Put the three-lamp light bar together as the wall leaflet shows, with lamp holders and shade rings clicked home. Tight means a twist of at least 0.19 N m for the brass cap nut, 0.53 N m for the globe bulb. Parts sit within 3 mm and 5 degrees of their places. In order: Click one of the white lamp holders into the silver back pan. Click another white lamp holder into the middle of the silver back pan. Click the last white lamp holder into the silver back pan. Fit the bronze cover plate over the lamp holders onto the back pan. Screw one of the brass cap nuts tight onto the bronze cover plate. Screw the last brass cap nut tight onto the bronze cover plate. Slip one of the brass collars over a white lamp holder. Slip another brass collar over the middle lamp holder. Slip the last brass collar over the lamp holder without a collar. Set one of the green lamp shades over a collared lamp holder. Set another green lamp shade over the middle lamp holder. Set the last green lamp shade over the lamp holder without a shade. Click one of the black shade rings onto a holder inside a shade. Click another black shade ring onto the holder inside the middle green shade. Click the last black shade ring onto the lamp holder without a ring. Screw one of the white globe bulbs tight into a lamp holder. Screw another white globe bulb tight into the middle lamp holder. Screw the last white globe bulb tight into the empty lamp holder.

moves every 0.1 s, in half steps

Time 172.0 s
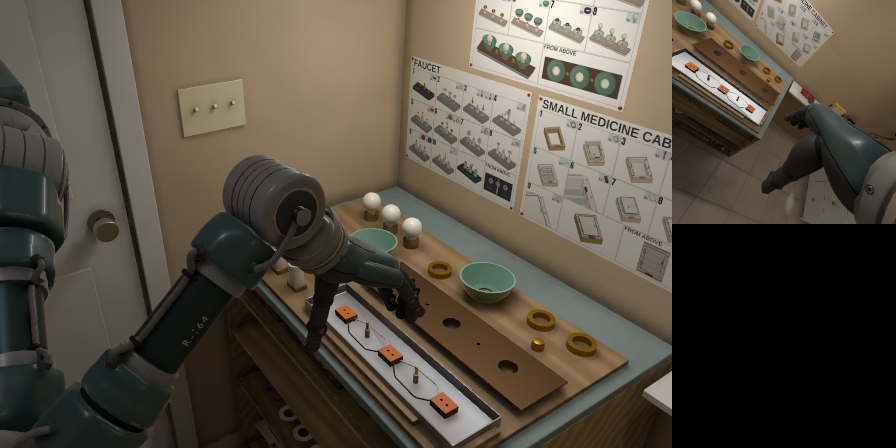C530 R503612381499600500582501557096t515488623i521606624m504606625r487607622l472604602e431611326

R499498502
B503503499
B511510498
R496500505 B522520495
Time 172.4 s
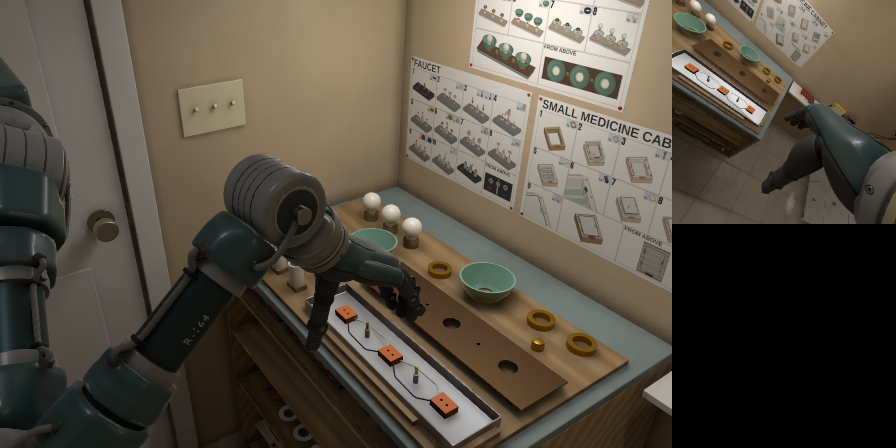C530 R503612383499600500582500557096t515488623i521606624m504606625r487607622l472604602e432610328

B533529493
B542537492
R502500507 B547541491
B548542490
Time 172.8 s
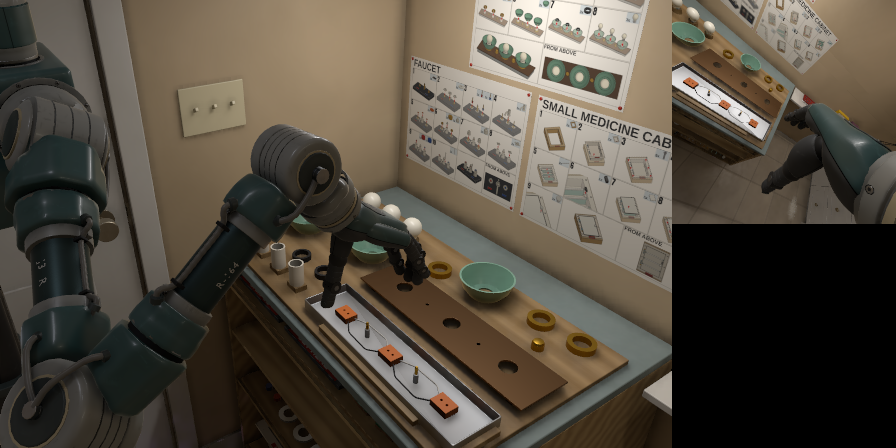C530 R508612404499600500583501555096t515488623i521606624m504606625r487607622l472604602e435610347

B545540490
B540535492
B532529493
B523520495
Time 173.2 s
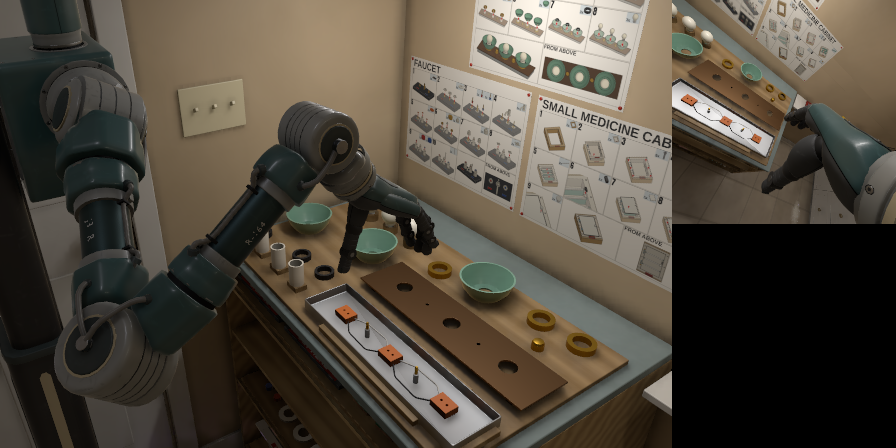C530 R513612421499600500585501553096t515488623i521606624m504606625r487607622l472604602e438611367

B511510497
hold
hold
hold
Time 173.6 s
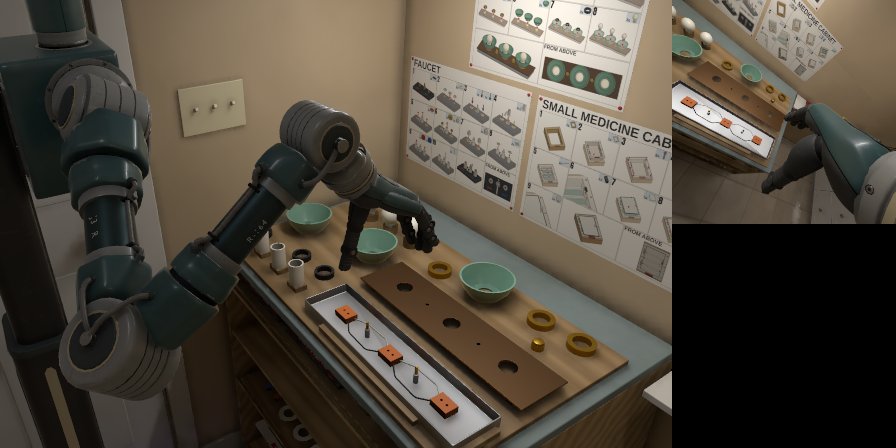C530 R513612421499600500585501553096t515488623i521606624m504606625r487607622l472604602e438611370

hold
hold
hold
hold
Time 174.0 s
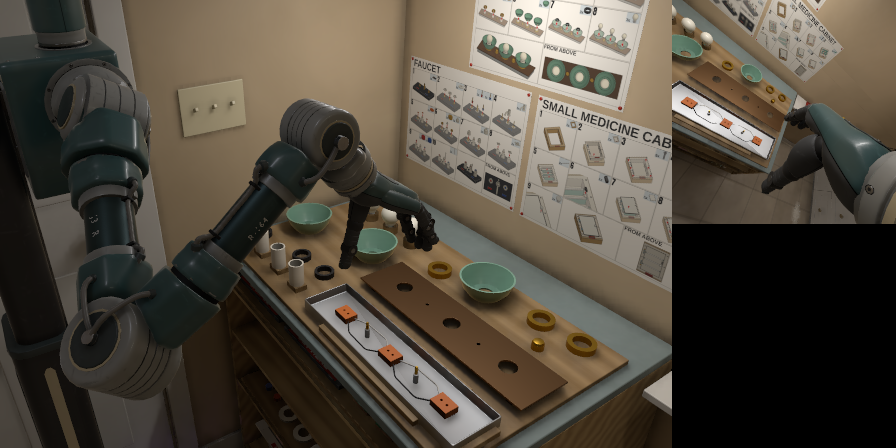C530 R513612422499600500585501553096t515488623i521606624m504606625r487607622l472604602e439611370

hold
hold
R498504503
R498516503e500518500
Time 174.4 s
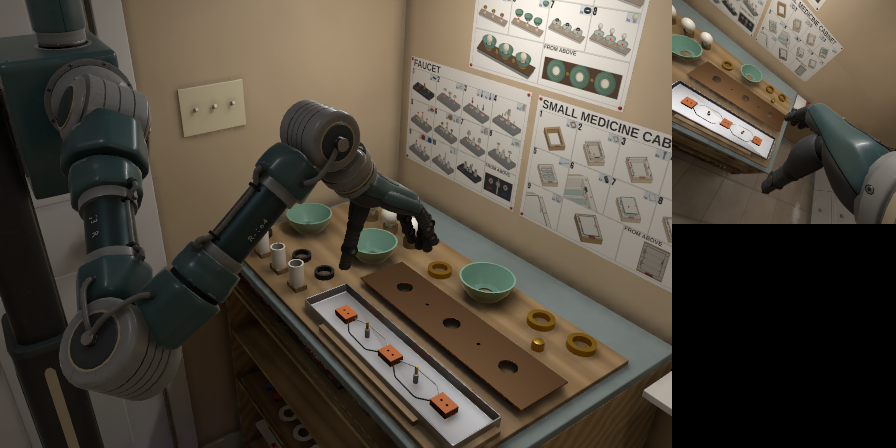C530 R513613422499600500585501553096t515488623i521606624m504606625r487607622l472604602e438611370

R497530500e500534500
R497544500e497546500
R499554502e493550503
R498552503e494550501
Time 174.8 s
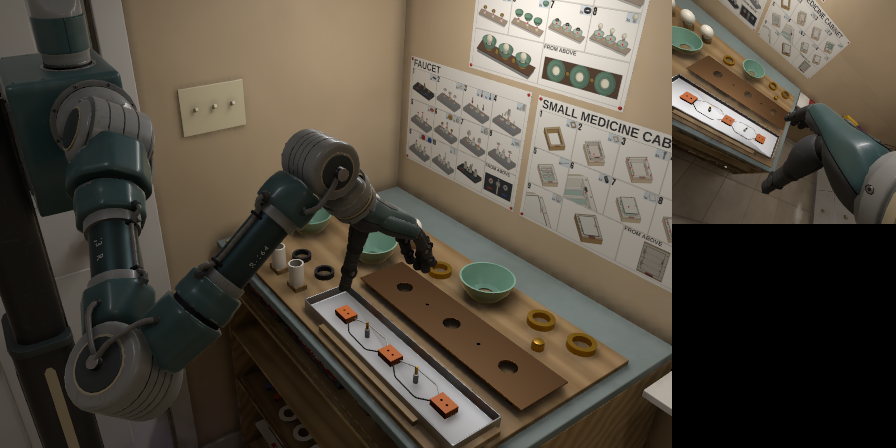C530 R513623422499600500585501553096t515488623i521606624m504606625r487607622l472604602e438619370

R499546502e497548500
R499540502e500546500
R499544502e499546502
R497542500e497544500
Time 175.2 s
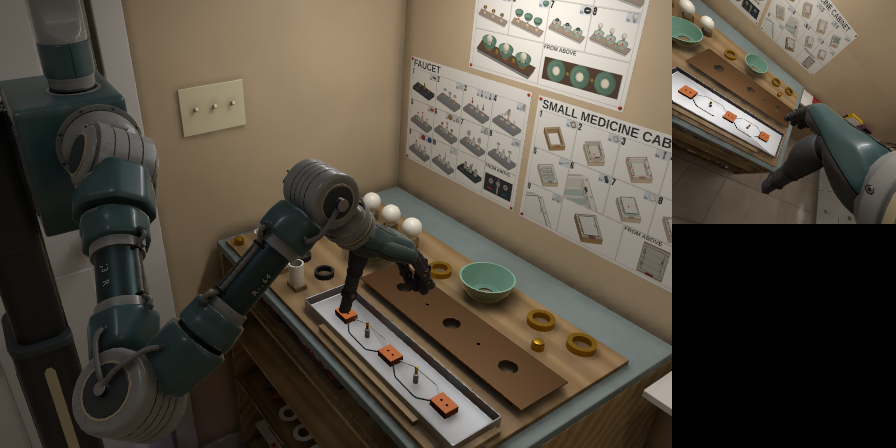C530 R513631422499600500585501553096t515488623i521606624m504606625r487607622l472604602e438628371

R497540500e497544500
R497538500e500542500
R498540503e500544500
R499536502e503540500
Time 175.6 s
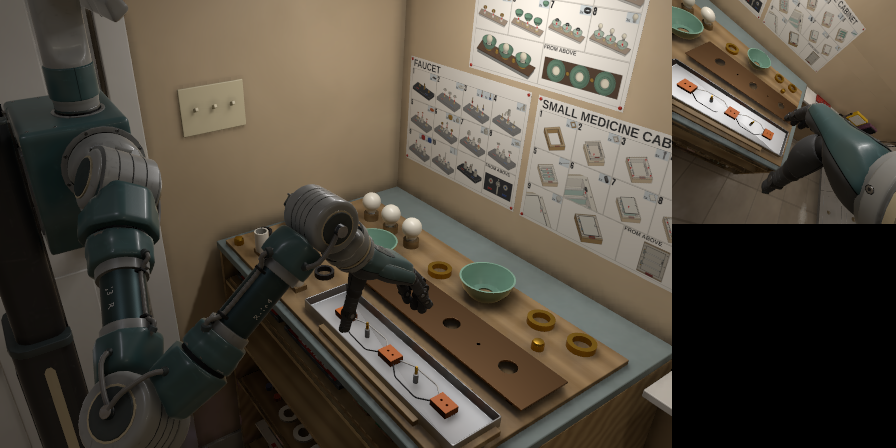C530 R513640422499600500585501553096t515488623i521606624m504606625r487607622l472604602e438637371

R499524502e506532499
hold
hold
hold
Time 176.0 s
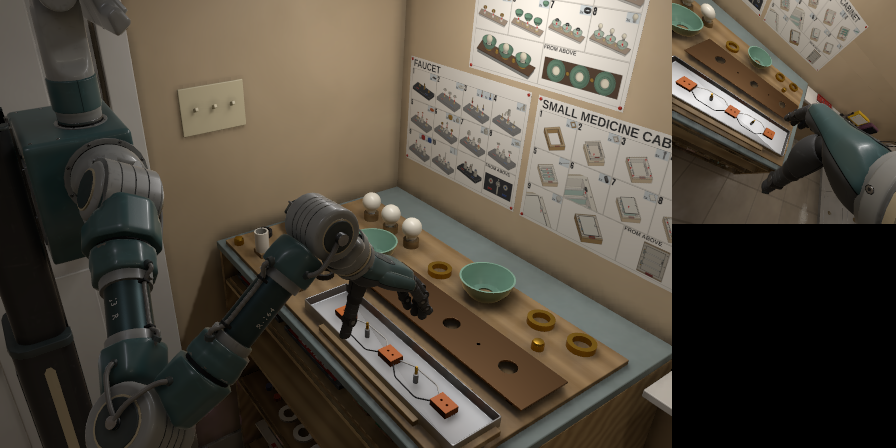C530 R513642422499600500585501553096t515488623i521606624m504606625r487607622l472604602e439641370

hold
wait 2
Rr500497501
Ri501500500m501500500r500476499l501488505
Ri502500500m502500500r501442481l504457504
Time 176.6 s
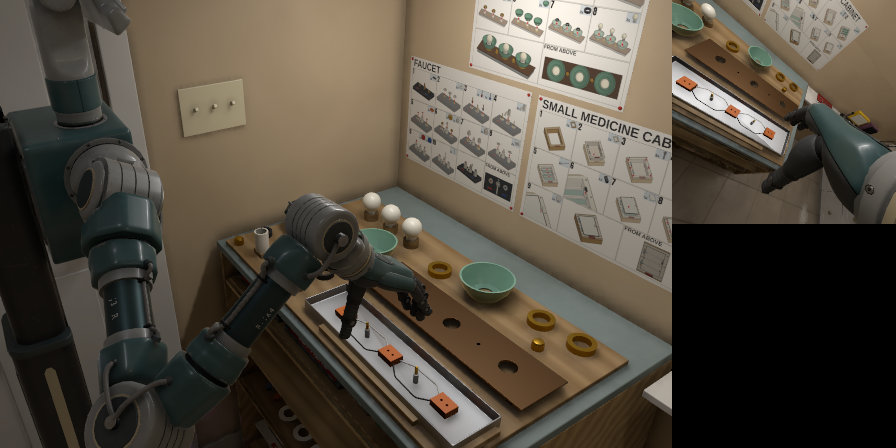C530 R513643422499600500585501553096t515488623i521606624m504606625r487598623l472601604e438641370

Ri502500500r502442455l507438480
Rr502466452l505453456
Rr501491470l502481458
Rr501499490l501499480
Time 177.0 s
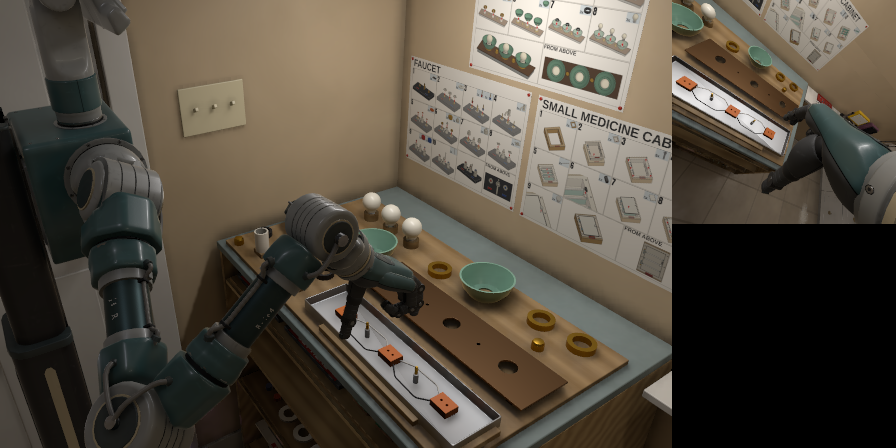C530 R513643422499600500585501553096t515488623i523605624m506606625r489540575l478538573e438641370

Rl500501493
Rr500500498l500501497
Rr500501496e508520513
Rl501500499e514536525
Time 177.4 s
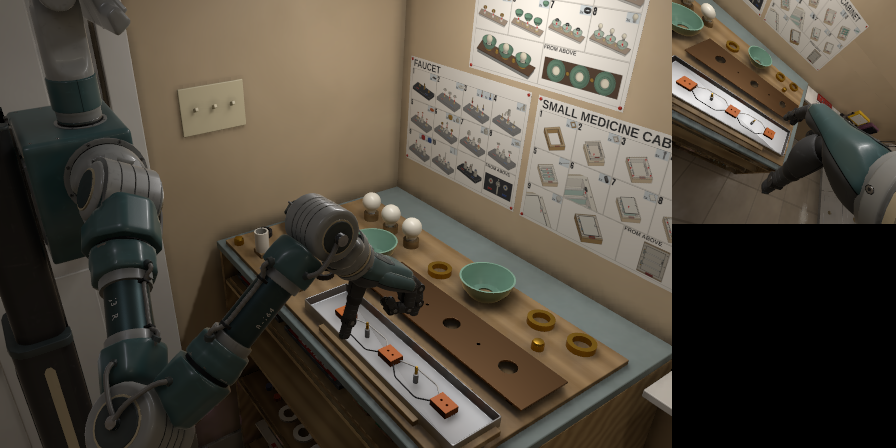C530 R513643422499600500585501553096t515488623i523606624m506606625r490540568l478539560e439642371

Rr500500498e518542533
Re518540533
Rt500501500i500497501m500499500e520538534
R494486508t500506501i500490501m500493500
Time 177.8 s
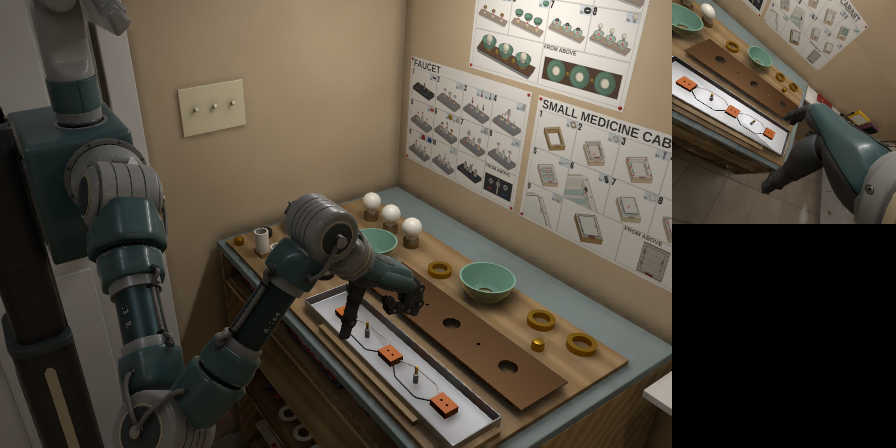C530 R513643422499600500585501553096t515488623i523605624m506606625r490540566l479539560e443650378

R490464517t500512501i500486501m500488500
R481470543500504500500t500514501i501488500m500488500e518474488
R471496575500506500500t500511500i501489500m500488500
R461518595500506500500t500510500i500490500m500488500
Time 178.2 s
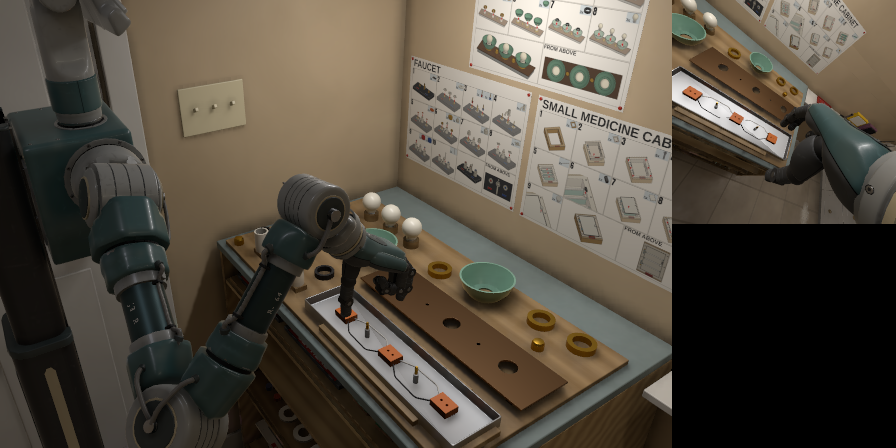C530 R510639430499600500586501551071t515503624i524588626m506591625r490540566l479539560e447647377

R459524601500506500500t500505500i500496500m501490500
R468524603500508500500t500506500i500497500m501495500
R479524604501508498500t500501500i500499500m501500500
R488522595501506498500t500509499i500495499m500496499r500500498l500500499
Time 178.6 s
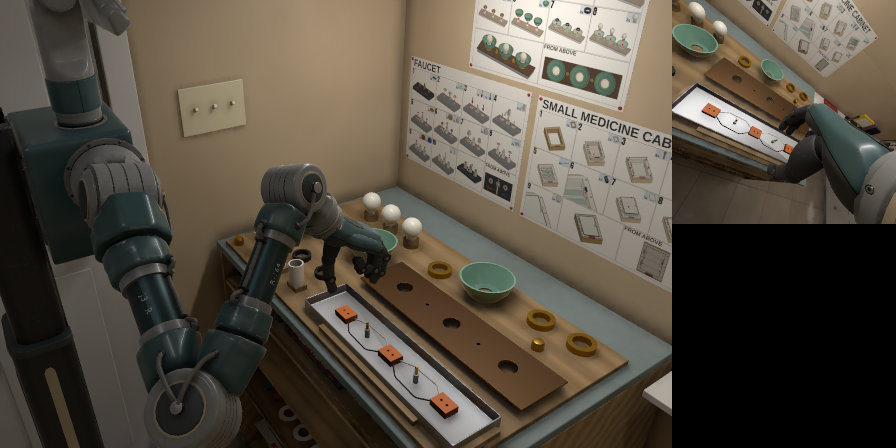C530 R503644451499600499589501546057t515510624i524582626m507583625r490540566l479539560e454640377

R491518585501506498500t500502500i500499500m500499500r500500499l500501500
R494514577l500500501e561444515
R492514573503504500500r500500501l500500501e560484541
R488514575503504500500e558534567
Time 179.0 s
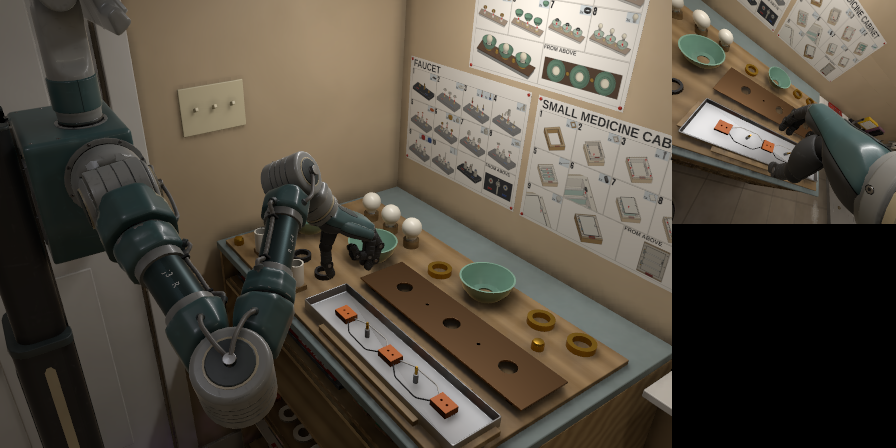C530 R502648465500600499590501544053t515513624i524581626m507581625r490540566l479539560e468630380

R481514580503506500500
R471516588502506501500
R459518594500506500500e553542607
R445522593500506500500e549526607
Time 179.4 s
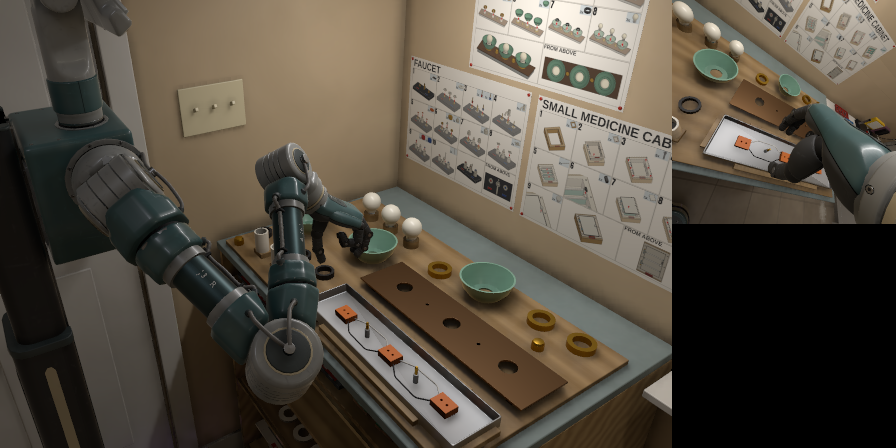C530 R496652484499600500592501539054t515512624i524581626m507581625r490540566l479539560e480642402

R437522588500506500500e536530610
R430524583500506500500e531522607
R430522580500506500500e546474593
R440524583501506498500e554438589
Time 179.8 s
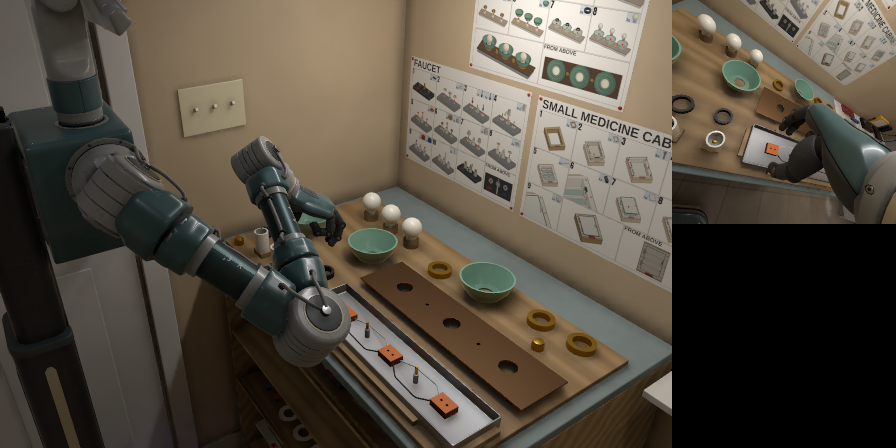C530 R483657501500600500594500535054t515512624i524581626m507581625r490540566l479539560e488643424

R453526589500506500500e549434600
R458528593500506500500e534448606
R462532586500506500500e522454600
R473538557e511468560
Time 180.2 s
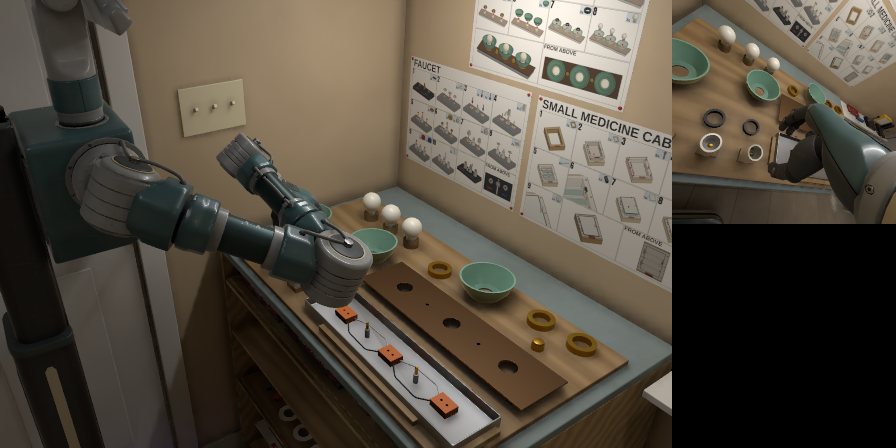C530 R475663519500600500595500531054t515512624i524581626m507581625r490540566l479539560e496632445

R488540526e508476520
R495530504e504486498
hold
hold
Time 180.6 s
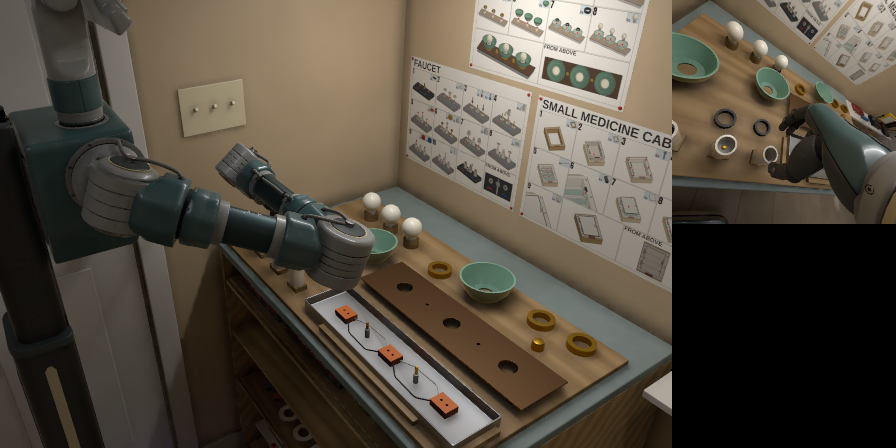C530 R473669522500600500595500530054t515512624i524581626m507581625r490540566l479539560e497629448

hold
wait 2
R497498500500502500500
hold
hold
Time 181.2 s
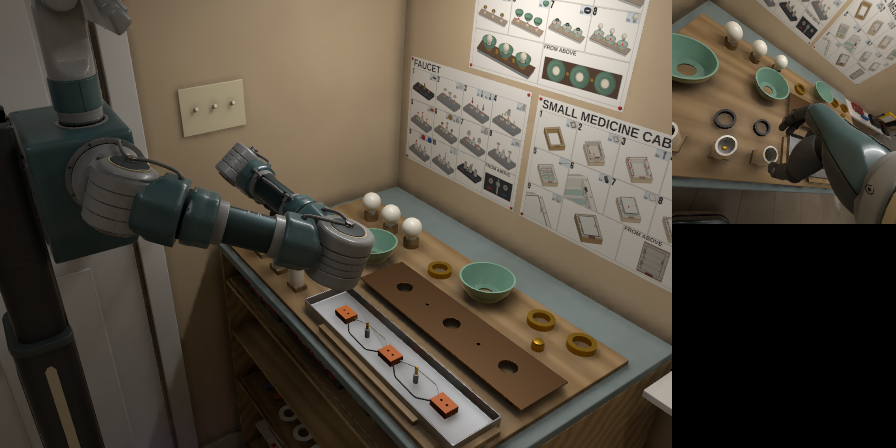C530 R473669522500600500596500529054t515512624i524581626m507581625r490540566l479539560e497629448

R497518498t500502500i500498500m500498500
R497538493t500505500i500495500m500495500
R500550490t500505500i500495500
R500550493t500501500i500499500m500499500
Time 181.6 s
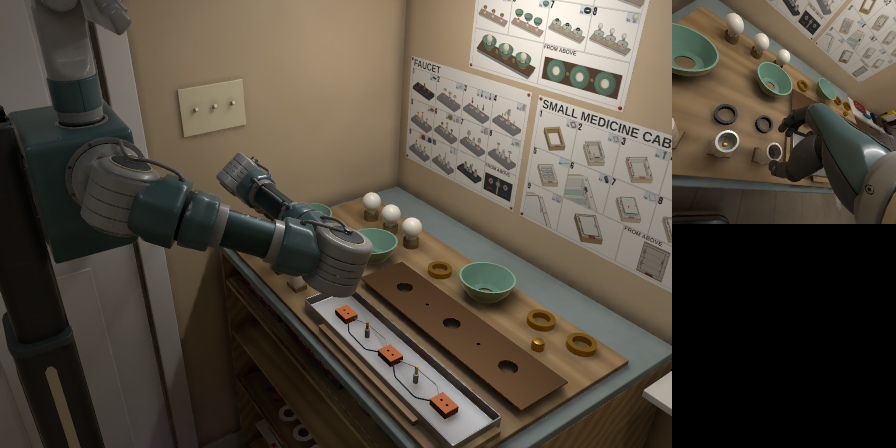C530 R473674522500600500596500529047t515515624i524578626m507578625r490540566l479539560e496632446

R499546494t500507499i500496499m499496499r500500499l500500499
R498540499t500501500i500499500m500498500r500501500
R497534500t500505500i500496500m500497500r500500499e497508493
R497528500t500499500i500501500m500500501r500500501
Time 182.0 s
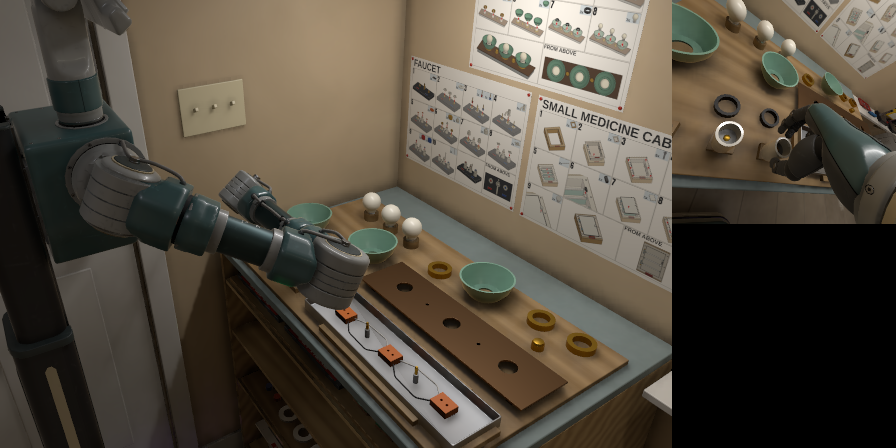C530 R473684520500600500596500529040t515519624i524574625m507575625r490540566l478539559e495635444

R497516500t500499500i500501500m500501500
Rm500501500
hold
hold
R499500502t500505500i500495500m500495500
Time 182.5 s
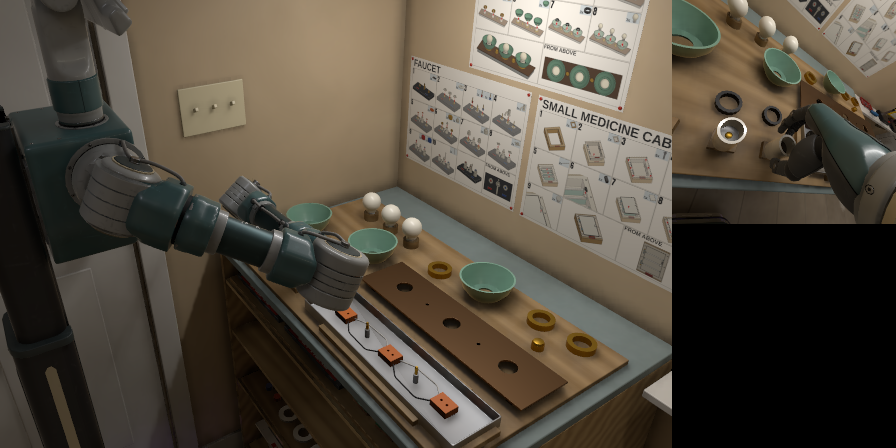C530 R473686520500600500596500529041t515519624i524575625m506575625r490540567l478539559e494636444

hold
Ri500495500m500495500
Rt500499500i500495500m500495500
Ri500495500m500495500
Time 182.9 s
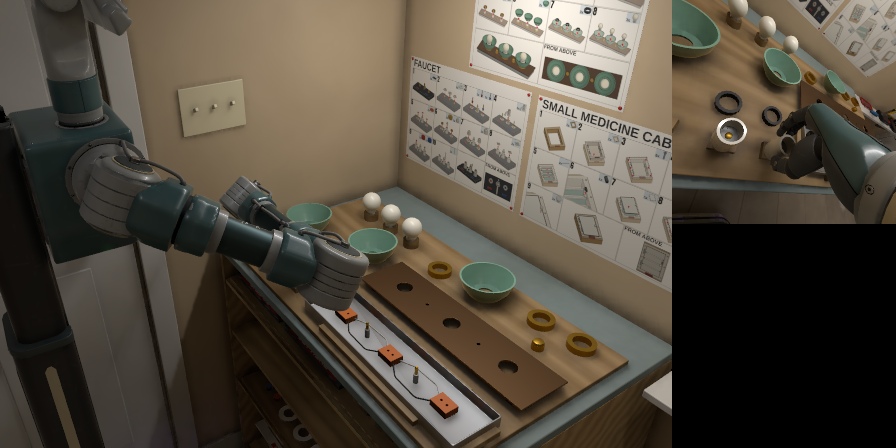C530 R474686521500600500596500529031t515522624i524568625m506568626r490540567l478539559e494636444

Ri500495500m500499500
Ri500495500m500501500
Ri500495500
Ri500494500
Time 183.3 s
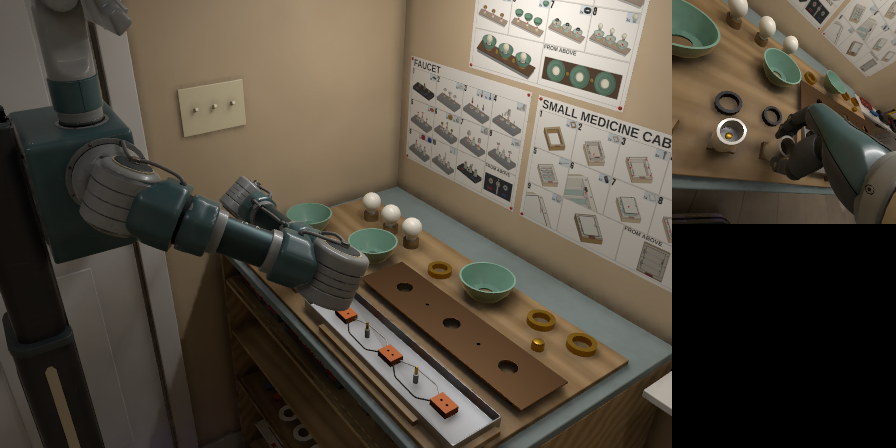C530 R474686521500600500596500529030t515520624i524563626m506569626r490540567l478539559e494636444

Rt500509499i499496499m500495499r500500499
Rt501515497i499495497m500493497r500500497l501500497
hold
Rt502516497i498493498m499494498r500500497
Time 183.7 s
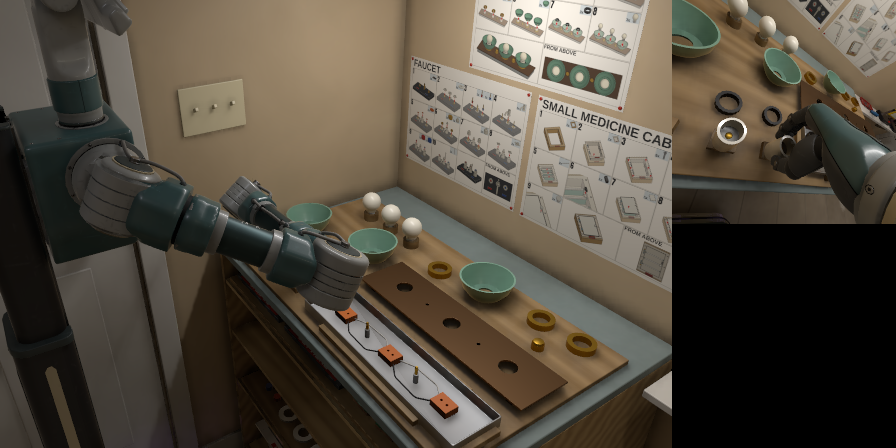C530 R473686521500600500596500529026t515523624i524562625m507567625r490540564l479539557e494636444

Rt502518496i498491498m499492498r500500497l501501498
Rt502519495i498490497m499491497r500500497l501501498
Rt501520495i498487496m500489496r500500497l500500498
Rr500500497l500500498
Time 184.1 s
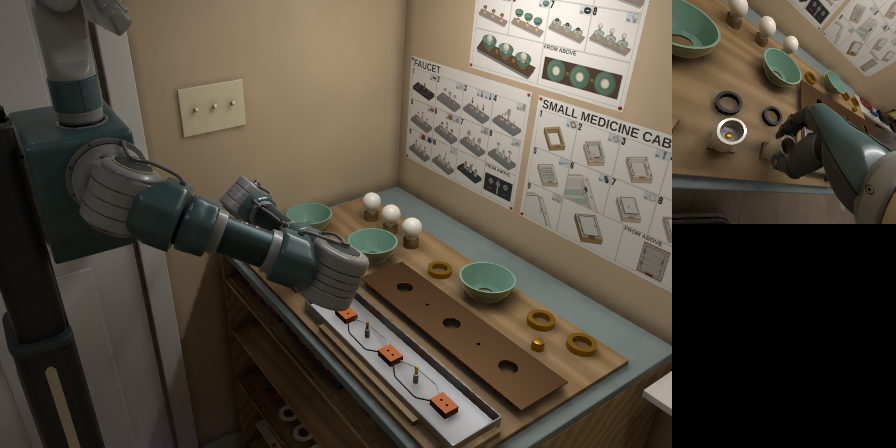C530 R474686521500600500596500529025t515524624i523562625m506566625r490540560l479540554e494636444

R497484500l500500498
R496458499m500490497r500501497l500501498
R508442486
R525444462
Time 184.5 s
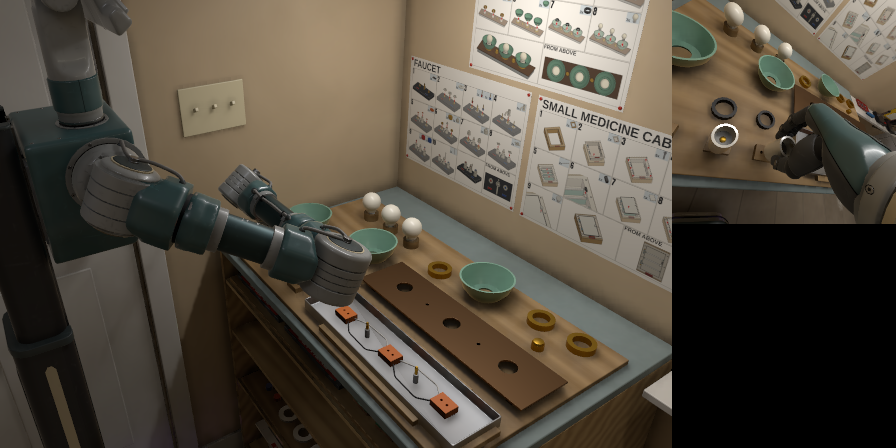C530 R474679520500600500596500529025t515523624i523562625m506566625r490541557l479541552e495634443

R546458437t501524493m499489496r499501499l500501499e512456412
R557474421t502526492i498487495m499488495e504450385
R563488412t502529490i498485494m499487494r500502499
R564492411i498485495
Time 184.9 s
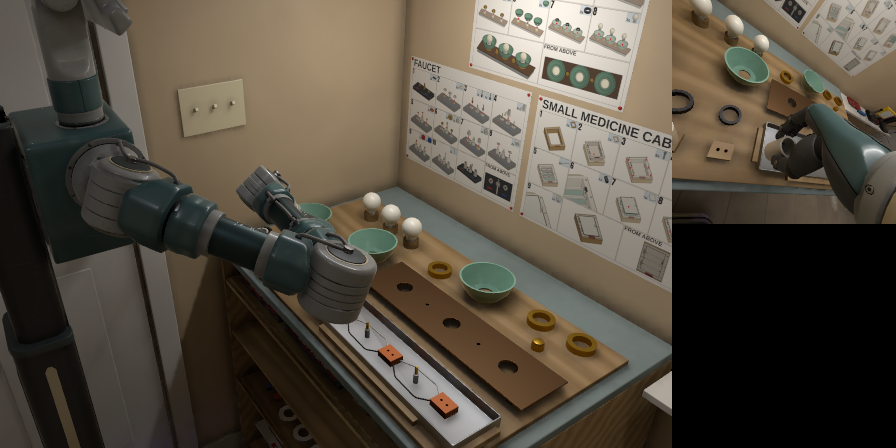C530 R487673502500600500596500529024t515524624i524561625m506566625r490542556l478542551e496625422

R563492410
R564492411t502528491
R564490411
R564490411
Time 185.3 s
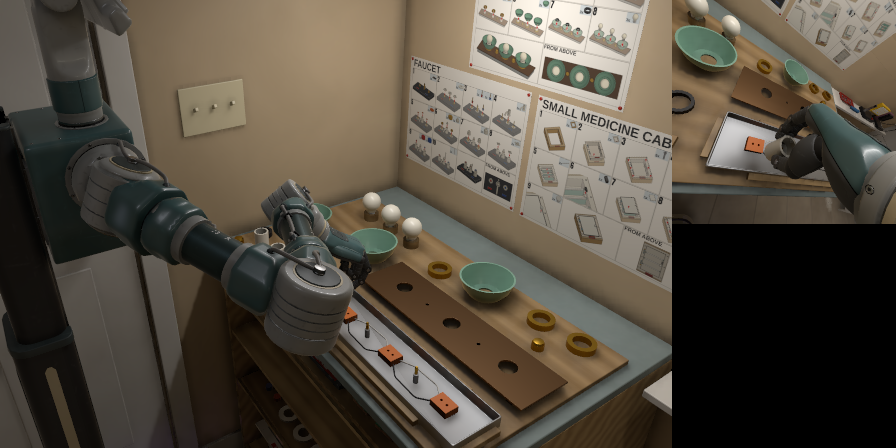C530 R499672486500600500596500529024t515524624i524562626m505566625r490543556l478542551e487616397

R564492411
R566492412
R566490412
R564490411
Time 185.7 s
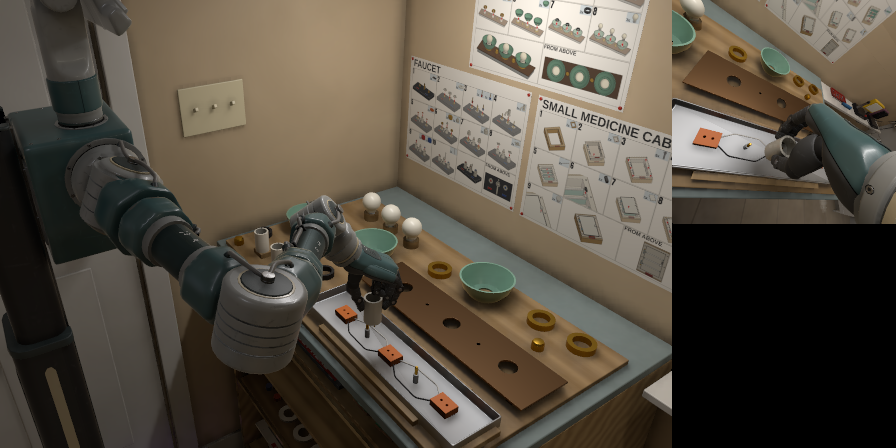C530 R515670465500600500596500529024t515524624i524562626m505566625r490543556l478542551e474607380

R564490411
R564490411
R566490412
R564492411
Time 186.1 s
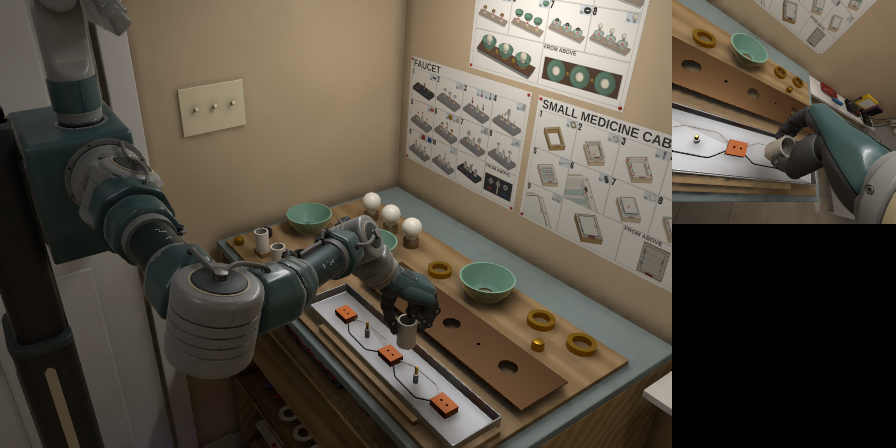C530 R529669447500600500596500529024t515524624i524562626m505566625r490543556l478542551e464601371

R563494412
R560498417
R546510437
R523528468
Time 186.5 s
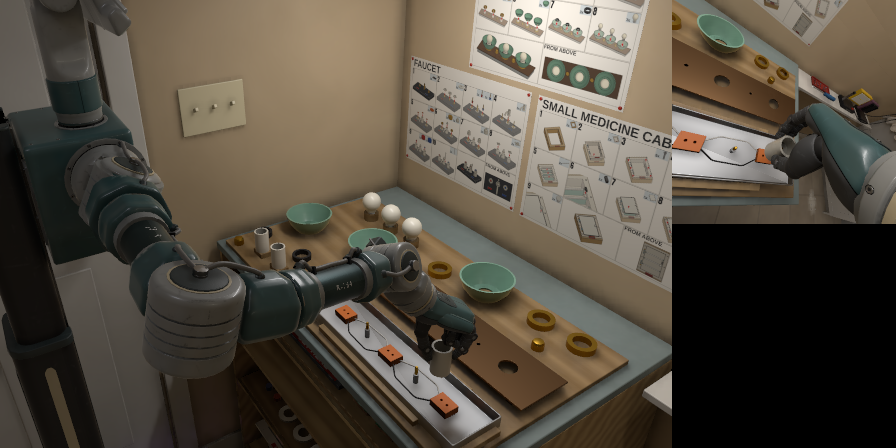C530 R540670431500600500596500529024t515524624i524562626m505566625r490543556l478542551e460598368

R504532491
R497518500
hold
R496498502
hold
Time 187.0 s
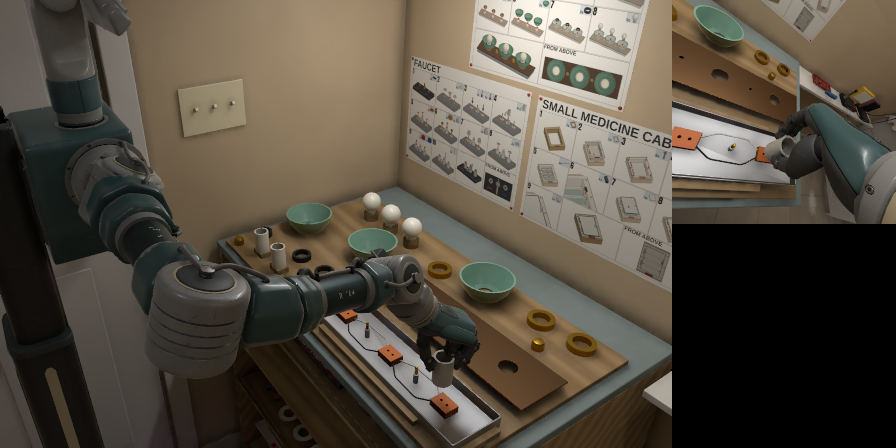C530 R540673431500600500596500529024t515524624i524562626m505566625r490543556l478542551e460598369

R499502502
R500506500498498499500
R501508498
R500508497
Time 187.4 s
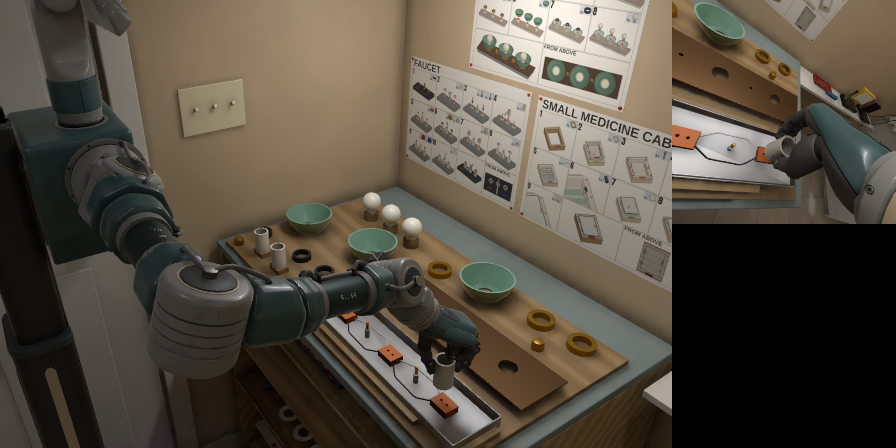C530 R541675430501600499595500530024t515524624i524562626m505566625r490543556l478542551e461599369

R500510497t501528491
R500510500498500499500
R500510500
R500508500498500499500
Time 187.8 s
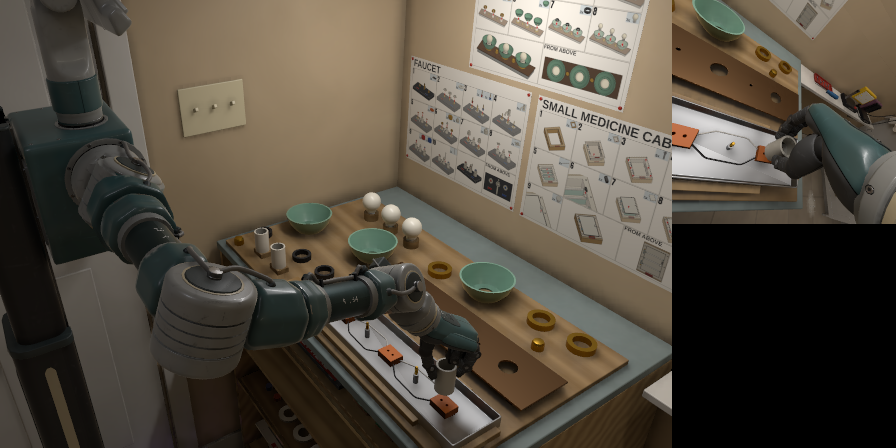C530 R541678430501600499595500530024t514524624i524562626m505566625r490543556l478542551e462599370

R501508498
R500510500
R498510499
R497510500
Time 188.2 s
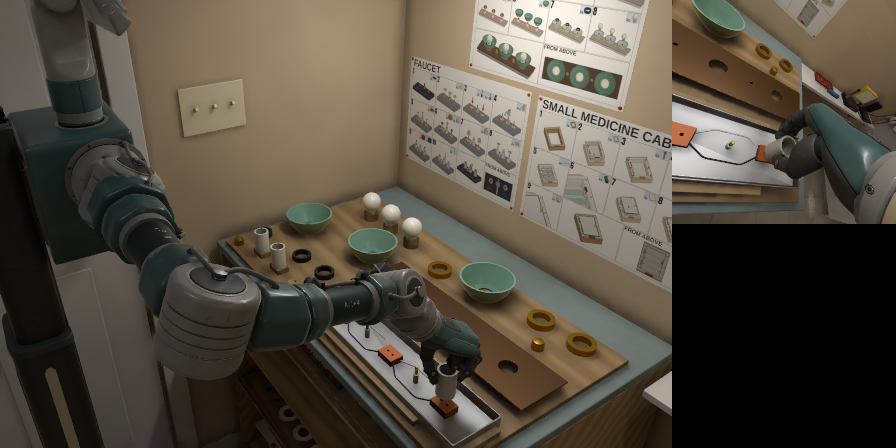C530 R542680430501600498595499530024t514524624i524562626m505566625r490543556l478542551e462600370

R497510500
R496512502
R497510500
R497510500
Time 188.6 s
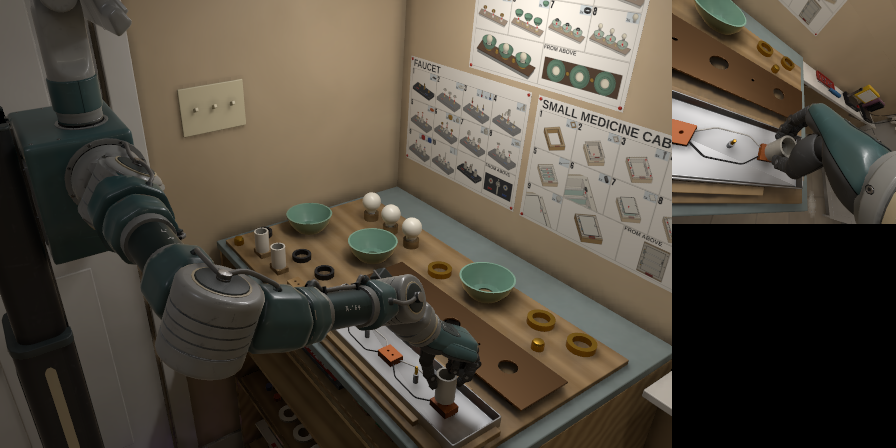C530 R542682430501600498595500530024t514524624i524562626m505566625r490543556l478542551e463600370

R497510500
R497510500
hold
hold
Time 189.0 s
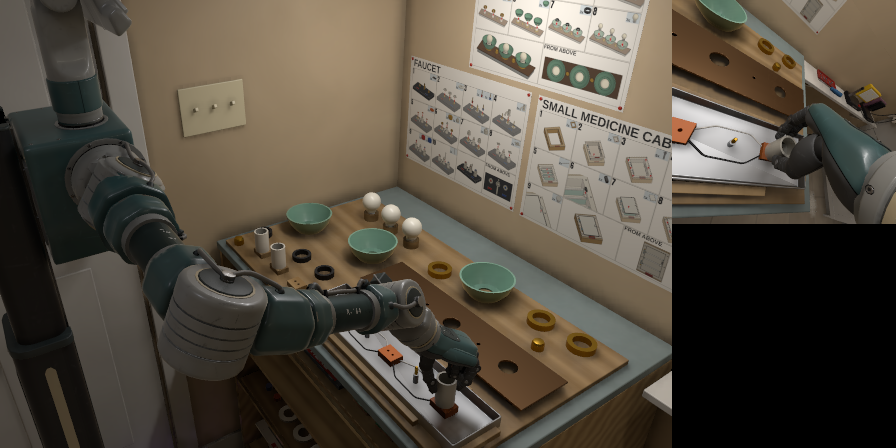C530 R542684429501600498595500530024t514524624i524562626m505566625r490543556l478542551e464601371

R496498502
hold
hold
R499504502
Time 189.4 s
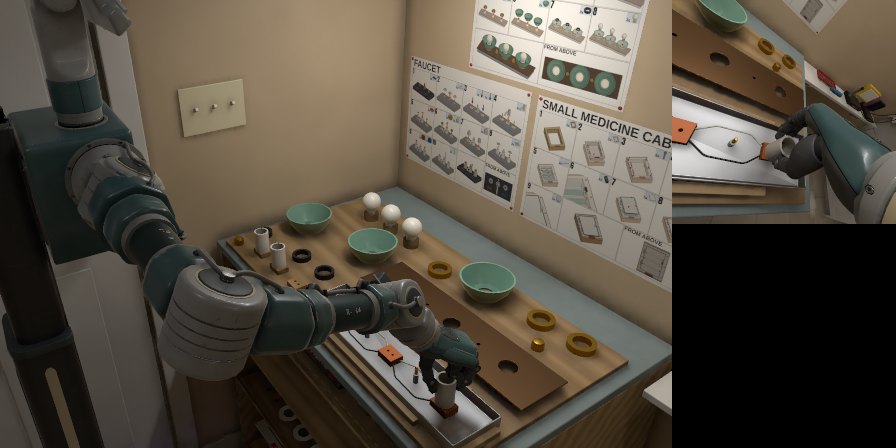C530 R542684430501600498595499530024t514524624i524562626m505566625r490543556l478542551e463601371

R499508502
R497512500
R497516500
R497516500
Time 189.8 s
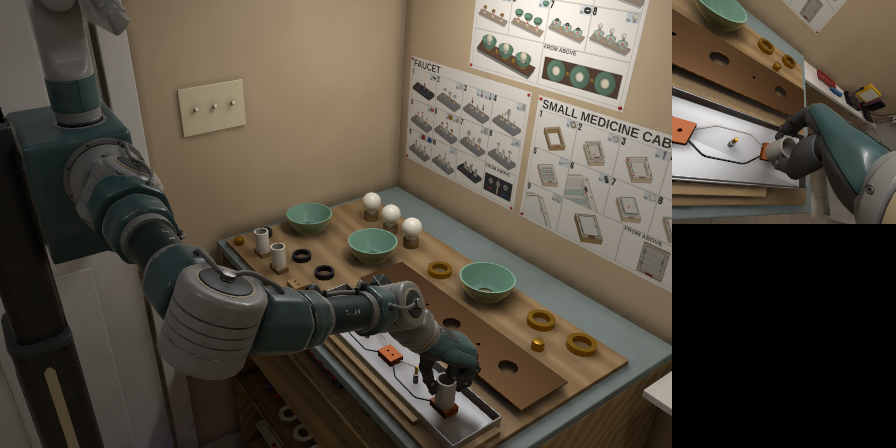C530 R542685430502600498595499530024t513524624i524561625m505566625r490543556l478542551e464601371

hold
Rt504529491m500487496
hold
Rt503524493i498489496m500490497
R498508503t501509498i499496498m500496498
R496500502t500499500i500501500m500500499
R496498502t500499500i500501500m500501500
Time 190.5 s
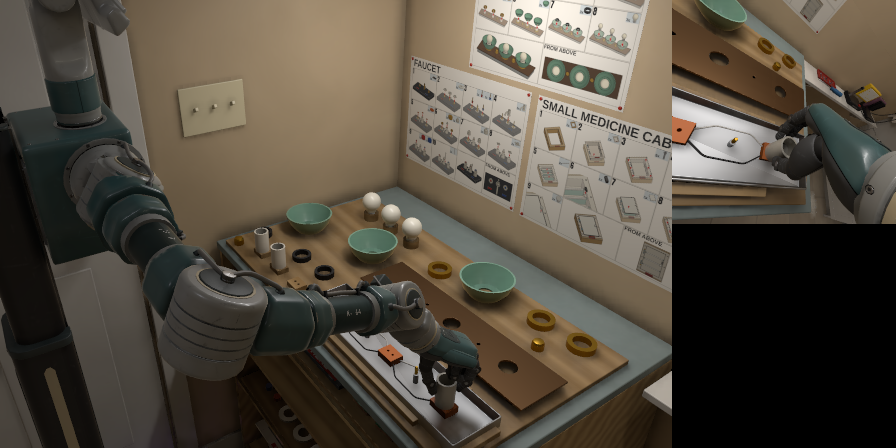C530 R542685429501600498595499530027t513522624i523562625m506566625r490543556l478542551e464601371

R496496502t500499500i500502500m500502500
R496474502t500499500i500502500m500502500
R495446504t500496500i500506500m500505500r500500501l500500501
R483430520t501492500i500514500m500510500r500500503l500498504
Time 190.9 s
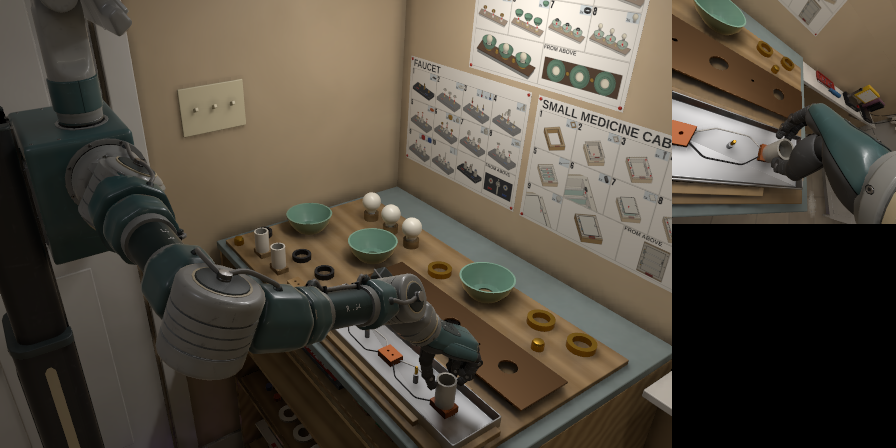C530 R542680430501600498595499530032t513520624i523565625m506570625r490543556l478542551e463600370

R465434541t502490500i500516500m500512500r500499503l500499503
R448456566t502495500r500498506l501498505
R437476583m501504500r500498505l500500503
R430490593r499500504l500500503
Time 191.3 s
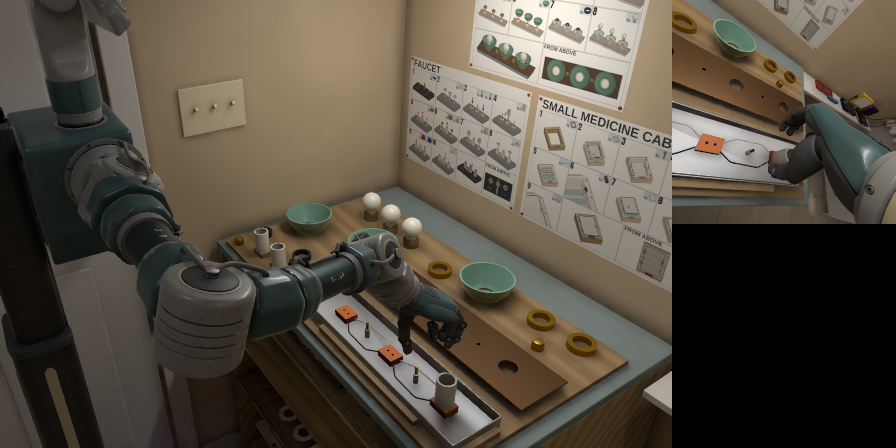C530 R533670442501600498595499530054t515512624i523581625m506581625r490541563l478540557e462599370

R431492596r500500502l500500502
R430492593r500500502
R429492594
R429492594r500500501l501500501
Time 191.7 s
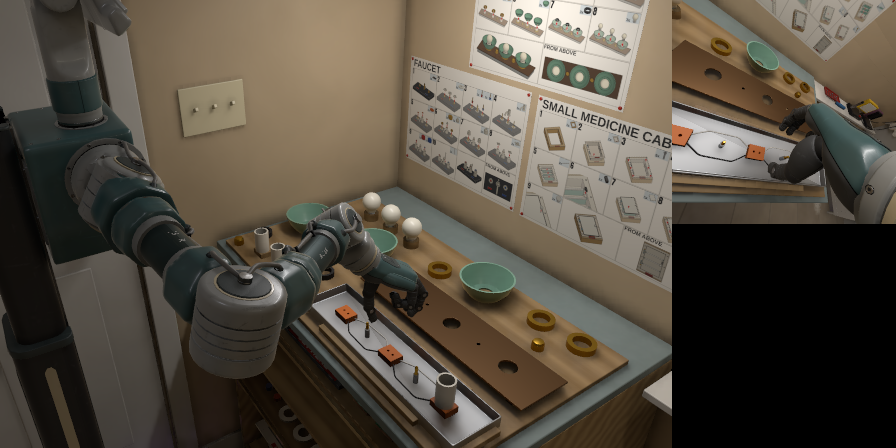C530 R519669461501600499595499530054t515512624i523581625m507582625r490541565l478540559e471605376

R429492594e557536554
R430492593
R430492593
R429494594
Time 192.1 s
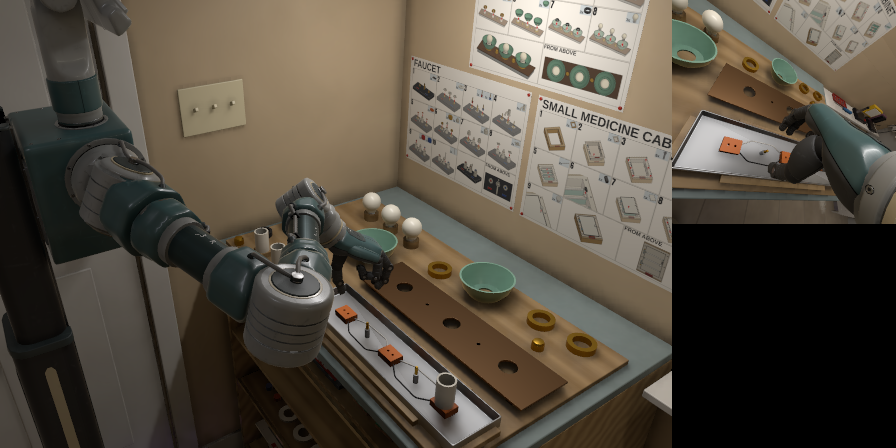C530 R505668480501600499595499530054t515512624i523581625m507582625r490541566l479540559e483614391

R429492594502500501500
R429492594e551538614
R429492592
R430492593
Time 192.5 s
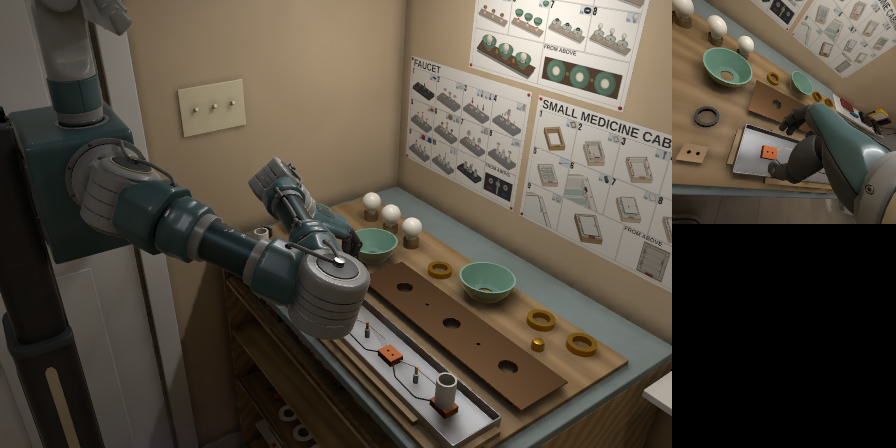C530 R491666500501600499595499530054t515512624i523581625m507582625r490541566l479540559e494623414

R429492594
R429492594e518514636
R428492593502498501500e513480635
R429490594e509452635
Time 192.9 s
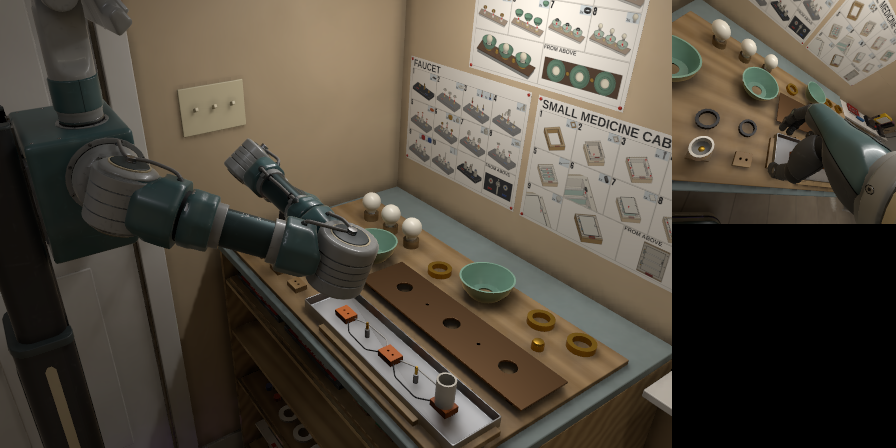C530 R479665517501600499595500530054t515512624i523581625m507582625r490541566l479540559e498626443

R430490593e500438633
R432494591e488434629
R436502582e478434615
R456520554e482448576
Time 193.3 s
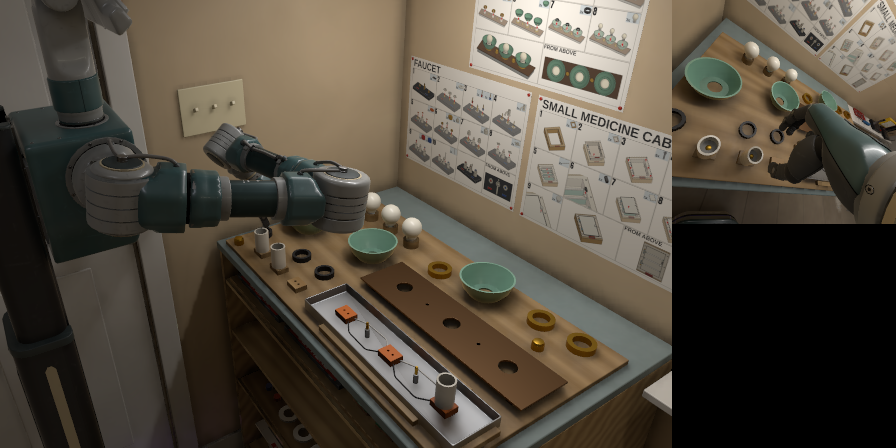C530 R464664538500600500595500531054t515512624i523581625m507582625r490541566l479540559e496613470

R480534525e493466534
R495530504e500486507
Re500496500
hold
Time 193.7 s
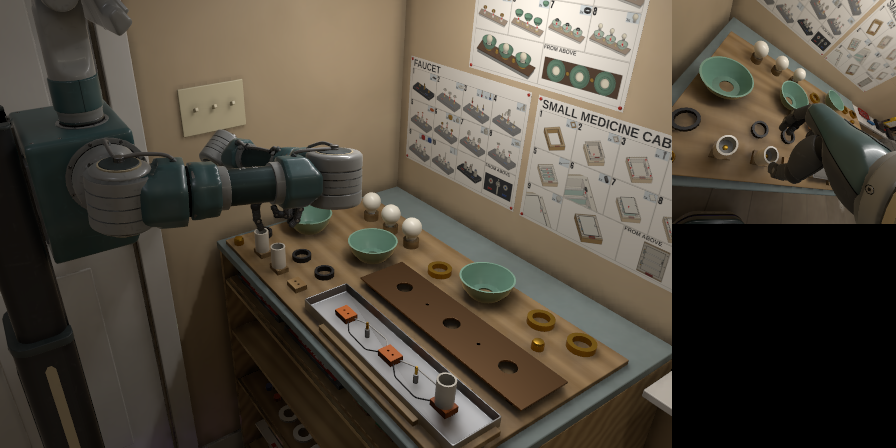C530 R462669541500600500595500530054t515512624i523581625m507582625r490541566l479540559e495608475

hold
R500518497t500503500i500498500m500498500
R500538493t500505500i500495500m500495500
R500550490t500505500
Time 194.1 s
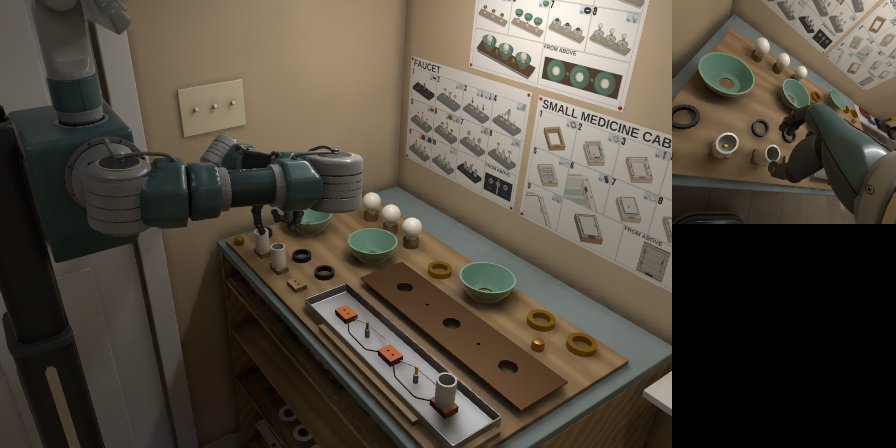C530 R462671540500600500595500531051t515513624i523580625m507580625r490541566l479540559e495611474

R500550490t500500501i500499500m500499500
R499544494t500508499i500496499m500497499
R500538497t500501500i500498500m500498500
R497534500t500506499i500497500m500497500e496514502
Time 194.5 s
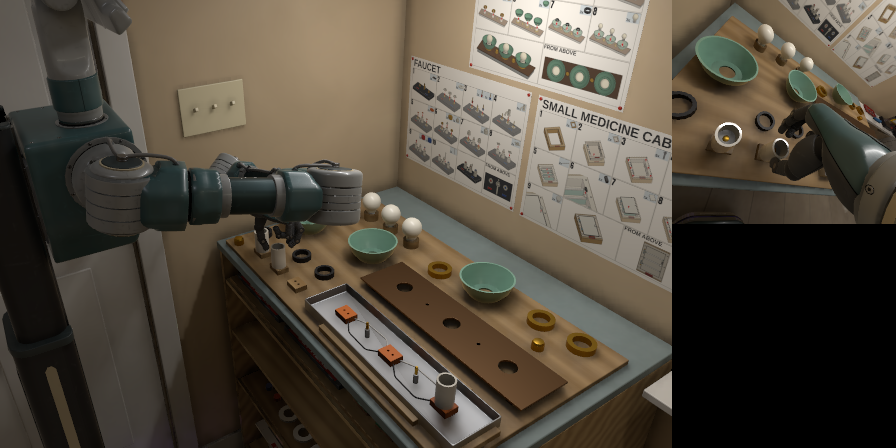C530 R462682538500600500595500531040t515520624i523574625m506575624r490541566l479540559e495616473

R497530500t500499500i500501500m500500501e499508502
R497518500t500499500i500501500
R497506500
hold
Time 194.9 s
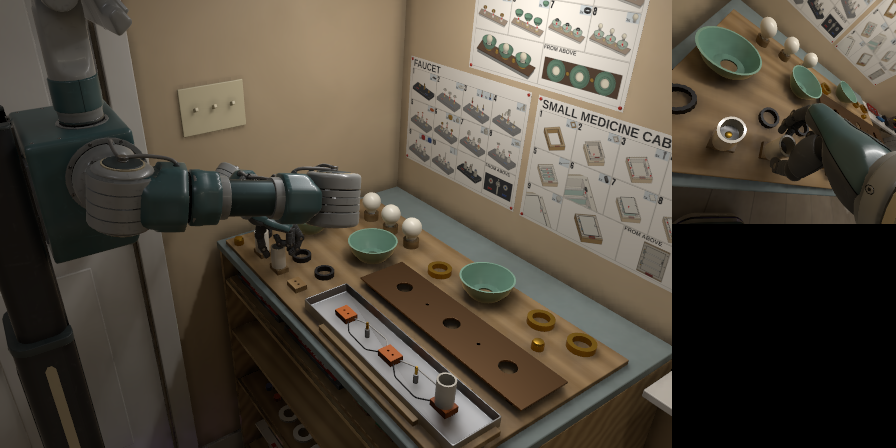C530 R462686538500600500595500531041t515519624i523575625m506575625r490541566l479540559e494618473

hold
Rt500504500i500496500m500495500
hold
Rt500504500i500496500m500495500
Rt500504500i500496500m500495500
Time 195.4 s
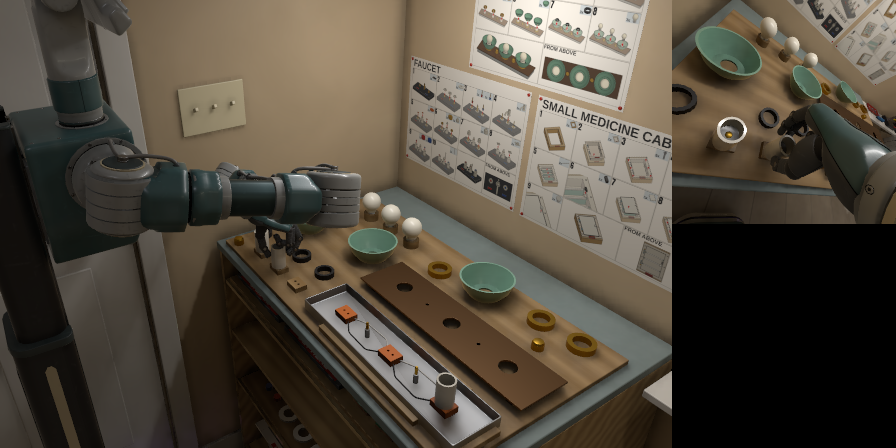C530 R462686538500600500595500531033t515522624i523571625m506570625r490541566l479540559e494618473

Rt500499500i500496500m500495500
Ri500496500m500499500
Ri500496500
Ri500496500
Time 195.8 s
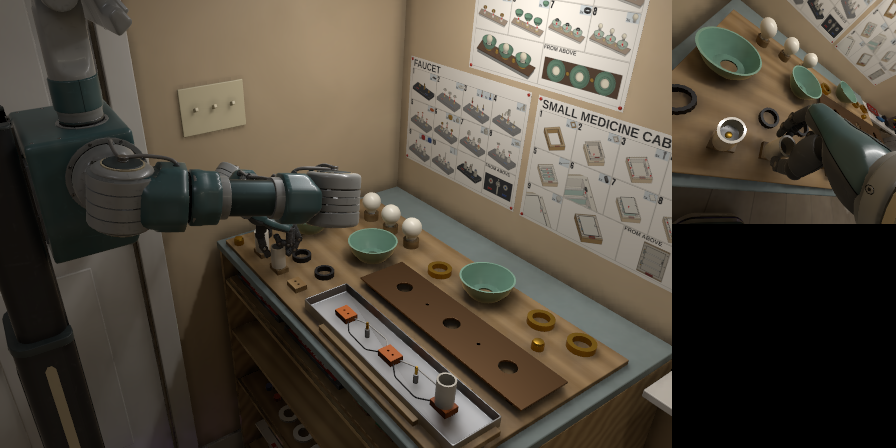C530 R462686538500600500595500531030t515521624i523566625m507568626r490541566l479540559e494617473

Ri500496500
Ri500495500
Rt500508499i500497499m500496499
Rt501514497i499496498m500493497r500500497l500500497
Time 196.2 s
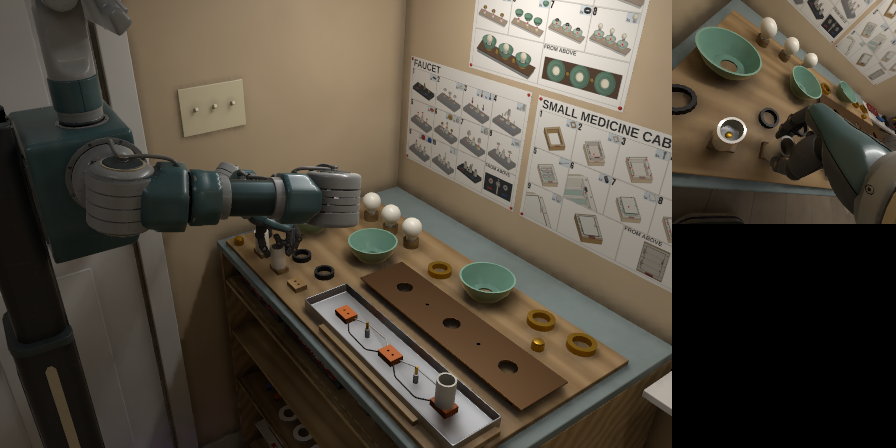C530 R462686538500600500595500531028t515521624i524563626m507567625r490541566l479540559e494617473

Rt501514497i499496498
Rt501515497i499494498m499493498r500500497
Rt501517496i499492497m499492497r500500497l501501498
Rt501518495i499491497m499491497l501501498
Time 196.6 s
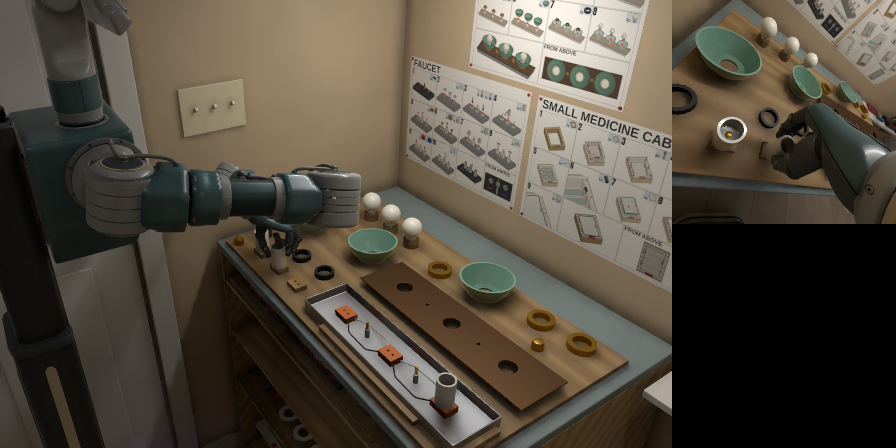C530 R462686538500600500595500531026t515524624i524563625m506567625r490541562l479540556e494618473

Rt501519495i499490497m500490496r500500497l500500498
R497486500m500490497r500500497l500500498
R497460500l500500498
R507444487r500501498l500501498
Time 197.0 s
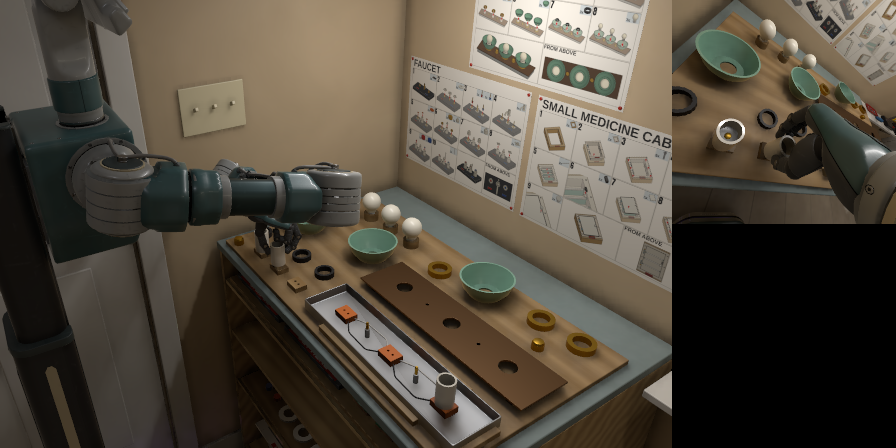C530 R462684538500600500595500531025t515524624i524563625m506566625r490540559l479540553e495616473

R526442464
R545458438t502521494m500489496r499501498l500501499e529462422
R558476423t502524493i498489496m500488495r499501499l500501499e529466398
R564490415t502526492i497488496m499487495e524474382
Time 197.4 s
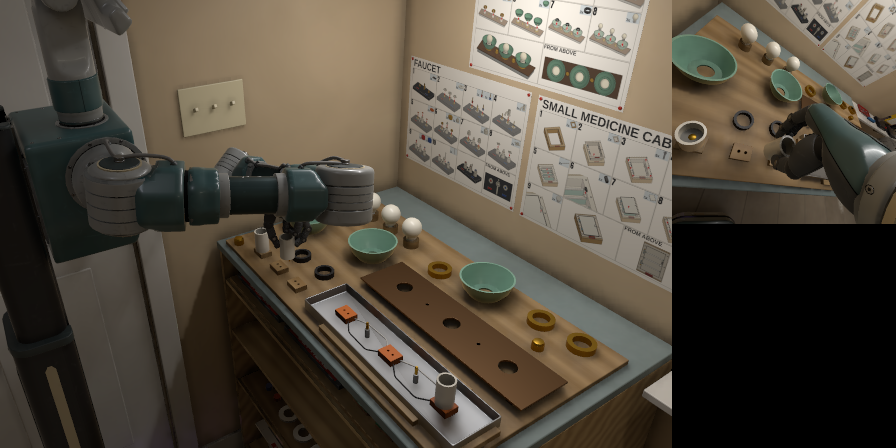C530 R470674528500600500595500531025t515524624i524563625m507566625r490542557l478542551e500609459

R565494414t503527491i497487496m499486494r500502499e515478373
R563494412e505476370
R565492414
R565492414
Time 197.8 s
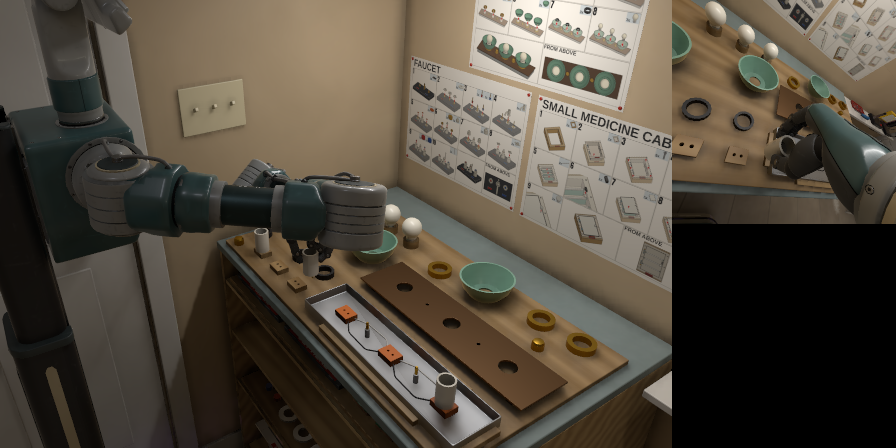C530 R482673512500600500595500531025t516525624i523563625m506566625r490543556l478542551e501604432

R565492414
R565492414498500499500e461484373
R565494414e451486376
R565492414e442490379
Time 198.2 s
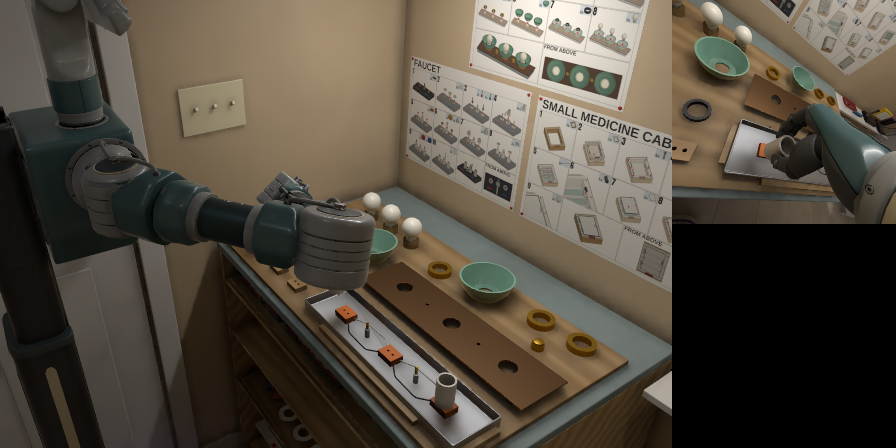C530 R496672494500600500595500531025t516525624i523563625m506566625r490543556l478542551e494602406

R563492412t501527491e436492387
R563492412
R565494414
R564494418
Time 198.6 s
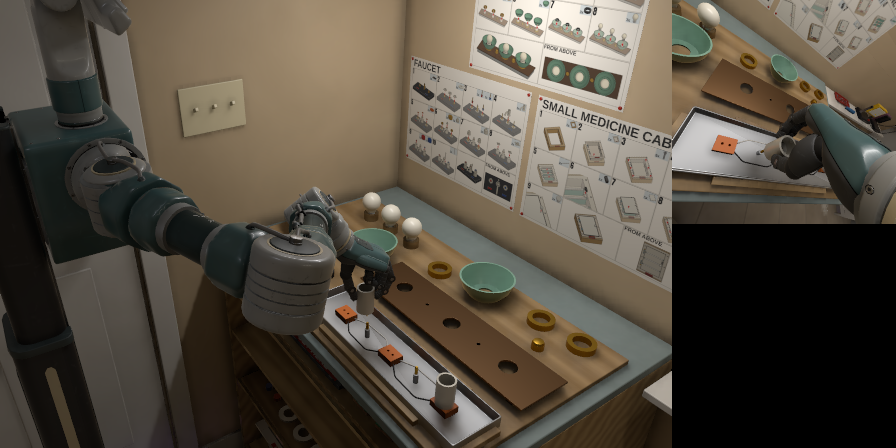C530 R512670473500600500595500531025t515525624i523563625m506566625r490543556l478542551e480601385

R559500422501498498500
R543514440
R523530468500500500500
R506532492
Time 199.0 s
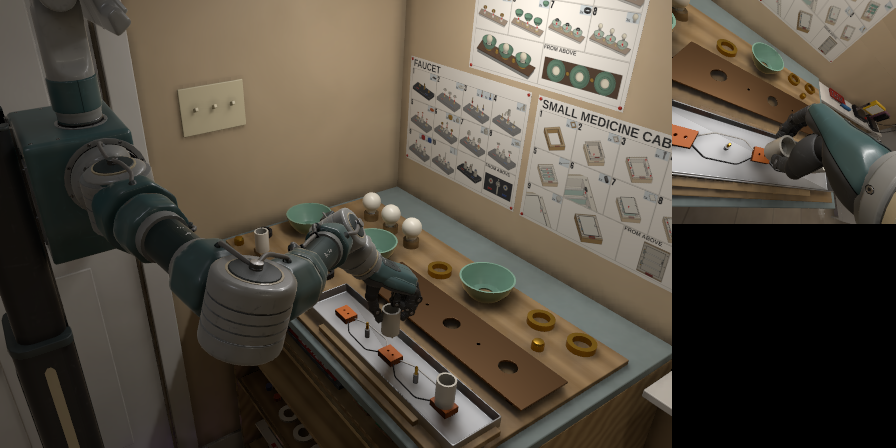C530 R521672461500600500595500532025t515525624i523563625m506566625r490543556l478542551e472602377

hold
hold
hold
R497498500
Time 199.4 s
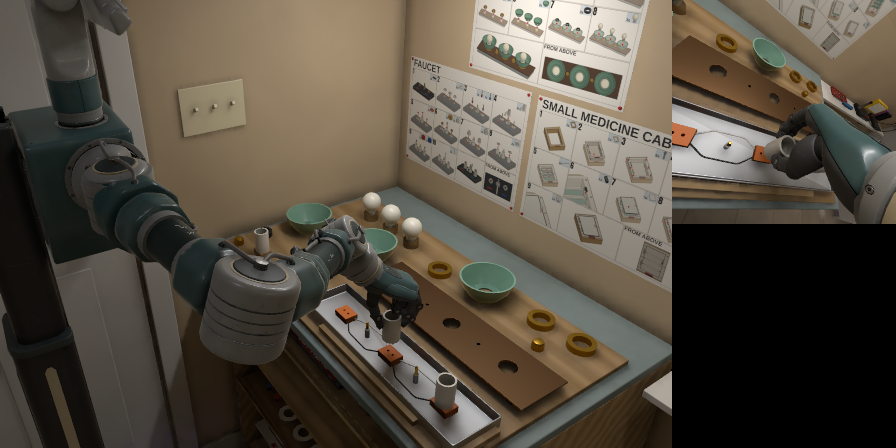C530 R521676461500600500595500532025t515525624i523563625m506566625r490543556l478542551e472602377

R496502502
R498506503498500499500
R496510502497500498500
R496510502498500496500
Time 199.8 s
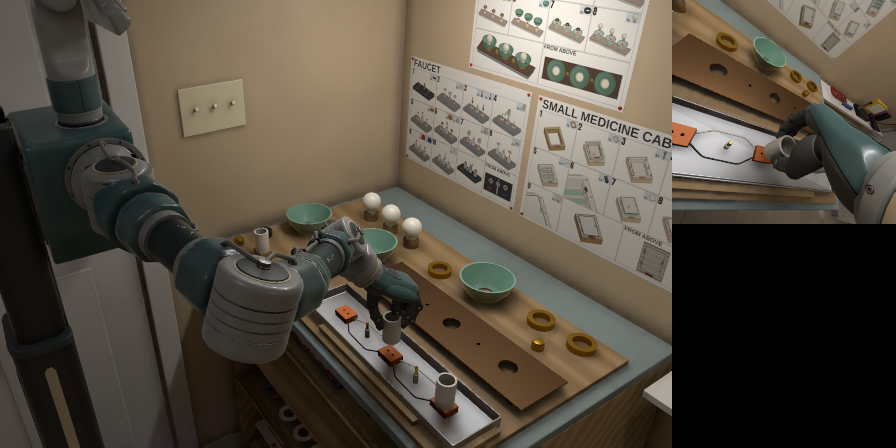C530 R521677461500600499595500532025t515525624i523563625m506566625r490543556l478542551e473602378

R495510504498500496500t500527491
R496510502
R496510502498500499500
R497510500
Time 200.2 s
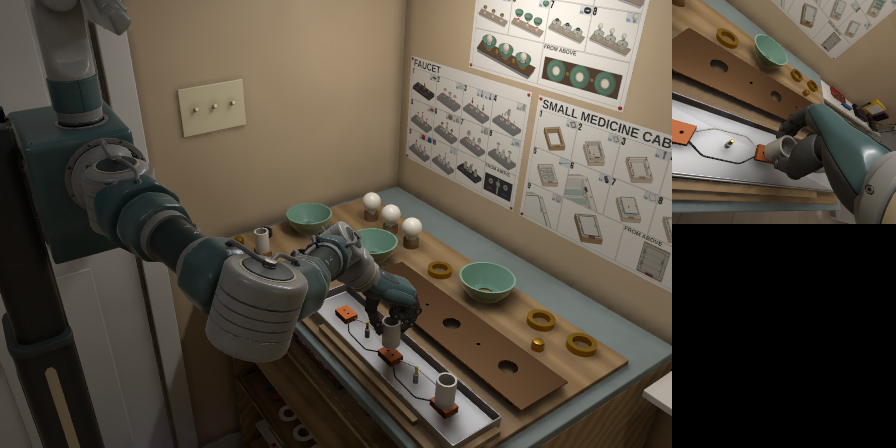C530 R521679461502600498595499532025t514525624i523563625m506566625r490543556l478542551e474603379

R497510500
R497510500
R497510500
R499512502
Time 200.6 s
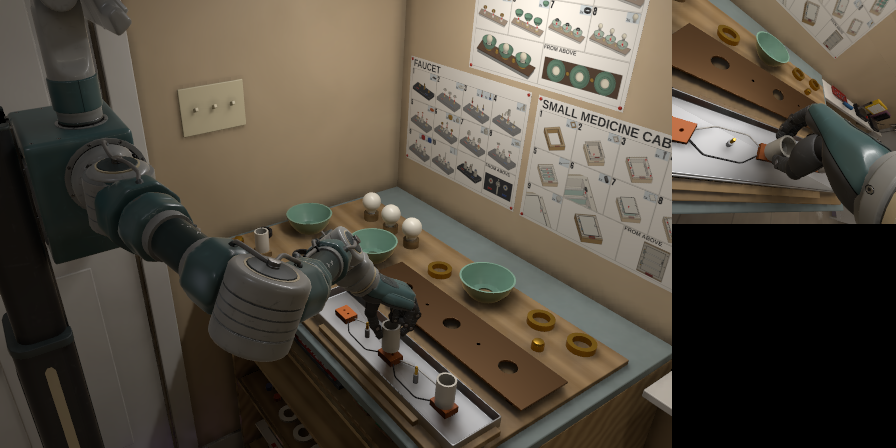C530 R521682461502600498595499532025t514525624i523563625m506566625r490543556l478542551e475603380

R499512502
R497510500
hold
R496500502t503527491
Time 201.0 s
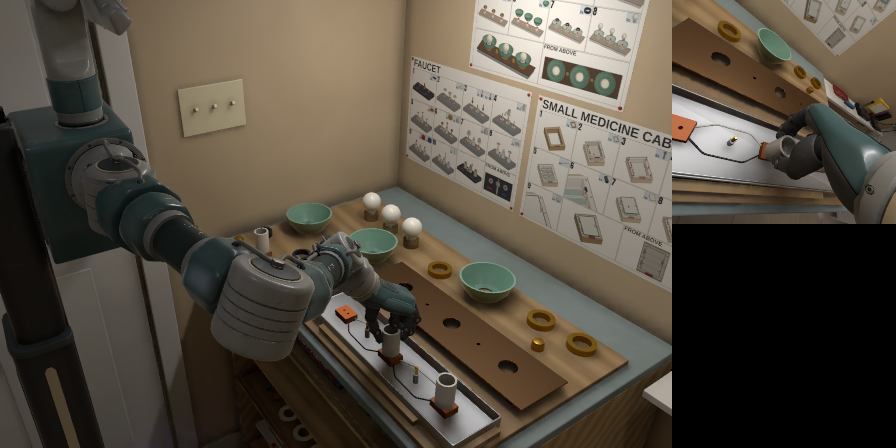C530 R521684461502600498595499532025t514525624i523563625m506566625r490543556l478542551e475604380

hold
hold
R497504500
R497510500
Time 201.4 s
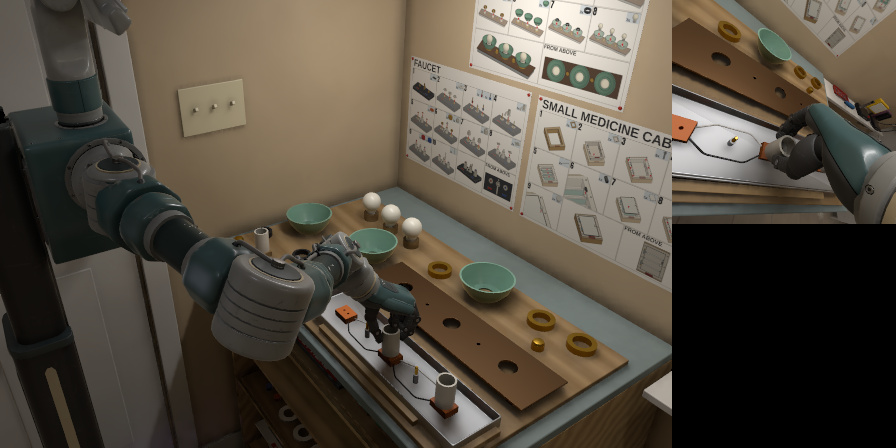C530 R521684461502600498595499532025t514525624i523563625m506566625r490543556l478542551e476604380

R499512502
R497514500
R498514499
R497514500
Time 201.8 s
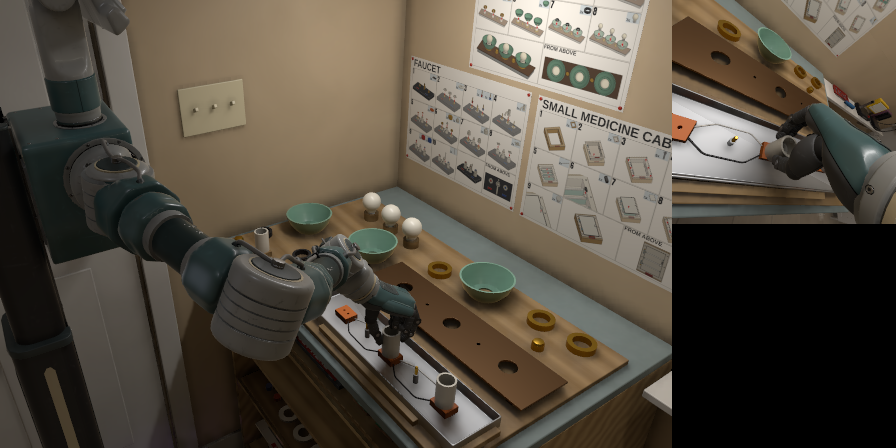C530 R521685461503600498595498532024t514524624i523562625m506566625r490543556l478542551e476604381

hold
hold
R496506502t502514497i499494498m500493498
R496500502t501500500i500500501m500499500
R496500502t500499500i500501500m500501500
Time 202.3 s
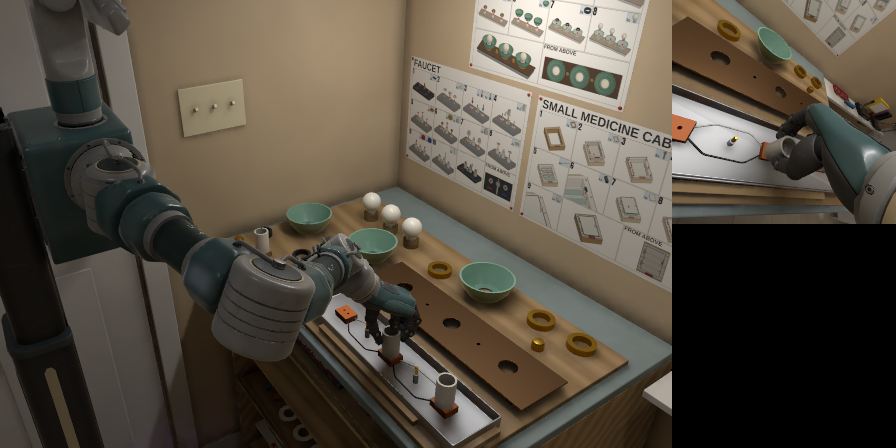C530 R521685461502600498595499531027t514522624i523563626m506567625r490543556l478542551e476604381

R496496502t500499500i500501500m500501500
R494472501t500499500i500502500m500502500
R493446503t500498500i500503500m500503500
R483432517t501492500i500511500m500508500r500498503l501498502
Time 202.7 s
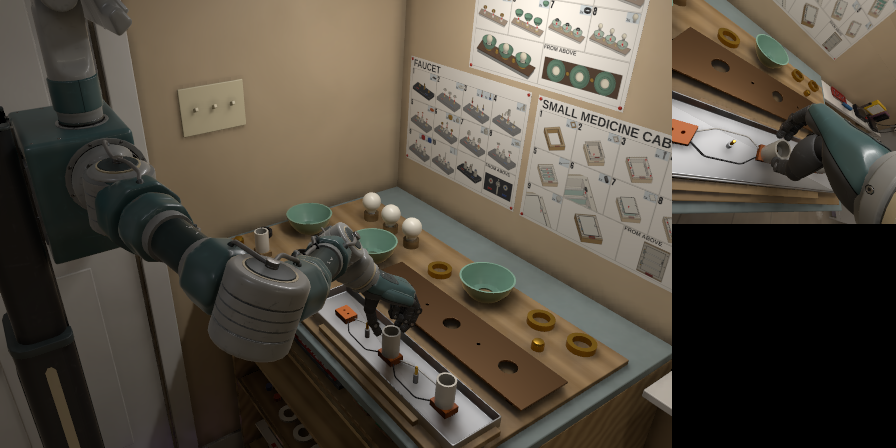C530 R521680462502600498595499532031t513521624i523565625m506569625r490543556l478542551e474603379

R467436538t501490500i500515500m500512500r500499503l500499503e513486509
R450456565t501493500i501513500r500498506l500498505e537488534
R440478583r500499504l500499504e556490555
R432490591r500500502e564494576
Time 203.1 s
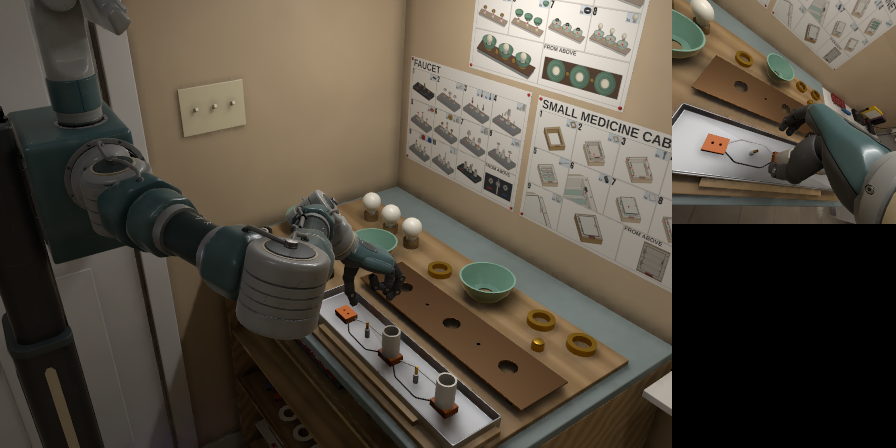C530 R511670475502600498595498532054t514512624i524581625m506581625r490541562l478540556e481601386

R430490593502500501500r500500502l500500502e564494588
R430490590e561498596
R432492591r500500502l501500502e559500607
R432492591r500500502e552502619
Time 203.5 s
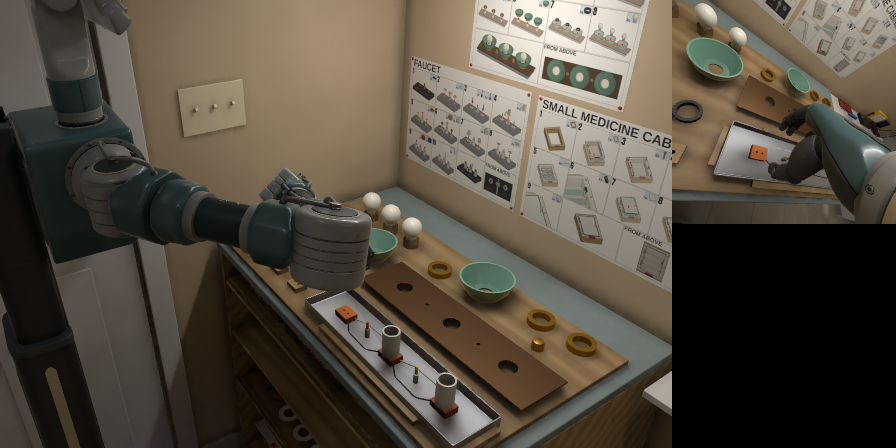C530 R497669494502600499595499532054t515512624i524581625m506581625r490541564l478540559e494600406

R432492591e544502623
R430490590e533504628
R430490590502500501500r500499501e522504630
R432490591e512502630
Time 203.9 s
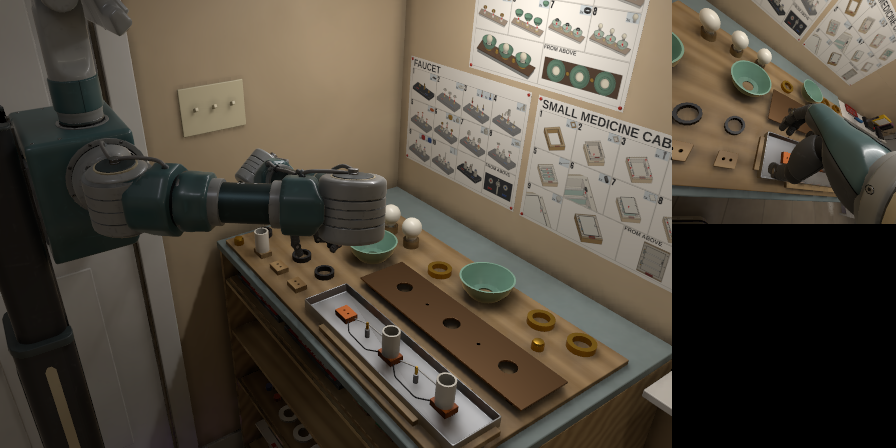C530 R484667513501600499595499531054t515512624i524581625m506581625r490540566l479540559e502601433

R432490591
R430490590500500503500
R430492590
R433492590e473508616
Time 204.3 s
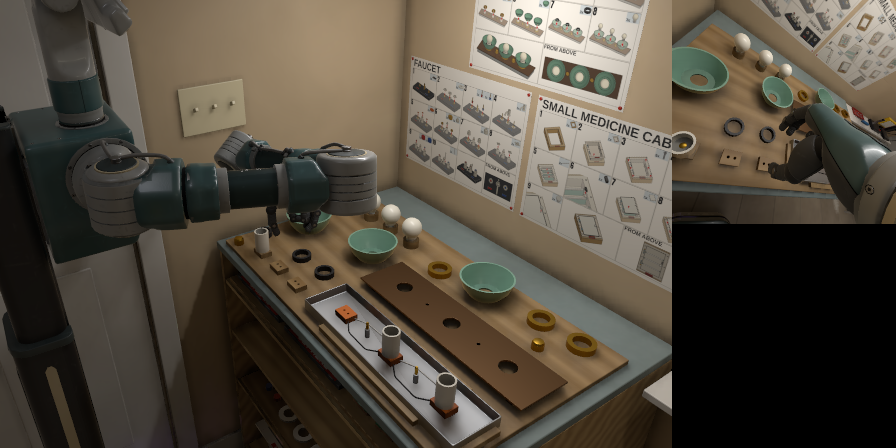C530 R470665531500600499595500531054t515512624i524581625m506581625r490540566l479540559e500603459

R432492591l500499501e464504615
R430490590e460500607
R431492588502500501500e451506602
R435496586e448508593
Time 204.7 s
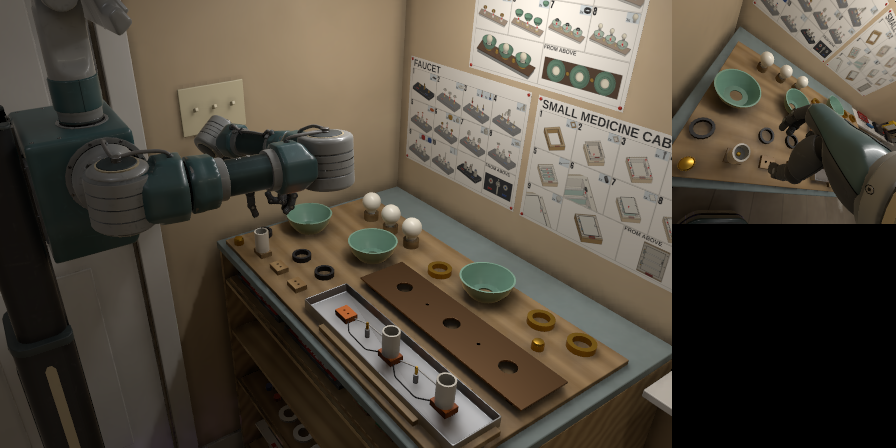C530 R457663550500600500595500531054t515512624i524581625m506581625r490540566l479539560e492603482

R442502577e452508576
R462522549e465522549
R483536520e485534517
R496528502e498528499
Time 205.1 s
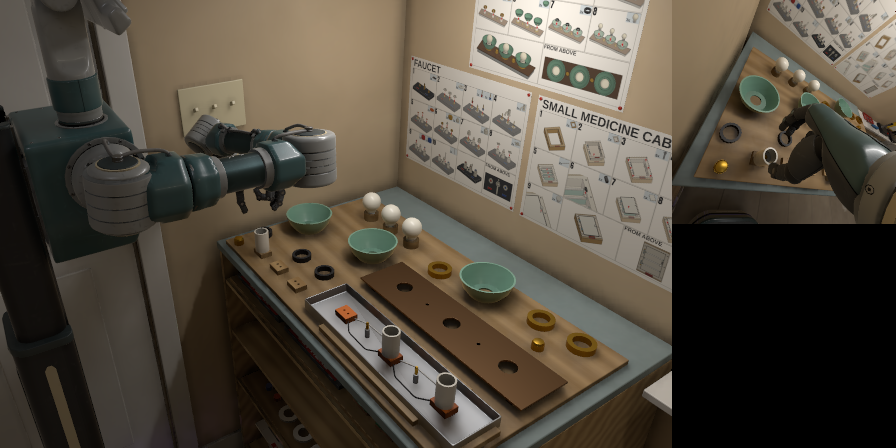C530 R450668559500600499595500531054t515512624i524581625m506581625r490540566l479539560e484607494

R500512497e498516499
hold
hold
R498518496t500503500i500497500m500497500
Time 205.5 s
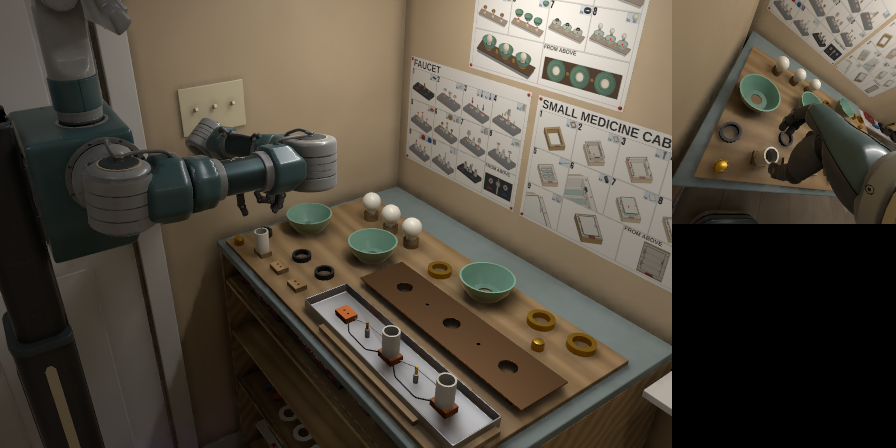C530 R450669559500600500595500531054t515512624i524581625m506581625r490540566l479539560e484609493

R500538490t500506500i500495500m500495500
R499550487i500495500m500495500
R501550488t500501500i500499500m500499500
R500546493t501508499i499496499m500496499r500500499l500501499
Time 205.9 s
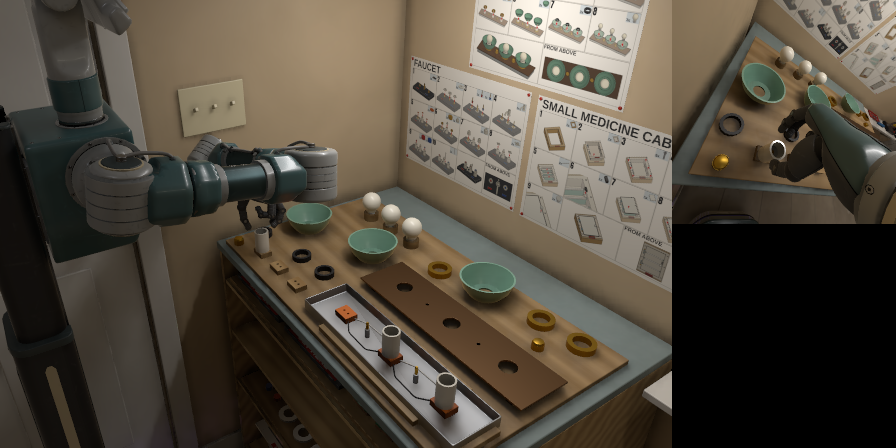C530 R451679556500600500595500531045t515517624i524577625m506577625r490540566l479539560e484614492

R500540497500502500500t500501500i500499500m500499500r500501500
R498534499t500504500i500497500m500497500e497512500
R497530500t500498501i500501501m500501501r500500501l500500501
R497518500
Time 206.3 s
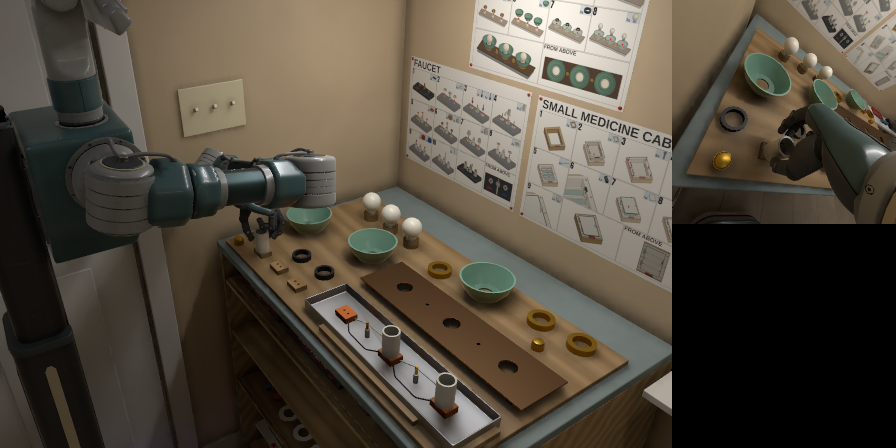C530 R451685556500600500595500530039t515520624i524574625m506574625r490541566l478539559e484618492

Ri500501500m500501500
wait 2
Rt500504500i500497500m500497500
Rt500506500i500495500m500495500
Rt500506500i500495500m500495500
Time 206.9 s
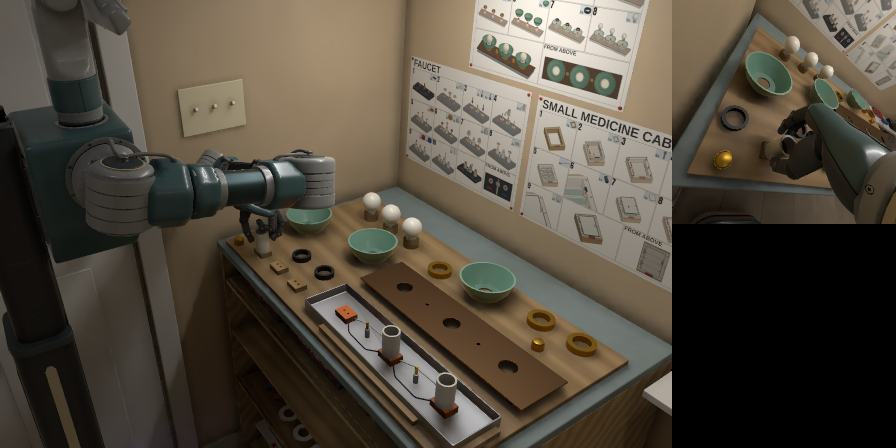C530 R451686556500600500595500530038t515521625i524573625m506573625r490540566l478539560e484618492

Rt500505500i500495500m500495500
Rt500499500i500495500m500495500
Ri500495500m500499500
Ri500495500m500501500
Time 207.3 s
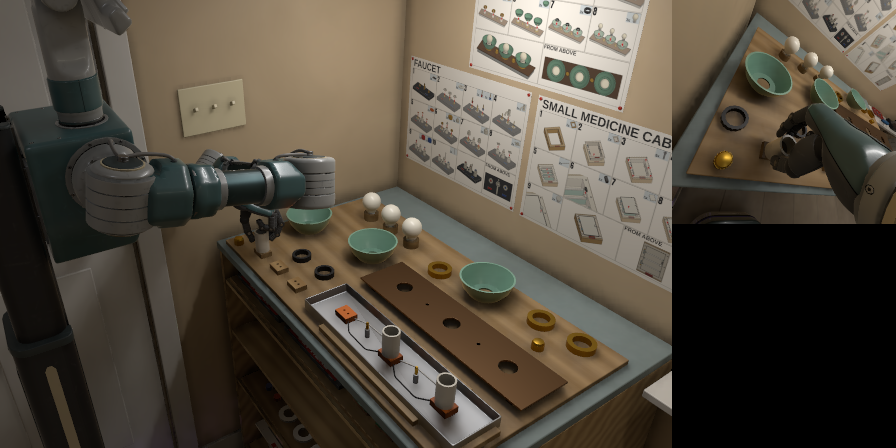C530 R451686556500600500595500530030t515522625i524566625m506569626r490540566l478539560e484618492

Ri500495500
Rt500503500i500499500m500499500
Rt501511497i499496498m500494498r500500498l501500499
R498500499t501516497i499494498m500492498r500500497l501500497
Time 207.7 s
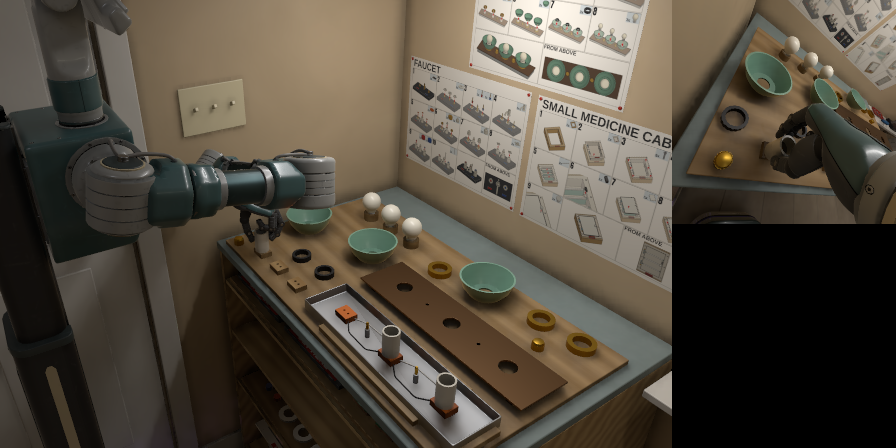C530 R451686556500600500595500530029t515522625i524564626m506569626r490540566l478539560e484618492

Rt501514497r500500497
Rt501516496i499492497m500493497r500500497l501500497
Rt501518495i499490497m500491497r500500497
Rt501520495r500500497l500500498
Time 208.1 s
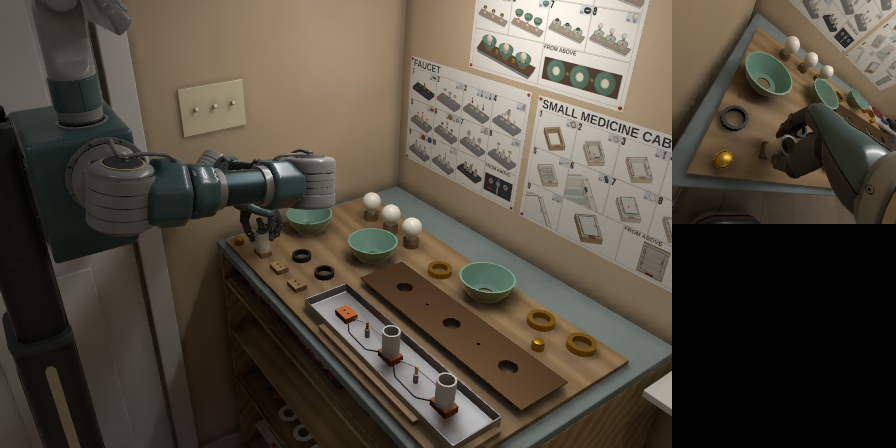C530 R451686556500600500595500530025t515525624i524563625m507567625r490540562l479539556e484618492

Rr500500497l500500498
Rr500500497l500500498
R498494499m499491496r500501497l500501498
R498470499
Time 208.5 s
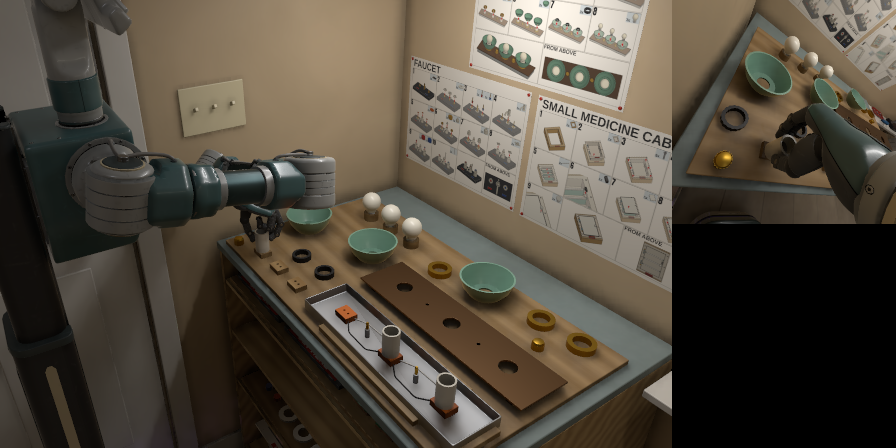C530 R451686556500600500595500530025t515525624i524563625m507568625r491540558l479540553e484618492

R501446496
R520440472r499501499l500501498
R543450444t502521494i498490497m500490497e544462443
R560468420t502524492i498488496m500489496e553468417
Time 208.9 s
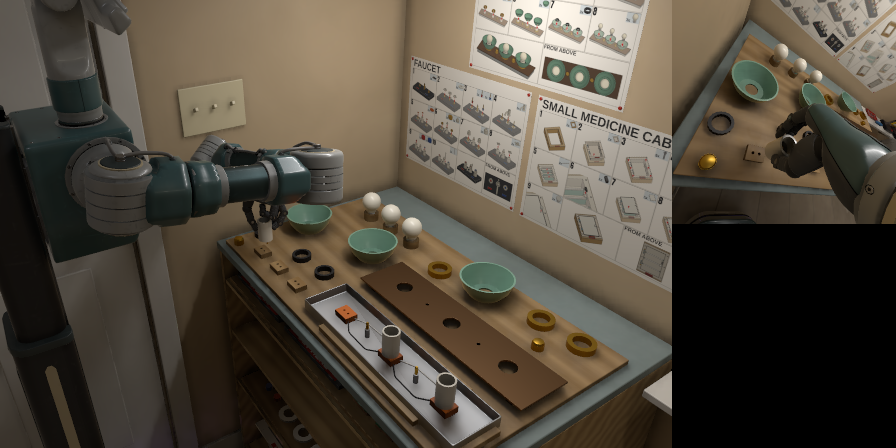C530 R455676551500600500595500530025t515525624i524563625m506567625r490541557l478541551e489612486

R567482410t502526491i497487495m499488495r500501499e551476401
R570492407t502527491i497486495m499487495e549480388
R571492408r500501499e541476382
R568492409498498499500e533476376
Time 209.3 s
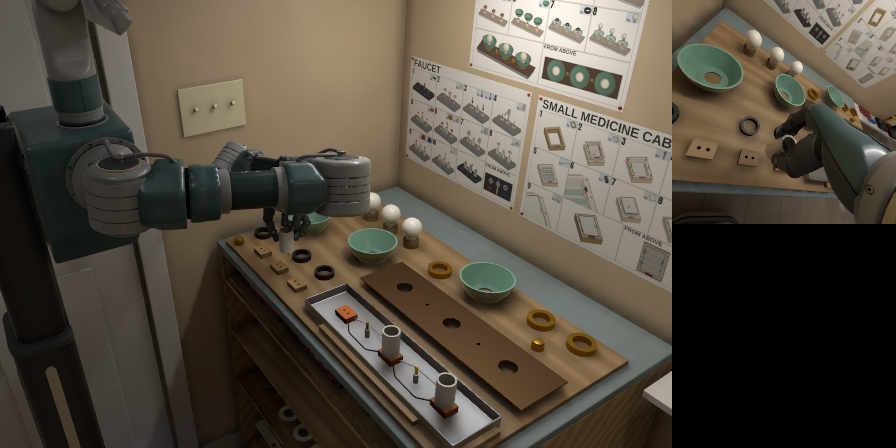C530 R469673532499600500595500530024t515525624i523563625m506567625r490542556l478541551e499607464

R570490410e523478369
R568492409e512482363
R570492410e501482362
R568492409e489478361
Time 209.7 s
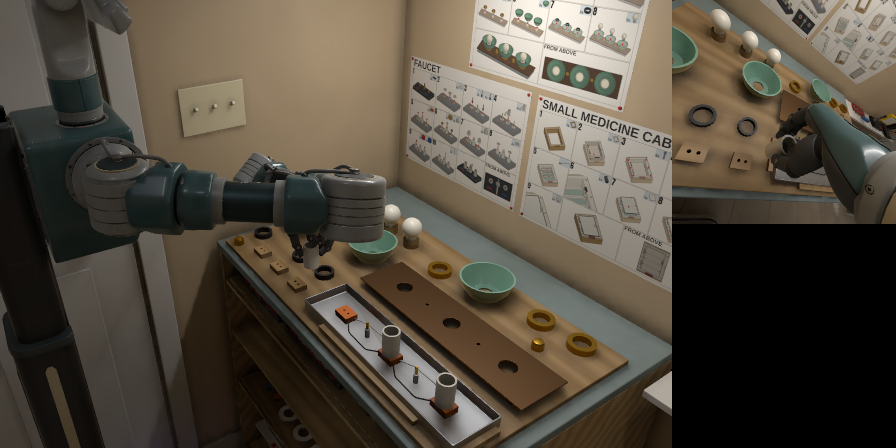C530 R484671513500600500595500531024t515525624i523563625m506567625r490543556l478541551e502603436

R568492409e476482362
R568494413e466488367
R560502420e461494383
R539520449
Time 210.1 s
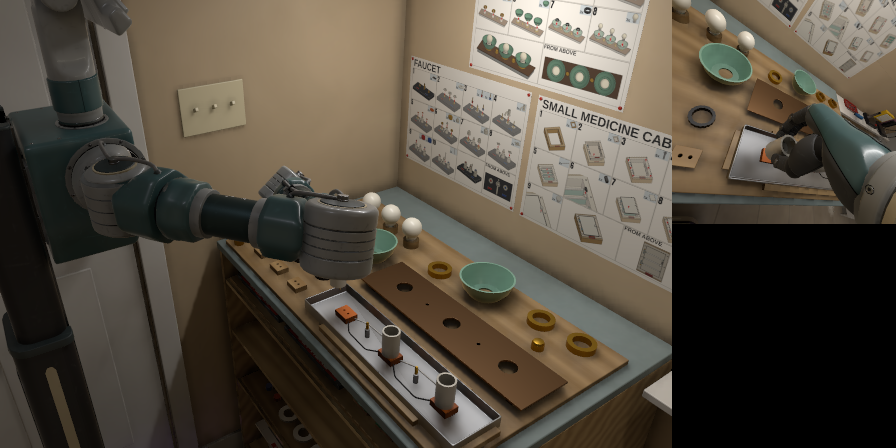C530 R498671495500600500595500531024t515525624i523563625m506567625r490543556l478541551e496600410

R515534479
R501530498
hold
hold
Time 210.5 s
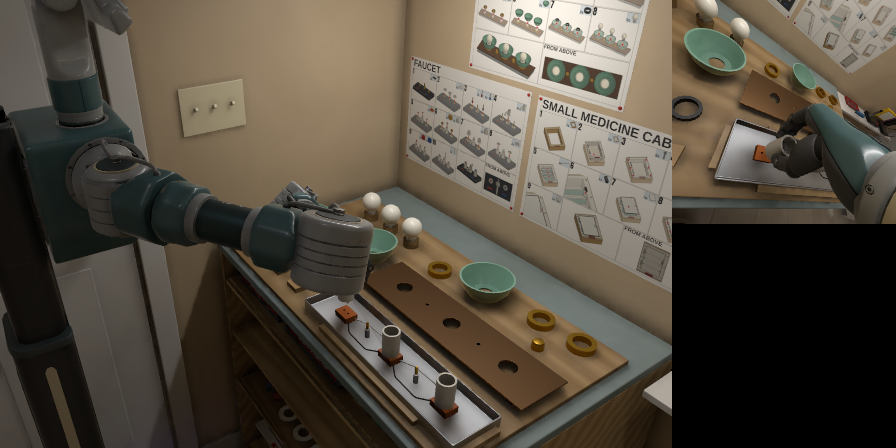C530 R500676492500600500595500531024t515525624i523563625m506567625r490543556l478541551e495603407

hold
hold
R499502502
R498508503498500499500
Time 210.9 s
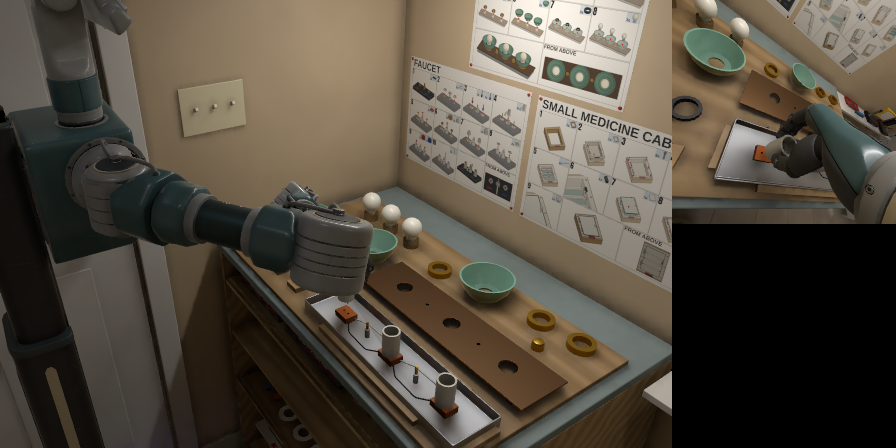C530 R501676492500600500595500531024t515525624i523563625m506567625r490543556l478541551e494603407

R498512503497500498500
R498512503
R497510500498500499500
R497510500498500499500
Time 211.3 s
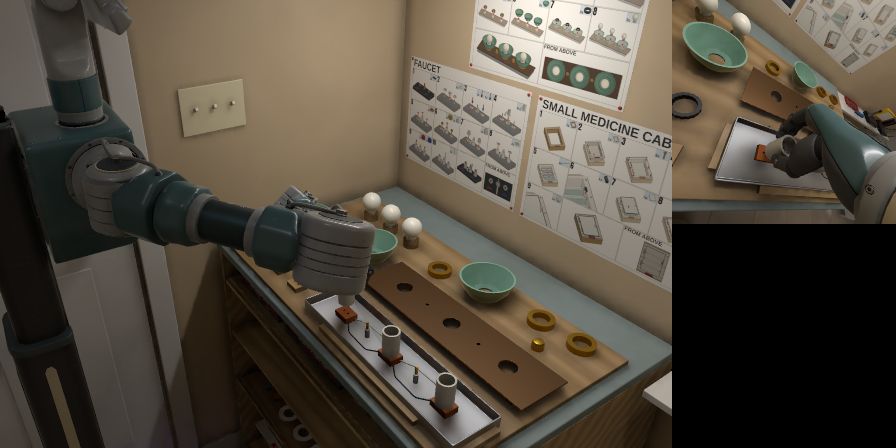C530 R501679493501600498595500531024t515525624i523563625m506567625r490543556l478541551e495604409

R497510500
R496512502
R497510500
R497510500
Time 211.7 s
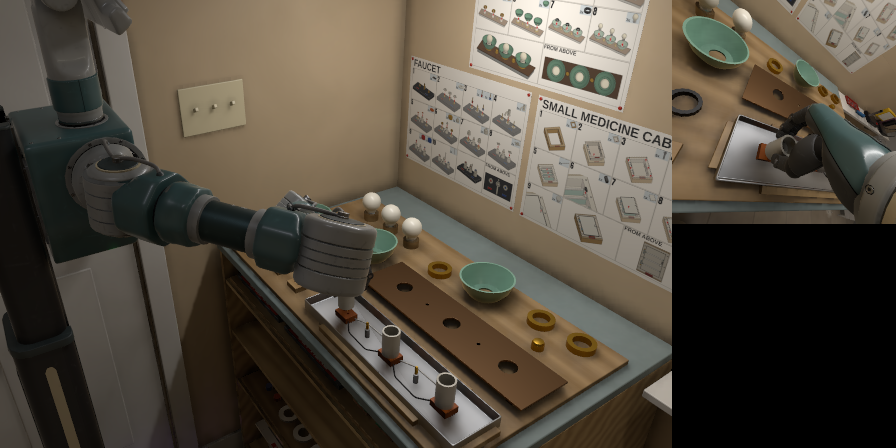C530 R501681493501600498595500531024t515525624i523563625m506567625r490543556l478541551e496605410

R497510500
R497512500
R499510502
R499510502
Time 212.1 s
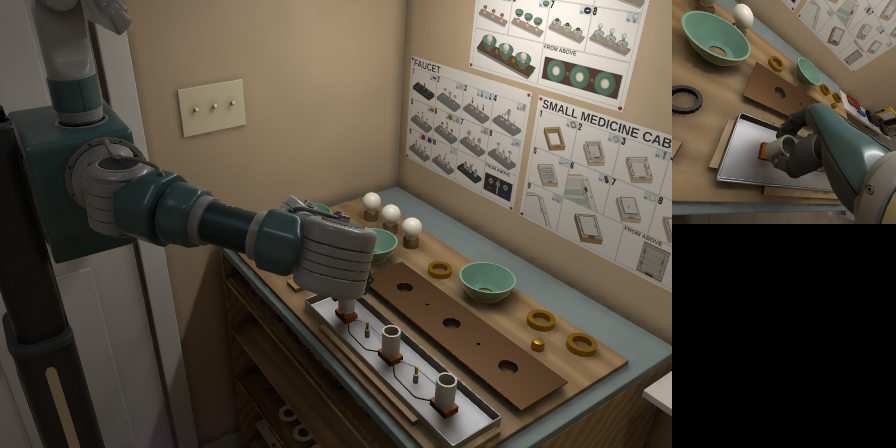C530 R501684493501600498595500531024t515525624i523563625m506567625r490543556l478541551e496607410

R497508500
R497506500
Rt501527490
hold
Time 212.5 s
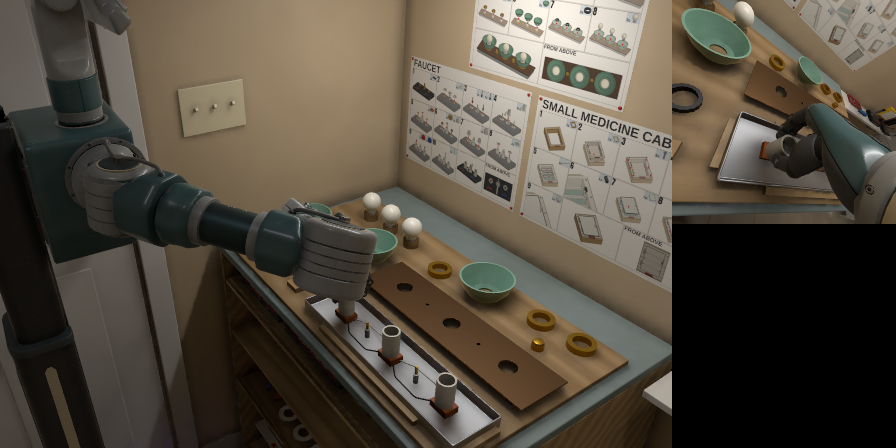C530 R501685493501600498595500531024t515526624i523563625m506567625r490543556l478541551e496607410

hold
R497504500
R497510500e502496504
R497514500e502500501
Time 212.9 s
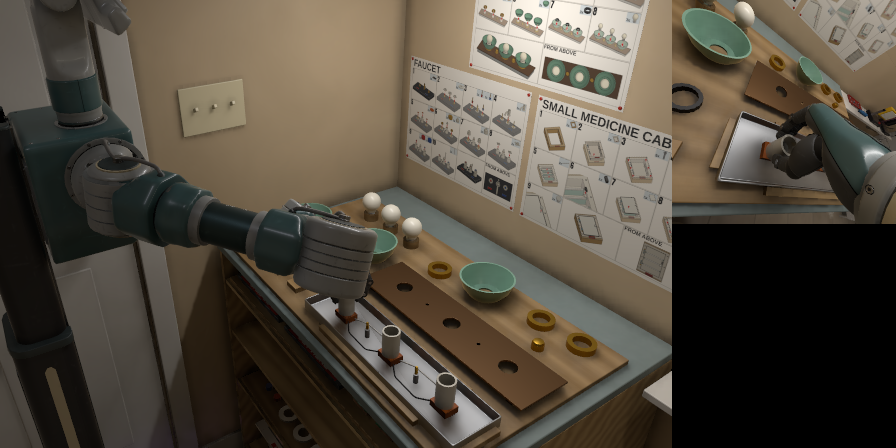C530 R501685493501600498595499531024t514526624i523563625m506567625r490543556l478541551e496607411

R497518500
hold
hold
R497508500t503521494i499491497m500491497
R497500500t501507499i500497499m500497499
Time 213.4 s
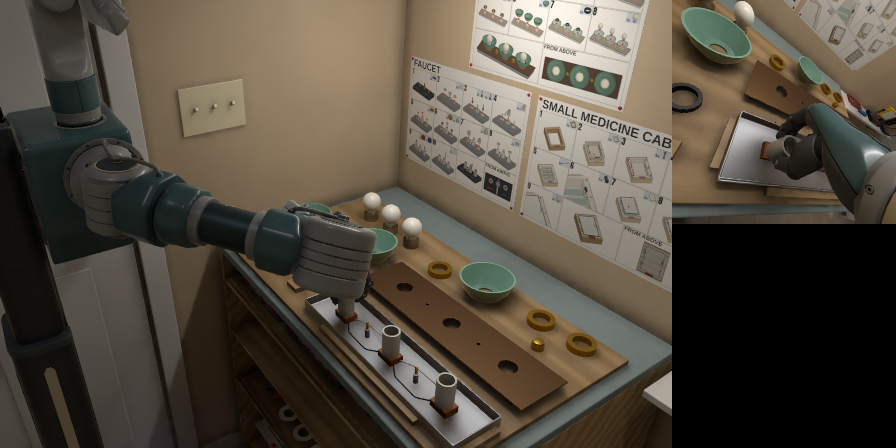C530 R501685493502600498595499531024t514525624i523562625m506567624r490543556l478541551e496607411

R497500500t500499500i500501500m500501500
R497496500t500499500i500501500m500501500
R496474499t500499500i500502500m500502500
R500448500t500499500i500502500m500502500
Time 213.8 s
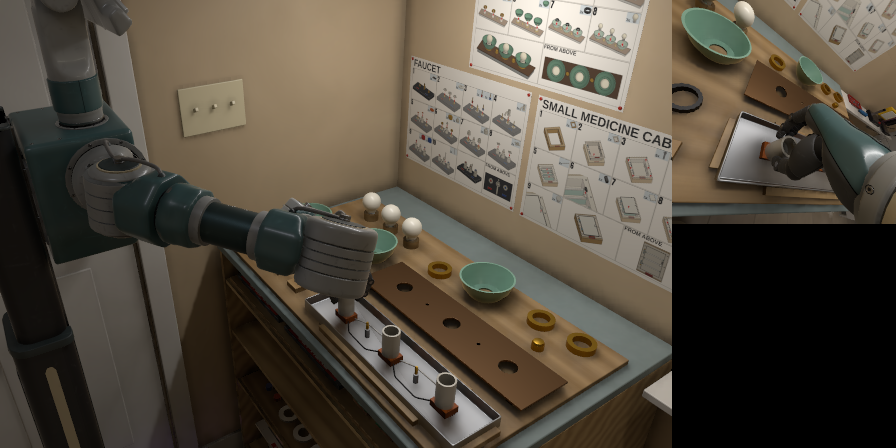C530 R501685493501600498595500531029t513522624i523564625m506569625r490543556l478541551e496606410

R518432496500496500500t500495500i500507500m500505500r500499501l500499501
R543436492500492500500t501490500i500514500m500511500r500497503l501498503e485464462
R574458487500490500500t501486500i500518500m500515500r500498506l500499505e478468455
R597480486503486500500t501484500i500519500m500517500l500499503
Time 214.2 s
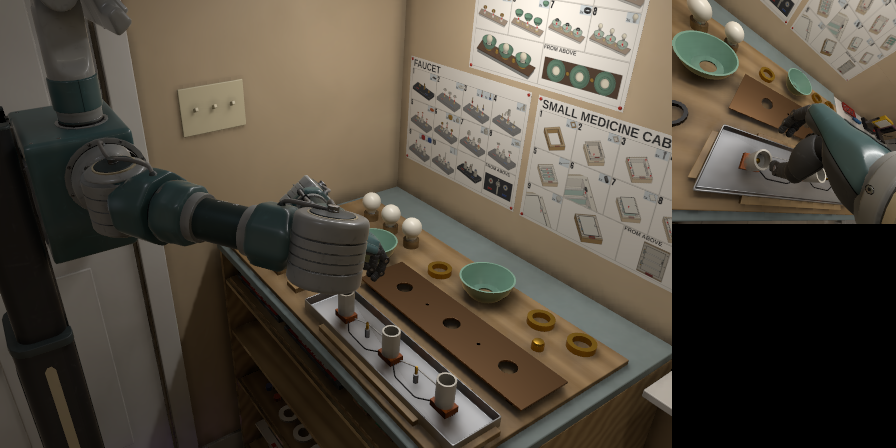C530 R509672491501600498593500535052t514513624i523579625m506580625r490540559l478540554e493600404

R608492484503484500500t501483500i500517500m500518500r500500503l500500502
R608494484503484500500t501483500i500517500m500518500r500500502l501500502
R608494484503486500500t500486499m500514500r500500502
R605494485503486500500r500500502l500500502
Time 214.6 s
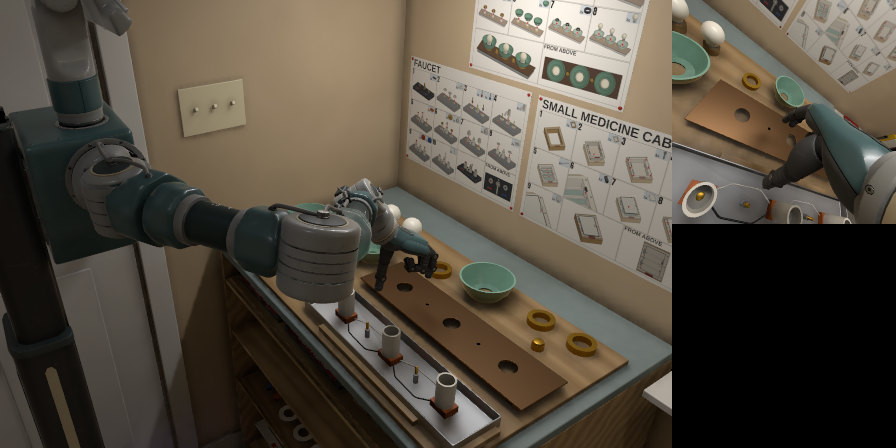C530 R532671488501600500589500545096t515491624i523601625m506603625r490540563l479539557e490599399

R601498484501486498500t500497499i500505499r500500502l500500502e504494508
R591506487502486497500r500500502e508494516
R557522492l500500501
R522534496l500500501
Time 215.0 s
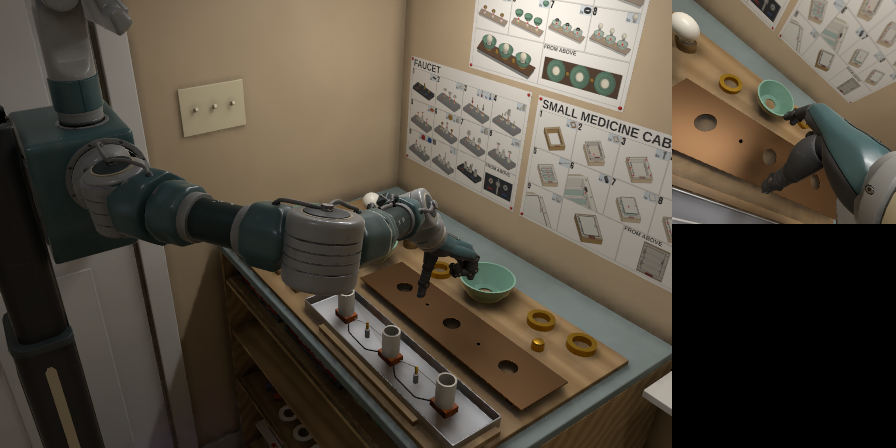C530 R550673485501600501585498553096t515488623i523606624m506606625r490540565l478539559e492598402

R500528500
hold
hold
hold
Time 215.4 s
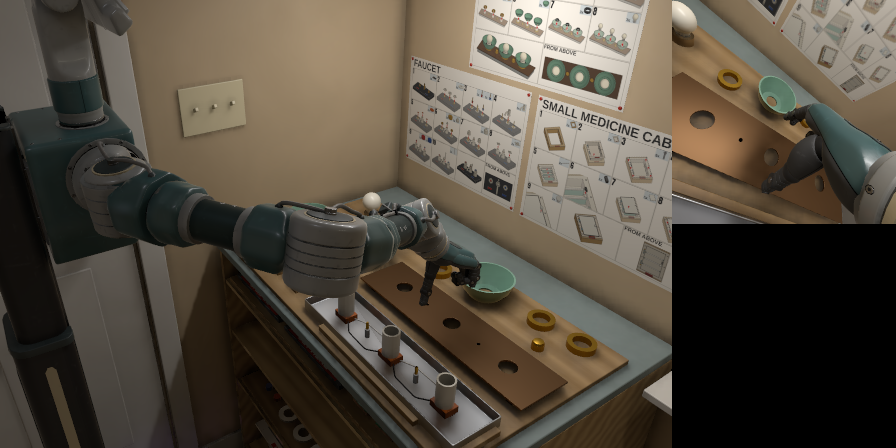C530 R551677485502600501585498553096t515488623i523606624m506606625r490540566l478539559e492600402

Rt500499500i500501500m500501500
Rt500493497i500508496m500505498r500500506l501499501
Rt500485492i499515491m499513493r498509529l501499516
Rt502481487i498520486m499518488r496544547l497520541
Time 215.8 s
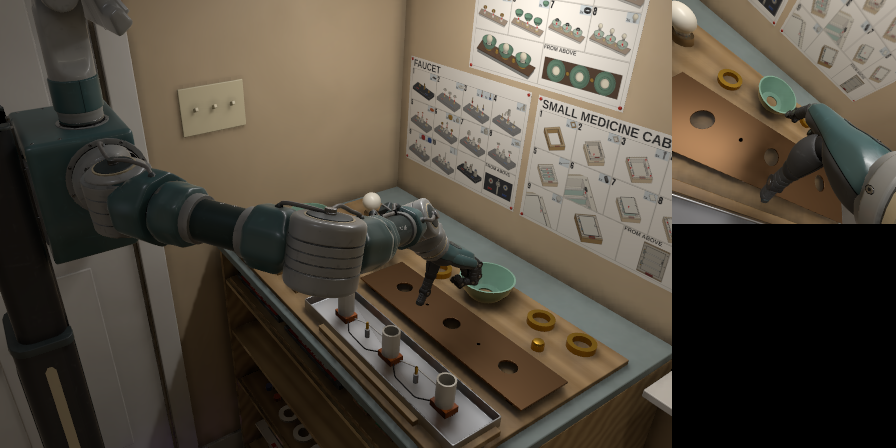C530 R551677485502600501585498553096t515476617i523615620m505615620r490543587l479537571e492600402

Rt500484487i498518485m498517487r495581532l492563537
Rm499512490r499577506l490583505
Rt496496496r502540493l492560483
Rt500499498r502515492l498526481
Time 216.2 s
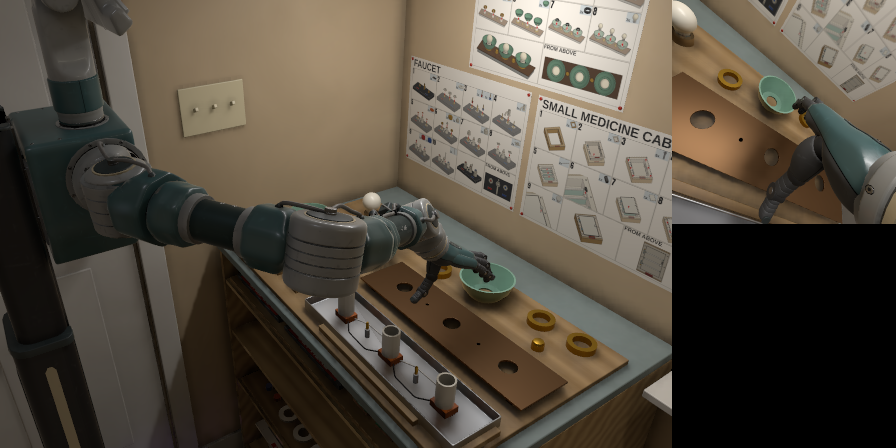C530 R551677485502600501585498553096t513464607i521629607m504630608r487625608l468621589e492600402

Rr501507496l501506493
R497510500t501504504i500495504m500495504r501498503l503497503
R500530497500498500500r500497504
R501550496i500496504m500495504r500495504
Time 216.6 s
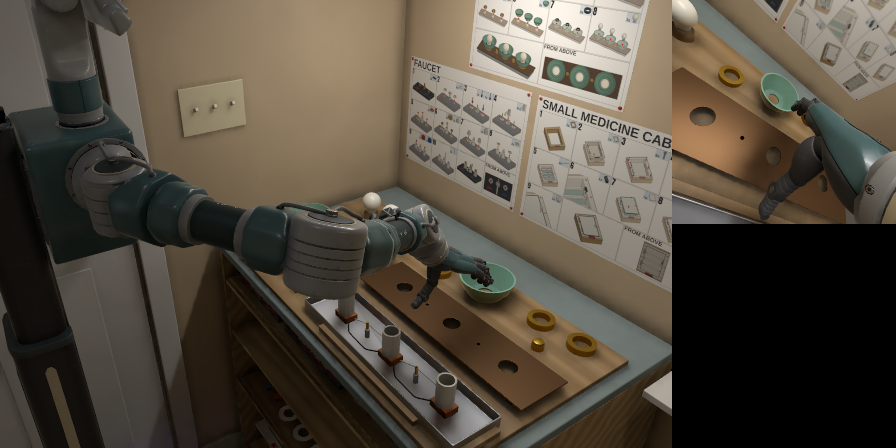C530 R551681484502600501584498554096t515467610i521625611m504626612r488626609l471618592e492601403

R502560494t500503503i500497503m500495504r500496503
R501558496t501503503i500496504m500496504
R500548497t500504503l500501499
R497538500t500501500i500499500m500499500r500499501
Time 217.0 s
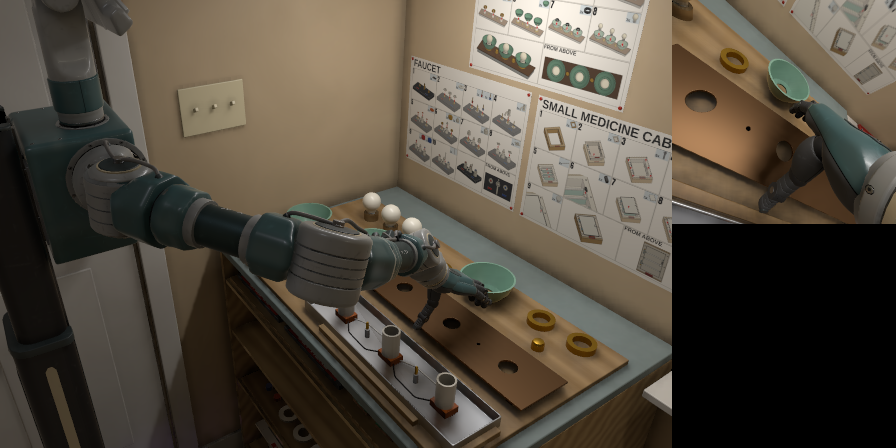C530 R552691483501600501584498554096t515471613i521622614m504622616r488622612l472617592e493606405

R497534500t500507503i500495502m500497501e507508515
R499524502t500501500i500499500m500499500e507506515
R499510502t500503502i500497502m500498501
Rt500508504i500495503m500497501
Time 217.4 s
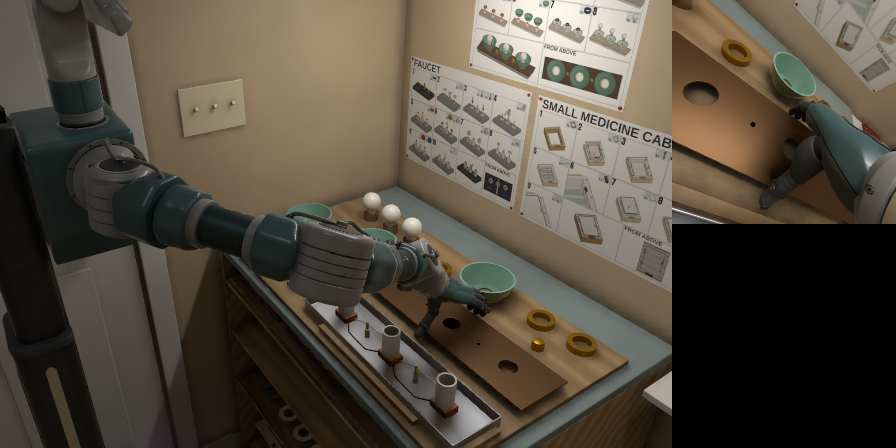C530 R552696484502600501584498554096t515475615i521618616m504619616r488622612l472617592e494607407

Rt500513506i500492503m500496501
Rt500507504i500496502m500498501r500494504l500495504
R496500499t500492496i500505498m500499503r500495504
R492500497i500506498m500499503r500495504l500495504
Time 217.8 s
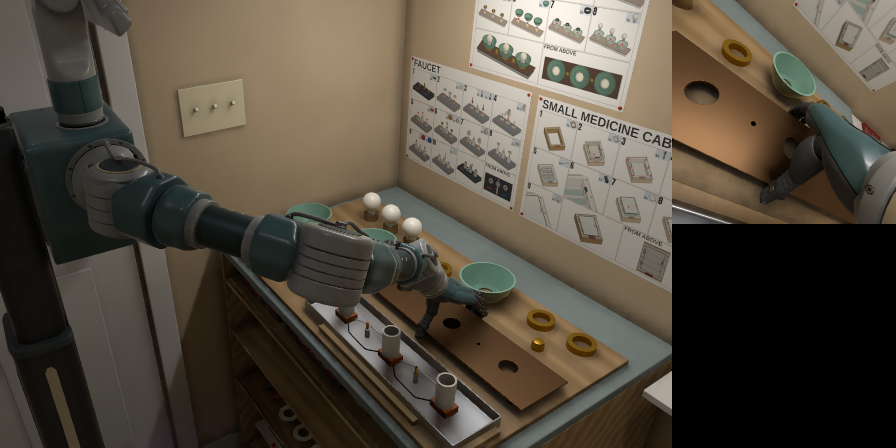C530 R551696483502600501584498554096t515476616i521618616m504617619r488617616l472610598e494607407

R489500495m500497503r500495503l500494504
R489498495m500495503r500498501l500492505
R489498495t500503501i500497501m500499500r500497501l499502498
Rt500509504i500492503m500497500r500497501
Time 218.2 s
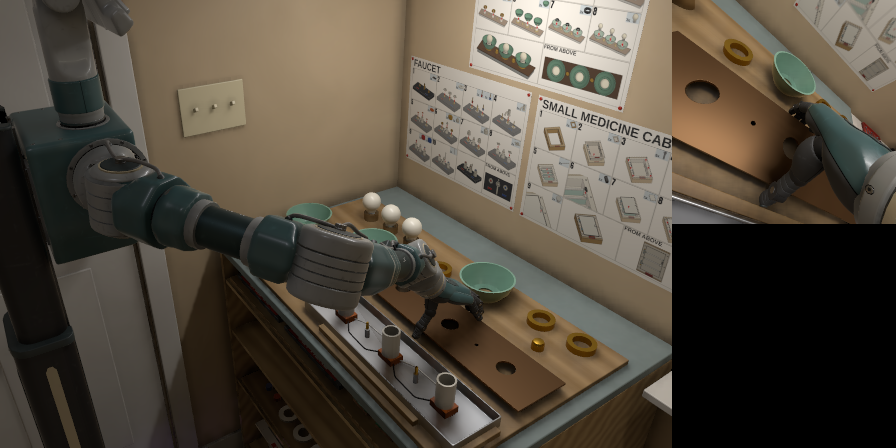C530 R550696482502600501584498554096t515476616i521618616m504615621r488615617l473603603e494607406

R492500497t500516506i500489504m500495500r500496501
Rt500516506i500491504
Rt500515504i500490504m500493502r500497501l499502498
Rt501514504i500490505m500492503l499501500
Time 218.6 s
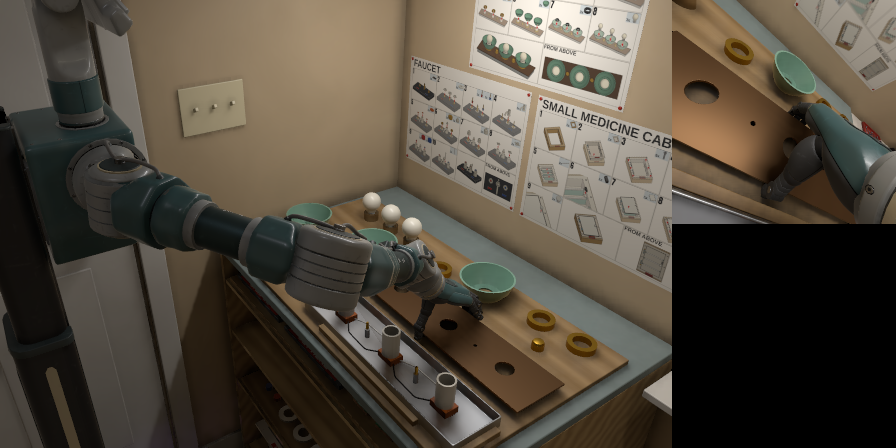C530 R550696482502600501584498554096t515484620i521614618m504613621r488614617l472605602e493607405

R497500500500500500500t501515504i500489505m500491503l499500500
Rt500514504i499488505r500496501
hold
Rm500492502
hold
Ri501497502r500498501
hold
Rr500497501
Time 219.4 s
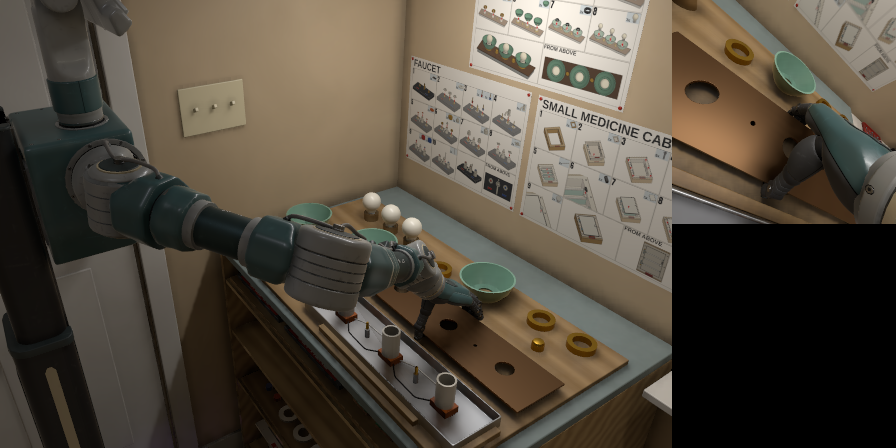C530 R550696482502600501584498554096t515484620i521616619m504613622r488614617l471606601e493607405

Ri500494503
Rt500513503
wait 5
R497480500
R497458500
R499434502
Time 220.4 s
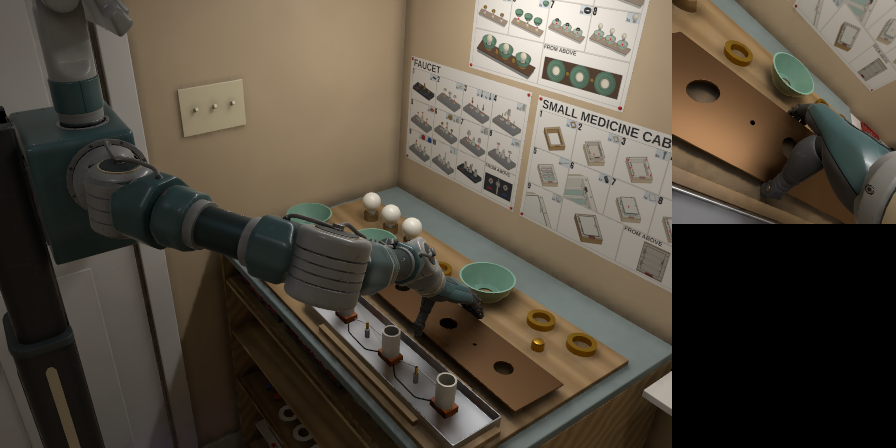C530 R550693482501600501584498554096t517484620i521616619m504613622r487614617l471606601e493606404

R493420500
R483422493
R472434487
R460452476
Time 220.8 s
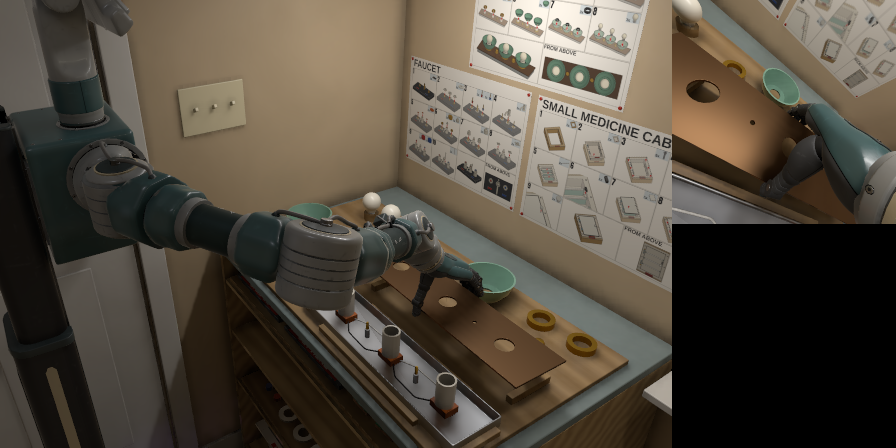C530 R547679481502600501584498554096t517484620i521616619m504613622r487614617l471606601e490601398

R449468468e468490452
R441480462e468494449
R438484463
R438486463
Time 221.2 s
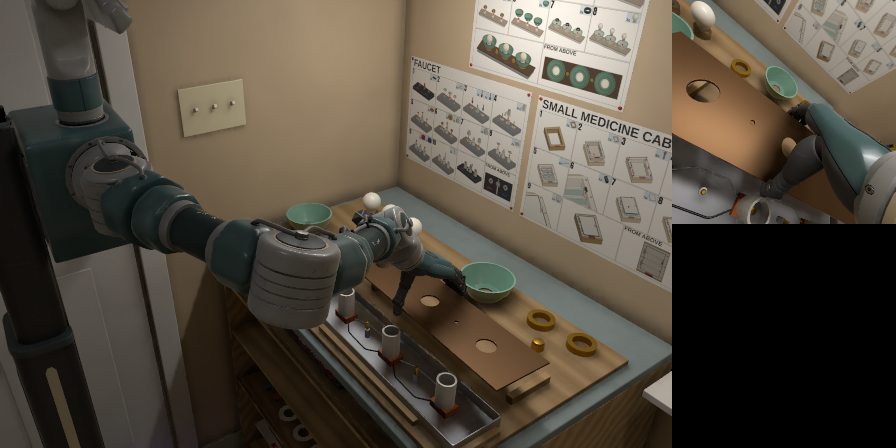C530 R537675473502600502584498554096t517484620i521616619m504613622r487614617l471606601e482600388

R440484464
R440484464
R440486464
R445496467
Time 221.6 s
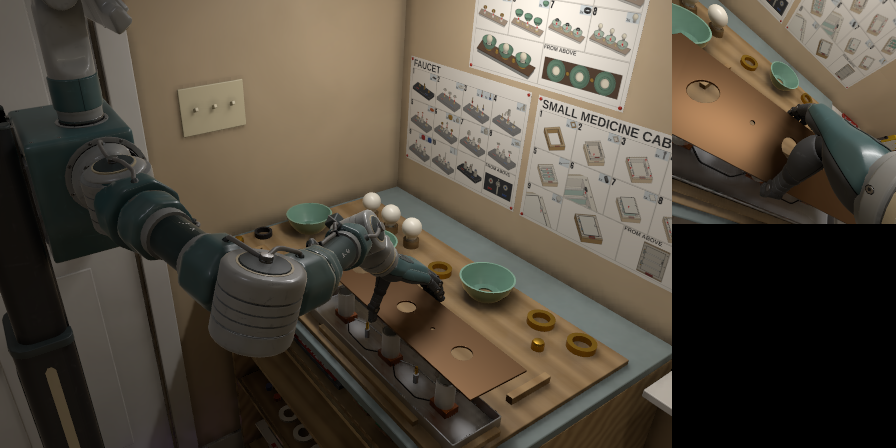C530 R525672466502600502584498554096t517484620i521616619m504613622r487614617l471606601e473601378

R454508474
R473520486
R489526495
R497518500
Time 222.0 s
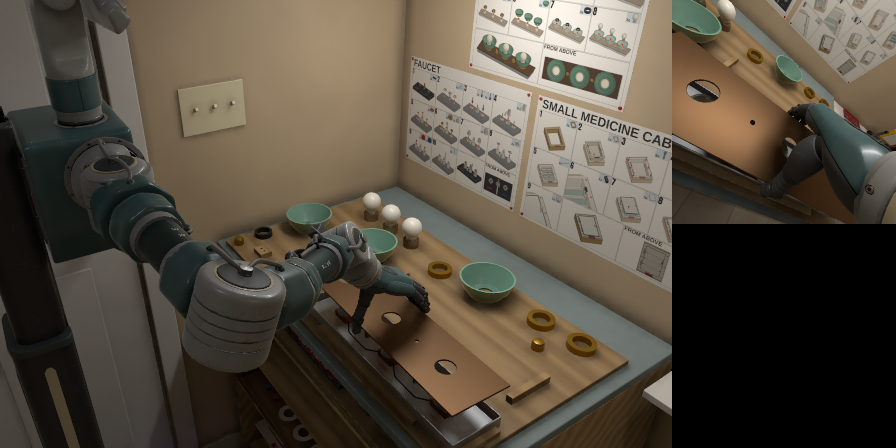C530 R519676462501600502584498554096t517484620i521616619m504613622r487614617l471606601e469602375

R497504500498500499500
hold
hold
hold
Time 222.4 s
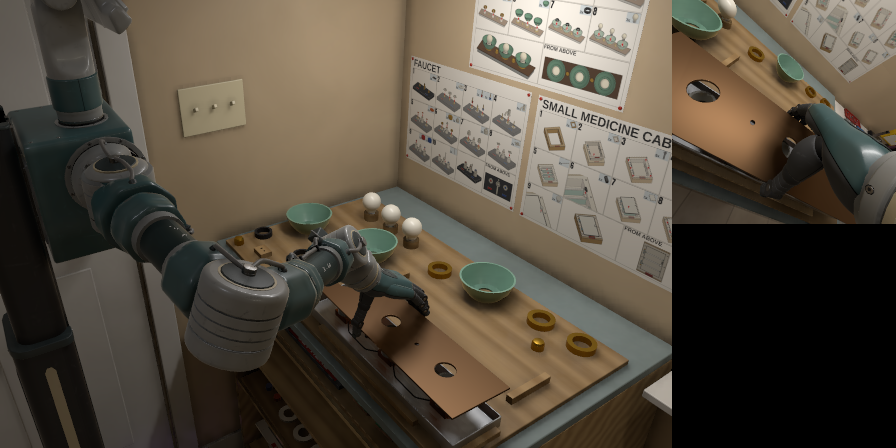C530 R519677462502600501584498554096t517484620i521616619m504613622r487614617l471606601e469602375

R498494503497498498500
R496494505496498495500
R496498505496498495500
R496504502
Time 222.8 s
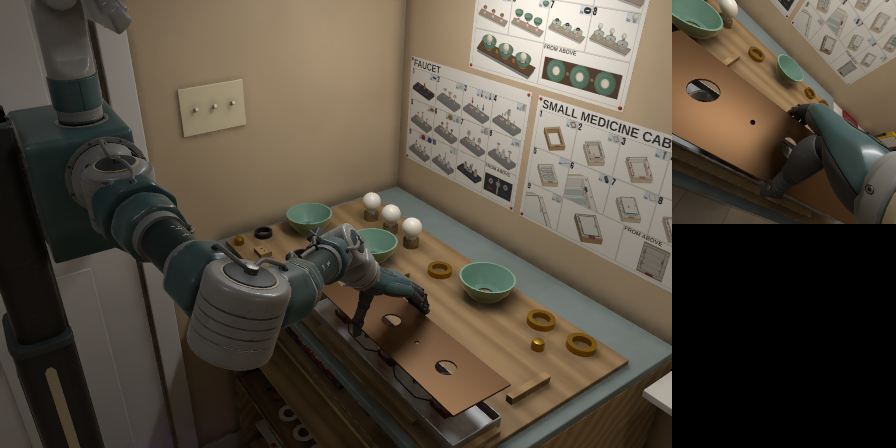C530 R519677462504600499584497555096t517484620i521616619m504613622r487614617l471606601e470602375

R497508500
R497508500
R497508500
R496508502
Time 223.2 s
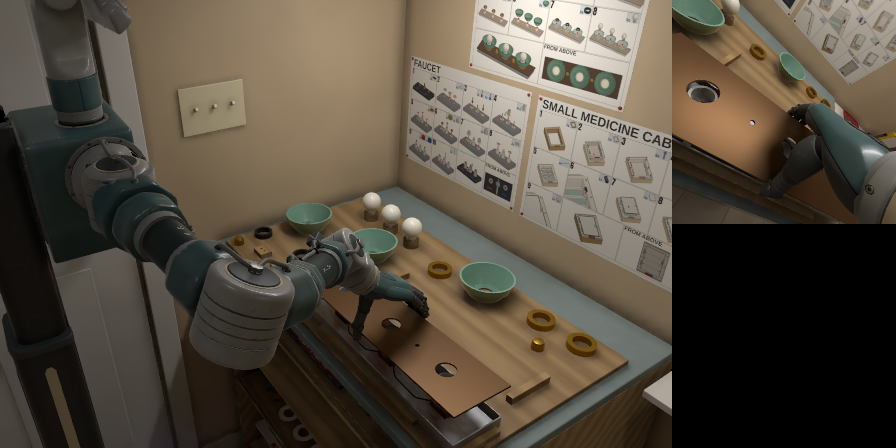C530 R519679462504600499583497555096t517484620i521616619m504613622r487614617l471606601e470602376

R496508502
R499508502
R499508502
R497508500
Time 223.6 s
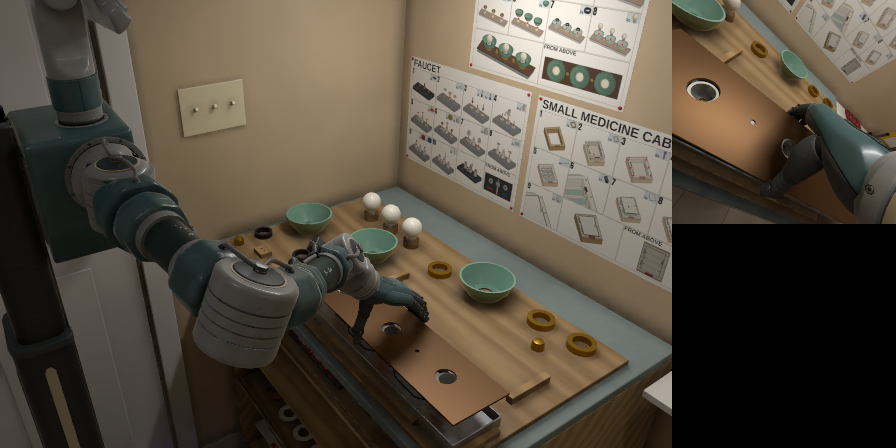C530 R519681462504600499583497555096t517484620i521616619m504613622r487614617l471606601e471602377

R497508500
R497496500
R497494500
hold
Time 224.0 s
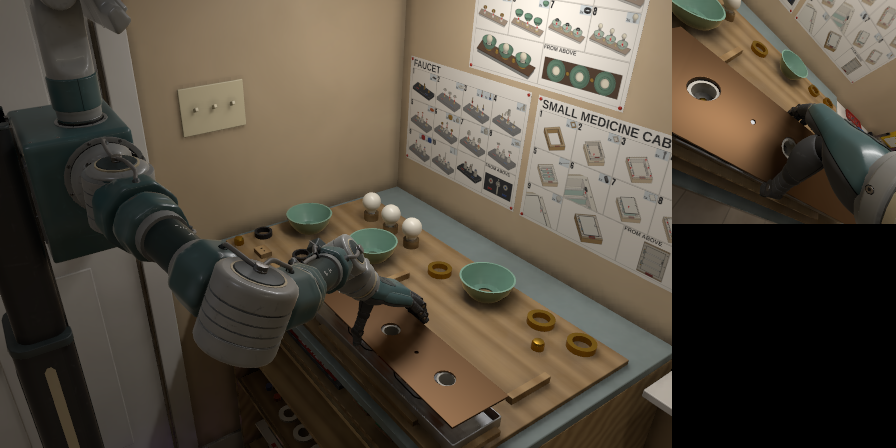C530 R519682462504600499584497555096t517484620i521616619m504613622r487614617l471606601e471602377

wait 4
R497494500
R497490500
R497490500497500498500
R494494501495500496500
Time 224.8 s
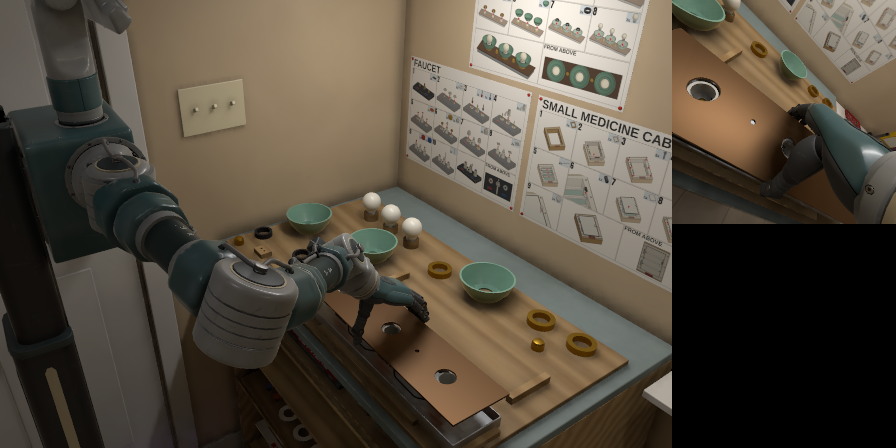C530 R519681462504600498583497555096t517484620i521616619m504613622r487614617l471606601e471602377

R494500501496500495500
R497506500
R497508500
R497510500
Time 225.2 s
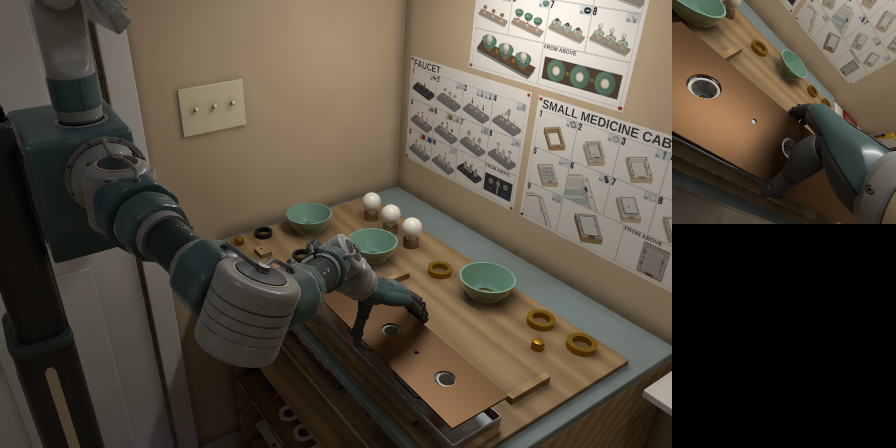C530 R519682462506600497583496555096t517484620i521616619m504613622r487614617l471606601e472603377

R497496500
hold
hold
hold
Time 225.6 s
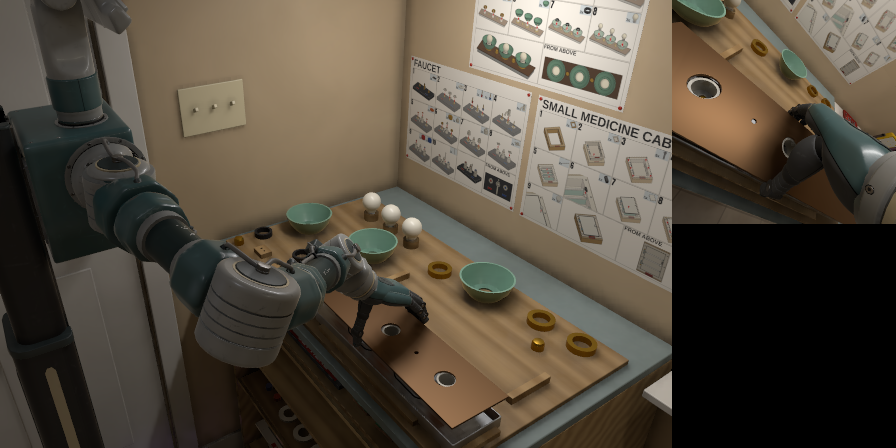C530 R519682462506600497583497555096t517484620i521616619m504613622r487614617l471606601e472603377

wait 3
R497492500
R497490500498500499500
R497490500497498498500
R498496503495498496500
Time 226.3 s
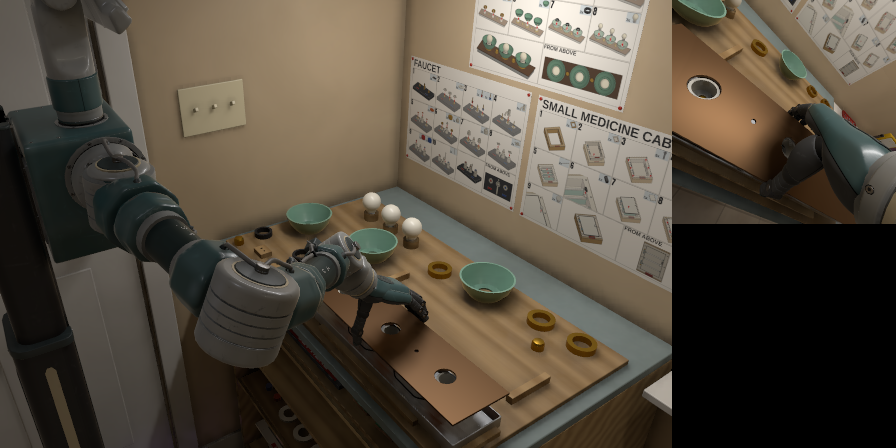C530 R519681462507600496583497556096t517484620i521616619m504613622r487614617l471606601e472603377

R498502503
R496506502497500498500
R497508500
R497508500
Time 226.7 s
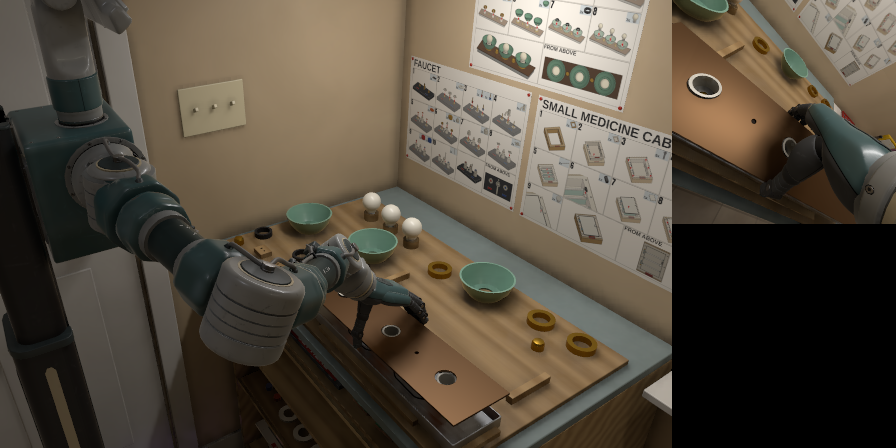C530 R519683462508600494583497556096t517484620i521616619m504613622r487614617l471606601e473603378

R497508500
R497508500
R496508502
R496508502
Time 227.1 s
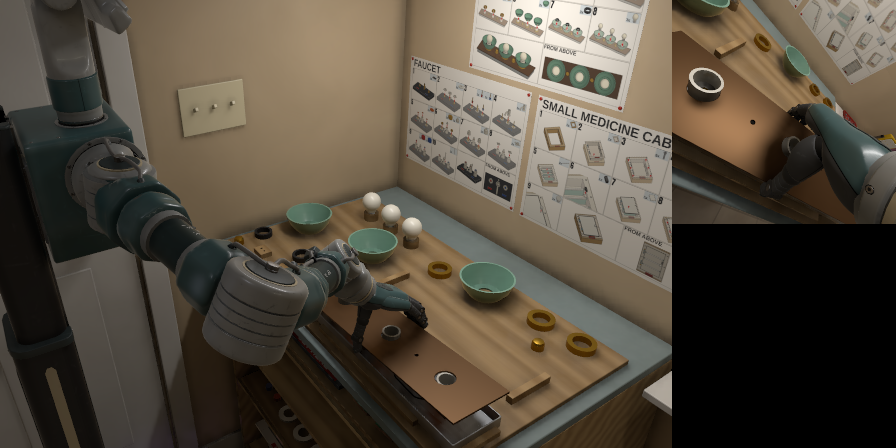C530 R519686462508600494583497556096t517484620i521616619m504613622r487614617l471606601e474603379

R496508502
R497508500
R496508502
R497510500
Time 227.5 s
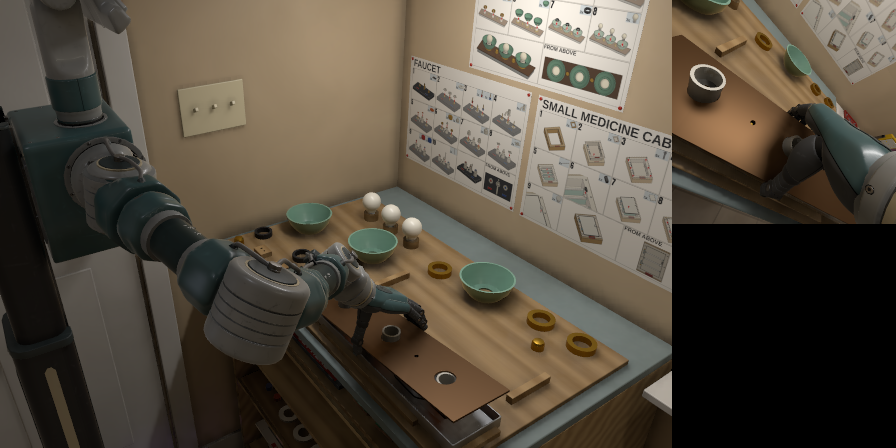C530 R519687462508599494583497556096t517484620i521616619m504613622r487614617l471606601e474604379

R497496500
hold
hold
hold
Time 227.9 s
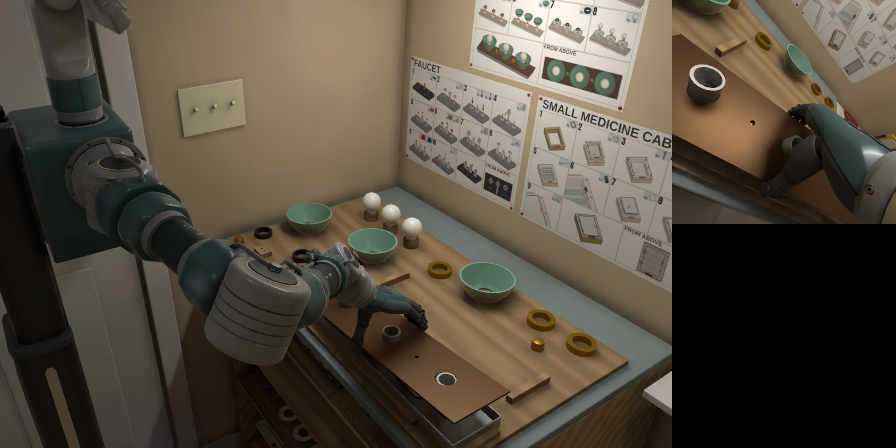C530 R519687462508600494583497556096t516484620i521616619m504613622r488614617l471606601e474604379

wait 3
R497494500
R497492500
R499490502508500503500
R500490500515500506500
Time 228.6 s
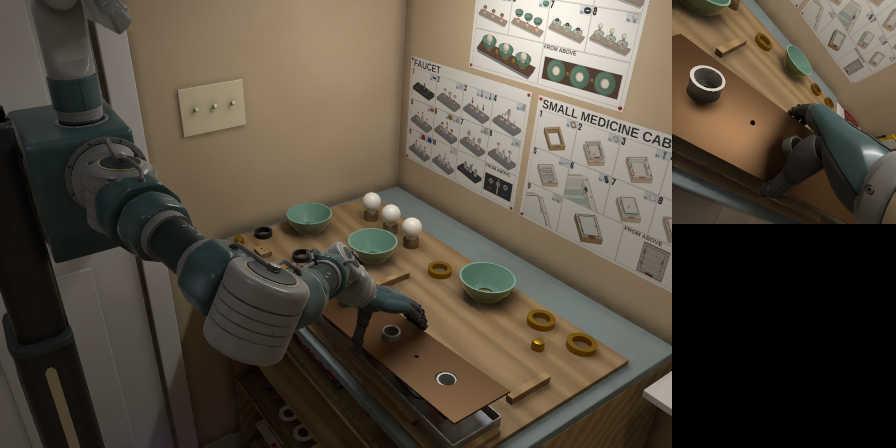C530 R519687462507600496583497556096t516484620i521616619m504613622r488614617l471606601e473604378

R500494500514500505500
R498502499
R496508502502500501500
R496510502
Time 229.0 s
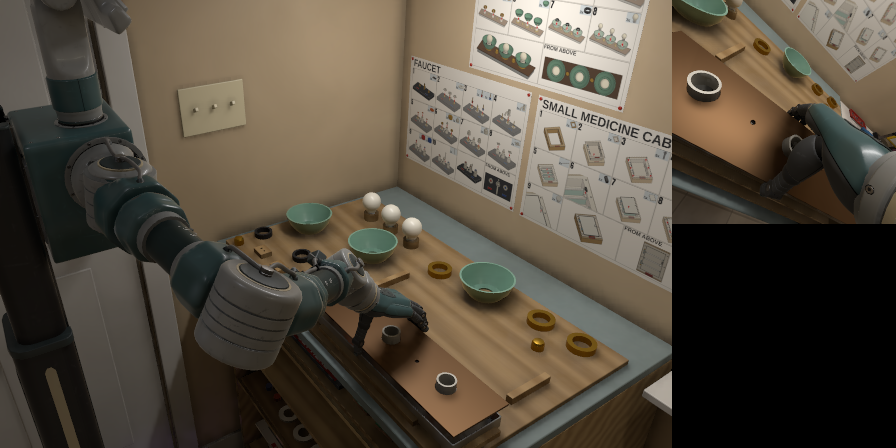C530 R519687462504600502583496556096t517484620i521616619m504613622r488614617l471606601e472604377

R499508502
R497508500
R497508500
R497508500
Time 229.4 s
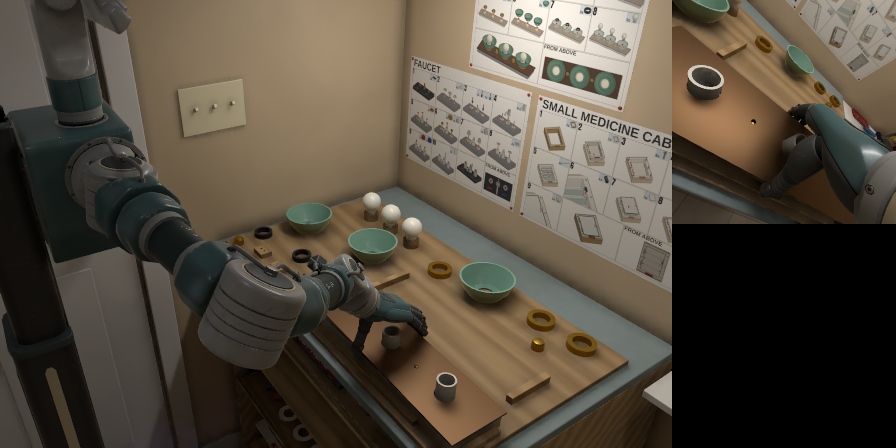C530 R519690462504600502583496556096t517484620i521616619m504613622r488614617l471606601e473604378

R499508502
R497508500
R497508500
R497508500
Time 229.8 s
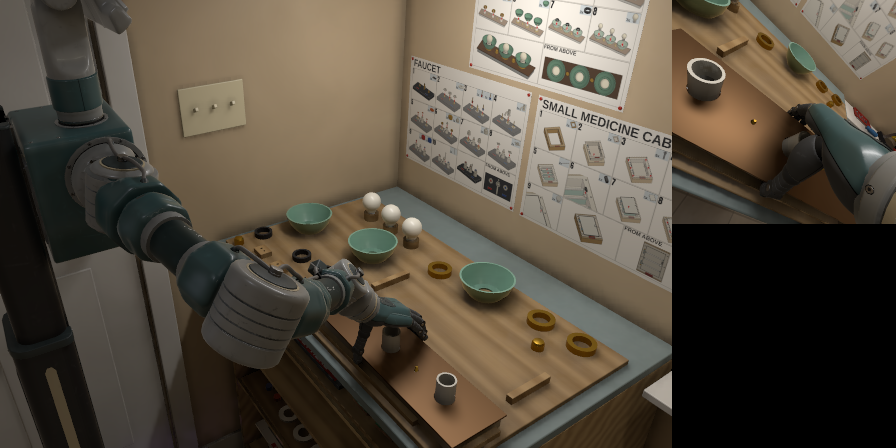C530 R519693462504600502583496556096t517484620i521616619m504613622r488614617l471606601e474605379

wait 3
Rt499510502i500495502m500493501r500497501
R499498502t500504501i500498501m500497501r500499500
Rt500499500i500501500m500501500r500501500
Rt500498499i500501499m500501499r500501499l500501499
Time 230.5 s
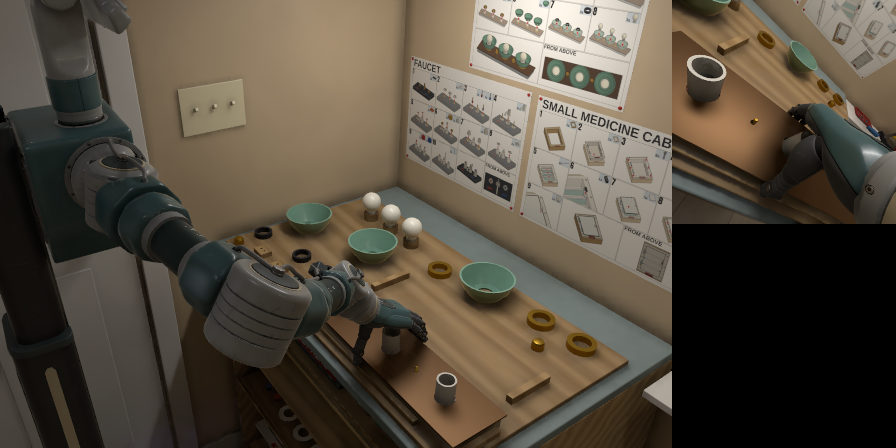C530 R519693462503600502583496556096t517483620i521617619m504614622r488615617l471606601e474605379

Rt500498499i500501499m500501499r500502499l500503498
R497494500t498498499i500502498m500502498r500503498
R496478499t500496498i500506496m500505496r500505496l500506496
R496460499t501489493i500508493m500510492r500508494l500509493
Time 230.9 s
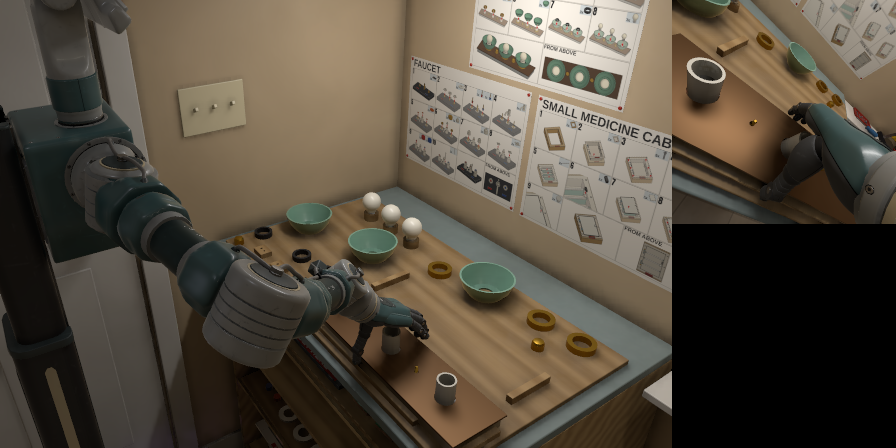C530 R519692462504600502583496556096t516480619i521619617m504616620r487617615l471609599e473605379

R496446499t501484488i500511490m500513488r500511491l498515485
R496440499t497489490m500510491r500509493
R497446500t498495494i500504496r500506495
R497460500t499498498
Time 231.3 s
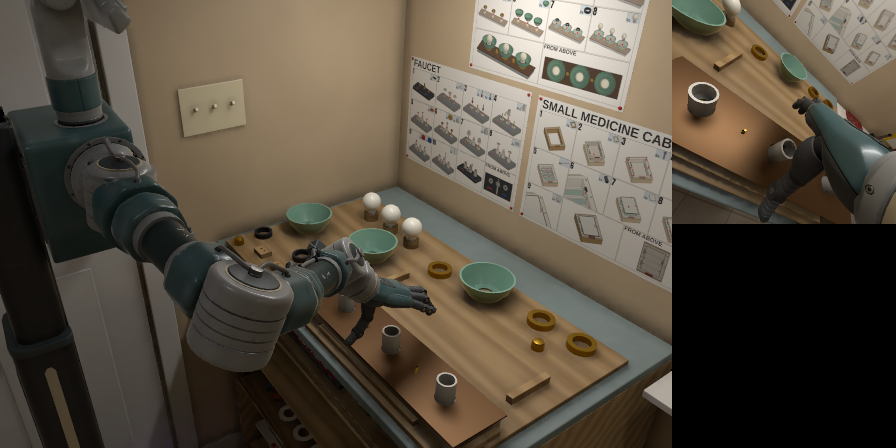C530 R519680462504600502583495556096t515465607i521630607m504630608r487630605l470623586e470603375

R497480500
R497492500
hold
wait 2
Rt500502502i500497503m500499501r500499501
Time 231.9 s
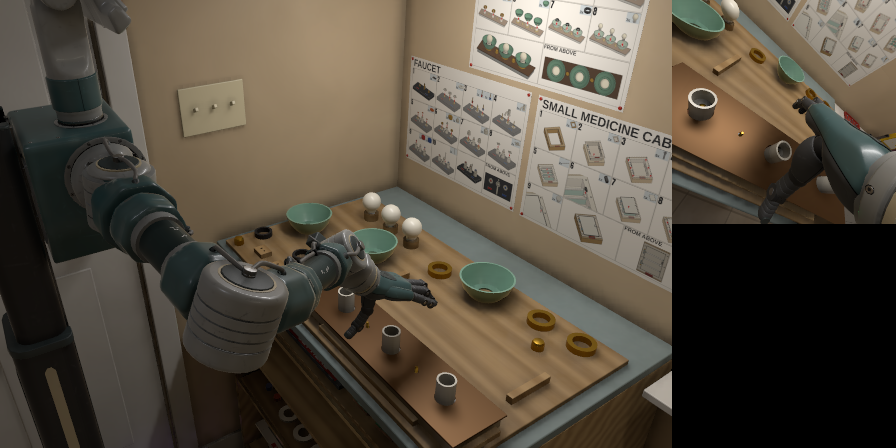C530 R519678462504600502583496556096t515464606i521630607m504630608r487631604l470623586e469602375

Rt501508508i501490510m501493506r499481508l500495506
Rt500516512i502482514m502485512r500434503l503460520
Rt500520513i502481512m502483513r502419476l507426504
Rt502515509i501488507m501486510r503440453l508428467
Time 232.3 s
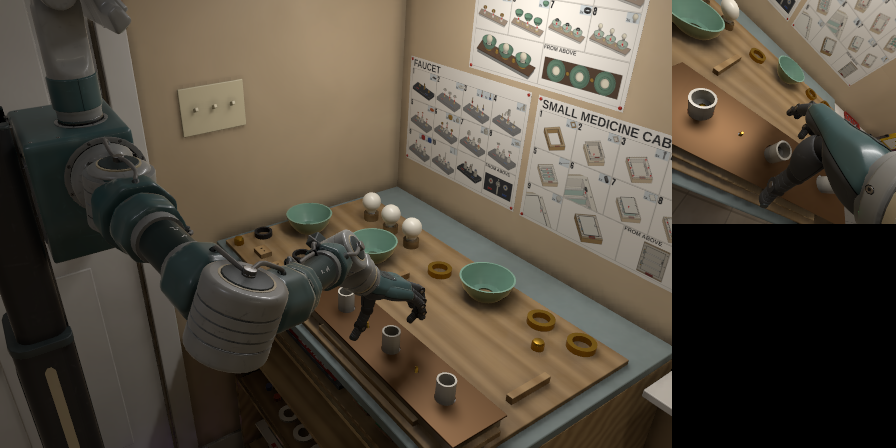C530 R519678462504600502583496556096t515479619i523613621m506617620r487564605l473577606e469602375

Ri501493503m501490505l506462456
Rt499503501i500496502m500494503r501495483l502492475
Rm500497501
Rr500500498l501500498
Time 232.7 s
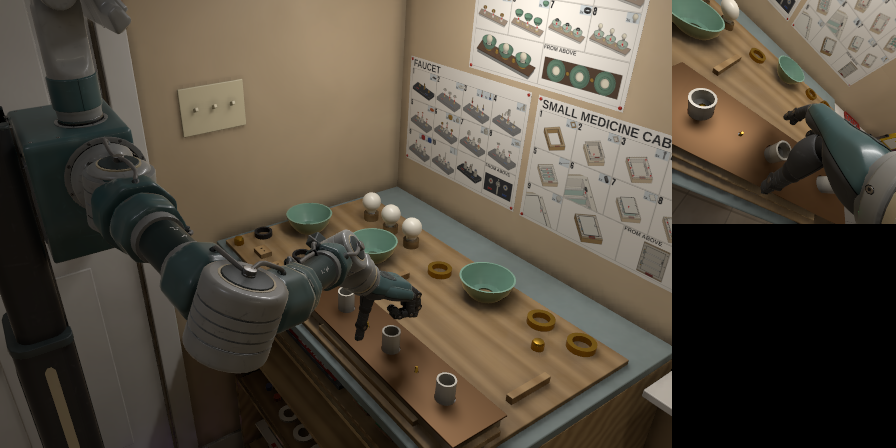C530 R519678462504600502583496556096t516487623i524606624m506607625r490540567l479539564e469602375

hold
R496496502t500508502i500498501m500497500r500500499l500500496
R493476507500498500500t500513502i500492501m500491500
R484458518500496500500t500515501i500489501m500488500
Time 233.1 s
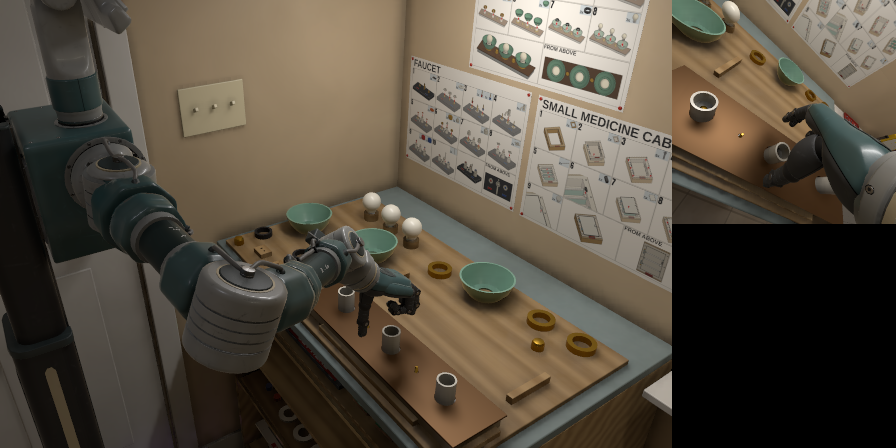C530 R518675463504600502583496556087t515497625i523599626m506600625r490540566l479539560e469602374

R463464545499488502500t500511500i500488500m500488500
R441486571497480500500t500509500i500489500m500488500
R431500588497476500500t500511500i500489500m500488500
R430504590498476499500t500512500i500489500m500488500e557500554
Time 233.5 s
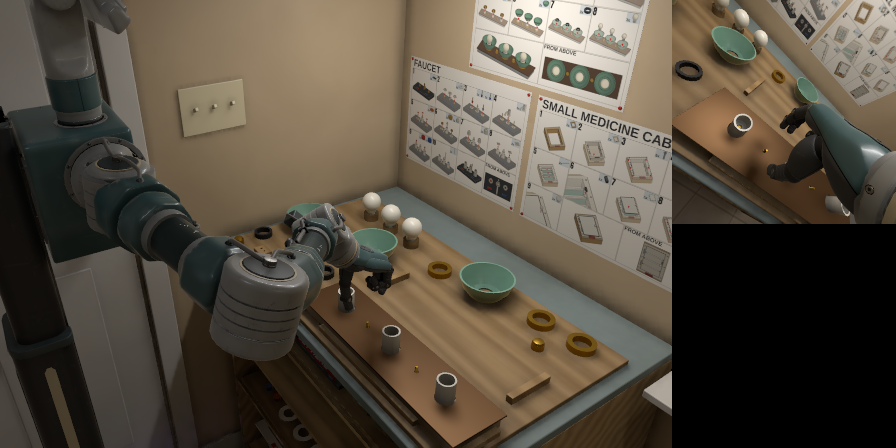C530 R509672475503600501576497565061t515509625i523586626m506586625r490540566l479539559e475603380

R428504589500476500500t500500499i500499500m500497500
R430502587500476500500t500508499i500497500m500496500r500500499
R427504588499476502500t499500500r501500500
R428502589499476502500t500503500i500496500m500495500r500500501
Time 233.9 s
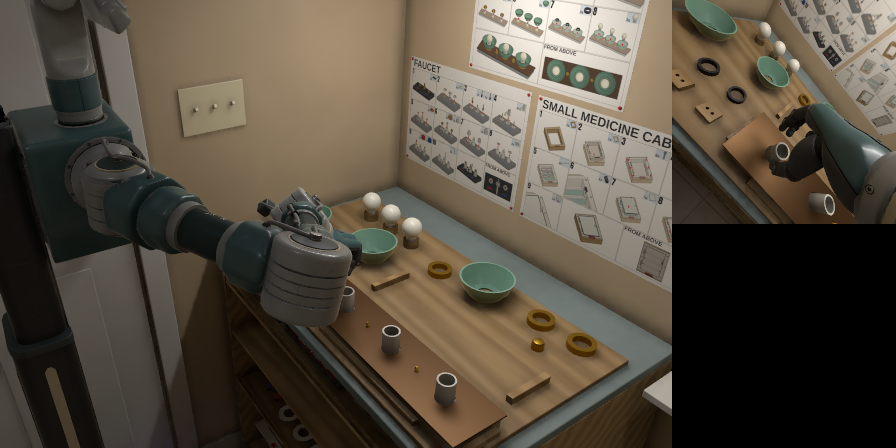C530 R493673495503600501562497579048t515516624i523580626m506579625r490540566l479539559e487603394

R428502589499476502500t500503500m500498500e552506592
R428502589500476500500t501517497i500492499m500493498r500500498l500501498e547504598
R430502587498476499500t500501500i500498500m500499500r500500499l500501500
R428502589500476500500t500495501r500500501l500500501
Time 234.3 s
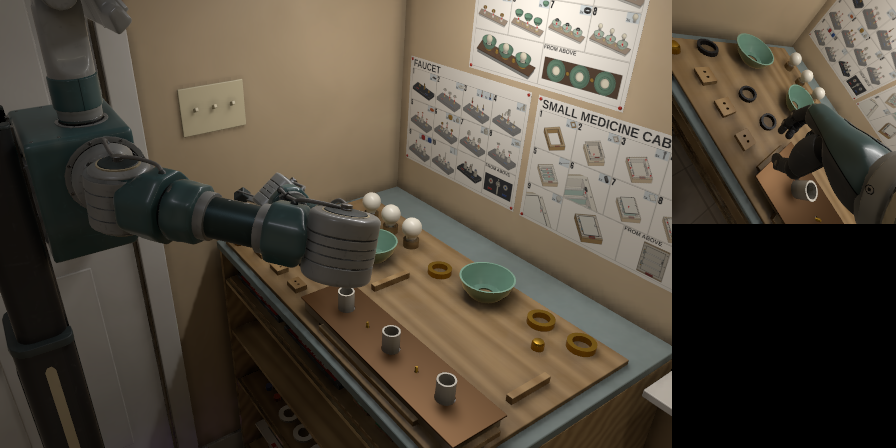C530 R479674514502600500547499588036t515523624i523575625m506574625r490540565l478539559e497605415

R430502587499476502500i500502500r500500501
R430504587499476502500e519510607
R430504587500476500500t500499500e511506611
R427504588500476500500e504506611
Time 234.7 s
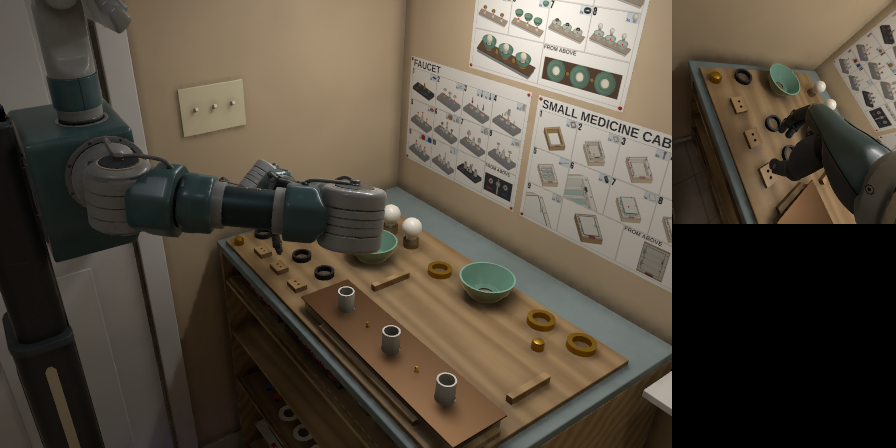C530 R465675532501600500531499595043t515518625i523576625m506576625r490540566l478539560e502607438

R427502588500476500500e496508608
R428500589500476500500e489508603
R430502587502476501500e482508600
R430504587500476503500e476506598
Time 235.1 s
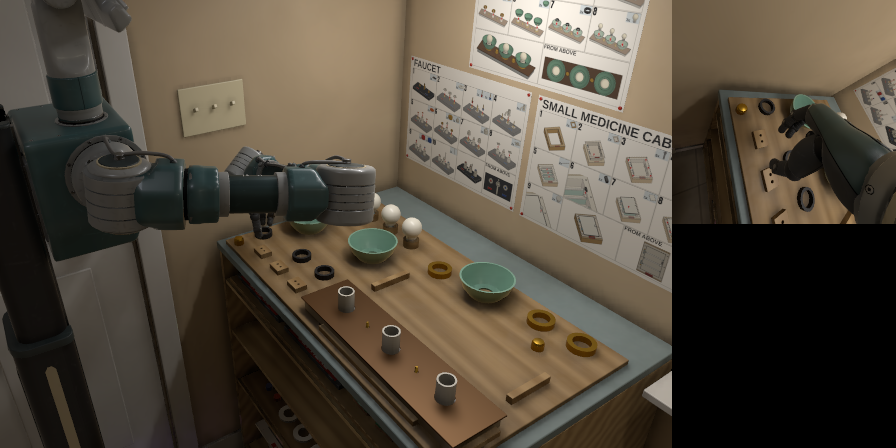C530 R453675548501600500517500599043t515518625i523576625m506576625r490540566l478539560e500609460

R430502587499476502500e471500598
R430502587500478500500e464504595
R433508582502478501500e461508585
R440516573502480501500e462508573
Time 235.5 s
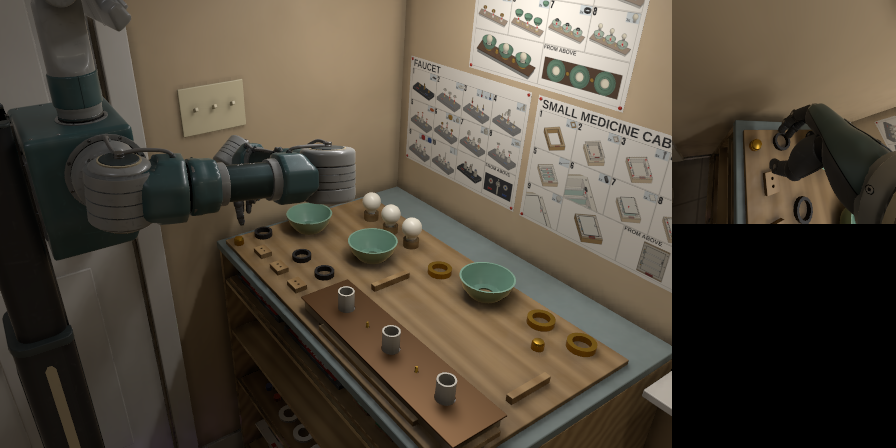C530 R439676566500600500501500600043t515518625i523576625m506576625r490540566l478539560e492609480

R462530546500488500500e472520546
R484534518e484528518
R497526500e497518500
R500512497502500501500
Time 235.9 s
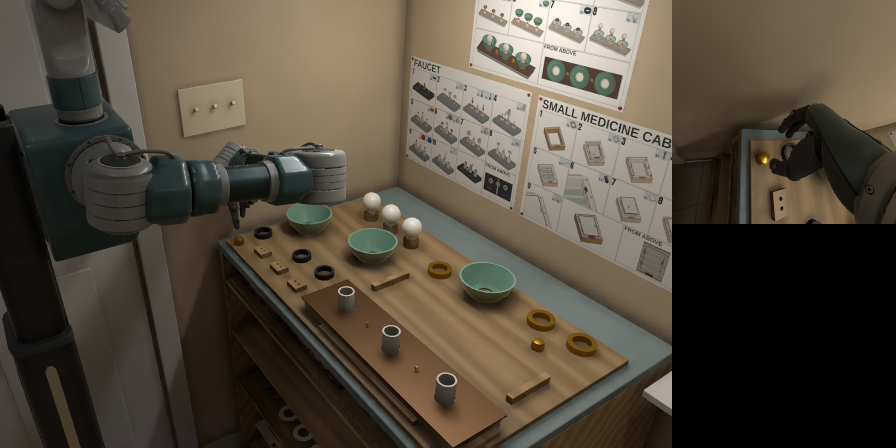C530 R434682572500600500495500600043t515518625i523576625m506576625r490540566l478539560e488613486

hold
hold
R497502490
R496506482
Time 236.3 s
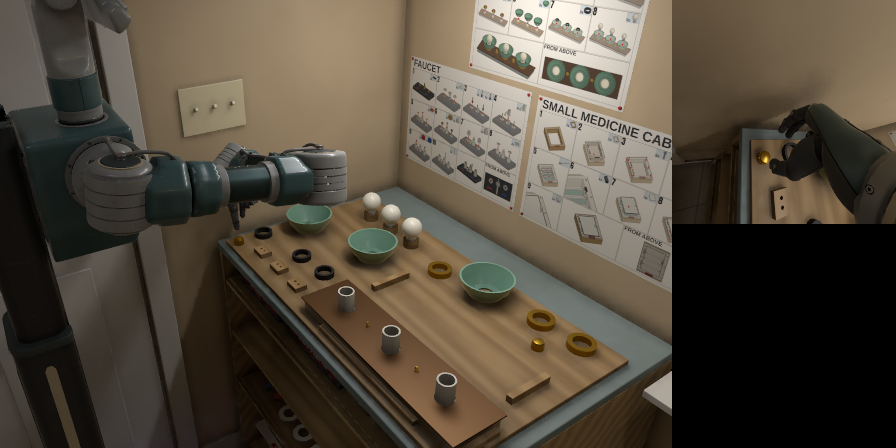C530 R434683570500600500495500600043t515518625i523576625m506576625r490540566l478539560e489613486

R494512481
R496516485
hold
R497504498
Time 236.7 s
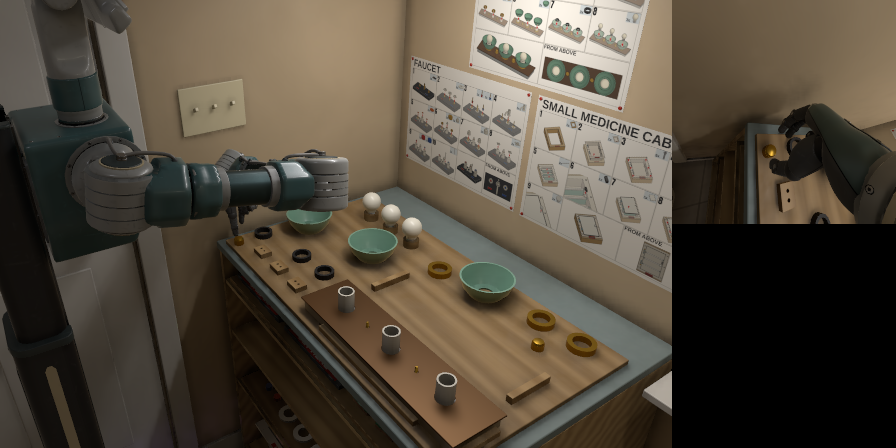C530 R433685568499600500495500600043t515518625i523576625m506576625r490540566l478539560e489615484

hold
hold
R497522500t500503500i500498500m500497500
R497542500t500504500i500495500m500496500
R498550499t500501500i501500500m501500500
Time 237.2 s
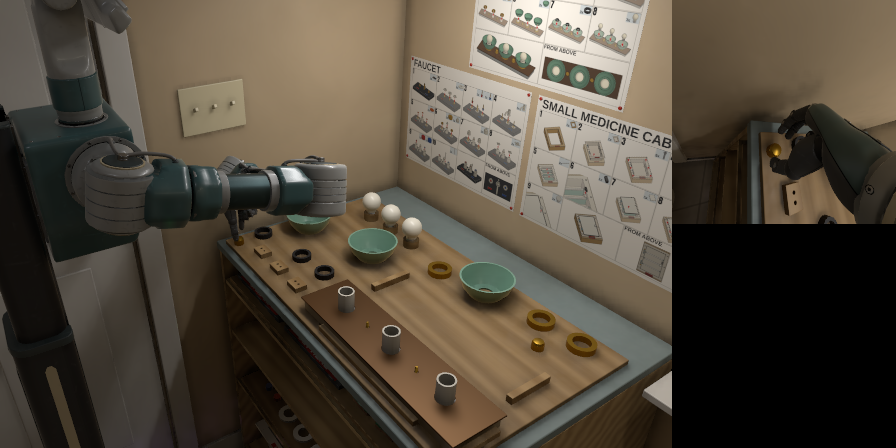C530 R433690568499600500495500600037t515520625i523573625m506573625r490540566l478539560e489618484

R498542499t500509498i500497499m500497499r500500499l501500499
R498524499t500502500i500498500m500499500r499500500l501500500
R497508500t500505499i500497500m500497499r500500499l500500499
R499500502501500498500t501510498i499494500m500494499r500500497l500500498
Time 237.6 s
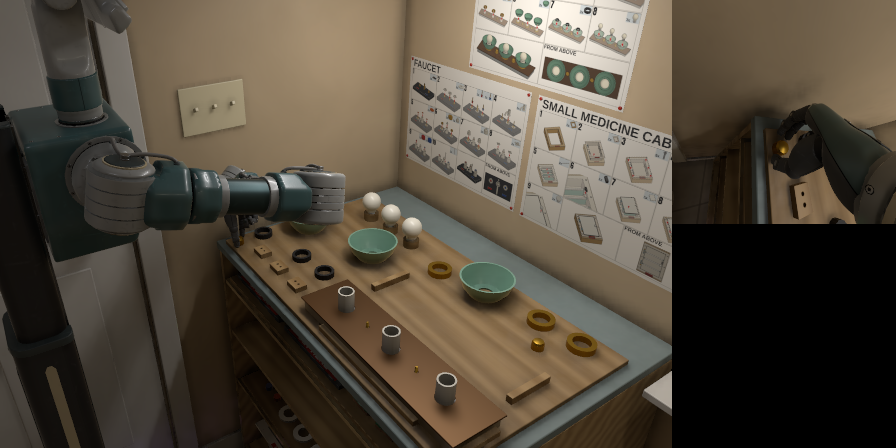C530 R433695568500600500495500600030t515526624i524571625m506571624r490540565l479539559e488622484

Rt500498500i500500501m500500501r500500501l500500501
R498500499i500502500m500502501l500500501
Rr500500502
Rt500501501i500496500m500497500
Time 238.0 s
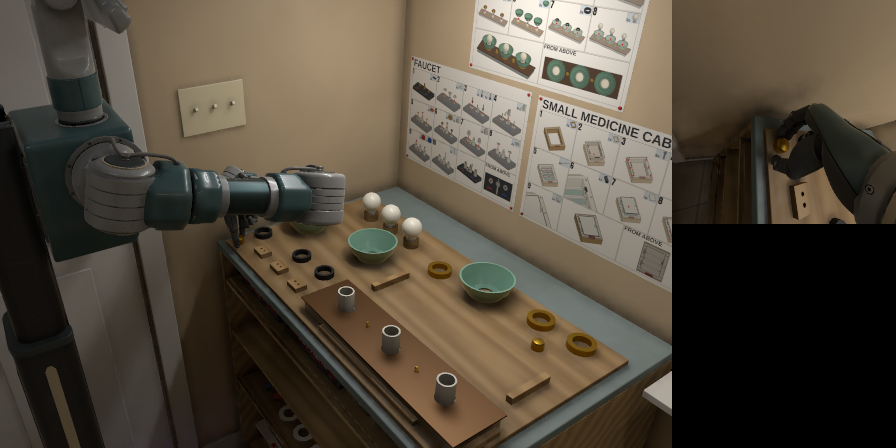C530 R433695568500600500495500600033t515523624i524571625m506571625r490540566l478539559e488622484

Rt500504500i500496500m500495500
Rt500505500i500496500m500495500
Rt500504500i500495500m500495500
Rt500503500m500495500
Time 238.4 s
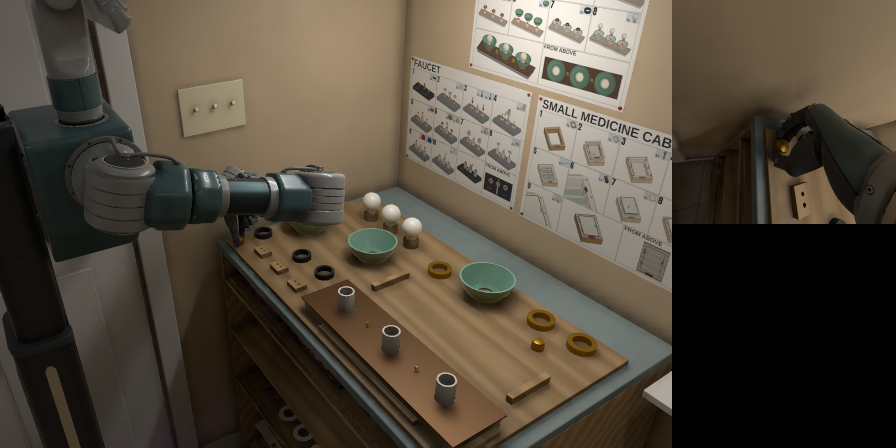C530 R433695568500600500495500600021t515528624i524565625m506565625r490540566l478539559e488622484

Rt500503500i500495500m500495500
Rt500499500i500495500m500500499
Ri500495500m500501499
Rt500503499i500499499m500497499
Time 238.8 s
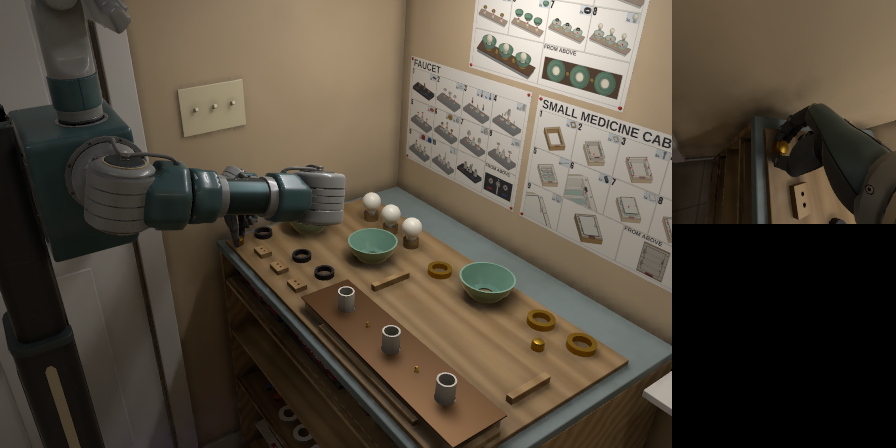C530 R433695568500600500495500600020t515527624i524560626m506564625r490540566l478539559e488622484

Rt501509498i500499499m500495499r500500498l501500499
Rr500500497l501500497
Rt501509498i499497499m500496499r500500497
Rm500495499r500500497l501500497
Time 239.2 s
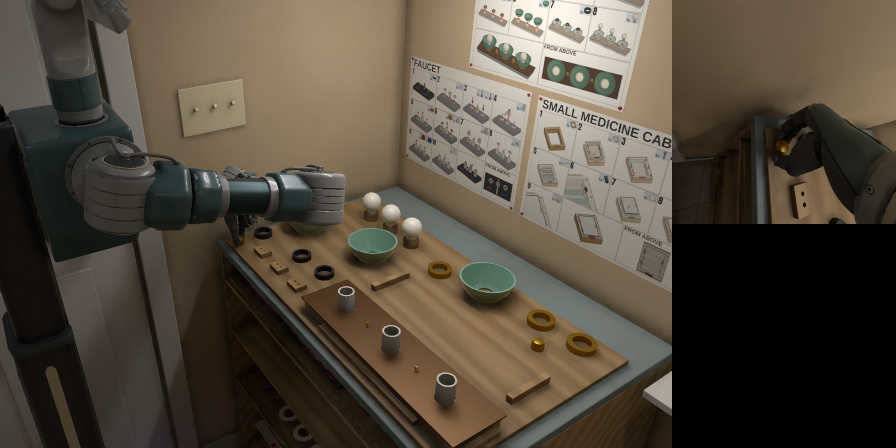C530 R433695568500600500495500600018t515529624i524561625m506563625r490540563l479539557e488622484

Rr500500497
Rr500500497l501501498
R497496500r500500497l500500498
R498472499e506474502
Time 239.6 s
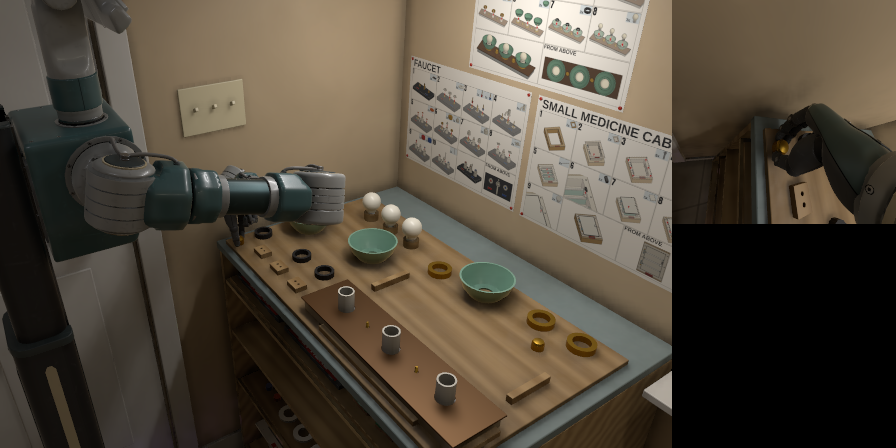C530 R433695568500600500495500600018t515529624i523561625m507563626r490540560l479540554e488622484

R503446492500496500500t500508498r500501498l500501498
R526444464500488500500t500509498m499495497r500501498
R551460433498478499500
R568474413498470499500r500501499l500501499e551438401
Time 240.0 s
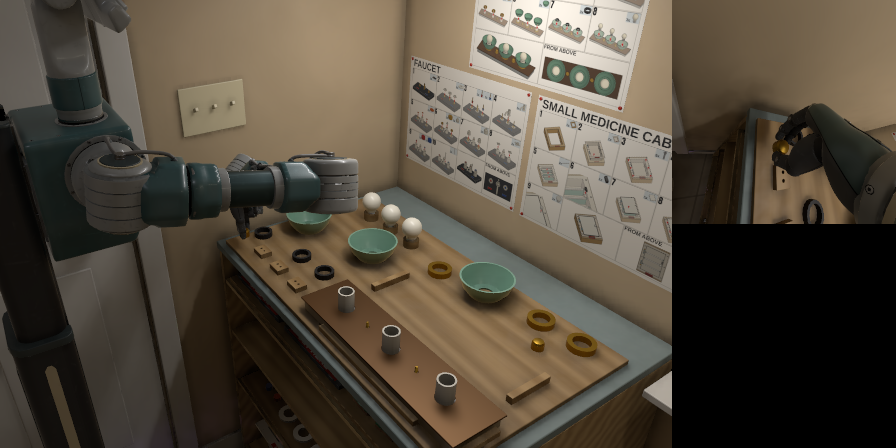C530 R440684559501600500485500599017t515529624i523561625m506563625r490541558l479541552e494613476

R571478408500468500500t500510498i500496499m500494498e543428400
R570482407499468502500t501511497r499501499l500501499e534422401
R568484409497468500500r499501499
R566482412497468500500i499496499m500493498
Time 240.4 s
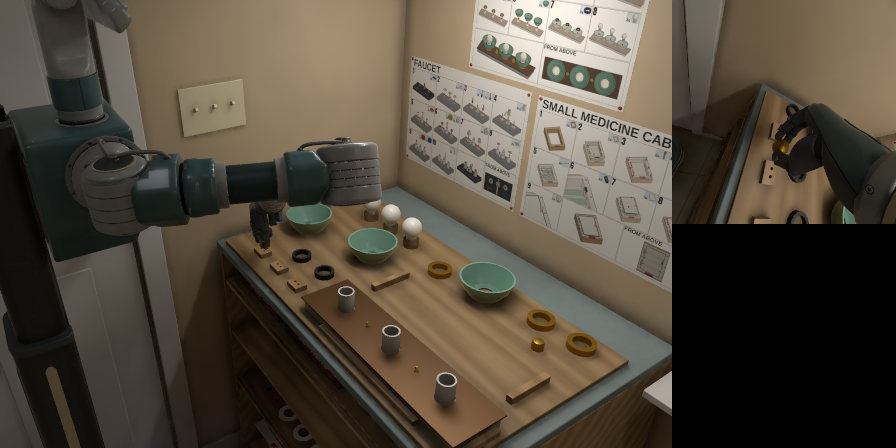C530 R455681540500600500463500593017t516530624i524561625m506563625r490542557l478542551e501598456

R566482415498470499500m500493497r500501499
R568482416500470500500e504492389
R569482412499468502500e499530376
R568482406499466502500e490540377
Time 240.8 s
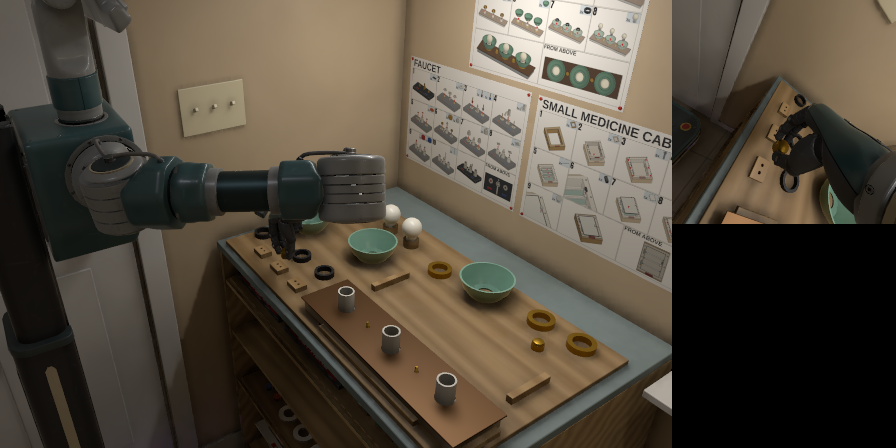C530 R470677522500600500444500583017t516529624i524561625m506562625r490542556l478542551e501594434

R568480409500466500500e483530394
R569480412498468499500e480520412
R570482410497468500500e479516426
R571482408497468500500
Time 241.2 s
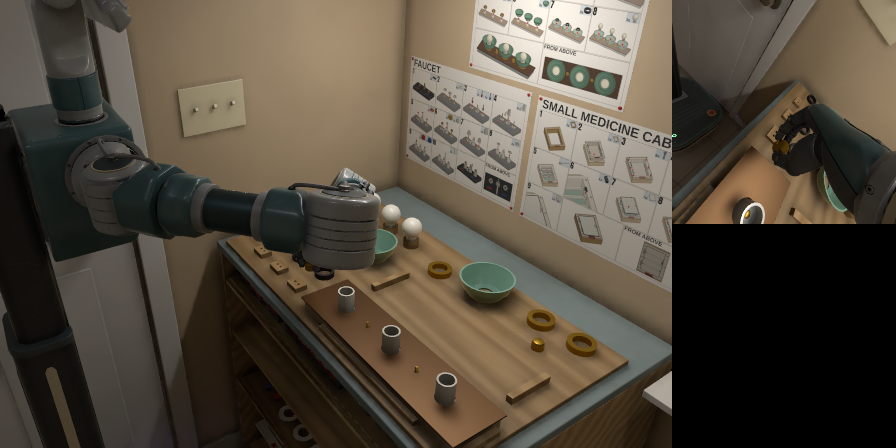C530 R484673503500600501427499568017t516529624i524561625m506562625r490542556l478542551e498598415

R571484408497468500500
R571484408498468499500
R571482408498468499500
R571482408497468500500
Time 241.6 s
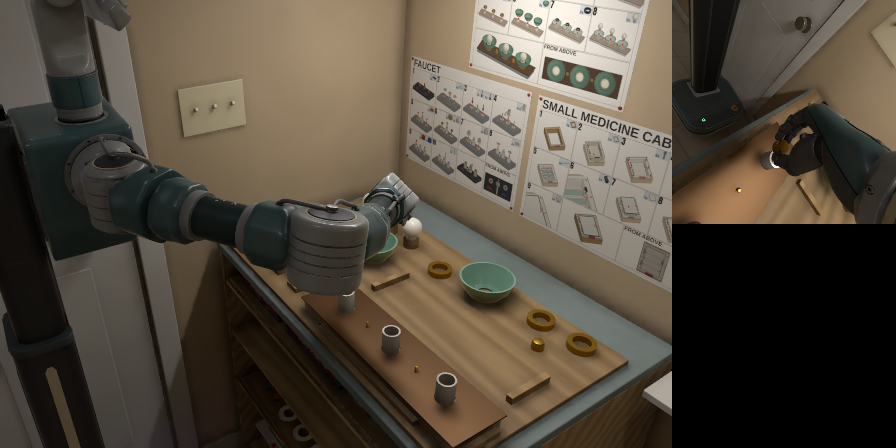C530 R497670487500600501415499553017t516529624i524561625m506562625r490542556l478542551e493600404

R573482409497468500500
R573482409497468500500
R571482408497468498500
R571482408497468498500
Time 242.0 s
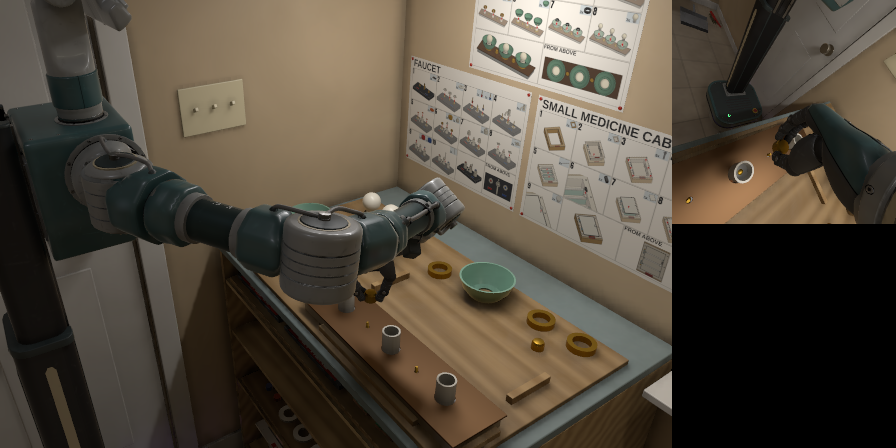C530 R514666466500600501405499530017t516529624i524561625m506562625r490542556l478542551e491600400

R571480408497468498500
R570484410496468499500t499511497m500493497
R570492413496468499500
R554528433496476499500
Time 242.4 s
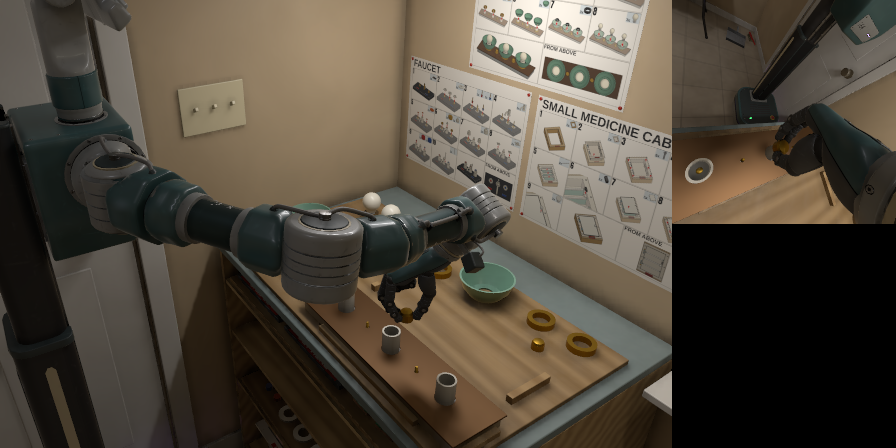C530 R528664448499600501400499508017t515530624i524561625m507563625r490542556l478542551e491600401

R532568459498486499500
R513582482497492498500e516500529
R504566495e514494528
R500534500e508496516
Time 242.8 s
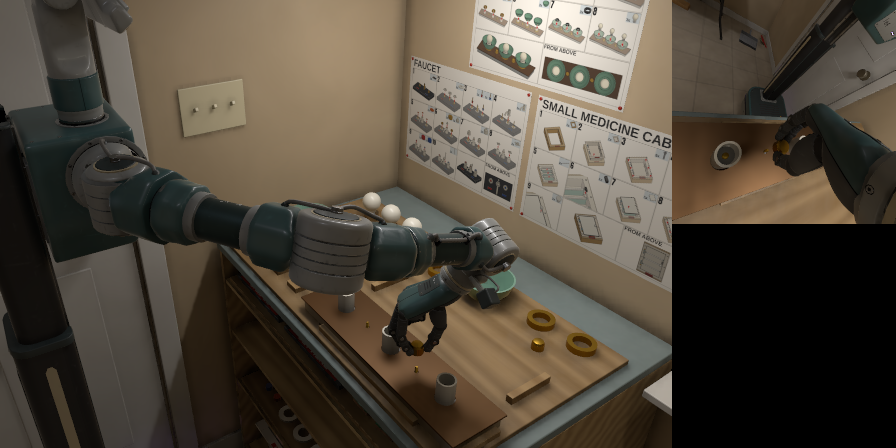C530 R531678444500600500400500503017t514530624i524560625m507563625r490542556l478542551e494601406

Rt501509498i499497499
R497500500t501507499i499498500m499494498r500501500
hold
Rt501508498i500498499m500494498
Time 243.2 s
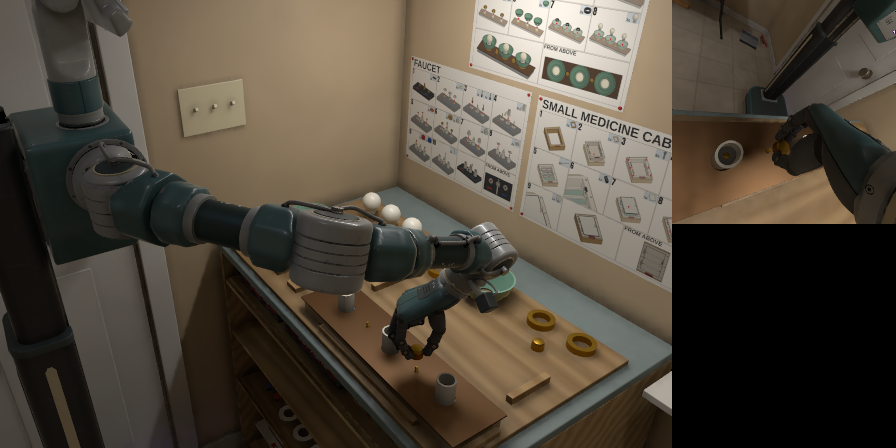C530 R531679444500600500400500503017t515529625i523561626m506562625r490543556l478542551e494601406

R498502499
R498506496
R499508494
R499508494
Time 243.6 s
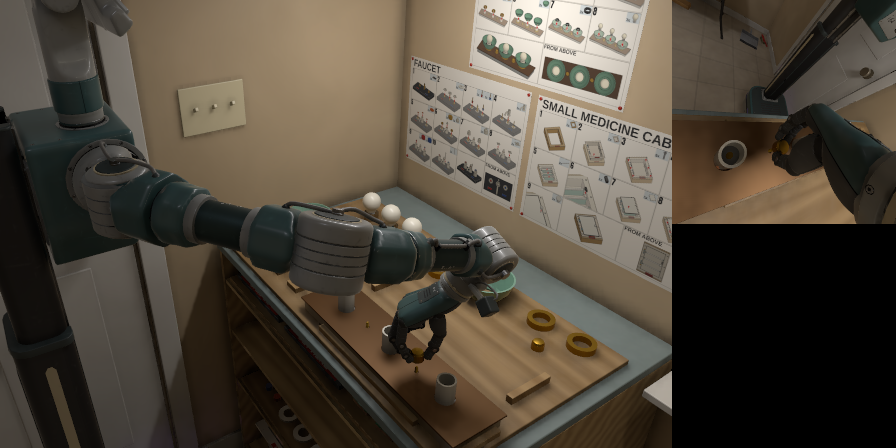C530 R532681443500600500400500503017t515529624i524561625m507563625r490543556l478542551e494602406

R498508496
R498508499
R497510500
R497510500
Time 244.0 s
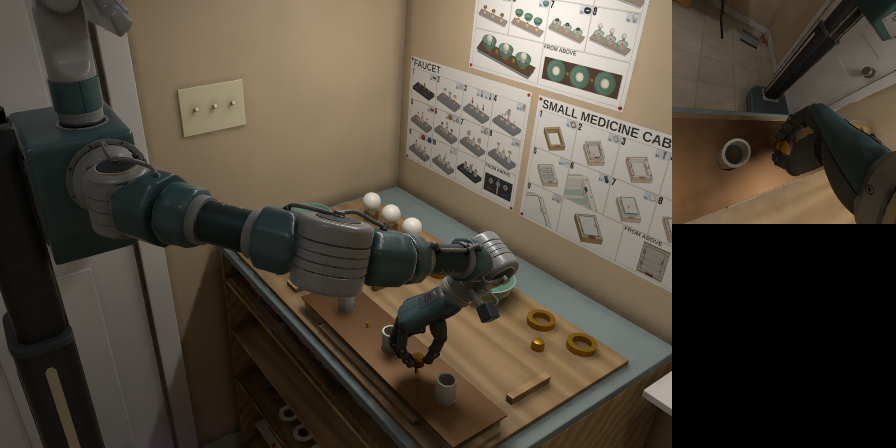C530 R532683442500600500400500503017t515529624i524561625m507563625r490543556l478542551e494603407

R497510500
R497510500
R496510502
R496510502
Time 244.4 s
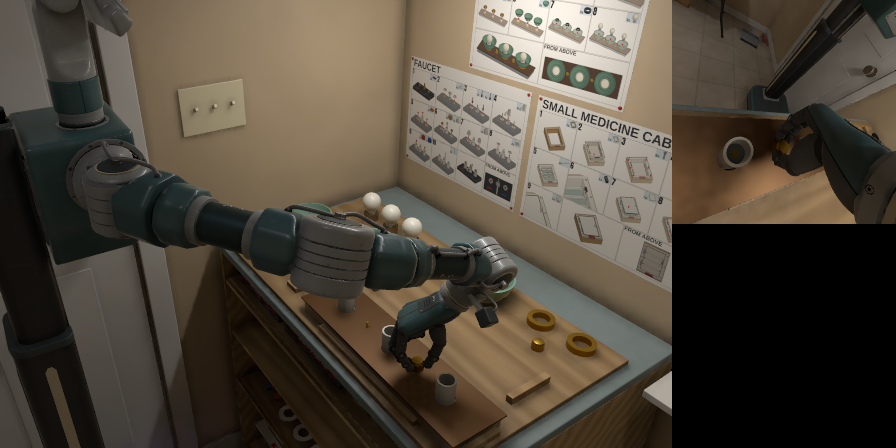C530 R532685442500600500400500503017t515529624i524561625m507563625r490543556l478542551e494604407

R497510500
R497508500
R497502500
hold
Rt501509498i499497499m499493497
R497498500500502500500t501510497
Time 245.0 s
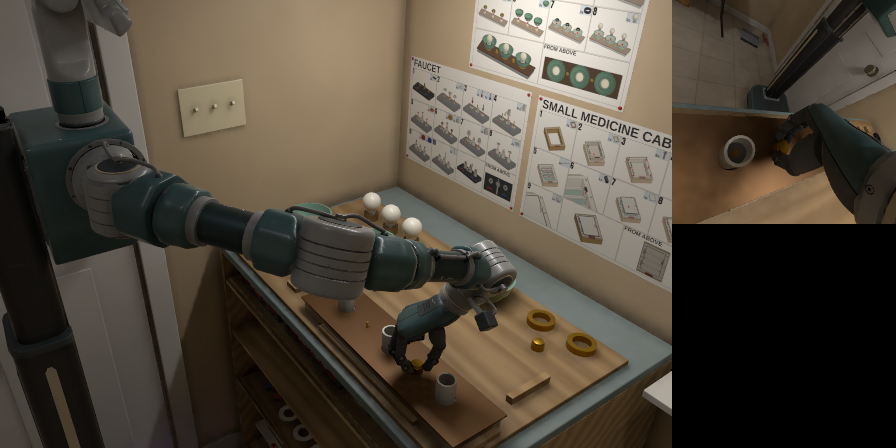C530 R532687443500600500400500503017t515529624i524561625m507563625r490543556l478542551e495605408

R497498500502534501500t502516495i499494498m499490495
R497498500502576501500t502518494i499493498m500489495e481504462
R497498500500602500500t501517495
R496498499500608500500
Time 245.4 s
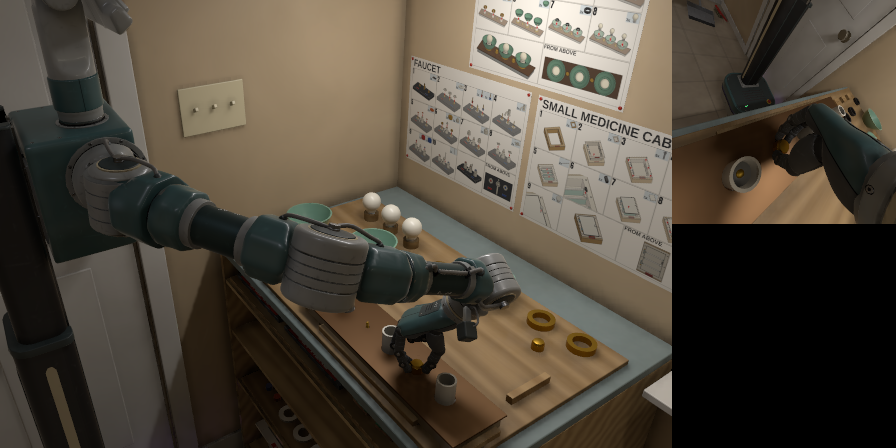C530 R531687443500600500411500545016t516531624i524560625m506563625r490543556l478542551e491605401

R497498500502610501500t502518494i498492497m499487494e452494423
R497498500502610501500t502519494
R497498500500610500500
R497498500501608498500
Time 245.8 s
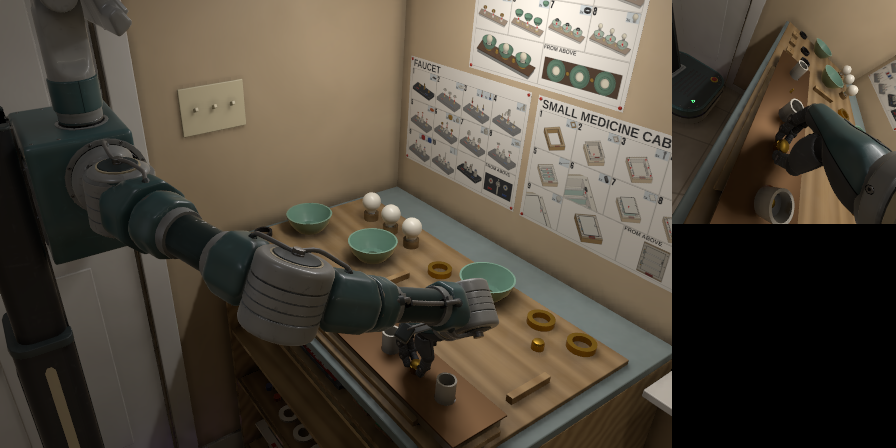C530 R531687443499600499467500594015t516531624i523561625m506562625r490543556l478542551e480604385

R498498499501600498500
R498498499500590500500
R498500499500582500500
R500500497501570498500
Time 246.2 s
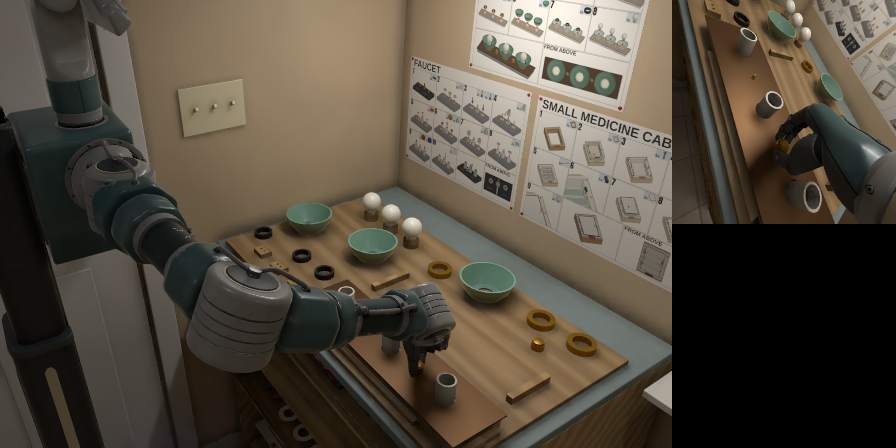C530 R531687443499600500531501595015t516531624i523561625m505563625r490543556l478542551e469603375

R498500496500560497500t500518494i499491497
R500500497498554499500
R500500497498554499500
R500500497498554499500
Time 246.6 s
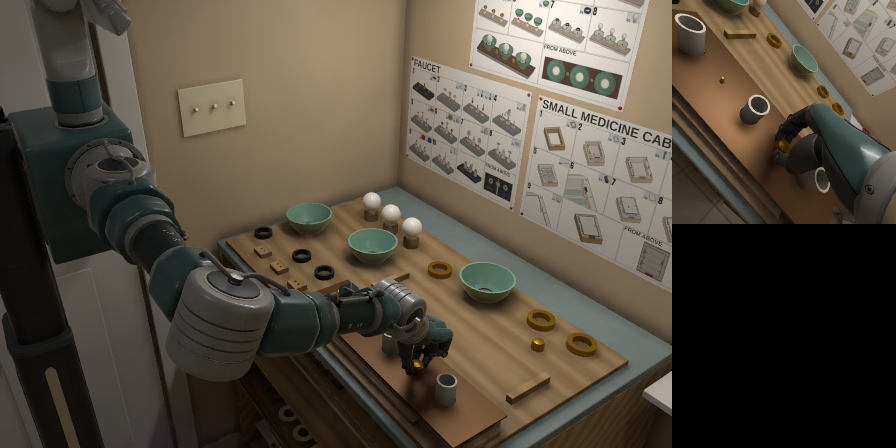C530 R531687444500600500566500575015t516531624i524561625m506563625r490543556l478542551e465603372

R500500497498556499500
R500500497498556499500
R500500497498558499500
R500500497500568500500
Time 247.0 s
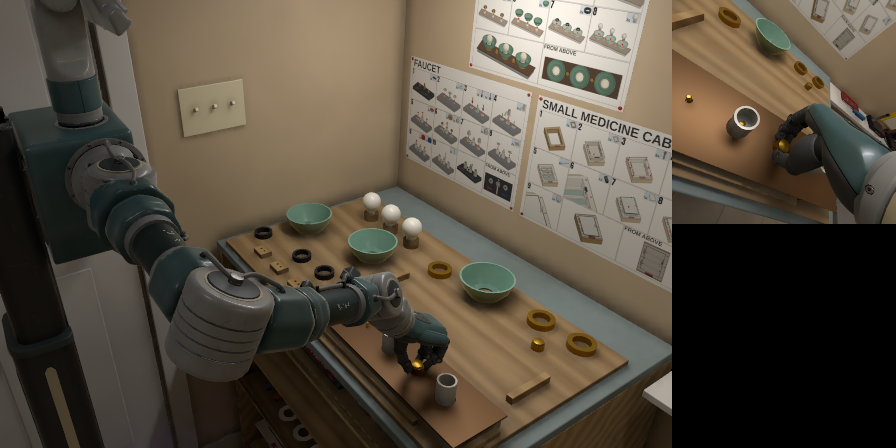C530 R531687444499600500589500545015t516531624i524561625m506562625r490543556l478542551e465603372

R501498496500580500500t499518494e534498522
R500498497498592499500
R500500497498600499500e563502553
R500500497498606499500
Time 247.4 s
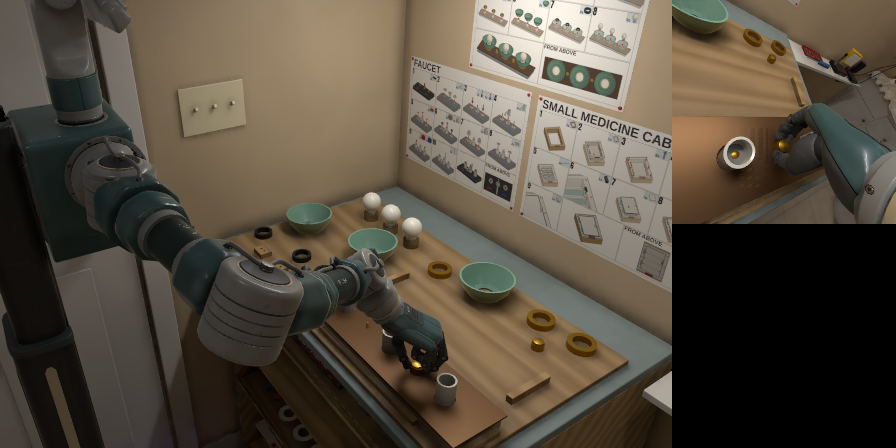C530 R531687444500600501599500485015t516531624i524560625m506562625r490543556l478542551e474603379

R498498496499610502500
R498500496499610502500e567504581
R497500498499608502500
R495498496499608502500
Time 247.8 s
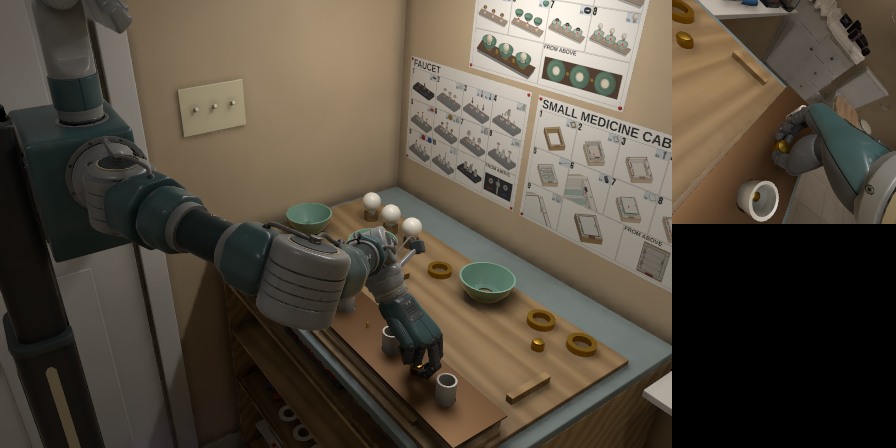C530 R532687444500600501568500426015t516530624i524560625m506562624r490543556l478542551e487604394

R495498496500608503500t498519494i498493498m500488495
R494498498500608503500e531518559
R496498499500608503500
R494500501500586503500
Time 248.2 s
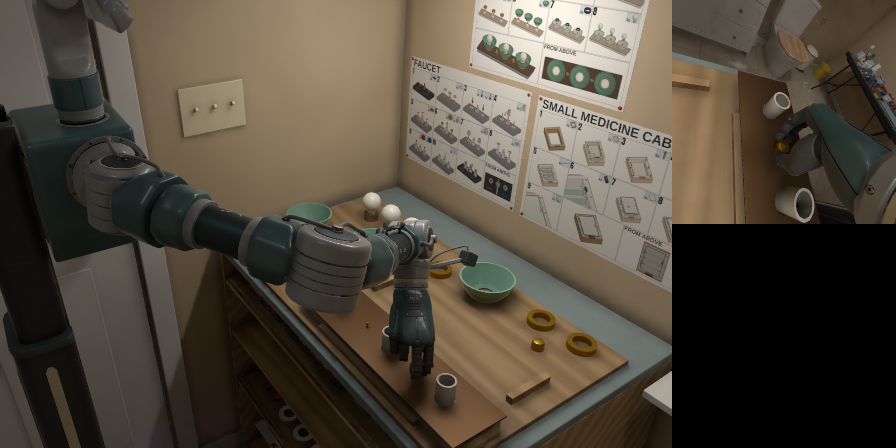C530 R532687443500600500497500400015t515530624i524560625m506562625r490543556l478542551e493607406

R494498501500544500500
R493498503500512500500
hold
hold
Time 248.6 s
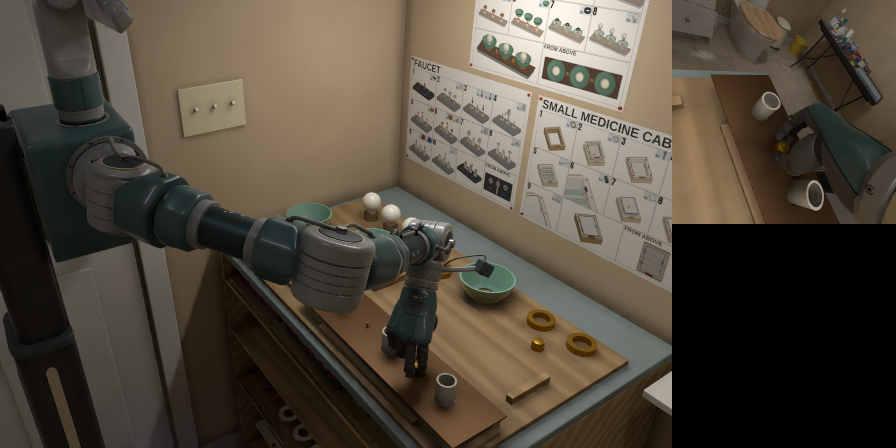C530 R532687443500600500467500406015t514530624i523559625m506562625r490543556l478542551e494609408

R493500503t500510497i499497499m500494498
R492500504500496500500t500499500i500499500m500499500
R489500505i500501500m500501500
R491500506502488501500t499499500i500501500m500502500
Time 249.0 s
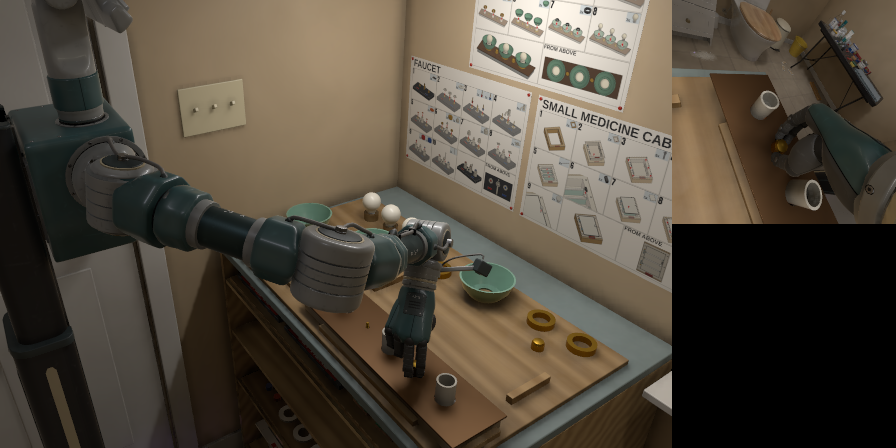C530 R532687443500600499468499405019t516527625i524561625m506562625r490543556l478542551e494609408

R494500505503452500500t498499500i500502500m500503500e497486488
R498498503501414498500t499498500m500503500
R499498502500392497500t500495500i499507499m500506500r500498503l500498502
R500498500500388497500i499507499r500499503l501497503
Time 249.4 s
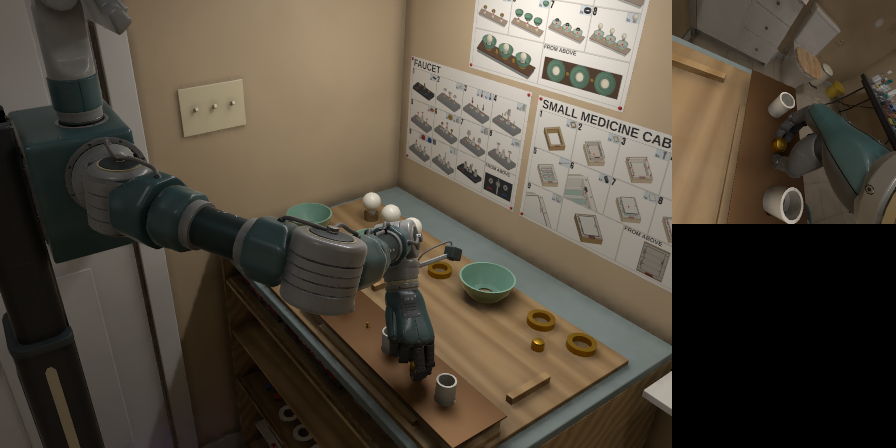C530 R531687444500600500527500404028t514524625i523568625m506568625r490542558l478540552e492606402

R500498500500386497500i500507499m500504500r500498506l500499504
R498498499498386499500i500502500r500500504l500500503e451482425
R498498499498386499500r500500504l500500502
R500498500501386498500r500500502l500500502
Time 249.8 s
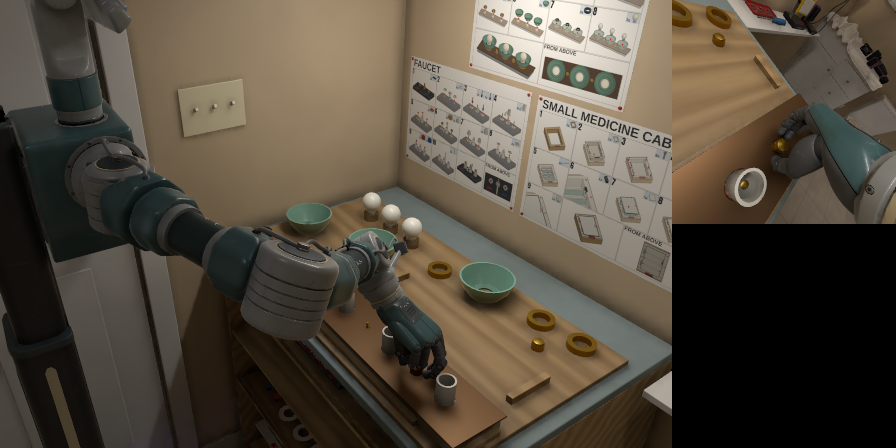C530 R531687444499600499588500453033t515522624i523571625m506571625r490541563l478539556e482603388

R498500499501386498500r500500502
R498498499500388497500r500500502l500500502
R498498499500402497500
R500498497501416498500r500499501l501500502
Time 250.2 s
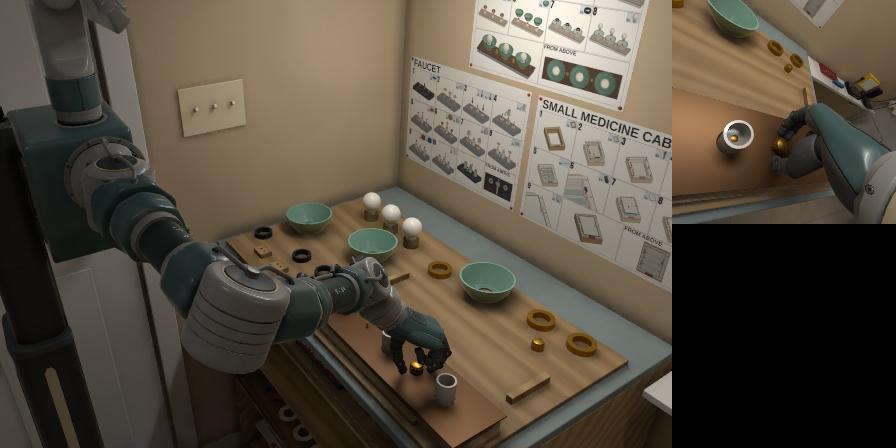C530 R531687443500600499597501525033t514522624i523571625m506571625r490541565l478539558e469602375

R500498500502424501500r500499501
R500496500503434500500
R500496500503442500500
R498498499501446498500
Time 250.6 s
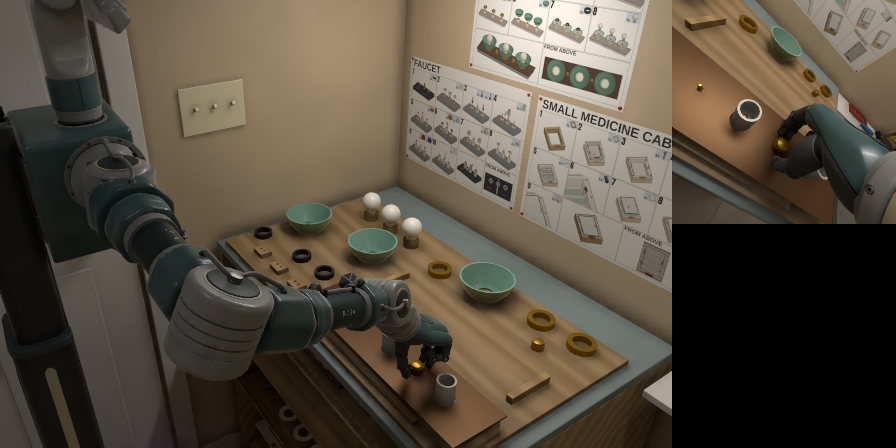C530 R531687443499600500576501565033t514522624i523571625m506571625r490540566l479540559e465602372

R500498500501446498500
R500498500500446500500
R499498502500442500500
R496498502500440500500
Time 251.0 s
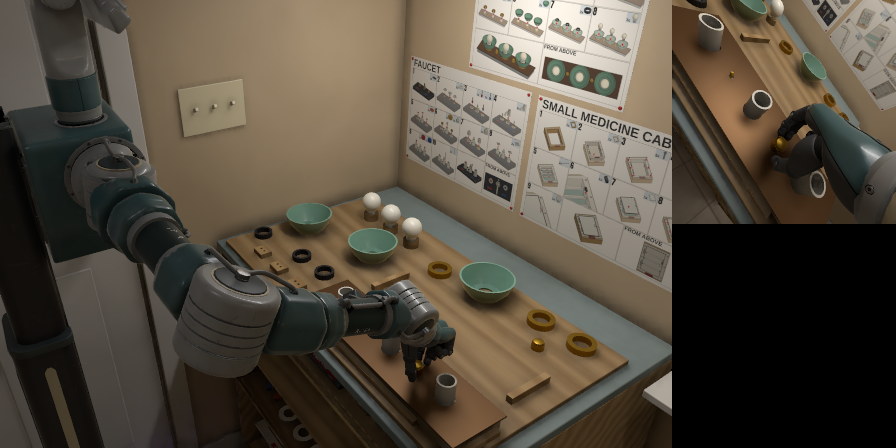C530 R532687442500600499546501589033t514522624i523571625m506571625r490540566l479540559e467602373

R496496502501440498500
R496496502501428498500
R496498502501410498500e553502543
R498498503501396498500
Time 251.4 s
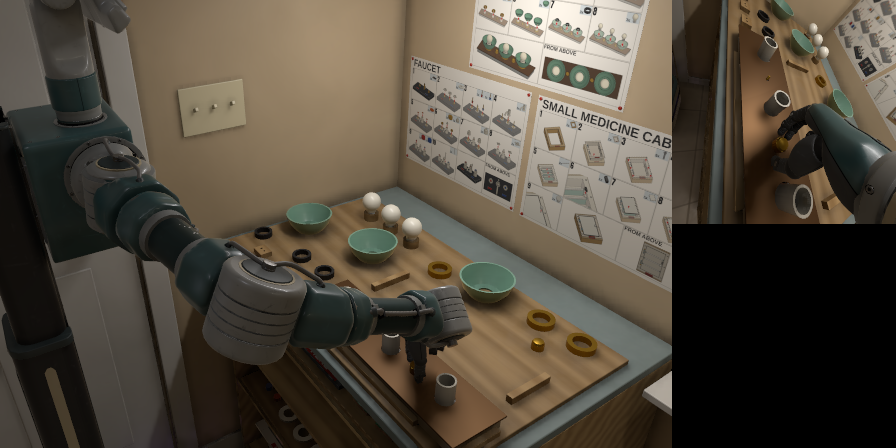C530 R532687442500600500492500600033t515522624i523571625m506571625r490540566l479540559e474603379

R500496503501390498500
R497498500498386499500e571508583
R497498500498386499500
R497498500498386499500
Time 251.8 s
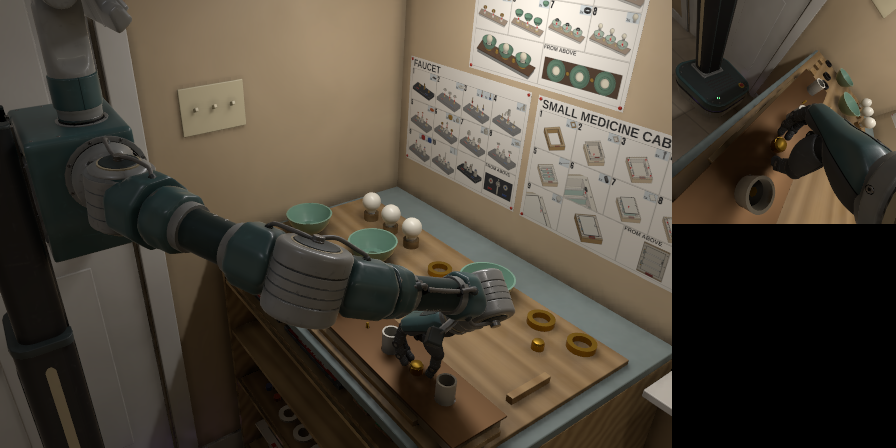C530 R532687443500600501424500564033t515522624i523571625m506571625r490540566l479540559e487604394

R494500501497386500500e548508584
R494500501497384498500
R496498499495384496500e532492568
R496498499497386498500
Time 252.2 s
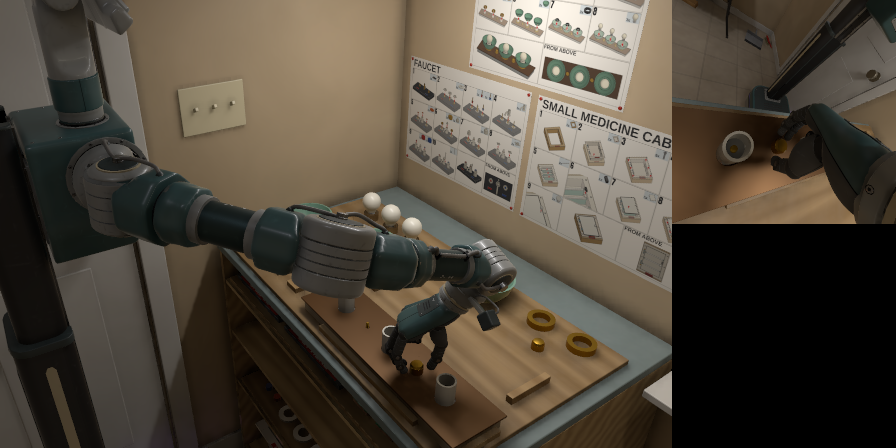C530 R532686443500600501401500489033t515522624i523571625m506571625r490540566l479540559e495604408

R494500501497386498500
R496502499497410498500
R500498500497452498500
Re505492511
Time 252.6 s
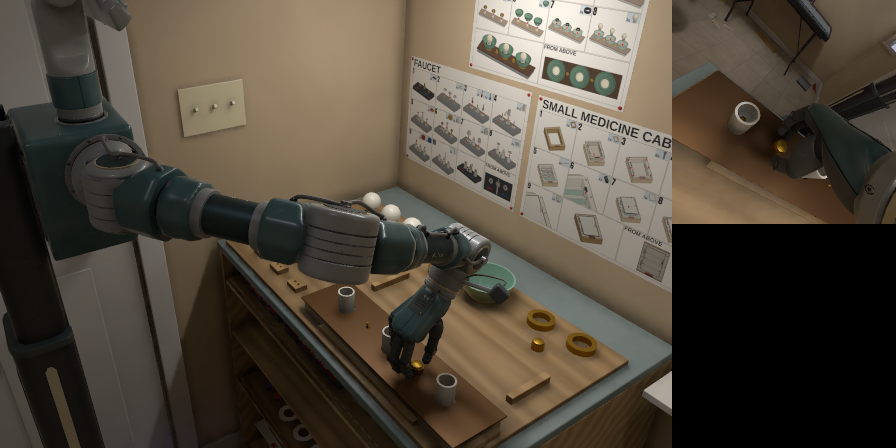C530 R532687443500600501419500442033t515522624i523571625m506571625r490540566l479540559e497603412

R497500500498498499500
hold
hold
Rt500506500i500497501m500496501
R497498500500502500500
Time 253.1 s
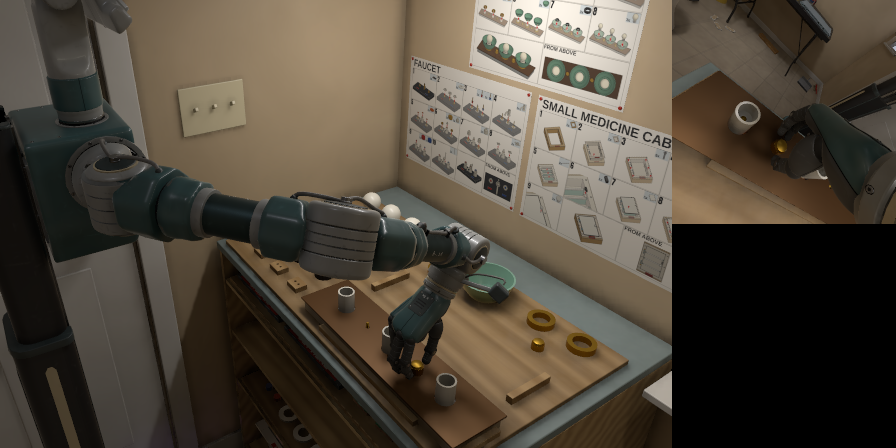C530 R532687443500600500419500441031t515524625i523571625m506570625r490540566l479540559e497602413

Rt500505500i500496500m500495500
R497498500500502500500t500505500i500494500m500494500
R497500500500502500500t500505500i500494500m500494500
R497500500500510500500t500499500i500494500m500494500
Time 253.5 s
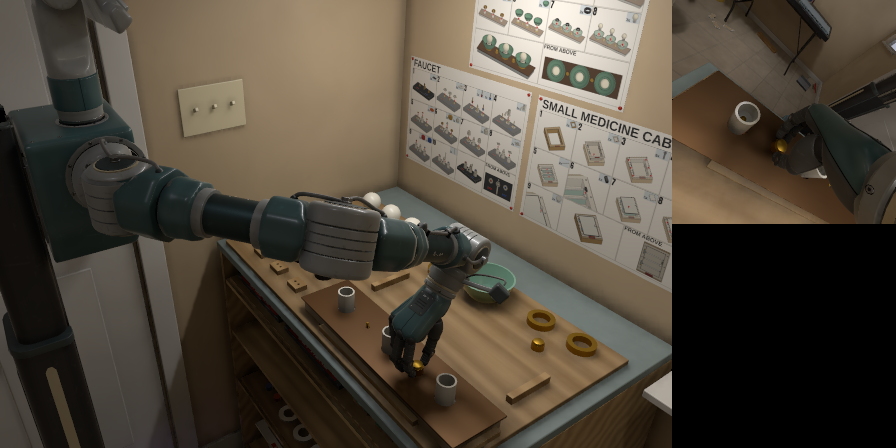C530 R532687443500600500418500443019t515529625i523564626m506563626r490540566l479540559e497602413

R496500499500544500500i500494499m500499499
R497500500500582500500t501510498i500496499m500496498r500500499
R499498502502606501500t502520495i499495498m499493497r500500497l500500498
R499498502502612501500t504524492i499493497m499491496e484510461
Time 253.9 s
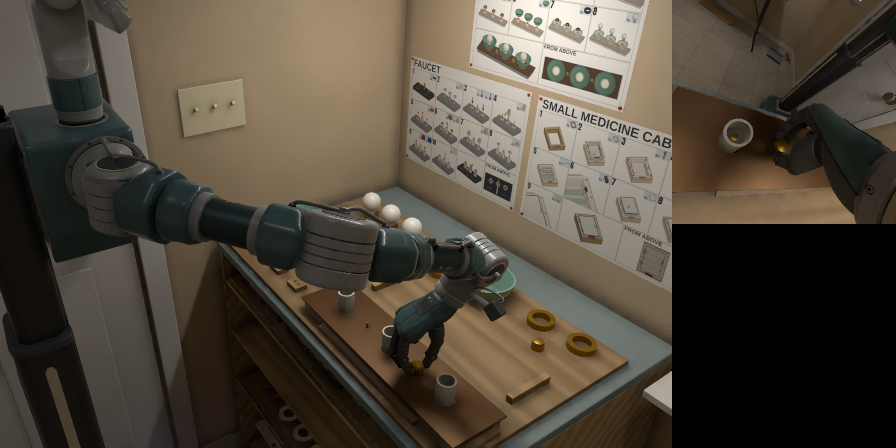C530 R532687443500600500402500478017t514529625i524562626m507561625r490540566l479540559e496605410

R496498499502614501500t504523492i498490497m499489496r500500497l501500497
R496496499500614500500i498490496m500489495r500500497
R496496499502614501500i498489496r500500497l501500498e458496425
R496496499502614501500r500500497l500500498
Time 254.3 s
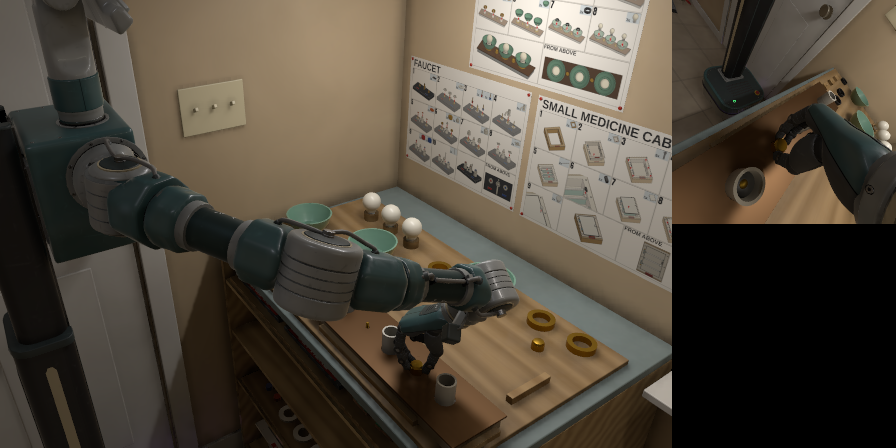C530 R532687443500600499417500555015t514531624i524562625m506561625r490540562l479540556e489605397

R496496499502616501500
R494496501500614500500r500501497l500500498
R494496501500608500500
R494498501500604500500l500501498
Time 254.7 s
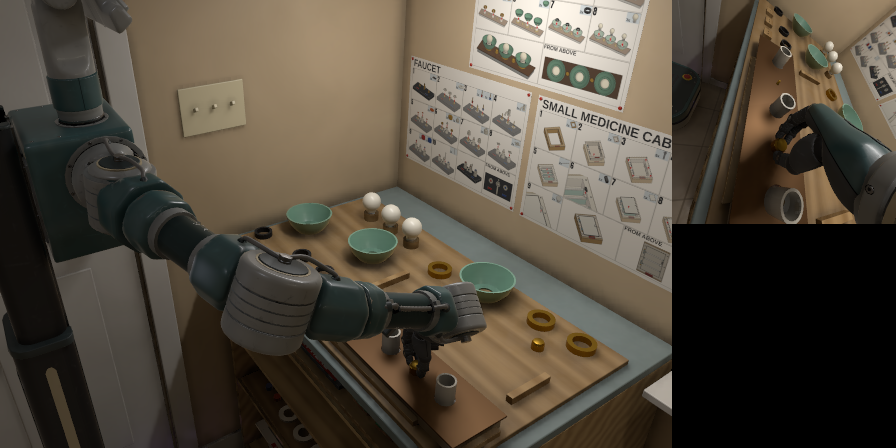C530 R532687443499600499482501598015t514531624i524562625m507561625r491540558l479540553e476603381

R496498499501590498500r499501498
R494498501501572498500
R494498501500560500500
R496498499500558500500r500502499l500501499
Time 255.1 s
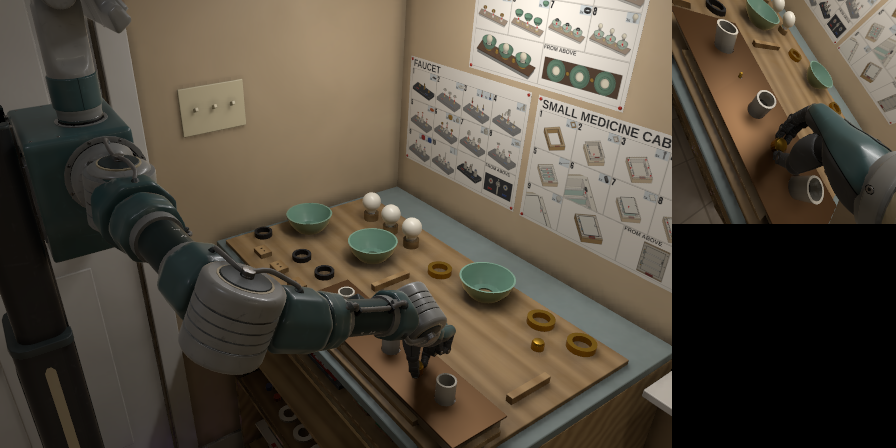C530 R532687443499600500545501589015t514531624i524563625m507561625r490541556l478541552e468602374

R497498500498556499500
R497498500500554497500
R496498502500554497500
R497498500500556500500
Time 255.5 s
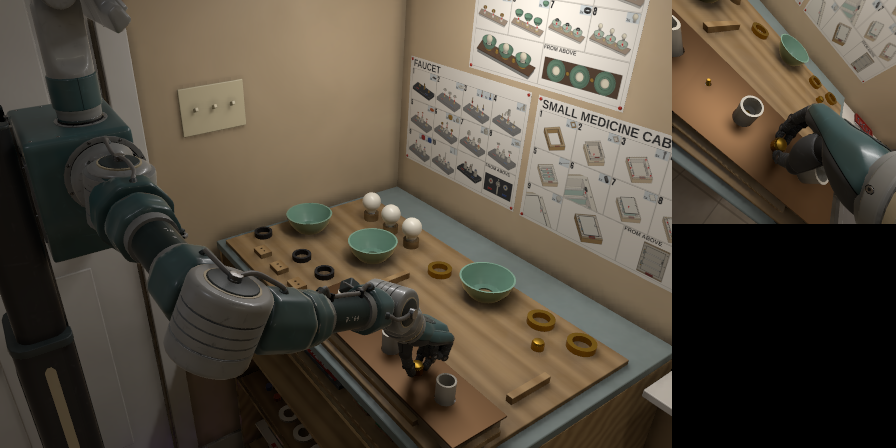C530 R531687443500600500575500566015t515531624i524563625m507561625r490543556l478542551e465602372

R497498500500560500500
R499498502500566500500
R499498502501572498500
R499498502501582498500
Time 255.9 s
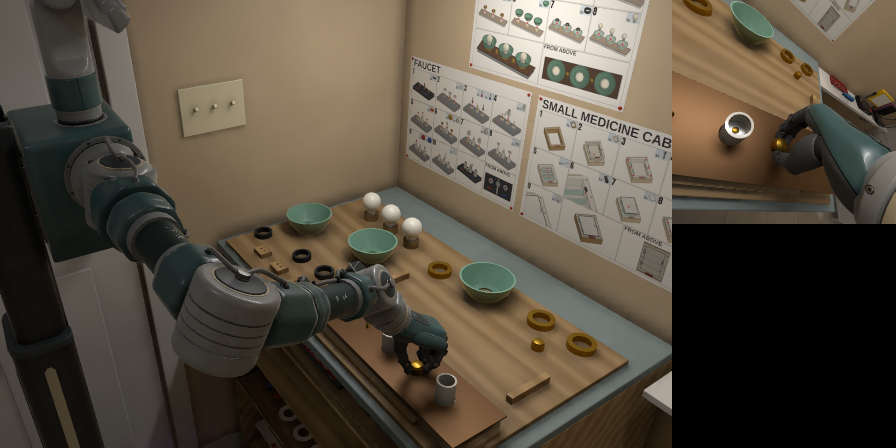C530 R531687443499600500596501527015t515531624i524563625m507561625r490543556l478542551e467602373

R499498502500598500500
R499498502500610500500e572502562
R499498502500616500500
R500498500500616500500m499491496
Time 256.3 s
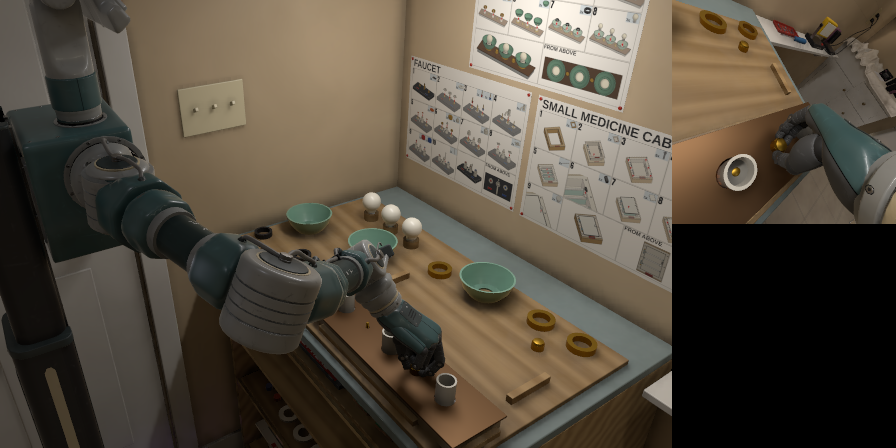C530 R531687443500600501589500455015t515530624i524562625m507560625r490543556l478542551e480603385

R499498502500616503500e565506584
R499498502500614503500
R499498502499614502500
R497498500499616502500e536512566
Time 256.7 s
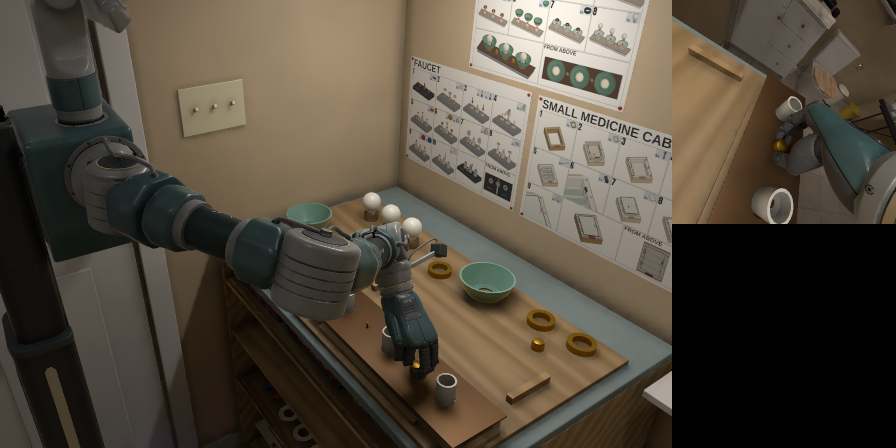C530 R531687443501600500530500405015t514530624i524561625m506560625r490543556l478542551e491605400

R497498500500616503500
R497498500500596503500
R497498500500554503500
hold
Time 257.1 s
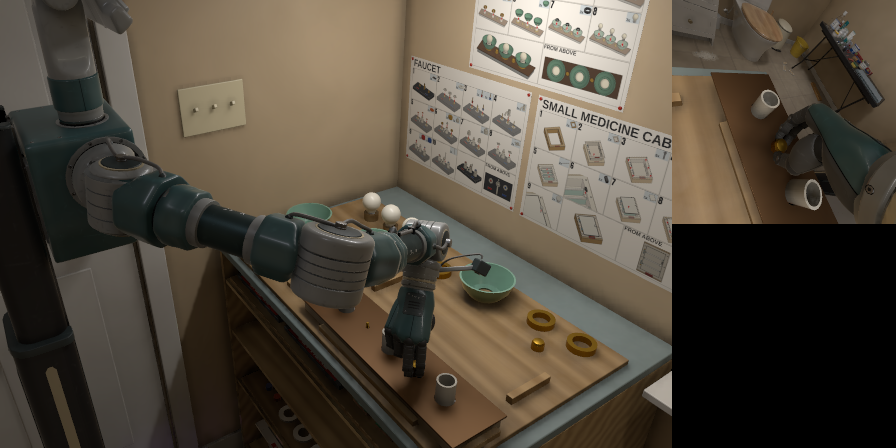C530 R531687443500600499469500405015t514530624i524561625m506560625r490543556l478542551e495608408

hold
R497498500t504518494i499492497m500493497
R496498502502498501500t501507498i499497499m500497499
Rt500499500i500501500m500501500
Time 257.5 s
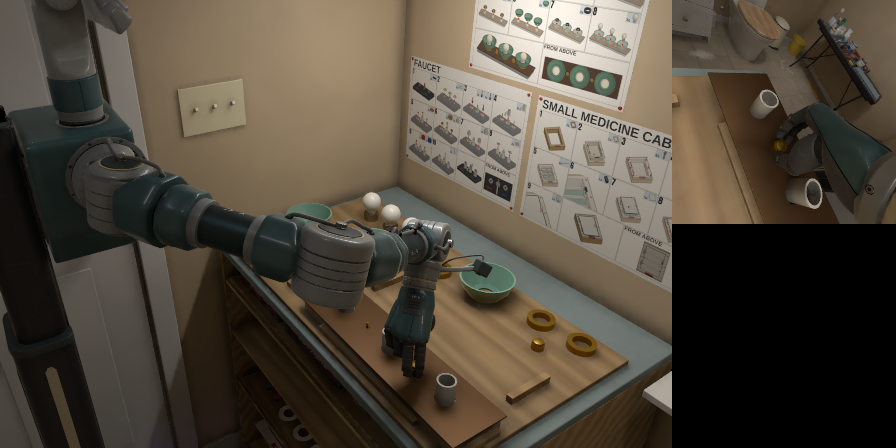C530 R531687443500600500467500406017t514530624i524562625m506561625r490543556l478542551e495608408

R495498504502490501500i500501500m500501500
R495498504501456498500t500499500i500502500m500502500
R496498502500416497500t500498500i500502500m500502500
R497498500500394497500t500495500i500504500m500506500r500499501l500500501e478484455
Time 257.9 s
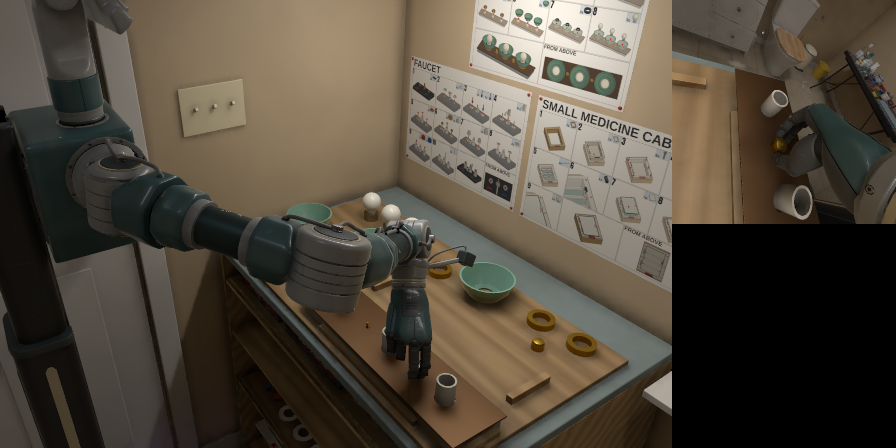C530 R531687443500600500506500400022t514527625i524566625m506564625r490543556l478542551e493607405

R497498500498388499500t500494500i500507500m500508500r500498504l501498503
R499498502498386499500t501496500i500505500m500506500l501498505
R498500499498386499500i500502500r500499506l500499503
R498500499500386500500r500499505
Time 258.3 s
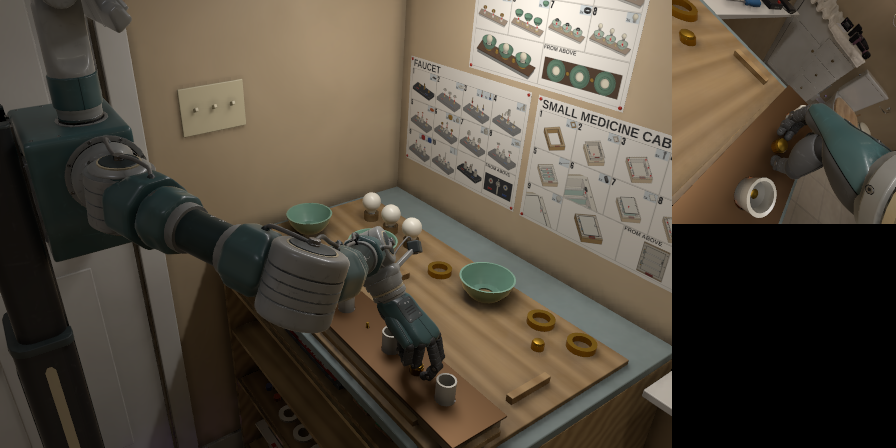C530 R531687444500600500569500428033t515523625i524571625m506570625r490541561l478540555e486604392

R498500499500386500500r500499504l500500502
R498498499501386498500r500500502
R500498497501388498500r500500502
R500498497501402498500l500500502
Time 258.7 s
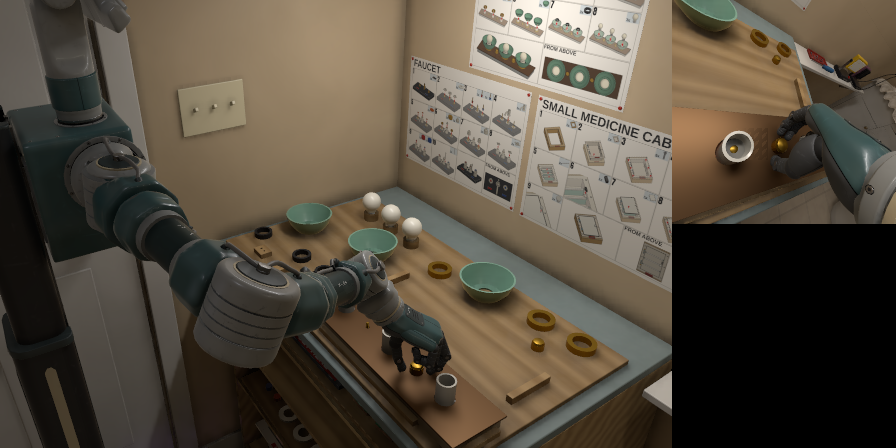C530 R531687443499600499600501500033t515522625i524571625m506571625r490540565l478540557e472603377

R501498498501416498500
R500500500503426500500
R498498499503434500500
R500498497503442500500
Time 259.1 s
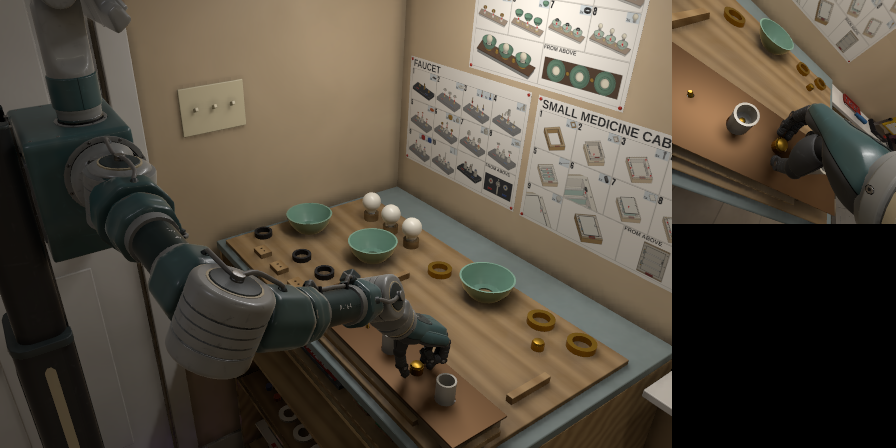C530 R531687443500600500582501557033t515522625i524571625m506571625r490540566l478540559e465602372

R500498500500446500500l501499501
R500498500500446500500
R499498502500446500500
R497498500501444498500
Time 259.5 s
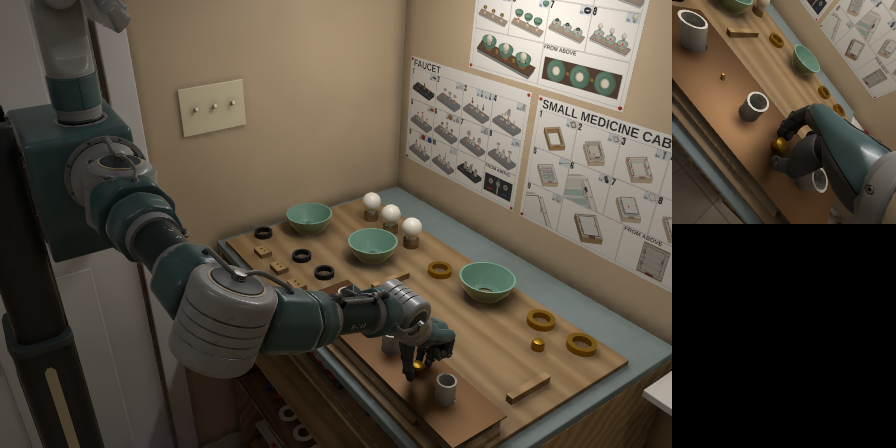C530 R532687443500600499556501583033t515522625i524571625m506571625r490540566l479539560e466602372

R496498502501442498500
R496496502501442498500
R496498502500430500500
R498498503500412500500
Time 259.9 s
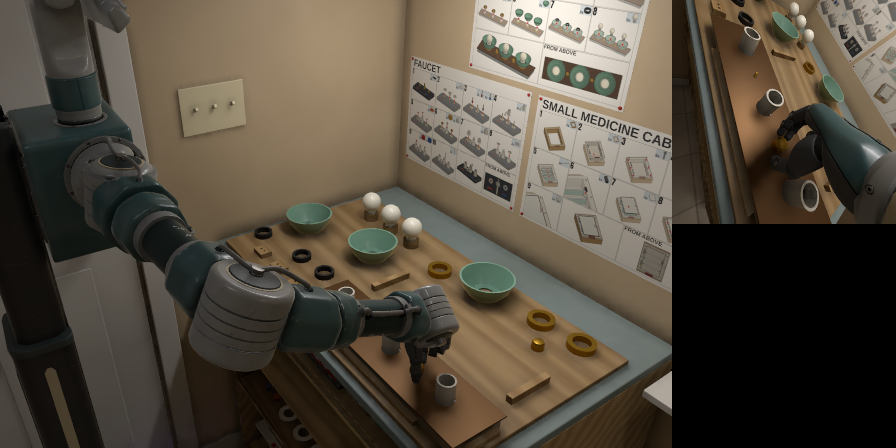C530 R532687442500600499513501599033t515522625i524571625m506571625r490540566l479539560e470603376

R499496502501398498500
R499496502501390498500e572498572
R497498500500386500500
R500494500498384499500
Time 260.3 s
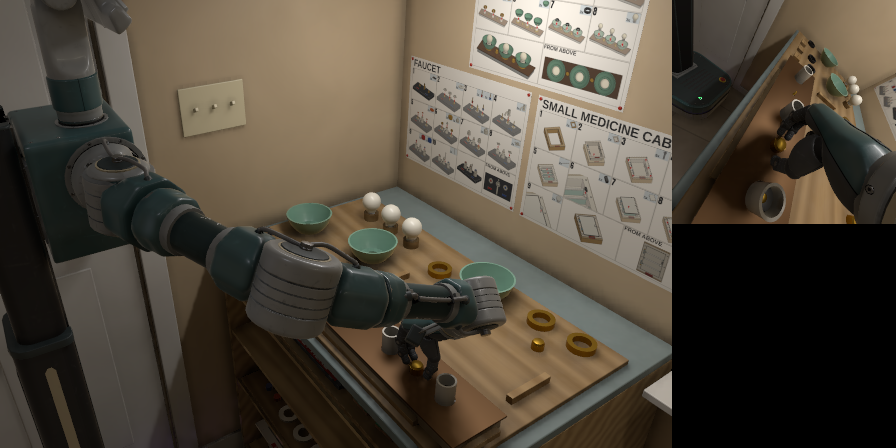C530 R532687443500600501440499580033t515522625i524571625m506571625r490540566l479539560e484603389

R494502501498384499500e560508591
R494500501498384499500
R496498499497384498500
R496500499497386498500e532498568
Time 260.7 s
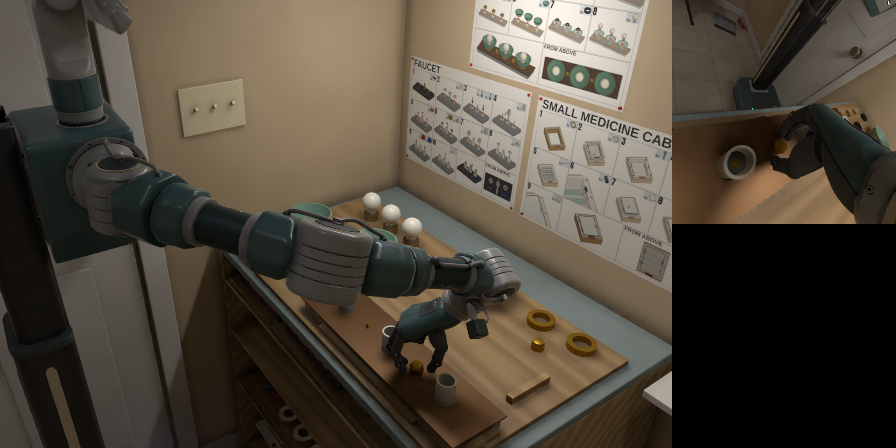C530 R532687443500600502401500511033t515522625i524571625m506571625r490540566l479539560e493605405

R497500500497386498500
R497498500495384496500
R497498500495404496500e512484528
R497498500497448498500
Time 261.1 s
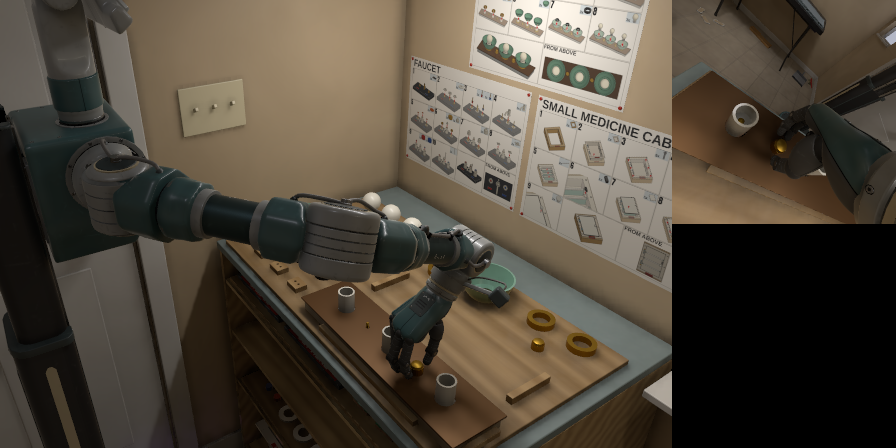C530 R532687443500600501417500444033t515522625i524571625m506571625r490540566l479539560e497602413

hold
R498500499498498499500
hold
Rt500506500i500495500m500495500
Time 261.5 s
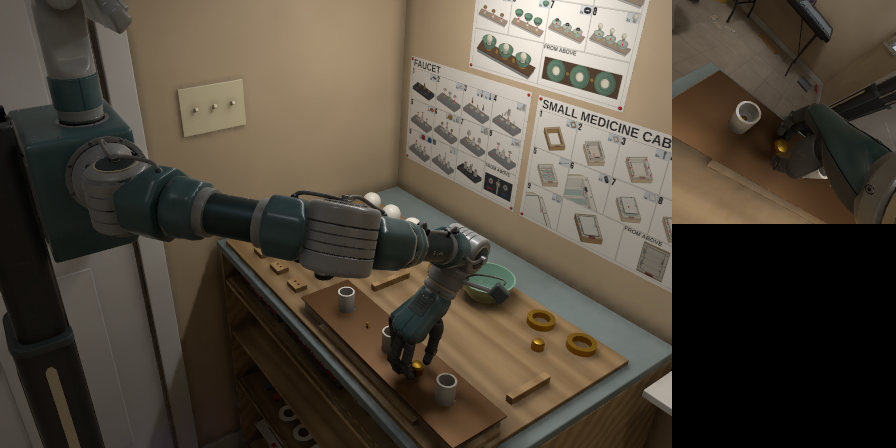C530 R532687443500600500419500442033t515523625i524570625m506570625r490540566l479539560e497601414

R497498500500502500500
Rt500505500i500495500m500495500
R496500499500502500500t500505500i500495500m500495500
R496500499500502500500t500505500i500495500m500495500
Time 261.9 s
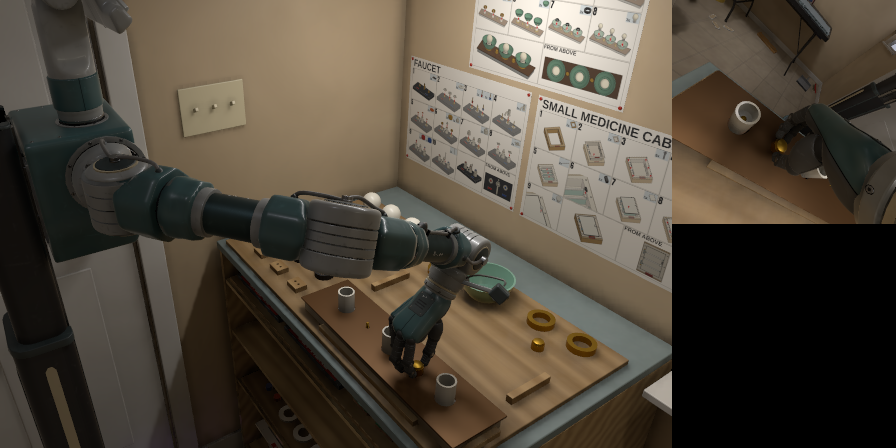C530 R532687443500600500418500442019t515529625i524564625m506563625r490540566l479539560e497601413

Rt500500499i500495500m500495500
R497498500500522500500i499500500m500495500
R497498500500560500500t501509498i499496499m500497499l500500499
R499498502500594500500t502519496i499493498m500495497r500500497l500500498
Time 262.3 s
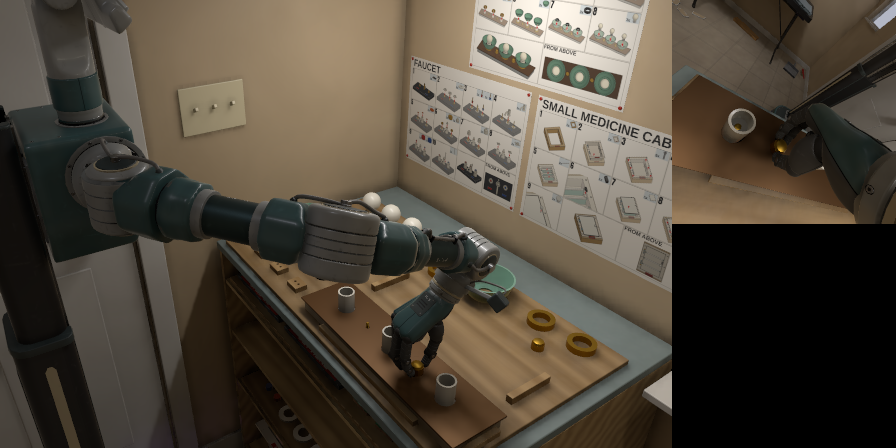C530 R532687443500600500406500467017t514529624i524562626m506561626r490540566l479539559e497603413

R497498500500610500500t502523493i499490496m499492495l501500497e486514465
R497498500502614501500t503523492i498489496m499490495r500500497
R496498499502614501500r500500497l501501497e472506440
R496496499502614501500t504522493r500500497
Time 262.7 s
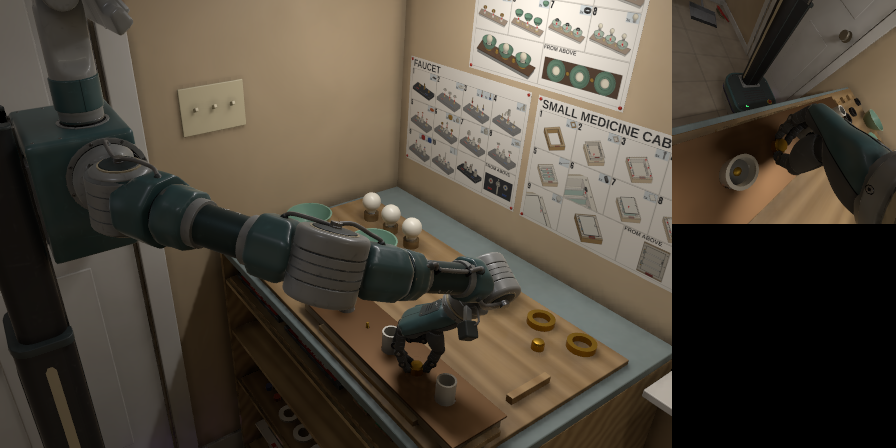C530 R532687443500600499410500544015t513531624i524562625m506561625r490540561l479540555e492605403

R494496501502614501500t505521493r500500497l500500498
R494496501502616501500r500500497l500500498e447492417
R497496500500616500500
R496496499500614500500r500501498l500501498
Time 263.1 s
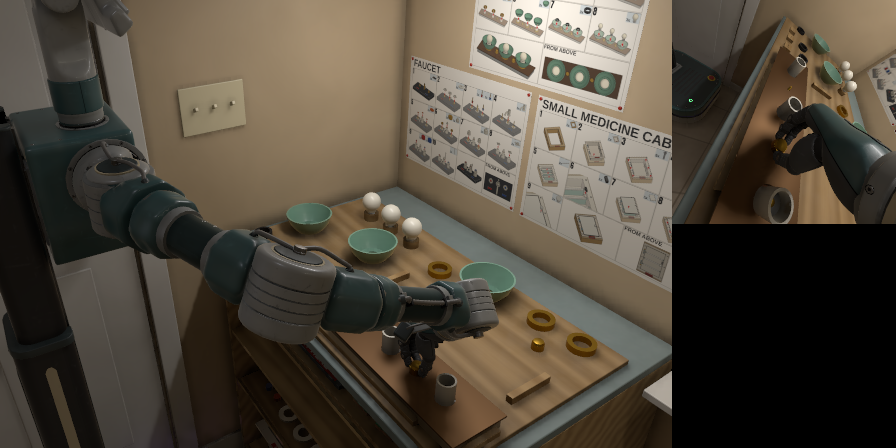C530 R532687443499600499471501596015t514531624i524562625m506561625r491540558l479540553e482603387

R496496499501608498500
R496498499501598498500
R494498501501582498500i498488496r499501499l500501499
R496498502501568498500
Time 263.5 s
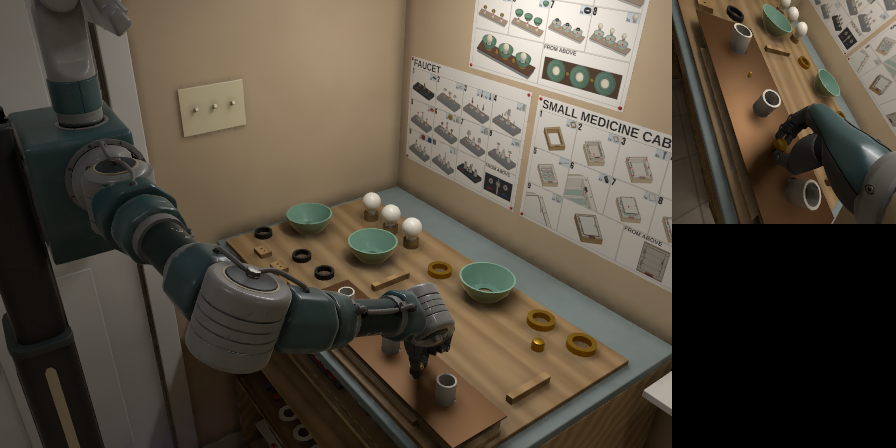C530 R532687443500600499534501594015t514531624i524562625m506561625r490541557l478541552e469603375

R497498500500560500500
R497498500500556500500r500502499
R497498500501556498500
R497498500501556498500
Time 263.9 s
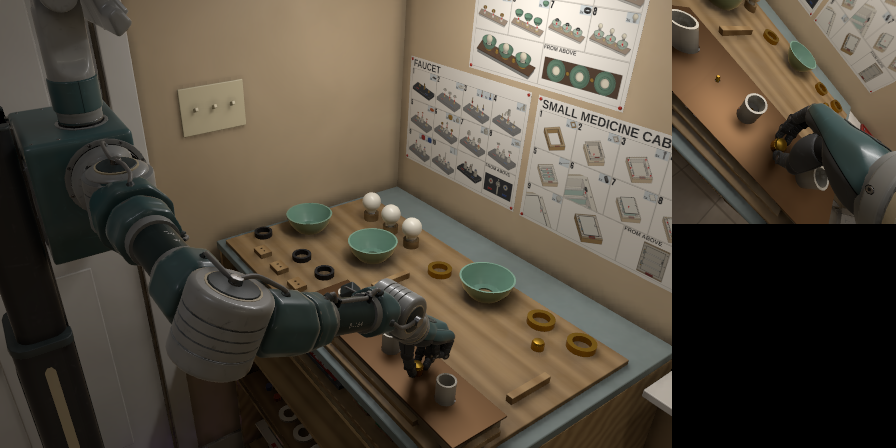C530 R532687443500600500568500573015t515531624i524562625m506561625r490543556l478541551e465603372

R497498500500556500500
R497498500500556500500
R497498500498562499500
R497498500500570497500e519494514
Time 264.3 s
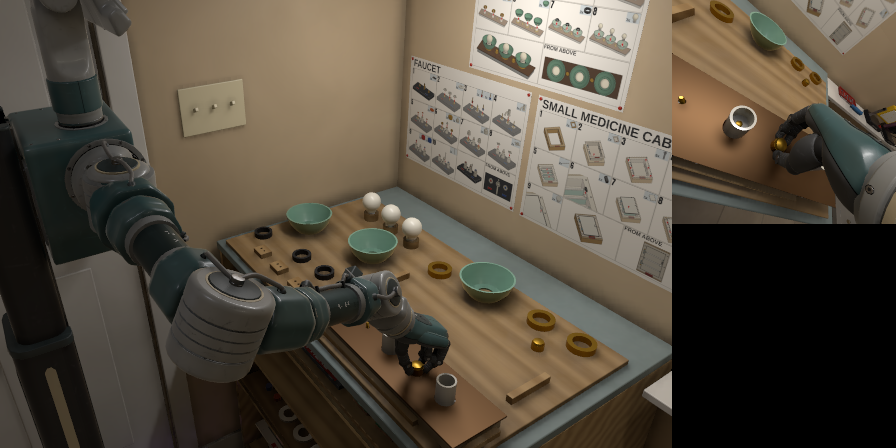C530 R531687443499600500589501546015t515531624i524563625m506561625r490543556l478541551e465603372

R500498500501576498500
R500498500501588498500
R499498502500602500500e563502550
R499498502500612500500
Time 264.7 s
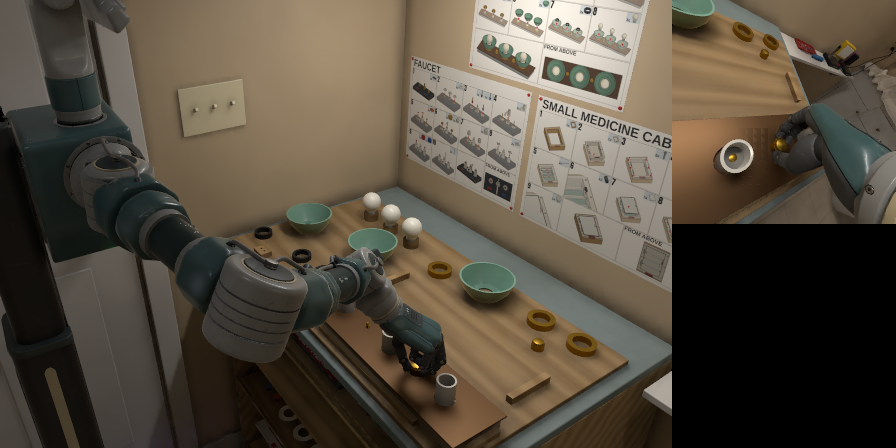C530 R531687443500600500597500476015t516531624i524562625m506560625r490543556l478541551e474603379

R500498500500616500500
R500498500500616500500e569504582
R499498502500616503500
R499498502500616503500
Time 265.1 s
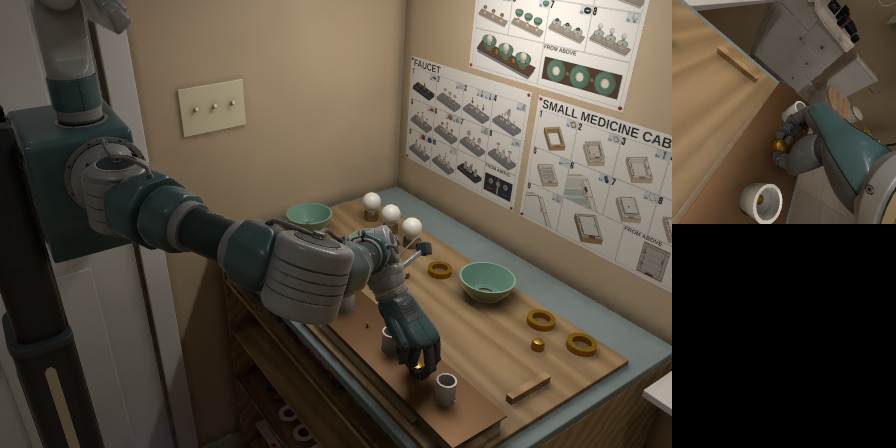C530 R531687443500600500550500413015t514530624i524561625m506560625r490543556l478541551e487604395

R499498502500616503500
R499498502499616502500e532516562
R497498500500612503500
R497498500502580501500
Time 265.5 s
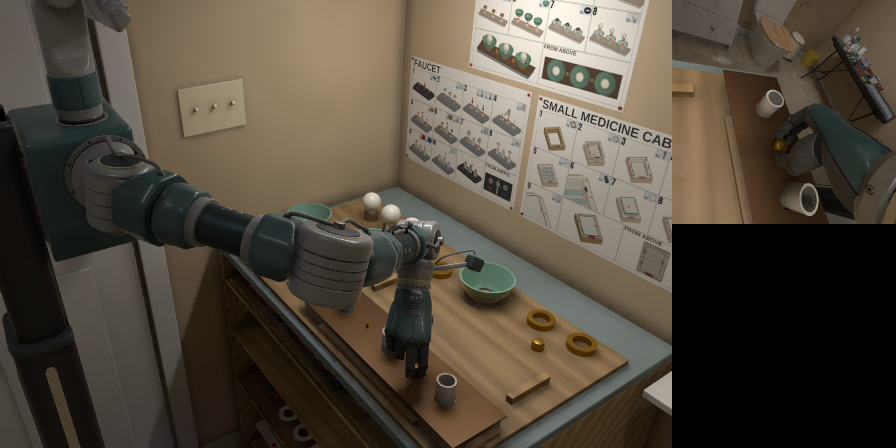C530 R531687443500600499474499403015t514530624i524561625m505560625r490543556l478541551e494607407

R497498500502536501500
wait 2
Rt502514496i499493498m500495498
R496498502t500502500i500499500m500499500
R496498502500498500500t500499500i500501500m500501500
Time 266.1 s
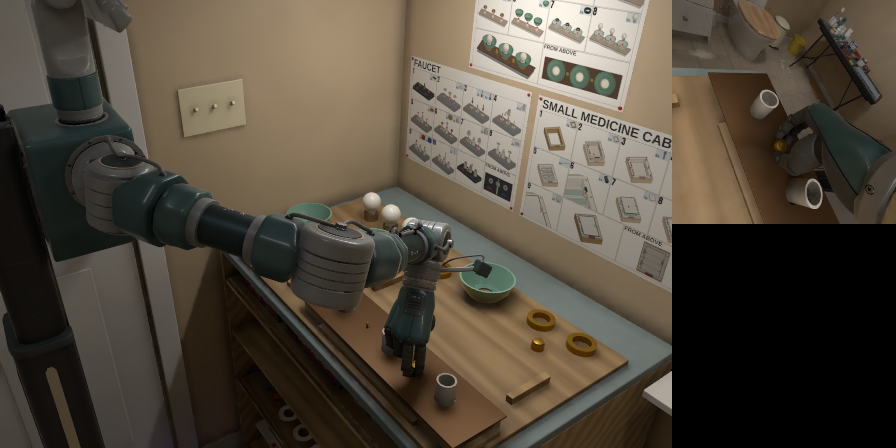C530 R531687443500600500467500406017t514529625i524562626m505561625r490543556l478541551e494608408

R495498504500490500500t500499500i500501500m500501500
R495498504500456500500t500499500i500502500m500502500e495488486
R496498502501416498500t500498500i500502500m500503500
R499498502501392498500t500494500i499507500m500508500r500499502l500499502
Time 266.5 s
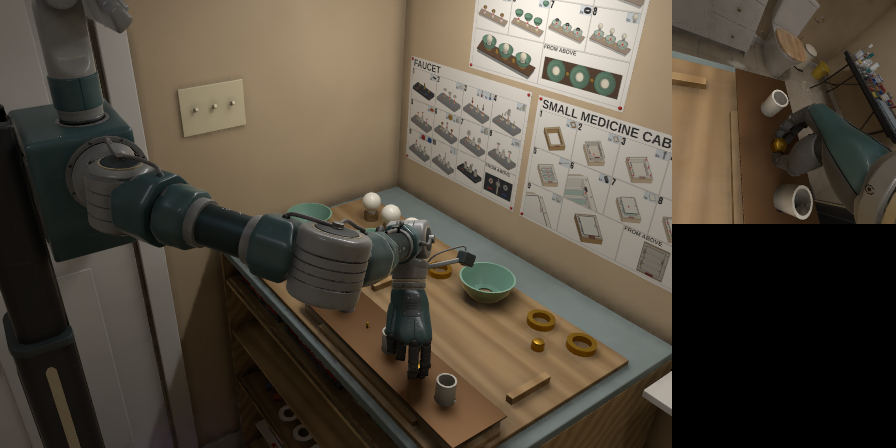C530 R531687443500600500506500400022t514527625i524566626m505564625r490543556l478541551e493606405

R497498500498388499500i499507499r500497504l500499503e471486445
R500498500498388499500t501497500i500505500m501505500r500498506l501497504
R500500500498386499500i500501500r500499504l501499505
R498500499500386497500
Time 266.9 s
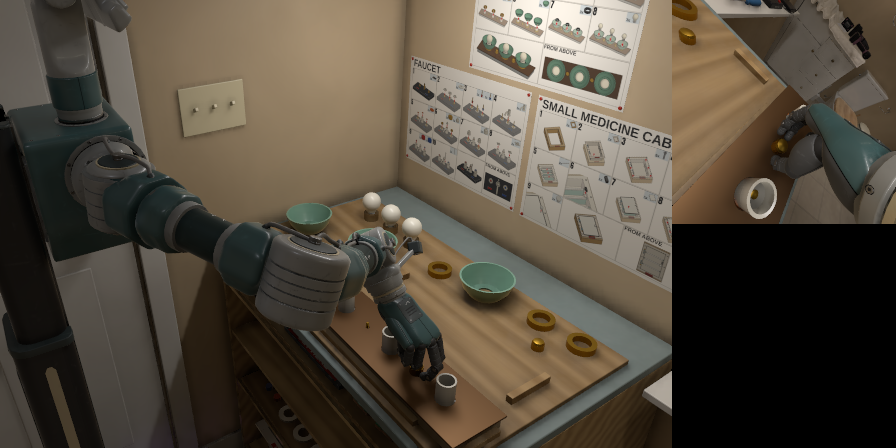C530 R531687444499600499576500436033t515523625i524572626m506570625r490540562l479539557e486604392

R498498499501386498500r500500502l500500503
R497498498500386500500r500500502
R498498499500388500500r500500502l500500502
R498498499501402498500r500500502
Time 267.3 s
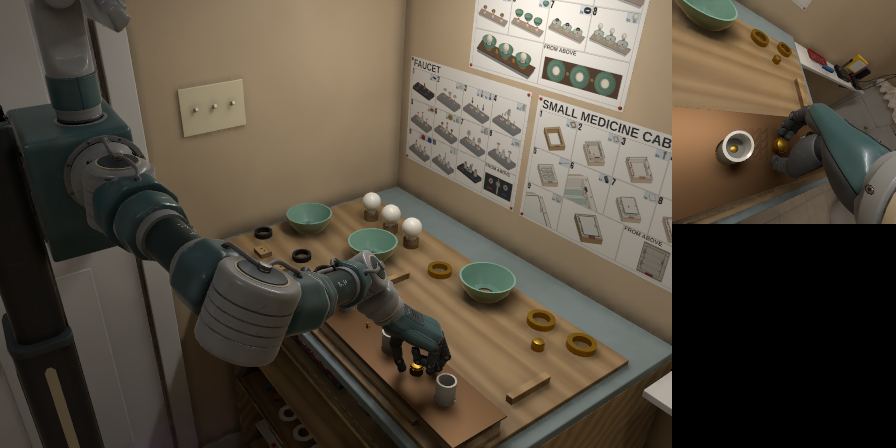C530 R531687443499600499600501510033t515523625i523571626m506570625r490540564l479539559e472602377

R501498498501416498500r500500502
R500500497503426500500
R501500498503434500500
R501498498503442500500
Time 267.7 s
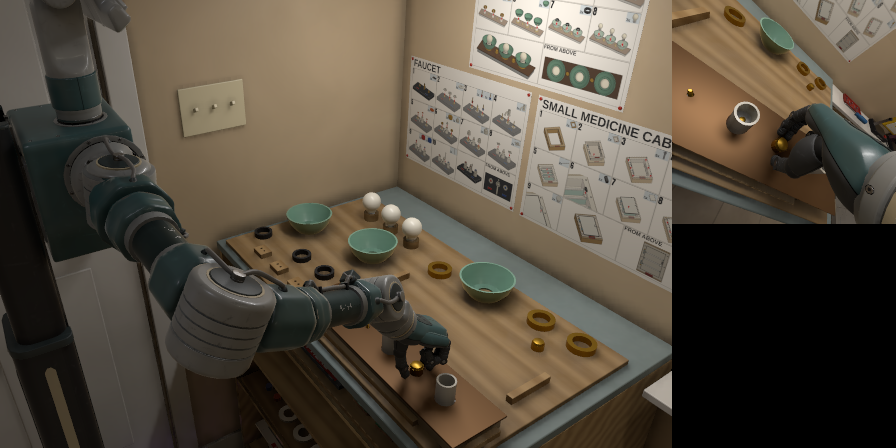C530 R531687443500600500582501557033t515523625i523571626m506570625r490540566l479539560e465602372

R500496500500446500500
R497498500500448500500
R497498500500446500500
R499498502501442498500
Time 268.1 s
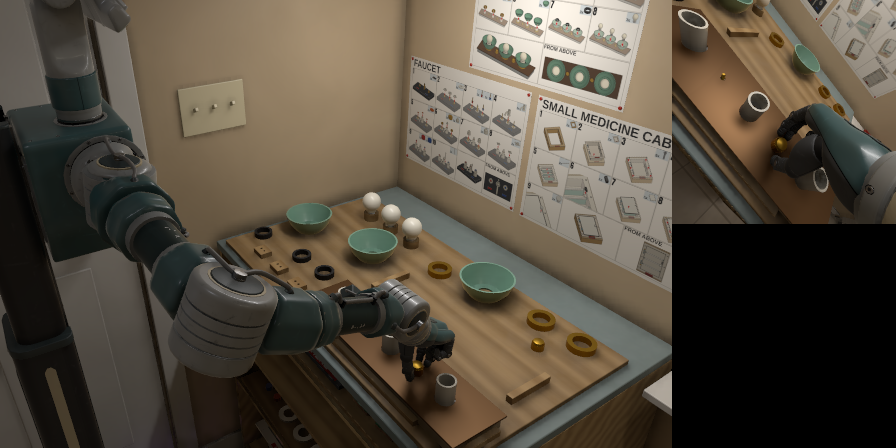C530 R532687443500600499556501583033t515523625i523571626m506570625r490540566l479539560e466602372

R498498503501442498500
R496498502501442498500
R496496502500430500500
R499496502500412500500
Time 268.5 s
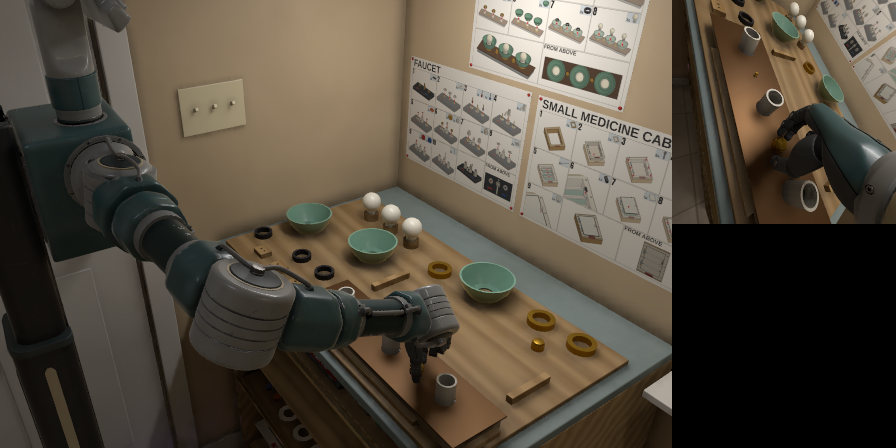C530 R532687442500600499521501598033t515523625i523571626m506570625r490540566l479539560e471602376

R498498503501398498500
R499498502501390498500e573500573
R497498500500386500500
R500494500498384499500
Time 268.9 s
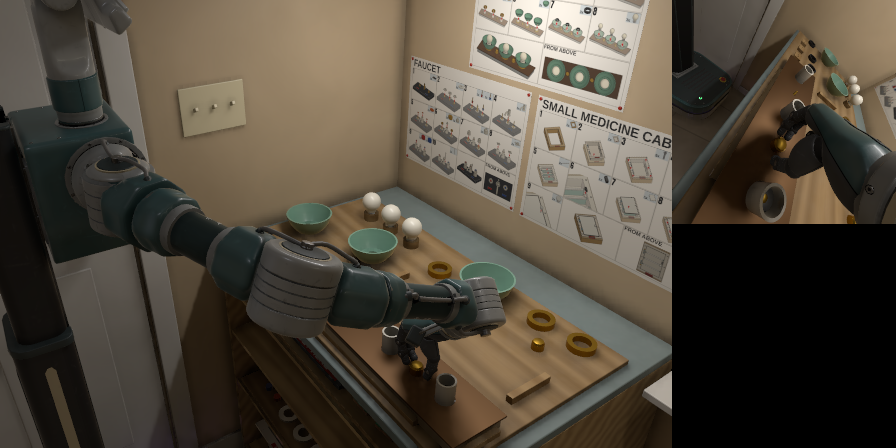C530 R532687443500600501449500586033t515523625i523571626m506570625r490540566l479539560e484603389

R494500501498384499500e562510592
R496500499498384499500
R496498499497386498500e543496580
R494500501497386498500
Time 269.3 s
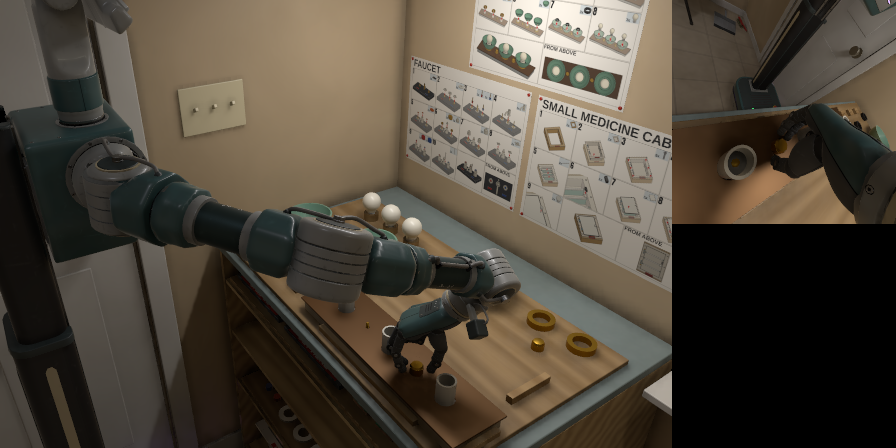C530 R532687443500600501401500512033t515523625i523571626m506570625r490540566l479539560e494604405

R496500502497384498500
R496500499497384498500e518488543
R496500499495406496500
R497498500497448498500
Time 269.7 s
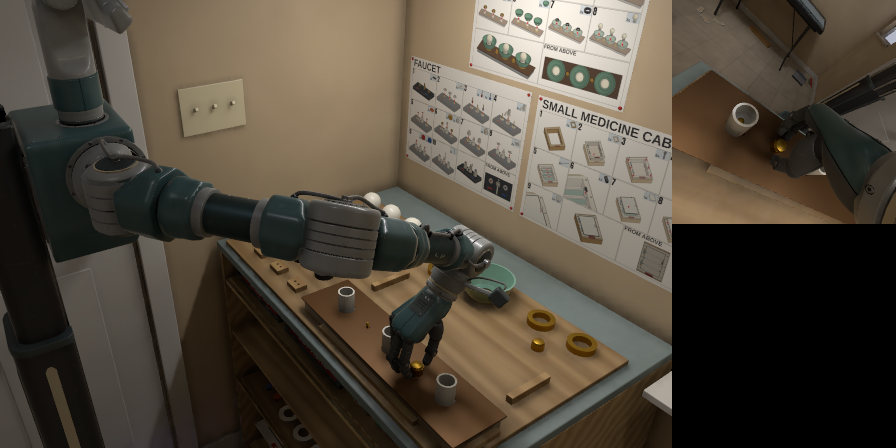C530 R531687443500600501417500444033t515523625i523571626m506570625r490540566l479539560e497601413

hold
hold
R498498499498500499500
Rt500506500i500495500m500495500
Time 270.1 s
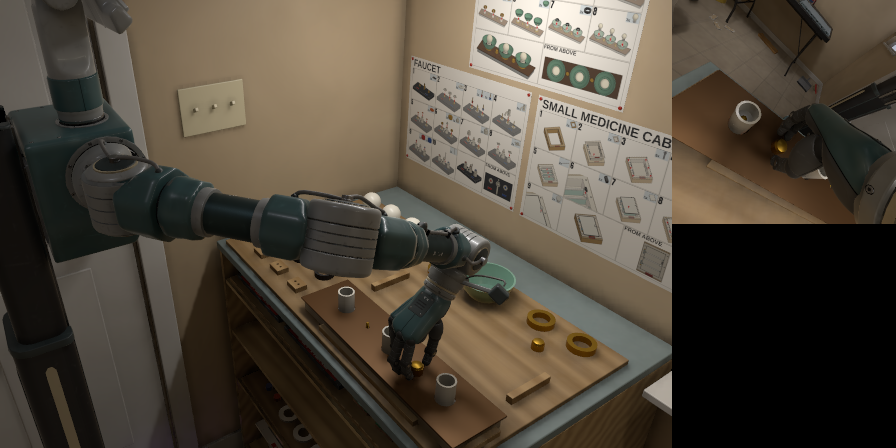C530 R532687443500600500419500442032t515523625i523571626m506570625r490540566l479539560e497601414

R497498500
R497500500500502500500t500506500i500494500m500495500
Rt500506500i500494500m500495500
R497498500500502500500t500500499i500494500m500495500
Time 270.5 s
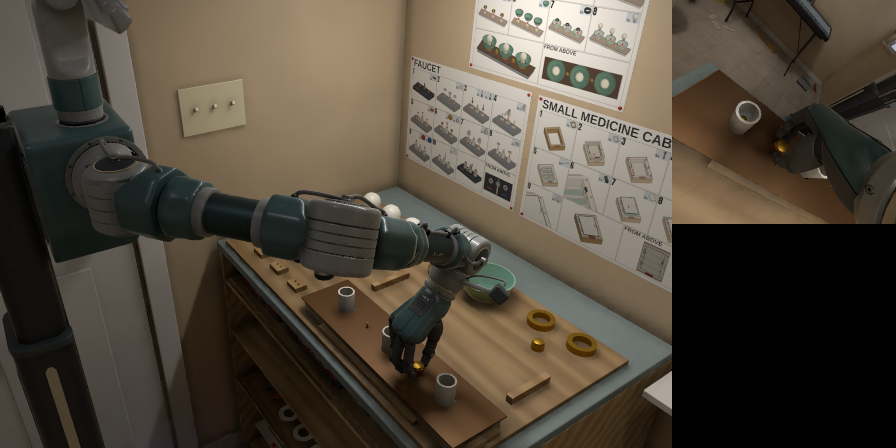C530 R532687443500600500418500442019t515529625i524564626m506563625r490540566l479539560e497601414

R497498500500502500500i500496500m500495500
R497498500500522500500t500507498i500497499m500499499
R496498502500560500500t501516497i499494498m500496498r500500498l500500498
R497498500500594500500t502523493i498491496m499492496r500500497l501500497
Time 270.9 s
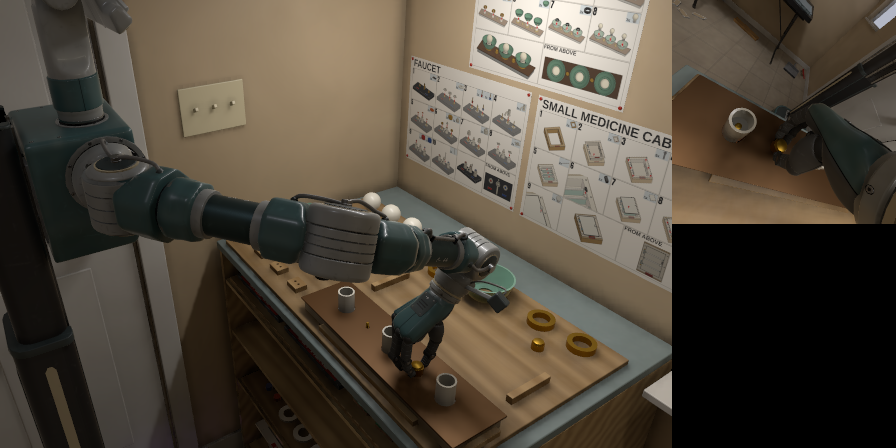C530 R532687443500600500406500467016t514530624i524562626m507562625r490540565l478539559e497602413

R497498500502610501500t504524492i498489496m499491496r500500497e484514464
R496498499502614501500m499490496r500500497l501501497
R494496501502614501500m500491496r500500497e472502440
R496496499502614501500r500500497l500500498
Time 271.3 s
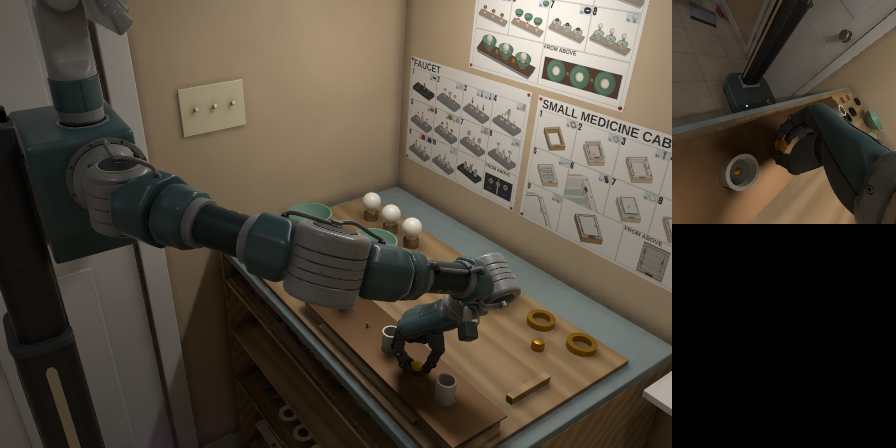C530 R532688443500600500410500545015t514531624i524562625m506561625r490540561l479540555e493604403

R494496501500614500500i498489496r500500497l500500498
R494496501500616500500
R494496501502616501500t505522492r500501497l500501498
R496496499503612500500
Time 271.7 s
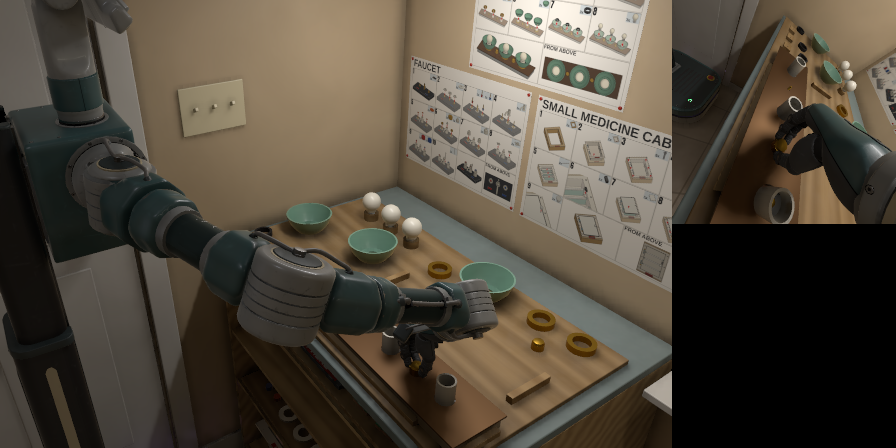C530 R532688443499600499471501596015t513531624i524562625m507561625r490541558l479541553e481604386

R494496501503606500500
R494498501500598500500i498488496r499501499l500501499
R496498502500582500500
R496498502500566500500
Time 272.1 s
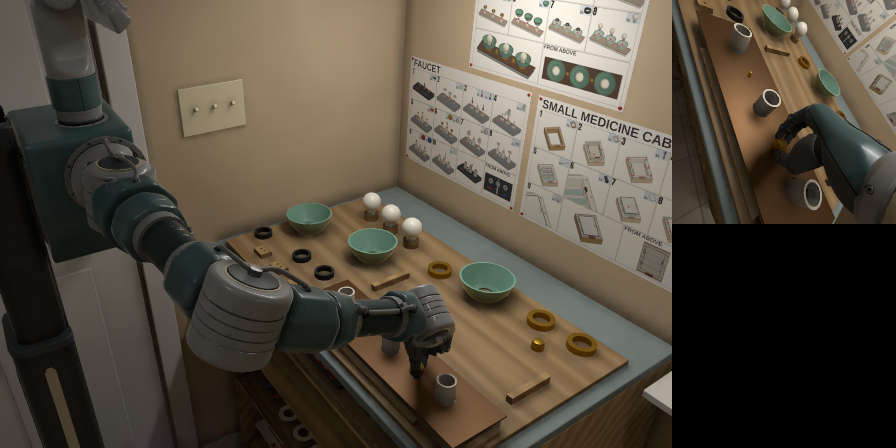C530 R532688443499600499534501594015t514532624i524562625m507561625r490542557l478542552e470602375

R496498502501560498500t506521493m499490496r500502499l500500499
R497498500500558497500t505518495i498489497m499492497
R497498500500556500500t504515495i498490497m499494497
R497498500500554500500
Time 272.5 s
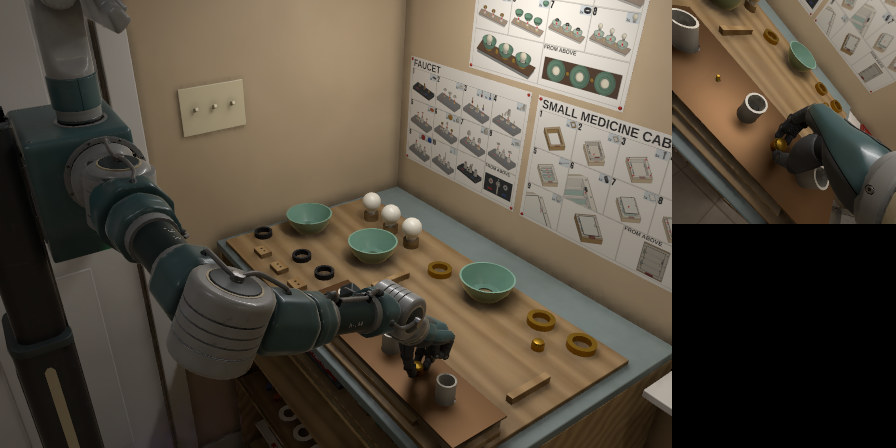C530 R532687443500600500564500577015t515531624i525563626m506561625r490543556l478542551e466602372

R497498500500554500500
R497498500500556500500t503516496
R497498500500562500500
R499498502501568498500
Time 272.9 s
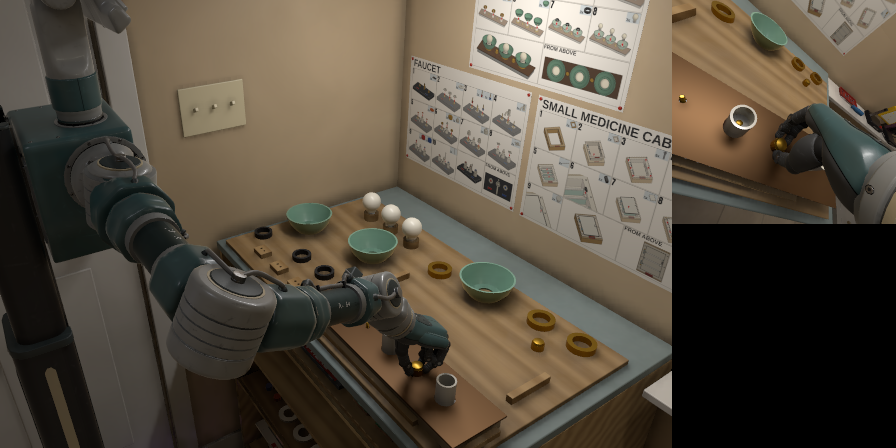C530 R531687443499600500591501541015t515531625i525563626m506561624r490543556l478542551e466602372

R499498502501574498500t503517495
R499498502501586498500t503520493i497488496m500493497
R499498502500602500500t504522492i497487495m500492497
R500498500500612500500e577496571
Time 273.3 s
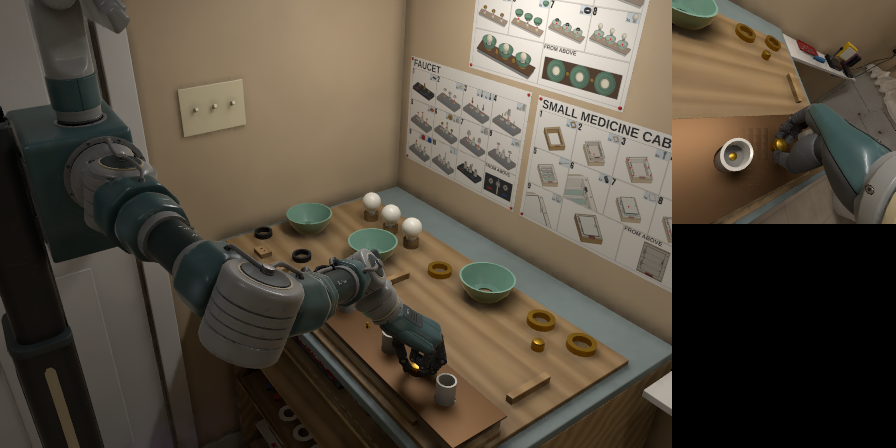C530 R531687443500600501599500488015t515531625i524563626m506560624r490543556l478542551e473604378

R500498500500616500500
R500496500499616502500
R499498502499616502500i498488496m500494497e564506586
R500498500499616502500
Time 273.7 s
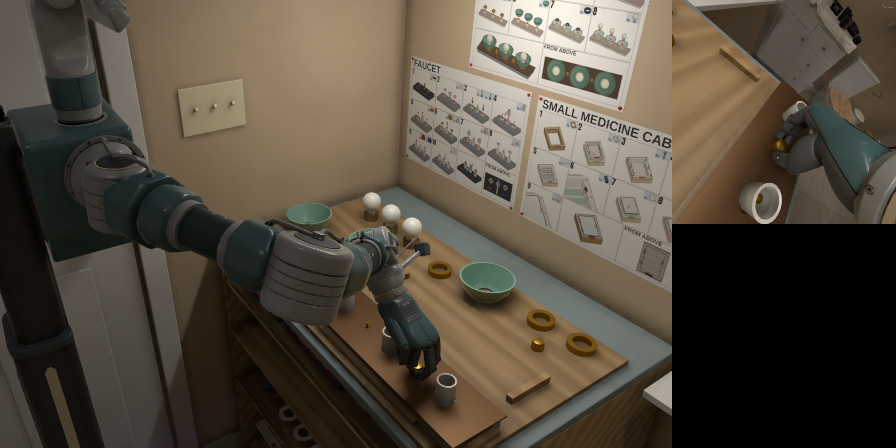C530 R531688443500600500552500414015t515531625i523562625m506560624r490543556l478542551e487604394

R500496500499616502500
R500498500500616503500
R499498502500614503500e524514552
R497498500502584501500
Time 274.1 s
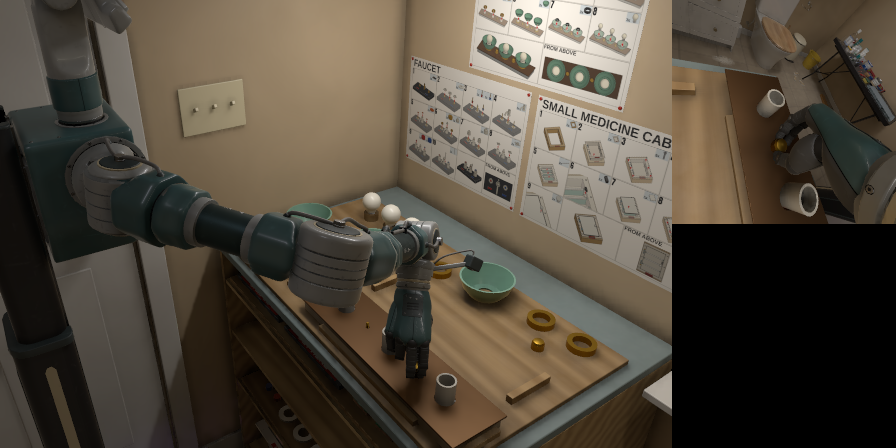C530 R531688443500600499475500403015t514531624i523562625m506560624r490543556l478542551e494607407

R498498499502540501500
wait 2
R497498500t503515496i499492498m500495499
R496498502t501504499i500498499m500499499
R496498502500498500500t500499500i500501500m500501500
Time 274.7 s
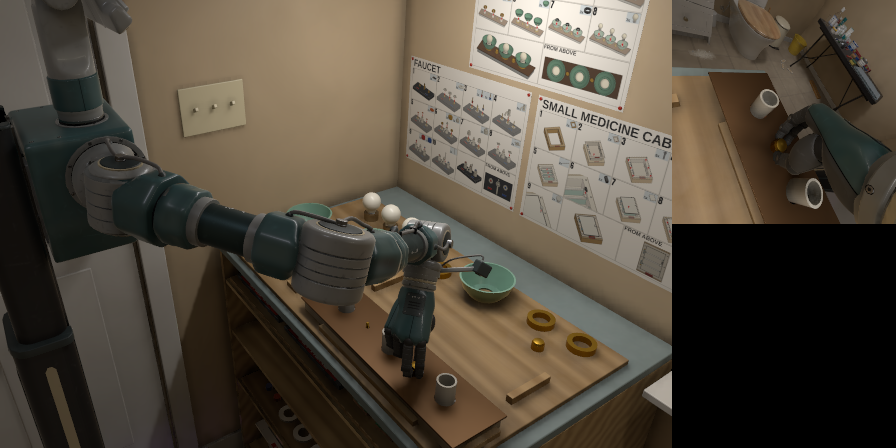C530 R531688443500600500467500406016t514530625i524563626m506561625r490543556l478542551e495607408

R496498502500490500500t500499500m500501500
R496498502500456500500t500498500i499502500m500502500
R496498502500416500500t500498500i500502500m500503500
R497498500500394500500t500494500i500507500m500508500r500499502l500499501e480480456
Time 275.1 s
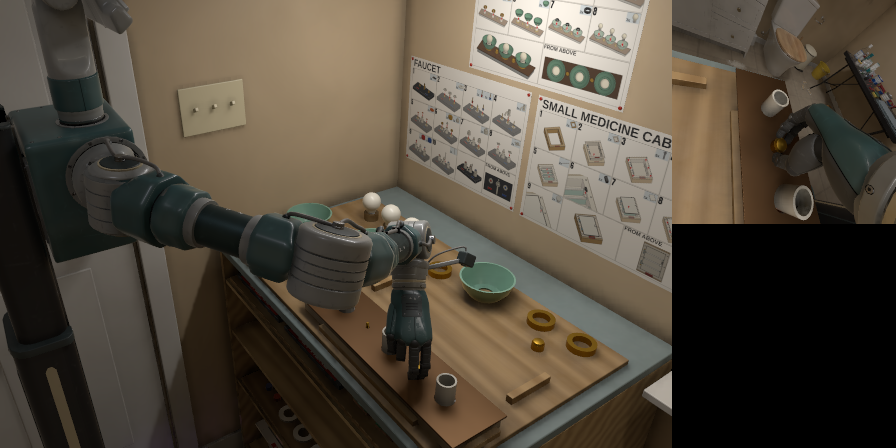C530 R531688443500600500496500400021t514528625i523566626m506563625r490543556l478542551e493606405

R497498500498388499500i500507500r500496504l501497503
R497498500500386497500t501496500i500504500r500499505l501498505
R497500500500386497500r500499503
R498498499500386500500t501500500i500499500m501501501r500501504
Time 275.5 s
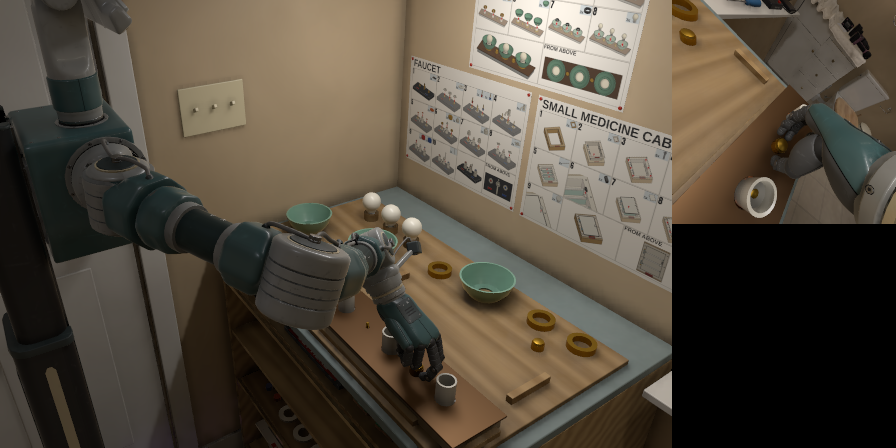C530 R531687444500600500569500428033t515523625i524572626m506570625r490541561l478539555e486603392

R500498497498386499500l500500502
R501498498500386497500r500500503
R500500497501388498500r500500502l500500502
R500498497501402498500
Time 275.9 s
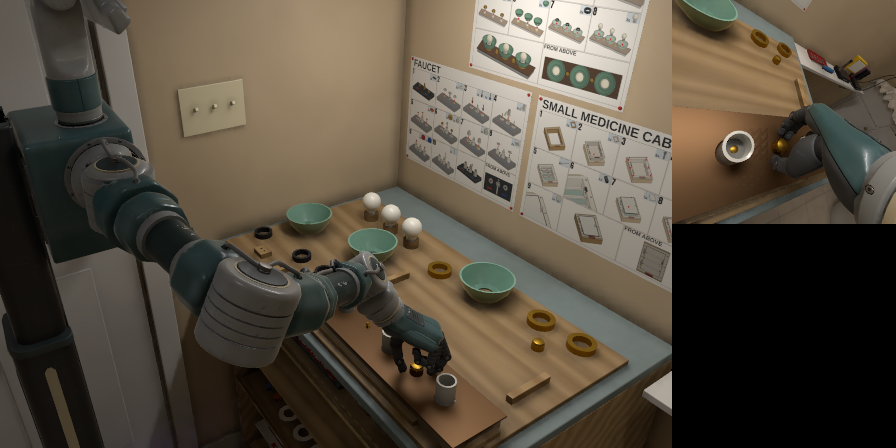C530 R531688443499600499600501510033t515523625i524571626m507571626r490541564l478539558e472603377

R500498497501418498500r500499501l501500502
R498498499502426501500r500499501
R500498500502434501500r500499501
R501498498503442500500
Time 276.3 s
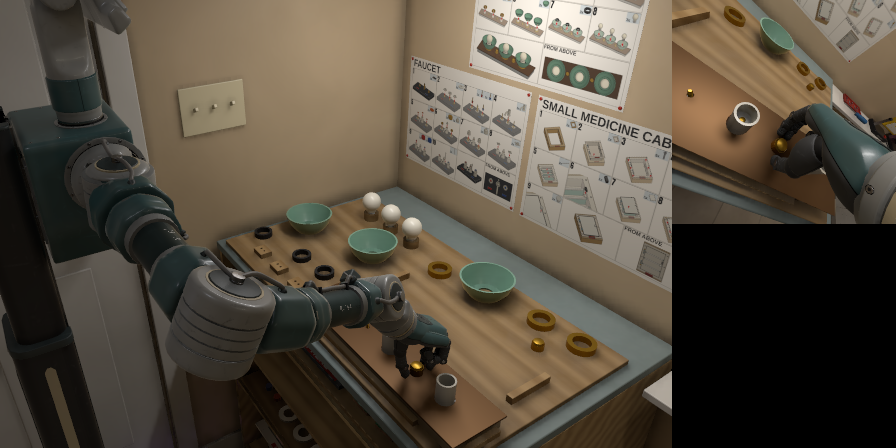C530 R531688443499600499582501557033t515523625i524571626m507571626r490540566l479539559e465602372

R500500500501446498500
R498498499500446500500
R497498500500446500500
R499498502500444500500
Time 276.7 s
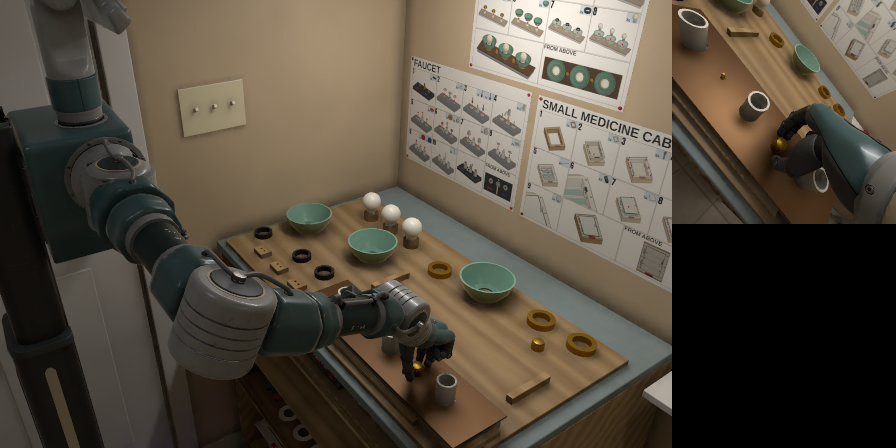C530 R532688443500600499560501580033t515523625i524571626m507571626r490540566l479539559e466602372

R498498503501442498500
R498496503501440498500
R496498502500430500500
R496496502500412500500e550502541
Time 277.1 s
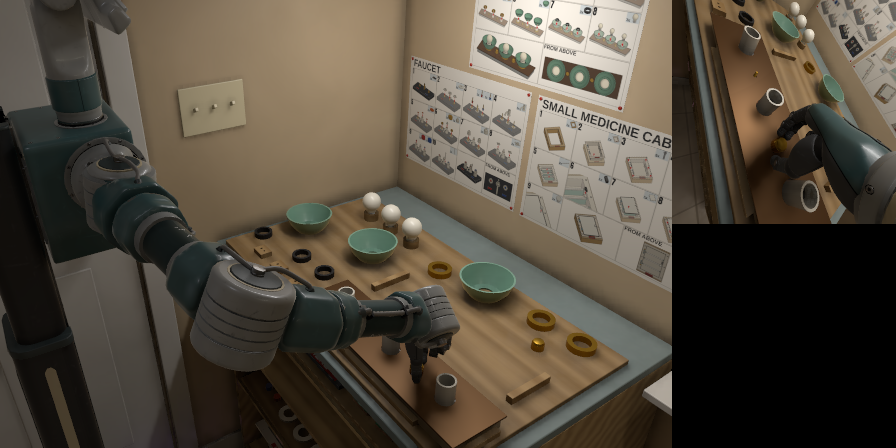C530 R532688442500600499521501598033t515523625i524571626m507571626r490540566l479539559e471603376

R496498502501398498500
R499496502501390498500
R497500500500386500500e571510583
R497498500498384499500
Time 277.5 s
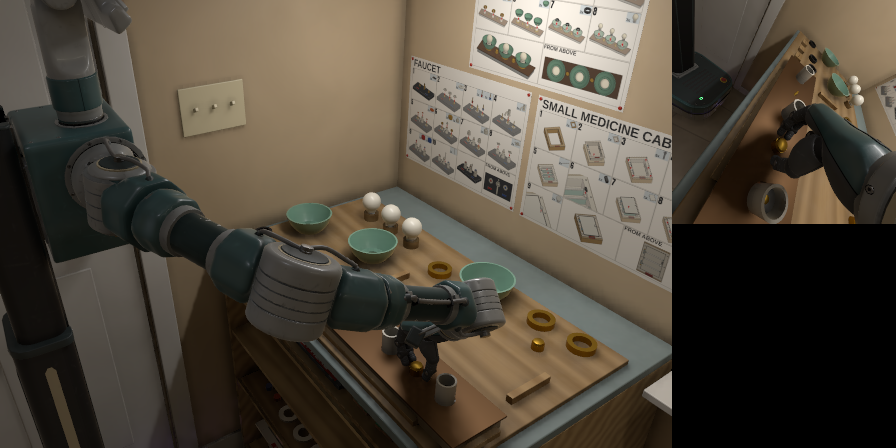C530 R532688443500600501440500580033t515523625i524571626m507571626r490540566l479539559e483604389

R497498500498384499500
R494500501498386499500e553504587
R496500502497386498500
R497498500497386498500
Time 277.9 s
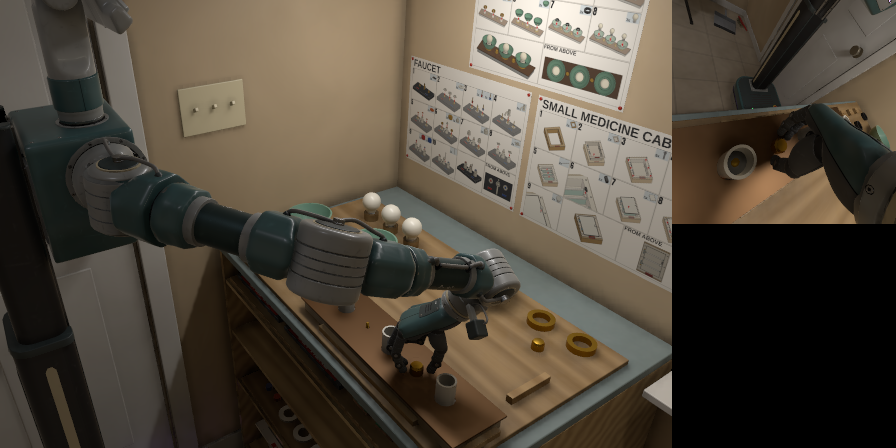C530 R532687443500600501401500512033t515523625i524571626m507571626r490540566l479539559e493605405

R496500499497384498500
R496500499497384498500e518486543
R497500500497404498500
R497498500497448498500
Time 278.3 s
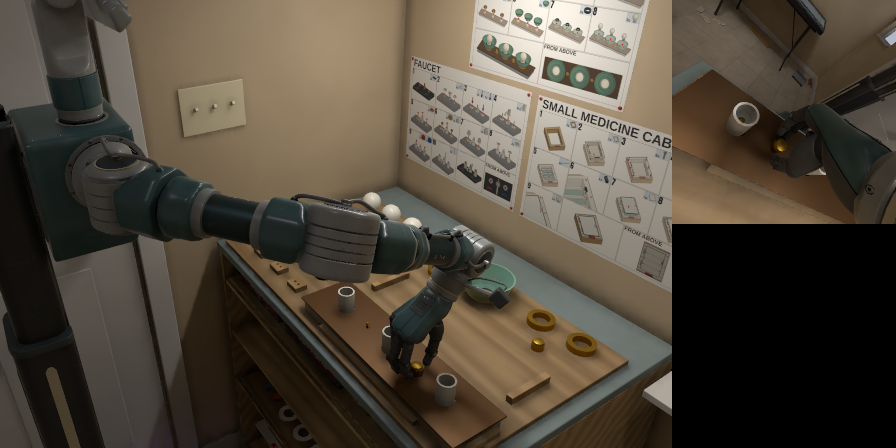C530 R532688443499600501418500443033t515523625i524571626m507571626r490540566l479539559e497602413

hold
R500498497498498499500
hold
hold
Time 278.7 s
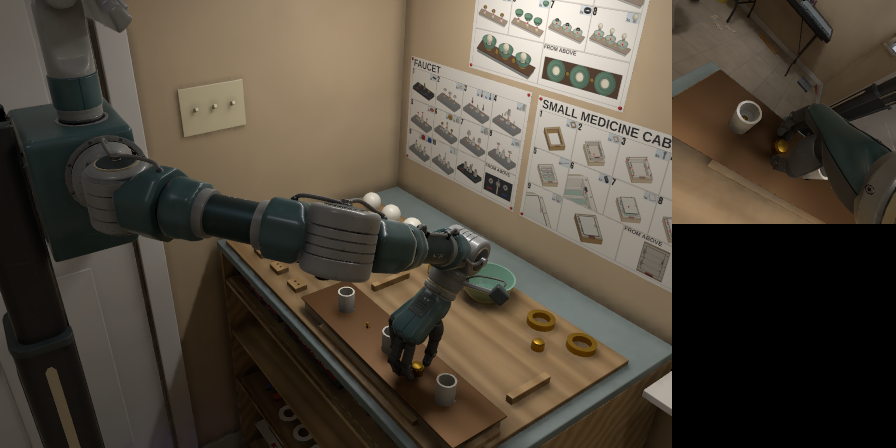C530 R532688443500600500419500441033t515523625i524571626m507571626r490540566l479539559e497602413

R496498502t500506500i500494500m500494500
R496498502500502500500
Rt500506500i500494500m500494500
R497498500500504500500t500505500i500494500m500494500
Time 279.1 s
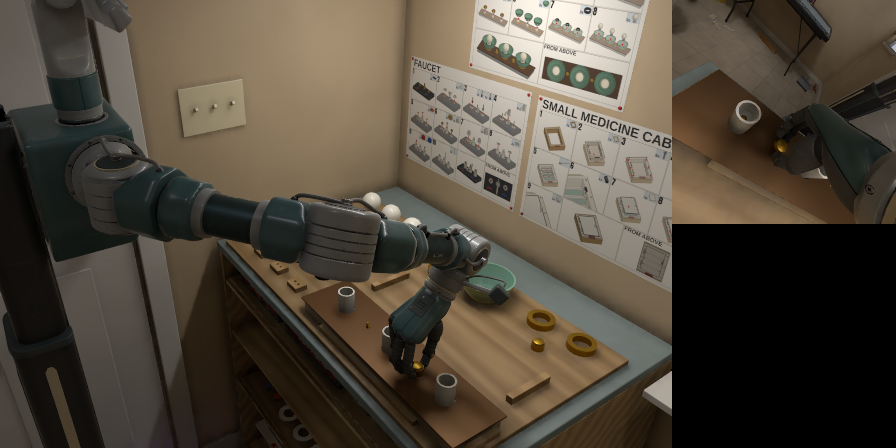C530 R532687443500600500418500442020t515529625i524564626m507564626r490540566l479539559e497602413

Rt500500499i500494500m500494500
R497500500498510499500i500499499m500494499
R497500500500544500500t500508498i499496498m499497498
R499498502500582500500t502520495i499492497m499494496r500501498l500500498
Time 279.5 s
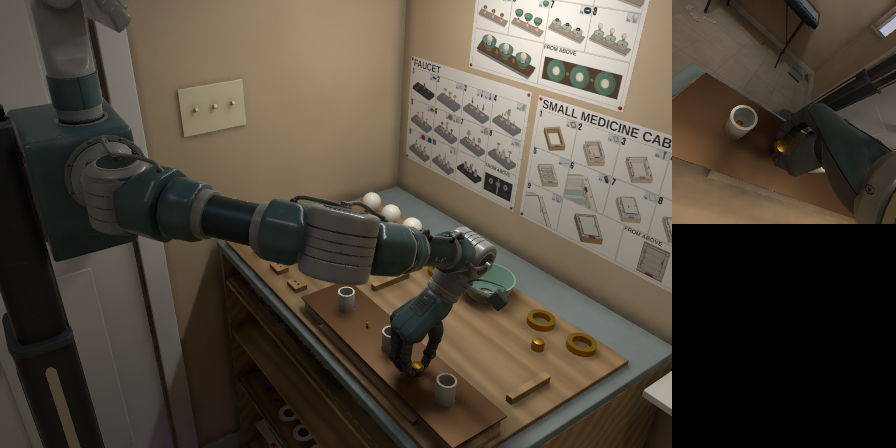C530 R532688443500600500408500460017t514529624i524562625m506561625r490540566l479539559e497603413

R498498499502604501500t503527491i498487496m499490495r500500497
R497498500502612501500t504527491i498486496m500488495r500500497l501500497e480510456
R496498499502614501500r500500497
R496496499500614500500r500500497l501501497e466496434
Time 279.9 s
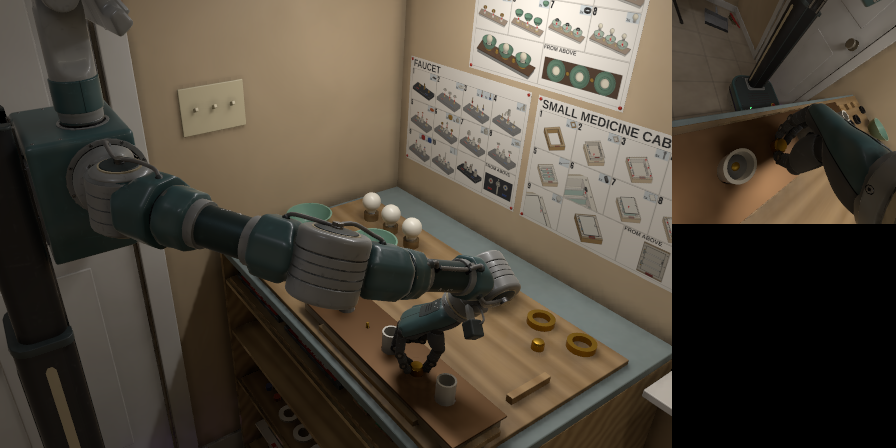C530 R532688443500600500407500537015t513531624i525561626m507561625r490540562l479539556e493606404

R496498499500614500500t506526490i497487495r500500497
R496498499500614500500r500500497l500500498
R496498499503616500500r500501497l500500498
R496498499503614500500
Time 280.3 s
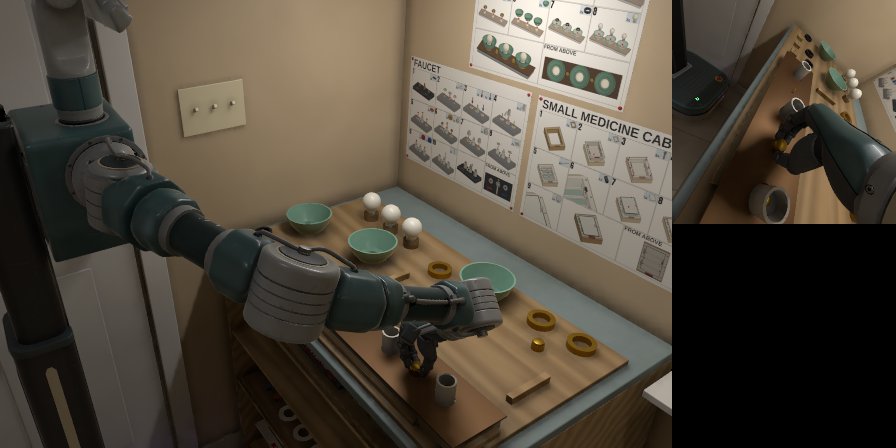C530 R532688443500600500463500593015t514532624i524562626m507561626r490541558l479540553e483604388

R494498501502610501500
R494498501500604500500t506525490i497486495m498488494r499501498l500501499
R494498501500588500500
R494498501501572498500
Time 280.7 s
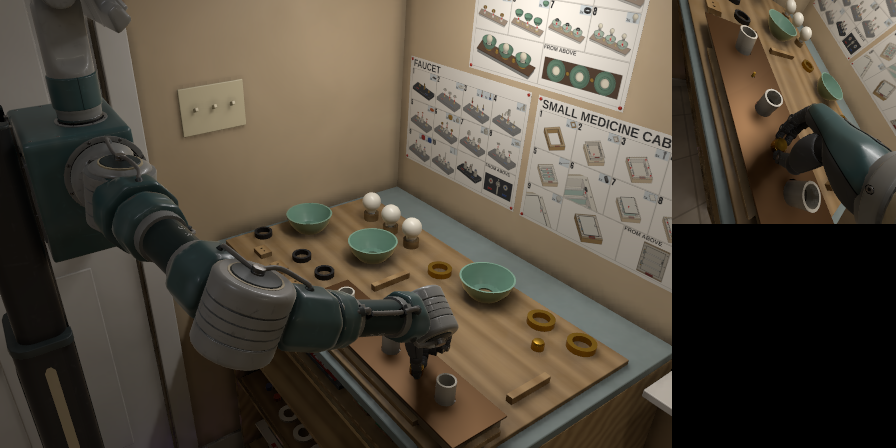C530 R532688443499600500529501596014t514532624i523563626m505560625r490542556l479541552e471602376

R497498500500560500500i498485495r500502499l500501499
R497498500498558499500t505524491m501490495
R497500500498556499500t505522492i498486495m501491496
R494498501501556498500t504518494i498488496m500493497
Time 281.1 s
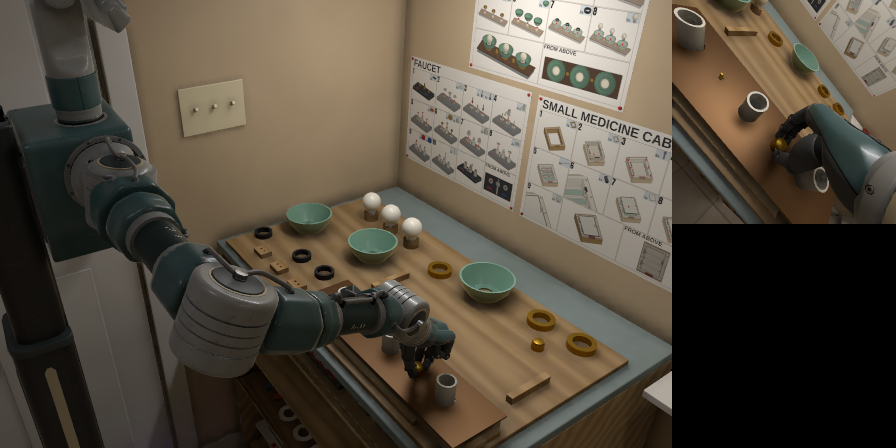C530 R532688443500600499564501576015t516532624i524563626m506560625r490543556l478542551e466602373

R496498502500554500500t503518494
R496500502500554500500t503520493i498487495m499492496
R497500500500558500500t503523492i498485495m500490496
R497498500500566500500t503521492i498486495m500491496
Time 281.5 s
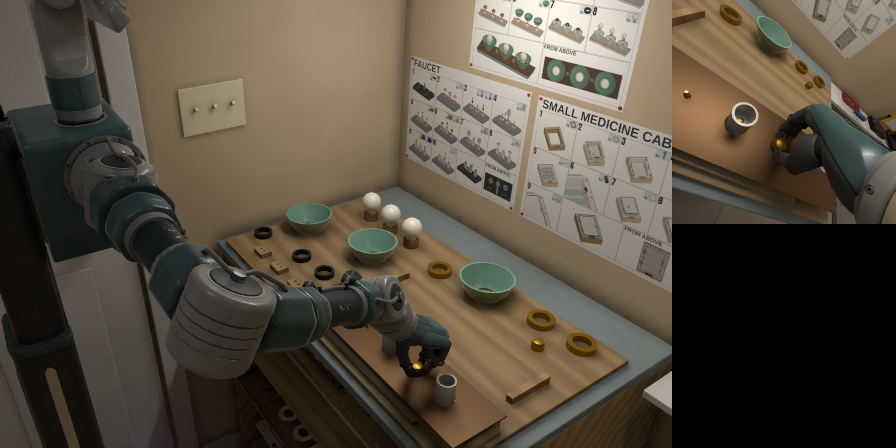C530 R531688443499600500586501551015t516532624i524563625m506560625r490543556l478542551e465602372

R499498502501572498500t503519494i498487496m500492497
R499498502501580498500
R499498502500596500500t503522492m500491496e552506540
R499498502500600500500t504525491i497486495m499490495
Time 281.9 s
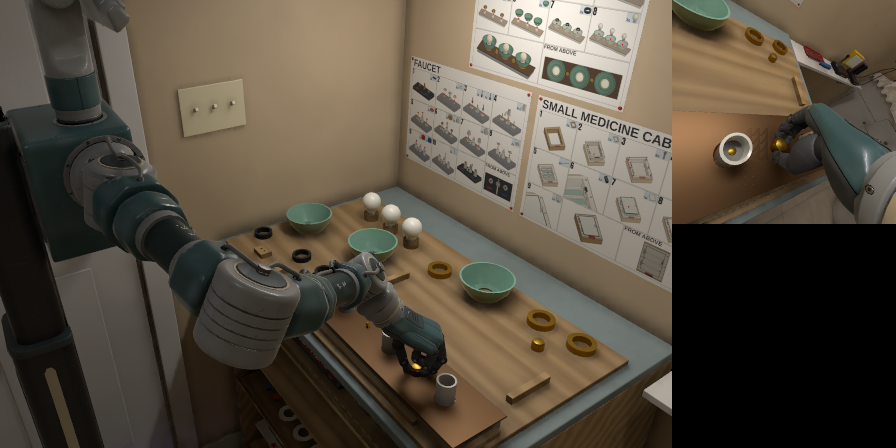C530 R531688443500600500599500487015t515531624i524562625m507560625r490543556l478542551e472603377

R499498502500586500500t504526490i497485495m499490495e557502554
R499498502500568500500t505526490i497486495
R500498500499560502500
R500498500499558502500
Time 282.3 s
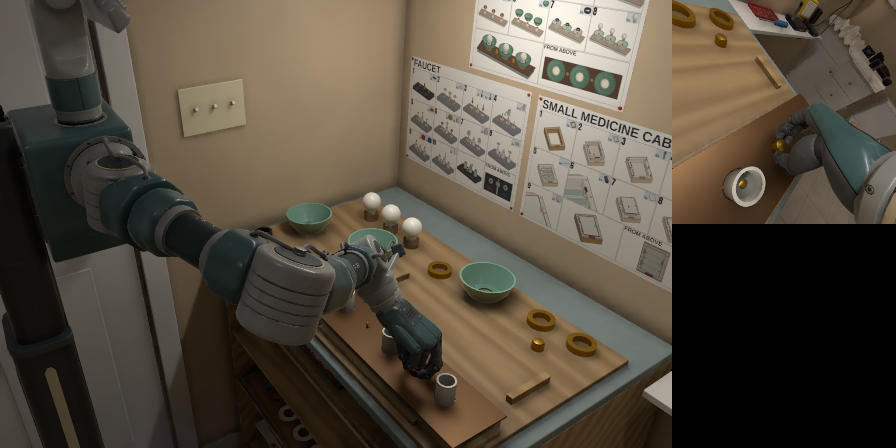C530 R531688443500600500585500447014t514531624i524561625m506560625r490543556l478542551e481604387

R500498500499558502500
R500498500500558500500e531502542
R497498500502558501500t508527490
R497498500502558501500
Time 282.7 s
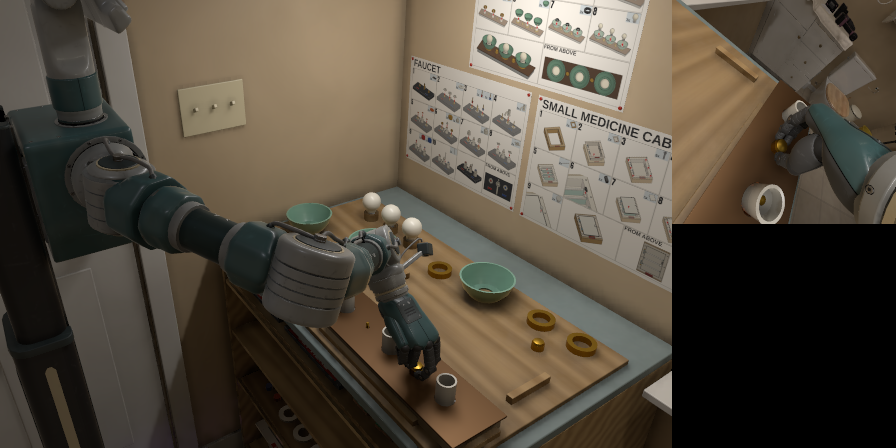C530 R531688443501600500553500415014t511531624i524561625m506560625r490543556l478542551e488605395

R497498500500560503500
R497498500499554502500t511527490
R497498500499540502500
R497498500502526501500
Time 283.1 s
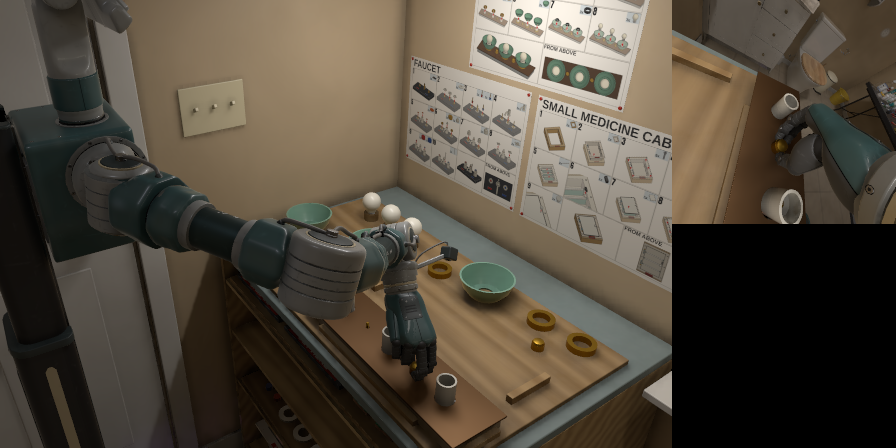C530 R532688443500600500525499403014t510531624i524560625m506561625r490543556l478542551e491607401

R496498499502520501500t514527490m500488495
R496498499500520500500e508494513
R497498500500494500500e500500500
R497498500500486500500
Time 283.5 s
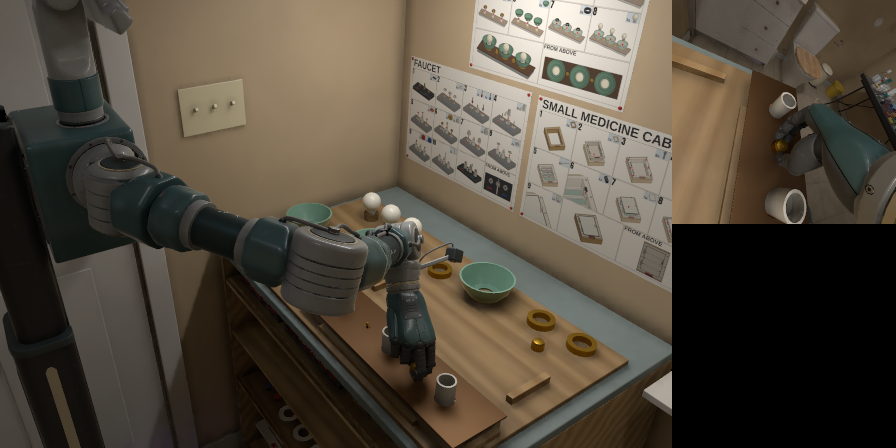C530 R532688443500600500517500401014t510531624i524560625m507562625r490543556l478542551e492606402

Rt516527489m498487494
hold
hold
R499498502500508500500t515529488i497486494
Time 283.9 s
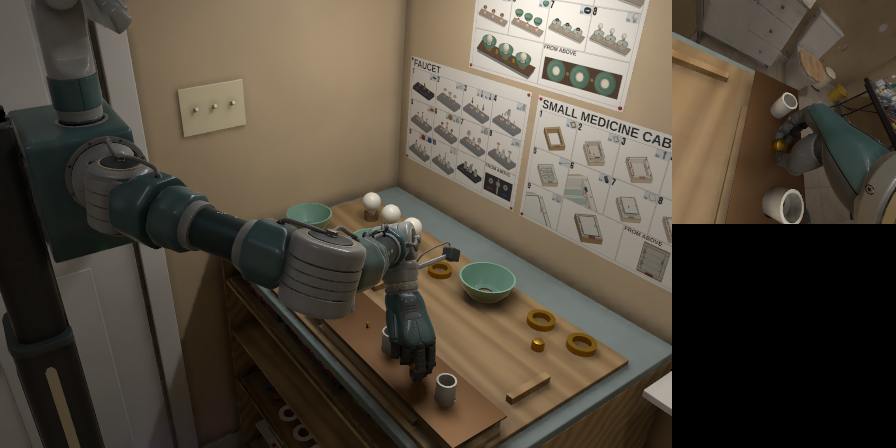C530 R531688443500600500521500402014t512531624i524561625m505561625r490543556l478542551e491607401

R499498502500514500500i497485494m500487494
R500498500500518500500t516529488
R500498500500518500500
hold
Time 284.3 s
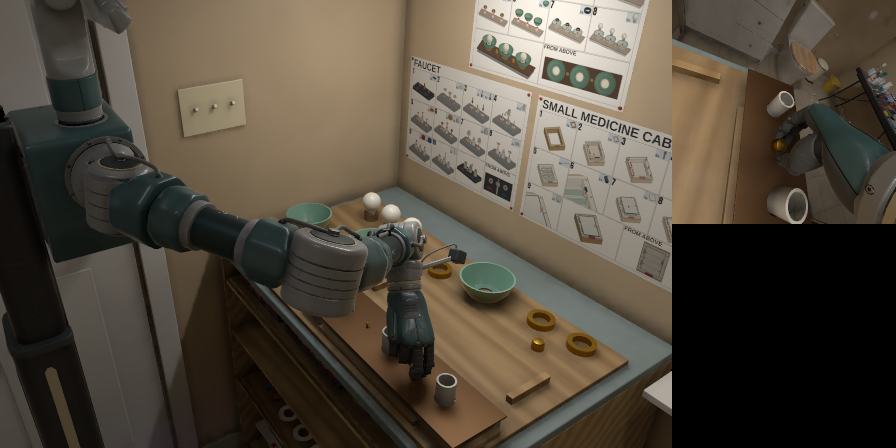C530 R531688443500600500511500401014t511532624i525560625m506561625r490543556l478542551e492607403

R500498500501506498500
Rt517530487i496484494
hold
Rt513523492i497488496m500490496
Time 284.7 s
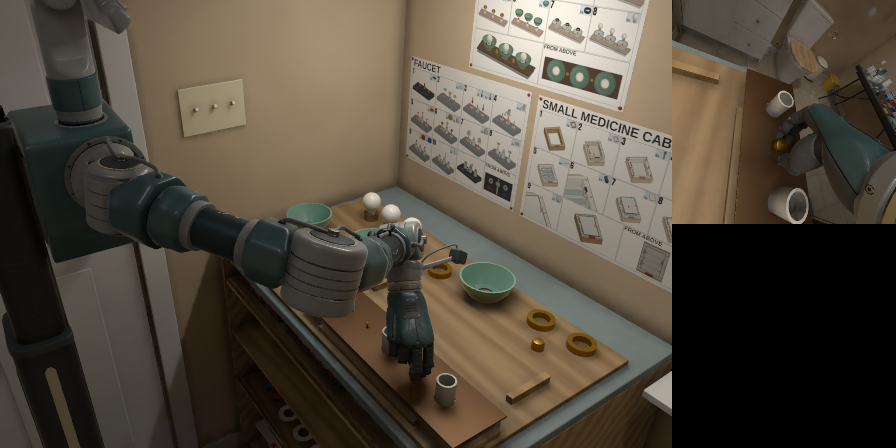C530 R531688443500600500510500401014t512531624i525561625m506561625r490543556l478542551e492607403

R499498502t505508499i499496499m500497499
Rt500499500i500501500m500501500
R496498502500500500500t500499500i500501500
R495498504500492500500t501498500i500502500m500501500
R496498502498456499500t501498500i500502500m500502500
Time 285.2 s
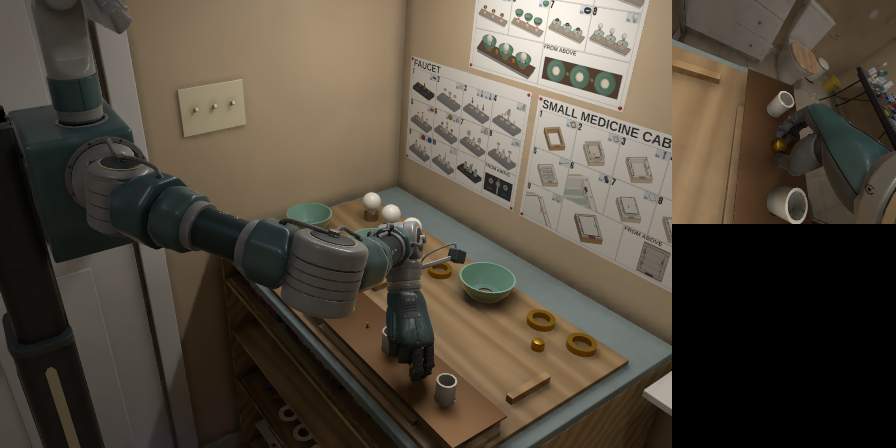C530 R531688443500600500514500401019t511529624i525564626m506564626r490543556l478542551e492607403

R497500500498416499500t502495500i500505500m500505500r500499501l500499501
R497498500498394499500t502490500i499511499m500512499r500499502
R497498500500388500500t503490500i499511500m500511500r500498506l501498505e453482429
R498498499500386500500r500499504l501499504
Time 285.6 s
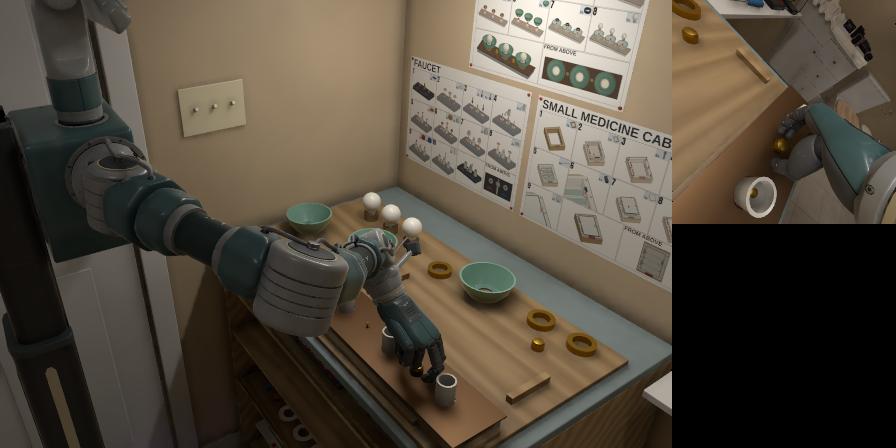C530 R531688444499600500571500429038t513520624i525573625m506574625r490542559l478540553e485605392

R498498499501386498500r500499507
R500498497500386497500t501499500r500499505l500500502
R498494499500392497500r500499503
R498472499501430498500r500500501l500500502
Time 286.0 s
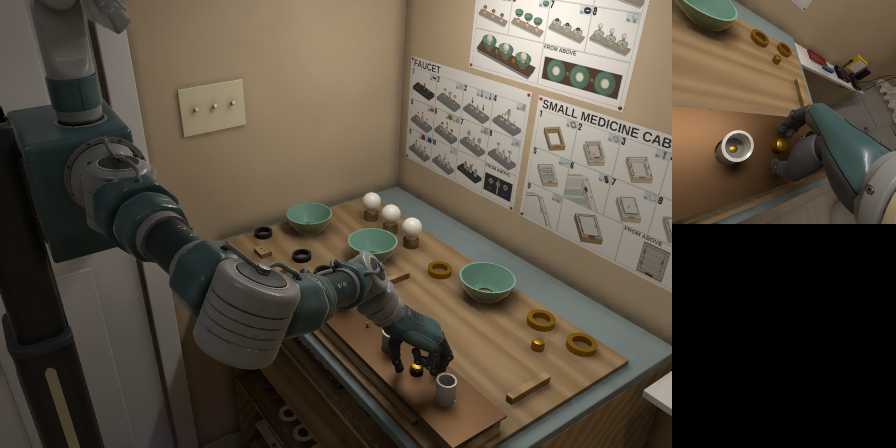C530 R531687443499600499600501508043t515517624i524576626m506576625r490540565l478540557e472603377

R498446499501472498500r500500501
R500418503501494498500l500500502
R506408505500498500500
R540434516500494500500
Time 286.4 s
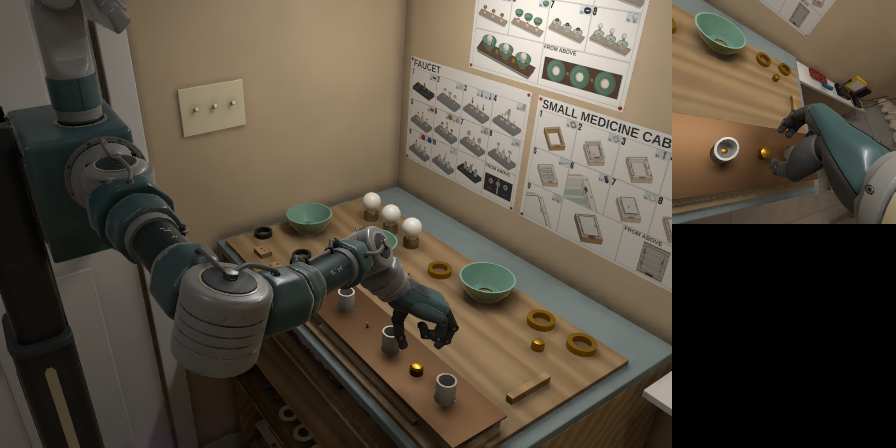C530 R533671444500600500599500514044t515517624i524576626m506576625r490540566l478540559e466601372

R574476534502486501500
R597504543502484501500e566496552
R600510545500484500500e567494561
R599508544498484499500e566496565
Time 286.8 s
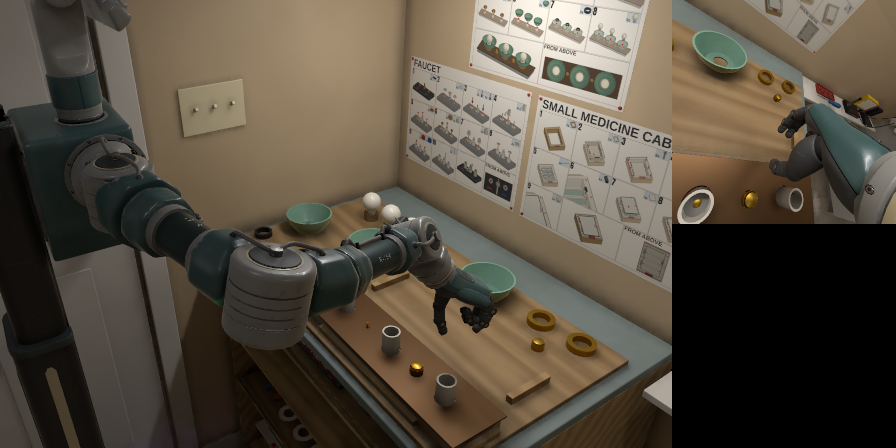C530 R553672452499600500597501525044t515517624i524576626m506576625r490540566l478540559e477600382

R597508543500484497500e563500570
R597508543501484498500e560504578
R597510543501484498500e556502583
R599512544501484498500
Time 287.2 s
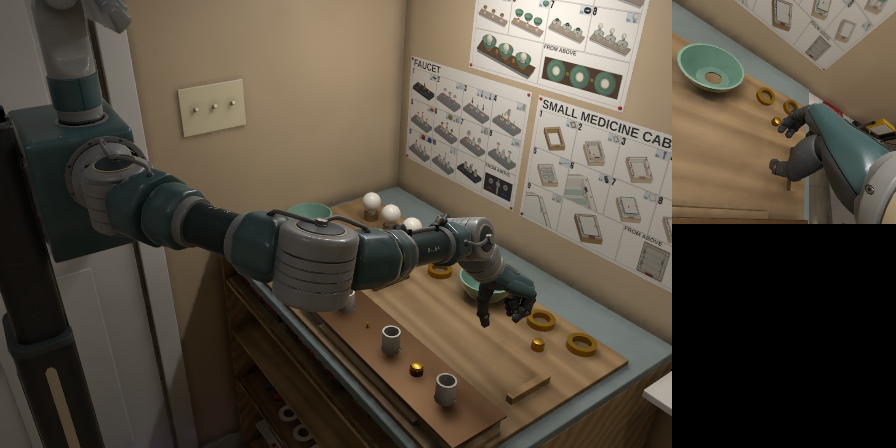C530 R573674461499600500593501536044t515517624i524576626m506576625r490540566l478540559e489601397

R597510543501484498500
R591514541501484498500
R580520536500486497500
R550532524500492497500
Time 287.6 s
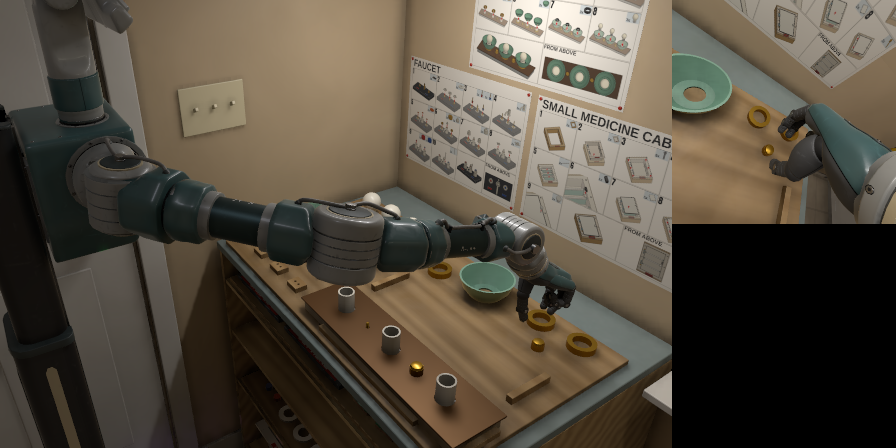C530 R590677468499600500589501545044t515517624i524576626m506576625r490540566l478540559e499606419

R519540508
R500530497
R495512496501500498500
hold
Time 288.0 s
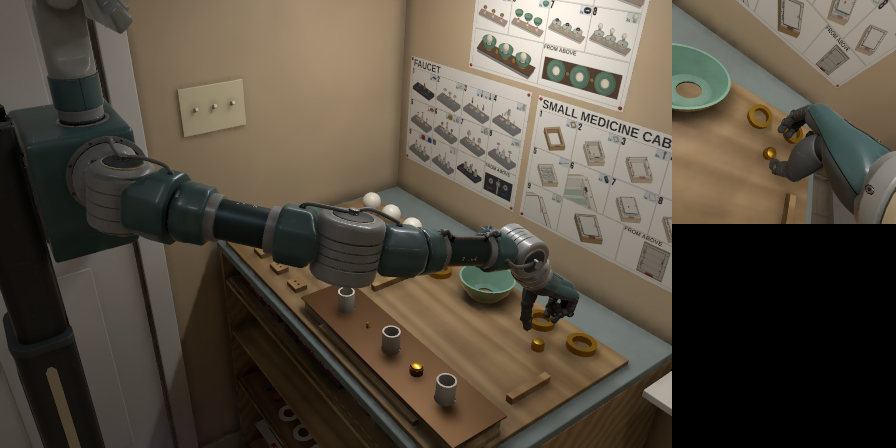C530 R593683468500600500589500546044t515517624i524576626m506576625r490540566l478540559e499611424

hold
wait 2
R493498503
R493496503
hold
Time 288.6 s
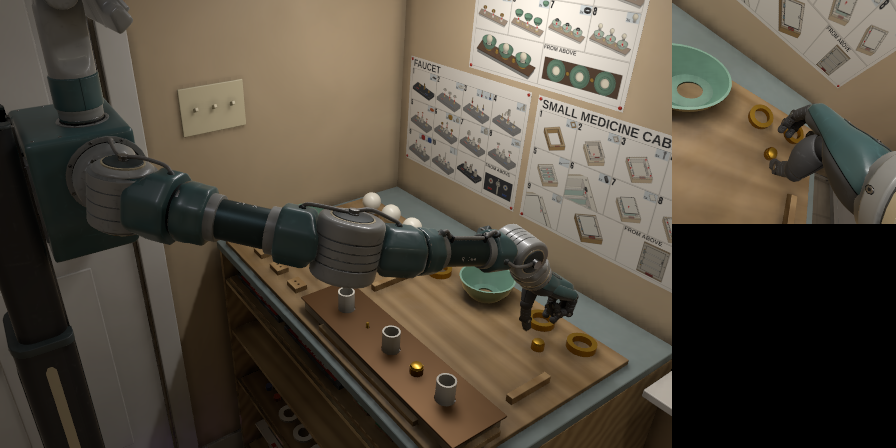C530 R593683469500600500589500546044t515517624i524576626m506576625r490540566l478540559e499611424

hold
hold
R498516496t500505500i499495500m500495500
R500536493t501509499i499495499m500496499r500500499l501500500
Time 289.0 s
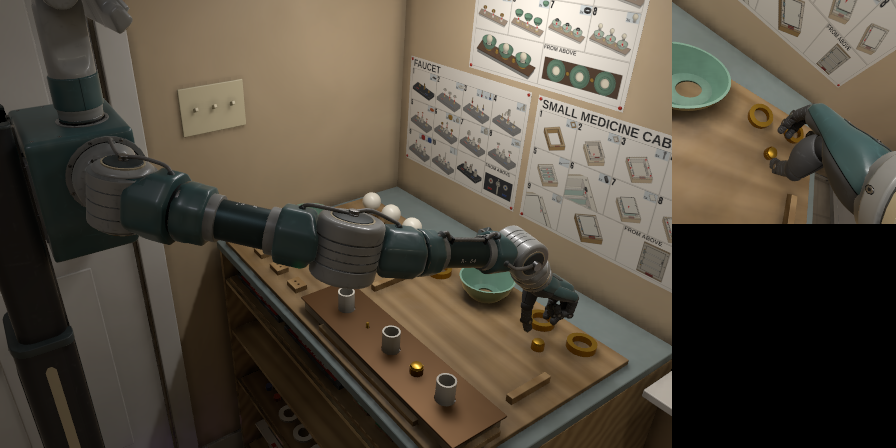C530 R593684468500600500589500546041t515518624i524575626m506575625r490540566l478540559e499612425

R500548493t500502500i500498500m500498500r499500500
R501542496t500504499i500497499m500497499r500500499
R497536498t501514497i499492499m500492498r500500498l500500498
R496528499t500502500i500499500m500499500r501500500l500499500
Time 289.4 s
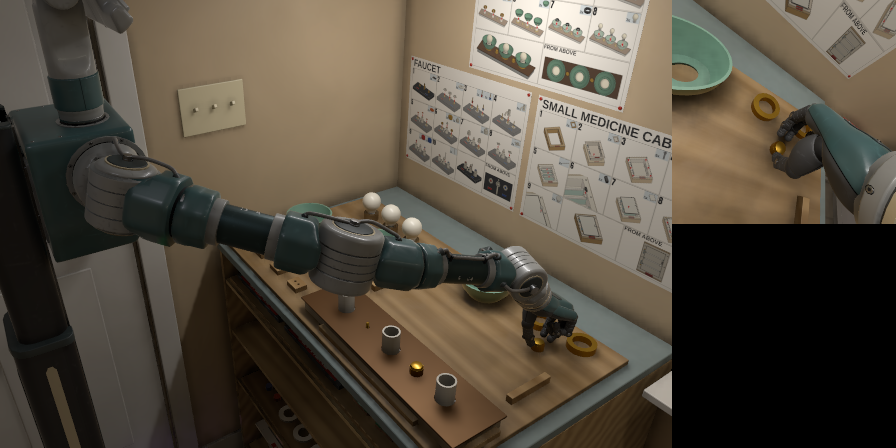C530 R594694467500600500589500546021t516530623i523567624m506567624r490540565l479540558e499618430

R494516501t500495501i500503501m500503501r500500501
Rt499490502
Rt500495501l500500501
hold
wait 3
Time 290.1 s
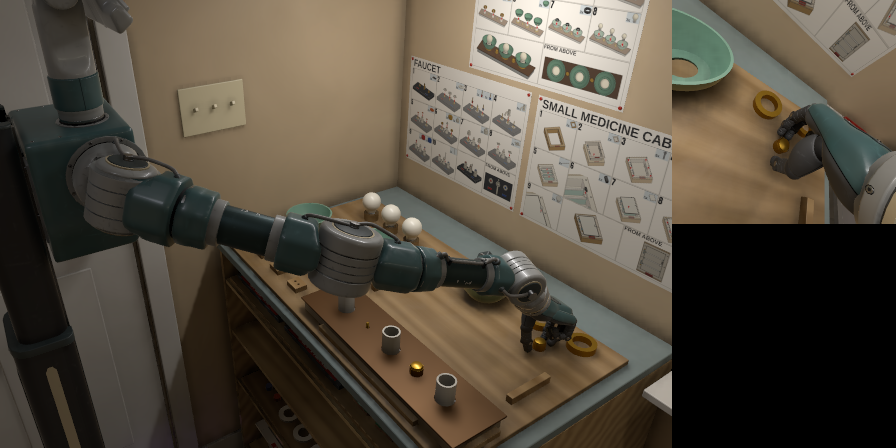C530 R594695467500600500589500546034t515522624i523571626m506572625r490540566l478539560e499620431

R493494500
hold
hold
hold
Rt500504500i500497500m500498500
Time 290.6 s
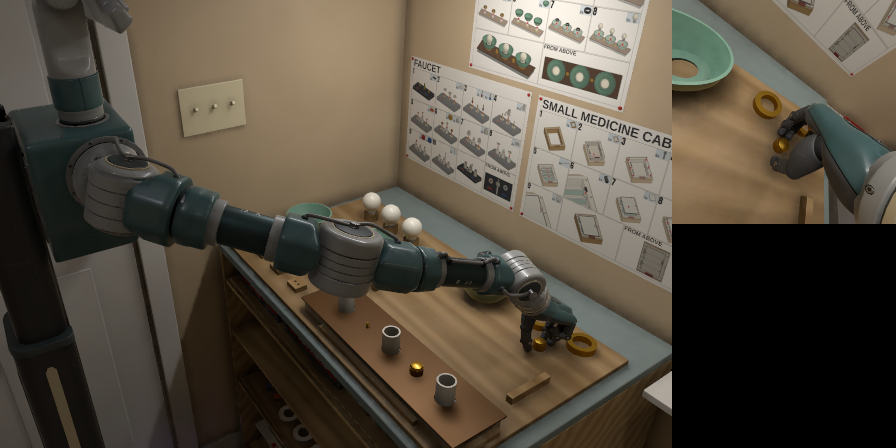C530 R594695467500600500589500546034t515522624i523571626m506572625r490540566l478539560e499620431

Rt500506500i500495500m500496500
Rt500506500i500495500m500496500
Rt500505500i500494500m500496500
Rt500505500i500494500m500496500
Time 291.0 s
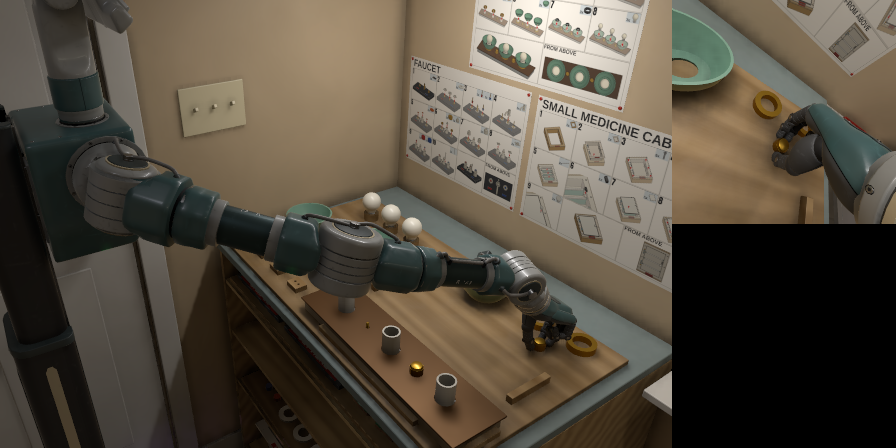C530 R594695467500600500589500546023t515528625i523565626m506567625r490540566l478539560e499620431

Rt500504500i500494500m500496500
Rt499500500m500495500
Rt500504499i500498499m500499500
R494498501t501509497i500497498m500498498r500500498l501501498
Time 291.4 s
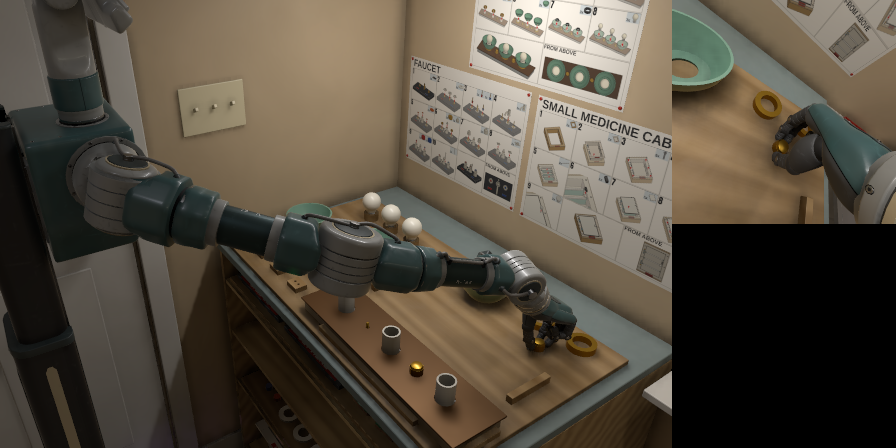C530 R594695467500600500589500546018t515529625i524561626m506564626r490540566l478539560e499620431

Rt501514496i499496498m500497498r500500497
Ri499495498m500496498r500500497l501500497
Rt501510497m500495498r500500497l501500498
Rr500500497l500500498
Rr500500497l500500498
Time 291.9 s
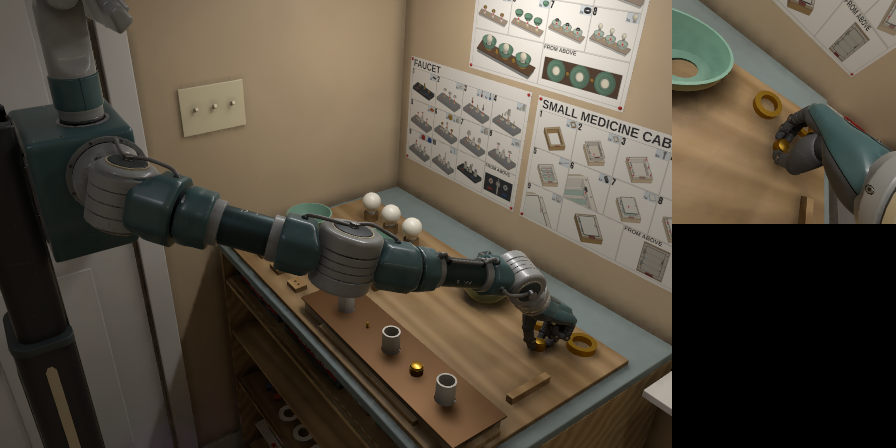C530 R594695467500600500589500546016t516532624i524561625m506565625r490540561l479540556e499620431

hold
R494492501r500501497l500501498
R493466500
R488442499500496500500r500501498l500501498e504462471
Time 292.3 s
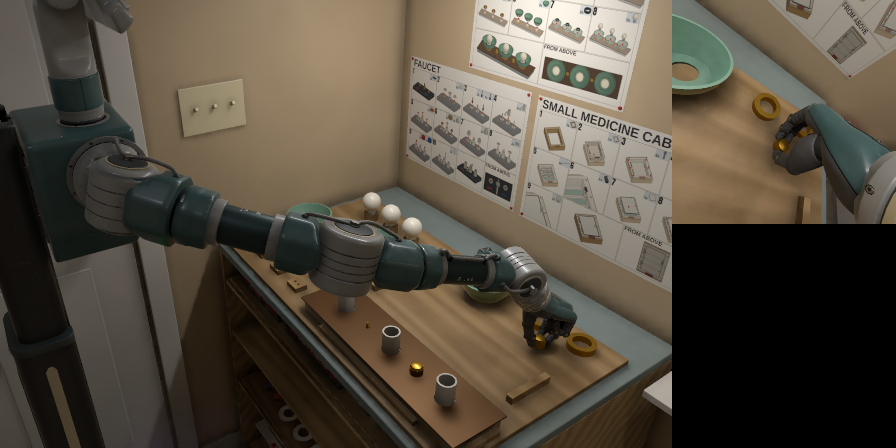C530 R594692467500600500588500547016t516531624i524561625m506565625r490541558l478541553e499619429

R471442499500484500500
R450462504500470500500r500501498l500501498
R439478505500462500500
R438484507501460498500
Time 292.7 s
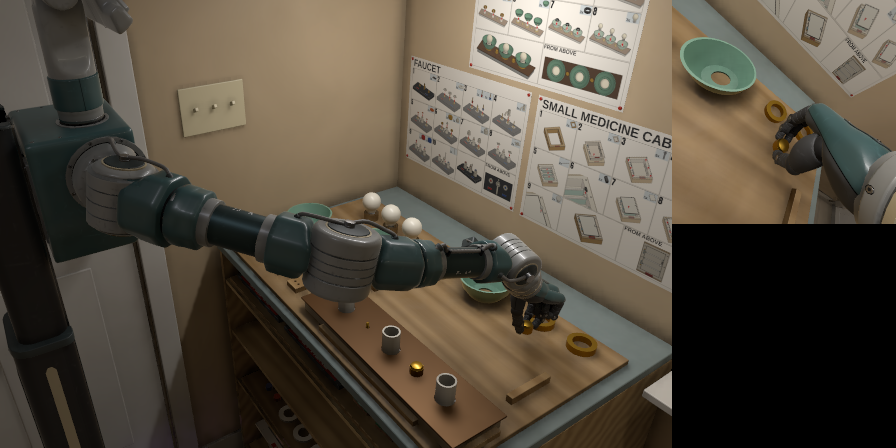C530 R585685468500600500577500564016t516532624i524561625m506565625r490542556l478542551e497612417

R438488507500460500500r499502499
R438488507500458500500
R439486505500458500500
R439488505500460500500
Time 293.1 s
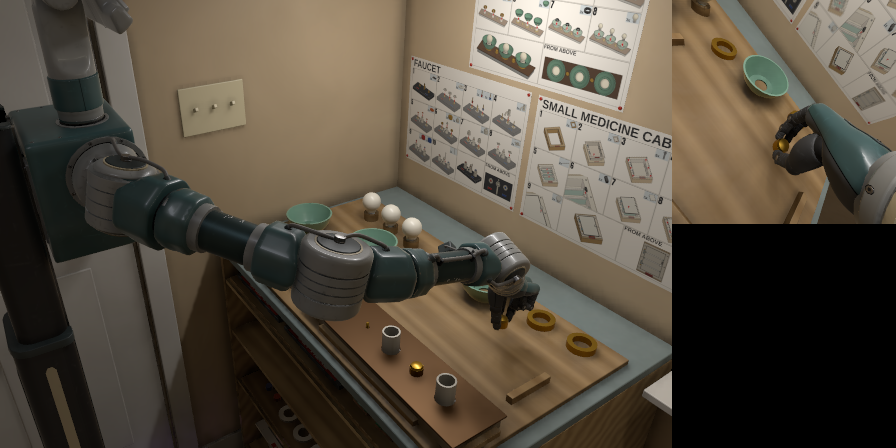C530 R573683469500600500555500583016t516532624i524561625m506565625r490543556l478542551e494612408

R439490505500460500500
R438490507500460500500
R439488505500460500500e491496481
R439488505500460500500
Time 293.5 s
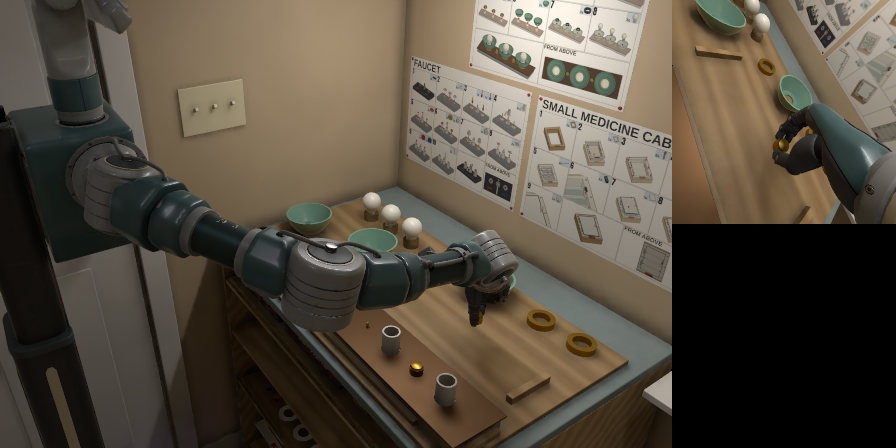C530 R563681470500600500533500594016t516532624i524561625m506565625r490543556l478542551e491612403

R439488505500460500500
R439490505500460500500
R439490505500460500500
R439488505502460501500
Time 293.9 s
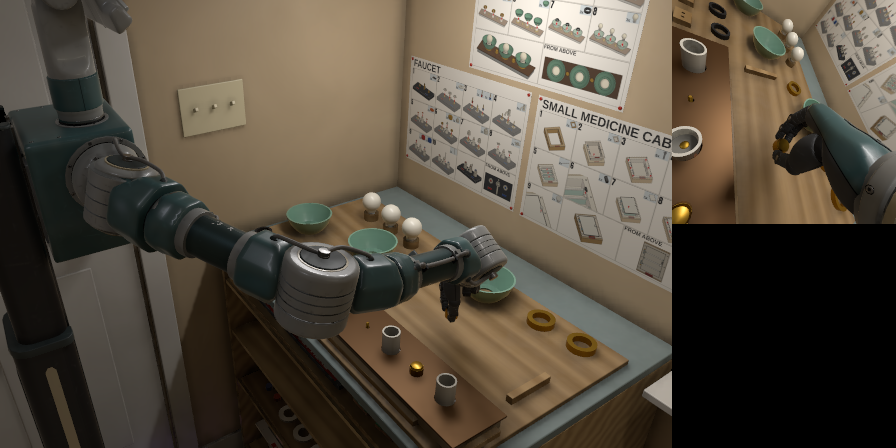C530 R549679471501600500502500600016t516532624i524561625m506565625r490543556l478542551e489611399

R439488505499460502500
R440488504500460500500
R439490505500460500500
R439490505500460500500e500492497
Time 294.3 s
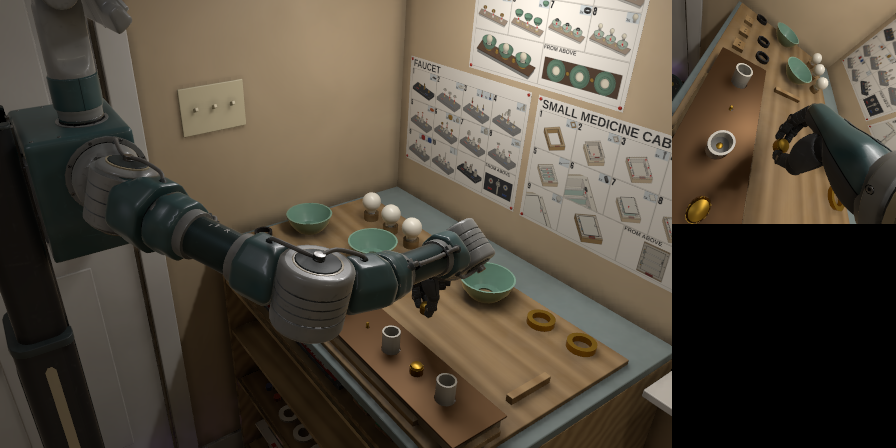C530 R537677472500600500474500596016t516532624i524561625m506565625r490543556l478542551e488611397

R441488507500460500500
R441488507500460500500
R439490505499460502500
R440490504499460502500
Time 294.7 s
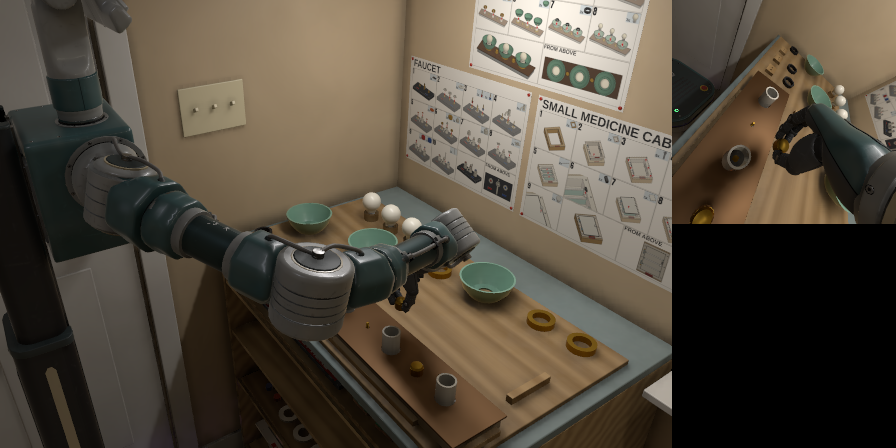C530 R526675473500600500447500585016t516532624i524561625m506565625r490543556l478542551e488610396

R440490504500460500500
R441490507498460499500
R442492505498462499500
R446500506500464500500
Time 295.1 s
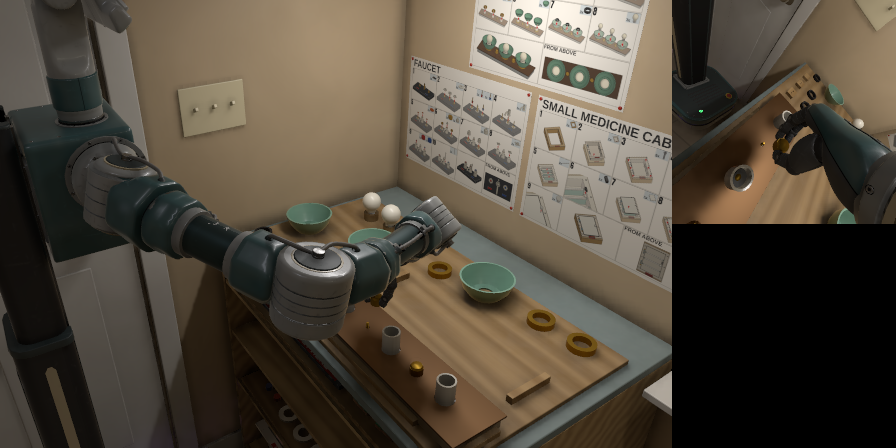C530 R516673474501600500428500570016t516532624i524561625m506565625r490543556l478542551e488610397

R463520503500476500500
R483536503
R496530502499498502500
R497512500
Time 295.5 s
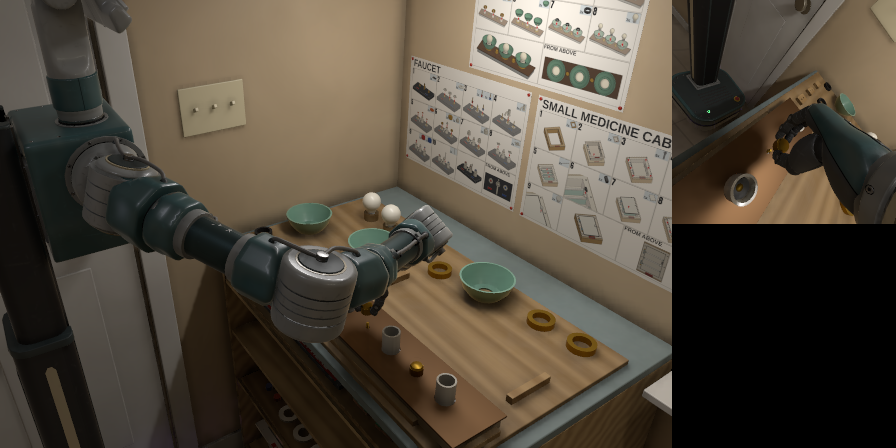C530 R511679475500600500421500561016t516532624i524561625m506565625r490543556l478542551e489612398

hold
hold
hold
hold
R499500502
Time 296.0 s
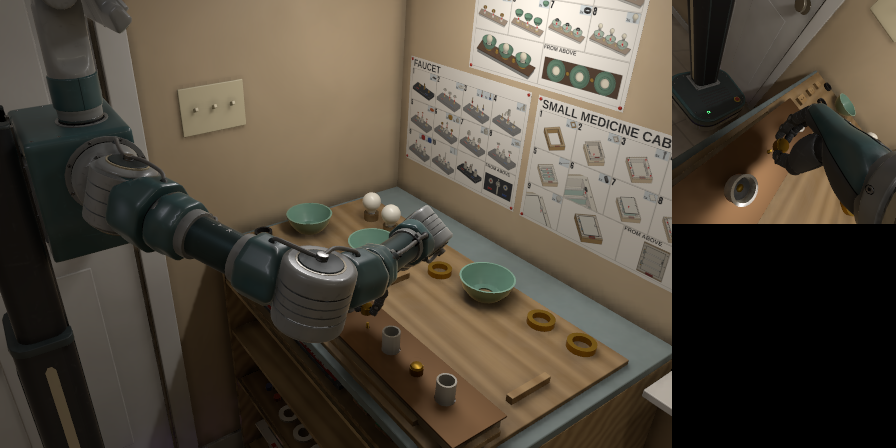C530 R511679475500600500421500561016t516532624i524561625m506565625r490543556l478542551e489612398

R502500501
hold
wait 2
R497500500
R497506500
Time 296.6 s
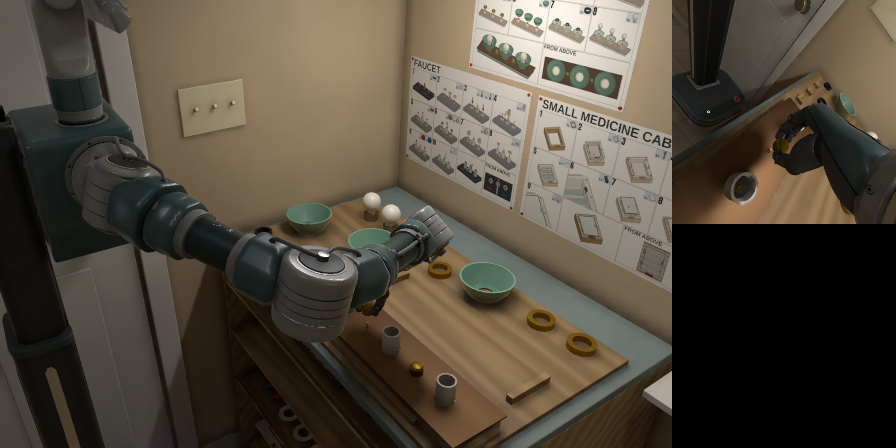C530 R511679475500600500421500561016t516532624i524561625m506565625r490543556l478542551e489612398

R498510499
R498512499
R498510499
R497510500
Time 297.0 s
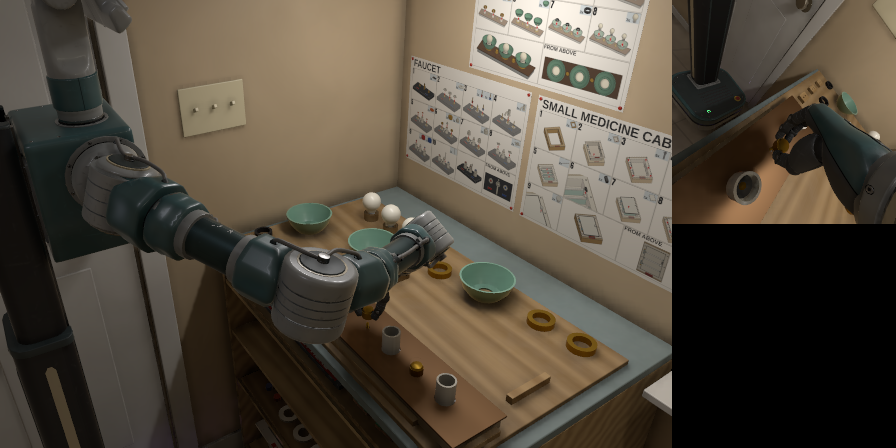C530 R512681474500600500421500561016t516532624i524561625m506565625r490543556l478542551e489613399

R497510500e504498505
R497510500
R497510500
R496512502
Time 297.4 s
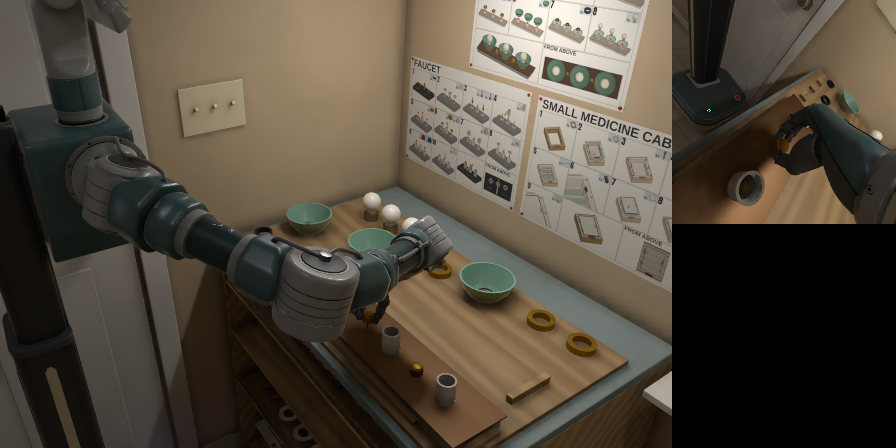C530 R512684474500600500421500561016t516532624i524561625m506565625r490543556l478542551e489613399

R497510500
R497510500
R497510500
R497510500
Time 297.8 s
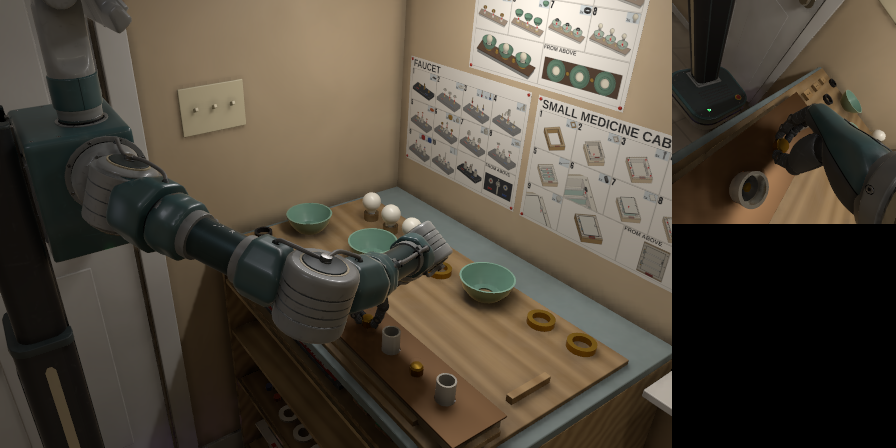C530 R511686474500600500421500561016t516532624i524562625m506565625r490543556l478542551e489614400

R499506502
hold
Rt499510497m500495498
hold
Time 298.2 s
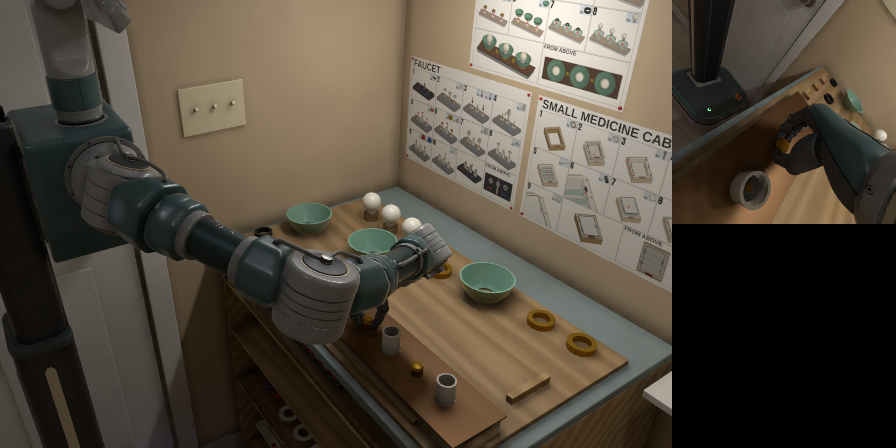C530 R511687474500600500421500561016t516532624i524562625m506565625r490543556l478542551e489614400

R499498502500510500500t499513496i499493498m500493497
R497500500500548500500t500519494i498490497m500491496
R497500500500588500500
R497500500500608500500t501519493i498490497m500491497
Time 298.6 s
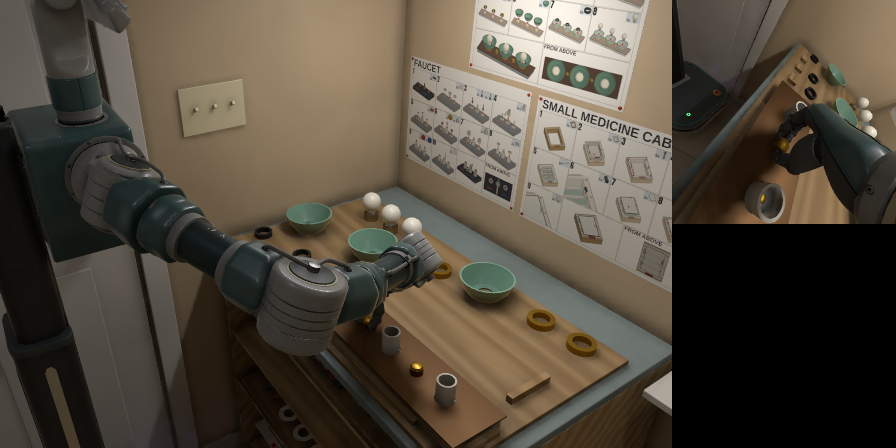C530 R511687474500600499451500587015t515532624i524561625m506564624r490543556l478542551e485613393

R497500500500608500500
R497500500501592498500
R497500500501574498500
R498502499500566500500
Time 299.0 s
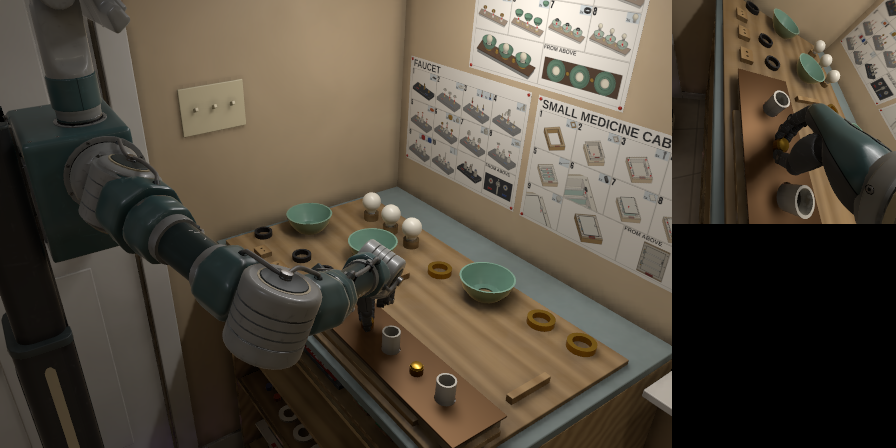C530 R511687474500600499510501599015t515532624i524561625m507565624r490543556l478542551e478609383

R498502499500564500500
R498502499500564500500
R498502499500562500500
R500502500500564500500
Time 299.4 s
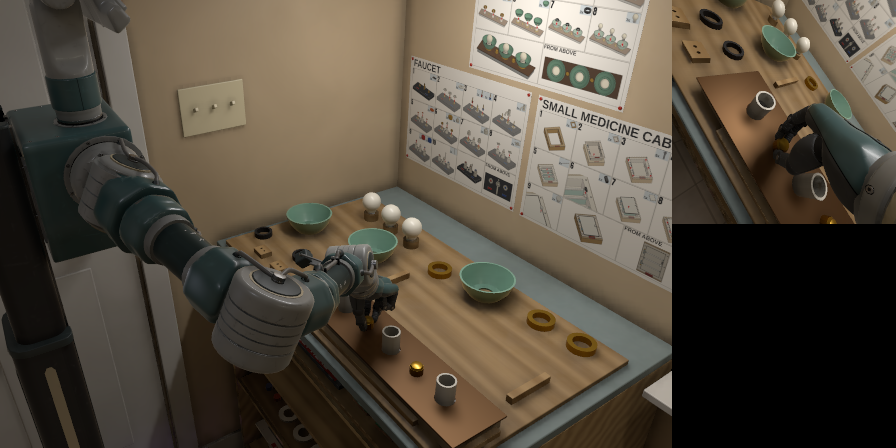C530 R510687475499600500551500586015t515533624i524561625m507565625r490543556l478542551e475609381

R500502500498570499500
R500500500498578499500
R500500500500584500500e522524528
R500500500500596500500
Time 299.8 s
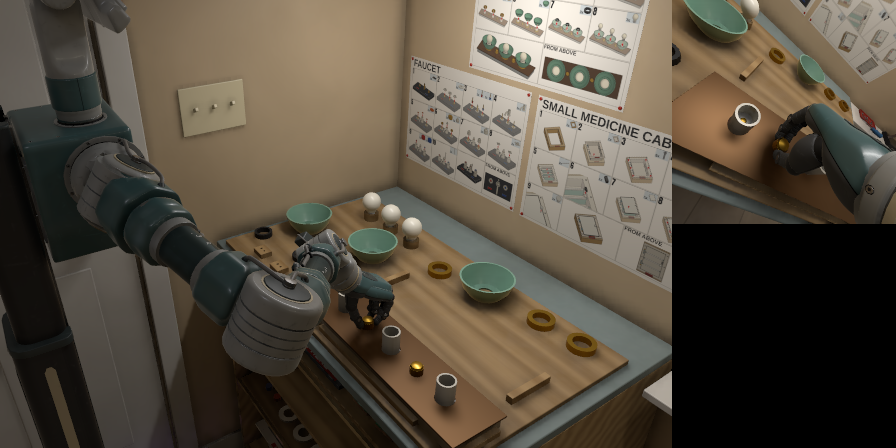C530 R510687475499600501589500546015t515532624i524561625m507564624r490543556l478542551e478612384

R500500500500606500500
R500500500500612500500e547552578
R498500499499612502500
R498500499499612502500t503520494
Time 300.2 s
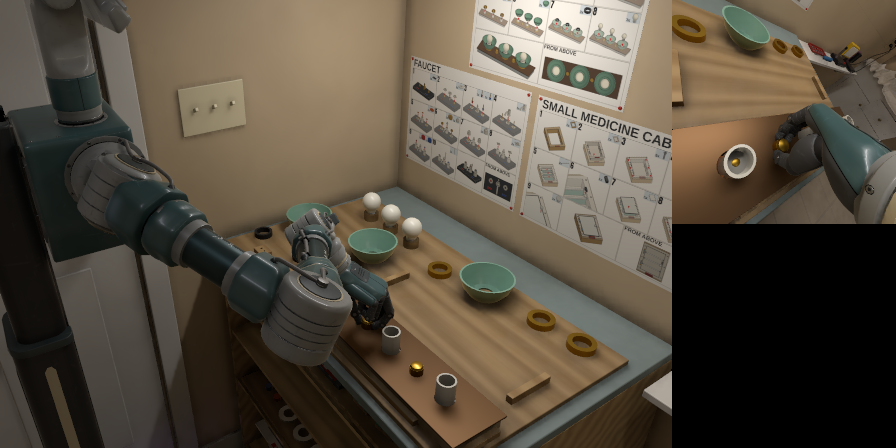C530 R511687475500600501596500471015t515532624i524561625m507564624r490543556l478542551e487622399

R498500499499612502500e530550591
R497500500498612503500e530528588
R496500502498610503500e540480585
R497500500499610502500
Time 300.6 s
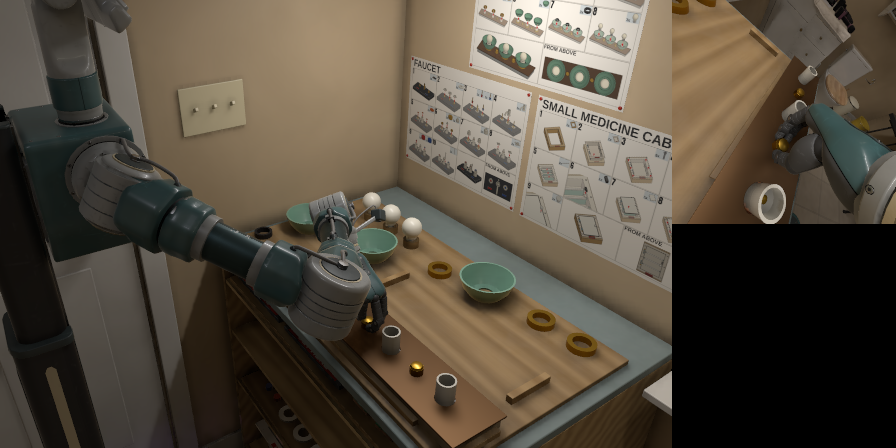C530 R511687475500600500547500412015t516532624i524561625m507564624r490543556l478542551e493627416

R497500500499598502500
R497500500499560502500
hold
hold
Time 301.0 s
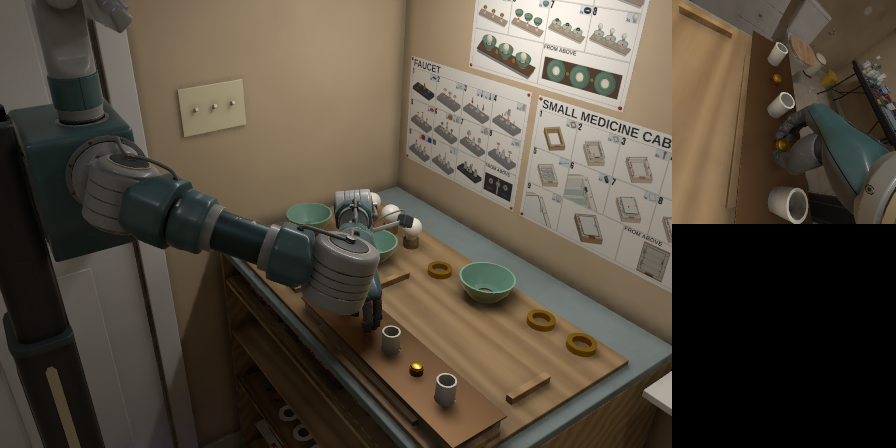C530 R512687475500600500512500401015t516532624i524561625m507564624r490543556l478542551e497622423

R494500501t501518494i498491497m499492497e503490502
R494500501500498500500t500508498i499496499m500496499e505484504
R493500503500496500500t500499500i500501500m501500500e504484501
R493500503500490500500t500499500m500501500e503488500
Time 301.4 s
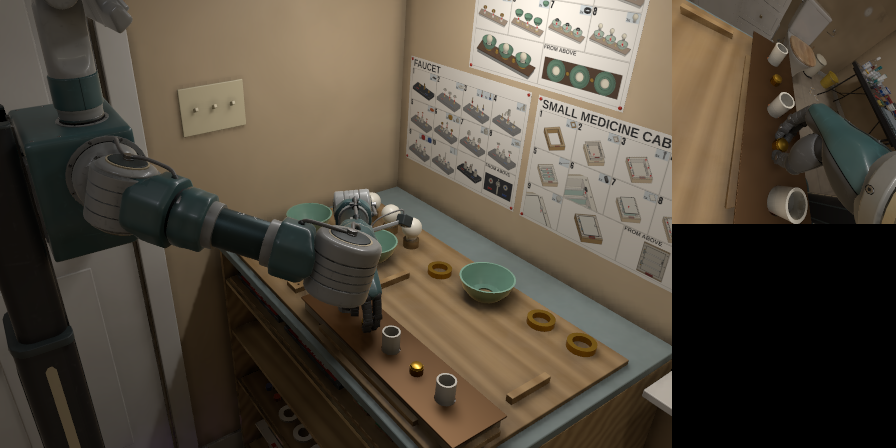C530 R511687475500600500513500401018t517531624i525563626m507565625r490543556l478542551e498619424

R494500501501456498500t500498500i500501500m500502500e501482488
R494500501501418498500t499498500i500501500m500502500
R497500500501396498500t500496500i500503500m500504500
R497498500500392500500t499494500i499507500m500505500r500498504l501498502e488470442
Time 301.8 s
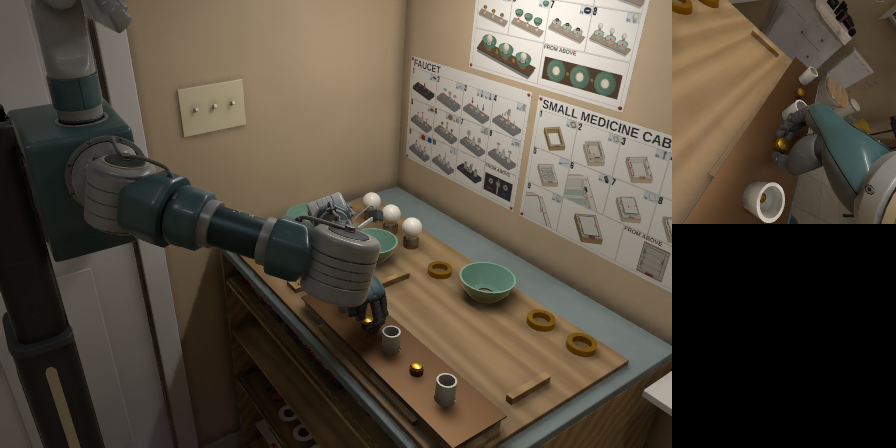C530 R511688475500600500564500423025t516527624i525566626m507568625r490543556l478542551e497615419

R500498500498390499500i499507499m500503500r500499503l501497503
R500498500500390497500t499497500i499504500r500498507l500499504
R498498499501390498500r500499504l500499503
R498498499501392498500i500499500
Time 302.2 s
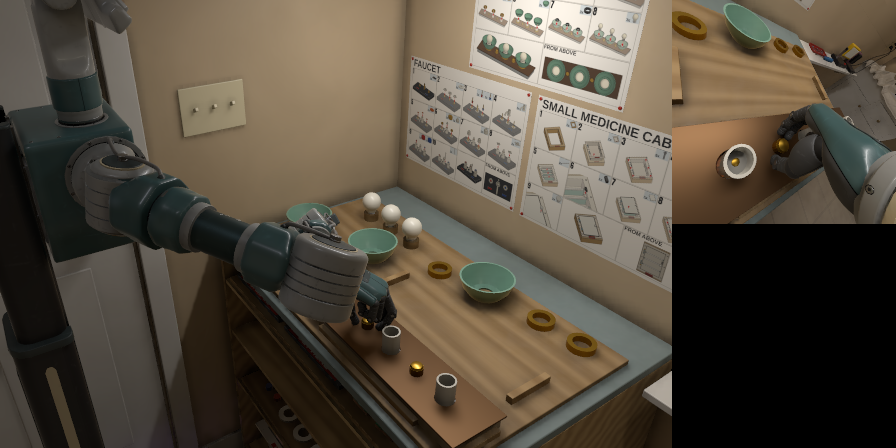C530 R511688475499600500600501491032t516523624i524571625m507571625r490541562l478539556e492609403

R498498499500392497500r500500502l501500502
R500498500500392497500l501500502
R500498500500400500500r500500502
R501498498502412501500r500500502l500500502e464476454
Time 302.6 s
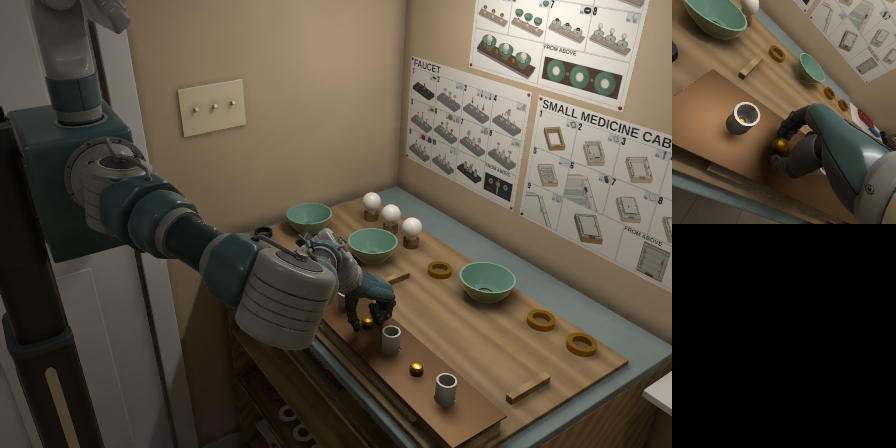C530 R511688475500600499580501559032t515523624i524570625m507571625r490541564l479539558e481606387

R500498500502422501500
R500496500503434500500
R500498500503442500500
R498498499500446500500
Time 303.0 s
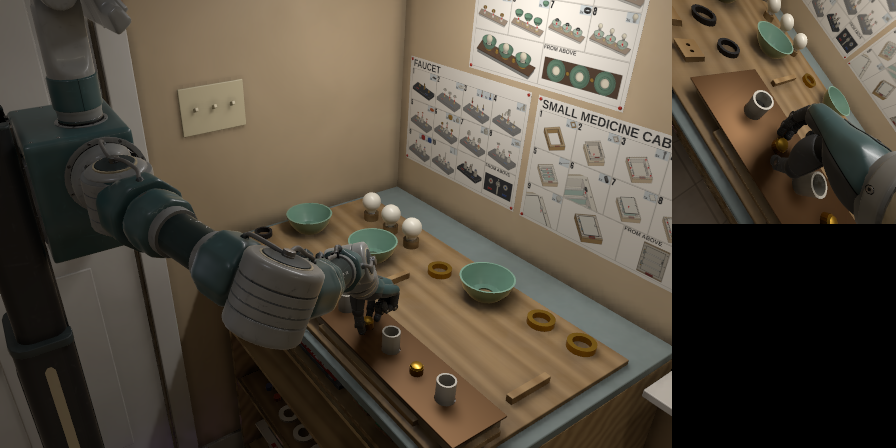C530 R511688475500600500550500587032t515523624i524570625m507571625r490541566l478539559e478602383

R498498499500446500500
R499498502500446500500
R499498502501444498500
R496498502500444500500
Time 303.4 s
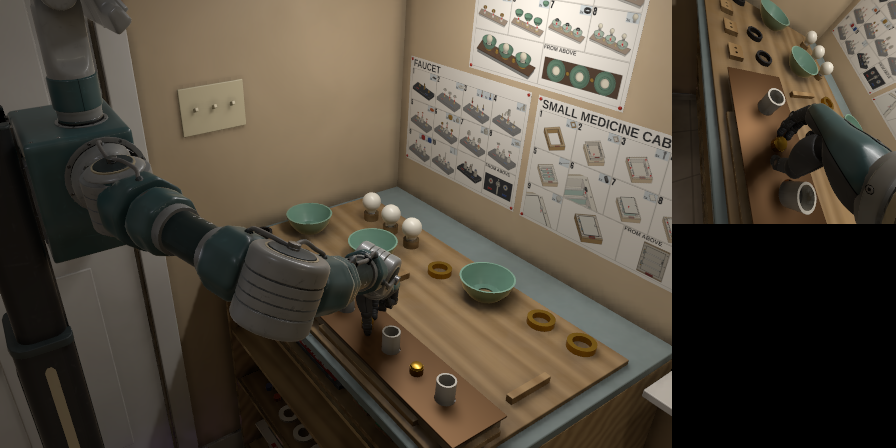C530 R512687474500600500509500600032t515523624i524570625m507571625r490541566l478539559e480601385

R494498501500440500500
R496496502500426500500
R496496502501410498500
R496498502500398500500
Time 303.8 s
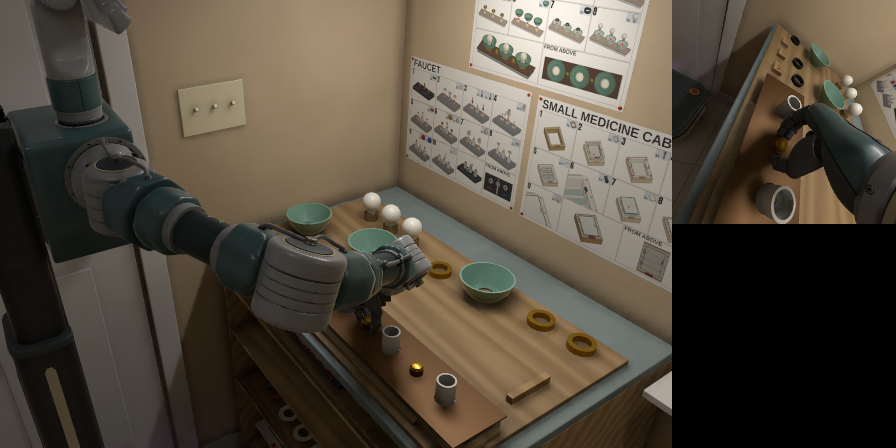C530 R512687474500600500464500593032t515523624i524570625m507571625r490541566l478539559e485603391

R496498502500394500500
R496498502500390500500e548510584
R496498502498390499500
R496500502498390499500e539502590
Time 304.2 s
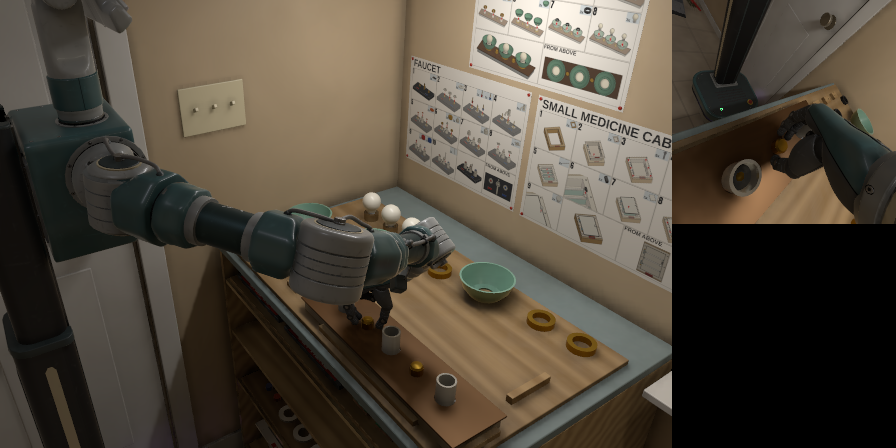C530 R511687475500600501406500534032t515523624i524570625m507571625r490541566l478539559e494605407

R497500500498390499500
R497500500497390498500e526496580
R497500500498390496500
R497500500498390496500e516488566
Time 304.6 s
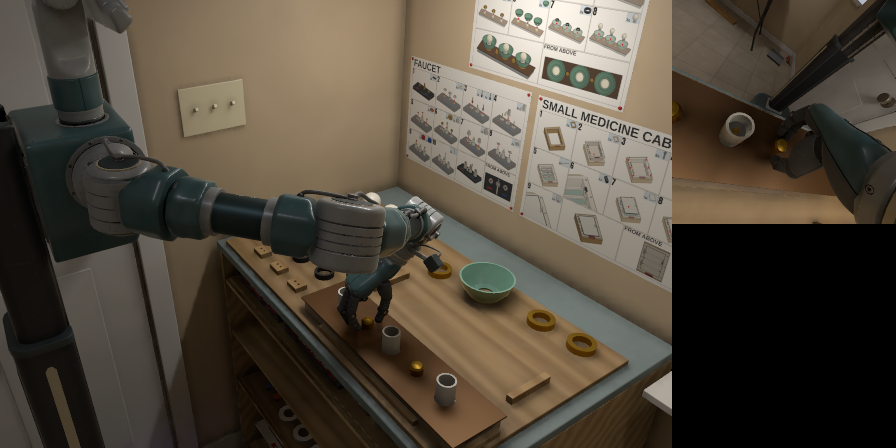C530 R511687475499600502409500459032t515523624i524570625m507571625r490541566l478539559e499605422

R497498500497390498500
R498498499498390496500
R498500499498394496500e506482529
R498500499498428496500
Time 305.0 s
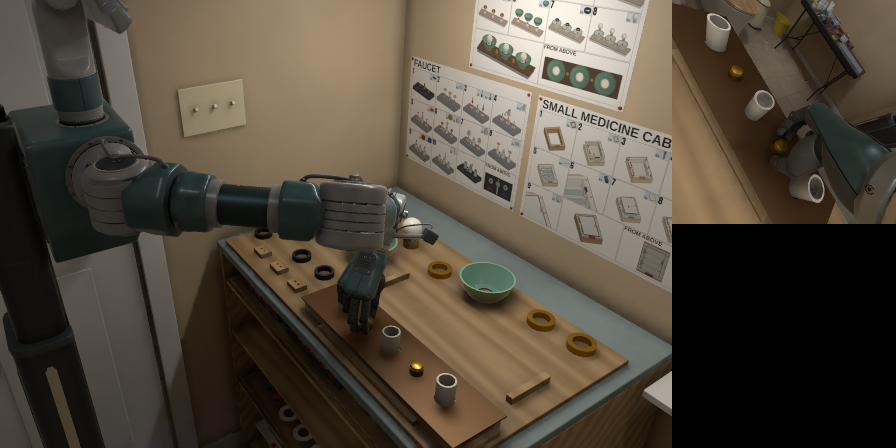C530 R511687475499600501461500408032t515523624i524570625m507571625r490541566l478539559e501602430

hold
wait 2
R497500500500500500500
hold
R497498500t500505500i500496500m500496500
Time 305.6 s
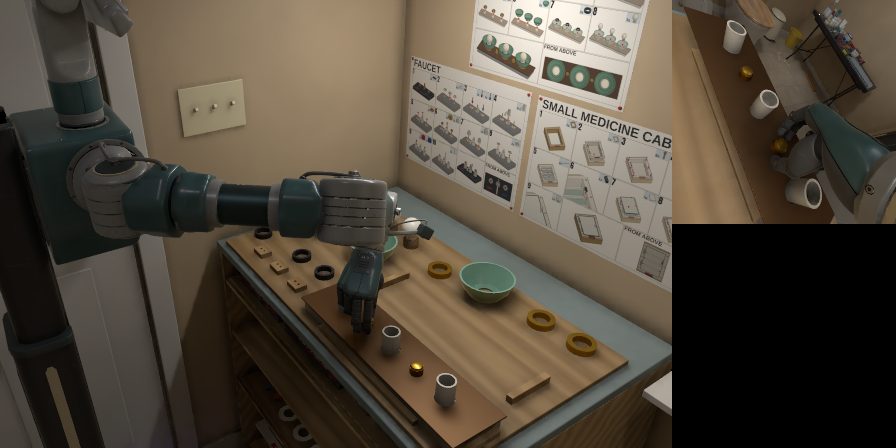C530 R511687475500600500467500406032t515523624i524570625m507571625r490541566l478539559e501601431

hold
R497498500500502500500t500505500i500496500m500496500
Rt499505500i500496500m500496500
R497500500500504500500t499502500i500496500m500496500
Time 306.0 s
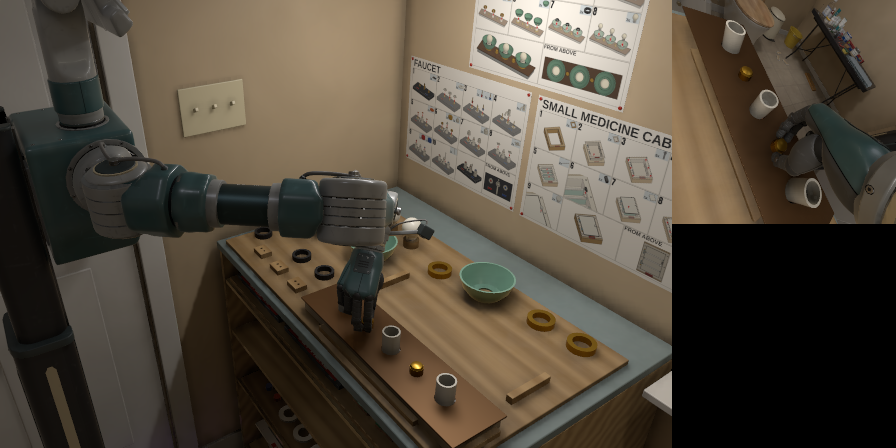C530 R511687475500600500466500406023t516528625i524566625m507566625r490541566l478539559e501601431

Rt500499499i500496500m500496500
R498500499500522500500i500501500m500496500
R497498500500560500500t500504499i500499500m499500500
R497498500500594500500t501513497i499495498m499497498r500500499l501500499e496516478
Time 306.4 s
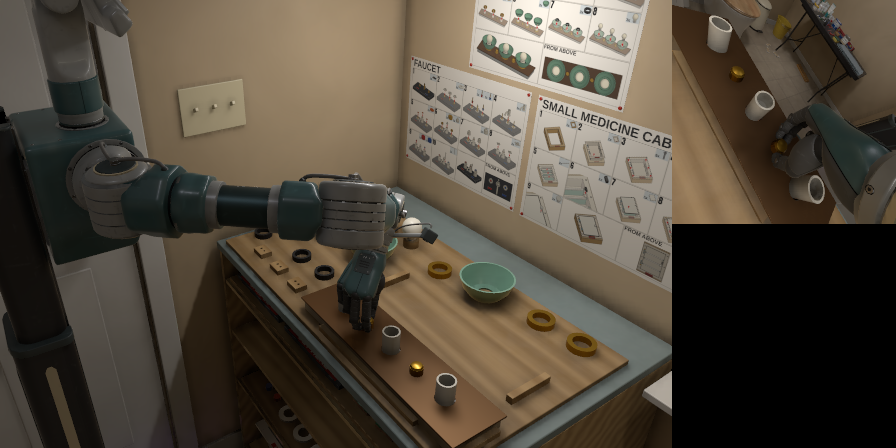C530 R511687475500600500448500414020t515527624i524564625m506562625r490541566l478539559e501602430

R499498502500610500500t502519495i499491497m499493496r500500497l501500497
R497498500502616501500t503521493i498489496m500491496e491512454
R497498500502616501500r500500497l501500497
R496498499502616501500m500493498r500500497
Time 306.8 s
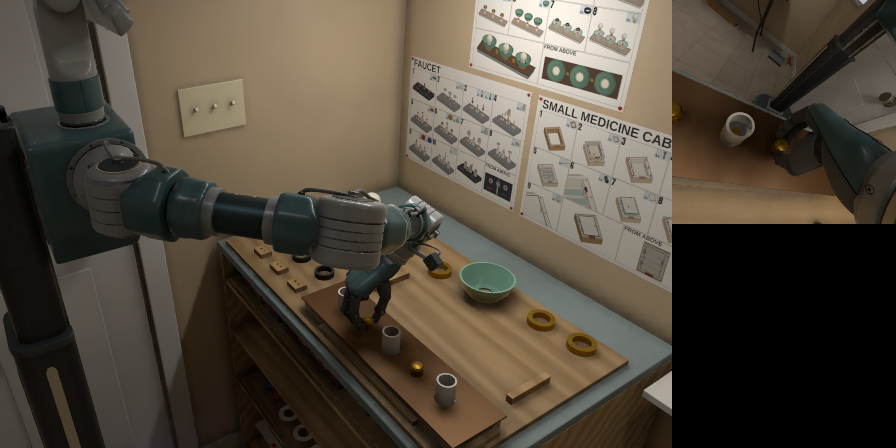C530 R511687475500600500403500477015t514531624i524563625m506561624r490541563l479539556e499605421

R496498499502616501500t504520494l501501498e472506416
R496498499502616501500r500500497l500500498
R496498499502616501500
R496498499502618501500t505520493i498490497m500493497r500501497l500501498e452492406
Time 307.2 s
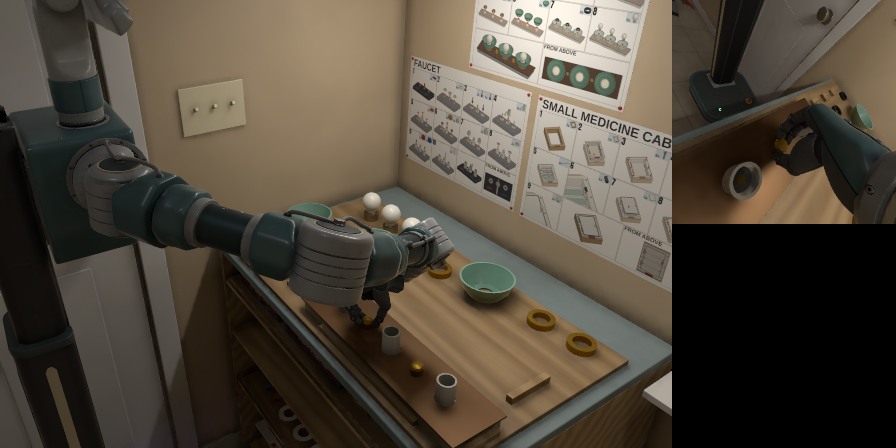C530 R512687475500600500417500556015t513531624i524562625m506561625r490541559l479539553e493606404

R496498499500618500500
R494498501500610500500
R494498501501594498500t506519493r500501498l500501499
R496500499501582498500
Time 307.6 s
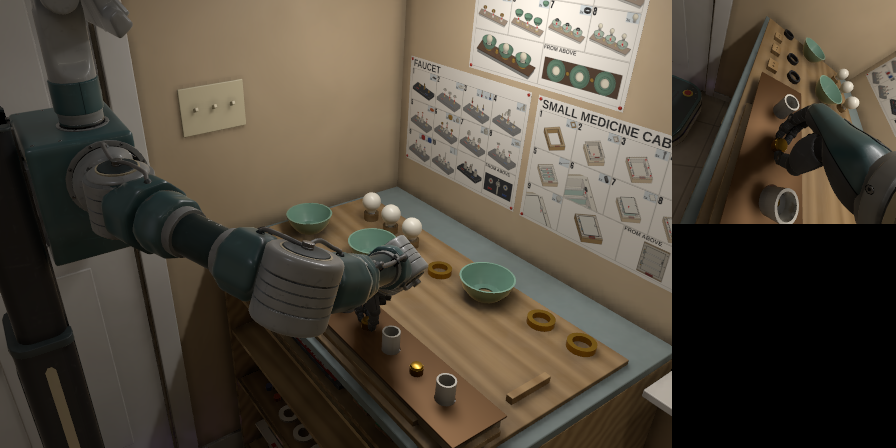C530 R512687475500600499479501598015t514532624i524563625m506561625r490542557l479541552e483604389

R496500499500572500500e475488470
R494500501500564500500
R494500501501558498500
R494500501501556498500
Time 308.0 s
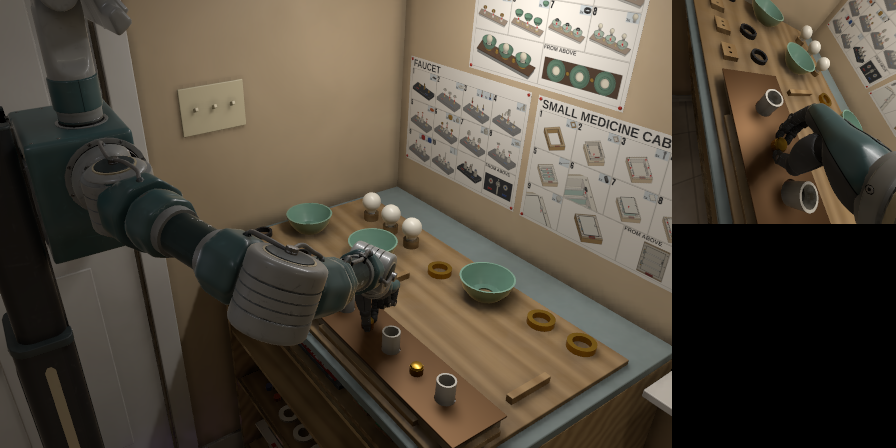C530 R512687475499600499520501598015t516532624i524564625m506561625r490542556l478541551e479602384

R496500502500556500500
R496500502500558500500t503518494i498487496r499501500l500501500
R496500502501562498500
R496500502501564498500
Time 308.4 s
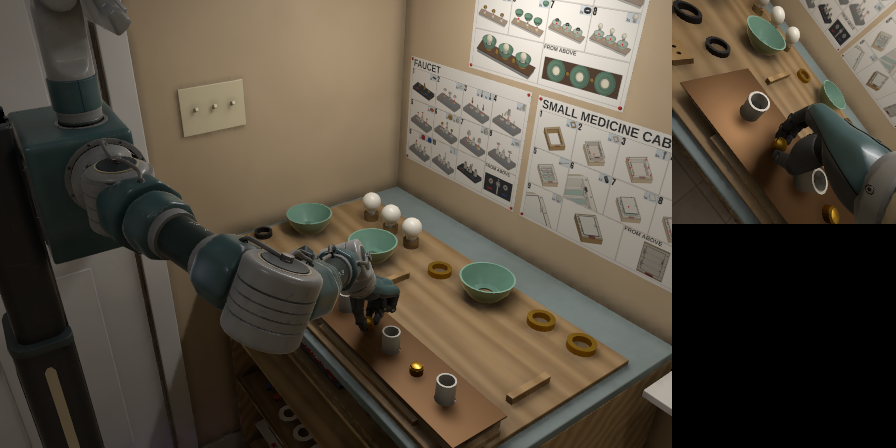C530 R511687474499600500557500582015t516532624i524563625m506561624r490543556l478542551e478604383

R498500503500572500500
R498500503500586500500
R498498503500600500500e547518558
R499498502500610500500
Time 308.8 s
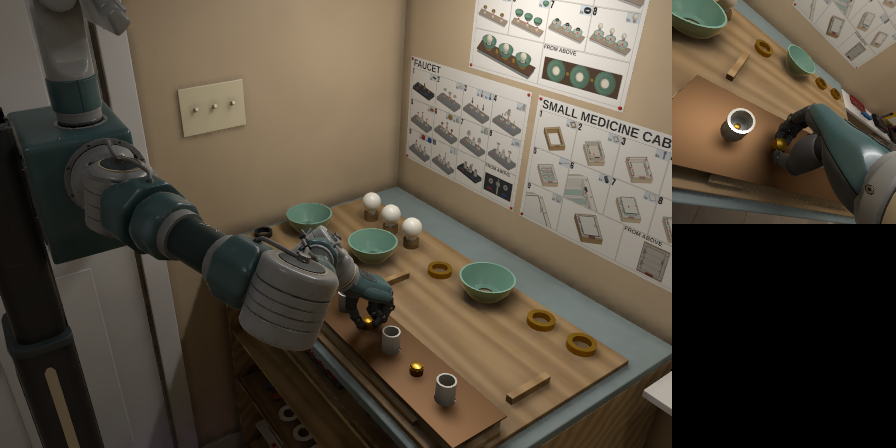C530 R511687475499600500595500531015t516531624i524563625m506560624r490543556l478542551e484607390

R499498502500616500500e560522595
R498500503500618500500
R498498503500616500500
R499498502499616502500t504521493i498490496e533528588
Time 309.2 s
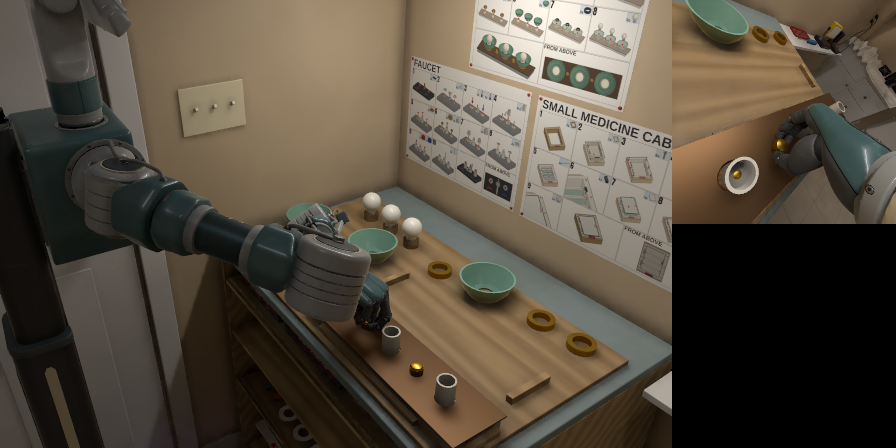C530 R511687475500600501588500452015t514530624i524562625m506560624r490543556l478542551e494613408

R499498502499616502500
R499498502499618502500e516524566
R499498502500604503500e512506551
R499498502500562503500
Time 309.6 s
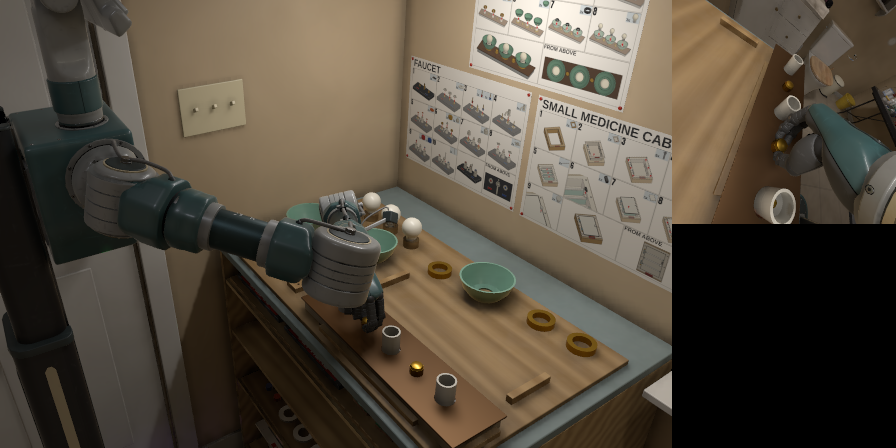C530 R511687475500600500528500404015t514531624i524562625m506560624r490543556l478542551e498617422

hold
R497498500500504500500
hold
Rt506521493i498490497
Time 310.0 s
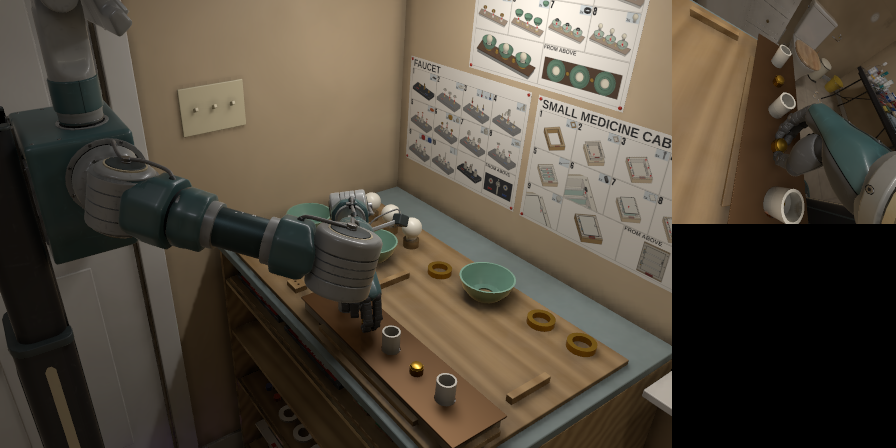C530 R511687475500600500518500402015t514531624i524562625m506561624r490543556l478542551e498617423

Rt504514496i498493498m500496498
R499498502500498500500t501503499i500498499m500499499
R498498503t499499500i500501500m500501500
R496498505500498500500t500499500i500501500m500501500
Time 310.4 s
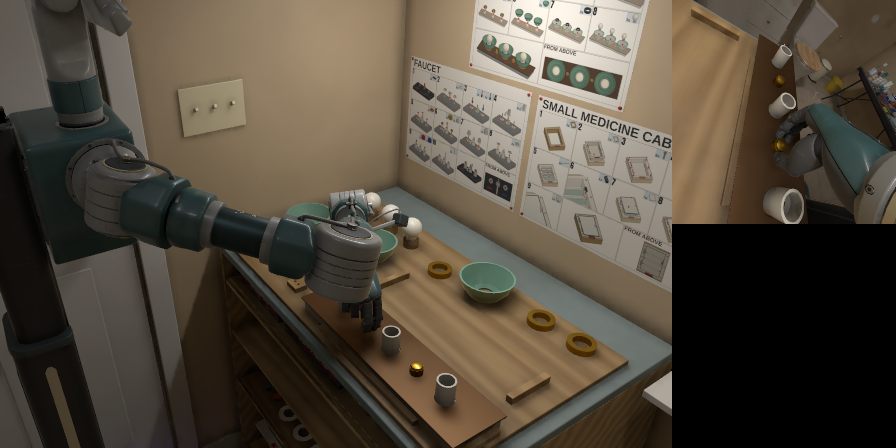C530 R511687475500600500518500402017t514530624i524563625m506561624r490543556l478542551e498617423

R496498505500484500500t500498500i500502500m500502500
R498498503500446500500t500498500i500502500m500503500
R497498500500408500500t500494500i500505500m500507500r500499502l500499501e496470465
R498498499498390499500t501495500i499506500m500508500r500500504l501498505
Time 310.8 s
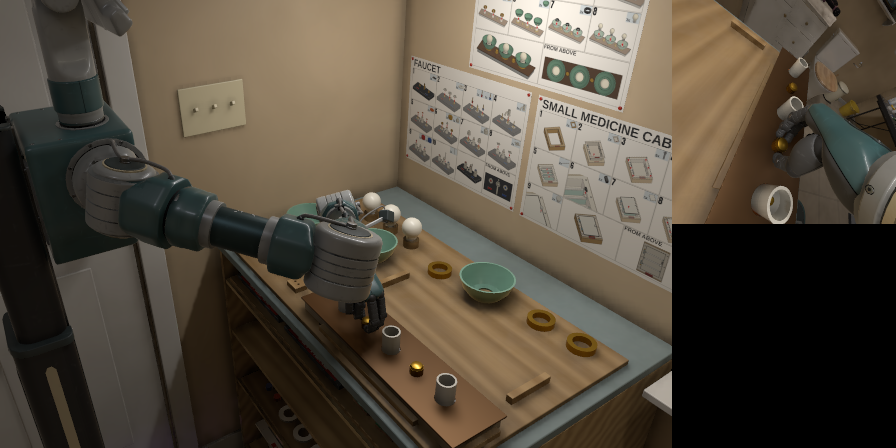C530 R511687475500600500542500409023t514527624i525566625m506565625r490543556l478542551e498614420

R498498499498386499500i499503500m500507500r500499504l500499503
R498500499498384499500m500502501l501498503
R498500499501384498500r501497504l501498503e459472404
R498500499501384498500
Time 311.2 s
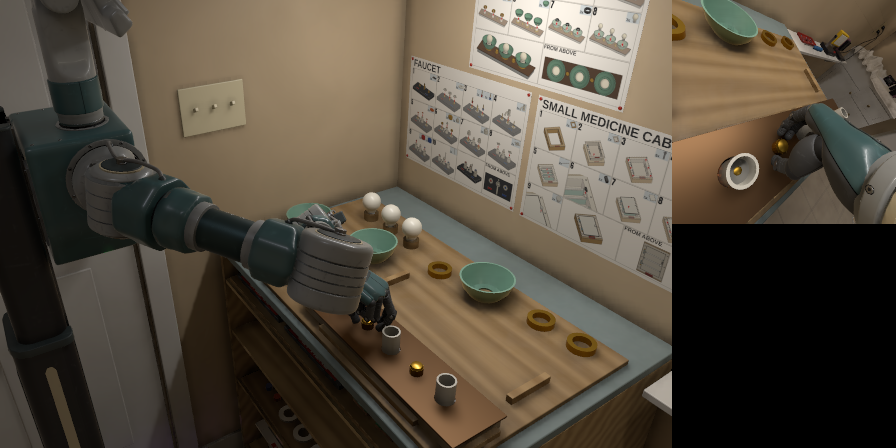C530 R511687475499600500598500478032t515523624i524570625m506572625r490541562l479539556e493608404

R498498499500384500500r500499504
R498498499498386499500l500500502
R500498497501394498500e447478430
R500500497501410498500
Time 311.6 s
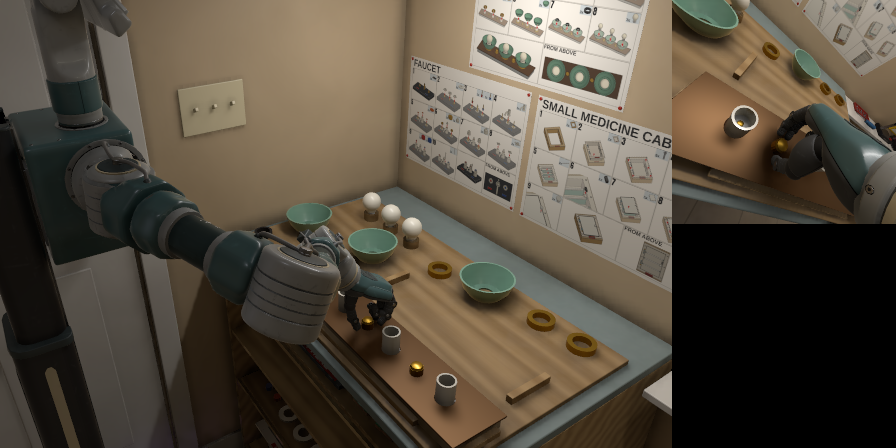C530 R511687475500600498588501547032t515523624i524570625m506571625r490540565l479538558e482604387

R500498500502426501500l500501501
R500500500500436503500
R500498500502440501500
R498498499500444500500
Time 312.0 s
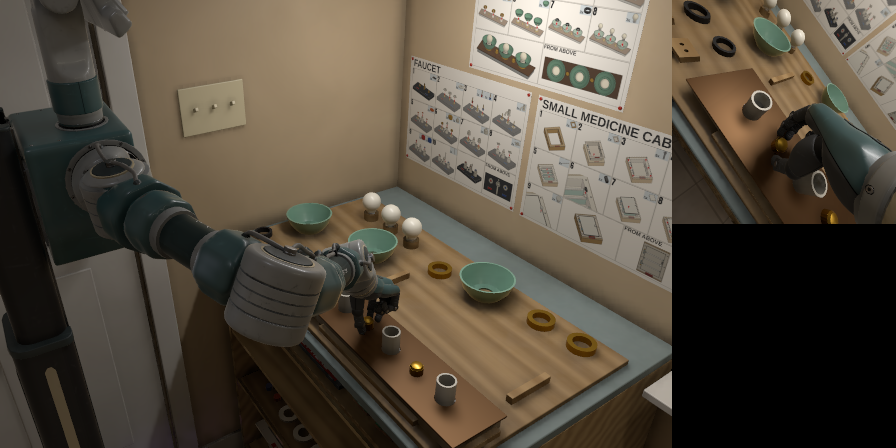C530 R511687475499600499548501587032t515523624i524570625m506571625r490540566l478539560e479601384

R498498499501448498500
R497498500500448500500
R496500502500446500500
R496498502500438500500
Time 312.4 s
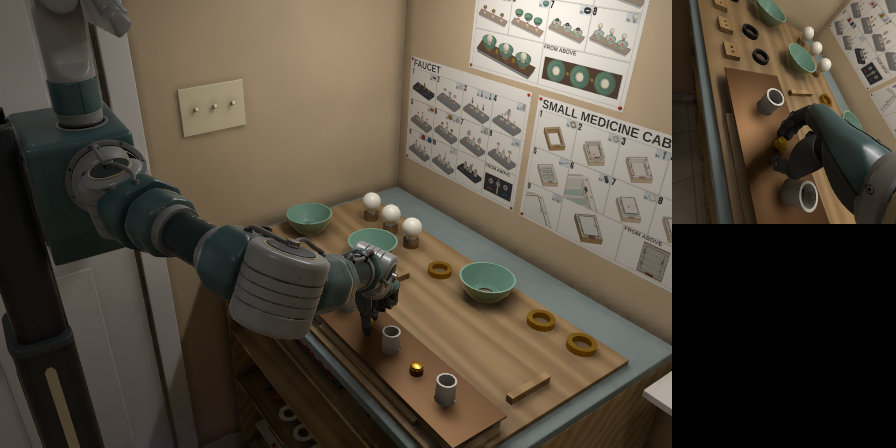C530 R512687474500600499514501599032t515523624i524570625m506571625r490540566l478539560e480600385

R496498502500430500500
R496496502502424501500
R496498502502410501500
R497498500501396498500e542526562
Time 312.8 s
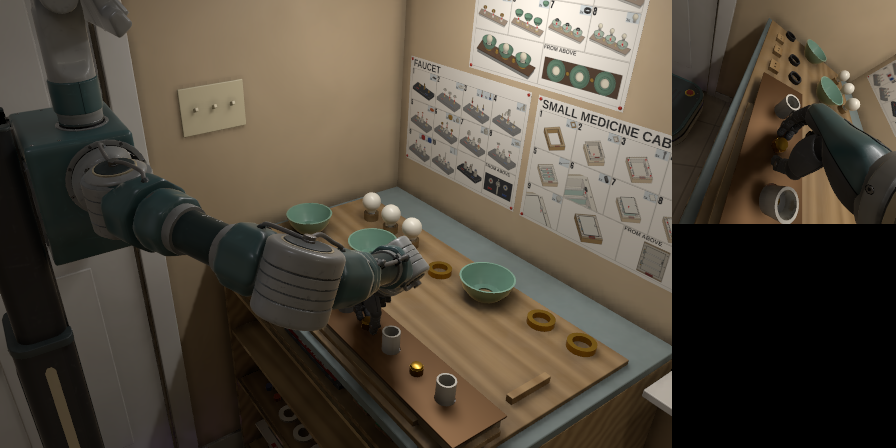C530 R512687474500600499470500595032t515523624i524570625m506571625r490540566l478539560e486603392

R496498502501386498500
R496500502498384499500
R496500502498384499500e545504594
R496498502498384499500
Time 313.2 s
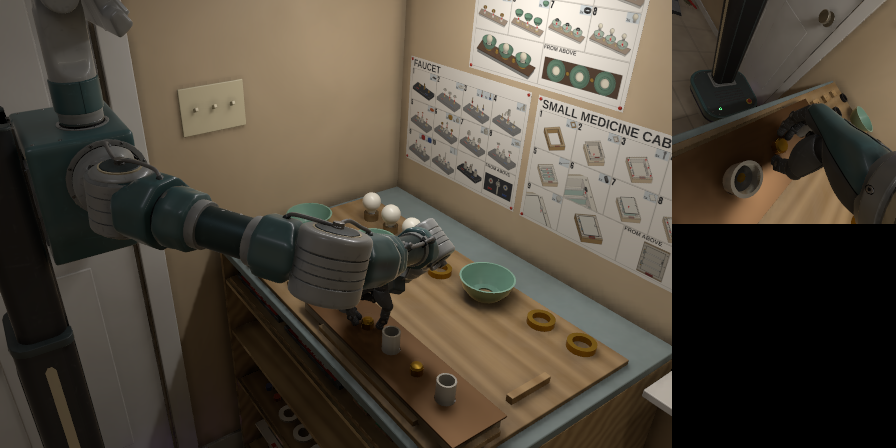C530 R511687475500600501407500536032t515523624i524570625m506571625r490540566l478539560e495606408

R497498500497382498500
R497500500497382498500e525498582
R497500500497384498500
R497498500498384496500e514486559
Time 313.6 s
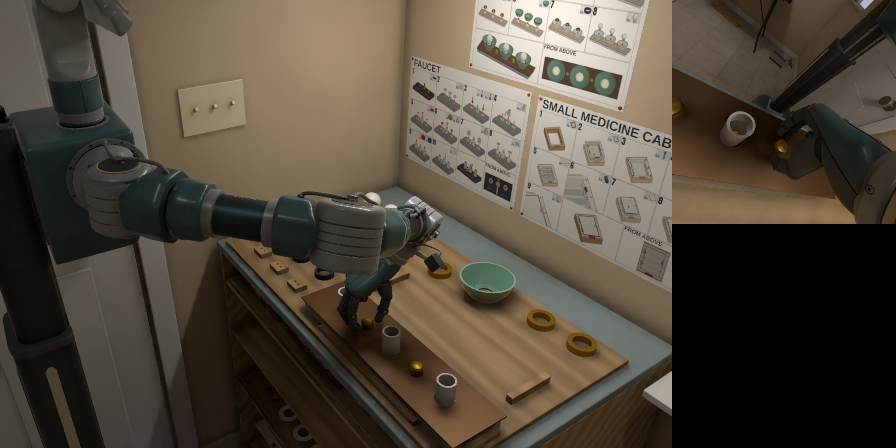C530 R511687475499600501410500456032t515523624i524570625m506571625r490540566l478539560e500606424

R498500499498382496500
R500498500498386496500e507478535
R500500500497420498500
R500498500497464498500
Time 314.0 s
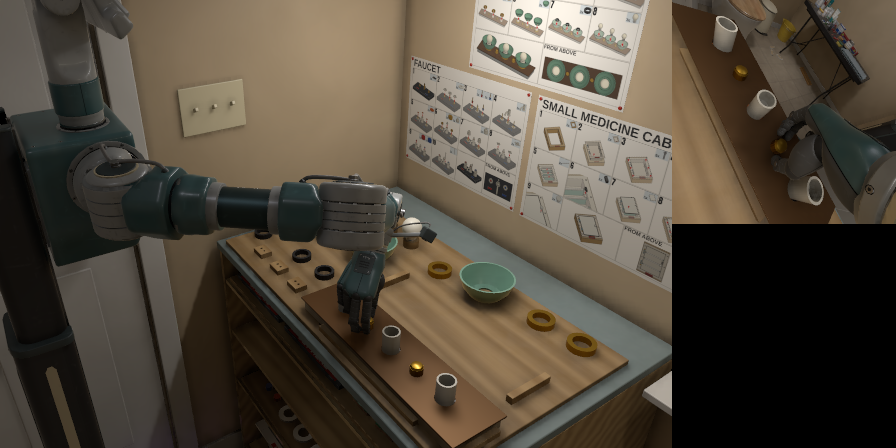C530 R511687475499600500463500407032t515523624i524570625m506571625r490540566l478539560e501602431

hold
hold
Rm500498500
R497500500501502498500t500504501i500496501m500495500
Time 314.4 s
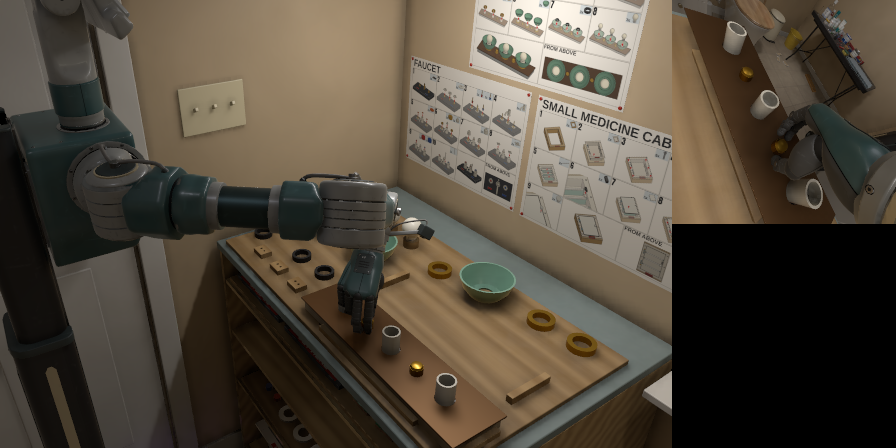C530 R511687475500600500467500406032t515523624i524570625m506571625r490540566l478539560e501602431

Ri500496501m500495500
R496498499500502500500t500504500i500494500m500495500
R497498500500502500500t500506500i500493500m500495500
R497498500500510500500i500493500m500495500
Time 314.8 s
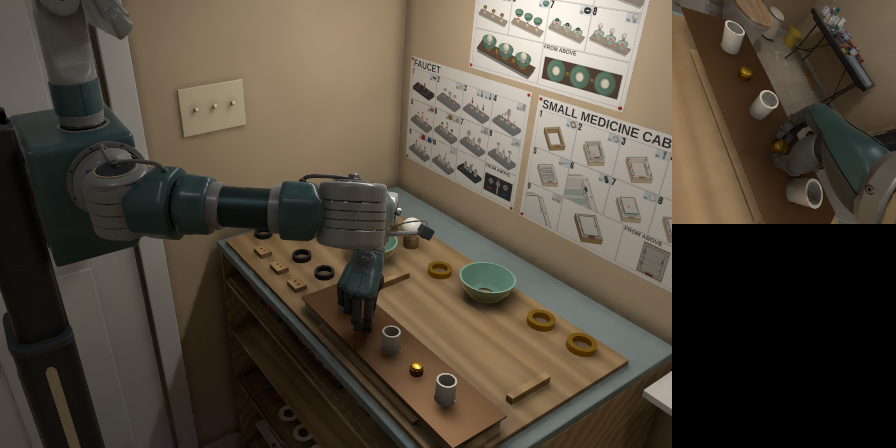C530 R511687475500600500465500406021t515528625i524564626m506564626r490540566l478539560e501602431

R497500500500546500500t501500500m500495500
R497500500500584500500t501505499i499495499m500498499
R499500502502606501500t502514496i499492497m500496497r500501498l501500498e496516475
R498498503502612501500t503522493i498489496m500493496r500500497
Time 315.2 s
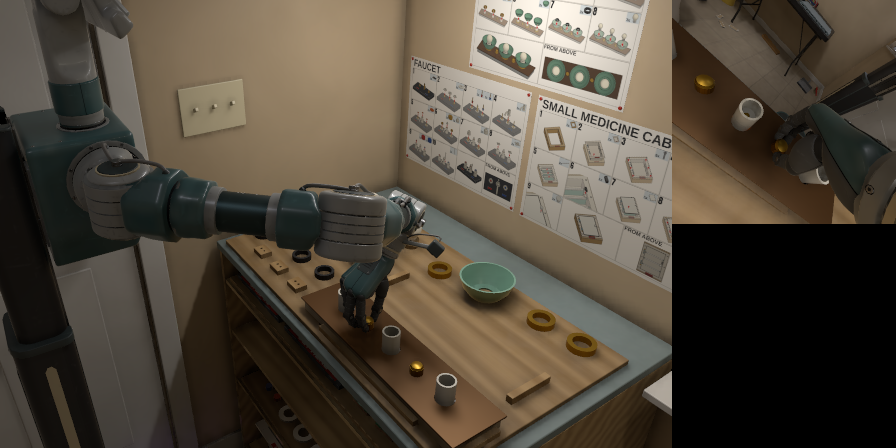C530 R511687475500600500419500442016t514530624i524561626m506561625r490540564l479539559e501605428

R496498502502616501500t503523492i498488495m500491496r500500497l501500497
R496498499502616501500i497487495m500490496r500500497e482510430
R497498500502616501500r500500497l501500498
R497496500500614500500t504522493r500500497l500500498
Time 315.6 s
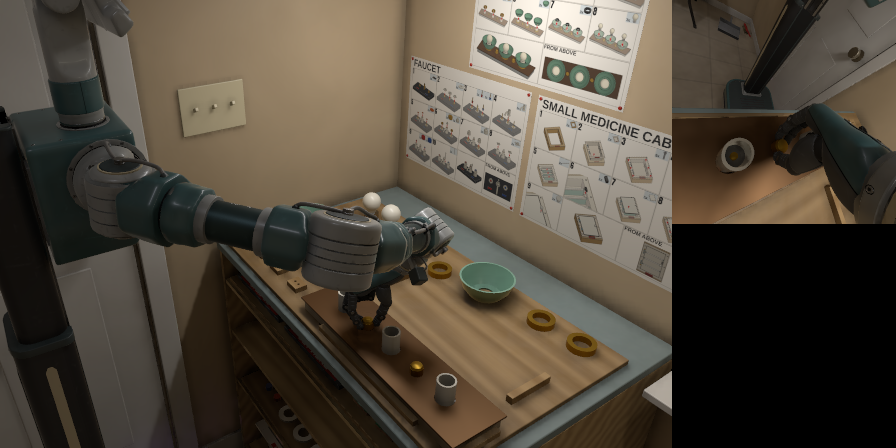C530 R511688475500600500401500511015t514531624i524561626m506561625r490540561l479539556e497606415

R497496500501614498500r500500497l500500498e461496407
R497498500501616498500
R497498500503616500500t505522492r500501498l500501498
R497498500502614501500e450490422
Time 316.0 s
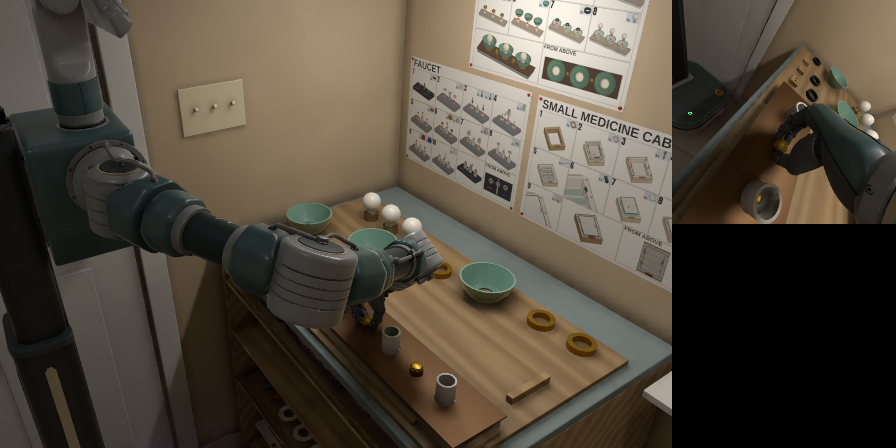C530 R511688475500600500448500586015t514531624i524561626m506561625r490540558l479540553e488606396

R497498500500600500500
R496498499500584500500r500501499l500501498
R496500499500576497500
R496500499500568497500t504519494m499491497r499501499
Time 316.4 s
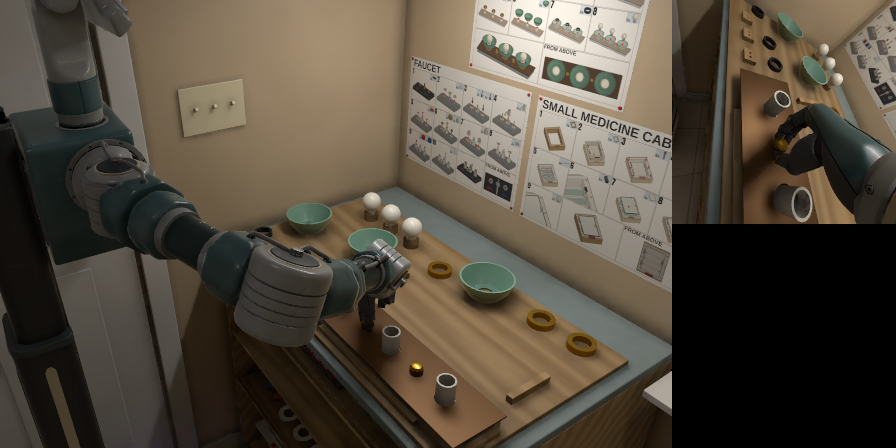C530 R511688475500600500506500600015t515531624i524561626m506561625r490541557l478541551e481604386

R496500499500560500500t504521493i497486495m499490496r499501499
R497500500500558500500
R498500499498558499500r500501499
R498500499498560499500t503517495i498489496m500493497r500501499
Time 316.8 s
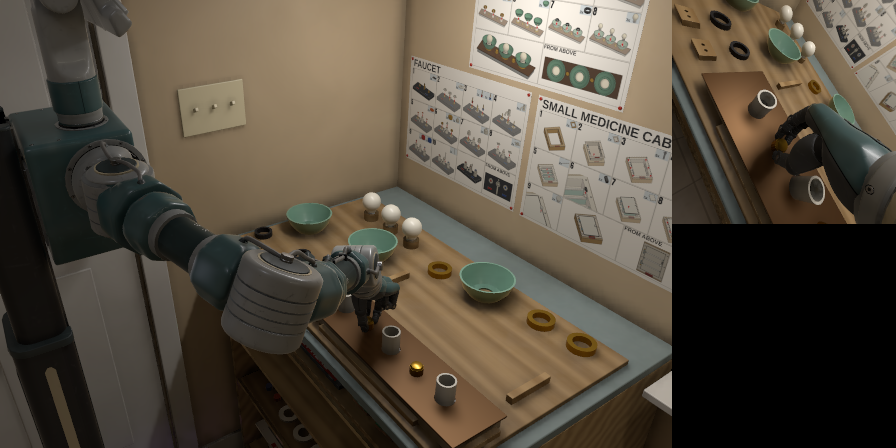C530 R511687475500600500545500589015t515531624i524561626m506561625r490542556l478541551e478604383

R498500499500562500500i498488496
R497500500501564498500t503519494i497487496m500492497
R497500500501572498500t503521492i497486495m500491496
R499498502500588500500e531512532
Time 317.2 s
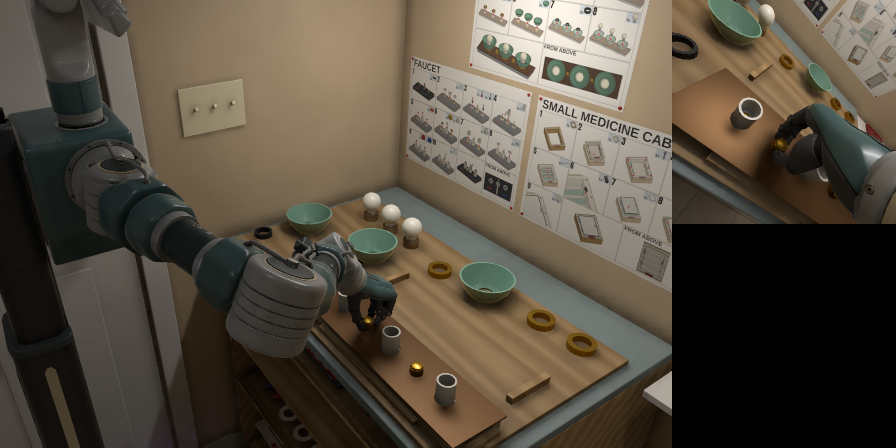C530 R511688475500600500581500558015t516531624i525562626m506561625r490543556l478541551e479606384

R499498502502604501500t502521493
R499498502502612501500
R497498500500616500500e558526591
R497498500500616500500
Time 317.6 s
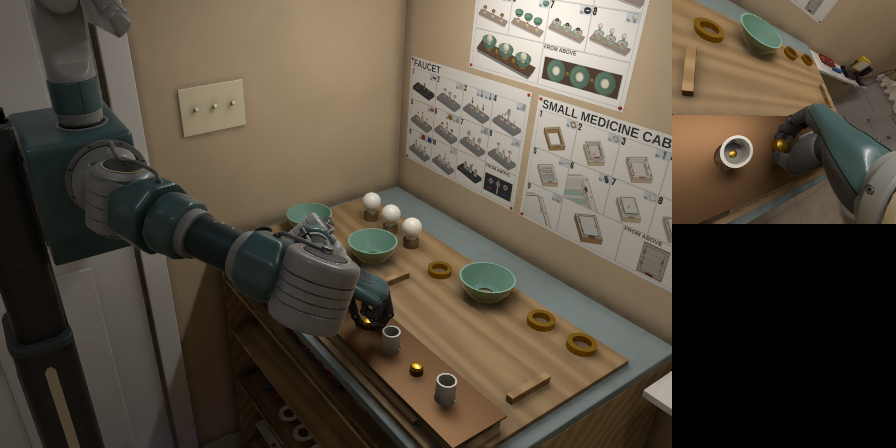C530 R511688475500600501599500484015t515530624i525561626m506560625r490543556l478541551e489611398

R497498500500618500500e545528599
R497498500499618502500
R497498500499616502500e524528579
R497498500500616503500t505523493
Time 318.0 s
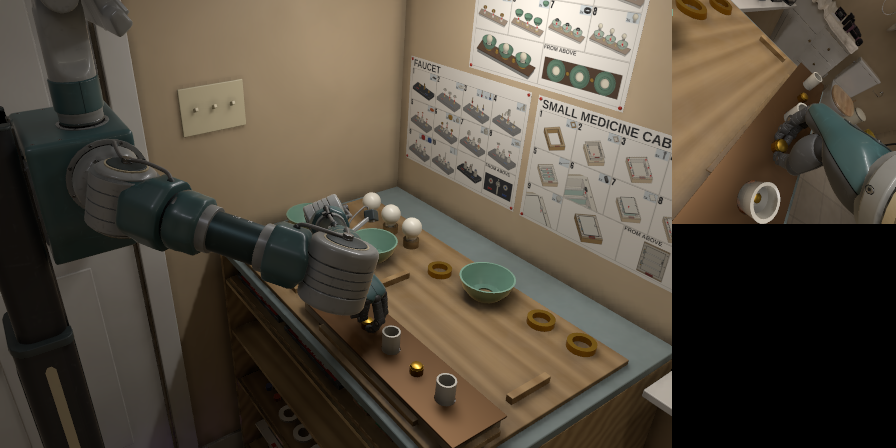C530 R511688475501600500563500423015t514530624i525560626m506560625r490543556l478541551e496617416

R497498500500606503500e513510551
R497498500500568503500
hold
R497498500
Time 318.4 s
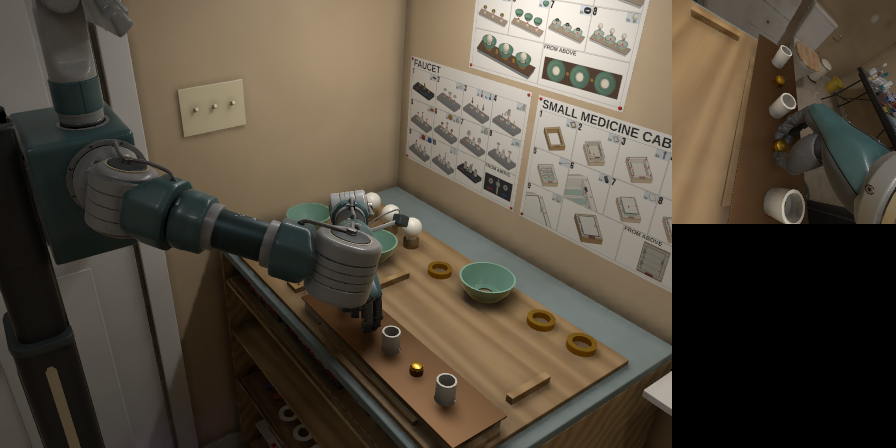C530 R511688475500600500518500402015t515530625i525560626m506560625r490543556l478541551e498618423

hold
Rt503514496i498492498m500495498
R496498502t501504499i499498499m500499499e504488505
Rt500499500i500501500m500501500e505480506
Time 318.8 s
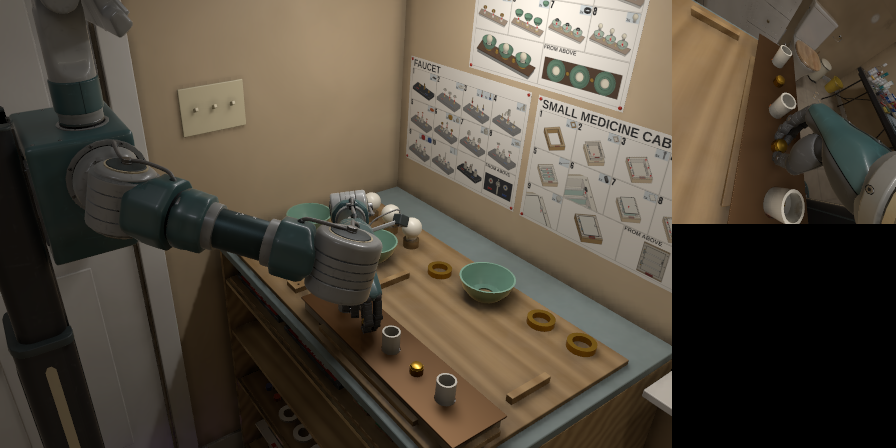C530 R511688475500600500518500402017t515530625i525562626m506561625r490543556l478541551e498618423

R496498505500498500500t500499500m500501500
R495498504500488500500t500498500i500501500m500501500
R495498504500450500500t500498500i500502500m500502500e499484487
R498498503498412499500t500494500i499506499m500506500r500499502l500499501
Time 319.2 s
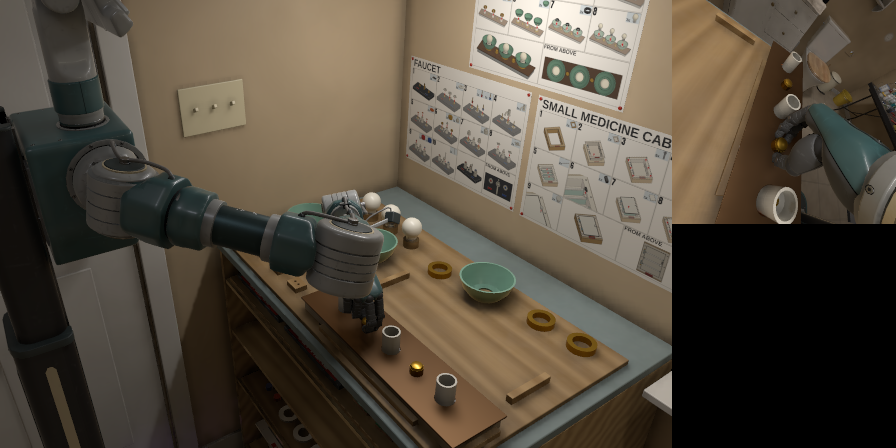C530 R511688475500600500532500405021t514528625i525564626m506564625r490543556l478541551e499615423

R499498502500390497500i499508499m500509500r500499504l500499503e490468449
R498500499500386497500i499506499m500508499l501498506
R500500497500384500500i499502500m500503500r500499506
R500500497498384499500m500499500r500500504
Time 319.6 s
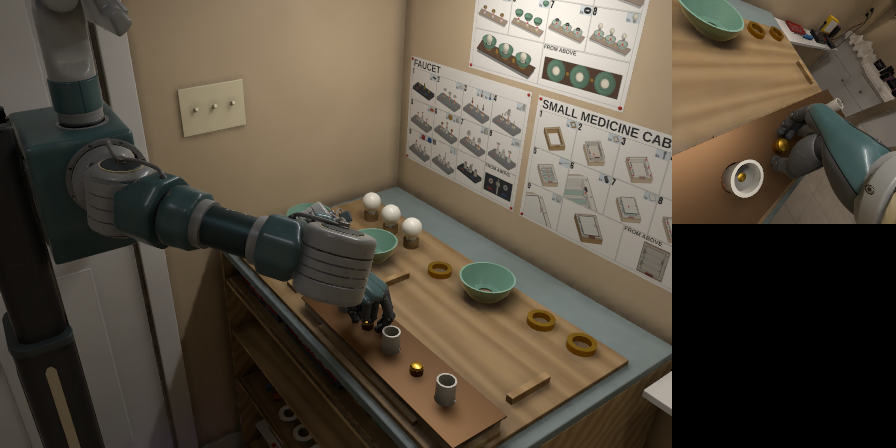C530 R511688475499600500590500457034t514523625i524571625m506573625r490541561l479539556e495609410

R500498497500384497500r500501503l500500502
R498498499501384498500r500500502l500500502
R498498499500386500500
R500498497500392500500l500500502
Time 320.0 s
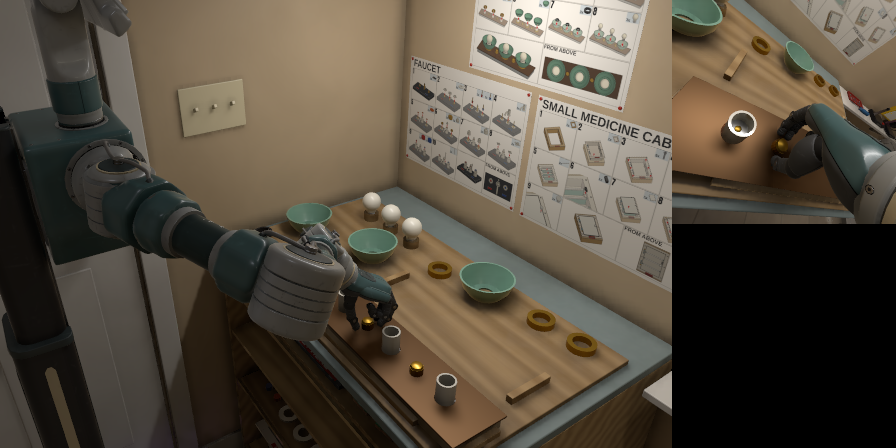C530 R511688475499600499589501545033t514522625i523571625m506571625r490541565l478539559e484606390

R501498498500408500500r500499501e462480450
R501498498503426500500
R500498500503436500500r500499501l501500500
R498500499500440500500
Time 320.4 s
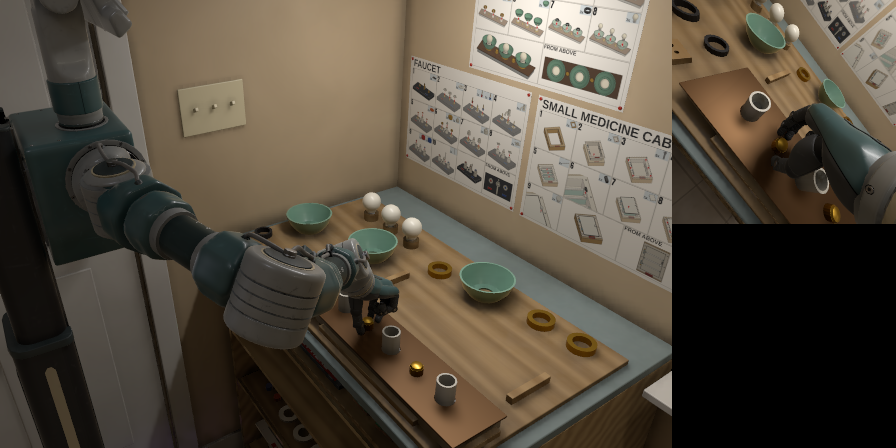C530 R511688475500600500554500584033t514522625i523571625m506571625r490540566l479539560e479602383

R500498500500444500500
R499498502500446500500
R497498500500446500500
R497498500500446500500
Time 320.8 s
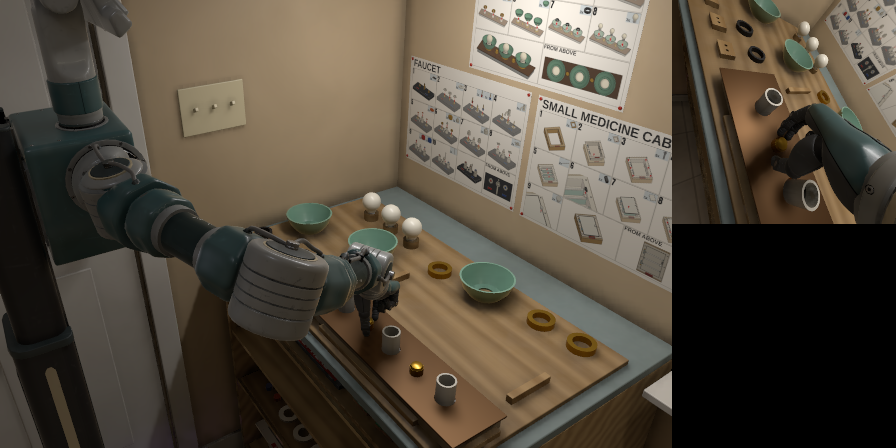C530 R512688474500600499519501598033t514522625i523571625m506571625r490540566l479539560e480601384

R496498502500442500500
R494498501500434500500
R496498502502426501500
R497498500502414501500e530522541
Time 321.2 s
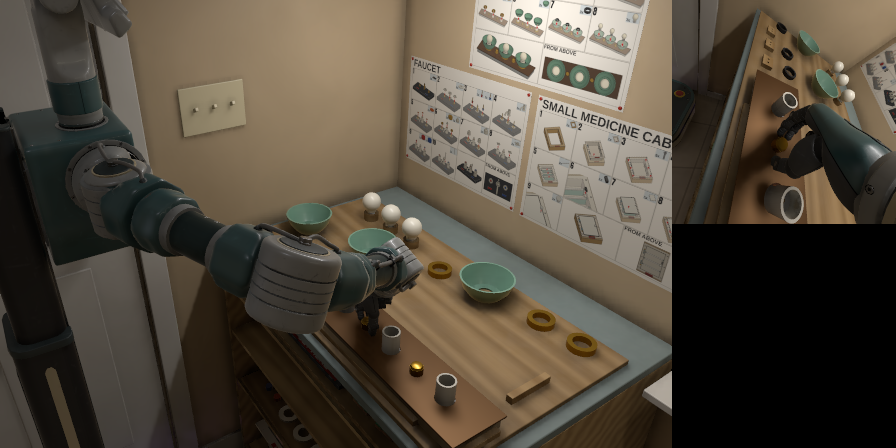C530 R512688474500600500472500596033t514522625i523571625m506571625r490540566l479539560e484602389

R497498500501400498500
R496498502501388498500
R496498502500384500500e552508592
R496500502498382499500
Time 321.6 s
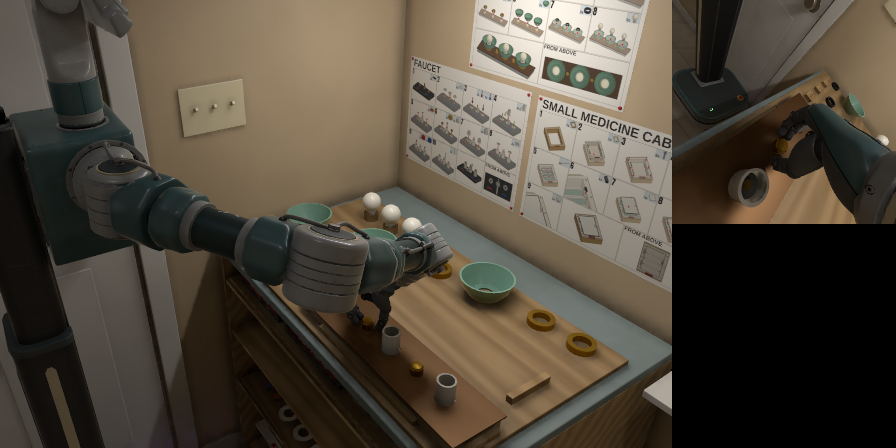C530 R512687474500600501413499549033t514522625i523571625m506571625r490540566l479539560e492606403

R496500502497382498500
R496500502497384498500e533502591
R497498500497384498500
R497498500497384498500e519490573
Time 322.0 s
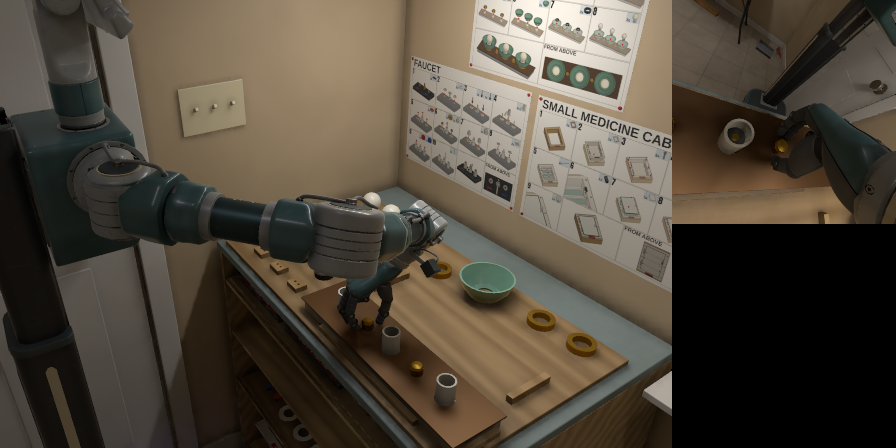C530 R511688475499600501405500469033t514522625i523571625m506571625r490540566l479539560e499606420

R497498500497382498500
R497500500498382496500e509480549
R498502499498384496500
R500498500498412496500
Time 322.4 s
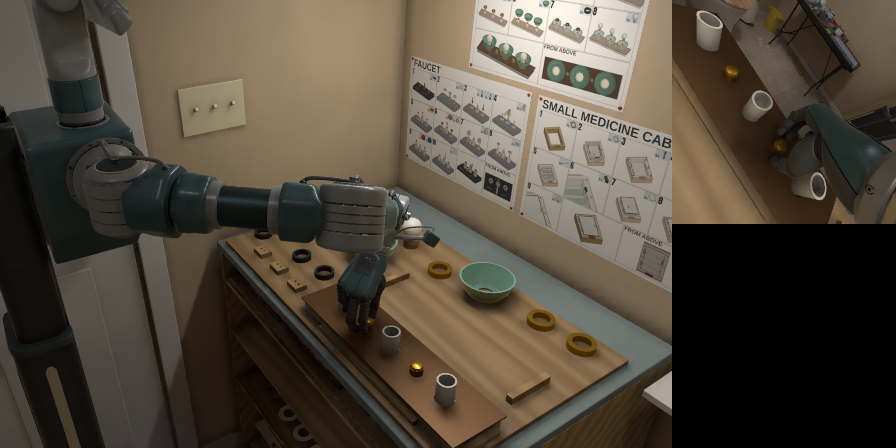C530 R511688475499600501457500410033t514522625i523571625m506571625r490540566l479539560e501603430

R500498500498456499500
R500498500498488499500
hold
R497500500t501502500
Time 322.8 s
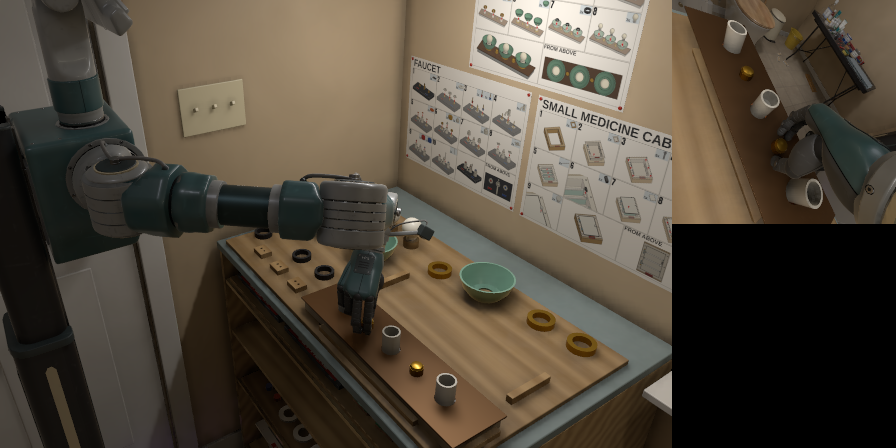C530 R511688475499600500467500406033t514522625i523571625m506571625r490540566l479539560e501602431

Rt501506500i500495500m500496500
Rt500506500
R497498500500502500500t500506500i500495500m500496500
R497498500500504500500t500505500i500495500m500496500
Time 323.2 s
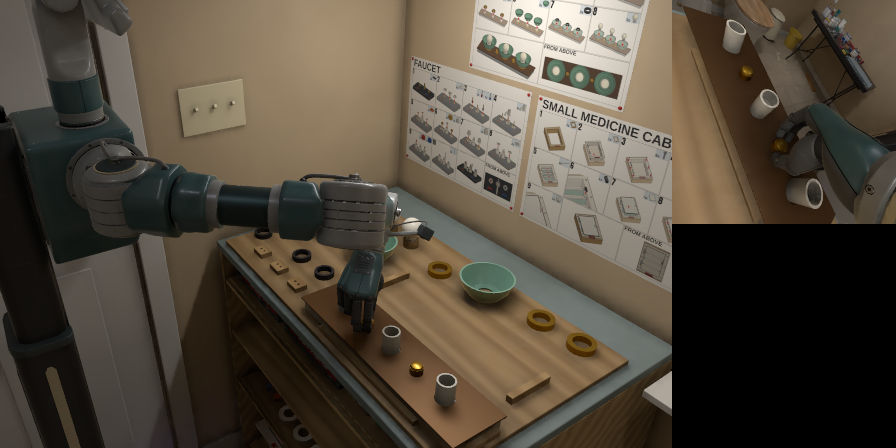C530 R511688475500600500466500406022t515528625i523565625m506566625r490540566l479539560e501602431

Rt500500499i500495500m500496500
R497500500500502500500t500499499i500495500m500496500
R497500500500528500500i500500499m500496500e500502497
R497498500501570498500i500501500m500495500
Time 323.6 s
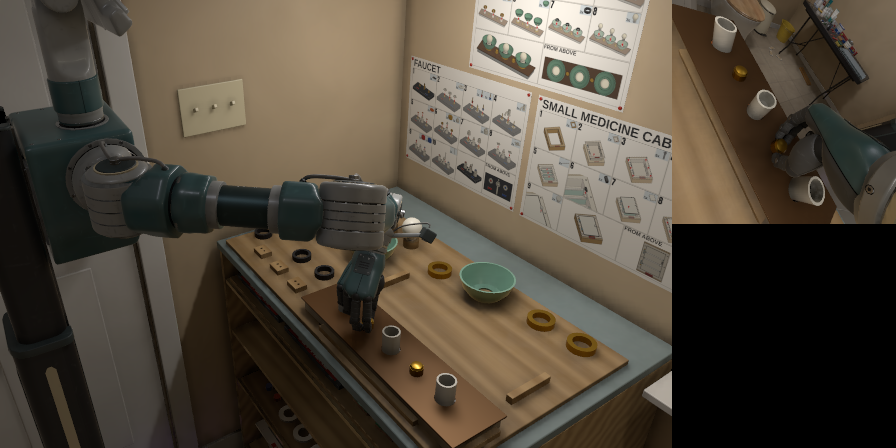C530 R511688475500600500453500412020t515527624i524563625m506562625r490540566l479539560e501602431

R499498502500600500500t500501500i500498500m501500500e496516478
R499498502502612501500t501508498i499494499m500497498r500500499l500500499
R499498502502616501500t502516496i499490497m500494497r500500497l500500497e489512447
R497498500502616501500t503521493i498489496m499490495
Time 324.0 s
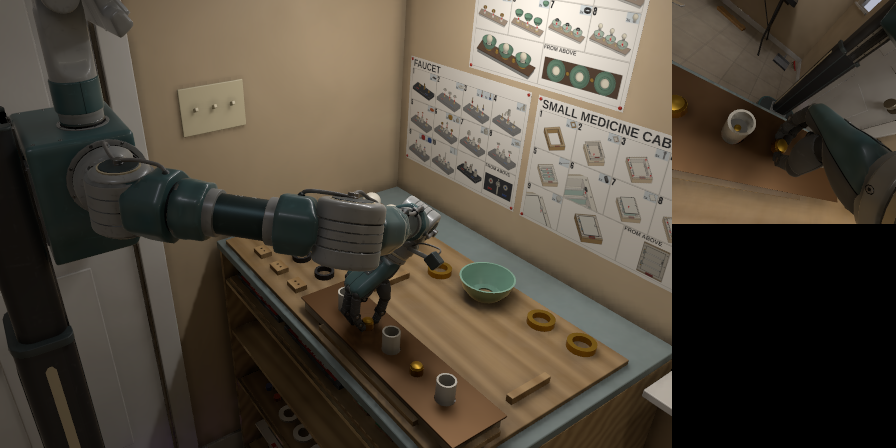C530 R511688475500600500404500472016t514529624i524561625m506561625r490540564l479539558e500605424

R497498500502616501500t503520494r500500497l501500497e478504425
R497498500502616501500t503520494i498489497m499490496r500500497
R497496500500616500500l501501498
R496498499500616500500i498488496m500491496r500500497l500500498e458496408
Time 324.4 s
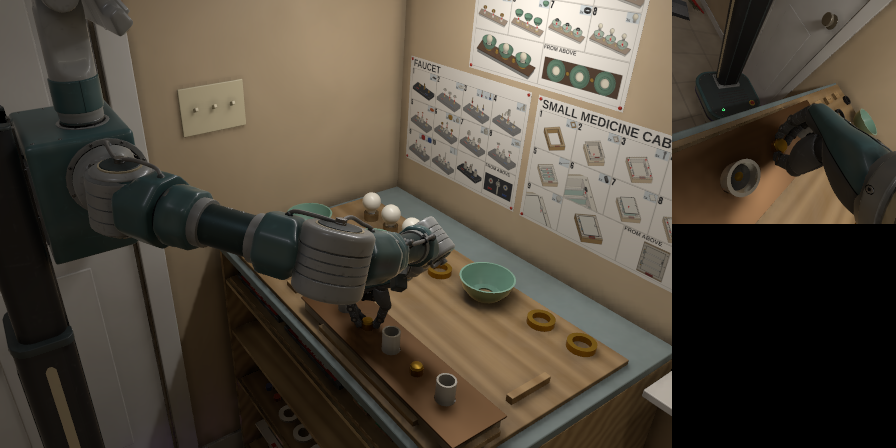C530 R511688475500600499409500542015t514530624i524561626m506560625r490540561l479539555e495606408

R496498499503616500500
R496498499503616500500r500501497l500500498
R496498499501604498500e453488429
R496498499501588498500
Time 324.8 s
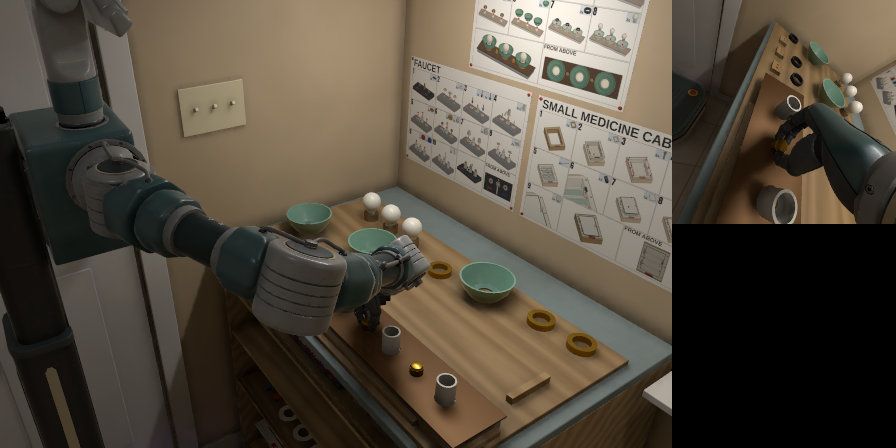C530 R511688475500600499474501597015t513530624i524561626m506561625r490541558l479540553e485604391

R496500499501576498500t505520493r500501499l500501499
R497500498501570498500
R496500499500564500500
R496500499500558500500r499501499l500501499
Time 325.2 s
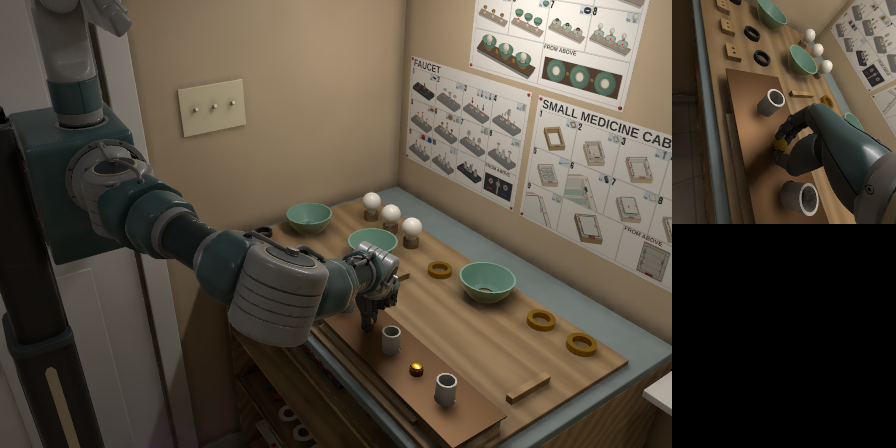C530 R512688475499600500522500598015t515530624i524562626m506561625r490541557l478541552e480603384

R496500499498554499500
R496500499500556497500
R496500499500560497500
R497498500501562498500
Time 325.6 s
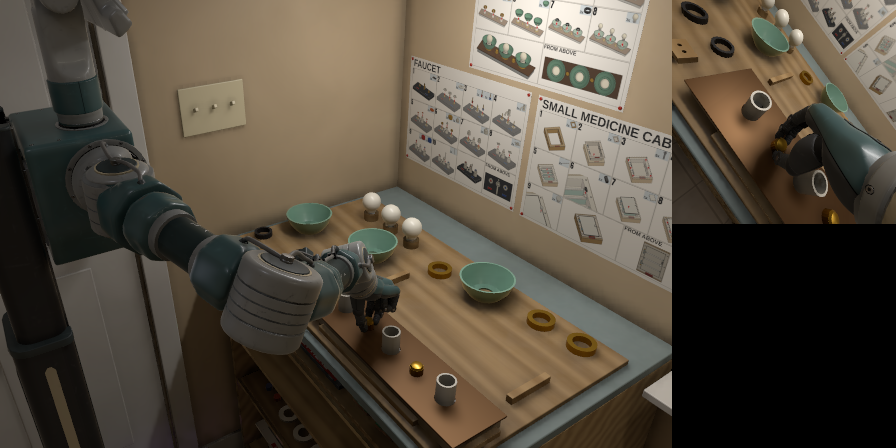C530 R511688475499600500558500581015t515531624i524562626m506560625r490542556l478541551e478604383

R497500500500562500500
R496498502500572500500
R496498502500592500500t502513497i498490497m500494498r500501499
R498498503501606498500t502514496e550518564
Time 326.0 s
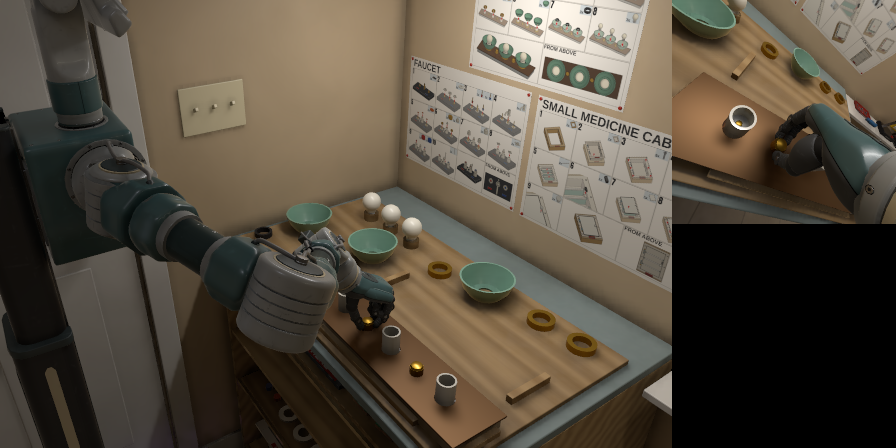C530 R511688475499600500593501537016t515530624i524562626m507560625r490542556l478541551e482607387

R498498503500614500500t502516495i498489496m499493497
R499498502500616500500t503519494i498488496m499492497
R497498500500616500500t503521493e551526601
R496498502499616502500
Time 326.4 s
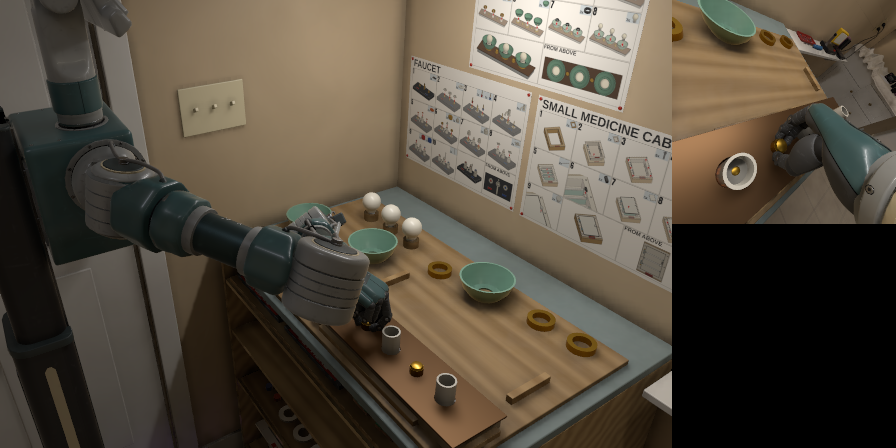C530 R511688475500600501591500458015t515530624i524561626m506560625r490543555l478541551e493612405

R498498503499618502500
R498498503499618502500e521534574
R498498503499616502500e516520563
R498498503499596502500e513500547
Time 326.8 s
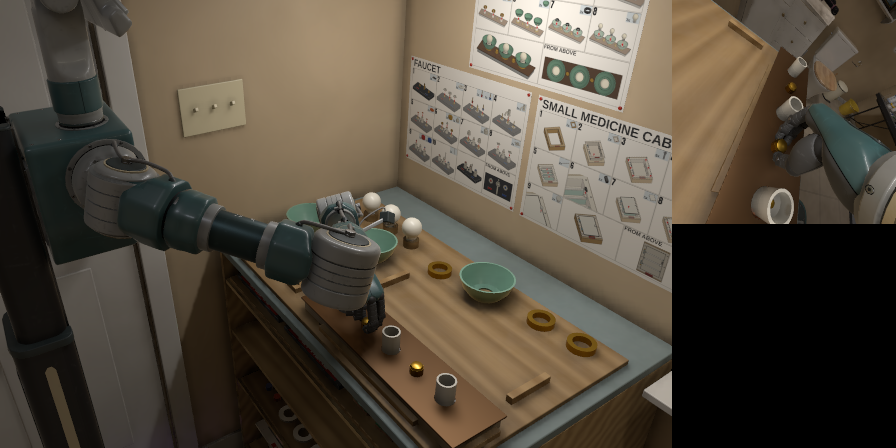C530 R511688475500600500532500405015t514530624i524561626m506560625r490543555l478541551e497618420

R499498502499552502500
R499498502502518501500
R497498500502502501500
hold
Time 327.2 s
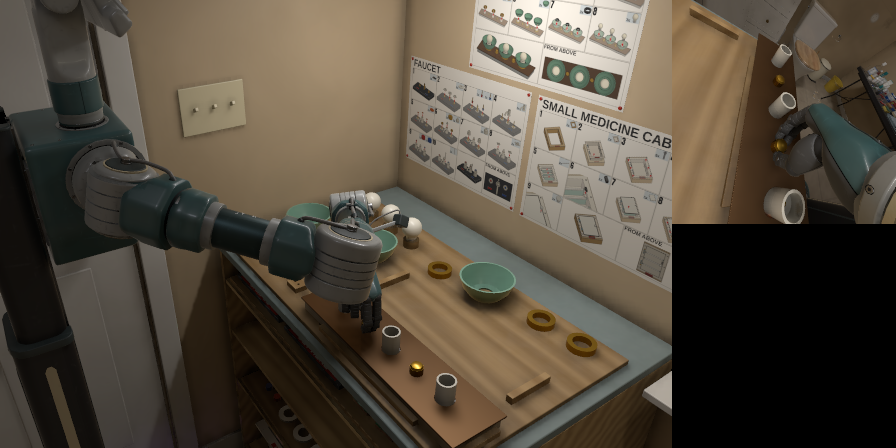C530 R511688475500600500518500402015t514530624i524561626m506560625r490543555l478541551e498617423

Rt503512497i499493498m500496498
R498498503t500501500i500499500m500499500
R496498505500498500500t500499500i500501500m500501500
Rt500499500i500501500m500501500
R496498505500478500500t500498500i500502500m500502500
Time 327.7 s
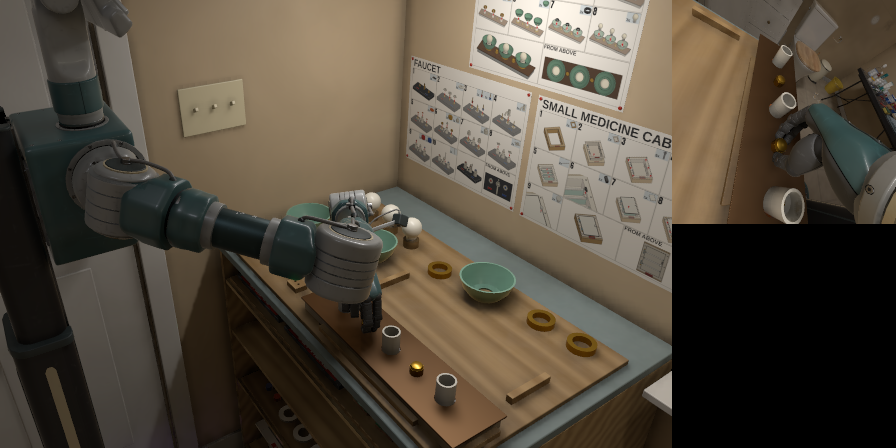C530 R511688475500600500520500402020t514528624i524564626m506562626r490543555l478541551e498617424

R498498503500438500500t500497500m500502500
R497498500501404498500t500494500i499508499m500509499r500499502l501499502e493472458
R497500500500388497500t500496500m500509499r500498506l501497503
R498498499498384499500t501498500i500505499m501508499r500499504l500498505
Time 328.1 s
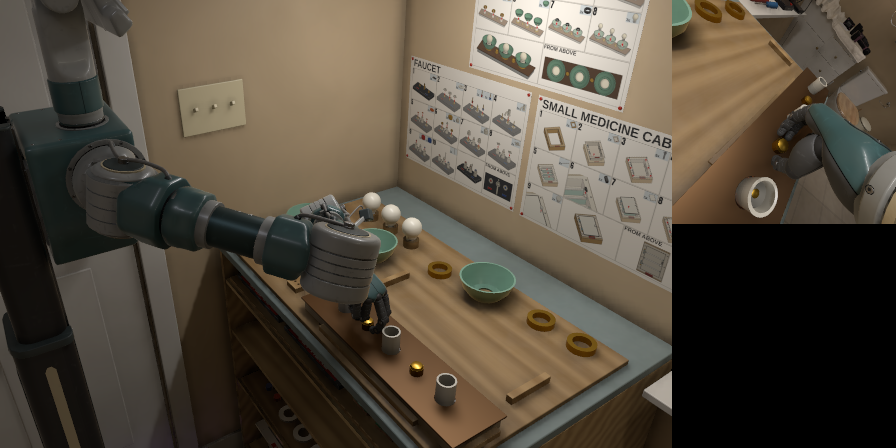C530 R511688476500600500570500428032t514523624i523571625m506570625r490541558l479540553e497613417

R498500499498384499500i500501500m500501500r500498504l500499503e470468412
R500500497500384500500i500499500r500499505l501500502
R498498499500384500500l501500502
R500498497501386498500r500501503
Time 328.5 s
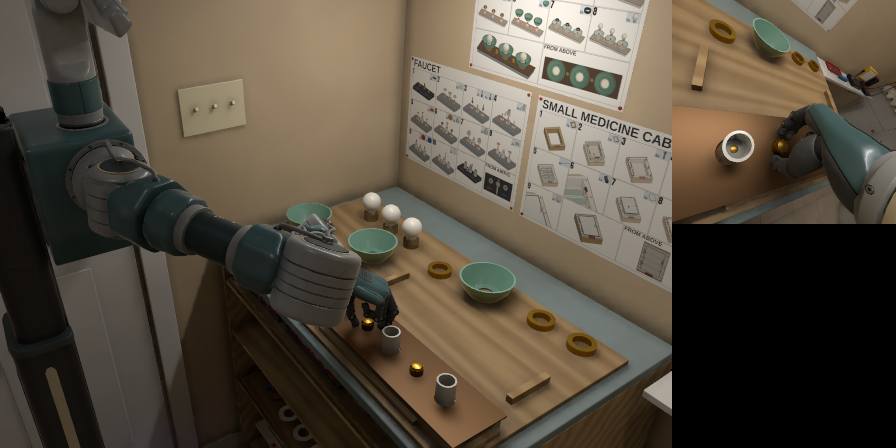C530 R511688475499600499599501513033t515523624i523571625m506571625r490540565l479539557e490607398

R498498499501388498500l500500502e438478411
R500500497501396498500r500500501l500500502
R501500498500414500500e468480459
R500500497500430500500
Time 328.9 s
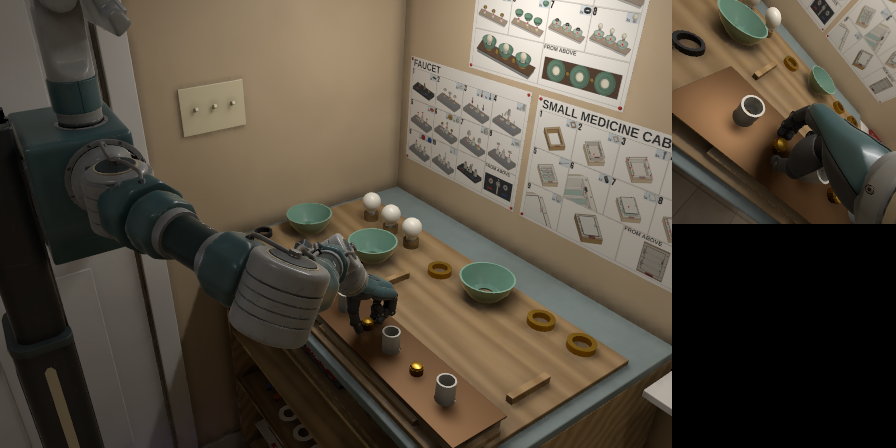C530 R511688475500600499569501573033t515523624i523571625m506571625r490540566l479539559e480603385

R500498500502436501500
R497498500502440501500
R500498500500444500500
R497498500500446500500
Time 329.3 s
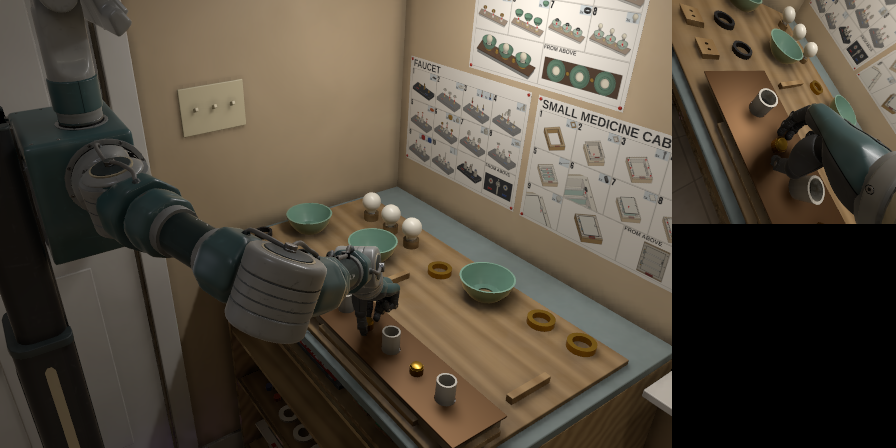C530 R511688474500600499534501594033t515523624i523571625m506571625r490540566l479539559e479601384

R497498500500448500500
R496498502500446500500
R496498502500438500500
R496498502500428500500
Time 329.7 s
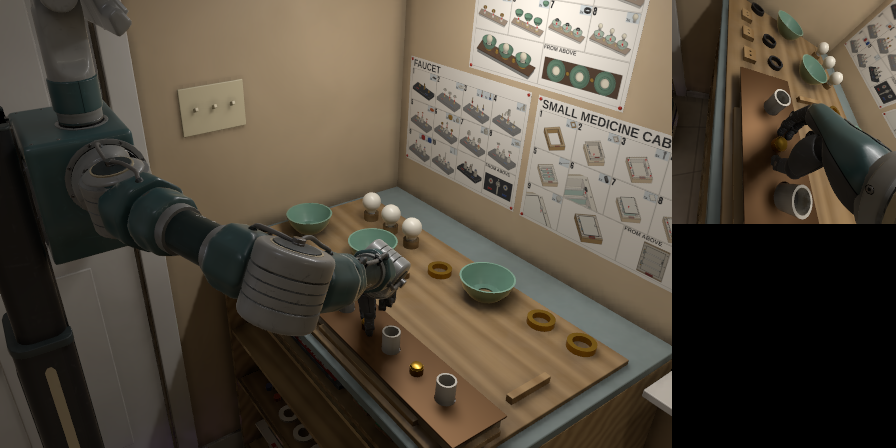C530 R512688474500600499494501600033t515523624i523571625m506571625r490540566l479539559e482601387

R496498502503422500500
R497498500503408500500e532530545
R497498500500394500500
R496498502498384499500
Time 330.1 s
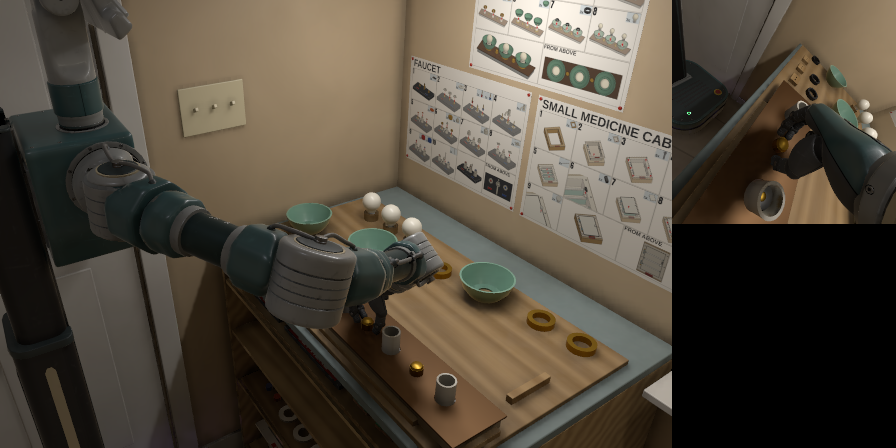C530 R512688474500600500433500575033t515523624i523571625m506571625r490540566l479539559e488605396

R496496502498382499500e549506592
R496500502498382499500
R496500502498384499500
R497502500498384499500e530500588
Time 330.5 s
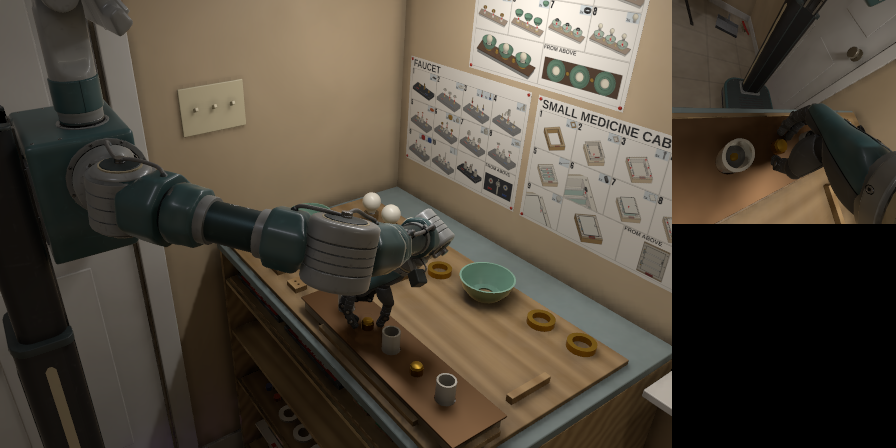C530 R511688475500600501401500512033t515523624i523571625m506571625r490540566l479539559e497607414

R497498500497384498500
R497498500498382496500e518488570
R497500500498382496500
R498500499498384496500e508482543
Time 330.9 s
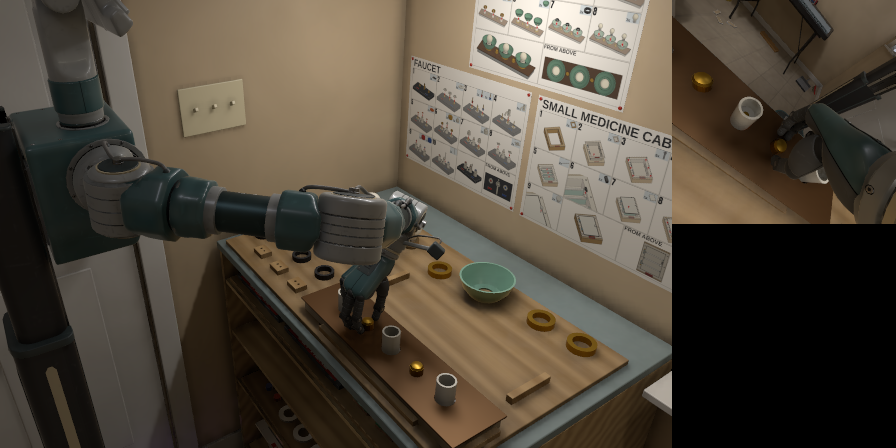C530 R511688475499600501431500428033t515523624i523571625m506571625r490540566l479539559e501605427

R500498500496392495500
R500498500498428496500
hold
hold
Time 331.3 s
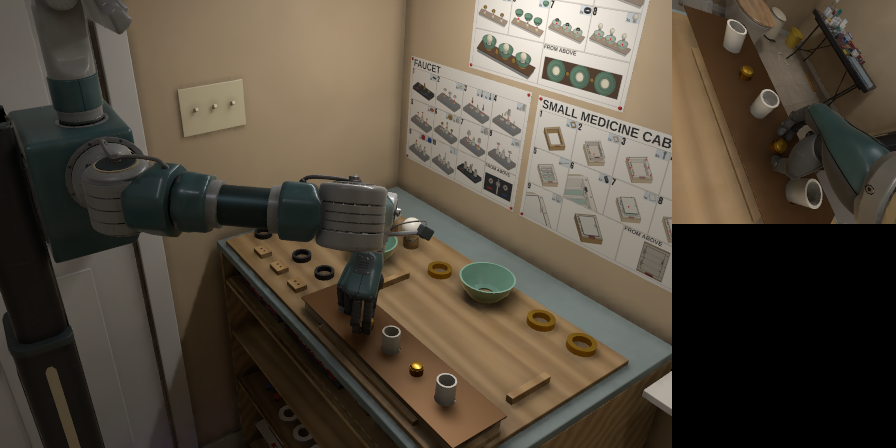C530 R511688475500600501467500406033t515523624i523571625m506571625r490540566l479539559e501603430

R497500500498500499500
Rt500502500i500498500m501498500
Rt500505500i500496500m501496500
R497498500500502500500i500496500m500496500
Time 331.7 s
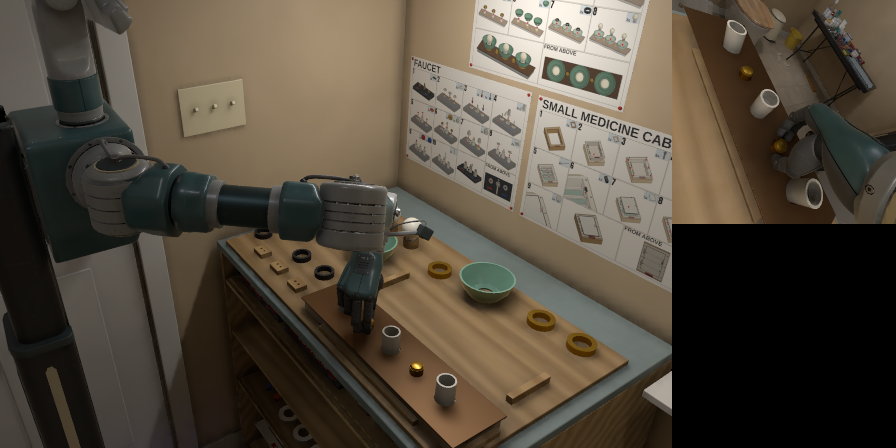C530 R511688475500600500467500406027t515526624i523568625m507568625r490540566l479539559e501603431

R498498499500504500500t500504500i500496500m500496500
Rt500504500i500496500m500496500
Rt500504500i500496500m500496500
R497500500500508500500t500499500i500495500m500496500
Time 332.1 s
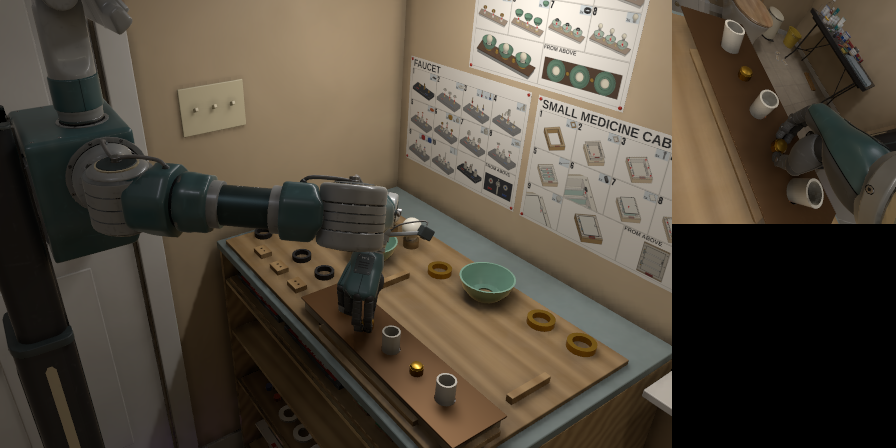C530 R511688475500600500465500406020t515529625i524564625m506563625r490540566l479539559e501603431

R497500500500544500500i501500500m500496500
R497500500500584500500m500496500e498512486
R499498502502606501500i500501500m500495500
R499498502502612501500t501511497i499494498m500496498r500500499l500500499
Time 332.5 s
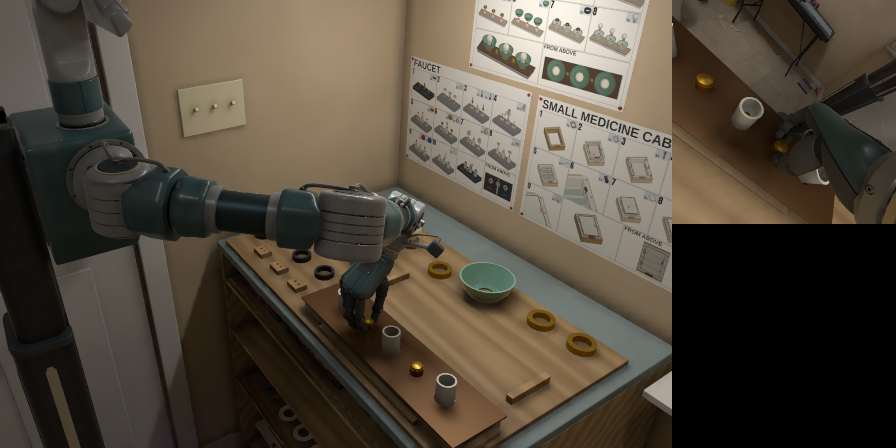C530 R511688475500600500419500441020t515527624i524564625m507562626r490540566l478539559e501605428

R497498500502614501500t502522494i498489497m499491496r500500497l501500498e489512447
R497498500500616500500t503529489i498486495m499487493l501501497
R497498500500616500500r500500497
R497498500503614500500i498487496m499486493r500500497l501500498e469502413
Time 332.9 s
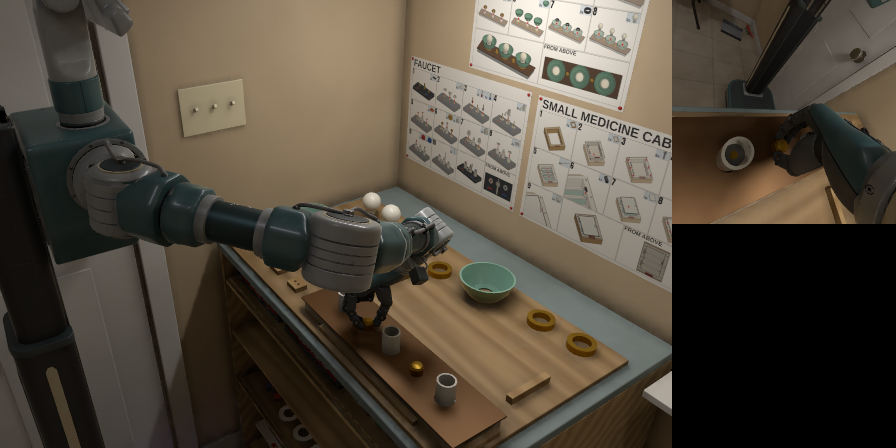C530 R511688475500600499402500519015t514530624i524560625m507562625r490540562l479540556e497607415

R497498500503614500500t504527490m499485493r500500497l500500498
R497498500503616500500r500500497l500500498
R497498500502616501500e450490409
R497498500500612500500t505527490r500501497l500501498
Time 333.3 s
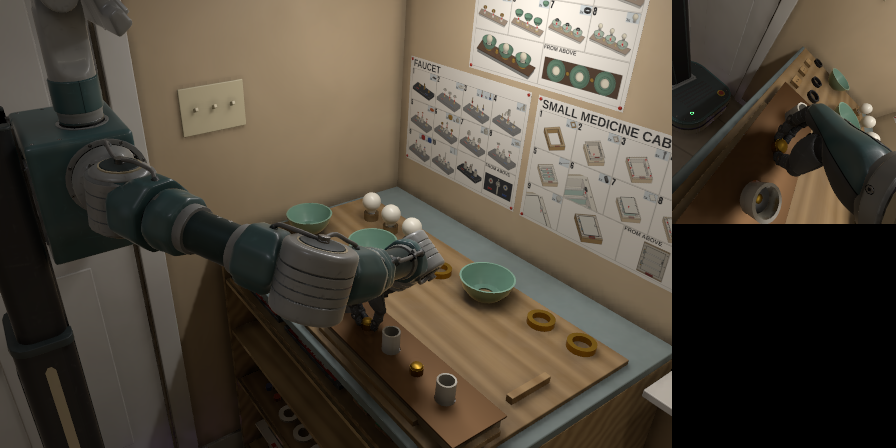C530 R511688475499600499446500584015t513530624i525560625m507562626r490540559l479540554e489606397

R497498500500600500500
R498500499501588498500
R497500498501580498500t506527490m498485493r500501499l500501498
R497500498500570497500
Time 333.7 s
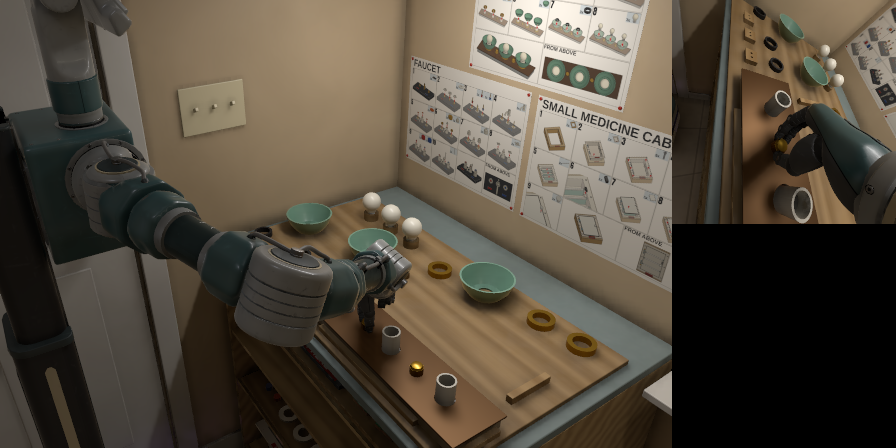C530 R511688475499600500499500600015t514530624i525560625m507562626r490541557l478541552e481604386

R497500500500560497500
R497500500500556497500r499501499
R498500499500556500500t505524492i497488496m499487494
R498500499500558500500t504519494i497491496m499489495r500501499
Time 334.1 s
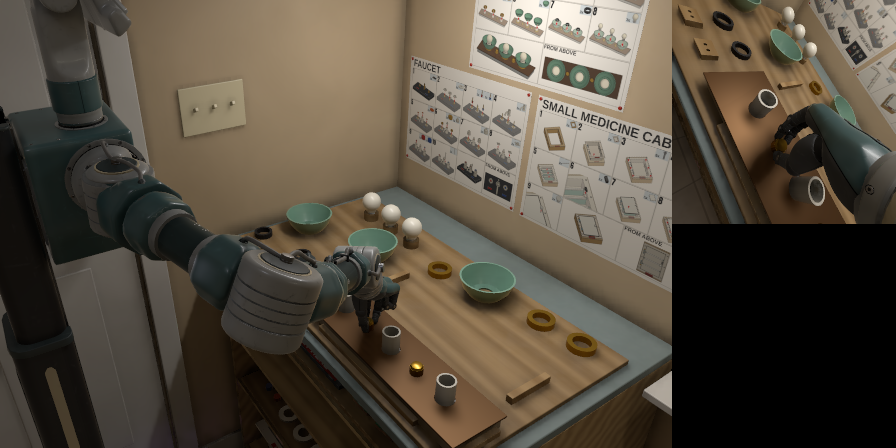C530 R511688475499600500544500590015t515531624i525561625m506561625r490542556l478542551e478604383

R497500500500560500500t504520493i497490496
R497500500501562498500t504523492i497487495m500488495
R499500502501568498500t504520493i497488496m500489495
R499500502500582500500t504523491i497486495m500488494e528510530
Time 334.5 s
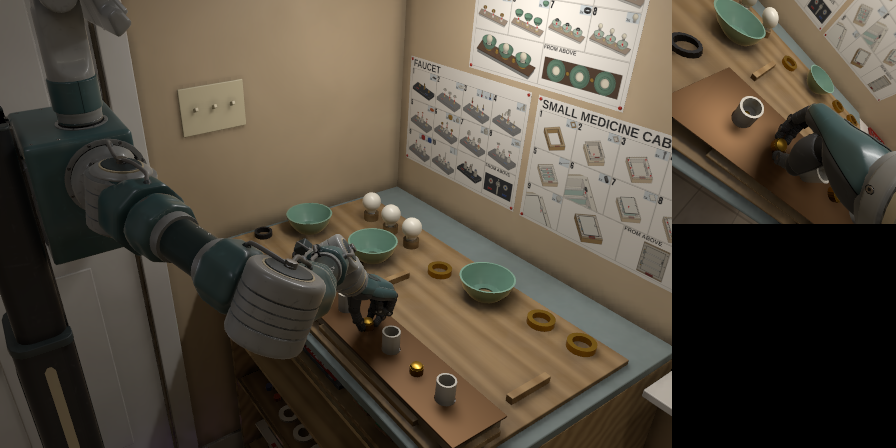C530 R511688475500600500574500567015t515531624i524561625m506561625r490543556l478541551e479606384

R499500502500598500500t503521493i497488496m500489495
R499500502500608500500t503524491i497486495m499488495
R497500500500614500500t504527490i497485495m499487495
R497500500500616500500e554530593
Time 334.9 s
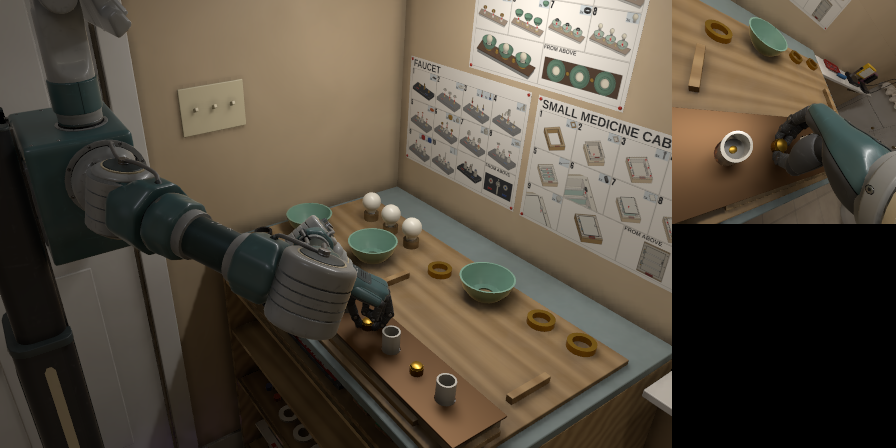C530 R511688475500600501600500490015t515530624i524561625m505560625r490543556l478541551e488611397

R497500500500612500500m500488494
R497500500499594502500e533522578
R497500500499576502500
R497498500499564502500
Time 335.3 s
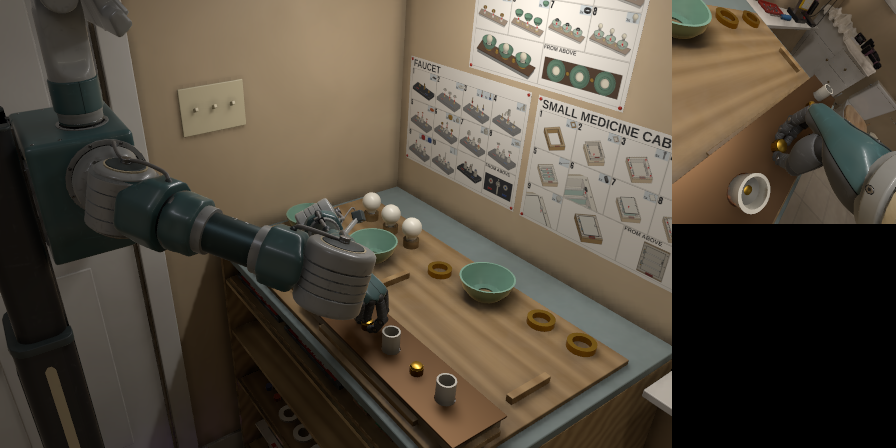C530 R511688475500600500578500438015t515530624i524560625m505560625r490543556l478541551e495616412

R497498500499562502500
R497500500500562503500e509512536
R497500500500562503500
R497500500502562501500
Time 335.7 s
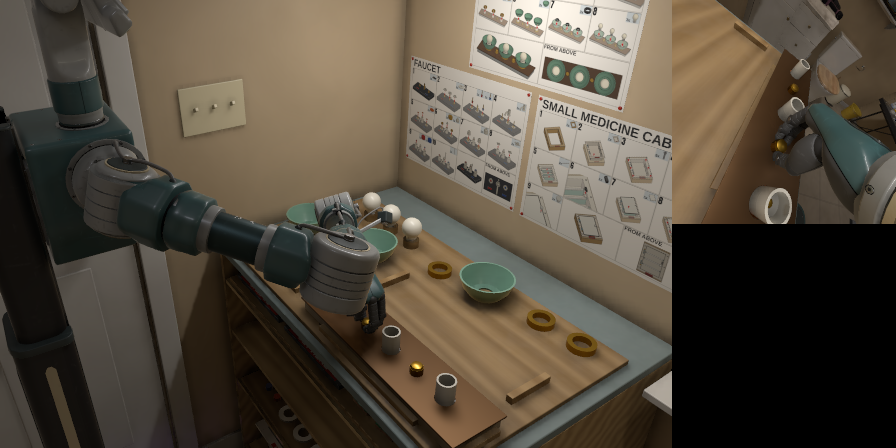C530 R511688475500600500544500410015t515530624i524560625m506560625r490543556l478541551e497619419

R497500500500558500500e507500527
R497498500499536502500
R499498502499514502500
hold
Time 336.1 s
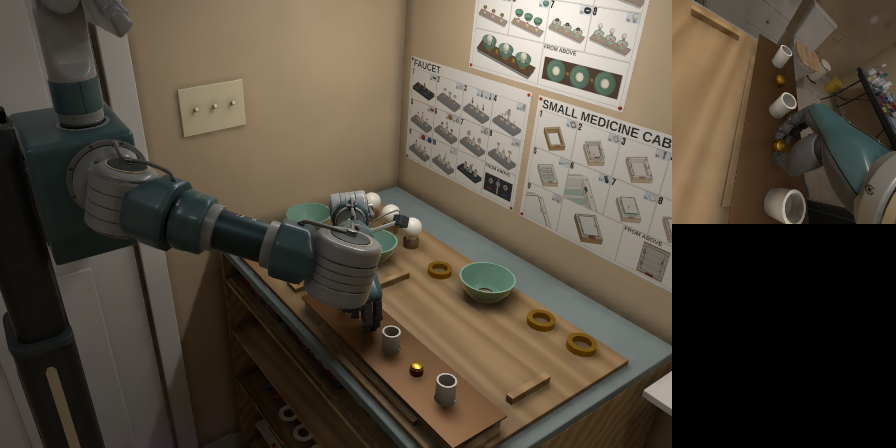C530 R511688475500600499518499402015t514530624i524560625m506560625r490543556l478541551e498619423

Rt504525491i497487495m500490496
Rt504528489i497486494m500489495
Rt503520494i498490496m500493497
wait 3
R496500502t502510497i499495498m500496498e502492501
Rt500500499i499500500m500499500e503486502
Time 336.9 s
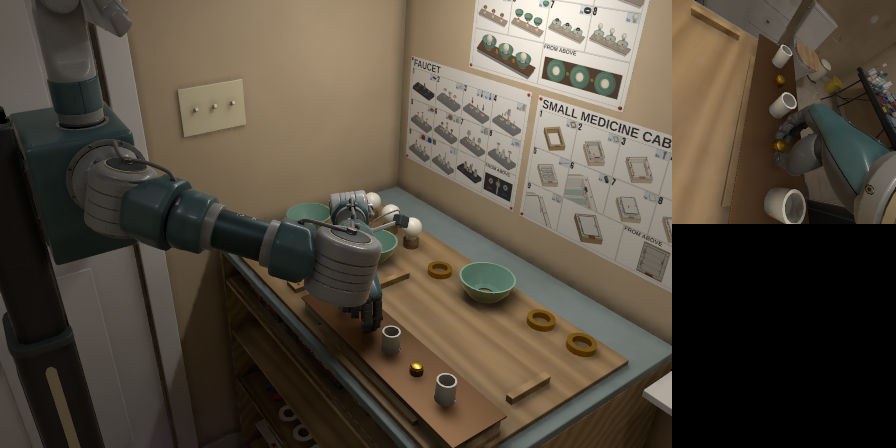C530 R511688475500600500518500402016t514529624i524561625m505561625r490543556l478541551e498618423

R495500504500498500500t500499500i500501500m500501500
R494498505500490500500t500499500i500501500m500501500e503486502
R495500504500456500500t500498500i500502500m500502500e501480491
R496500502501420498500t500497500i500502500m500502500
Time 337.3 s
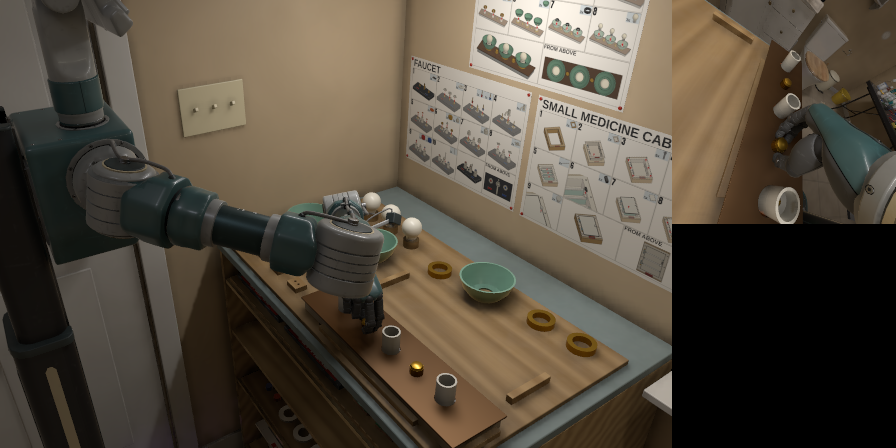C530 R511688475500600500538500407022t513527624i524565626m505564626r490543556l478541551e499615423

R497498500501398498500t501494500i499507499m500508499r500500503l500499503
R498498499498392499500t501496500i499507499m501509499r500499504e486470438
R500498500498390499500m501505500r500498507l501498506
R500498500498390499500i500501500l501499503
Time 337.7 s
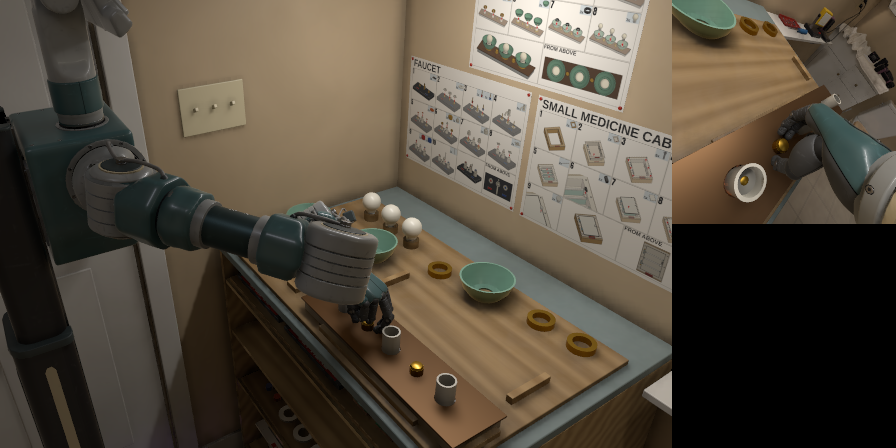C530 R511688476499600500591500460034t514523624i523572625m506572625r490541562l479539556e496610412

R500498497500390497500t501500500i500499501m500499500r499500503
R500500497501390498500r500500502l500500502
R500500497500390500500r500500502l500499502
R500498497500392500500l500499502
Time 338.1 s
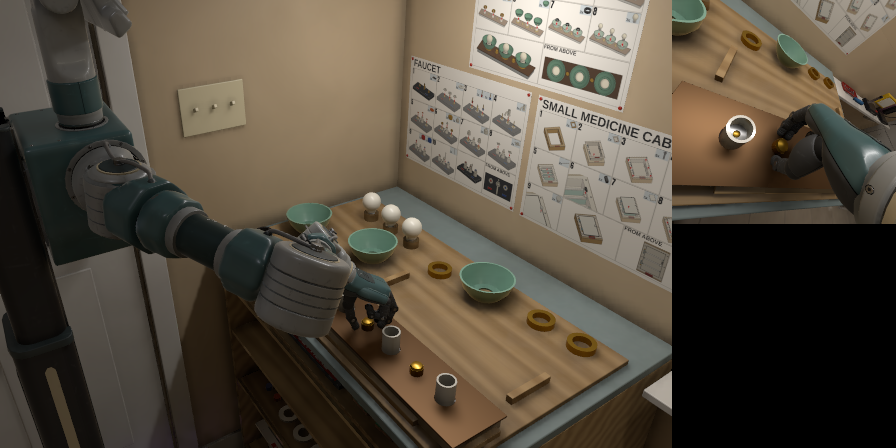C530 R511688475499600499593501536033t515523624i523571626m506571625r490541565l479539558e486606392

R501498498501404498500r500500502l500500502
R501498498501418498500e469480461
R500498500500430500500
R502496501502456501500
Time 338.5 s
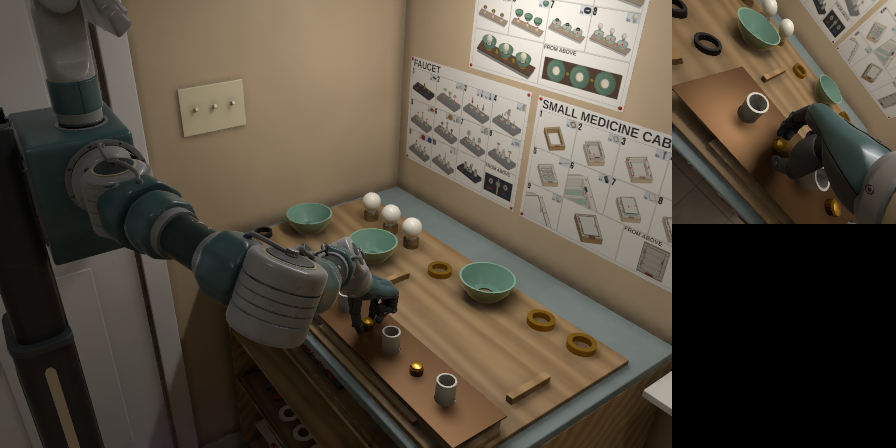C530 R511688475500600499560501580033t515523624i523571626m506571625r490541566l478539560e479603384

hold
hold
R496500499500500500500
hold
R497500500
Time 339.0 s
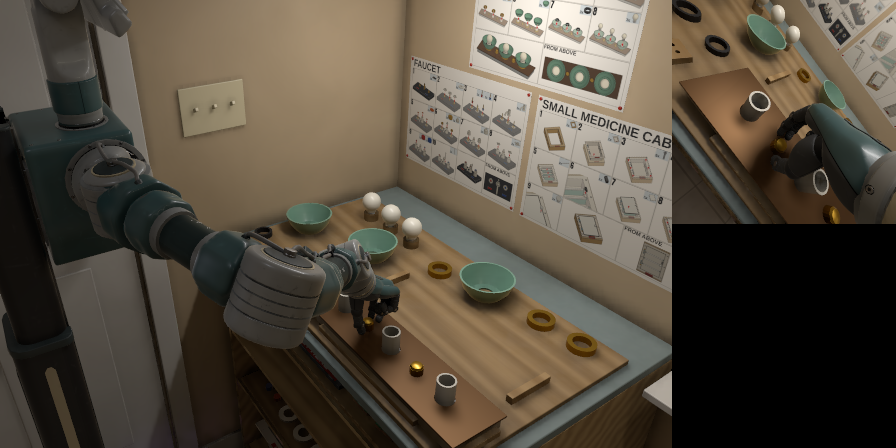C530 R511688475500600500557500582033t515523624i523571626m506571625r490541566l478539560e479602383

Rt500502500i500496500m500497500
Rt500504500i500494500m500495500
R497500500500502500500i500494500m500495500
Rt500504500i500494500m500495500
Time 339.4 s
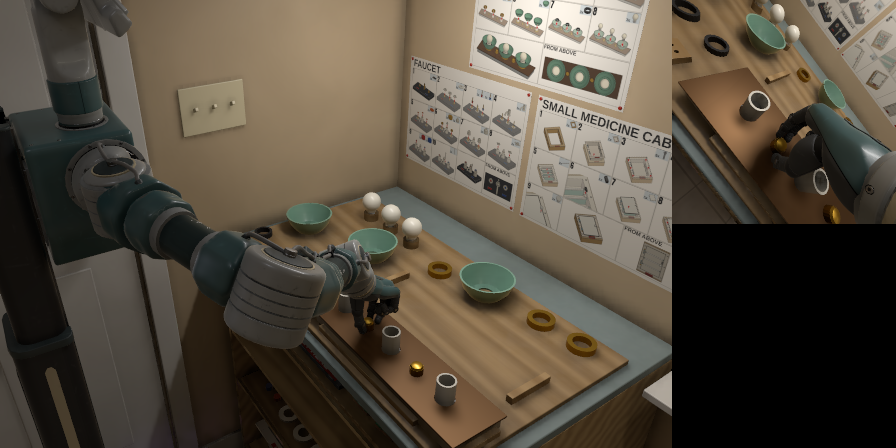C530 R511688475500600500558500582024t515526624i524565626m506566625r490541566l478539560e479602383

R496498502500504500500t500503500i500494499m500495500
Rt500503500i500499499m500495500
Rt500499500m500495500
R497500500501502498500t500501500i500498500m500499500
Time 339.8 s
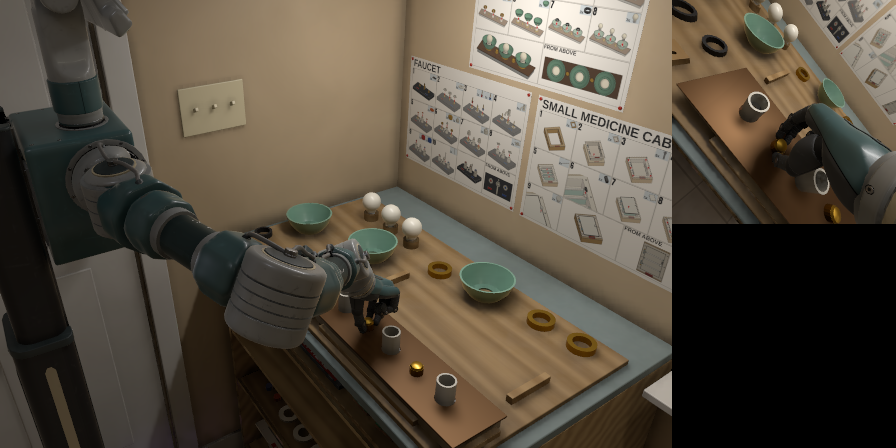C530 R511688475500600500559500581020t515527624i524564625m506561626r490541566l478539560e479602384

Rt501510498i499493499m500496498r500500498l501500499
R497500500500502500500t501516495i499490497m500493496r500500497l501500497
R497498500498502499500t502518495i498490497m500492496r500500497
R497498500498504499500t502518494i498490496m500491496r500500497l501500497
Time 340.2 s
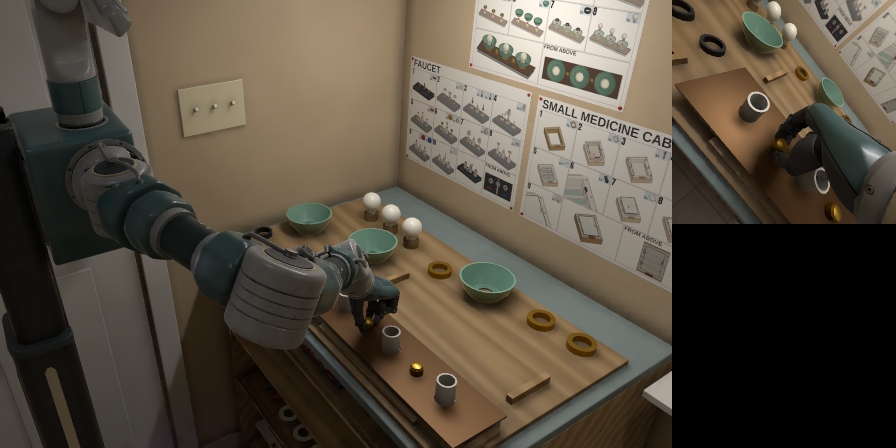C530 R511688475500600500560500580016t515530624i524562625m506560625r490541563l479539557e479603384

R497498500500506500500t502518494i498489496r500500497
R497498500500520500500t502519494r500500497l500500498
R497498500500538500500m499491496r500500497l500500498
R497498500500552500500t502520493l500501498
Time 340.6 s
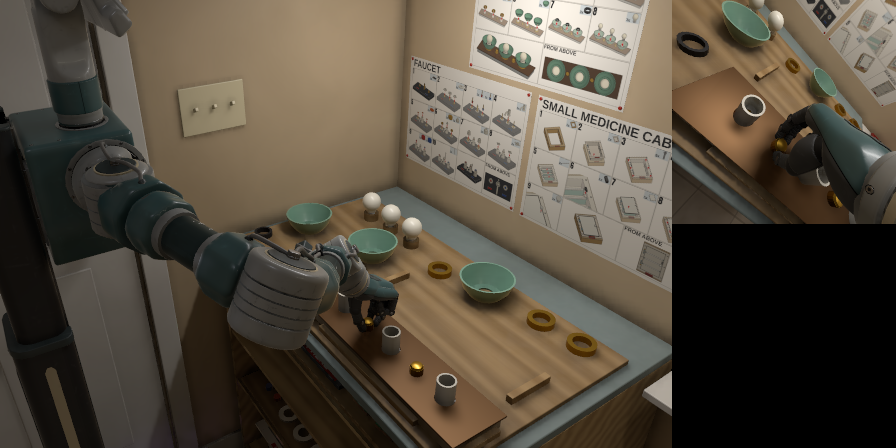C530 R511688475500600500571500571015t515530624i524562625m506560625r490540560l479539554e479603384

R497498500501558498500r500501497l500501498
R499498502501562498500t503521493i497488496l500501498
R499498502500562500500m500491496
R499498502500562500500t504523492i497487496m500490496r499501498l500501499e533508543
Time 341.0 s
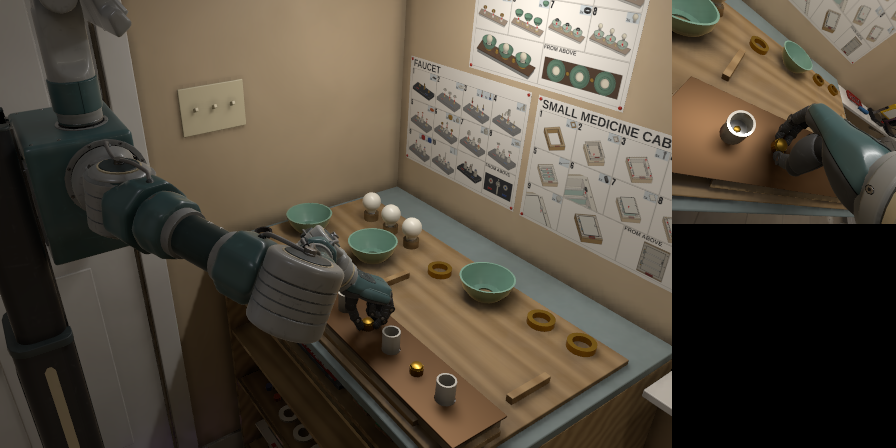C530 R511688475500600500595500530015t514530624i524562625m506560625r490541557l479540552e484606390

R499498502500562500500t504525490i498486495m500489495
R497498500500562500500r500501499l500501499
R497498500502562501500r500501499
R497498500502562501500e529506553
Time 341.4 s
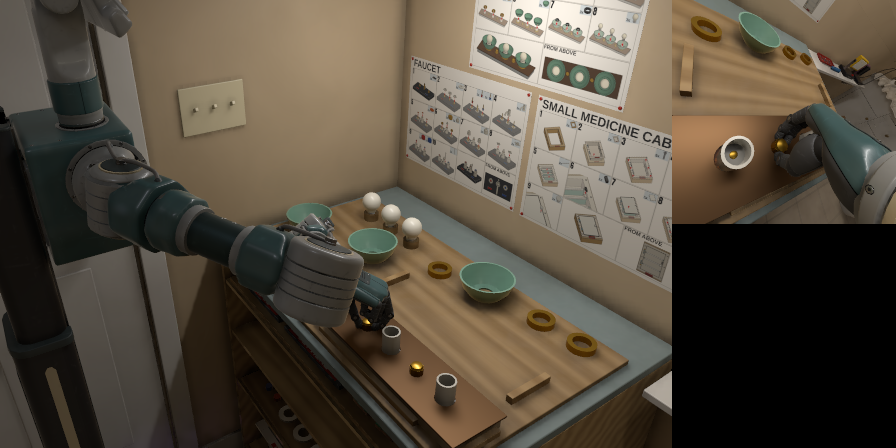C530 R511688475500600501599500487014t512531623i525560625m507560625r490543556l478542551e490609400

R497498500499562502500t507525491
R497498500499562502500
R497498500500560500500t510525490
R497498500500546500500
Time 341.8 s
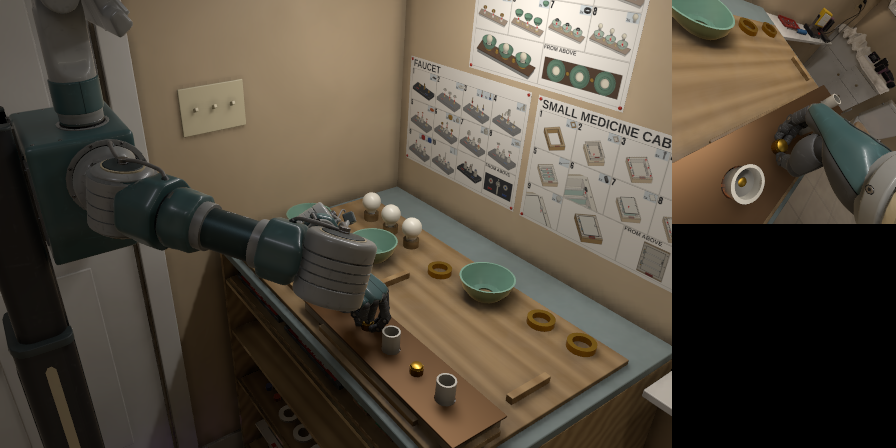C530 R511688475501600500585500447014t509531623i525560625m507560625r490543556l478542551e495611410

R497498500499530502500
R497496500499522502500t513525490i496487495
R497496500500522500500
R497498500500522500500t515525490m498488494
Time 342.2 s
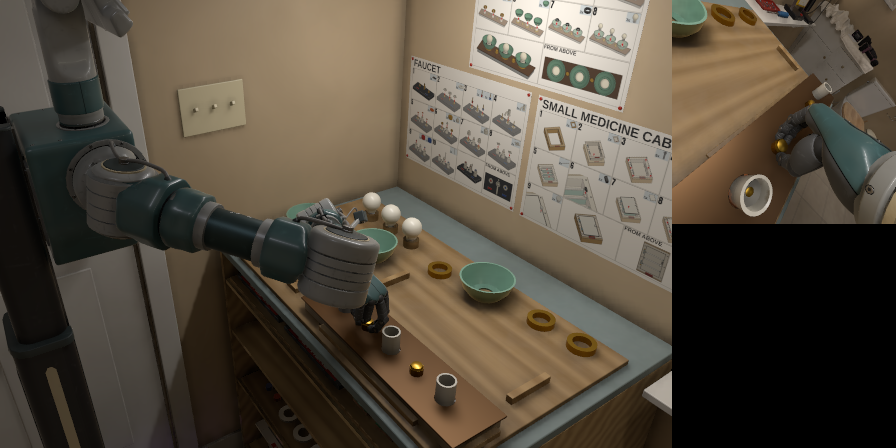C530 R511688475500600500575500434013t509531623i524560625m507561625r490543556l478542551e497613414

R497498500500494500500
hold
Rt516525490m500489495
hold
hold
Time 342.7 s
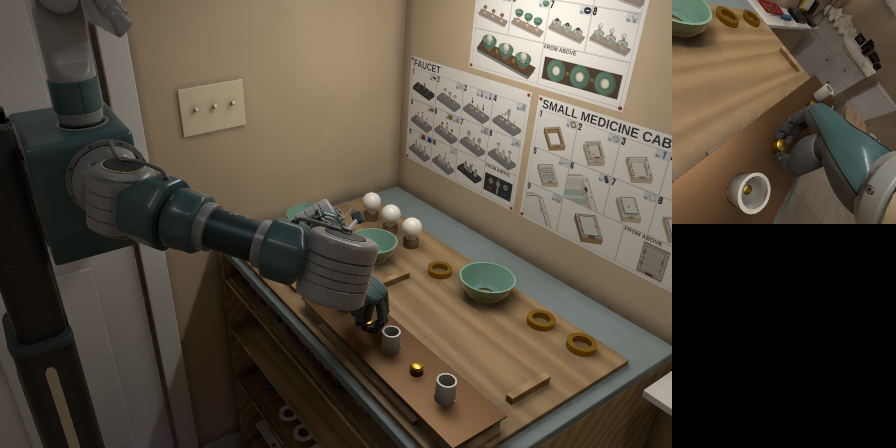C530 R511688475500600500578500438013t511531623i524560625m506560624r490543556l478542551e496613413

R499498502500510500500
R497498500500518500500
R497498500500520500500t516526489i497486494
R499498502500520500500
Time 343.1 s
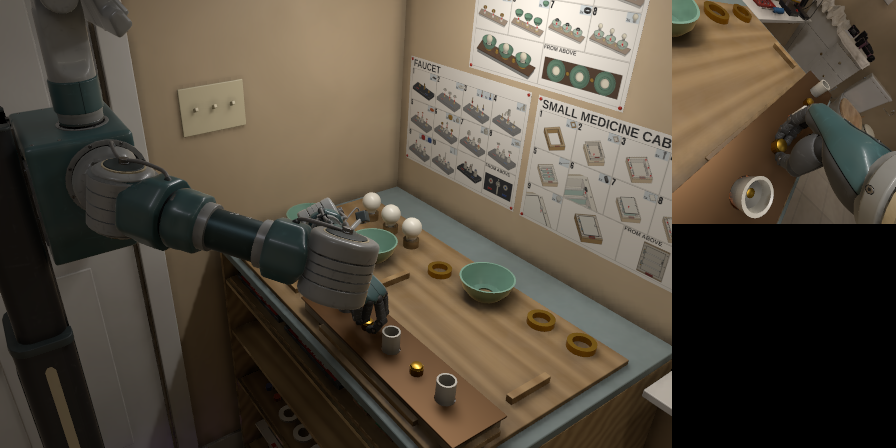C530 R511688475500600500573500431014t511531623i524560625m506560624r490543556l478542551e497614415

R499498502500514500500
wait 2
R498498503t512520493i498489496m500492497
R496498505500500500500t505507499i499496499m500497499
Rt500499500i500501500m500501500
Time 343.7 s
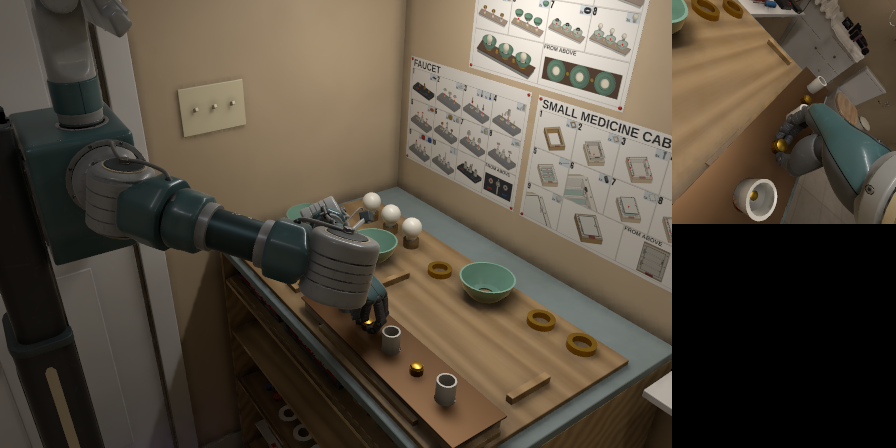C530 R511688475500600500569500428015t510531623i524561625m506561625r490543556l478542551e497614416

R495498506500494500500t501499500i500501500
R496498505500466500500t501498500i500501500m500501500e495486479
R498500503500436500500t501498500i500501500m500501500
R497500500500418500500t501494500i500505499m500505499r500499501l500499501
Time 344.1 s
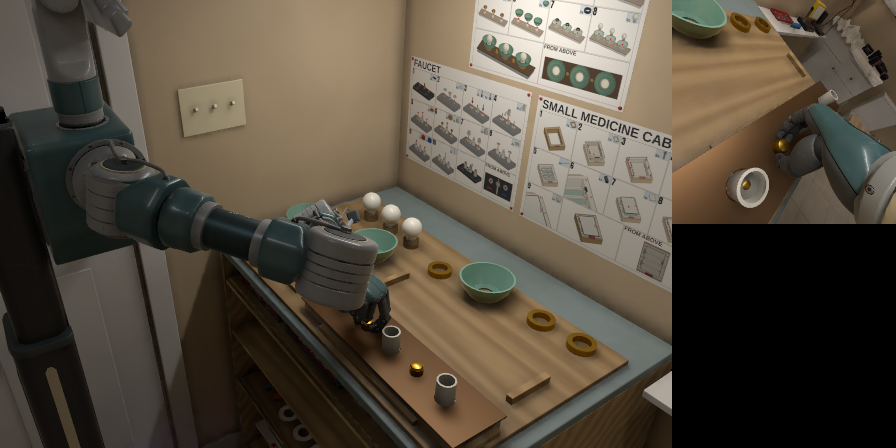C530 R511688475500600500587500451021t511528623i524564625m506564625r490543556l478542551e496612412

R498500499500412500500t503490500i500512499m500513499r500499502
R498498499501412498500t503490501i500512500m500515499r500498506l500499504e463474419
R498494499501418498500t503494501i500507501m500508501r500499504l501499504
R497480498501446498500m500501501l501499506
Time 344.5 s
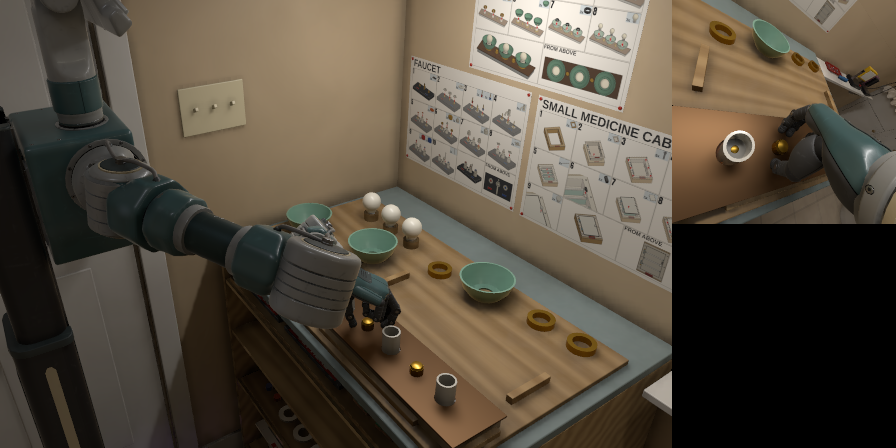C530 R511688475500600500600500503044t514518624i524576625m506578625r490541561l478540554e489608398

R497462498500478500500r500501504
R497446500500496500500l500499504
R497438500l500500502
R497446500r500500502
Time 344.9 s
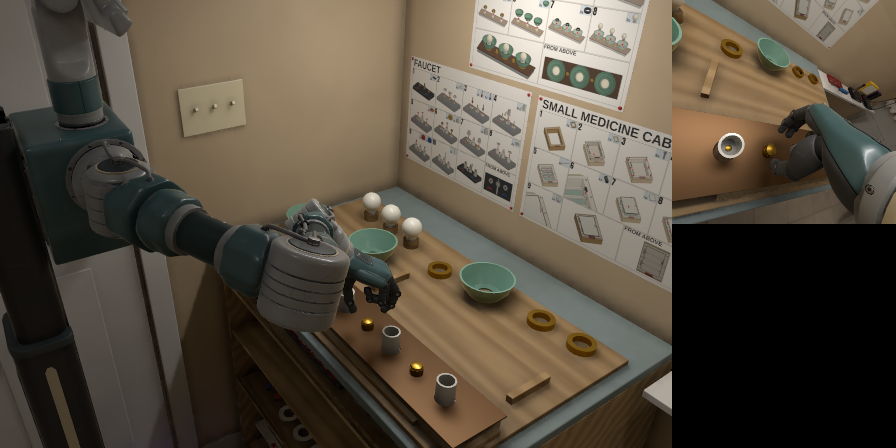C530 R511677475500600500599500513043t515518624i524576626m506576625r490541564l478539559e486604393

R496460499r500499501
R497480500r500499501
hold
R497498500
R497498500
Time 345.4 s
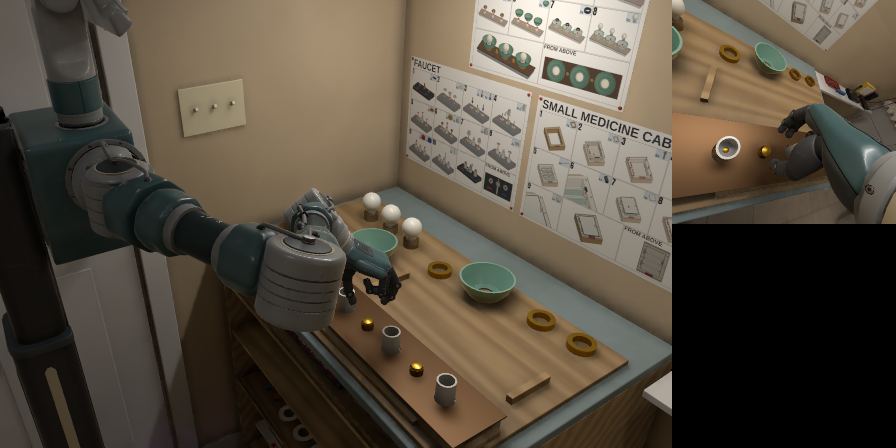C530 R511673475500600500599500512043t515518624i524576626m506576625r490540566l478539560e485603391

B501500501
B508500511
B519499529
B531499546
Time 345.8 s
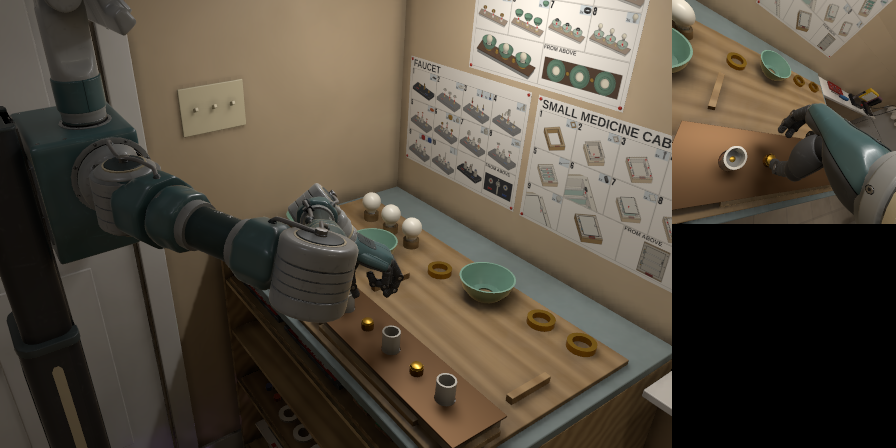C530 R514673483500600501598500517043t515518624i524576626m506576625r490540566l478539560e490603396

B535499553
B531499546
B519499528
hold
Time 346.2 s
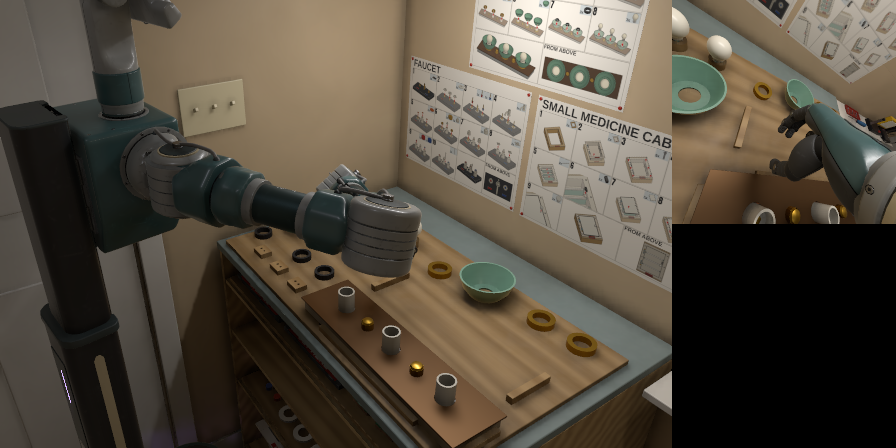C530 R522674505499600500596501528043t515518624i524576626m506576625r490540566l478539560e510603417

hold
hold
hold
hold
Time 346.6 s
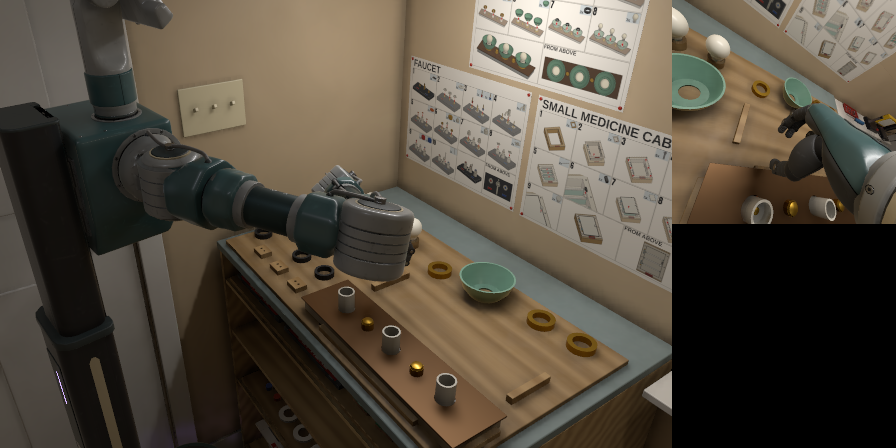C530 R521673502500600500596500528043t515518624i524576626m506576625r490540566l478539560e509603416

hold
hold
hold
R506476497t500497500i500503500m500502500
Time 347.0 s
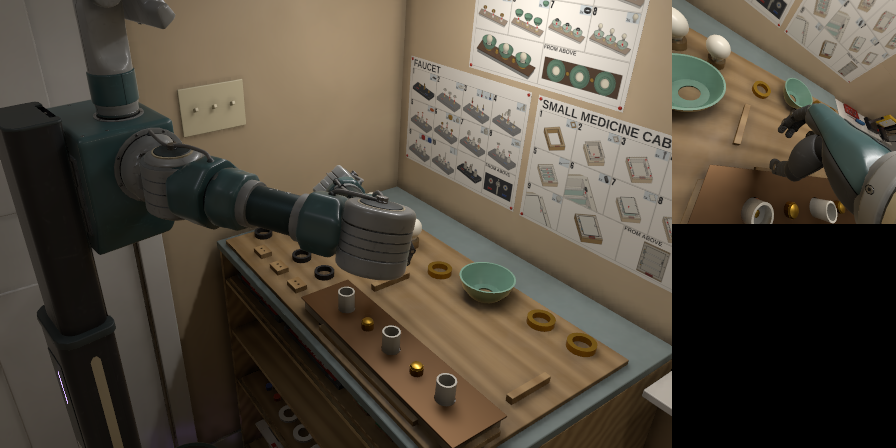C530 R521673503500600500596500528043t515517624i524576626m506576625r490540566l478539560e509603416

R521460496t500492500i500508500m500508500
R555468490t500487500i500513500m500513500
R585494486t501488500i500511500m500511500
R605508480
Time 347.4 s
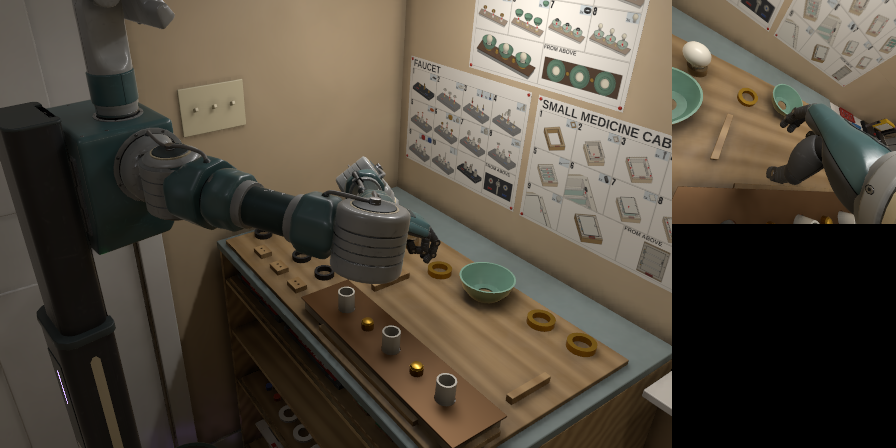C530 R535669501500600500596500528070t515504624i524589626m506589625r490540566l478539560e507602413

R607514480500498500500t500497500
R606512479m500501500
R605512480
R605512483e510498516
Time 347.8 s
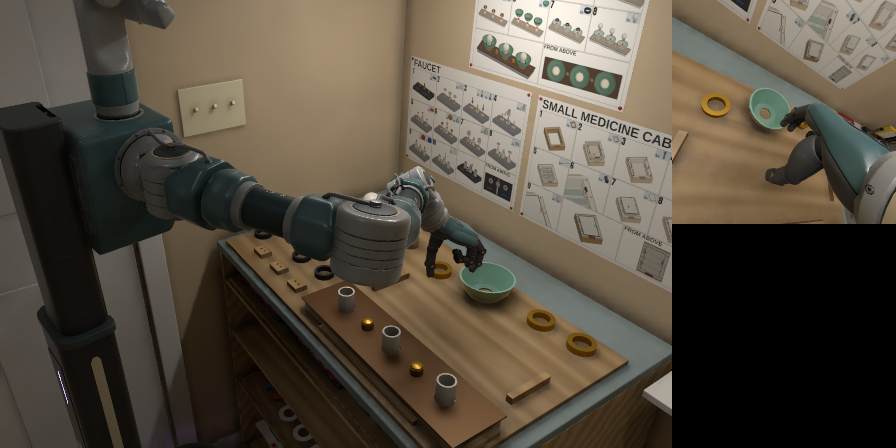C530 R557672496499600500596501529073t515502624i524590626m506590625r490540566l478539560e507602412

R606512481e514496523
R606512481e516498530
R605514480
R606512481501498499500
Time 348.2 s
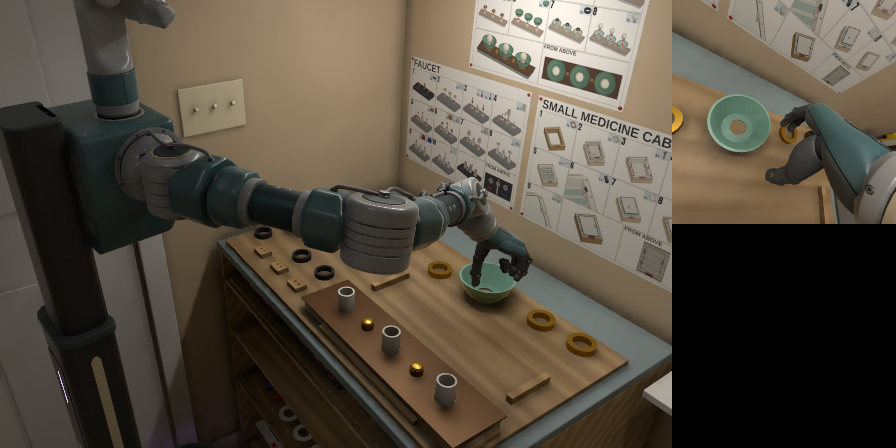C530 R580675492499600500596501529073t515502624i524590626m506591625r490540566l478539560e510602418

R605512480
R599516483
R588524486
R554534491
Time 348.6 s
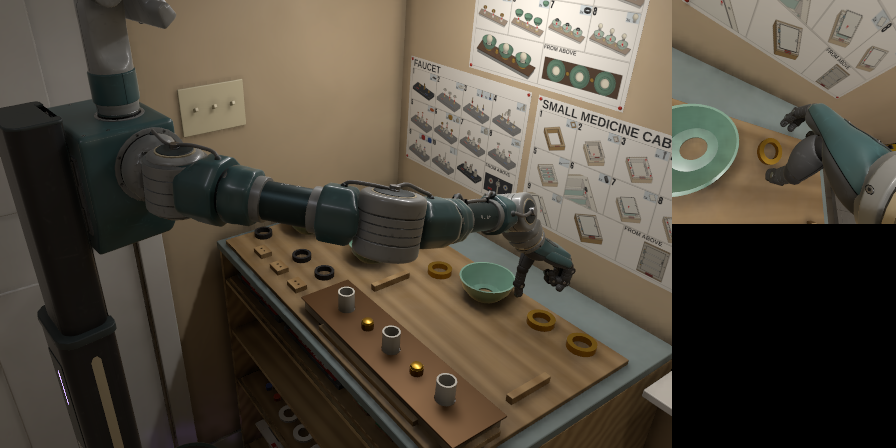C530 R600679488499600500596501529073t515503624i524590626m506591625r490540566l478539560e514605429

R520540497
R500528500
hold
R494500500500500500500
hold
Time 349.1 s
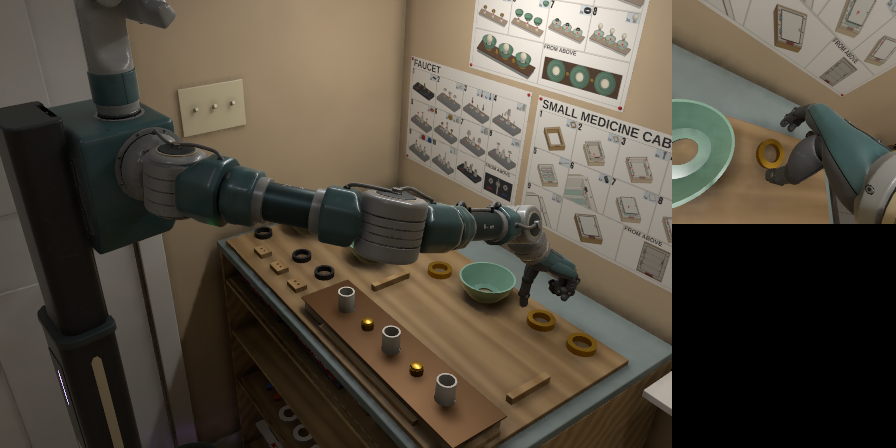C530 R601684488500600500596500530073t515503624i524590626m506591625r490540566l478539560e515608433

R496498501
R497500500t500502500i500498500m500497500
R499514499t500504500i500499500m500498500e503506511
R499530496t501516500i499493500m500493499r500500498l501500498e504512516
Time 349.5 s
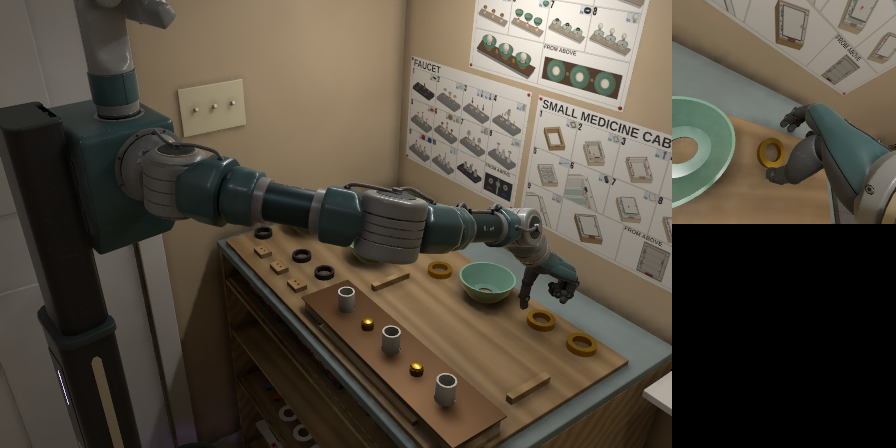C530 R601686488500600500596500530068t515506625i524589626m506588625r490540566l478539560e515608433

R500540494t500501500i500501500m500499500r500500501l501500500e504520518
R501542493t500510500i500494500m500494500r500500499l500500499e501524518
R499536496t500494500i500501500m500502501r500500501l500500501e500520517
R496526499m500502500
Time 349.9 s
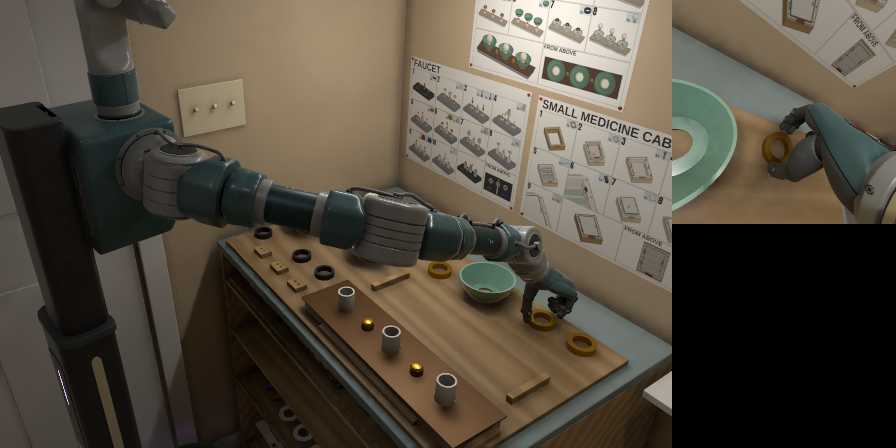C530 R602693487500600500596500530057t515512625i524585626m506584625r490540565l479539559e516611436

R494514500
hold
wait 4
R494498500
hold
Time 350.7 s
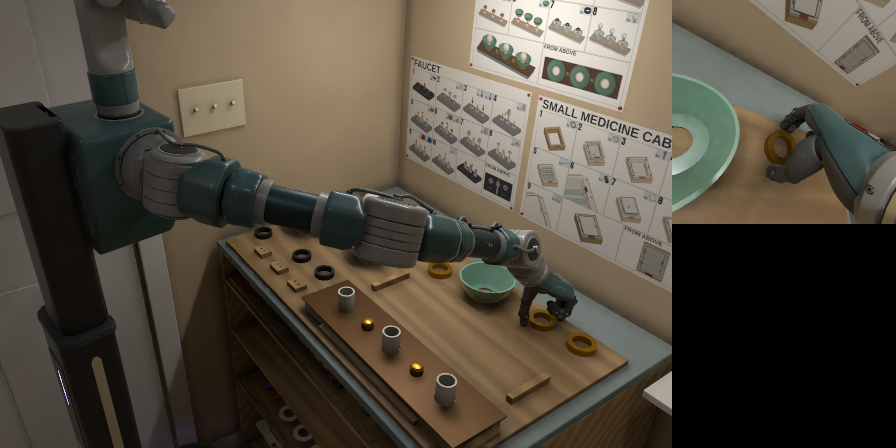C530 R602695487500600500596500530065t515506625i523587626m506587625r490540566l479539560e516612437

hold
hold
Rt500504500i500497500m500495500
hold
Ri500496500m500495500
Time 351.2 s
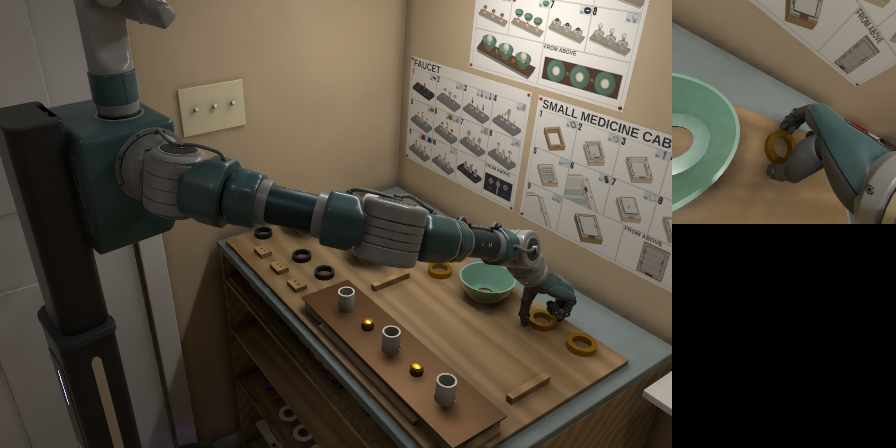C530 R602696487500600500596500530059t515510625i523585626m506583625r490540566l479539560e516612436

Rt500504500i500496500m500495500
Ri500496500m500495500
Rt500503500i500496500m500495500
Rt500504500i500495500m500495500
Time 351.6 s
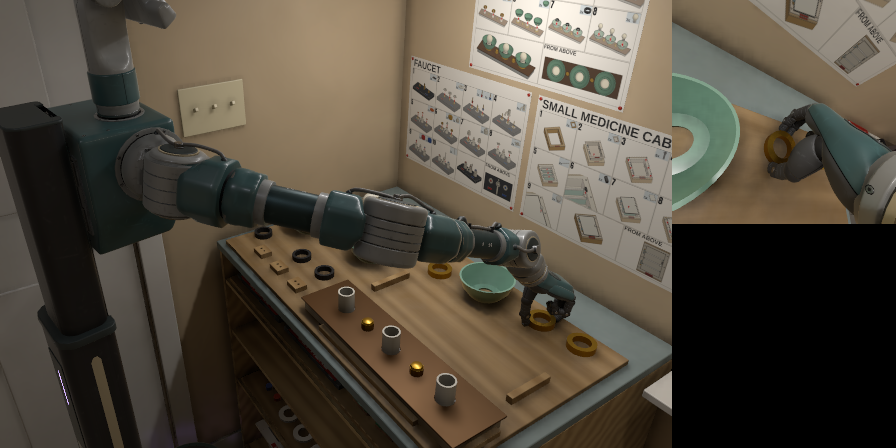C530 R602695487500600500596500530052t516512625i523579626m506578625r490540566l479539560e516612436

Rt500499500i500495500m500501500
Ri500494500m500501500
R494498500t500501500i500499500m500499500
Rt500510499i500498499m500495499r500500499l500500499
Rt501517498i500495499m500492499r500500497l500500497
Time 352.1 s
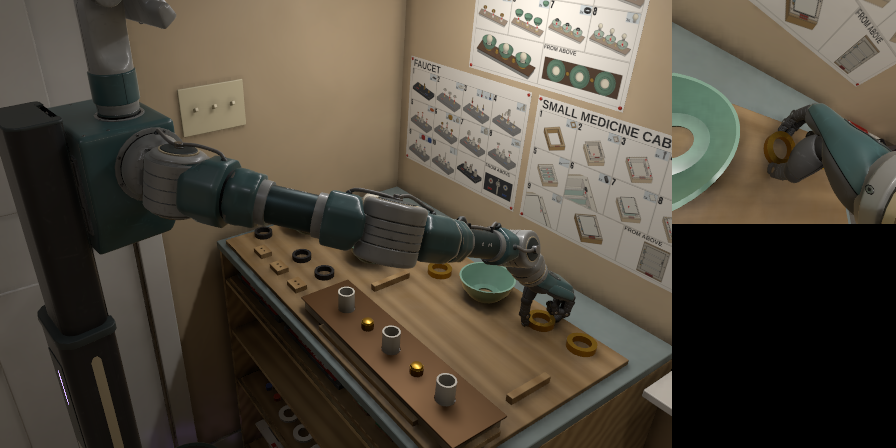C530 R602695487500600500596500530051t515511625i524576626m506578625r490540566l479539560e516612436

Rt501519497i499492498m500492498
Ri499491499m500491498r500500497l501500497
Rt501518498i499490499m500489498r500500497
Rr500500497l501501498
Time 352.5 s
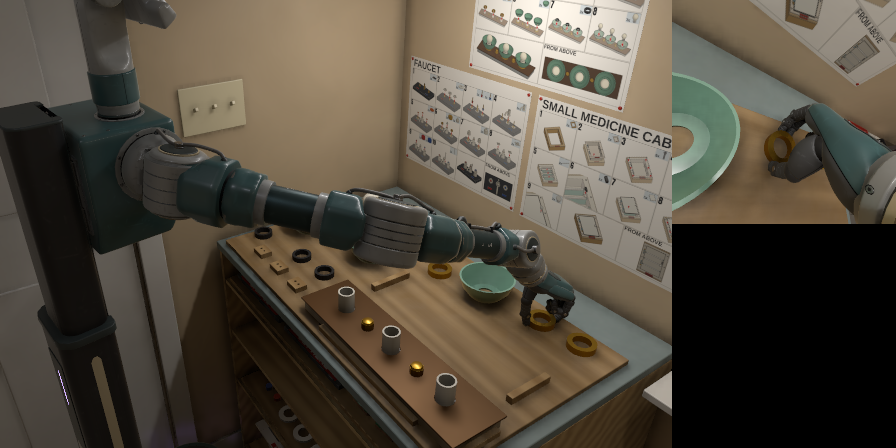C530 R601696487500600500596500530047t516514624i524576626m506577625r490540562l479539556e516612436

Rt501518497r500500497l500500498
hold
Rt501519497m500491497r500501497l500500498
R496484499
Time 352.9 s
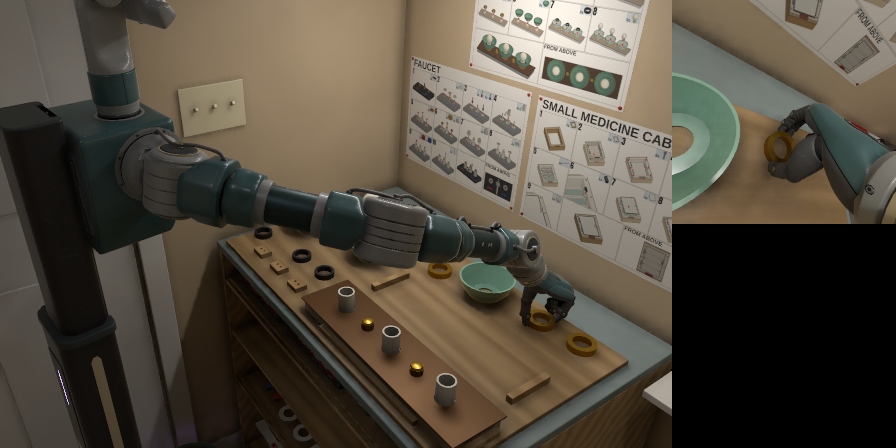C530 R601695487500600500596500530047t516513624i524575626m506577625r491541558l479540553e516612436

R496460499
R483442486m500491498r499501499l500501499
R457444463
R436456439499500499500
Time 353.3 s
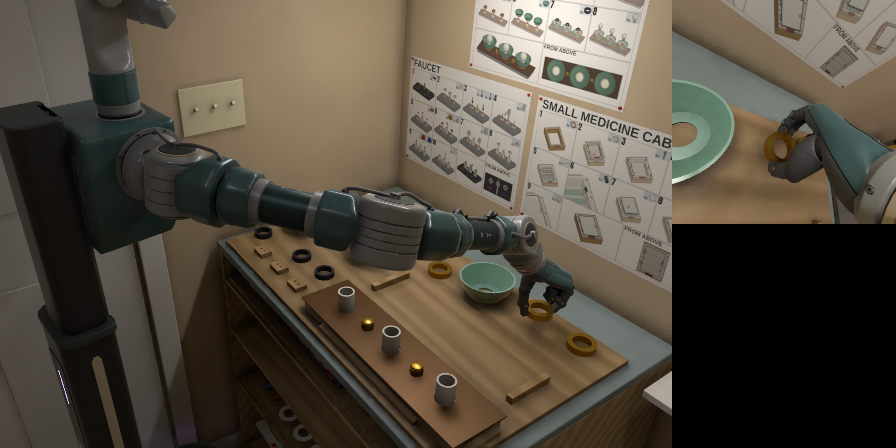C530 R597686482500600500596500529047t516513624i524575626m506577625r490542557l478541552e514607428

R425466428r500501499l500501499
R421474427
R421476427
R421478427
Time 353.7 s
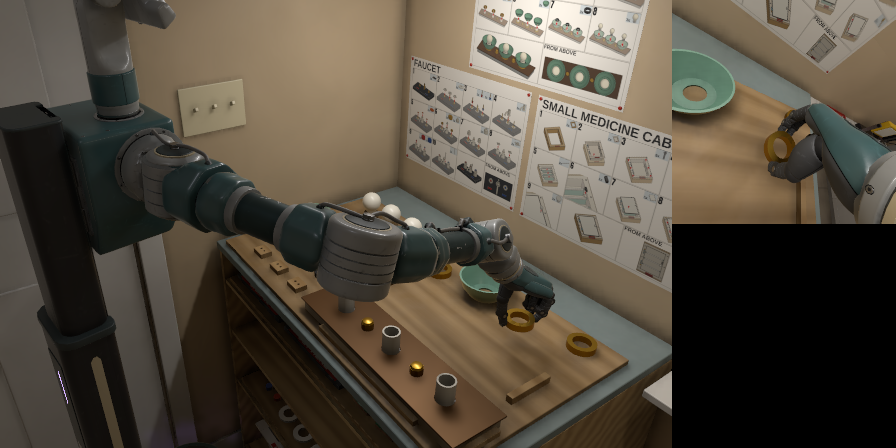C530 R581680467501600500596499529047t516513624i524575626m506577625r490542556l478542551e503604407

R422478425
R421478424
R421478424
R421478427
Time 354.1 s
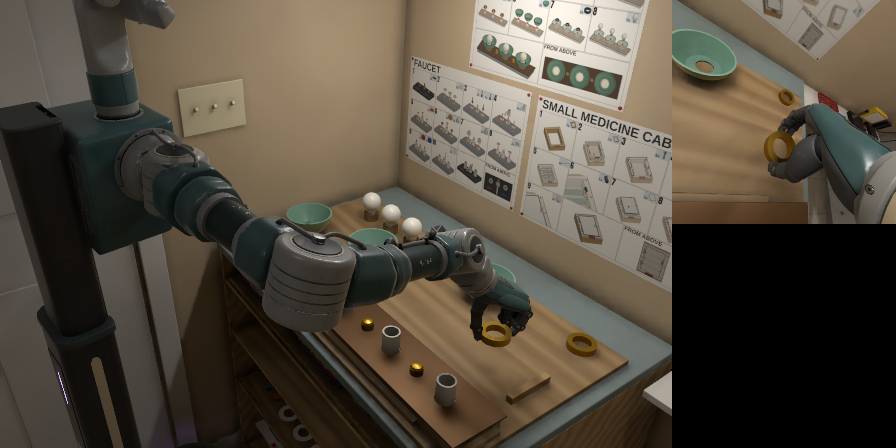C530 R566675451501600500596499529047t516513624i524575626m506577625r490542556l478542551e488602390

R421478427
R422478425
R422476425
R425480428
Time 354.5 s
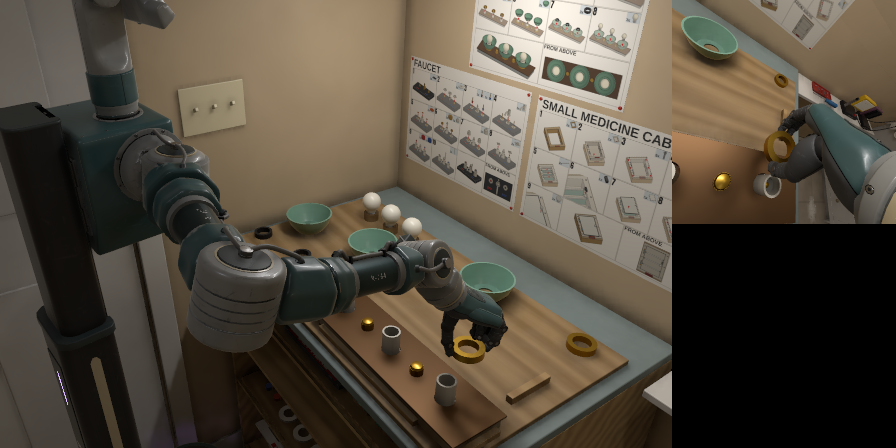C530 R550671436500600500596500529047t516513624i524575626m506577625r490542556l478542551e469598378

R428488434e398518461
R446504449e424526475
R472526475e467518490
R491532494
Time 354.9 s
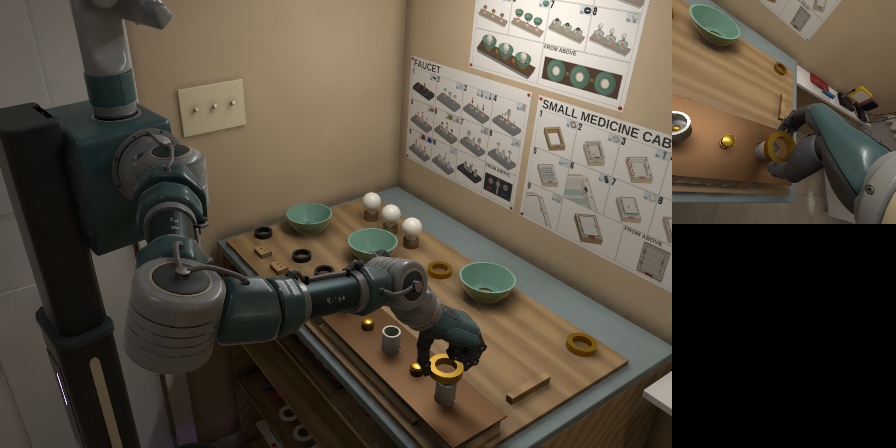C530 R541672427500600500596500529047t516513624i524575626m506577625r490542556l478542551e454600373

hold
R500504503
R499498501
hold
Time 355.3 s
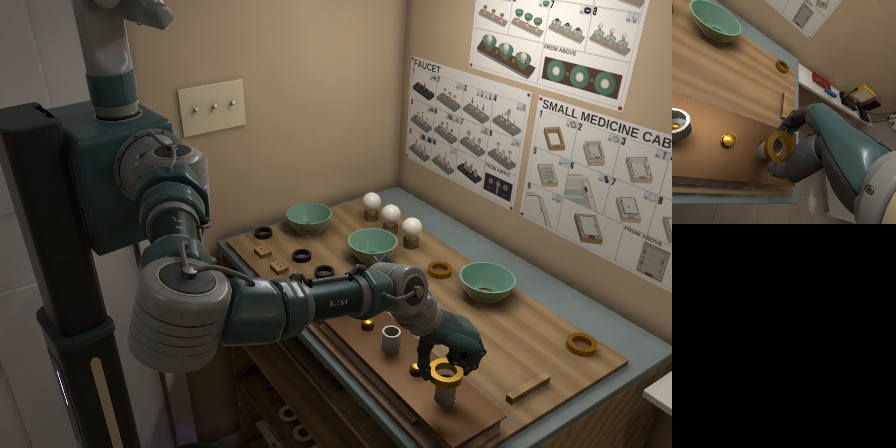C530 R541674427500600500596500529047t516513624i524575626m506577625r490542556l478542551e454601373

hold
hold
R501500504
hold
hold
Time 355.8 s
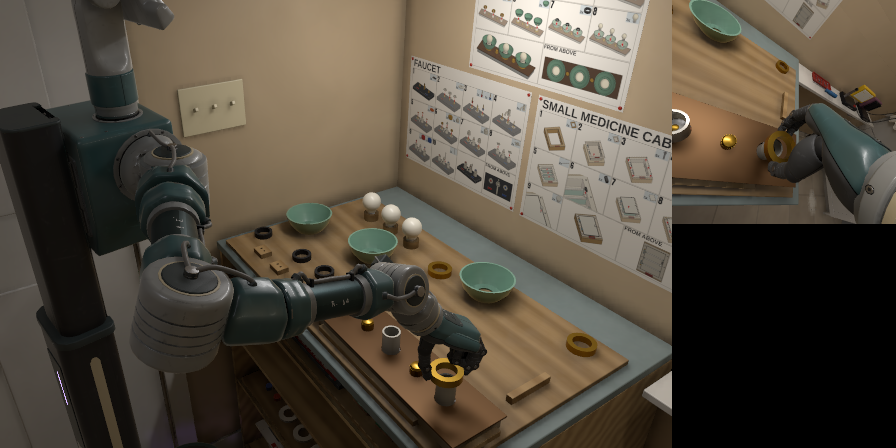C530 R541674428500600500596500529047t516513624i524575626m506577625r490542556l478542551e455601373

hold
R499500501
R501500504499500499500
R503502508497500497500
R503506508
R500510506
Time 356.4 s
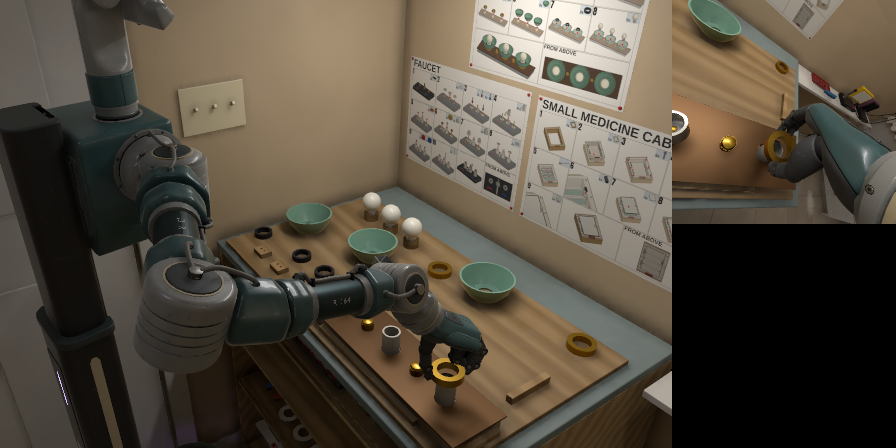C530 R542675428501600499596499529047t516513624i524575626m506577625r490542556l478542551e456601374

R499512501
R499510501
R499510501
R499510501
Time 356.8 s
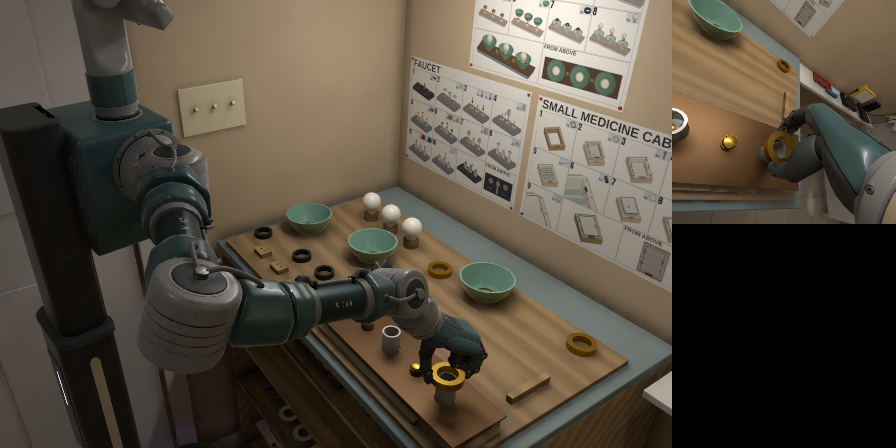C530 R542678429501600499596499530047t516513624i524575626m506577625r490542556l478542551e457601374

R499512501
R499512501
R499512501
R499510501
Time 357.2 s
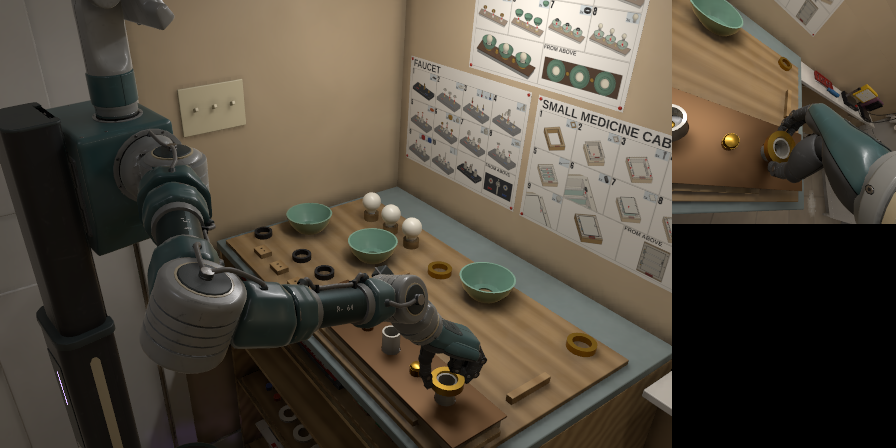C530 R542680429501600499596499530047t516513624i524575626m506577625r490542556l478542551e458601374

R497510503
R497510503
R499510501
R499512501
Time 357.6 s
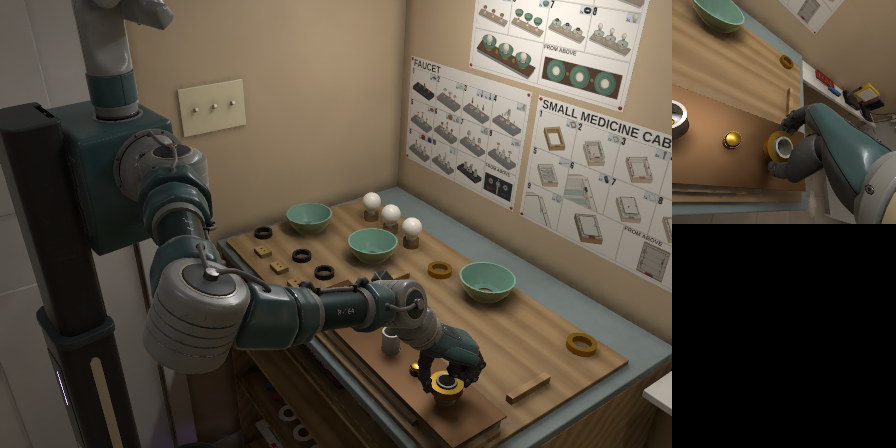C530 R542682429501600499596499530047t516513624i524575626m506577625r490542556l478542551e459602374

R499512501
R499512501
R499510501e501510501
R499510501e506510503
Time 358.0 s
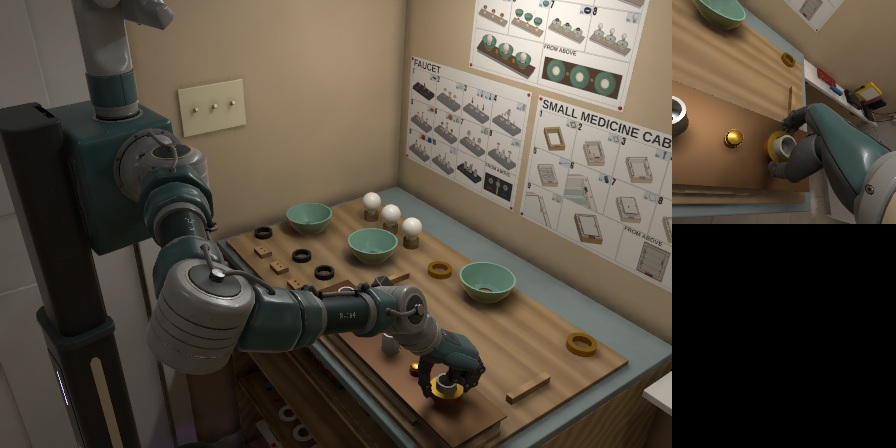C530 R542685429501600499596500530047t516513624i524575626m506577625r490542556l478542551e459603375

R499510501
R499512501
R499510501
Rt502519497r500501500
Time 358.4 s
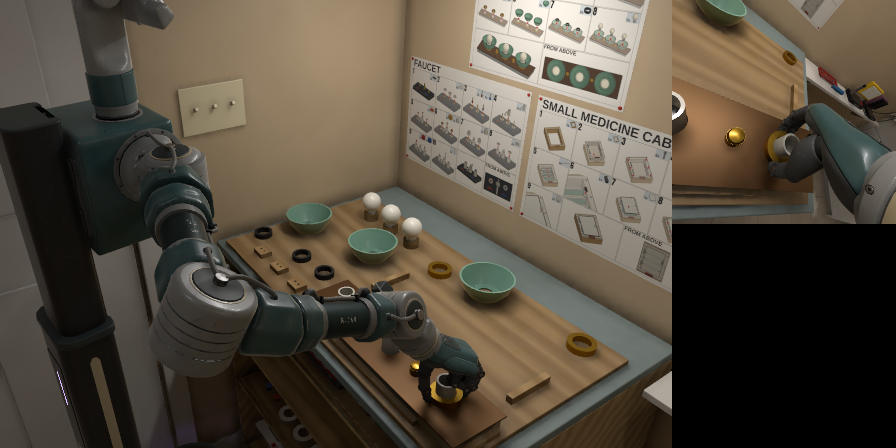C530 R542687428501600499596500530047t516513624i524575626m506577625r490542556l478542551e460604375

hold
hold
hold
hold
Rt501512499i499494499m500494499
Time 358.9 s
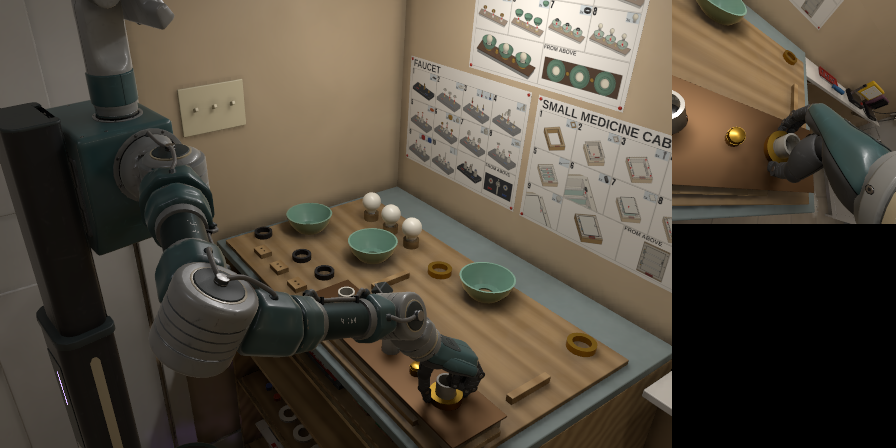C530 R542688428501600499596500530047t516513624i524575626m506577625r490543556l478542551e460604375

Rt500503500i500499500m500499500
Rt500499500i500501500m500501500
Rt500499500i500501500m500501500
Rt500499500i500502500m500502500
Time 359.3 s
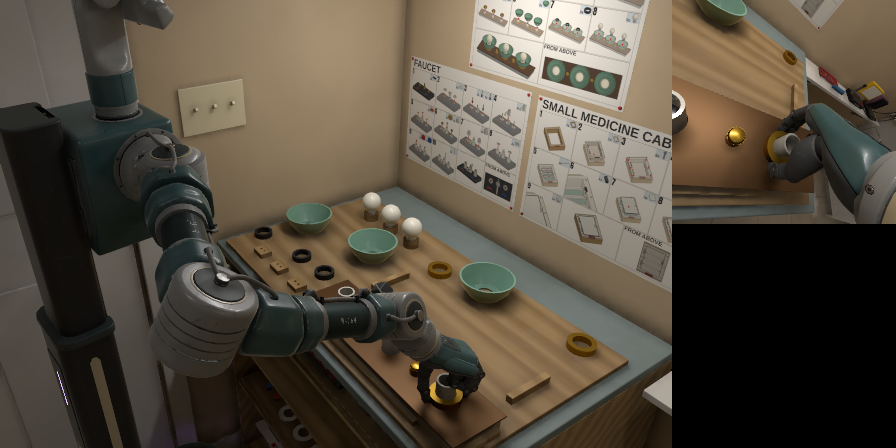C530 R542688429501600499596500530051t516511625i524577626m506578626r490543556l478542551e460604375

Rt500498500i500503500m500502500
Rt500494500i500509500m500507500r500499502l500499501
Rt499490500i500513500m500511500r500500504l501497503
Rt499494500r500499504l500499504
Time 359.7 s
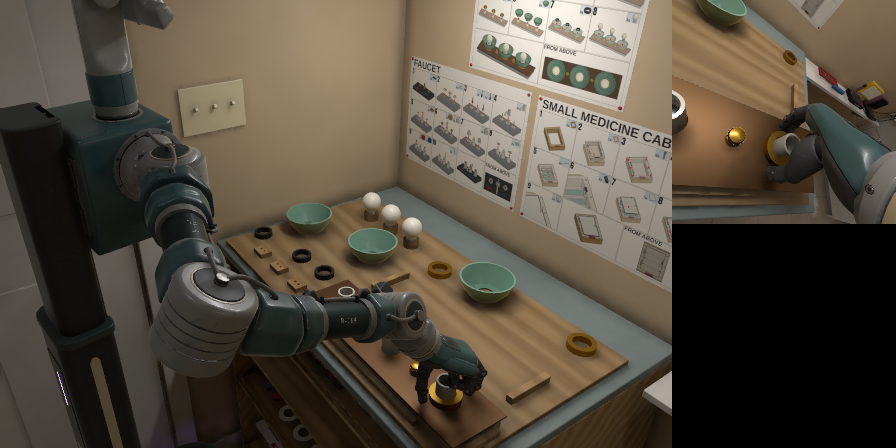C530 R542688429501600499596500530069t516503625i524589626m506588626r490543559l478540553e460604375

Rl500499503
Rr500497504l500501504
Rr500498504
R499490501r500499505
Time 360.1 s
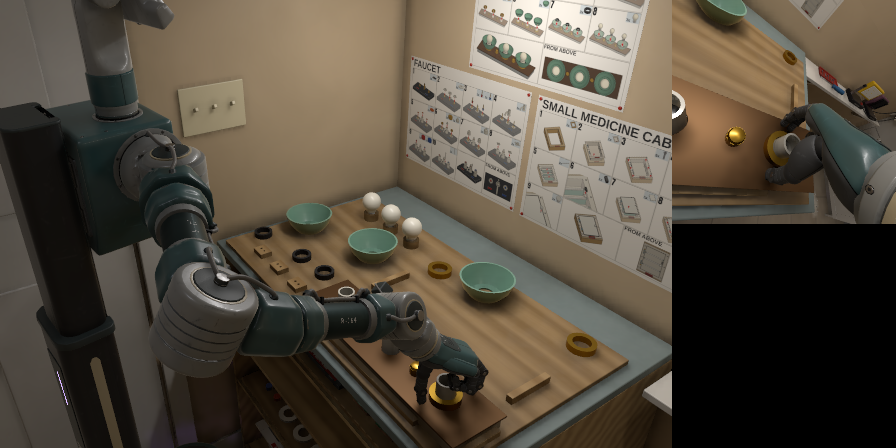C530 R542688429501600499596500530073t515503625i524591626m506590626r490540563l478540557e460604375

R499466501r500500502l500500501
R501440504r500500502
R510422510
R527426521500502500500l501499501
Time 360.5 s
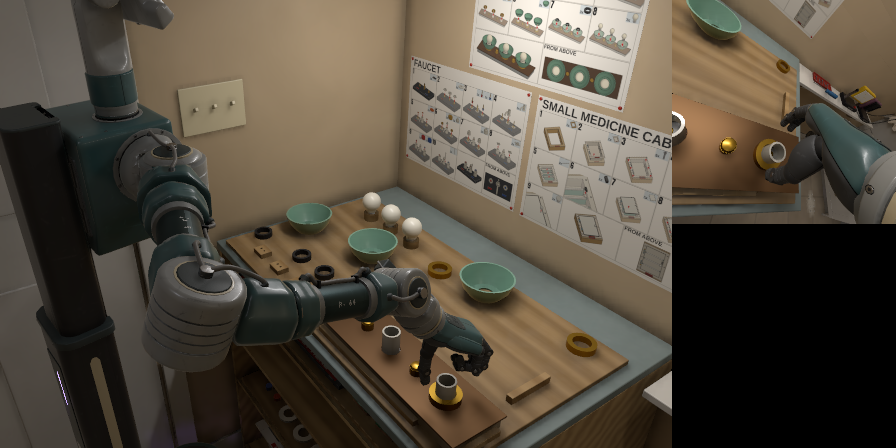C530 R544675430501600499596499529073t515503625i524591626m506590626r490540566l478540558e458601374

R559456537500506500500e558506518
R585490551501510501500
R598506558501510501500l500500501
R598506558500510500500
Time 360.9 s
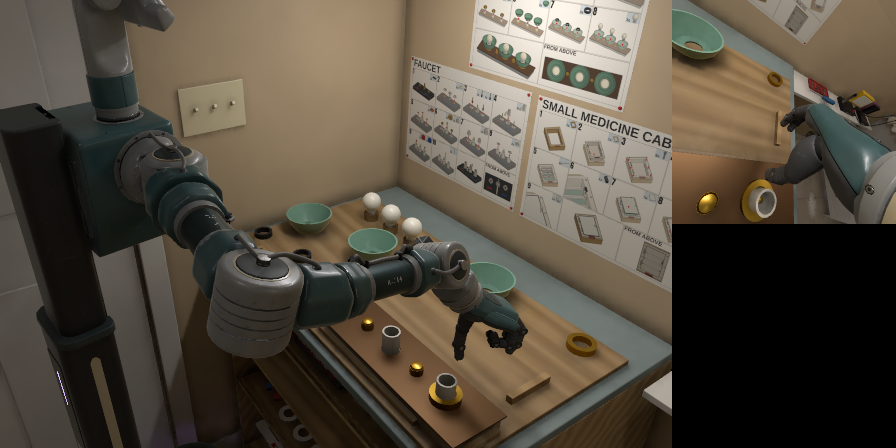C530 R561673439500600500597500523073t515503625i524591626m506590626r490540566l479539559e473602381

R595506558499510499500
R595506558500510497500
R596506556501510499500
R595506555501510499500e585500582
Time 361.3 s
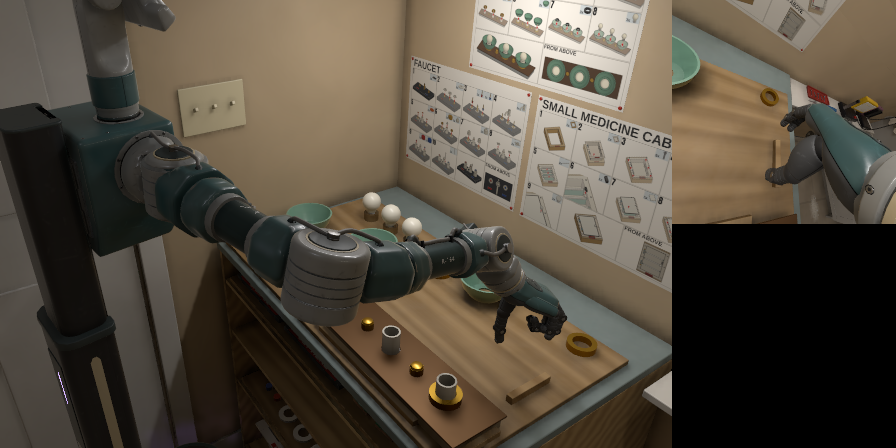C530 R581675451500600500599500517073t515503625i524591626m506590626r490540566l479539560e493603394

R595506555500510500500e581498592
R595504555499510499500i500499500e575498600
R595506555500510497500e568506607
R593508553500510497500
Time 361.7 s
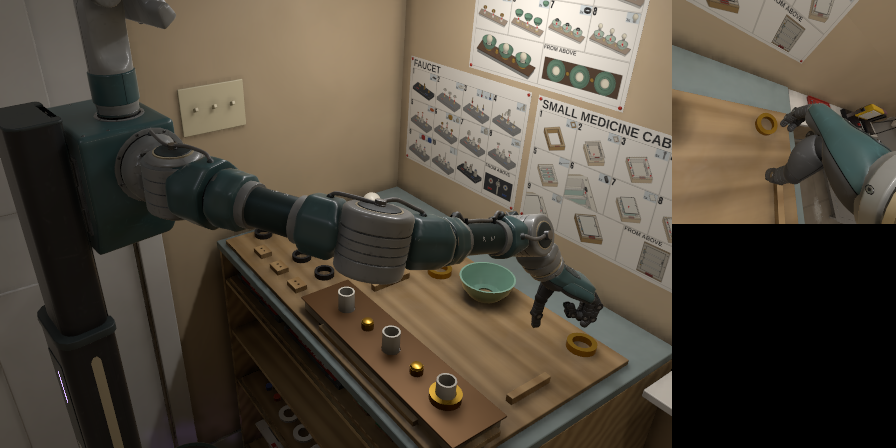C530 R602677462499600500600501510072t515503625i524590626m506590626r490540566l479539560e508603414

R588512551501510499500
R575520544500508500500
R542532525
R513536507
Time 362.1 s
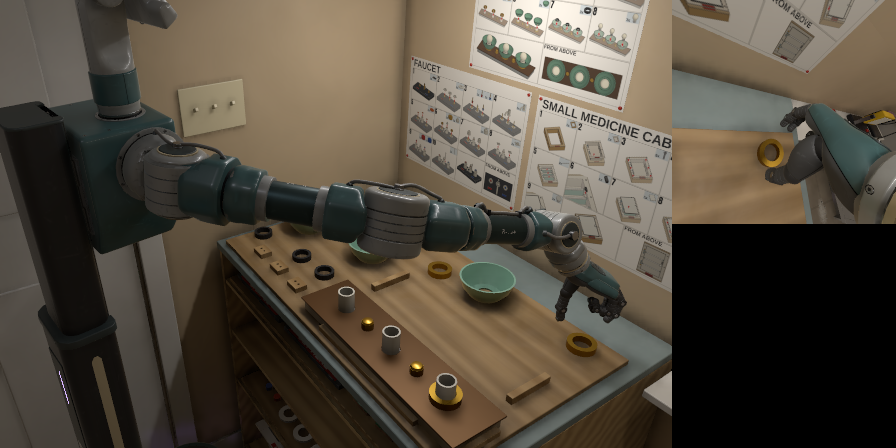C530 R614681470498600500600502506072t515503625i524590626m506590626r490540566l479539560e516608437

R497522494499502496500
R496506496500502497500
hold
hold
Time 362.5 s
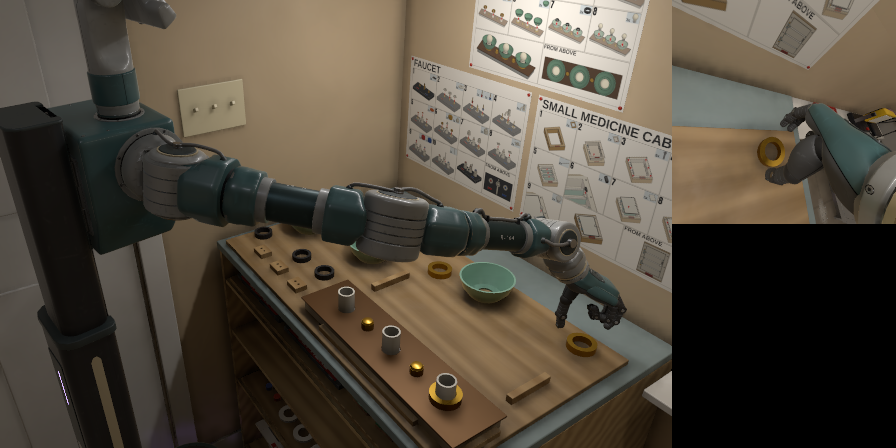C530 R615684469500600500600500505072t515503625i524590626m506590626r490540566l479539560e516610438

hold
hold
R493496499
hold
R493494499
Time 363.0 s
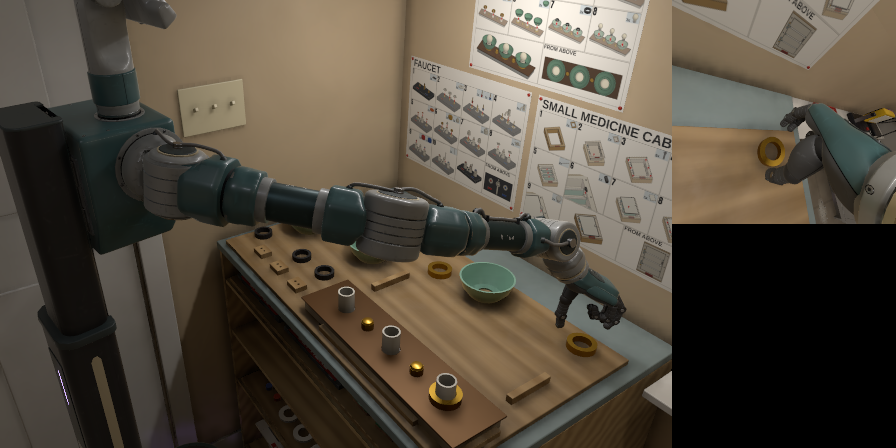C530 R615684469500600500600500505072t515503625i524590626m506590626r490540566l479539560e516610438

hold
hold
R494502500t500499500i500501500
R497514497t500501500
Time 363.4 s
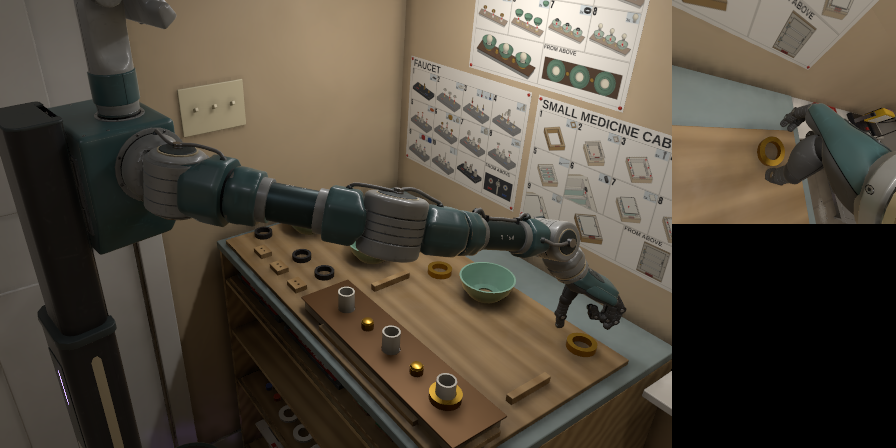C530 R615684469500600500600500505073t515502625i524591626m506590626r490540566l479539560e516610438

R499530496t500509500i499497500m500495499r500500499l500500499
R500538494t500501500i500499500m500498500l500499500
R500538494t500501500i500497500m500498500
R499532496t500510500i500496500m500495500l501500499
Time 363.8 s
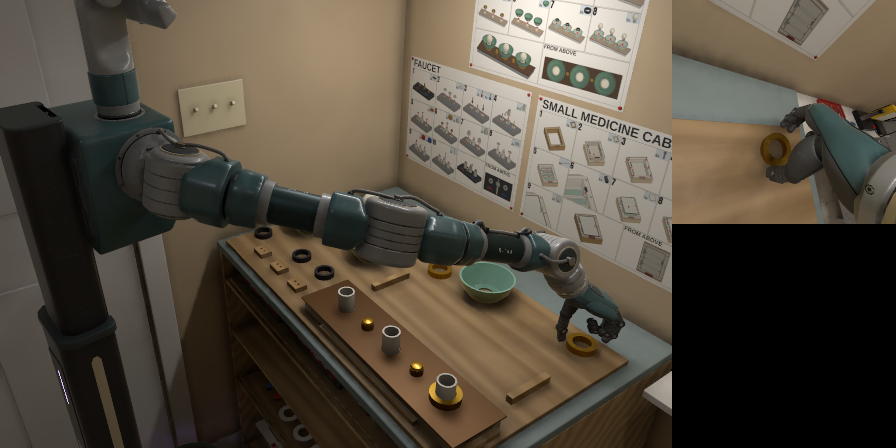C530 R616692467500600500600500505066t515506625i524588626m506587625r490540566l478539560e516615441

R496526499t500501500i500500499m500499500l501500500
R494514500t500503500i500498500m500498500
Rt500495499i500501500m500503500
hold
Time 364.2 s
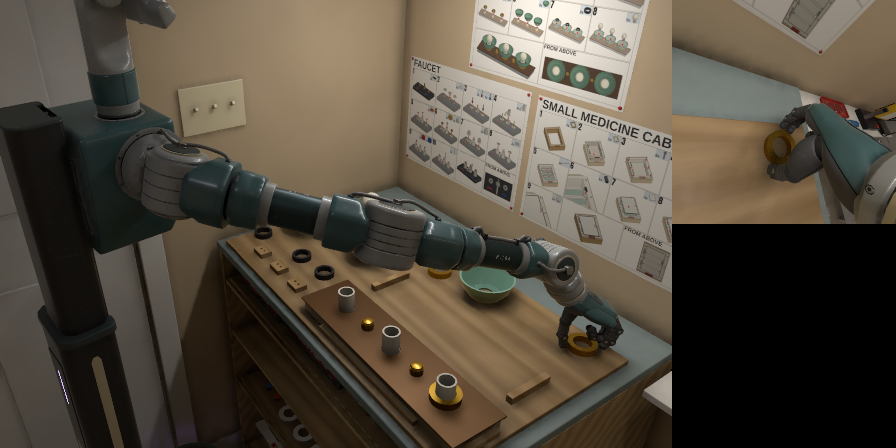C530 R616695467500600500600500505062t515509624i524587626m506586625r490540566l479539559e516618444

Rt500497500
Rt500504500i500498500m500497500
Rt500506500i500496500m500495500
Ri500496500
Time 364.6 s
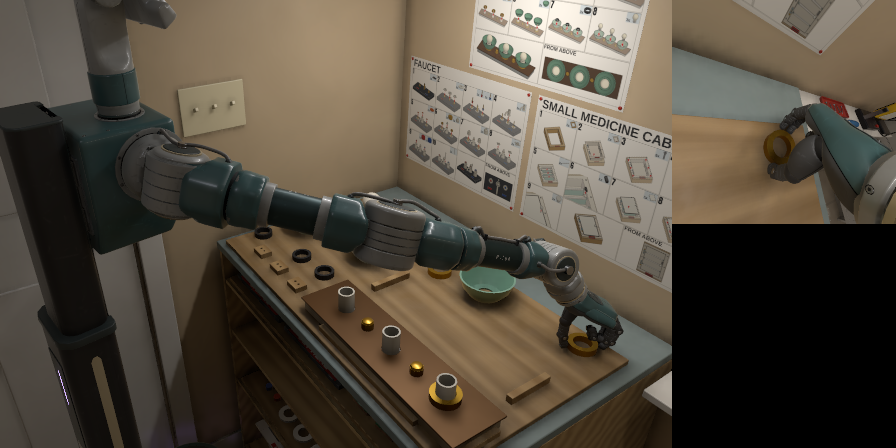C530 R616695467500600500600500505057t515511624i524584626m506583625r490540566l479539559e516618444

Rt500505500i500495500m500495500
Rt500504500i500495500m500495500
Rt500504500i500495500m500495500
Rt500499500i500495500m500501500
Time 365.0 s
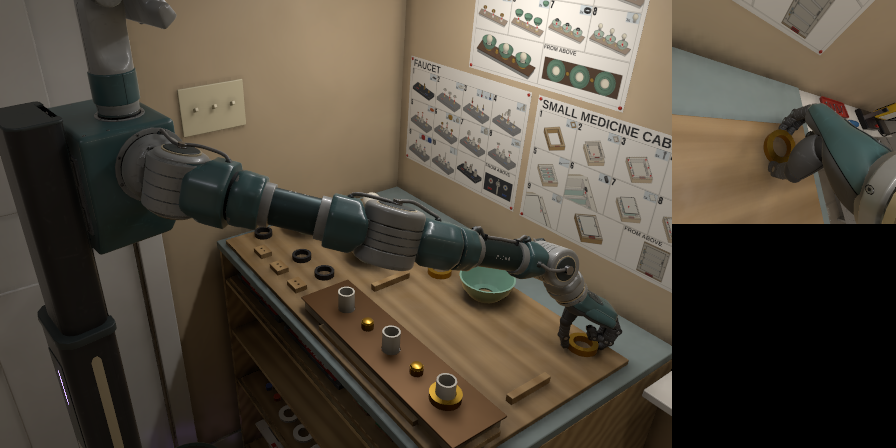C530 R616695467500600500600500505051t515513624i524579626m506580625r490540566l479539559e516618444

Rt500503500i500499500m500499500
Rt500511499i500497499m500496499r500501498l500501498
Rt501518498i499494499m500492499r500500497l500500497
Rt501518497i499492499m500492498r500500497l501500497
Ri499490499m500490498r500500497l501500497
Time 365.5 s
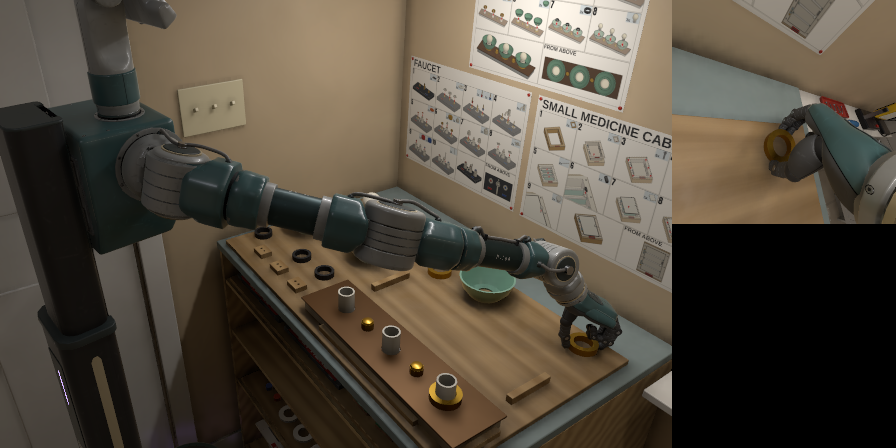C530 R616695467500600500600500505049t515516624i524579625m506580625r490540563l479539557e516618444

Rt501517497r500500497
Rr500500497l500500498
Rr500500497l500500498
hold
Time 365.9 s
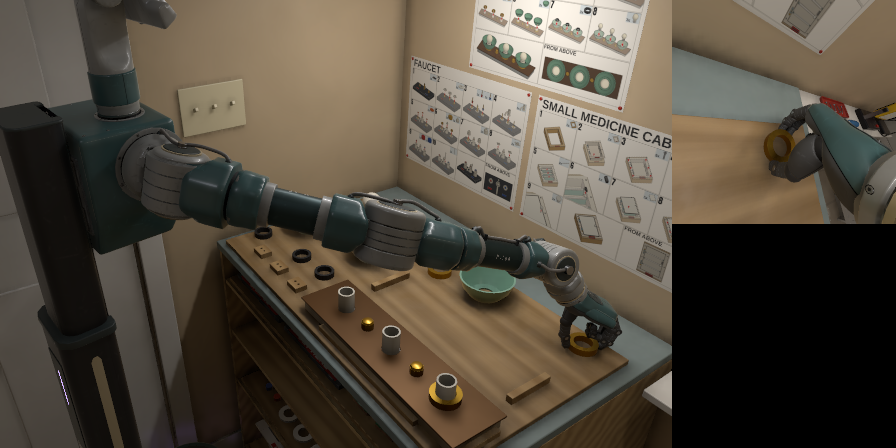C530 R616695467500600500600500505048t515515624i524579625m506579625r491540559l479539553e516618444

Rr499501498l500501498
R493496501
hold
R493494501r500501499l500501499
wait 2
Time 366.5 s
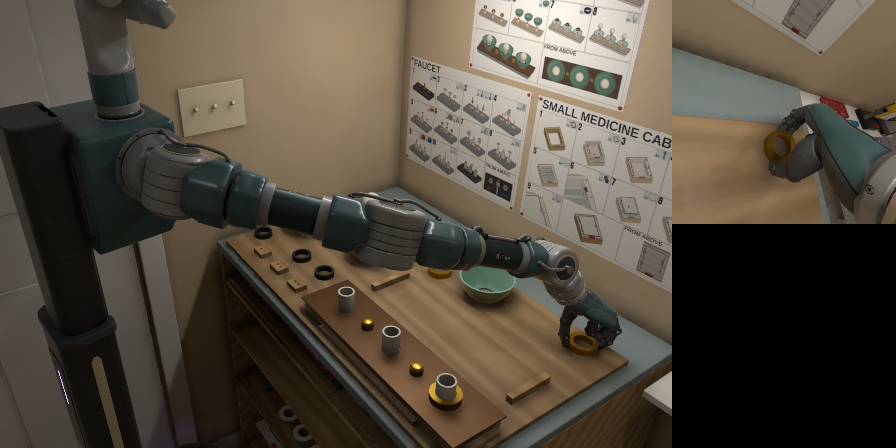C530 R616695468500600500600500505048t515515624i524579625m506579625r490541557l478541552e516618444

Rt502518497r500502499l500501499
R493490501
R493480501
R493472499
R493472499
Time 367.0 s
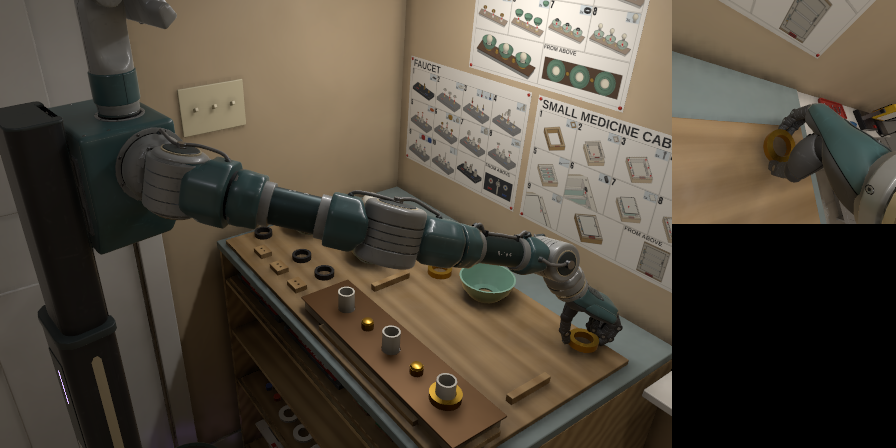C530 R616693468500600500600500505048t516515624i524579625m506579625r490543556l478542551e516616442

R494478500
hold
hold
hold
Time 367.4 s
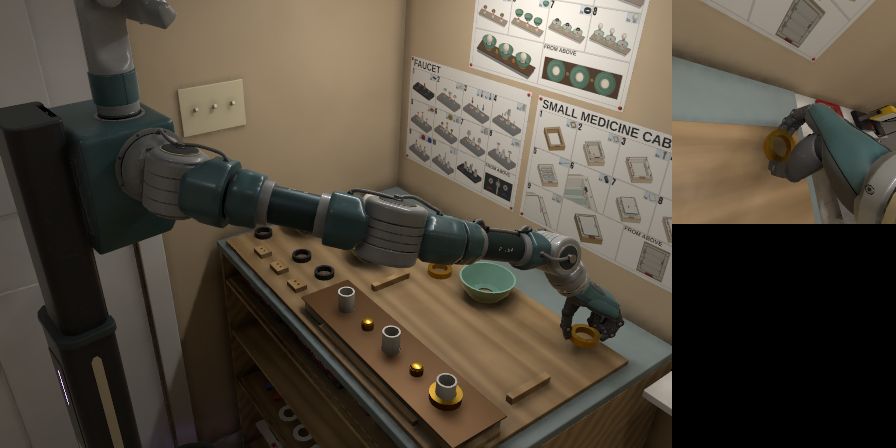C530 R616690467500600500600500505048t516515624i524579625m506579625r490543556l478542551e516615441

B495501500
B484504499
B470508498
B463510497
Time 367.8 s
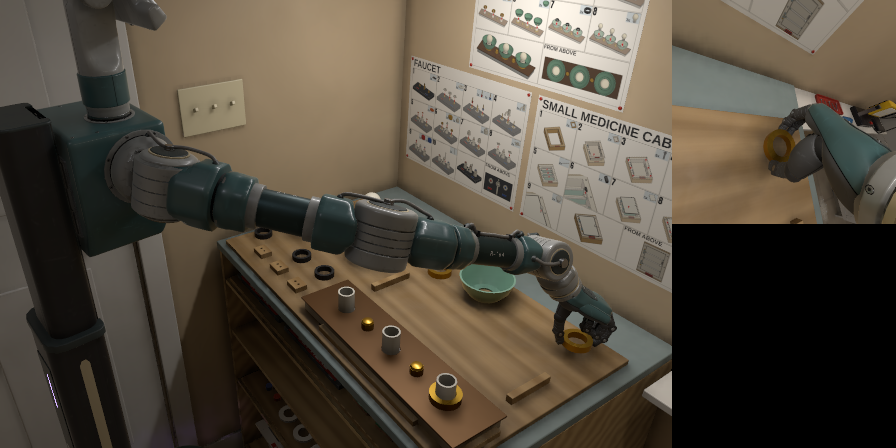C530 R609691463499600500600501504048t516515624i524579625m506579625r490543556l478542551e511614437

B468508498
B483504499
hold
hold
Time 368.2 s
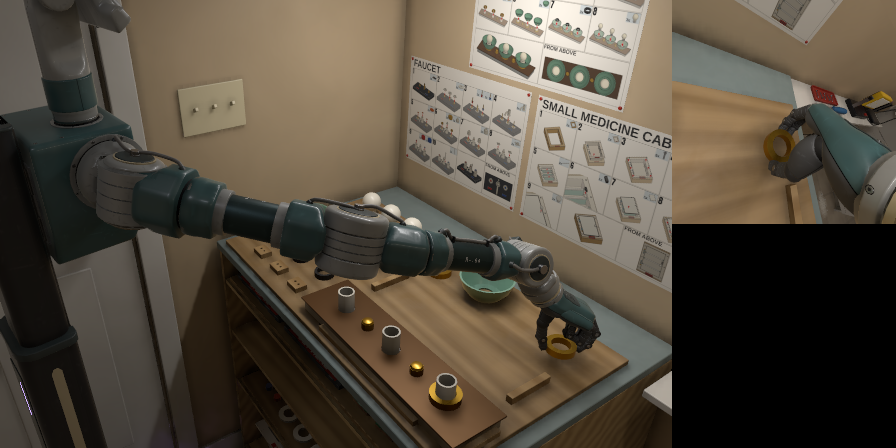C530 R601689459500600500600500504048t516515624i524579625m506579625r490543556l478542551e502615434

hold
hold
hold
hold
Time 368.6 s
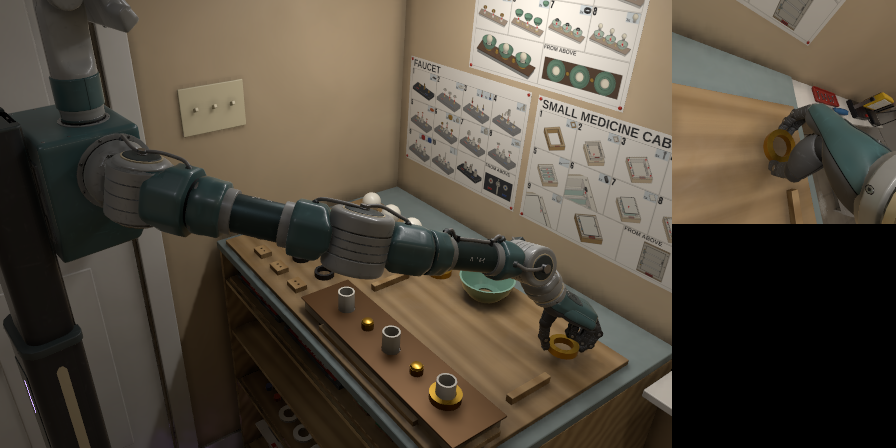C530 R603690460500600500600500504048t516515624i524579625m506579625r490543556l478542551e503614434

hold
R494498503
hold
hold
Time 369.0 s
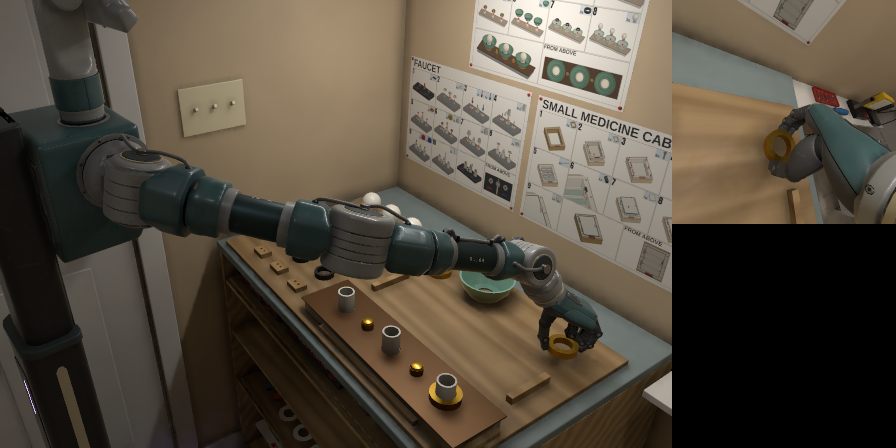C530 R603690460500600500600500504048t516515624i524579625m506579625r490543556l478542551e503615434

R486472500
R473450499
R445446499
R415462498
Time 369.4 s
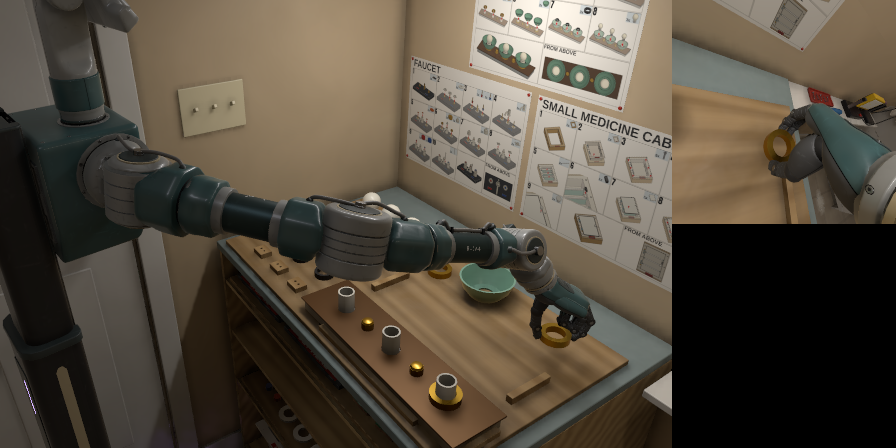C530 R598683460500600500600500504048t516515624i524579625m506579625r490543556l478542551e501609424

R397472499
R390476498500500500500
R387478501
R384478501
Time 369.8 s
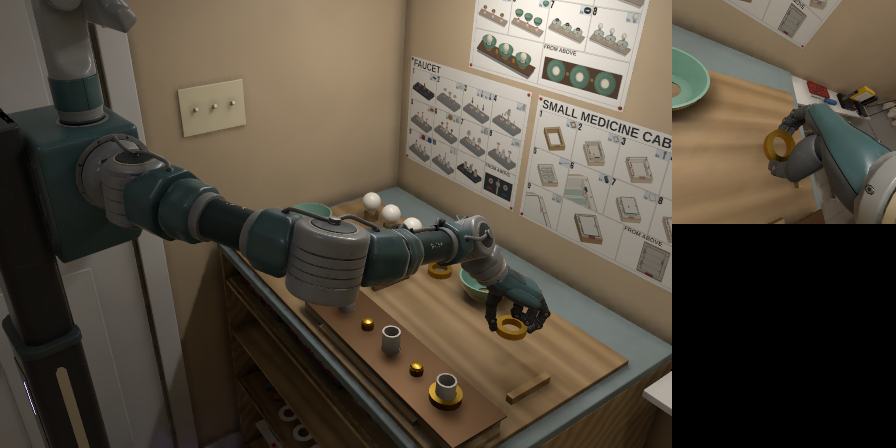C530 R574678460501600500600499504048t516515624i524579625m506579625r490543556l478542551e493604404

R384476501499498501500
R384476498
R385478500
R385480500
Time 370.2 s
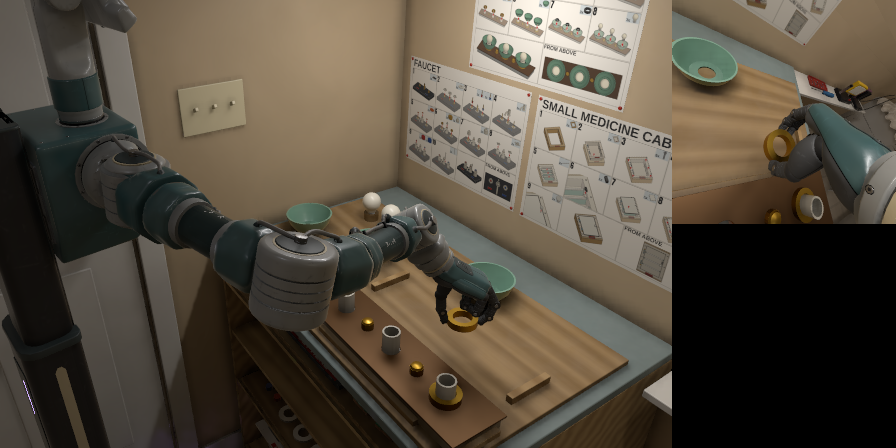C530 R551673460501600500600499505048t516515624i524579625m506579625r490543556l478542551e483602392

R385480500
R384480498t500518497
R388482500
R394488500
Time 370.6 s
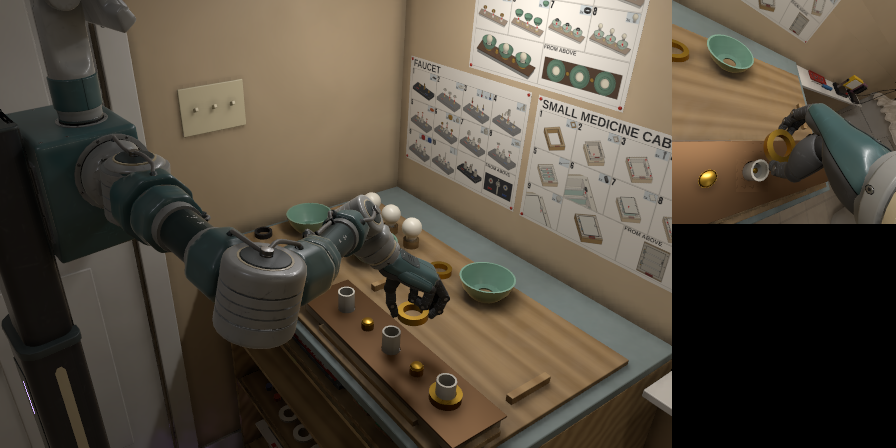C530 R528669460501600500600499505048t515515624i524579625m506579625r490543556l478542551e474601383

R422508499
R460530500
R489532500499500501500
R499518501
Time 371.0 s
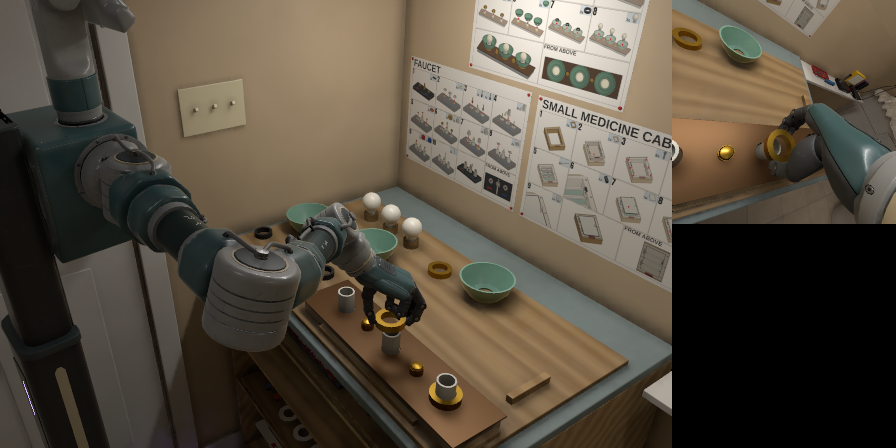C530 R521673459500600500600500505048t515515624i524579625m506579625r490543556l478542551e472601382

hold
hold
hold
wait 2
R501500501
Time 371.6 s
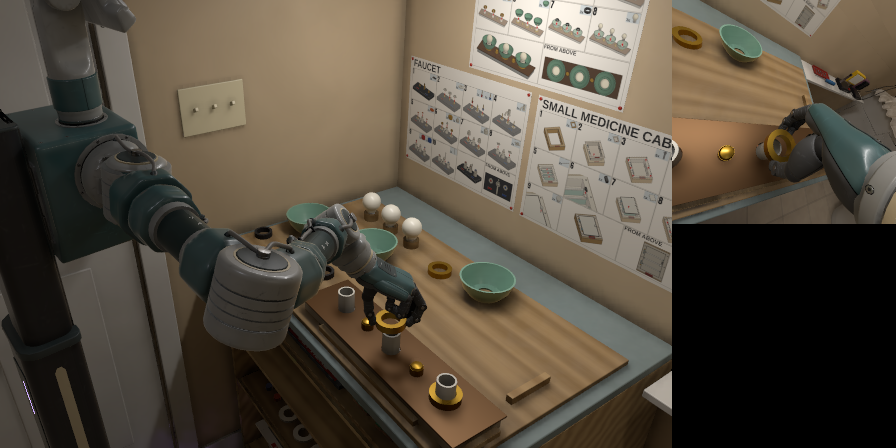C530 R521674460500600500600500505048t515515624i524579625m506579625r490543556l478542551e473601382

hold
hold
Rt502518497
hold
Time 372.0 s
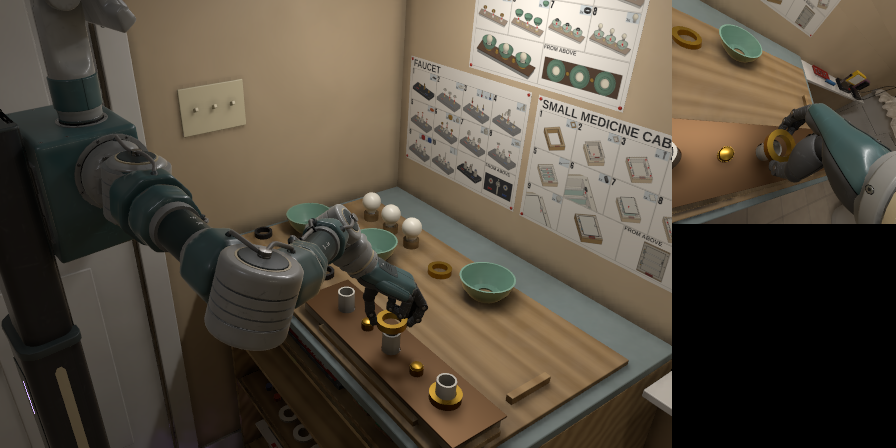C530 R521674460500600500600500505048t515515624i524579625m506579625r490543556l478542551e473601382

R499500501
R499502501
R499506501497500500500
R499510501
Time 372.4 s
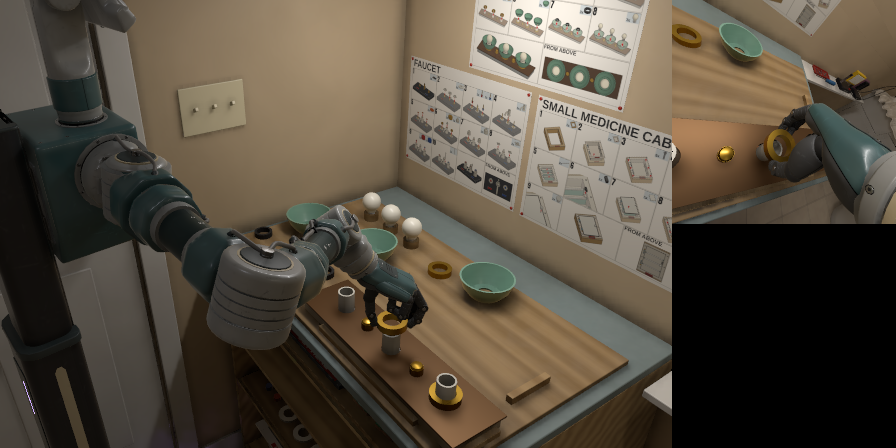C530 R521675460500600499600500505048t515515624i524579625m506579625r490543556l478542551e474601383

R499512501
R497512500
R496510501
R497510500
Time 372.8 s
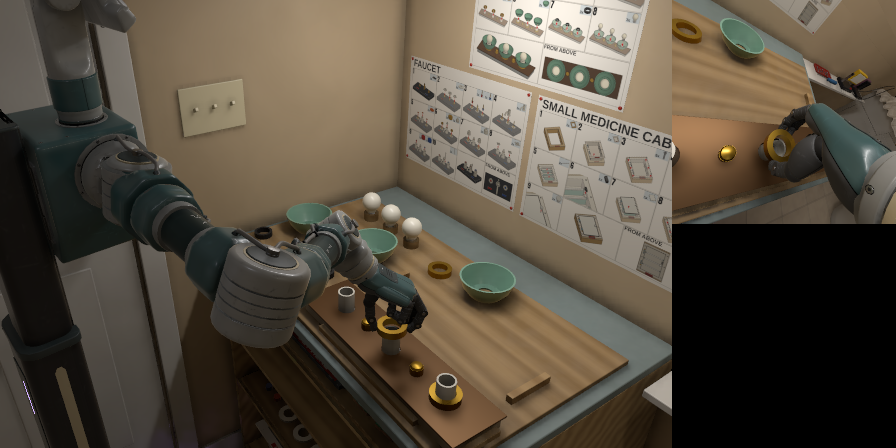C530 R521677460500600499600500505048t515515624i524579625m506579625r490543556l478542551e475602383

R497510500
R497510500
R497498500
hold
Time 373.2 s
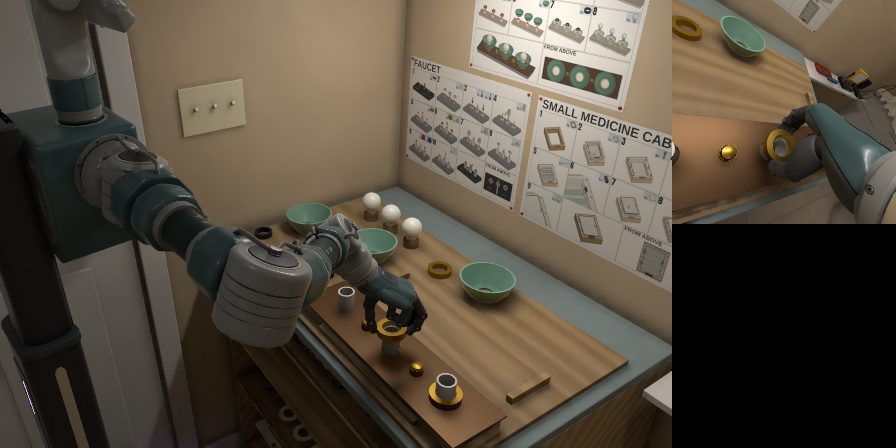C530 R521679460499600498600501505048t516515624i524579625m506579625r490543556l478542551e475602384

hold
hold
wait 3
R497496500
R497494500
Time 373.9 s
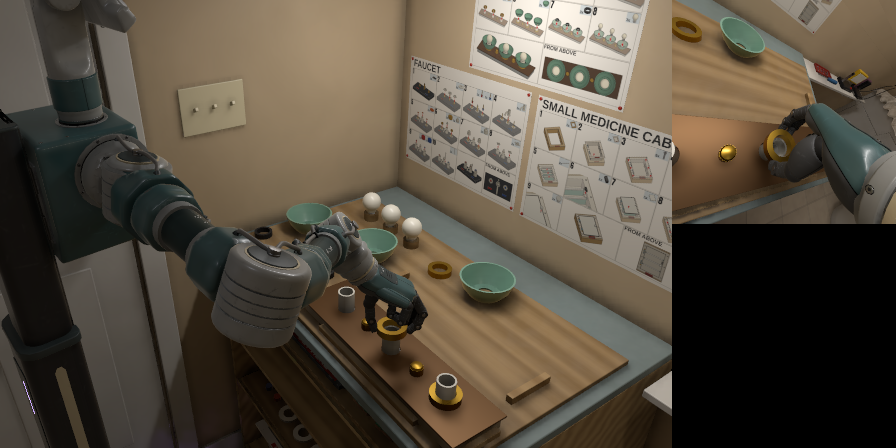C530 R521678460500600499600500505048t516515624i524579625m506579625r490543556l478542551e475602384

R497492500503500500500
R496494499
R497500497503500500500
R496506499503500500500
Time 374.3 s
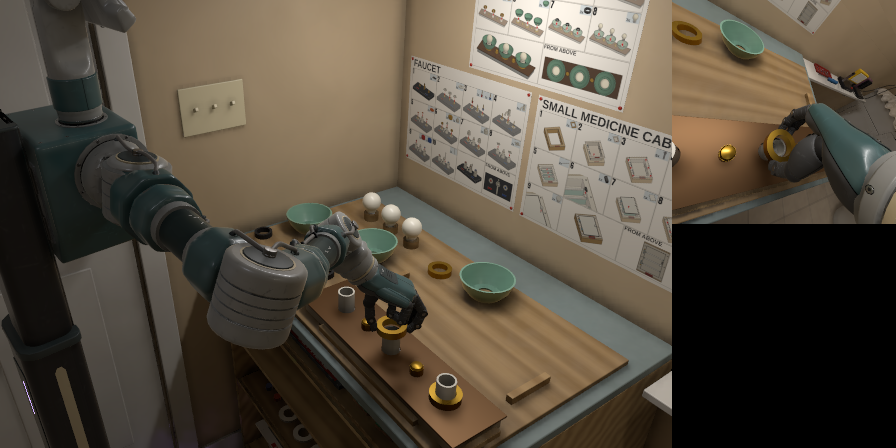C530 R521677460499600500600500505048t516515624i524579625m506579625r490543556l478542551e474601383

R497512500
R497512500
R497512500
R497510500
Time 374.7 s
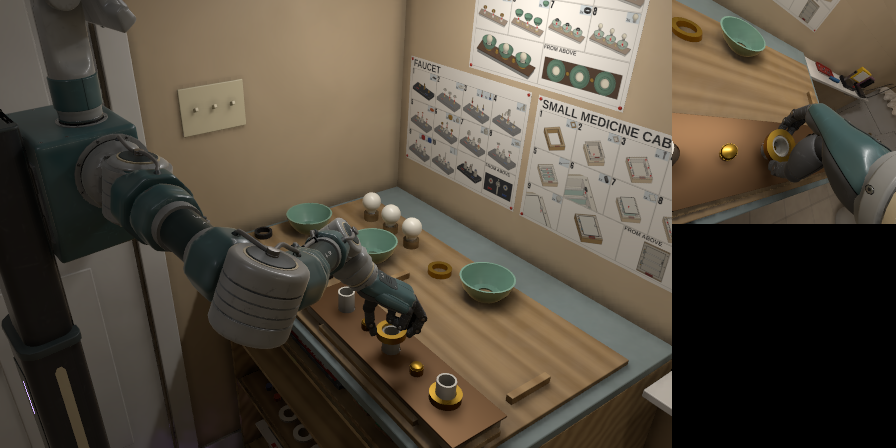C530 R521680459499600501600501505048t516515624i524579625m506579625r490543556l478542551e474602383

R499510501
R499510501
R497510500
R497510500
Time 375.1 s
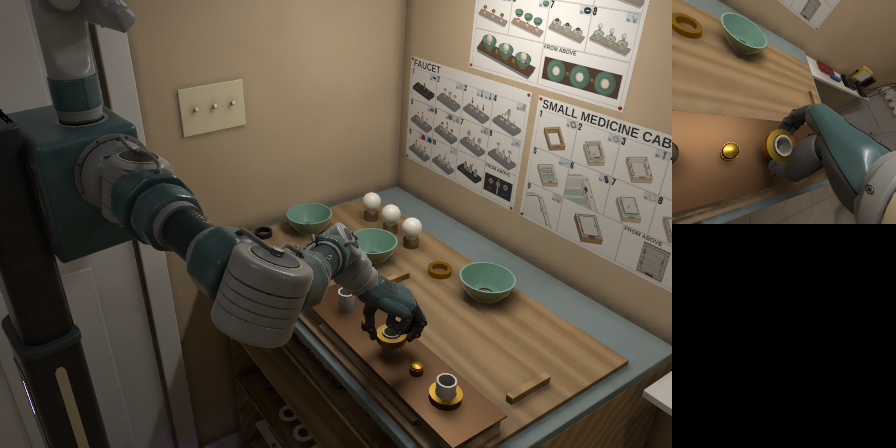C530 R521682459499600501600501505048t516515624i524579625m506579625r490543556l478542551e475602384

R497510500
R497510500
R496510501
R497510503
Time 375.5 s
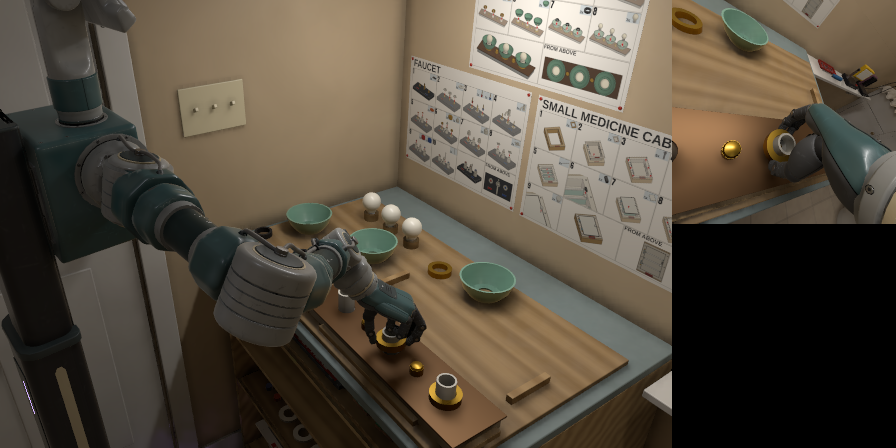C530 R521685459499600501600501505048t516515624i524579625m506579625r490543556l478542551e476602384

R499512501
R497512500
R497510500
R497508500
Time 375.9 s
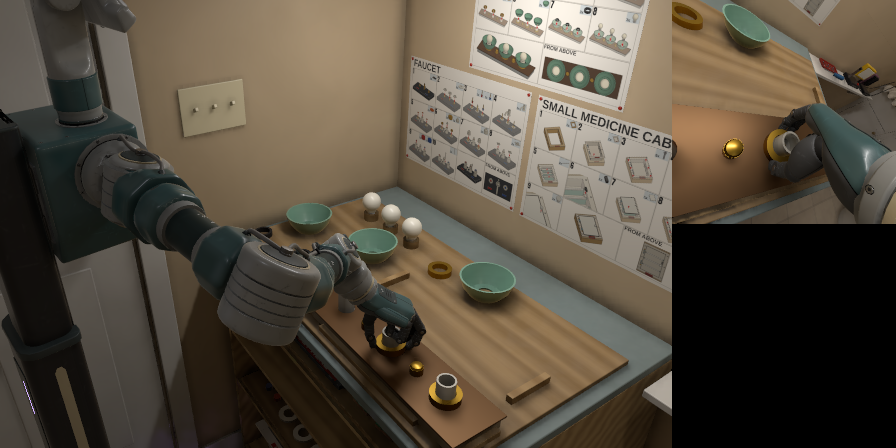C530 R521687459499600501600501505048t516515624i524579625m506579625r490543556l478542551e477603385

R499506501
hold
R497498500
hold
Rt501514498i499493499m500494499
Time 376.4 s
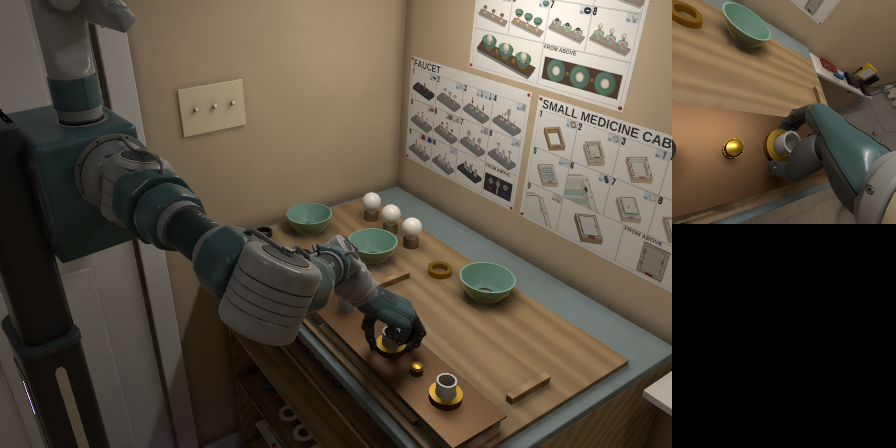C530 R521688459499600501600501505048t515515624i524579625m506579625r490543556l478542551e477603386

Rt500505500i500498500m500498500
Rt500499500i500501500m500501500
Rt500499500i500501500m500501500
Rt500498500i500502500m500502500
Rt500498500i500502500m500502500
Rt500494500i500505500m500505500r500499501l500499501
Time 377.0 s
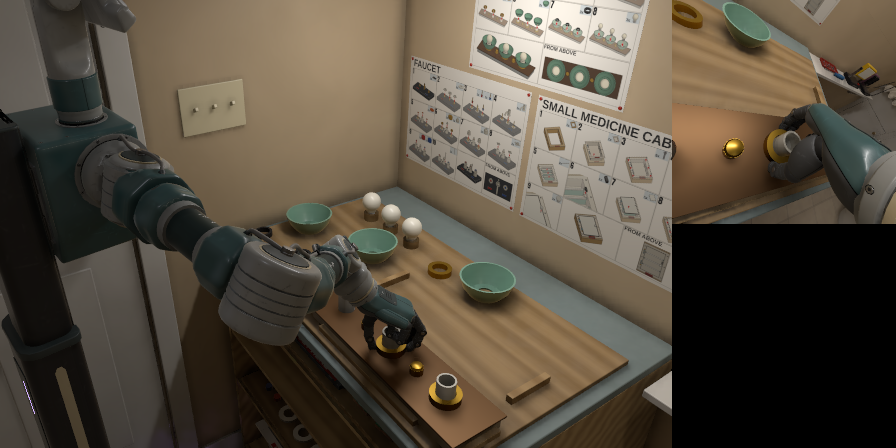C530 R521688459499600501600501505053t515513624i524581625m506581625r490543556l478542551e477603386

Rt500490500i500509500m500509500r500499502l501497503
Rt500492500r500498506l500499504
Rr500499504l501498504
Rr500497504l501499505
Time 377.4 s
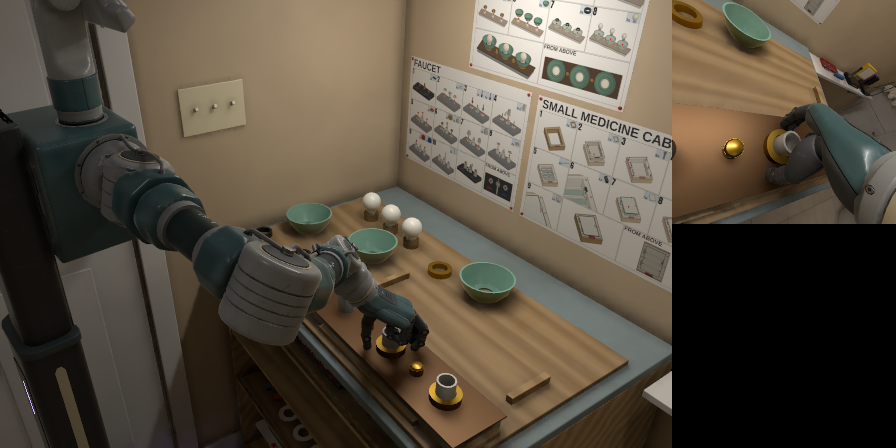C530 R521688459499600501600501505072t515503625i524590625m507590625r490541561l478540555e477603386

Rr500498503
Rr500499503l500501503
R499498501l500500502
R499492501r500501501
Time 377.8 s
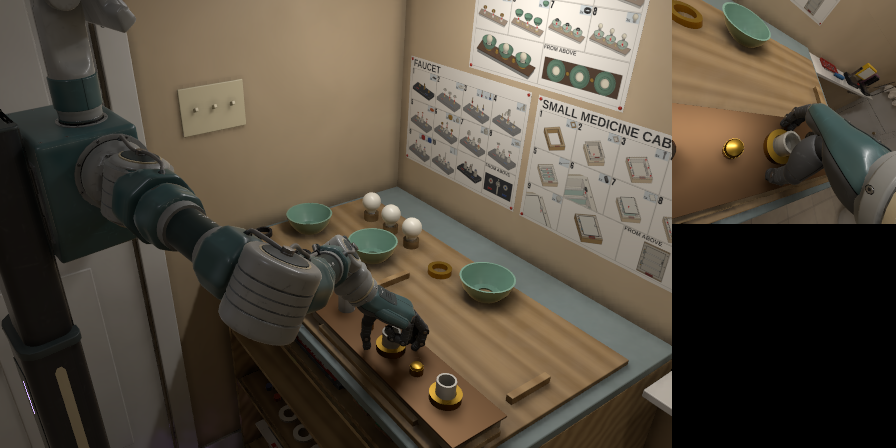C530 R521688459499600501600501505072t515503624i524590625m507591625r490539564l479539559e477603386

R497470500r500501501
R496444501r500501501
R501424510
R509422528500496500500
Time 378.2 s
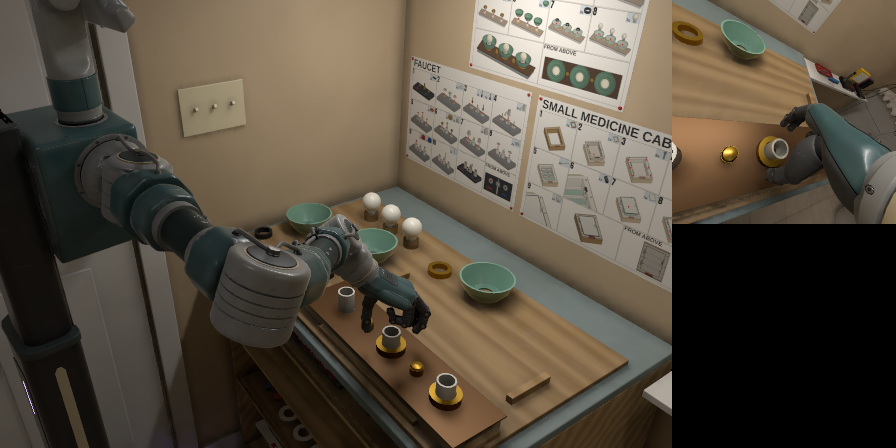C530 R522676461500600501600500505072t515503624i524590625m507591625r490540566l479539560e475601383

R525450561500494500500
R538484587500490500500
R546504604499490499500
R546506604499490499500e571512587
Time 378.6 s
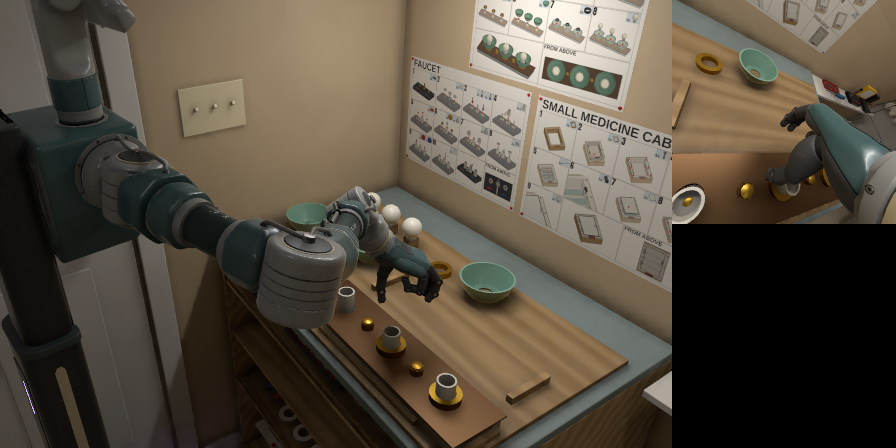C530 R530673479500600501599500511072t515503624i524590625m507591625r490540566l479539560e485604394

R543506604500490500500e564506591
R542504603501490499500
R542504603501490499500
R543504601499490499500
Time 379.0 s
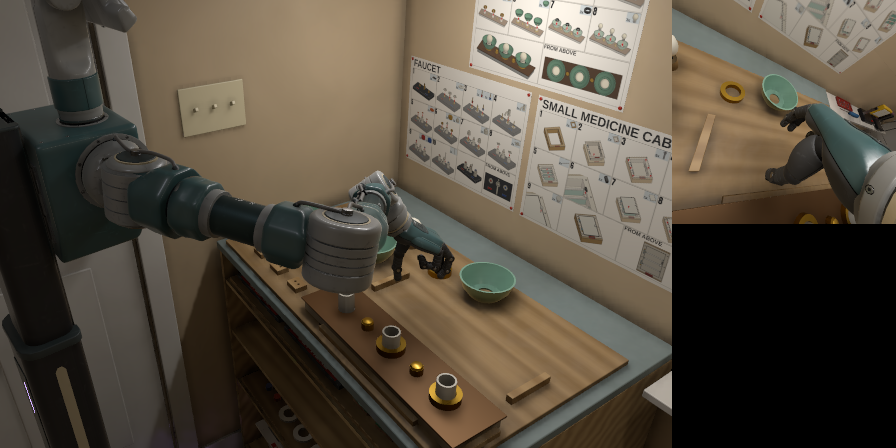C530 R540675500499600500598501518072t515503624i524590625m507591625r490540566l479539560e497605413

R545504603500490500500
R543506604501490499500
R542506603501490499500e523506599
R542506603500490497500
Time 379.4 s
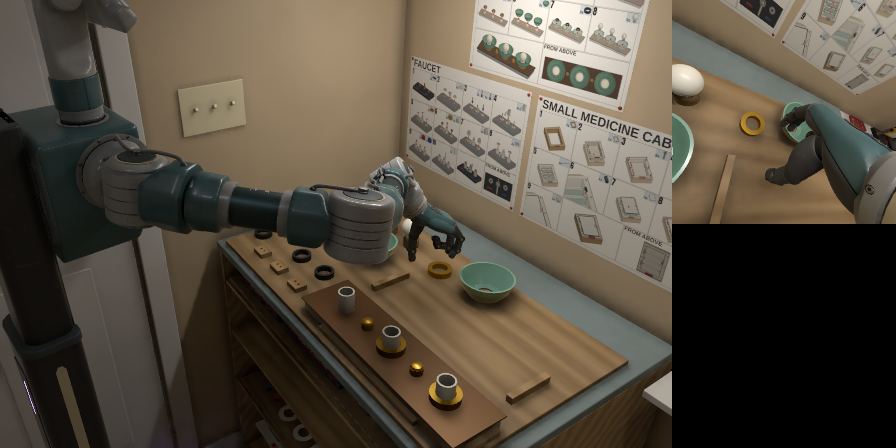C530 R549677521499600500597501526072t515503624i524590625m507591625r490540566l479539560e504608433

R542508597500490497500
R536516586501490499500
R523528554
R509538523
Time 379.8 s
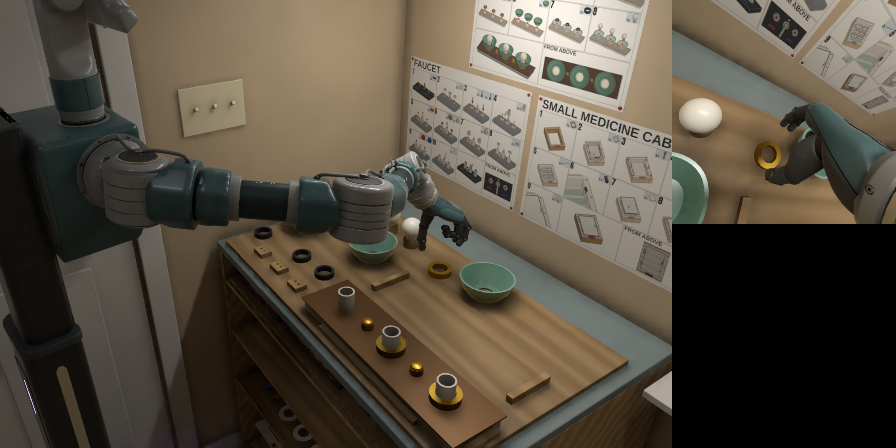C530 R556680536499600500595501531072t515503624i524590625m507591625r490540566l479539560e505611451

R501528501
R497510497
hold
hold
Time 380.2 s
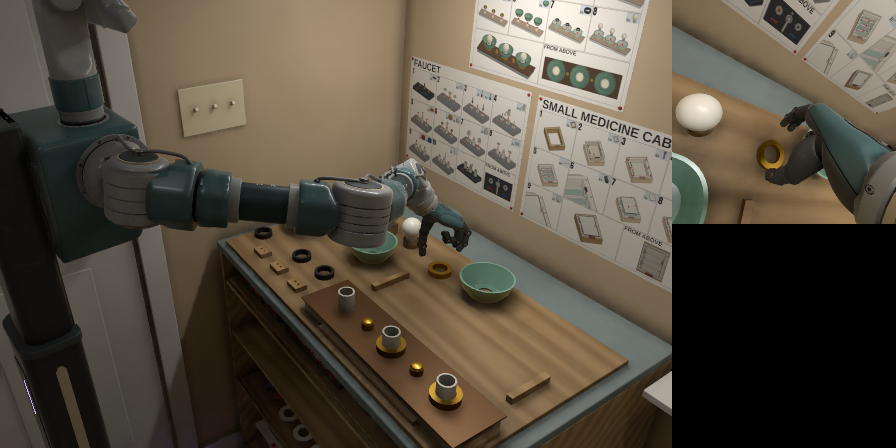C530 R556684536500600500595500531072t515503624i524590625m507591625r490540566l479539560e505613452

R499506499t500503500i500497500m500497500
R499512496t500505500i500495500m500495500
R497516494
R499516493t500508500i499496500m500496500l500500499
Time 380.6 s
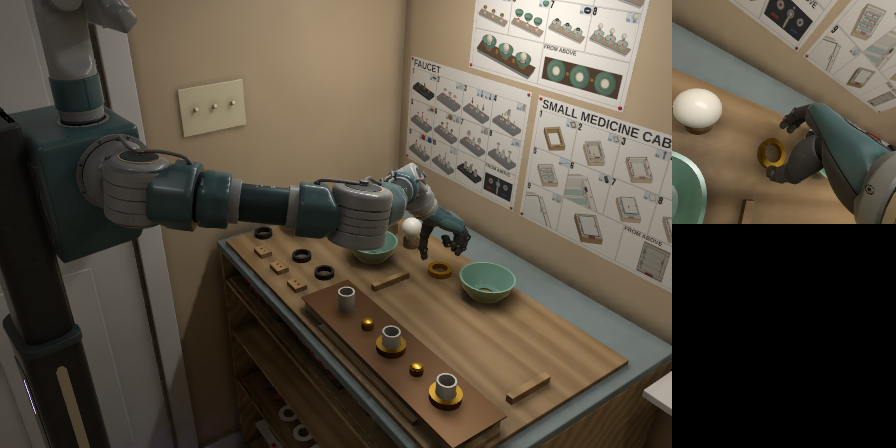C530 R556686535500600500595500531064t515507624i524586625m506586625r490540566l479539560e505614452

R499516493t500501500i500499500m500499500l500501500
R500516494e500500506
R499520496i500501500e500502508
R499524499e497514509
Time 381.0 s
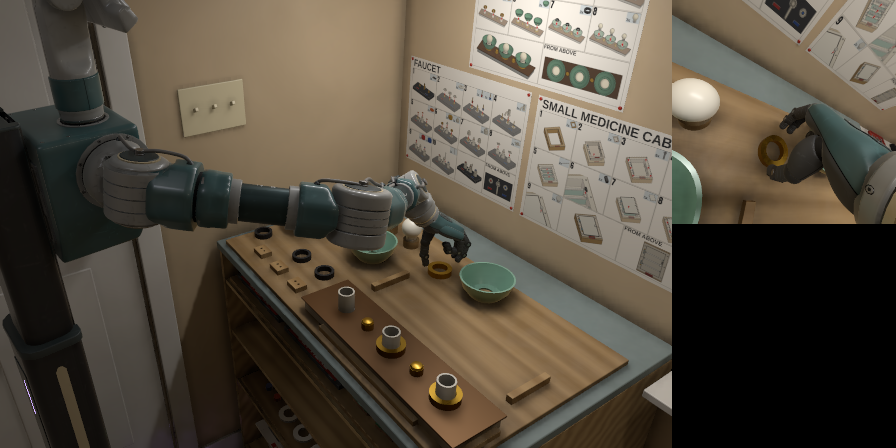C530 R557691534500600500595500531062t515508624i524585625m506585625r490540566l479540560e504614452

R496530499l500499500e496520507
R497528500
R496520499
hold
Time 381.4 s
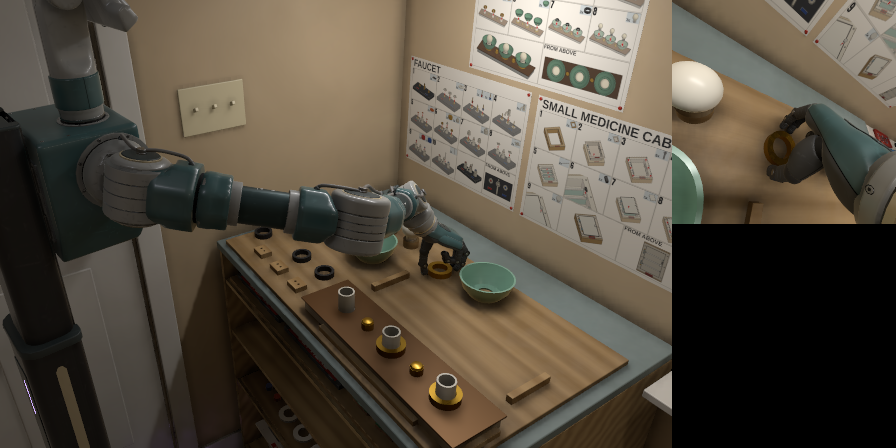C530 R557696534500600500595500531062t515508624i524585625m506585625r490540566l478539560e504617453

R497498500
hold
Rt500503500i500497500m500497500
Rt500505500i500495500m500495500
Ri500495500m500495500
Rt500504500i500495500m500495500
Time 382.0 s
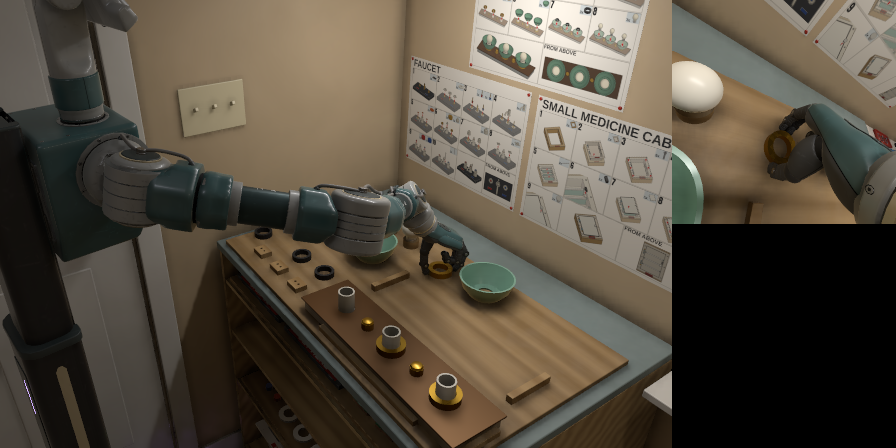C530 R557696534500600500595500531054t515512624i524581625m506581625r490540566l478539560e504617453

Rt500504500i500495500m500495500
Rt500499500i500495500m500500499
Rt500503500i500499500m500499500
Rt500511499i500497499m500496499r500500498l501501498
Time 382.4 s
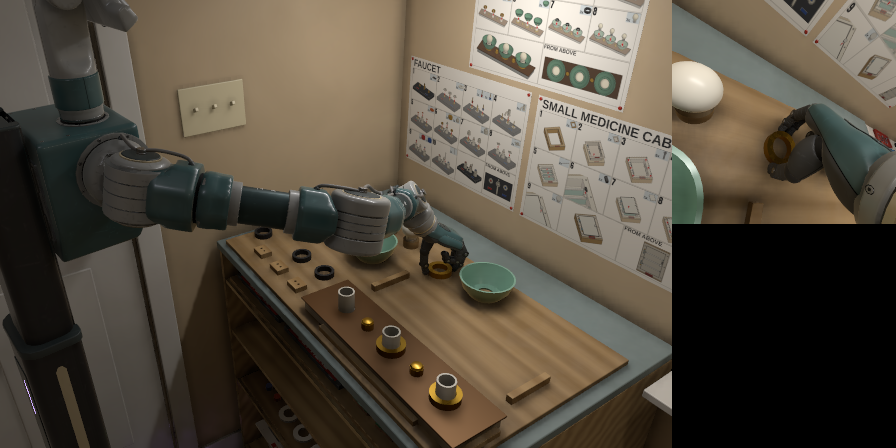C530 R557696534500600500595500531052t515511625i524577626m506579625r490540566l478539560e504617453

Rt501518498i499494499m500492499r500500497
Rt501518497i499492499m500491498l501500497
Rt501518497i499490499m500490498r500500497l500500497
Rr500500497
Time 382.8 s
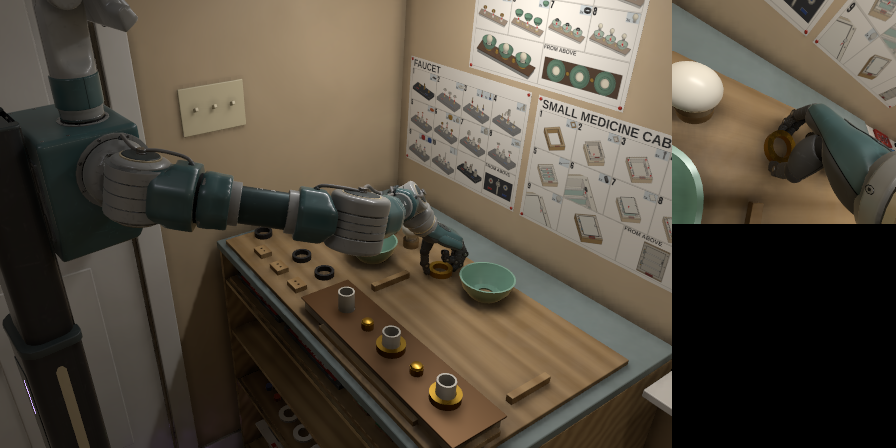C530 R557696534500600500595500531049t515514624i524577625m506578625r490540562l479539556e504617453

Rr500500497l500501498
Rr500500497l501501498
hold
Rr500501498l500501498
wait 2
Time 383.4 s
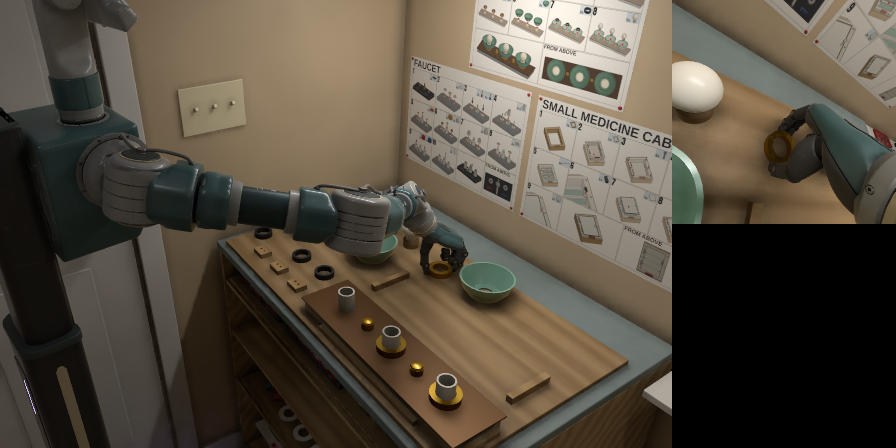C530 R557696534500600500595500531049t515514624i524577625m506578625r490541557l479541552e504617453

Rr499501499l500501498
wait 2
R496468499r500501499
R489442494500502500500
R463434472500508500500
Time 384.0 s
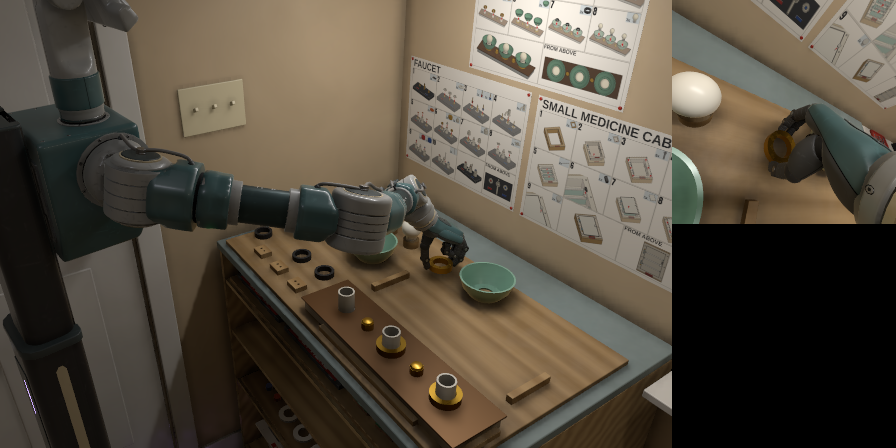C530 R556690533500600501595500530049t515514624i524577625m506578625r490542556l478542551e504615451

R430450448499514501500e502474435
R413458434500518500500e499474429
R406466430500520500500e495478431
R406470430497522500500
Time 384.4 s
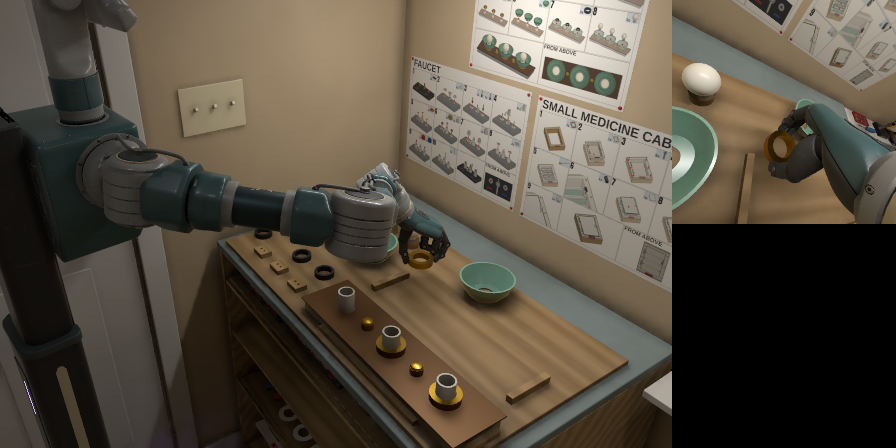C530 R541681522500600501598500519049t515514624i524577625m507578625r490542556l478542550e504610437

R406470430497522500500
R406468430499520501500
R405470429499520501500
R405472429499520501500e487486453
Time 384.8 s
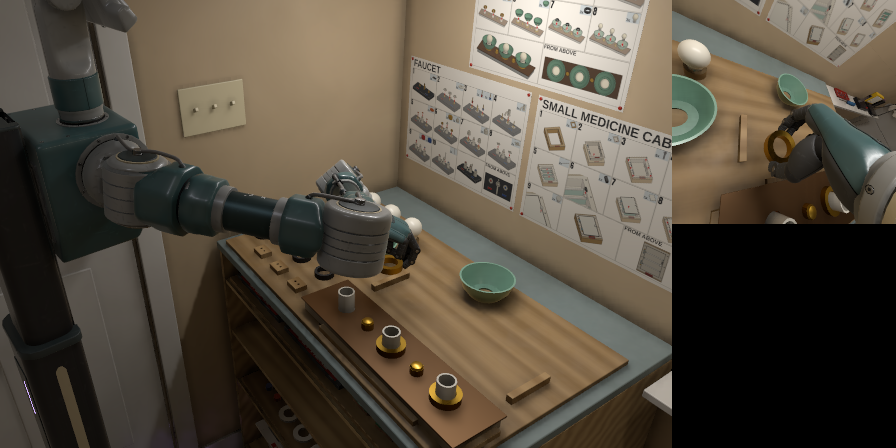C530 R524675509501600501600499506049t515514624i524577625m507578625r490542556l478542550e502608425

R406472430499520501500
R409474433499520501500
R415482439499520501500
R443508458t502518498r500501500
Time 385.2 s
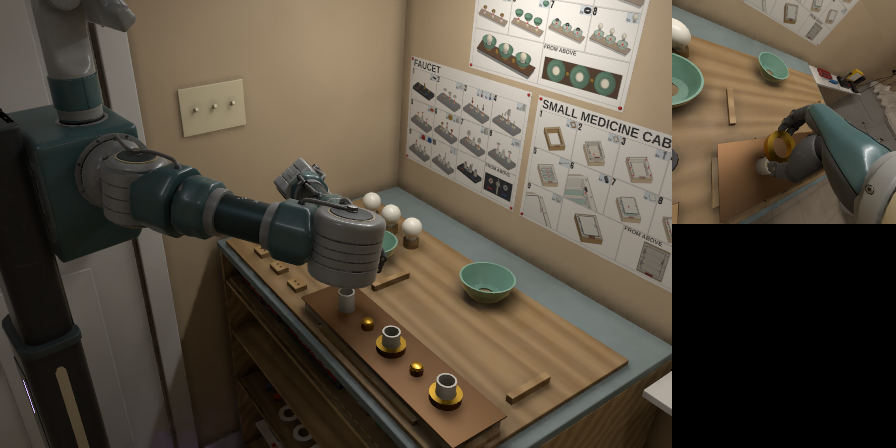C530 R504669494501600501600499490049t515514624i524577625m507578625r490542556l478542550e499607417

R473532482499506501500
R491532497
hold
hold
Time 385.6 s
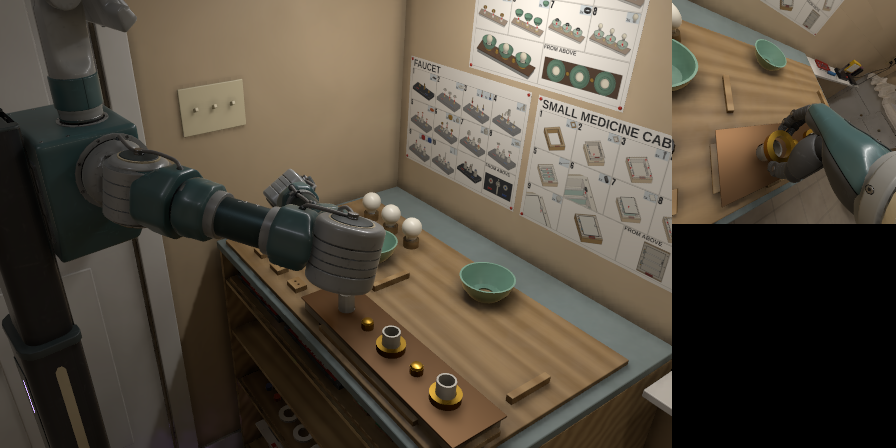C530 R501674491500600500599500488049t516513625i524577625m506578625r490543556l478542550e499609417

hold
R499500501497500500500
R500502503
R499506504497500500500
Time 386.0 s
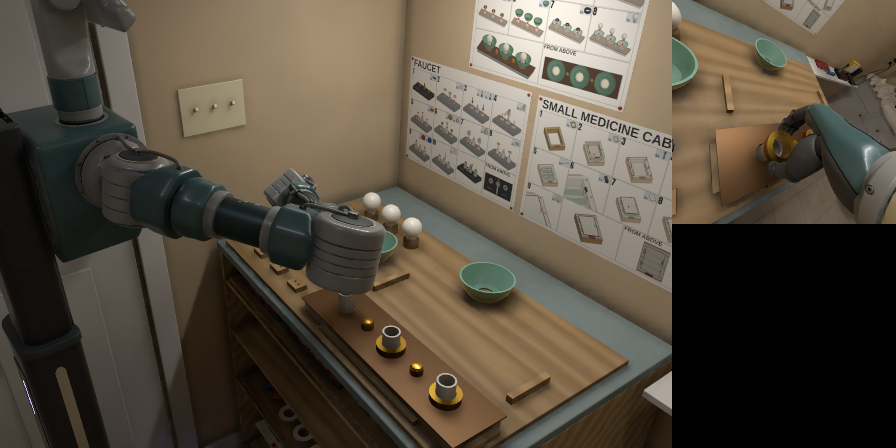C530 R501674492500600499599500488049t516513625i524577625m506578625r490543556l478542550e499609418

R497508503
R497510500499500499500
R497510500
R497512500
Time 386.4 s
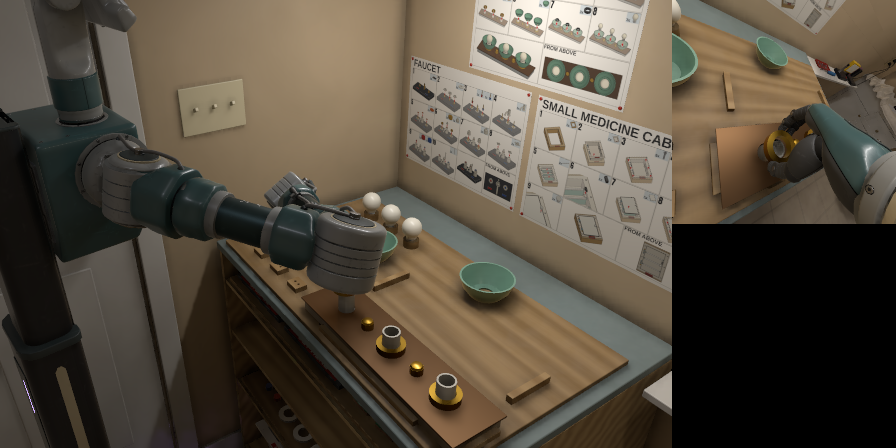C530 R501676492500600498599499488049t516513625i524577625m506578625r490543556l478542550e499610419

R497512500
R497512500
R497510500
R497498500
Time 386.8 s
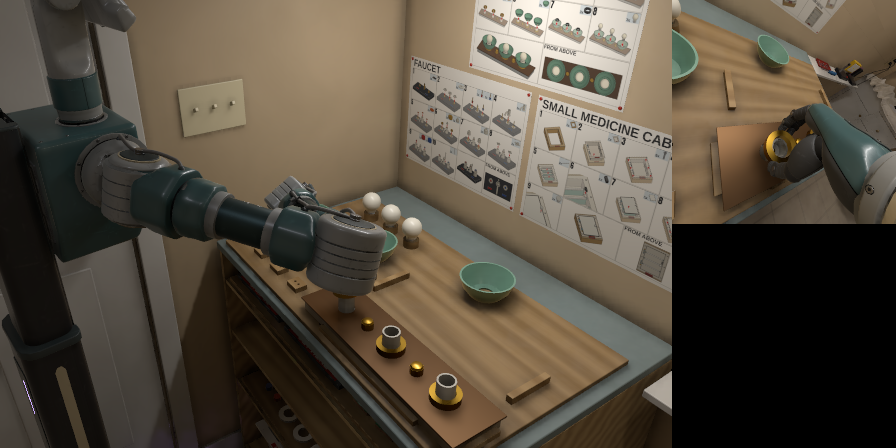C530 R501678492501600498599499488049t516513625i524577625m506578625r490543556l478542550e499611419

hold
hold
hold
hold
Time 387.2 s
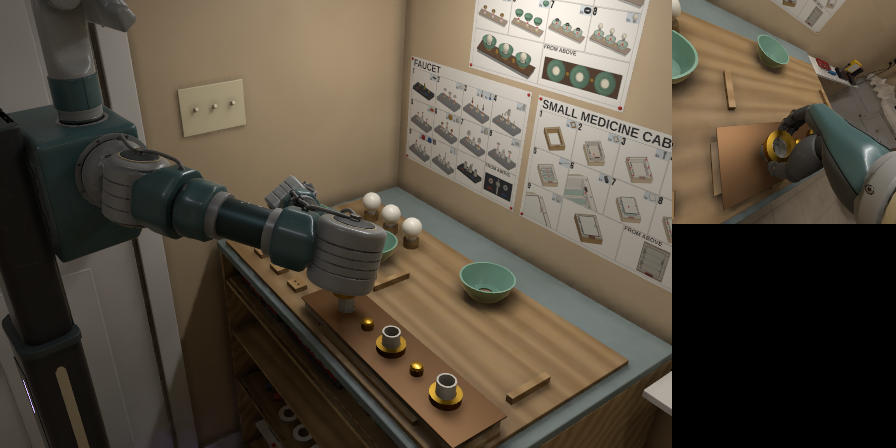C530 R501678492500600498599499488049t516513625i524577625m506578625r490543556l478542550e499611419

hold
hold
R497496500
R497492500
R499492499504500501500
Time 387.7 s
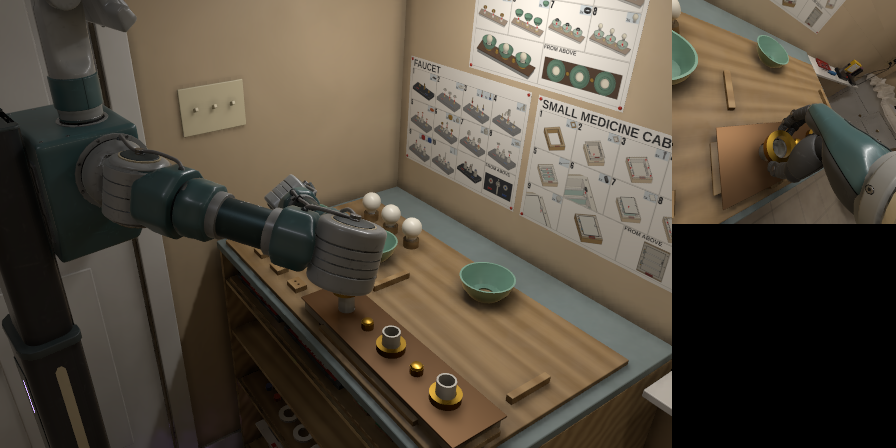C530 R501677492500600498599500488049t516513625i524577625m506578625r490543556l478542550e499611419

R499494496510500501500
R499500493511500500500t500519497
R499506496
R497510500
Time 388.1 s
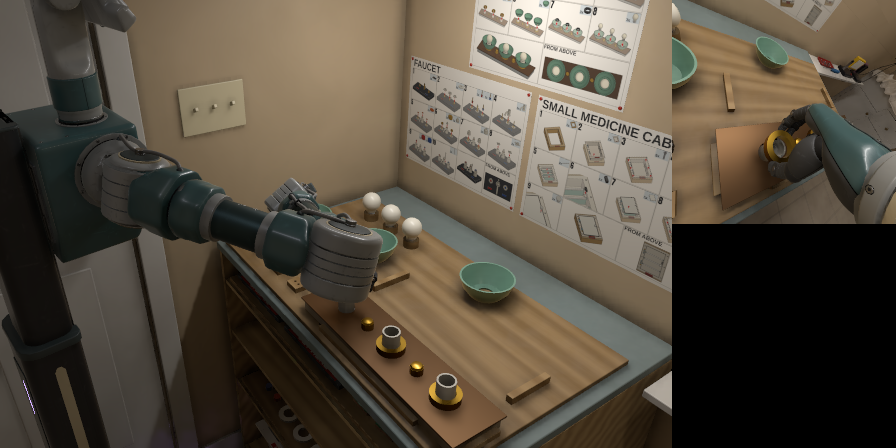C530 R501678491500600504599501488048t515514624i524577625m506578625r490543556l478542550e498610415

R497512503
R496514501
R497496500
hold
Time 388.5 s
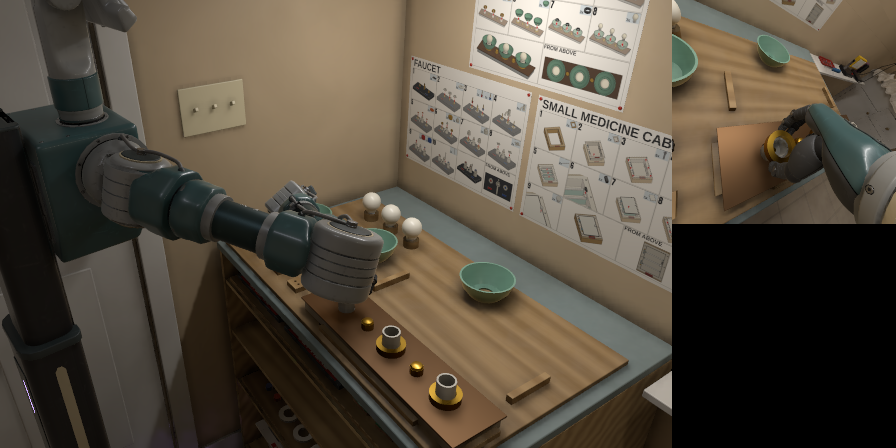C530 R501679491500600504599501488048t514514624i524577625m506578625r490543556l478542550e498611415

hold
hold
Rt503518497
hold
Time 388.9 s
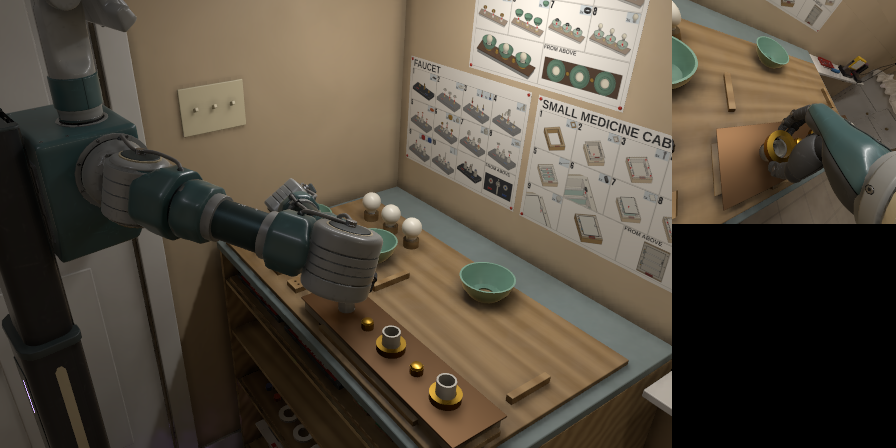C530 R501678491500600504599501488049t516514624i524577625m506578625r490543556l478542550e498611415

hold
R497494500
R497492500
R497492503496500499500
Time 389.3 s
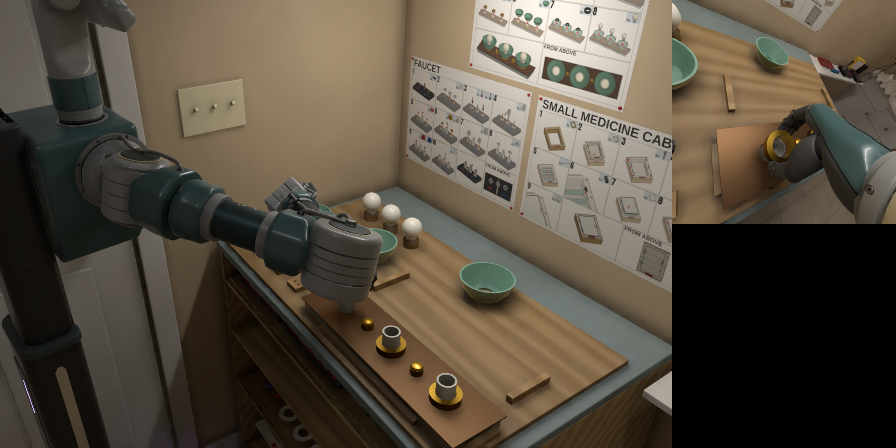C530 R501677491500600504599501488049t516514624i524577625m506578625r490543556l478542550e498611415

R497498506493500499500
R497504506
R497508500
R497510497
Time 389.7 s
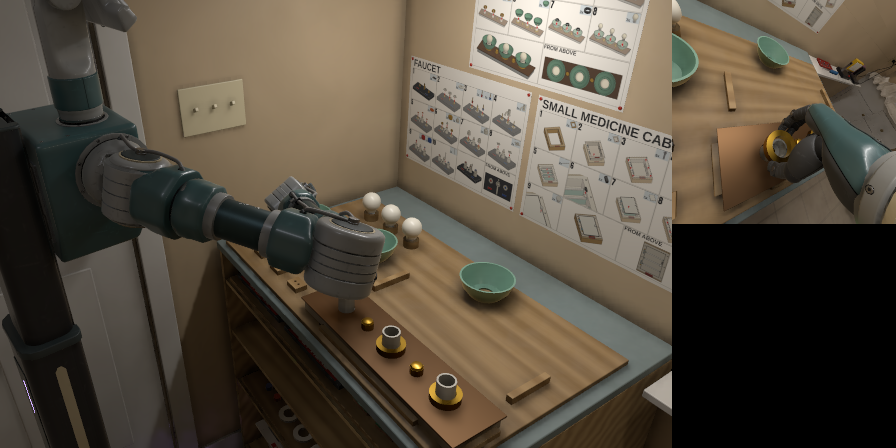C530 R501678491500600501599500488049t516514624i524577625m506578625r490543556l478542550e499611417

R499512499t500518498
R499512501
R497510503
R496510501
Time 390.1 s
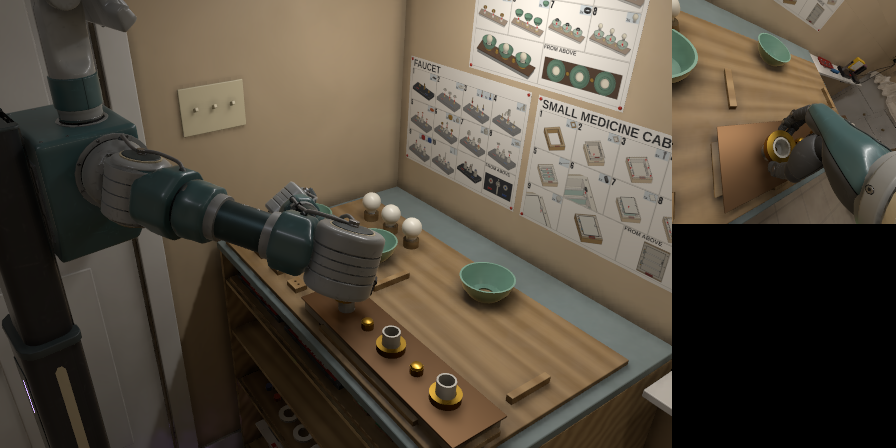C530 R501681491500600501599500488049t515513625i524577625m506578625r490543556l478542550e499612417

R497510500
R497512500
R497512500
R497510500
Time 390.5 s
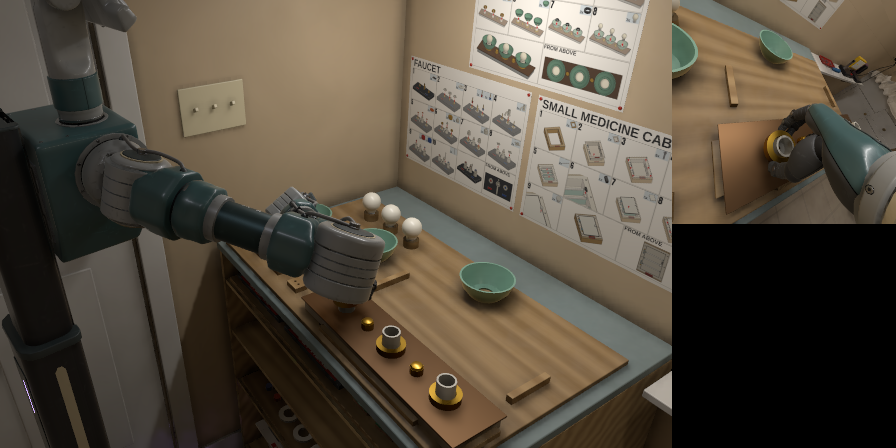C530 R501683491500600501599500488049t515513625i524577625m506578625r490543556l478542550e499613418

R497510500
R497510500
R497512500
R499510501
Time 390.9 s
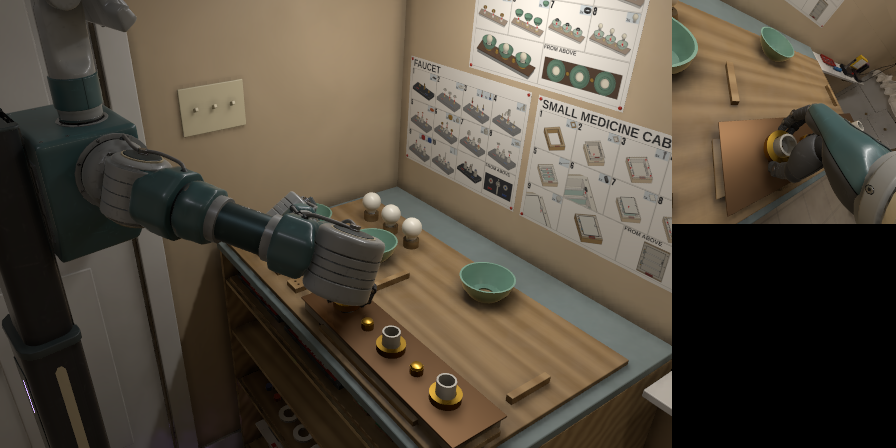C530 R501686491500600501599500488049t515513625i524577625m506578625r490543556l478542550e498614418

R499510501
R497510500
R497510500
hold
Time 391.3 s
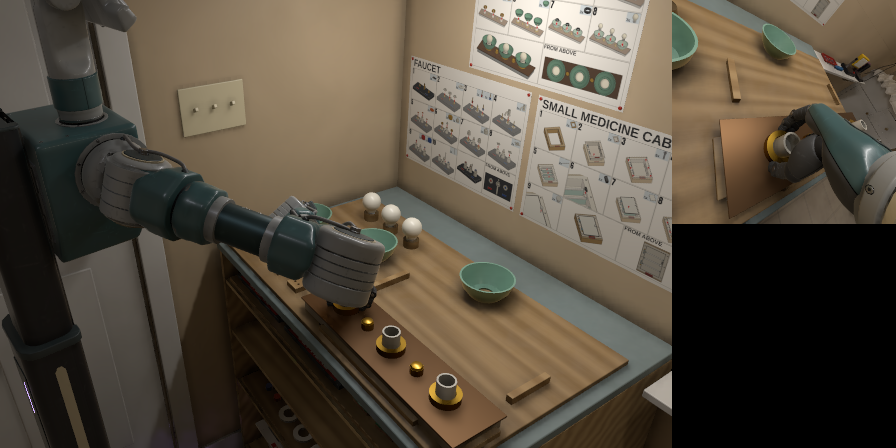C530 R501688491500600501599500488049t515513625i524577625m506578625r490543556l478542550e498615418

hold
Ri499492499
Rt501509499i499496499m500496499
Rt500499500i500501500m500501500
R499498501
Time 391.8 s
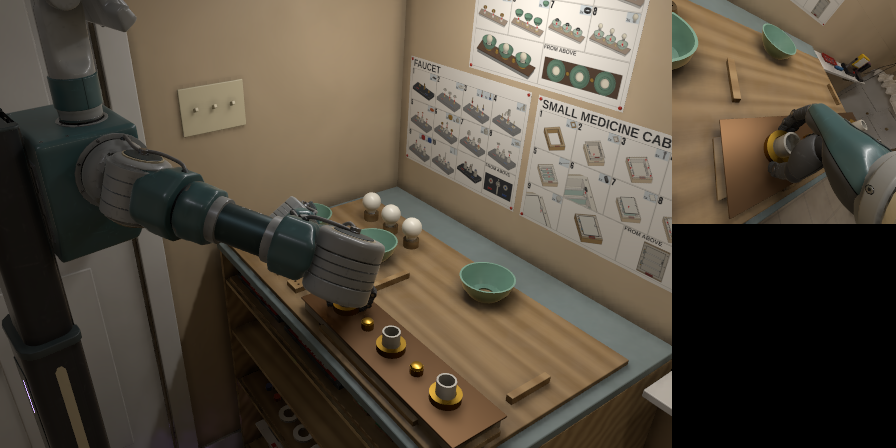C530 R501688491500600501599500488050t515512625i524578625m506579625r490543556l478542550e498616418

R497492500t500499500i500501500m500501500
R497468500t500498500i500502500m500502500
R497442503t500497500i500503500m500503500e501472490
R500424514500498500500t500492500i500510500m500509500r500500503l500499501
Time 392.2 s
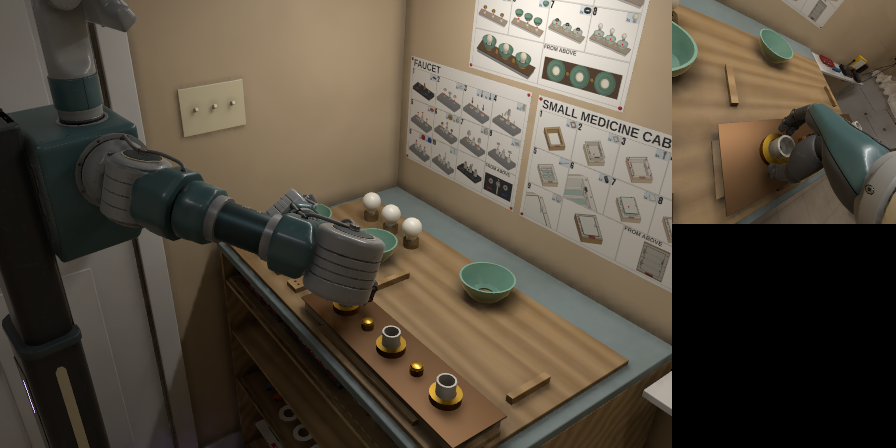C530 R502682492500600501599500488055t515510625i524580625m506581625r490543556l478542550e499613418

R503422534500492500500t500488500i500514500m500513500r500498506l501498505
R510448566500486500500t500485500i500514500m500516500r500499504l500498504
R518480596499480499500t500485498i500515499m500516499r500497504l500499505
R524498613497476500500t500490498i500511499m500512500r500498504l500499504e523502587
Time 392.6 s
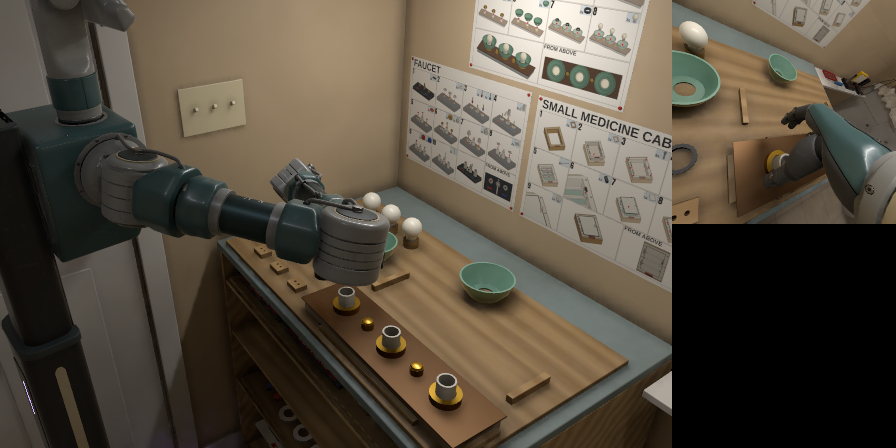C530 R503672501500600501600500494086t515495625i524596626m507597626r490542561l478540555e502610426

R524500616500476500500i500507499l501499504e518500588
R522500614500476500500l500500502e513498583
R521500613501476499500r500501502l500500501e508502581
R521500613501476499500e504502579
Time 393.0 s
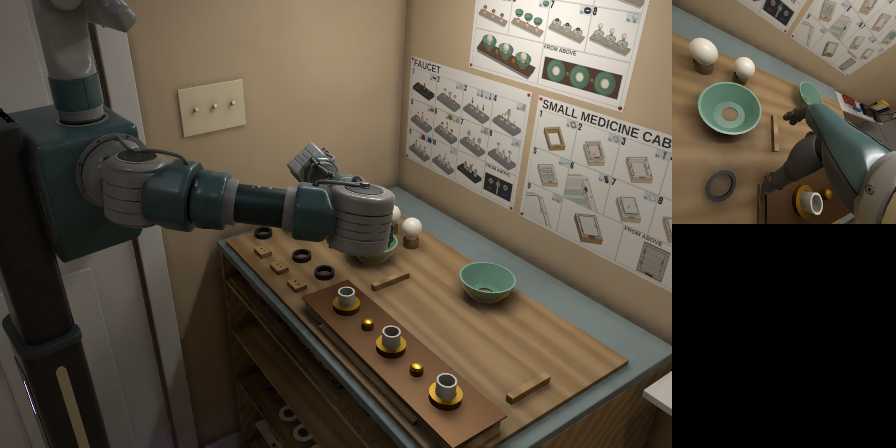C530 R509672525500600500599500512096t515488623i524606624m507606626r490540565l479539559e505610445

R522502612501476499500r500500501e499504578
R522504609500478500500e495504579
R521510599500480500500e492506571
R510526564501486499500
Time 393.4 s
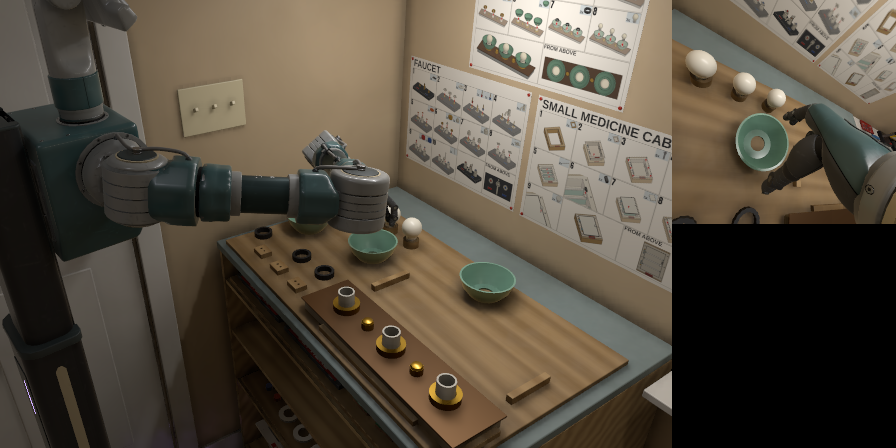C530 R514673547499600499596501527096t515487623i524606624m507606626r490540566l478539559e504611461

R503538525
R500530503
hold
hold
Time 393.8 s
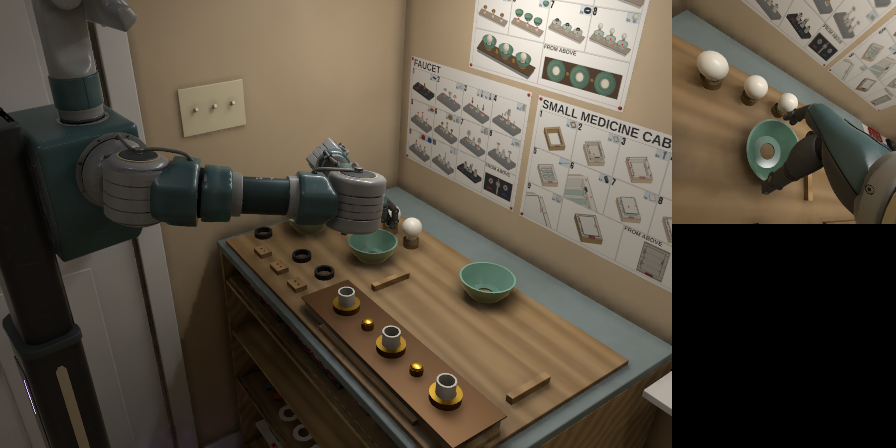C530 R515679553500600500595500532096t515487623i524606624m507606626r490540566l478539559e503614464

hold
Ri500502500
Rt500494497i499508496m499505497r500499504l501500502
Rt500485492i498516490m499511493r498509529l501500517
Rt502481487i498521485m498519487r496544547l497520540
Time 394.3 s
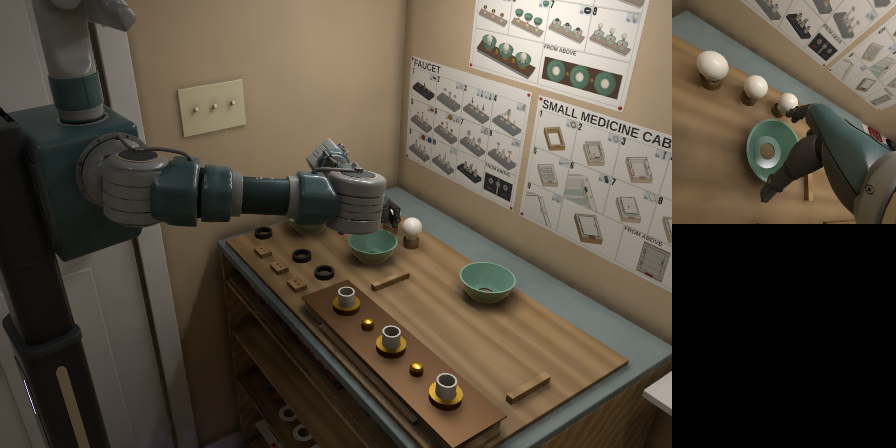C530 R515679553500600500595500532096t515477617i523617619m506614620r489543587l480538572e503614464

Rt504483487i498515488m498518487r496579534l492561537
Rt502490491i499509491m499512490r497576507l490580507
Rt498496496r501546490l491561483
Ri500502498m500502498r502518491l499524485
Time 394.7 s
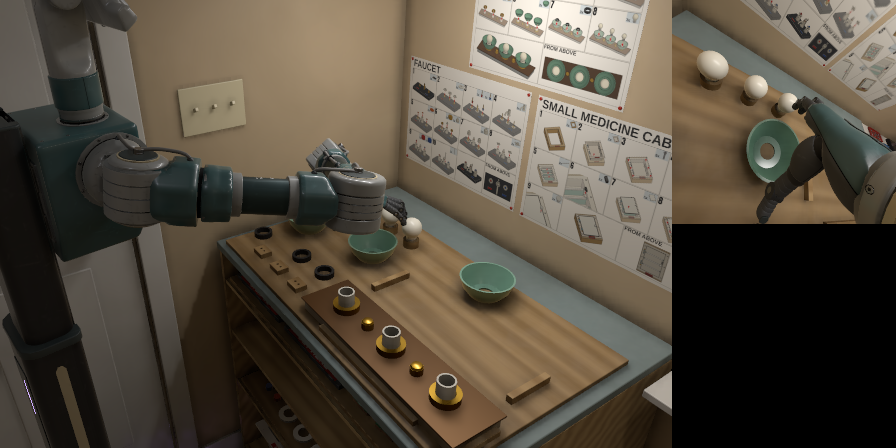C530 R515679553500600500595500532096t516464607i521629607m504630608r486627607l468620589e503614464

Rt498500499l501507492
R497508500t499501500r501499501l502501498
R500524500t500505503i500497502m500498501
R500538500t500502502i500498502m500498502r500499501l500501499
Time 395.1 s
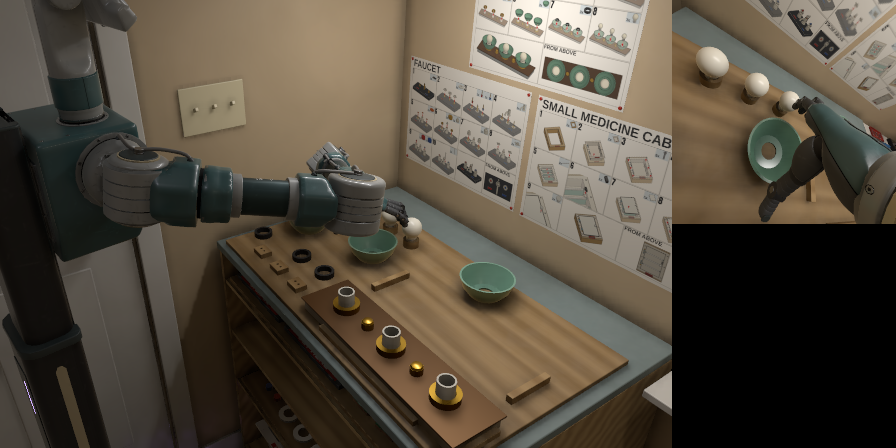C530 R516681553500600500595500532096t515465607i521629607m504630608r488628606l470622586e503615464

R500540500t500502502i500498501m500499500r500500501l500501500
R497536500t500508506i500495503m500497501
R497534500t500499499i500499500m499500500
R496526501t500504503i500497502m500498502
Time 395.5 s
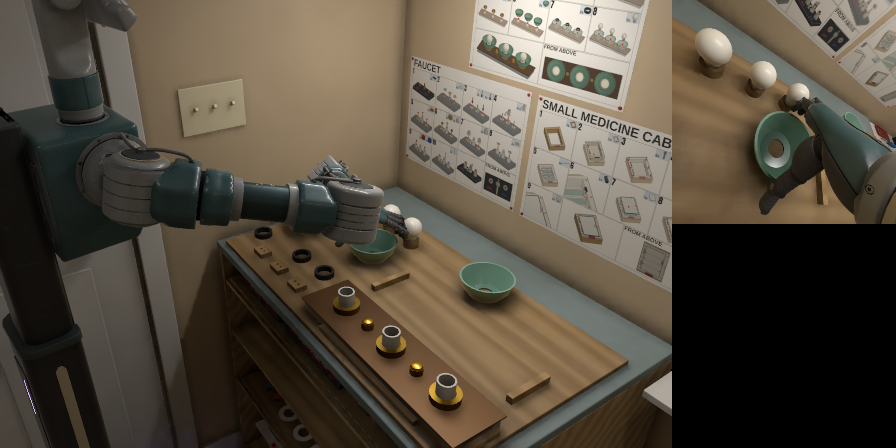C530 R516690553500600500595500532096t515469611i521625610m504628610r488628607l470623586e502619465

Rt500496497i500502499m500500501e499502504
Rt500501501i500501500m500501500
Rt500497497i500502499m500501500
Rt500498499i500501500
Rt500502503i500496503m500495504r500494505l502496505
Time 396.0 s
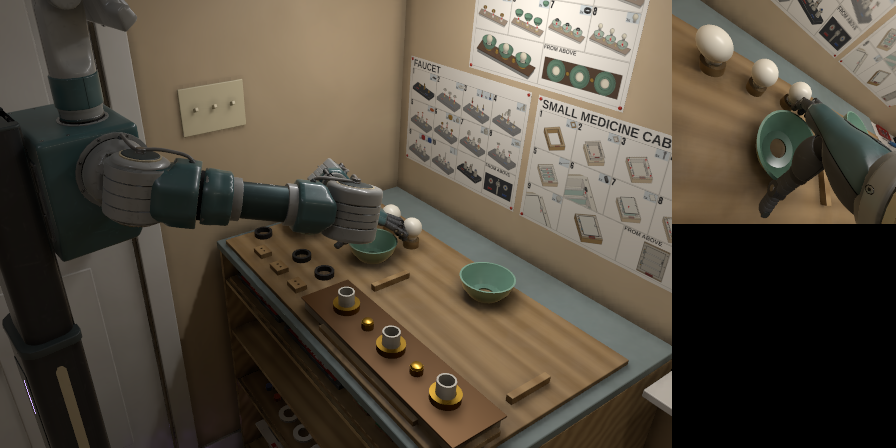C530 R516691553500600500595500532096t515468609i521627610m504628610r488628607l470623586e502619465

Rt500502503i500496504
Rt500503503i500496504m500495504r500493505l501496504
Rt500502502i500496504m500496504r500493504l501496504
Rt500502501i500494504m500496503r500494504l501496504
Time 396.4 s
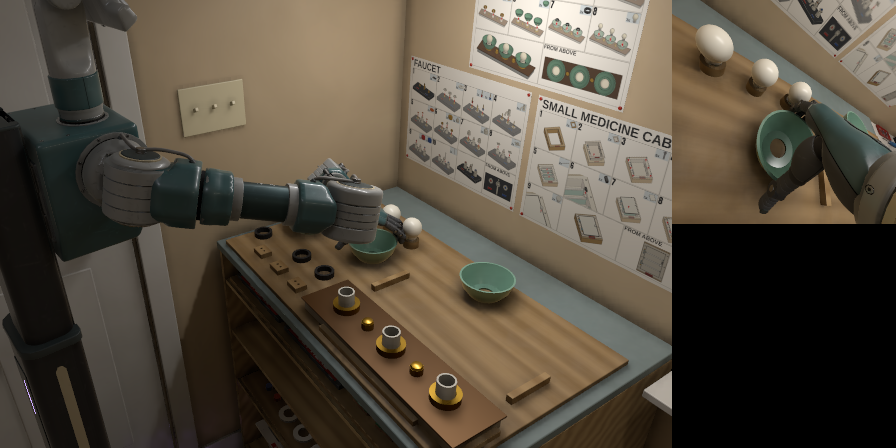C530 R516691553500600500595500532096t515471613i521622614m504622615r488621613l471618591e502619465

Rt500502501i500493505m500495504r500495503
Rt500503501i500498501m500495503r500495503l500495504
Rt500504502m500495503r500495503l500495504
Rt500504502m500495503r500496503l500495504
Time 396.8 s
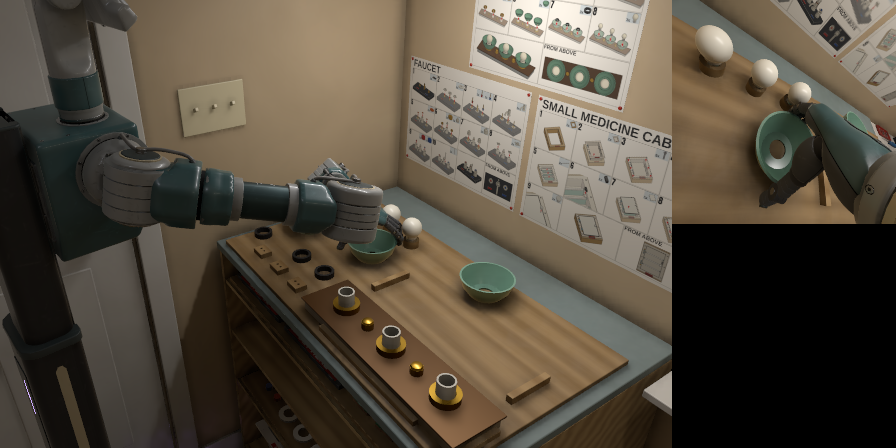C530 R516691553500600500595500532096t515475616i521618617m504615620r488613618l472612597e502619465

Rt500504503m500495503r500501500l500495504
Rt500504503m500495503
Rt500504502m500498501l500494504
Rt500504502m500501499l500494504
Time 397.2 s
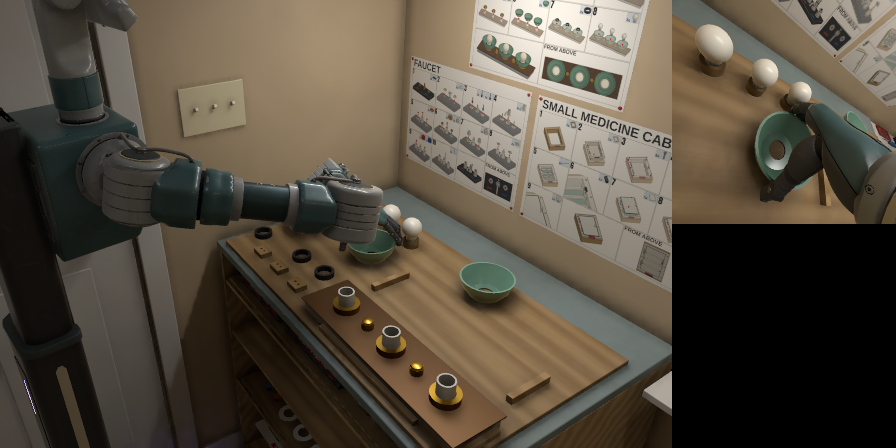C530 R516691553500600500595500532096t515480619i521618617m504611623r488614618l472606601e502619465

Rt500505503m500501499
Rl500497502
Rt500503501i500498501m500499501r500498501l500504497
Rt500511502i500494502m500496501r500497501
R500500500t500518504i500491504m500494502r500496501
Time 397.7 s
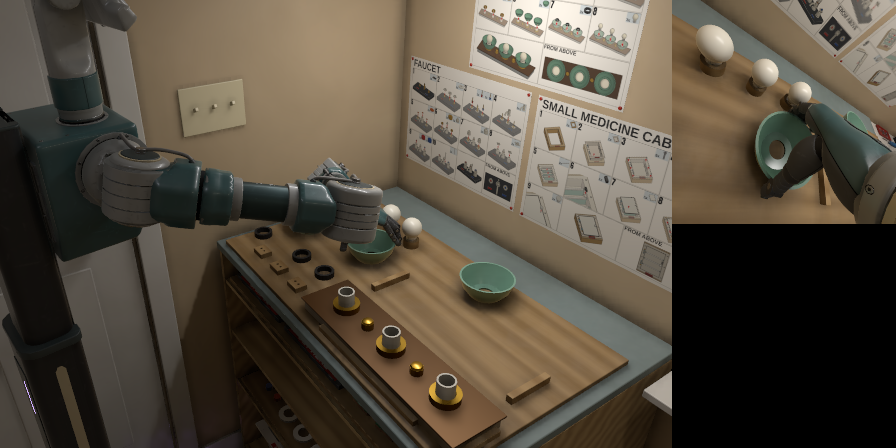C530 R516691553500600500595500532096t515484621i521616618m504612623r488613618l472603603e502619465

Rt500518504i500492503m500493501
Ri499492503m500493501
Rm500493501
Rt499516503
Ri500493503
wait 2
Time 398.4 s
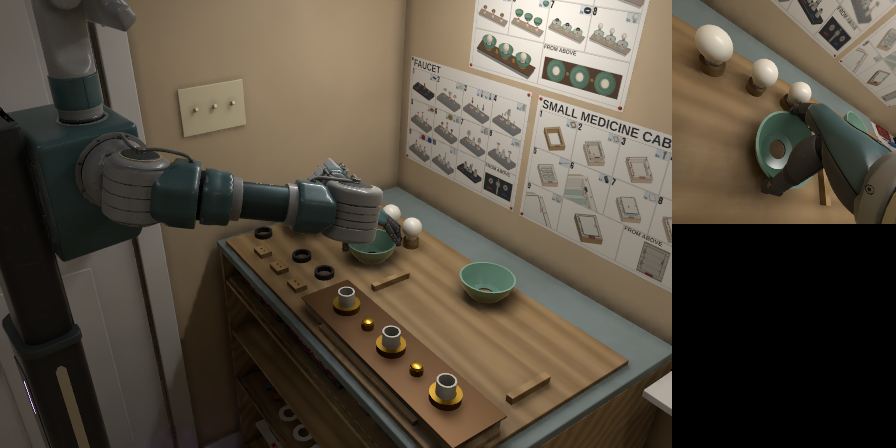C530 R516691553500600500595500532096t516488622i521615618m504612622r488612618l473604603e502619465

R497472500
R499446493t497514503i500491504m500492502r500497501
R505436460
R512450422e515468419
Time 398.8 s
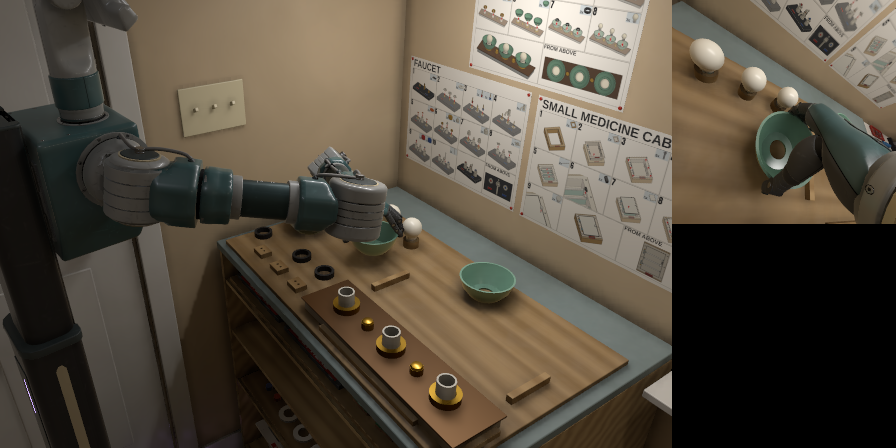C530 R517682548500600500595500532096t515487621i521615618m504611623r487612618l473604602e503616461

R519466395e512468397
R520474388
R520478388
R522476389
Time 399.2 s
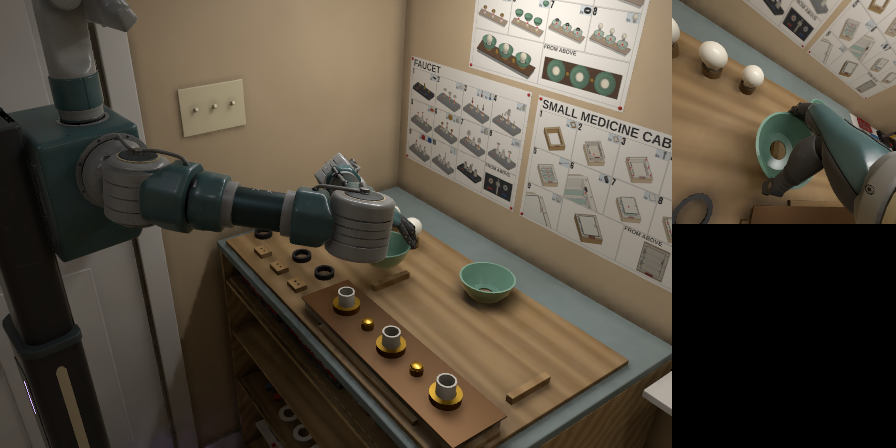C530 R521677528500600500595500532096t514487621i521615618m504611623r487612618l472604602e504610438

R522478389
R520480388
R520480388e461478389
R520478388e454472393
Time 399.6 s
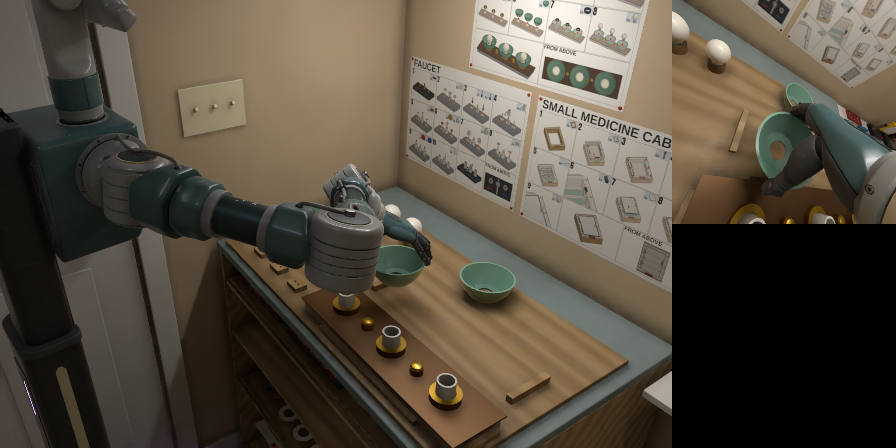C530 R526672502500600500595500532096t514487621i521615618m504611623r487612618l472604602e498607415

R520478388
R520478388
R520478388
R520478388t499515503i499493502r501497501
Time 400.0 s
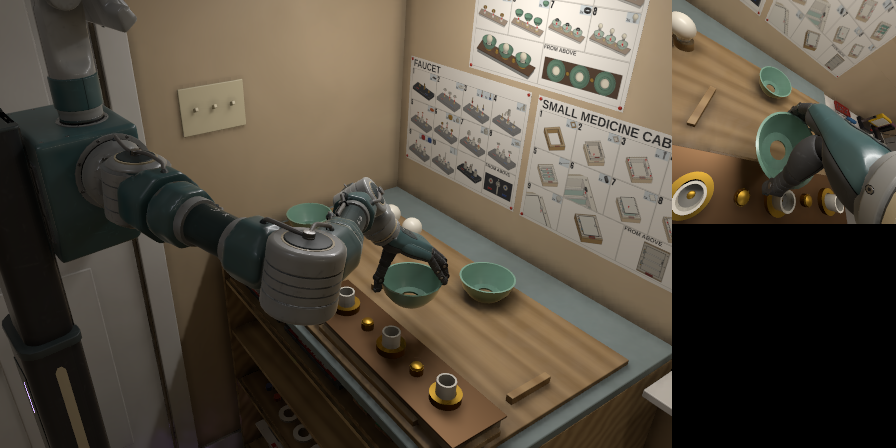C530 R531668479500600500595500532096t514487621i521615618m504611623r487612618l472604602e486603395

R522478389
R522478389
R520478388
R520476388
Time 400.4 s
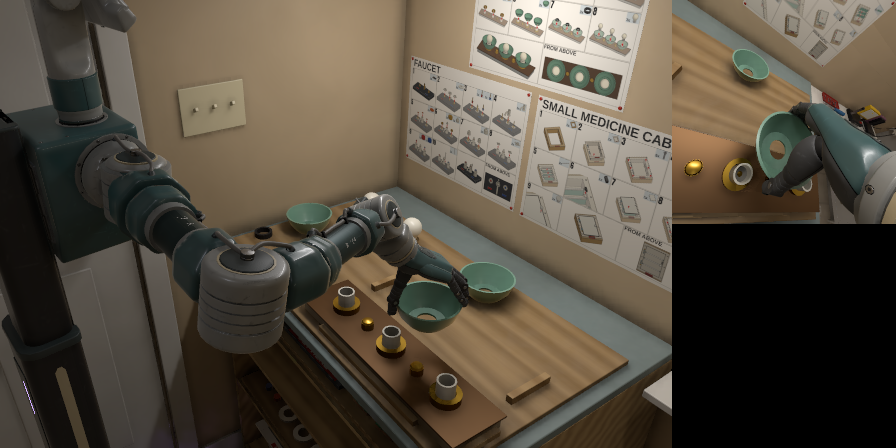C530 R536664456500600500595500532096t514487621i521615618m504611623r488612618l472604602e470600380

R520478388e427492454
R520482391e436500462
R518498402e449500475
R515518419
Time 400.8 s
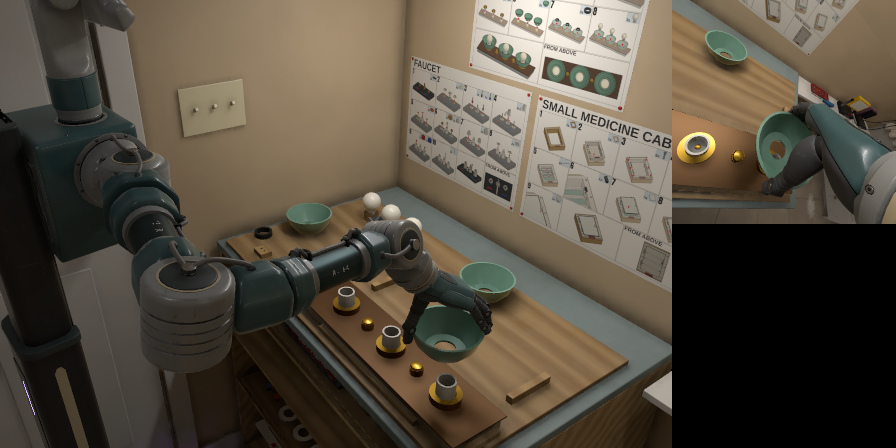C530 R540662434500600500595500531096t514487621i521615618m504611623r488612618l472604602e457599372

R508538452
R503542483
R499528501
hold
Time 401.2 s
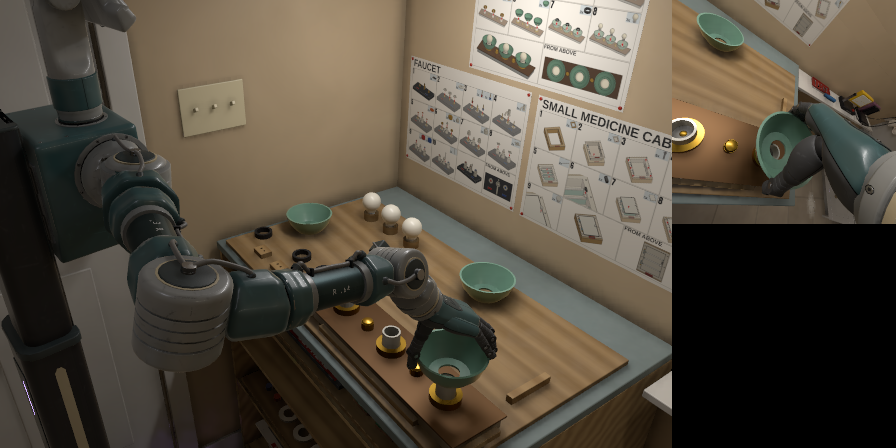C530 R541669430500600500595500531096t514487621i521615618m504611623r488612618l472604602e456599372

Rt500514503i500493503r500496502
R496498501
hold
R494502500t498514503r501495502
R493506499
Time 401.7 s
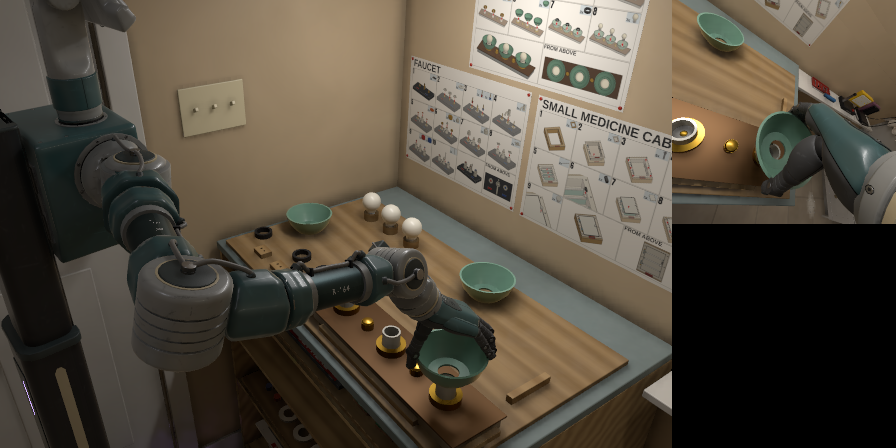C530 R540669430500600500595500531096t515487621i521615618m504611623r487612619l472605602e455599372

R494508500
R497508500
R499510501
R497512500
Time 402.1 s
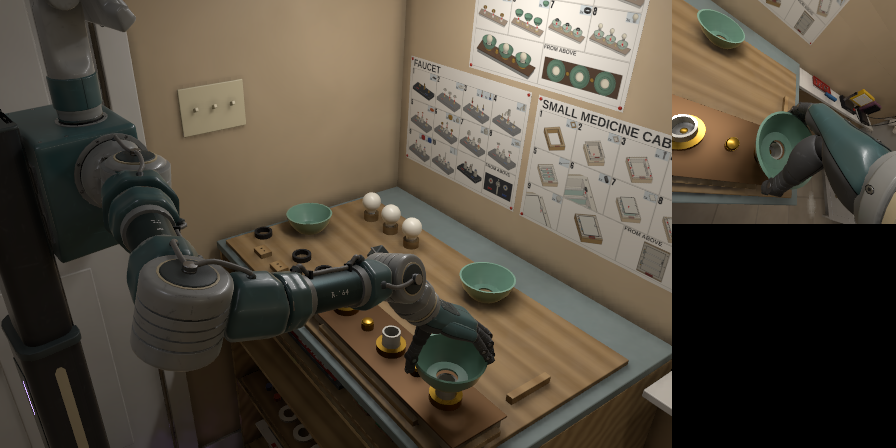C530 R540671430500600500595500531096t515487621i521615618m504611623r488612619l472605602e456598372

R497510503
R499510501
R499510501
R497510500
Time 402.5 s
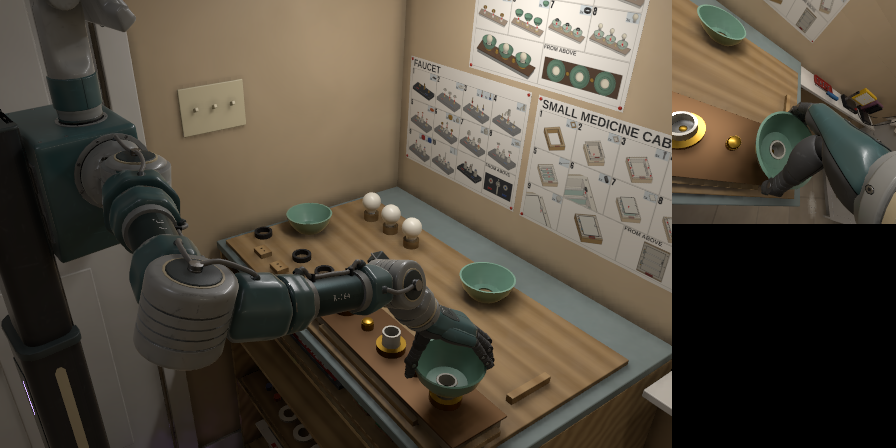C530 R540674430500600500595500531096t515487621i521615618m504611623r488612619l472605602e457598372

R496510501
R497510503
R499510501t497514503r501494502
R499508501
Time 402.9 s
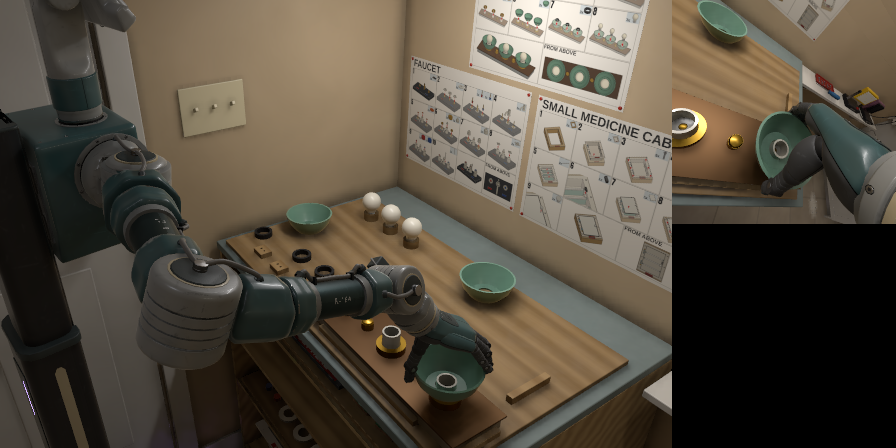C530 R540677430500600500595500531096t515487621i521615618m504611623r488611619l472605602e457599372

R497510500
R496510501
R499510501
R499506501
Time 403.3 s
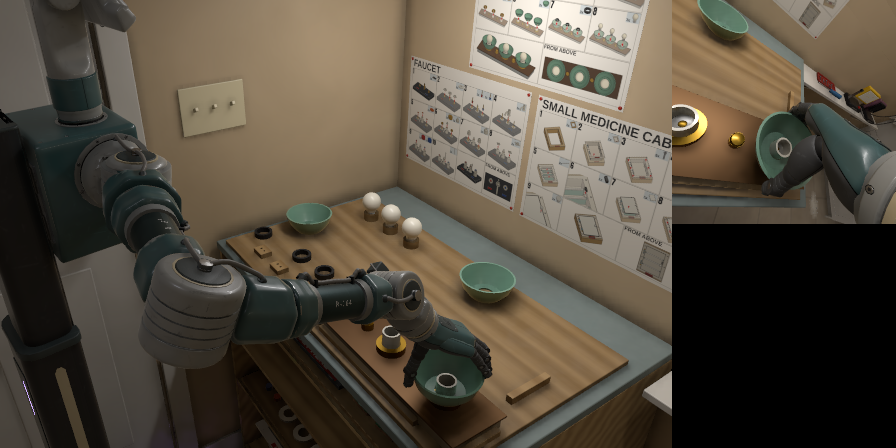C530 R540679430500600500595500531096t515486621i521614618m504611623r488611619l472605602e458599373

hold
hold
Rt498512502i500494502m501494501r501495502
Rt499505501i500498501m500497500r500498501l500501500
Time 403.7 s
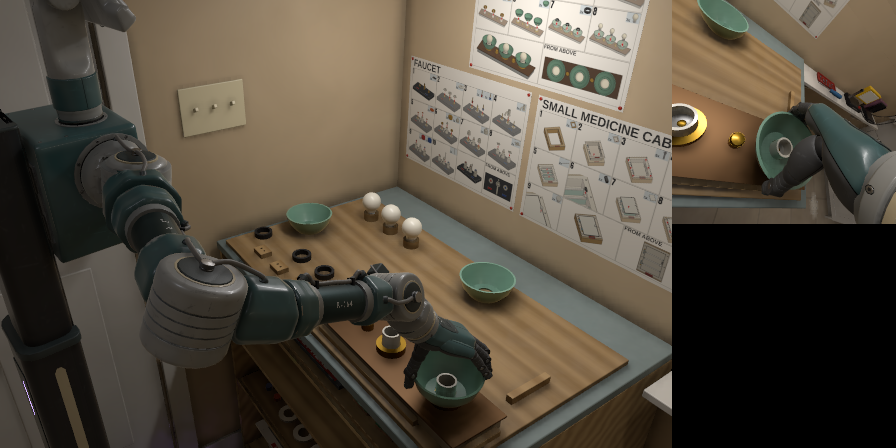C530 R540679430500600500595500531096t515487621i521615618m504611623r488612619l472605602e458599373

Rt500499500i500501500m500501500r500501500
Rt500498499i500501499m500501499r500501499l500501499
Rt500498499i500501499m500501499r500501499l500502499
Rt500498498i500502498m500502498r500502498l500503498
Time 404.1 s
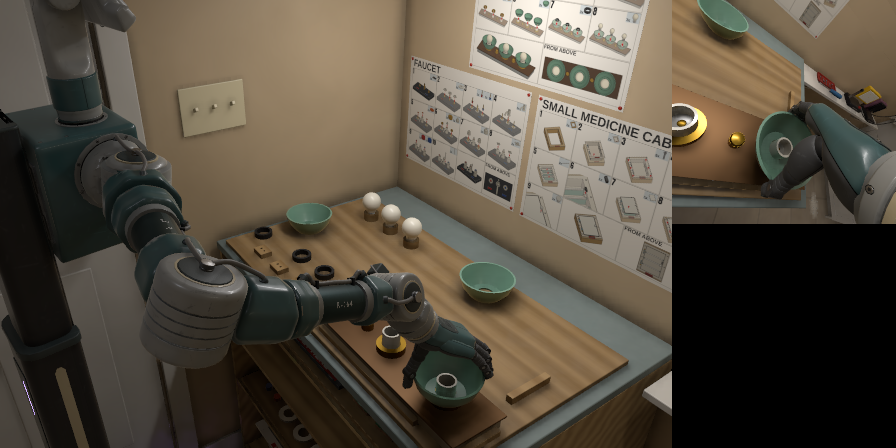C530 R540679430500600500595500531096t515484620i521617617m504613622r487614618l472608600e458599373

Rt499496498i500505497m500505497r500505497l500505497
Rt501488494i500511492m500511492r500507494l499513489
Rt503483489i500510492m500512491r500515488l498515485
Rt500486489i500507494m500510491l498511489
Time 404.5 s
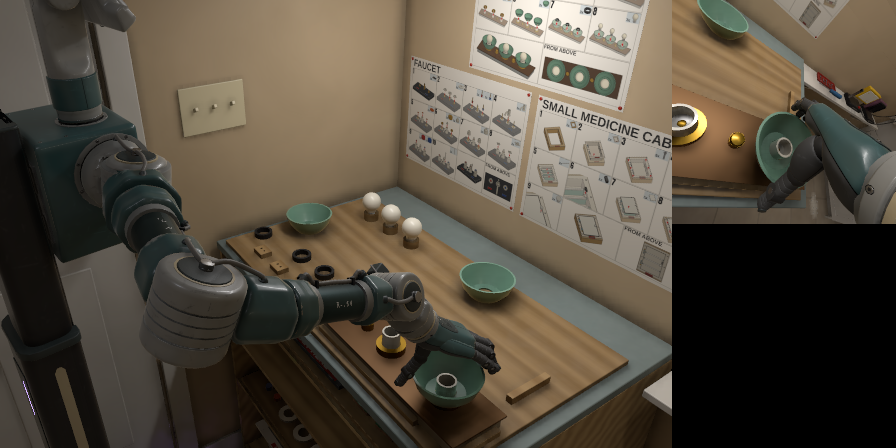C530 R540679430500600500595500531096t517468612i521628609m504625613r487626608l471620589e458599373

Rt499493492m500507494
Rl499504496
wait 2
R499498501
hold
R499496501
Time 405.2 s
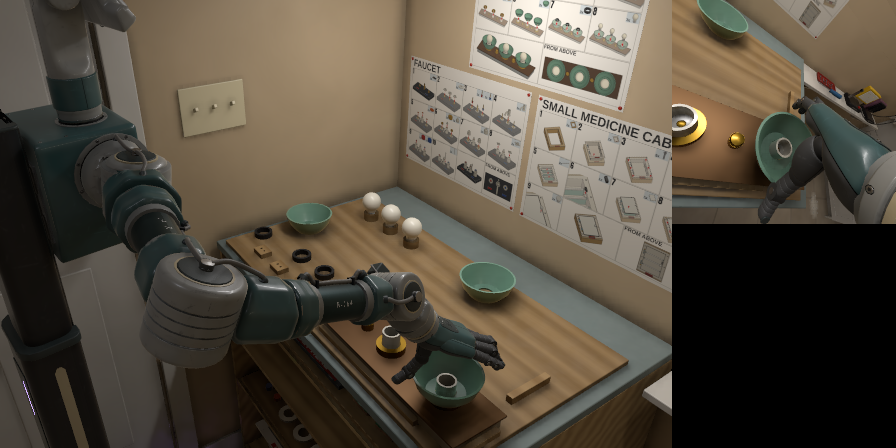C530 R540679430500600500595500531096t516464606i521629607m504630608r487631605l470624585e458599373

R496476501
R496452501
R500432511e489504494
R507426527
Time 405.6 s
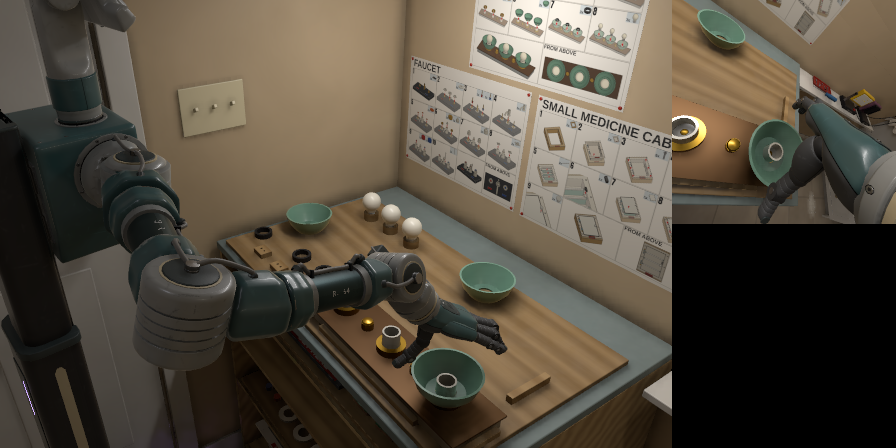C530 R540671430500600500595500531096t516464606i521629607m504630608r487631605l470624585e456598372

R520448556
R533482583
R542506600
R542510603
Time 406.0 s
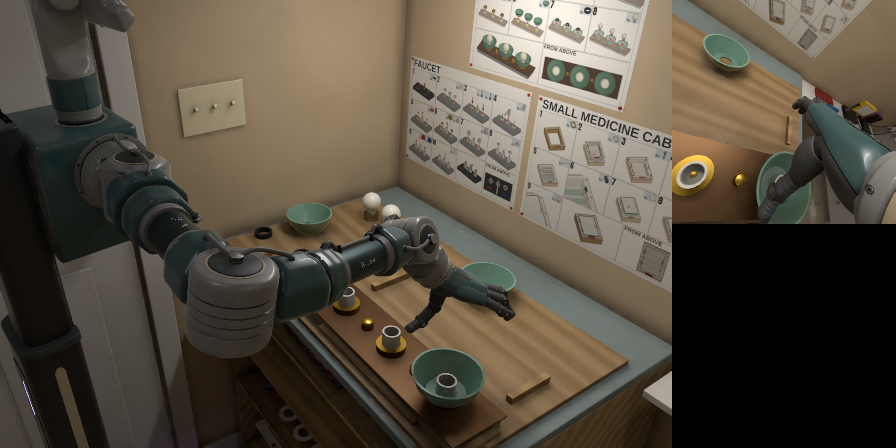C530 R547666445500600500595500531096t516464606i521629607m504630608r487631605l470624585e468600378

R539508603
R538508602
R539508600
R539508600
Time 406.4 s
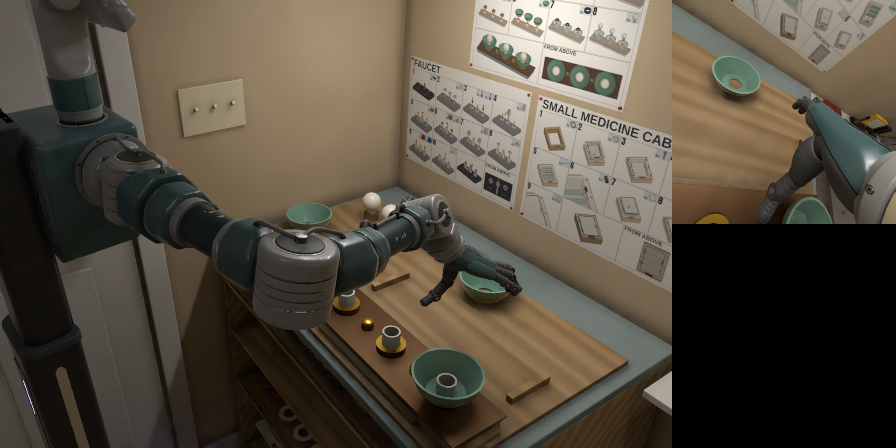C530 R557668468499600500595501531096t516464606i521629607m504630608r487631605l470624585e484602392

R539508600e563508581
R538508599e559508589
R539506600e552508590
R536508600e546508593
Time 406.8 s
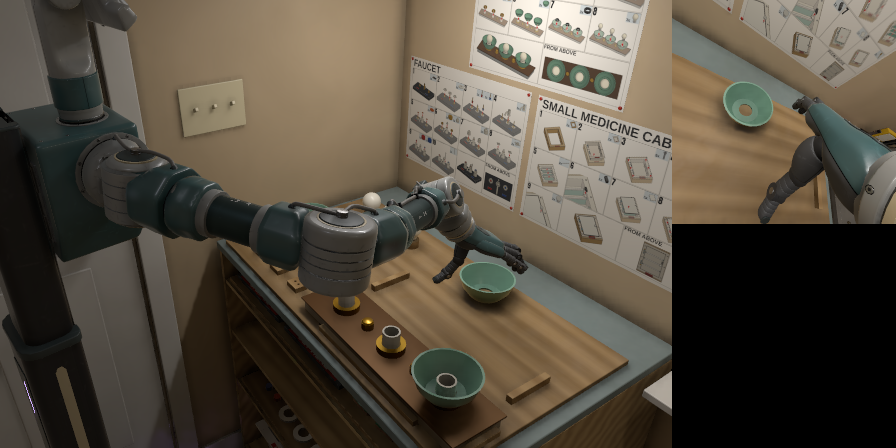C530 R565671489499600500595501531096t516464606i521629607m504630608r487631605l470624585e496604410

R538506602
R538506599
R536512594
R533518586
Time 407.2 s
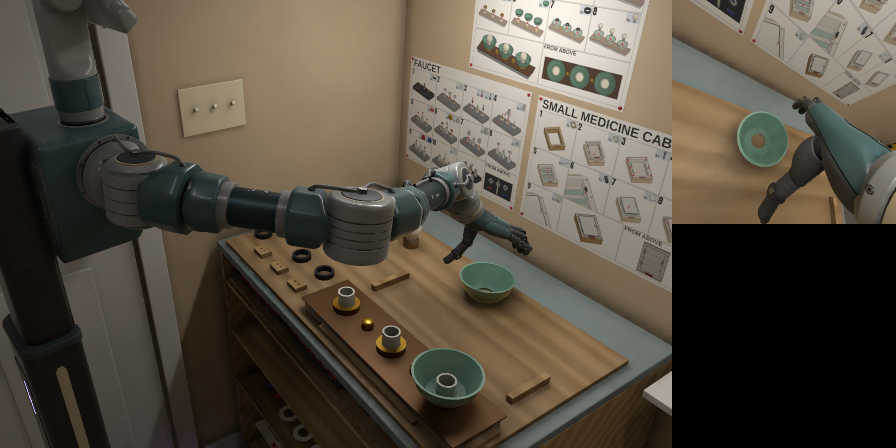C530 R574673509500600500595500531096t516464606i521629607m504630608r487631605l470624585e503606431

R522528558
R507536527501500499500
R499530501
hold
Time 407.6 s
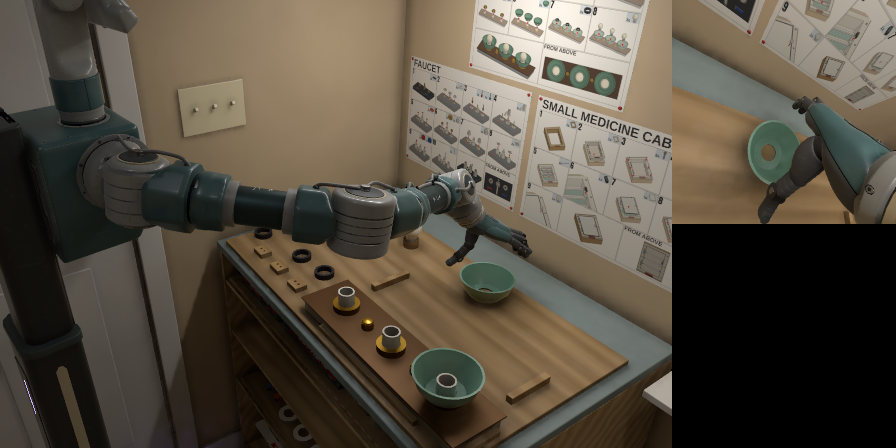C530 R576679514500600500595500532096t516464606i521629607m504630608r487631605l470624585e505610441

hold
hold
R499516499t500501501i500499501m500499501r500498502l500499501
R499532496r500497502
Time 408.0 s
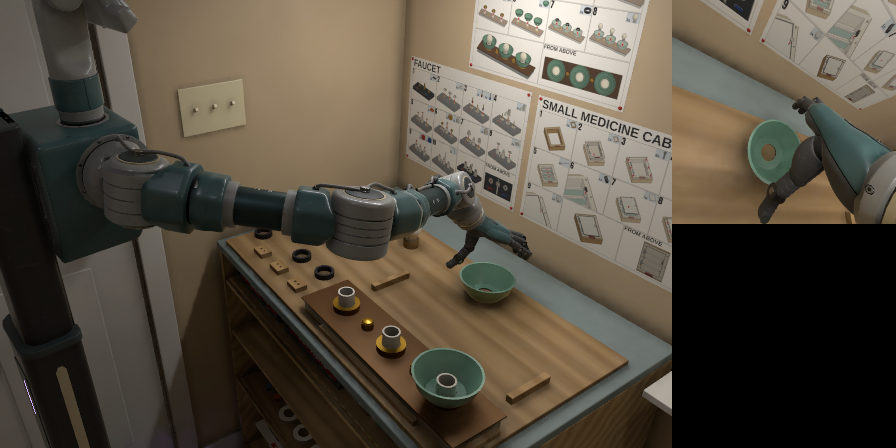C530 R576681514500600500595500532096t516464607i521629608m504630609r487629606l470622587e505611441

R497542494t500507505i500496502m500498501e499514510
R499536499t499500500i500499500m500499500r500499501l500501499
R497534500t500505504i500497502m500498501
R496530501t500499500i500501501m500499502
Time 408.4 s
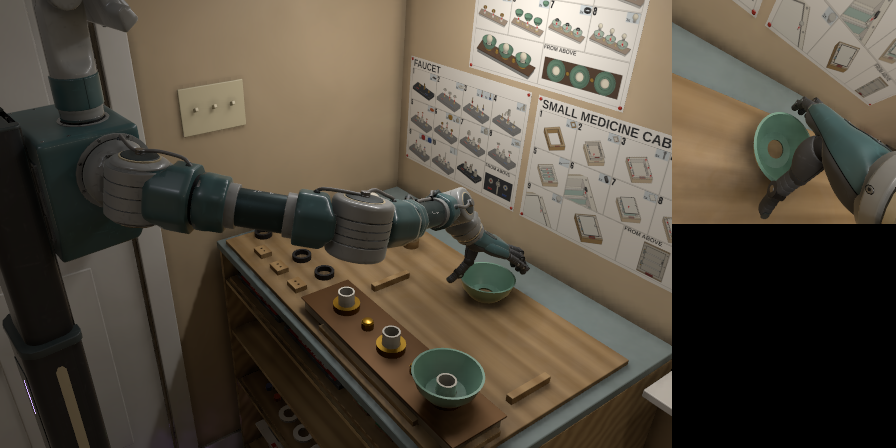C530 R576689513500600500595500532096t515468610i521626609m504628610r487628607l470622587e504614442

R497516500t500502501i500501500m500500501
Rt500498499i500501500m500500501
Rt500498499
R496498499
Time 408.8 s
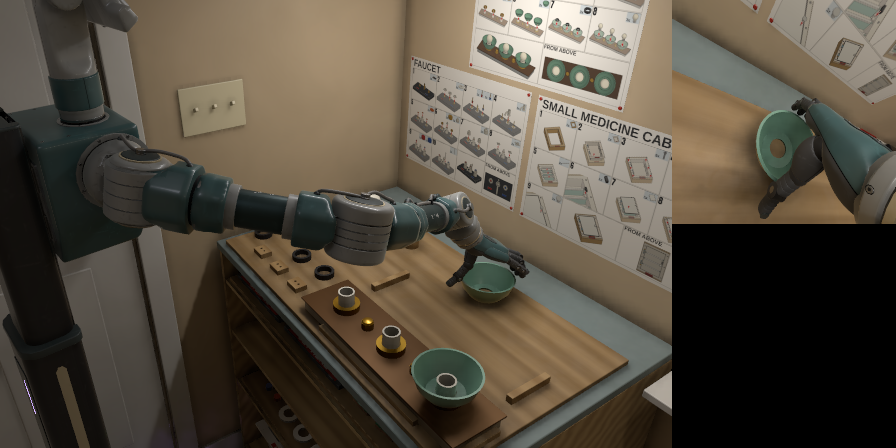C530 R576691513500600500595500532096t515467610i521627609m504628611r487628607l470623586e504615443

Ri500499500
hold
Rt500505504i500495504m500494504r500495504l501495505
Ri500496503
Ri500496503m500495504r500495504l501496504
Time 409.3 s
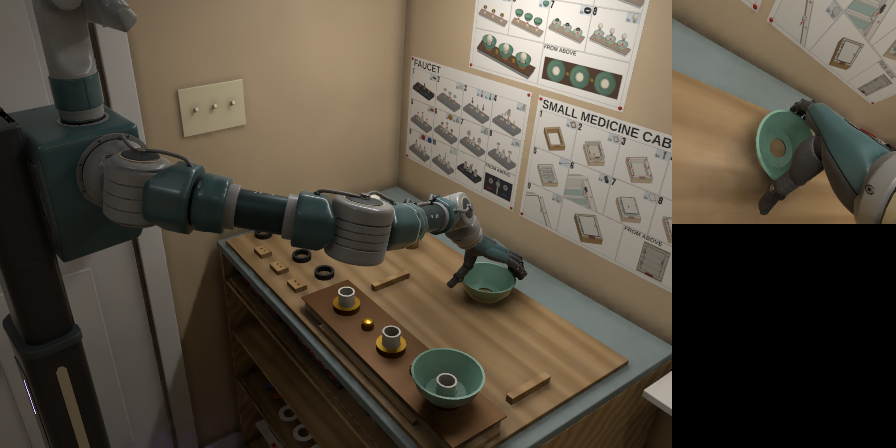C530 R576691513500600500595500532096t515471613i521623613m504622615r487623611l471618591e504615443

Ri500496504m500496504r500495504l501497503
Rt500501501i500497503m500496504r500495504
Rt500502501i500495503m500495503r500495504l500496503
Rt500503502i500497502m500494504r500495503l500496503
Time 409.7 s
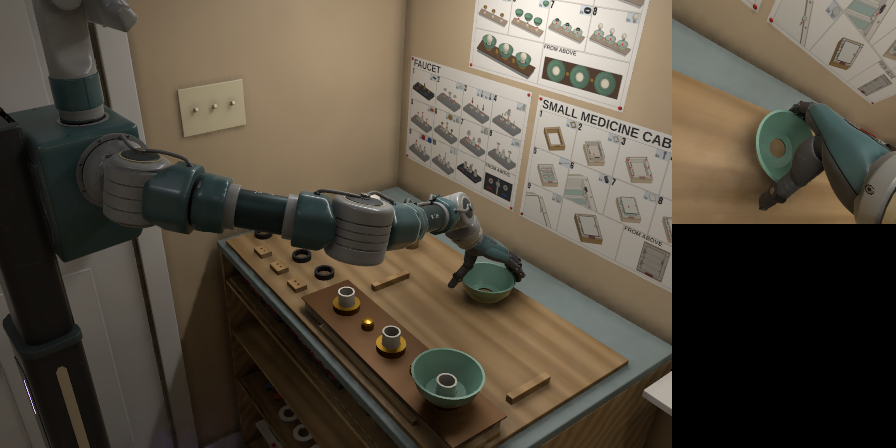C530 R576691513500600500595500532096t515473614i521619616m504617619r488617616l472614595e504615443

Rt500504502i500499500m500494503r500494503l500497503
Rt500504503m500495503r500495503l500496504
Rt500504503m500495503r500496503l500495504
Rt500504503i500501500m500495503r500501500
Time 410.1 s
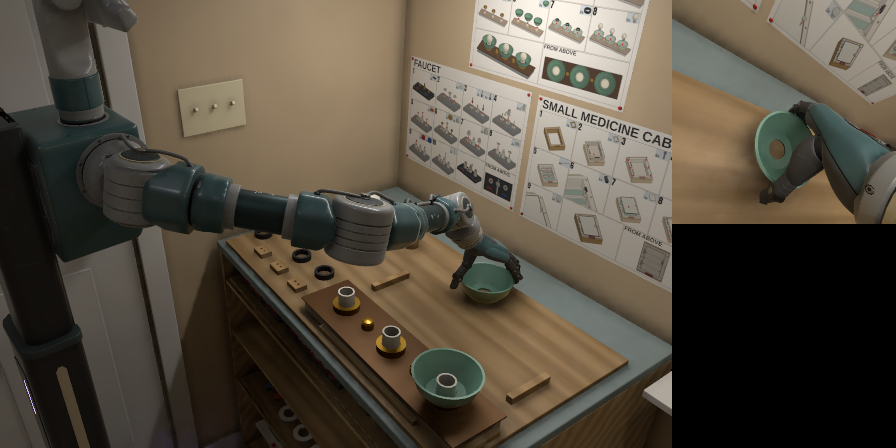C530 R576691513500600500595500532096t515478618i521619616m504611623r488612619l472609599e504615443

Rt500504502i500502499m500500499l500494504
Rt500504502m500501499l500495504
Rt500506503
Rl500496502
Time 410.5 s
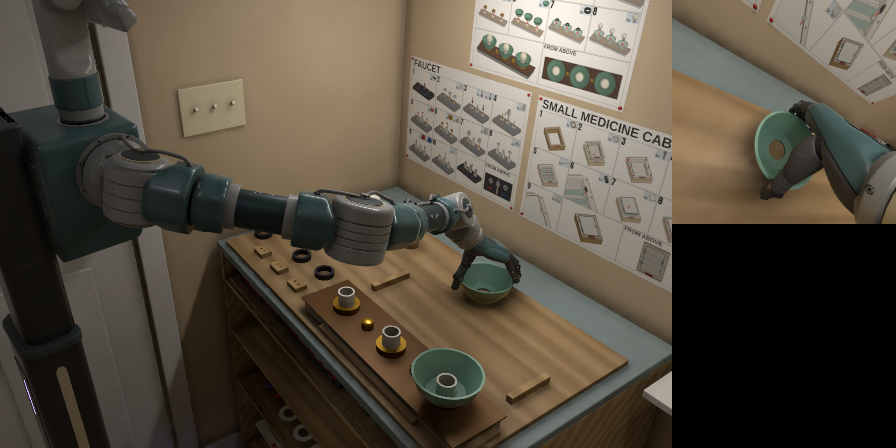C530 R576691513500600500595500532096t515482620i521620615m504611623r487614618l472602603e504615443

Rt500505501i500498501m500499500r500498501l500505497
Rt500512503i500494503m500496501r500497501
Rt500519504i500491504m500494501r500496501
Rm500492501r500496501
Rt499516503
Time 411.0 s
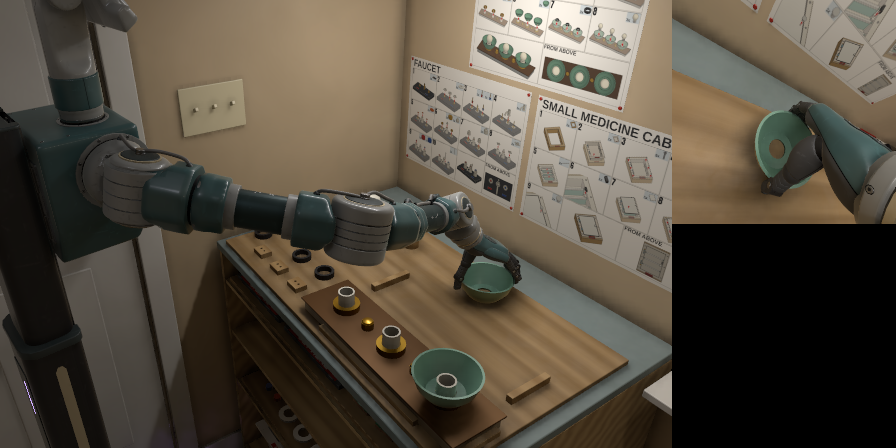C530 R576691513500600500595500532096t516488622i521616617m504611622r487612618l472608600e504615443

Ri499495502m500492502
hold
Rt498514503m501492502
Rr501497501
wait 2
R497472500
R491446494
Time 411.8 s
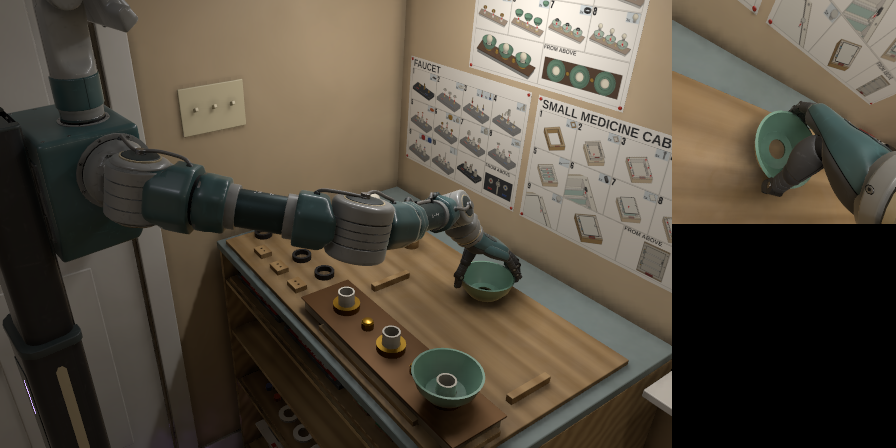C530 R576690513500600500595500532096t516488622i521616617m504611623r487612618l472608600e504614442

R469434475
R442444448
R424456431e481474400
R419466426e475476403
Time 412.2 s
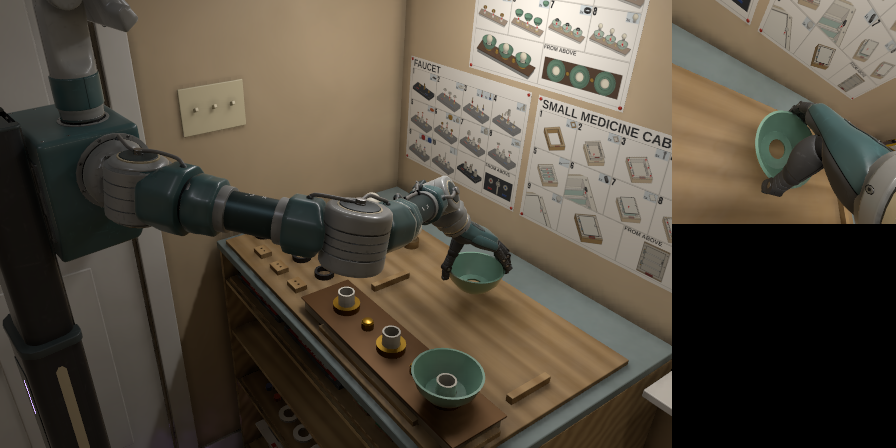C530 R567678504501600500595499531096t516488622i521616617m504611623r487612618l472608600e502609427

R416472426e468476404
R416474426499500501500
R416472426t497514503
R416474423
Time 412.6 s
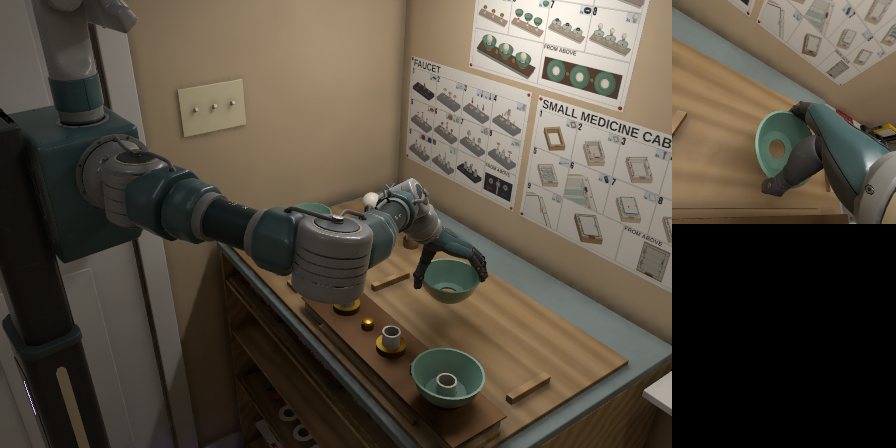C530 R551673489501600500595499531096t515488622i521616617m504611623r487612618l472608600e494605407

R416474423
R416472423
R416472426
R416476426
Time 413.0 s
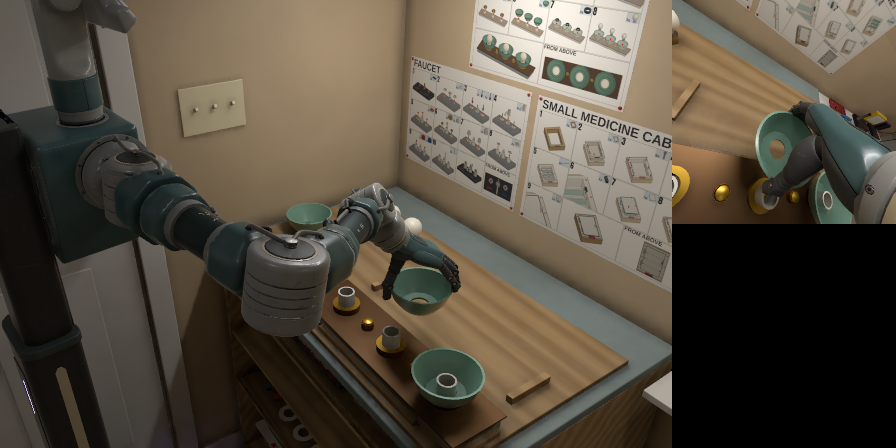C530 R532667472500600501595499531096t514488621i521616617m504611623r487612618l472608600e481602389

R419480426
R426488433
R452510458
R479530485t499514503m500491502
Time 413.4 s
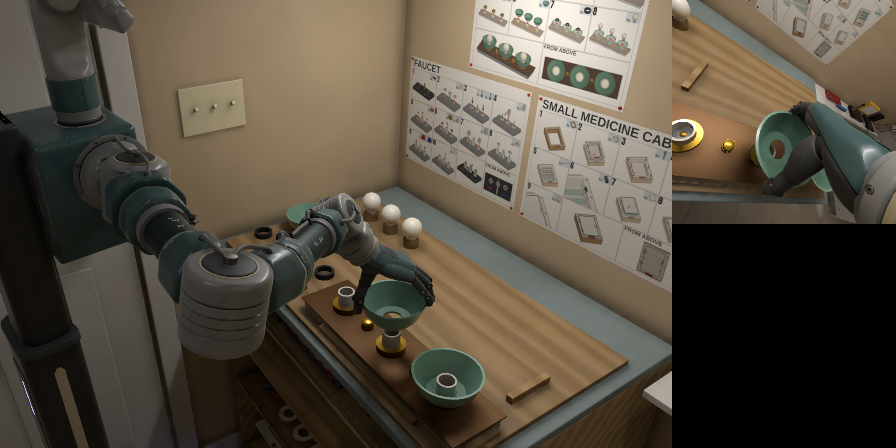C530 R519666460500600501595500531096t514488621i521616617m504611623r487612618l472608600e466600377

R496528499
R499512501
hold
hold
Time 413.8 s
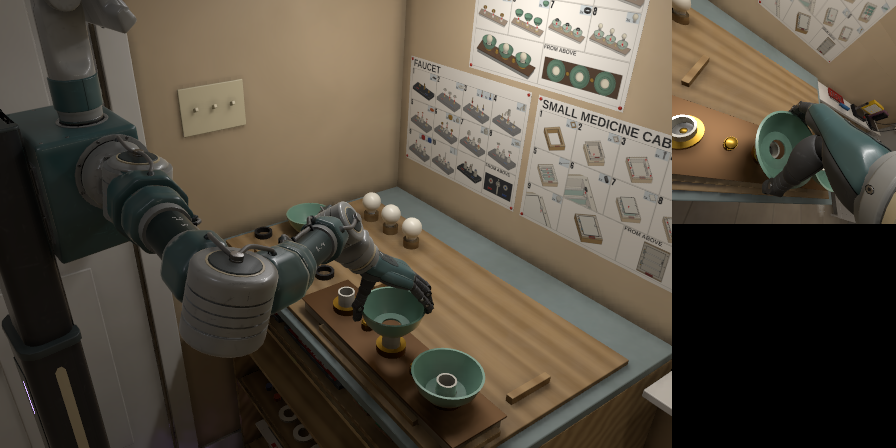C530 R520669461500600500595500531096t514488621i521615617m504611623r487612618l472608600e467600378

hold
R497502503
R499506504500500497500
R499510504t500514503i499496502
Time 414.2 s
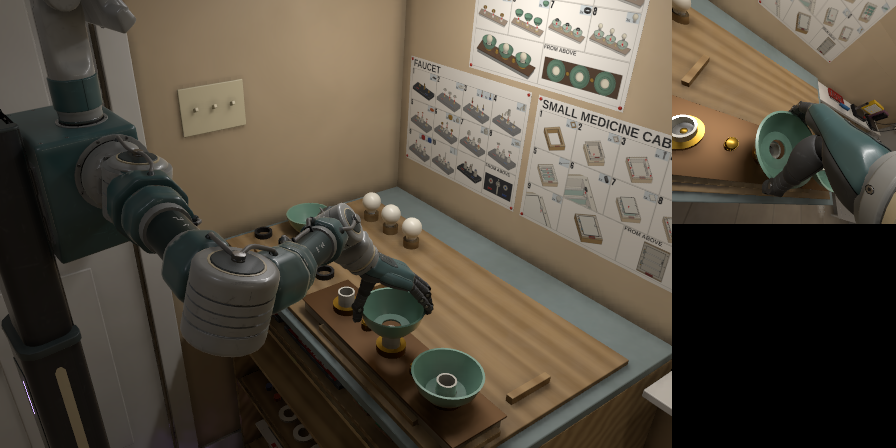C530 R520670461500600500595500531096t514488621i521615617m504611623r487612618l472608600e467600378

R499510504
R499510501
R497510500
R497510500
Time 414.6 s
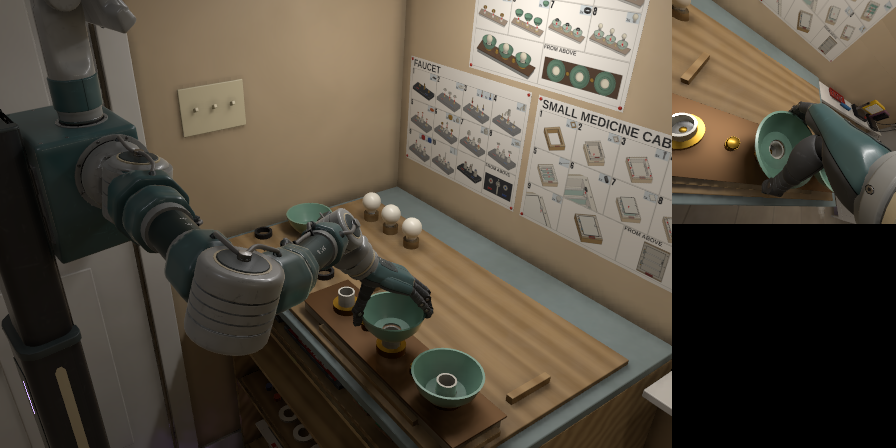C530 R520673461500600500595499531096t515488621i521616617m503611623r487612618l472608600e468600379

R497510500
R497510500
R497510500
R499510501
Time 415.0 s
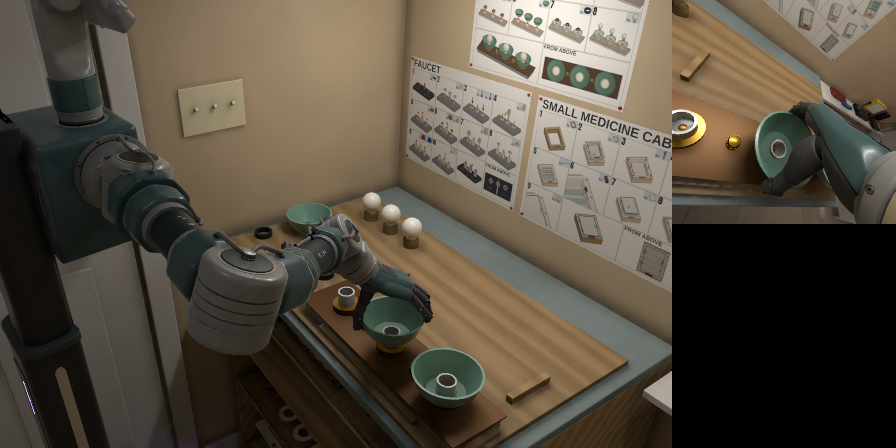C530 R520675461501600500595499531096t515488621i521616617m503611623r487612618l472608600e469600379

R499510501
R497510500
R497510500
R496508501
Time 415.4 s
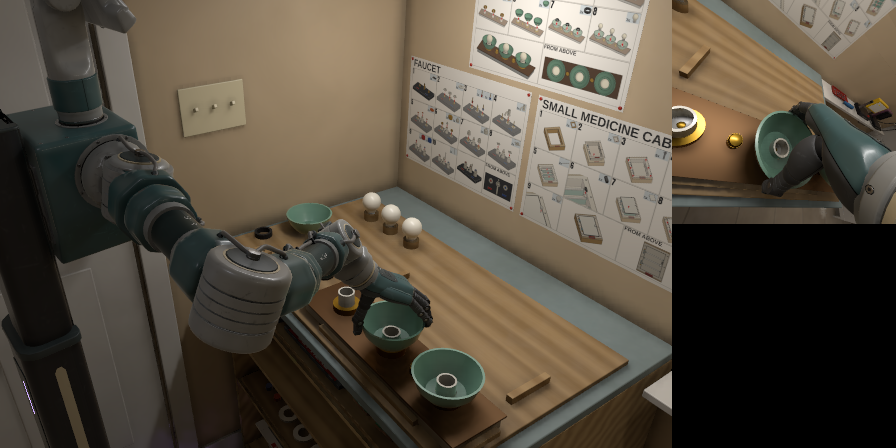C530 R520678461500600500595500531096t515488621i521616617m503611623r487612618l472608600e470600380

R497508503
R499510501
hold
Rt498513503i499497501m501491502r501496502
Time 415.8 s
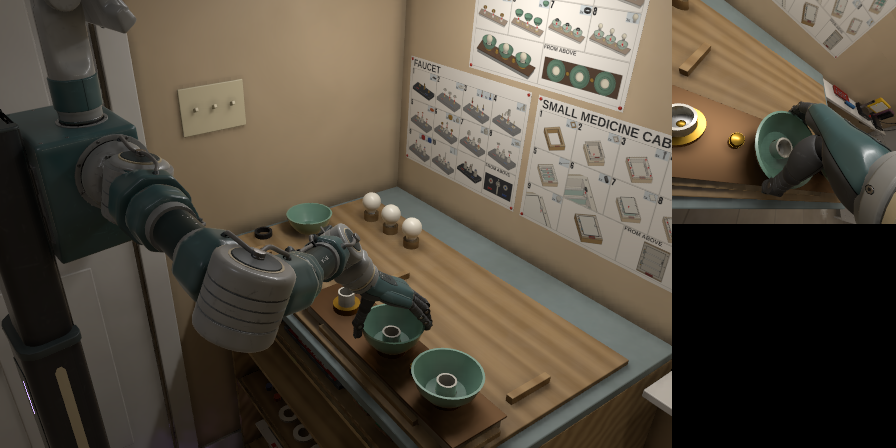C530 R520679461500600500595499532096t515488621i521616617m503611623r487612619l472608600e470600380

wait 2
R497498500t499508502i500498501m501495501r501497501
Rt500502500i500499500m500499500r500499500
Rt500500499i500501500m500501500r500501499l500501499
Rt500499499i500502499m500502499r500502499l500502499
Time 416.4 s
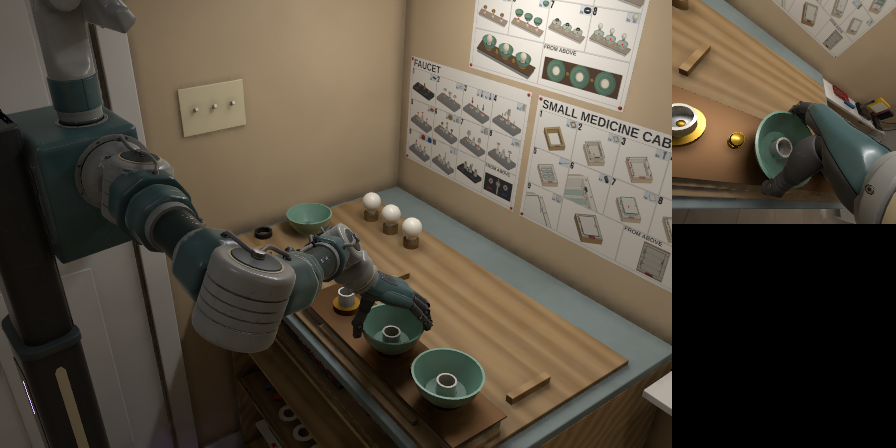C530 R520679461500600500595499531096t516487621i521616617m504612623r487612618l472607600e470600380

Rt500498499i500503498m500502498r500502498l500503498
Rt500497499i500503498m500503498r500503498l500504497
Rt499491496i500508493m500510492r500508494l500508493
Rt501484492i500509493m500510492r500513491l499512489
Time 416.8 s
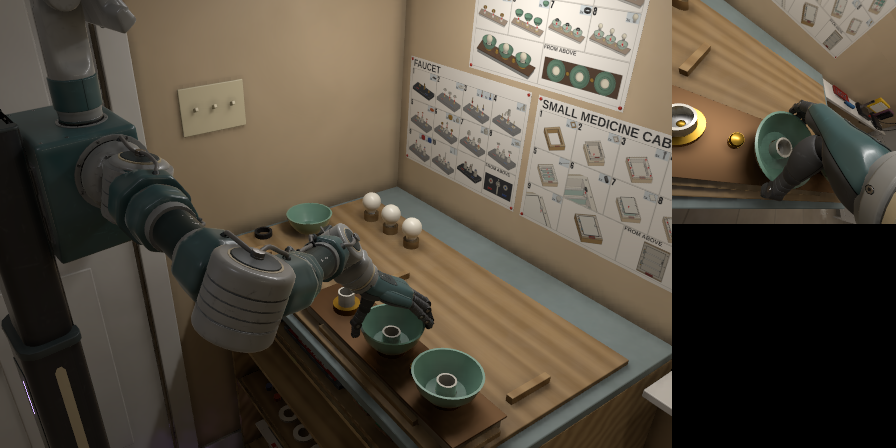C530 R520679461501600500595499531096t515482619i521621613m504617619r487617615l472612597e470600380

Rt500483489i500508494m500512490r501510493l497514486
Rt499489491m500509493r501508493
Rt499496495r500505495
Rt500498497i500501499
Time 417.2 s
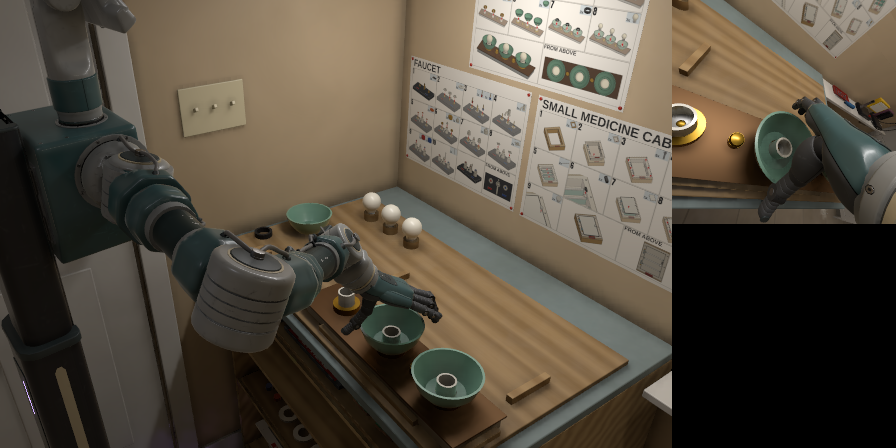C530 R520679461501600500595499531096t515465608i521629608m504630609r488629606l469625584e470600380

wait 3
R497498500
hold
hold
R497488500
R497462500
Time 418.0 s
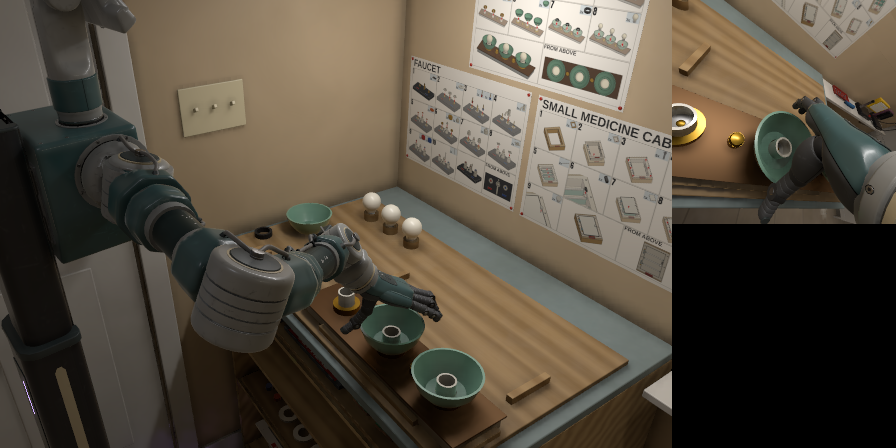C530 R520679461501600500595499531096t515464606i521630607m504630608r487631604l469625584e470600380

R493438507
R486426526500496500500
R481438548500492500500
R471468578500488500500
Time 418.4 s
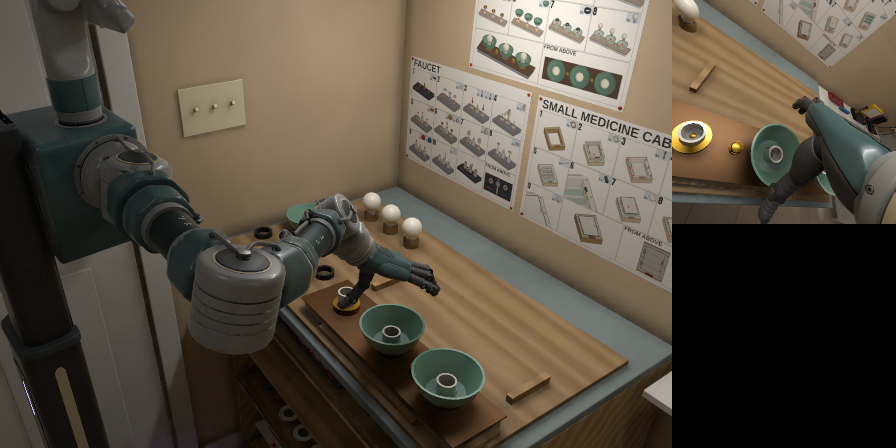C530 R518667464501600500594499533096t515464606i521630607m504630608r487631604l469625584e470600380

R464494599500486500500
R461506611500486500500
R460506612500486500500e581512583
R459506611500484500500e576506591
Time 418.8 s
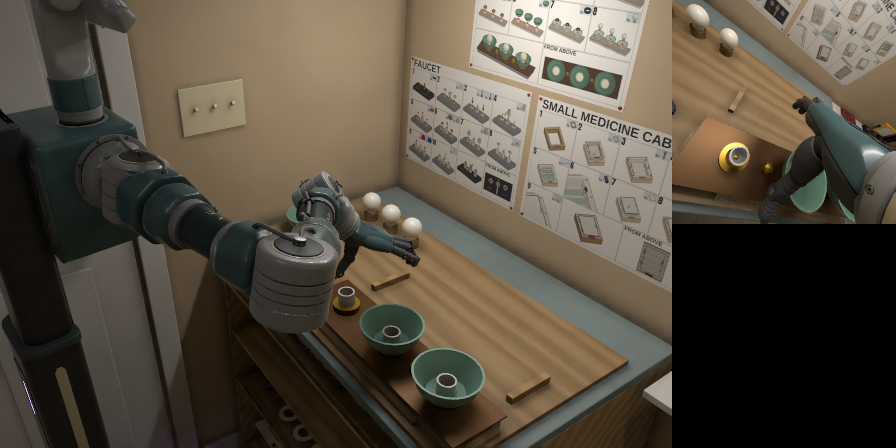C530 R512666484500600501591499541096t515464606i521630607m504630608r487631604l469625583e485603394

R458506608500484500500
R460508606500484500500
R458506608500484500500
R459506608500486500500
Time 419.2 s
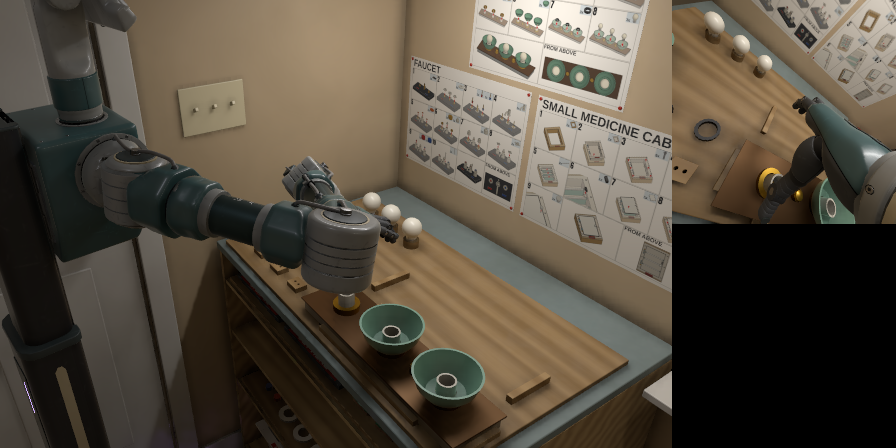C530 R503668509500600500585500553096t515464606i521630607m504630608r487631604l469625583e499606416

R459504608500486500500e536510609
R460506606500486500500e528506609
R459506608501484499500
R459506608501484499500
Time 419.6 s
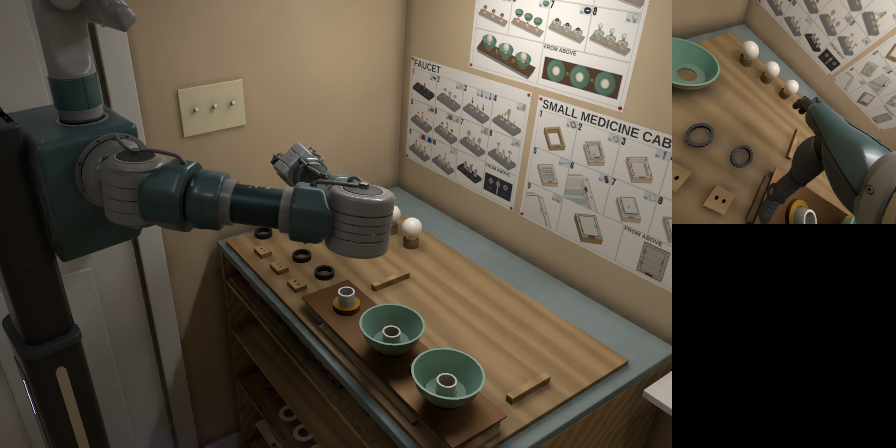C530 R495669531500600500579500561096t515464606i521630607m504630608r487631604l469625583e505608439

R459504608500484500500
R460504606500486500500e495508608
R460506606500486500500e491504600
R460506606501484499500e484504599
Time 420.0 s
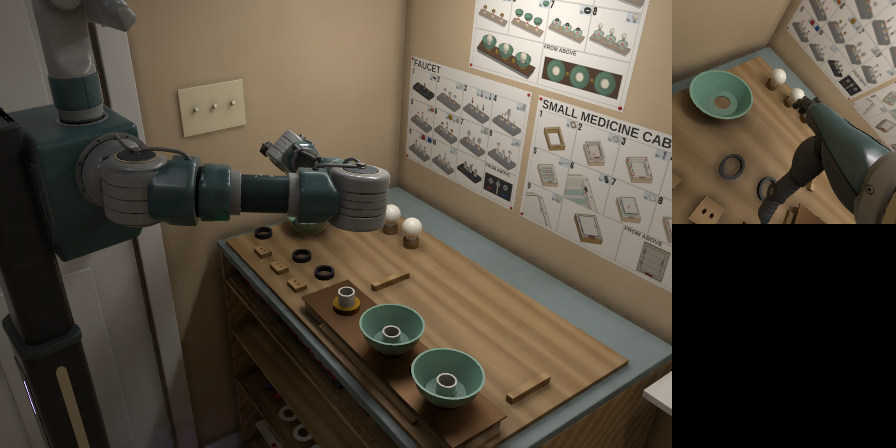C530 R489670551500600499573500568096t515464606i521630607m504630608r487631604l469625583e504610462

R459506608503484500500e477508598
R459506608503486500500
R460508606500486500500
R463512601500486500500
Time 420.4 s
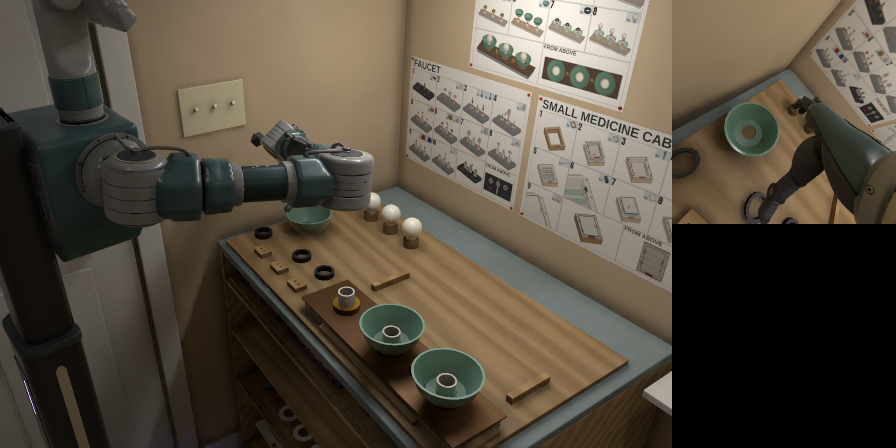C530 R480672576500600499564501577096t515464606i521630607m504630608r487631604l469625583e498611482

R468518584501488499500
R482532547e476516538
R493536516503498500500
R500524500
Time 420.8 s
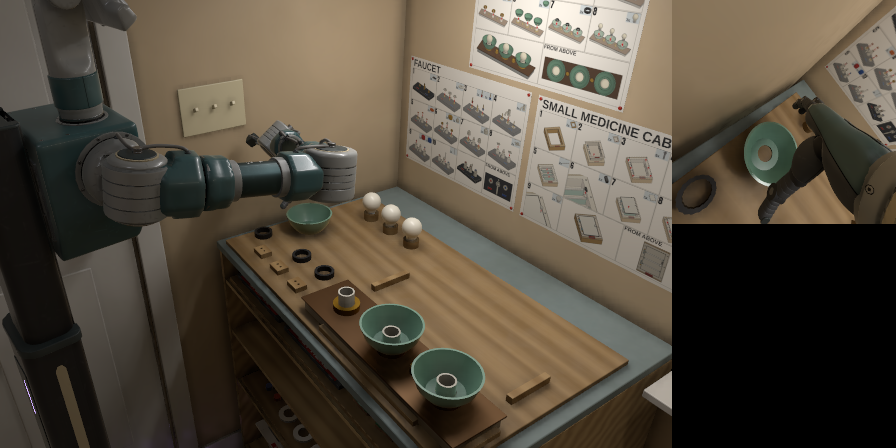C530 R476677587500600499560500580096t515464606i521630607m504630608r487631604l469625583e493614492

hold
hold
hold
R496516499t500502502i500499501m500499501r500497503l501498503
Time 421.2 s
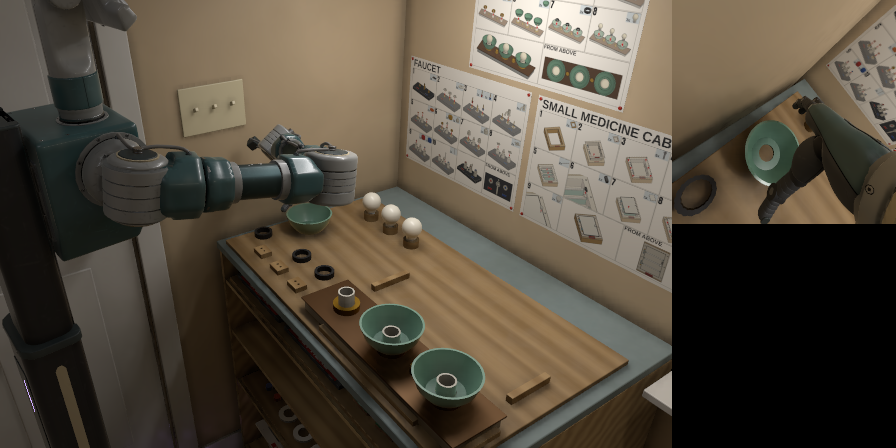C530 R476679587500600500560500580096t515464606i521630607m504630608r487631604l469625584e493615491

R496532496t500504503i500497502
R496542496t500502502i500498502m500498502r500499502
R499538499t500503502i500498501m500499501r500499501
R499536501t500508506i500495503m500497502
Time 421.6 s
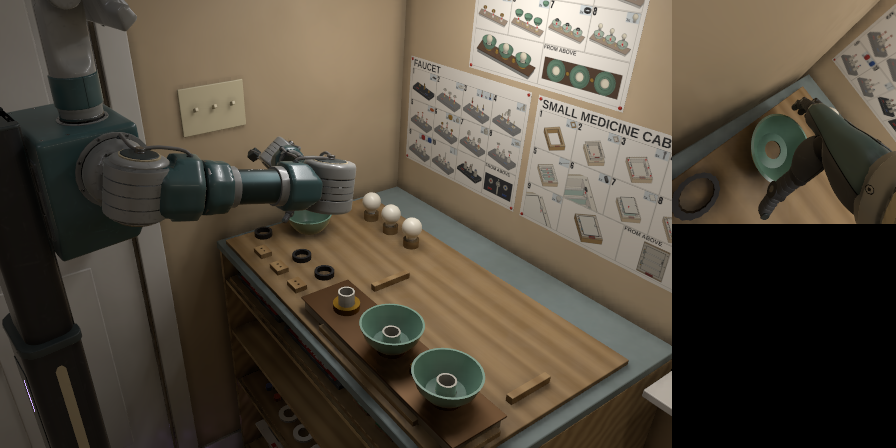C530 R476687587500600500560500580096t515468609i521627609m504628610r487628607l470623586e492620491

R497532500t500500499i500500501m500499501
R497518500t500503502i500498502m500497501
Rt500496497i500502499m501500500
hold
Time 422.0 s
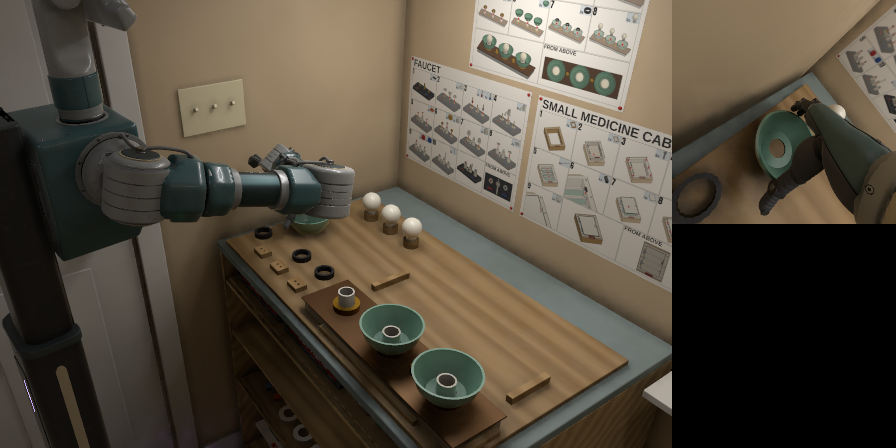C530 R476691587500600500560500580096t515469610i521626610m504626611r487628607l470623586e491622491

Rm500501500
R497500500t500500501i500497502m500498502r500497502l501498502
Rt500503503i500495504m500495504r500495504l501496504
Rt500504504m500495504
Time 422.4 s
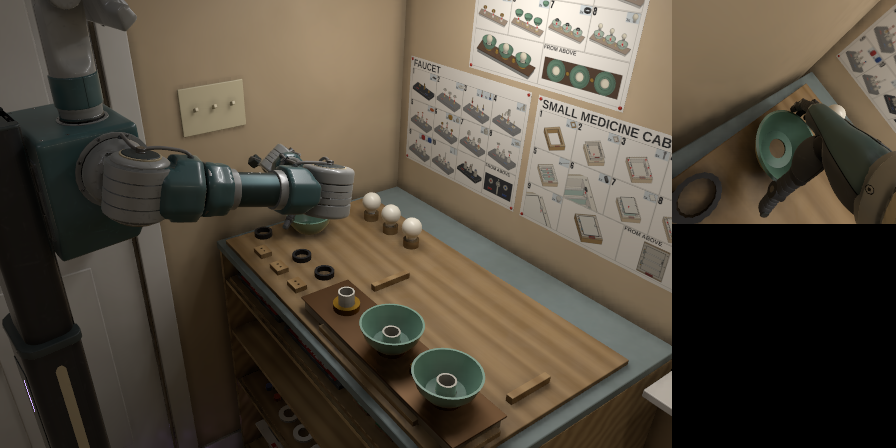C530 R476691587500600500560500580096t515468611i521624612m504624613r487625609l471620589e491622491

Rt500504503i500496504m500495504r500496504l501498503
Ri500496504m500495504r500496504l501498502
Rt500502501i500495504m500495504r500495504l500498503
Rt500502501i500493504m500495503r500494504l500497503
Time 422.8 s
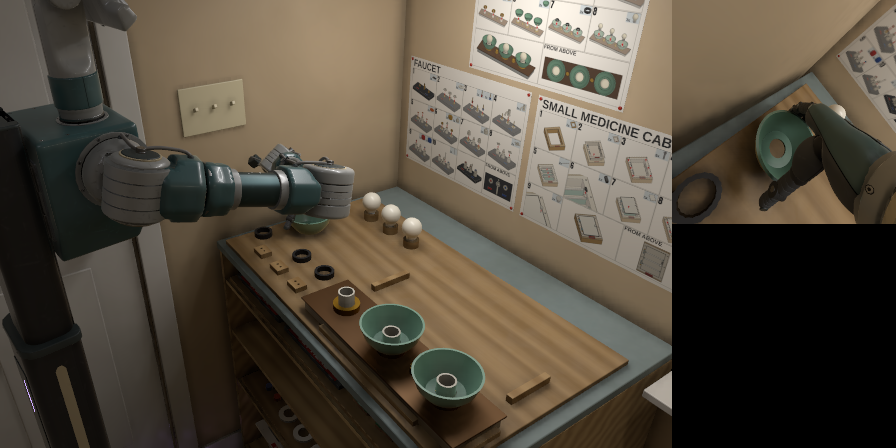C530 R476691587500600500560500580096t515473614i521619617m504618619r487619615l472618592e491622491

Rt500502501i500497501m500495503r500493504l500496504
Rt500503502m500495503r500494504l500495504
Rt500504503m500495503r500494503l500495504
Rt500504503m500495503r500494503l500495503
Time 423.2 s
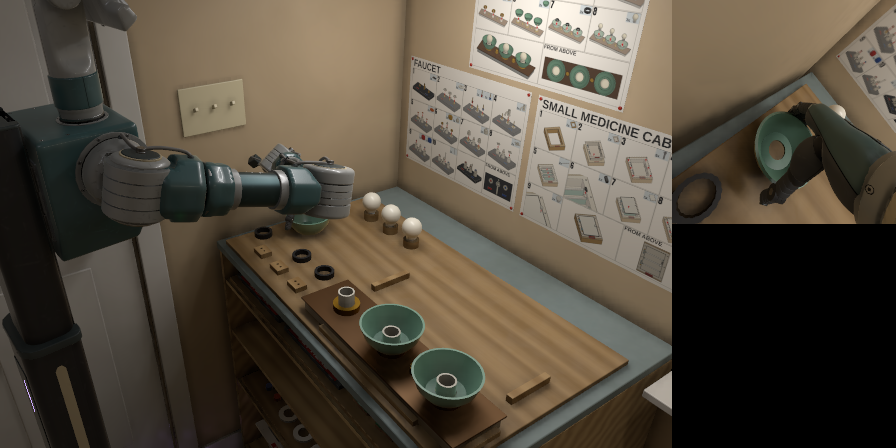C530 R476691587500600500560500580096t515477617i521616618m504611623r487611620l472610598e491622491

Rt500505503i500501500m500495503r500499500l500495503
Rt500505503m499500500l500495503
Rm500501499l500496503
Rt500504501i500496502m500496501l500498502
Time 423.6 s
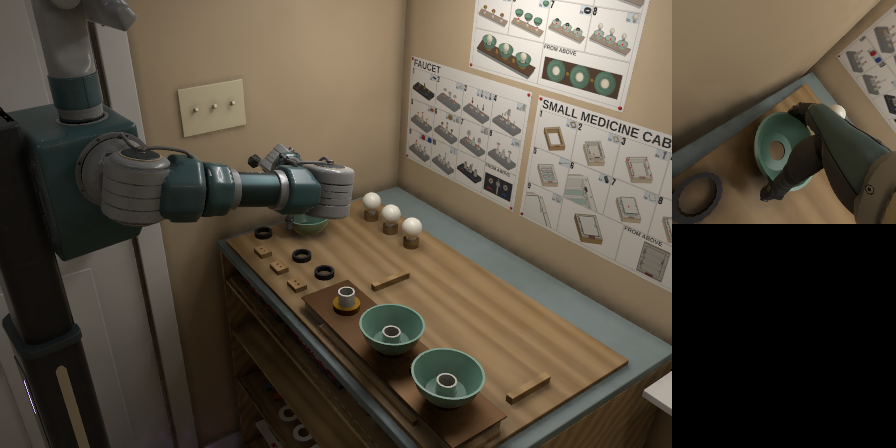C530 R476691587500600500560500580096t515480619i521617617m504610623r487611619l472605602e491622491

Rt500510502i500492503m500492502r500499500
Rt500517504i500489504m500490503r500498501
Rt500516504m500490502
Rt499514503m500489502r500498501
Rr500497501
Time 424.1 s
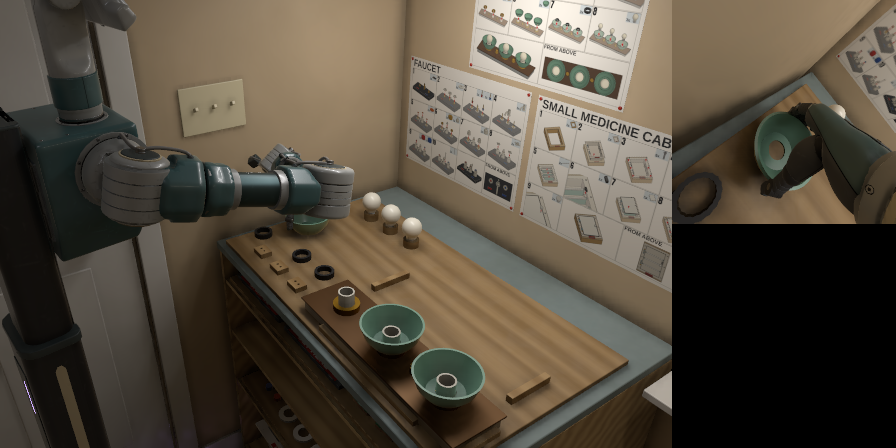C530 R476691587500600500560500580096t516486621i521613619m504609624r487610620l472604602e491622491

Ri499492503
Rt497512502m500488502
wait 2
R497474500e506480500
R499450493t495512502i500491503m501488502r501497501
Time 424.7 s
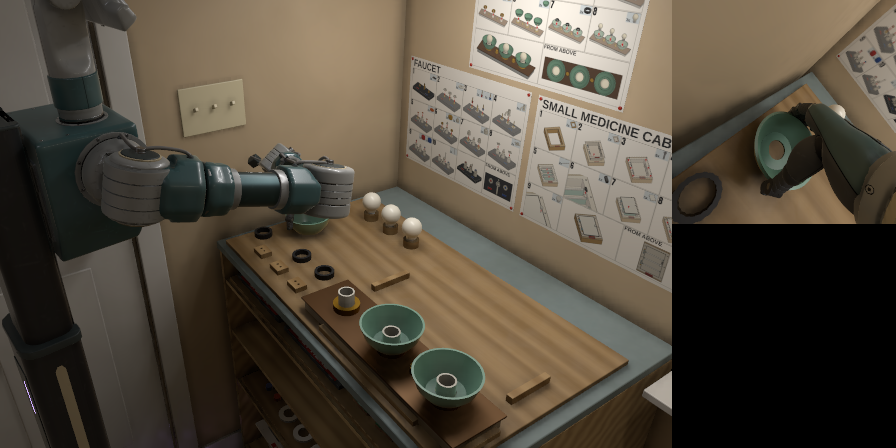C530 R476690587499600500560500580096t516486621i521614619m504609624r487610620l472604602e492621491

R507438465
R514450429499498499500
R523462405499496499500e545474412
R523472397500496500500e540476405
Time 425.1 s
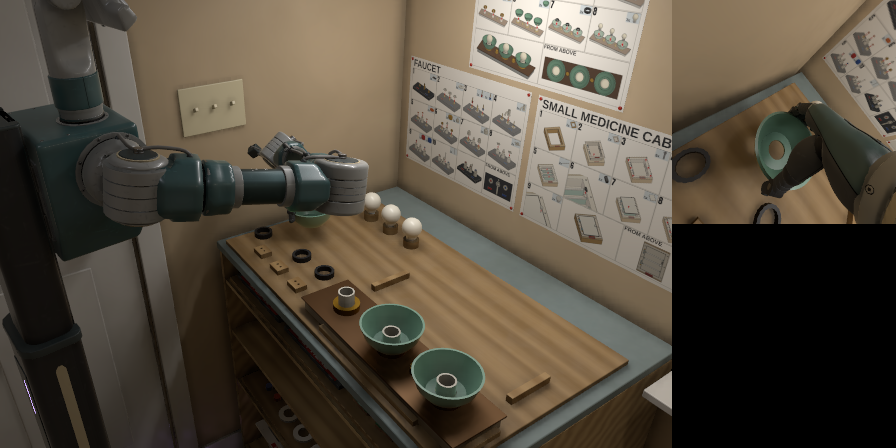C530 R479679575500600500559500581096t515486621i521613619m504610624r487610620l472604602e498615480

R523478394e536478395
R523478394500498500500e526480397
R525480395499496499500
R525478395t496511502m501487502
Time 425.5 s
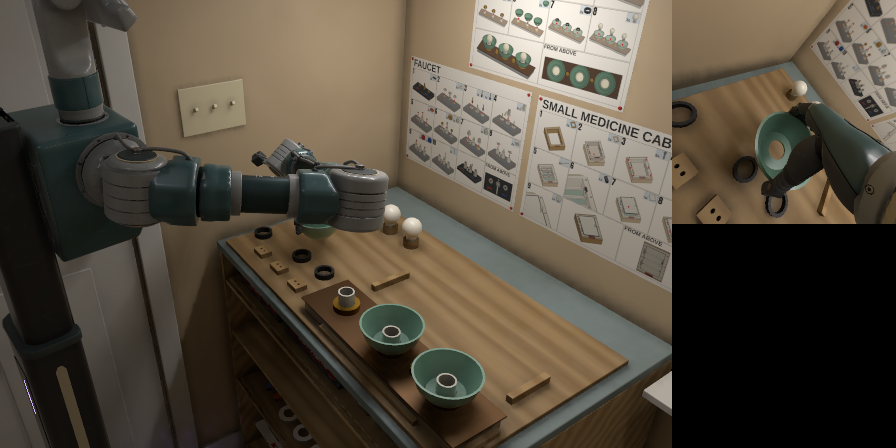C530 R484675553500600501557499582096t515486621i521613619m504610624r487610620l472604602e504611458

R523478394497496500500
R523478394e498476377
R523480394500498500500e486476377
R523480394500496500500e475476374
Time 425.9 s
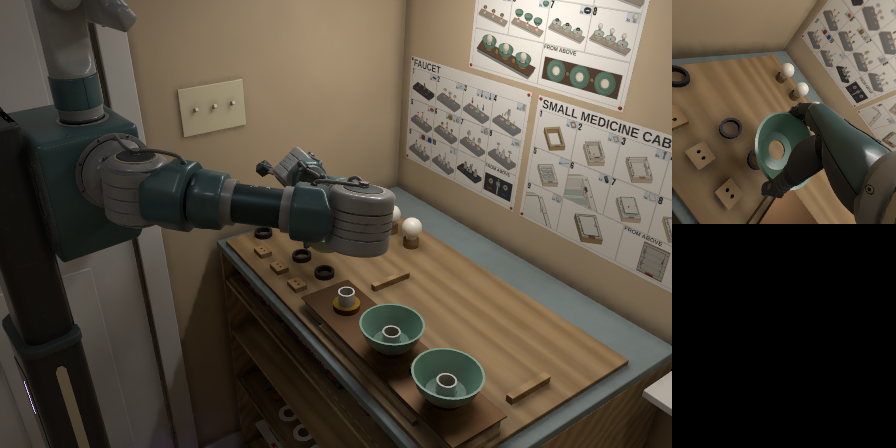C530 R489670531500600501556499583096t515485621i521613619m505609624r488610620l472604602e504607434

R523478394
R525478395497498500500
R523478397497498500500
R523480397500496500500
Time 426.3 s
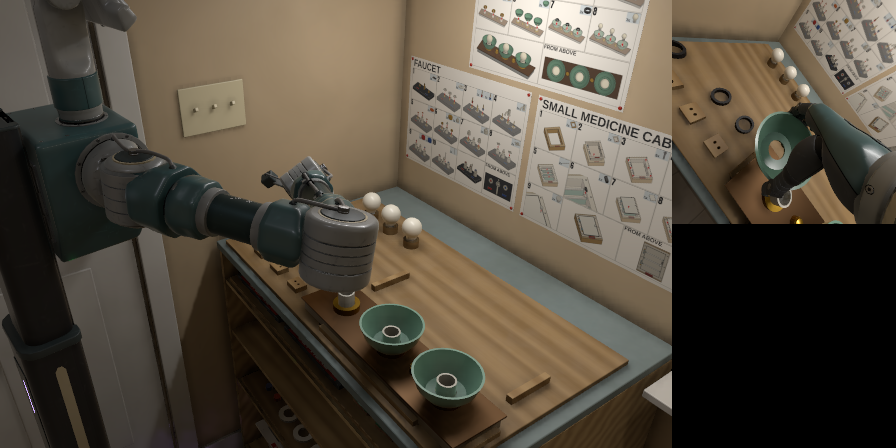C530 R495666509500600500554500584096t515485621i521613619m505609624r488610620l472604602e495603408

R520486399500496500500t497510502
R519494409
R512514445
R505530477
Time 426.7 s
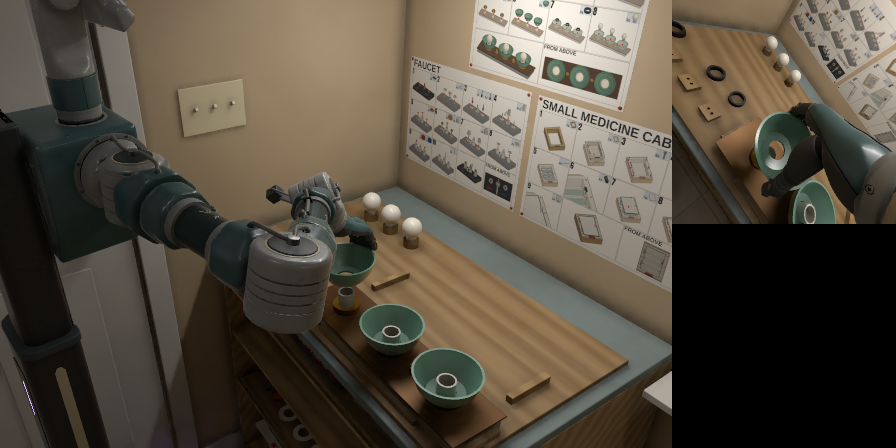C530 R499665491500600501553499585096t515485621i521613619m505609624r488610620l472604602e481602390

R499526499
R497510503
hold
hold
R497498500
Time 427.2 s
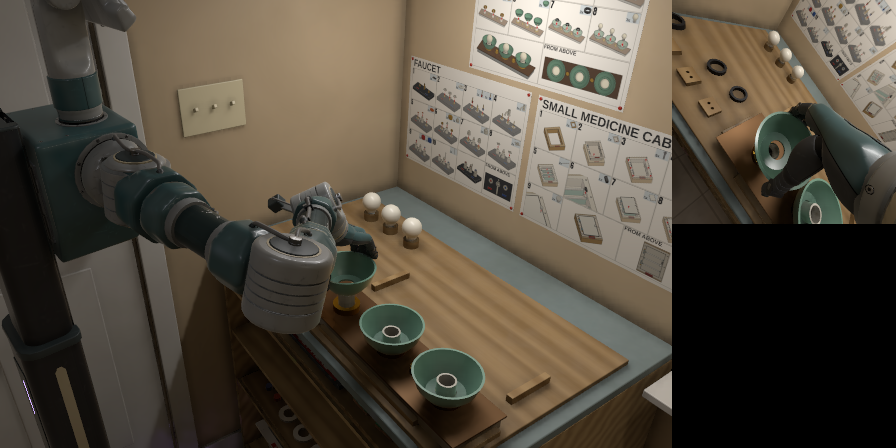C530 R499669491500600500553500585096t515485621i521613619m505609624r488610620l472604602e482602390

R499502501499500499500
R497508503
R497510503499500499500
R496510501
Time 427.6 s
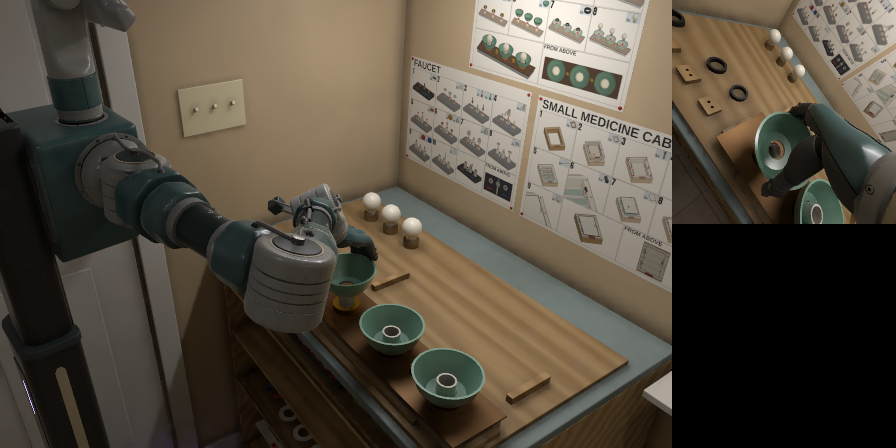C530 R499670492501600499553500585096t515485621i521613619m505609624r488610620l472604602e482602391

R497510500
R496512499
R497512500t498510502i500491504m500486503r500496501
R496510501
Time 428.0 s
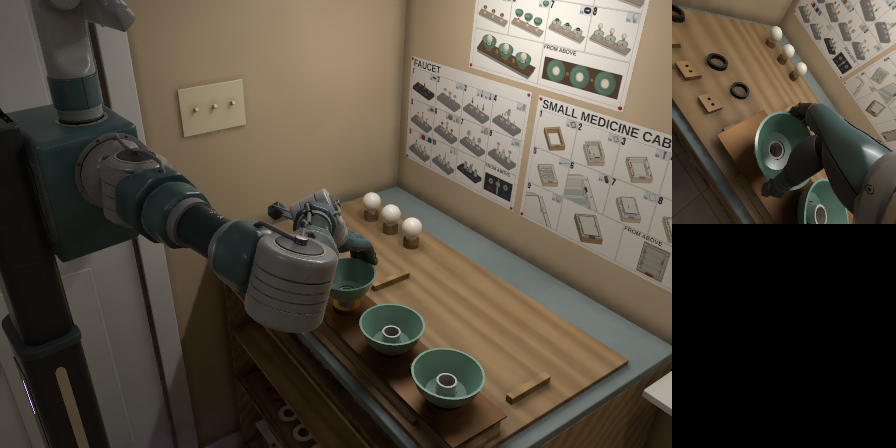C530 R499673491501600499553500585096t515485621i521613619m504609624r488610620l472604602e483603391

R497510503
R499510501
R497510500
R497510500
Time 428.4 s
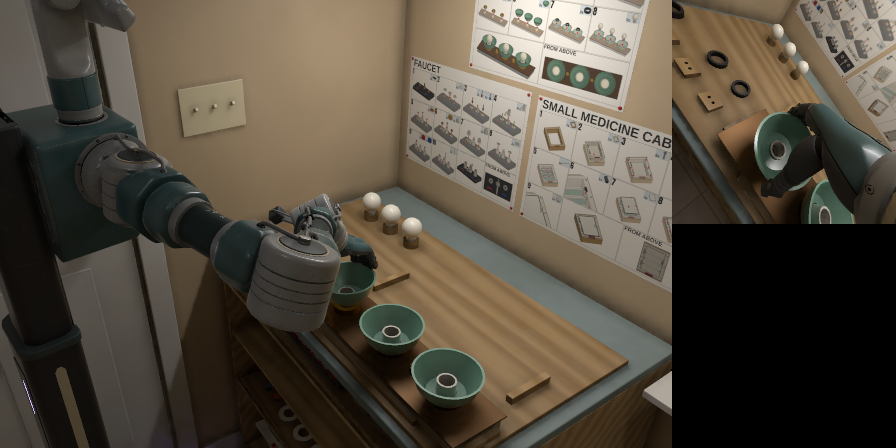C530 R499675492501600499553500585096t515485621i521613620m504609625r487609620l472604602e483603392

R497510500
R497510500
R497510500
R497510500
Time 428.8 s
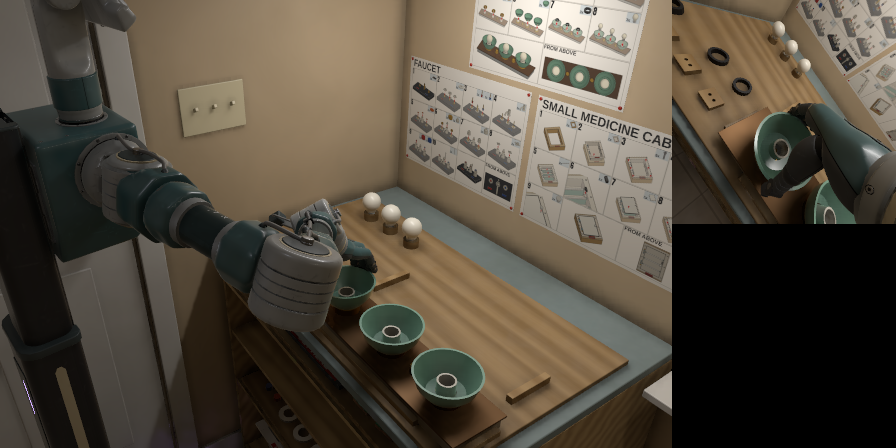C530 R499678491501600499553500585096t515485621i521613620m504609625r487609620l472604602e484604392

R497510500
R497506500
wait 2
Rt498506501i500494502m500492501r501498501
R499498501t500501500i500499500m500499500r500499500
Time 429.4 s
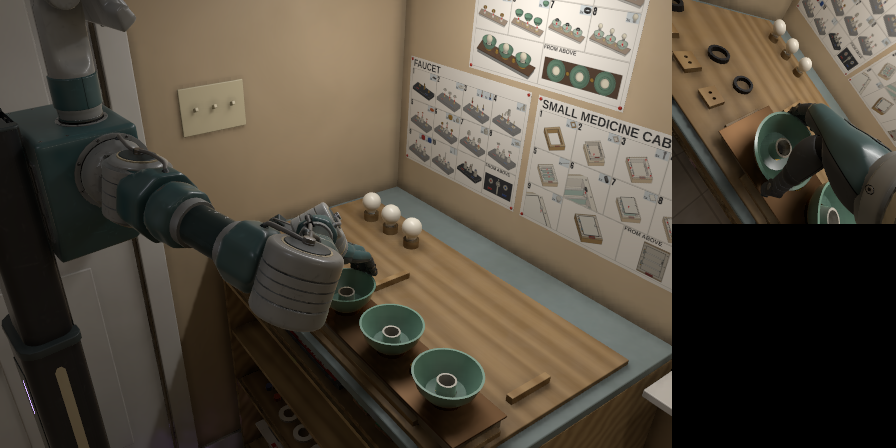C530 R499679491501600499553500585096t516484621i521614619m504610625r488610620l472604602e484604393

Rt500499500i500501500m500501500r500501500l500501500
R496496501t500498499i500502499m500501499r500502499l500502499
R496496501t499498499i500502499m500501499r500502498l500503498
R497492500t499498498i500502498m500502498r500503498l500504497
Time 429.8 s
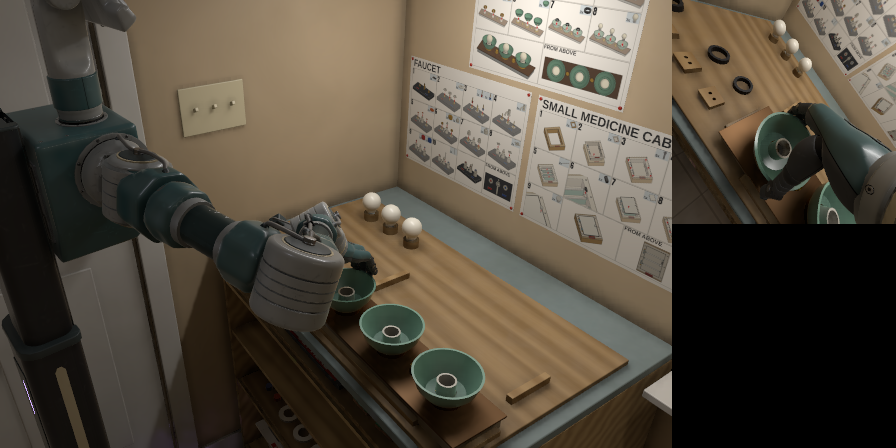C530 R499679492501600499553500585096t516481619i522616618m504612623r487612618l472606601e484604393

R497478500t499494497i500507495m500510493r500508495l500509493
R496462499t499489493i500512490m500515488r500511492l499514488
R496456499t501485488i500511491m500514488r500513490l497517484
R497462500t500489490m500510491l497512488
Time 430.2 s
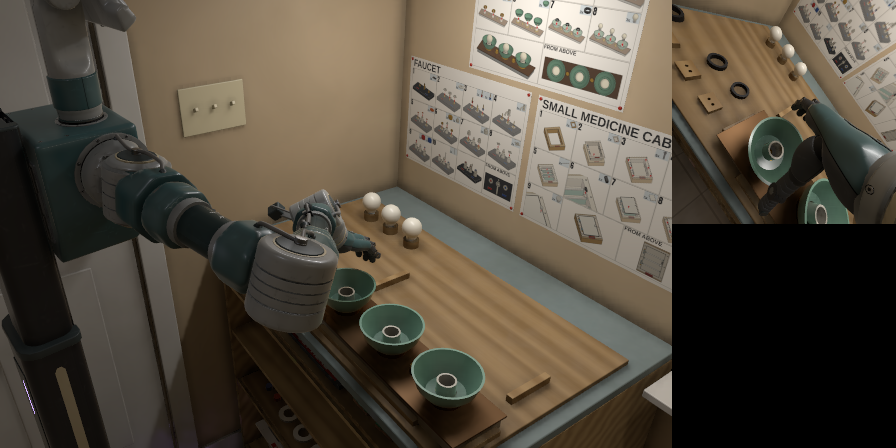C530 R499672491501600499553500585096t516467610i522628608m504627611r487625609l471619590e483603391

R496478501m500505496r500508494
hold
R497498500i499500500l499503496
hold
hold
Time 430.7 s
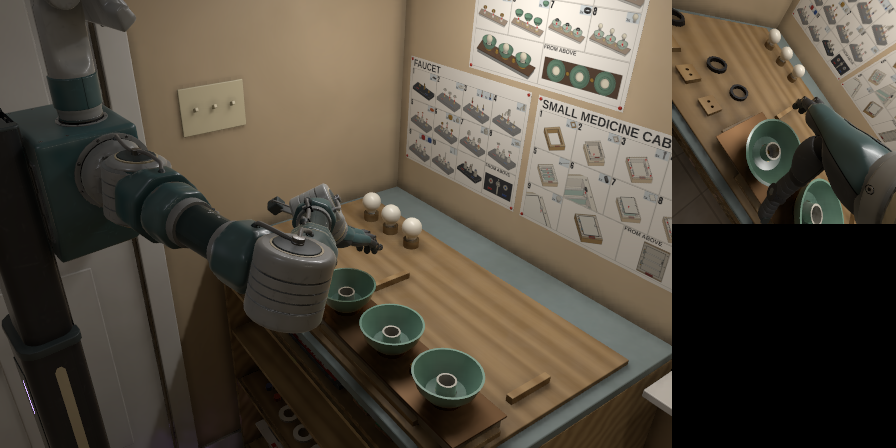C530 R499670491501600499553500585096t515464607i521630607m504631608r487631604l470623586e482603391

Rt500502502i501497503m500499501r500498501
Rt500508508i502492508m501493506r500481507l500495505
Rt501516513i502482514m502485512r500435504l503462519
Rt501519513i502481513m502483513r502420476l507427503
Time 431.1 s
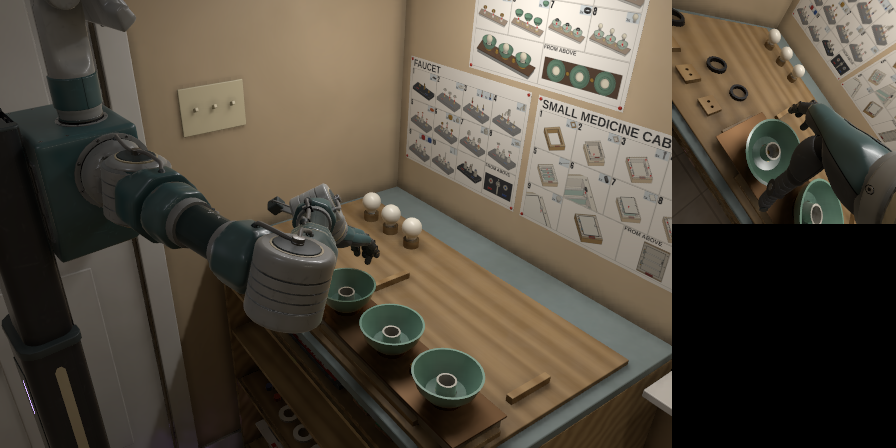C530 R499670491501600499553500585096t515476617i523617619m506620618r487582613l472596604e482603391

Rt500516508i501489507m501485510r503439453l508428468
Ri500492504m500489506l505460457
Rl502491474
Ri500497501l500500491
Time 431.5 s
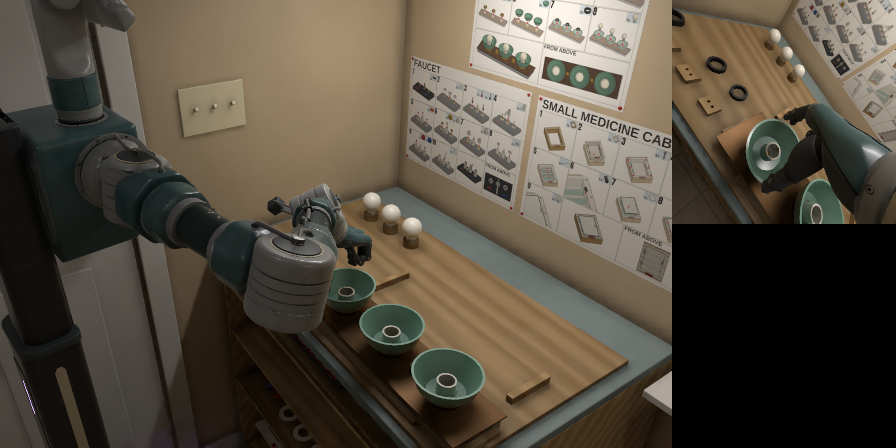C530 R499670491501600499553500585096t515488623i523606624m506606626r490540567l478538564e482603391

Rr500500499l500501496
hold
Rl501500498
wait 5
R493478507500502500500t500510501i500492501m500496499
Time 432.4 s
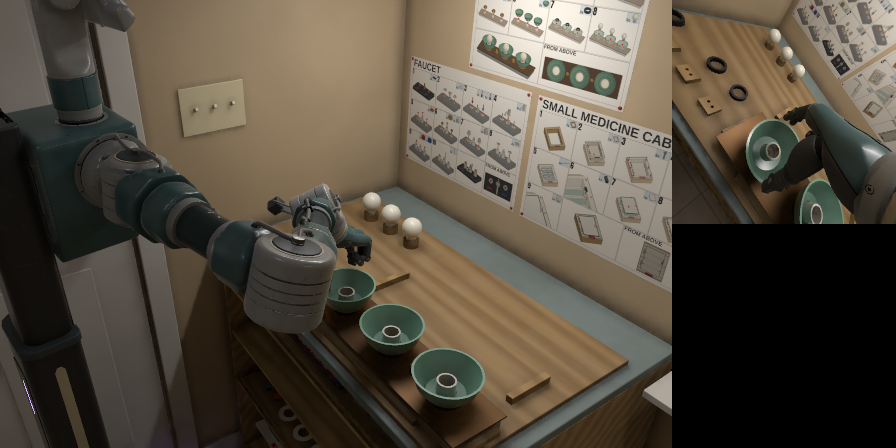C530 R499670491501600499553500585096t515488623i524606624m506606626r490540566l479539560e482603391

R489462520500506500500t500515501i500486501m500490499
R476474550501516499500t500516501i500486501m500489500
R465504578501526499500t500507500i500489500m500487500e570508591
R458520597501532499500t500506500i500495500m500489500e583512627
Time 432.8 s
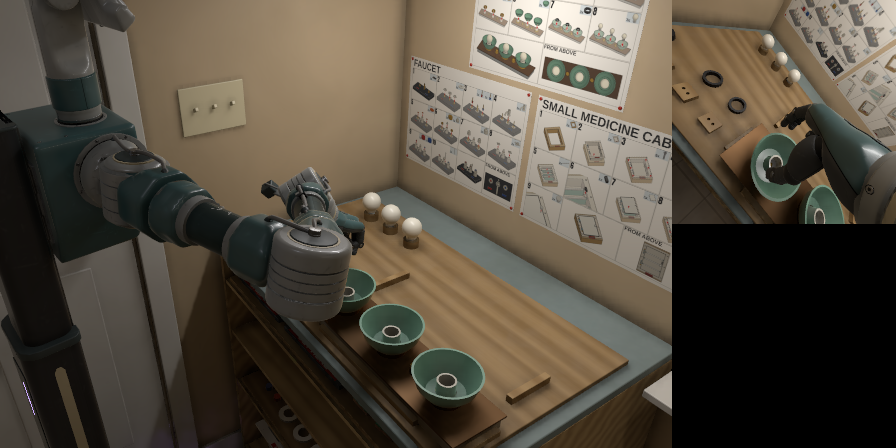C530 R495666500501600500561500579071t515505624i523589626m506593625r490540566l479539560e490603400

R458522599500534497500i500497500m500495500e578520644
R457524598501534499500t500504500e561530652
R456524597503534497500t500507500i500496500m500498500r500500499l500500499e544534658
R456524597503532497500t499500500i500499500l500501500e527532658
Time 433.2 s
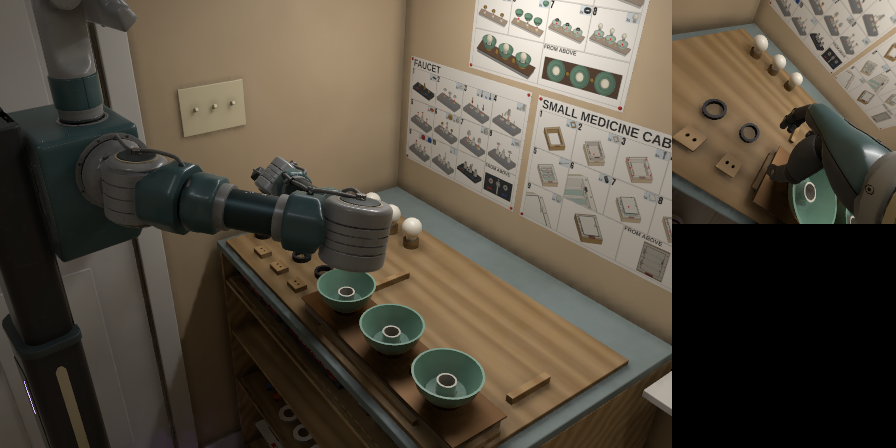C530 R487672521502600500578498562061t515510624i523585626m506587625r490540566l479539559e503608432

R456524597501532499500t500498500l500500501
R456524597503532500500l500500501
R454524595503532500500r500500501
R458528588501530499500e470540625
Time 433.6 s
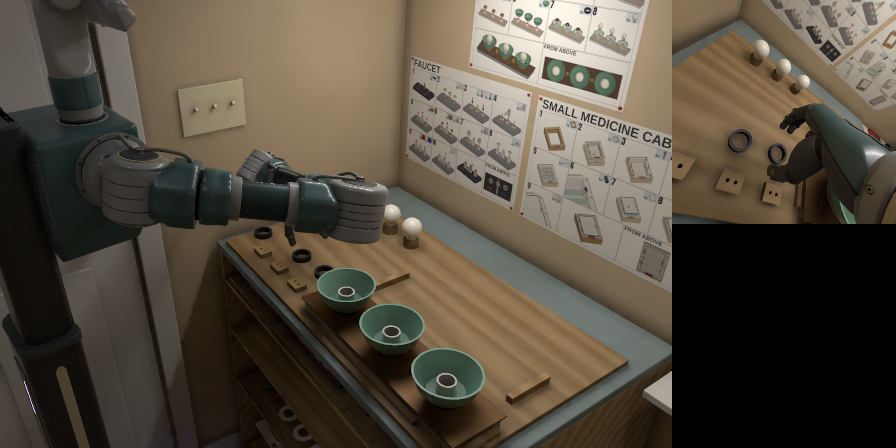C530 R479677541503600501590497543061t515508624i523585626m506585625r490540566l478539560e503617463

R464532577501526499500e466532606
R478538548501516499500
R490540518
R497526500501502499500
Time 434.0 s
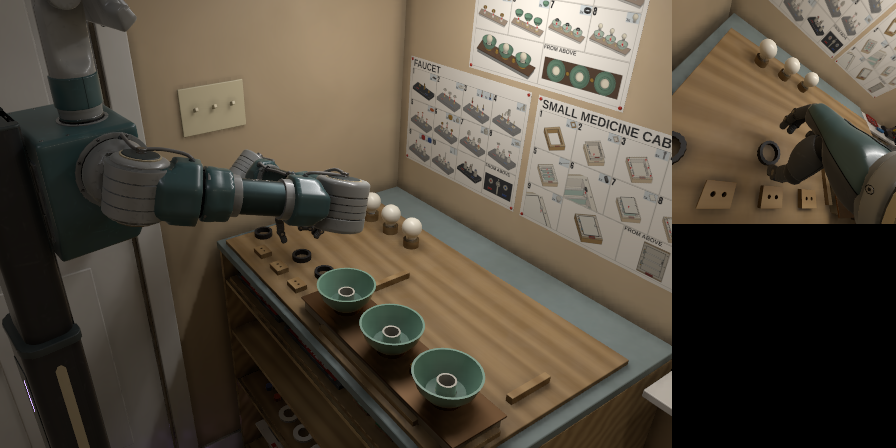C530 R474685551504600500595497531061t515508624i523585626m506585625r490540566l478539560e497623478

R499510499
hold
hold
hold
hold
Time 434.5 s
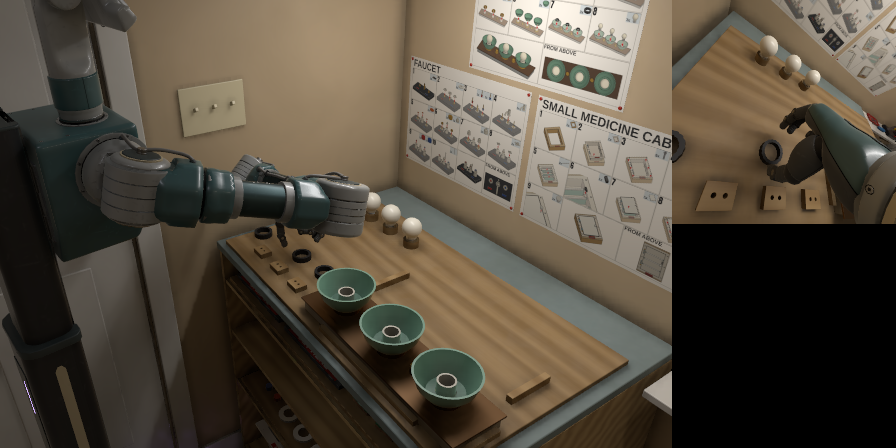C530 R474686551504600501595496531061t515508624i523585626m506585625r490540566l478539560e497624478

R500518497t500502500
R501536496t500509500i500497500m500496500r500500499l501500499
R501544496t500503500i500498500m500498500
R500536500t500505500i500497500m500497500
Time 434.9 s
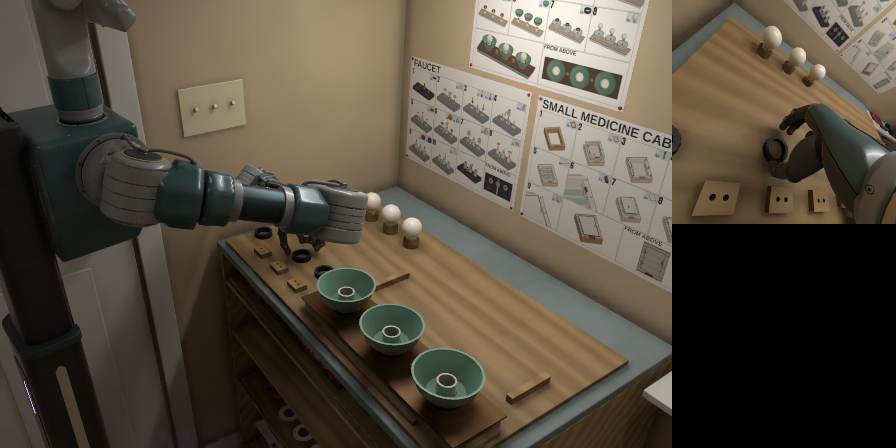C530 R475693550504600501595496531054t515514624i523583626m506583625r490540566l479539559e497627477

R499522501t500498500
Rr500500501
hold
hold
Rt500505500i500495500m500495500
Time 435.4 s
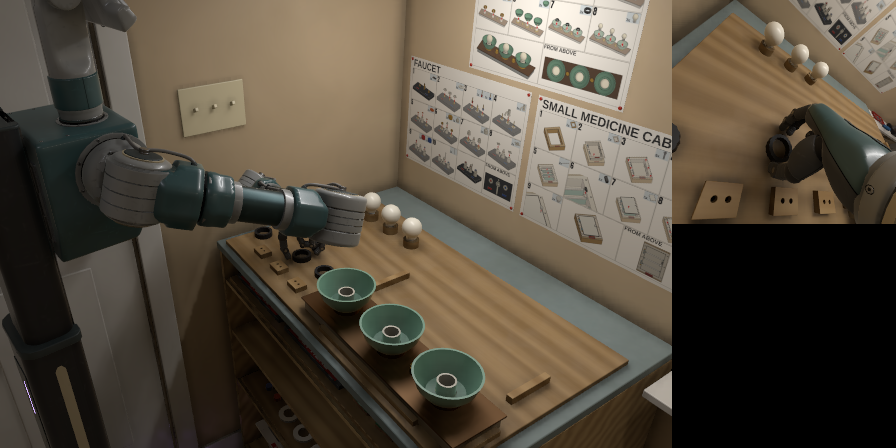C530 R475695551504600501595496531054t515512624i523581626m506581625r490540566l479539559e496629477

hold
Rt500505500i500495500m500495500
Rt500504500i500495500m501495500
Rt500504500i500494500m501495500
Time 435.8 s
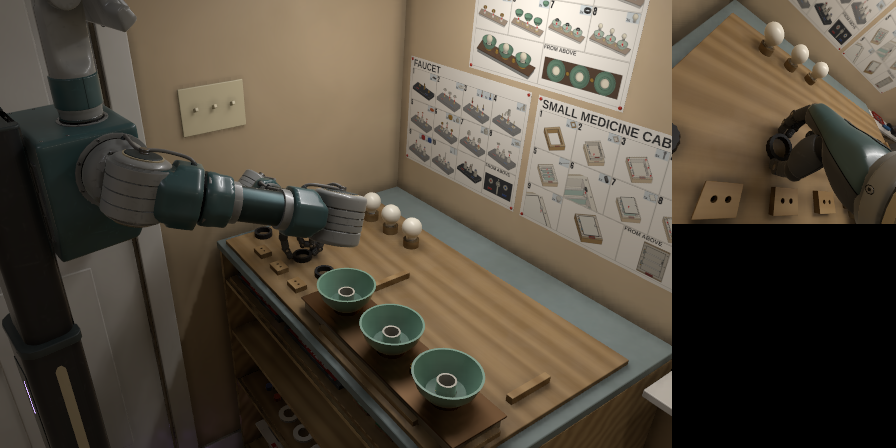C530 R475695551504600501595496531042t515517624i523575626m506575625r490540566l479539559e496629477

Rt500499500i500494500m500501500
Rt500507499i500497499m500497499r500500499
Rt502522495i499492498m499490497r500500497l500500498
Rt503536490i498485496m499484495
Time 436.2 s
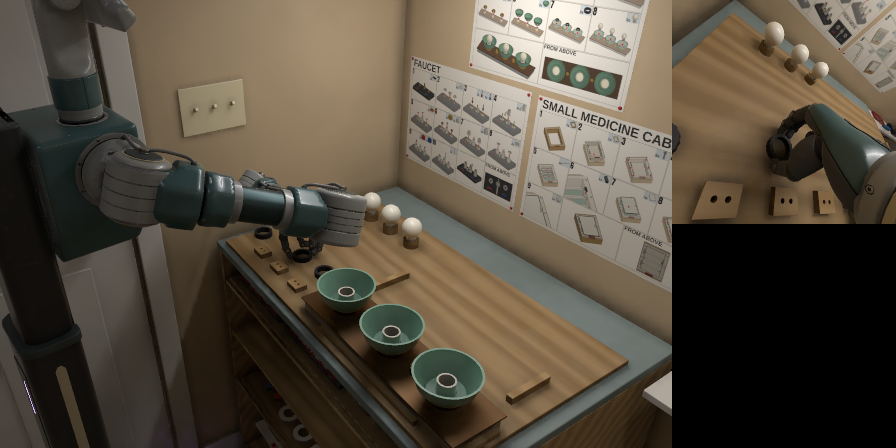C530 R475695551504600501595496531039t515519624i524573625m506574625r490540564l479539558e496628477

Rt504536488i498483495m499483494r500500497l501500497
Rt503533490i498482496r500500497
Rt502525493i499486497m500486496r500500497l501501498
Rr500500497l500500498
Rt502526493r500500497l500500498
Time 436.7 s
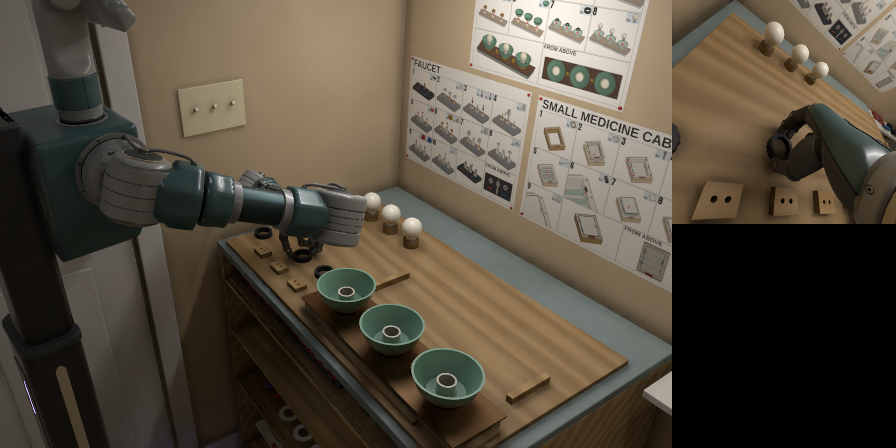C530 R475695551504600501595496531038t515520624i524572625m506574625r490540561l479540555e496629477

Rl500500498
R497484500r500501498l500501498e504486501
R496456499e510474499
R497426497e514460497
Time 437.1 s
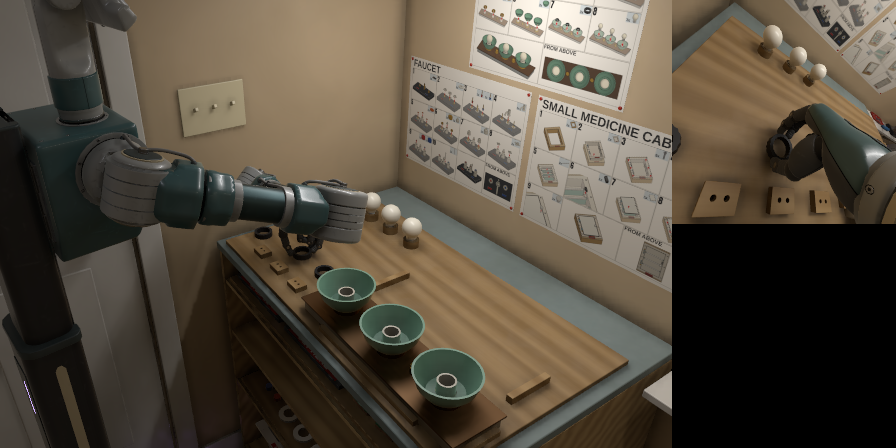C530 R475693551504600501595496531038t515519624i524572625m506574625r490540558l479540553e497626477

R499402493r500501499l500501499e518454490
R511402474t503528493i498486497m500486496e524450470
R528420446l500501499e529452439
R543448419t503532491i498484496m500484495r499501499e530462406
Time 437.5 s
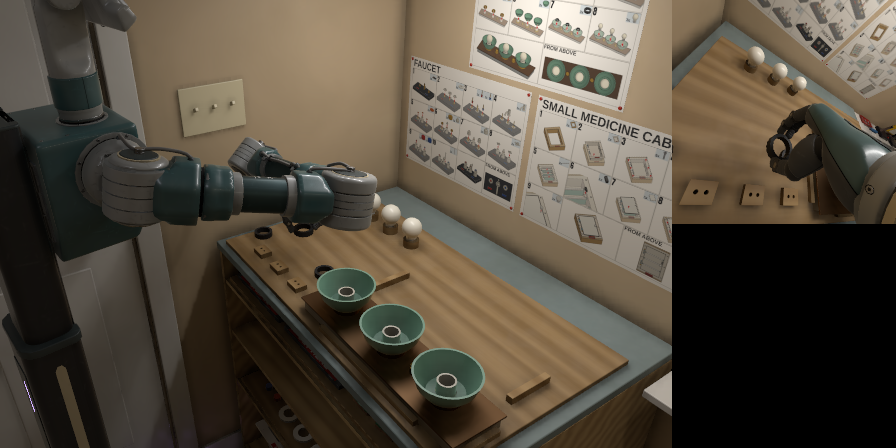C530 R477674547504600502595496531038t515519624i524572625m506574625r490541557l478541552e501616471

R549472405t504535488i498482495m500482494e526472385
R551488399t503533489i498483495m500483494r500501499e516482373
R553492401t502526493i498487497m499487496r500501499e507480364
R553490401e496476361
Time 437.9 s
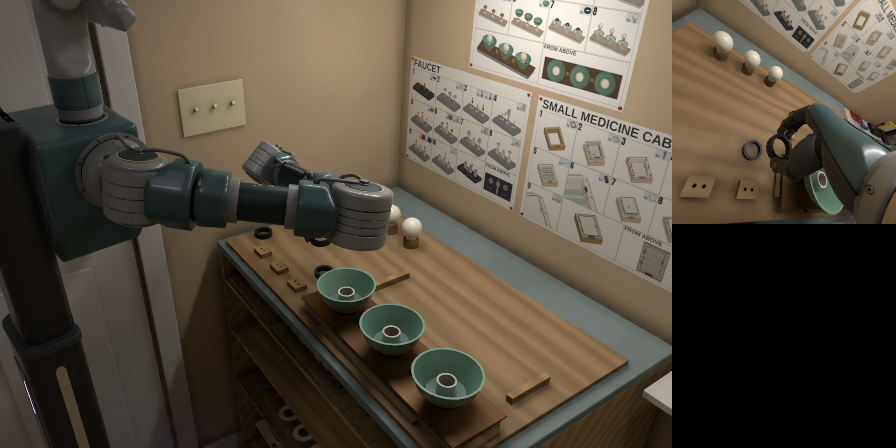C530 R487669528504600501595496531038t515520624i524572625m507574625r490542556l478542551e505612446

R553490401t503530491i498485496m499485495
R553490398t503528492i498486497m500486496
R553492398t503526493i498487497r500501500
R553490398t503530491i498485496m500485495
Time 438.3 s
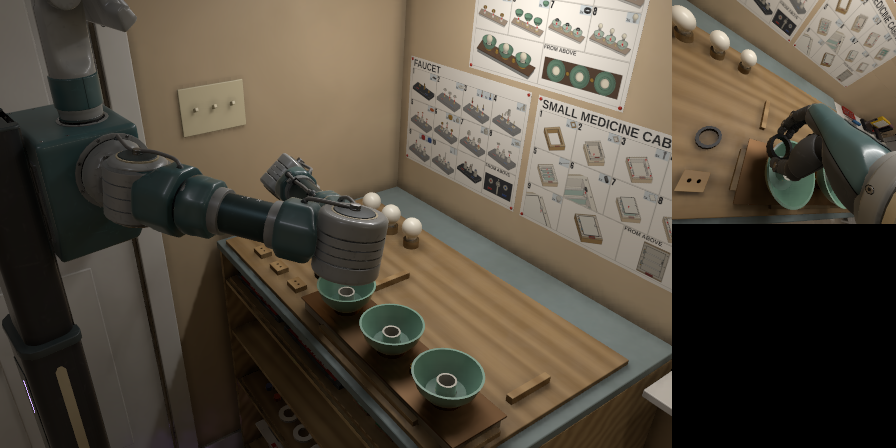C530 R500667504504600501595496531038t515519624i523572625m506574625r490543556l478542551e499607417

R553490401t504533489i498483495m500483494
R553490401t504537488i498481495m500481494
R553490401t504537487
R554490399
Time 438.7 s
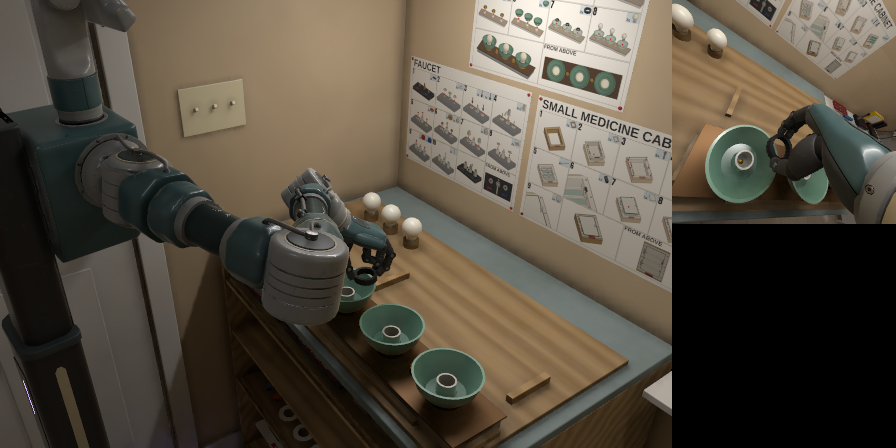C530 R511665483504600501595496531038t515520624i523572625m506573625r490543556l478542551e484603393

R553490398
R553490398e415484427
R551490399e419490440
R553490401e426492453
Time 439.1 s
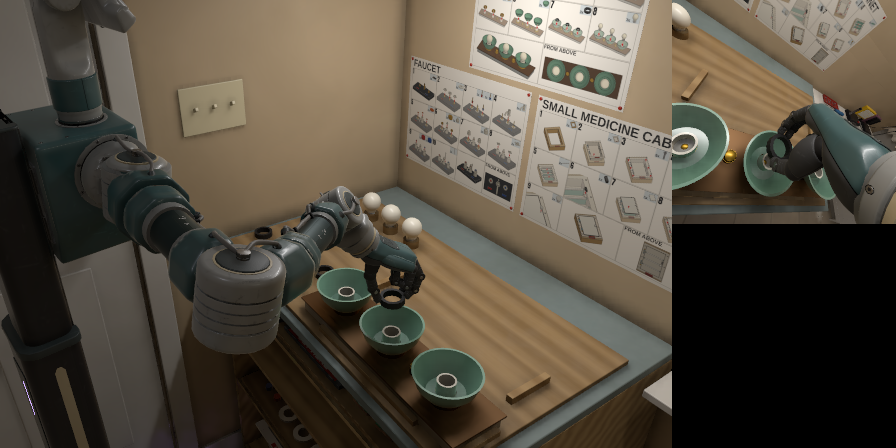C530 R521663465504600501595496531038t515520624i523572625m506574625r490543556l478542551e467600378

R554490399e433492460
R554490399
R554490399
R550500406
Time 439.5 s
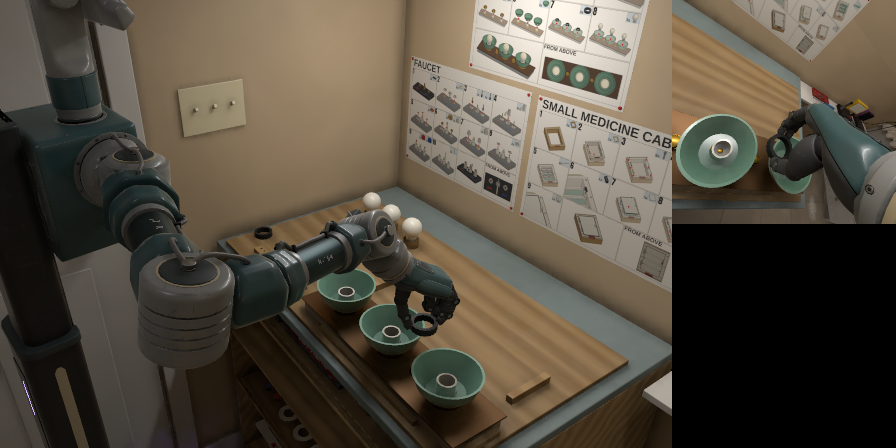C530 R534661441504600501595496531038t515520624i523572625m506574625r490543556l478542551e456598372

R545516418
R531536443
R514546474
R503538497
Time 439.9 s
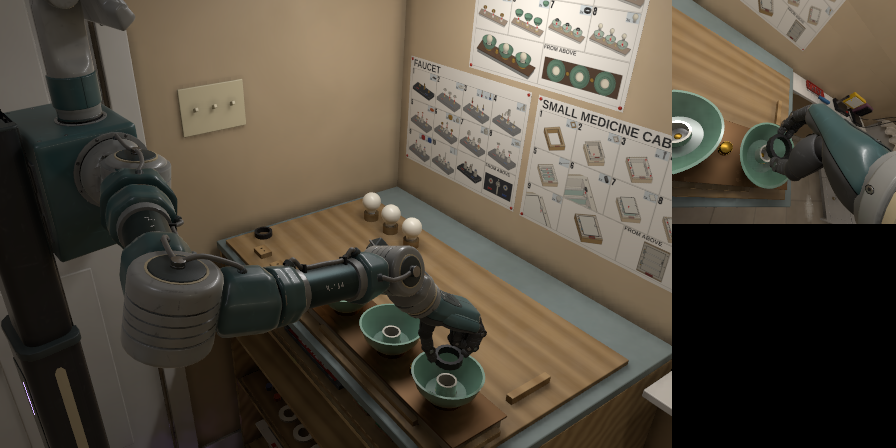C530 R541666429504600501595496531038t515520624i523572625m506574625r490543556l478542551e454596371

R497520503t503529491i499485496m499485495
R496504501500500500500t502526493i499487497m499486496
hold
R499498501
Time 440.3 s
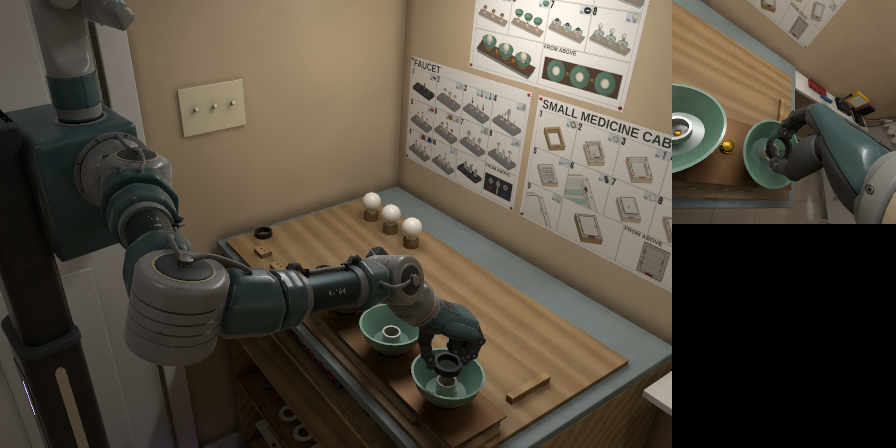C530 R541670429504600501595496531038t515519624i524572625m506574625r490543556l478542551e455596371

hold
R499502501
R499506501497500500500e504508501
R499510501496500499500
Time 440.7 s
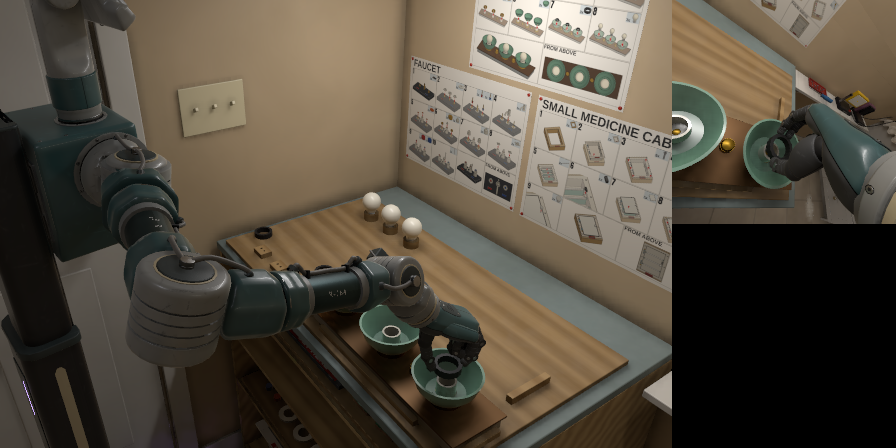C530 R541671428504600500595496531038t515519624i524572625m506574625r490543556l478542551e455597371

R500510503496500499500
R499512501496500499500
R499510501
R499510501
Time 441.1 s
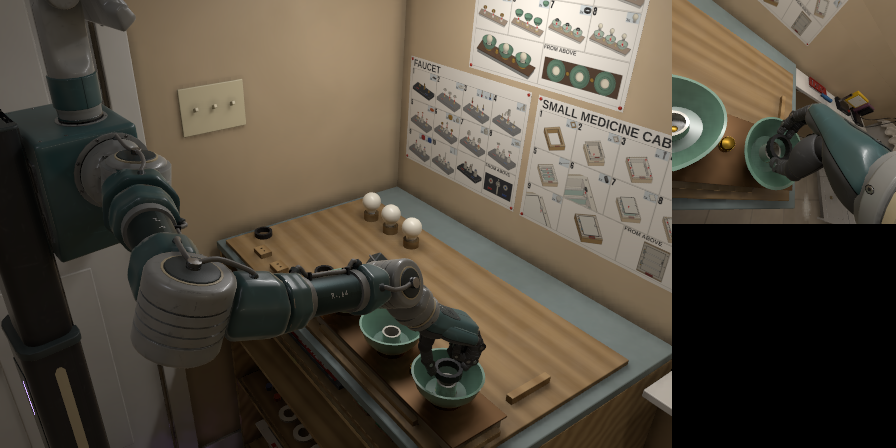C530 R542673428504600498595496531038t515519624i524572625m506574625r490543556l478542551e456598372

R497510500
R497512500
R497512500
R497512503
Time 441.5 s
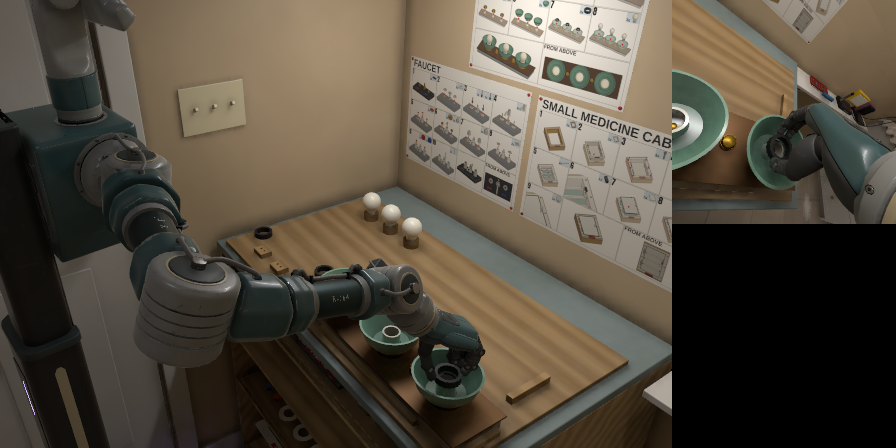C530 R541676428504600498595496531038t515519624i524572625m506574625r490543556l478542551e457598372

R497510503
R497510503
R499510501
R499512501
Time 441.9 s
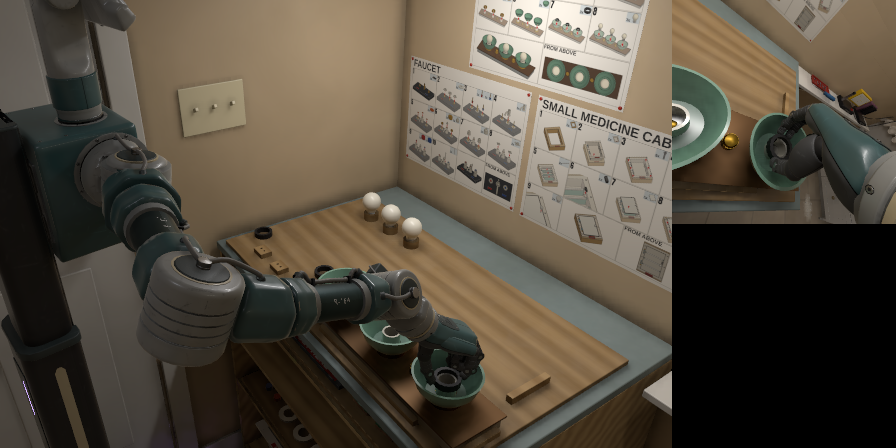C530 R541678428504600498595496531038t515519624i524572625m506574625r490543556l478542551e458598373

R499512501
R499510501
R499510501
R497510500
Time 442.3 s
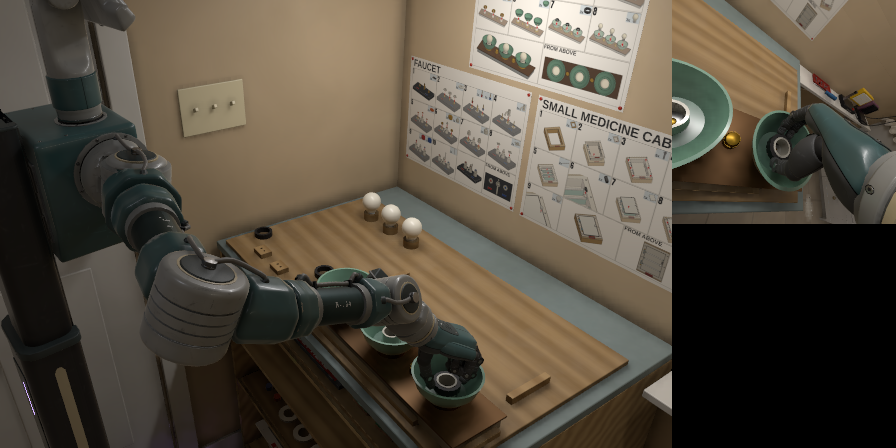C530 R541680428504600498595496531038t515519624i524572625m506573625r490543556l478542551e459598373

R499512501
hold
hold
hold
R499504501
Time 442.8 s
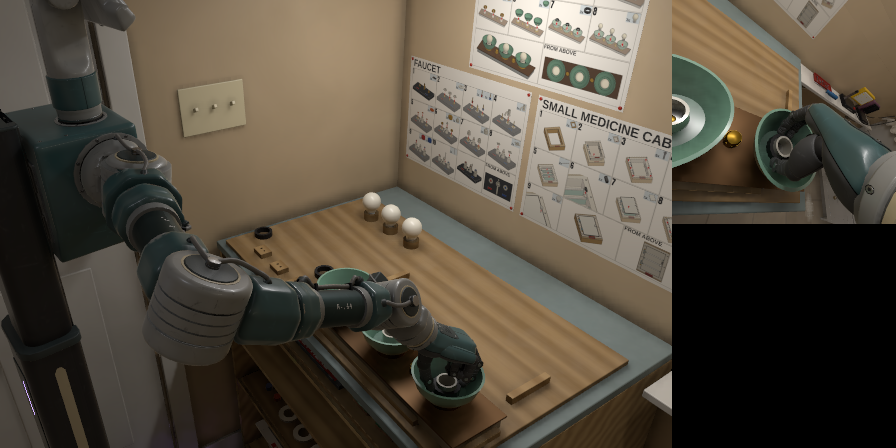C530 R541682428504600498595496531038t515519624i524572625m506573625r490543556l478542551e459598373

R499510501
R499514501
R499518501t503531491i498485497m500485495
R499518501t503534489i498484496m500484494
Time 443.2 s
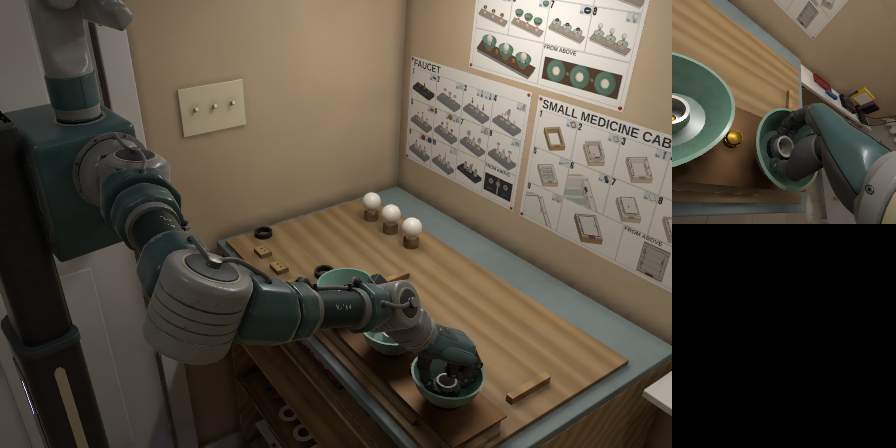C530 R541683428505600498595496531038t515519624i524572625m506573625r490543556l478542551e460598374

R500516500499500501500t504538487i498482495m500482493
hold
Rt504537487m500483494
R499514501t502529492i498487497m500487496
R499506501t501510498i499496499m500495499
R497498500t500499500i500501500m500501500
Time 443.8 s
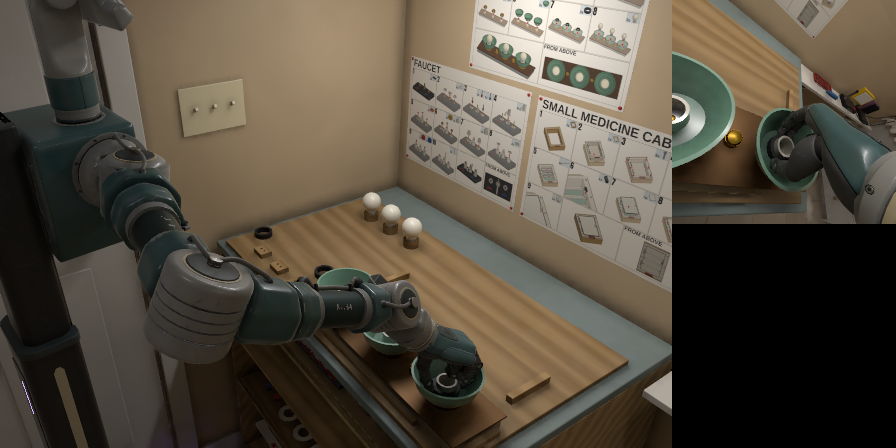C530 R541683428505600498595496531038t515518624i523571625m506572625r490543556l478542551e460598374

R497498500i500501500m500501500
Rt500499500i500502500m500502500
R497498503t500499500i500502500m500502500
R497492503t500498500i500503500m500503500
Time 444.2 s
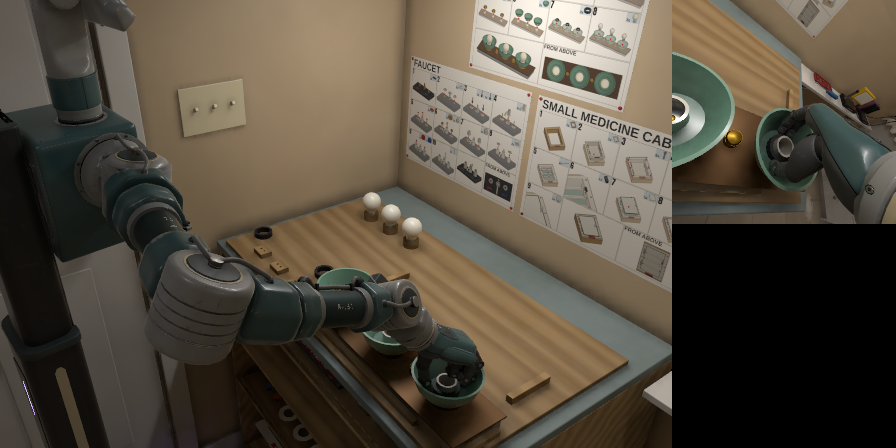C530 R542683428504600498595497531044t515515624i523574625m506575625r490543556l478542551e460598374

R497470503i500502500m500503500
R497444500t500499500m500502500
R494418500t500501500i500501500m500499500r500499502l500499501e473496487
R490406510m500499500r500498506l500499503e474500489
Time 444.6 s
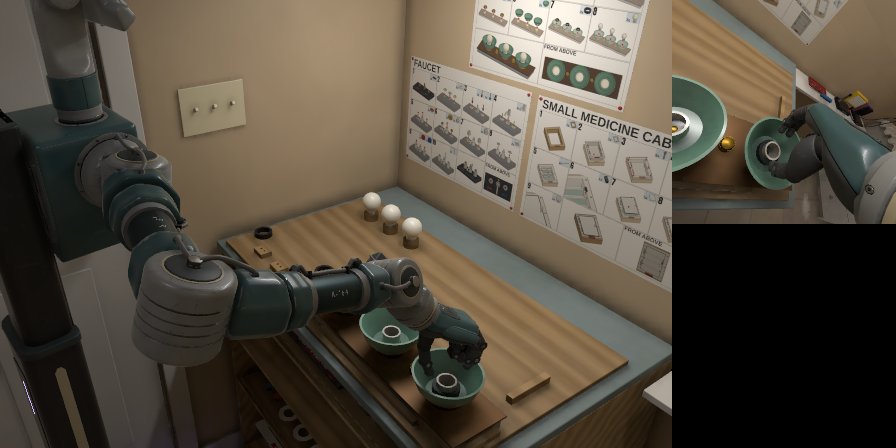C530 R542673428505600498595496531047t515514624i523576625m506577625r490543556l478542551e456597372

R475428543t500502500i500501500r500499504l500499503e489502494
R457464575r500497504l501498505e511504506
R449492595m500501500r500498504l501499503e530510512
R449502601l500500503
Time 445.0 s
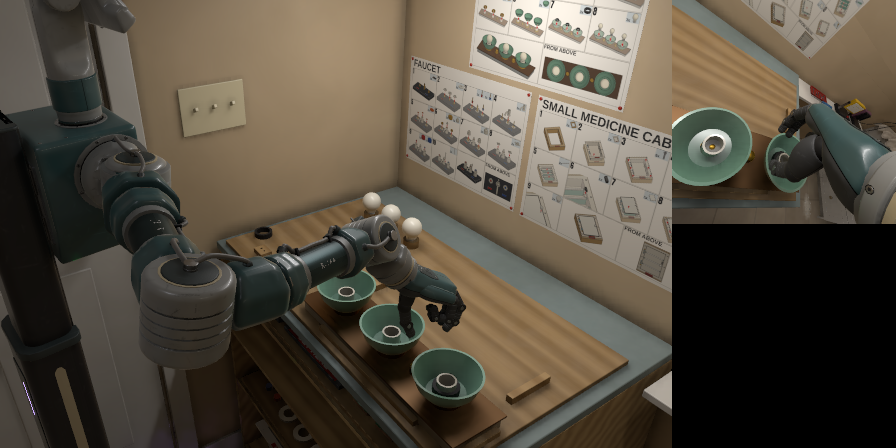C530 R533663444505600498595496531046t515516624i523577625m506577625r490539563l479539557e457598372

R449504601r500500502l500500502
R446508601501500501500r500500502
R447506599l501500501
R447506599r500501501l501500501
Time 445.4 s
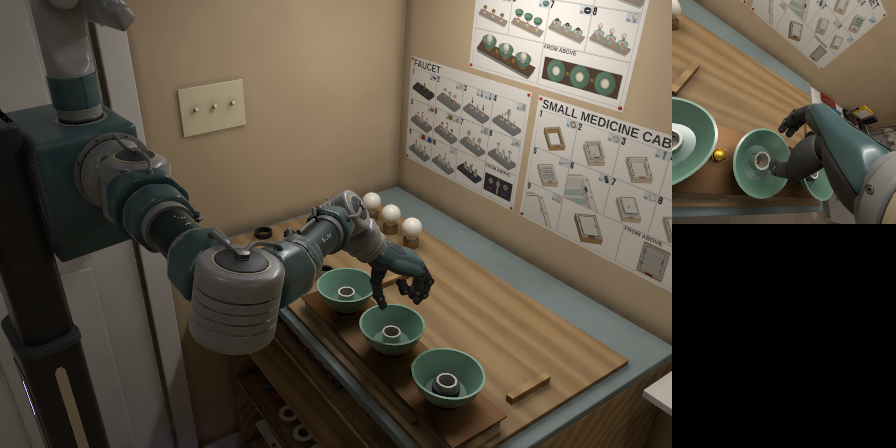C530 R523665464504600499595496531046t515516624i523577625m506577625r490539566l479539559e469600379

R446504601
R446504601503500500500
R447504599
R446504598
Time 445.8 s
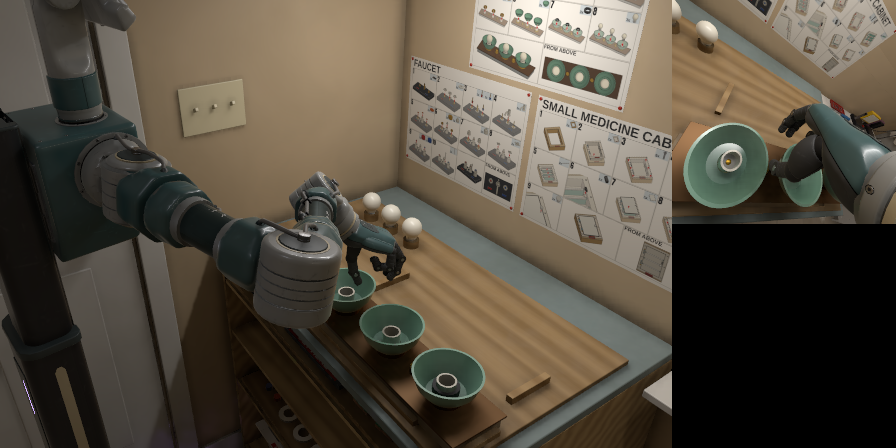C530 R513666485504600500595496531046t515516624i523577625m506577625r490540566l479539559e484603393

R444504599
R446504601e567514608
R446504601501498501500
R447504599
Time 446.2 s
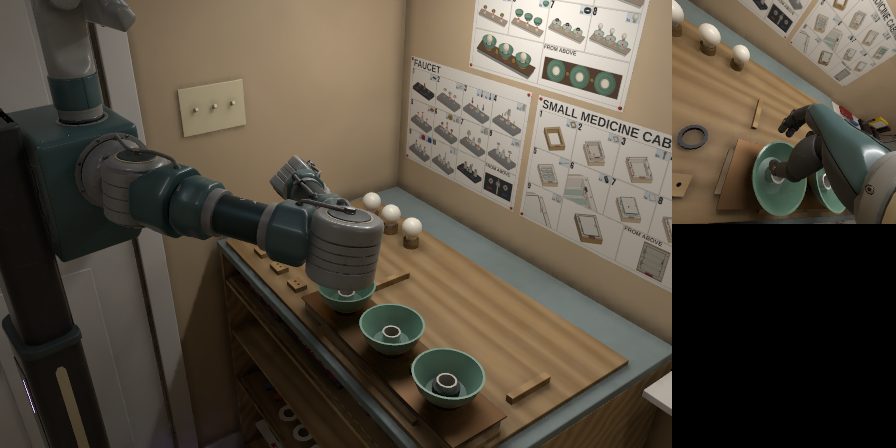C530 R502667506504600500595496531046t515516624i523577625m506577625r490540566l479539559e499606416

R446504598
R446506598e528520626
R447514597501500499500e517518626
R450526588e508524609
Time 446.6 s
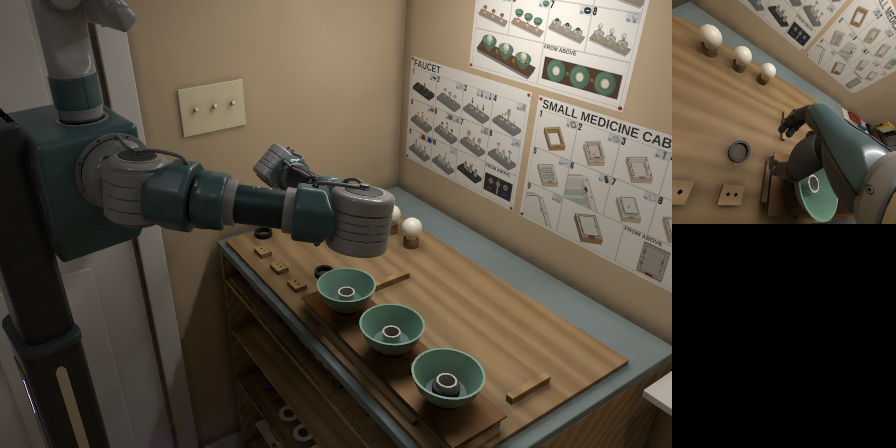C530 R492669526504600501595496531046t515516624i523577625m506577625r490540566l479539559e505610442

R464556563e498536576
R480578534501500501500e492544540
R493576510e493538510
R497556500
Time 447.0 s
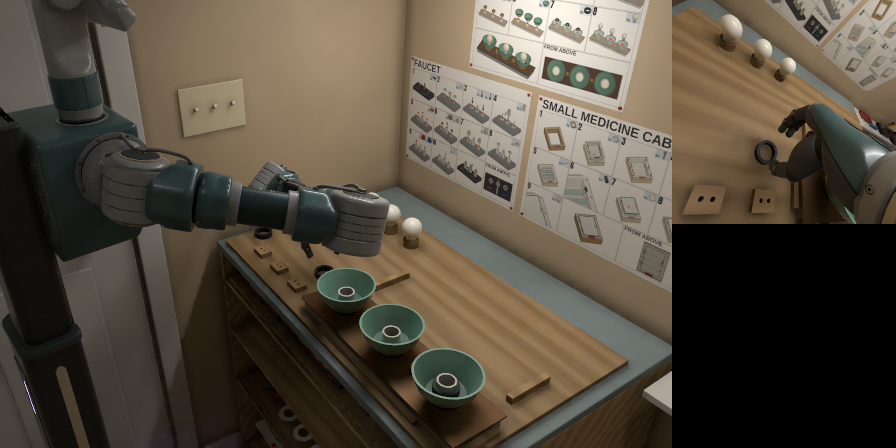C530 R488683532503600501595497531046t515516624i523577625m506577625r490540566l479539559e504618453

R497530500
hold
hold
hold
R497510500t500497500i500504500m500503500
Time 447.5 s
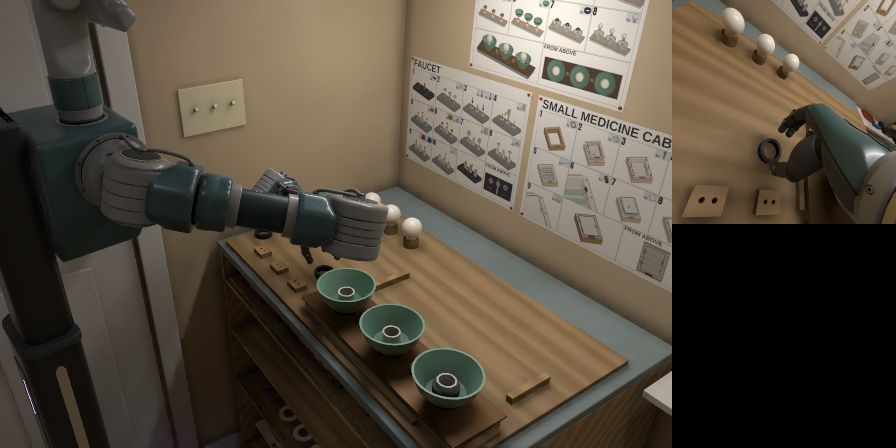C530 R488686532503600501595496531046t515516624i523577625m506577625r490540566l479539559e503620453

R499520501t500496500i500505500m500504500
R499528501
R501526501
R500528500
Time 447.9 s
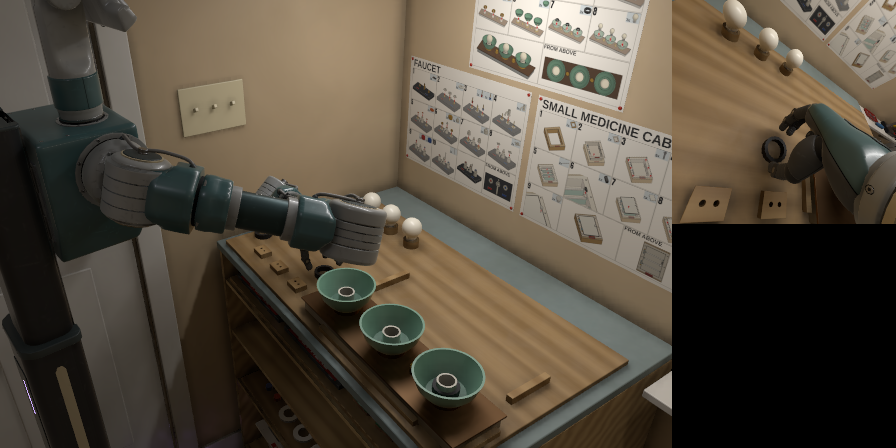C530 R489691532503600501595496531054t515512624i524581625m506581625r490540566l479539559e502623453

R497526500
R497516500
R499506501
hold
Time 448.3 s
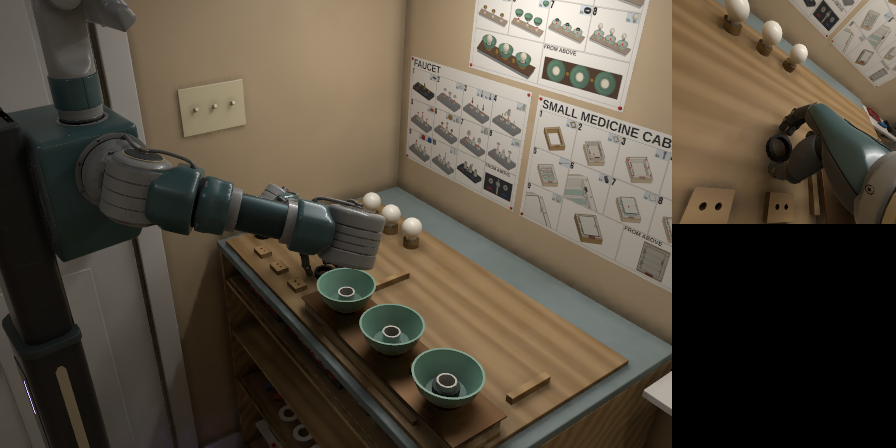C530 R489695532503600501595496531054t515512624i524582625m506581625r490540566l479539559e502625454

hold
Rt500504500i500497500m500498500
Rt500506500i500495500m500496500
Ri500495500m500496500
Rt500504500i500495500m500496500
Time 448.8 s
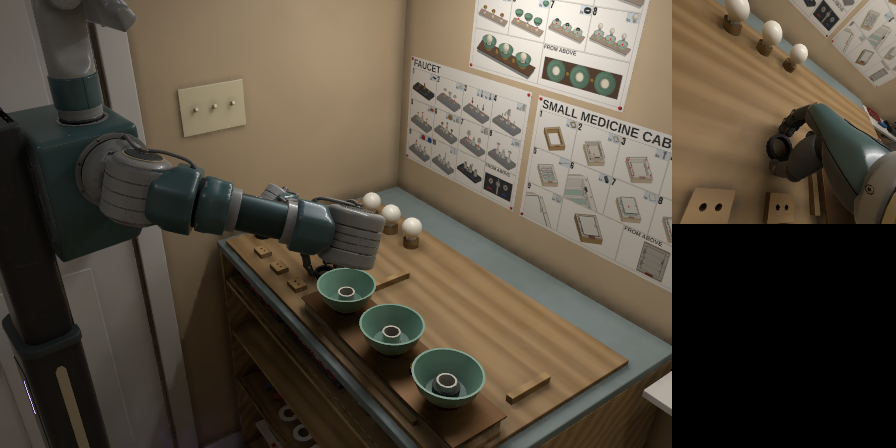C530 R489695532503600501595496531045t515517624i524577625m506578625r490540566l479539559e502625454

Rt500503500i500496500m500496500
Rt500499500i500495500m500499500
Ri500499500m500501500
Rt501513498i500495499m500494499r500500499l500500499
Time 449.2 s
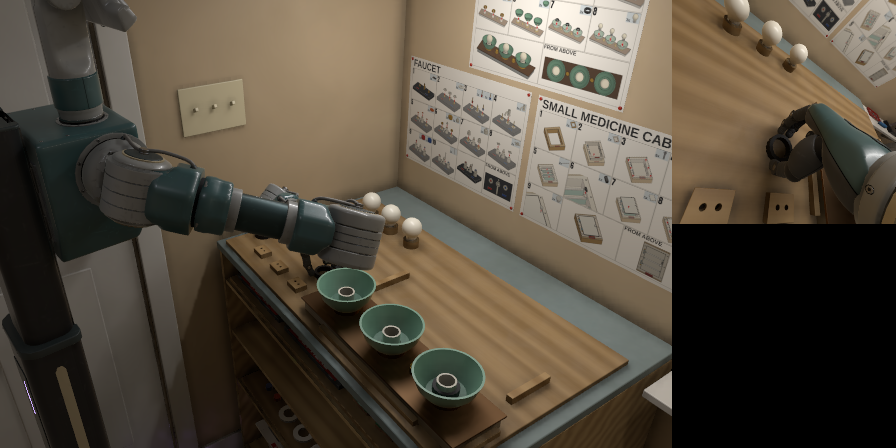C530 R489695532503600501595496531043t515516624i524573625m506576625r490540566l479539559e502625454

Rt502529494i499489498m500488497r500500497l500500498
Rt503537488i498483496m500483495l500500497
Rm500483494r500500497
Rt503536488i498481495m499480494r500500497l501501498
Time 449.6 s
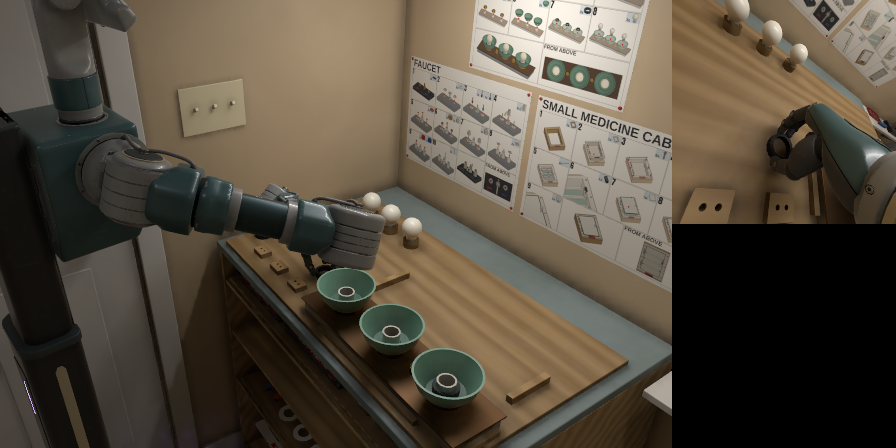C530 R489695532503600501595496531038t516521624i524573625m506576625r490540562l479539556e502625454

Rt503535488r500500497l501501498
Rr500500497l500501498
hold
Rr500501497l500500498
hold
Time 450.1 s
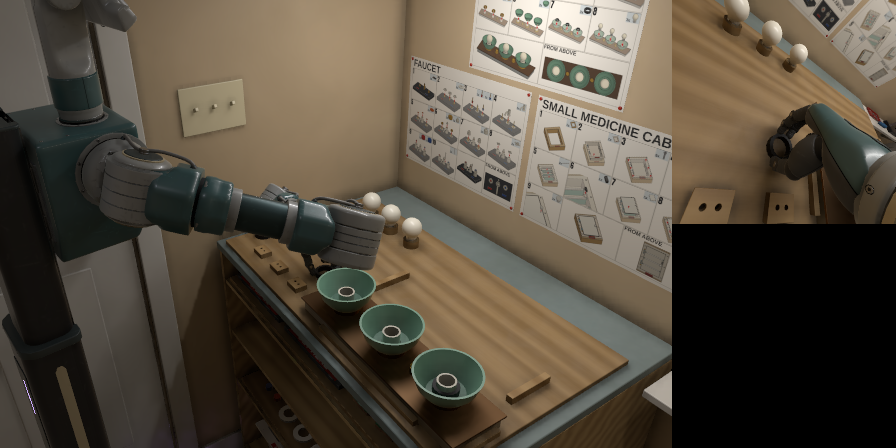C530 R489695532503600501595496531037t516521624i524572625m505575625r491540559l479541553e502625454

Rt502536487m501481494l500501498
R497500500r499501499
hold
hold
R497472500r500501499l500500499e506482497
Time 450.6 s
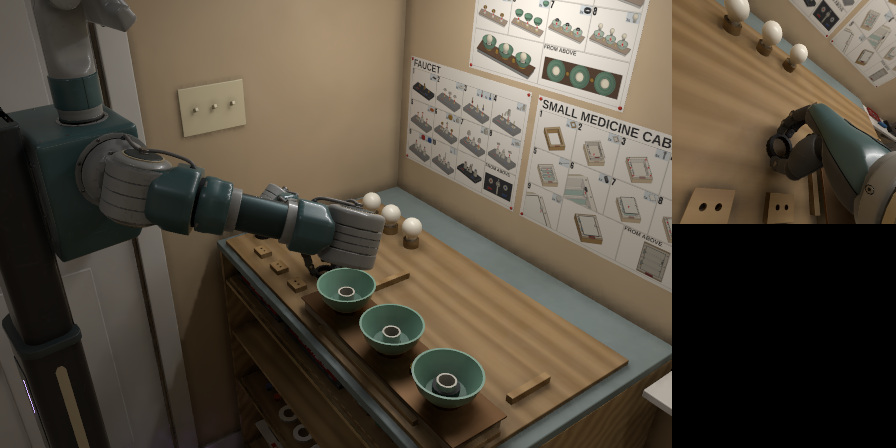C530 R489695532503600501595496531038t516521624i524572625m506575625r490542557l478542552e502625454

R499442499e510464496
R500410494
R503398486
R514406460
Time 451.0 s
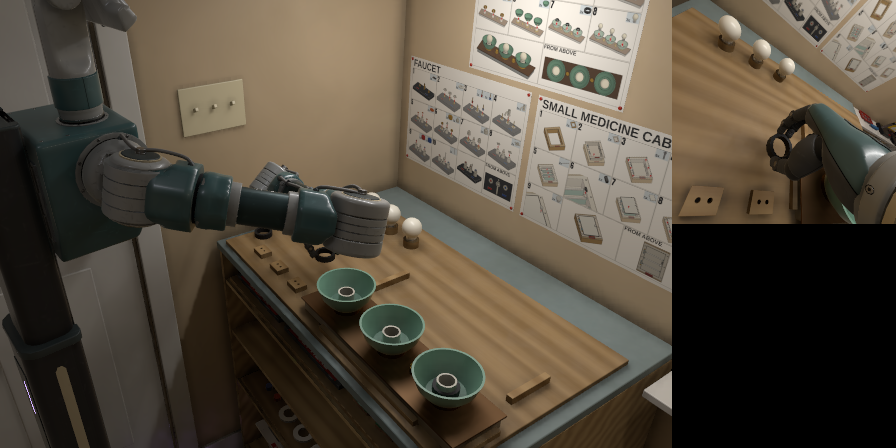C530 R489679531504600501595496531038t515521624i524572625m506575625r490542556l478542551e504617451

R528428429e503452411
R539456406e493460381
R543474396e479470367
R544482395e466474360
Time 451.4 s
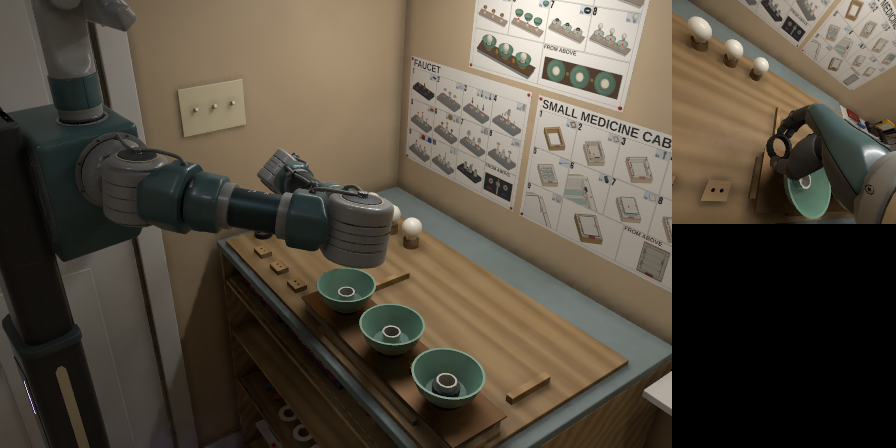C530 R496669517503600502595496531038t515521624i524572625m506575625r490542556l478542551e503609429

R544484395
R543482396
R544482395499500499500
R544484395
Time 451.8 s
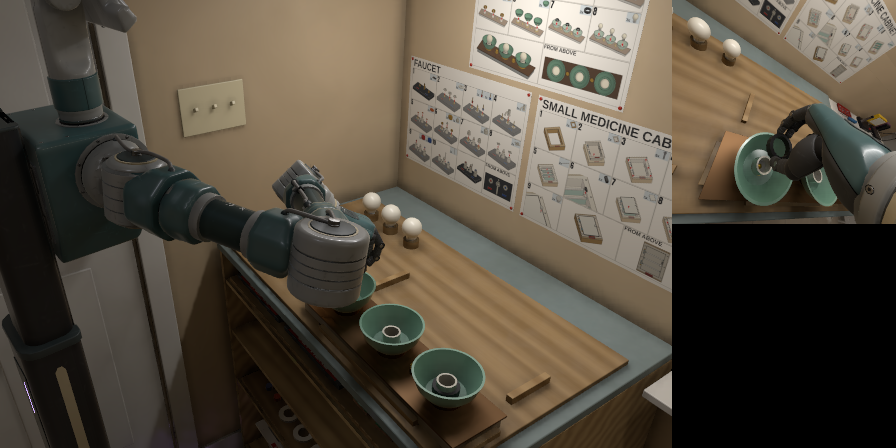C530 R506665492503600501595496531038t515521624i524572625m506575625r490542556l478542551e491604402

R544484395
R544484395
R543484396
R539502406
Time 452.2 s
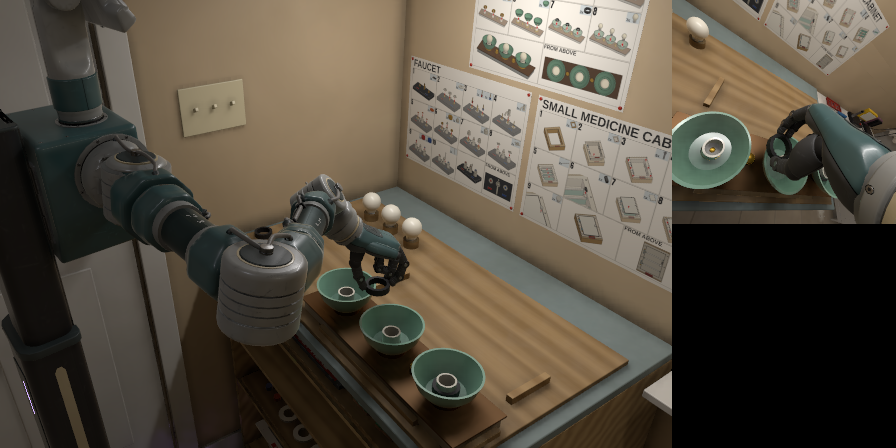C530 R515662473504600501595496531038t515521624i524572625m506575625r490542556l478542551e473600382

R535522422
R519540455
R507544484
R499530501e504508501
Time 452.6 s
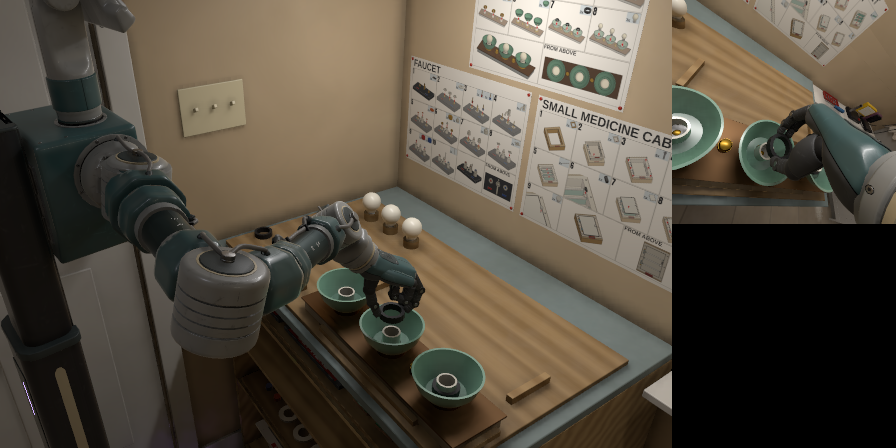C530 R521668459504600501595496531038t515521624i524572625m506575625r490542556l478542551e465599377

hold
hold
hold
hold
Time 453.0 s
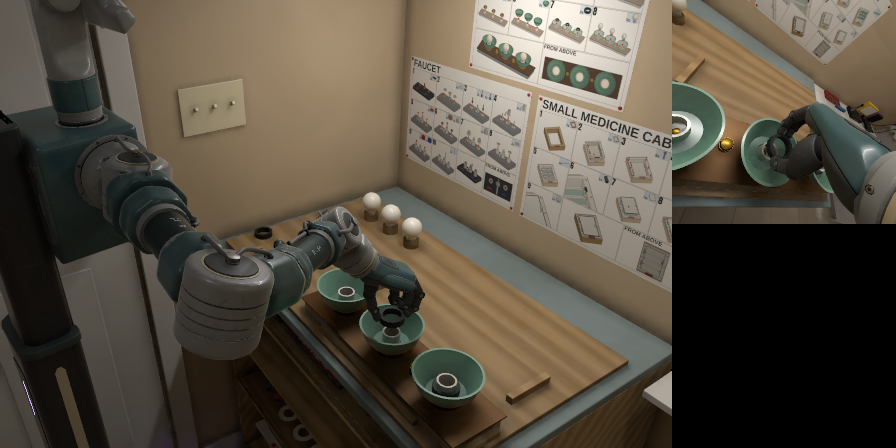C530 R521670460504600501595496531038t515521624i524572625m506575625r490542556l478542551e465600377

hold
R499502501
R497506503t504536487i497481495m499480493r500501500
R497510503499500499500
R497512503496500499500
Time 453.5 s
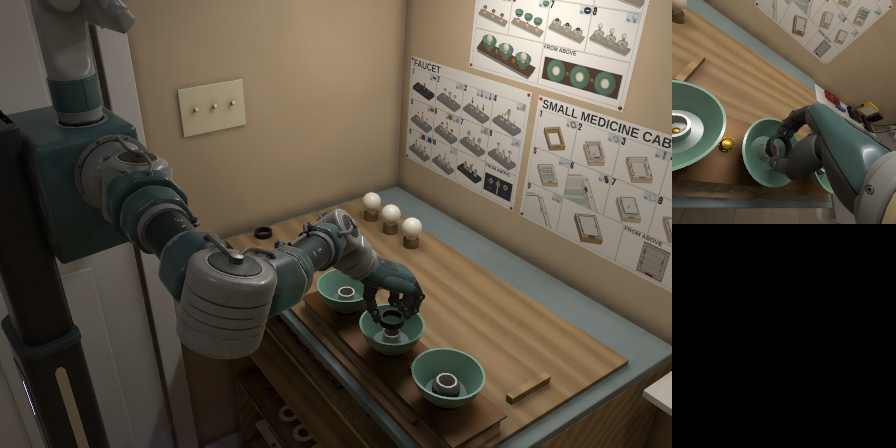C530 R521671460504600500595496531038t516521624i524573625m506575625r490543556l478542551e466600377

R497512503
R499512504497500500500
R499510501
R499510501499500499500
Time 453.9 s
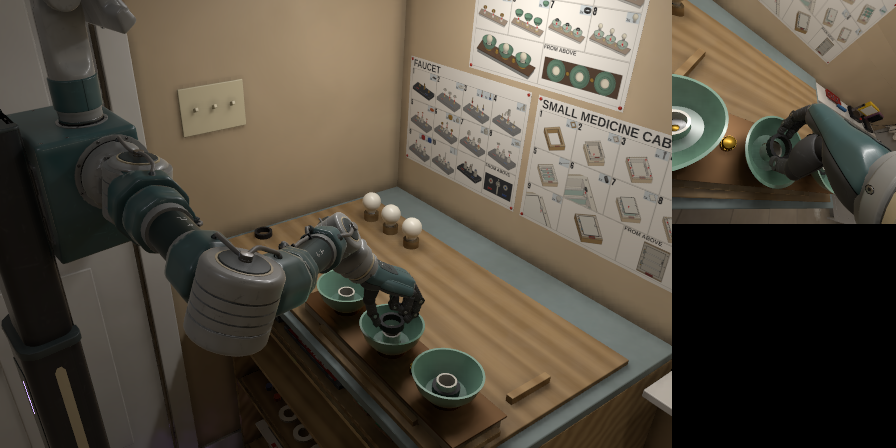C530 R521674460504600499595497531037t517521624i524573625m505575625r490543556l478542551e468600379

R497510500
R497512500
R497512500
R499510501t501536487
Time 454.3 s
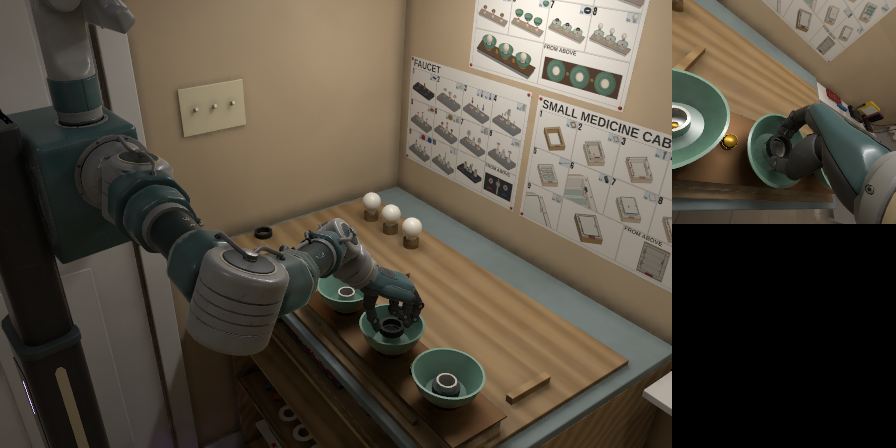C530 R521676460505600498595496531037t517521624i524573625m505575625r490543556l478542551e469600379

R499510501
R497512500
R497512500
R496510501
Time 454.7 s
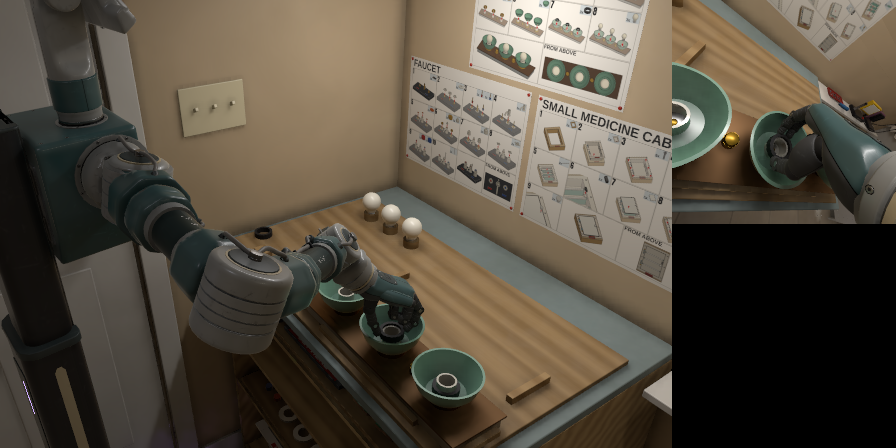C530 R521679460505600498595496531038t515521624i524572625m505575625r490543556l478542551e470600380

R497510503
R499510501
R499510501
R497510500
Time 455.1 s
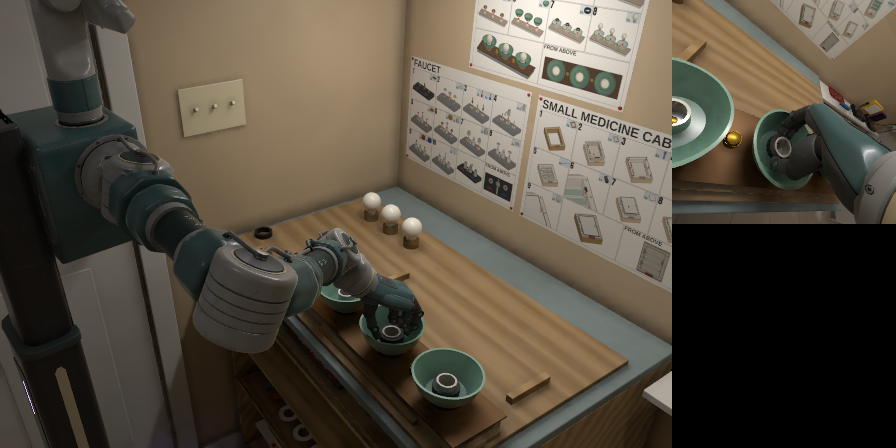C530 R521681460505600498595496531038t515521624i524572625m505575625r490543556l478542551e471601380

R497510500
hold
hold
hold
R499504501
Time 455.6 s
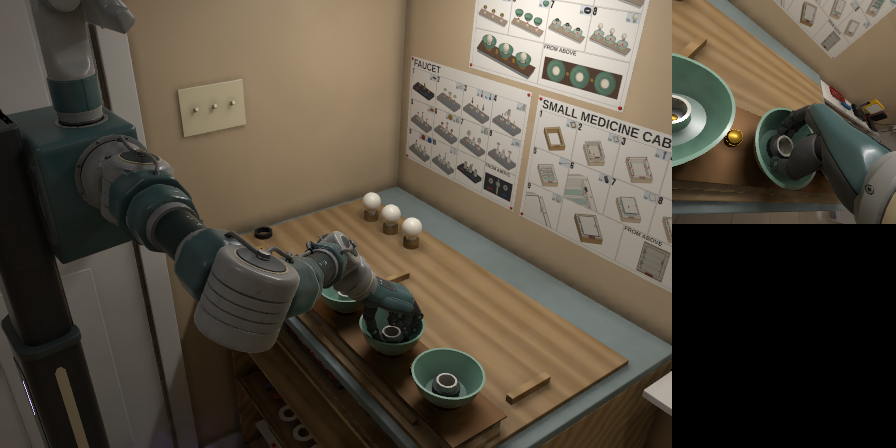C530 R521682460505600498595496531038t515521624i524572625m505575625r490543556l478542551e471601381

R499510501
R499516501
R497520500
hold
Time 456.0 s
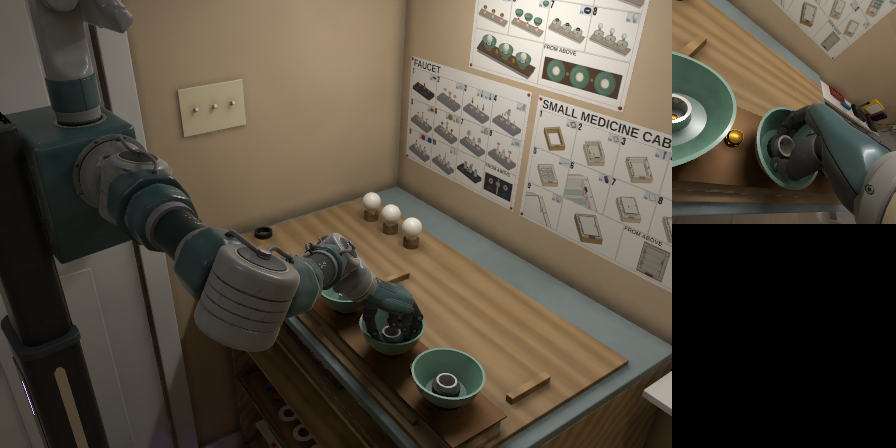C530 R521683460505600499595495531037t514520624i523571625m505574625r490543556l478542551e472601381

Rt504537487i498483495m500482494
hold
hold
R500508500t502519496i499491499m500491498
R499500499t500499500i500500501m500499500
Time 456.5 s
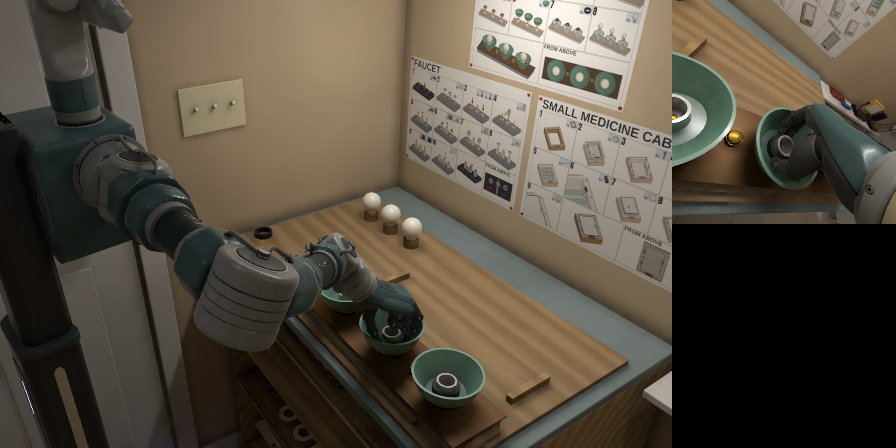C530 R521683460505600499595496531038t515520624i523572625m505575625r490543556l478542551e472601381

R497500500i500501500m500501500
Rt500499500i500501500m500501500
R496500501t500499500i500502500m500502500
R497494500t500498500i500502500m500502500
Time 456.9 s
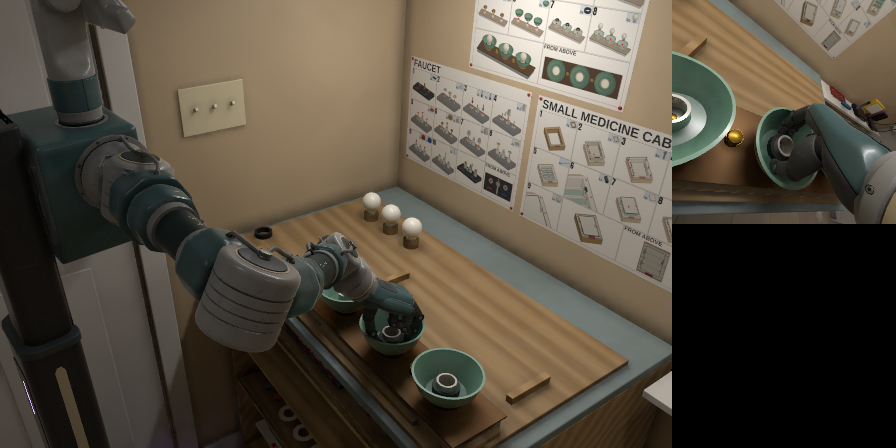C530 R521683460505600498595496531043t515517624i524574626m505577625r490543556l478542551e472601381

R497470500t500497500i500503500m500503500
R496442501t500498500m500503500
R493414504i500501500m500501500r500499502l500499501
R487404513500496500500m501498500r500500504l501498505
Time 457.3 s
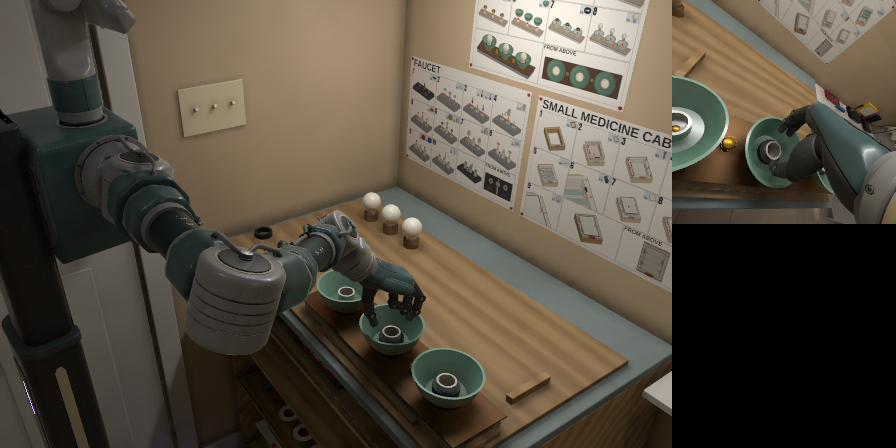C530 R520670461505600498595496531048t515515624i524577626m505580625r490543557l478541551e468600379

R471432544500490500500t500501500r500499504l500499504
R450472577499484501500r500497504l501499506
R440500598499480501500r500498504
R439510602500478503500r500499505l501499504
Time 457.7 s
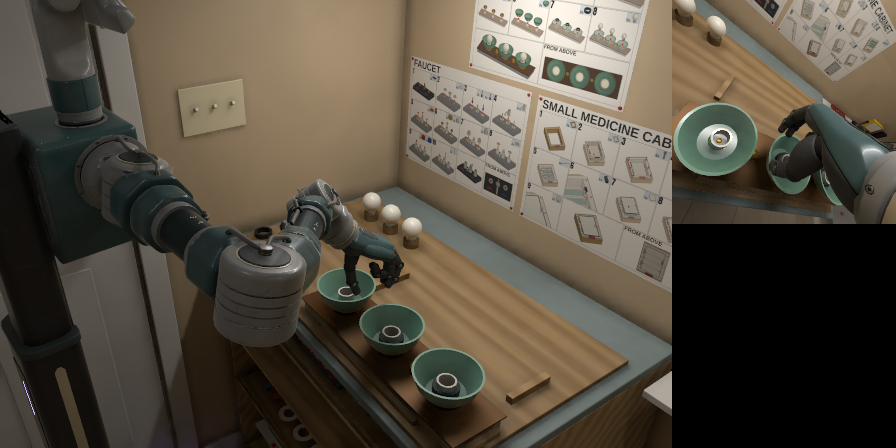C530 R513664473504600499591497540046t515516624i524577626m506578625r490540562l479539558e475601383

R437512601501478501500l500500502e573516566
R437510598501480501500e571512579
R437508598500480500500e570510586
R437510598500480500500e566514593
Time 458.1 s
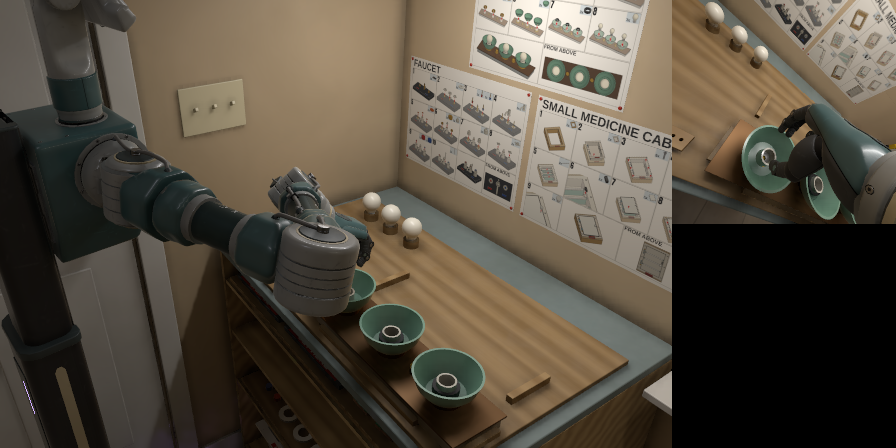C530 R500666494504600500584497554046t515516624i524577626m506577625r490540566l479539560e490604400

R436510600500478500500
R437510598501478501500
R437510598501480501500
R437510598503480500500e534516614
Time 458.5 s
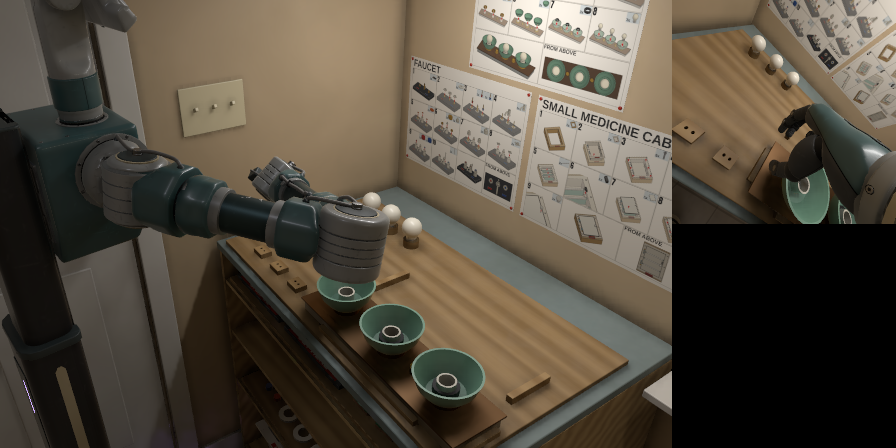C530 R486669517503600501574498567046t515516624i524577626m506577625r490540566l479539560e501608422

R436510600501478499500
R437508598500478500500
R437508598501480501500
R437510598501480501500e500514609
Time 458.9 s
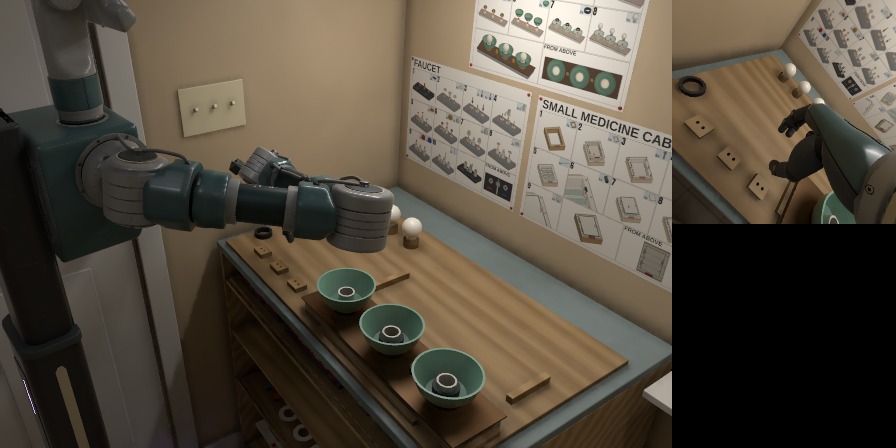C530 R474671537502600501564497577046t515516624i524577626m506577625r490540566l479539560e505612447

R437510598503478500500e491514606
R437508598501478499500e487510602
R436510597501480501500e480514598
R437510598501480501500e474512595
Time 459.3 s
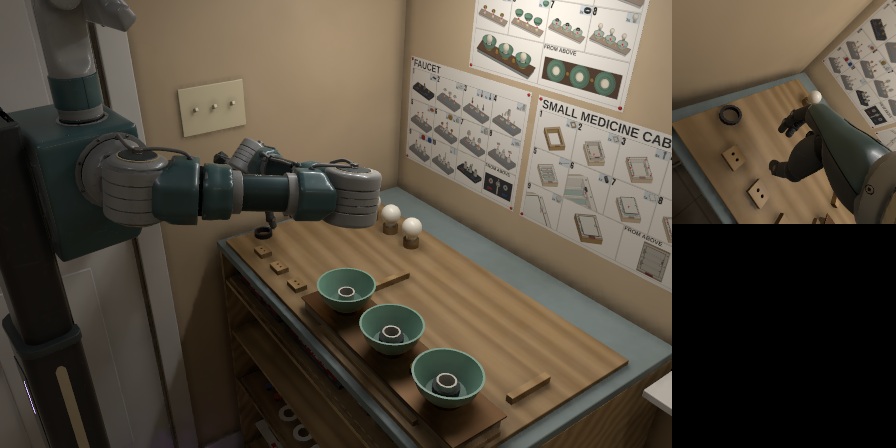C530 R462674558501600502551497586046t515516624i524577626m506577625r490540566l479539560e502614469

R437510598503480500500e468510592
R437512595501480499500e464510588
R446526584501482499500e462520572
R455542568503486500500e465528555
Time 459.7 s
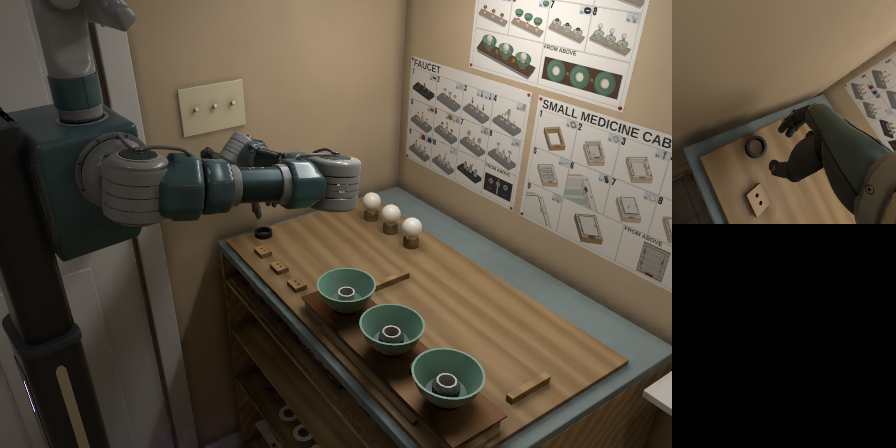C530 R450678576502600503539497592046t515516624i524577626m506577625r490540566l479539560e494617488

R475550540503492500500
R490548513
R500530500
R500512497
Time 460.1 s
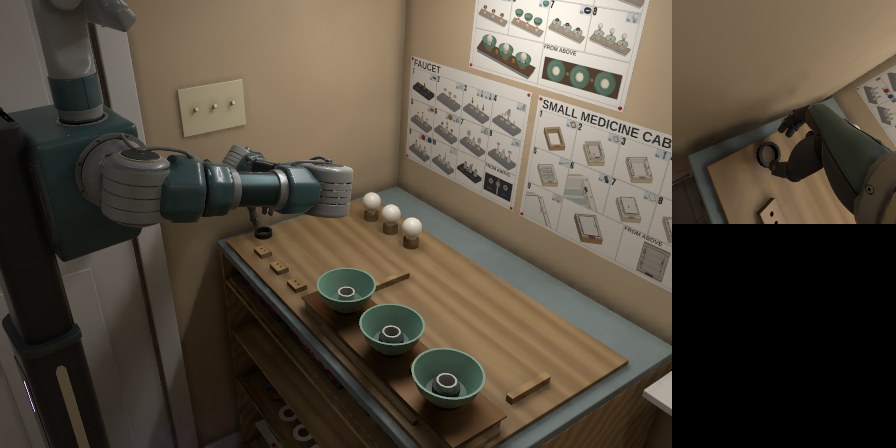C530 R448686580502600504537496593046t515516624i524577626m506577625r490540566l479539560e491622492

hold
hold
R497512497t500498500i500503500m500503500
R496522496t500496500i500505500m500504500
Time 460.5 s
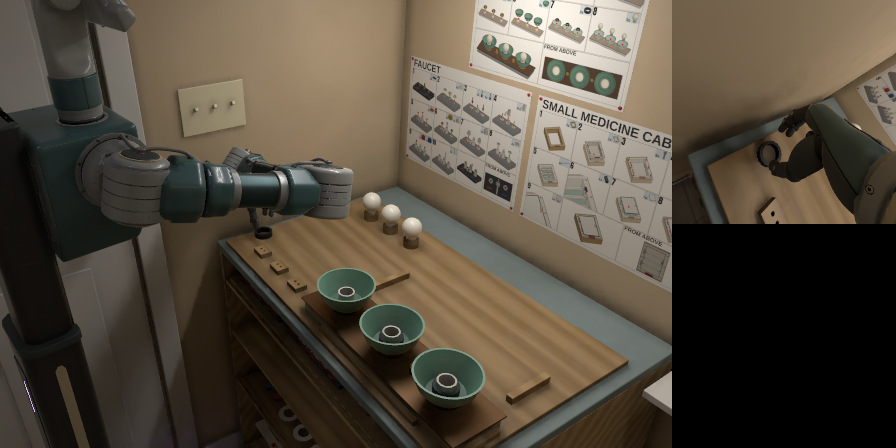C530 R448687579502600504537496593049t515515624i524579626m506579625r490540566l479539560e491623491

R496528496m500504500
R497528497
R497530497
R499528499
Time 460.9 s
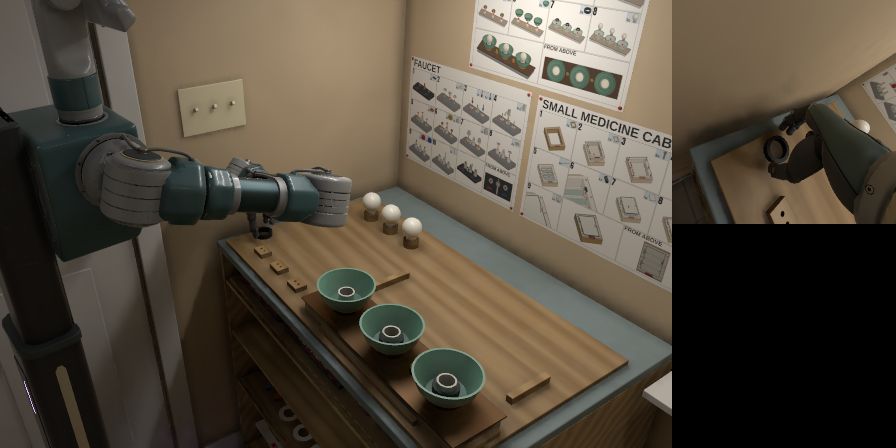C530 R448693578502600504537496593054t515512624i524582626m506582625r490540566l479539560e490627491

R499518501
hold
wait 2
Rt500506500i500495500m500495500
hold
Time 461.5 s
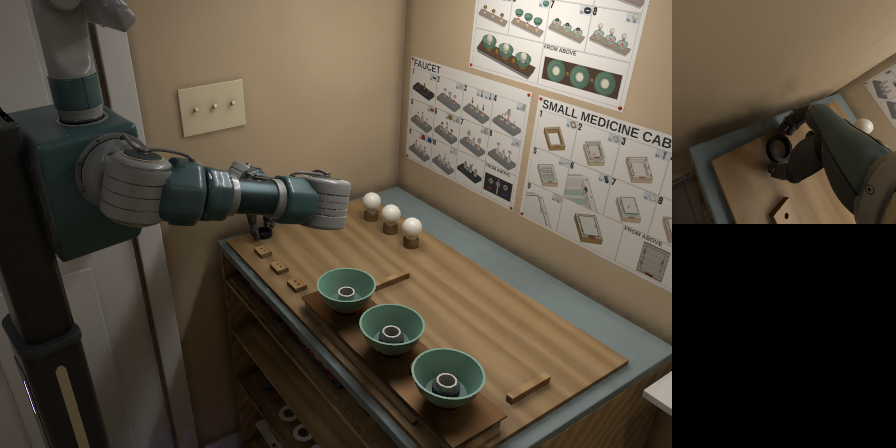C530 R448695579502600504537496593052t515513624i524581626m506581625r490540566l479539560e489628491

Rt500505500i500495500m500495500
Rt500504500i500495500m500495500
Rt500504500i500495500m500495500
Rt500499500i500494500m500501500
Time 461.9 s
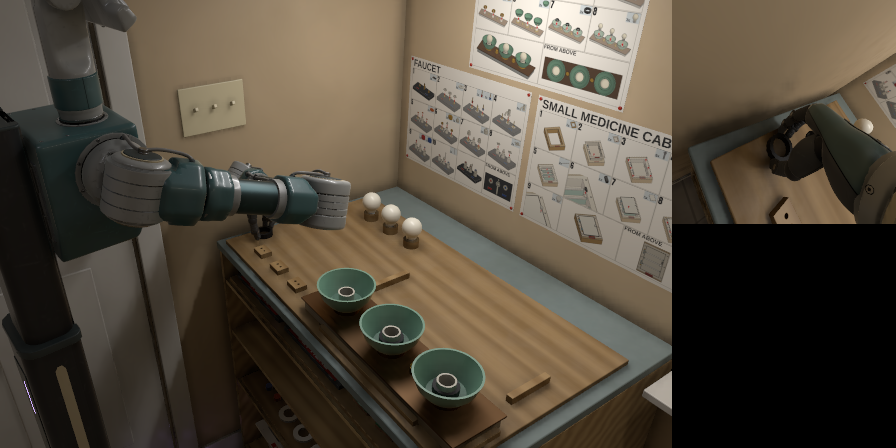C530 R448695579502600504537496593042t515517625i524575626m506576625r490540566l479539560e490628491

Rt501507499i500497499m500497499
Rt502522495i499491498m500490497r500500498l500500498
Rt503535490i498485496m499484495r500500497l501500497
Rt503536488i498483495m499483494r500500497
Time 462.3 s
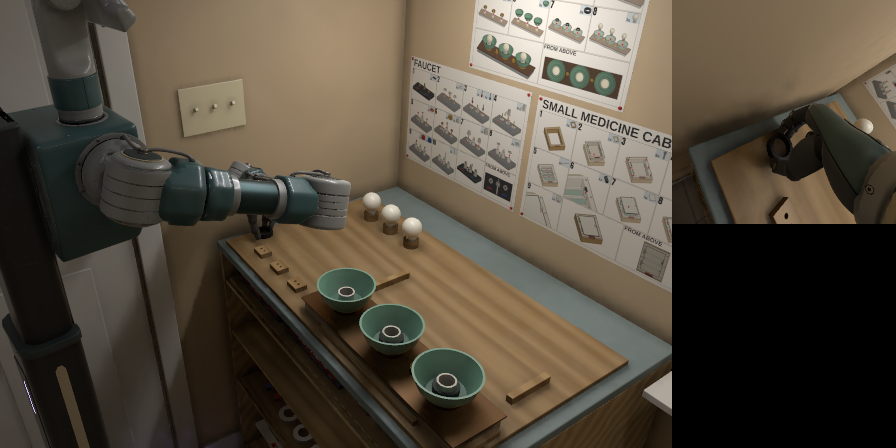C530 R448695579502600504537496593038t515520624i524573625m506574625r490540564l479539558e490628491

Rt503533490i498482496r500500497l501501497
Rt503525493i499486497m500486496r500500497
Rr500500497l500500498
Rt503526493i498487497r500500497l500500498
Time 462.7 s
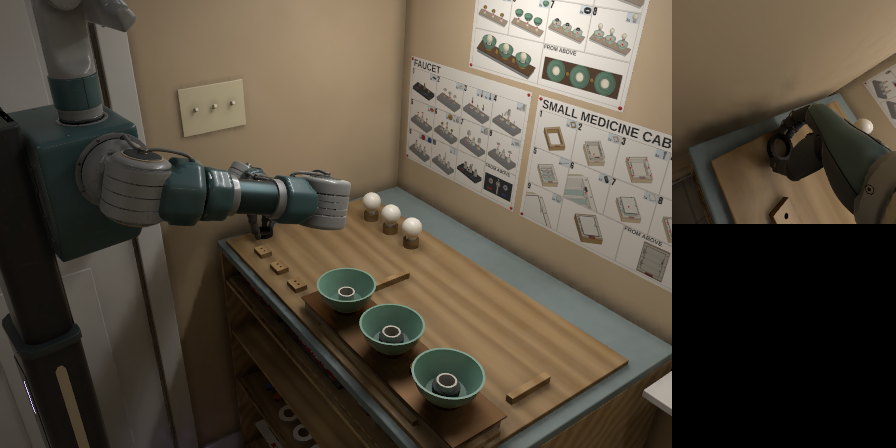C530 R448695579502600504537496593038t515520624i524572625m506574625r490540560l479540555e490628491

Rl500500498
R497486500r500501498l500501498e504484501
R497460497
R508444480
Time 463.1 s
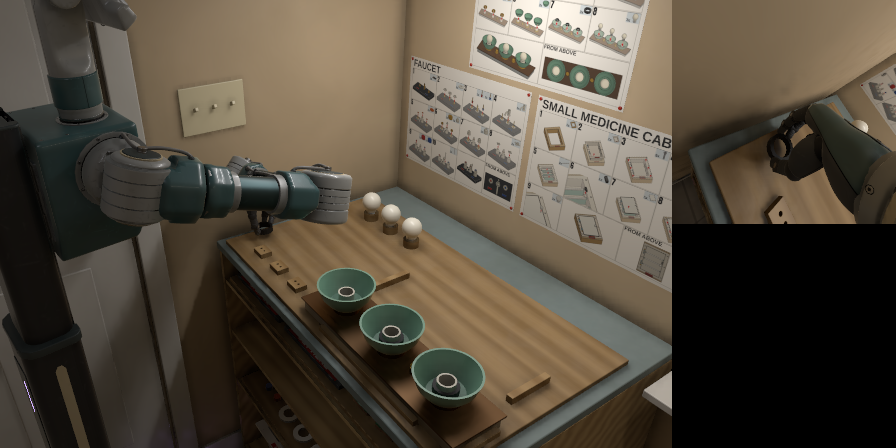C530 R448690578502600504537496593038t515520624i524572625m506574625r490541558l479541552e490625491

R528448446500502500500r499501499l500501499
R546460419500504500500t503528492i498486497e547472420
R556468406500506500500t503532490i498484496m500484495r500501499l500501499e546470408
R556474403497506500500t504535488i498482495m500483494r500501499e540470402
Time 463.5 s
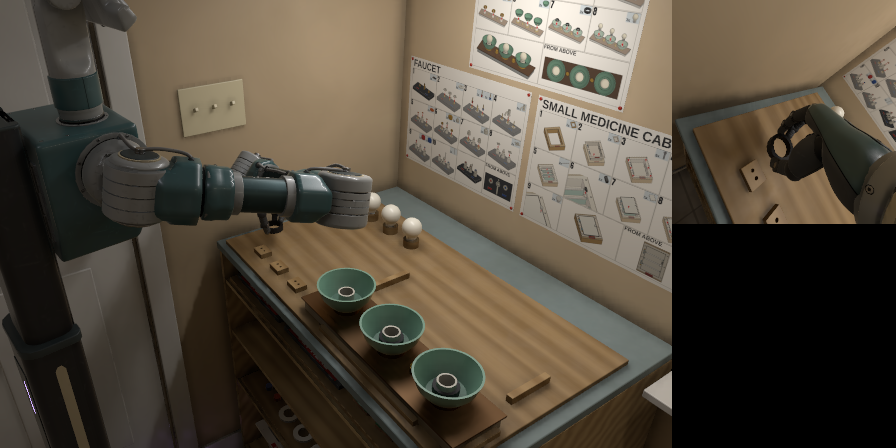C530 R456683565502600504539495592038t515520624i523572625m506574625r490542557l478542551e499620477

R554476405497506500500t504537487i498481495m500482494e534472394
R554476405r500501499e526472388
R556476406500504500500e519470381
R557476405500506500500e509470377
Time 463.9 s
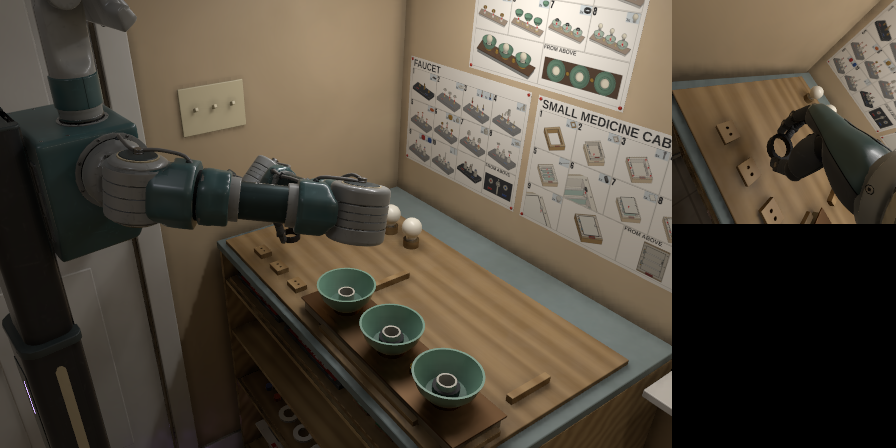C530 R470677542501600504543496590038t515520624i524572625m506574625r490543556l478542551e504614454

R554476405499506499500t503533490i498483496m500483495e499474376
R554476405499506499500t502526493i498487497m500487496e489472371
R554476405500506500500e478466369
R554476405499506501500e466466369
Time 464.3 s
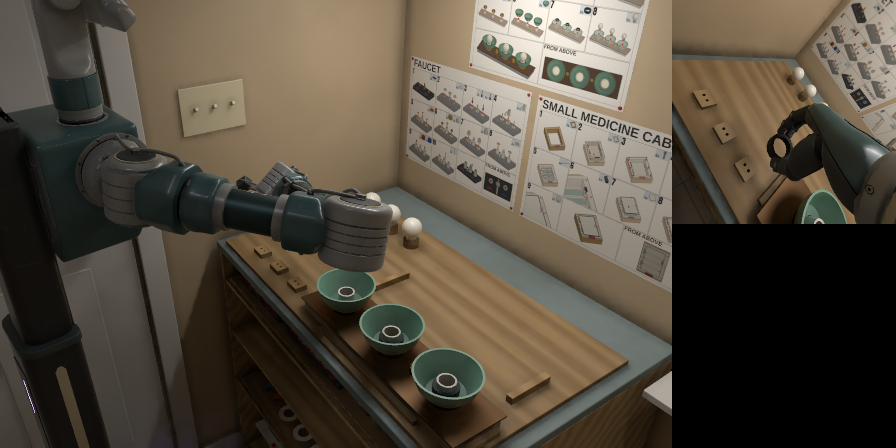C530 R482672523502600504547495588038t515520624i524572625m507574625r490543556l478542551e503608428

R554474405t503526493
R554476405499504499500
R554476405499506499500
R552478408500506500500
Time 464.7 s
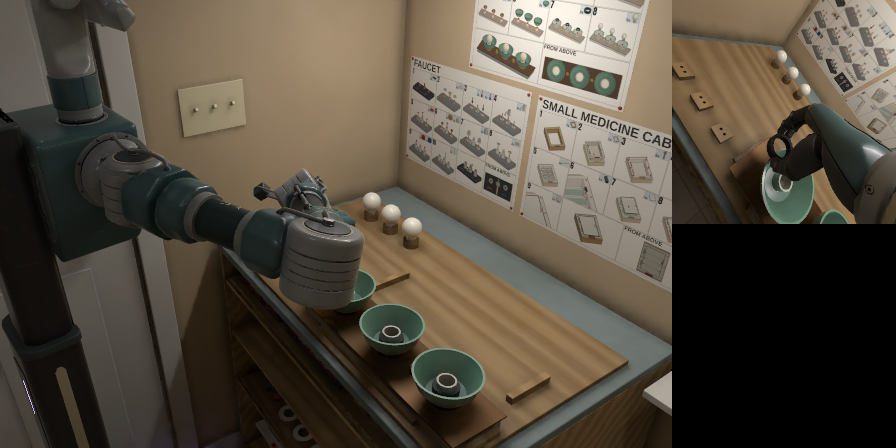C530 R493667503502600504550496586038t515520624i524572625m507574625r490543556l478542551e491603402

R552482410500506500500
R540500430
R521524464
R506532491
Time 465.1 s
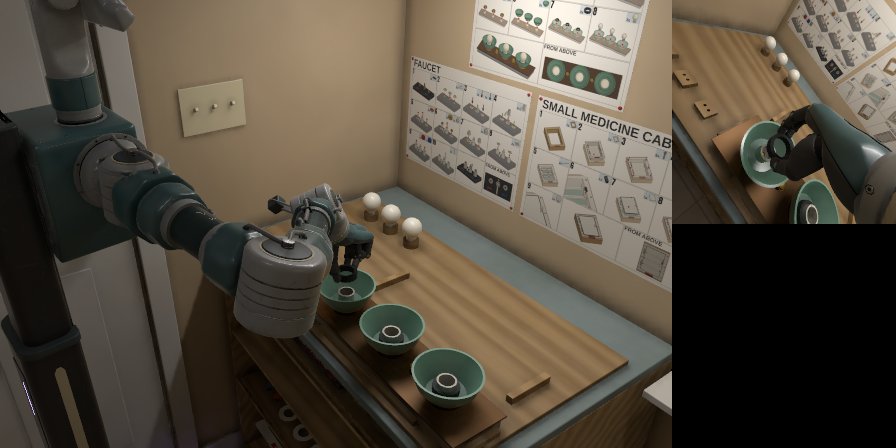C530 R500667491502600504552495585038t515520624i524572625m507574625r490543556l478542551e480602388

R499520501
hold
hold
hold
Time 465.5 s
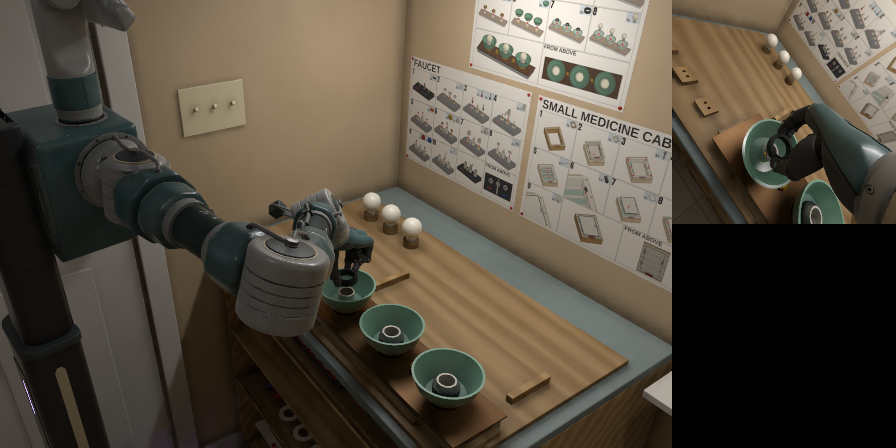C530 R500670491502600504552496585038t515520624i524572625m507574625r490543556l478542551e480602389

R497502500
R499506501
R499510501
R499510501
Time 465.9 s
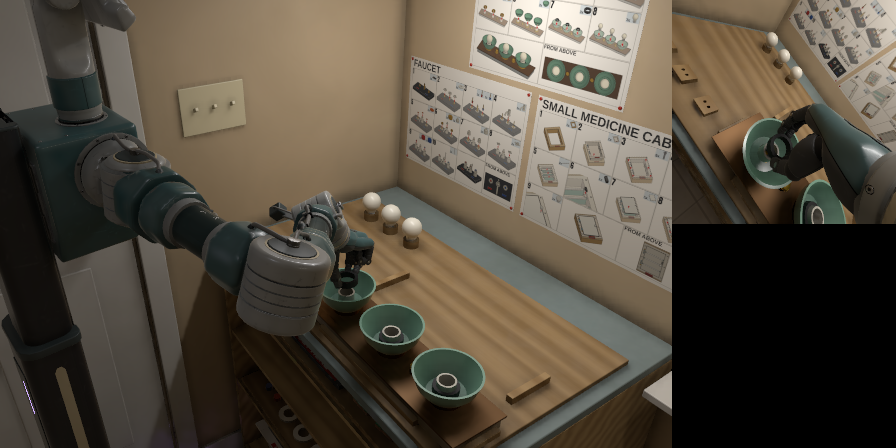C530 R500671491502600504552496585038t515520624i524572625m507574625r490543556l478542551e481602389

R496510501499500499500
R496512501
R496512501
R499512501
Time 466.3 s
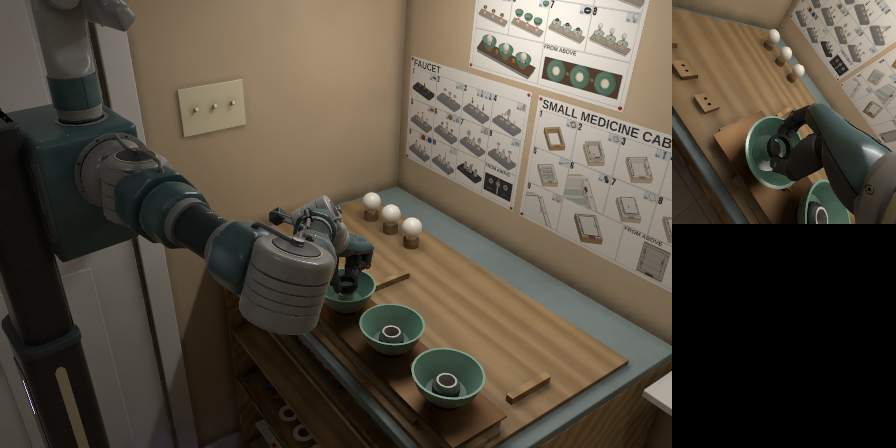C530 R500674491503600503552496585038t515520624i524572625m507574625r490543556l478542551e481603390

R499510501
R497510500
R497510500
R497512500
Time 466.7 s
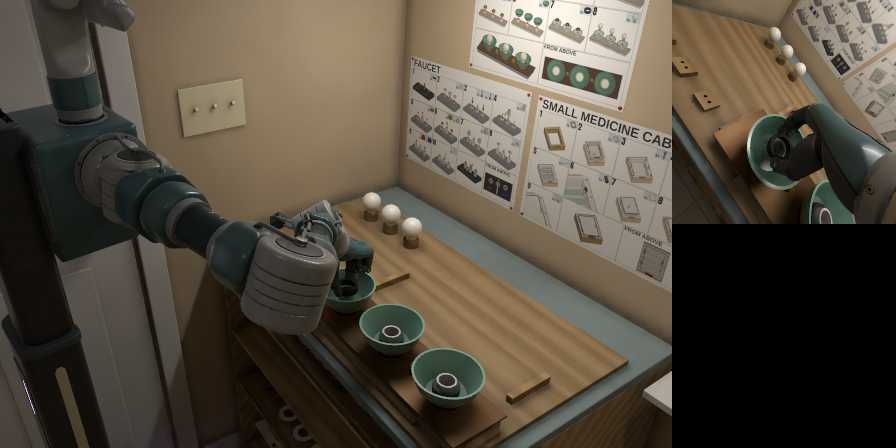C530 R500676491503600503552496585038t515520624i524572625m507574625r490543556l478542551e482603390

R496512501
R497512500
R497510500
R497510500
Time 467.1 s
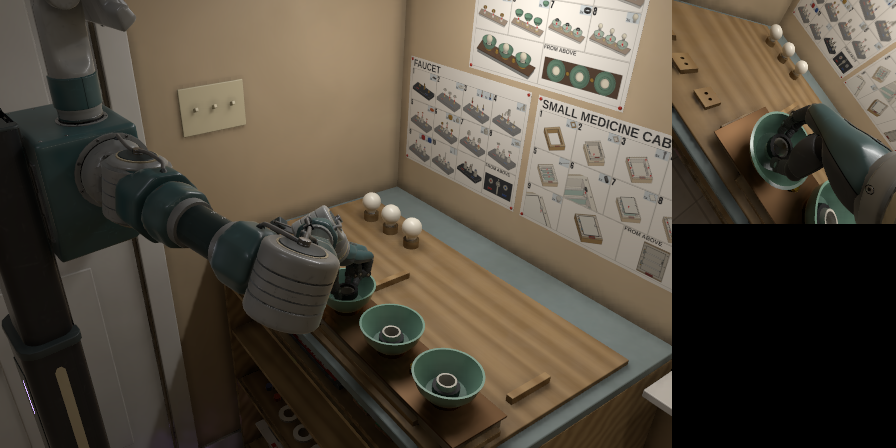C530 R500679491503600503552496585038t515520624i524572625m507574625r490543556l478542551e483603391

R499510501
R499512501
R497512500
R496512501
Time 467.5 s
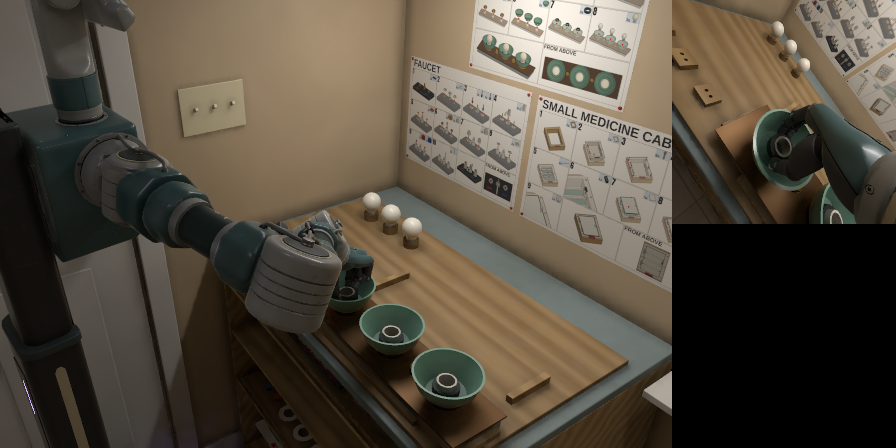C530 R500682491503600503552496585038t515520624i524572625m507574625r490543556l478542551e483604392

R496510501
hold
hold
hold
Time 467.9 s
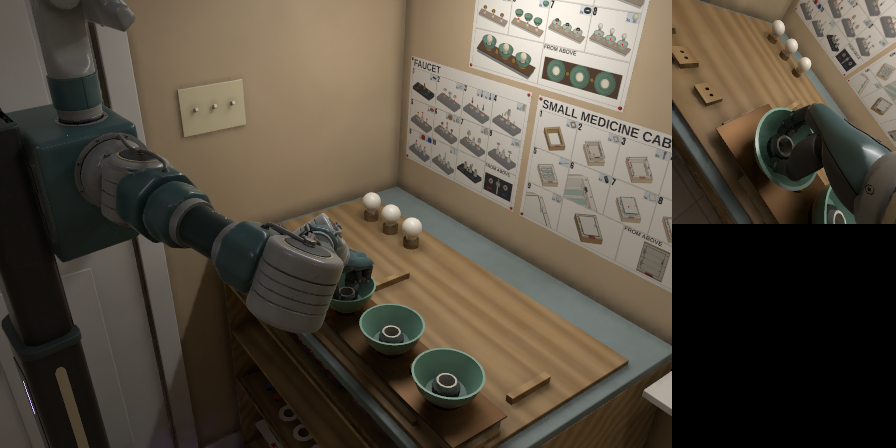C530 R500683491503600503552496585038t515520624i523572625m506574625r490543556l478542551e484604392

R499506501
R499512501
R499516501t503529492i499486497m499486496
R499520501t504532490i499485496m499485495
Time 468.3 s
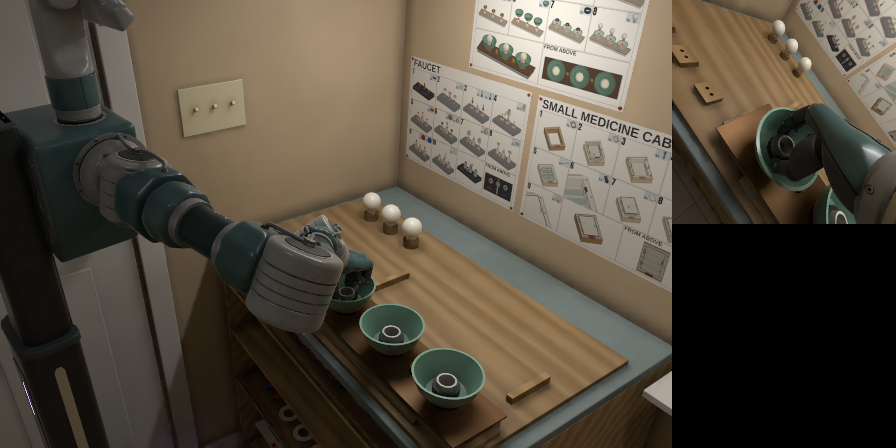C530 R500683491503600503552496585038t514519624i524571625m506573624r490543556l478542551e484604393

Rt504536488i498484496m500484495
Rt504537487i498483495m500483494
R500518500t504537488m500483495
hold
R500516500t503529492i498487497m500487496
R500508500t501510498i499496499m500495499
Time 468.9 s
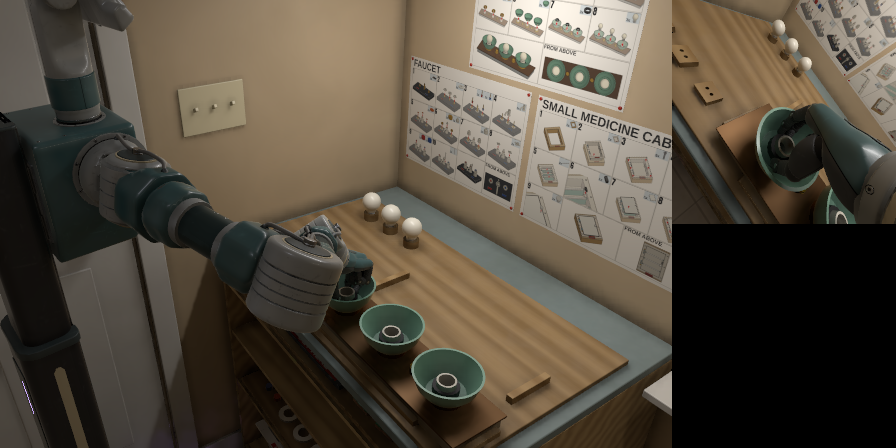C530 R500683491503600503552496585038t514519624i524571625m506573624r490543556l478542551e484605393

R497500500t500499500i500501500m500501500
R497498500t500499500i500501500m500501500
Rt500499500i500502500m500502500
Rt500499500i500502500m500502500
R497494500t500499500i500502500m500503500
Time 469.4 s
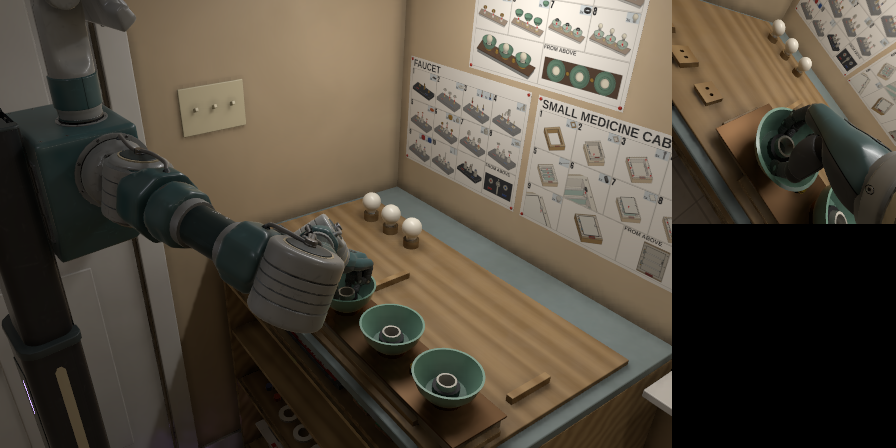C530 R500683491503600503552496585043t514516624i524574625m506575624r490543556l478542551e484604393

R497470500
R499440501
R499412504i500501500m500499500r500499502l500499501
R503402514499498501500t501500500i500502500r500498506l501498505
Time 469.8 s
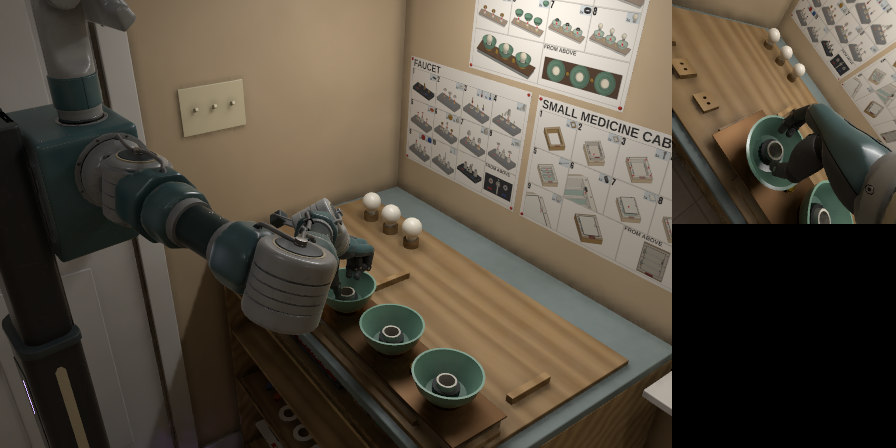C530 R501673492503600503552496585046t514515624i524575625m506577625r490543556l478542551e482603390

R522428546499492501500t501501500m500500501r500499505l500499503
R543466582499488501500r500499503l500498505
R557492601497486500500r500500502l500499504
R559500606497488500500r500500502l501499504
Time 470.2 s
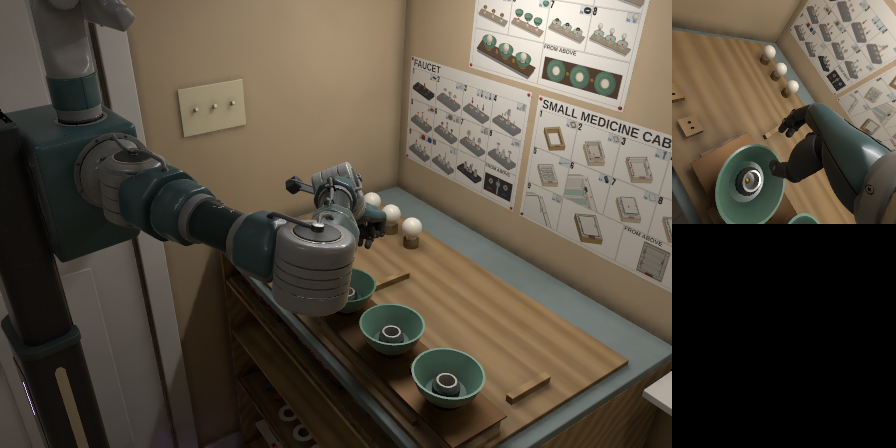C530 R509663505502600502546498589046t515516624i524577625m506577625r490541562l478539557e491603401

R556500603500488500500r500500502
R555498601500486500500r500500502
R556498600500486500500r500500502e542474603
R556500603500486500500r500500502e535472607
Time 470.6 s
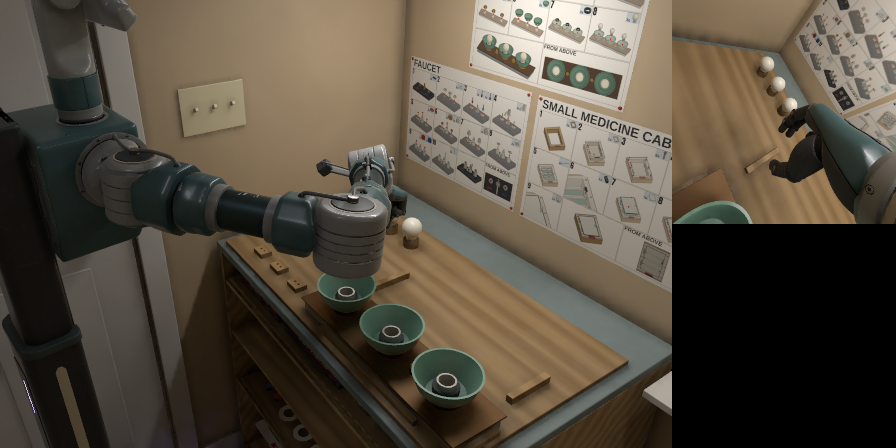C530 R521664526500600501537499593046t515516624i524577625m506577625r490541564l479539559e501602423

R557498601501488499500e526486607
R553502600500488500500r500499501
R556498600500488500500
R556502600500486500500
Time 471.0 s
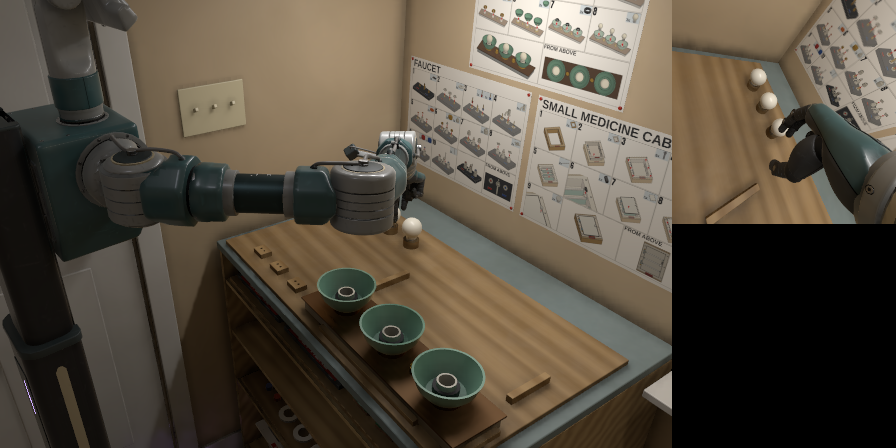C530 R533664547500600500529500596046t515516624i524577625m506577625r490540566l479539559e505602446

R556506597500486500500
R550512589500488500500
R530526558
R510540521500498497500
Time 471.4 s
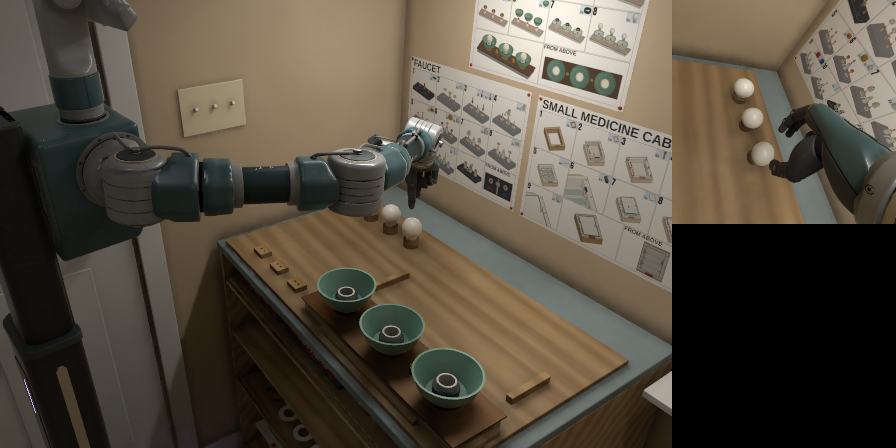C530 R543667565499600500521501598046t515516624i524577625m506577625r490540566l479539559e503607469

R501530499e497514511
R499512496501500499500
hold
hold
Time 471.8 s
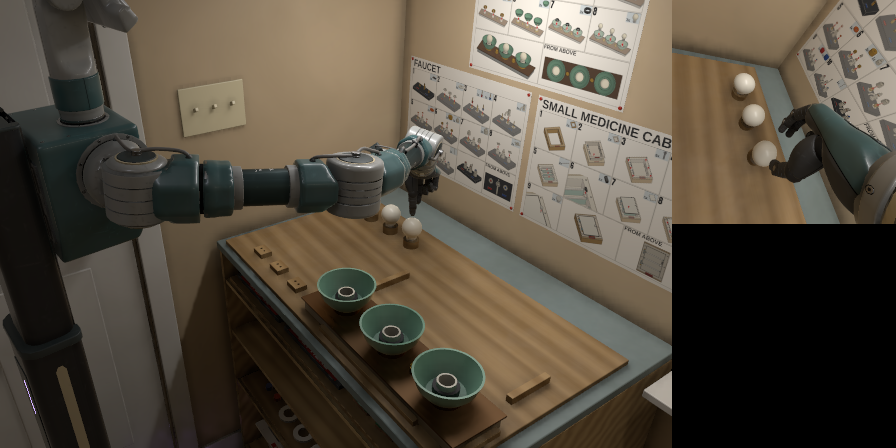C530 R544671565500600500520500598046t515516624i524577625m506577625r490540566l479539559e503609470

R496508499t500497501i500504501m500503500
R496514499t500493501i500508501m500507500
R494518497t500494500
R494518500
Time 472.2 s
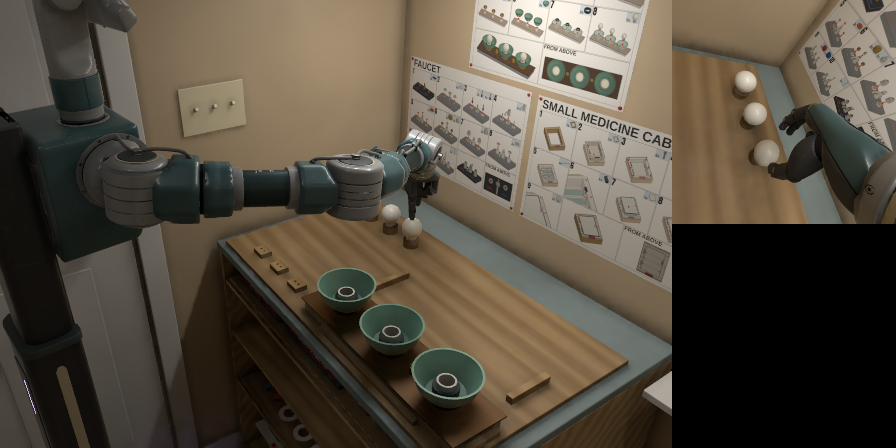C530 R544673565500600500520500598058t515511625i524584626m506583625r490540566l479539559e503610470

R496520499
R496524499
R496530499
R496538499
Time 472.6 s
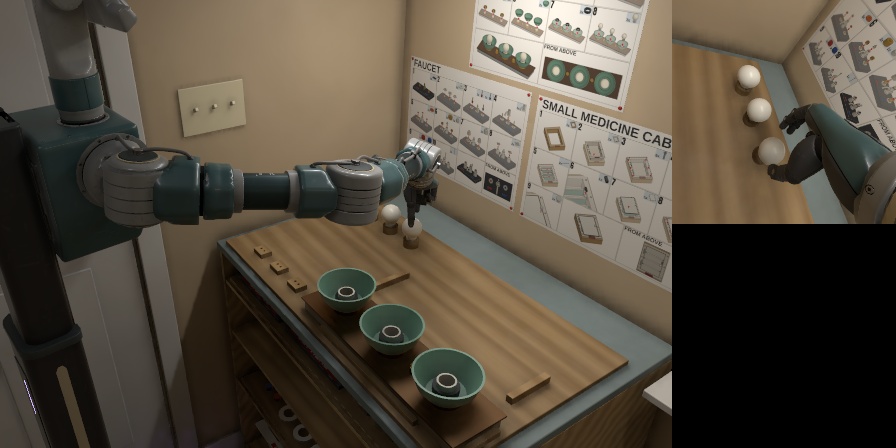C530 R543678565500600500520500598060t514509624i524585626m506584625r490540566l479539559e502613470

R497540500
R496534501
R496520501
R496506499
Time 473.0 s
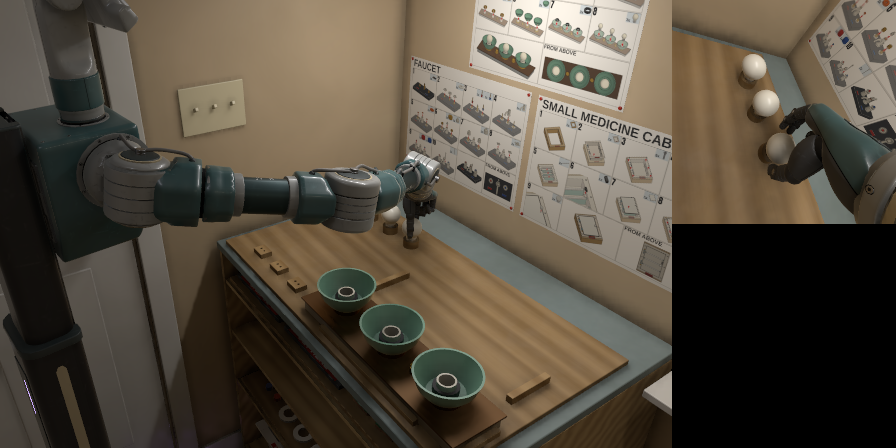C530 R543686565500600500520500598060t514509624i524585626m506584625r490540566l479539559e501617472

hold
hold
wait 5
Rt501507500i500497500m500495500
hold
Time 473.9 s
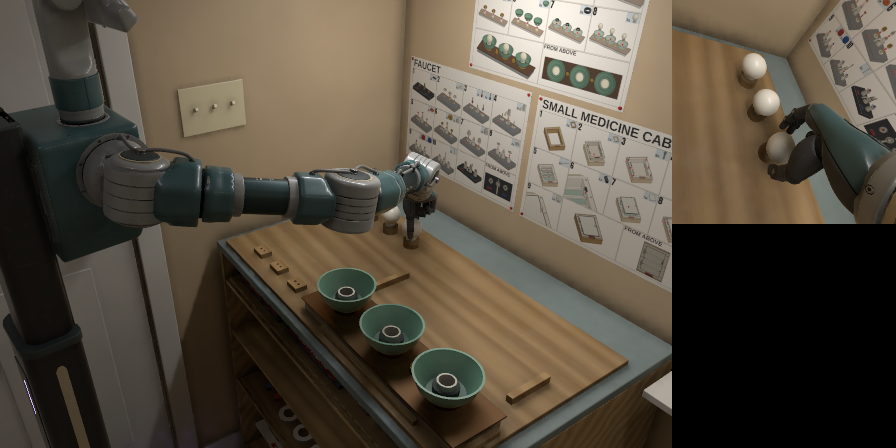C530 R543686564500600500520500598057t515511624i524584626m506583625r490540566l479539559e501617471

Rt500506500i500496500m500495500
Rt500504500i500496500m500495500
Rt500503500i500495500m500495500
Rt500499500i500494500m500498500
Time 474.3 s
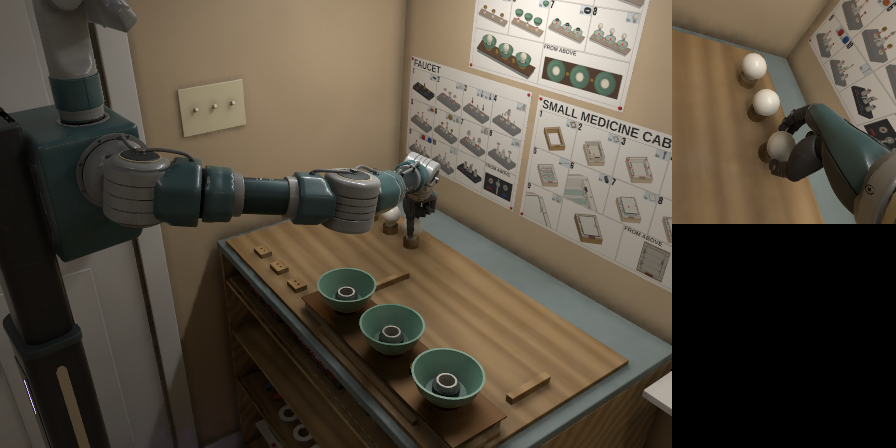C530 R543686564500600500520500598046t515516624i524579626m506577626r490540566l479539559e501617471

Ri500494500m500500499
Ri500493500
Rt500504499i500498499m500497499
Rt501512499i499496499m500494500r500501498l500500498
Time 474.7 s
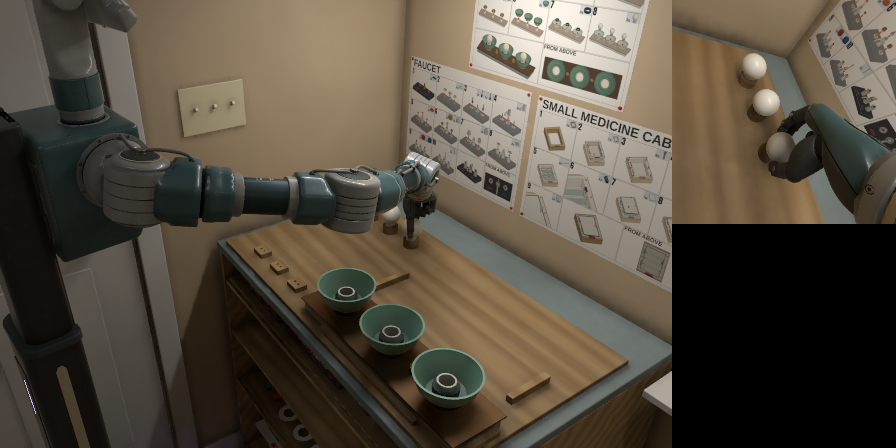C530 R543686565500600500520500598045t515515624i524574626m506576625r490540566l479539559e501617471

Rt501519497i499493498m500492498r500500497
Rt501518497i499492498m500492498r500500497l501500497
Rt501518497i499490498m500491498r500500497
Rr500500497l501501497
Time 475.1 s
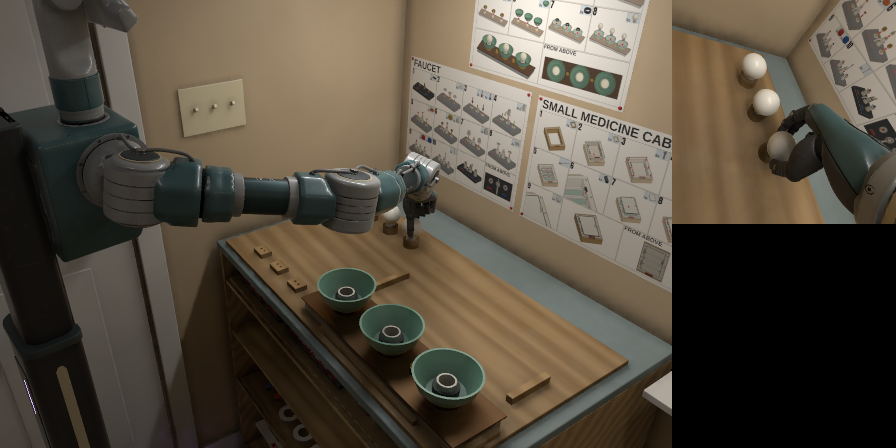C530 R543686564500600500520500598041t515518624i524574625m506575625r491540562l479539556e501617471

Rr500500497
Rr500500497l500500498
Ri499491499r499500497l500500498
R494482500
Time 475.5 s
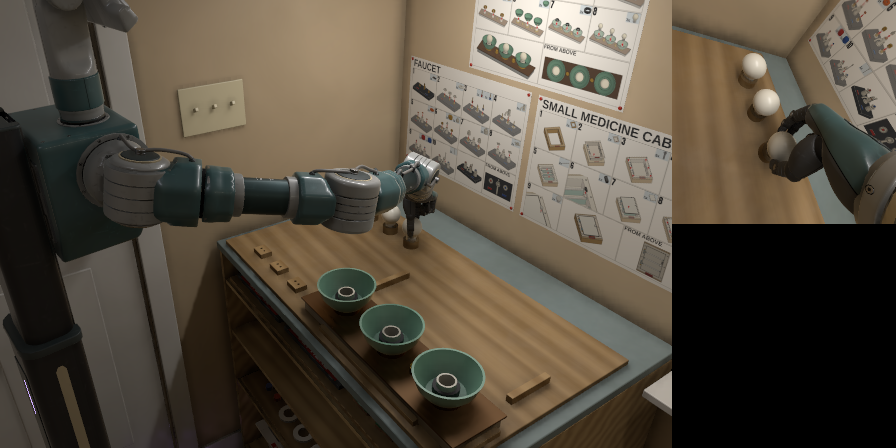C530 R543686564500600500520500598041t515517624i524573625m506575625r490540559l479540553e501617471

R494454500e506472497
R496432484500496500500t502518497r500501499l500501499
R497424460500488500500
R497440429500480500500
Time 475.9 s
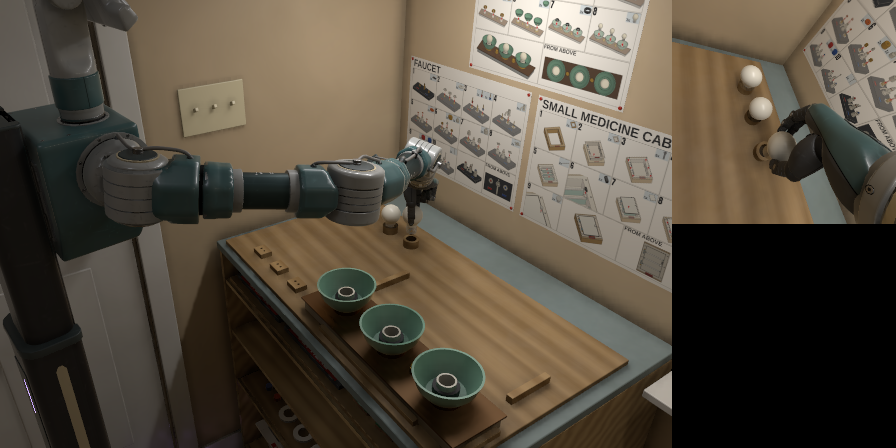C530 R543675561500600500517500599041t515517624i524574626m506575625r490541557l479541552e503611466

R498460402500472500500r500501499l500501499
R498478385500466500500
R496484381500464500500e503498411
R495484383500464500500r500502499
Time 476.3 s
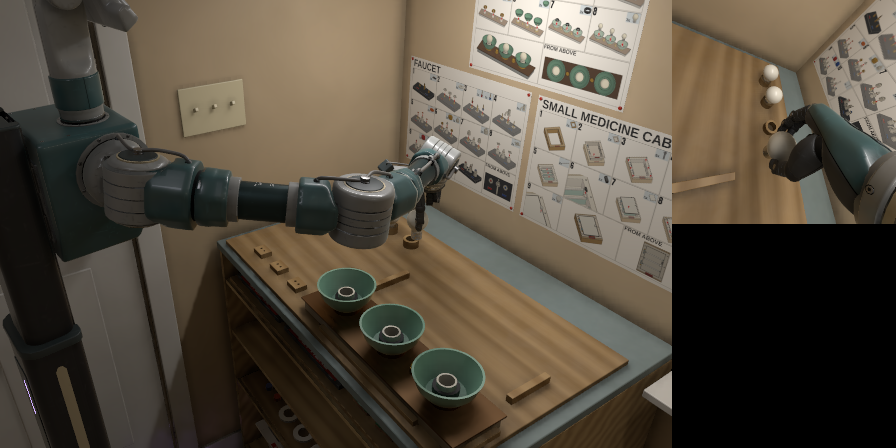C530 R543668540500600500496500600041t515517624i524574626m506575625r490541556l478542551e505609446

R495484383500464500500
R498484383500464500500
R498486383499464501500
R496486381499464501500
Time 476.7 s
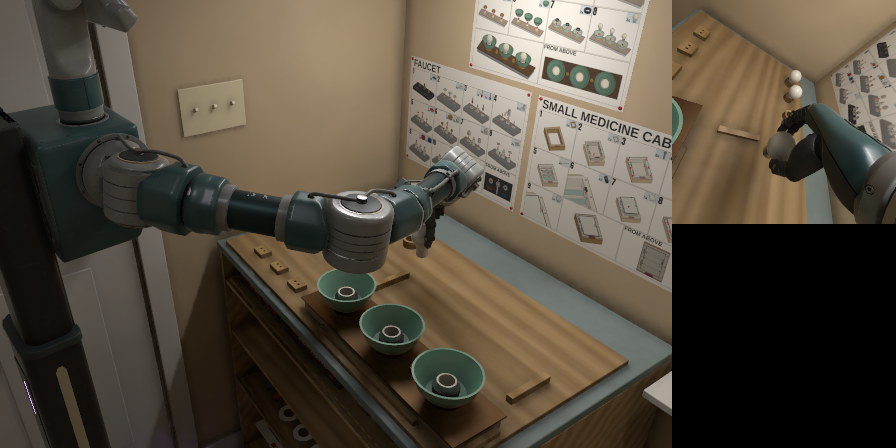C530 R543665516500600501471500596041t515517624i524574626m506575625r490543556l478542551e503609430

R496486381499464501500
R496484381500464500500e483486444
R498484383500466500500
R498484383499466499500
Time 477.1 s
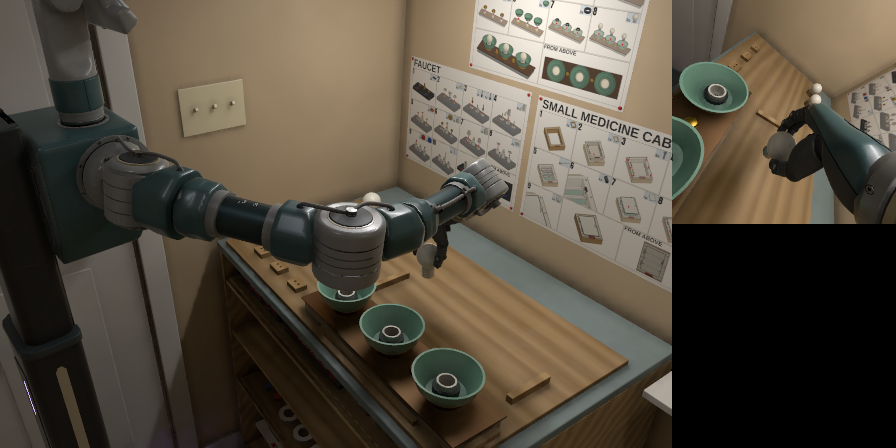C530 R542662495500600501451499587041t515517624i524574626m506575625r490543556l478542551e499607417

R496486381497464500500
R496486381499464501500
R498484383499464501500
R498484383499464501500
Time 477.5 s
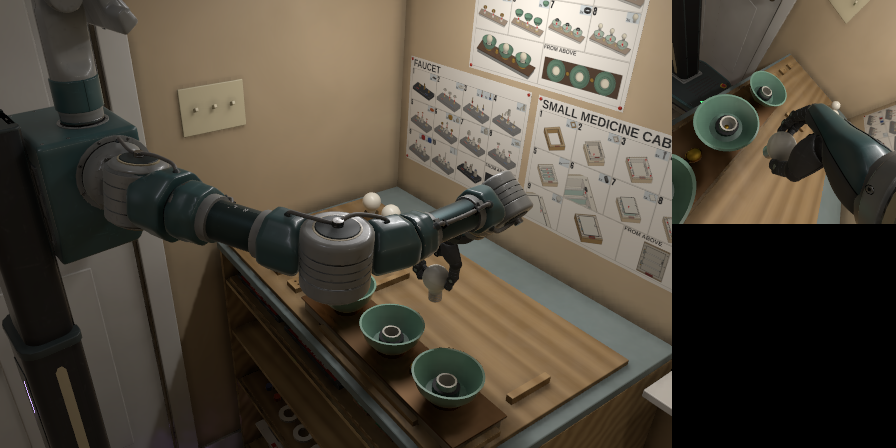C530 R542659468500600501429500571041t515517624i524574626m506575625r490543556l478542551e495606409

R496484381499464501500
R496484381499466499500
R496486381499466499500e490488479
R498496388499466501500e489490486
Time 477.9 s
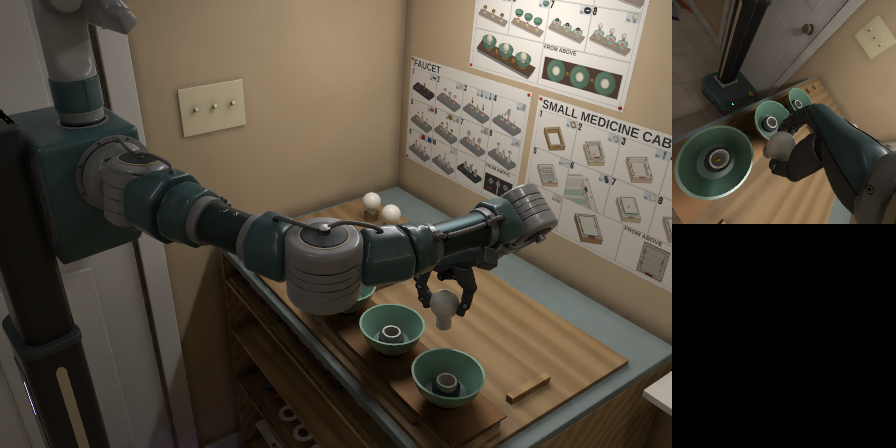C530 R542656443501600501414500551041t515517624i524574626m506575625r490543556l478542551e491604402

R498514402499470501500
R498534431497478500500
R497546466
R496538493
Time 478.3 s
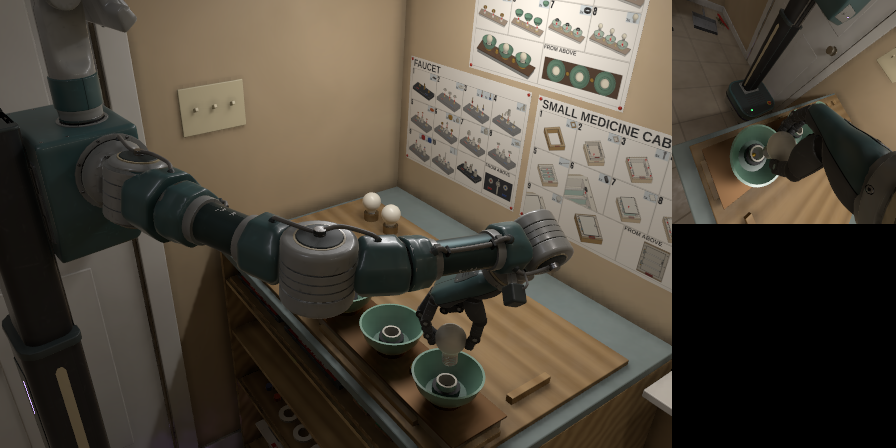C530 R542661428500600500407500537041t515517624i524574626m506575625r490543556l478542551e490604400

R496520501500500500500t501518497m500491497
R497504500
hold
hold
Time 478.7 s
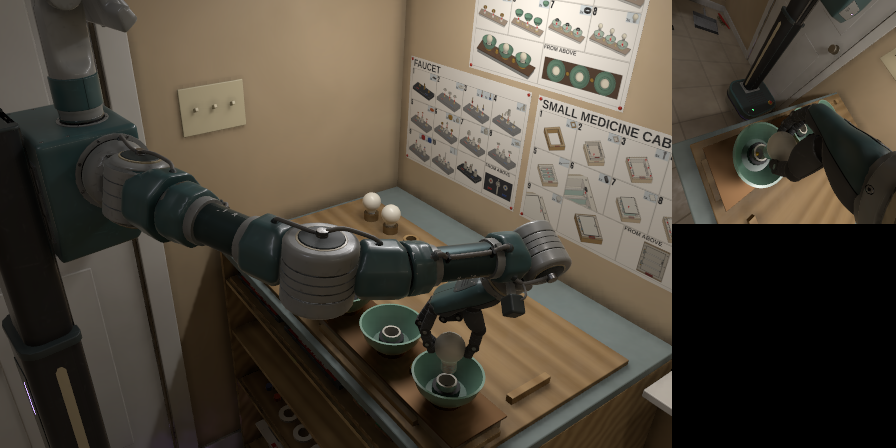C530 R542664428500600500407500537041t515517624i524573626m506574625r490543556l478542551e490605401

R497500500
R494502497
R494506494
R493508493
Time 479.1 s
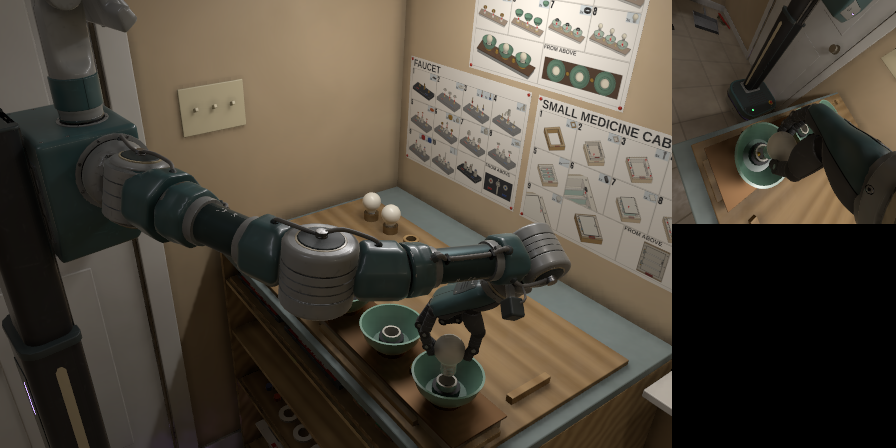C530 R542665428500600500407500537041t515517624i524573626m506574625r490543556l478542551e490605400

R494508494
R494508497
R497510500
R497512500
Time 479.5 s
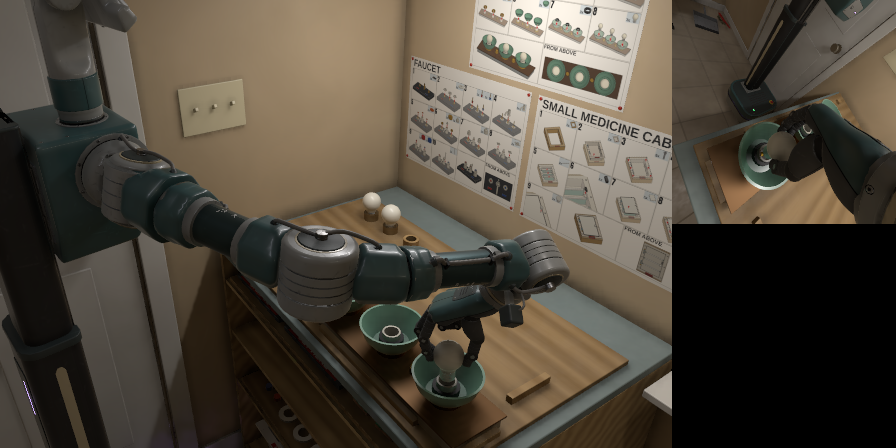C530 R541667427500600500407500537041t515517624i524573626m506574625r490543556l478542551e490606400

R496512501
R496510501
R496510501
R497510500
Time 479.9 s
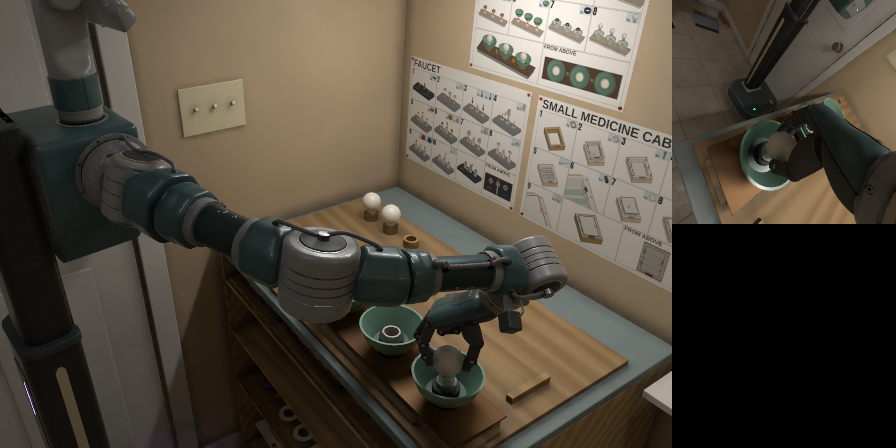C530 R541670427500600500407500537041t515517624i524573626m506574625r490543556l478542551e490606401

R497510500
hold
hold
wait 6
R497498500500542500500t500520496m500491498
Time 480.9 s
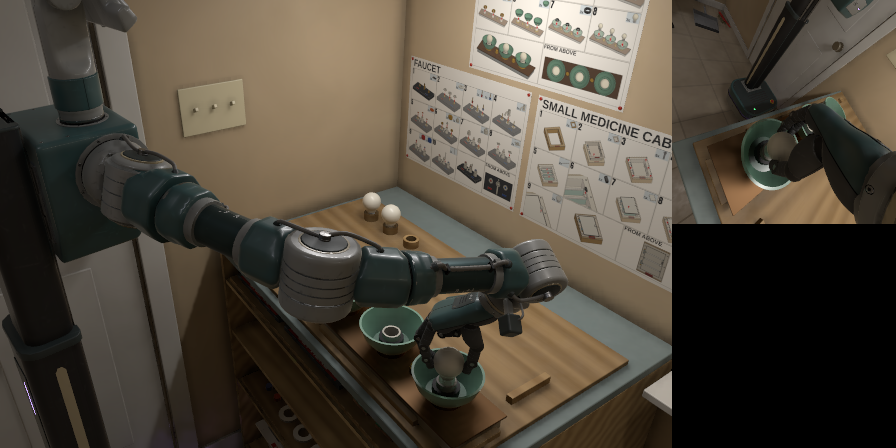C530 R541671427499600500407499537041t515517624i524572625m506574624r490543556l478542551e490607401

R497498500500586500500t501522496
R497498500500608500500
R497498500500610500500
R499498501500610500500
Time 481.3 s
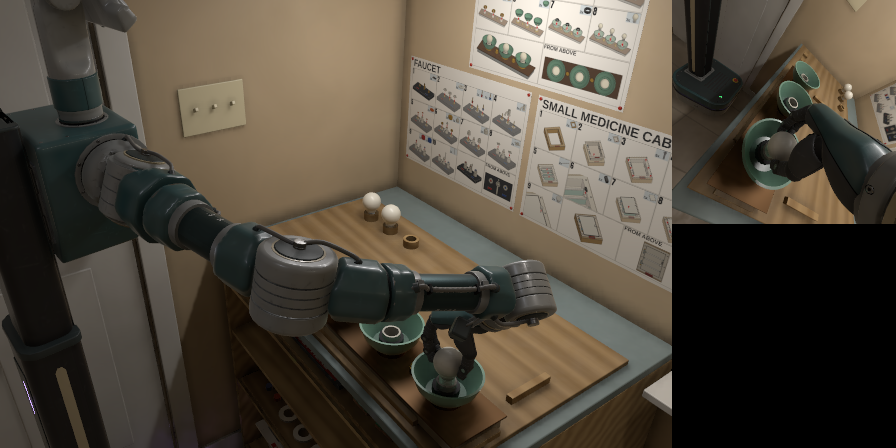C530 R541671427499600499450500586040t514518624i524573626m506574625r490543556l478542551e481603390

R500498500501610499500
R499498499501612499500
R500500497500610500500e432464453
R500500497501602501500t502520496i499490498m500489497
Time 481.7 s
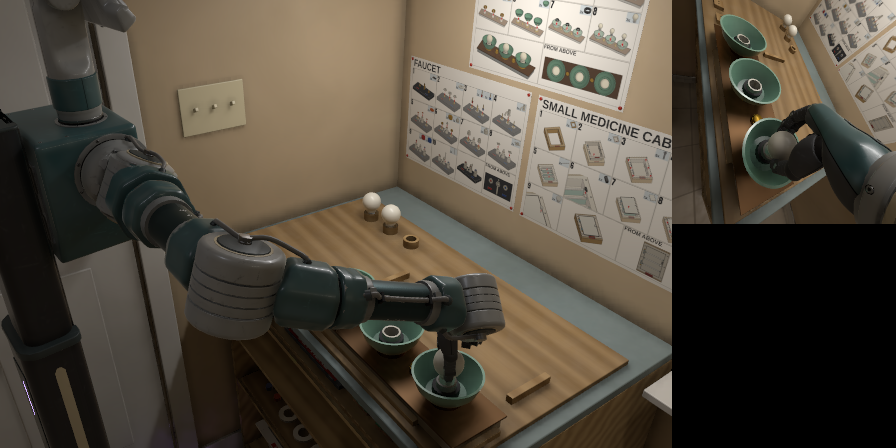C530 R542671427500600499515501599040t514518624i524574626m506575625r490543556l478542551e467595378

R499500496500592500500
R499502496500580500500
R499502496499564499500
R499502496499550499500
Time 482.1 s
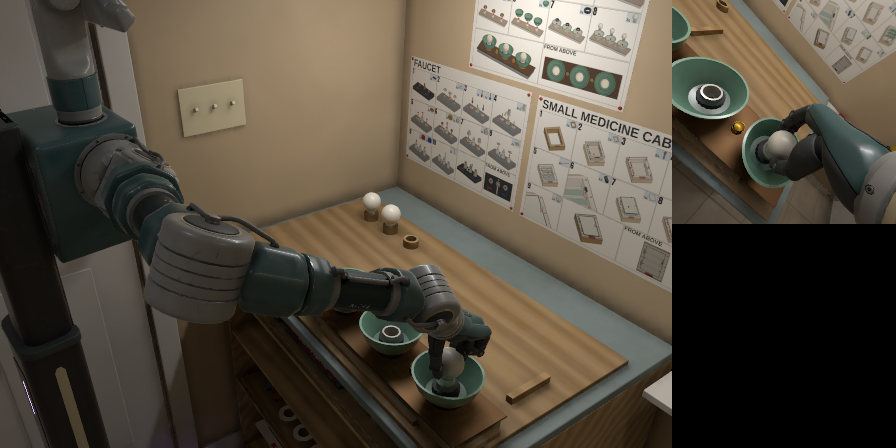C530 R542671427499600500569500572040t515519624i525574626m506575625r490543556l478542551e461586376

R499502493499544499500
R499502493500544500500
R497502494499544501500e509478511
R497502494499548501500e501508499
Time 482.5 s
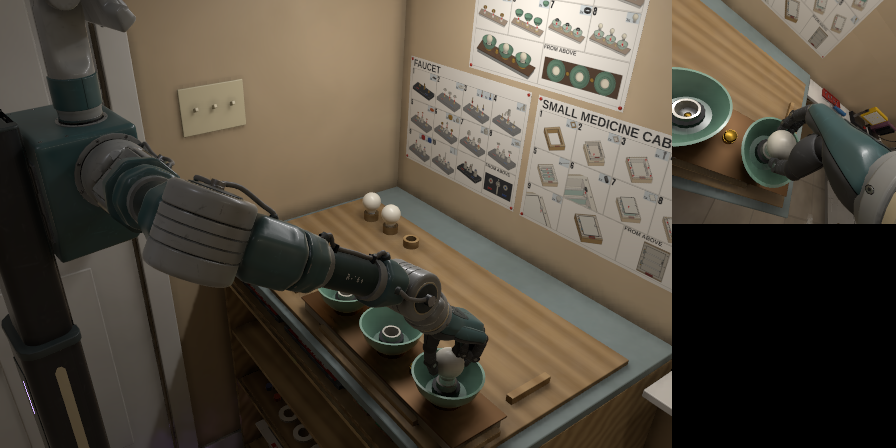C530 R542671427500600501589500545040t517519624i525574626m507575625r490543556l478542551e462579378

R497502494499550501500e491530486
R499502493499552499500
R499500493497554500500e501532493
R497500492497572500500
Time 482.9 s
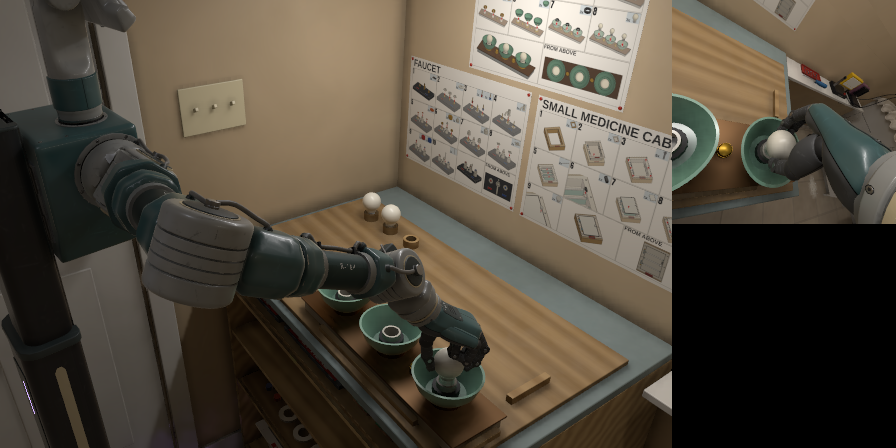C530 R542671427500600501599500511040t517519625i525574626m507575625r490543556l478542551e461584376

R497500492499594501500
R497500492499608501500t498519496
R497500492499612501500
R494500492499612501500
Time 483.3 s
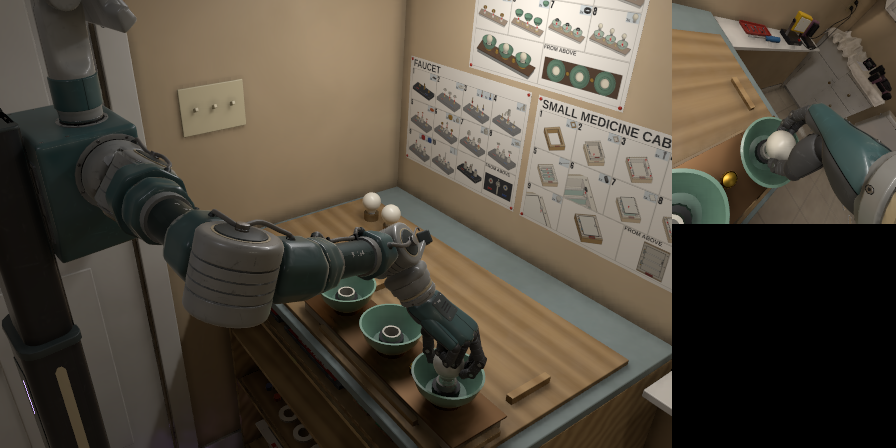C530 R542671427500600502583501445040t518518625i525573625m507573624r490543556l478542551e470593380

R493500493497612503500
R493500493499612504500
R491500494499612504500t497521495i498492498m500492498
R491500494499610504500e553536558
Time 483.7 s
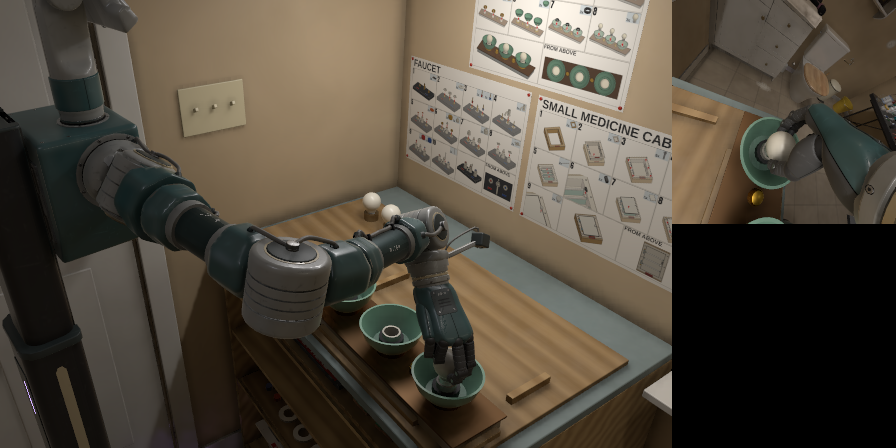C530 R542671427501600501520501402040t517516625i524571625m507572624r490543556l478542551e482605391

R490498496499608504500e544528555
R491498497499602504500e536520549
R490498499500592503500e529504539
R490498499499574501500i499495500m499494499e521490530
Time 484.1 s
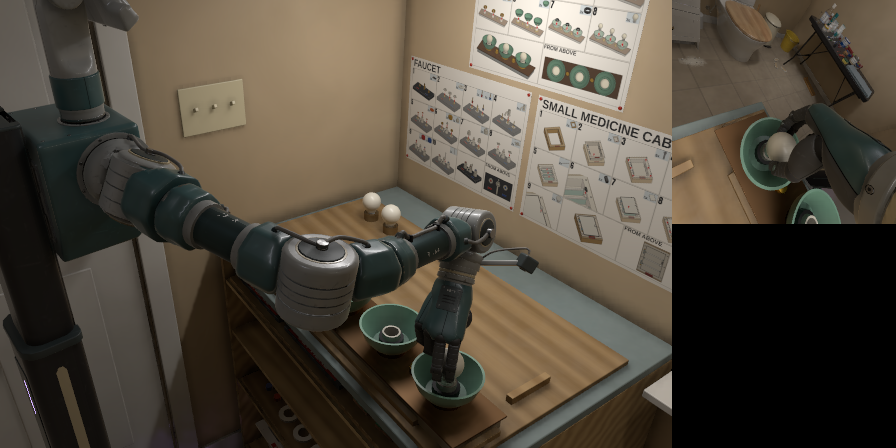C530 R542672427500600501458501409040t515515624i524571625m507572624r490543556l478542551e490608400

R493496499499542501500e513492518
hold
hold
R496498501500500500500
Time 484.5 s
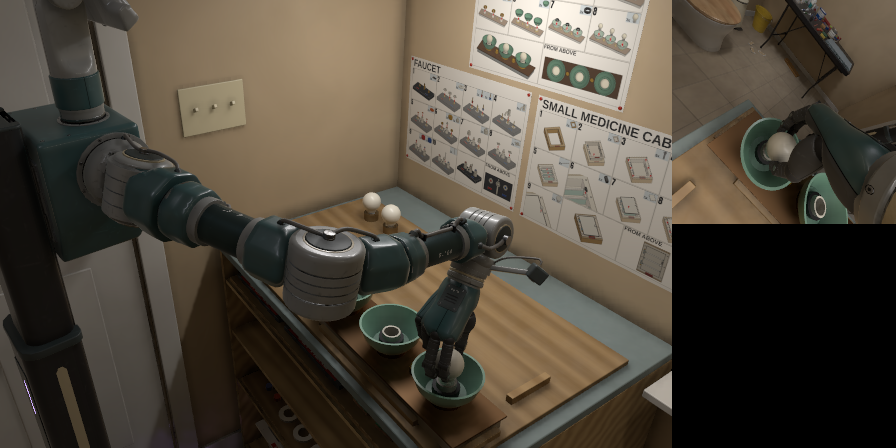C530 R542672427500600500436500423041t515515624i524571626m506572624r490543556l478542551e491607402

hold
Rt501523496m500493498
hold
R497498500
Ri499493498
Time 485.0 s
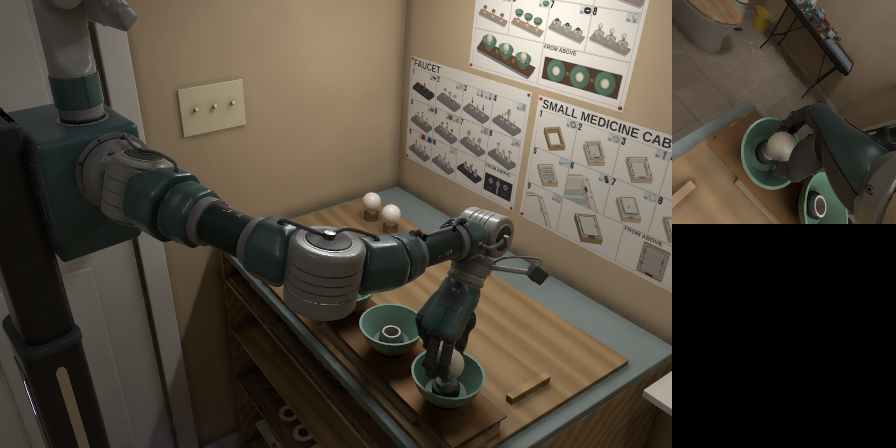C530 R542672427500600500436500423040t515517624i524571626m506573625r490543556l478542551e492607403

hold
hold
hold
R497498500
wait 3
R493498499t501514497i499495499m500494498
R491498497t500503500i500499500m500498500
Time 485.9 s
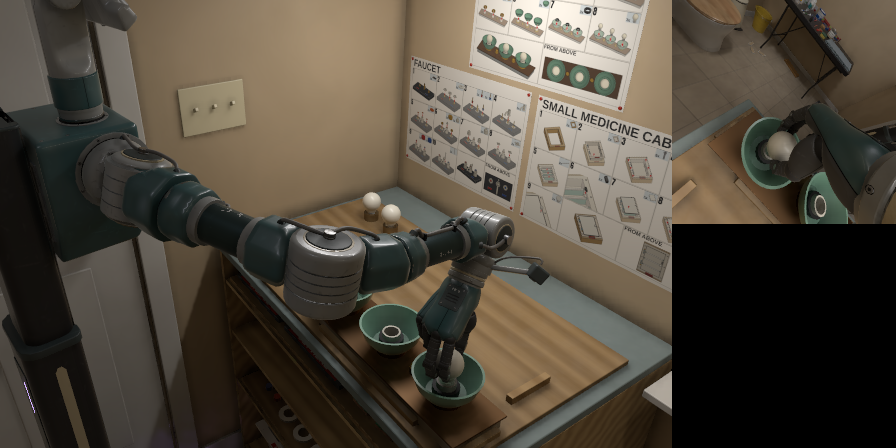C530 R542672427500600500436500423040t514517624i524572625m506573625r490543556l478542551e492607403

R493498499500498500500t500499500i500501500m500501500
R494498500500490500500i500502500m500502500
R496498499500454500500t499500500i500503500m500503500
R496498499499416499500t499499500i500503500m500503500
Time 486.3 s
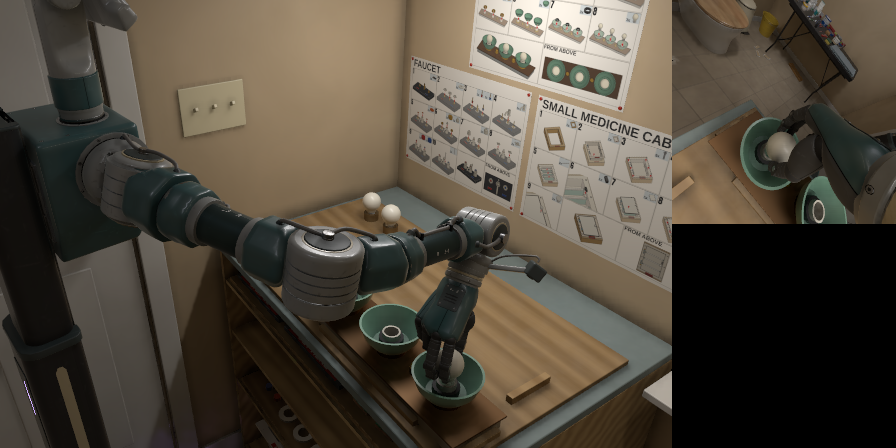C530 R542672427500600500446500416045t515514625i524574625m506575625r490543556l478542551e491607402

R496498499499392499500t499495499i500508500m500507500r500499502l500499501
R497496500500386497500t499495499i500508500m500507500r500496503l501497503
R497496500500384497500i499506500r500499505l501498505
R497498500500384497500t500500501r500499504l500499503
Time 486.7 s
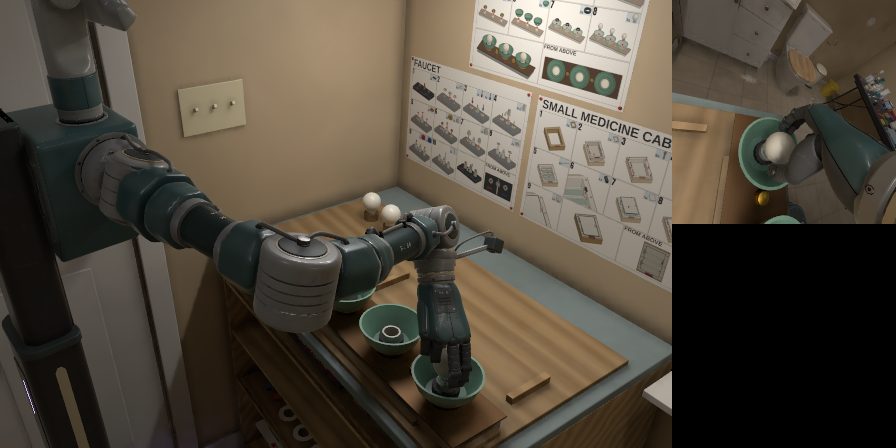C530 R542671426500600500522500402059t515509624i524582625m506582625r490540559l479539554e483603391

R497498500499384499500t500501501l500500502
R499498501499384499500r499501504l500500502e427468437
R499498501500384497500m500501501r499501504
R499498501501386499500r500500502l500500502
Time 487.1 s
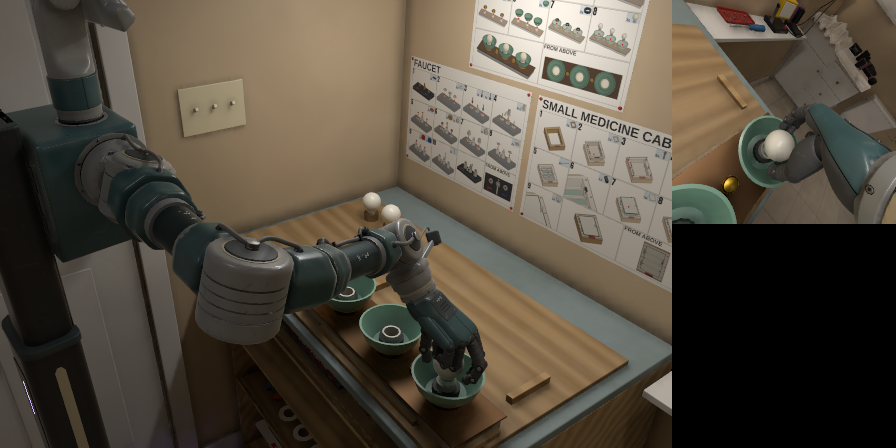C530 R542672427499600499581500441058t514509625i523583625m506583625r490541563l478539557e469597379

R497498500501394499500r500499501
R497498500501404499500r500499501l501500502
R499498501501416499500
R499496501503430500500r500500501
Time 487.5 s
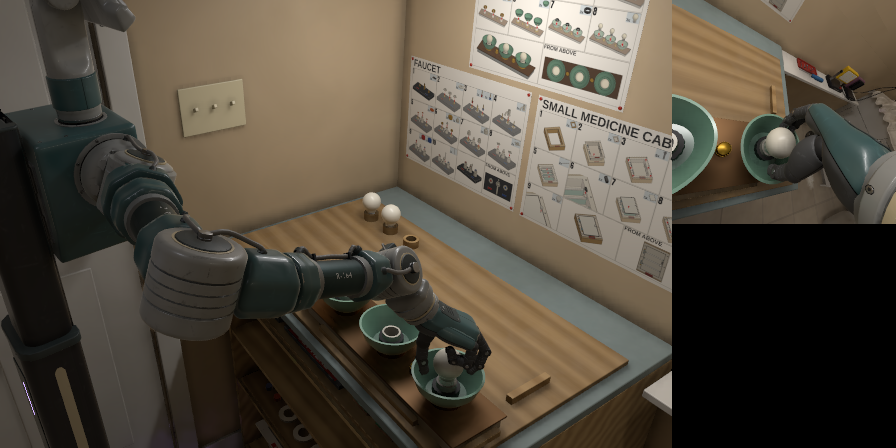C530 R541672426499600499599501517059t514509625i523583625m506584626r490540565l479539559e459590374

R500496503503440500500t501501500
R500496500501446499500
R500498500501446499500e501512499
R499498501501444499500
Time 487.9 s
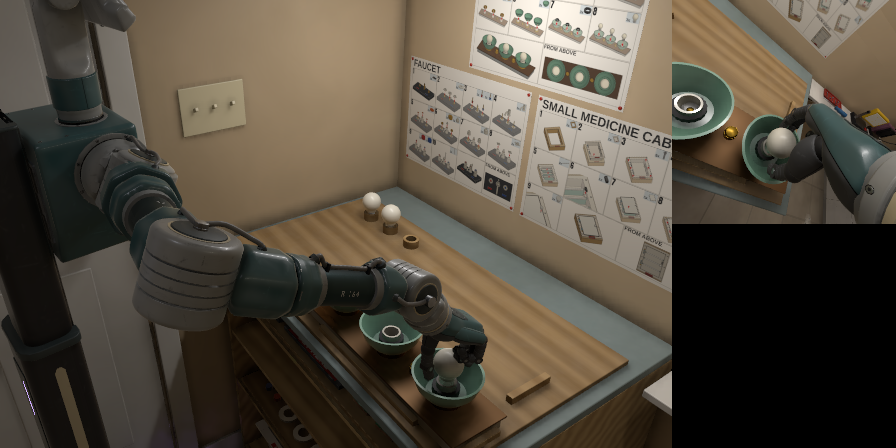C530 R541671426499600499584501554058t515510625i523583625m506584626r490540566l479539559e458589374

R499498504501442499500e506544497
R497498503501440499500
R499496504501434499500
R497498503499420499500
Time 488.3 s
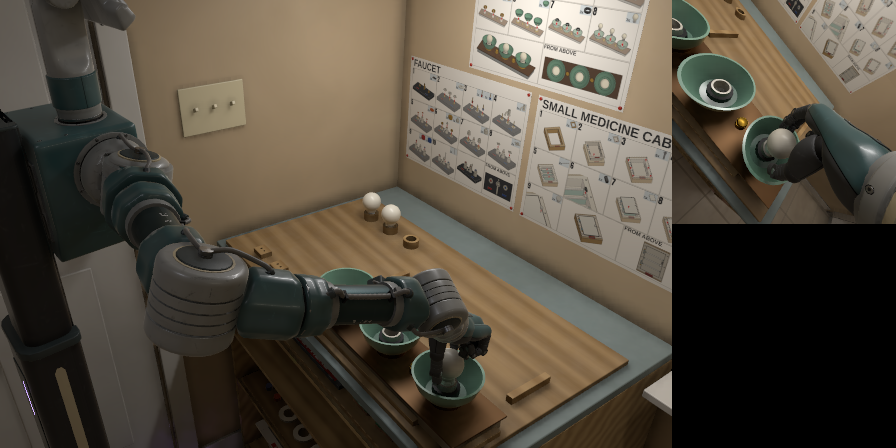C530 R541671426500600500555500584058t515510625i523583625m506584626r490540566l479539559e460596374

R497498503500406497500
R497498503501394499500
R499498501500388500500
R499498501499384499500
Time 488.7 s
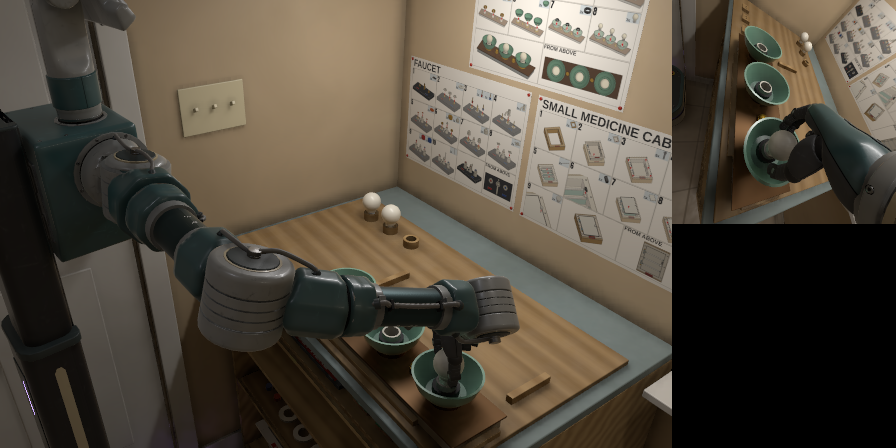C530 R541671426500600500487500599058t515510625i523583625m506584626r490540566l479539559e473600382

R499498501499384499500
R496500501499384499500
R496500501499384499500e567508580
R496500499496384499500
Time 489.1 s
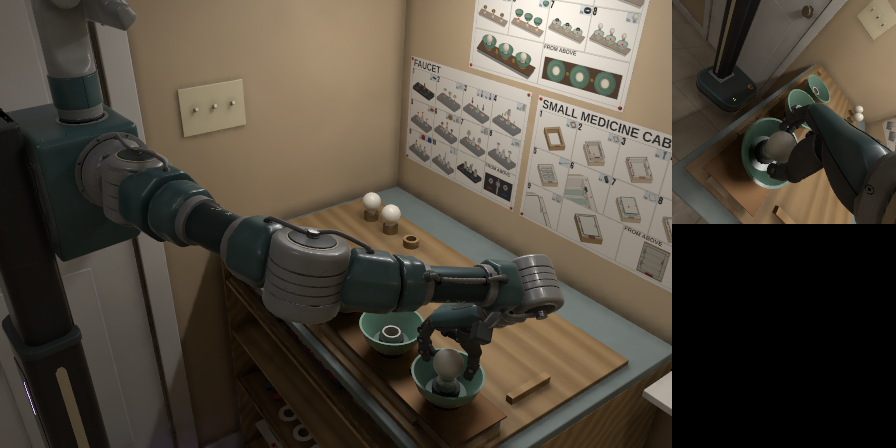C530 R542671427500600502419499558058t515510625i523583625m506584626r490540566l479539559e488603397

R496498499496384499500
R496500499496384499500
R496500499497388497500
R497498500497424497500
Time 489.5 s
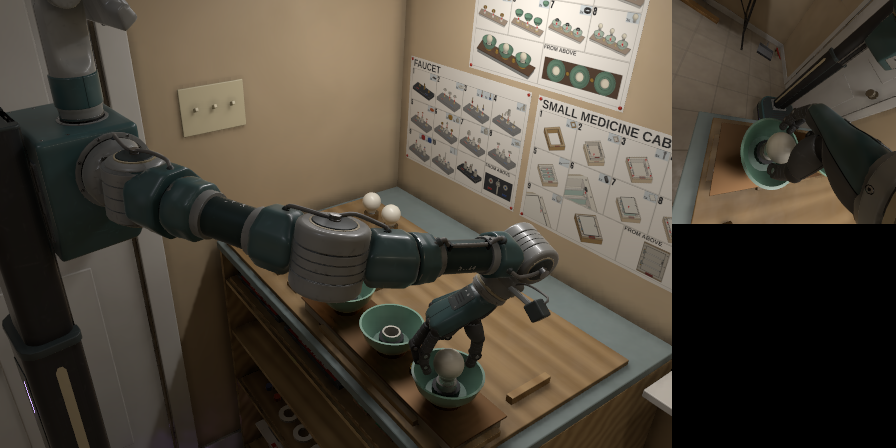C530 R542671427500600501402500481058t515510625i523583625m506584626r490540566l479539559e493603406

hold
R499500499497494500500e506494508
hold
R497498500
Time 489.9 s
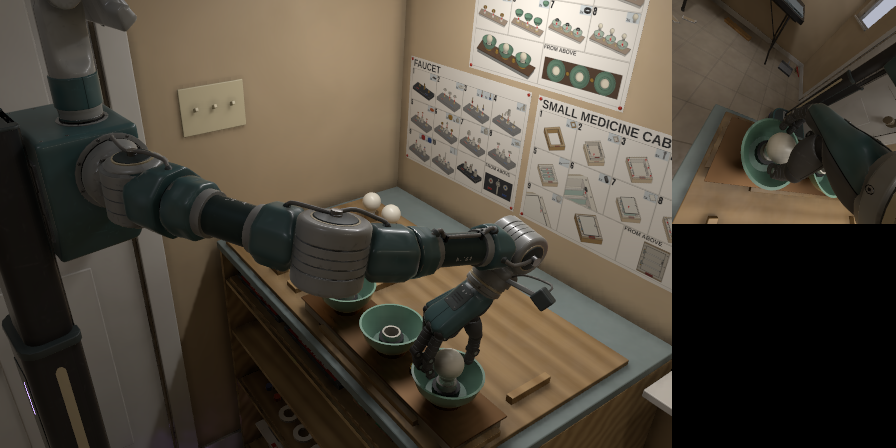C530 R542671427500600500406500467058t515510625i523583625m506584626r490540566l479539559e494602406

hold
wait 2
Rt500504500i500495500m500495500
R497498500500502500500
Rt500504500i500495500m500494500
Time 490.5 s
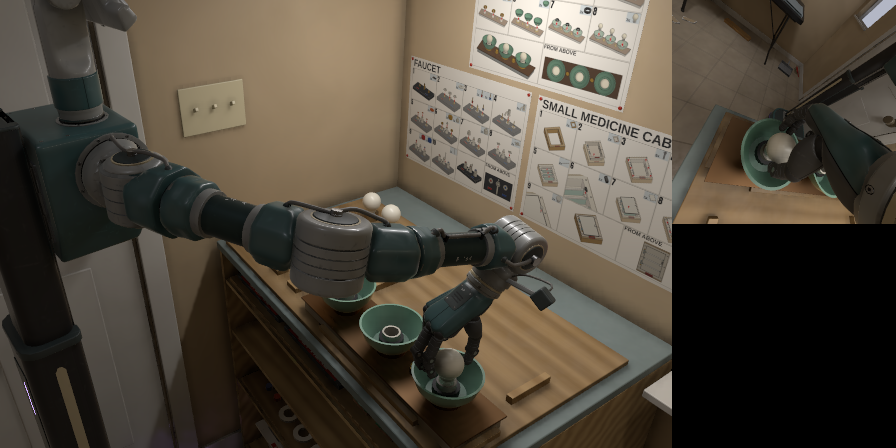C530 R542671427500600500406500467053t515512625i523580625m506581626r490540566l479539559e494602406

R496498501500504500500t500504500i500495500m500494500
Rt500499500i500495500m500494500
R496498501500510500500i500495500m500494500
R497498500500544500500i500495500m500499500
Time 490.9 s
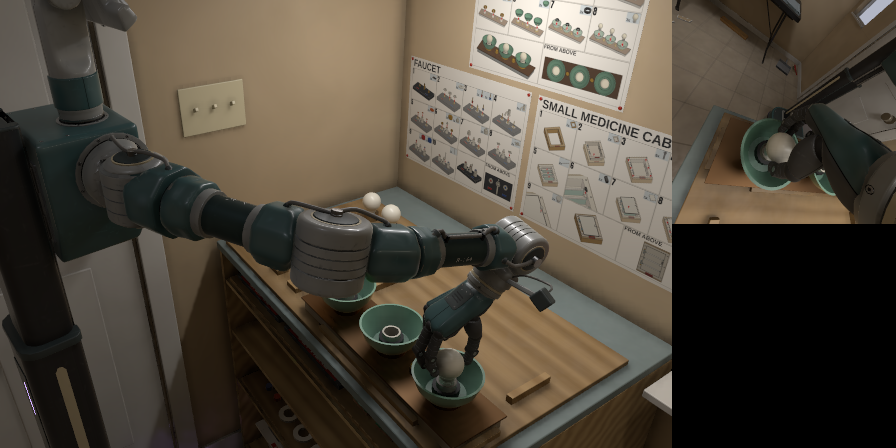C530 R542671427500600500405500470046t515513625i523574625m506575626r490540566l479539559e494602406

R497500500500582500500t500501500i500499500m500498499
R497500500501606501500t500509499i500497499m500495498r500500499l500500499
R499498501503614500500t501516497i499493498m500491497r500500497l500500497
R499496501501616499500t501520496i499491498m499488496
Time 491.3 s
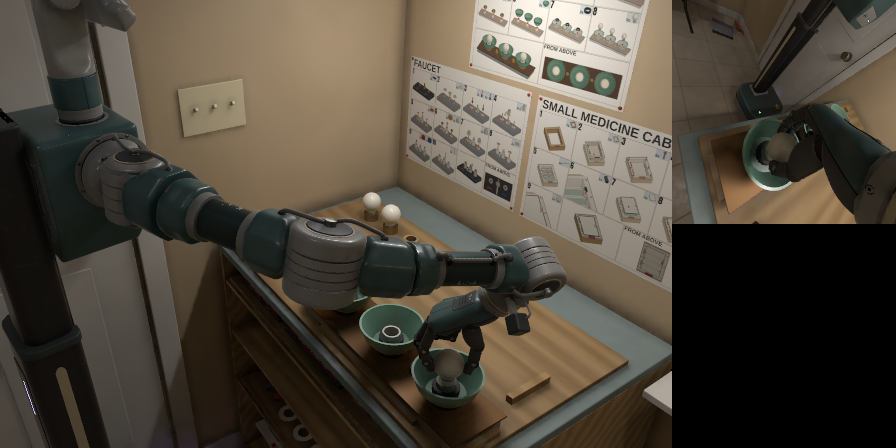C530 R541671427500600500407500537042t515516624i524573625m507575626r490540565l479539558e491603401

R497496500500616500500t501517497i499490498r500500497l501501497
R497496500501616501500m499487496r500500497
R499494499503616500500l501501498
R500494497501618499500i498490498r500500497l500500498
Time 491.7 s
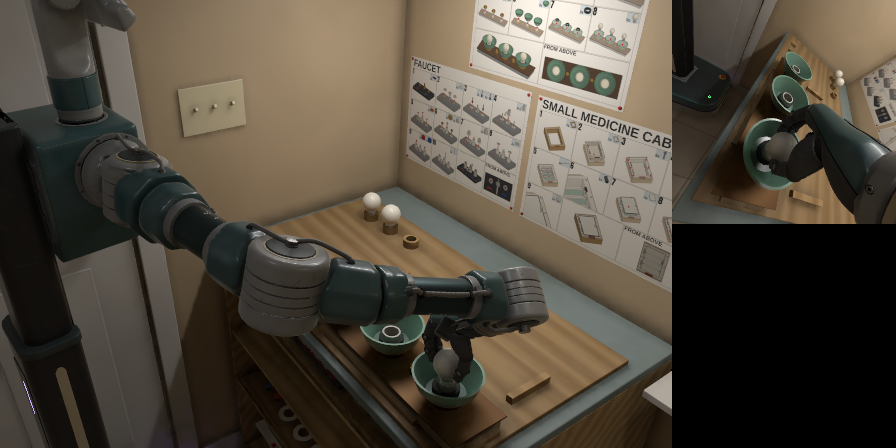C530 R541672427499600500463500593041t516517624i524572625m506574625r490540561l479540555e479602387

R500496497500616500500
R500496497500612500500r500501497l500500498
R500496494499606499500
R499496493500592497500e442492465
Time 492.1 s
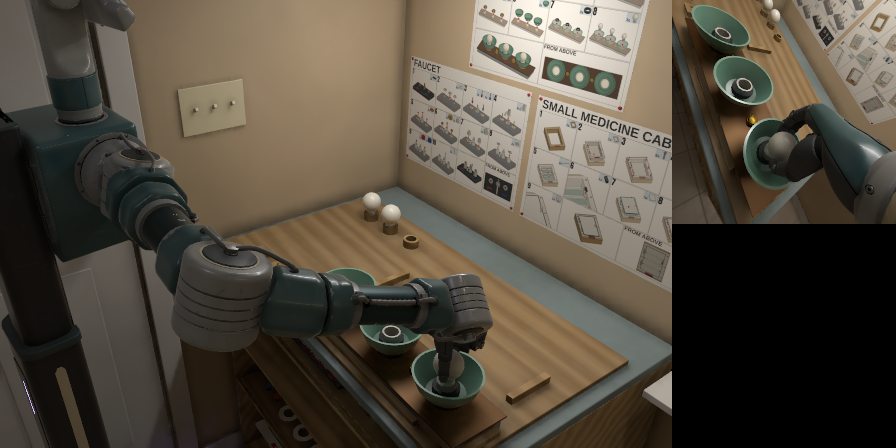C530 R541672428498600500540501592041t516518624i524573625m506574625r490541558l479540553e464596376

R499496493500574497500t499516497r500501498l500501499
R499498493499564499500
R497498492497562500500
R497498492499560499500t498515497r499501499l500501499
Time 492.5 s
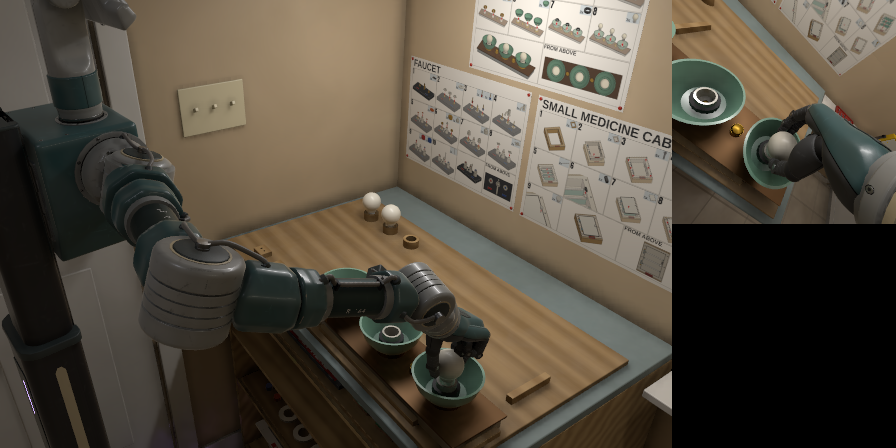C530 R542672428499600500575501566041t517518624i524573625m506574625r490542556l478541552e458593373

R497498492499558499500
R496498490497556500500e494500497
R496498490497558500500e494524494
R496498490497570500500e501546496
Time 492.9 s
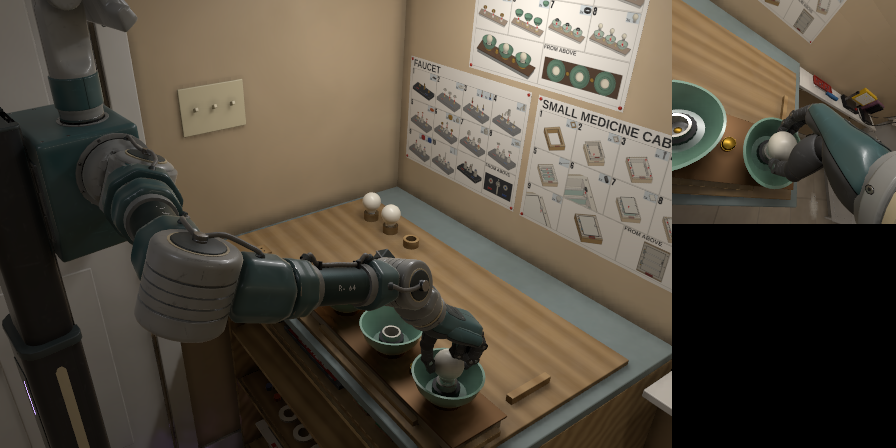C530 R542672428499600502596500527041t517518624i524573625m506574625r489543556l478542551e457592373

R496498490497588500500e520546505
R496496490496602501500e545536519
R494496489496612501500t496515498m500488497
R493496490496616501500
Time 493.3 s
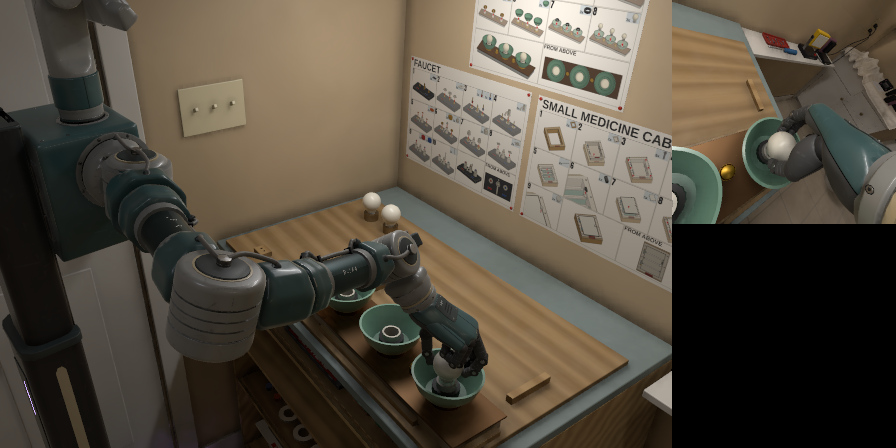C530 R542672428500600502592501461041t518517624i524573625m506574625r489543556l478542551e465600377

R491496492497618503500t495516497
R490498493497618503500
R490498493497616503500
R490496496497616506500t495518496i499492498m500490497
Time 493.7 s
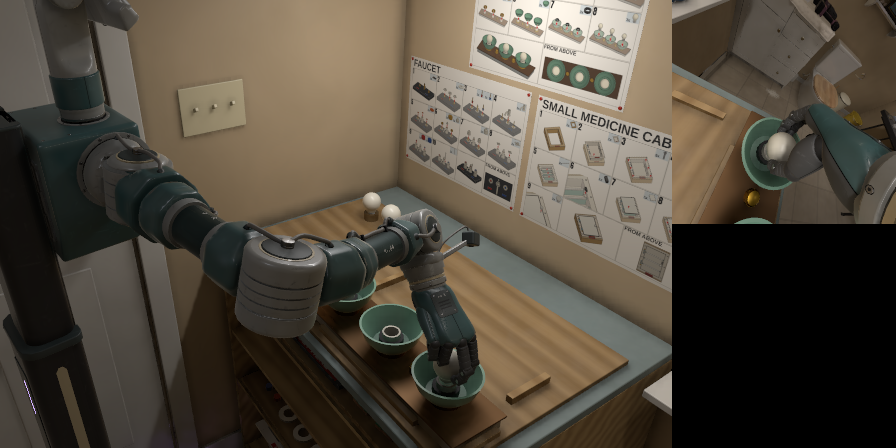C530 R543672427501600502533501406041t517515625i524571625m507572625r489543556l478542551e481602389

R489496497499616504500
R490496499499616504500
R490496499499616504500e542504555
R490496502499596504500
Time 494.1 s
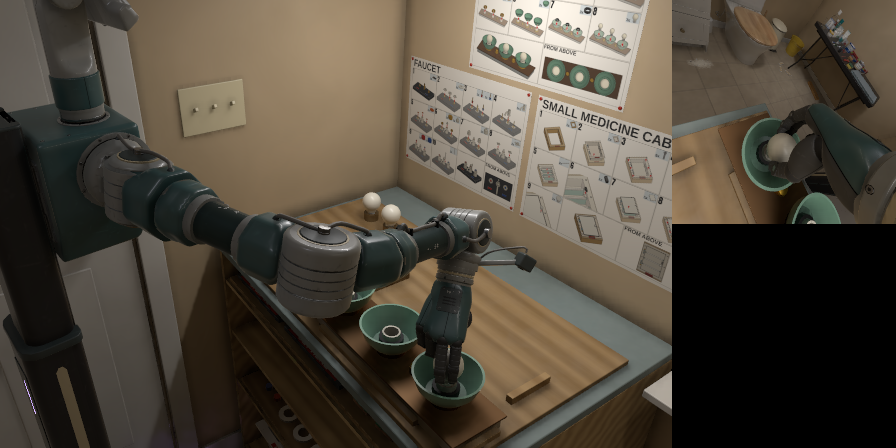C530 R542672426501600500453501412041t515514624i524570625m507572625r489543556l478542551e490603401

R492496503500552503500
hold
hold
R496498501500500500500t499520496i499495499m499492497 B500500500
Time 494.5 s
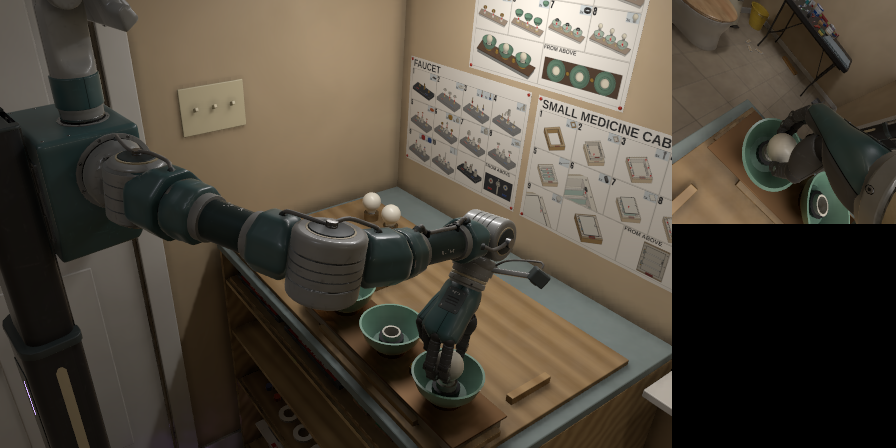C530 R542672426500600500434500425041t514515624i524570625m507572625r489543556l478542551e492604403

hold
hold
hold
R497498500500500500500
Rt501519497i498494499m499491498
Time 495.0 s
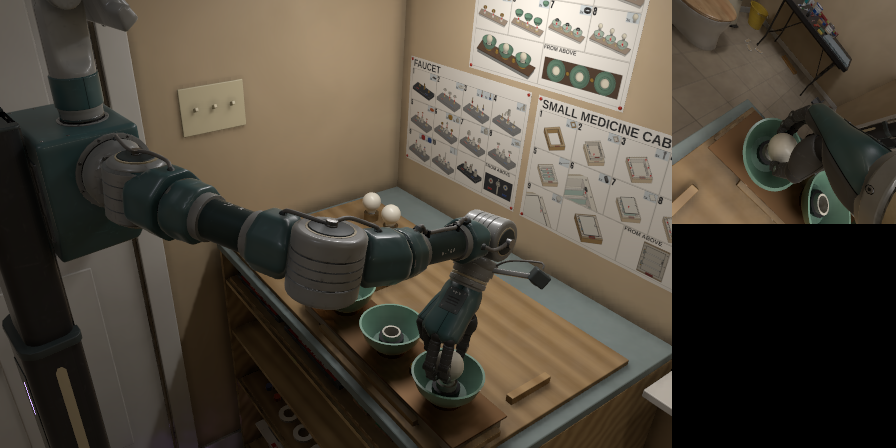C530 R542672426501600500433501426040t513515624i524570625m507573625r489543556l478542551e492604403

hold
hold
hold
R497498500500500500500
hold
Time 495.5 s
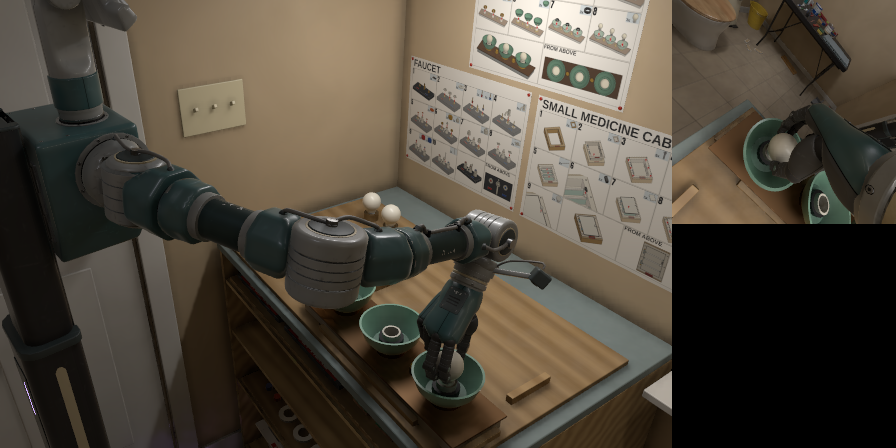C530 R542672426500600500433500426041t514516624i523570625m506573625r489543556l478542551e492604404

hold
hold
R493496501500498500500t501511499i500496500m500494499
R490494504500496500500t500502500i500499500m500499500
R492494503500494500500t500499500i500501500m500501500
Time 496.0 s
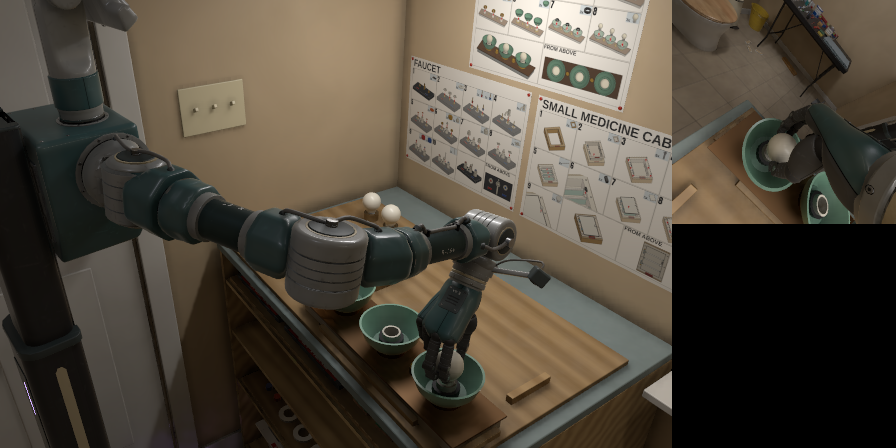C530 R542672426500600500434500425043t515514624i524571625m506573625r489543556l478542551e492604404

R493496504500488500500i499502500m500502500
R494496503500454500500t498499500i499502500m500502500
R494496500501416499500t498499500i500502500m500503500
R496498499500392497500t499494500i500510500m500508500r500499502l500499502
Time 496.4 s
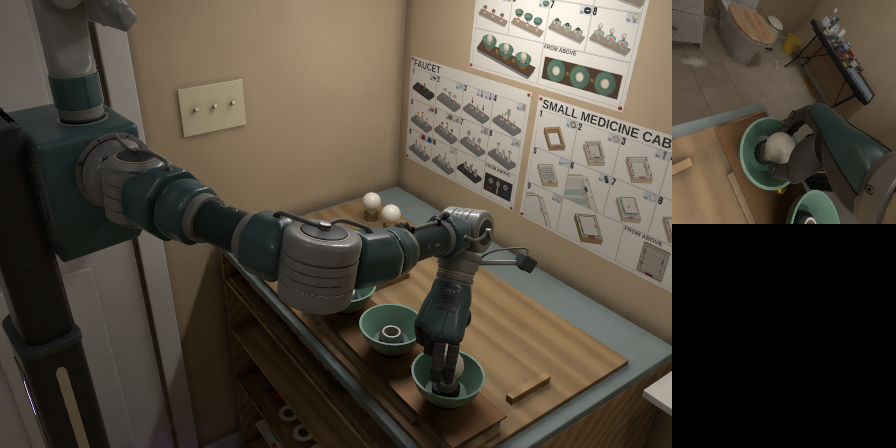C530 R541672427500600501469500405049t514511624i523575625m506576625r489543556l478542551e490603400

R497498497500386497500i500510500m500508500r500499504l500499503
R499498499499384499500t501497500i500507500r501497505l501498506
R497498500499386499500t501502500r500499506l501499503
R497498500500386497500
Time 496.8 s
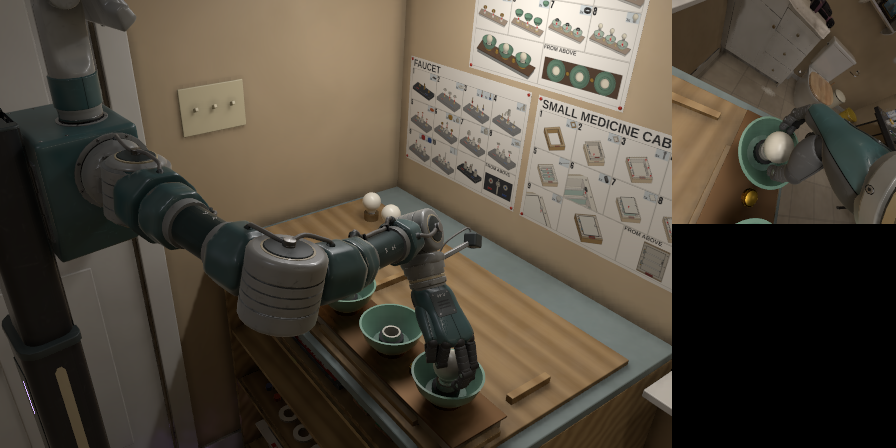C530 R541672427499600500548500412059t515509624i523583625m506583625r490540562l478540556e480602388

R497498500500384497500r500501503l500500502
R497498500500384497500r500500502e417490436
R497500500500386497500r500500502
R499498501501394499500l501500501
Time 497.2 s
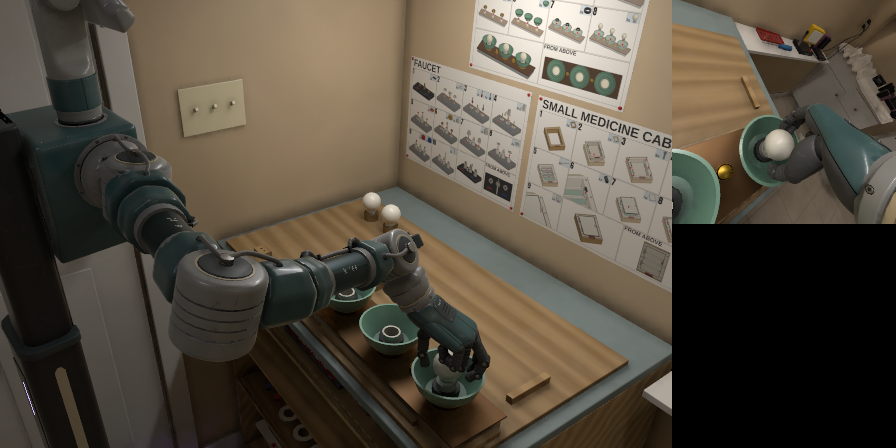C530 R541672427500600499597500475058t515510624i523583625m506583625r490540565l478540558e464599376

R497498500500402500500r500500501l501500501
R499498501501412499500
R500500500501426499500l500499501
R500500500503434500500
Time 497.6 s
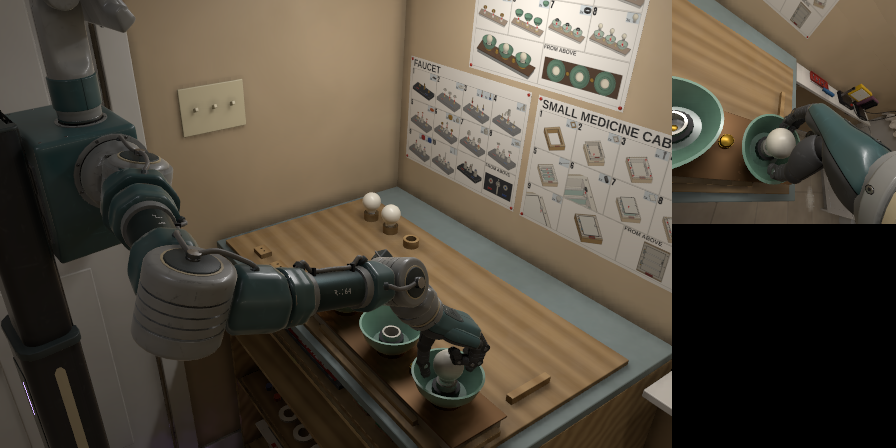C530 R541672427499600499596501528058t515510624i523583625m506583625r490540566l479540559e457595372

R500498500503438500500e500498500
R500496500501438499500
R499498501501438499500
R499498501501436499500
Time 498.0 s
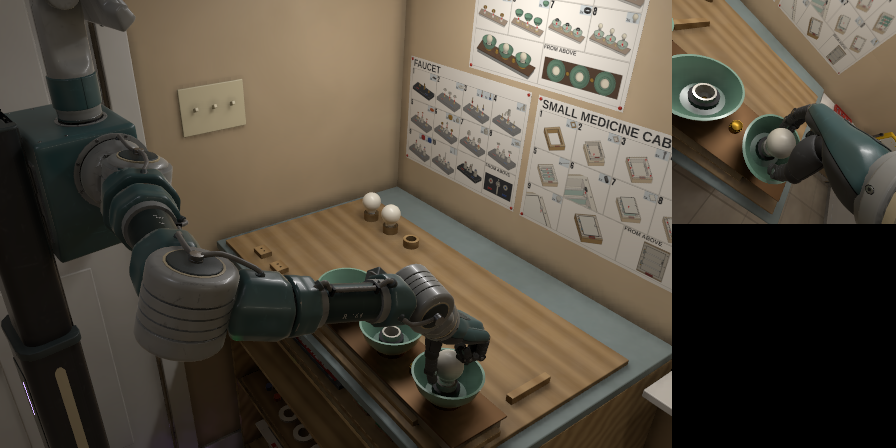C530 R541672426500600500572501570058t515510624i523583625m506583625r490540566l478539559e457596372

R497498503501432499500
R497496503501420499500
R497496503500406497500
R499498504500394497500
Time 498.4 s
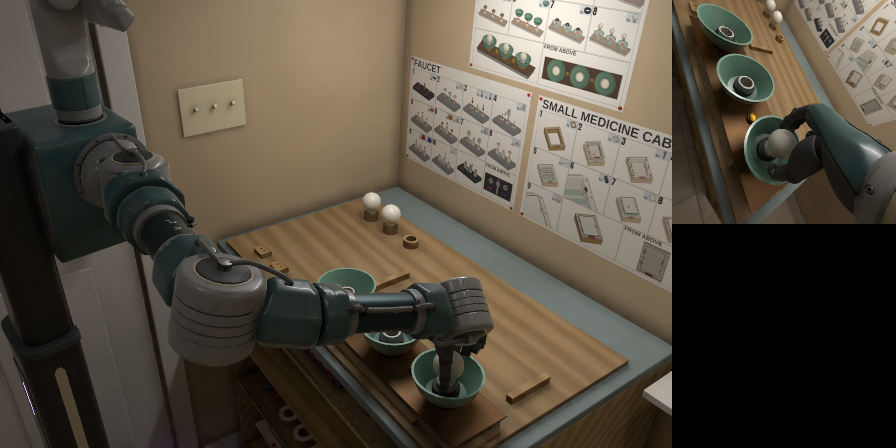C530 R541672426500600500521500598058t515510624i523583625m506583625r490540566l478539559e464600376

R499498504499388499500
R500498503499384499500
R499498501499384499500e591500584
R496500501499384499500
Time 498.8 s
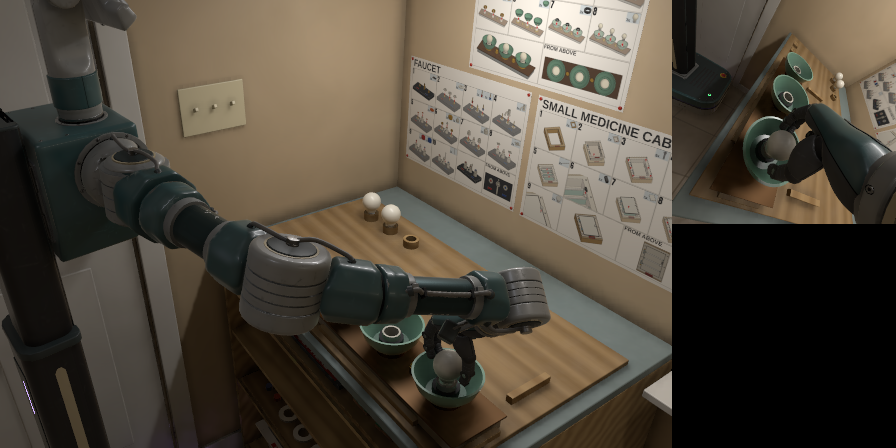C530 R542672427501600501452500588058t515510624i523583625m506583625r490540566l478539559e481601389

R494500500497384500500
R494502500497384500500
R494500500497384500500
R496500499496384499500
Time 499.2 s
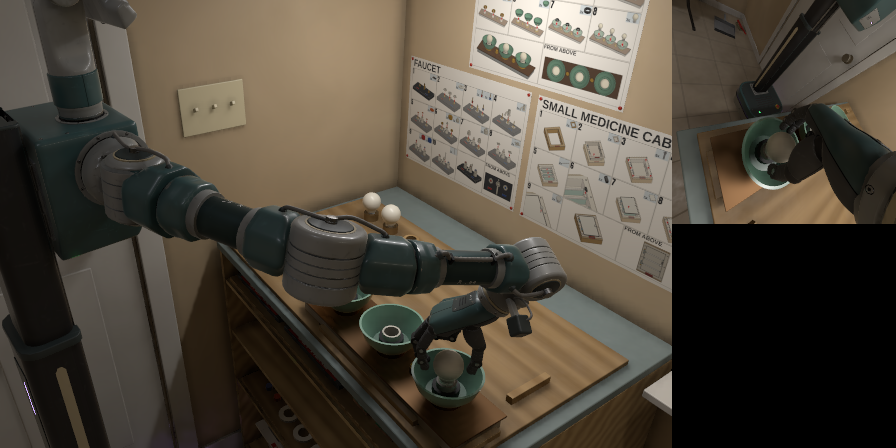C530 R542672427500600502401500515058t515510624i523583625m506583625r490540566l478539559e492602403

R496500499496386499500
R497500500496420499500
R497500500496464499500
R499500499499492499500
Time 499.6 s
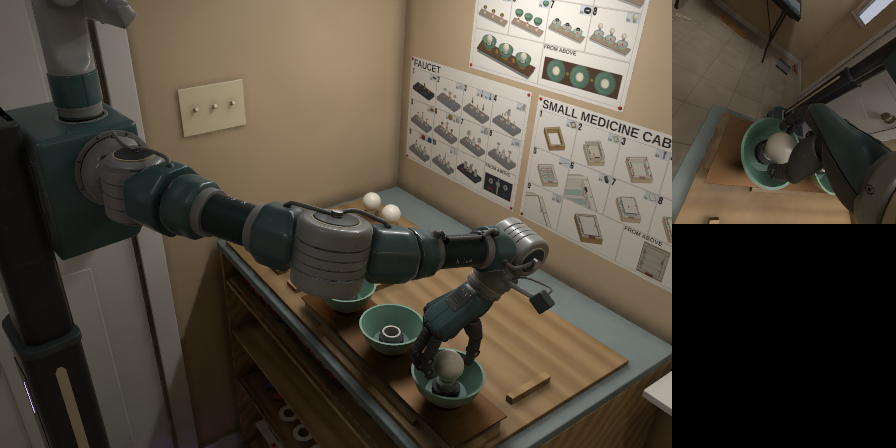C530 R542672427499600500405500470058t515510624i523583625m506583625r490540566l478539559e494602406

hold
R497498500
Rt500502500i500498500m500498500
Rt500505500i500495500m500495500
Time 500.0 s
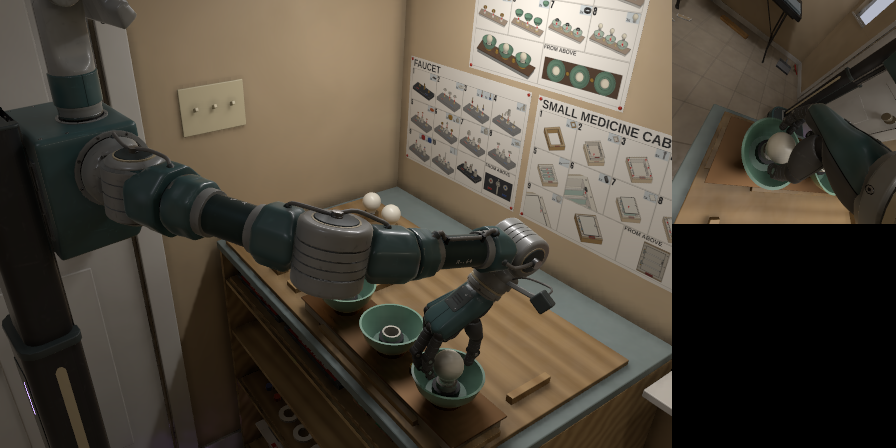C530 R542672427500600500405500470056t515511624i523582625m506582625r490540566l478539559e494602406

R496498499499502499500t500505500m500495500
Rt500505500i500495500m500495500
R497498500500502500500t500499500i500495500m500495500
R496498501500502500500i500495500m500495500
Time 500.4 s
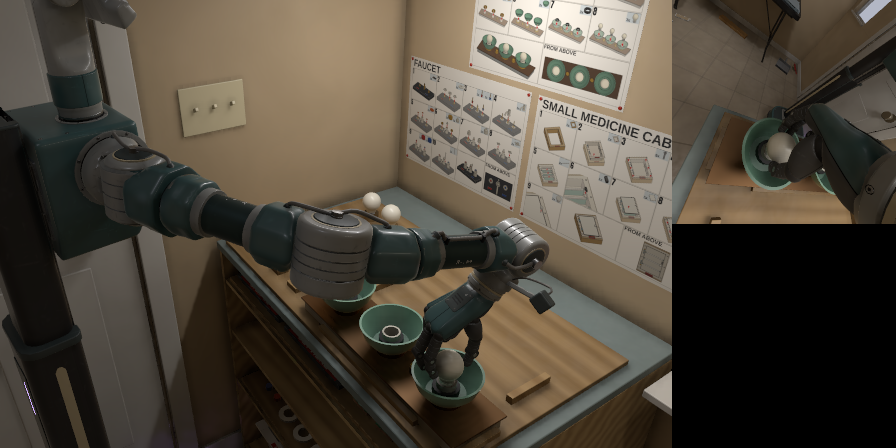C530 R542672427500600500404500471047t515513624i523575625m506576625r490540566l478539559e494602406

R496498501500506500500i500495500m500495500
R497498500500536500500i500495500m500500499
R497500500500576500500t500504500i500499500m500498500
R497500500500604500500t501512499i500496499m500494498r500500498l501500499
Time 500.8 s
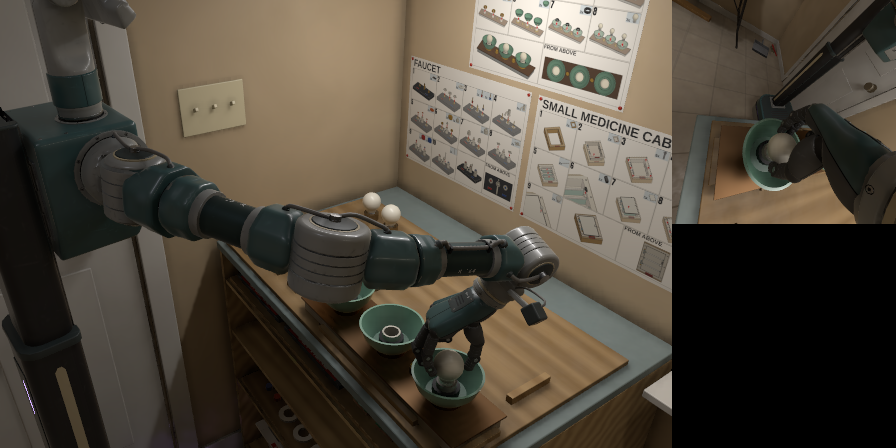C530 R541672426500600499400500506045t515514624i524573626m506575626r490540566l478539559e493603405

R496498501501612501500t501519497i499492498m500490497r500500497l501500497
R497496500501614501500t502519497i499490498m500489497r500500497
R497496500503616500500t502520497i498488498m499487497r500500497l501500497
R497496500501616499500r500500497
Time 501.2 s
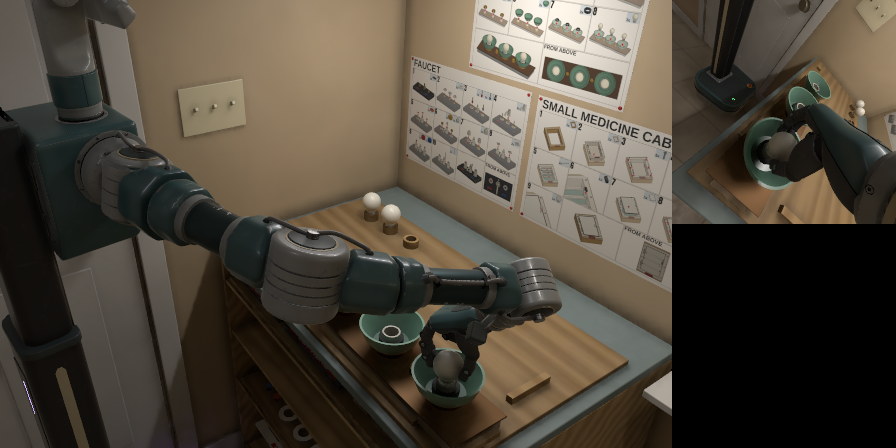C530 R541672427500600499435500576041t515517624i524572626m506575626r490540562l479539556e486603395

R499496499501616499500m499486496r500500497l501501498
R499496499501616501500r500500497l500500498
R500496497501618501500
R500496497501612499500r500501497l500501498e419482440
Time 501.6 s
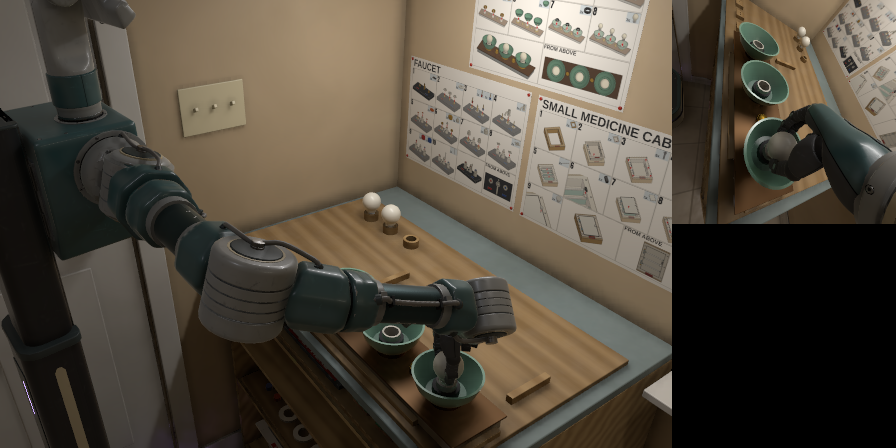C530 R541672427498600500512501599041t516518625i524573626m506575626r490540559l479539553e472598381

R499498496499606499500
R500498494499594499500
R499498493499576499500t499518496r500501499l500501499
R499498493500562497500
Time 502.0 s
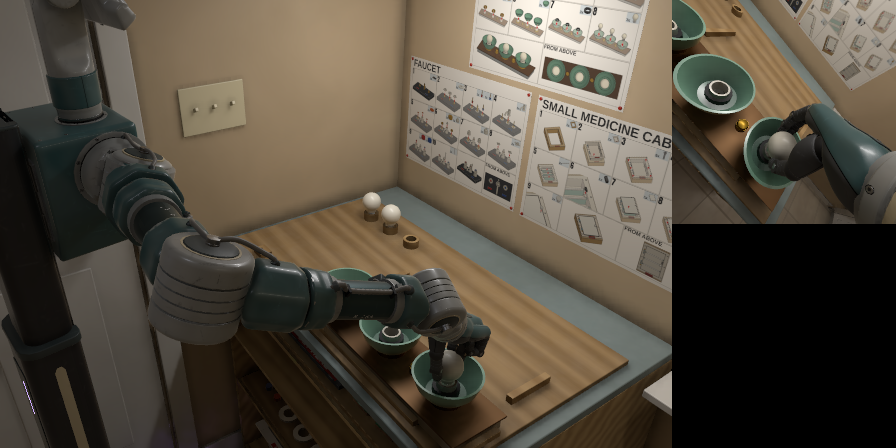C530 R542672428499600500562501578041t516518625i524573626m506575626r490541557l479541552e461593374

R497498492499556499500
R497498492499556499500r499501499
R497498492497554500500e500478503
R497498492497552500500e497504497
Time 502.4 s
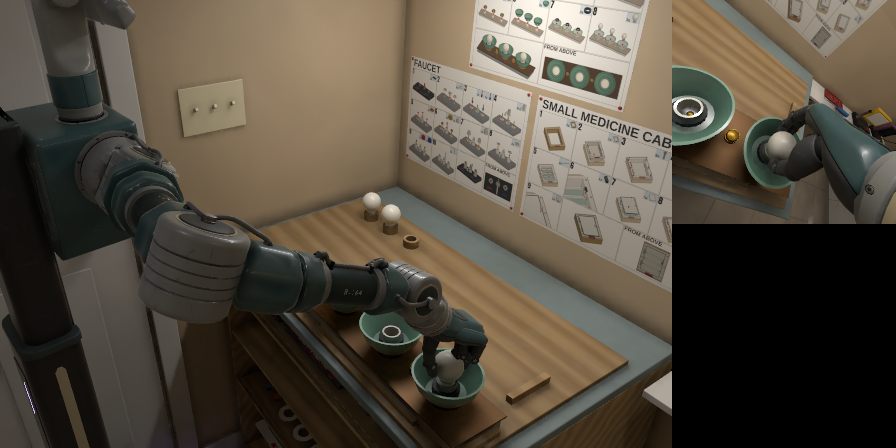C530 R542672428499600501587500549041t516518624i524573626m506575626r490542556l478541551e459587375

R496498490497552500500e491520492
R496498490497554497500e497534494
R496498490497568500500t497518496r500501499e503538497
R496498490497586500500
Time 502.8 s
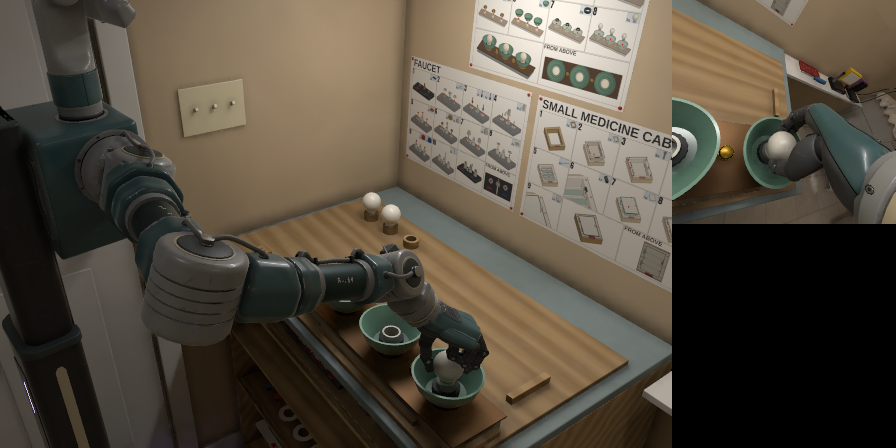C530 R542673428500600502600500504041t517518624i524573626m506574625r490543556l478541551e459592373

R496498490496602501500
R496496490496612501500
R493496490497616503500
R491496492497616503500
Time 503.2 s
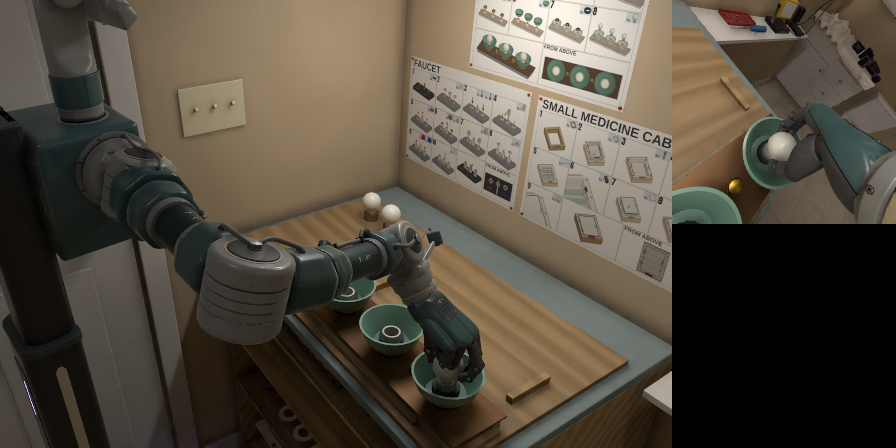C530 R542673428500600502574501433041t517516624i524572626m506573625r490543556l478541551e471598380

R491496492497618503500
R490496493497618503500t496520496m500489497
R490496496499616504500e564516566
R489496497499616504500i499491498e557506564
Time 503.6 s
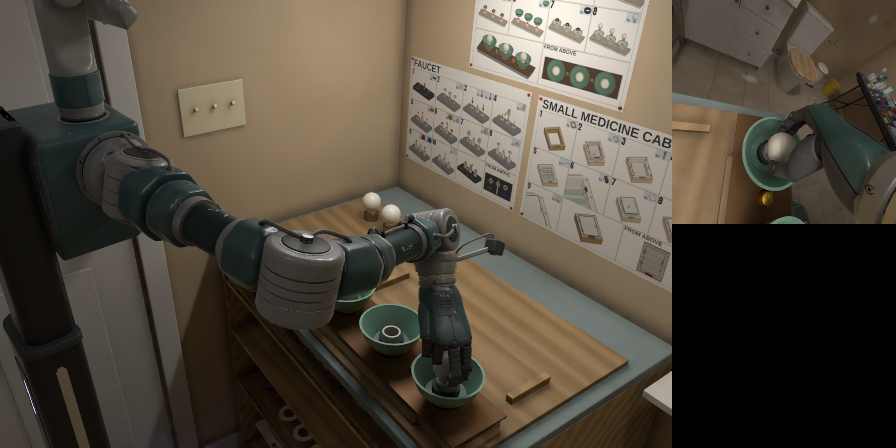C530 R542673427501600501511501401041t516515624i524570625m507572625r490543556l478541551e484603393

R490496499499616504500e546510562
R490496499499616504500e536516552
R490496499501590504500e527512538
R492494500500548503500
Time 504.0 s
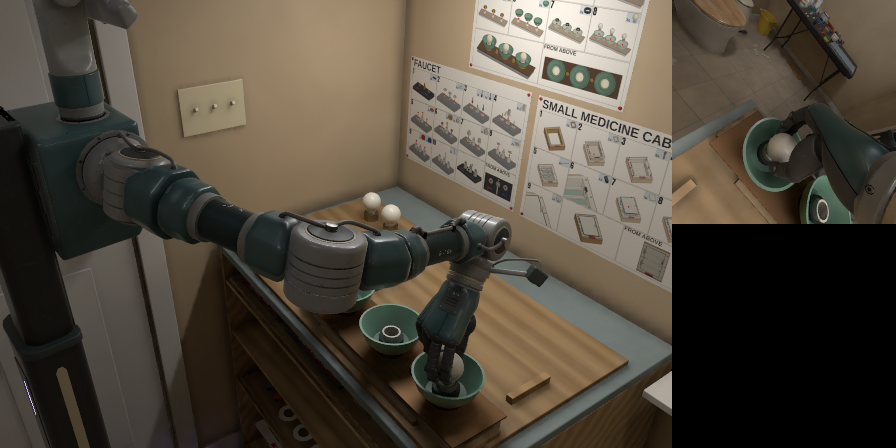C530 R542673426501600500439500421041t514515624i524570625m507572625r490543556l478541551e492604403

hold
hold
hold
R496498501500500500500
hold
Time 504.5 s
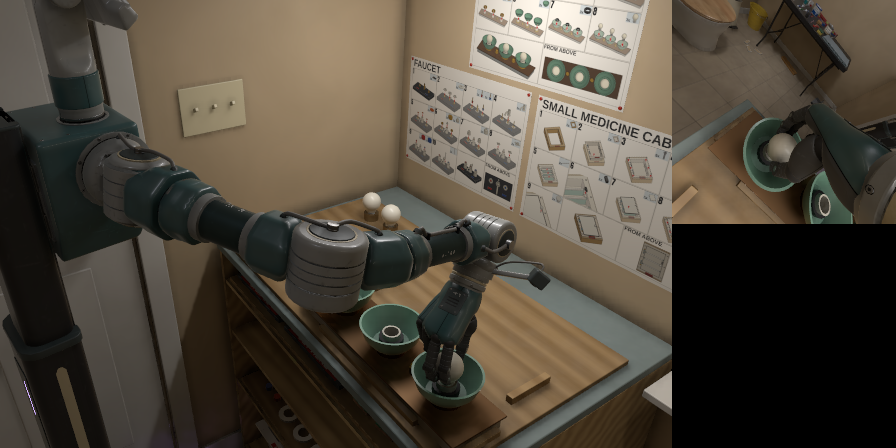C530 R542673426501600499433500426041t513515624i524570625m507572625r490543556l478541551e492605403

Rt501522496i499493498
hold
Rt501513498i499496499m500494498
R493496504501496501500t500502500i500499500m500499500
R493494504501494501500t500499500i500501500m500501500
Rt499499500i500501500m500501500
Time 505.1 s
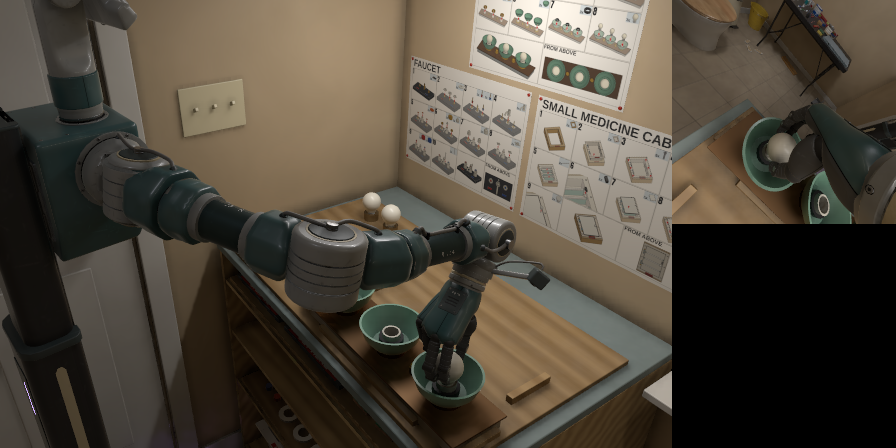C530 R542673426500600500434500425043t514514624i525571625m507573625r490543556l478541551e492605404

R494496503500480500500t499498500i499502500m500502500
R494496503500440500500t499498500i499502500m500502500
R494498500500404497500t500494500i499510500m500508500r500498502l500499502
R496498499500390497500t501496500i499512500m499508500r500499504l500499503
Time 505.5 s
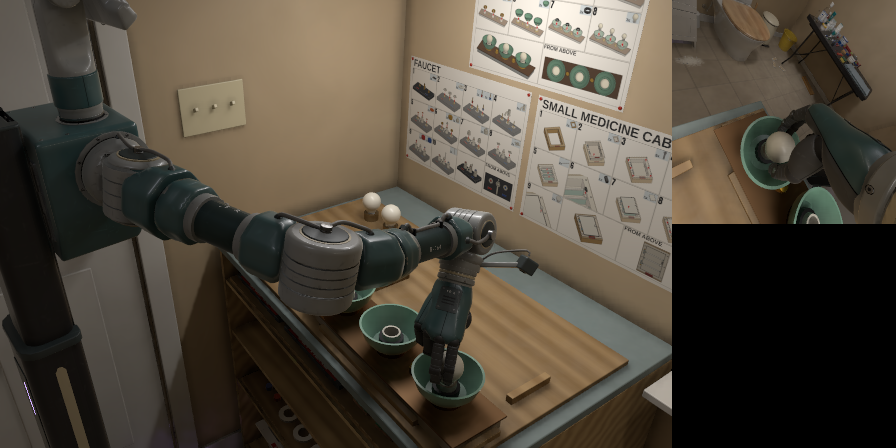C530 R542673427500600501466501406052t513510624i524577626m507578626r490542556l478541551e490604400

R497498497499386499500t501500500r500497505l501497504
R499498499499386499500t501502500i500503500r500499506l501499505
R499498499499386499500i500499500
R497498500500386497500r500501503l500500503
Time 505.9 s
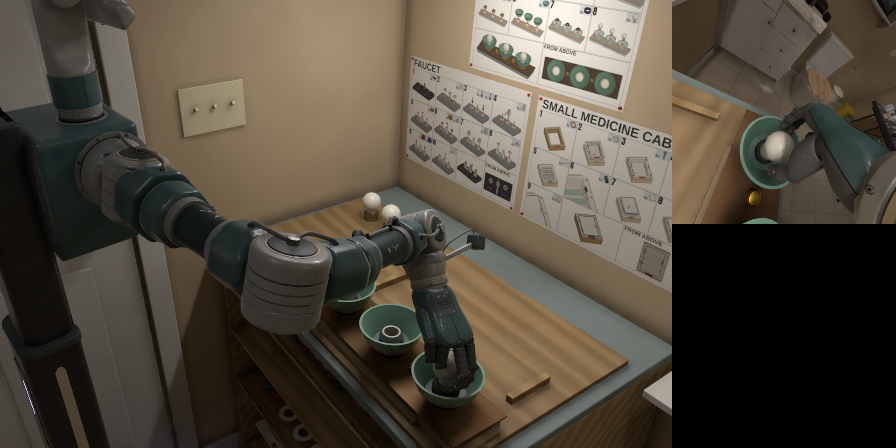C530 R542673427499600500544501410059t515510624i523585626m506583626r490540563l479539557e480601388

R497498500500384497500r500500502e423480433
R497498500500384497500r500500502l500500502
R497498500500388497500
R499498499500398497500e436484462
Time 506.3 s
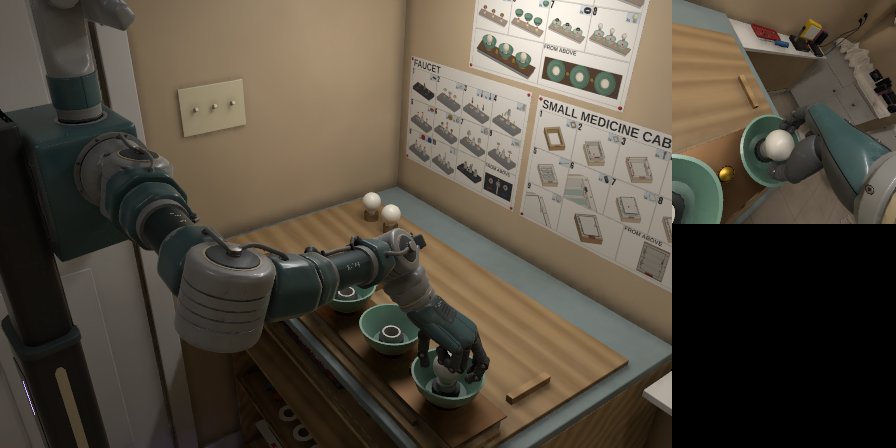C530 R541673427499600500596501471058t515510624i523584626m506583626r490540566l478539560e464597376

R497500500501406499500
R499500501503418500500
R500498500503432500500
R501498501501440499500
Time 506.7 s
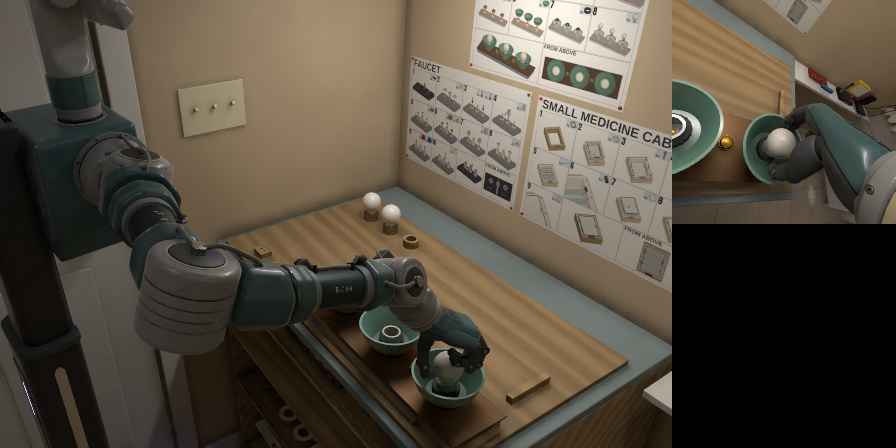C530 R541673427499600500597501524058t515510624i523584626m506583626r490541566l478539560e457594373

R500498500501444499500
R500498500501442499500
R499498499501442499500
R499498501501440499500e510538501
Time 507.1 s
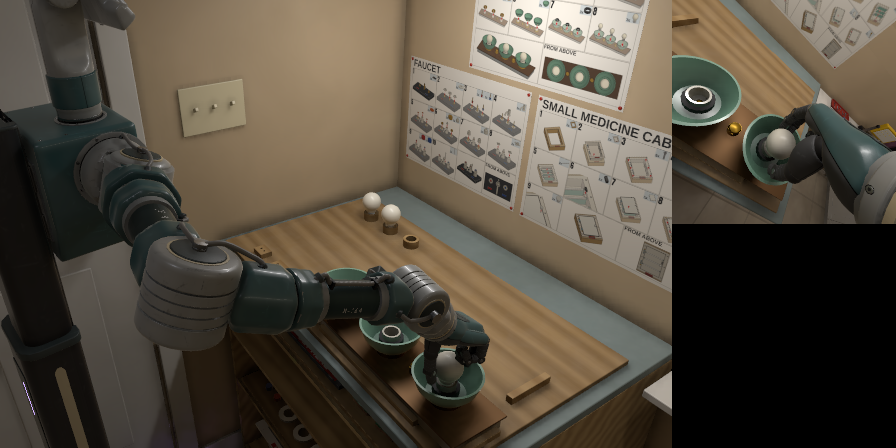C530 R542673426500600500576500564058t515510624i523584626m506583626r490541566l478539560e458593373

R497496503500438500500
R497496506499426499500
R496498504500412497500
R499498504501400499500
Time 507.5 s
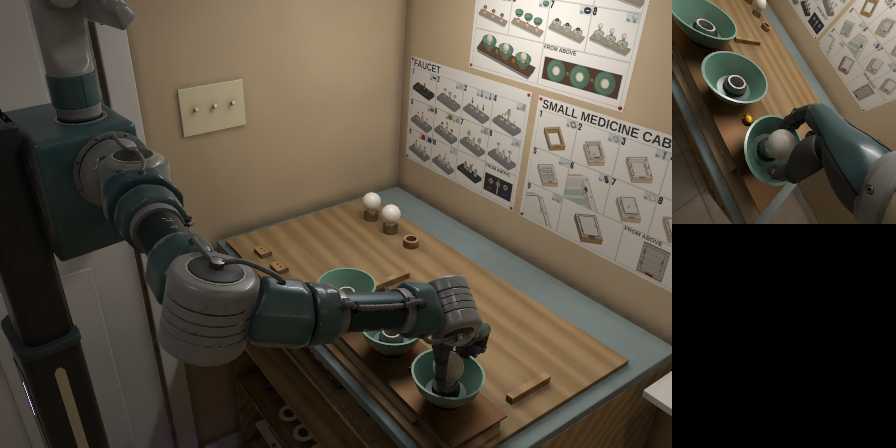C530 R541673426500600500535500594058t515510624i523584626m506583626r490541566l478539560e463600375

R499498501501392499500
R499498501500386497500
R497498503499384499500
R497500503499384499500
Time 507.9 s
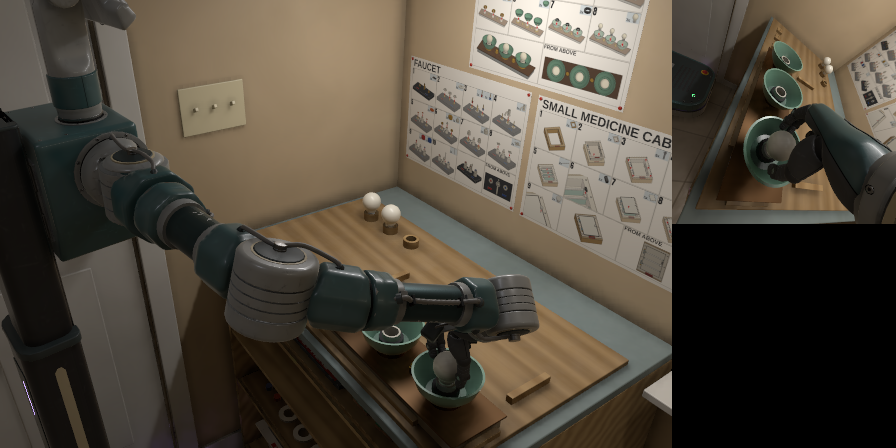C530 R542672427501600501459500591058t515510624i523584626m506583626r490541566l478539560e480601388

R496500501499384499500e576502586
R494500500496384499500
R496500499496384499500
R496502499496384499500e537498556
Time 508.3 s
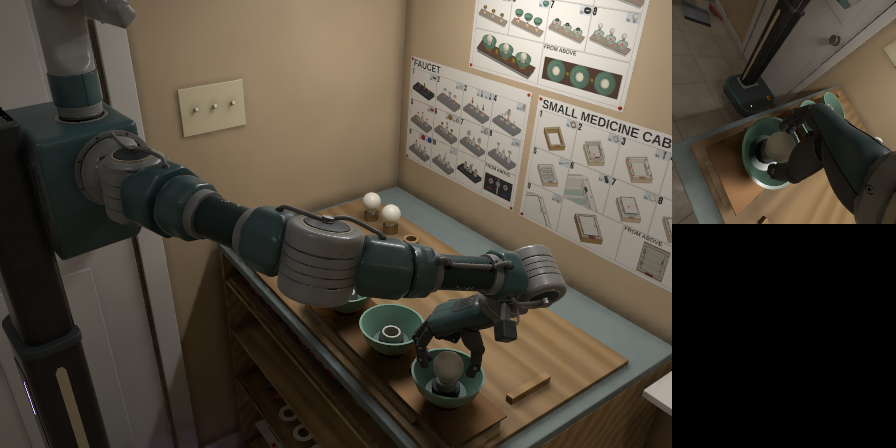C530 R542672427500600501405500532058t515510624i523584626m506583626r490541566l478539560e492602402

R496500499496386499500
R496498499496410499500
R496498499497452500500
hold
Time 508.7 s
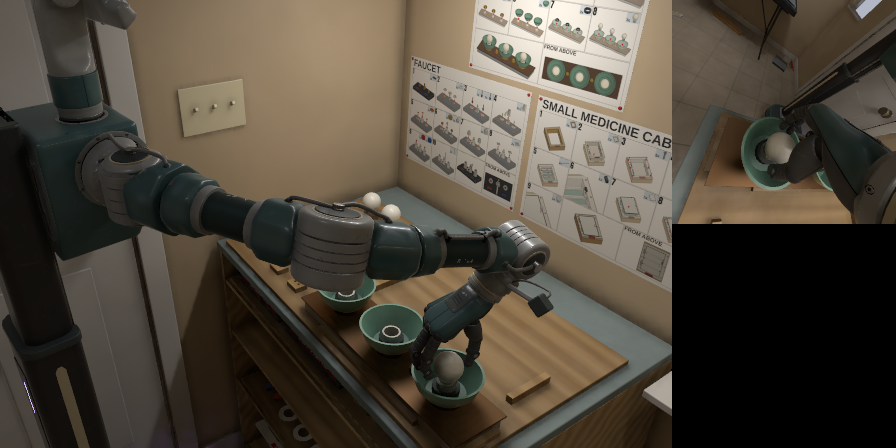C530 R541672427500600501403500474058t515510624i523584626m506583626r490541566l478539560e494600407

R499500499499498499500
hold
hold
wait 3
R496500499
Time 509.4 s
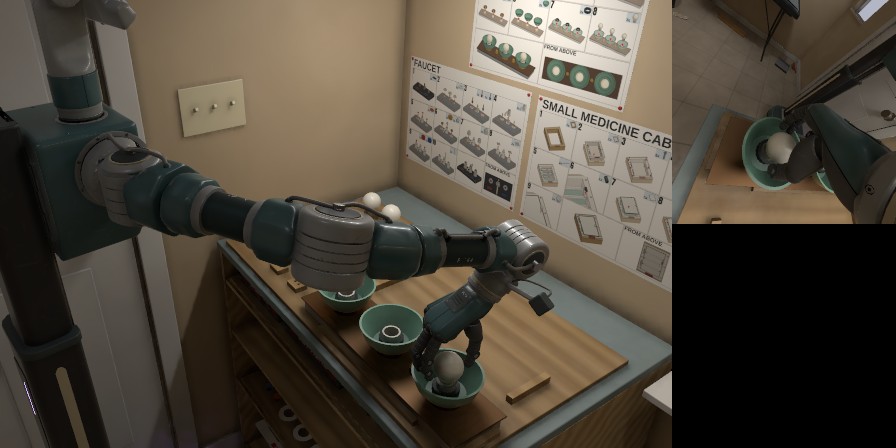C530 R542673427500600500404500472058t515510624i523584626m506583626r490541566l478539560e494601407

hold
hold
hold
Rt500505500i500496500m500495500
R496498501500502500500
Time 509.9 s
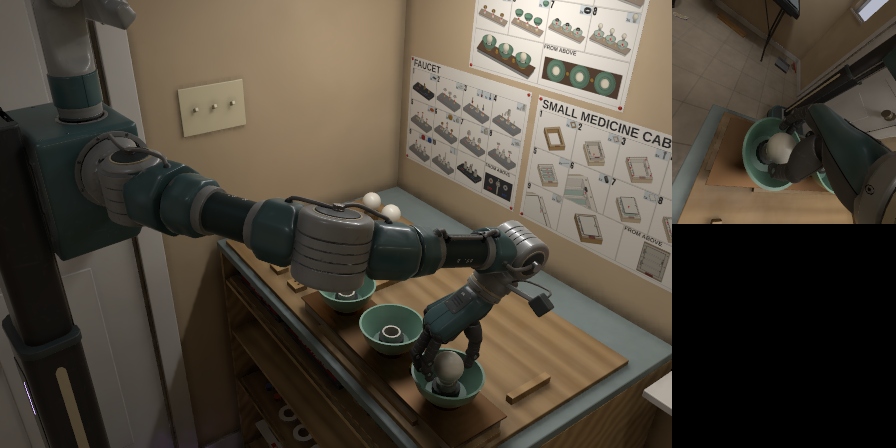C530 R542673426500600500404500472056t515511624i523583626m506582626r490541566l478539560e494601407

Ri500495500m500495500
R497498500500502500500t500499500i500495500m500495500
R497498500500502500500t500499500i500495500m500494500
R497498500500508500500i500495500m500494500
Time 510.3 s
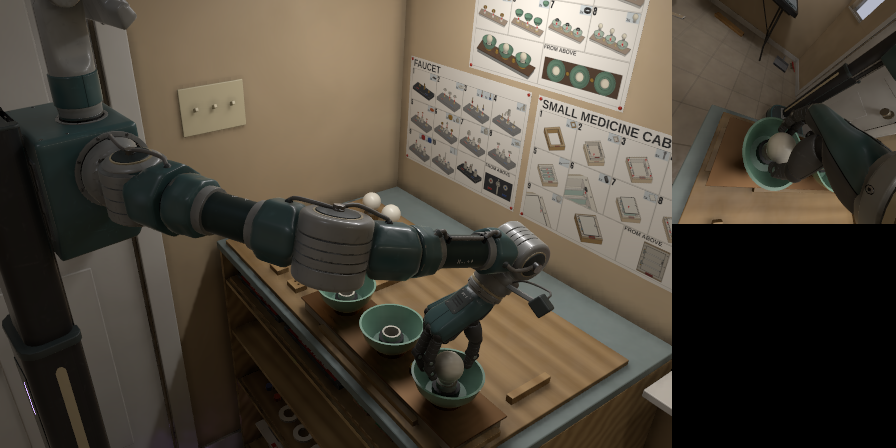C530 R542673427500600500404500473048t515513625i523576626m506575626r490541566l478539560e494601407

R496498501500538500500i500494500m500498500
R496498501500572500500i500494500m500500499
R497498500500594500500t500502500i500499500m500498499e490502482
R499498501500600500500t501509499i500496499m500494498r500500499l501500499
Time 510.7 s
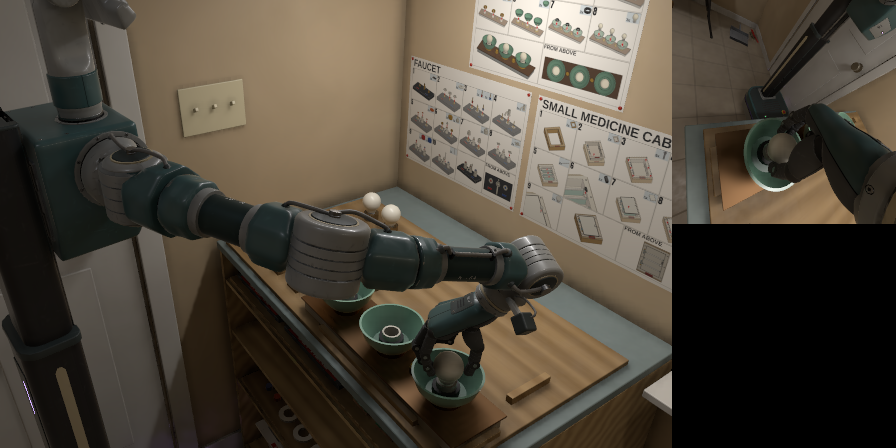C530 R541673426500600499403500524045t515513625i524572626m506575626r490541566l478539560e493601405

R499496501503600500500t501517498i499493498m500490498r500500497l501500497
R499496501503600500500t501520496i499490497m500487496
R499496501503602500500t501518497r500500497l501500497
R499494499500602500500i498489498r500500497
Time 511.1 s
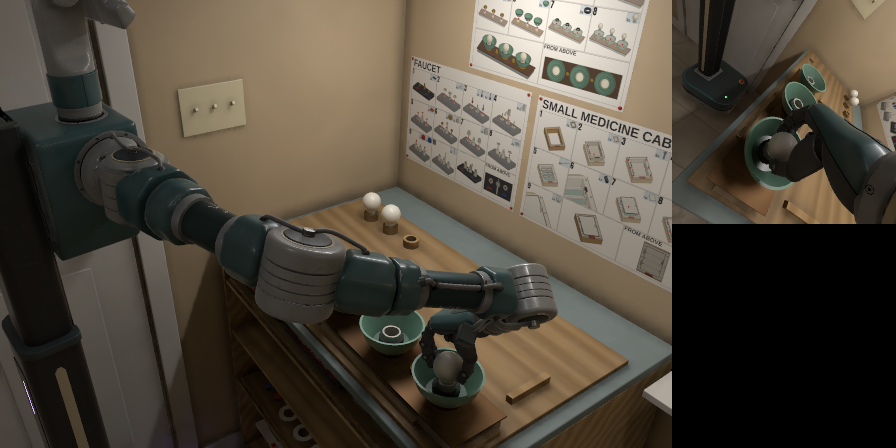C530 R541673427500600500443500582041t516517624i525572625m507575626r490540562l479539556e485601394

R499494499500602500500m499487496l500500498
R499494499501602499500t501516497r500500497l500500498e427500434
R500494497501602499500l500500498
R499494496501600499500
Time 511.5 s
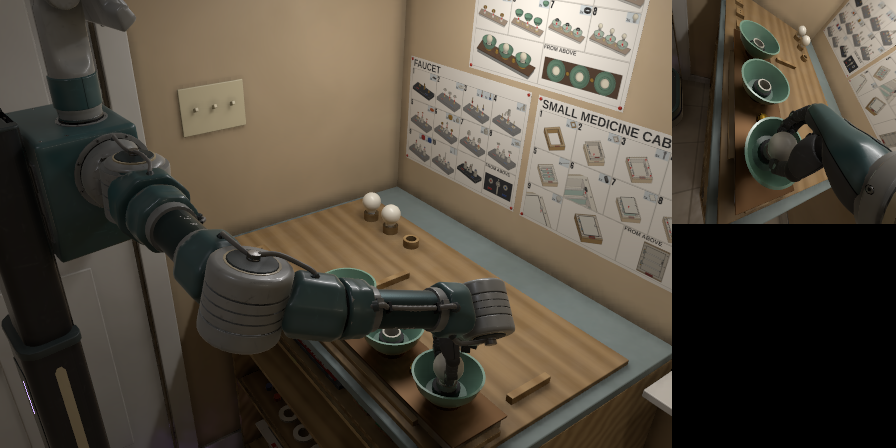C530 R541673427499600499502501600041t516517624i524573626m507575626r490540559l479539554e471601380

R500496494501598499500t500516497r500501498l500501498
R499496493500596500500
R499496493499584499500
R499496493499570499500r500501498l500501499e469490483
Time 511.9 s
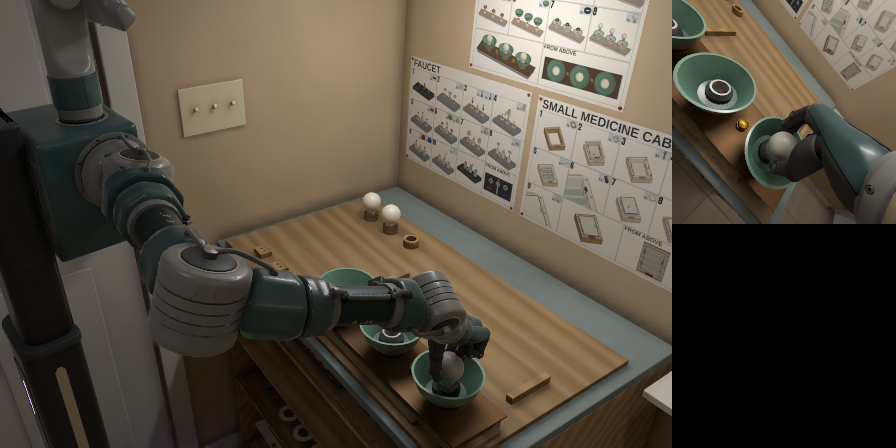C530 R541673428499600500566501575041t516518624i524573626m507575626r490541557l479540552e460596374

R499496493499562499500
R497496492499562499500
R496496490499560499500t499516497r499502499l500501499e496490499
R496496490497560500500
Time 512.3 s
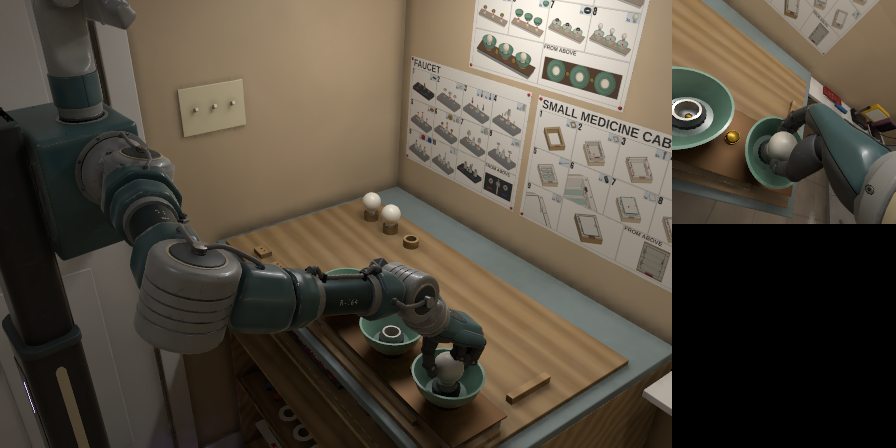C530 R541673428499600502591500542041t514518624i525573626m507576626r490543556l478542551e457594372

R497496489497562500500
R498496487496562499500
R498496487497550497500t505515498m499485496
R496498499500494500500
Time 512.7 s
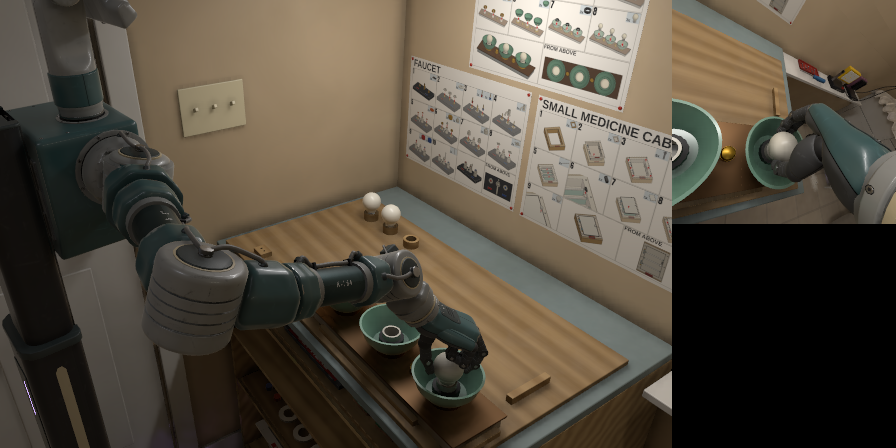C530 R542673429500600502600500510041t512518624i525572626m508576626r490543555l478542550e459595373

hold
Rt506516497m498486496
hold
hold
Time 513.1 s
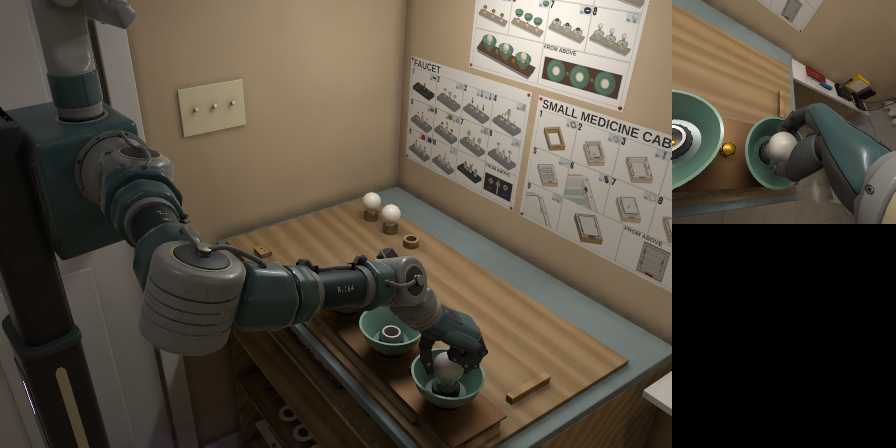C530 R542673428499600503598500520041t515517624i524572626m506575626r490543555l478542550e458595373

R494498497497514500500
R496498496497530500500t504526494i498485496m500482494
R497498497499538501500t505530492i498483495m499480493
R499496496497538500500t508530492
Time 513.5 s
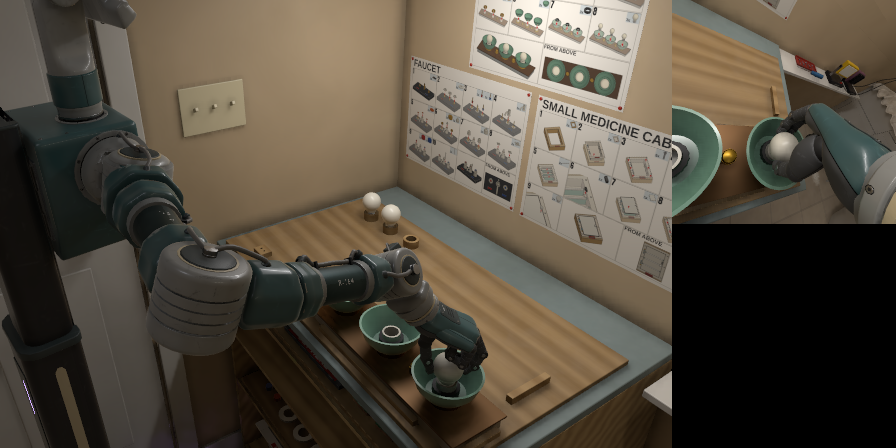C530 R542674429499600503600501501039t509518624i525570625m507575625r490543555l478542550e460595374

R497496494497526500500t511530492
Rt514531492m499480493
Rt516531492m499479493
hold
R497498500500500500500t517531492i496486496
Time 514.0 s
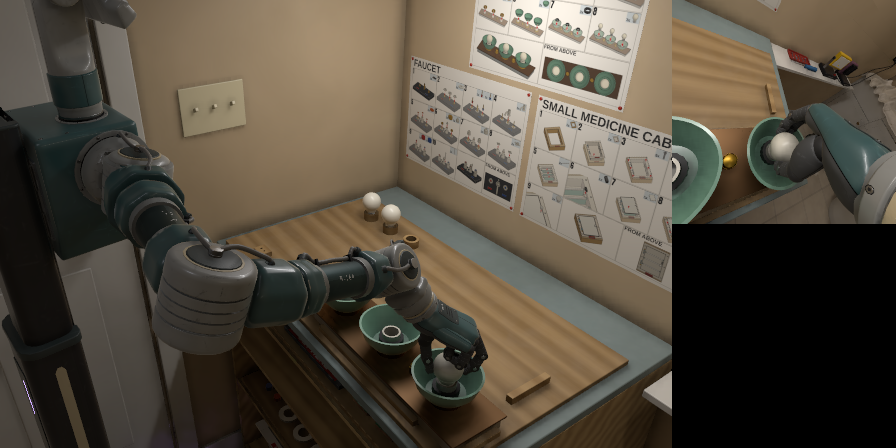C530 R542674429499600503600501495038t508518624i526569625m508575625r490543555l478542550e461596374

Rt518531491
hold
Rt519531491
R497498500500500500500
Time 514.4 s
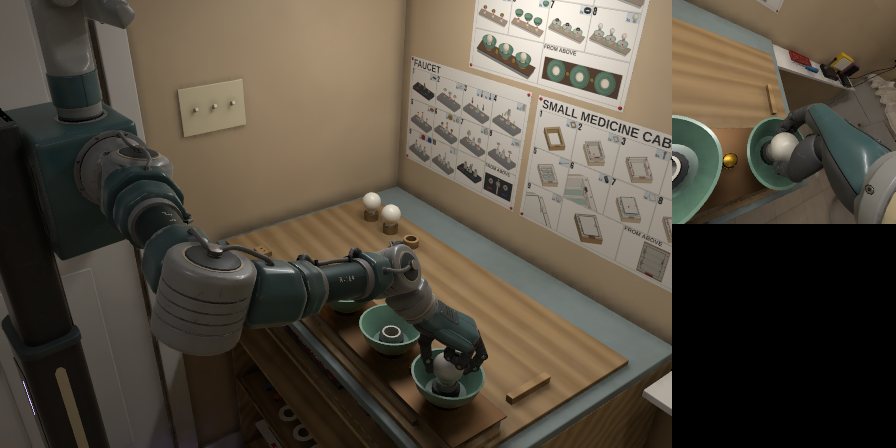C530 R542674429499600503600501496038t509518624i525569625m508574625r490543555l478542550e461596374

hold
Rt518531491i496486496m497480493
hold
Rt515530491i497486496m498481493
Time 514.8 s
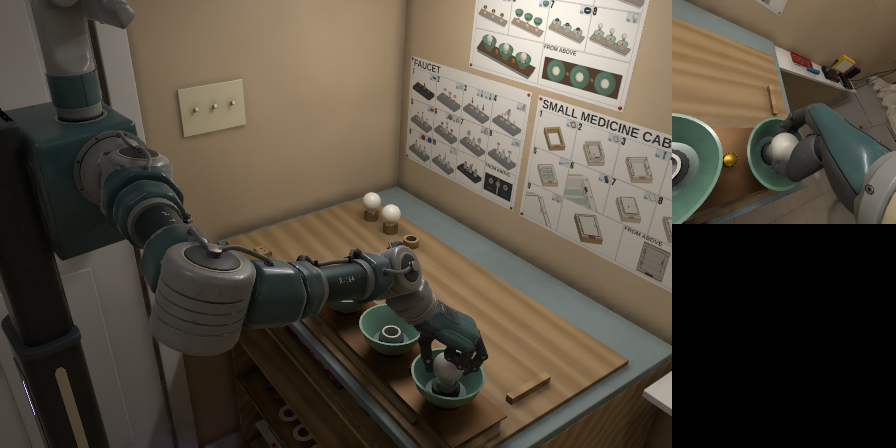C530 R542674429499600504600501498038t512518624i524569625m506574625r490543555l478542550e461596374

R496496499499508501500t508515498i499494499m500491498
R496494496497510500500t499500500i501500500m501500500
R497494494497510500500t499499500i500501500m501501500
R497494494497508500500t500499500i500502500m500501500
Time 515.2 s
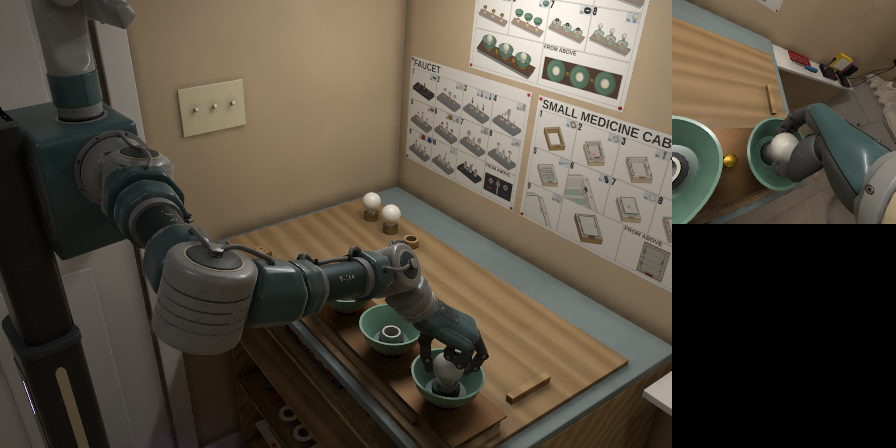C530 R542674429499600503600501495041t510516624i525570625m507576626r490543555l478542550e461596374

Rt501498500i499502500m500501500
Rt500497500i500503500m500502500
Rt502493500i499511500m500508500r500499502l500499501
Rt503490500i499518499m499514499r500498506l501498505
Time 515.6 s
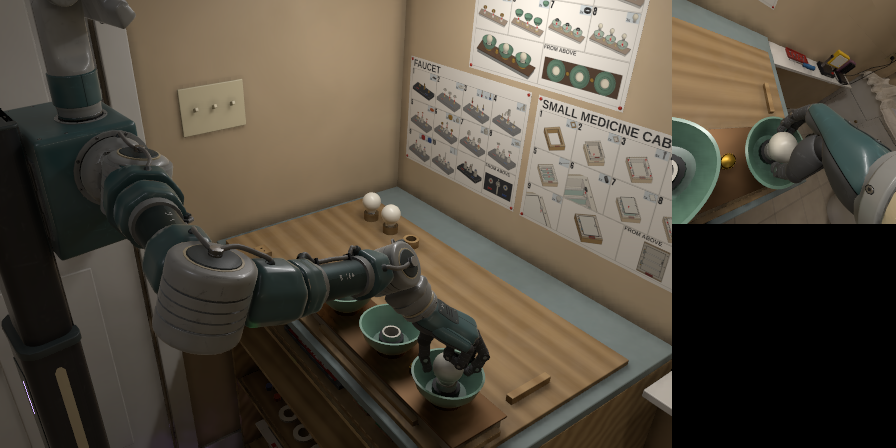C530 R542673428499600502600501493050t511513624i525576625m507580626r490543556l478542551e461596374

Ri498515499m499510499r500498504l501499504
Rt502496500i499506500m499504500r500498506l501499505
Rm500499500r500499505l500499504
Ri500498500r500499505l500499504
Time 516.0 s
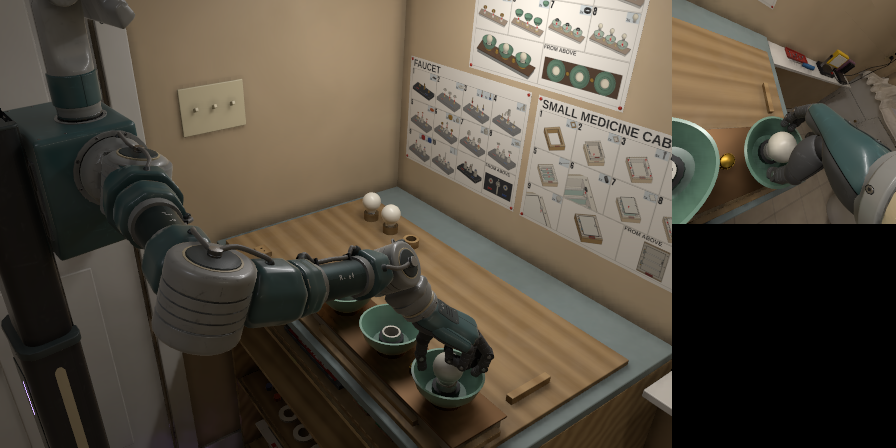C530 R542673428499600502600501493069t514505624i524590625m506590625r490540562l479540556e461596374

Ri500499500r500500502
Rr500500501l501500501
hold
hold
R497480500
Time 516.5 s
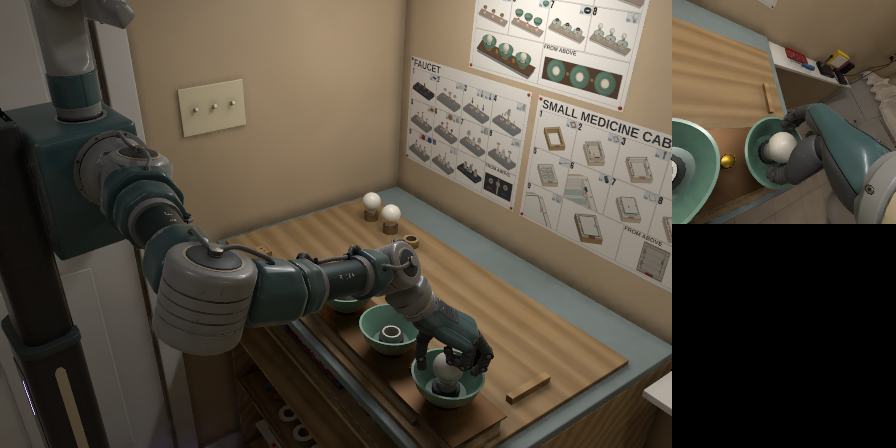C530 R542673428499600502600501493069t515505624i524589625m506589625r490540566l479539559e461596374

R497454500
R496424504500498500500
R494404509
R492420537500490500500
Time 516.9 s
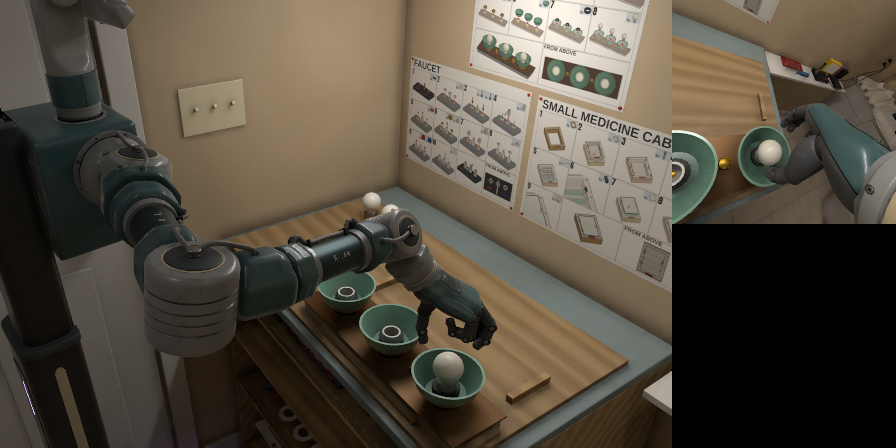C530 R542657430500600502600501494068t515505624i524589625m507589625r490540566l479539559e458595373

R491460578500478500500
R491494609500470500500
R491506617499468499500
R491506617499470499500
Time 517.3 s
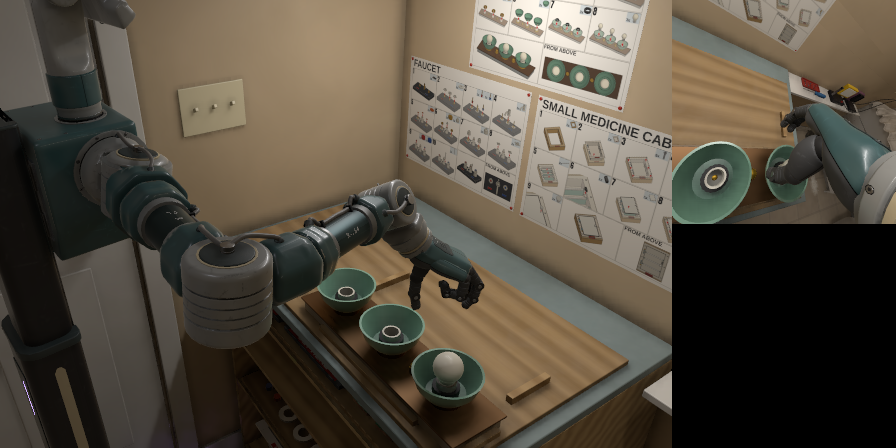C530 R540655451500600501599500514068t515505624i524589625m507589625r490540566l479539559e467596378

R488506617500470500500
R488506615500468500500
R488506615501468499500
R488504615501468499500
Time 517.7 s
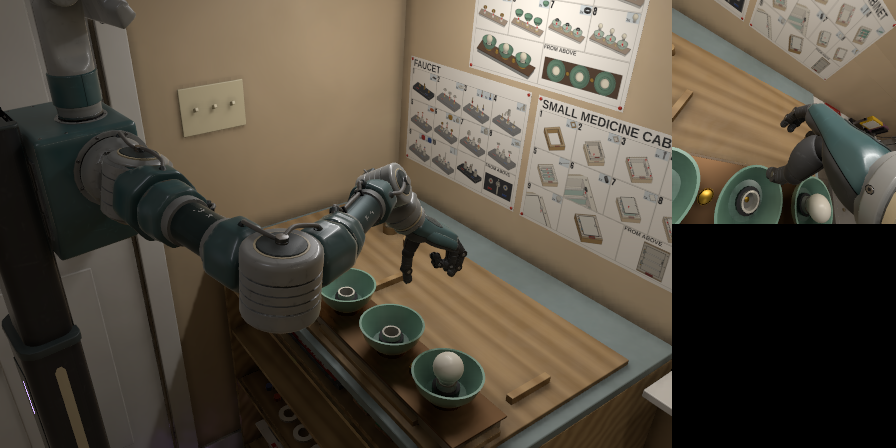C530 R539657475499600501593500536068t515505624i524589625m507589625r490540566l479539559e480600388

R488504615501470499500
R488504615499470499500e556512566
R488504615499468499500e553508574
R488504615501468499500
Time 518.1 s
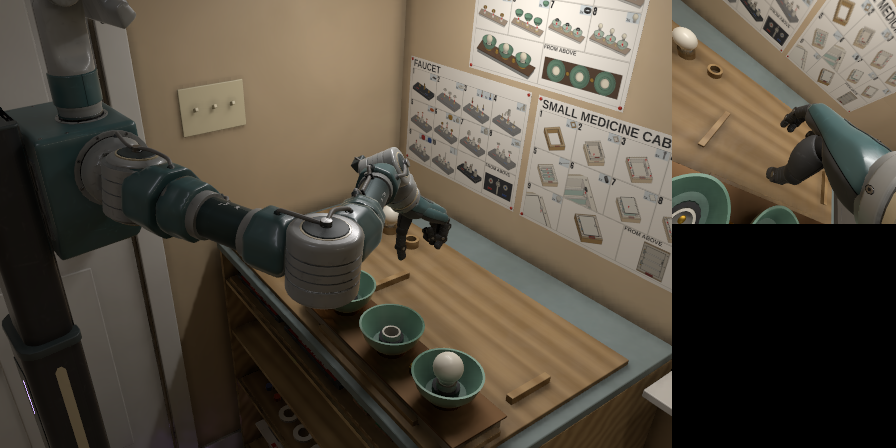C530 R537658498499600500583500556068t515505624i524589625m507589625r490540566l479539559e492603403

R488506615501470499500
R488506615501470499500
R487504616501468499500
R487504613500468500500
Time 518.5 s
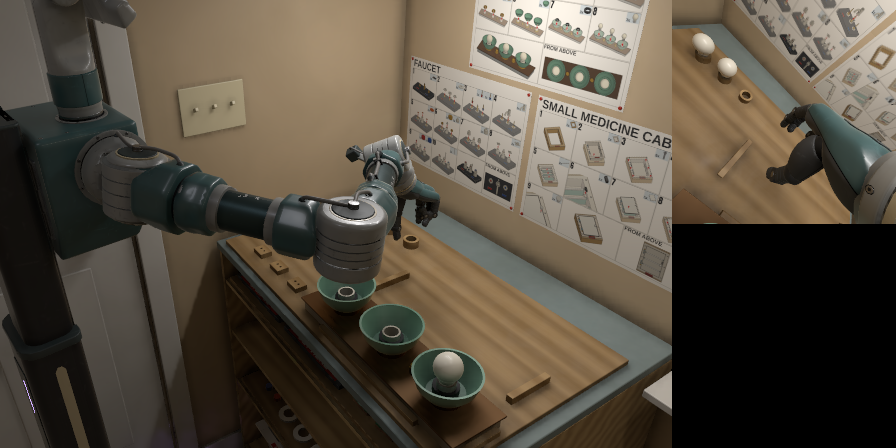C530 R535660522499600501569500573068t515505624i524589625m507589625r490540566l479539559e500606421

R487502613499470499500e525506592
R488502615500470497500e521502599
R488504615501470499500
R488506615501468499500
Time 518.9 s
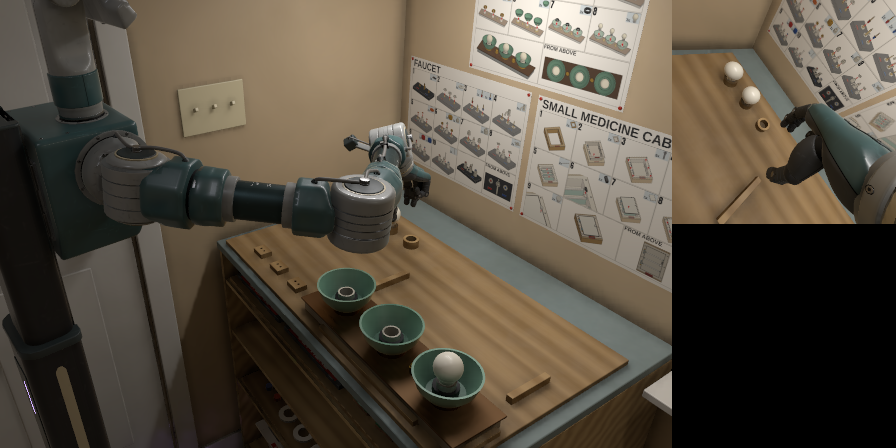C530 R534661546499600500551501586068t515505624i524589625m507589625r490540566l479539559e505607441

R488504615501468499500
R488504615501468499500
R487504613500470500500
R487508610501470499500
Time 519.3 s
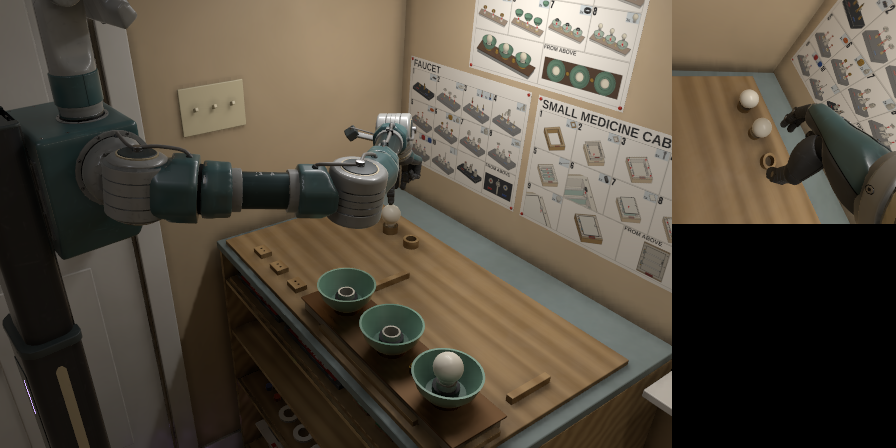C530 R532663569499600499531501595068t515505624i524589625m507589625r490540566l479539559e504610464

R488512606501472499500
R491524578501480499500
R493536538501490499500e478514554
R496534507
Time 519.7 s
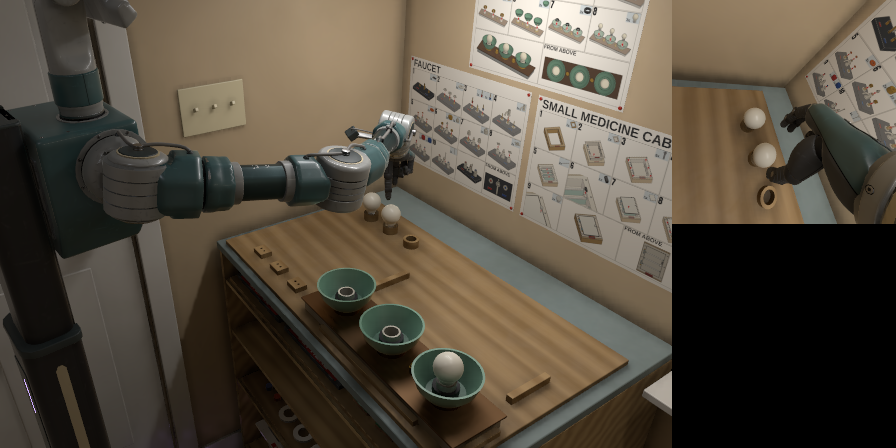C530 R531669583500600500519500598068t515505624i524589625m507589625r490540566l479539559e497613483

R499516496
hold
R497500500500500500500
R496500501
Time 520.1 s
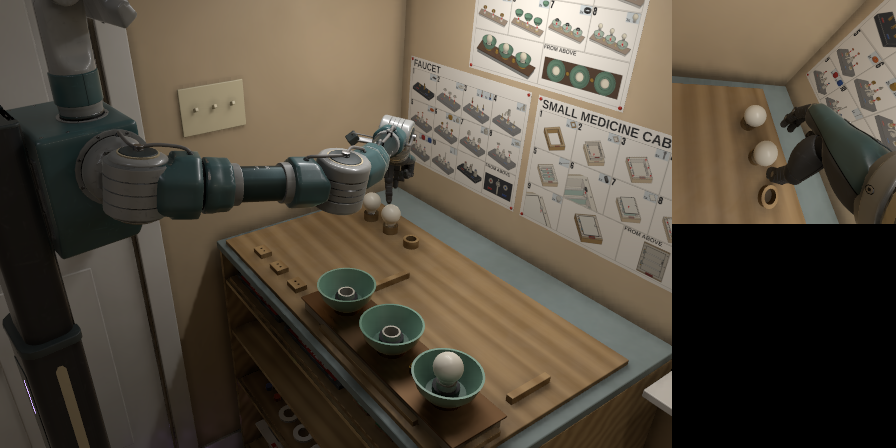C530 R531670582500600500519500598068t515505624i524589625m507589625r490540566l479539559e497613483

hold
Rt500501500i500499500
R496510499t500502500m500499500
R499528499t501511500i500494500m500495500r500500499l500500499
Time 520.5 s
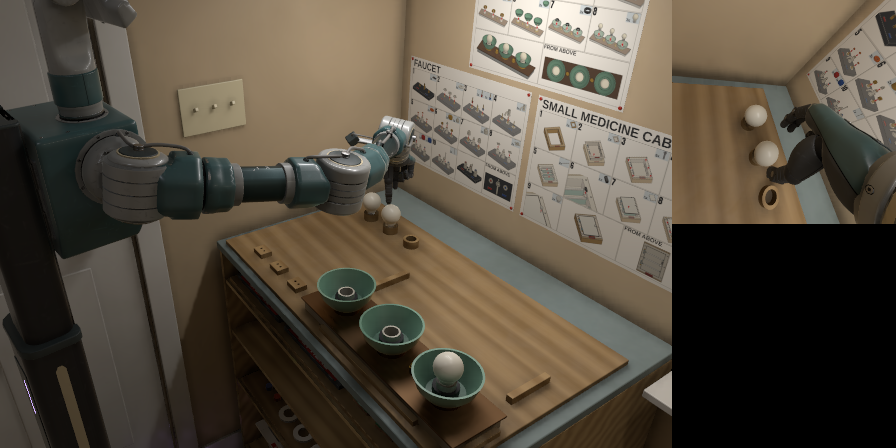C530 R531671582500600500519500598066t515507624i524588625m506588625r490540566l479539559e497614483

R499540499t500503500i500496500m500497500r501500500l500500501
R499540501t500507500i500495500m500496500r500500499l501500500
R497536500t500497500i500500501m500499500r500500501l500500501
R497536500i500501500
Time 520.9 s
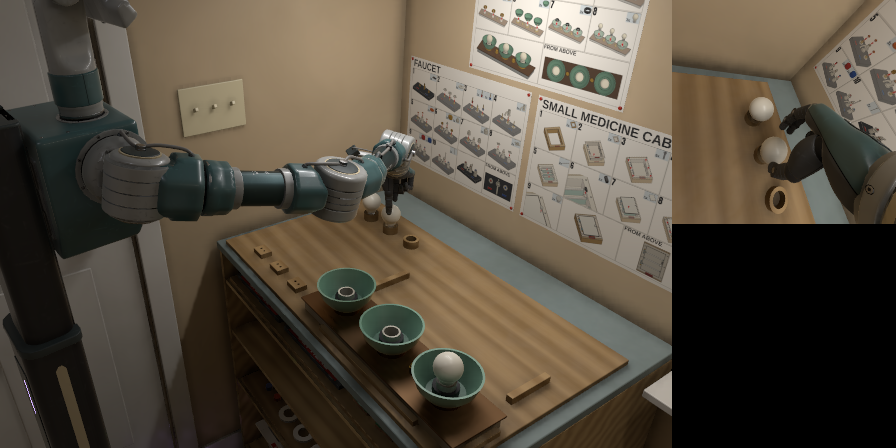C530 R531680582500600500519500598057t515511624i524584626m506584625r490540566l479539560e496618484

R497534500
R496532499t500499500
R496520499
hold
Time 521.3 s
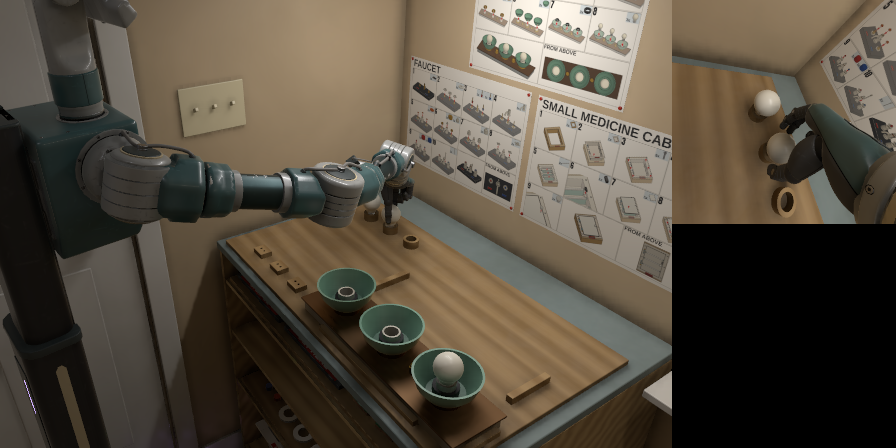C530 R531685582500600500519500598060t515509624i524585625m506584625r490540566l479539560e494622485

R497500500
hold
Rt500501500i500499500
Rt500505500i500495500m500495500
Ri500495500
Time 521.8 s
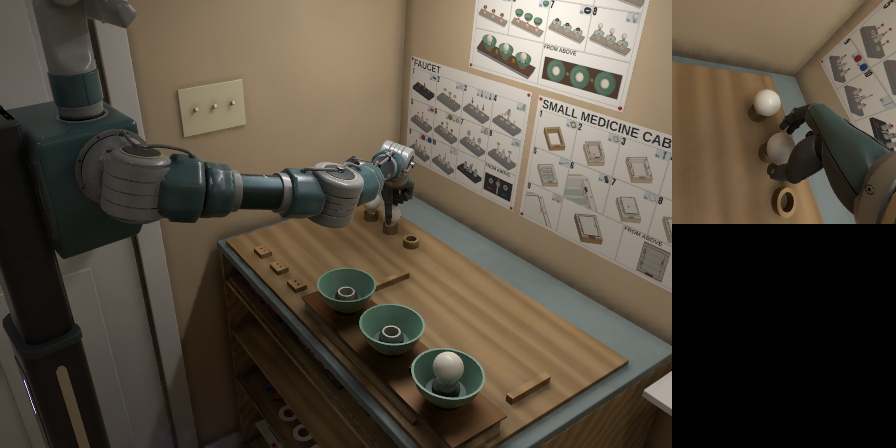C530 R531686582500600500519500598059t515510624i524584625m506584625r490540566l479539560e494622486

Rt500505500i500495500m500495500
Rt500504500i500495500m500495500
Rt500504500i500495500m500495500
Rt500504500i500495500m500495500
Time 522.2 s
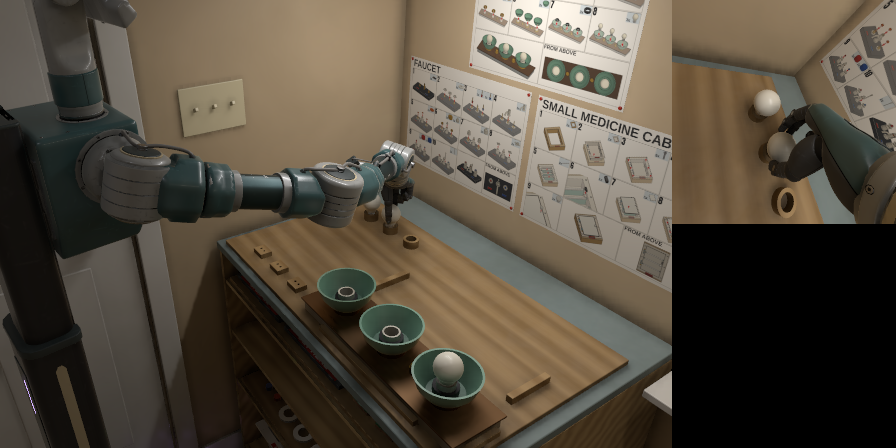C530 R531685582500600500519500598046t515515625i524576625m506577625r490540566l479539560e494622486

Rt500499500i500495500m500501500
Rt500501500i500501500m500499500
Rt500509499i500498500m500496499r500500499l500500499
Rt501516497i499495499m500492498r500500497l501500497
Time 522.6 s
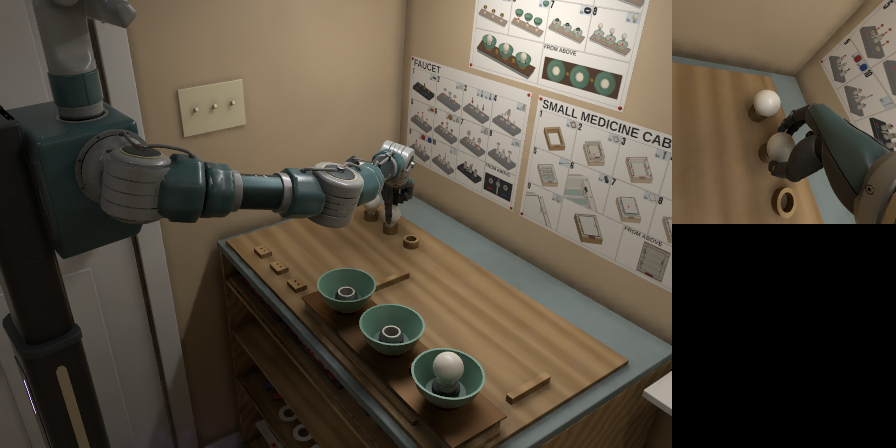C530 R531685583500600500519500598045t515515625i524575625m506576625r490540566l478539560e494622486

Rt501518497i499492499m500491498
Rr500500497l501501497
Rt501517497i499490498m499489497r500500497l501500497
Rr500500497l500500498
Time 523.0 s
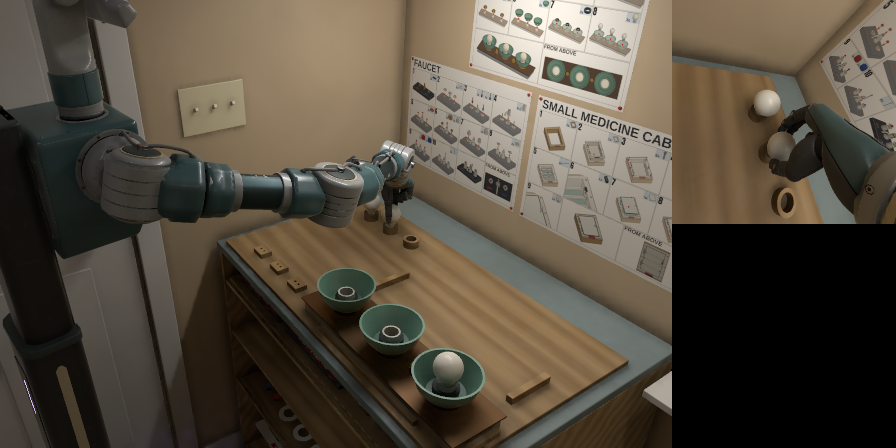C530 R531685583500600500519500598042t515518624i524574625m506576625r490540562l479540556e494622486

Rr500500497l500500498
hold
Rr500501497l500501498
R496482499
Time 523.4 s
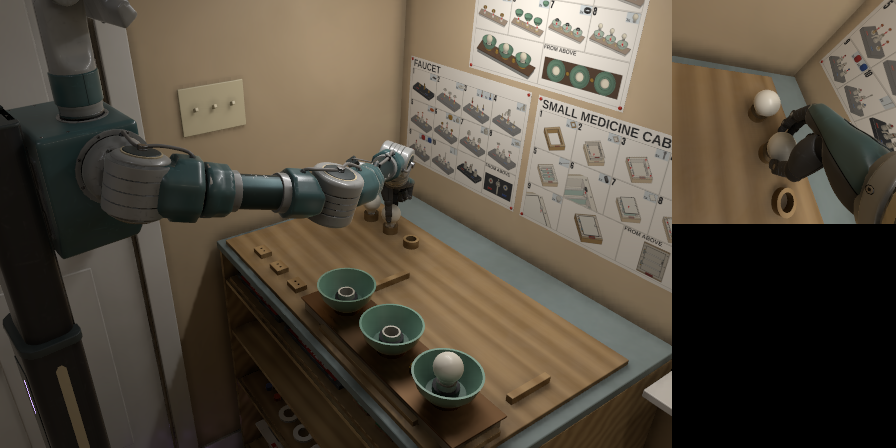C530 R531685583500600500519500598042t515517624i524574625m506575625r490540558l479540553e494622486

R496456499
R496434484500496500500t500517497r500501499l500501498
R494426466500490500500e526466459
R492438439500482500500
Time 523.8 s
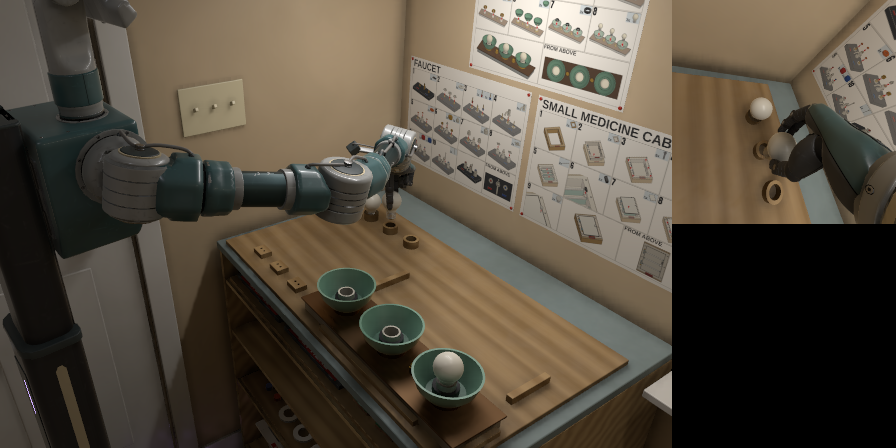C530 R531673578500600500515500599042t515517624i524574625m506575625r490541557l478541551e498617480

R489460411500472500500m501490498r499501499
R488478393499466499500
R489484388500464500500
R488484390499462501500
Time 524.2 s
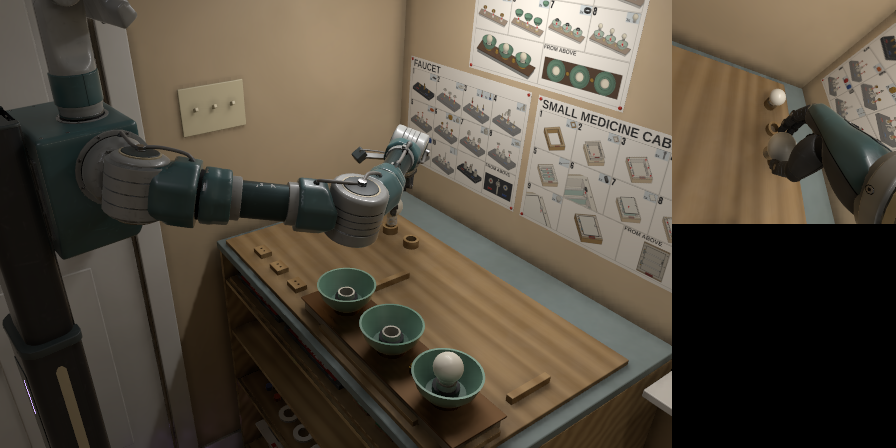C530 R529668557501600501492499600042t515517624i524574625m507576626r490542556l478541551e503616460

R486486391499462501500e506496414
R486484391499464501500
R488484390500464500500
R489484388500464500500
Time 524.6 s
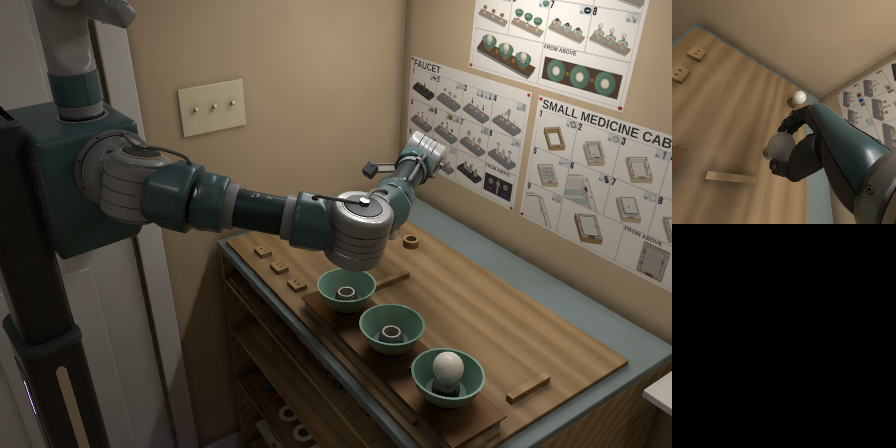C530 R527665535501600501467500594042t515517624i524574625m507576626r490542556l478541551e504615441

R489486388499462501500
R488484390499464501500
R486486391499464501500
R488484390500464500500
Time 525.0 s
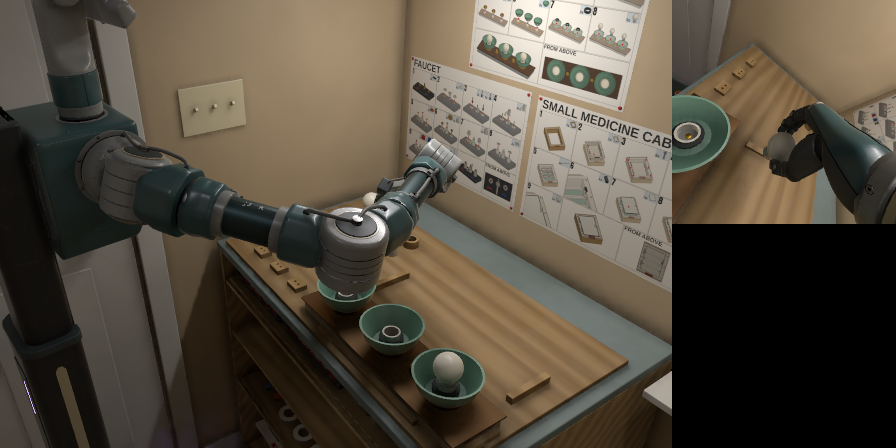C530 R525661512500600501444500583042t515517624i524574625m507576626r490542556l478541551e501614426

R488484390500462500500e481482437
R489486388497464500500
R488484390497464500500t502517497m499490497r500501499
R488484390499464501500
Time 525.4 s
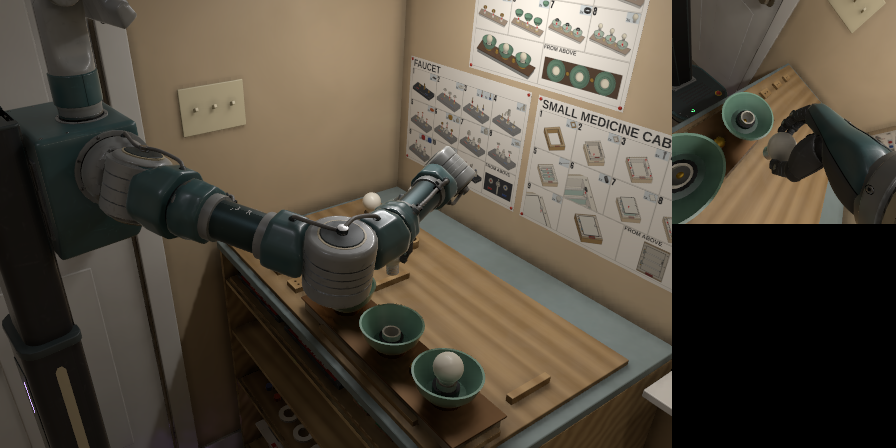C530 R523658492501600500428500569042t515517624i524574625m507576626r490542556l478541551e497610413

R488484390499464501500
R489486391499464501500
R489486391499464501500
R489498400499466501500
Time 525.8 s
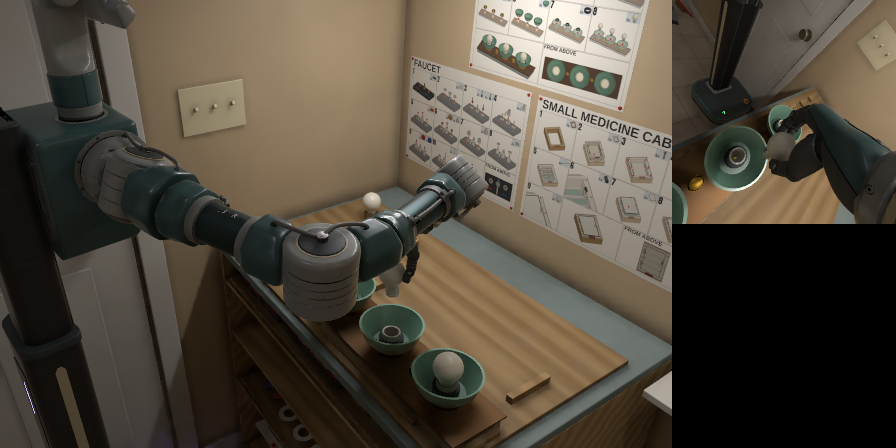C530 R521655467500600500411500546042t516517624i524574625m506575625r490543556l478541551e491606402

R491518415500472500500
R492538445500480500500
R496546476
R499536496497498500500
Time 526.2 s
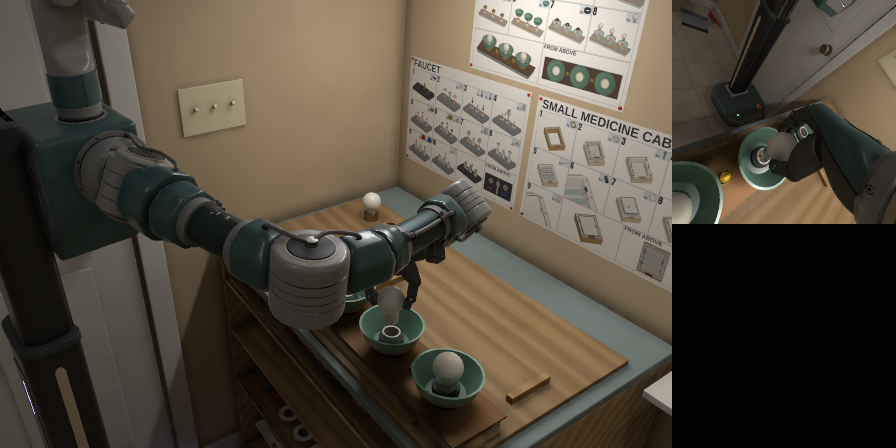C530 R520662457500600501407500536042t516517624i524574625m506575625r490543556l478541551e487606397

hold
hold
hold
R497500500
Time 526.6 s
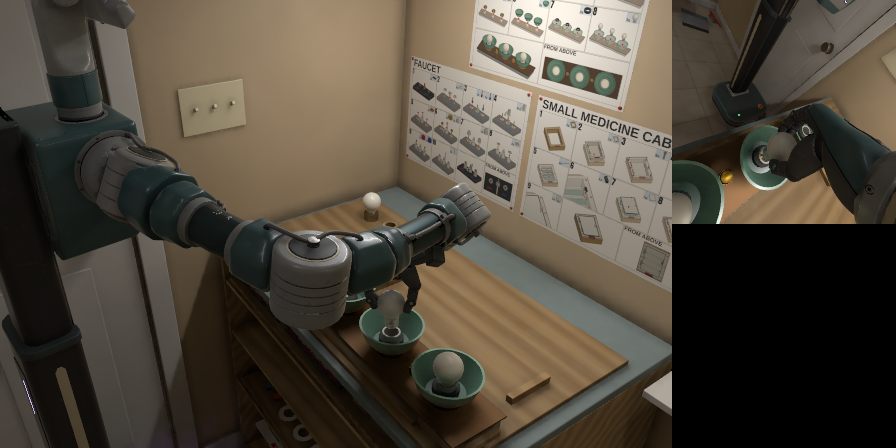C530 R520663457500600500407500536042t516517624i524574625m506575625r490543556l478541551e488606397

R497504503
R497508506
R497508506
R497508506
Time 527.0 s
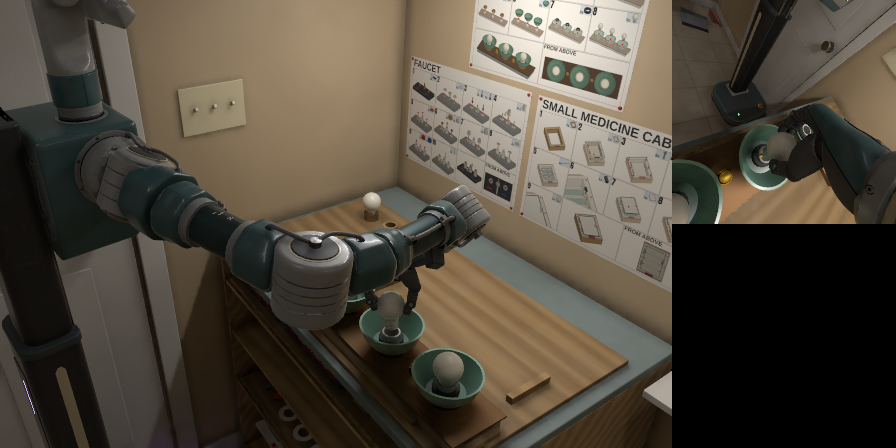C530 R521665458500600500407500536042t516517624i524574625m506575625r490543556l478541551e488607398

R497510503t500517497
R497510503
R497510500
R497510500
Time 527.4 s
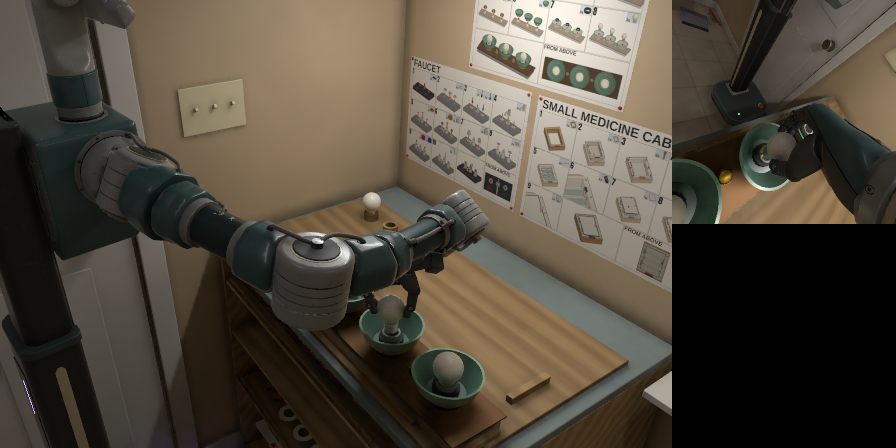C530 R521668458500600500407500536042t515517624i524574625m506575625r490543556l478541551e488607398

R497512500
R496512501
R496510501
R497510500
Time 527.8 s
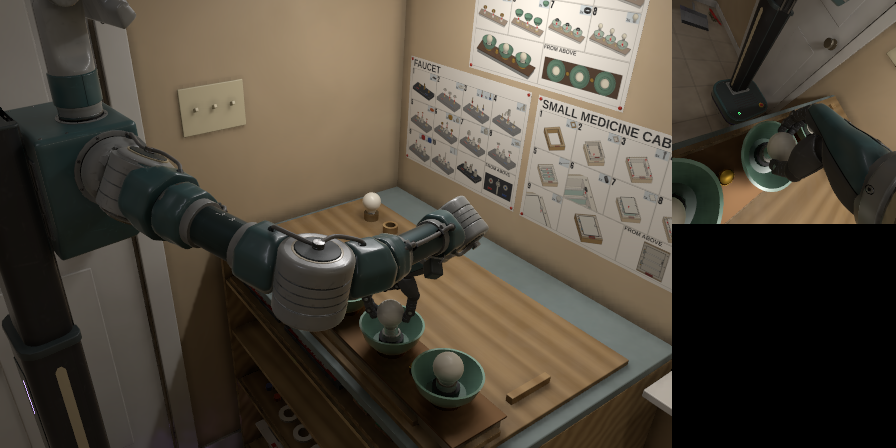C530 R520670459500600500407500536042t515517624i524574625m506575625r490543556l478541551e488608399

R497508500
hold
R497498500
Rt501520497i499495500m501493499
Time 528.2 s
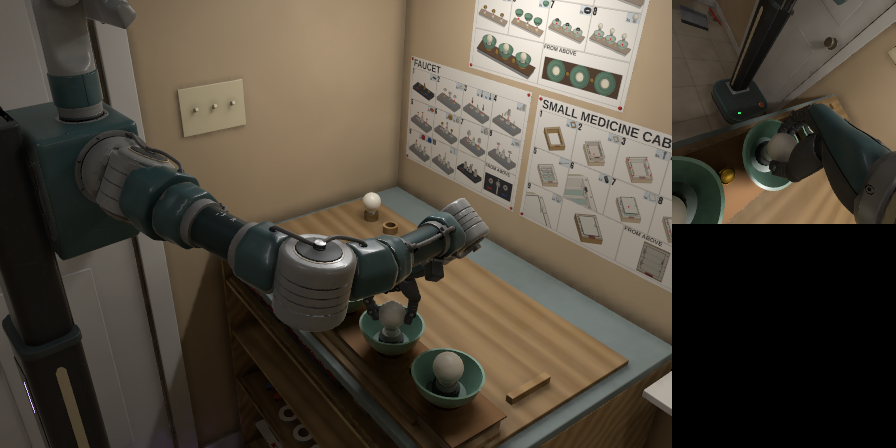C530 R521671458500600500407500536041t514516624i523571625m506573625r490543556l478541551e489608399

hold
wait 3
R494496500500544500500t502521496i500493498m500492498
R494496503500588500500t502522495m500491497
R496496501501612501500t502523495i499493498
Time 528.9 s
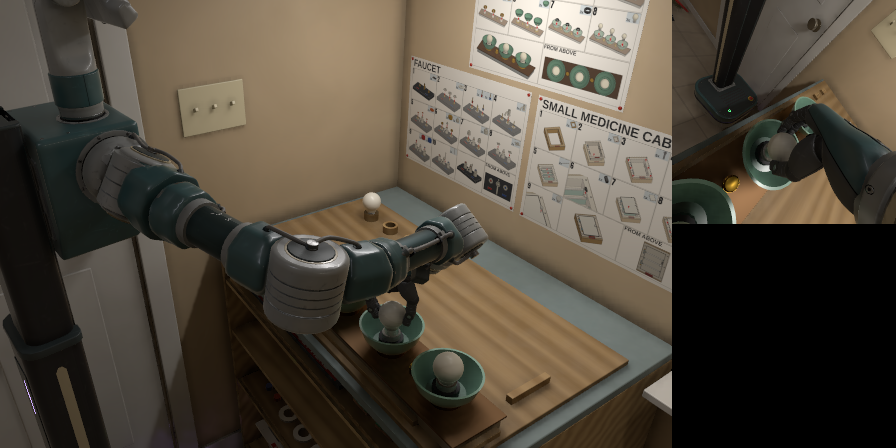C530 R521671459500600499415500553041t514516625i524572625m507574625r490543556l478541551e485605394

R496496501501614501500t503522496
R496496501500614500500
R499496501500612500500
R499496501501598499500t505521496i499492498
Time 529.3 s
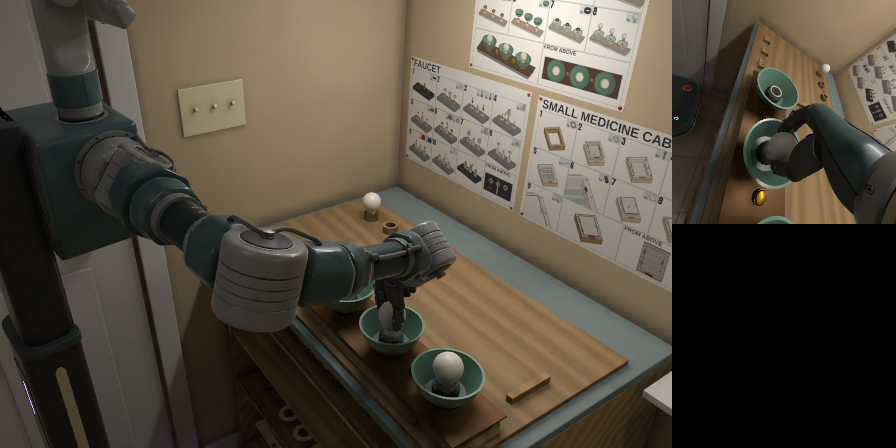C530 R521671459499600499487501599041t513518624i524573625m507575625r490543556l478541551e473595382

R499498499501586499500
R499498499500576500500
R499498499500568500500
R499498499500558500500t503519496i498489498m499488497
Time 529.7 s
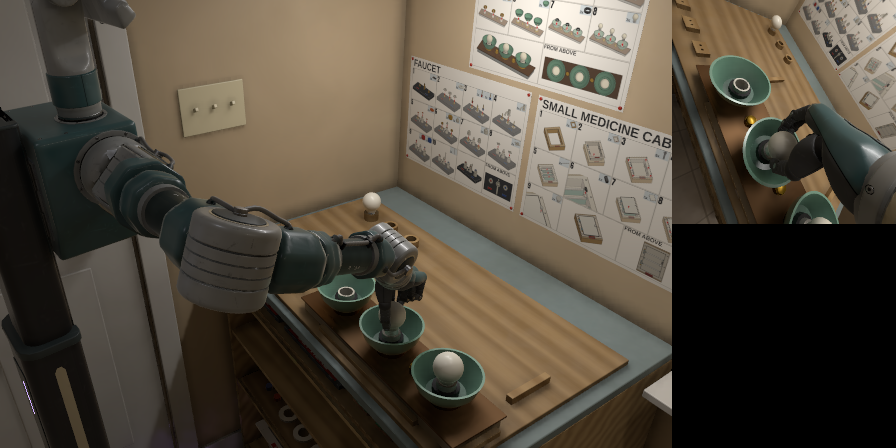C530 R521671459499600499535501594041t515519624i524574625m507576625r490543556l478541551e467586379

R497498497500554500500e491482497
R497498497500552500500
R499498496499556499500e491520492
R499498496499564499500e494540492
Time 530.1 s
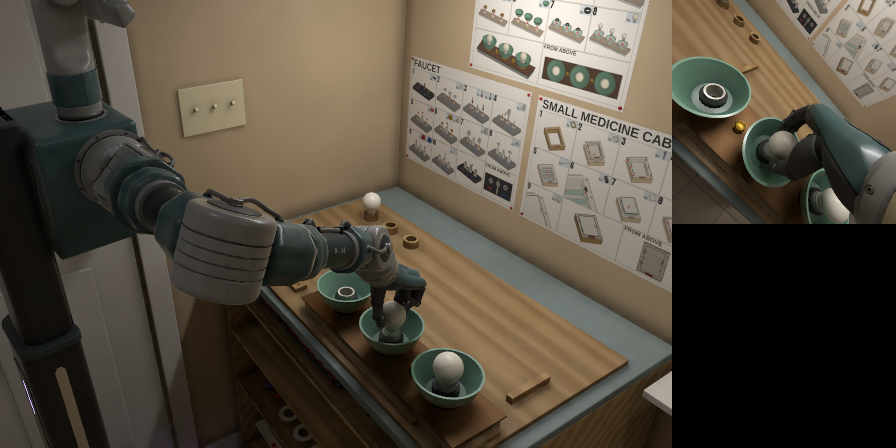C530 R521671459499600500570501571041t516519624i523574625m506576625r490543556l478541551e466586379

R499498496499572499500
R500498494500580500500
R500498494500594500500
R500498494500608500500t499518496
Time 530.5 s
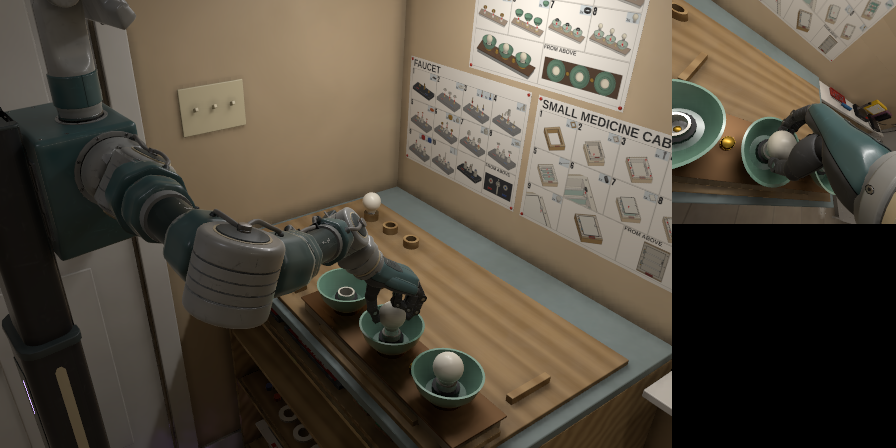C530 R521671459499600501595501532041t518519624i524574625m506575625r490543556l478541551e470593380

R500496494499614499500
R499496493497616500500
R499496493499614501500t497519496i499489498m500490497e571548573
R496496493499614501500
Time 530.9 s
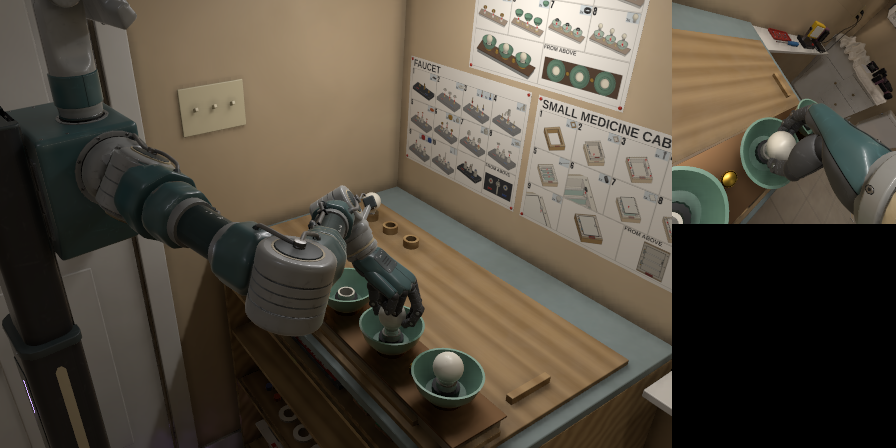C530 R522671459500600501590500455041t518517624i524573625m506574625r490543556l478541551e484605393

R496496493499614501500
R493496493499608501500e542524563
R493496493499596501500t497521495i499492498m499492498e533500552
R494496494499584501500e527478541
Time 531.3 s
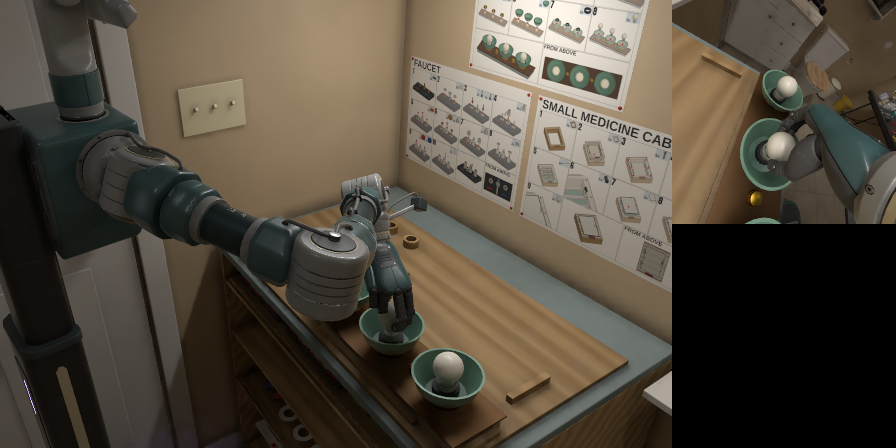C530 R522671459501600500526500403041t517516625i524572625m507573624r490543556l478541551e493609406

R493494496500566503500e519478530
R493494496500536503500e509488514
Re501496501
hold
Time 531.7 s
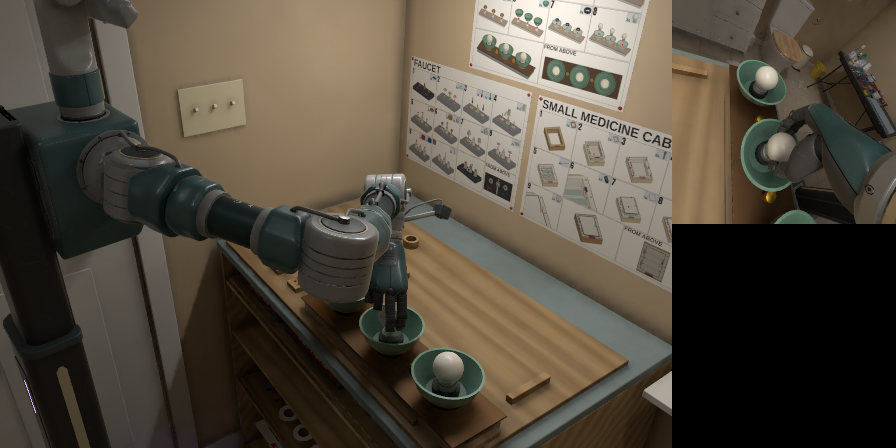C530 R522672458500600500496500400041t516515624i524571625m506573624r490543556l478541551e496606410

hold
R497498500500500500500
hold
hold
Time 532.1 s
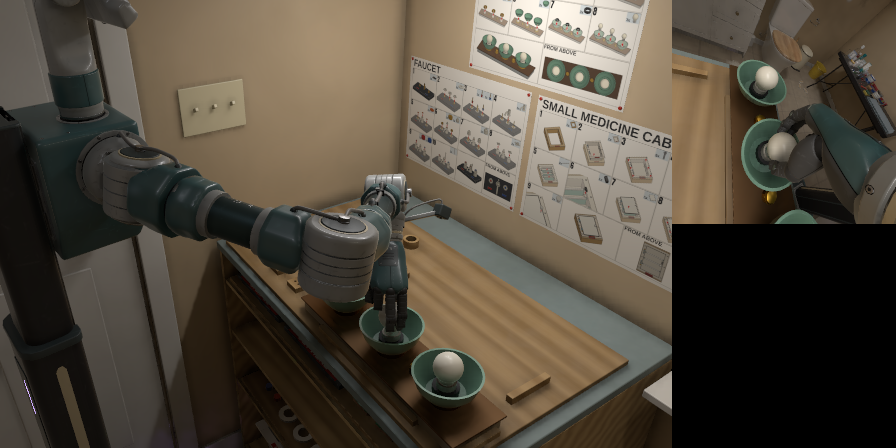C530 R522672459500600500496500400041t515516624i524571625m506573625r490543556l478541551e496606410

hold
R497498500500500500500
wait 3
R497498500500500500500
Rt500522496
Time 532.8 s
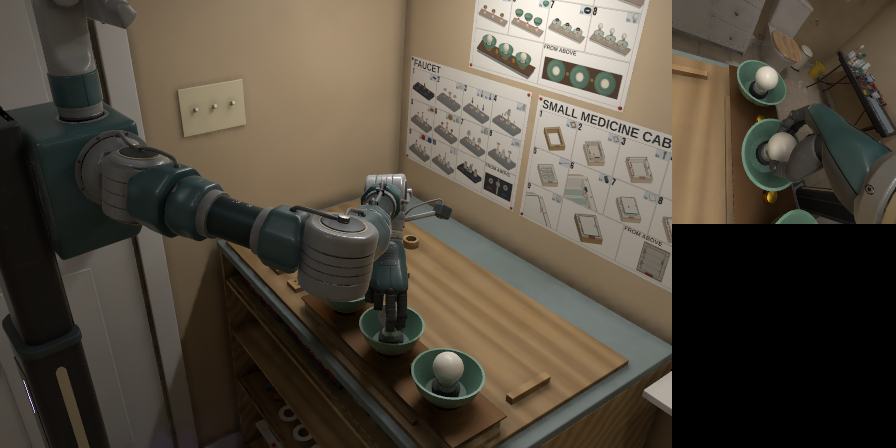C530 R522672459500600499496499400041t515516624i524571625m506573625r490543556l478541551e496606411

hold
hold
R493496499t501519497i499494499m500493499
R490494496501498501500t500508499i499497500m500497500
R490494496501496501500t499500500i500501500m500500499
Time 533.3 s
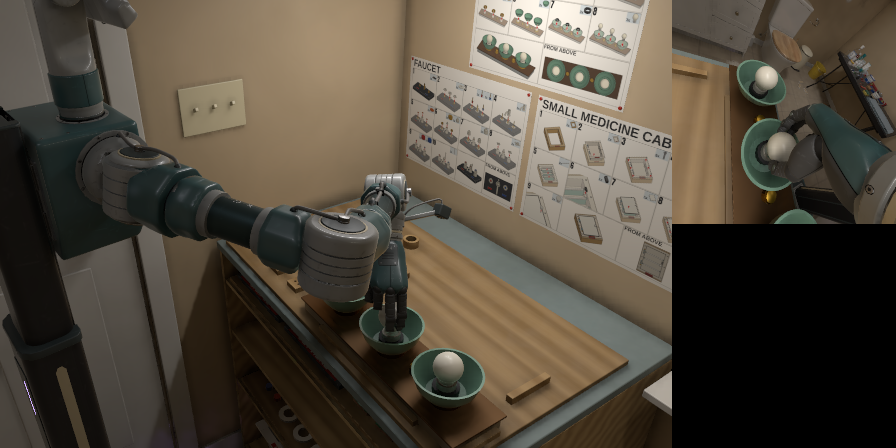C530 R522671459500600499496499400042t516516624i524572625m506574625r490543556l478541551e496606410

R490496499500490500500t499499500m500501500
R493496499501454499500t498499500i500502500m500502500
R494496500501416499500t498499500i500502500m500503500
R496498499500392497500t498497500i500505500m500505500r500500501
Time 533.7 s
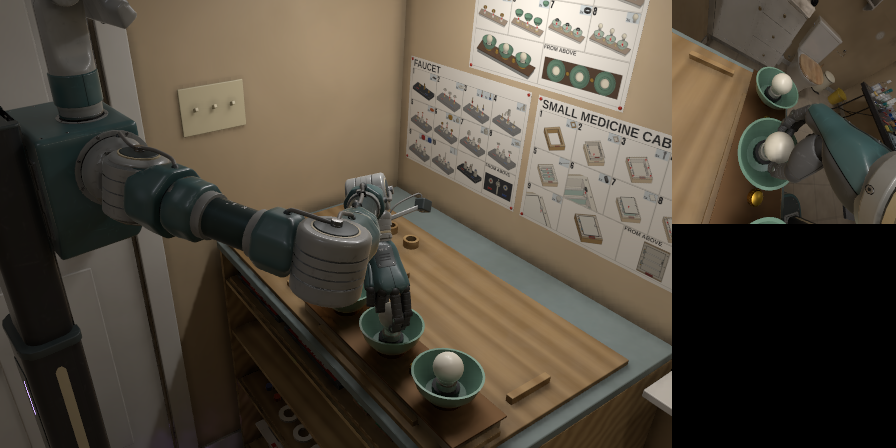C530 R521671458500600500526500403047t515512625i524575625m506576625r490543556l478541551e494605406

R497500500499384499500t499495499i500508500m500507500r500499502l501498503
R499500499499382499500t500497499m500506500r500498506l500498505
R499498501499384499500t501500500r500499504l500499503
R499498501500384497500l500500505
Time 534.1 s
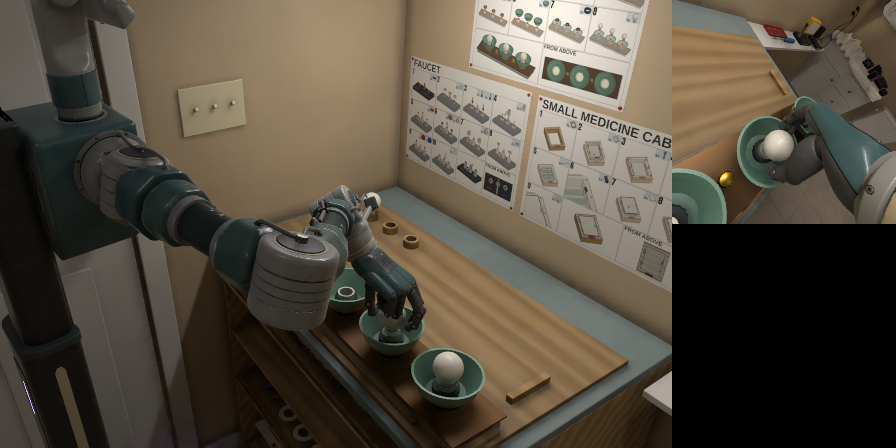C530 R521671458499600499592500461058t515509624i524582625m506583625r490541561l478540555e483602392

R497498503501382499500i500501500r500498503
R497498500501384499500r500498504l501500504e412476427
R497498500501388499500
R499498501501404499500r500500502
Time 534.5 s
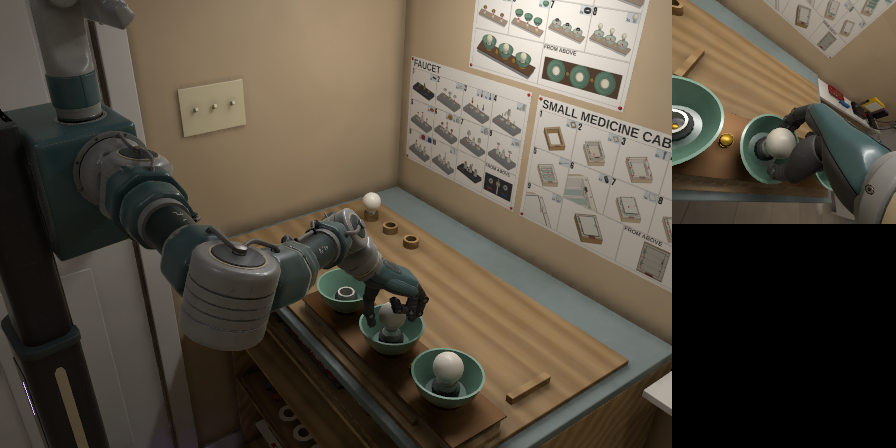C530 R521672458499600499592501539058t515510624i524583625m506583625r490539565l479539560e467598378

R499496501501420499500r500501501
R499496501501430499500r500501501
R499498501501434499500
R499498501503436500500
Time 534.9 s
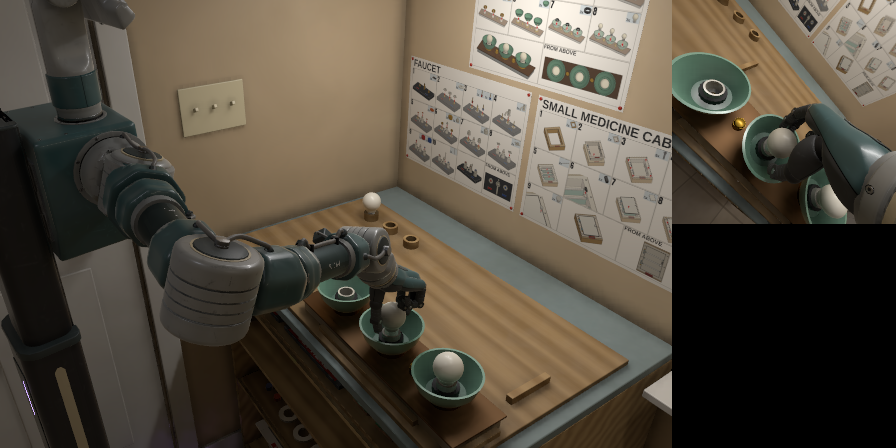C530 R521671458500600499567501574058t515510624i524583625m506583625r490540566l479539560e463594376

R499498501503436500500
R497498503501436499500
R497498503501430499500
R497498503501422499500
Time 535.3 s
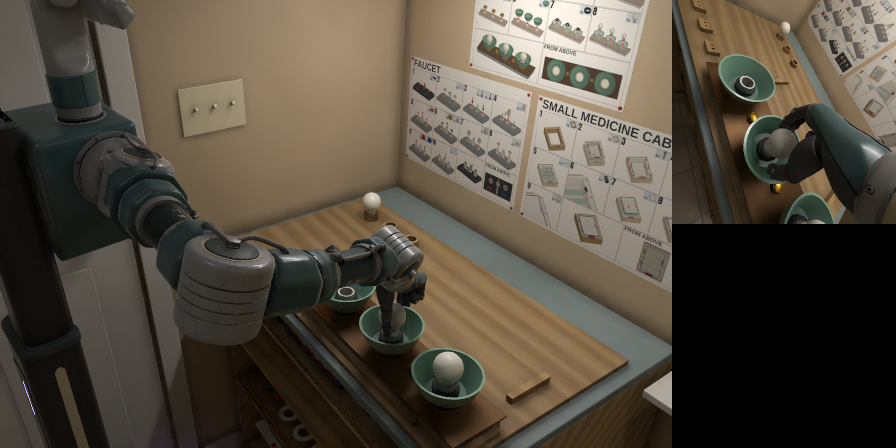C530 R521671458500600500528500596058t515510624i524583625m506583625r490540566l479539560e466595377

R497496503501414499500
R496498504499402499500
R497498503499390499500
R497498503500384500500
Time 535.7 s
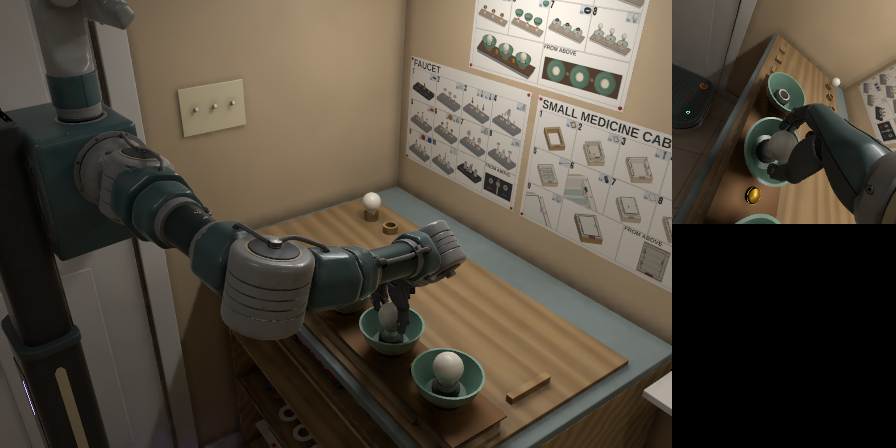C530 R521671458500600500452500588058t515510624i524583625m506583625r490540566l479539560e477600385

R499498501500382500500
R497498500499384499500e567514574
R497500500497384497500
R497498500497384497500
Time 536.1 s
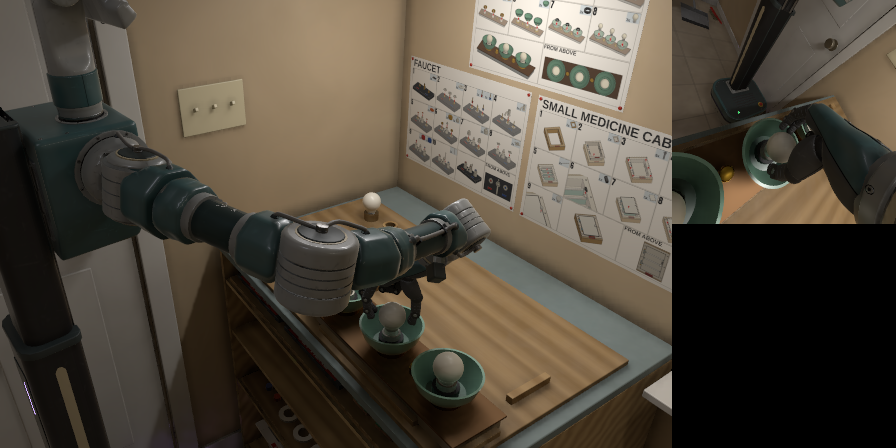C530 R521671459500600501403500525058t515510624i524583625m506583625r490540566l479539560e489603399

R496502499496384499500
R497500497497384497500
R499500499497384497500
R499498499496384496500e517500534
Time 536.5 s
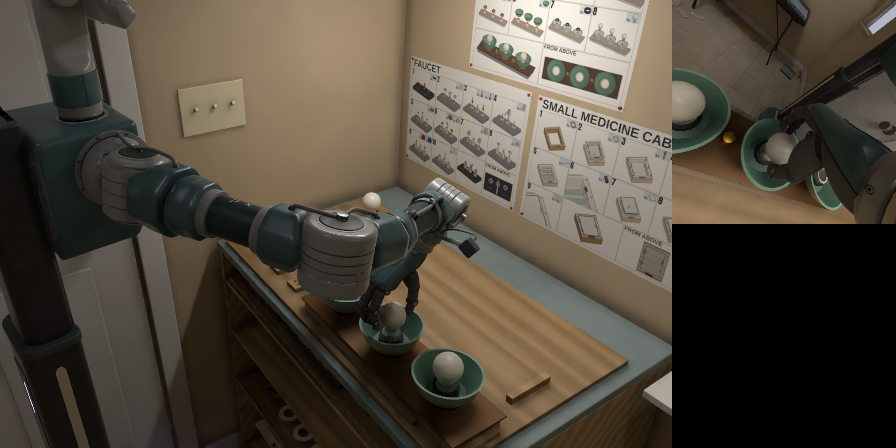C530 R521671458499600501416500446058t515510624i524583625m506583625r490540566l479539560e496605410

R497498500496390496500
R497498500497428497500
hold
R499500499499496499500
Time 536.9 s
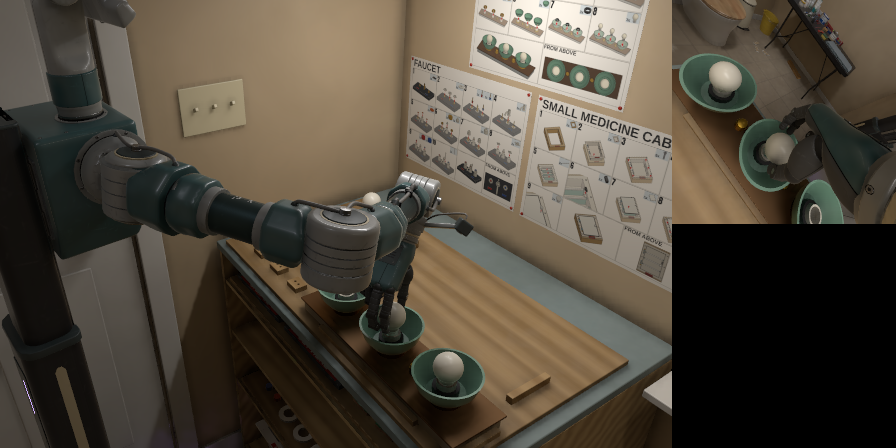C530 R521671458500600500445500417058t515510624i524583625m506583625r490540566l479539560e497605412

hold
Rt500503500i500496500m500498500
Rt500505500i500494500m500495500
Rt500505500
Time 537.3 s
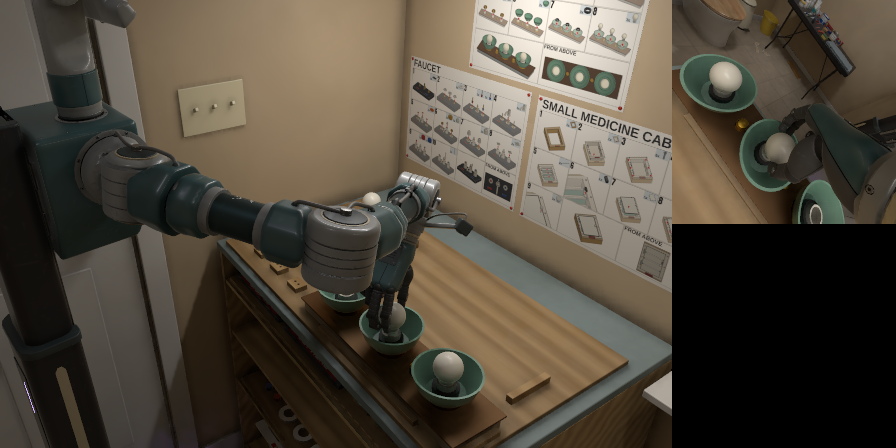C530 R521671458500600500445500417053t516512624i524580625m506581625r490540566l479539560e497605413

R497498500500502500500t499500500i500495500m500496500
Ri500495500m500496500
R497498500500504500500m500496500
R497500500500510500500i500496500m500496500
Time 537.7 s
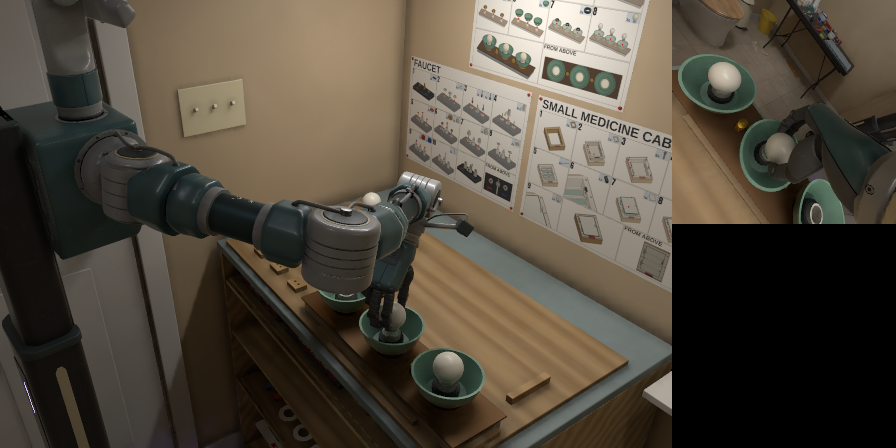C530 R521671458500600500443500418047t515511624i524573625m506575625r490540566l479539560e497605413

R497500500500544500500i500496501m500496501
R496500501500582500500m500496500
R497498500501608501500i499502500m500495500e490498479
R499498501503614500500t501505500i499497499m500498499
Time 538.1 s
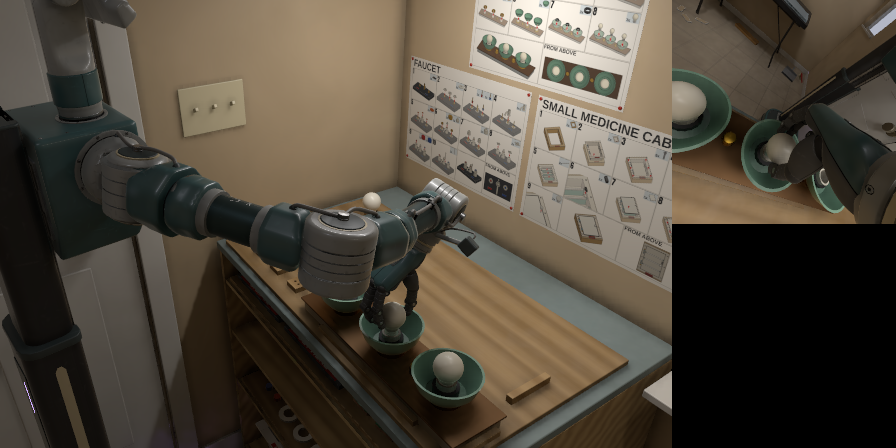C530 R521672458500600500407500463045t514512624i524572626m506572626r490540566l479539560e496605411

R499498501503616500500t501513499i499493498m500495498r500500498l500500498
R497498503501616501500t502520497i499489498m499491497r500500497
R499498501501616501500t502520497i499489498m499489497r500500497l501500497
R499496501500616500500t502520496i499487497m499487496r500500497
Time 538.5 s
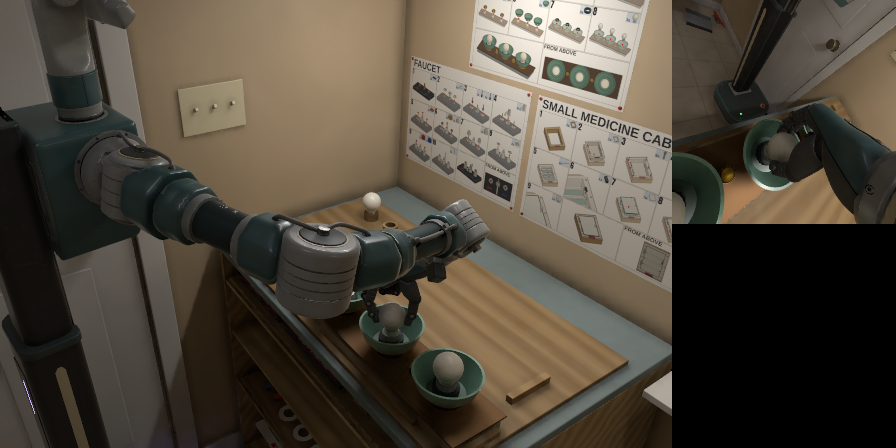C530 R521672458499600499410500543040t515516624i524571626m506573626r490540563l479540557e490605400

R499496499501616499500r500500497l501500498
R499496499501616499500i498487497r500500497l500500498
R499496499501616499500t502518497r500500497l500500498
R500496497501614499500e429474436
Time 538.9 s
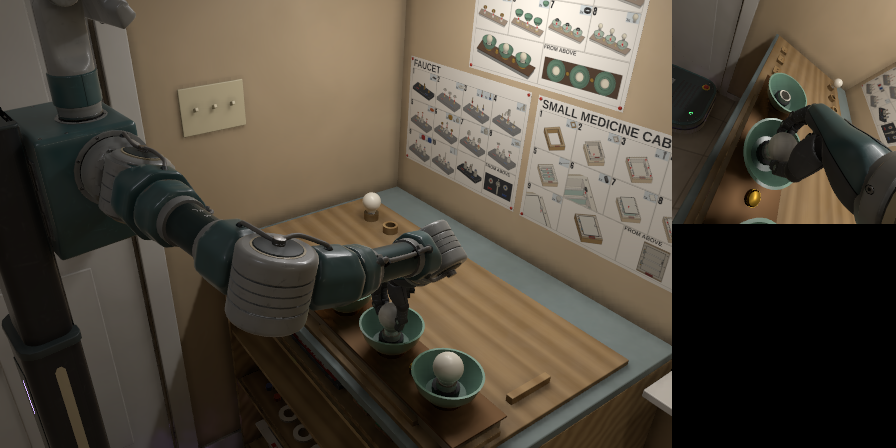C530 R521672459499600499470501595040t515517624i524571626m506573626r490540559l479540554e477600386

R500496497501604499500r500501498l500501498
R500498494501592499500
R500498494499584499500
R499498493499574499500t501518497i498486497m500486496r499501499l500501498
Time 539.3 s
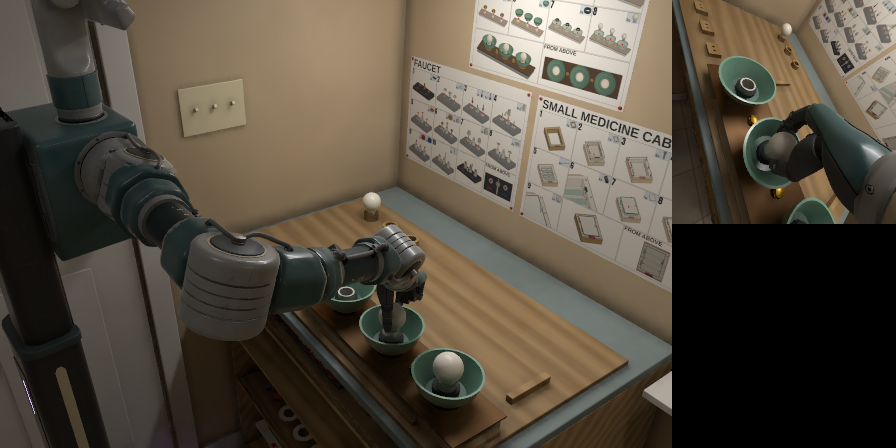C530 R521672459499600500533501594040t515517624i524571626m506573626r490541558l479541553e467595378

R499498493500566497500
R497500492499562499500e484490490
R497500492499562499500t500517497r500501499e487502490
R497500492499566499500e491518492
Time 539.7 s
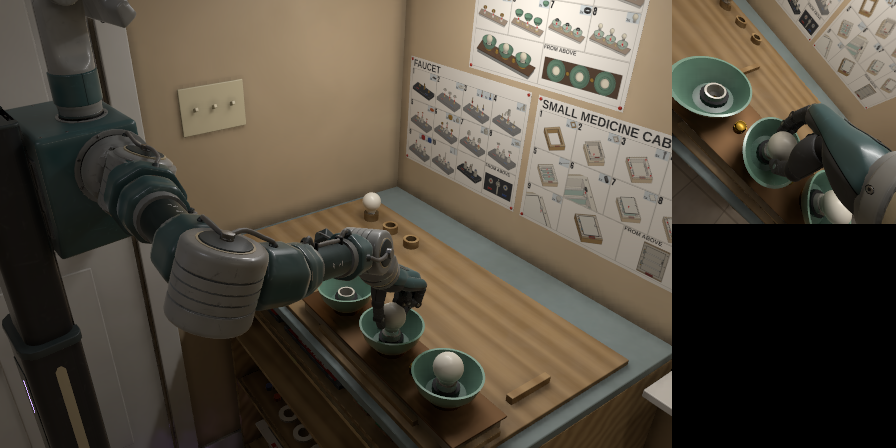C530 R521672460499600501570500572040t516518624i524572626m507574626r490542556l478542551e464593376

R497498492497568497500e497530494
R497498492496572499500
R497498492497586500500
R496498490497602500500
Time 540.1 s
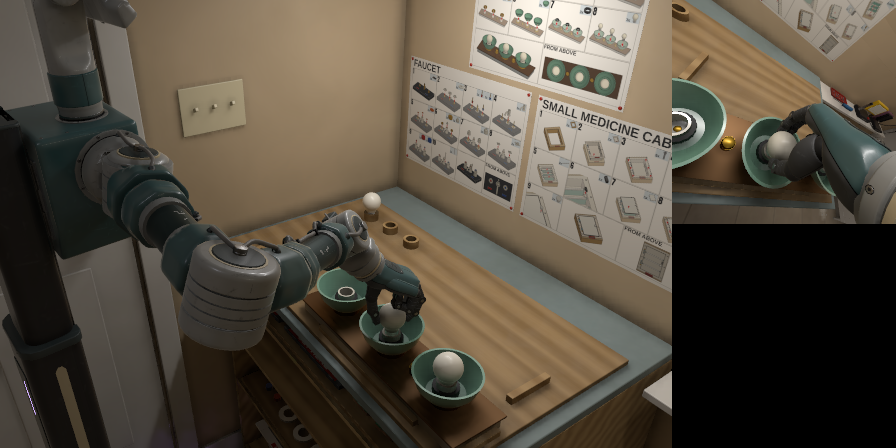C530 R521672460499600501597501524040t517518624i525572626m507574626r490542556l478542551e467598378

R496498490497612500500
R494498492497616500500
R493498493497618500500t496517496i498484496r500501499
R491498494496618501500
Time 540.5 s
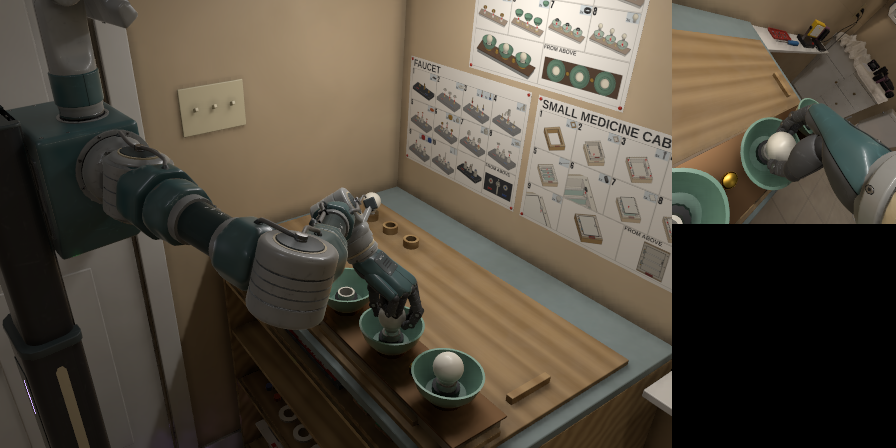C530 R522672459500600502584501446040t518516624i525570626m507572626r490543556l478542551e482602391

R491498494497616503500
R490496496497616503500t496520496i497487496m499489496e557496579
R489496497497616503500e546488570
R490496499497612503500i498489497m499490497
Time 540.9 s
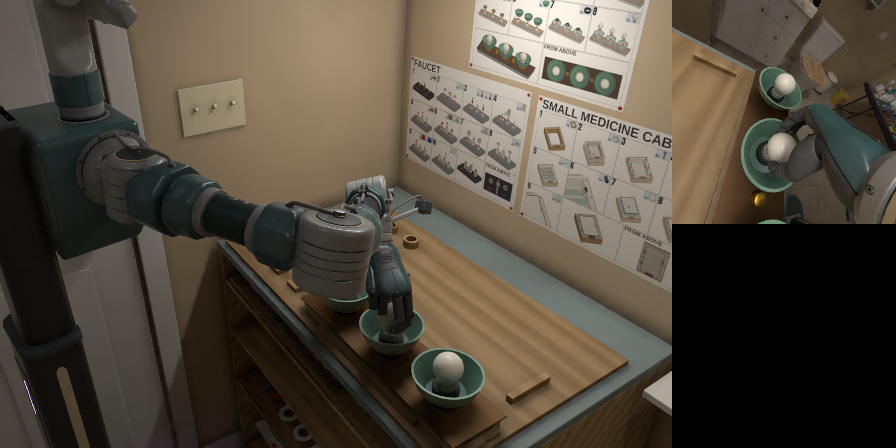C530 R522672458501600501527501404040t516515624i524569625m507571625r490543556l478542551e494602406

R489496500497574503500
R489496500499530501500
hold
R492496500500500503500
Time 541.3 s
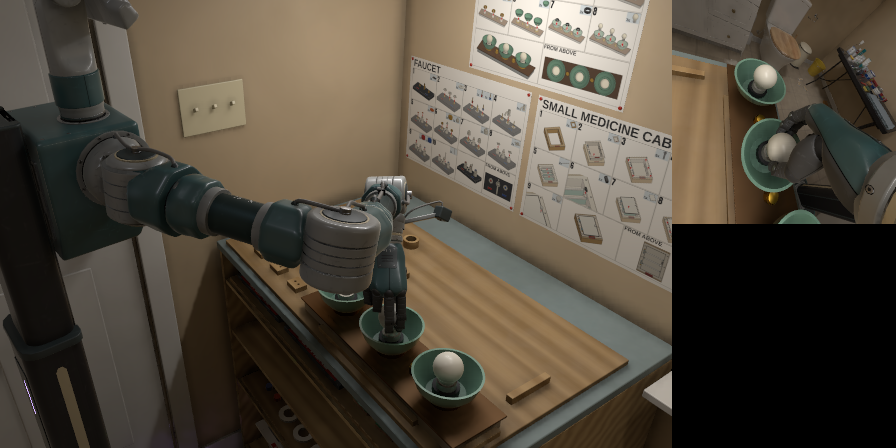C530 R522672458501600500493500400040t515515624i525569625m507571625r490543556l478542551e496603410

hold
R490496502499498501500
hold
R497498500500500500500
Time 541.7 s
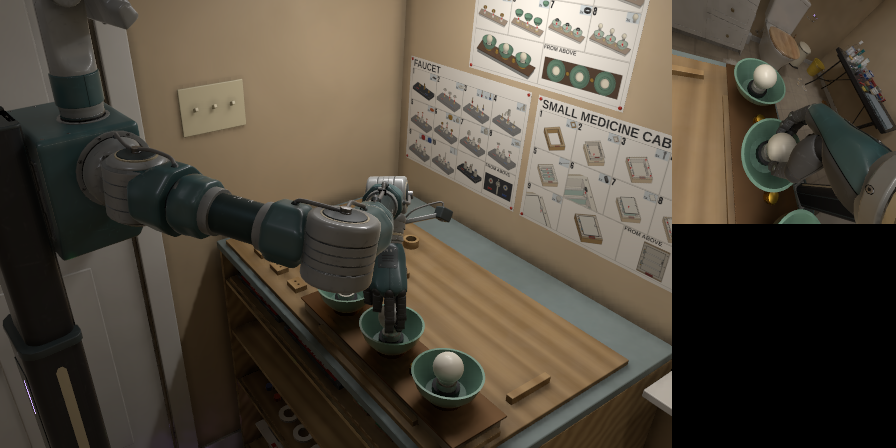C530 R522672458500600500493500400040t515515624i525569625m507571625r490543556l478542551e496603411

hold
hold
hold
R497498500500500500500
hold
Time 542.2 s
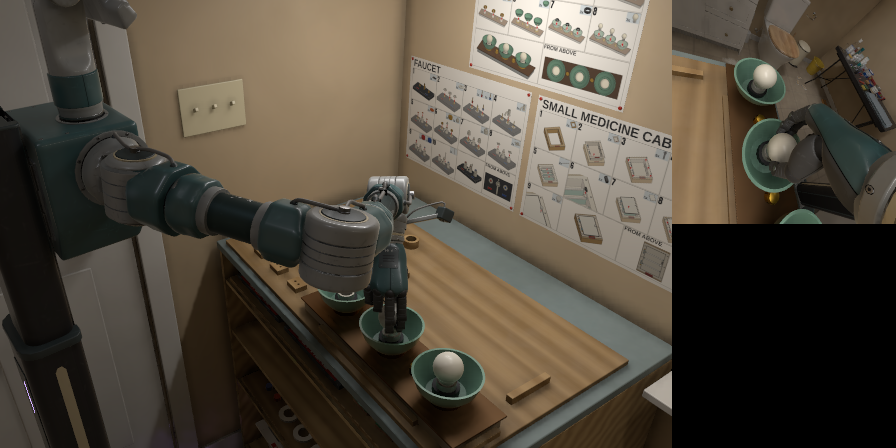C530 R522673458500600500492501400040t514515624i525569625m506571625r490543556l478542551e496603411

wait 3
R497498500500500500500
hold
hold
Rt501521497m500490497
R494498500t500513498i499494498m500494498
R490496502500496500500t500502500i500499500m500499500
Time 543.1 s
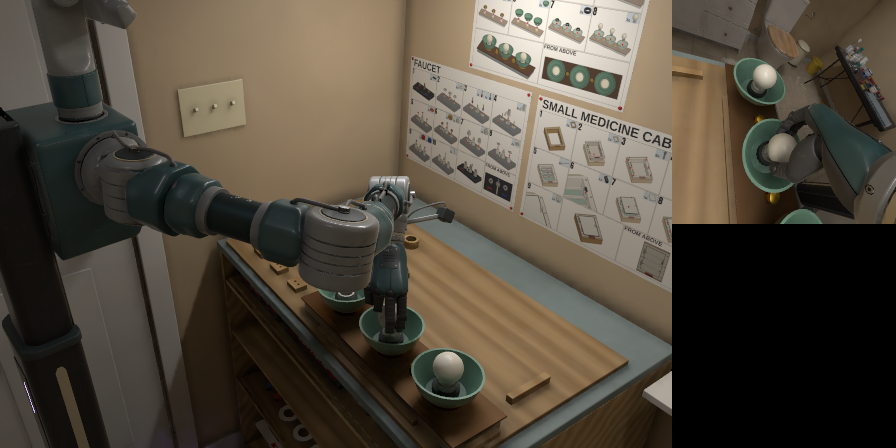C530 R522673458500600500491500400040t514515624i525569625m507571625r490543556l478542551e496603411

R490496502500492500500t500499500i500501500m500501500
R490496502t499499500i500501500m500501500
R492496500500480500500t498499500i500501500m500502500
R494496500500446500500t498498500i500502500m500502500
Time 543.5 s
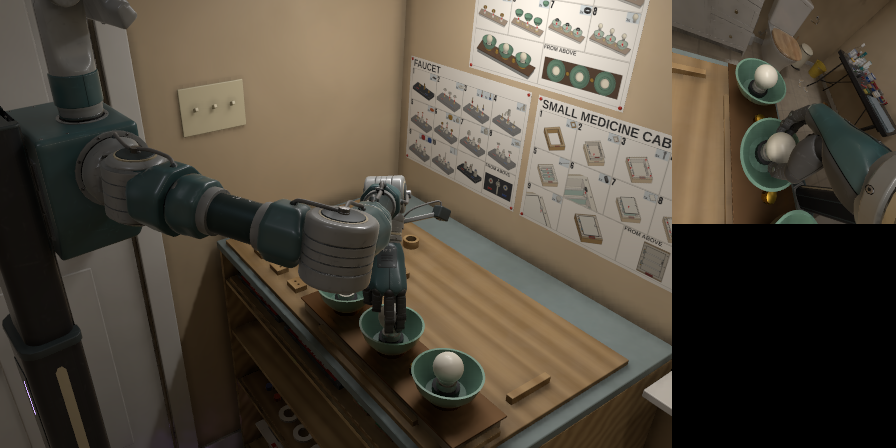C530 R522672458500600500496500400045t515512624i525571625m507573626r490543556l478542551e496603410

R496498499499412499500t499494500i499510500m500509500r500498502l500499502
R497498500499396499500t500495500i499514500m500510500r500499504l500499503
R497498500499392499500t501498500i499510500r500497505l501497504
R499498499499390499500t501502500i499503500r500499506l501499505
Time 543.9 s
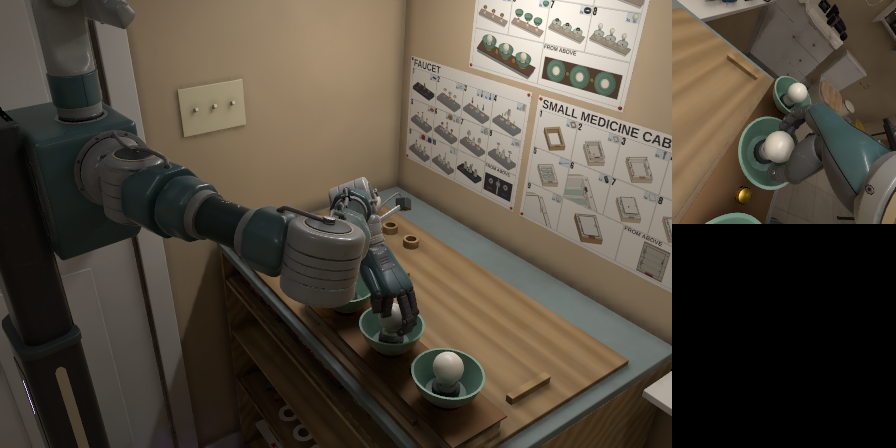C530 R521672458499600500562500421061t514507624i524585626m507583626r490541560l478540554e490603401

R499500499500390497500
R497500500501390499500i500499500r500501503l500500503
R497498500501390499500i500499500r500500502
R497498500501390499500r500500502l500500502e413490426
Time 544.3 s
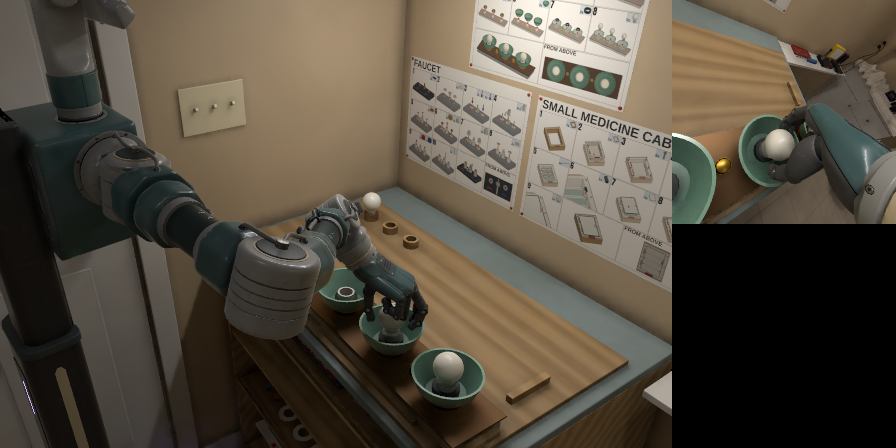C530 R521672458499600500598501478059t515509624i524584626m507584626r490541564l479539558e476600384

R497498500501396499500
R499498501501406499500
R499498501501416499500
R500498500503424500500
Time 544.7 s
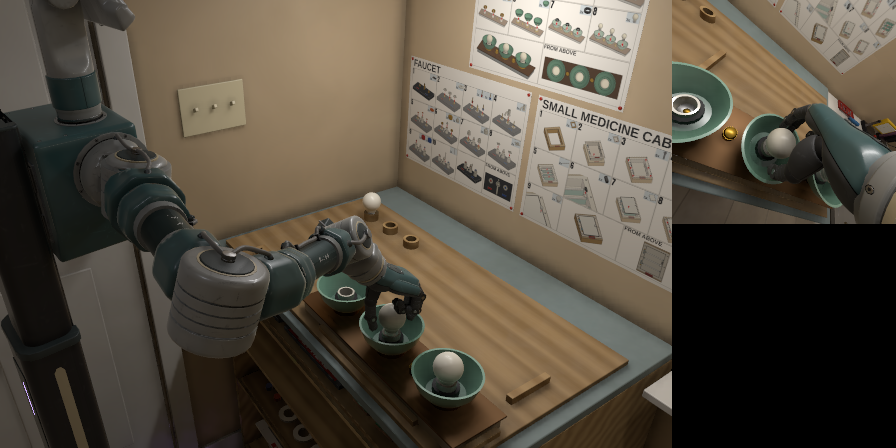C530 R521672458500600499585501553059t515510624i524584626m507584626r490540566l478539560e464598376

R500498500503432500500
R500498500503436500500
R499498501500434500500e509508503
R500498503500432500500
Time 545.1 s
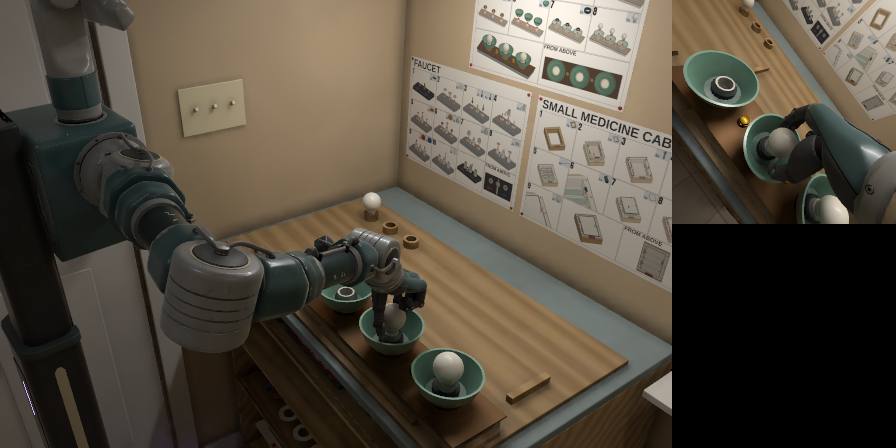C530 R521672458499600500556501583059t515510624i524584626m507584626r490540566l478539560e463597376

R499496504501430499500
R496500501501426499500
R497498503501412499500
R497496503500398500500
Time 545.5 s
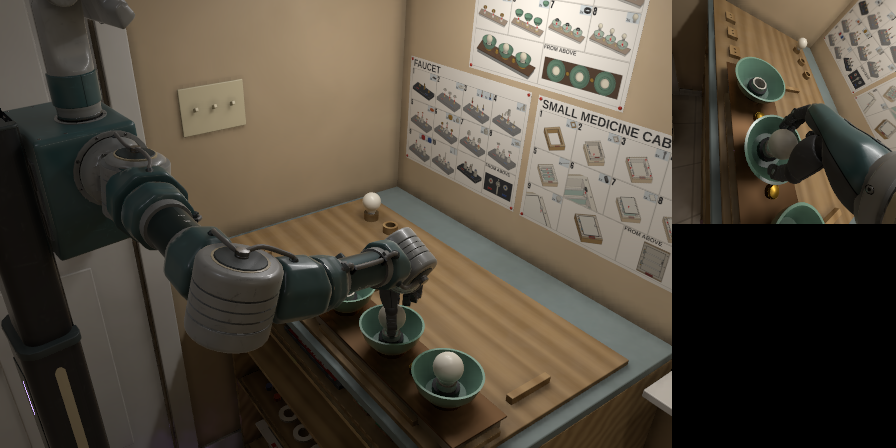C530 R521672458500600500500500600059t515510624i524584626m507584626r490540566l478539560e470599379

R497496503500392500500
R497498503501390499500
R496500501499390499500
R497500500499390499500
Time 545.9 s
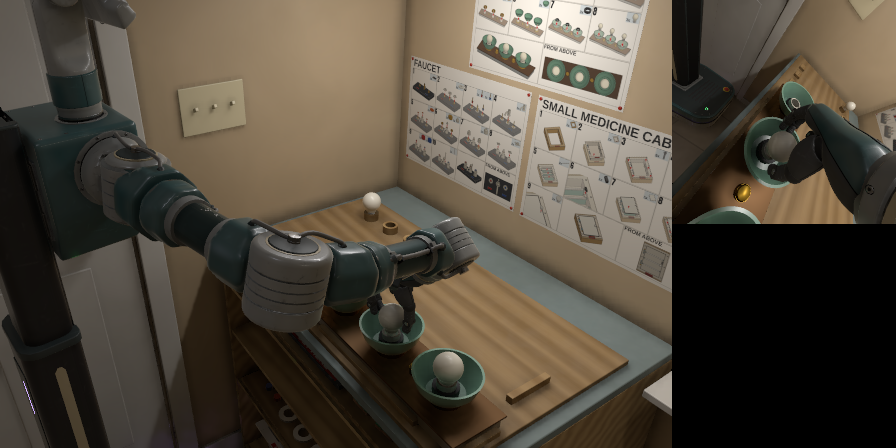C530 R521672458500600501431500572059t515510624i524584626m507584626r490540566l478539560e483601391

R497498500499390499500
R497500500499390499500e553502572
R497500500497390497500
R499498499497390497500
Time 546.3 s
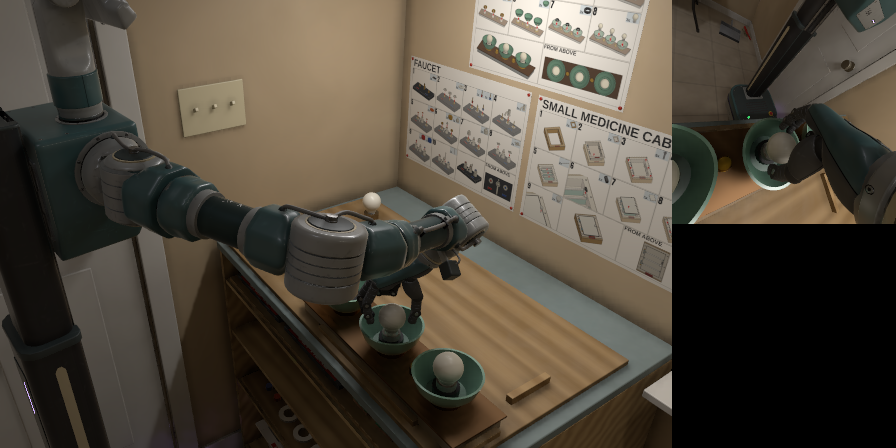C530 R521672459500600502400500503059t515510624i524584626m507584626r490540566l478539560e493602405

R496498499496390499500
R497500497496390496500
R499500499496390496500e514494528
R499500499497396497500
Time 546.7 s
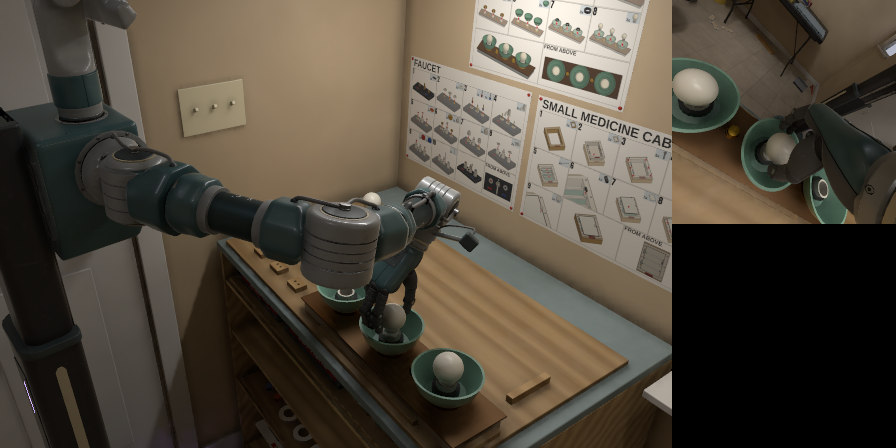C530 R521672458500600501420500440059t515510624i524584626m507584626r490540566l478539560e497602412

R499498501499432499500
hold
R497498500499496499500
hold
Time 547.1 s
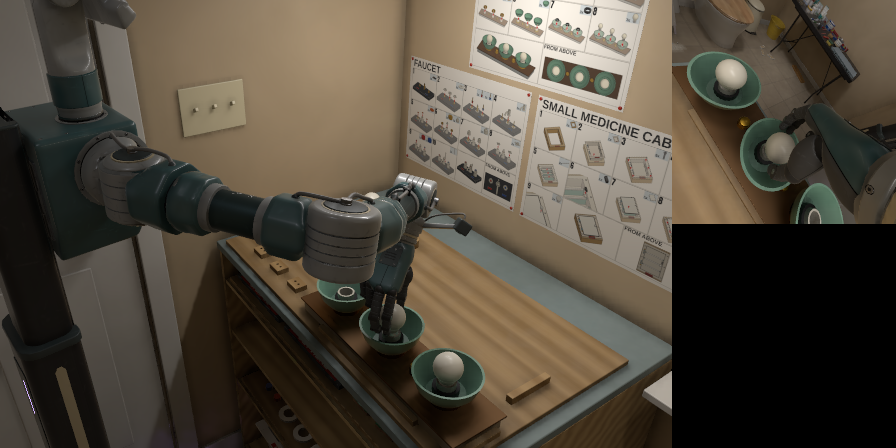C530 R521672458499600500450500413059t515510624i524584626m507584626r490540566l478539560e498602413

Rt500503500i500498500m500497500
Rt500505500i500495500m500495500
R497500500500502500500t500505500m500494500
Rt500499500i500495500m500494500
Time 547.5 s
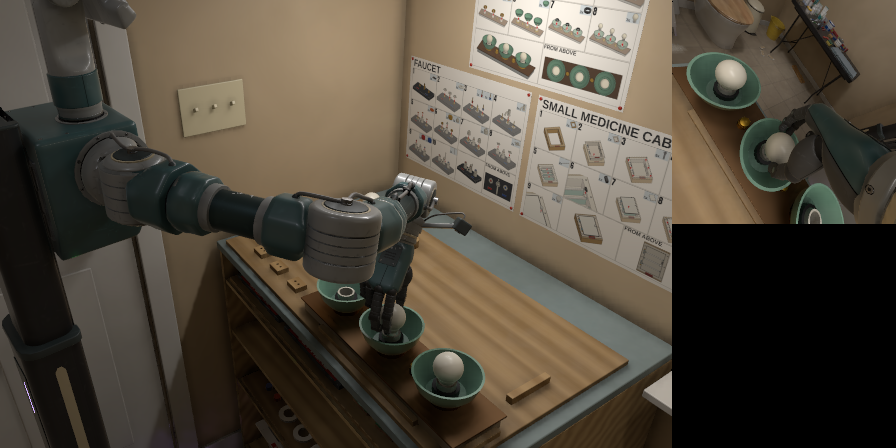C530 R521672458499600500450500414052t515512624i524580626m507579626r490540566l478539560e498602413

R497500500500502500500t500499500i500495500m500494500
R497498500500502500500i500494500m500494500
R497498500501510499500i500494500m500494500
R497498500501542499500i500494500m500494500
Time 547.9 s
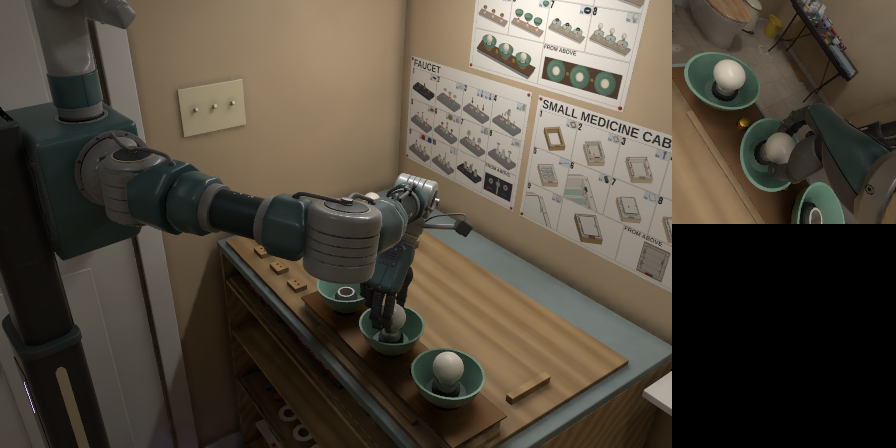C530 R521672458499600500447500415046t515511624i524573626m507572626r490540566l478539560e498602413

R497498500500578500500t500501500i500499500m500498499
R499500501500600500500t501509499i499496499m499496498r500500499l501500499
R499500501501608501500t502518498i499493498m499492497r500500497l501500497e487500473
R497498500501610501500t502522497i499490497m499488496
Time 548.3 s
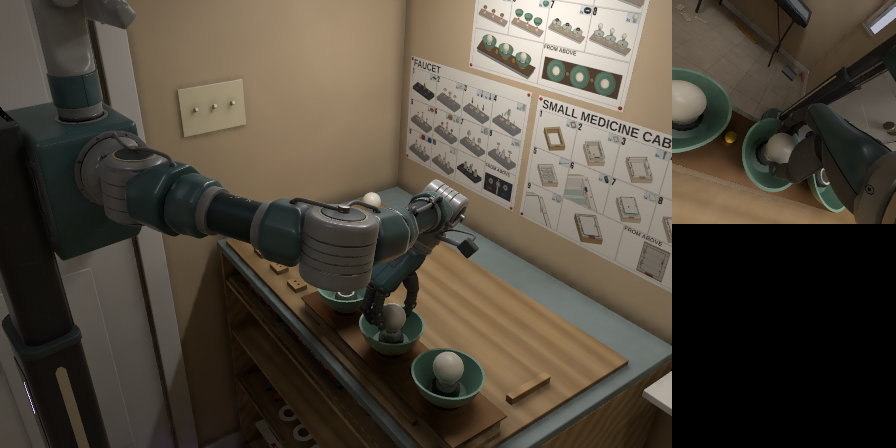C530 R521672458500600500407500463042t514514624i524571625m506572626r490540564l479539558e496603410

R497496500501610501500t502520497r500500497l501500497
R497496500501610501500t503520497i499488498m500486496r500500497
R497496500501610499500l500500498
R499496499501610499500r500500497l500500498
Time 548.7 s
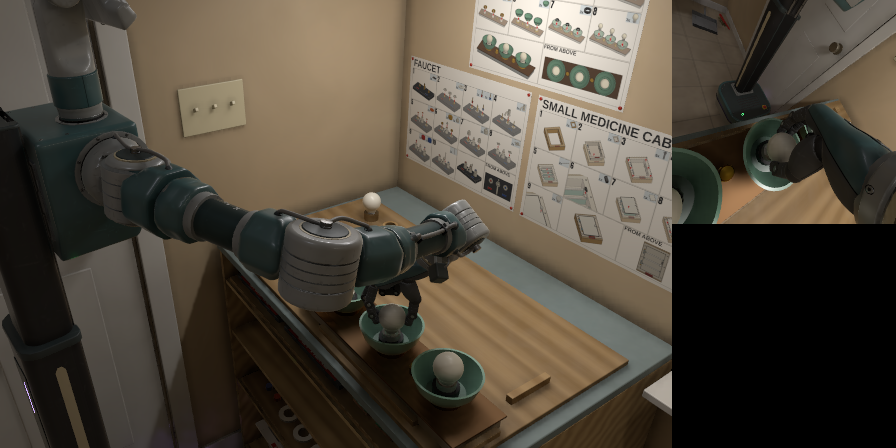C530 R521672459500600499408500539041t514515624i524570626m507572626r490540561l479539555e489603399

R500496497501610499500
R500498497501610501500i498489497r500501497l500501498
R499498496501610501500
R500498494501610499500
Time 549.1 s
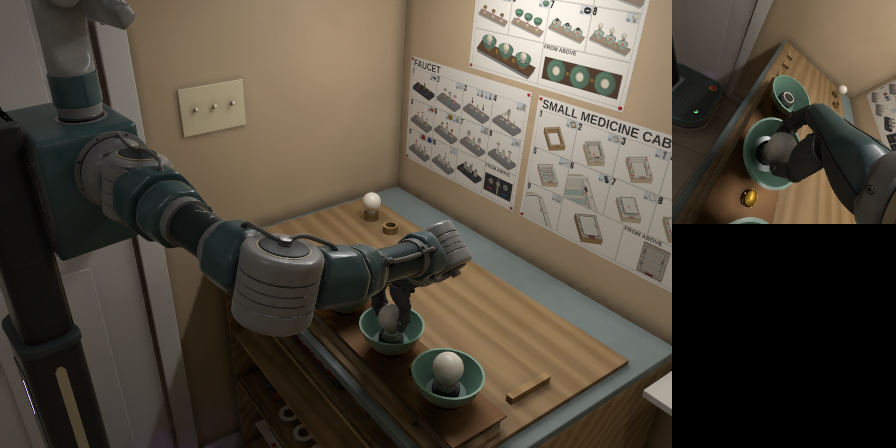C530 R521673459499600500462500592041t514515624i524571626m507572626r490541558l479540553e477601386

R499498493500608497500t504519497i498488497m499485495r499501499l500501499e433486445
R499498493500594497500
R497500494500580500500
R497500492500574500500t502518497i498486497r500501499l500501499
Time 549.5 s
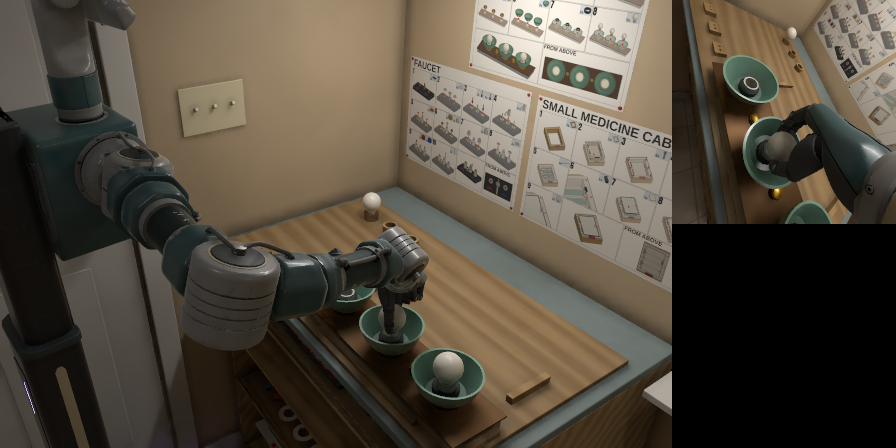C530 R521673459499600500527500596041t516516624i524572626m507573626r490542557l478541552e466598378

R496500493499570499500e477490486
R496500493499566499500e483498489
R494500492499566499500e487508490
R494500492499570499500e494522494
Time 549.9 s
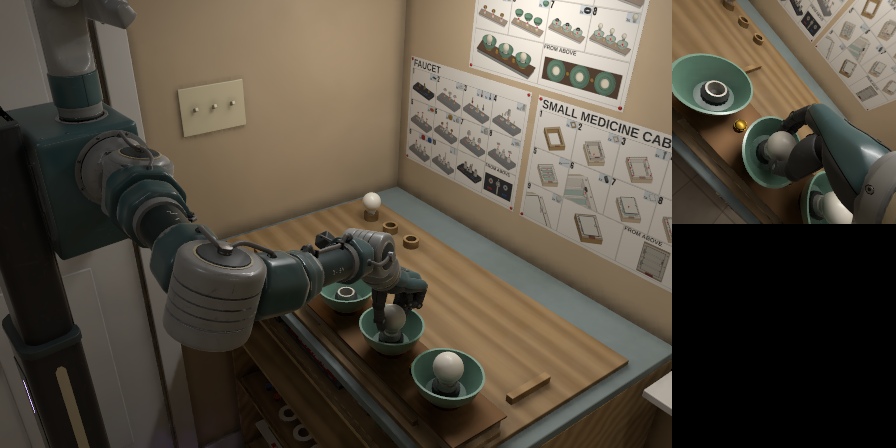C530 R521672459499600501568500573041t516517624i524573626m507573626r490542556l478542551e463597375

R494500492499576499500t499517497
R494498492499584499500
R494498492497594500500
R496498493497604500500
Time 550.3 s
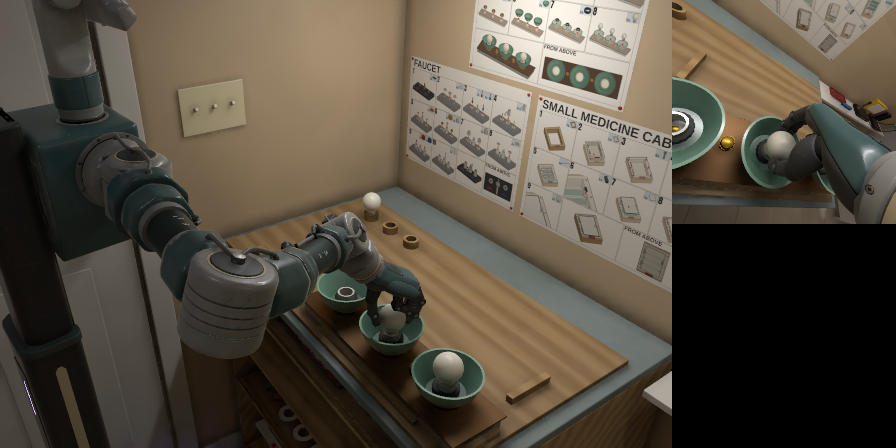C530 R521673459499600501597500524041t517517624i524573626m507573626r490542556l478542551e468600378

R494498494497610500500
R494498494497612500500t496517497i498485496e587502577
R491498494499610501500
R491498494499610501500
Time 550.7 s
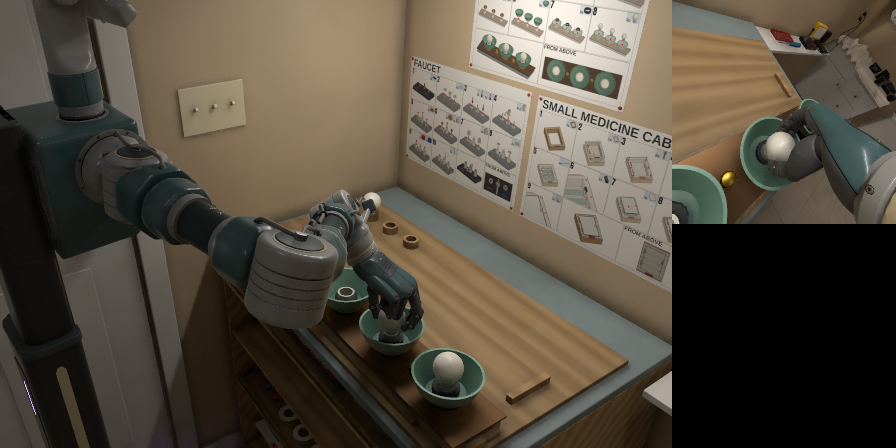C530 R522673459500600502586501449041t517515625i524571626m507571626r490542556l478542551e484601393

R490498496497610503500t496520496i498488497m499487496
R491496497497610503500
R490496499497608503500
R490496499497604503500e535478556
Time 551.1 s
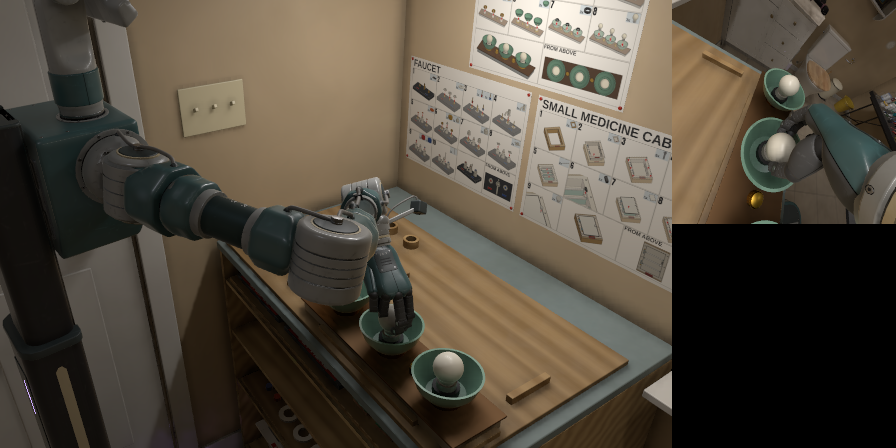C530 R522673458501600501534501406041t515514625i524570625m506570626r490542556l478542551e494604406

R492496500497570503500
R493494501499530501500
hold
hold
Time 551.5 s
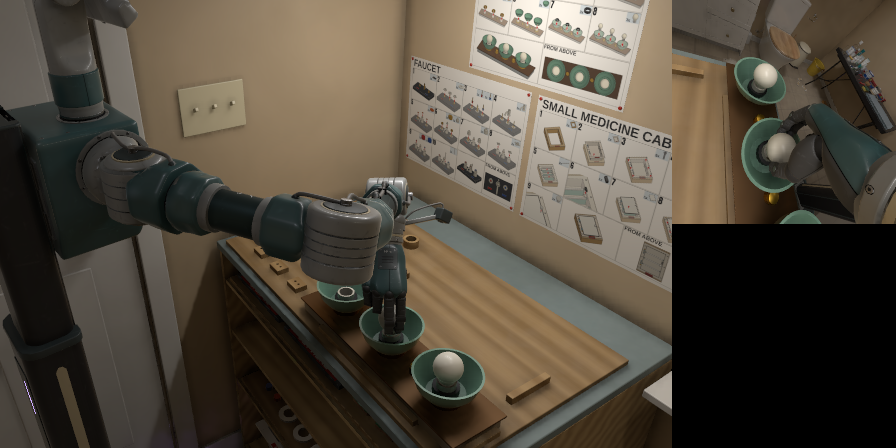C530 R522673458500600500493500400041t514514624i524570625m506570626r490542556l478542551e497601411

R496498501500500500500
hold
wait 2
R497498500500500500500t501521496i498490498m500488496
hold
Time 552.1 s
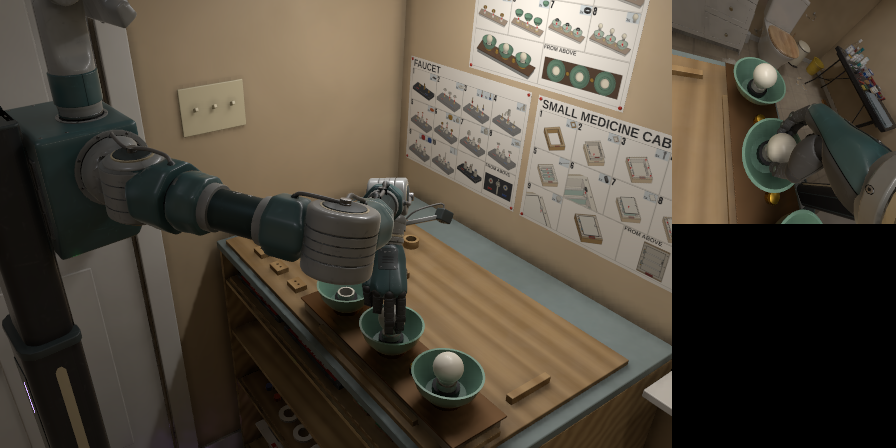C530 R522673458501600500492500400041t513514624i524569625m506570626r490542556l478542551e497601412

hold
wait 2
R493496501500496500500t501511499i499495499m500494498
R492496503500494500500t499500500i500499500m500499500
R492496503t499499500i500501500m500501500
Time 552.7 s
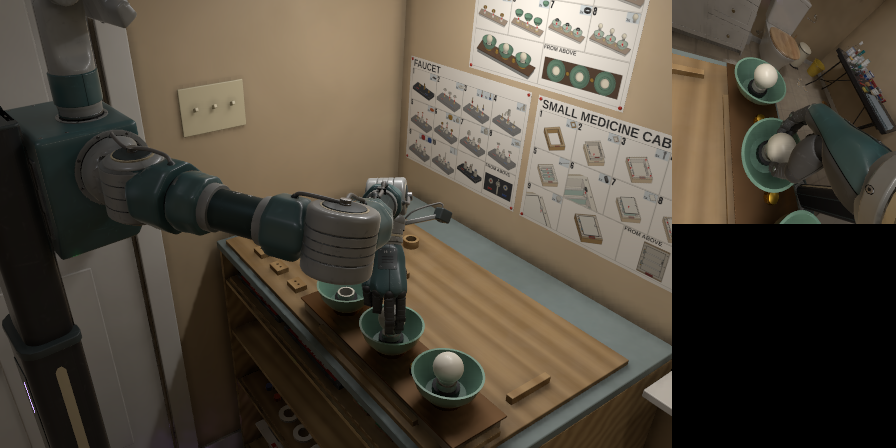C530 R522673458500600500494500400042t514513624i524570626m507571626r490542556l478542551e497601412

R492496503500490500500t499499500i500501500m500501500
R493496501500456500500t499498500i499501500m500502500
R496498499500416500500t500497500i499502500m500502500
R497498500500394500500t500493500i499511499m500511499r500500503l501498502
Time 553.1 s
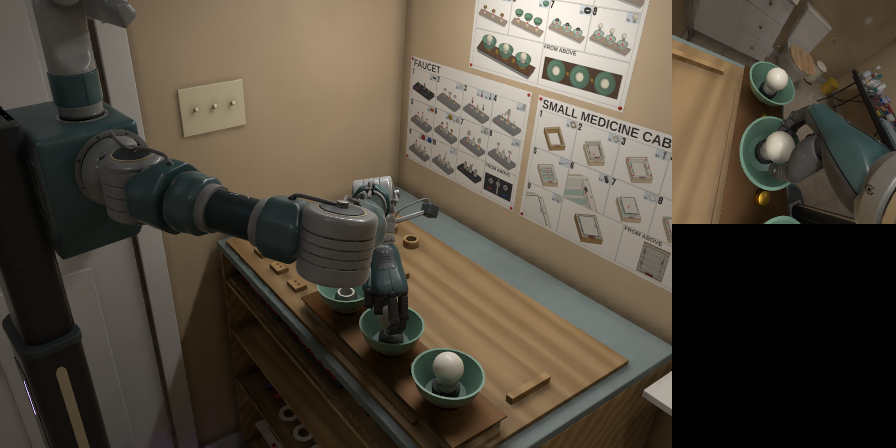C530 R521673458500600500524500403048t513511624i523574626m507574626r490542556l478542551e495601408

R497498500499388499500t501496500i500513499r500499504l500499503
R499498499500388497500t501500500i500508499r500497504l501498505
R499500499500388497500t501503500i501501500m499502500r500499505l500499504
R499498499500388497500r500499505
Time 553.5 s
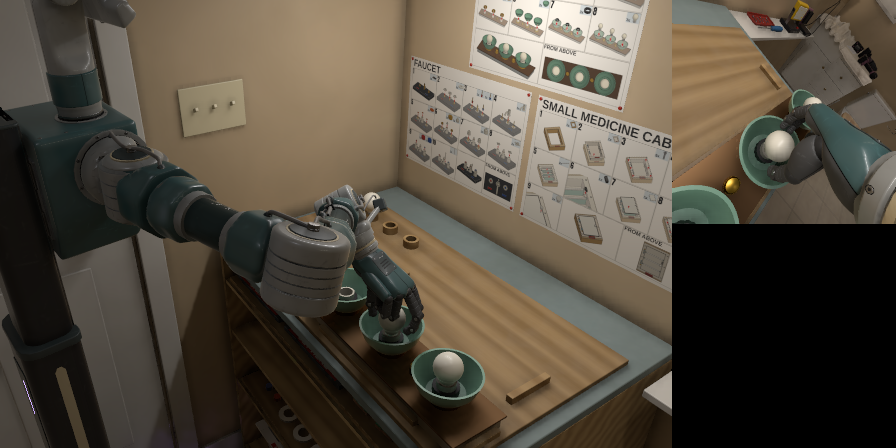C530 R521673458499600500586501449061t514508624i523585625m507584625r490540562l478540556e485601393

R497498500499386499500m500499500r500500504l500500502
R497498500500386500500
R497500500501388499500l501500502e413496437
R499500499501402499500r500500501
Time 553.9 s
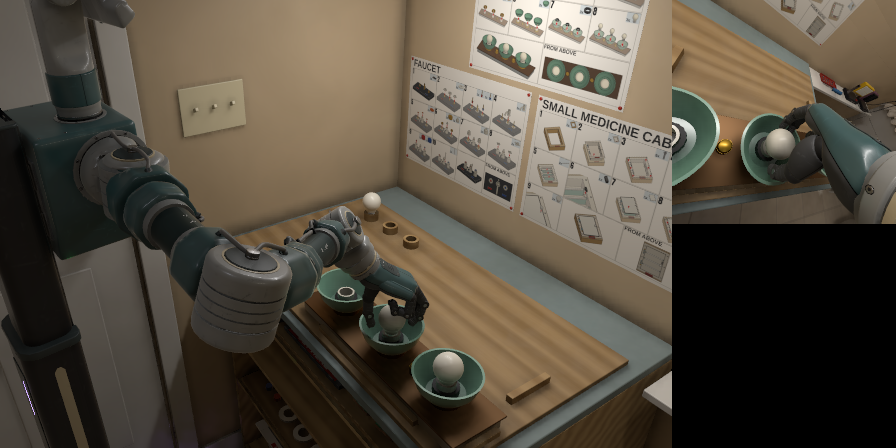C530 R521673458499600499599501517059t515510624i524584625m507583625r490540565l478540558e468600378

R499498501501418499500
R499498501503426500500
R499498501503430500500
R500498500503432500500e500500497
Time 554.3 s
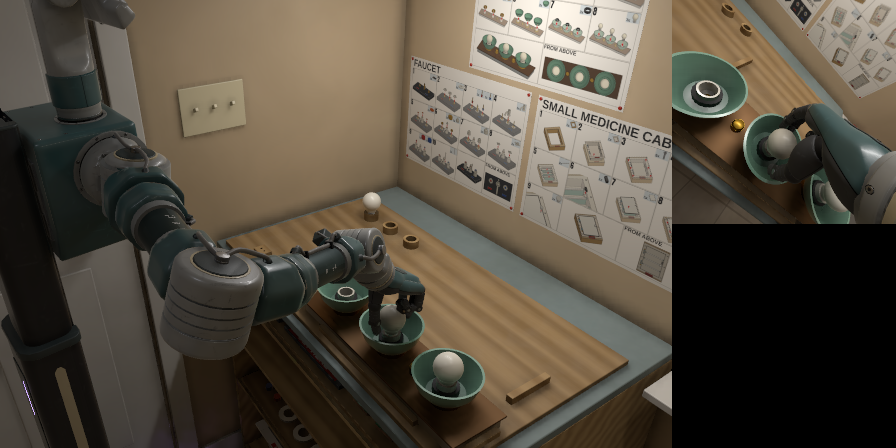C530 R521673458500600499568501573059t515510624i524584625m507583625r490540566l479540559e463598375

R499498501500432500500
R499498501501430499500
R496500501500426500500
R497496503501422499500
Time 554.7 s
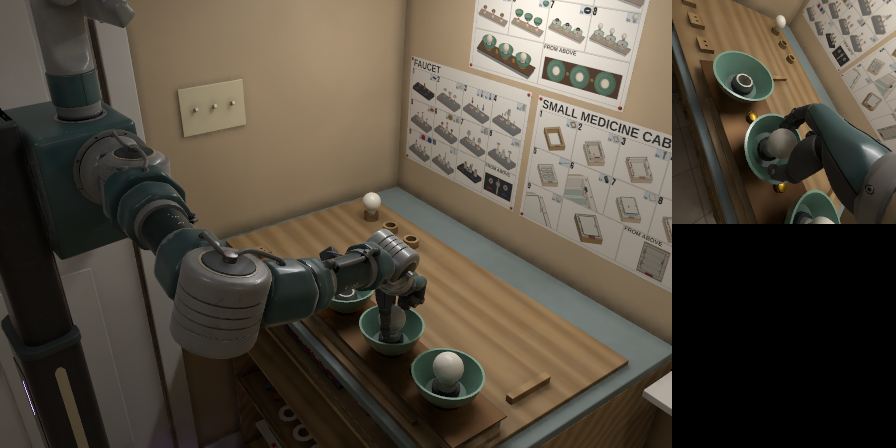C530 R521673458500600499526501596059t515510624i524584625m507583625r490540566l479540559e466599377

R499496504501412499500
R497498503500400500500
R497498503500390500500
R497498503500386500500
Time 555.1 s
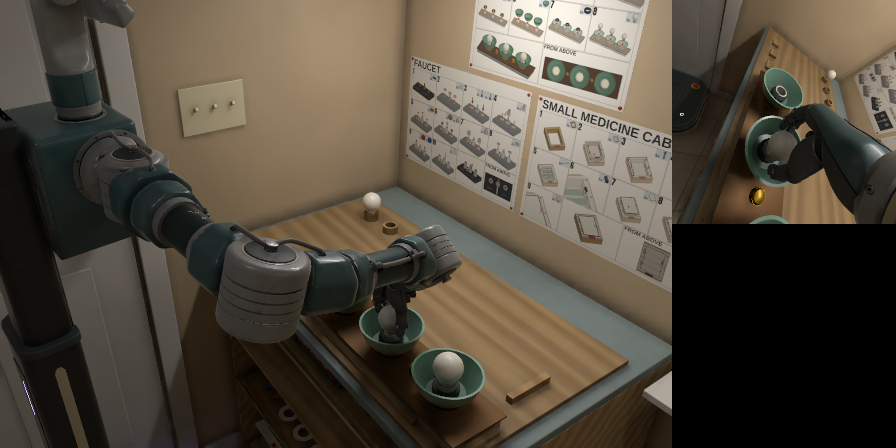C530 R521673458500600500460500592059t515510624i524584625m507583625r490540566l479540559e477600386

R497500500499386499500
R497500500499386499500
R496500499499386499500
R496500499499386499500e553496574
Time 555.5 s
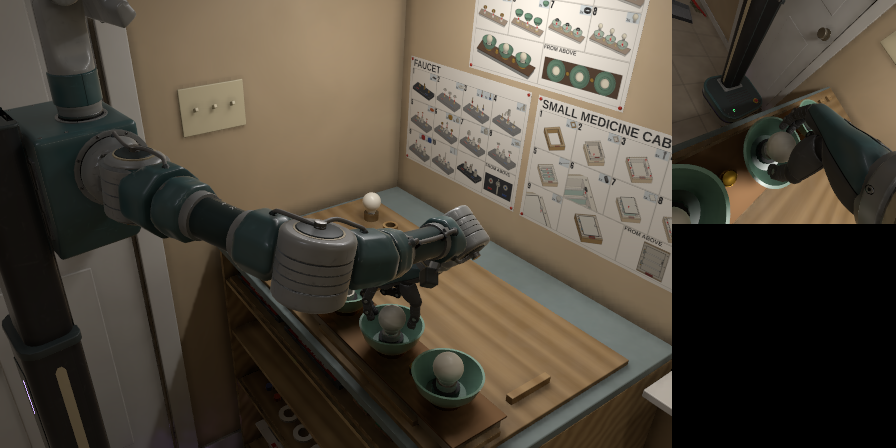C530 R521673459500600501406500535059t515510624i524584625m507583625r490540566l479540559e490602400

R496500499496386499500
R497498500497386497500
R497500500497386497500e525498546
R497500497497386497500
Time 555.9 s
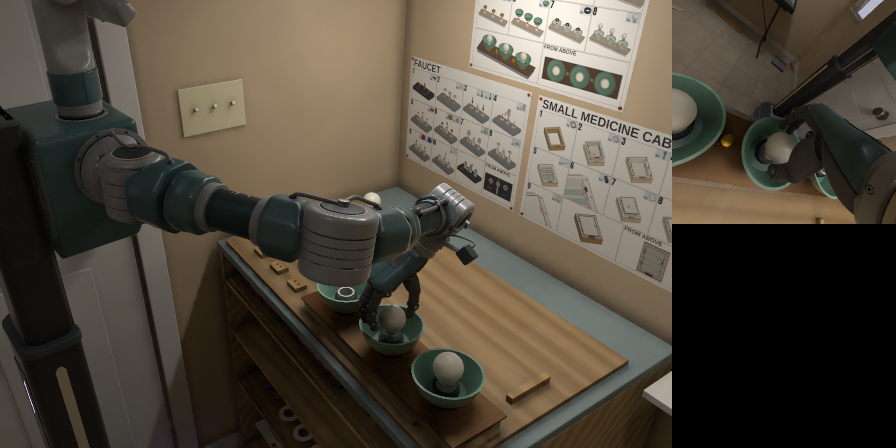C530 R521673459499600502406500466059t515510624i524584625m507583625r490540566l479540559e497601411

R499500499497414497500
R497500500497458497500
hold
hold
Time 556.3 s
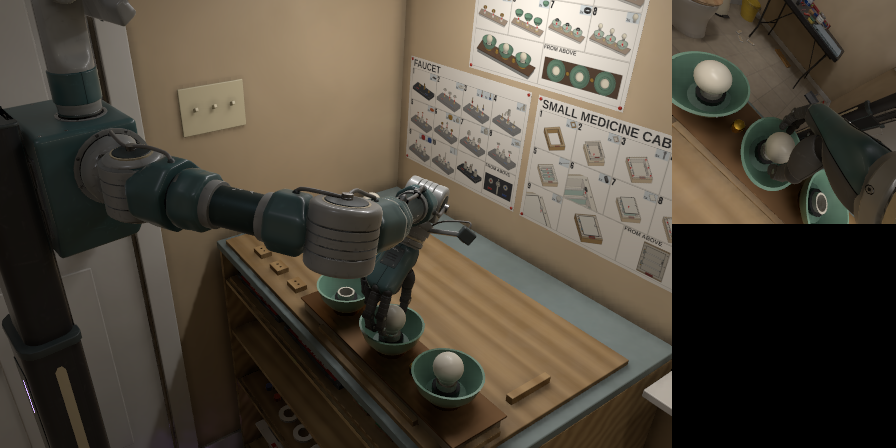C530 R521673458500600501433500426059t515510624i524584625m507583625r490540566l479540559e498600414

hold
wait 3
Rt500503500i500496500m500497500
Rt500505500i500495500m500495500
R499500501500502500500i500495500m500495500
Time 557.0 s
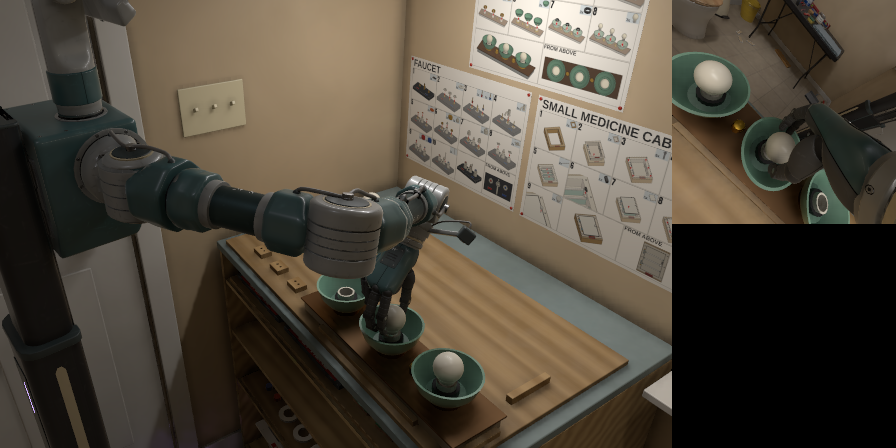C530 R521673458500600500433500426053t515512624i524580625m507581625r490540566l479540559e498600414

Rt500504500i500495500m500495500
R497498500500502500500t500499500i500495500m500495500
R496498499500510500500i500495500m500495500
R496498499500542500500i500495500m500495500
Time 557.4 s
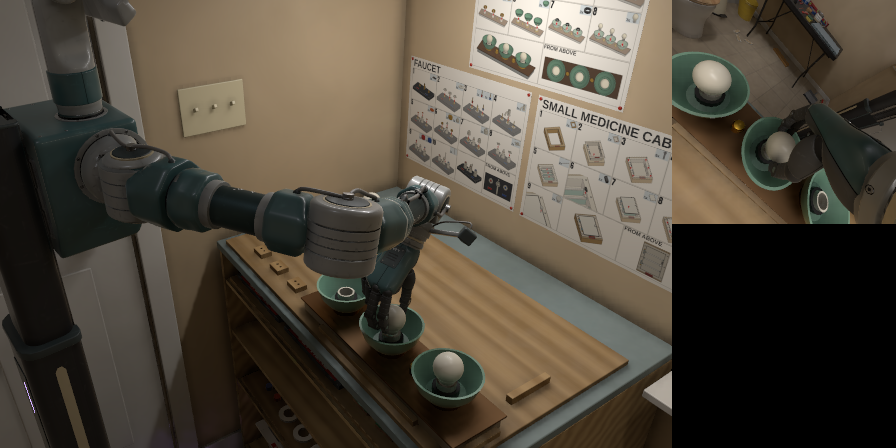C530 R521673459500600500432500427047t514513624i524575625m507575625r490540566l479540559e498600414

R497498500500578500500i500495500m500499500e496500487
R499498501501600501500t501504500i499499500m500498499
R499498501501606501500t501512499i499496499m499495498r500500498l500500499
R499498501501606501500t502519497i498492498m499490497r500500497l500500497
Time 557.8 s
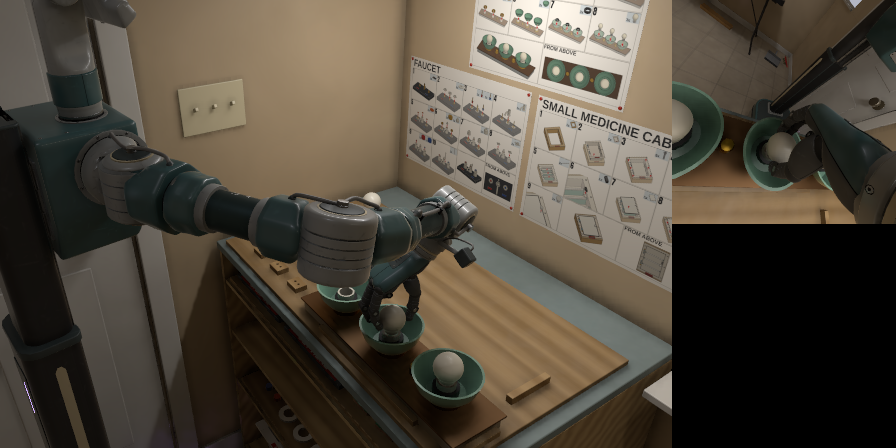C530 R521673458500600500401500483043t515515624i524573625m506574625r490540566l479540559e495601409

R497498500500608500500t501520497i499490498m499489497r500500497
R497496500500608500500t501520496i499488497m500487496r500500497l501501498
R497496500503608500500r500500497l501501498
R499496501503608500500r500500497l501501498
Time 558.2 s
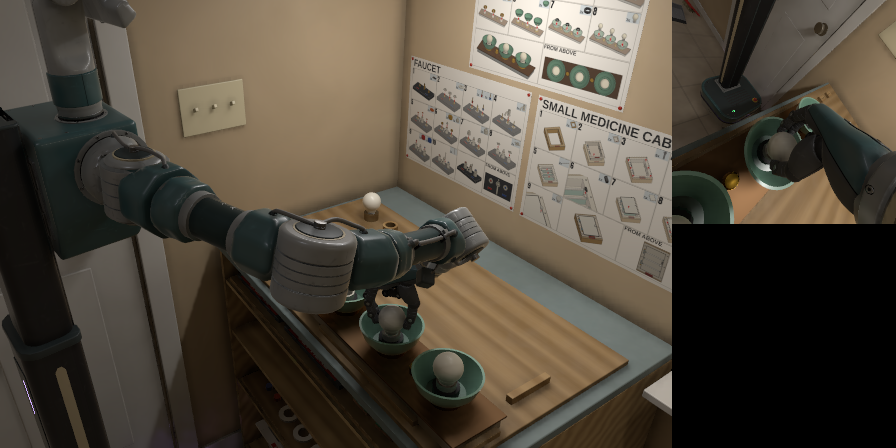C530 R521673459499600499417500556040t514517624i525572625m506574625r490540562l479540555e487602396

R500496500501608499500i498489498r500500497l500500498
R499496499500608500500
R499496499500608500500r500501497l500500498
R500496497501600499500
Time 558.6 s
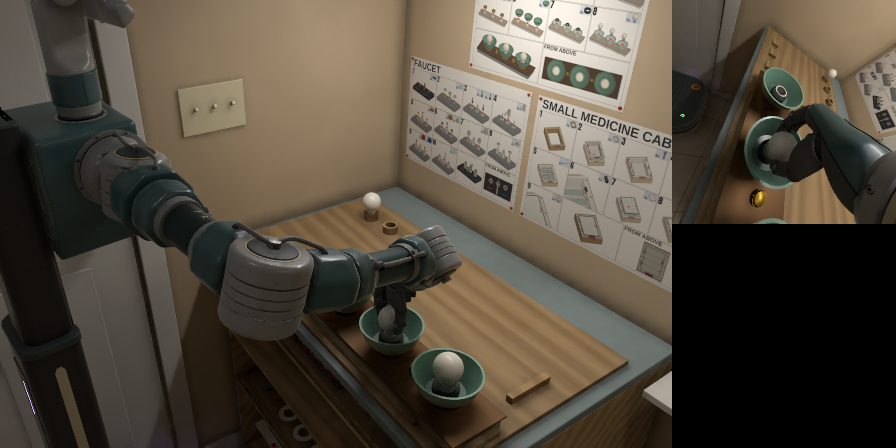C530 R521673459499600499479501598040t514517624i525572625m507574625r490540559l479541553e474600383

R500496497501592499500
R499498496500584497500t502518497i498488497m499486496r500501499l500501499
R499498496499576499500
R499498496499570499500
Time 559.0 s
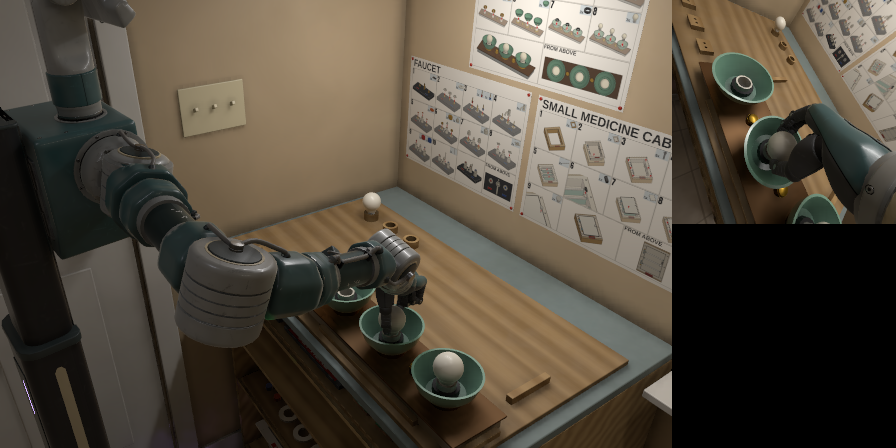C530 R521673459499600500538500592040t515518624i524572625m506574626r490541557l478542551e466596377

R500496494499566499500r499501499
R497498494499562499500
R497498494499560499500
R499496493499560499500
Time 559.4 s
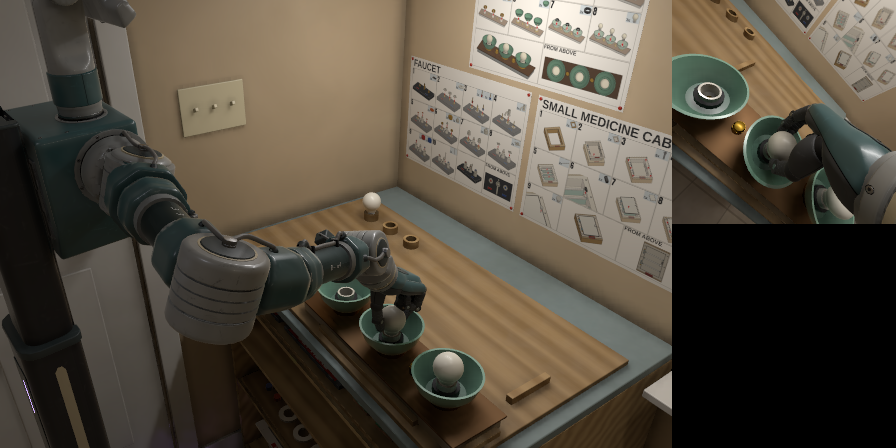C530 R521673459499600501574500567040t516518624i525573625m506574626r490542556l478542551e464595376

R499496493497562497500
R497496494497562497500t499518497i498487497m500486496r500501500
R497496494497560497500
R499496493499560499500
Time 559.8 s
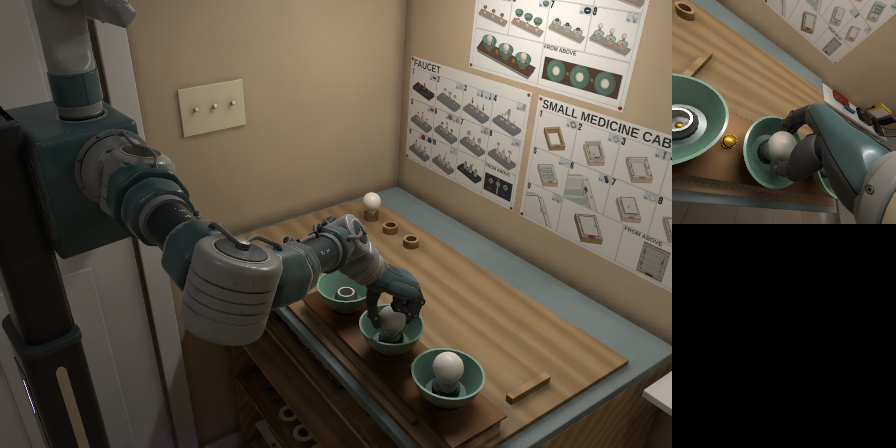C530 R521673460499600501593500536040t513518624i525572625m507574626r490543556l478542551e468597378

R498496490499558499500
R498496490497544500500t507518497
R496498499500486500500
Rt511518497
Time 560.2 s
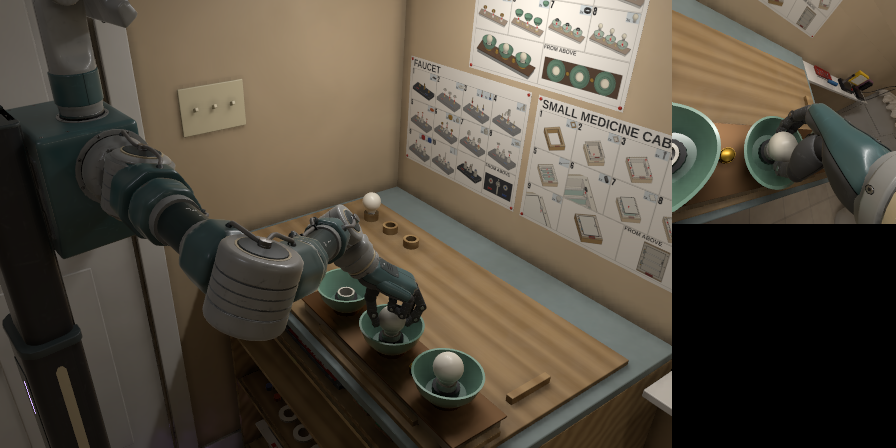C530 R521674460499600502599501511039t509517624i525571625m507573626r490543556l478542551e471598381

hold
hold
hold
R496496499499514499500t507522495i497485496m499484494
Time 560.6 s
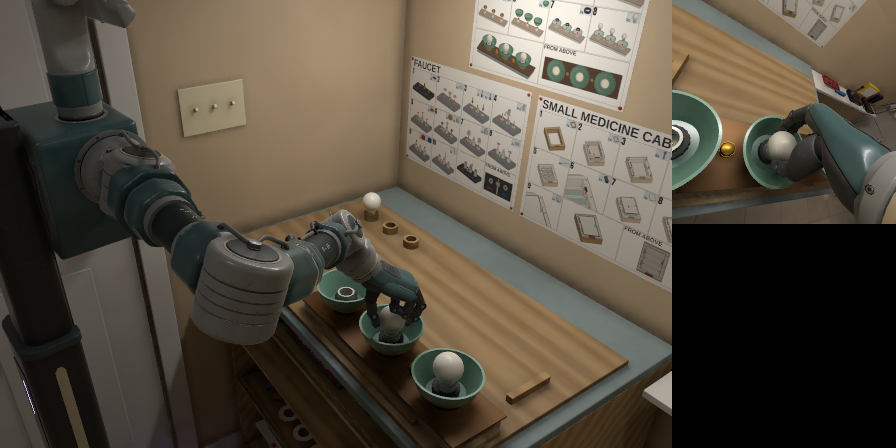C530 R521674460499600503598501518040t513518624i525572625m507574626r490543556l478542551e470597380

R497496500499528499500t508531492i496481495m499480493
R497496500497536500500t509532491i496480494m499480492
R497496497497534500500t512532491i496481495m499479492
R497496497499524499500t515532491i496482495
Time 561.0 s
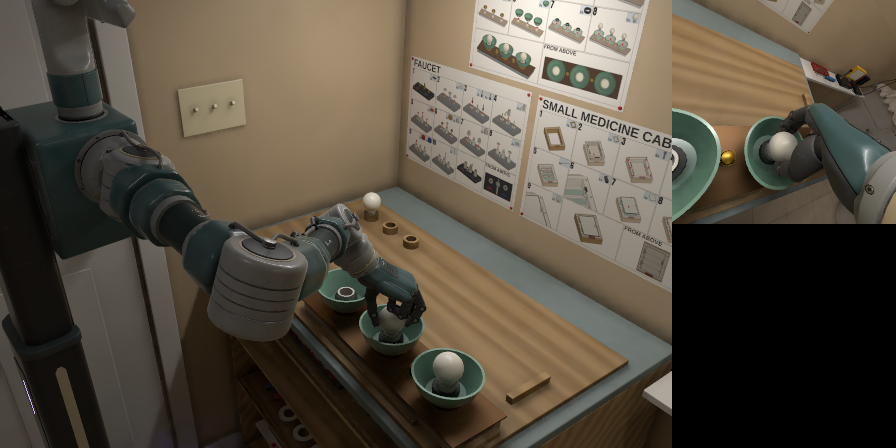C530 R521674460499600503600501499038t507518624i525570625m507573626r490543556l478542551e474599383

Rt517533490
hold
Rt519533490
R497498500500500500500
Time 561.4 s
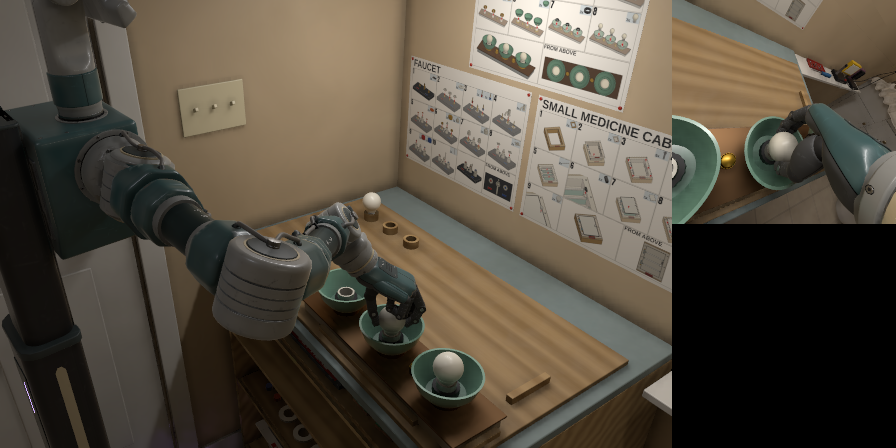C530 R521674460500600503600501496038t507518623i525570625m508573626r490543556l478542551e475599384

Rt520533490
hold
Rt521533490
Rt517529493i497485496m498482494
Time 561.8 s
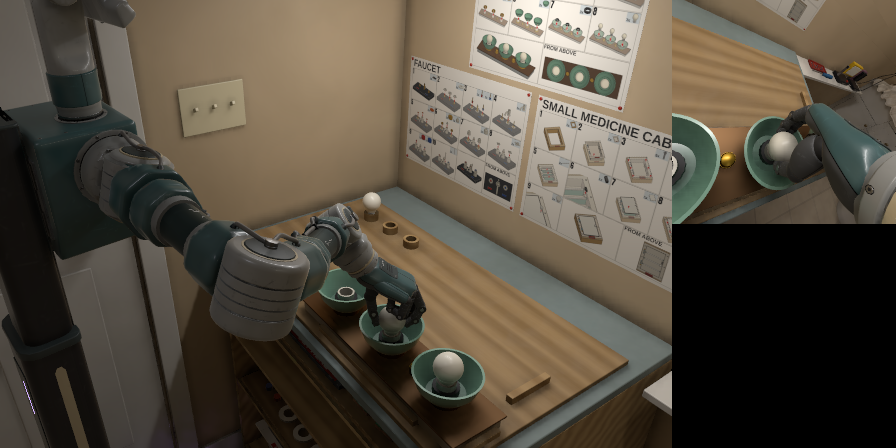C530 R522674460499600503600501497038t509518624i525570625m508573626r490543556l478542551e474599383

R496496499497506500500t508512499i498494499m499492498
R497496497497508500500t499500500i500501500m501500500
R497496497t500499500m500501500
Rt501499500i500501500m500501500
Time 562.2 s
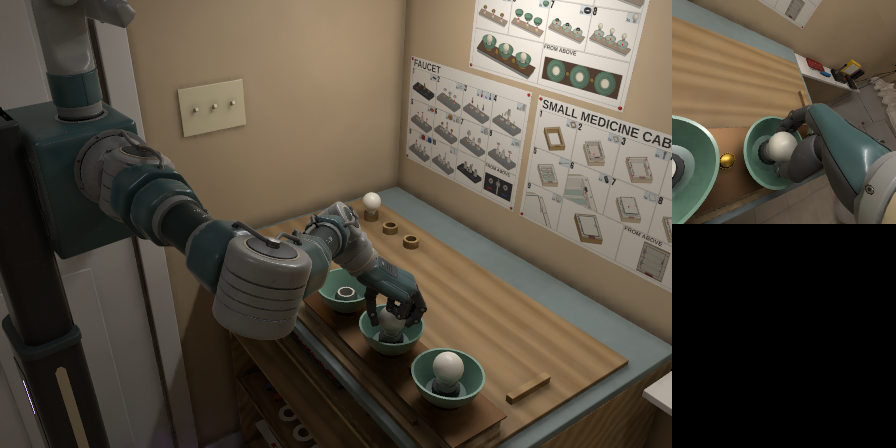C530 R522674460499600502600501495042t507516624i526572626m508575626r490543556l478542551e475599384

Rt501499500i499502500m500501500
Rt501496500i499504500m500504500
Rt505492500i499511499m499510499r500498504l500498504
Rt506489500i499518499m499513499r500499504l500499504
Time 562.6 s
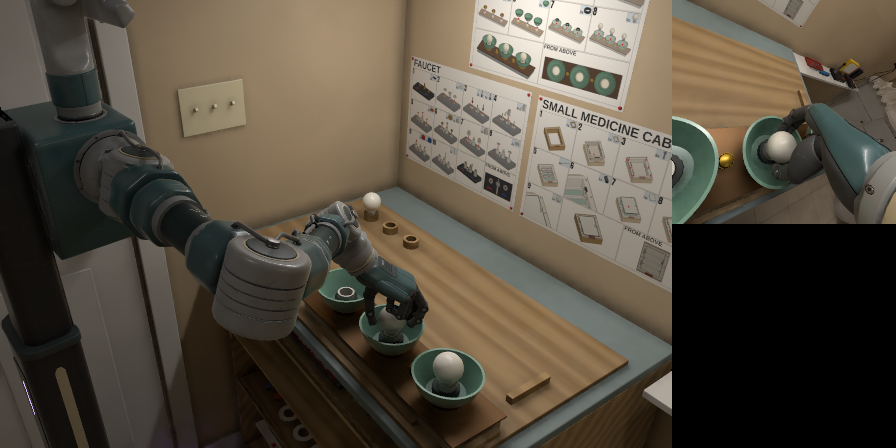C530 R521673459499600502600501494057t511510624i525581625m507583626r490541559l478540554e475599384

Rt505492500i499512499m499508499r500497504l501497504
Rt503497500i499504500m499503500r500499505l501498503
Rr500499505l501499503
Rr500501503
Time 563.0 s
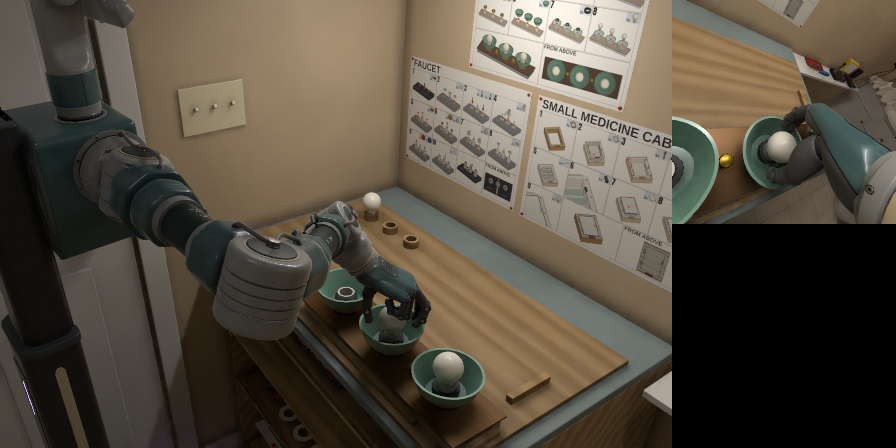C530 R522673460499600502600501494069t515505624i524589625m506589625r490540564l479538557e475599384

Rr500500502
Rr500500501l500500501
R497498500
R497496500
R497474500
R497448500
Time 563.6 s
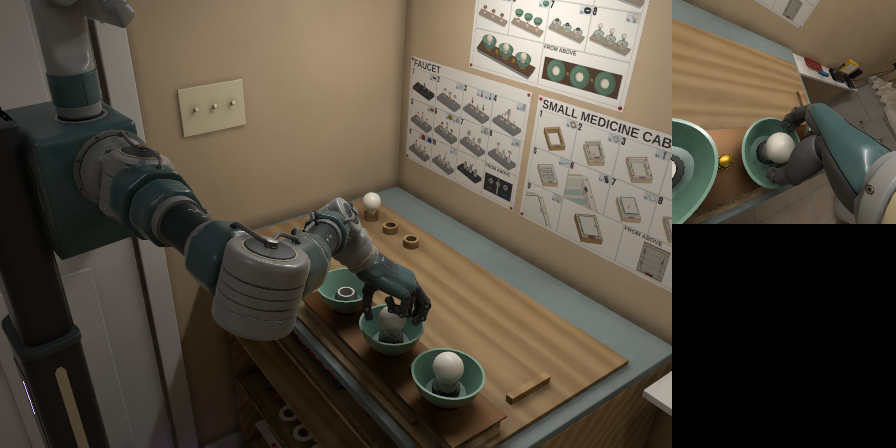C530 R521672460499600502600501494068t515505624i524589625m506589625r490540566l479539559e475599383

R497418503
R494404509500498500500
R493428544500488500500
R497470583499480499500
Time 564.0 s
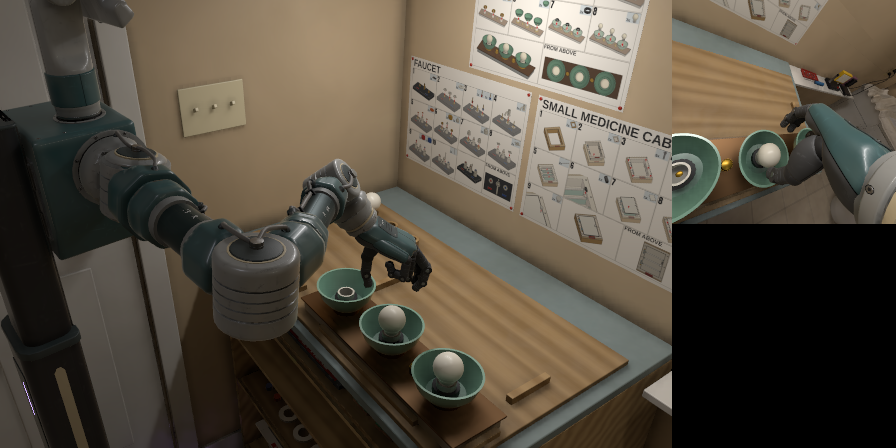C530 R521655465500600502600500499068t515505624i524589625m506589625r490540566l479539559e474598383

R498500613497474500500
R498508619497472500500
R495508616500472500500
R495506613501474499500e557512581
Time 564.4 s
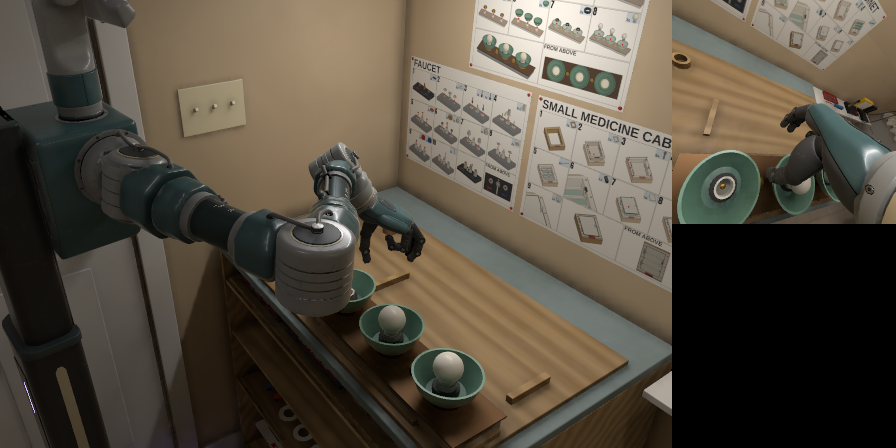C530 R521657489499600501598501518068t515505624i524589625m506589625r490540566l479539559e489603399

R495504613501474499500
R497504615501472499500
R494506615500472500500
R495506613501474499500
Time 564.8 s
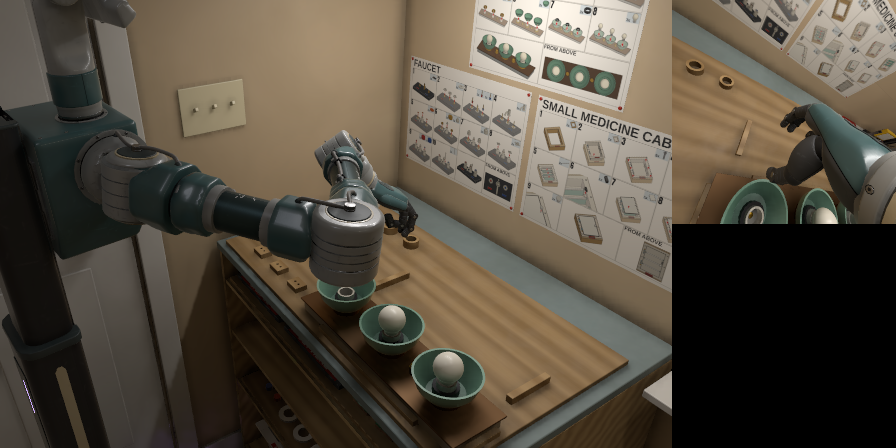C530 R521658512499600500593501537068t515505624i524589625m506589625r490540566l479539559e499605417

R494506615501474499500
R495506613501472499500
R495506613500472497500e518504590
R495506613500474497500
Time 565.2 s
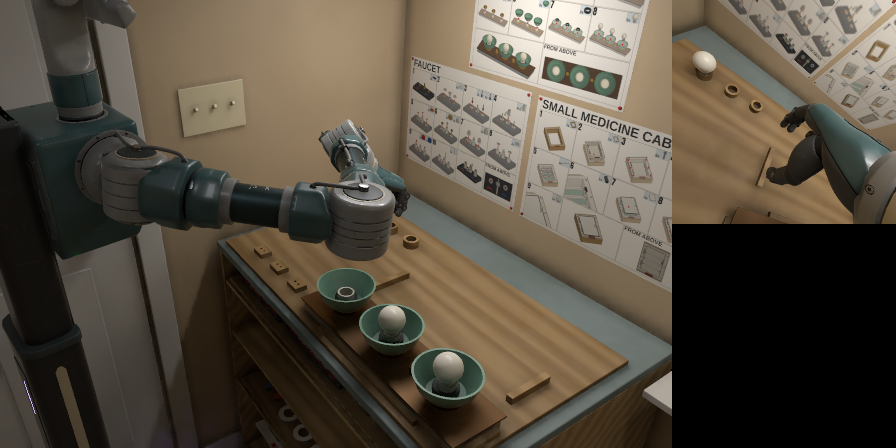C530 R521660536500600500584500554068t515505624i524589625m506589625r490540566l479539559e504607437

R495504613501474499500
R495504613500472500500
R495506613500472500500
R497506615501472499500
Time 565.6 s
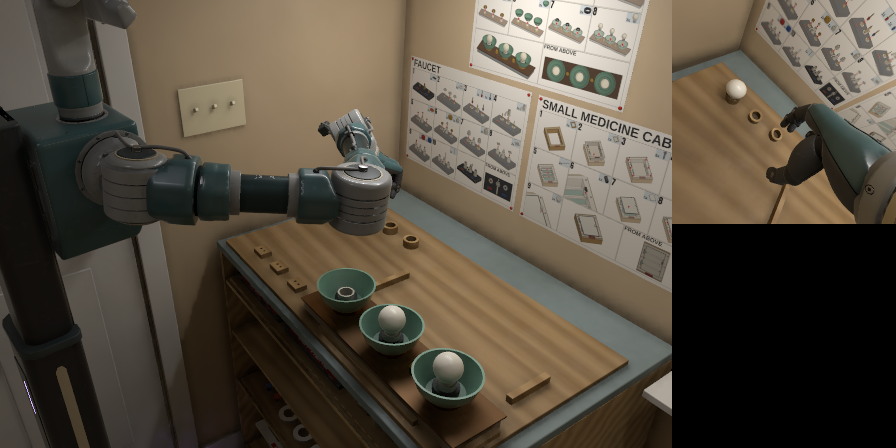C530 R521662559499600499572501569068t515505624i524589625m506589625r490540566l479539559e505609457

R497506615501474499500e483504598
R497504612501474499500e477500601
R495504613501474499500e469502604
R497506612501472499500e459508608
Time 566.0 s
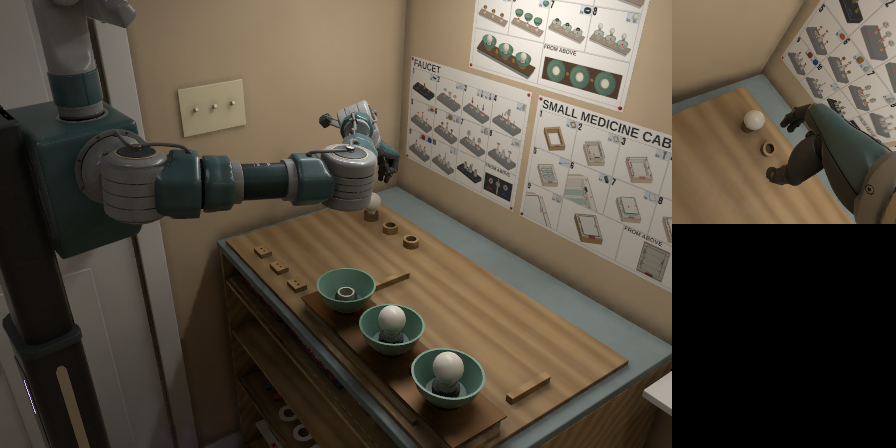C530 R520663583499600499558501582068t515505624i524589625m506589625r490540566l479539559e500609478

R498510610501474499500e446512609
R497516603501476499500e435508610
R496528569501484499500e446512584
R497536531e466518540
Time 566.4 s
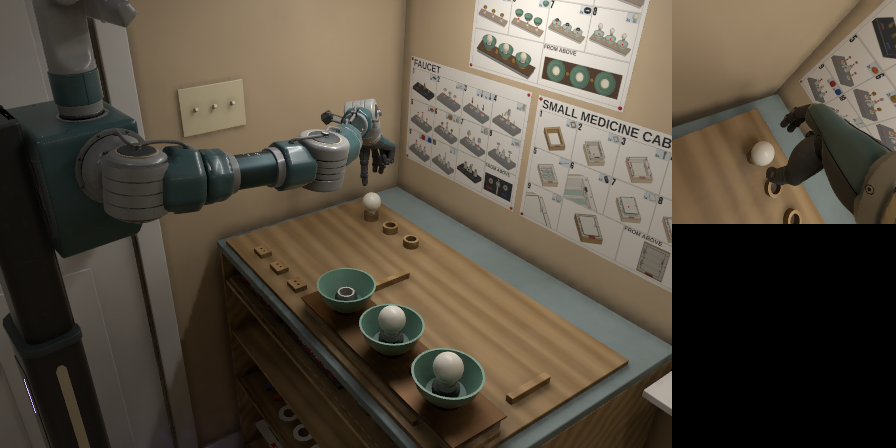C530 R520668601500600499545501589068t515505624i524589625m506589625r490540566l479539559e489611499

R501530501e487522513
R500514497503500500500e494512506
hold
hold
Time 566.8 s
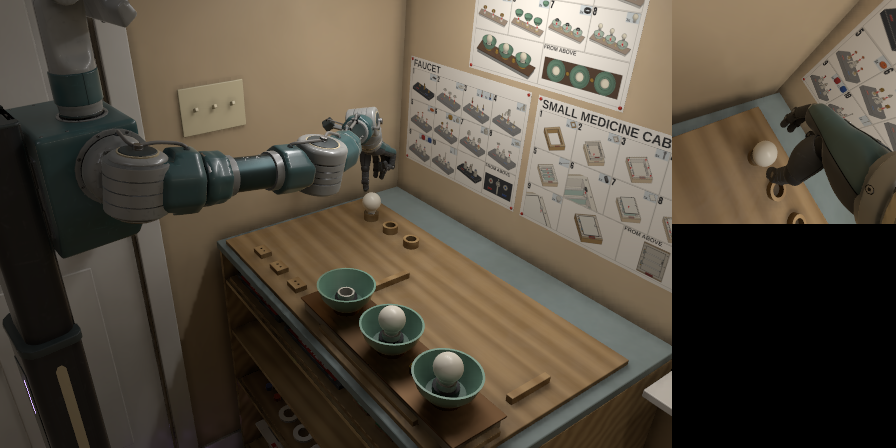C530 R521671601500600500545500589068t515505624i524589625m506589625r490540566l479539559e487613500

R496520499t500504500i500498500m500498500
R494542497m500499500
R494554497t501512500i500494500m500495499r500500499l500501499
R496548499t500503501i500498501m500499500r500500501l500501501
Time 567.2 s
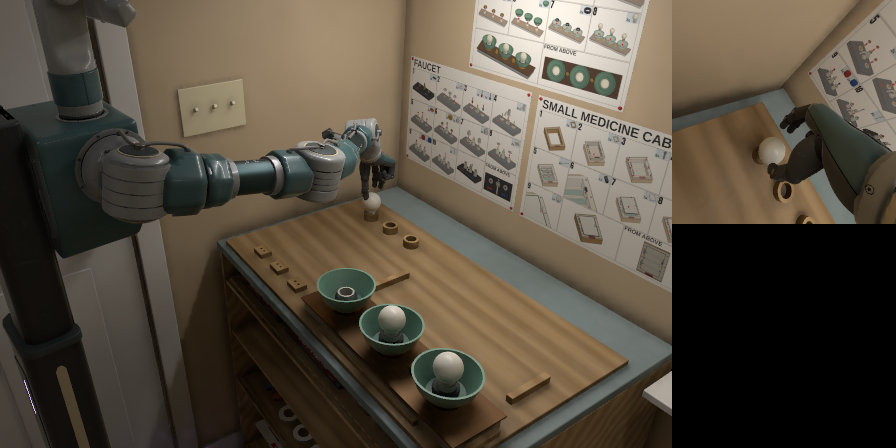C530 R520679601500600500545500589057t515513624i524585625m506585625r490540565l478539559e486617500

R496544499t500499500i500499500m500498500
R496538499r500500501
R496522499
R496508499t500499500
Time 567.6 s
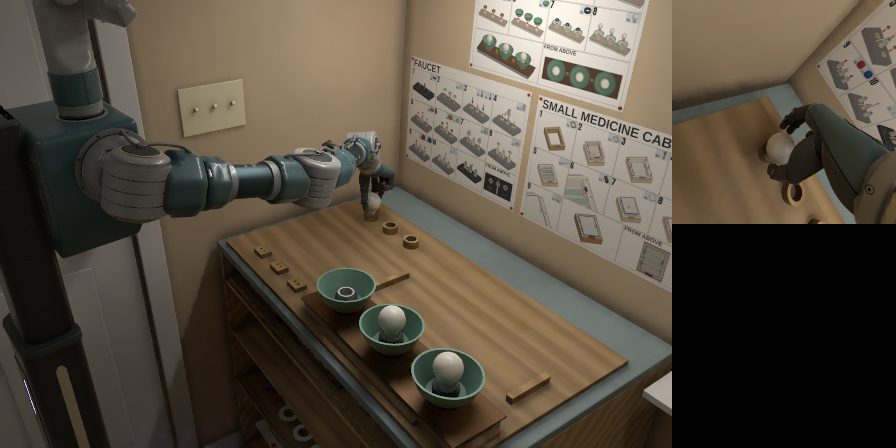C530 R520685601500600500545500589060t515510624i524585625m506585625r490540567l478539560e484621501

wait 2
Rt500504500i500497500m500497500
Rt500506500i500495500m500495500
Ri500495500m500495500
Rt500504500i500495500m500495500
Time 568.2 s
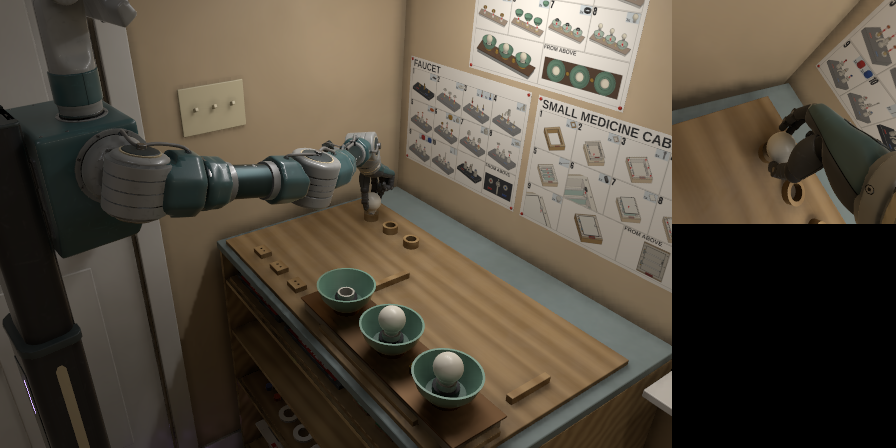C530 R520686601500600500545500589051t515514624i524580625m506580625r490540567l478540560e484621501

Rt500504500i500495500m500495500
Ri500495500m500495500
Rt500499500i500495500m501500500
Rt500501500i500500501m500499500
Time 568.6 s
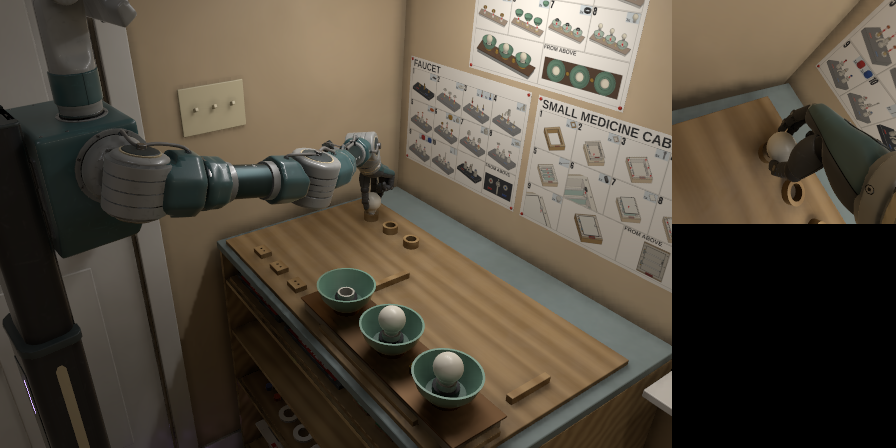C530 R520686601500600500545500589045t515516624i524575625m506576625r490540567l478540560e484621501

Rt500508499i500498500m500497499r500500498l501500499
Rt501515498i499495499m499493498r500500497l501500497
Rt501518497i499492498m500491498r500500497
Rr500500497l500500497
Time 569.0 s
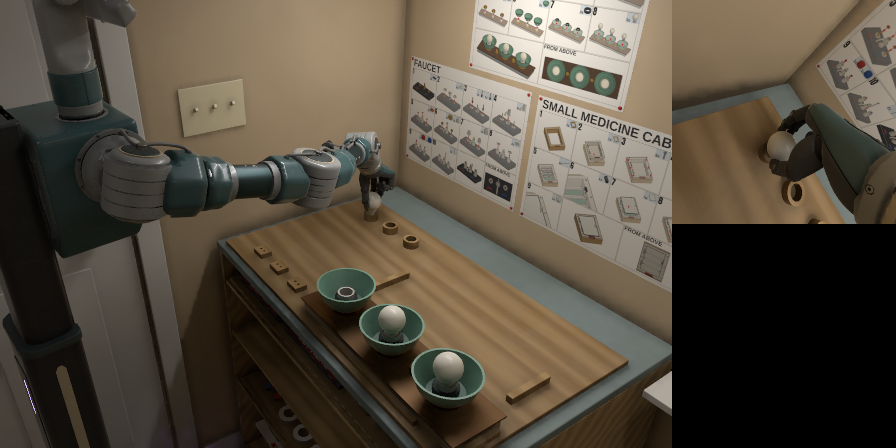C530 R520686601500600500545500589042t515518624i524575625m506576625r490540564l479540558e484621501

Rt501517497i499491498m500490498r500500497
Rr500500497l501500498
Ri499492499r500500497l501501498
R496494499m500491498l500501498
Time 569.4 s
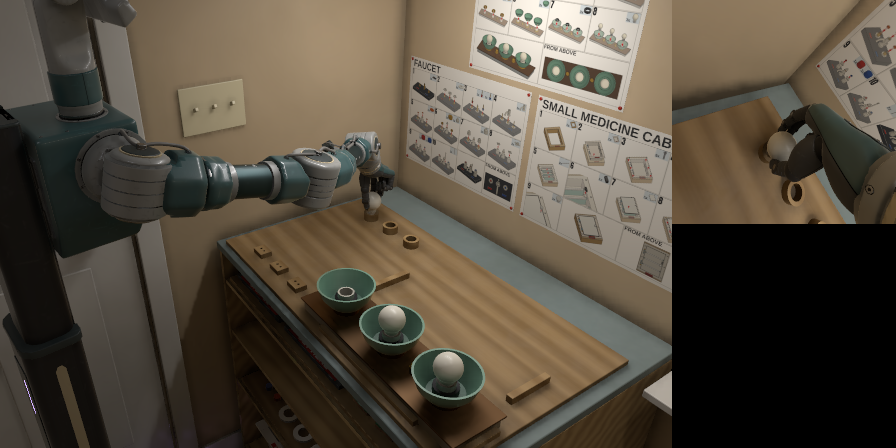C530 R520686601500600500545500589041t515518624i524574625m506575625r490540561l479540555e484621501

R496472499r500501497l500500498
R496444496500498500500l500500498
R494426480500492500500
R491430460499484499500e543470450
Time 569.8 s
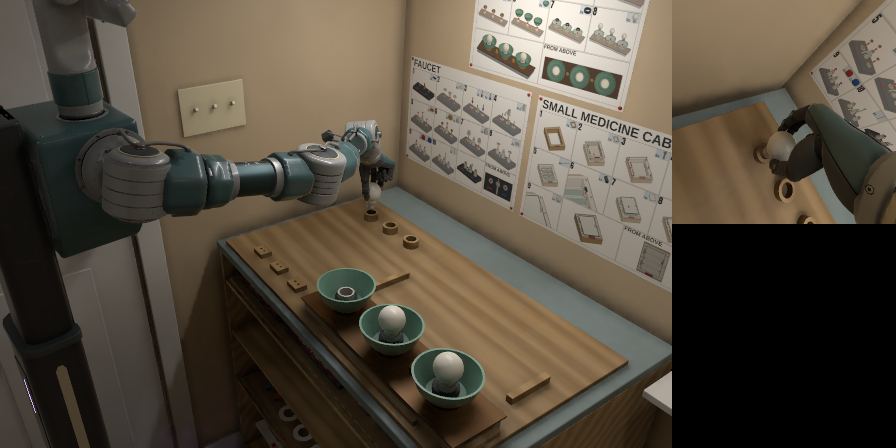C530 R520677599500600500543500590041t515518624i524574625m506575625r490541558l479540552e488617498

R488448438499474499500r500501499l500501499e550480426
R484470420500466500500e550496412
R482484410500462500500e544506403
R482486410500460500500r499501499e534506408
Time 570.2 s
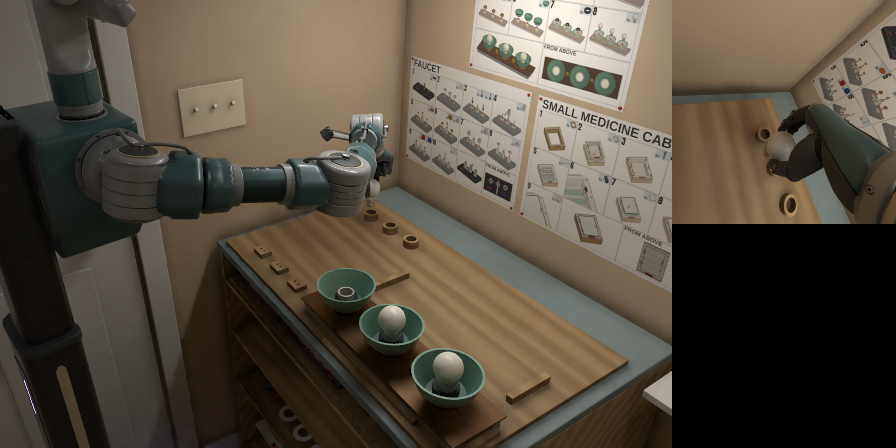C530 R518669587501600500527500596041t515518624i524574625m506575625r490541557l478541551e498615480

R481486411499460501500e526504413
R481486411499460501500
R481488411499460501500
R481486411499460501500
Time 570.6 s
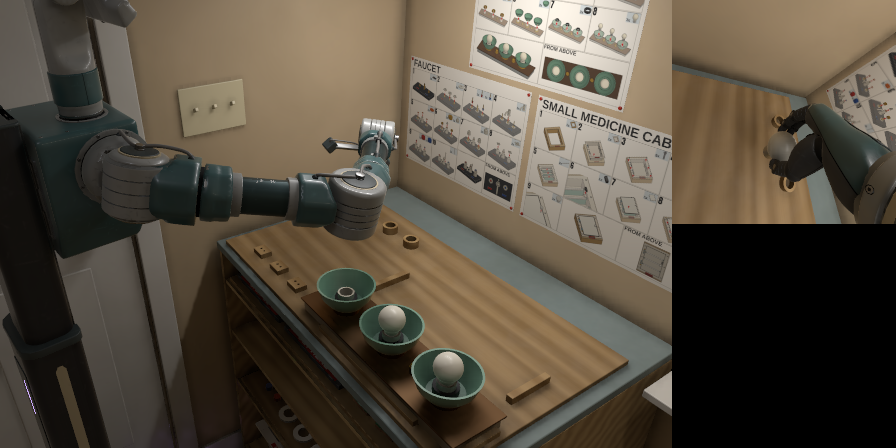C530 R515666566501600500496500600041t515518624i524574625m506575625r490542556l478541551e503615462

R481486411499462501500
R481486411500462500500
R482486410500460500500
R482488410499460501500
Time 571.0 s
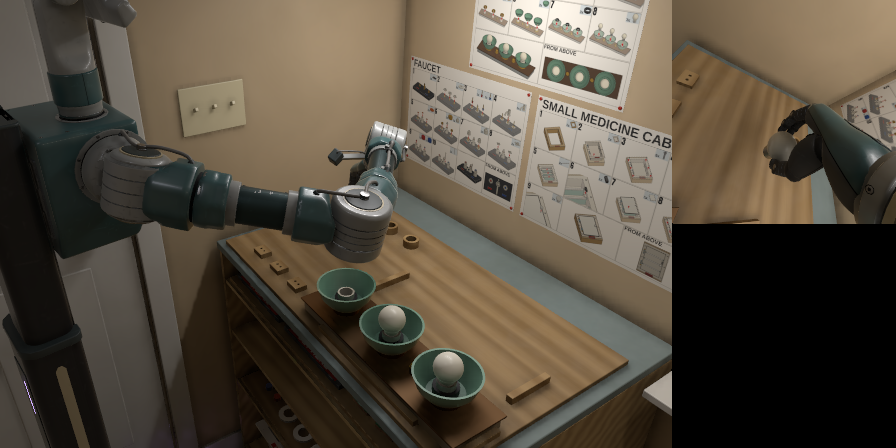C530 R511663548501600501470500595041t515518624i524574625m506575625r490542556l478541551e504616446

R481488411499460501500e497492438
R482486412499460501500
R484486411499460501500
R482486410499462501500
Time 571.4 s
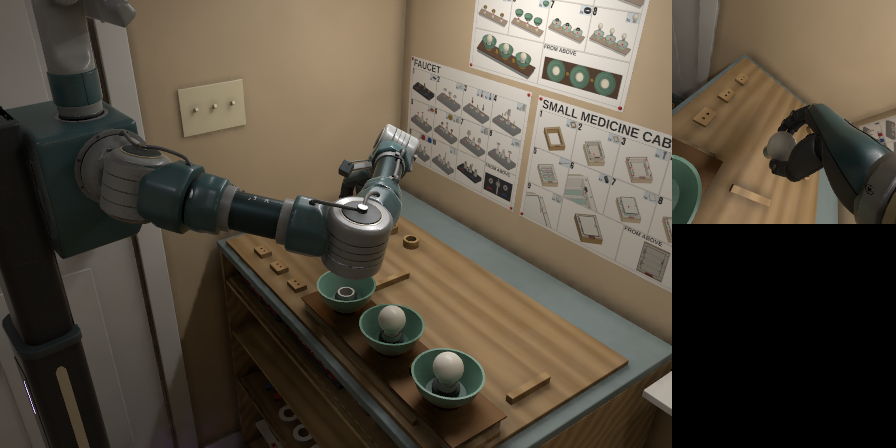C530 R508660530500600500445500583041t515518624i524574625m506575625r490542556l478541551e503614434

R481488411500462500500
R481486411500460500500
R482486412499460501500
R484486411499460501500
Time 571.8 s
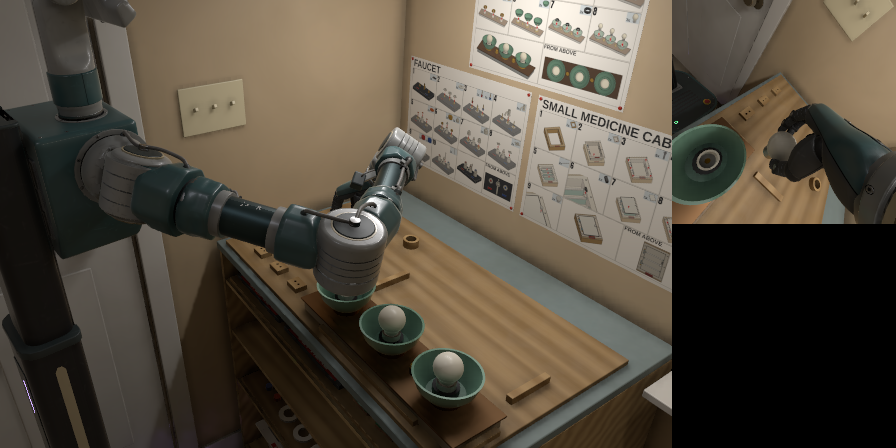C530 R505657512500600501424500566041t515518624i524574625m506575625r490542556l478541551e500613422

R482488410497460500500
R482490412497462500500
R482506424499466501500e484486459
R488528438499472501500
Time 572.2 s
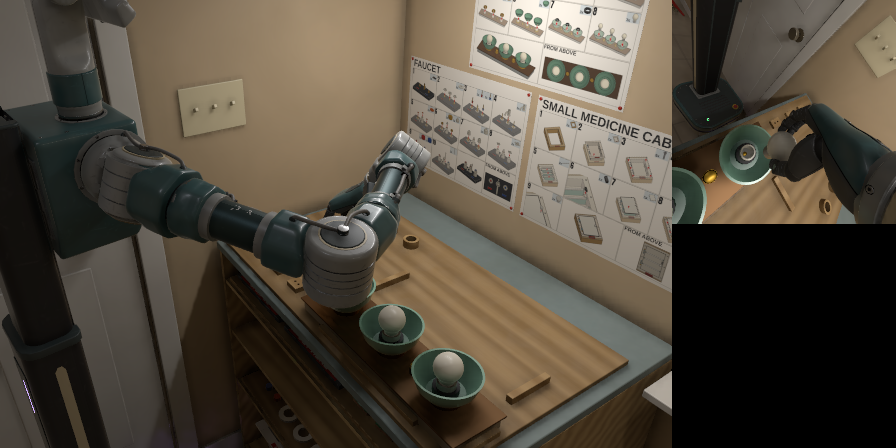C530 R502656494500600500410500544041t515518624i524574625m506575625r490542556l478541551e496610412

R493542465499484501500
R496544487
R497530500
hold
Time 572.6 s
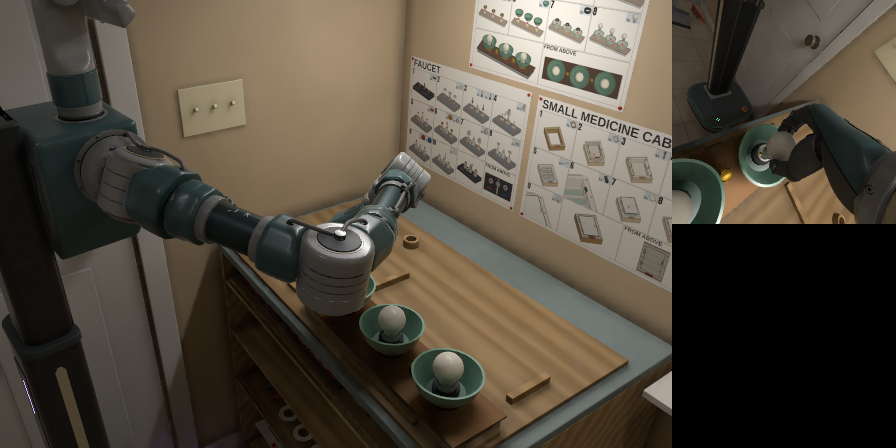C530 R501664490500600500407500537041t515518624i524574625m506575625r490542556l478541551e495611410

hold
hold
R496500501
R494506503
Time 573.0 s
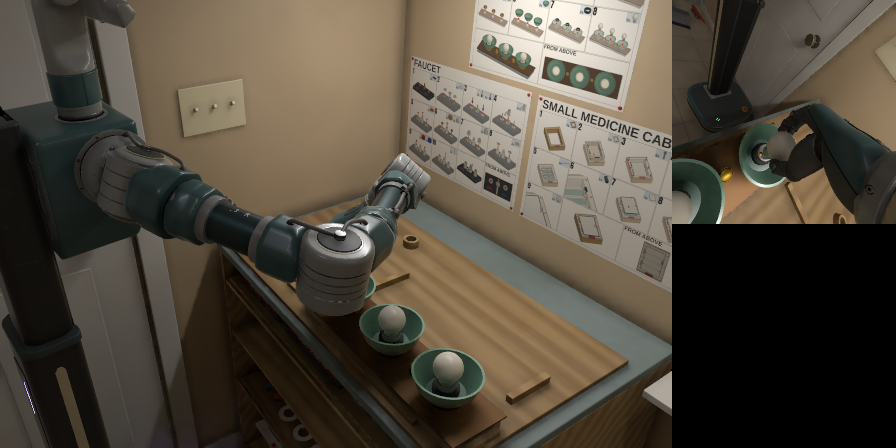C530 R501664490500600500407500537041t515518624i524574625m506575625r490542556l478541551e495611410

R494510503
R494510503
R494510503
R496510501
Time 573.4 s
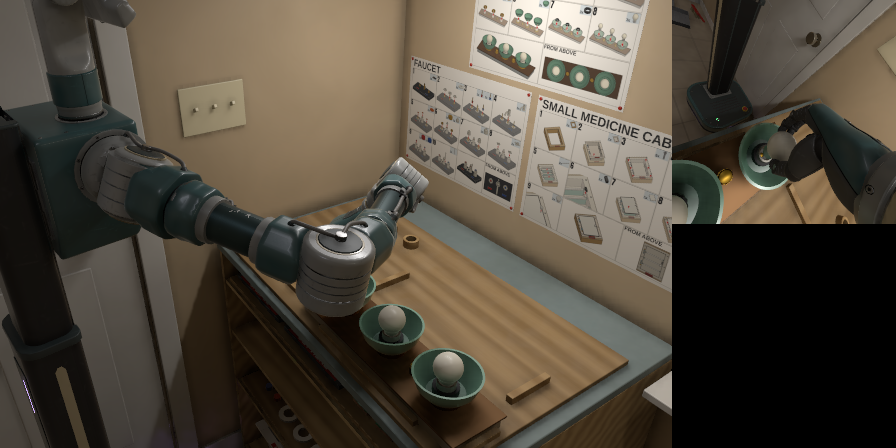C530 R500667490500600500407500537041t515518624i524574625m506575625r490542556l478541551e495612411

R497510500
R497512500
R497512500
R497510500
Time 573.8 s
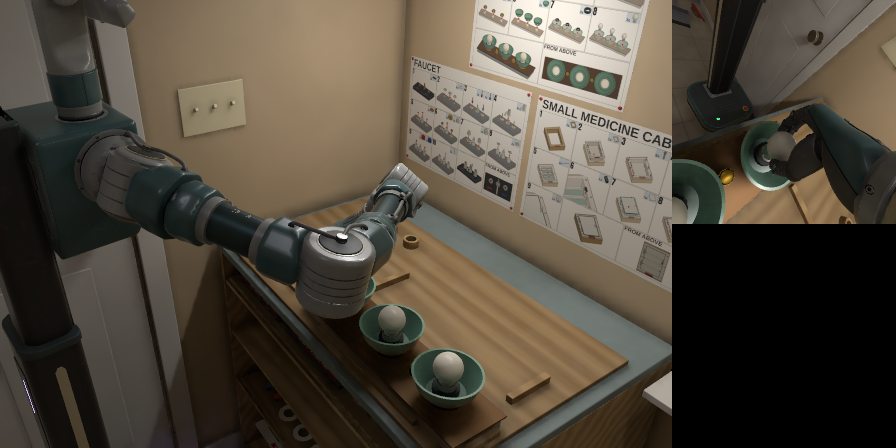C530 R500669490500600500407500537041t515518624i524574625m506575625r490542556l478541551e495613411

R497510500
R497510500
R497508500
hold
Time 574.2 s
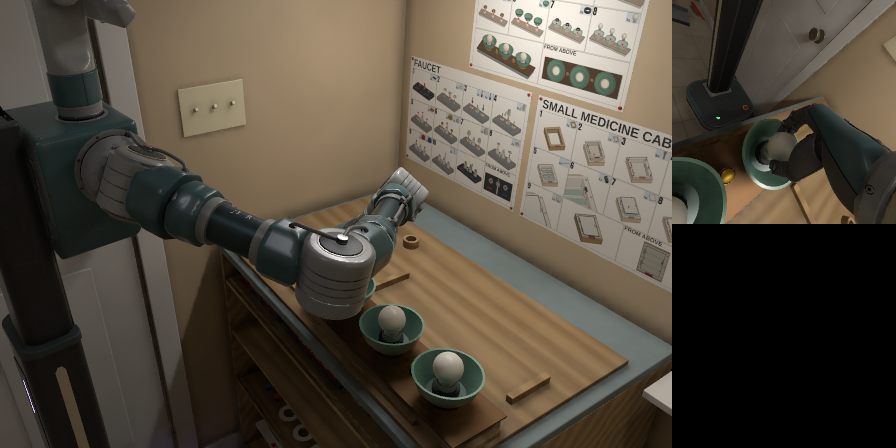C530 R501671490500600500407500537041t515517624i523573625m506574625r490542556l478541551e495613411

R497498500
hold
R494498500
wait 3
R496498501501542499500
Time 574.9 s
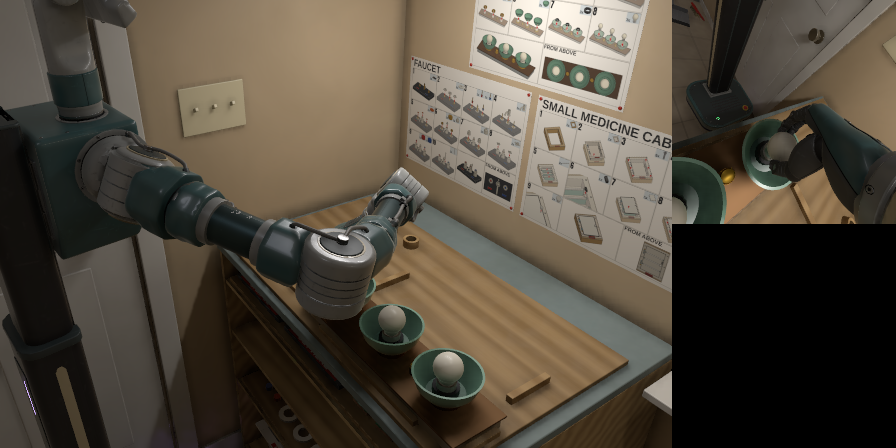C530 R501671490499600500407500537041t515517624i523572625m506574625r490542556l478541551e495613411

R496498501500586500500t501521496i499493498r500501500
R496498499500608500500t501522495
R497500500500608500500t502522496i499492499
R499500501500602500500i499492499m500491498
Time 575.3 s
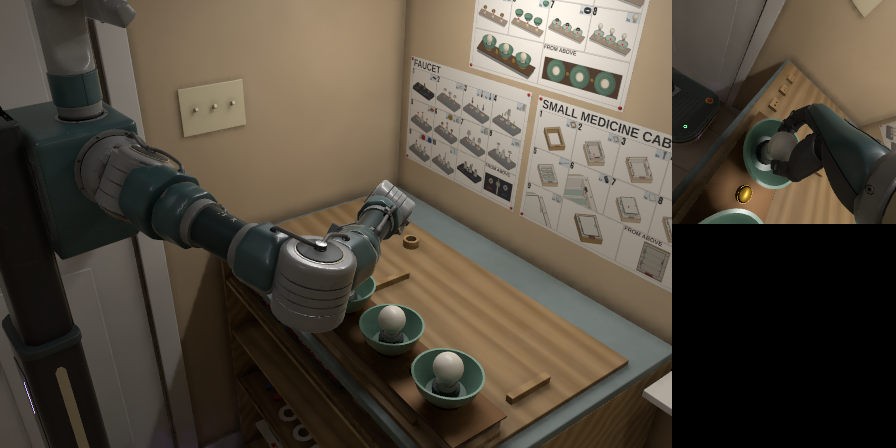C530 R501671490500600499450500586040t513518624i523573625m506575625r490543556l478541551e487608397

R499500501501594499500
R500500500500586500500
R499500499500580500500
R499500499500576500500
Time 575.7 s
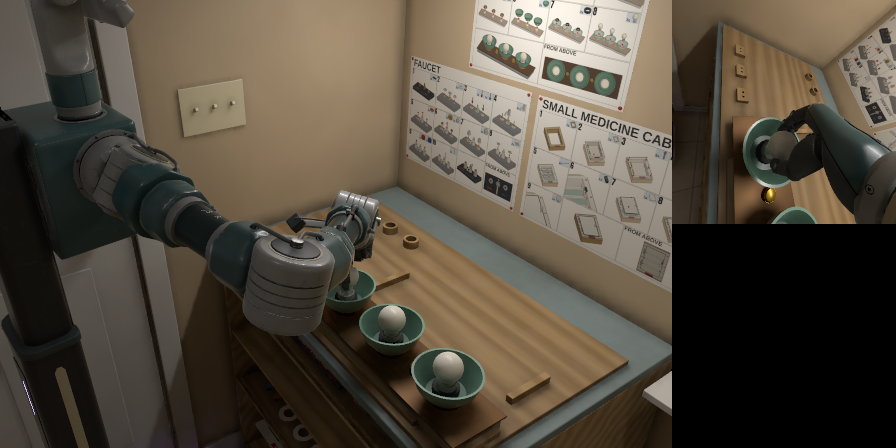C530 R501671491499600500509500600040t514519624i524574625m507575625r490543556l478541551e482603390

R500500497499574499500t503519496i499490498m500489497
R500502497499574499500
R500502497499576499500
R500500497500586500500
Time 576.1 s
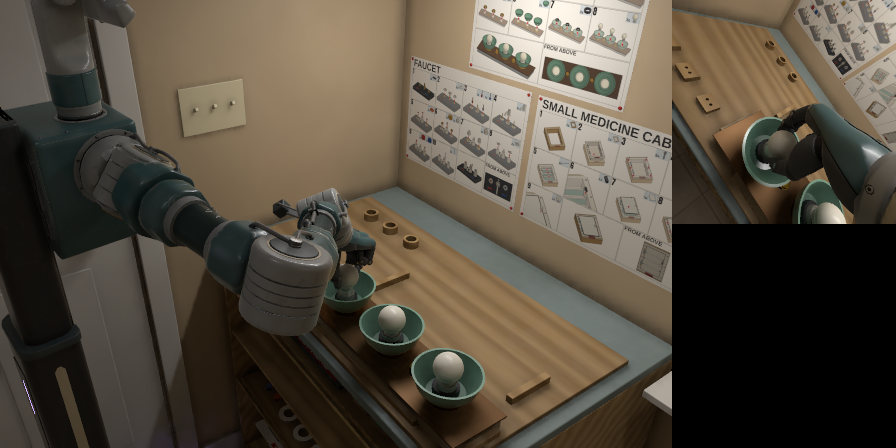C530 R501671491499600500557500582040t516519624i524574625m507575625r490543556l478541551e482603390

R500500497500598500500e536534544
R500500497499608499500
R500500494499610499500
R499500496500610500500t499519496m499490498
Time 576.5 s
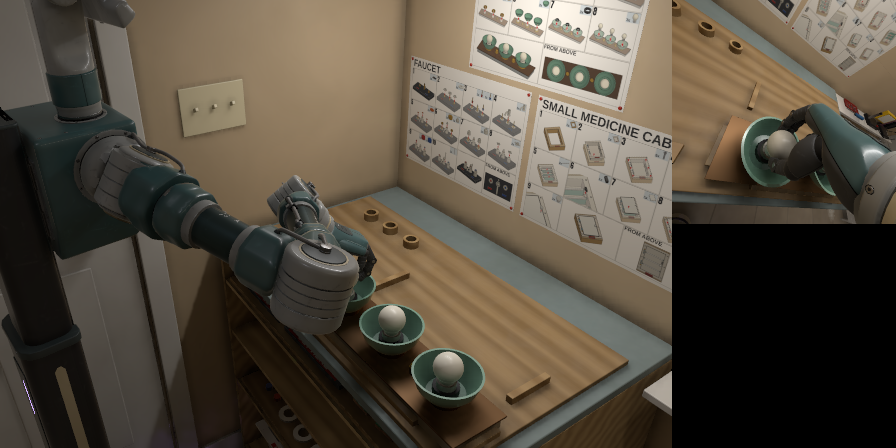C530 R501671491500600501597500524040t518519624i524574625m507575625r490543556l478541551e490613402

R499500496499610501500
R497500494499598501500e532546593
R496500496497578500500t497520496e533492577
R496498496497562500500e536444563
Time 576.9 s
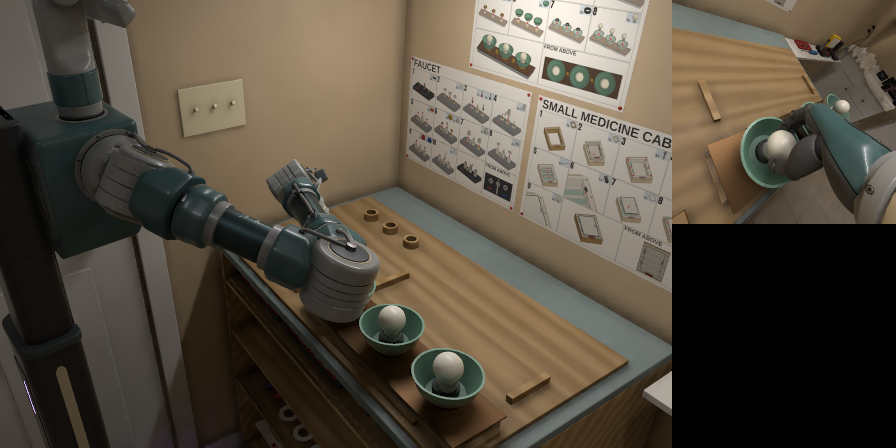C530 R501672491500600501591501458040t518519624i524574625m507574625r490543556l478541551e498621421

R497498494499560501500e532426559
R496498493499576501500
R496498493499590501500
R494498494499568501500
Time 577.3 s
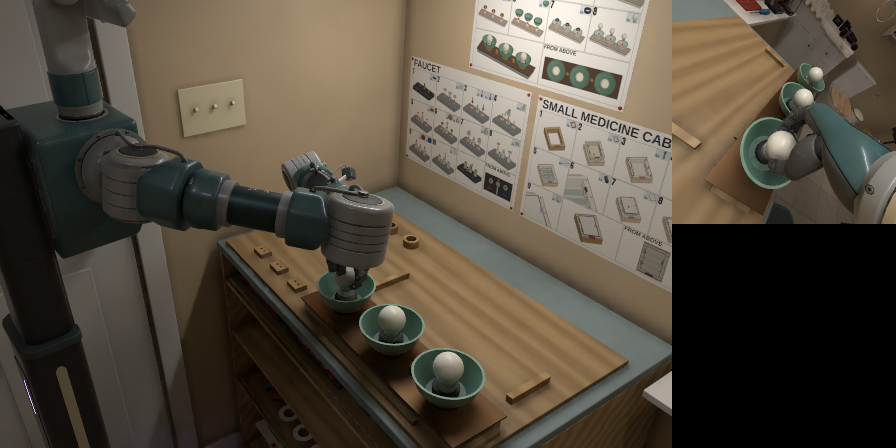C530 R501672491501600501564500424040t517518625i524573625m507574625r490543556l478541551e504608434

hold
R494498494500506503500
hold
Rt497521495m500493498
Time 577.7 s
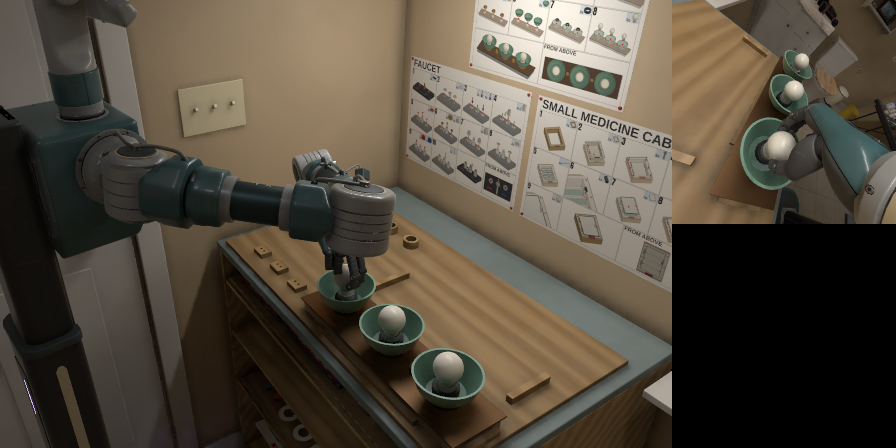C530 R501672490501600500546500411040t516517625i524573625m507573625r490543556l478541551e504607436

R497498500500500500500
hold
hold
hold
R497498500500500500500
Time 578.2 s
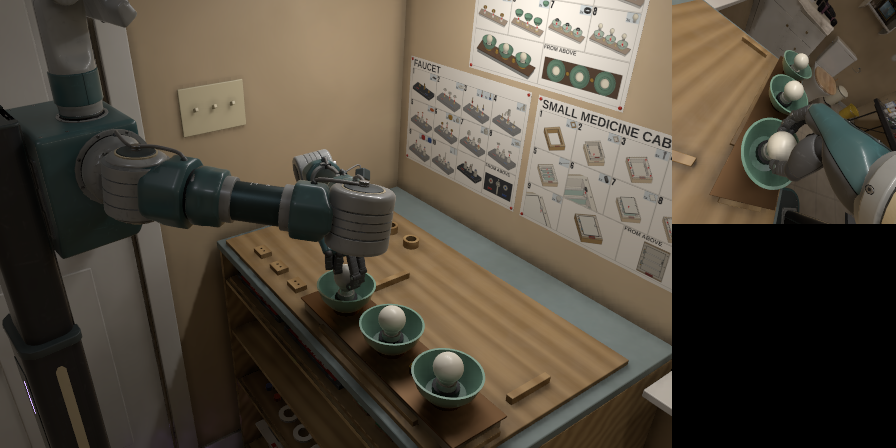C530 R501672491501600500545500411040t515517624i524573625m507574625r490543556l478541551e504607436

hold
hold
hold
hold
R494498497501496501500t500511498i499496499m500496499
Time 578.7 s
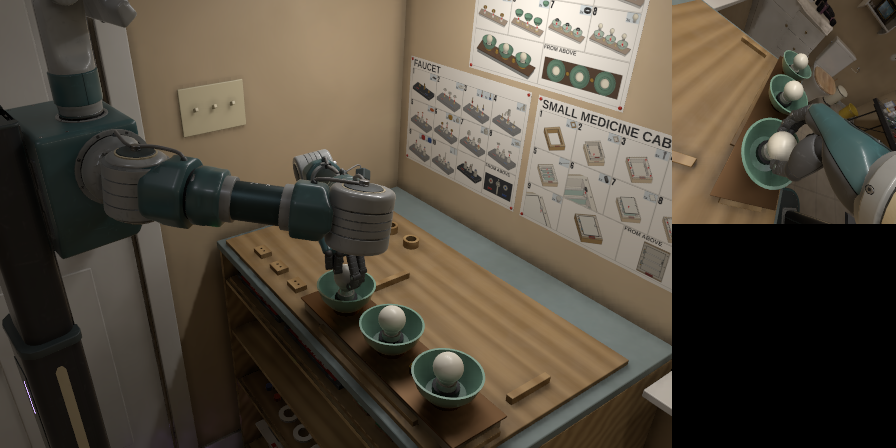C530 R502672491501600500545499411040t514518624i524573625m507574625r490543556l478541551e504607437

R491498494500496503500t501500500i500499500m500499500
R491498494500496503500t500499500i500501500m500501500e500490494
R493498499500490503500t499499500i500502500m500502500e501480496
R494498500500456500500t498499500i500502500m500503500
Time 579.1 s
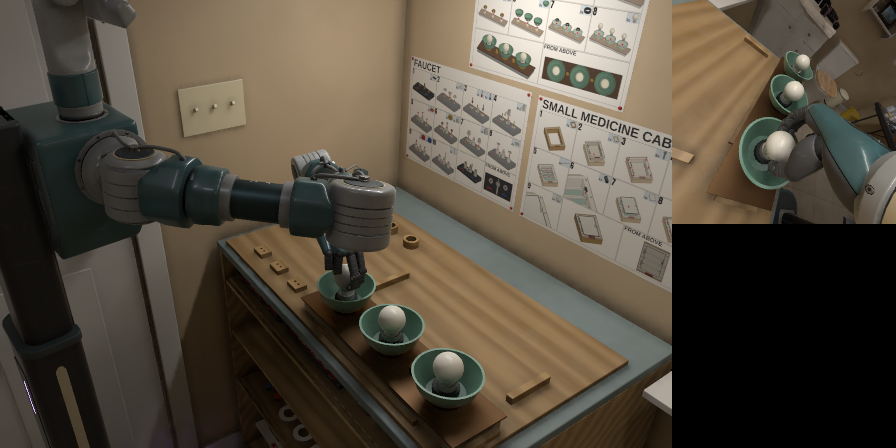C530 R501672490500600500550500414045t516515625i524575625m507575625r490543556l478541551e504605436

R497498500500418500500t498499500i500503500m500503500
R497498500500396500500t499494500i500509500m500508500r500499502l500499501
R497500500500392500500t500495500r500498506l501498505e481480420
R497500500500390497500t500497500i499505500r500499505
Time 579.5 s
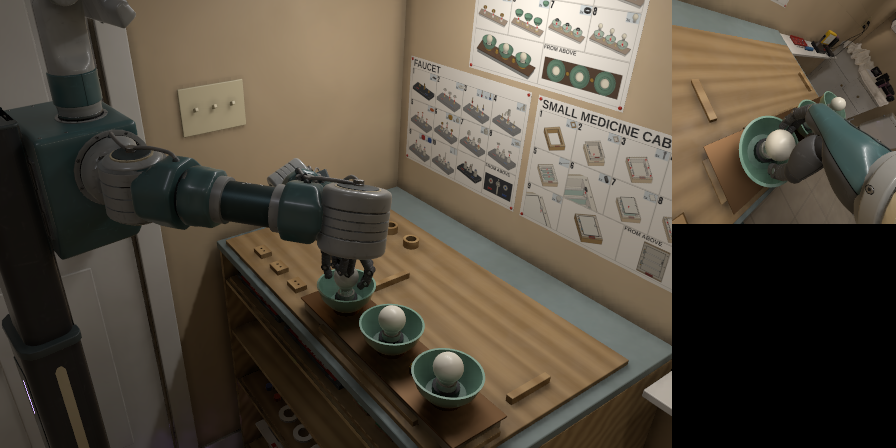C530 R501672490499600500595501468058t515510625i524584625m507583625r490541560l479540555e502601425

R497498500500390497500l500499503
R497498500500390500500r500500502l500500502
R499498501500392500500r500500502e434496379
R499498501501396499500r500500502l501500502
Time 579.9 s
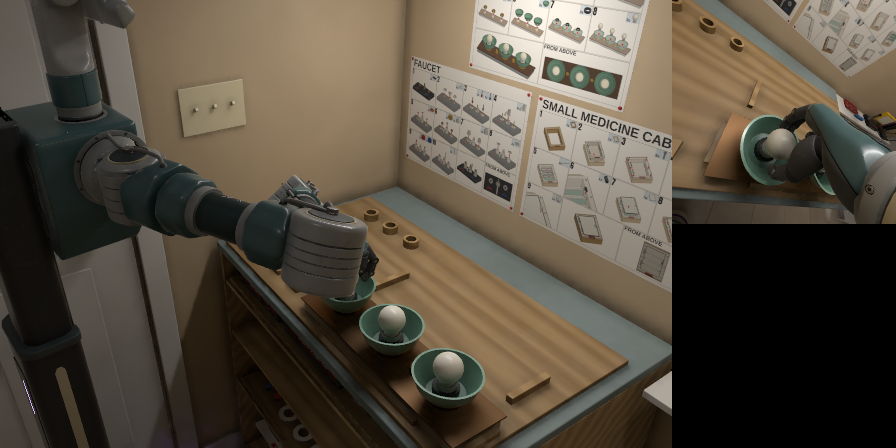C530 R501672490499600499590501543059t514510625i523584625m507584625r490541563l478539557e492600403

R497498500501400499500r500500502
R497498500500410500500l500500502
R499498501501418501500
R499498501501424501500r500499501l500500501
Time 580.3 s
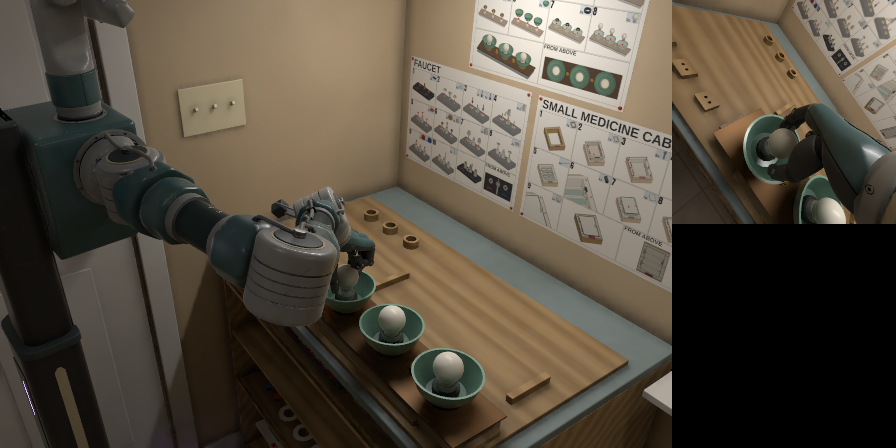C530 R500672490500600498548502588059t514510625i523584625m507584625r490541565l478539559e483600391

R500498500503428500500
R499496501503430500500r500499501
R499496501501428501500
R497498503500424500500
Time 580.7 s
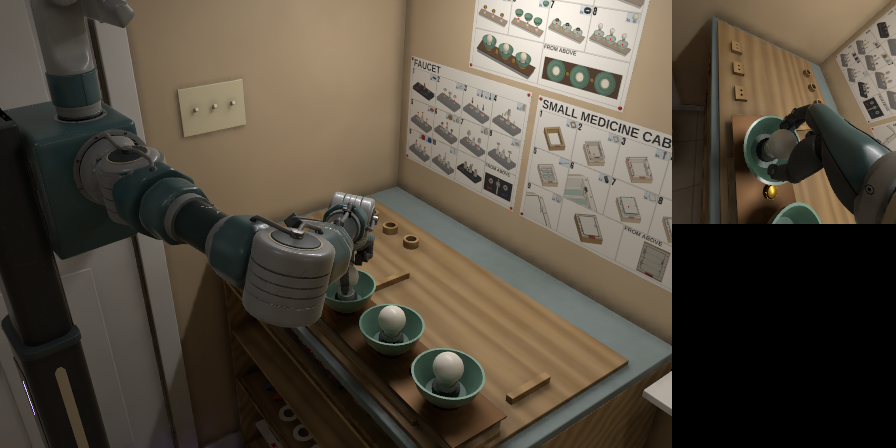C530 R501671490500600499500501600059t514510625i523584625m507584625r490540566l478539560e482600390

R497498503501420499500
R496496501501414501500
R496496501501406501500
R496498501500396500500
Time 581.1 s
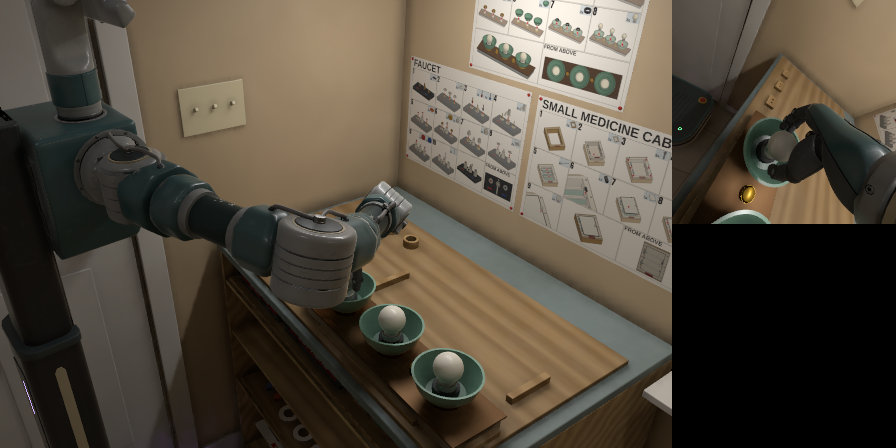C530 R501671490500600500449500586059t514510625i523584625m507584625r490540566l478539560e489600398

R496498501500390500500
R496498501499390499500
R496498501499390499500
R497500500499390499500
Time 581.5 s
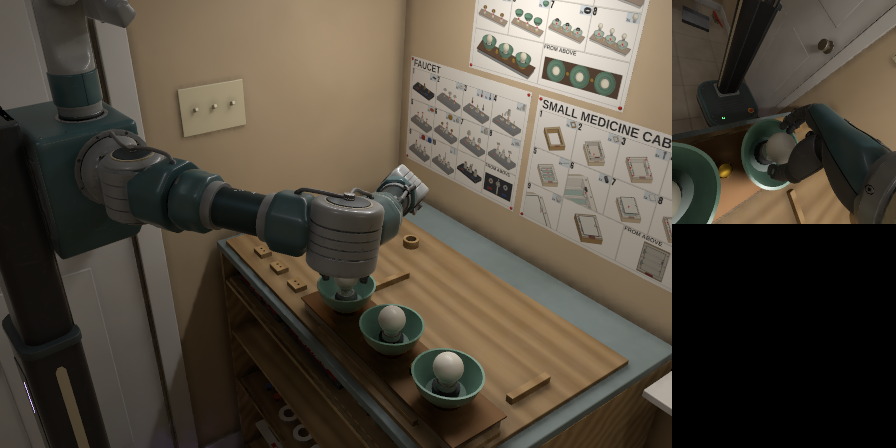C530 R501671490500600501404500526059t514510625i523584625m507584625r490540566l478539560e498601415

R497500500499390499500
R497500500497390497500
R499498499497390497500
R499500499497390497500
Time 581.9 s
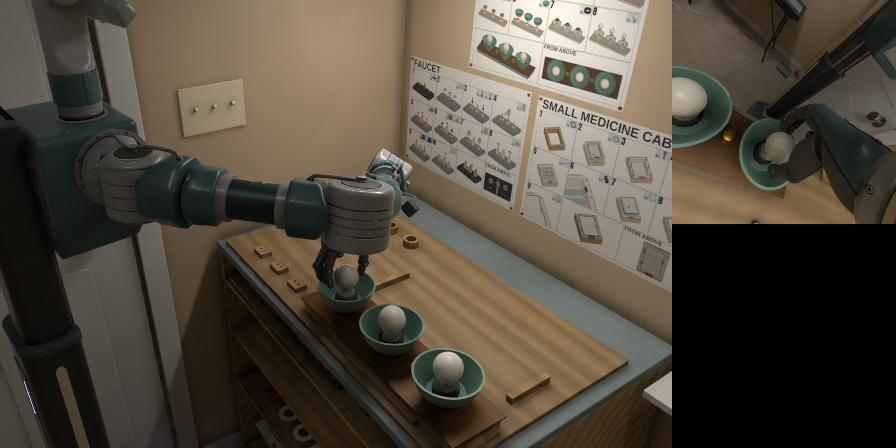C530 R501671490499600501418500443059t514510625i523584625m507584625r490540566l478539560e503602431

R499500499499390496500
R499500499499390496500
R499498499499390496500
R497498500497398497500
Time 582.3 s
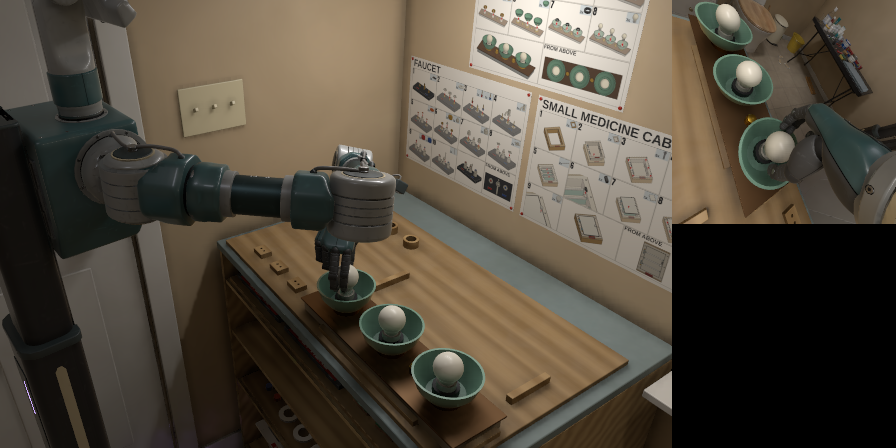C530 R501671490499600501472500404059t514510625i523584625m507584625r490540566l478539560e505602439

R497498500497434497500
R497498500499472499500
hold
hold
Rt501502500i500497500m500497500
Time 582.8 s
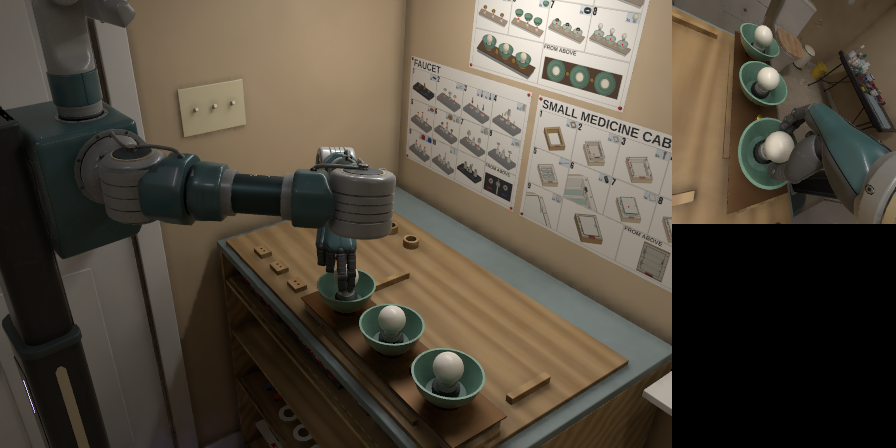C530 R501671490500600500502500400059t514510625i523584625m507584625r490540566l478539560e505602440

R497500500500502500500t501504500i500495500m500495500
R497500500500504500500t500505500i500495500m500495500e501484501
Rt500504500i500495500m500495500e501478504
Rt500504500i500495500m500495500
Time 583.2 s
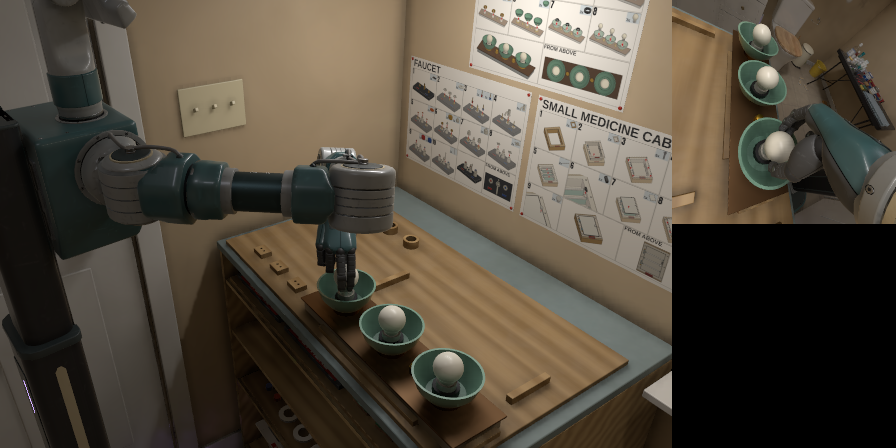C530 R501671490500600500501500400049t515514625i523578625m507578625r490540566l478539560e505599440

R497498500500510500500t500499500i500495500m500495500
R497498500500542500500i500495500m500495500
R497498500501578499500i501500500m500495500
R499500501503600500500t501502500i500499500m500499500
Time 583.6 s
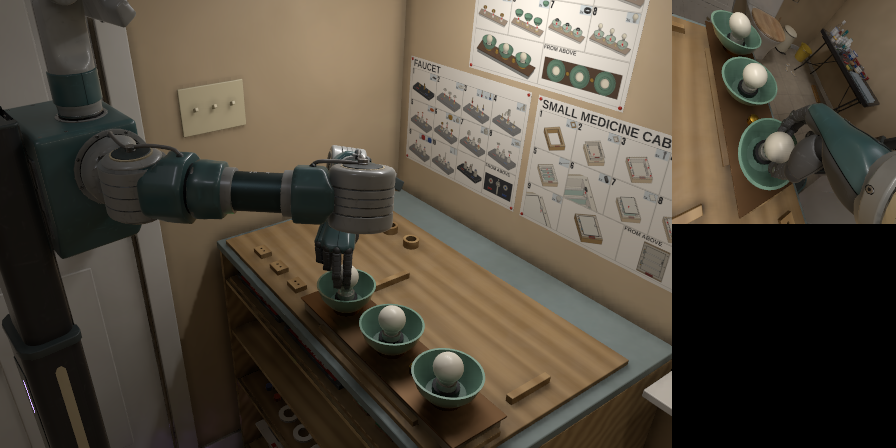C530 R501671490500600500473500404046t514512625i524574626m507573626r490540566l478539560e505600440

R499500501501608501500t501511499i499496499m499497499r500500499l500500499
R497498500501610501500t501518497i499492498m499493497r500500497l501500497
R497498500501608501500t502521496i499490498m499490496
R496498499501608501500r500500497l501501497
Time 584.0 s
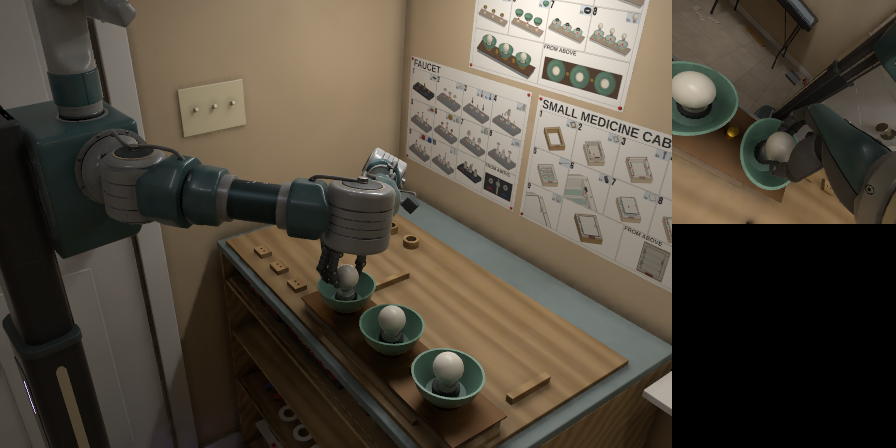C530 R501671490500600500419500442042t514515624i524573625m506573625r490540564l479539558e503604431

R496496499501610501500t502521496i499489498m500489497r500500497
R496496499501610501500r500500497l500500498e479462427
R496496499501608501500r500500497l500500498
R497496497501608499500
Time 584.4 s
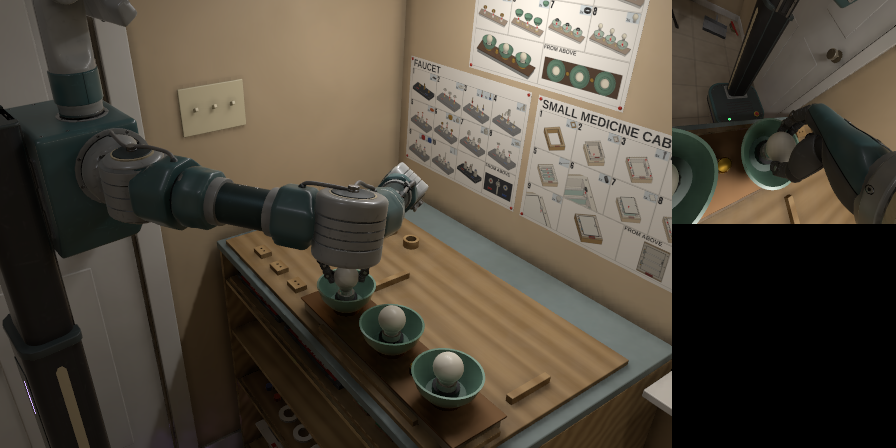C530 R501672491500600500403500525042t513516624i524572625m506573625r490540560l479540554e499600416

R497498497501610499500t504521496r500501497l500501498
R497498497500610500500
R497498497501608501500
R496498496501598499500t505520496m500488496r500501499l500501498
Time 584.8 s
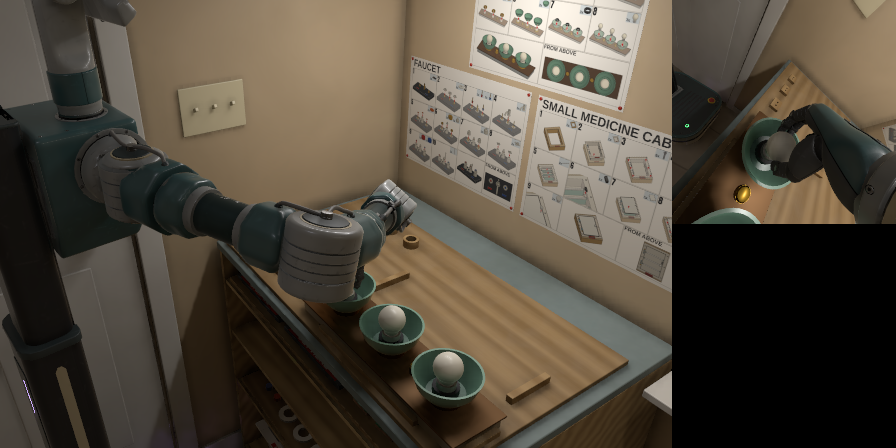C530 R501672491499600499440500580041t513516624i524573625m506573625r490541558l478541553e489600399

R496498496501588499500
R496498496501580499500
R494498494499576499500t505519497i498488498r499501499
R494498494499572499500
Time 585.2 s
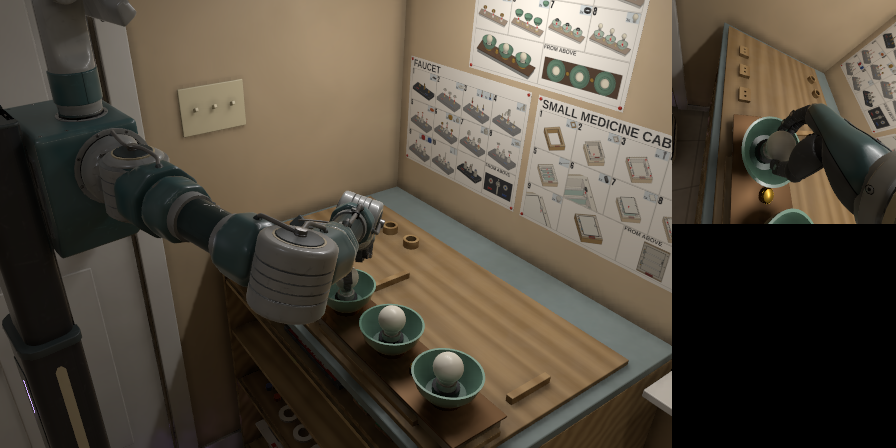C530 R501672491499600500498500600041t514517624i524574625m507574626r490542557l478542551e482600391

R493500496500572497500
R493500496500572497500
R494498497499572499500t501517497i499486497m499486496r500501500
R494498497500576500500
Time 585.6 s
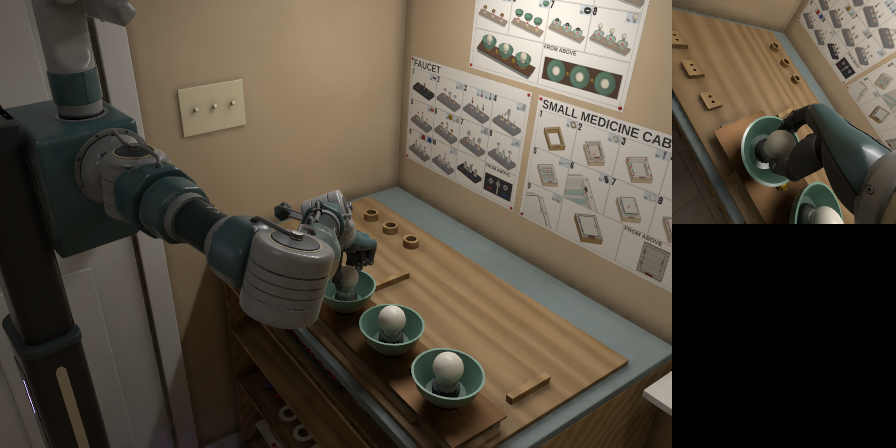C530 R501672490499600500547500588041t516518624i524575626m506574626r490542556l478542551e482601390

R494498497501584499500
R494498497500592497500e552500559
R494498497499600499500
R496498499499606499500
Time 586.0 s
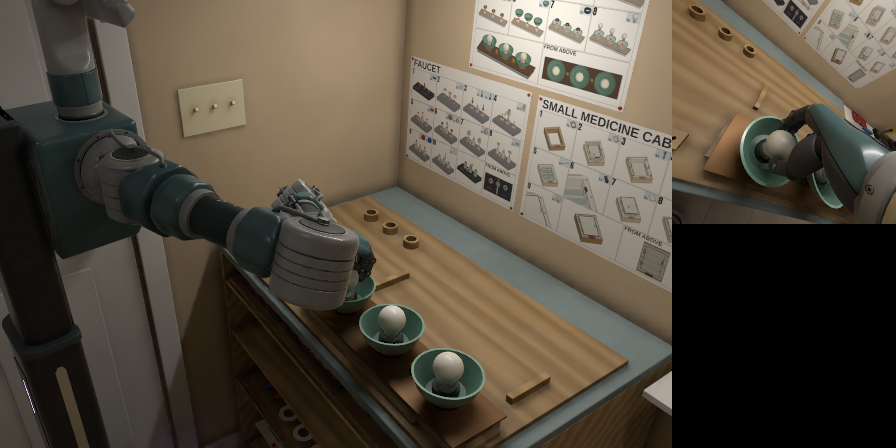C530 R501672490499600501589500546041t517518624i524574626m506574626r490543556l478542551e491601401

R493498499499608499500t499518496e565502617
R493498499497608500500e555498621
R493498499497608500500
R493496499499610501500t498519497m500489497e526514596
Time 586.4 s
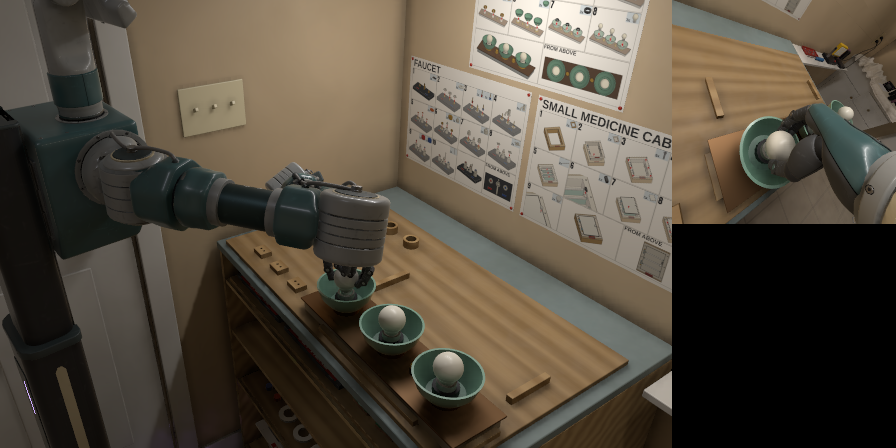C530 R501672490500600501593501462041t516516624i524573625m506572625r490543556l478542551e502602424

R493498499499608501500e518506582
R493498501499604501500e515480568
R493496501497570500500
Re504484518
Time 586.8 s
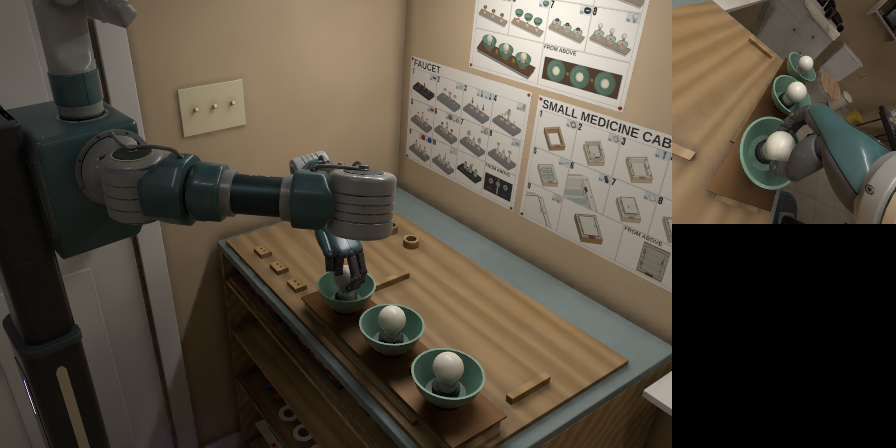C530 R501672490500600500548500412041t515516624i524573625m506572626r490543556l478542551e505601437

R494496500500504500500
hold
R497498500500500500500
hold
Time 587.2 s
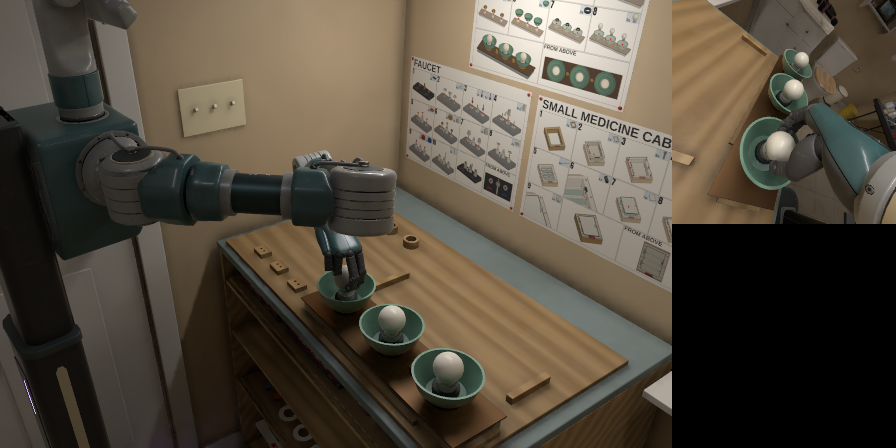C530 R501672490500600500545500411041t515516625i524573625m506572626r490543556l478542551e505600438

hold
hold
R497498500500500500500
hold
Rt501521496i498489498
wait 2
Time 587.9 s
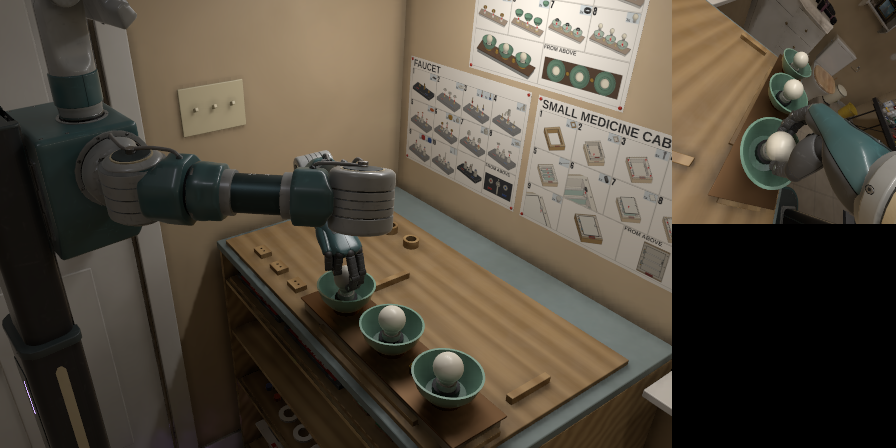C530 R501672490500600500545500410041t514516624i524572625m506572626r490543556l478542551e505600438

R494498500500496500500t501510499i499495499m500495499
R494496500t499500500i501500500m500499500
R494496500500496500500t500499500i500501500m500501500
R494498500500490500500t499499500i500501500m500501500
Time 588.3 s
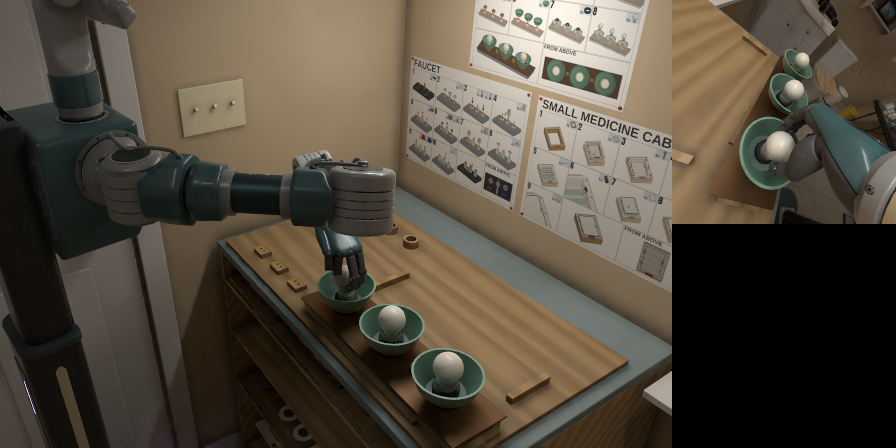C530 R501672490500600500546500411044t515515625i525574626m506573626r490543556l478542551e505600438

R494498500500456500500t499498500i499501500m500502500e497470489
R497498500500420497500t499497500i500502500m500502500
R499496499500398497500t500494500i500509500m500509500r500499502l500499503
R499498499499392499500t501497499i500510499m500508499r500498506
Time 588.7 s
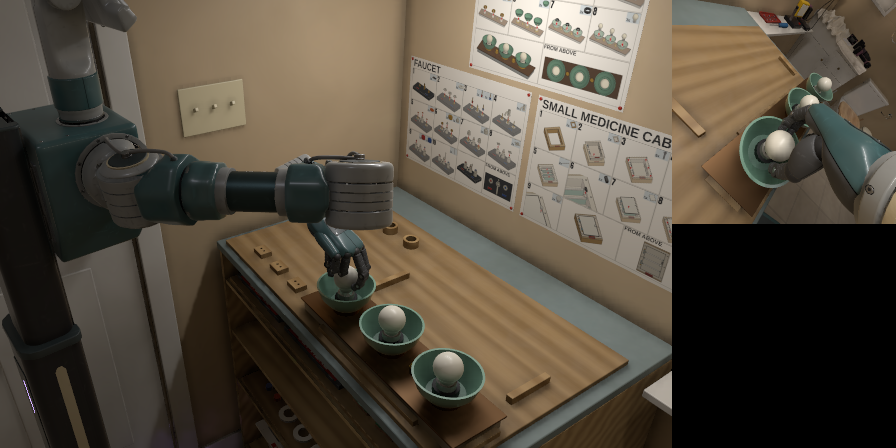C530 R501672490500600500582500443052t514511625i524579626m506578626r490543557l478541551e504595432

R499500499499392499500i499506499r500499505l501498506
R499500501499392499500t501501500i500501500e461504386
R497500500500390500500i500498500r500500502l500500503
R497498500501390499500r500500502l500500502
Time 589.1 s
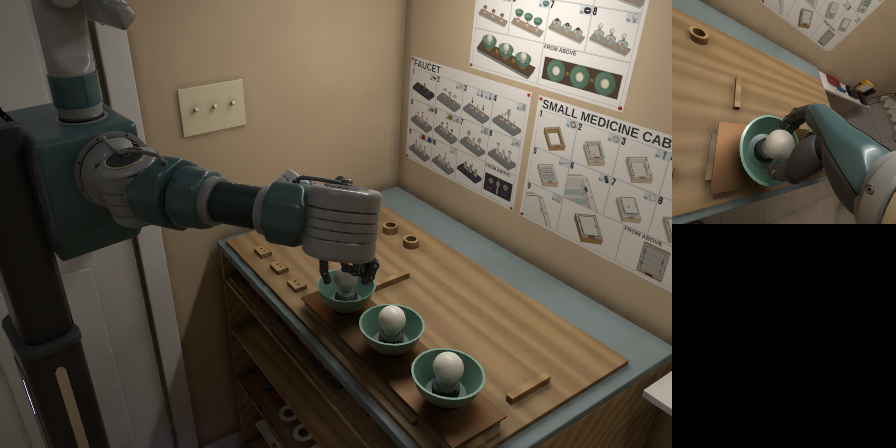C530 R501672490499600499599501516058t515510624i524584625m506583625r490541562l478539557e496596410

R499500499501396499500i500499500r500500502
R499498501501402499500r500500502
R499500501500410500500l501500501
R500498500500420500500
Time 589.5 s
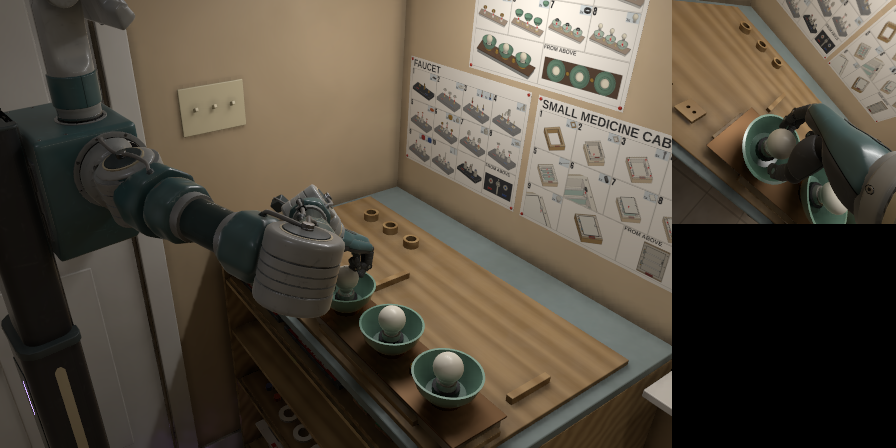C530 R500672490500600499565501576058t515510624i524583625m506584625r490541565l478539559e484600392

R500498500501426501500r500499501
R499498501501428501500
R499498501503428500500r500499501
R499498501501428499500
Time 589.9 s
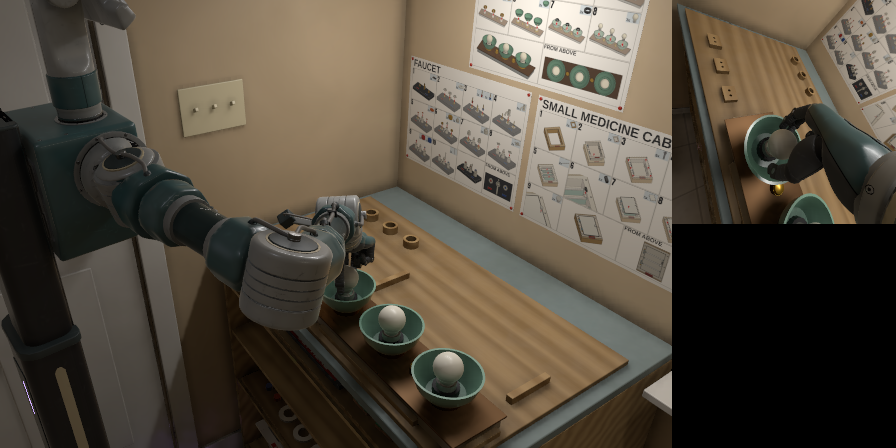C530 R500672490500600499525501597058t515510624i524583625m506584625r490540566l479539559e481601390

R499498501500426500500
R496498501500422500500
R496498501501418501500
R496498501500408500500
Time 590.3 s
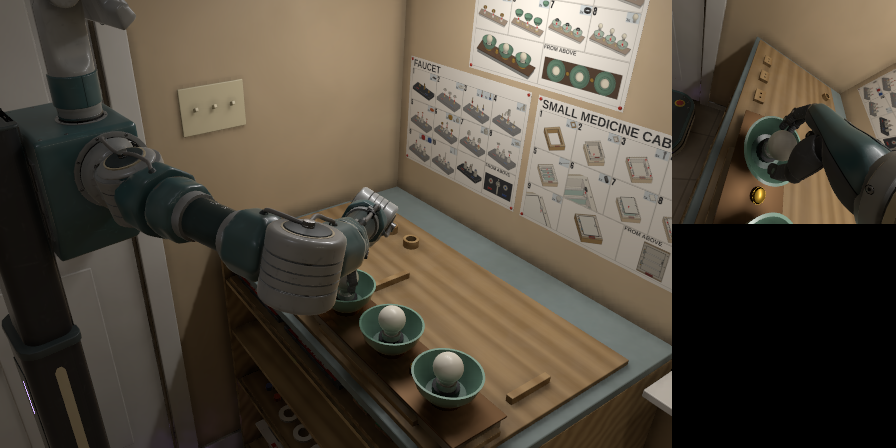C530 R501672490500600500473500596058t515510624i524583625m506584625r490540566l479539559e487599395

R496498501500398500500
R494498503500390500500
R496498501500390500500
R497498500499390499500
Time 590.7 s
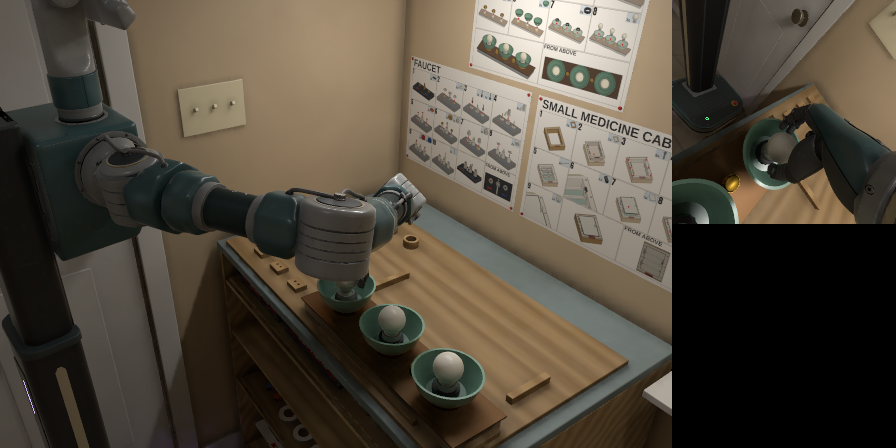C530 R501672490500600500411500546058t515510624i524583625m506584625r490540566l479539559e497598411

R497500500499390499500e538492593
R497500500499390499500
R497498500499390499500e525490586
R496500499497390497500e518480579
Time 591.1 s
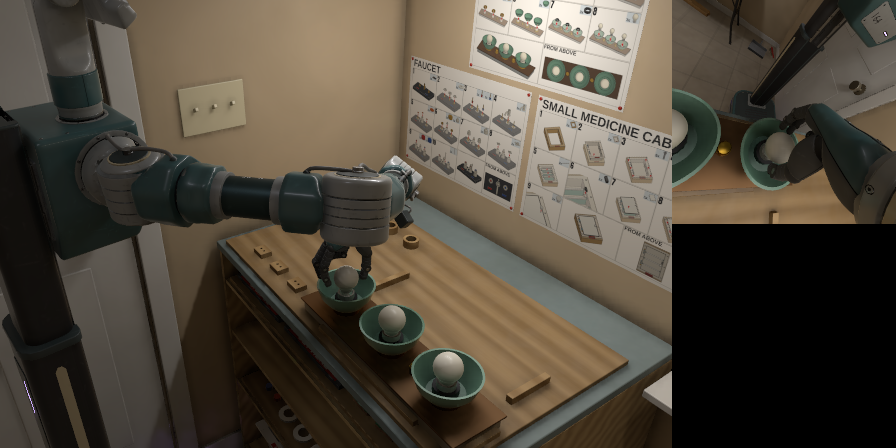C530 R501672490499600501404499471058t515510624i524583625m506584625r490540566l479539559e503597428

R499500499499390496500
R499500499499390496500
R499500499497390497500e505486547
R499500499497390497500
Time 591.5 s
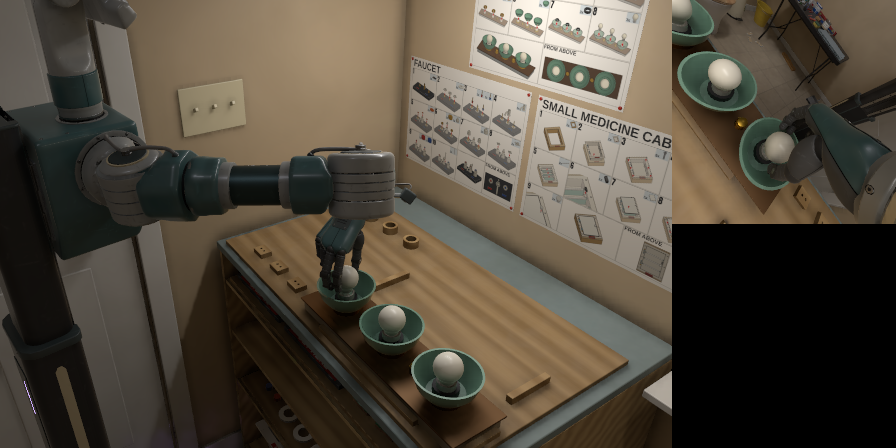C530 R501672490499600501452500412058t515510624i524583625m506584625r490540566l479539559e505593440

R499498499499394496500
R497498500500430497500
R497500500499470499500
hold
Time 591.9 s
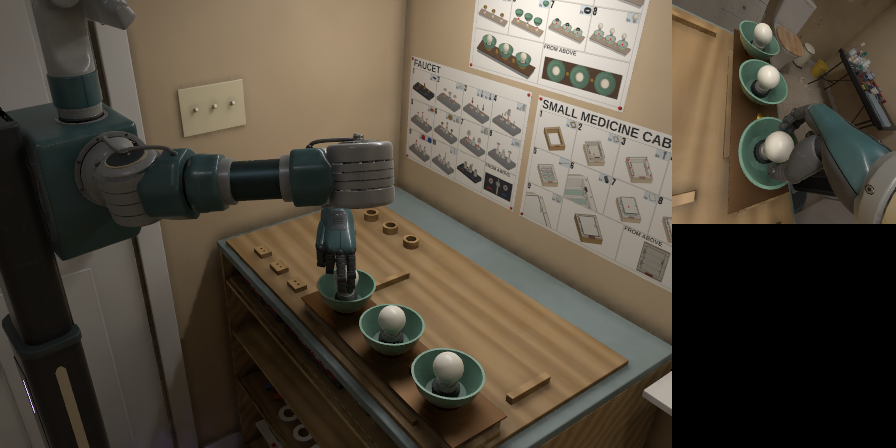C530 R501672490500600500502500400058t515510624i524583625m506584625r490540566l479539559e505592443

hold
R497498500t500502500i500497500m500498500
R497498500500504500500t500505500i500495500m500495500
R497498500i500495500
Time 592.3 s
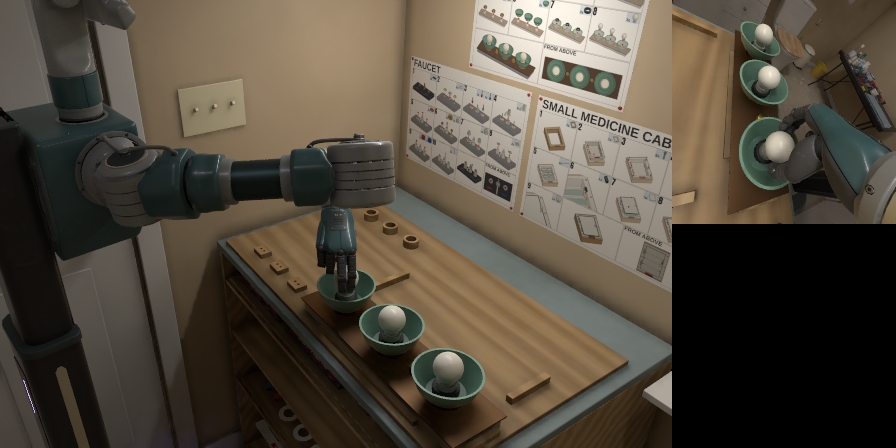C530 R501672490500600500501500400053t515512624i524581625m506581625r490540566l479539559e505592443

Rt500504500i500495500m500495500
R497500500500502500500t500499500i500495500m500495500
R496500499500510500500i500495500m500495500e500496500
R496498499501542499500i500495500m500495500e500500494
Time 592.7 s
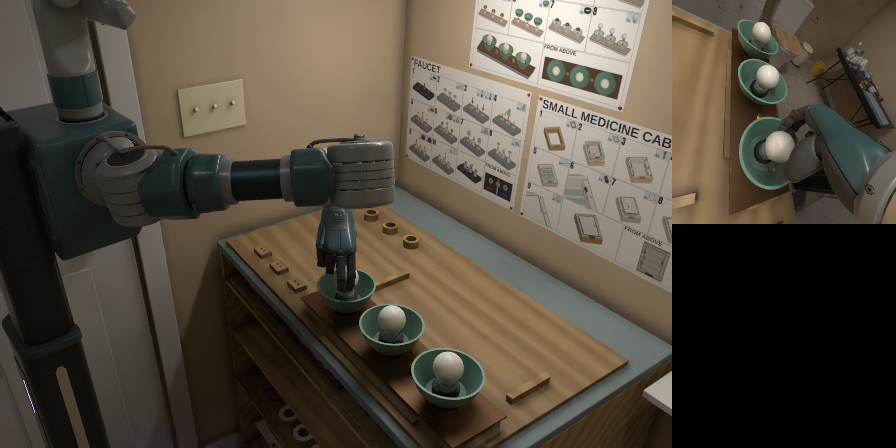C530 R501672490499600500500500400047t515513625i524575625m506576625r490540566l479539559e505592443

R497498500501578499500i500501500m500495500
R499500501500600500500m500495500
R499500501500608503500t501508499i499496499m500497499r500500499e497512466
R497498503501608501500t501516498i499492499m500494498r500500497l500500498
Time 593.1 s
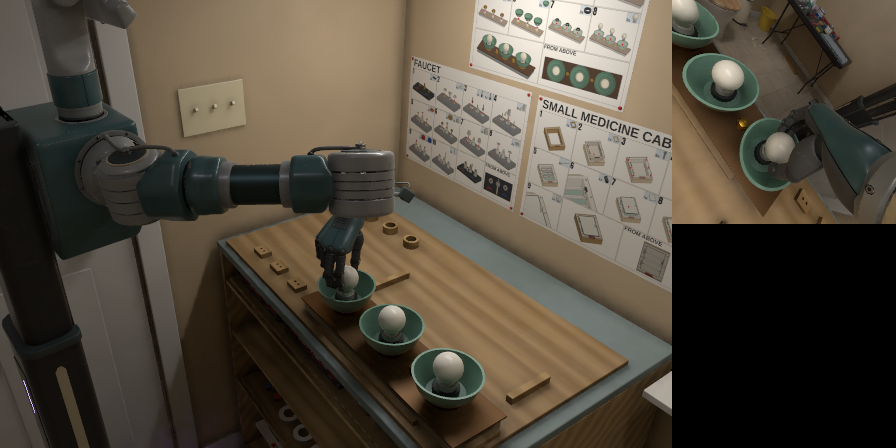C530 R501672490500600500439500421045t515513624i524574625m507572626r490540566l479539559e505594439

R497498500501608501500t502522496i499489498m499491496
R499498499501610501500t502520497m499490497r500500497l501500497e487508431
R499498499500610500500t502521496i499489498m499489496r500500497
R497496500501610499500t503521497m500489497r500500497l501501498
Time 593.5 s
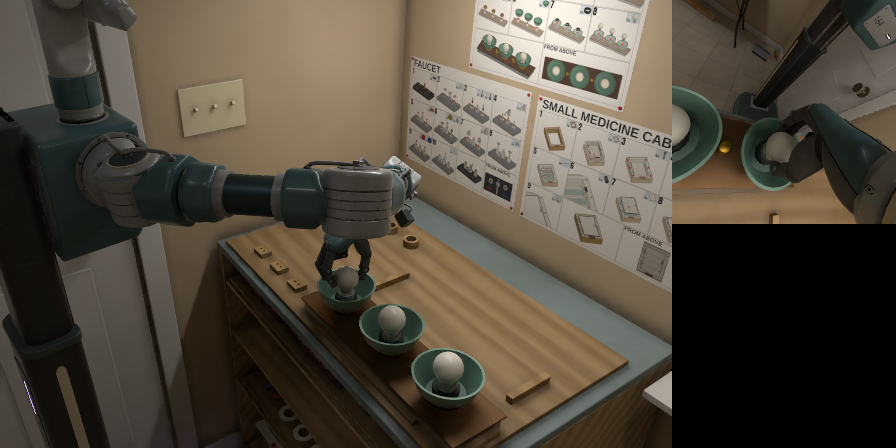C530 R501672490500600499401500486042t513515624i524572625m506572625r490540562l479539556e502596426

R497496497501608499500r500500497l500500498
R497496497503608500500e459504404
R497498497503610500500t505520496m500488496r500501497l500500498
R497498497501610499500
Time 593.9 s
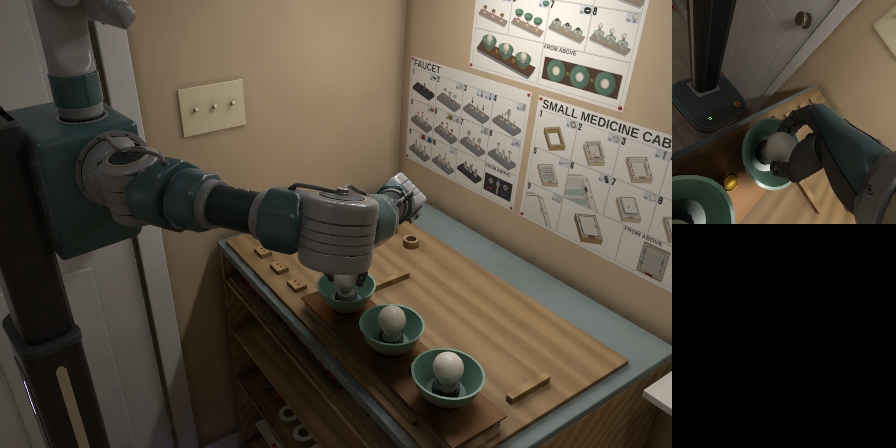C530 R501672491500600500420500560042t513516624i524573625m506573626r490540559l479540554e495597408

R497498494500608500500
R497498494500598500500t505519497r500501498l500501498
R497498494501588499500
R494500494500580497500
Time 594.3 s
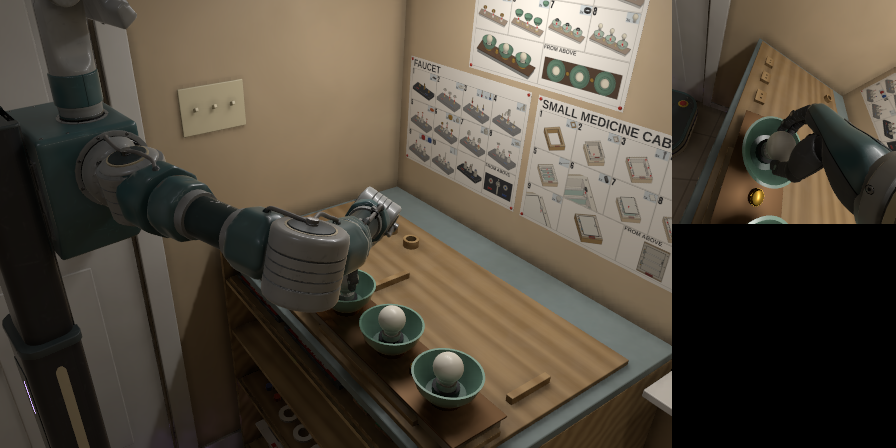C530 R501672491499600499477500597042t514517624i524574625m506574626r490541556l478541551e485600394

R494500494500576497500i498487497m499486496r499502499l500501499
R494500494499572499500
R494500494500572500500
R494500494501572499500
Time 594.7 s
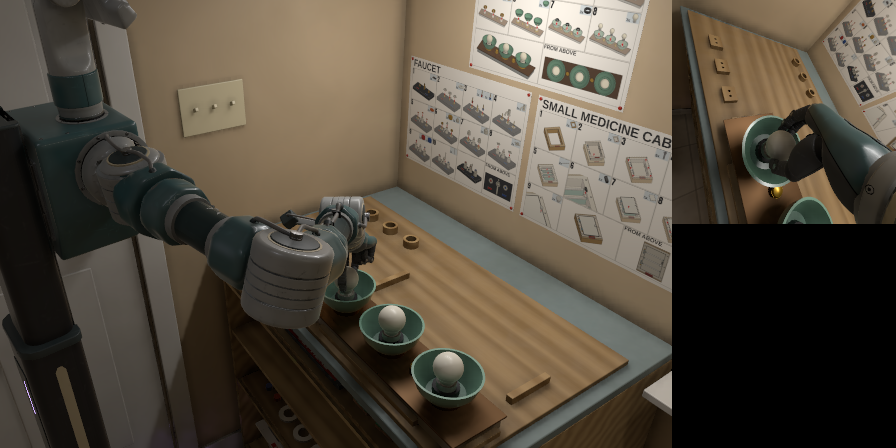C530 R501672491499600500529501596041t516518624i524575625m506574626r490543556l478542551e481601390

R494500494500572497500
R494500497499576499500t500516497i498485497
R494498497499584499500
R494498497499592499500
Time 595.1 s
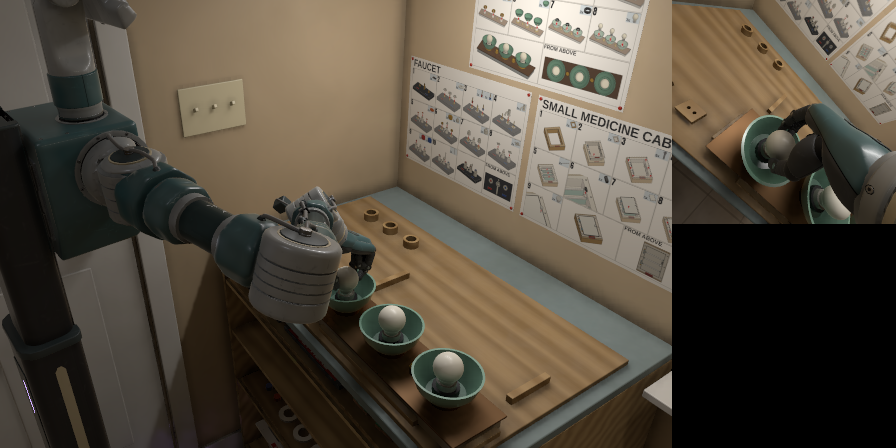C530 R501673490499600500574501567041t517518624i524575625m506574626r490543556l478542551e485601393

R494498497499600499500e566492587
R494498497499606499500
R493498499499608499500t498517497i499485497e566492621
R493498499499610499500
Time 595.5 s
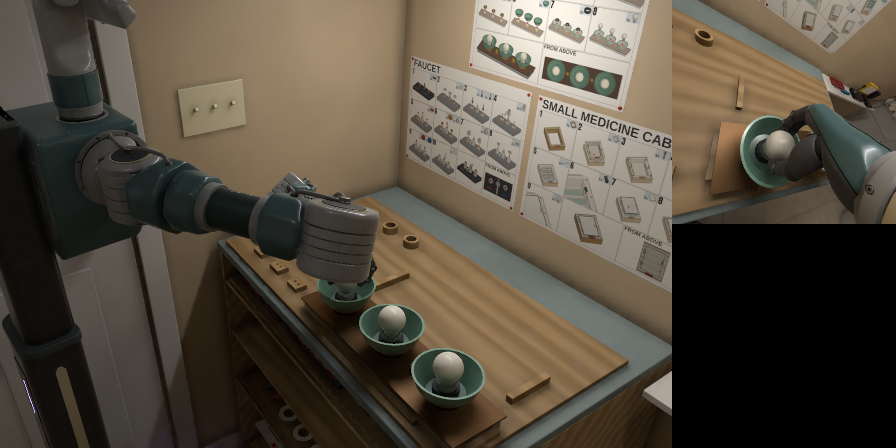C530 R501673490499600501600501500041t517517624i524574625m506573625r490543556l478542551e498600413

R493498499497610500500
R493498499499608501500e526514590
R493498499499608501500t498519496i498488497m500489496e518504579
R492498500499604501500e515480568
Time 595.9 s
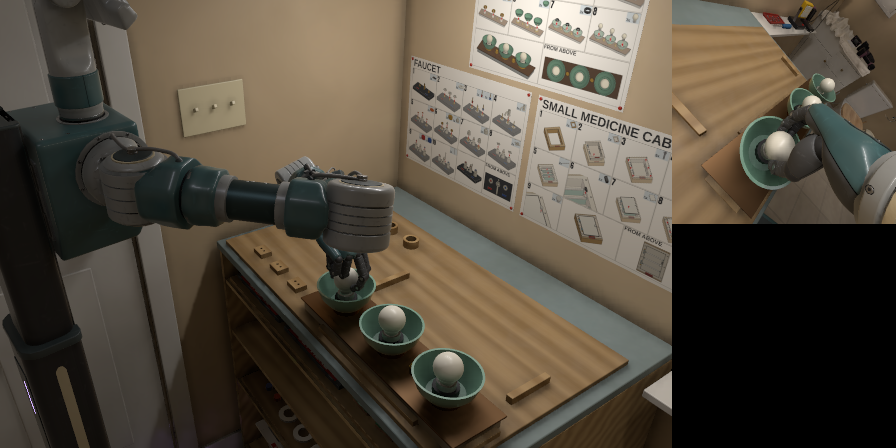C530 R501673490500600501571501430041t516516625i524573625m506572625r490543556l478542551e504602432

R493496501497570500500
hold
R494496500500504500500
hold
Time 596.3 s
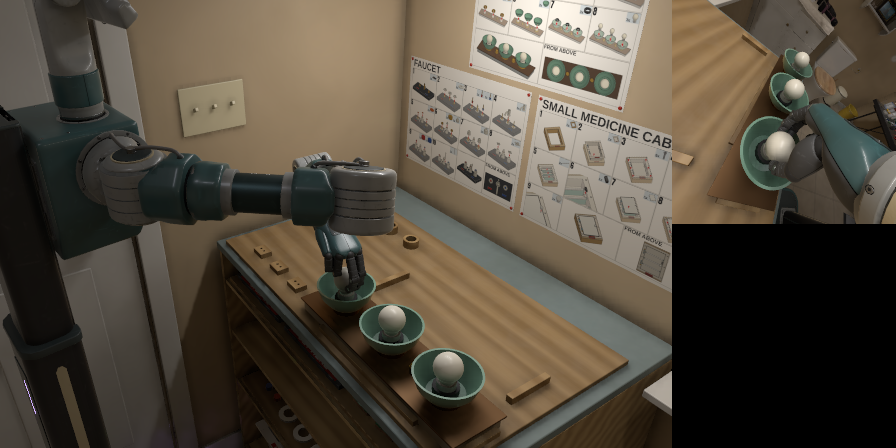C530 R501673490500600500546500411041t515515624i524572625m506572625r490543556l478542550e505600438

R497498500500500500500
hold
hold
hold
R497498500500500500500
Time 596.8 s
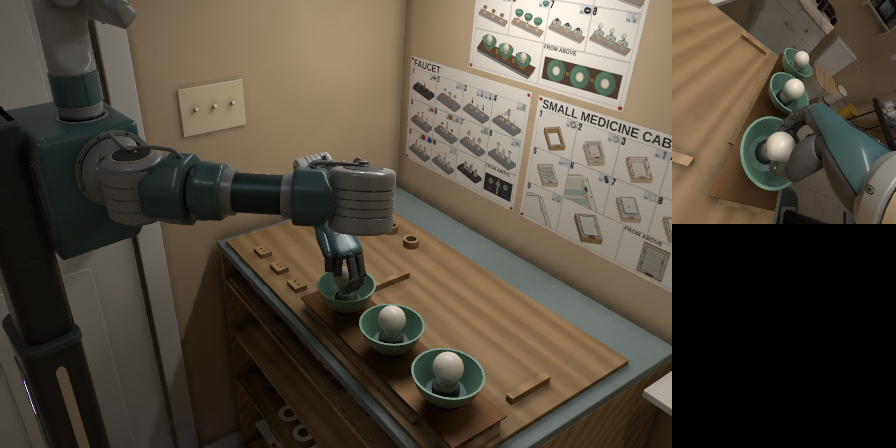C530 R501673490500600500545500411041t515515624i524572625m506572625r490543556l478542550e505600438

hold
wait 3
R494498500500496500500t500510499i499495499m500495499
R493496501500494500500t500501500i500500501m500499500
R493496501500494500500t500499500i500501500m500501500
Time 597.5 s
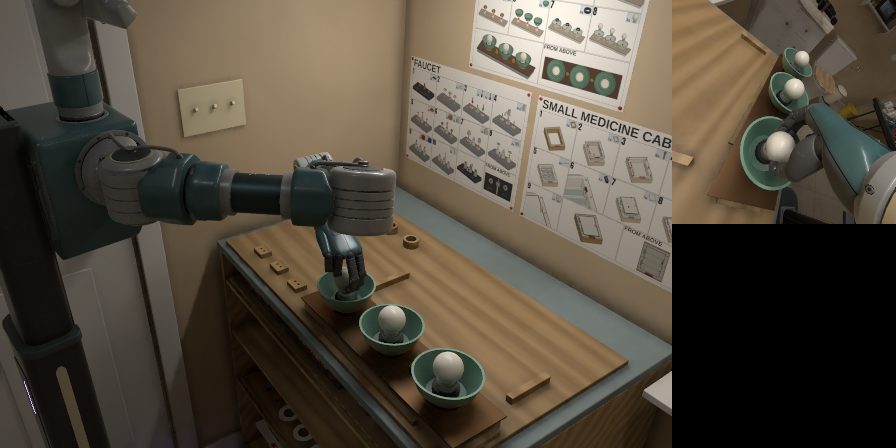C530 R501673490500600500545500411043t515515624i524574625m506573625r490543556l478542551e505600438

R494496500500488500500t499498500i500501500m500501500
R497498500499454499500i500501499m500501499e498470487
R497498500500416497500t499497500i500501500m500502500
R497498500500394497500t500495500i500508500m500509500r500498504l500499503
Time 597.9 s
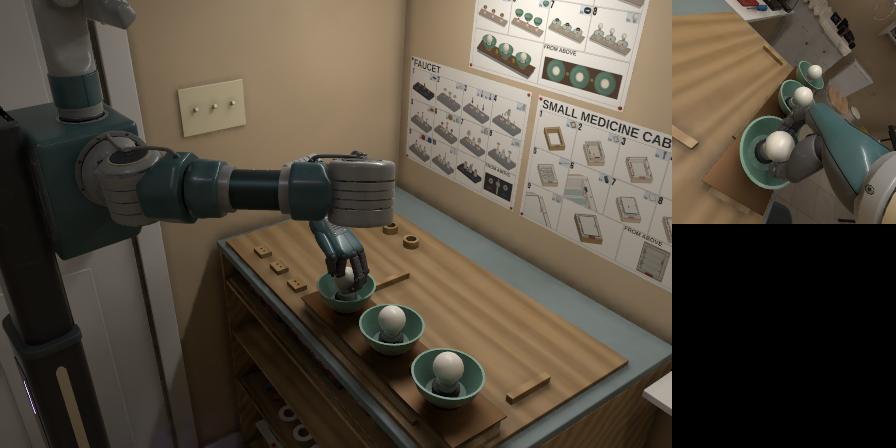C530 R501673490500600500570500428048t514512624i524576625m506575625r490543556l478542550e504596436

R497498500500390500500t500497500i499509500m500509500r500499504
R500498500499388499500t501499500i499506500r500498507l501498506
R499498501499388499500i500501500m500502500l501499503
R497498500500388500500r500500503
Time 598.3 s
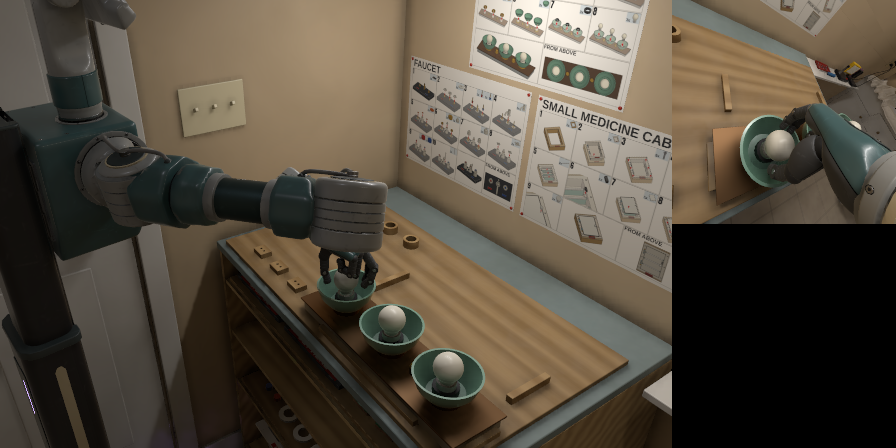C530 R501673490499600499600501499059t515510624i524584625m506584625r490540563l478540556e499596416

R497498500501388499500r500500502l500500502
R499498499501396499500r500500502
R497500500501404499500
R499500501500414500500r500500502l501500501
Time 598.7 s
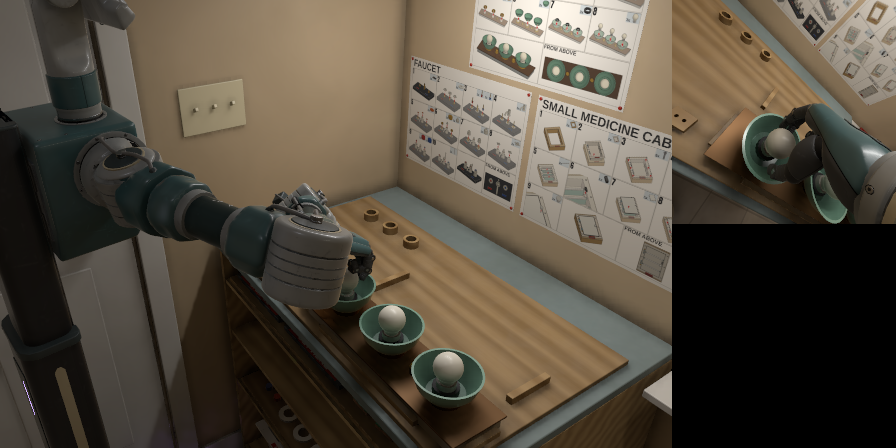C530 R500673490499600499580501560059t515510624i524583625m506584625r490540565l478540558e486599395

R499498501500422500500l501500501
R499498501503428500500
R499498501503430500500l500500501
R500498500501430501500
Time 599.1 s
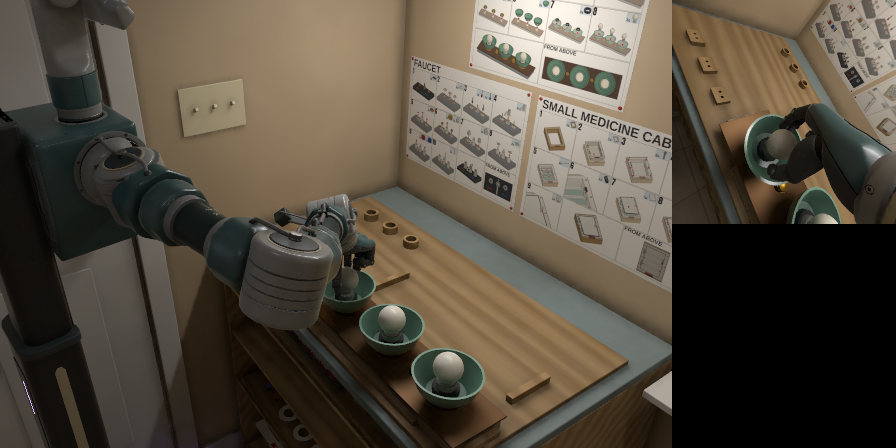C530 R500673490500600499537501593059t515510624i524583625m506584625r490540566l479540559e481601390

R499498501500428500500
R497498503500428500500
R496498501500422500500
R496498501501416501500
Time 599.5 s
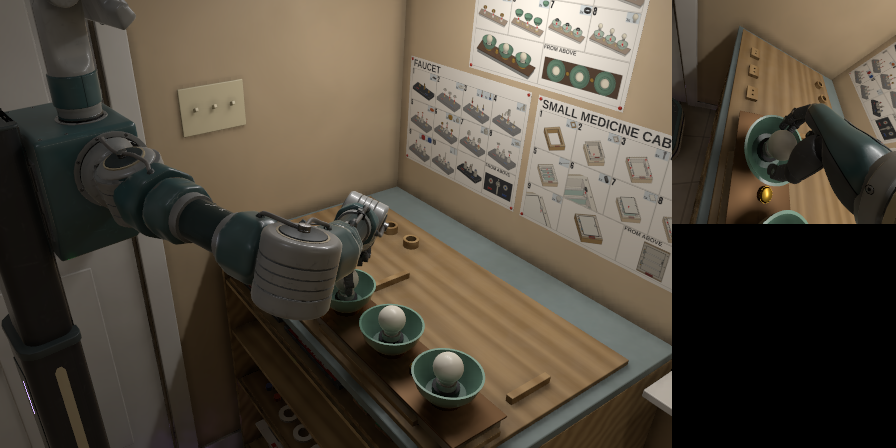C530 R501673490500600499481501598059t515510624i524583625m506584625r490540566l478539560e485599394

R496498501503408500500
R496498501500398500500
R496498501500390500500
R496498501500388500500
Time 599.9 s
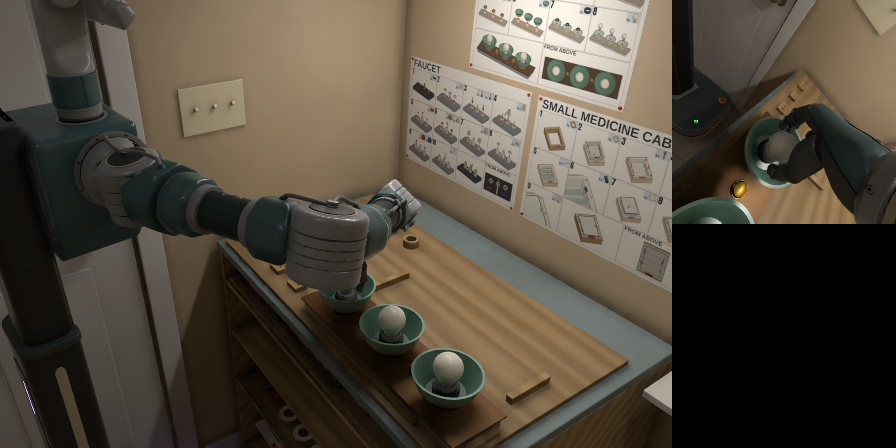C530 R501673490500600500422500563059t515510624i524583625m506584625r490540566l478539560e494598407

R496498501499388499500e545496594
R496498501499386499500
R497500500499386499500e531488592
R497502497499388499500
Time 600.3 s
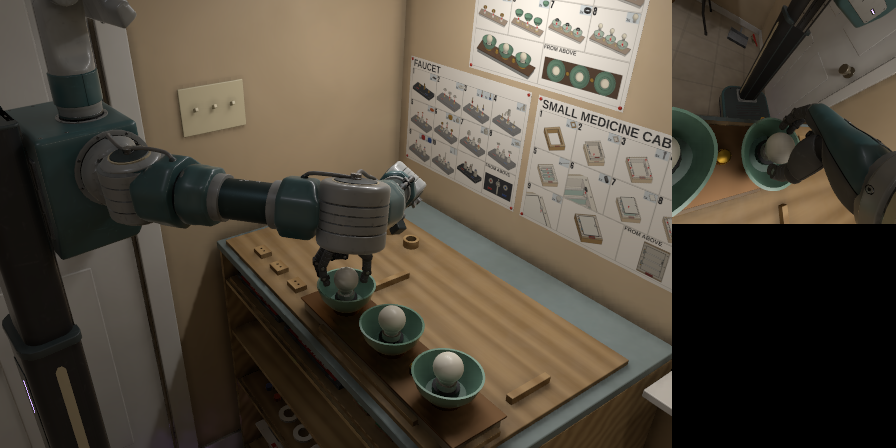C530 R500673490499600501401499488059t515510624i524583625m506584625r490540566l478539560e502597425

R499500499497388497500e518480582
R497500500497388497500
R497498500499388496500e508480561
R499500499499388496500
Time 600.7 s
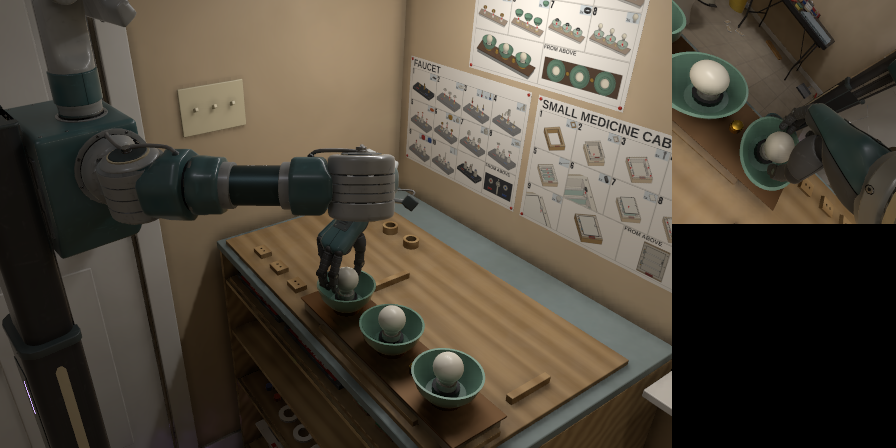C530 R500673490499600501438500421059t515510624i524583625m506584625r490540566l478539560e505594439

R499498499499412496500
R499498499499454499500
hold
hold
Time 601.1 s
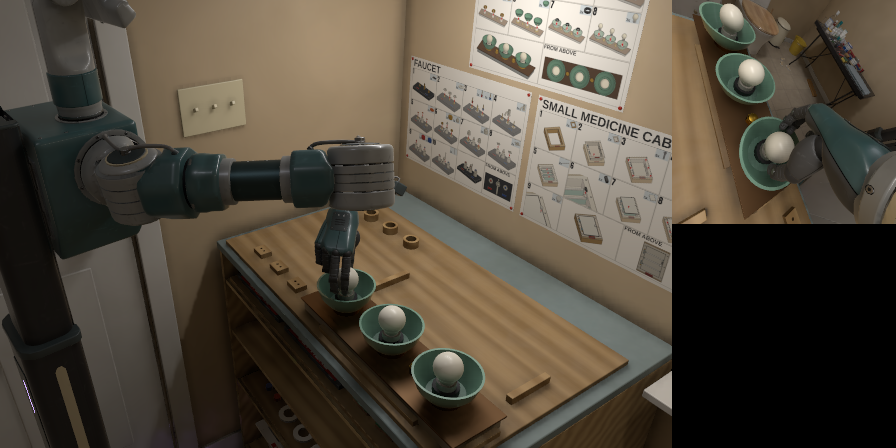C530 R501673490499600500475500403059t515510624i524583625m506584625r490540566l478539560e505593442

hold
Rt500505500i500495500m500495500
hold
R497500500500502500500t500505500i500495500m500495500
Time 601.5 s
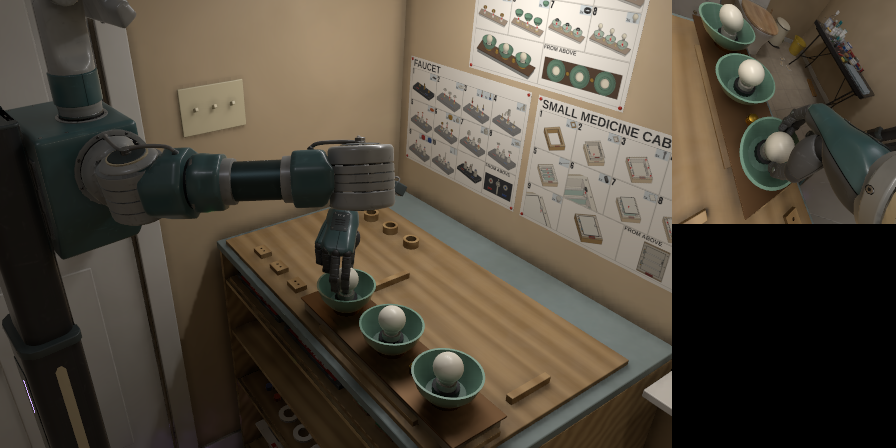C530 R501673490500600500474500403051t515513624i524579625m506579625r490540566l478539560e505593442

Rt500499500i500495500m500495500
R497500500500504500500t500499500i500495500m500495500
R497498500500510500500i500495500m500495500
R497498500501542499500i500495500m500495500e498500490
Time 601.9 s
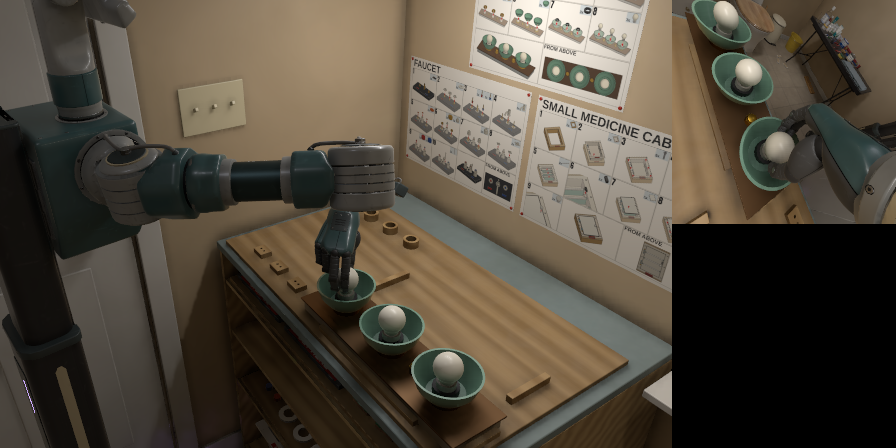C530 R501673490499600500468500405046t515512624i524574625m506573625r490540566l478539560e505593442

R499498501501578499500i499500500m500495500
R499498501500602500500t500502500i499499500m500499500
R496500501501610501500t500509499i499496499m500496498r500500499l501500499e494512449
R496500501501612501500t501517498i499491498m500492497r500500497l501500497
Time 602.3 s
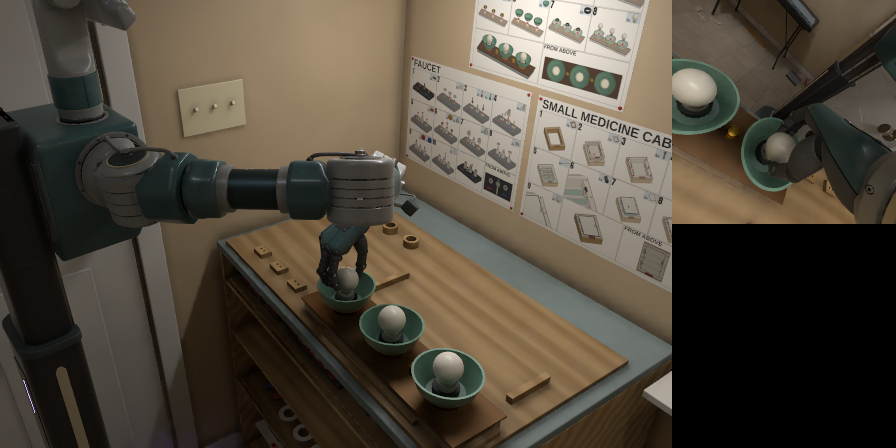C530 R501673490500600500414500450044t515514624i524573625m506573625r490540566l479539559e504595435

R497498500501610501500t502521497i499489498m500489497
R499498499501610501500r500500497l500500497e478508417
R499498499500610500500t502521497i499489498m499488497r500500497
R499498499500612500500r500500497l501501498
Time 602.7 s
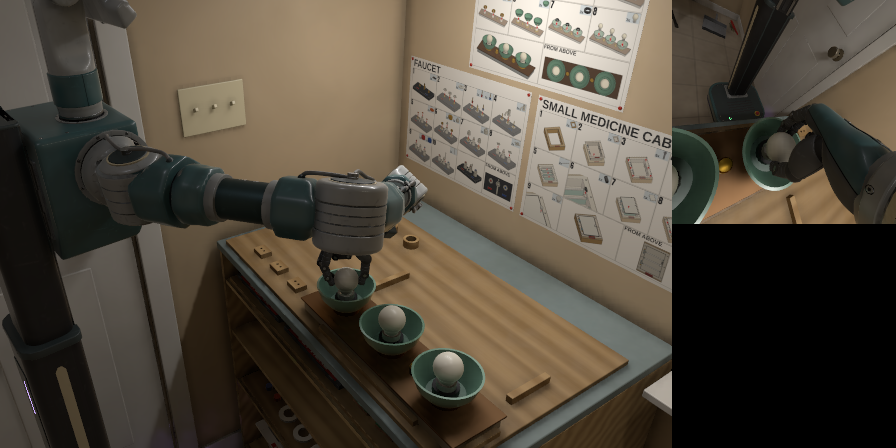C530 R501673490500600499401500516042t514515624i524572625m506573626r490540562l479540556e500596420

R499498499503612500500t504520497m500487496r500500497l501501498
R497498497503610500500e450506406
R499498496501608499500r500501497l500500498
R499498496500600500500
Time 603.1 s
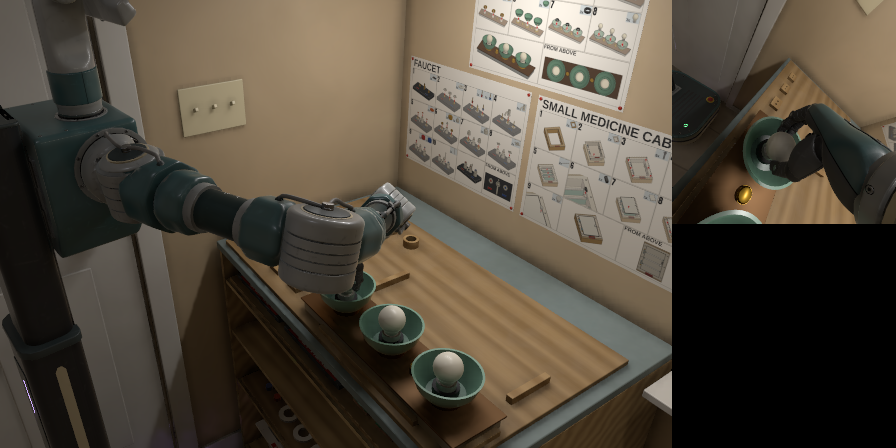C530 R501673491500600499449500586042t514516624i524573626m507573626r490541559l479541553e491598402

R497500494500592500500i498488497r500501498l500501498
R497500494501584499500
R497500494500578497500i498487497r500501498l500501499
R497500494499572499500
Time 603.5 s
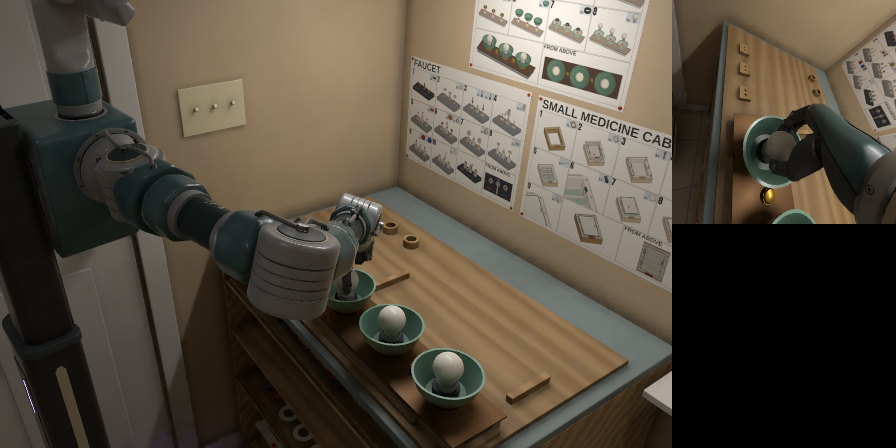C530 R501673491500600500505500600041t515517625i524574626m507574626r490542556l478542551e483599392

R496500496499570499500
R494500494500570497500
R494500494500570497500
R496500496501570499500
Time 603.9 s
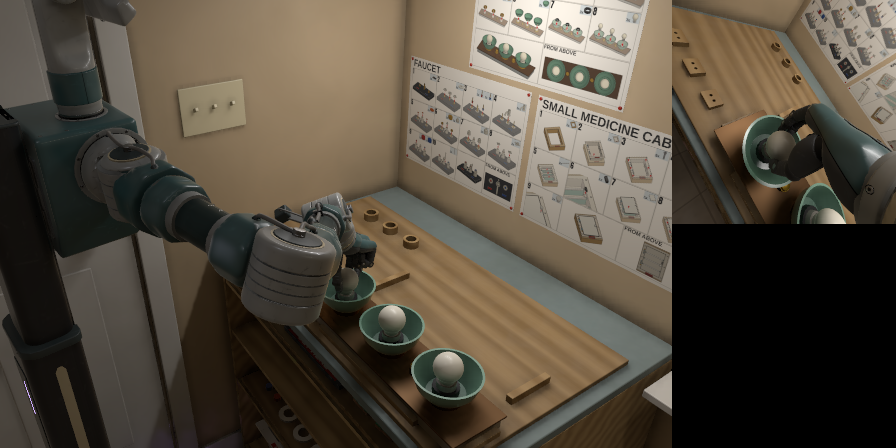C530 R501673491499600500551500586041t516517625i524574626m507574626r490542556l478542551e482600390

R496498496500566500500
R496498496499562499500
R496498496499560499500t500517497i498485497m499485495r500501500
R496498496500560497500
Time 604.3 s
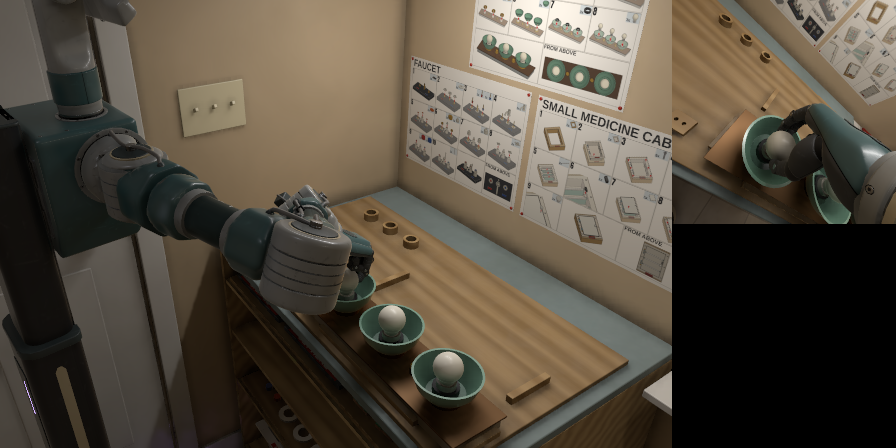C530 R501673491499600501583500556041t515517625i524574626m507574626r490543556l478542551e487600395

R496498496499560499500e539500552
R496498496499558499500
R496498496497546497500t505517497i498486497
R494498494497532497500
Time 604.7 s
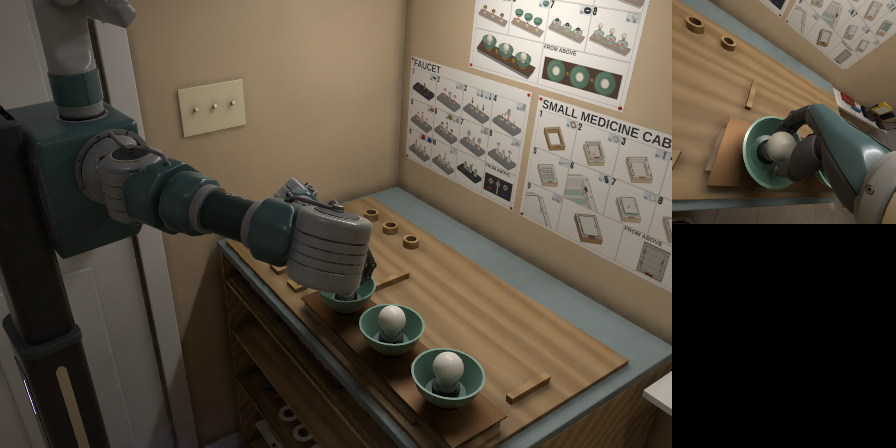C530 R501673491500600501596500527041t510517624i525572626m507574626r490543556l478542551e493601405

R496498499500490500500t510519497
hold
hold
hold
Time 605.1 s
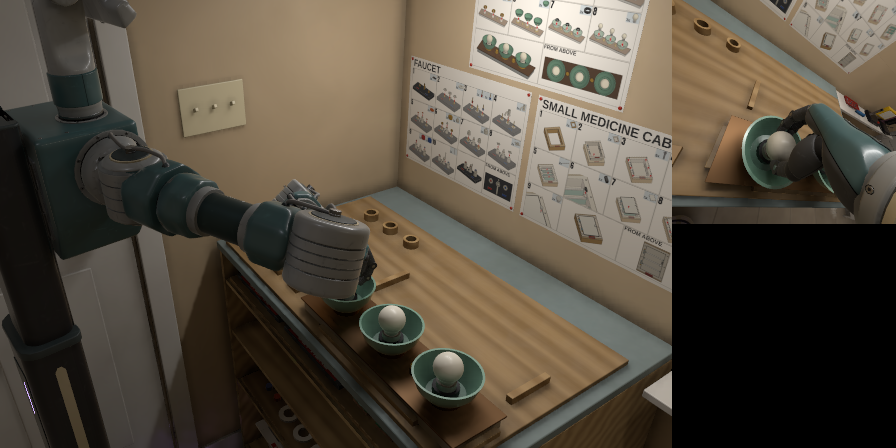C530 R501673491499600502595500531041t514516624i525572626m506573626r490543556l478542551e492601404

hold
R496496499499512499500t508523495i497485496m499485495
R496496499500526500500t508531491i496481495m499481493
R497496500500532500500t509533491i496480495m499480493
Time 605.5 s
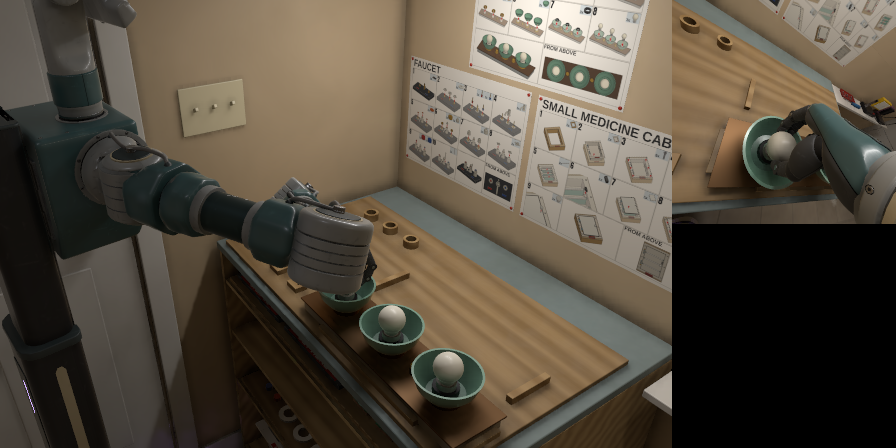C530 R501674491499600502598501521039t511517624i525571625m506573626r490543556l478542551e494601406

R496496499499532499500
R497496497499522499500t513532491
Rt516533490m499480492
hold
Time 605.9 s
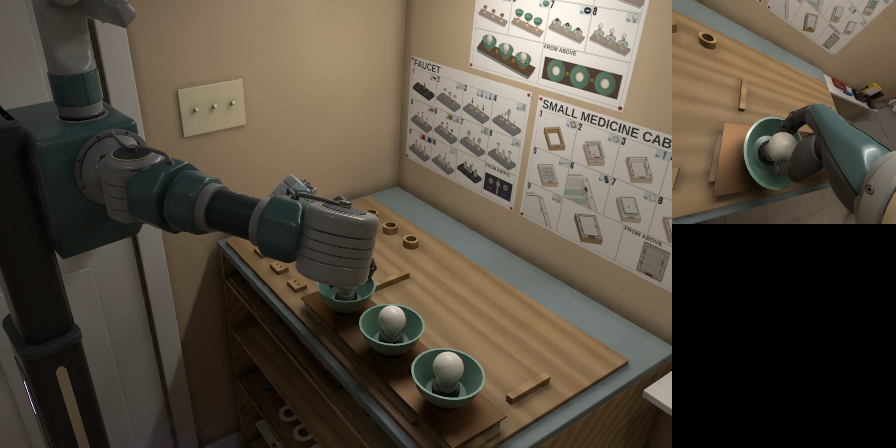C530 R501674491499600503599500511039t508517624i525570626m507573626r490543556l478542551e496602410

Rt519533490
R497498500500500500500
Rt520533490i496482494
hold
Rt520534490
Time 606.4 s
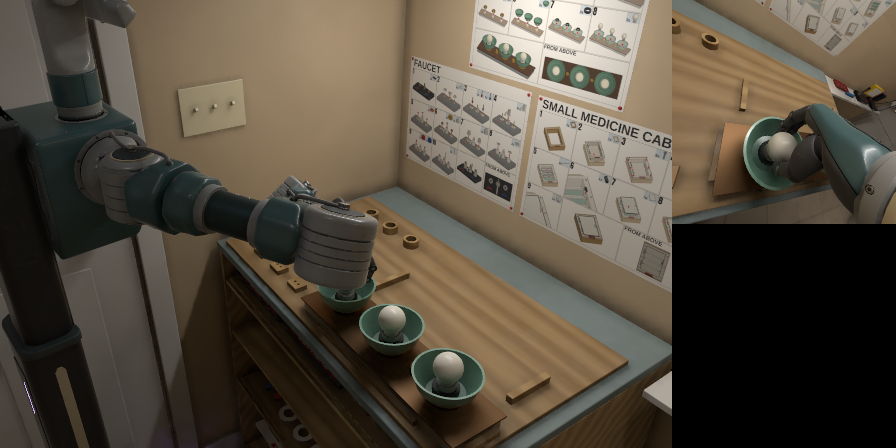C530 R501674491499600503599500512039t509517624i525570625m507572625r490543556l478542551e496602409

R497498500500500500500
Rt521534490
hold
hold
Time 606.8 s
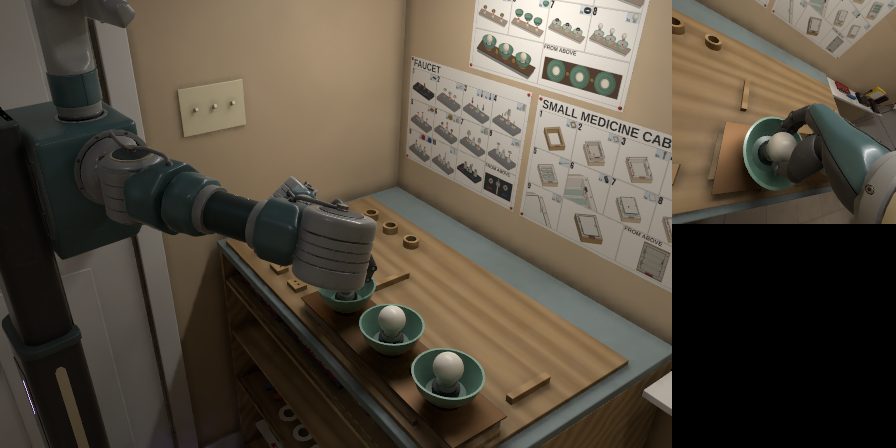C530 R501674491499600504599500515039t510517624i525570625m507572625r490543556l478542551e495602408

Rt518534491i497483495m498482494
R497498500499508499500t511516498i498492498m499491498
R496494499496512499500t501500500i499500500m501500500
R496494496t500499500i500501500m501501500
R496494496497508500500t501499500i500501500m500501500
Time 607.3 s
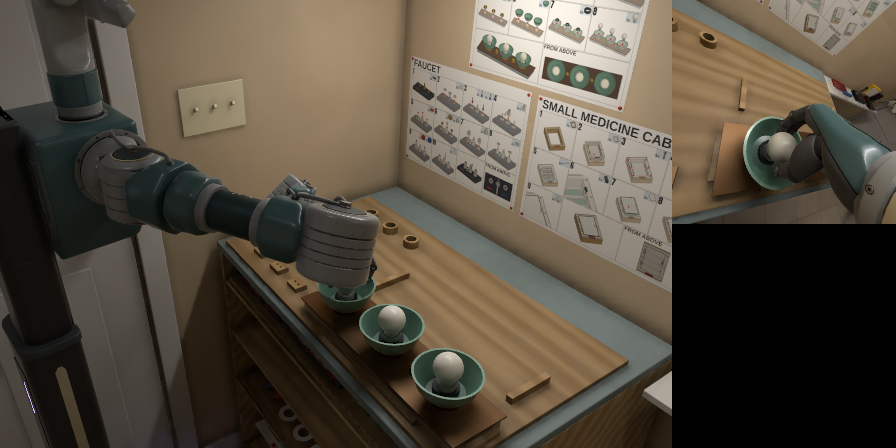C530 R501674491500600502599500511042t509515624i525572626m507574626r490543556l478542551e496602410

Rt501498500i500501500m500501500
Rt501497500i499502500m500502500
Rt502494500i499509500m499508499r500499504l500500502
Rt503491500i499516499m499514498l500499503
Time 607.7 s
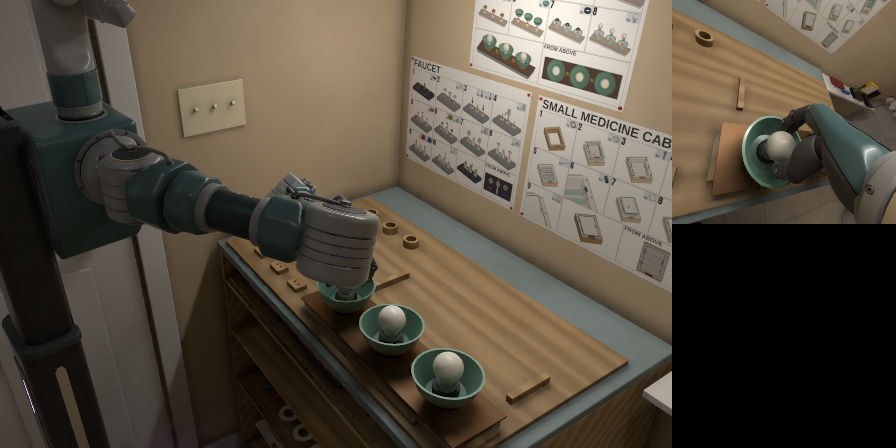C530 R501673491499600501600500509048t510513624i525576626m507577626r490543556l478542551e496602411

Rt503493500i498514499m499511499r500497504l501498506
Rt503496500i499506500m500505500r500499505l500499504
Rr500499505l500500503
Rr500501503l500500502
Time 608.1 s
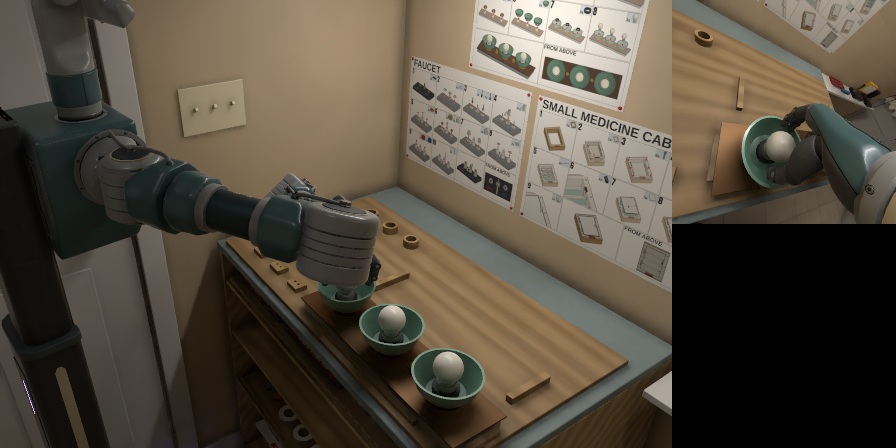C530 R501673491499600501600500509069t515505624i524590625m506589625r490540564l478540557e496602411

Ri500499500r500500502
hold
Rl500499501
R499498501
R497482500
R497456500
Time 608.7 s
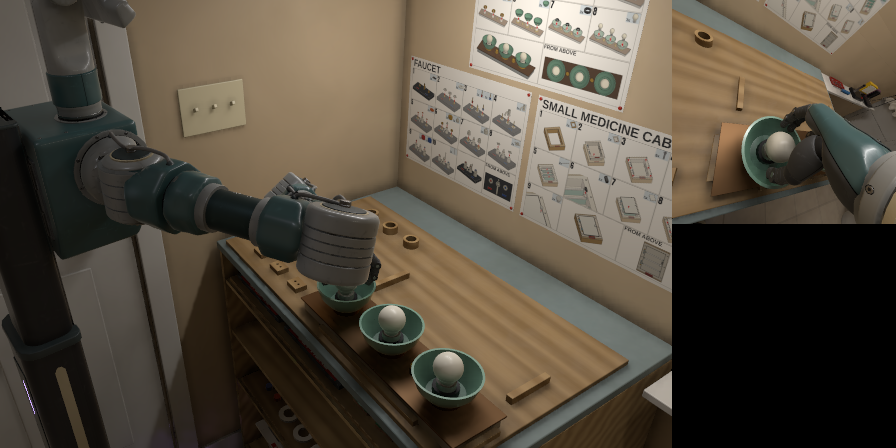C530 R501673491499600501600500509069t515504624i524589625m506589625r490540566l478539559e496601411

R496428499
R496408499
R494412500
R497430500
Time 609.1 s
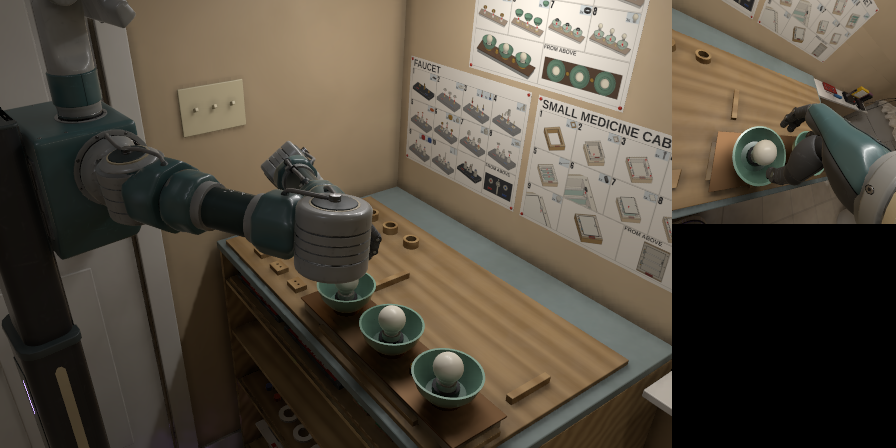C530 R501656491500600502600500509069t515504624i524589625m506589625r490540566l478539559e495597408

R497458500
hold
hold
hold
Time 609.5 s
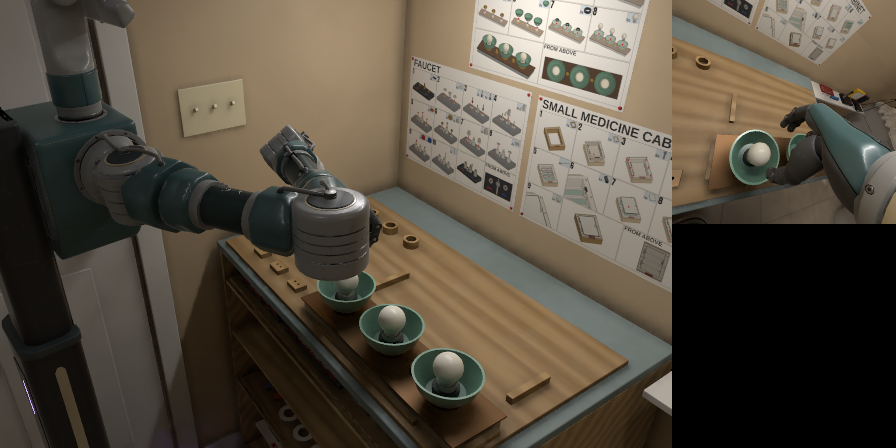C530 R501650491499600502600500509069t515504624i524589625m506589625r490540566l478539559e494596407

hold
hold
hold
hold
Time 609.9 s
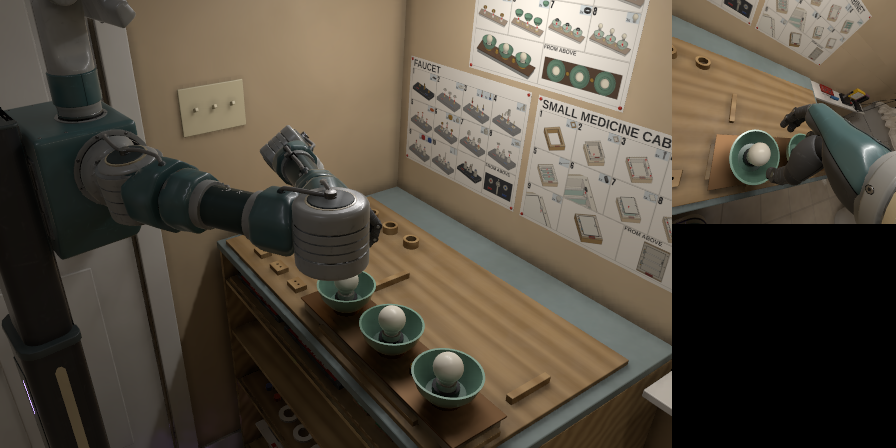C530 R501650491499600501600500509069t515504624i524589625m506589625r490540566l478539559e495596407

hold
hold
hold
hold
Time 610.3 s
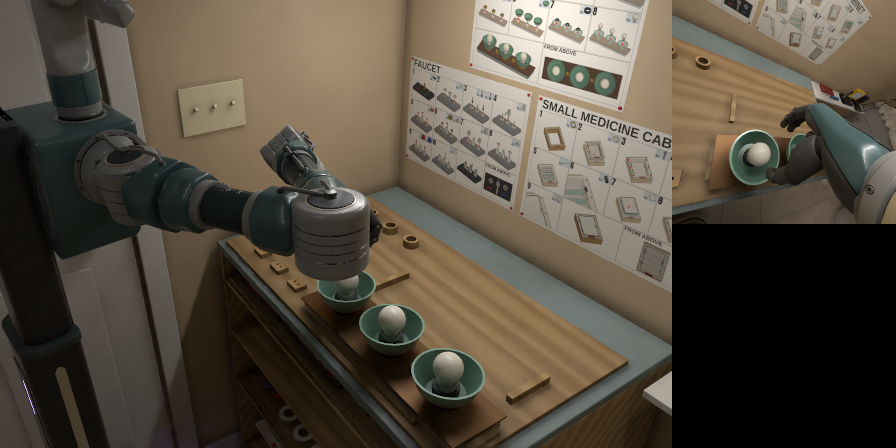C530 R501651491499600501600500509069t515504624i524589625m506589625r490540566l478539559e495596407

done
